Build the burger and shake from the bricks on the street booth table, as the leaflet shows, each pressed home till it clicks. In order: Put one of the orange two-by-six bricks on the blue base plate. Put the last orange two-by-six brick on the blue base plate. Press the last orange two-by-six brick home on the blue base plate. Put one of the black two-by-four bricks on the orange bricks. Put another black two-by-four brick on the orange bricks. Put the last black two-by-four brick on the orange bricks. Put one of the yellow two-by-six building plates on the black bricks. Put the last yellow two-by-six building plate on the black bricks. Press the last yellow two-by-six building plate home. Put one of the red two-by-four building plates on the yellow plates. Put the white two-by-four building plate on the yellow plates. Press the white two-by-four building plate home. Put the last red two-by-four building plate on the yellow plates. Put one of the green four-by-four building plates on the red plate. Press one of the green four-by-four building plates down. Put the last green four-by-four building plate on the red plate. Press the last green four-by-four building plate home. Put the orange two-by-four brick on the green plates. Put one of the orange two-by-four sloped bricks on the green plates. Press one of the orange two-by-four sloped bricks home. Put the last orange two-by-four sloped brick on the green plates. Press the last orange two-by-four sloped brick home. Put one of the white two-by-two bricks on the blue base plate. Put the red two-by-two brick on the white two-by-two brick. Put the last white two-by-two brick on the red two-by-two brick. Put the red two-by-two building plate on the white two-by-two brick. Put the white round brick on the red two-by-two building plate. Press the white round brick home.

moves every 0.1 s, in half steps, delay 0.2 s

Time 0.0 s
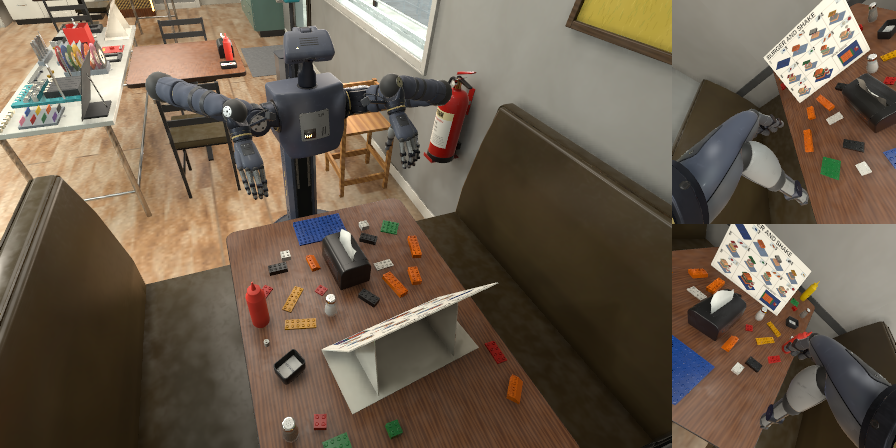C543 R443665479500600500542500409096t515488623i521606624m504606625r487607622l472604602e361615540 L554657509500600500458500591096t515512623i521394624m504394625r487393622l472396602e601635583

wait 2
R497500500
R491498497499502499500
R487496496500504497500
R484496493500504497500e492508509
R480498492500504497500e489510512
R477498492500504494500e485518513
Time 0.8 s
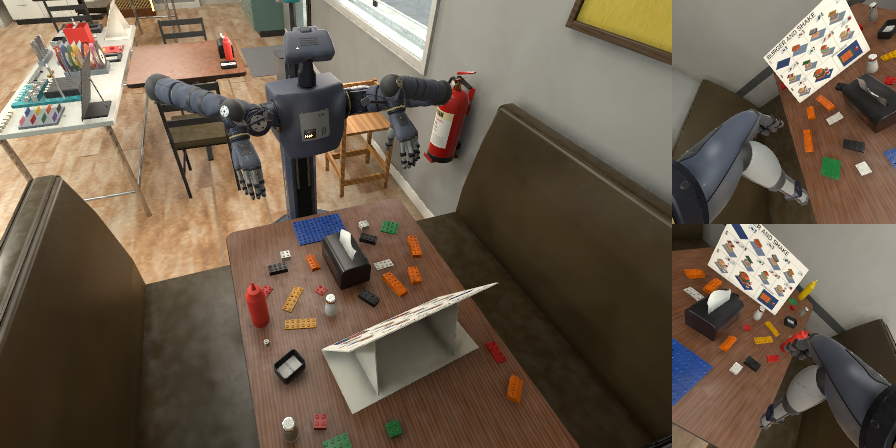C543 R441664478501600500541499409096t515488623i521606624m504606625r487607622l472604602e360617541 L554657508500600500458500591096t515512623i521394624m504394625r487393622l472396602e601635583

R474498492501506493500
R471498492501506493500
R470500491501506493500
R471502490500506492500
R473504491501504490500
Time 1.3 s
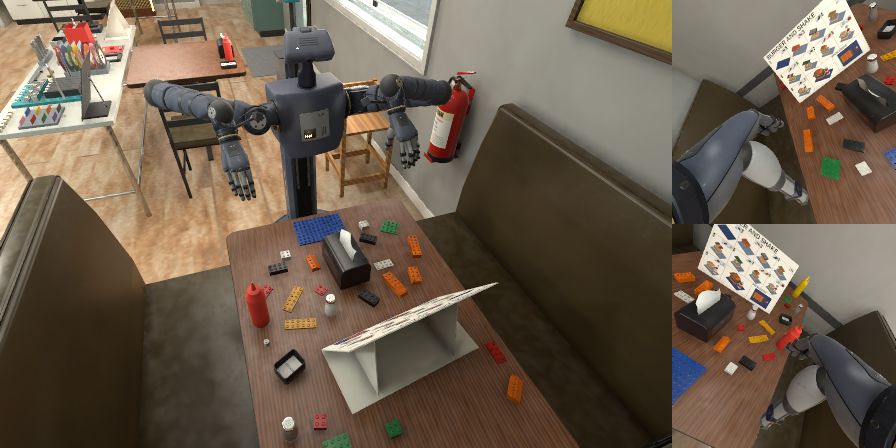C543 R433664476508600500536497407096t515488623i521606624m504606625r487607622l472604602e354624545 L554657508500600500458500591096t515512623i521394624m504394625r487393622l472396602e601635583

R474506492503502491500e482540508
R477510492503502491500e485544502
R483512489503502491500e486546498
R487512491504500490500e489548495
R494514492504496490500e490550490
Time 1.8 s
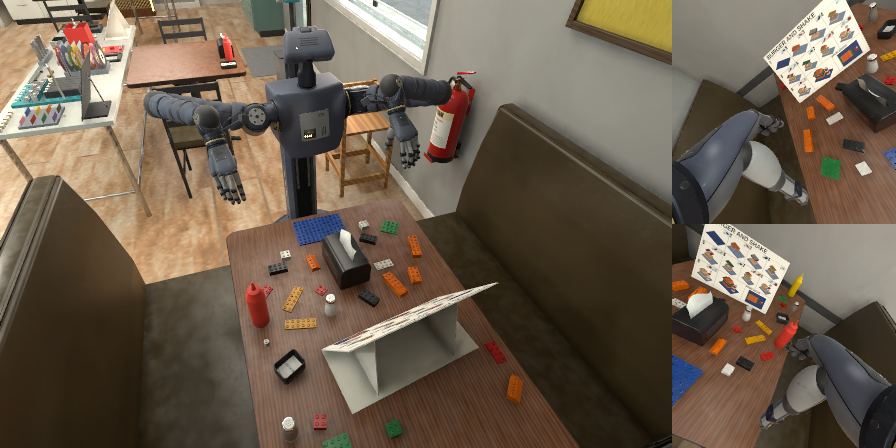C543 R427666473518598501533495406096t515488623i521606624m504606625r487607622l472604602e350636546 L554657508500600500458500591096t515512623i521394624m504394625r487393622l472396602e601635583

R501516490503494491500e494546486
R507516490503492491500e498544482
R514514491503490494500e500548473
R519512491501488496500e505542469
R524512492501488496500e509528470
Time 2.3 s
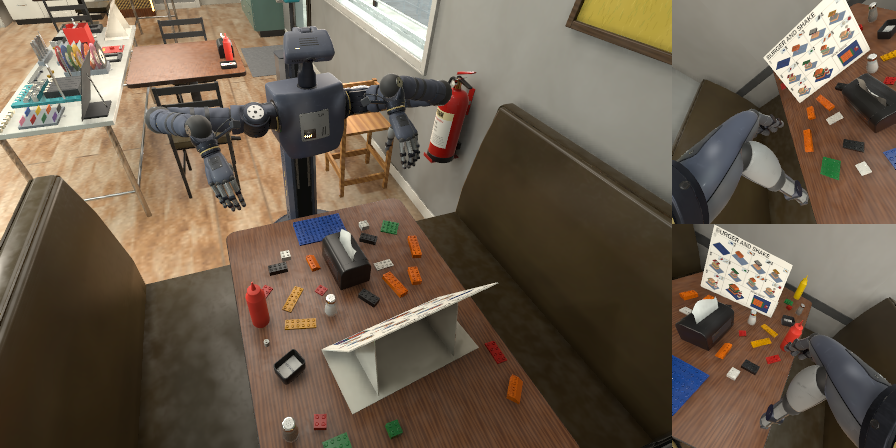C543 R428670471526596506538495408096t515488623i521606624m504606625r487607622l472604602e349649542 L554657508500600500458500591096t515512623i521394624m504394625r487393622l472396602e601635583

R528510493500486497500e509524467
R531506493500486500500e513520463
R532502492499486501500e514512464
R531502493497484503500e516506466
R532498495497484506500e519504465
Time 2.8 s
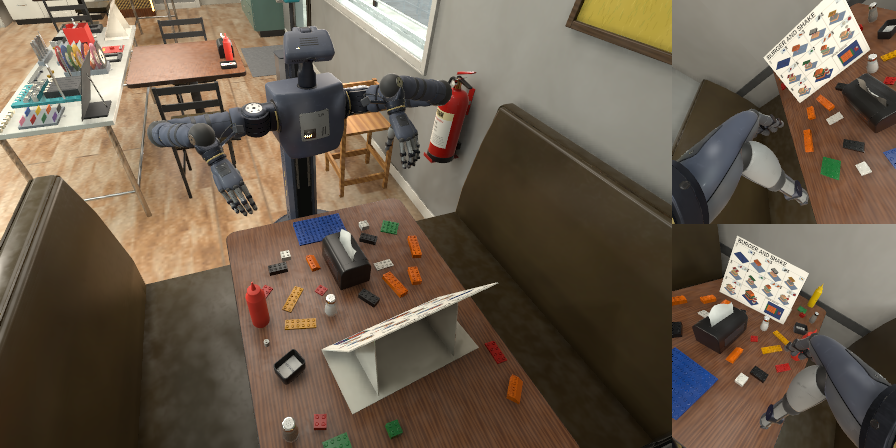C543 R436672469526596509550495414096t515488623i521606624m504606625r487607622l472604602e352655533 L554657508500600500458500591096t515512623i521394624m504394625r487393622l472396602e601635583

R530496495496486507500e520500464
R527494495495486509500e517490470 Le499498501
R524494495495488509500e516484474 Le499500501
R522490494493488510500e519478477
R520488494492488512500e519474477
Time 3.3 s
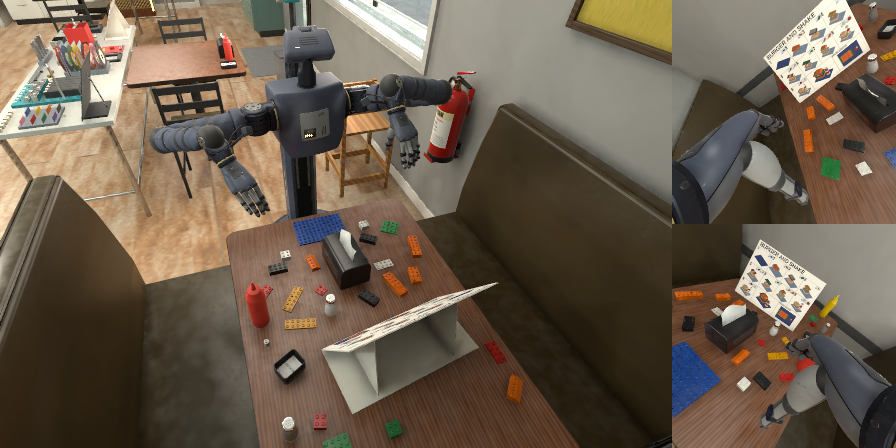C543 R443672467520598509560495420096t515488623i521606624m504606625r487607622l472604602e356655525 L554657508500600500458500591096t515512623i521394624m504394625r487393622l472396602e601634583

R515488495493490510500e516474482
R510490495495492511500e514476485
R507488496493494510500e510480490
R504490496495494509500e511480491
R503490497495496509500e508480494
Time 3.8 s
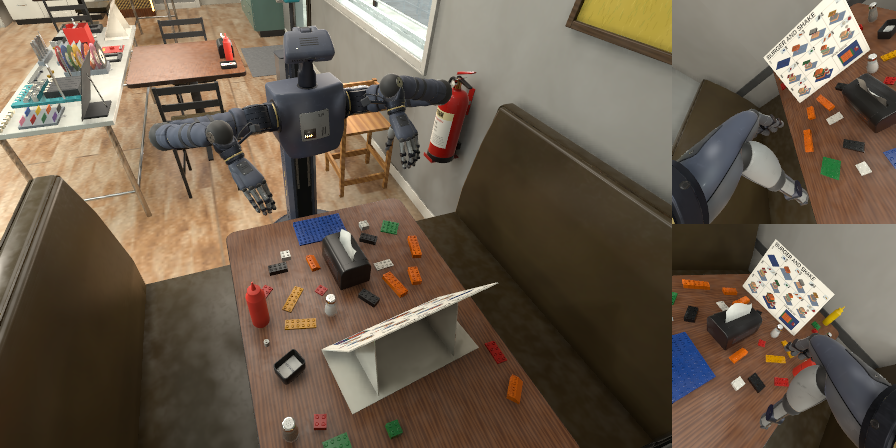C543 R446669465508600504568498427096t515488623i521606624m504606625r487607622l472604602e361647519 L554657508500600500458500591096t515512623i521394624m504394625r487393622l472396602e601635583

R501490496496498507500e507482496
R501492496497498506500e507484496
R500494497497498506500
hold
R500498500499500501500
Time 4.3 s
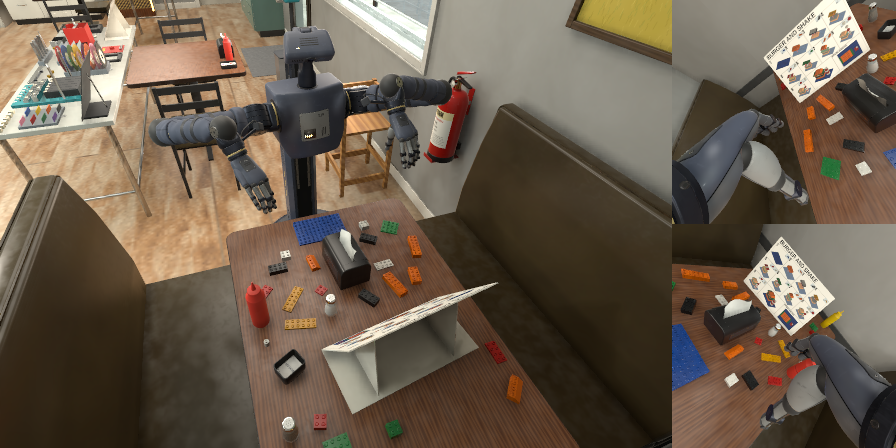C543 R447667464501600501571500429096t515488623i521606624m504606625r487607622l472604602e362643518 L554657508500600500458500591096t515512623i521394624m504394625r487393622l472396602e601635583

R500498500
hold
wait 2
B507500492
B521500478
R500504494 L500502494 B532499465
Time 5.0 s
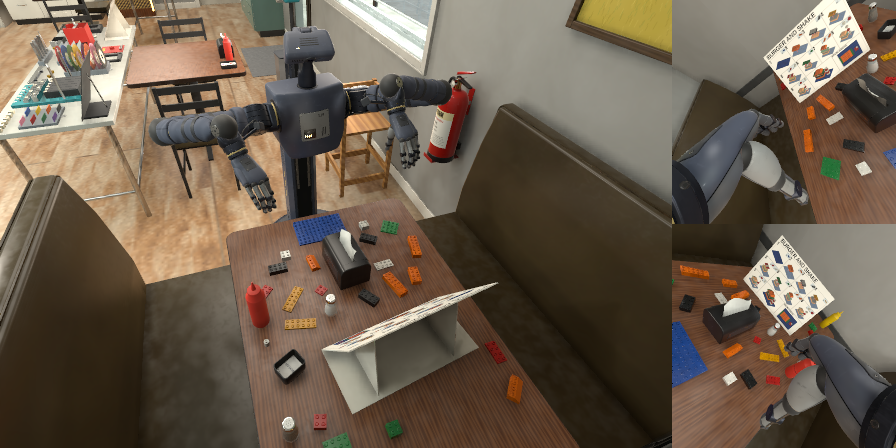C543 R446666464500600500570500429096t515488623i521606624m504606625r487607622l472604602e362643518 L554657508500600500458500591096t515512623i521394624m504394625r487393622l472396602e601635581

R500508489 B533499463
B524499474
hold
R500490514
hold
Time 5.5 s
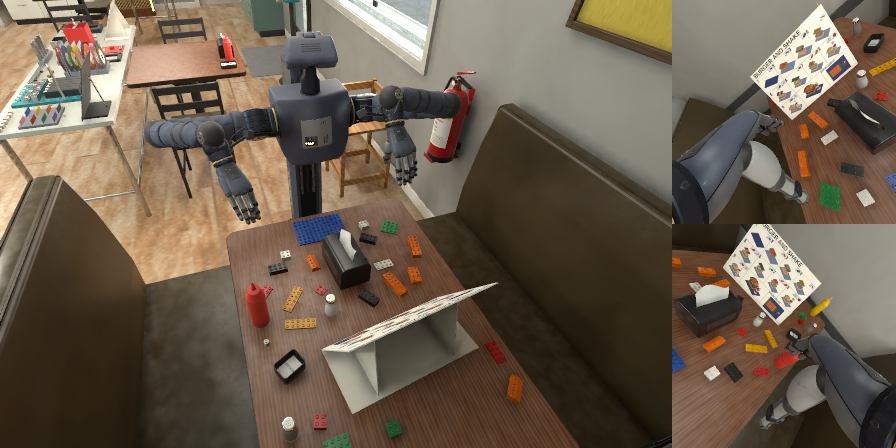C543 R436667452500600501563501422096t515488623i521606624m504606625r487607622l472604602e359643517 L548658485500600501468499595096t515512623i521394624m504394625r487393622l472396602e603635555

hold
hold
hold
R500498503
hold
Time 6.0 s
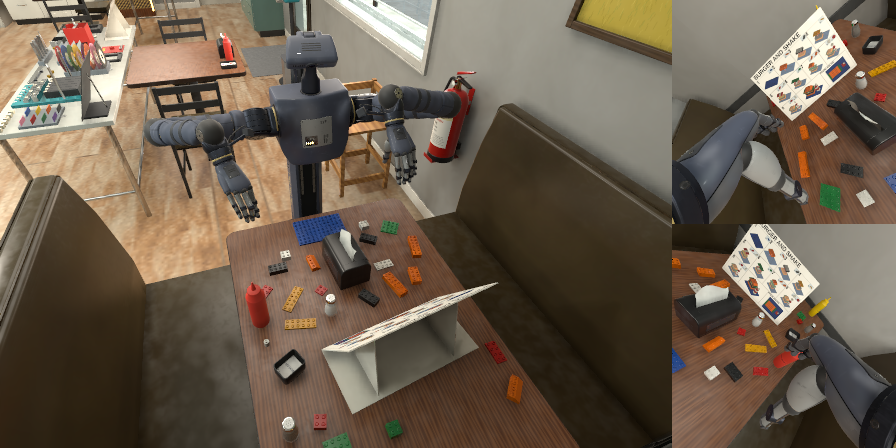C543 R437666454500600500563500422096t515488623i521606624m504606625r487607622l472604602e359643517 L549657487500600500467500594096t515512623i521394624m504394625r487393622l472396602e603635556

hold
hold
hold
Li499500500m500513500r500505501
Li497500500m500539491r500528499l501515506
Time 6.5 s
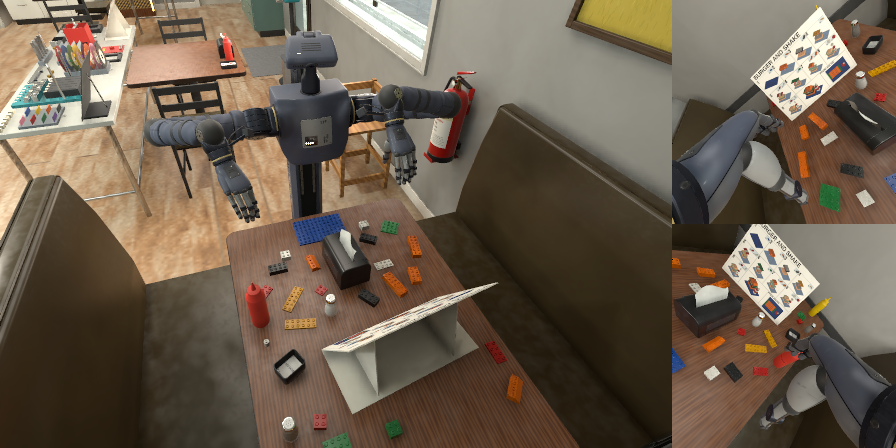C543 R437666454500600500563500422096t515488623i521606624m504606625r487607622l472604602e359643517 L549657487500600500467500594096t515512623i521394624m504394625r487393622l472396602e603635556

Li495500500m501557468r501560478l505546502
Li495500500m502547453r502560452l507564478
Lm502524459r503536447l506549454
Lr502509465l503521458
Ll500500478
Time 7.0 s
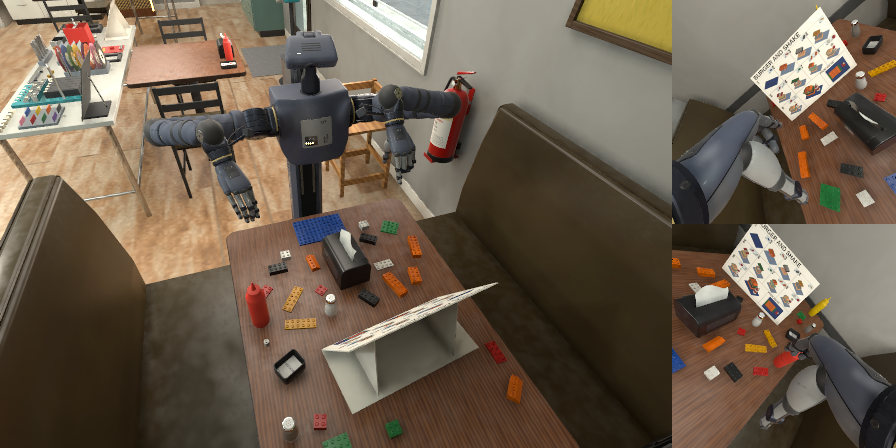C543 R437666454500600500563500422096t515488623i521606624m504606625r487607622l472604602e359643517 L549657487500600500467500594074t515512623i517395624m505450597r488451602l475441604e603635556

Ll500498493
Lr500500499
L503496500500502500500t500495502i500510502l501500498
L511484497500508500500t500488501i500517498
L527474492500518500500t500489501i500516497
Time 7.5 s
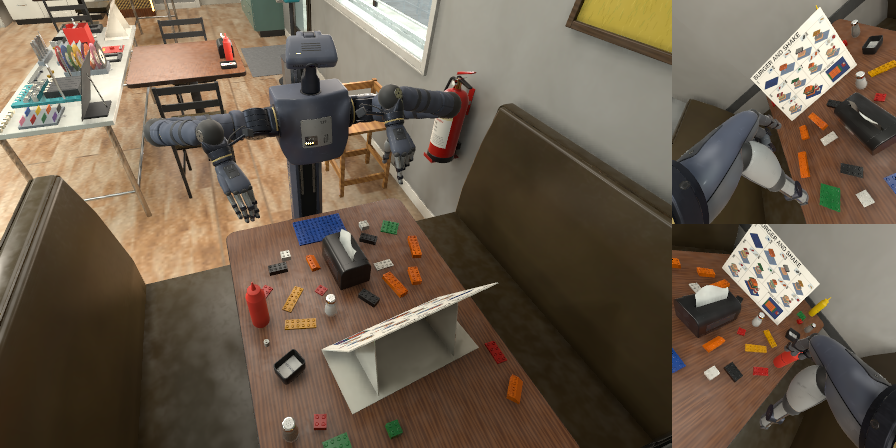C543 R437666454500600500563500422096t515488623i521606624m504606625r487607622l472604602e359643517 L549657487500600500467500594072t515512623i515395624m506456575r490460567l478461561e603635556

L546474486500526500500t500489499i500513489
L560482482499532501500t500491495i501512485
L564498481499536501500t500488488i501511487
L560514480500538500500t500488484i501510493
L550530484500538500500t500489487i501509498
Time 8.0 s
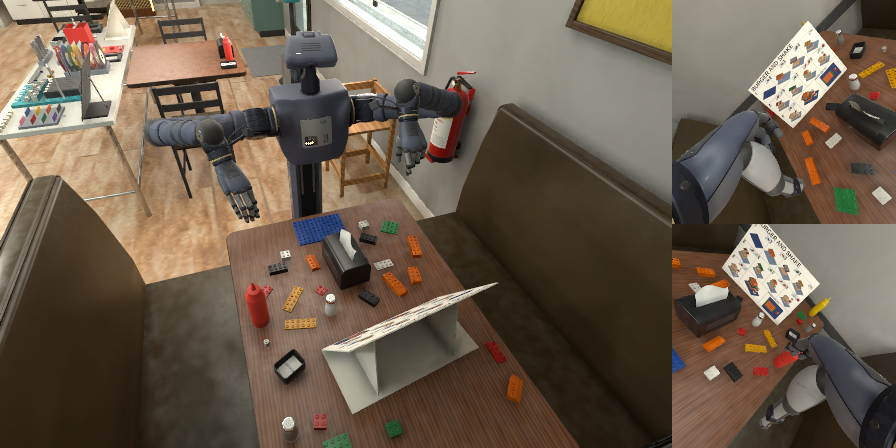C543 R437666454500600500563500422096t515488623i521606624m504606625r487607622l472604602e359643517 L558652484500600500486500599044t515496623i515419615m506456575r490460566l479461560e606637561

L539542487500536500500t501488493i501505500
L531550490500536500500t501490497i500505500
L525554493500538500500t501496499i500503500
L521554495499538501500t500499499e508526512
L515554495499536501500
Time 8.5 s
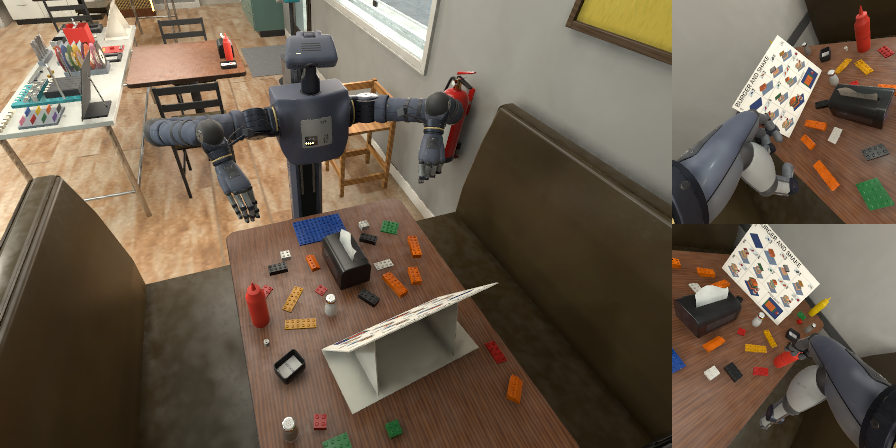C543 R437666454500600500563500422096t515488623i521606624m504606625r487607622l472604602e359643517 L571660480500600500521500598020t516478607i517431608m506456575r490460566l479461560e611647567

L514554497499536499500t500497500
L511556497500536500500t501500500
L508556497500536500500t501498500i501503499m500500499r500500499l500500499
L508556497500538500500t501498500i500500499r500499500
L507556498500538500500t500497499i500502499r500500499
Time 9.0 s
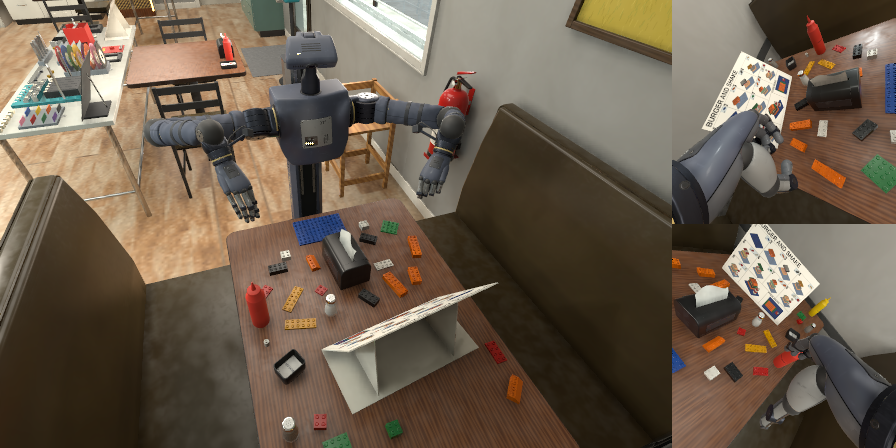C543 R437666454500600500563500422096t515488623i521606624m504606625r487607622l472604602e359643517 L575677479500600500556500583016t517476606i517433608m506456575r490460566l479461560e612657568

L507556498500538500500t500498500i500499501r500500501
L504556498500536500500i500499501
L504558498500536500500
L504560498500536500500e489520479
L503562500500538500500e488520478
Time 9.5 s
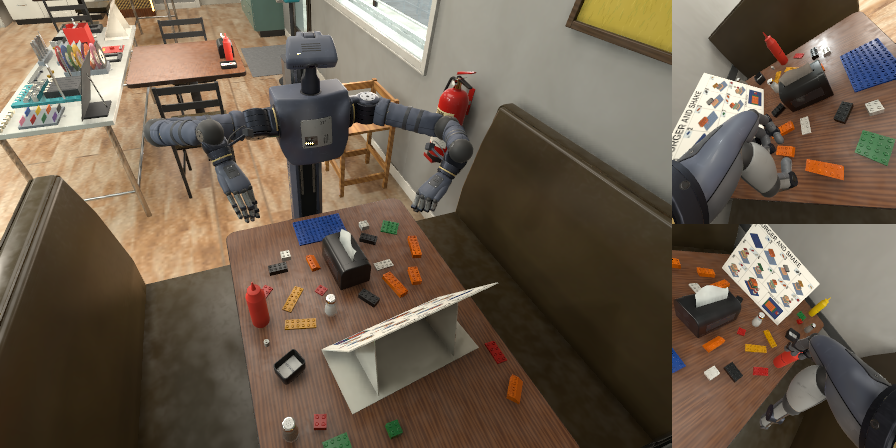C543 R437666454500600500563500422096t515488623i521606624m504606625r487607622l472604602e359643517 L577691478500600500580500561013t517473606i518434608m506456574r490460566l479461559e611663565

L503564500500538500500e485524475
L503566500500536500500e484526474
L501566499500534500500e482524475
L500566500499532499500
L500560500499530499500
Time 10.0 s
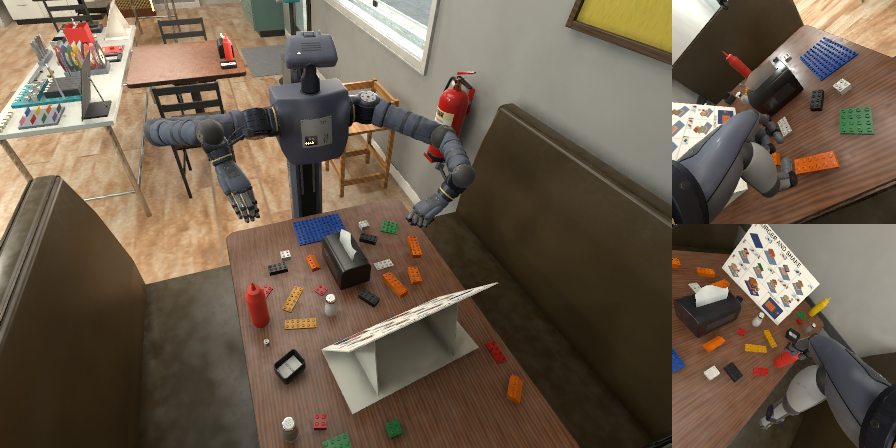C543 R437666454500600500563500422096t515488623i521606624m504606625r487607622l472604602e359643517 L578709478500600501596500529013t517473606i518433608m506456574r490460566l479461559e607669559

L501550501500524500500
L501528501500512500500
L500508500
hold
hold
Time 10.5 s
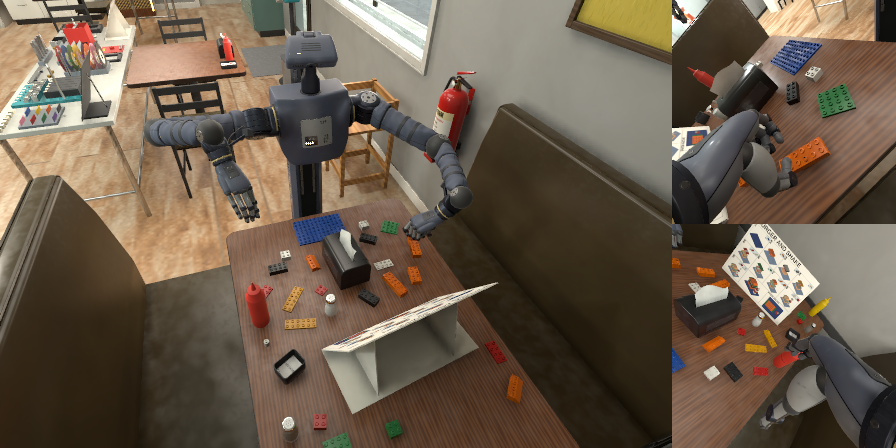C543 R437666454500600500563500422096t515488623i521606624m504606625r487607622l472604602e359643517 L578723478500600500600500506013t517473606i518433608m506456574r490460566l479461559e602675553

L500514500
L500532500
L500544503500502500500
L500546503
L500538500
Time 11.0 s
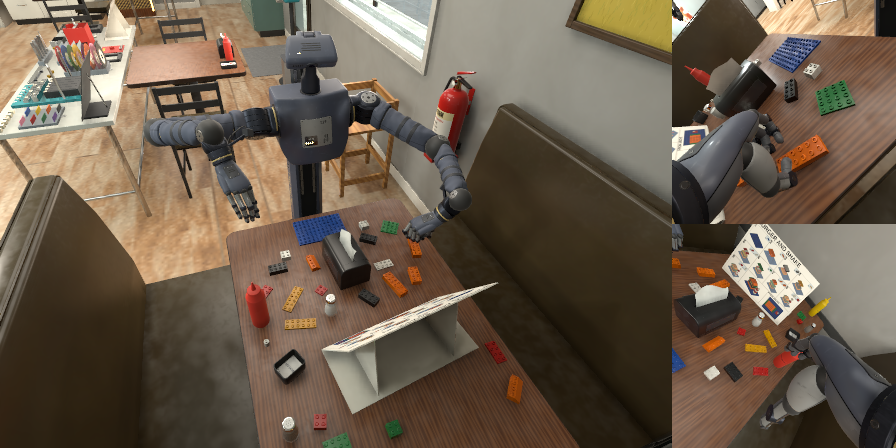C543 R437666454500600500563500422096t515488623i521606624m504606625r487607622l472604602e359643517 L578726478500600500600500506013t517473606i518433608m506456574r490460566l479461559e602676553

L500526500
L500512500
hold
L500500500
hold
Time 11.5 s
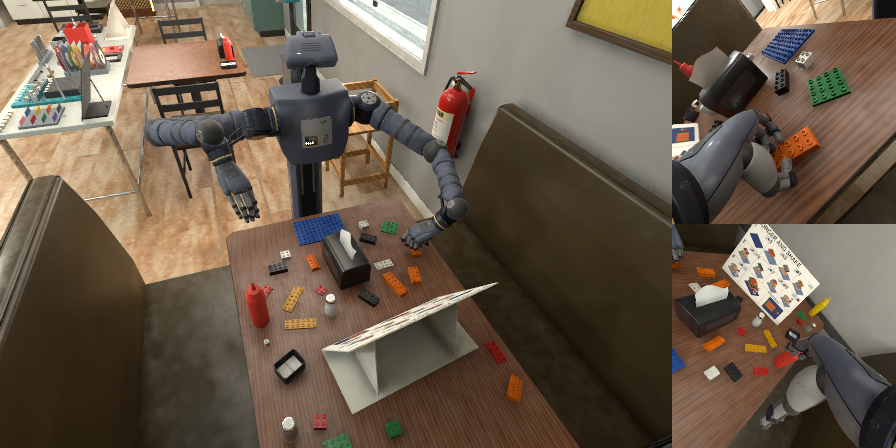C543 R437666454500600500563500422096t515488623i521606624m504606625r487607622l472604602e359643517 L578735478500600500600500505013t517473606i518433608m506456574r490460566l479461559e601680553

Lt500496500i500504500
Lt500495500i500505500
hold
Li501505500m500500501
Lt500500499i500502499r500500499
Lt501497498i501505498m500500498r500500497l500500498
Lt501495497i501505497m500500497l501500497
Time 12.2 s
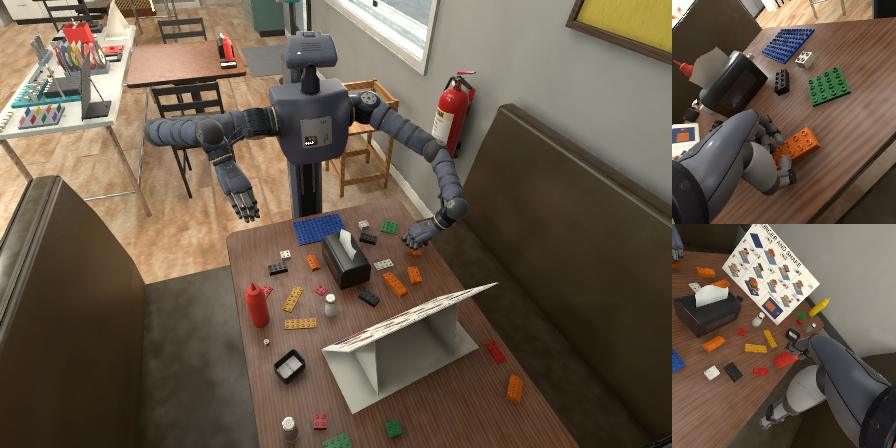C543 R437666454500600500563500422096t515488623i521606624m504606625r487607622l472604602e359643517 L578735478500600500600500505008t517470607i518437608m506457574r490460566l479461559e601680553

Lt501497498i501503498m500500497r500500497
Lt500497499i500504499m500500497r500500497l501499497
Lm500500497r500500497
Lm500500497r500500497l500500498
Li501504498m500500497l500500498
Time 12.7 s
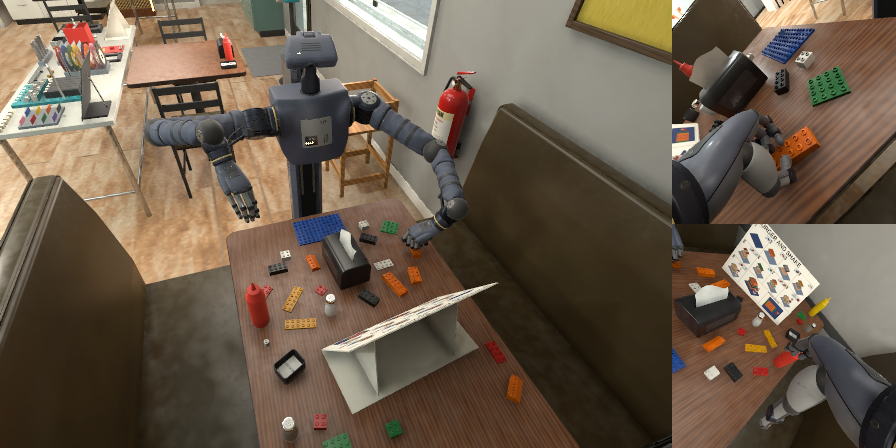C543 R437666454500600500563500422096t515488623i521606624m504606625r487607622l472604602e359643517 L578735478500600500600500505007t518469606i518438608m506456570r490460562l479460556e601680553

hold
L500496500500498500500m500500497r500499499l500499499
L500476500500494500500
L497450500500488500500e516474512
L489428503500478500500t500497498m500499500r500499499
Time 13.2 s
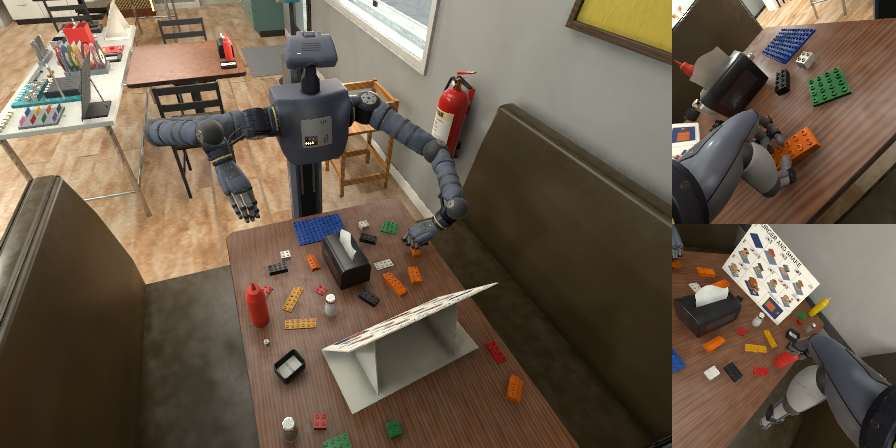C543 R437666454500600500563500422096t515488623i521606624m504606625r487607622l472604602e359643517 L578733478500600500600500507007t518469607i518438608m506456566r490460559l479459553e601680554

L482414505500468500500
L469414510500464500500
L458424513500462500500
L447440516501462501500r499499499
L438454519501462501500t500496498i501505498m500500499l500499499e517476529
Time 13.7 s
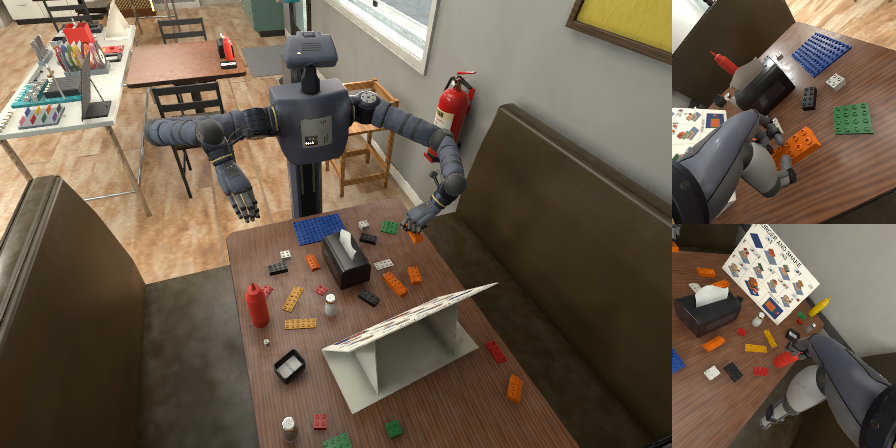C543 R437666454500600500563500422096t515488623i521606624m504606625r487607622l472604602e359643517 L571712480501600500593499536008t518469606i518438608m506455566r490459558l479459553e608671562

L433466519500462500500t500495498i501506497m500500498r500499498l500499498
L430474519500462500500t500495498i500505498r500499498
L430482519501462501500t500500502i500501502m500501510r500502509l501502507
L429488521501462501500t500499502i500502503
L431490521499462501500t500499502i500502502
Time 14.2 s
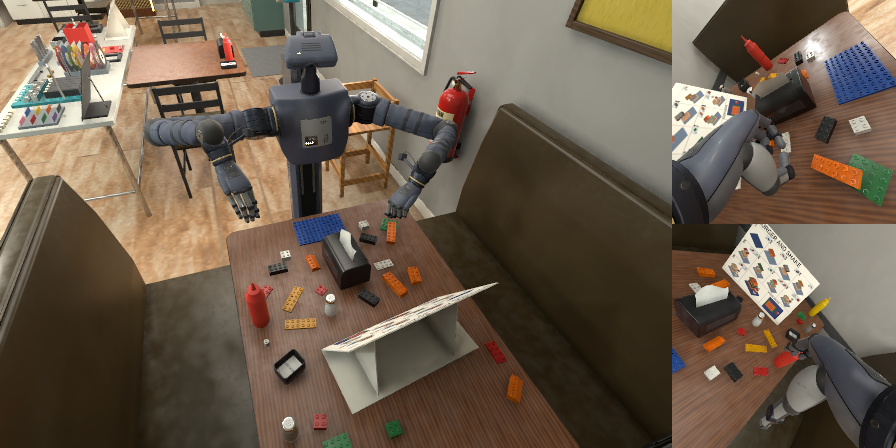C543 R437666454500600500563500422096t515488623i521606624m504606625r487607622l472604602e359643517 L553703485501600500575499566000t518463604i519444606m507456565r490458558l478459553e611666567

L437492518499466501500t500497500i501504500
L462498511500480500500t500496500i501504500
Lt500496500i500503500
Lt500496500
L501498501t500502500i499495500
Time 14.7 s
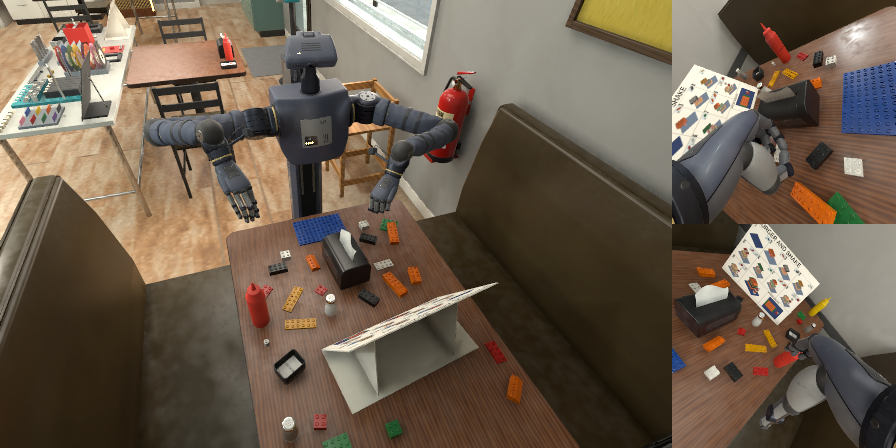C543 R437666454500600500563500422096t515488623i521606624m504606625r487607622l472604602e359643517 L541701489501600500558500582000t518461606i520448608m507456575r490460566l479461559e610665565

L501482501500506500500t500511501i498487499
L504462501501516501500t500512500i499486499
L519450504503524503500t500511501i499490500
L534448507504530504500t500505500
L548462510504534504500t500502499
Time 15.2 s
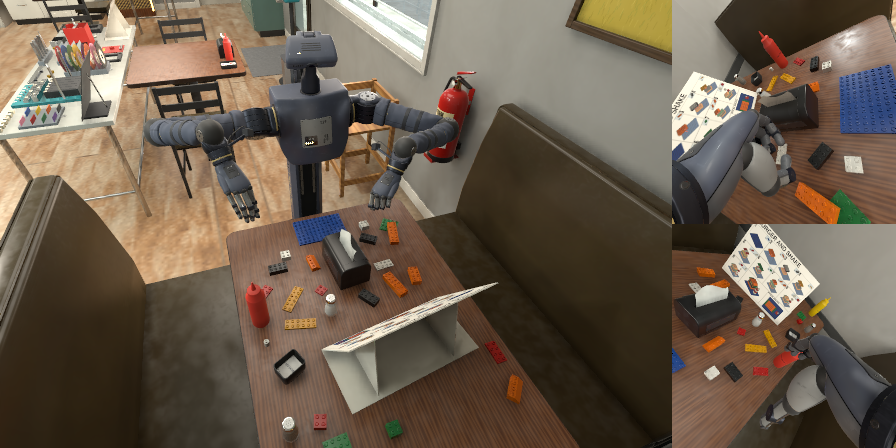C543 R437666454500600500563500422096t515488623i521606624m504606625r487607622l472604602e359643517 L542696489500600501564500577009t518470607i518436607m507456575r490460566l479460559e610664565

L557486512506534503500
L551518512506534503500
L543540510506536503500
L530554506506536503500
L521560504506536500500
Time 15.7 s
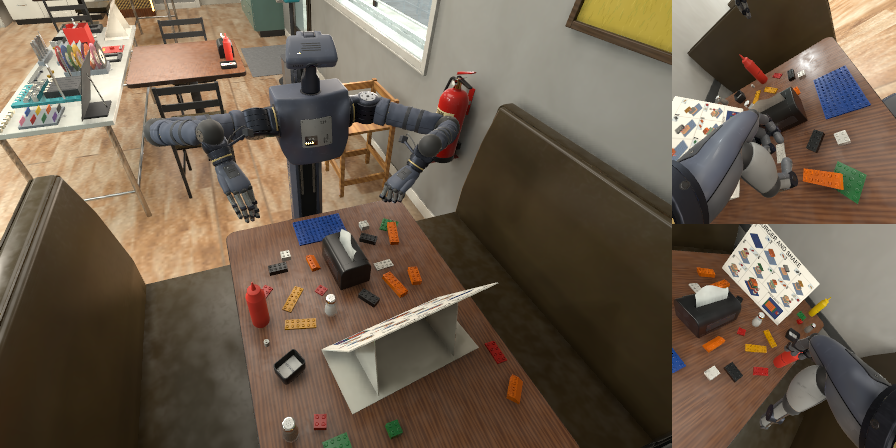C543 R437666454500600500563500422096t515488623i521606624m504606625r487607622l472604602e359643517 L556694493498600506587499550013t518473606i518433608m507456575r490460566l479460559e612665568

L514564502506536500500e489520479
L510566501506534500500
L507566501506532500500
L503566500506530500500
L500558500503526500500
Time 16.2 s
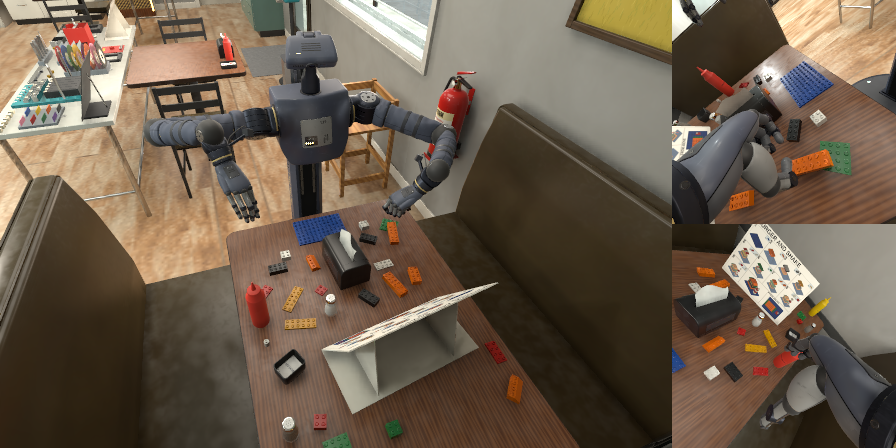C543 R437666454500600500563500422096t515488623i521606624m504606625r487607622l472604602e359643517 L560711493500599512598498519013t518473606i518433608m507456575r490460566l479460559e608672563

L500546500501520499500
L501526501501510499500
L500508500
hold
hold
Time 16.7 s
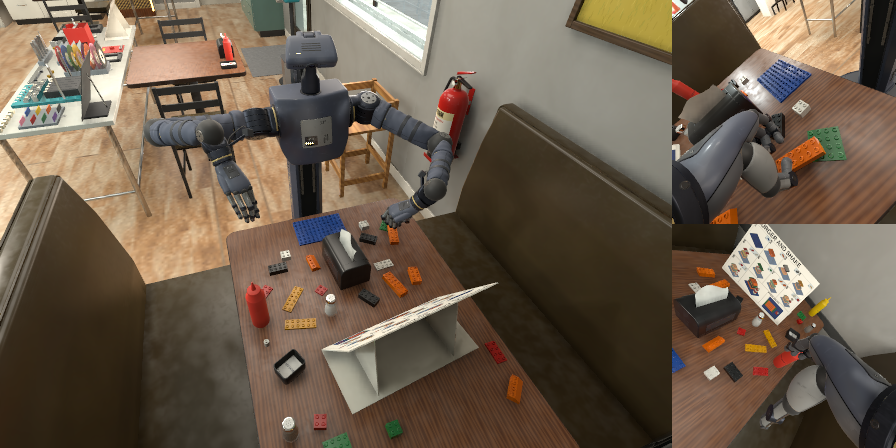C543 R437666454500600500563500422096t515488623i521606624m504606625r487607622l472604602e359643517 L560722493502599514600497504013t518473606i518433608m507456575r490460566l479460559e605676559

L499516501
L499532501
L499544501e497512500
L500546500
L500538500
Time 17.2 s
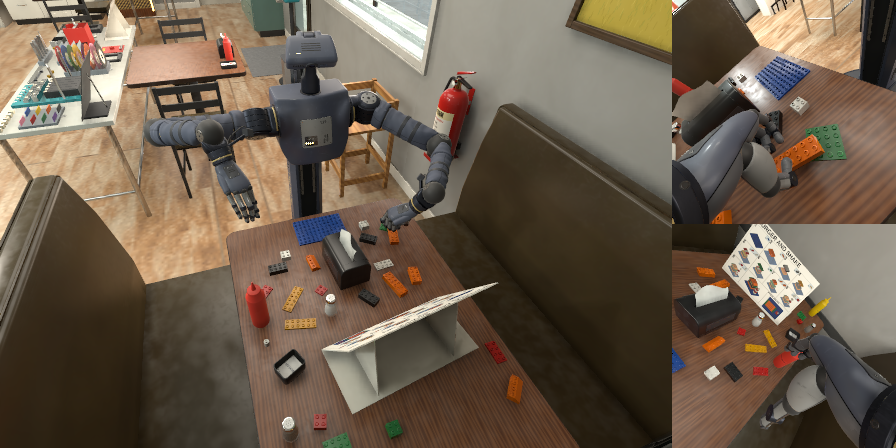C543 R437666454500600500563500422096t515488623i521606624m504606625r487607622l472604602e359643517 L560728494502599514600497504013t518473606i518433608m507456575r490460566l479460559e605678559

L500526500
L500512500
hold
hold
Lt500495500i500505500
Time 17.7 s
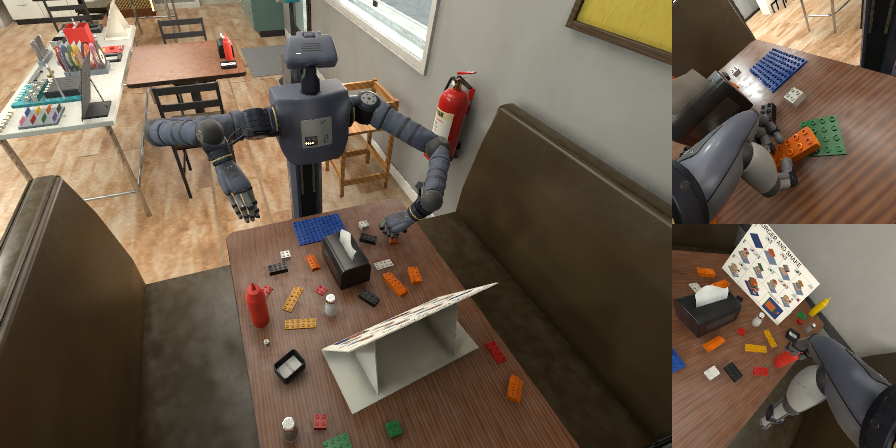C543 R437666454500600500563500422096t515488623i521606624m504606625r487607622l472604602e359643517 L560734494502599514600497504013t518473606i518434608m507456575r490460566l479460559e604680559

hold
hold
Lt500501500i500501500
Lt500498499i501503498m500500499r500500499l500500499
Lt500495498i501506497m500500497r500500497l500500497
Lt500493497i501507497
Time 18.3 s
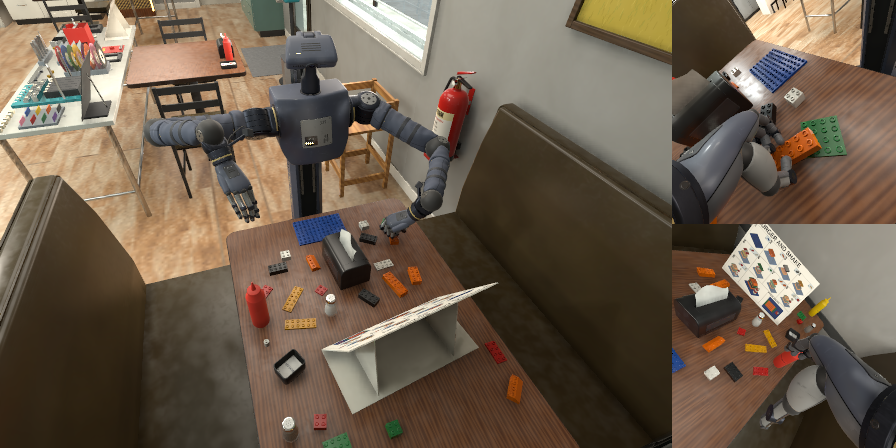C543 R437666454500600500563500422096t515488623i521606624m504606625r487607622l472604602e359643517 L559734494502599514600497504009t518471606i518437608m507456574r490460566l479461559e604680559

Lm500500497r500500497
Lt501496498i501504499m500500497r500500497l501499498
Lt500497499m500500497l501499498
Lt500498499m500500497r500500497l500499498
Lm500500497r500499497l500500498
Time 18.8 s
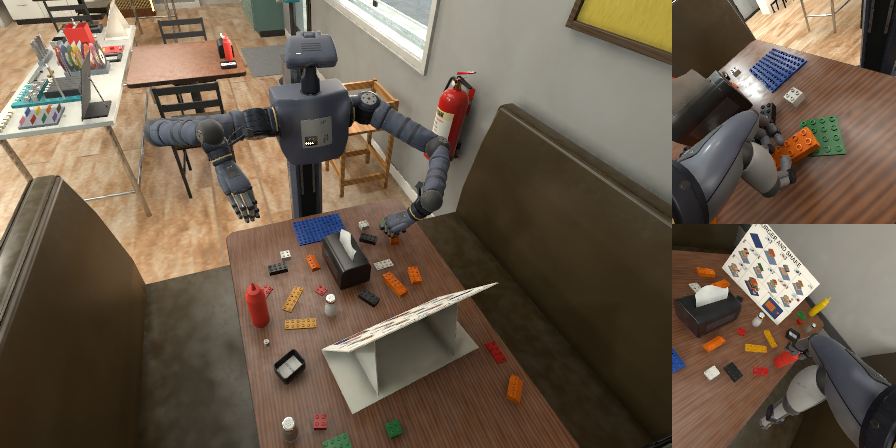C543 R437666454500600500563500422096t515488623i521606624m504606625r487607622l472604602e359643517 L560734494502599514600497504008t518469606i518438607m507456570r490460562l479460555e604680559

Lm500500497l500500498
L500488500500496500500
L500464500500492500500
L499436501497482500500
L494416503497472500500
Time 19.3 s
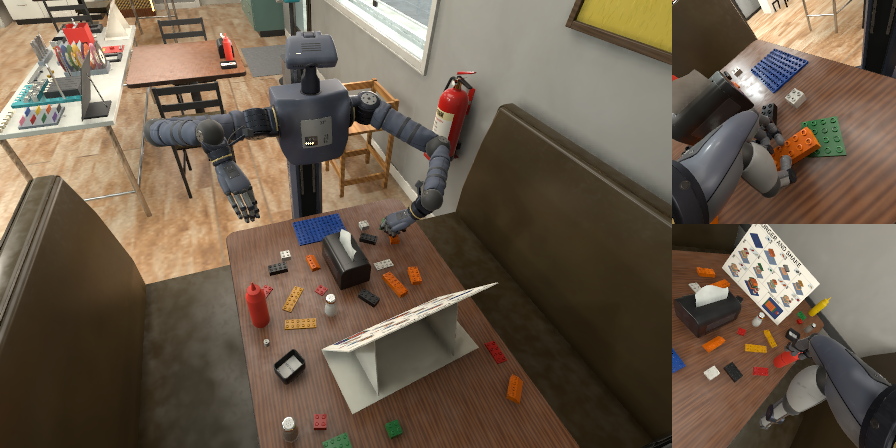C543 R437666454500600500563500422096t515488623i521606624m504606625r487607622l472604602e359643517 L560730494502599514600497507008t518470607i518438608m507456566r490459559l479459553e605679560

L490408502497466500500e521460525
L485410502497462500500e518460522
L477418504497462500500e515466522
L469424504497462500500e510470515
L459432506499462501500m500499499r500499499e507470510
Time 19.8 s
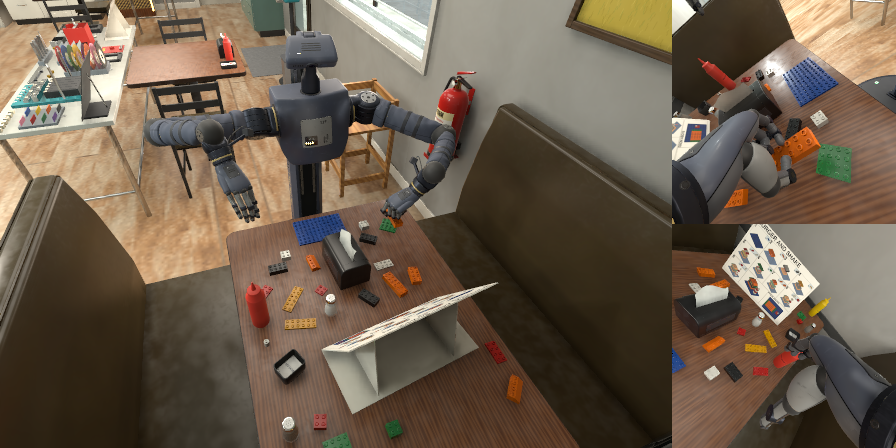C543 R437666454500600500563500422096t515488623i521606624m504606625r487607622l472604602e359643517 L556707494498599511592497538008t518470607i518438608m507456566r490459559l479459553e610670567

L452442507499462499500t500497498e506468505
L444454508499462499500t500496498i500505498m500499498l500499499
L437464509497462500500t501495497i501506497r500499498
L434472509497464500500i501507497l500499499
L431480509499462499500t500494497m500500499
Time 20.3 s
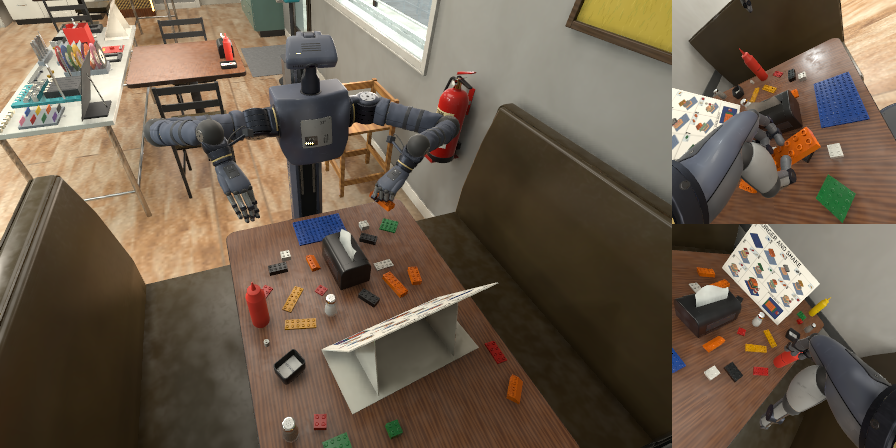C543 R437666454500600500563500422096t515488623i521606624m504606625r487607622l472604602e359643517 L542692496496600507573498569008t518469607i518438608m507455564r490458558l478459552e611662567

L428490510499462499500t500493497i501508496l500500499
L428502510499462499500t500492497i502509496
L428510510499462499500
L431518509497462497500
L434530509497462497500
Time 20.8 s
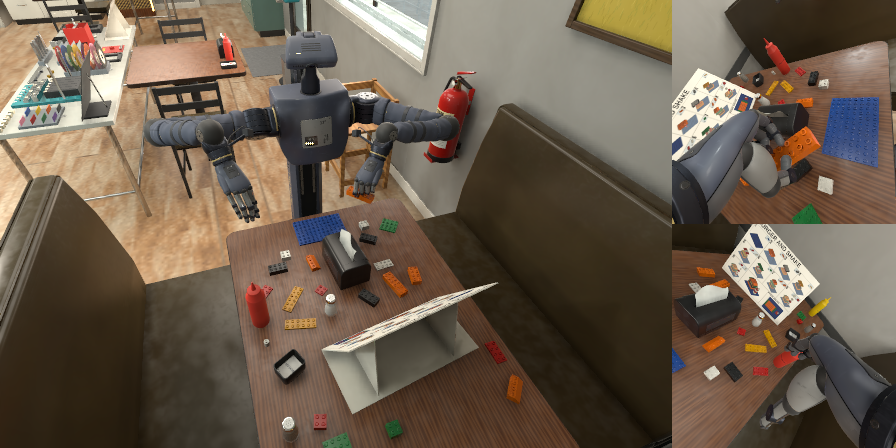C543 R437666454500600500563500422096t515488623i521606624m504606625r487607622l472604602e359643517 L522690499495600504545499590008t518469607i518438608m507455563r490458556l478458551e606658555

L435538508499462499500
L441548508500462497500
L448558506500462497500
L456568506500462497500
L465574505498462496500t500494497i501507497e432536447
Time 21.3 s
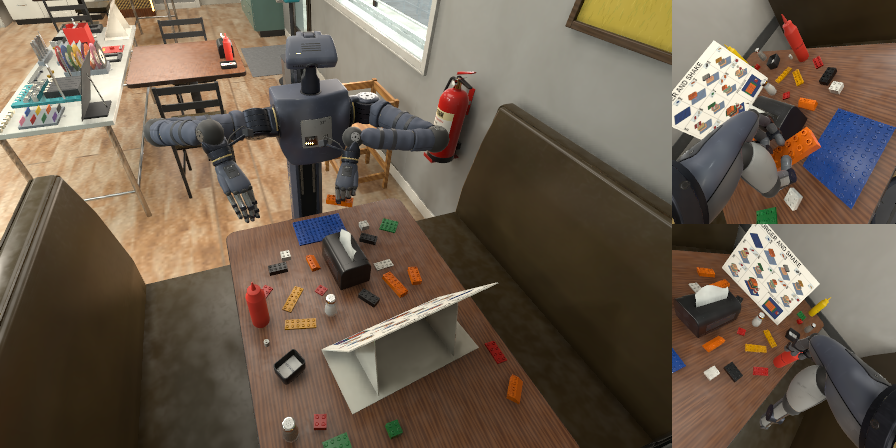C543 R437666454500600500563500422096t515488623i521606624m504606625r487607622l472604602e359643517 L506702501497600501510499599008t518470607i518438608m507455563r490458556l478459551e590661536

L473580505498462496500t500495497i500506497e438542458
L482586502500464497500t500494497i501507497e447554472
L489580503500470497500t500496498i501505498e456554483
L496566502500476497500m500500501r500500501l501500501e467544491
L499542501499484499500
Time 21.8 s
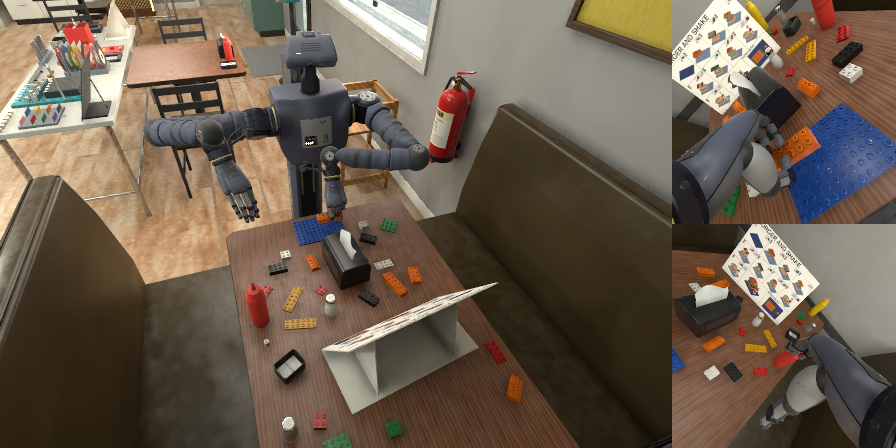C543 R437666454500600500563500422096t515488623i521606624m504606625r487607622l472604602e359643517 L499724502500600500477500597008t518469607i518438608m507455563r490458556l478459551e574673526

L499518501
Lm500500501l500500501
L501500501
hold
L500504500
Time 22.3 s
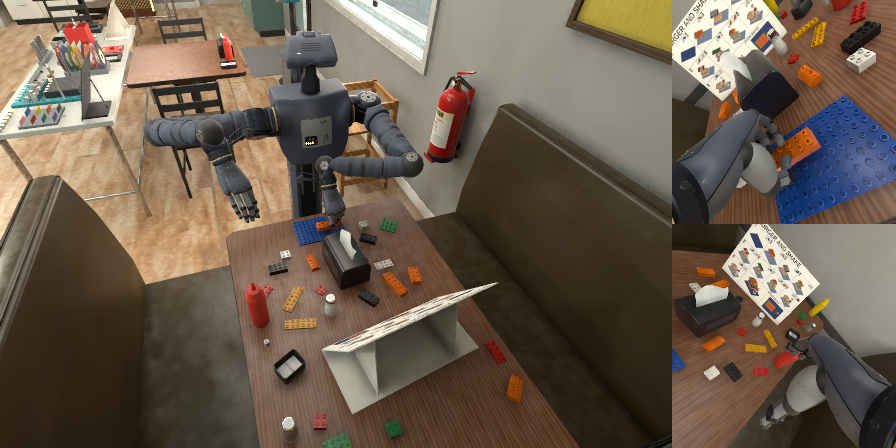C543 R437666454500600500563500422096t515488623i521606624m504606625r487607622l472604602e359643517 L499730502500600499470501595008t518469607i518438608m507455564r490458557l478459552e572677526

L499512499503504500500
L500514500
L501510499500502500500
L501506499
L501502499
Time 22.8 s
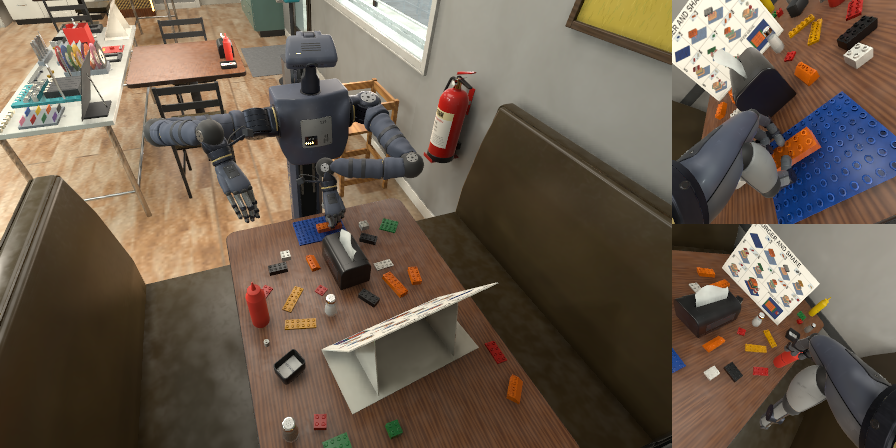C543 R437666454500600500563500422096t515488623i521606624m504606625r487607622l472604602e359643517 L499732502500600501472500596008t518469607i518438608m507455565r490458557l478459552e572678526

L501502499
L501502501
L502502504i501505497
L499502504t500497498
Lt500496498i501506497
L496500499t500495498m500500499l500500499
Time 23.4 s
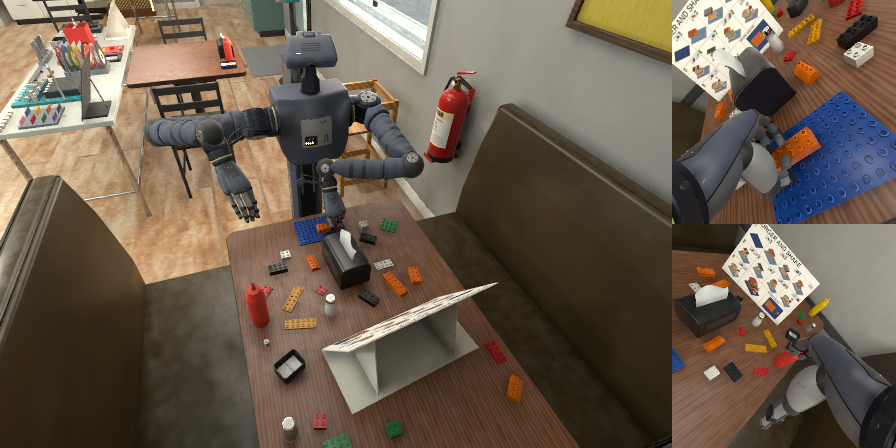C543 R437666454500600500563500422096t515488623i521606624m504606625r487607622l472604602e359643517 L499732502500600500472500596008t518469607i518438608m507455565r490458557l478459552e573679527

L497502497i501507497r500500499
L500502497m500500498
L503504497t500496498i501506497m500500499
L503506500t500495498
L503516500t500494498i501507497r499499499
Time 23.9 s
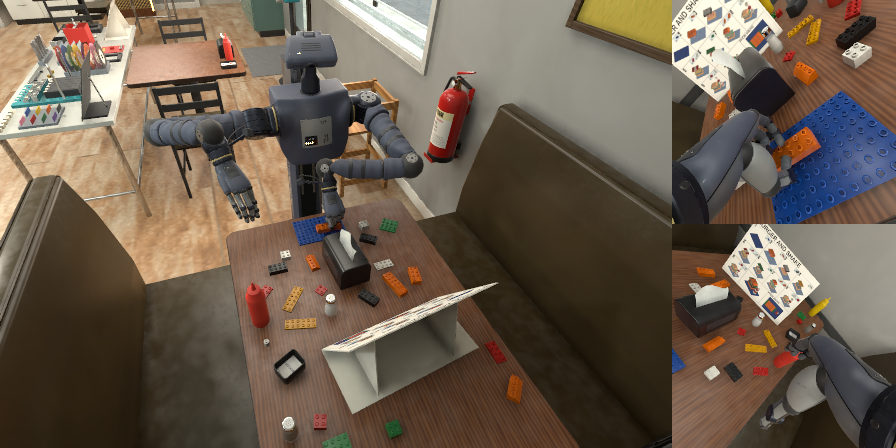C543 R437666454500600500563500422096t515488623i521606624m504606625r487607622l472604602e359643517 L498732502500600500472500596008t518470607i518438608m507455563r490458557l478459551e572679526

L503530500t500493497i501508496
L503540500t500492497
L503546500
L503544500t501492498
L504540498e499508501
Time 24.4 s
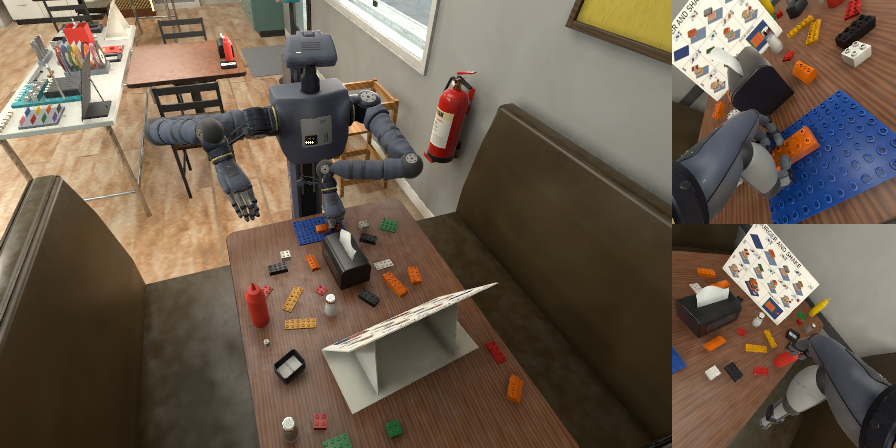C543 R437666455500600500563500422096t515488623i521606624m504606625r487607622l472604602e359643517 L498734502499600498472501596008t518469605i518437606m507455563r489457556l478458551e572680527

L504530498
L504518498
L504508498
L504500498
L503498500
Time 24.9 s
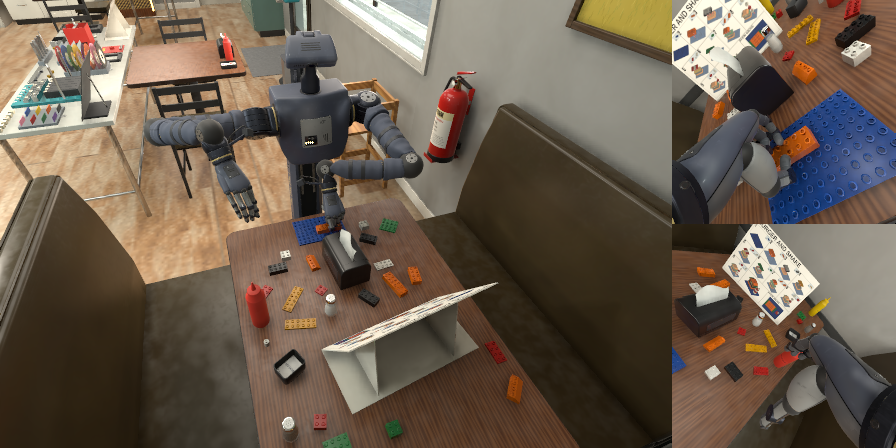C543 R437666454500600500563500422096t515488623i521606624m504606625r487607622l472604602e359643517 L498734502500600500472500596008t518469606i518437606m507455563r489457556l478458551e572679527

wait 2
Lt500494497i501506498
Lt500496498i501504499
Lt500498499i500502499
Lt500500499i500500499
Lt500502500i500498500
Lt500504501i500497500
Lt500504500i500496500
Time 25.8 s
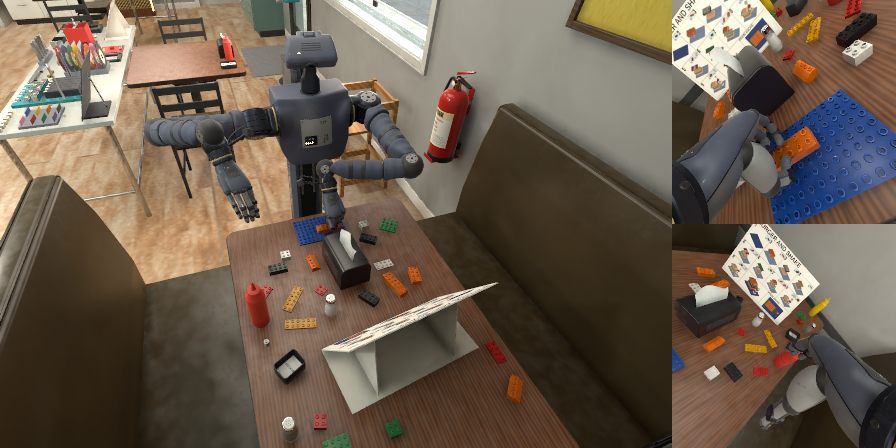C543 R437666454500600500563500422096t515488623i521606624m504606625r487607622l472604602e359643517 L499733502500600500472500596008t518470606i518438607m507455563r489457556l478458551e572679527

hold
hold
Lm500501502r500501502l500500501
L500498500
hold
Lm500500503r500500502l500500501
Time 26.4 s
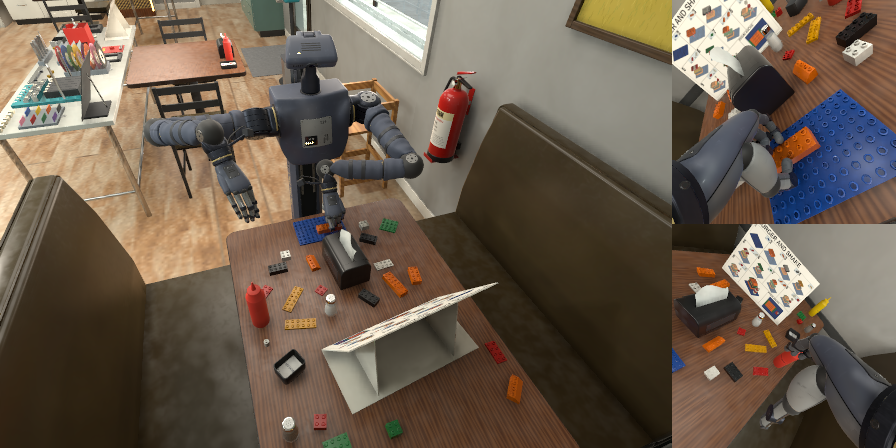C543 R437666454500600500563500422096t515488623i521606624m504606625r487607622l472604602e359643517 L499733502500600500472500596014t518474606i518434607m507456564r490458557l478458552e572679527

Lm500500506r500500503l501502504
L500488500m500500506r500500504l501501503
L500468500i499499501m500500506r500500504
L500456500r500500502l500500502
L500458500t500499500m500500503r500500502
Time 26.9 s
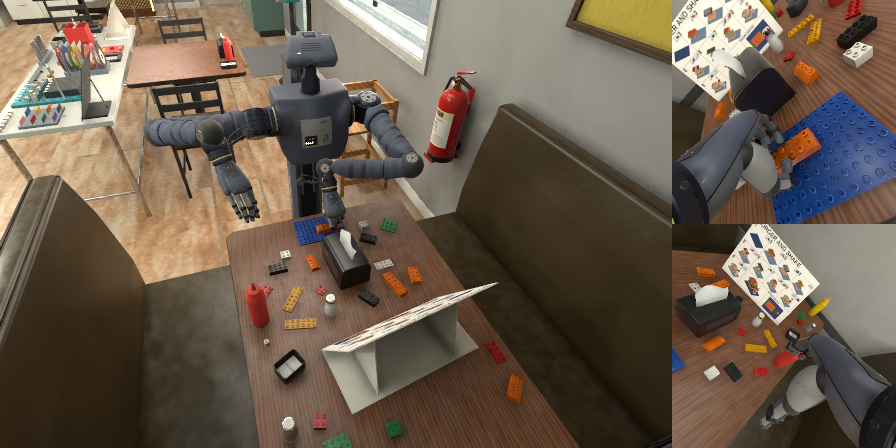C543 R437666454500600500563500422096t515488623i521606624m504606625r487607622l472604602e359643517 L499730502500600500472500596014t518474606i518433607m507456571r490458562l478460555e572678526

L500470500r500500502e503478494
L500486500l501500502
Lr500501501
Lr500501501
Ll500501501
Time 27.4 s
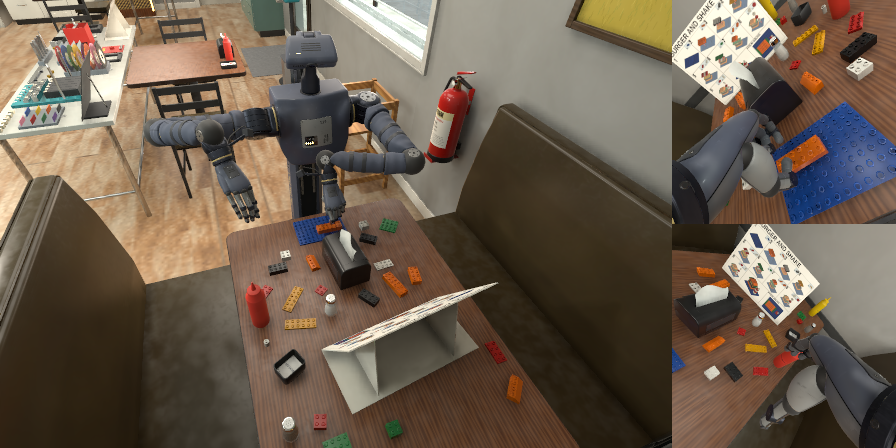C543 R437666454500600500563500422096t515488623i521606624m504606625r487607622l472604602e359643517 L499723502500600500472500596013t518473606i517433608m507456574r490459565l478460559e573674525

Lt500501501i500499502m500500501
Lt500507509i500491511m499499512
Lt500520517i502477517m498487534
Lt500529516i502467513m499456547r500501501l501500500
Lt499530508i505472505m500442538
Lt499521501i506485500m502456518
Lt498511499m501476502
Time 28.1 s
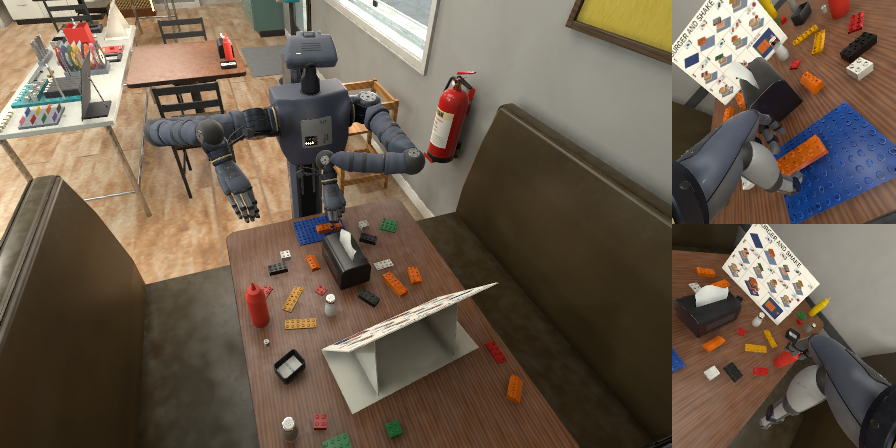C543 R437666454500600500563500422096t515488623i521606624m504606625r487607622l472604602e359643517 L499723502500600500472500596076t518501624i519399625m505420623r490460566l479461559e573674525

Lt498505499i502499500m501490499
Lm500493499
hold
L501488501
L503464503500498500500e501476496
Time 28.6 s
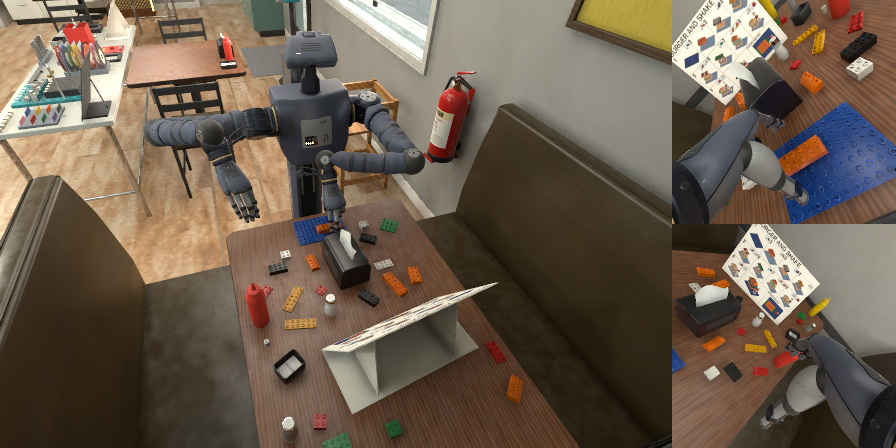C543 R437666454500600500563500422096t515488623i521606624m504606625r487607622l472604602e359643517 L499723502500600500472500596096t515512623i524394624m506394625r490460566l479461559e573674525

L514440505500496500500e513436495
L530422512500496500500e527394503
L553424505500494500500e546382524
L572440485500492500500e565416544
L578460458501492501500e564460552
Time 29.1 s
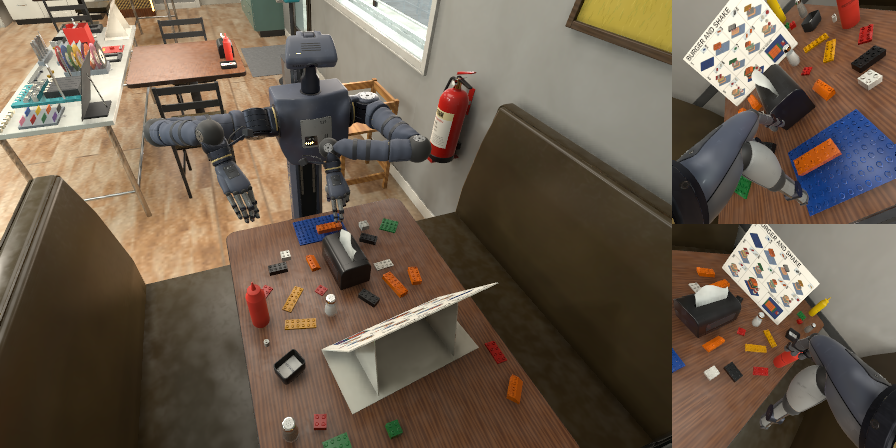C543 R437666454500600500563500422096t515488623i521606624m504606625r487607622l472604602e359643517 L505708503500600500469500595096t515512623i524394624m506394625r490460566l479461559e578654527

L574476432503492500500
L565488416500492500500
L556494410500492500500
L552500409500492500500
L552504406499492499500
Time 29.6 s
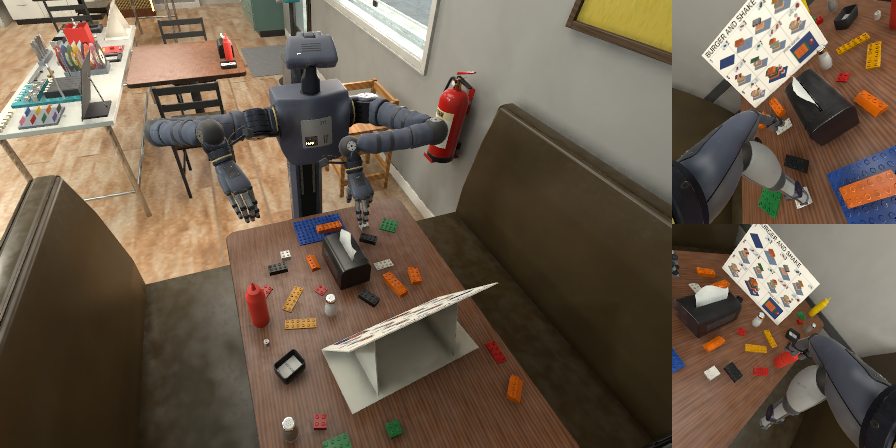C543 R437666454500600500563500422096t515488623i521606624m504606625r487607622l472604602e359643517 L523701487500600501462499593096t515512623i524394624m506394625r490460566l479461559e590649536

L552508406499492499500
L551510408497492500500
L552512409497492500500
L555518412499492499500
L555526415499492499500e475516477
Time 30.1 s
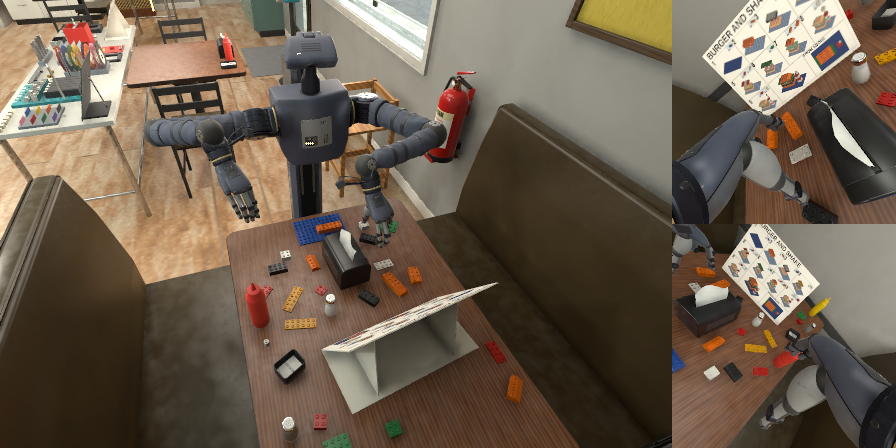C543 R437666454500600500563500422096t515488623i521606624m504606625r487607622l472604602e359643517 L539703459500600501454499589096t515512623i524394624m506394625r490460566l479461559e589653534

L555534417497492500500e472516477
L550548426497492500500e472526480
L540562442499494499500e471534478
L528564461499496499500
L515556481497496500500
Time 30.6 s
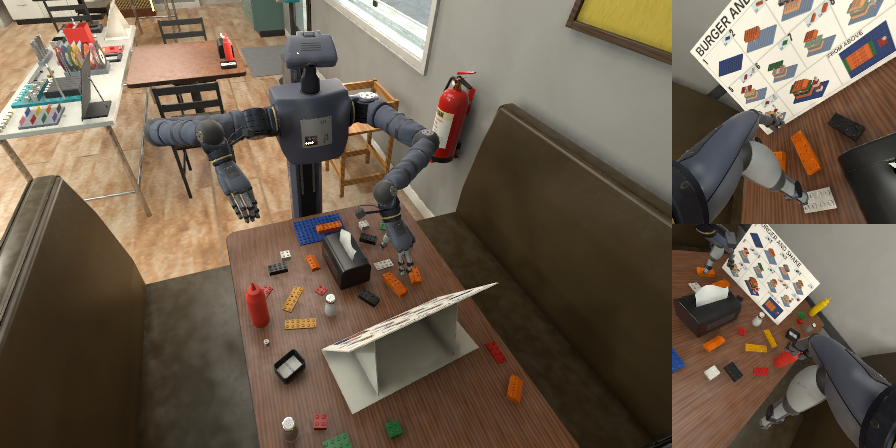C543 R437666454500600500563500422096t515488623i521606624m504606625r487607622l472604602e359643517 L552712439499600501449499586096t515512623i524394624m506394625r490460566l479461559e583657530

L503538494
L500516500
hold
hold
L499516501
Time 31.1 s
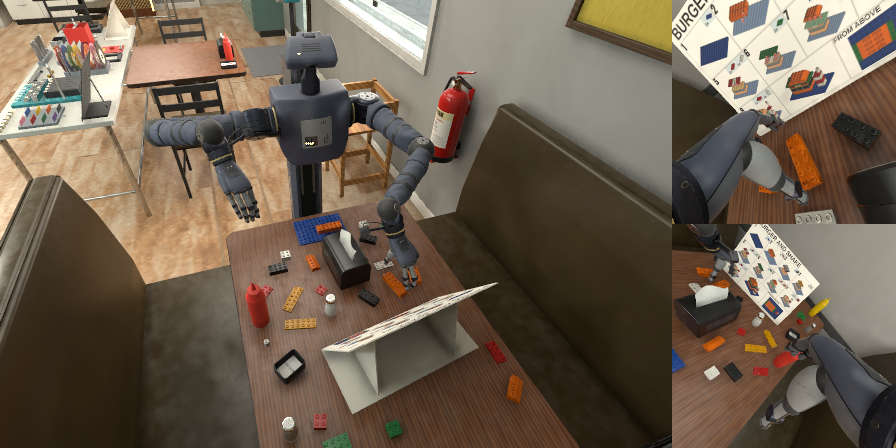C543 R437666454500600500563500422096t515488623i521606624m504606625r487607622l472604602e359643517 L555722435499600500447500585096t515512623i524394624m506394625r490460566l479461559e580664528

L499532501500500497500
L499542501
L499546501
L500538500
L500526500
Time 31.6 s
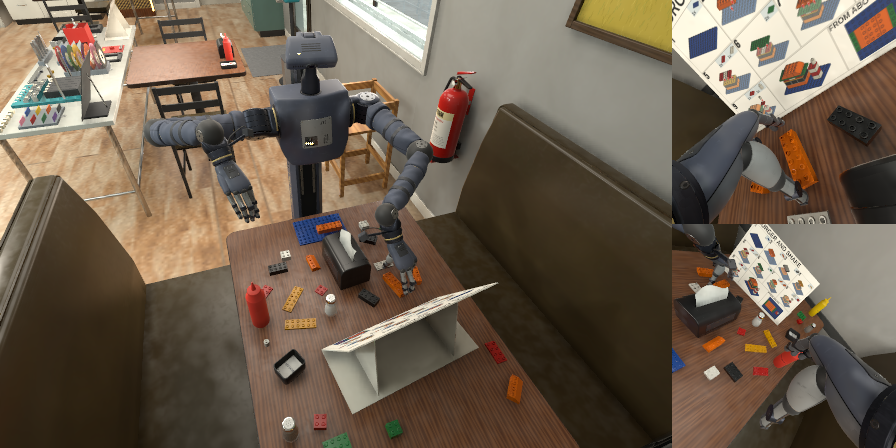C543 R437666454500600500563500422096t515488623i521606624m504606625r487607622l472604602e359643517 L554730435501600500447500585096t515512623i524394624m506394625r490460566l479461559e578668527

L500512500
hold
hold
Lt500496501i500504501m500505500
Lt500495501i500505501m500506500
Lt500495501i500507501m500506500
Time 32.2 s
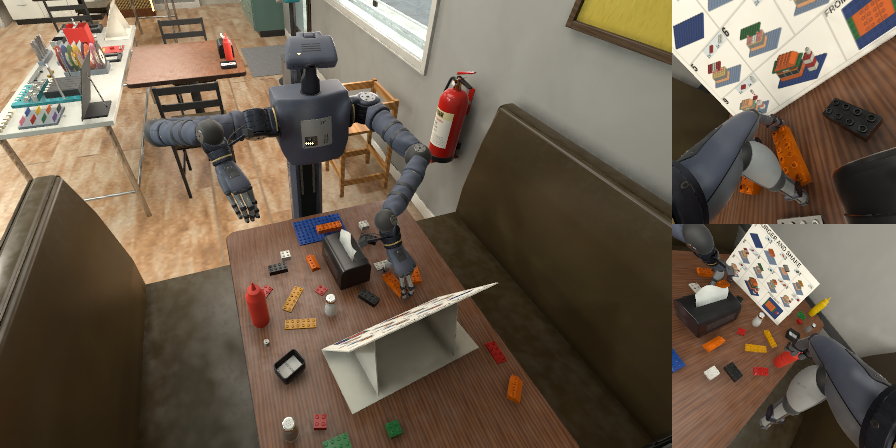C543 R437666454500600500563500422096t515488623i521606624m504606625r487607622l472604602e359643517 L554734435501600500447500585096t515512623i523395625m506394625r490460566l479461559e578670527

Lt500495501i500506500m500506500
Lt500498500i500500501m500506500
Lt500496501i500501500m500501500
Lt500481503i500509502m500507501r500500499l500500499
Lt500466503i499519502m500514501r500500497l500500497
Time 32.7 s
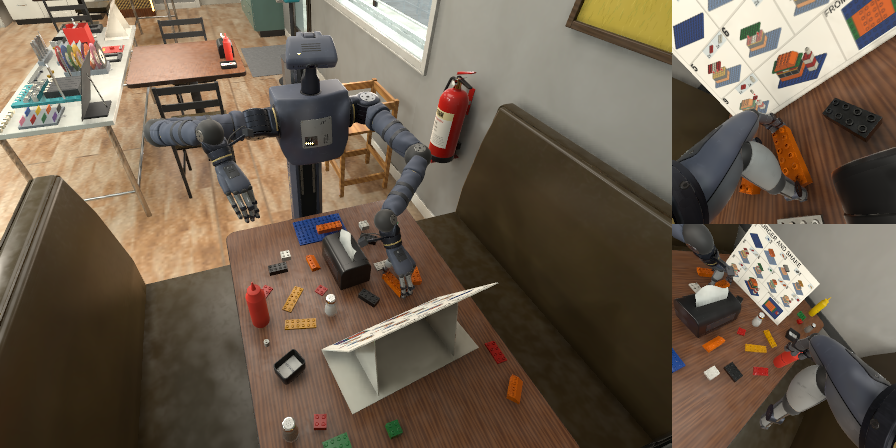C543 R437666454500600500563500422096t515488623i521606624m504606625r487607622l472604602e359643517 L554734435501600500447500585095t515509623i524398626m506401625r490460566l479461559e578670527

Lt502455500i499522501m500519499l501500497
Lt502455500i499521501m500518499r500500497
Lr500500497l501499498
Lt502457500m499520499l501500498
Lr500500497l500500498
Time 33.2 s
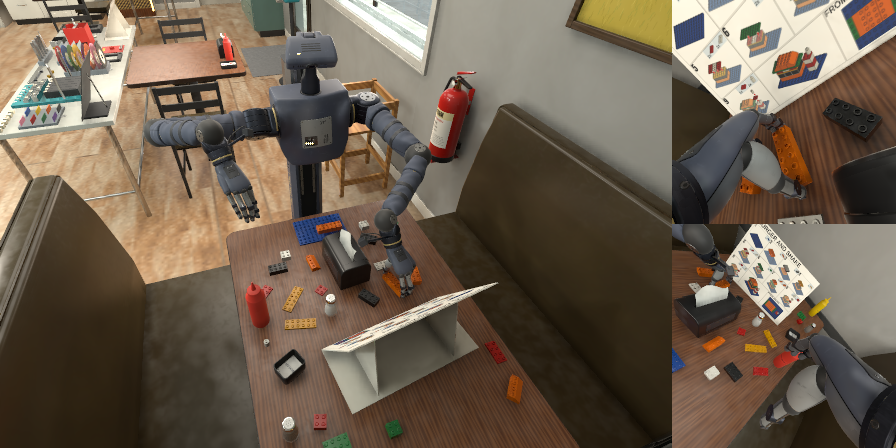C543 R437666454500600500563500422096t515488623i521606624m504606625r487607622l472604602e359643517 L554734436501600500447500585090t515506624i524401626m507401625r490460563l479461556e578670527

L500498500r500499497l500500498
L500476500500504500500e509480505
L499450504500512500500r500499497l500499498e520466511
L498424517500522500500e535460519
L497410530500530500500e548454531
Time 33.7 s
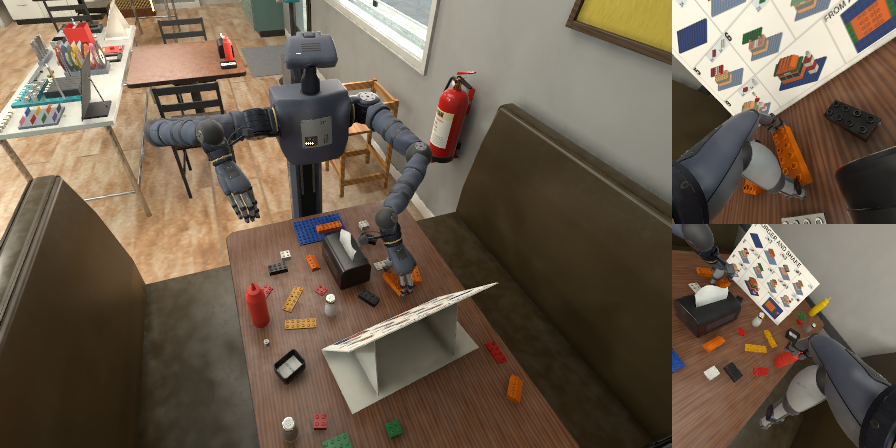C543 R437666454500600500563500422096t515488623i521606624m504606625r487607622l472604602e359643517 L554730435501600500449500586090t515506624i524401626m506401625r490459559l479460553e578669528

L493414546499536501500r500499499l500499499
L488428563501538501500
L484444573501538501500
L481458578501538501500r500499499l500499499
L477472580501538501500e546482556
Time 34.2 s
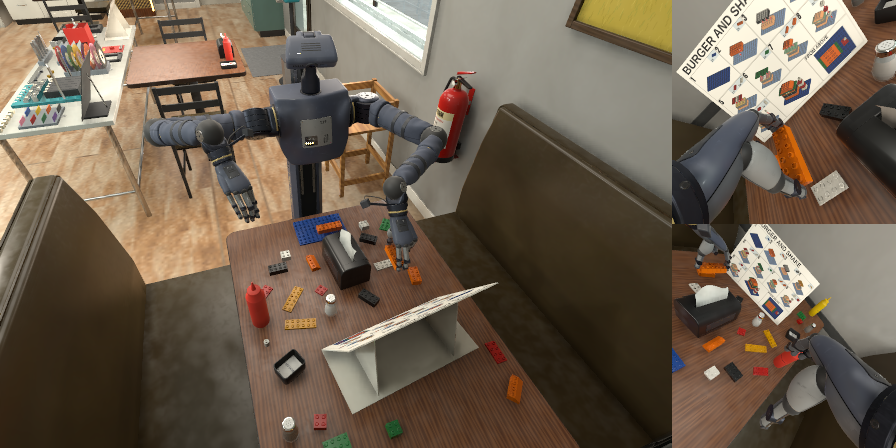C543 R437666454500600500563500422096t515488623i521606624m504606625r487607622l472604602e359643517 L552708450501600499481501598090t515506624i524401626m506401625r490458557l478459551e594657540

L476480579501538501500
L472484577503538500500
L467486576501540501500
L463492572501540501500
L458496568501538501500
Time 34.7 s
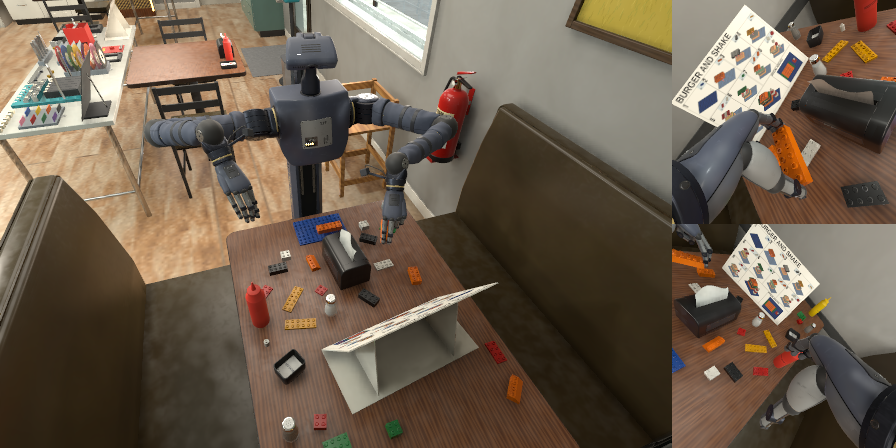C543 R437666454500600500563500422096t515488623i521606624m504606625r487607622l472604602e359643516 L545702469501600499514500599090t515506624i524401626m506401625r490458556l478458551e603654551

L453498565501538501500e511494521
L450502563503538500500
L444504557501538501500
L438508554501538501500
L434510550501538501500
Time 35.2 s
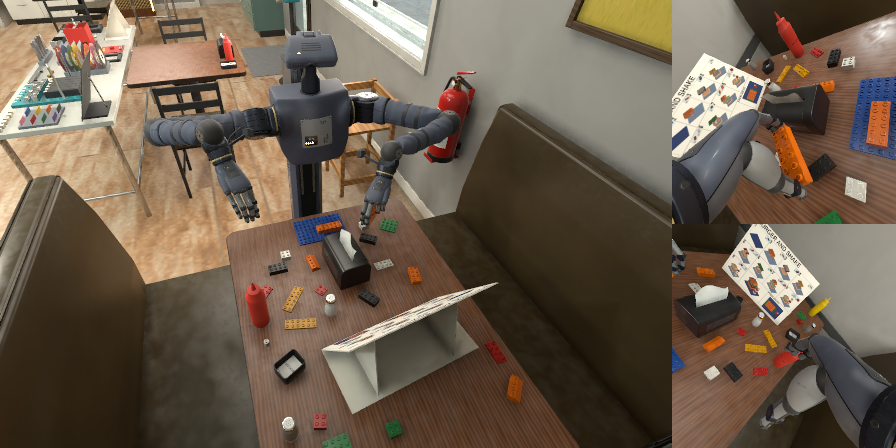C543 R437666454500600500563500422096t515488623i521606624m504606625r487607622l472604602e359643517 L532702489501600500551500586090t515506624i524401626m506401625r490458556l478458550e608654559

L431514548501538501500
L428518542500538500500
L425522539500538500500t503458500r499499500
L422532539501538501500e472510454
Re500500500 L422542537501536501500e464518450
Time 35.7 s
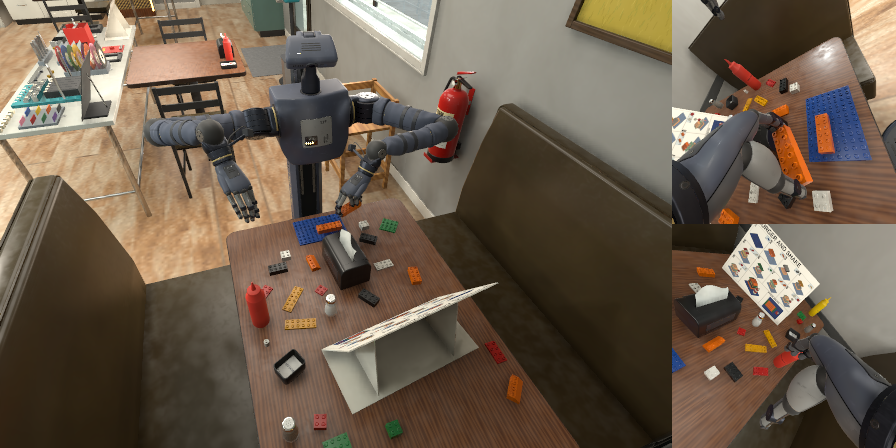C543 R437666454500600500563500422096t515488623i521606624m504606625r487607622l472604602e359643517 L512706502501600499579500562090t515506624i524401626m506401625r490458556l478458550e603657551

L432554529500536500500
L444564522500532500500
L466562512500524500500
L485550508501518501500
L497528503
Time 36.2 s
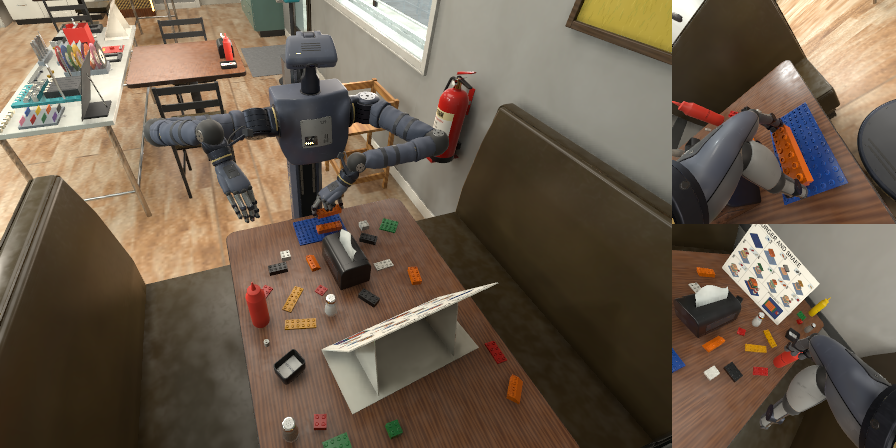C543 R437666454500600500563500422096t515488623i521606624m504606625r487607622l472604602e359643517 L496721509501600500594499535090t516507624i523401626m506401625r490457556l478458550e594666540

L499508501499502501500
hold
Lt501458500
L501502499
L503512500
L504524501500502500500
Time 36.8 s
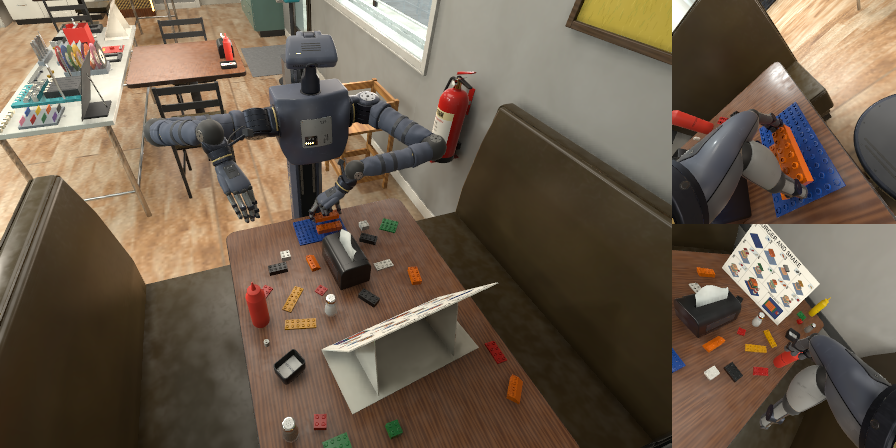C543 R437666454500600500563500422096t515488623i521606624m504606625r487607622l472604602e359643517 L495725509500600500595500531090t516507624i523401626m506401625r490457556l478458550e594668540

L501528501
L500524500
L500514500
L501508499
hold
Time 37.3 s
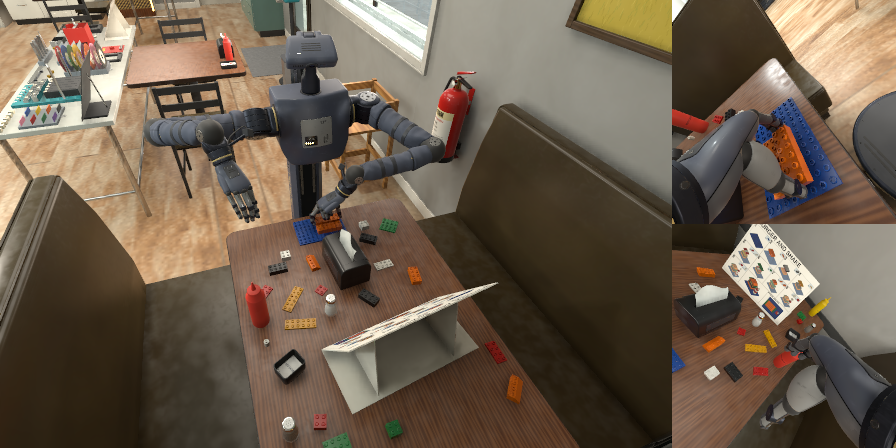C543 R437666454500600500563500422096t515488623i521606624m504606625r487607622l472604602e359643517 L496730509500600500595500530090t516507624i523401626m506401625r490457556l478458550e594671541

L500502497t500458500
hold
L497502497
L499500499
L503500500
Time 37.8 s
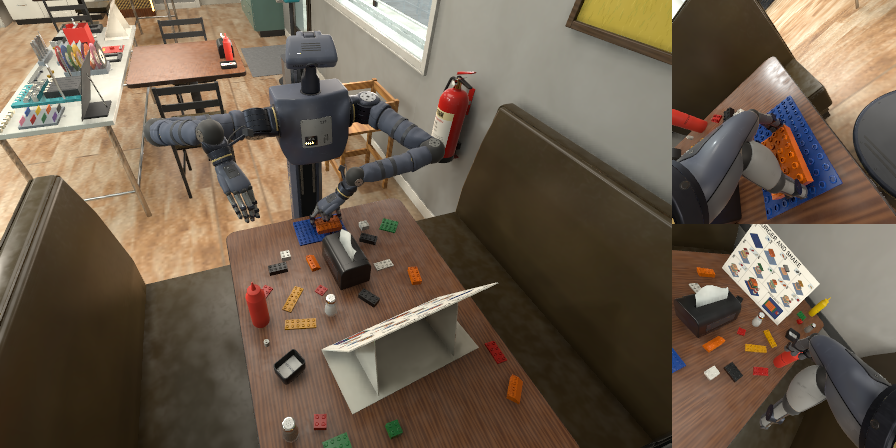C543 R437666454500600500563500422096t515488623i521606624m504606625r487607622l472604602e359643517 L496731509500600500595500530090t516507624i523401626m506402625r490457556l478458550e593672541

L506500503
hold
L501502501
hold
L499504499
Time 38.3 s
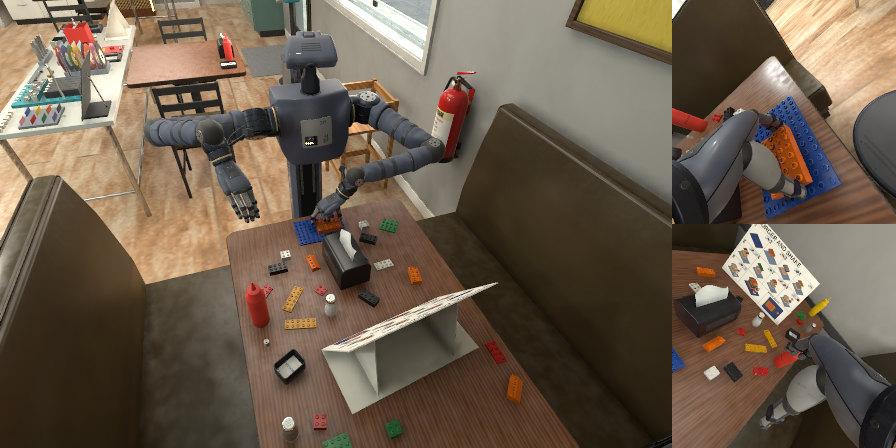C543 R437666454500600500563500422096t515488623i521606624m504606625r487607622l472604602e359643517 L496731509500600500595500530090t515506624i523401626m506401625r490457556l478458550e594672541

L499508499
L499514499
L500522500
L500526500e496508499
L500530500
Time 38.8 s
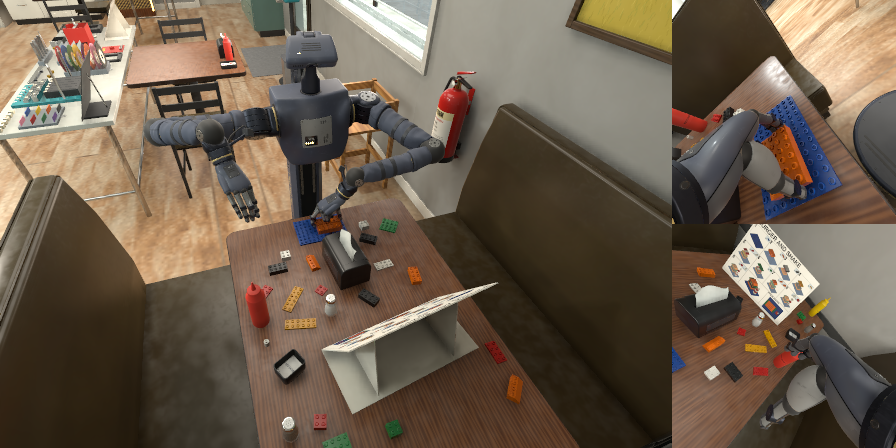C543 R437666454500600500563500422096t515488623i521606624m504606625r487607622l472604602e359643517 L496732509500600499595500530090t515507624i523402626m506402625r490457556l478458550e593672541

L500528500503500500500
hold
hold
L501512501
L501500501
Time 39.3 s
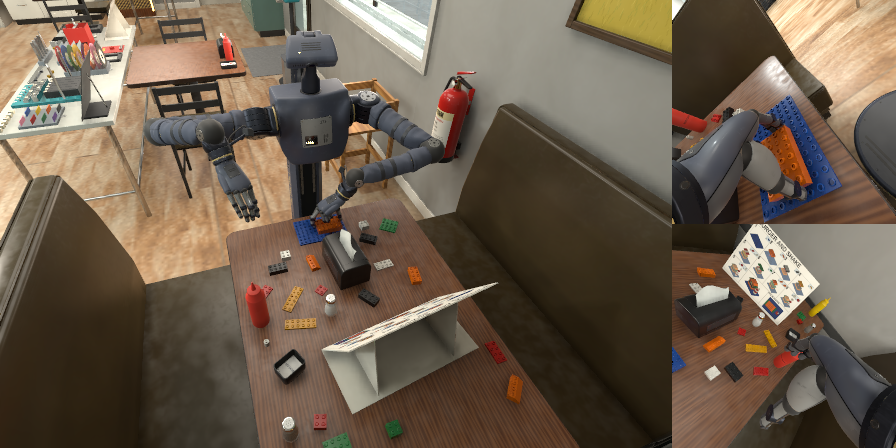C543 R437666455500600500563500422096t515488623i521606624m504606625r487607622l472604602e359643517 L496733509500600499595500530090t515508624i523403626m506403625r490457556l478458550e593672541

L500498500
hold
hold
hold
Lt501467502i499515502m500514500
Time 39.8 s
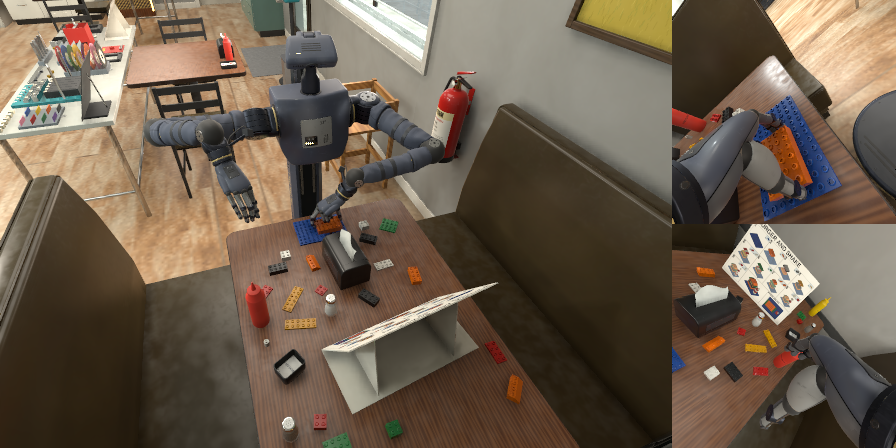C543 R437666454500600500563500422096t515488623i521606624m504606625r487607622l472604602e359643517 L496732509500600500595500530090t515507624i523402626m506402625r490457556l478458550e593672541

Lt500489502i500505501m500505500
Lt500501500i500499500m500499500
Lt500502500i500498500m500498500
Lt500502499i500497500m500497500
Lt500502499i500497499m500496500
Lt501502499i500496499m500494500r500502503l501502504
Lt501501500i500496499r501503504l500501503
Lr500501505l501502506
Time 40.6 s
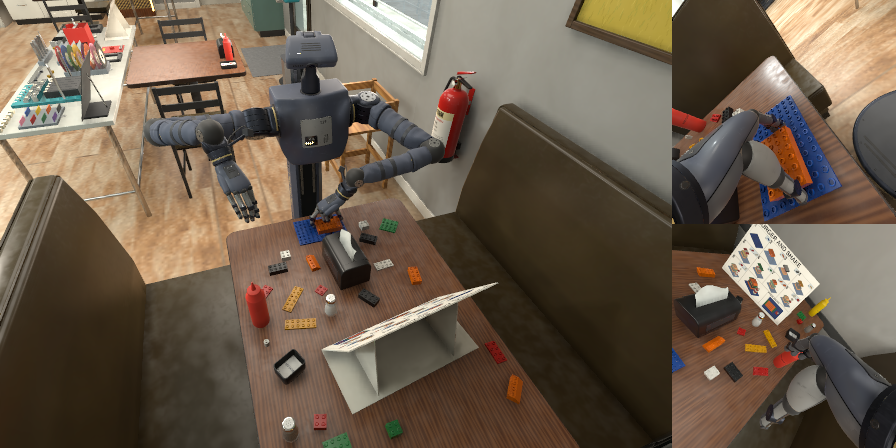C543 R437666454500600500563500422096t515488623i521606624m504606625r487607622l472604602e359643517 L496732509500600500595500530096t514512623i523398625m506398625r490457556l478458551e593672541

Lt500500501r500501503l500501502
Ll501502503
Lr500500502l501501503
Lr500500502
Lr500500502
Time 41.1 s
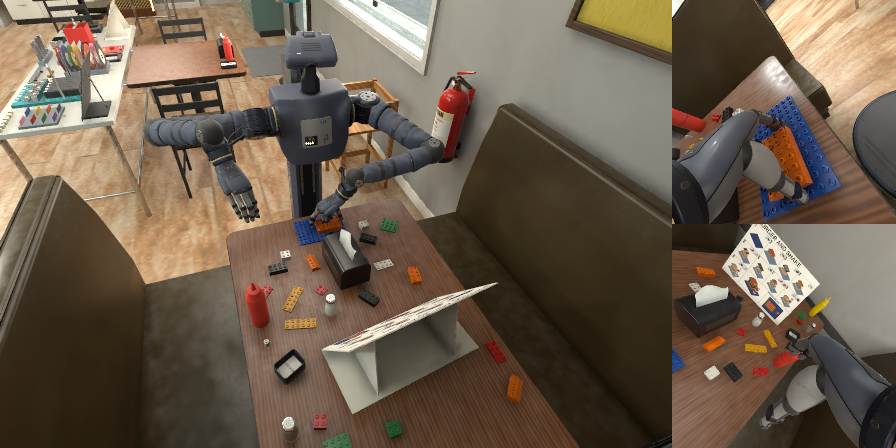C543 R437666454500600500563500422096t515488623i521606624m504606625r487607622l472604602e359643517 L496732509500600500595500530096t515512623i524394624m506394625r490460562l478461556e593672541

Lr500500502l500500501
Lr500500502l500500501
Lr500500502
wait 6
L500498500
hold
hold
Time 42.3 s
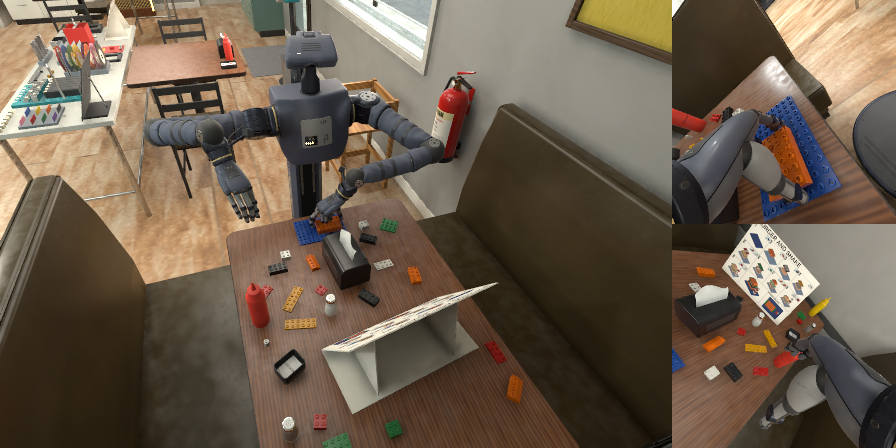C543 R437666454500600500563500422096t515488623i521606624m504606625r487607622l472604602e359643517 L496732509500600500595500530096t515513623i524394624m506394625r490460566l479461559e593672541

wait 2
L500496500
L500478500
L500460500
L501456501
L500462500
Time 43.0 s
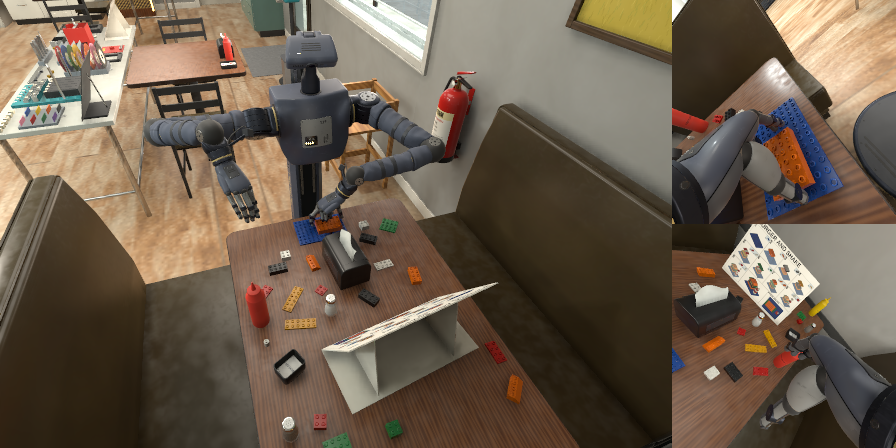C543 R437666454500600500563500422096t515488623i521606624m504606625r487607622l472604602e359643517 L496728509500600500595500530096t515513623i524394624m506394625r490460566l479461559e594669540

L500478500
hold
hold
hold
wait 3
Lt507498501i500497499m500499500
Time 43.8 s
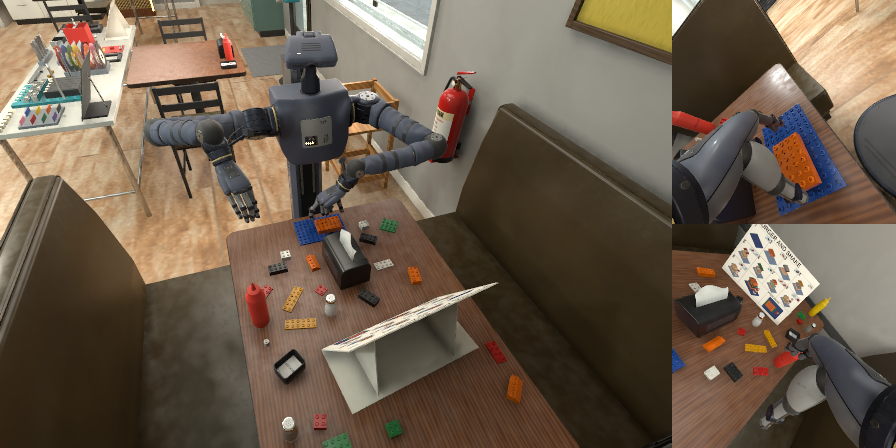C543 R437666454500600500563500422096t515488623i521606624m504606625r487607622l472604602e359643517 L496722509500600500595500530096t515513623i524394624m506394625r490460566l479461559e594667540

Lt536474502i501491496m500490499r500503507l500500502
Lt557443489i502475486m499479495r498491535l499499517
Lt552417468i503470479m499466487r494447554l492474542
Lt514410453i503470475m498468483r493403530l482432535
Lt487434461i501483484m499475483r493405497l481418507
Lt483467480i500494494m499490492r499451485l488447491
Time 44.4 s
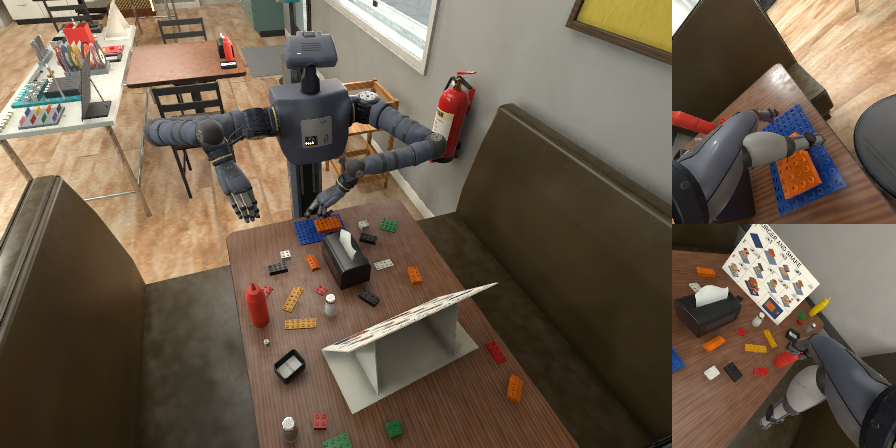C543 R437666454500600500563500422096t515488623i521606624m504606625r487607622l472604602e359643517 L496722509500600500595500530066t578448606i526369610m505366617r486436615l477452591e594667540

Lt491491496i499501501m500499499r500488492l498483491
Lt497508507i493525519m499523514r501510507l500499499
Lt491522513i491558527m499575515r503548515l501518509
Lt479535511i492579519m501599480r506587493l510559505
Lt467543500i497562506m502577458r507583457l516574476
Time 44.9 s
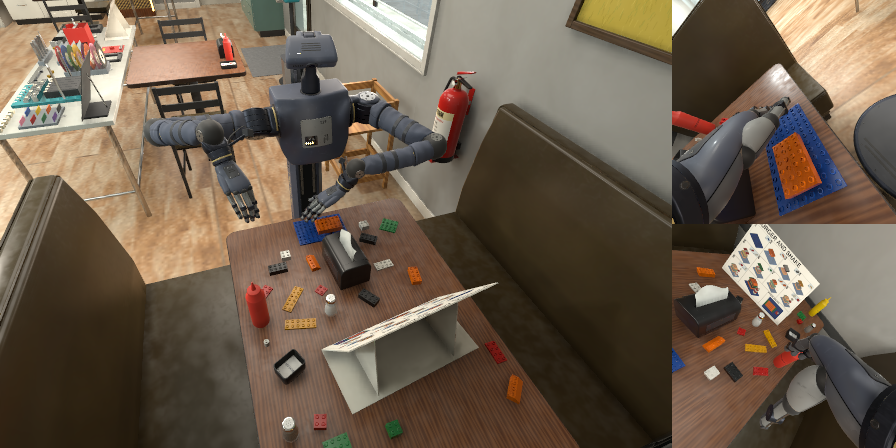C543 R437666454500600500563500422096t515488623i521606624m504606625r487607622l472604602e359643517 L496722509500600500595500530021t561404581i522373613m504363615r483369609l461385593e594667540

Lt470536492m502535459r504549450l513556460
Lt481522493i501512498m501507483l508521466
Lt491508494i500505499m501501495l503502484
Lt496504498i500505499m501501494r500500495l501499494
L501500501499500504500i500505499
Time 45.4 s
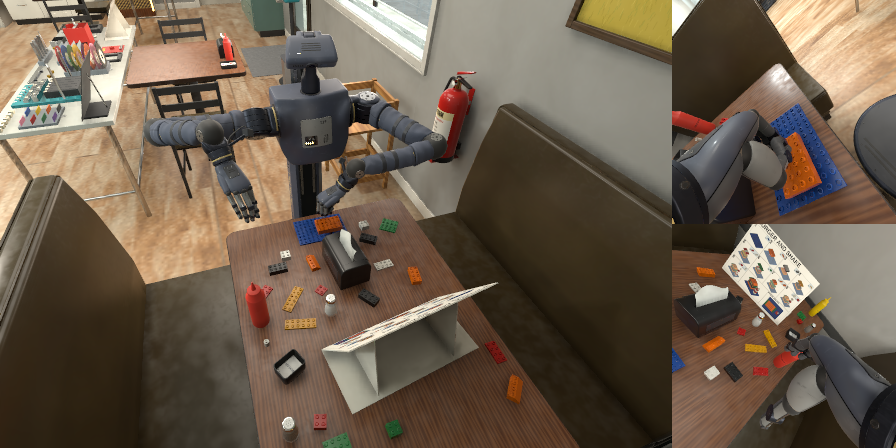C543 R437666454500600500563500422096t515488623i521606624m504606625r487607622l472604602e359643517 L496722509500600500595500530000t523453581i517447626m506456580r490460570l477462563e594667540

L503502500496500513500
L506504500495500517500
L507506501492500520500
L507508501492500523500
L507510501492500523500e524520539
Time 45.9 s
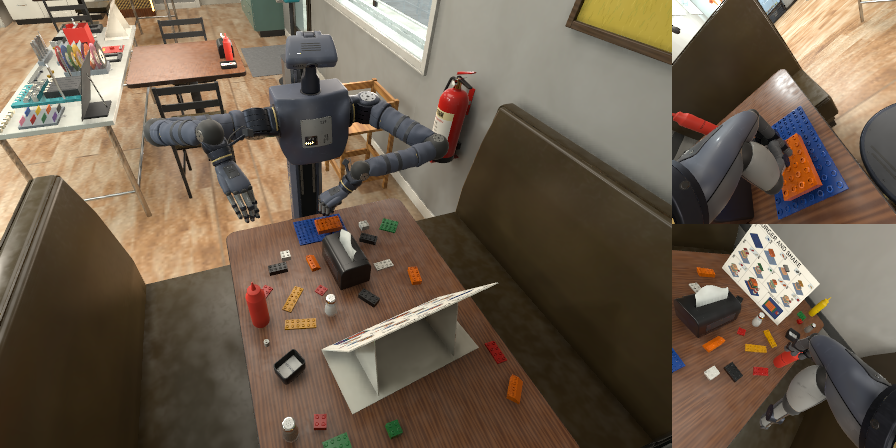C543 R437666454500600500563500422096t515488623i521606624m504606625r487607622l472604602e359643517 L496723509488599496595512530000t521456580i517452624m507457574r490460566l477461560e598671546

L506514500495500517500e515516528
L503522500497500509500
L500522500499500504500
L499516501
L500512500
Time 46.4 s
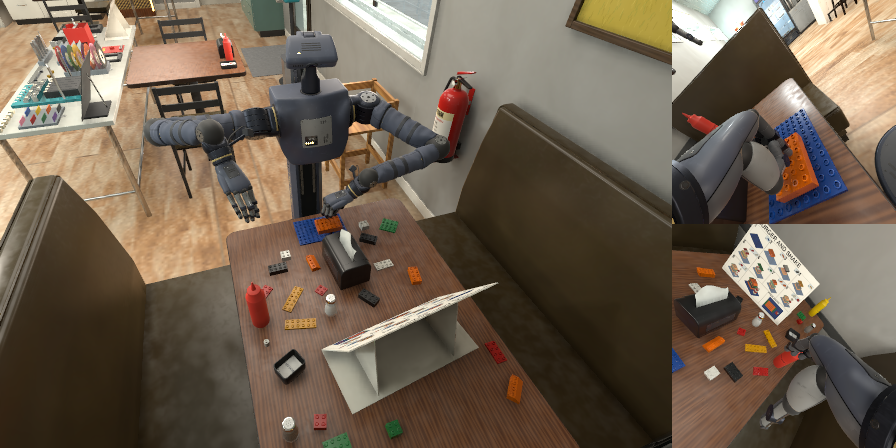C543 R437666454500600500563500422096t515488623i521606624m504606625r487607622l472604602e359643517 L497727508475597492592526529000t521456580i517452624m507457574r490460566l477461560e602676553

L500512500
L499516499i500502500
L497526500
L497538500i500499500
L500544500
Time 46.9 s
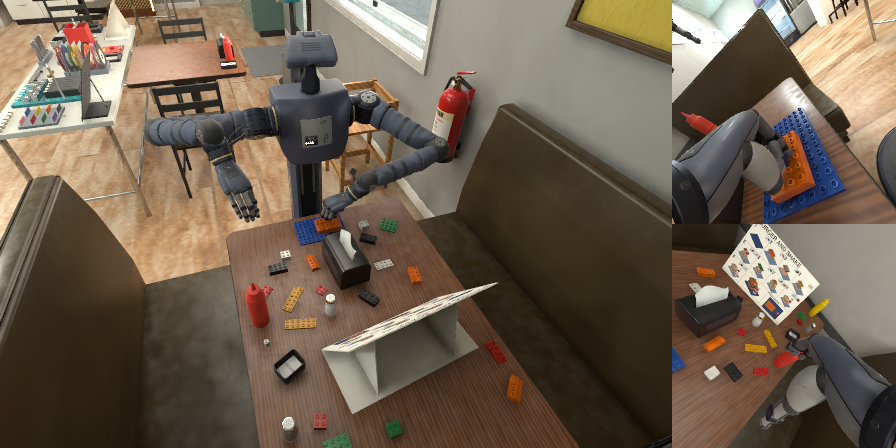C543 R437666455500600500563500422096t515488623i521606624m504606625r487607622l472604602e359643517 L496729508474596491592527529000t521456580i518456623m507457574r490460566l477461560e601678553

L501546501i499493502
L501542501i498491503
L504532501
L506520503i498490503
L504512501
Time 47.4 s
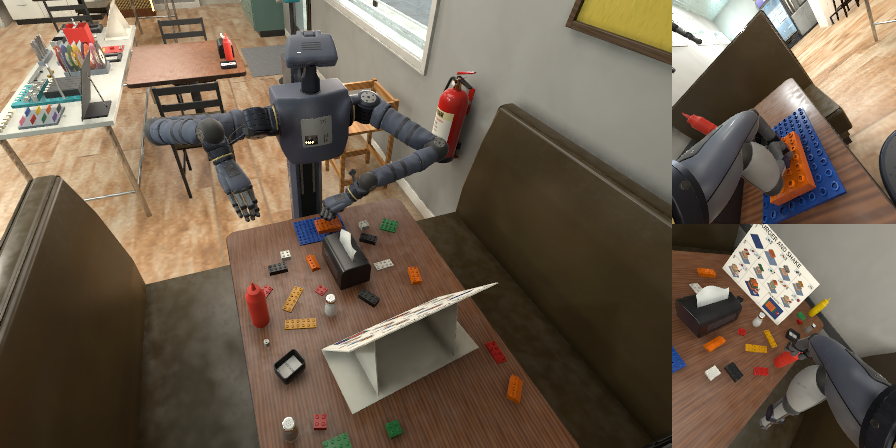C543 R437666455500600500563500422096t515488623i521606624m504606625r487607622l472604602e359643517 L496730508474596491592528529000t521457581i518456623m507457574r490460566l477461560e601678553

L503504500i499494502
L501500501i499494502
L500500500i499494502
hold
hold
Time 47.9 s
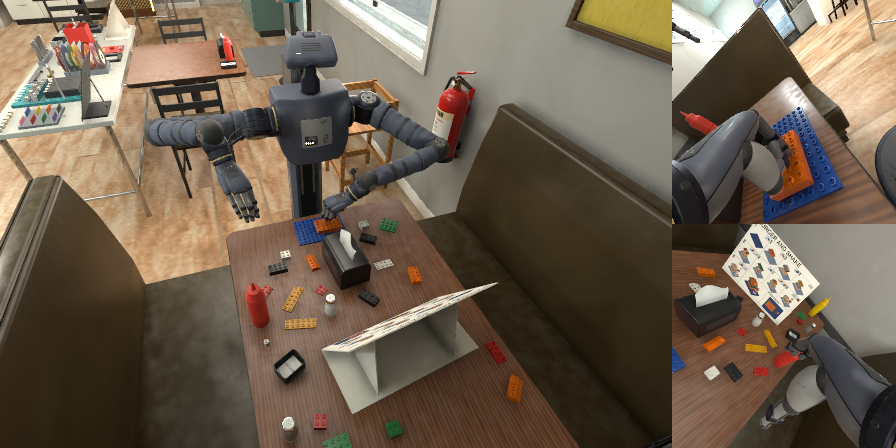C543 R437666454500600500563500422096t515488623i521606624m504606625r487607622l472604602e359643517 L497729509475597492592526529000t521456580i517450625m507457574r490460566l477461560e601678553

Li500499500
L500500500
L500496500i500499500
L500492500i501504499
L500482500i500502500
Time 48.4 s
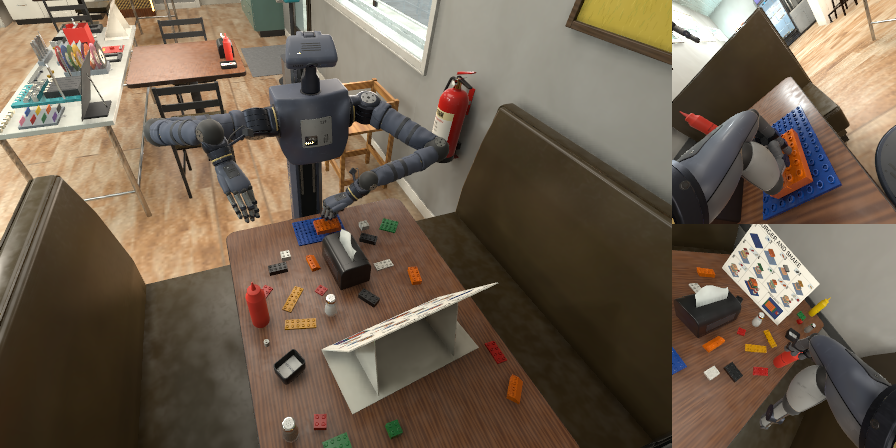C543 R437666454500600500563500422096t515488623i521606624m504606625r487607622l472604602e359643517 L497729508475597492592526529000t521456580i517448625m507457574r490460566l477461560e601678553

L500472500i500504499
L500468500
L500468500
L501472501
L501480501
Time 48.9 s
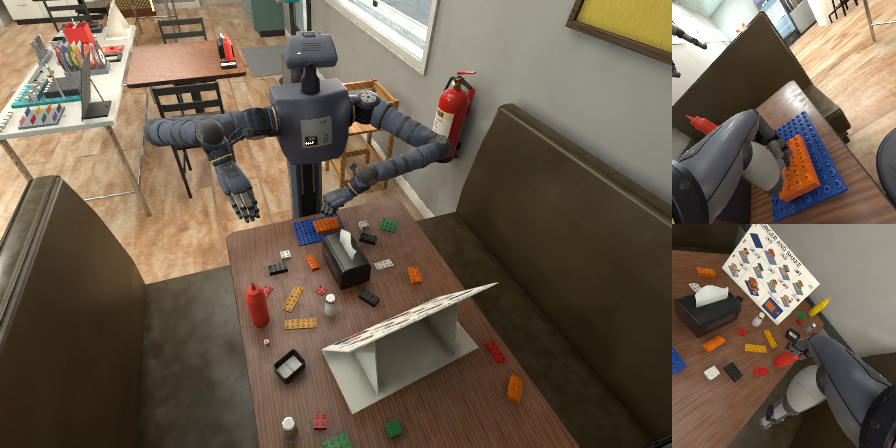C543 R437666454500600500563500422096t515488623i521606624m504606625r487607622l472604602e359643517 L497723508475597492592526529000t521456580i517452625m507457574r490460566l477461560e602675553

L500490500
hold
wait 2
Lt500500503i500496501
Lt499503520i498481504
Lt496521540i497462504
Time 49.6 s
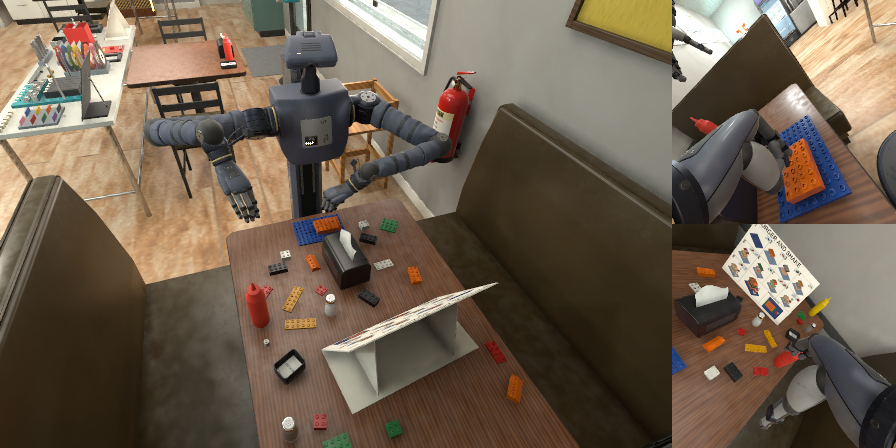C543 R437666454500600500563500422096t515488623i521606624m504606625r487607622l472604602e359643517 L497719508475597492592526529000t521456580i517452625m507457574r490460566l477461560e602673552

Lt495545540i498451500l501500500
Lt496549524i500460496
Lt498538505i501475495l501500500
Lt499519498
hold
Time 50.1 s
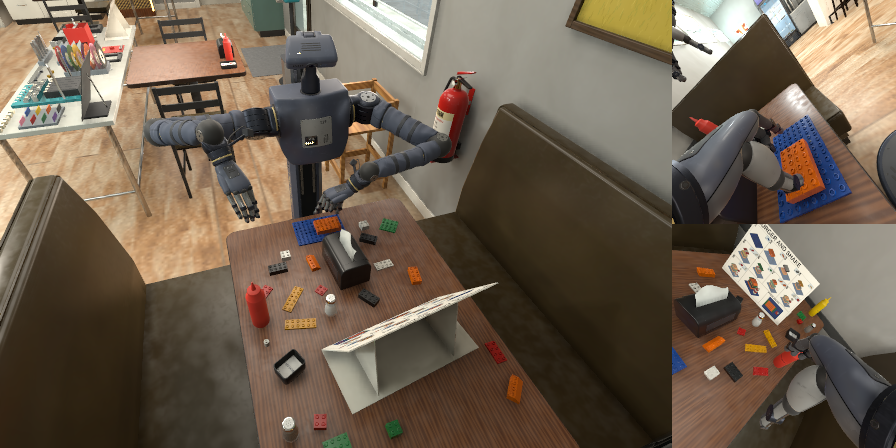C543 R437666454500600500563500422096t515488623i521606624m504606625r487607622l472604602e359643517 L497719509475597492592526529056t516500625i515401626m507457574r490460566l478461560e602673552

hold
L500496500500498500500t500498500i500501500e501490499
L504474498501492499500t500489501i500509501
L510450495501484496500t500486501i500511501
L524438489501474493500t500486498i500515496
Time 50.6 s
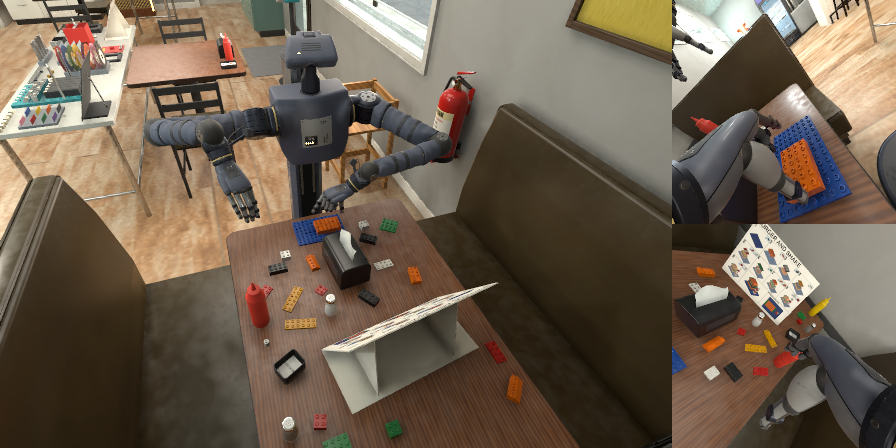C543 R437666454500600500563500422096t515488623i521606624m504606625r487607622l472604602e359643517 L497717508476597492592525531066t515508624i516397624m507457574r490460566l478461560e603671552

L540434480504468493500t500488492i500514490
L556446470505466491500t500487484i500515483
L565464465505464491500t501490485i501512487
L568480465505464491500t501489489i501511492
L568492465507464493500t501489495i501510498
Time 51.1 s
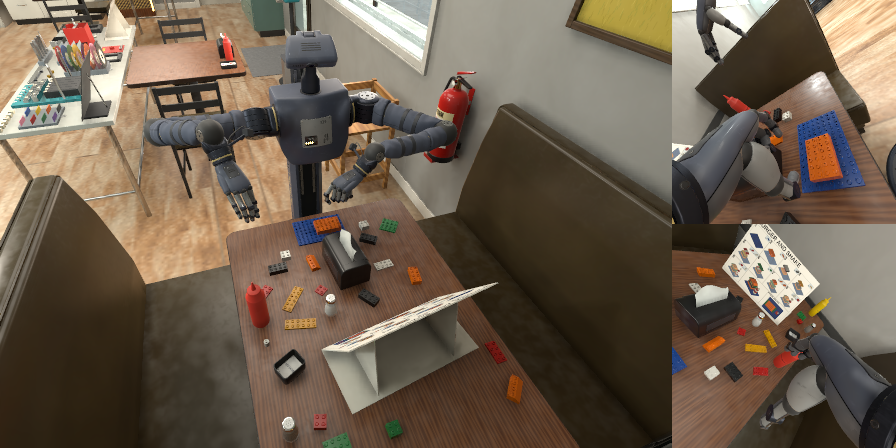C543 R437666454500600500563500422096t515488623i521606624m504606625r487607622l472604602e359643517 L510702502486598490580518558032t516486611i516422609m507457574r490460566l478461560e607661557

L568504465508464491500t501490499i501505500
L567516464508464491500t500497500i501505500e508488512
L564532467508462494500
L560546468508464494500
L547562476508466494500t500498500
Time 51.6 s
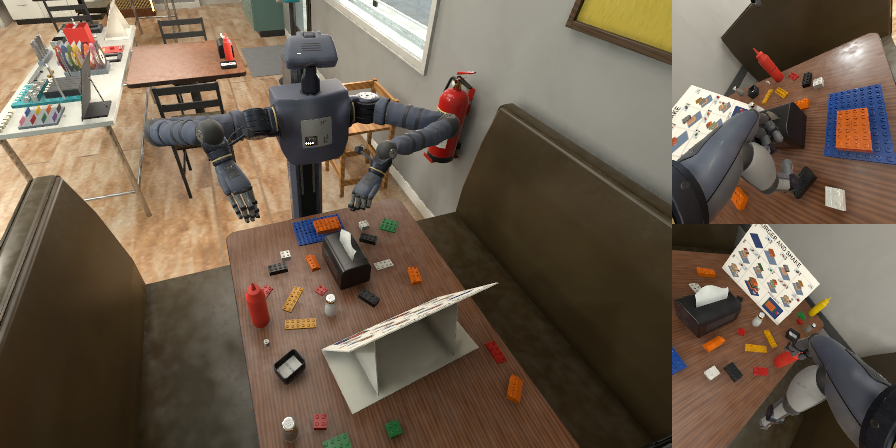C543 R437666454500600500563500422096t515488623i521606624m504606625r487607622l472604602e359643517 L527704493494600493559509580017t517476607i517432608m507457574r490460566l478461560e609658562

L533572482507468496500
L518566489504474496500t501497500
L506552497504482496500t500500499i500502499
L500528500t500499500i499500500
L500508500500498500500
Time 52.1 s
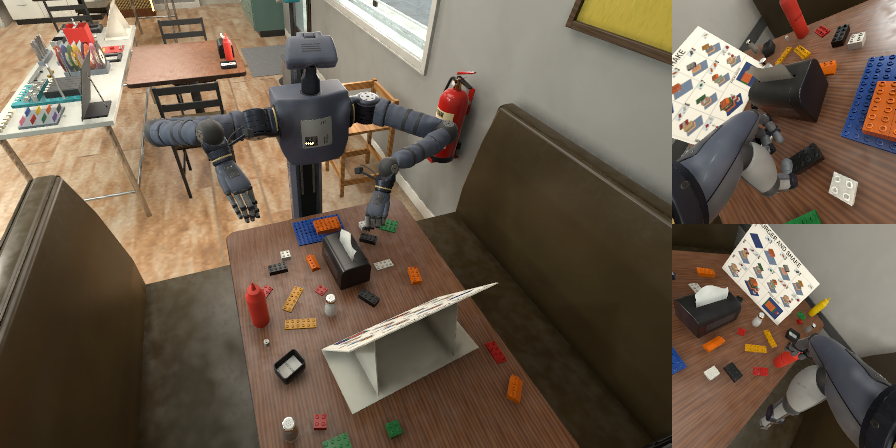C543 R437666454500600500563500422096t515488623i521606624m504606625r487607622l472604602e359643517 L536722488500600500532500595014t517474606i518433607m507457574r490460566l478461560e608666561

Li500499501
hold
L500502500
L500514500
L499530501
L499542501
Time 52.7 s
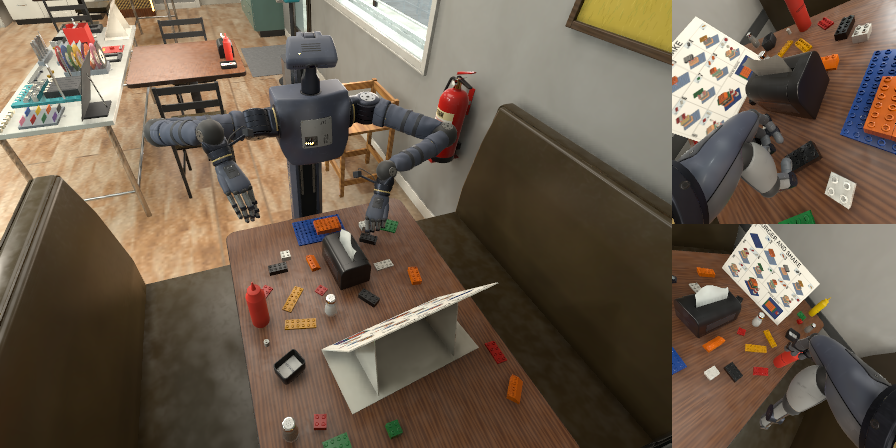C543 R437666454500600500563500422096t515488623i521606624m504606625r487607622l472604602e359643517 L536723488500600500531500595013t517473607i517433608m507457574r490460566l478461560e608667560

L500546500
L500538500
L499526501e497504497
L500514500e499500499
L500504500
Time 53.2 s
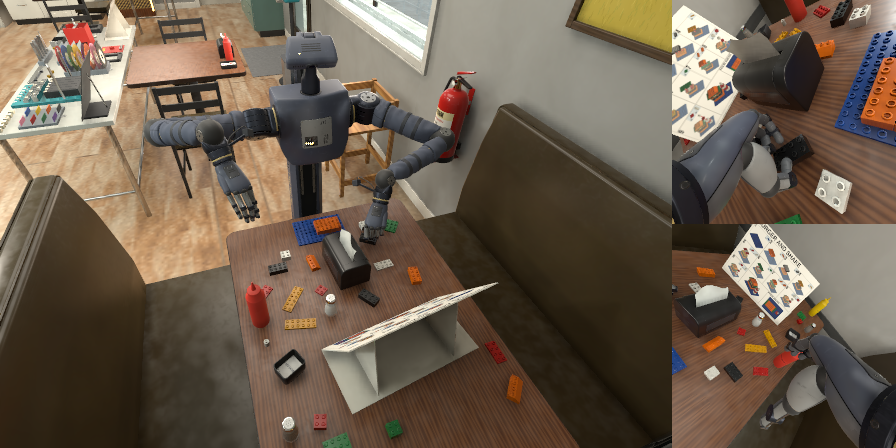C543 R437666454500600500563500422096t515488623i521606624m504606625r487607622l472604602e359643517 L536734488500600500531500595013t517473607i517433608m507457574r490460566l478461560e607672560

hold
hold
Lt500495500i500505500
hold
Li501505500
Li501505500
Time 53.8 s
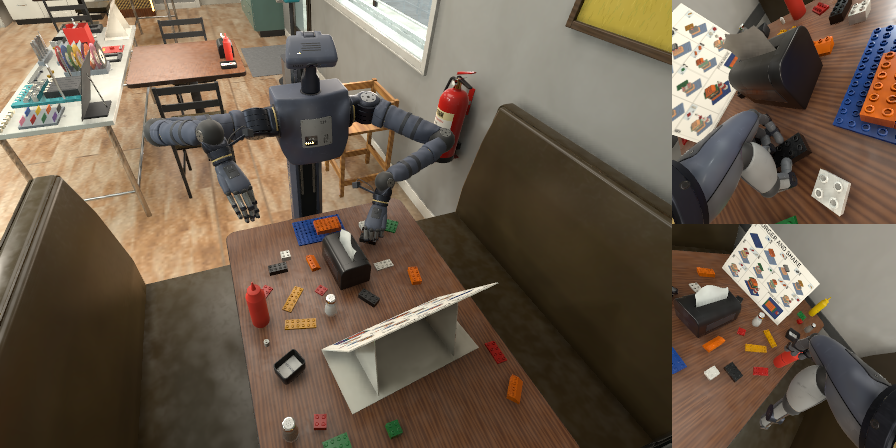C543 R437666454500600500563500422096t515488623i521606624m504606625r487607622l472604602e359643517 L536735488500600500531500595010t517471607i517435608m507457574r490460566l478461560e607672560

Lt500501499i500502499
Lt501498498i501504498m500500497r500500497l501500497
Li500502498
Lt501496498i501503498m500500497r500500497
Lm500500497r500500497l500500498
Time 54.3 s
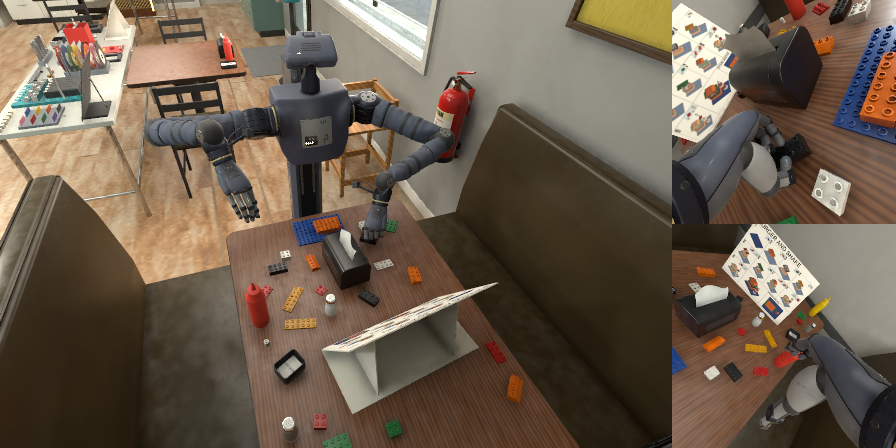C543 R437666454500600500563500422096t515488623i521606624m504606625r487607622l472604602e359643517 L536735488500600500531500595008t517470607i518438608m507457573r490460565l479461558e607672560

Li501505499m500500497r500500497l500500498
Lm500500497l500500498
L500486500500504500500m500500497r500499498l501499498
L499464501500510500500
L496442502500518500500
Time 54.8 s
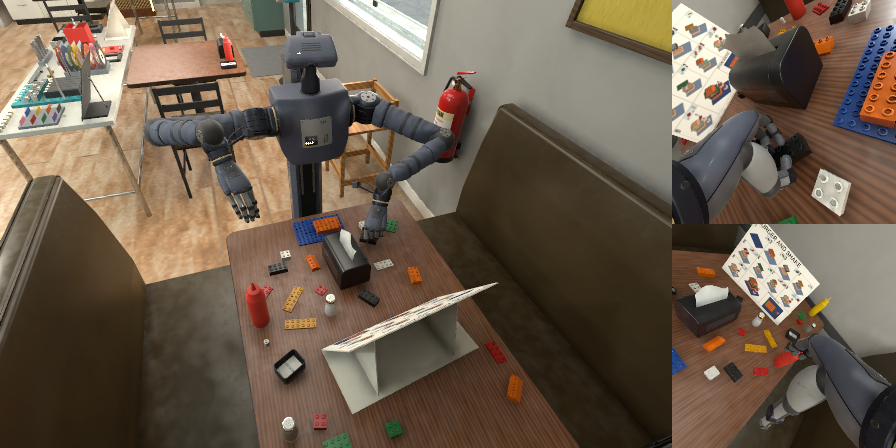C543 R437666454500600500563500422096t515488623i521606624m504606625r487607622l472604602e359643517 L536735488500600500532500595007t518469606i518438609m507457568r490461561l479461555e607671560

L492428506500528500500i501505497m500499498r500499499l500499499
L481424512500534500500
L469432518500536500500r500499499
L458450524501538499500t499498499r499499499l500500499
L447466530500538500500t499497499e491478481
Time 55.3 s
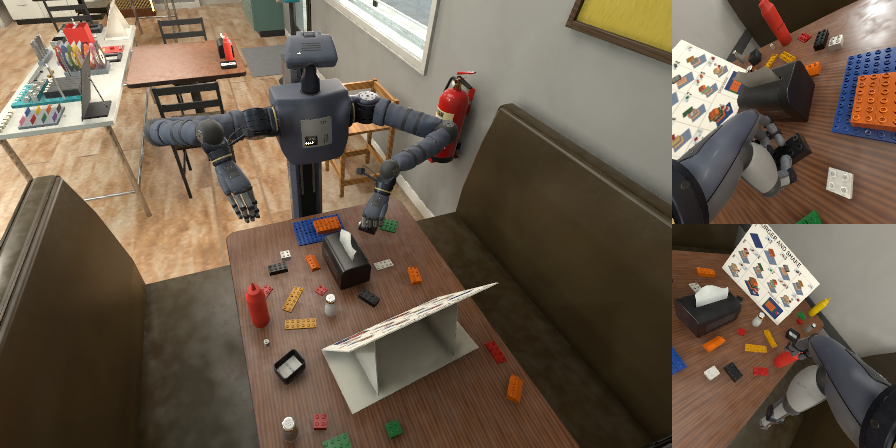C543 R437666454500600500563500422096t515488623i521606624m504606625r487607622l472604602e359643517 L534719490500600500550500587007t518469606i518438609m507456565r490459559l479459553e609663561

L442480533501538501500t499498499m500500499r500499498l500500499e489482476
L440492535501538501500r500499499
L440504535500538500500
L438514538500538500500m500500501
L443528534501536501500
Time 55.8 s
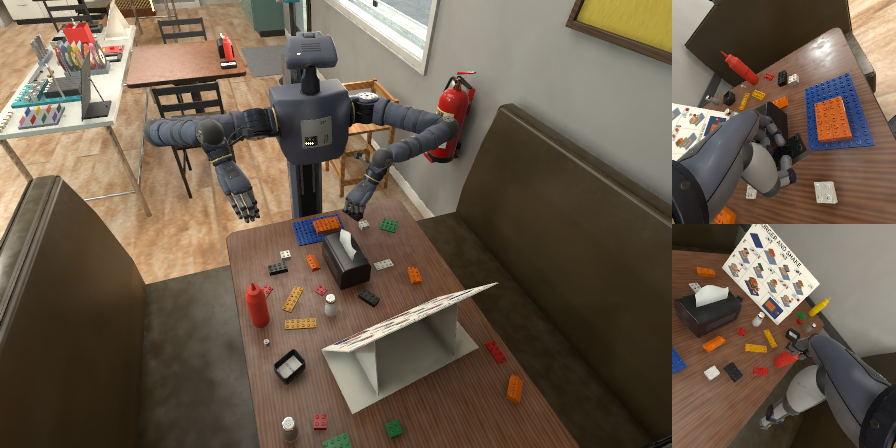C543 R437666454500600500563500422096t515488623i521606624m504606625r487607622l472604602e359643517 L518711499500600500580500560008t518470607i518438608m507456564r490458557l478459552e605659554

L451544529501534501500
L467552521500528500500
L482548513500522500500
L493532504500514500500
L499514501
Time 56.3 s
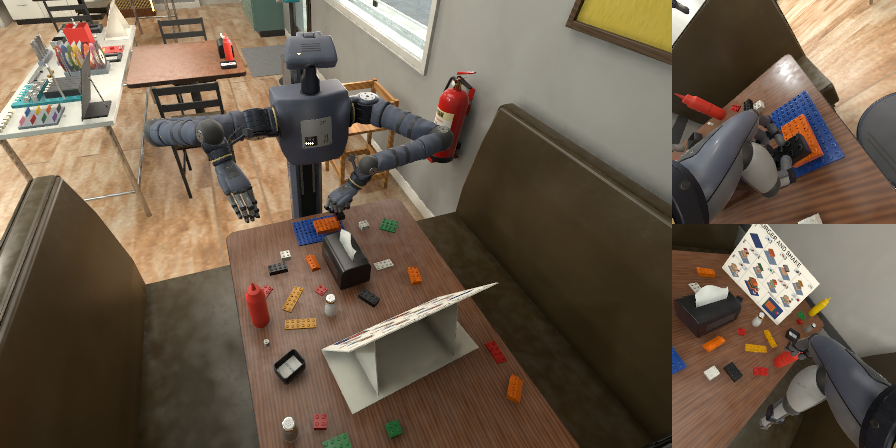C543 R437666454500600500563500422096t515488623i521606624m504606625r487607622l472604602e359643517 L506721507501600500594499533008t518470607i518438608m507456565r490458558l478459552e600666547

L500504500
hold
hold
L496510499500500503500
L493518496
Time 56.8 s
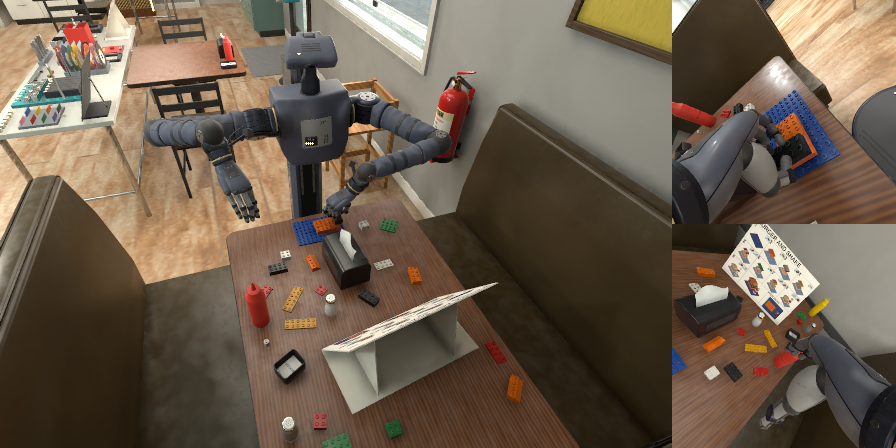C543 R437666454500600500563500422096t515488623i521606624m504606625r487607622l472604602e359643517 L505724507501600500596499529008t518470607i518438608m507456565r490458558l478459552e599667546

L496516496
L497508497
L497504500
L497502500
L501502499
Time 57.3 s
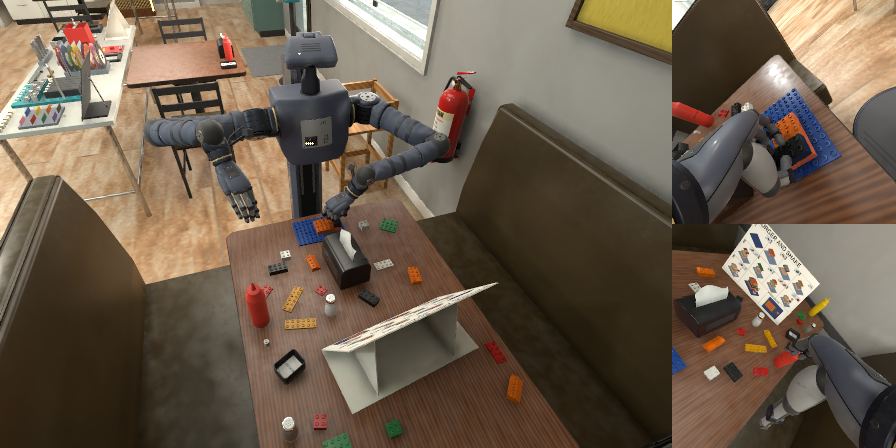C543 R437666454500600500563500422096t515488623i521606624m504606625r487607622l472604602e359643517 L504728506500600500596500529008t517470607i518438608m507456565r490458558l478459552e598669546

Lt500496498
L504500498i501506497m500500499r500500499
L504500501t500495497i501507496m500499498r500499499l500500499
L502502504t500494497
L496502504r500499499
L496502502t500495498i501507497m500500499
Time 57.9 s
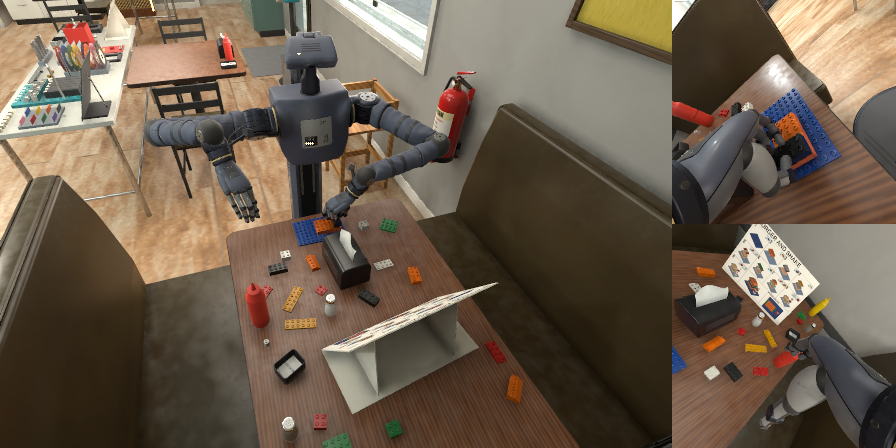C543 R437666454500600500563500422096t515488623i521606624m504606625r487607622l472604602e359643517 L504728506500600500596500529008t517469607i518438608m507455564r490457557l478459552e599669546

L497502497e498492496
L500504497t500494497i501508496e496496496
L501510499t501493497i502509496e501502501
L503522500
L503534500i502509496
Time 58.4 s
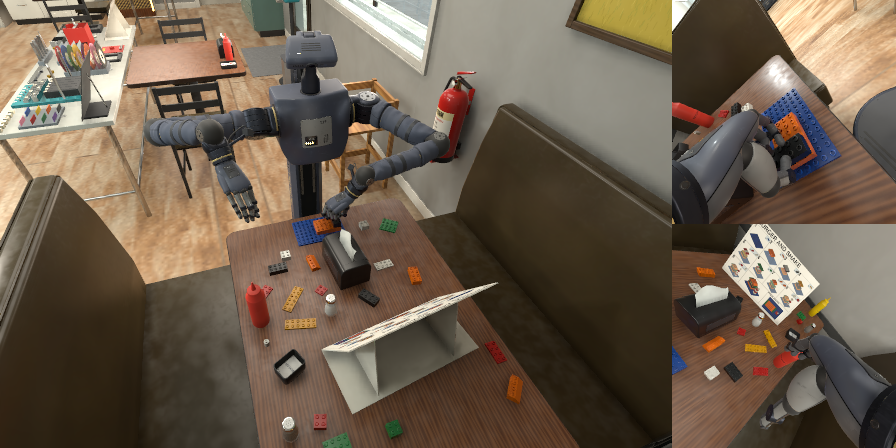C543 R437666454500600500563500422096t515488623i521606624m504606625r487607622l472604602e359643517 L504728506499600500596501529008t517469607i518438608m507455563r490457556l478459551e598668546

L503542503t501493497
L503544503
L501542501
L501536501
L501524501
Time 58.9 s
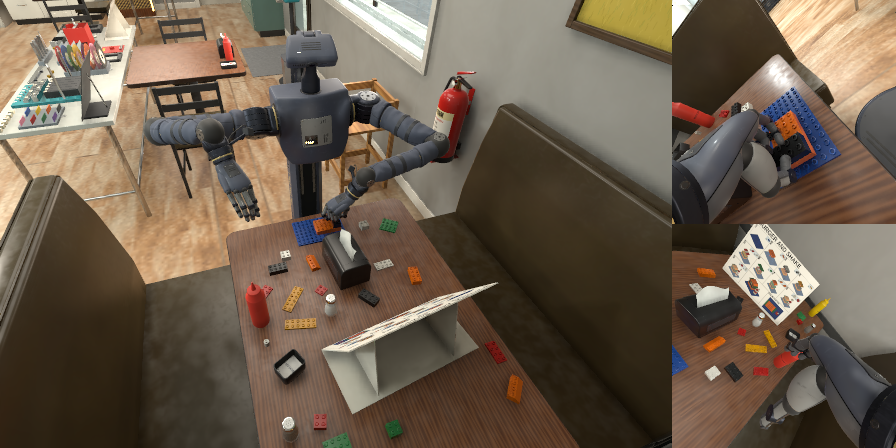C543 R437666455500600500563500422096t515488623i521606624m504606625r487607622l472604602e359643517 L504729506498600498596502529008t518469605i519437606m507455563r490457556l478459551e598670546

L501512501504500498500
L501504501
L501500501
L501500501
hold
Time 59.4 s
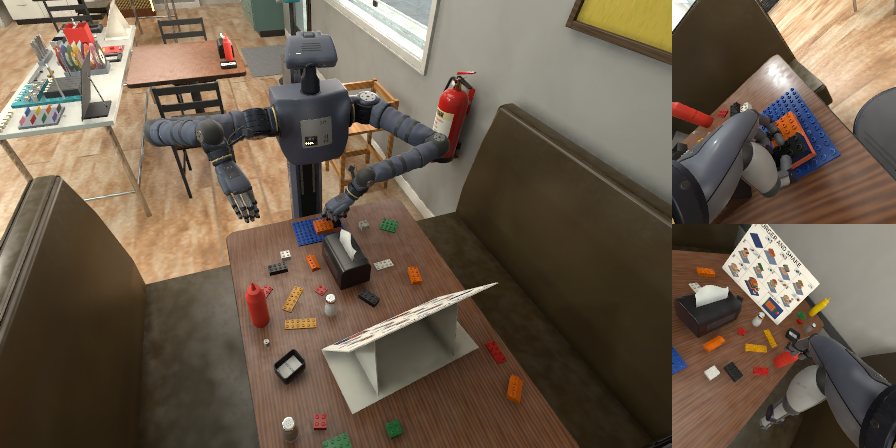C543 R437666454500600500563500422096t515488623i521606624m504606625r487607622l472604602e359643517 L504729506499600500596501529008t518470606i519438607m507455563r490457556l478459551e598669546

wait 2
L501500501t500496498i500504498
Lt500501500i500501500
Lt500502500i500499500
Lt500504501i500497500
Lt500504500i500496500
Lt500502500
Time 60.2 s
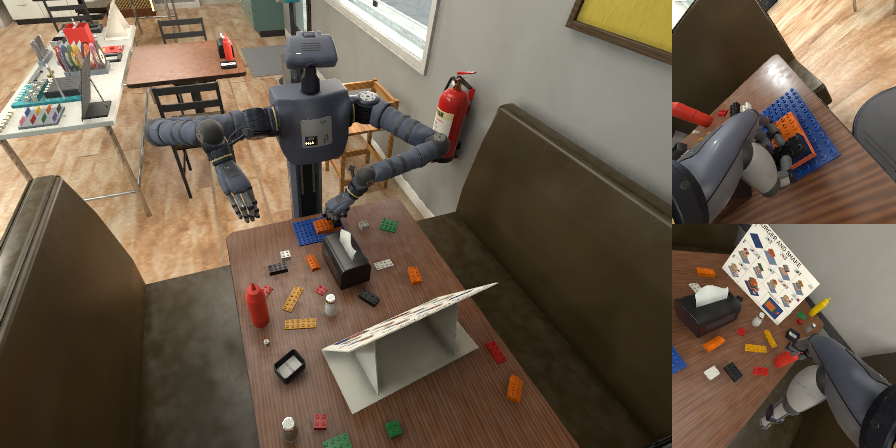C543 R437666454500600500563500422096t515488623i521606624m504606625r487607622l472604602e359643517 L504729506499600500596501529009t518471607i518438608m507455563r490457556l478459551e598669546

Lt500501500i500498500
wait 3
L500498500
hold
L500488500i500499500m500501503r500501502l500500501
L500470500m500501506r500502504l501503503
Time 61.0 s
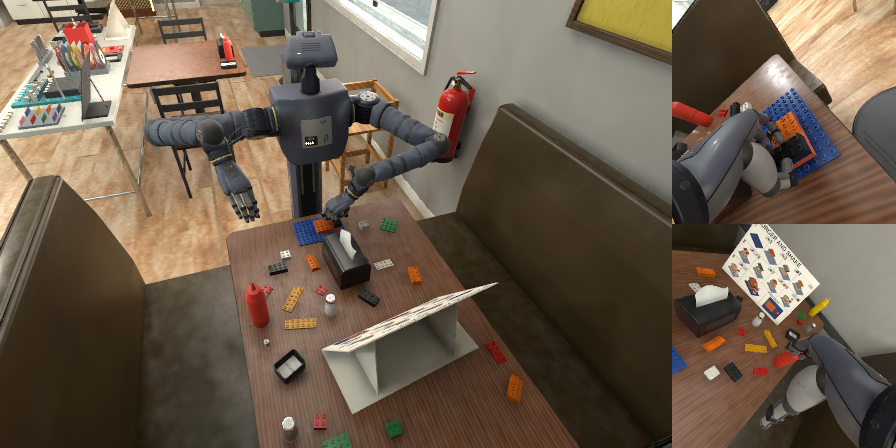C543 R437666454500600500563500422096t515488623i521606624m504606625r487607622l472604602e359643517 L504728506499600500596501529014t518473607i518434608m507455563r490457556l478459551e599669546

L500456500i499499500m500500507r500502507l501502505
L500456500i499500500m500500506l501501503
L500470500m499500505l500500502
Lm499501504r500500502l500500502
L500498500r500500502
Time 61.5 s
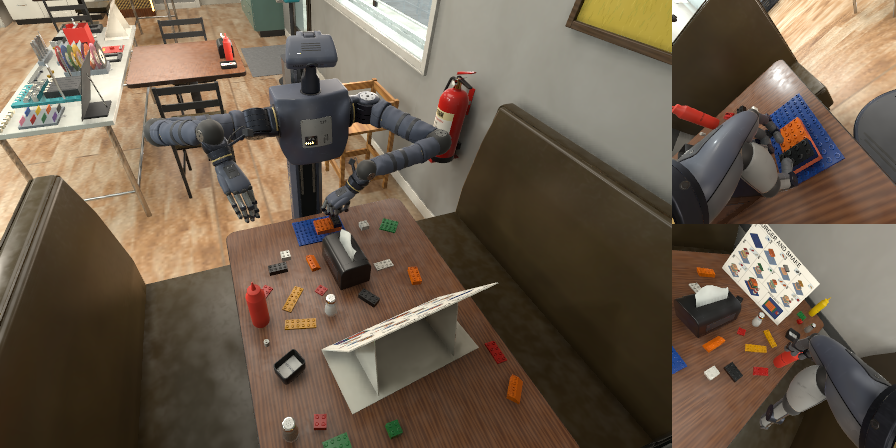C543 R437666454500600500563500422096t515488623i521606624m504606625r487607622l472604602e359643517 L504720506499600500596501529014t518473607i517433608m507456570r490459563l479461556e599665546

hold
Lm500500501r500500502l501500502
Rm500499500 Lr500501501
Ri498500500m500485500r500492501l500499501
Ri496500500m500453485r500462496l502480507 Ll500500501
Ri495500500m501444465r502437471l505448499
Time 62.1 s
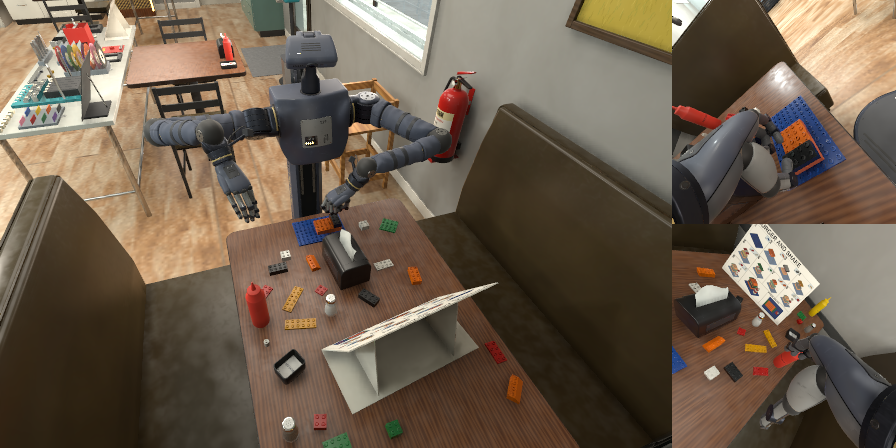C543 R437666454500600500563500422096t515488623i521606624m504606625r487607622l472604602e359643517 L504719506499600500596501529014t518474607i517433608m506457574r490460566l479461559e599665546

Rm502457453r502445450l507437472
Ri498500500m502481463r502472451l505457452
Rr501495472
Rl500500481
Rr500501497
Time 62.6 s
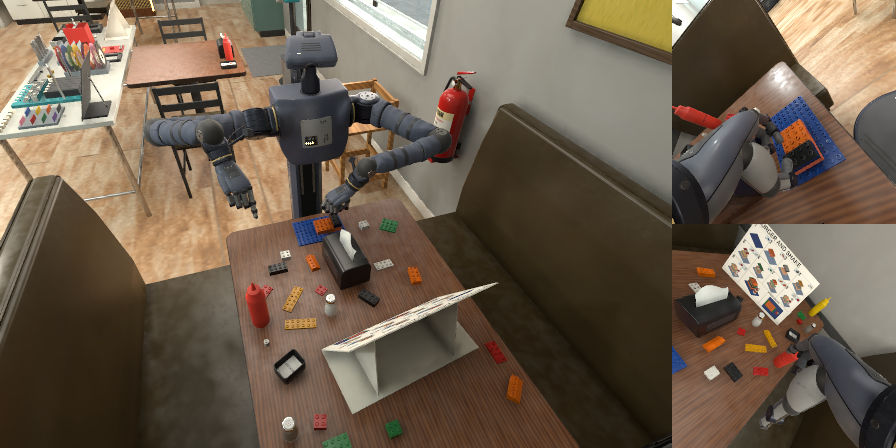C543 R437666454500600500563500422071t515488623i516604624m506544578r489540572l479538571e359643517 L504719506499600500596501529014t518474607i517433608m506457574r490460566l479461560e599665546

R507506493t500508501i499492501r500500498l501500498 L510494501500498500500
R520516478500498500500t500512501i499489501 L528482502500492500500
R540526460t500513501i500488501 L551470501500484500500e530474541
R555538447500496500500t500511498i500487492 L571458503500476500500
R566544441500496500500t500511492i500487487 L582450503500470500500
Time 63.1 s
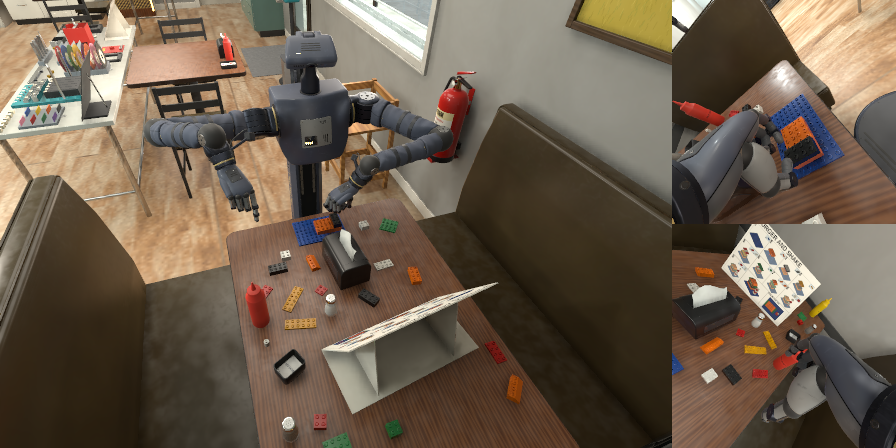C543 R441669449500600501564500423055t515499624i515594625m506543575r490540566l479539560e362640513 L510715506499600500594501535014t518474607i517433608m506457574r490460566l479461560e603662551

R570548440500496500500t500512485i500494492 L586450504500466500500
R573550442497494500500t500505492i500497492 L585450503501464499500
R576552445497494500500t499502494i500498496e566490447 L582450503501464499500
R578552449499494499500t499501499i500497498m500500499l500500499e573490448 L579452503501466499500
R580550452499494499500t500506497i501495499m500500497r500500498l500500498e575502449 L578454502500466500500
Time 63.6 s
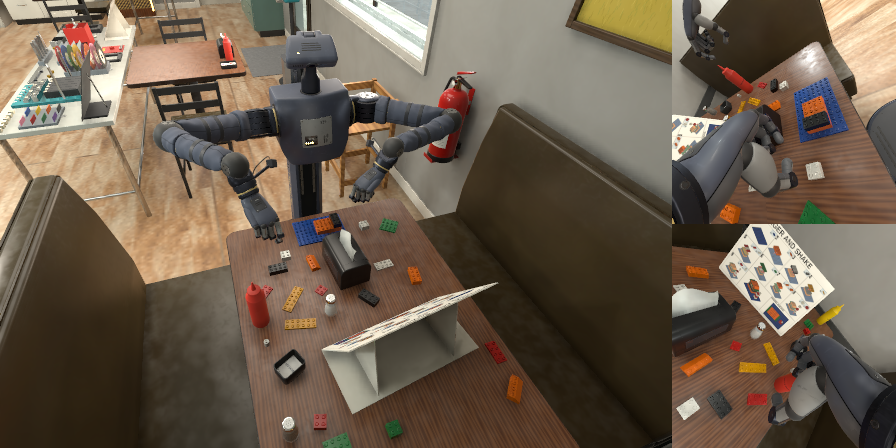C543 R460683433499600501567501426035t515512613i515581612m506543575r490540566l479539560e379636497 L533702507500600500578500563014t518474607i517433608m506457574r490460566l479461560e613655573

R582552456499494499500t500501497i500500499m500500499r500500499l500500499e578512452 L577454503500464500500
R582552459499494499500m500500501r500500501 L574456503501464499500
R585552462497494500500r500500501l500500501 L575454502501464499500
R588552464497494500500 L576454500500464500500
R587552469499494499500 L578454502500464500500e502490545
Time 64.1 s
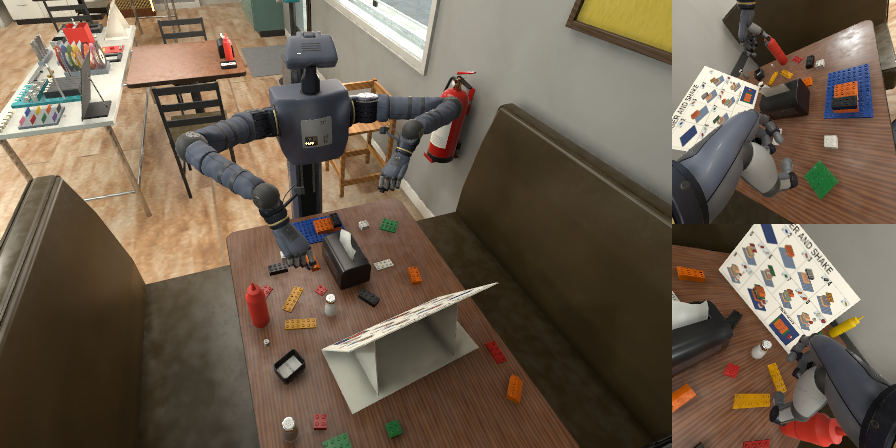C543 R483697421500600501572501430033t515514609i515580610m506543574r490540566l479539559e401640484 L554689507500600500553500585014t518474607i517433608m506457574r490460566l479461560e617652589

R588550473499494499500 L578454504501466499500e500488538
R590552474499494499500 L581450504501466499500e498490531
R591552478499496499500 L585450503501464499500
R593552486499496499500 L584450501501466499500
R593550494497494500500 L578452502499472499500
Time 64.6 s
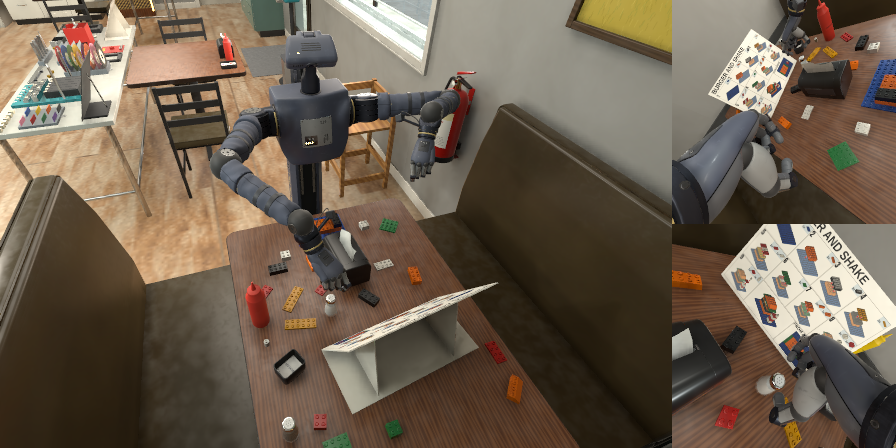C543 R504710414500600501575501434033t515514609i515580610m506543575r490540566l478539560e421647478 L574677508500600500525500597014t518474607i517433608m506457574r490460566l479461560e617650599

R588544511497494500500e591534508 L565460503499478499500
R580534528e567518513 L548470504501484499500
R561522538499498499500e543504507 L528482502501490499500
R535514538
R518504528500498500500
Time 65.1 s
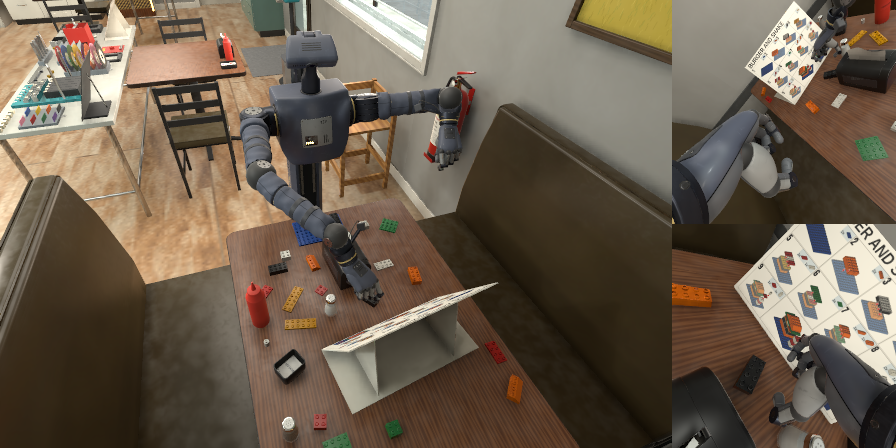C543 R529722418500600500578500437033t515514609i515580610m506543575r490540566l478539560e448658479 L593666508500600500502500600014t518474607i517433608m506457574r490460566l479461560e616649602

R505500513 L497498500
hold
hold
hold
R501516501499498499500
R502532504499496499500 L500500500
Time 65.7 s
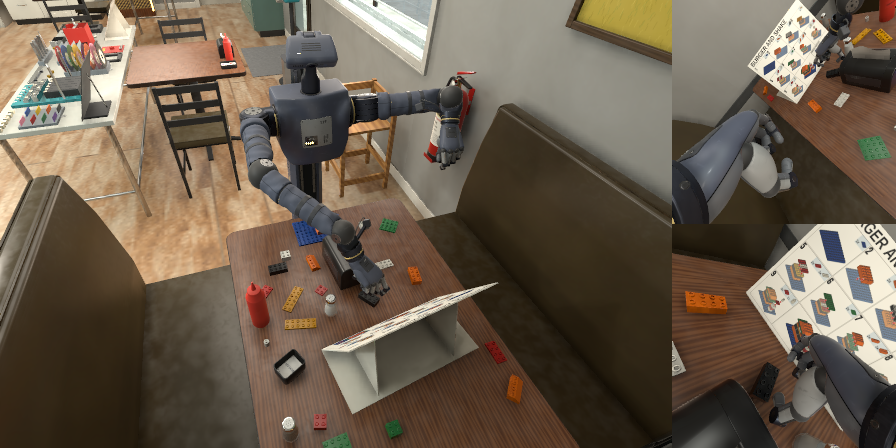C543 R531723421500600500578500438033t515514609i515580610m506543575r490540566l478539560e447657479 L593666508500600500502500600014t518474607i517433608m506457574r490460566l479461560e616649602

R502544504500496500500
R503546503500496500500
R501538501
R500526500
R499514499
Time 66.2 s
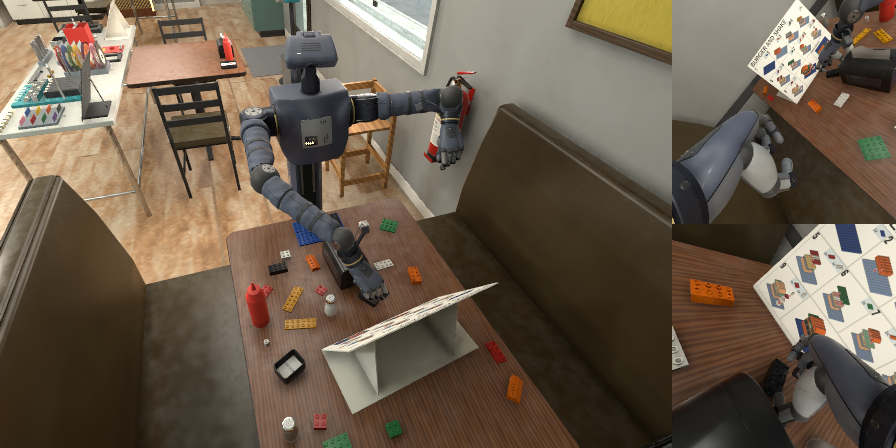C543 R532732422500600500580500441033t515514609i515580610m506543575r490540566l478539560e449664480 L593666508500600500502500600014t518474607i517433608m506457574r490460566l479461560e616649602

R499506501
hold
Rt501499501
Rt502504498i501496498
Rt502505498i501495498
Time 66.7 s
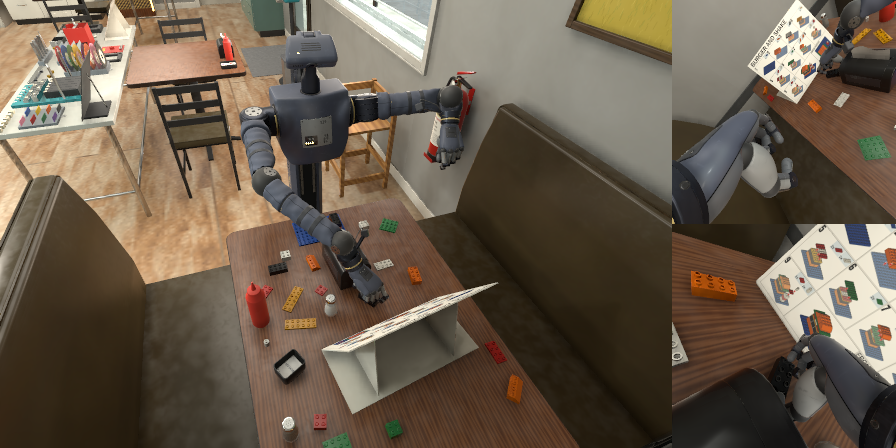C543 R532734422501600500580499440033t515514609i515580610m506543575r490540566l478539560e449665480 L593666508500600500502500600014t518474607i517433608m506457574r490460566l479461560e616649602

hold
Rt500501500i500499500
Rt500504500i501496500m500500498r500500498l501500499
Rt500507500i501493499m500500497r500500497l501500497
Rt500508499i501492498m500500497
Rm500500497r500500497
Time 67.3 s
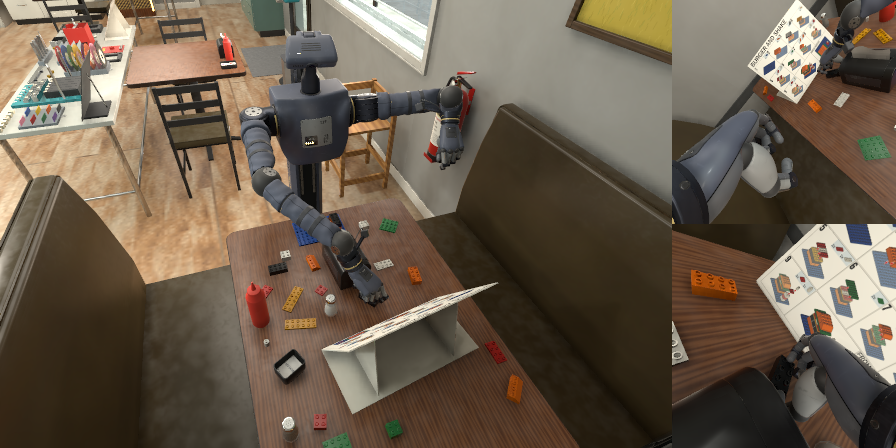C543 R532735422500600500580499440030t516516608i516578608m506543574r490540565l479539559e449665480 L593666508500600500502500600014t518474607i517433608m506457574r490460566l479461560e616649602

Rm500500497r500500497l501501497
Rm500500497
Rm500500497r500500497
R500500500m500500497r500501497l500500498
R500482500
R500456500m500500497r500501497l500500498
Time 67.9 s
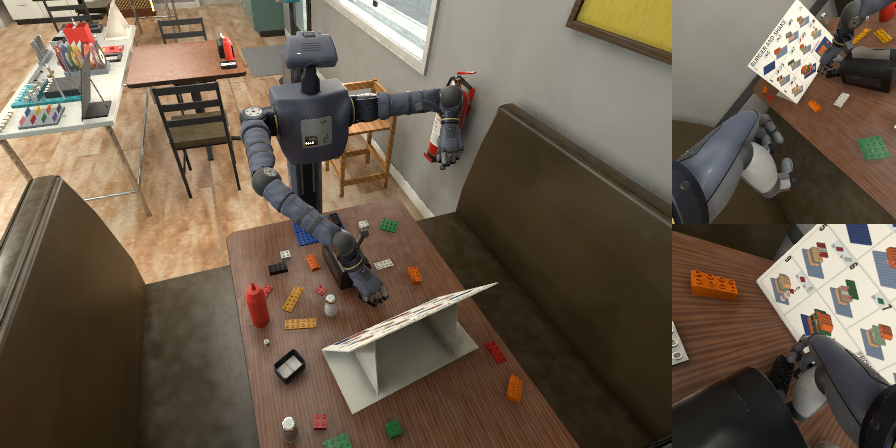C543 R532735422500600500580500440030t516516608i516578608m506544568r490540561l479540554e449665480 L593666508500600500502500600014t518474607i517433608m506457574r490460566l479461560e616649602

R499430499e489454495
R499414501e487446496
R500406500m500501498r500501499l500501499e490446499
R500404500500502500500e492448500
R499402501500508500500e492442503
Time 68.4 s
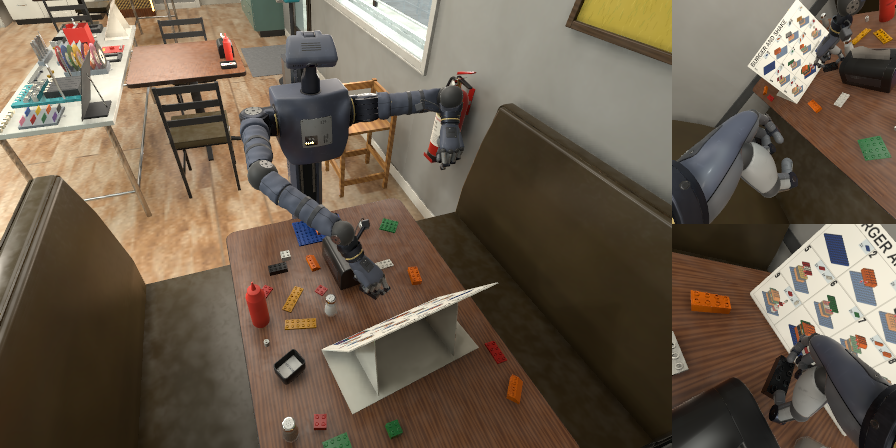C543 R532718422500600500580499441029t515516608i516578608m506544564r490541557l479540552e446654479 L593666508500600500502500600014t518474607i517433608m506457574r490460566l479461560e616649602

R496402507500516500500m500501499r499501499l500501499
R485414525501524501500
R476428543501530501500
R467450562500532500500e454418517
R457474575500532500500e453422521
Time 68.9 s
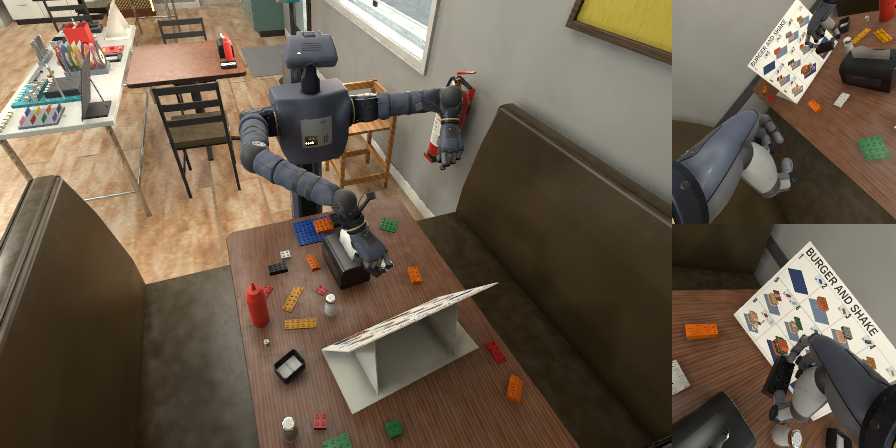C543 R530694426500600500571500429030t515516608i516578608m506545562r490542556l478542551e440635481 L593666508500600500502500600014t518474607i517433608m506457574r490460566l479461560e616649602

R457490575501530499500e458438521
R463496566503526500500
R473500549501518501500
R483500530501510501500
R492500514
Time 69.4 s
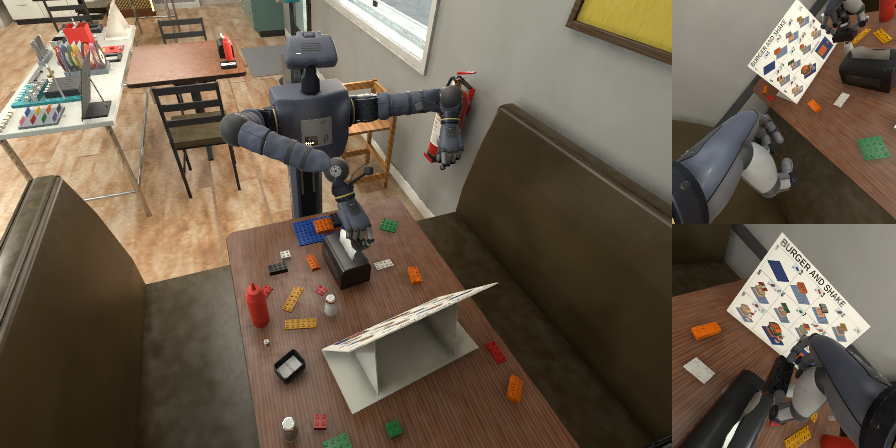C543 R520688444501600499549499413030t515516608i516578608m506545562r490542556l478542551e430620486 L593666508500600500502500600014t518474607i517433608m506457574r490460566l479461560e616649602

R499500504501502501500
hold
hold
B499500500
B491500500
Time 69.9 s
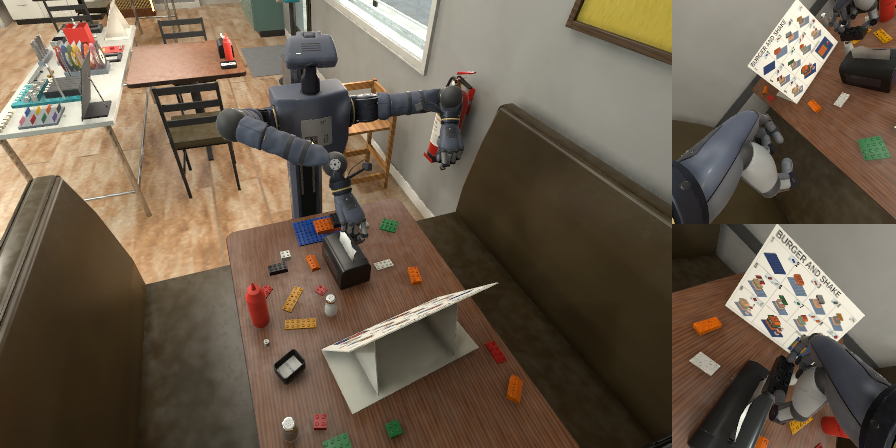C543 R518688447500600500546500411030t515516608i516578608m506545562r490542556l478542551e430619487 L593666508500600500502500600014t518474607i517433608m506457574r490460566l479461560e616649602

R499500501 B478500499
B469500494
B472501490
B484501490
hold
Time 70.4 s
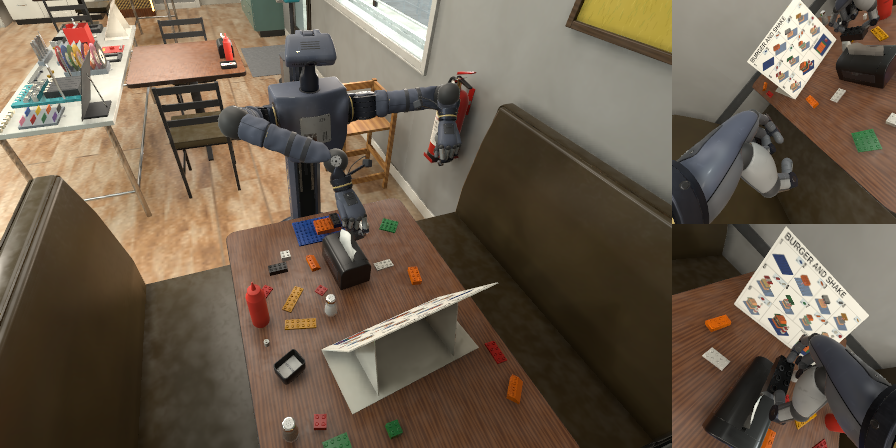C543 R517688457500600500548500412030t515516608i516578608m506545562r490542556l478542551e427619496 L591666520500600500500500600014t518474607i517433608m506457574r490460566l479461560e613649614

hold
hold
hold
hold
hold
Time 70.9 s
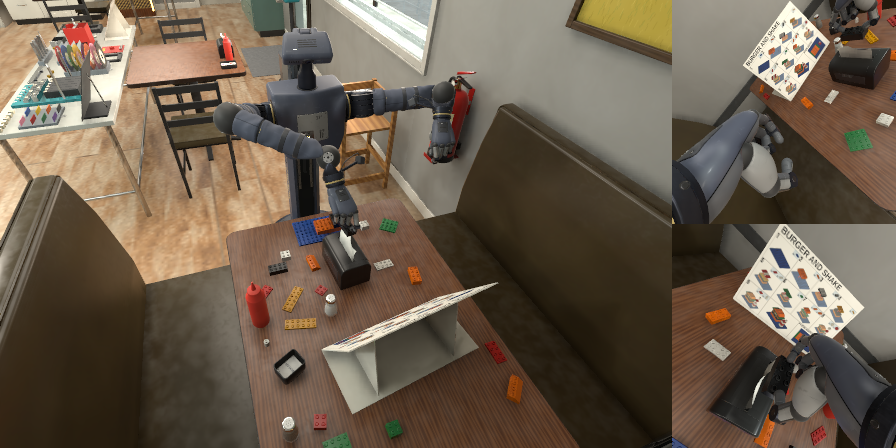C543 R513688458500600500546500411030t515516608i516578608m506545562r490542556l478542551e425619498 L588666518500600501502499600014t518474607i517433608m506457574r490460566l479461560e612649613

hold
hold
hold
R491498524 B500500500
R482498546500502500500
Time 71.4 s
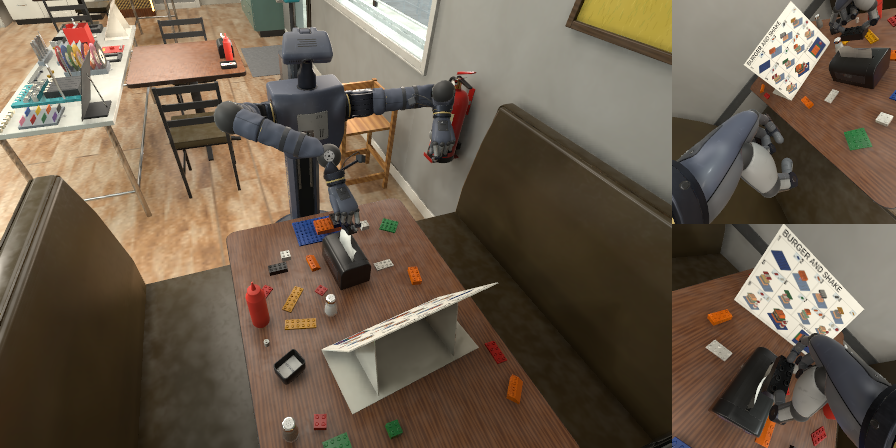C543 R514688458500600500546500411030t515516608i516578608m506545562r490542556l478542551e425619498 L589666519500600500502500600014t518474607i517433608m506457574r490460566l479461560e612649613

R471500569500504500500
R466502589500506500500e474468519
R462508599500508500500e480466522
R461516600501508501500e485472519
R462528596501506501500e493482513
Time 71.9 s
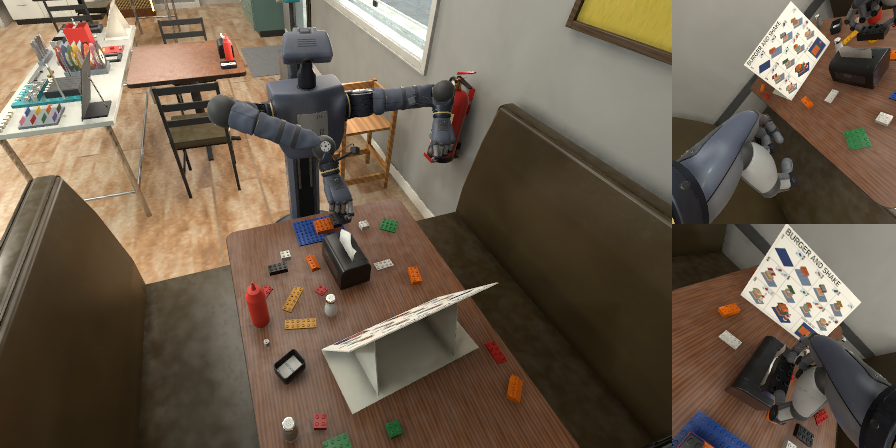C543 R507688475501600499543499410030t515516608i516578608m506545562r490542556l478542551e419612502 L588666519500600500502500600014t518474607i517433608m506457574r490460566l479461560e612649613

R465540590501506501500e506492505
R469560577501508501500e524506495
R475578565501508501500e540522483
R484588543501506501500e550538476
R491588524501506501500e550548473
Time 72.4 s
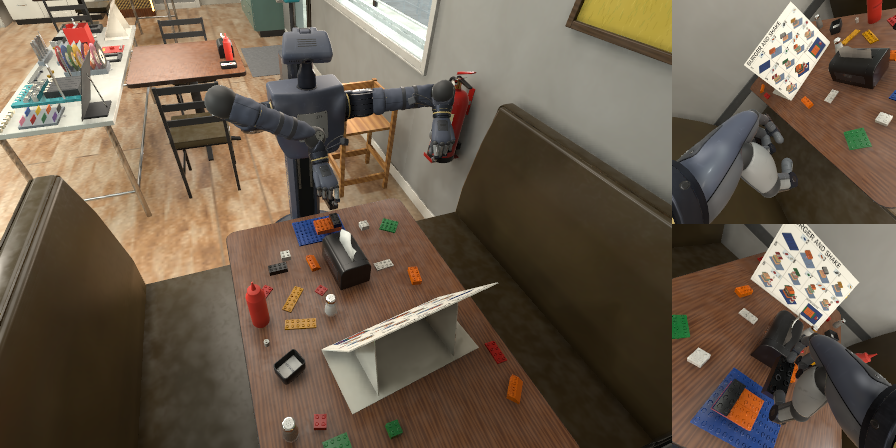C543 R498700500500600499537499407030t515516608i516578608m506545562r490542556l478542551e423612502 L588666519500600500502500600014t518474607i517433608m506457574r490460566l479461560e612649613

R495576511e540548477
R497556506500502500500e525536482
R497528503
R499508501
hold
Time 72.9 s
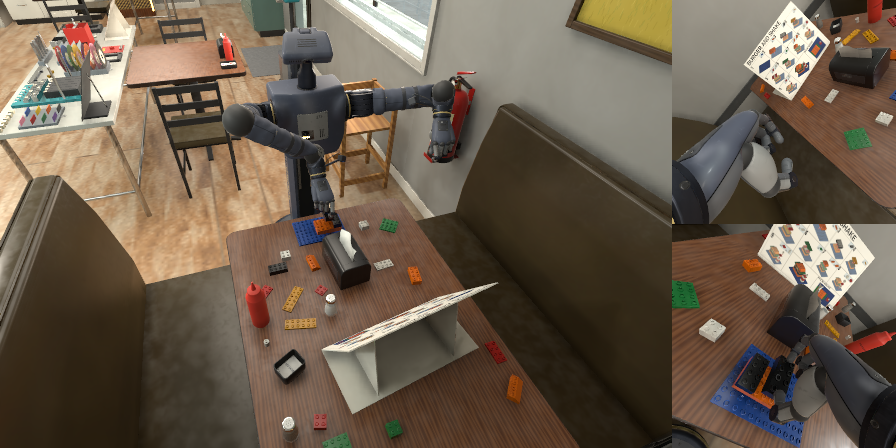C543 R496720505500600500533500406030t515516608i516578608m506545562r490542556l478542551e432623497 L588666519500600500502500600014t518474607i517433608m506457574r490460566l479461560e612649613

hold
R500516500
R500530497501502499500
R500532497
R499526499
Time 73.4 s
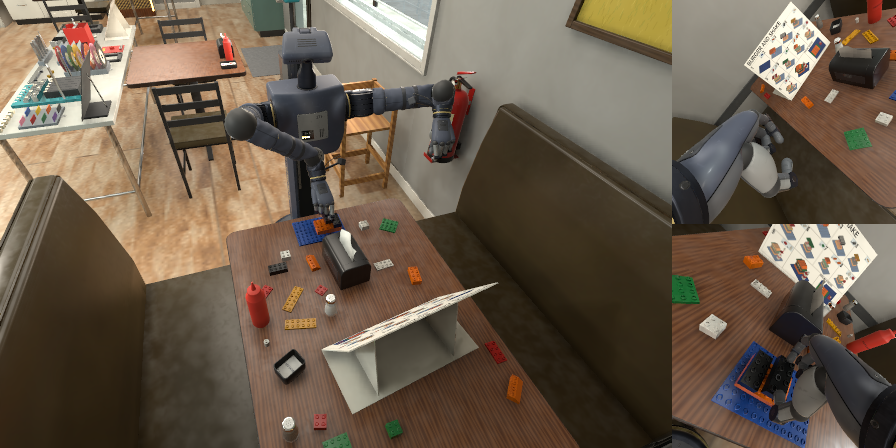C543 R496723505500600500532500405030t515516608i516578608m506545562r490542556l478542551e433626496 L588666519500600500502500600014t518474607i517433608m506457574r490460566l479461560e612649613

R501516501
R503508503
hold
R501502499e494512495
Re493518493
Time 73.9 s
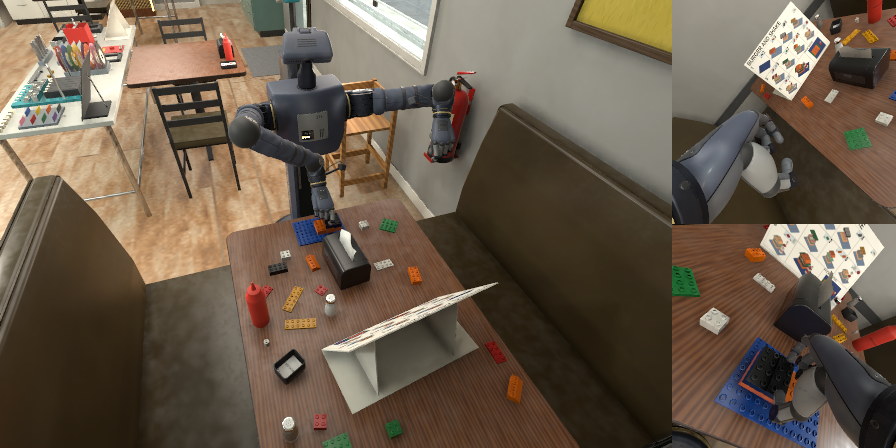C543 R497727505500600500532500405030t515516608i516578608m506545562r490542556l478542551e435629494 L588666519500600500502500600014t518474607i517433608m506457574r490460566l479461560e612649613

R501500496e490516493
R501500499e491512495
R500500503e499506499
R497502506
R497502506
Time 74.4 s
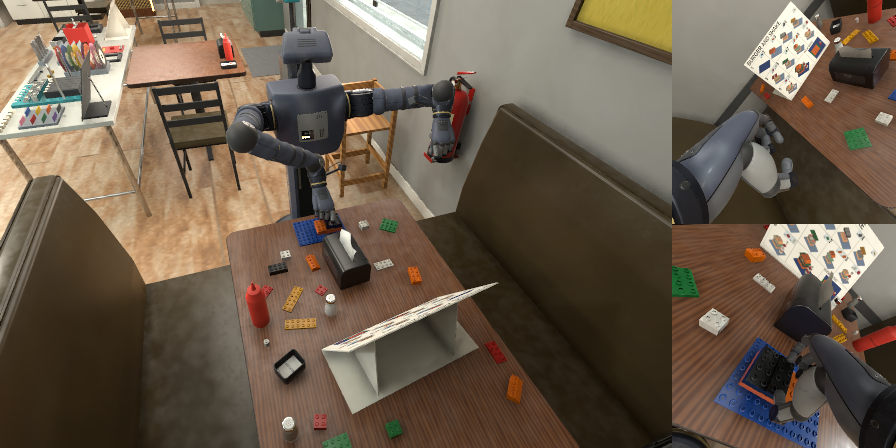C543 R497727505500600500532500405030t515516608i516578608m506545562r490542556l478542551e433633493 L588666519500600500502500600014t518474607i517433608m506457574r490460566l479461560e612649613

hold
R500502500
R500504497
R500510497
R500522497
R500534497
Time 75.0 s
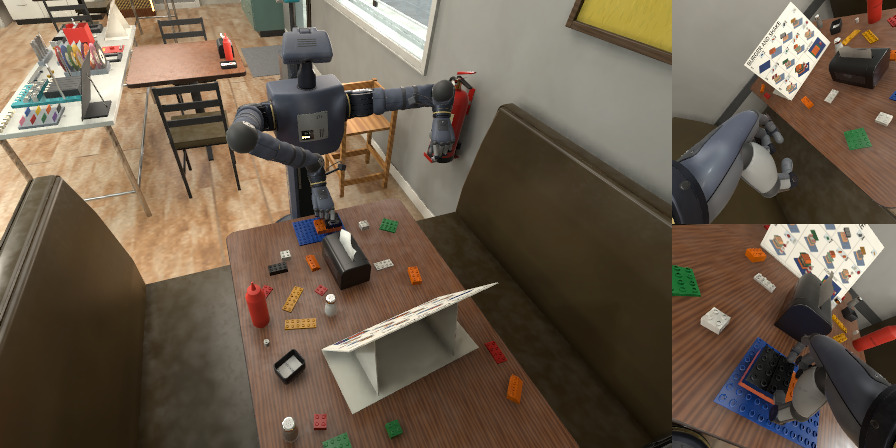C543 R497728505501600500532500405031t515516608i516577608m506545562r490542556l478542551e433633493 L588666520500600500502500600014t518474607i517433608m506457574r490460566l479461560e612649613

R500540497
R500544497
R501542496
R500536494
R500526494e511510500
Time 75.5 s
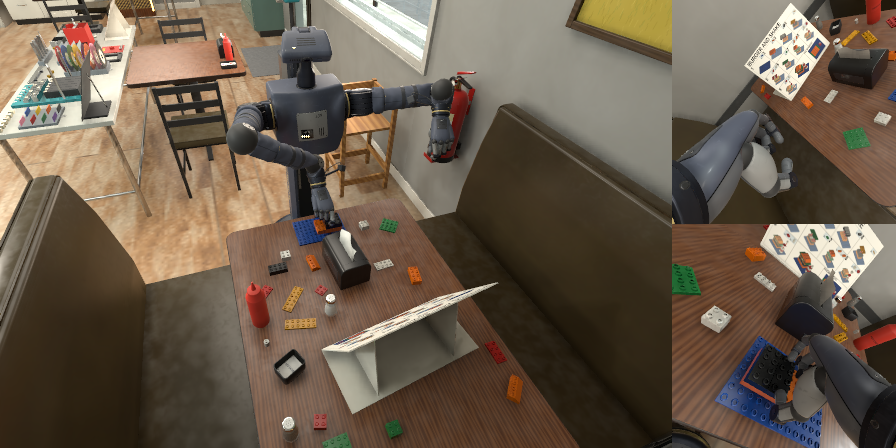C543 R497729505501600500532500405030t515517606i516579607m506545562r490542556l478542551e433635492 L588665521501600500502500600014t518474607i517433608m506457574r490460566l479461560e612649613

R501514496
R501506496
R500500497
hold
R501500499
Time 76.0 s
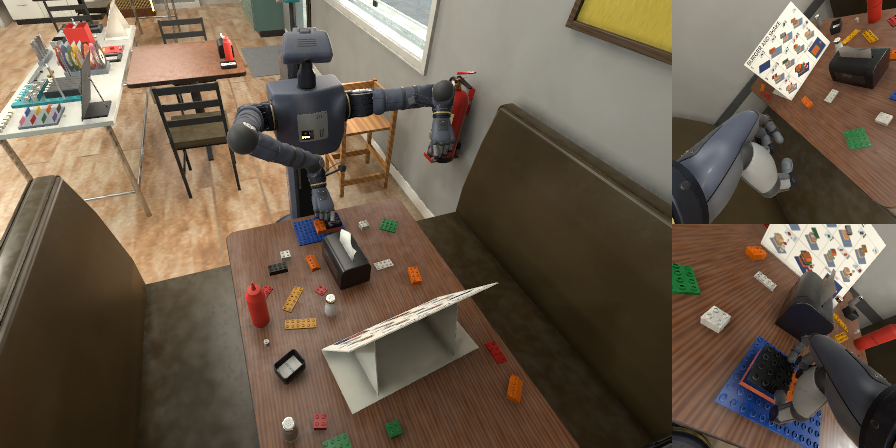C543 R497728505500600501532501405030t515516607i516578607m506545562r490542556l478542551e433634493 L588666519500600500502500600014t518474607i517433608m506457574r490460566l479461560e612649613

hold
hold
Rt501506499i501495499
Rt500502500i500498500
Rt500499501i500501500
Rt499498503i499502501
R499500499t499496506i499504504
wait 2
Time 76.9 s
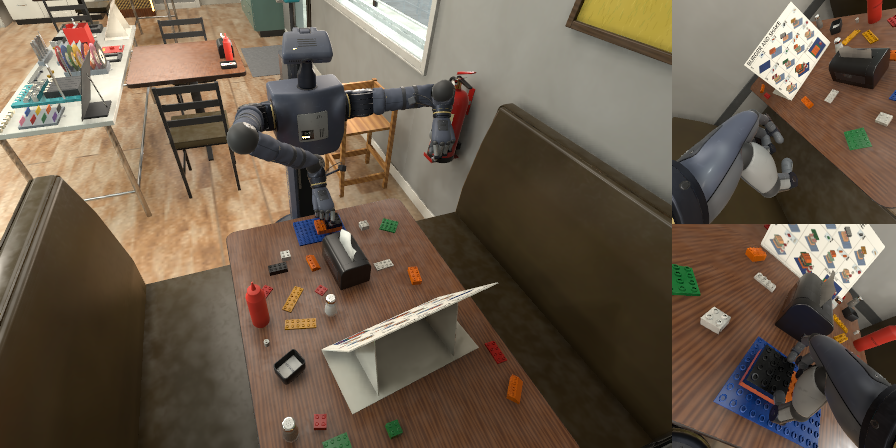C543 R497728505501600500532500405032t515516610i515580609m506545562r490542556l478542551e433633493 L588666519500600500502500600014t518474607i517433608m506457574r490460566l479461560e612649613

Rt498495504
Rt499494503
Rt498493503
R496510502t499493503
Rt498492502
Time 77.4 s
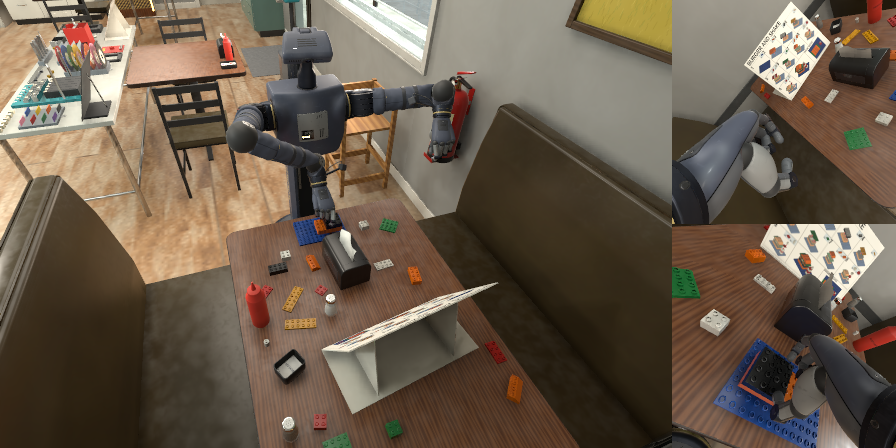C543 R497727505501600501532500405033t514515613i515581612m506545562r490542556l478542551e433633493 L588666520500600500502500600014t518474607i517433608m506457574r490460566l479461560e612649613

R496506502
R496488502t498491502
R496470502
R499458501t501501498i500501501m500499504r500498502l500499501e489466512
R499460501t502504497m500499506r500498506l501498505
R500476500t502504498r500500505l500499504
Rm500500506r500500504l500500505
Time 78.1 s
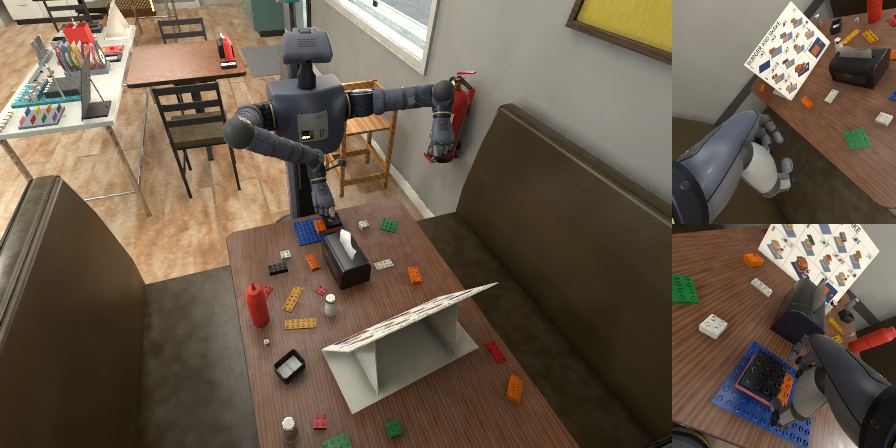C543 R497720505500600500532500405040t513509614i515582613m506545564r490541557l478541551e430627495 L588666519500600500502500600014t518474607i517433608m506457574r490460566l479461560e612649613

Rm500500505r500500502l501499504
Rm500499505r500500502l501499504
R500496500500498500500t501502496i501498497r500499504l501499503
R497478497500492500500t501503500i501496500
R493460490500484500500t500501497i500498498m500500501
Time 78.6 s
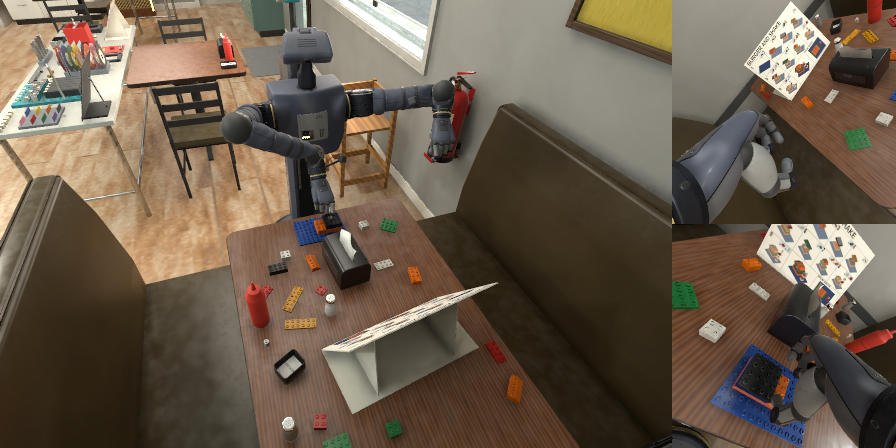C543 R497718505500600500532500405036t515512613i515582613m506544573r490541563l479539558e429626495 L588666519500600500502500600014t518474607i517433608m506457574r490460566l479461560e612649613

R482448478500474500500t500500499e427464517
R470446464500468500500e402466523
R462456453500466500500e390482524
R459468448500464500500e386510519
R458478445500464500500e387538515
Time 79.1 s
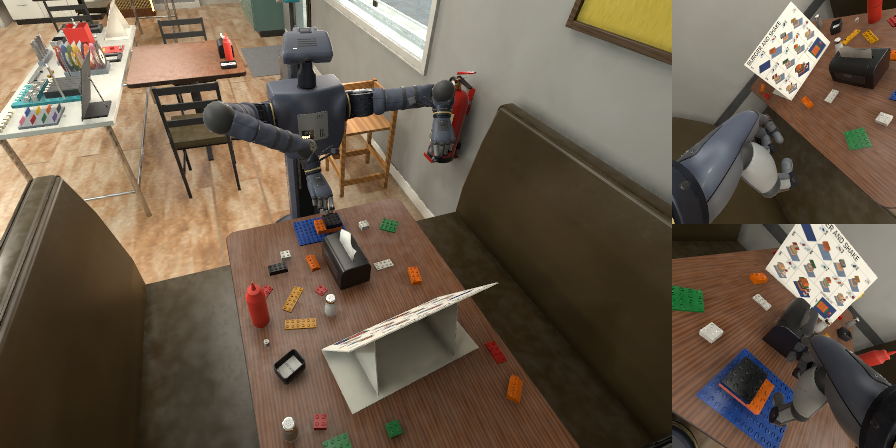C543 R493708500500600500549500413033t515513609i515580611m506543574r490540566l479539560e414619499 L589666519500600500502500600014t518474607i517433608m506457574r490460566l479461560e612649613

R458484445500462500500e397550516
R460488446500462500500e414546518
R461492448500464500500e431544518
R460496449499464501500e445538517
R460500449497462500500e458530516
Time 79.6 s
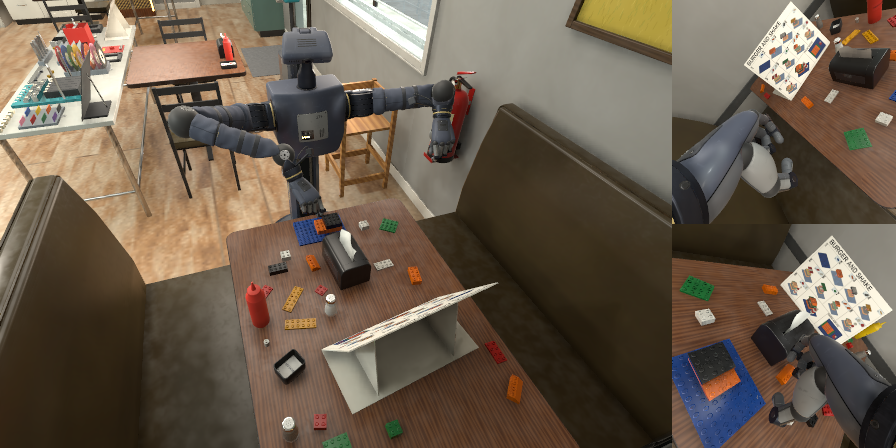C543 R481701484500600501578500437033t515513609i515580610m506543574r490540566l479539560e383630505 L588666519500600500502500600014t518474607i517433608m506457574r490460566l479461560e612649613

R461502448499462499500
R460506449500462500500
R462508450500462500500
R462512450500462500500
R460518449499462501500
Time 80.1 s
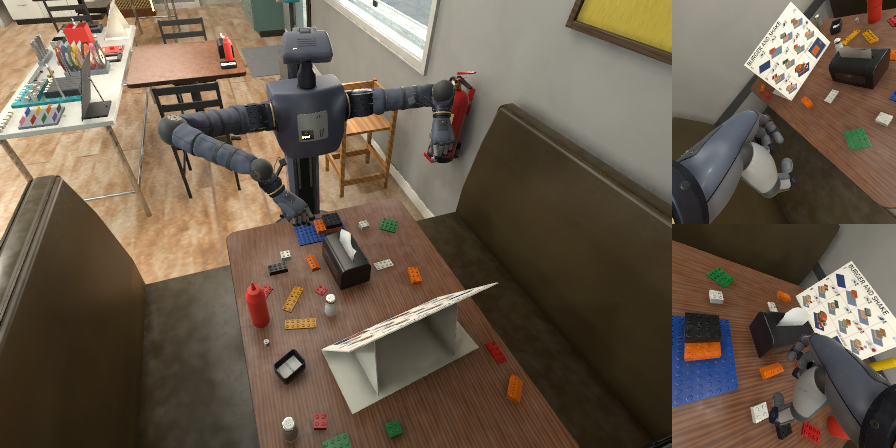C543 R470702470500600500595500468033t515513609i515580610m506543574r490540566l479539560e375639507 L588666519500600500502500600014t518474607i517433608m506457574r490460566l479461560e612649613

R461522448497464500500
R463532449499464499500
R464542453500462500500
R470552461499464501500e530526476
R478560471499468501500
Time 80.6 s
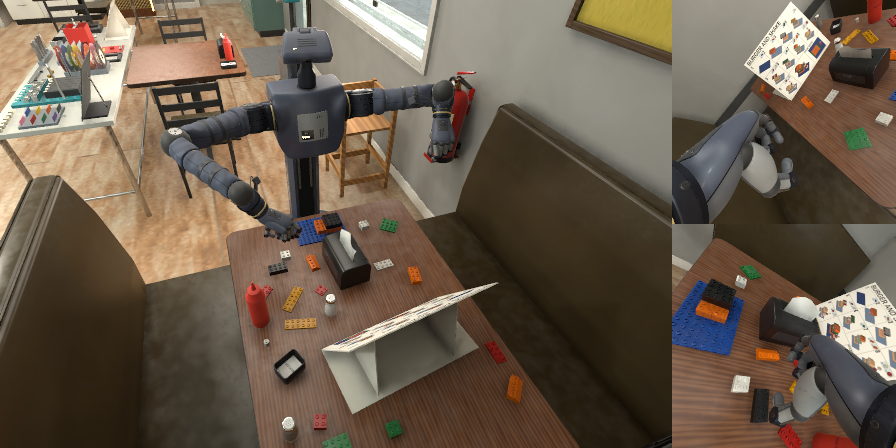C543 R460707457500600500600500498033t515513609i515580610m506543574r490540566l479539560e376647505 L588666519500600500502500600014t518474607i517433608m506457574r490460566l479461560e612649613

R488554483499474501500
R496544493500482500500
R497524497
hold
hold
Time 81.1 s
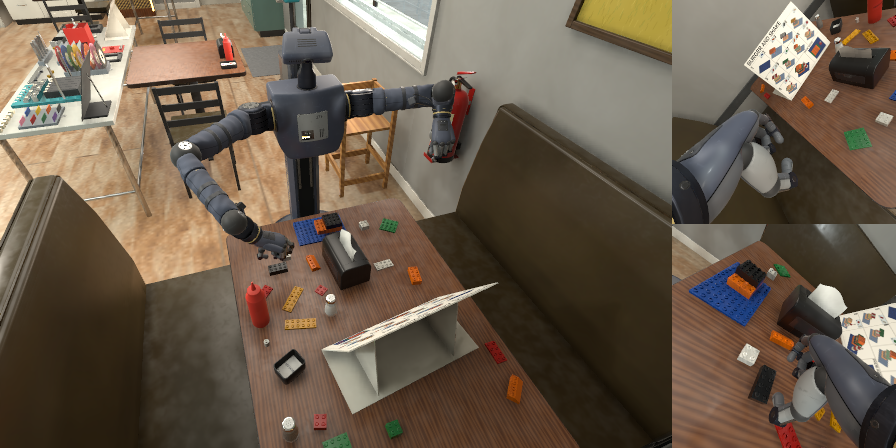C543 R455722451500600500597500525033t515513609i515580610m506543574r490540566l479539560e383656499 L588666519500600500502500600014t518474607i517433608m506457574r490460566l479461560e612649613

hold
R499514501499492501500
R499530501499488501500
R499544501500488500500
R499550501500490500500
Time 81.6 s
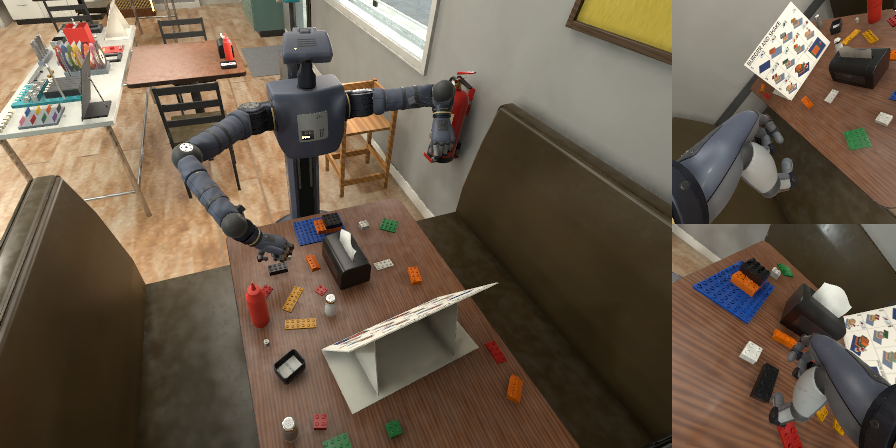C543 R454724451500600500596501529033t515513609i515580610m506543574r490540566l479539560e384657499 L588666519500600500502500600014t518474607i517433608m506457574r490460566l479461560e612649613

R499544501e511518494
R500530500e508508497 Le500500500
R500514500e506502497
Re500504500
R499508501500500500500
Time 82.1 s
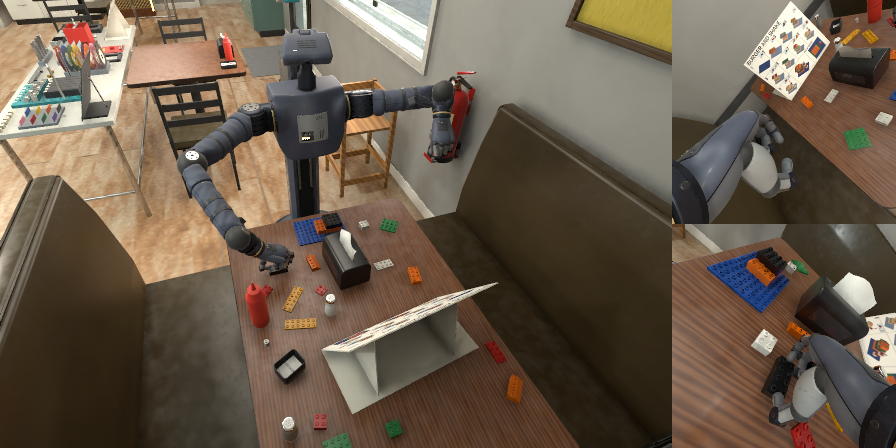C543 R454734451500600500594500534033t515513609i515579610m506543574r490540566l479539560e387661497 L588666519500600500502500600014t518474607i517433608m506457574r490460566l479461560e612649613

Rt501500500i500501501
Rt501505497i501497498
Ri501496498
Rt501505498
Rt500501500i500499500
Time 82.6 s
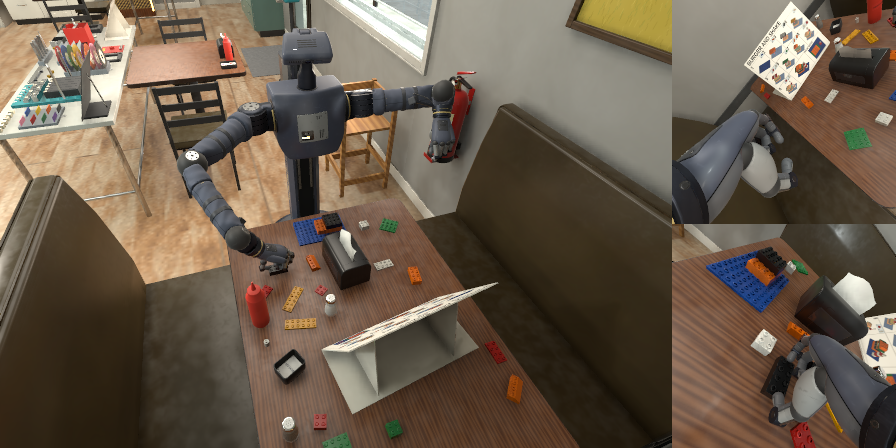C543 R454734451500600499594500534032t516514609i516579609m506543574r490540566l479539560e387662498 L588666519500600500502500600014t518474607i517433608m506457574r490460566l479461560e612650613

Rt499503500i500496500m500500498r500501499l500500499
Rt500507499i501493499m500500497r500500497l501500497
Rt500508499i501492498m500500497
Rm500500497r500500497
Rm500500497r500500497l501500497
Rm500500497
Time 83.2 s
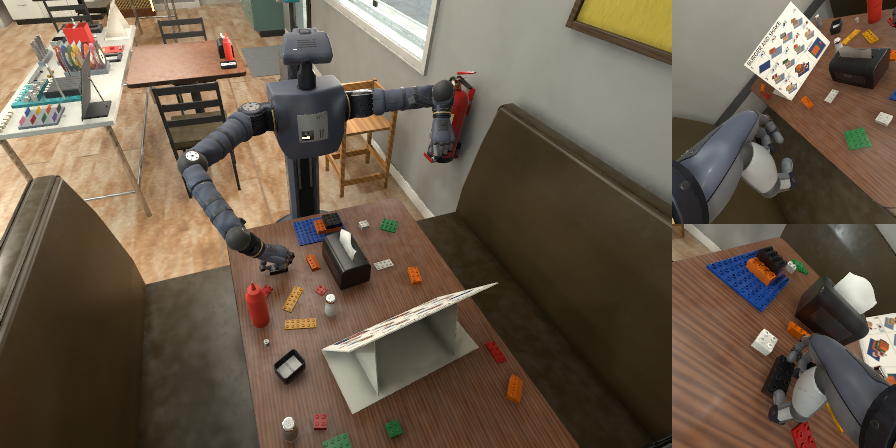C543 R454735451500600499594500534030t516516607i516578608m506543571r490540563l479539557e387662498 L588666519500600500502500600014t518474607i517433608m506457574r490460566l479461560e612650613

Rm500500497r500500497
R497500500m500500497r500501497l500500498
R499480501500504500500
R501456501500512500500m500500497r500501498l500501498
R503434506500522500500e476460514
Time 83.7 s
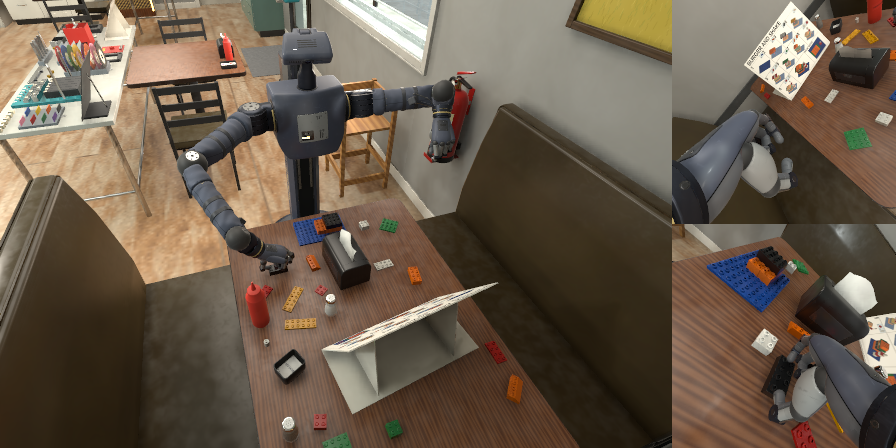C543 R454733451500600500594500533029t516516608i516578608m506544566r490540558l479539553e386661498 L588666519500600500502500600014t518474607i517433608m506457574r490460566l479461560e612650613

R507420510500530500500e469450518
R512420517500534500500m500501498r500501499l500501499
R516428523500534500500
R522436529501536499500
R530448536501536499500r499501499l500501499
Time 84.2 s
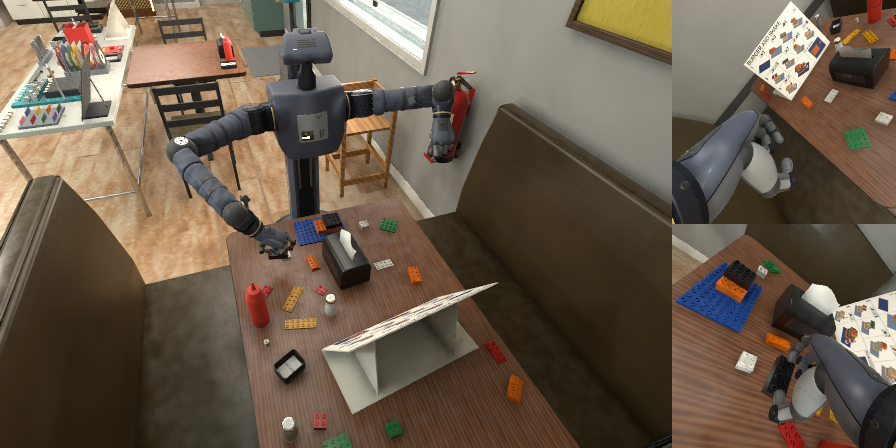C543 R457714454500600499600500506030t516516608i516578608m506544563r490541557l479541552e377650503 L588666519500600500502500600014t518474607i517433608m506457574r490460566l479461560e612650613

R538458541500536500500
R544468541500536500500e500456508
R548478539501536499500
R551484539501536499500
R554490539500536500500e528468491
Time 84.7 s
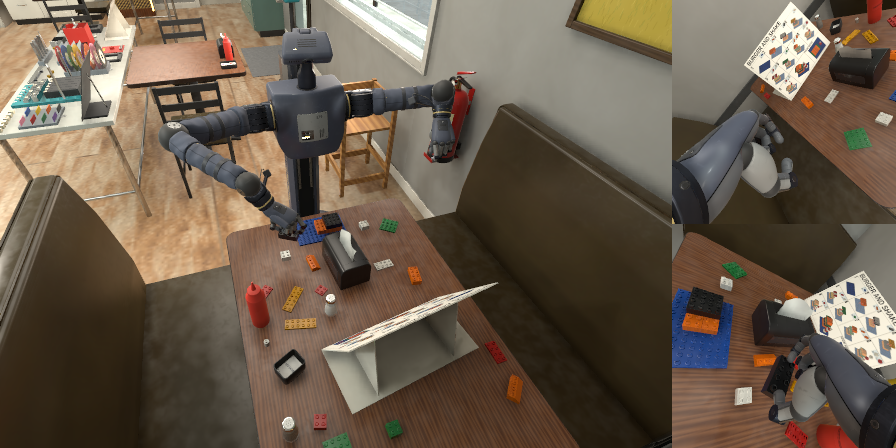C543 R468703465500600499596500472030t516516608i516578608m506545563r490542556l478542551e375639507 L588666519500600500502500600014t518474607i517433608m506457574r490460566l479461560e612649613

R555492538500536500500e532474486
R552496538500536500500
R551500542500536500500
R546506548500538500500
R539510552500538500500
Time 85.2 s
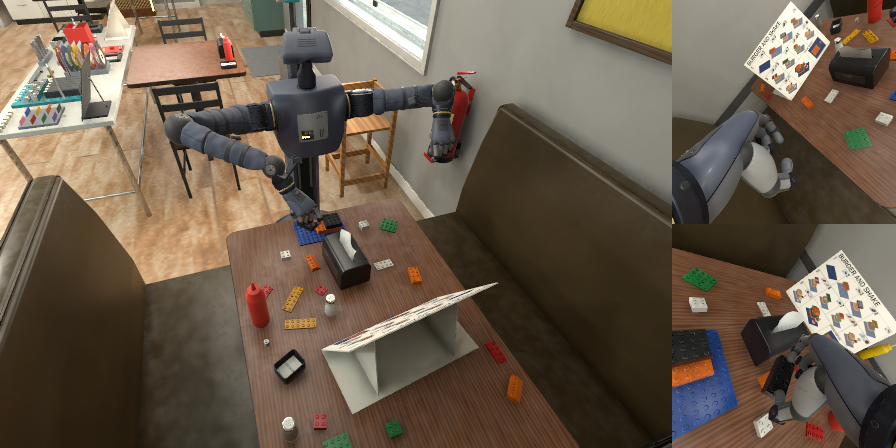C543 R481701474500600499584500445030t516516608i516578608m506545563r490542556l478542551e383632504 L588666519500600500502500600014t518474607i517433608m506457574r490460566l479461560e612649613

R529516560501536499500
R519520564501536499500
R509528566500536500500e562496481
R504536566500536500500e570500481
R501546558500534500500
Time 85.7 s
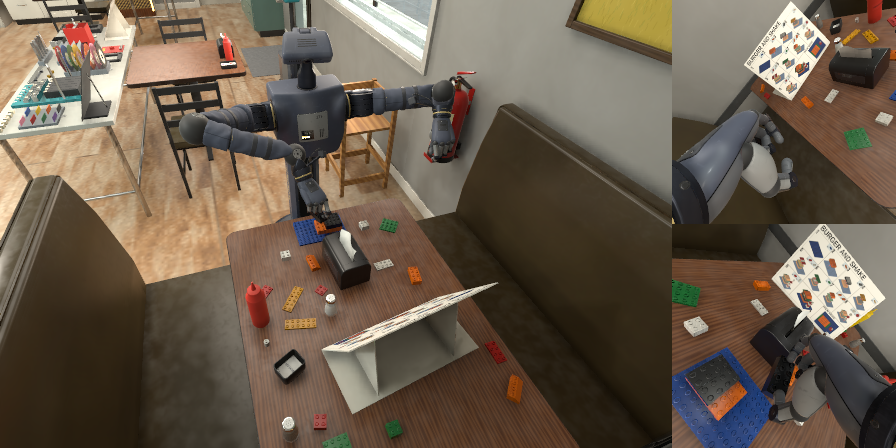C543 R489706492500600499557500418030t516516608i516578608m506545563r490542556l478542551e401629497 L588666519500600500502500600014t518474607i517433608m506457574r490460566l479461560e612649613

R499554545500532500500
R495552528500526500500
R496542513500518500500
R499524504
hold
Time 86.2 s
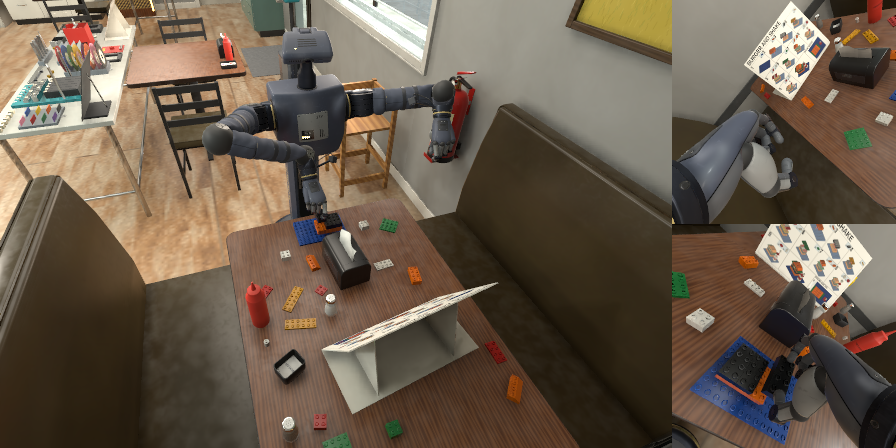C543 R489719502500600499534499406030t516516608i516578608m506545563r490542556l478542551e416636492 L588666519500600500502500600014t518474607i517433608m506457574r490460566l479461560e612649613

hold
hold
R500514500503502500500
R499530499e507516496
R499532499
R500524500
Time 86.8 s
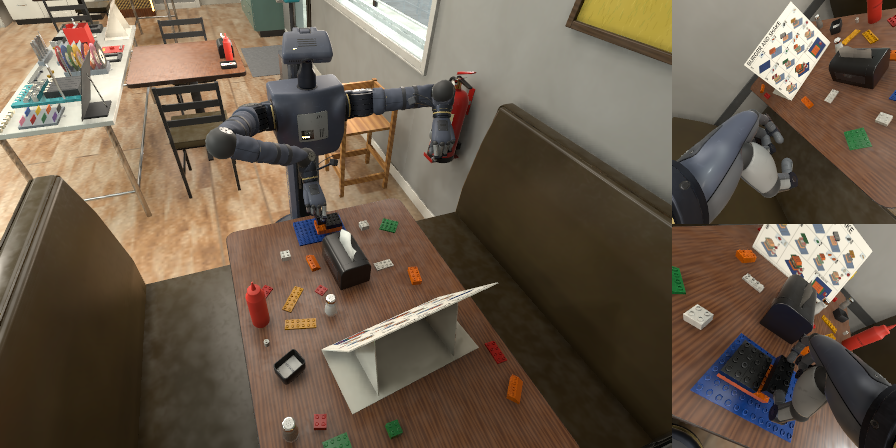C543 R489722503500600500533500406030t516516608i516578608m506545563r490542556l478542551e418639491 L588666519500600500502500600014t518474607i517433608m506457574r490460566l479461560e612649613

R501514501
R501508501
hold
R500502500
R501502499
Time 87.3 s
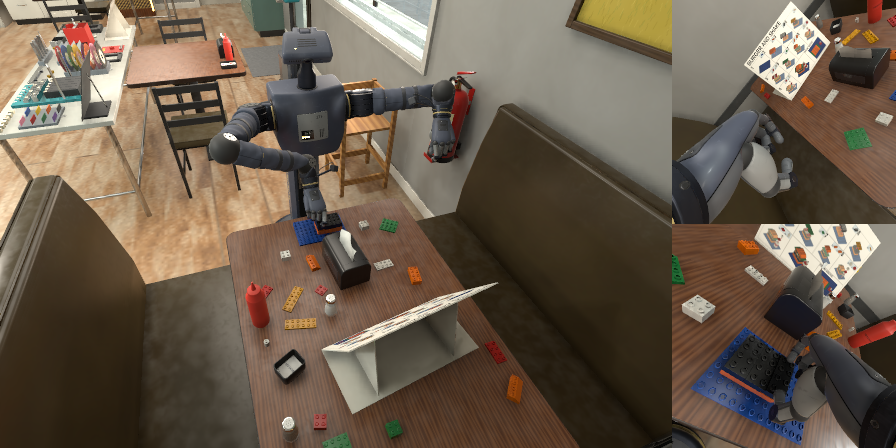C543 R489727503500600500533500405030t516516608i516578608m506545563r490542556l478542551e419641490 L588666519500600500502500600014t518474607i517433608m506457574r490460566l479461560e612649613

R503502497
R501502499
R499502501
R497502506
hold
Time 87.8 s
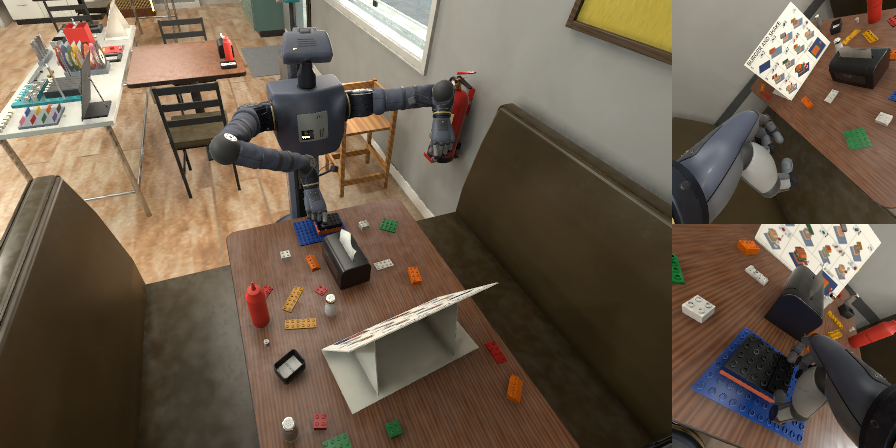C543 R489727502500600500533500405030t516516608i516578608m506545563r490542556l478542551e419642490 L588666519500600500502500600014t518474607i517433608m506457574r490460566l479461560e612649613

hold
R500502500
R500506500
R501510499
R500522497
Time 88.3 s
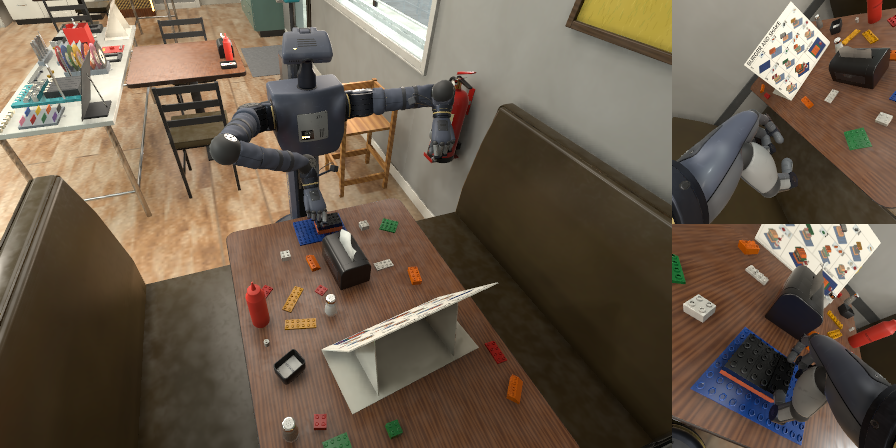C543 R489727503500600500533500405030t516516608i516578608m506545563r490542556l478542551e419642490 L588666519500600500502500600014t518474607i517433608m506457574r490460566l479461560e612649613

R499536499
R499542499e514526497
R500546497
R500544497501500501500
R503504494
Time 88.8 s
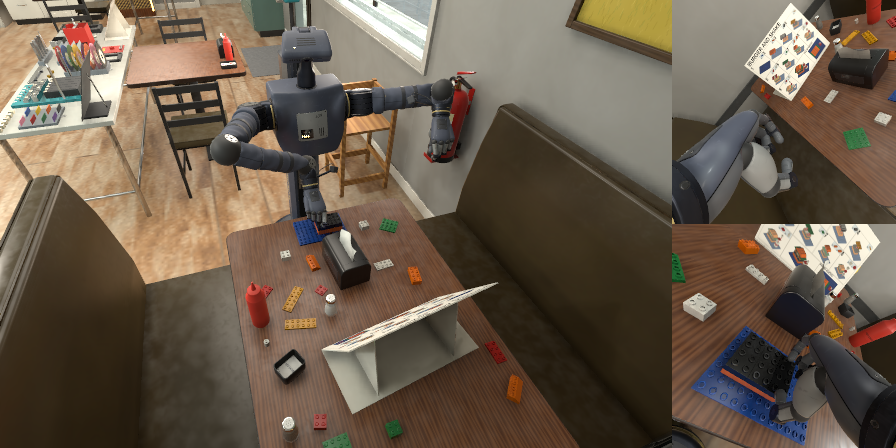C543 R489729503501600500532499405030t515517606i516580607m506545563r490542556l478542551e420643490 L588665521501600500502500600014t518474607i517433608m506457574r490460566l479461560e612649613

R503504491
hold
R499506501499500499500
hold
R497506500
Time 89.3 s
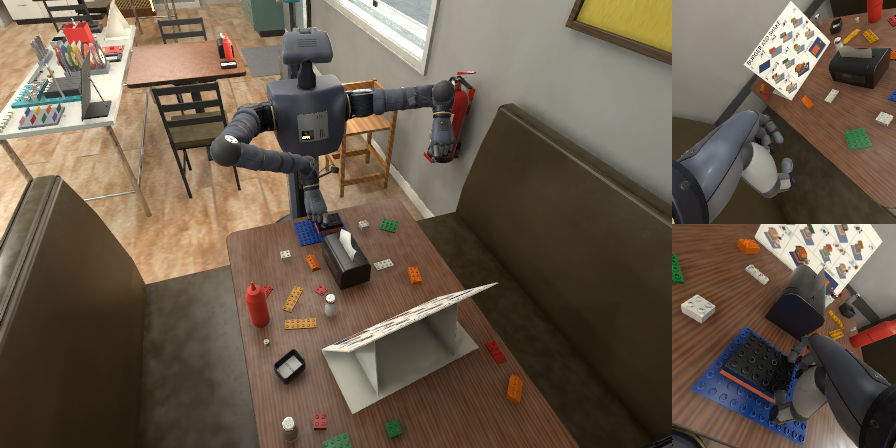C543 R490729502500600500532500405030t515517607i516578607m506545563r490542556l478542551e419643490 L588666520500600500502500600014t518474607i517433608m506457574r490460566l479461560e612649613

R497502500 L500502497
hold
R497500500t501505499i501494499r500501500
Rt500501500i500498500r500501500
Rt500499500i500501501r500499500
R500500500t499498500i499503503r500499500
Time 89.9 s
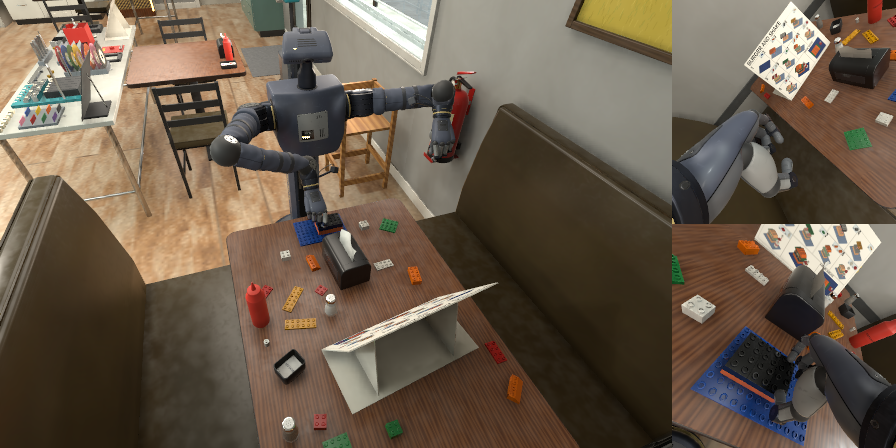C543 R490728502500600500532500405030t515516607i516578608m506545563r490543556l478542551e419643490 L588666519500600500502500600014t518474607i517433608m506457574r490460566l479461560e612649613

Rt499496503i499504506
Rt499496503
Rt498495503i499506506 L500500500
Rt498493503i499508506
Rt498492502i499510505
R500508500i499510505
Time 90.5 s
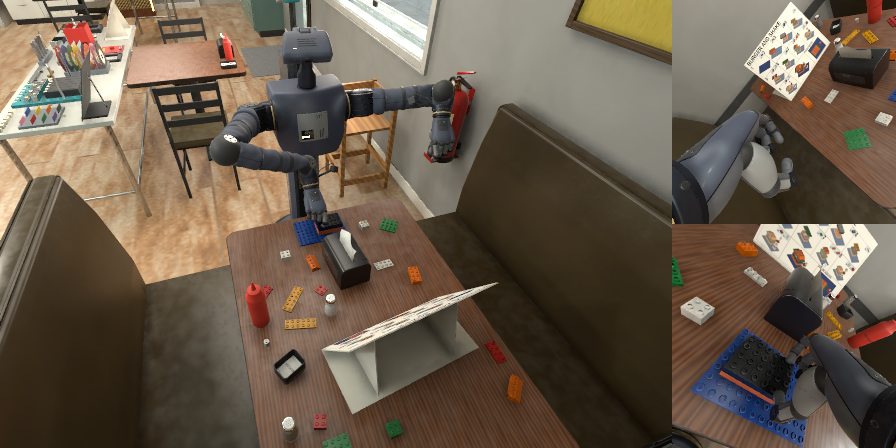C543 R490727502501600499532499405031t514515610i515577612m506545563r490542556l478542551e419642490 L588666519500600500502500600014t518474607i517433608m506457574r490460566l479461560e612649613

Rt500499500i499511504
Rt501502499i500511503
R500506497i500512503
R500490497i500512502e497484503
R500470497t500500501i500508501m500500501l500500501e492470506
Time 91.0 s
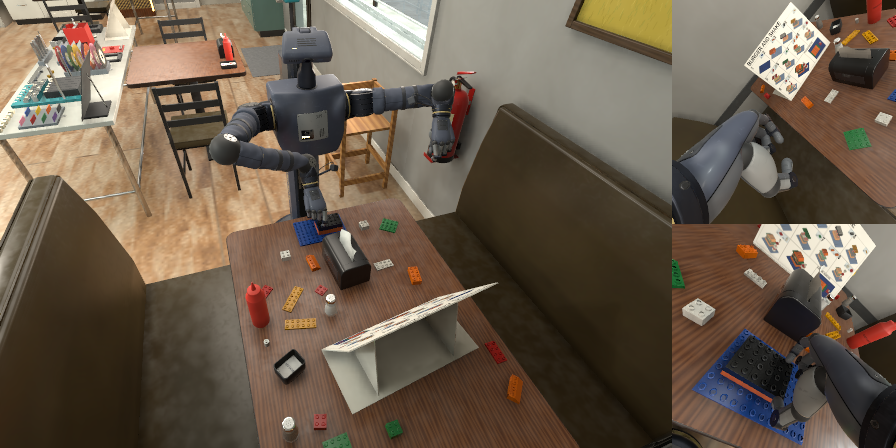C543 R490727503501600498532498405038t514510612i515581615m506545563r490542556l478542551e419642490 L588666520500600500502500600014t518474607i517433608m506457574r490460566l479461560e612649613

R500456500t500500501i500495497m500499505r500498503l500499501e488466508
R500460503t501500501i500492496m500500506r500499506l501498505e490472507
R500478500i500493497m500500506r500499505l501499504
Rm500500506l501498504
Rm500499505r500500502l501498503
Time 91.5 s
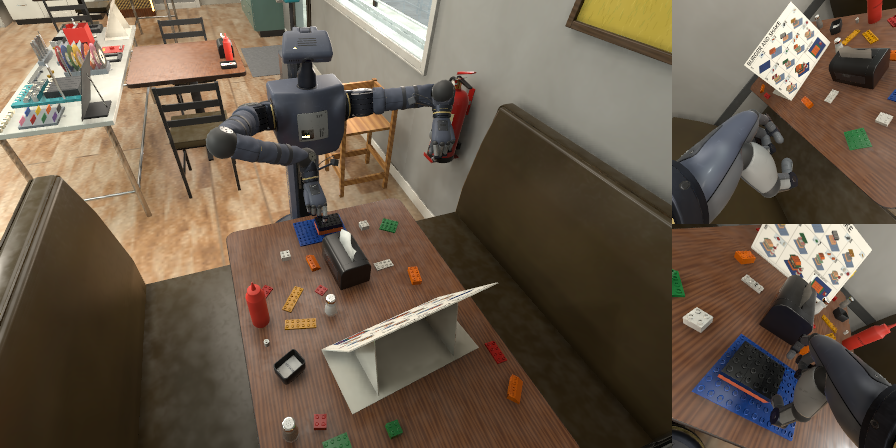C543 R490719502501600500532500405039t514511612i515586615m506544567r490540559l478540552e417636492 L588666519500600500502500600014t518474607i517433608m506457574r490460566l479461560e612649613

Ri500499500r500500502l501499503
R496500499t501506494i501494494m500500502r500500504l500500503
R482502484500494500500t502512494i502488494
R466504466500488500500t502512495i502489495 L500500500
R450504445500482500500t501510498i501491499
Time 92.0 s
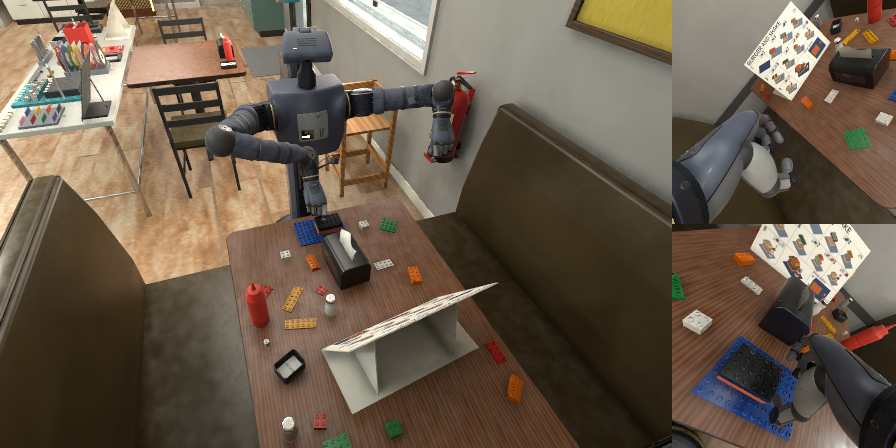C543 R489719502501600500533500406032t515514610i516579610m506543574r490540565l479538559e414636492 L588666519500600500502500600014t518474607i517433608m506457574r490460566l479461560e612649613

R442504427500476500500t500502500
R445504416500472500500t500499500i500497500e385522535
R453506410500470500500t500498500i500498500e399536535
R463508405500468500500t501502500e426536529
R471508402500466500500t500500499e454530520
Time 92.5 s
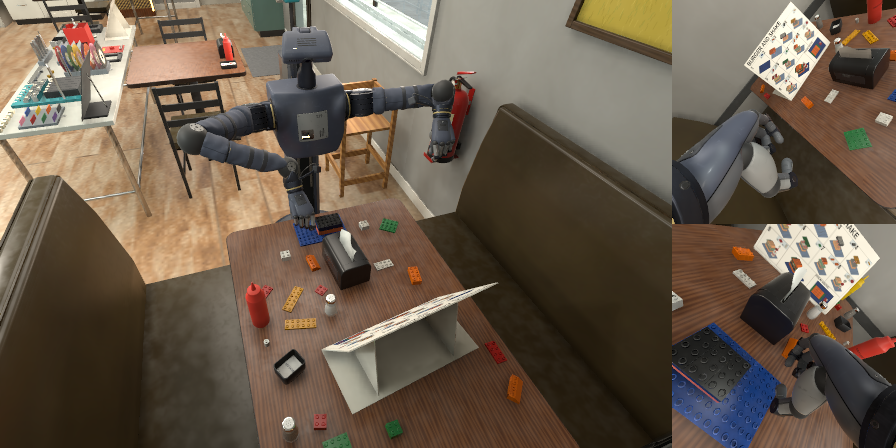C543 R477720486500600500549500413017t517524607i517568608m506544574r490540566l478539559e391638498 L588666519500600500502500600014t518474607i517433608m506457574r490460566l479461560e612649613

R480506399500464500500t500503499i500497499m500500499r500500499
R487506397499464499500t500503500i500500499m500500501r500500501e504510496
R492504397497466500500t500502500i500498499m500500499r500500499e519520485
R495506400497468500500t500501500i500501500m500500501r500500501e526528481
R501506400499468499500i500501501
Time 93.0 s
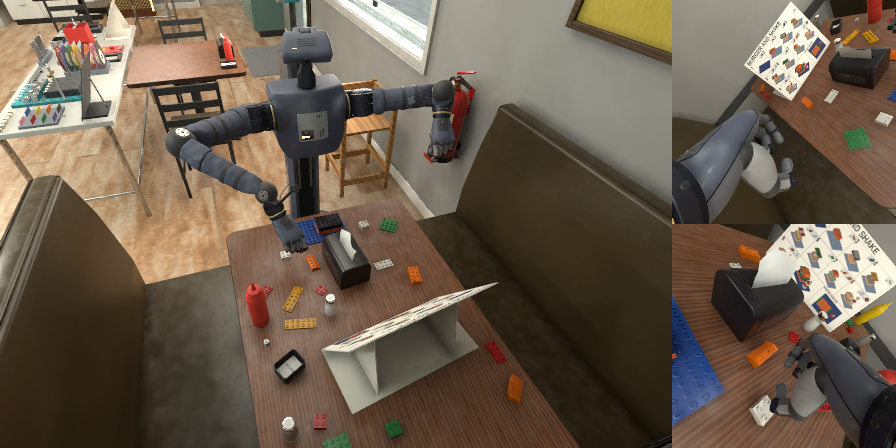C543 R469722459500600501574501433014t517526606i517566607m506544574r490540566l478539559e381644502 L588666519500600500502500600014t518474607i517433608m506457574r490460566l479461560e612649613

R502506398500468500500
R505506404499472501500
R504504414497478500500
R503502435499484499500
R501502455499488499500
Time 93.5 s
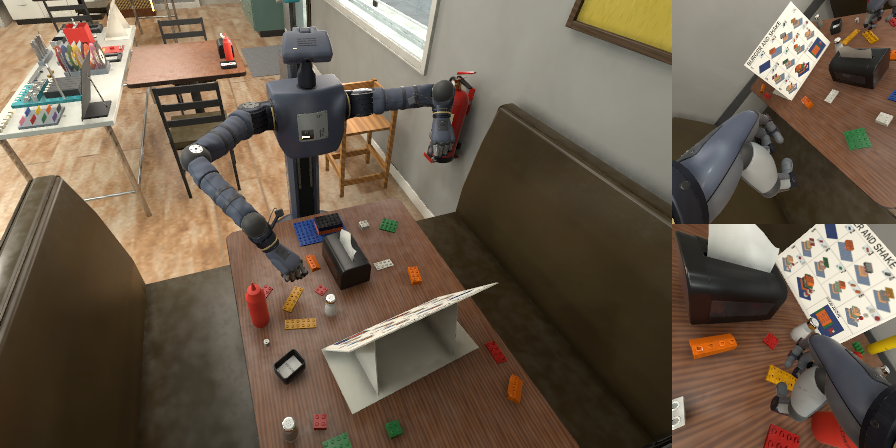C543 R470723429499600501591501459014t517527606i517567608m506543574r490540566l478539559e397658493 L588666519500600500502500600014t518474607i517433608m506457574r490460566l479461560e612649613

R499502477
hold
hold
hold
hold
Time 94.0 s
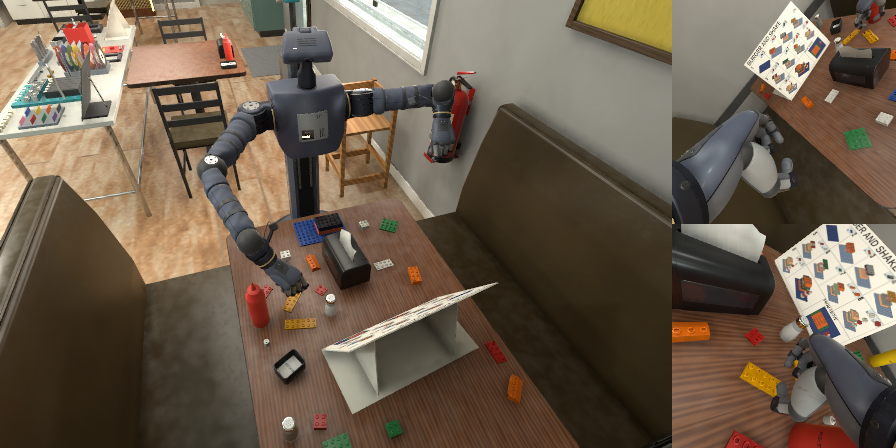C543 R470724421500600501594500466014t517527606i517567608m506543574r490540566l478539559e404662491 L588666519500600500502500600014t518474607i517433608m506457574r490460566l479461560e612649613

hold
R500518497
R500538497499502501500
R501552499e511520500
R500554500e511522500
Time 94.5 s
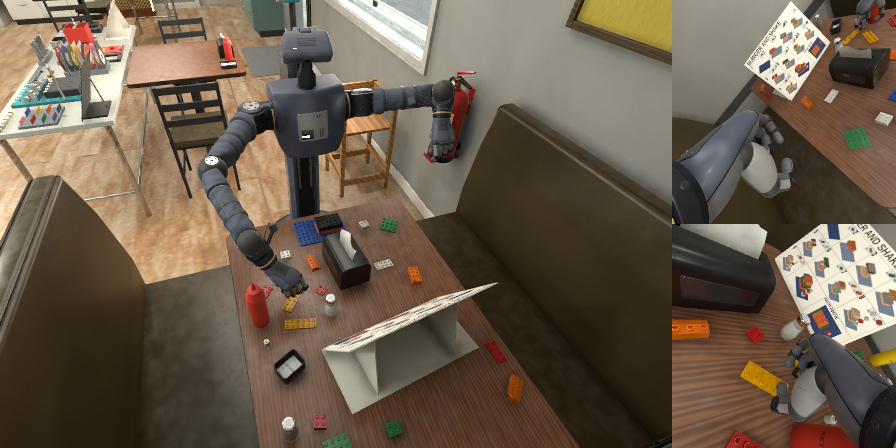C543 R470728420500600500594500465014t517527606i517567608m506543574r490540566l478539559e405664491 L588666519500600500502500600014t518474607i517433608m506457574r490460566l479461560e612649613

R500546500e510524501
R500532500e507520501
R500514500e504508501
hold
R500500500
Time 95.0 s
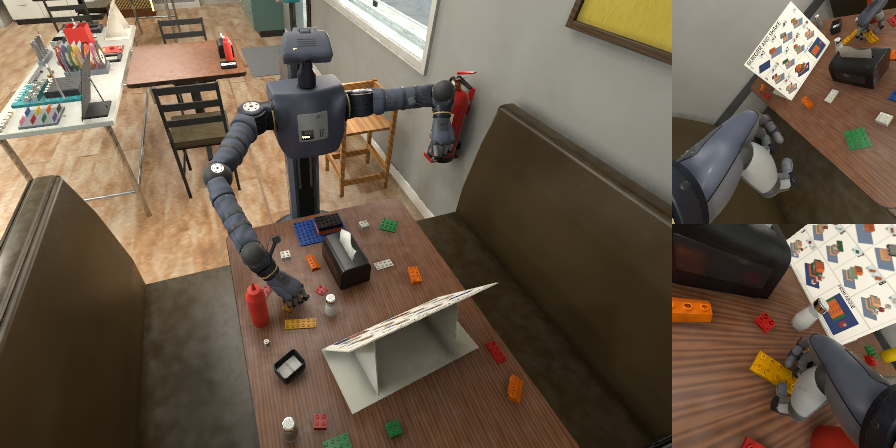C543 R470738420499600500594500465014t517527606i517567608m506543574r490540566l478539559e407669491 L588666519500600500502500600014t518474607i517433608m506457574r490460566l479461560e612649613

hold
Rt500504501i500496500
Ri500495500
Rt501504500i501495500
Rt500501499i500497498m500500499r500500499
Rt500504497i501495496m500500497r500500497l501501498
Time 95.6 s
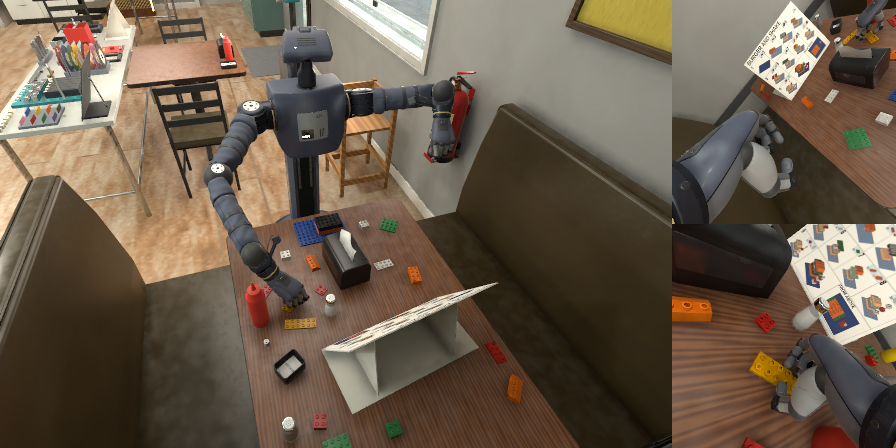C543 R470738420500600500594500465011t517528607i517566609m506543574r490540566l478539559e407669491 L588666519500600500502500600014t518474607i517433608m506457574r490460566l479461560e612649613

Rt500507496i501492495
Rt501506498i501495498m500500497r500500497l501501497
Rt500502500i500498500m500500497r500500497
Rm500500497l500500498
Rm500500497r500500497l500500498
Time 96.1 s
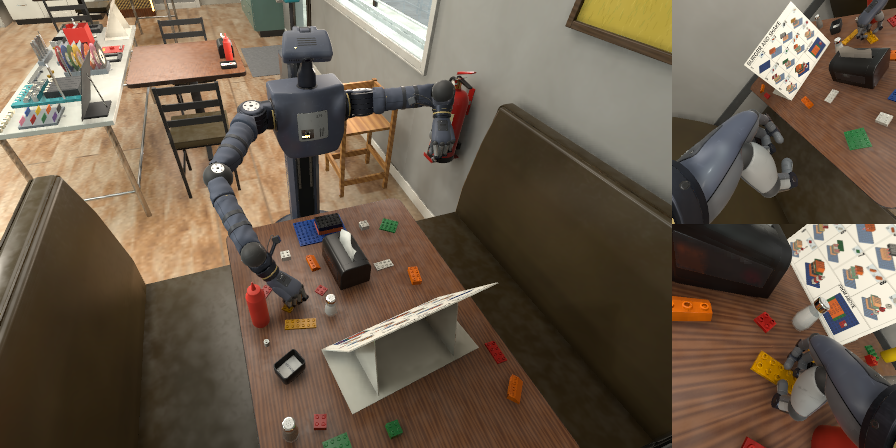C543 R470738420499600500594500465008t517530606i518563606m506544571r490540563l479540557e407669491 L588666519500600500502500600014t518474607i517433608m506457574r490460566l479461560e612649613

Rm500500497l500500498
R500498500m500500497r500501497l500501498
R499478501500502500500m500501498
R497454509500506500500l500501499
R494436530500514500500r500501499
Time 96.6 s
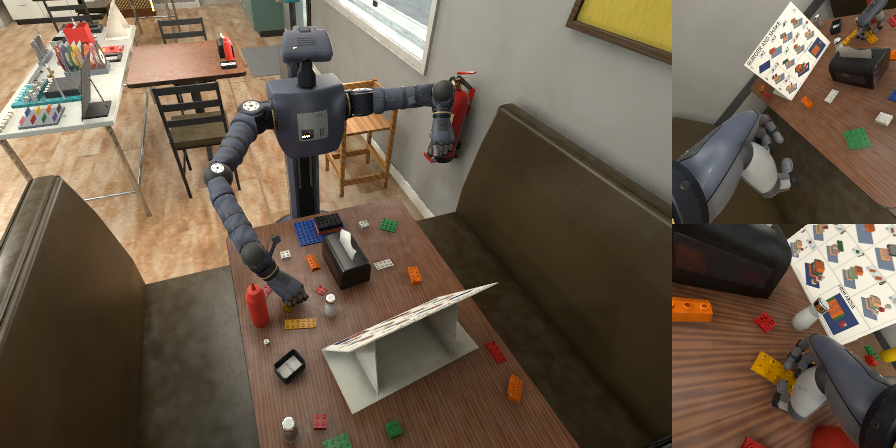C543 R470738420499600500593501465007t517531606i518563607m506544566r490541559l479540554e406667491 L588666519500600500502500600014t518474607i517433608m506457574r490460566l479461560e612649613

R486432556500520500500e423428518 Le500502500
R483444580500524500500e418420530
R483464597500528500500t501502498i501496498m500500499r500501499l500500499
R489480605501528499500t501503498m500500498r500501498
R497488609504528498500t501504498i501495498e443470534
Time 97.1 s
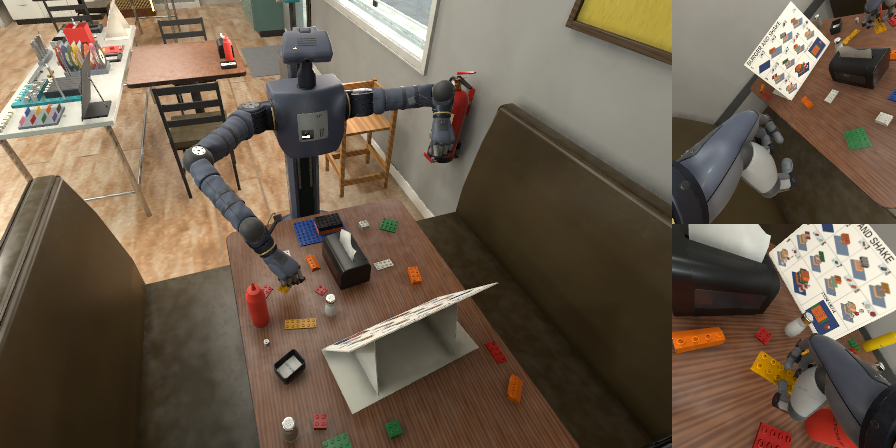C543 R467722434499600499586500449008t517531606i518563607m506544566r490542558l478541553e388649497 L588666519500600500502500600014t518474607i517433608m506457574r490460566l479461560e612649613

R505494609503530500500t500505498i501494498l500501499e456490527
R514496606501532501500i501493497m500501499
R526498604501532501500t500506497
R537498598501532499500t500508497i501491497
R550502593501532499500
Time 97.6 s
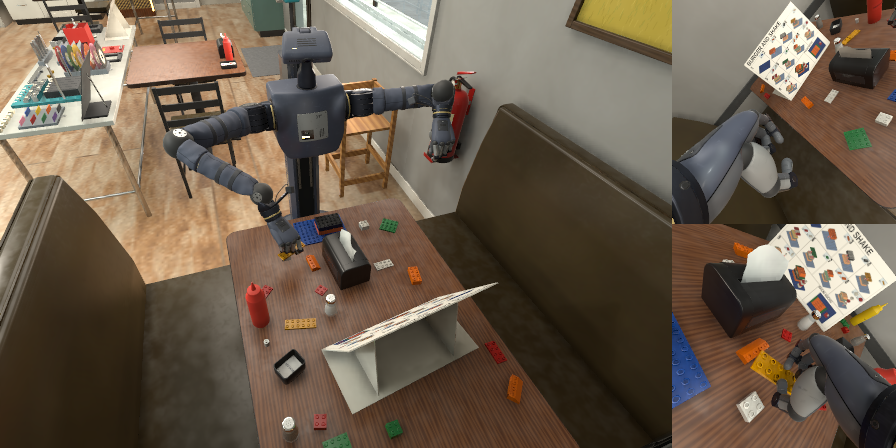C543 R468720463499600500568500427008t518531606i518562607m506545563r490543556l478542551e378646503 L588666519500600500502500600014t518474607i517433608m506457574r490460566l479461560e612649613

R560504589500532500500e578500458
R568504583500530500500e599498453
R575506575500528500500e619504455
R573510568501524501500e622510463
R567510560501520501500e618516476
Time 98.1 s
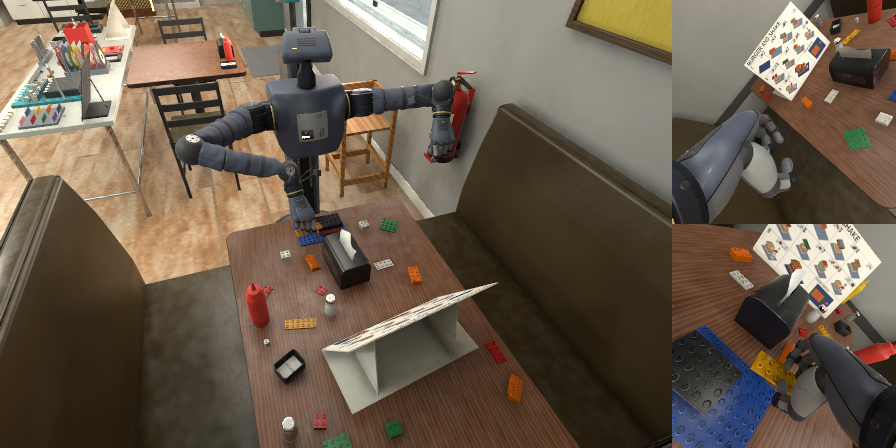C543 R483720488500600499544499410008t518531607i518562608m506545563r490543556l478542551e400647493 L588666519500600500502500600014t518474607i517433608m506457574r490460566l479461560e612649613

R552510543500516500500e594512487
R536512528500510500500
R517508514t500509496i502491495
R504502504t500506497i501493496
Rt500504498i501495497
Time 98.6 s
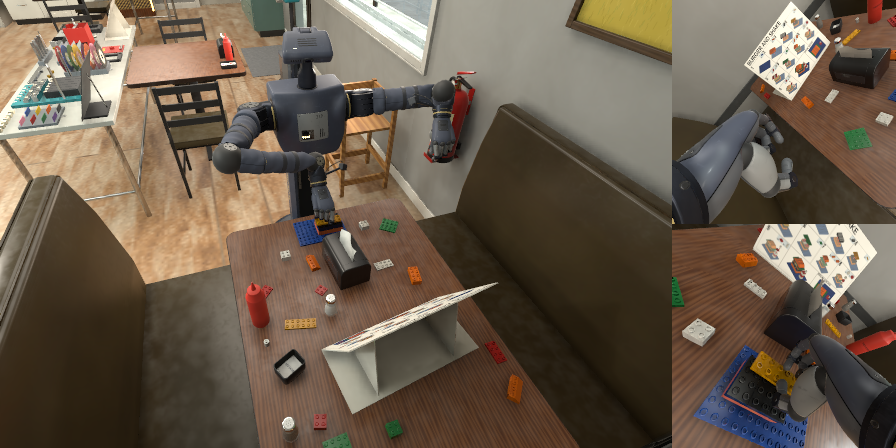C543 R498723500500600500531500405008t518531607i518562608m506545563r490543556l478542551e422650489 L589666519500600500502500600014t518474607i517433608m506457574r490460566l479461560e612649613

R500500500m500499501
Rr500500501l501499501
R500504500501498499500m500499502
R499506499501494499500
R499508499
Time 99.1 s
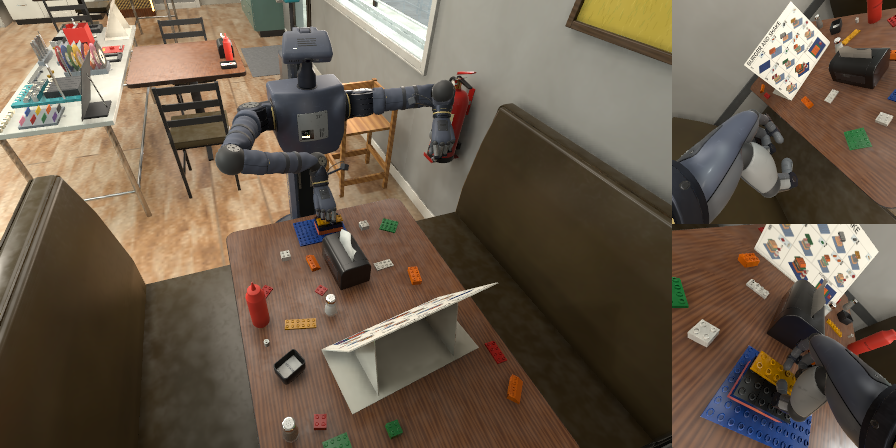C543 R498723500500600500531500405008t518531607i518562608m506545564r490543557l478541552e421650489 L588666519500600500502500600014t518474607i517433608m506457574r490460566l479461560e612649613

R500510500500496500500
R500510500
R500506500
R499504499
R500504497
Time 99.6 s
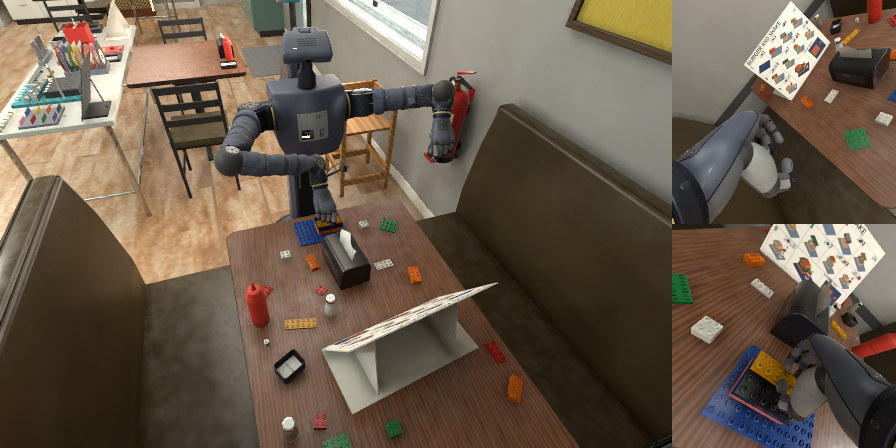C543 R498726500500600500534500406007t518531607i518562608m506544565r490543557l479541552e421652489 L588666519500600500502500600014t518474607i517433608m506457574r490460566l479461560e612649613

R501504499t499505498i501494497
R503504503m500500499
R499504504t500506497i502493496m500501498r499500499l500501499
R496504504t500507497i502492496
R496504502t500508497i502491496
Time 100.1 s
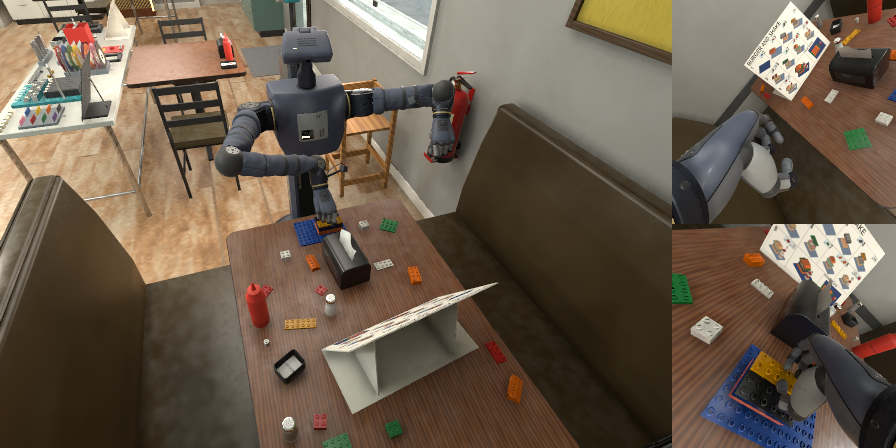C543 R499726500500600500534500406007t517531607i518562608m506544565r490543557l479541552e421652489 L588666519500600500502500600014t518474607i517433608m506457574r490460566l479461560e612649613

R496504499
R497504497r500501499
R500504497
R500508500
R500512500
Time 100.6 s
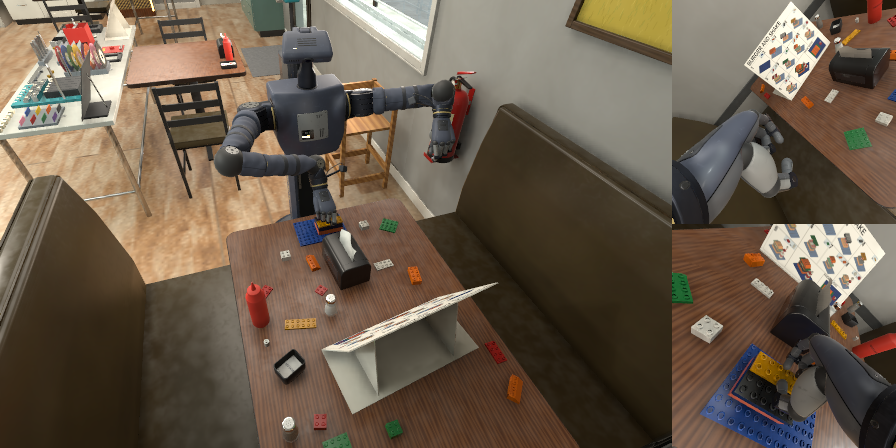C543 R498726500500600500534500406008t517531607i519562608m506545563r490543556l478542551e420652489 L588666520500600500502500600014t518474607i517433608m506457574r490460566l479461560e612649613

R499526501
R499538501
R499546501t501509497i501491497
R499552499e511524500
R499550499
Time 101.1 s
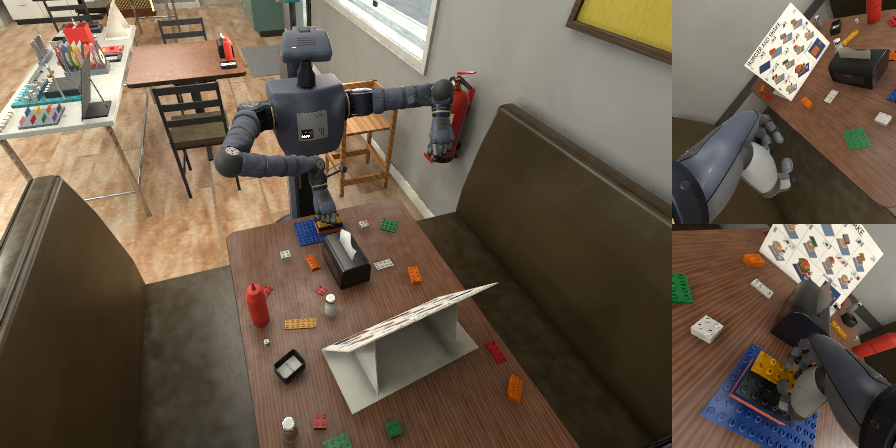C543 R498727500502600498534498406008t517531605i518564606m506545563r490543556l478542551e421654489 L588665520501600500502500600014t518474607i517433608m506457574r490460566l479461560e612649613

R499542499
R499532499
R499520499
R499512499
R499506499
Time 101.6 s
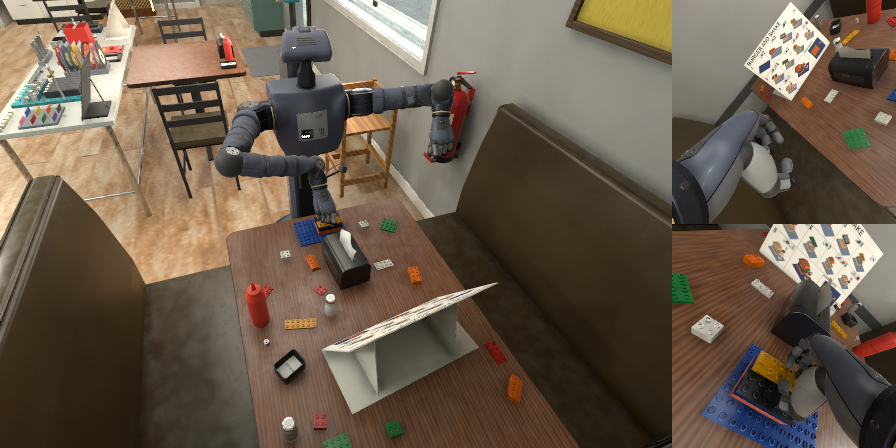C543 R498727500501600499534499406008t516531605i518563606m506545563r490543556l478542551e421653489 L588666520500600500502500600014t518474607i517433608m506457574r490460566l479461560e612649613

hold
hold
R497508500 L499500499
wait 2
R497504500
R497500500
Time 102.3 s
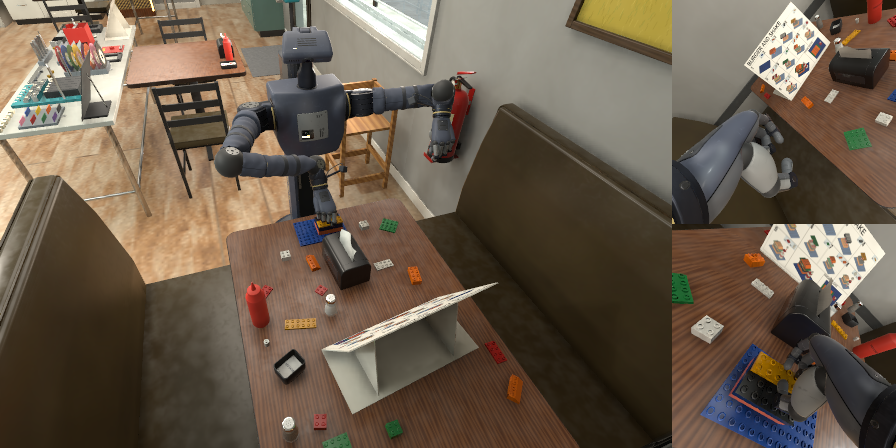C543 R498726500501600500534500406008t516531606i518562607m506545563r490543556l478542551e421653489 L588666519500600500502500600014t518474607i517433608m506457574r490460566l479461560e612649613

R497496500
R497492500
R500488500t501507497i501494497m500500499
R503490500t502504498i501496498 L501500501
R501494501m500499501r500499501
R500498500l501499501
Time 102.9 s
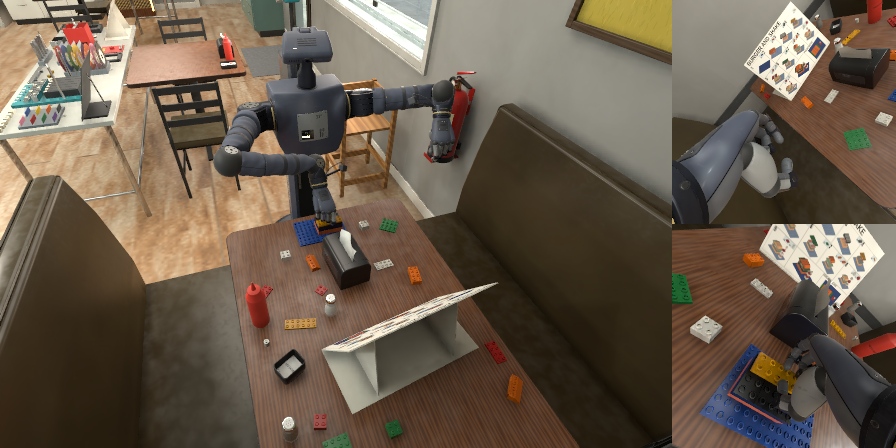C543 R498724500500600500534500406008t516531607i518562608m506545563r490543556l478542551e420651489 L588666519500600500502500600014t518474607i517433608m506457574r490460566l479461560e612649613

Rt500505497m500499502
hold
R500502500
R499510501500504500500e504498498
R497516500500506500500
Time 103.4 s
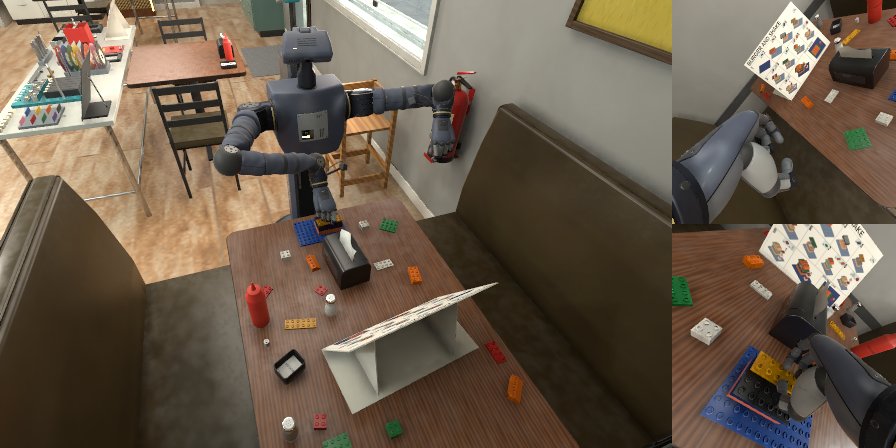C543 R498724500500600500534500406007t517531607i518562608m506544564r490542557l479541552e420651489 L588666519500600500502500600014t518474607i517433608m506457574r490460566l479461560e612649613

R499514499
R500508500
R500506500r500500501
R501506499t501505498i501494498
Rt501506498i501493498m500501499r500501499
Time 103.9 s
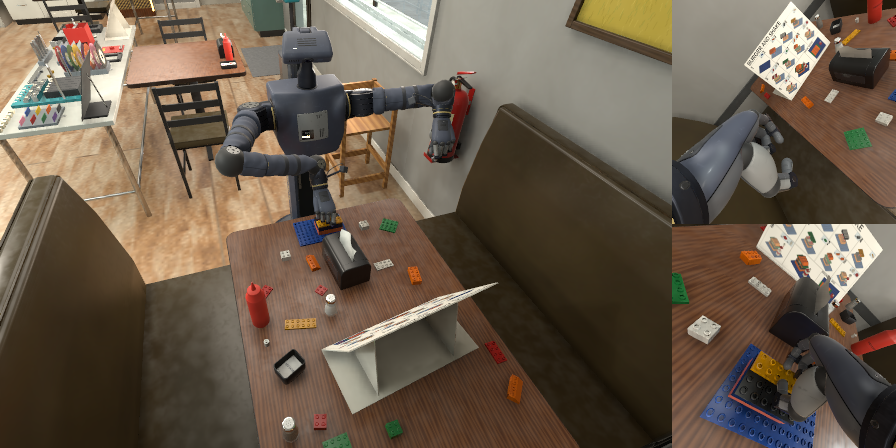C543 R498726500500600500532500405007t517531606i518563608m506544564r490542557l479541552e421652489 L588666519500600500502500600014t518474607i517433608m506457574r490460566l479461560e612649613

R501506501t501507497i501492497l500501499
R499506504t501508497
R496506504t501509496i501491496m500500499
hold
R496506499
Rr500500499
R499508499
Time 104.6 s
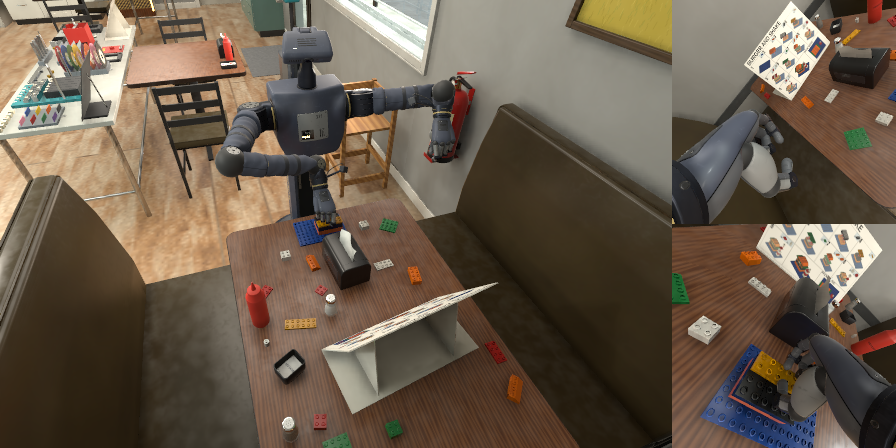C543 R498726500501600500532499405008t517531606i518562608m506545563r490543556l478542551e421652489 L589666519500600500502500600014t518474607i517433608m506457574r490460566l479461560e612649613

R500510500
R500516500
R499528501
R499542501
R500550500
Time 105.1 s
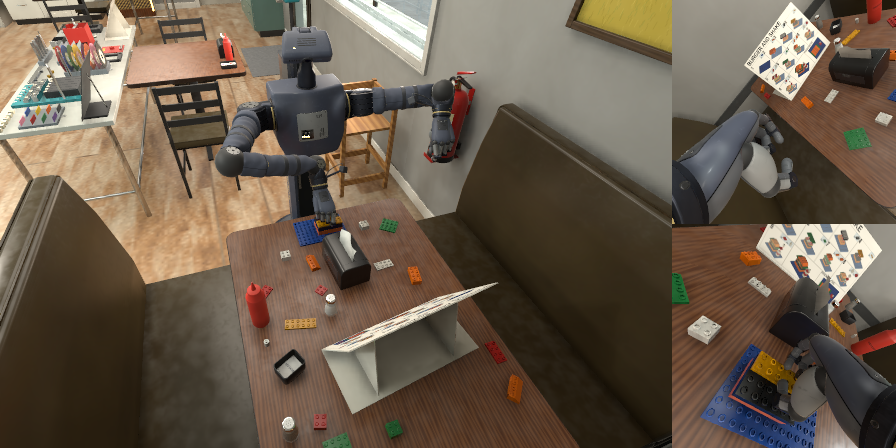C543 R498726500501600499532499405008t517531605i518563607m506545563r490543556l478542551e421653489 L588666520500600500502500600014t518474607i517433608m506457574r490460566l479461560e612649613

R499556499
hold
R500548497
R500536497
R500524497e506502500
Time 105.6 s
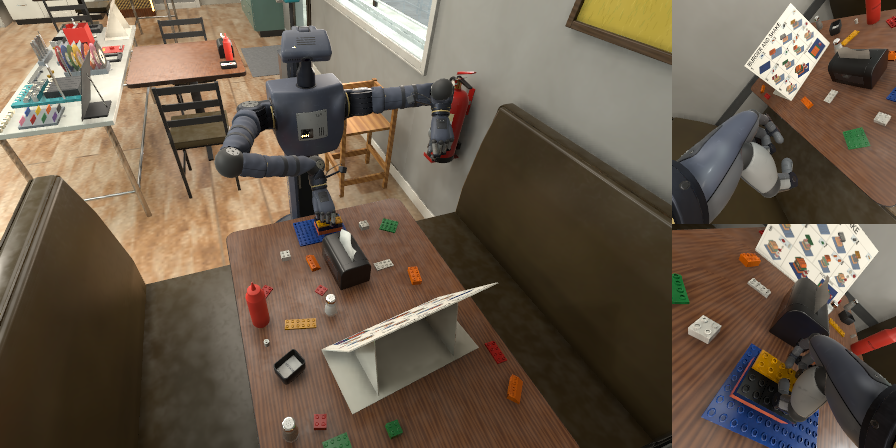C543 R498727500502600498531497405008t517532603i518565605m506545563r490543556l478542551e421654489 L588666521501600500502500600014t518474607i517433608m506457574r490460566l479461560e612649613

R500516497
R500512500
R500512500
R500512500
L500500497
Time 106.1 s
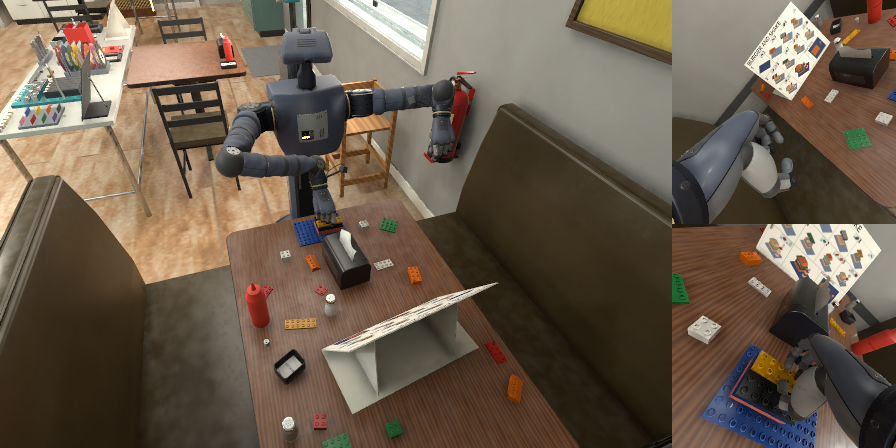C543 R498726500501600499532499405008t517531605i518563607m506545563r490543556l478542551e421653489 L588666520500600500502500600014t518474607i517433608m506457574r490460566l479461560e612650613

hold
L500502497
R497508500
R497504500
R499500499
R497496500
R499492501
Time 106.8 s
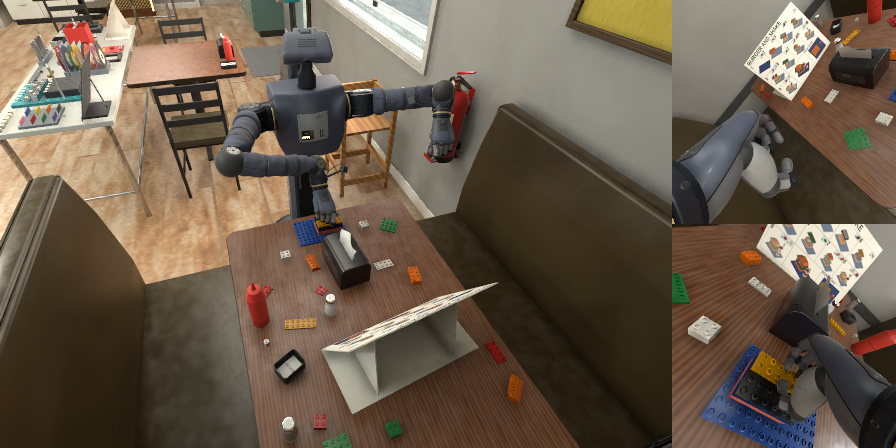C543 R498726500500600500532500405008t517531606i518562608m506545563r490543556l478542551e421652489 L588666519500600500502500600014t518474607i517433608m506457574r490460566l479461560e612649613

R500490500t501506497i501494497 L500500500
Rt501504498i501496498
R501498501m500500501r500500501 L501500501
R501500501l500499501
Rm500500502r500499502
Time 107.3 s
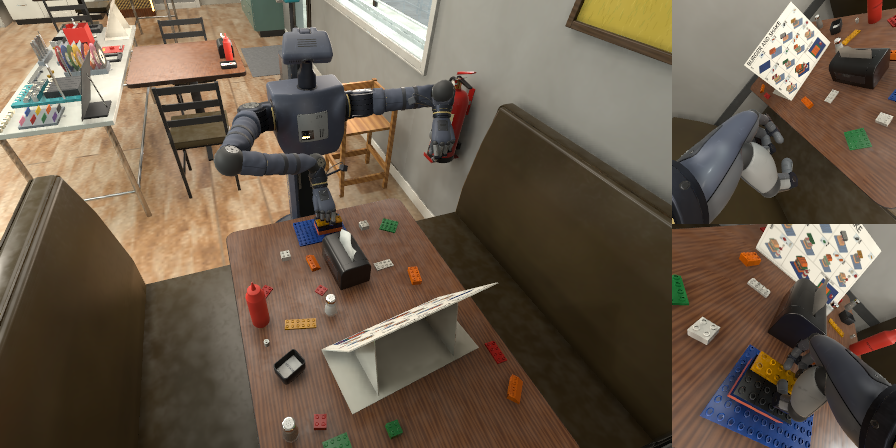C543 R498724500500600500532500405008t517531607i518562608m506545563r490543556l478542551e421651489 L588666519500600500502500600014t518474607i517433608m506457574r490460566l479461560e612649613

R499502499
R499506499
R497512497
R497512497
R499508499
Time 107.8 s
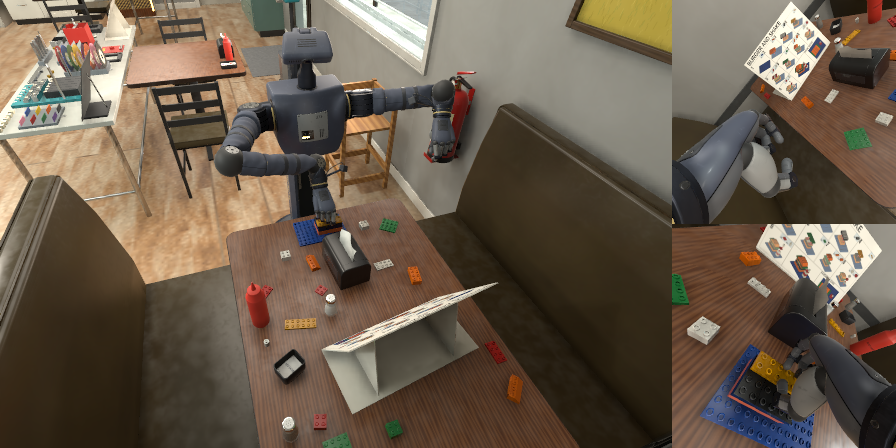C543 R498725500500600500532500405008t517531606i518562608m506545565r490542558l478541552e421652489 L588666519500600500502500600014t518474607i517433608m506457574r490460566l479461560e612649613

R500506497i501495498
Rt500505498i501494498r500501499
R501508499t500506498i501493498m500500499
R501508501t500507497i501493497m500500498l501501499
R500508503t500508497i501492497r500500499
R497508503t501509496i502491496
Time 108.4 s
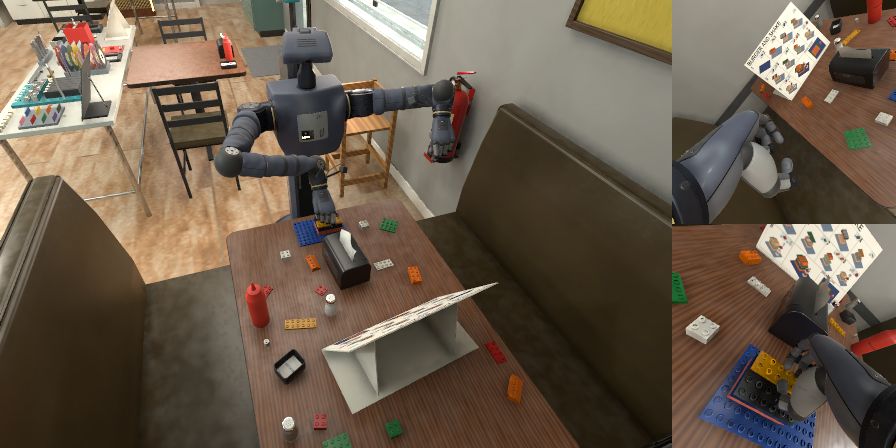C543 R498726499500600500532500405008t517531606i518563608m506545564r490543557l478541552e420653489 L588666520500600500502500600014t518474607i517433608m506457574r490460566l479461560e612649613

R496508502
R494508500
R497508500
R500508500
R500512500
R500516500
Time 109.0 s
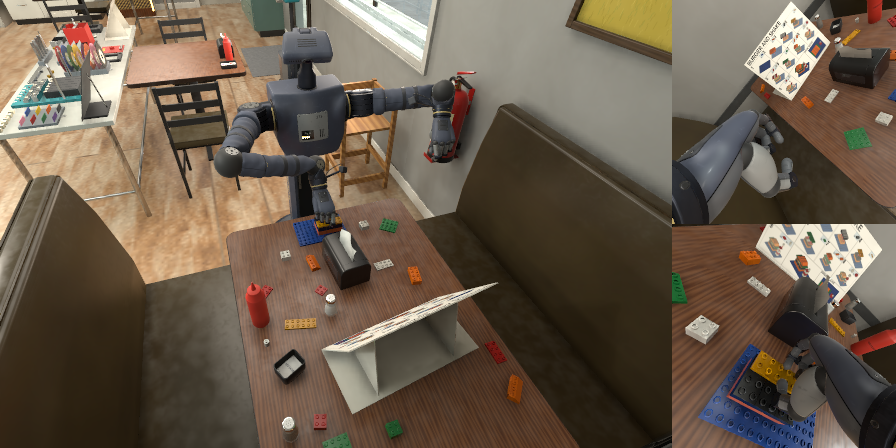C543 R498726499500600500532499405008t518531606i518563608m506545563r490543556l479542551e420653489 L588666520500600500502500600014t518474607i517433608m506457574r490460566l479461560e612649613

R499528501e508510500
R499542501e511520500
R500552500503500503500e510526498 L501504496
R500558500
R499554499
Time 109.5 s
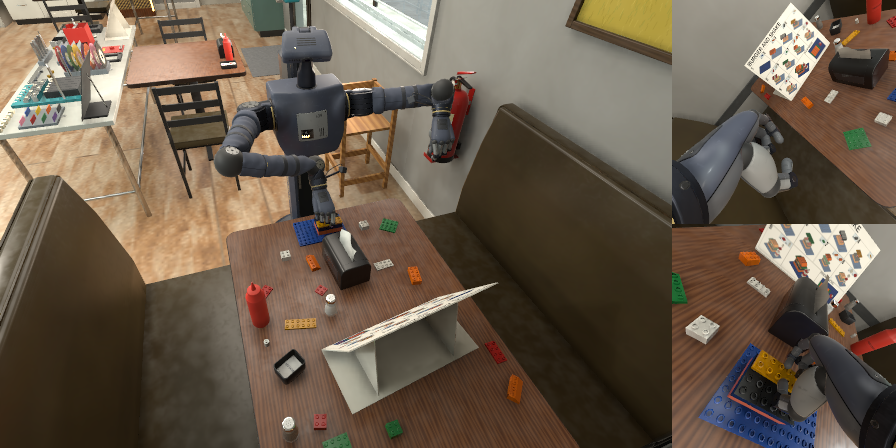C543 R498727500502600498532498405008t518532604i518564606m506545563r490543556l479542551e421653489 L588665520501600500502500600014t518474607i517433608m506457574r490460566l479461560e612649613

R500548497t501507501i501489500
R505506491501500501500 L505506489
hold
hold
hold
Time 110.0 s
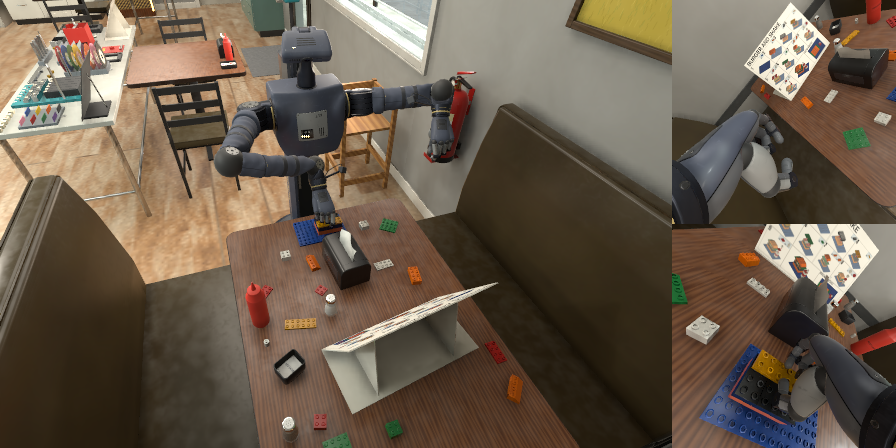C543 R498726499502600498531497405008t517531605i518563607m506545563r490543556l479542551e420653489 L588666520500600500502500600014t518474607i517433608m506457574r490460566l479461560e612649613

R497512500
R497510500
hold
R497508500
R496506502
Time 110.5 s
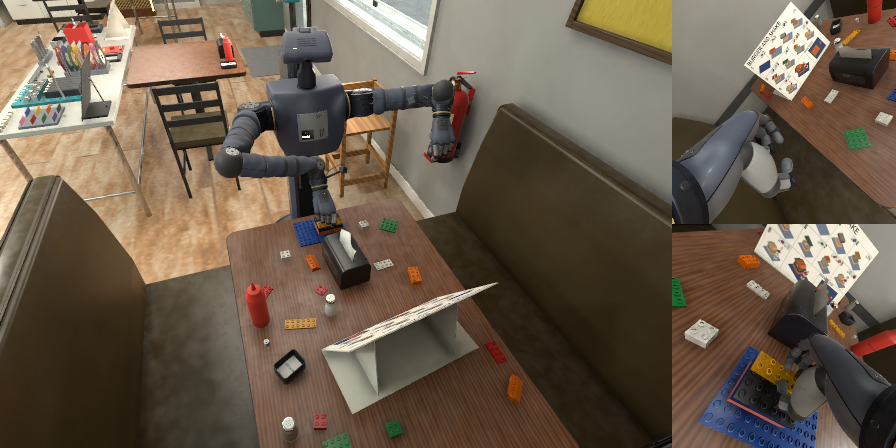C543 R499726498503600498532497405008t517531606i518562608m506545563r490543556l479542551e420653489 L588666519500600500502500600014t518474607i517433608m506457574r490460566l479461560e612649613

R497504500
R497502500
Rt501509496i502491496 L499500499
R499498501
R499494501
R500490503t501507497i501492496
R502490504501498501500t501505498i501495497 L500500503
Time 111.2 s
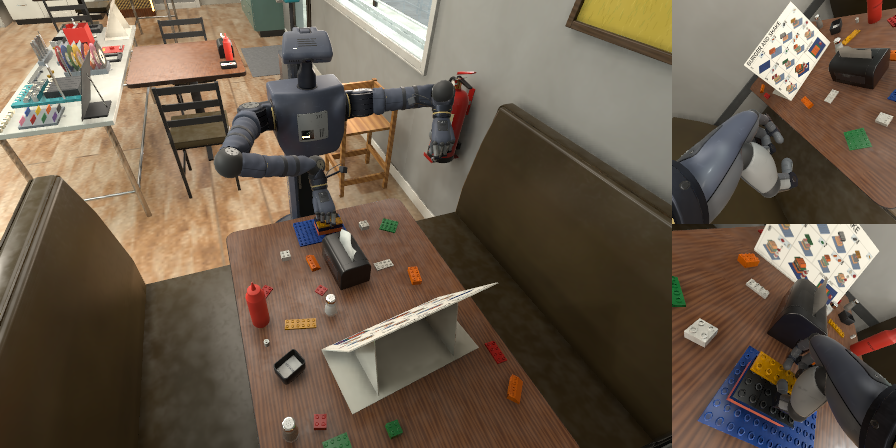C543 R498726499502600499531498405008t517531607i518562608m506545563r490543556l479542551e420653489 L588666519500600500502500600014t518474607i517433608m506457574r490460566l479461560e612649613

R500494506503498503500t500504498m500500501
R500498506502500504500i501496498r500500501l500499501
Rm500500502
R499500501501500501500
hold
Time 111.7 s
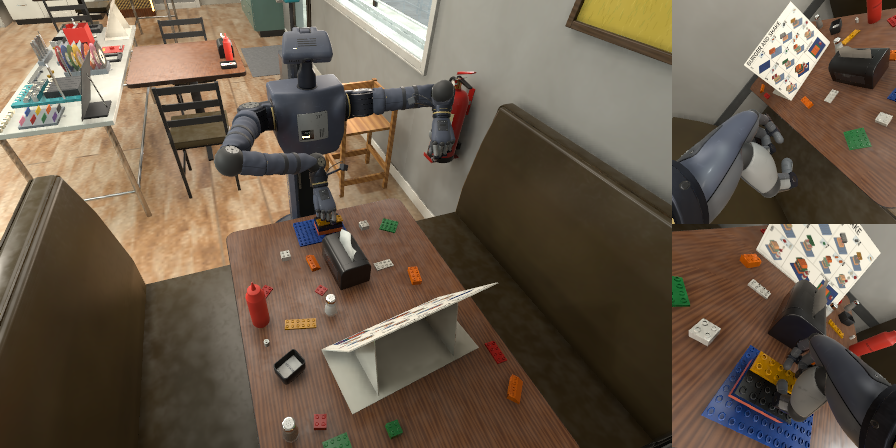C543 R498724500500600500532500405008t517531607i518562608m506545564r490543557l478541552e421651489 L588666519500600500502500600014t518474607i517433608m506457574r490460566l479461560e612649613

hold
hold
R500502500
R500506500499502499500
R499512499499504499500e504500498
R499512499e506502500
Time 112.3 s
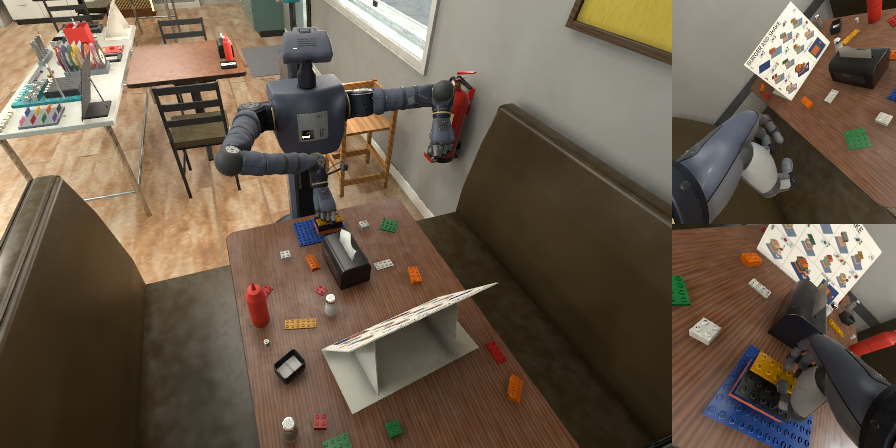C543 R498724500500600500532500405008t517531607i518562608m506545565r490543557l478541552e421652489 L588666519500600500502500600014t518474607i517433608m506457574r490460566l479461560e612649613

R501506499
R501504499
Rt501505498
R501502501t501504498
Rt501505498i501495498
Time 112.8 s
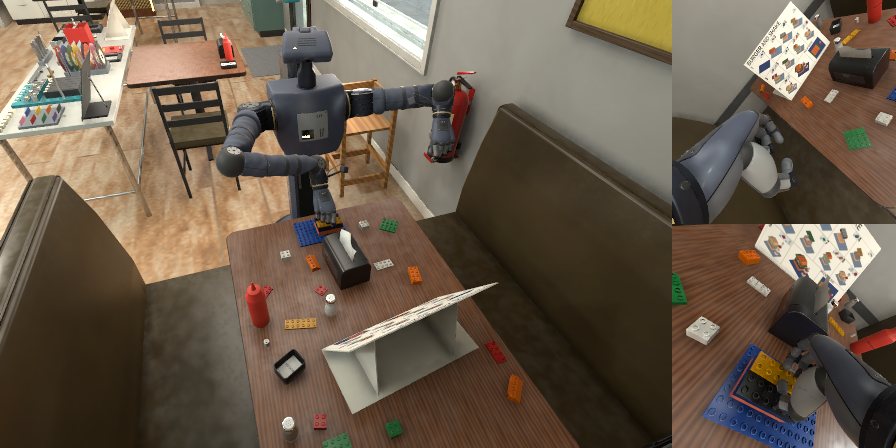C543 R498726500500600499531499405008t517531607i518562608m506545565r490543557l478541552e422652489 L588666520500600500502500600014t518474607i517433608m506457574r490460566l479461560e612649613

R500502503t501506497i501494497m500500499
R499502504t501507497i501493497r499500499l500501499
R496502502m500500498
R496502499t501509496i501492496 L500500500
R498504496r500501499
R501504496
R501506499
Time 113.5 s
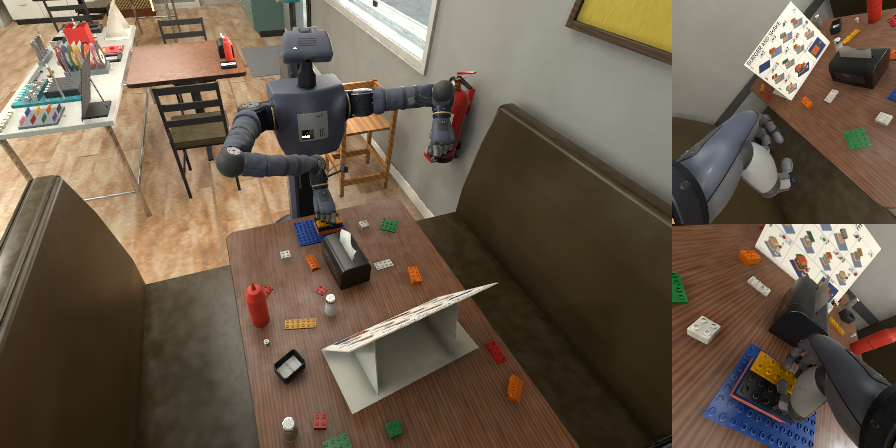C543 R498726500500600500531499405008t517531607i518562608m506545563r489543557l478542551e421652489 L588666520500600500502500600014t518474607i517433608m506457574r490460566l479461560e612649613

R499512501 L500502497
R500524503 L501502499
R500536500
R500544500 L501500499
R500550500
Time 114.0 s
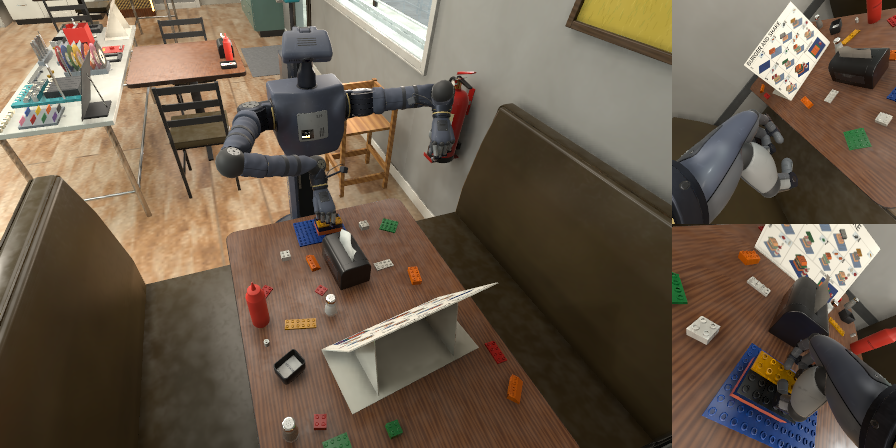C543 R498727500501600499531498405008t517531605i518563607m506545563r490543556l478542551e422654489 L588666520500600500502500600014t518474607i517433608m506457574r490460566l479461560e612649613

R500542500
R501536499
R501526499e504504498
R501514499e506498500
R501506499e503498500
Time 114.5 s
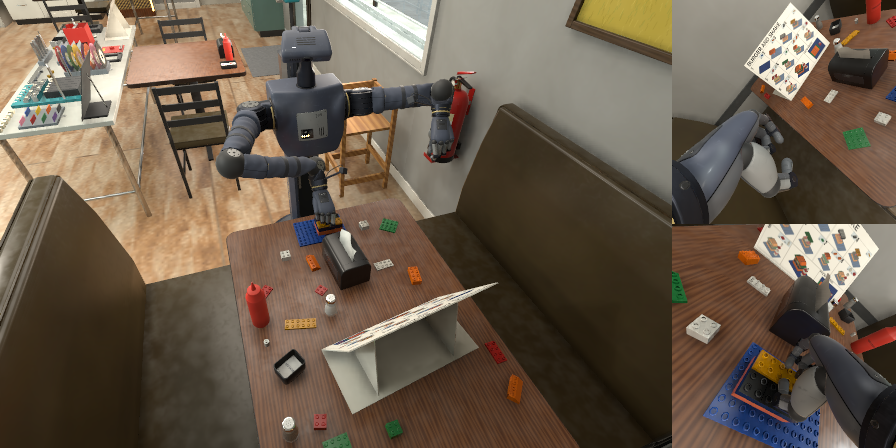C543 R498728500502600498530498405008t517532604i518564605m506545563r490543556l478542551e422654489 L588666520501600500502500600014t518474607i517433608m506457574r490460566l479461560e612649613

R500500500e504496501
hold
L499500499
hold
hold
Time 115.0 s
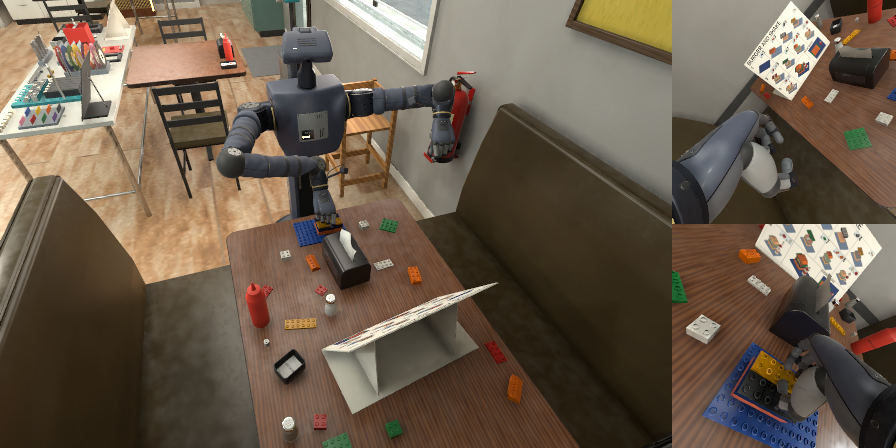C543 R498727500500600499531499405008t517531606i518563607m506545563r490543556l478542551e422653489 L588666519500600500502500600014t518474607i517433608m506457574r490460566l479461560e612649613

Rt501506497i501493497
R499502501t500502499i500498499
Rt500499500i500501500
Rt500497500i500502500
Rt500496500i500504500
R500500500
hold
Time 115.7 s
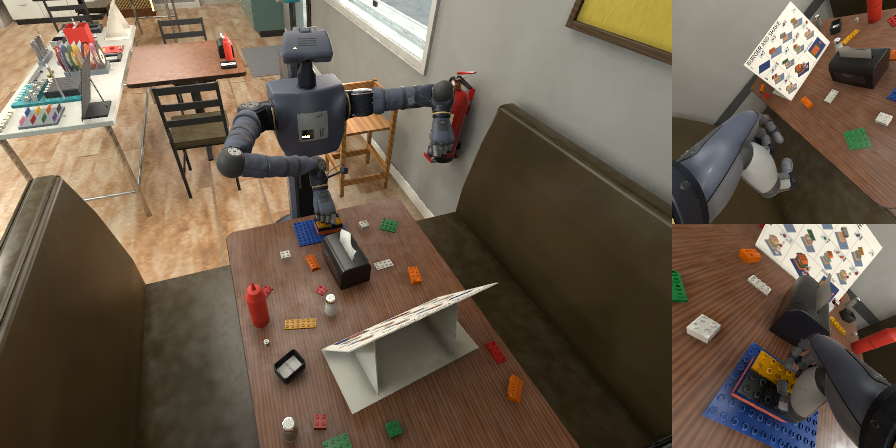C543 R498727500500600500531499405010t517529606i518563607m506545563r490543556l478542551e422653489 L588666519500600500502500600014t518474607i517433608m506457574r490460566l479461560e612649613

Ri499502501
L501500501
hold
hold
hold
R500496500
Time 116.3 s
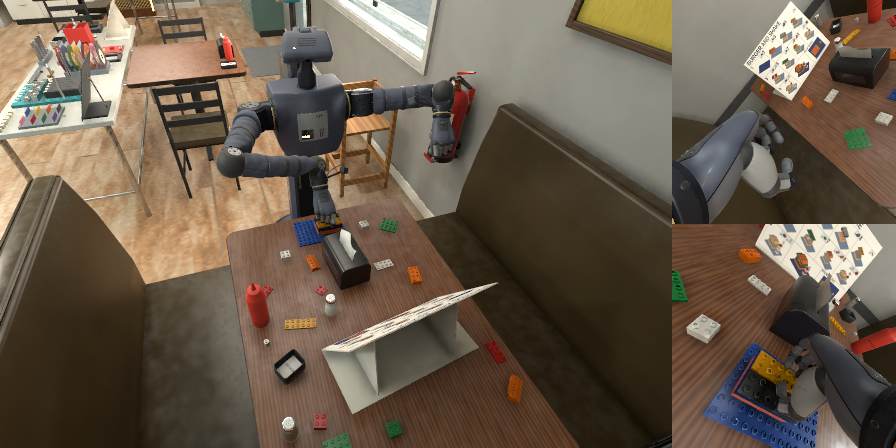C543 R498727500500600500531499405014t517527606i517567607m506545563r490543556l478542551e422653489 L588666519500600500502500600014t518474607i517433608m506457574r490460566l479461560e612649613

R500478500
R500460500m500499503r500499502l500499501
R500456500m500500506r500498506l500500503
R500464500m500500506r500499504l500499503
R500478500m500500506r500497504l501498506
Rm500499505r500498504
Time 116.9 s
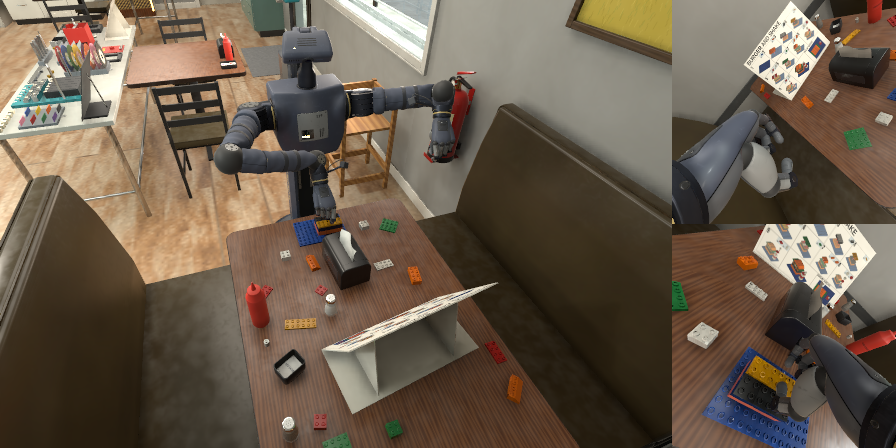C543 R498720500500600499531499405014t517527606i517567608m506544566r490542558l478541552e421649489 L588666519500600500502500600014t518474607i517433608m506457574r490460566l479461560e612649613

Rm500499504r500499505l501500503
Rm500500503l500500502
R497498497
R485490484500502500500
R472482466l501500501e458480507
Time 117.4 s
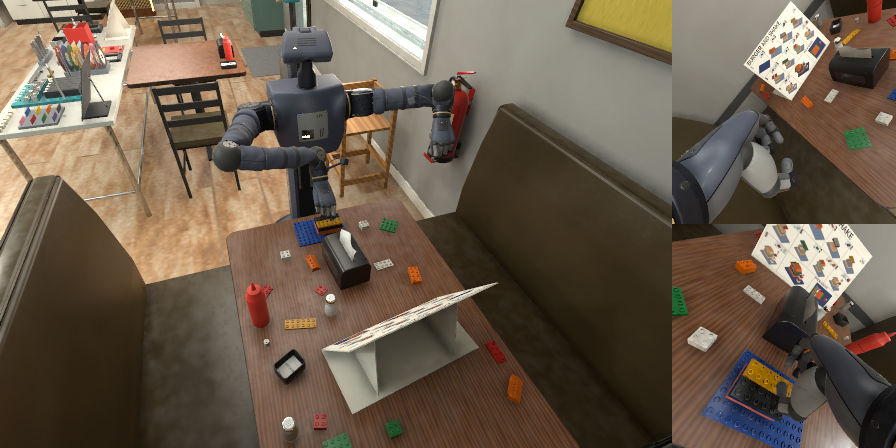C543 R498717500500600500531500405013t517527606i517567608m506544574r490540565l478540558e420647489 L588666519500600500502500600014t518474607i517433608m506457574r490460566l479461560e612649613

R457478443501504499500
R444480428500504500500
R441486417500506500500
R440490411500506500500e424496522
R446492408500506500500
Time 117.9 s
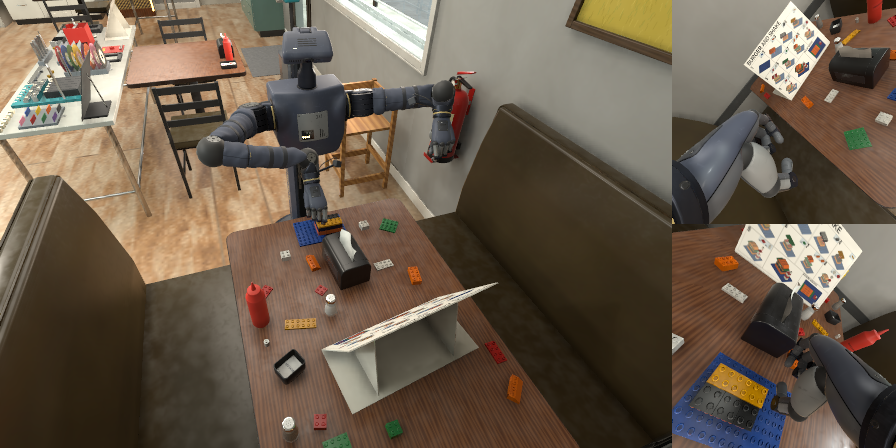C543 R489713488500600500528500404014t517527606i517567608m506544574r490540566l479539559e406644492 L588666519500600500502500600014t518474607i517433608m506457574r490460566l479461560e612649613

R451494405500506500500
R457498402500506500500
R465498399500508500500
R475500398500508500500e504500498
R482502396497506500500e518500492
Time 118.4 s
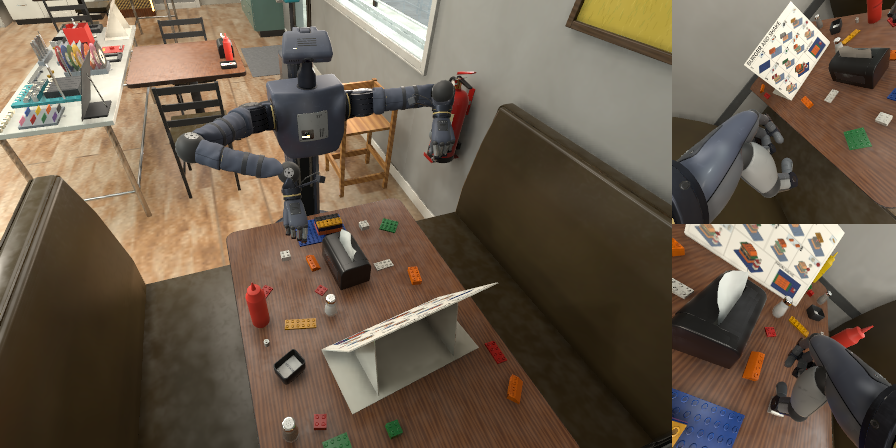C543 R473711460500600501522501402014t517527606i517567608m506544574r490540566l479540560e389646497 L588666519500600500502500600014t518474607i517433608m506457574r490460566l479461560e612649613

R492504394497506500500e528504488
R499506395500508500500
R508508395500508500500
R515510396499506499500
R519516397497506500500
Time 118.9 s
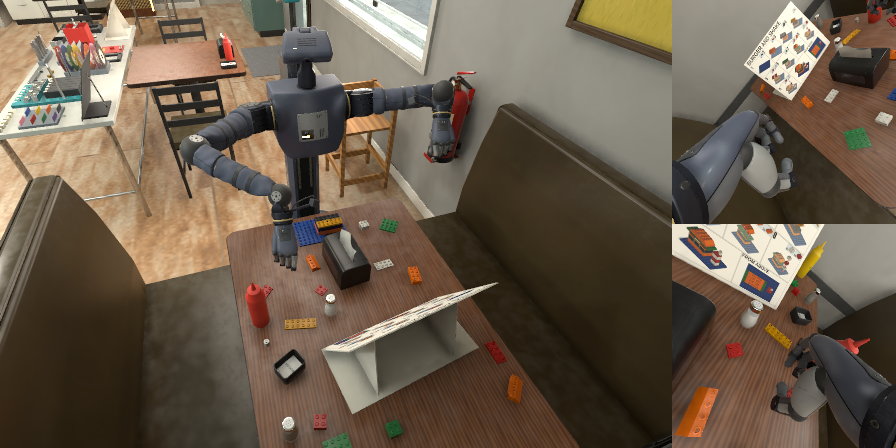C543 R470712431500600501515501401014t517527606i517567608m506544574r490540566l479540560e399647493 L588666519500600500502500600014t518474607i517433608m506457574r490460566l479461560e612649613

R523520399497506500500e593528480
R527528410497506500500e599536485
R526532423497504500500e602542491
R518538448499504499500
R510538471
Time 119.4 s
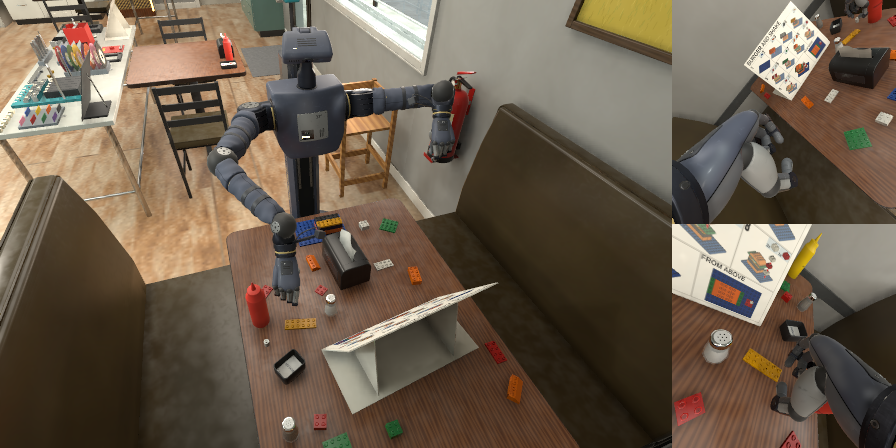C543 R475718404500600501510501401014t517527606i517567608m506544574r490540566l479540560e423657489 L588666519500600500502500600014t518474607i517433608m506457574r490460566l479461560e612649613

R505524489
R503508497
hold
hold
R503518500499502501500
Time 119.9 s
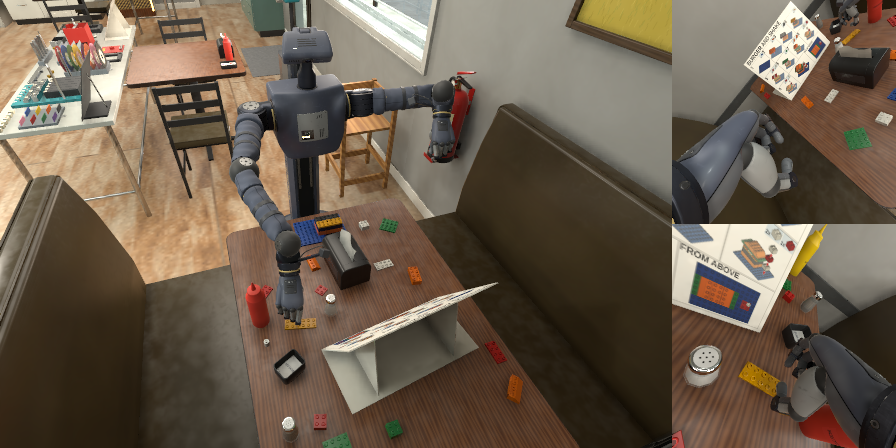C543 R477724398501600501509500400014t517527606i517567608m506544574r490540566l479540560e430662489 L588666519500600500502500600014t518474607i517433608m506457574r490460566l479461560e612649613

R503538500
R503552503
R499554501
R500546500
R500532500
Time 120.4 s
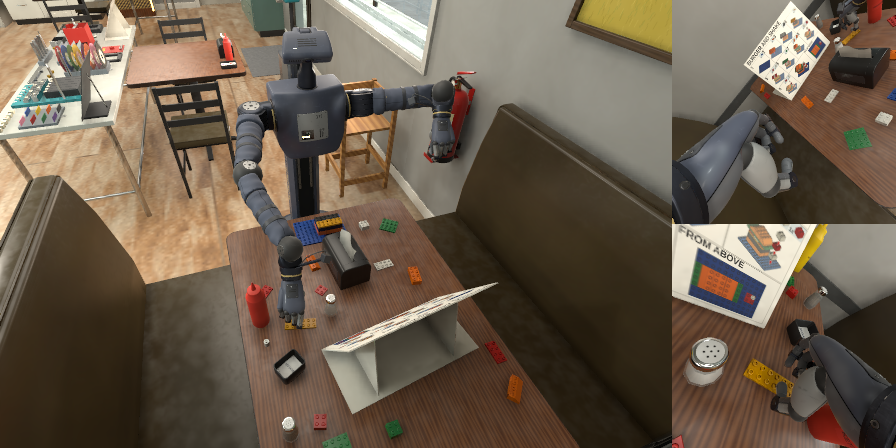C543 R477732399500600500508500400014t517527606i517567608m506544574r490540566l479540560e434668490 L588666519500600500502500600014t518474607i517433608m506457574r490460566l479461560e612649613

R500516500
R500504500
hold
hold
hold
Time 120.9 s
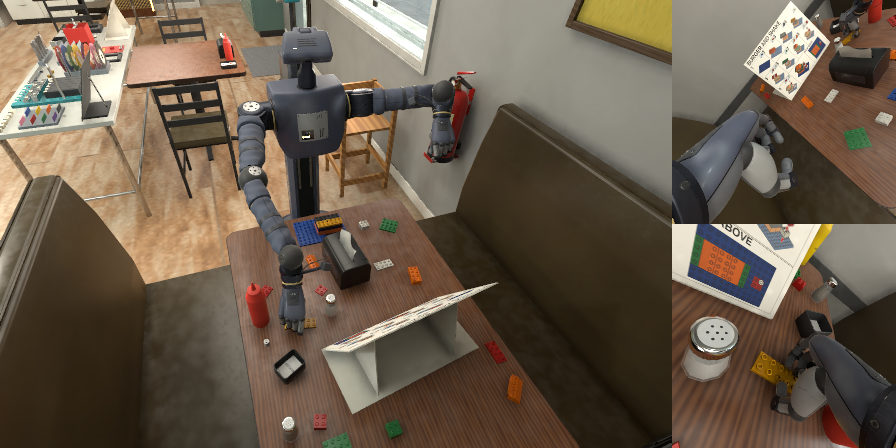C543 R477738398500600500508500400014t517527606i517567608m506544574r490540566l479540560e436671491 L588666519500600500502500600014t518474607i517433608m506457574r490460566l479461560e612649613

hold
hold
hold
R497500500
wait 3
Rt501505500i501495500
hold
Rt500504500i500495500
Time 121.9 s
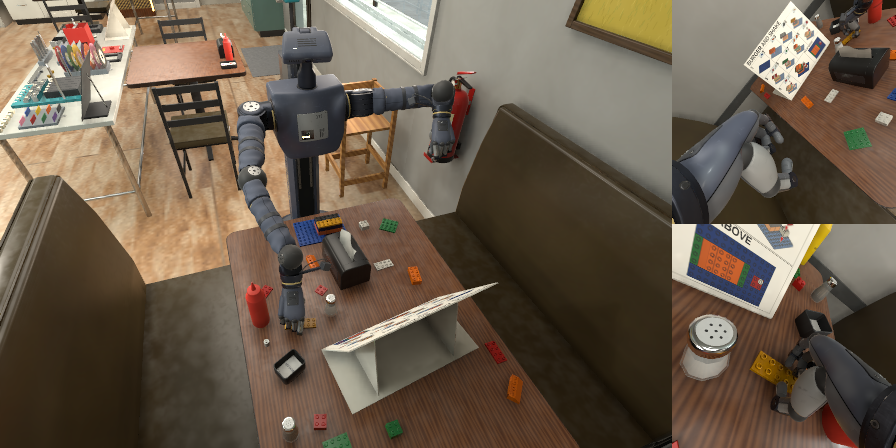C543 R477738398500600500508500400013t517527606i517567608m506544574r490540566l479540560e435671491 L588666519500600500502500600014t518474607i517433608m506457574r490460566l479461560e612649613

Rt499501499i500498499
Rt500503498i501496497m500500498r500500498l500500498
Rt500504497i501495497m500500497r500500497
Rt500506498i501494498m500500497l500500497
Rm500500497r500500497
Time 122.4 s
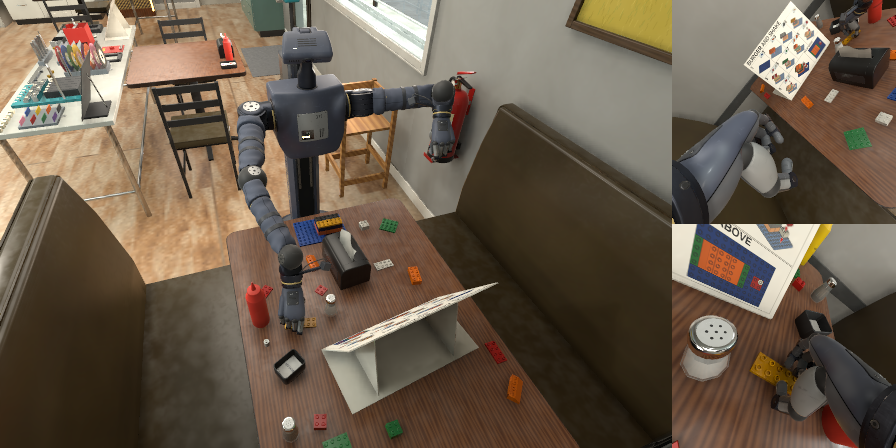C543 R477738399500600500508500400008t518530606i518563606m506544572r490540564l479540558e435671491 L588666519500600500502500600014t518474607i517433608m506457574r490460566l479461560e612649613

Rt500502500i500498500m500500497r500500497l501501498
R500500500m500500497l501501498
Rm500500497r500500497l500501498
R501490501t500503499i500497499m500500497r500501498l500500498
R500474506
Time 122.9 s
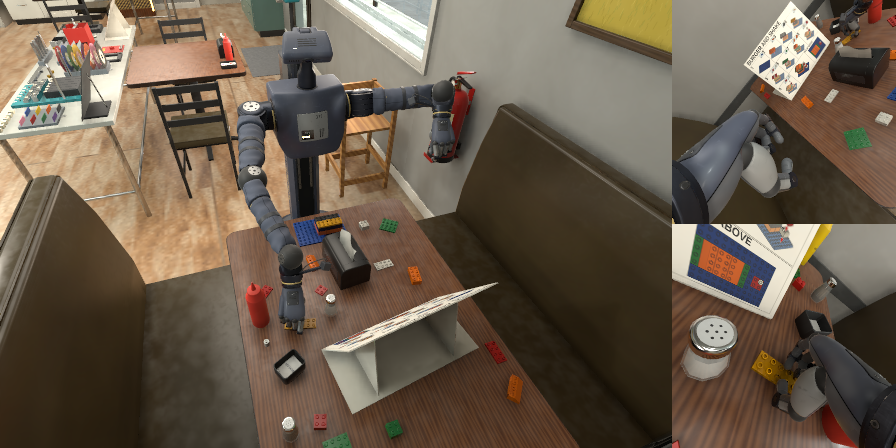C543 R477738399500600500508500400008t517531606i518563607m506544568r490540561l479541555e435671490 L588666519500600500502500600014t518474607i517433608m506457574r490460566l479461560e612649613

R498460517
R494458541500498500500i501496499r500501499l500500499e427448490
R488462560500496500500e416440493
R476464573t501504498i501495498m500501499r500501498l500501499e407448500
R470464579503496500500t501505498m500501498l500501499e406458510
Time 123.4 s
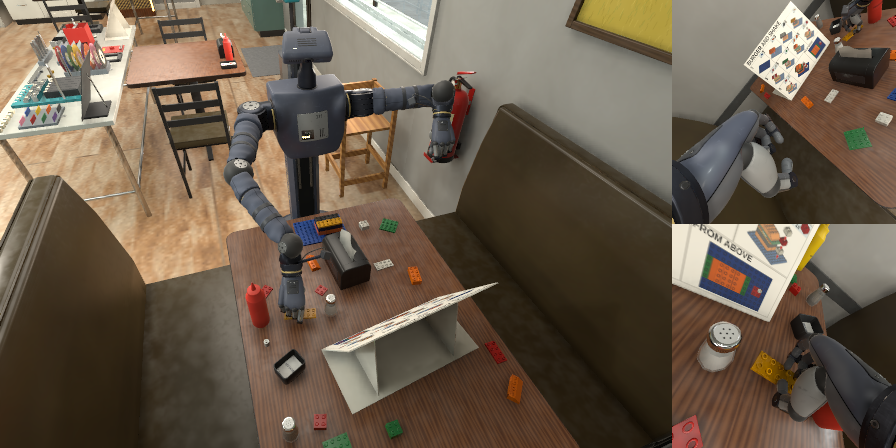C543 R477730405500600499509499400007t517531606i518563608m507544566r490541559l478540553e425663489 L588666519500600500502500600014t518474607i517433608m506457574r490460566l479461560e612649613

R474460580t501506497i501494497r500501498l500501499e417458516
R491460571503496500500t501507497i501493497m500500498e442464515
R527468547501496501500t500508496i501492496l500500499e490478505
R552482524e530490495
R553492505501498501500t500508497e539496493
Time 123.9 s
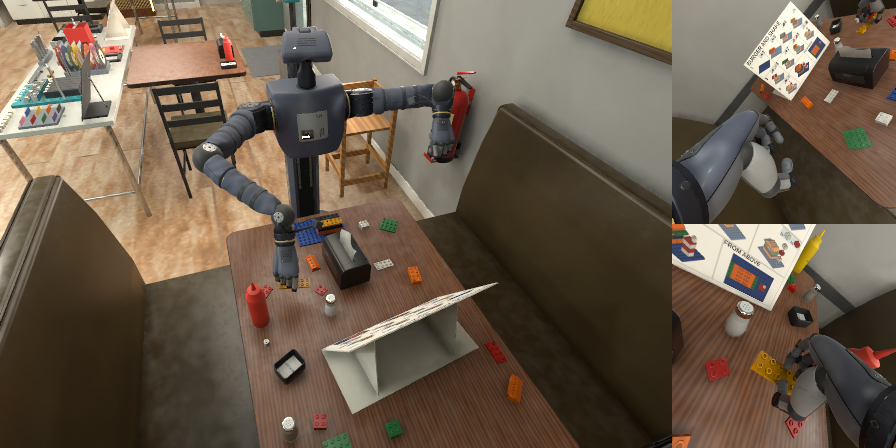C543 R472720425500600499512499401008t518531606i518562608m507545563r490543557l478542552e403651491 L588666520500600500502500600014t518474607i517433608m506457574r490460566l479461560e612649613

R535498497t500506498i501494498r499501499e528500496
R515498498t500504498i501496498e515498498
Rt500504498m500500501r500500501l501500501 L497498500
hold
Rm500500502
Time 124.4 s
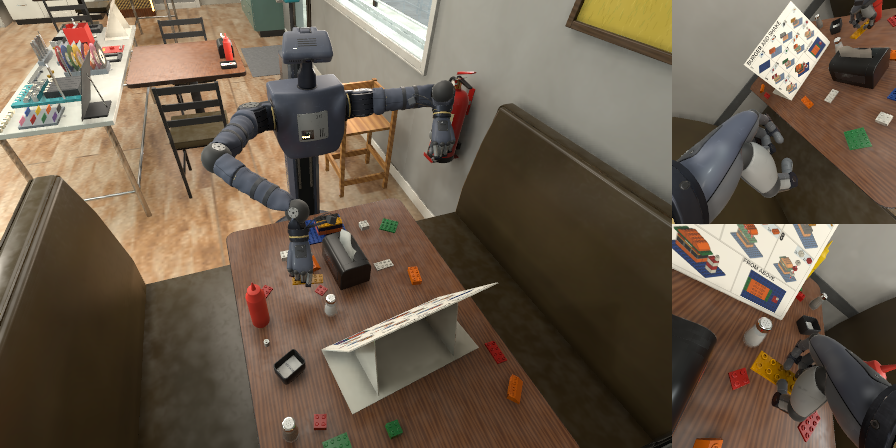C543 R482718426499600500513500401008t518531607i518562608m507545563r490543556l478542551e411650490 L588666519500600500502500600014t518474607i517433608m506457574r490460566l479461560e612649613

R500498500 L500498500
R500488500e497490500 L500486500e500486500
R500470500e497472500 L500470500e500468500
R500456500e500456500 L499456501e500456503
R500450500e499452501 L500452503e500452500
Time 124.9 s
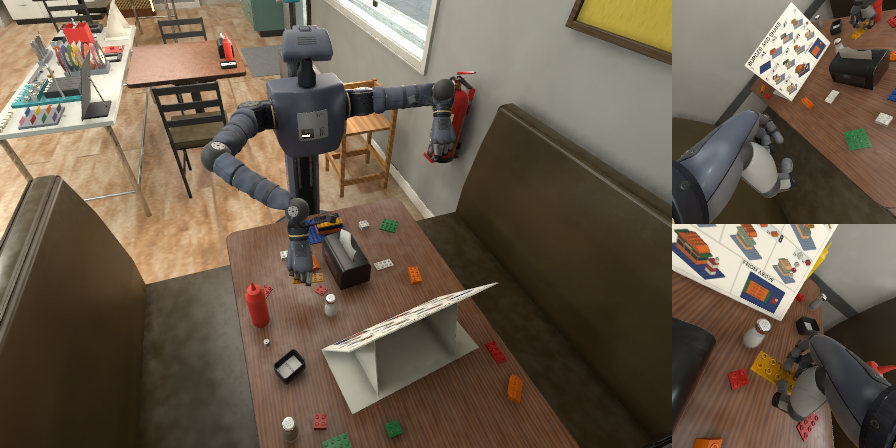C543 R482715426499600500513500401008t518531607i518562608m506545565r490543557l478541552e410647490 L588663519500600500502500600014t518474607i517433608m506457574r490460566l479461560e612646613

R500452500e499452501 L500452500e500454500
R500460500e499458501 L500460500e500458500
R500476500e500472500 L500474500e500472503
hold
hold
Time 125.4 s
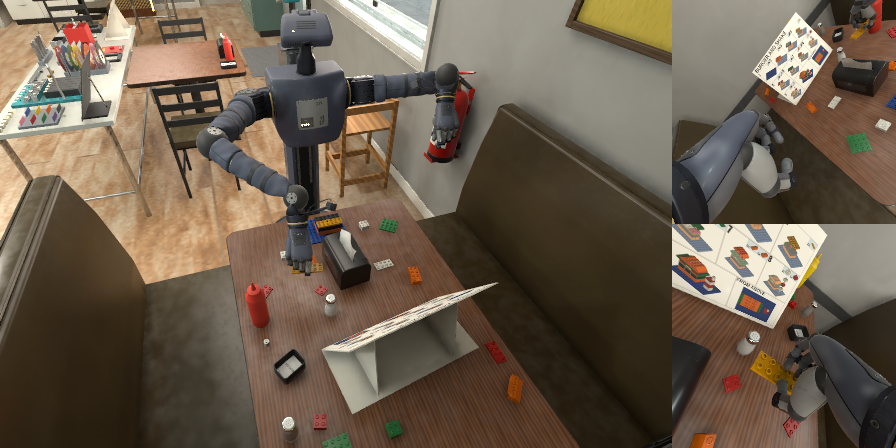C543 R482704426499600500513500401008t518531607i518562608m506545565r490543557l478541552e411635490 L588652519500600500502500600014t518474607i517433608m506457574r490460566l479461560e612634613

R500498500
hold
hold
R489504523
R479510546500498500500
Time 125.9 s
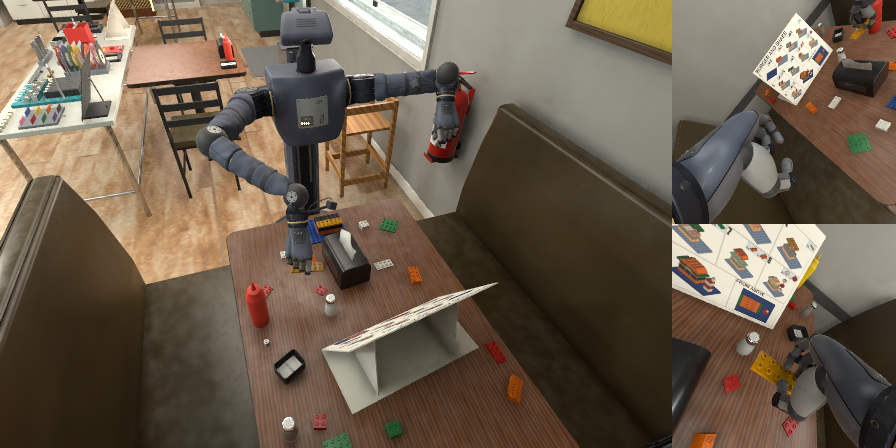C543 R482704426499600500513500401008t518531607i518562608m506545565r490543557l478541552e411635490 L588652519500600500502500600014t518474607i517433608m506457574r490460566l479461560e612634613

R468514569501496499500
R463516586501494499500e438496516
R467520597500494500500i501495498e438496519
R472522603500494500500t500505498m500500499e451502517
R482522604500494500500t500506498i501494497r500500499e462506514
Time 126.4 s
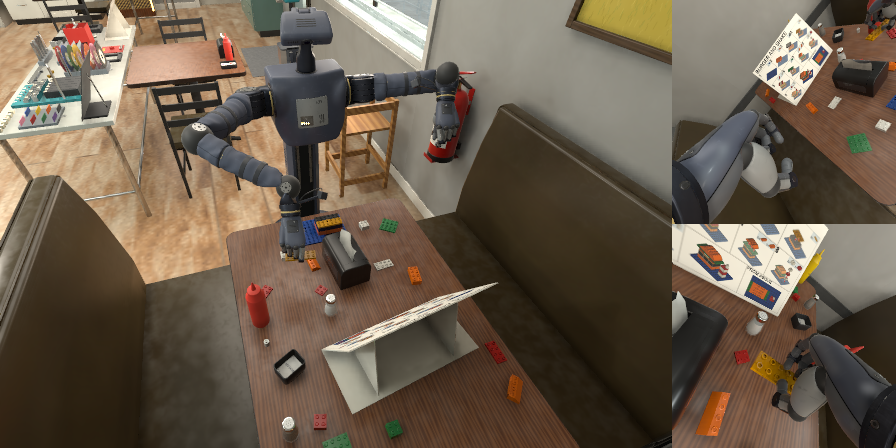C543 R475707443500600500516500401008t518531607i518562608m506545565r490543557l478541552e399635493 L588652519500600500502500600014t518474607i517433608m506457574r490460566l479461560e612634613

R492522605503494500500t500507497i501493496m500500498l500500499e475510509
R505524606503494500500i501492496e493514502
R516522606501494501500t501508496e515512492
R530520602501494501500e539514485
R540518598500494500500t500506497i501494497r499501499e554518480 L500502500
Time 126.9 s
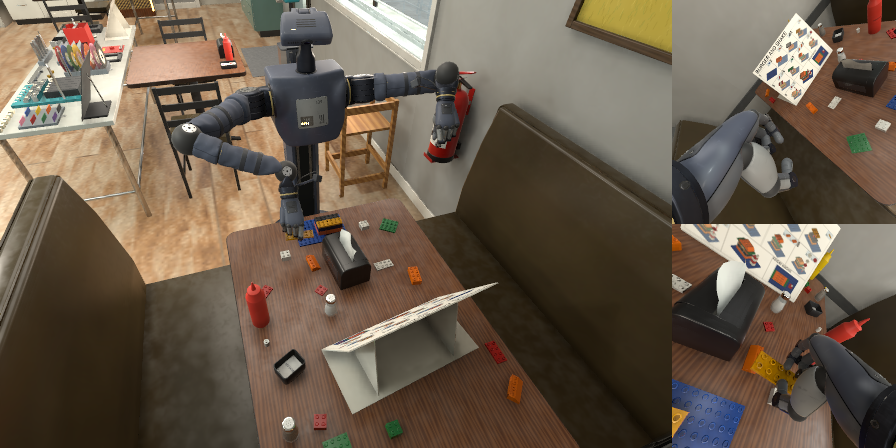C543 R474714474500600499522499403008t517531607i518562608m507545563r490543557l478541551e392637495 L588651519500600500502500600014t518474607i517433608m506457574r490460566l479461560e612634613

R550518593500494500500t500505498e569524476
R557516589501494501500t500504498i501495498e588524476
R561518581501494501500r500499500e593524480
R559518572501494499500t500505498e592528490
R547518552t500504498
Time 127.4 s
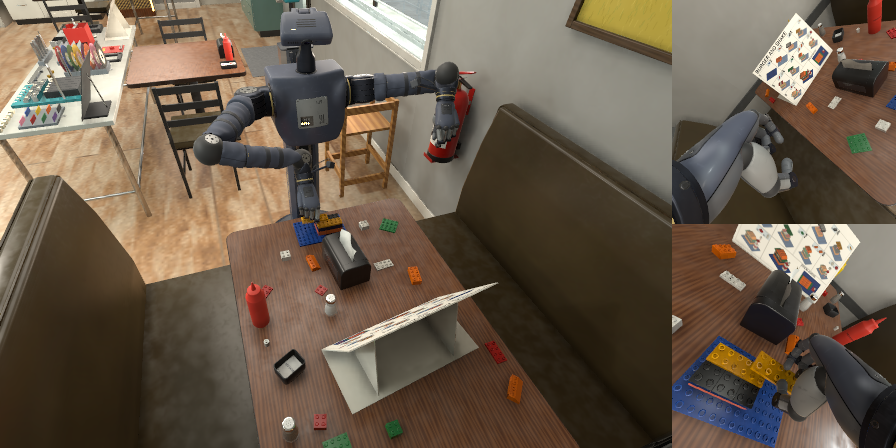C543 R488718499500600499528500404008t518531607i518562608m507545563r489543556l478541551e412644489 L588652519500600500502500600014t518474607i517433608m506457574r490460566l479461560e612634613

R531516534i501496498m500500501
R515510516501498501500r500500501l501500501
hold
Rm500500501
Rr500500501
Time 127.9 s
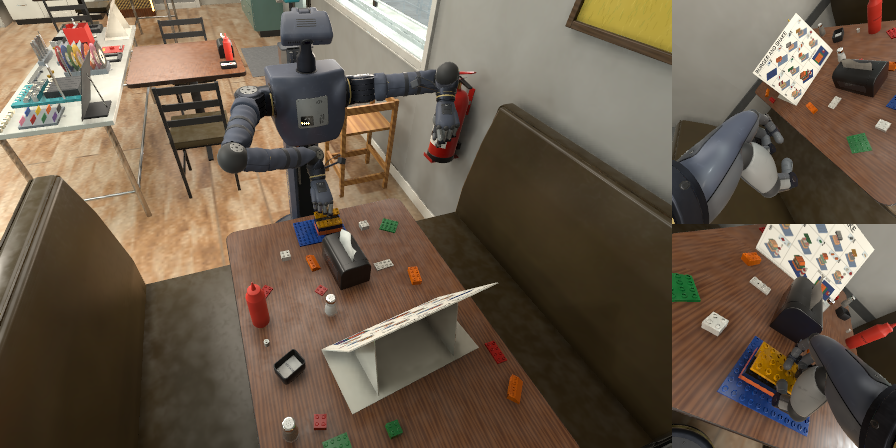C543 R495722507500600500530500405008t518531607i518562608m506545564r490542557l478541552e424648489 L588652519500600500502500600014t518474607i517433608m506457574r490460566l479461560e612634613

R500502500
R500508500499498499500
R499516501
R499518501500498500500
R500514500
R500510497
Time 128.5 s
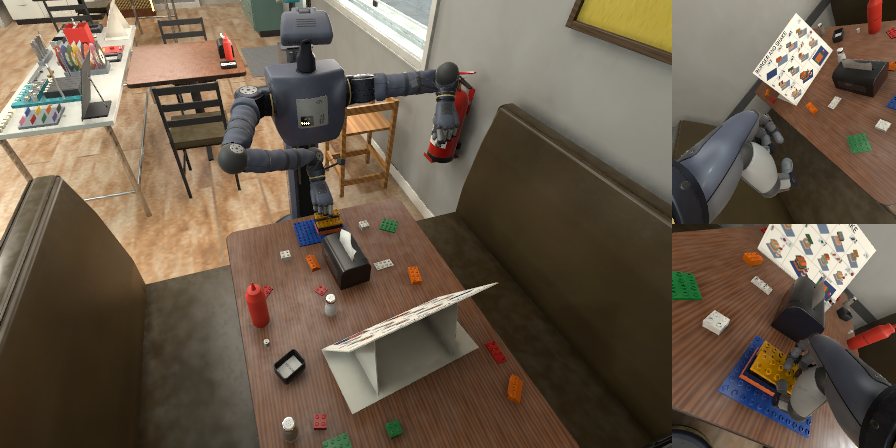C543 R495724508500600500531500405008t518531607i518562608m506545565r490542558l479541552e424650489 L588652519500600500502500600014t518474607i517433608m506457574r490460566l479461560e612634613

R500506497
R500504497
hold
R499502499
R497502497
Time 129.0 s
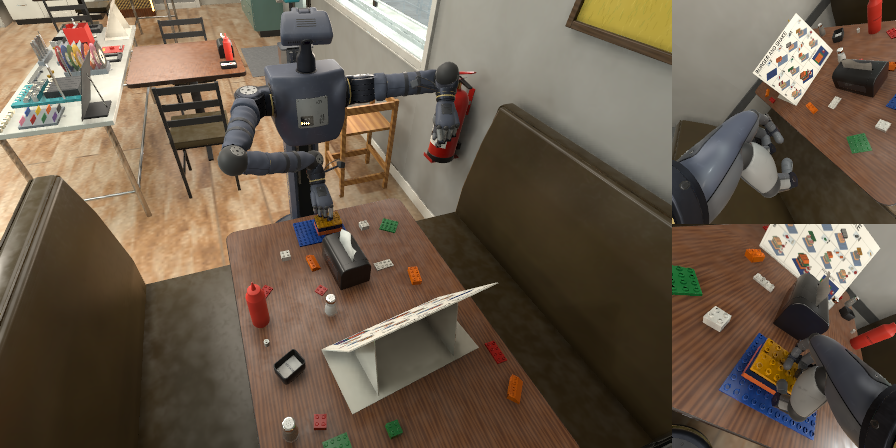C543 R495726507500600500531500405008t518531607i518562608m506545565r490542558l479541552e423651489 L588652519500600500502500600014t518474607i517433608m506457574r490460566l479461560e612634613

R499502499i501495497
R500502500t500505498i501494497m500500499r500500499
R503502500t500506498i501493497l500500499
R504502501t500507497r500501498
Rt500508497i501492496m500500499
R501504501
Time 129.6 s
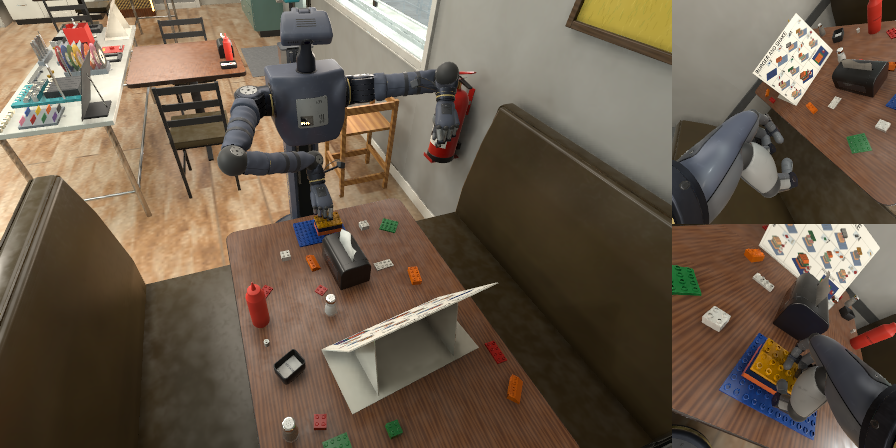C543 R496726507500600500531500405008t517531607i518562608m506545564r490542557l478541552e424651489 L588652519500600500502500600014t518474607i517433608m506457574r490460566l479461560e612634613

R499506501
R497510500
R497520500i502491496e504506501
R497530500e509512503
R497536500t501509497i501492498
R499540499
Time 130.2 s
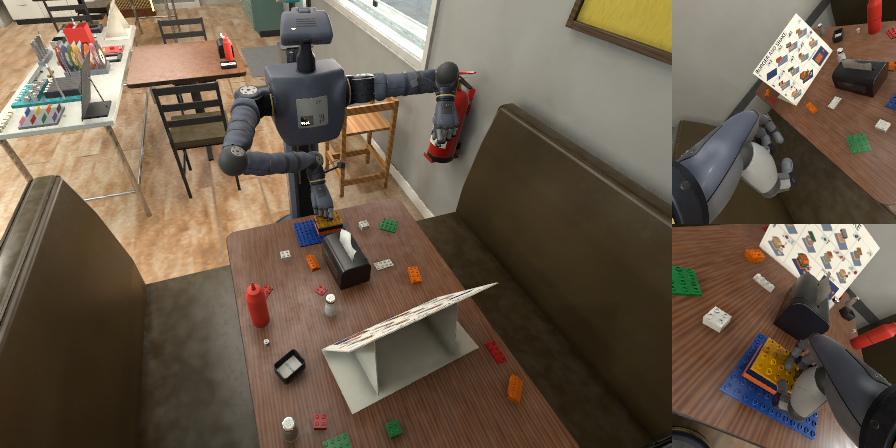C543 R496727507501600499531499405008t517531606i518563607m507545563r490543556l478541551e424651489 L588652520500600500502500600014t518474607i517433608m506457574r490460566l479461560e612634613

hold
R499530499 L504502493
R499522499
R499512499
R499506499
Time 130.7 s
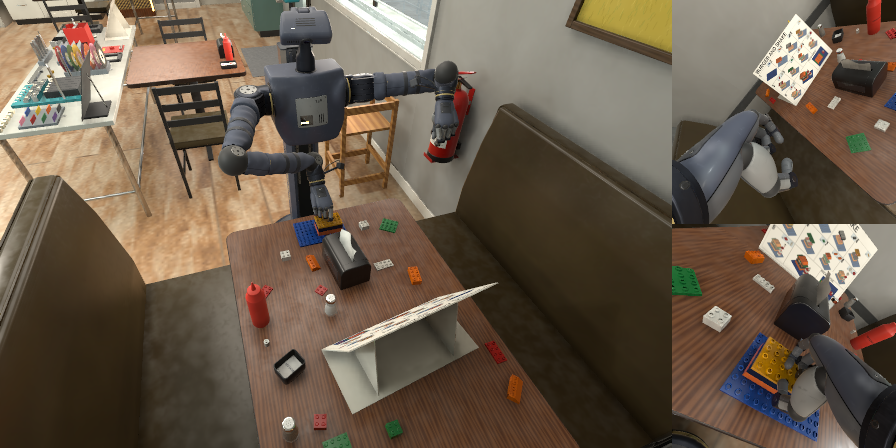C543 R496727507502600498531497405008t517531605i518563605m507545563r490543556l478541551e424652489 L588651520500600500502500600014t518474607i517433608m506457574r490460566l479461560e612634613

R497502500
hold
L499500499
hold
hold
Rt501507497i501494498
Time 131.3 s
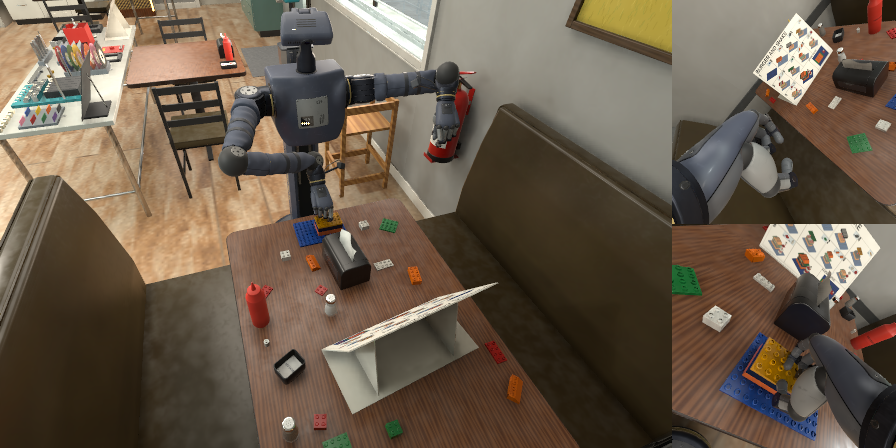C543 R496727507501600499531499405008t517531607i518562607m507545563r490543556l478541551e424652489 L588652519500600500502500600014t518474607i517433608m506457574r490460566l479461560e612634613

Rt500502499i500498499
Rt500499500i500501500
R497502500t500497500i500502500
Rt500496501i500504500
R500502500t500497500
Rt500498500i499503501
Rt500498500i499502501 L501500501
Ri499503501
L500500500
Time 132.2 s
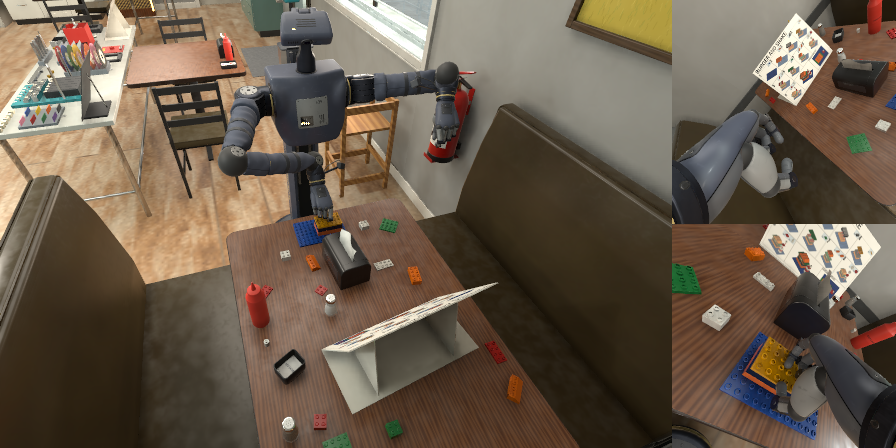C543 R495727507500600500531500405013t517527607i518565606m507545563r490543556l478541551e423652489 L588652519500600500502500600014t518474607i517433608m506457574r490460566l479461560e612634613

R500500500i499503501
hold
R500496500
R500480500
R500462500i500500501e497472497
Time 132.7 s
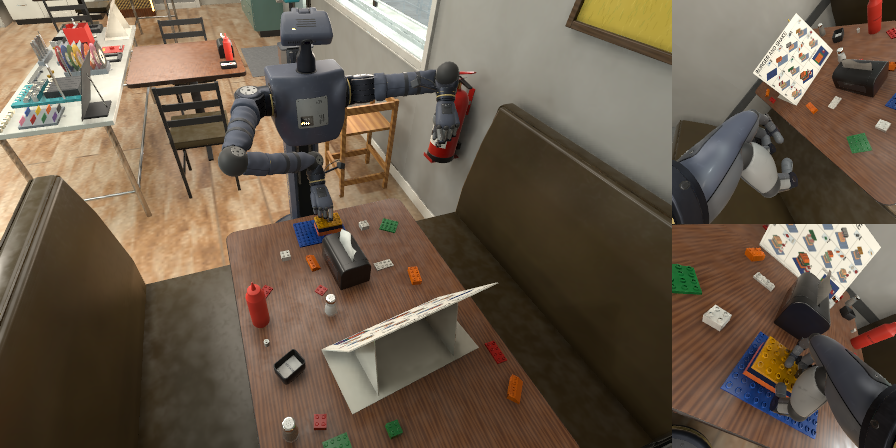C543 R495727507500600500531500405015t518526607i517567607m507545563r490543556l478541551e424652489 L588652519500600500502500600014t518474607i517433608m506457574r490460566l479461560e612634613

R500456500t500501500i500499500m500499505r500498503l500500503e497466497
R500462500m500498507r500499503l500499503e494472497
R500478500m500498508r500498506l501498506
R500492500m500500506
Rm500501504l500500503
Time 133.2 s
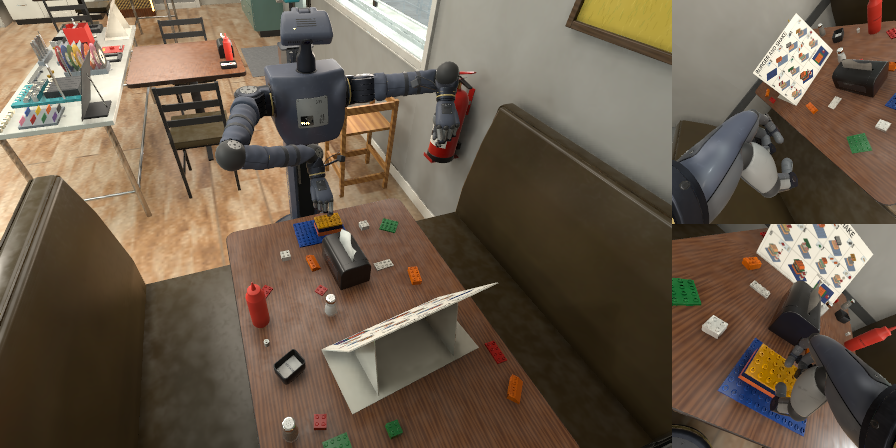C543 R495718507500600500531500405013t518527607i517567607m507543568r490542559l478541554e423645489 L588652519500600500502500600014t518474607i517433608m506457574r490460566l479461560e612634613

Rm500501503r500500502l500500502
Ri500500501r500500502
Rt512505502i499509505m499500507r500500502
Rt535523500i500530511m498510531r500497516l501499506
Rt546542489i502555503m497553551r497523549l497507530
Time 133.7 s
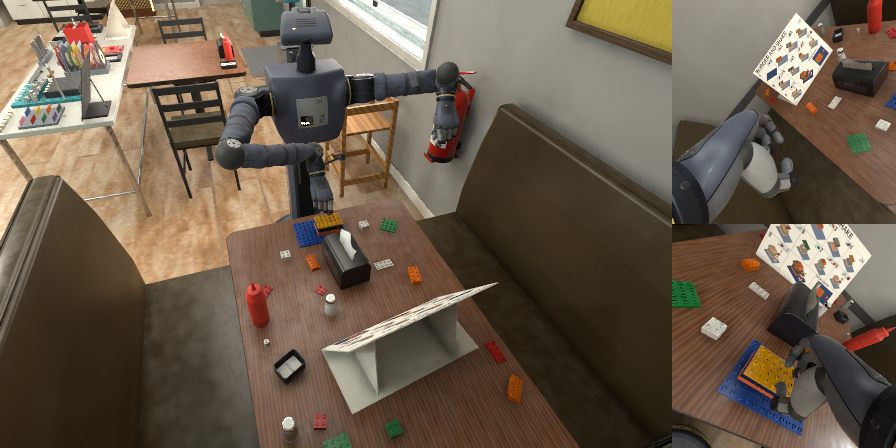C543 R495717507500600500531500405013t520528607i517569609m506543575r490541564l478539558e423645489 L588652519500600500502500600014t518474607i517433608m506457574r490460566l479461560e612634613

Rt537556475i506564485m498597530r491574551l488540545
Rt509557466i508546479m500599496r492605516l477575526
Rt491541473i508522484l483573501
Rt488521484i505503498m501513491r501530486l493538490
Rt494504499i499491509m500493506r501503497l500512492
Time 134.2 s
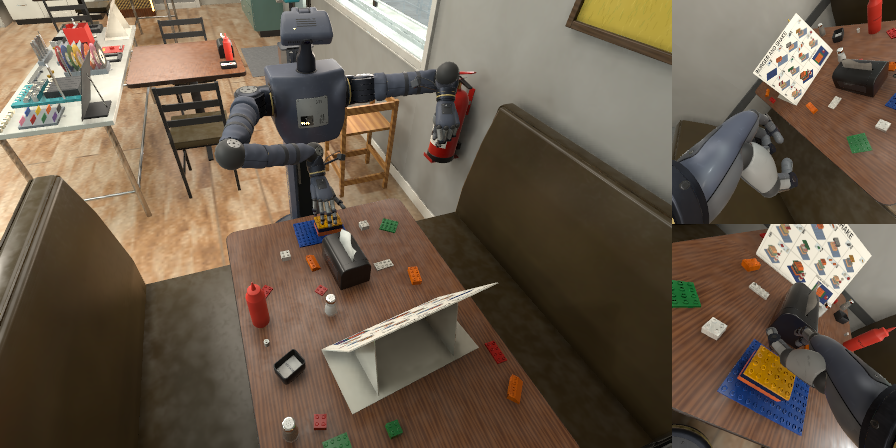C543 R496717507500600500531500405032t565597578i524641599m504647608r482635607l459605599e423645489 L588652519500600500502500600014t518474607i517433608m506457574r490460566l479461560e612634613

Rt497485510i492462526m499455521r502476514l501495503
Rt490470515i491432527m500413501r504429509l507462511
Rt477458510i494424517m502408464r506407474l516429492
Rt469456497i499442502m503440453r505429453l516433466
Ri501471496m502481467r503470456l518465456
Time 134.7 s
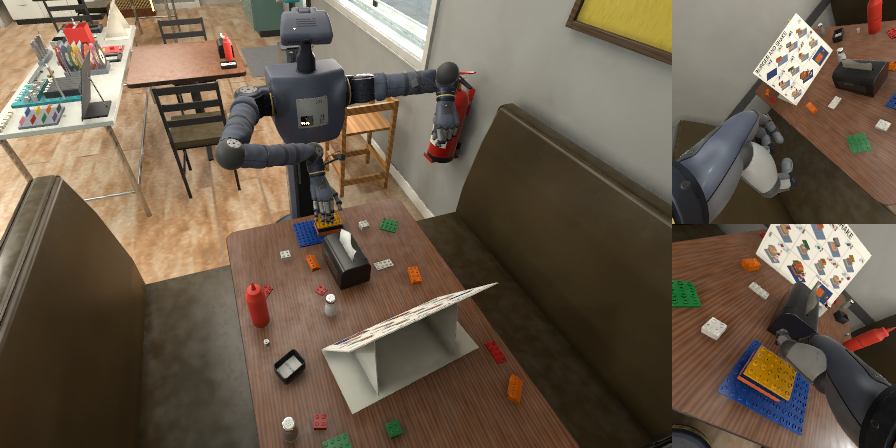C543 R495717507500600500531500405000t547577588i516580629m504562612r487569614l460574604e423645489 L588652519500600500502500600014t518474607i517433608m506457574r490460566l479461560e612634613

Rt486484494i500490498m500497490r501495481l508494476
Rt494494498i500498499m500499494r501499493l501500492
R500500500499500499500t498498499i500497499m500500495r500501495l500500497
R499502501491500497500t497498499i500498500
R499504501486500495500i500498500r500500498
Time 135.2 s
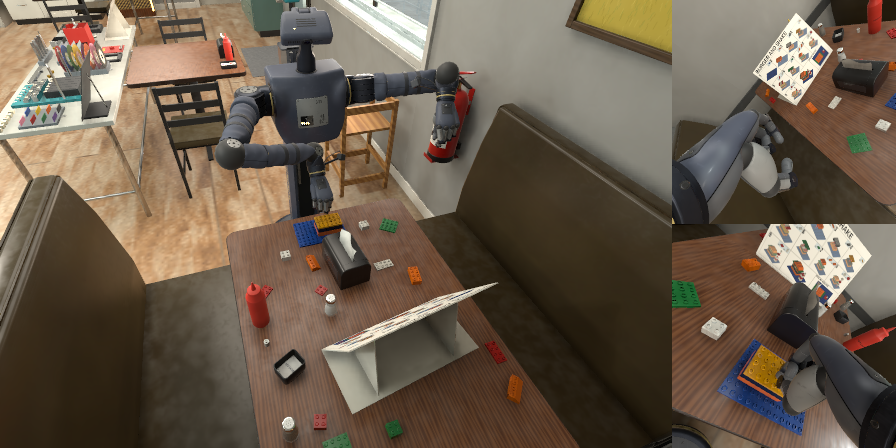C543 R496717507501600499531499405000t524546582i517549625m506543576r490540568l478539562e423645489 L588652519500600500502500600014t518474607i517433608m506457574r490460566l479461560e612634613

R499502501481500494500i500499500
R497504503480500492500
R499506504479500494500
R500508503479500494500e527514500
R499514501486500495500e524510503
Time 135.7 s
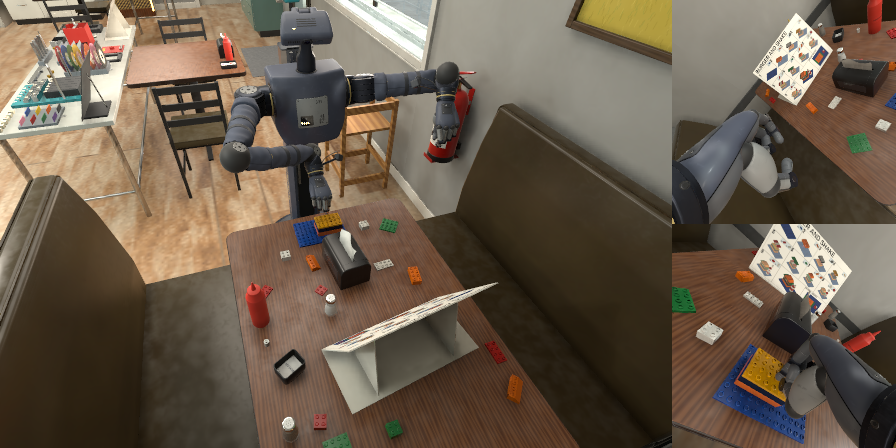C543 R495718507506598482531481407000t521544580i517547624m506543575r490540566l478539560e427649489 L588652519500600500502500600014t518474607i517433608m506457574r490460566l479461560e612634613

R500520500493500499500e510516501
R500518500497500500500e506516503
R499514499e503512503
R500512500e503504500
R500516500
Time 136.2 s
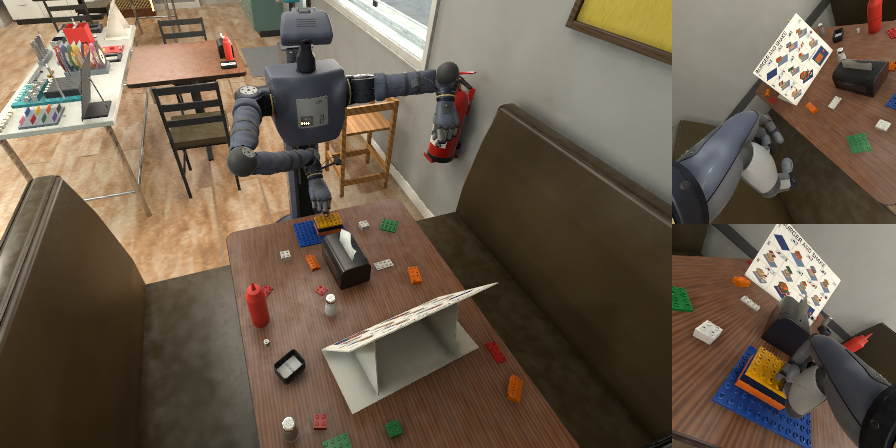C543 R495722506508596475530473409000t521544580i517547624m506543575r490540566l478539560e430652489 L588652519500600500502500600014t518474607i517433608m506457574r490460566l479461560e612634613

R500526497
R500534494
R500542497
R500548497
R501546496
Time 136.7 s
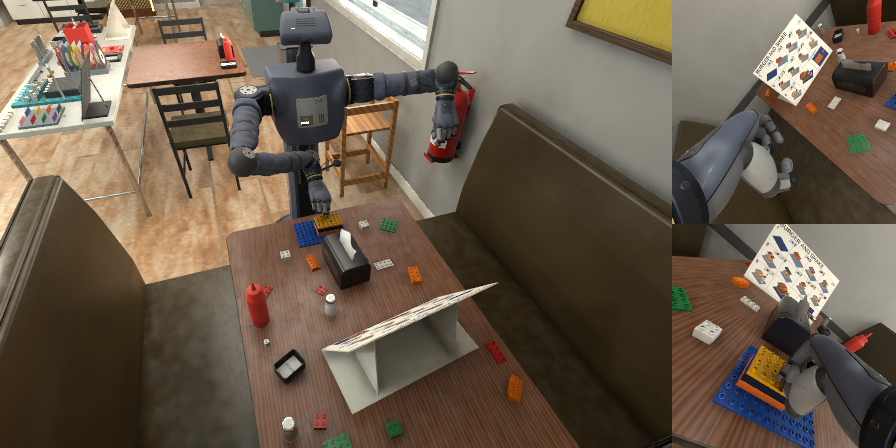C543 R496723506510596473530471409000t521544580i518545623m506543575r490540566l478539560e430654490 L588651520501600500502500600014t518474607i517433608m506457574r490460566l479461560e612634613

R501540496
R500530497i499504501
R500518500e506500500
R500510500
R500502500i499504502
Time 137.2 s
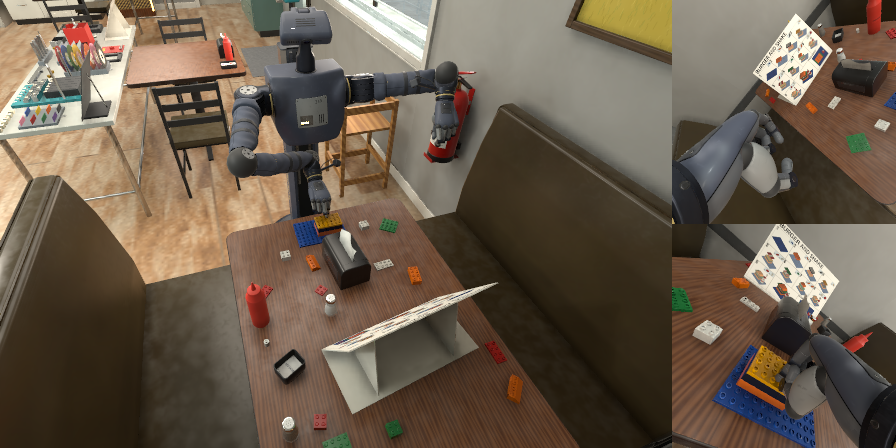C543 R496723506510596474530472409000t521544580i518545624m506543575r490540566l478539560e430654490 L588652520500600500502500600014t518474607i517433608m506457574r490460566l479461560e612635613

hold
R499502499i499505501 L499500499
L499500499
Ri499506502
R499502499i499503501
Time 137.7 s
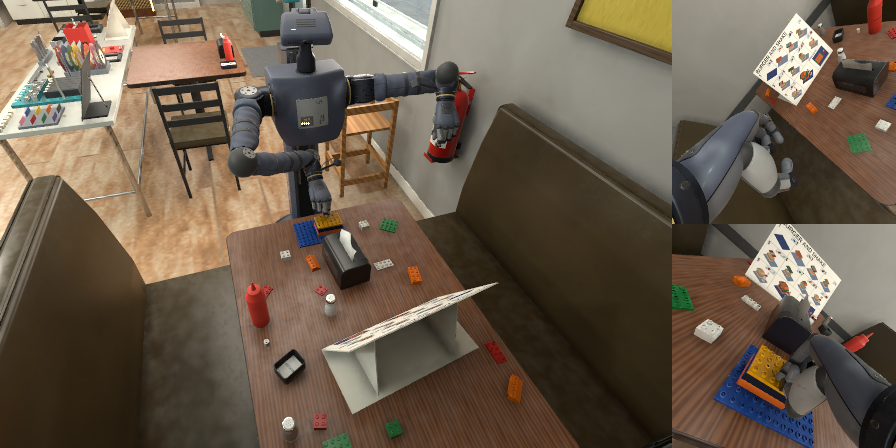C543 R496723507509596475530474409000t521544580i517548624m506543575r490540566l478539560e431653489 L588651519500600500502500600014t518474607i517433608m506457574r490460566l479461560e612635613

R499498499i499507502
R499494499i499504501
R500484500i500499500
R499474501
R500468500
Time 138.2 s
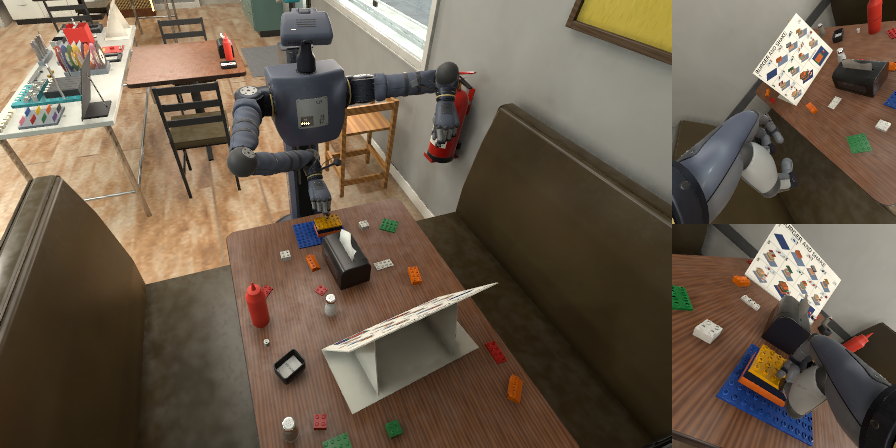C543 R495721507508597475531474408000t521544580i516554626m506543575r490540566l478539560e430652489 L588652519500600500502500600014t518474607i517433608m506457574r490460566l479461560e612635613

R500466500i501496499e499476499
R501472501e501478499 L501500501
R501480501e503484500
R500488500e499490499
Re497500500
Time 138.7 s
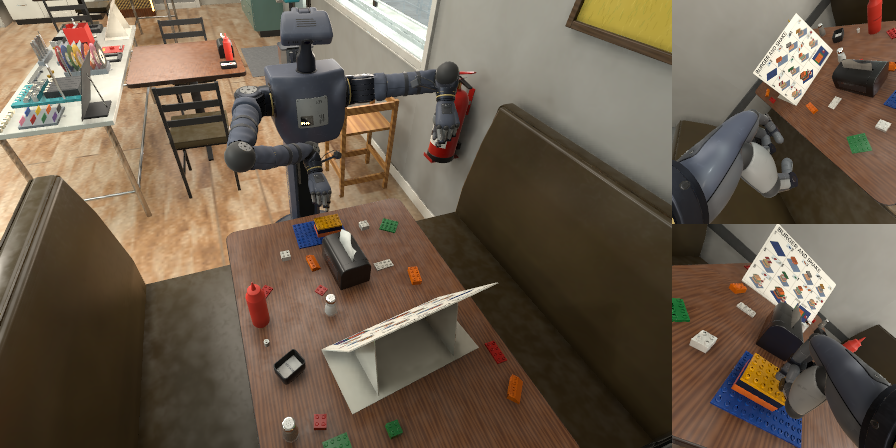C543 R495714507508597475530474408000t521544580i517548625m506543575r490540566l478539560e429647489 L588652519500600500502500600014t518474607i517433608m506457574r490460566l479461560e612634613

hold
hold
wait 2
Rt500500502i499503501
Rt499498518i498517504
Rt497481538i497538504
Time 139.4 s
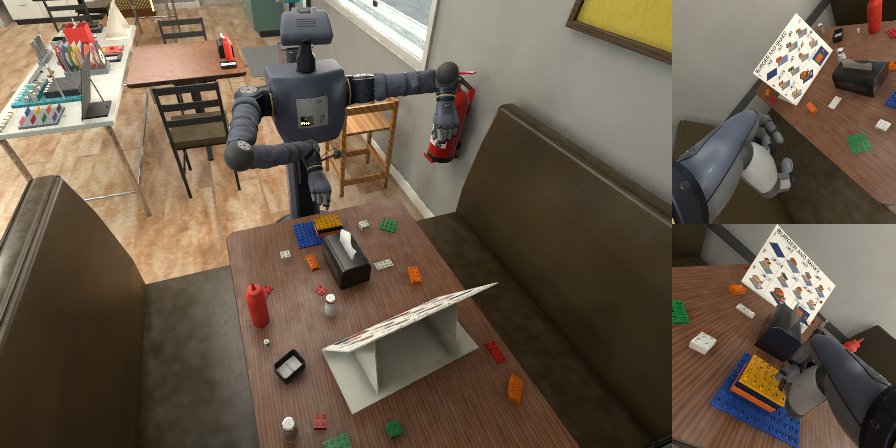C543 R495713507508597475530474408000t521544580i518548625m506543575r490540566l478539560e429647489 L588652519500600500502500600014t518474607i517433608m506457574r490460566l479461560e612634613

Rt495458541i498549499l501500500
Rt496447526i500541496
Rt498462508i501524495
Rt499481498
Rt499493498i500503499
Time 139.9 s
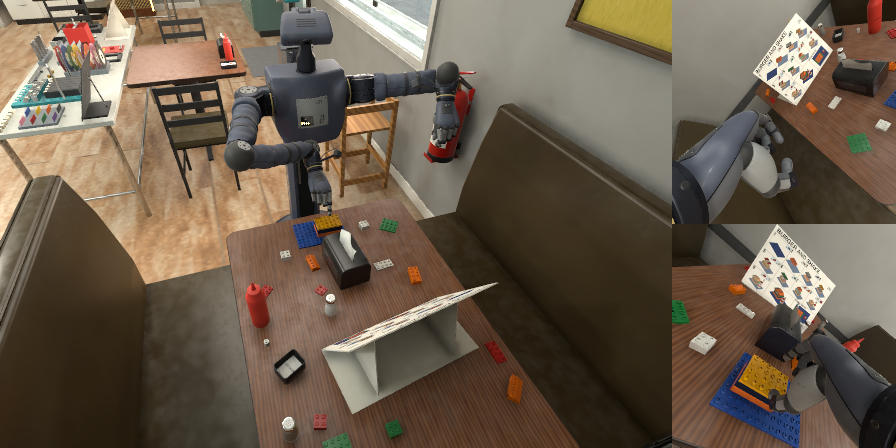C543 R495713507508597475530474408057t516500626i515600625m506543575r490540566l478539560e429647489 L588652519500600500502500600014t518474607i517433608m506457574r490460566l479461560e612634613

hold
hold
R489502482501504499500t500512501i500487502
R476506461503508500500t501516501i500488502
R463508440504514501500t500514499i500487501e441486499
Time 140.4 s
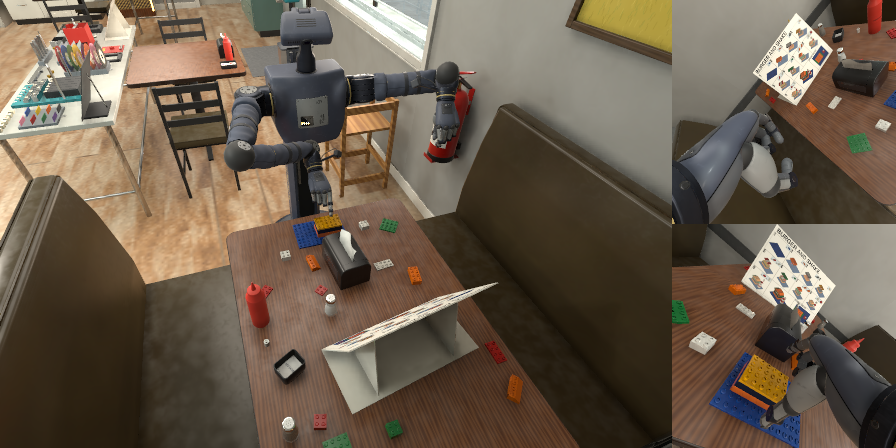C543 R495713506508597475530474408071t515488623i515606624m506543575r490540566l478539560e427646489 L589652519500600500502500600014t518474607i517433608m506457574r490460566l479461560e612634613

R455508425506518503500t500510494i500489491e431478501
R452510417507520501500t500510488i500489488e424482505
R449510414507522501500t501509490i500492492e428488510
R448510415507524501500t500505497i500497500m500500498r500500499l501501499e435492511
R449510414508526500500t500501495i500498495m500500499r500501500l501500500e444492513
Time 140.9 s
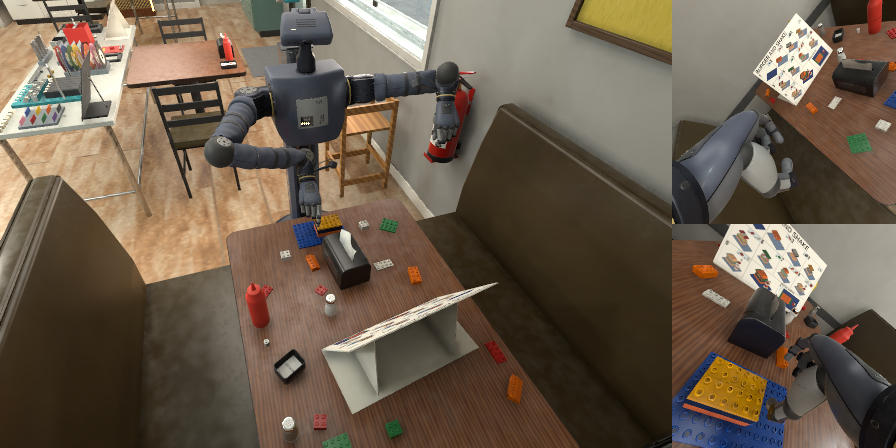C543 R484716488504598480516479403037t515511616i515582616m506543575r490540566l478539560e409643490 L588651519500600500502500600014t518474607i517433608m506457574r490460566l479461560e612634613

R449512414510526501500t499503496i500498498e454492511
R449510414508526500500t500500495i500501495m500500501r500500501e462494511
R449508414508526500500t500501499i500500501e469494510
R447508413508526500500t500504500i500496500m500500498r500500498l500501498
R447508413507526498500t500500501i500499500m500500501r500500499l500501500
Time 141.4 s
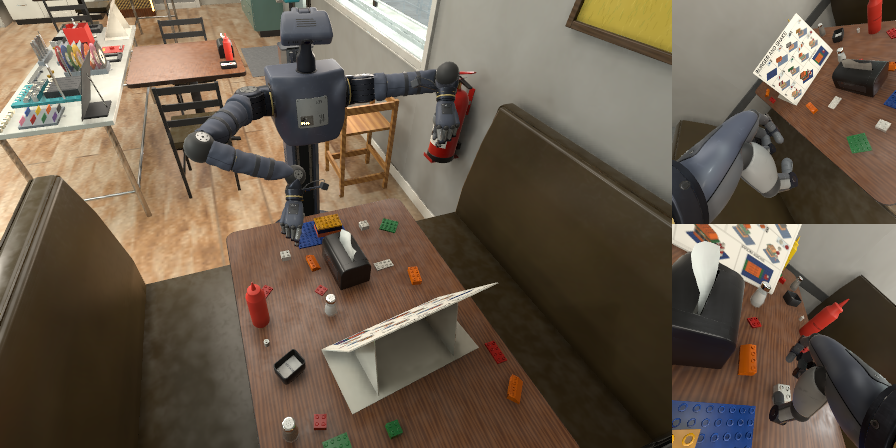C543 R471719467500599487494487401032t515515610i515580613m506543574r490541566l479539560e398641493 L588652519500600500502500600014t518474607i517433608m506457574r490460566l479461560e612634613

R448508415507524498500t500502500i500497498m500500499r500500499l500500499
R449508414507524498500t500503500i500496498m500500497r500500497l500500497
R449508414507522498500t500504499m500500497l501500497e501502499
R451508421506520497500t500496499i500504498m500500502r500500502l500500501e504502496
R457508429504516498500r500500502l500500502e508504497
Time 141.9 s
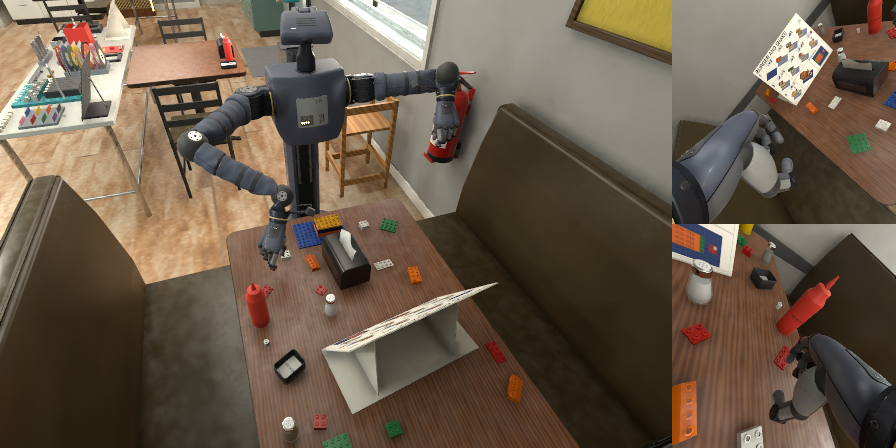C543 R454721441499600496468496405027t515518610i516575612m506544572r490540563l479539557e394642494 L588652519500600500502500600014t518474607i517433608m506457574r490460566l479461560e612634613

R467510447503512500500m500500503
R479510464501508499500t500498500i500502500r500500501l500500501
R489506482
hold
hold
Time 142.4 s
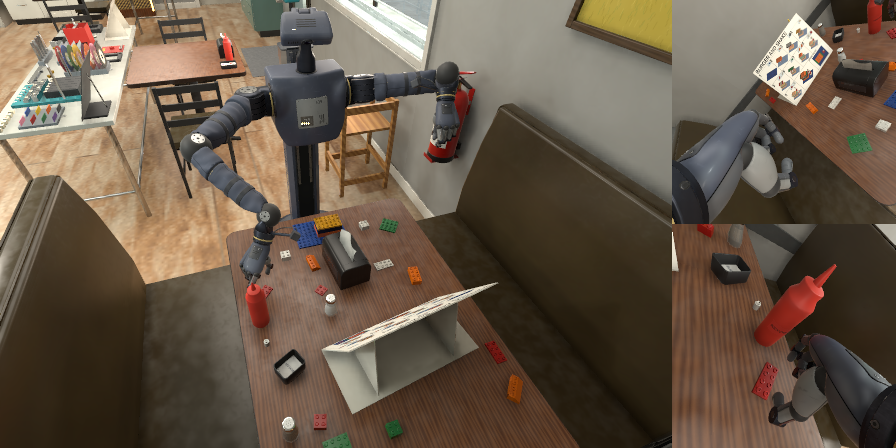C543 R445724426500600500458501409033t515513609i515580610m506543574r490540565l479539559e396644494 L588652519500600500502500600014t518474607i517433608m506457574r490460566l479461560e612634613

hold
R500518503499498501500
R503538503499496501500
R501552501
R501556501
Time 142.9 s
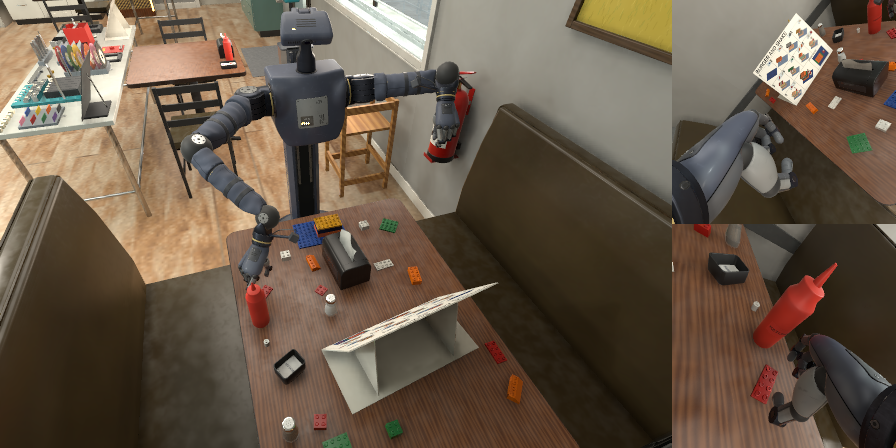C543 R445727426500600500458500409034t515513609i515581610m506543574r490540566l478539559e396646493 L588652519500600500502500600014t518474607i517433608m506457574r490460566l479461560e612634613

R501546501
R500532500e514510497
R500516500e507504498
Re504502498
hold
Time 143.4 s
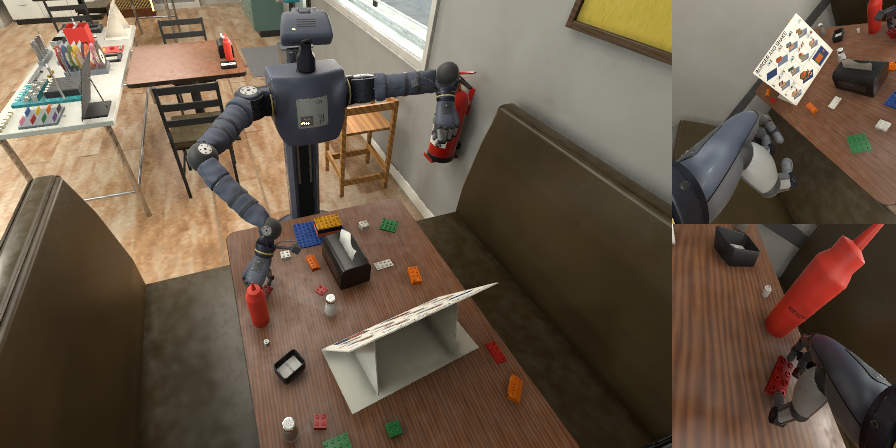C543 R446737426500600499459499409033t515514609i515580610m506543574r490540566l478539559e399651493 L588651519500600500502500600014t518474607i517433608m506457574r490460566l479461560e612634613

Ri500499501
Rt501504498i501495498
Rt501505498i501494498
hold
Rt501501500i500501500
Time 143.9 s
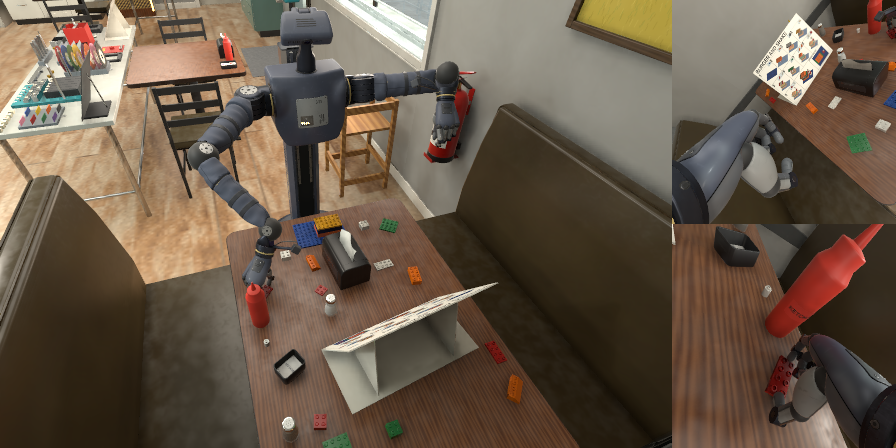C543 R446738426500600499459499409032t515514609i515580610m506543574r490540566l478539559e399651493 L588651520500600500502500600014t518474607i517433608m506457574r490460566l479461560e612634613

Rt500503500i500497500m500500499
Rt501506500i501494499m500500497r500500497l501500497
Rt501508499i501492498
Rm500500497r500500497
Rm500500497r500500497l501500498
Rm500500497r500500497l500500498
Rm500500497l500500498
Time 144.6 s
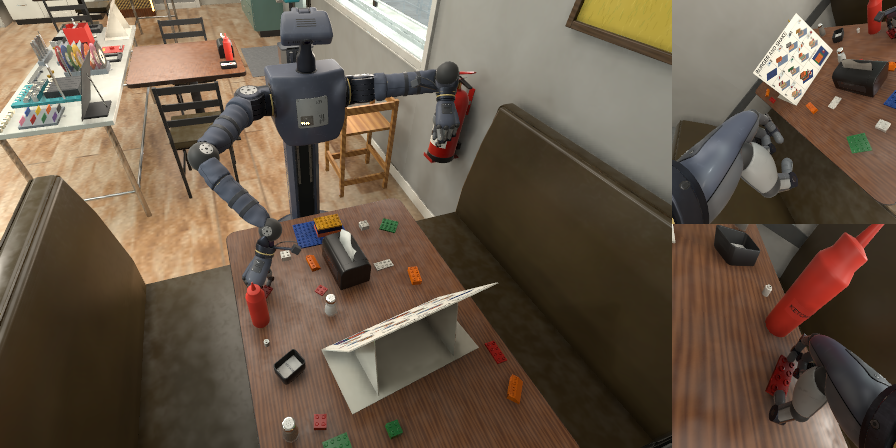C543 R446738426500600499459499409029t515516607i516578608m506544571r490540563l479539556e400651493 L588651520500600500502500600014t518474607i517433608m506457574r490460566l479461560e612634613

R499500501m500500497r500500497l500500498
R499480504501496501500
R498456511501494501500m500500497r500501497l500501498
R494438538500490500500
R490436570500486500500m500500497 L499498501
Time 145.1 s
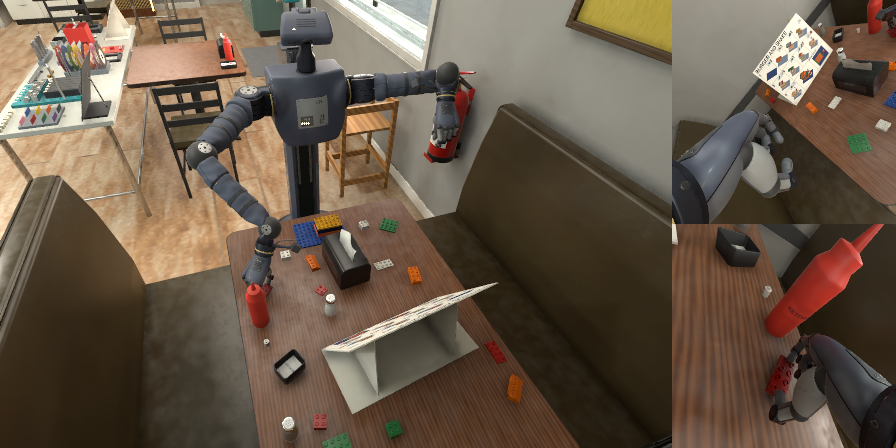C543 R445734427499600500461500408029t516516608i516578608m506544566r491540558l479540553e397648493 L588652519500600500502500600014t518474607i517433608m506457574r490460566l479461560e612634613

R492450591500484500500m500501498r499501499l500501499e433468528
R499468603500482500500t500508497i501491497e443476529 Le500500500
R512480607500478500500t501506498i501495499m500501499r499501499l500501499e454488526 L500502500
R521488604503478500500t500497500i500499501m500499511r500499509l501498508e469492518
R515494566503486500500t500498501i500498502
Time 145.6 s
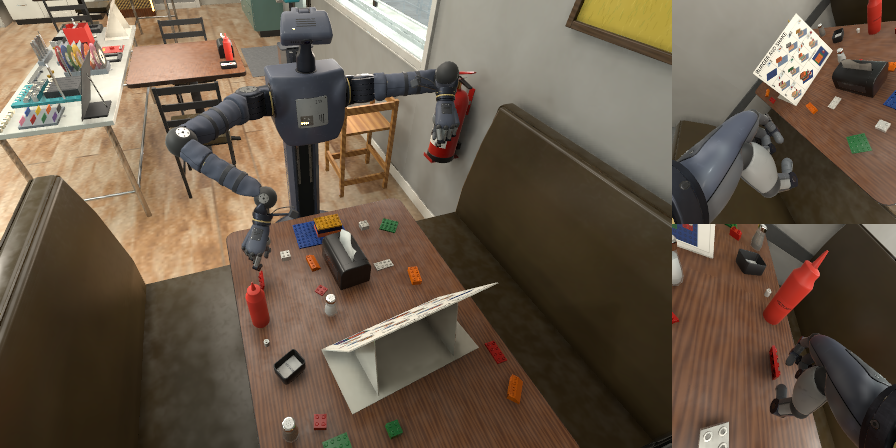C543 R445722449500600499475499403017t516525606i517569606m506544563r490541557l478541552e383641499 L588651519500600500502500600014t518474607i517433608m506457574r490460566l479461560e612634613

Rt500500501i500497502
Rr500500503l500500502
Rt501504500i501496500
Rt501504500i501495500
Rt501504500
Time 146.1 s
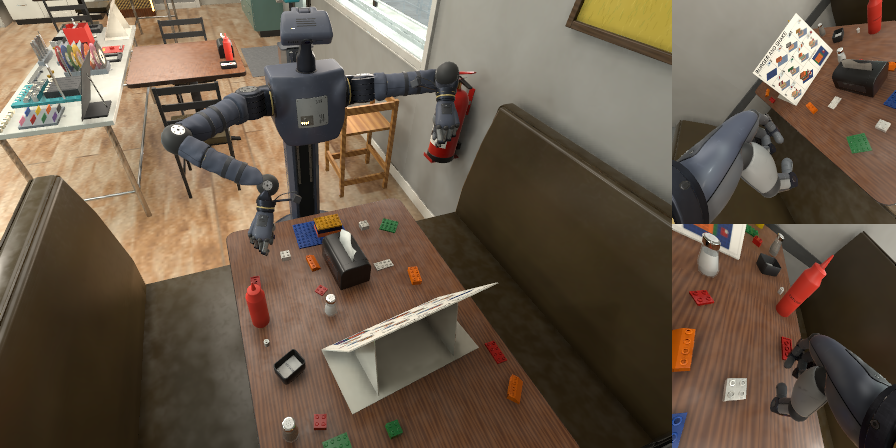C543 R447721460500600500483500401013t517526606i518565608m506543574r490540566l479539559e379640502 L588652519500600500502500600014t518474607i517433608m506457574r490460566l479461560e612634613

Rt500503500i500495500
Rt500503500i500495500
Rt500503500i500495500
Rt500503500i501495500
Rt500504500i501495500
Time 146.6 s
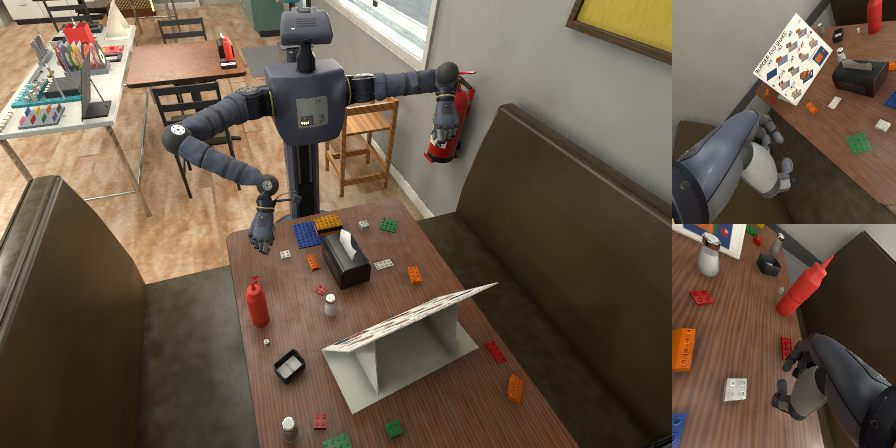C543 R447721460500600500483500401003t517532606i518557608m506543574r490540566l479539559e379640502 L588652519500600500502500600014t518474607i517433608m506457574r490460566l479461560e612634613

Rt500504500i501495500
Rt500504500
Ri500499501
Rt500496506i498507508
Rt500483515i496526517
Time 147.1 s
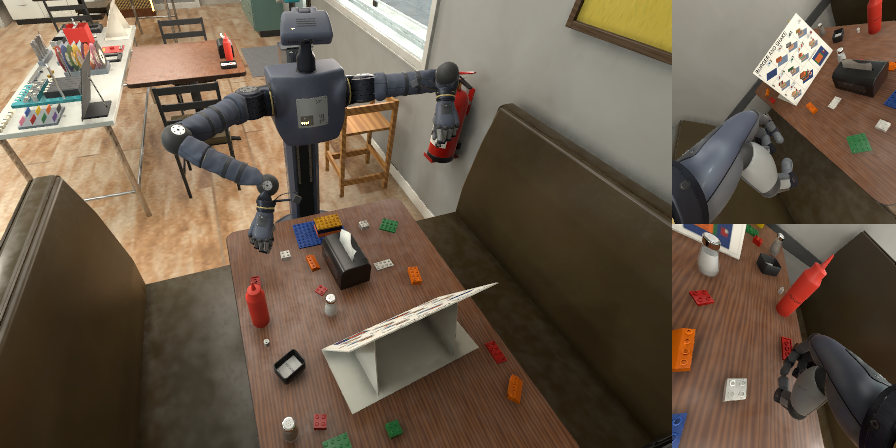C543 R447721460500600500483500401000t518537606i520552608m506543574r490540566l479539559e379640502 L588652519500600500502500600014t518474607i517433608m506457574r490460566l479461560e612634613

Rt501466518i496544516
Rt498461512i498542508
Rt499470503
Rt497483498i500512497
Rt499491498
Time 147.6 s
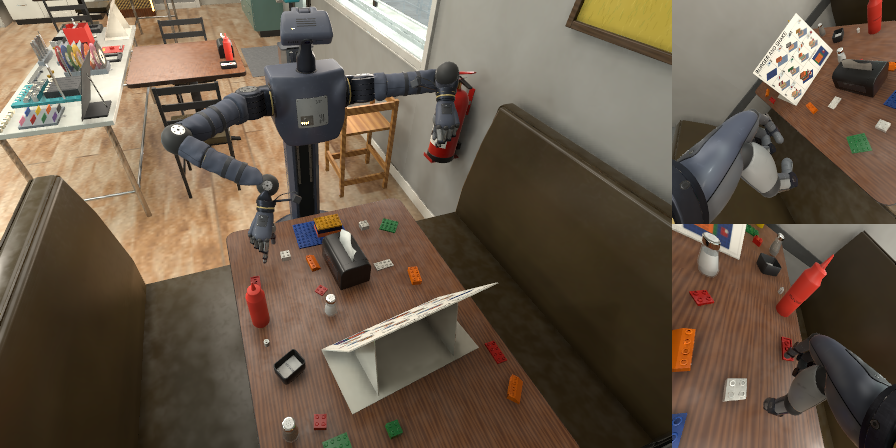C543 R447721460500600500483500401060t517496625i515599626m506543574r490540566l479539559e379640502 L588652519500600500502500600014t518474607i517433608m506457574r490460566l479461560e612634613

Rt499495499
hold
R500494500500498500500t500509501i500495501
R500472500499490504500t500511501i500488501
R500446500500480508500t500515501i500488501
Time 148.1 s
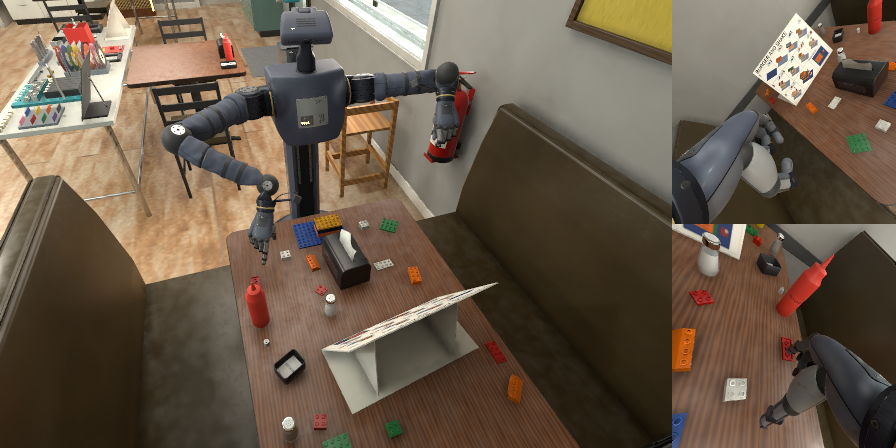C543 R447721460500600500483500401068t515490623i515603625m506543574r490540566l479539559e379640502 L588652519500600500502500600014t518474607i517433608m506457574r490460566l479461560e612634613

R500426500502472513500t500513500i500492499
R503418500500468514500t500513500i500492499e482456516
R501418499500466514500t500512500i500489500
R500422497499464513500t500506500i500489500
R498426496498466514500t500504500i500495500
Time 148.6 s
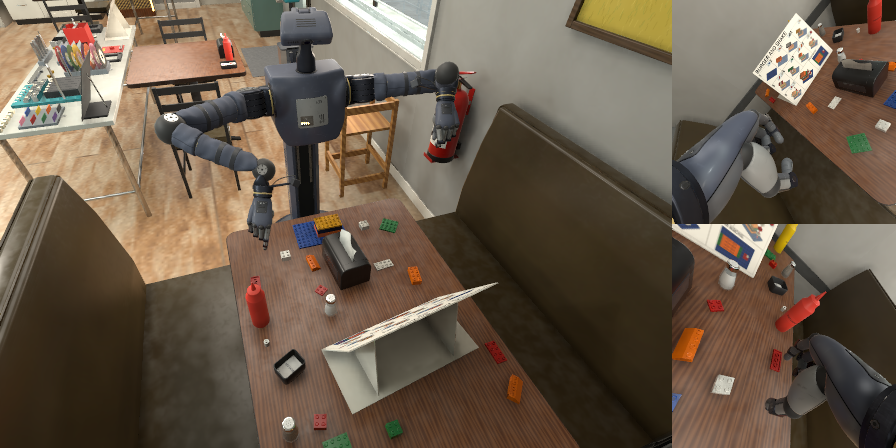C543 R447701460489599498509500400039t515511624i515585625m506543574r490540566l479539559e375631506 L588652519500600500502500600014t518474607i517433608m506457574r490460566l479461560e612634613

R498430496496466516500t500501500
R497432494496466513500t500506500i500495500m500500499r500500499l500500499
R496434493496464513500t499500500i500498500m500501500r500501500l501500500e485476519
R495434490493464513500t500506499i500492499m500500499r500500499l500500499
R492436488492466512500t500499500i500502500m500500501r500500501l500500501
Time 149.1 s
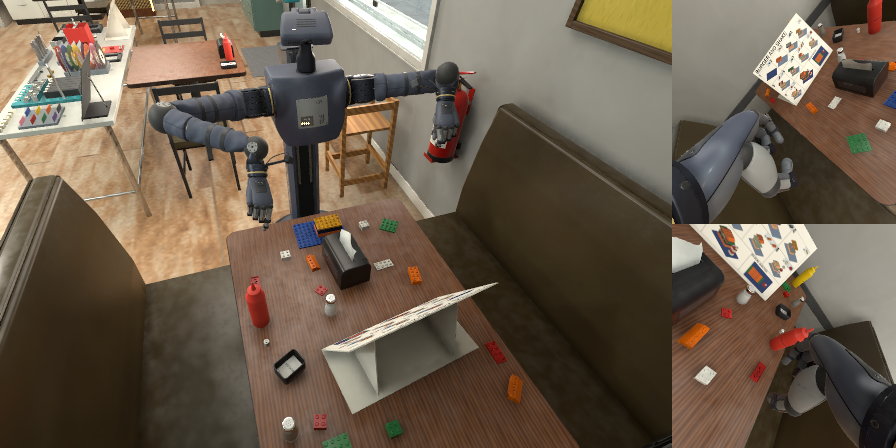C543 R446684458479597491538500408029t515516624i515577625m506543574r490540566l479539559e371626510 L588652519500600500502500600014t518474607i517433608m506457574r490460566l479461560e612634613

R488440483492466512500t500499500
R487446479492466512500
R481462471492466512500
R477482463490464510500
R476516464489466509500
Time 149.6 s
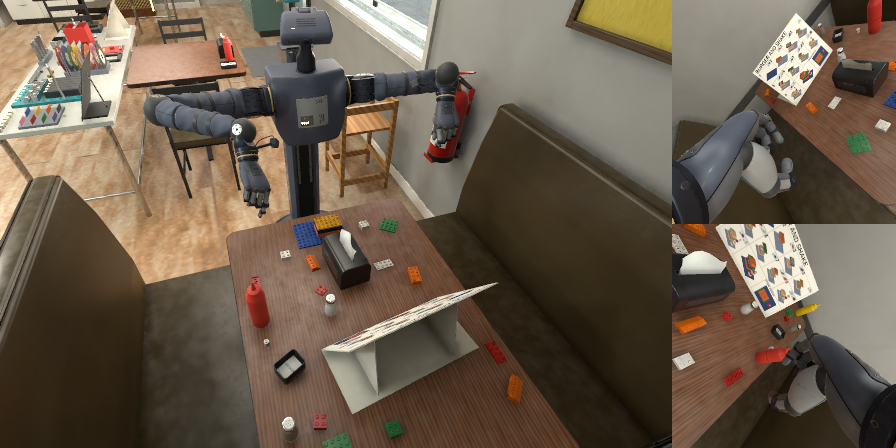C543 R443667452473593474569500428030t515516624i515578625m506544574r490540566l479539560e366623516 L588652519500600500502500600014t518474607i517433608m506457574r490460566l479461560e612634613

R479546472489466509500
R484560479488466508500e481526515
R487562485486464506500e484522515
R490564490486464506500
R491564492486466506500
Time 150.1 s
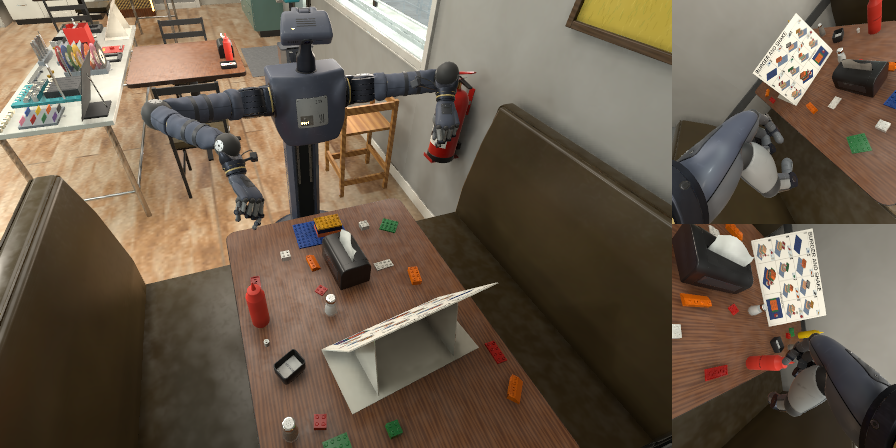C543 R438677444477587456589500454030t515516624i515578625m506544575r490540566l479539560e361629519 L588652519500600500502500600014t518474607i517433608m506457574r490460566l479461560e612634613

R491568495487466505500
R493570496486466503500
R494572497485466502500
R494570497486466500500
R494568500489468500500e497526500
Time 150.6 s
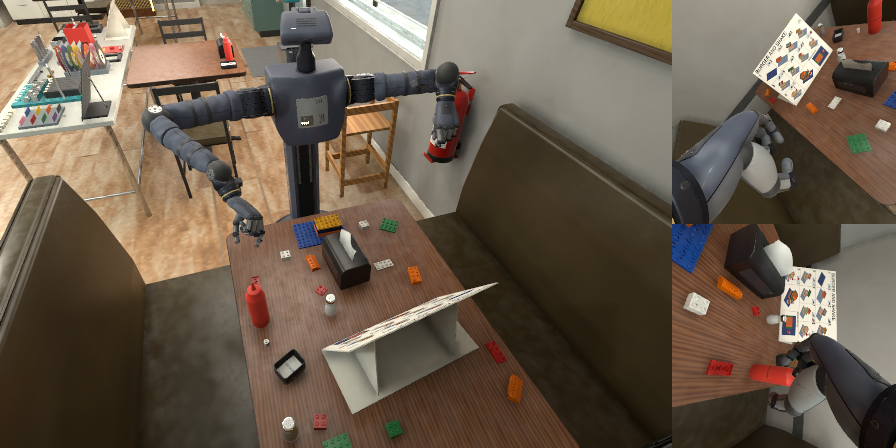C543 R436696442491579439599500485030t515516624i515578625m506544575r490540566l479539560e358636522 L588652519500600500502500600014t518474607i517433608m506457574r490460566l479461560e612634613

R496562499489470500500e500530497
R496560499489474500500e501534499 Le500500500
R496558499489476500500e503544500
R496558499490476499500e503548500
R497556500490476499500
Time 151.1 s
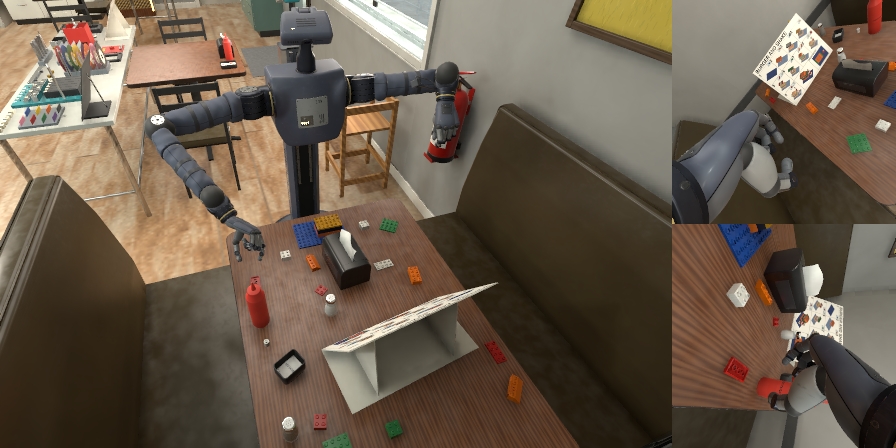C543 R436713441508572431599500512030t515516624i515578625m506544575r490540566l479539560e358645522 L588652519500600500502500600014t518474607i517433608m506457574r490460566l479461560e612634613

R497554500491478497500
R499538501494486497500
R501516501496494499500
R501502501
hold
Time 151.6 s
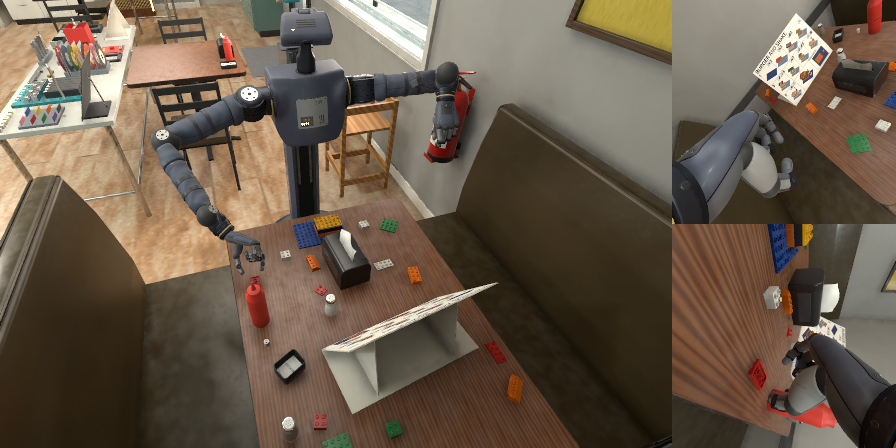C543 R435725441520567429596500526030t515516624i515578625m506544575r490540566l479539560e359655522 L588652519500600500502500600014t518474607i517433608m506457574r490460566l479461560e612635613

hold
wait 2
R501500501
hold
hold
R503514500
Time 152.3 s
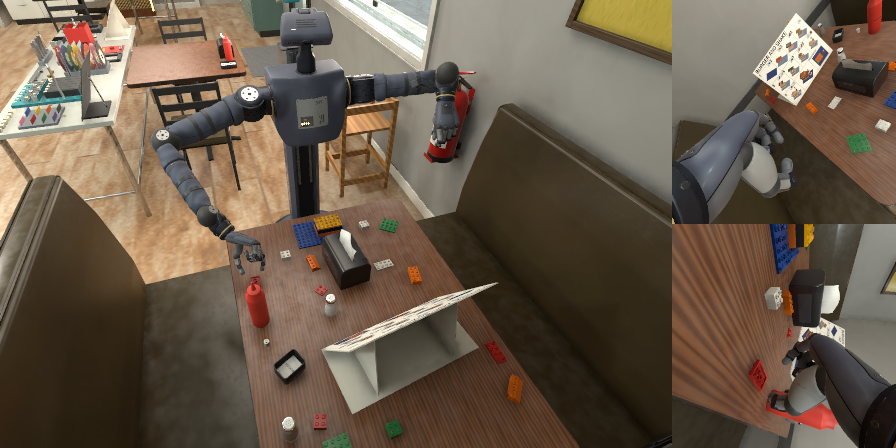C543 R436724441520567429596500527030t515516624i515578625m506544575r490540566l479539560e359655522 L588652519500600500502500600014t518474607i517433608m506457574r490460566l479461560e612635613

R506530500500502500500
R503542500
R501544499e510536501
R501538501e509536505
R499526501
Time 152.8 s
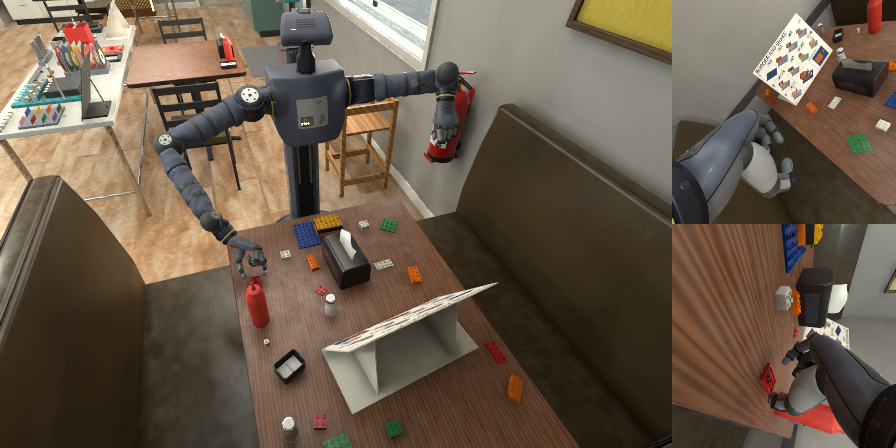C543 R436732441519567428597500526030t515516624i515578625m506544575r490540566l479539560e361661521 L588652519500600500502500600014t518474607i517433608m506457574r490460566l479461560e612634613

R499512501
hold
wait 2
Rt501505500i500495500
hold
Rt501505500
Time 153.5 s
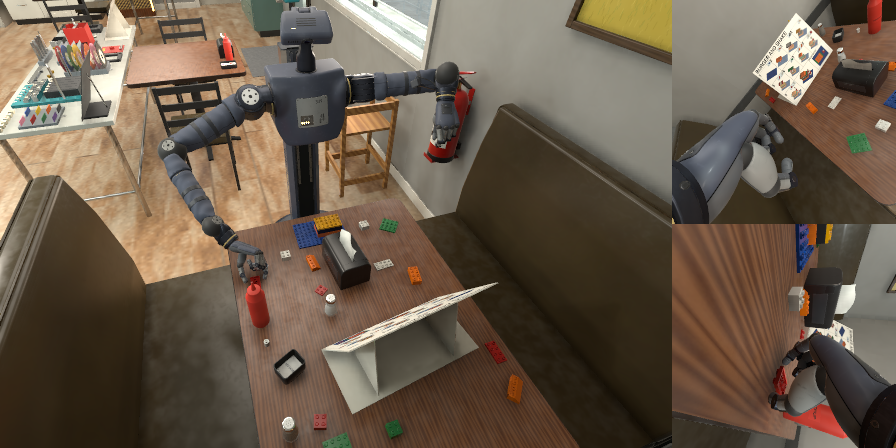C543 R436736441519567428597500526030t514515624i515578625m506544575r490540566l479539560e361664522 L588652519500600500502500600014t518474607i517433608m506457574r490460566l479461560e612634613

Rt501505500i501495500
Ri501495500
Rt501504500i501494500
Rt500504500i500494500
Rt500504500i500494500
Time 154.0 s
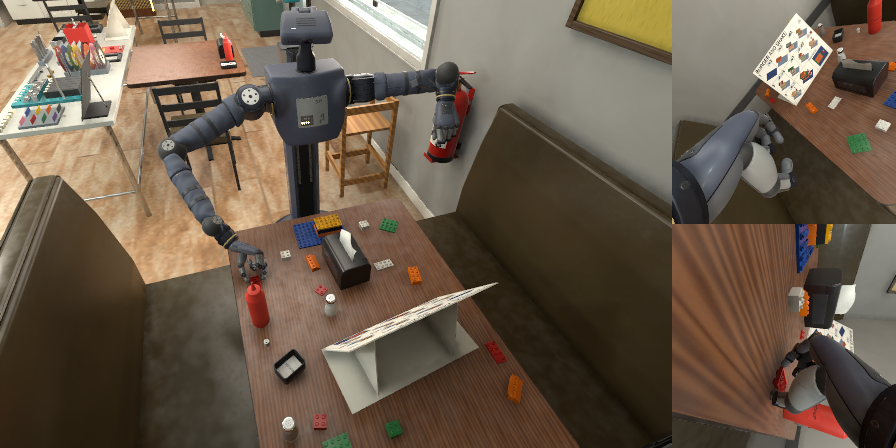C543 R436736441519567428597500526022t515521624i515573626m506543574r490540566l479539560e361664522 L588652519500600500502500600014t518474607i517433608m506457574r490460566l479461560e612634613

Rt500504500i500494500
Rt501505500i501493500
Rt501502500i501496499
Rt501506499i501492498m500500498r500500498l500500499
Rt501510497i502488496m500500497r500500497l501500497
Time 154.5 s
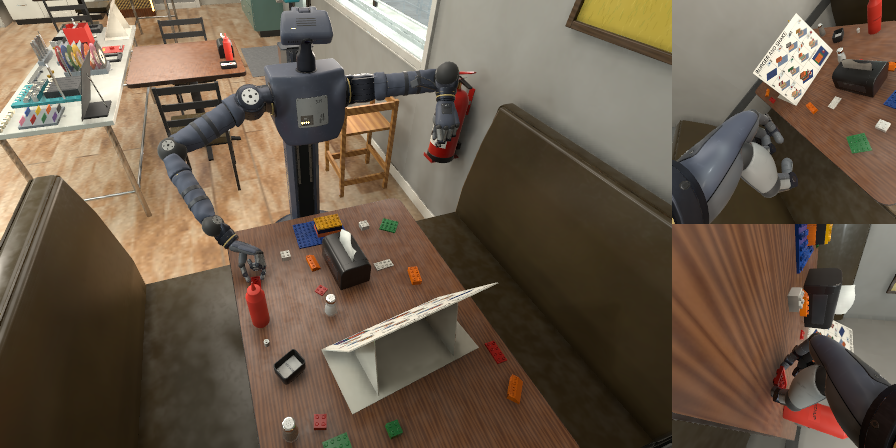C543 R436736441519567428597500526016t514525625i515569626m506543574r490540566l479539560e361664522 L588652519500600500502500600014t518474607i517433608m506457574r490460566l479461560e612634613

Rt502512497i502487497
Rt502513497i502487497m500500497r500500497l501501497
Rm500500497r500500497l501500497
Rm500500497
Rt501512497m500500497r500500497l500500498
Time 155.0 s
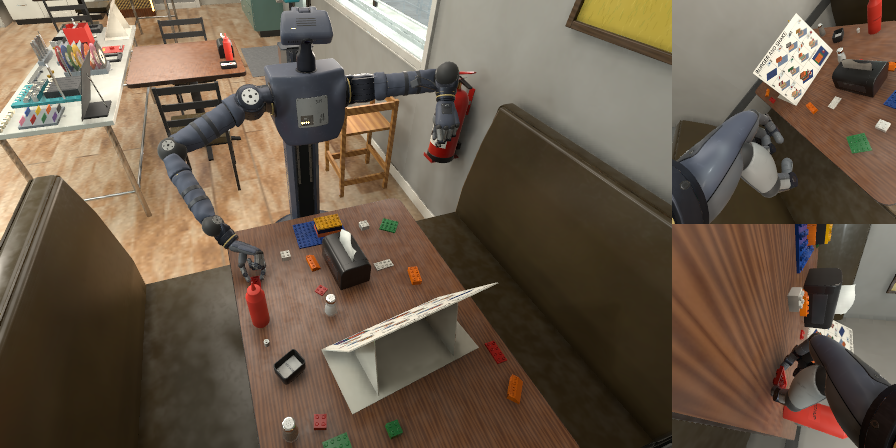C543 R436736441519567428597500526015t515526624i515567626m506544570r490540562l479540556e361664522 L588652519500600500502500600014t518474607i517433608m506457574r490460566l479461560e612634613

hold
R499490499m500500497r500501497l500500498
R499470499
R501450499501502499500t501508498i501491498m500500497r500501498l500501498
R501444499506502497500t501505499i501494499m500501498r500501499l500501499
R501454499513504495500t501506499m500501500r499502500l500502500
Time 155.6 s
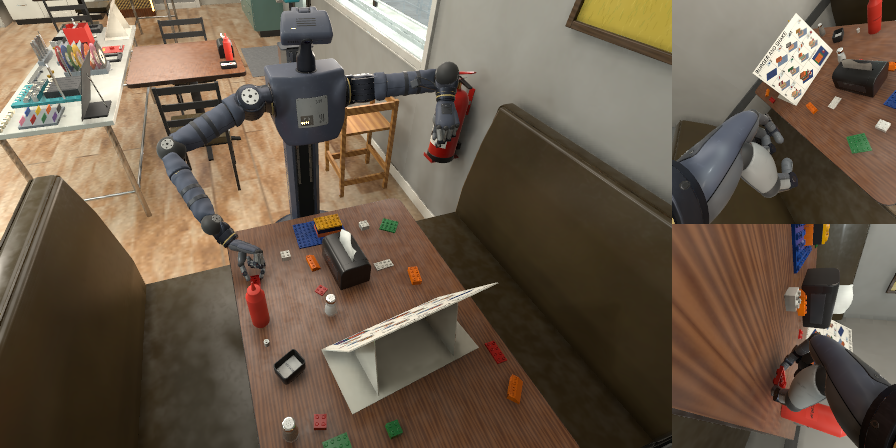C543 R436733441519567429597500526015t515526624i515567626m506544566r490541558l479539553e361662522 L588652519500600500502500600014t518474607i517433608m506457574r490460566l479461560e612634613

R501472499521510489500m500500501r499501501l500501501
R501486496528512485500m500500502l500500501
R501494496531512485500
R503494497531514485500
R503494497531514485500
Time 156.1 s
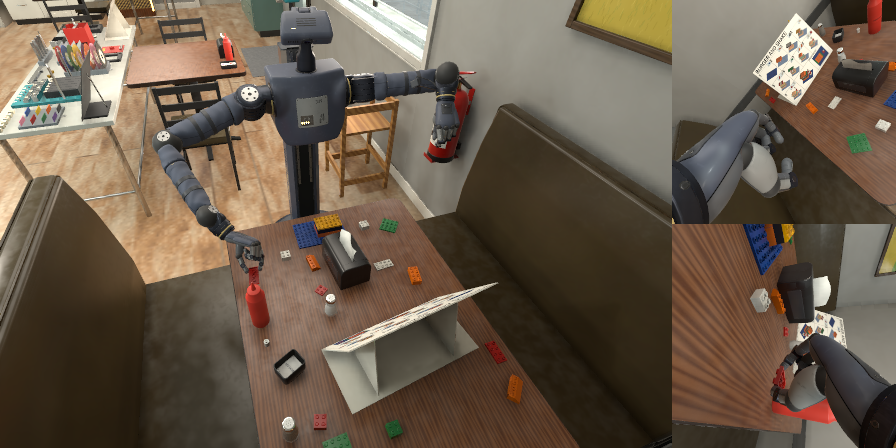C543 R437723441521577440598487517016t515525624i515568626m507544566r490542558l478541553e360657521 L588652519500600500502500600014t518474607i517433608m506457574r490460566l479461560e612634613

R503496497531514485500
R503496497531514485500
R500496497532514486500
R500496497531514485500
R500496497531514485500e508516494
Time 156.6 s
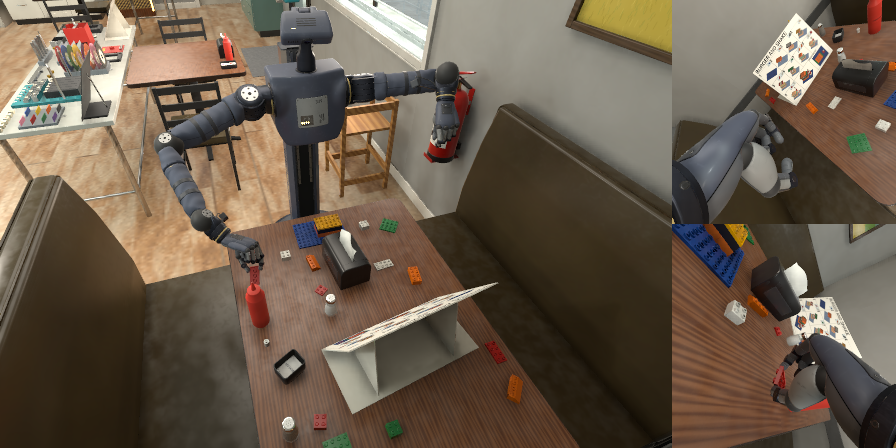C543 R437723441526588459596472500016t515525624i516568626m507544566r490542559l478541553e362657519 L588652519500600500502500600014t518474607i517433608m506457574r490460566l479461560e612634613

R500496497531514485500
R501498496531514485500e510520495
R501498496531512485500e511524497
R500498497531512485500e510526498
R501496499531514485500
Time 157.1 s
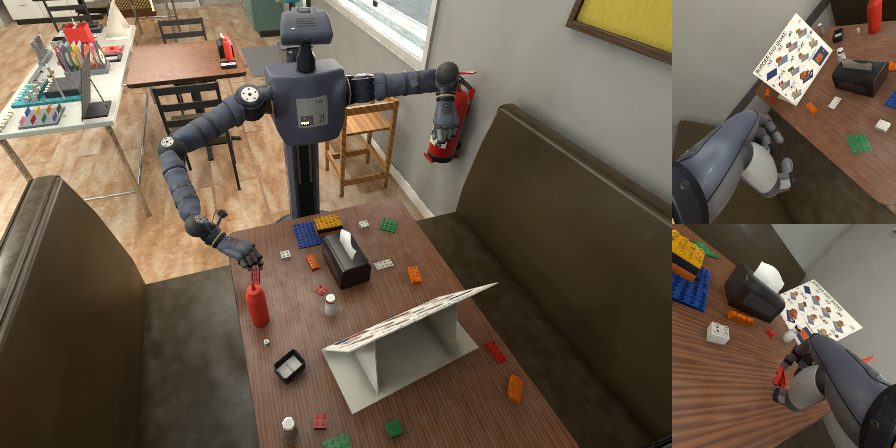C543 R438722441536592485589461475016t515525624i516568626m507544566r490542559l478541553e365662517 L588652519500600500502500600014t518474607i517433608m506457574r490460566l479461560e612634613

R501498499531514485500e510522498
R500498497531514485500e511526500
R500502497532514486500e513528501
R500500497531514485500
R501500499531514485500e510524501
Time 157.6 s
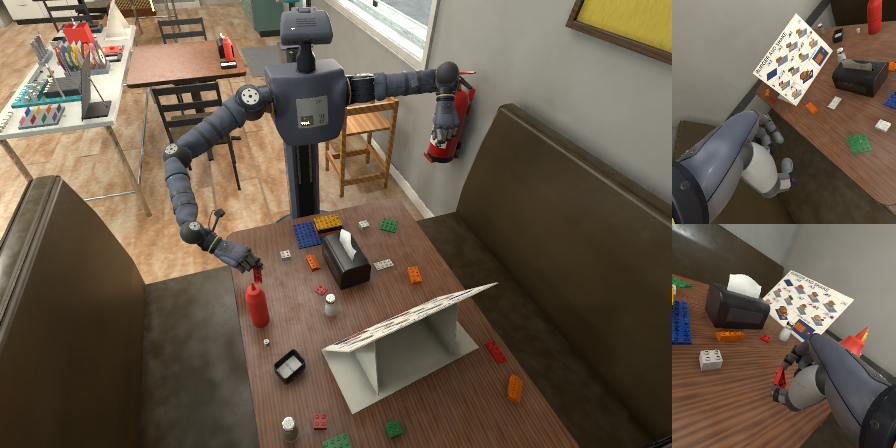C543 R439721441549587506578459452016t515525624i516568626m507544566r490542559l478541553e367669517 L588652519500600500502500600014t518474607i517433608m506457574r490460566l479461560e612634613

R500498497531514485500e511528502
R499500499531514485500
R499500499531514485500e510524504
R501500499531514485500
R501500499531514485500e511524505
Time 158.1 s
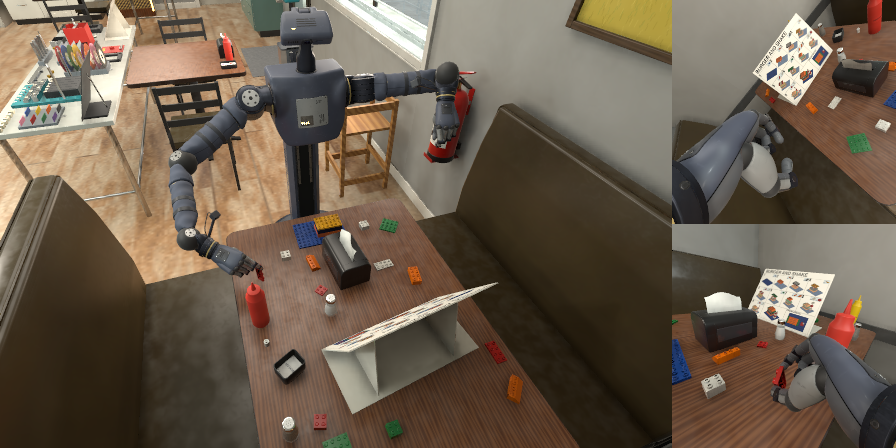C543 R439720441563574522564466431016t515525624i516568626m507544566r490542559l478541553e370675518 L588652519500600500502500600014t518474607i517433608m506457574r490460566l479461560e612634613

R501498499531512485500
R500502500532512486500
R500500500531514485500e506522508
R501502501531514485500
R501504501531514485500e506524511
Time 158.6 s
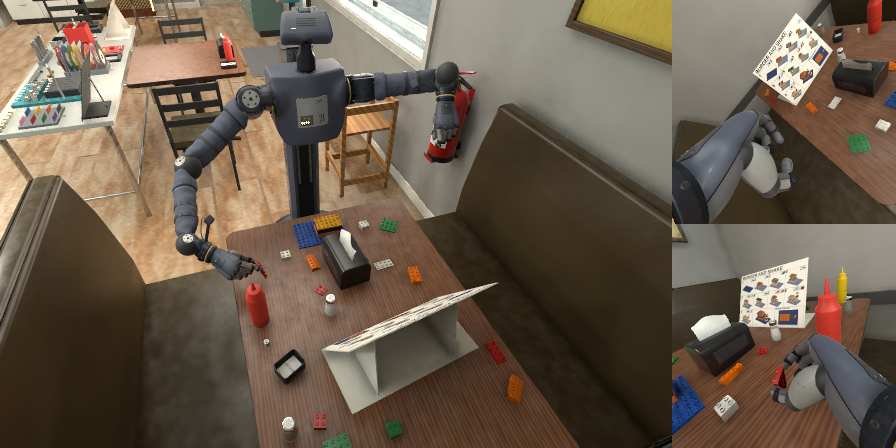C543 R440719441576555533550481416016t515525624i516568626m507544566r490542559l478541553e373680519 L588652519500600500502500600014t518474607i517433608m506457574r490460566l479461560e612634613

R500502500531514485500
R500512500525510488500
R500522500517508491500e516524507
R501524501510504495500e517526508
hold
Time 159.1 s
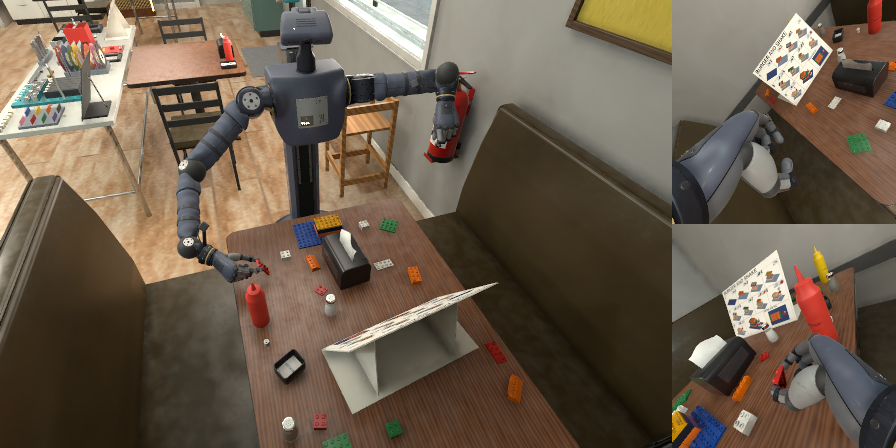C543 R440720441586536536539497408016t515525624i516568626m507544566r490542559l478541553e374684521 L588652519500600500502500600014t518474607i517433608m506457574r490460566l479461560e612634613

R500502500
hold
hold
R500510500
R497520500499500501500
R496516499497500506500
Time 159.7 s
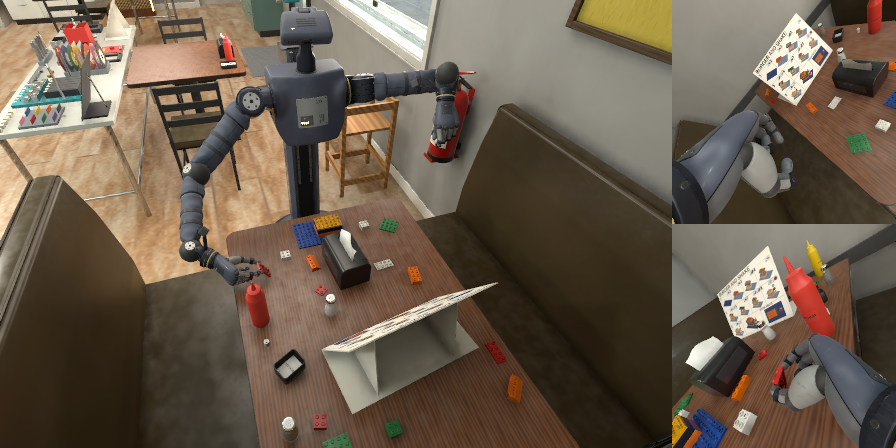C543 R440723442587533536538500407016t515525624i516568626m507544566r490542559l478541553e376688521 L588652519500600500502500600014t518474607i517433608m506457574r490460566l479461560e612634613

R496506499497500509500
R496502499496500510500
R496502499496500510500
R496502499497500509500
R497502497497500509500
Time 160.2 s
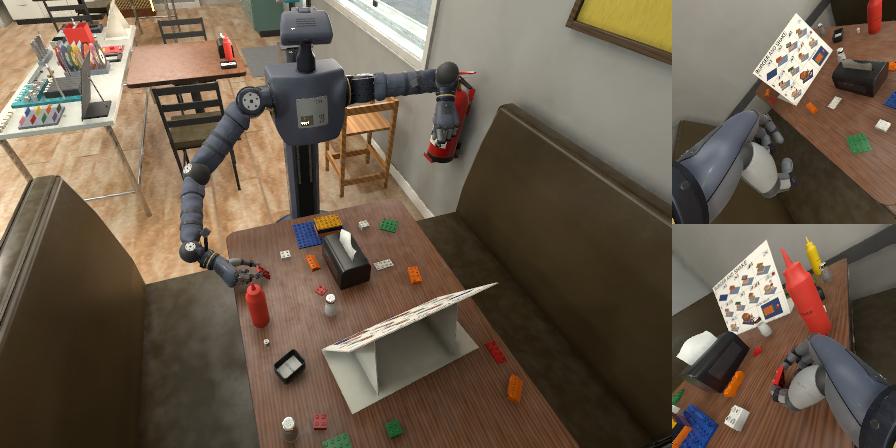C543 R439726441585539534537500407016t515525624i516568626m507544566r490542559l478541553e376687521 L588652519500600500502500600014t518474607i517433608m506457574r490460566l479461560e612634613

R496502499495500509500
R497502500495500509500
R497502500496500510500
R497504497496500510500
R497504497497500509500
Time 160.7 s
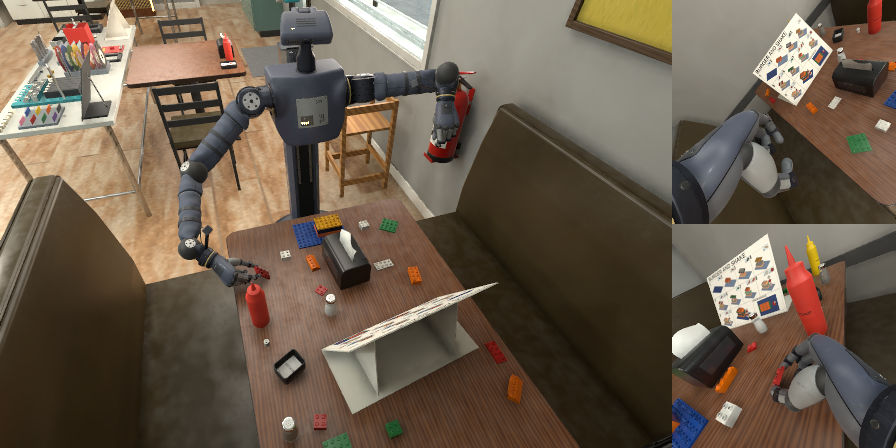C543 R438727441582547533538500407016t515525624i516568626m507544566r490542559l478541553e374686522 L588652519500600500502500600014t518474607i517433608m506457574r490460566l479461560e612634613

R497502500497500509500
R497502500496500510500t501506499i500494499r500500501l501500501
R496504499496500510500
R499502499496500507500
R499502499496500507500
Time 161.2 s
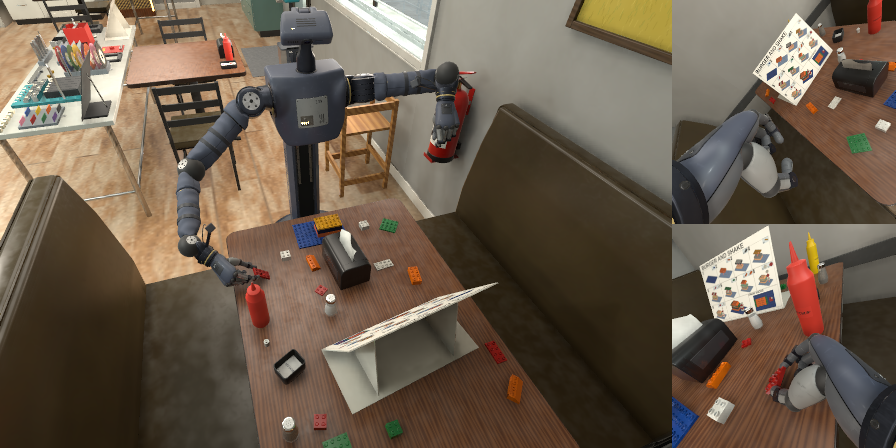C543 R437728440577555531537500407016t515525624i516568626m507544566r490542559l478541553e372684522 L588652519500600500502500600014t518474607i517433608m506457574r490460566l479461560e612634613

R497504500496500510500
R499504499496500510500
R499502499497500509500
R499502499497500509500
R499504499496500510500
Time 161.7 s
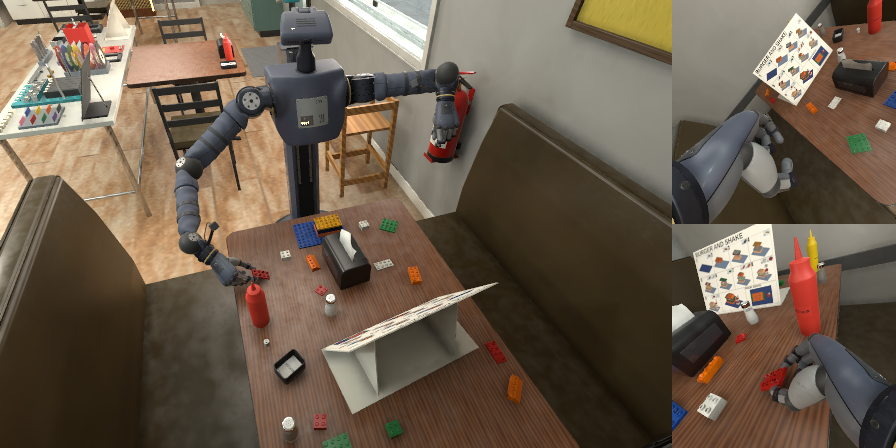C543 R436730440572563529537500407016t516525624i515568626m507544566r490542560l479541554e371681522 L588652519500600500502500600014t518474607i517433608m506457574r490460566l479461560e612634613

R497504500496500510500
R497504500495500509500
R499504499495500509500
R497504500497500509500
R499502499497500509500
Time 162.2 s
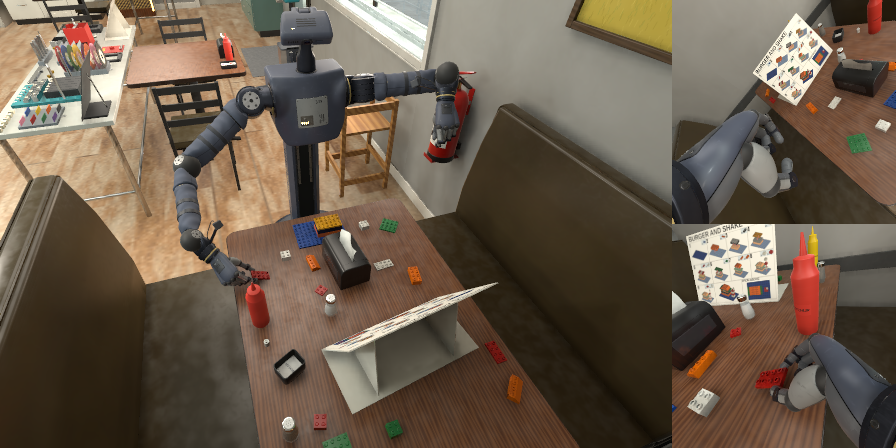C543 R435731439566570527537500407016t516525624i515568626m507544566r490542560l479541554e369680522 L588652519500600500502500600014t518474607i517433608m506457574r490460566l479461560e612634613

R499504499496500510500
R499504499496500510500
R499504501496500507500
R500504500496500507500
R499504499496500510500
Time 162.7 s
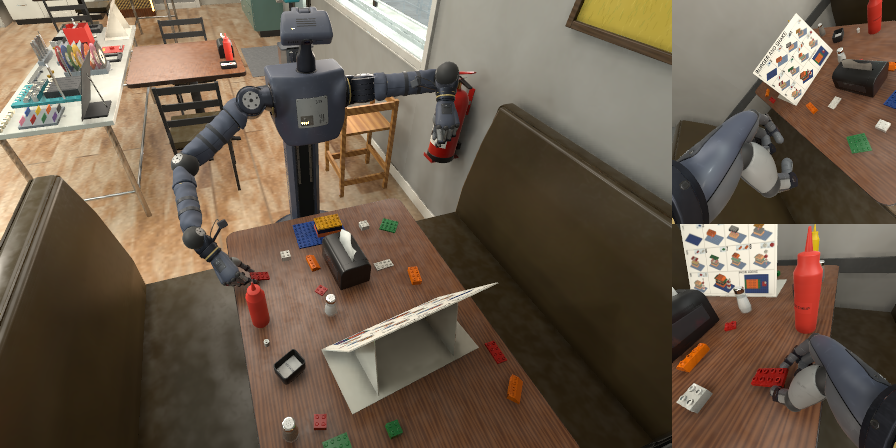C543 R435732439560576524538500407016t516525624i515568626m507544566r490542560l479541554e368678522 L588652519500600500502500600014t518474607i517433608m506457574r490460566l479461560e612634613

R499504499496500510500
R500504500496500510500t499506499i501493498
R500504500496500507500
R499504501496500507500
R499506501496500510500e496486496
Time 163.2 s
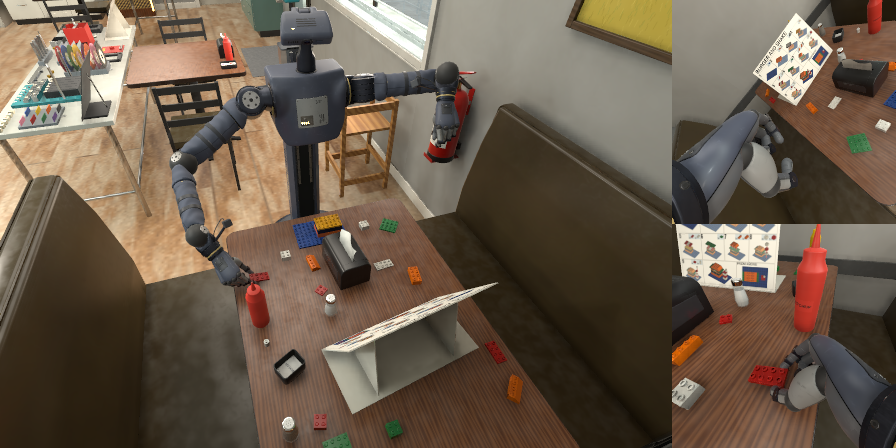C543 R434733439553582522538500407016t515525624i515567626m507544566r490542560l479541554e368676521 L588652519500600500502500600014t518474607i517433608m506457574r490460566l479461560e612634613

R500504500496500510500
R500504500497500509500
hold
hold
Rt500505499i500496499
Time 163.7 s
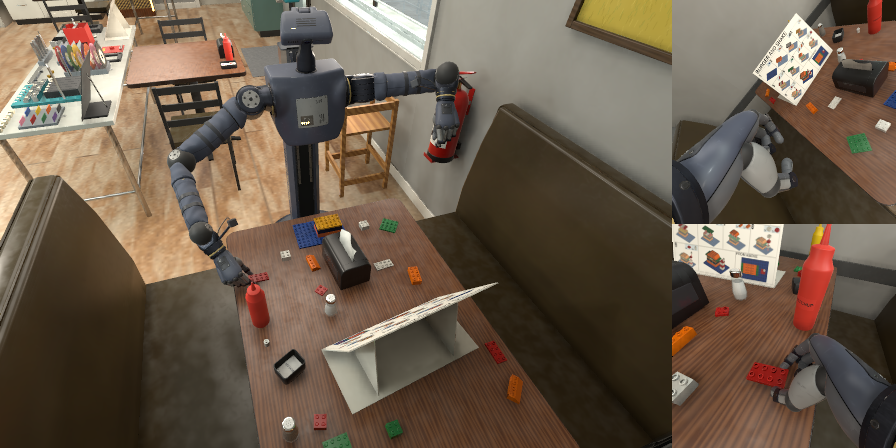C543 R434735439547586519538500407016t515524625i515567625m507544566r490542560l479541554e367674521 L588652519500600500502500600014t518474607i517433608m506457574r490460566l479461560e612634613

Rt500502500i500499500
Rt500499500i500501500
Rt500498500i500502500
Rt500496500i500503500
Rt500495500i500504500
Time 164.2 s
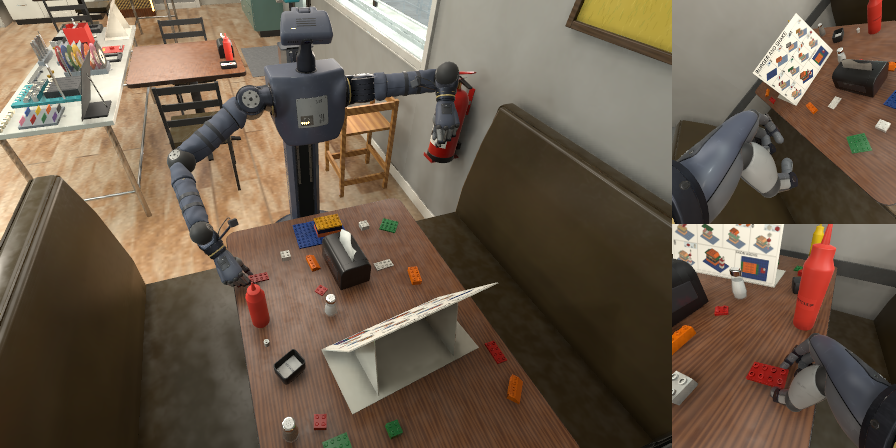C543 R434735439547586519538500407018t514524625i515568626m507544566r490542560l479541554e367674521 L588652519500600500502500600014t518474607i517433608m506457574r490460566l479461560e612634613

Rt500492500i500509500m500499504r500500502l500500502
Rm500499505
Rt501496500m500500506
Rm500500504r500500502l500500502
Rm500500503r500500502
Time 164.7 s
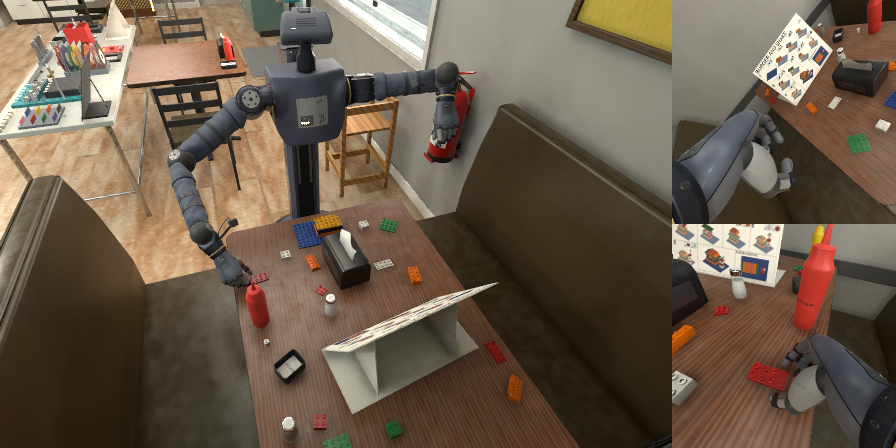C543 R434735439547586519538500407029t514516625i515577626m507543569r490542561l478541556e367674521 L588652519500600500502500600014t518474607i517433608m506457574r490460566l479461560e612634613

Rr500500502
Rr500500502l500500501
hold
Rr500499501
R500498500r500499501l501499501
R500494500
R500484500r500499501
R500476500l500499501
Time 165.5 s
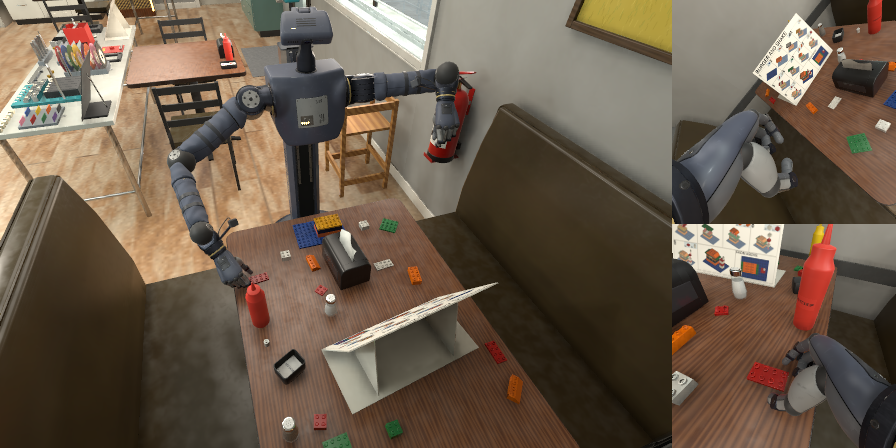C543 R434735439547586519538500407031t515515625i515578626m507543574r490541565l478540559e367674521 L588652519500600500502500600014t518474607i517433608m506457574r490460566l479461560e612634613

R500470500
R500466500
R500464500
R500468500
R500480500
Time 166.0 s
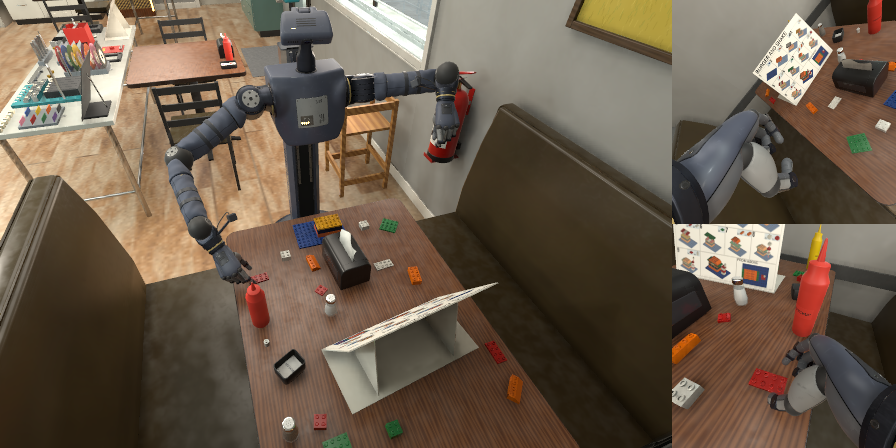C543 R434728439547586519538500407031t515515625i515578626m507543574r490540566l478539560e365671521 L588652519500600500502500600014t518474607i517433608m506457574r490460566l479461560e612634613

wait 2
R500500500
hold
Rt500498500i500504500
Rt500489501i500513501
Rt500480500i500519500
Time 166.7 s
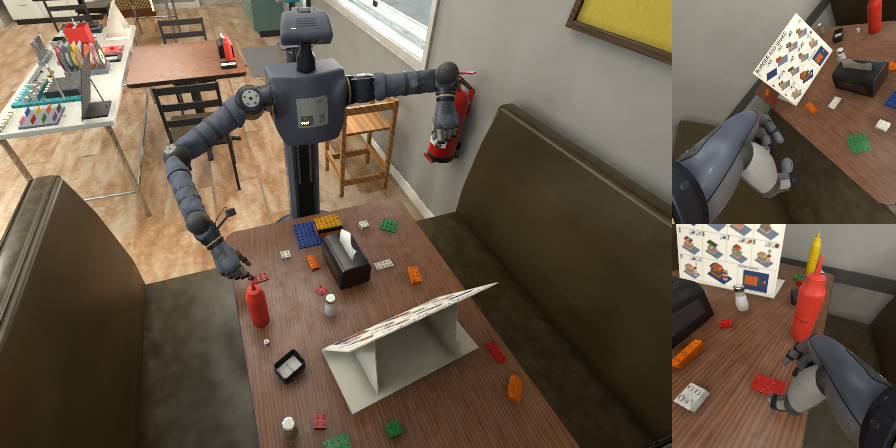C543 R434724439547586519538500407031t515515625i515578626m507543574r490540566l478539560e364669521 L588652519500600500502500600014t518474607i517433608m506457574r490460566l479461560e612634613

Rt500477499i500520499
Rt500483497i500515497
Rt500491498
hold
hold
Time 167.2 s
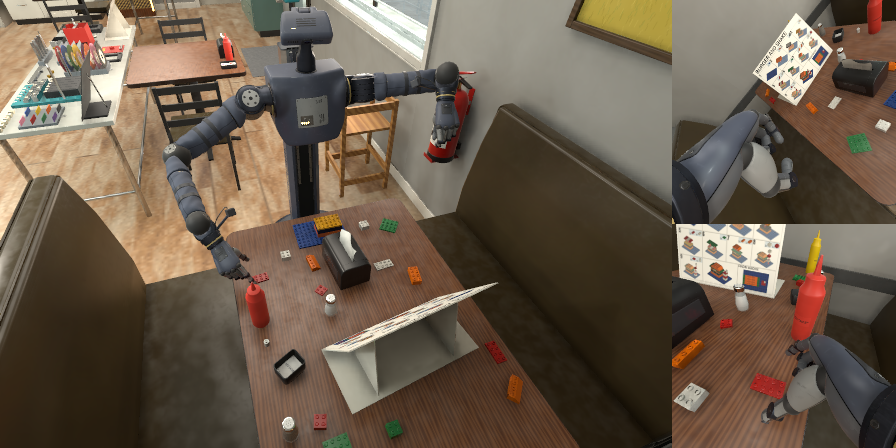C543 R434724439547586519538500407067t515491624i515602625m507543574r490540566l478539560e364669521 L588652519500600500502500600014t518474607i517433608m506457574r490460566l479461560e612634613

hold
R500482500496500507500t500502501i500494502
R503462503492500517500t500510501i500484500
R507448504491498524500t500511501i500483497
R513448507488498530500t500513501i500488494
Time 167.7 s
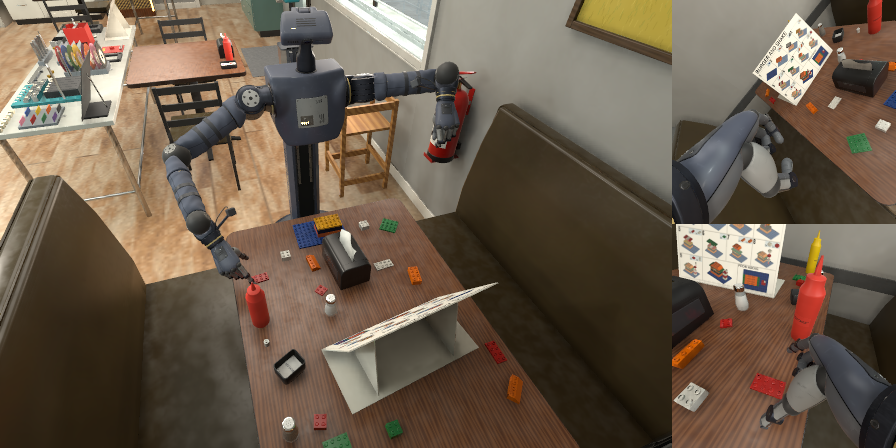C543 R434721439543588517538500407069t515489623i515602625m507543574r490540566l478539560e363666521 L588652519500600500502500600014t518474607i517433608m506457574r490460566l479461560e612634613

R522472509486498533500i501488483
R526500510486498533500t500505499i501489486
R522528509487498532500t500501497i501489490
R511542505487500529500t500505493i501490497
R506542503489500523500t501510486i501495500
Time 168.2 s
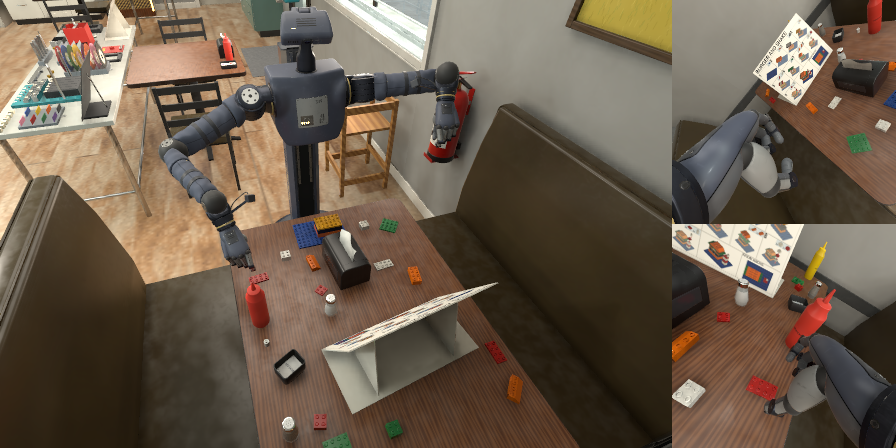C543 R438715441516599507539500408042t515504625i516577609m507543574r490540566l478539560e365664517 L588652519500600500502500600014t518474607i517433608m506457574r490460566l479461560e612634613

R504534501493498516500t501511484i501495500
R501520501t501510487i501497500
Rt500509494i500497500
R499500501499500501500t501510498i500498500
Rt500501499i500498499
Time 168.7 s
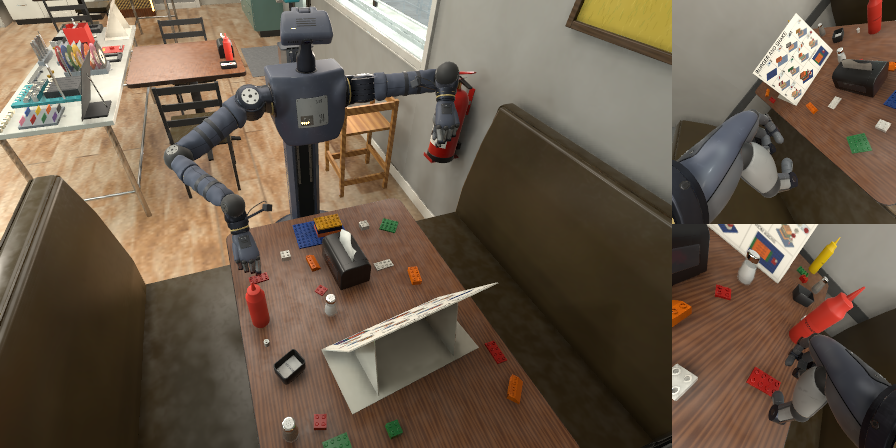C543 R438724441500600501540500408023t516517607i518568608m507543574r490540566l478539560e368667516 L588652519500600500502500600014t518474607i517433608m506457574r490460566l479461560e612634613

Rt500501499i501496498m500500498r500500498l501501498
R500500500t500502500i499500500m500500501r501500500l501500500
Rt500503500i499501501m500500501r500500501
Rt501504500r500500501l500500501
Rt500501500i500499500m499500500
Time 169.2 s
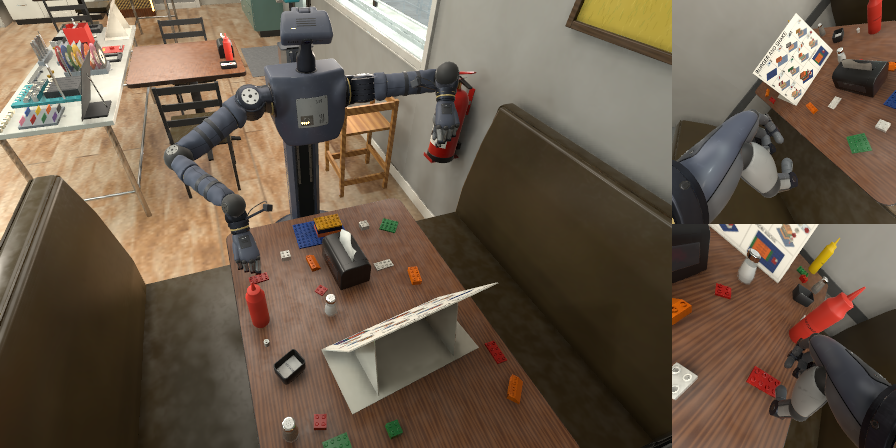C543 R438724441500600500540500408016t517524606i517566607m507543574r490540565l479539559e368667516 L588652519500600500502500600014t518474607i517433608m506457574r490460566l479461560e612634613

R500502500t500502500i500501500
R500518500t500501500i500501500
R500536500501502499500i500501500e504506498
R500550500
R500554500m501500500
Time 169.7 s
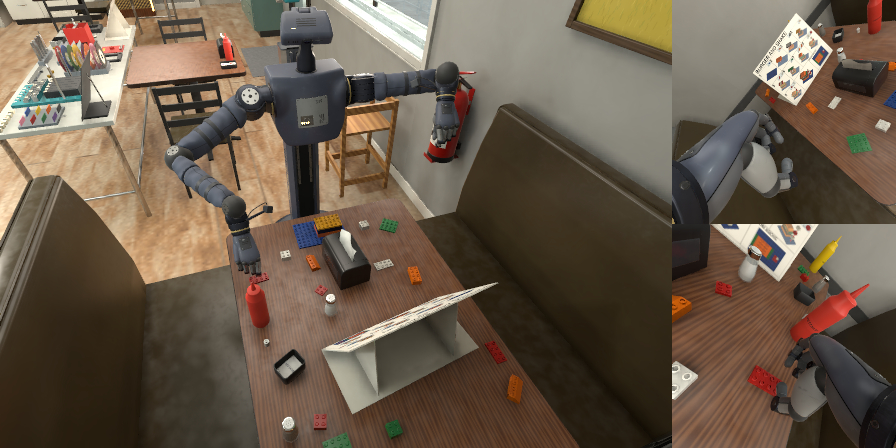C543 R438727441500600500540500408013t517527606i517567608m506543574r490540566l479539560e368668516 L588652519500600500502500600014t518474607i517433608m506457574r490460566l479461560e612634613

R500548503
R500534500
R500518500
hold
hold
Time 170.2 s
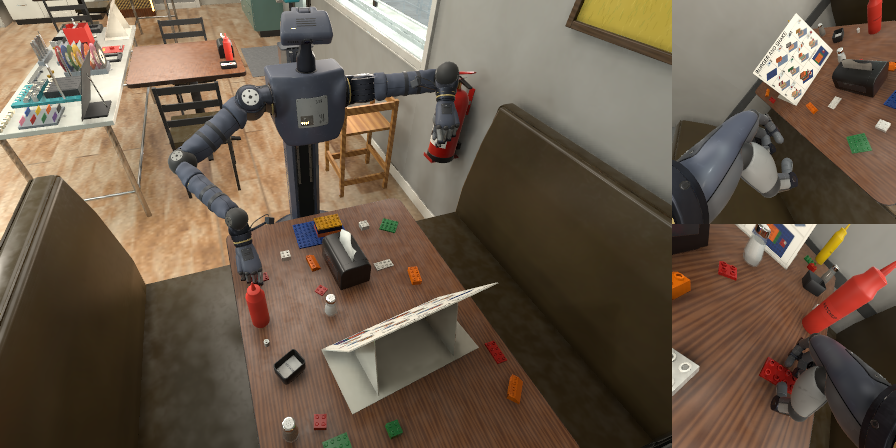C543 R438739441500600501539500408013t517527606i517567608m507543574r490540566l479539560e370672516 L588652519500600500502500600014t518474607i517433608m506457574r490460566l479461560e612634613

hold
Rt500503501i500497500
Rt500505500i500495500
Ri500499500
Rt500499500i500499499
Rt500502498i501495497m500500499r500500499l500500499
Rt501505498i502492497m500500497r500500497l501500497
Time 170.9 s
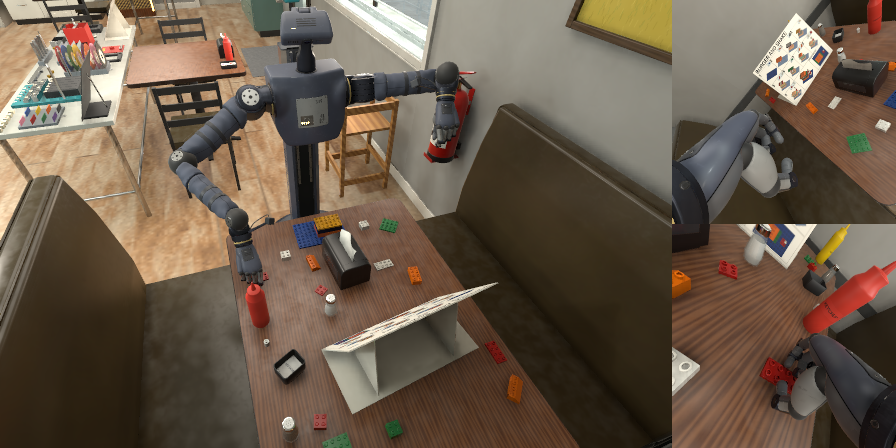C543 R438738441500600501539500408011t517529607i517567608m507543574r490540566l479539560e370672516 L588652519500600500502500600014t518474607i517433608m506457574r490460566l479461560e612634613

Rt501507497i502492496
Rt501506498i501493497m500500497r500500497
Rt500504498i500495498m500500497r500500497l501501497
Rt500503499i500496499m500500497
Rm500500497r500500497
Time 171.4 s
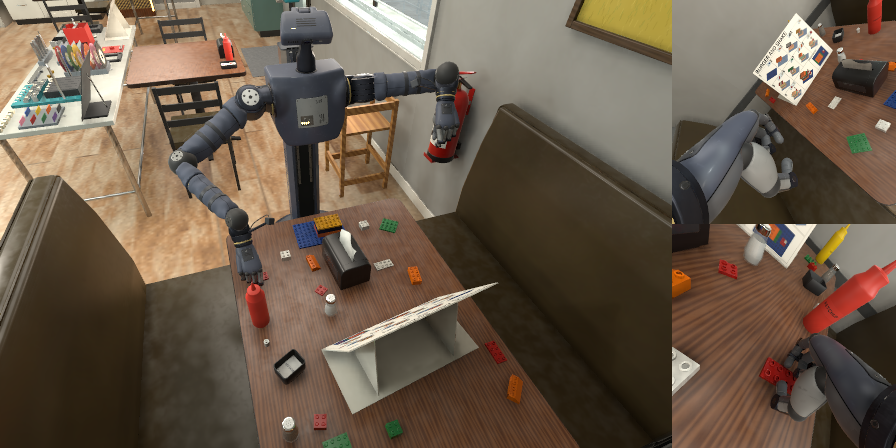C543 R438738441500600501539500408011t518528606i517566608m507543570r490540562l479539556e370672516 L588652519500600500502500600014t518474607i517433608m506457574r490460566l479461560e612634613

Ri501497499l500500499
Rt500501500i500499500m500500501r500501500
R500498500t500499500i500501500r500500501l500500501
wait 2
Rm500500502r500500502l500500502
Rm500500503r500500503l500499502
Rm500500504r500501503l500499504
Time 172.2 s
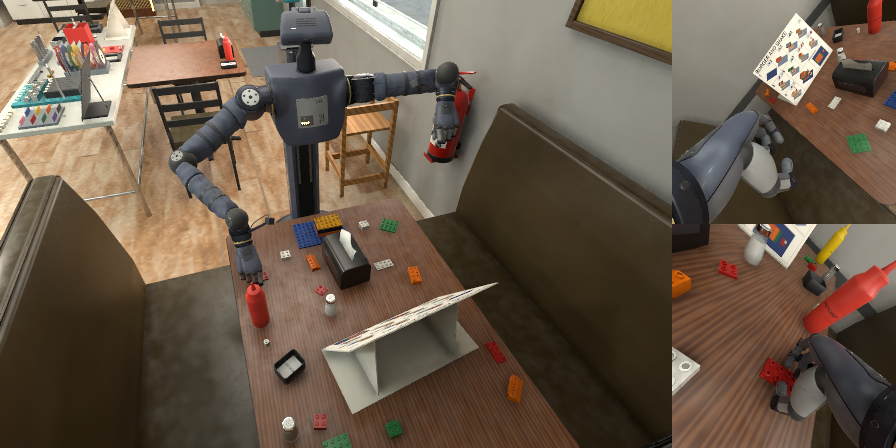C543 R438738441500600501539500408013t518527606i517567608m507543570r490540561l479540555e370672516 L588652519500600500502500600014t518474607i517433608m506457574r490460566l479461560e612634613

Rr500500502
Rt500503500i500496499m500500502r500500503
Rt500505500i501495499
Ri501495500
Rt500501500i500499500
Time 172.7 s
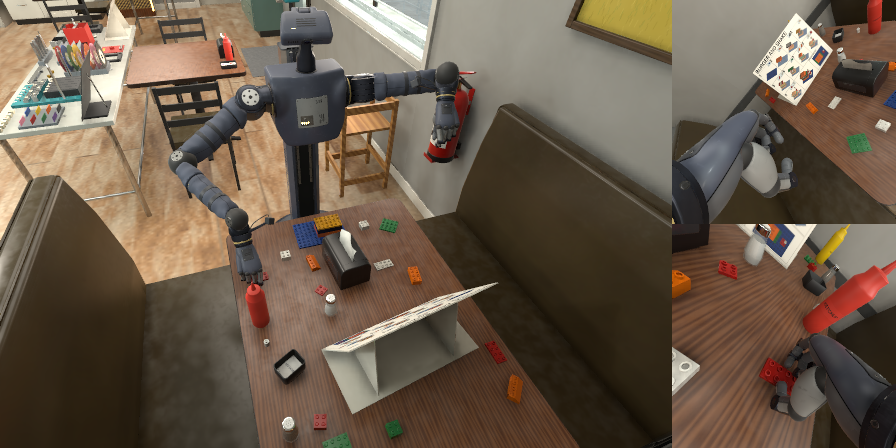C543 R438738441501600500539500408010t518529606i518564608m507543574r491540566l479539559e370672516 L588652519500600500502500600014t518474607i517433608m506457574r490460566l479461560e612634613

R500500500t500503498i500497498m500500498r500500498l500500499
Rt500506497i501494497m500500497r500500497l501500497
Ri501493497m500500497
Rt501507497i502492497m500500497r500500497
Rt501508497m500500497r500500497l501500497
Rm500500497
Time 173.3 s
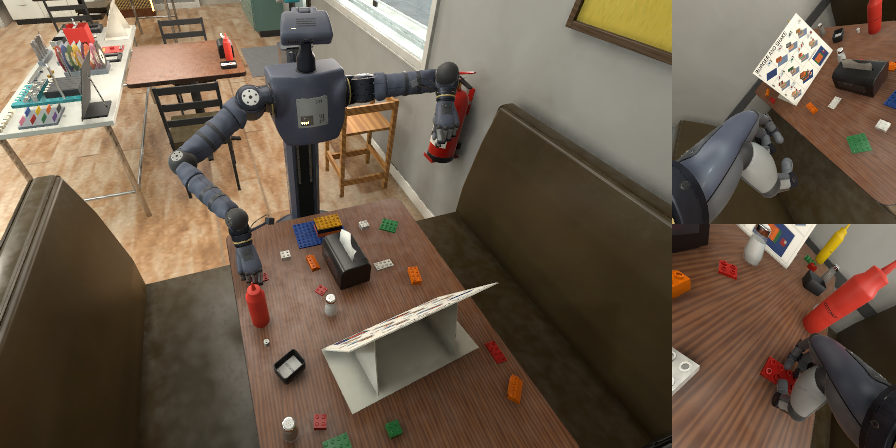C543 R438738441500600501539500408007t518531606i518563608m507543571r491540564l479539557e370672516 L588652519500600500502500600014t518474607i517433608m506457574r490460566l479461560e612634613

Rt500507497m500500497r499500497
R500498500t500504498i500496498m500500497r499500497l500500498
R500480503500496500500m500500497l500501498
R502456507500490500500m500501498r500501498l500501499
R509440528499480501500l500501500
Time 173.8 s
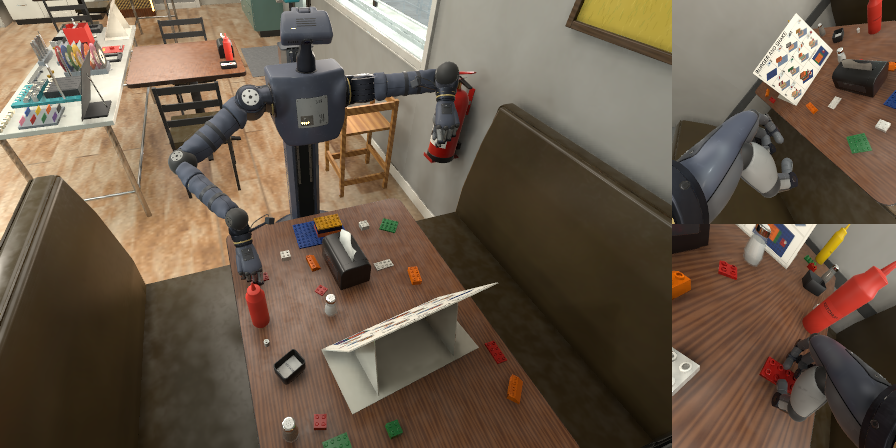C543 R438738441500600501539500408007t518531606i518562608m507543566r490540559l479539553e370672516 L588652519500600500502500600014t518474607i517433608m506457574r490460566l479461560e612634613

R517436552500470500500
R526448568500466500500r500502500l500501500
R535466577500464500500t500505498i501495498r500502499l500501499
R541480576501462499500i501494498m500500499
R544488574501462499500t500506497i501493497r499501498
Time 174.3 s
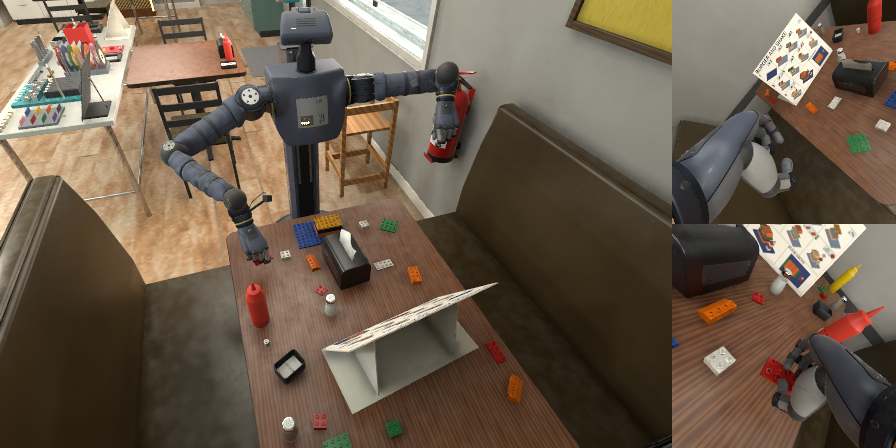C543 R443723453500600500560500420007t518531606i518563608m507544565r490541558l479541553e364665519 L588652519500600500502500600014t518474607i517433608m506457574r490460566l479461560e612634613

R546492568500464500500t500507497m500501498l500501499
R550496563501464501500t501508497i502492496
R554496559503462500500
R557496553501462499500i502491496e522508479
R560498550501464499500t501509496e529510475
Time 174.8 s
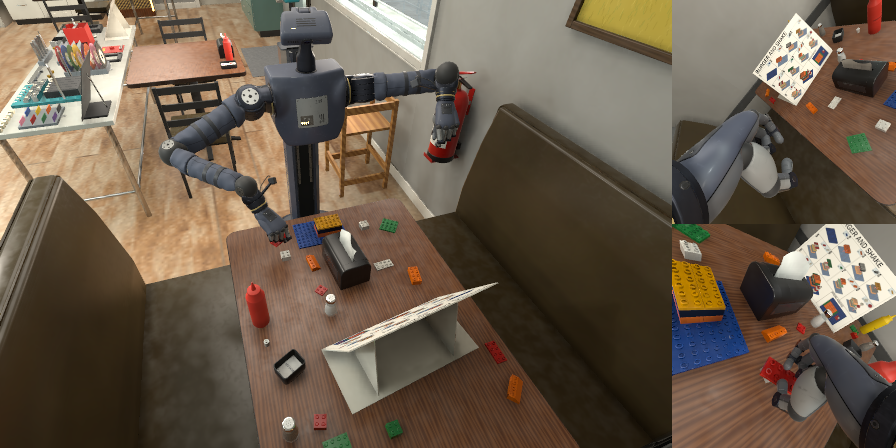C543 R458720474500600500586500449008t518531607i518562608m507545563r490543556l478542551e364665519 L588652519500600500502500600014t518474607i517433608m506457574r490460566l479461560e612634613

R561498549500464500500t500506497i500494497
R562498547500462500500t500504498i500496498
R565498547501462499500m500499501l501499501
R568498544500464500500m500499502r500500501
R571500544500464500500
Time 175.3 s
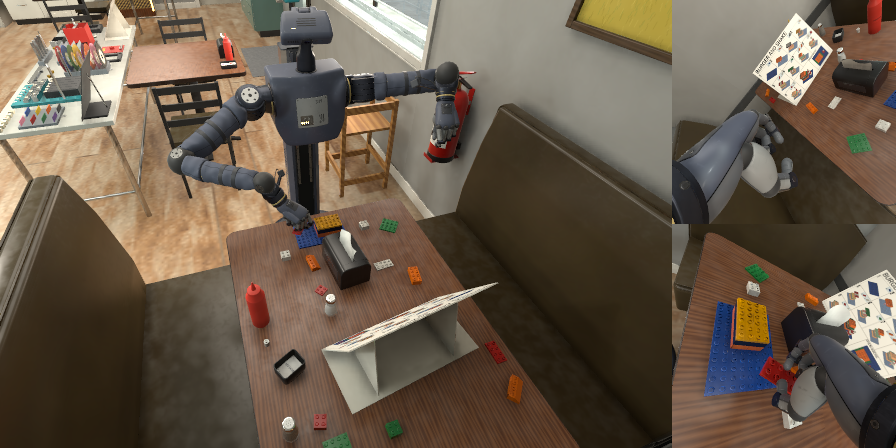C543 R473720486500600500598500479008t518531607i518562608m507545563r490543556l478542551e372668513 L588652519500600500502500600014t518474607i517433608m506457574r490460566l479461560e612634613

R575500546501464499500
R578500545500464500500
R579500544500466500500e581514466
R576500541500468500500e578510472
R558506532500476500500e563510482
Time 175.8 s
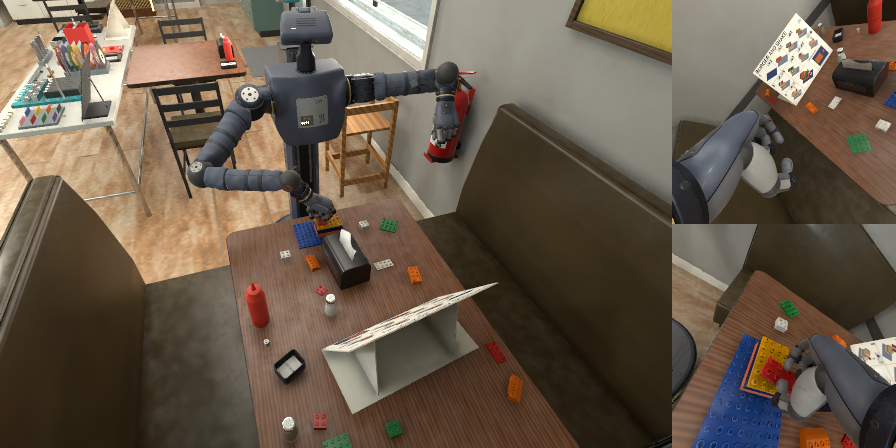C543 R496720499500600500599500516007t518531607i518562608m507544565r490543557l479541552e394675501 L588652519500600500502500600014t518474607i517433608m506457574r490460566l479461560e612634613

R538510521501486499500
R517508511501492499500t500505498i501495497
hold
R500500500499500499500
hold
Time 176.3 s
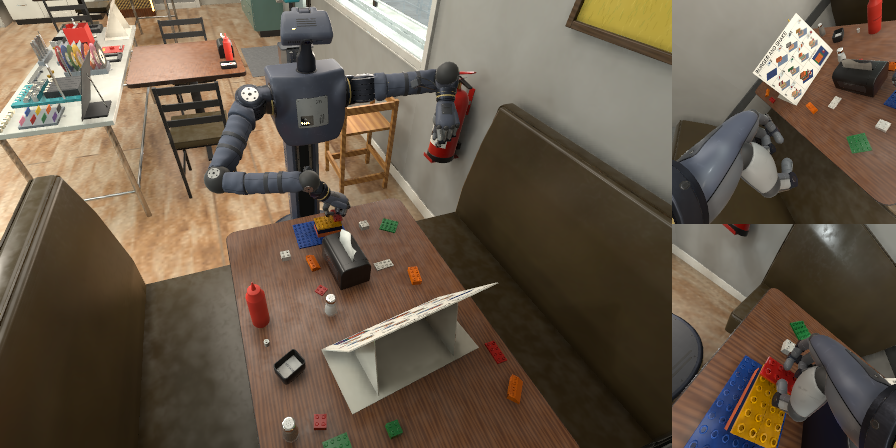C543 R505721504500600501595500530007t518531607i518562608m507544565r490543557l479541552e404677499 L588652519500600500502500600014t518474607i517433608m506457574r490460566l479461560e612634613

hold
R498510496500496500500
R497518492500494500500m500500499r500500499l500500499
R498516493i501494497
R500508497m500501498
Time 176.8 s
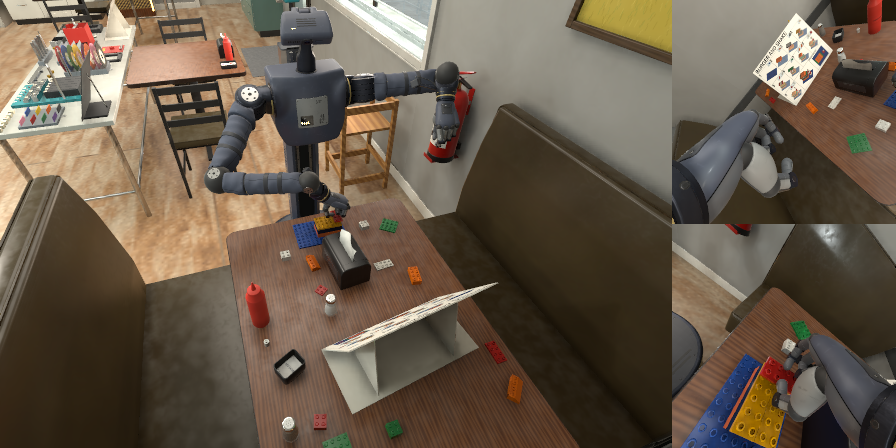C543 R505723503500600500595500532007t517531607i518562608m507544564r490543557l478541552e404678499 L588652519500600500502500600014t518474607i517433608m506457574r490460566l479461560e612634613

Rr500501499
R501502501t500506498l500501500
R500502503
R497502503
R496502499t501507497i501493497
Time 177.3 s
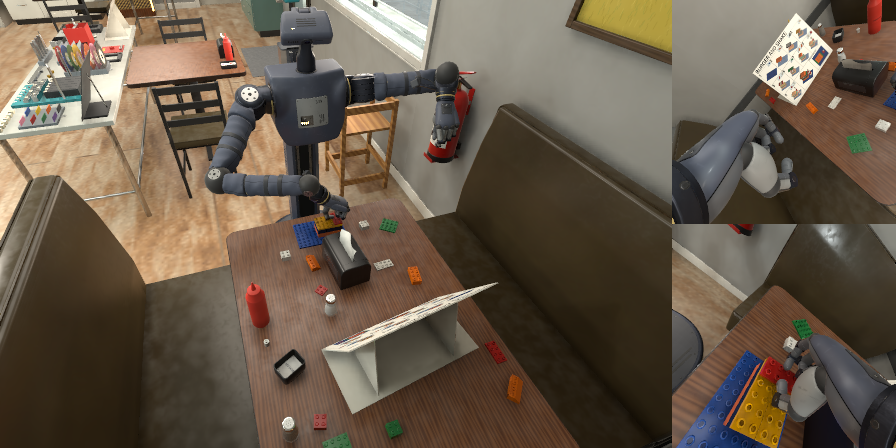C543 R505724503500600500595500532008t517531607i518562608m507545563r490543556l478542551e404678499 L588652519500600500502500600014t518474607i517433608m506457574r490460566l479461560e612634613

R496502496t501508497i502492496
R498502496
R501502496t501509496
R503502500
hold
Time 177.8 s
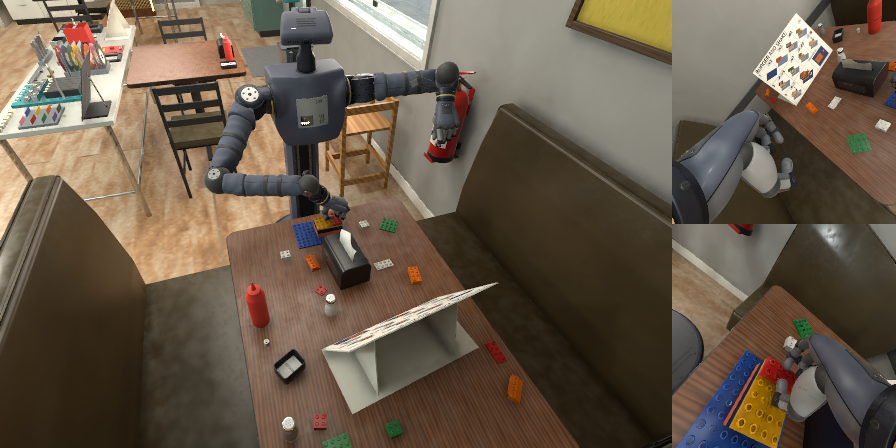C543 R505724503500600500595500532008t518531607i518562608m507545563r490543556l478542551e404678499 L588652519500600500502500600014t518474607i517433608m506457574r490460566l479461560e612634613

R501506501
R499510501
R499522501
R499536501
R499542501
R499544501
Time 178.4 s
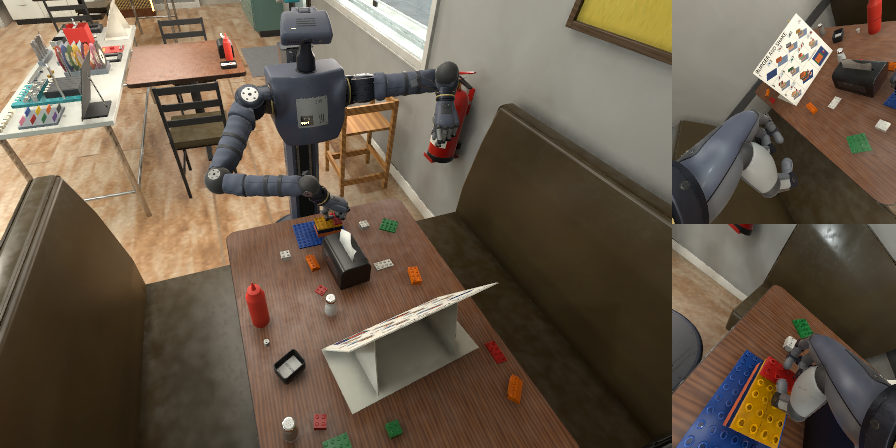C543 R505725503501600500595499532008t518531606i519563607m507545563r490543556l478542551e404678500 L588651520500600500502500600014t518474607i517433608m506457574r490460566l479461560e612634613

R499540501
R499536501
R499524501
R499512501
R499506501
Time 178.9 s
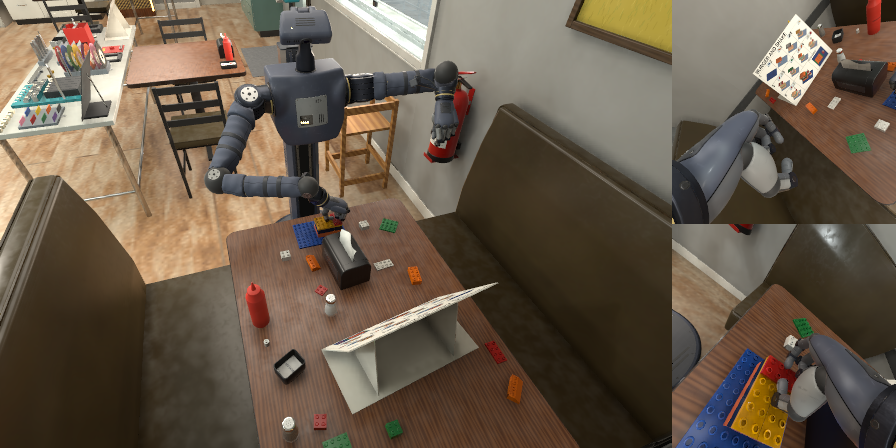C543 R505726502502600499595498532008t518531605i519563606m507545563r490543556l478542551e404679500 L588651520501600500502500600014t518474607i517433608m506457574r490460566l479461560e612634613

R499500501
R499500501
hold
hold
Rt500504498i500495498
R500500500t500500499i500499500
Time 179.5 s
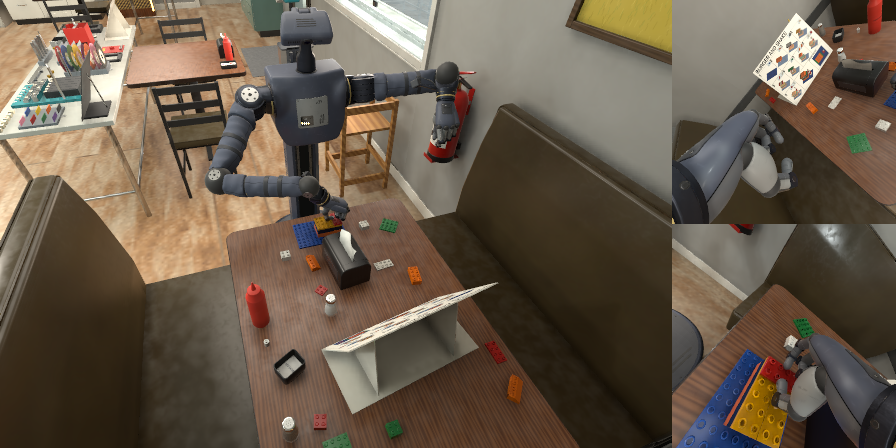C543 R505725503500600500595500532008t518531607i518562608m507545563r490543556l478542551e404679500 L588651519500600500502500600014t518474607i517433608m506457574r490460566l479461560e612634613

Rt500498500i500502500
Rt500497501i500503500
Rt500496501i500504500
hold
Rt500498500
hold
R500500500
hold
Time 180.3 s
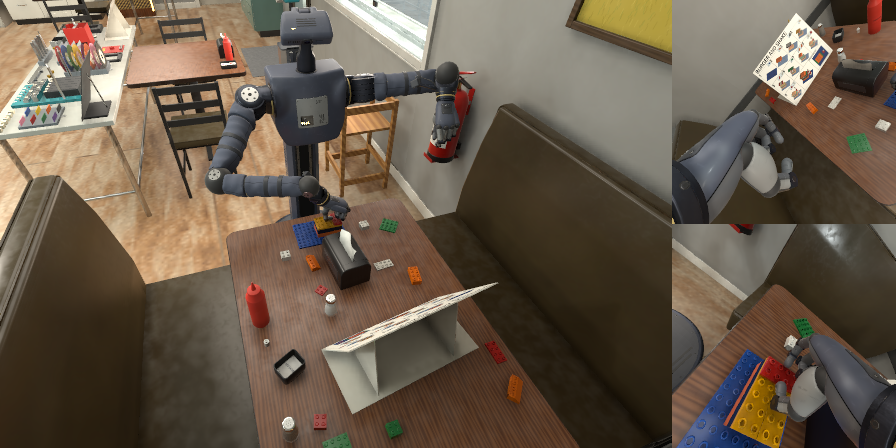C543 R505725503500600500595500532014t518527607i518567608m507545563r490543556l478542551e404679500 L588652519500600500502500600014t518474607i517433608m506457574r490460566l479461560e612634613

hold
R500498500m500499504r500499502l500499501
R500488500i499500500m500499506r500498506l501498505
R500468500r500499504l500499503
R500456500m500500506r500498506l501498505
R500456500m500500505r500499505l500500503
R499470501m500499505
R500486500l500500502
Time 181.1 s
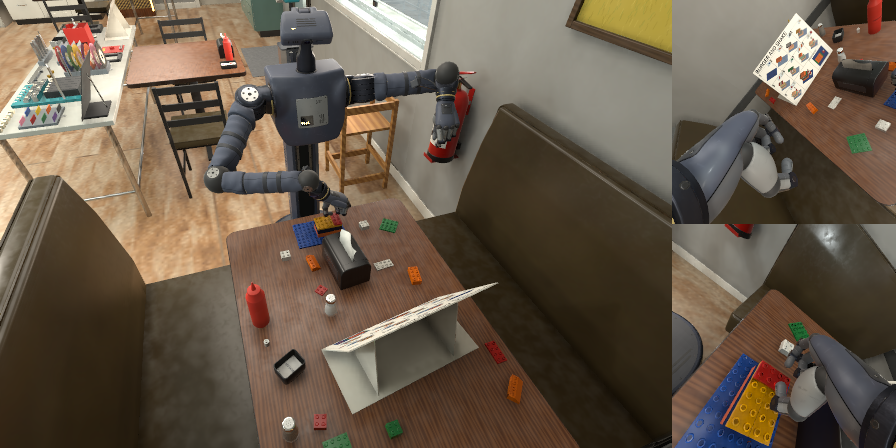C543 R505717503500600500595500532014t518527607i517566608m507544571r490540563l478540557e404675498 L588652519500600500502500600014t518474607i517433608m506457574r490460566l479461560e612634613

Rr500500501
hold
hold
R484488493500504500500l501500501 L491516486500498500500
R468472484500510500500 L481536471500496500500
R451456473500520500500 L469554454500494500500
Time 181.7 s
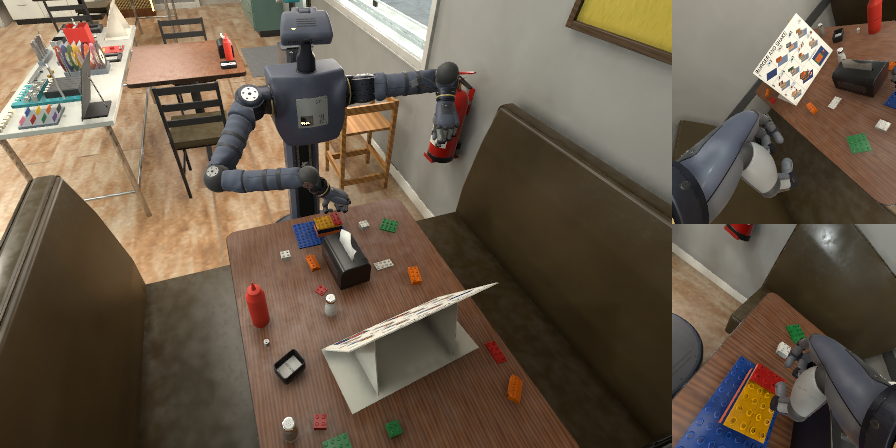C543 R505715503500600500595500532013t518527607i517566608m507543574r490540566l478540559e403674498 L588652519500600500502500600014t518474607i517433608m506457574r490460566l479461560e612634613

R438446467500526500500e438460508 L461564442500492500500
R432438464500530500500 L458572439500488500500
R432436464501532501500 L457574438499488499500
R432438464501534501500 L458576436499488499500
R432440464500536500500 L460574435499486499500
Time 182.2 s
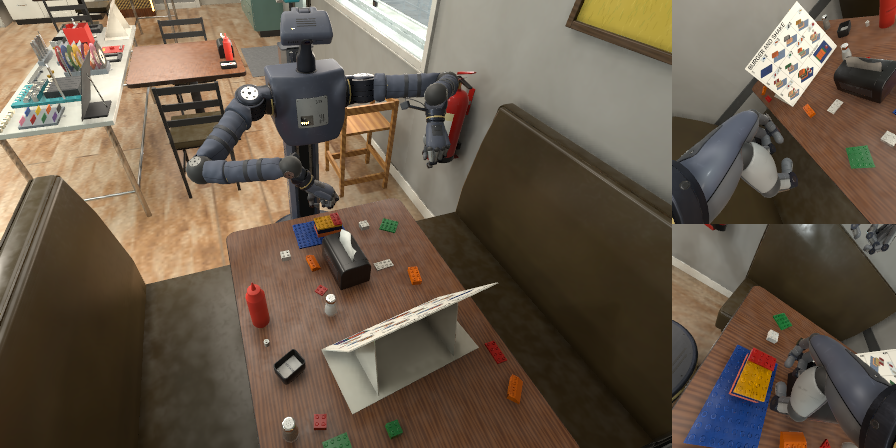C543 R489701495501600500600499510013t518527607i517566608m507543574r490540566l479540559e386664501 L579669505500600501494499600014t518474607i517433608m506457574r490460566l479461560e612636598

R434442465499534501500 L458574436497486500500
R435444467500534503500 L458574436499486501500e479516423
R438444467501534501500 L458574436500486500500
R438444467500534500500 L458574436499486499500
R438442467500536500500 L458576436499488499500
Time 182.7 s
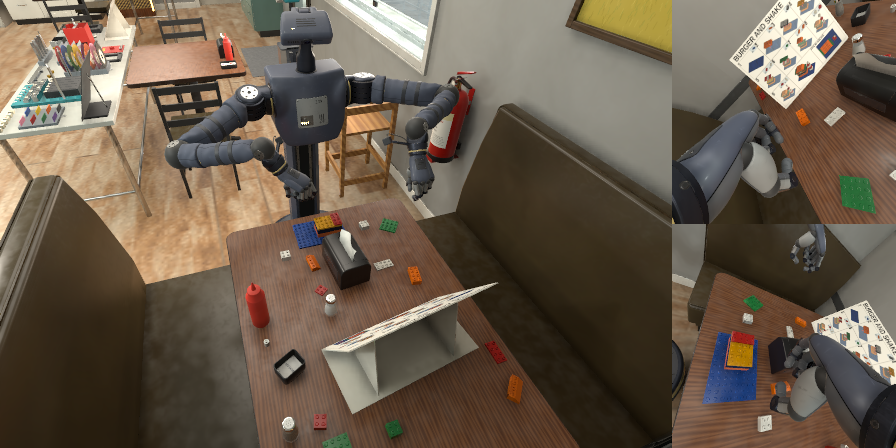C543 R473687486500600500598500480013t518527607i517566608m507543574r490540566l479540559e374656507 L568687489499600501483499599014t518474607i517433608m506457574r490460566l479461560e608639581

R438442467500536500500 L458574436499488499500
R435442467500534500500 L460576438499486499500
R434440465501534501500 L460574438497488500500e450536434
R432438464501534501500 L463570440497490500500e447534440
R431438463499532501500 L467562445499490499500e447534448
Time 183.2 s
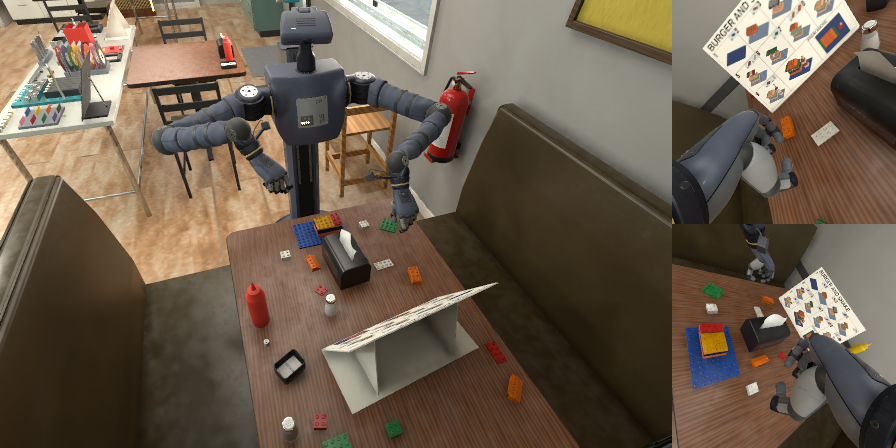C543 R453669476500600500584500446013t518527607i517566608m507543574r490540566l479540559e362647517 L555710470500600501470499595014t518474607i517433608m506457574r490460566l479461560e594651556

R434442465499530501500 L473548458e455526458
R442446471500524500500 L482532472500496500500
R458458477501518501500 L494514486
R471472484500512503500
R486486492
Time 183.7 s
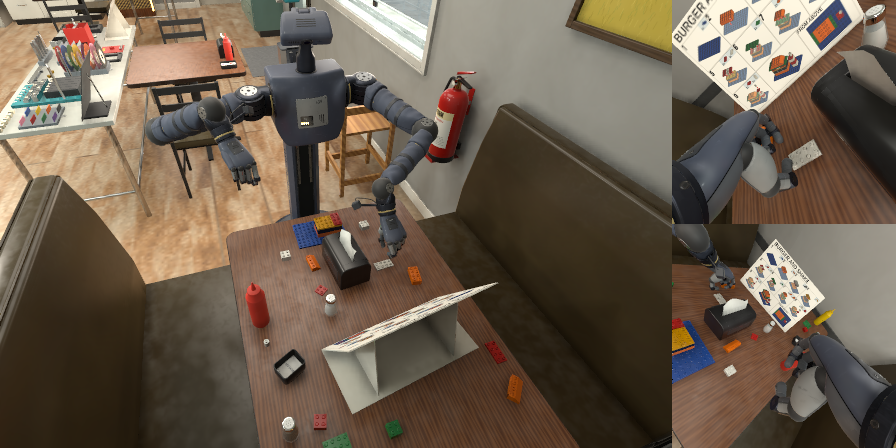C543 R436653467500600500566500425013t518527607i517566608m507543574r490540566l479540559e359643520 L547723459500600501464499593014t518474607i517433608m506457574r490460566l479461560e584657547

L500500500
R500500500500500500500
hold
L500504500
L503520500499500499500
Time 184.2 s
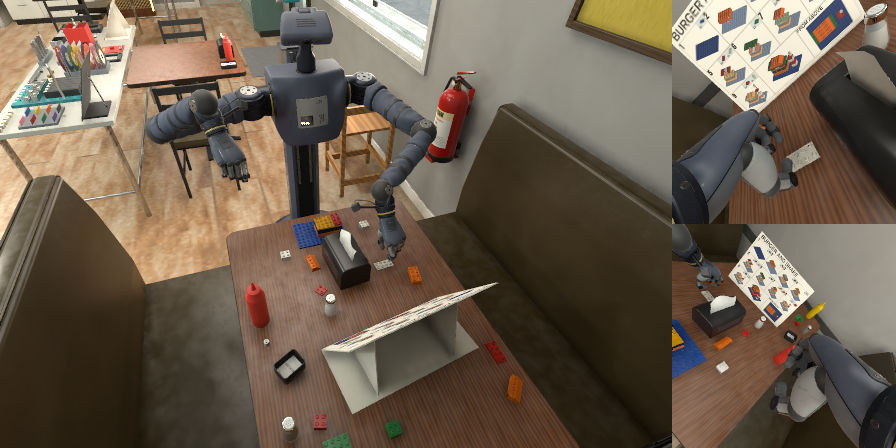C543 R433651466500600500563500423013t518527607i517566608m507543574r490540566l479540559e359642520 L547724458500600500464500593014t518474607i517433608m506457574r490460566l479461560e584657547

L504536498
L503550497
L501556499
L503548500
L500532500
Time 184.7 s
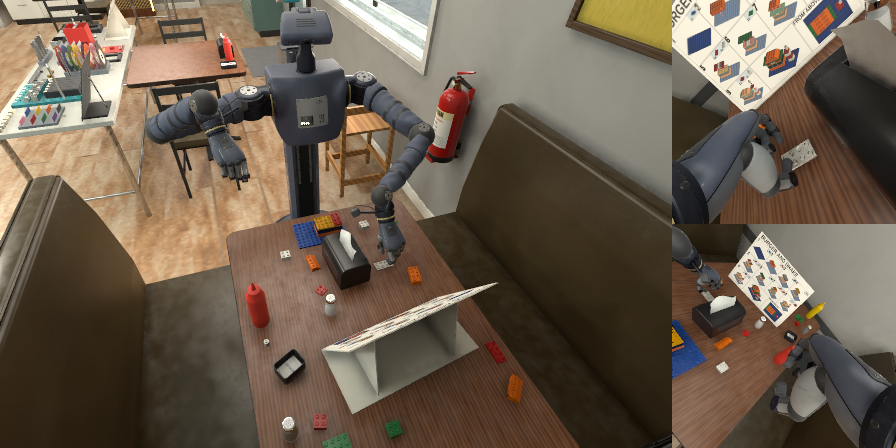C543 R433651466499600500563500423013t518527607i517566608m507543574r490540566l479540559e359642520 L548732458500600500464500593014t518474607i517433608m506457574r490460566l479461560e582663546

L500516500
hold
hold
hold
Lt500495500i501505500
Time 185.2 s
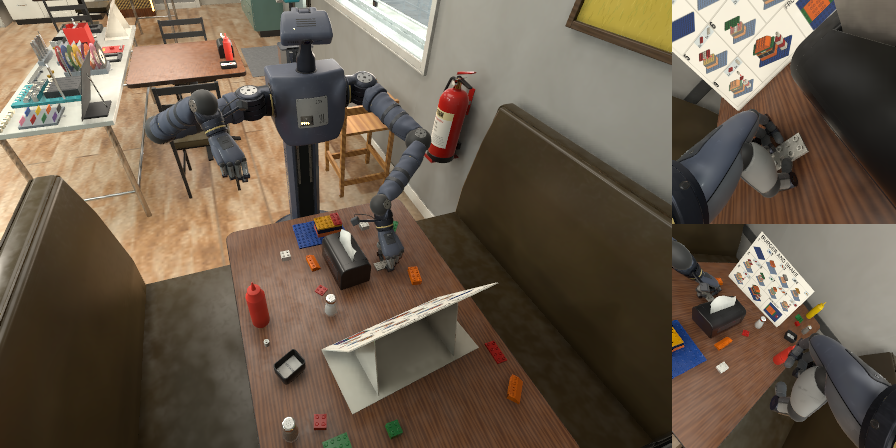C543 R433651466499600500563500423013t518527607i517566608m507543574r490540566l479540559e359642520 L548738458500600500464500593014t517473607i517433608m506457574r490460566l479461560e580665546

hold
Li500501500
Lt500500499i500502499
Lt500497498i501504498m500500498r500500498l500500499
Li501505498m500500497r500500497l500500497
Ll501500497
Lm500500497r500500497
Lt500497499i500503499m500500497l501499498
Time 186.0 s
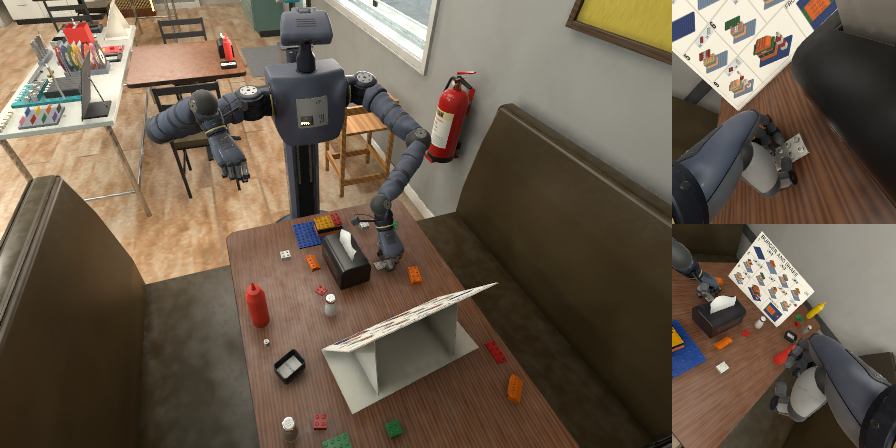C543 R433651466499600500563501423013t518527607i517566608m507543574r490540566l479540559e359642520 L548738458500600500464500593011t518472606i518435607m506457572r490460564l479461558e580665546

Lt500496499i500504499m500500497r500500497l500500498
Lt500497499i500503499m501500497l500500498
L500488500500502500500m500500497r500499498l500499498
L501466501500508500500m500499498r500499498e514478505
L499440504499516501500m500499498e526460510
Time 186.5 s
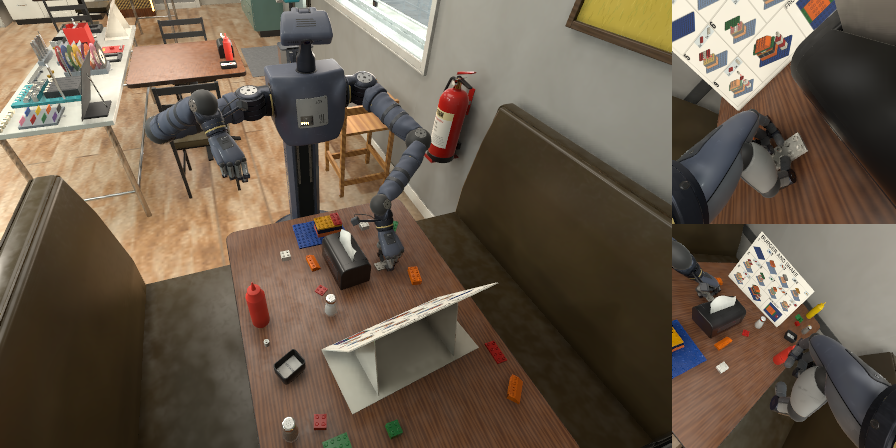C543 R433651466499600500563500423013t518527607i517566608m507543574r490540566l479540559e359642520 L548738458500600500464500593007t517470606i518438607m506457568r490460560l479461555e580665546

L498422511500526500500r499499499l500499499e535452519
L496416519500534500500e539452526
L494420527500538500500r499499499e538456527
L490430537501538501500t500497498i501504498m500500499r500499499l500500499e538456533
L486440544501536501500t500496498i501505498r500499498
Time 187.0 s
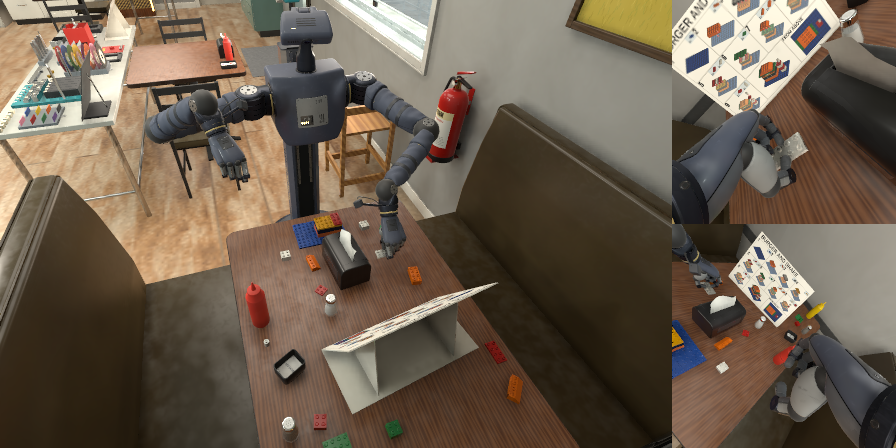C543 R433651466499600500563500423013t518527607i517566608m507543574r490540566l479540559e359642520 L547720461500600499486501599008t518469606i518437607m506456565r490459558l478459553e590653552

L480450550500536500500t500495498i501506498m500499498l500500499
L475460553500538500500t500494497i501507497r500499498
L469468553501538501500l500499499
L462476552501536501500
L453482547501536501500t501492497i502509497
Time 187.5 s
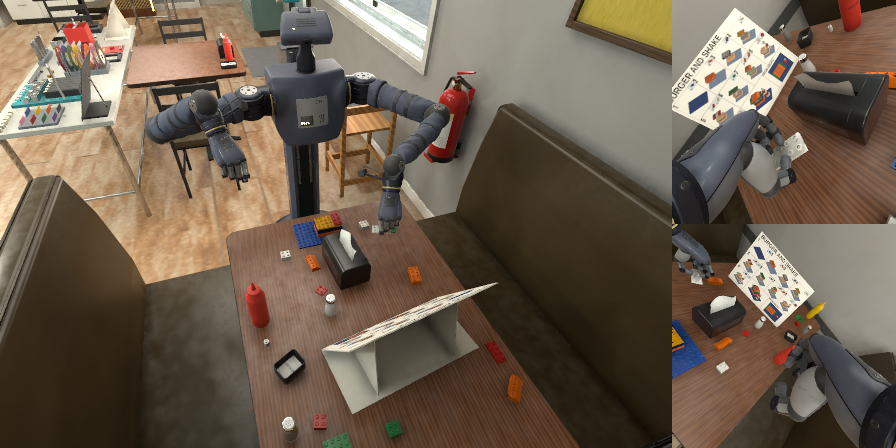C543 R433651466499600500563500423013t518527607i517566608m507543574r490540566l479540559e359642520 L542705474501600499521501598008t517469606i518437608m506455563r490458556l478459552e598646561

L446488537503538500500
L439492530501538499500t500493497i501507497e492492488
L436496525500536500500t500494497e487490479
Re494496503 L436502522501536501500t500497498i500504498
L433506522501536501500m500501501r500500501l501501501
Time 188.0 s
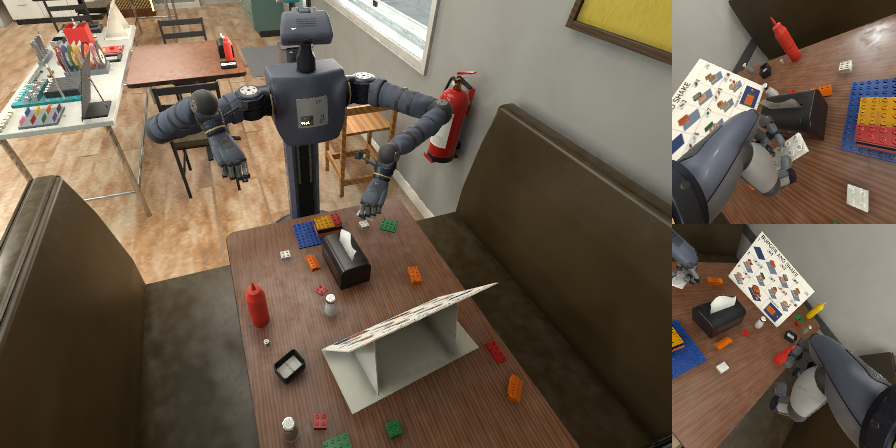C543 R433651466499600500563501423013t518527607i517566608m507543574r490540566l479540559e359642520 L530702485501600499551500586008t518469607i518438608m506455563r490457556l478458551e599644562

L433510525500536500500
L433514528500536500500m500501502r500500502
L434520529501538501500
L436530533501538501500
L443542534500534500500
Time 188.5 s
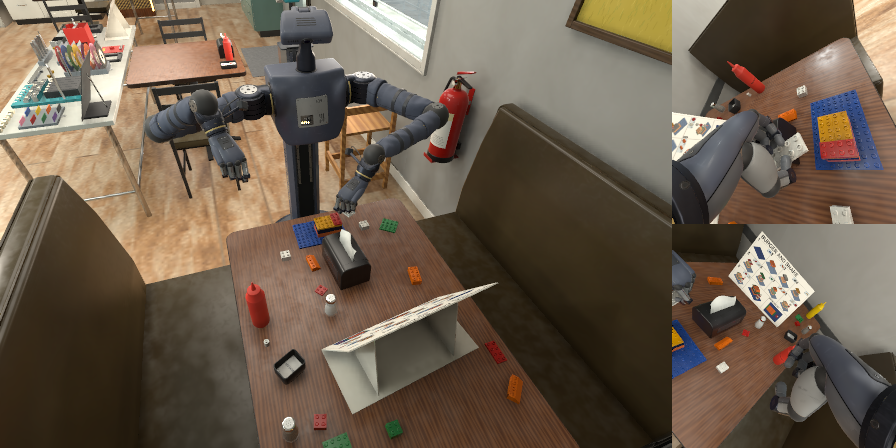C543 R433651466499600500563501423013t518527607i517566608m507543574r490540566l479540559e359642521 L512704491501600499577500564008t518469607i518438608m506456564r490457557l478459552e593645554

L456556530500532500500
L470558521500528500500
L483552512500522500500
L495536506499514501500
hold
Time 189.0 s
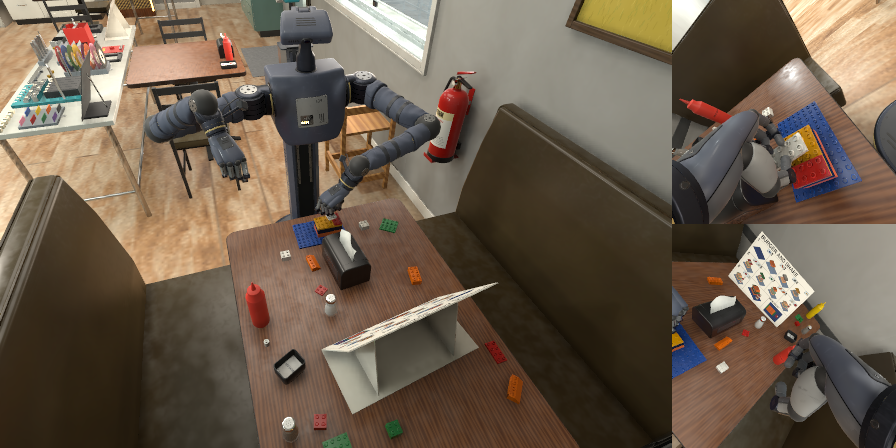C543 R433651466499600500563500423013t518527607i517566608m507543574r490540566l479540559e359642521 L498716499501600500593499536007t518469607i518438608m506456565r490457558l478459552e586654549

hold
hold
hold
L499506499503502500500
L497512500503504500500
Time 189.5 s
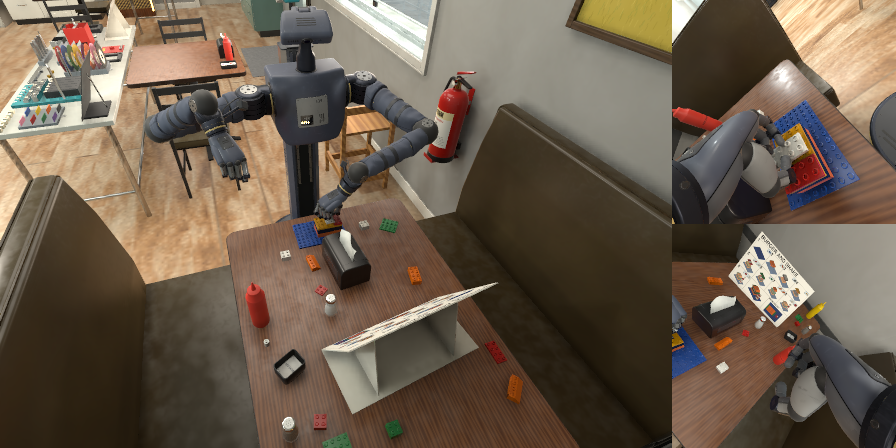C543 R433651466499600500563500423013t518527607i517566608m507543574r490540566l479540559e359642521 L497721500500600499595500530007t518469607i518438608m506456565r490457558l478459552e586657548

L499516501
L501514501500502500500
L501510501
L501506501
L503504500
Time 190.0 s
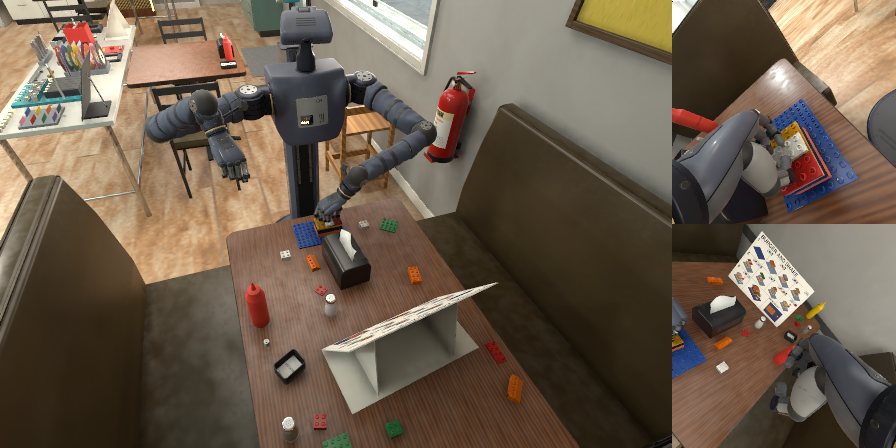C543 R433651466499600500563501423013t518527607i517566608m507543574r490540566l479540559e359642521 L497724500500600500596500528007t518469607i518438608m506456565r490457558l478459552e585659548

L503502500
L504502498
L503502497
L501502499i501505497l500500501
L500502503t500496498i501506497m500500499r500500499l501500500e500494497
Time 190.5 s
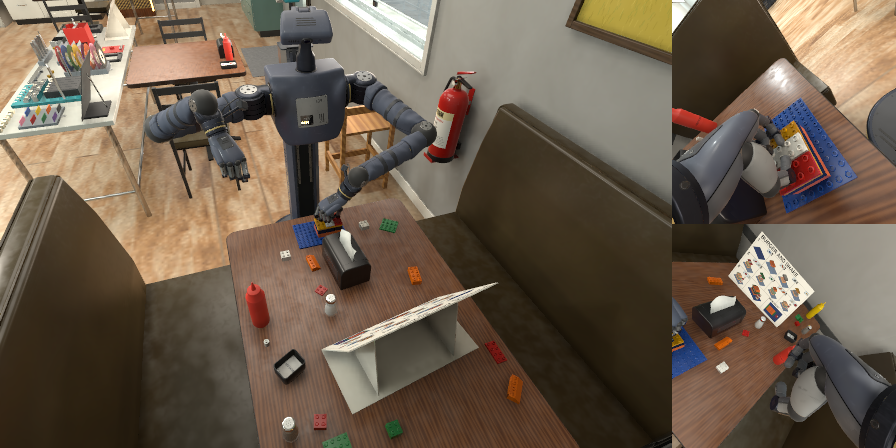C543 R433651466499600500563500423013t518527607i517566608m507543574r490540566l479540559e358642521 L497724500500600500596500528007t517469607i518438608m506456565r490457558l478459552e585659548

L499502504t500495498m500499499l500500499
L499502504t500494497i502507496m500499498
Lt500495498i501506497r500500499l500499499
Lt500494497i502507496
L500504500t500493497i501508496
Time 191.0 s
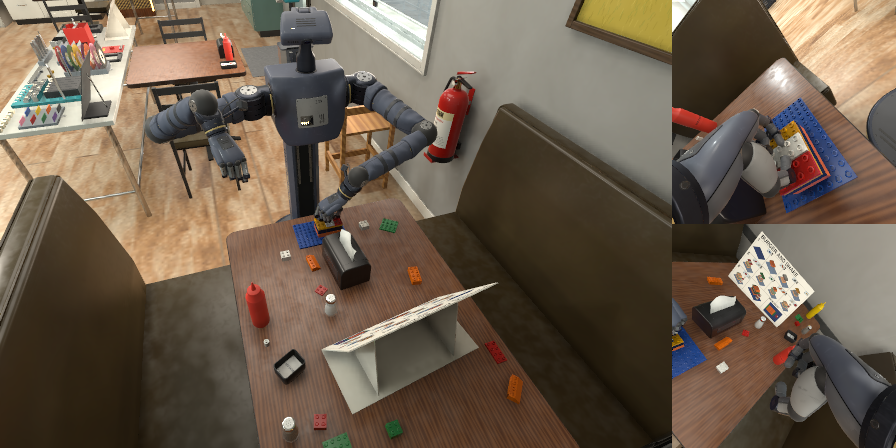C543 R433651466499600500563500423013t518527607i517566608m507543574r490540566l479540559e359642520 L497725500500600500596500528008t518469607i518438608m506455563r490457557l478459551e585658548

L501510499i502509496
L501518499t500492497r500499499
L501528499
L500536500
L500540500t500492497i501508497
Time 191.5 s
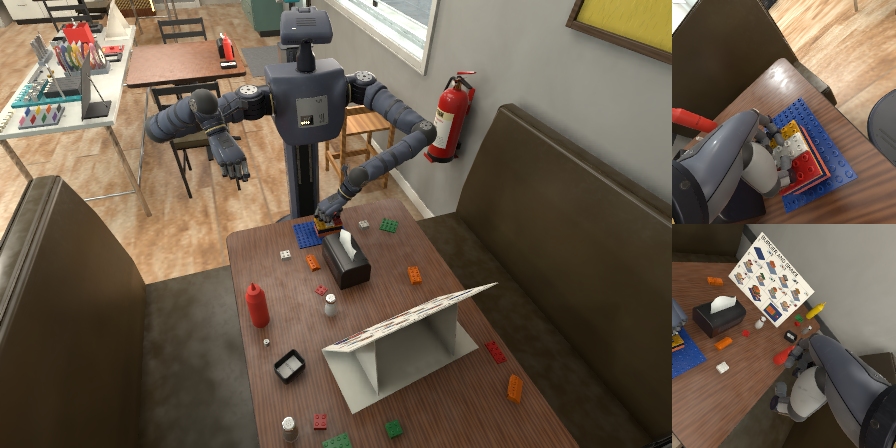C543 R433650466499600500563500423013t518527607i517566608m507543574r490540566l479540559e359642520 L497725500500600500596501528008t518470606i519438607m506455563r490457556l478458551e585659548

L500538500
L500534500
L501524499
L501516499
L500510500
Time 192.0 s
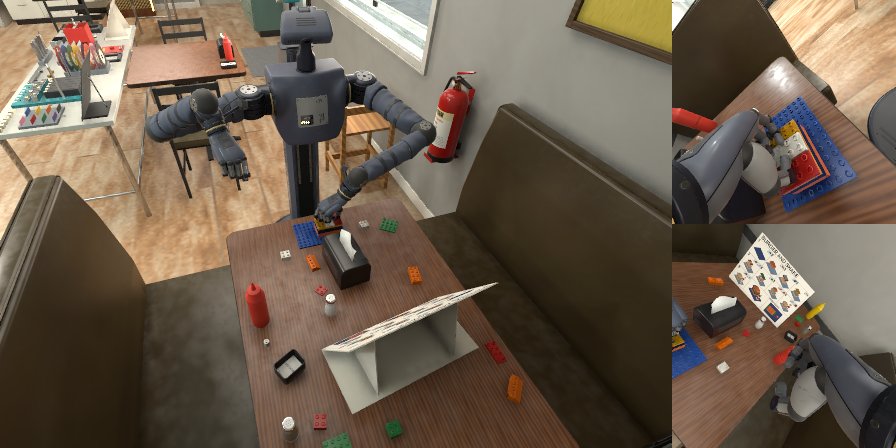C543 R433651466499600500563500423013t518527607i517566608m507543574r490540566l479540559e359642521 L497725500501600499596500528008t518469605i518437607m506455563r490457556l478458551e584659548

L500504500
hold
hold
hold
Lt500496498i500504498
L501504499t500501500i500501500
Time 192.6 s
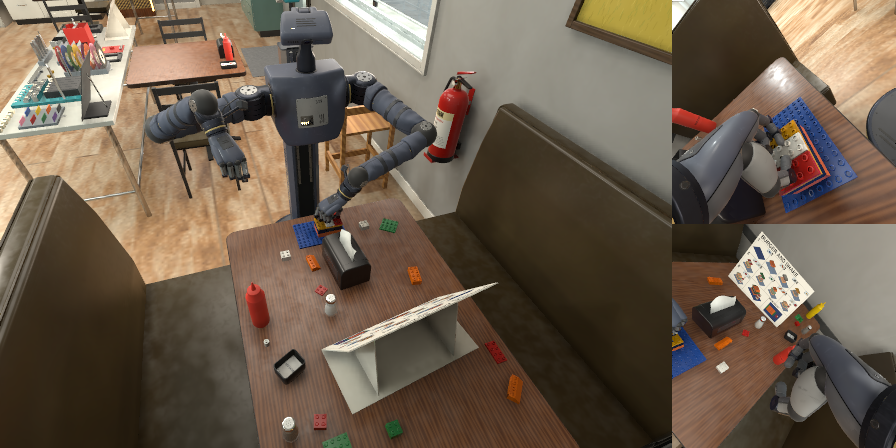C543 R433651466499600500563500423013t518527607i517566608m507543574r490540566l479540559e359642520 L497725501500600500596500528008t518469606i518437607m506455563r490457556l478458551e585659548

Lt500502500i500499500
Lt500504501i500497500
Li500496500
Lt500503500
Lt500503500
Lt500503501
Lt500503501
Lt499503502
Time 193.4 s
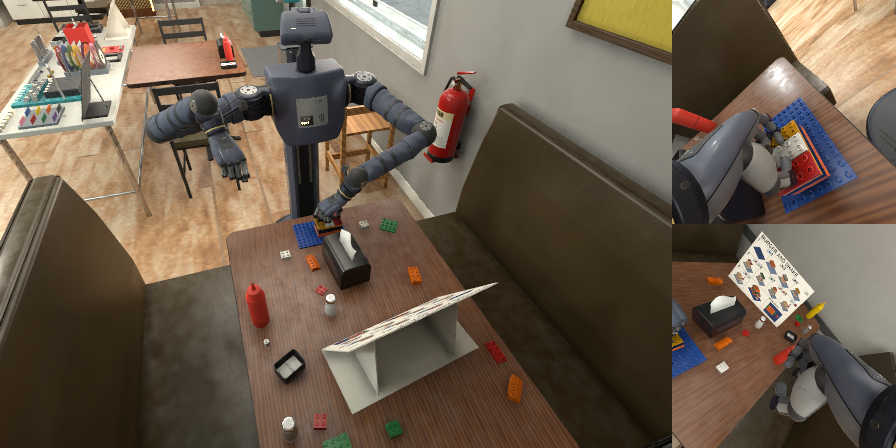C543 R433651466499600500563500423013t518527607i517566608m507543574r490540566l479540559e359642520 L497725500500600500596500528012t518472605i518434607m506455563r490457556l478458551e585659548

Lt499504502
hold
L501490499
L503470500
L500456500t500500501m500501502r500501501l500501501e508470500
L499456501t500498499m500501505r500500503l500500503
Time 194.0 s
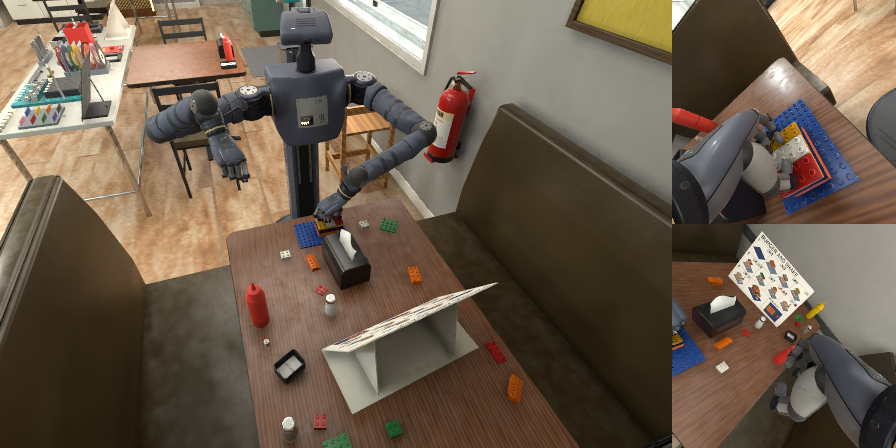C543 R433651465499600500563501423013t518527607i517566608m507543574r490540566l479540559e359642520 L498722500500600500596500528016t517475607i518434607m506455563r490457556l478458551e585658548

L499468499t500498499i499499500m500502507r500501505l500501504
Lm500501507r500504505l501503504
L500498500m500500506r500502506l501502505
Lr500500503l500500503
Lr500499503l500500503
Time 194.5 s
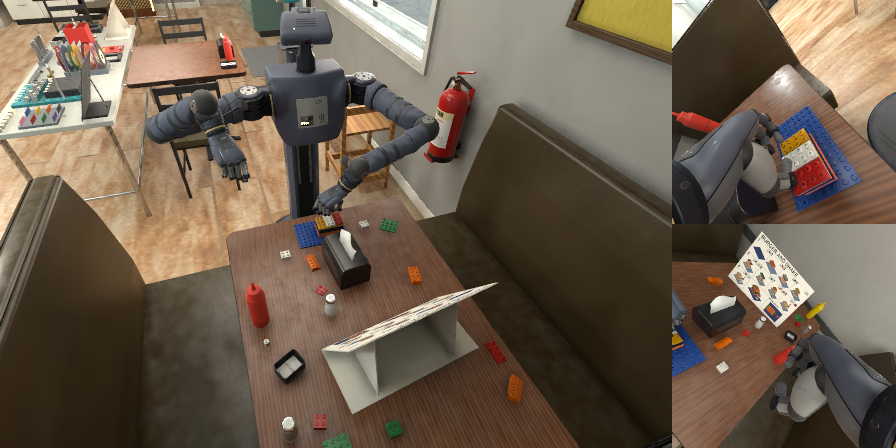C543 R433651465499600500563501423013t518527607i517566608m507543574r490540566l479540559e359642520 L497716500500600500596500528014t517473606i517433607m506457572r490460562l479461556e586654548

Lt504498501i500497503m500500502
Lt525485503i499479509m499501515r500503506
Lt543467496i502452507m497472546r498493534l500501513
Lt545450482i508434490m497420545r494452554l493480540
Lt524443469i507449484m499398517r492407535l482437539
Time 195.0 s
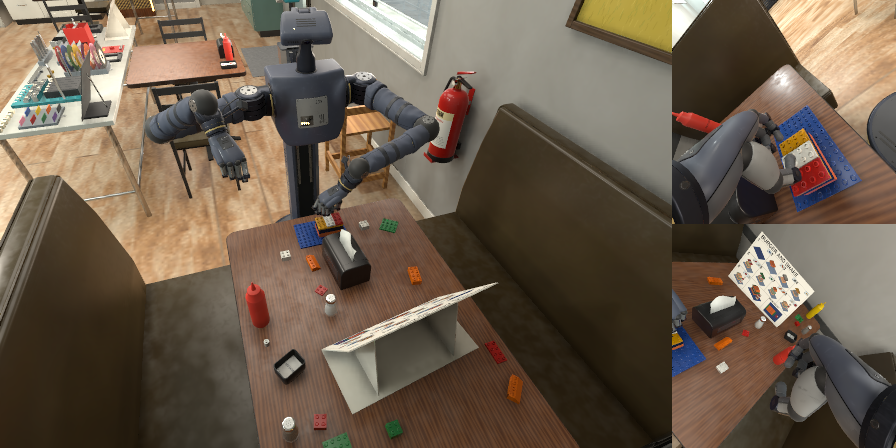C543 R433651466499600500563500423013t518527607i517566608m507543574r490540566l479540559e359642520 L497716500500600500596500528013t540461610i516411617m505456592r490462574l479462561e586654548

Lt497450468i508471482m501420488r493407504l480418512
Lt487469480i504490491r498443482l485436488
Lt491488492i502500500m500492493l495473484
Lt497505505i494522519m499520511r501504503l500495496
Lt495522513i491556530m499567515r502542517l502516511
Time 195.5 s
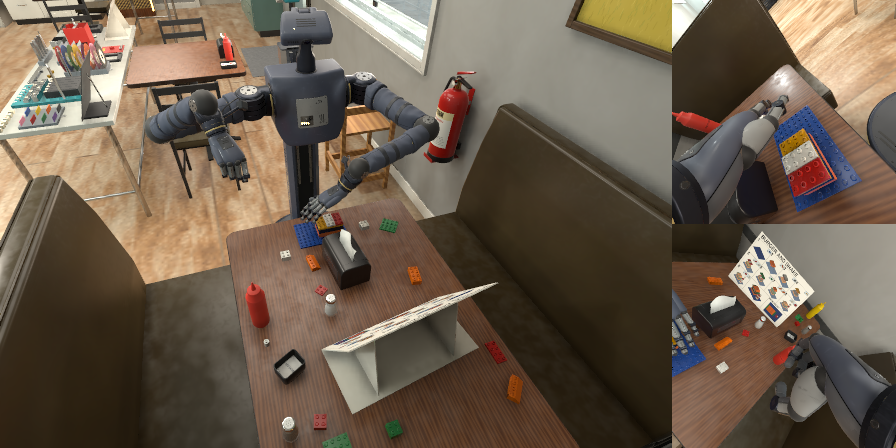C543 R433651466499600500563501423013t518527607i517566608m507543574r490540566l479540559e359642520 L497716500500600500596500528027t559398574i526358598m505353608r482363605l459382590e586654548

Lt484536513i492581523m501596483r506586499l511559512
Lt472545504i497572508m502579458r507587462l518578483
Lt471539497m502539456r505555451l515561460
Lt480525494i501516497l511524461
Lt489512495i500504499m501502493
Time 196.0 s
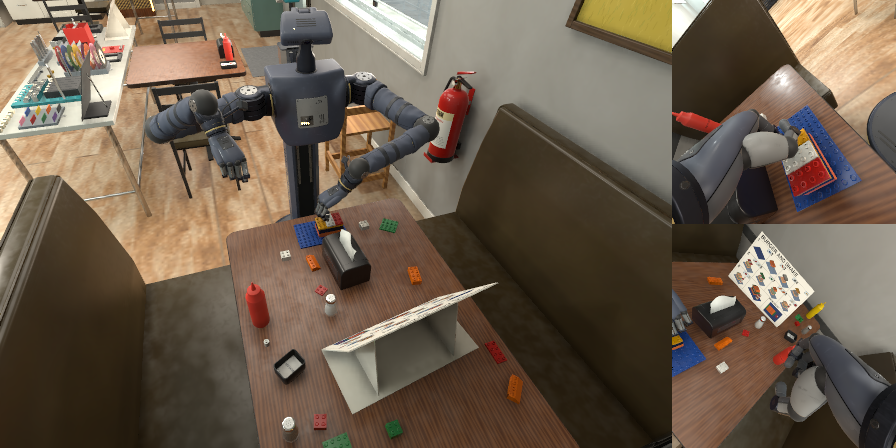C543 R433651466499600500563501423013t518527607i517566608m507543574r490540566l479540559e359642520 L497716500500600500596500528000t533443586i517447626m505455584r489458581l474459579e586654548

Li500503499m500500495r500501494l501500495
L501500501499500504500t497502498m500500496r500500495
L503502503498500511500
L506504503495500517500
L509504503494500521500r500500499
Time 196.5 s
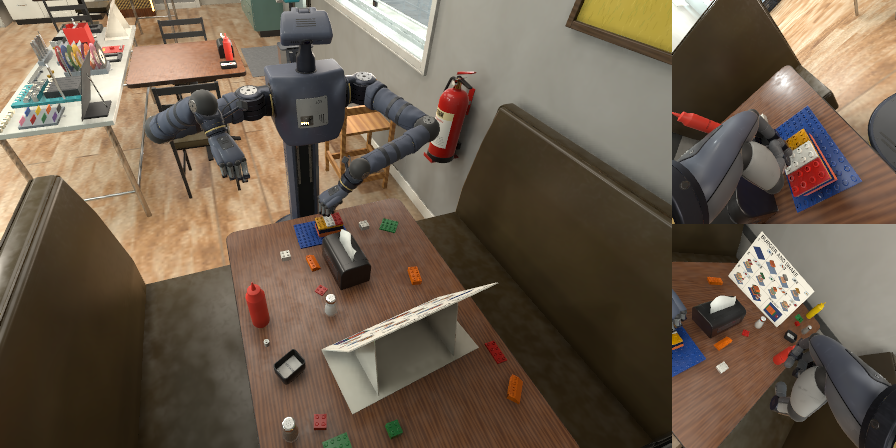C543 R433651465499600500563500423013t518527607i517566608m507543574r490540566l479540559e359642520 L497716500496600499596504528000t521456581i517452625m506457575r490460567l478461560e587655550

L509504503494500521500
L507506501494500521500
L504510501494500519500
L504518501498498511500
L501520501499500504500
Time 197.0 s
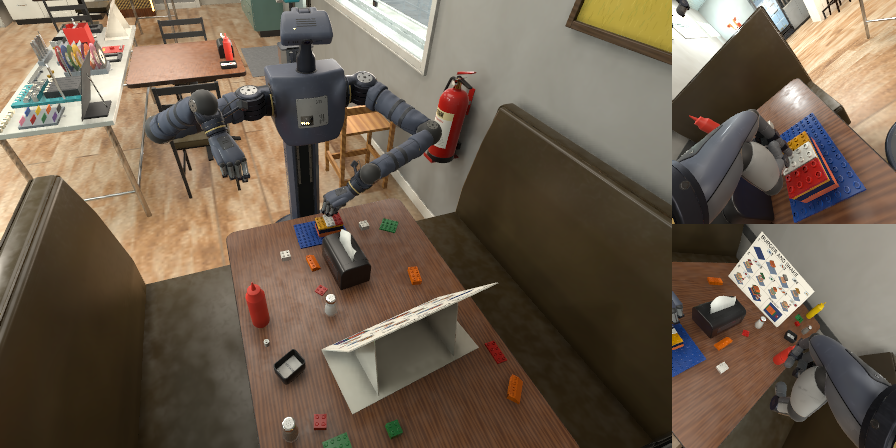C543 R433651466499600500563500423013t518527607i517566608m507543574r490540566l479540559e359642520 L499717501477597494593524527000t521456581i517452625m506457574r490460566l478461560e592664558

L500516500499500501500
L499512501
L500510500i500502500
L500516500
L497528500i500500501
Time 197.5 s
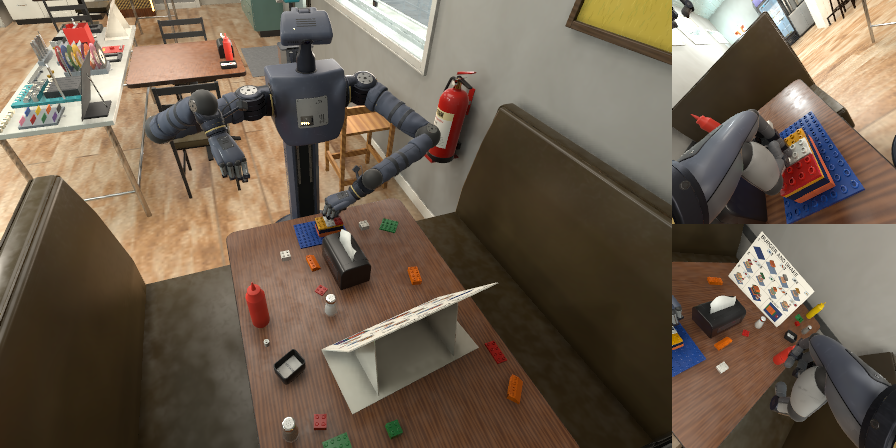C543 R433651466499600500563500423013t518527607i517566608m507543574r490540566l479540559e359642520 L499721501475597493593526527000t521456581i517453624m506457574r490460566l478461560e592668560

L497538500
L499546501e491514497
L501548501i499494502
L504544504
L507536504i498492504
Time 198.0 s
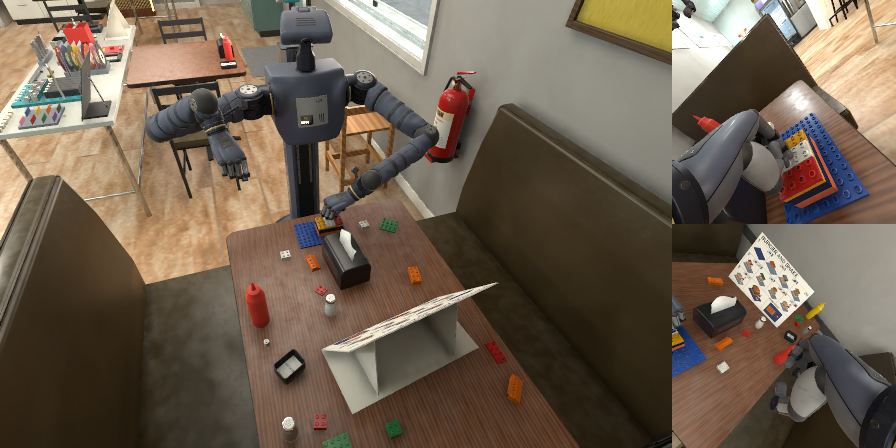C543 R433650467500600500563500423013t518527607i517566608m507543574r490540566l479540559e359642521 L497721500473596491592528527000t521456581i518458622m506457574r490460566l478461560e591668559

L507524504i498492503
L507514504i499492503
L503506503
L501502501
Li499494502
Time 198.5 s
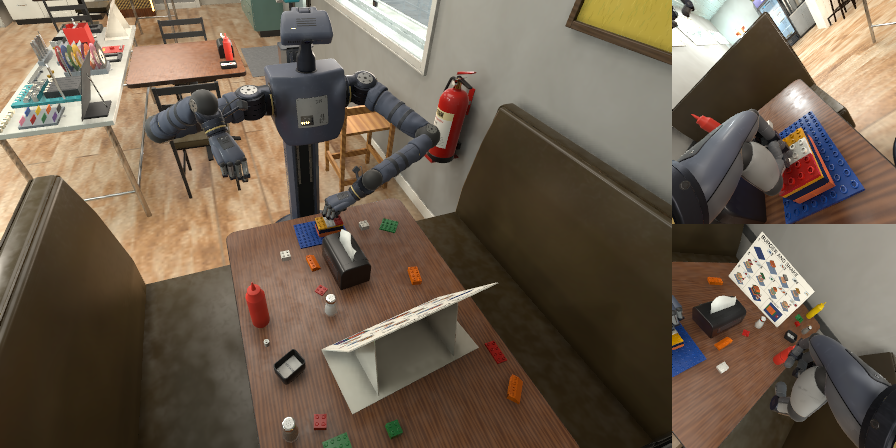C543 R433651466499600500563500423013t518527607i517566608m507543574r490540566l479540559e359642520 L499721501475596493593526527000t521456581i518454624m506457574r490460566l478461560e592668560

hold
hold
hold
hold
L500498500
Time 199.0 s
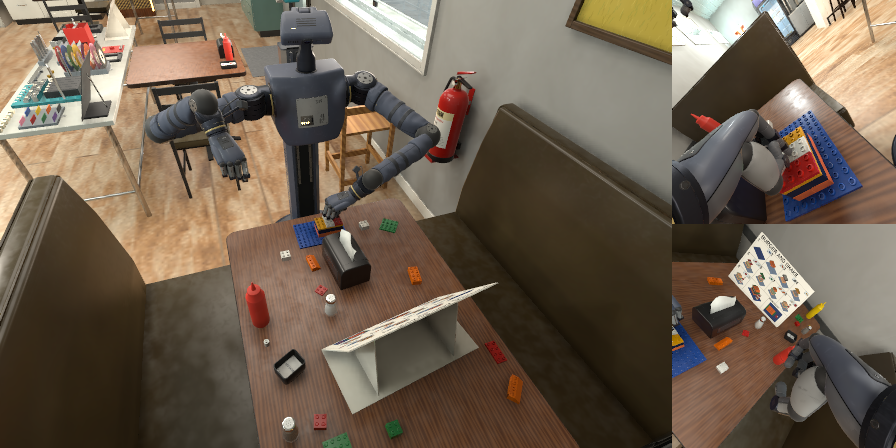C543 R433651466499600500563500423013t518527607i517566608m507543574r490540566l479540559e359642520 L499721501475597493593526527000t521456580i517450625m506457574r490460566l478461560e592668560

L500492500i499498500
L499482499i499499500
L500474500
L500468500i500502500
L500468500i501504499
L500474500
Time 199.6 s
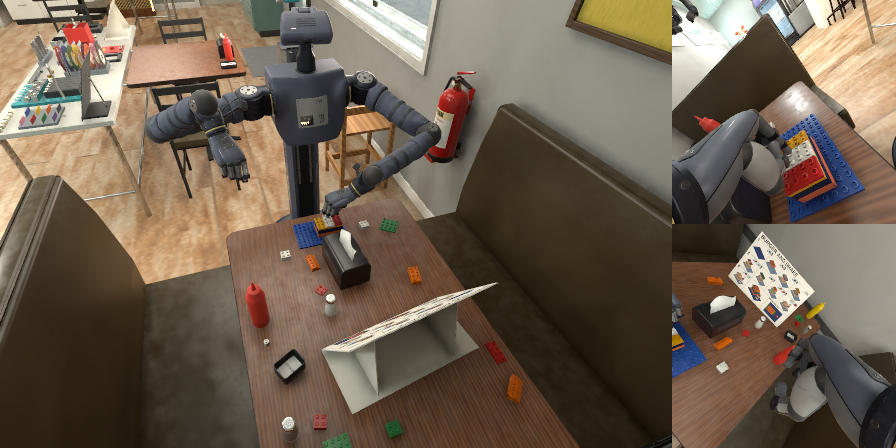C543 R433651466499600500563501423013t518527607i517566608m507543574r490540566l479540559e359642520 L499716501475597493593526527000t521456580i517448626m506457574r490460566l478461560e593665559

L500478500e503486497
Le503486497
hold
L500500500
hold
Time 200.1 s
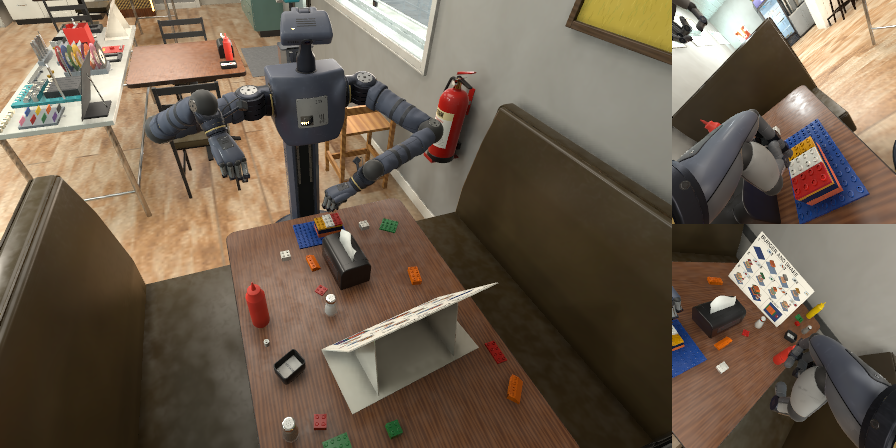C543 R433651466499600500563501423013t518527607i517566608m507543574r490540566l479540559e359642520 L499711501475597493593526527000t521456580i518454624m506457574r490460566l478461560e594662559

hold
Lt506494503i498484504m500500506r500500501
Lt520479508i498450503m499489531r500501515l500501506
Lt530465506i502422487m497446551r497475547l497494527
Lt530457497i509424474m498403530r494424548l487458544
Lt518458484i506449470m500402496r493402520l480424524
Lt506471484i508479483m501439476r495417485l485423498
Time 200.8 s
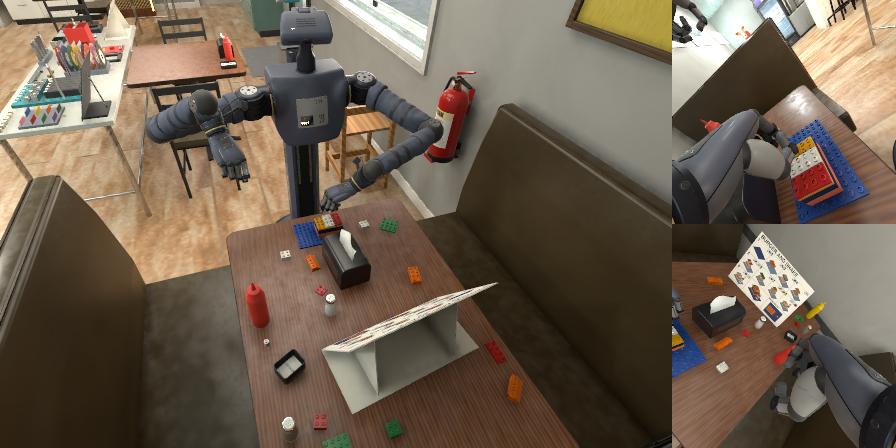C543 R433651466499600500563500423013t518527607i517566608m507543574r490540566l479540559e359642520 L499711501475597493593526527000t539439590i516409628m505446607r490461585l479462568e594662559

Lt499486489i504494494m501486491r499468485l496457486
Lt498498500i504499499m500508507r500493494l500489492
L501500501t497509510i503509507m500550522r502528516l500508506
Lt491516517i503521516m501594498r505578509l507543514
Lt480521517i502525517m501594457r507598470l516575491
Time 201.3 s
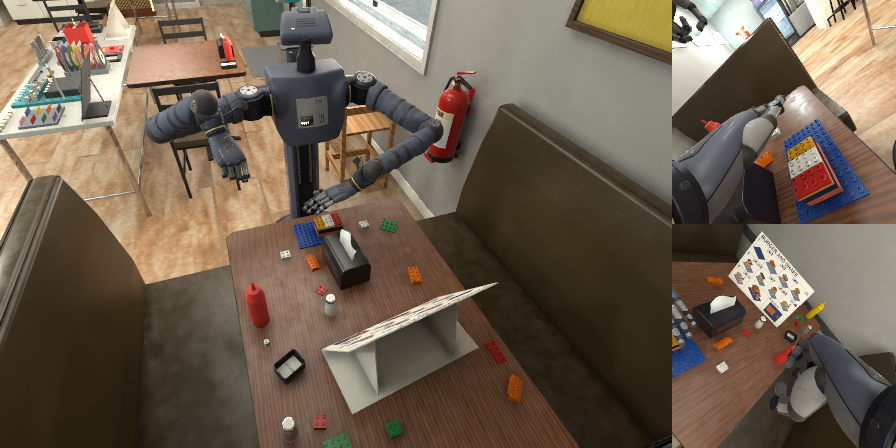C543 R433651466499600500563500423013t518527607i517566608m507543574r490540566l479540559e359642520 L499711501475597493593526527024t557398575i526360602m504358612r483362605l459383591e594662559

Lt479517513i501518511m500559442r505572444l517569461
Lt485510506i500511505r503526447l515536452
Lt494504500i500506502l507506472
Lt499502499i500503501m500500493l500500490
L503498500t500501499m500499494r500500497l500499496
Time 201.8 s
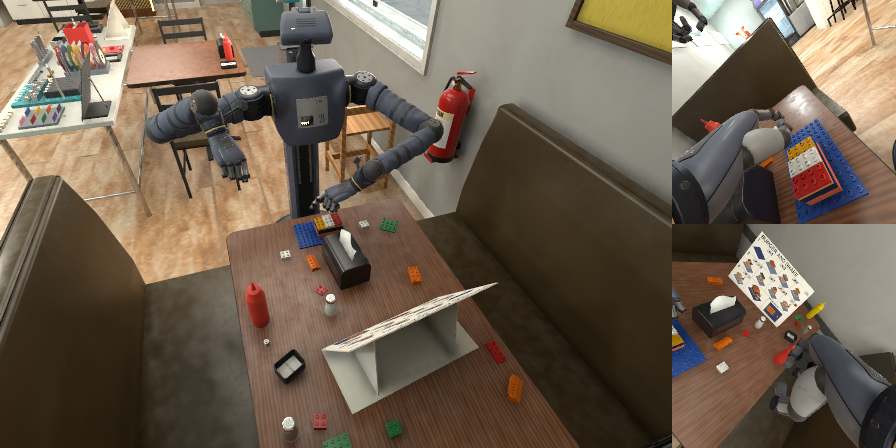C543 R433651466499600500563501423013t518527607i517566608m507543574r490540566l479540559e359642520 L499711501475597493593526527000t534421596i529388621m505460570r490463564l478463561e594662559

L519492506500496500500t500501500m500499496
L542486514501492499500
L566478520501488496500t499500500
L584474524501482496500
L592470528501478496500e547466579
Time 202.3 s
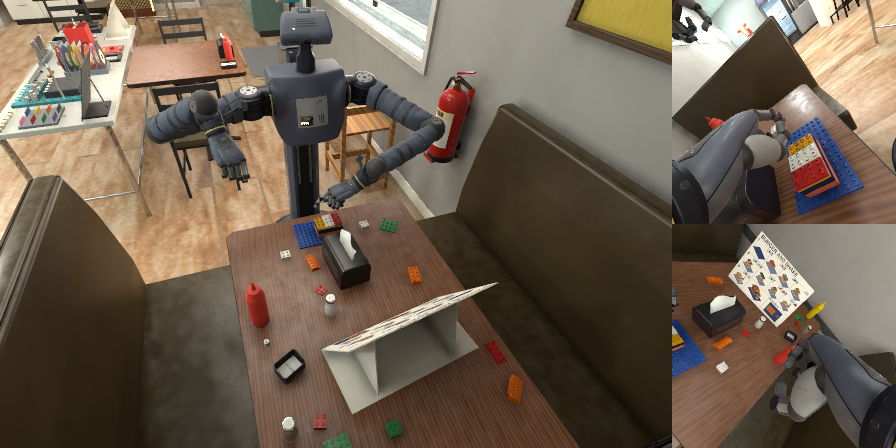C543 R433651465500600500563501423013t518527607i517566608m507543574r490540566l479540559e359642520 L505709503476597492592525531000t533422595i529390621m505459564r490463559l478462554e599659566

L594470528503478494500e542464583
L594470528503476494500e534466584
L594468528504474496500
L594468528505474494500
L593470527505474494500
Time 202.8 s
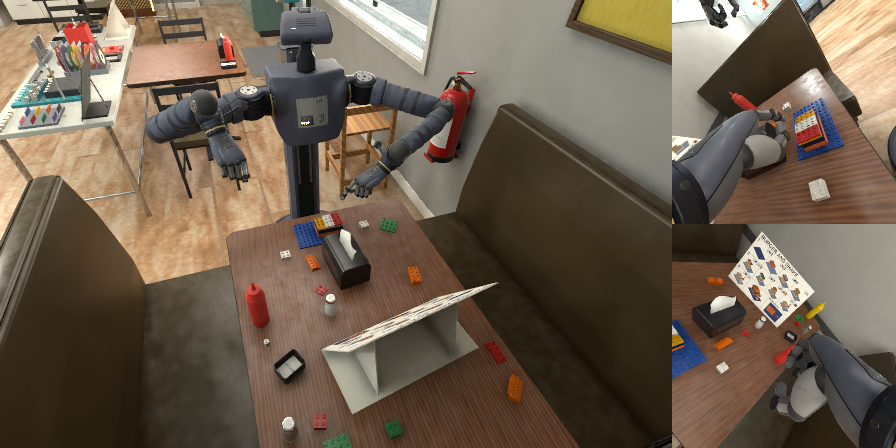C543 R433651466499600500563501423013t518527607i517566608m507543574r490540566l479540559e359642520 L531701510483598489584520551000t532422595i529390621m505459564r490463559l478462554e610650589

L593470527505474494500
L596468526504472493500
L594468528505472494500
L594470528505472494500
L594470525505472494500
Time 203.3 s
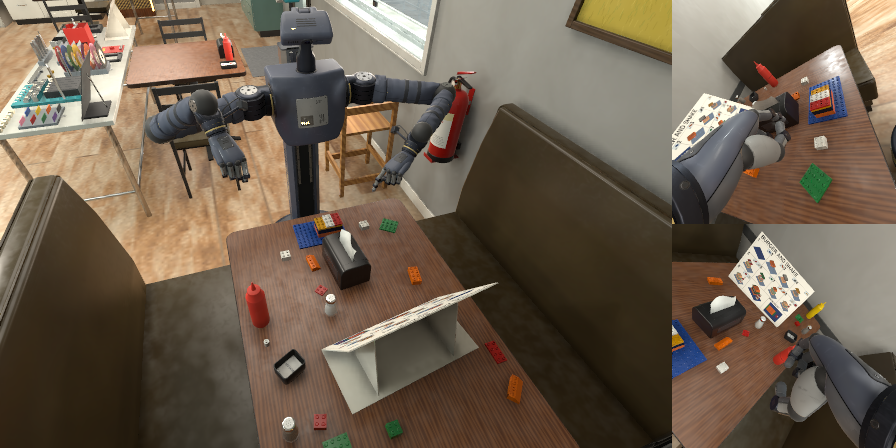C543 R433651466500600500563501423013t518527607i517566608m507543574r490540566l479540559e359642520 L558692517491599490569514571000t532422595i529390621m505459564r490463559l478462554e613645611

L594470525507472496500
L596470526507472496500
L594470528507472496500
L593468527507472496500
L594468525506472497500
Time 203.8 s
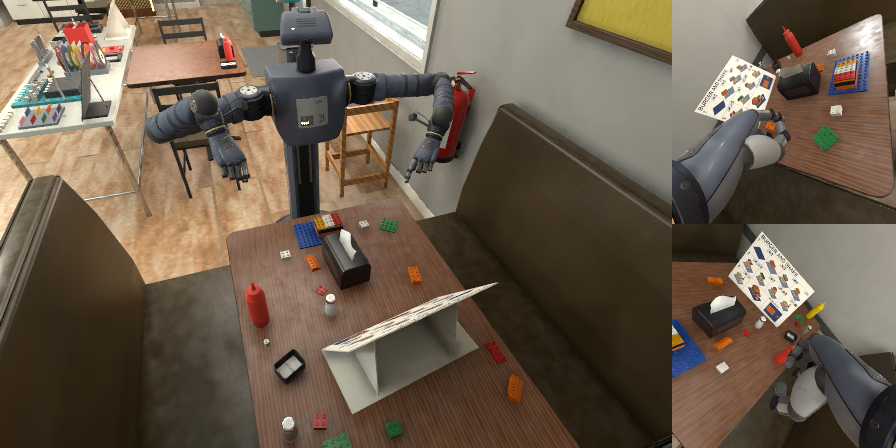C543 R433651466499600500563501423013t518527607i517566608m507543574r490540566l479540559e359642520 L584684524498600493547507588000t532422595i529390621m505459564r490463559l478462554e611642626

L596470526506474497500
L596470526506476497500
L594470525506476497500
L594470525506476497500
L590470524506480497500
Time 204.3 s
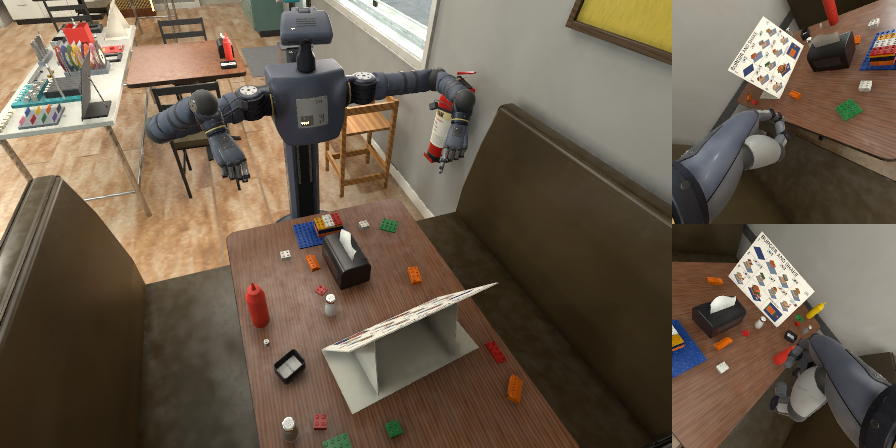C543 R433651466499600500563500423013t518527607i517566608m507543574r490540566l479540559e359642520 L611676531501600498524501597000t532422595i529390621m505459564r490463559l478462554e609641632

L580474523506484497500
L561480516504488498500
L543486513503490500500
L521492506
hold
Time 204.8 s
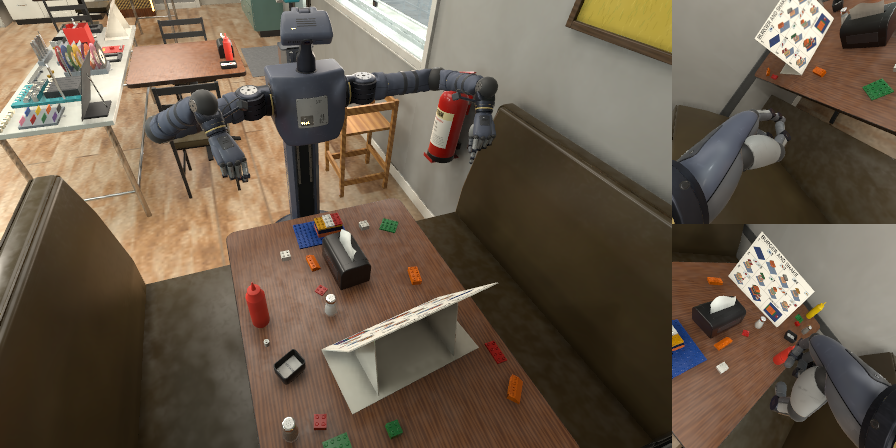C543 R433651466499600500563500423013t518527607i517566608m507543574r490540566l479540559e359642520 L632669537502600503508497600000t532422595i529390621m505459564r490463559l478462554e610641631

hold
hold
hold
L500500500 B503500497
B512500487
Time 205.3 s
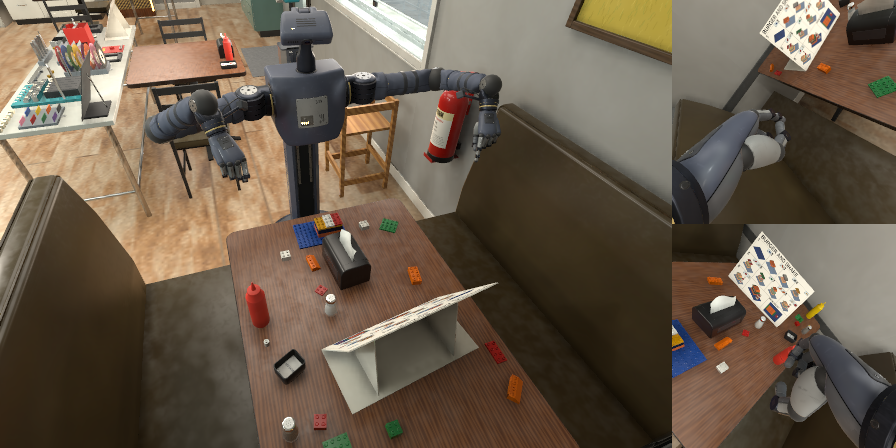C543 R433651466499600500563501423013t518527607i517566608m507543574r490540566l479540559e359642520 L633668538502600503507497600000t532422595i529390621m505459564r490463559l478462554e610641631

B524499472
R498504493 L500504489 B536499457
B546498446
B554497437
R497502497 L498500496 B560496430
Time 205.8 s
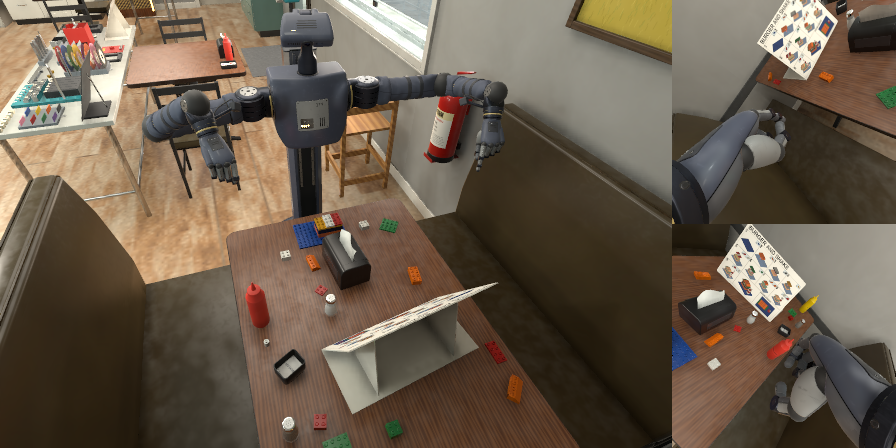C543 R423650459499600500556500417013t518527607i517566608m507543574r490540566l479540559e353642520 L630668511502600503516497599000t532422595i529390621m505459564r490463559l478462554e616641599

R496502499 L497498497 B562496429
B562496429
B559496432
B554497439
B545497449
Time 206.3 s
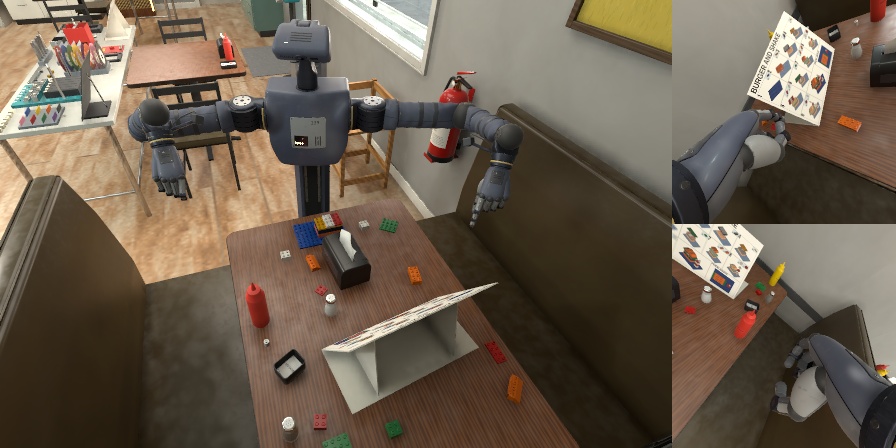C543 R395651445499600500534501406013t518527607i517566608m507543574r490540566l479540559e343642522 L608669446503600503539496592000t532422595i529390621m505459564r490463559l478462554e617641542

L502498507499500499500 B535498460
R503496506 B523499474
L506496508 B511499490
R506496505
hold
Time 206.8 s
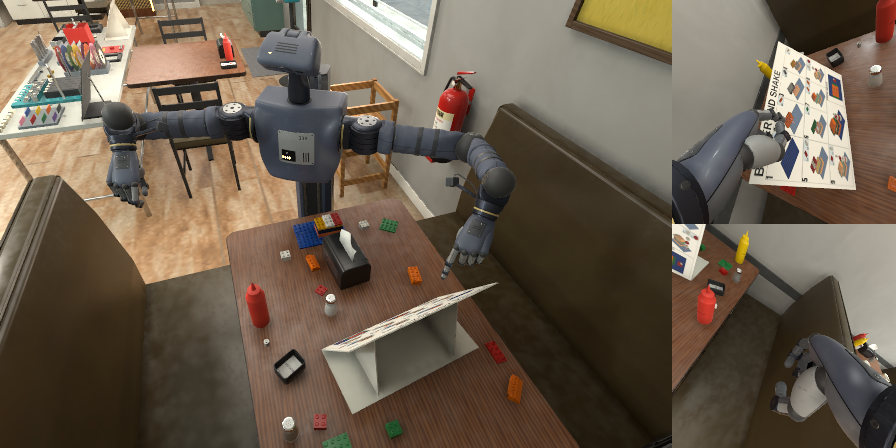C543 R372651439500600501516501401013t518527607i517566608m507543574r490540566l479540559e336642524 L581669401504600502556496583000t532422595i529390621m505459564r490463559l478462554e608641494

hold
hold
L499502499
hold
hold
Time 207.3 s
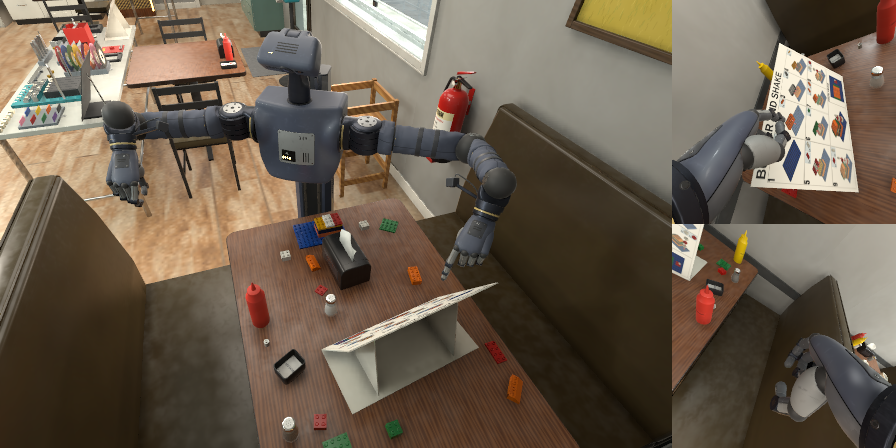C543 R373651440500600500516500401013t518527607i517566608m507543574r490540566l479540559e336642524 L582668402504600502556496583000t532422595i529390621m505459564r490463559l478462554e608641494

hold
hold
L496488480500498500500 B500500500
L499478460501496499500
L519478444501492499500
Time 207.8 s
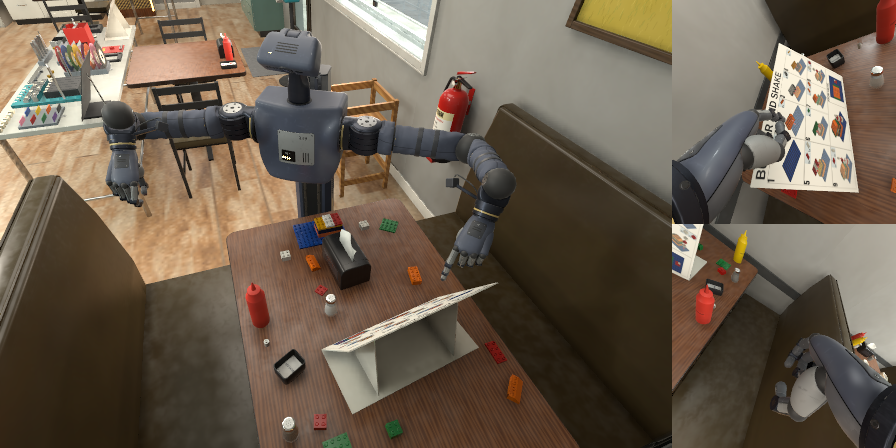C543 R373651440500600500516500401013t518527607i517566608m507543574r490540566l479540559e336642524 L582668401504600502556496583000t532422595i529390621m505459564r490463559l478462554e608641492

L547482440501490499500
L578494466503488497500
L597504495503486497500
L605516511501486499500
L602530513501486499500
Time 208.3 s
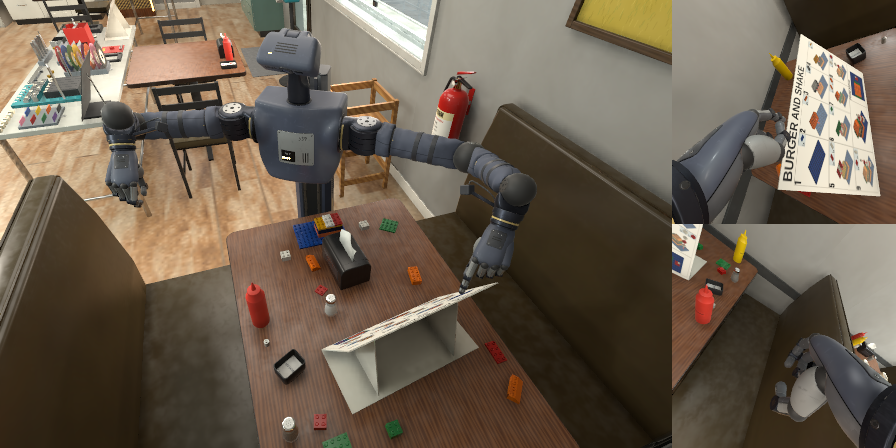C543 R372651439500600501516501401013t518527607i517566608m507543574r490540566l479540559e336642524 L594664390505600504548494588000t532422595i529390621m505459564r490463559l478462554e604641482

L591548508503484497500
L579564503503484497500
L565580498503486497500
L549590497503486497500
L534598496503486497500
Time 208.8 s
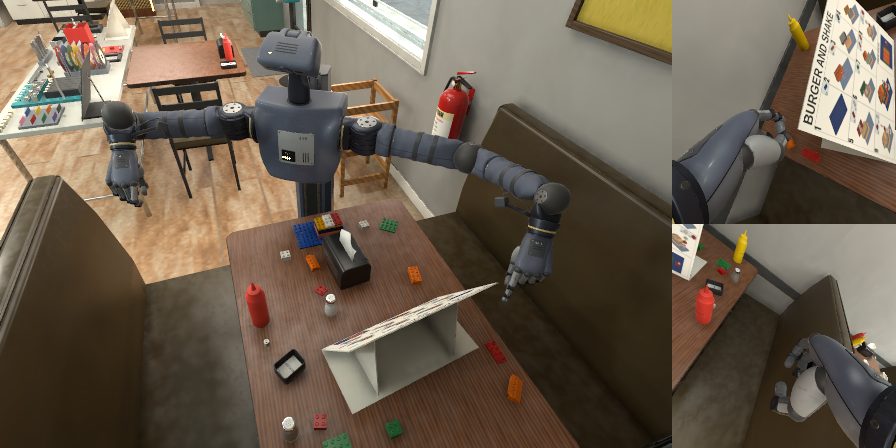C543 R372651440500600500516500401013t518527607i517566608m507543574r490540566l479540559e336642524 L620677392505600508535491593000t532422595i529390621m505459564r490463559l478462554e604643482

L523602496503486497500
L514600497503486497500
L510594498501488499500e497512494
L506578500501492499500
L503556500500494500500
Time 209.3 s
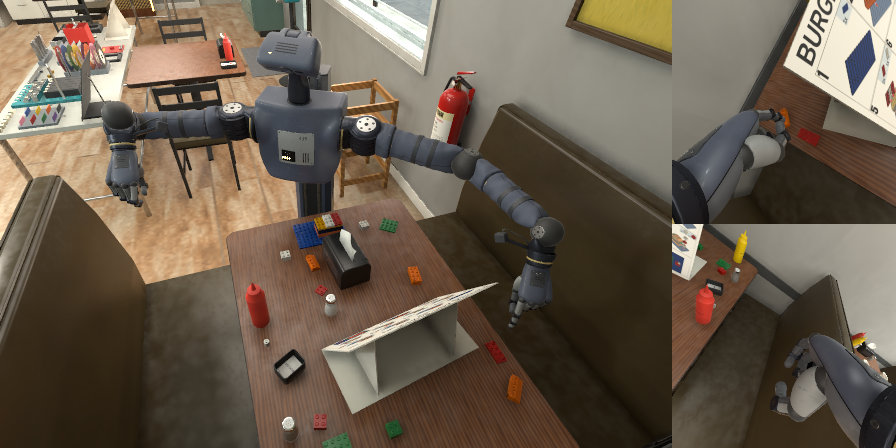C543 R373651440500600500516500401013t518527607i517566608m507543574r490540566l479540559e336642524 L627701391506599511524488596000t532422595i529390621m505459564r490463559l478462554e603647481

L499532501
hold
L500498500
hold
L500502500
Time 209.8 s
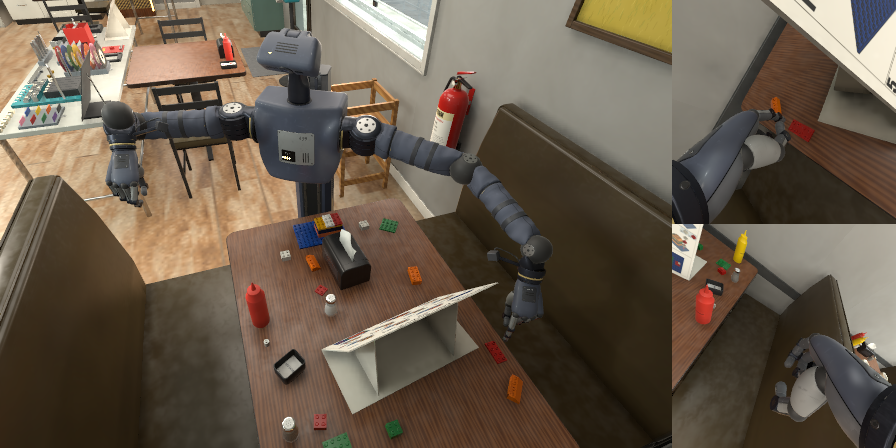C543 R373651440500600500516501401013t518527607i517566608m507543574r490540566l479540559e336642524 L627714391505599512519487597000t532422595i529390621m505459564r490463559l478462554e603649479

L500520500
L501538501
L501550501
L499552501
L499548501
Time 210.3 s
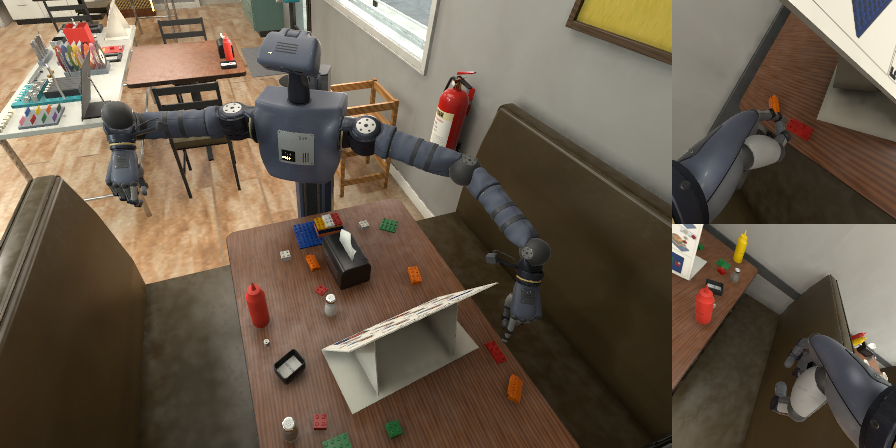C543 R373651440500600500516500401013t518527607i517566608m507543574r490540566l479540559e336642524 L628720391505599512519487597000t532422595i529390621m505459564r490463559l478462554e601652478

L501542501
L501534501
L501526501
L500514500
L500504500
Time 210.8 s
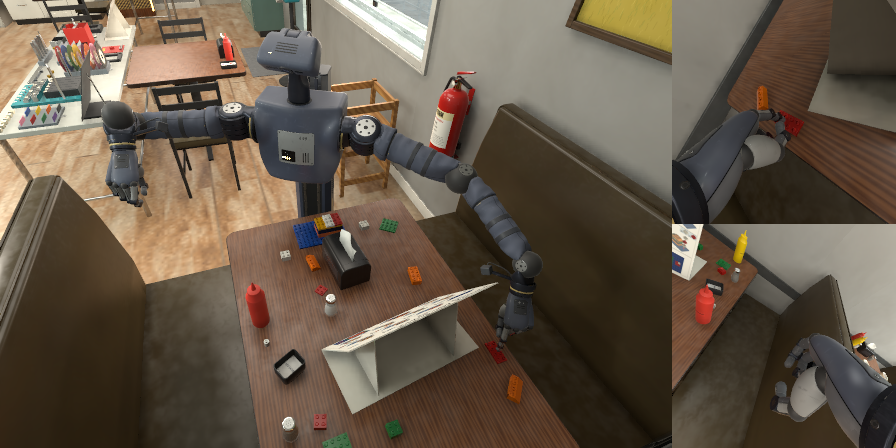C543 R373651440500600500516500401013t518527607i517566608m507543574r490540566l479540559e336642524 L628732391505599512519487597000t532422595i529390621m505459564r490463559l478462554e599657475

hold
hold
L492500517
L484500534
L485500546
L486500547
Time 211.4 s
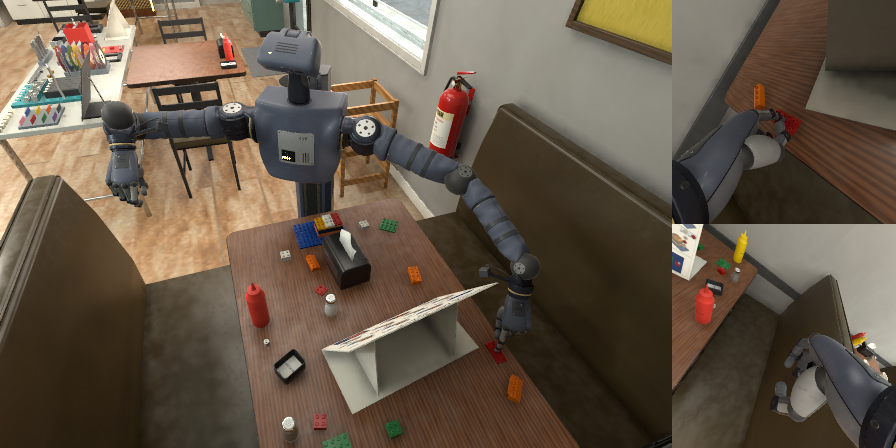C543 R373651439500600501516501401013t518527607i517566608m507543574r490540566l479540559e336642524 L627733392505599512519487597000t532422595i529390621m505459564r490463559l478462554e600656477

L489500547
L489500547
L490500548
L492500550
L490500548
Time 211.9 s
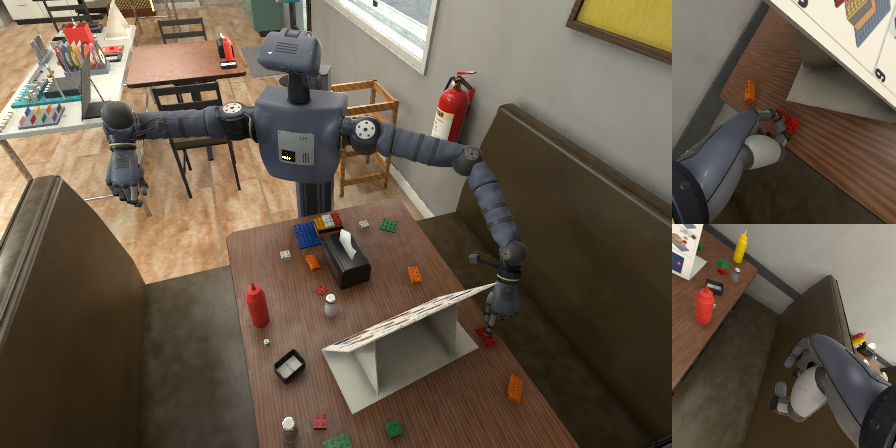C543 R373651440500600501516501401013t518527607i517566608m507543574r490540566l479540559e336642524 L623733406506599512519487597000t532422595i529390621m505459564r490463559l478462554e608646493

L487500546
L486500539
L486500533
L492498520
L497496506
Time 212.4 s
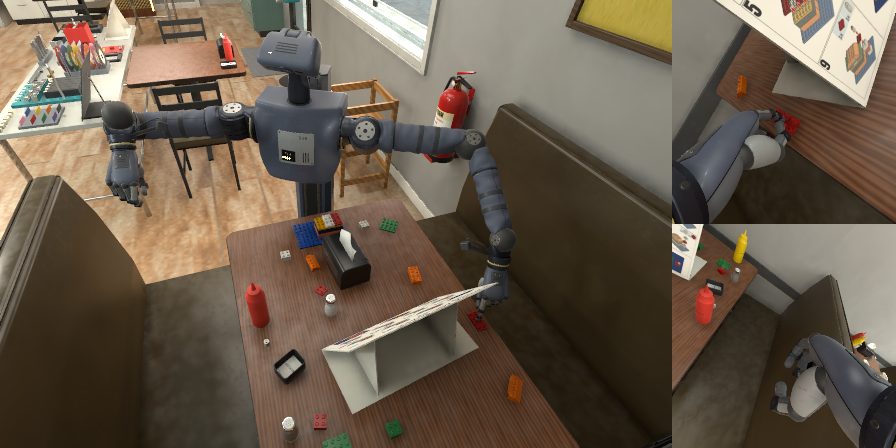C543 R373651440500600500516501401013t518527607i517566608m507543574r490540566l479540559e336642524 L620733419506599512519487597000t532422595i529390621m505459564r490463559l478462554e609638501

L499490499
L499482499
L500474500
L501470501
L500472500e502496513
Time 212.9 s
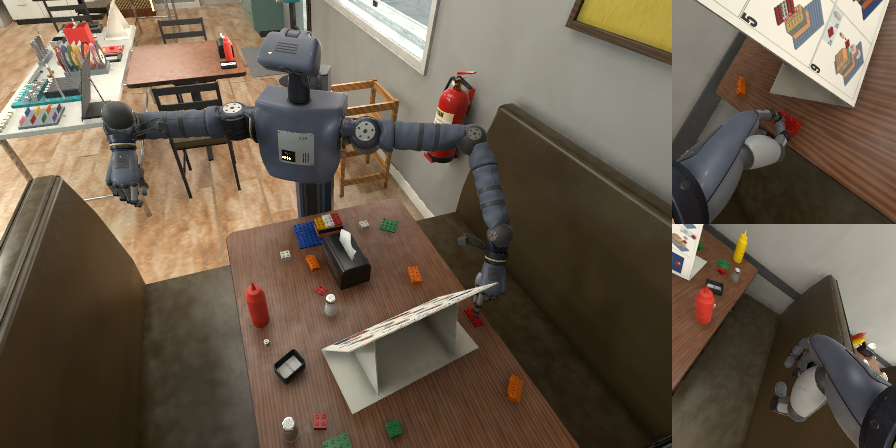C543 R373651440500600500516501401013t518527607i517566608m507543574r490540566l479540559e336642524 L619731420505599512519487597000t532422595i529390621m505459564r490463559l478462554e610637502

L500476500
L500486500
hold
hold
B500500501
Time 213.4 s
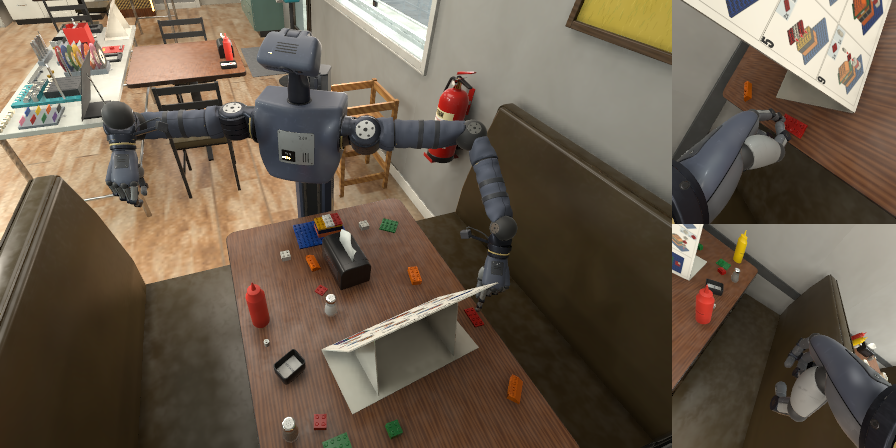C543 R373651440500600500516500401013t518527607i517566608m507543574r490540566l479540559e336642524 L619724420505599512519487597000t532422595i529390621m505459564r490463559l478462554e610635505

B499500508
B497500521
L503500503 B494500536
R504498501 L504500504 B492500549
R504498501 L504500504500498500500 B491500559
B490499566
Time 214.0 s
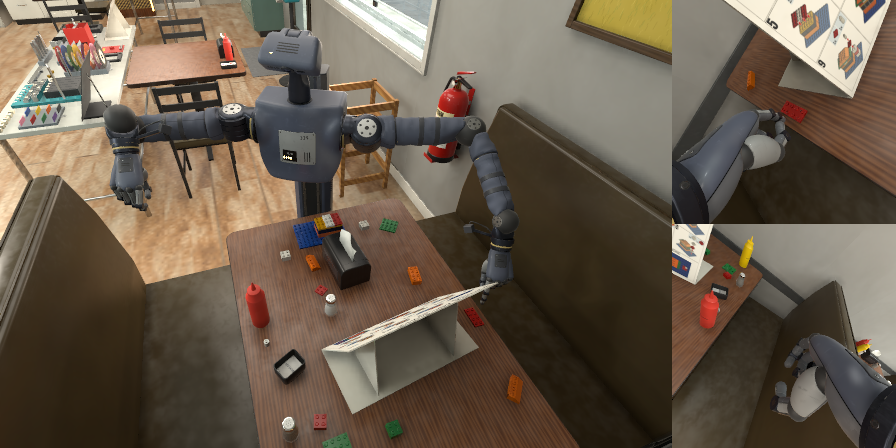C543 R379651435500600500522501402013t518527607i517566608m507543574r490540566l479540559e337642518 L626724430505599513514487598000t532422595i529390621m505459564r490463559l478462554e612635515

R501500499 B489499570
L499498501 B489499571
B490499568
B491499562
B492499554
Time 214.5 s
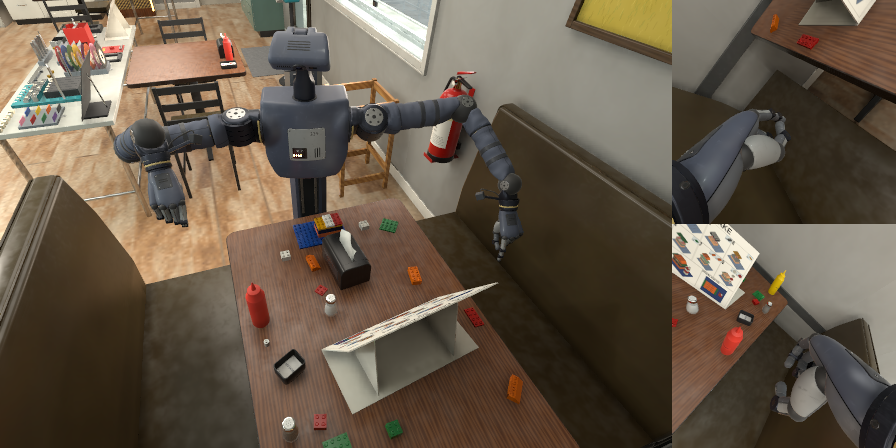C543 R413651418499600500548501412013t518527607i517566608m507543574r490540566l479540559e351642483 L652724483501599513485487598000t532422595i529390621m505459564r490463559l478462554e614635564

B493500543
R497500500 L500500497 B495500530
B497500515
R496502499 L498500496
hold
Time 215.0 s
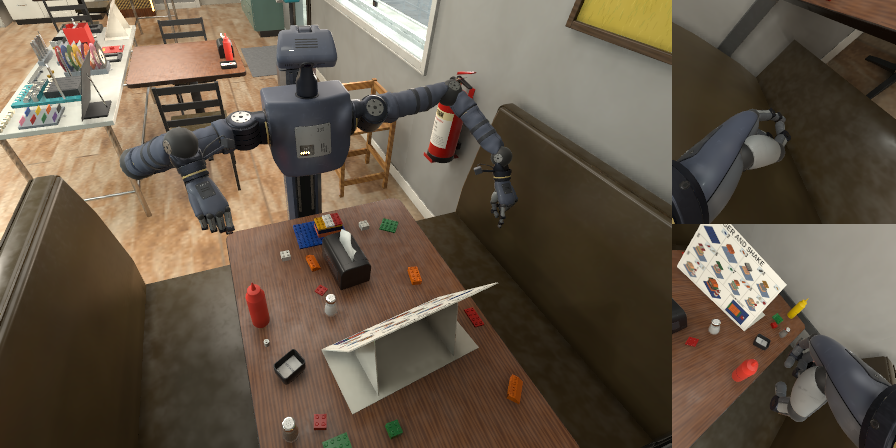C543 R435651414499600500562501421013t518527607i517566608m507543574r490540566l479540559e361642469 L660724517499599513469487594000t532422595i529390621m505459564r490463559l478462554e610635586

hold
hold
hold
Lt500503503i499500501
Lt499518517i495501501m501500502
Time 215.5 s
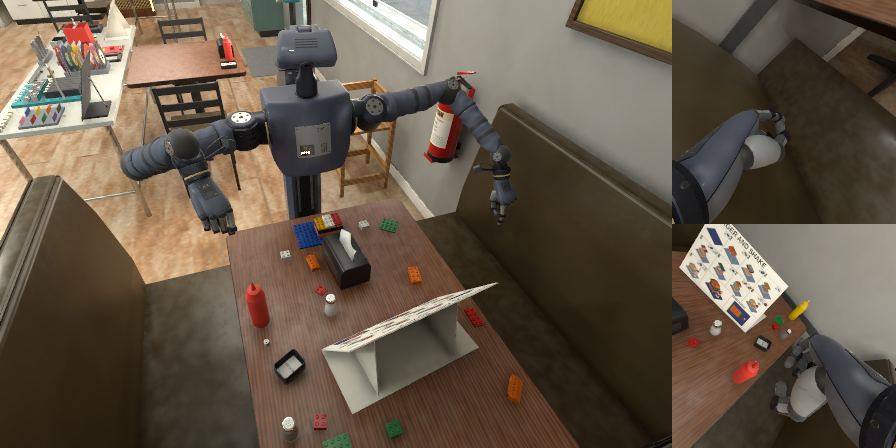C543 R435651414499600500562500422013t518527607i517566608m507543574r490540566l479540559e361642470 L660724516499599513469487594000t532422595i529390621m505459564r490463559l478462554e610635586

Lt493548531i490503502m501499505r500499501l500500501
Lt488573527i489504502m501498507r500498504l501500502
Lt486569513m500499506r500499504l501499504
Lt488549499i495503501m500498505r500499504
Lt493524496m500498504l500499503
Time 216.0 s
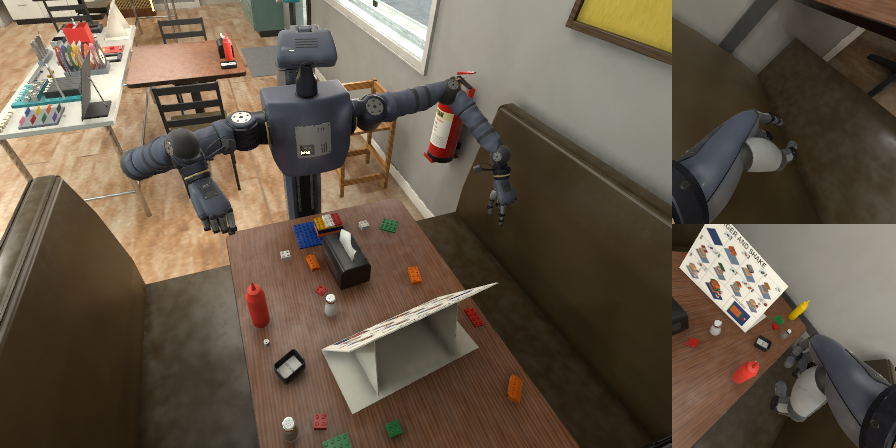C543 R435651414499600500562501421013t518527607i517566608m507543574r490540566l479540559e361642470 L660724516499599513469487594022t527463624i520392623m506459569r490462560l478462555e610635586

hold
Lt499501500r500499502
L495496487t499487501i500508502
L488488469t499489501i500511502
L475486444497500500500t500488500i500512501
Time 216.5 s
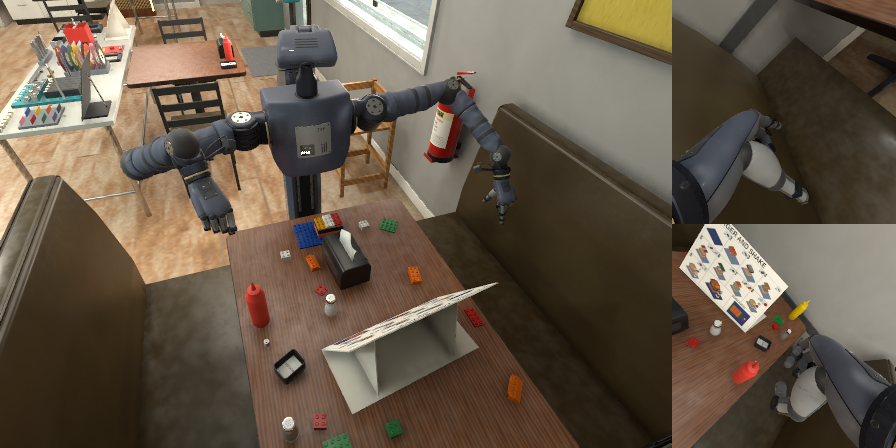C543 R435651414499600500562501421013t518527607i517566608m507543574r490540566l479540559e361642470 L660724516499599513469487594071t516511623i515395624m506456575r490461564l478461559e610635586

L468486423t500493500i500511495
L463490411i500510491
L461492407497500500500t500500497i500510487
L460494402496502499500t501495493i500504492
L461496404t500491486i500503493
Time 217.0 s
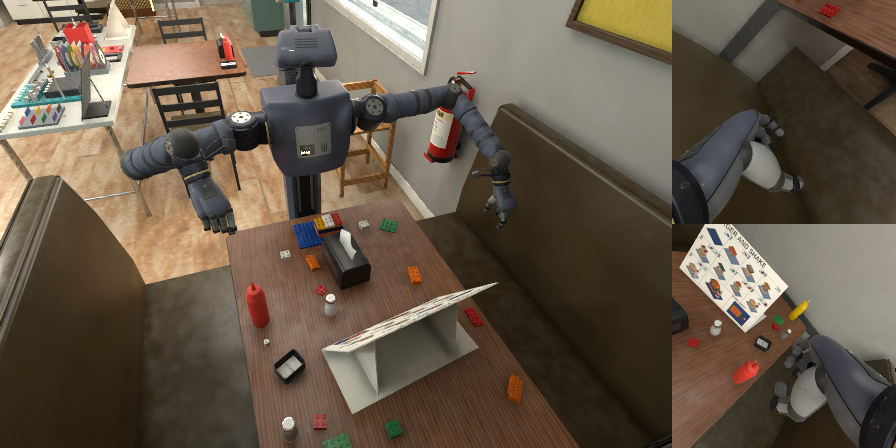C543 R435651414499600500562500421013t518527607i517566608m507543574r490540566l479540559e361642470 L652721498499599512469488594045t515496625i515415619m506456575r490460566l478461559e613641579

L460498405497500500500t500491494i500501501m500500499
L460496405496500499500t500495500i501506497m500500497r500499498l500500498
L460498405496500499500t500501499i500500499m500501500r499500500l501500500
L460498405496500499500t500500496i500499500m500500501r500500501
L460498405496500499500t500497496i500501501m500501500r499500500l501500500
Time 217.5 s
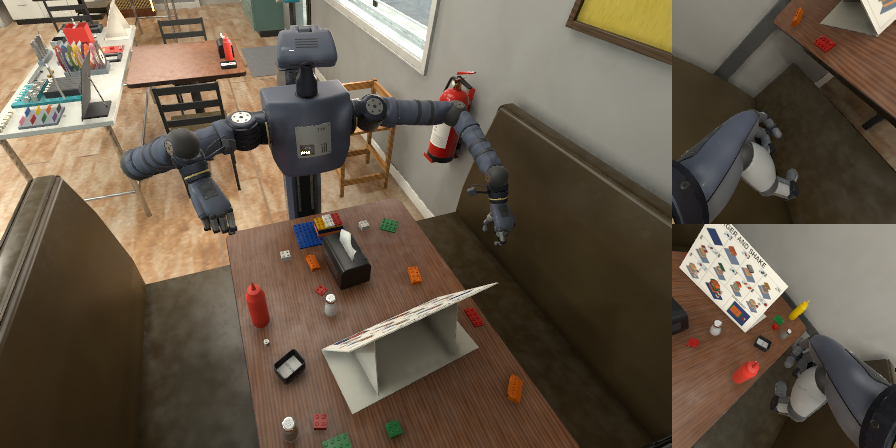C543 R435651414499600500562500421013t518527607i517566608m507543574r490540566l479540559e361642470 L642720474499600509470491595033t516487616i515420613m506456574r490460565l478461559e616650567

L461498404496502499500t499500496i500499499m500500501r500500501l500500501e496530425
L460500405496502499500t499500501i500502499m500500499l499500500e493524420
L460500405496500499500t500497500i501504498m500500498r500500498l500500498
L460500405496500499500t500501500i500499500m500499500r501500500l501500500
L460500405494500500500t500501497m500500501r500500501l501500501
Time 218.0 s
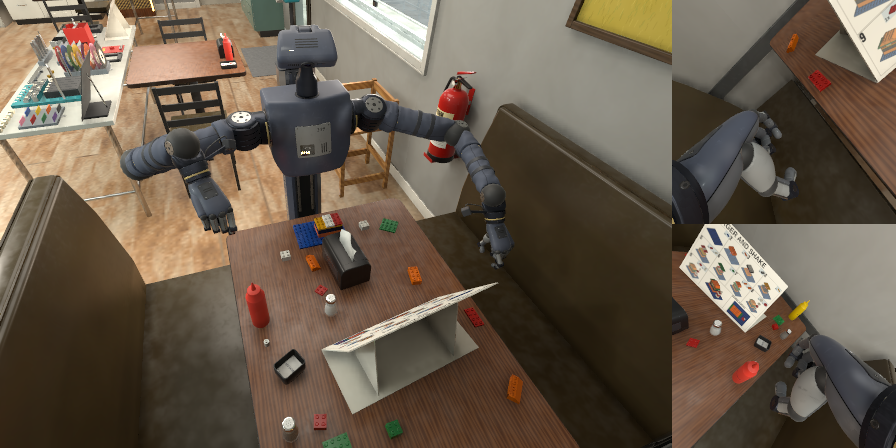C543 R435651414499600500562500421013t518527607i517566608m507543574r490540566l479540559e361642470 L630720445500600505470495595032t515486612i515421611m506457574r490460566l478461559e614660542

L460500405i499496500
L460502405496500499500
L462502409t500500499
L466506416
L472512436
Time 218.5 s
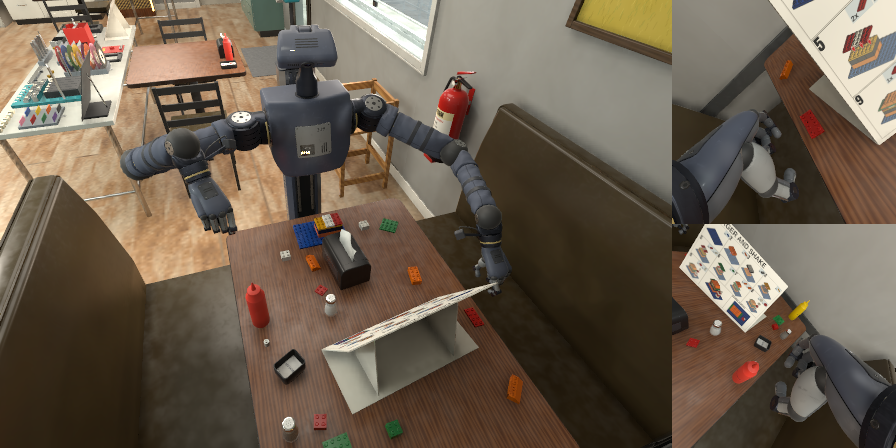C543 R435651414499600500562501421013t518527607i517566608m507543574r490540566l479540559e361642470 L618720418499600502470498595033t515487610i515420610m506457574r490460567l479461560e605665518

L483520462496500499500
L494518483
hold
hold
hold
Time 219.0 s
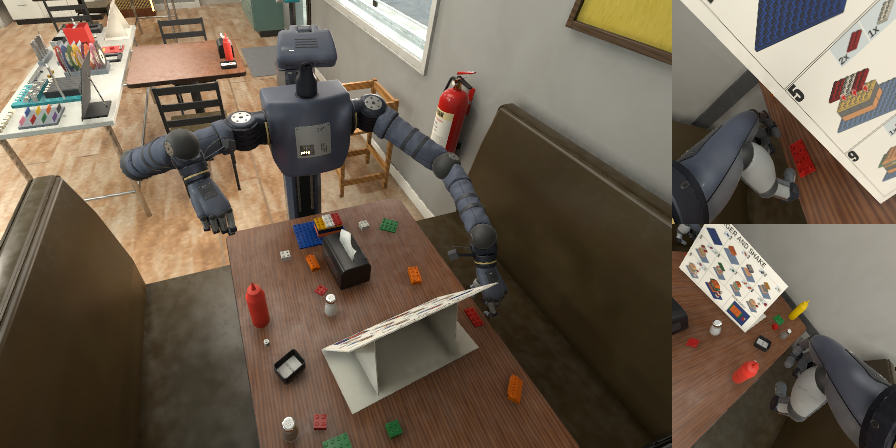C543 R434651413499600500562501421013t518527607i517566608m507543574r490540566l479540559e361642470 L613724406500600500470500595033t515486610i515420610m506457574r490460567l479461560e599667509

L500504500500502500500
L501520499500504500500
L501538499501508499500
L501552499e485514489
L501556499500502500500e484516491
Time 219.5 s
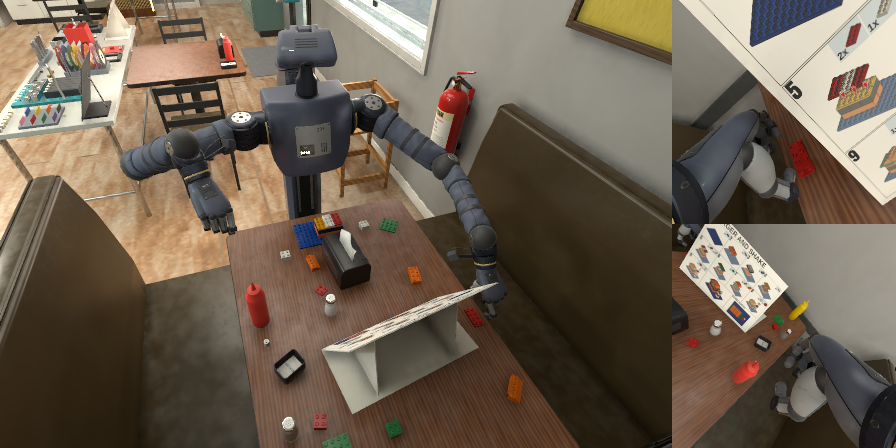C543 R435651414499600500562500421013t518527607i517566608m507543574r490540566l479540559e361642470 L613727406500600500472500596033t515486610i515420610m506457574r490460567l479461560e597669508

L500546500
L501532501
L500516500
hold
hold
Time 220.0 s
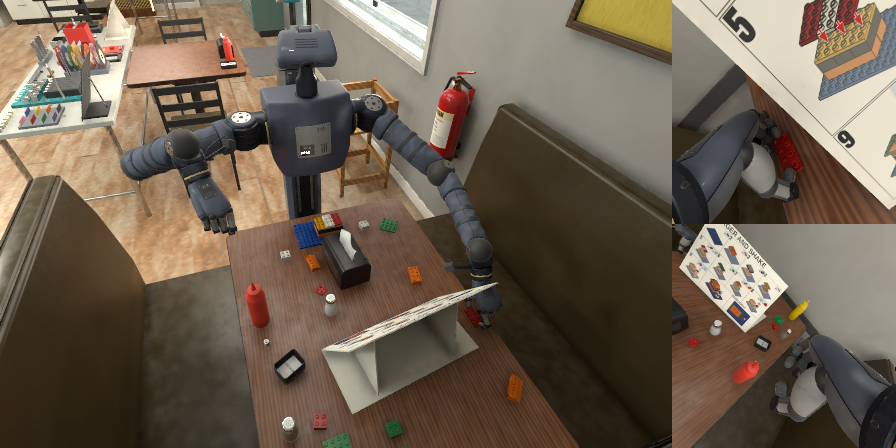C543 R434651414499600500562500421013t518527607i517566608m507543574r490540566l479540559e361642470 L614737405500600500474500597033t515486609i515420610m506457574r490460567l479461560e594672506

hold
Lt502495498i501505498
hold
Lt501495498
Lt500499500i500499500r500500499
Lt500496500i500503500m500500498r500500498l500500498
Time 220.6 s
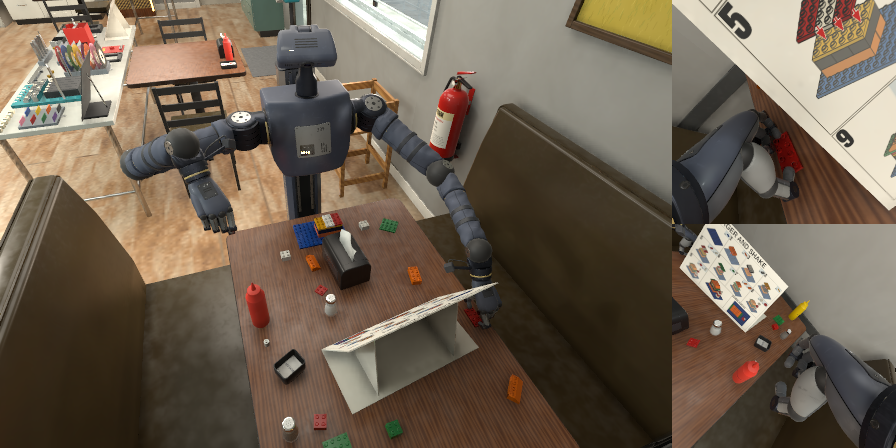C543 R434651414499600500562500422013t518527607i517566608m507543574r490540566l479540559e361642470 L613738406500600500474500597030t516485608i516423608m506457574r490460567l479461560e594672506

Lt500495500i501505499m500500497r500500497l500500497
Lt500494499m500500497r500500497
Lt500493499i501507498m500500497r500500497l501500497
Lt500492499m500500497r500500497
Li501508498m500500497r500500497l501499498
Lm500500497r500500497l500499498
L500496503
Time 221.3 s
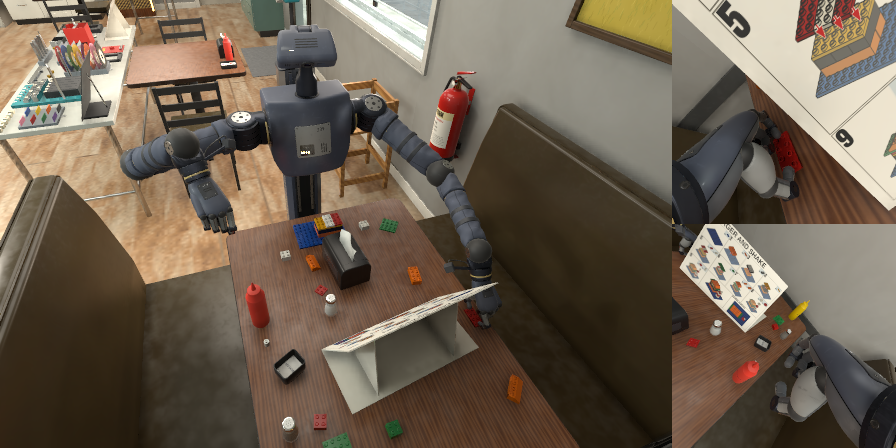C543 R434651414499600500562500421013t518527607i517566608m507543574r490540566l479540559e361642470 L613738406500600500474500597030t516484608i516422608m506457569r490460562l479461556e594672506

L497480506m500500497r500499497l500500498
L495458520
L487442540m500500497r500499498l500499498
L483440553
L483442550m500499498r500499499
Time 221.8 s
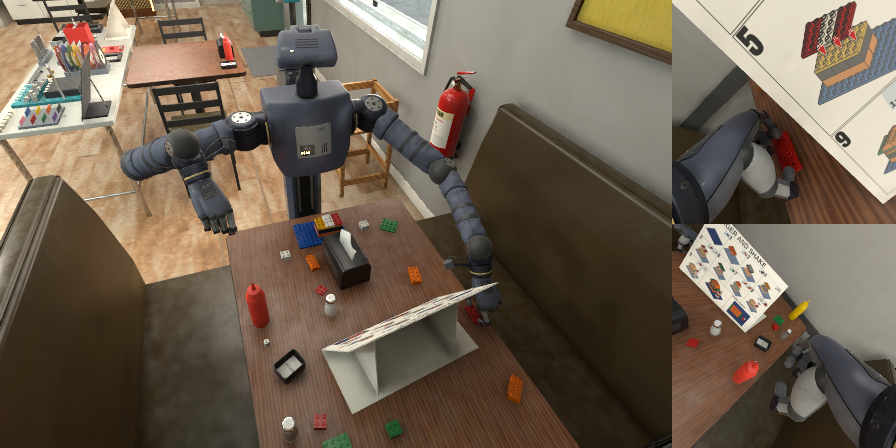C543 R435651413499600500562501421013t518527607i517566608m507543574r490540566l479540559e361642470 L612732409500600500474500597030t515484608i516423608m506456565r490459558l479460553e600670513

L487450540
L491462527501502501500
L493478516r499499499l500499499
L496490507
hold
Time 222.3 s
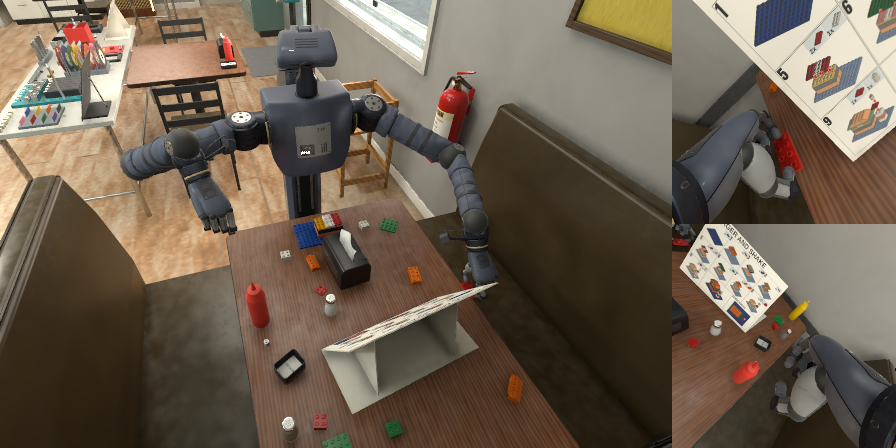C543 R435651414499600500562501422013t518527607i517566608m507543574r490540566l479540559e361642470 L609719419501600500475500597030t515484608i516423608m506456563r490458557l478459552e607666523

hold
hold
B496500500
B485500501
B470500502
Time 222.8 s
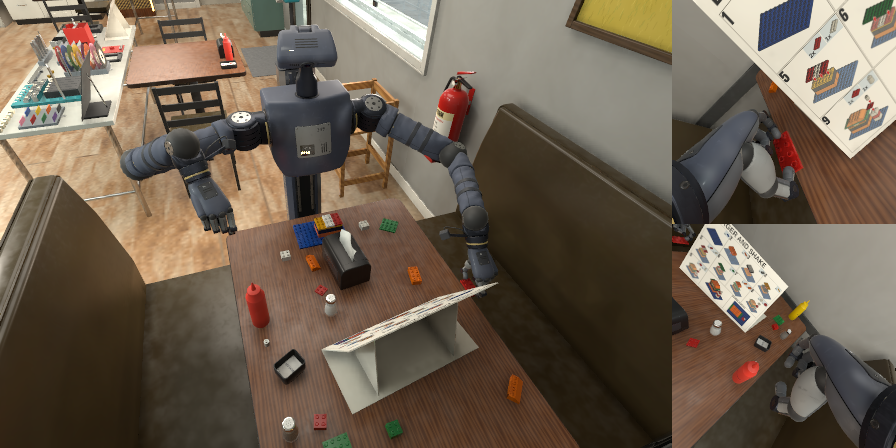C543 R434651414499600500562501421013t518527607i517566608m507543574r490540566l479540559e361642470 L609718420500600500475500597030t515484608i516423608m506455563r490458556l478458551e607665524

B457500504
B448500505
B445500505
B448500504
B455500504
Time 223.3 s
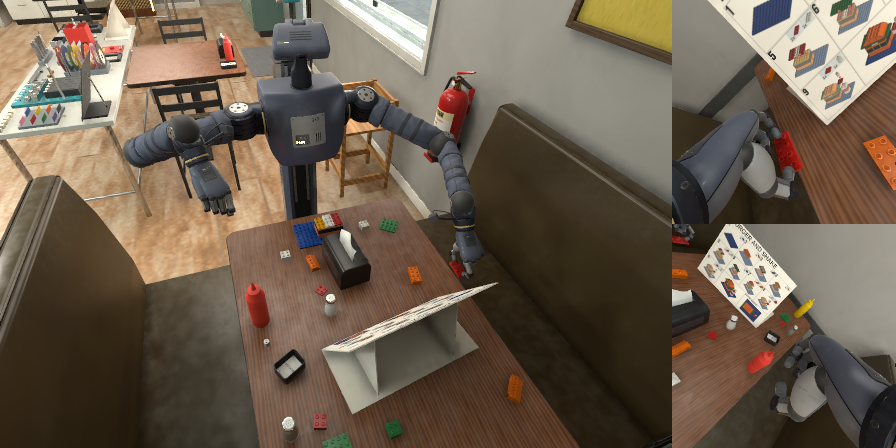C543 R428651436499600500563500422013t518527607i517566608m507543574r490540566l479540559e354642491 L603718445500600500474500597030t515484608i516423608m506455563r490458556l478458551e600665548

B467500503
B483500501
hold
hold
hold
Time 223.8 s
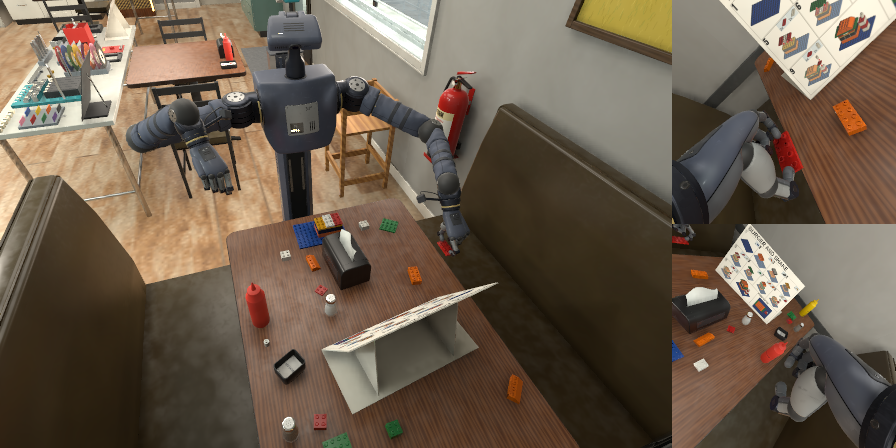C543 R425650450500600500563500423013t518527607i517566608m507543574r490540566l479540559e350642504 L599718460500600500473500596030t515484608i516423608m506455563r490458556l478458551e596665563

hold
hold
hold
hold
hold
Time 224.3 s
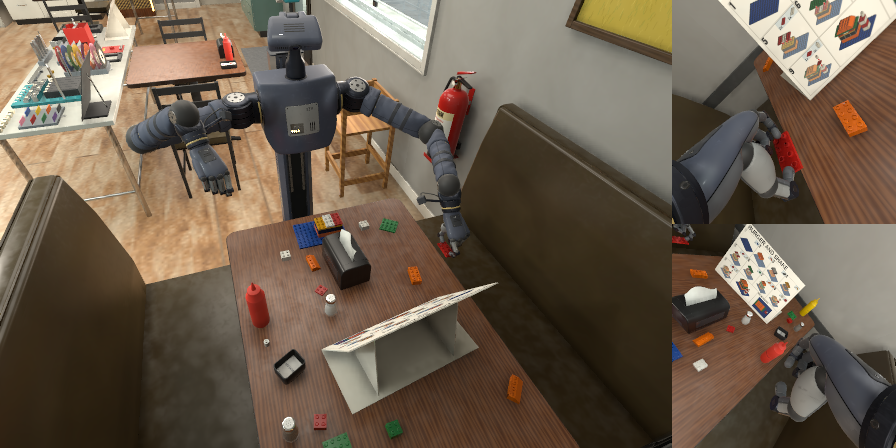C543 R425651450499600500563500423013t518527607i517566608m507543574r490540566l479540559e350642504 L599718459500600500473500596030t515484608i516423608m506455563r490458556l478458551e596665562

hold
L499494501
L492478503t502491498i501507499r500499500
L483460506
L458450516
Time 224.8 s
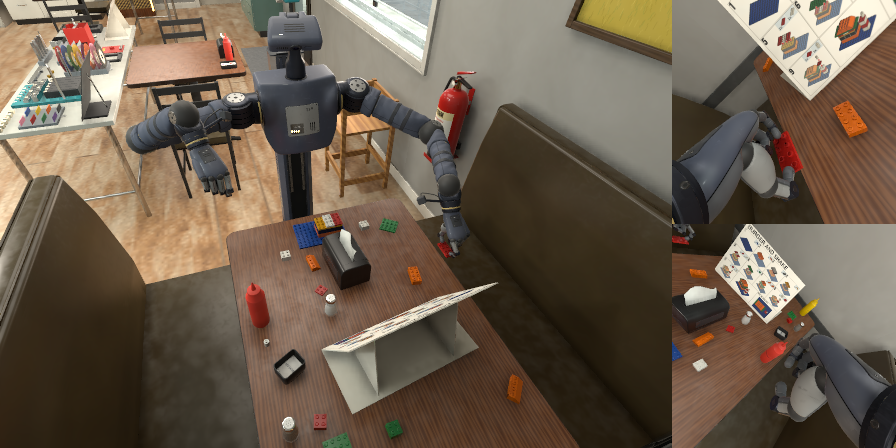C543 R425651449499600500563501423013t518527607i517566608m507543574r490540566l479540559e350642504 L598716459500600500473500596030t515484608i516423608m506455563r490458556l478458551e596665563

L433450525
L416460531
L408470534
L405480534
L405486534t500493498
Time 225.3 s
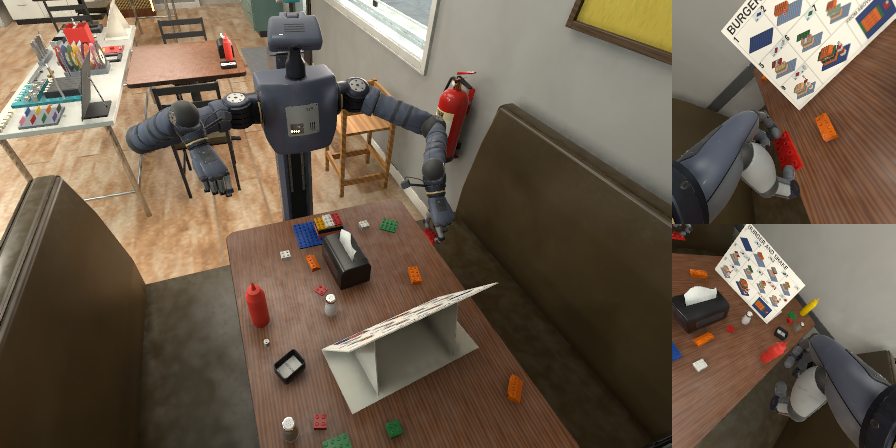C543 R425651449499600500563501423013t518527607i517566608m507543574r490540566l479540559e350642504 L583705465500600500473500596030t517483608i516422609m506455563r490457556l478458551e598662566

L402490534e497500489
L401492536
L402494534t500492498i502509497
L404496536
L404496536
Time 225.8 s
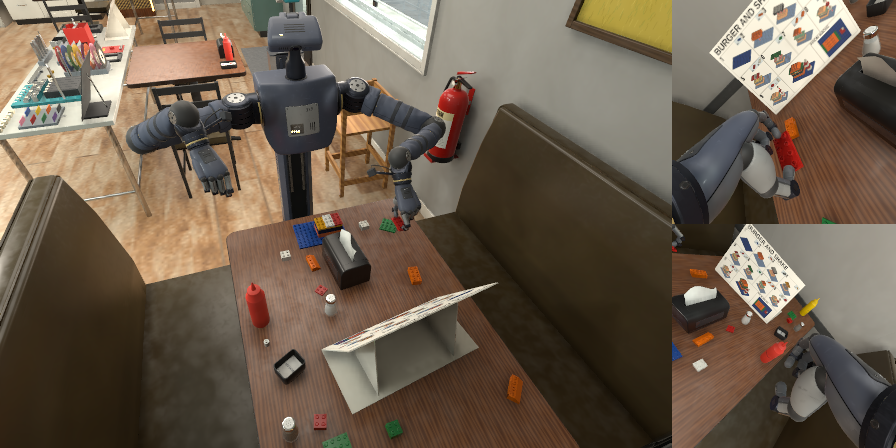C543 R425651449499600500563501423013t518527607i517566608m507543574r490540566l479540559e350642504 L553702476500600500473501596030t516483608i516422609m506455563r490457556l478458551e597664563

L404498536
L402500534
L402500534e461516442
L402500534501502499500e457514438
L404502536e448518435
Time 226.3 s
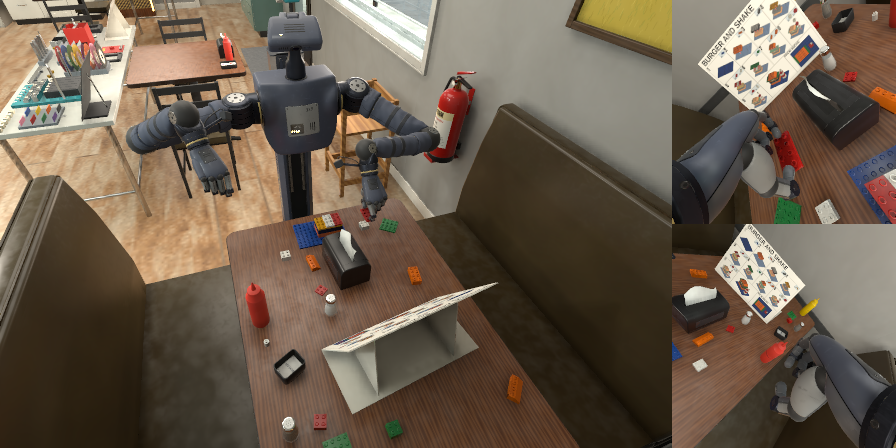C543 R425651449499600500563501423013t518527607i517566608m507543574r490540566l479540559e350642504 L527701486500600500473500596030t516483608i516422609m506455563r490457556l478458551e589669551

L404506536e440524436
L404510536e431522436
L405520534e433502434
L413532531e440484438
L438552522e456500465
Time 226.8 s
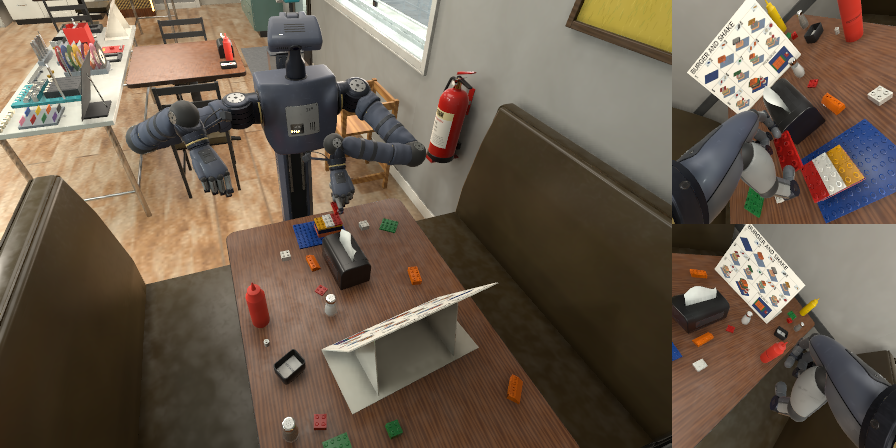C543 R425651449499600500563501423013t518527607i517566608m507543574r490540566l479540559e350642504 L500704496500600500474500597030t516483608i516422609m506455563r490457556l478458551e572673533

L466568512e476524494
L486564506e492530509
L497548503e500522511
L501526501
L500508500
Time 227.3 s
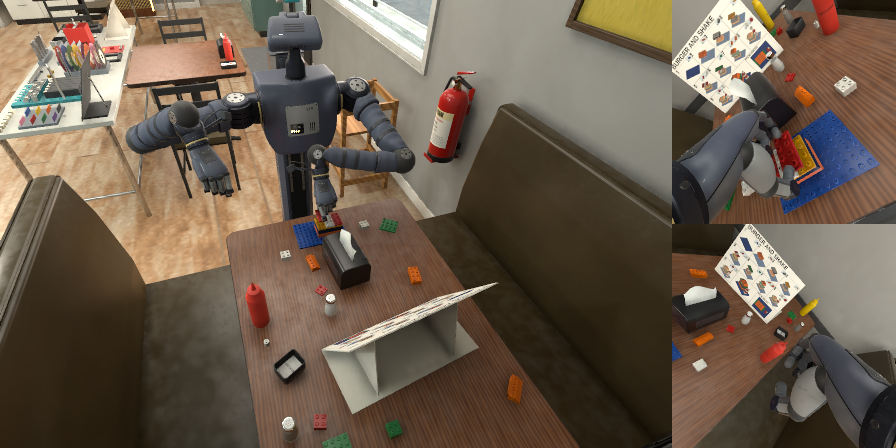C543 R425651449499600500563501423013t518527607i517566608m507543574r490540566l479540559e350642504 L491718500500600500474500597030t516483608i516422609m506455563r490457556l478458551e565675529

hold
hold
L496506496499500501500
L490512493
L493514496
L499512499
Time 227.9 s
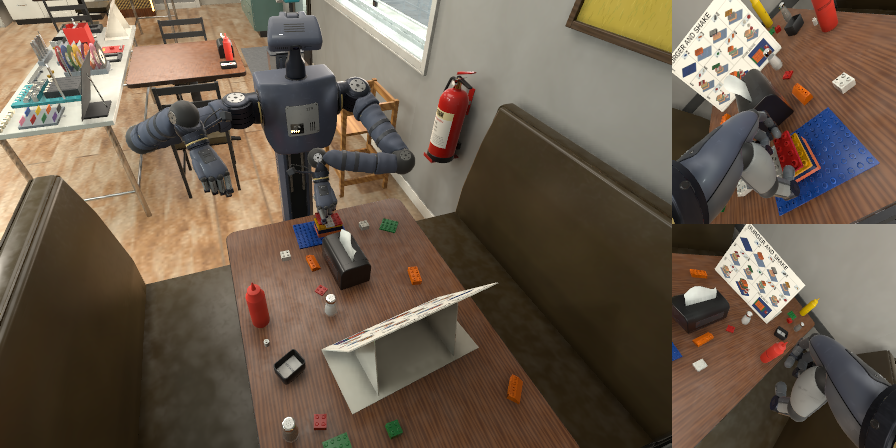C543 R425651449499600500563501423013t518527607i517566608m507543574r490540566l479540559e350642504 L490721499500600500474500597030t516483608i516422609m506455563r490457556l478458551e564678530

L501510501
L501508501
L503504500
L503502500
L503502497
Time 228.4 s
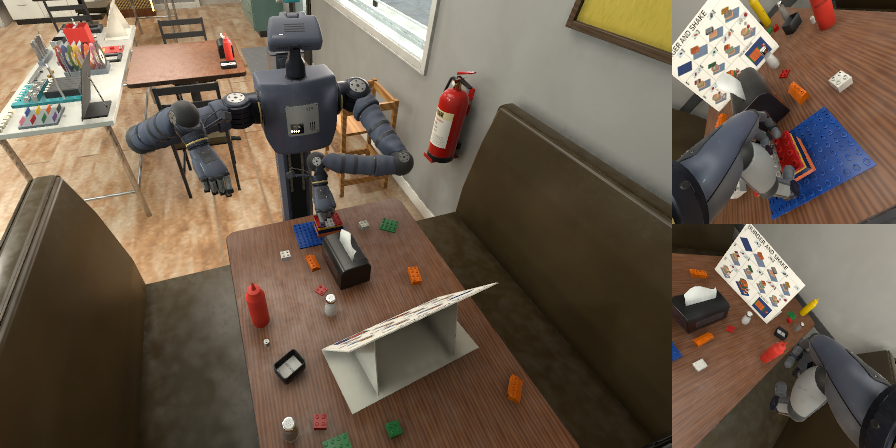C543 R425651449499600500563501423013t518527607i517566608m507543574r490540566l479540559e350642504 L490724499500600500474500597030t516484608i516422609m506455563r490457556l478458551e564679531

L503500497
L501500499
L500500503
L497500506
L497500506
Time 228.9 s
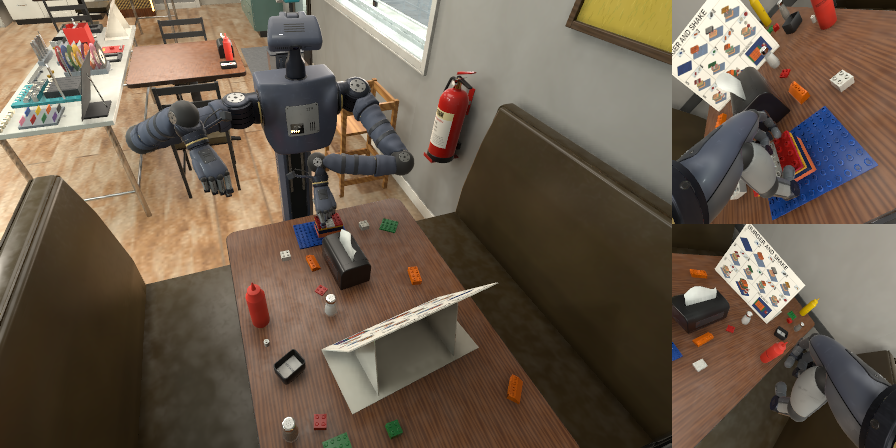C543 R425651449499600500563500423013t518527607i517566608m507543574r490540566l479540559e350642504 L490724498500600500474500597030t516484608i516422609m506455563r490457556l478458551e564679531

hold
L501502499
L501504499
L501508499
L501522499
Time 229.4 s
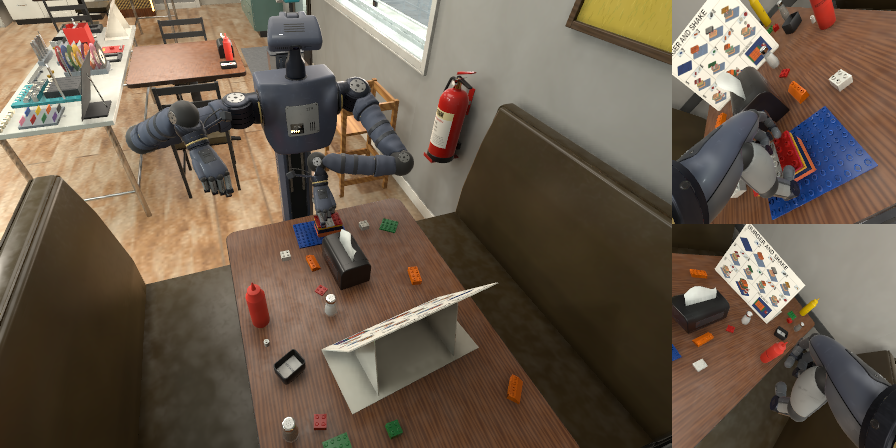C543 R425651449499600500563500423013t518527607i517566608m507543574r490540566l479540559e350642504 L490724499500600500474500597030t516484608i516422608m506455563r490457556l478458551e564679531

L501534499
L501540499
L503544497e499510504
L503542497
L504536496
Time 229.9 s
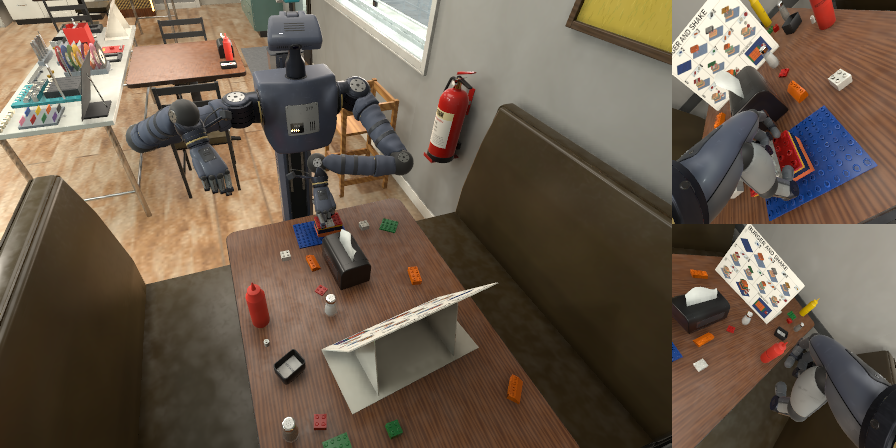C543 R425650450499600500563500423013t518527607i517566608m507543574r490540566l479540559e350642504 L490725499499600498474501596030t515483606i516421607m506455563r490457556l478458551e564680532

L501504493500500500500
R503504491 L501504493500500500500
hold
hold
hold
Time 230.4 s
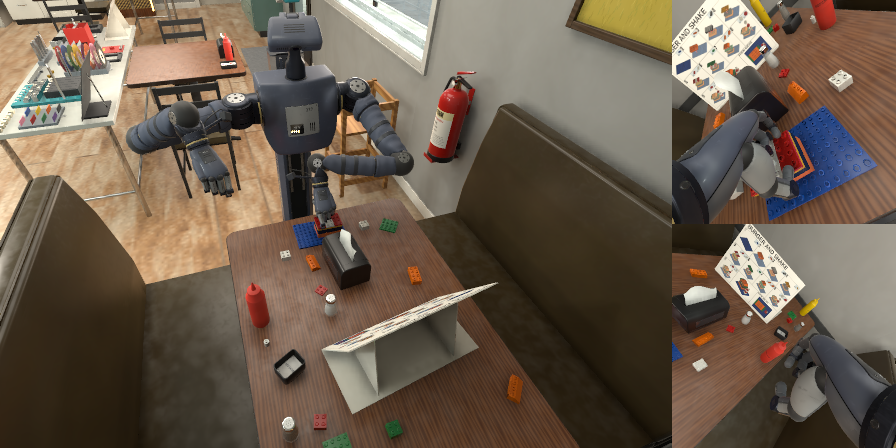C543 R425651449499600500563501423013t518527607i517566608m507543574r490540566l479540559e350642504 L490725498499600499474501596030t516483607i516422607m506455563r490457556l478458551e564680531

Lt500494499i500507498
L500504500t500498500i500502500
Lt500501500i500499501
R500500500 L501504501t500503501i500498504
Lt500504503i500496506
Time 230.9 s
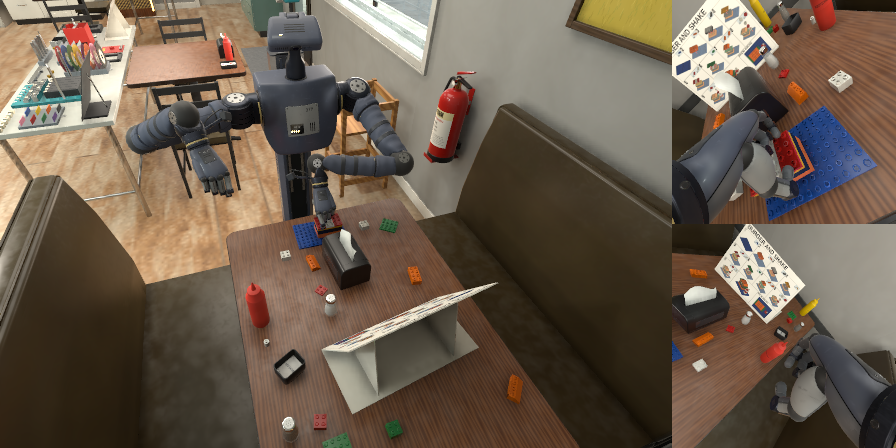C543 R425651449499600500563500423013t518527607i517566608m507543574r490540566l479540559e350642504 L490725498499600499474501597030t515483607i516422608m506455563r490457556l478458551e564680531

Lt499504503i499495507
Lt499505503
Lt498507503i499492506
Lt498508503i499490506
Lt498509502i499489505
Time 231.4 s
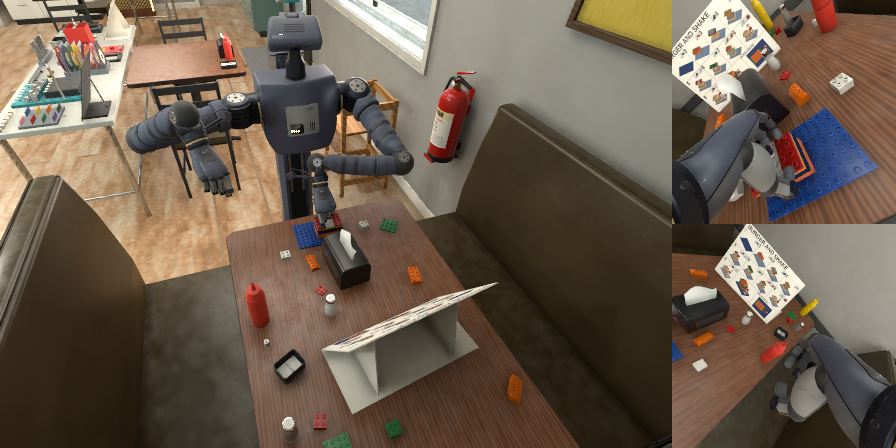C543 R425651449499600500563500423013t518527607i517566608m507543574r490540566l479540559e350642504 L490724498499600497474502596029t516484610i516423612m506455563r490457556l478458551e564679531

Li500487504
L503514500t500501500i499487504
L501510499t501498499i500487503
L501492499t501497499i499487503
L503474497i500488502
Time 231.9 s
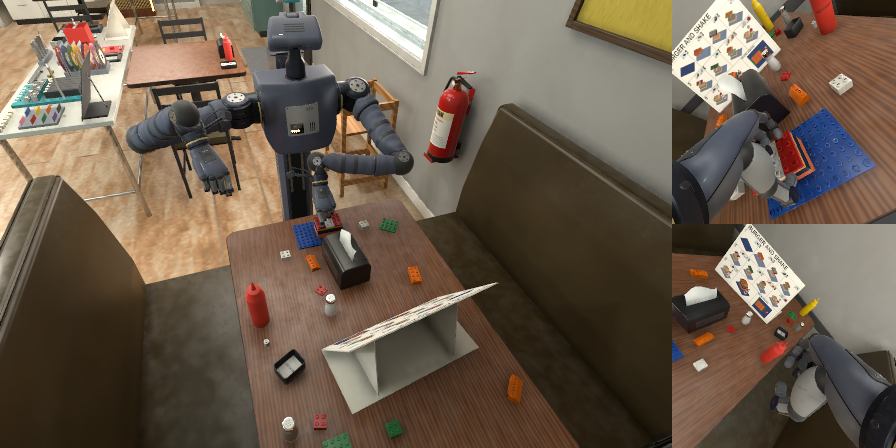C543 R425651450499600500563500423013t518527607i517566608m507543574r490540566l479540559e350642504 L489723499498600497474503596039t514491612i516419615m506455563r490457556l478458551e564679531

L501462499t500500501i499500498m500501502r500501502l500501501
L500462503t500500501i500508496m500501506r500502503l501502503
L500476503i500509497r500503505l501502506
Li500506498m500500506r500501506l500500504
Lm500500506l500501503
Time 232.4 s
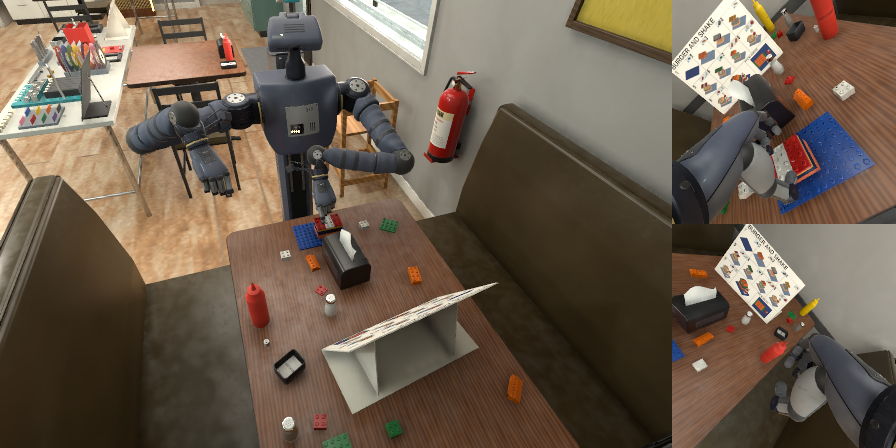C543 R425651449499600500563500423013t518527607i517566608m507543574r490540566l479540559e350642504 L490716498499600499474501596039t515489612i515414614m506457567r490459558l478460553e564677530

Lr500500504l500500502
R497500497t499495500i499505500 L501496499
R482502484500504500500t498488502i498513502 L507476496500502500500r500500502l501500502e507480496
R466504466500510500500i498513503 L518454492m500500501e520466496
R449506447500516500500t498491502 L540440483500504500500r500500501
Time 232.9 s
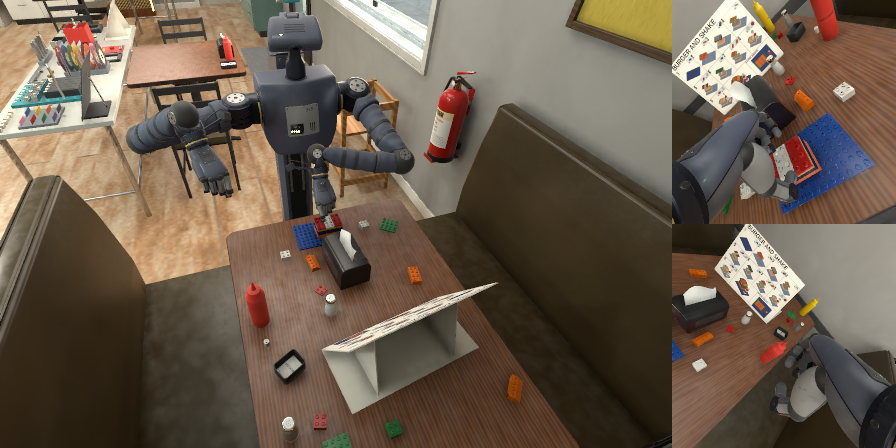C543 R424651449499600500563500422017t517524607i517569608m507543574r490540566l479540559e350642504 L490715498499600499474501597037t515489612i515417613m506457574r490460565l478460558e564676529

R437504433500520500500 L564436475500506500500l500501501
R432504429500524500500 L581440472500508500500
R431506427499526501500 L591448476500508500500l500500501
R427506429499528501500 L594450481500508500500
R424506429499528501500 L594450487500508500500e572452575
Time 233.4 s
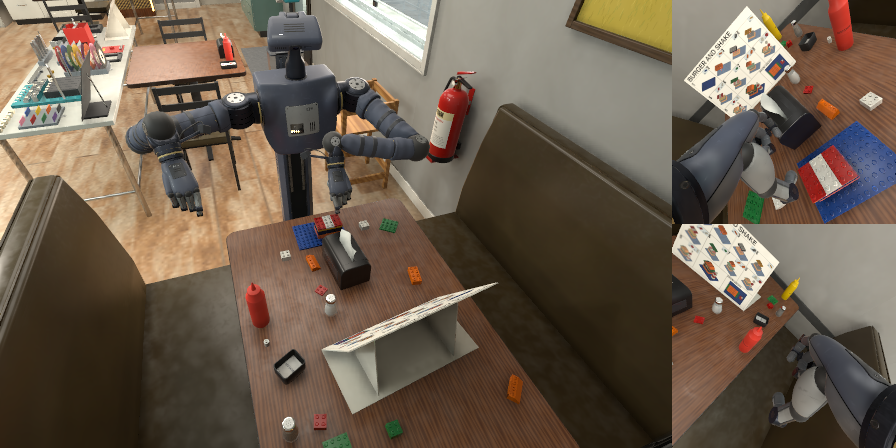C543 R406653430500600501546501411033t515513609i515580611m507543574r490540566l479540559e350643505 L508698492499600499480501598037t515489612i515417613m506457574r490460566l478461559e581663538

R423506430497530500500 L595450495500508500500e562454580
R420506433497530500500 L593448502500508500500
R417504439499532501500 L594446508501508499500
R415504442499532501500 L592442512501508499500
R410504446499532501500 L588442517500508500500
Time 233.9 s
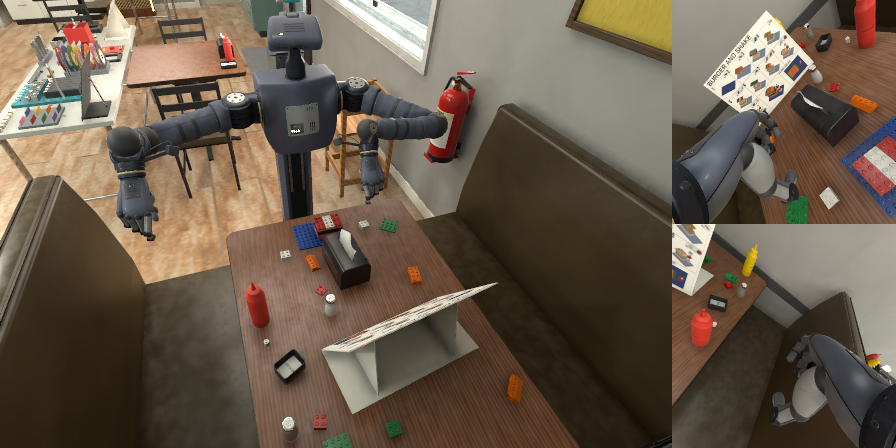C543 R384654412500600501519501402033t515513609i515580611m507543574r490540566l479540559e353643501 L534683491500600499488501599037t515489612i515417613m506457574r490460566l479461560e597652560

R408504452499532501500 L587442521500508500500
R405504464497530500500 L587440524500508500500
R401504474497530500500 L587440524501508501500
R398504487499530501500 L586440525500508500500
R397502496499528501500e499482504 L582440527500508500500
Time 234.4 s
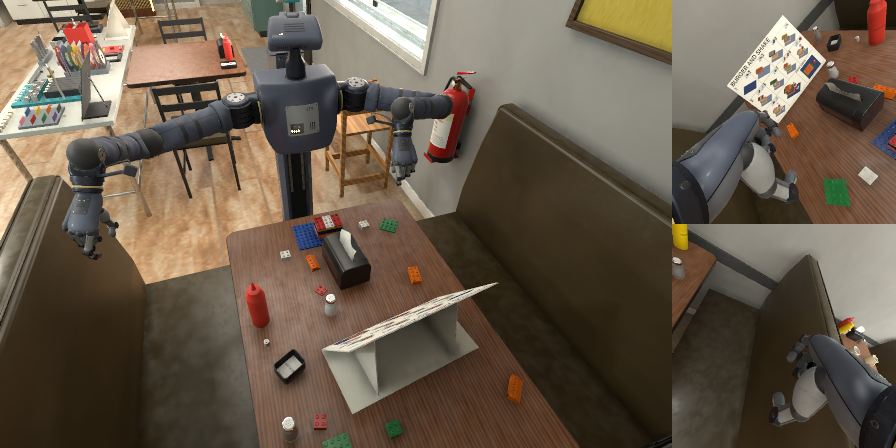C543 R361656401501600501493501400033t515513609i515580611m507543574r490540566l479540559e357642497 L556669495500600499495501600037t515489612i515417613m506457574r490460566l479461560e603646578

R396502506499528501500 L577444526501506499500
R399502515499526501500 L570450524501506499500
R406506522499522501500 L553462519
R417506524499520501500 L536474512500502500500
R437504521499514501500 L517486505
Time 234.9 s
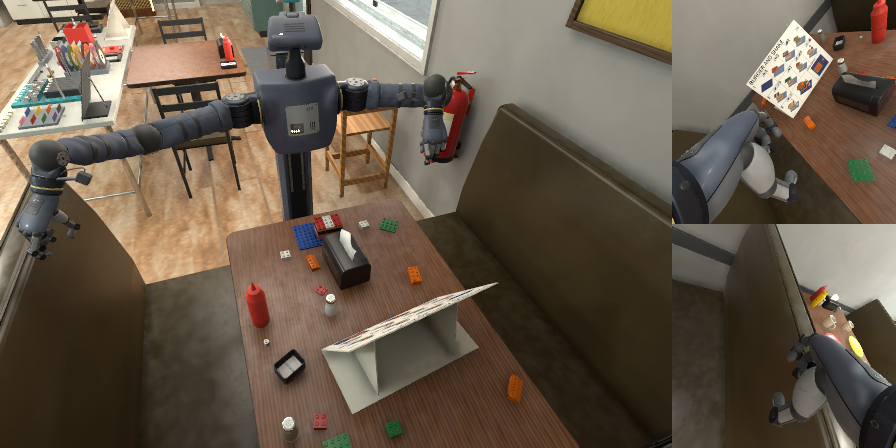C543 R331657403500600500466500406033t515513609i515580611m507543574r490540566l479540559e356638498 L578653502500600500501500600037t515489612i515417613m506457574r490460566l479461560e605641593

R458504516500510500500
R479502508
R496500502
L500502500
hold
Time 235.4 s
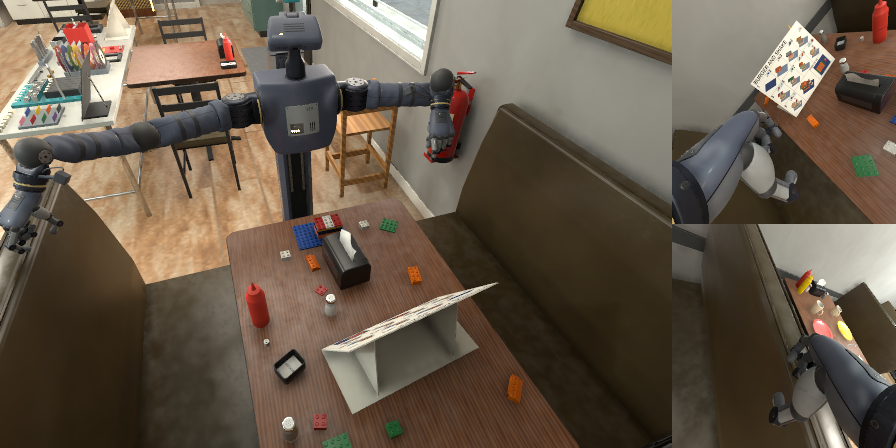C543 R320658407501600500459500409033t515513609i515580611m507543574r490540566l479540559e354638500 L580651503500600500502500600037t515489612i515417613m506457574r490460566l479461560e605641593

hold
Re496490507
Le499496504
Re495486509
hold
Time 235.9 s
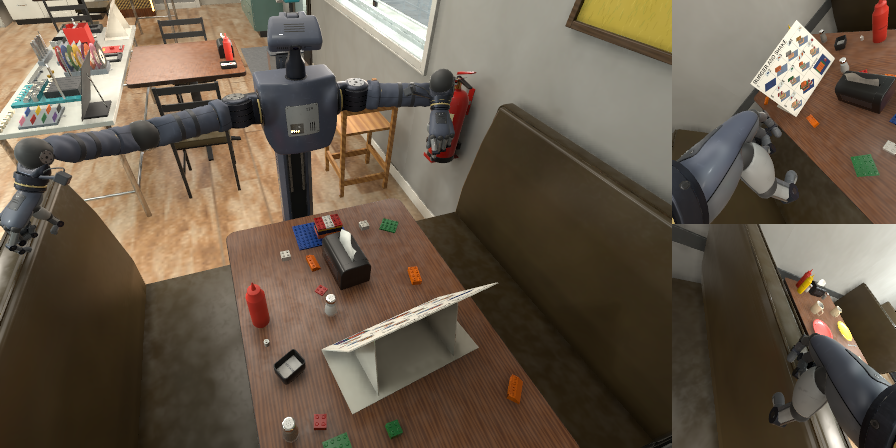C543 R321658407500600500459500409033t515513609i515580611m507543574r490540566l479540559e354637500 L580651503500600500502500600037t515489612i515417613m506457574r490460566l479461560e605641593

Re496488507
Re496484507
Re496482510
hold
Re499488504
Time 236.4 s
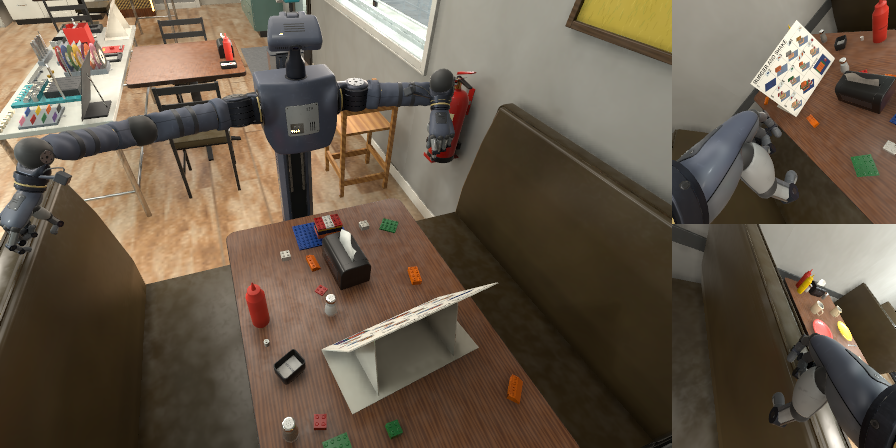C543 R321658407500600500459500409033t515513609i515580611m507543574r490540566l479540559e353632502 L580651503500600500502500600037t515489612i515417613m506457574r490460566l479461560e605640594

Re499482504
Re499480507
hold
Re500484506
hold
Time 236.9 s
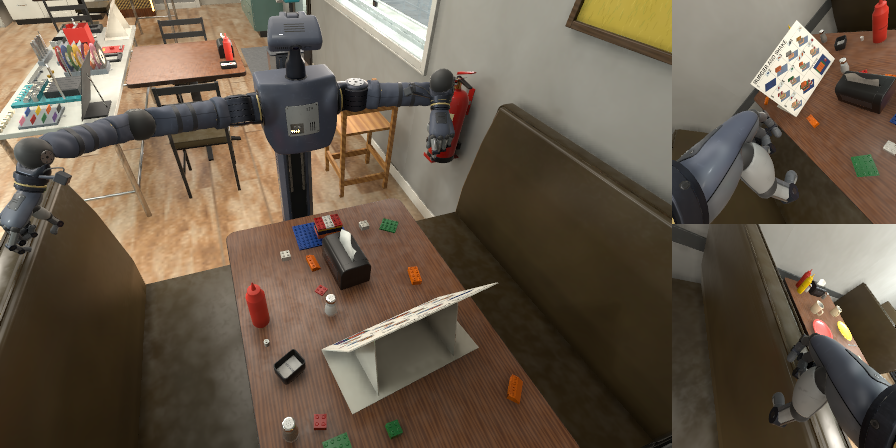C543 R321658407500600500459500409033t515513609i515580611m507543574r490540566l479540559e352628504 L580651503500600500502500600037t515489612i515417613m506457574r490460566l479461560e605640594

Re502482504
hold
hold
hold
hold
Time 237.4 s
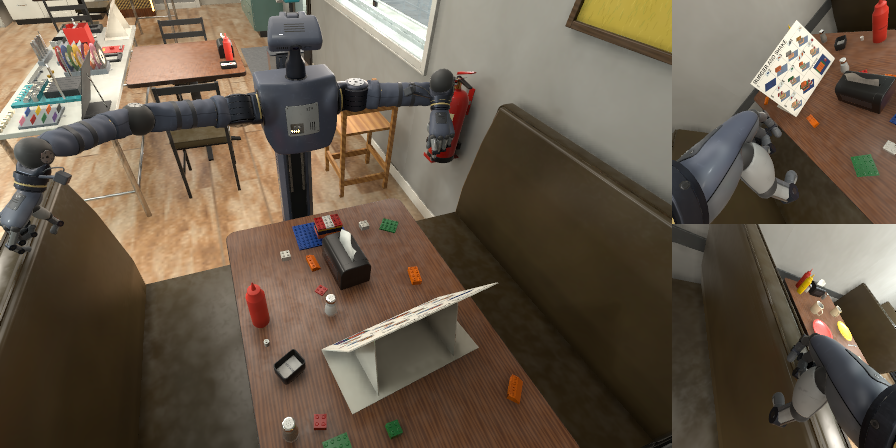C543 R321658407501600500459500409033t515513609i515580611m507543574r490540566l479540559e353625504 L580651503500600500502500600037t515489612i515417613m506457574r490460566l479461560e605640594

B506500500
B518500500
B532500500
R504506490501500501500 B544500500
R504506490 B553500500
B558500499
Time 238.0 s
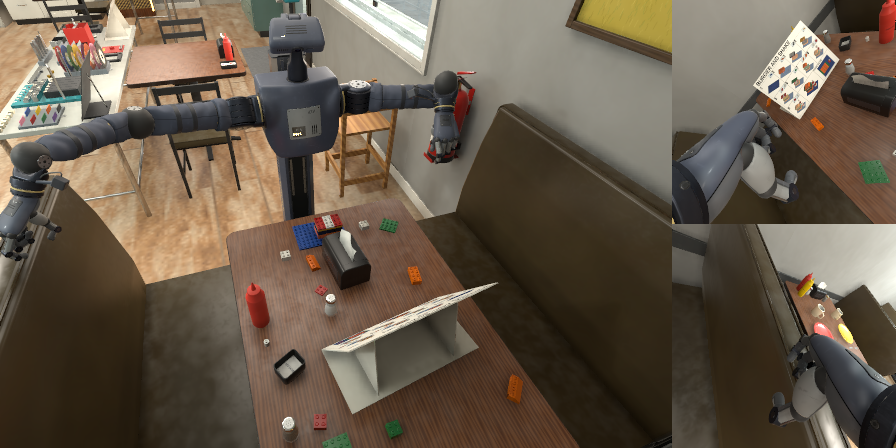C543 R325658395500600500459500409033t515513609i515580611m507543574r490540566l479540559e357625492 L584651492500600499502501600037t515489612i515417613m506457574r490460566l479461560e609640582

B560500499
B559500500
B553500500
B545500500
B534500500
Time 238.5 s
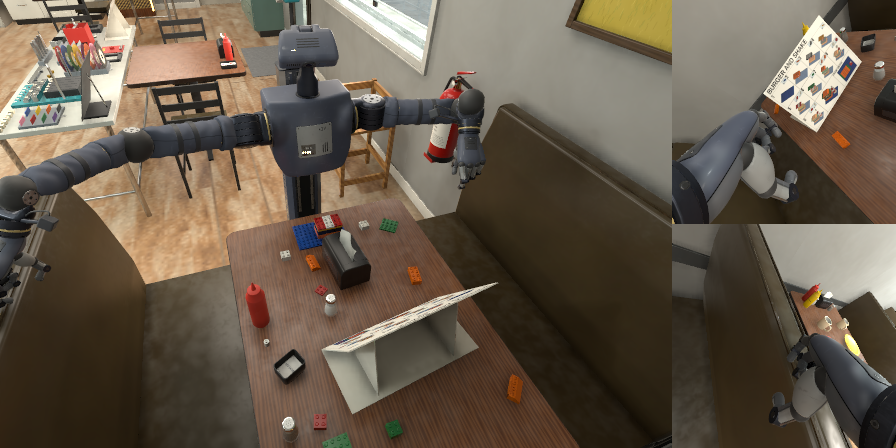C543 R335659365500600500459500409033t515513609i515580611m507543574r490540566l479540559e367625462 L595651461500600500502500600037t515489612i515417613m506457574r490460566l479461560e619640552

B520500500
B507500501
B500500508
B498500519
B498500531
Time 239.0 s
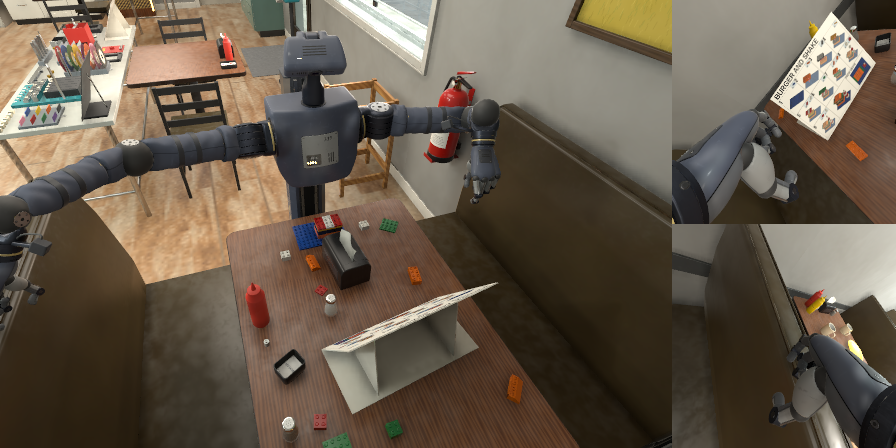C543 R339659355500600500459500409033t515513609i515580611m507543574r490540566l479540559e371625452 L598651453500600500501500600037t515489612i515417613m506457574r490460566l479461560e622640544

R507500496 L506502500 B498500541
B497500550
R503498500 B497500558
B496500565
R503498500 L501500501 B496500571
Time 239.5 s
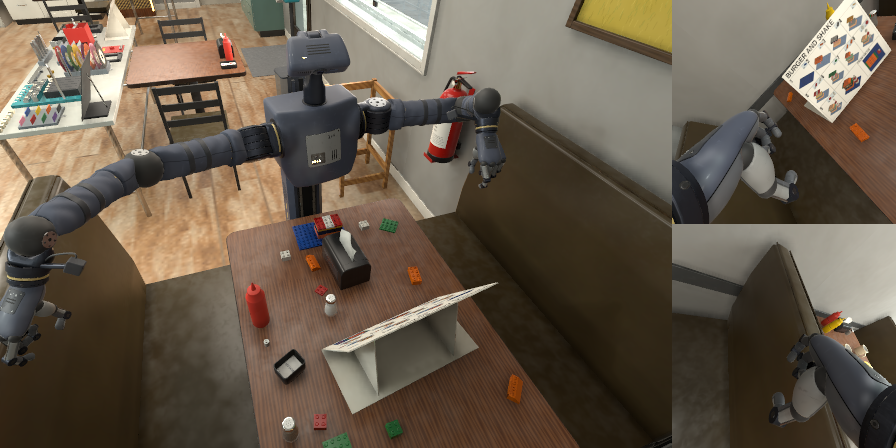C543 R371659335500600500475500403033t515513609i515580611m507543574r490540566l479540559e386625437 L611651475500600500485500599037t515489612i515417613m506457574r490460566l479461560e619640568

B496500575
B496500577
B496500578
B496500577
R500500500 L499500501 B496500574
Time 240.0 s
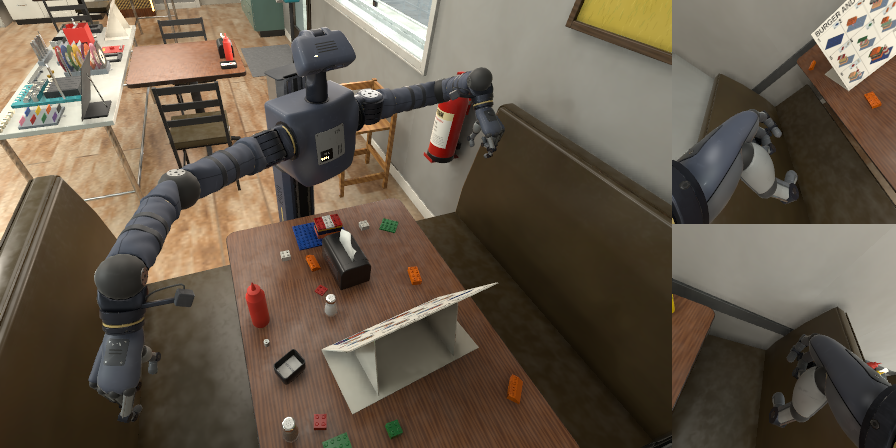C543 R433658315500600500503500400033t515513609i515580611m507543574r490540566l479540559e418625416 L623651516500600500457500590037t515489612i515417613m506457574r490460566l479461560e604640608

R500500500 B496500569
B496500563
R497500500 B496500555
L499498499 B497500547
R496500499 B498500537
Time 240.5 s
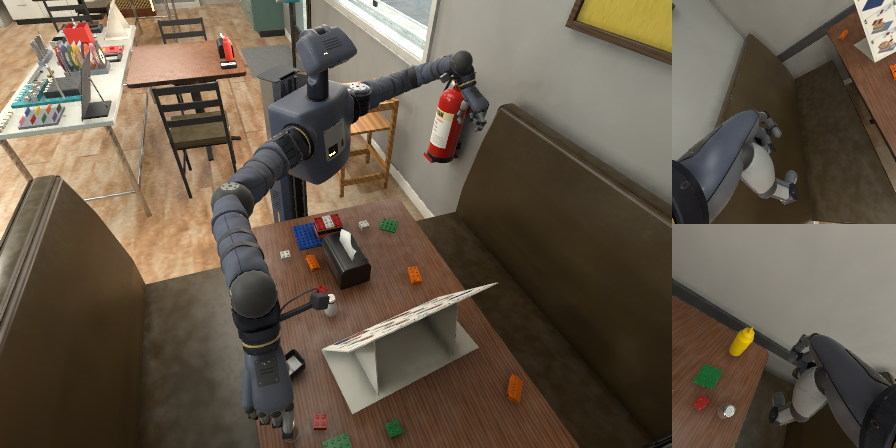C543 R490658312500600500528500404033t515513609i515580611m507543574r490540566l479540559e450625406 L623651555500600500436500577037t515489612i515417613m506457574r490460566l479461560e581640639

L500500497 B499500526
B499500514
R496502499 L500500494
R493500499
hold
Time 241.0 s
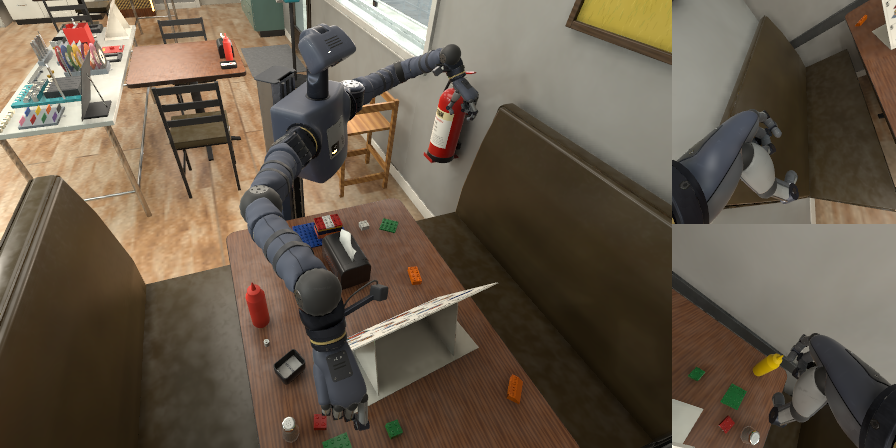C543 R509658314500600500536500407033t515513609i515580611m507543574r490540566l479540559e461625404 L621651567500600500430500571037t515489612i515417613m506457574r490460566l479461560e572640648

hold
hold
R501500501 L500500503
hold
hold
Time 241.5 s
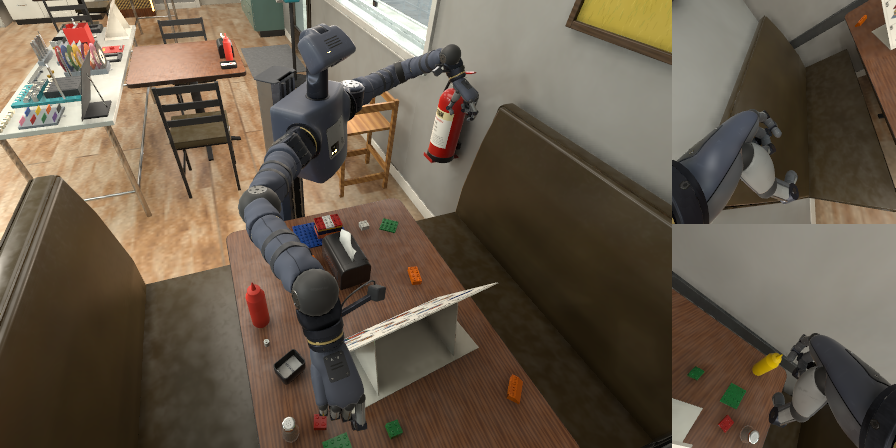C543 R508658314500600500536500407033t515513609i515580611m507543574r490540566l479540559e460625405 L621651567500600500430500571037t515489612i515417613m506457574r490460566l479461560e573640647

R508496521500496500500 Lt500498498i500502497
R519492545500490500500 Lt500497500i500503500
R526490568500482500500 Lt501494499i501506499m500500498r500500498l500500498
R531492587500476500500 Lt500499500i500501500m500499500r500500499l501500500
R537492595500474500500 Lt500497499i500503498m500500499r500500499l500500499
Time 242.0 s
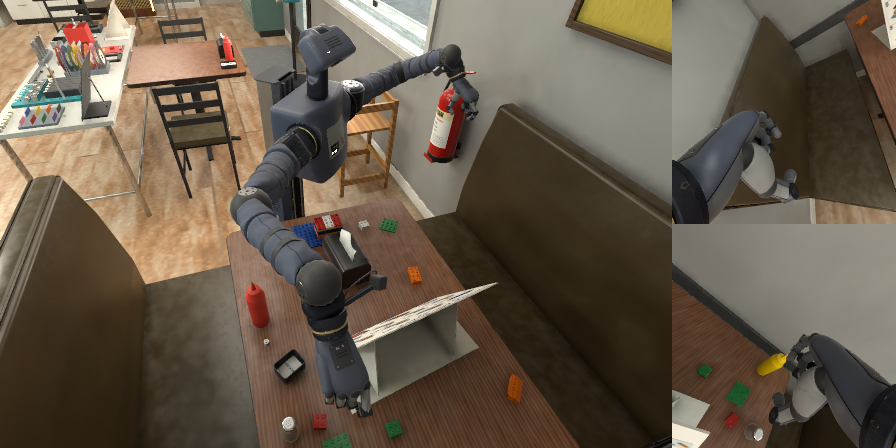C543 R512657322500600500543500410033t515513609i515580611m507543574r490540566l479540559e452628405 L621651567500600500430500571033t515486612i515421613m506457574r490460566l478461560e573640647

R539494596501472499500 Lt500495499i500504498m500500497r500500497l501500497
R539494599503470500500 Li501505498l501500497
R539496599501468501500 Lt501503498i500496499m500500501r500500502l500500501
R539494599501466501500 Lt500505499m500500503r500500502l500500502
R539494599503464500500
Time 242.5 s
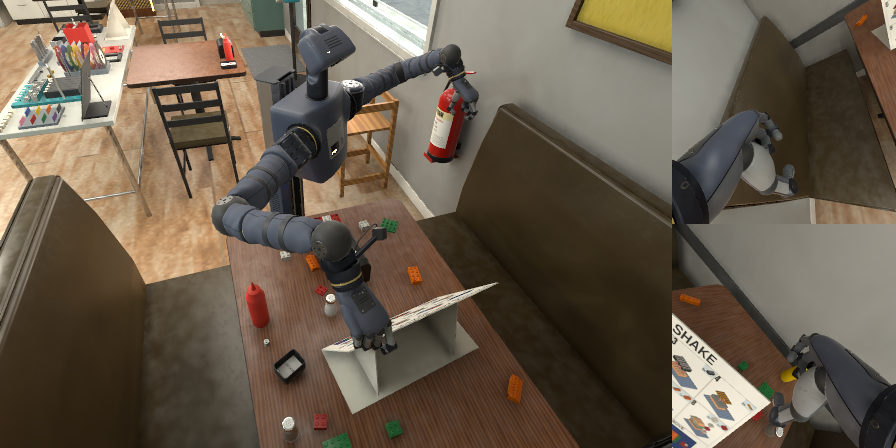C543 R522655349500600499566499424033t515513609i515580611m507543574r490540566l479540559e442635407 L621651567500600500430500571025t515481610i516425610m506457571r490460563l479461557e573640647

R539494599503464500500 Lr500500501l500500501
R537494598503466500500
R539494596503466500500
R540494598503464500500
R542492599501466499500e510482498 Le499500499
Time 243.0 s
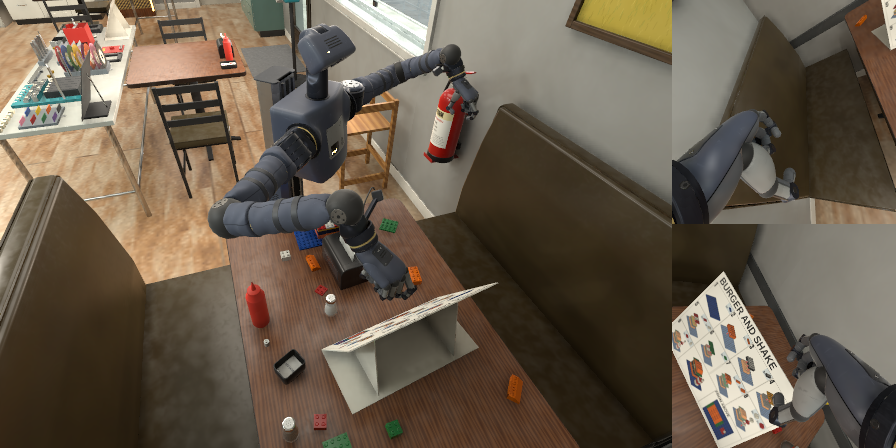C543 R533654376500600500586500449033t515513609i515580611m507543574r490540566l479540559e441636407 L621651567500600500430500571033t515486610i516420610m506456574r490460566l478461559e573640647

R539492599500468500500e511476500
R537492598500470500500
R539492596503470500500
R536494591503474500500
R533494582501478499500
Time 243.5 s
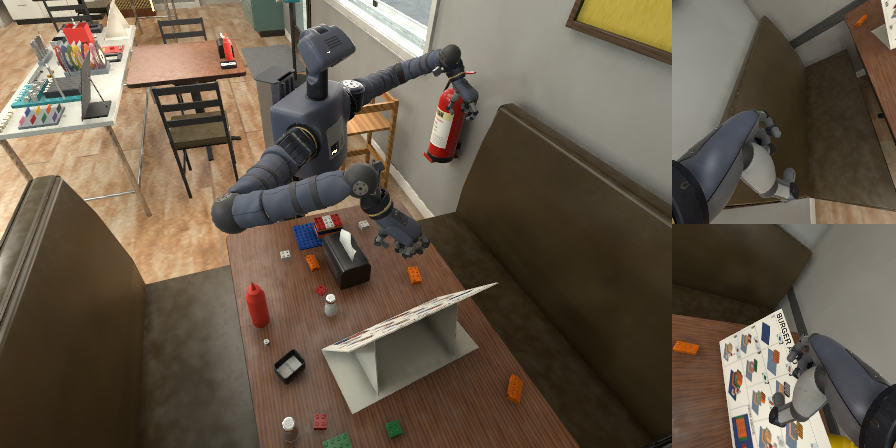C543 R544652402500600499597500478033t515513609i515580611m507543574r490540566l479540559e445631407 L621651567500600500430500571033t515486610i516420610m506456574r490460566l478461559e573641647

R525496564501484499500
R517498543500490500500
R508498521
hold
R500500500
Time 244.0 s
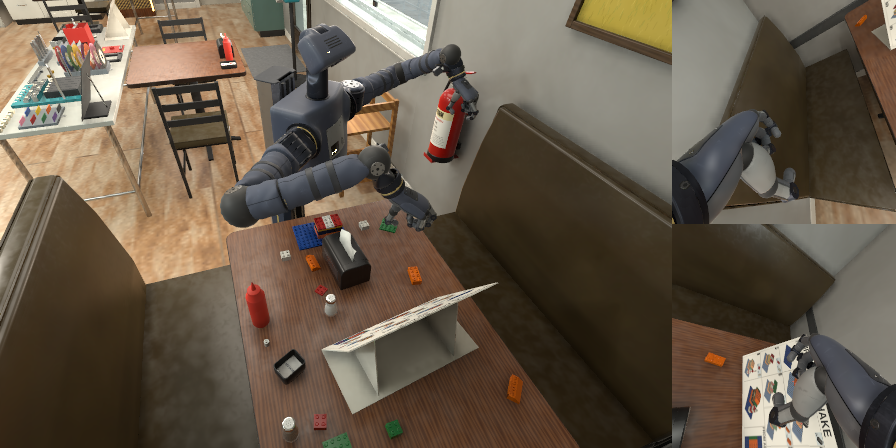C543 R550651418500600499600500490033t515513609i515580611m507543574r490540566l479540559e450626406 L621651567500600500430500571033t515486610i516420610m506456574r490460566l478461559e573641647

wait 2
B501500494
B502500483
B502500469
R497502494 L500500494 B503500458
R496500496 B504500448
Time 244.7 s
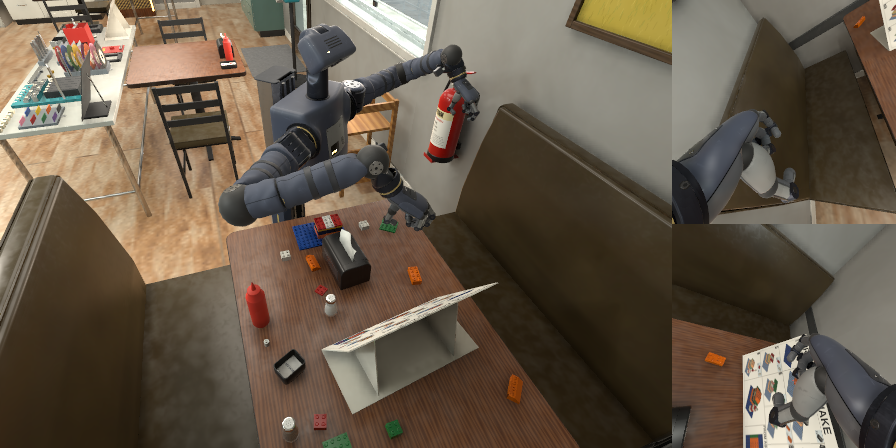C543 R547651415500600499599500487033t515513609i515580611m507543574r490540566l479540559e445626407 L622651562500600500432500573033t515486610i516420610m506456574r490460566l478461559e578641642

B505500440
B506500433
R497500500 B507500428
L500498497 B507500424
B506500423
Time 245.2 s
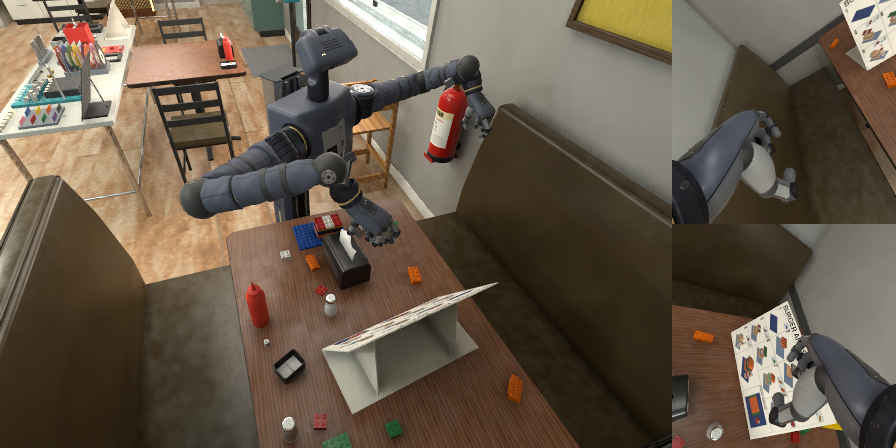C543 R519651401500600500594500466033t515513609i515580611m507543574r490540566l479540559e416626417 L625651528500600500450500586033t515486610i516420610m506456574r490460566l478461559e601641614

B506500425
B506500428
L500500503 B506500433
B506500440
B505500450
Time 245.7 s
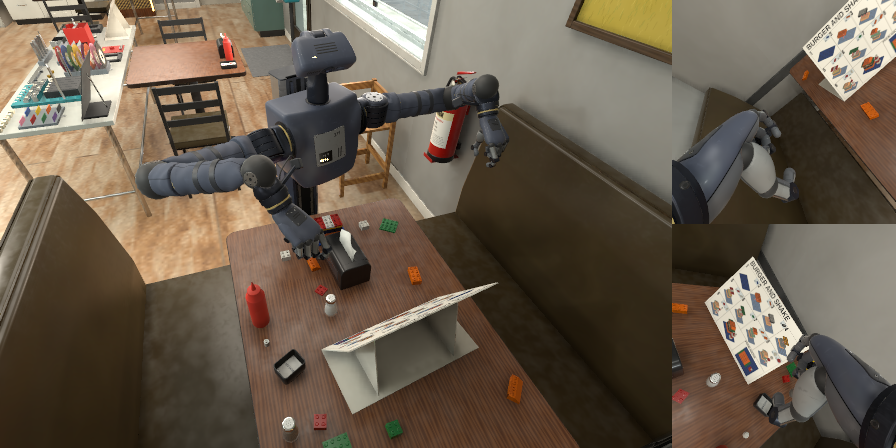C543 R483651394500600500582500443033t515513609i515580611m507543574r490540566l479540559e391626433 L618651489500600500473500596033t515486610i516420610m506456574r490460566l478461559e616641582

R503500500 B503500460
L500500503 B502500472
L502500504 B502500484
R504498501 L503500506 B499500494
B491500498
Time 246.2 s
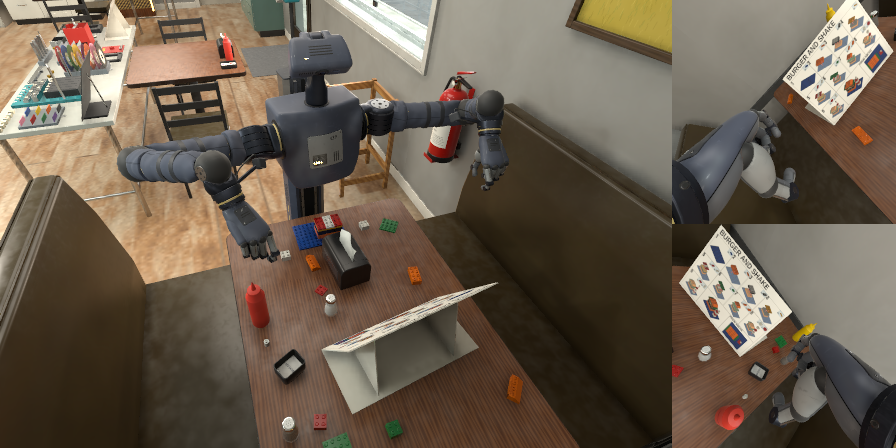C543 R458651394500600500570500429033t515513609i515580611m507543574r490540566l479540559e374626449 L607651463500600500492500600033t515486610i516420610m506456574r490460566l478461559e623641554

B480500498
B468500496
B457500495
L497496506 B448500493
B442500491
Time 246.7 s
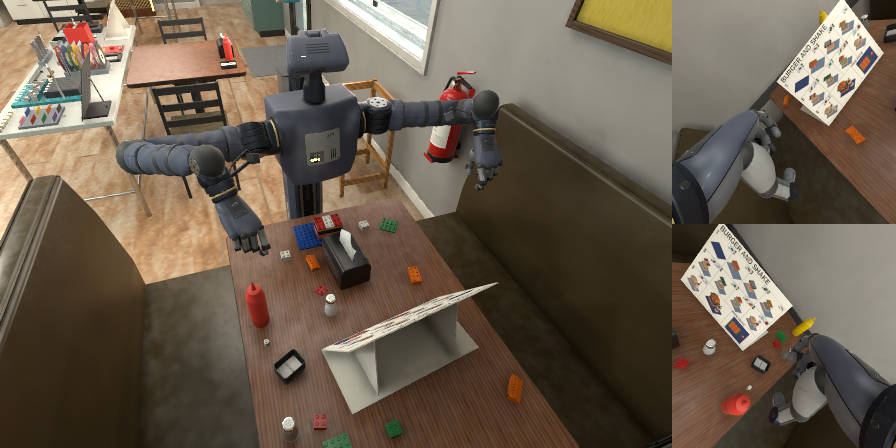C543 R453651401500600500569500428033t515513609i515580611m507543574r490540566l479540559e370626458 L604652468500600500493500600033t515486610i516420610m506456574r490460566l478461559e620641560

B438500489
R499500501 B436501487
B437501487
B440500489
B445500491
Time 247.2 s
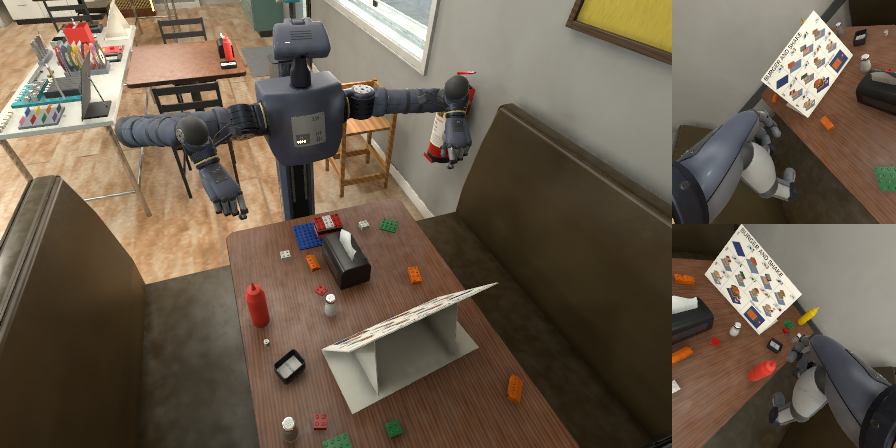C543 R432651436500600500566500425033t515513609i515580611m507543574r490540566l479540559e350626499 L586651495500600500498500600033t515486610i516420610m506456574r490460566l478461559e606641589

B452500490
B462500492
B473500495
B485500497
hold
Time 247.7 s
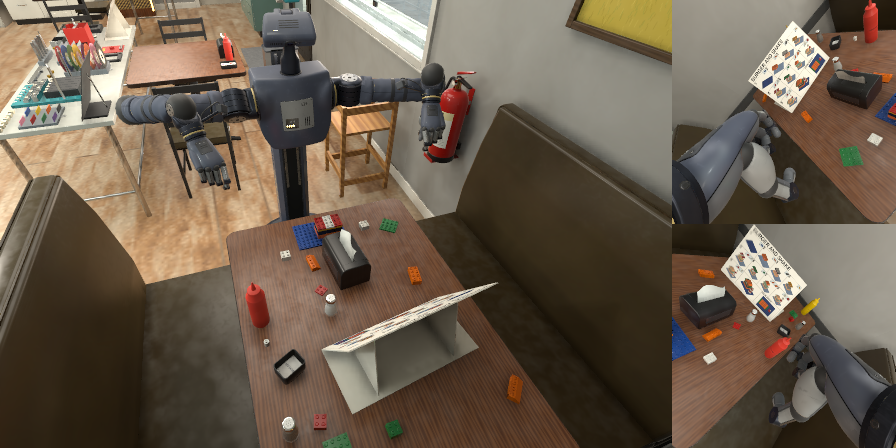C543 R419650462500600499563499423033t515513609i515580611m507543574r490540566l479540559e340626525 L574651517500600499501501600033t515486610i516420610m506456574r490460566l478461559e597641608

hold
hold
hold
hold
hold
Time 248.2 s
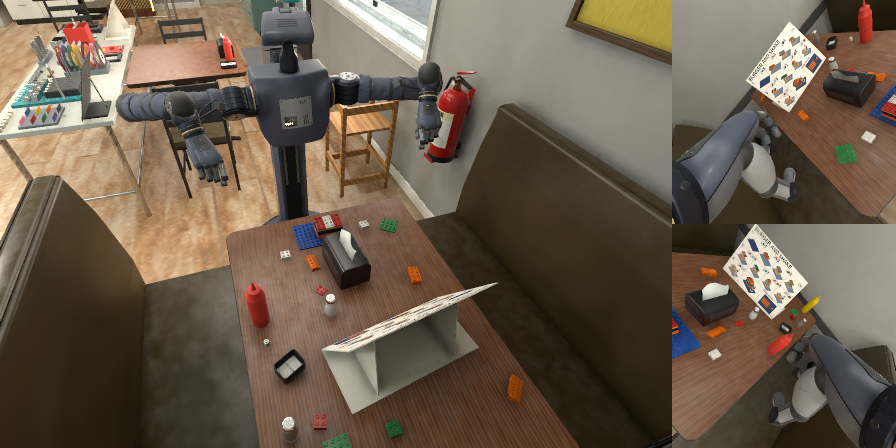C543 R418651463500600500563500422033t515513609i515580611m507543574r490540566l479540559e339626526 L574651518500600500501500600033t515486610i516420610m506456574r490460566l478461559e597641609

hold
L496522496500502500500
L491544495500504500500
L487566493500508500500
L483584489500510500500
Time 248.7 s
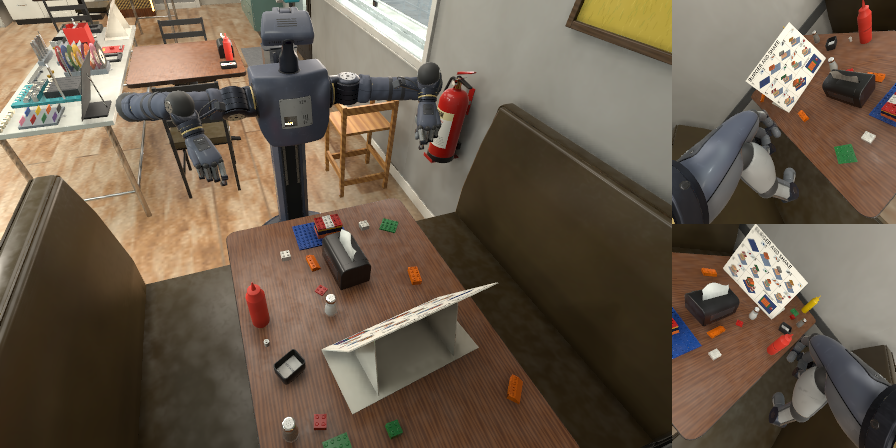C543 R418651463500600500563500422033t515513609i515580611m507543574r490540566l479540559e339626526 L573654518500600500502500600033t515486610i516419610m506456574r490460566l478461559e597642610

L481596485500512500500
L481598485500514500500
L480598487500514500500
L477598487499514501500
L475598485499514501500
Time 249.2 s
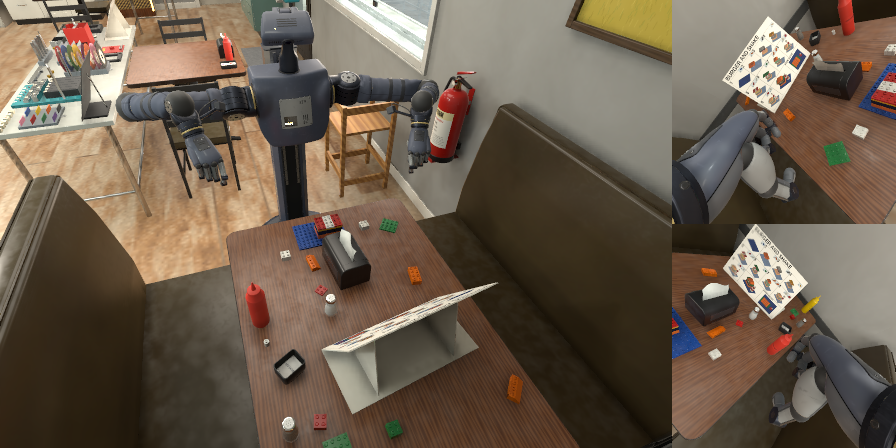C543 R418651463500600500563500422033t515513609i515580611m507543574r490540566l479540559e339626526 L568679514500600501513499599033t515486610i516419610m506456574r490460566l478461559e597648612

L477596484499514499500
L475596482499514499500e498526479
L475596485500514500500e496526475
L481590488500512500500
L488582492499510499500
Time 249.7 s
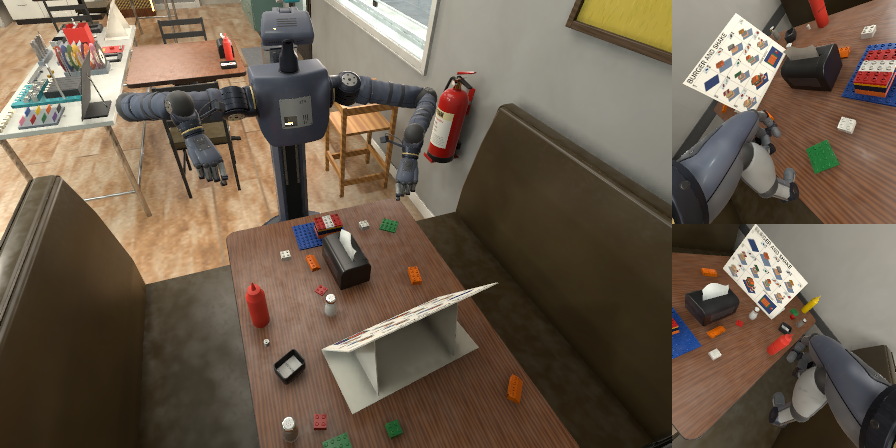C543 R418651463500600500563500422033t515513609i515580611m507543574r490540566l479540559e339626526 L561705510500600500527500596033t515486610i516419610m506456574r490460566l478461559e596655607

L493566496499508499500
L496548499
L500524500499502501500
hold
L500500500500500500500
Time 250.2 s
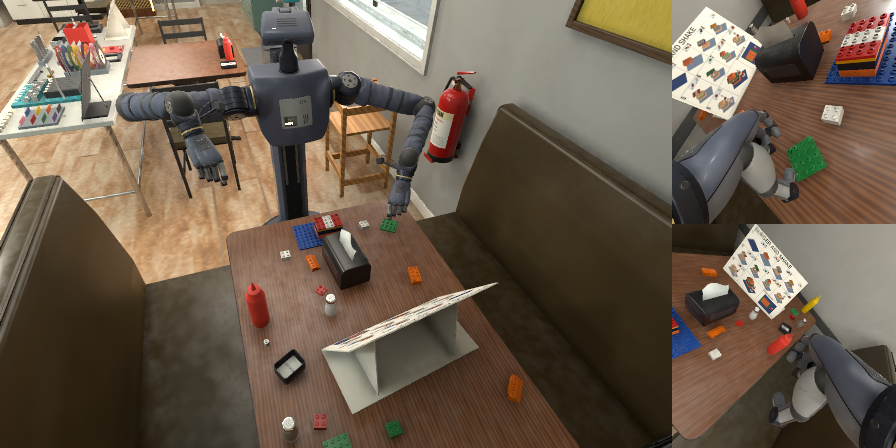C543 R418651463500600500563500422033t515513609i515580611m507543574r490540566l479540559e339626526 L558724508500600500534500594033t515486610i516419610m506456574r490460566l478461559e595661604

hold
L499502501
L497516500500502500500
L496536502500504500500
L496550502
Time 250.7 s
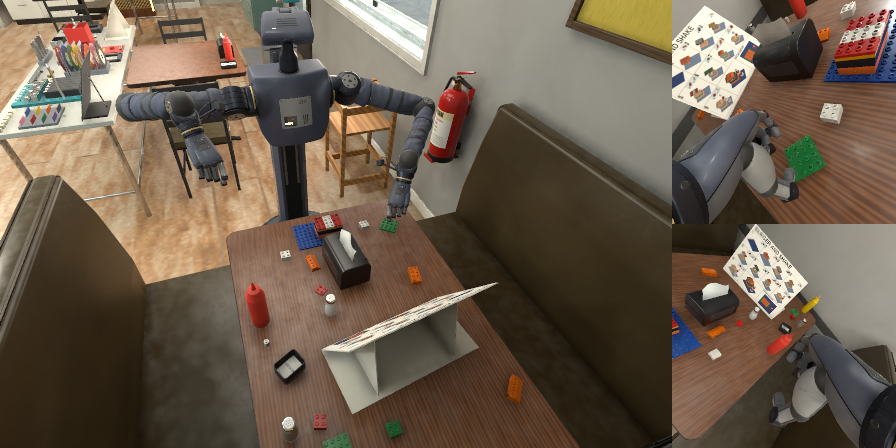C543 R418651463500600500563500422033t515513609i515580611m507543574r490540566l479540559e339626526 L558725508500600500534500594033t515486610i516419610m506456574r490460566l478461559e595661604

L499554501
L499546501
L500532500
L500516500
hold
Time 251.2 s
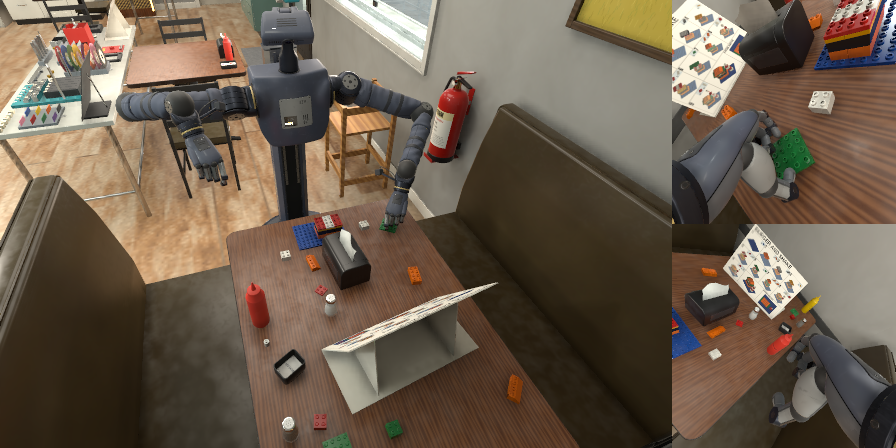C543 R418651463500600500563500422033t515513609i515580611m507543574r490540566l479540559e339626526 L558737509500600500536500593033t515486610i516419610m506456574r490460566l478461559e593666602

hold
Li500500501
Lt501496498i500505499
Lt502495497i501506498
Lt501495498
Lt500501500i500499500
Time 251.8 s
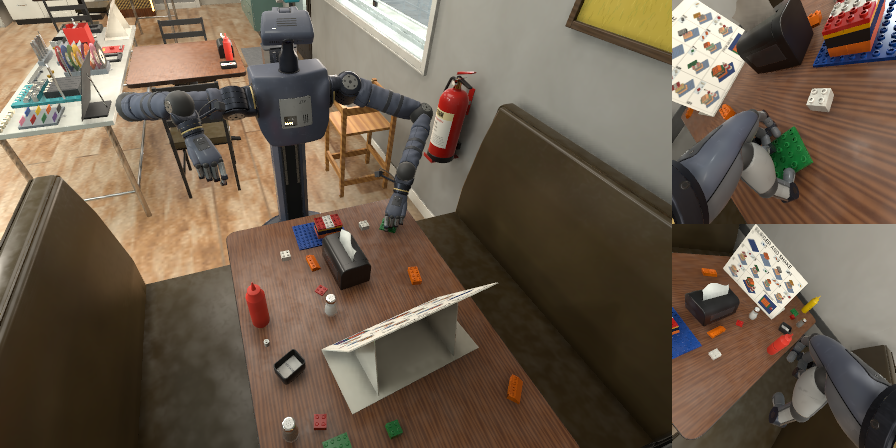C543 R418651464500600500563500422033t515513609i515580611m507543574r490540566l479540559e339626526 L558738508500600500536500593031t515485608i516421609m506456574r490460566l478461559e593666602

Lt499498500i500503500m500500499r500500499
Lt500494500i501506499m500500497r500500497l501500497
L501504501501502499500t500492499i501508498
Lm500500497r500500497
Lm500500497r500500497l501499498
Lm500500497l501499498
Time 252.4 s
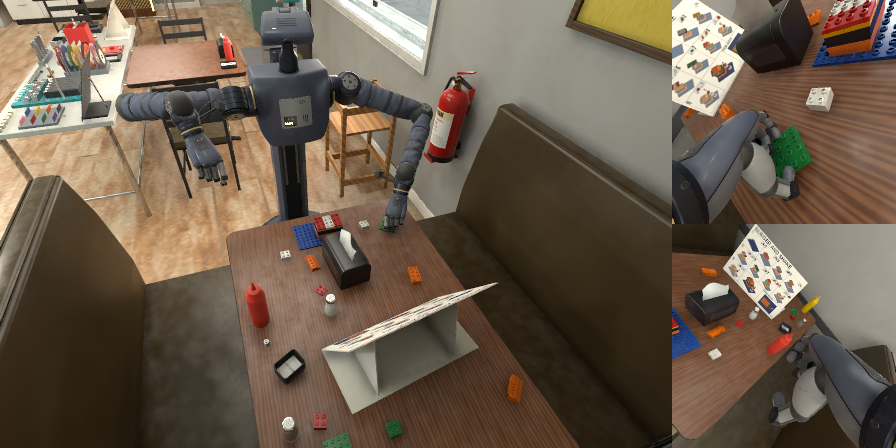C543 R418651464500600500563500422033t515513609i515580611m507543574r490540566l479540559e339626526 L558738508500600500536500593030t516484608i516422608m506456571r490460563l479461557e593666602

Lm500500497r500500497l500500498
L500500503m500500497r500500497l500500498
L499482501500498500500
L499458499500494500500m500500497r500499497l500499498
L491430497500486500500
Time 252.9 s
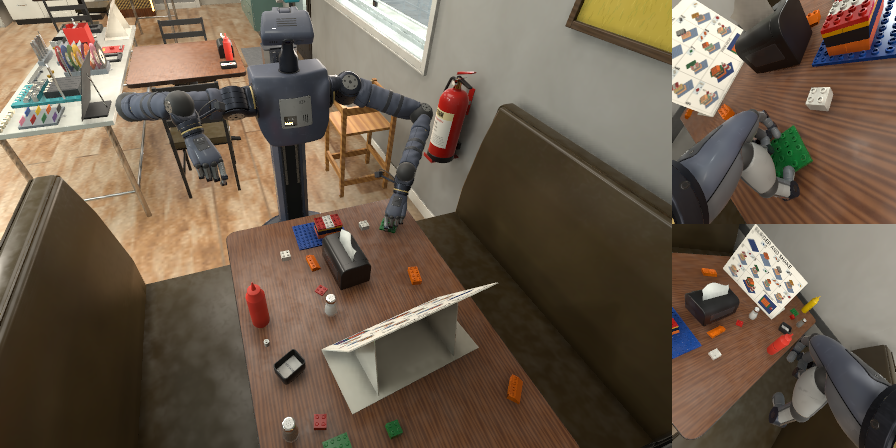C543 R418651463500600500563500422033t515513609i515580611m507543574r490540566l479540559e339626526 L558738509500600500536499593030t516484608i516422608m506456567r490460559l479460554e593666602

L480416498500480500500
L462416494500476500500m500499498r500499499l500499499e505480489
L442426492500474500500
L422446490500472500500
L409466489501472501500r499499499
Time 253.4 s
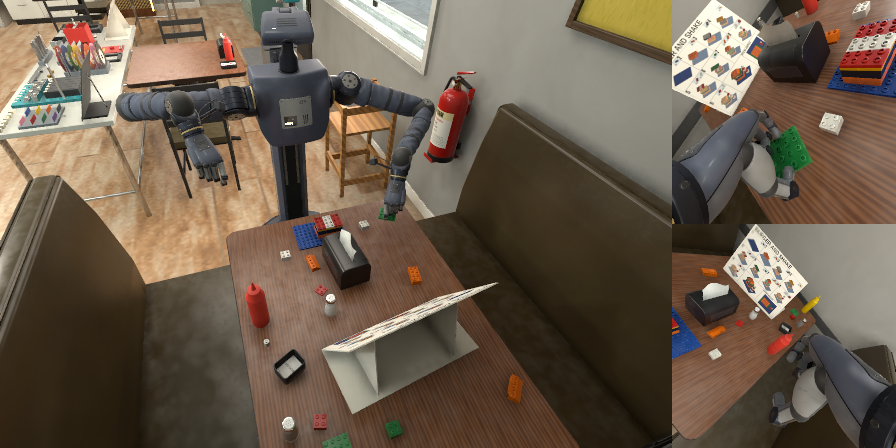C543 R418651464500600500563500422033t515513609i515580611m507543574r490540566l479540559e339626526 L551718508500600500520500598030t516484608i516422608m506456564r490459557l478459552e595661601

L403482486501470501500
L400492486501470499500
L399502488501472499500
L402510488500474500500
L409520489500476500500e433544413
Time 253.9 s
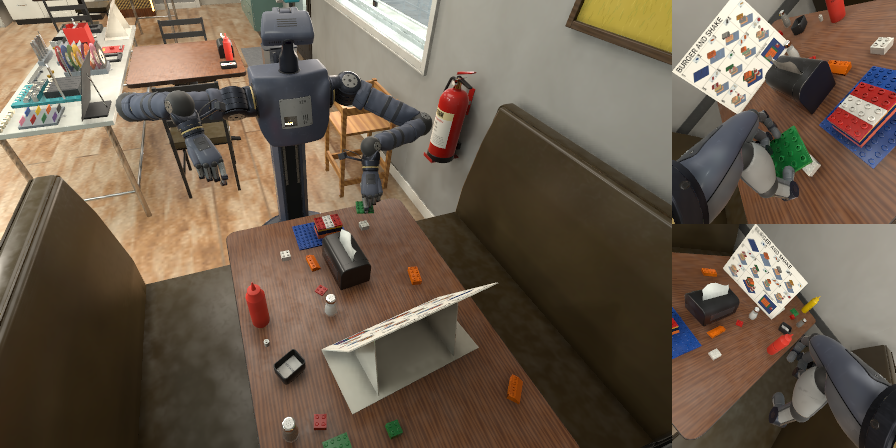C543 R418651463500600500563500422033t515513609i515580611m507543574r490540566l479540559e339626526 L529711505500600500495500600030t515484608i516422608m506455563r490458556l478458551e588670583

L423528491501480499500
L450532495501486499500
L474532498500492500500
L492520500
hold
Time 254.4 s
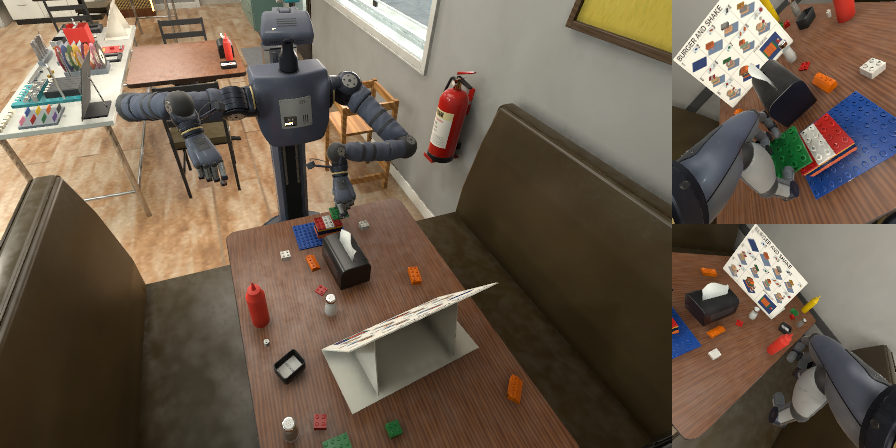C543 R417651463500600500563500422033t515513609i515580611m507543574r490540566l479540559e339626526 L506718502500600501474499597030t515484608i516422608m506455563r490458556l478458551e571683563

L500500500
hold
L501500499500498500500
L498508496
L496516496500498500500
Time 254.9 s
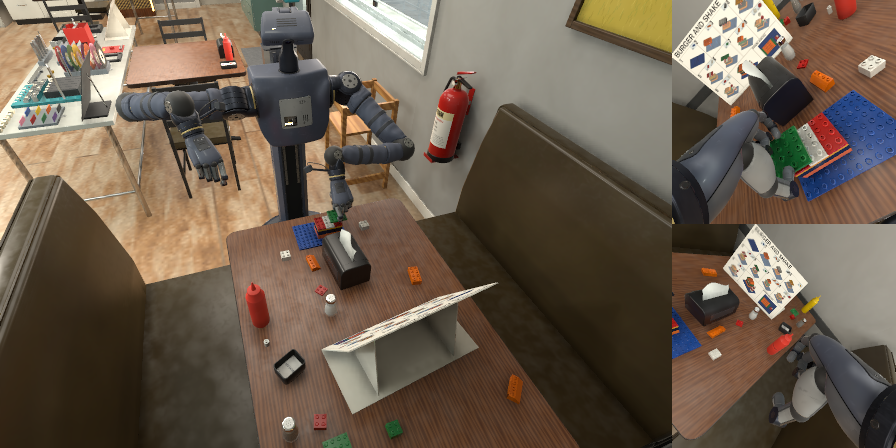C543 R418651463500600500563500422033t515513609i515580611m507543574r490540566l479540559e339626526 L506719502500600500473500596030t515484608i516422608m506455563r490458556l478458551e571684563

L496514496499498499500
L499508499
L501504499
hold
hold
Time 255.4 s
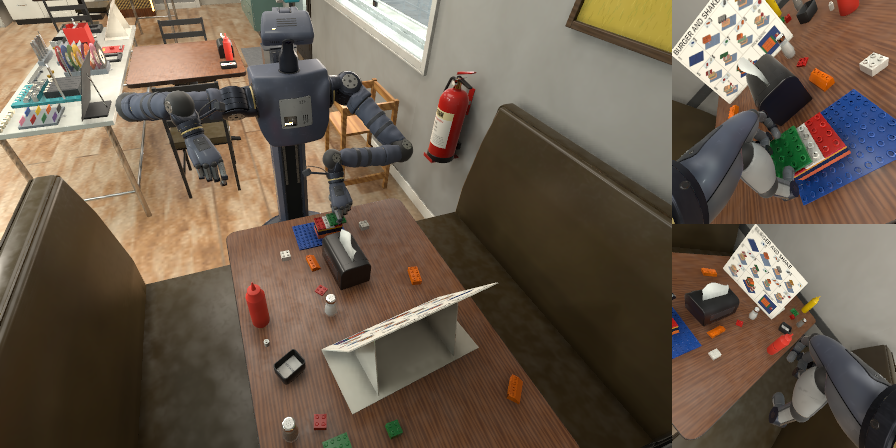C543 R418651463500600500563500422033t515513609i515580611m507543574r490540566l479540559e339626526 L505722501501600500472500596030t516484608i516422608m506455563r490458556l478458551e569685562

L503502503
L502502504
L497502503
L494502500
L496502499
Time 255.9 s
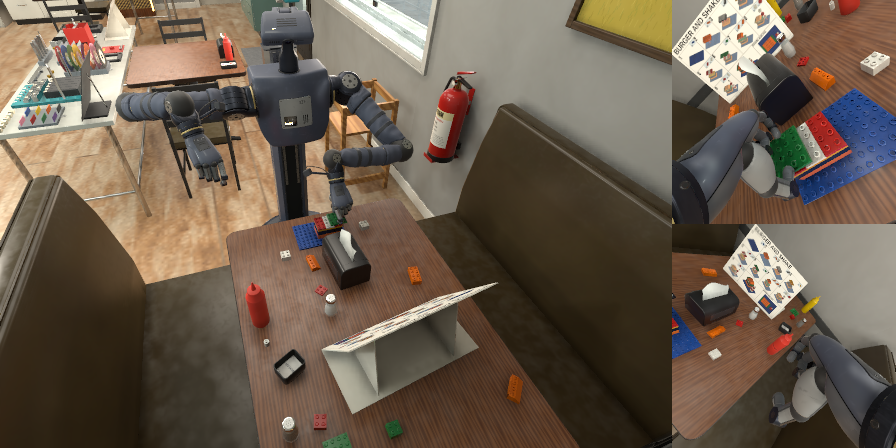C543 R418651463500600500563500422033t515513609i515580611m507543574r490540566l479540559e339626526 L505722502501600500472500596030t516484608i516422608m506455563r490458556l478458551e570685563

L500500497
L503502497
L503504500
L501508501
L501518501
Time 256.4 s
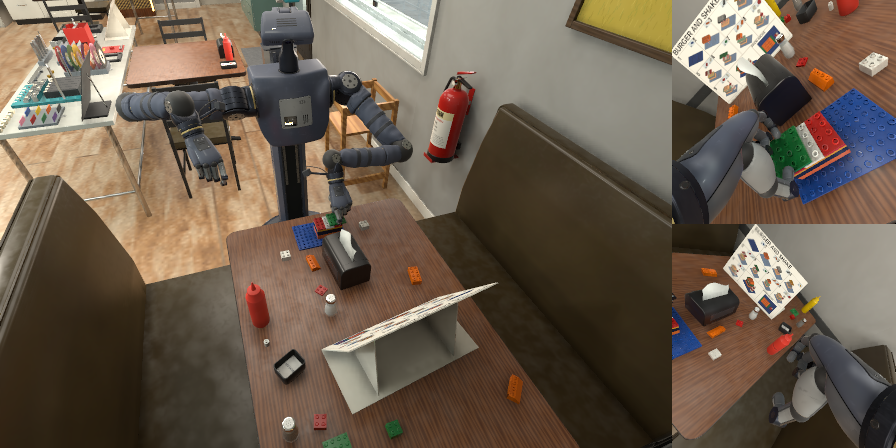C543 R418651463500600500563500422033t515513609i515580611m507543574r490540566l479540559e339626526 L505722501500600500472501596030t515484608i516422608m506455563r490458556l478458551e569685562

L501528501
L501536501
L501540501
L501536501
L503532500
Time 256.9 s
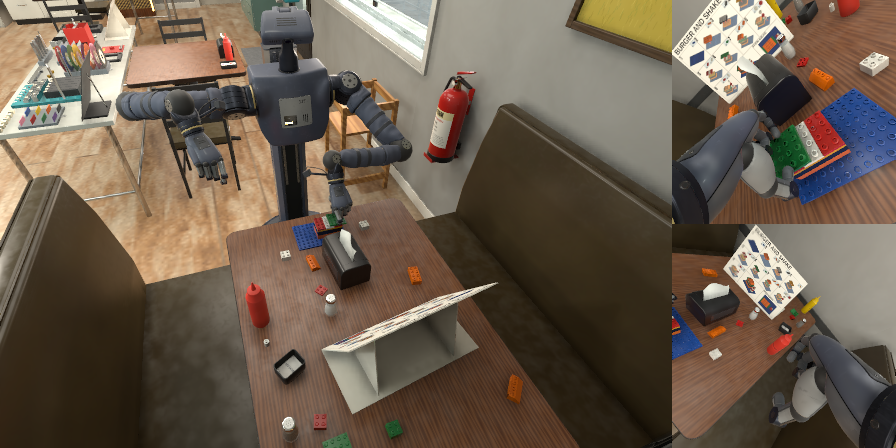C543 R418650464500600499563499422033t515513609i515580611m507543574r490540566l479540559e339626526 L505723502500600498472502596030t515484607i516422607m506455563r490458556l478458551e569686563

L503522500e501500499
L501514501e503496497
L501506501503500500500
L501502501
hold
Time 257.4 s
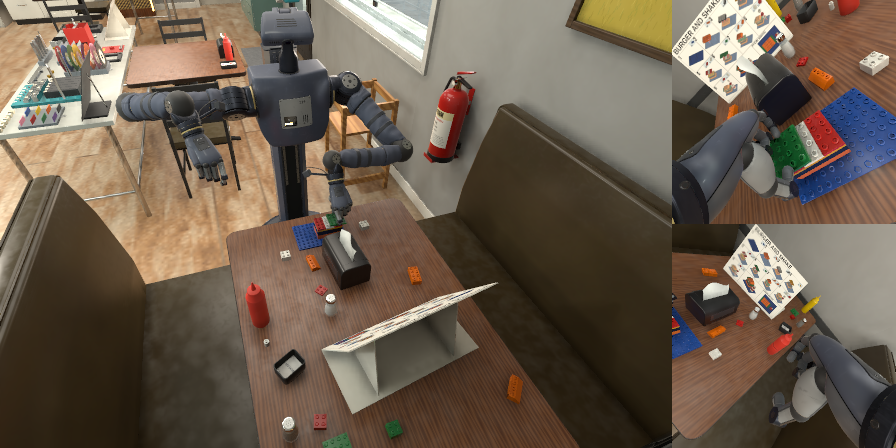C543 R418651464500600500563500422033t515513609i515580611m507543574r490540566l479540559e339626526 L505723501500600499472501596030t515484607i516422606m506455563r490458556l478458551e570685563

hold
L501502501t500496499i500504499
Lt500500499i500500499
L500502500t499502502i499499502
Lt499503505i499497505
Lt499503505
hold
Lt499504502i500496503
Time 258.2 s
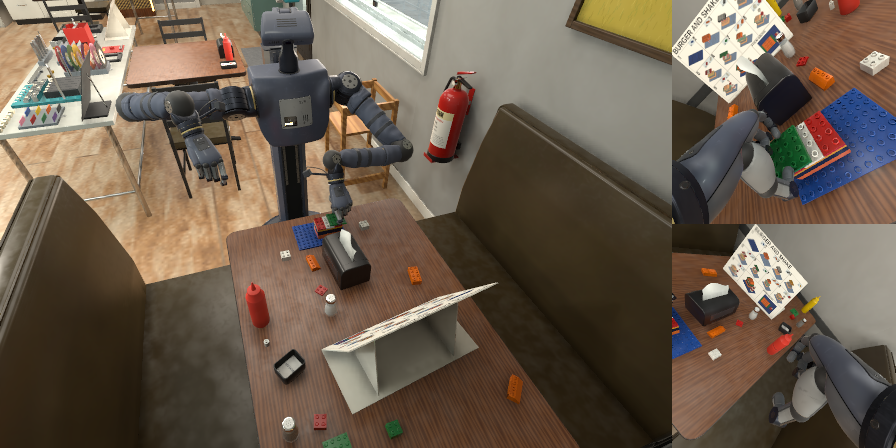C543 R418651463500600500563500422033t515513609i515580611m507543574r490540566l479540559e339626526 L505723501500600499472501596030t515484609i516422608m506455563r490458556l478458551e570685562

Lt499505502i500495503
Lt498506502
L500508503i499494503
Lt497507502i499493502
Lt498506502i499494502
L503498500t501499500i499494502
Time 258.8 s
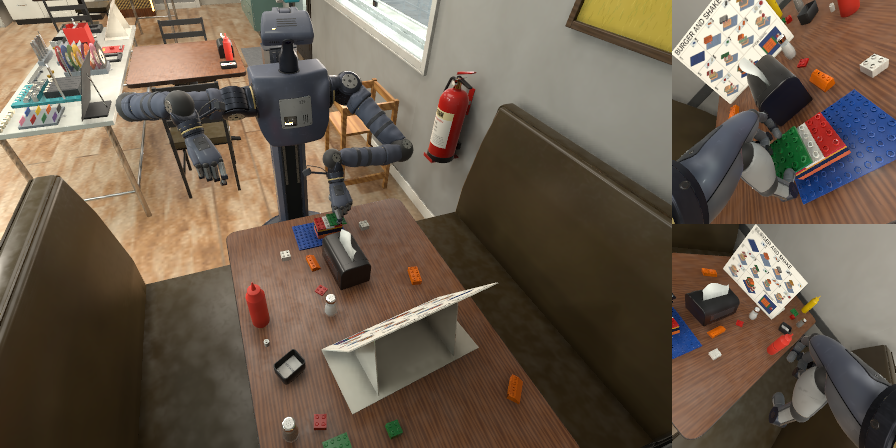C543 R418651464500600500563500422033t515513609i515580611m507543574r490540566l479540559e339626526 L505722502500600499472501596036t513489613i515421612m506455563r490458556l478458551e570685562

L503478500t502497499i499494502
L501462499i499496502m500500501r500500501
L499456499t501499499i500502500m500501505r500502503l500502504
L499468501m500500506r500502506l500501503
Li501503499m500500506l501503504
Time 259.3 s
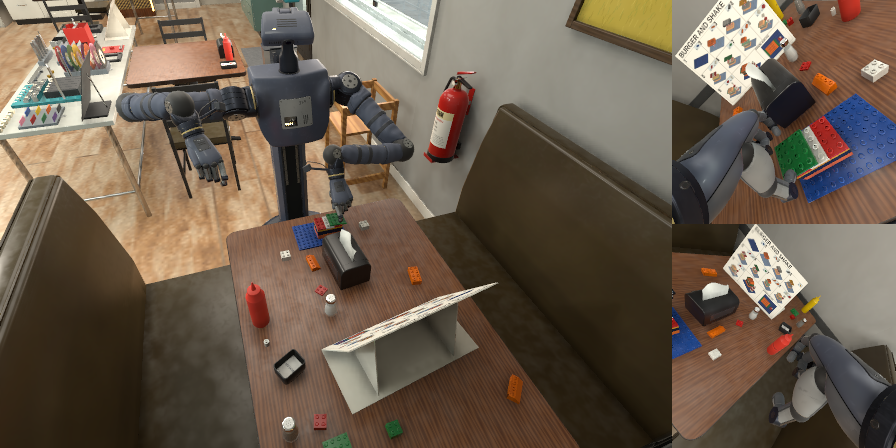C543 R418651463500600500563500422033t515513609i515580611m507543574r490540566l479540559e339626526 L505715502500600500472500596037t514487613i514414614m506456564r490459557l478459552e570683560

L500498500m500500506l501501504
Lt500501500m500501505r500500502l501501504
Lr500500502
Lt505499501i500497501m500500503
Lt528485503i501482503m499498518r501503505l500500502
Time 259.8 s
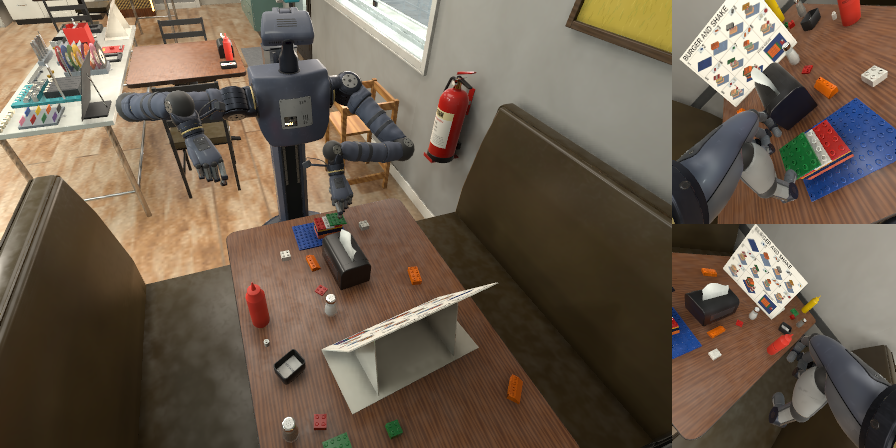C543 R418651463500600500563500422033t515513609i515580611m507543574r490540566l479540559e339626526 L505714502500600500472500596036t515488612i515417613m506457573r490460563l479461558e570682560

Lt549464495i503464500m498473545r499494533l500500514
Lt552443480i506449486m497421545r495454556l492479541
Lt529433466i510458481m499400516r492400533l483436538
Lt496438463i509476484m500416483r494402503l478419512
Lt486462475i506491492m501459476r497438478l486437488
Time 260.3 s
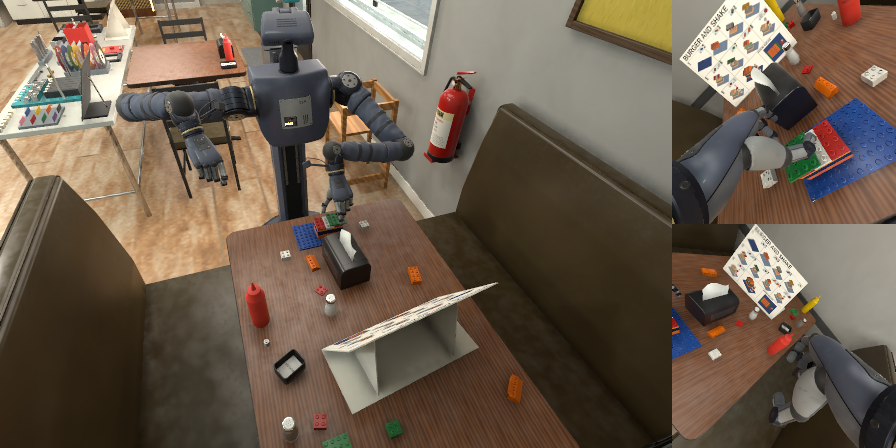C543 R418651463500600500563500422033t515513609i515580611m507543574r490540566l479540559e339626526 L505714502500600500472500596044t575436598i521366605m503388626r485419621l473442599e570682560

Lt489484489i501501502m501488490l495474485
Lt495505506i494520518m500520514r500504503l500495496
Lt492521514i490552530m499569521r502549520l503521513
Lt481535515i492581524m501600489r506591501l512561510
Lt469543503i497570511m502583459r507590463l518577481
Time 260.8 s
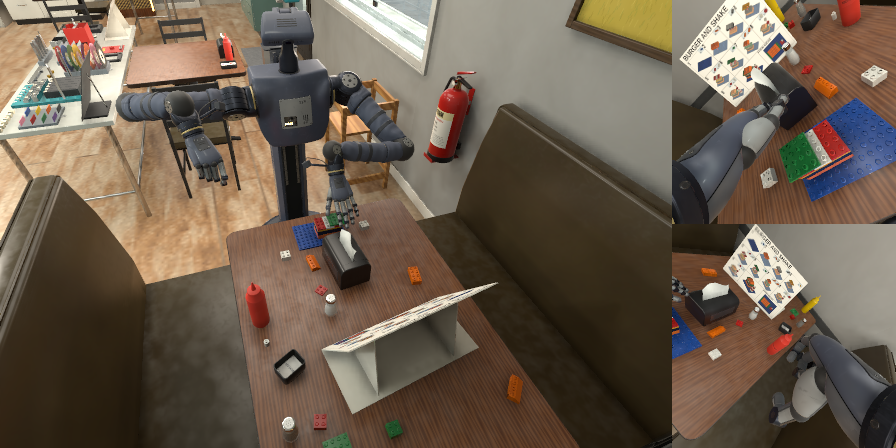C543 R418651463500600500563500422033t515513609i515580611m507543574r490540566l479540559e339626526 L505714502500600500472500596023t561402578i523368609m504360614r483362604l458381589e570682560

Lt469537496i500542499m504541455r505554451l515557462
Lt479523494l509522462
Lt489512495i500505499m500503492r501502490l504503482
Lt496505497i500505499m500501494r501500494l501500493
L497500500496500499500t498503498m500500496r500499495
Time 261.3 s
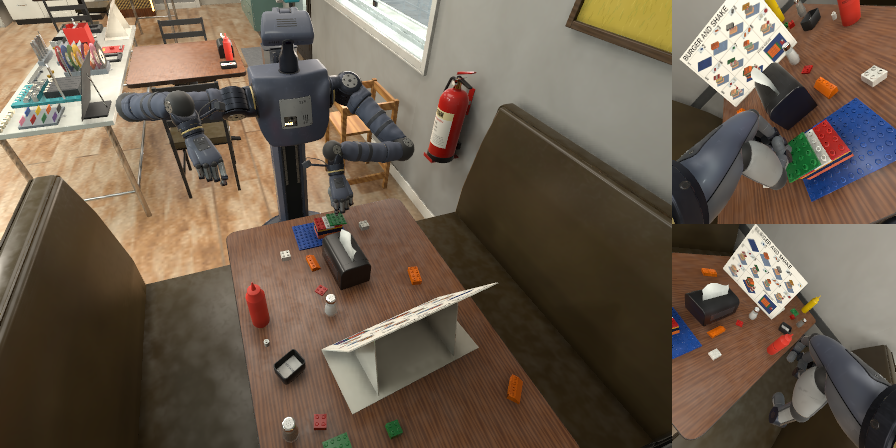C543 R418651463500600500563500422033t515513609i515580611m507543574r490540566l479540559e339626526 L505714502500600500472500596000t523453583i517446626m506456579r490461571l477461562e570682560

L494502500490500496500i500505499
L492504500483500495500t499501499
L489504500480500495500
L489506500479500494500
L489508500477500492500
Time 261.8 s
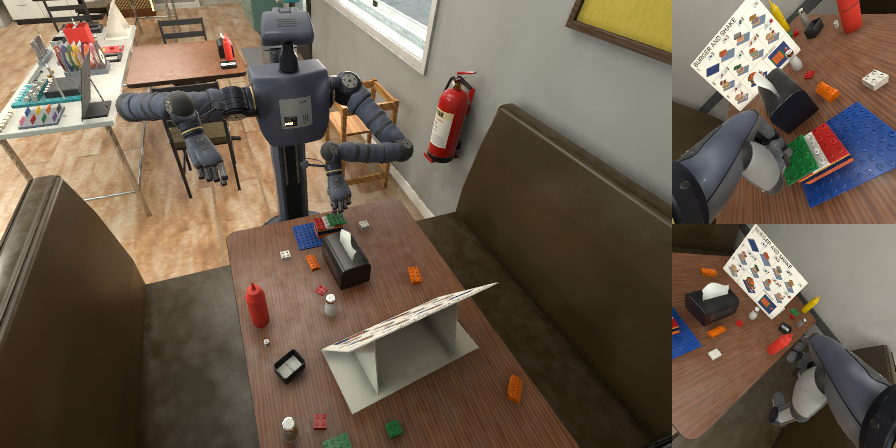C543 R418651463500600500563500422033t515513609i515580611m507543574r490540566l479540559e339626526 L503714501503599489472512595000t521456580i517452624m506457575r490460566l478461560e569684560

L490512502483500495500e496508504
L494518500489500498500e499506504
L499520499
L500516500
L500512500
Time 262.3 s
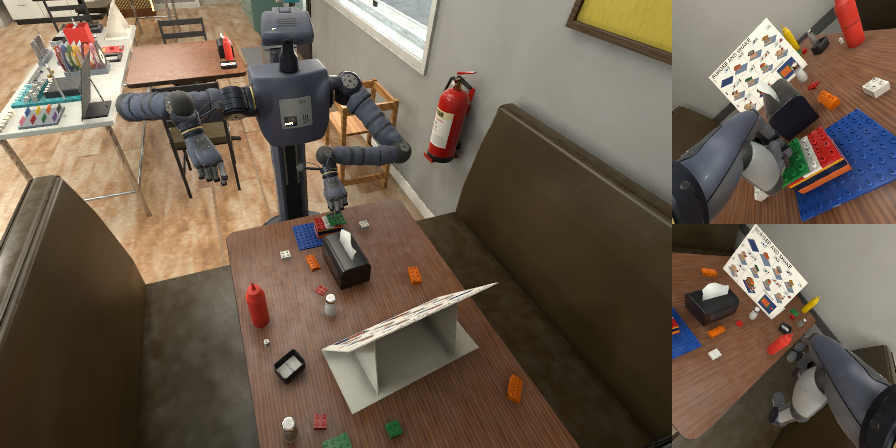C543 R418651463500600500563500422033t515513609i515580611m507543574r490540566l479540559e339626526 L501718501507597475472526593000t521456580i517452624m506457575r490460566l478461560e568687562

L500512500i500501500
L500520500i500501500
L501532499
L503542497i500498501
L503546497
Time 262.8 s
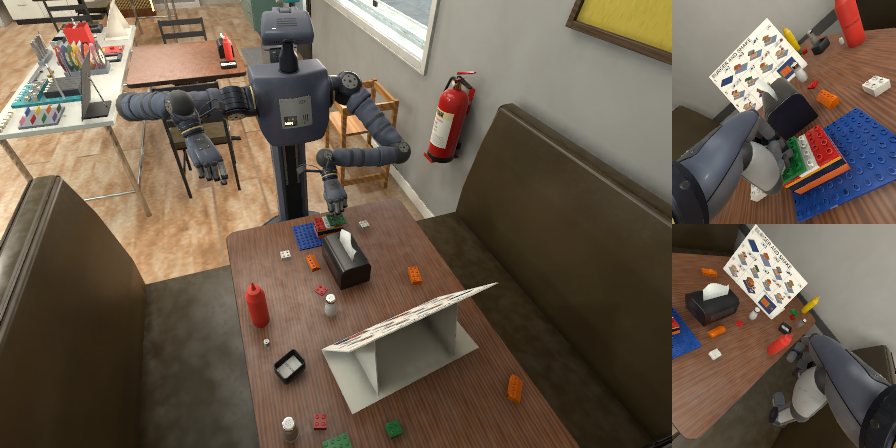C543 R418650464500600499563500422033t515513609i515580611m507543574r490540566l479540559e339626526 L501720500507596473472527592000t521456580i518455624m506457575r490460566l478461560e568688563

L501548499
L501546499i499497501
L500536500i499497501
L501524501i499496501
L501514501i499496502
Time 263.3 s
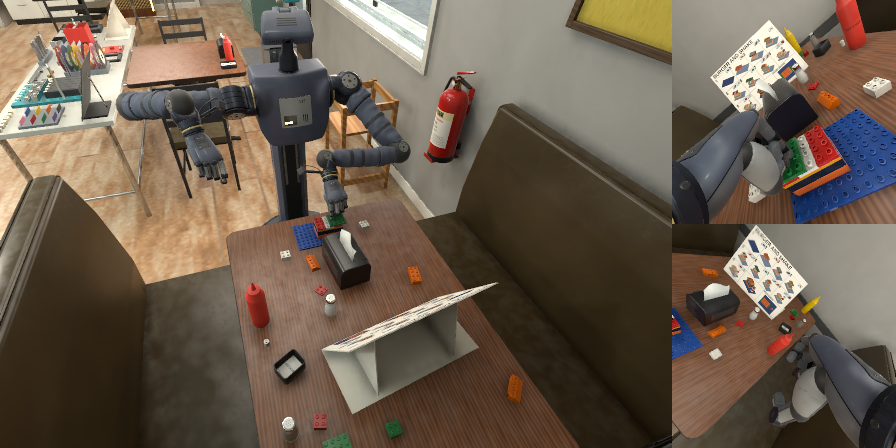C543 R417651464500600499563500422033t515513609i515580611m507543574r490540566l479540559e339626526 L501720500506596472472528592000t521457580i518455623m506457575r490460566l478461560e568688563

L500506503i499495502e500494494
L500504503
L501504501i499496501
hold
hold
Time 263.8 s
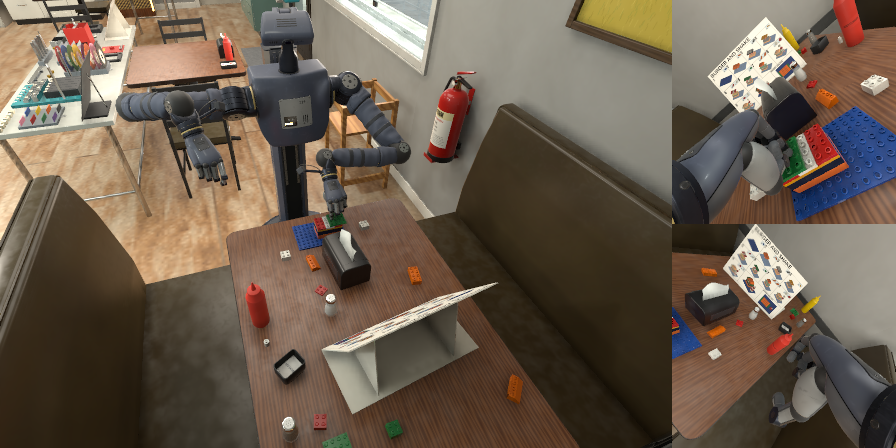C543 R417651464500600500563500422033t515513609i515580611m507543574r490540566l479540559e339626526 L501719501507597475472526593000t521456580i517453624m506457575r490460566l478461560e568687562

L501500499
L501494499
L501484499
L500474500
L500468500i500503499
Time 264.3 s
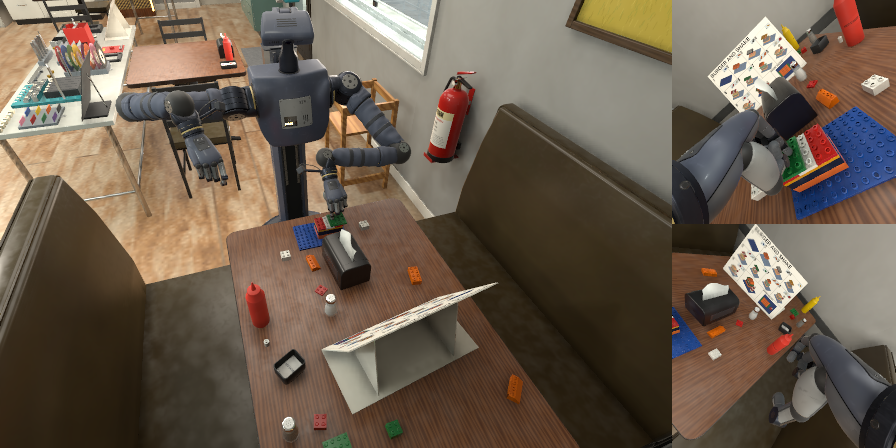C543 R418651463500600500563500422033t515513609i515580611m507543574r490540566l479540559e339626526 L501718501507597475472526593000t521456580i517450625m506457575r490460566l478461560e568687562

L500466500i501504499
L500472500
L500480500i500501500
L501490501i500499500
hold
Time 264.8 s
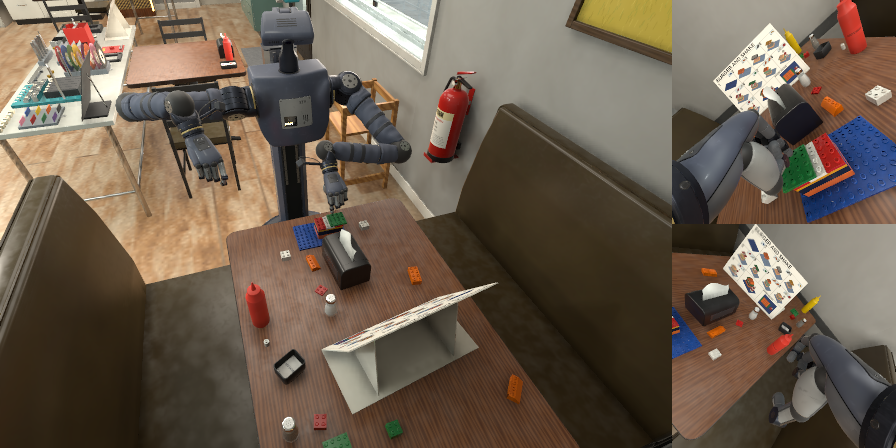C543 R418651463500600500563500422033t515513609i515580611m507543574r490540566l479540559e339626526 L501710501507597475472526593000t521456580i518453624m506457575r490460566l478461560e567684559

L500498500
hold
Li499498501
Rt515508503i500507502m499500506r500500501
Rt539526501i502529504m498510531r500500517l500499506
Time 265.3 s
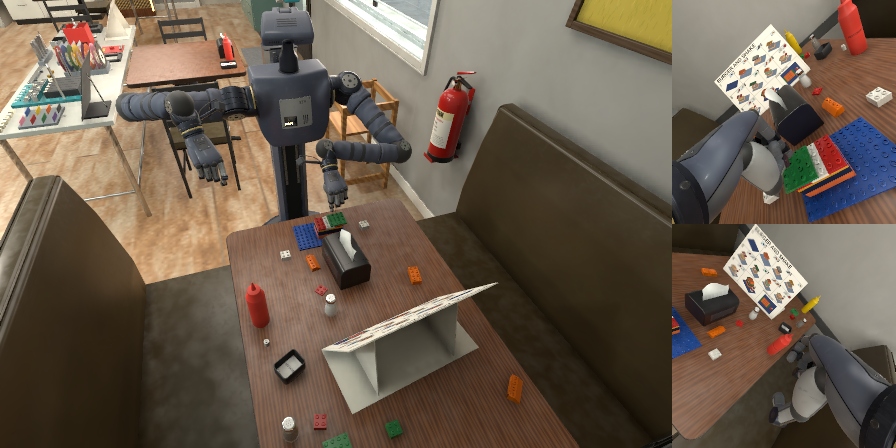C543 R418651463500600500563500422033t515513609i515580611m507543574r490540566l479540559e339626526 L501710501507597475472526593000t521456580i518454624m506457575r490460566l478461560e567684559

Rt552547490i504550495m497552551r496526548l497506529
Rt541563474i507551486m498597531r491578547l488539544
Rt510565465i508532485m500596500r493598517l479576524
Rt489549471i508513491m501559480r496577488l483576498
Rt485527483i505505496l494543486
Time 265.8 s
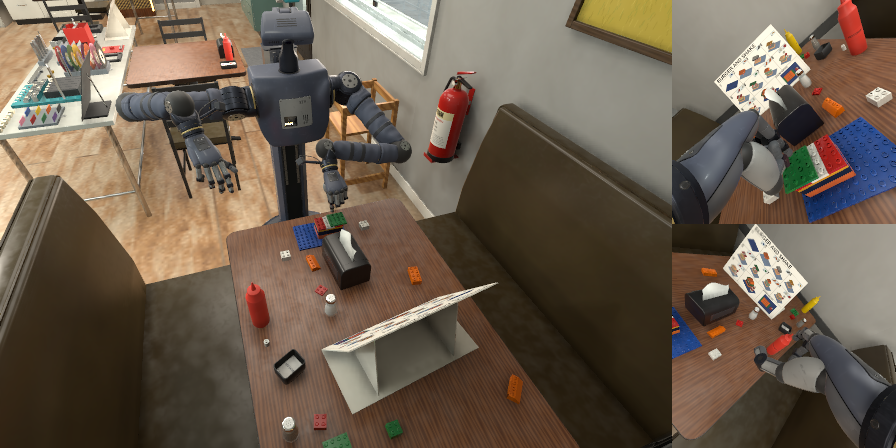C543 R418651463500600500563500422042t574577590i521638602m504629621r482607620l465573605e339626526 L501710501507597475472526593000t521456580i517452624m506457575r490460566l478461560e567684559

Rt490508497i503499502m500499500l499511492
Rt493494510i502487511m500451520r502478514l501491506
Rt489485517i503480516m501404499r505423512l507456514
Rt481480517i502478516m501403459r507400474l517424490
Rt478483511i502485510m500440442r506425441l516432461
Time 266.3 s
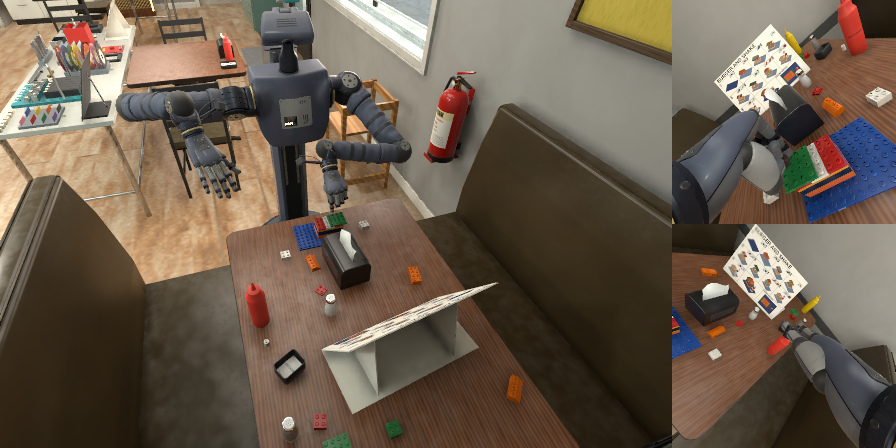C543 R418651463500600500563500422003t554596584i528630609m505599626r484612618l461604599e339626526 L501710501507597475472526593000t521456580i517452624m506457575r490460566l478461560e567684559

Rt484491504l515465454
Rt493497499i500492504l506494472
Rt499497500m500500493r500501493l501500492
Rm500501495l500500497 L503500497
L511496483500502500500e510486498
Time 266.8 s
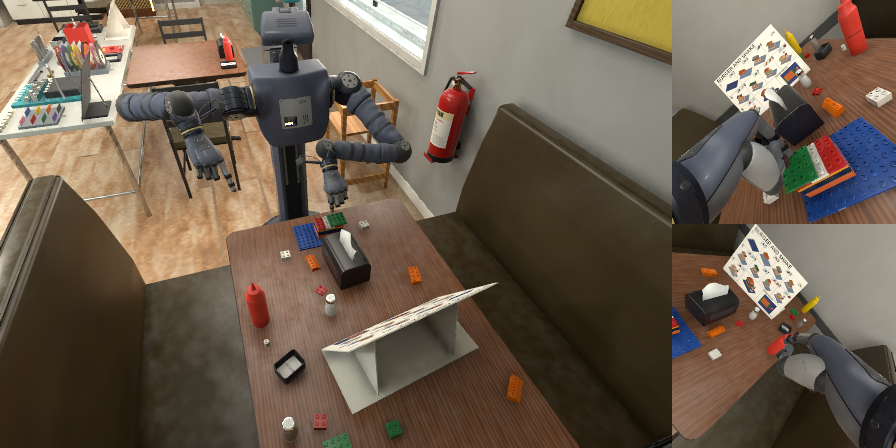C543 R418651463500600500563500422000t533581593i529612621m505539568r490537559l478536558e339626526 L501710501507597475472526593000t521456580i517452624m506457575r490460566l478461560e567684559

Rl500500498 L524488465503504500500e517476499
Rt499499500 L548472463504506501500e534464513
Rl501500498 L568454474506506503500e550452528
Rl500501499 L579440492506508503500e561444543
Rl500501499 L581434510506510503500
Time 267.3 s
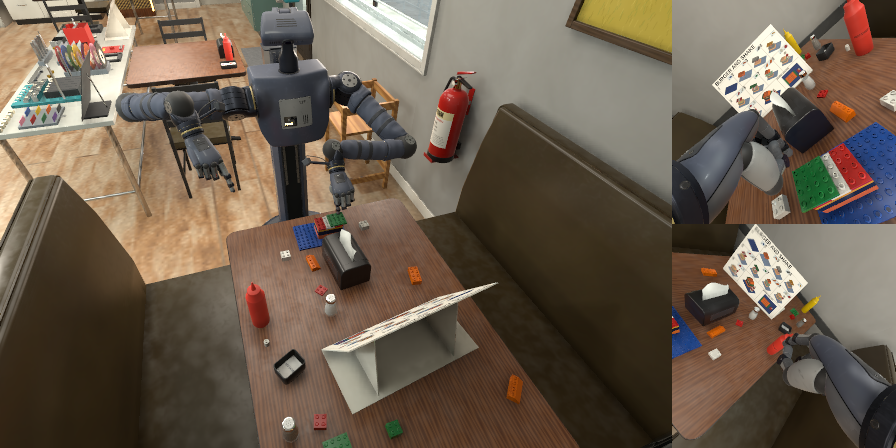C543 R418651463500600500563500422000t533578594i529610622m505540564r490538558l478537556e339626526 L511704493506597478476523594000t521456580i517452624m506457575r490460566l478461560e575677562

L580432520509510503500
L577432526509510503500
L577434528509510503500
L577434531510510501500
L576434533510510501500
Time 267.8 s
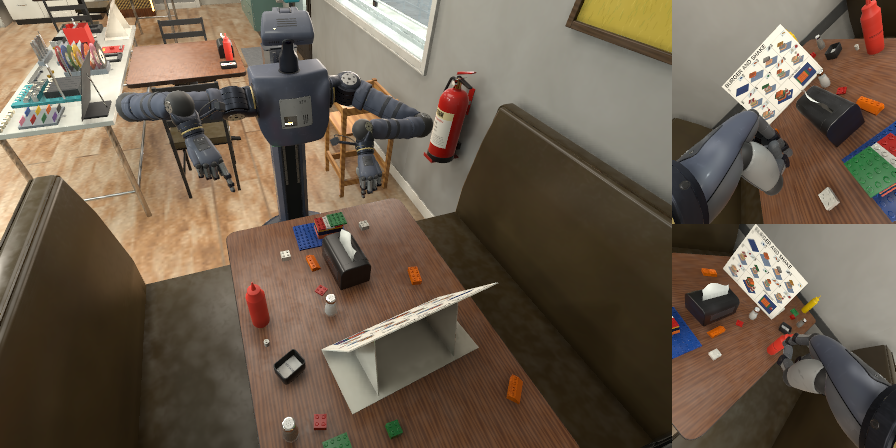C543 R418651463500600500563500422000t532578594i529610622m505540564r490538558l478538555e339626526 L533686499502599485485515598000t521456580i517452624m506457575r490460566l478461560e590661579

L575436534510510501500
L573436536509510503500
L575434537509510503500
L575434537508508500500
L572436537508508500500
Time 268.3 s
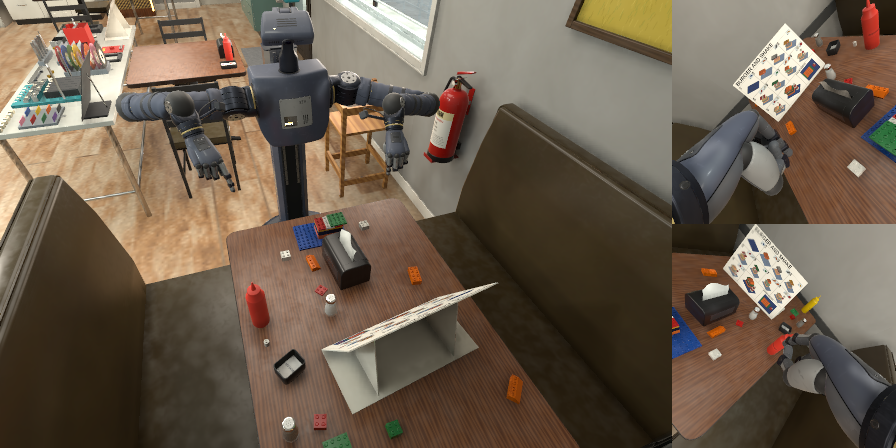C543 R418651463500600500563500422000t532578594i529610622m505540564r490538558l478538555e339626526 L552670507500600492493508599000t521456580i517452624m506457575r490460566l478461560e596652594

L569440534507508501500
L562446530507506501500
L546458524506504500500e502482518
L532472516503504500500
L517486508
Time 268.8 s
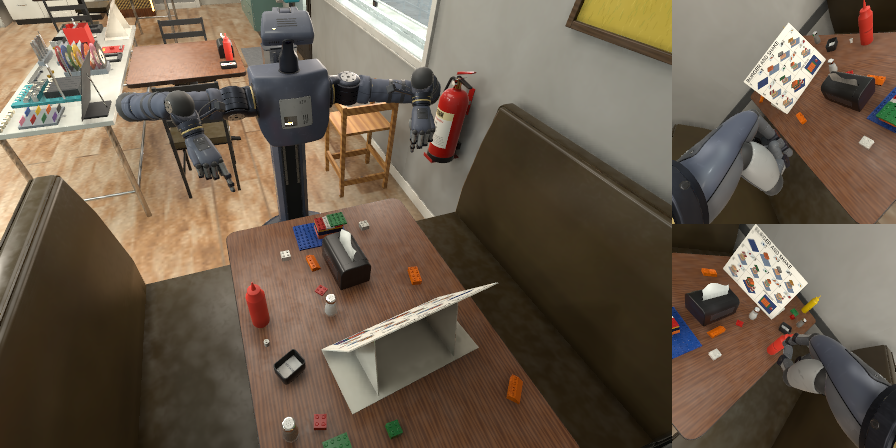C543 R418651463500600500563500422000t532578594i529610622m505540564r490538558l478538555e339626526 L571652517500600499500501600000t521456580i517452624m506457575r490460566l478461560e597644606

hold
L500500500
hold
hold
B506500501
B517500503
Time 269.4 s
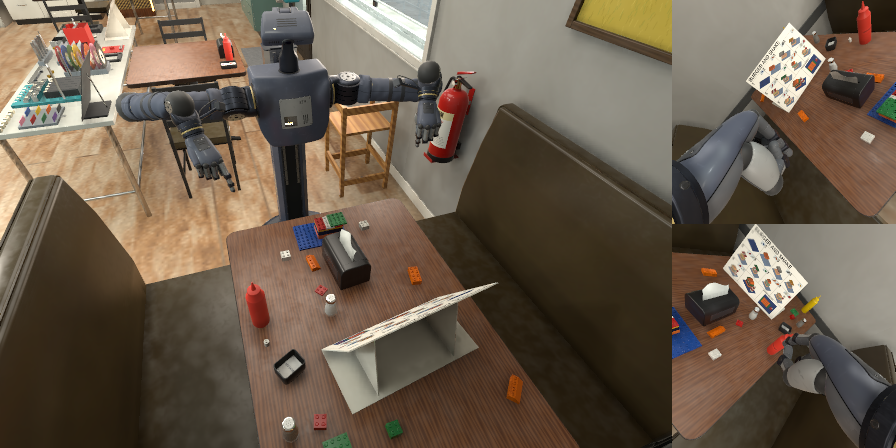C543 R418651463500600500563500422000t532578594i529610622m505540564r490538558l478538555e339626526 L573651518500600500501500600000t521456580i517452624m506457575r490460566l478461560e597643607

B530500506
B541500509
B550501510
B557501511
B561501511
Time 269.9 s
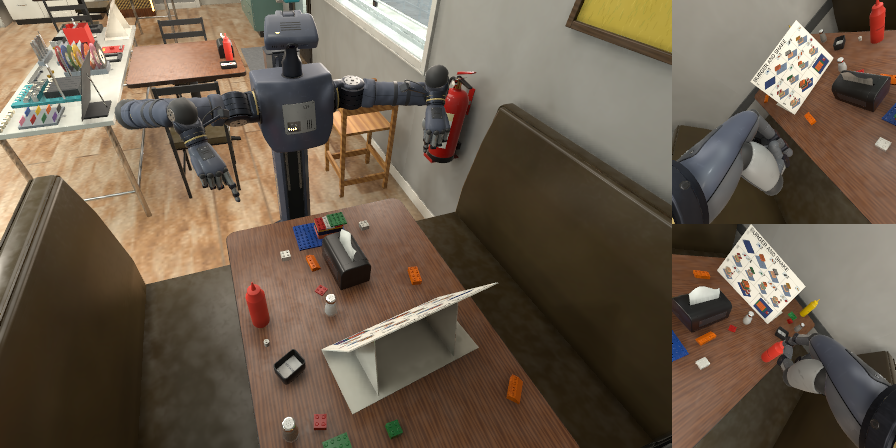C543 R427651446500600499565500424000t532578594i529610622m505540564r490538558l478538555e347626507 L581651504500600500499500600000t521456580i517452624m506457575r490460566l478461560e603643594

B563501511
B563501511
B561501510
B555500509
B547500508
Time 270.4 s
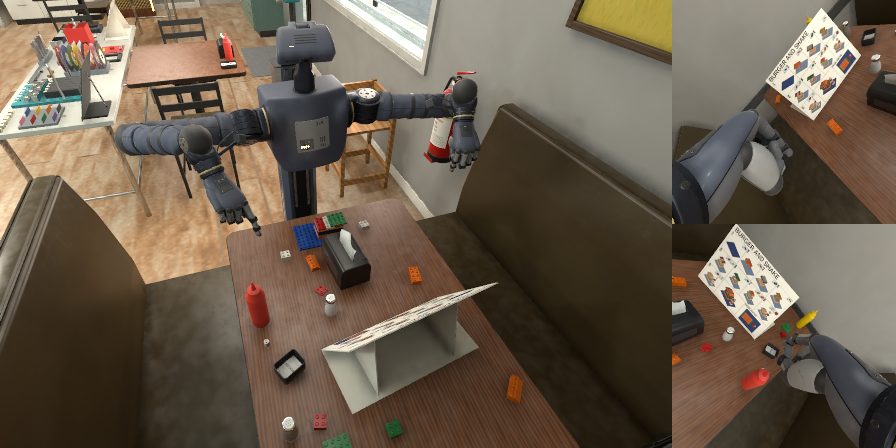C543 R444651416500600500568500426000t532578594i529610622m505540564r490538558l478538555e360626477 L596651480500600500495500600000t521456580i517452624m506457575r490460566l478461560e613643574

B537500507
B526500506
B514500503
B504500504
B499500511
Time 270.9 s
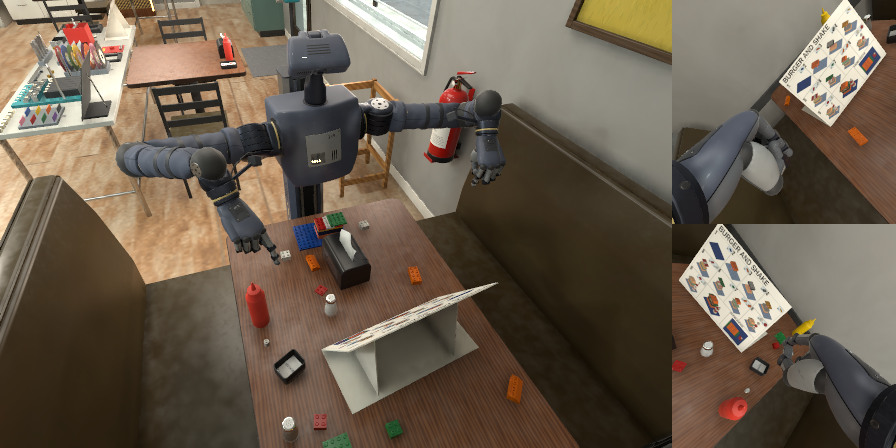C543 R457651395500600500570500428000t532578594i529610622m505540564r490538558l478538555e373626451 L607651464500600500492500600000t521456580i517452624m506457575r490460566l478461560e622643555

B498500523
R503500500 L503500503 B497500536
B497500547
R504500501 B496500556
B496500564
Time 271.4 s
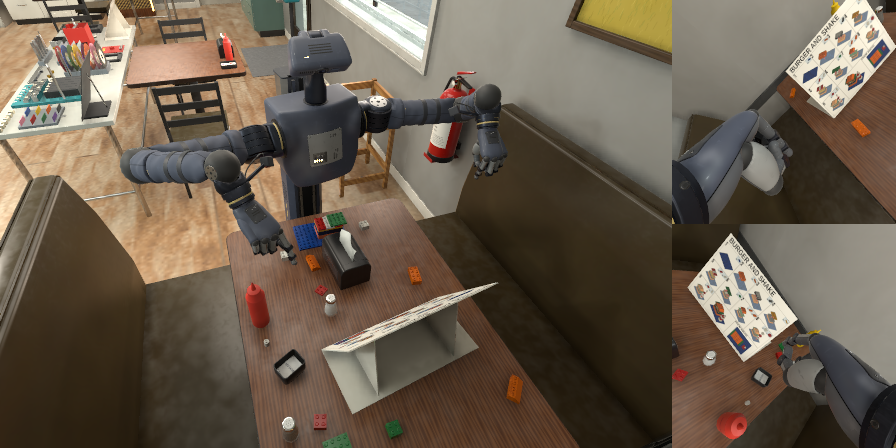C543 R471651395500600500577500436000t532578594i529610622m505540564r490538558l478538555e382626441 L613651479500600500482500598000t521456580i517452624m506457575r490460566l478461560e619643571

R500498503 L499498504 B495500570
B495500574
B495500576
B495500576
R500500500 B495500574
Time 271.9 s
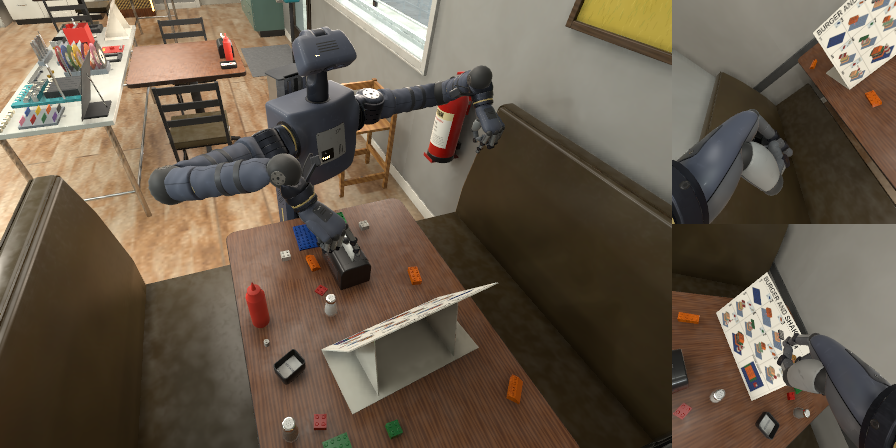C543 R505651399500600500590500456000t532578594i529610622m505540564r490538558l478538555e404626425 L623651514500600500459500591000t521456580i517452624m506457575r490460566l478461560e609643601

B496500570
B496500563
B496500555
R499500499 B497500545
L499500499 B498500535
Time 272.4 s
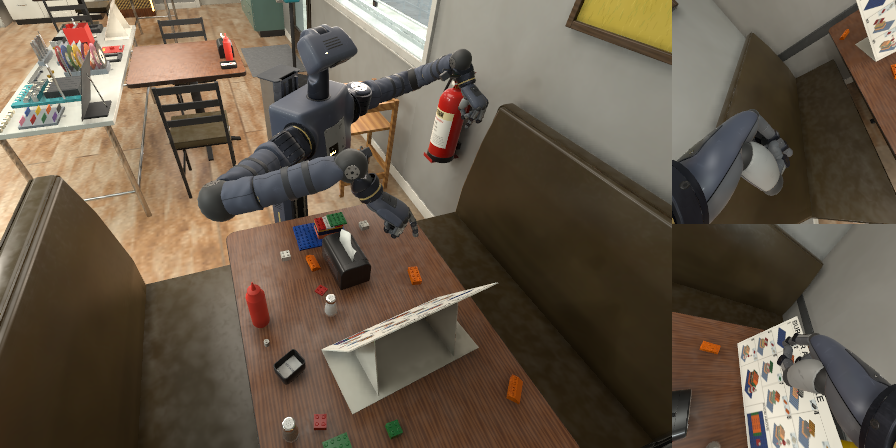C543 R542651413500600500599500483000t532578594i529610622m505540564r490538558l478538555e442626409 L623651557500600500435500576000t521456580i517452624m506457575r490460566l478461560e582643639

R497500497 L500500497 B498500523
L501500496 B499500510
R497500497
hold
L500500497
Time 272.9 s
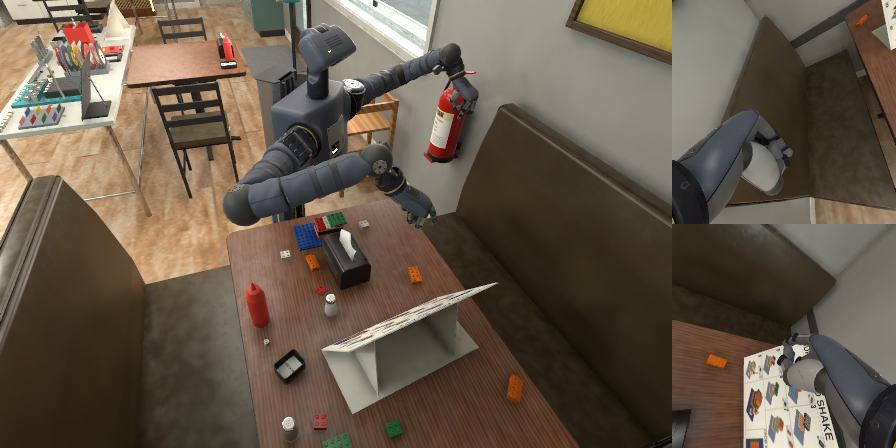C543 R551651418500600499600500490000t532578594i529610622m505540564r490538558l478538555e451626407 L621651568500600500430500571000t521456580i517452624m506457575r490460566l478461560e574643647

hold
hold
hold
hold
R489500479499498501500
R479500455496498504500
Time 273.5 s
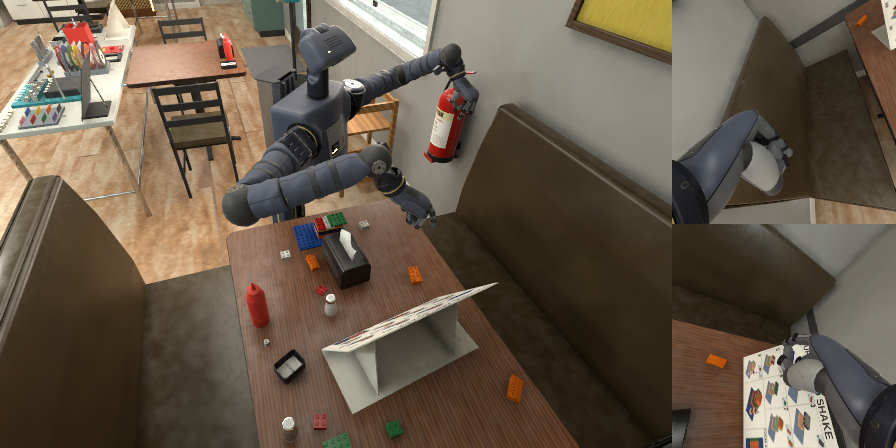C543 R550651418500600500600500490000t532578594i529610622m505540564r490538558l478538555e451626407 L621651567500600500430500571000t521456580i517452624m506457575r490460566l478461560e574643647

R468500432495496506500
R459500415493494507500
R456500407490494510500
R454500405488494510500
R456502407488492510500
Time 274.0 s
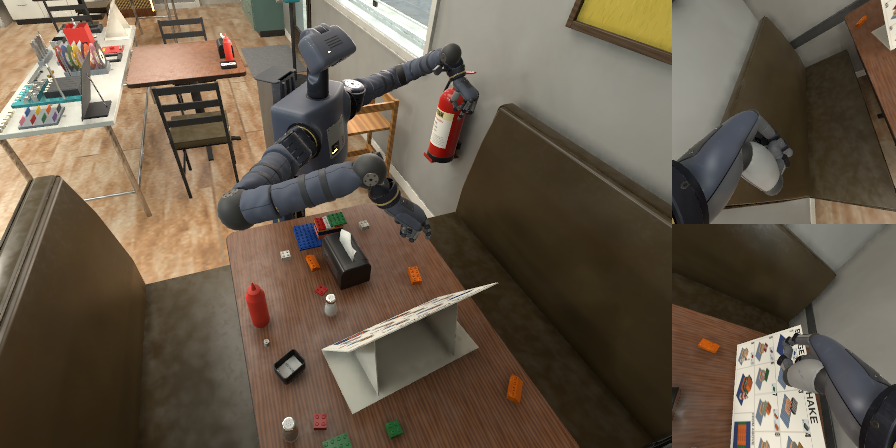C543 R542651401495600495600505494000t532578594i529610622m505540564r490538558l478538555e446631407 L621651567500600500430500571000t521456580i517452624m506457575r490460566l478461560e574643647

R456504407489492512500
R454506405486494512500
R456508404486492512500e497492503
R454510405486492512500
R456508407485492510500
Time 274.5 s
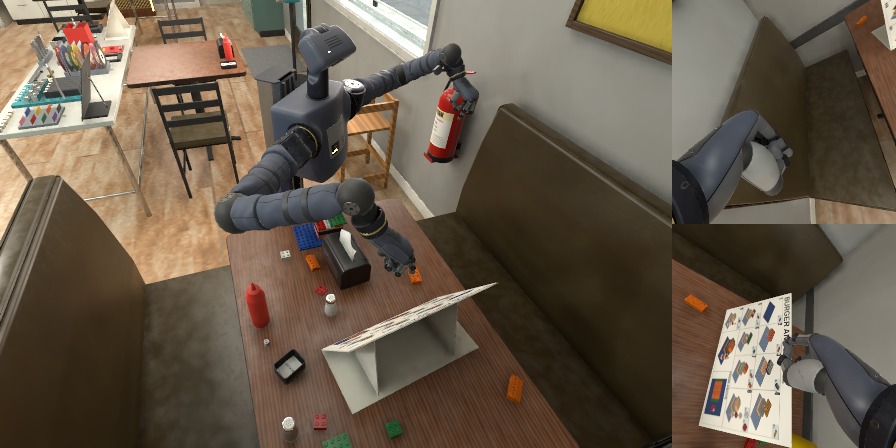C543 R530652378487598485599513499000t532578594i529610622m505540564r490538558l478538555e445632407 L621651567500600500430500571000t521456580i517452624m506457575r490460566l478461560e574643647

R456516407486492512500
R456520407485492510500
R457524408483492512500
R456526410483492512500
R457532411485490510500
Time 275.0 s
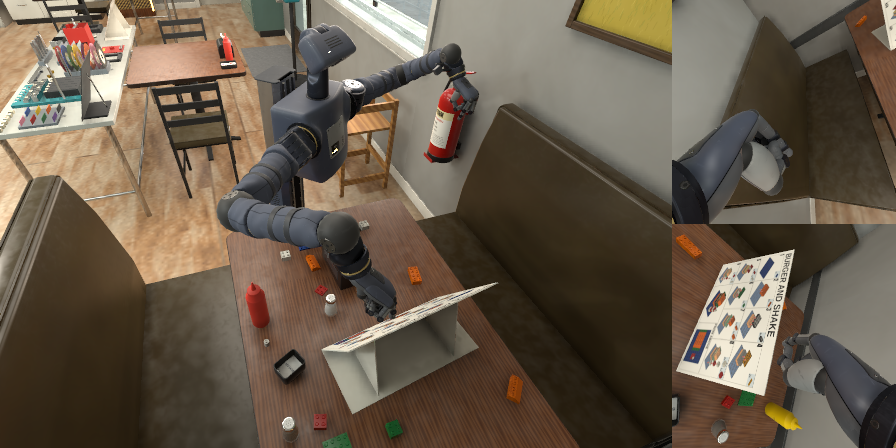C543 R516656349478593470597525505000t532578594i529610622m505540564r490538558l478538555e448630407 L621651567500600500430500571000t521456580i517452624m506457575r490460566l478461560e574643647

R457540414483490509500
R460552416483492509500e523498496
R463562422483492509500e524500495
R468570432485492508500
R473582442485492508500
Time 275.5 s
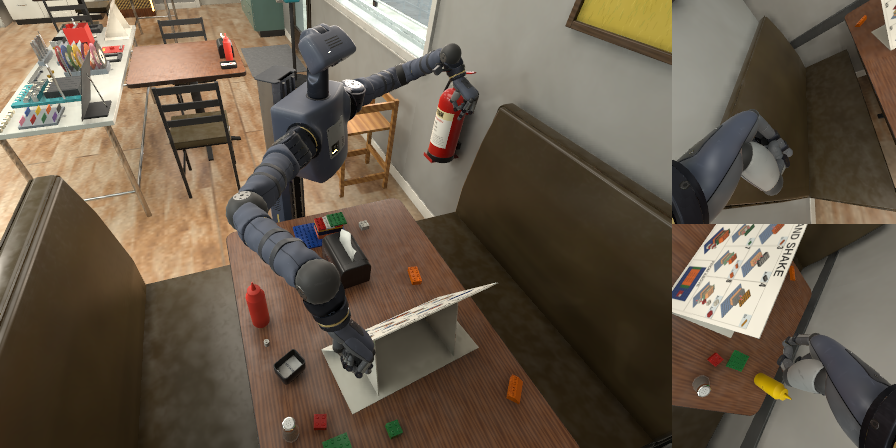C543 R504667324471585456593535508000t532578594i529610622m505540564r490538558l478538555e455630405 L621651567500600500430500571000t521456580i517452624m506457575r490460566l478461560e574643647

R477594451485492508500
R483600462486494506500
R489600476487494505500
R495596487489494503500
R497582494492494503500
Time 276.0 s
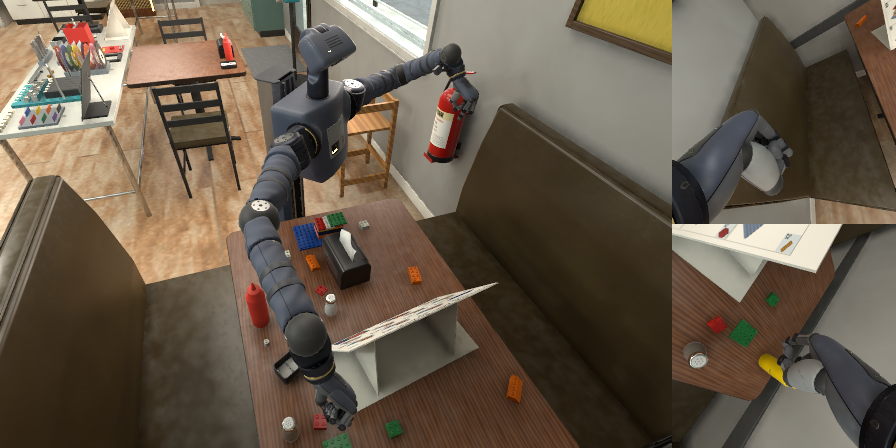C543 R497691310468576443589544509000t532578594i529610622m505540564r490538558l478538555e460638404 L621651567500600500430500571000t521456580i517452624m506457575r490460566l478461560e574643647

R499562499493496502500
R501532501
R500510503
hold
hold
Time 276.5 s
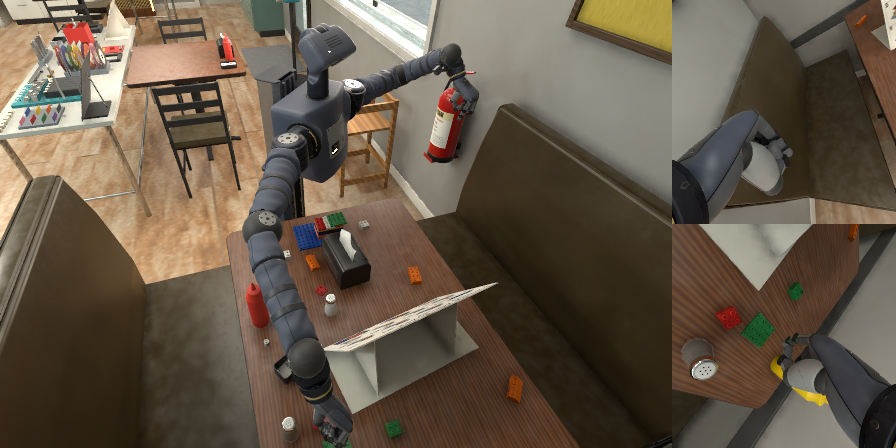C543 R496708308469572438588546509000t532578594i529610622m505540564r490538558l478538555e460642404 L621651567500600500430500571000t521456580i517452624m506457575r490460566l478461560e574643647

hold
hold
R501498499
hold
hold
hold
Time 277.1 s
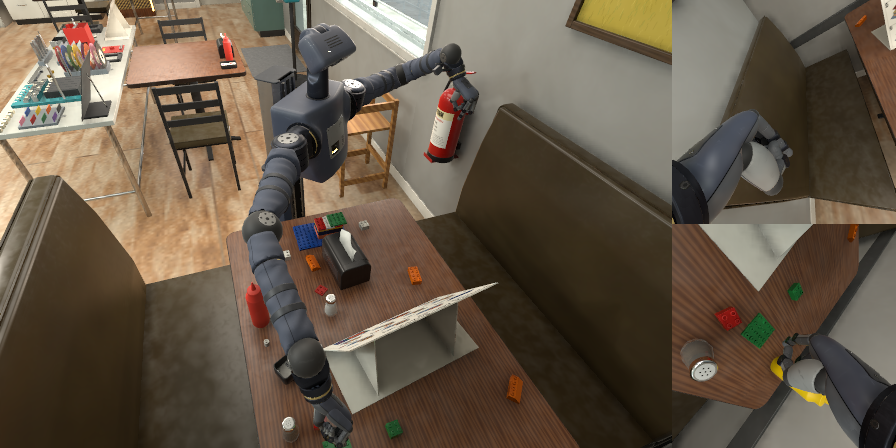C543 R496707309469572438588546509000t532578594i529610622m505540564r490538558l478538555e460642404 L621651567500600500430500571000t521456580i517452624m506457575r490460566l478461560e574643647

R497520503
R496542504e504510498
R493552504e508510500
R493550504e506516500
R492548506
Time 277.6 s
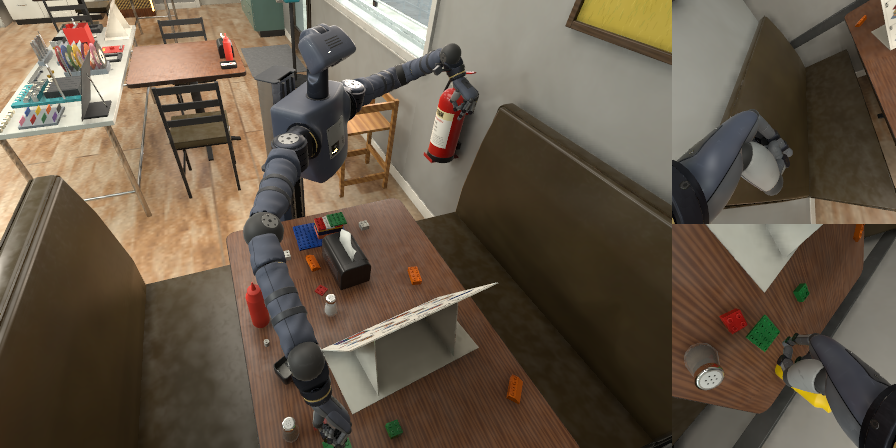C543 R496713309469572438588546509000t532578594i529610622m505540564r490538558l478538555e461644404 L621651567500600500430500571000t521456580i517452624m506457575r490460566l478461560e574643647

R493542504
R496534502
R499528501
R501516501
hold
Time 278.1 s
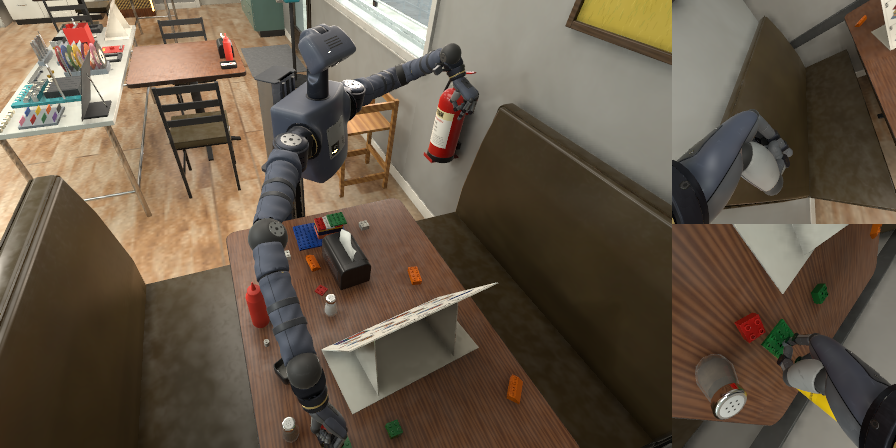C543 R494726310469572438588546509000t532578594i529610622m505540564r490538558l478538555e463649404 L621651567500600500430500571000t521456580i517452624m506457575r490460566l478461560e575643647

Ri501501499
R499504499
R500504500
R510504512500500503500i502502499
R518504528
R515502539i503503499
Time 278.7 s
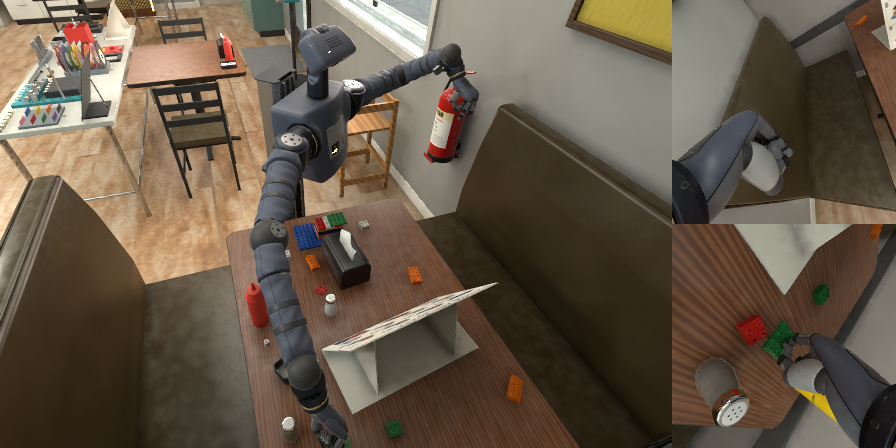C543 R495726311469572438589546509000t532578594i527608622m505540564r490538558l478538555e462649404 L621651567500600500430500571000t521456580i517452624m506457575r490460566l478461560e575643647

R504502545
R490504543i503503499
R476504540i504503499
R472504542
R475504545
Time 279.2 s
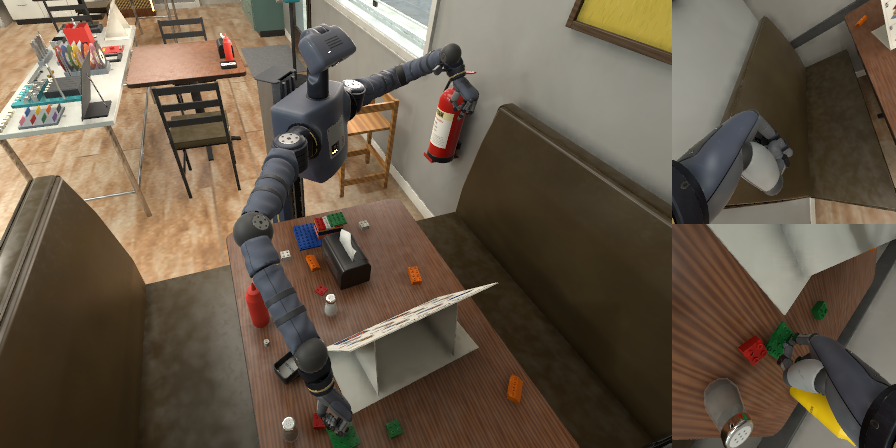C543 R496726321469572438588546509000t532578594i528610621m505540564r490538558l478538555e449644405 L621651567500600500430500571000t521456580i517452624m506457575r490460566l478461560e575643647

R477504545
R477506545
R477504545
R477504545i504500499
R473504541
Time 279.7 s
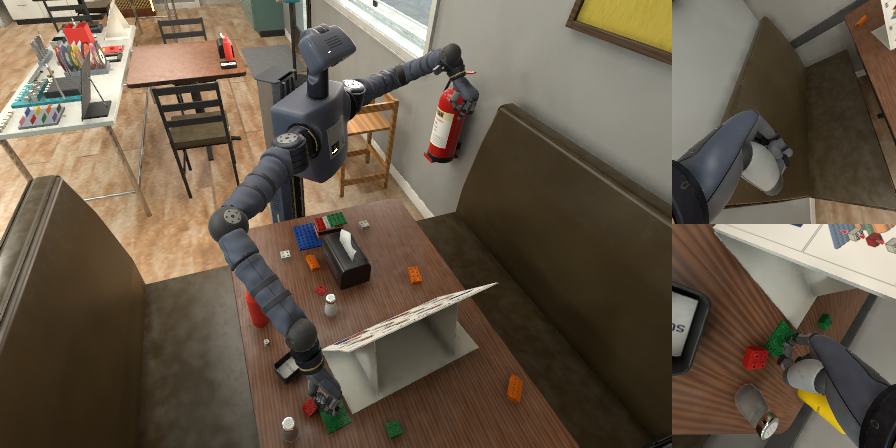C543 R491726332470572438589545509000t532578594i528611621m505540564r490538558l478538555e437644409 L621651567500600500430500571000t521456580i517452624m506457575r490460566l478461560e575643647

R469504536
R465504522i503500500
R465504508
R477504501i502499501
R490500499
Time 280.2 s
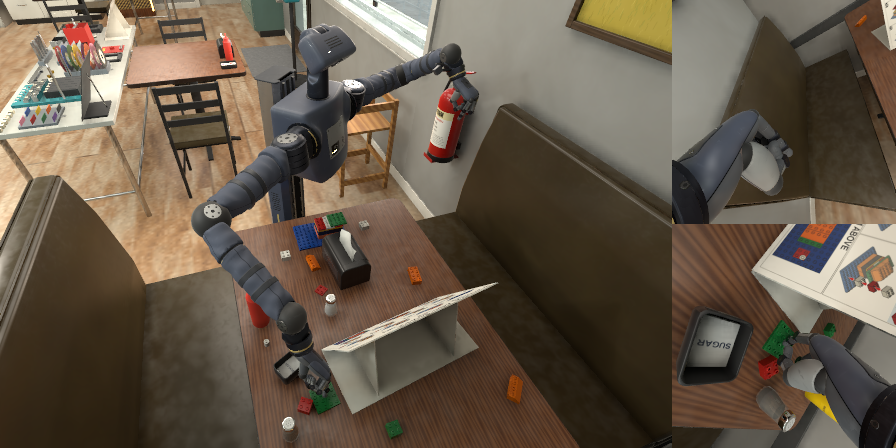C543 R483726341469572438589546509000t532578594i530611620m505540564r490538558l478538555e424646416 L621651567500600500430500571000t521456580i517452624m506457575r490460566l478461560e575643647

R496494499i501499501
R497486500
R500476500i498499500
R500470500
R500470500i498500500
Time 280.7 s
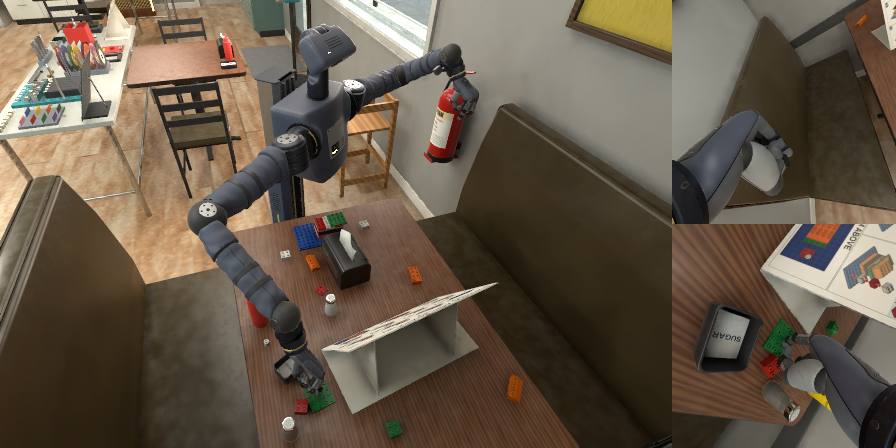C543 R481724341469572438588546509000t532578594i531610621m505540564r490538558l478538555e423646417 L621651567500600500430500571000t521456580i517452624m506457575r490460566l478461560e575643647

R500474500
R500486500
hold
hold
hold
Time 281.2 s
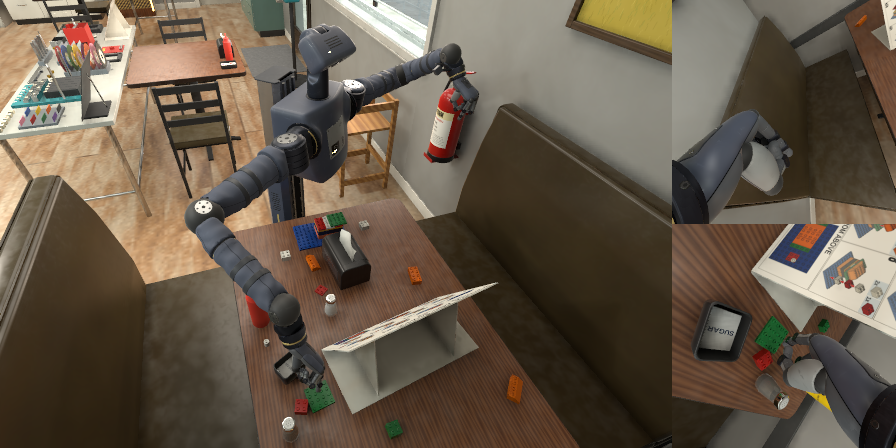C543 R481717342469572438588546509000t532578594i529610621m505540564r490538558l478538555e421646418 L621651567500600500430500571000t521456580i517452624m506457575r490460566l478461560e575643647

Rt500494508i498500500
Rt497473523i493498501m501501503r500500502
Rt490436532i491497502m501501505r500501503l501500501
Rt487425523i490496502m501502508r500502506l501501503
Rt486440508i492497501r500502505
Rt490463496m500502505l501500502
Ri498499500l500500501
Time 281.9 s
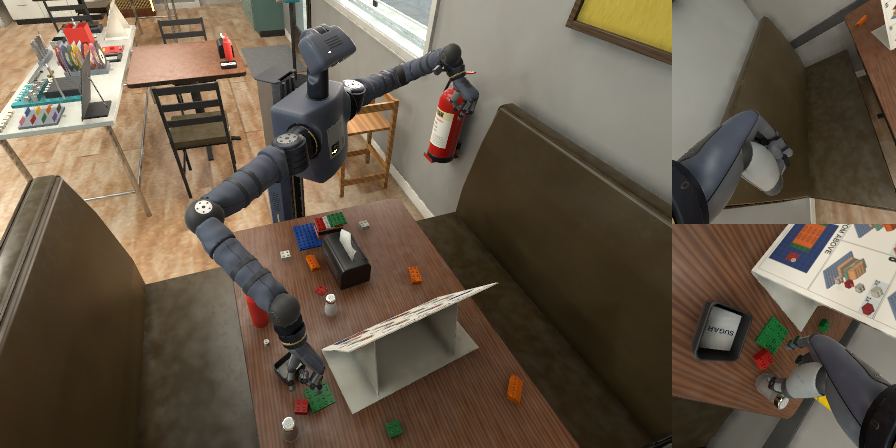C543 R481718341469572438588546509046t522513628i518607623m506542570r490539563l479538557e421646418 L621651567500600500430500571000t521456580i517452624m506457575r490460566l478461560e575643647

Rm500501502r500501502l500500501
hold
R500498500t500505501i500494502l500501501
R500484500t500515501i500483500
R500466500t500516500i500482497
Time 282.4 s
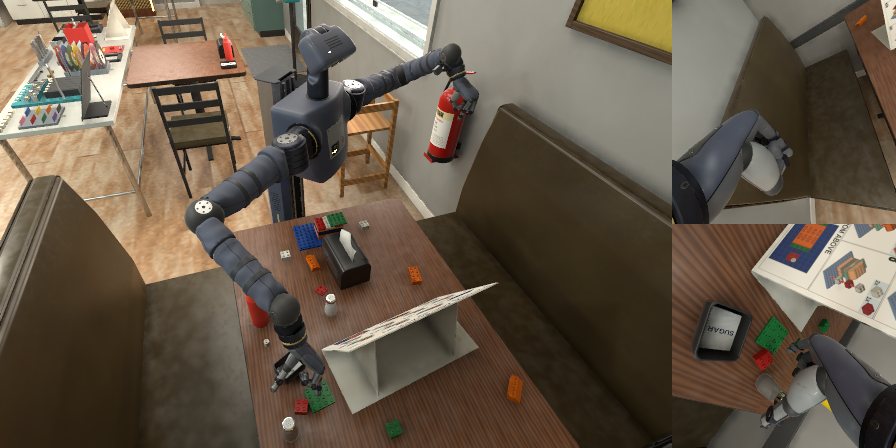C543 R481717341469572438588547509070t515489623i515604624m506543574r490541566l478538559e421646418 L621651567500600500430500571000t521456580i517452624m506457575r490460566l478461560e575643647

R500458500t500513495i500487493
R500462500t500510489i500495492
R500476500t500508487i500496492
Rt500502495i500496493
R500498500t500502496i500498497
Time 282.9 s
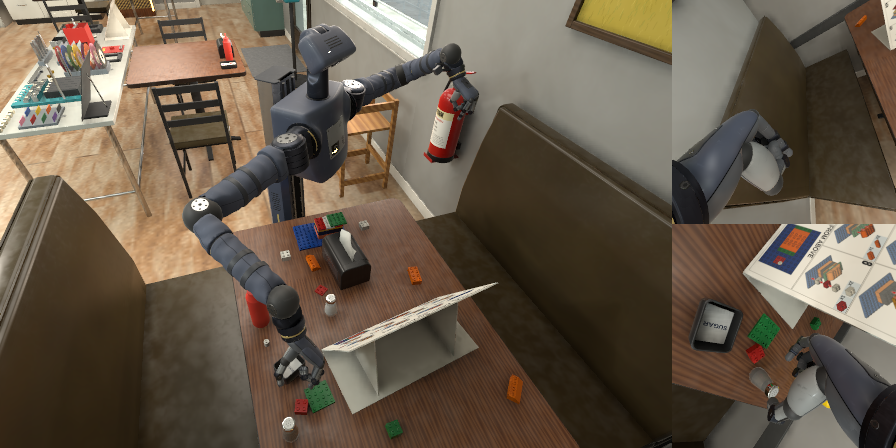C543 R481709341469572438588546509039t515509617i515584617m506543574r490541566l478539559e420646419 L621651567500600500430500571000t521456580i517452624m506457575r490460566l478461560e575643647

Rt500504498i500496499m500500499r500500499
Rt500502498i500499500m500501500
Rt500504499i501496499m500500499 B497500492
Rt500505500i501495499m500500497r500500497l501500497 B490500478
R494500500t500507499i501494499 B485500467
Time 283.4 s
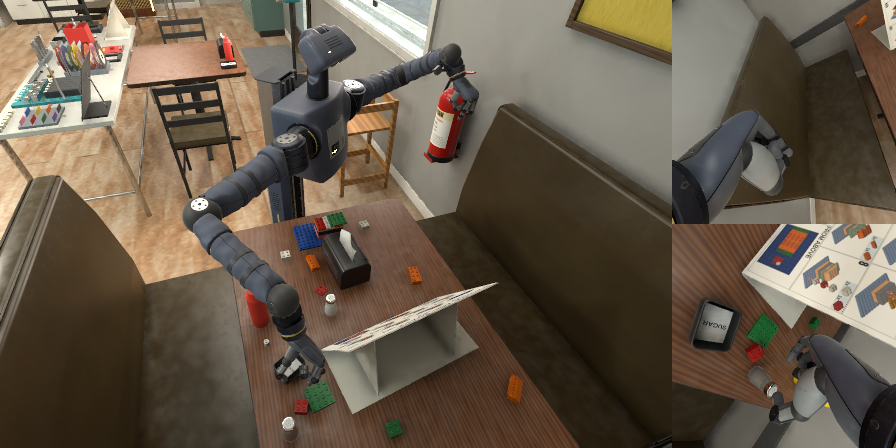C543 R481708341469572438588547509032t515514611i515579613m506544574r490541566l478539559e420646419 L621651567500600500430500571000t521456580i517452624m506457575r490460566l478461560e575643647

Rt500504499i500496499m500500497r500500497l501501497 L493496499 B486500469
Ri500499499m500500497r500500497l501501498 B493500482
R508500500t500493499i499506499m500500503r500500502l500500502 L504502501
Rt500493499m500500504r500500502l500499503 L510506501 B499500499
Rr500501503 B498500498
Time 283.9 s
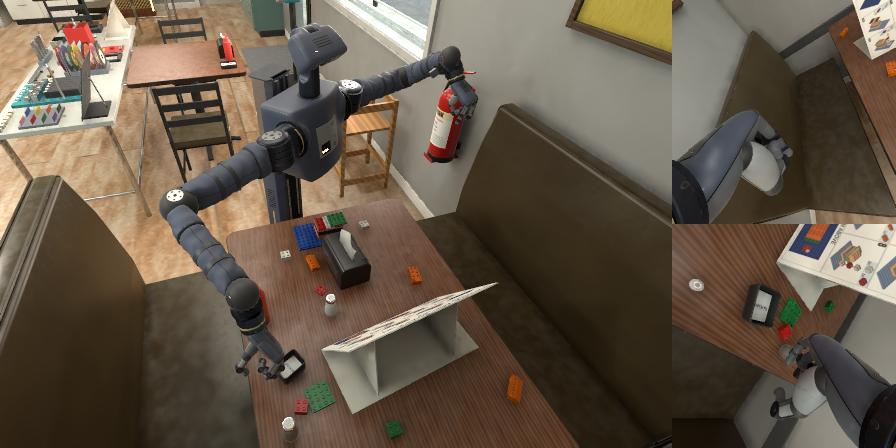C543 R457708345464572441589546501025t515519610i516575611m506543570r490541562l479540556e404646428 L617650557500600500436500577000t521456580i517452624m506457575r490460566l478461560e578643640

R493500502r500500502l500500502 B498500495
B498500494
B497500492
B496500491
B495500489
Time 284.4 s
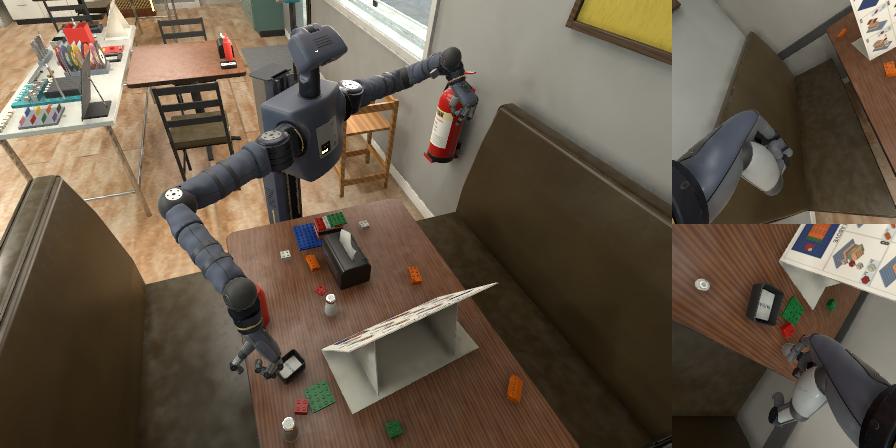C543 R453709345462572442589546500033t515513609i515580610m506544574r490541566l479539559e401646430 L616651555500600500438500578000t521456580i517452624m506457575r490460566l478461560e579643639

B495500488
B494500487
B494500486
B493500485
B493500485
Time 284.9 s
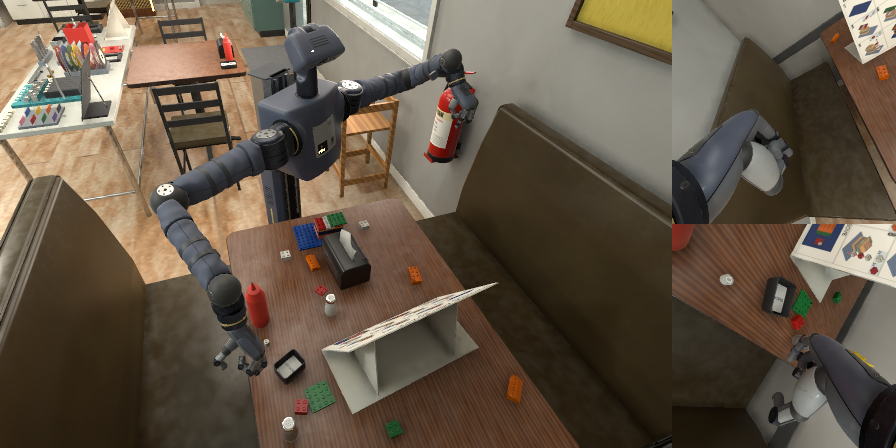C543 R441709348459572443588546496033t515513609i515580610m506544574r490540566l479539559e393646435 L614651550500600500442500581000t521456580i517452624m506457575r490460566l478461560e581643635

B493500484
B493500483
B492500483
B492500483
B493500482
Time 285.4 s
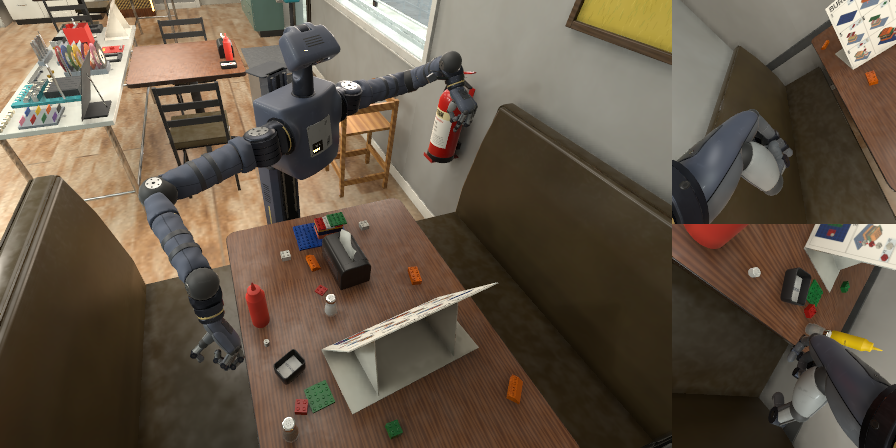C543 R426709352456572446588547490033t515513609i515580610m506544574r490540566l479539559e382646442 L611651543500600500447500585000t521456580i517452624m506457575r490460566l478461560e583643631

B493500482
B492500483
B492500483
B493500483
B493500484
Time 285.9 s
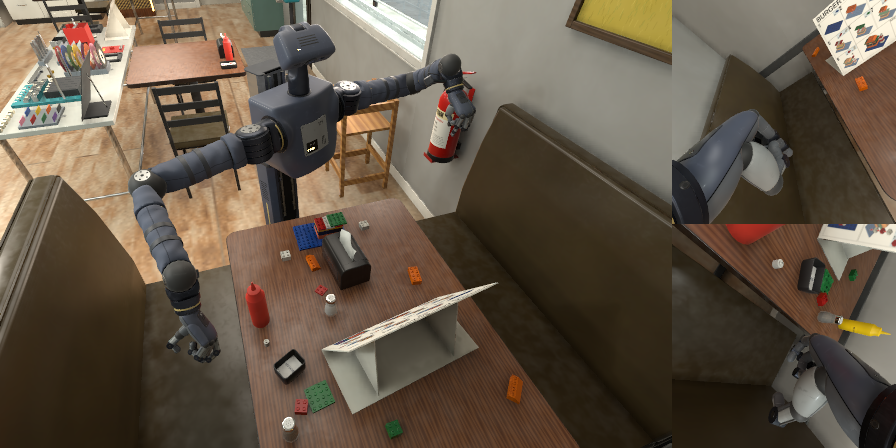C543 R411709358453572449587547485033t515513609i515580610m506544574r490540566l479539559e374646449 L607651537500600500452500588000t521456580i517452624m506457575r490460566l478461560e584643626

B493500485
B493500485
B494500486
B494500487
B495500488
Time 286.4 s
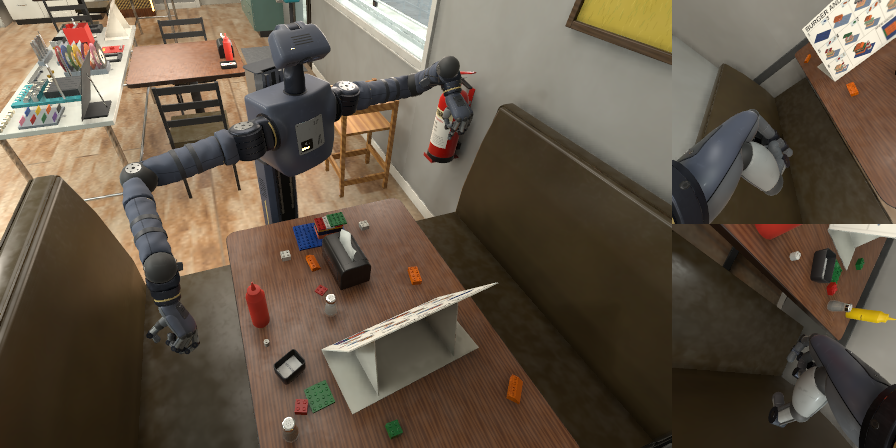C543 R395709364450572452586546479033t515513609i515580610m506544574r490540566l479539559e364646458 L602651530500600500458500591000t521456580i517452624m506457575r490460566l478461560e586643621

B495500489
B496500491
B496500492
B497500493
B498500495
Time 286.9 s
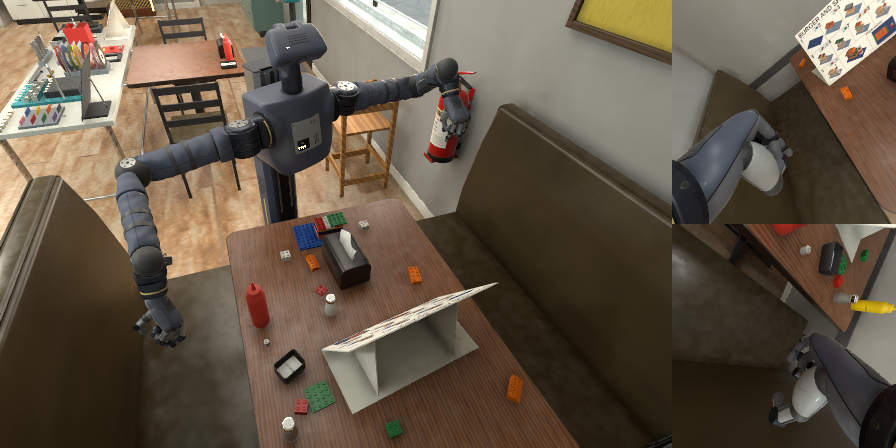C543 R386709369448572454585546476033t515513609i515580610m506544574r490540566l479539559e358646464 L600651526500600500461500592000t521456580i517452624m506457575r490460566l478461560e586643617

B499500497
B499500498
hold
hold
hold
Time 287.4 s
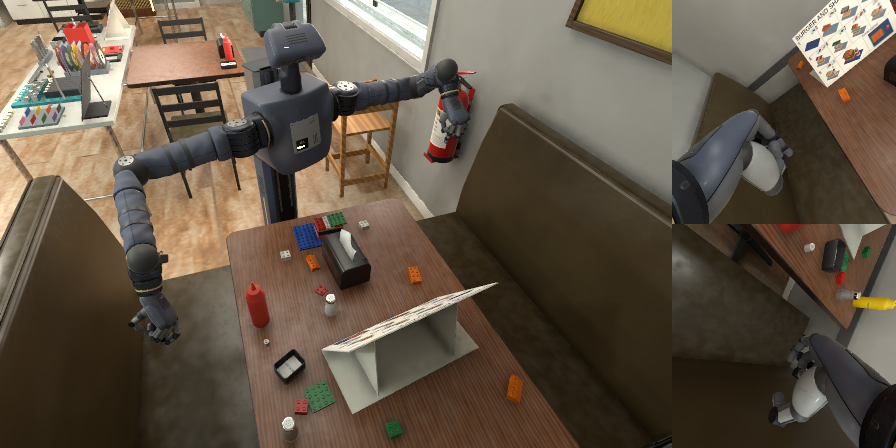C543 R383709370447572455585546475033t515513609i515580610m506544574r490540566l479539559e356646466 L599651525500600500462500593000t521456580i517452624m506457575r490460566l478461560e586643616

hold
hold
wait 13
R524502495503504497500
R549506488505510494500
R576510480508516491500
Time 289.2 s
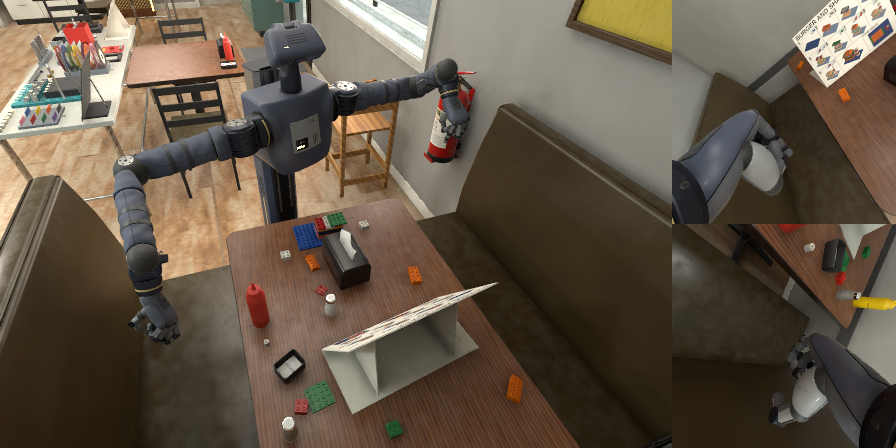C543 R385709370447573456585546474033t515513609i515580610m506544574r490540566l479539559e357646464 L599651525500600500462500593000t521456580i517452624m506457575r490460566l478461560e586643616

R593512477508520488500
R604512477509524484500
R604512477511526483500
R602512475509528481500
R602510475508528480500
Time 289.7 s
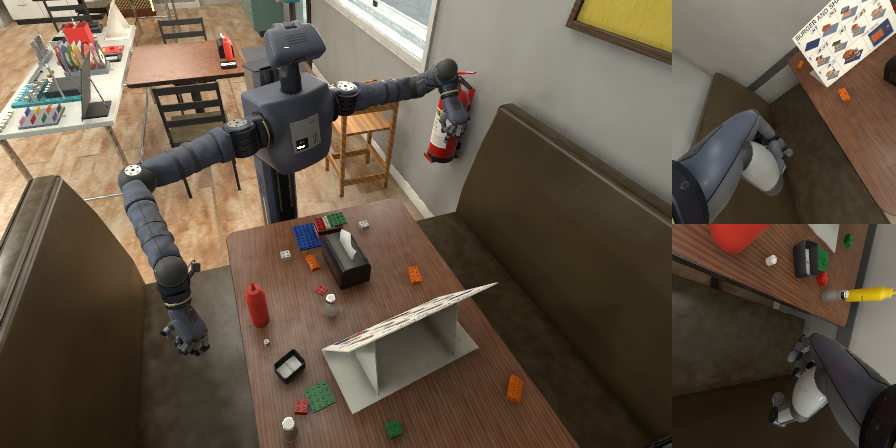C543 R407712365449581471584539463033t515513609i515580610m506544574r490540566l479539559e367644451 L599651525500600500462500593000t521456580i517452624m506457575r490460566l478461560e586643616

R601510477509528478500
R598510477508530477500e569494455
R598512477505530477500e568498459
R598512477504530479500e570502466
R597510478504528479500e568506471
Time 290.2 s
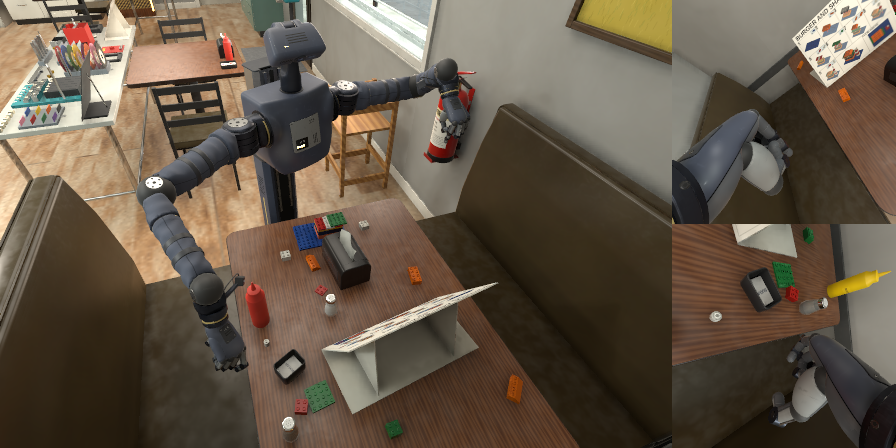C543 R438716358463593492576525441033t515513609i515580610m506544574r490540566l479539559e390642434 L599651525500600500462500593000t521456580i517452624m506457575r490460566l478461560e586643617

R598510477502528477500
R598510477499530477500
R600508478498528476500
R601508480496526477500
R601512480496526480500
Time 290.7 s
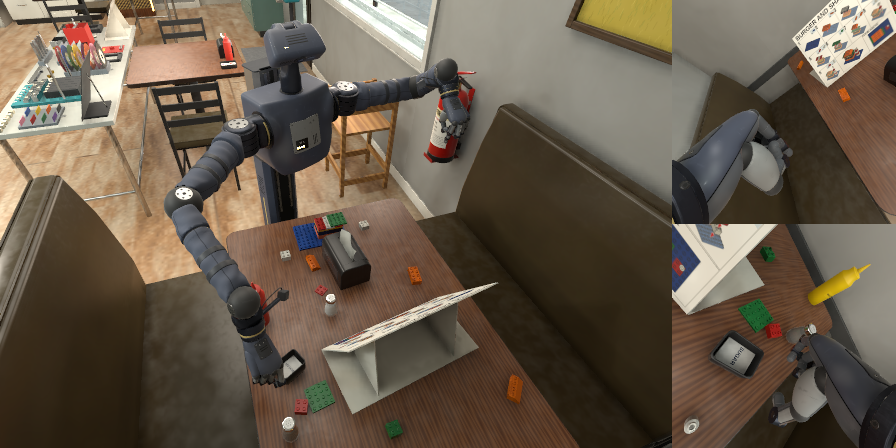C543 R463719352480598501563513423033t515513609i515580610m506544574r490540566l479539559e406644428 L599651525500600500462500593000t521456580i517452624m506457575r490460566l478461560e586643616

R597512478497524483500e585516494
R586514482495520485500e579516497
R567512486495514487500e565516501
R544514491498510493500
R521508495
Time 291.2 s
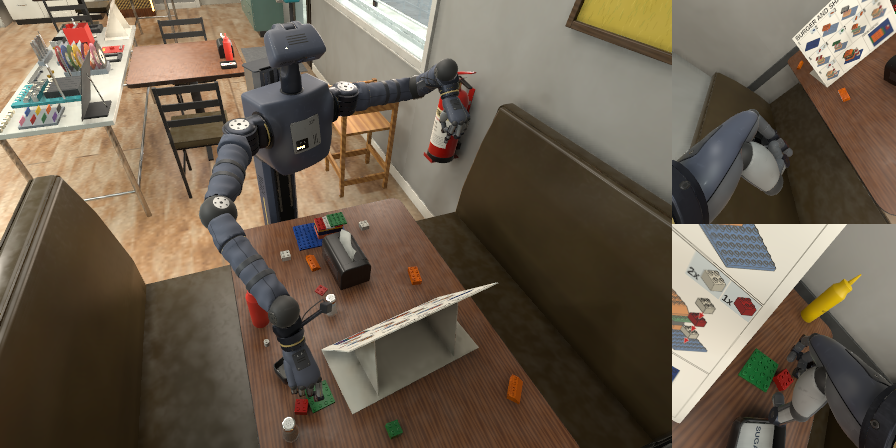C543 R490722347498600501546502411033t515513609i515580610m506544574r490540566l479539559e427649426 L599651525500600500462500593000t521456580i517452624m506457575r490460566l478461560e587644616

R507502498499502499500
R499500499
hold
hold
hold
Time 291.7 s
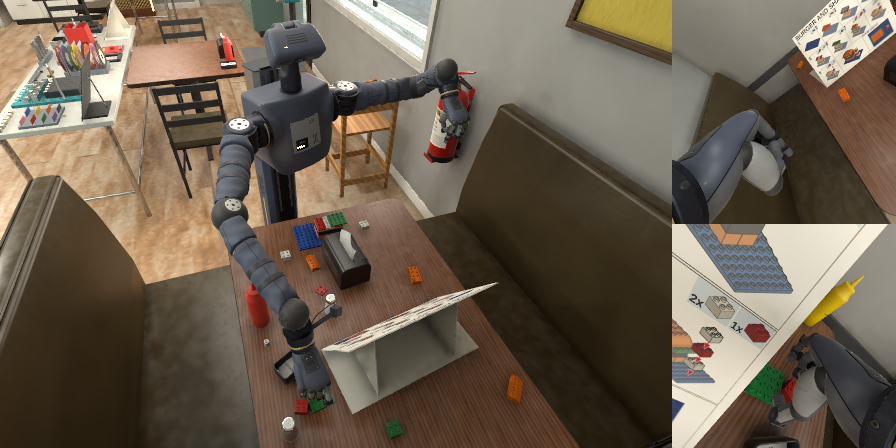C543 R494724346500600500543500410033t515513609i515580610m506544574r490540566l479539559e434652426 L599651525500600500462500593000t521456580i517452624m506457575r490460566l478461560e586643616

R500518500499496501500
R500538500499492501500
R500552500
R500556500500498500500
R500546500
R500532500
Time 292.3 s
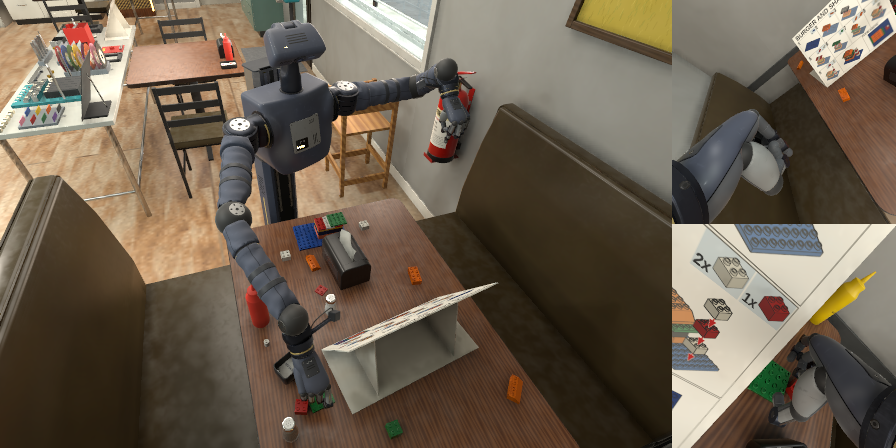C543 R494731346499600500546500411033t515513609i515580610m506544574r490540566l479539559e436657427 L599651525500600500462500593000t521456580i517452624m506457575r490460566l478461560e586643616

R500516500
hold
hold
Ri500501501
Rt501504498i501497498
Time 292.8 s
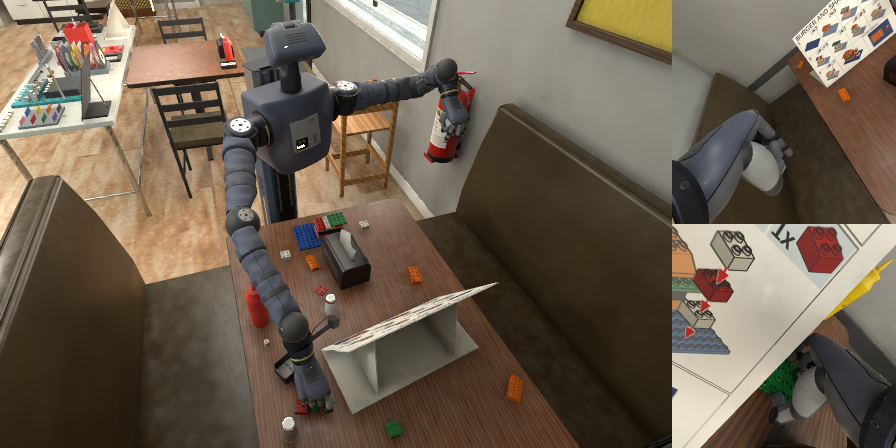C543 R494737346500600499546500411033t515513609i515579610m506544574r490540566l479539559e440662429 L599651525500600500462500593000t521456580i517452624m506457575r490460566l478461560e586643616

Rt501506498i501496498
Rt501505498
Rt500500501i500501500
Rt500503500i500497500m500500499r500500499l500500499
R500504500t500506500i501494499m500500497r500500497l500500497
Rt500508499i501492498l501500497
Rm500500497r500500497
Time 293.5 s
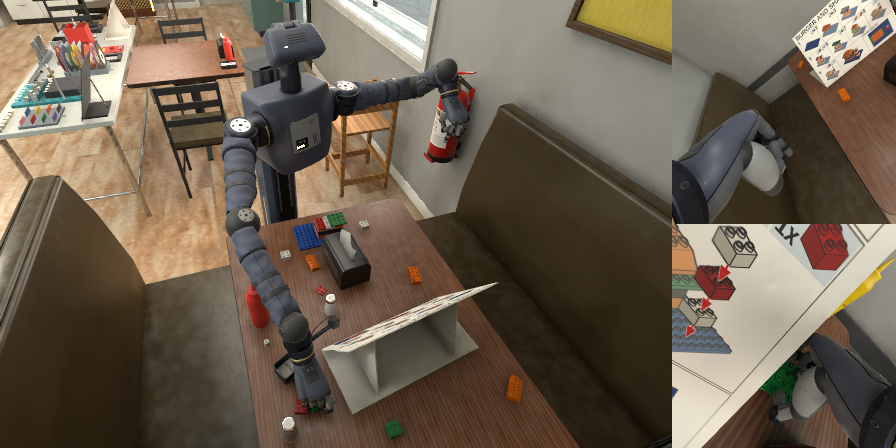C543 R494738346500600500546500411030t516516608i516578608m506544573r490541565l478539558e441662429 L599651525500600500462500593000t521456580i517452624m506457575r490460566l478461560e586643616

Rt501508499m500500497r500500497l501501498
Rm500500497l501501498
Rm500500497r500500497l500500498
R500500500m500500497r500500497l500500498
R500482500
R499456501m500500497r499501497l500501498
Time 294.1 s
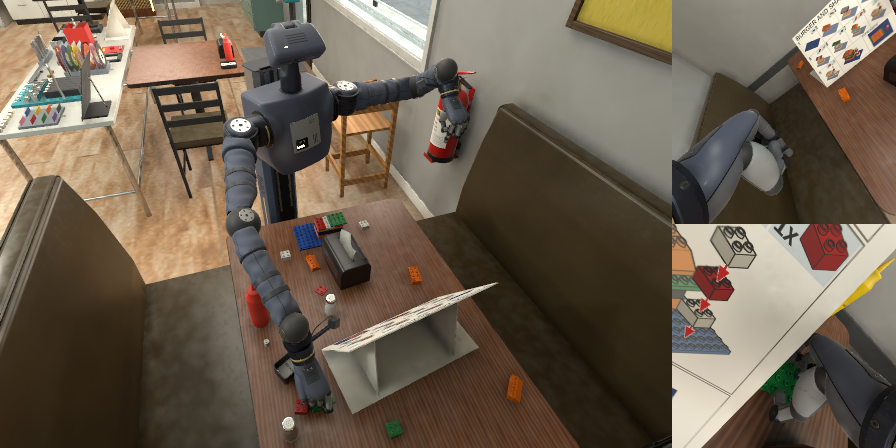C543 R494738346500600500546500411030t516516608i516578608m506544568r491540560l479540554e441662429 L599651525500600500462500593000t521456580i517452624m506457575r490460566l478461560e586643616

R493426507
R485414516e434434485
R467432532m500501498r500501499l500501499e419434490
R455460548
R458480545
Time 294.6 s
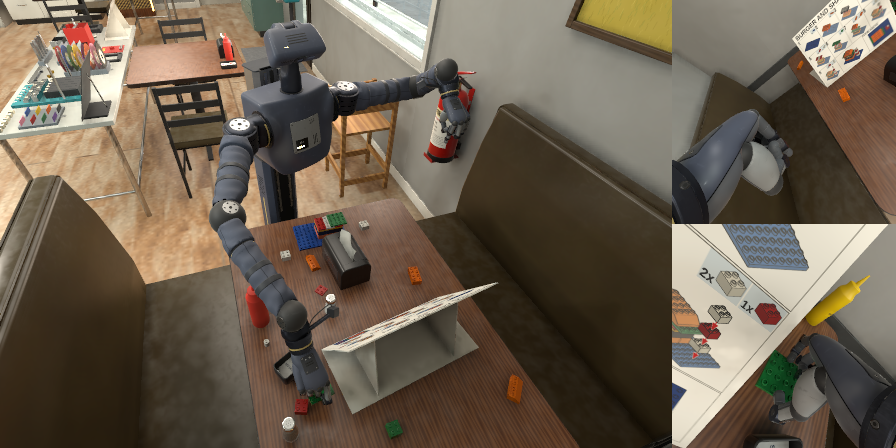C543 R492722348500600499546499411029t516516608i516578608m506544564r490541557l479541552e426648426 L599651525500600500462500593000t521456580i517452624m506457575r490460566l478461560e586643616

R470490532r500502499
R486496517
hold
hold
hold
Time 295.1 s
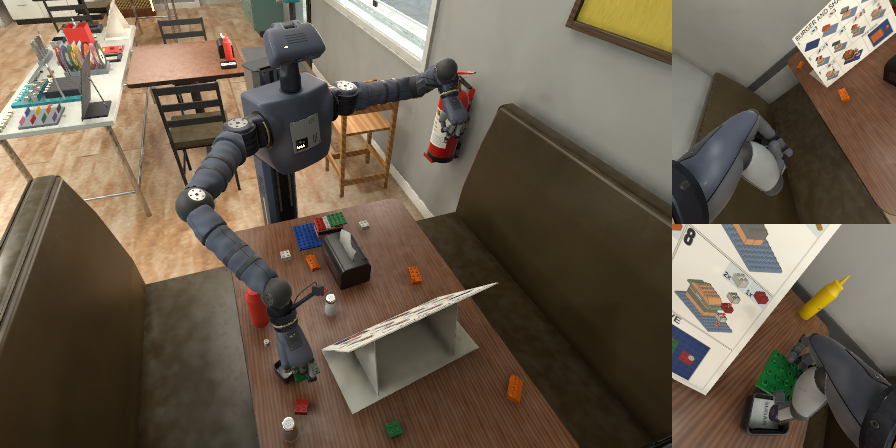C543 R484718357500600499546499411030t516516608i516578608m506545563r490543556l478542551e413644427 L599651525500600500462500593000t521456580i517452624m506457575r490460566l478461560e586643616

hold
hold
B500500497
B500500487
B500500472
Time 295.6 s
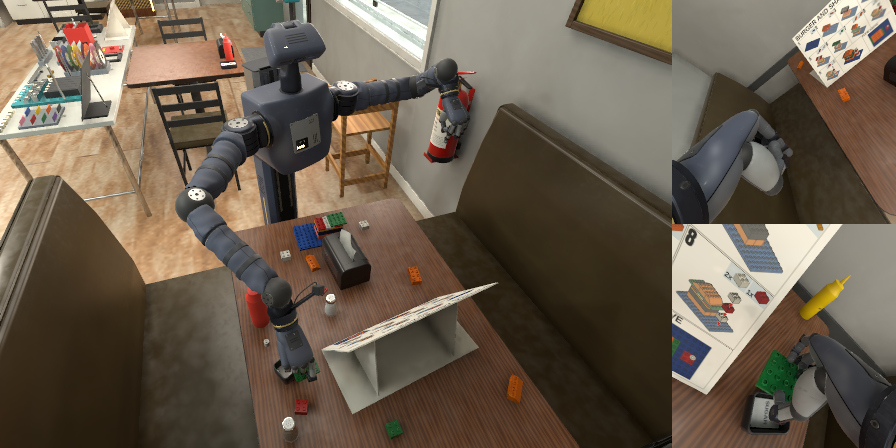C543 R484718357500600500546500411030t516516608i516578608m506545563r490543556l478542551e413644427 L599651525500600500463500593000t521456580i517452624m506457575r490460566l478461560e587643616

R494500497 L497500497 B500500458
B500500446
R496500499 L497498497 B500500437
R497500500 L499498499 B500500431
L499500499 B500500428
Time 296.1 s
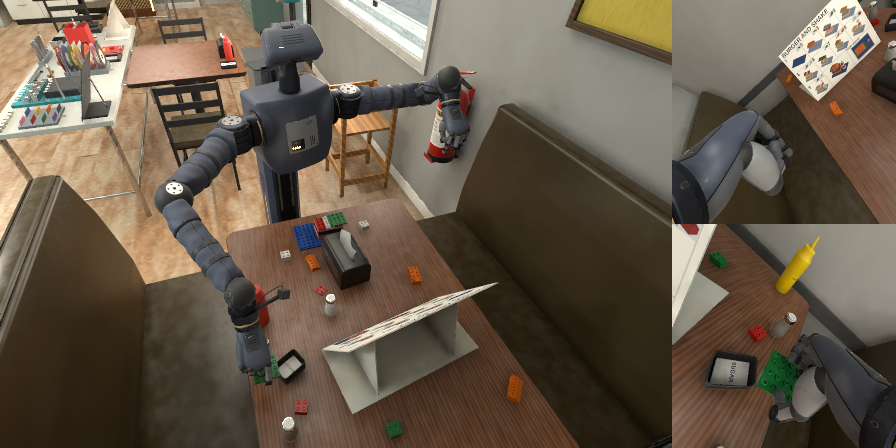C543 R449718355499600500530500405030t516516608i516578608m506545563r490543556l478542551e391644436 L591651501500600500479500598000t521456580i517452624m506457575r490460566l478461560e594643593

R499500501 B500500428
B500500432
B500500438
B500500446
R504498501 B500500457
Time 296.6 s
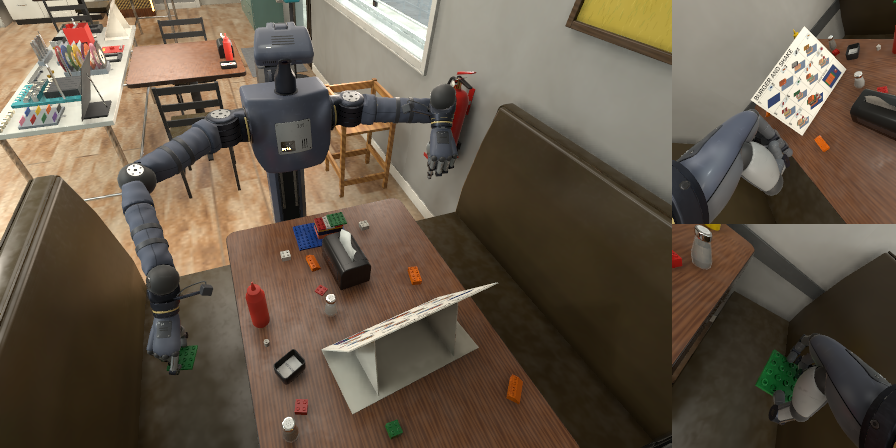C543 R395718364500600500504500400030t516516608i516578608m506545563r490543556l478542551e361644458 L571651468500600500505500600000t521456580i517452624m506457575r490460566l478461560e599643556

L503500503 B500500471
R504498498 B500500486
R504498498 L504500504 B495500498
B484500507
R502496504 B469500514
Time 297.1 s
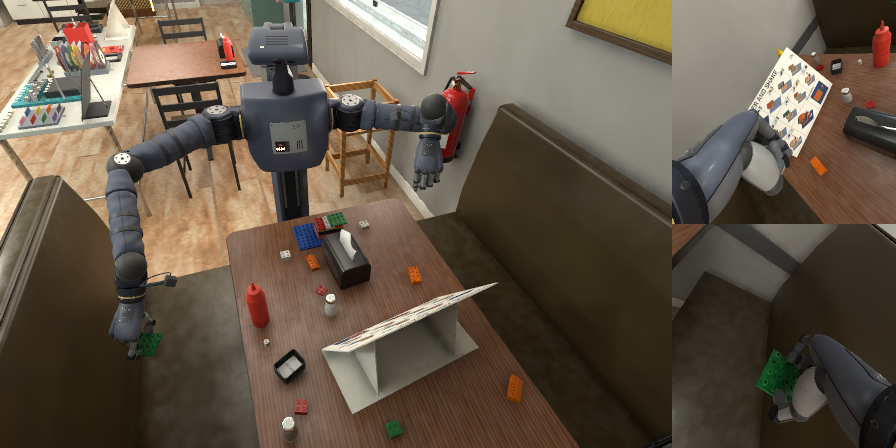C543 R378718371500600500495500400030t516516608i516578608m506545563r490543556l478542551e352644468 L562651458500600500514500599000t521456580i517452624m506457575r490460566l478461560e598643544

B456499519
R497492509 L498494511 B447499523
R500494503 B444499523
R500500500 B446499522
B453499520
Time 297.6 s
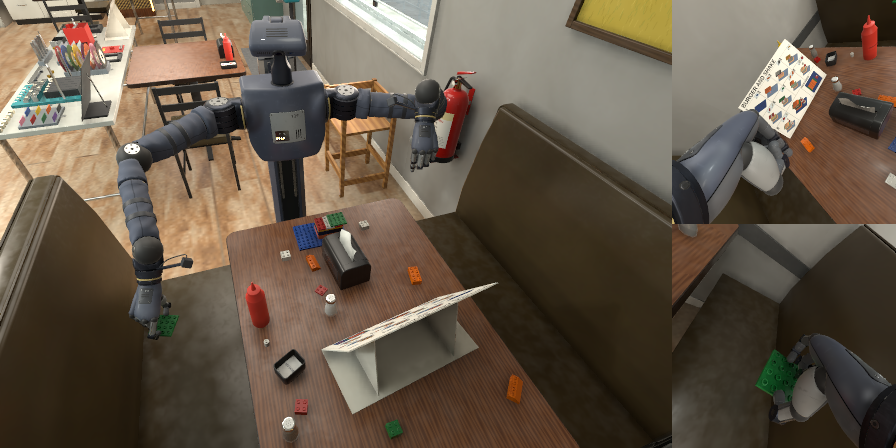C543 R385718388499600500501500400030t516516608i516578608m506545563r490543556l478542551e353644479 L563651486500600500508500600000t521456580i517452624m506457575r490460566l478461560e594643569

B464499515
B478500508
hold
hold
R500506494
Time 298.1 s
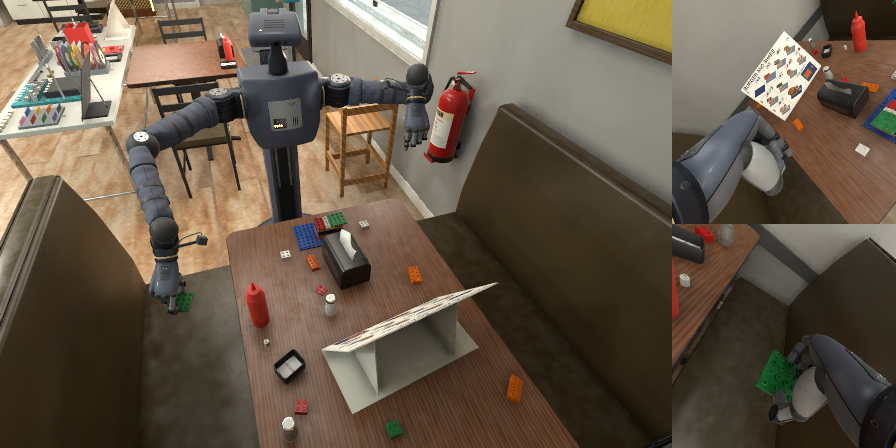C543 R390717404499600499507499400030t516516608i516578608m506545563r490543556l478542551e354644495 L563650512500600499503501600000t521456580i517452624m506457575r490460566l478461560e588643600

hold
hold
hold
hold
hold
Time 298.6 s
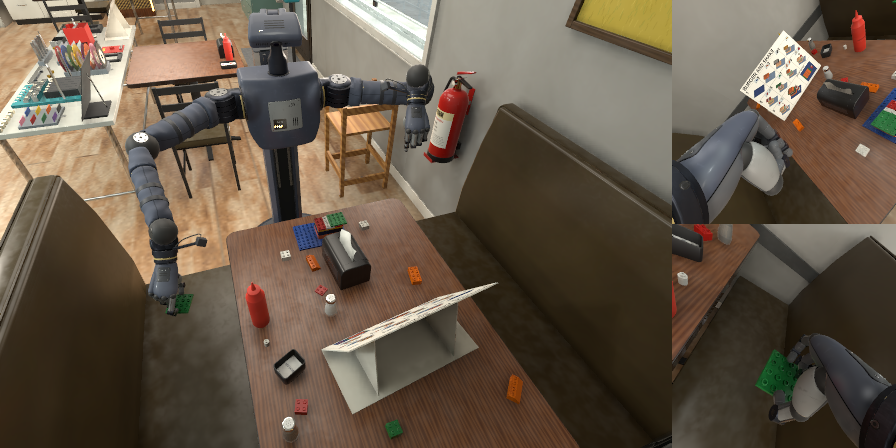C543 R390718403500600500507500400030t516516608i516578608m506545563r490543556l478542551e353644495 L563651511500600500503500600000t521456580i517452624m506457575r490460566l478461560e588643599

hold
hold
R515488516
R534480531500498500500
R553476549500496500500
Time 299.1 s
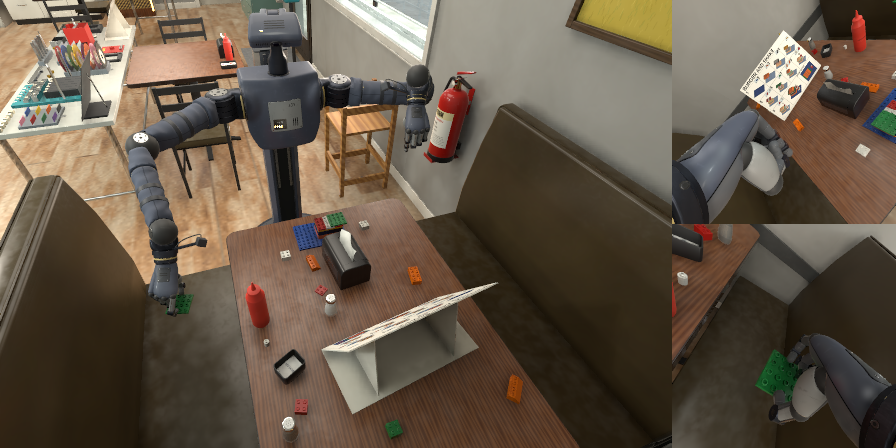C543 R391717404500600500507500400030t516516608i516578608m506545563r490543556l478542551e353643495 L563651511500600500503500600000t521456580i517452624m506457575r490460566l478461560e588643599

R567478566500496500500
R575484572500496500500
R576488574500494500500e499488501
R576492574501494499500e507486496
R578494575503494500500
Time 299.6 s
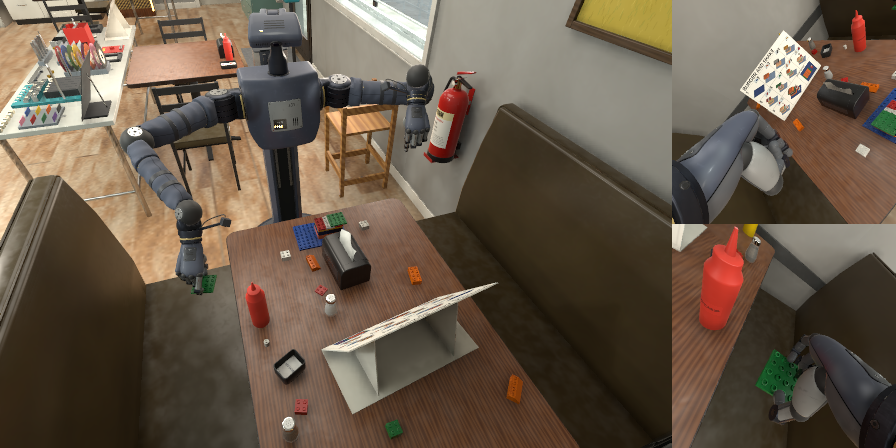C543 R409712421499600499511499401030t516516608i516578608m506545563r490543556l478542551e349640498 L563651511500600500503500600000t521456580i517452624m506457575r490460566l478461560e588643599

R578496575501494501500
R579496574500494500500
R578498575501492499500
R578498575501492499500e533496479
R578500575500494500500e543496474
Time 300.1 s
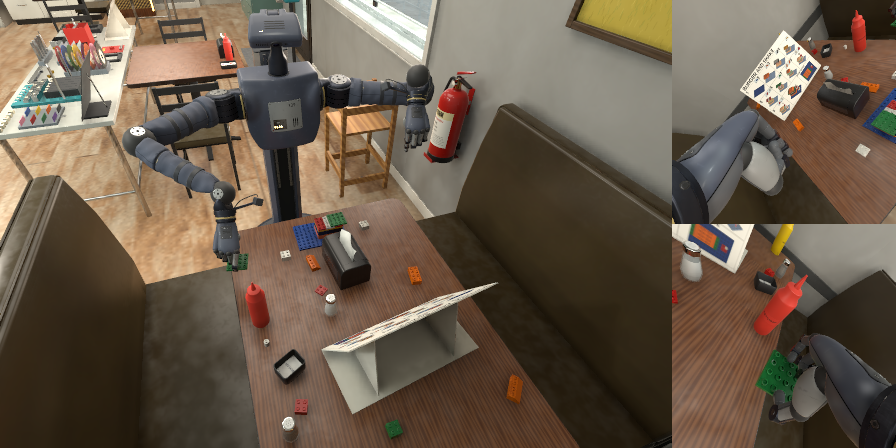C543 R431711441500600499517499401030t516516608i516578608m506545563r490543556l478542551e354640494 L563651511500600500503500600000t521456580i517452624m506457575r490460566l478461560e588643599

R579502577501494501500e554502471
R578502575503494500500e556504473
R577502572501492499500e563504474
R578504575500492500500e574506473
R578504575500494500500e581508475
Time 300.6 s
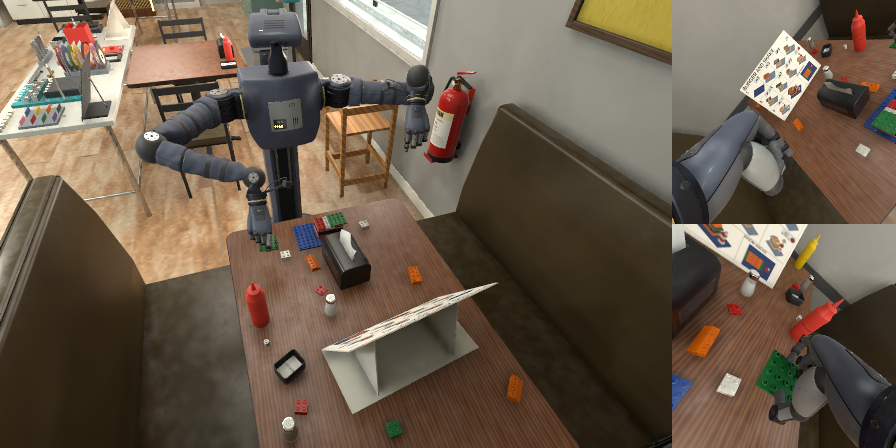C543 R452711462500600500523500403030t516516608i516578608m506545563r490543556l478542551e368640487 L563651511500600500503500600000t521456580i517452624m506457575r490460566l478461560e588643599

R578504575500494500500e584512477
R578506575500494500500e590512483
R578510575503494500500e597516490
R577510572501494499500e597514495
R572514570500496500500
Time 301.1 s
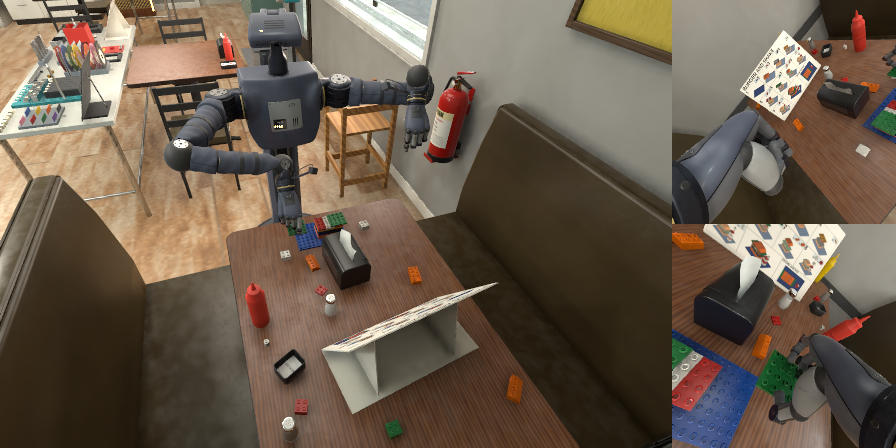C543 R472712480500600500528500404030t516516608i516578608m506545563r490543556l478542551e387642482 L563651511500600500503500600000t521456580i517452624m506457575r490460566l478461560e588643599

R564518563500496500500
R550520546500496500500
R531520531
R515512516
hold
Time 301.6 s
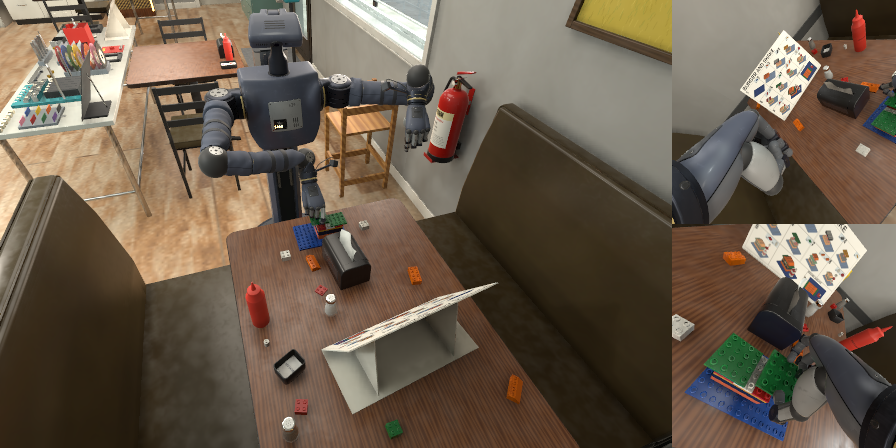C543 R490718497500600500531500405030t516516608i516578608m506545563r490543556l478542551e413649483 L563651511500600500503500600000t521456580i517452624m506457575r490460566l478461560e588643599

hold
hold
R494508495501498499500
R491516492501496499500
R493518493
R499516499
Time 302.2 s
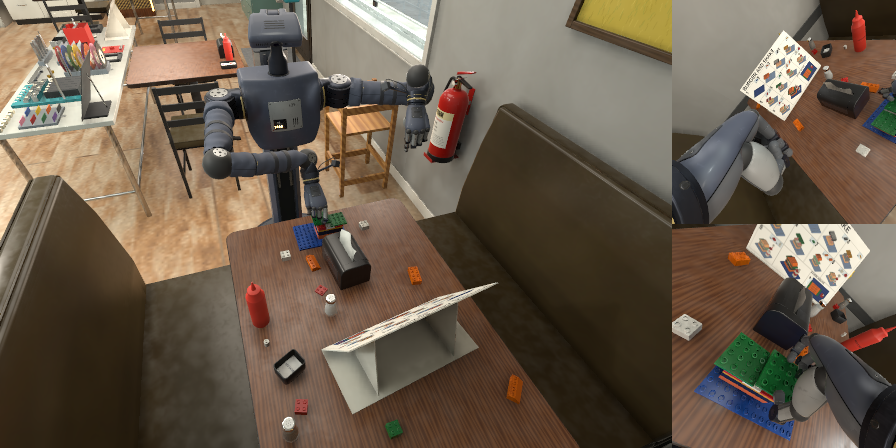C543 R490719497500600500532500405030t516516608i516578608m506545563r490543556l478542551e412651483 L563651511500600500503500600000t521456580i517452624m506457575r490460566l478461560e588643599

R501512501e507498501
R503506500e507496501
R503502500
hold
R501502499
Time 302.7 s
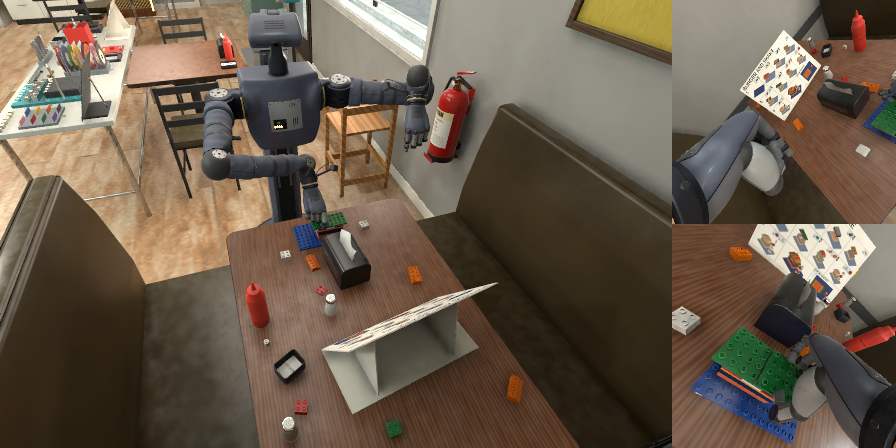C543 R490722496500600500533500406030t516516608i516578608m506545563r490543556l478542551e412651483 L563651511500600500503500600000t521456580i517452624m506457575r490460566l478461560e588643599

R503502497
R501502499
R500504503
R499504504
R497504506
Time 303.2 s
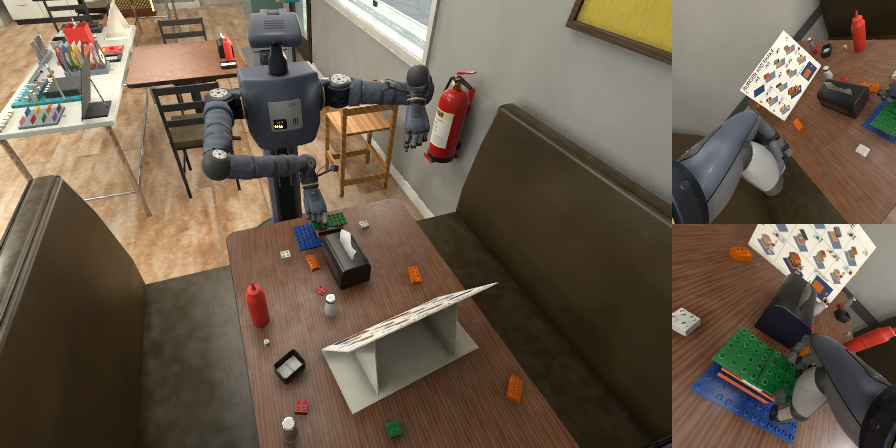C543 R490722496500600500533500406030t516516608i516578608m506545563r490543556l478542551e413651483 L563651511500600500503500600000t521456580i517452624m506457575r490460566l478461560e588643599

hold
R499504501
R499506499
R500510497
R500520497t500508498i501493499
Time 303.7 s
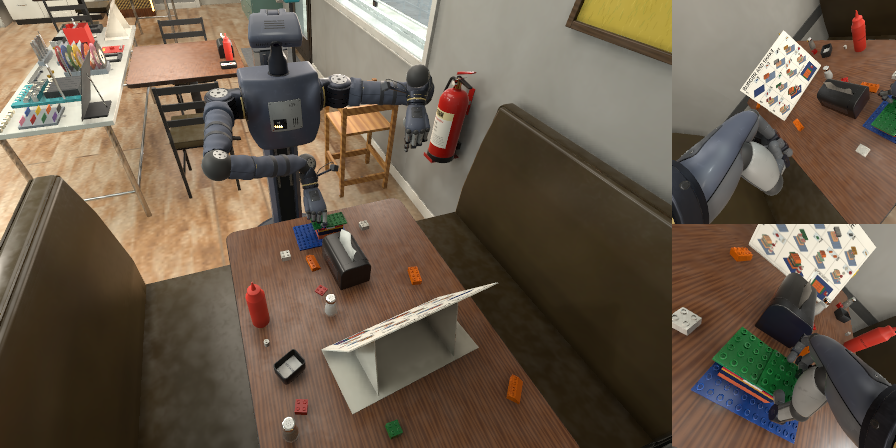C543 R490723497501600500533500406030t516516608i516578608m506545563r490543556l478542551e413651483 L563651511500600500503500600000t521456580i517452624m506457575r490460566l478461560e588643599

R500530500
R500536500
R501538499
hold
R500532497
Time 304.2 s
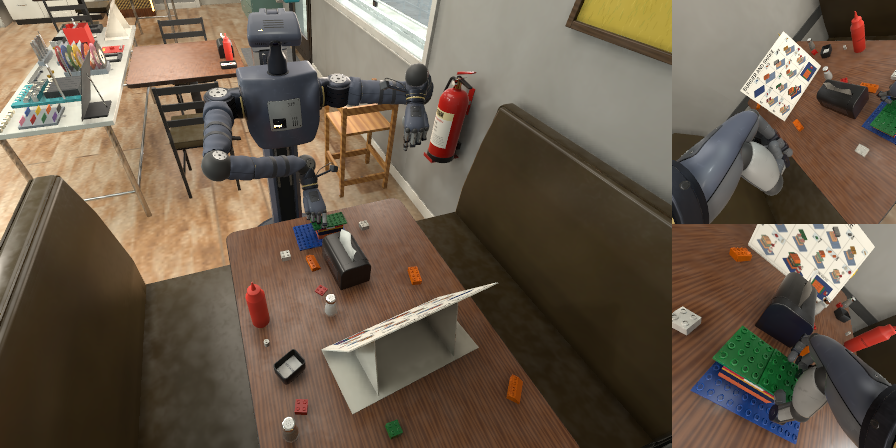C543 R490724497502600500533499405030t515517607i516579607m506545563r490543556l478542551e413653483 L562650512500600499503501600000t521456580i517452624m506457575r490460566l478461560e588643599

R500524497
R500514497
R500508497
R501504499
R500504500
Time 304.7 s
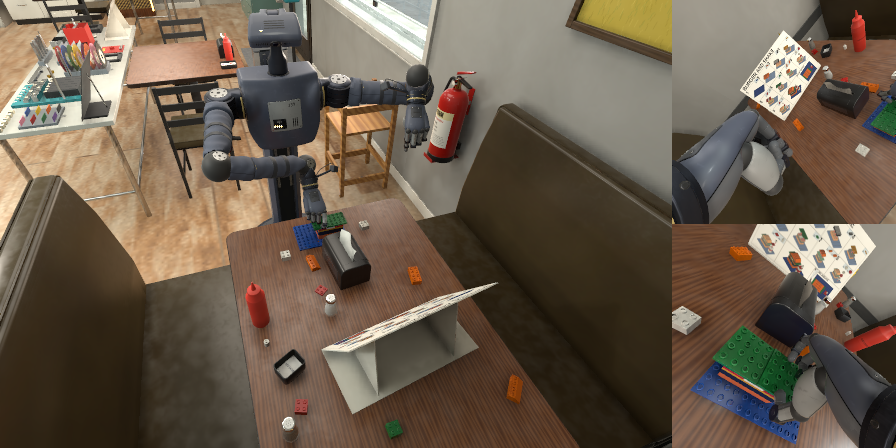C543 R490723496501600500533500406030t516516607i516578607m506545563r490543556l478542551e412653483 L563651511500600500503500600000t521456580i517452624m506457575r490460566l478461560e588643599

R500504500
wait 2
Rt500504499i500496499
Rt499500500i500499500
R500502500t500498500i500501501
Rt499497502i499503504
Rt499496503i499505507
Rt499495504
Rt499494504i499507507
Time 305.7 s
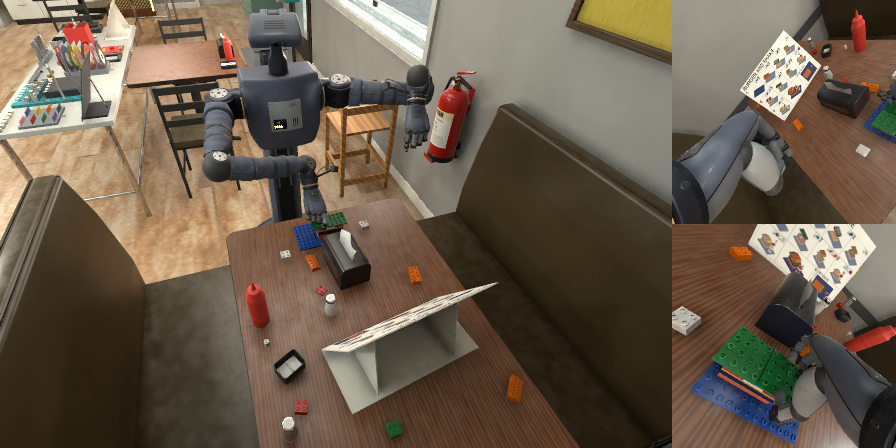C543 R490723496501600500533500406030t515516608i516577608m506545563r490543556l478542551e412653483 L563651511500600500503500600000t521456580i517452624m506457575r490460566l478461560e588643599

R499510499i499509505
Ri499509505
Rt500500499i500511504
Rt500501499i500512504
Ri500513503
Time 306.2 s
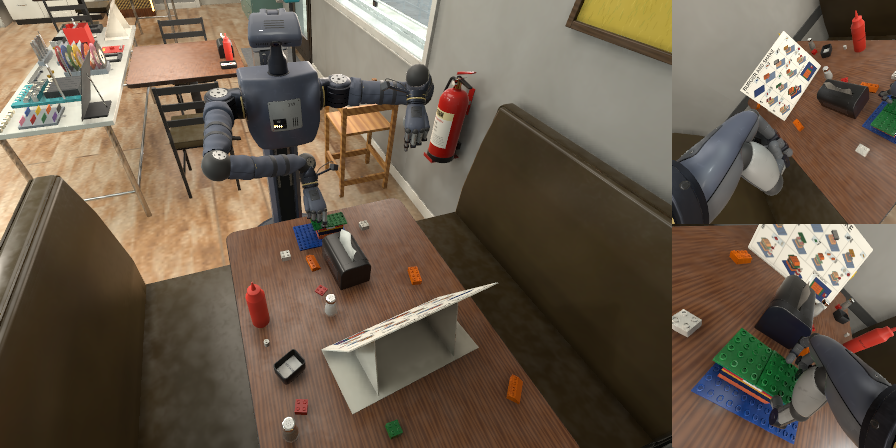C543 R490722497502600499533499406036t515510613i515578613m506545563r490543556l478542551e412652483 L562651511500600500503500600000t521456580i517452624m506457575r490460566l478461560e588643599

R500502497503500503500i499513503e503492500
R498482496i499513503e501478499
R500466497t500499501i499505500m500500501r500499501l500500501
R500458500t500500501i500494497m500499505r500498504
R499466501i500492497m500498507r500499503l501498505
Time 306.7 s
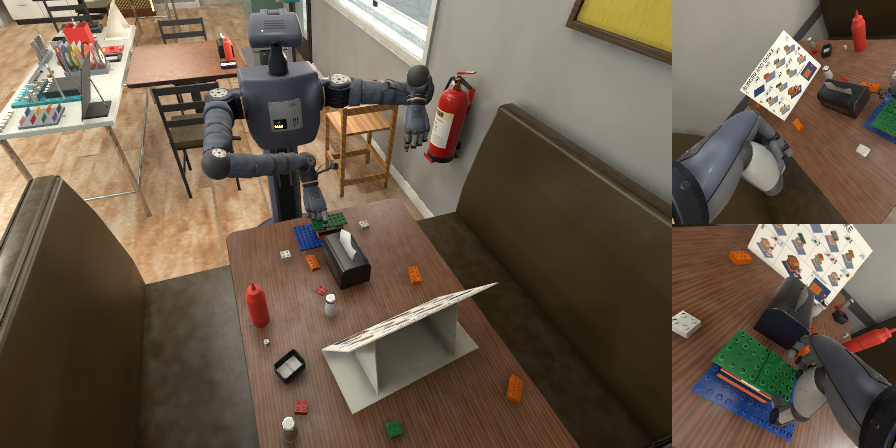C543 R490718496501600500533500406042t515511612i515591617m506545563r490543556l478542551e412649483 L563651510500600500503500600000t521456580i517452624m506457575r490460566l478461560e588643599

Ri500493498m500498508r500498506l500499503
Rm500500506r500499504l501497504
Rm500501504r500500504l501498503
Rr500500503
Rt505502501i500503501m500500502
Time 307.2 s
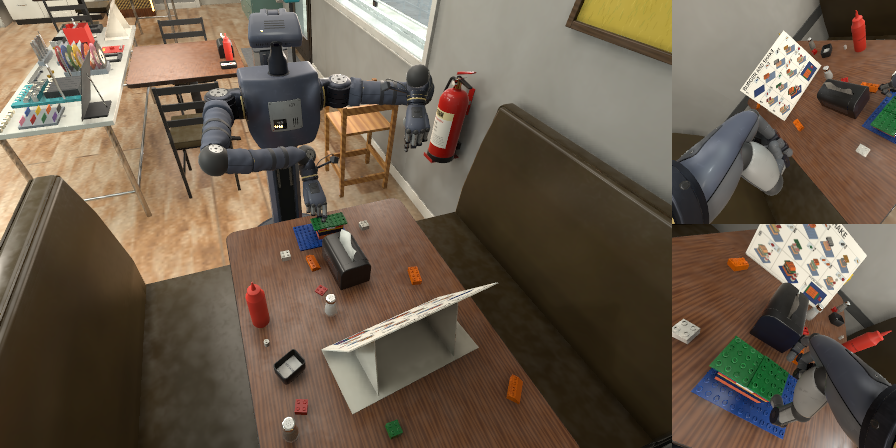C543 R490714496500600500533500406037t515511613i514582614m506543573r490541563l479538557e412646482 L563651511500600500503500600000t521456580i517452624m506457575r490460566l478461560e588643599

Rt528516503i501518503m499502518r500499507l500500502
Rt549536495i504539498m498527545r498508535l500500515
Rt552557480i506551486m497579545r493549555l492521541
Rt529567465i510542481m499600516r492598531l481563540
Rt496562462i509523485m500584483r494592503l480581513
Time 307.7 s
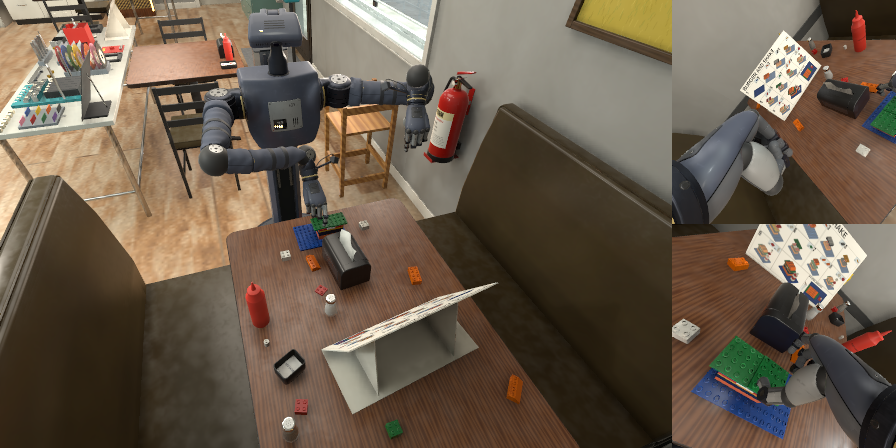C543 R490714496500600500533500406038t562541610i517620613m504569619r489548600l479538575e412646482 L563651511500600500503500600000t521456580i517452624m506457575r490460566l478461560e588643599

Rt482540475i506508493l486561491
Rt486517490i501499502m500512489l496524487
Rt495497503i494477519m500481513r501495504l500504497
Rt494479513i491445530m499432521r502457517l503479511
Rt483465514i492418523m501400491r506413498l511443508
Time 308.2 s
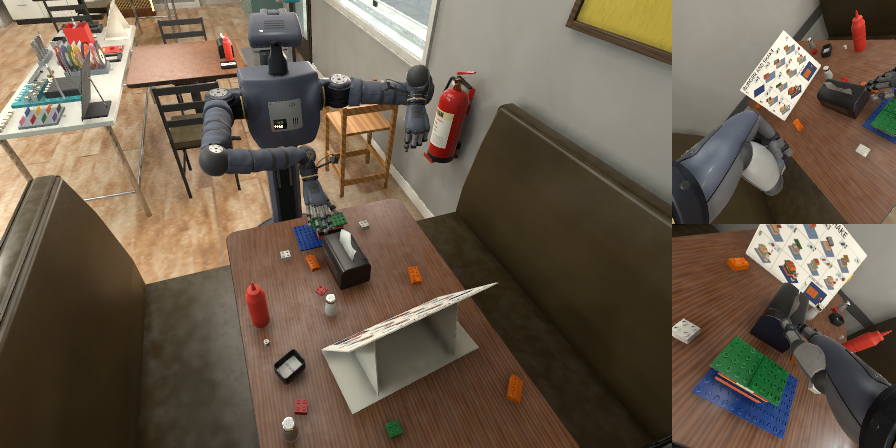C543 R490714496500600500533500406027t559601575i524638604m504648607r483638604l459616591e412646482 L563651511500600500503500600000t521456580i517452624m506457575r490460566l478461560e588643599

Rt470455504i497431509m502418460r507413462l517426479
Rt470462494i500460499m502458451r505445450l513445459
Rt480477495i501487498l509478462
Rt491490496i500497499l504498483
Rt498497499r500500494l501500495
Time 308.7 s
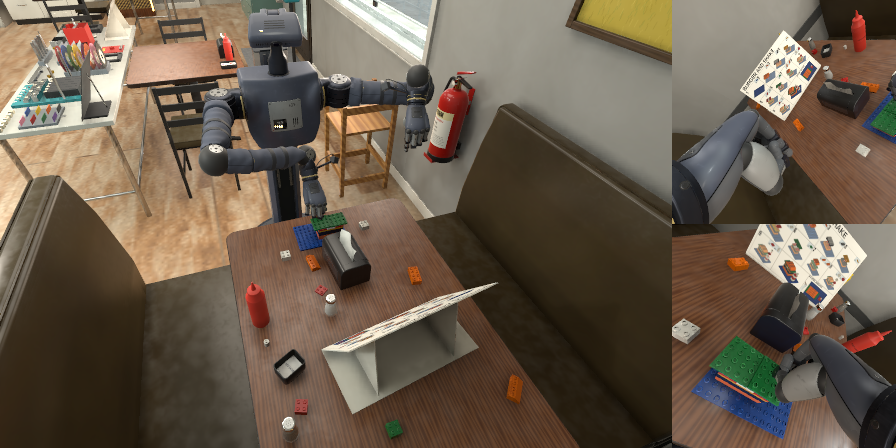C543 R490714496500600500533500406000t526549583i517555627m506544577r490540573l476539565e412646482 L563651511500600500503500600000t521456580i517452624m506457575r490460566l478461560e588643599

R501500501496500499500t498498499i500498499r500501495
R504502504489500498500t498497499i500496499
R507502507483500495500i500497500
R510504507480500492500i500497499
R510506507478500491500
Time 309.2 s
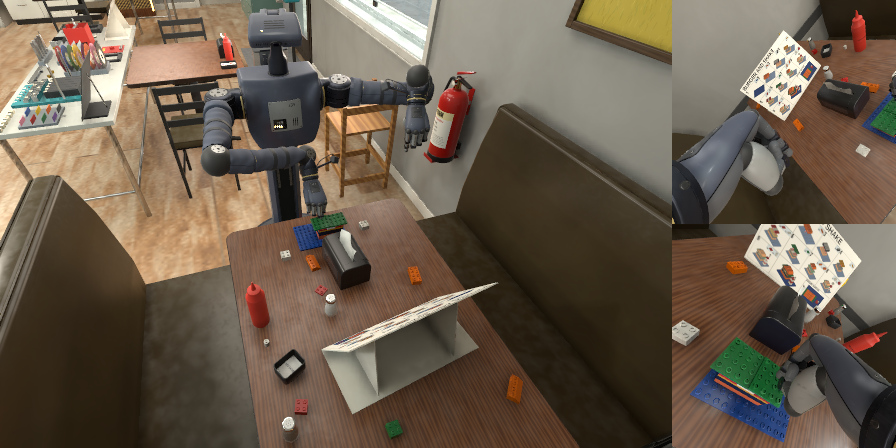C543 R491714497502600493533492406000t522545581i517550625m506544574r490540566l477539560e414647483 L563651511500600500503500600000t521456580i517452624m506457575r490460566l478461560e588643599

R509508505479500494500e533504509
R509512505483500495500
R506518503490500496500i500502501
R501520501494500497500
R500514500
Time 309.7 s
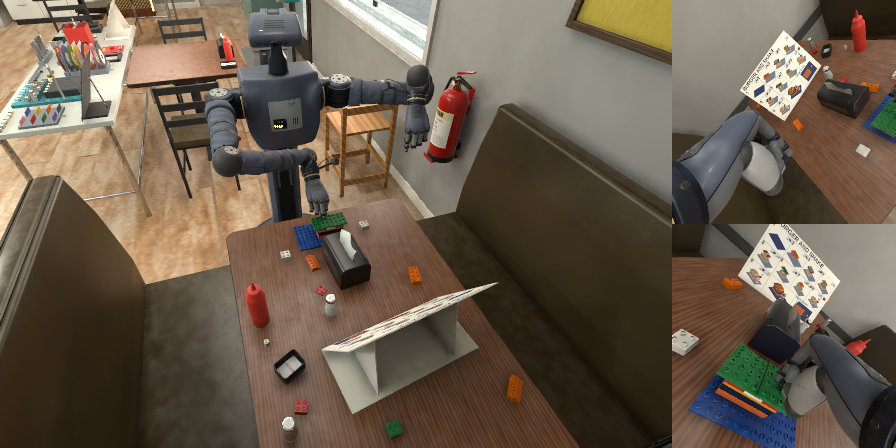C543 R493716497508597477532476408000t521544581i518546624m506544574r490540566l477539560e421649484 L563651511500600500503500600000t521456580i517452624m506457575r490460566l478461560e588643599

R499512501
R500512500
R500518497
R500530497i499501500
R501540496
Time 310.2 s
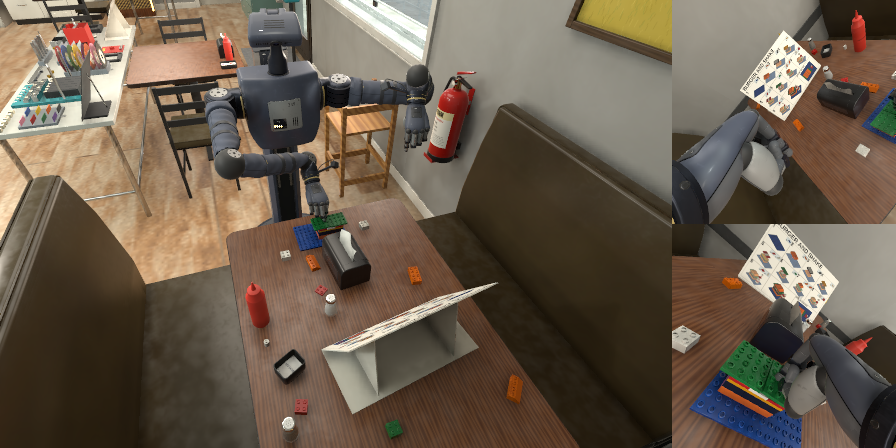C543 R493719497509596475532473409000t521544581i518547624m506544574r490540566l477539560e422652485 L563651511500600500503500600000t521456580i517452624m506457575r490460566l478461560e588643599

R500546494
R500546497i500501501
R499544499i499502501
R499534499i499503501e506506503
R499524499i499505502
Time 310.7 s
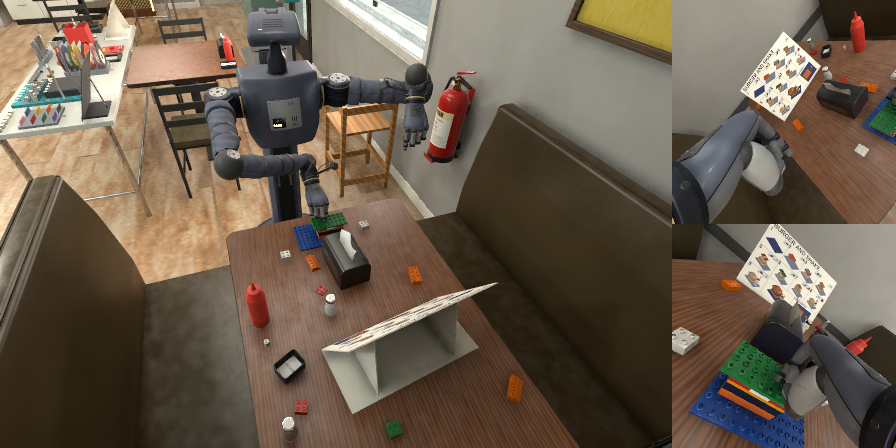C543 R494720497511596473531471410000t521544581i518545623m506544574r490540566l477539560e421653485 L562650512500600499503501600000t521456580i517452624m506457575r490460566l478461560e588643600

R499514501
R499506501i499505502
R499502499i499505501
R499502499
hold
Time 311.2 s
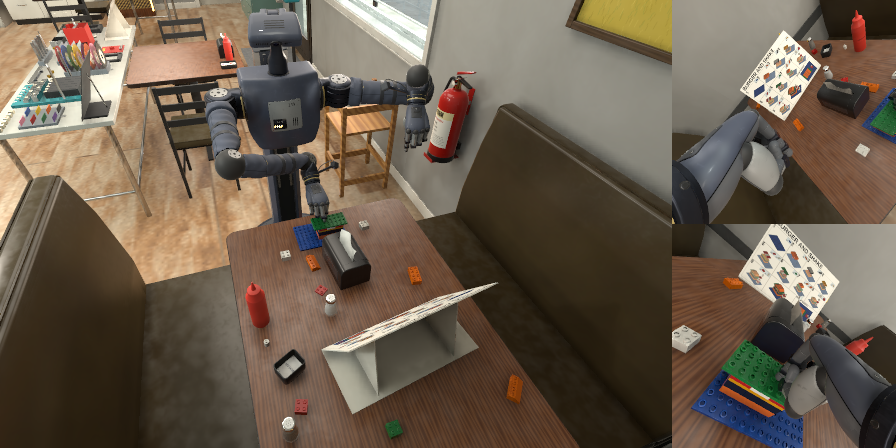C543 R494720498509596475532473409000t521544581i517548624m506544574r490540566l477539560e422652485 L563651511500600500503500600000t521456580i517452624m506457575r490460566l478461560e588643599

Ri499506502
hold
R499500499
R500496497i499503501
R501488499
R500476500
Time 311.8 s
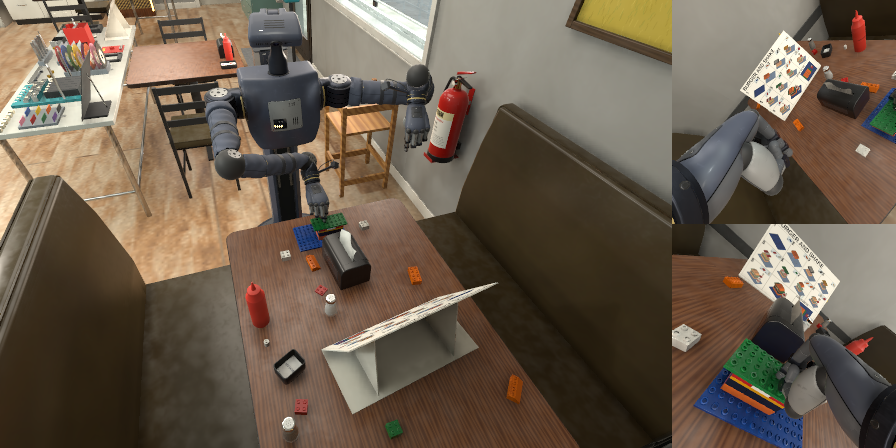C543 R493720497509597475532474409000t521544581i517552626m506544574r490540566l477539560e422652485 L563651511500600500503500600000t521456580i517452624m506457575r490460566l478461560e588643599

R499470501i500498499
R499468501i501496499e500474497
R500470500
R500474500
R500484500
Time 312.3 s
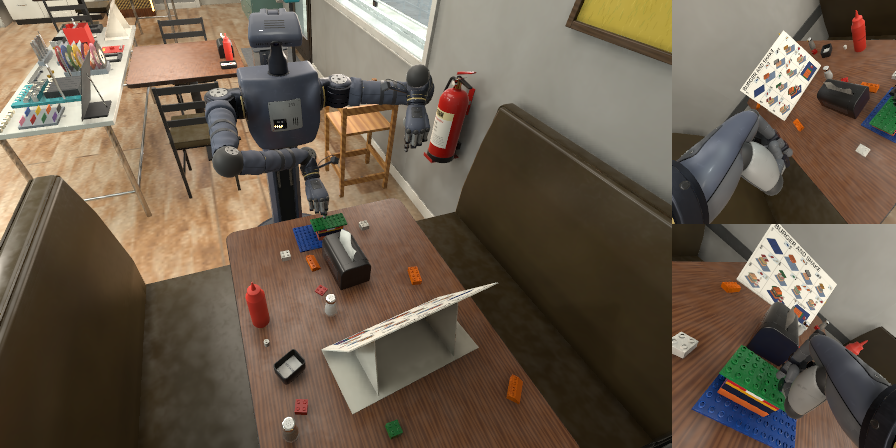C543 R493713497509596475532474409000t521544581i517550625m506544574r490540566l477539560e421647484 L563651511500600500503500600000t521456580i517452624m506457575r490460566l478461560e588643599

R500494500
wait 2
Lt500499502i499497501
Lt499502518i498483504
Lt497519538i497462504
Lt495542541i498456501
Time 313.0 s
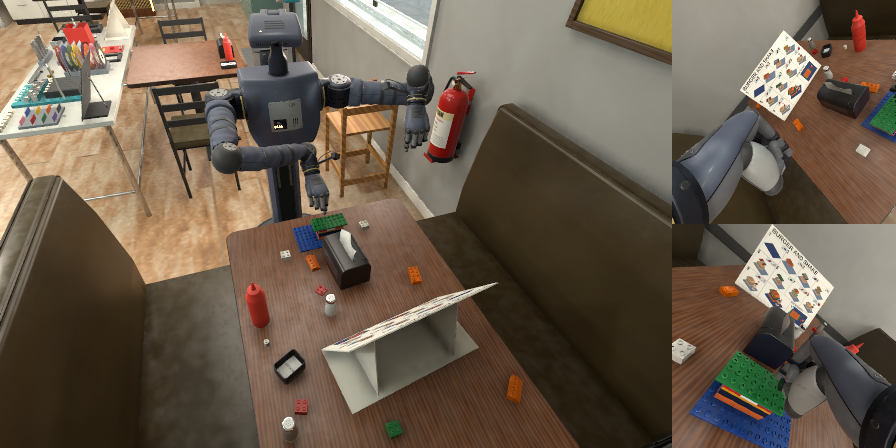C543 R493710497509597475532474409000t521544581i517548625m506544574r490540566l477539560e421646484 L563651511500600500503500600000t521456581i517452625m506457575r490460566l478461560e588643599

Lt495552526i500458496l501500500
Lt498538508
Lt499519498
Lt500507498
hold
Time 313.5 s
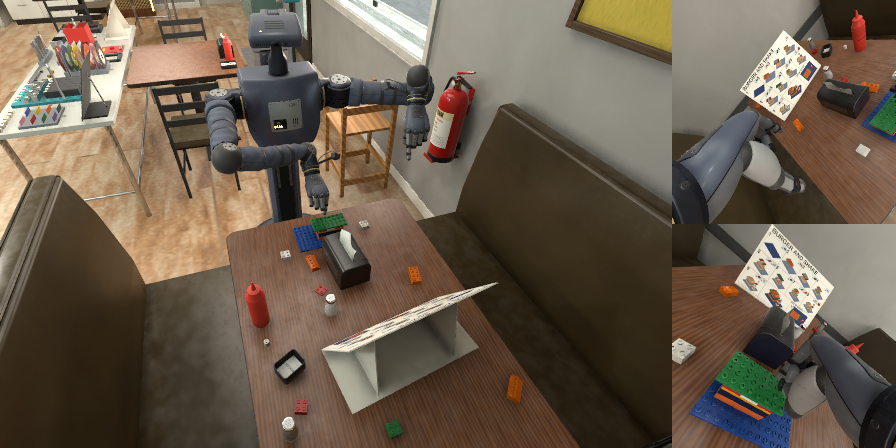C543 R493710497509597475532474409000t521544581i517548625m506544574r490540566l477539560e421646484 L563651511500600500503500600065t515507625i515398625m506456575r490460566l478461560e588643599

hold
R484488488501498501500 L502516486t500489501i500507501
R468474473 L505534469500498500500t500484500i500512501
R449460458504496501500 L505552450t500485498i500512500
R435452447506492503500e392448487 L508566439500498500500t500490493i500506499
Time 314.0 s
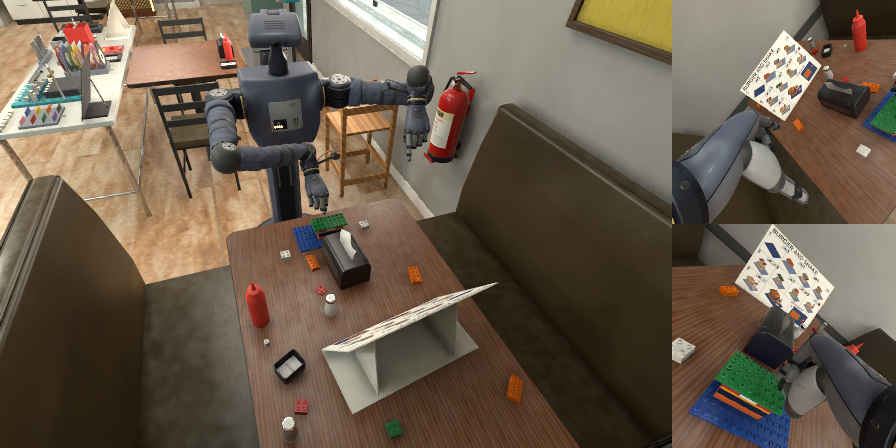C543 R491708496508597476533474409000t521544581i517548625m506544574r490540566l477539560e416643483 L563653509500600500503500600062t515506624i515401626m506456575r490460566l479461560e588644597

R429446442506492503500e381442496 L510572433500496500500t500490486i500508489
R429444442506492503500e376450507 L510574433499494499500t499497495i500510485
R429444444507490504500e376458518 L510574433t500496493i500504492
R427444446507490504500e375464528 L512576432499496499500t500498496i500502493
R425444446509490503500e383466541 L510576430499494499500t500494494i500501502m500500499r500500499l500500499
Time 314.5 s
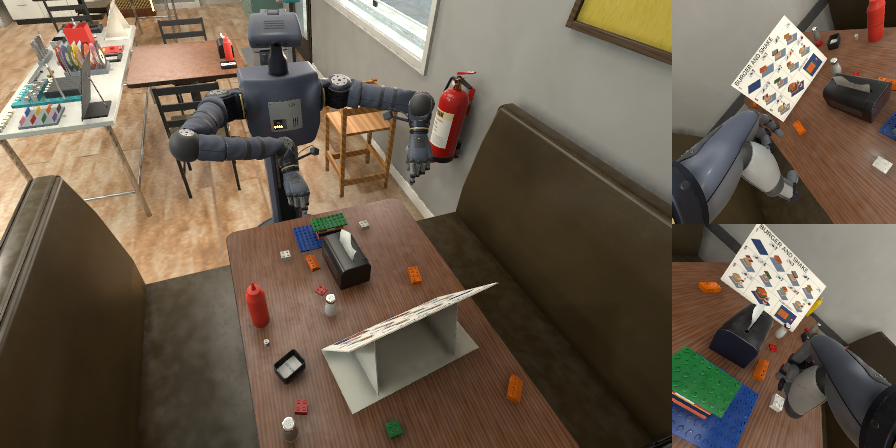C543 R475696483508598480539479410000t521544581i517548625m506544574r490540566l477539560e390632482 L565670493499600500500500600037t515489613i515418617m506456575r490460566l479461560e587650589

R423444447509490503500 L510576430t500499497i500502496r500500499
R423442450507490504500 L512574432499496499500t500498499i500502500
R422442455507490504500 L512574432499494499500t500496500i500504499m500500498r500500498l501499498
R419444457507490504500 L512576432499494499500t500501500i500500498m500500501r500500501l501500500
R417444460506490505500 L510576430499496499500i500499498m500500501r500500501
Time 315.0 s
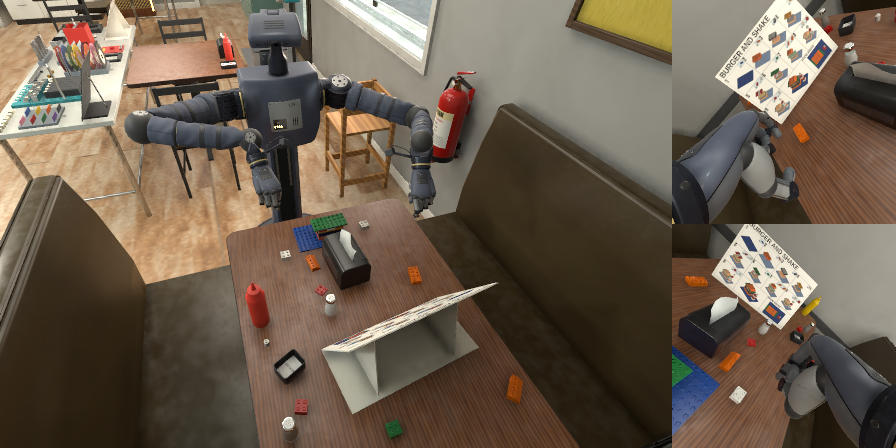C543 R452679468506599489549488414000t521544581i517548625m506544574r490540566l477539560e354625497 L569692472500600500495500600032t515485609i515420612m506456574r490460565l478461559e581660572

R415444468506490505500e437502553 L510576430499496499500
R414444475507490504500e447502551 L512572432499496499500l500500501
R412446480506490505500 L513568436499496499500
R410446485504492504500 L509560443499496499500
R413450493504492504500 L506546456
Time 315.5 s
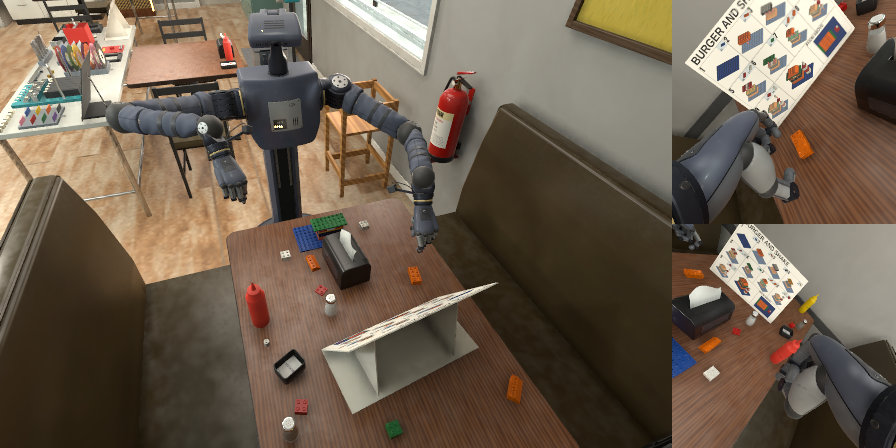C543 R431665460504600495556494417000t521544581i517548625m506544574r490540566l477539560e339625509 L571711455500600500492499600033t515486609i515420610m506456574r490460566l479461559e573666559

R421456500504492504500 L506530470
R439466503504494504500 L504514484
R459476503
R480488501 L503500500
R496496502
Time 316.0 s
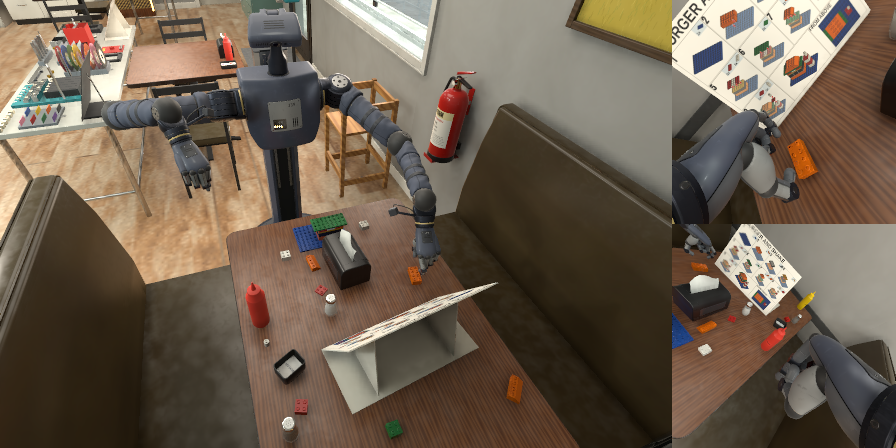C543 R409652458501600499562499422000t521544581i517548625m506544574r490540566l477539560e330630519 L573722445500600500490500600033t515486609i515420610m506456574r490460566l479461560e564669548

hold
R500500500
L500502500
L500516500
L499532501500502500500
L499546501500504503500
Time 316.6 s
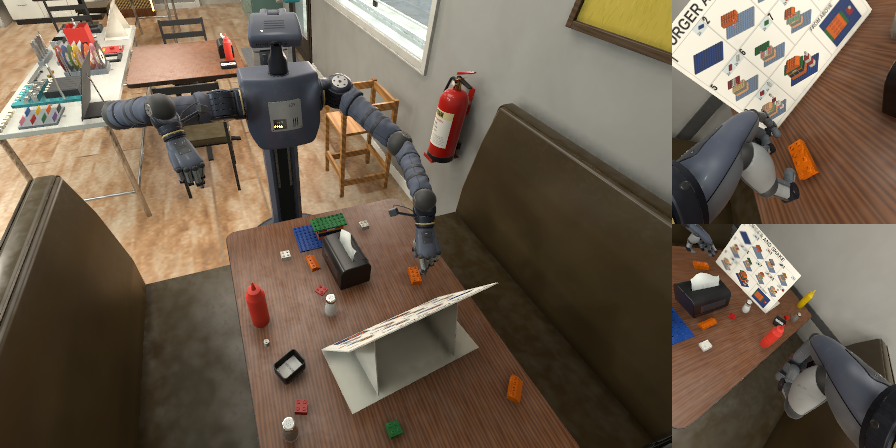C543 R406651459500600500562500422000t521544581i517548625m506544574r490540566l477539560e329630521 L573723445500600500490500600033t515486609i515420610m506456574r490460566l479461560e563670548

L500550500
L500540500
L499526501
L500514500
hold
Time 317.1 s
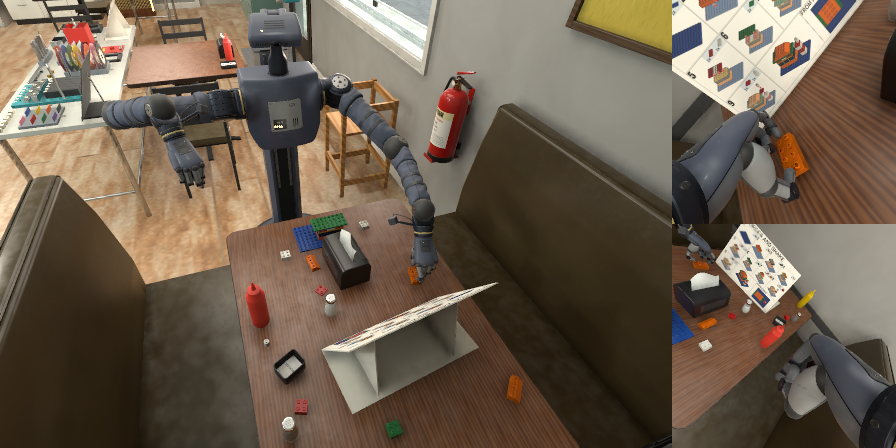C543 R406651458500600500562500422000t521544581i517548625m506544574r490540566l477539560e329630521 L573734445499600500492500600033t515486609i515420610m506456574r490460566l479461560e560674547

L501508501501500499500i500499501
Lt500500501
hold
Lt501496498i501503498
Lt501495498i501504498
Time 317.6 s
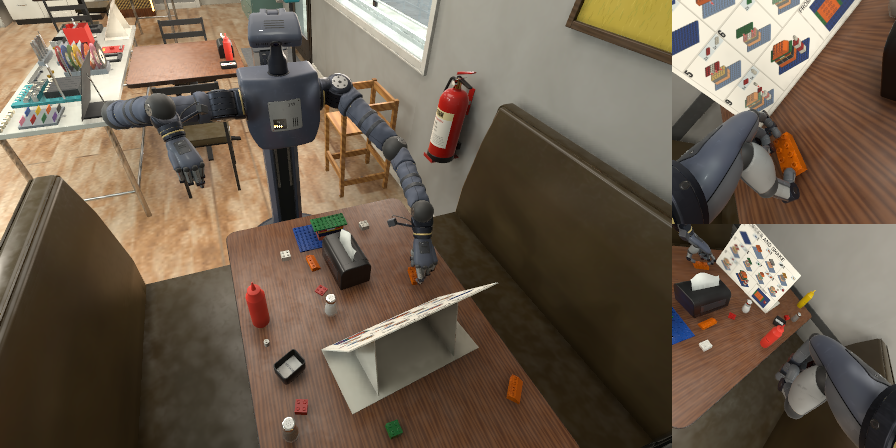C543 R406651459500600500562500422000t521544581i517548625m506544574r490540566l477539560e329630521 L573734445500600499492501600033t515486609i515421610m506456574r490460566l479461560e560674547

hold
Lt500499500i500501500
Lt500496500i500504500m500500498r500500499l500500499
Lt500493500i501507499m500500497r500500497l501500497
Lt500492499i501508498m500500497
Lm500500497r500500497
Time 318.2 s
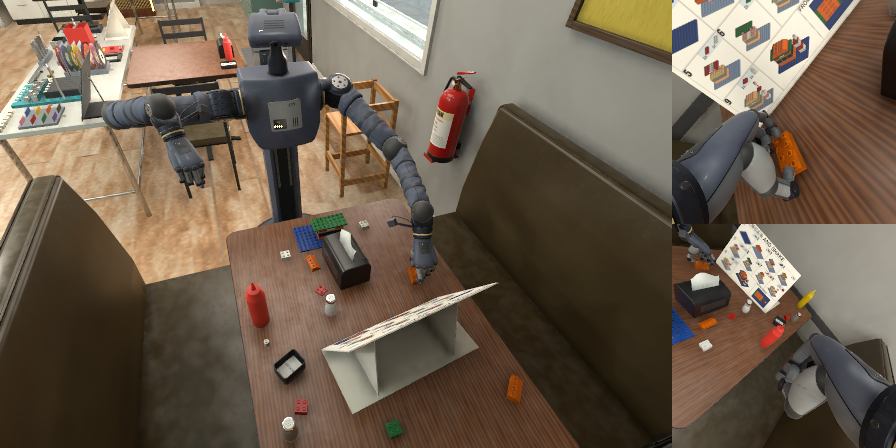C543 R406651459500600500562500422000t521544581i517548625m506544574r490540566l477539560e329630521 L573735445500600500492500600030t516484608i516422608m506456573r490460566l479461559e560674547

Lm500500497r500500497l501500497
Lm500500497
hold
L499500501m500500497r500500497l500500498
L499482501e511486505
L499458501
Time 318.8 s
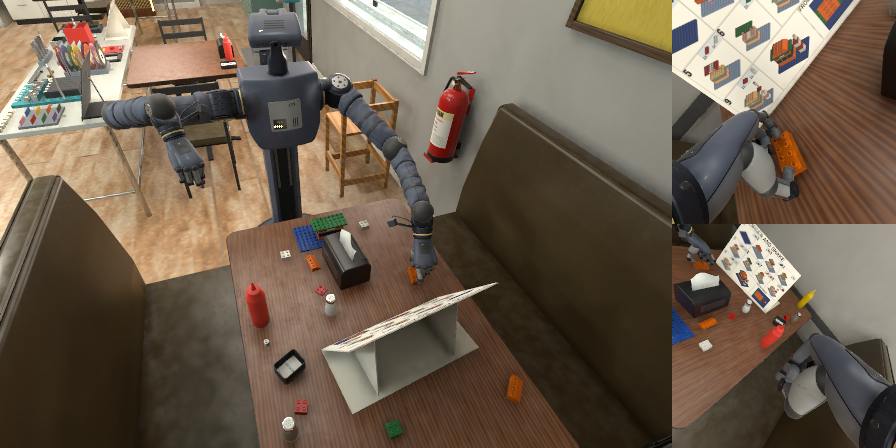C543 R406651459500600500562500422000t521544581i517548625m506544574r490540566l477539560e329630521 L573735445500600500492500600030t516484608i516422608m506456568r490460561l479461555e560674547

L495428506500498500500m500500497r500499498l500499498
L483412512500496500500
L468410522500496500500
L453420533501496501500m500499498r500499499l500499499
L439436542501494501500
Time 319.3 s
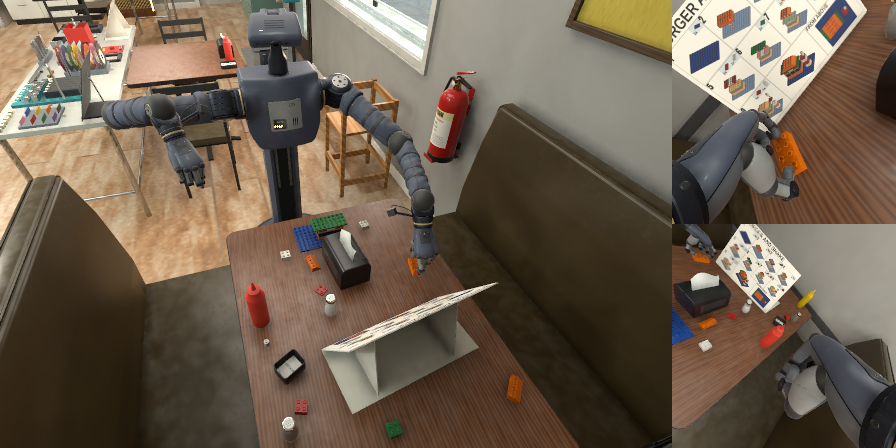C543 R406651459500600500562500422000t521544581i517548625m506544574r490540566l477539560e329630521 L570718447500600500490500599030t515484608i516423608m506456564r490459557l479460552e568668552

L428452551500494500500
L421466555500496500500r499499499l500499500e524492533
L418476558501496501500
L416484558501494501500
L416488558501494501500
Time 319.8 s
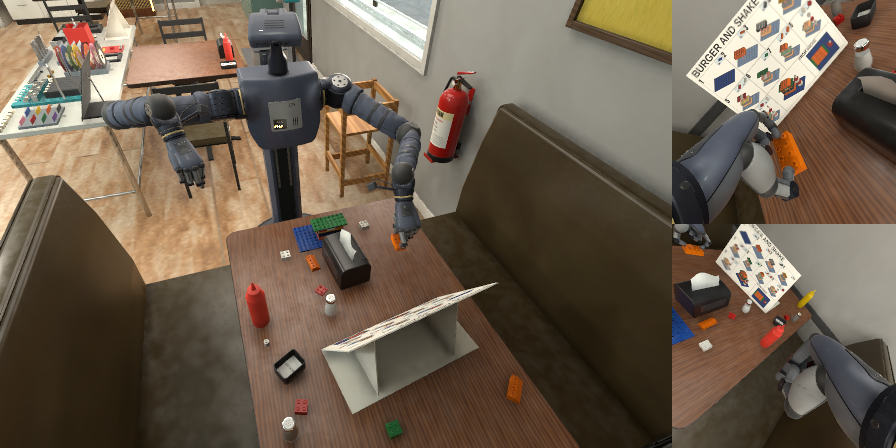C543 R406651459500600500562500422000t521544581i517548625m506544574r490540566l477539560e329630520 L552704460500600499485501599030t515484608i516423608m506455562r490458556l478459551e575665561

L416492558503494500500
L416494558503494500500
L414498557501496501500
L414500557501496501500e488510486
L414502560503494500500e484510477
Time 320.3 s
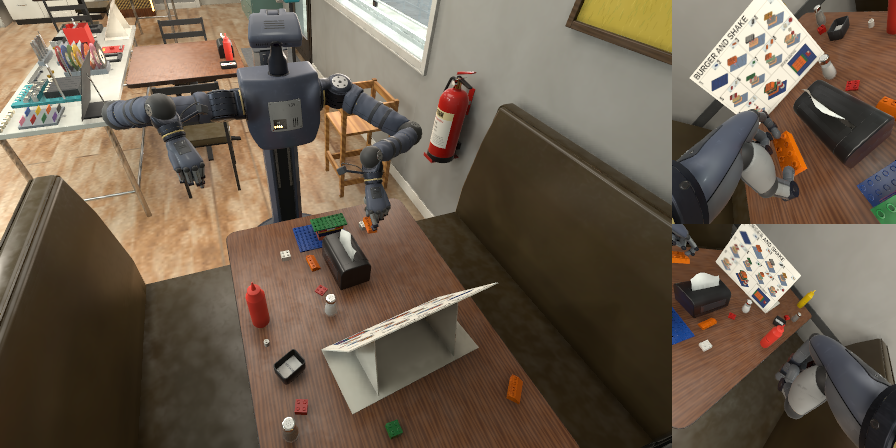C543 R406651459500600500562500422000t521544581i517548625m506544574r490540566l477539560e329630520 L529701476500600499479501598030t515484608i516423608m506455562r490458556l478458551e574668562

L414504560503494500500e478514471
L416510558501496501500
L420516554501496501500
L436536545503496500500
L456554530501496499500
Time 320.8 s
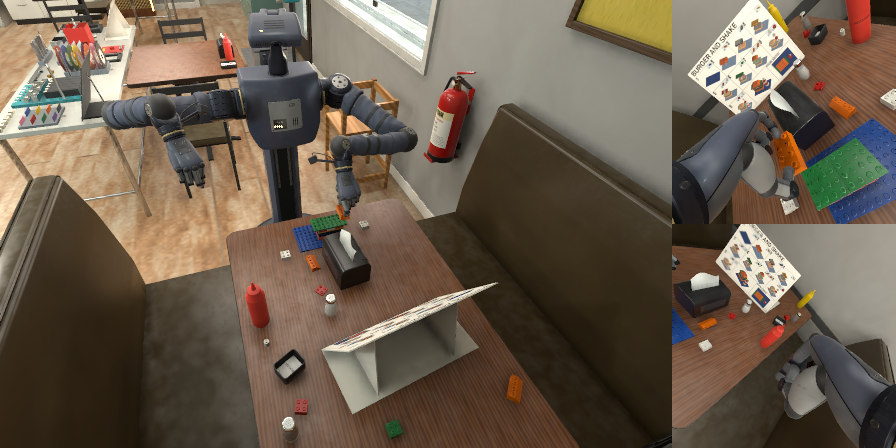C543 R406651458500600500562500422000t521544581i517548625m506544574r490540566l477539560e329630520 L506702493499600499474501597030t515484608i516423608m506455562r490458556l478458551e568673555

L478554515
L492544506
L499524501
hold
hold
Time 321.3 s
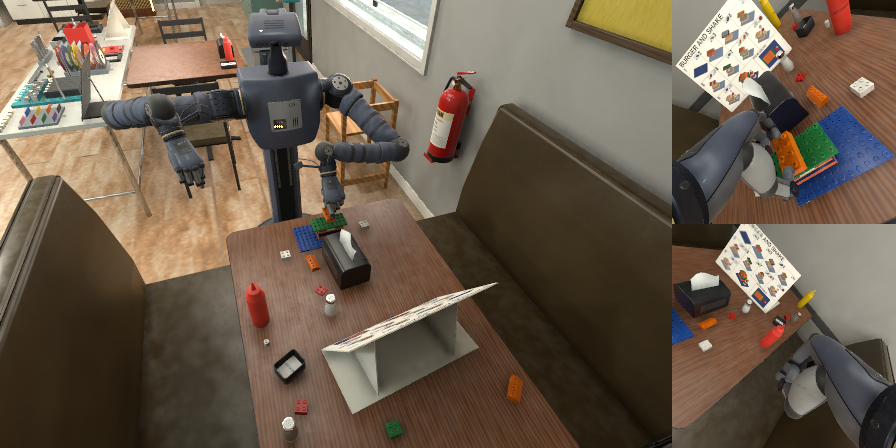C543 R406651459500600500562500422000t521544581i517548625m506544574r490540566l477539560e329630520 L498714498500600500472500596030t515484608i516423608m506455562r490458556l478458551e564680555

L501510496500498500500
L503518491
L501516493
L500508497
L501504499
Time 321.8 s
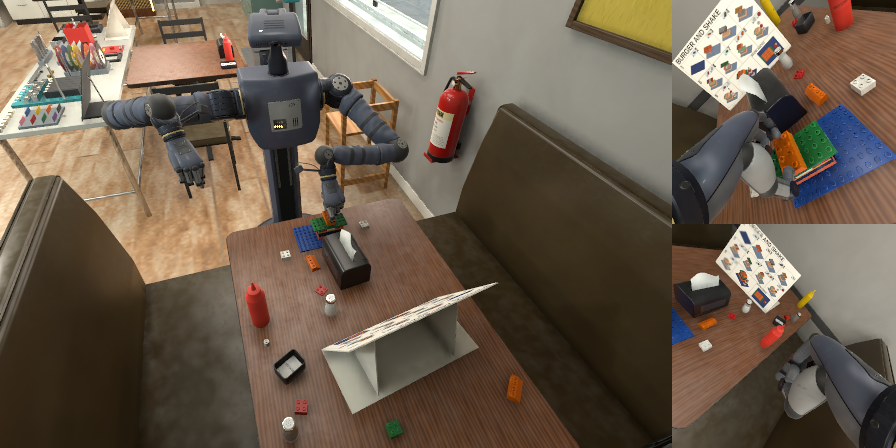C543 R406651459500600500562500422000t521544581i517548625m506544574r490540566l477539560e329630521 L498717497500600500471500596030t515484608i516423608m506455562r490458556l478458551e563681556

hold
hold
L503504503
L500504503
L497504503
hold
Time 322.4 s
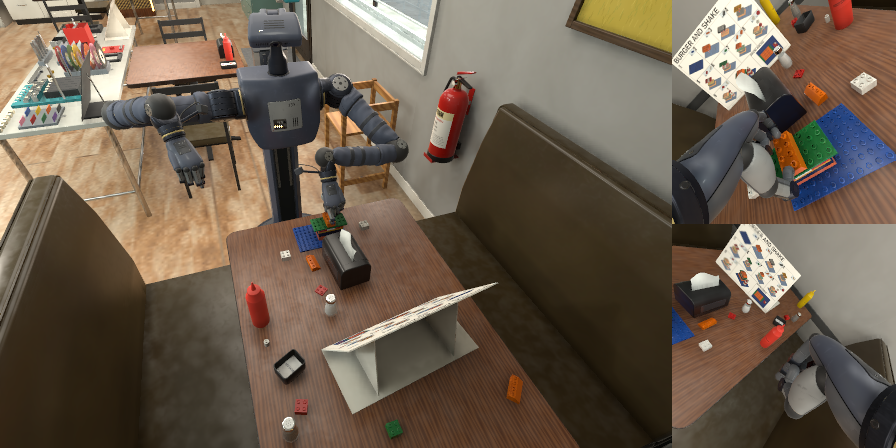C543 R406651459500600500562500422000t521544581i517548625m506544574r490540566l477539560e329630521 L498718497500600500471500596030t515484608i516422608m506455562r490458556l478458551e563682556

L499504499e501496496
Le501494496
L503504497
L503506500
L501512501
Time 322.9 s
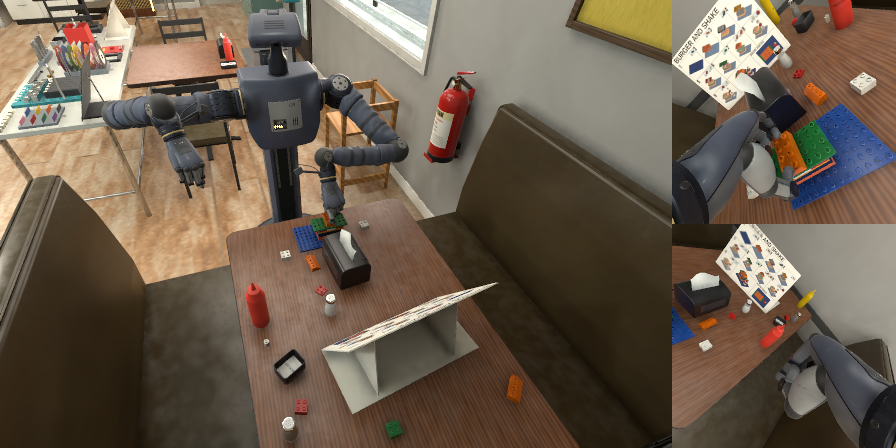C543 R406651459500600500562500422000t521544581i517548625m506544574r490540566l477539560e329630520 L498718497500600500471500596030t515484608i516423608m506455562r490458556l478458551e563681555

L501524501
L501536501
L501544501
L501548501
L503546500
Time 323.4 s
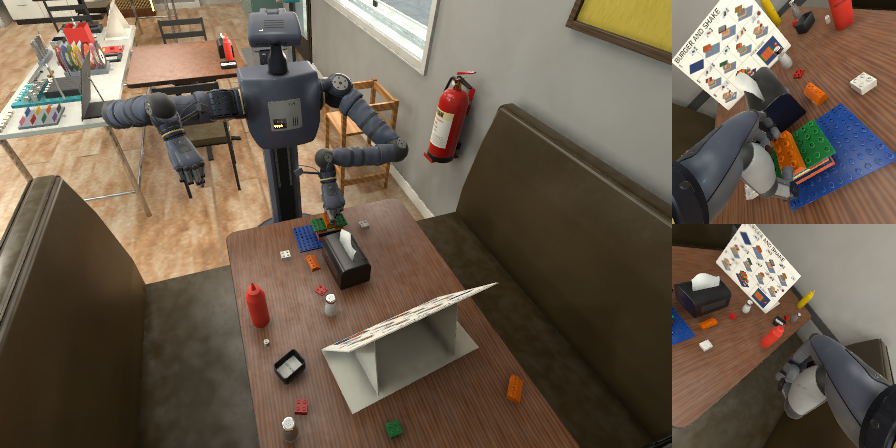C543 R406650459500600499562499422000t521544581i517548625m506544574r490540566l477539560e329630520 L498719497500600498471502596030t515484607i516422607m506455562r490458556l478458551e563682556

L503540500
L503528500
L503516500503500500500
L503508500
L503502500
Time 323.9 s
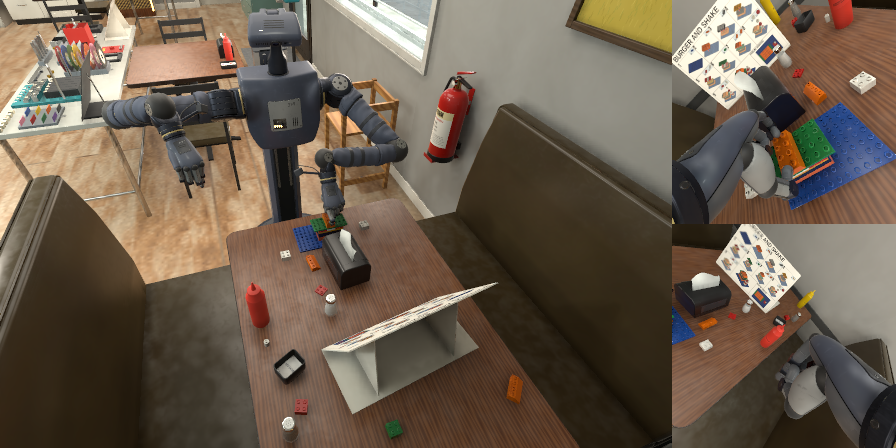C543 R406651459500600500562500422000t521544581i517548625m506544574r490540566l477539560e329630521 L498719497500600499471500596030t515483607i516421607m506455562r490458556l478458551e563682556

L501502501
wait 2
Lt501496499i501504499
L501502501t500501500i500501500
Lt500502502i500499501
Lt499503504i499497504
Lt499504506i499496505
hold
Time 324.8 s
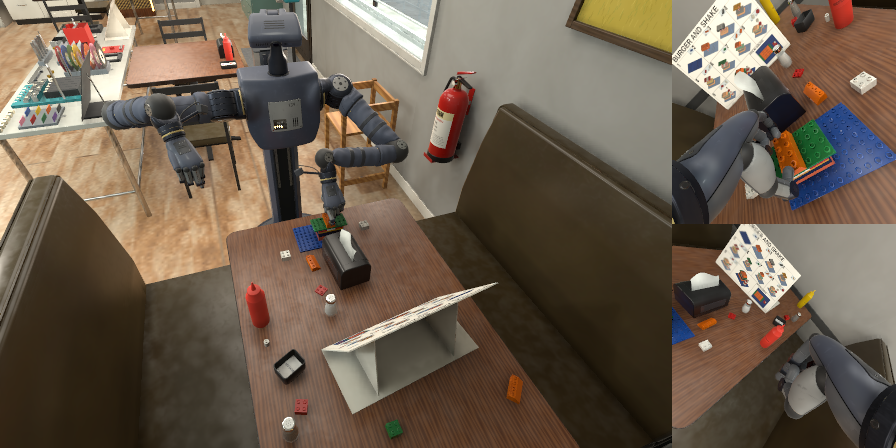C543 R406651459500600500562500422000t521544581i517548625m506544574r490540566l477539560e329630520 L498719497499600500471500596030t515484608i516422608m506455562r490458556l478458551e563682556

hold
L501510501t498505503i499497502
Lt498506503
L501510501t498507502
Lt498507502
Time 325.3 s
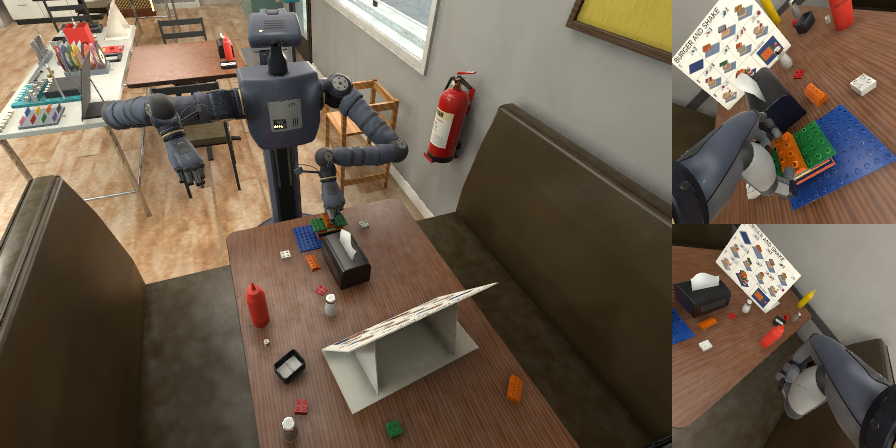C543 R406651459500600500562500422000t521544581i517548625m506544574r490540566l477539560e329630520 L498717497499600499471500596031t514484612i515420612m506455562r490458556l478458551e563682556

Lt498508502i500501499
L502498504t498508503
L502478504t499508502
L501462501t500503500i500499501m500500501r500500501l500500501e501480487
L500458500t502498498i500499501m500501506r500500503l501502503e501476484
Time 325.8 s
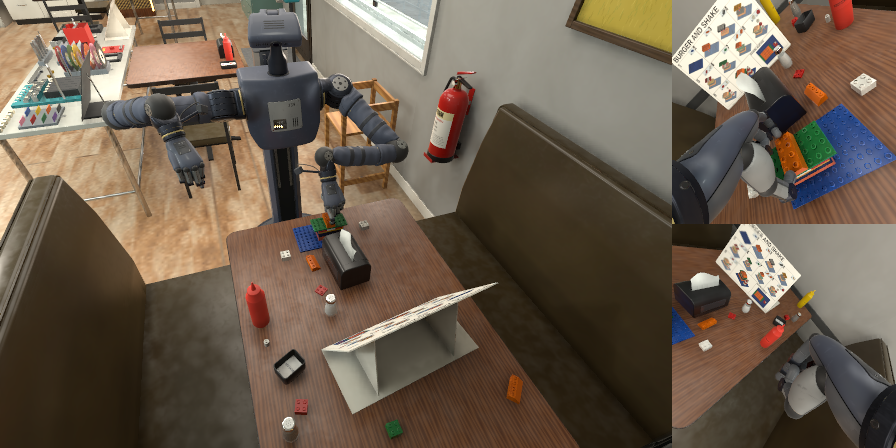C543 R406651459500600500562500422000t521544581i517548625m506544574r490540566l477539560e329630520 L498715497500600500471500596039t512491614i515418613m506455562r490458556l478458551e563681555

L500468500t502497498m500500507r500501503l500501503
L500486500m500500507r500502507l501502505
Lm500500506r500501505l500501503
Lm500501505
Lr500500502l500500502
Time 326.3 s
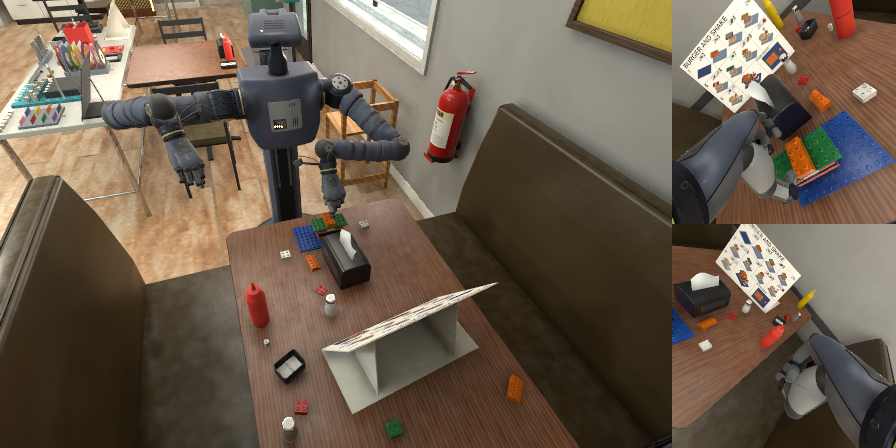C543 R406651459500600500562500422000t521544581i517548625m506544574r490540566l477539560e329630520 L498709497500600500471500596037t515489612i515417614m506456571r490460563l478461556e564678553

Rt500500502i499503501 Lr500500502
Rt499498517i499517503m500501511
Rt496481538i501537504m499514535 Ll501500502
Rt495458541i505549500m499537547l501500499 Lr500500501
Rt495448526i505542497m501557538
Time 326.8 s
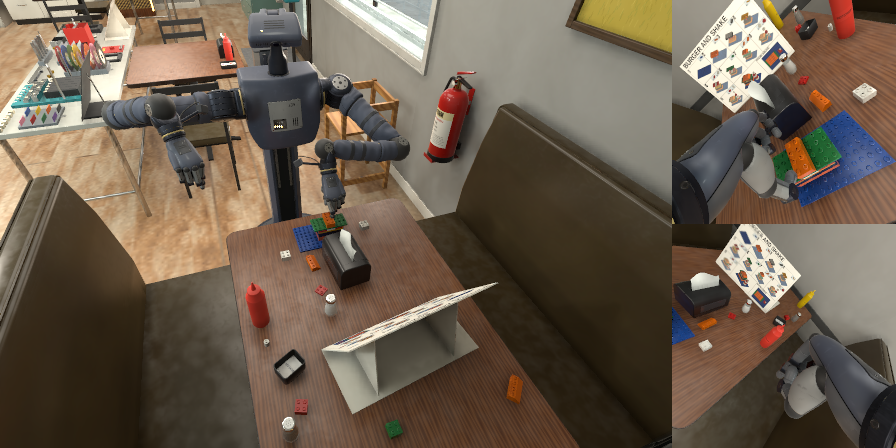C543 R406651459500600500562500422000t521544590i517556627m506544580r490540566l477539560e329630520 L498709497500600500471500596037t515489612i515417614m506457574r490460565l478461558e564678553

Rt497462507i506525495m501544517
Rt499481498m501526502l501500500
Rt500493498m501512500
hold
hold
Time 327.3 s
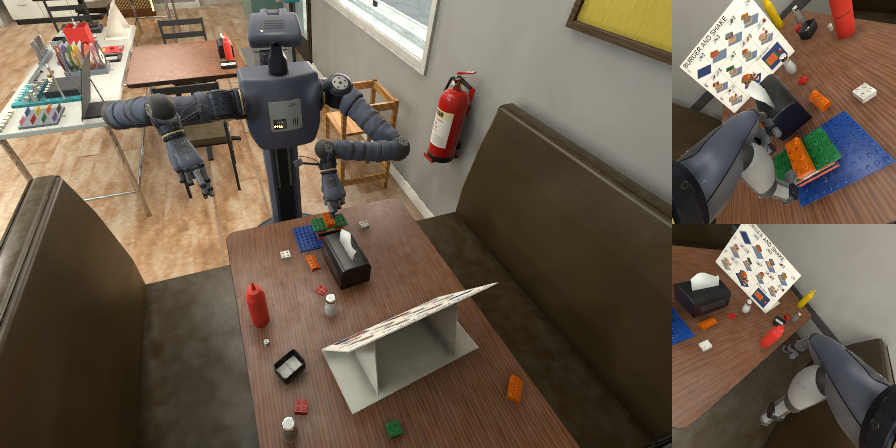C543 R406651459500600500562500422096t515490624i523602625m506602625r490540566l479539559e329630521 L498709497500600500471500596037t515489612i515417614m506457574r490460566l479461560e564678553

R518516501t500508501i500494500m500490500 L518484498500502500500
R538536500500502500500i500492500m500488499 L538468494500504500500
R559554501500504500500t499508501i500494500 L559452492500506500500
R574566500500506500500t499505500i500498499m500497500e529482466 L575440490500508500500
R579572500500508500500t500505500i500499500m500499500e537482458 L580432490500510500500
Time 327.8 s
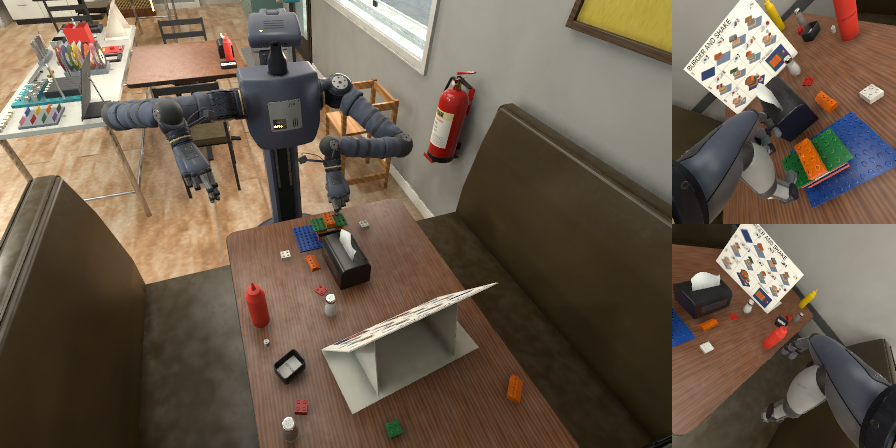C543 R414658458500600500561500421083t515497624i523595626m507595625r490540566l479539560e332630517 L505703496500600500474500596037t515489612i515417614m506457574r490460566l479461560e569673557

R579572500500508500500t500502500 L582430492501512501500
R579576500500508500500 L582430494501512501500
R579576500499508499500t500499500 L582430497500512500500
R581576501499508499500m500501500 L581430501500512500500
R581574501499508499500 L581430507500512500500
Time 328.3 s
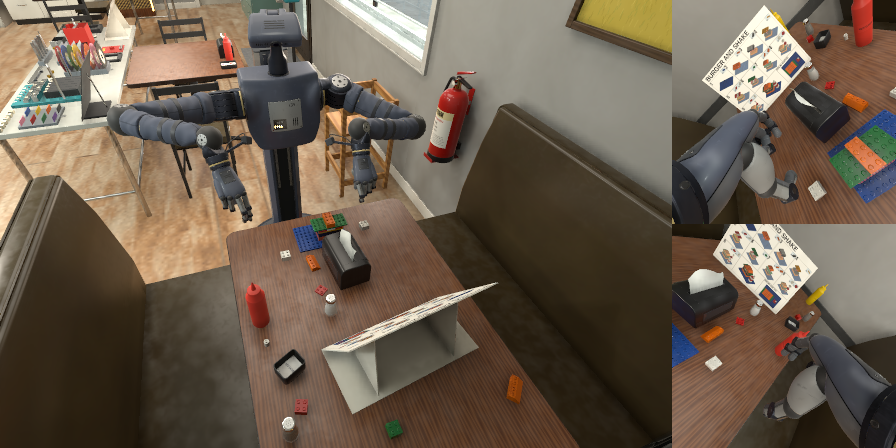C543 R433676458499600500555501417079t515500624i523594626m507594625r490540566l479539560e342627506 L526686494500600501483499599037t515489612i515417614m506457574r490460566l479461560e579662568

R581574499499510499500e582508445 L580430514500512500500e523458554
R579574500500510500500 L577428523500512500500
R581574501500508500500 L573430533500510500500
R579574500497508500500 L569432543500510500500
R579574500497508500500 L562438547500510500500
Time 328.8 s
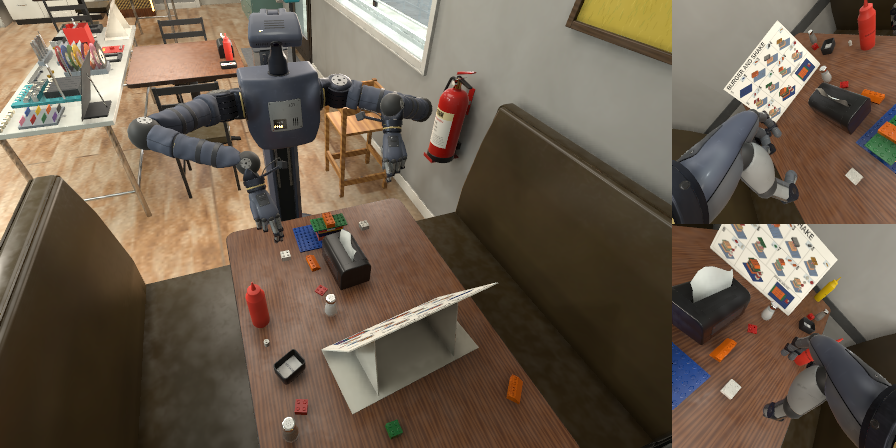C543 R458699458500600501548501412080t515500624i523594626m507595625r490540566l479539560e368631488 L549664499500600501495499600037t515489612i515417614m506457574r490460566l479461560e586650585

R579574500499508499500e593542474 L553444549500508500500
R575570499500506500500e586542482 L538458541500506500500
R566562499500506500500e577542490 L527472530500504500500
R551548498e559530495 L513486515
R534532499499502499500 Le500500500
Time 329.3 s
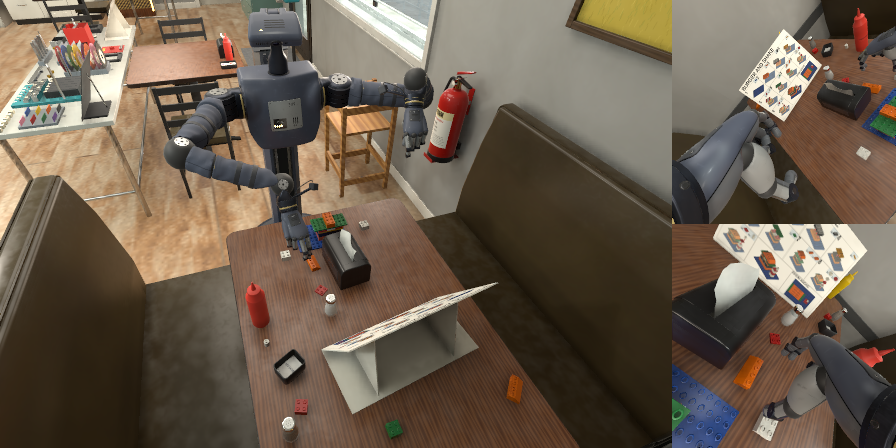C543 R477717458499600500543501410080t515500624i523594626m507595625r490540566l479539560e388640482 L562652509500600500502500600037t515489612i515417614m506457574r490460566l479461560e588645596

R517516499499502499500
hold
L497502503
hold
hold
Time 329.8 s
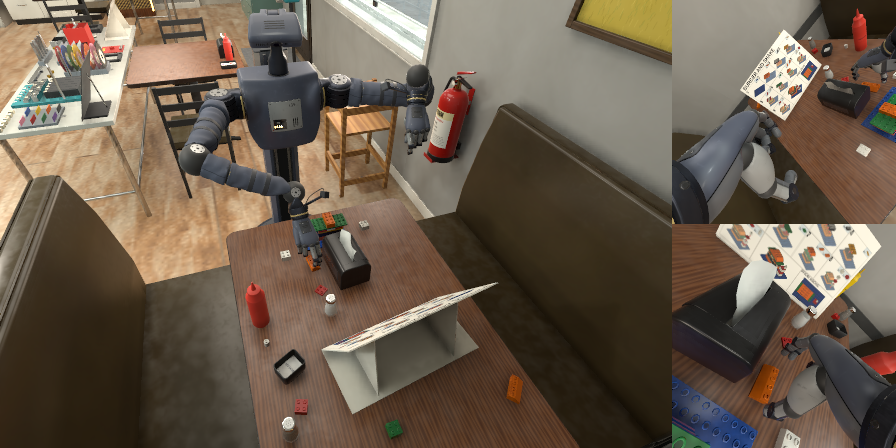C543 R484723458500600500541500409080t515500624i523594626m507595625r490540566l479539560e398645481 L563651511500600500502500600037t515489612i515417614m506457574r490460566l479461560e588644598

hold
R500514500500498500500
R500530503500496500500
R500544503
R501546501
R500538500
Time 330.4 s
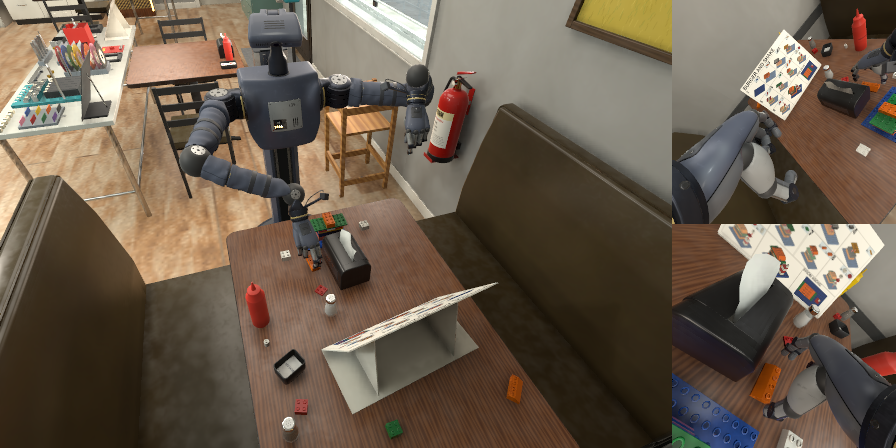C543 R484727458500600500542500409080t515500624i523594626m507595625r490540566l479539560e398649481 L563651511500600500502500600037t515489612i515417614m506457574r490460566l479461560e588644598

R500524500
R500512500
hold
hold
hold
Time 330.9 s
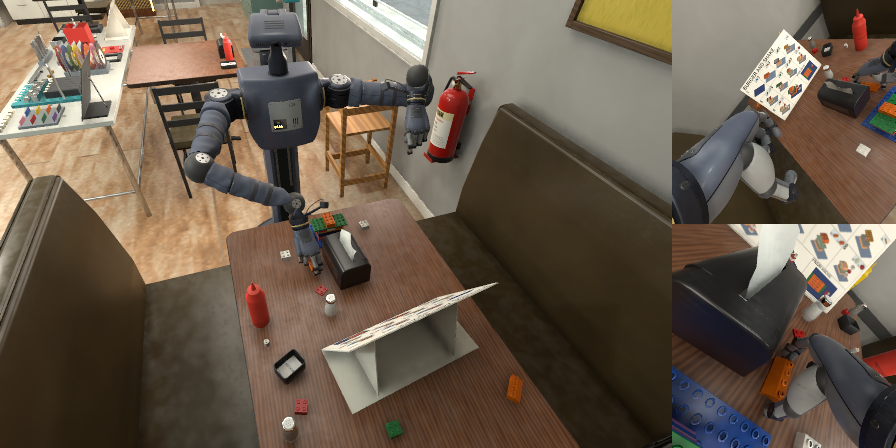C543 R484735458500600500542500409080t515500624i523594626m507595625r490540566l479539560e399653482 L563651511500600500502500600037t515489612i515417614m506457574r490460566l479461560e588644598

R499500501t500505500i500496500m500495500
hold
Rm500495500
Rt500504500i500496500m500495500
Rt500504500i500496500m500495500
Rt500504500i500496500m500495500
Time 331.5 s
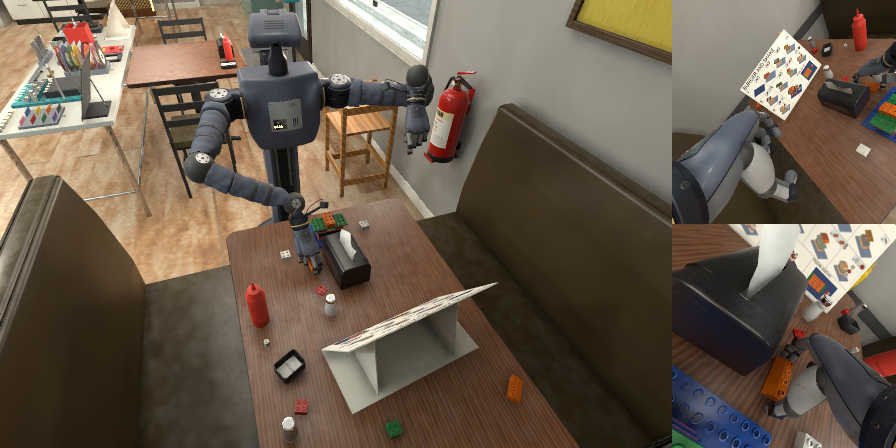C543 R484735458500600500542500409071t515504624i523590626m507590625r490540566l479539560e399653482 L563651511500600500502500600037t515489612i515417614m506457574r490460566l479461560e588644598

Rt500504500i500496500m500495500
Rt500504500i500496500m500495500
Rt500499500i500496500m499500500
Ri500496500m500501500
Rt500508500i500498500m500496500
Rt501524497i500492499m500489498r500500498l500501498
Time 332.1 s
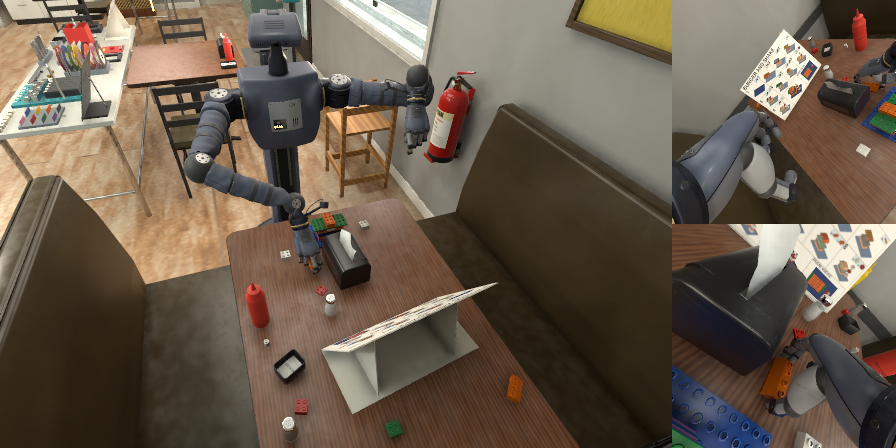C543 R484735458500600500542500409062t515506624i523583626m506584625r490540566l479539560e399653482 L563651511500600500502500600037t515489612i515417614m506457574r490460566l479461560e588644598

Rt502538493i499485498m500483496r500500497l501500497
Rt503538492i499482498m499482496
Rt503539491i498480497m499479495r500500497l501501497
Rr500500497l501500497
hold
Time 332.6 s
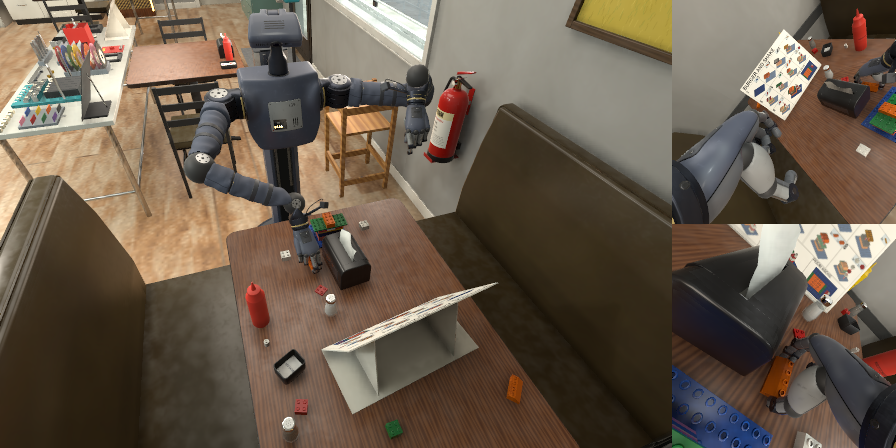C543 R484735458500600500542500409057t515510624i523583625m506583625r490540563l479539556e399653482 L563651511500600500502500600037t515489612i515417614m506457574r490460566l479461560e588644598

Ri499480497r500500497l500500498
hold
R500488500
R500466500m500480495r500501498l500501498
R499438504500502500500e490460496
R495416511500504500500e487446496
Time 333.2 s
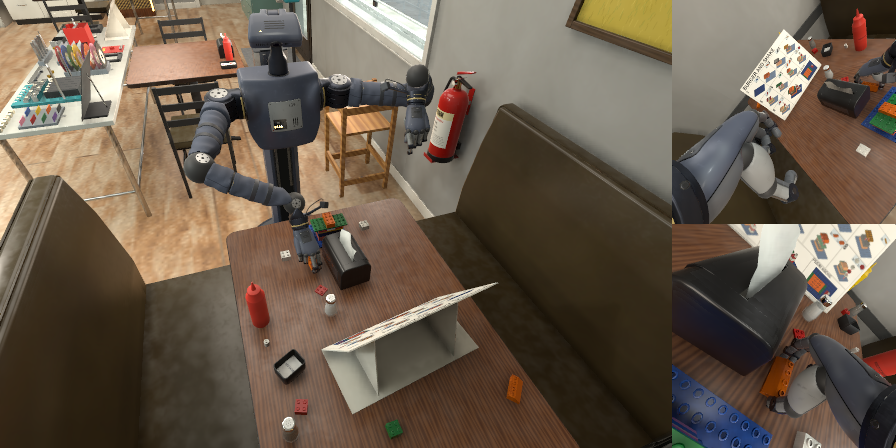C543 R484733458500600500542500409057t516510625i523583625m506582625r490540559l479540553e398652482 L563651510500600500502500600037t515489612i515417614m506457574r490460566l479461560e588644598

R491406524500504500500t502539490r499501499l500501499e481444496
R486406542501504501500e483446501
R488418560501506501500e490452502
R494434577500506500500r500501499e506462503
R514456584501506501500e534476502
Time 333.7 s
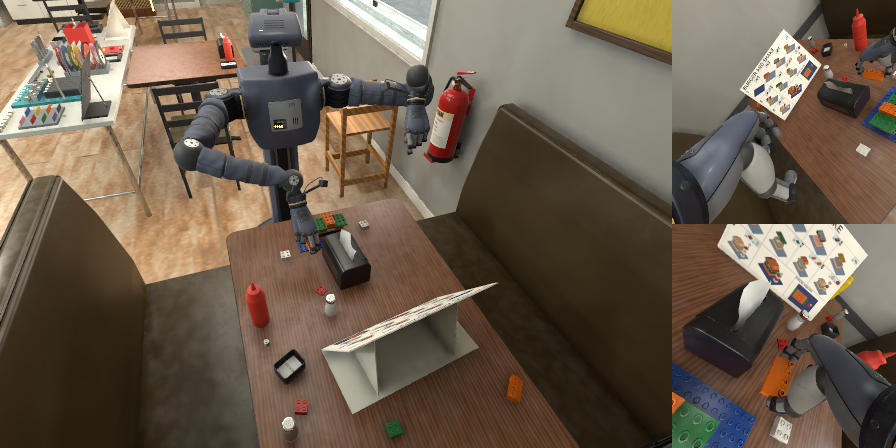C543 R482712464500600500540500408057t515510624i523583625m506583625r490542557l478541551e395640481 L563651511500600500502500600037t515489612i515417614m506457574r490460566l479461560e588644598

R547474582501506501500e569486502
R572490573501506501500e598496507
R583502567501506501500e608504513
R576516565500506500500
R560528564500504500500
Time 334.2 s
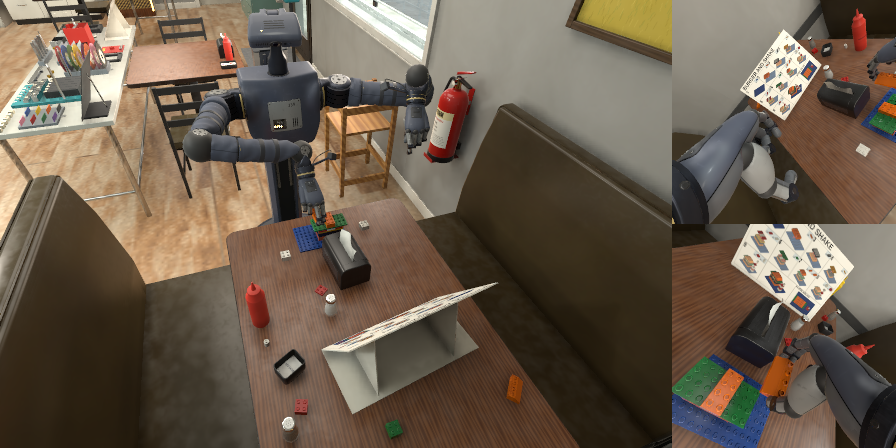C543 R490701484500600500534500406057t515510624i523583625m506583625r490542556l478541551e407634482 L563651511500600500502500600037t515489612i515417614m506457574r490460566l479461560e588644598

R540536554500502500500
R519538532500502500500
R506530514
hold
R500502500
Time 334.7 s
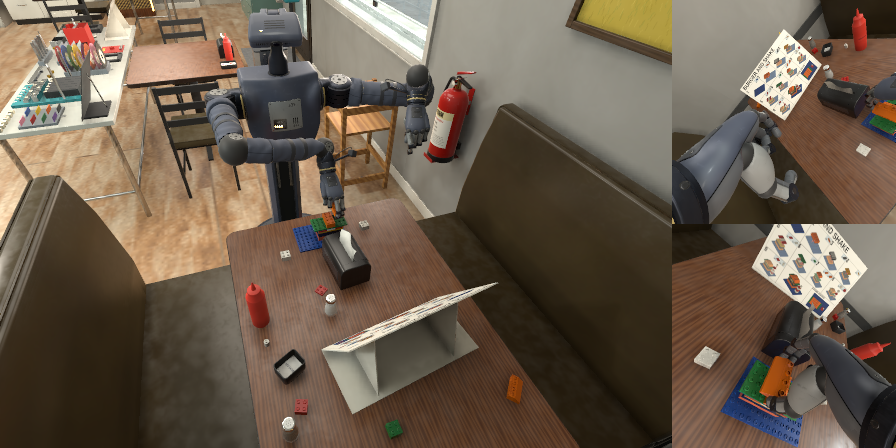C543 R505710499499600500530500405057t515510624i523583625m506583625r490542556l478541551e428641487 L563651511500600500502500600037t515489612i515417614m506457574r490460566l479461560e588644598

hold
hold
R501516499499500499500
R500532497500498497500
R499532499e501516501
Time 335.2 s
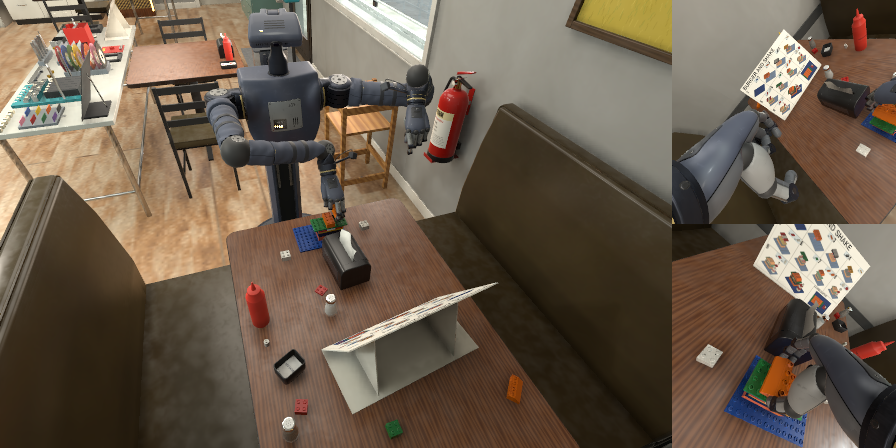C543 R505712499500600500530500405057t515510624i523583625m506583625r490542556l478541551e428642487 L563651511500600500502500600037t515489612i515417614m506457574r490460566l479461560e588644598

R499526499500500500500e506508503
R500516500
R497510500
hold
R496504499
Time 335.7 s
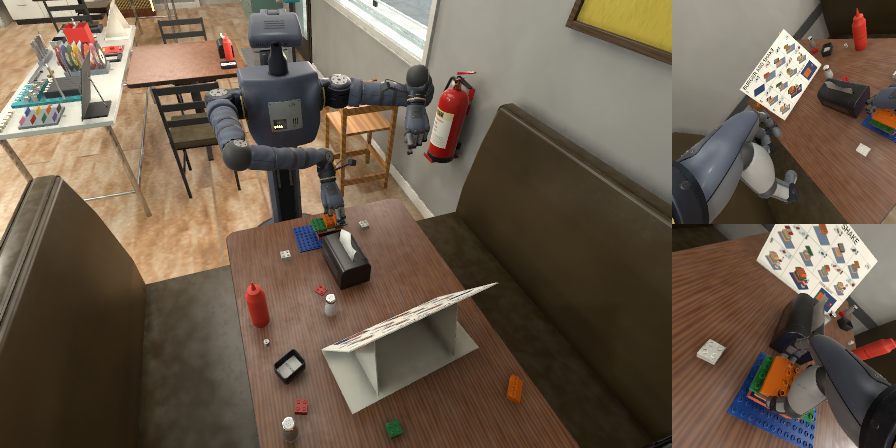C543 R505718499501600500531500405057t515510624i523583625m506583625r490542556l478541551e428645487 L563651511500600500502500600037t515489612i515417614m506457574r490460566l479461560e588644598

R496504502
hold
hold
R499504499
R500504497
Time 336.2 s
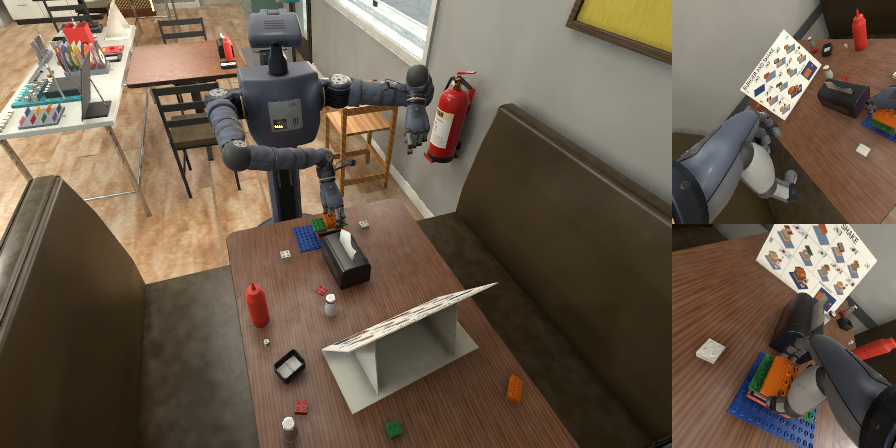C543 R505718499501600500531500405057t515511624i523583625m506583625r490542556l478541551e428645487 L563651511500600500502500600037t515489612i515417614m506457574r490460566l479461560e588644598

R500502494
R500502497
R499504499
R499506501
R499510501
R499518501
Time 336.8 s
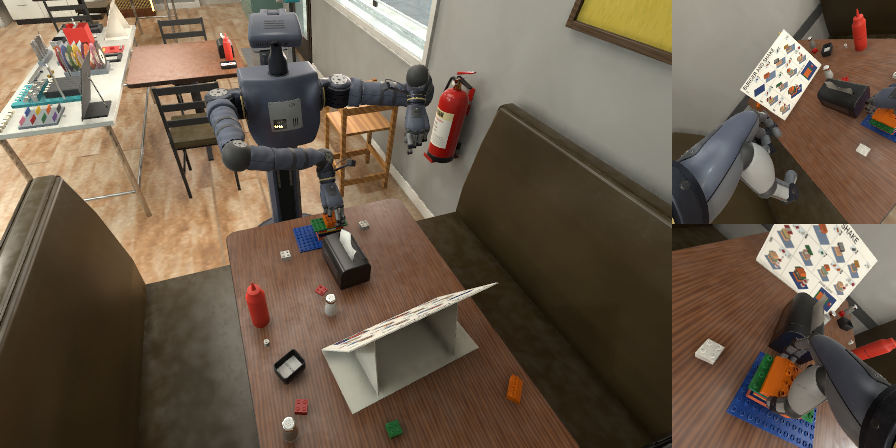C543 R505718498501600500531500405057t515510624i523583625m506583625r490542556l478541551e428645487 L563651511500600500502500600037t515489612i515417614m506457574r490460566l479461560e588644598

R499524501
R499530501
R499532501
R499528501
hold
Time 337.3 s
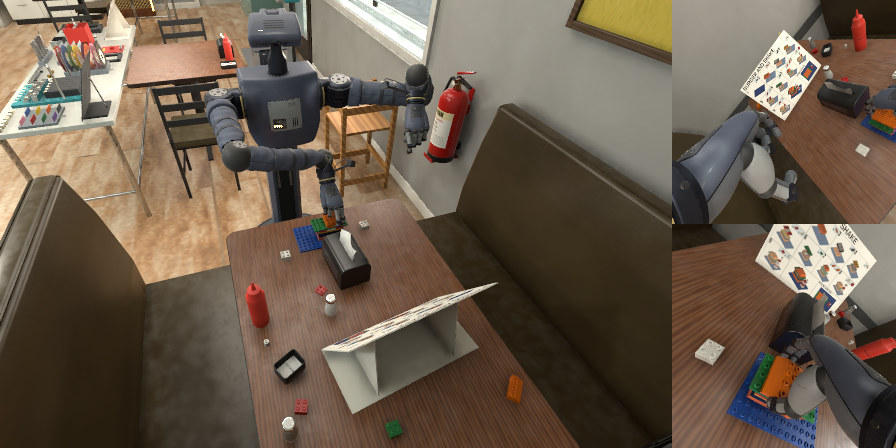C543 R505719498501600499531499405057t515510624i523582625m506582625r490542556l478541551e428646487 L562650511500600500502500600037t515489612i515417614m506457574r490460566l479461560e588644598

hold
R497512503
R497502503
R499500501
hold
hold
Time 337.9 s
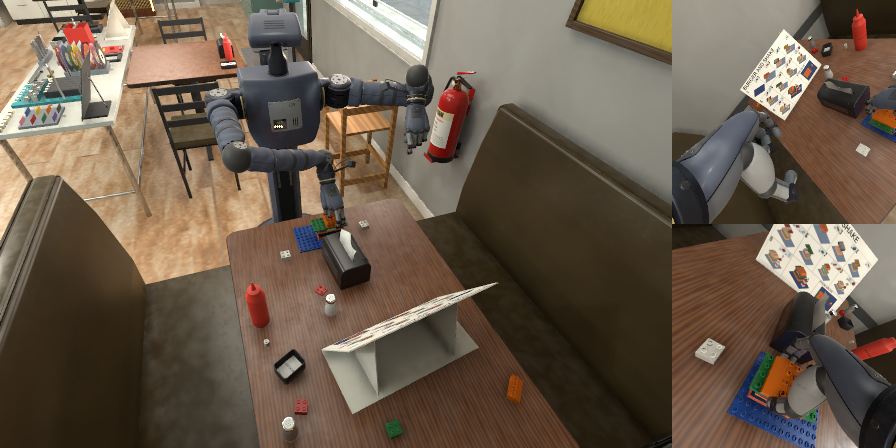C543 R505719498501600500531500405057t515510624i523582625m506582625r490542556l478541551e428646487 L563651511500600500502500600037t515489612i515417614m506457574r490460566l479461560e588645598

Rt501521497i499490499m500490498
Rt501500500i499500500m500499500
Rt500499500i500502500m500501500
Rt500498500i500503500m500503500 L500500500
Rt500497500i500503500m500504500
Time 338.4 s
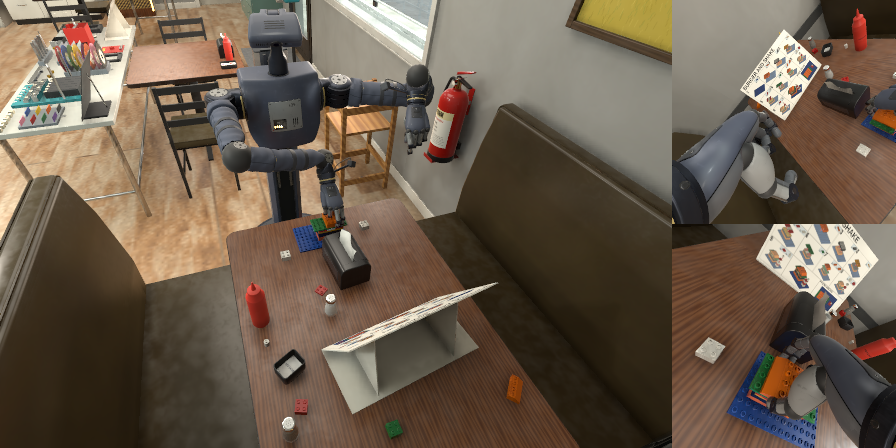C543 R505719499500600500531500405061t515508624i523584625m506583625r490542556l478541551e428646487 L563651511500600500502500600037t515489612i515417614m506457574r490460566l479461560e588644598

Rt500492500i500507500m500508500r500499502l500499501
Rt500490500i500510500m500511500r500497503l501497503
Rt500493500i501507500m500507500r500498506l500498505
Rt500498500r500499504
Rr500500503l500500502
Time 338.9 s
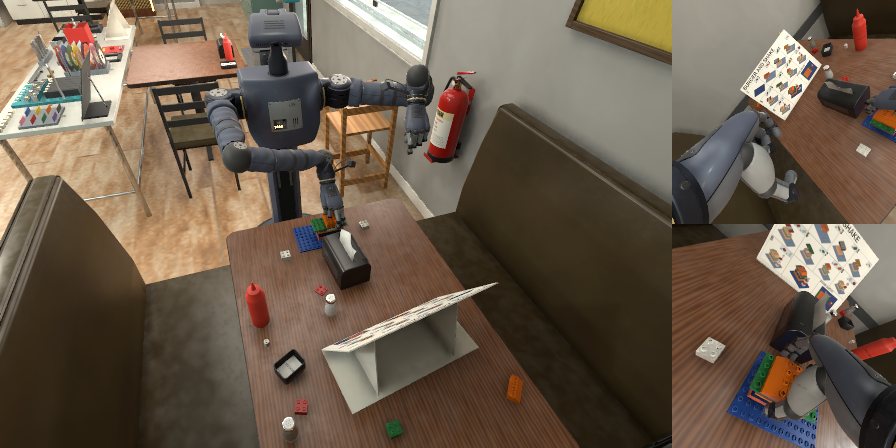C543 R505719499500600500531500405081t515498624i523594625m506595625r490540560l479539554e428646487 L563651511500600500502500600037t515489612i515417614m506457574r490460566l479461560e588644598

Rr500500502l500501503
R500498500r500500502
Rr500500502
Rr500500502l501500501
Rr500500502
hold
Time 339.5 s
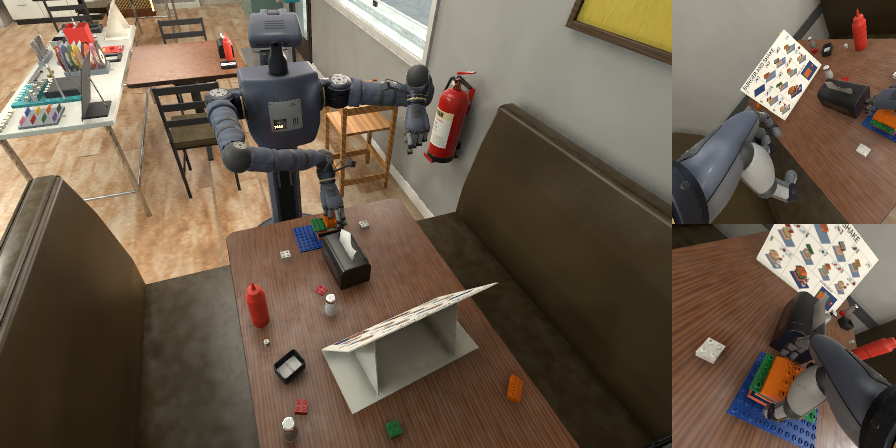C543 R505719499500600500531500405081t515499624i524594625m506595625r490540565l478540558e428646487 L563651511500600500502500600037t515489612i515417614m506457574r490460566l479461560e588644598

R499488501l500499501
R499468501e497472497
R499456499
R500456500
R500470500
R500488500
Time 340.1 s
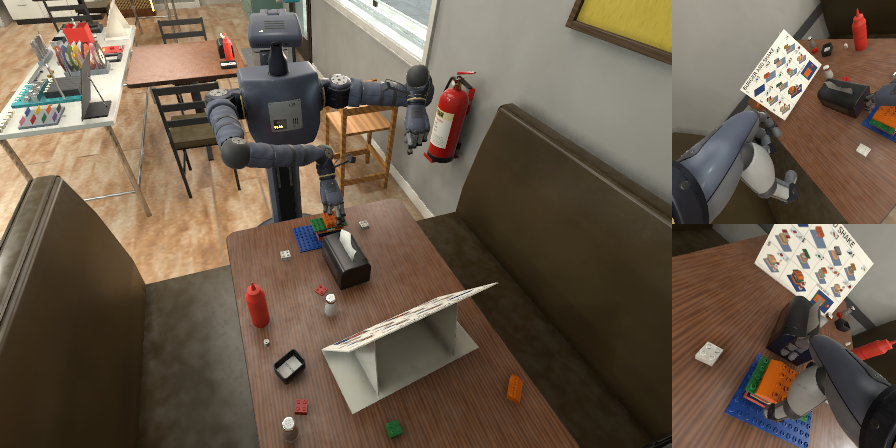C543 R505712499501600500531500405081t515499624i524594625m506595625r490540566l478539560e427641486 L563651511500600500502500600037t515489612i515417614m506457574r490460566l479461560e588645598

hold
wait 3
R499500501
hold
hold
hold
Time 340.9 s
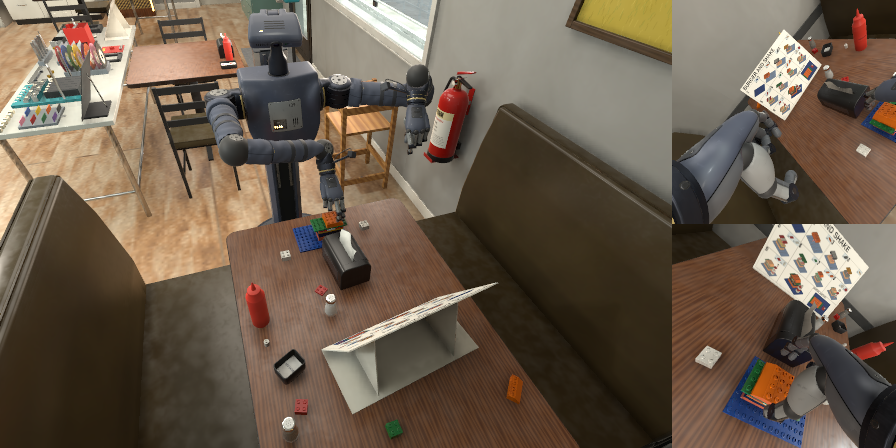C543 R505709499500600500531500405081t515499624i524594625m506595625r490540566l478539560e427640486 L563651511500600500502500600037t515489612i515417614m506457574r490460566l479461560e588645598

Rt505503501i500503500
Rt533522500i500512497m500510500r500499504l501500501
Rt554549487i502533487m500529497r498509534l500500514
Rt552572468i503542476m499544488r493550554l492523541
Rt518580454i502532479m498545479r492595534l481563538
Rt488564459i501516486m498530481r493596499l480580512
Rt480537475i500506493r499560477l487559490
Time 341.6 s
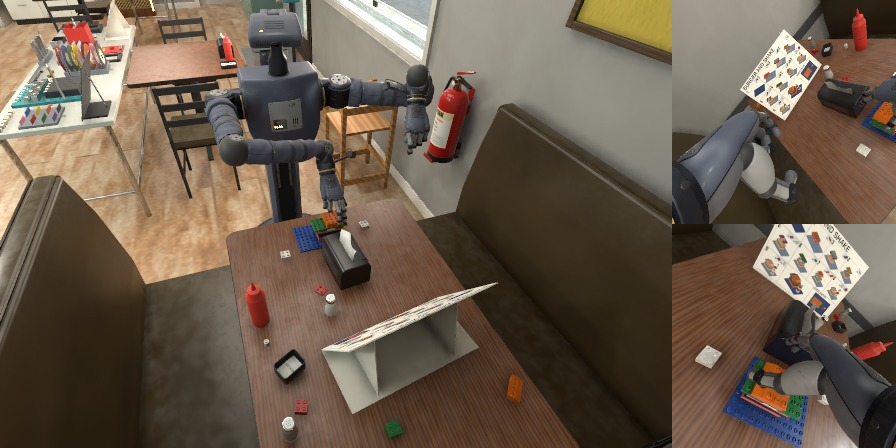C543 R505709499500600500531500405068t568541614i526624614m506622623r489547600l479539577e427640486 L563651511500600500502500600037t515489612i515417614m506457574r490460566l479461560e588645598

Rt492510493i499499501m500502498l496524487
Rt496494506i493478518m499479515r501496503l501504497
Rt494479513i490445529m499432520r502455521l502483510
Rt483466513i493419522m501401488r505411505l511440508
Rt472456504i497429507m502418459r507410466l517424479
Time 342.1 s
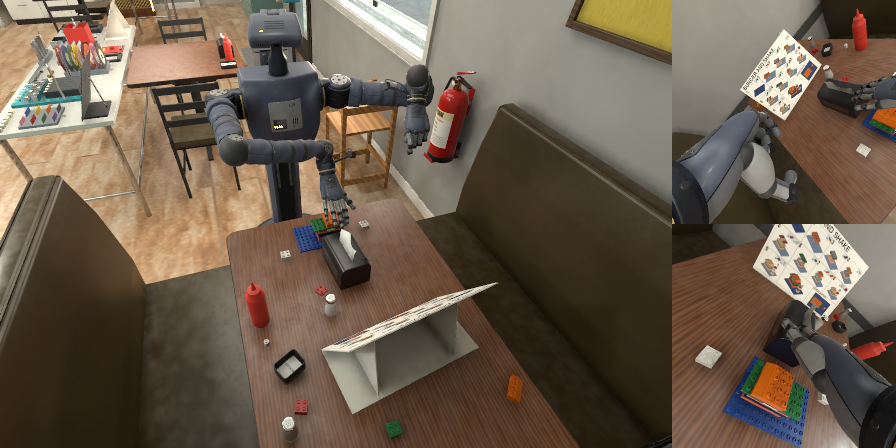C543 R505709499500600500531500405021t559599578i523630611m504640614r483639603l460617591e427640486 L563651511500600500502500600037t515489612i515417614m506457574r490460566l479461560e588645598

Rt471462495m503458451r506442450l514442462
Rt480474494r503482463l509478464
Rt490490495i500496499l503498484
Rt497496499i500498500r500500494l501500494
R499500501496500499500t497497499l500501496
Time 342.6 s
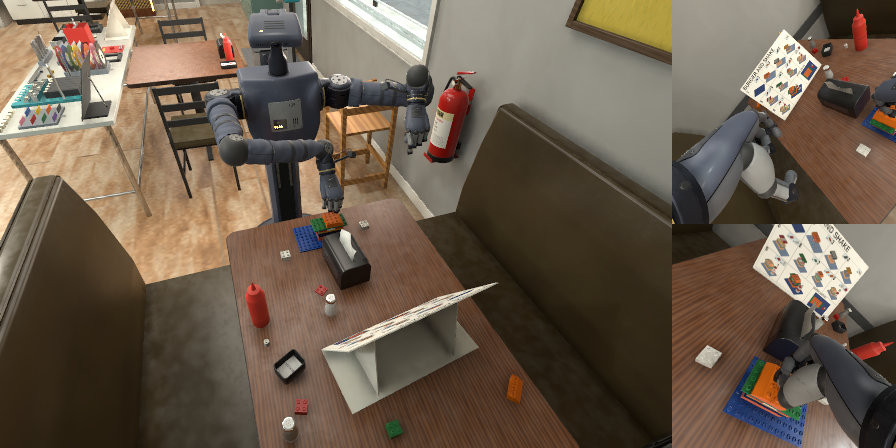C543 R505709499500600500531500405000t525548582i517550625m506544576r490540571l477538565e427640486 L563651511500600500502500600037t515489612i515417614m506457574r490460566l479461560e588645598

R499502501489500498500t497498499
R499502504483500495500t498498499
R500502506480500492500
R500504506479500494500
R500506506479500494500e516524507 Le500502500
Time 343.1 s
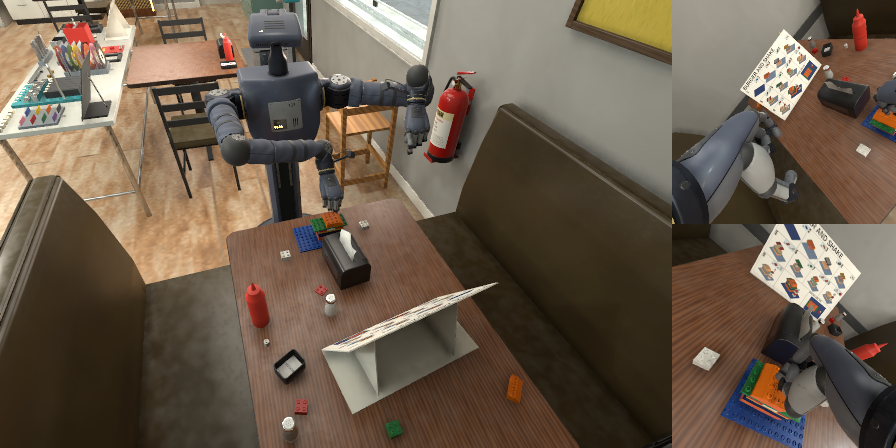C543 R504710499503599490531490405000t521544580i517548625m506543575r490540567l477539560e430640487 L563651511500600500502500600037t515489612i515417614m506457574r490460566l479461560e588645598

R500510503481500494500e506538503
R499518501490500496500e503536503
R499520501496500499500e499534501
R499516501e499528501
R500512500e499518501
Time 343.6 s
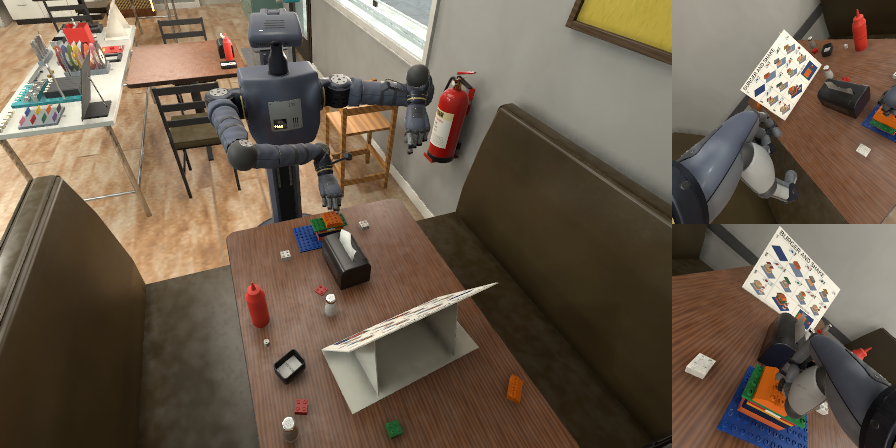C543 R505713499508597476530475408000t521544580i517548624m506543575r490540567l477539560e432648488 L563651510500600500502500600037t515489612i515417614m506457574r490460566l479461560e588644598

R500512500e499514501
R499516499
R500524497
R501534496e494536503
R500544494e493544504
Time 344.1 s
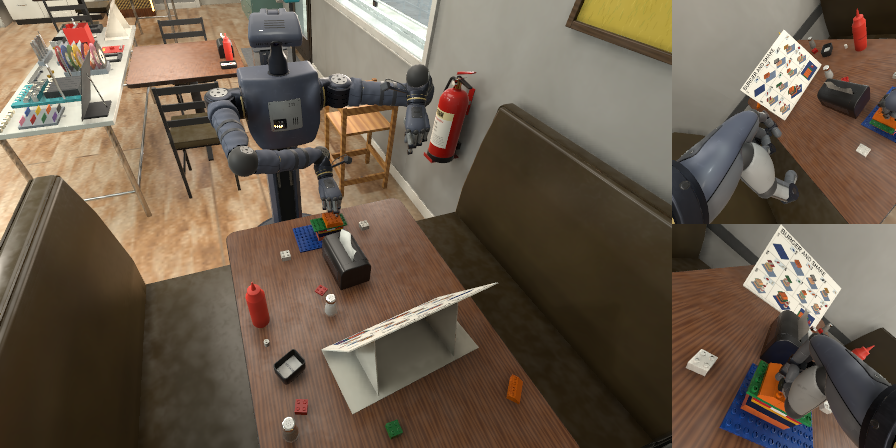C543 R505715499508596475530474408000t521544580i517547624m506543575r490540567l477539560e431651488 L563651511500600500502500600037t515489612i515417614m506457574r490460566l479461560e588644598

R498546496e493540504
R500542497
R500534497
R499522499i499503501
R499512499i499504501
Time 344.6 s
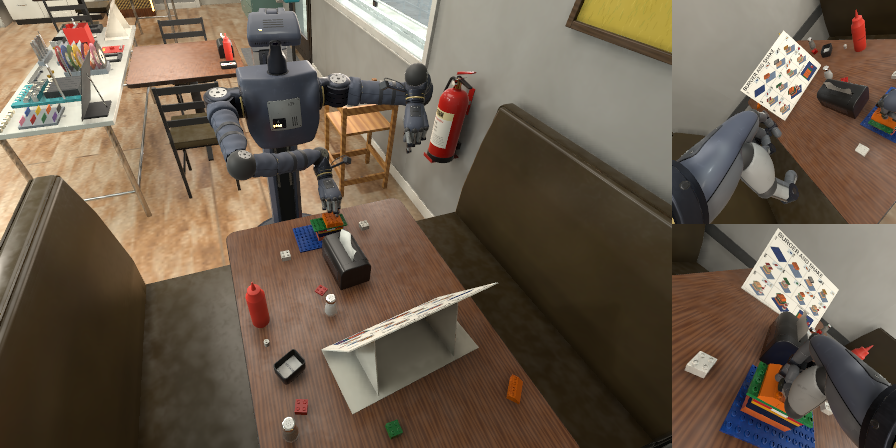C543 R505715499510596473529471409000t521544580i518546624m506543575r490540567l477539560e430656489 L562650511500600500502500600037t515489612i515417614m506457574r490460566l479461560e588644598

R497504500
R499500501i499504501
Ri499504501
Ri499505502
hold
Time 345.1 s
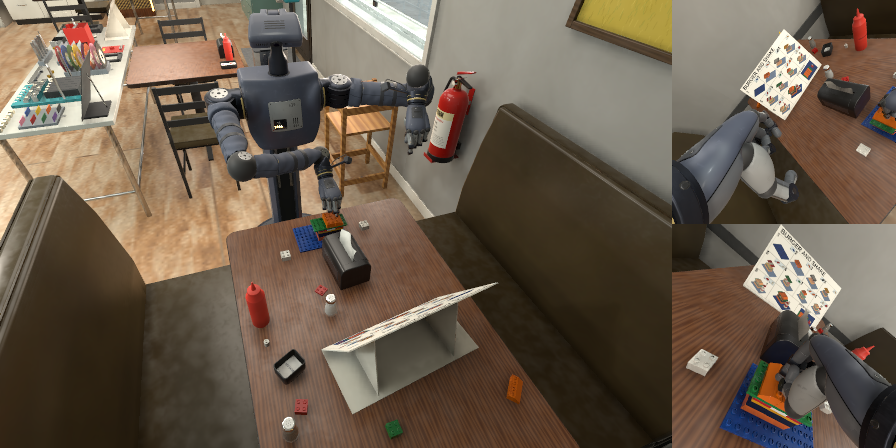C543 R505715499508597475530474408000t521544580i517547624m506543575r490540567l477539560e430656488 L563651510500600500502500600037t515489612i515417614m506457574r490460566l479461560e588644598

hold
R499498499
R499492499
R499482499
R500474500i500499500
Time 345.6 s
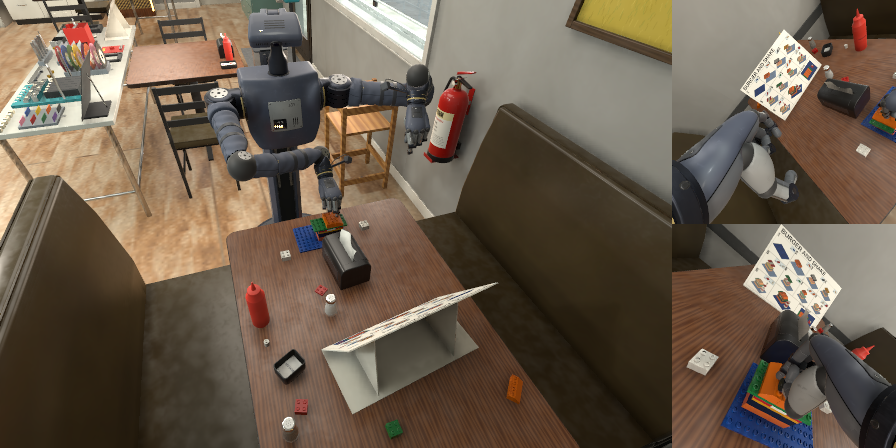C543 R505715500508597475530474408000t521544580i517551625m506543575r490540567l477539560e430655488 L563651511500600500502500600037t515489612i515417614m506457574r490460566l479461560e588644598

R500468500i500497499e504476498
R500466500
R500472500
R500480500
R500488500
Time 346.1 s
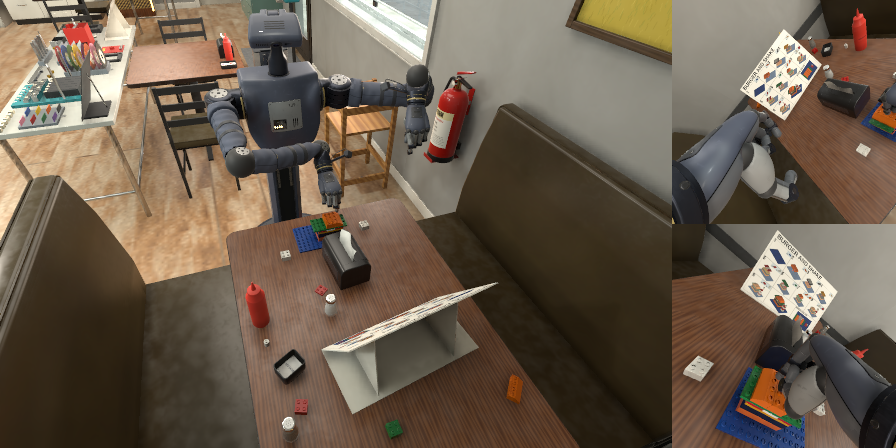C543 R505707499508597475530474408000t521544580i517547624m506543575r490540567l477539560e429650487 L563651511500600500502500600037t515489612i515417614m506457574r490460566l479461560e588645598

hold
hold
hold
Lt505498501i500497501m500500501
Lt528484503i501482503m499501515r500501505l500500501
Lt549463495i505460498m497472545r499491534l499500516
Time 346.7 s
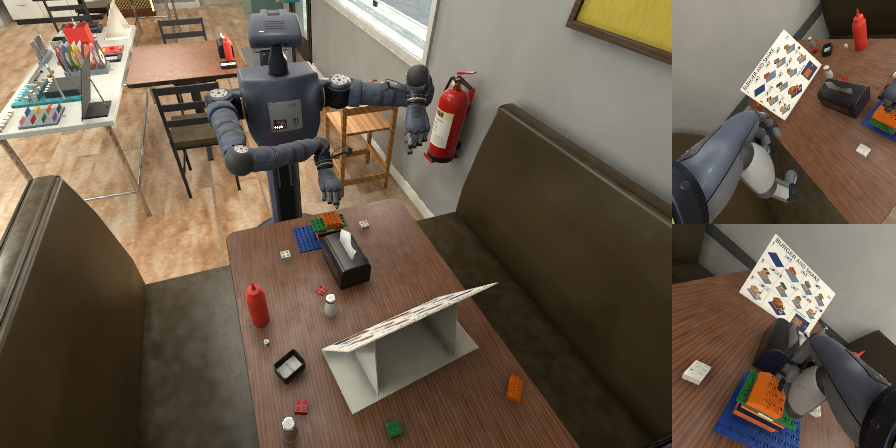C543 R505705499508597475530474408000t521544580i517546624m506543575r490540567l477539560e429650487 L563651511500600500502500600037t515489612i515417614m506457574r490460566l479461560e588645598

Lt551443480i507452489m497419545r494449554l492479540
Lt528433466i509461484m499398516r493405533l482438538
Lt496438463i508480487m501420488r494405498l481423513
Lt486462475i505491492r497441476l486437487
Lt489486491i503498498m500492494l495472484
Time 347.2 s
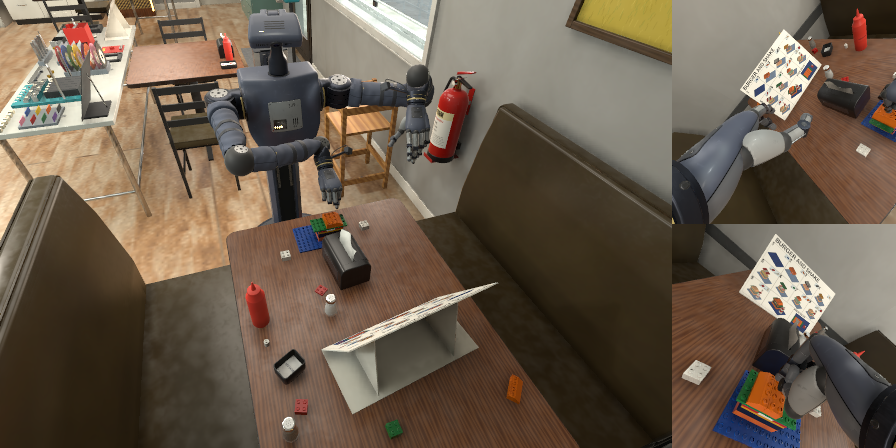C543 R505705499508597475530474408000t521544580i517546624m506543575r490540567l477539560e429650487 L563651510500600500502500600038t574414583i524361602m504361615r483376615l463408604e588645598

Lt496504507i502506506m500520511r500504504l500492493
Lt492512515i503515513m500576513r503554522l503522513
Lt482517518i502525518m501603476r507598499l513565510
Lt475517514i502520513m501581443r507593457l517581477
Lt479510507r509553442l513558453
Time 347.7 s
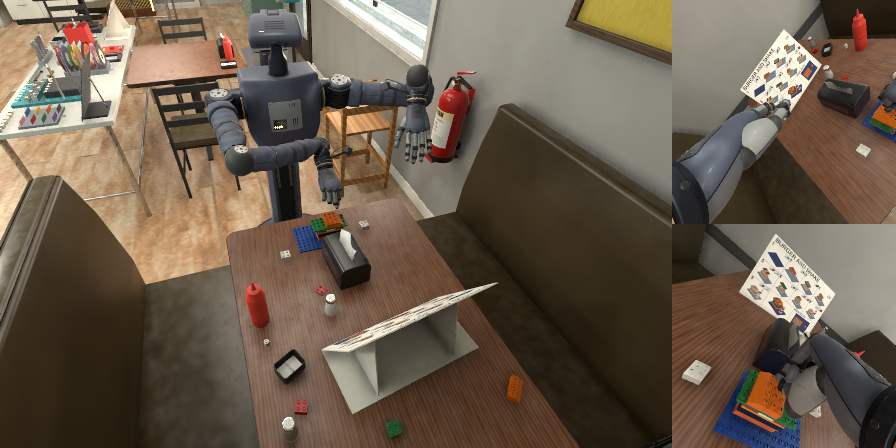C543 R505705499508597475530474408000t521544580i517546624m506543575r490540567l477539560e429650487 L563651511500600500502500600000t554409588i529373612m505425621r481411621l464405602e588645598

Lt488504500i500508504r503511459
Lt495502500i499506503m500499493r499501488l503500481
Lt499502500m500500497r500499494l502499495
R491494495 Lt500503501
R475486482500498500500 Lm500500499
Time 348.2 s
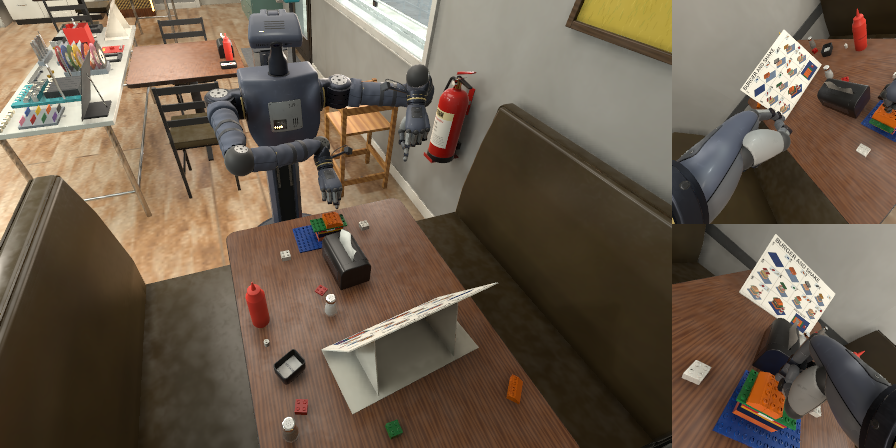C543 R505705499508597475530474408000t521544580i517546624m506543575r490540567l477539560e429650487 L563651511500600500502500600000t533420594i529390621m505460565r490463562l478463555e588645598

R456474468503496500500
R440464455504494501500e417468475
R429458447506494503500e402456476
R425454446506492503500
R425454446506492503500
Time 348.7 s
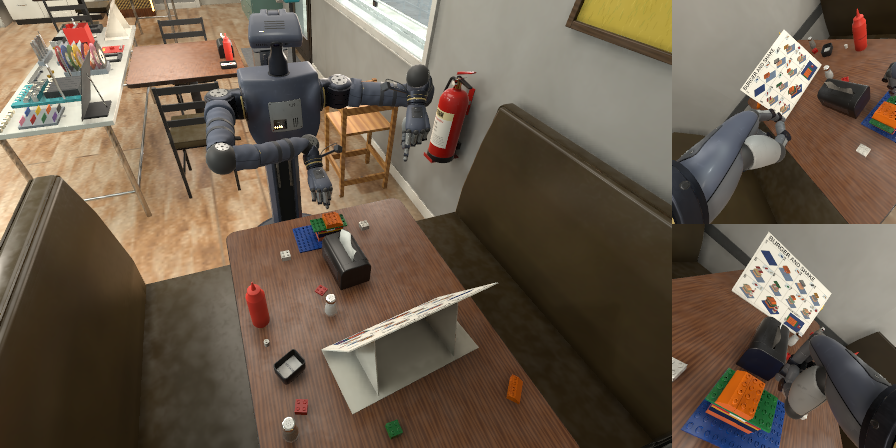C543 R494699492508597478533476409000t521544580i517546624m506543575r490540567l477539560e417646483 L563651510500600500502500600000t533422594i529390621m505460564r490462559l478463555e588645598

R425454446506492503500
R423454447506490503500e379464513
R422452449507490504500
R420452450507490504500
R422452452506490503500
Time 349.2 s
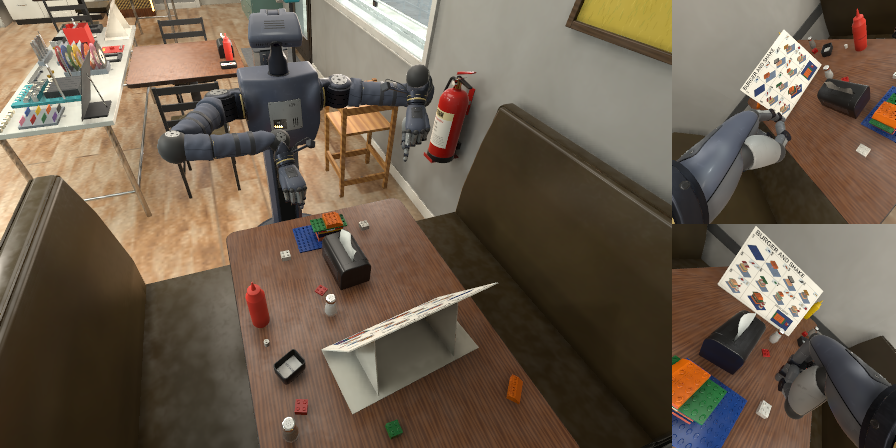C543 R471685476507599485542483411000t521544580i517546624m506543575r490540567l477539560e378634484 L563651510500600500502500600000t533422594i529390621m505460564r490462559l478463555e588644598

R419454455507490504500
R418454456507490504500e408486548
R417452460506490503500e418486552
R415452465506490503500
R414454469507492504500
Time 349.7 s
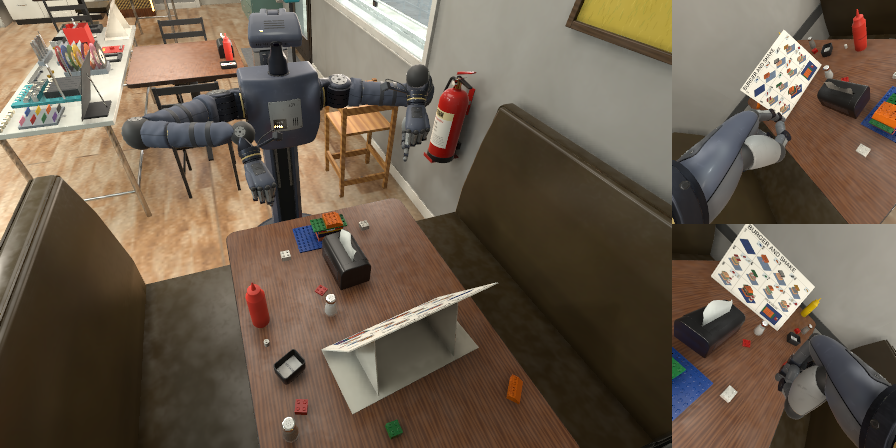C543 R448672464505599491551490415000t521544580i517546624m506543575r490540567l477539560e352630497 L563651510500600500502500600000t533422594i529390621m505460564r490462559l478463555e588644598

R411454475506492505500
R410454479504490504500
R408456485506490505500
R409456492506492505500
R418460497504494504500
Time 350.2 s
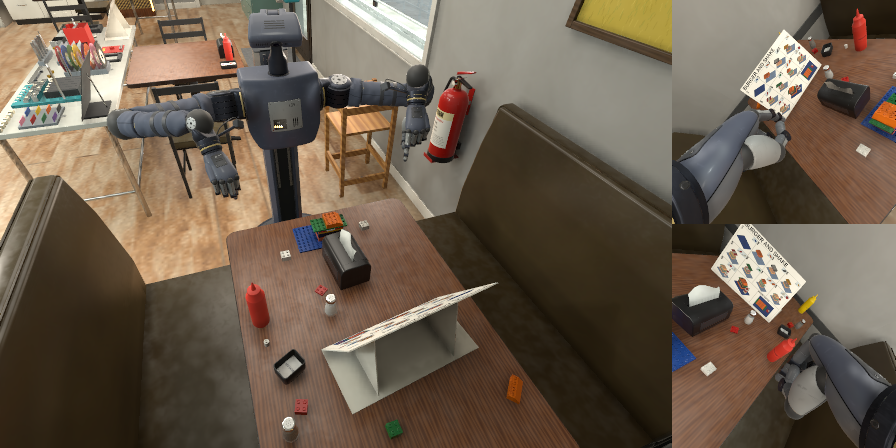C543 R423659458502600497559496419000t521544580i517546624m506543575r490540567l477539560e336632511 L563651510500600500502500600000t533422594i529390621m505460564r490462559l478463555e588644598

R432468499503494503500
R449476502
R469486501501498501500
hold
R497500500
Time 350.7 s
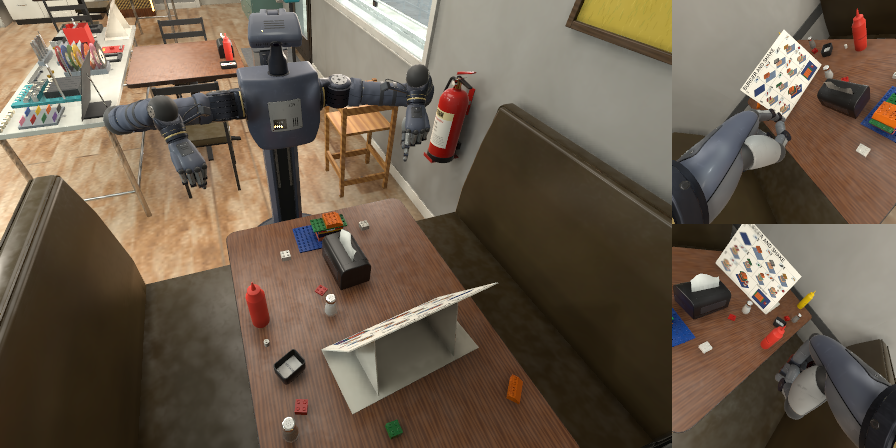C543 R407651458501600499562499422000t521544580i517546624m506543575r490540567l477539560e330634519 L563651511500600500502500600000t533422594i529390621m505460564r490462559l478463555e588644598

hold
hold
B503500503
B512500514
B526501528
R510504493 B539501539
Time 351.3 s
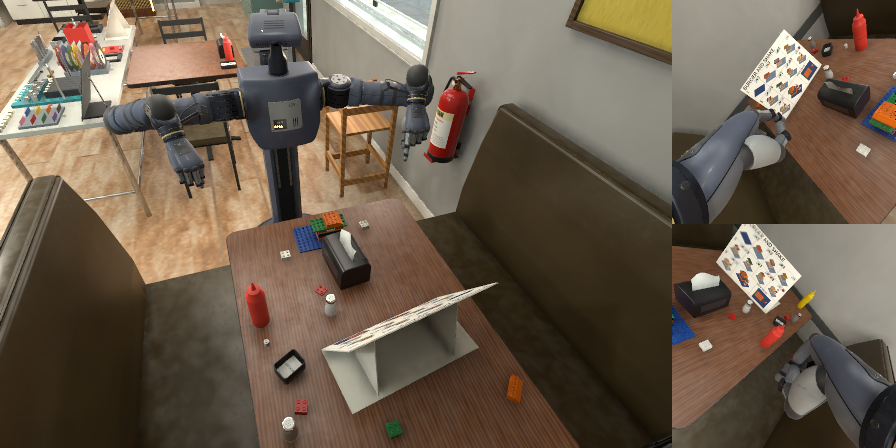C543 R407651458501600499563499422000t521544580i517546624m506543575r490540567l477539560e332634515 L563650511500600500501500600000t533422594i529390621m505460564r490462559l478463555e589644599

L510506493 B549502547
B555502557
B559503563
B560503565
R504498501 L503502503 B558503563
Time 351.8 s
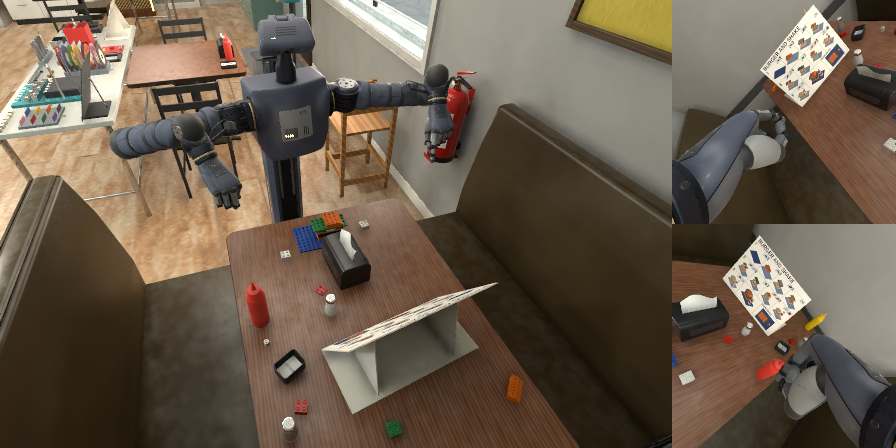C543 R445651429500600500576500435000t521544580i517546624m506543575r490540567l477539560e362634469 L588651511500600500483500599000t533422594i529390621m505460564r490462559l478463555e597644603

L501502501 B552503557
B544502548
R495496506 B533501534
R492496506 L494496503 B519500520
hold
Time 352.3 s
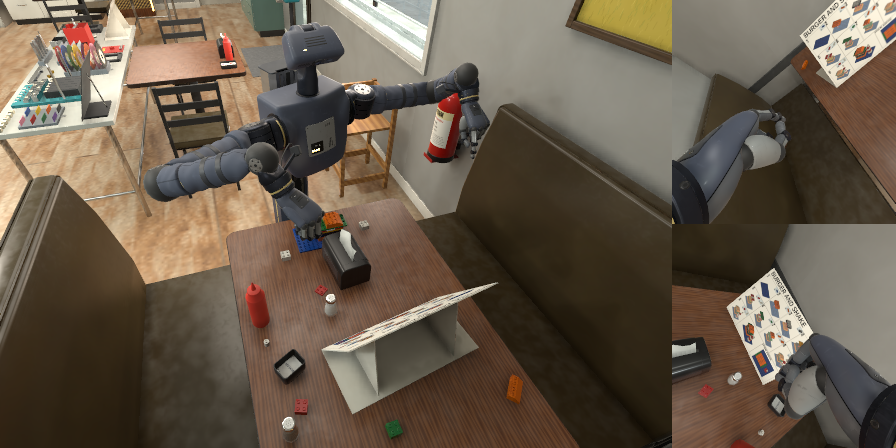C543 R491652408500600500588500452000t521544580i517546624m506543575r490540567l477539560e396633435 L614651517500600501463499593000t533422594i529390621m505460564r490462559l478463555e603644608

R489496503 L492494500 B501500496
L493496502 B501500486
B502500476
B503500466
R500502497 L500500497 B504500456
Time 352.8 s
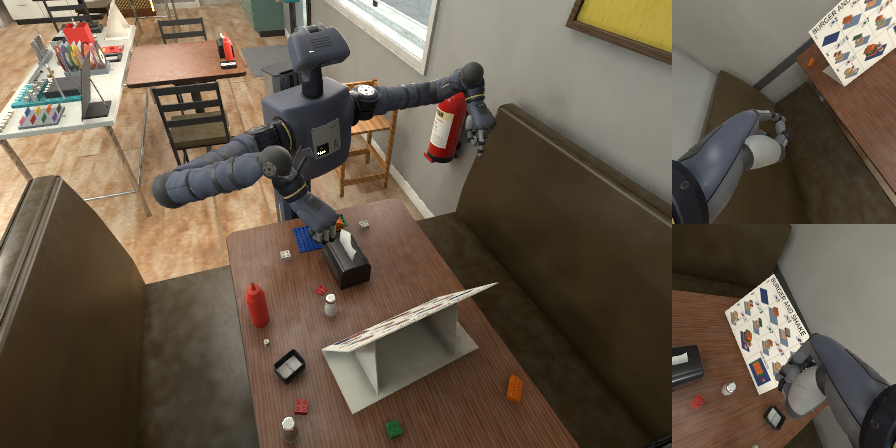C543 R493651405500600500588499452000t521544580i517546624m506543575r490540567l477539560e398634432 L617650514500600500463500593000t533422594i529390621m505460564r490462559l478463555e607644602

B505500448
R494500500 B506500441
L500500497 B506500434
L500500497500502500500 B507500428
L499500499 B508500425
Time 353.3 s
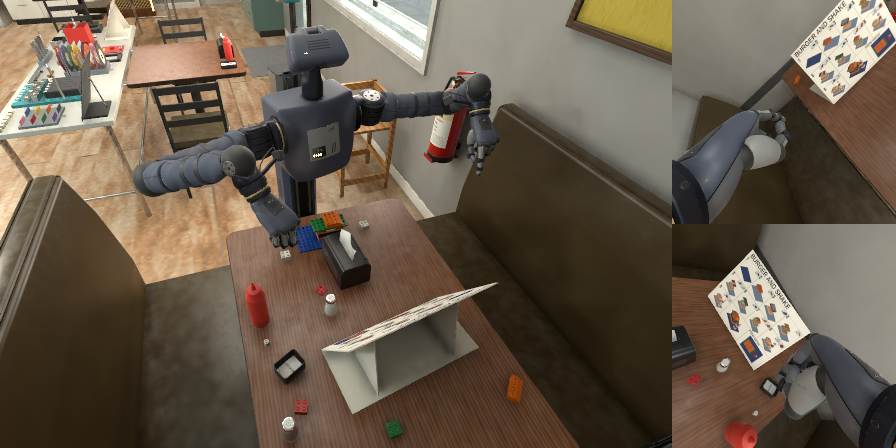C543 R467651402500600500577500437000t521544580i517546624m506543575r490540567l477539560e377634448 L609651485500600500481500598000t533422594i529390621m505460564r490462559l478463555e617644572

B508500422
R499500501 B507500419
B508500419
B508500420
B508500422
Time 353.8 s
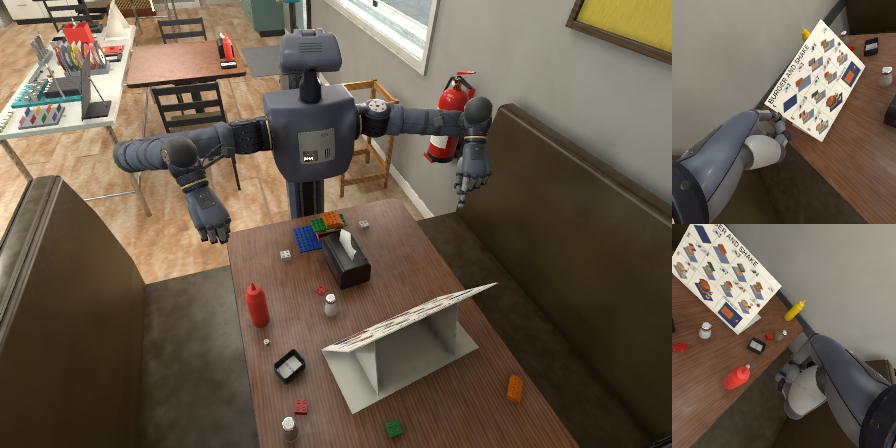C543 R427651408500600500556500417000t521544580i517546624m506543575r490540567l477539560e354634478 L587651446500600500511500599000t533422594i529390621m505460564r490462559l478463555e620644526

B507500425
B507500430
B506500436
B506500444
B505500452
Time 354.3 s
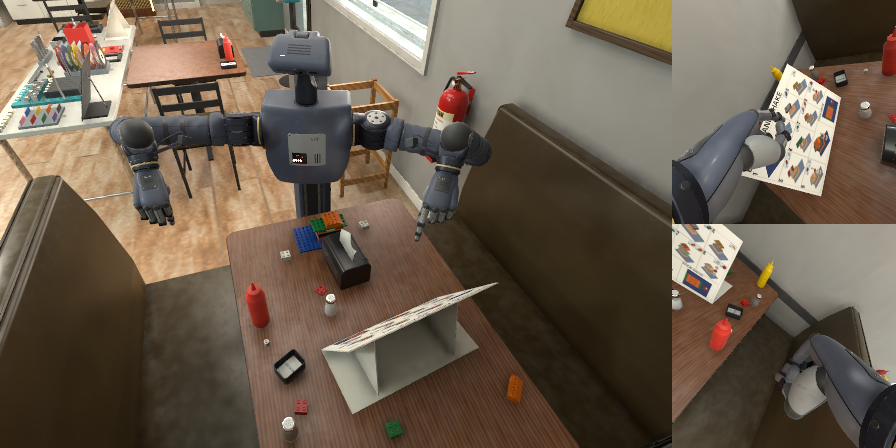C543 R392651424500600500531500405000t521544580i517546624m506543575r490540567l477539560e341634510 L556651416500600500538500592000t533422594i529390621m505460564r490462559l478463555e610644485

R501500499 L503500500 B504500460
B503500469
R503498500 L503500503 B503500479
B502500489
R503500497 L504500501500498500500
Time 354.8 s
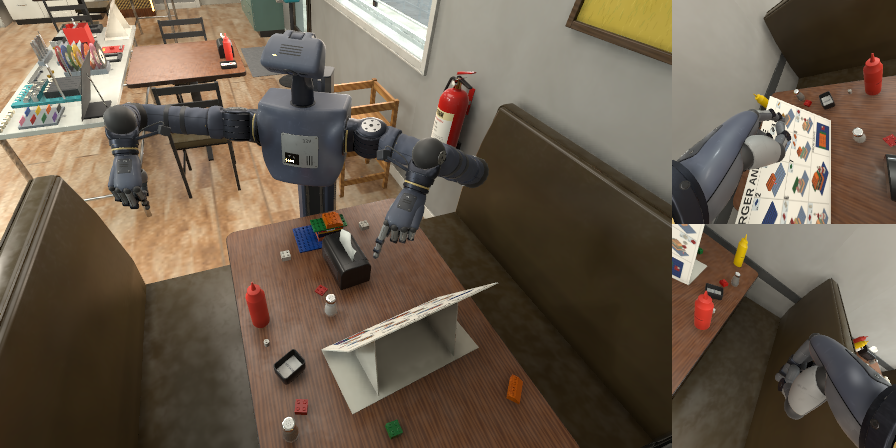C543 R374651437500600500515499401000t521544580i517546624m506543575r490540567l477539560e338634528 L536651403500600500553500585000t533422594i529390621m505460564r490462559l478463555e601644466

hold
hold
hold
hold
L521500492500500497500
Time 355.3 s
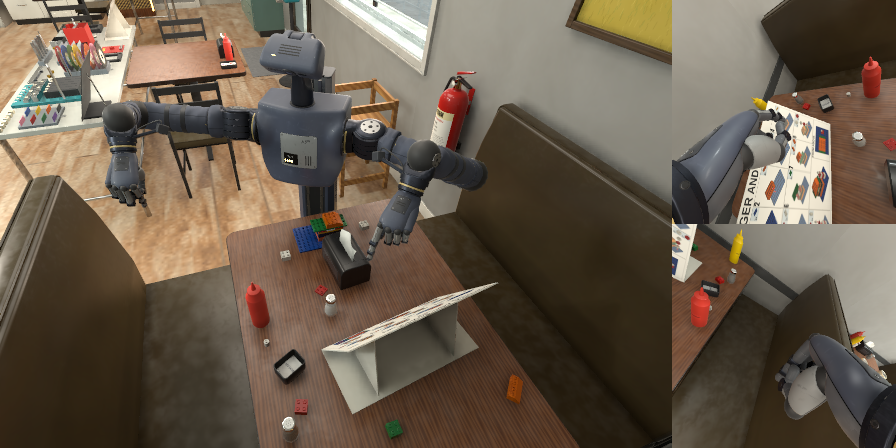C543 R373651437500600500514500401000t521544580i517546624m506543575r490540567l477539560e338634528 L535651403500600500553500585000t533422594i529390621m505460564r490462559l478463555e601644465

L545500484498502496500
L567500475497502492500
L584500469497502489500
L594502467495502487500
L595502466494504486500
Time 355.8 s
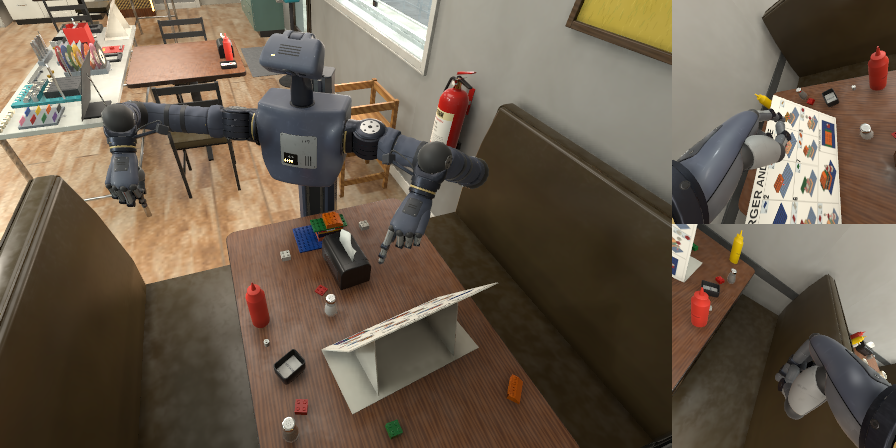C543 R373651437500600500514500401000t521544580i517546624m506543575r490540567l477539560e338634528 L544651399504600499553499585000t533422594i529390621m505460564r490462559l478463555e602644468

R499500501 L595504463495504485500
L595506463495502485500
L594508464494502483500
L595510466492504482500
L595514466494504483500
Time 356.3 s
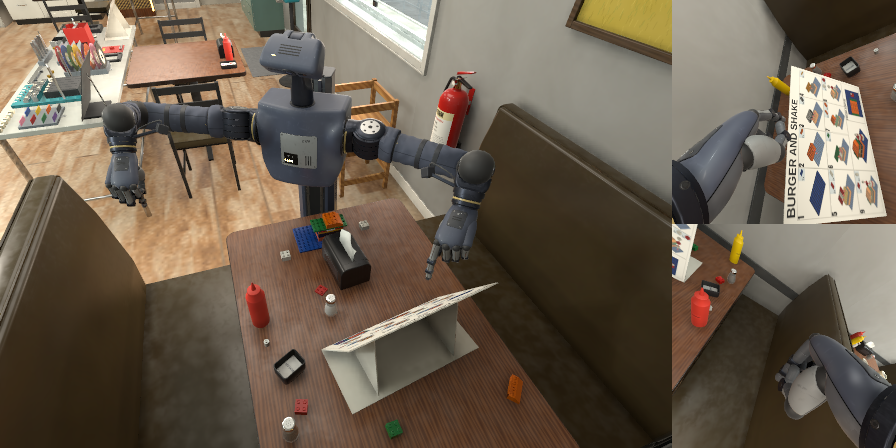C543 R373651437500600500514500401000t521544580i517546624m506543575r490540567l477539560e338634528 L573652388518598494555495583000t533422594i529390621m505460564r490462559l478463555e605644472

L595516466494504483500
L592522466492504482500
L591526464492504482500
L589532466492502482500e500498494
L588538467492502482500
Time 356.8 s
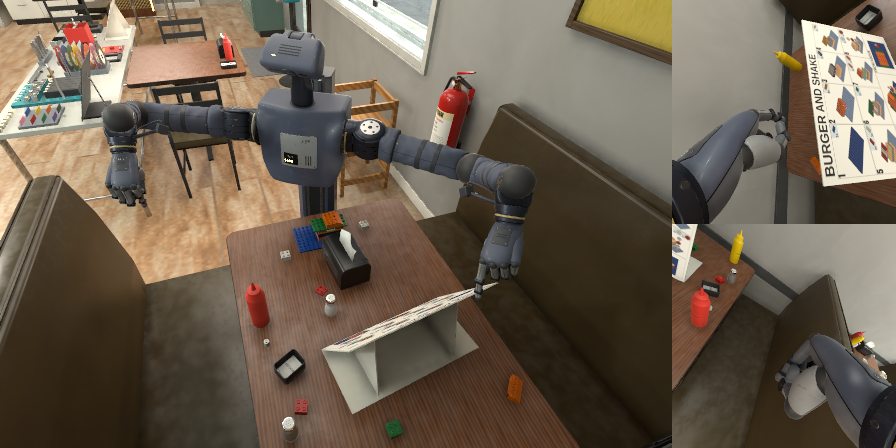C543 R373651437500600500514500401000t521544580i517546624m506543575r490540567l477539560e338634528 L597656379531594488557491581000t533422594i529390621m505460564r490462559l478463555e604644471

L585546470492504482500
L578558469492504482500
L571568474492504482500
L563578477491504483500
L552586480491504483500
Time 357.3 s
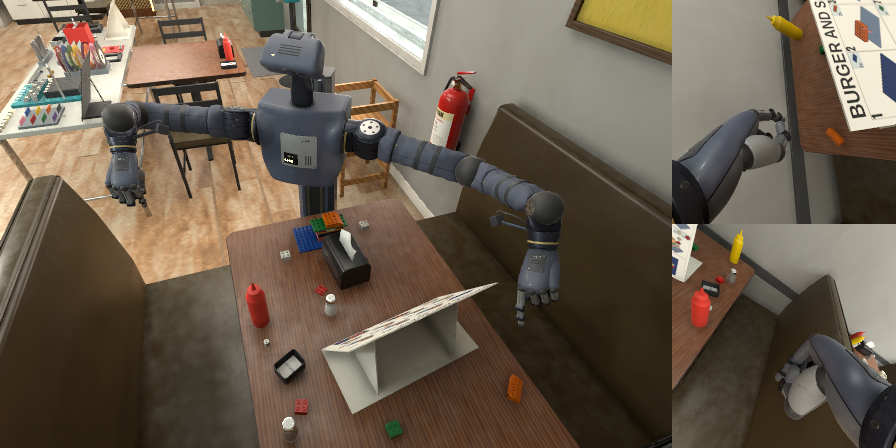C543 R373651437500600500514500401000t521544580i517546624m506543575r490540567l477539560e338634528 L623669369547586480558486580000t533422594i529390621m505460564r490462559l478463555e603647469

L542594484492502485500
L531600488492502485500
L522602491492504488500
L515600495492504488500
L510594498494502489500
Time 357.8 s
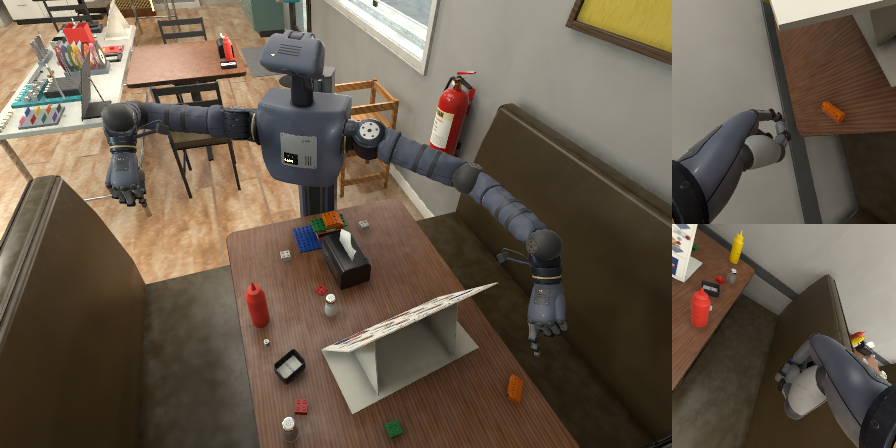C543 R373651437500600500514500401000t521544580i517546624m506543575r490540567l477539560e338634528 L635691364558578474558484580000t533422594i529390621m505460564r490462559l478463555e603652470

L504578498495502490500
L501560499e493514496
L500532500498502496500
L499508501499500499500
L499500501
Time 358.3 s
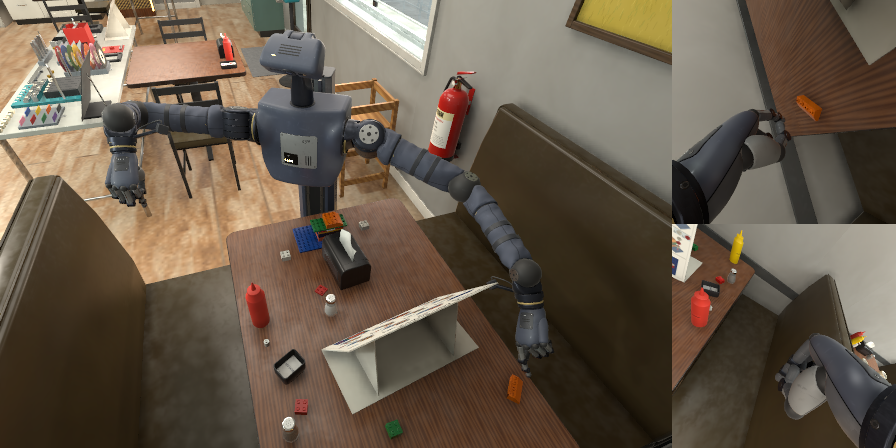C543 R373651437500600500514500401000t521544580i517546624m506543575r490540567l477539560e338634528 L638715363564571469559482579000t533422594i529390621m505460564r490462559l478463555e601659469

hold
L499502499
L496518493
L491534489
L490540488
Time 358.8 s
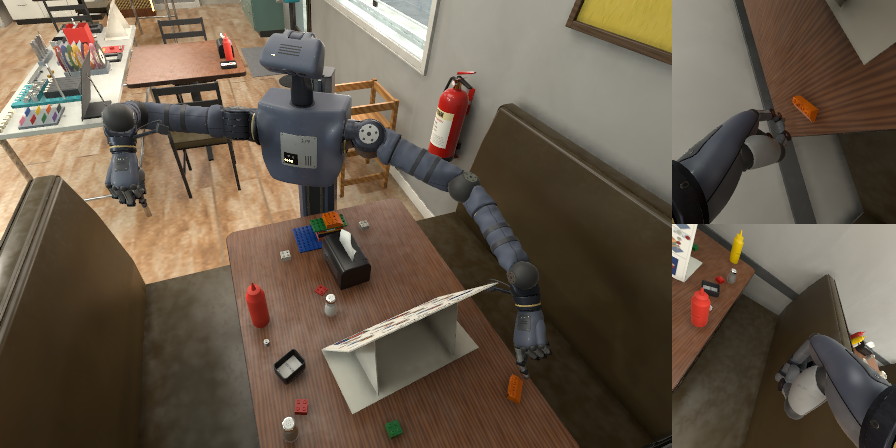C543 R373651437500600500514500401000t521544580i517546624m506543575r490540567l477539560e338634528 L638716363564570469559482579000t533422594i529390621m505460564r490462559l478463555e601660469

L493538490
L496532496
L499524499
L500514500
hold
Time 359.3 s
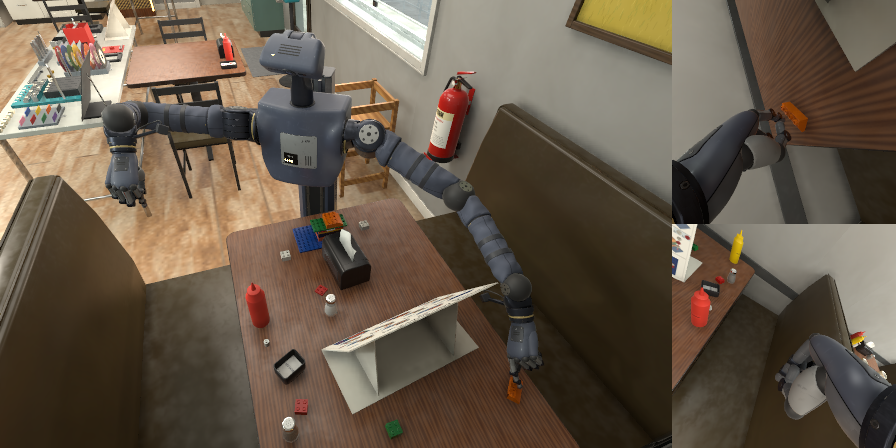C543 R373651437500600500514500401000t521544580i517546624m506543575r490540567l477539560e338634528 L636726360564570469558482579000t533422594i529390621m505460564r490462559l478463555e597665465

hold
Li501500500
L500500503
L498500517
L497500533
L494500541i501500500
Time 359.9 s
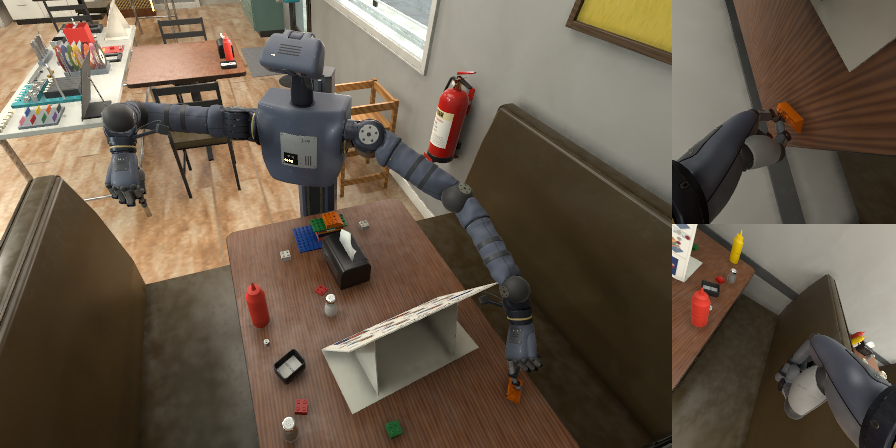C543 R373651437500600500514500401000t521544580i517546624m506543575r490540567l477539560e338634528 L636727361564570469559482579000t533422594i528390621m505460564r490462559l478463555e598665467

L494498544
L493498546
L493500543
L493500543
L494500544
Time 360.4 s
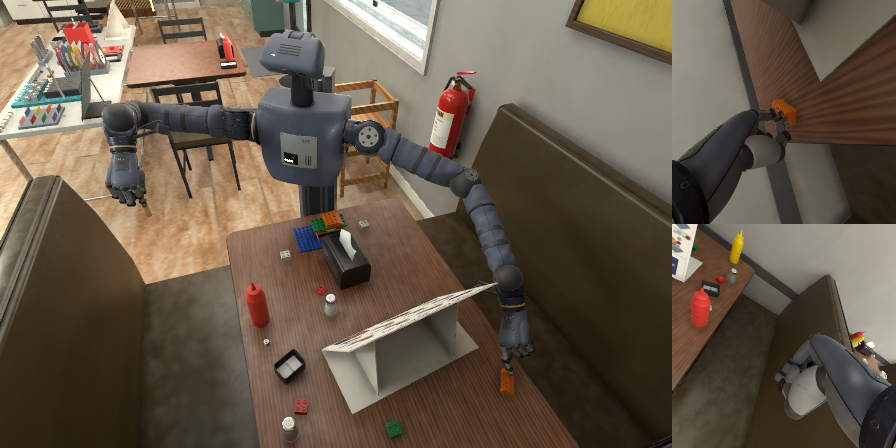C543 R373651437500600500514500401000t521544580i517546624m506543575r490540567l477539560e338634528 L635727371564570468559482579000t533422594i529390621m505460564r490462559l478463555e605659476

L493500546
L493500543
L493500543
L494500544
L493500540
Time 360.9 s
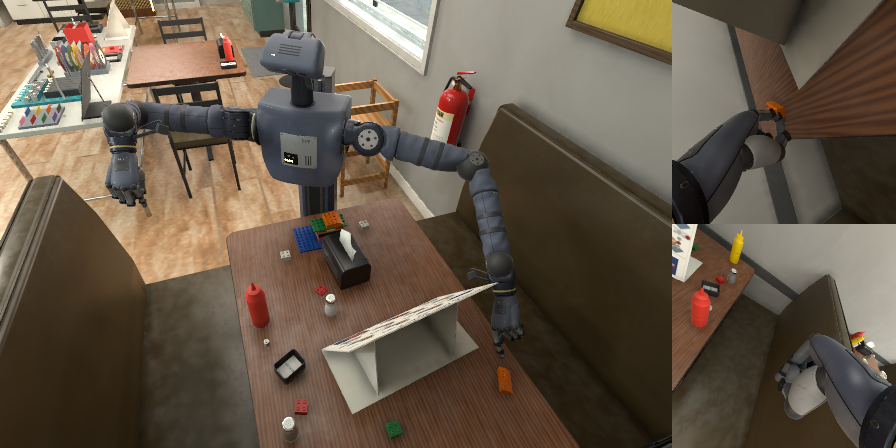C543 R373651437500600500514500401000t521544580i517546624m506543575r490540567l477539560e338634528 L633727384564570468559482579000t533422594i529390621m505460564r490462559l478463555e610647486

L494500533
L496498519
L500496506
L500490500
L500484500
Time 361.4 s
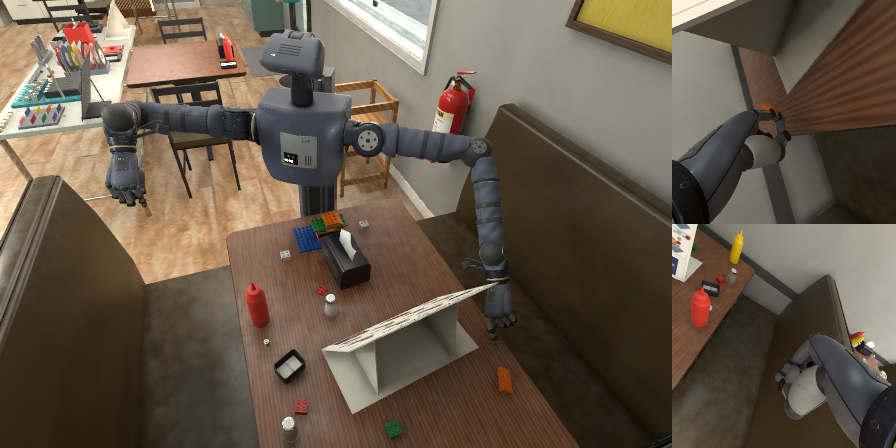C543 R373651437500600500514500401000t521544580i517546624m506543575r490540567l477539560e338634528 L632727392564570468559482579000t533422594i529390621m505460564r490462559l478463555e611640489

L499476501
L500470500
L500470500
L499476501
L500486500
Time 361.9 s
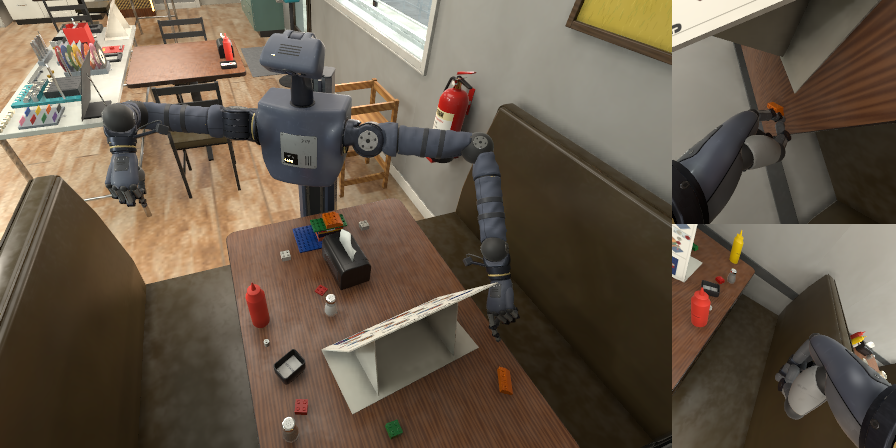C543 R373651437500600500514500401000t521544580i517546624m506543575r490540567l477539560e338634528 L632721392564570468559482579000t533422594i529390621m505460564r490462559l478463555e611636491

hold
L500500500
hold
L500500497
L501500482503502500500
L501502460506504503500
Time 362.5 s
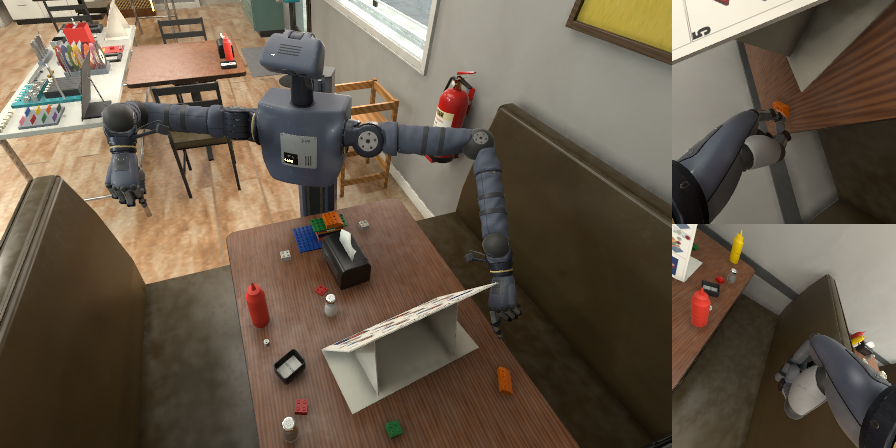C543 R373651437500600500514500401000t521544580i517546624m506543575r490540567l477539560e338634528 L632718392564570468559482579000t533422594i529390621m505460564r490462559l478463555e611635491

L502502439510508507500
L500502424512510511500
L499502417512512511500
L500504415512512508500
L496504428511510505500
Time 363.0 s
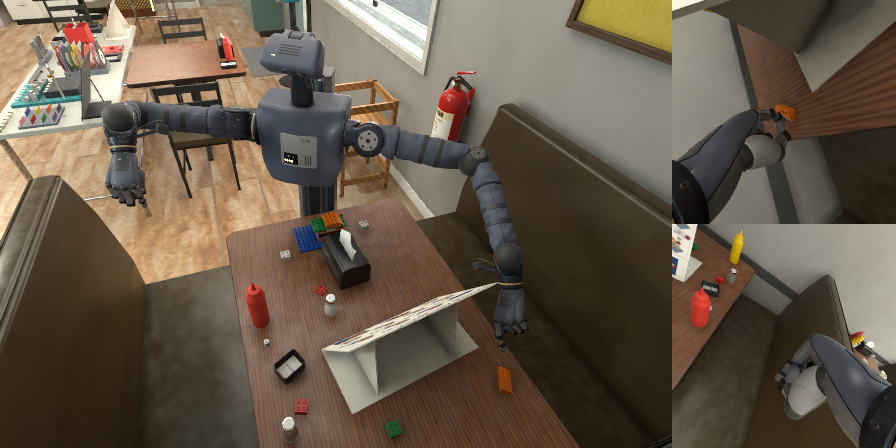C543 R373651437500600500514500401000t521544580i517546624m506543575r490540567l477539560e338634528 L632719380559575471563480575000t533422594i529390621m505460564r490462559l478463555e609650484

L495502449509508503500
L499498475504504501500
L501498493
hold
hold
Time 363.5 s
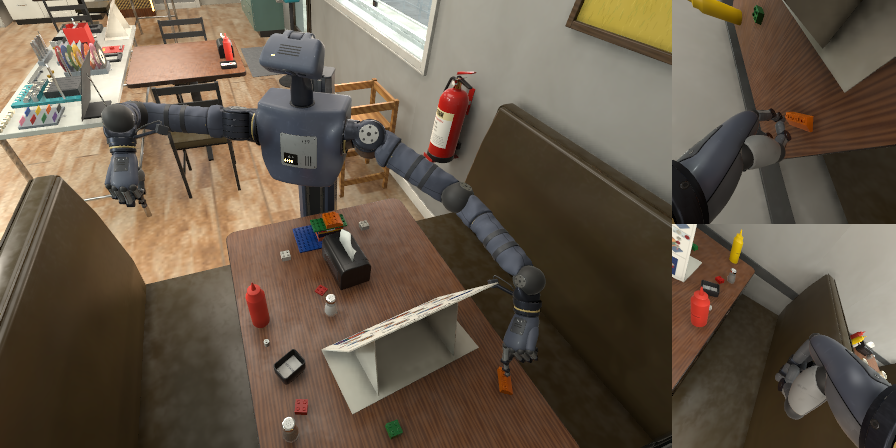C543 R373651437500600500514500401000t521544580i517546624m506543575r490540567l477539560e338634528 L631720364551581473571478567000t533422594i529390621m505460564r490462559l478463555e596664463

L503502500
L503514500
L503526500
L503530503
L501524501
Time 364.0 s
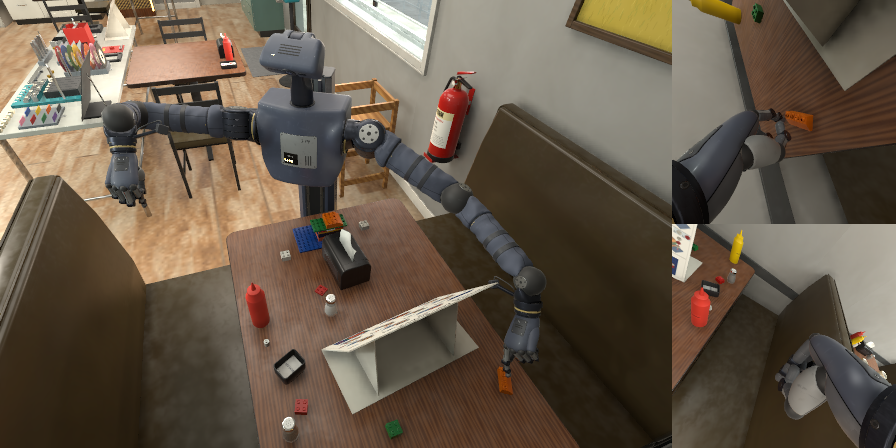C543 R373651437500600500514500401000t521544580i517546624m506543575r490540567l477539560e338634528 L631722364552581473570477567000t533422594i529390621m505460564r490462559l478463555e595665462

L500512500
L500504500
Li500499500
hold
L502502504i500499499
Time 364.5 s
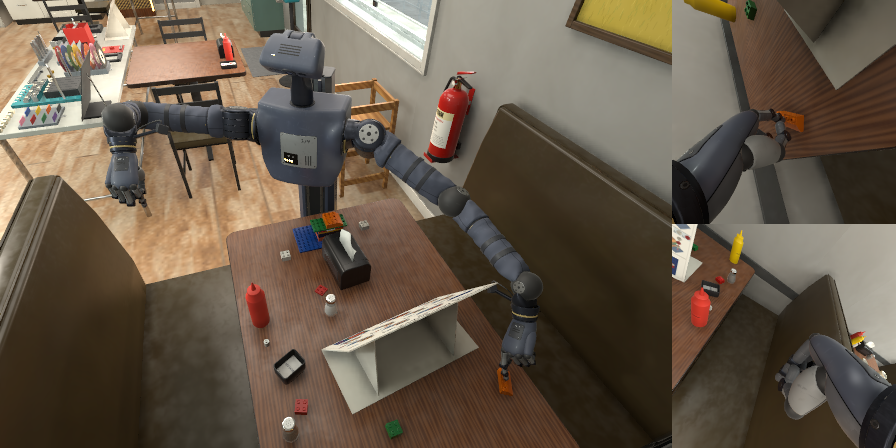C543 R373651437500600500514500401000t521544580i517546624m506543575r490540567l477539560e338634528 L631726364552581473570478568000t533422594i529391622m505460564r490462559l478463555e594667461

L501502520
L500502535i501499499e537486548
L500500547
L499500551i501501500
L497500550i501501501
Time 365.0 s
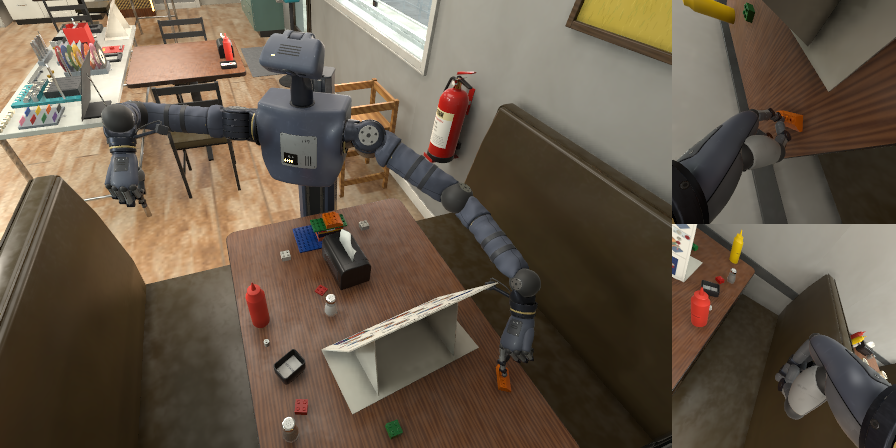C543 R373651437500600500514500401000t521544580i517546624m506543575r490540567l477539560e338634528 L631726369552581473570477568000t533422594i528389621m505460564r490462559l478463555e600664470

L497502547
L499502548i501501501
L497502550
L497502550i502501500
L499502548i502501500
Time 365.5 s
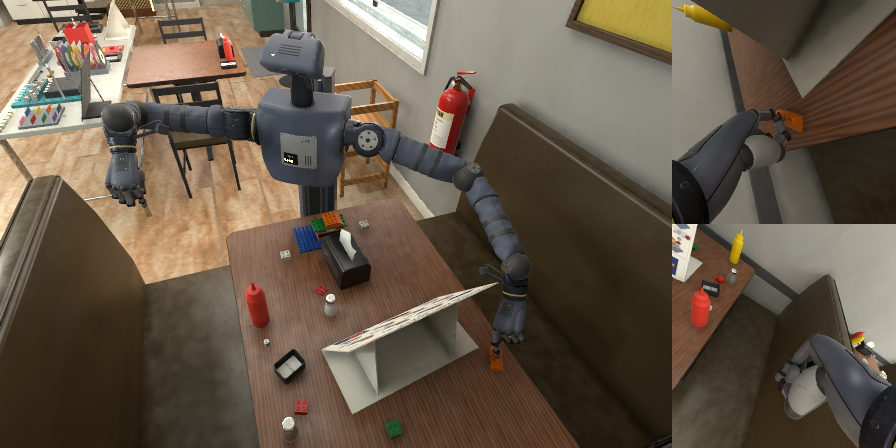C543 R373651437500600500514500401000t521544580i517546624m506543575r490540567l477539560e338634528 L631726381552581473570478568000t533422594i528389621m505460564r490462559l478463555e607656481

L500502544
L501500537
L501500520501500499500
L500498506
L500490500
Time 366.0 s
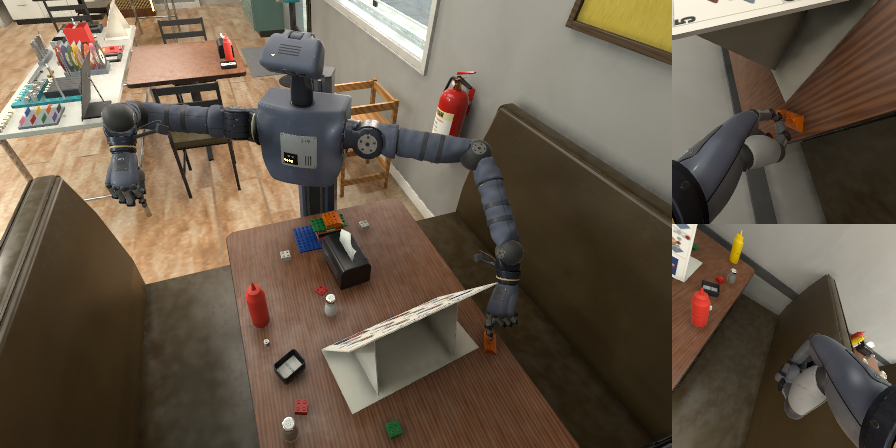C543 R373651437500600500514500401000t521544580i517546624m506543575r490540567l477539560e338634528 L630726393552581473570478568000t533422594i529390621m505460564r490462559l478463555e611641488

L500482500
L500474500
L500470500i499499500
L500470500
L500476500
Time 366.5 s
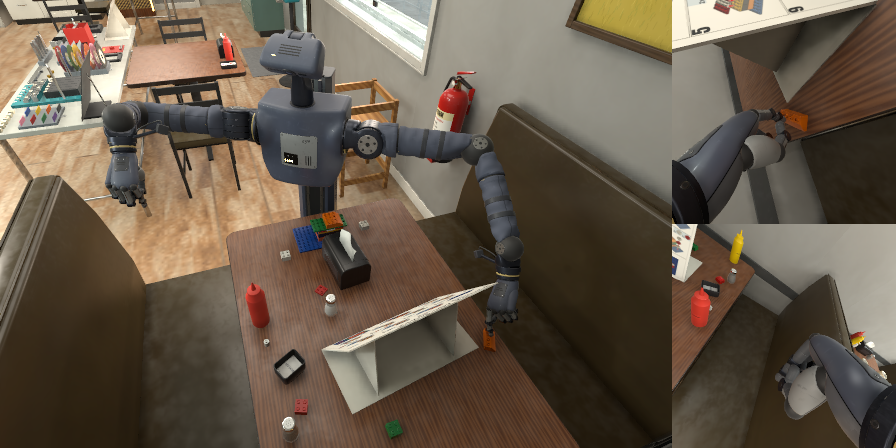C543 R373651437500600500514500401000t521544580i517546624m506543575r490540567l477539560e338634528 L631722394552581473570477567000t533422594i530391621m505460564r490462559l478463555e611636489

L501484499
hold
hold
hold
Lt500501502i499501500m500500501
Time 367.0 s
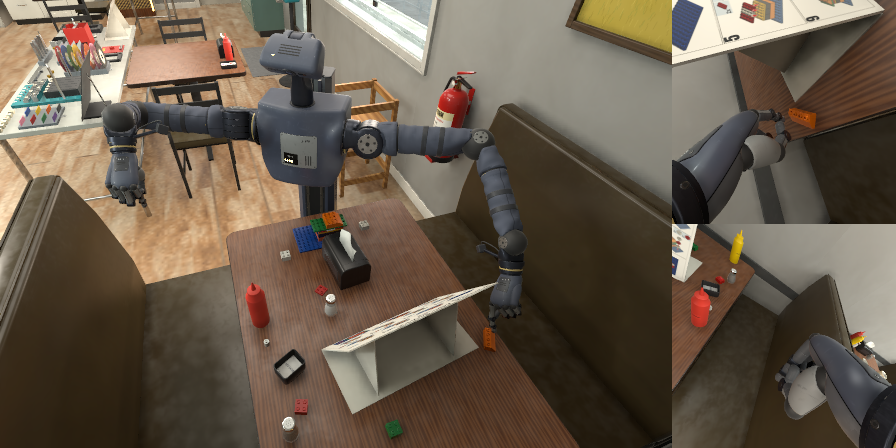C543 R373651437500600500514500401000t521544580i517546624m506543575r490540567l477539560e338634528 L631717394552581473570477567000t533422594i529390621m505460564r490462559l478463555e611634489

Lt498515515i498502501m500502512
Lt493544530i497503502m500490540r500500501l500500501
Lt487571529i496505503m500459557r500498505
Lt487569516m501435547r500499505l501499504
Lt488553500i498502501m501443523
Lm500468503r500500502
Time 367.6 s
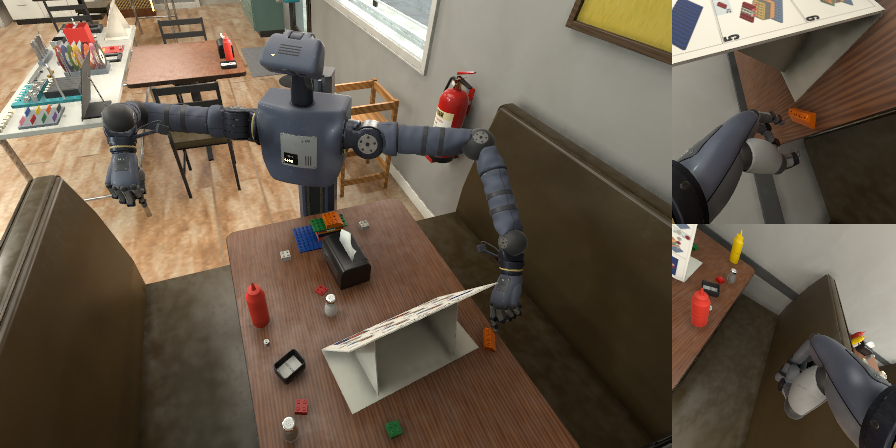C543 R373651437500600500514500401000t521544580i517546624m506543575r490540567l477539560e338634528 L631717394552581473570477567041t525473627i525394624m506441614r490462562l478463555e611634489

Lm500489499r500499501l500499502
Ll500499501
Lt499501500r500499501
L500490500500498503500t499490501i500509501m500509500
L499472499502492507500m500511500
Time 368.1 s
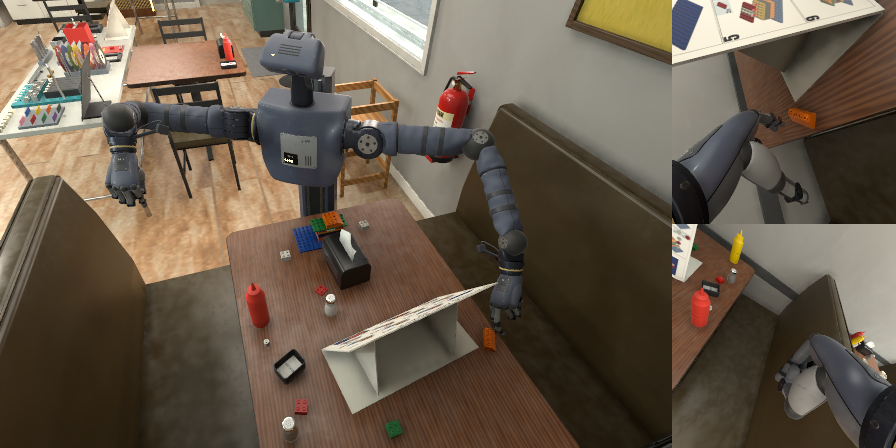C543 R373651437500600500514500401000t521544580i517546624m506543575r490540567l477539560e338634528 L631717394552581473570477567096t516512623i524395624m506394625r490460565l479461559e611634489

L498454496506488511500m500506500
L497440489509482517500t500498500i500501500m500501500
L493440475508480521500t500494501i500504500m500503500l500500499
L493454455506478522500t500499500i500502500m500503500l501500500
L501472446505476524500l500500501
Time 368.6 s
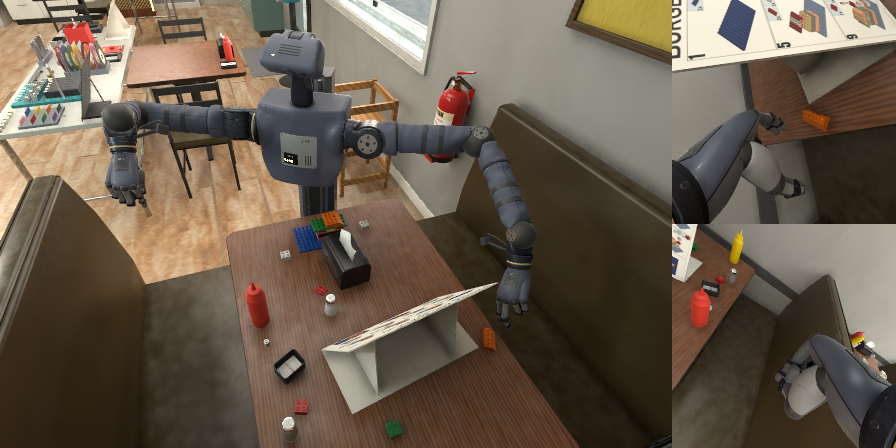C543 R373651437500600500514500401000t521544580i517546624m506543575r490540567l477539560e338634528 L629705392544588484564482575083t515501624i524404625m506403625r491460566l479461559e610633489

L507492446505476524500l500500501
L494510456506478522500e461598428
L472524480506478522500
L463534504504476523500
L465542517501476523500
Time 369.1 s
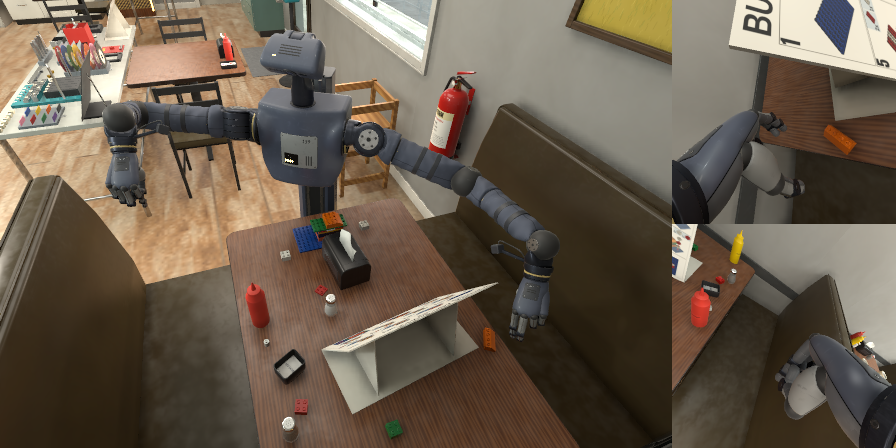C543 R373651437500600500514500401000t521544580i517546624m506543575r490540567l477539560e338634528 L626705381525597497549490587080t515501624i524406625m506406625r491460566l479461560e604661476

L472550521499478524500
L482556516498480523500
L489554512499482518500
L493548507498486514500
L497534503499490510500
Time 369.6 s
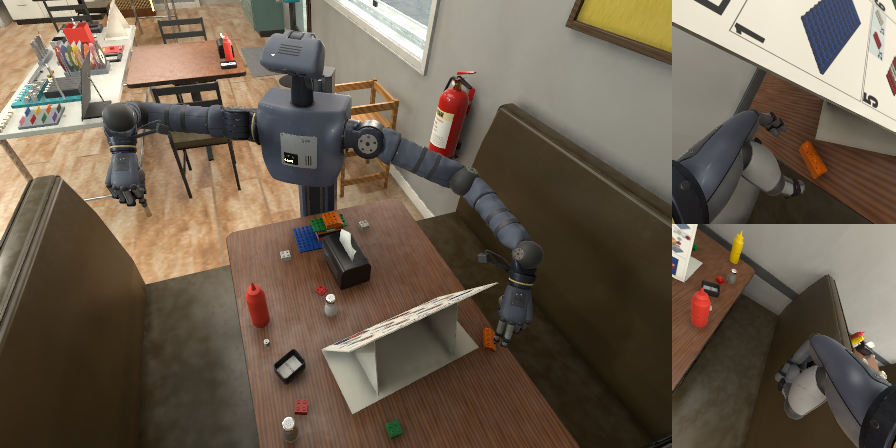C543 R373651437500600500514500401000t521544580i517546624m506543575r490540567l477539560e338634528 L619717385506600500533498594080t515501624i524406625m506406625r491460566l479461560e606663482

L500516500
L500504500
hold
hold
hold
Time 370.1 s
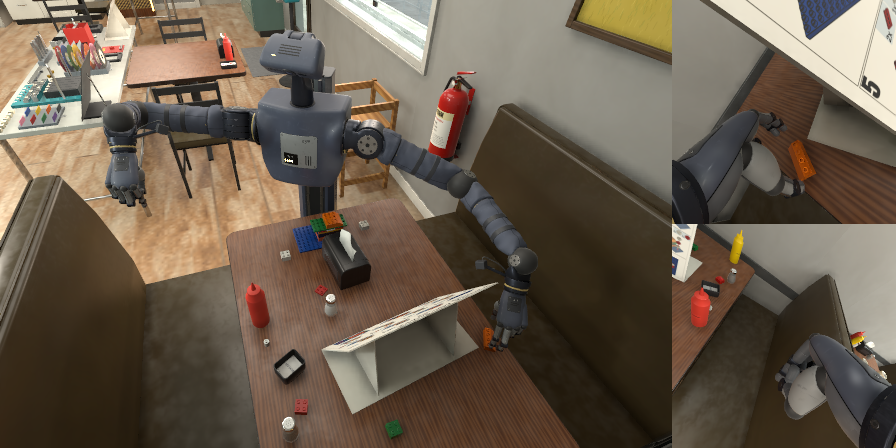C543 R373651437500600500514500401000t521544580i517546624m506543575r490540567l477539560e338634528 L618723386500600500527500596080t515501624i524406625m506406625r491460566l479461560e605666483

L503514500
L503532500
L501544499
L501544499
L500538500
L499526501
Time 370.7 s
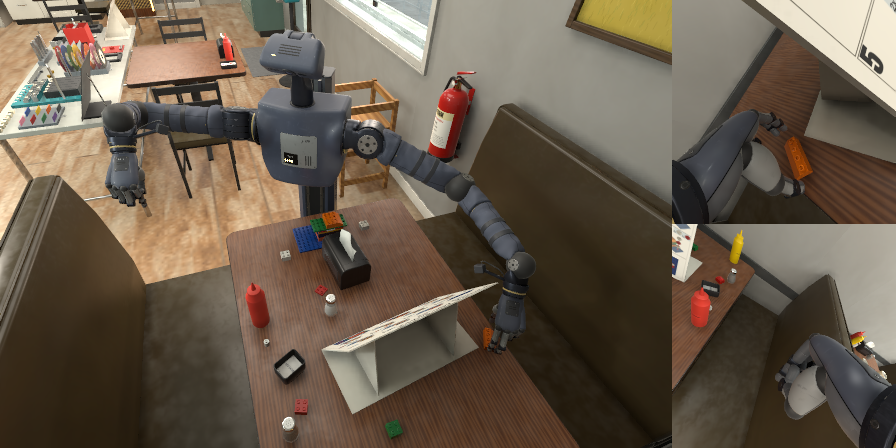C543 R373651437500600500514500401000t521544580i517546624m506543575r490540567l477539560e338634528 L619729385500600500527500596080t515501624i524406625m506406625r491460566l479461560e604670482

hold
L500504500
hold
hold
Lt500494500i500505500m500505500
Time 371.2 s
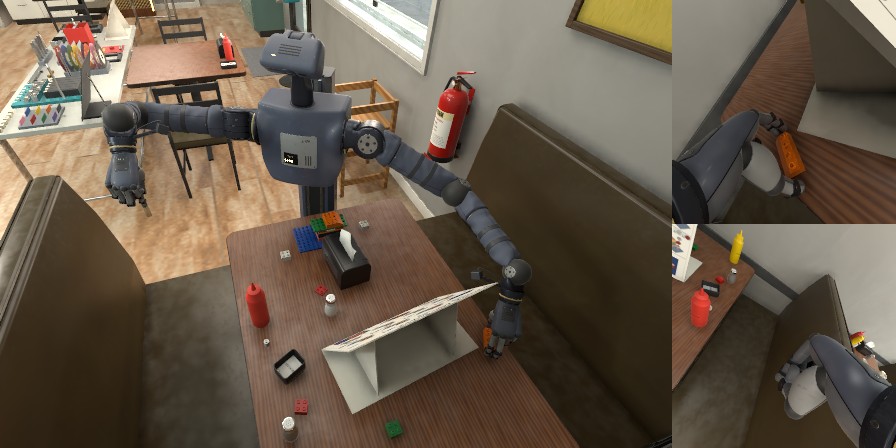C543 R373651437500600500514500401000t521544580i517546624m506543575r490540567l477539560e338634528 L619735385500600500527500596080t515501624i524406625m506406625r491460566l479461560e602673481

hold
Lt500494500i500506500m500505500
Lt500494500i500505500m500505500
Lt500494500i500506500m500505500
Lt500494500i500506500m500505500
Lt500495500i500505500m500505500
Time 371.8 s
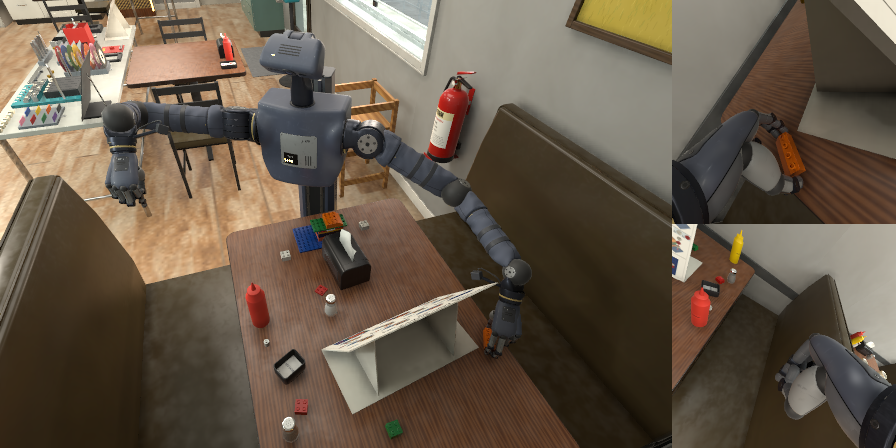C543 R373651437500600500514500401000t521544580i517546624m506543575r490540567l477539560e338634528 L619735385500600500527500596066t515493624i524413625m506412625r491460566l479461560e602673481

Lt500500501i499500500m500505500
Lt500499500i500501500m500500501
Lt501484499i499507500m500505500r500499499l500500499
Lt502469495i499514499m500511498r500500497l501500497
Lt503460491i498520498m500518496
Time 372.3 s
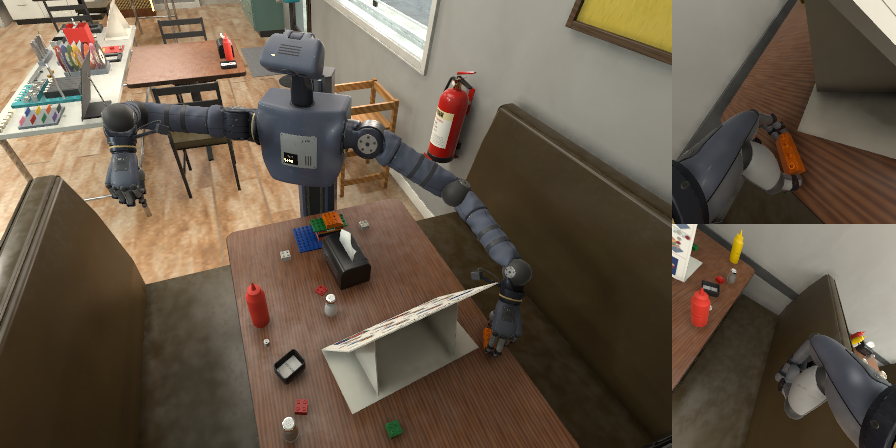C543 R373651437500600500514500401000t521544580i517546624m506543575r490540567l477539560e338634528 L619735385500600500527500596060t515491624i524416625m506416625r491460566l479461560e602673481

Lt503462491r500500497
Lt503462491i499522497m500520496r500500497l501500497
hold
Lr499500497
Lt503461490i498521497r499500497l500500498
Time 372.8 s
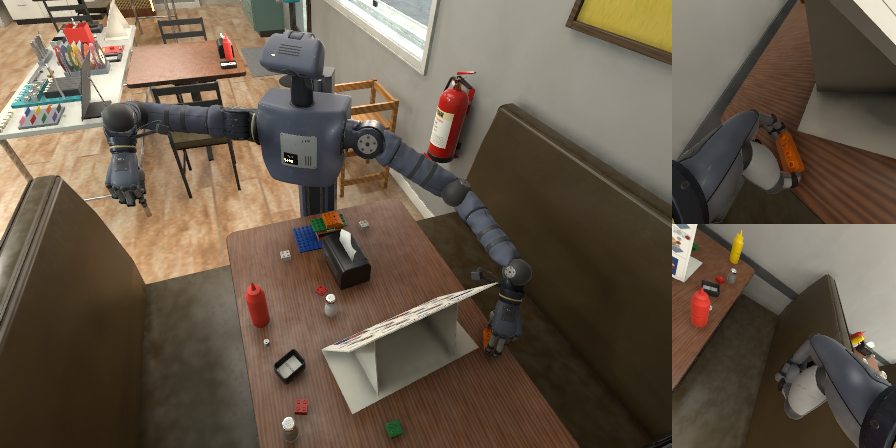C543 R373651437500600500514500401000t521544580i517546624m506543575r490540567l477539560e338634528 L619735385500600500527500596057t515489624i524417626m507416625r491460561l480461555e602673481

L499498501
L499488501r500499498l500500498
L500480500
L501494499
L500514500m499519495r500499499l500499499
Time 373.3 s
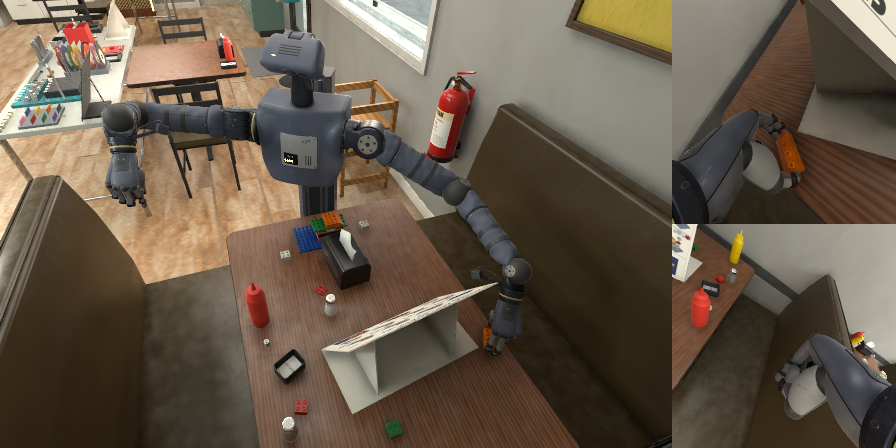C543 R373651437500600500514500401000t521544580i517546624m506543575r490540567l477539560e338634528 L619733386500600500527500596057t515489624i524417625m507416625r490460558l479461553e603672481

L500516500
hold
Lt504461490r499499499l500499499
hold
R500498500
R500492500e500492500 L500492500e503486503
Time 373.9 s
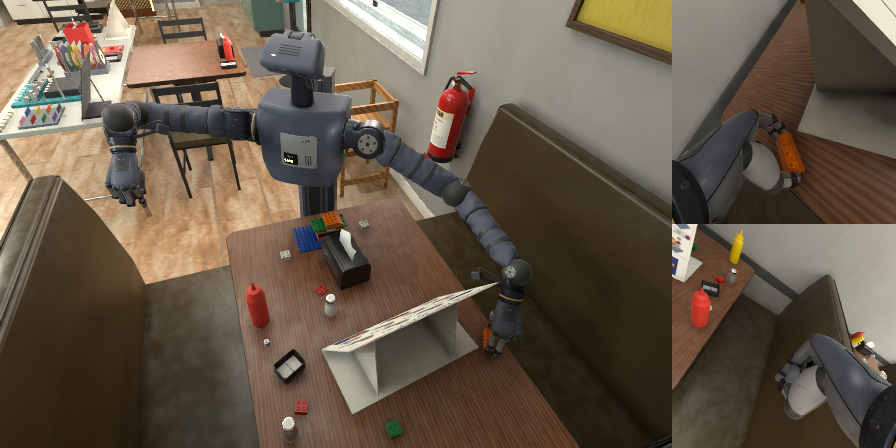C543 R373651437500600500514500401000t521544580i517546624m506543575r490540567l477539560e338634528 L619735385500600500527500596057t515489624i524417625m506416625r490458556l478459551e602673481

R500478500e500478500 L500478500e503472503
R500462500e501466499 L500460500e503462503
R500452500e501462496 L499452501e504458504
R500460500e500464497 L501460501e502464504
R500468500e500468500 L500468500e499468501
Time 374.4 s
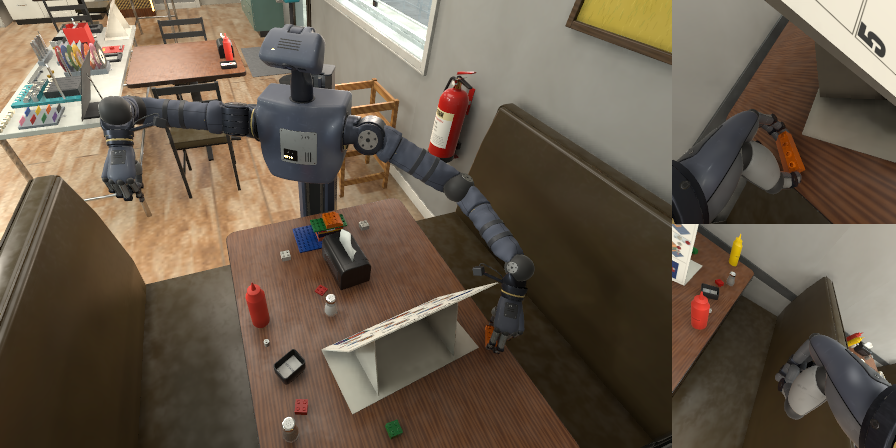C543 R373645437500600500514500401000t521544580i517546624m506543575r490540567l477539560e338629528 L619729385500600500527500596057t515489625i524417625m506416625r490458556l478459551e602668481

R500468500e500468500 L500468500e499468501
R500466500e500466500 L500466500e499466501
R499466501e500466500 L500466500e499466501
R500466500e500466500 L500466500e500466500
R500468500e500468500 L500468500e499466501
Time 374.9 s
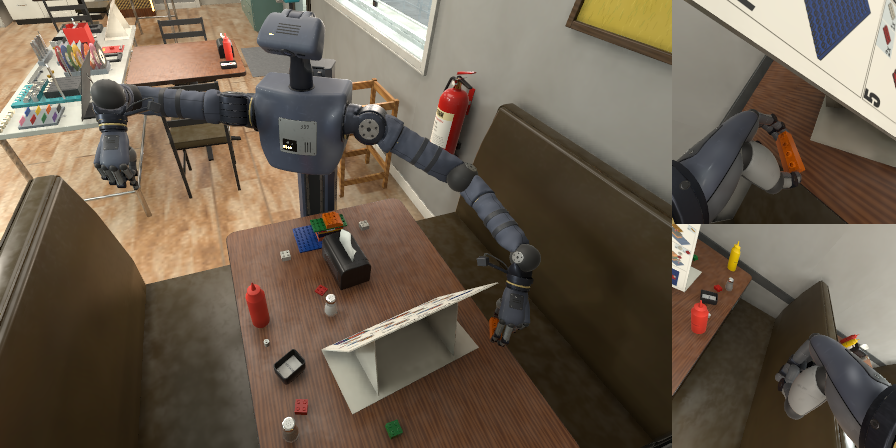C543 R373635437500600500514500401000t521544580i517546624m506543575r490540567l477539560e338620528 L619719386500600500527500596057t515489625i524417625m506416625r490458556l478459551e603659481

R500466500e500464500 L500466500e499464501
R500468500e500464503 L500466500e497466500
R501476501e499468504 L500476500e496472499
Le496486499
hold
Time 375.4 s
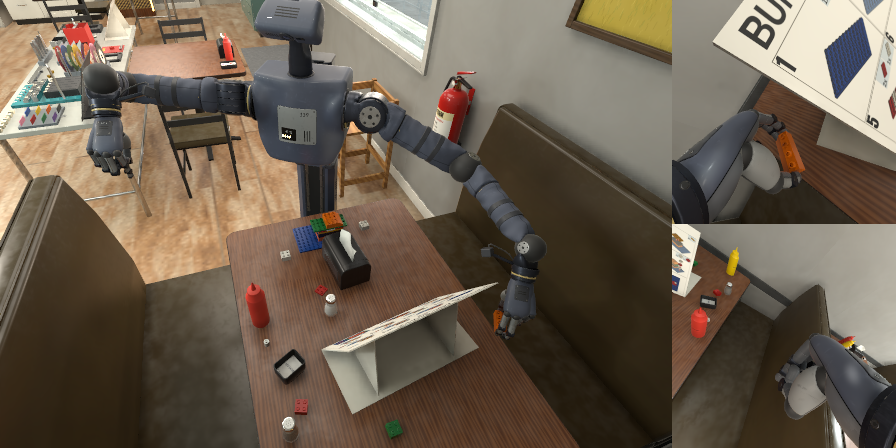C543 R373626437500600500514500401000t521544580i517546624m506543575r490540567l477539560e338609528 L619710386500600500527500596057t515489625i524417625m506416625r490458556l478459551e602648481

hold
L500498500
hold
R500498500 L501498501 B499500501
B494500510
B487500526
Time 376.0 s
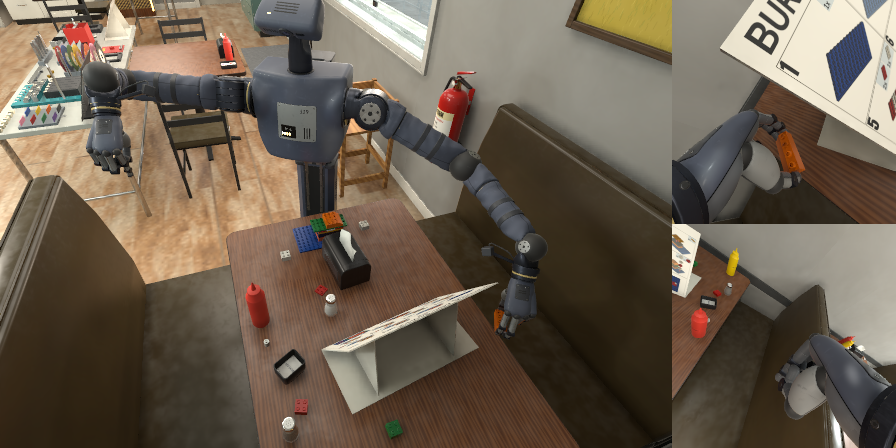C543 R374626437500600500514500401000t521544580i517546624m506543575r490540567l477539560e338608528 L619710386500600500527500596057t515489625i524417625m506416625r490458556l478459551e602647481

R503496503 L503498506 B479499542
L506498508497498500500 B472499555
R506496505 L506498508 B467498564
L502498504499500501500 B465498569
L500498503 B464498570
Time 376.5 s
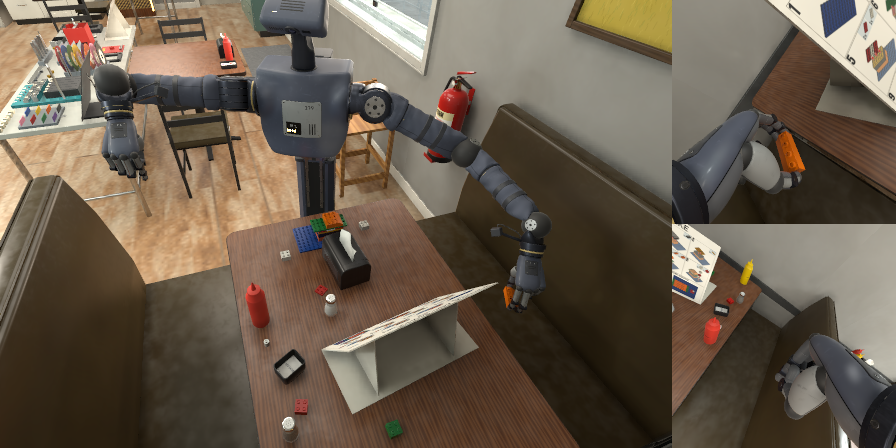C543 R390626433500600500527500404000t521544580i517546624m506543575r490540567l477539560e343608517 L640710417500600500513500599057t515489625i524417625m506416625r490458556l478459551e612647515

B466498566
B470498560
B475499548
L498500496 B482499533
B490499518
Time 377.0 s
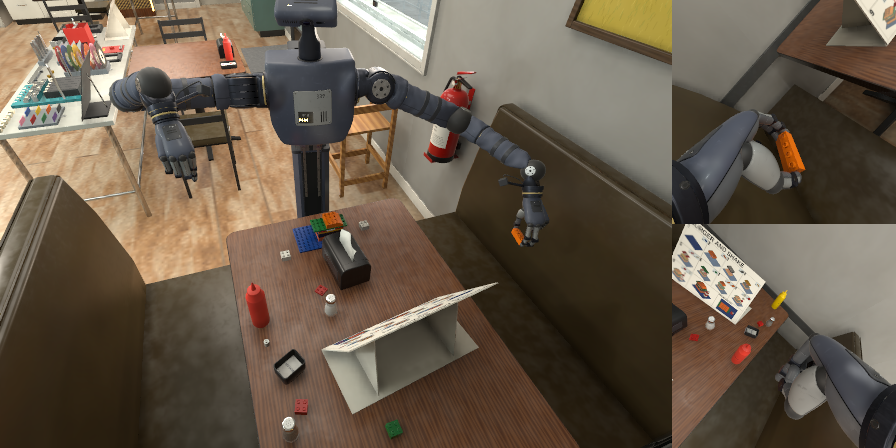C543 R418625433500600500549500413000t521544580i517546624m506543575r490540567l477539560e352608505 L665709474500600499490501600057t515489625i524417625m506416625r490458556l478459551e615647557

R494502495 L497500492 B493500500
B487500479
B476500462
R493496510 L496494504 B468501453
R493494516 B468501453
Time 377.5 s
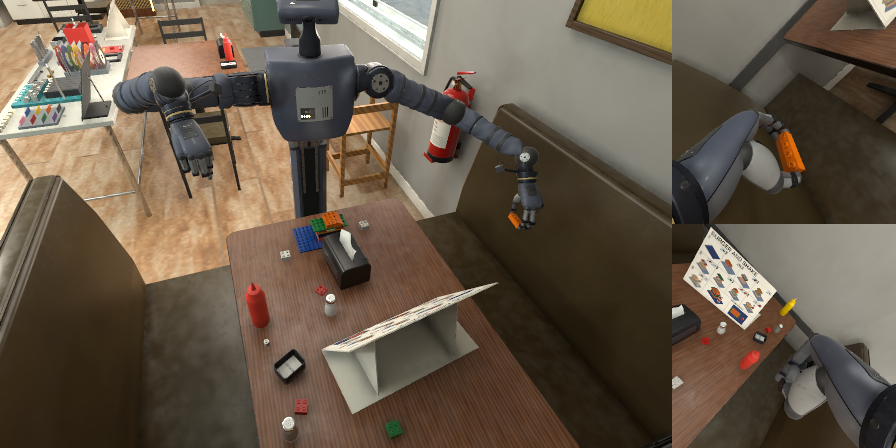C543 R420626438500600500551500414000t521544580i517546624m506543575r490540567l477539560e350608514 L666710486499600500487500599057t515489625i524417625m506416625r490458556l478459551e613647568

L499496501 B476500465
B489500485
R509506484i500502501 L507510493
hold
hold
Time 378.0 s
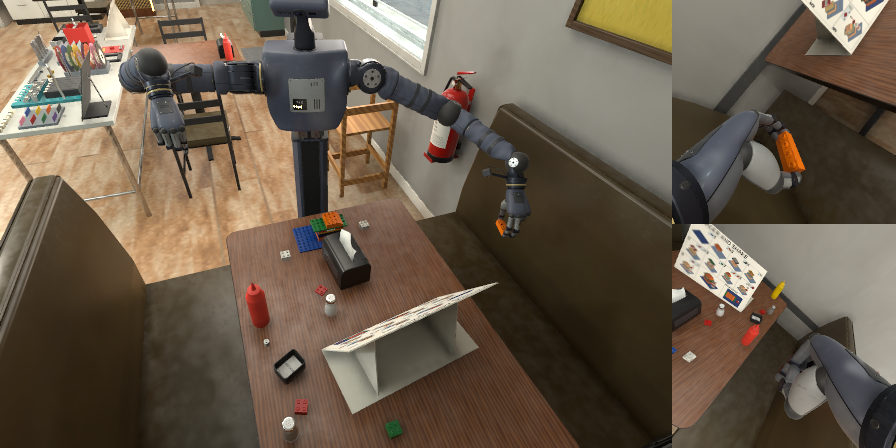C543 R401625462501600499540499408000t521544580i517546624m506543575r490540567l477539560e343608539 L652708477500600499500501600057t515489625i524417625m506416625r490458556l478459551e610647564

hold
hold
hold
hold
hold
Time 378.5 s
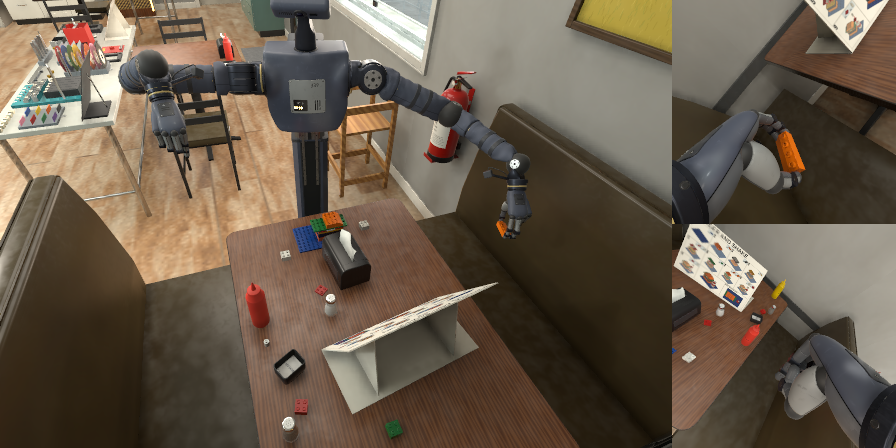C543 R402625460500600499541499409000t521544580i517548625m506543575r490540567l477539560e344608538 L653709477500600499499501600057t515489625i524417625m506416625r490458556l478459551e610647564

L499498501
L497494503500502500500
L493476504500508500500
L482456508500516500500
L461446518500526500500
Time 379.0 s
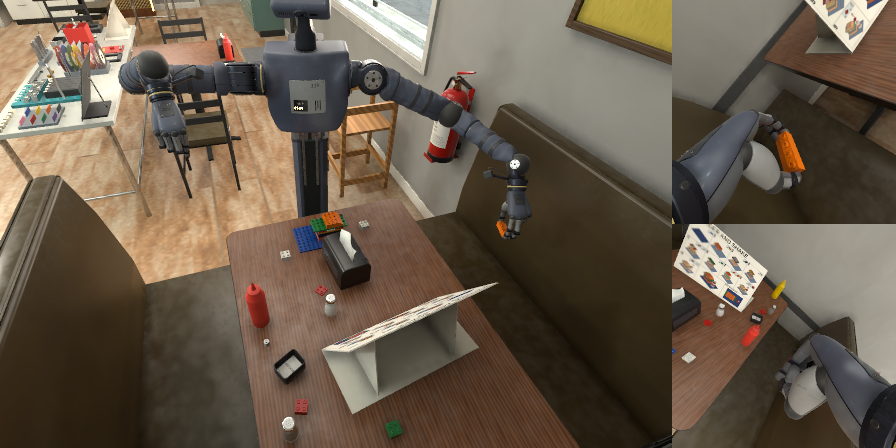C543 R402626460500600500541500409000t521544580i517548625m506543575r490540567l477539560e344608537 L652709477500600500501500600057t515489625i524417625m506416625r490458556l478459551e611646565

L437446529500534500500
L423456532500536500500
L416466531501538501500
L418476530500538503500
L420482527500538503500
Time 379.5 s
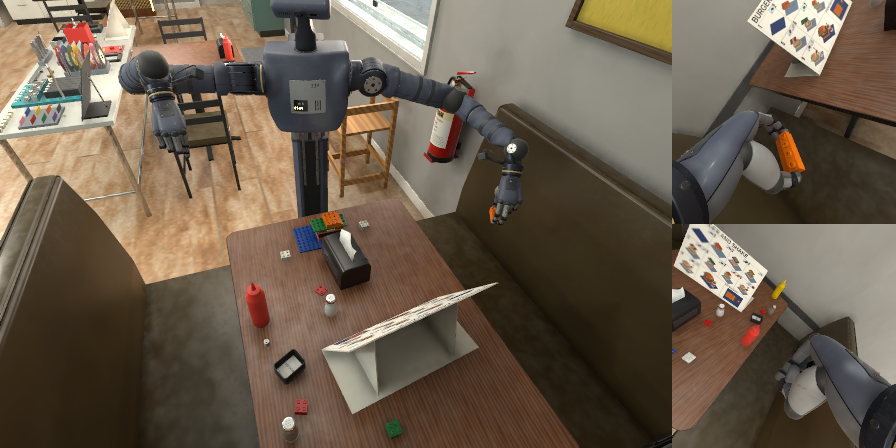C543 R402626459500600500541500409000t521544580i517548625m506543575r490540567l477539560e344608537 L640697483501600499525500597057t515489625i524417625m506416625r490458556l478459551e614636575

L422486525501538501500
L423488524500538500500
L423490521500538503500
L423490518500538503500e499502504
L424492514501536501500e503492500
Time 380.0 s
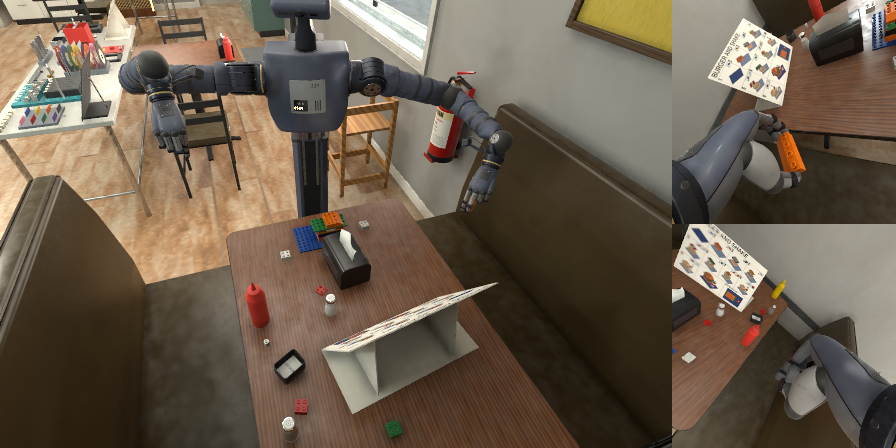C543 R402626459500600500541500409000t521544580i517548625m506543575r490540567l477539560e344608537 L616691490500600499560500580057t515489625i524417625m506416625r490458556l478459551e612640584

L427494511500536500500e504490493
L427496508500538500500
L428496507501538501500
L428494504501538501500
L428496501499536501500
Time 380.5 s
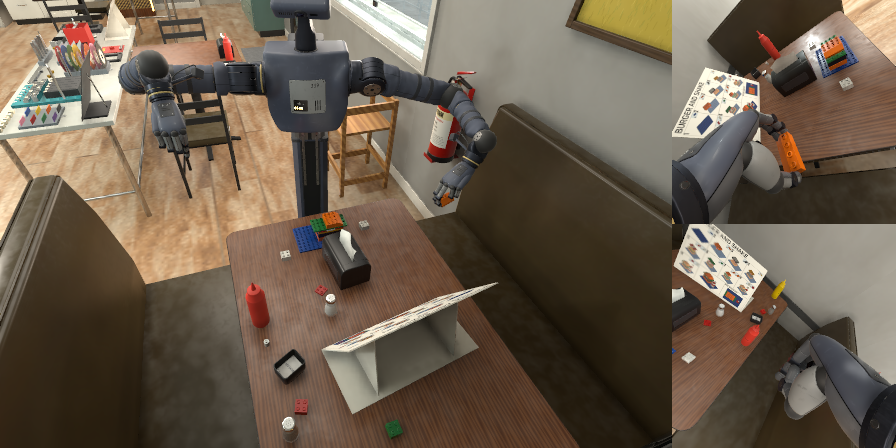C543 R402626459500600500541500409000t521544580i517548625m506543575r490540567l477539560e344608537 L595690494501600500585500553057t515489625i524417625m506416625r490458556l478459551e614636581

L435498499499532501500
L445498500501528501500
L448498500500528500500e499514472
L441498499499532501500
L432502497500536503500
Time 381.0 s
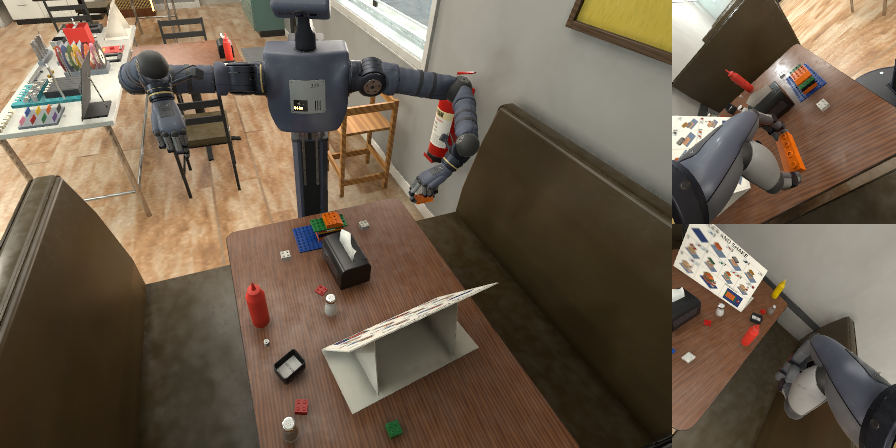C543 R402626459500600500541500409000t521544580i517548625m506543575r490540567l477539560e344608537 L578689495501600501597499524057t515489625i524417625m506416625r490458556l478459551e616630573

L429500494500536500500
L426502494500536500500
L425502495500538500500
L428502495500538500500e471544437
L428504495500536500500e470536436
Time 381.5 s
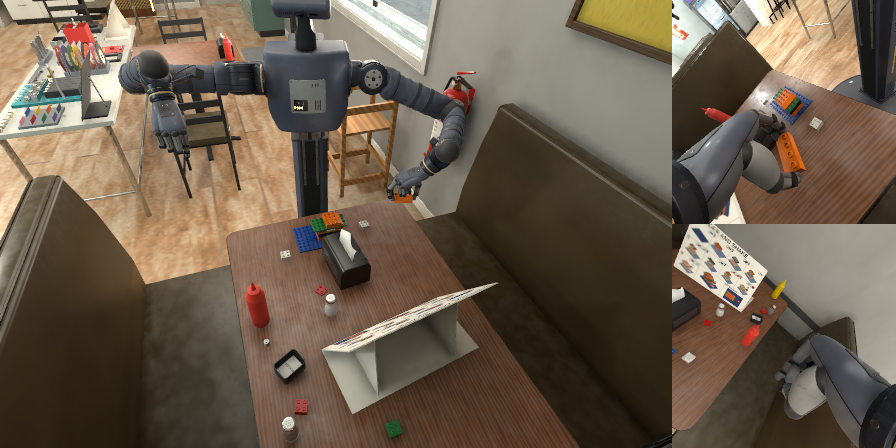C543 R403626459500600500541500409000t521544580i517548625m506543575r490540567l477539560e344608537 L561689494500600500600500494057t515489625i524417625m506416625r490458556l478459551e610647562

L428506498501536501500
L425506498500538503500
L425506498499538501500
L424508500500536500500
L424508500500536500500
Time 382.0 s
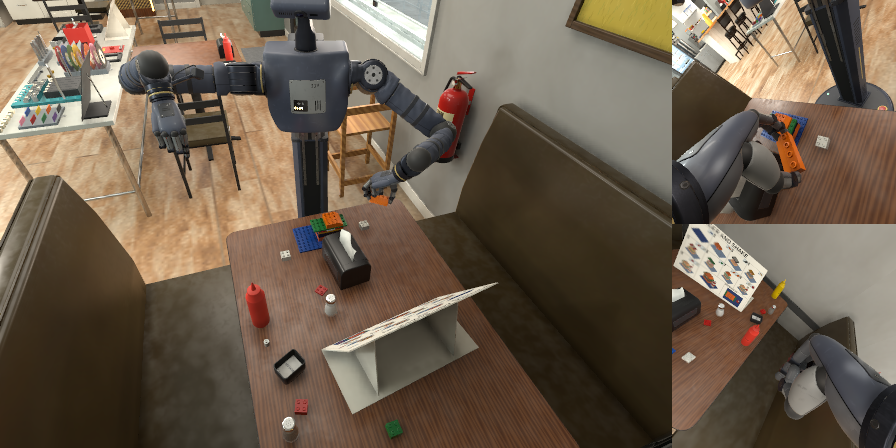C543 R402626459500600500541500409000t521544580i517548625m506543575r490540567l477539560e344608537 L538691493500600500590500456057t515489625i524417625m506416625r490458556l478459551e598660541

L421510500500538500500e452506434
L419514501500538500500e457492432
L418516503500536500500e454488432
L417520504499536501500e444496437
L415526506499536501500e434502441
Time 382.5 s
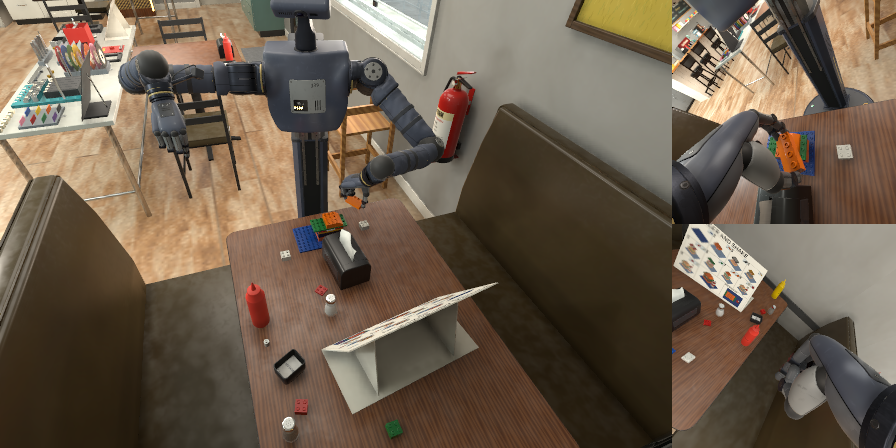C543 R402626459500600500541500409000t521544580i517548625m506543575r490540567l477539560e344608537 L517694494500600500568500427057t515489625i524417625m506416625r490458556l478459551e584662523

L417534507501536501500e432500444
L424546505501534501500e429504456
L438554505499532501500
L462552506499524501500
L485540505499516501500
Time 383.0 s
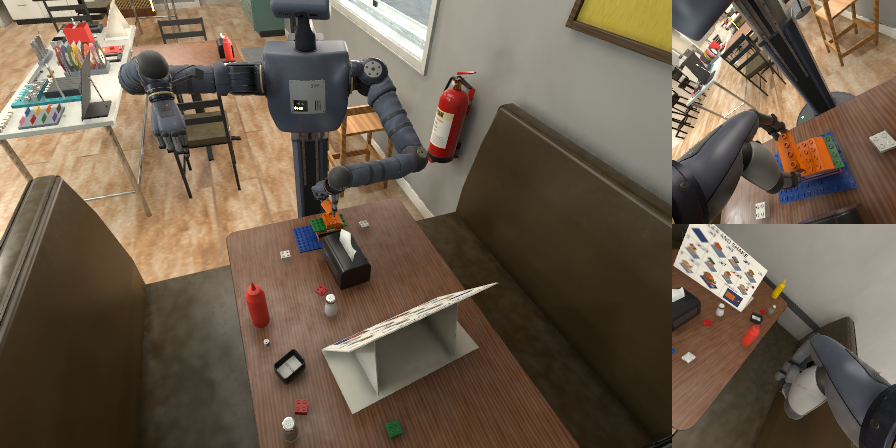C543 R402626459500600500541500409000t521544580i517548625m506543575r490540567l477539560e344608537 L494704495500600501540500408057t515489625i524417625m506416625r490458556l478459551e565663510

L496520502
L500506500
L500500500500500500500
hold
L499502499
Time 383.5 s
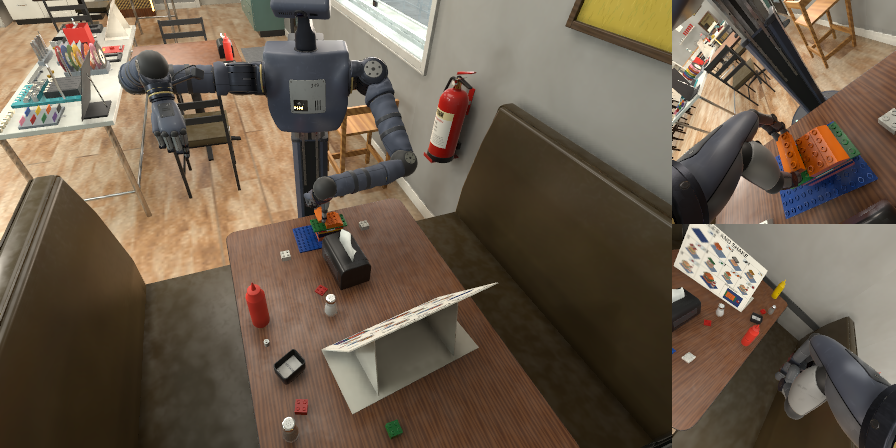C543 R402626459500600500541500409000t521544580i517548625m506543575r490540567l477539560e344608537 L491711496500600500531500405057t515489625i524417625m506416625r490458556l478459551e561665510

L497514492500504500500
L495526487500506500500
L498530490
L500526497500502500500
L501516501
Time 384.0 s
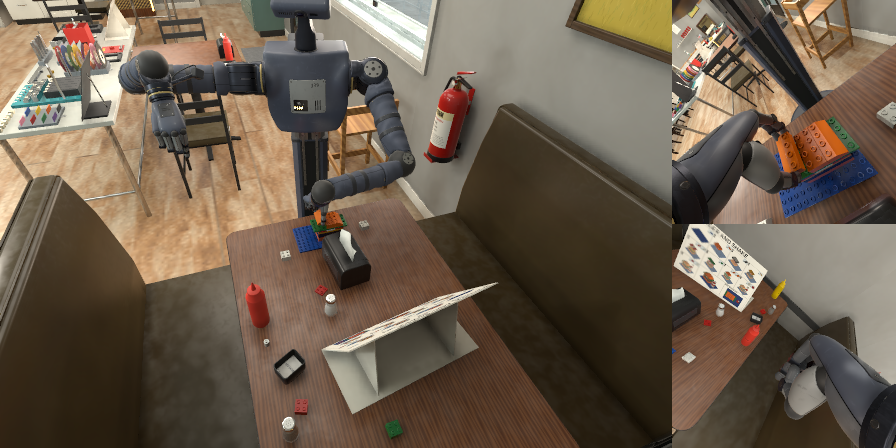C543 R402626459500600500541500409000t521544580i517548625m506543575r490540567l477539560e344608537 L490714494500600500528500404057t515489625i524417625m506416625r490458556l478459551e559666510

L503508503499500499500
hold
L504504501
L504504498
L506506497
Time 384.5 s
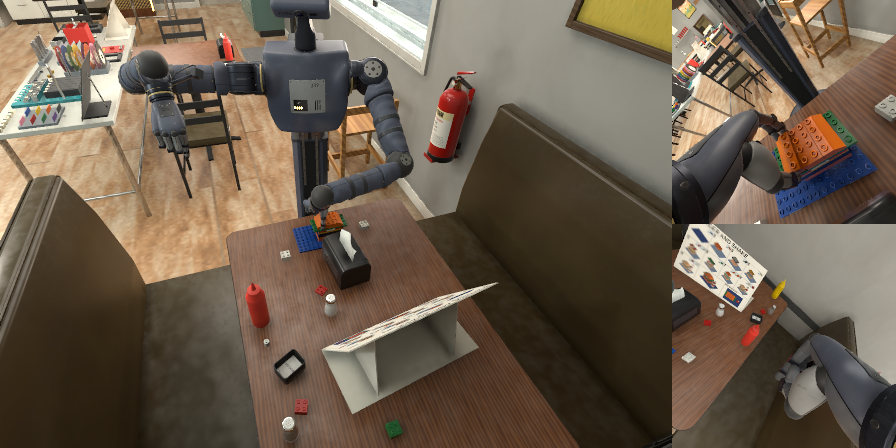C543 R402626459500600500541500409000t521544580i517548625m506543575r490540567l477539560e344608538 L490717494500600500527500404057t515489625i524417625m506417625r490458556l478459551e559667510

L504506498
L503504503
L502504504
L502506504
hold
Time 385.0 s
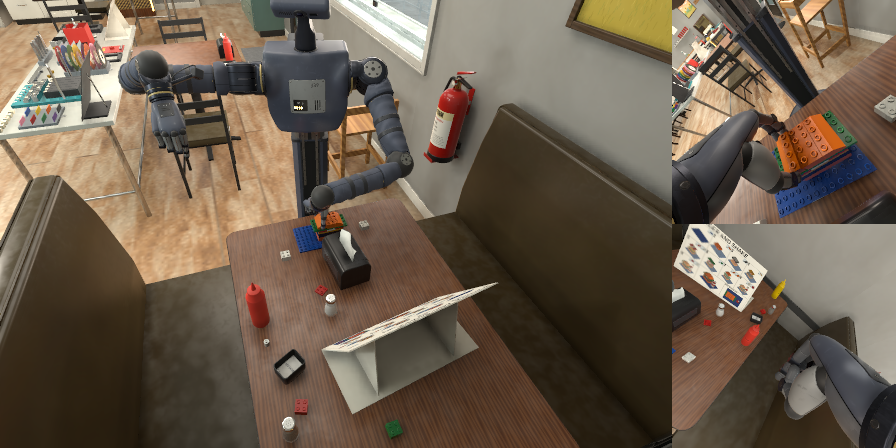C543 R402626459500600500541500409000t521544580i517548625m506543575r490540567l477539560e344608538 L490718494501600500527500404057t515489625i524417625m506417625r490458556l478459551e559667510

L501506501
L503508500
L503514500
L503522500
L503528500
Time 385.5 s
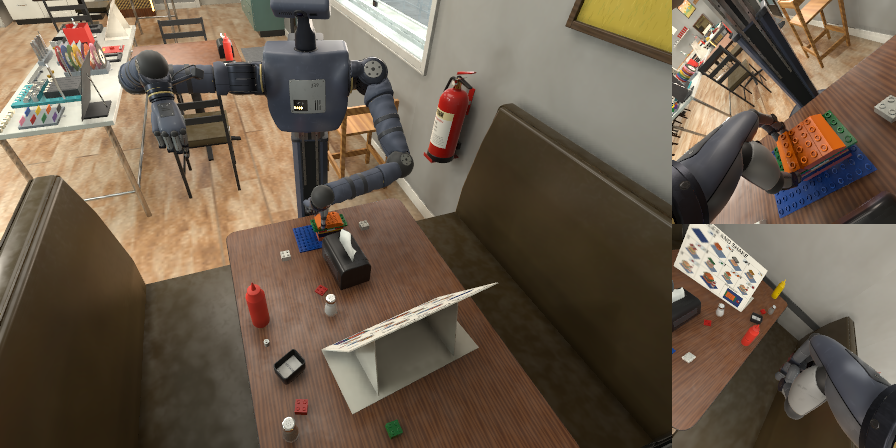C543 R402626460500600500541500409000t521544580i517548625m506543575r490540567l477539560e344608537 L490718494500600500527500404057t515489624i524417625m506417625r490458556l478459551e559667510

L504532498
L504534498
L504534498
hold
hold
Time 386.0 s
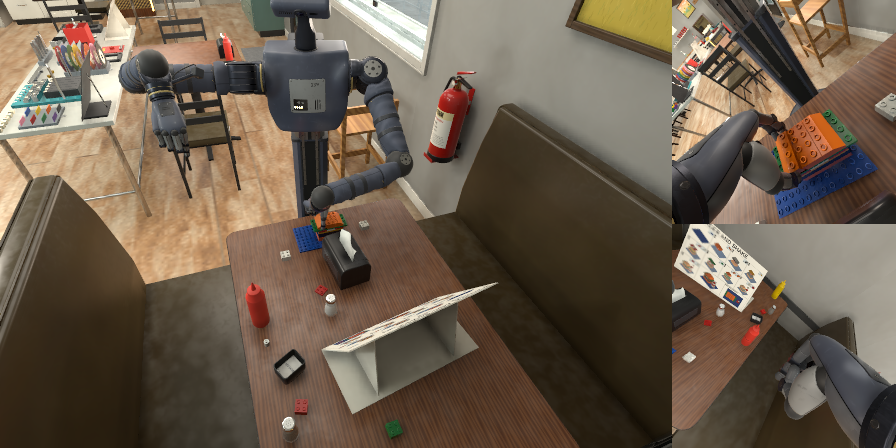C543 R402625460500600499541499409000t521544580i517548625m506543575r490540567l477539560e344608538 L490719494500600499527499404057t515489624i524417625m506417624r490458556l478459551e558667510

L504518498
L504506498
L504506498
L504506498
hold
hold
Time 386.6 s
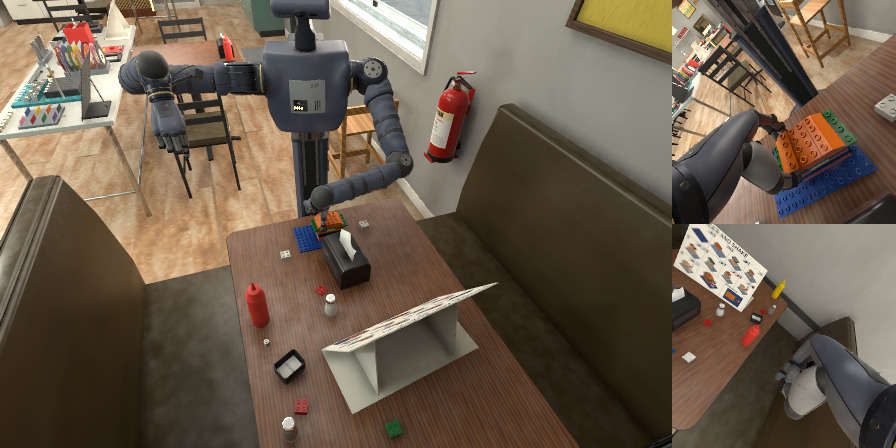C543 R402626459500600500541500409000t521544580i517548625m506543575r490540567l477539560e344608537 L490718494500600500527500404057t515489624i524417625m506417624r490458556l478459551e559667510

Lt502470494i499515498m500514498r500499500l500499500
Lt501490500i500505500m500505500l500499500
Lt500501500i500499500m500499500r500501500l500501500
L503506500t500502500i500498500m500498500r500501500l500501500
Lt500503500i500497500m500497500
Lt500504500i500496500m500496500
Lt500512499i500489500m500489500r500502502l501500503
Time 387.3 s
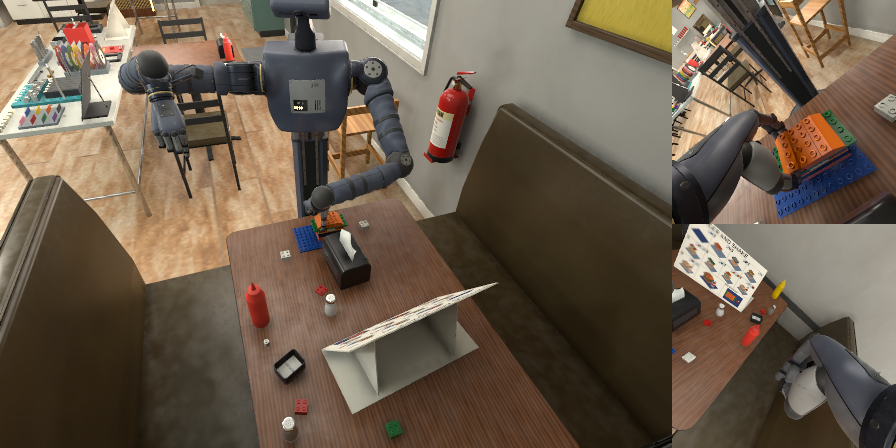C543 R402626459500600500541500409000t521544580i517548625m506543575r490540567l477539560e344608537 L491719494501600500527500404062t515492624i524415625m506415624r490459556l478459551e559667511

Lt500509500i500491500m500492501r500501506l501501503
Lt500506500i500495500m500495501r500501505l501501506
Lt500500501
Lt500499500r500500502l501501504
L500498500r500500502
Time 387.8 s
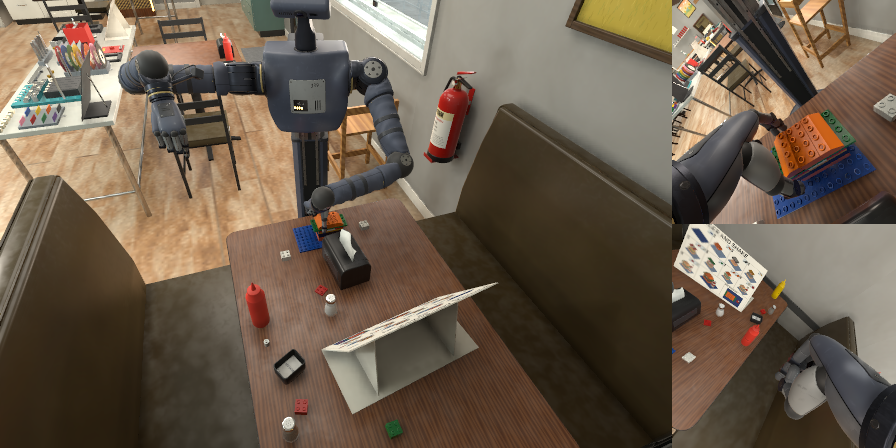C543 R402626459500600500541500409000t521544580i517548625m506543575r490540567l477539560e344608537 L491719494501600500527500404082t515502624i524405625m506405625r490460561l478460555e559667511

Lr500500502
Lr500500502l500500501
Lr500500502
Lr500500502l500500501
L500496500
L500478500
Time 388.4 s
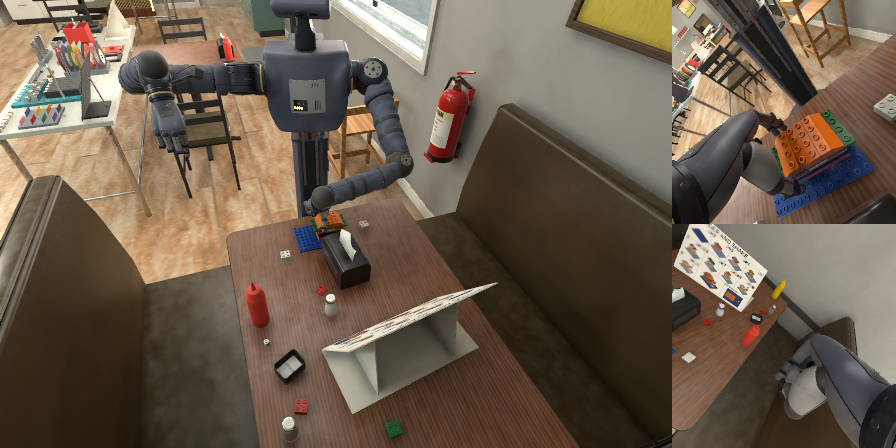C543 R402626459500600500541500409000t521544580i517548625m506543575r490540567l477539560e344608537 L491719494501600500527500404081t515501624i524405625m506405625r490460565l478461559e559667511

L500460500
L500456500
L500464500
L500480500
L501492501
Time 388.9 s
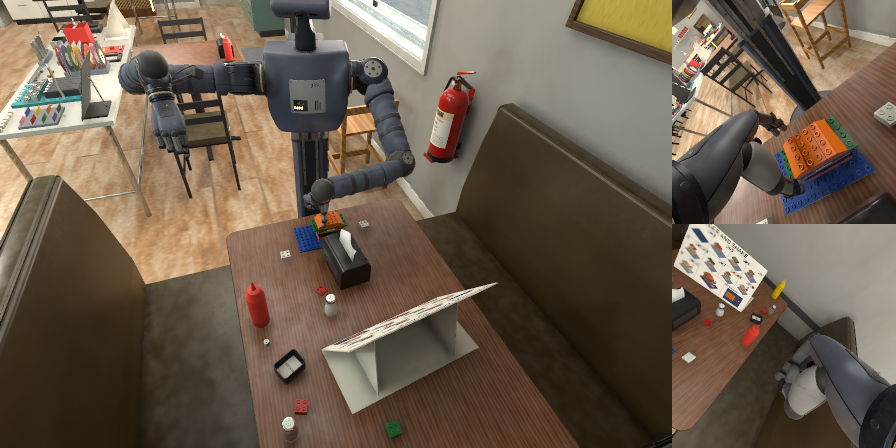C543 R402626459500600500541500409000t521544580i517548625m506543575r490540567l477539560e344608537 L491711494501600499527499404081t515501624i524405625m506405625r490460566l478461560e560665509

hold
hold
Lt501499500
Lt517490502i500492498m500497500r500500502
Lt546465495i501475491m500486499r500500516l500500504
Lt557439478i502463482m499465494r497474548l497492530
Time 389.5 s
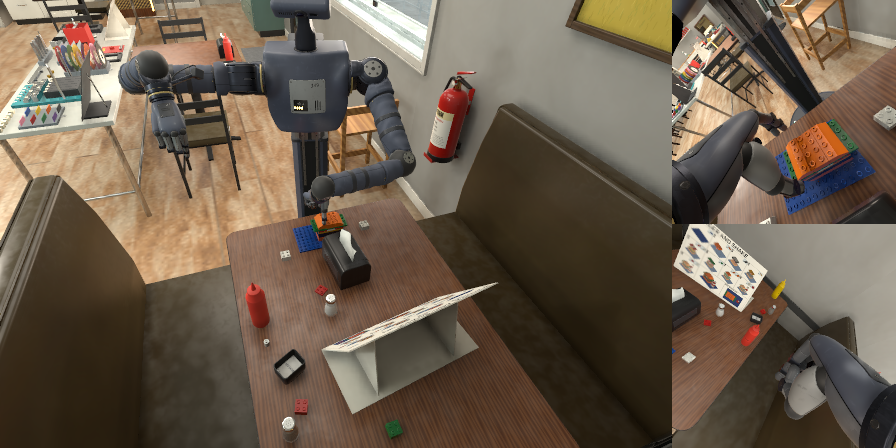C543 R402626459500600500541500409000t521544580i517548625m506543575r490540567l477539560e344608537 L491709494501600500527500404080t518499625i524404625m506405625r490460566l478461560e560664509

Lt538421459i502467480m498454485r492423547l487457544
L500500500t500426454i502474479m498462483r493402518l479427527
Lt484451468i501486487m499476482r496423489l483425497
Lt489480486i500495495m500493493l493463490
Lt496498500i496511511m500506505r500488491l500490494
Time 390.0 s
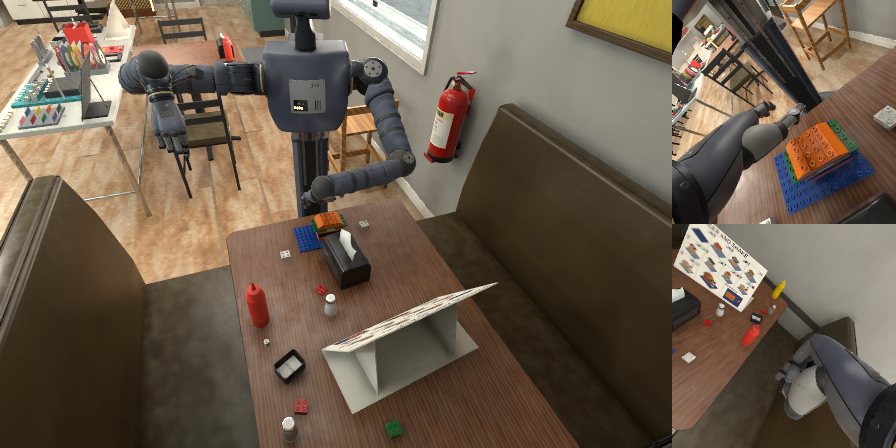C543 R402626459500600500541500409000t521544580i517548625m506543575r490540567l477539560e344608537 L491709494501600500527500404034t566404579i527358599m504353608r483369609l460395599e560664509

Lt496514510i490540527m499543520r501519512l501506504
Lt487527513i491572528m500589504r503567515l506537511
Lt475540508i494580515m502593466r506596483l515569492
L500500500t468543496i499554502m502561454r506575454l516567466
Lt475531493r504535449l507539459
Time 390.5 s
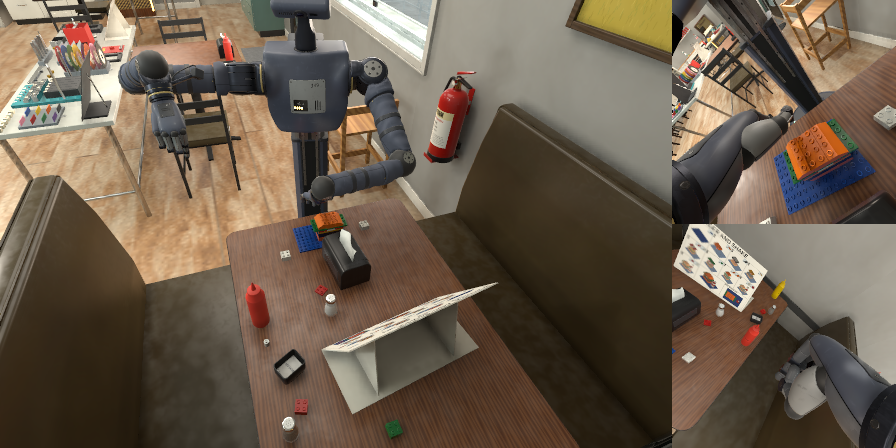C543 R402626459500600500541500409000t521544580i517548625m506543575r490540567l477539560e344608537 L491709494501600500527500404000t548423589i516423629m504436613r486425617l471422603e560664509

Lt486517494l505510472
Lt495504497i500501500m500501494l504500493
L500500500501500501500t497503498i500503499m500500495r500500498l501500496
L500502497509500503500i500504499e498492493
L498502496516500504500i500504499
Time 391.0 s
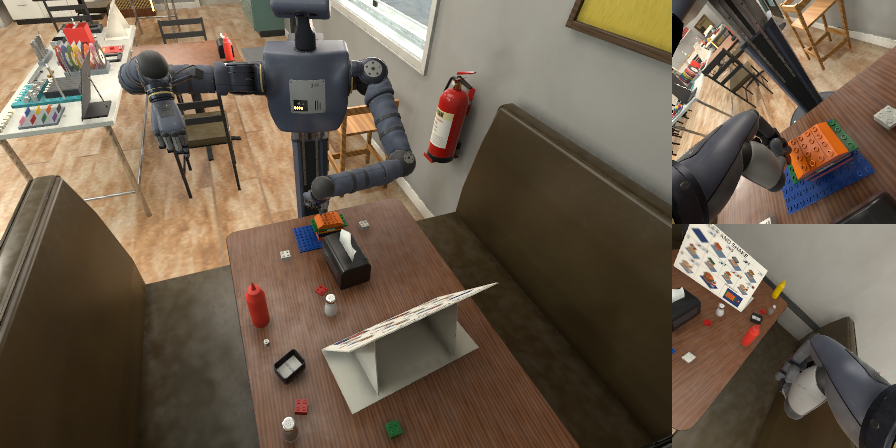C543 R402626459500600500541500409000t521544580i517548625m506543575r490540567l477539560e344608537 L491709494500600500527500404000t523453581i517448626m506456576r490460566l478461562e560664509

L498502496519500506500e492488488
L498506496521500506500
L500506494521500506500
L498508496520500508500e483498492
L498514496514500505500e490492490
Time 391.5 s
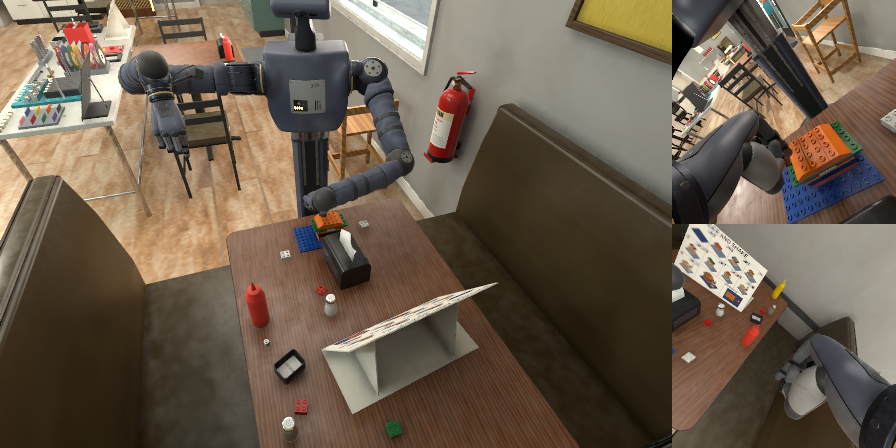C543 R402626459500600500541500409000t521544580i517548625m506543575r490540567l477539560e344608537 L490710493495598518527519405000t522456580i517452625m506456575r490460566l478461560e557663506

L500520497509500503500e493494493
L500518500
L500512500
L500512500
L500514500
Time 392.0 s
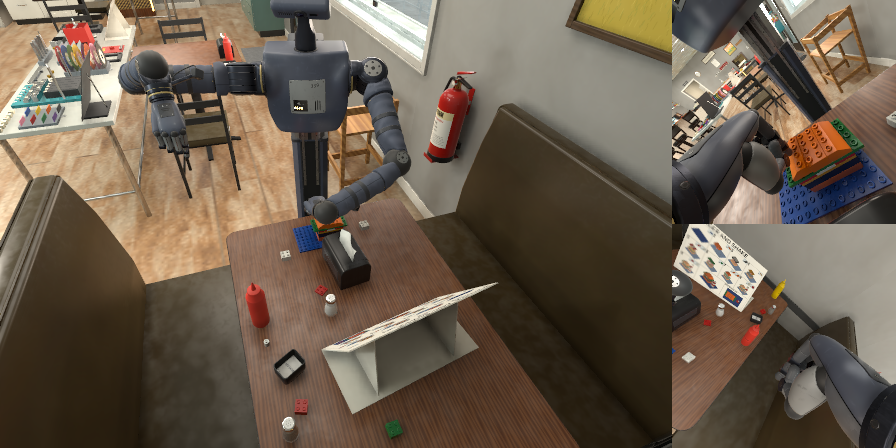C543 R402626459500600500541500409000t521544580i517548625m506543575r490540567l477539560e344608537 L490714493493596526526527407000t522456580i517452625m506456575r490460566l478461560e555662505

L500524503i500501500
L499536504
L499542504
L502546504
hold
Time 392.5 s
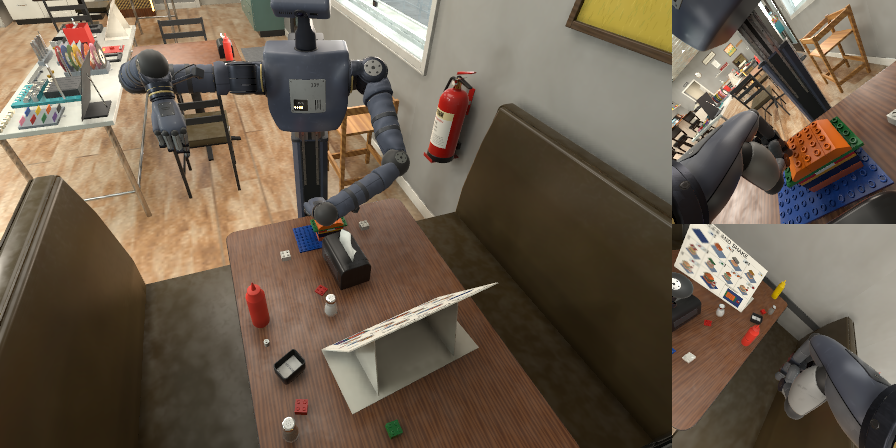C543 R403625460500600499541499409000t521544580i517548625m506543575r490540567l477539560e344608537 L489715493492596526526527407000t522456580i517453624m506456575r490460566l478461560e554663505

L501540501
L503530500i500498501
L503518500
L501510499i500498501
L503502500
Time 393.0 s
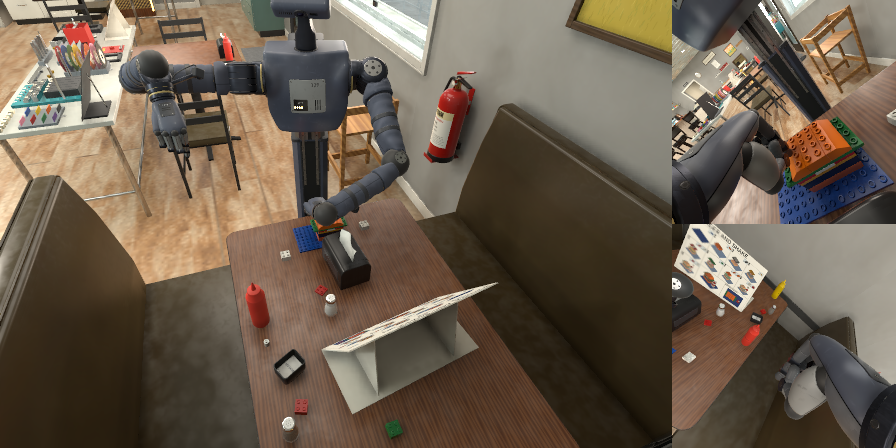C543 R402626460500600500541500409000t521544580i517548625m506543575r490540567l477539560e344608538 L490715493493596526526527407000t522456580i517453624m506456575r490460566l478461560e554663505

hold
L501502501
Li499500500
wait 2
L500498500
L500492500
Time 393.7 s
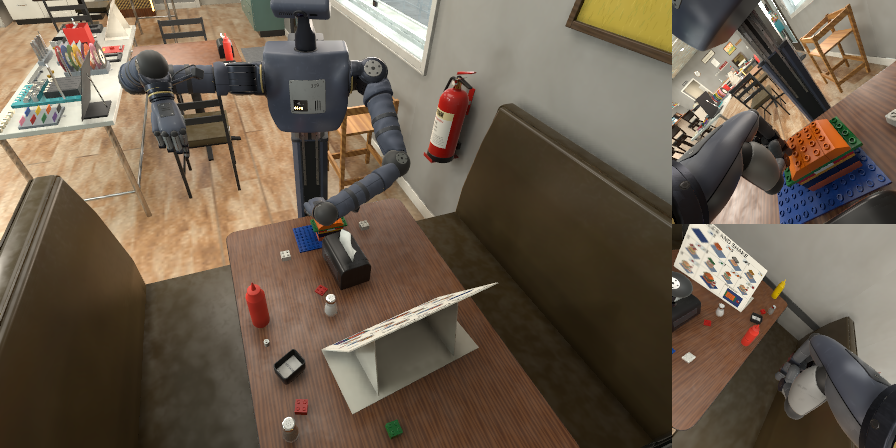C543 R402626459500600500541500409000t521544580i517548625m506543575r490540567l477539560e344608537 L490715493493596526526527407000t522456580i517451625m506456575r490460566l478461560e554663505

L500482500i500501500
L500474500
L500468500
L500468500
L500472500e507484493
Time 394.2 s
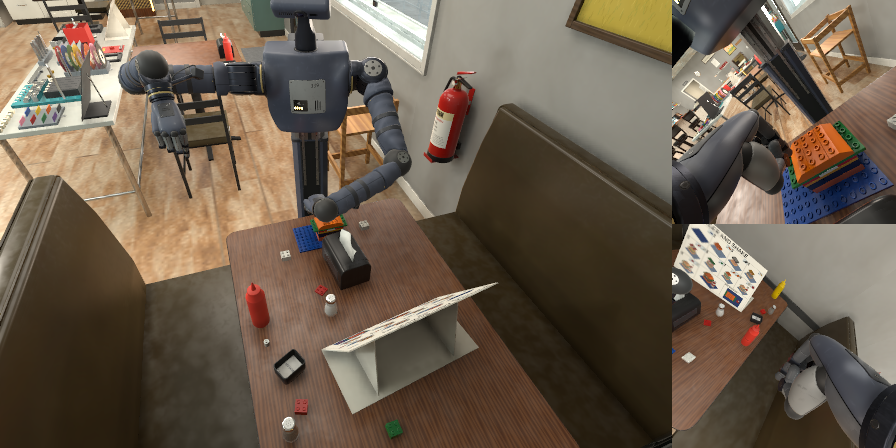C543 R402626459500600500541500409000t521544580i517548625m506543575r490540567l477539560e344608537 L490710493493596525526526407000t522456580i517452624m506456575r490460566l478461560e556661505

L500478500
hold
hold
L500500500
hold
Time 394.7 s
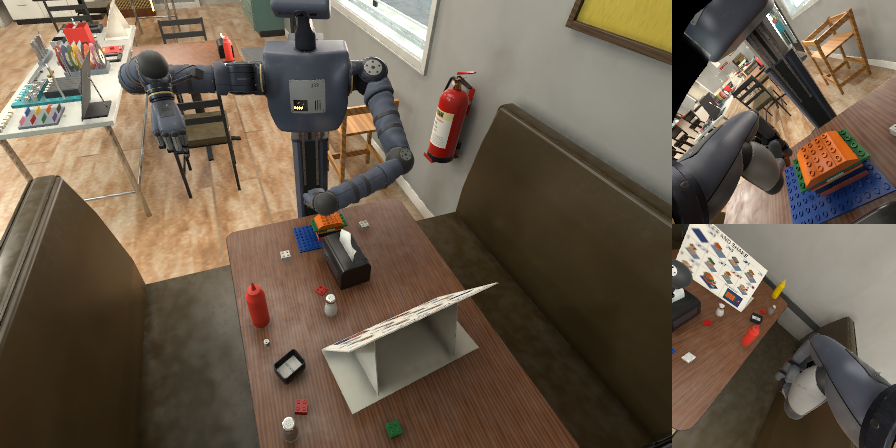C543 R402626459500600500541500409000t521544580i517548625m506543575r490540567l477539560e344608537 L490705493493596525526526407000t522456580i517452624m506456575r490460566l478461560e557659504

Li500499500
Lt499500508i499491503
Lt497509529i497472504
Lt495533542i498456502l501500500
Lt495551534i499453497
Lt497546516i501467495
Lt498529501i500483496
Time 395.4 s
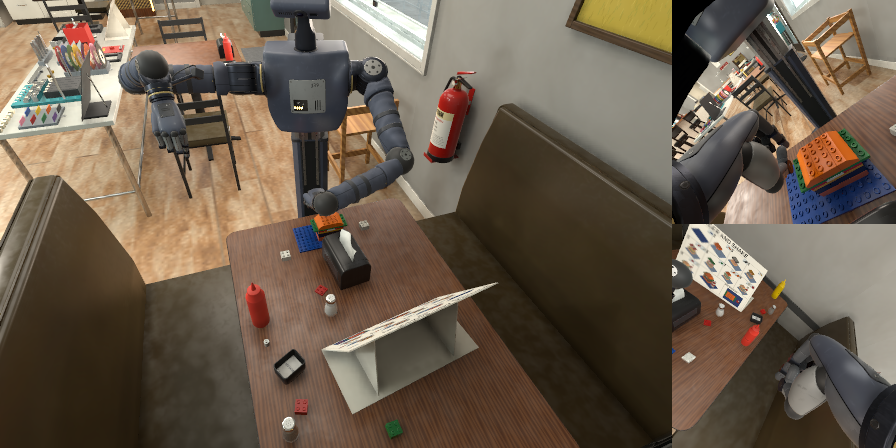C543 R402626459500600500541500409000t521544580i517548625m506543575r490540567l477539560e344608538 L490705493493596525526526407020t518472616i515419628m506456575r490460566l478461560e557659504

hold
Lt500505499
hold
L501496501t500493501i500503501
L503478500499492499500t500484501i500512502
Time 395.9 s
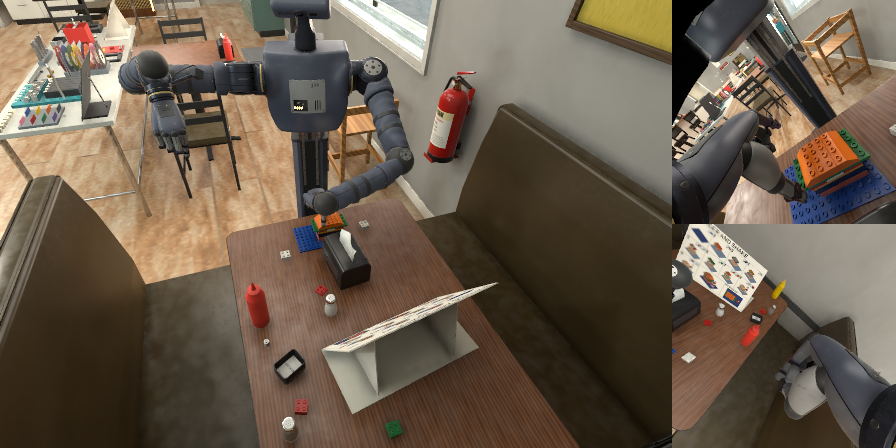C543 R402626459500600500541500409000t521544580i517548625m506543575r490540567l477539560e344608538 L490705493493596525526526407072t515512623i515394623m506456575r490460566l478461560e557659504

L504456501499484499500t500485500
L510438504496474499500t500489495i500512499
L517428505496468499500t500490489i500511492
L526428508496466499500t500489484i500512486
L534434510496464496500t501490487i501512484
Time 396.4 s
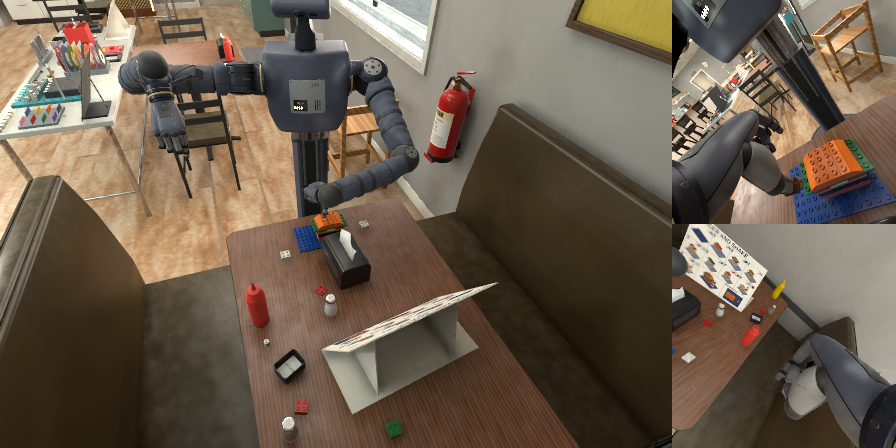C543 R402626459500600500541500409000t521544580i517548625m506543575r490540567l477539560e344608538 L491694493490597522540524411047t515494622i515409625m506456575r490460566l478461560e566656506

L544446514496464496500t501488492i501510489e578472534
L551456515497464497500t501490497i501510495
L557466515497464497500t500494499i501509499
L560478518498464496500t500499499i500505500
L560492518498464496500i500504500
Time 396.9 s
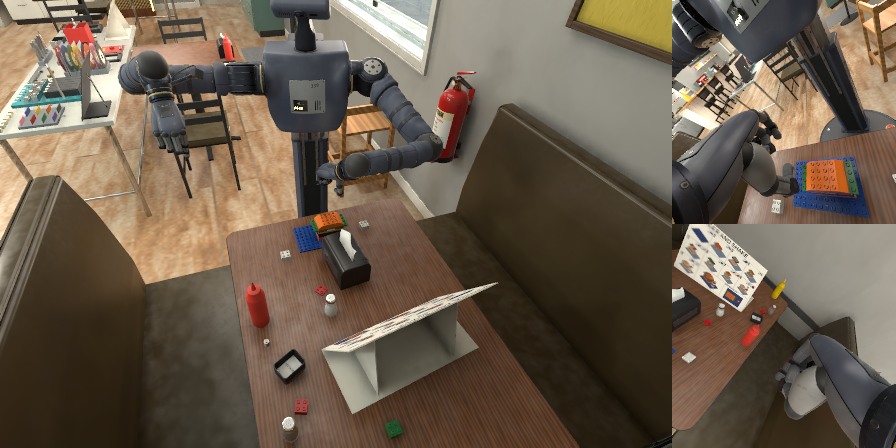C543 R402626459500600500541500409000t521544580i517548625m506543575r490540567l477539560e344608537 L502679496487598513568518429020t517477607i517428608m506456575r490460566l478461560e587649516

L560506518497464494500i500502500
L559518516497464494500t500497500
L554528515498464496500t501496500
L547540514498464496500t500499500i500502499
L541546511497464494500t501497499i501505498m500500498r500500498l501499498
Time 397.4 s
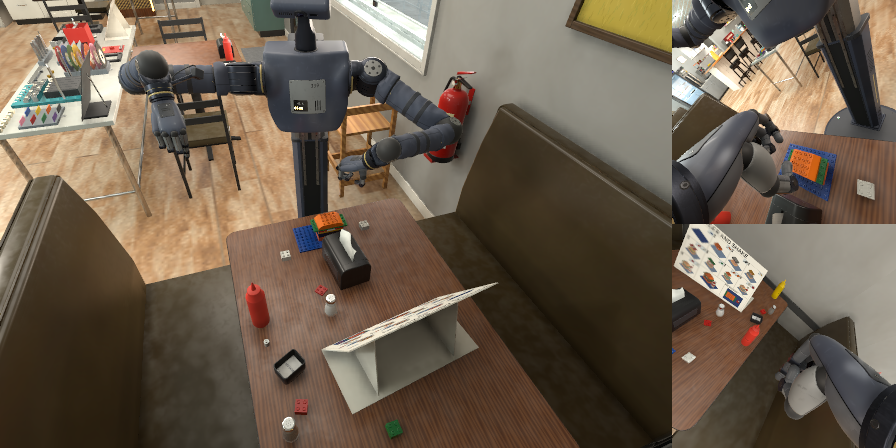C543 R402626459500600500541500409000t521544580i517548625m506543575r490540567l477539560e344608537 L517679500488599507588513454018t517477606i517432608m506456575r490460566l478461560e601645532

L534552510498464493500t500501500i500501500m501500500r500500499l501500500
L529558510500464494500t500497499i500503499m500500499r500500499l501500499
L523562508500464494500t500500501i500498501m500500501r500500501l500500501
L519564506498464493500
L514570505498464493500
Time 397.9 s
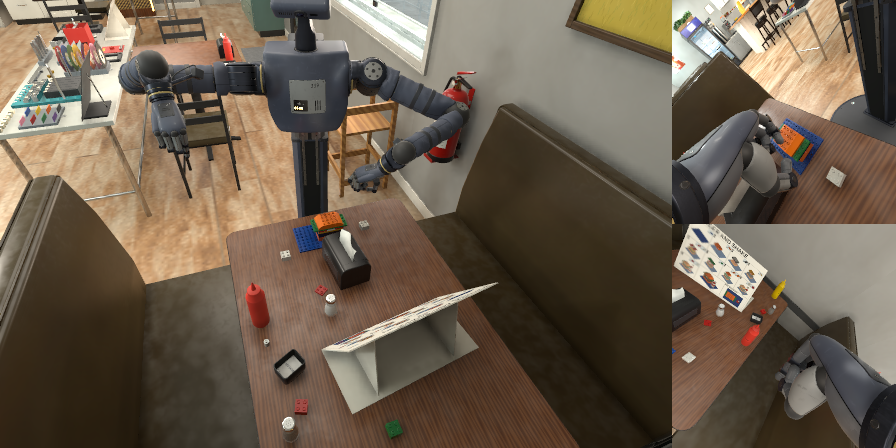C543 R402626459500600500541500409000t521544580i517548625m506543575r490540567l477539560e344608537 L529694503492600502599508490012t517473606i518435607m506456574r490460565l479461559e611640553

L511572502500464494500
L509574503500466494500e499506510
L506576503500466494500
L503566503501472496500
L500552503500480497500
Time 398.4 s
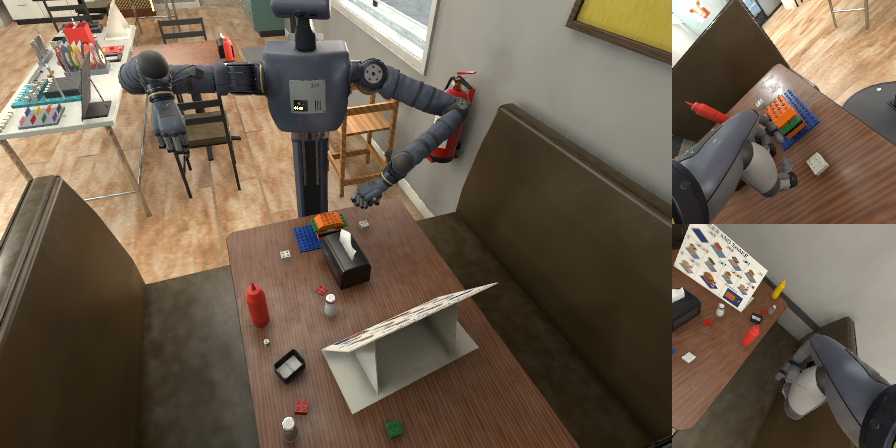C543 R402626459500600500541500409000t521544580i517548625m506543575r490540567l477539560e344608537 L532714504498600500597502523014t517473606i518433608m506456574r490460566l479461560e612641558

L500530500500488497500
hold
hold
hold
L502516504
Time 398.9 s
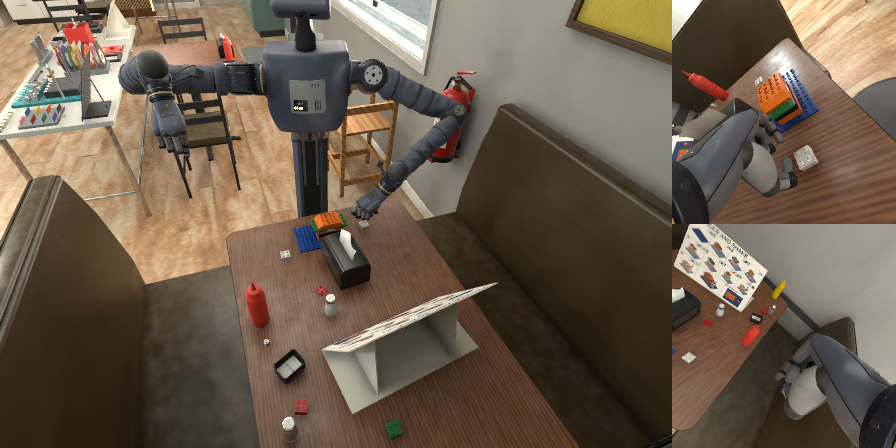C543 R402626459500600500541500409000t521544580i517548625m506543575r490540567l477539560e344608537 L532723504500600501593500536014t517473606i518433608m506456574r490460566l479461560e611645558

L503532508497500500500
L502544510
L500546506
L500538503
L500526500
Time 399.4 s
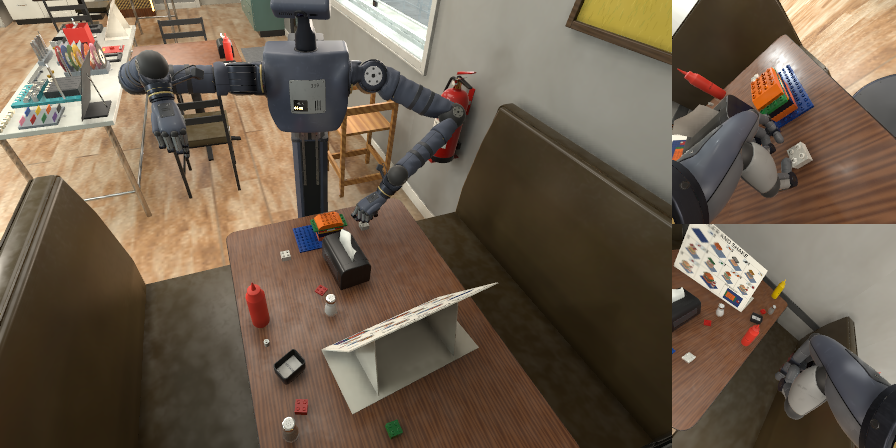C543 R402626459500600500541500409000t521544580i517548625m506543575r490540567l477539560e344608537 L533730506500600500593500536014t517473606i518433608m506456574r490460566l479461560e609648559

L500514500
L500504500500498500500
hold
Li499500500
Lt500496500i500504500
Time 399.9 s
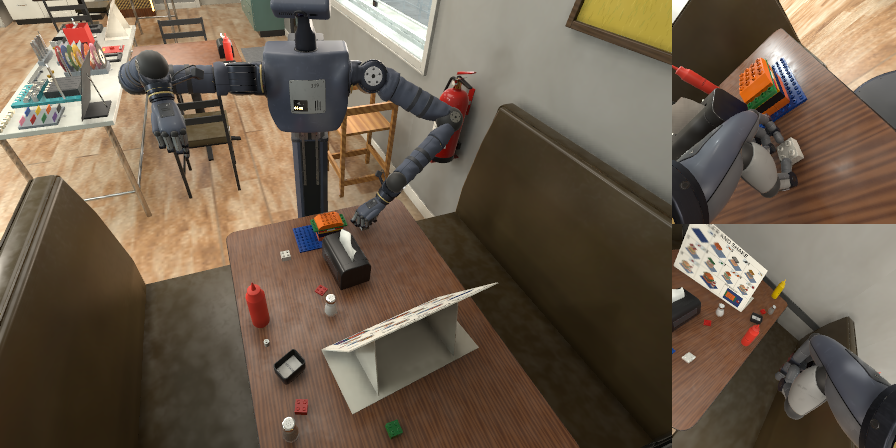C543 R402626459500600500541500409000t521544580i517548625m506543575r490540567l477539560e344608537 L533735506500600500593500537014t517473606i518433608m506456574r490460566l479461560e609650558

Lt500495500i500505500
Li500499500
Lt500499499i500502499
Lt501497498i501504498m500500498r500500498l500500498
Lm500500497r500500497
Li501504499m500500497l501500497
Lt500496499m500500497r500500497
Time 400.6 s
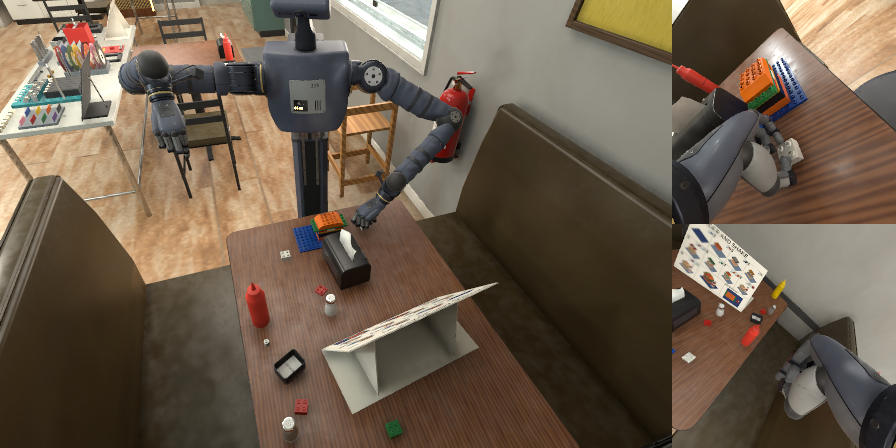C543 R402626459500600500541500409000t521544580i517548625m506543575r490540567l477539560e344608537 L533735506500600500593500537011t517471606i517434608m506456574r490460566l479461559e609650559

Lm500500497r500500497l501499498
Li500502500m500500497l500500498
Lm500500497r500499497l500500498
Lr500499499l500500499
L500500500t500499500i500501500m500500501r500500501
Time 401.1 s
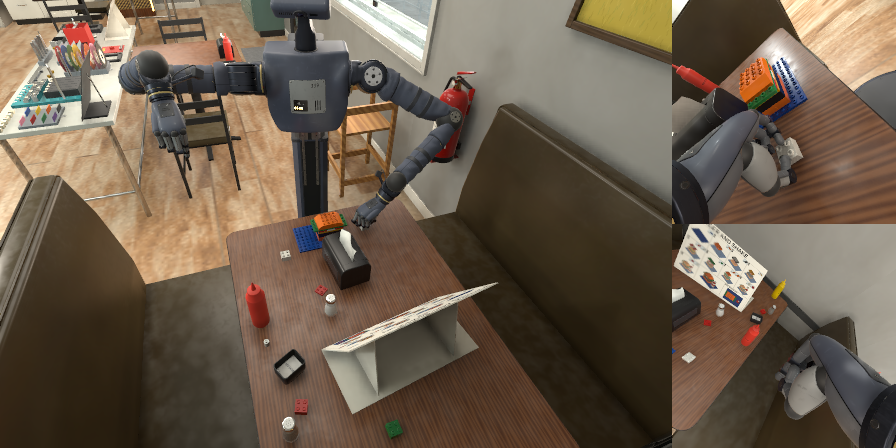C543 R402626459500600500541500409000t521544580i517548625m506543575r490540567l477539560e344608537 L533735506500600500593500537008t518469606i518437607m506456569r490460561l479460555e609650558

L500498500t500501500i500499499l500500501
Lt500503500i500498499
hold
Li500497501m500500502r500500502l501500502
Lm500500504
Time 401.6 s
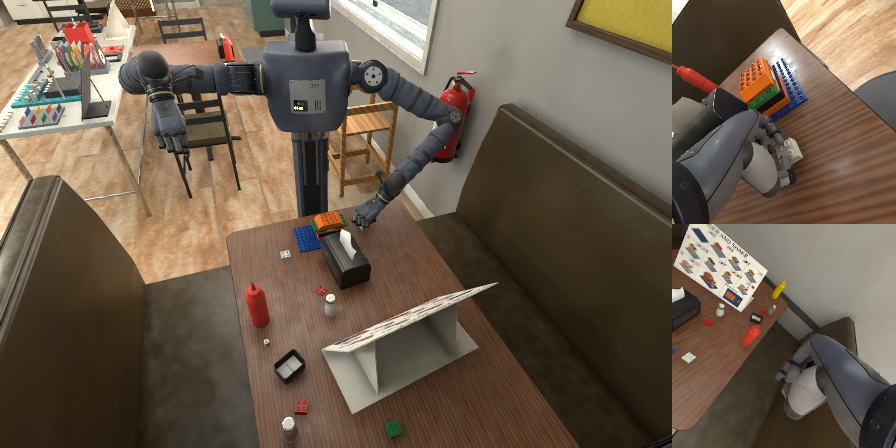C543 R402626459500600500541500409000t521544580i517548625m506543575r490540567l477539560e344608537 L533735506500600500593500537009t517470606i518436607m506456569r490460561l478460555e609650559

Lt500501500m500500504r500500502l501501502
Lm500500503r500500502l500500502
Lt500496500i500504500m500500502r500500503l500500503
Li500505500l500500502
hold
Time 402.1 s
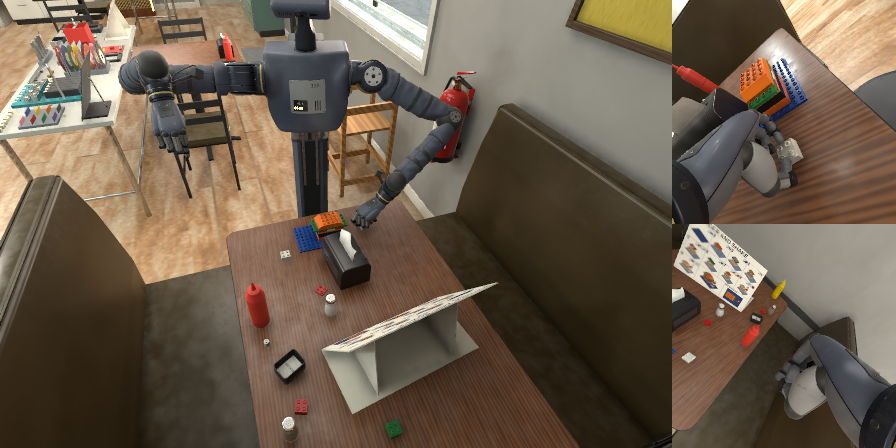C543 R402626459500600500541500409000t521544580i517548625m506543575r490540567l477539560e344608537 L533735506500600500593500537013t518473606i518434608m506457573r490460564l479461558e609650559

Lt500497500i500505500
Lt500501500i500501500
Lt500498498i500504498m500500498r500500498l500500498
Lt500495497i501506496m500500497r500500497
Lt500493497i501507496m500500497l501500497
Lt501492497i502509496m500500497r500500497l501499497
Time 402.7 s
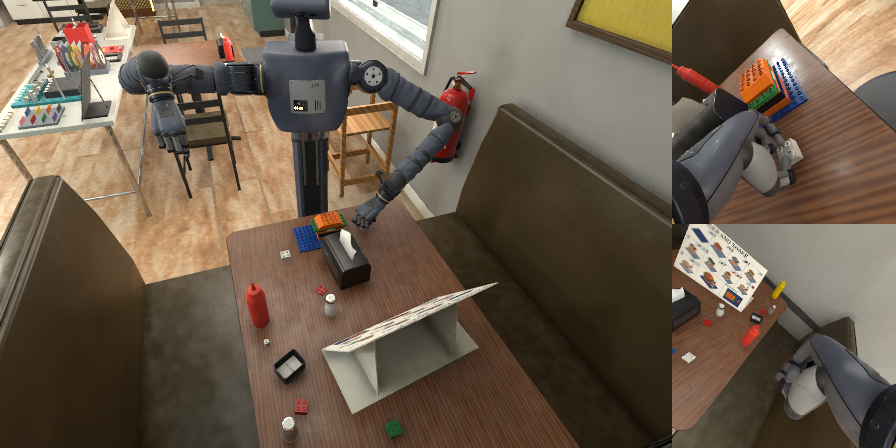C543 R402626459500600500541500409000t521544580i517548625m506543575r490540567l477539560e344608537 L533735506500600500593500537008t517470606i518438608m506457573r490460565l479461559e609650559

Lt500495498i501507497m500500497r500500497
Lt500497499i501505498m500500497l500500498
Lm500500497r500500497l500500498
Lm500500497l500500498
L500498500500502500500m500499498r499499498l500499498
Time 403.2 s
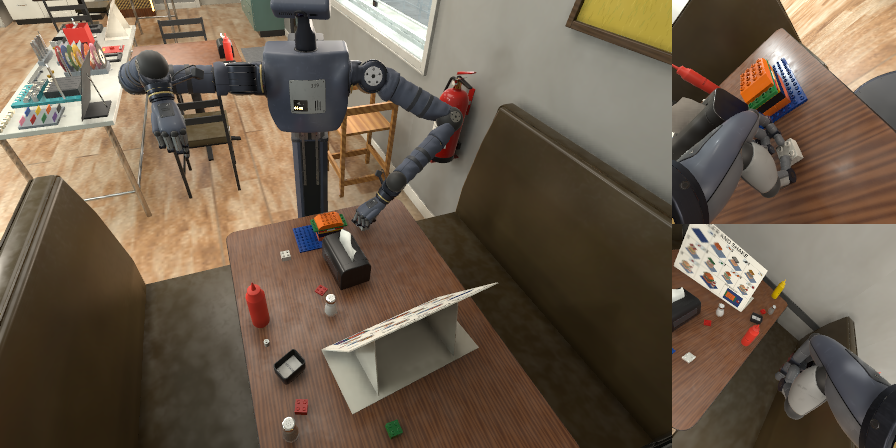C543 R402626459500600500541500409000t521544580i517548625m506543575r490540567l477539560e344608537 L533735506500600500593500537007t517469606i518438608m506457568r491460561l479460555e609650559

L500478500500506500500
L500456500500512500500
L499440501500522500500
L500432503500532500500
L500430503500536500500r500499499
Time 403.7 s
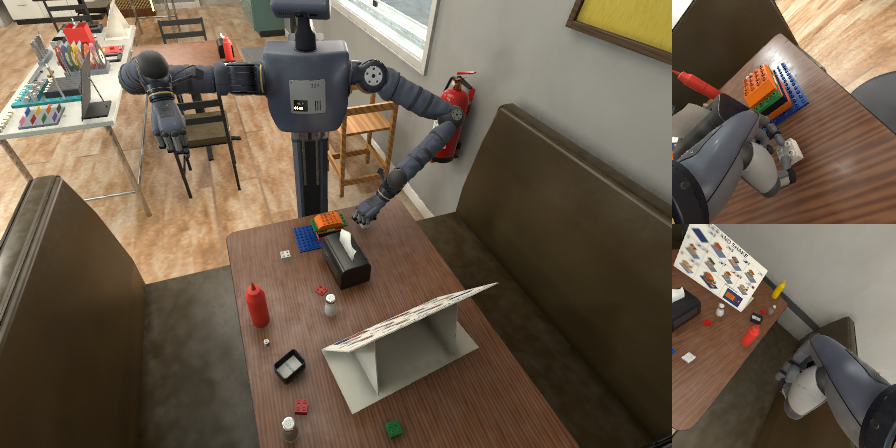C543 R402626459500600500541500409000t521544580i517548625m506543575r490540567l477539560e344608537 L533728506500600500595500530008t517469607i518438608m506456566r490459559l479460553e610646558

L500432503500536500500t500496498i501506498m500500499l500499499
L499432504501538501500t500495497i501506497m500500498r500499498
L497434509501538501500t500494497i501507497r500499498l500499499
L495440517500534500500t501493497i502508496m500499498
L494448524501530499500t501492496r500499499l500500499
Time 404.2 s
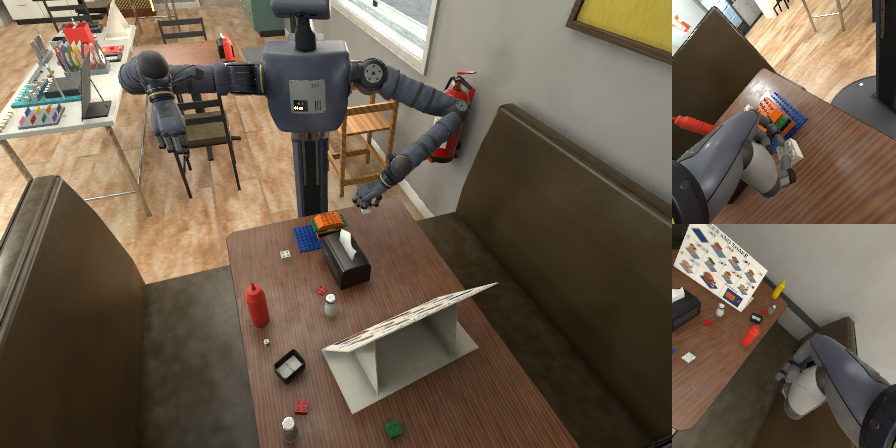C543 R402626459500600500541500409000t521544580i517548625m506543575r490540567l477539560e344608537 L533709507500600499600500496008t517469607i518438608m506456564r490458557l478459552e612640555

L495460528501524499500
L494476527501516501500i501509495
L496488516501508501500t500493497i501508496
Lt500496498i501506497
L500500500i501505498m500501501
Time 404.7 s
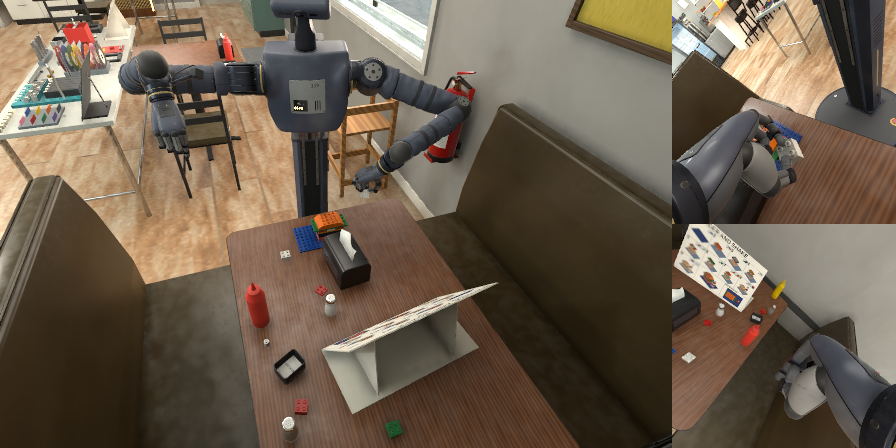C543 R402626459500600500541500409000t521544580i517548625m506543575r490540567l477539560e344608537 L531698513500600499597500474008t518469607i518438608m506455563r490457556l478459551e612638555

Lr500500501l501500501
Lm500501502
B502500494
B505500483
B509500470
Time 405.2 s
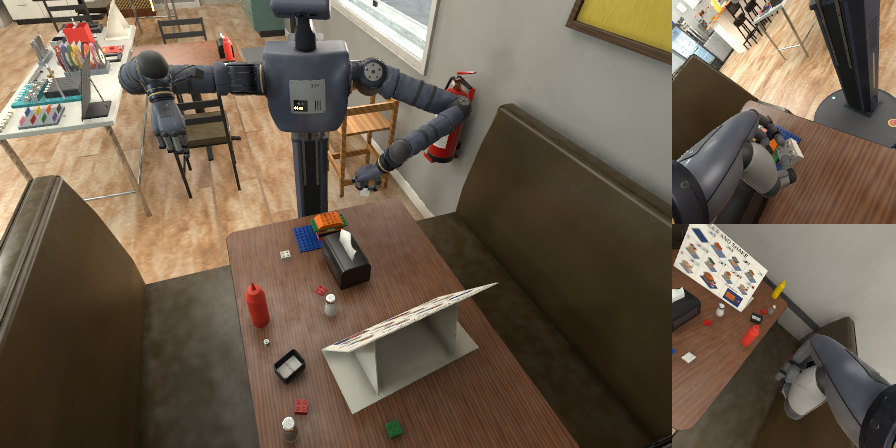C543 R402626459500600500540500409000t521544580i517548625m506543575r490540567l477539560e343608538 L531698513500600500596500473007t518469607i518438608m506456564r490457557l478459552e612638554

R496502499 L497500497 B512500459
B515499449
B518499440
B520499434
R497500500 L499500499 B521499430
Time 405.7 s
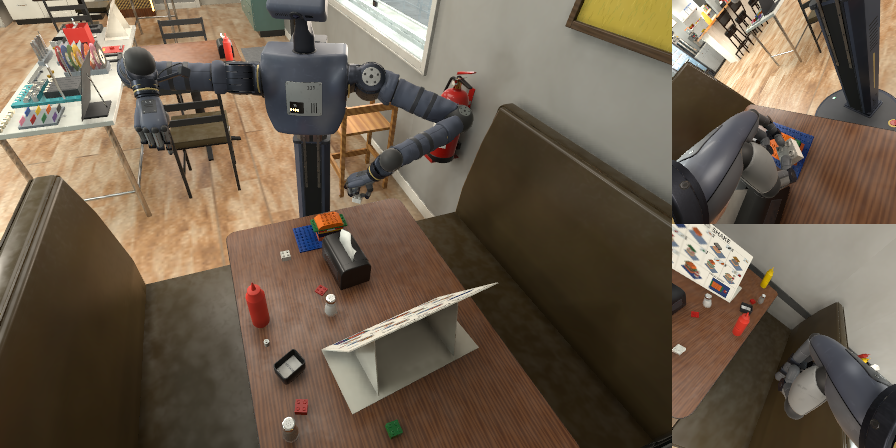C543 R384626466500600500526500404000t521544580i517548625m506543575r490540567l477539560e337608554 L520698500499600500591500459007t518469607i518438608m506456565r490457557l478459552e605638524

B522498426
B522498424
B522498426
B521498429
B519499434
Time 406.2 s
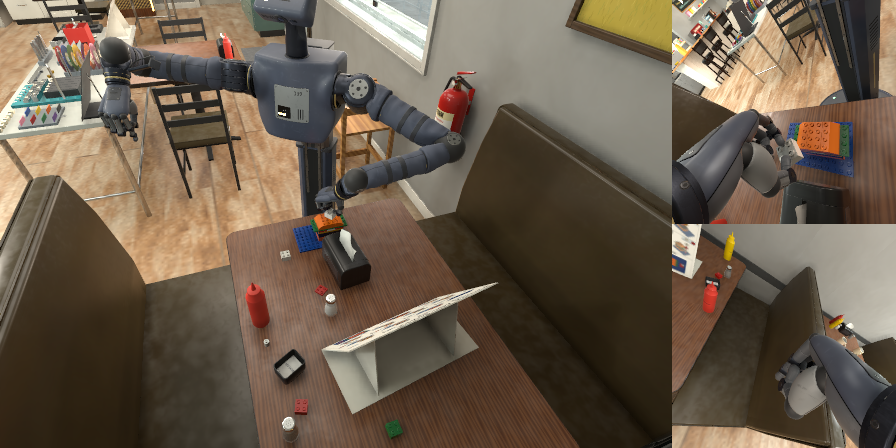C543 R357626482500600500501500400000t521544580i517548625m506543575r490540567l477539560e334608577 L496698481499600500578500438007t518469607i518438608m506456565r490457557l478459552e587638487

B517499441
B515499448
R503500500 B513499457
B509499469
B505499481
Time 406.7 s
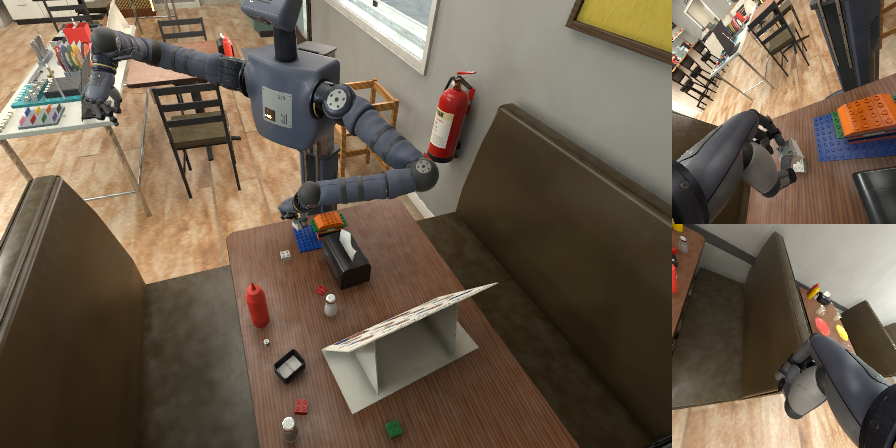C543 R334626505500600500476500403000t521544580i517548625m506543575r490540567l477539560e336608604 L469698468500600500560500420007t518469607i518438608m506456565r490457557l478459552e556638449

R504498498 L504500501 B501500490
B495500486
B488500473
R500498506 B485500463
B488500467
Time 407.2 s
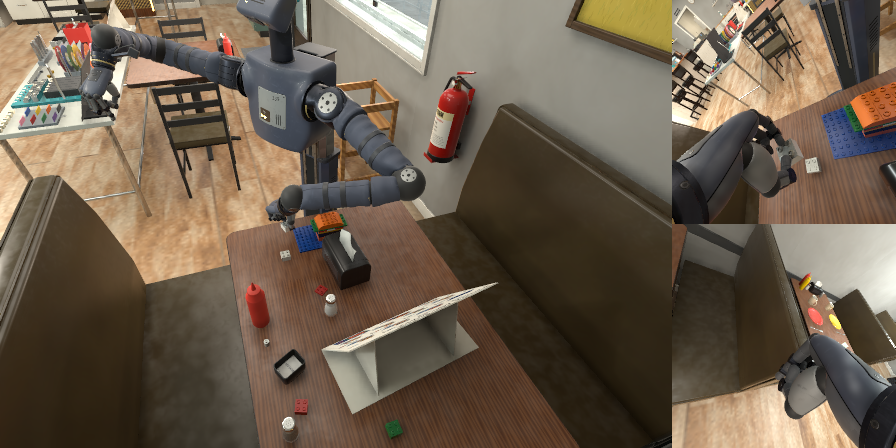C543 R330626513500600500469500405000t521544580i517548625m506543575r490540567l477539560e340608613 L463699468500600500554500416007t518469607i518438608m506456565r490457557l478459552e550638445

hold
hold
R500502486 L500502492500500500500
hold
hold
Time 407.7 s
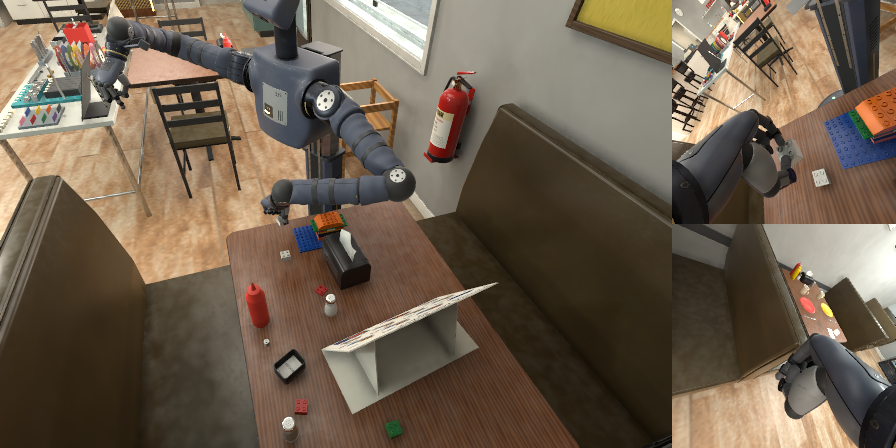C543 R330626527500600499462499407000t521544580i517548625m506543575r490540567l477539560e346608624 L458698472500600500548500412007t518469607i518438608m506456565r490457557l478459552e544638442

hold
L499500501
hold
hold
hold
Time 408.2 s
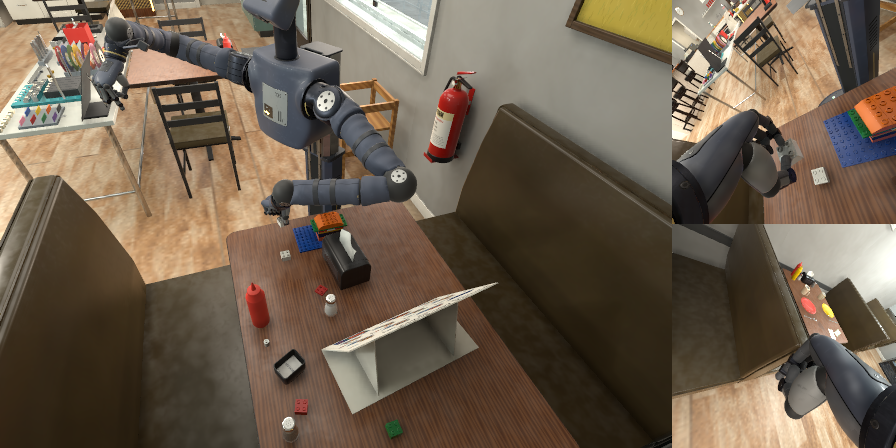C543 R330626527500600499463499407000t521544580i517548625m506543575r490540567l477539560e345608623 L459698472499600499548500412007t518469607i518438608m506456565r490457557l478459552e545638442

L509512511500502500500
L518528522500506500500
L527544530500510500500
L534556537500512500500
L540562543500514500500
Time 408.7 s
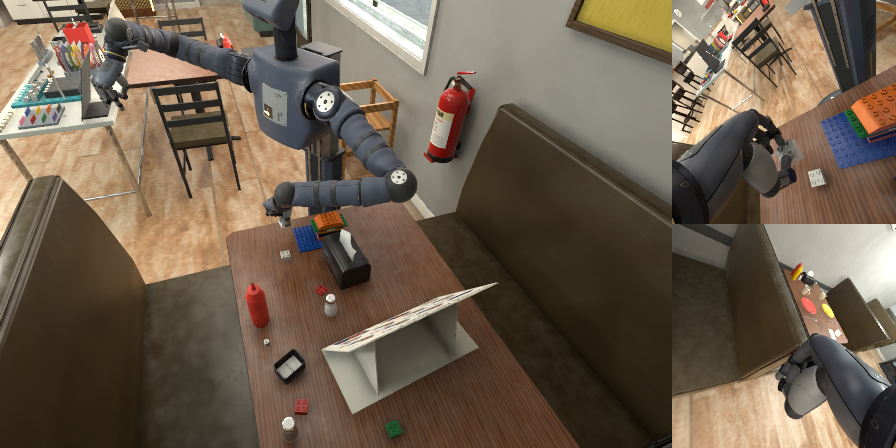C543 R330626527500600500463500407000t521544580i517548625m506543575r490540567l477539560e345608623 L461701474499600500546500411007t518469607i518438609m506456565r490457557l478459552e546638443

L540562545500516500500
L537558543500516500500
L532550536500512500500t499496498i501506497
L525538526500508500500m500500499
L516526518
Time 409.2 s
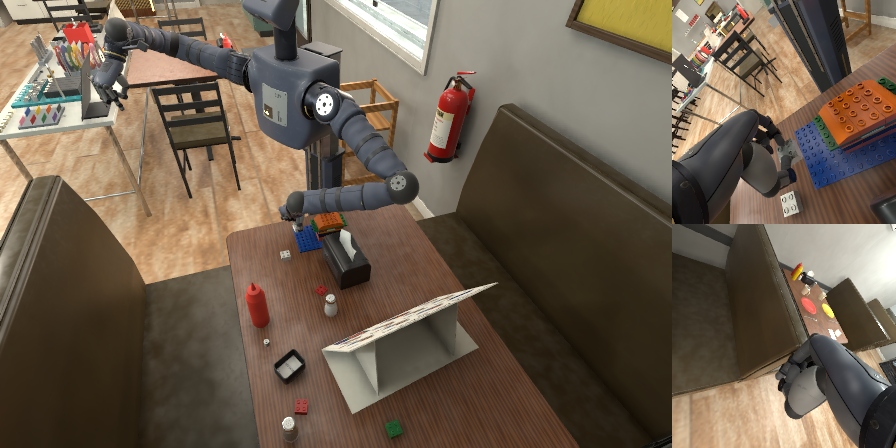C543 R330626527500600500463500407000t521544580i517548625m506543575r490540567l477539560e345608623 L472719486500600500533500406007t518469607i518438608m506456565r490457557l478459552e548643447

L507512510501502499500
hold
L500500500
hold
L500502500
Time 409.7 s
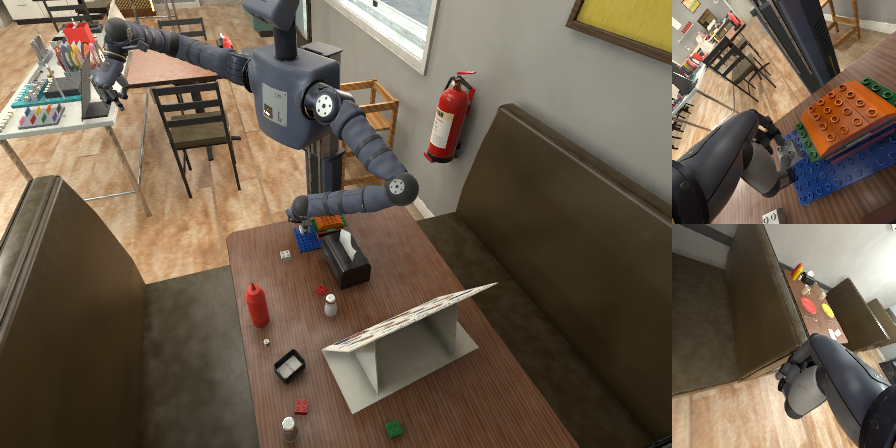C543 R330626526500600500463500407000t521544580i517548625m506543575r490540567l477539560e345608623 L475724489500600500530500405007t517469607i518438608m506456564r490457557l478459552e548644447

L500518497499502501500
L498532496499504501500
L498534496500504500500
L500528500
L501518501
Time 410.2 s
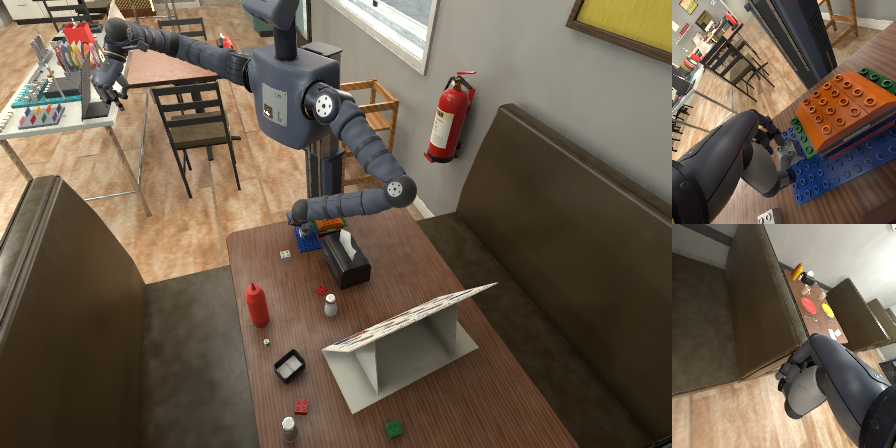C543 R330626526500600500463500407000t521544580i517548625m506543575r490540567l477539560e345608623 L474728489500600500528500404007t517469607i518438608m506456564r490457557l478459552e547646448

L500510500
L499504501
hold
hold
L499500499
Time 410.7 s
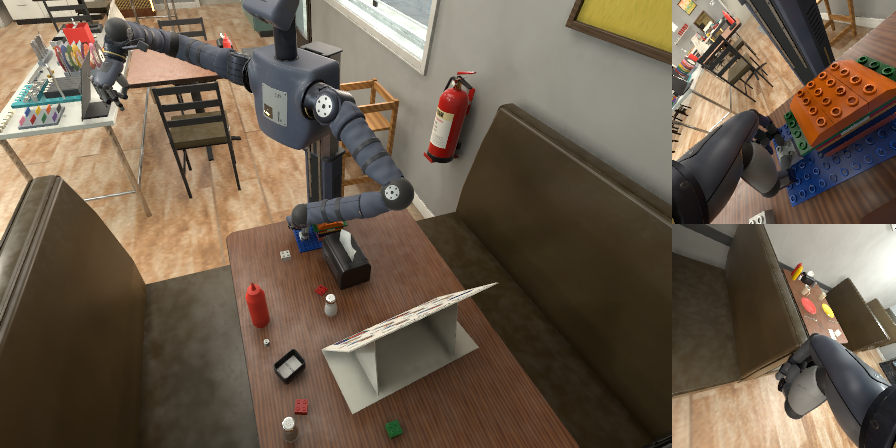C543 R330626526500600500463500407000t521544580i517548625m506543575r490540567l477539560e345608623 L474732489500600500528500404007t517469607i518438608m506456564r490457557l478459552e546649448

L501500496
hold
L503500500
L503500503
L502502504
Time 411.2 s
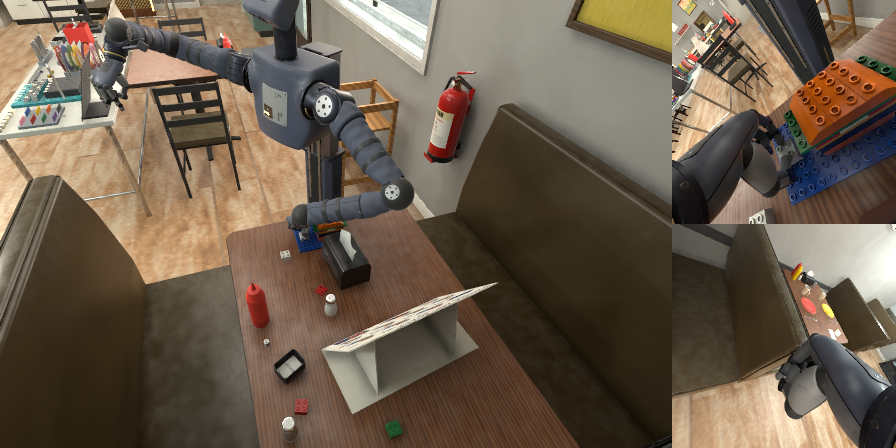C543 R330626526500600500463500407000t521544580i517548625m506543575r490540567l477539560e345608623 L474732488500600500528500404007t517469607i518438608m506456564r490457557l478459552e546649448

L497502503
L497504500i502507496m500499499r500500499
L500508497t500495498l500500499
L501516499i501508496
L501524499t500494497
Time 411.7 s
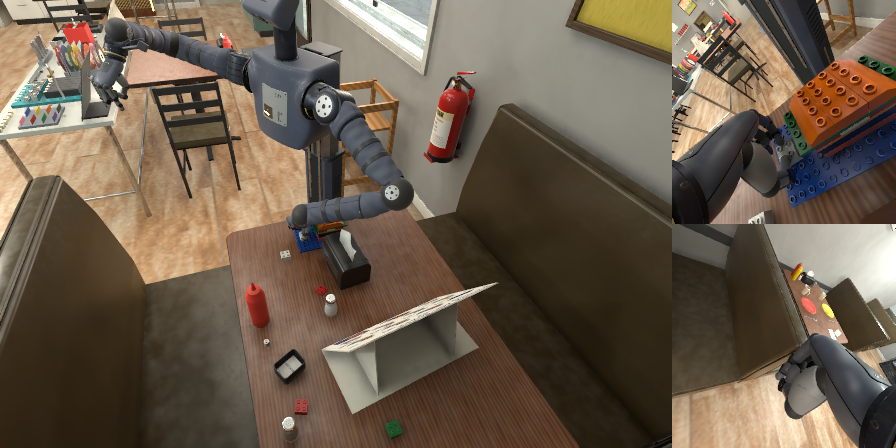C543 R330626527500600500463500407000t521544580i517548625m506543575r490540567l477539560e345608623 L474732489500600500528500404008t518469607i518438608m506455563r490457557l478459552e546649448

L501526499t500493497i501509497
L501528499t501492497
L501526499
L501522499
L501514499
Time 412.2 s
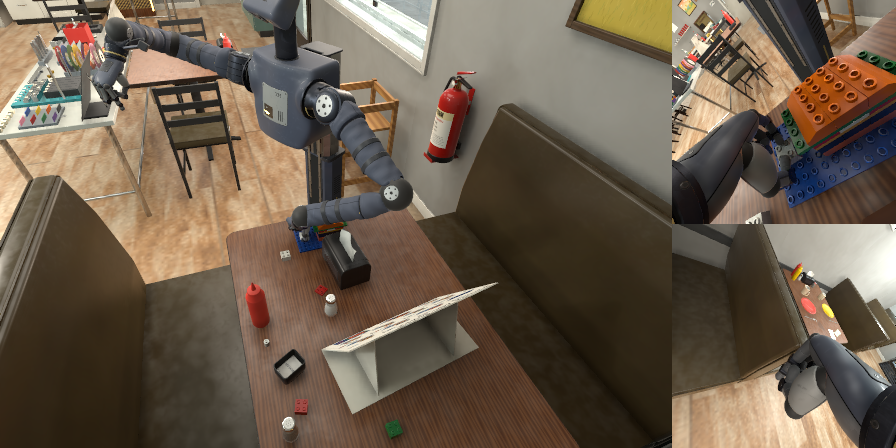C543 R330626527500600499463499407000t521544580i517548625m506543575r490540567l477539560e345608623 L474734489499600500527500404008t518470605i518437606m506455563r490457556l478459551e546650448

L501506499
L501500499
L501498499
L500498497t501491496
hold
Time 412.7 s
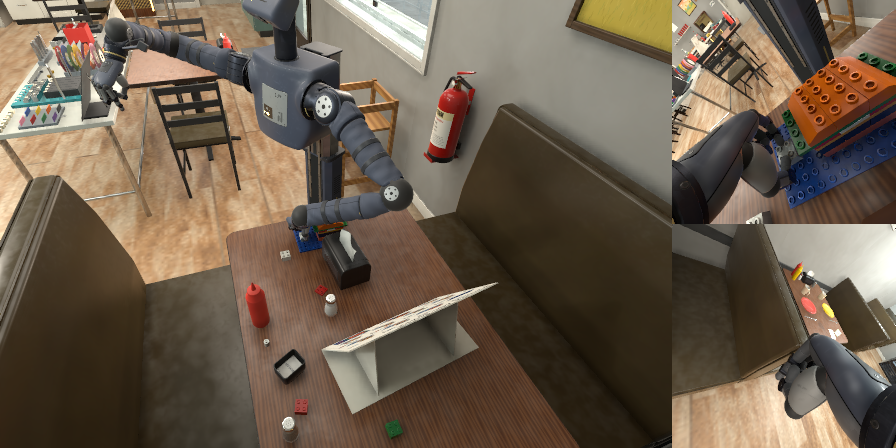C543 R330626527500600500463500407000t521544580i517548625m506543575r490540567l477539560e345608623 L474733489500600500528500404008t517470607i518438608m506455563r490457556l478459551e546650448

hold
L500498500
Lt500493497i501507497
Lt500498499i500502499
Lt500501500i500499500
Lt500503500i500498500
Lt500504500i500496500
Li499495500m500501503r500501502l500501501
Lt500501499m500501506r500501504l501503503
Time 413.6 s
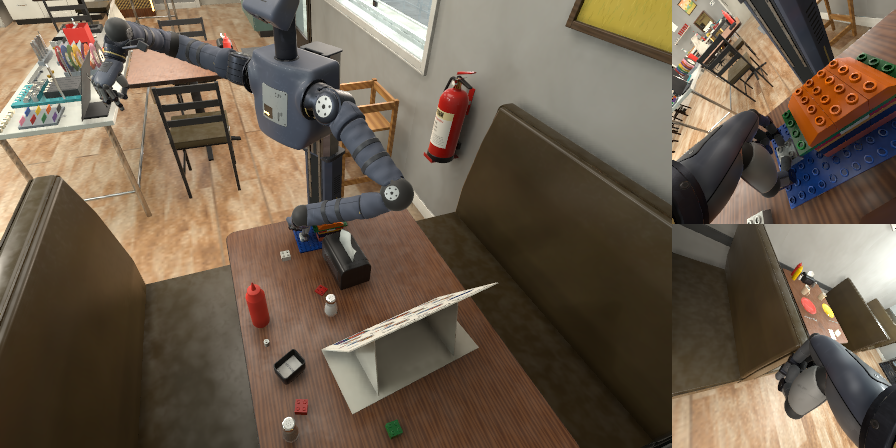C543 R330626526500600500463500407000t521544580i517548625m506543575r490540567l477539560e345608623 L474733489500600500528500404009t517471607i518438608m506455563r490457556l478459551e546650448

Lm500502508l501502505
Lm500501507r500501507
Lm500500505r500501505l500500502
L500498500i500500499r500501505l500499503
hold
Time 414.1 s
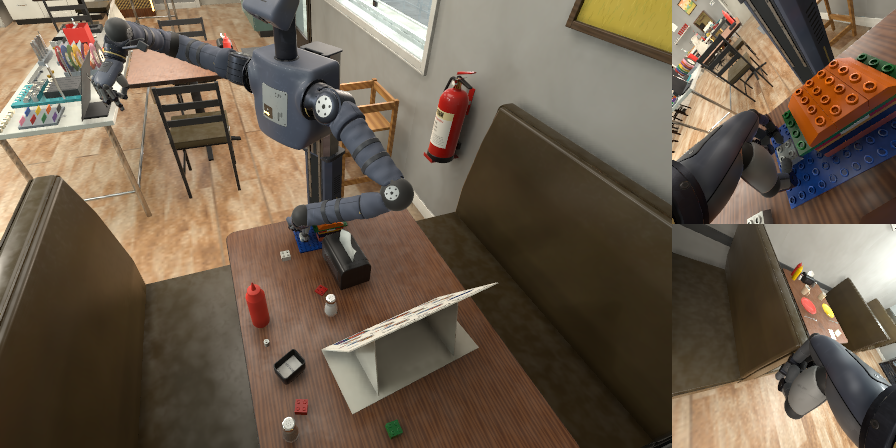C543 R330626526500600500463500407000t521544580i517548625m506543575r490540567l477539560e345608623 L474733489500600500528500404013t518473606i517433608m506457572r490459562l479461556e546650448

L500496500m500500501l500500503
L500480500
L500460500
L501456501
L501462501
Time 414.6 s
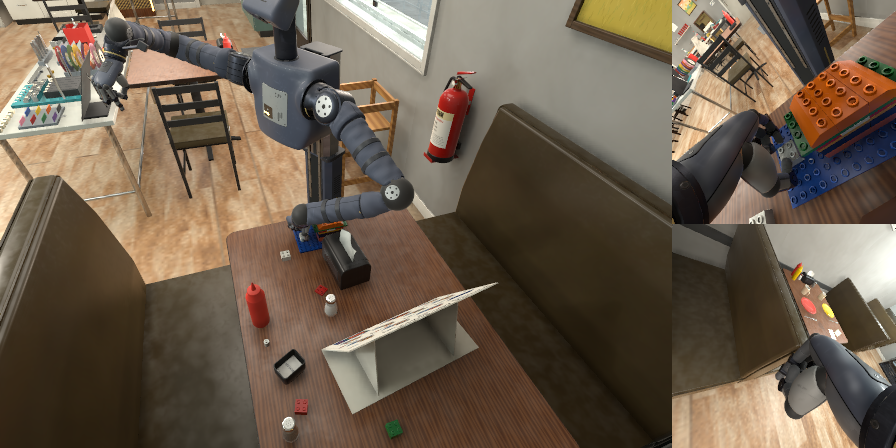C543 R330626526500600500463500407000t521544580i517548625m506543575r490540567l477539560e345608623 L474730489500600500528500404014t518473606i517433607m506457574r490460566l478461559e547647448

L500478500
hold
hold
hold
Lt504498501i500497502m500500501
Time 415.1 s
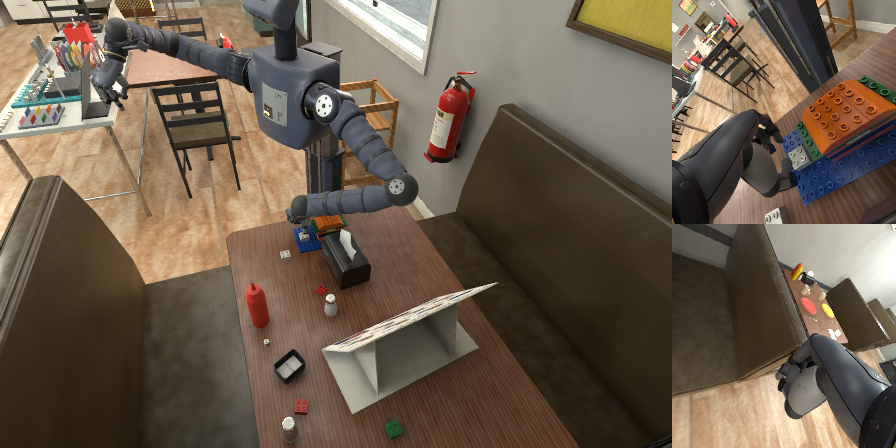C543 R330626526500600500463500407000t521544580i517548625m506543575r490540567l477539560e345608623 L474723489500600500528500404014t518473606i517433607m506457574r490460566l478461559e548645447

Lt525485502i498482509m499500514r500501505l500500501
Lt543467495i501456509m498471546r498491535l500501514
Lt544450482i504438495m497418545r494449554l493479540
Lt523443470i507447484m499398516r493405533l482435537
Lt494450470i509470484m500421487r494404498l482421514
Lt488469479r498441477l486437488
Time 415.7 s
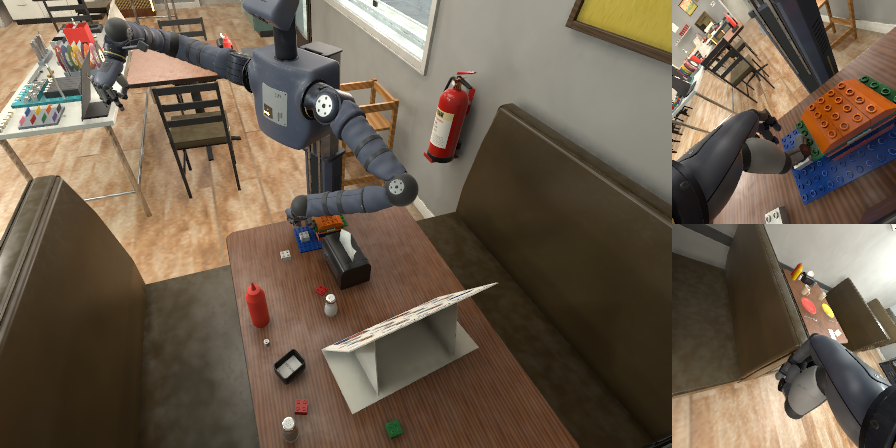C543 R330626526500600500463500407000t521544580i517548625m506543575r490540567l477539560e345608623 L474723489500600500528500404028t565436600i518379614m504408627r487436614l477455588e548645447

Lt491488491i504499499m501493494l496477488
Lt498503504i502508507m500525514r500503502l499494495
Lt494512514i503514511m500579512r503553520l503522513
Lt486519518i502524517m501603473r506595496l512564508
Lt478519515i502520512m501578446r507594455l517580476
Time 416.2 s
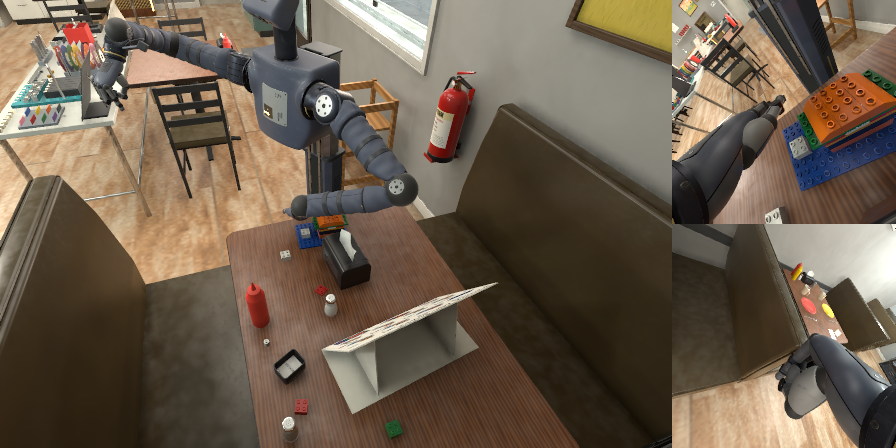C543 R330626526500600500463500407000t521544580i517548625m506543575r490540567l477539560e345608623 L474723489500600500528500404018t557399577i527365606m504367617r483362606l459382590e548645447

Lt481512508m501532449r503552437l513557453
Lt488505501i500507503r500511457l508520457
Lt496503500m500500493r501499485l503500481
Lm500499494l502499495
L499486499500496500500t500503501r500500499l501499498
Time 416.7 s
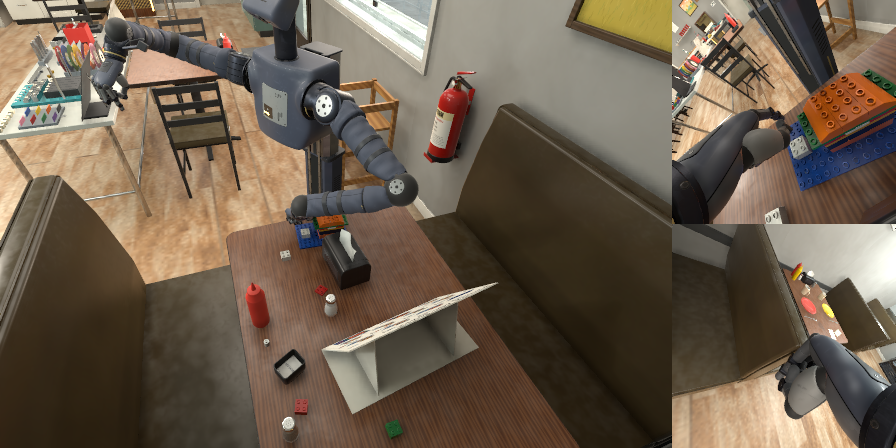C543 R330626526500600500463500407000t521544580i517548625m506543575r490540567l477539560e345608623 L474723489500600500528500404000t533419595i529388620m505461570r490463563l477464560e548645447

L497460494499488501500r500500499
L489436482496480502500l500500499
L479422464496472502500
L468422446494466503500
L461434431494464503500
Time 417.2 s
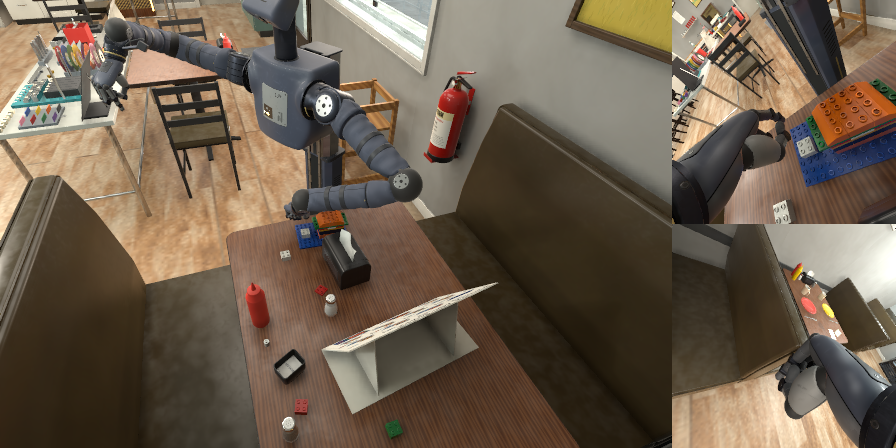C543 R330626526500600500463500407000t521544580i517548625m506543575r490540567l477539560e345608623 L473715487499600498536499407000t532422595i529390621m505460564r490462559l478462555e551639447

L459448421494462503500
L459460415494462503500
L462468415493462502500
L463474416493462502500
L467478418493462502500
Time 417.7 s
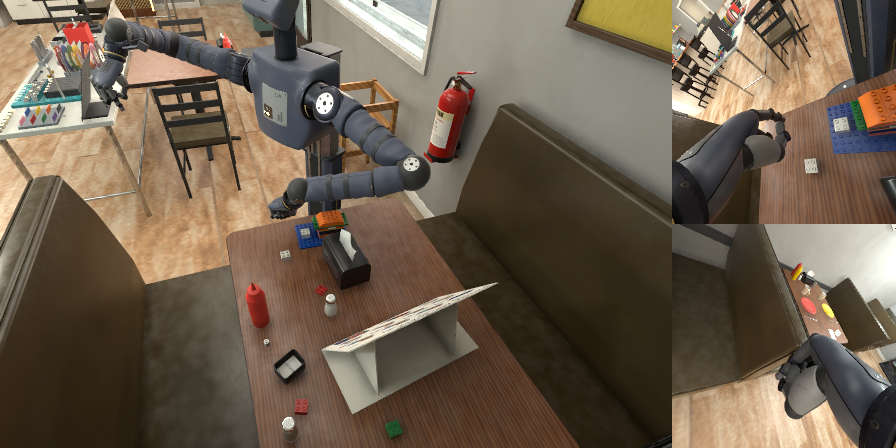C543 R330626526500600500463500407000t521544580i517548625m506543575r490540567l477539560e345608623 L462697465498600492568495427000t532422595i529390621m505460564r490462558l478463554e553630446

L472482416492464500500
L474486416493464499500e485502489
L477488416493462499500e484498488
L480490416493462499500e485502489
L484490417493462499500e484508491
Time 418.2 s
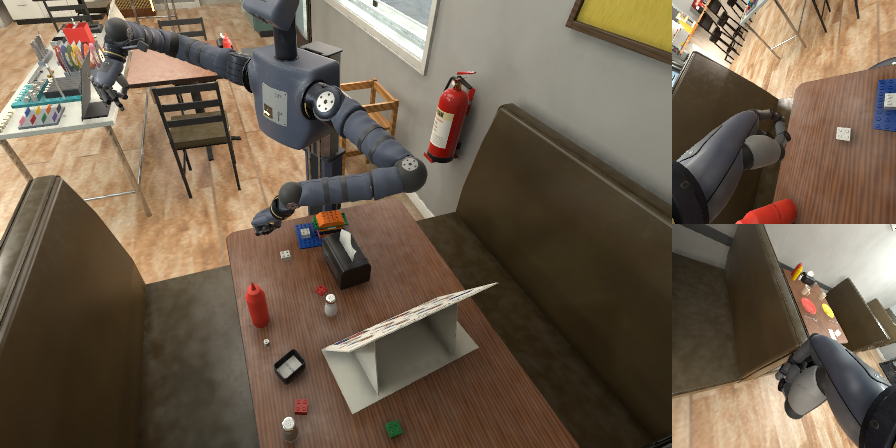C543 R330626526500600500463500407000t521544580i517548625m506543575r490540567l477539560e345608623 L454693444502599487588492452000t532422595i529390621m505460564r490462558l478463554e550631444

L487492417491462497500
L490494417491464497500
L493494417493464496500
L496494417493462496500
L497496415493462496500
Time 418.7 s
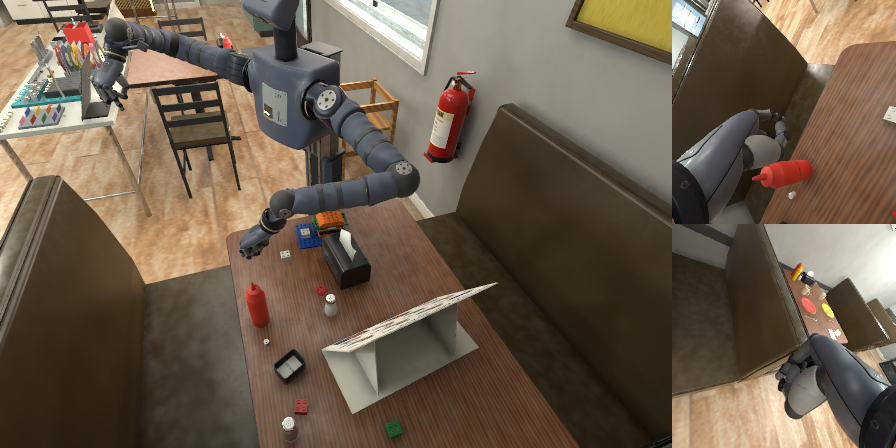C543 R330626526500600500463500407000t521544580i517548625m506543575r490540567l477539560e345608623 L450690419510598482599488490000t532422595i529390621m505460564r490462558l478463554e544633441

L501498416494462495500
L504498416494462495500
L508500415494464495500
L511500415494464495500
L514502415494462495500
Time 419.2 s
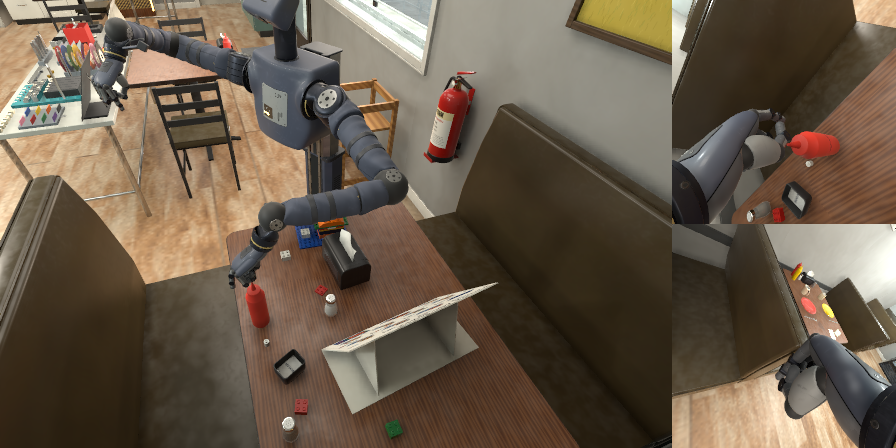C543 R330626526500600500463500407000t521544580i517548625m506543575r490540567l477539560e345608623 L450689395521596483595484527000t532422595i529390621m505460564r490462558l478463554e536637437

L518502413494462495500
L525506414496464493500
L535508415496464493500
L542510416497462494500
L553514423498462493500
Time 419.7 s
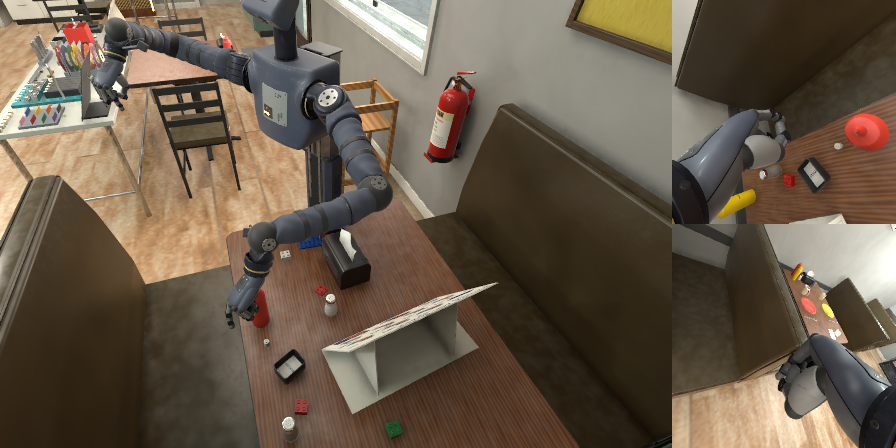C543 R330626526500600500463500407000t521544580i517548625m506543575r490540567l477539560e345608623 L456690372531594489578481559000t532422595i529390621m505460564r490462558l478463554e525639434

L566522433497464492500
L577530444497464492500e487498496
L586542457498464493500e496500499
L584556472498464493500
L569572485500466494500
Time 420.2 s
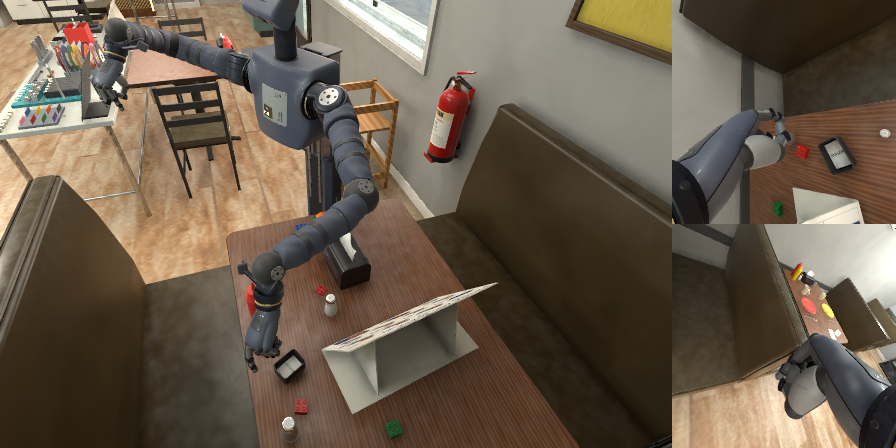C543 R330626526500600500463500407000t521544580i517548625m506543575r490540567l477539560e345608623 L471695354538592500554478581000t532422595i529390621m505460564r490462558l478463554e519640432

L546572494500474494500
L524560498500482494500
L508540500500488497500
L501518501
hold
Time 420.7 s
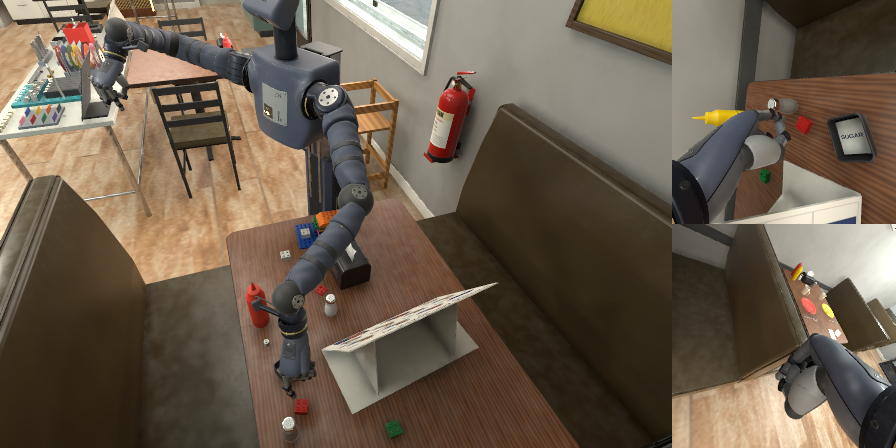C543 R330626526500600500463500407000t521544580i517548625m506543575r490540567l477539560e345608623 L487712350542590512529475592000t532422595i529390621m505460564r490462558l478463554e515644433

hold
hold
L507518501
L514538502
L514546502
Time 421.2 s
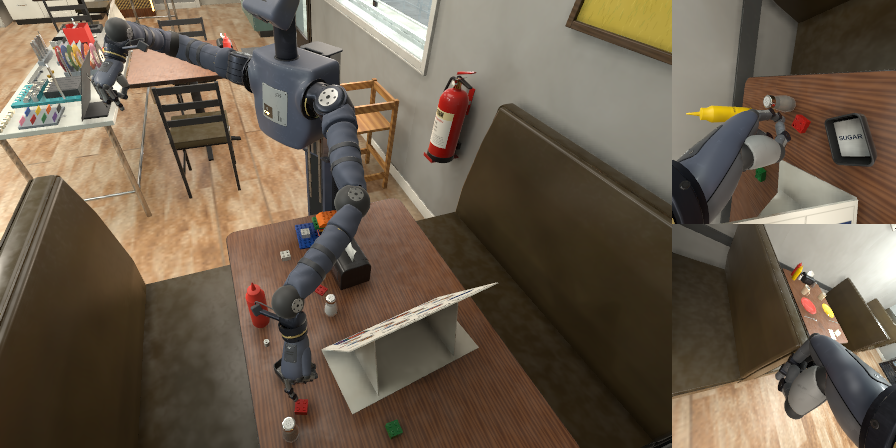C543 R330626526500600500463500407000t521544580i517548625m506543575r490540567l477539560e345608623 L487714350542590512527475593000t532422595i529390621m505460564r490462558l478463554e514645433

L510542501
L506536503
L504526501
L500514500
hold
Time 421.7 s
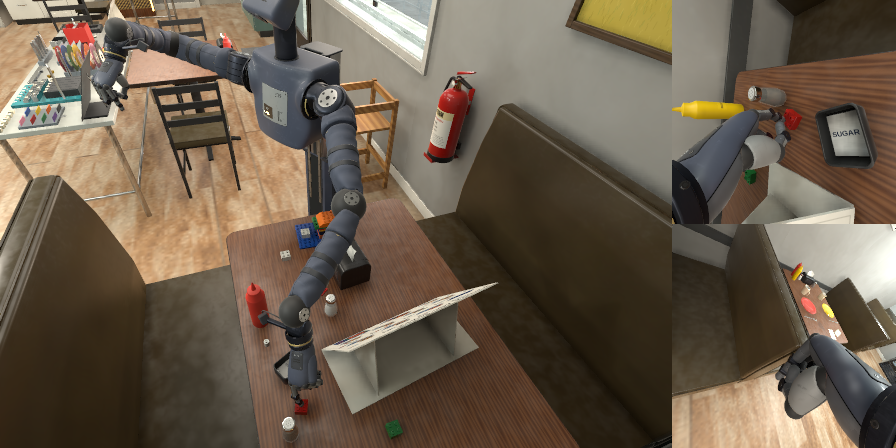C543 R330626526500600500463500407000t521544580i517548625m506543575r490540567l477539560e345608623 L490725351542590512527475593000t532422595i529390621m505460564r490462558l478463554e512650435

hold
Li502499500
L504506504
L508506518
L510506531i502499500
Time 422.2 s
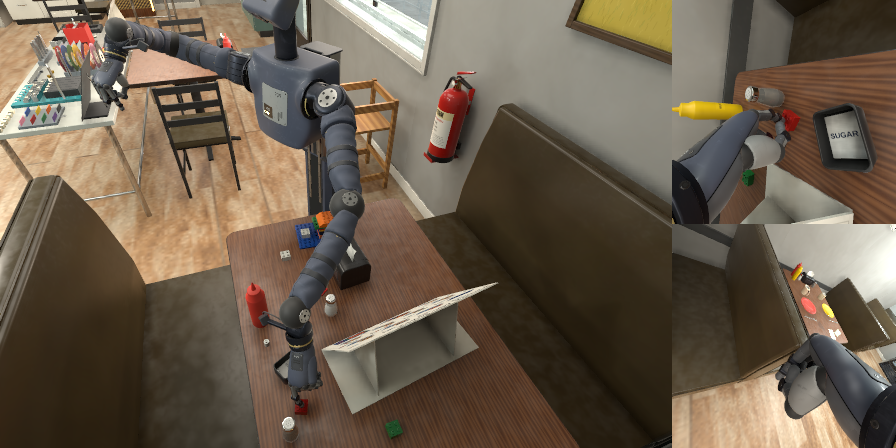C543 R330626527500600499463499407000t521544580i517548625m506543575r490540567l477539560e345608623 L490726351541591511527476593000t532422595i528392622m505460564r490462558l478463554e511650435

L511504535
L510502534
L506500522i501501500
L503498508
L501492501i500501500
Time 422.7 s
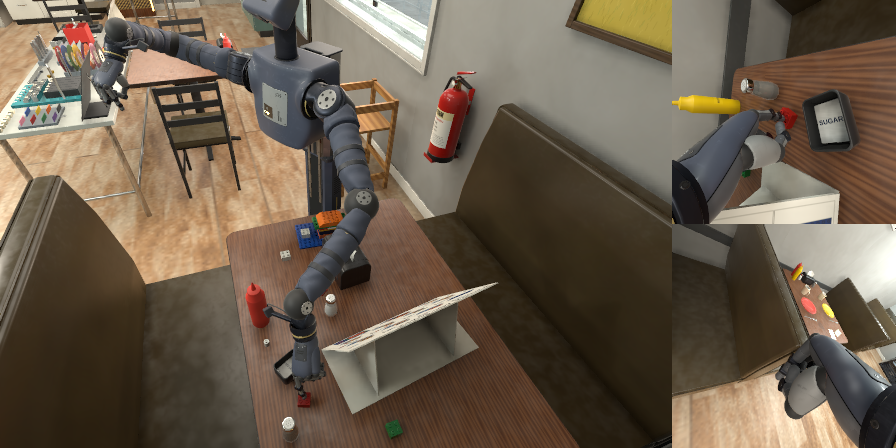C543 R330626527500600500463500407000t521544580i517548625m506543575r490540567l477539560e345608623 L492726358541590511527476593000t532422595i529388621m505460564r490462558l478463554e522650437

L500484500i500503501
L500474500i499502501
L500468500i499501500
L500470500e511480494
L500476500
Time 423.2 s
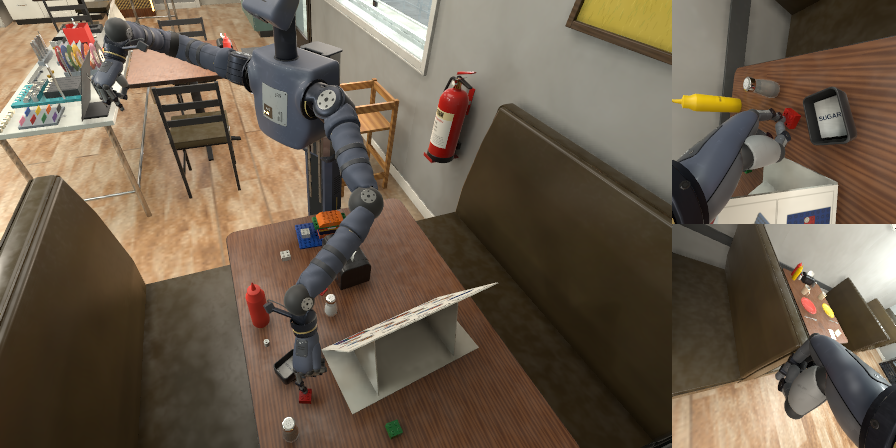C543 R330626526500600500463500407000t521544580i517548625m506543575r490540567l477539560e345608623 L492722359541590512527475593000t532422595i529391622m505460564r490462558l478463554e525648437

L500486500
hold
hold
hold
Lt500501502
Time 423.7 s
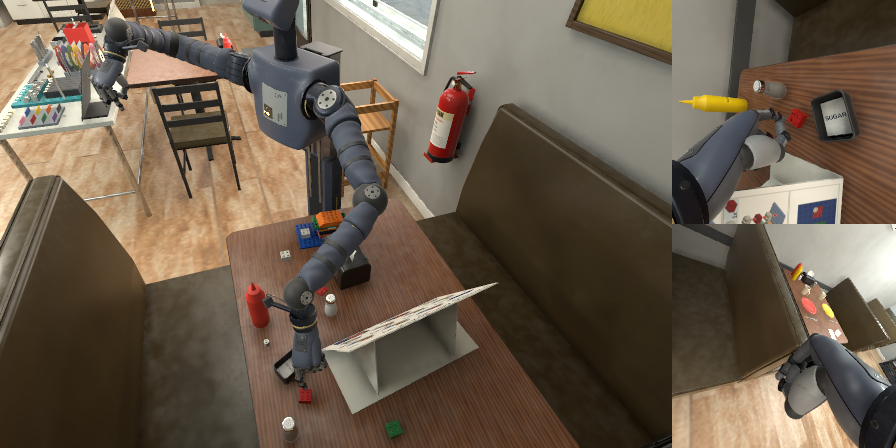C543 R330626526500600500463500407000t521544580i517548625m506543575r490540567l477539560e345608623 L492718359542590512527475593000t532422595i529391621m505460564r490462558l478463554e526646436

Lt499515515i496500501m500500502r500500501
Lt494547530i491502502m501499505r500500502l500500501
Lt488574528i489504502m501500506r500499505l501499503
Lt486572515i492504502m501498507
Lt488549500i495502501m500497506l501499504
Lt492525496l500499503
Lt496510497i498501500r500499501l500500501
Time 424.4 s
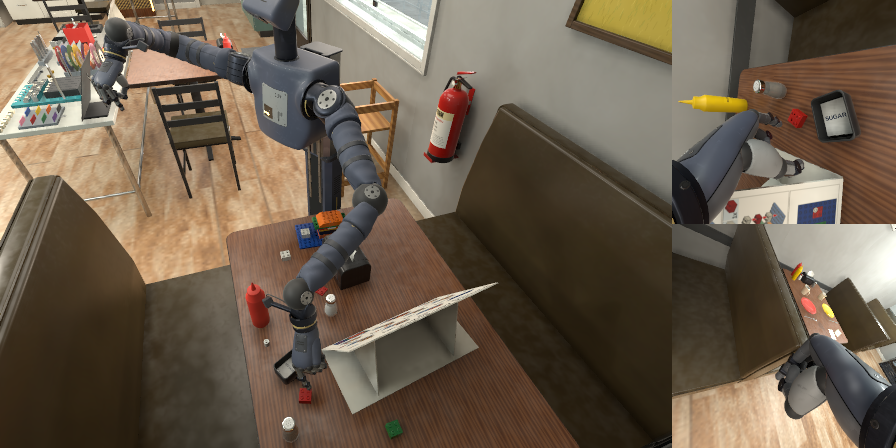C543 R330626526500600500463500407000t521544580i517548625m506543575r490540567l477539560e345608623 L492718359542590512527475593056t520496627i517393623m506459571r490462563l479462557e526646436

Lr500499501l500499501
Lr500499501
L500494500t500488502i500506502r500499502
L500480500499498501500t500484500i500514502
L500468500t500484498i500517498
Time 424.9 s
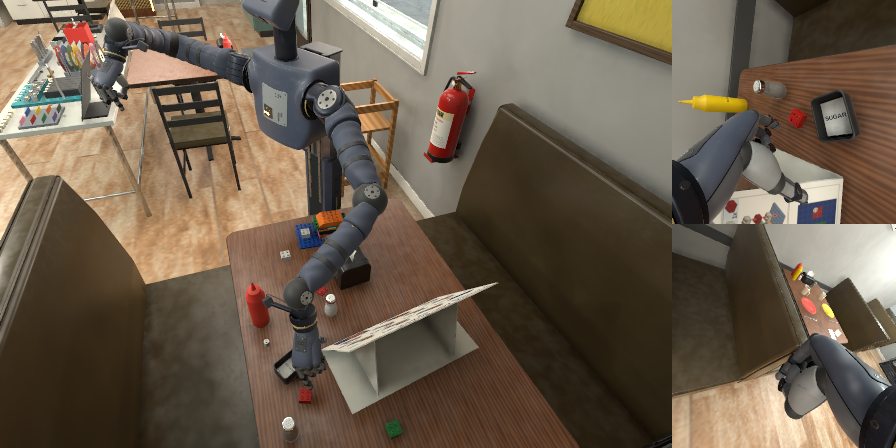C543 R330626526500600500463500407000t521544580i517548625m506543575r490540567l477539560e345608623 L492718359542590512527475593072t515512623i515394624m506456574r490461564l478461559e526646436

L499460501500498503500t500489492i500512496
L497452500500496506500t501488485i500510487
L494444500499496507500t501490486i501511485
L492438500497496506500t501488489i501511487
L489436503497494506500t501490496i501510494
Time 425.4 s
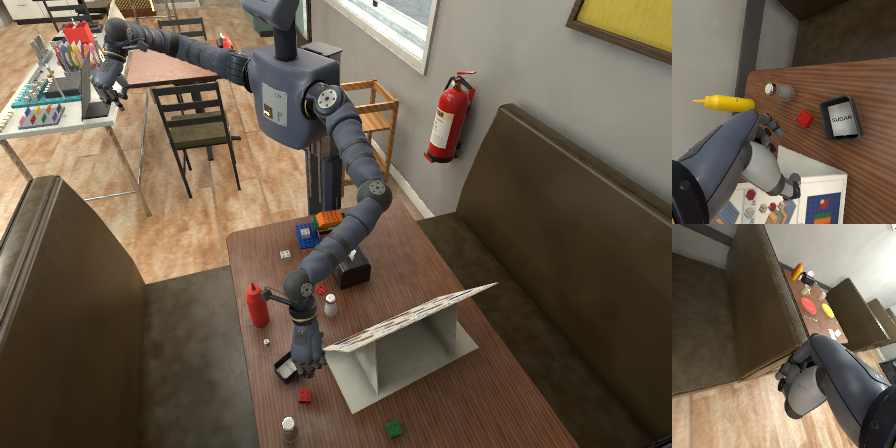C543 R330626526500600500463500407000t521544580i517548625m506543575r490540567l477539560e345608623 L491708359538592512525477594036t516488614i515417617m506456574r490460566l478461560e530641436

L483438503497494509500i501509498
L479440502497494509500t500497500i500505500
L475442504497494509500i501504500
L469446504497494509500
L465450503497494509500t500498500i500502500
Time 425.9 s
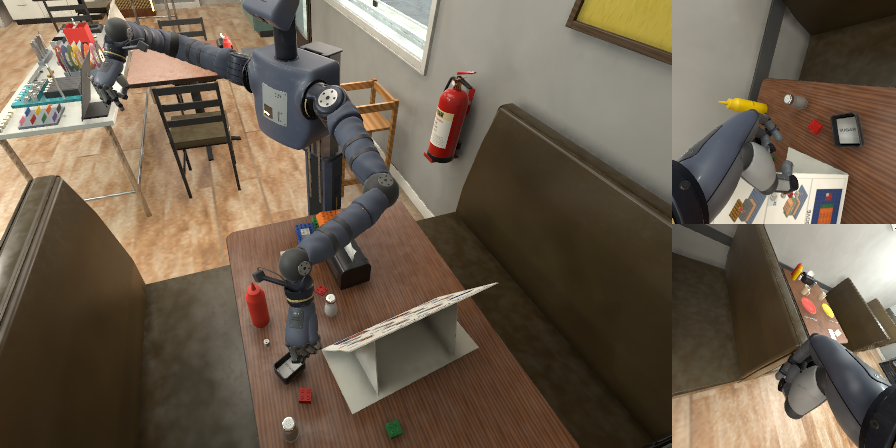C543 R330626526500600500463500407000t521544580i517548625m506543575r490540567l477539560e345608623 L487691359531595511522482596018t517477607i517431608m506456574r490460566l478461560e532637436

L459454500499494507500
L459462494497494509500t500498499i500503499m500500499r500500499l500500499
L467480480496494507500i500501500m500501500r499500500l501500500
L485500467496494507500i500502499
L507522463495494509500t501499500i500499500m500500501r500500501
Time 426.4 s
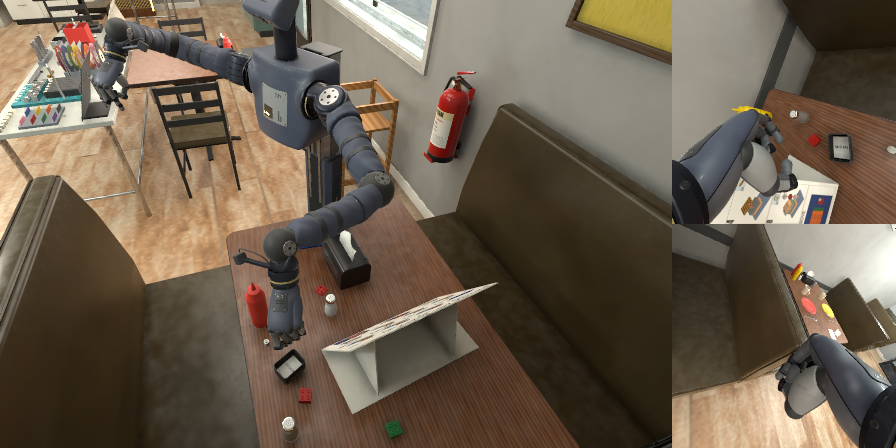C543 R330626526500600500463500407000t521544580i517548625m506543575r490540567l477539560e345608623 L477679359523597510518485597015t517475607i517433608m506456574r490460566l478461560e528635434

L524540465495494509500
L532550472495494509500
L529552478495494509500e511508505
L525554479495494509500
L522556482496494507500
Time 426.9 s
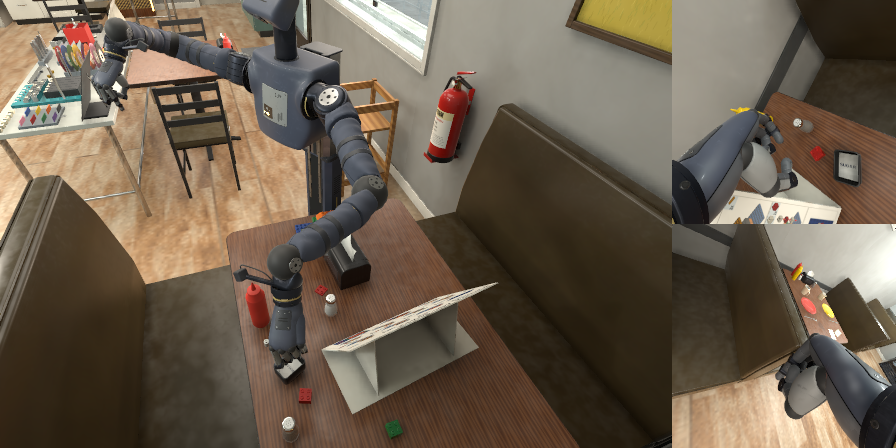C543 R330626526500600500463500407000t521544580i517548625m506543575r490540567l477539560e345608623 L479686350515599508513490599014t517473606i517433607m506457575r490460566l479461560e525638434

L518560487496494507500
L515560490495494509500
L512560492495494509500
L508560494495496506500
L507560496496496504500
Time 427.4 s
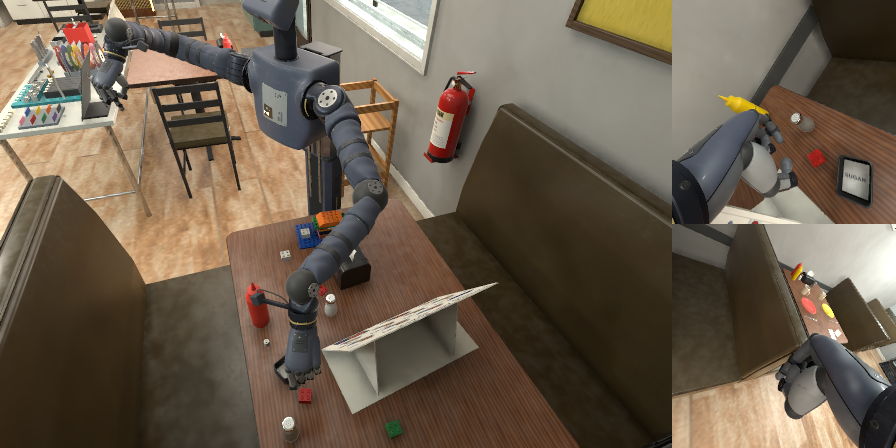C543 R330626526500600500463500407000t521544580i517548625m506543575r490540567l477539560e345608623 L484704345506600504508495600014t517473606i517433607m506457575r490460566l479461560e526644436

L506556497496496504500
L504546498496496504500
L503538500497496503500
L500534500497498503500
L500526500
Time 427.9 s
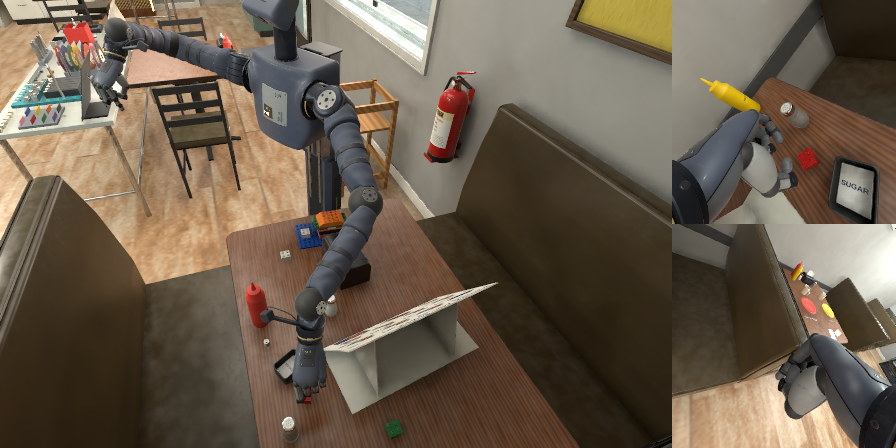C543 R330626526500600500463500407000t521544580i517548625m506543575r490540567l477539560e345608623 L486718344502600501504499600014t517473606i517433607m506457575r490460566l479461560e523650437

L501512499
L500502500
hold
hold
L501516501499498501500
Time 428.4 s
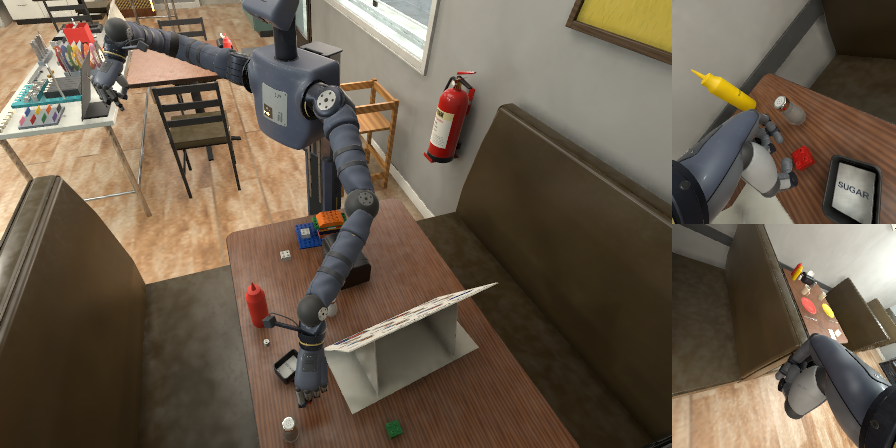C543 R330626526500600500463500407000t521544580i517548625m506543575r490540567l477539560e345608623 L486723344501600500503500600014t517473606i517433607m506457575r490460566l479461560e521651437

L500534503
L500544503
L500546500
L500538500
L500526500
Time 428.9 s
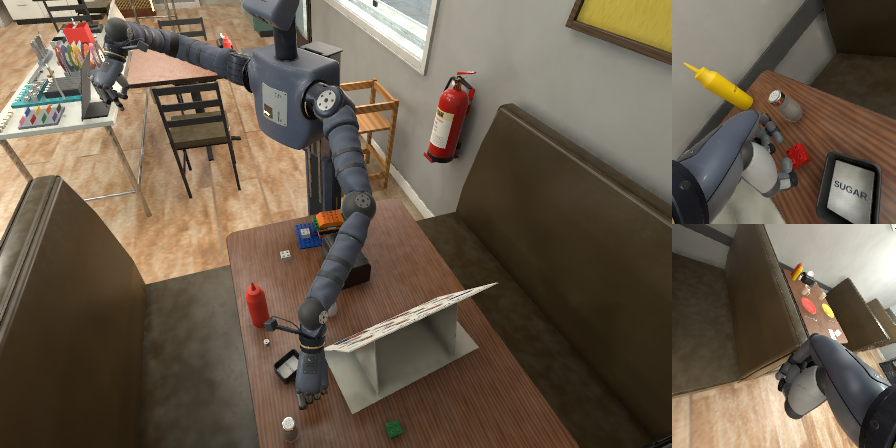C543 R330626526500600500463500407000t521544580i517548625m506543575r490540567l477539560e345608623 L486729345500600500503500600014t517473606i517433607m506457575r490460566l479461560e518654438

L501512501
hold
L500500500
hold
L500500500
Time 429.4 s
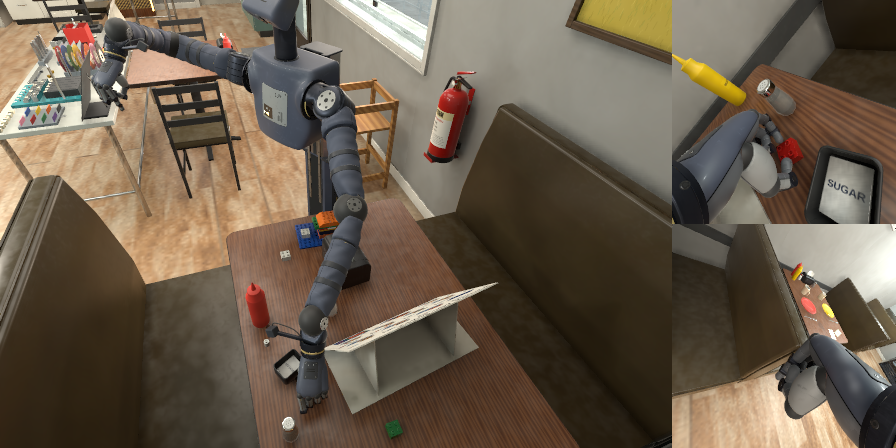C543 R330626526500600500463500407000t521544580i517548625m506543575r490540567l477539560e345608623 L486735345500600500503500600014t517473606i517433607m506457575r490460566l479461560e514657438

Lt500496500i500504500
Lt500495500
Li500505500
Lt500500499i500501499
Lt500497498i501504498m500500498r500500498l500500498
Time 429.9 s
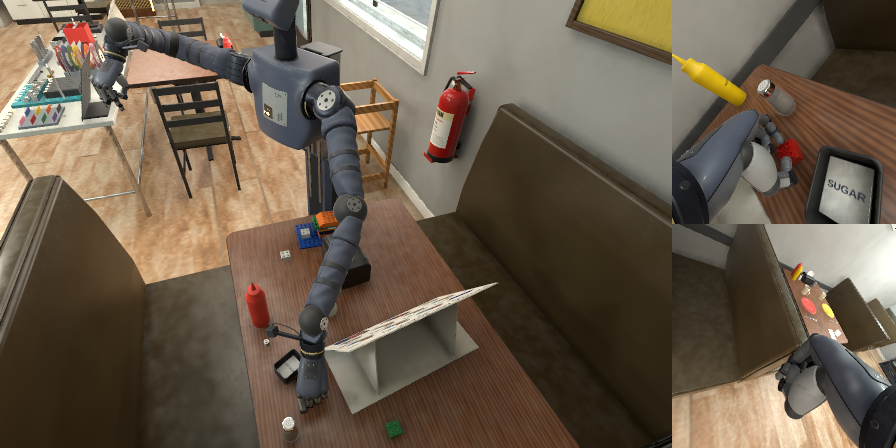C543 R330626527500600500463500407000t521544580i517548625m506543575r490540567l477539560e345608623 L486735345500600500503500600011t517471607i517435608m506457575r490460566l479461560e514656438

Lm500500497r500500497
Lm500500497l500500497
Lt500498500i500502500m500500497r500500497
Lm500500497r500500497l501500498
Li500503500m500500497r500500497l501500498
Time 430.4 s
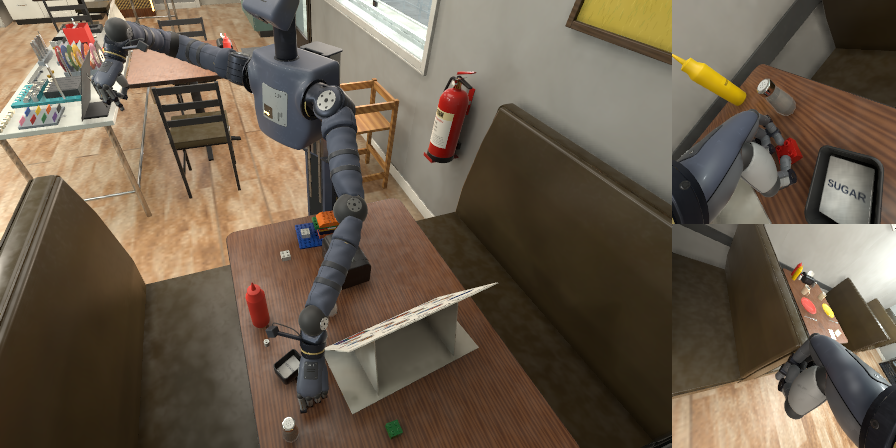C543 R330626526500600500463500407000t521544580i517548625m506543575r490540567l477539560e345608623 L486735345500600500503500600008t517470606i518437607m506457571r490460563l479461557e514657438

Lt500497499m500500497r500500497l500500498
L500498500t501497499m500500497r500499498l500500498
L500478500500506500500i501503499l500499498
L497454500500512500500
L490432502500522500500t500496499i501504498m500499499r499499499
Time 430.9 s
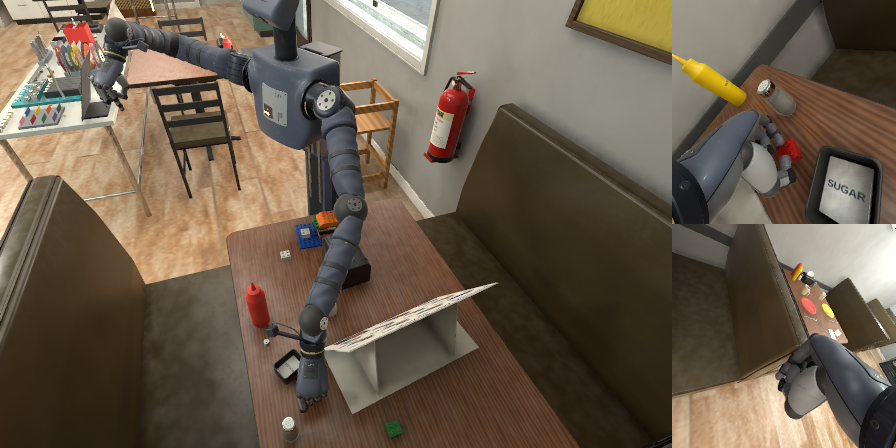C543 R330626526500600500463500407000t521544580i517548625m506543575r490540567l477539560e345608623 L486733345500600500504500600007t518469606i518437608m506456566r490460559l479460554e516656438

L479422508500532500500l500499499e548462493
L467428521501536501500r500499499
L459444538501536501500t500495498i500505498m500500499r500499498
L462464555501536501500i501506497m500500498l500500499
L470478568501536501500t501494497i501507497r500499498
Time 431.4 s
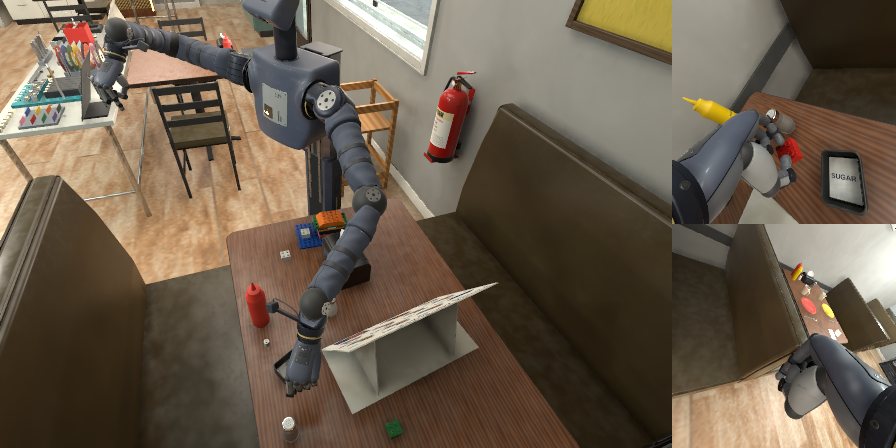C543 R330626526500600500463500407000t521544580i517548625m506543575r490540567l477539560e345608623 L480716348500600500529500596008t518469607i518437608m506456565r490458558l478459553e526649438

L478488573501538501500t501493497l500499499
L486494574501538501500t501492496i502508496m500499499
L491496571501536501500
L494496571500536500500
L495498569500538500500i501508496
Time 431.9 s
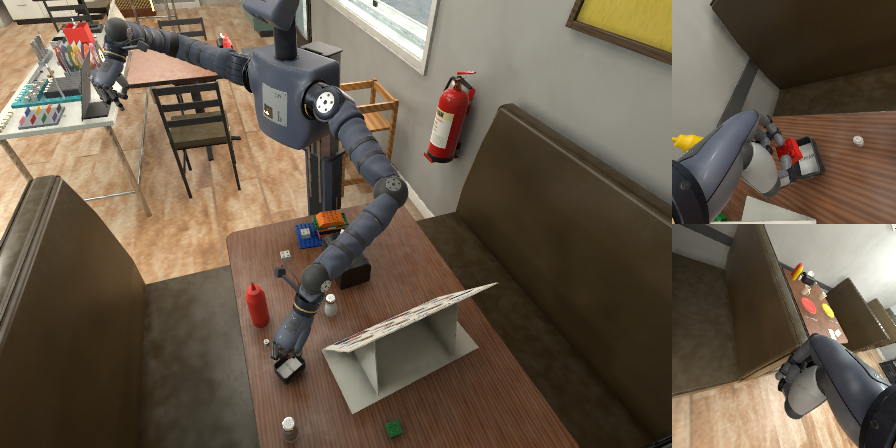C543 R330626526500600500463500407000t521544580i517548625m506543575r490540567l477539560e345608623 L474712367500600500560500580008t518469607i518438608m506455563r490457556l478458551e540643442

L498498569501538501500
L499498568501536501500
L501500566501536501500
L501500566501538501500
L501500566501538501500
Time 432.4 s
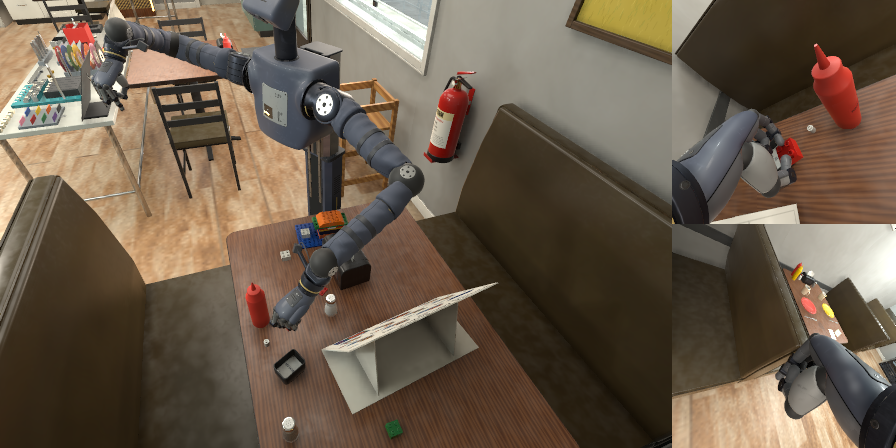C543 R330626526500600500463500407000t521544580i517548625m506543575r490540567l477539560e345608623 L473711386500600499584500555008t518469606i518438608m506455563r490457556l478458551e550636446

L501500564501536501500
L501500564500536500500
L502500565500536500500
L502500565503536500500
L501500564503536500500
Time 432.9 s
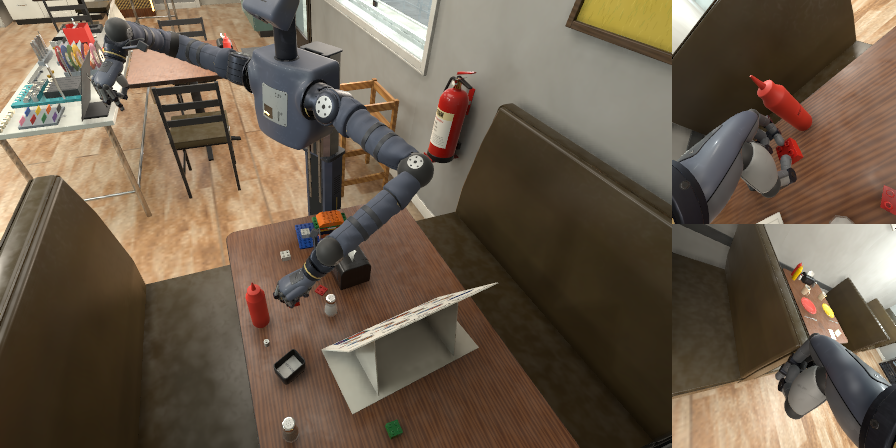C543 R330626526500600500463500407000t521544580i517548625m506543575r490540567l477539560e345608623 L474711405500600499598501519008t518469606i518438608m506455563r490457556l478458551e557629449

L501500564500538500500
L504502564500538500500t500494497i501506497l500500499
L504502564500536500500t500496498i501504498
L502502565501536499500m500501501l501501500
L502502565501536499500r500500501l501501501
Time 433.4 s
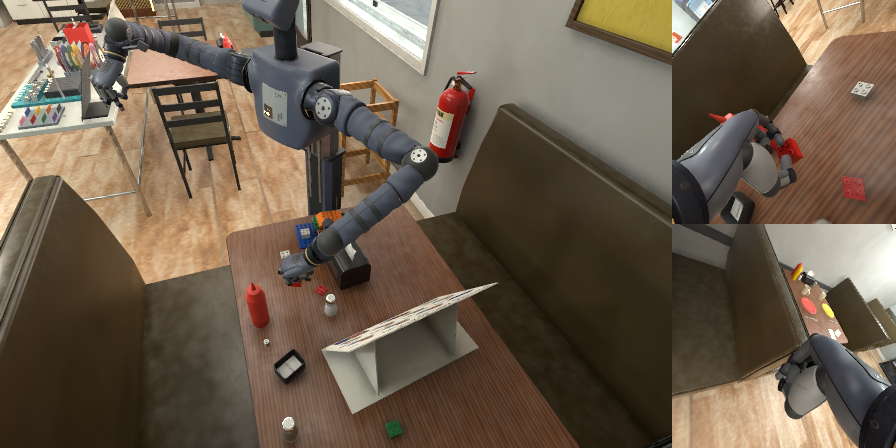C543 R330626526500600500463500407000t521544580i517548625m506543575r490540567l477539560e345608623 L474711421500600499599500488008t518469606i518438608m506455563r490457556l478458551e558626450

L501500566501536501500m500501502l501501502
L501500566501536501500
L502502568500536500500
L501504569500538500500
L501502569501538499500
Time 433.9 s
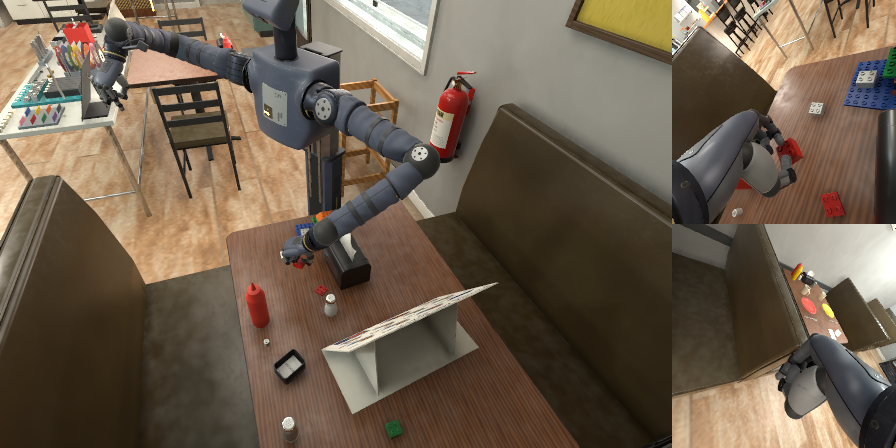C543 R330626526500600500463500407000t521544580i517548625m506543575r490540567l477539560e345608623 L475712442499600499588500452007t518469606i518437608m506456565r490457557l479459552e559624451

L500502571501536499500
L500504571500536500500
L498504572500536500500
L498504575501536499500
L497506577501536499500
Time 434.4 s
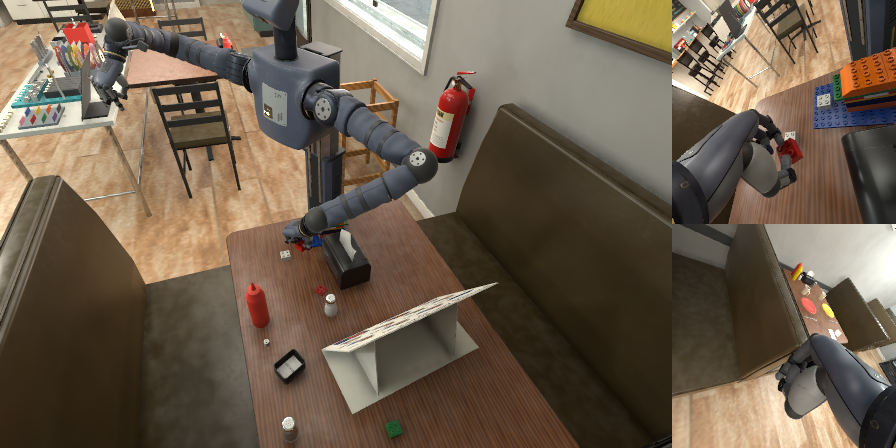C543 R330626526500600500463500407000t521544580i517548625m506543575r490540567l477539560e345608623 L475713461500600499565500424007t518469606i518437608m506456565r490457557l479459552e558629450

L496508581501536501500e483536495
L496508584501536501500e479540494
L496512581500534500500i501505498r500500501
L495518575500530500500t499496498
L496522557500524500500
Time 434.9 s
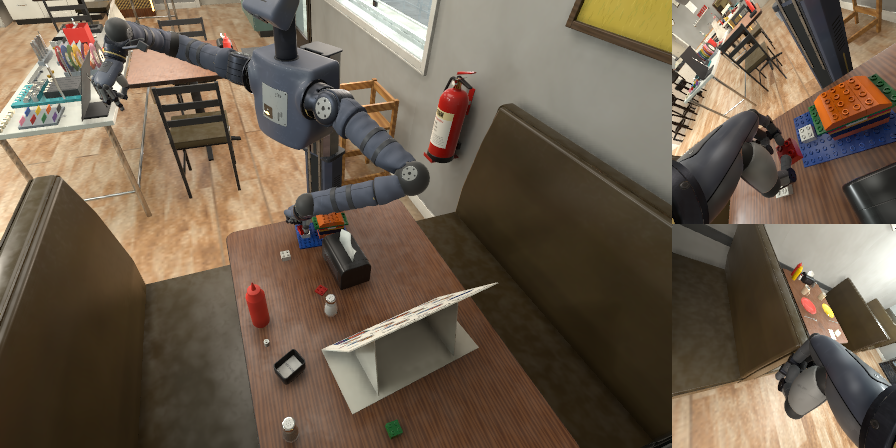C543 R330626526500600500463500407000t521544580i517548625m506543575r490540567l477539560e345608623 L475715481499600500539500408007t518469606i518437608m506456565r490457557l479459552e555637449

L498522537501518499500i500504498
L499514516
L499504504500502500500
hold
hold
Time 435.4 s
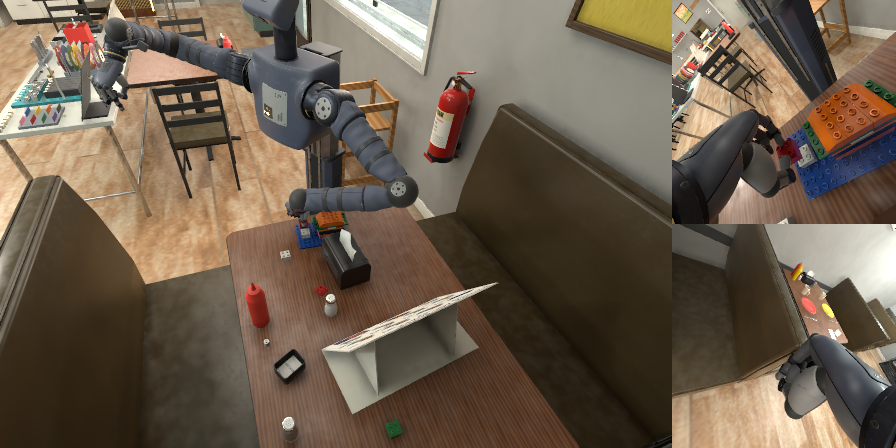C543 R330626526500600500463500407000t521544580i517548625m506543575r490540567l477539560e345608623 L474719492500600500523500403007t517469606i518437608m506456565r490457558l479459553e549648450

L506518503
L509534505
L507534504
L504528501
L500518500
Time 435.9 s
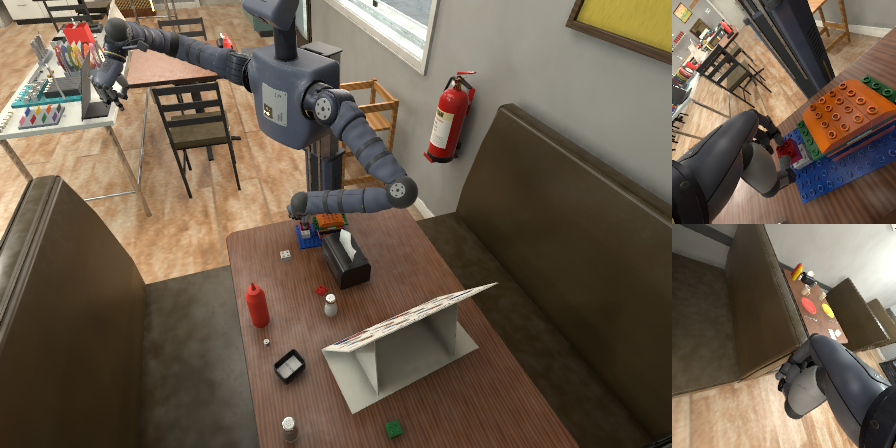C543 R330626526500600500463500407000t521544580i517548625m506543575r490540567l477539560e345608623 L475725493500600500523500403007t517469606i518437608m506456565r490457558l479459553e549650451

L500510500
L499504501
hold
hold
L499500499
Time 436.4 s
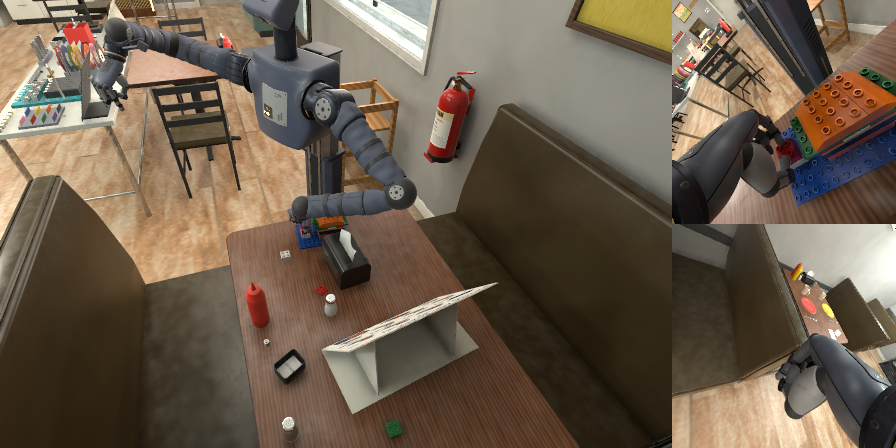C543 R330626526500600500463500407000t521544580i517548625m506543575r490540567l477539560e345608623 L475728493500600500523500403007t517469606i518437608m506456565r490457558l479459553e549652452

L500500497
L501500496
L504500498
L503500503
hold
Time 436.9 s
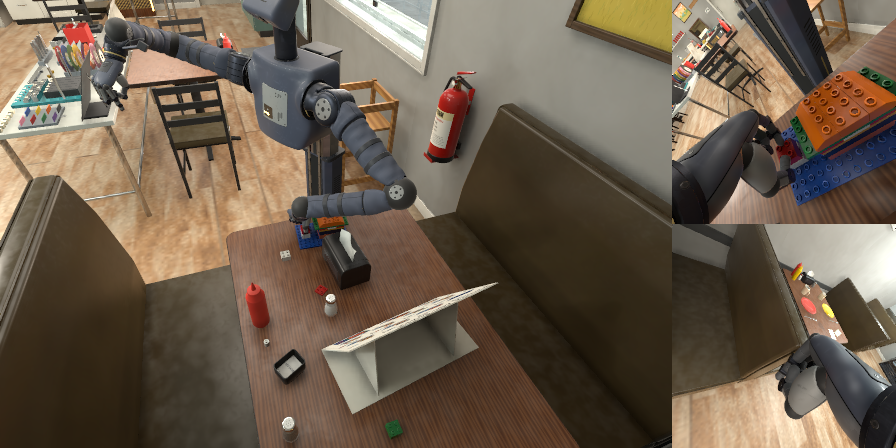C543 R330626527500600500463500407000t521544580i517548625m506543575r490540567l477539560e345608623 L475728493500600500523500403007t517469606i518437608m506456565r490457558l479459553e549652452

L499502504
L499504501
L499508499
L500516497t501496499i501505498r500500499
L501524499t501495499i501506498m500500499l500500499
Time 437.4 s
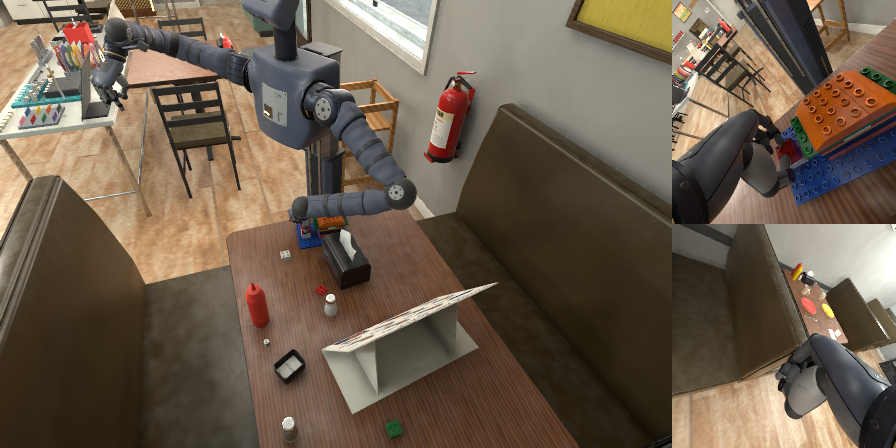C543 R330626527500600500463500407000t521544580i517548625m506543575r490540567l477539560e345608623 L475728493500600500523500403007t517469606i518437607m506456565r490457558l479459553e549652452

L501526499t501494498i501507498m500499498r499500498
L501528499t501493498l500499499
Lt501492498i501508499l500499499
L501524499r500499499
L501514499
L501506499
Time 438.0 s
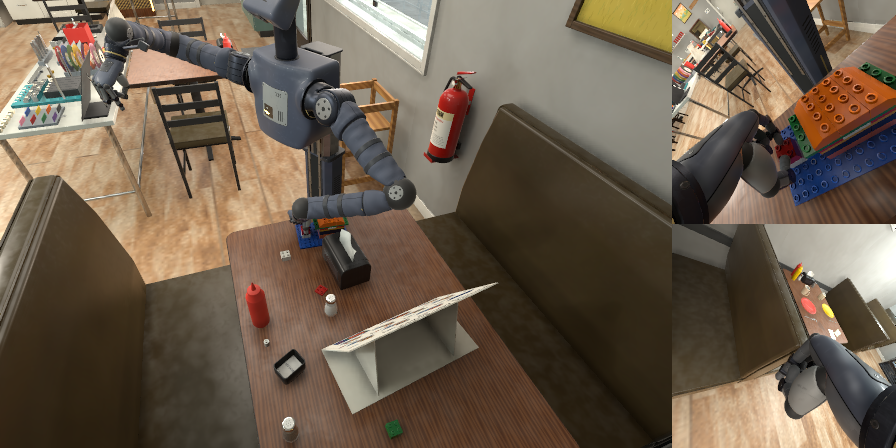C543 R330626527500600499463499407000t521544580i517548625m506543575r490540567l477539560e345608623 L475729493499600500523500403008t517469605i518437606m506455563r490458556l478458551e549653452

L501502499i501508498
L501500499
L500500497
hold
Lt501494497i501506498
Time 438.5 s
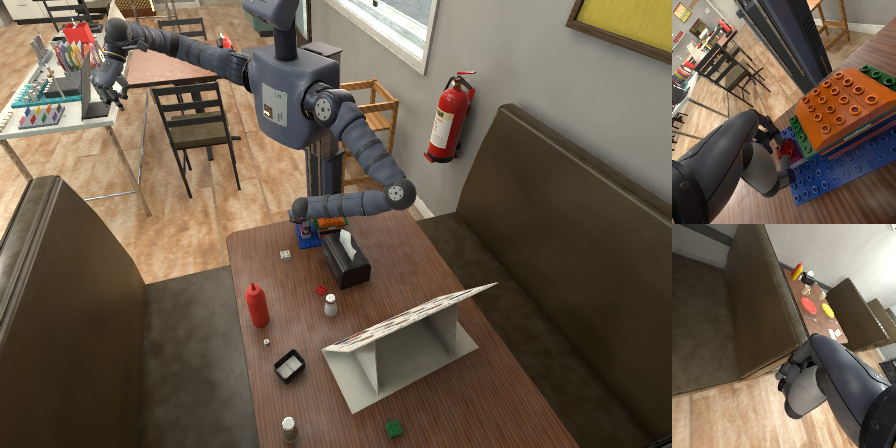C543 R330626527500600500463500407000t521544580i517548625m506543575r490540567l477539560e345608623 L475729493500600500523500403008t517469607i518438607m506455563r490457556l478458551e549652452

Lt501496498i501504499
L500500500t501497499i501503499
Lt500499500i500501500
Lt500501500i500499500
Lt499502500i499498500
Lt499504501i499496500
Lt500503500
hold
Lt500502500
Lt500501500i500499500
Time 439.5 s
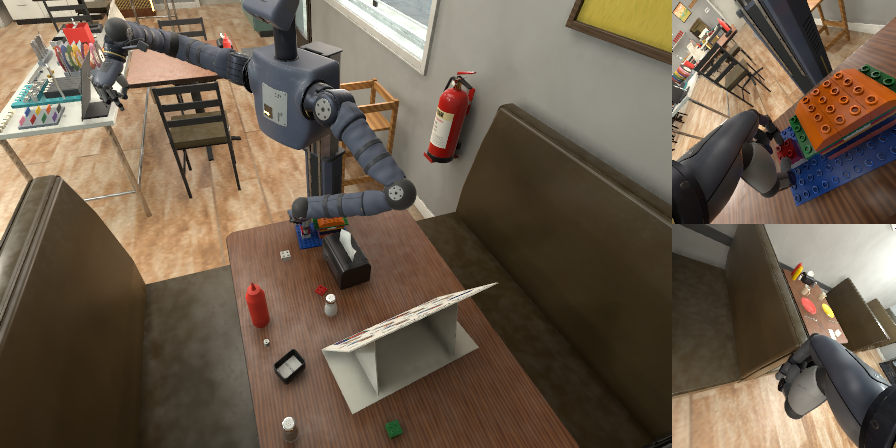C543 R330626526500600500463500407000t521544580i517548625m506543575r490540567l477539560e345608623 L475729493500600500523500403013t516472607i517434608m506455563r490457556l478458551e549652452

L500498500
hold
Lm500501503r500502502l500501502
L500496500m500500506r500502504
L500478500m500500506r500502507l501502506
L500462500m500500506l501501503
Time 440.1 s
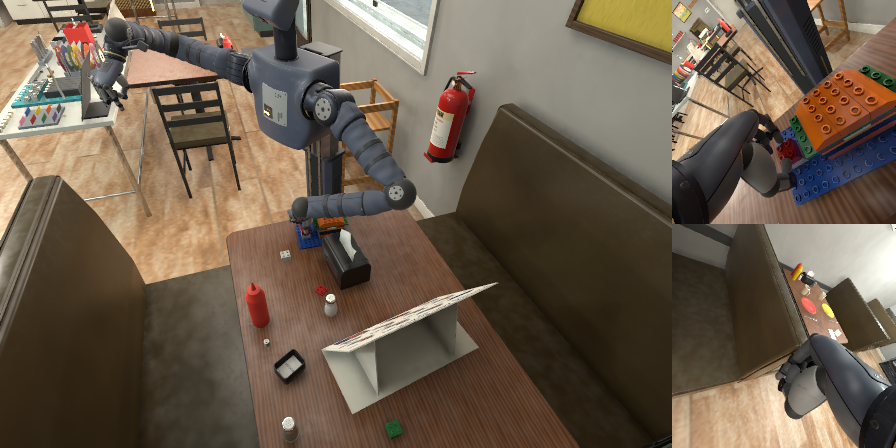C543 R330626526500600500463500407000t521544580i517548625m506543575r490540567l477539560e345608623 L475728493500600500523500403014t517474607i517433608m506455565r490458557l478459552e549652452

L500456500m500501505r500500503l501503504
L501462499m500501504r500500502l501501503
L501478501m500501503r500500502
Lr500500502
Lr500500502l500500501
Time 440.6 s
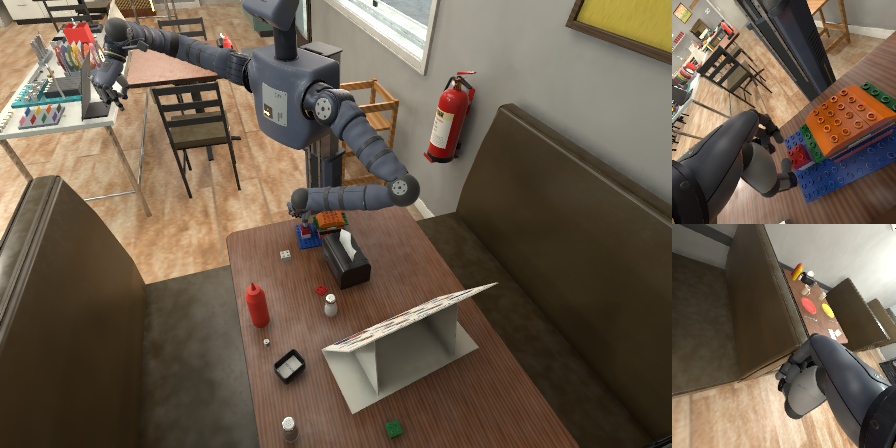C543 R330626527500600500463500407000t521544580i517548625m506543575r490540567l477539560e345608623 L475719493500600500523500403014t517474607i517433608m506456573r490459564l479461558e550647450

Ll500500501
L499498499501498499500r500501501
L497480497501492499500
L496460493500484500500
L485448484500474500500
L474446475500468500500
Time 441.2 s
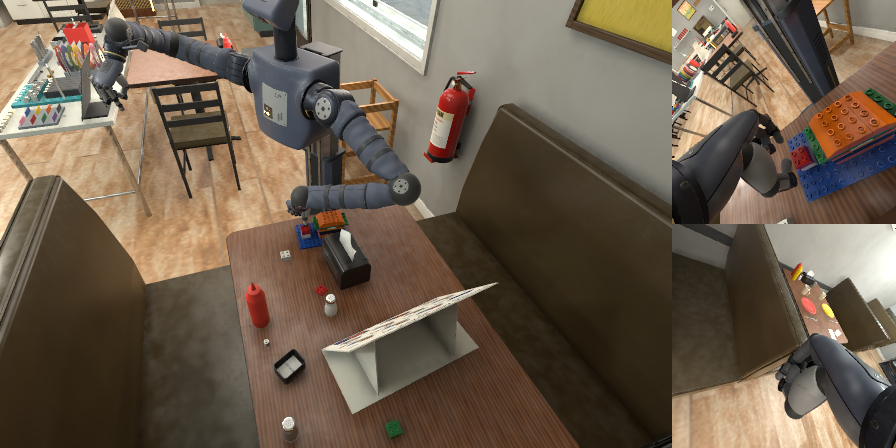C543 R330626526500600500463500407000t521544580i517548625m506543575r490540567l477539560e345608623 L475716493500600500527500404014t517474607i517433608m506457574r490460566l479461560e551646450

L462454467500464500500
L451468465500464500500
L446480466500464500500
L442486471500464500500
L443490476500464500500
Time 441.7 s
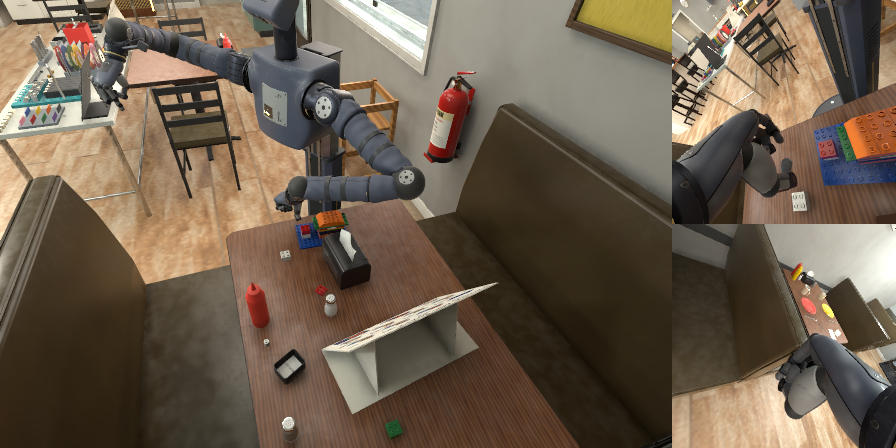C543 R330626526500600500463500407000t521544580i517548625m506543575r490540567l477539560e345608623 L465704485500600500556500417014t517474607i517433608m506457574r490460566l479461560e552640448

L443492479500464500500
L443496479499464501500
L444498481499464501500
L444498481500464500500
L446500479499464499500
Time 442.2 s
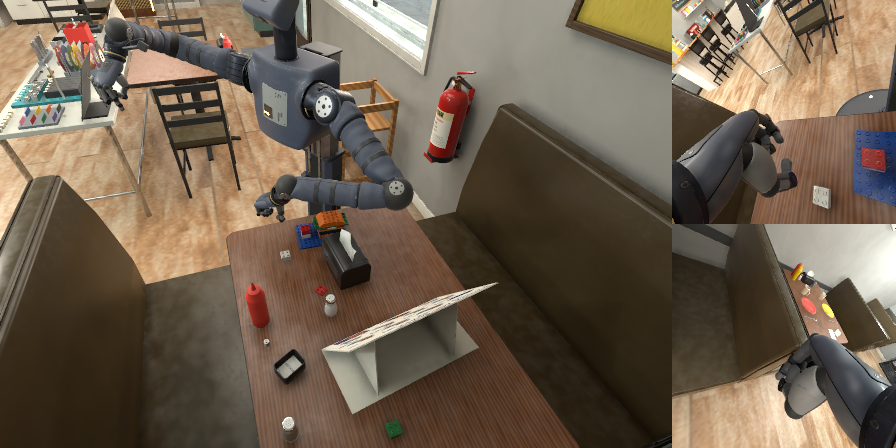C543 R330626526500600500463500407000t521544580i517548625m506543575r490540567l477539560e345608623 L448702478500600501583500444014t517474607i517433608m506457574r490460566l479461560e544650447

L448504473499464499500
L454508468499464501500
L473514458499464501500
L494518451500464500500
L517524450500464500500
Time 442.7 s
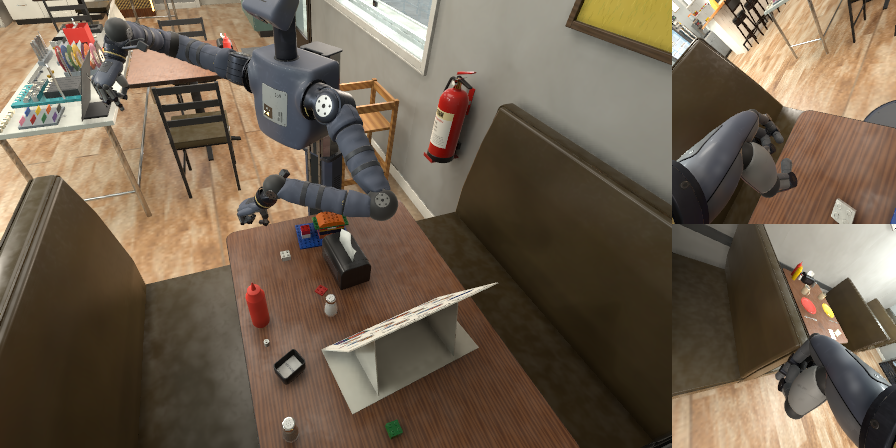C543 R330626526500600500463500407000t521544580i517548625m506543575r490540567l477539560e345608623 L435703471500600501596500472014t517474607i517433608m506457574r490460566l479461560e536658447

L532528454499464501500
L542534458497464500500
L541540462499464499500
L537548469500466500500
L532554475500468500500
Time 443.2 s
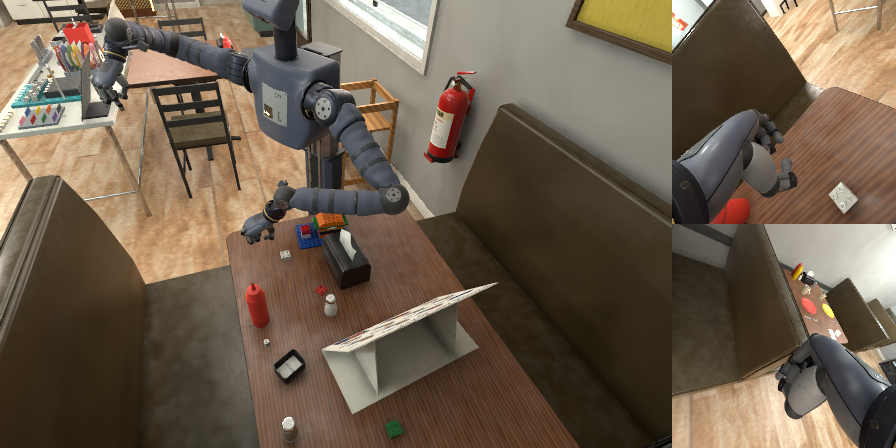C543 R330626526500600500463500407000t521544580i517548625m506543575r490540567l477539560e345608623 L443712457501600501600499509014t517474607i517433608m506457574r490460566l479461560e546655452

L519550485499474499500
L510540495497482500500
L504522498
L501508499500498500500
hold
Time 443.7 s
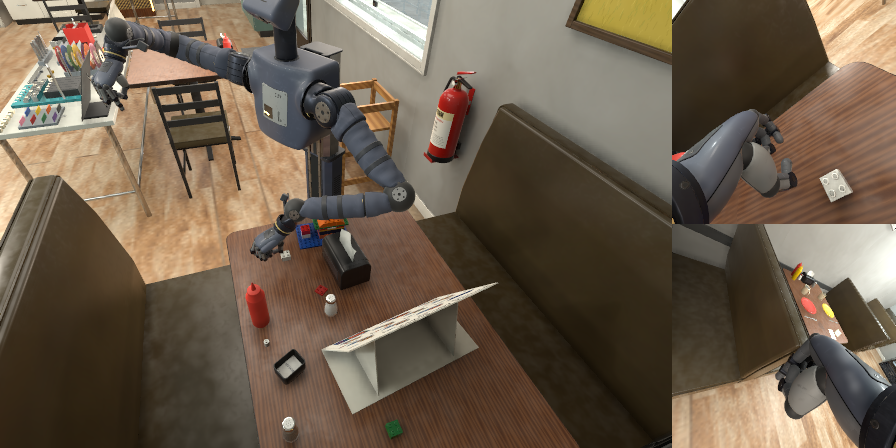C543 R330626526500600500463500407000t521544580i517548625m506543575r490540567l477539560e345608623 L448723454500600500596500529014t517474607i517433608m506457574r490460566l479461560e550658457

hold
B499500500
B490500501
B476500503
B465500500
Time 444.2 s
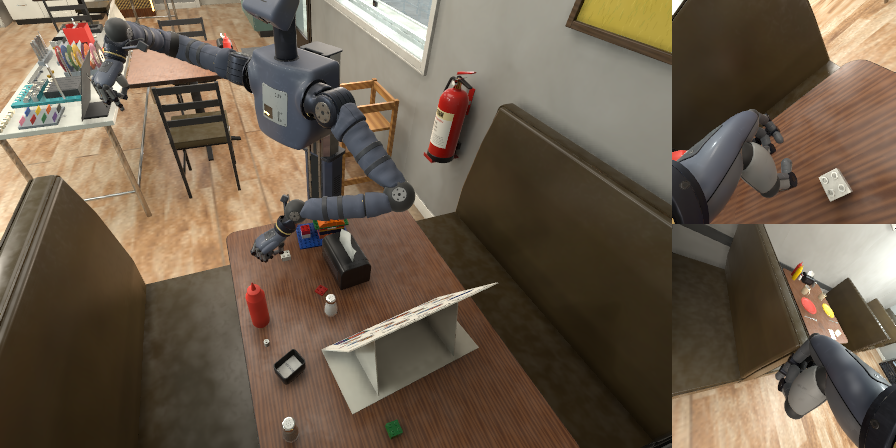C543 R331626526500600500463500407000t521544580i517548625m506543575r490540567l477539560e346608623 L449724454501600501595499530014t517474607i517433608m506457574r490460566l479461560e552659459

L506494508 B465500497
B475501497
hold
hold
hold
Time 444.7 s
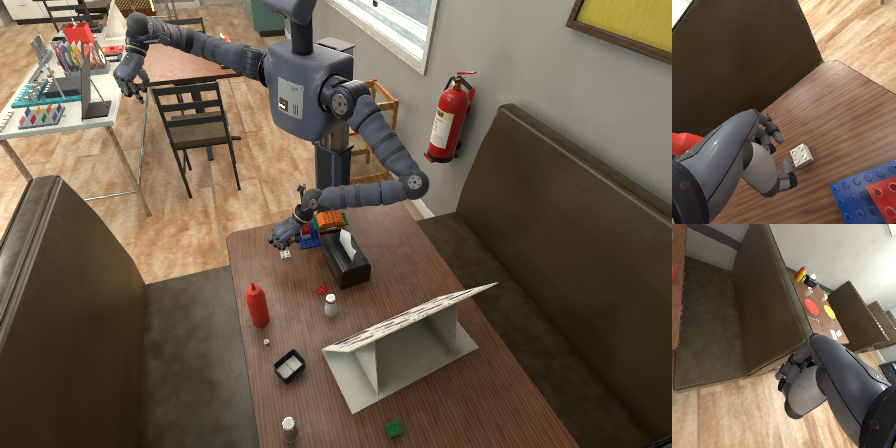C543 R342625539499600499464499407000t521544580i517548625m506543575r490540567l477539560e355608634 L460722466500600500595500530014t517474607i517433608m506457574r490460566l479461560e561659470

hold
hold
hold
hold
hold
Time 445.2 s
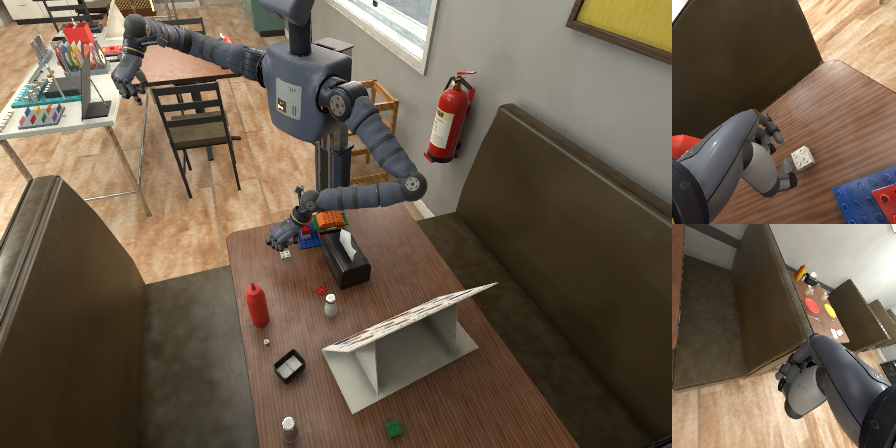C543 R341625537500600499464499407000t521544580i517548625m506543575r490540567l477539560e355608633 L459723465500600500595500531014t517474607i517433608m506457574r490460566l479461560e561659470

hold
hold
L504496501 B500500500
L506496503499500501500
hold
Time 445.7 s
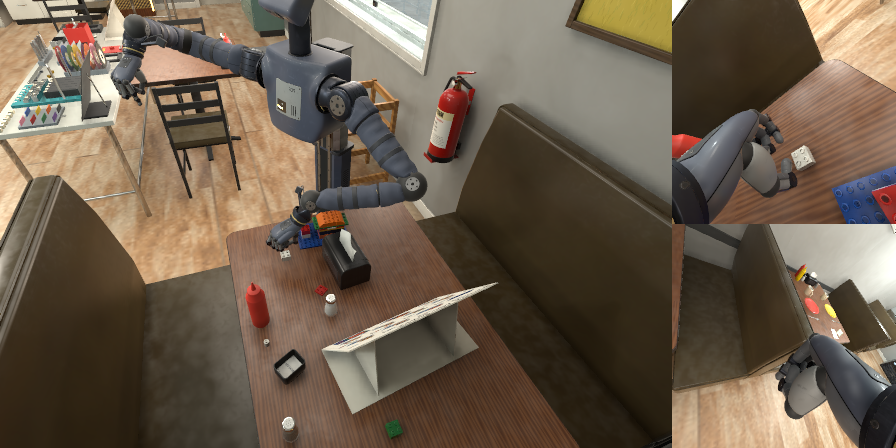C543 R341626536500600500464500407000t521544580i517548625m506543575r490540567l477539560e355608633 L459723465500600500595500531014t517474607i517433608m506457574r490460566l479461560e561658470

hold
hold
hold
L500516500
L500534500
L499544501
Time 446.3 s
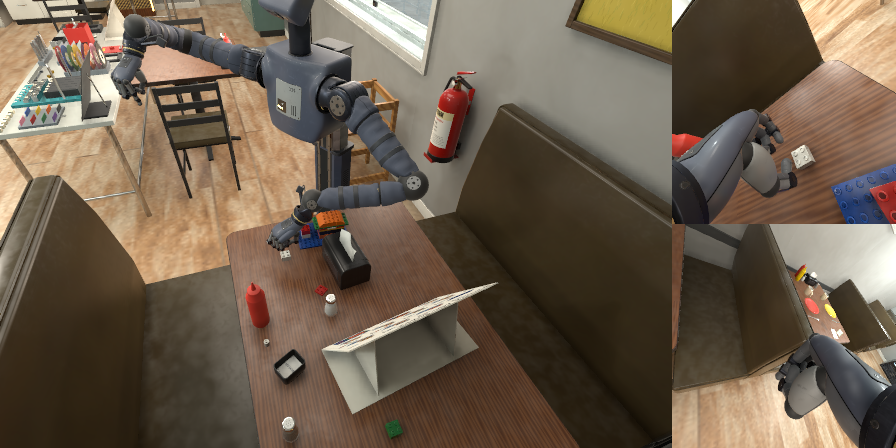C543 R341626536500600500464500407000t521544580i517548625m506543575r490540567l477539560e355608633 L460723465500600500595501531014t517474607i517433608m506457574r490460566l479461560e562659470

L499546501
L500540500
L500528500
L501514501501500499500
hold
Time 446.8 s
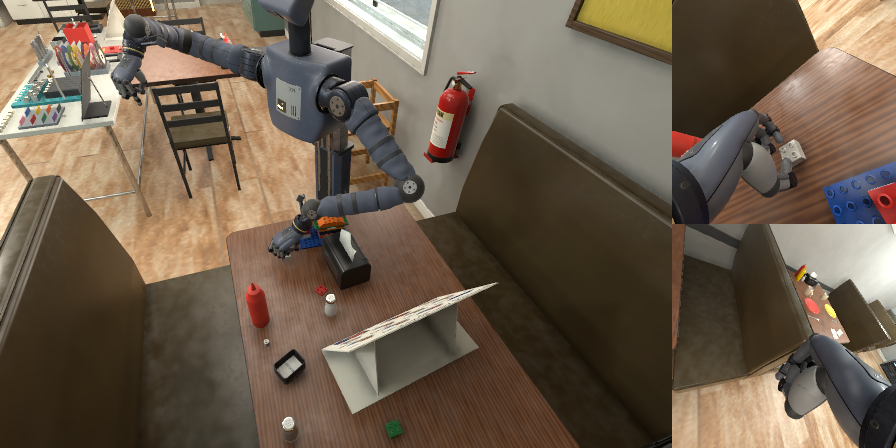C543 R341626536500600500464500407000t521544580i517548625m506543575r490540567l477539560e355608633 L460734465500600500595500531014t517474607i517433608m506457574r490460566l479461560e560664473

Lt501500500
hold
Lt501496500
Lt501495500
hold
hold
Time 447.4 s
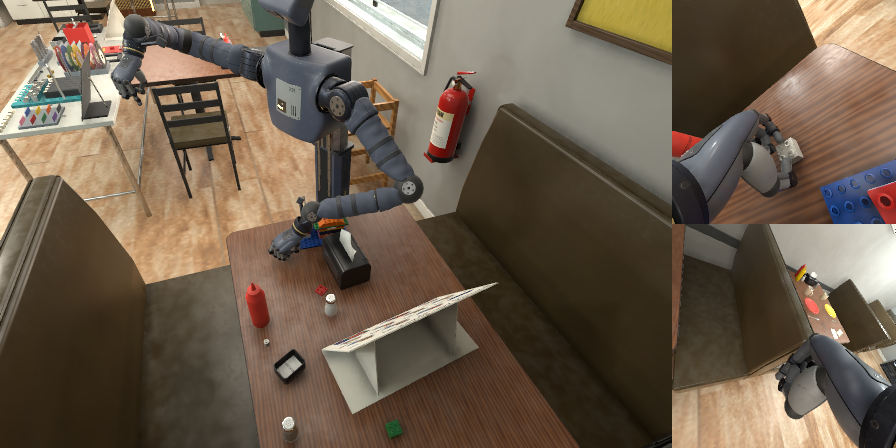C543 R341626536500600500464500407000t521544580i517548625m506543575r490540567l477539560e355608633 L460735465500600500595500531011t518471606i517433607m506457574r490460566l479461560e560664473

Lt500500499i501503499m500500499
Lt500499499i501504499m500500497r500499498l500499498
Lr500500497
Lt500498499i500504499m500500497l501500497
Lt500497499m500500497r500500497l500500498
Ll500499498
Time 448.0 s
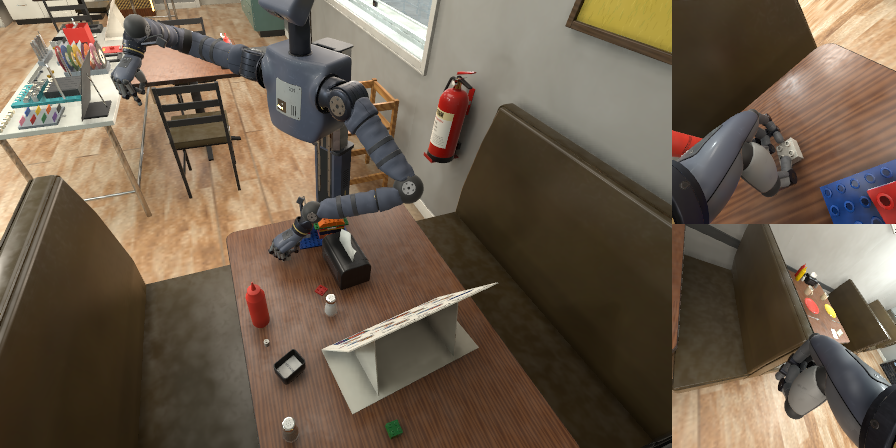C543 R341626536500600500464500407000t521544580i517548625m506543575r490540567l477539560e355608633 L460735465500600500595500531011t518471606i518434607m506457571r490460564l479460557e560664473

Lr500499498
Lt500498499i500502499l500500499
L500500500t500499500i500501500r500500501l500501500
L500498500t500501500i500499500m500500501l500501501
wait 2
Lt500502500m500500502r500500501l501500502
Lm500500503r500500502
Lm500500503
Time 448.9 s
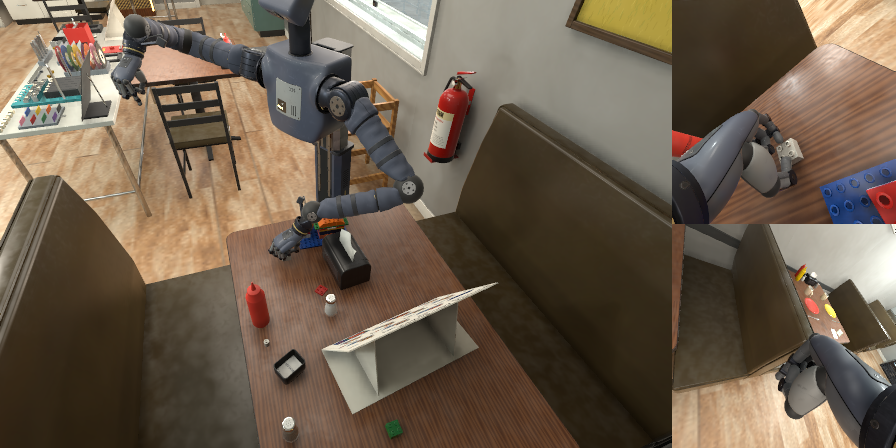C543 R341626536500600500464500407000t521544580i517548625m506543575r490540567l477539560e355608633 L460735465500600501595499531012t518471606i517433607m506457570r490460563l478461556e560664473

Lm500500503r500500502l500500502
Lt500496500i500503501r500500502
Lt500495500i500504501
Li500504500
Lt500500499i500501499
Lt500497498i501504498m500500499r500500499l501500499
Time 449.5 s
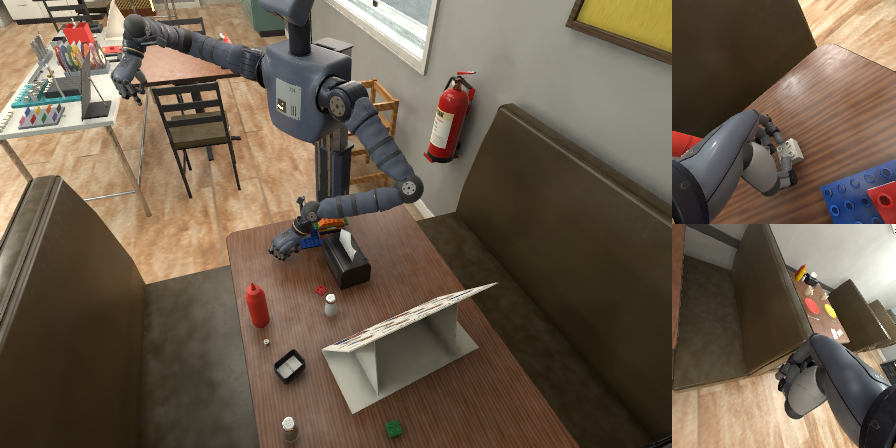C543 R341626536500600500464500407000t521544580i517548625m506543575r490540567l477539560e355608633 L460735465500600500595500531010t517471607i517434608m506457574r490460566l478461559e560664473

Lt500495497i501506497m500500497r500500497l501500497
Lt500494498i501507497
Lt500501500i500501500m500500501r500500501l500500501
Lt501498499i501503499m500499500r500500501l500500501
Lt501494498i501506498m500500497r500499498l500499498
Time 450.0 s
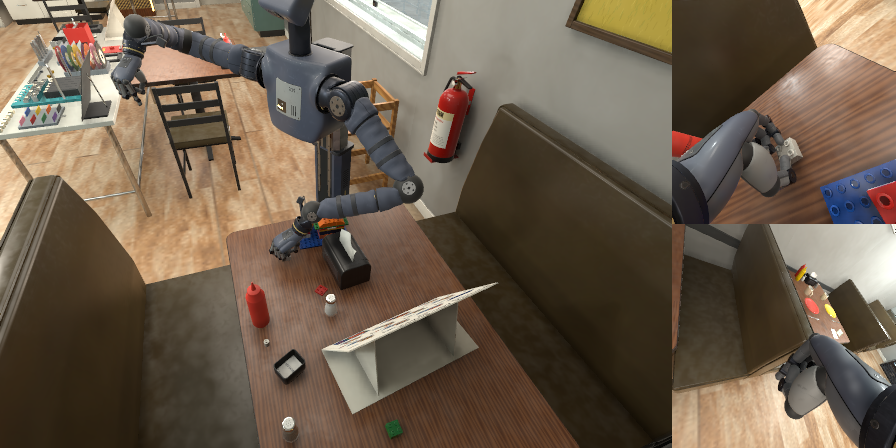C543 R341626536500600500464500407000t521544580i517548625m506543575r490540567l477539560e355608633 L460735465500600501595499531007t517469605i518437607m506457572r490460563l479461557e560664473

Lm500500497r500500497l501500497
L500498500500502500500t501493497i501508497m500500497r500500497l501500497
L501482499500506500500m500500497r500500497l500500498
L500464500499514501500t500492497m500500497l500500498
L500452500499522501500t500492497m500500497r500500497l500500498
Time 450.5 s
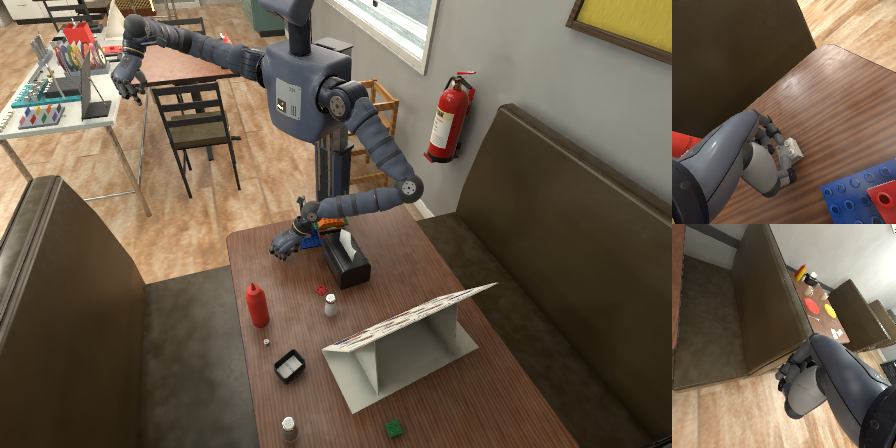C543 R341626536500600500464500407000t521544580i517548625m506543575r490540567l477539560e355608633 L460734465500600501596499529007t518469606i518437608m506457569r490460562l479461555e560664473

L501448501500530500500
L501446501501536499500m500500497r500499497l500499498
L502448504501538499500
L502452507501538501500
L505454510501536501500m500499499r499499499l500499499
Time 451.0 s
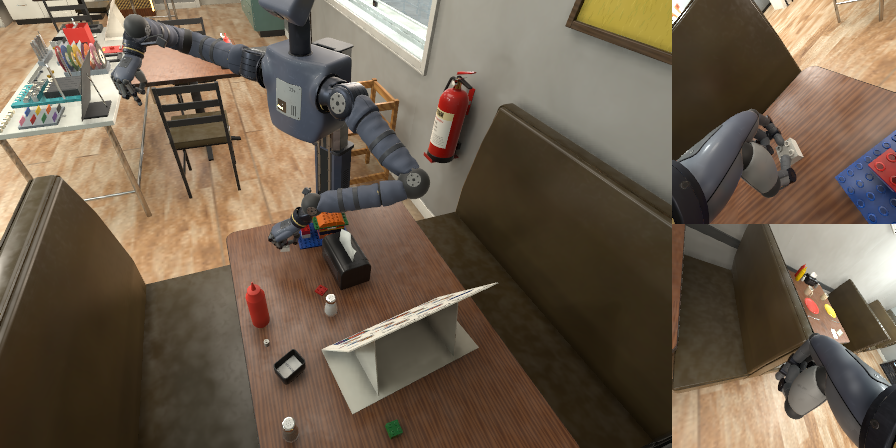C543 R341626536500600500464500407000t521544580i517548625m506543575r490540567l477539560e355608633 L460719466501600500600499500007t518469606i518437608m506457564r491459557l479460552e561650463

L506456511500536500500
L508458512500538500500
L509462517503538500500
L512466519501536499500
L514470526500536500500
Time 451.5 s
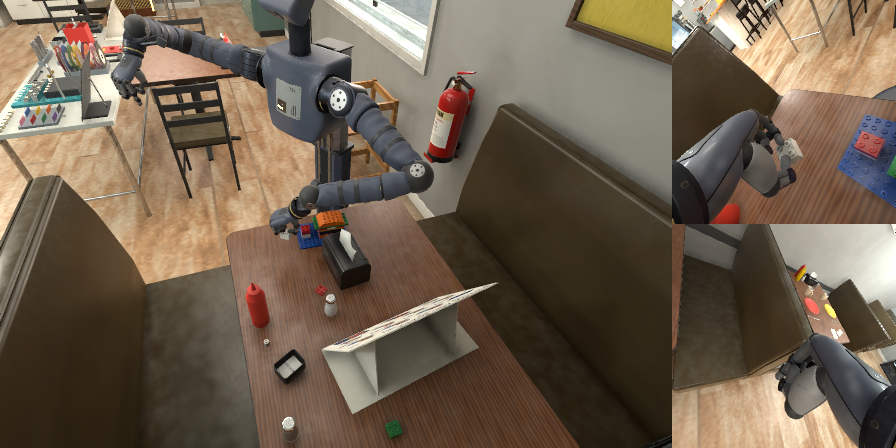C543 R341626536500600500464500407000t521544580i517548625m506543575r490540567l477539560e355608633 L462708469500600500594500465007t518469606i518437608m506456563r490458556l478459551e561642460

L515476531500538500500
L518482533500538500500
L520486535503536500500
L521494536503536500500
L523500537500538500500
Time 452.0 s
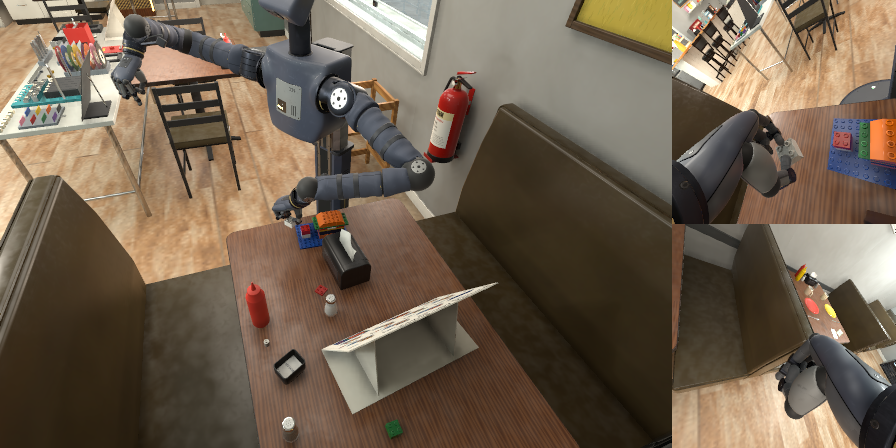C543 R341626536500600500464500407000t521544580i517548625m506543575r490540567l477539560e355608633 L467701477500600500576500435007t518469606i518437608m506456563r490458556l478459551e561640459

L521506539500538500500
L520512538501536499500
L520520538501536499500
L520526535500536500500
L517534529500534500500
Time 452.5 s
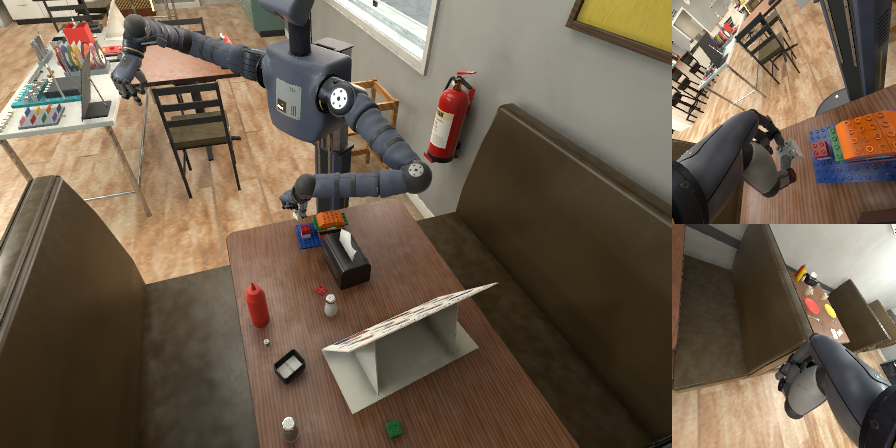C543 R341626536500600500464500407000t521544580i517548625m506543575r490540567l477539560e355608633 L473704488500600500549500413007t518469606i518437608m506456563r490458556l478459551e558643458

L512540519500532500500
L506538511500526500500
L503530506501518499500
L501516501
L500504500500502500500
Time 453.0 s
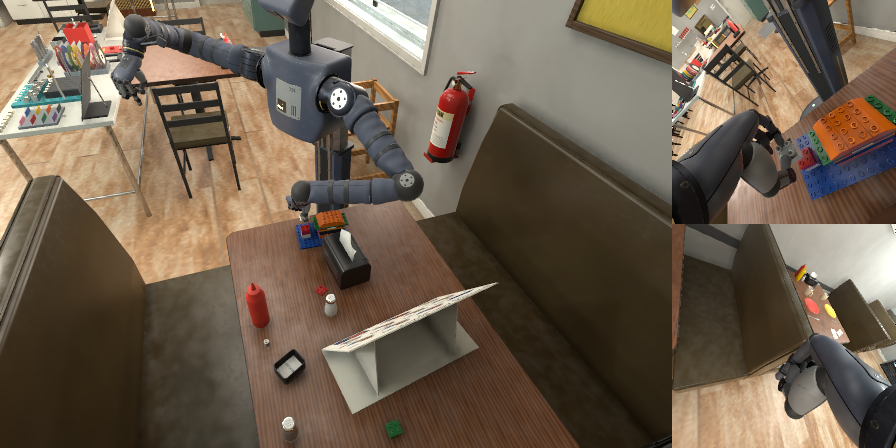C543 R341626536500600500464500407000t521544580i517548625m506543575r490540567l477539560e355608633 L475713493500600500525500403007t518469606i518437608m506456563r490458556l478459551e555650459

L500500500
hold
L500502500
L500518500500504500500
L500534500500506500500
L500534500
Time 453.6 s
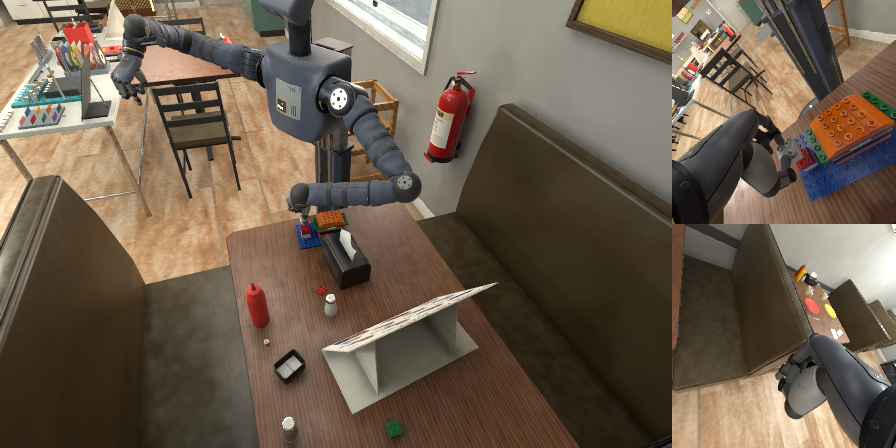C543 R341626536500600500464500407000t521544580i517548625m506543575r490540567l477539560e355608633 L475716493500600500522500402007t518469606i518437608m506456563r490458556l478459551e553652459

L500528500499502501500
L500518500
L500510500
L500504503
hold
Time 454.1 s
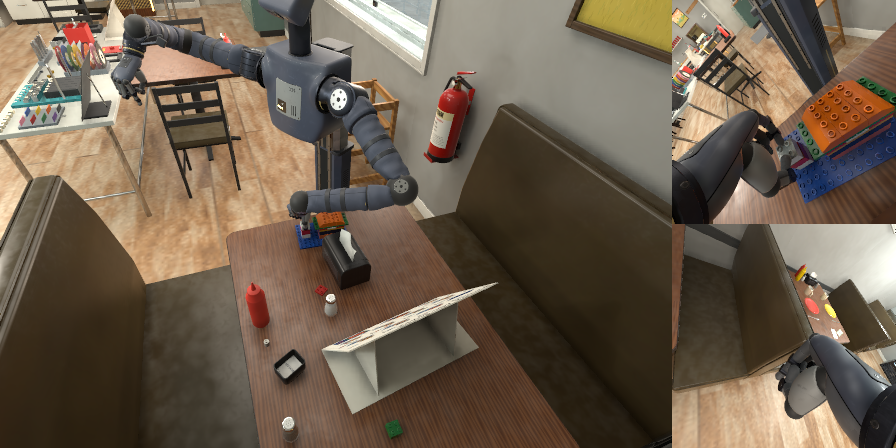C543 R341626536500600500464500407000t521544580i517548625m506543575r490540567l477539560e355608633 L475722493500600500520500402007t518469606i518437608m506456563r490458556l478459551e552655460

L497500500
L497500497
L500500497
L503500497
L504500498
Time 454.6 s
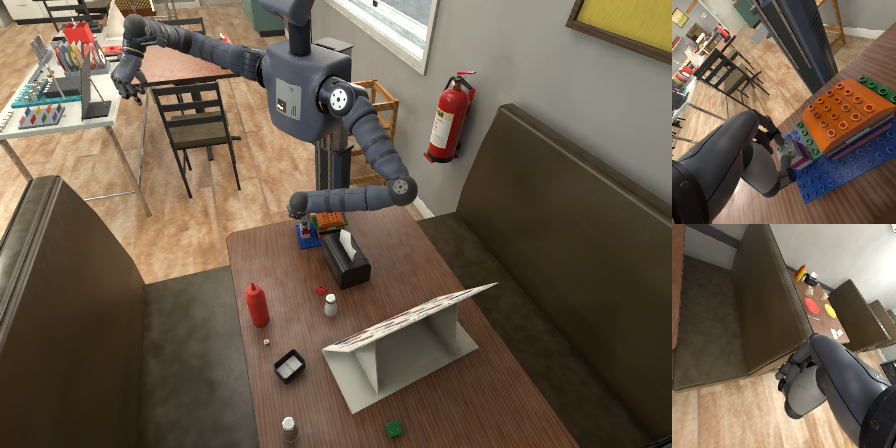C543 R341626536500600500464500407000t521544580i517548625m506543575r490540567l477539560e355608633 L475723493500600500520500402007t518469606i518437608m506456563r490458556l478459551e552655460

L503500503
hold
L499500504
L499504501
L499508499
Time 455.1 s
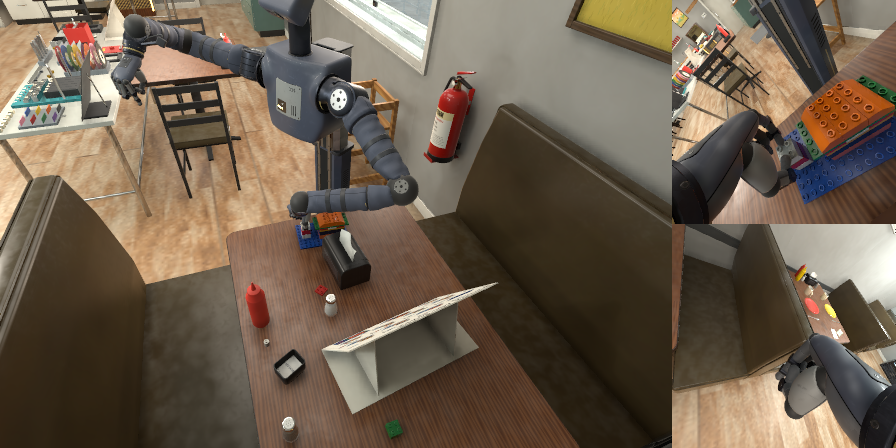C543 R341626536500600500464500407000t521544580i517548625m506543575r490540567l477539560e355608633 L475723493500600500520500402007t518469606i518437608m506456563r490458556l478459551e552655460

L500516497
L501524499
L501526499
L500526497
hold
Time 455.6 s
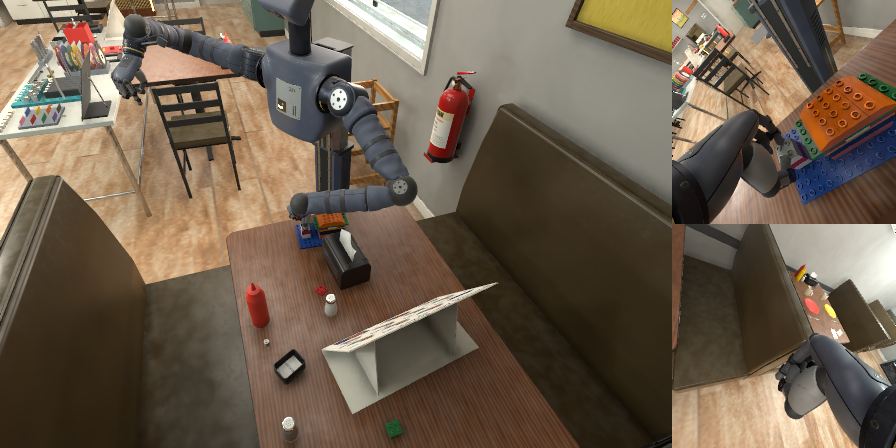C543 R341626536500600499464499407000t521544580i517548625m506543575r490540567l477539560e355608633 L475724493499600500519500402008t518469605i518437606m506456563r490458556l478459551e552656460

L501520499
L501512499
L501504499
L501500499
L500496497
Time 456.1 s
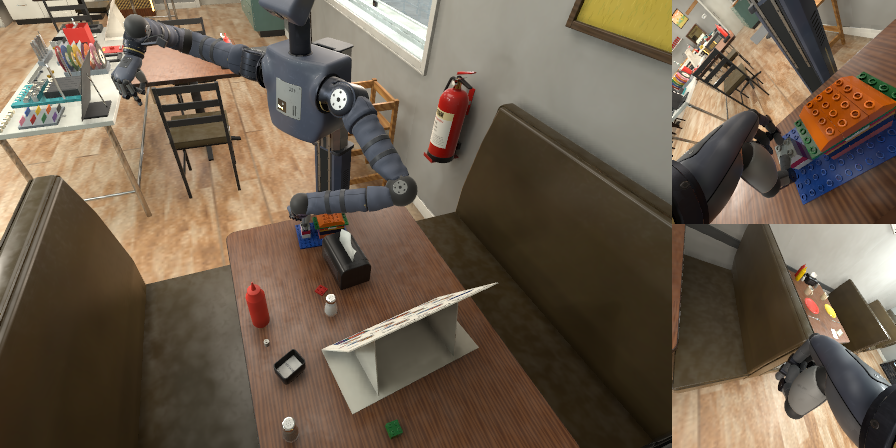C543 R341626536500600500464500407000t521544580i517548625m506543575r490540567l477539560e355608633 L475724493500600500519500402008t518469606i518437607m506456563r490458556l478459551e552656460

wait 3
L500498500t500496498i501504498
Lt500500499i500501500
Lt500502500i500498500
L500498500t500503501i500497500
Lt500504500i500496500
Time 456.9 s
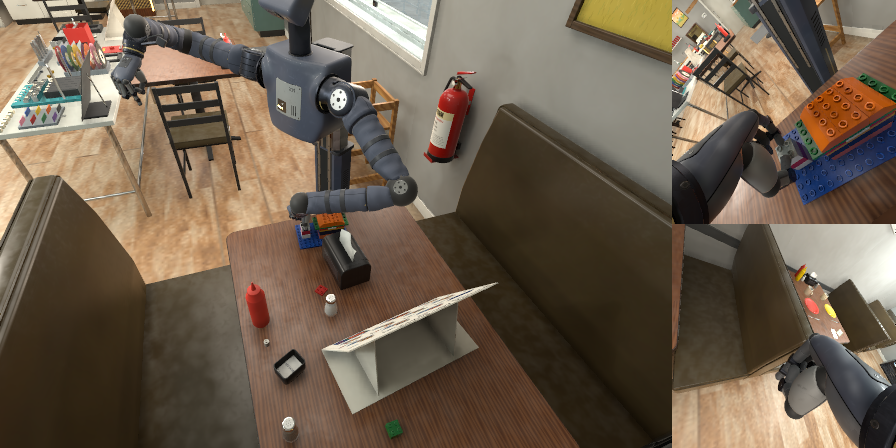C543 R341626536500600500464500407000t521544580i517548625m506543575r490540567l477539560e355608633 L475724493500600500520500402008t518469606i518437608m506456563r490458556l478459551e552656460

Lm500501504r500501502l500501501
Lm500501507r500502506l501502505
Lm500501508
Lm500500506l500501503
Lt499500500m500500504r500500502l500500502
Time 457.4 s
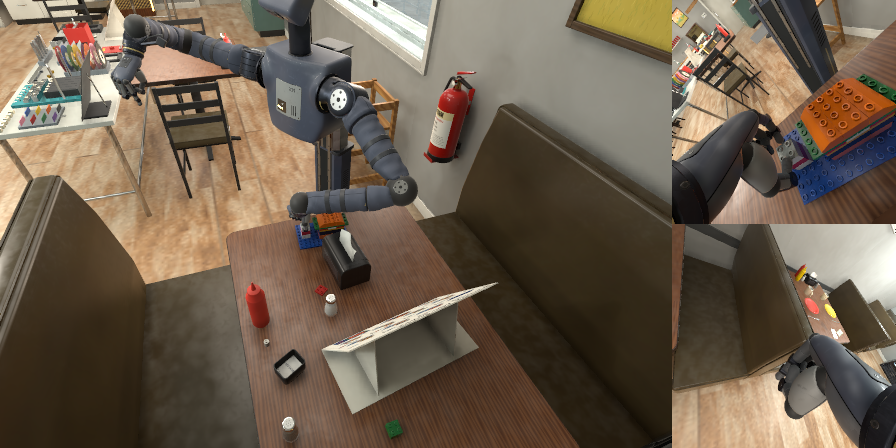C543 R341626536500600500464500407000t521544580i517548625m506543575r490540567l477539560e355608633 L475723493500600500520500402013t518473606i518433608m506457568r490460560l478460554e552656460

Lr500500502l500500502
L500498500m500500502
L500488500r500500502l501500502
L500468500r500500502
L501456501r500500502l500500502
L501458501l500500501
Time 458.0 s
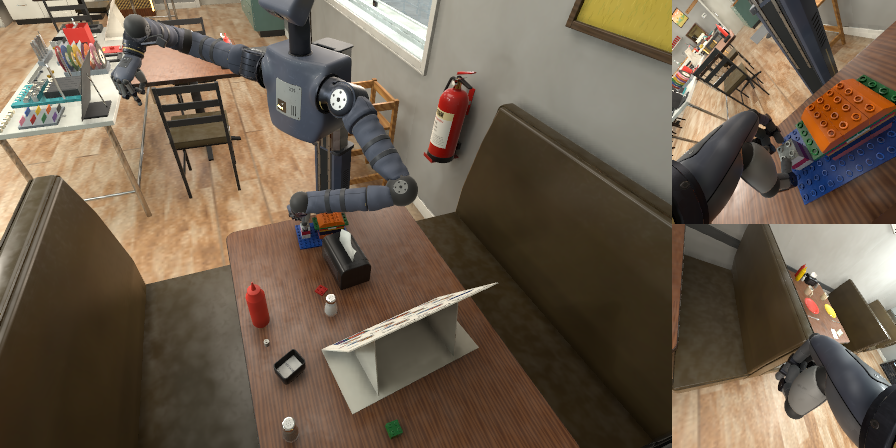C543 R341626536500600500464500407000t521544580i517548625m506543575r490540567l477539560e355608633 L475722493500600500520500402013t517473606i518433608m506457574r490460564l478461558e552655460

L500470500
hold
hold
hold
L508504477500494500500
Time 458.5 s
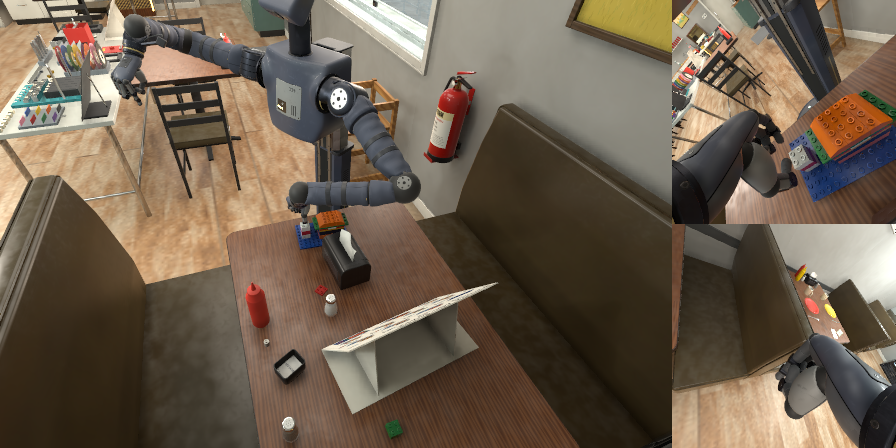C543 R341626536500600500464500407000t521544580i517548625m506543575r490540567l477539560e355608633 L475714493500600500520500402013t517473606i518433608m506457574r490460566l479461560e553652459

L514508450500486500500
L521512424500476500500
L525514409500470500500
L528516400500466500500
L526516401500462500500
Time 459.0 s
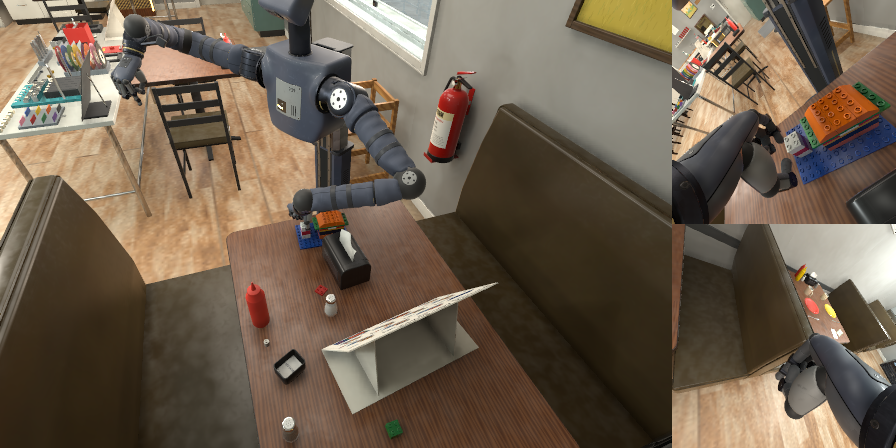C543 R341626536500600500464500407000t521544580i517548625m506543575r490540567l477539560e355608633 L479716480500600500533500405013t517473606i518433608m506457574r490460566l479461560e559645459

L526514404500462500500
L526514404500462500500
L526514401499462499500
L526514401499464499500e500492497
L526512404500466500500e496498496
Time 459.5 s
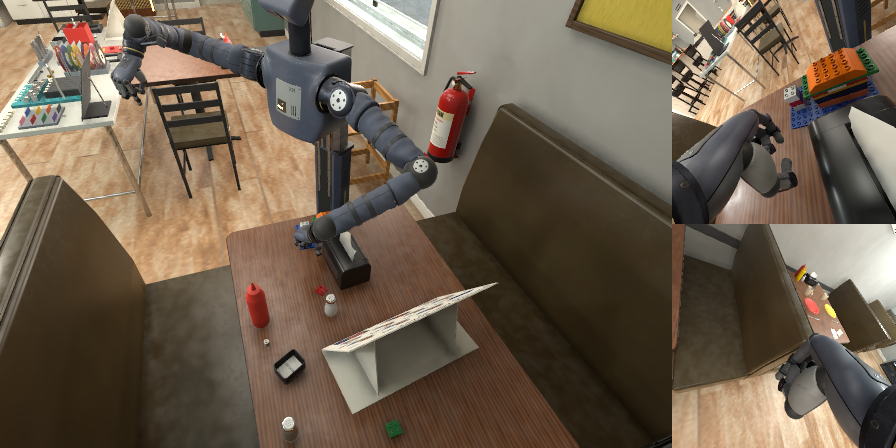C543 R341626536500600500464500407000t521544580i517548625m506543575r490540567l477539560e355608633 L486720453500600501564500423013t517473606i518433608m506457574r490460566l479461560e563639461

L525512411500470500500e493504496
L519514433499478499500
L513512454497486500500
L505506477
hold
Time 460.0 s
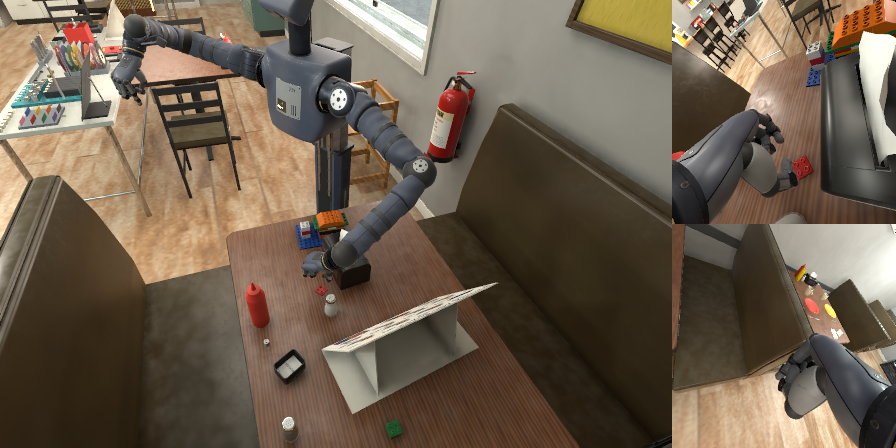C543 R341626536500600500464500407000t521544580i517548625m506543575r490540567l477539560e355608633 L492723430501600501582500443013t517473606i518433608m506457574r490460566l479461560e561641460

L500500500
hold
L501504501
L500518503
L500536503500502500500
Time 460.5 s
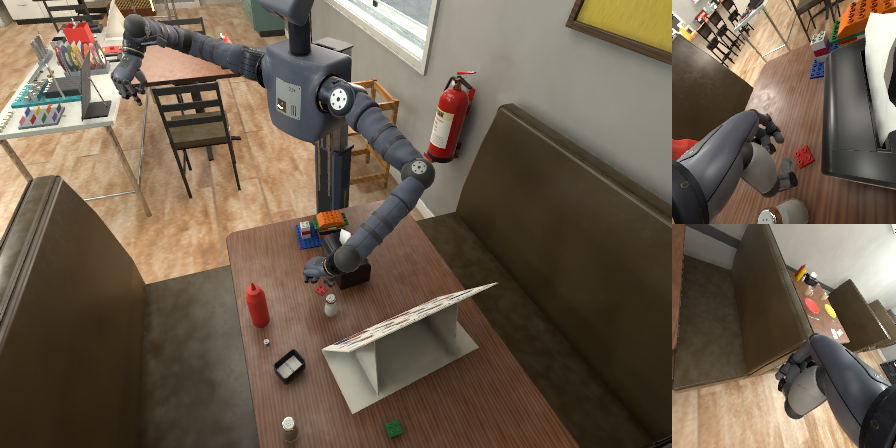C543 R341626536500600500464500407000t521544580i517548625m506543575r490540567l477539560e355608633 L492724429500600500583500444013t517473606i518433608m506457574r490460566l479461560e561641460

L500550503
L501556501
L501548501
L500532503
L499514501
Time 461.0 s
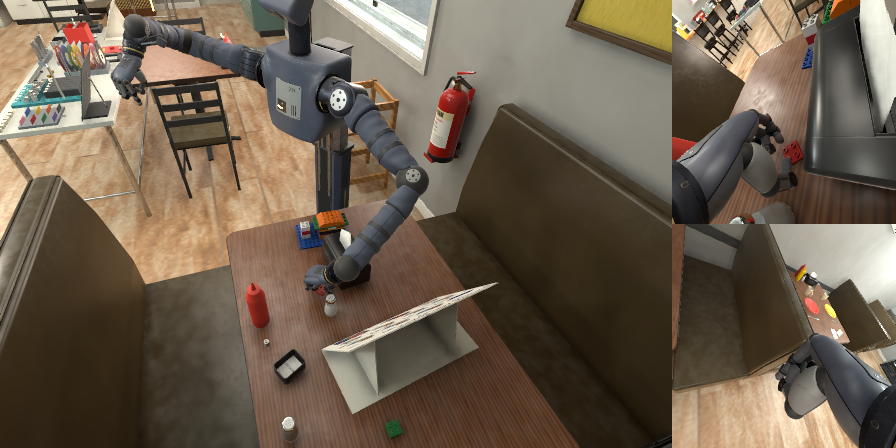C543 R341626536500600500464500407000t521544580i517548625m506543575r490540567l477539560e355608633 L492736429500600500582500443013t517473606i518433608m506457574r490460566l479461560e557649460

L500504500
Li499499500
hold
Lt501496500i500504500
Lt500495500
hold
Lt500497500i500504501
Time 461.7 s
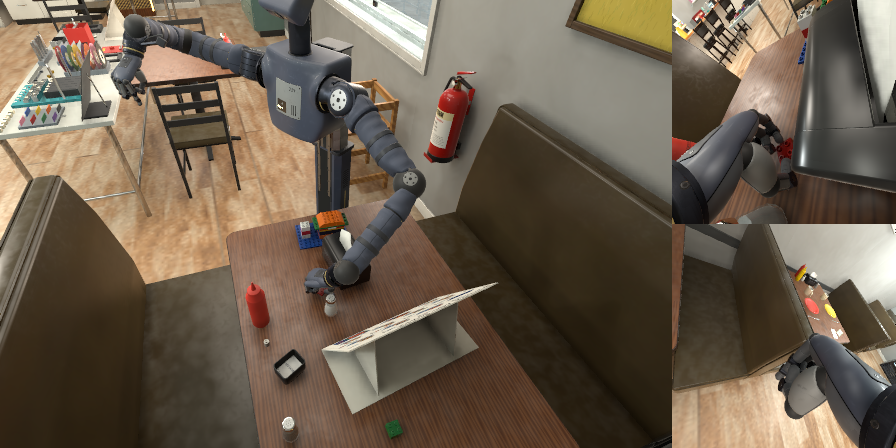C543 R341626536500600500464500407000t521544580i517548625m506543575r490540567l477539560e355608633 L492738429500600500582500443013t517473606i517434607m506457574r490460566l479461560e557650460

Lt500501500i500501500
Lt501498498i501504498m500500498r500500498l500500499
Lt501495497i501506497m500500497r500500497l501500497
Lt501492497i502508497m500500497
Lt500495498i501505498m500500497r500500497
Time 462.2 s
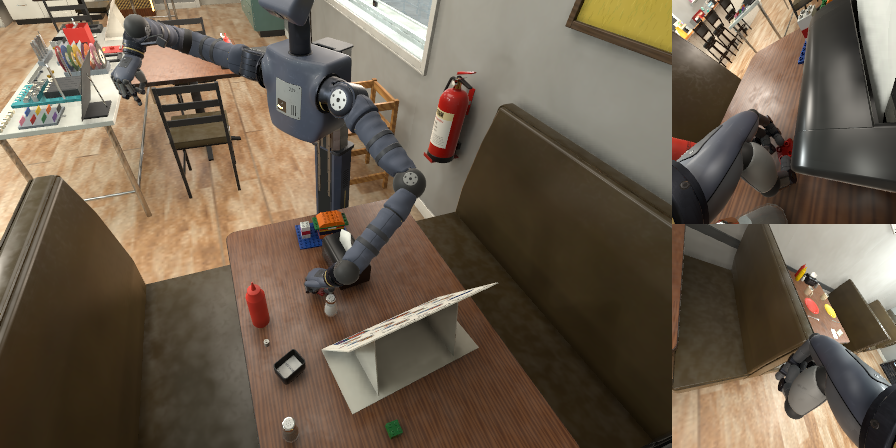C543 R341626536500600500464500407000t521544580i517548625m506543575r490540567l477539560e355608633 L492738429500600500582500443008t518470606i518438607m506457573r490460565l478461558e557650460

Lt500497499i501504499m500500497r500500497l501500498
Lm500500497l500500498
Lm500500497r500500497l500500498
Lt500496498m500500497l500499498
L499498501t500495498i500506498m500500497r500499497l500499498
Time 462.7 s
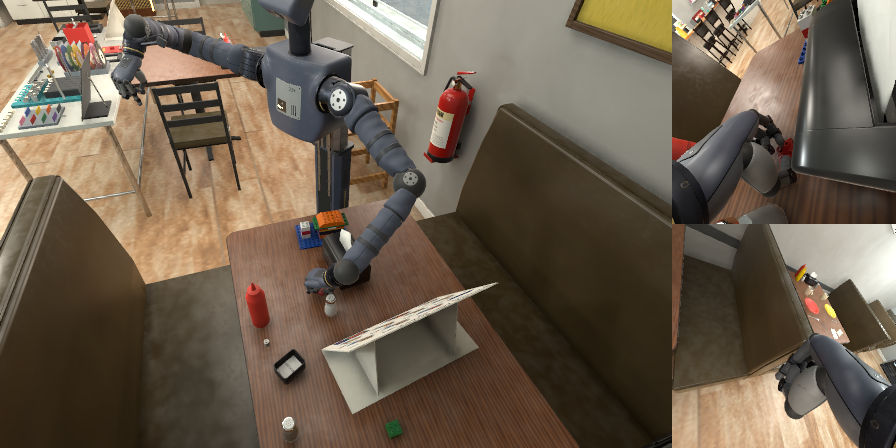C543 R341626536500600500464500407000t521544580i517548625m506543575r490540567l477539560e355608633 L492738429500600500582500443007t518470607i518438608m506457568r490460561l479461555e557650460

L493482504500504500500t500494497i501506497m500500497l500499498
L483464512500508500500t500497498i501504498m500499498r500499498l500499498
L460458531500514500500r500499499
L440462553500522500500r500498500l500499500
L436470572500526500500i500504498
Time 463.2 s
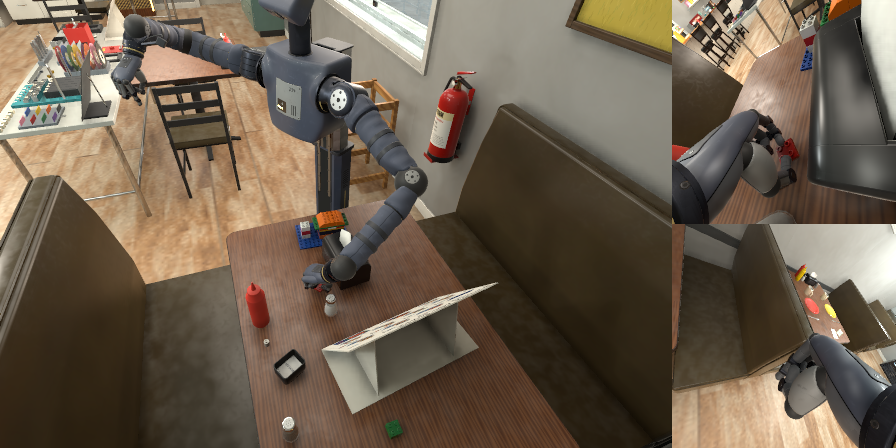C543 R341626536500600500464500407000t521544580i517548625m506543575r490540567l477539560e355608633 L488732433500600500579500438008t518469607i518438608m506456564r490459557l478459552e557648460

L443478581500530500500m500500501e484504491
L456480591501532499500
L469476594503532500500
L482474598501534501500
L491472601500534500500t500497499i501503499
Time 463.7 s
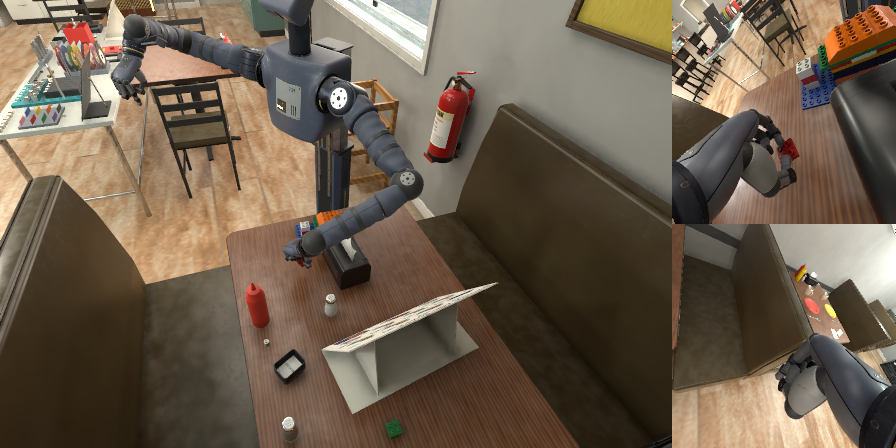C543 R341626536500600500464500407000t521544580i517548625m506543575r490540567l477539560e355608633 L474725455501600500558499419005t518468606i518440607m506456565r490457558l478458552e554649458

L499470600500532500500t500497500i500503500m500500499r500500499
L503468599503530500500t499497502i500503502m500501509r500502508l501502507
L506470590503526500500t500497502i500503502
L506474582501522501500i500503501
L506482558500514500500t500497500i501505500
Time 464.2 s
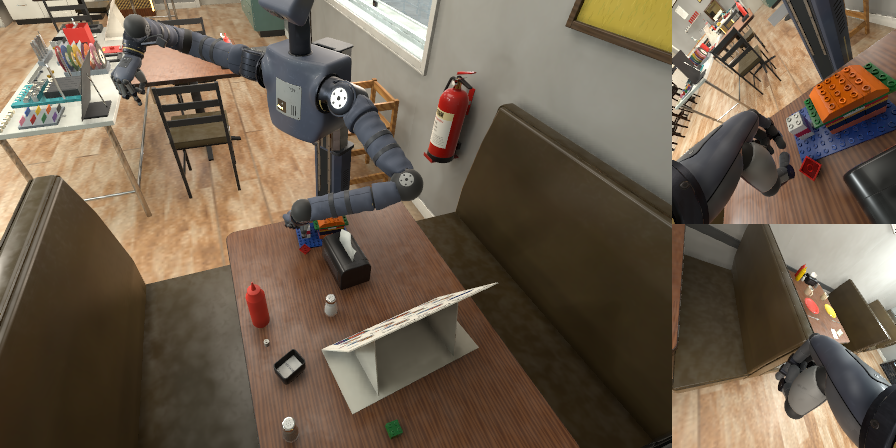C543 R341626536500600500464500407000t521544580i517548625m506543575r490540567l477539560e355608633 L474717482500600500532499405000t517464606i519444608m507457571r490459564l479460557e554649458

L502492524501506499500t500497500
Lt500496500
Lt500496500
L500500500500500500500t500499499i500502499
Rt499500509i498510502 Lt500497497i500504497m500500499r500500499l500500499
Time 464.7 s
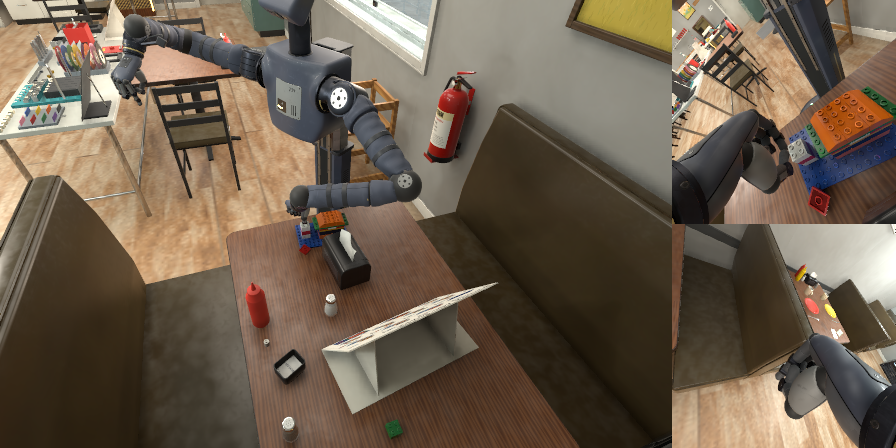C543 R341626536500600500464500407000t521544580i517548625m506543575r490540567l477539560e355608633 L475715490501600500525500403000t518460607i519448608m507457574r490459566l479461559e553650458

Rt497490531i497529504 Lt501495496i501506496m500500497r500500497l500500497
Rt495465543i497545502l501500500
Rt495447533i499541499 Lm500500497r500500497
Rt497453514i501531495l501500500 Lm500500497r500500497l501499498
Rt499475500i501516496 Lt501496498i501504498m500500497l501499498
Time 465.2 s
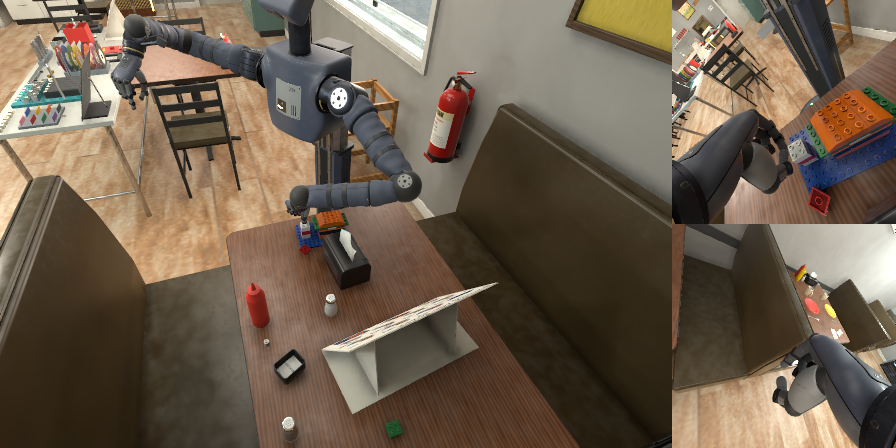C543 R341626536500600500464500407036t517515624i514590628m506543575r490540567l478539560e355608633 L475715490501600500525500403000t518460606i520449607m507457571r490459563l479460557e553650458

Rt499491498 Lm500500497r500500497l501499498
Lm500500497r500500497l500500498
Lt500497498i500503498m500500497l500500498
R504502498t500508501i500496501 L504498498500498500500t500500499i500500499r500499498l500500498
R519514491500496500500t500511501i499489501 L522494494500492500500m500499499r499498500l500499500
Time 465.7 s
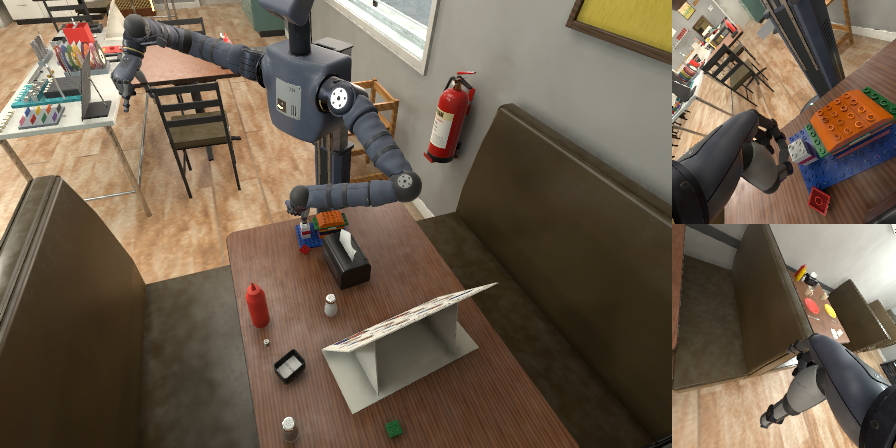C543 R341626536500600500464500407071t515488623i515605624m506543575r490540567l478539560e355608633 L475715490501600500525500403000t518460606i520449607m507457567r490459559l479460554e553650458

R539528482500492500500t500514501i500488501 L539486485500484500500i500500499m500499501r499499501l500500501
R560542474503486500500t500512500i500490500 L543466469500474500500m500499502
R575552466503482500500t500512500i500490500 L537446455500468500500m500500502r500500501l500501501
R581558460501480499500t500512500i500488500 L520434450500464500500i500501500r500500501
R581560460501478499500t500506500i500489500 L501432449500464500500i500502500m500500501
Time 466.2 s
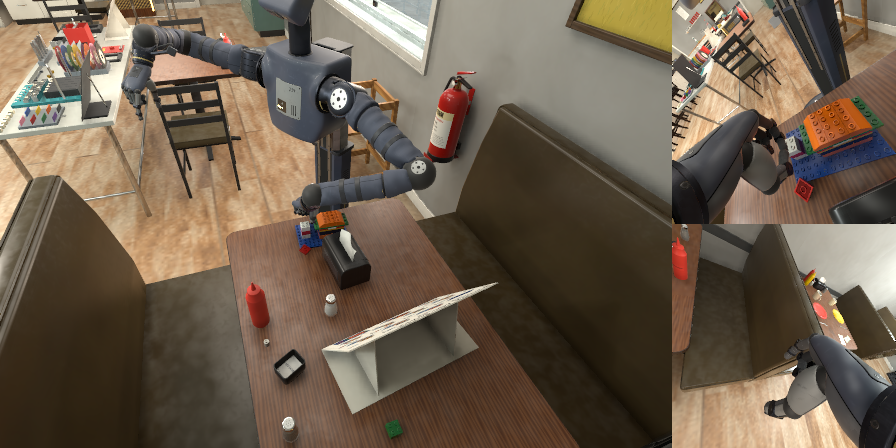C543 R351633532500600501471501404048t515504625i515591625m506543575r490540567l478539560e354609631 L483709485501600500540499408000t518461606i520448607m507456567r490458559l478459554e562640460

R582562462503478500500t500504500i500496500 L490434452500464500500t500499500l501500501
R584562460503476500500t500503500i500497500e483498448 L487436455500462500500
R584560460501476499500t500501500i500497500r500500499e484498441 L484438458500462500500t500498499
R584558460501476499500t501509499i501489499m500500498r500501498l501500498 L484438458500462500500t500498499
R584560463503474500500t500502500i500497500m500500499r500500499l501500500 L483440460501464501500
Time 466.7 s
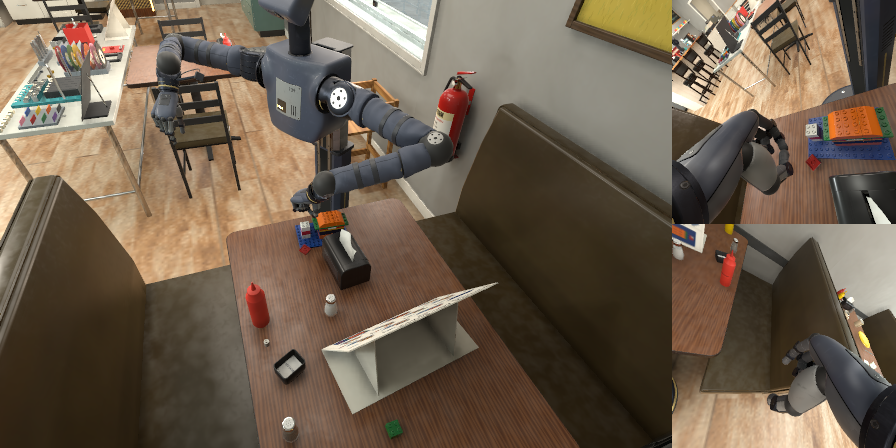C543 R373650520500600503493503400032t515514625i515580626m506543575r490540567l478539560e349609620 L482691472501600500569499428000t518461606i520449608m507456568r490458560l479460555e570622463

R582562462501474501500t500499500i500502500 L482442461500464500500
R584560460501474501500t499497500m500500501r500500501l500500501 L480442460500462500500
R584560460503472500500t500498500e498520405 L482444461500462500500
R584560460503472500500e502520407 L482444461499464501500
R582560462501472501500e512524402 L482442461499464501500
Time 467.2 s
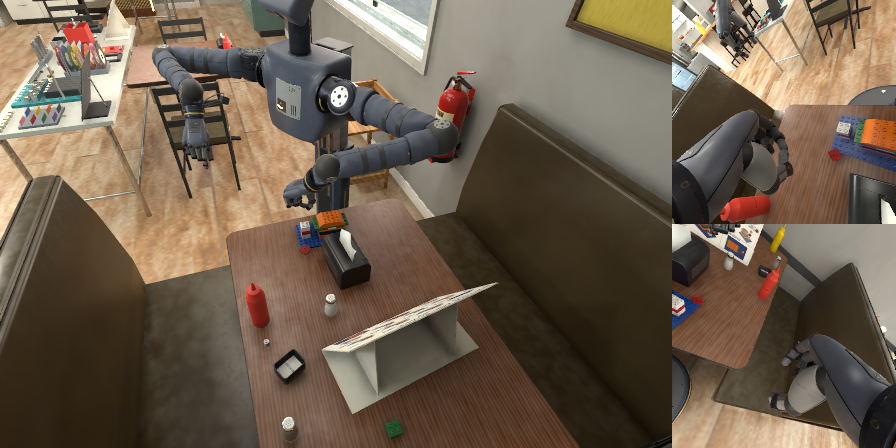C543 R396666509498600506517506402030t515516624i515578625m506543574r490540566l479539560e345613598 L477674461501600501590500457000t518461606i520449608m507456568r490458560l479460555e573615465

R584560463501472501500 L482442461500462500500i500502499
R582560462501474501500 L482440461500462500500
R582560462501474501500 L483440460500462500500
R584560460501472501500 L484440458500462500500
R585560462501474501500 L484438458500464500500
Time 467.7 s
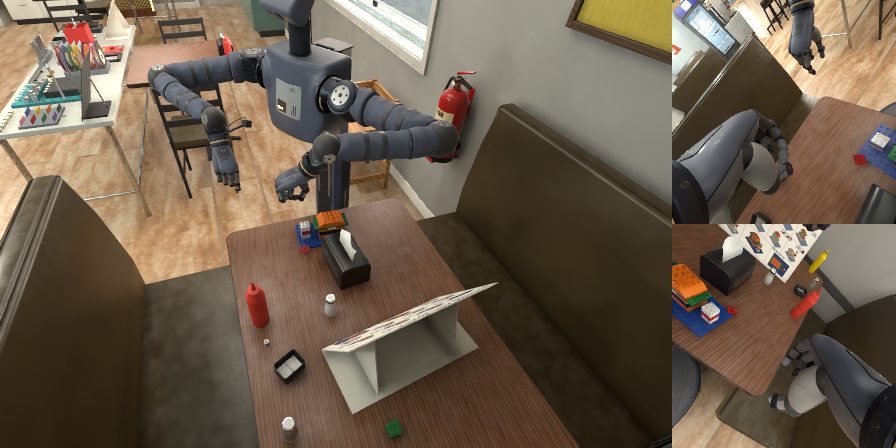C543 R421685497495600508545510411030t515515624i515578625m506543574r490540566l479539560e351623566 L471656449500600500600500494000t518461606i520449607m507456568r490458560l479460555e571616464

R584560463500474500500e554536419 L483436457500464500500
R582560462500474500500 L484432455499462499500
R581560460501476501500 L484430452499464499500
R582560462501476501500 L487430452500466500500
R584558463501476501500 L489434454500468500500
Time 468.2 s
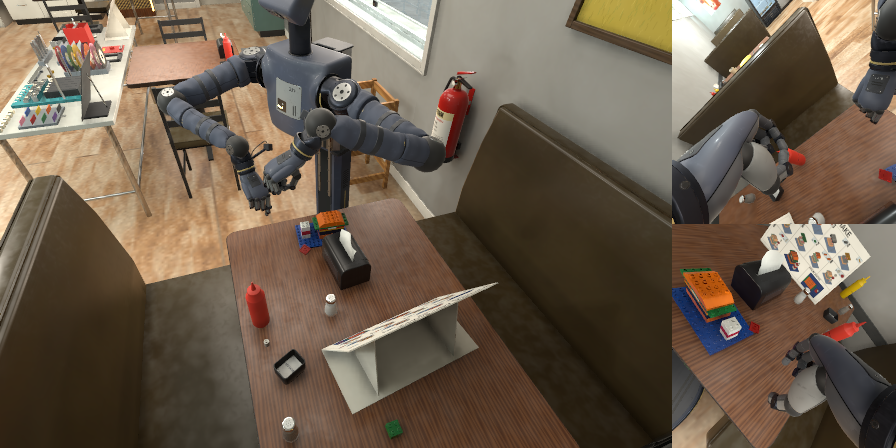C543 R444702487491599509565512425030t515515624i515578625m506543574r490540566l479539560e367633543 L467638436500600500596500529000t518461606i520449607m507456568r490458560l479460555e561624455

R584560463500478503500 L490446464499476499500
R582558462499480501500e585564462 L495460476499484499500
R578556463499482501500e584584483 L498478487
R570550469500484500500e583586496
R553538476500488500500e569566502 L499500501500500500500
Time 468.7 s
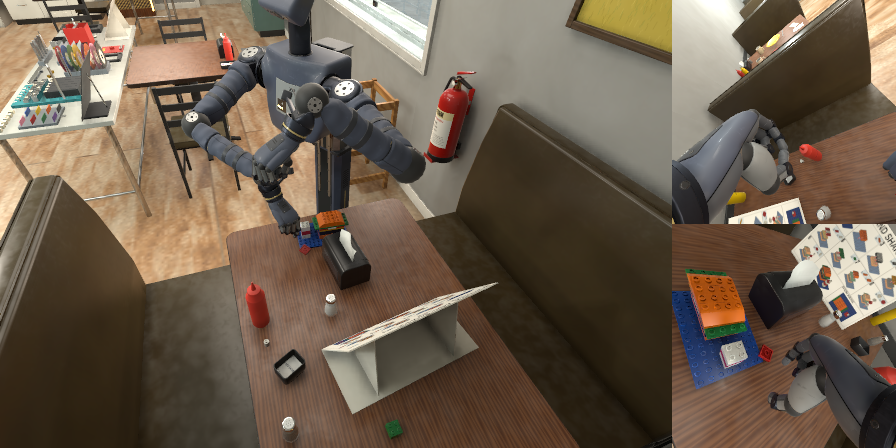C543 R465717477488599508578515439030t515515624i515578625m506543574r490540566l479539560e385644531 L465626427500600500588500548000t518461606i520449607m507456568r490458560l479460555e550625448

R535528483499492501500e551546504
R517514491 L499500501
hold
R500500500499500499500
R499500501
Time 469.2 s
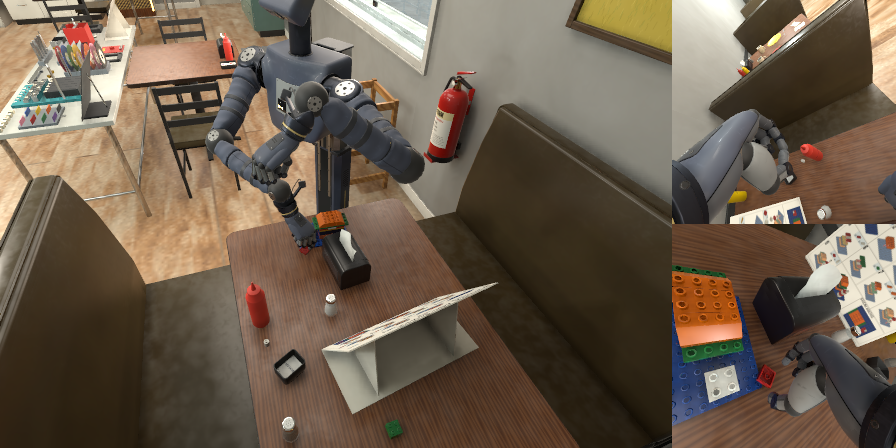C543 R476724472486599507583515446030t515515624i515578625m506543574r490540566l479539560e401659530 L465625427500600500588500548000t518461606i520449607m507456568r490458560l479460555e549625448

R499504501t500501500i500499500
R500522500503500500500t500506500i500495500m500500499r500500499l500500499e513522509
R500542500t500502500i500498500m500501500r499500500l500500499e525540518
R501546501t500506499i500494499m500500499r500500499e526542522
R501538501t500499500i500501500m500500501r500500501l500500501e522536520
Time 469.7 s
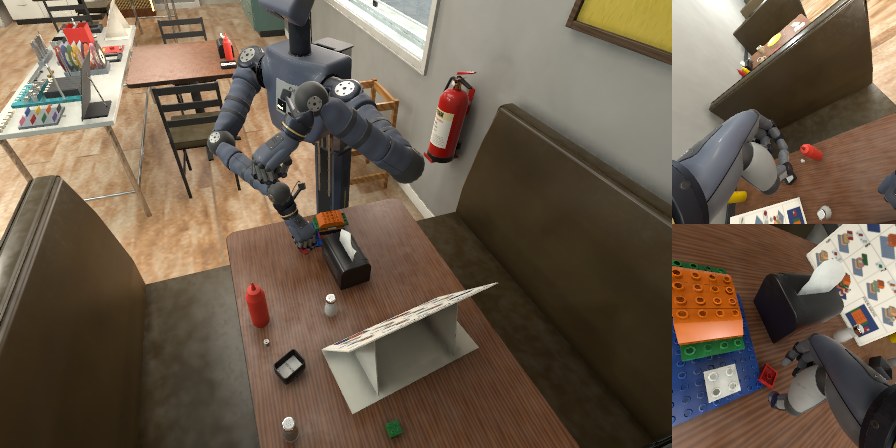C543 R476728472487599508583515446026t515518624i515576626m506543574r490540566l479539559e402661531 L465625427500600500588500548000t518461606i520449607m507456568r490458560l479460555e549625448

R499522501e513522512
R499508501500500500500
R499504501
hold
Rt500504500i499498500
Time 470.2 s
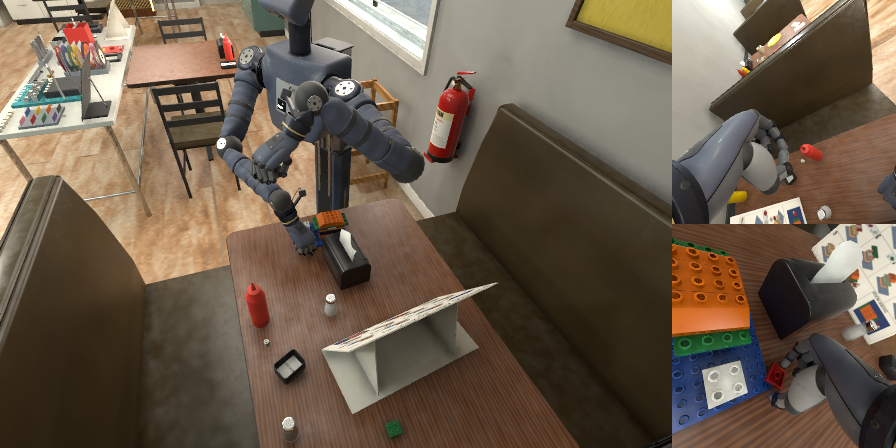C543 R476734472487599508583515446025t515518624i516573625m506543574r490540566l478539560e407669535 L465625428500600500588500548000t518461606i520449607m507456568r490458560l479460555e549625448

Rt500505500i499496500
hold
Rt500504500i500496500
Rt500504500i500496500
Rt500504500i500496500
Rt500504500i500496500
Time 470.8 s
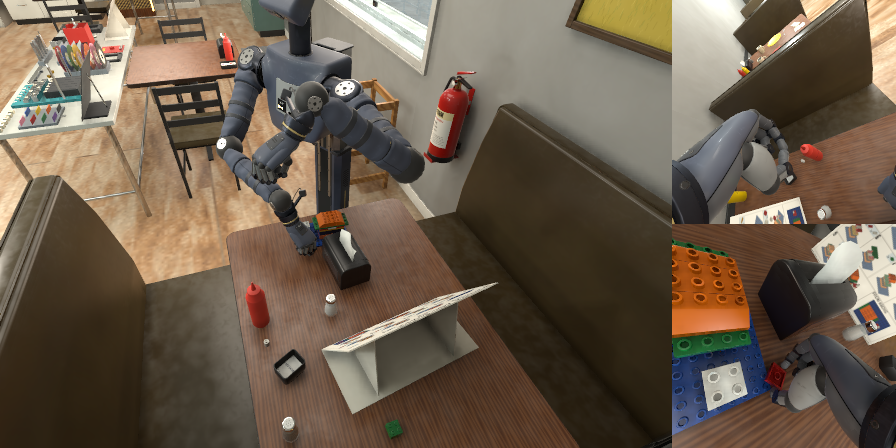C543 R476734472488599508583515446018t515523624i515571625m506543574r490540566l478539560e407669535 L465625427500600500588500548000t518461606i520449607m507456568r490458560l479460555e549625448

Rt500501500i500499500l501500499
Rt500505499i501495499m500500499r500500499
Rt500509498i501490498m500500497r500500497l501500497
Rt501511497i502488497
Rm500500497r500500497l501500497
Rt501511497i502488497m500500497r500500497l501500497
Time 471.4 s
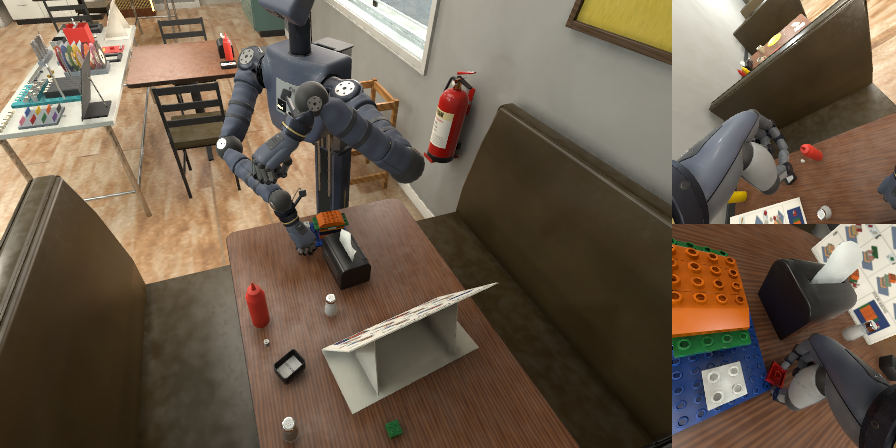C543 R476734472488599508583515446015t515526624i515569625m506543573r490540565l479539559e407669535 L465625427500600500588500548000t518461606i520449607m507456568r490458560l479460555e549625448

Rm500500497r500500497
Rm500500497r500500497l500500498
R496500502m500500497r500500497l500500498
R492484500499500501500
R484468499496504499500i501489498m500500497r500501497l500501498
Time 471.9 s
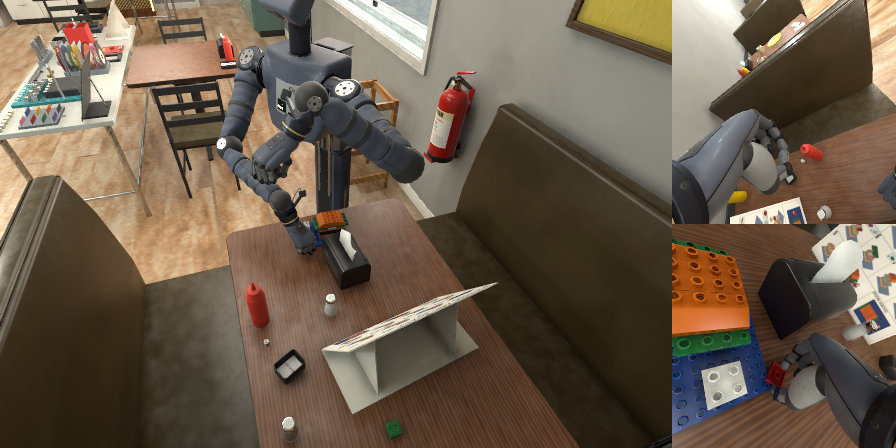C543 R476734472487599508583515446014t515526624i516568625m506543568r490540560l479539555e407669535 L465625427500600500588500548000t518461606i520449607m507456568r490458560l479460555e549625448

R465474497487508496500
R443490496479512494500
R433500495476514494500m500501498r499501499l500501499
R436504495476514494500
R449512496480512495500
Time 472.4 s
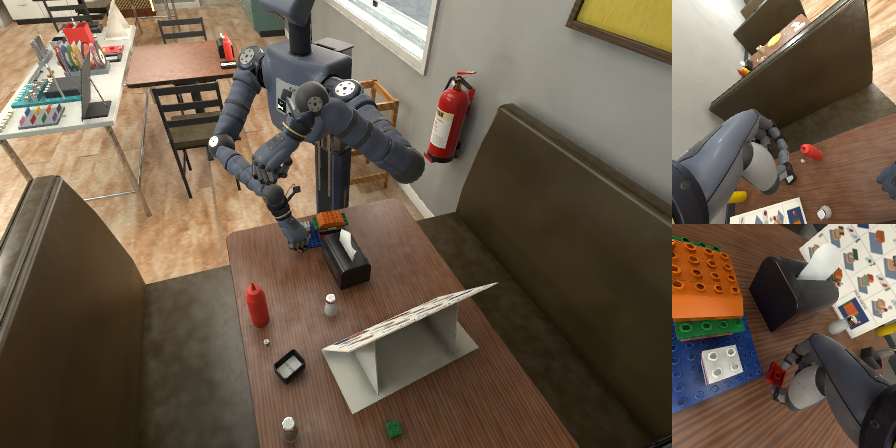C543 R466730471490600497579506439014t515527624i515568625m506543565r490541557l479540552e394670543 L465625427500600500588500548000t518461606i520449607m507456568r490458560l479460555e549625448

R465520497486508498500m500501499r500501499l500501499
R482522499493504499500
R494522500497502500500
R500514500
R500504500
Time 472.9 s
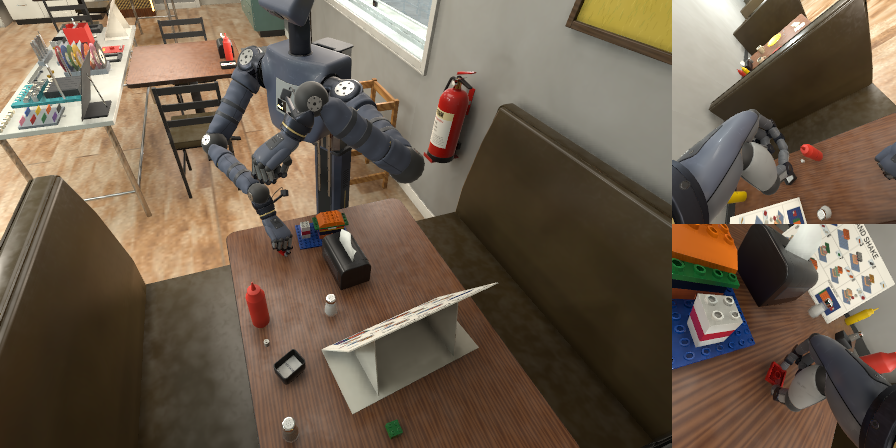C543 R456734469493599484574495433015t515527624i515568625m506545563r490542556l478542551e389674551 L465625427500600500588500548000t518461606i520449607m507456568r490458560l479460555e549625448

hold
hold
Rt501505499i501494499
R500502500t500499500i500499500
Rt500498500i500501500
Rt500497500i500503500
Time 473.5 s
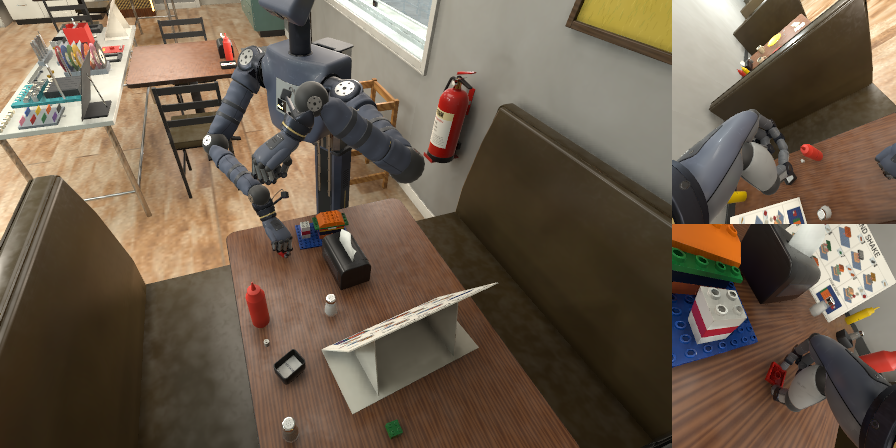C543 R456735469492598484574495433015t515526624i515569626m506545563r490542556l478542551e390674551 L465625427500600500588500548000t518461606i520449607m507456568r490458560l479460555e549625448

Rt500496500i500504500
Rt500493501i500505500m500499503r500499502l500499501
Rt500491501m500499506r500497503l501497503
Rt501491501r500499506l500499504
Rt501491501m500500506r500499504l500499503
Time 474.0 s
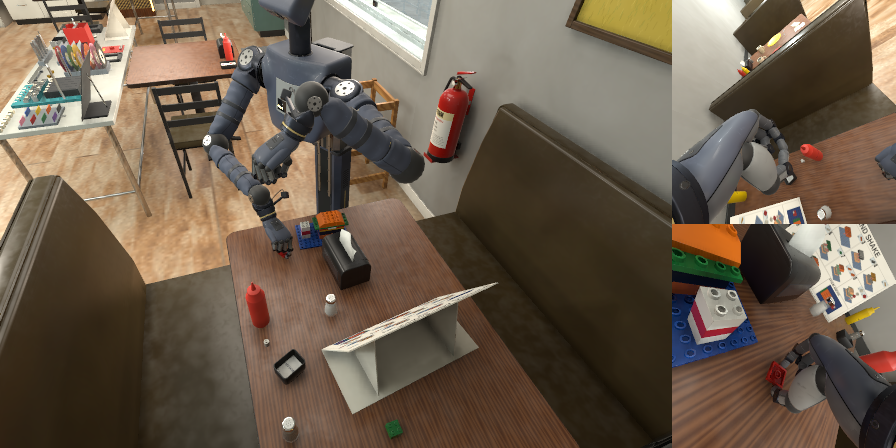C543 R456735469492598484574495433021t515524624i515574626m506545564r490541557l478541551e390674551 L465625427500600500588500548000t518461606i520449607m507456568r490458560l479460555e549625448

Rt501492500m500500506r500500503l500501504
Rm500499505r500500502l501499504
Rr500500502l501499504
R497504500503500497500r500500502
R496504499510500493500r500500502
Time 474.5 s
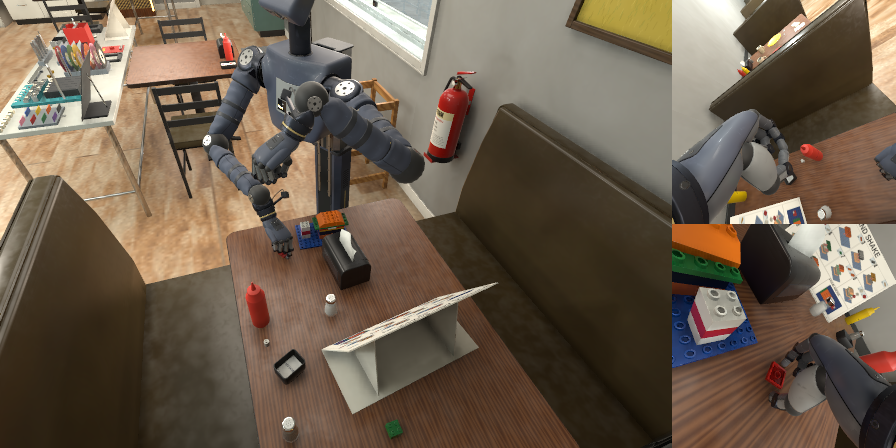C543 R457735469492598484574495433028t515516624i515576626m506543573r490540563l478540558e390674551 L465625427500600500588500548000t518461606i520449607m507456568r490458560l479460555e549625448

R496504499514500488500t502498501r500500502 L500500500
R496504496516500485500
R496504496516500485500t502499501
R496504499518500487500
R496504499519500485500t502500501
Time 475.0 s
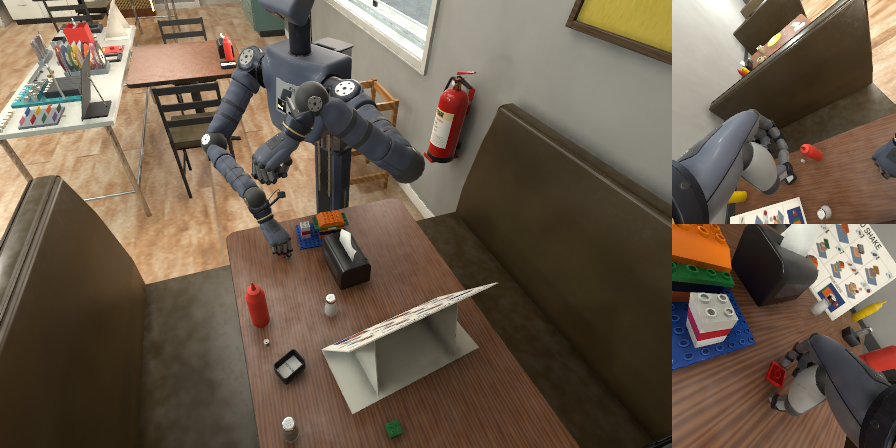C543 R456735469501600495574496432029t515516624i515576626m506543574r490540565l479539559e389671548 L465625427500600500588500548000t518461606i520449607m507456568r490458560l479460555e549625448

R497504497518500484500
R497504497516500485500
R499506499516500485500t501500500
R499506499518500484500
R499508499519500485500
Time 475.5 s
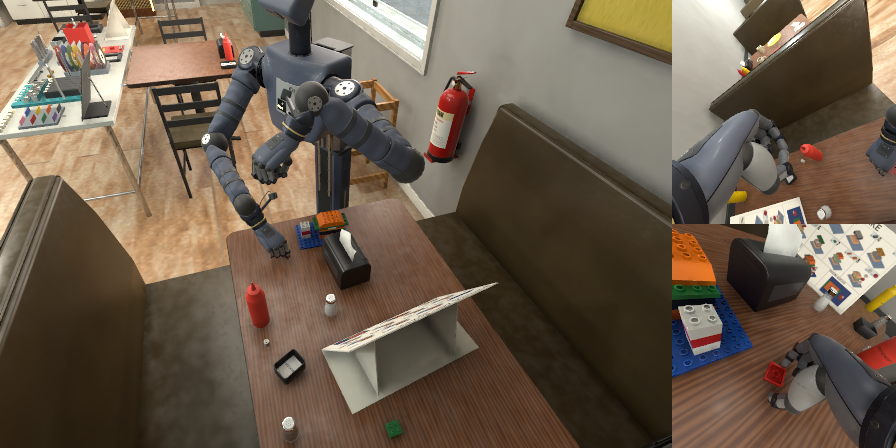C543 R456735469513599510573497432028t515517625i515576626m506543574r490540565l479539559e391670545 L465625427500600500588500548000t518461606i520449607m507456568r490458560l479460555e549625448

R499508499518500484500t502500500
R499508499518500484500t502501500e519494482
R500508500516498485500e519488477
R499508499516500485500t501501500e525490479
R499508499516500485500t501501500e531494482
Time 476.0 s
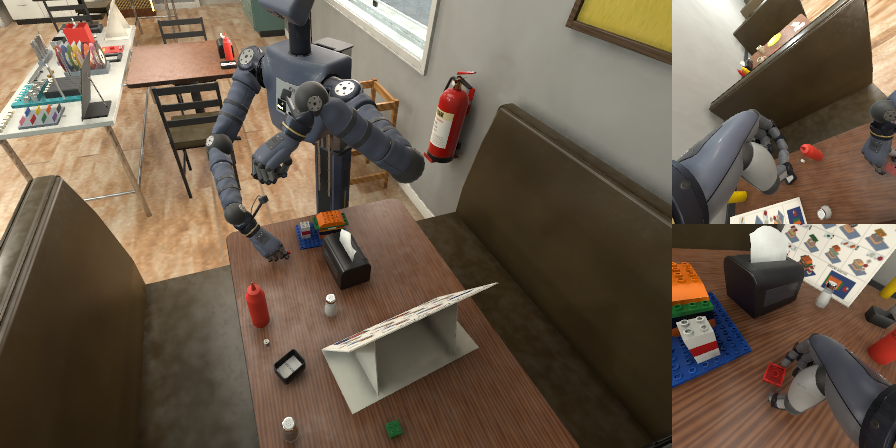C543 R455735468527592528573499432027t516517625i515576626m506543574r490540565l479539559e397669539 L465625428500600500588500548000t518461606i520449607m507456568r490458560l479460555e549625448

R500508500515500487500t500501500
R501506501511500491500 Li500501499
Rt499502500
hold
hold
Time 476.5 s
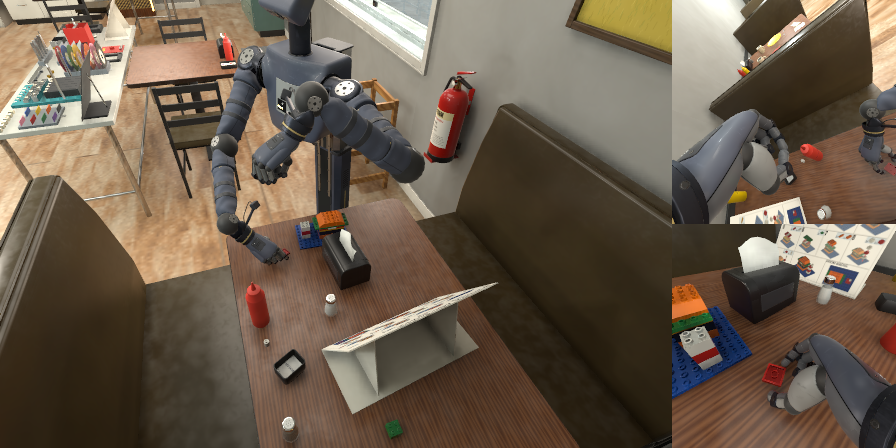C543 R455735468536585539573500432027t516518625i515575626m506543574r490540565l479539559e404667535 L465625427500600500588500548000t518461606i520449607m507456568r490458560l479460555e549625448

R503506500500496500500t499506500i500494500
R506504497500492500500
R506504500
Rt498506500i499494500 Li500502499
R500504503500498500500i499494500
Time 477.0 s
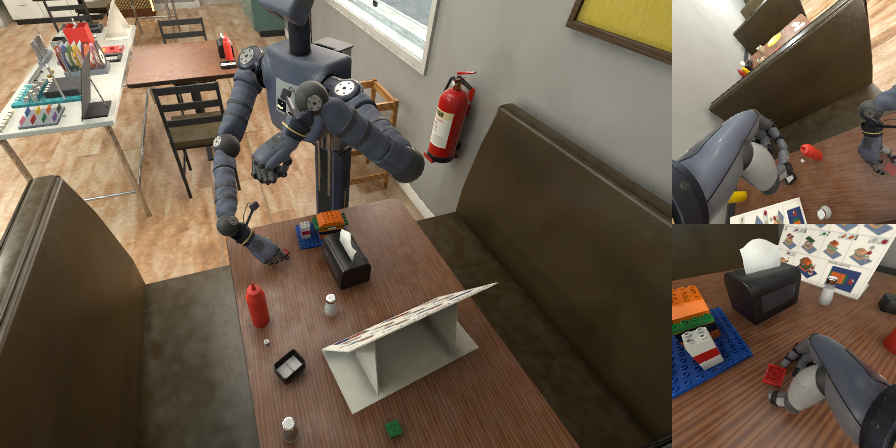C543 R456735467535585540576500434020t517522625i515571626m506543574r490540565l479539559e406666533 L465625427500600500588500548000t517461606i520449607m507456568r490458560l479460555e549625448

Rt499506500i500493500
R499506501t499506499i501491499
Ri501492498
Rt499510497i501489497m500500498r500501498l500500498
R500502503t500514496i502486496m500500497r500500497l501500497
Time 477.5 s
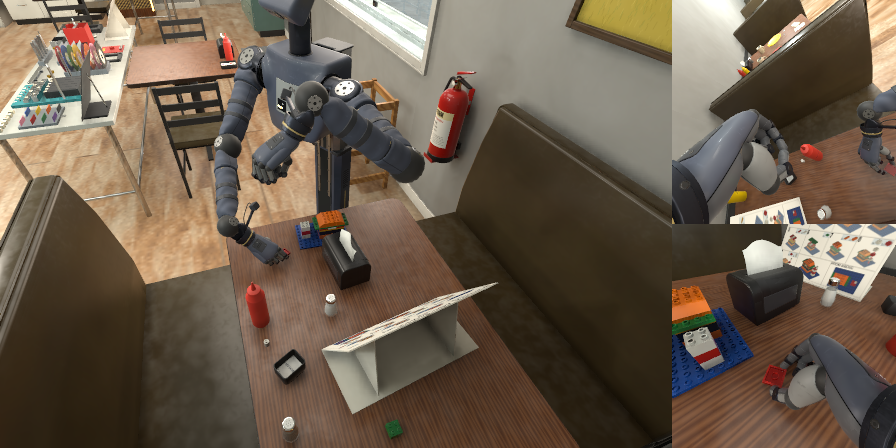C543 R456735467535584540576499435015t516525625i515569627m506543574r490540565l479539559e407666533 L465625428500600500588500548000t517461606i519449607m507456568r490458560l479460555e549625448

R500484503497500503500t499513496m500500497
R499466501496500504500t500513497m500500497r500500497l501501497
R496466504488500510500t501509498i501490497m500500497r500500497
R496478510477498516500t501506499i500493498m500500497l500500498
R496488513471498519500m500500497r500501498l500501498
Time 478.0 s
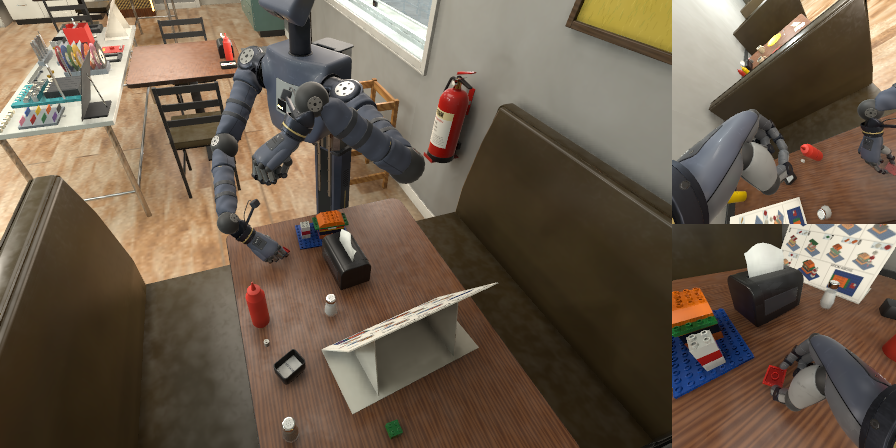C543 R456731468533587538576500435014t515526624i516567626m506543570r490540562l479539556e399666536 L465625427500600500588500548000t517461606i519449607m507456568r490458560l479460555e549625448

R498494511471498519500m500501498e448490523
R498496511472498521500e455486519 Le504494501
R496496513472498521500e461488518
R496498513471498519500e467490518
R496498513470498521500
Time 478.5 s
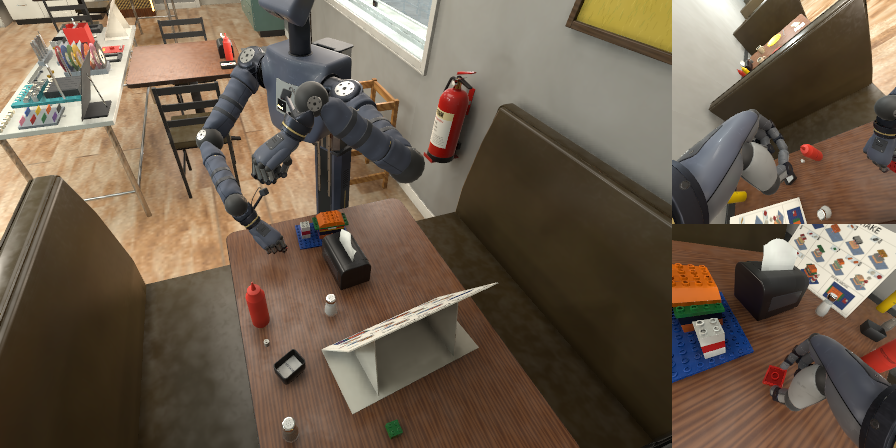C543 R454729470514598514577498437016t516525625i515568625m507544566r490541559l479541553e386664543 L465625427500600500588500548000t517461606i519449607m507456568r490458560l479460555e549625448

R496498513470498521500
R496498513472498521500
R496500513472498521500i501494499
R498500511470498521500t501508499i501493499
R496500513470500521500t501507499i501494499
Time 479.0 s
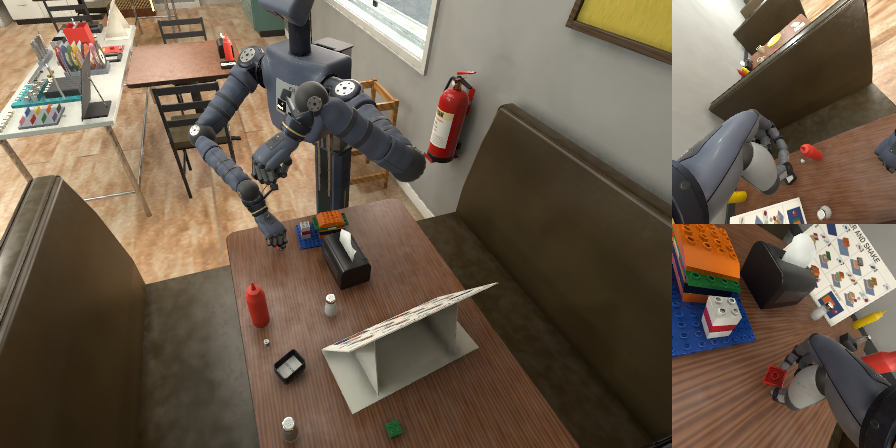C543 R452728472494599486579497439016t516525625i515568625m507544566r490541559l479541553e380664548 L465625427500600500588500548000t517461606i519449607m507456568r490458560l479460555e549624448

R496500513471500522500i501493499l500500501
R495500511471498522500
R496500510470498521500
R496502510468498522500
R495502511470498524500t500508498i501491498r499501500l500500499e513530536
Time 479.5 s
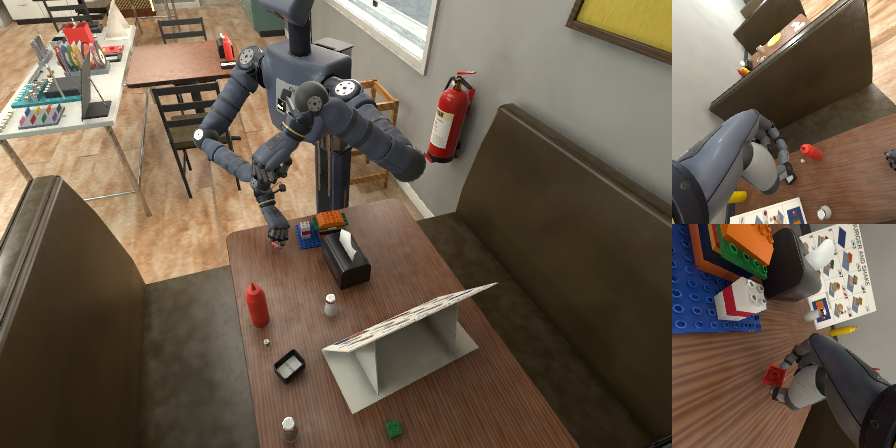C543 R450728475475588460581496441015t516526625i515568626m507544566r490541559l479541554e381673558 L465625427500600500588500548000t517461606i519449607m507456568r490458560l479460555e549624448

R495502511471498522500t500509498i501490498m500500499r499501499e512528534
R495502511470498521500t500508498i501492498e514530538
R496502510470498521500t500507498
R496502510470498521500t500506498
R495504511471500522500i500493499m500500501
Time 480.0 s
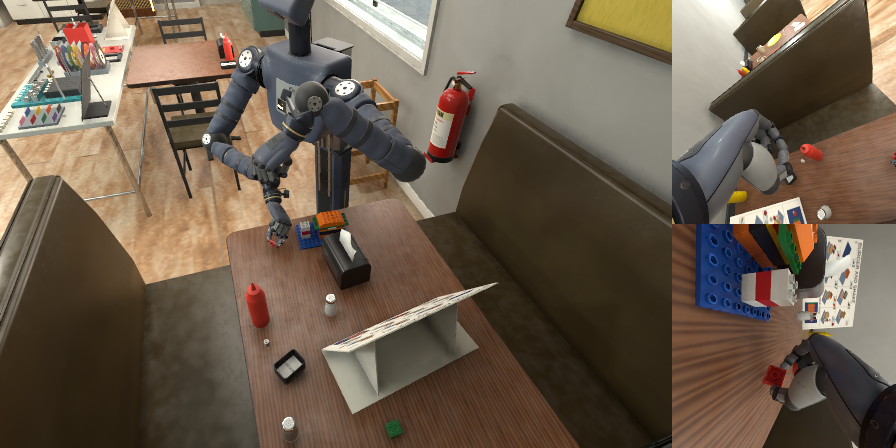C543 R449727477460567437583496444015t516526625i515568626m507544566r490542559l478541553e385682568 L465625427500600500588500548000t517461606i519449607m507456568r490458560l479460555e549624448

R495504511470500524500
R493502510468498522500r500500501
R493504510470498521500t500507499i501492498e514514526
R493506507472498521500
R495508506474498519500
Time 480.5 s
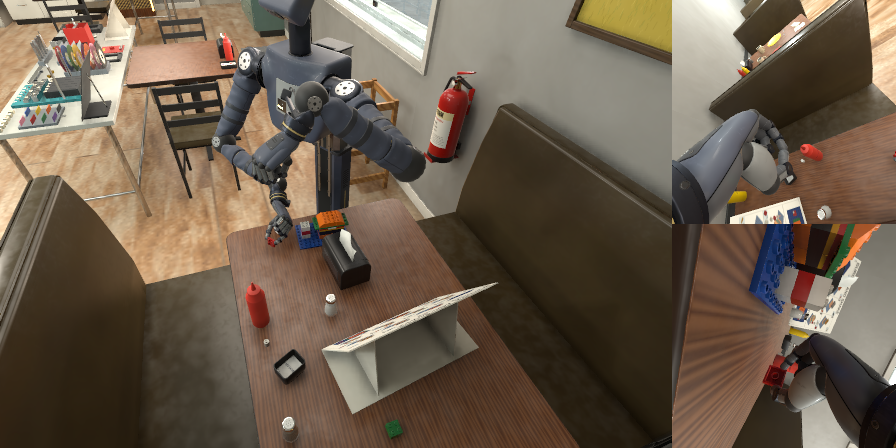C543 R447727479450537422584498445015t516526624i514568626m507544566r490542559l478541553e390688578 L465625427500600500588500548000t517461606i519449607m507456568r490458560l479460555e549624448

R497518506479498516500
R500526506486500509500
R499516501493500504500
R500504500
R500500500
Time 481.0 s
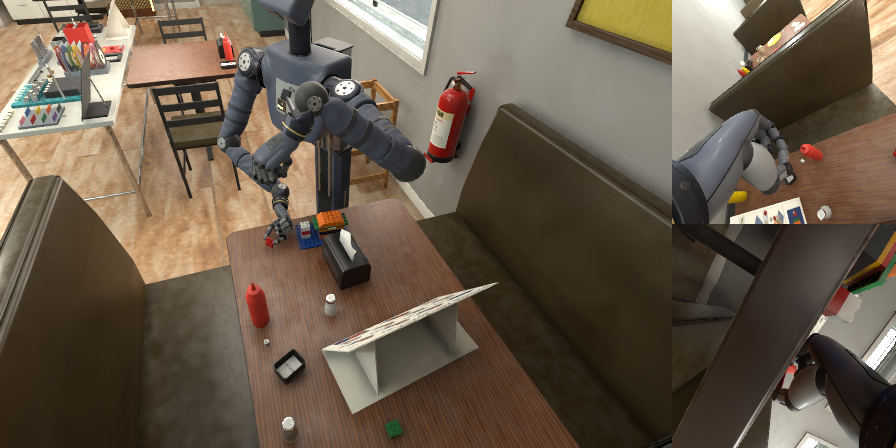C543 R446731480447515417584500446016t516525624i515567626m507544566r490542559l478541553e394690580 L465625427500600500588500548000t517461606i519449607m507456568r490458560l479460555e549624448

hold
R500502500
R500508500501500499500
R500512500506500497500
R501508501507500496500
R501502501507500496500
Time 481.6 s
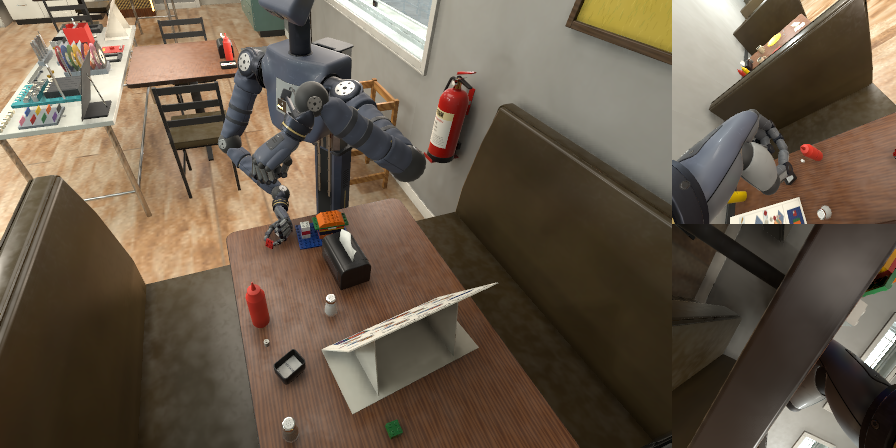C543 R446731480447515416585500447016t516525624i515567626m507544566r490542559l478541553e394690580 L465625427500600500588500548000t517461606i519449607m507456568r490458560l479460555e550624448

R500500503508500494500
R499498501508500494500
R499498501510500495500
R500500500510500495500
R501500501508500494500
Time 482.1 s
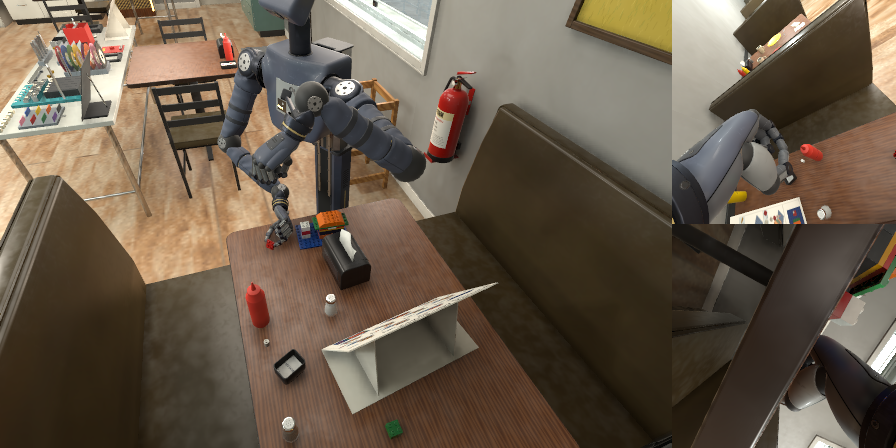C543 R446733481448525418585500447015t516525624i515568626m507544566r490542559l478541553e393690581 L465625427500600500588500548000t517461606i519449607m507456568r490458560l479460555e550624448

R500500503508500494500
R499498501508500494500
R500498500507500496500
R500500500508500497500
R501500501510500495500
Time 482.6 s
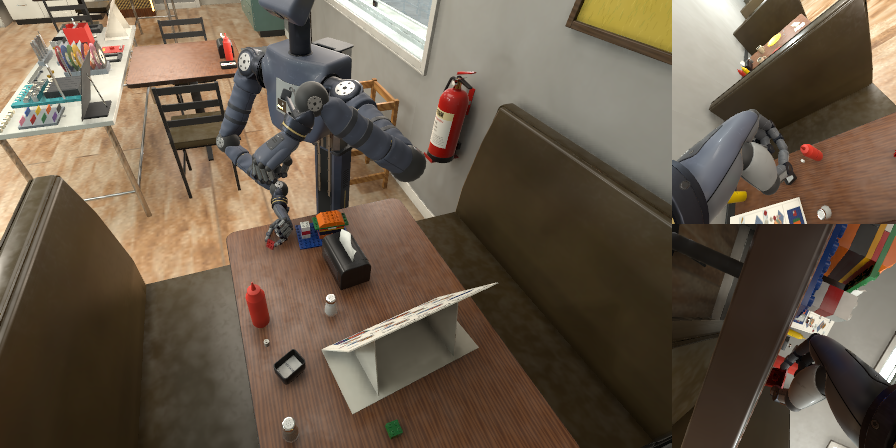C543 R446733481450534420585499447015t516525624i515568626m507544566r490542559l478541553e391689581 L465625427500600500588500548000t517461606i519449607m507456568r490458560l479460555e550624448

R501500501508500494500
R500500500508500494500
R500498500508500494500
R500498500508500494500t502507499i501494499m500500501l501500501
R500500500510500495500
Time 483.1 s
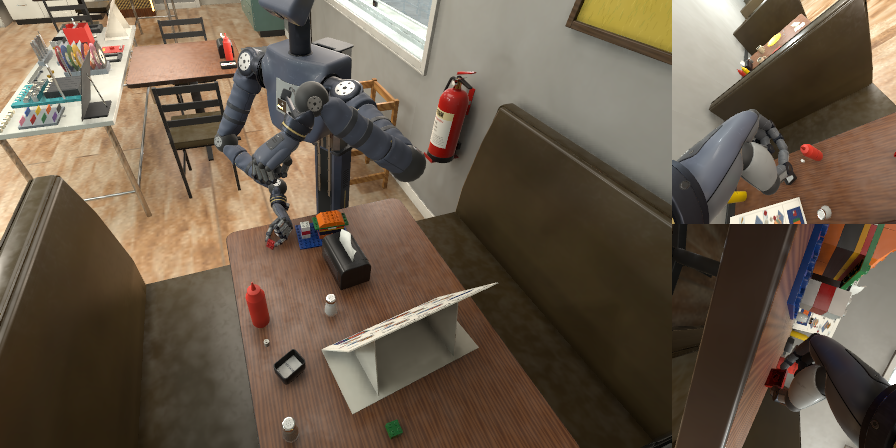C543 R446733481452542423585500447016t515525624i515567626m507544566r490542559l478541553e390688579 L465625427500600500588500548000t517461606i519449607m507456568r490458560l479460555e550624448

R500500500510500495500
R501500501508500494500
R500500500508500494500
R500500500508500494500
R500500500508500494500
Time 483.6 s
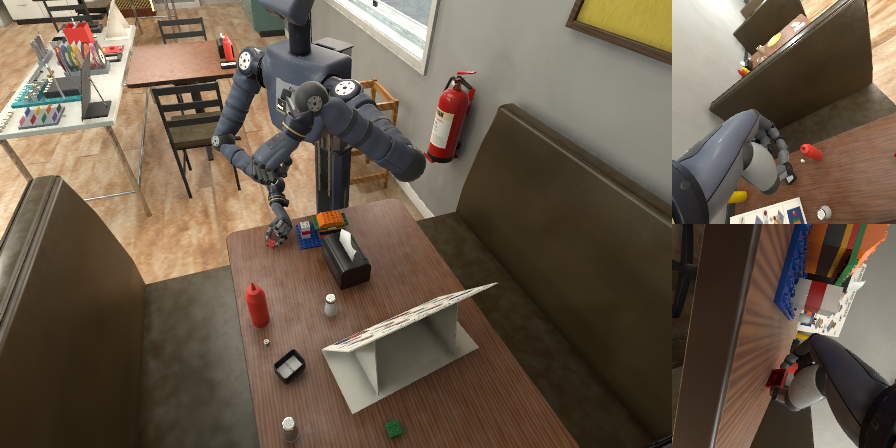C543 R447733482454551427585500447016t516525625i515568626m507544567r490542560l479541554e388686577 L465625427500600500588500548000t517461606i519449607m507456568r490458560l479460555e550624448

R500500500510500495500
R500500500510500495500
R500500500508500494500e491490486
R500500500508500494500
R500500500507500496500
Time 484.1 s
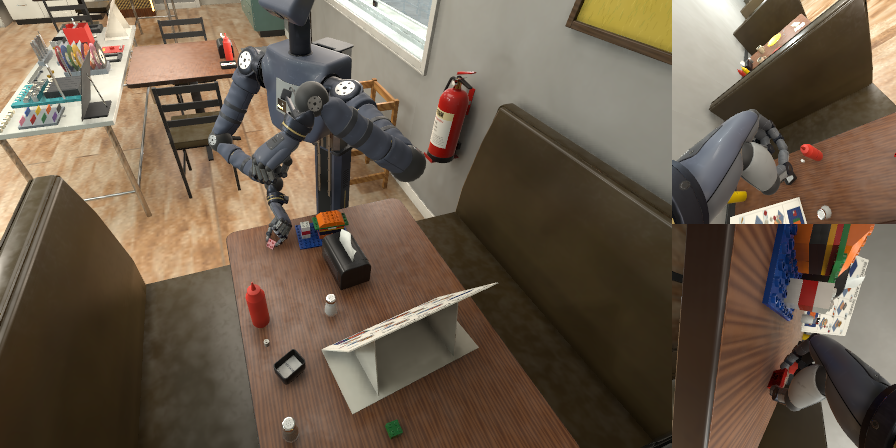C543 R447733482457558431585500447015t516525625i515568626m507544567r490542560l479541554e386685575 L465625427500600500588500548000t517461606i519449607m507456568r490458560l479460555e550624448

R500500500508500494500
R500500500510500495500
R500500500510500495500
R500500500508500494500
R500500500508500494500
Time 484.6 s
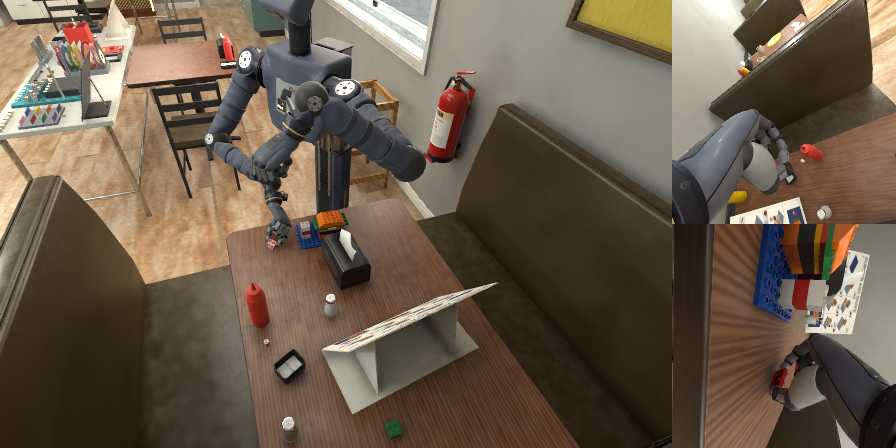C543 R447734482460566437585500447015t517525625i515568626m507544567r490542560l479541554e383682572 L465625427500600500588500548000t517461606i519449607m507456568r490458560l479460555e550624448

R499500499508500494500
R500500500508500494500
R500500500510500495500
R499500499510500495500
R499500499508500494500
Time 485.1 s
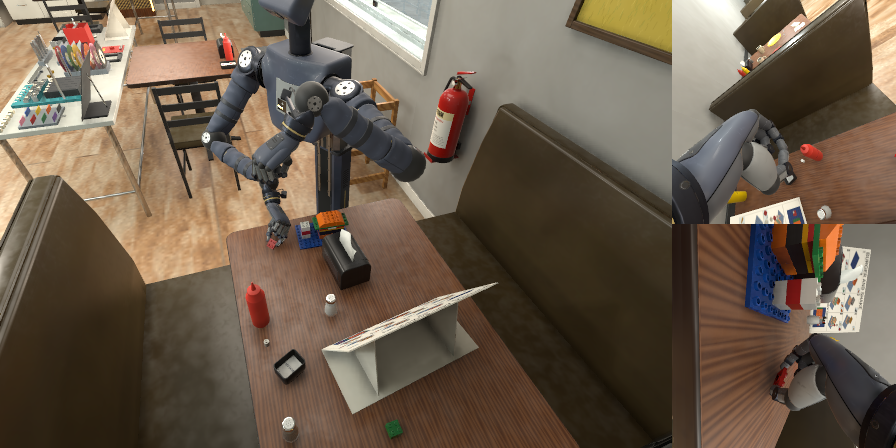C543 R447734482464573442585500447015t517526625i515568626m507544567r490542560l479541554e381679569 L465625427500600500588500548000t517461606i519449607m507456568r490458560l479460555e550624448

R500502500508500494500
R499502501508500494500t500507499
R500500500508500494500
R499500499510500495500
R499500499508500497500
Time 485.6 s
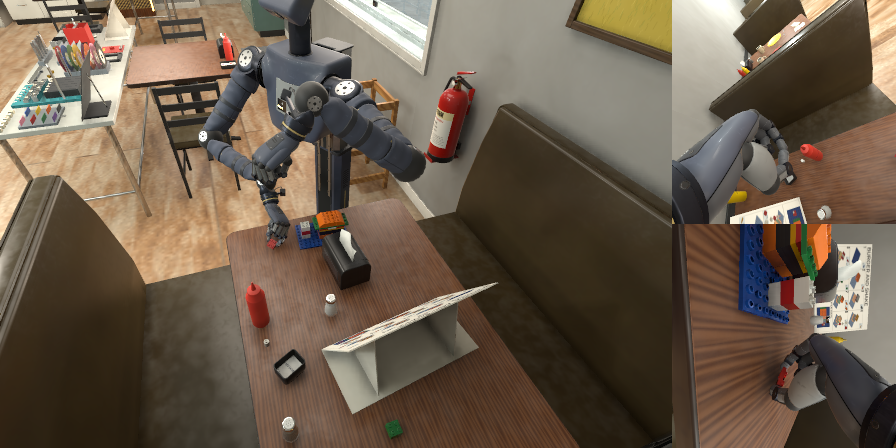C543 R447734483468579448585499447015t517526625i515568626m507544567r490542560l479541554e380677566 L465625427500600500588500548000t517461606i519449607m507456568r490458560l479460555e550624448

R500502500507500496500
R500502500508500494500
R499500499508500494500
R499500499510500495500
R500502500510500495500
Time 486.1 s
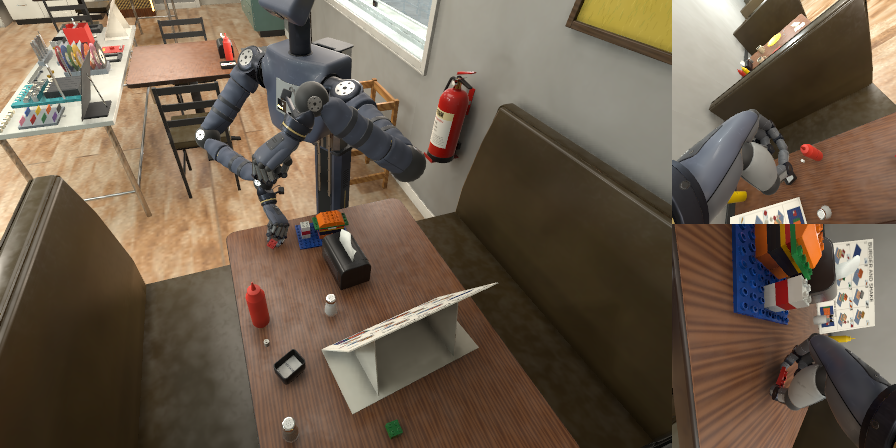C543 R447735483471584454585500447015t516526625i515568626m507544567r490542560l479541554e379674564 L465625427500600500588500548000t517461606i519449607m507456568r490458560l479460555e550624448

R500502500508500494500
R500502500508500494500
R499502499508500494500t501508498i501492498
Rt501509498i501490498m500500499r500500499l500500499
R500502500t502510497i502489497m500501498r500501498l500500498
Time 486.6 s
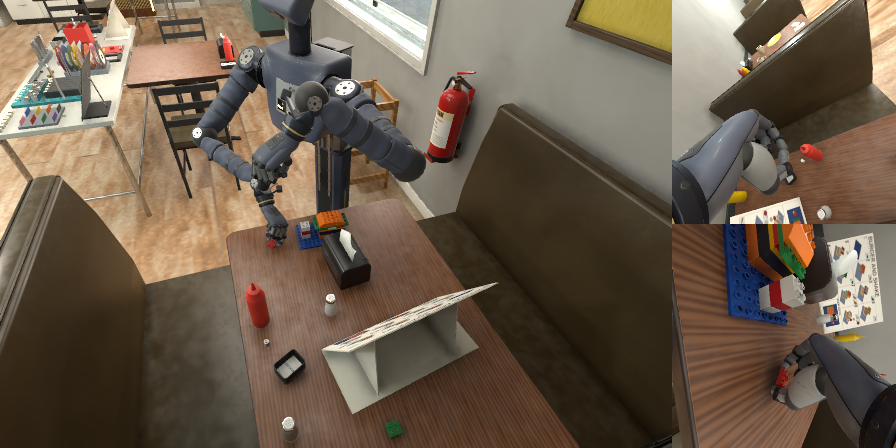C543 R447735483476589462585500447015t515526625i515568626m507544567r490542560l479541554e377670560 L465625427500600500588500548000t517461606i519449607m507456568r490458560l479460555e550624448

Rt502511497i502488497m500500497r500501497
Rt502513497m500501497l500501498
Rt502510498i501491498m500500499
Rt500503500i500497500m500500501r500500501l500500501
Rt500499500i500501500
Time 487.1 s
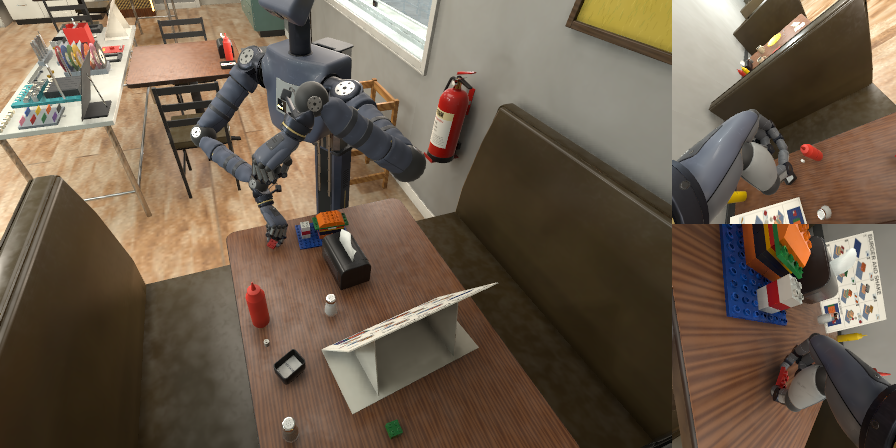C543 R447735483477590463585500447015t515525624i515567626m507545564r490543557l478541552e377670560 L465625427500600500588500548000t517461606i519449607m507456568r490458560l479460555e550624448

Rt500498500i500502500
Rt500496500i500503500m500500501
Rt500495500i500504500
Rt501489500i501511500m500499504r500500502l500500502
Rt501489500i501512500m500500506r500500503l500500503
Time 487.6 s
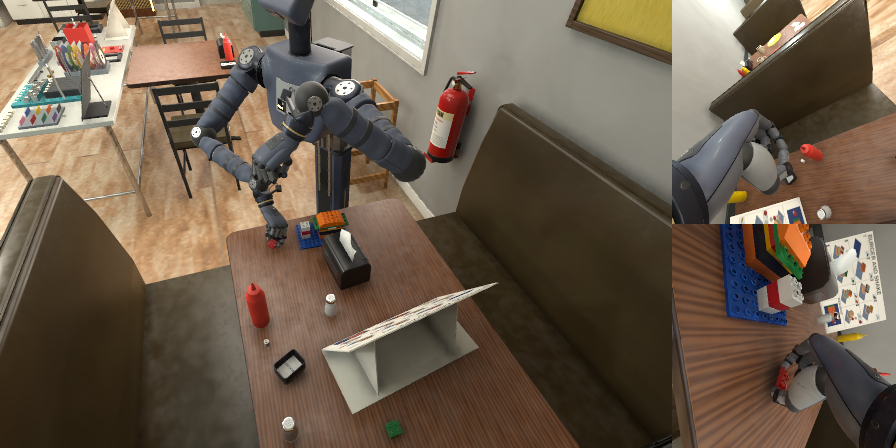C543 R447735483477590463585499447020t514522624i515570626m507544565r490543558l478541553e377670560 L465625427500600500588500548000t517461606i519449607m507456568r490458560l479460555e550624448

Rt501490499i500511499m500500506r500498505l501498505
Ri500506499m500500505r500498504
Rt501497500r500500502l500500502
Rt500503500i500499500m499500502r500499503l500500502
Rt500510500i500493500m499500500r500500501l500500501
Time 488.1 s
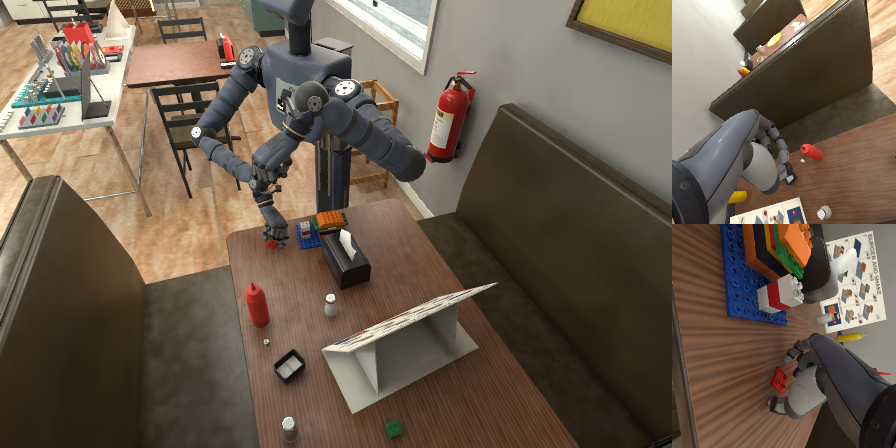C543 R447735483477590463585499447038t515510624i515583625m507544573r490541564l478540558e377670560 L465625427500600500588500548000t517461606i519449607m507456568r490458560l479460555e550624448

R500498500t501514499i501488500m500500497r500500498l501500498
R500494500t501514499i501488499r500500497
R500484500t500497501i499501501m500500502r500500502l501500501
R500476500i499506501m500500503r500500502
R500470500r500500502l500499502e488482489
R500466500r500500501l500500501
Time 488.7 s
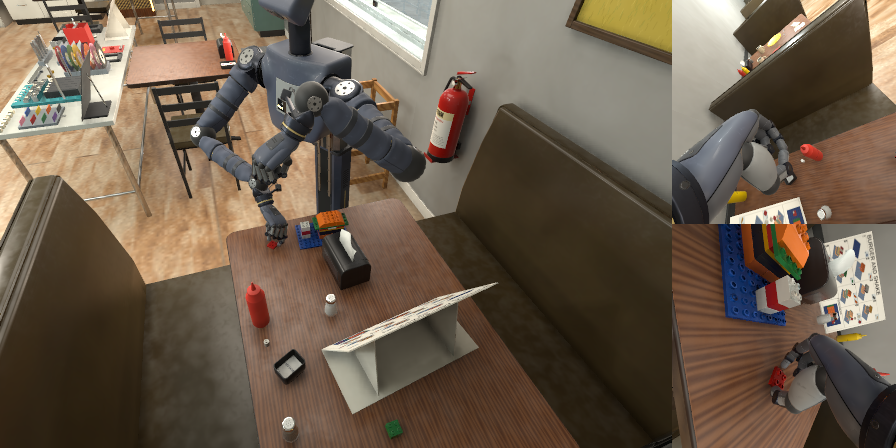C543 R447734483477590463585499447019t515524623i516572625m506544571r490541563l479540557e376670560 L465625427500600500588500548000t517461606i519449607m507456568r490458560l479460555e550624448

R500464500
R500468500
R500482500
R499494501
hold
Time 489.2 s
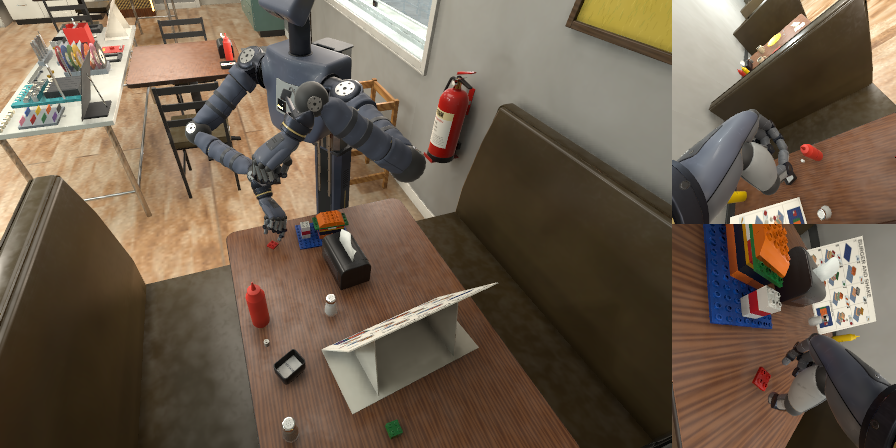C543 R447725483477590463585499447030t515516625i515578626m506544574r490541566l479539560e373665558 L465625427500600500588500548000t517461606i519449607m507456568r490458560l479460555e549625448

R500500500
R497498497 L499502501
R487494485503504500500 L488518508500498500500t500502500i500497500m500500502r500501502l500500501
R469486474503510500500 L476536514500494500500t500508502i499489501r500502503l500500502
R447468478503514497500 L462556520500492500500t500512501i498484501r500501505l500500503
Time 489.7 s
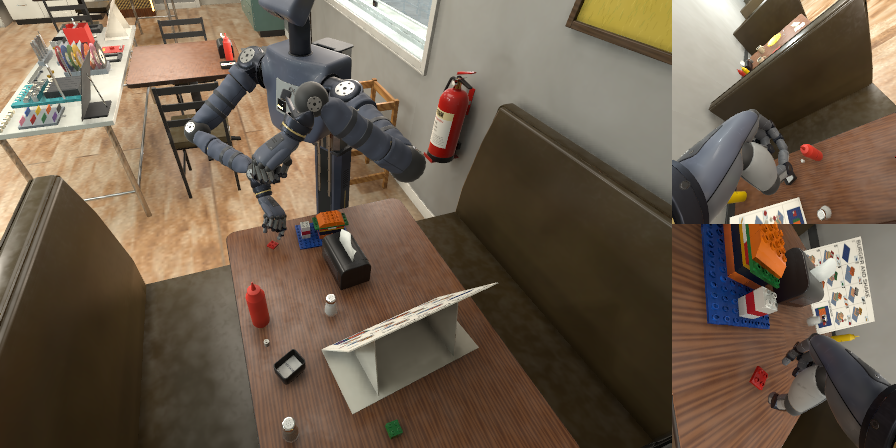C543 R447724482477590463584500446031t515515625i515578626m506544574r490541566l479539560e373665557 L464626428500600500588500548000t517461606i519449607m507456568r490458560l479460555e549625448

R426448491504518496500 L451572526500490500500t500511501m500500502r500500504
R420438507507522496500 L443580532500490500500i499493500m500501505r500500502l500500502
R421434520507524496500 L445582533499488499500t500502500r500500501
R425434528505526494500 L447582533499488499500r500500501
R425434531505526494500e455454548 L450584536499488501500l500501501
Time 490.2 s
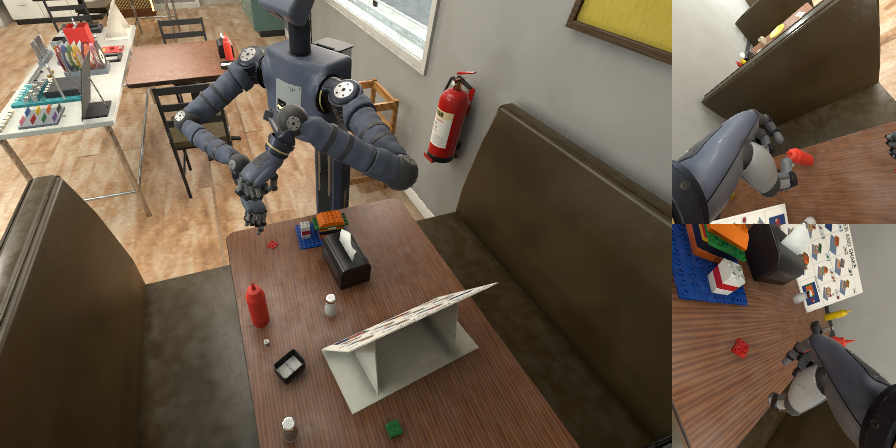C543 R429712480474592471574500433031t515515625i515578626m506544574r490541566l479539560e365657561 L452644434500600500583500555014t517473607i517433608m507457573r490460565l478460558e546631447

R428432534507526493500 L452584537499486501500
R429432535507528493500 L455584540500486500500
R429434538507528493500 L458586542500486500500l501500500
R428432539507528493500 L463586545500486500500
R429432541507530493500 L472584550500486500500
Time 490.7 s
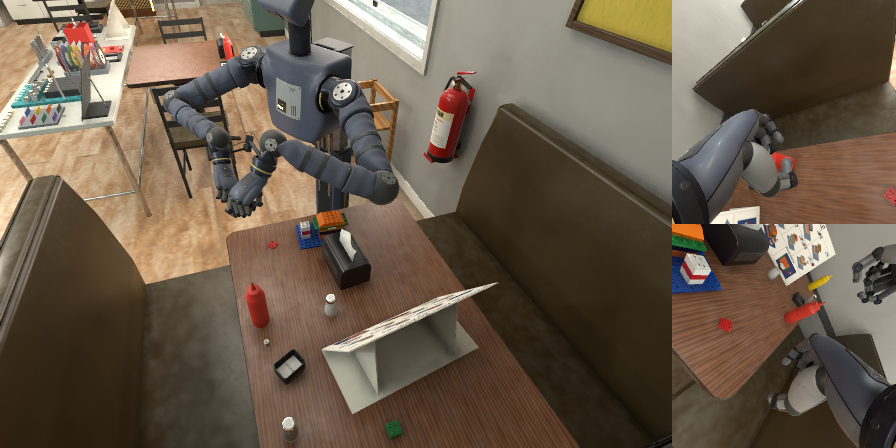C543 R409693490475595483555499416031t515515625i515578626m506544574r490541566l479539560e353645575 L439667444500600500576500565014t517473607i517433608m507457574r490460566l478461559e535643447

R429434541504530493500 L481584556500484500500
R429434541504530493500 L495582561500484500500
R431432542504530490500e487450567 L507578566499486499500
R432432543504530490500 L521574569497488500500
R431434542504530490500 L532570568499488501500
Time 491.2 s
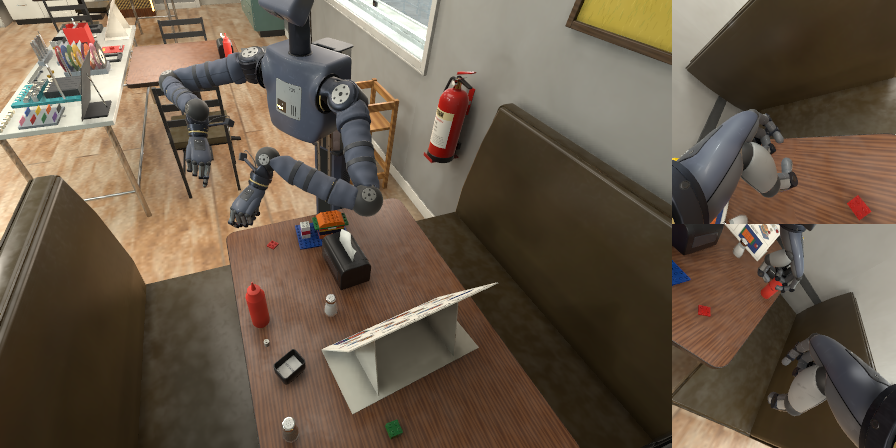C543 R388673503480598494526499404031t515515625i515578626m506544574r490541566l479539560e347630596 L434692461500600500564499576014t517473607i517433608m507457574r490460566l479461559e525661453

R432434543503530491500 L538572565500486500500e518538533
R431432545503528491500 L539574558501488499500e521532533
R429432543501528490500 L534576546501490499500e524530533
R429434543500528492500 L528576532500490500500e522526532
R431434545501526493500 L518566519500492500500e515520525
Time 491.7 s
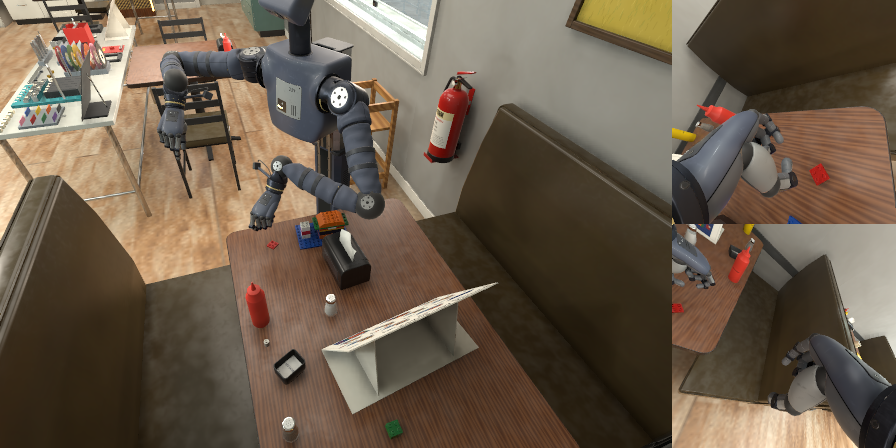C543 R369654516489599500499499400031t515515625i515578626m506544574r490541566l479539560e348621615 L444713478500600500555500583014t517473607i517433608m507457574r490460566l479461559e531671463

R431434545500526492500 L509550508
R431434545500526492500 L503528503500498500500
R432434546500524492500
R436438542500520494500
R443444537498518496500
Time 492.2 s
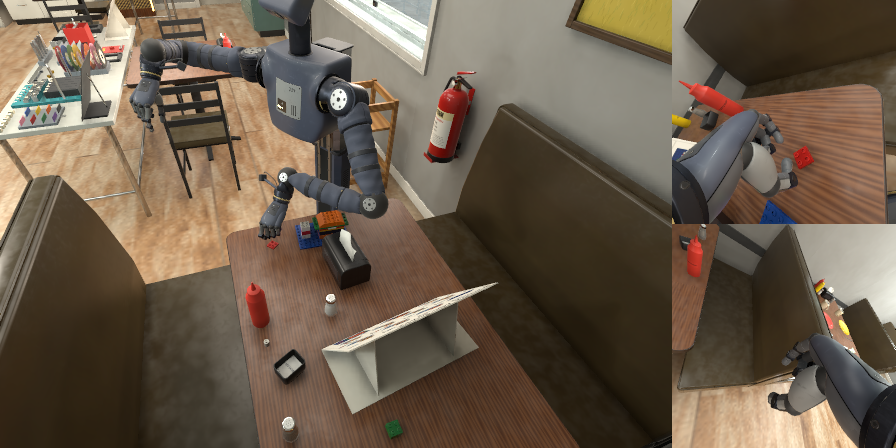C543 R351636529497600501474500403031t515515625i515578626m506544574r490541566l479539560e351615627 L446724480500600500552500586014t517473607i517433608m507457574r490460566l479461559e533675467

R456458530498514496500
R470472521500508497500
R485486510
hold
hold
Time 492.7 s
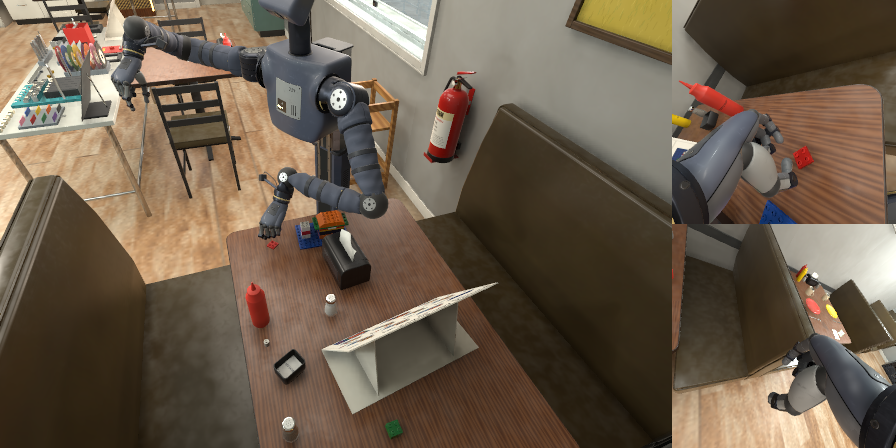C543 R340626536501600500464500407031t515515625i515578626m506544574r490541566l479539560e353614630 L446724480500600500552500586014t517473607i517433608m507457574r490460566l479461559e533675467

hold
L500518500
L500538500
L500552500
L500556500
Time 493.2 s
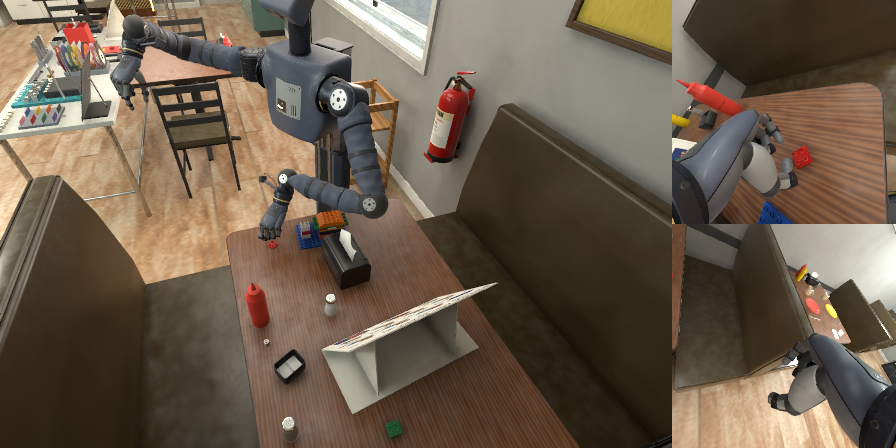C543 R340626536500600500464500407031t515515625i515578626m506544574r490541566l479539560e353614630 L446726480500600500552500586014t517473607i517433608m507457574r490460566l479461559e533675467

L500546500
L501532501e499504501
L501516499
hold
L501502499499500499500
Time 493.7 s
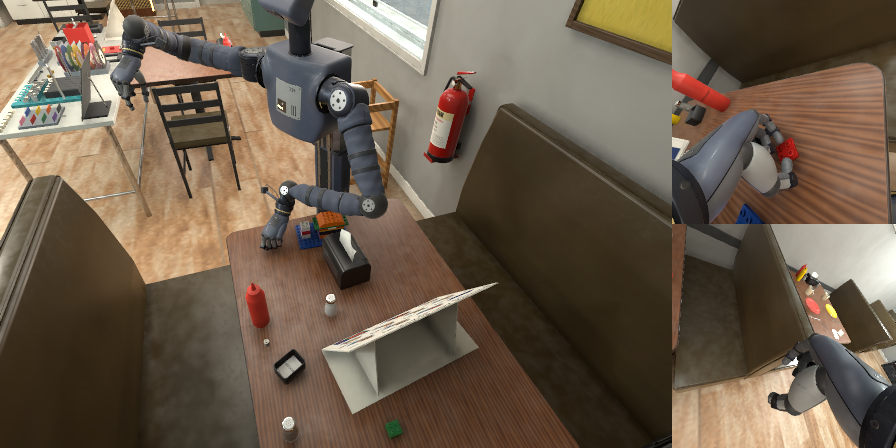C543 R340626536500600500464500407031t515515625i515578626m506544574r490541566l479539560e353614630 L446738480500600500552500585013t517473607i517433608m507457574r490460566l479461559e533677470

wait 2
Lt500496500i500505500
Lt500495500
Li500501500
Lt500500499i501502498
Lt500497498i501506497m500500498r500500498l500500499
Lt500494497i501509496m500500497r500500497l500500497
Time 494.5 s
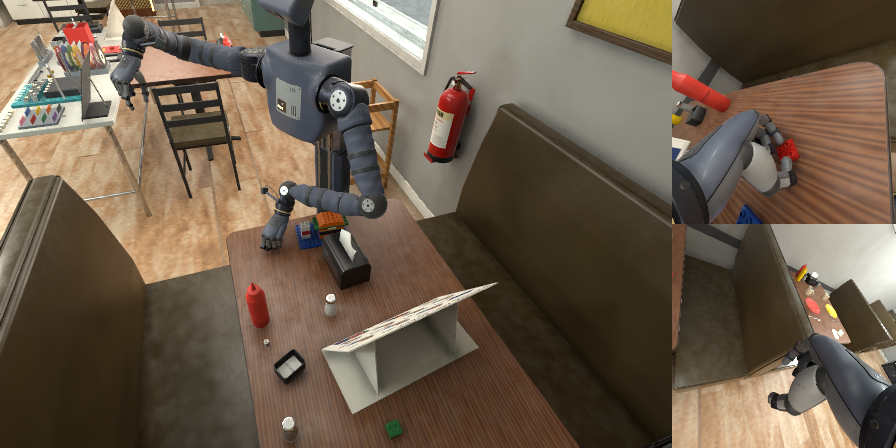C543 R340626536500600500464500407031t515515625i515578626m506544574r490541566l479539560e353614630 L446738480500600500552500585011t518471607i517434609m507457574r490460566l479461559e533677470

Li501509496m500500497
R500498500 Lt500492497m500500497r500500497
Lm500500497r500500497l501499498
Lm500500497l501499498
Lm500500497r500500497l501499498
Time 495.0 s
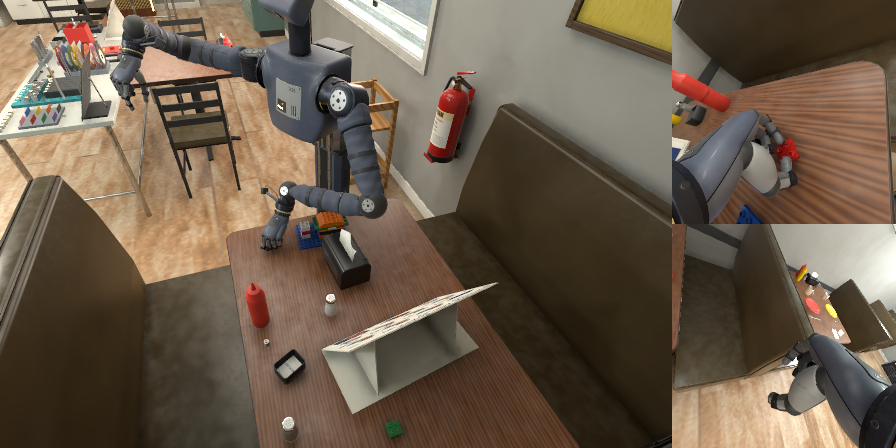C543 R340626536500600500464500407031t515515625i515578626m506544574r490541566l479539560e353614630 L446738480500600500552500585011t518472606i517434608m507457571r490460563l479461556e533677470

L500500500t500494498i501507497
Lt500498499i500502499m500500501r500500501l500500501
L500498500t500501500i500499500
hold
Li500499500
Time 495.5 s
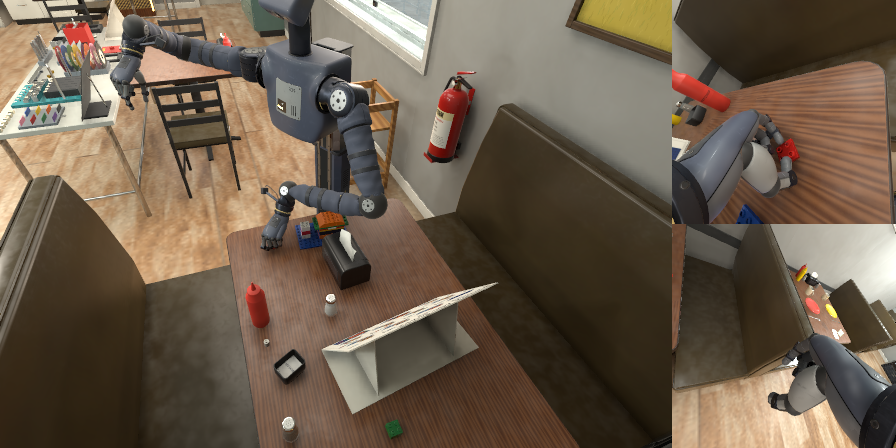C543 R340626536500600500464500407031t515515625i515578626m506544574r490541566l479539560e353614630 L447738480501600500552500585011t518472606i517434608m507457569r490460561l479460555e533677470

Li500499500m500500502r500500501l500501501
Lm500500503r500500502l500500502
Lm500500504l500500502
Lr500500502l500500502
Lt500496500i501505499m499500502r500500503l500501503
Lt500495501i501505500
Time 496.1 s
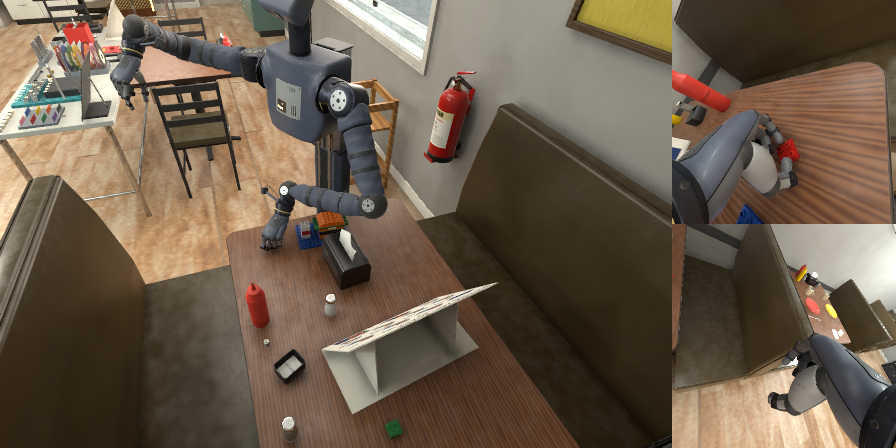C543 R340626536500600500464500407031t515515625i515578626m506544574r490541566l479539560e353614630 L446738480500600500552500585013t518473606i517433608m507457573r490460564l478460557e533677470

Lt500496500i501505500m500500501
Lt500499499i500502499l501500500
Lt500497498i500504498m500500498r500500498l501500498
Lt500496498m500500497r500500497
Lt500497499i500503499m500500497l501500497
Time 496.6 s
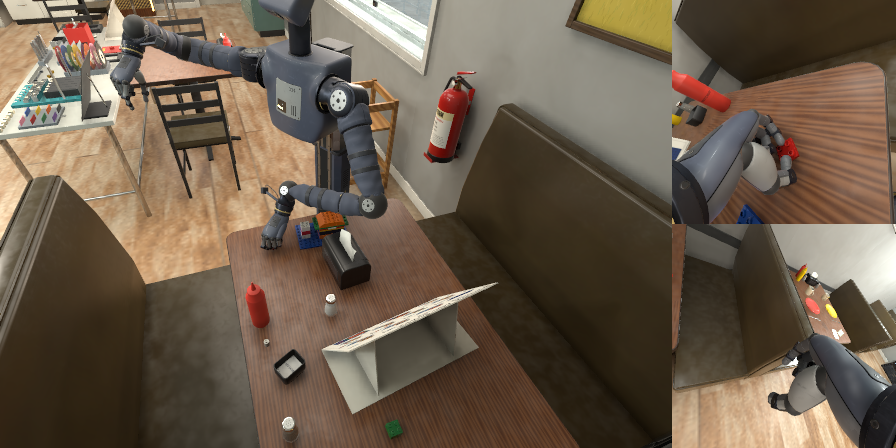C543 R340626536500600500464500407031t515515625i515578626m506544574r490541566l479539560e353614630 L446738480500600500552500585008t518469607i518437608m506457574r490460566l478461560e533677470

Lt501496498i501504498m500500497r500500497
Lm500500497r500500497l501500497
Lt501495498i501505498m500500497r500500497
Lm500500497r500500497l500500498
L500496500500502500500t500495498m500500497r500500497l500500498
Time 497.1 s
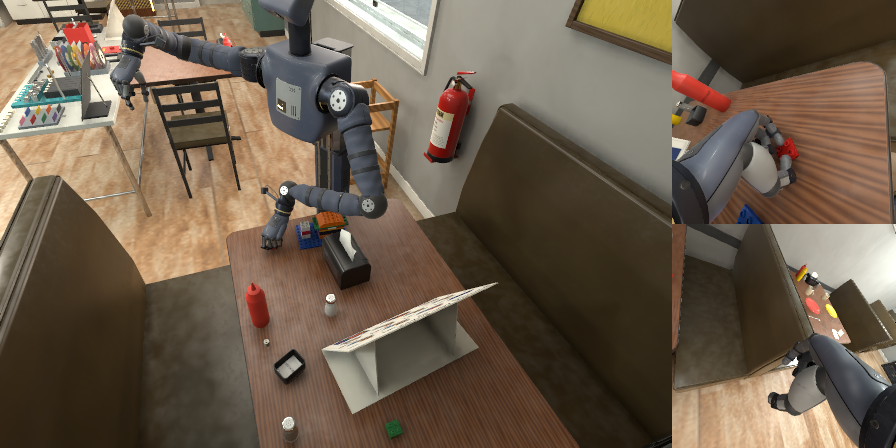C543 R340626536500600500464500407031t515515625i515578626m506544574r490541566l479539560e353614630 L446738480500600500552500585007t518469606i518437607m506457569r490460562l480461556e533677470

L500480500500508500500m500500497l500500498
L500460500500514500500
L501446499500522500500m500499498r499499498l500499498
L501442499501530501500
L501440496501536501500
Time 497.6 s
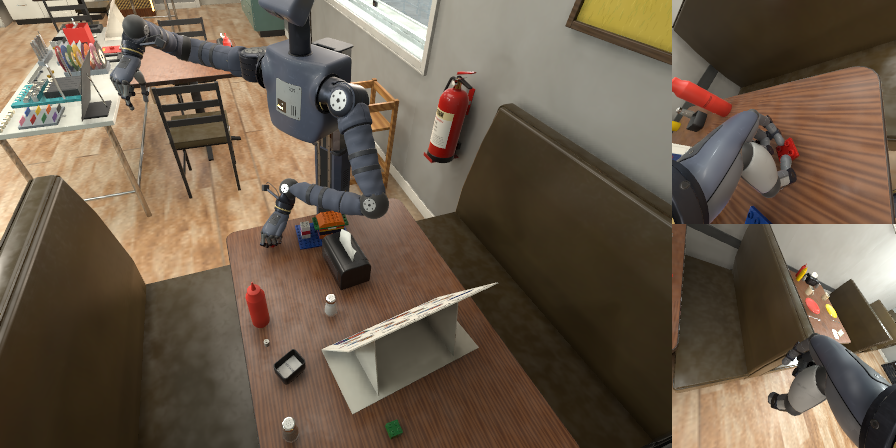C543 R340626536500600500464500407031t515515625i515578626m506544574r490541566l479539560e353614630 L446734480500600499557500582007t518469606i518437608m506457565r491460559l479461553e534675468

L503442494500536500500m500499498r500498499l500499499e520446464
L503444494500536500500
L504446493501538499500
L504448490500538500500i501506498r500498499l500499500
L505450489501536501500t500494498
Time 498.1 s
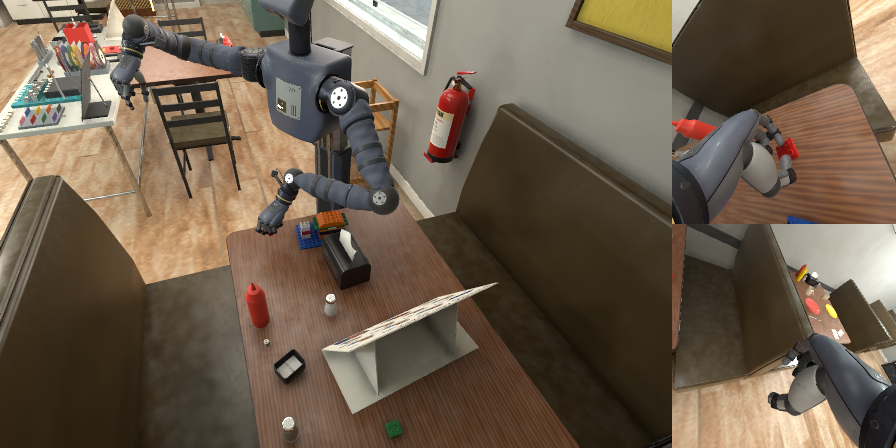C543 R340626536500600500464500407031t515515625i515578626m506544574r490541566l479539560e353614630 L447716479500600499582500557008t518469606i518437608m506455562r490458556l478459551e541660457

L508452488503536500500
L509452487501536501500i501507497
L511456483500536500500t500493497
L512458481500536500500
L516462480501536499500t500492496i501508496
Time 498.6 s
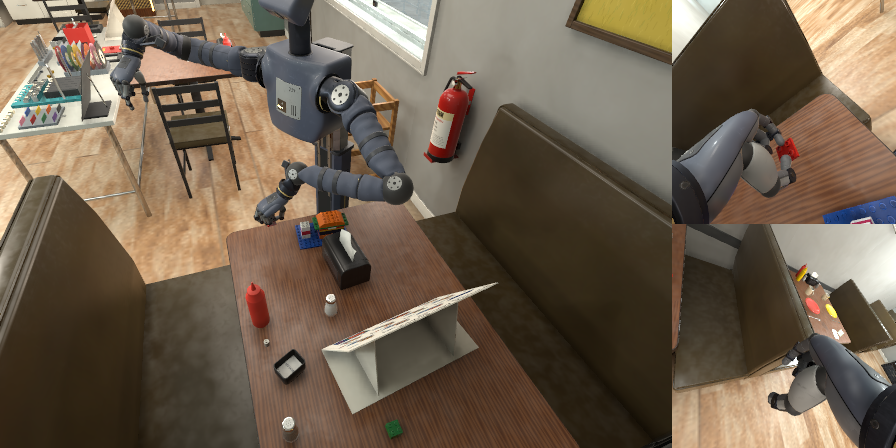C543 R340626536500600500464500407031t515515625i515578626m506544574r490541566l479539560e353614630 L449703475500600499597500525008t518469607i518438608m506455562r490457556l478458551e549644453

L520464478501538499500i502508496
L525468479501538501500
L531470482501536501500t501491496i502509496
L535474489500536500500
L538480497500538500500
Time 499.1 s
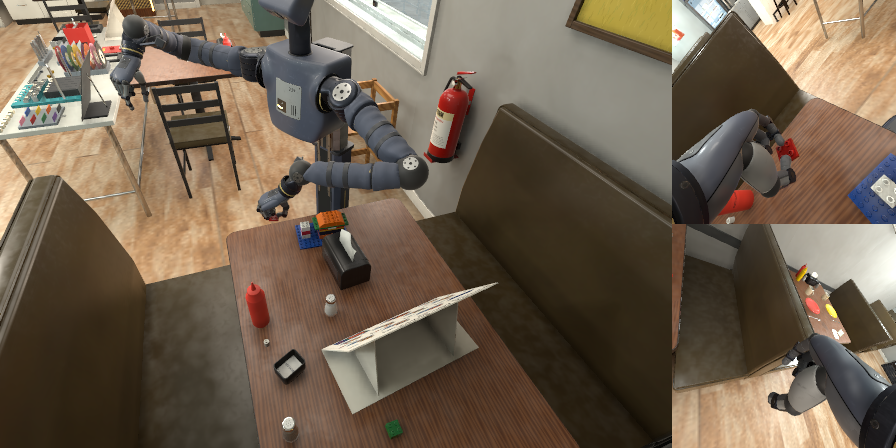C543 R340626536500600500464500407031t515515625i515578626m506544574r490541566l479539560e353614630 L454694470500600499600500494008t517469607i518438608m506455562r490457556l478458551e555633453

L541488506503538500500
L542494514503538500500
L540502524500538500500
L536508531500538500500
L530512536500536500500
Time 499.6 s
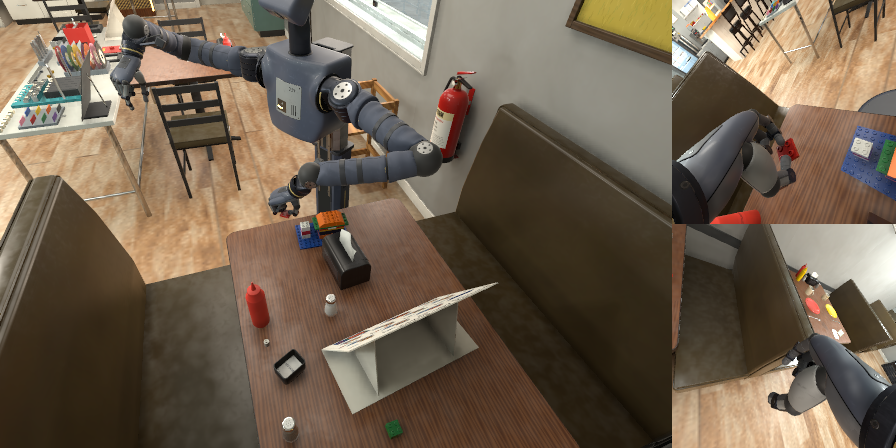C543 R340626536500600500464500407031t515515625i515578626m506544574r490541566l479539560e353614630 L465689471500600500590500457008t517469607i518438608m506455562r490457556l478458551e564625458

L524516539501536499500
L520518540501538499500
L516522542500538500500
L513530542500536500500
L510534539500536500500
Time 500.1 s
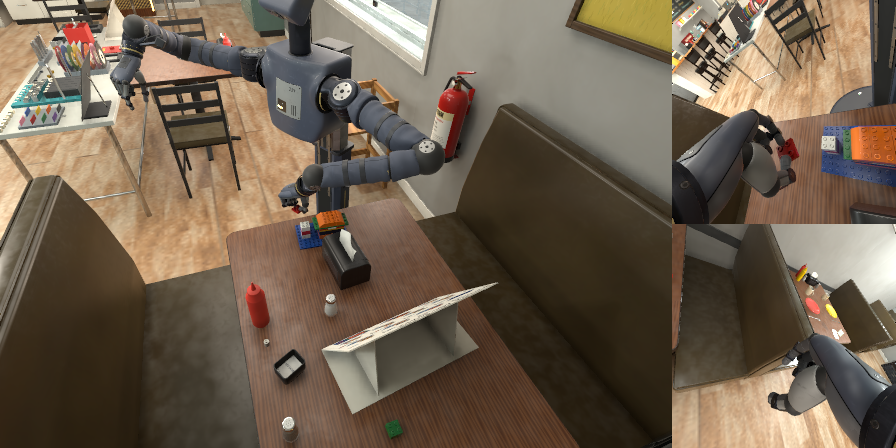C543 R340626536500600500464500407031t515515625i515578626m506544574r490541566l479539560e353614630 L473693481500600500569500428008t517469607i518438608m506455562r490457556l478458551e563627457

L505540535501536499500e468528481
L504546531500536500500
L504552523499536499500
L502552515500532500500
L500546508500526500500
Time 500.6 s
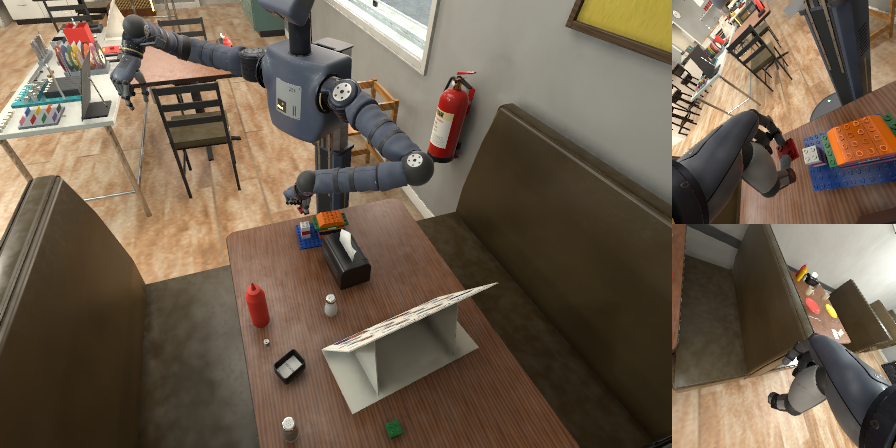C543 R340626536500600500464500407031t515515625i515578626m506544574r490541566l479539560e353614630 L475704491500600500541500409008t517469607i518438608m506455562r490457556l478458551e555635453

L502536504500520500500
L501520501500510500500
hold
hold
hold
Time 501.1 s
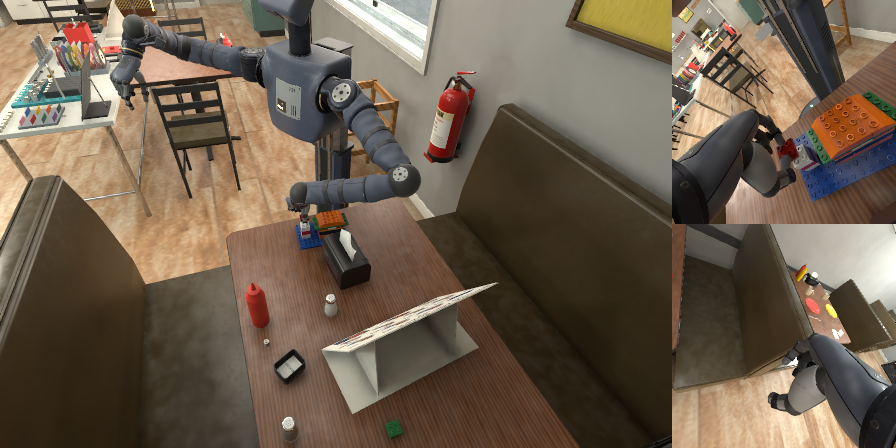C543 R340626536500600500464500407031t515515625i515578626m506544574r490541566l479539560e353614630 L475714492500600500523500403008t517469607i518438608m506455562r490457556l478458551e550641452

L500514500
L501528501500498500500
L501530501
L500524500
L501516499
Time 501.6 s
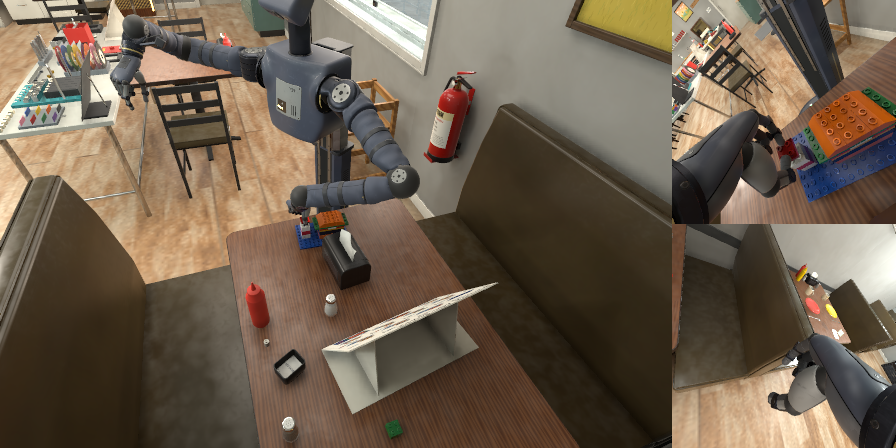C543 R340626536500600500464500407031t515515625i515578626m506544574r490541566l479539560e353614630 L475718493500600500524500403008t517469607i518438608m506455562r490457556l478458551e549642452

L500508500
L499504501
L500502503
L499500501
L497500497
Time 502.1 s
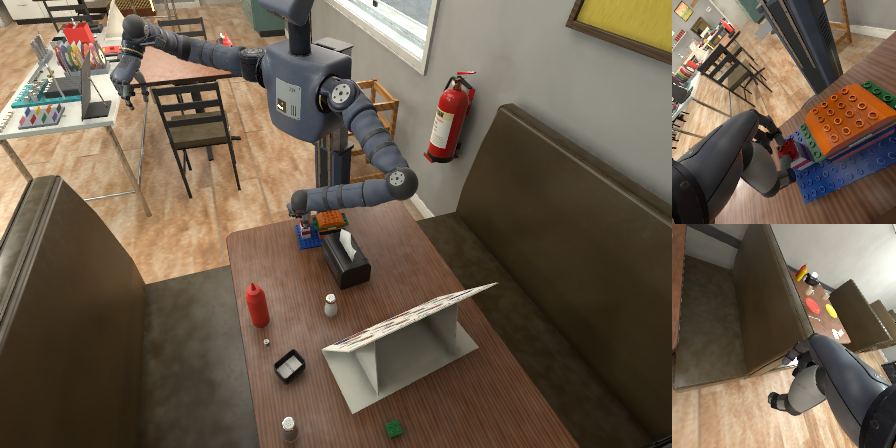C543 R340626536500600500464500407031t515515625i515578626m506544574r490541566l479539560e353614630 L475721493500600500524500403008t517469607i518438608m506455562r490457556l478458551e549644452

L500500494
L503500497
L504500501
L504500504
L500500503
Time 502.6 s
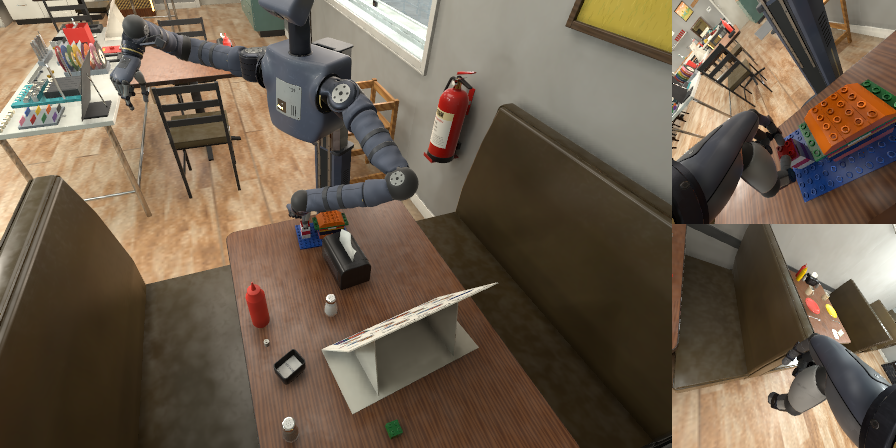C543 R340626536500600500464500407031t515515625i515578626m506544574r490541566l479539560e353614630 L475721492500600500524500403008t517469607i518438608m506455562r490457556l478458551e549644452

L497502503
L497504500
L500508497
L501514499
L501524499
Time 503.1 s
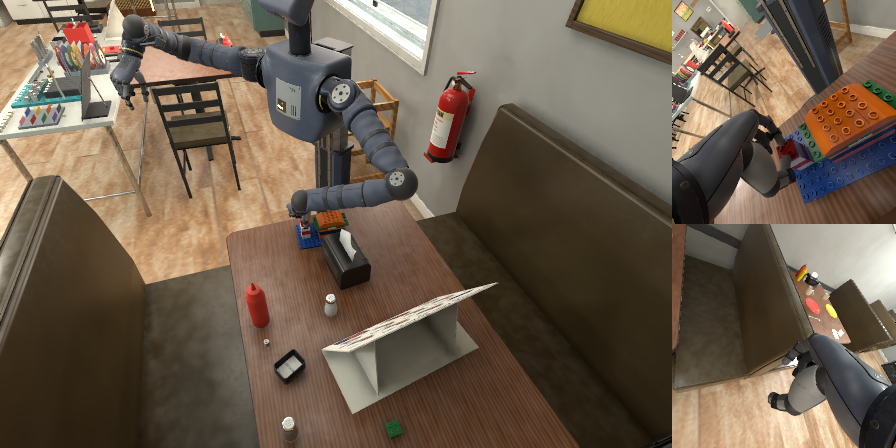C543 R340626536500600500464500407031t515515625i515578626m506544574r490541566l479539560e353614630 L475721493500600500524500403008t517469607i518438608m506455562r490457556l478458551e549644453

L501528499
L501528499
L501524499
L501520499
L501512499
L501504499
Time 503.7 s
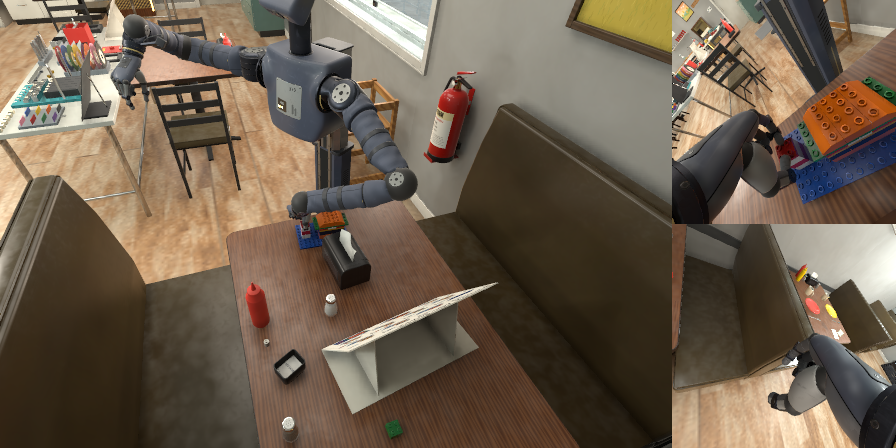C543 R340626536500600500464500407031t515515625i515578626m506544574r490541566l479539560e353614630 L475723493500600500524500403008t517469605i519437606m506455562r490457556l478458551e548645453

L501500499
L501496499
hold
hold
hold
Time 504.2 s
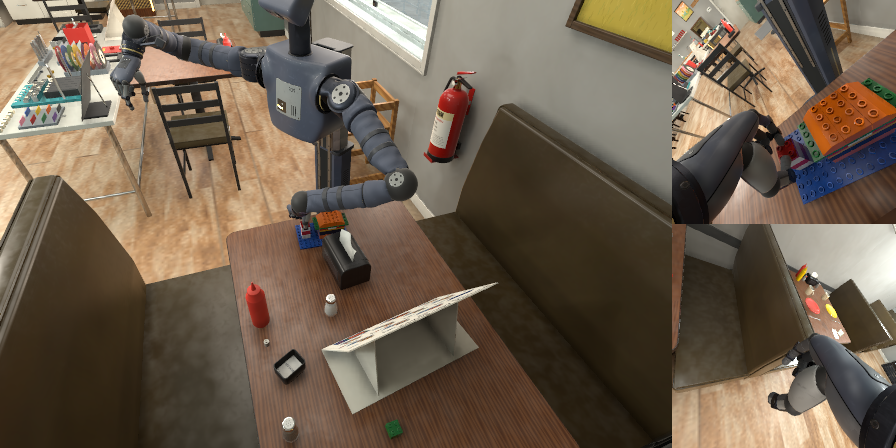C543 R340626536500600500464500407031t515515625i515578626m506544574r490541566l479539560e353614630 L475722493500600500524500403008t517469607i518438608m506455562r490457556l478458551e549644453

Lt501493497i501506497
L500498500t500498499i500502499
Lt500501500i500499500
Lt500503500i500498500
Lt500504501i500496500
Lt500503500i499495500m500501502r500501502l500501501
Lm500501507r500502504l501502503
Lt500500499m500501509r500504505l501502506
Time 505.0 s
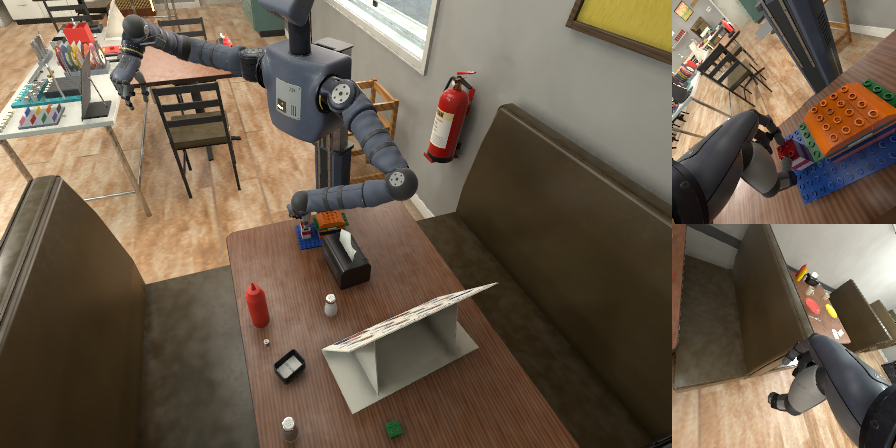C543 R340626536500600500464500407031t515515625i515578626m506544574r490541566l479539560e353614630 L475722493500600500524500403013t517473608i518435608m506455562r490457556l478458551e549644453

L500500500m500501507r500502506l500500504
Lm500500505r500500504l500501503
L500498500m500500503r500499503l500500502
Lr500500502
L500496500r500500502l500500502
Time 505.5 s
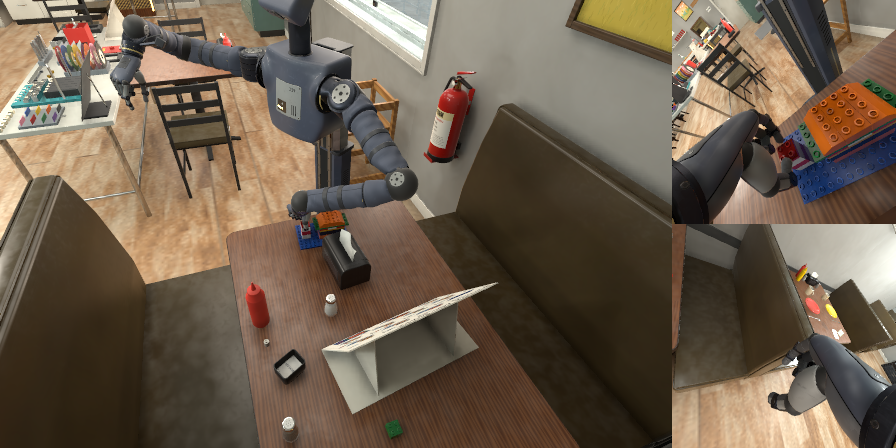C543 R340626536500600500464500407031t515515625i515578626m506544574r490541566l479539560e353614630 L475722493500600500524500403014t517473607i517433608m506457573r490459563l478460557e549644453

L500480500m500500501r500500502
L500462500
L501456501
L500462500l501500501e505478494
L500478500
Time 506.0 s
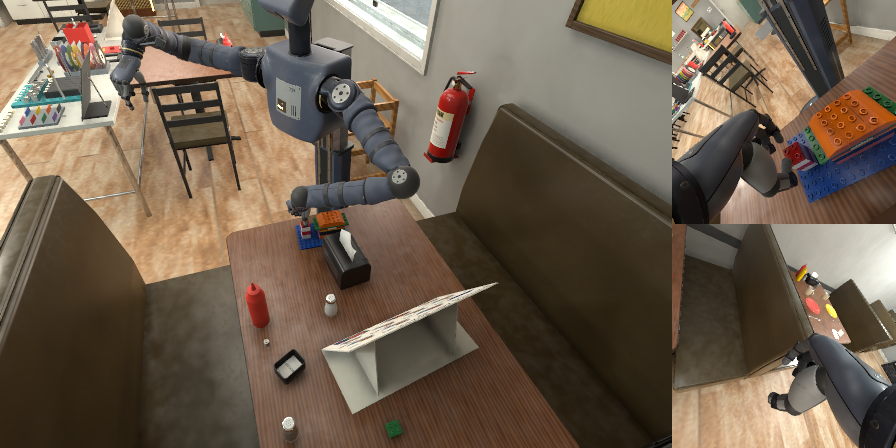C543 R340626536500600500464500407031t515515625i515578626m506544574r490541566l479539560e353614630 L475715493500600500524500403014t517473607i517432608m506457574r490459566l478461559e550641452

hold
hold
hold
L504496479500492500500t500502500i500499500
L505492453500484500500
L509494426500478500500
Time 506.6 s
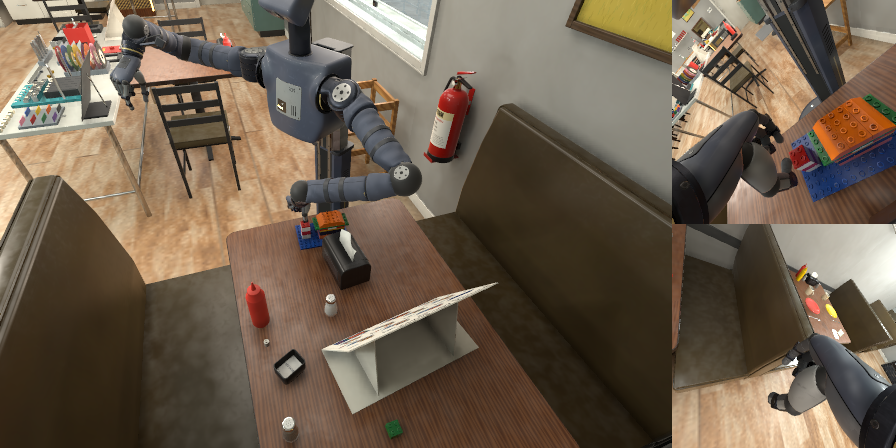C543 R340626536500600500464500407031t515515625i515578626m506544574r490541566l479539560e353614630 L475712493500600500524500403014t517473607i517432608m506457574r490459566l479461560e550639452

L512498408500470500500
L514500400500466500500
L514500400500464500500
L512500405500462500500
L510500408500462500500
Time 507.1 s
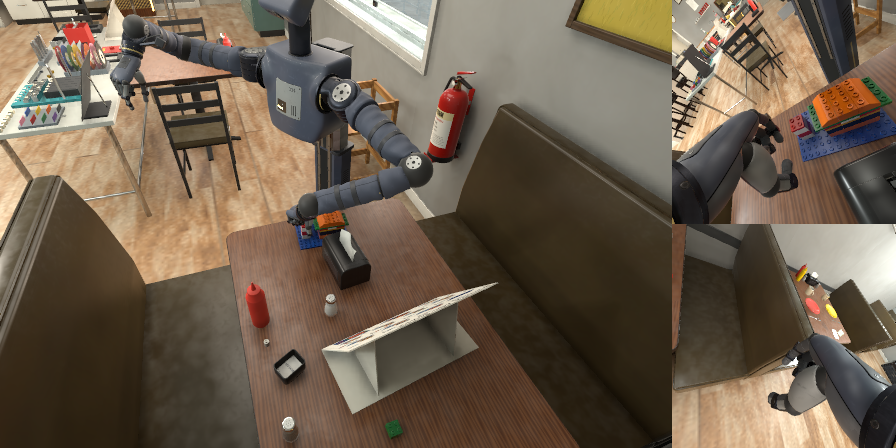C543 R340626536500600500464500407031t515515625i515578626m506544574r490541566l479539560e353614630 L478711472500600500546500411016t517475607i517432608m506457574r490459566l479461560e558633455

L510500411499464499500
L510500413499464499500
L508502415499464501500
L508502415499464501500
L507500416499464499500
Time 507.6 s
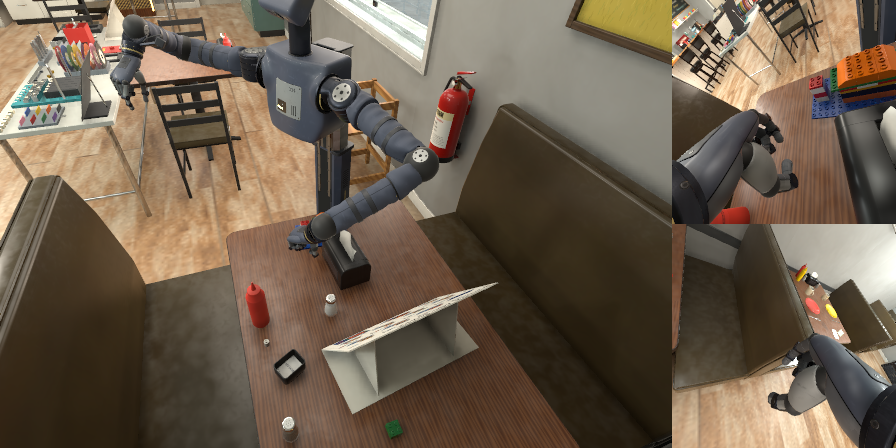C543 R340626536500600500464500407031t515515625i515578626m506544574r490541566l479539560e353614630 L481711444500600501576500436016t517475607i517432608m506457574r490459566l479461560e561630456

L503500418499462499500
L500502418500462500500
L501502416500464500500e483504489
L499502417497464500500e480504487
L494502415497464500500
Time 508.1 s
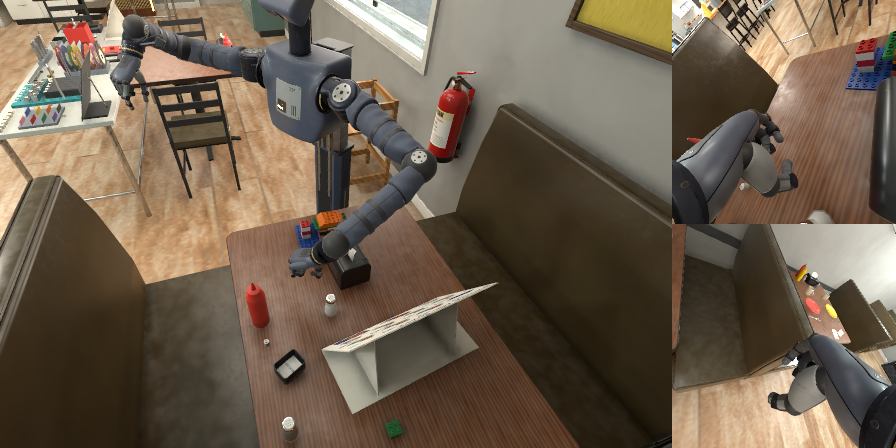C543 R340626536500600500464500407031t515515625i515578626m506544574r490541566l479539560e353614630 L482711423500600501593500463016t517475607i517432608m506457574r490459566l479461560e559631455

L491504415500462500500
L484502414500462500500
L474506416499464499500
L462508418499464499500
L442512427497464500500
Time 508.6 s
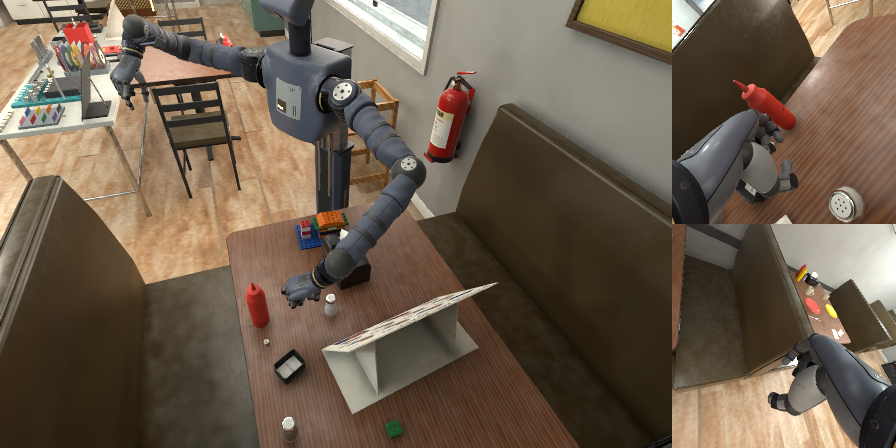C543 R340626536500600500464500407031t515515625i515578626m506544574r490541566l479539560e353614630 L479712398500600501600500501016t517475607i517432608m506457574r490459566l479461560e548636450

L427520440497464500500e424516476
L419530460499466499500
L423536480499470499500
L445540495497478500500
L470536500497486500500
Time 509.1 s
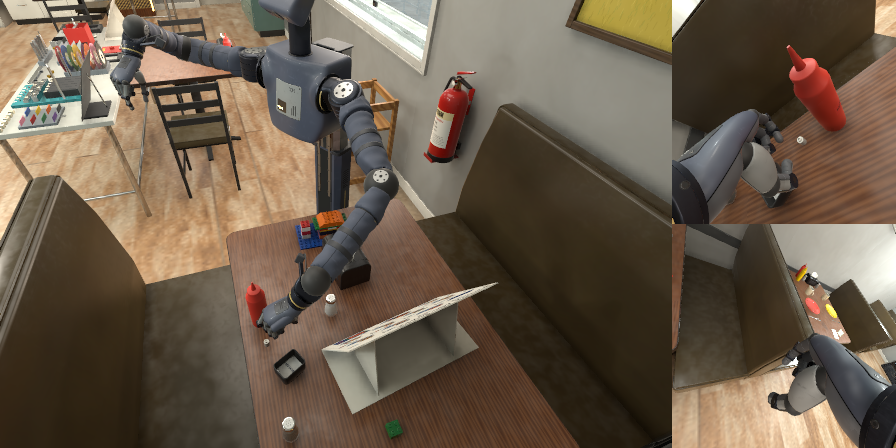C543 R340626536500600500464500407031t515515625i515578626m506544574r490541566l479539560e353614630 L463717382500600501595500531016t517475607i517432608m506457574r490459566l479461560e532641445

L490524502499492499500
hold
hold
hold
L499518499
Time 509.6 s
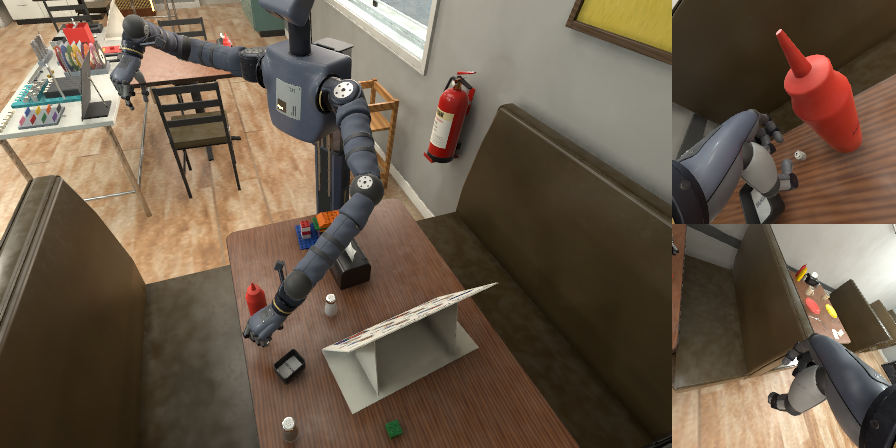C543 R340626536500600500464500407031t515515625i515578626m506544574r490541566l479539560e353614630 L455724381500600501590500543016t517475607i517432608m506457574r490459566l479461560e524644445

L497538497497500500500
L496552499
L499554499
L500546500
L500532500
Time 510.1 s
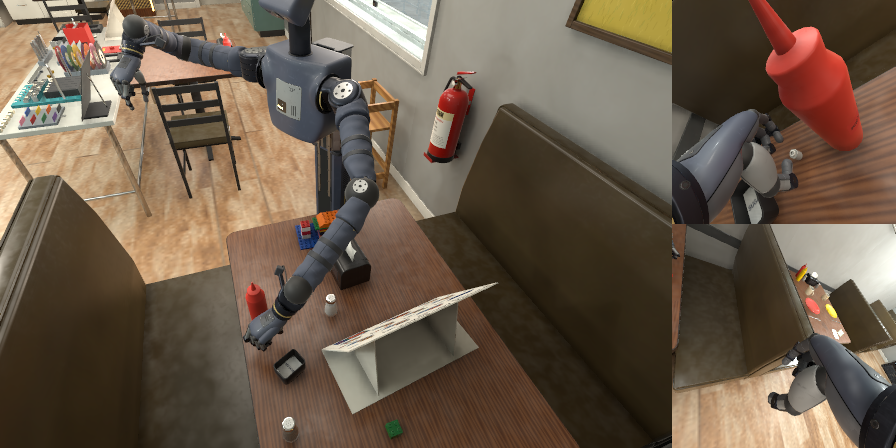C543 R340626536500600500464500407031t515515625i515578626m506544574r490541566l479539560e353614630 L455732381500600499591500543016t517475607i517432608m506457574r490459566l479461560e518651447

L500516500
hold
hold
Lt500496500i500505500
L500500500t500495500
Li500506500
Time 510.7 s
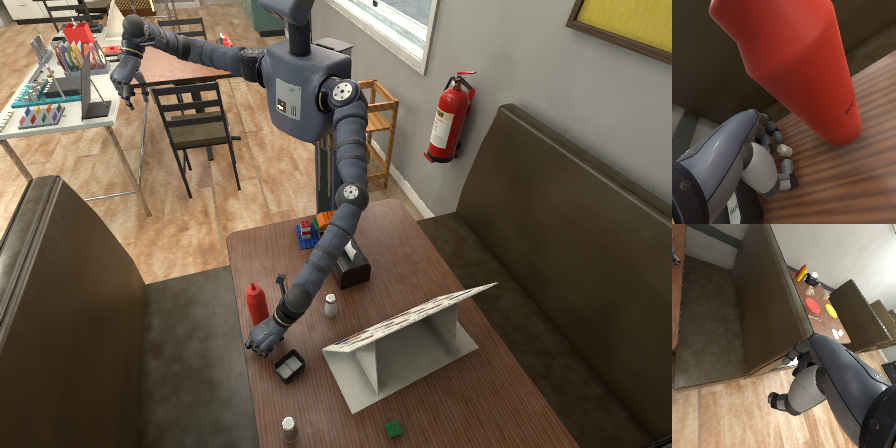C543 R340626536500600500464500407031t515515625i515578626m506544574r490541566l479539560e353614630 L455738381500600499590500543016t517475607i517432608m506457574r490459566l479461560e515654448

Lt500497500i501506500
Li501506500
Lt500498500i501506500
Lt500497499i500506499
Lt500500499i500502499
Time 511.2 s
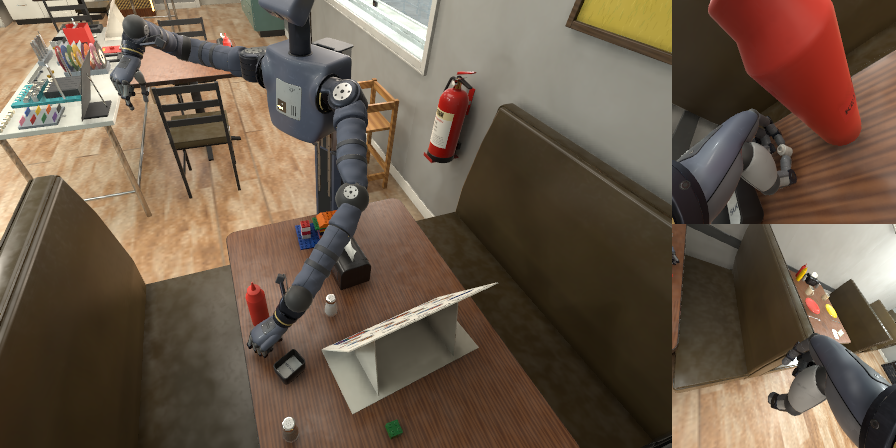C543 R340626536500600500464500407031t515515625i515578626m506544574r490541566l479539560e353614630 L455738381500600499590500543006t517469607i518440609m506457574r490459566l479461560e515654448

Lt501498498i501503497m500500498r500500498l500500498
Lt501495497i501505496m500500497r500500497
Lm500500497l501500497
Lt500494498i501507497m500500497r500500497
Lm500500497r500500497l501500498
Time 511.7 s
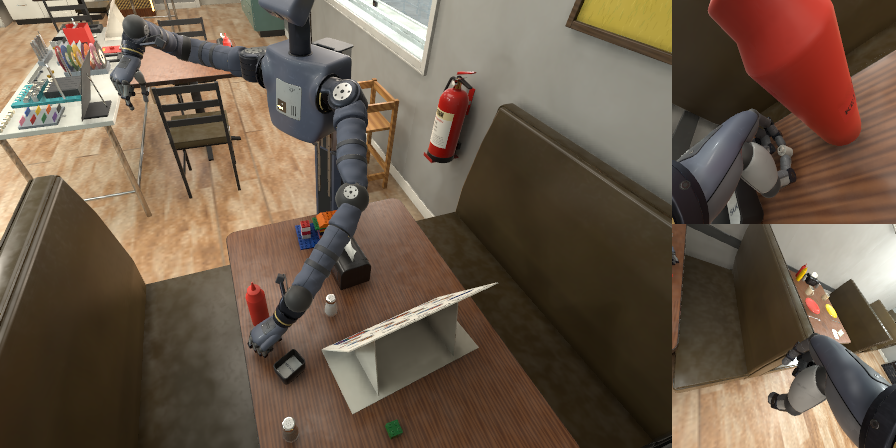C543 R340626536500600500464500407031t515515625i515578626m506544574r490541566l479539560e353614630 L455738381500600499590500543004t518468606i518442608m506456572r490459564l479460558e515654448

Lt500496498m500500497l500500498
Lm500500497r500500497l500500498
L500496500500502500500
L500476500500504500500m500500497r500500497l500500498
L503452500500506500500
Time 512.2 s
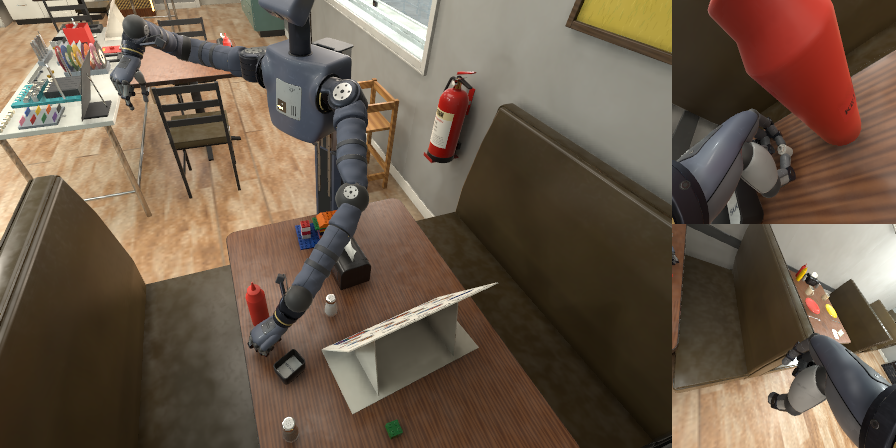C543 R340626536500600500464500407031t515515625i515578626m506544574r490541566l479539560e353614630 L455738381500600499590500543003t518467606i518442608m507456568r491460561l479460555e515654448

L513426501500514500500m500500497r499499498l500499498e545454484
L526410505501520501500e555446485
L544414517501524501500
L559430536500526500500m500499499r500499499l500499499
L563454559500528500500
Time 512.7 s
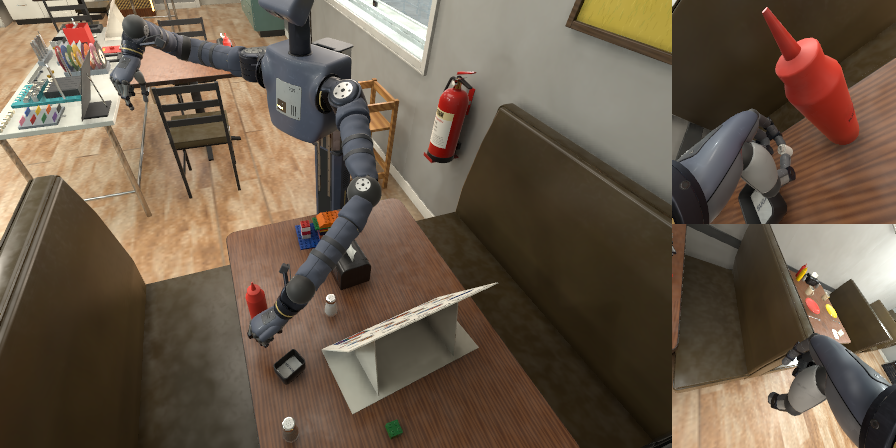C543 R340626536500600500464500407031t515515625i515578626m506544574r490541566l479539560e353614630 L459721382500600499595500531003t518467606i518442608m507456564r490459557l479459552e529642445

L558474579503528500500
L547486593503530500500m500499499r500499499
L537490601501532501500
L529496604500532500500e557472526
L525498605501532499500e547468522
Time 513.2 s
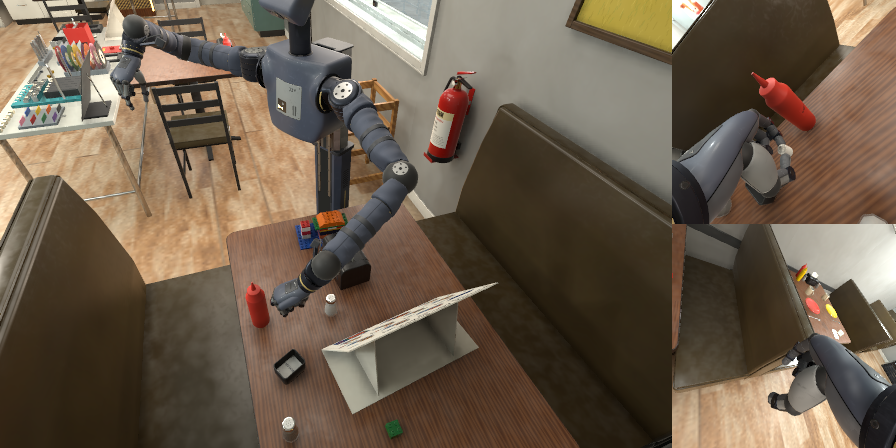C543 R340626536500600500464500407031t515515625i515578626m506544574r490541566l479539560e353614630 L473712398500600499600500508004t518467606i518442608m507455563r490458556l478459551e549636450

L521500607503532500500
L516500606503534500500
L511500606503534500500
L508502606501532501500
L504502607500532500500
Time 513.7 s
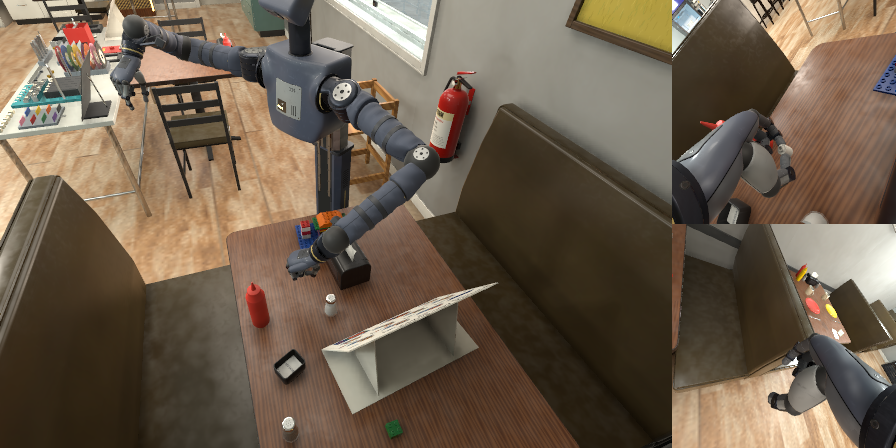C543 R340626536500600500464500407031t515515625i515578626m506544574r490541566l479539560e353614630 L479711427500600499597500477004t518467606i518442608m507455562r490458556l478459551e562628456

L501502608501532499500
L497502606501530499500
L491504606501528501500
L487504605501528501500
L482506604501526499500
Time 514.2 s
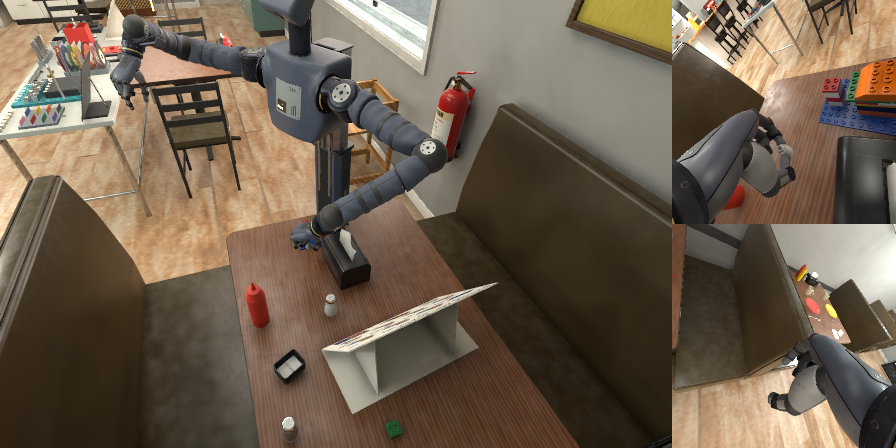C543 R340626536500600500464500407031t515515625i515578626m506544574r490541566l479539560e353614630 L480711459500600498585499447004t518467606i518442608m507455562r490458556l478459551e566626460

L479506598501522499500
L479508587500520500500
L482510566500516500500
L486508544501510501500
L494504524
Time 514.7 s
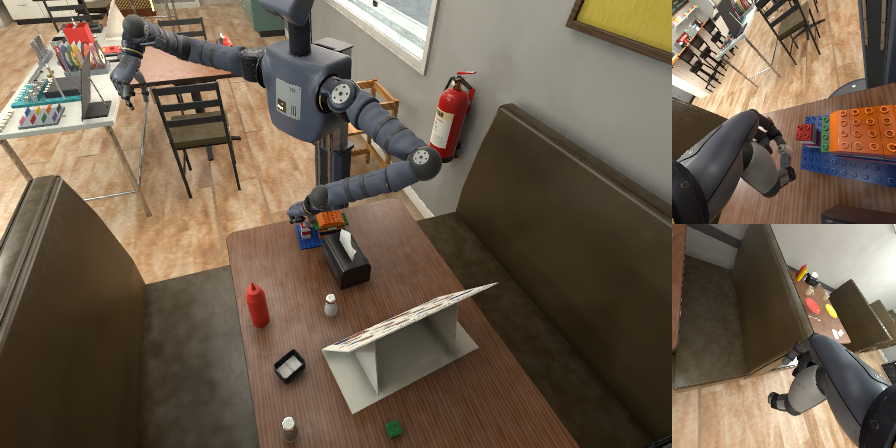C543 R340626536500600500464500407031t515515625i515578626m506544574r490541566l479539560e353614630 L475713485500600498571499430004t518467606i518442608m507455562r490458556l478459551e561633457

hold
hold
hold
L499512499e493502496
L497524500e487508493
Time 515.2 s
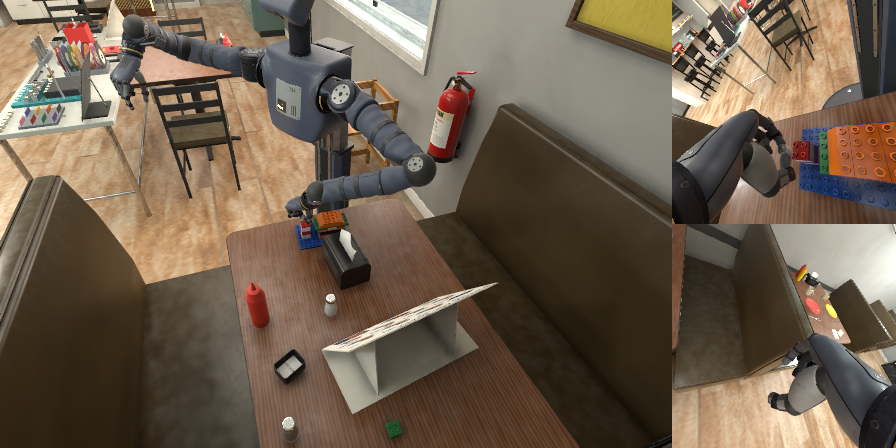C543 R340626536500600500464500407031t515515625i515578626m506544574r490541566l479539560e353614630 L474714490499600499569500428004t518467606i518442608m507455562r490458556l478459551e560635457

L497524500
L500518500
L500512500
L500506500
L499502501
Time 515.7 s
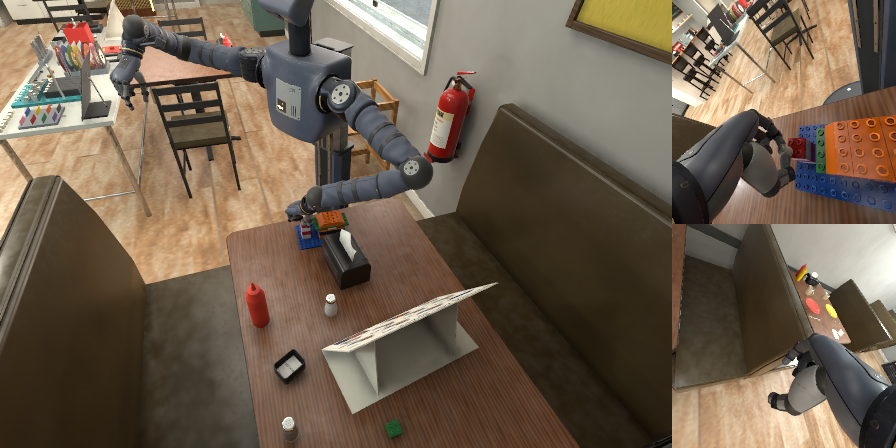C543 R340626536500600500464500407031t515515625i515578626m506544574r490541566l479539560e353614630 L474720490499600499569500428004t518467606i518442608m507455562r490458556l478459551e558637456

L499502501
L499502499
Lt499497498i502508495
L501500496
L504500498
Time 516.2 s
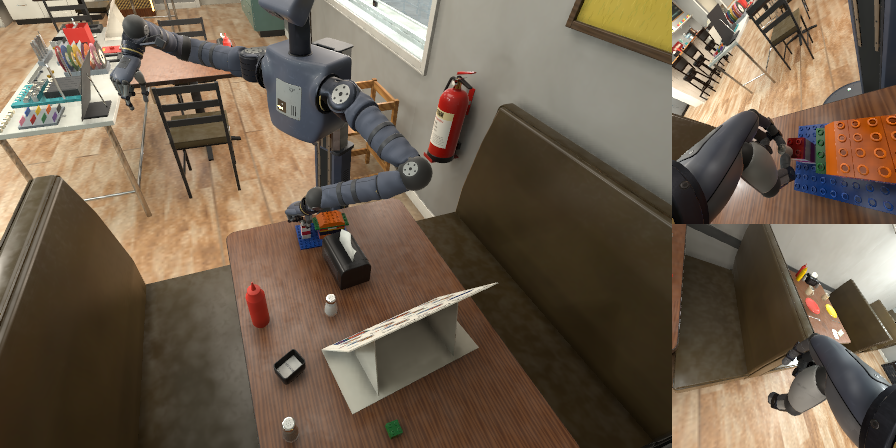C543 R340626536500600500464500407031t515515625i515578626m506544574r490541566l479539560e353614630 L473720490499600499569500428004t518467606i518442608m507455562r490458556l478459551e558637456

L504500501
L502500504
hold
L497502503
L497504500
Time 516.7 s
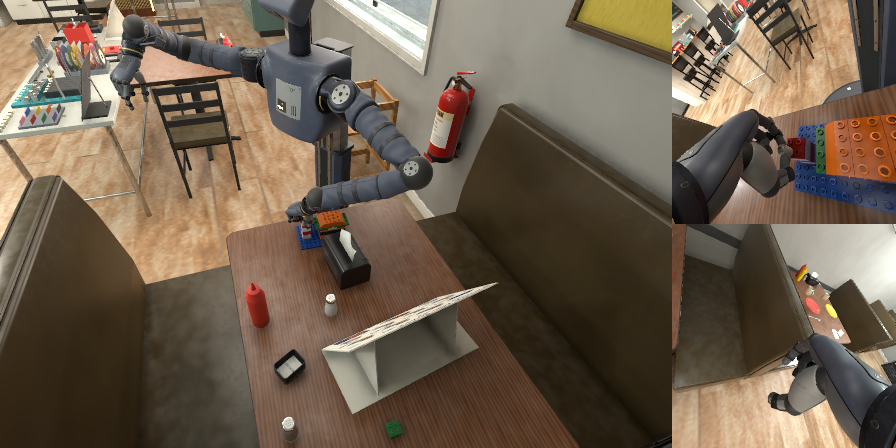C543 R340626536500600500464500407031t515515625i515578626m506544574r490541566l479539560e353614630 L474720490499600499569500428004t517467606i519442608m507455562r490458556l478459551e558637456

L500506497
L501510499
L501512499
L501512499
L501512499
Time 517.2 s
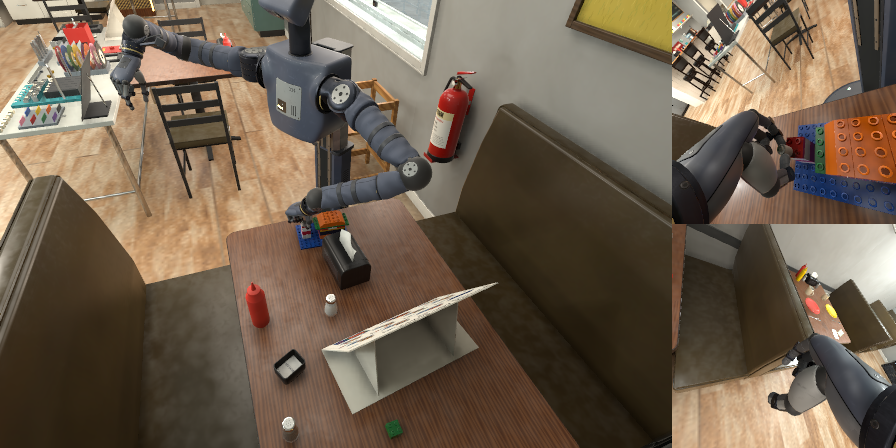C543 R340626536500600500464500407031t515515625i515578626m506544574r490541566l479539560e353614630 L474721490499600499569500428004t517467606i519442607m507455562r490458556l478459551e558638456

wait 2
L501506499
L501502499
L501500499
hold
L500500497
hold
L500500500
hold
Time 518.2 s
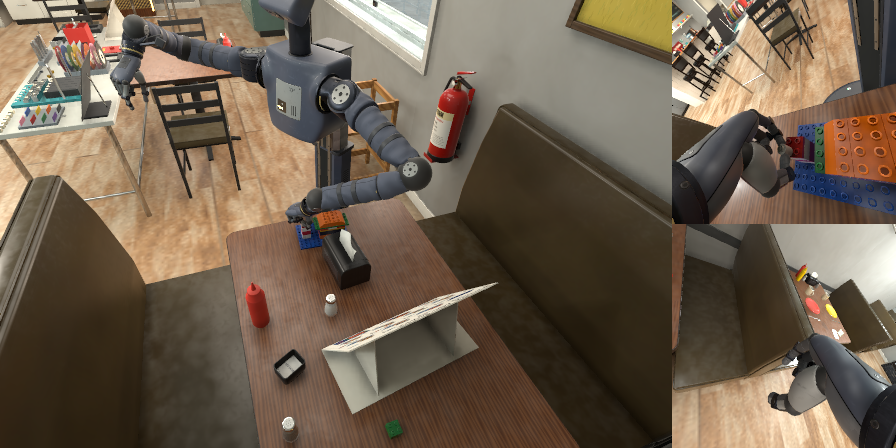C543 R340626536500600500464500407031t515515625i515578626m506544574r490541566l479539560e353614630 L474721490499600499569500428004t517467606i519441608m507455562r490458556l478459551e558638456

L500500500t500497499i500506498
Lt500499499i500502499
Lt500501500i500499500
Lt500502500i500498500
Lt500504501i500497500
L500500500t500505500i500496500
Lt500507500i499492500m500501505r500500503l500501502
Lt500504500m500502507r500501504l501502506
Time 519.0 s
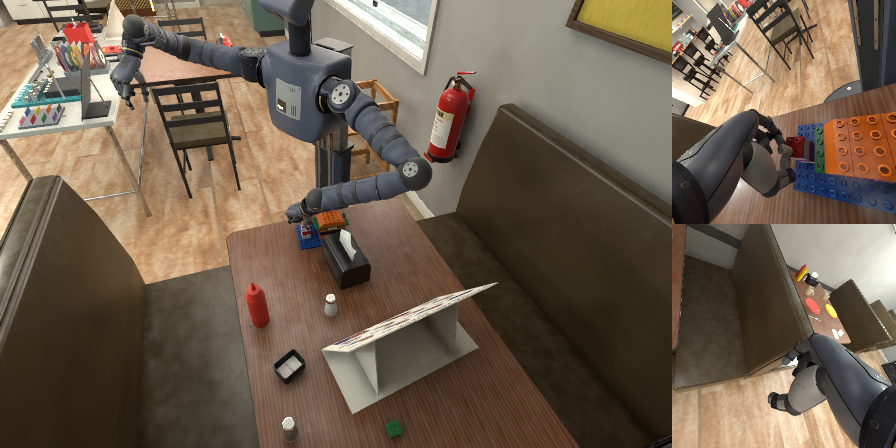C543 R340626536500600500464500407031t515515625i515578626m506544574r490541566l479539560e353614630 L474721489499600499569500428008t517470607i518439608m507455562r490458556l478459551e558638456

Lt500502500m500501508r500502507
Lm500501507r500501504l500501502
Lr500500503l500500502
Lm500500503r500500502l500500502
L500498500
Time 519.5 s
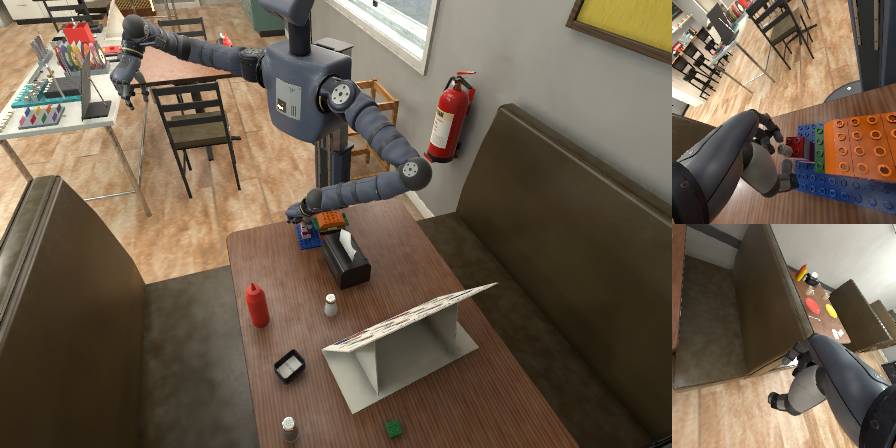C543 R340626536500600500464500407031t515515625i515578626m506544574r490541566l479539560e353614630 L474721490499600499569500428016t517475607i518431608m507457572r490459562l478461556e558637456

Lr500500502l500500502
L500496500r500500502
L500484500
L500468500r500501501
L500456500
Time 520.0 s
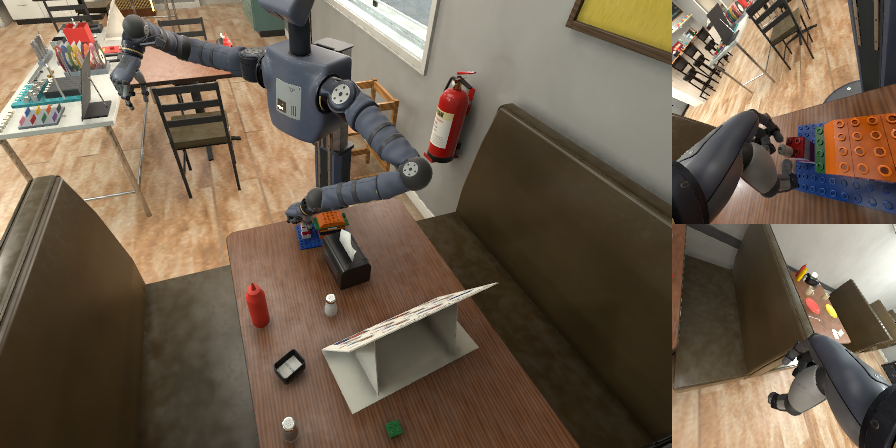C543 R340626536500600500464500407031t515515625i515578626m506544574r490541566l479539560e353614630 L474720490499600499569500428016t517475607i518431608m507456574r490459565l478461559e558637456

L499450501
L499456501
L500468500
L501484499
hold
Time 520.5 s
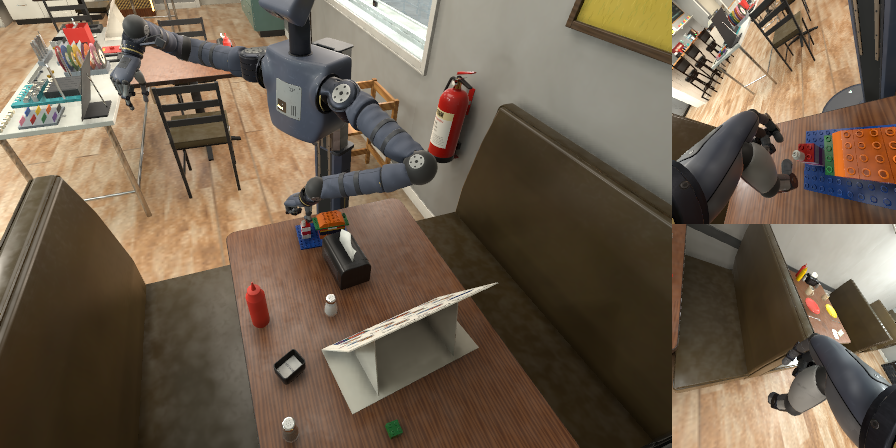C543 R340626536500600500464500407031t515515625i515578626m506544574r490541566l479539560e353614630 L474709490499600499569500428016t517475607i518431608m507456574r490460566l478461560e561632456

hold
hold
Lt513493503i499492503m499500506r500500501
Lt536476500i499470509m498490532r499500517l501501506
Lt547457489i502444501m497447551r496473548l497492530
Lt537444475i508440489m498403530r493421546l487457544
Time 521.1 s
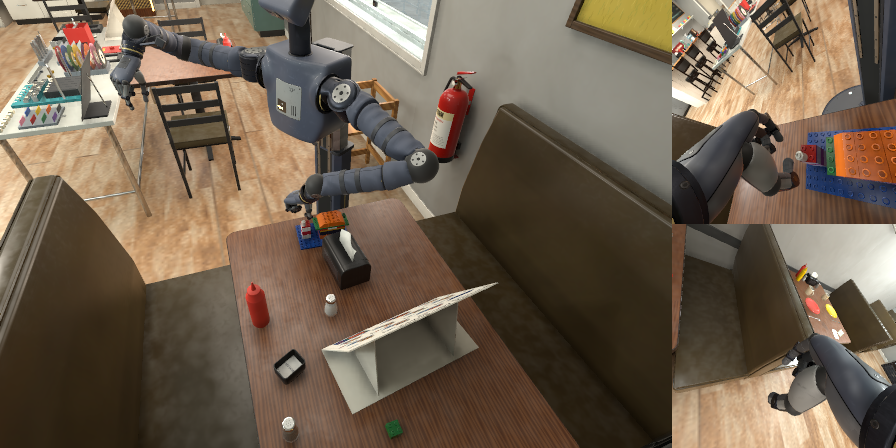C543 R340626536500600500464500407031t515515625i515578626m506544574r490541566l479539560e353614630 L474707489499600499569500428015t524472608i517427610m506457577r490460567l478461560e561631457

Lt507442466i508456481m500401496r493401517l479424524
Lt491459473i507483489r496424488l481429500
Lt488478484i504494495m501486491r499467482l494460487
Lt494495498i499508509m500507505r500490492l500485489
Lt498514509i492538524m499547521r501519512l502502501
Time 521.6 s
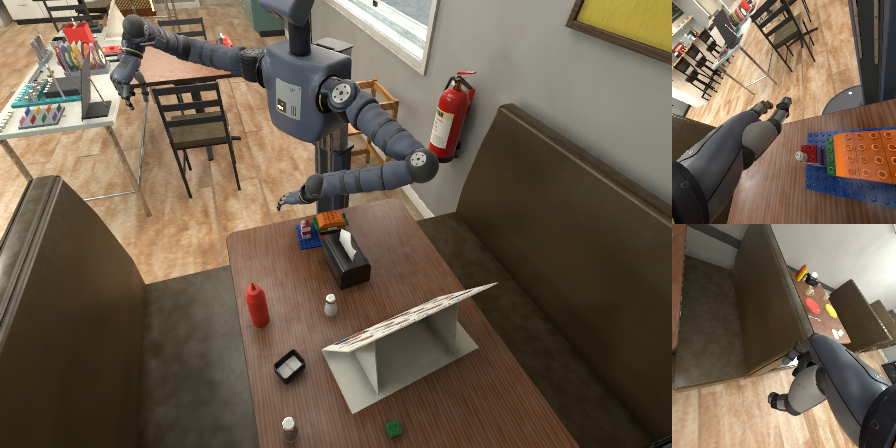C543 R340626536500600500464500407031t515515625i515578626m506544574r490541566l479539560e353614630 L474707490499600499569500428028t559398574i525360600m504350605r483362604l458385593e561632457

Lt491530515i490570528m500588500r504571514l507538513
Lt478543510i494579515m502590468r507597480l515574496
Lt469545497m503559452r506576454l516571469
Lt474532493i501525497r504532452l506541457
Lt486517495i500504499m501504488l504510472
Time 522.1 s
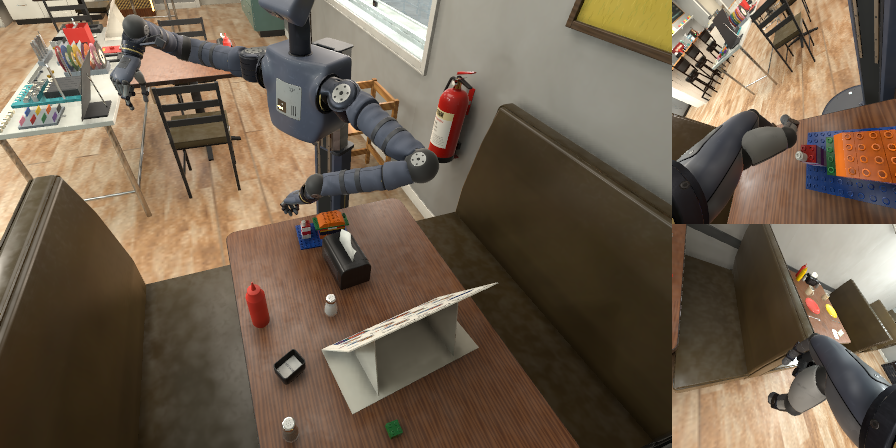C543 R340626536500600500464500407031t515515625i515578626m506544574r490541566l479539560e353614630 L474707489499600499569500428000t538437587i516444627m506453590r489455591l472451590e561631457

Li500502500m500501494r500500492l504500493
Lt498502499m500500496r500500497l501500497
L500500500506502505500
L503500500512502511500t497502499i500501500
L506502497516500512500i500501500
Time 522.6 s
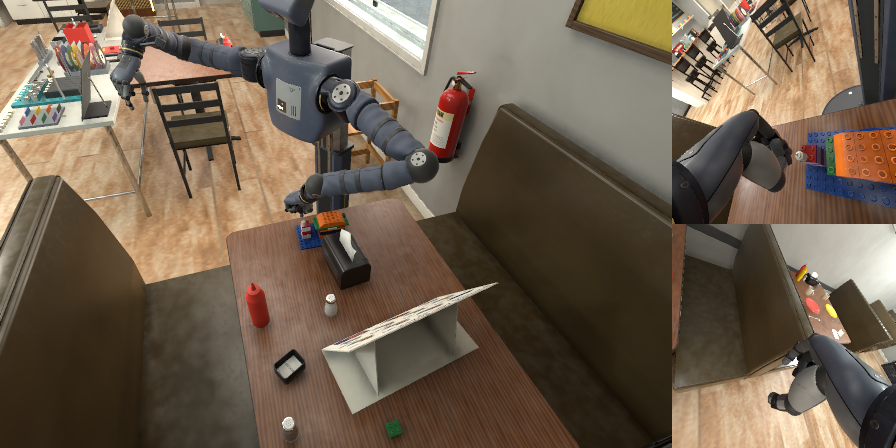C543 R340626536500600500464500407031t515515625i515578626m506544574r490541566l479539560e353614630 L474707490499600500569501428000t523455581i517451625m506457575r490460567l477462561e561631457

L507504496517500514500
L506504497516500515500
L504506498516498515500
L503512497512498511500
L501518499506500505500
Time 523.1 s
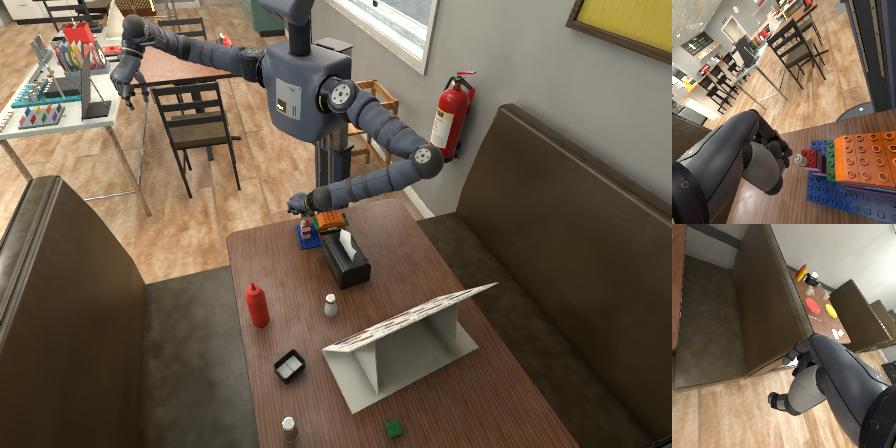C543 R340626536500600500464500407031t515515625i515578626m506544574r490541566l479539560e353614630 L475708490485598516567522430000t521456580i517452624m506457574r490460566l477462560e565630459

L500518500
L500514500
L500510500
L500510500
L500510500
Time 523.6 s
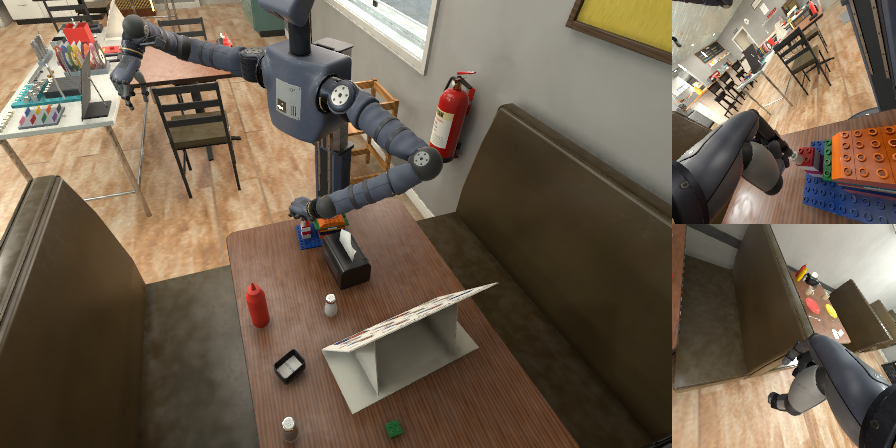C543 R340626536500600500464500407031t515515625i515578626m506544574r490541566l479539560e353614630 L475712489483597519567526430000t521456580i517452624m506457574r490460566l477462560e564632459

L500508500
L500510500i500499500
L500512500
hold
L503508500
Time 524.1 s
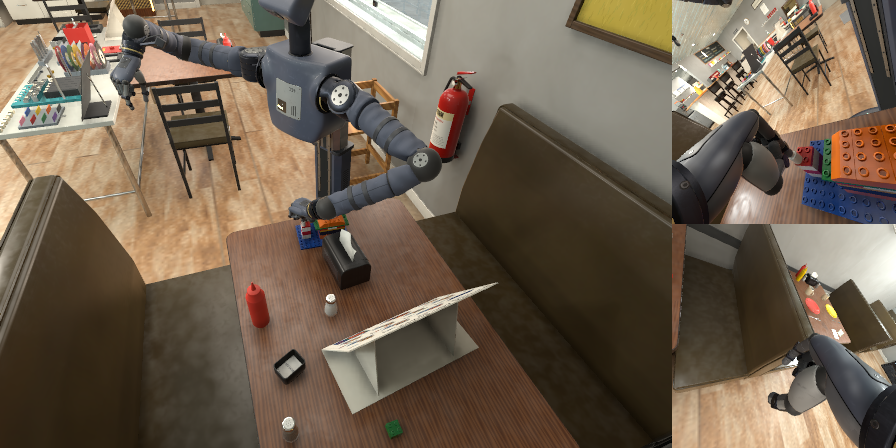C543 R340626536500600500464500407031t515515625i515578626m506544574r490541566l479539560e353614630 L474713490482597519567526430000t521456580i518455624m506457574r490460566l477462560e564632459

L504504498
L503502497
L501500499i499497501
L501498499i499496501
hold
hold
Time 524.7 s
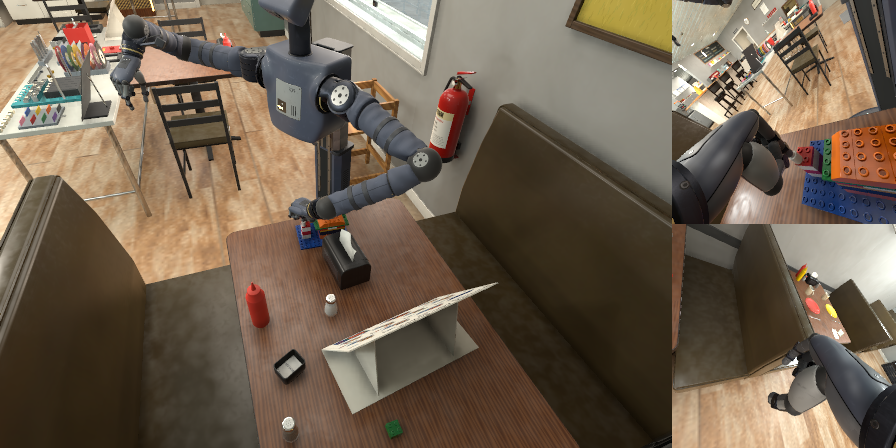C543 R340626536500600500464500407031t515515625i515578626m506544574r490541566l479539560e353614630 L474713489483597519567526430000t521456580i517453624m506457574r490460566l477462560e564632459

Li499496501
hold
Li499495502
L500496500
L500492500
L500482500i500499500
L500474500i500503499
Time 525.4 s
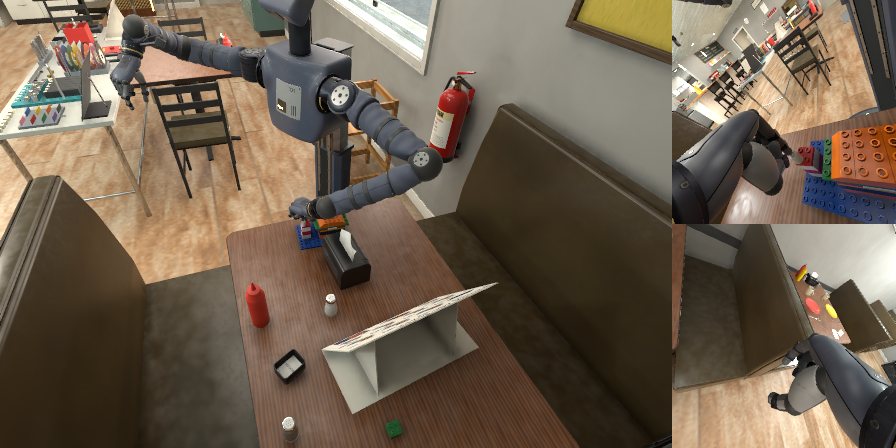C543 R340626536500600500464500407031t515515625i515578626m506544574r490541566l479539560e353614630 L475712489483597519567526430000t521456580i517449625m506457574r490460566l477462560e564632459

L501470501
L501468501i501503499
L500472500
L500478500i500501500
L500488500
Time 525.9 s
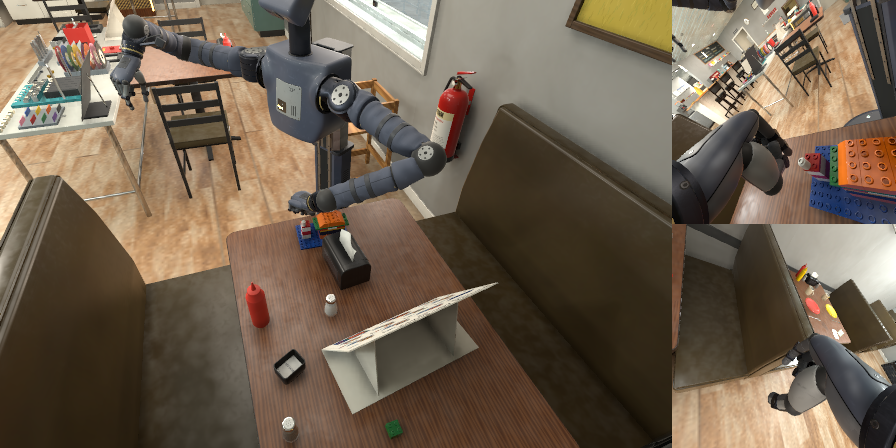C543 R340626536500600500464500407031t515515625i515578626m506544574r490541566l479539560e353614630 L475704489483597518567525430000t521456580i518452624m506457574r490460566l477462560e567628460

hold
hold
L476494499500494500500
L452484496499488499500
L440464479497480497500
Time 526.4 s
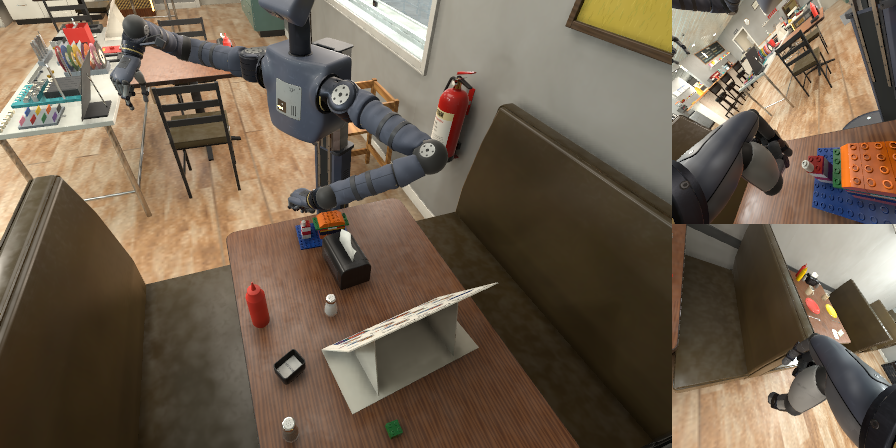C543 R340626536500600500464500407031t515515625i515578626m506544574r490541566l479539560e353614630 L473702489482597518568525431000t521456580i517452624m506457574r490460566l477462560e566628460

L439442462496472496500
L449426449496466493500
L461420442496464493500e498474493
L471420440497462494500e503470497
L477420440497462494500
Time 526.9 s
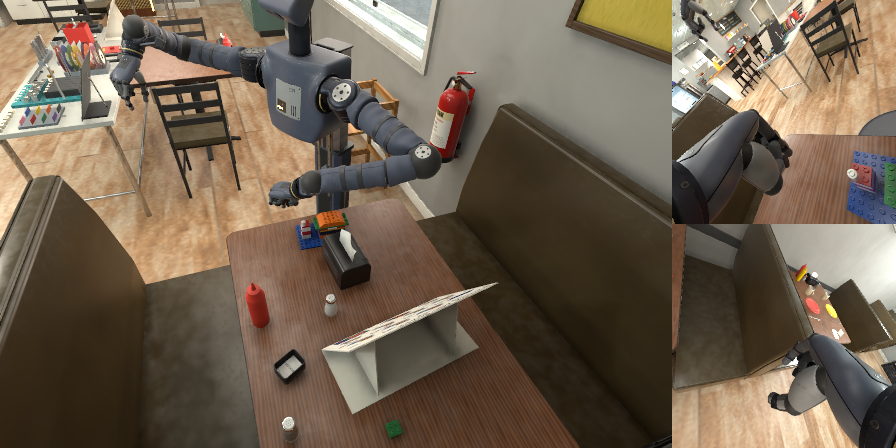C543 R340626536500600500464500407031t515515625i515578626m506544574r490541566l479539560e353614630 L458686478483598510585519451000t521456580i517452625m506457574r490460566l477462560e562626456

L482422440498462493500
L485424440498462493500
L488424440498462493500
L489424441498464493500
L492424441498464493500
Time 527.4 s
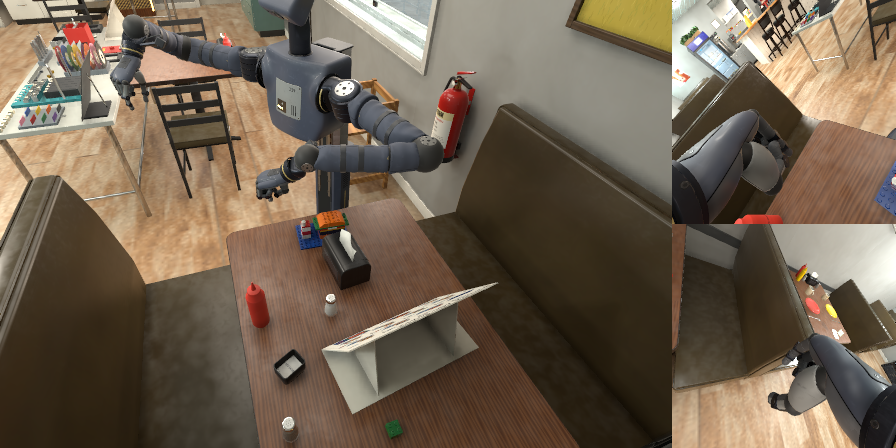C543 R340626536500600500464500407031t515515625i515578626m506544574r490541566l479539560e353614630 L453664461487599502598513484000t521456580i517452624m506457574r490460566l477462560e562621456

L494424439500462492500
L496422436500462492500
L501420435500464492500
L508420433501464493500
L517420431501464493500
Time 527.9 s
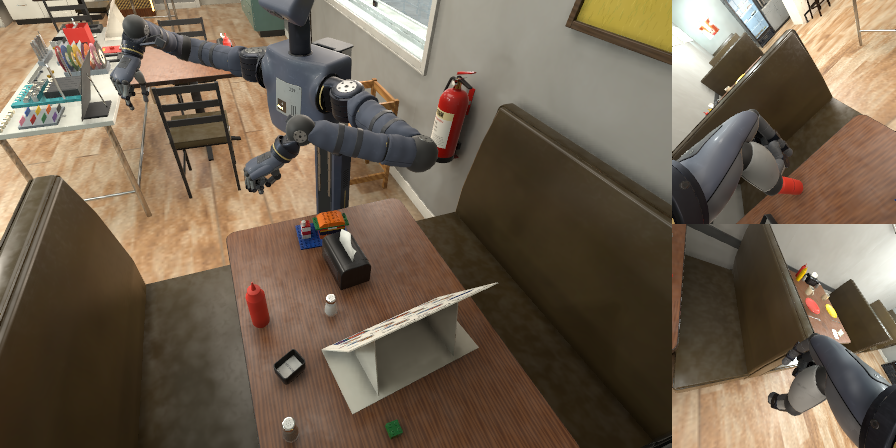C543 R340626536500600500464500407031t515515625i515578626m506544574r490541566l479539560e353614630 L452643444494600499598506519000t521456580i517452624m506457574r490460566l477462560e555619451

L532430437501468493500e489476495
L543442448503474494500
L547464464501480496500
L542484482500486497500
L524496492
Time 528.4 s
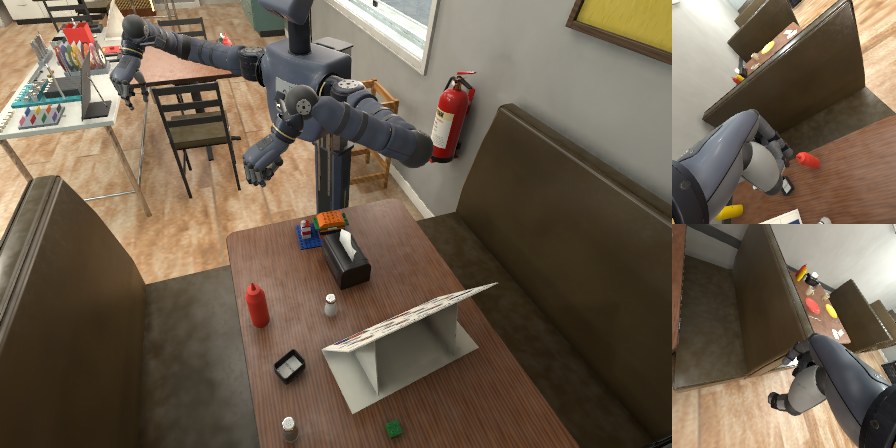C543 R340626536500600500464500407031t515515625i515578626m506544574r490541566l479539560e353613630 L461626429500600500589500545000t521456580i517452624m506457574r490460566l477462560e554614450

hold
hold
hold
Li500499500
Lt500499508i499491503m500500504
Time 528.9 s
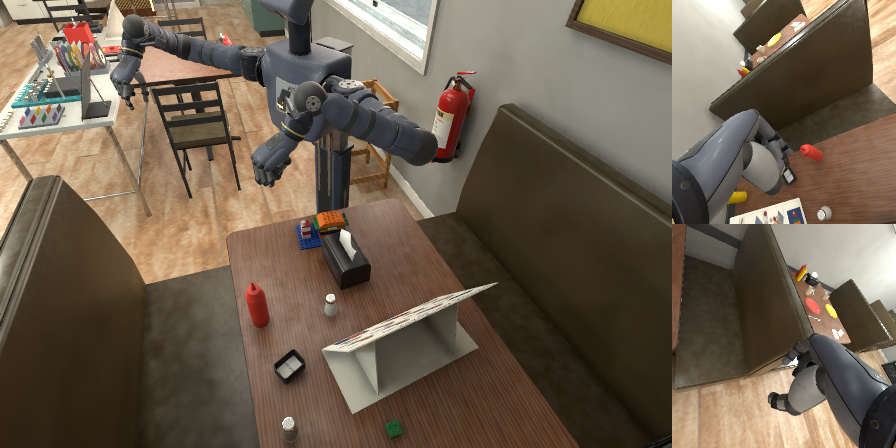C543 R340626536500600500464500407031t515515625i515578626m506544574r490541566l479539560e353613630 L464626428500600500588500548000t521456580i517452624m506457574r490460566l477462560e556614451

Lt498508529i499473504m499497520r500501513l501502505
Lt496532543i499454503m498476542r499493537l501499526
Lt495551534i502452498m498445545r497456554l497475546
Lt497546516i505467497m499447530r497439542l493440539
Lt498529501i504482496m500464510r499447519l492440519
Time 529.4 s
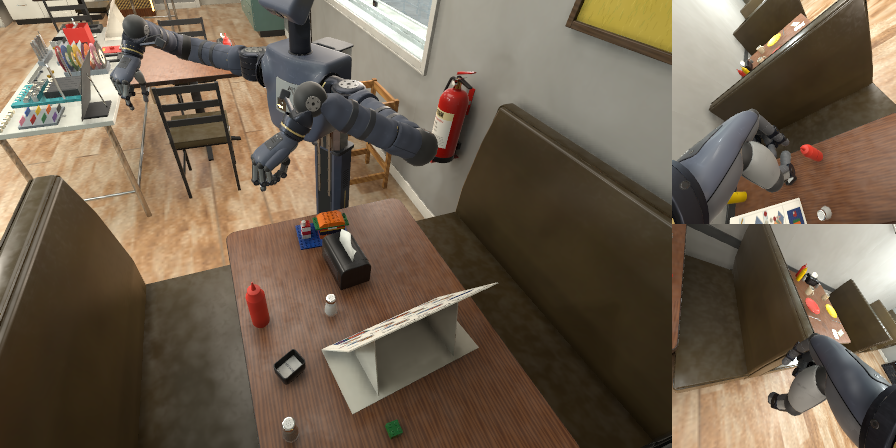C543 R340626536500600500464500407031t515515625i515578626m506544574r490541566l479539560e353613630 L464626428500600500588500548022t518472617i516422629m505447606r489460592l479464576e555614451

Lt499512498i503490497m500482500r500473501l498462499
Lt500505499r500486498l501484494
Ll501492496
Lr500495499
hold
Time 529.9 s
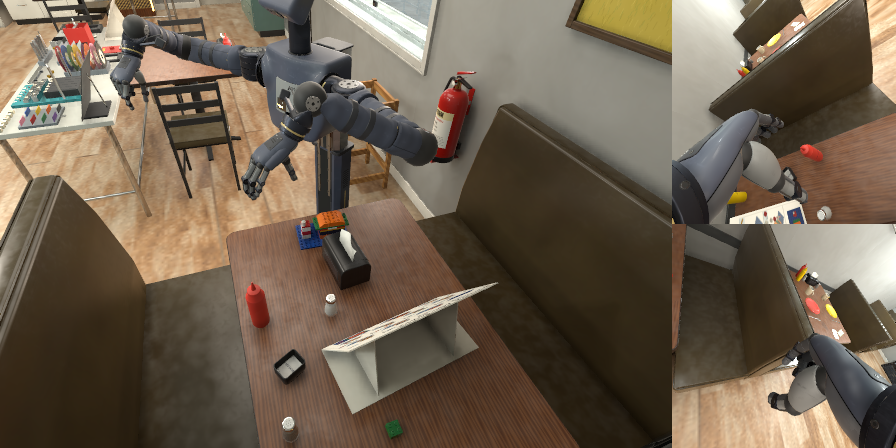C543 R340626536500600500464500407031t515515625i515578626m506544574r490541566l479539560e353613630 L464626428500600500588500548096t515512623i521394624m504395625r487396622l472400604e555614451

hold
hold
hold
hold
hold
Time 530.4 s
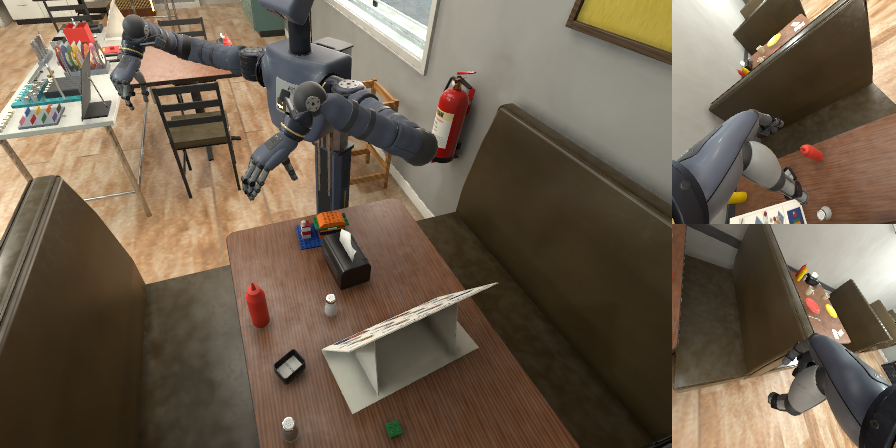C543 R340626536500600500464500407031t515515625i515578626m506544574r490541566l479539560e353613630 L464626428500600500588500548096t515512623i521394624m504394625r488393622l472396602e555614451

hold
hold
hold
hold
hold
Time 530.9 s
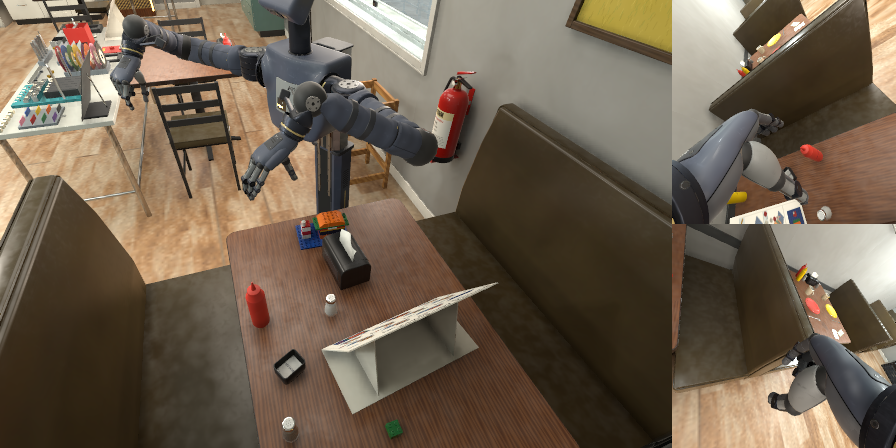C543 R340626536500600500464500407031t515515625i515578626m506544574r490541566l479539560e353613630 L464626428500600500588500548096t515512623i521394624m504394625r488393622l472396602e555614451

done
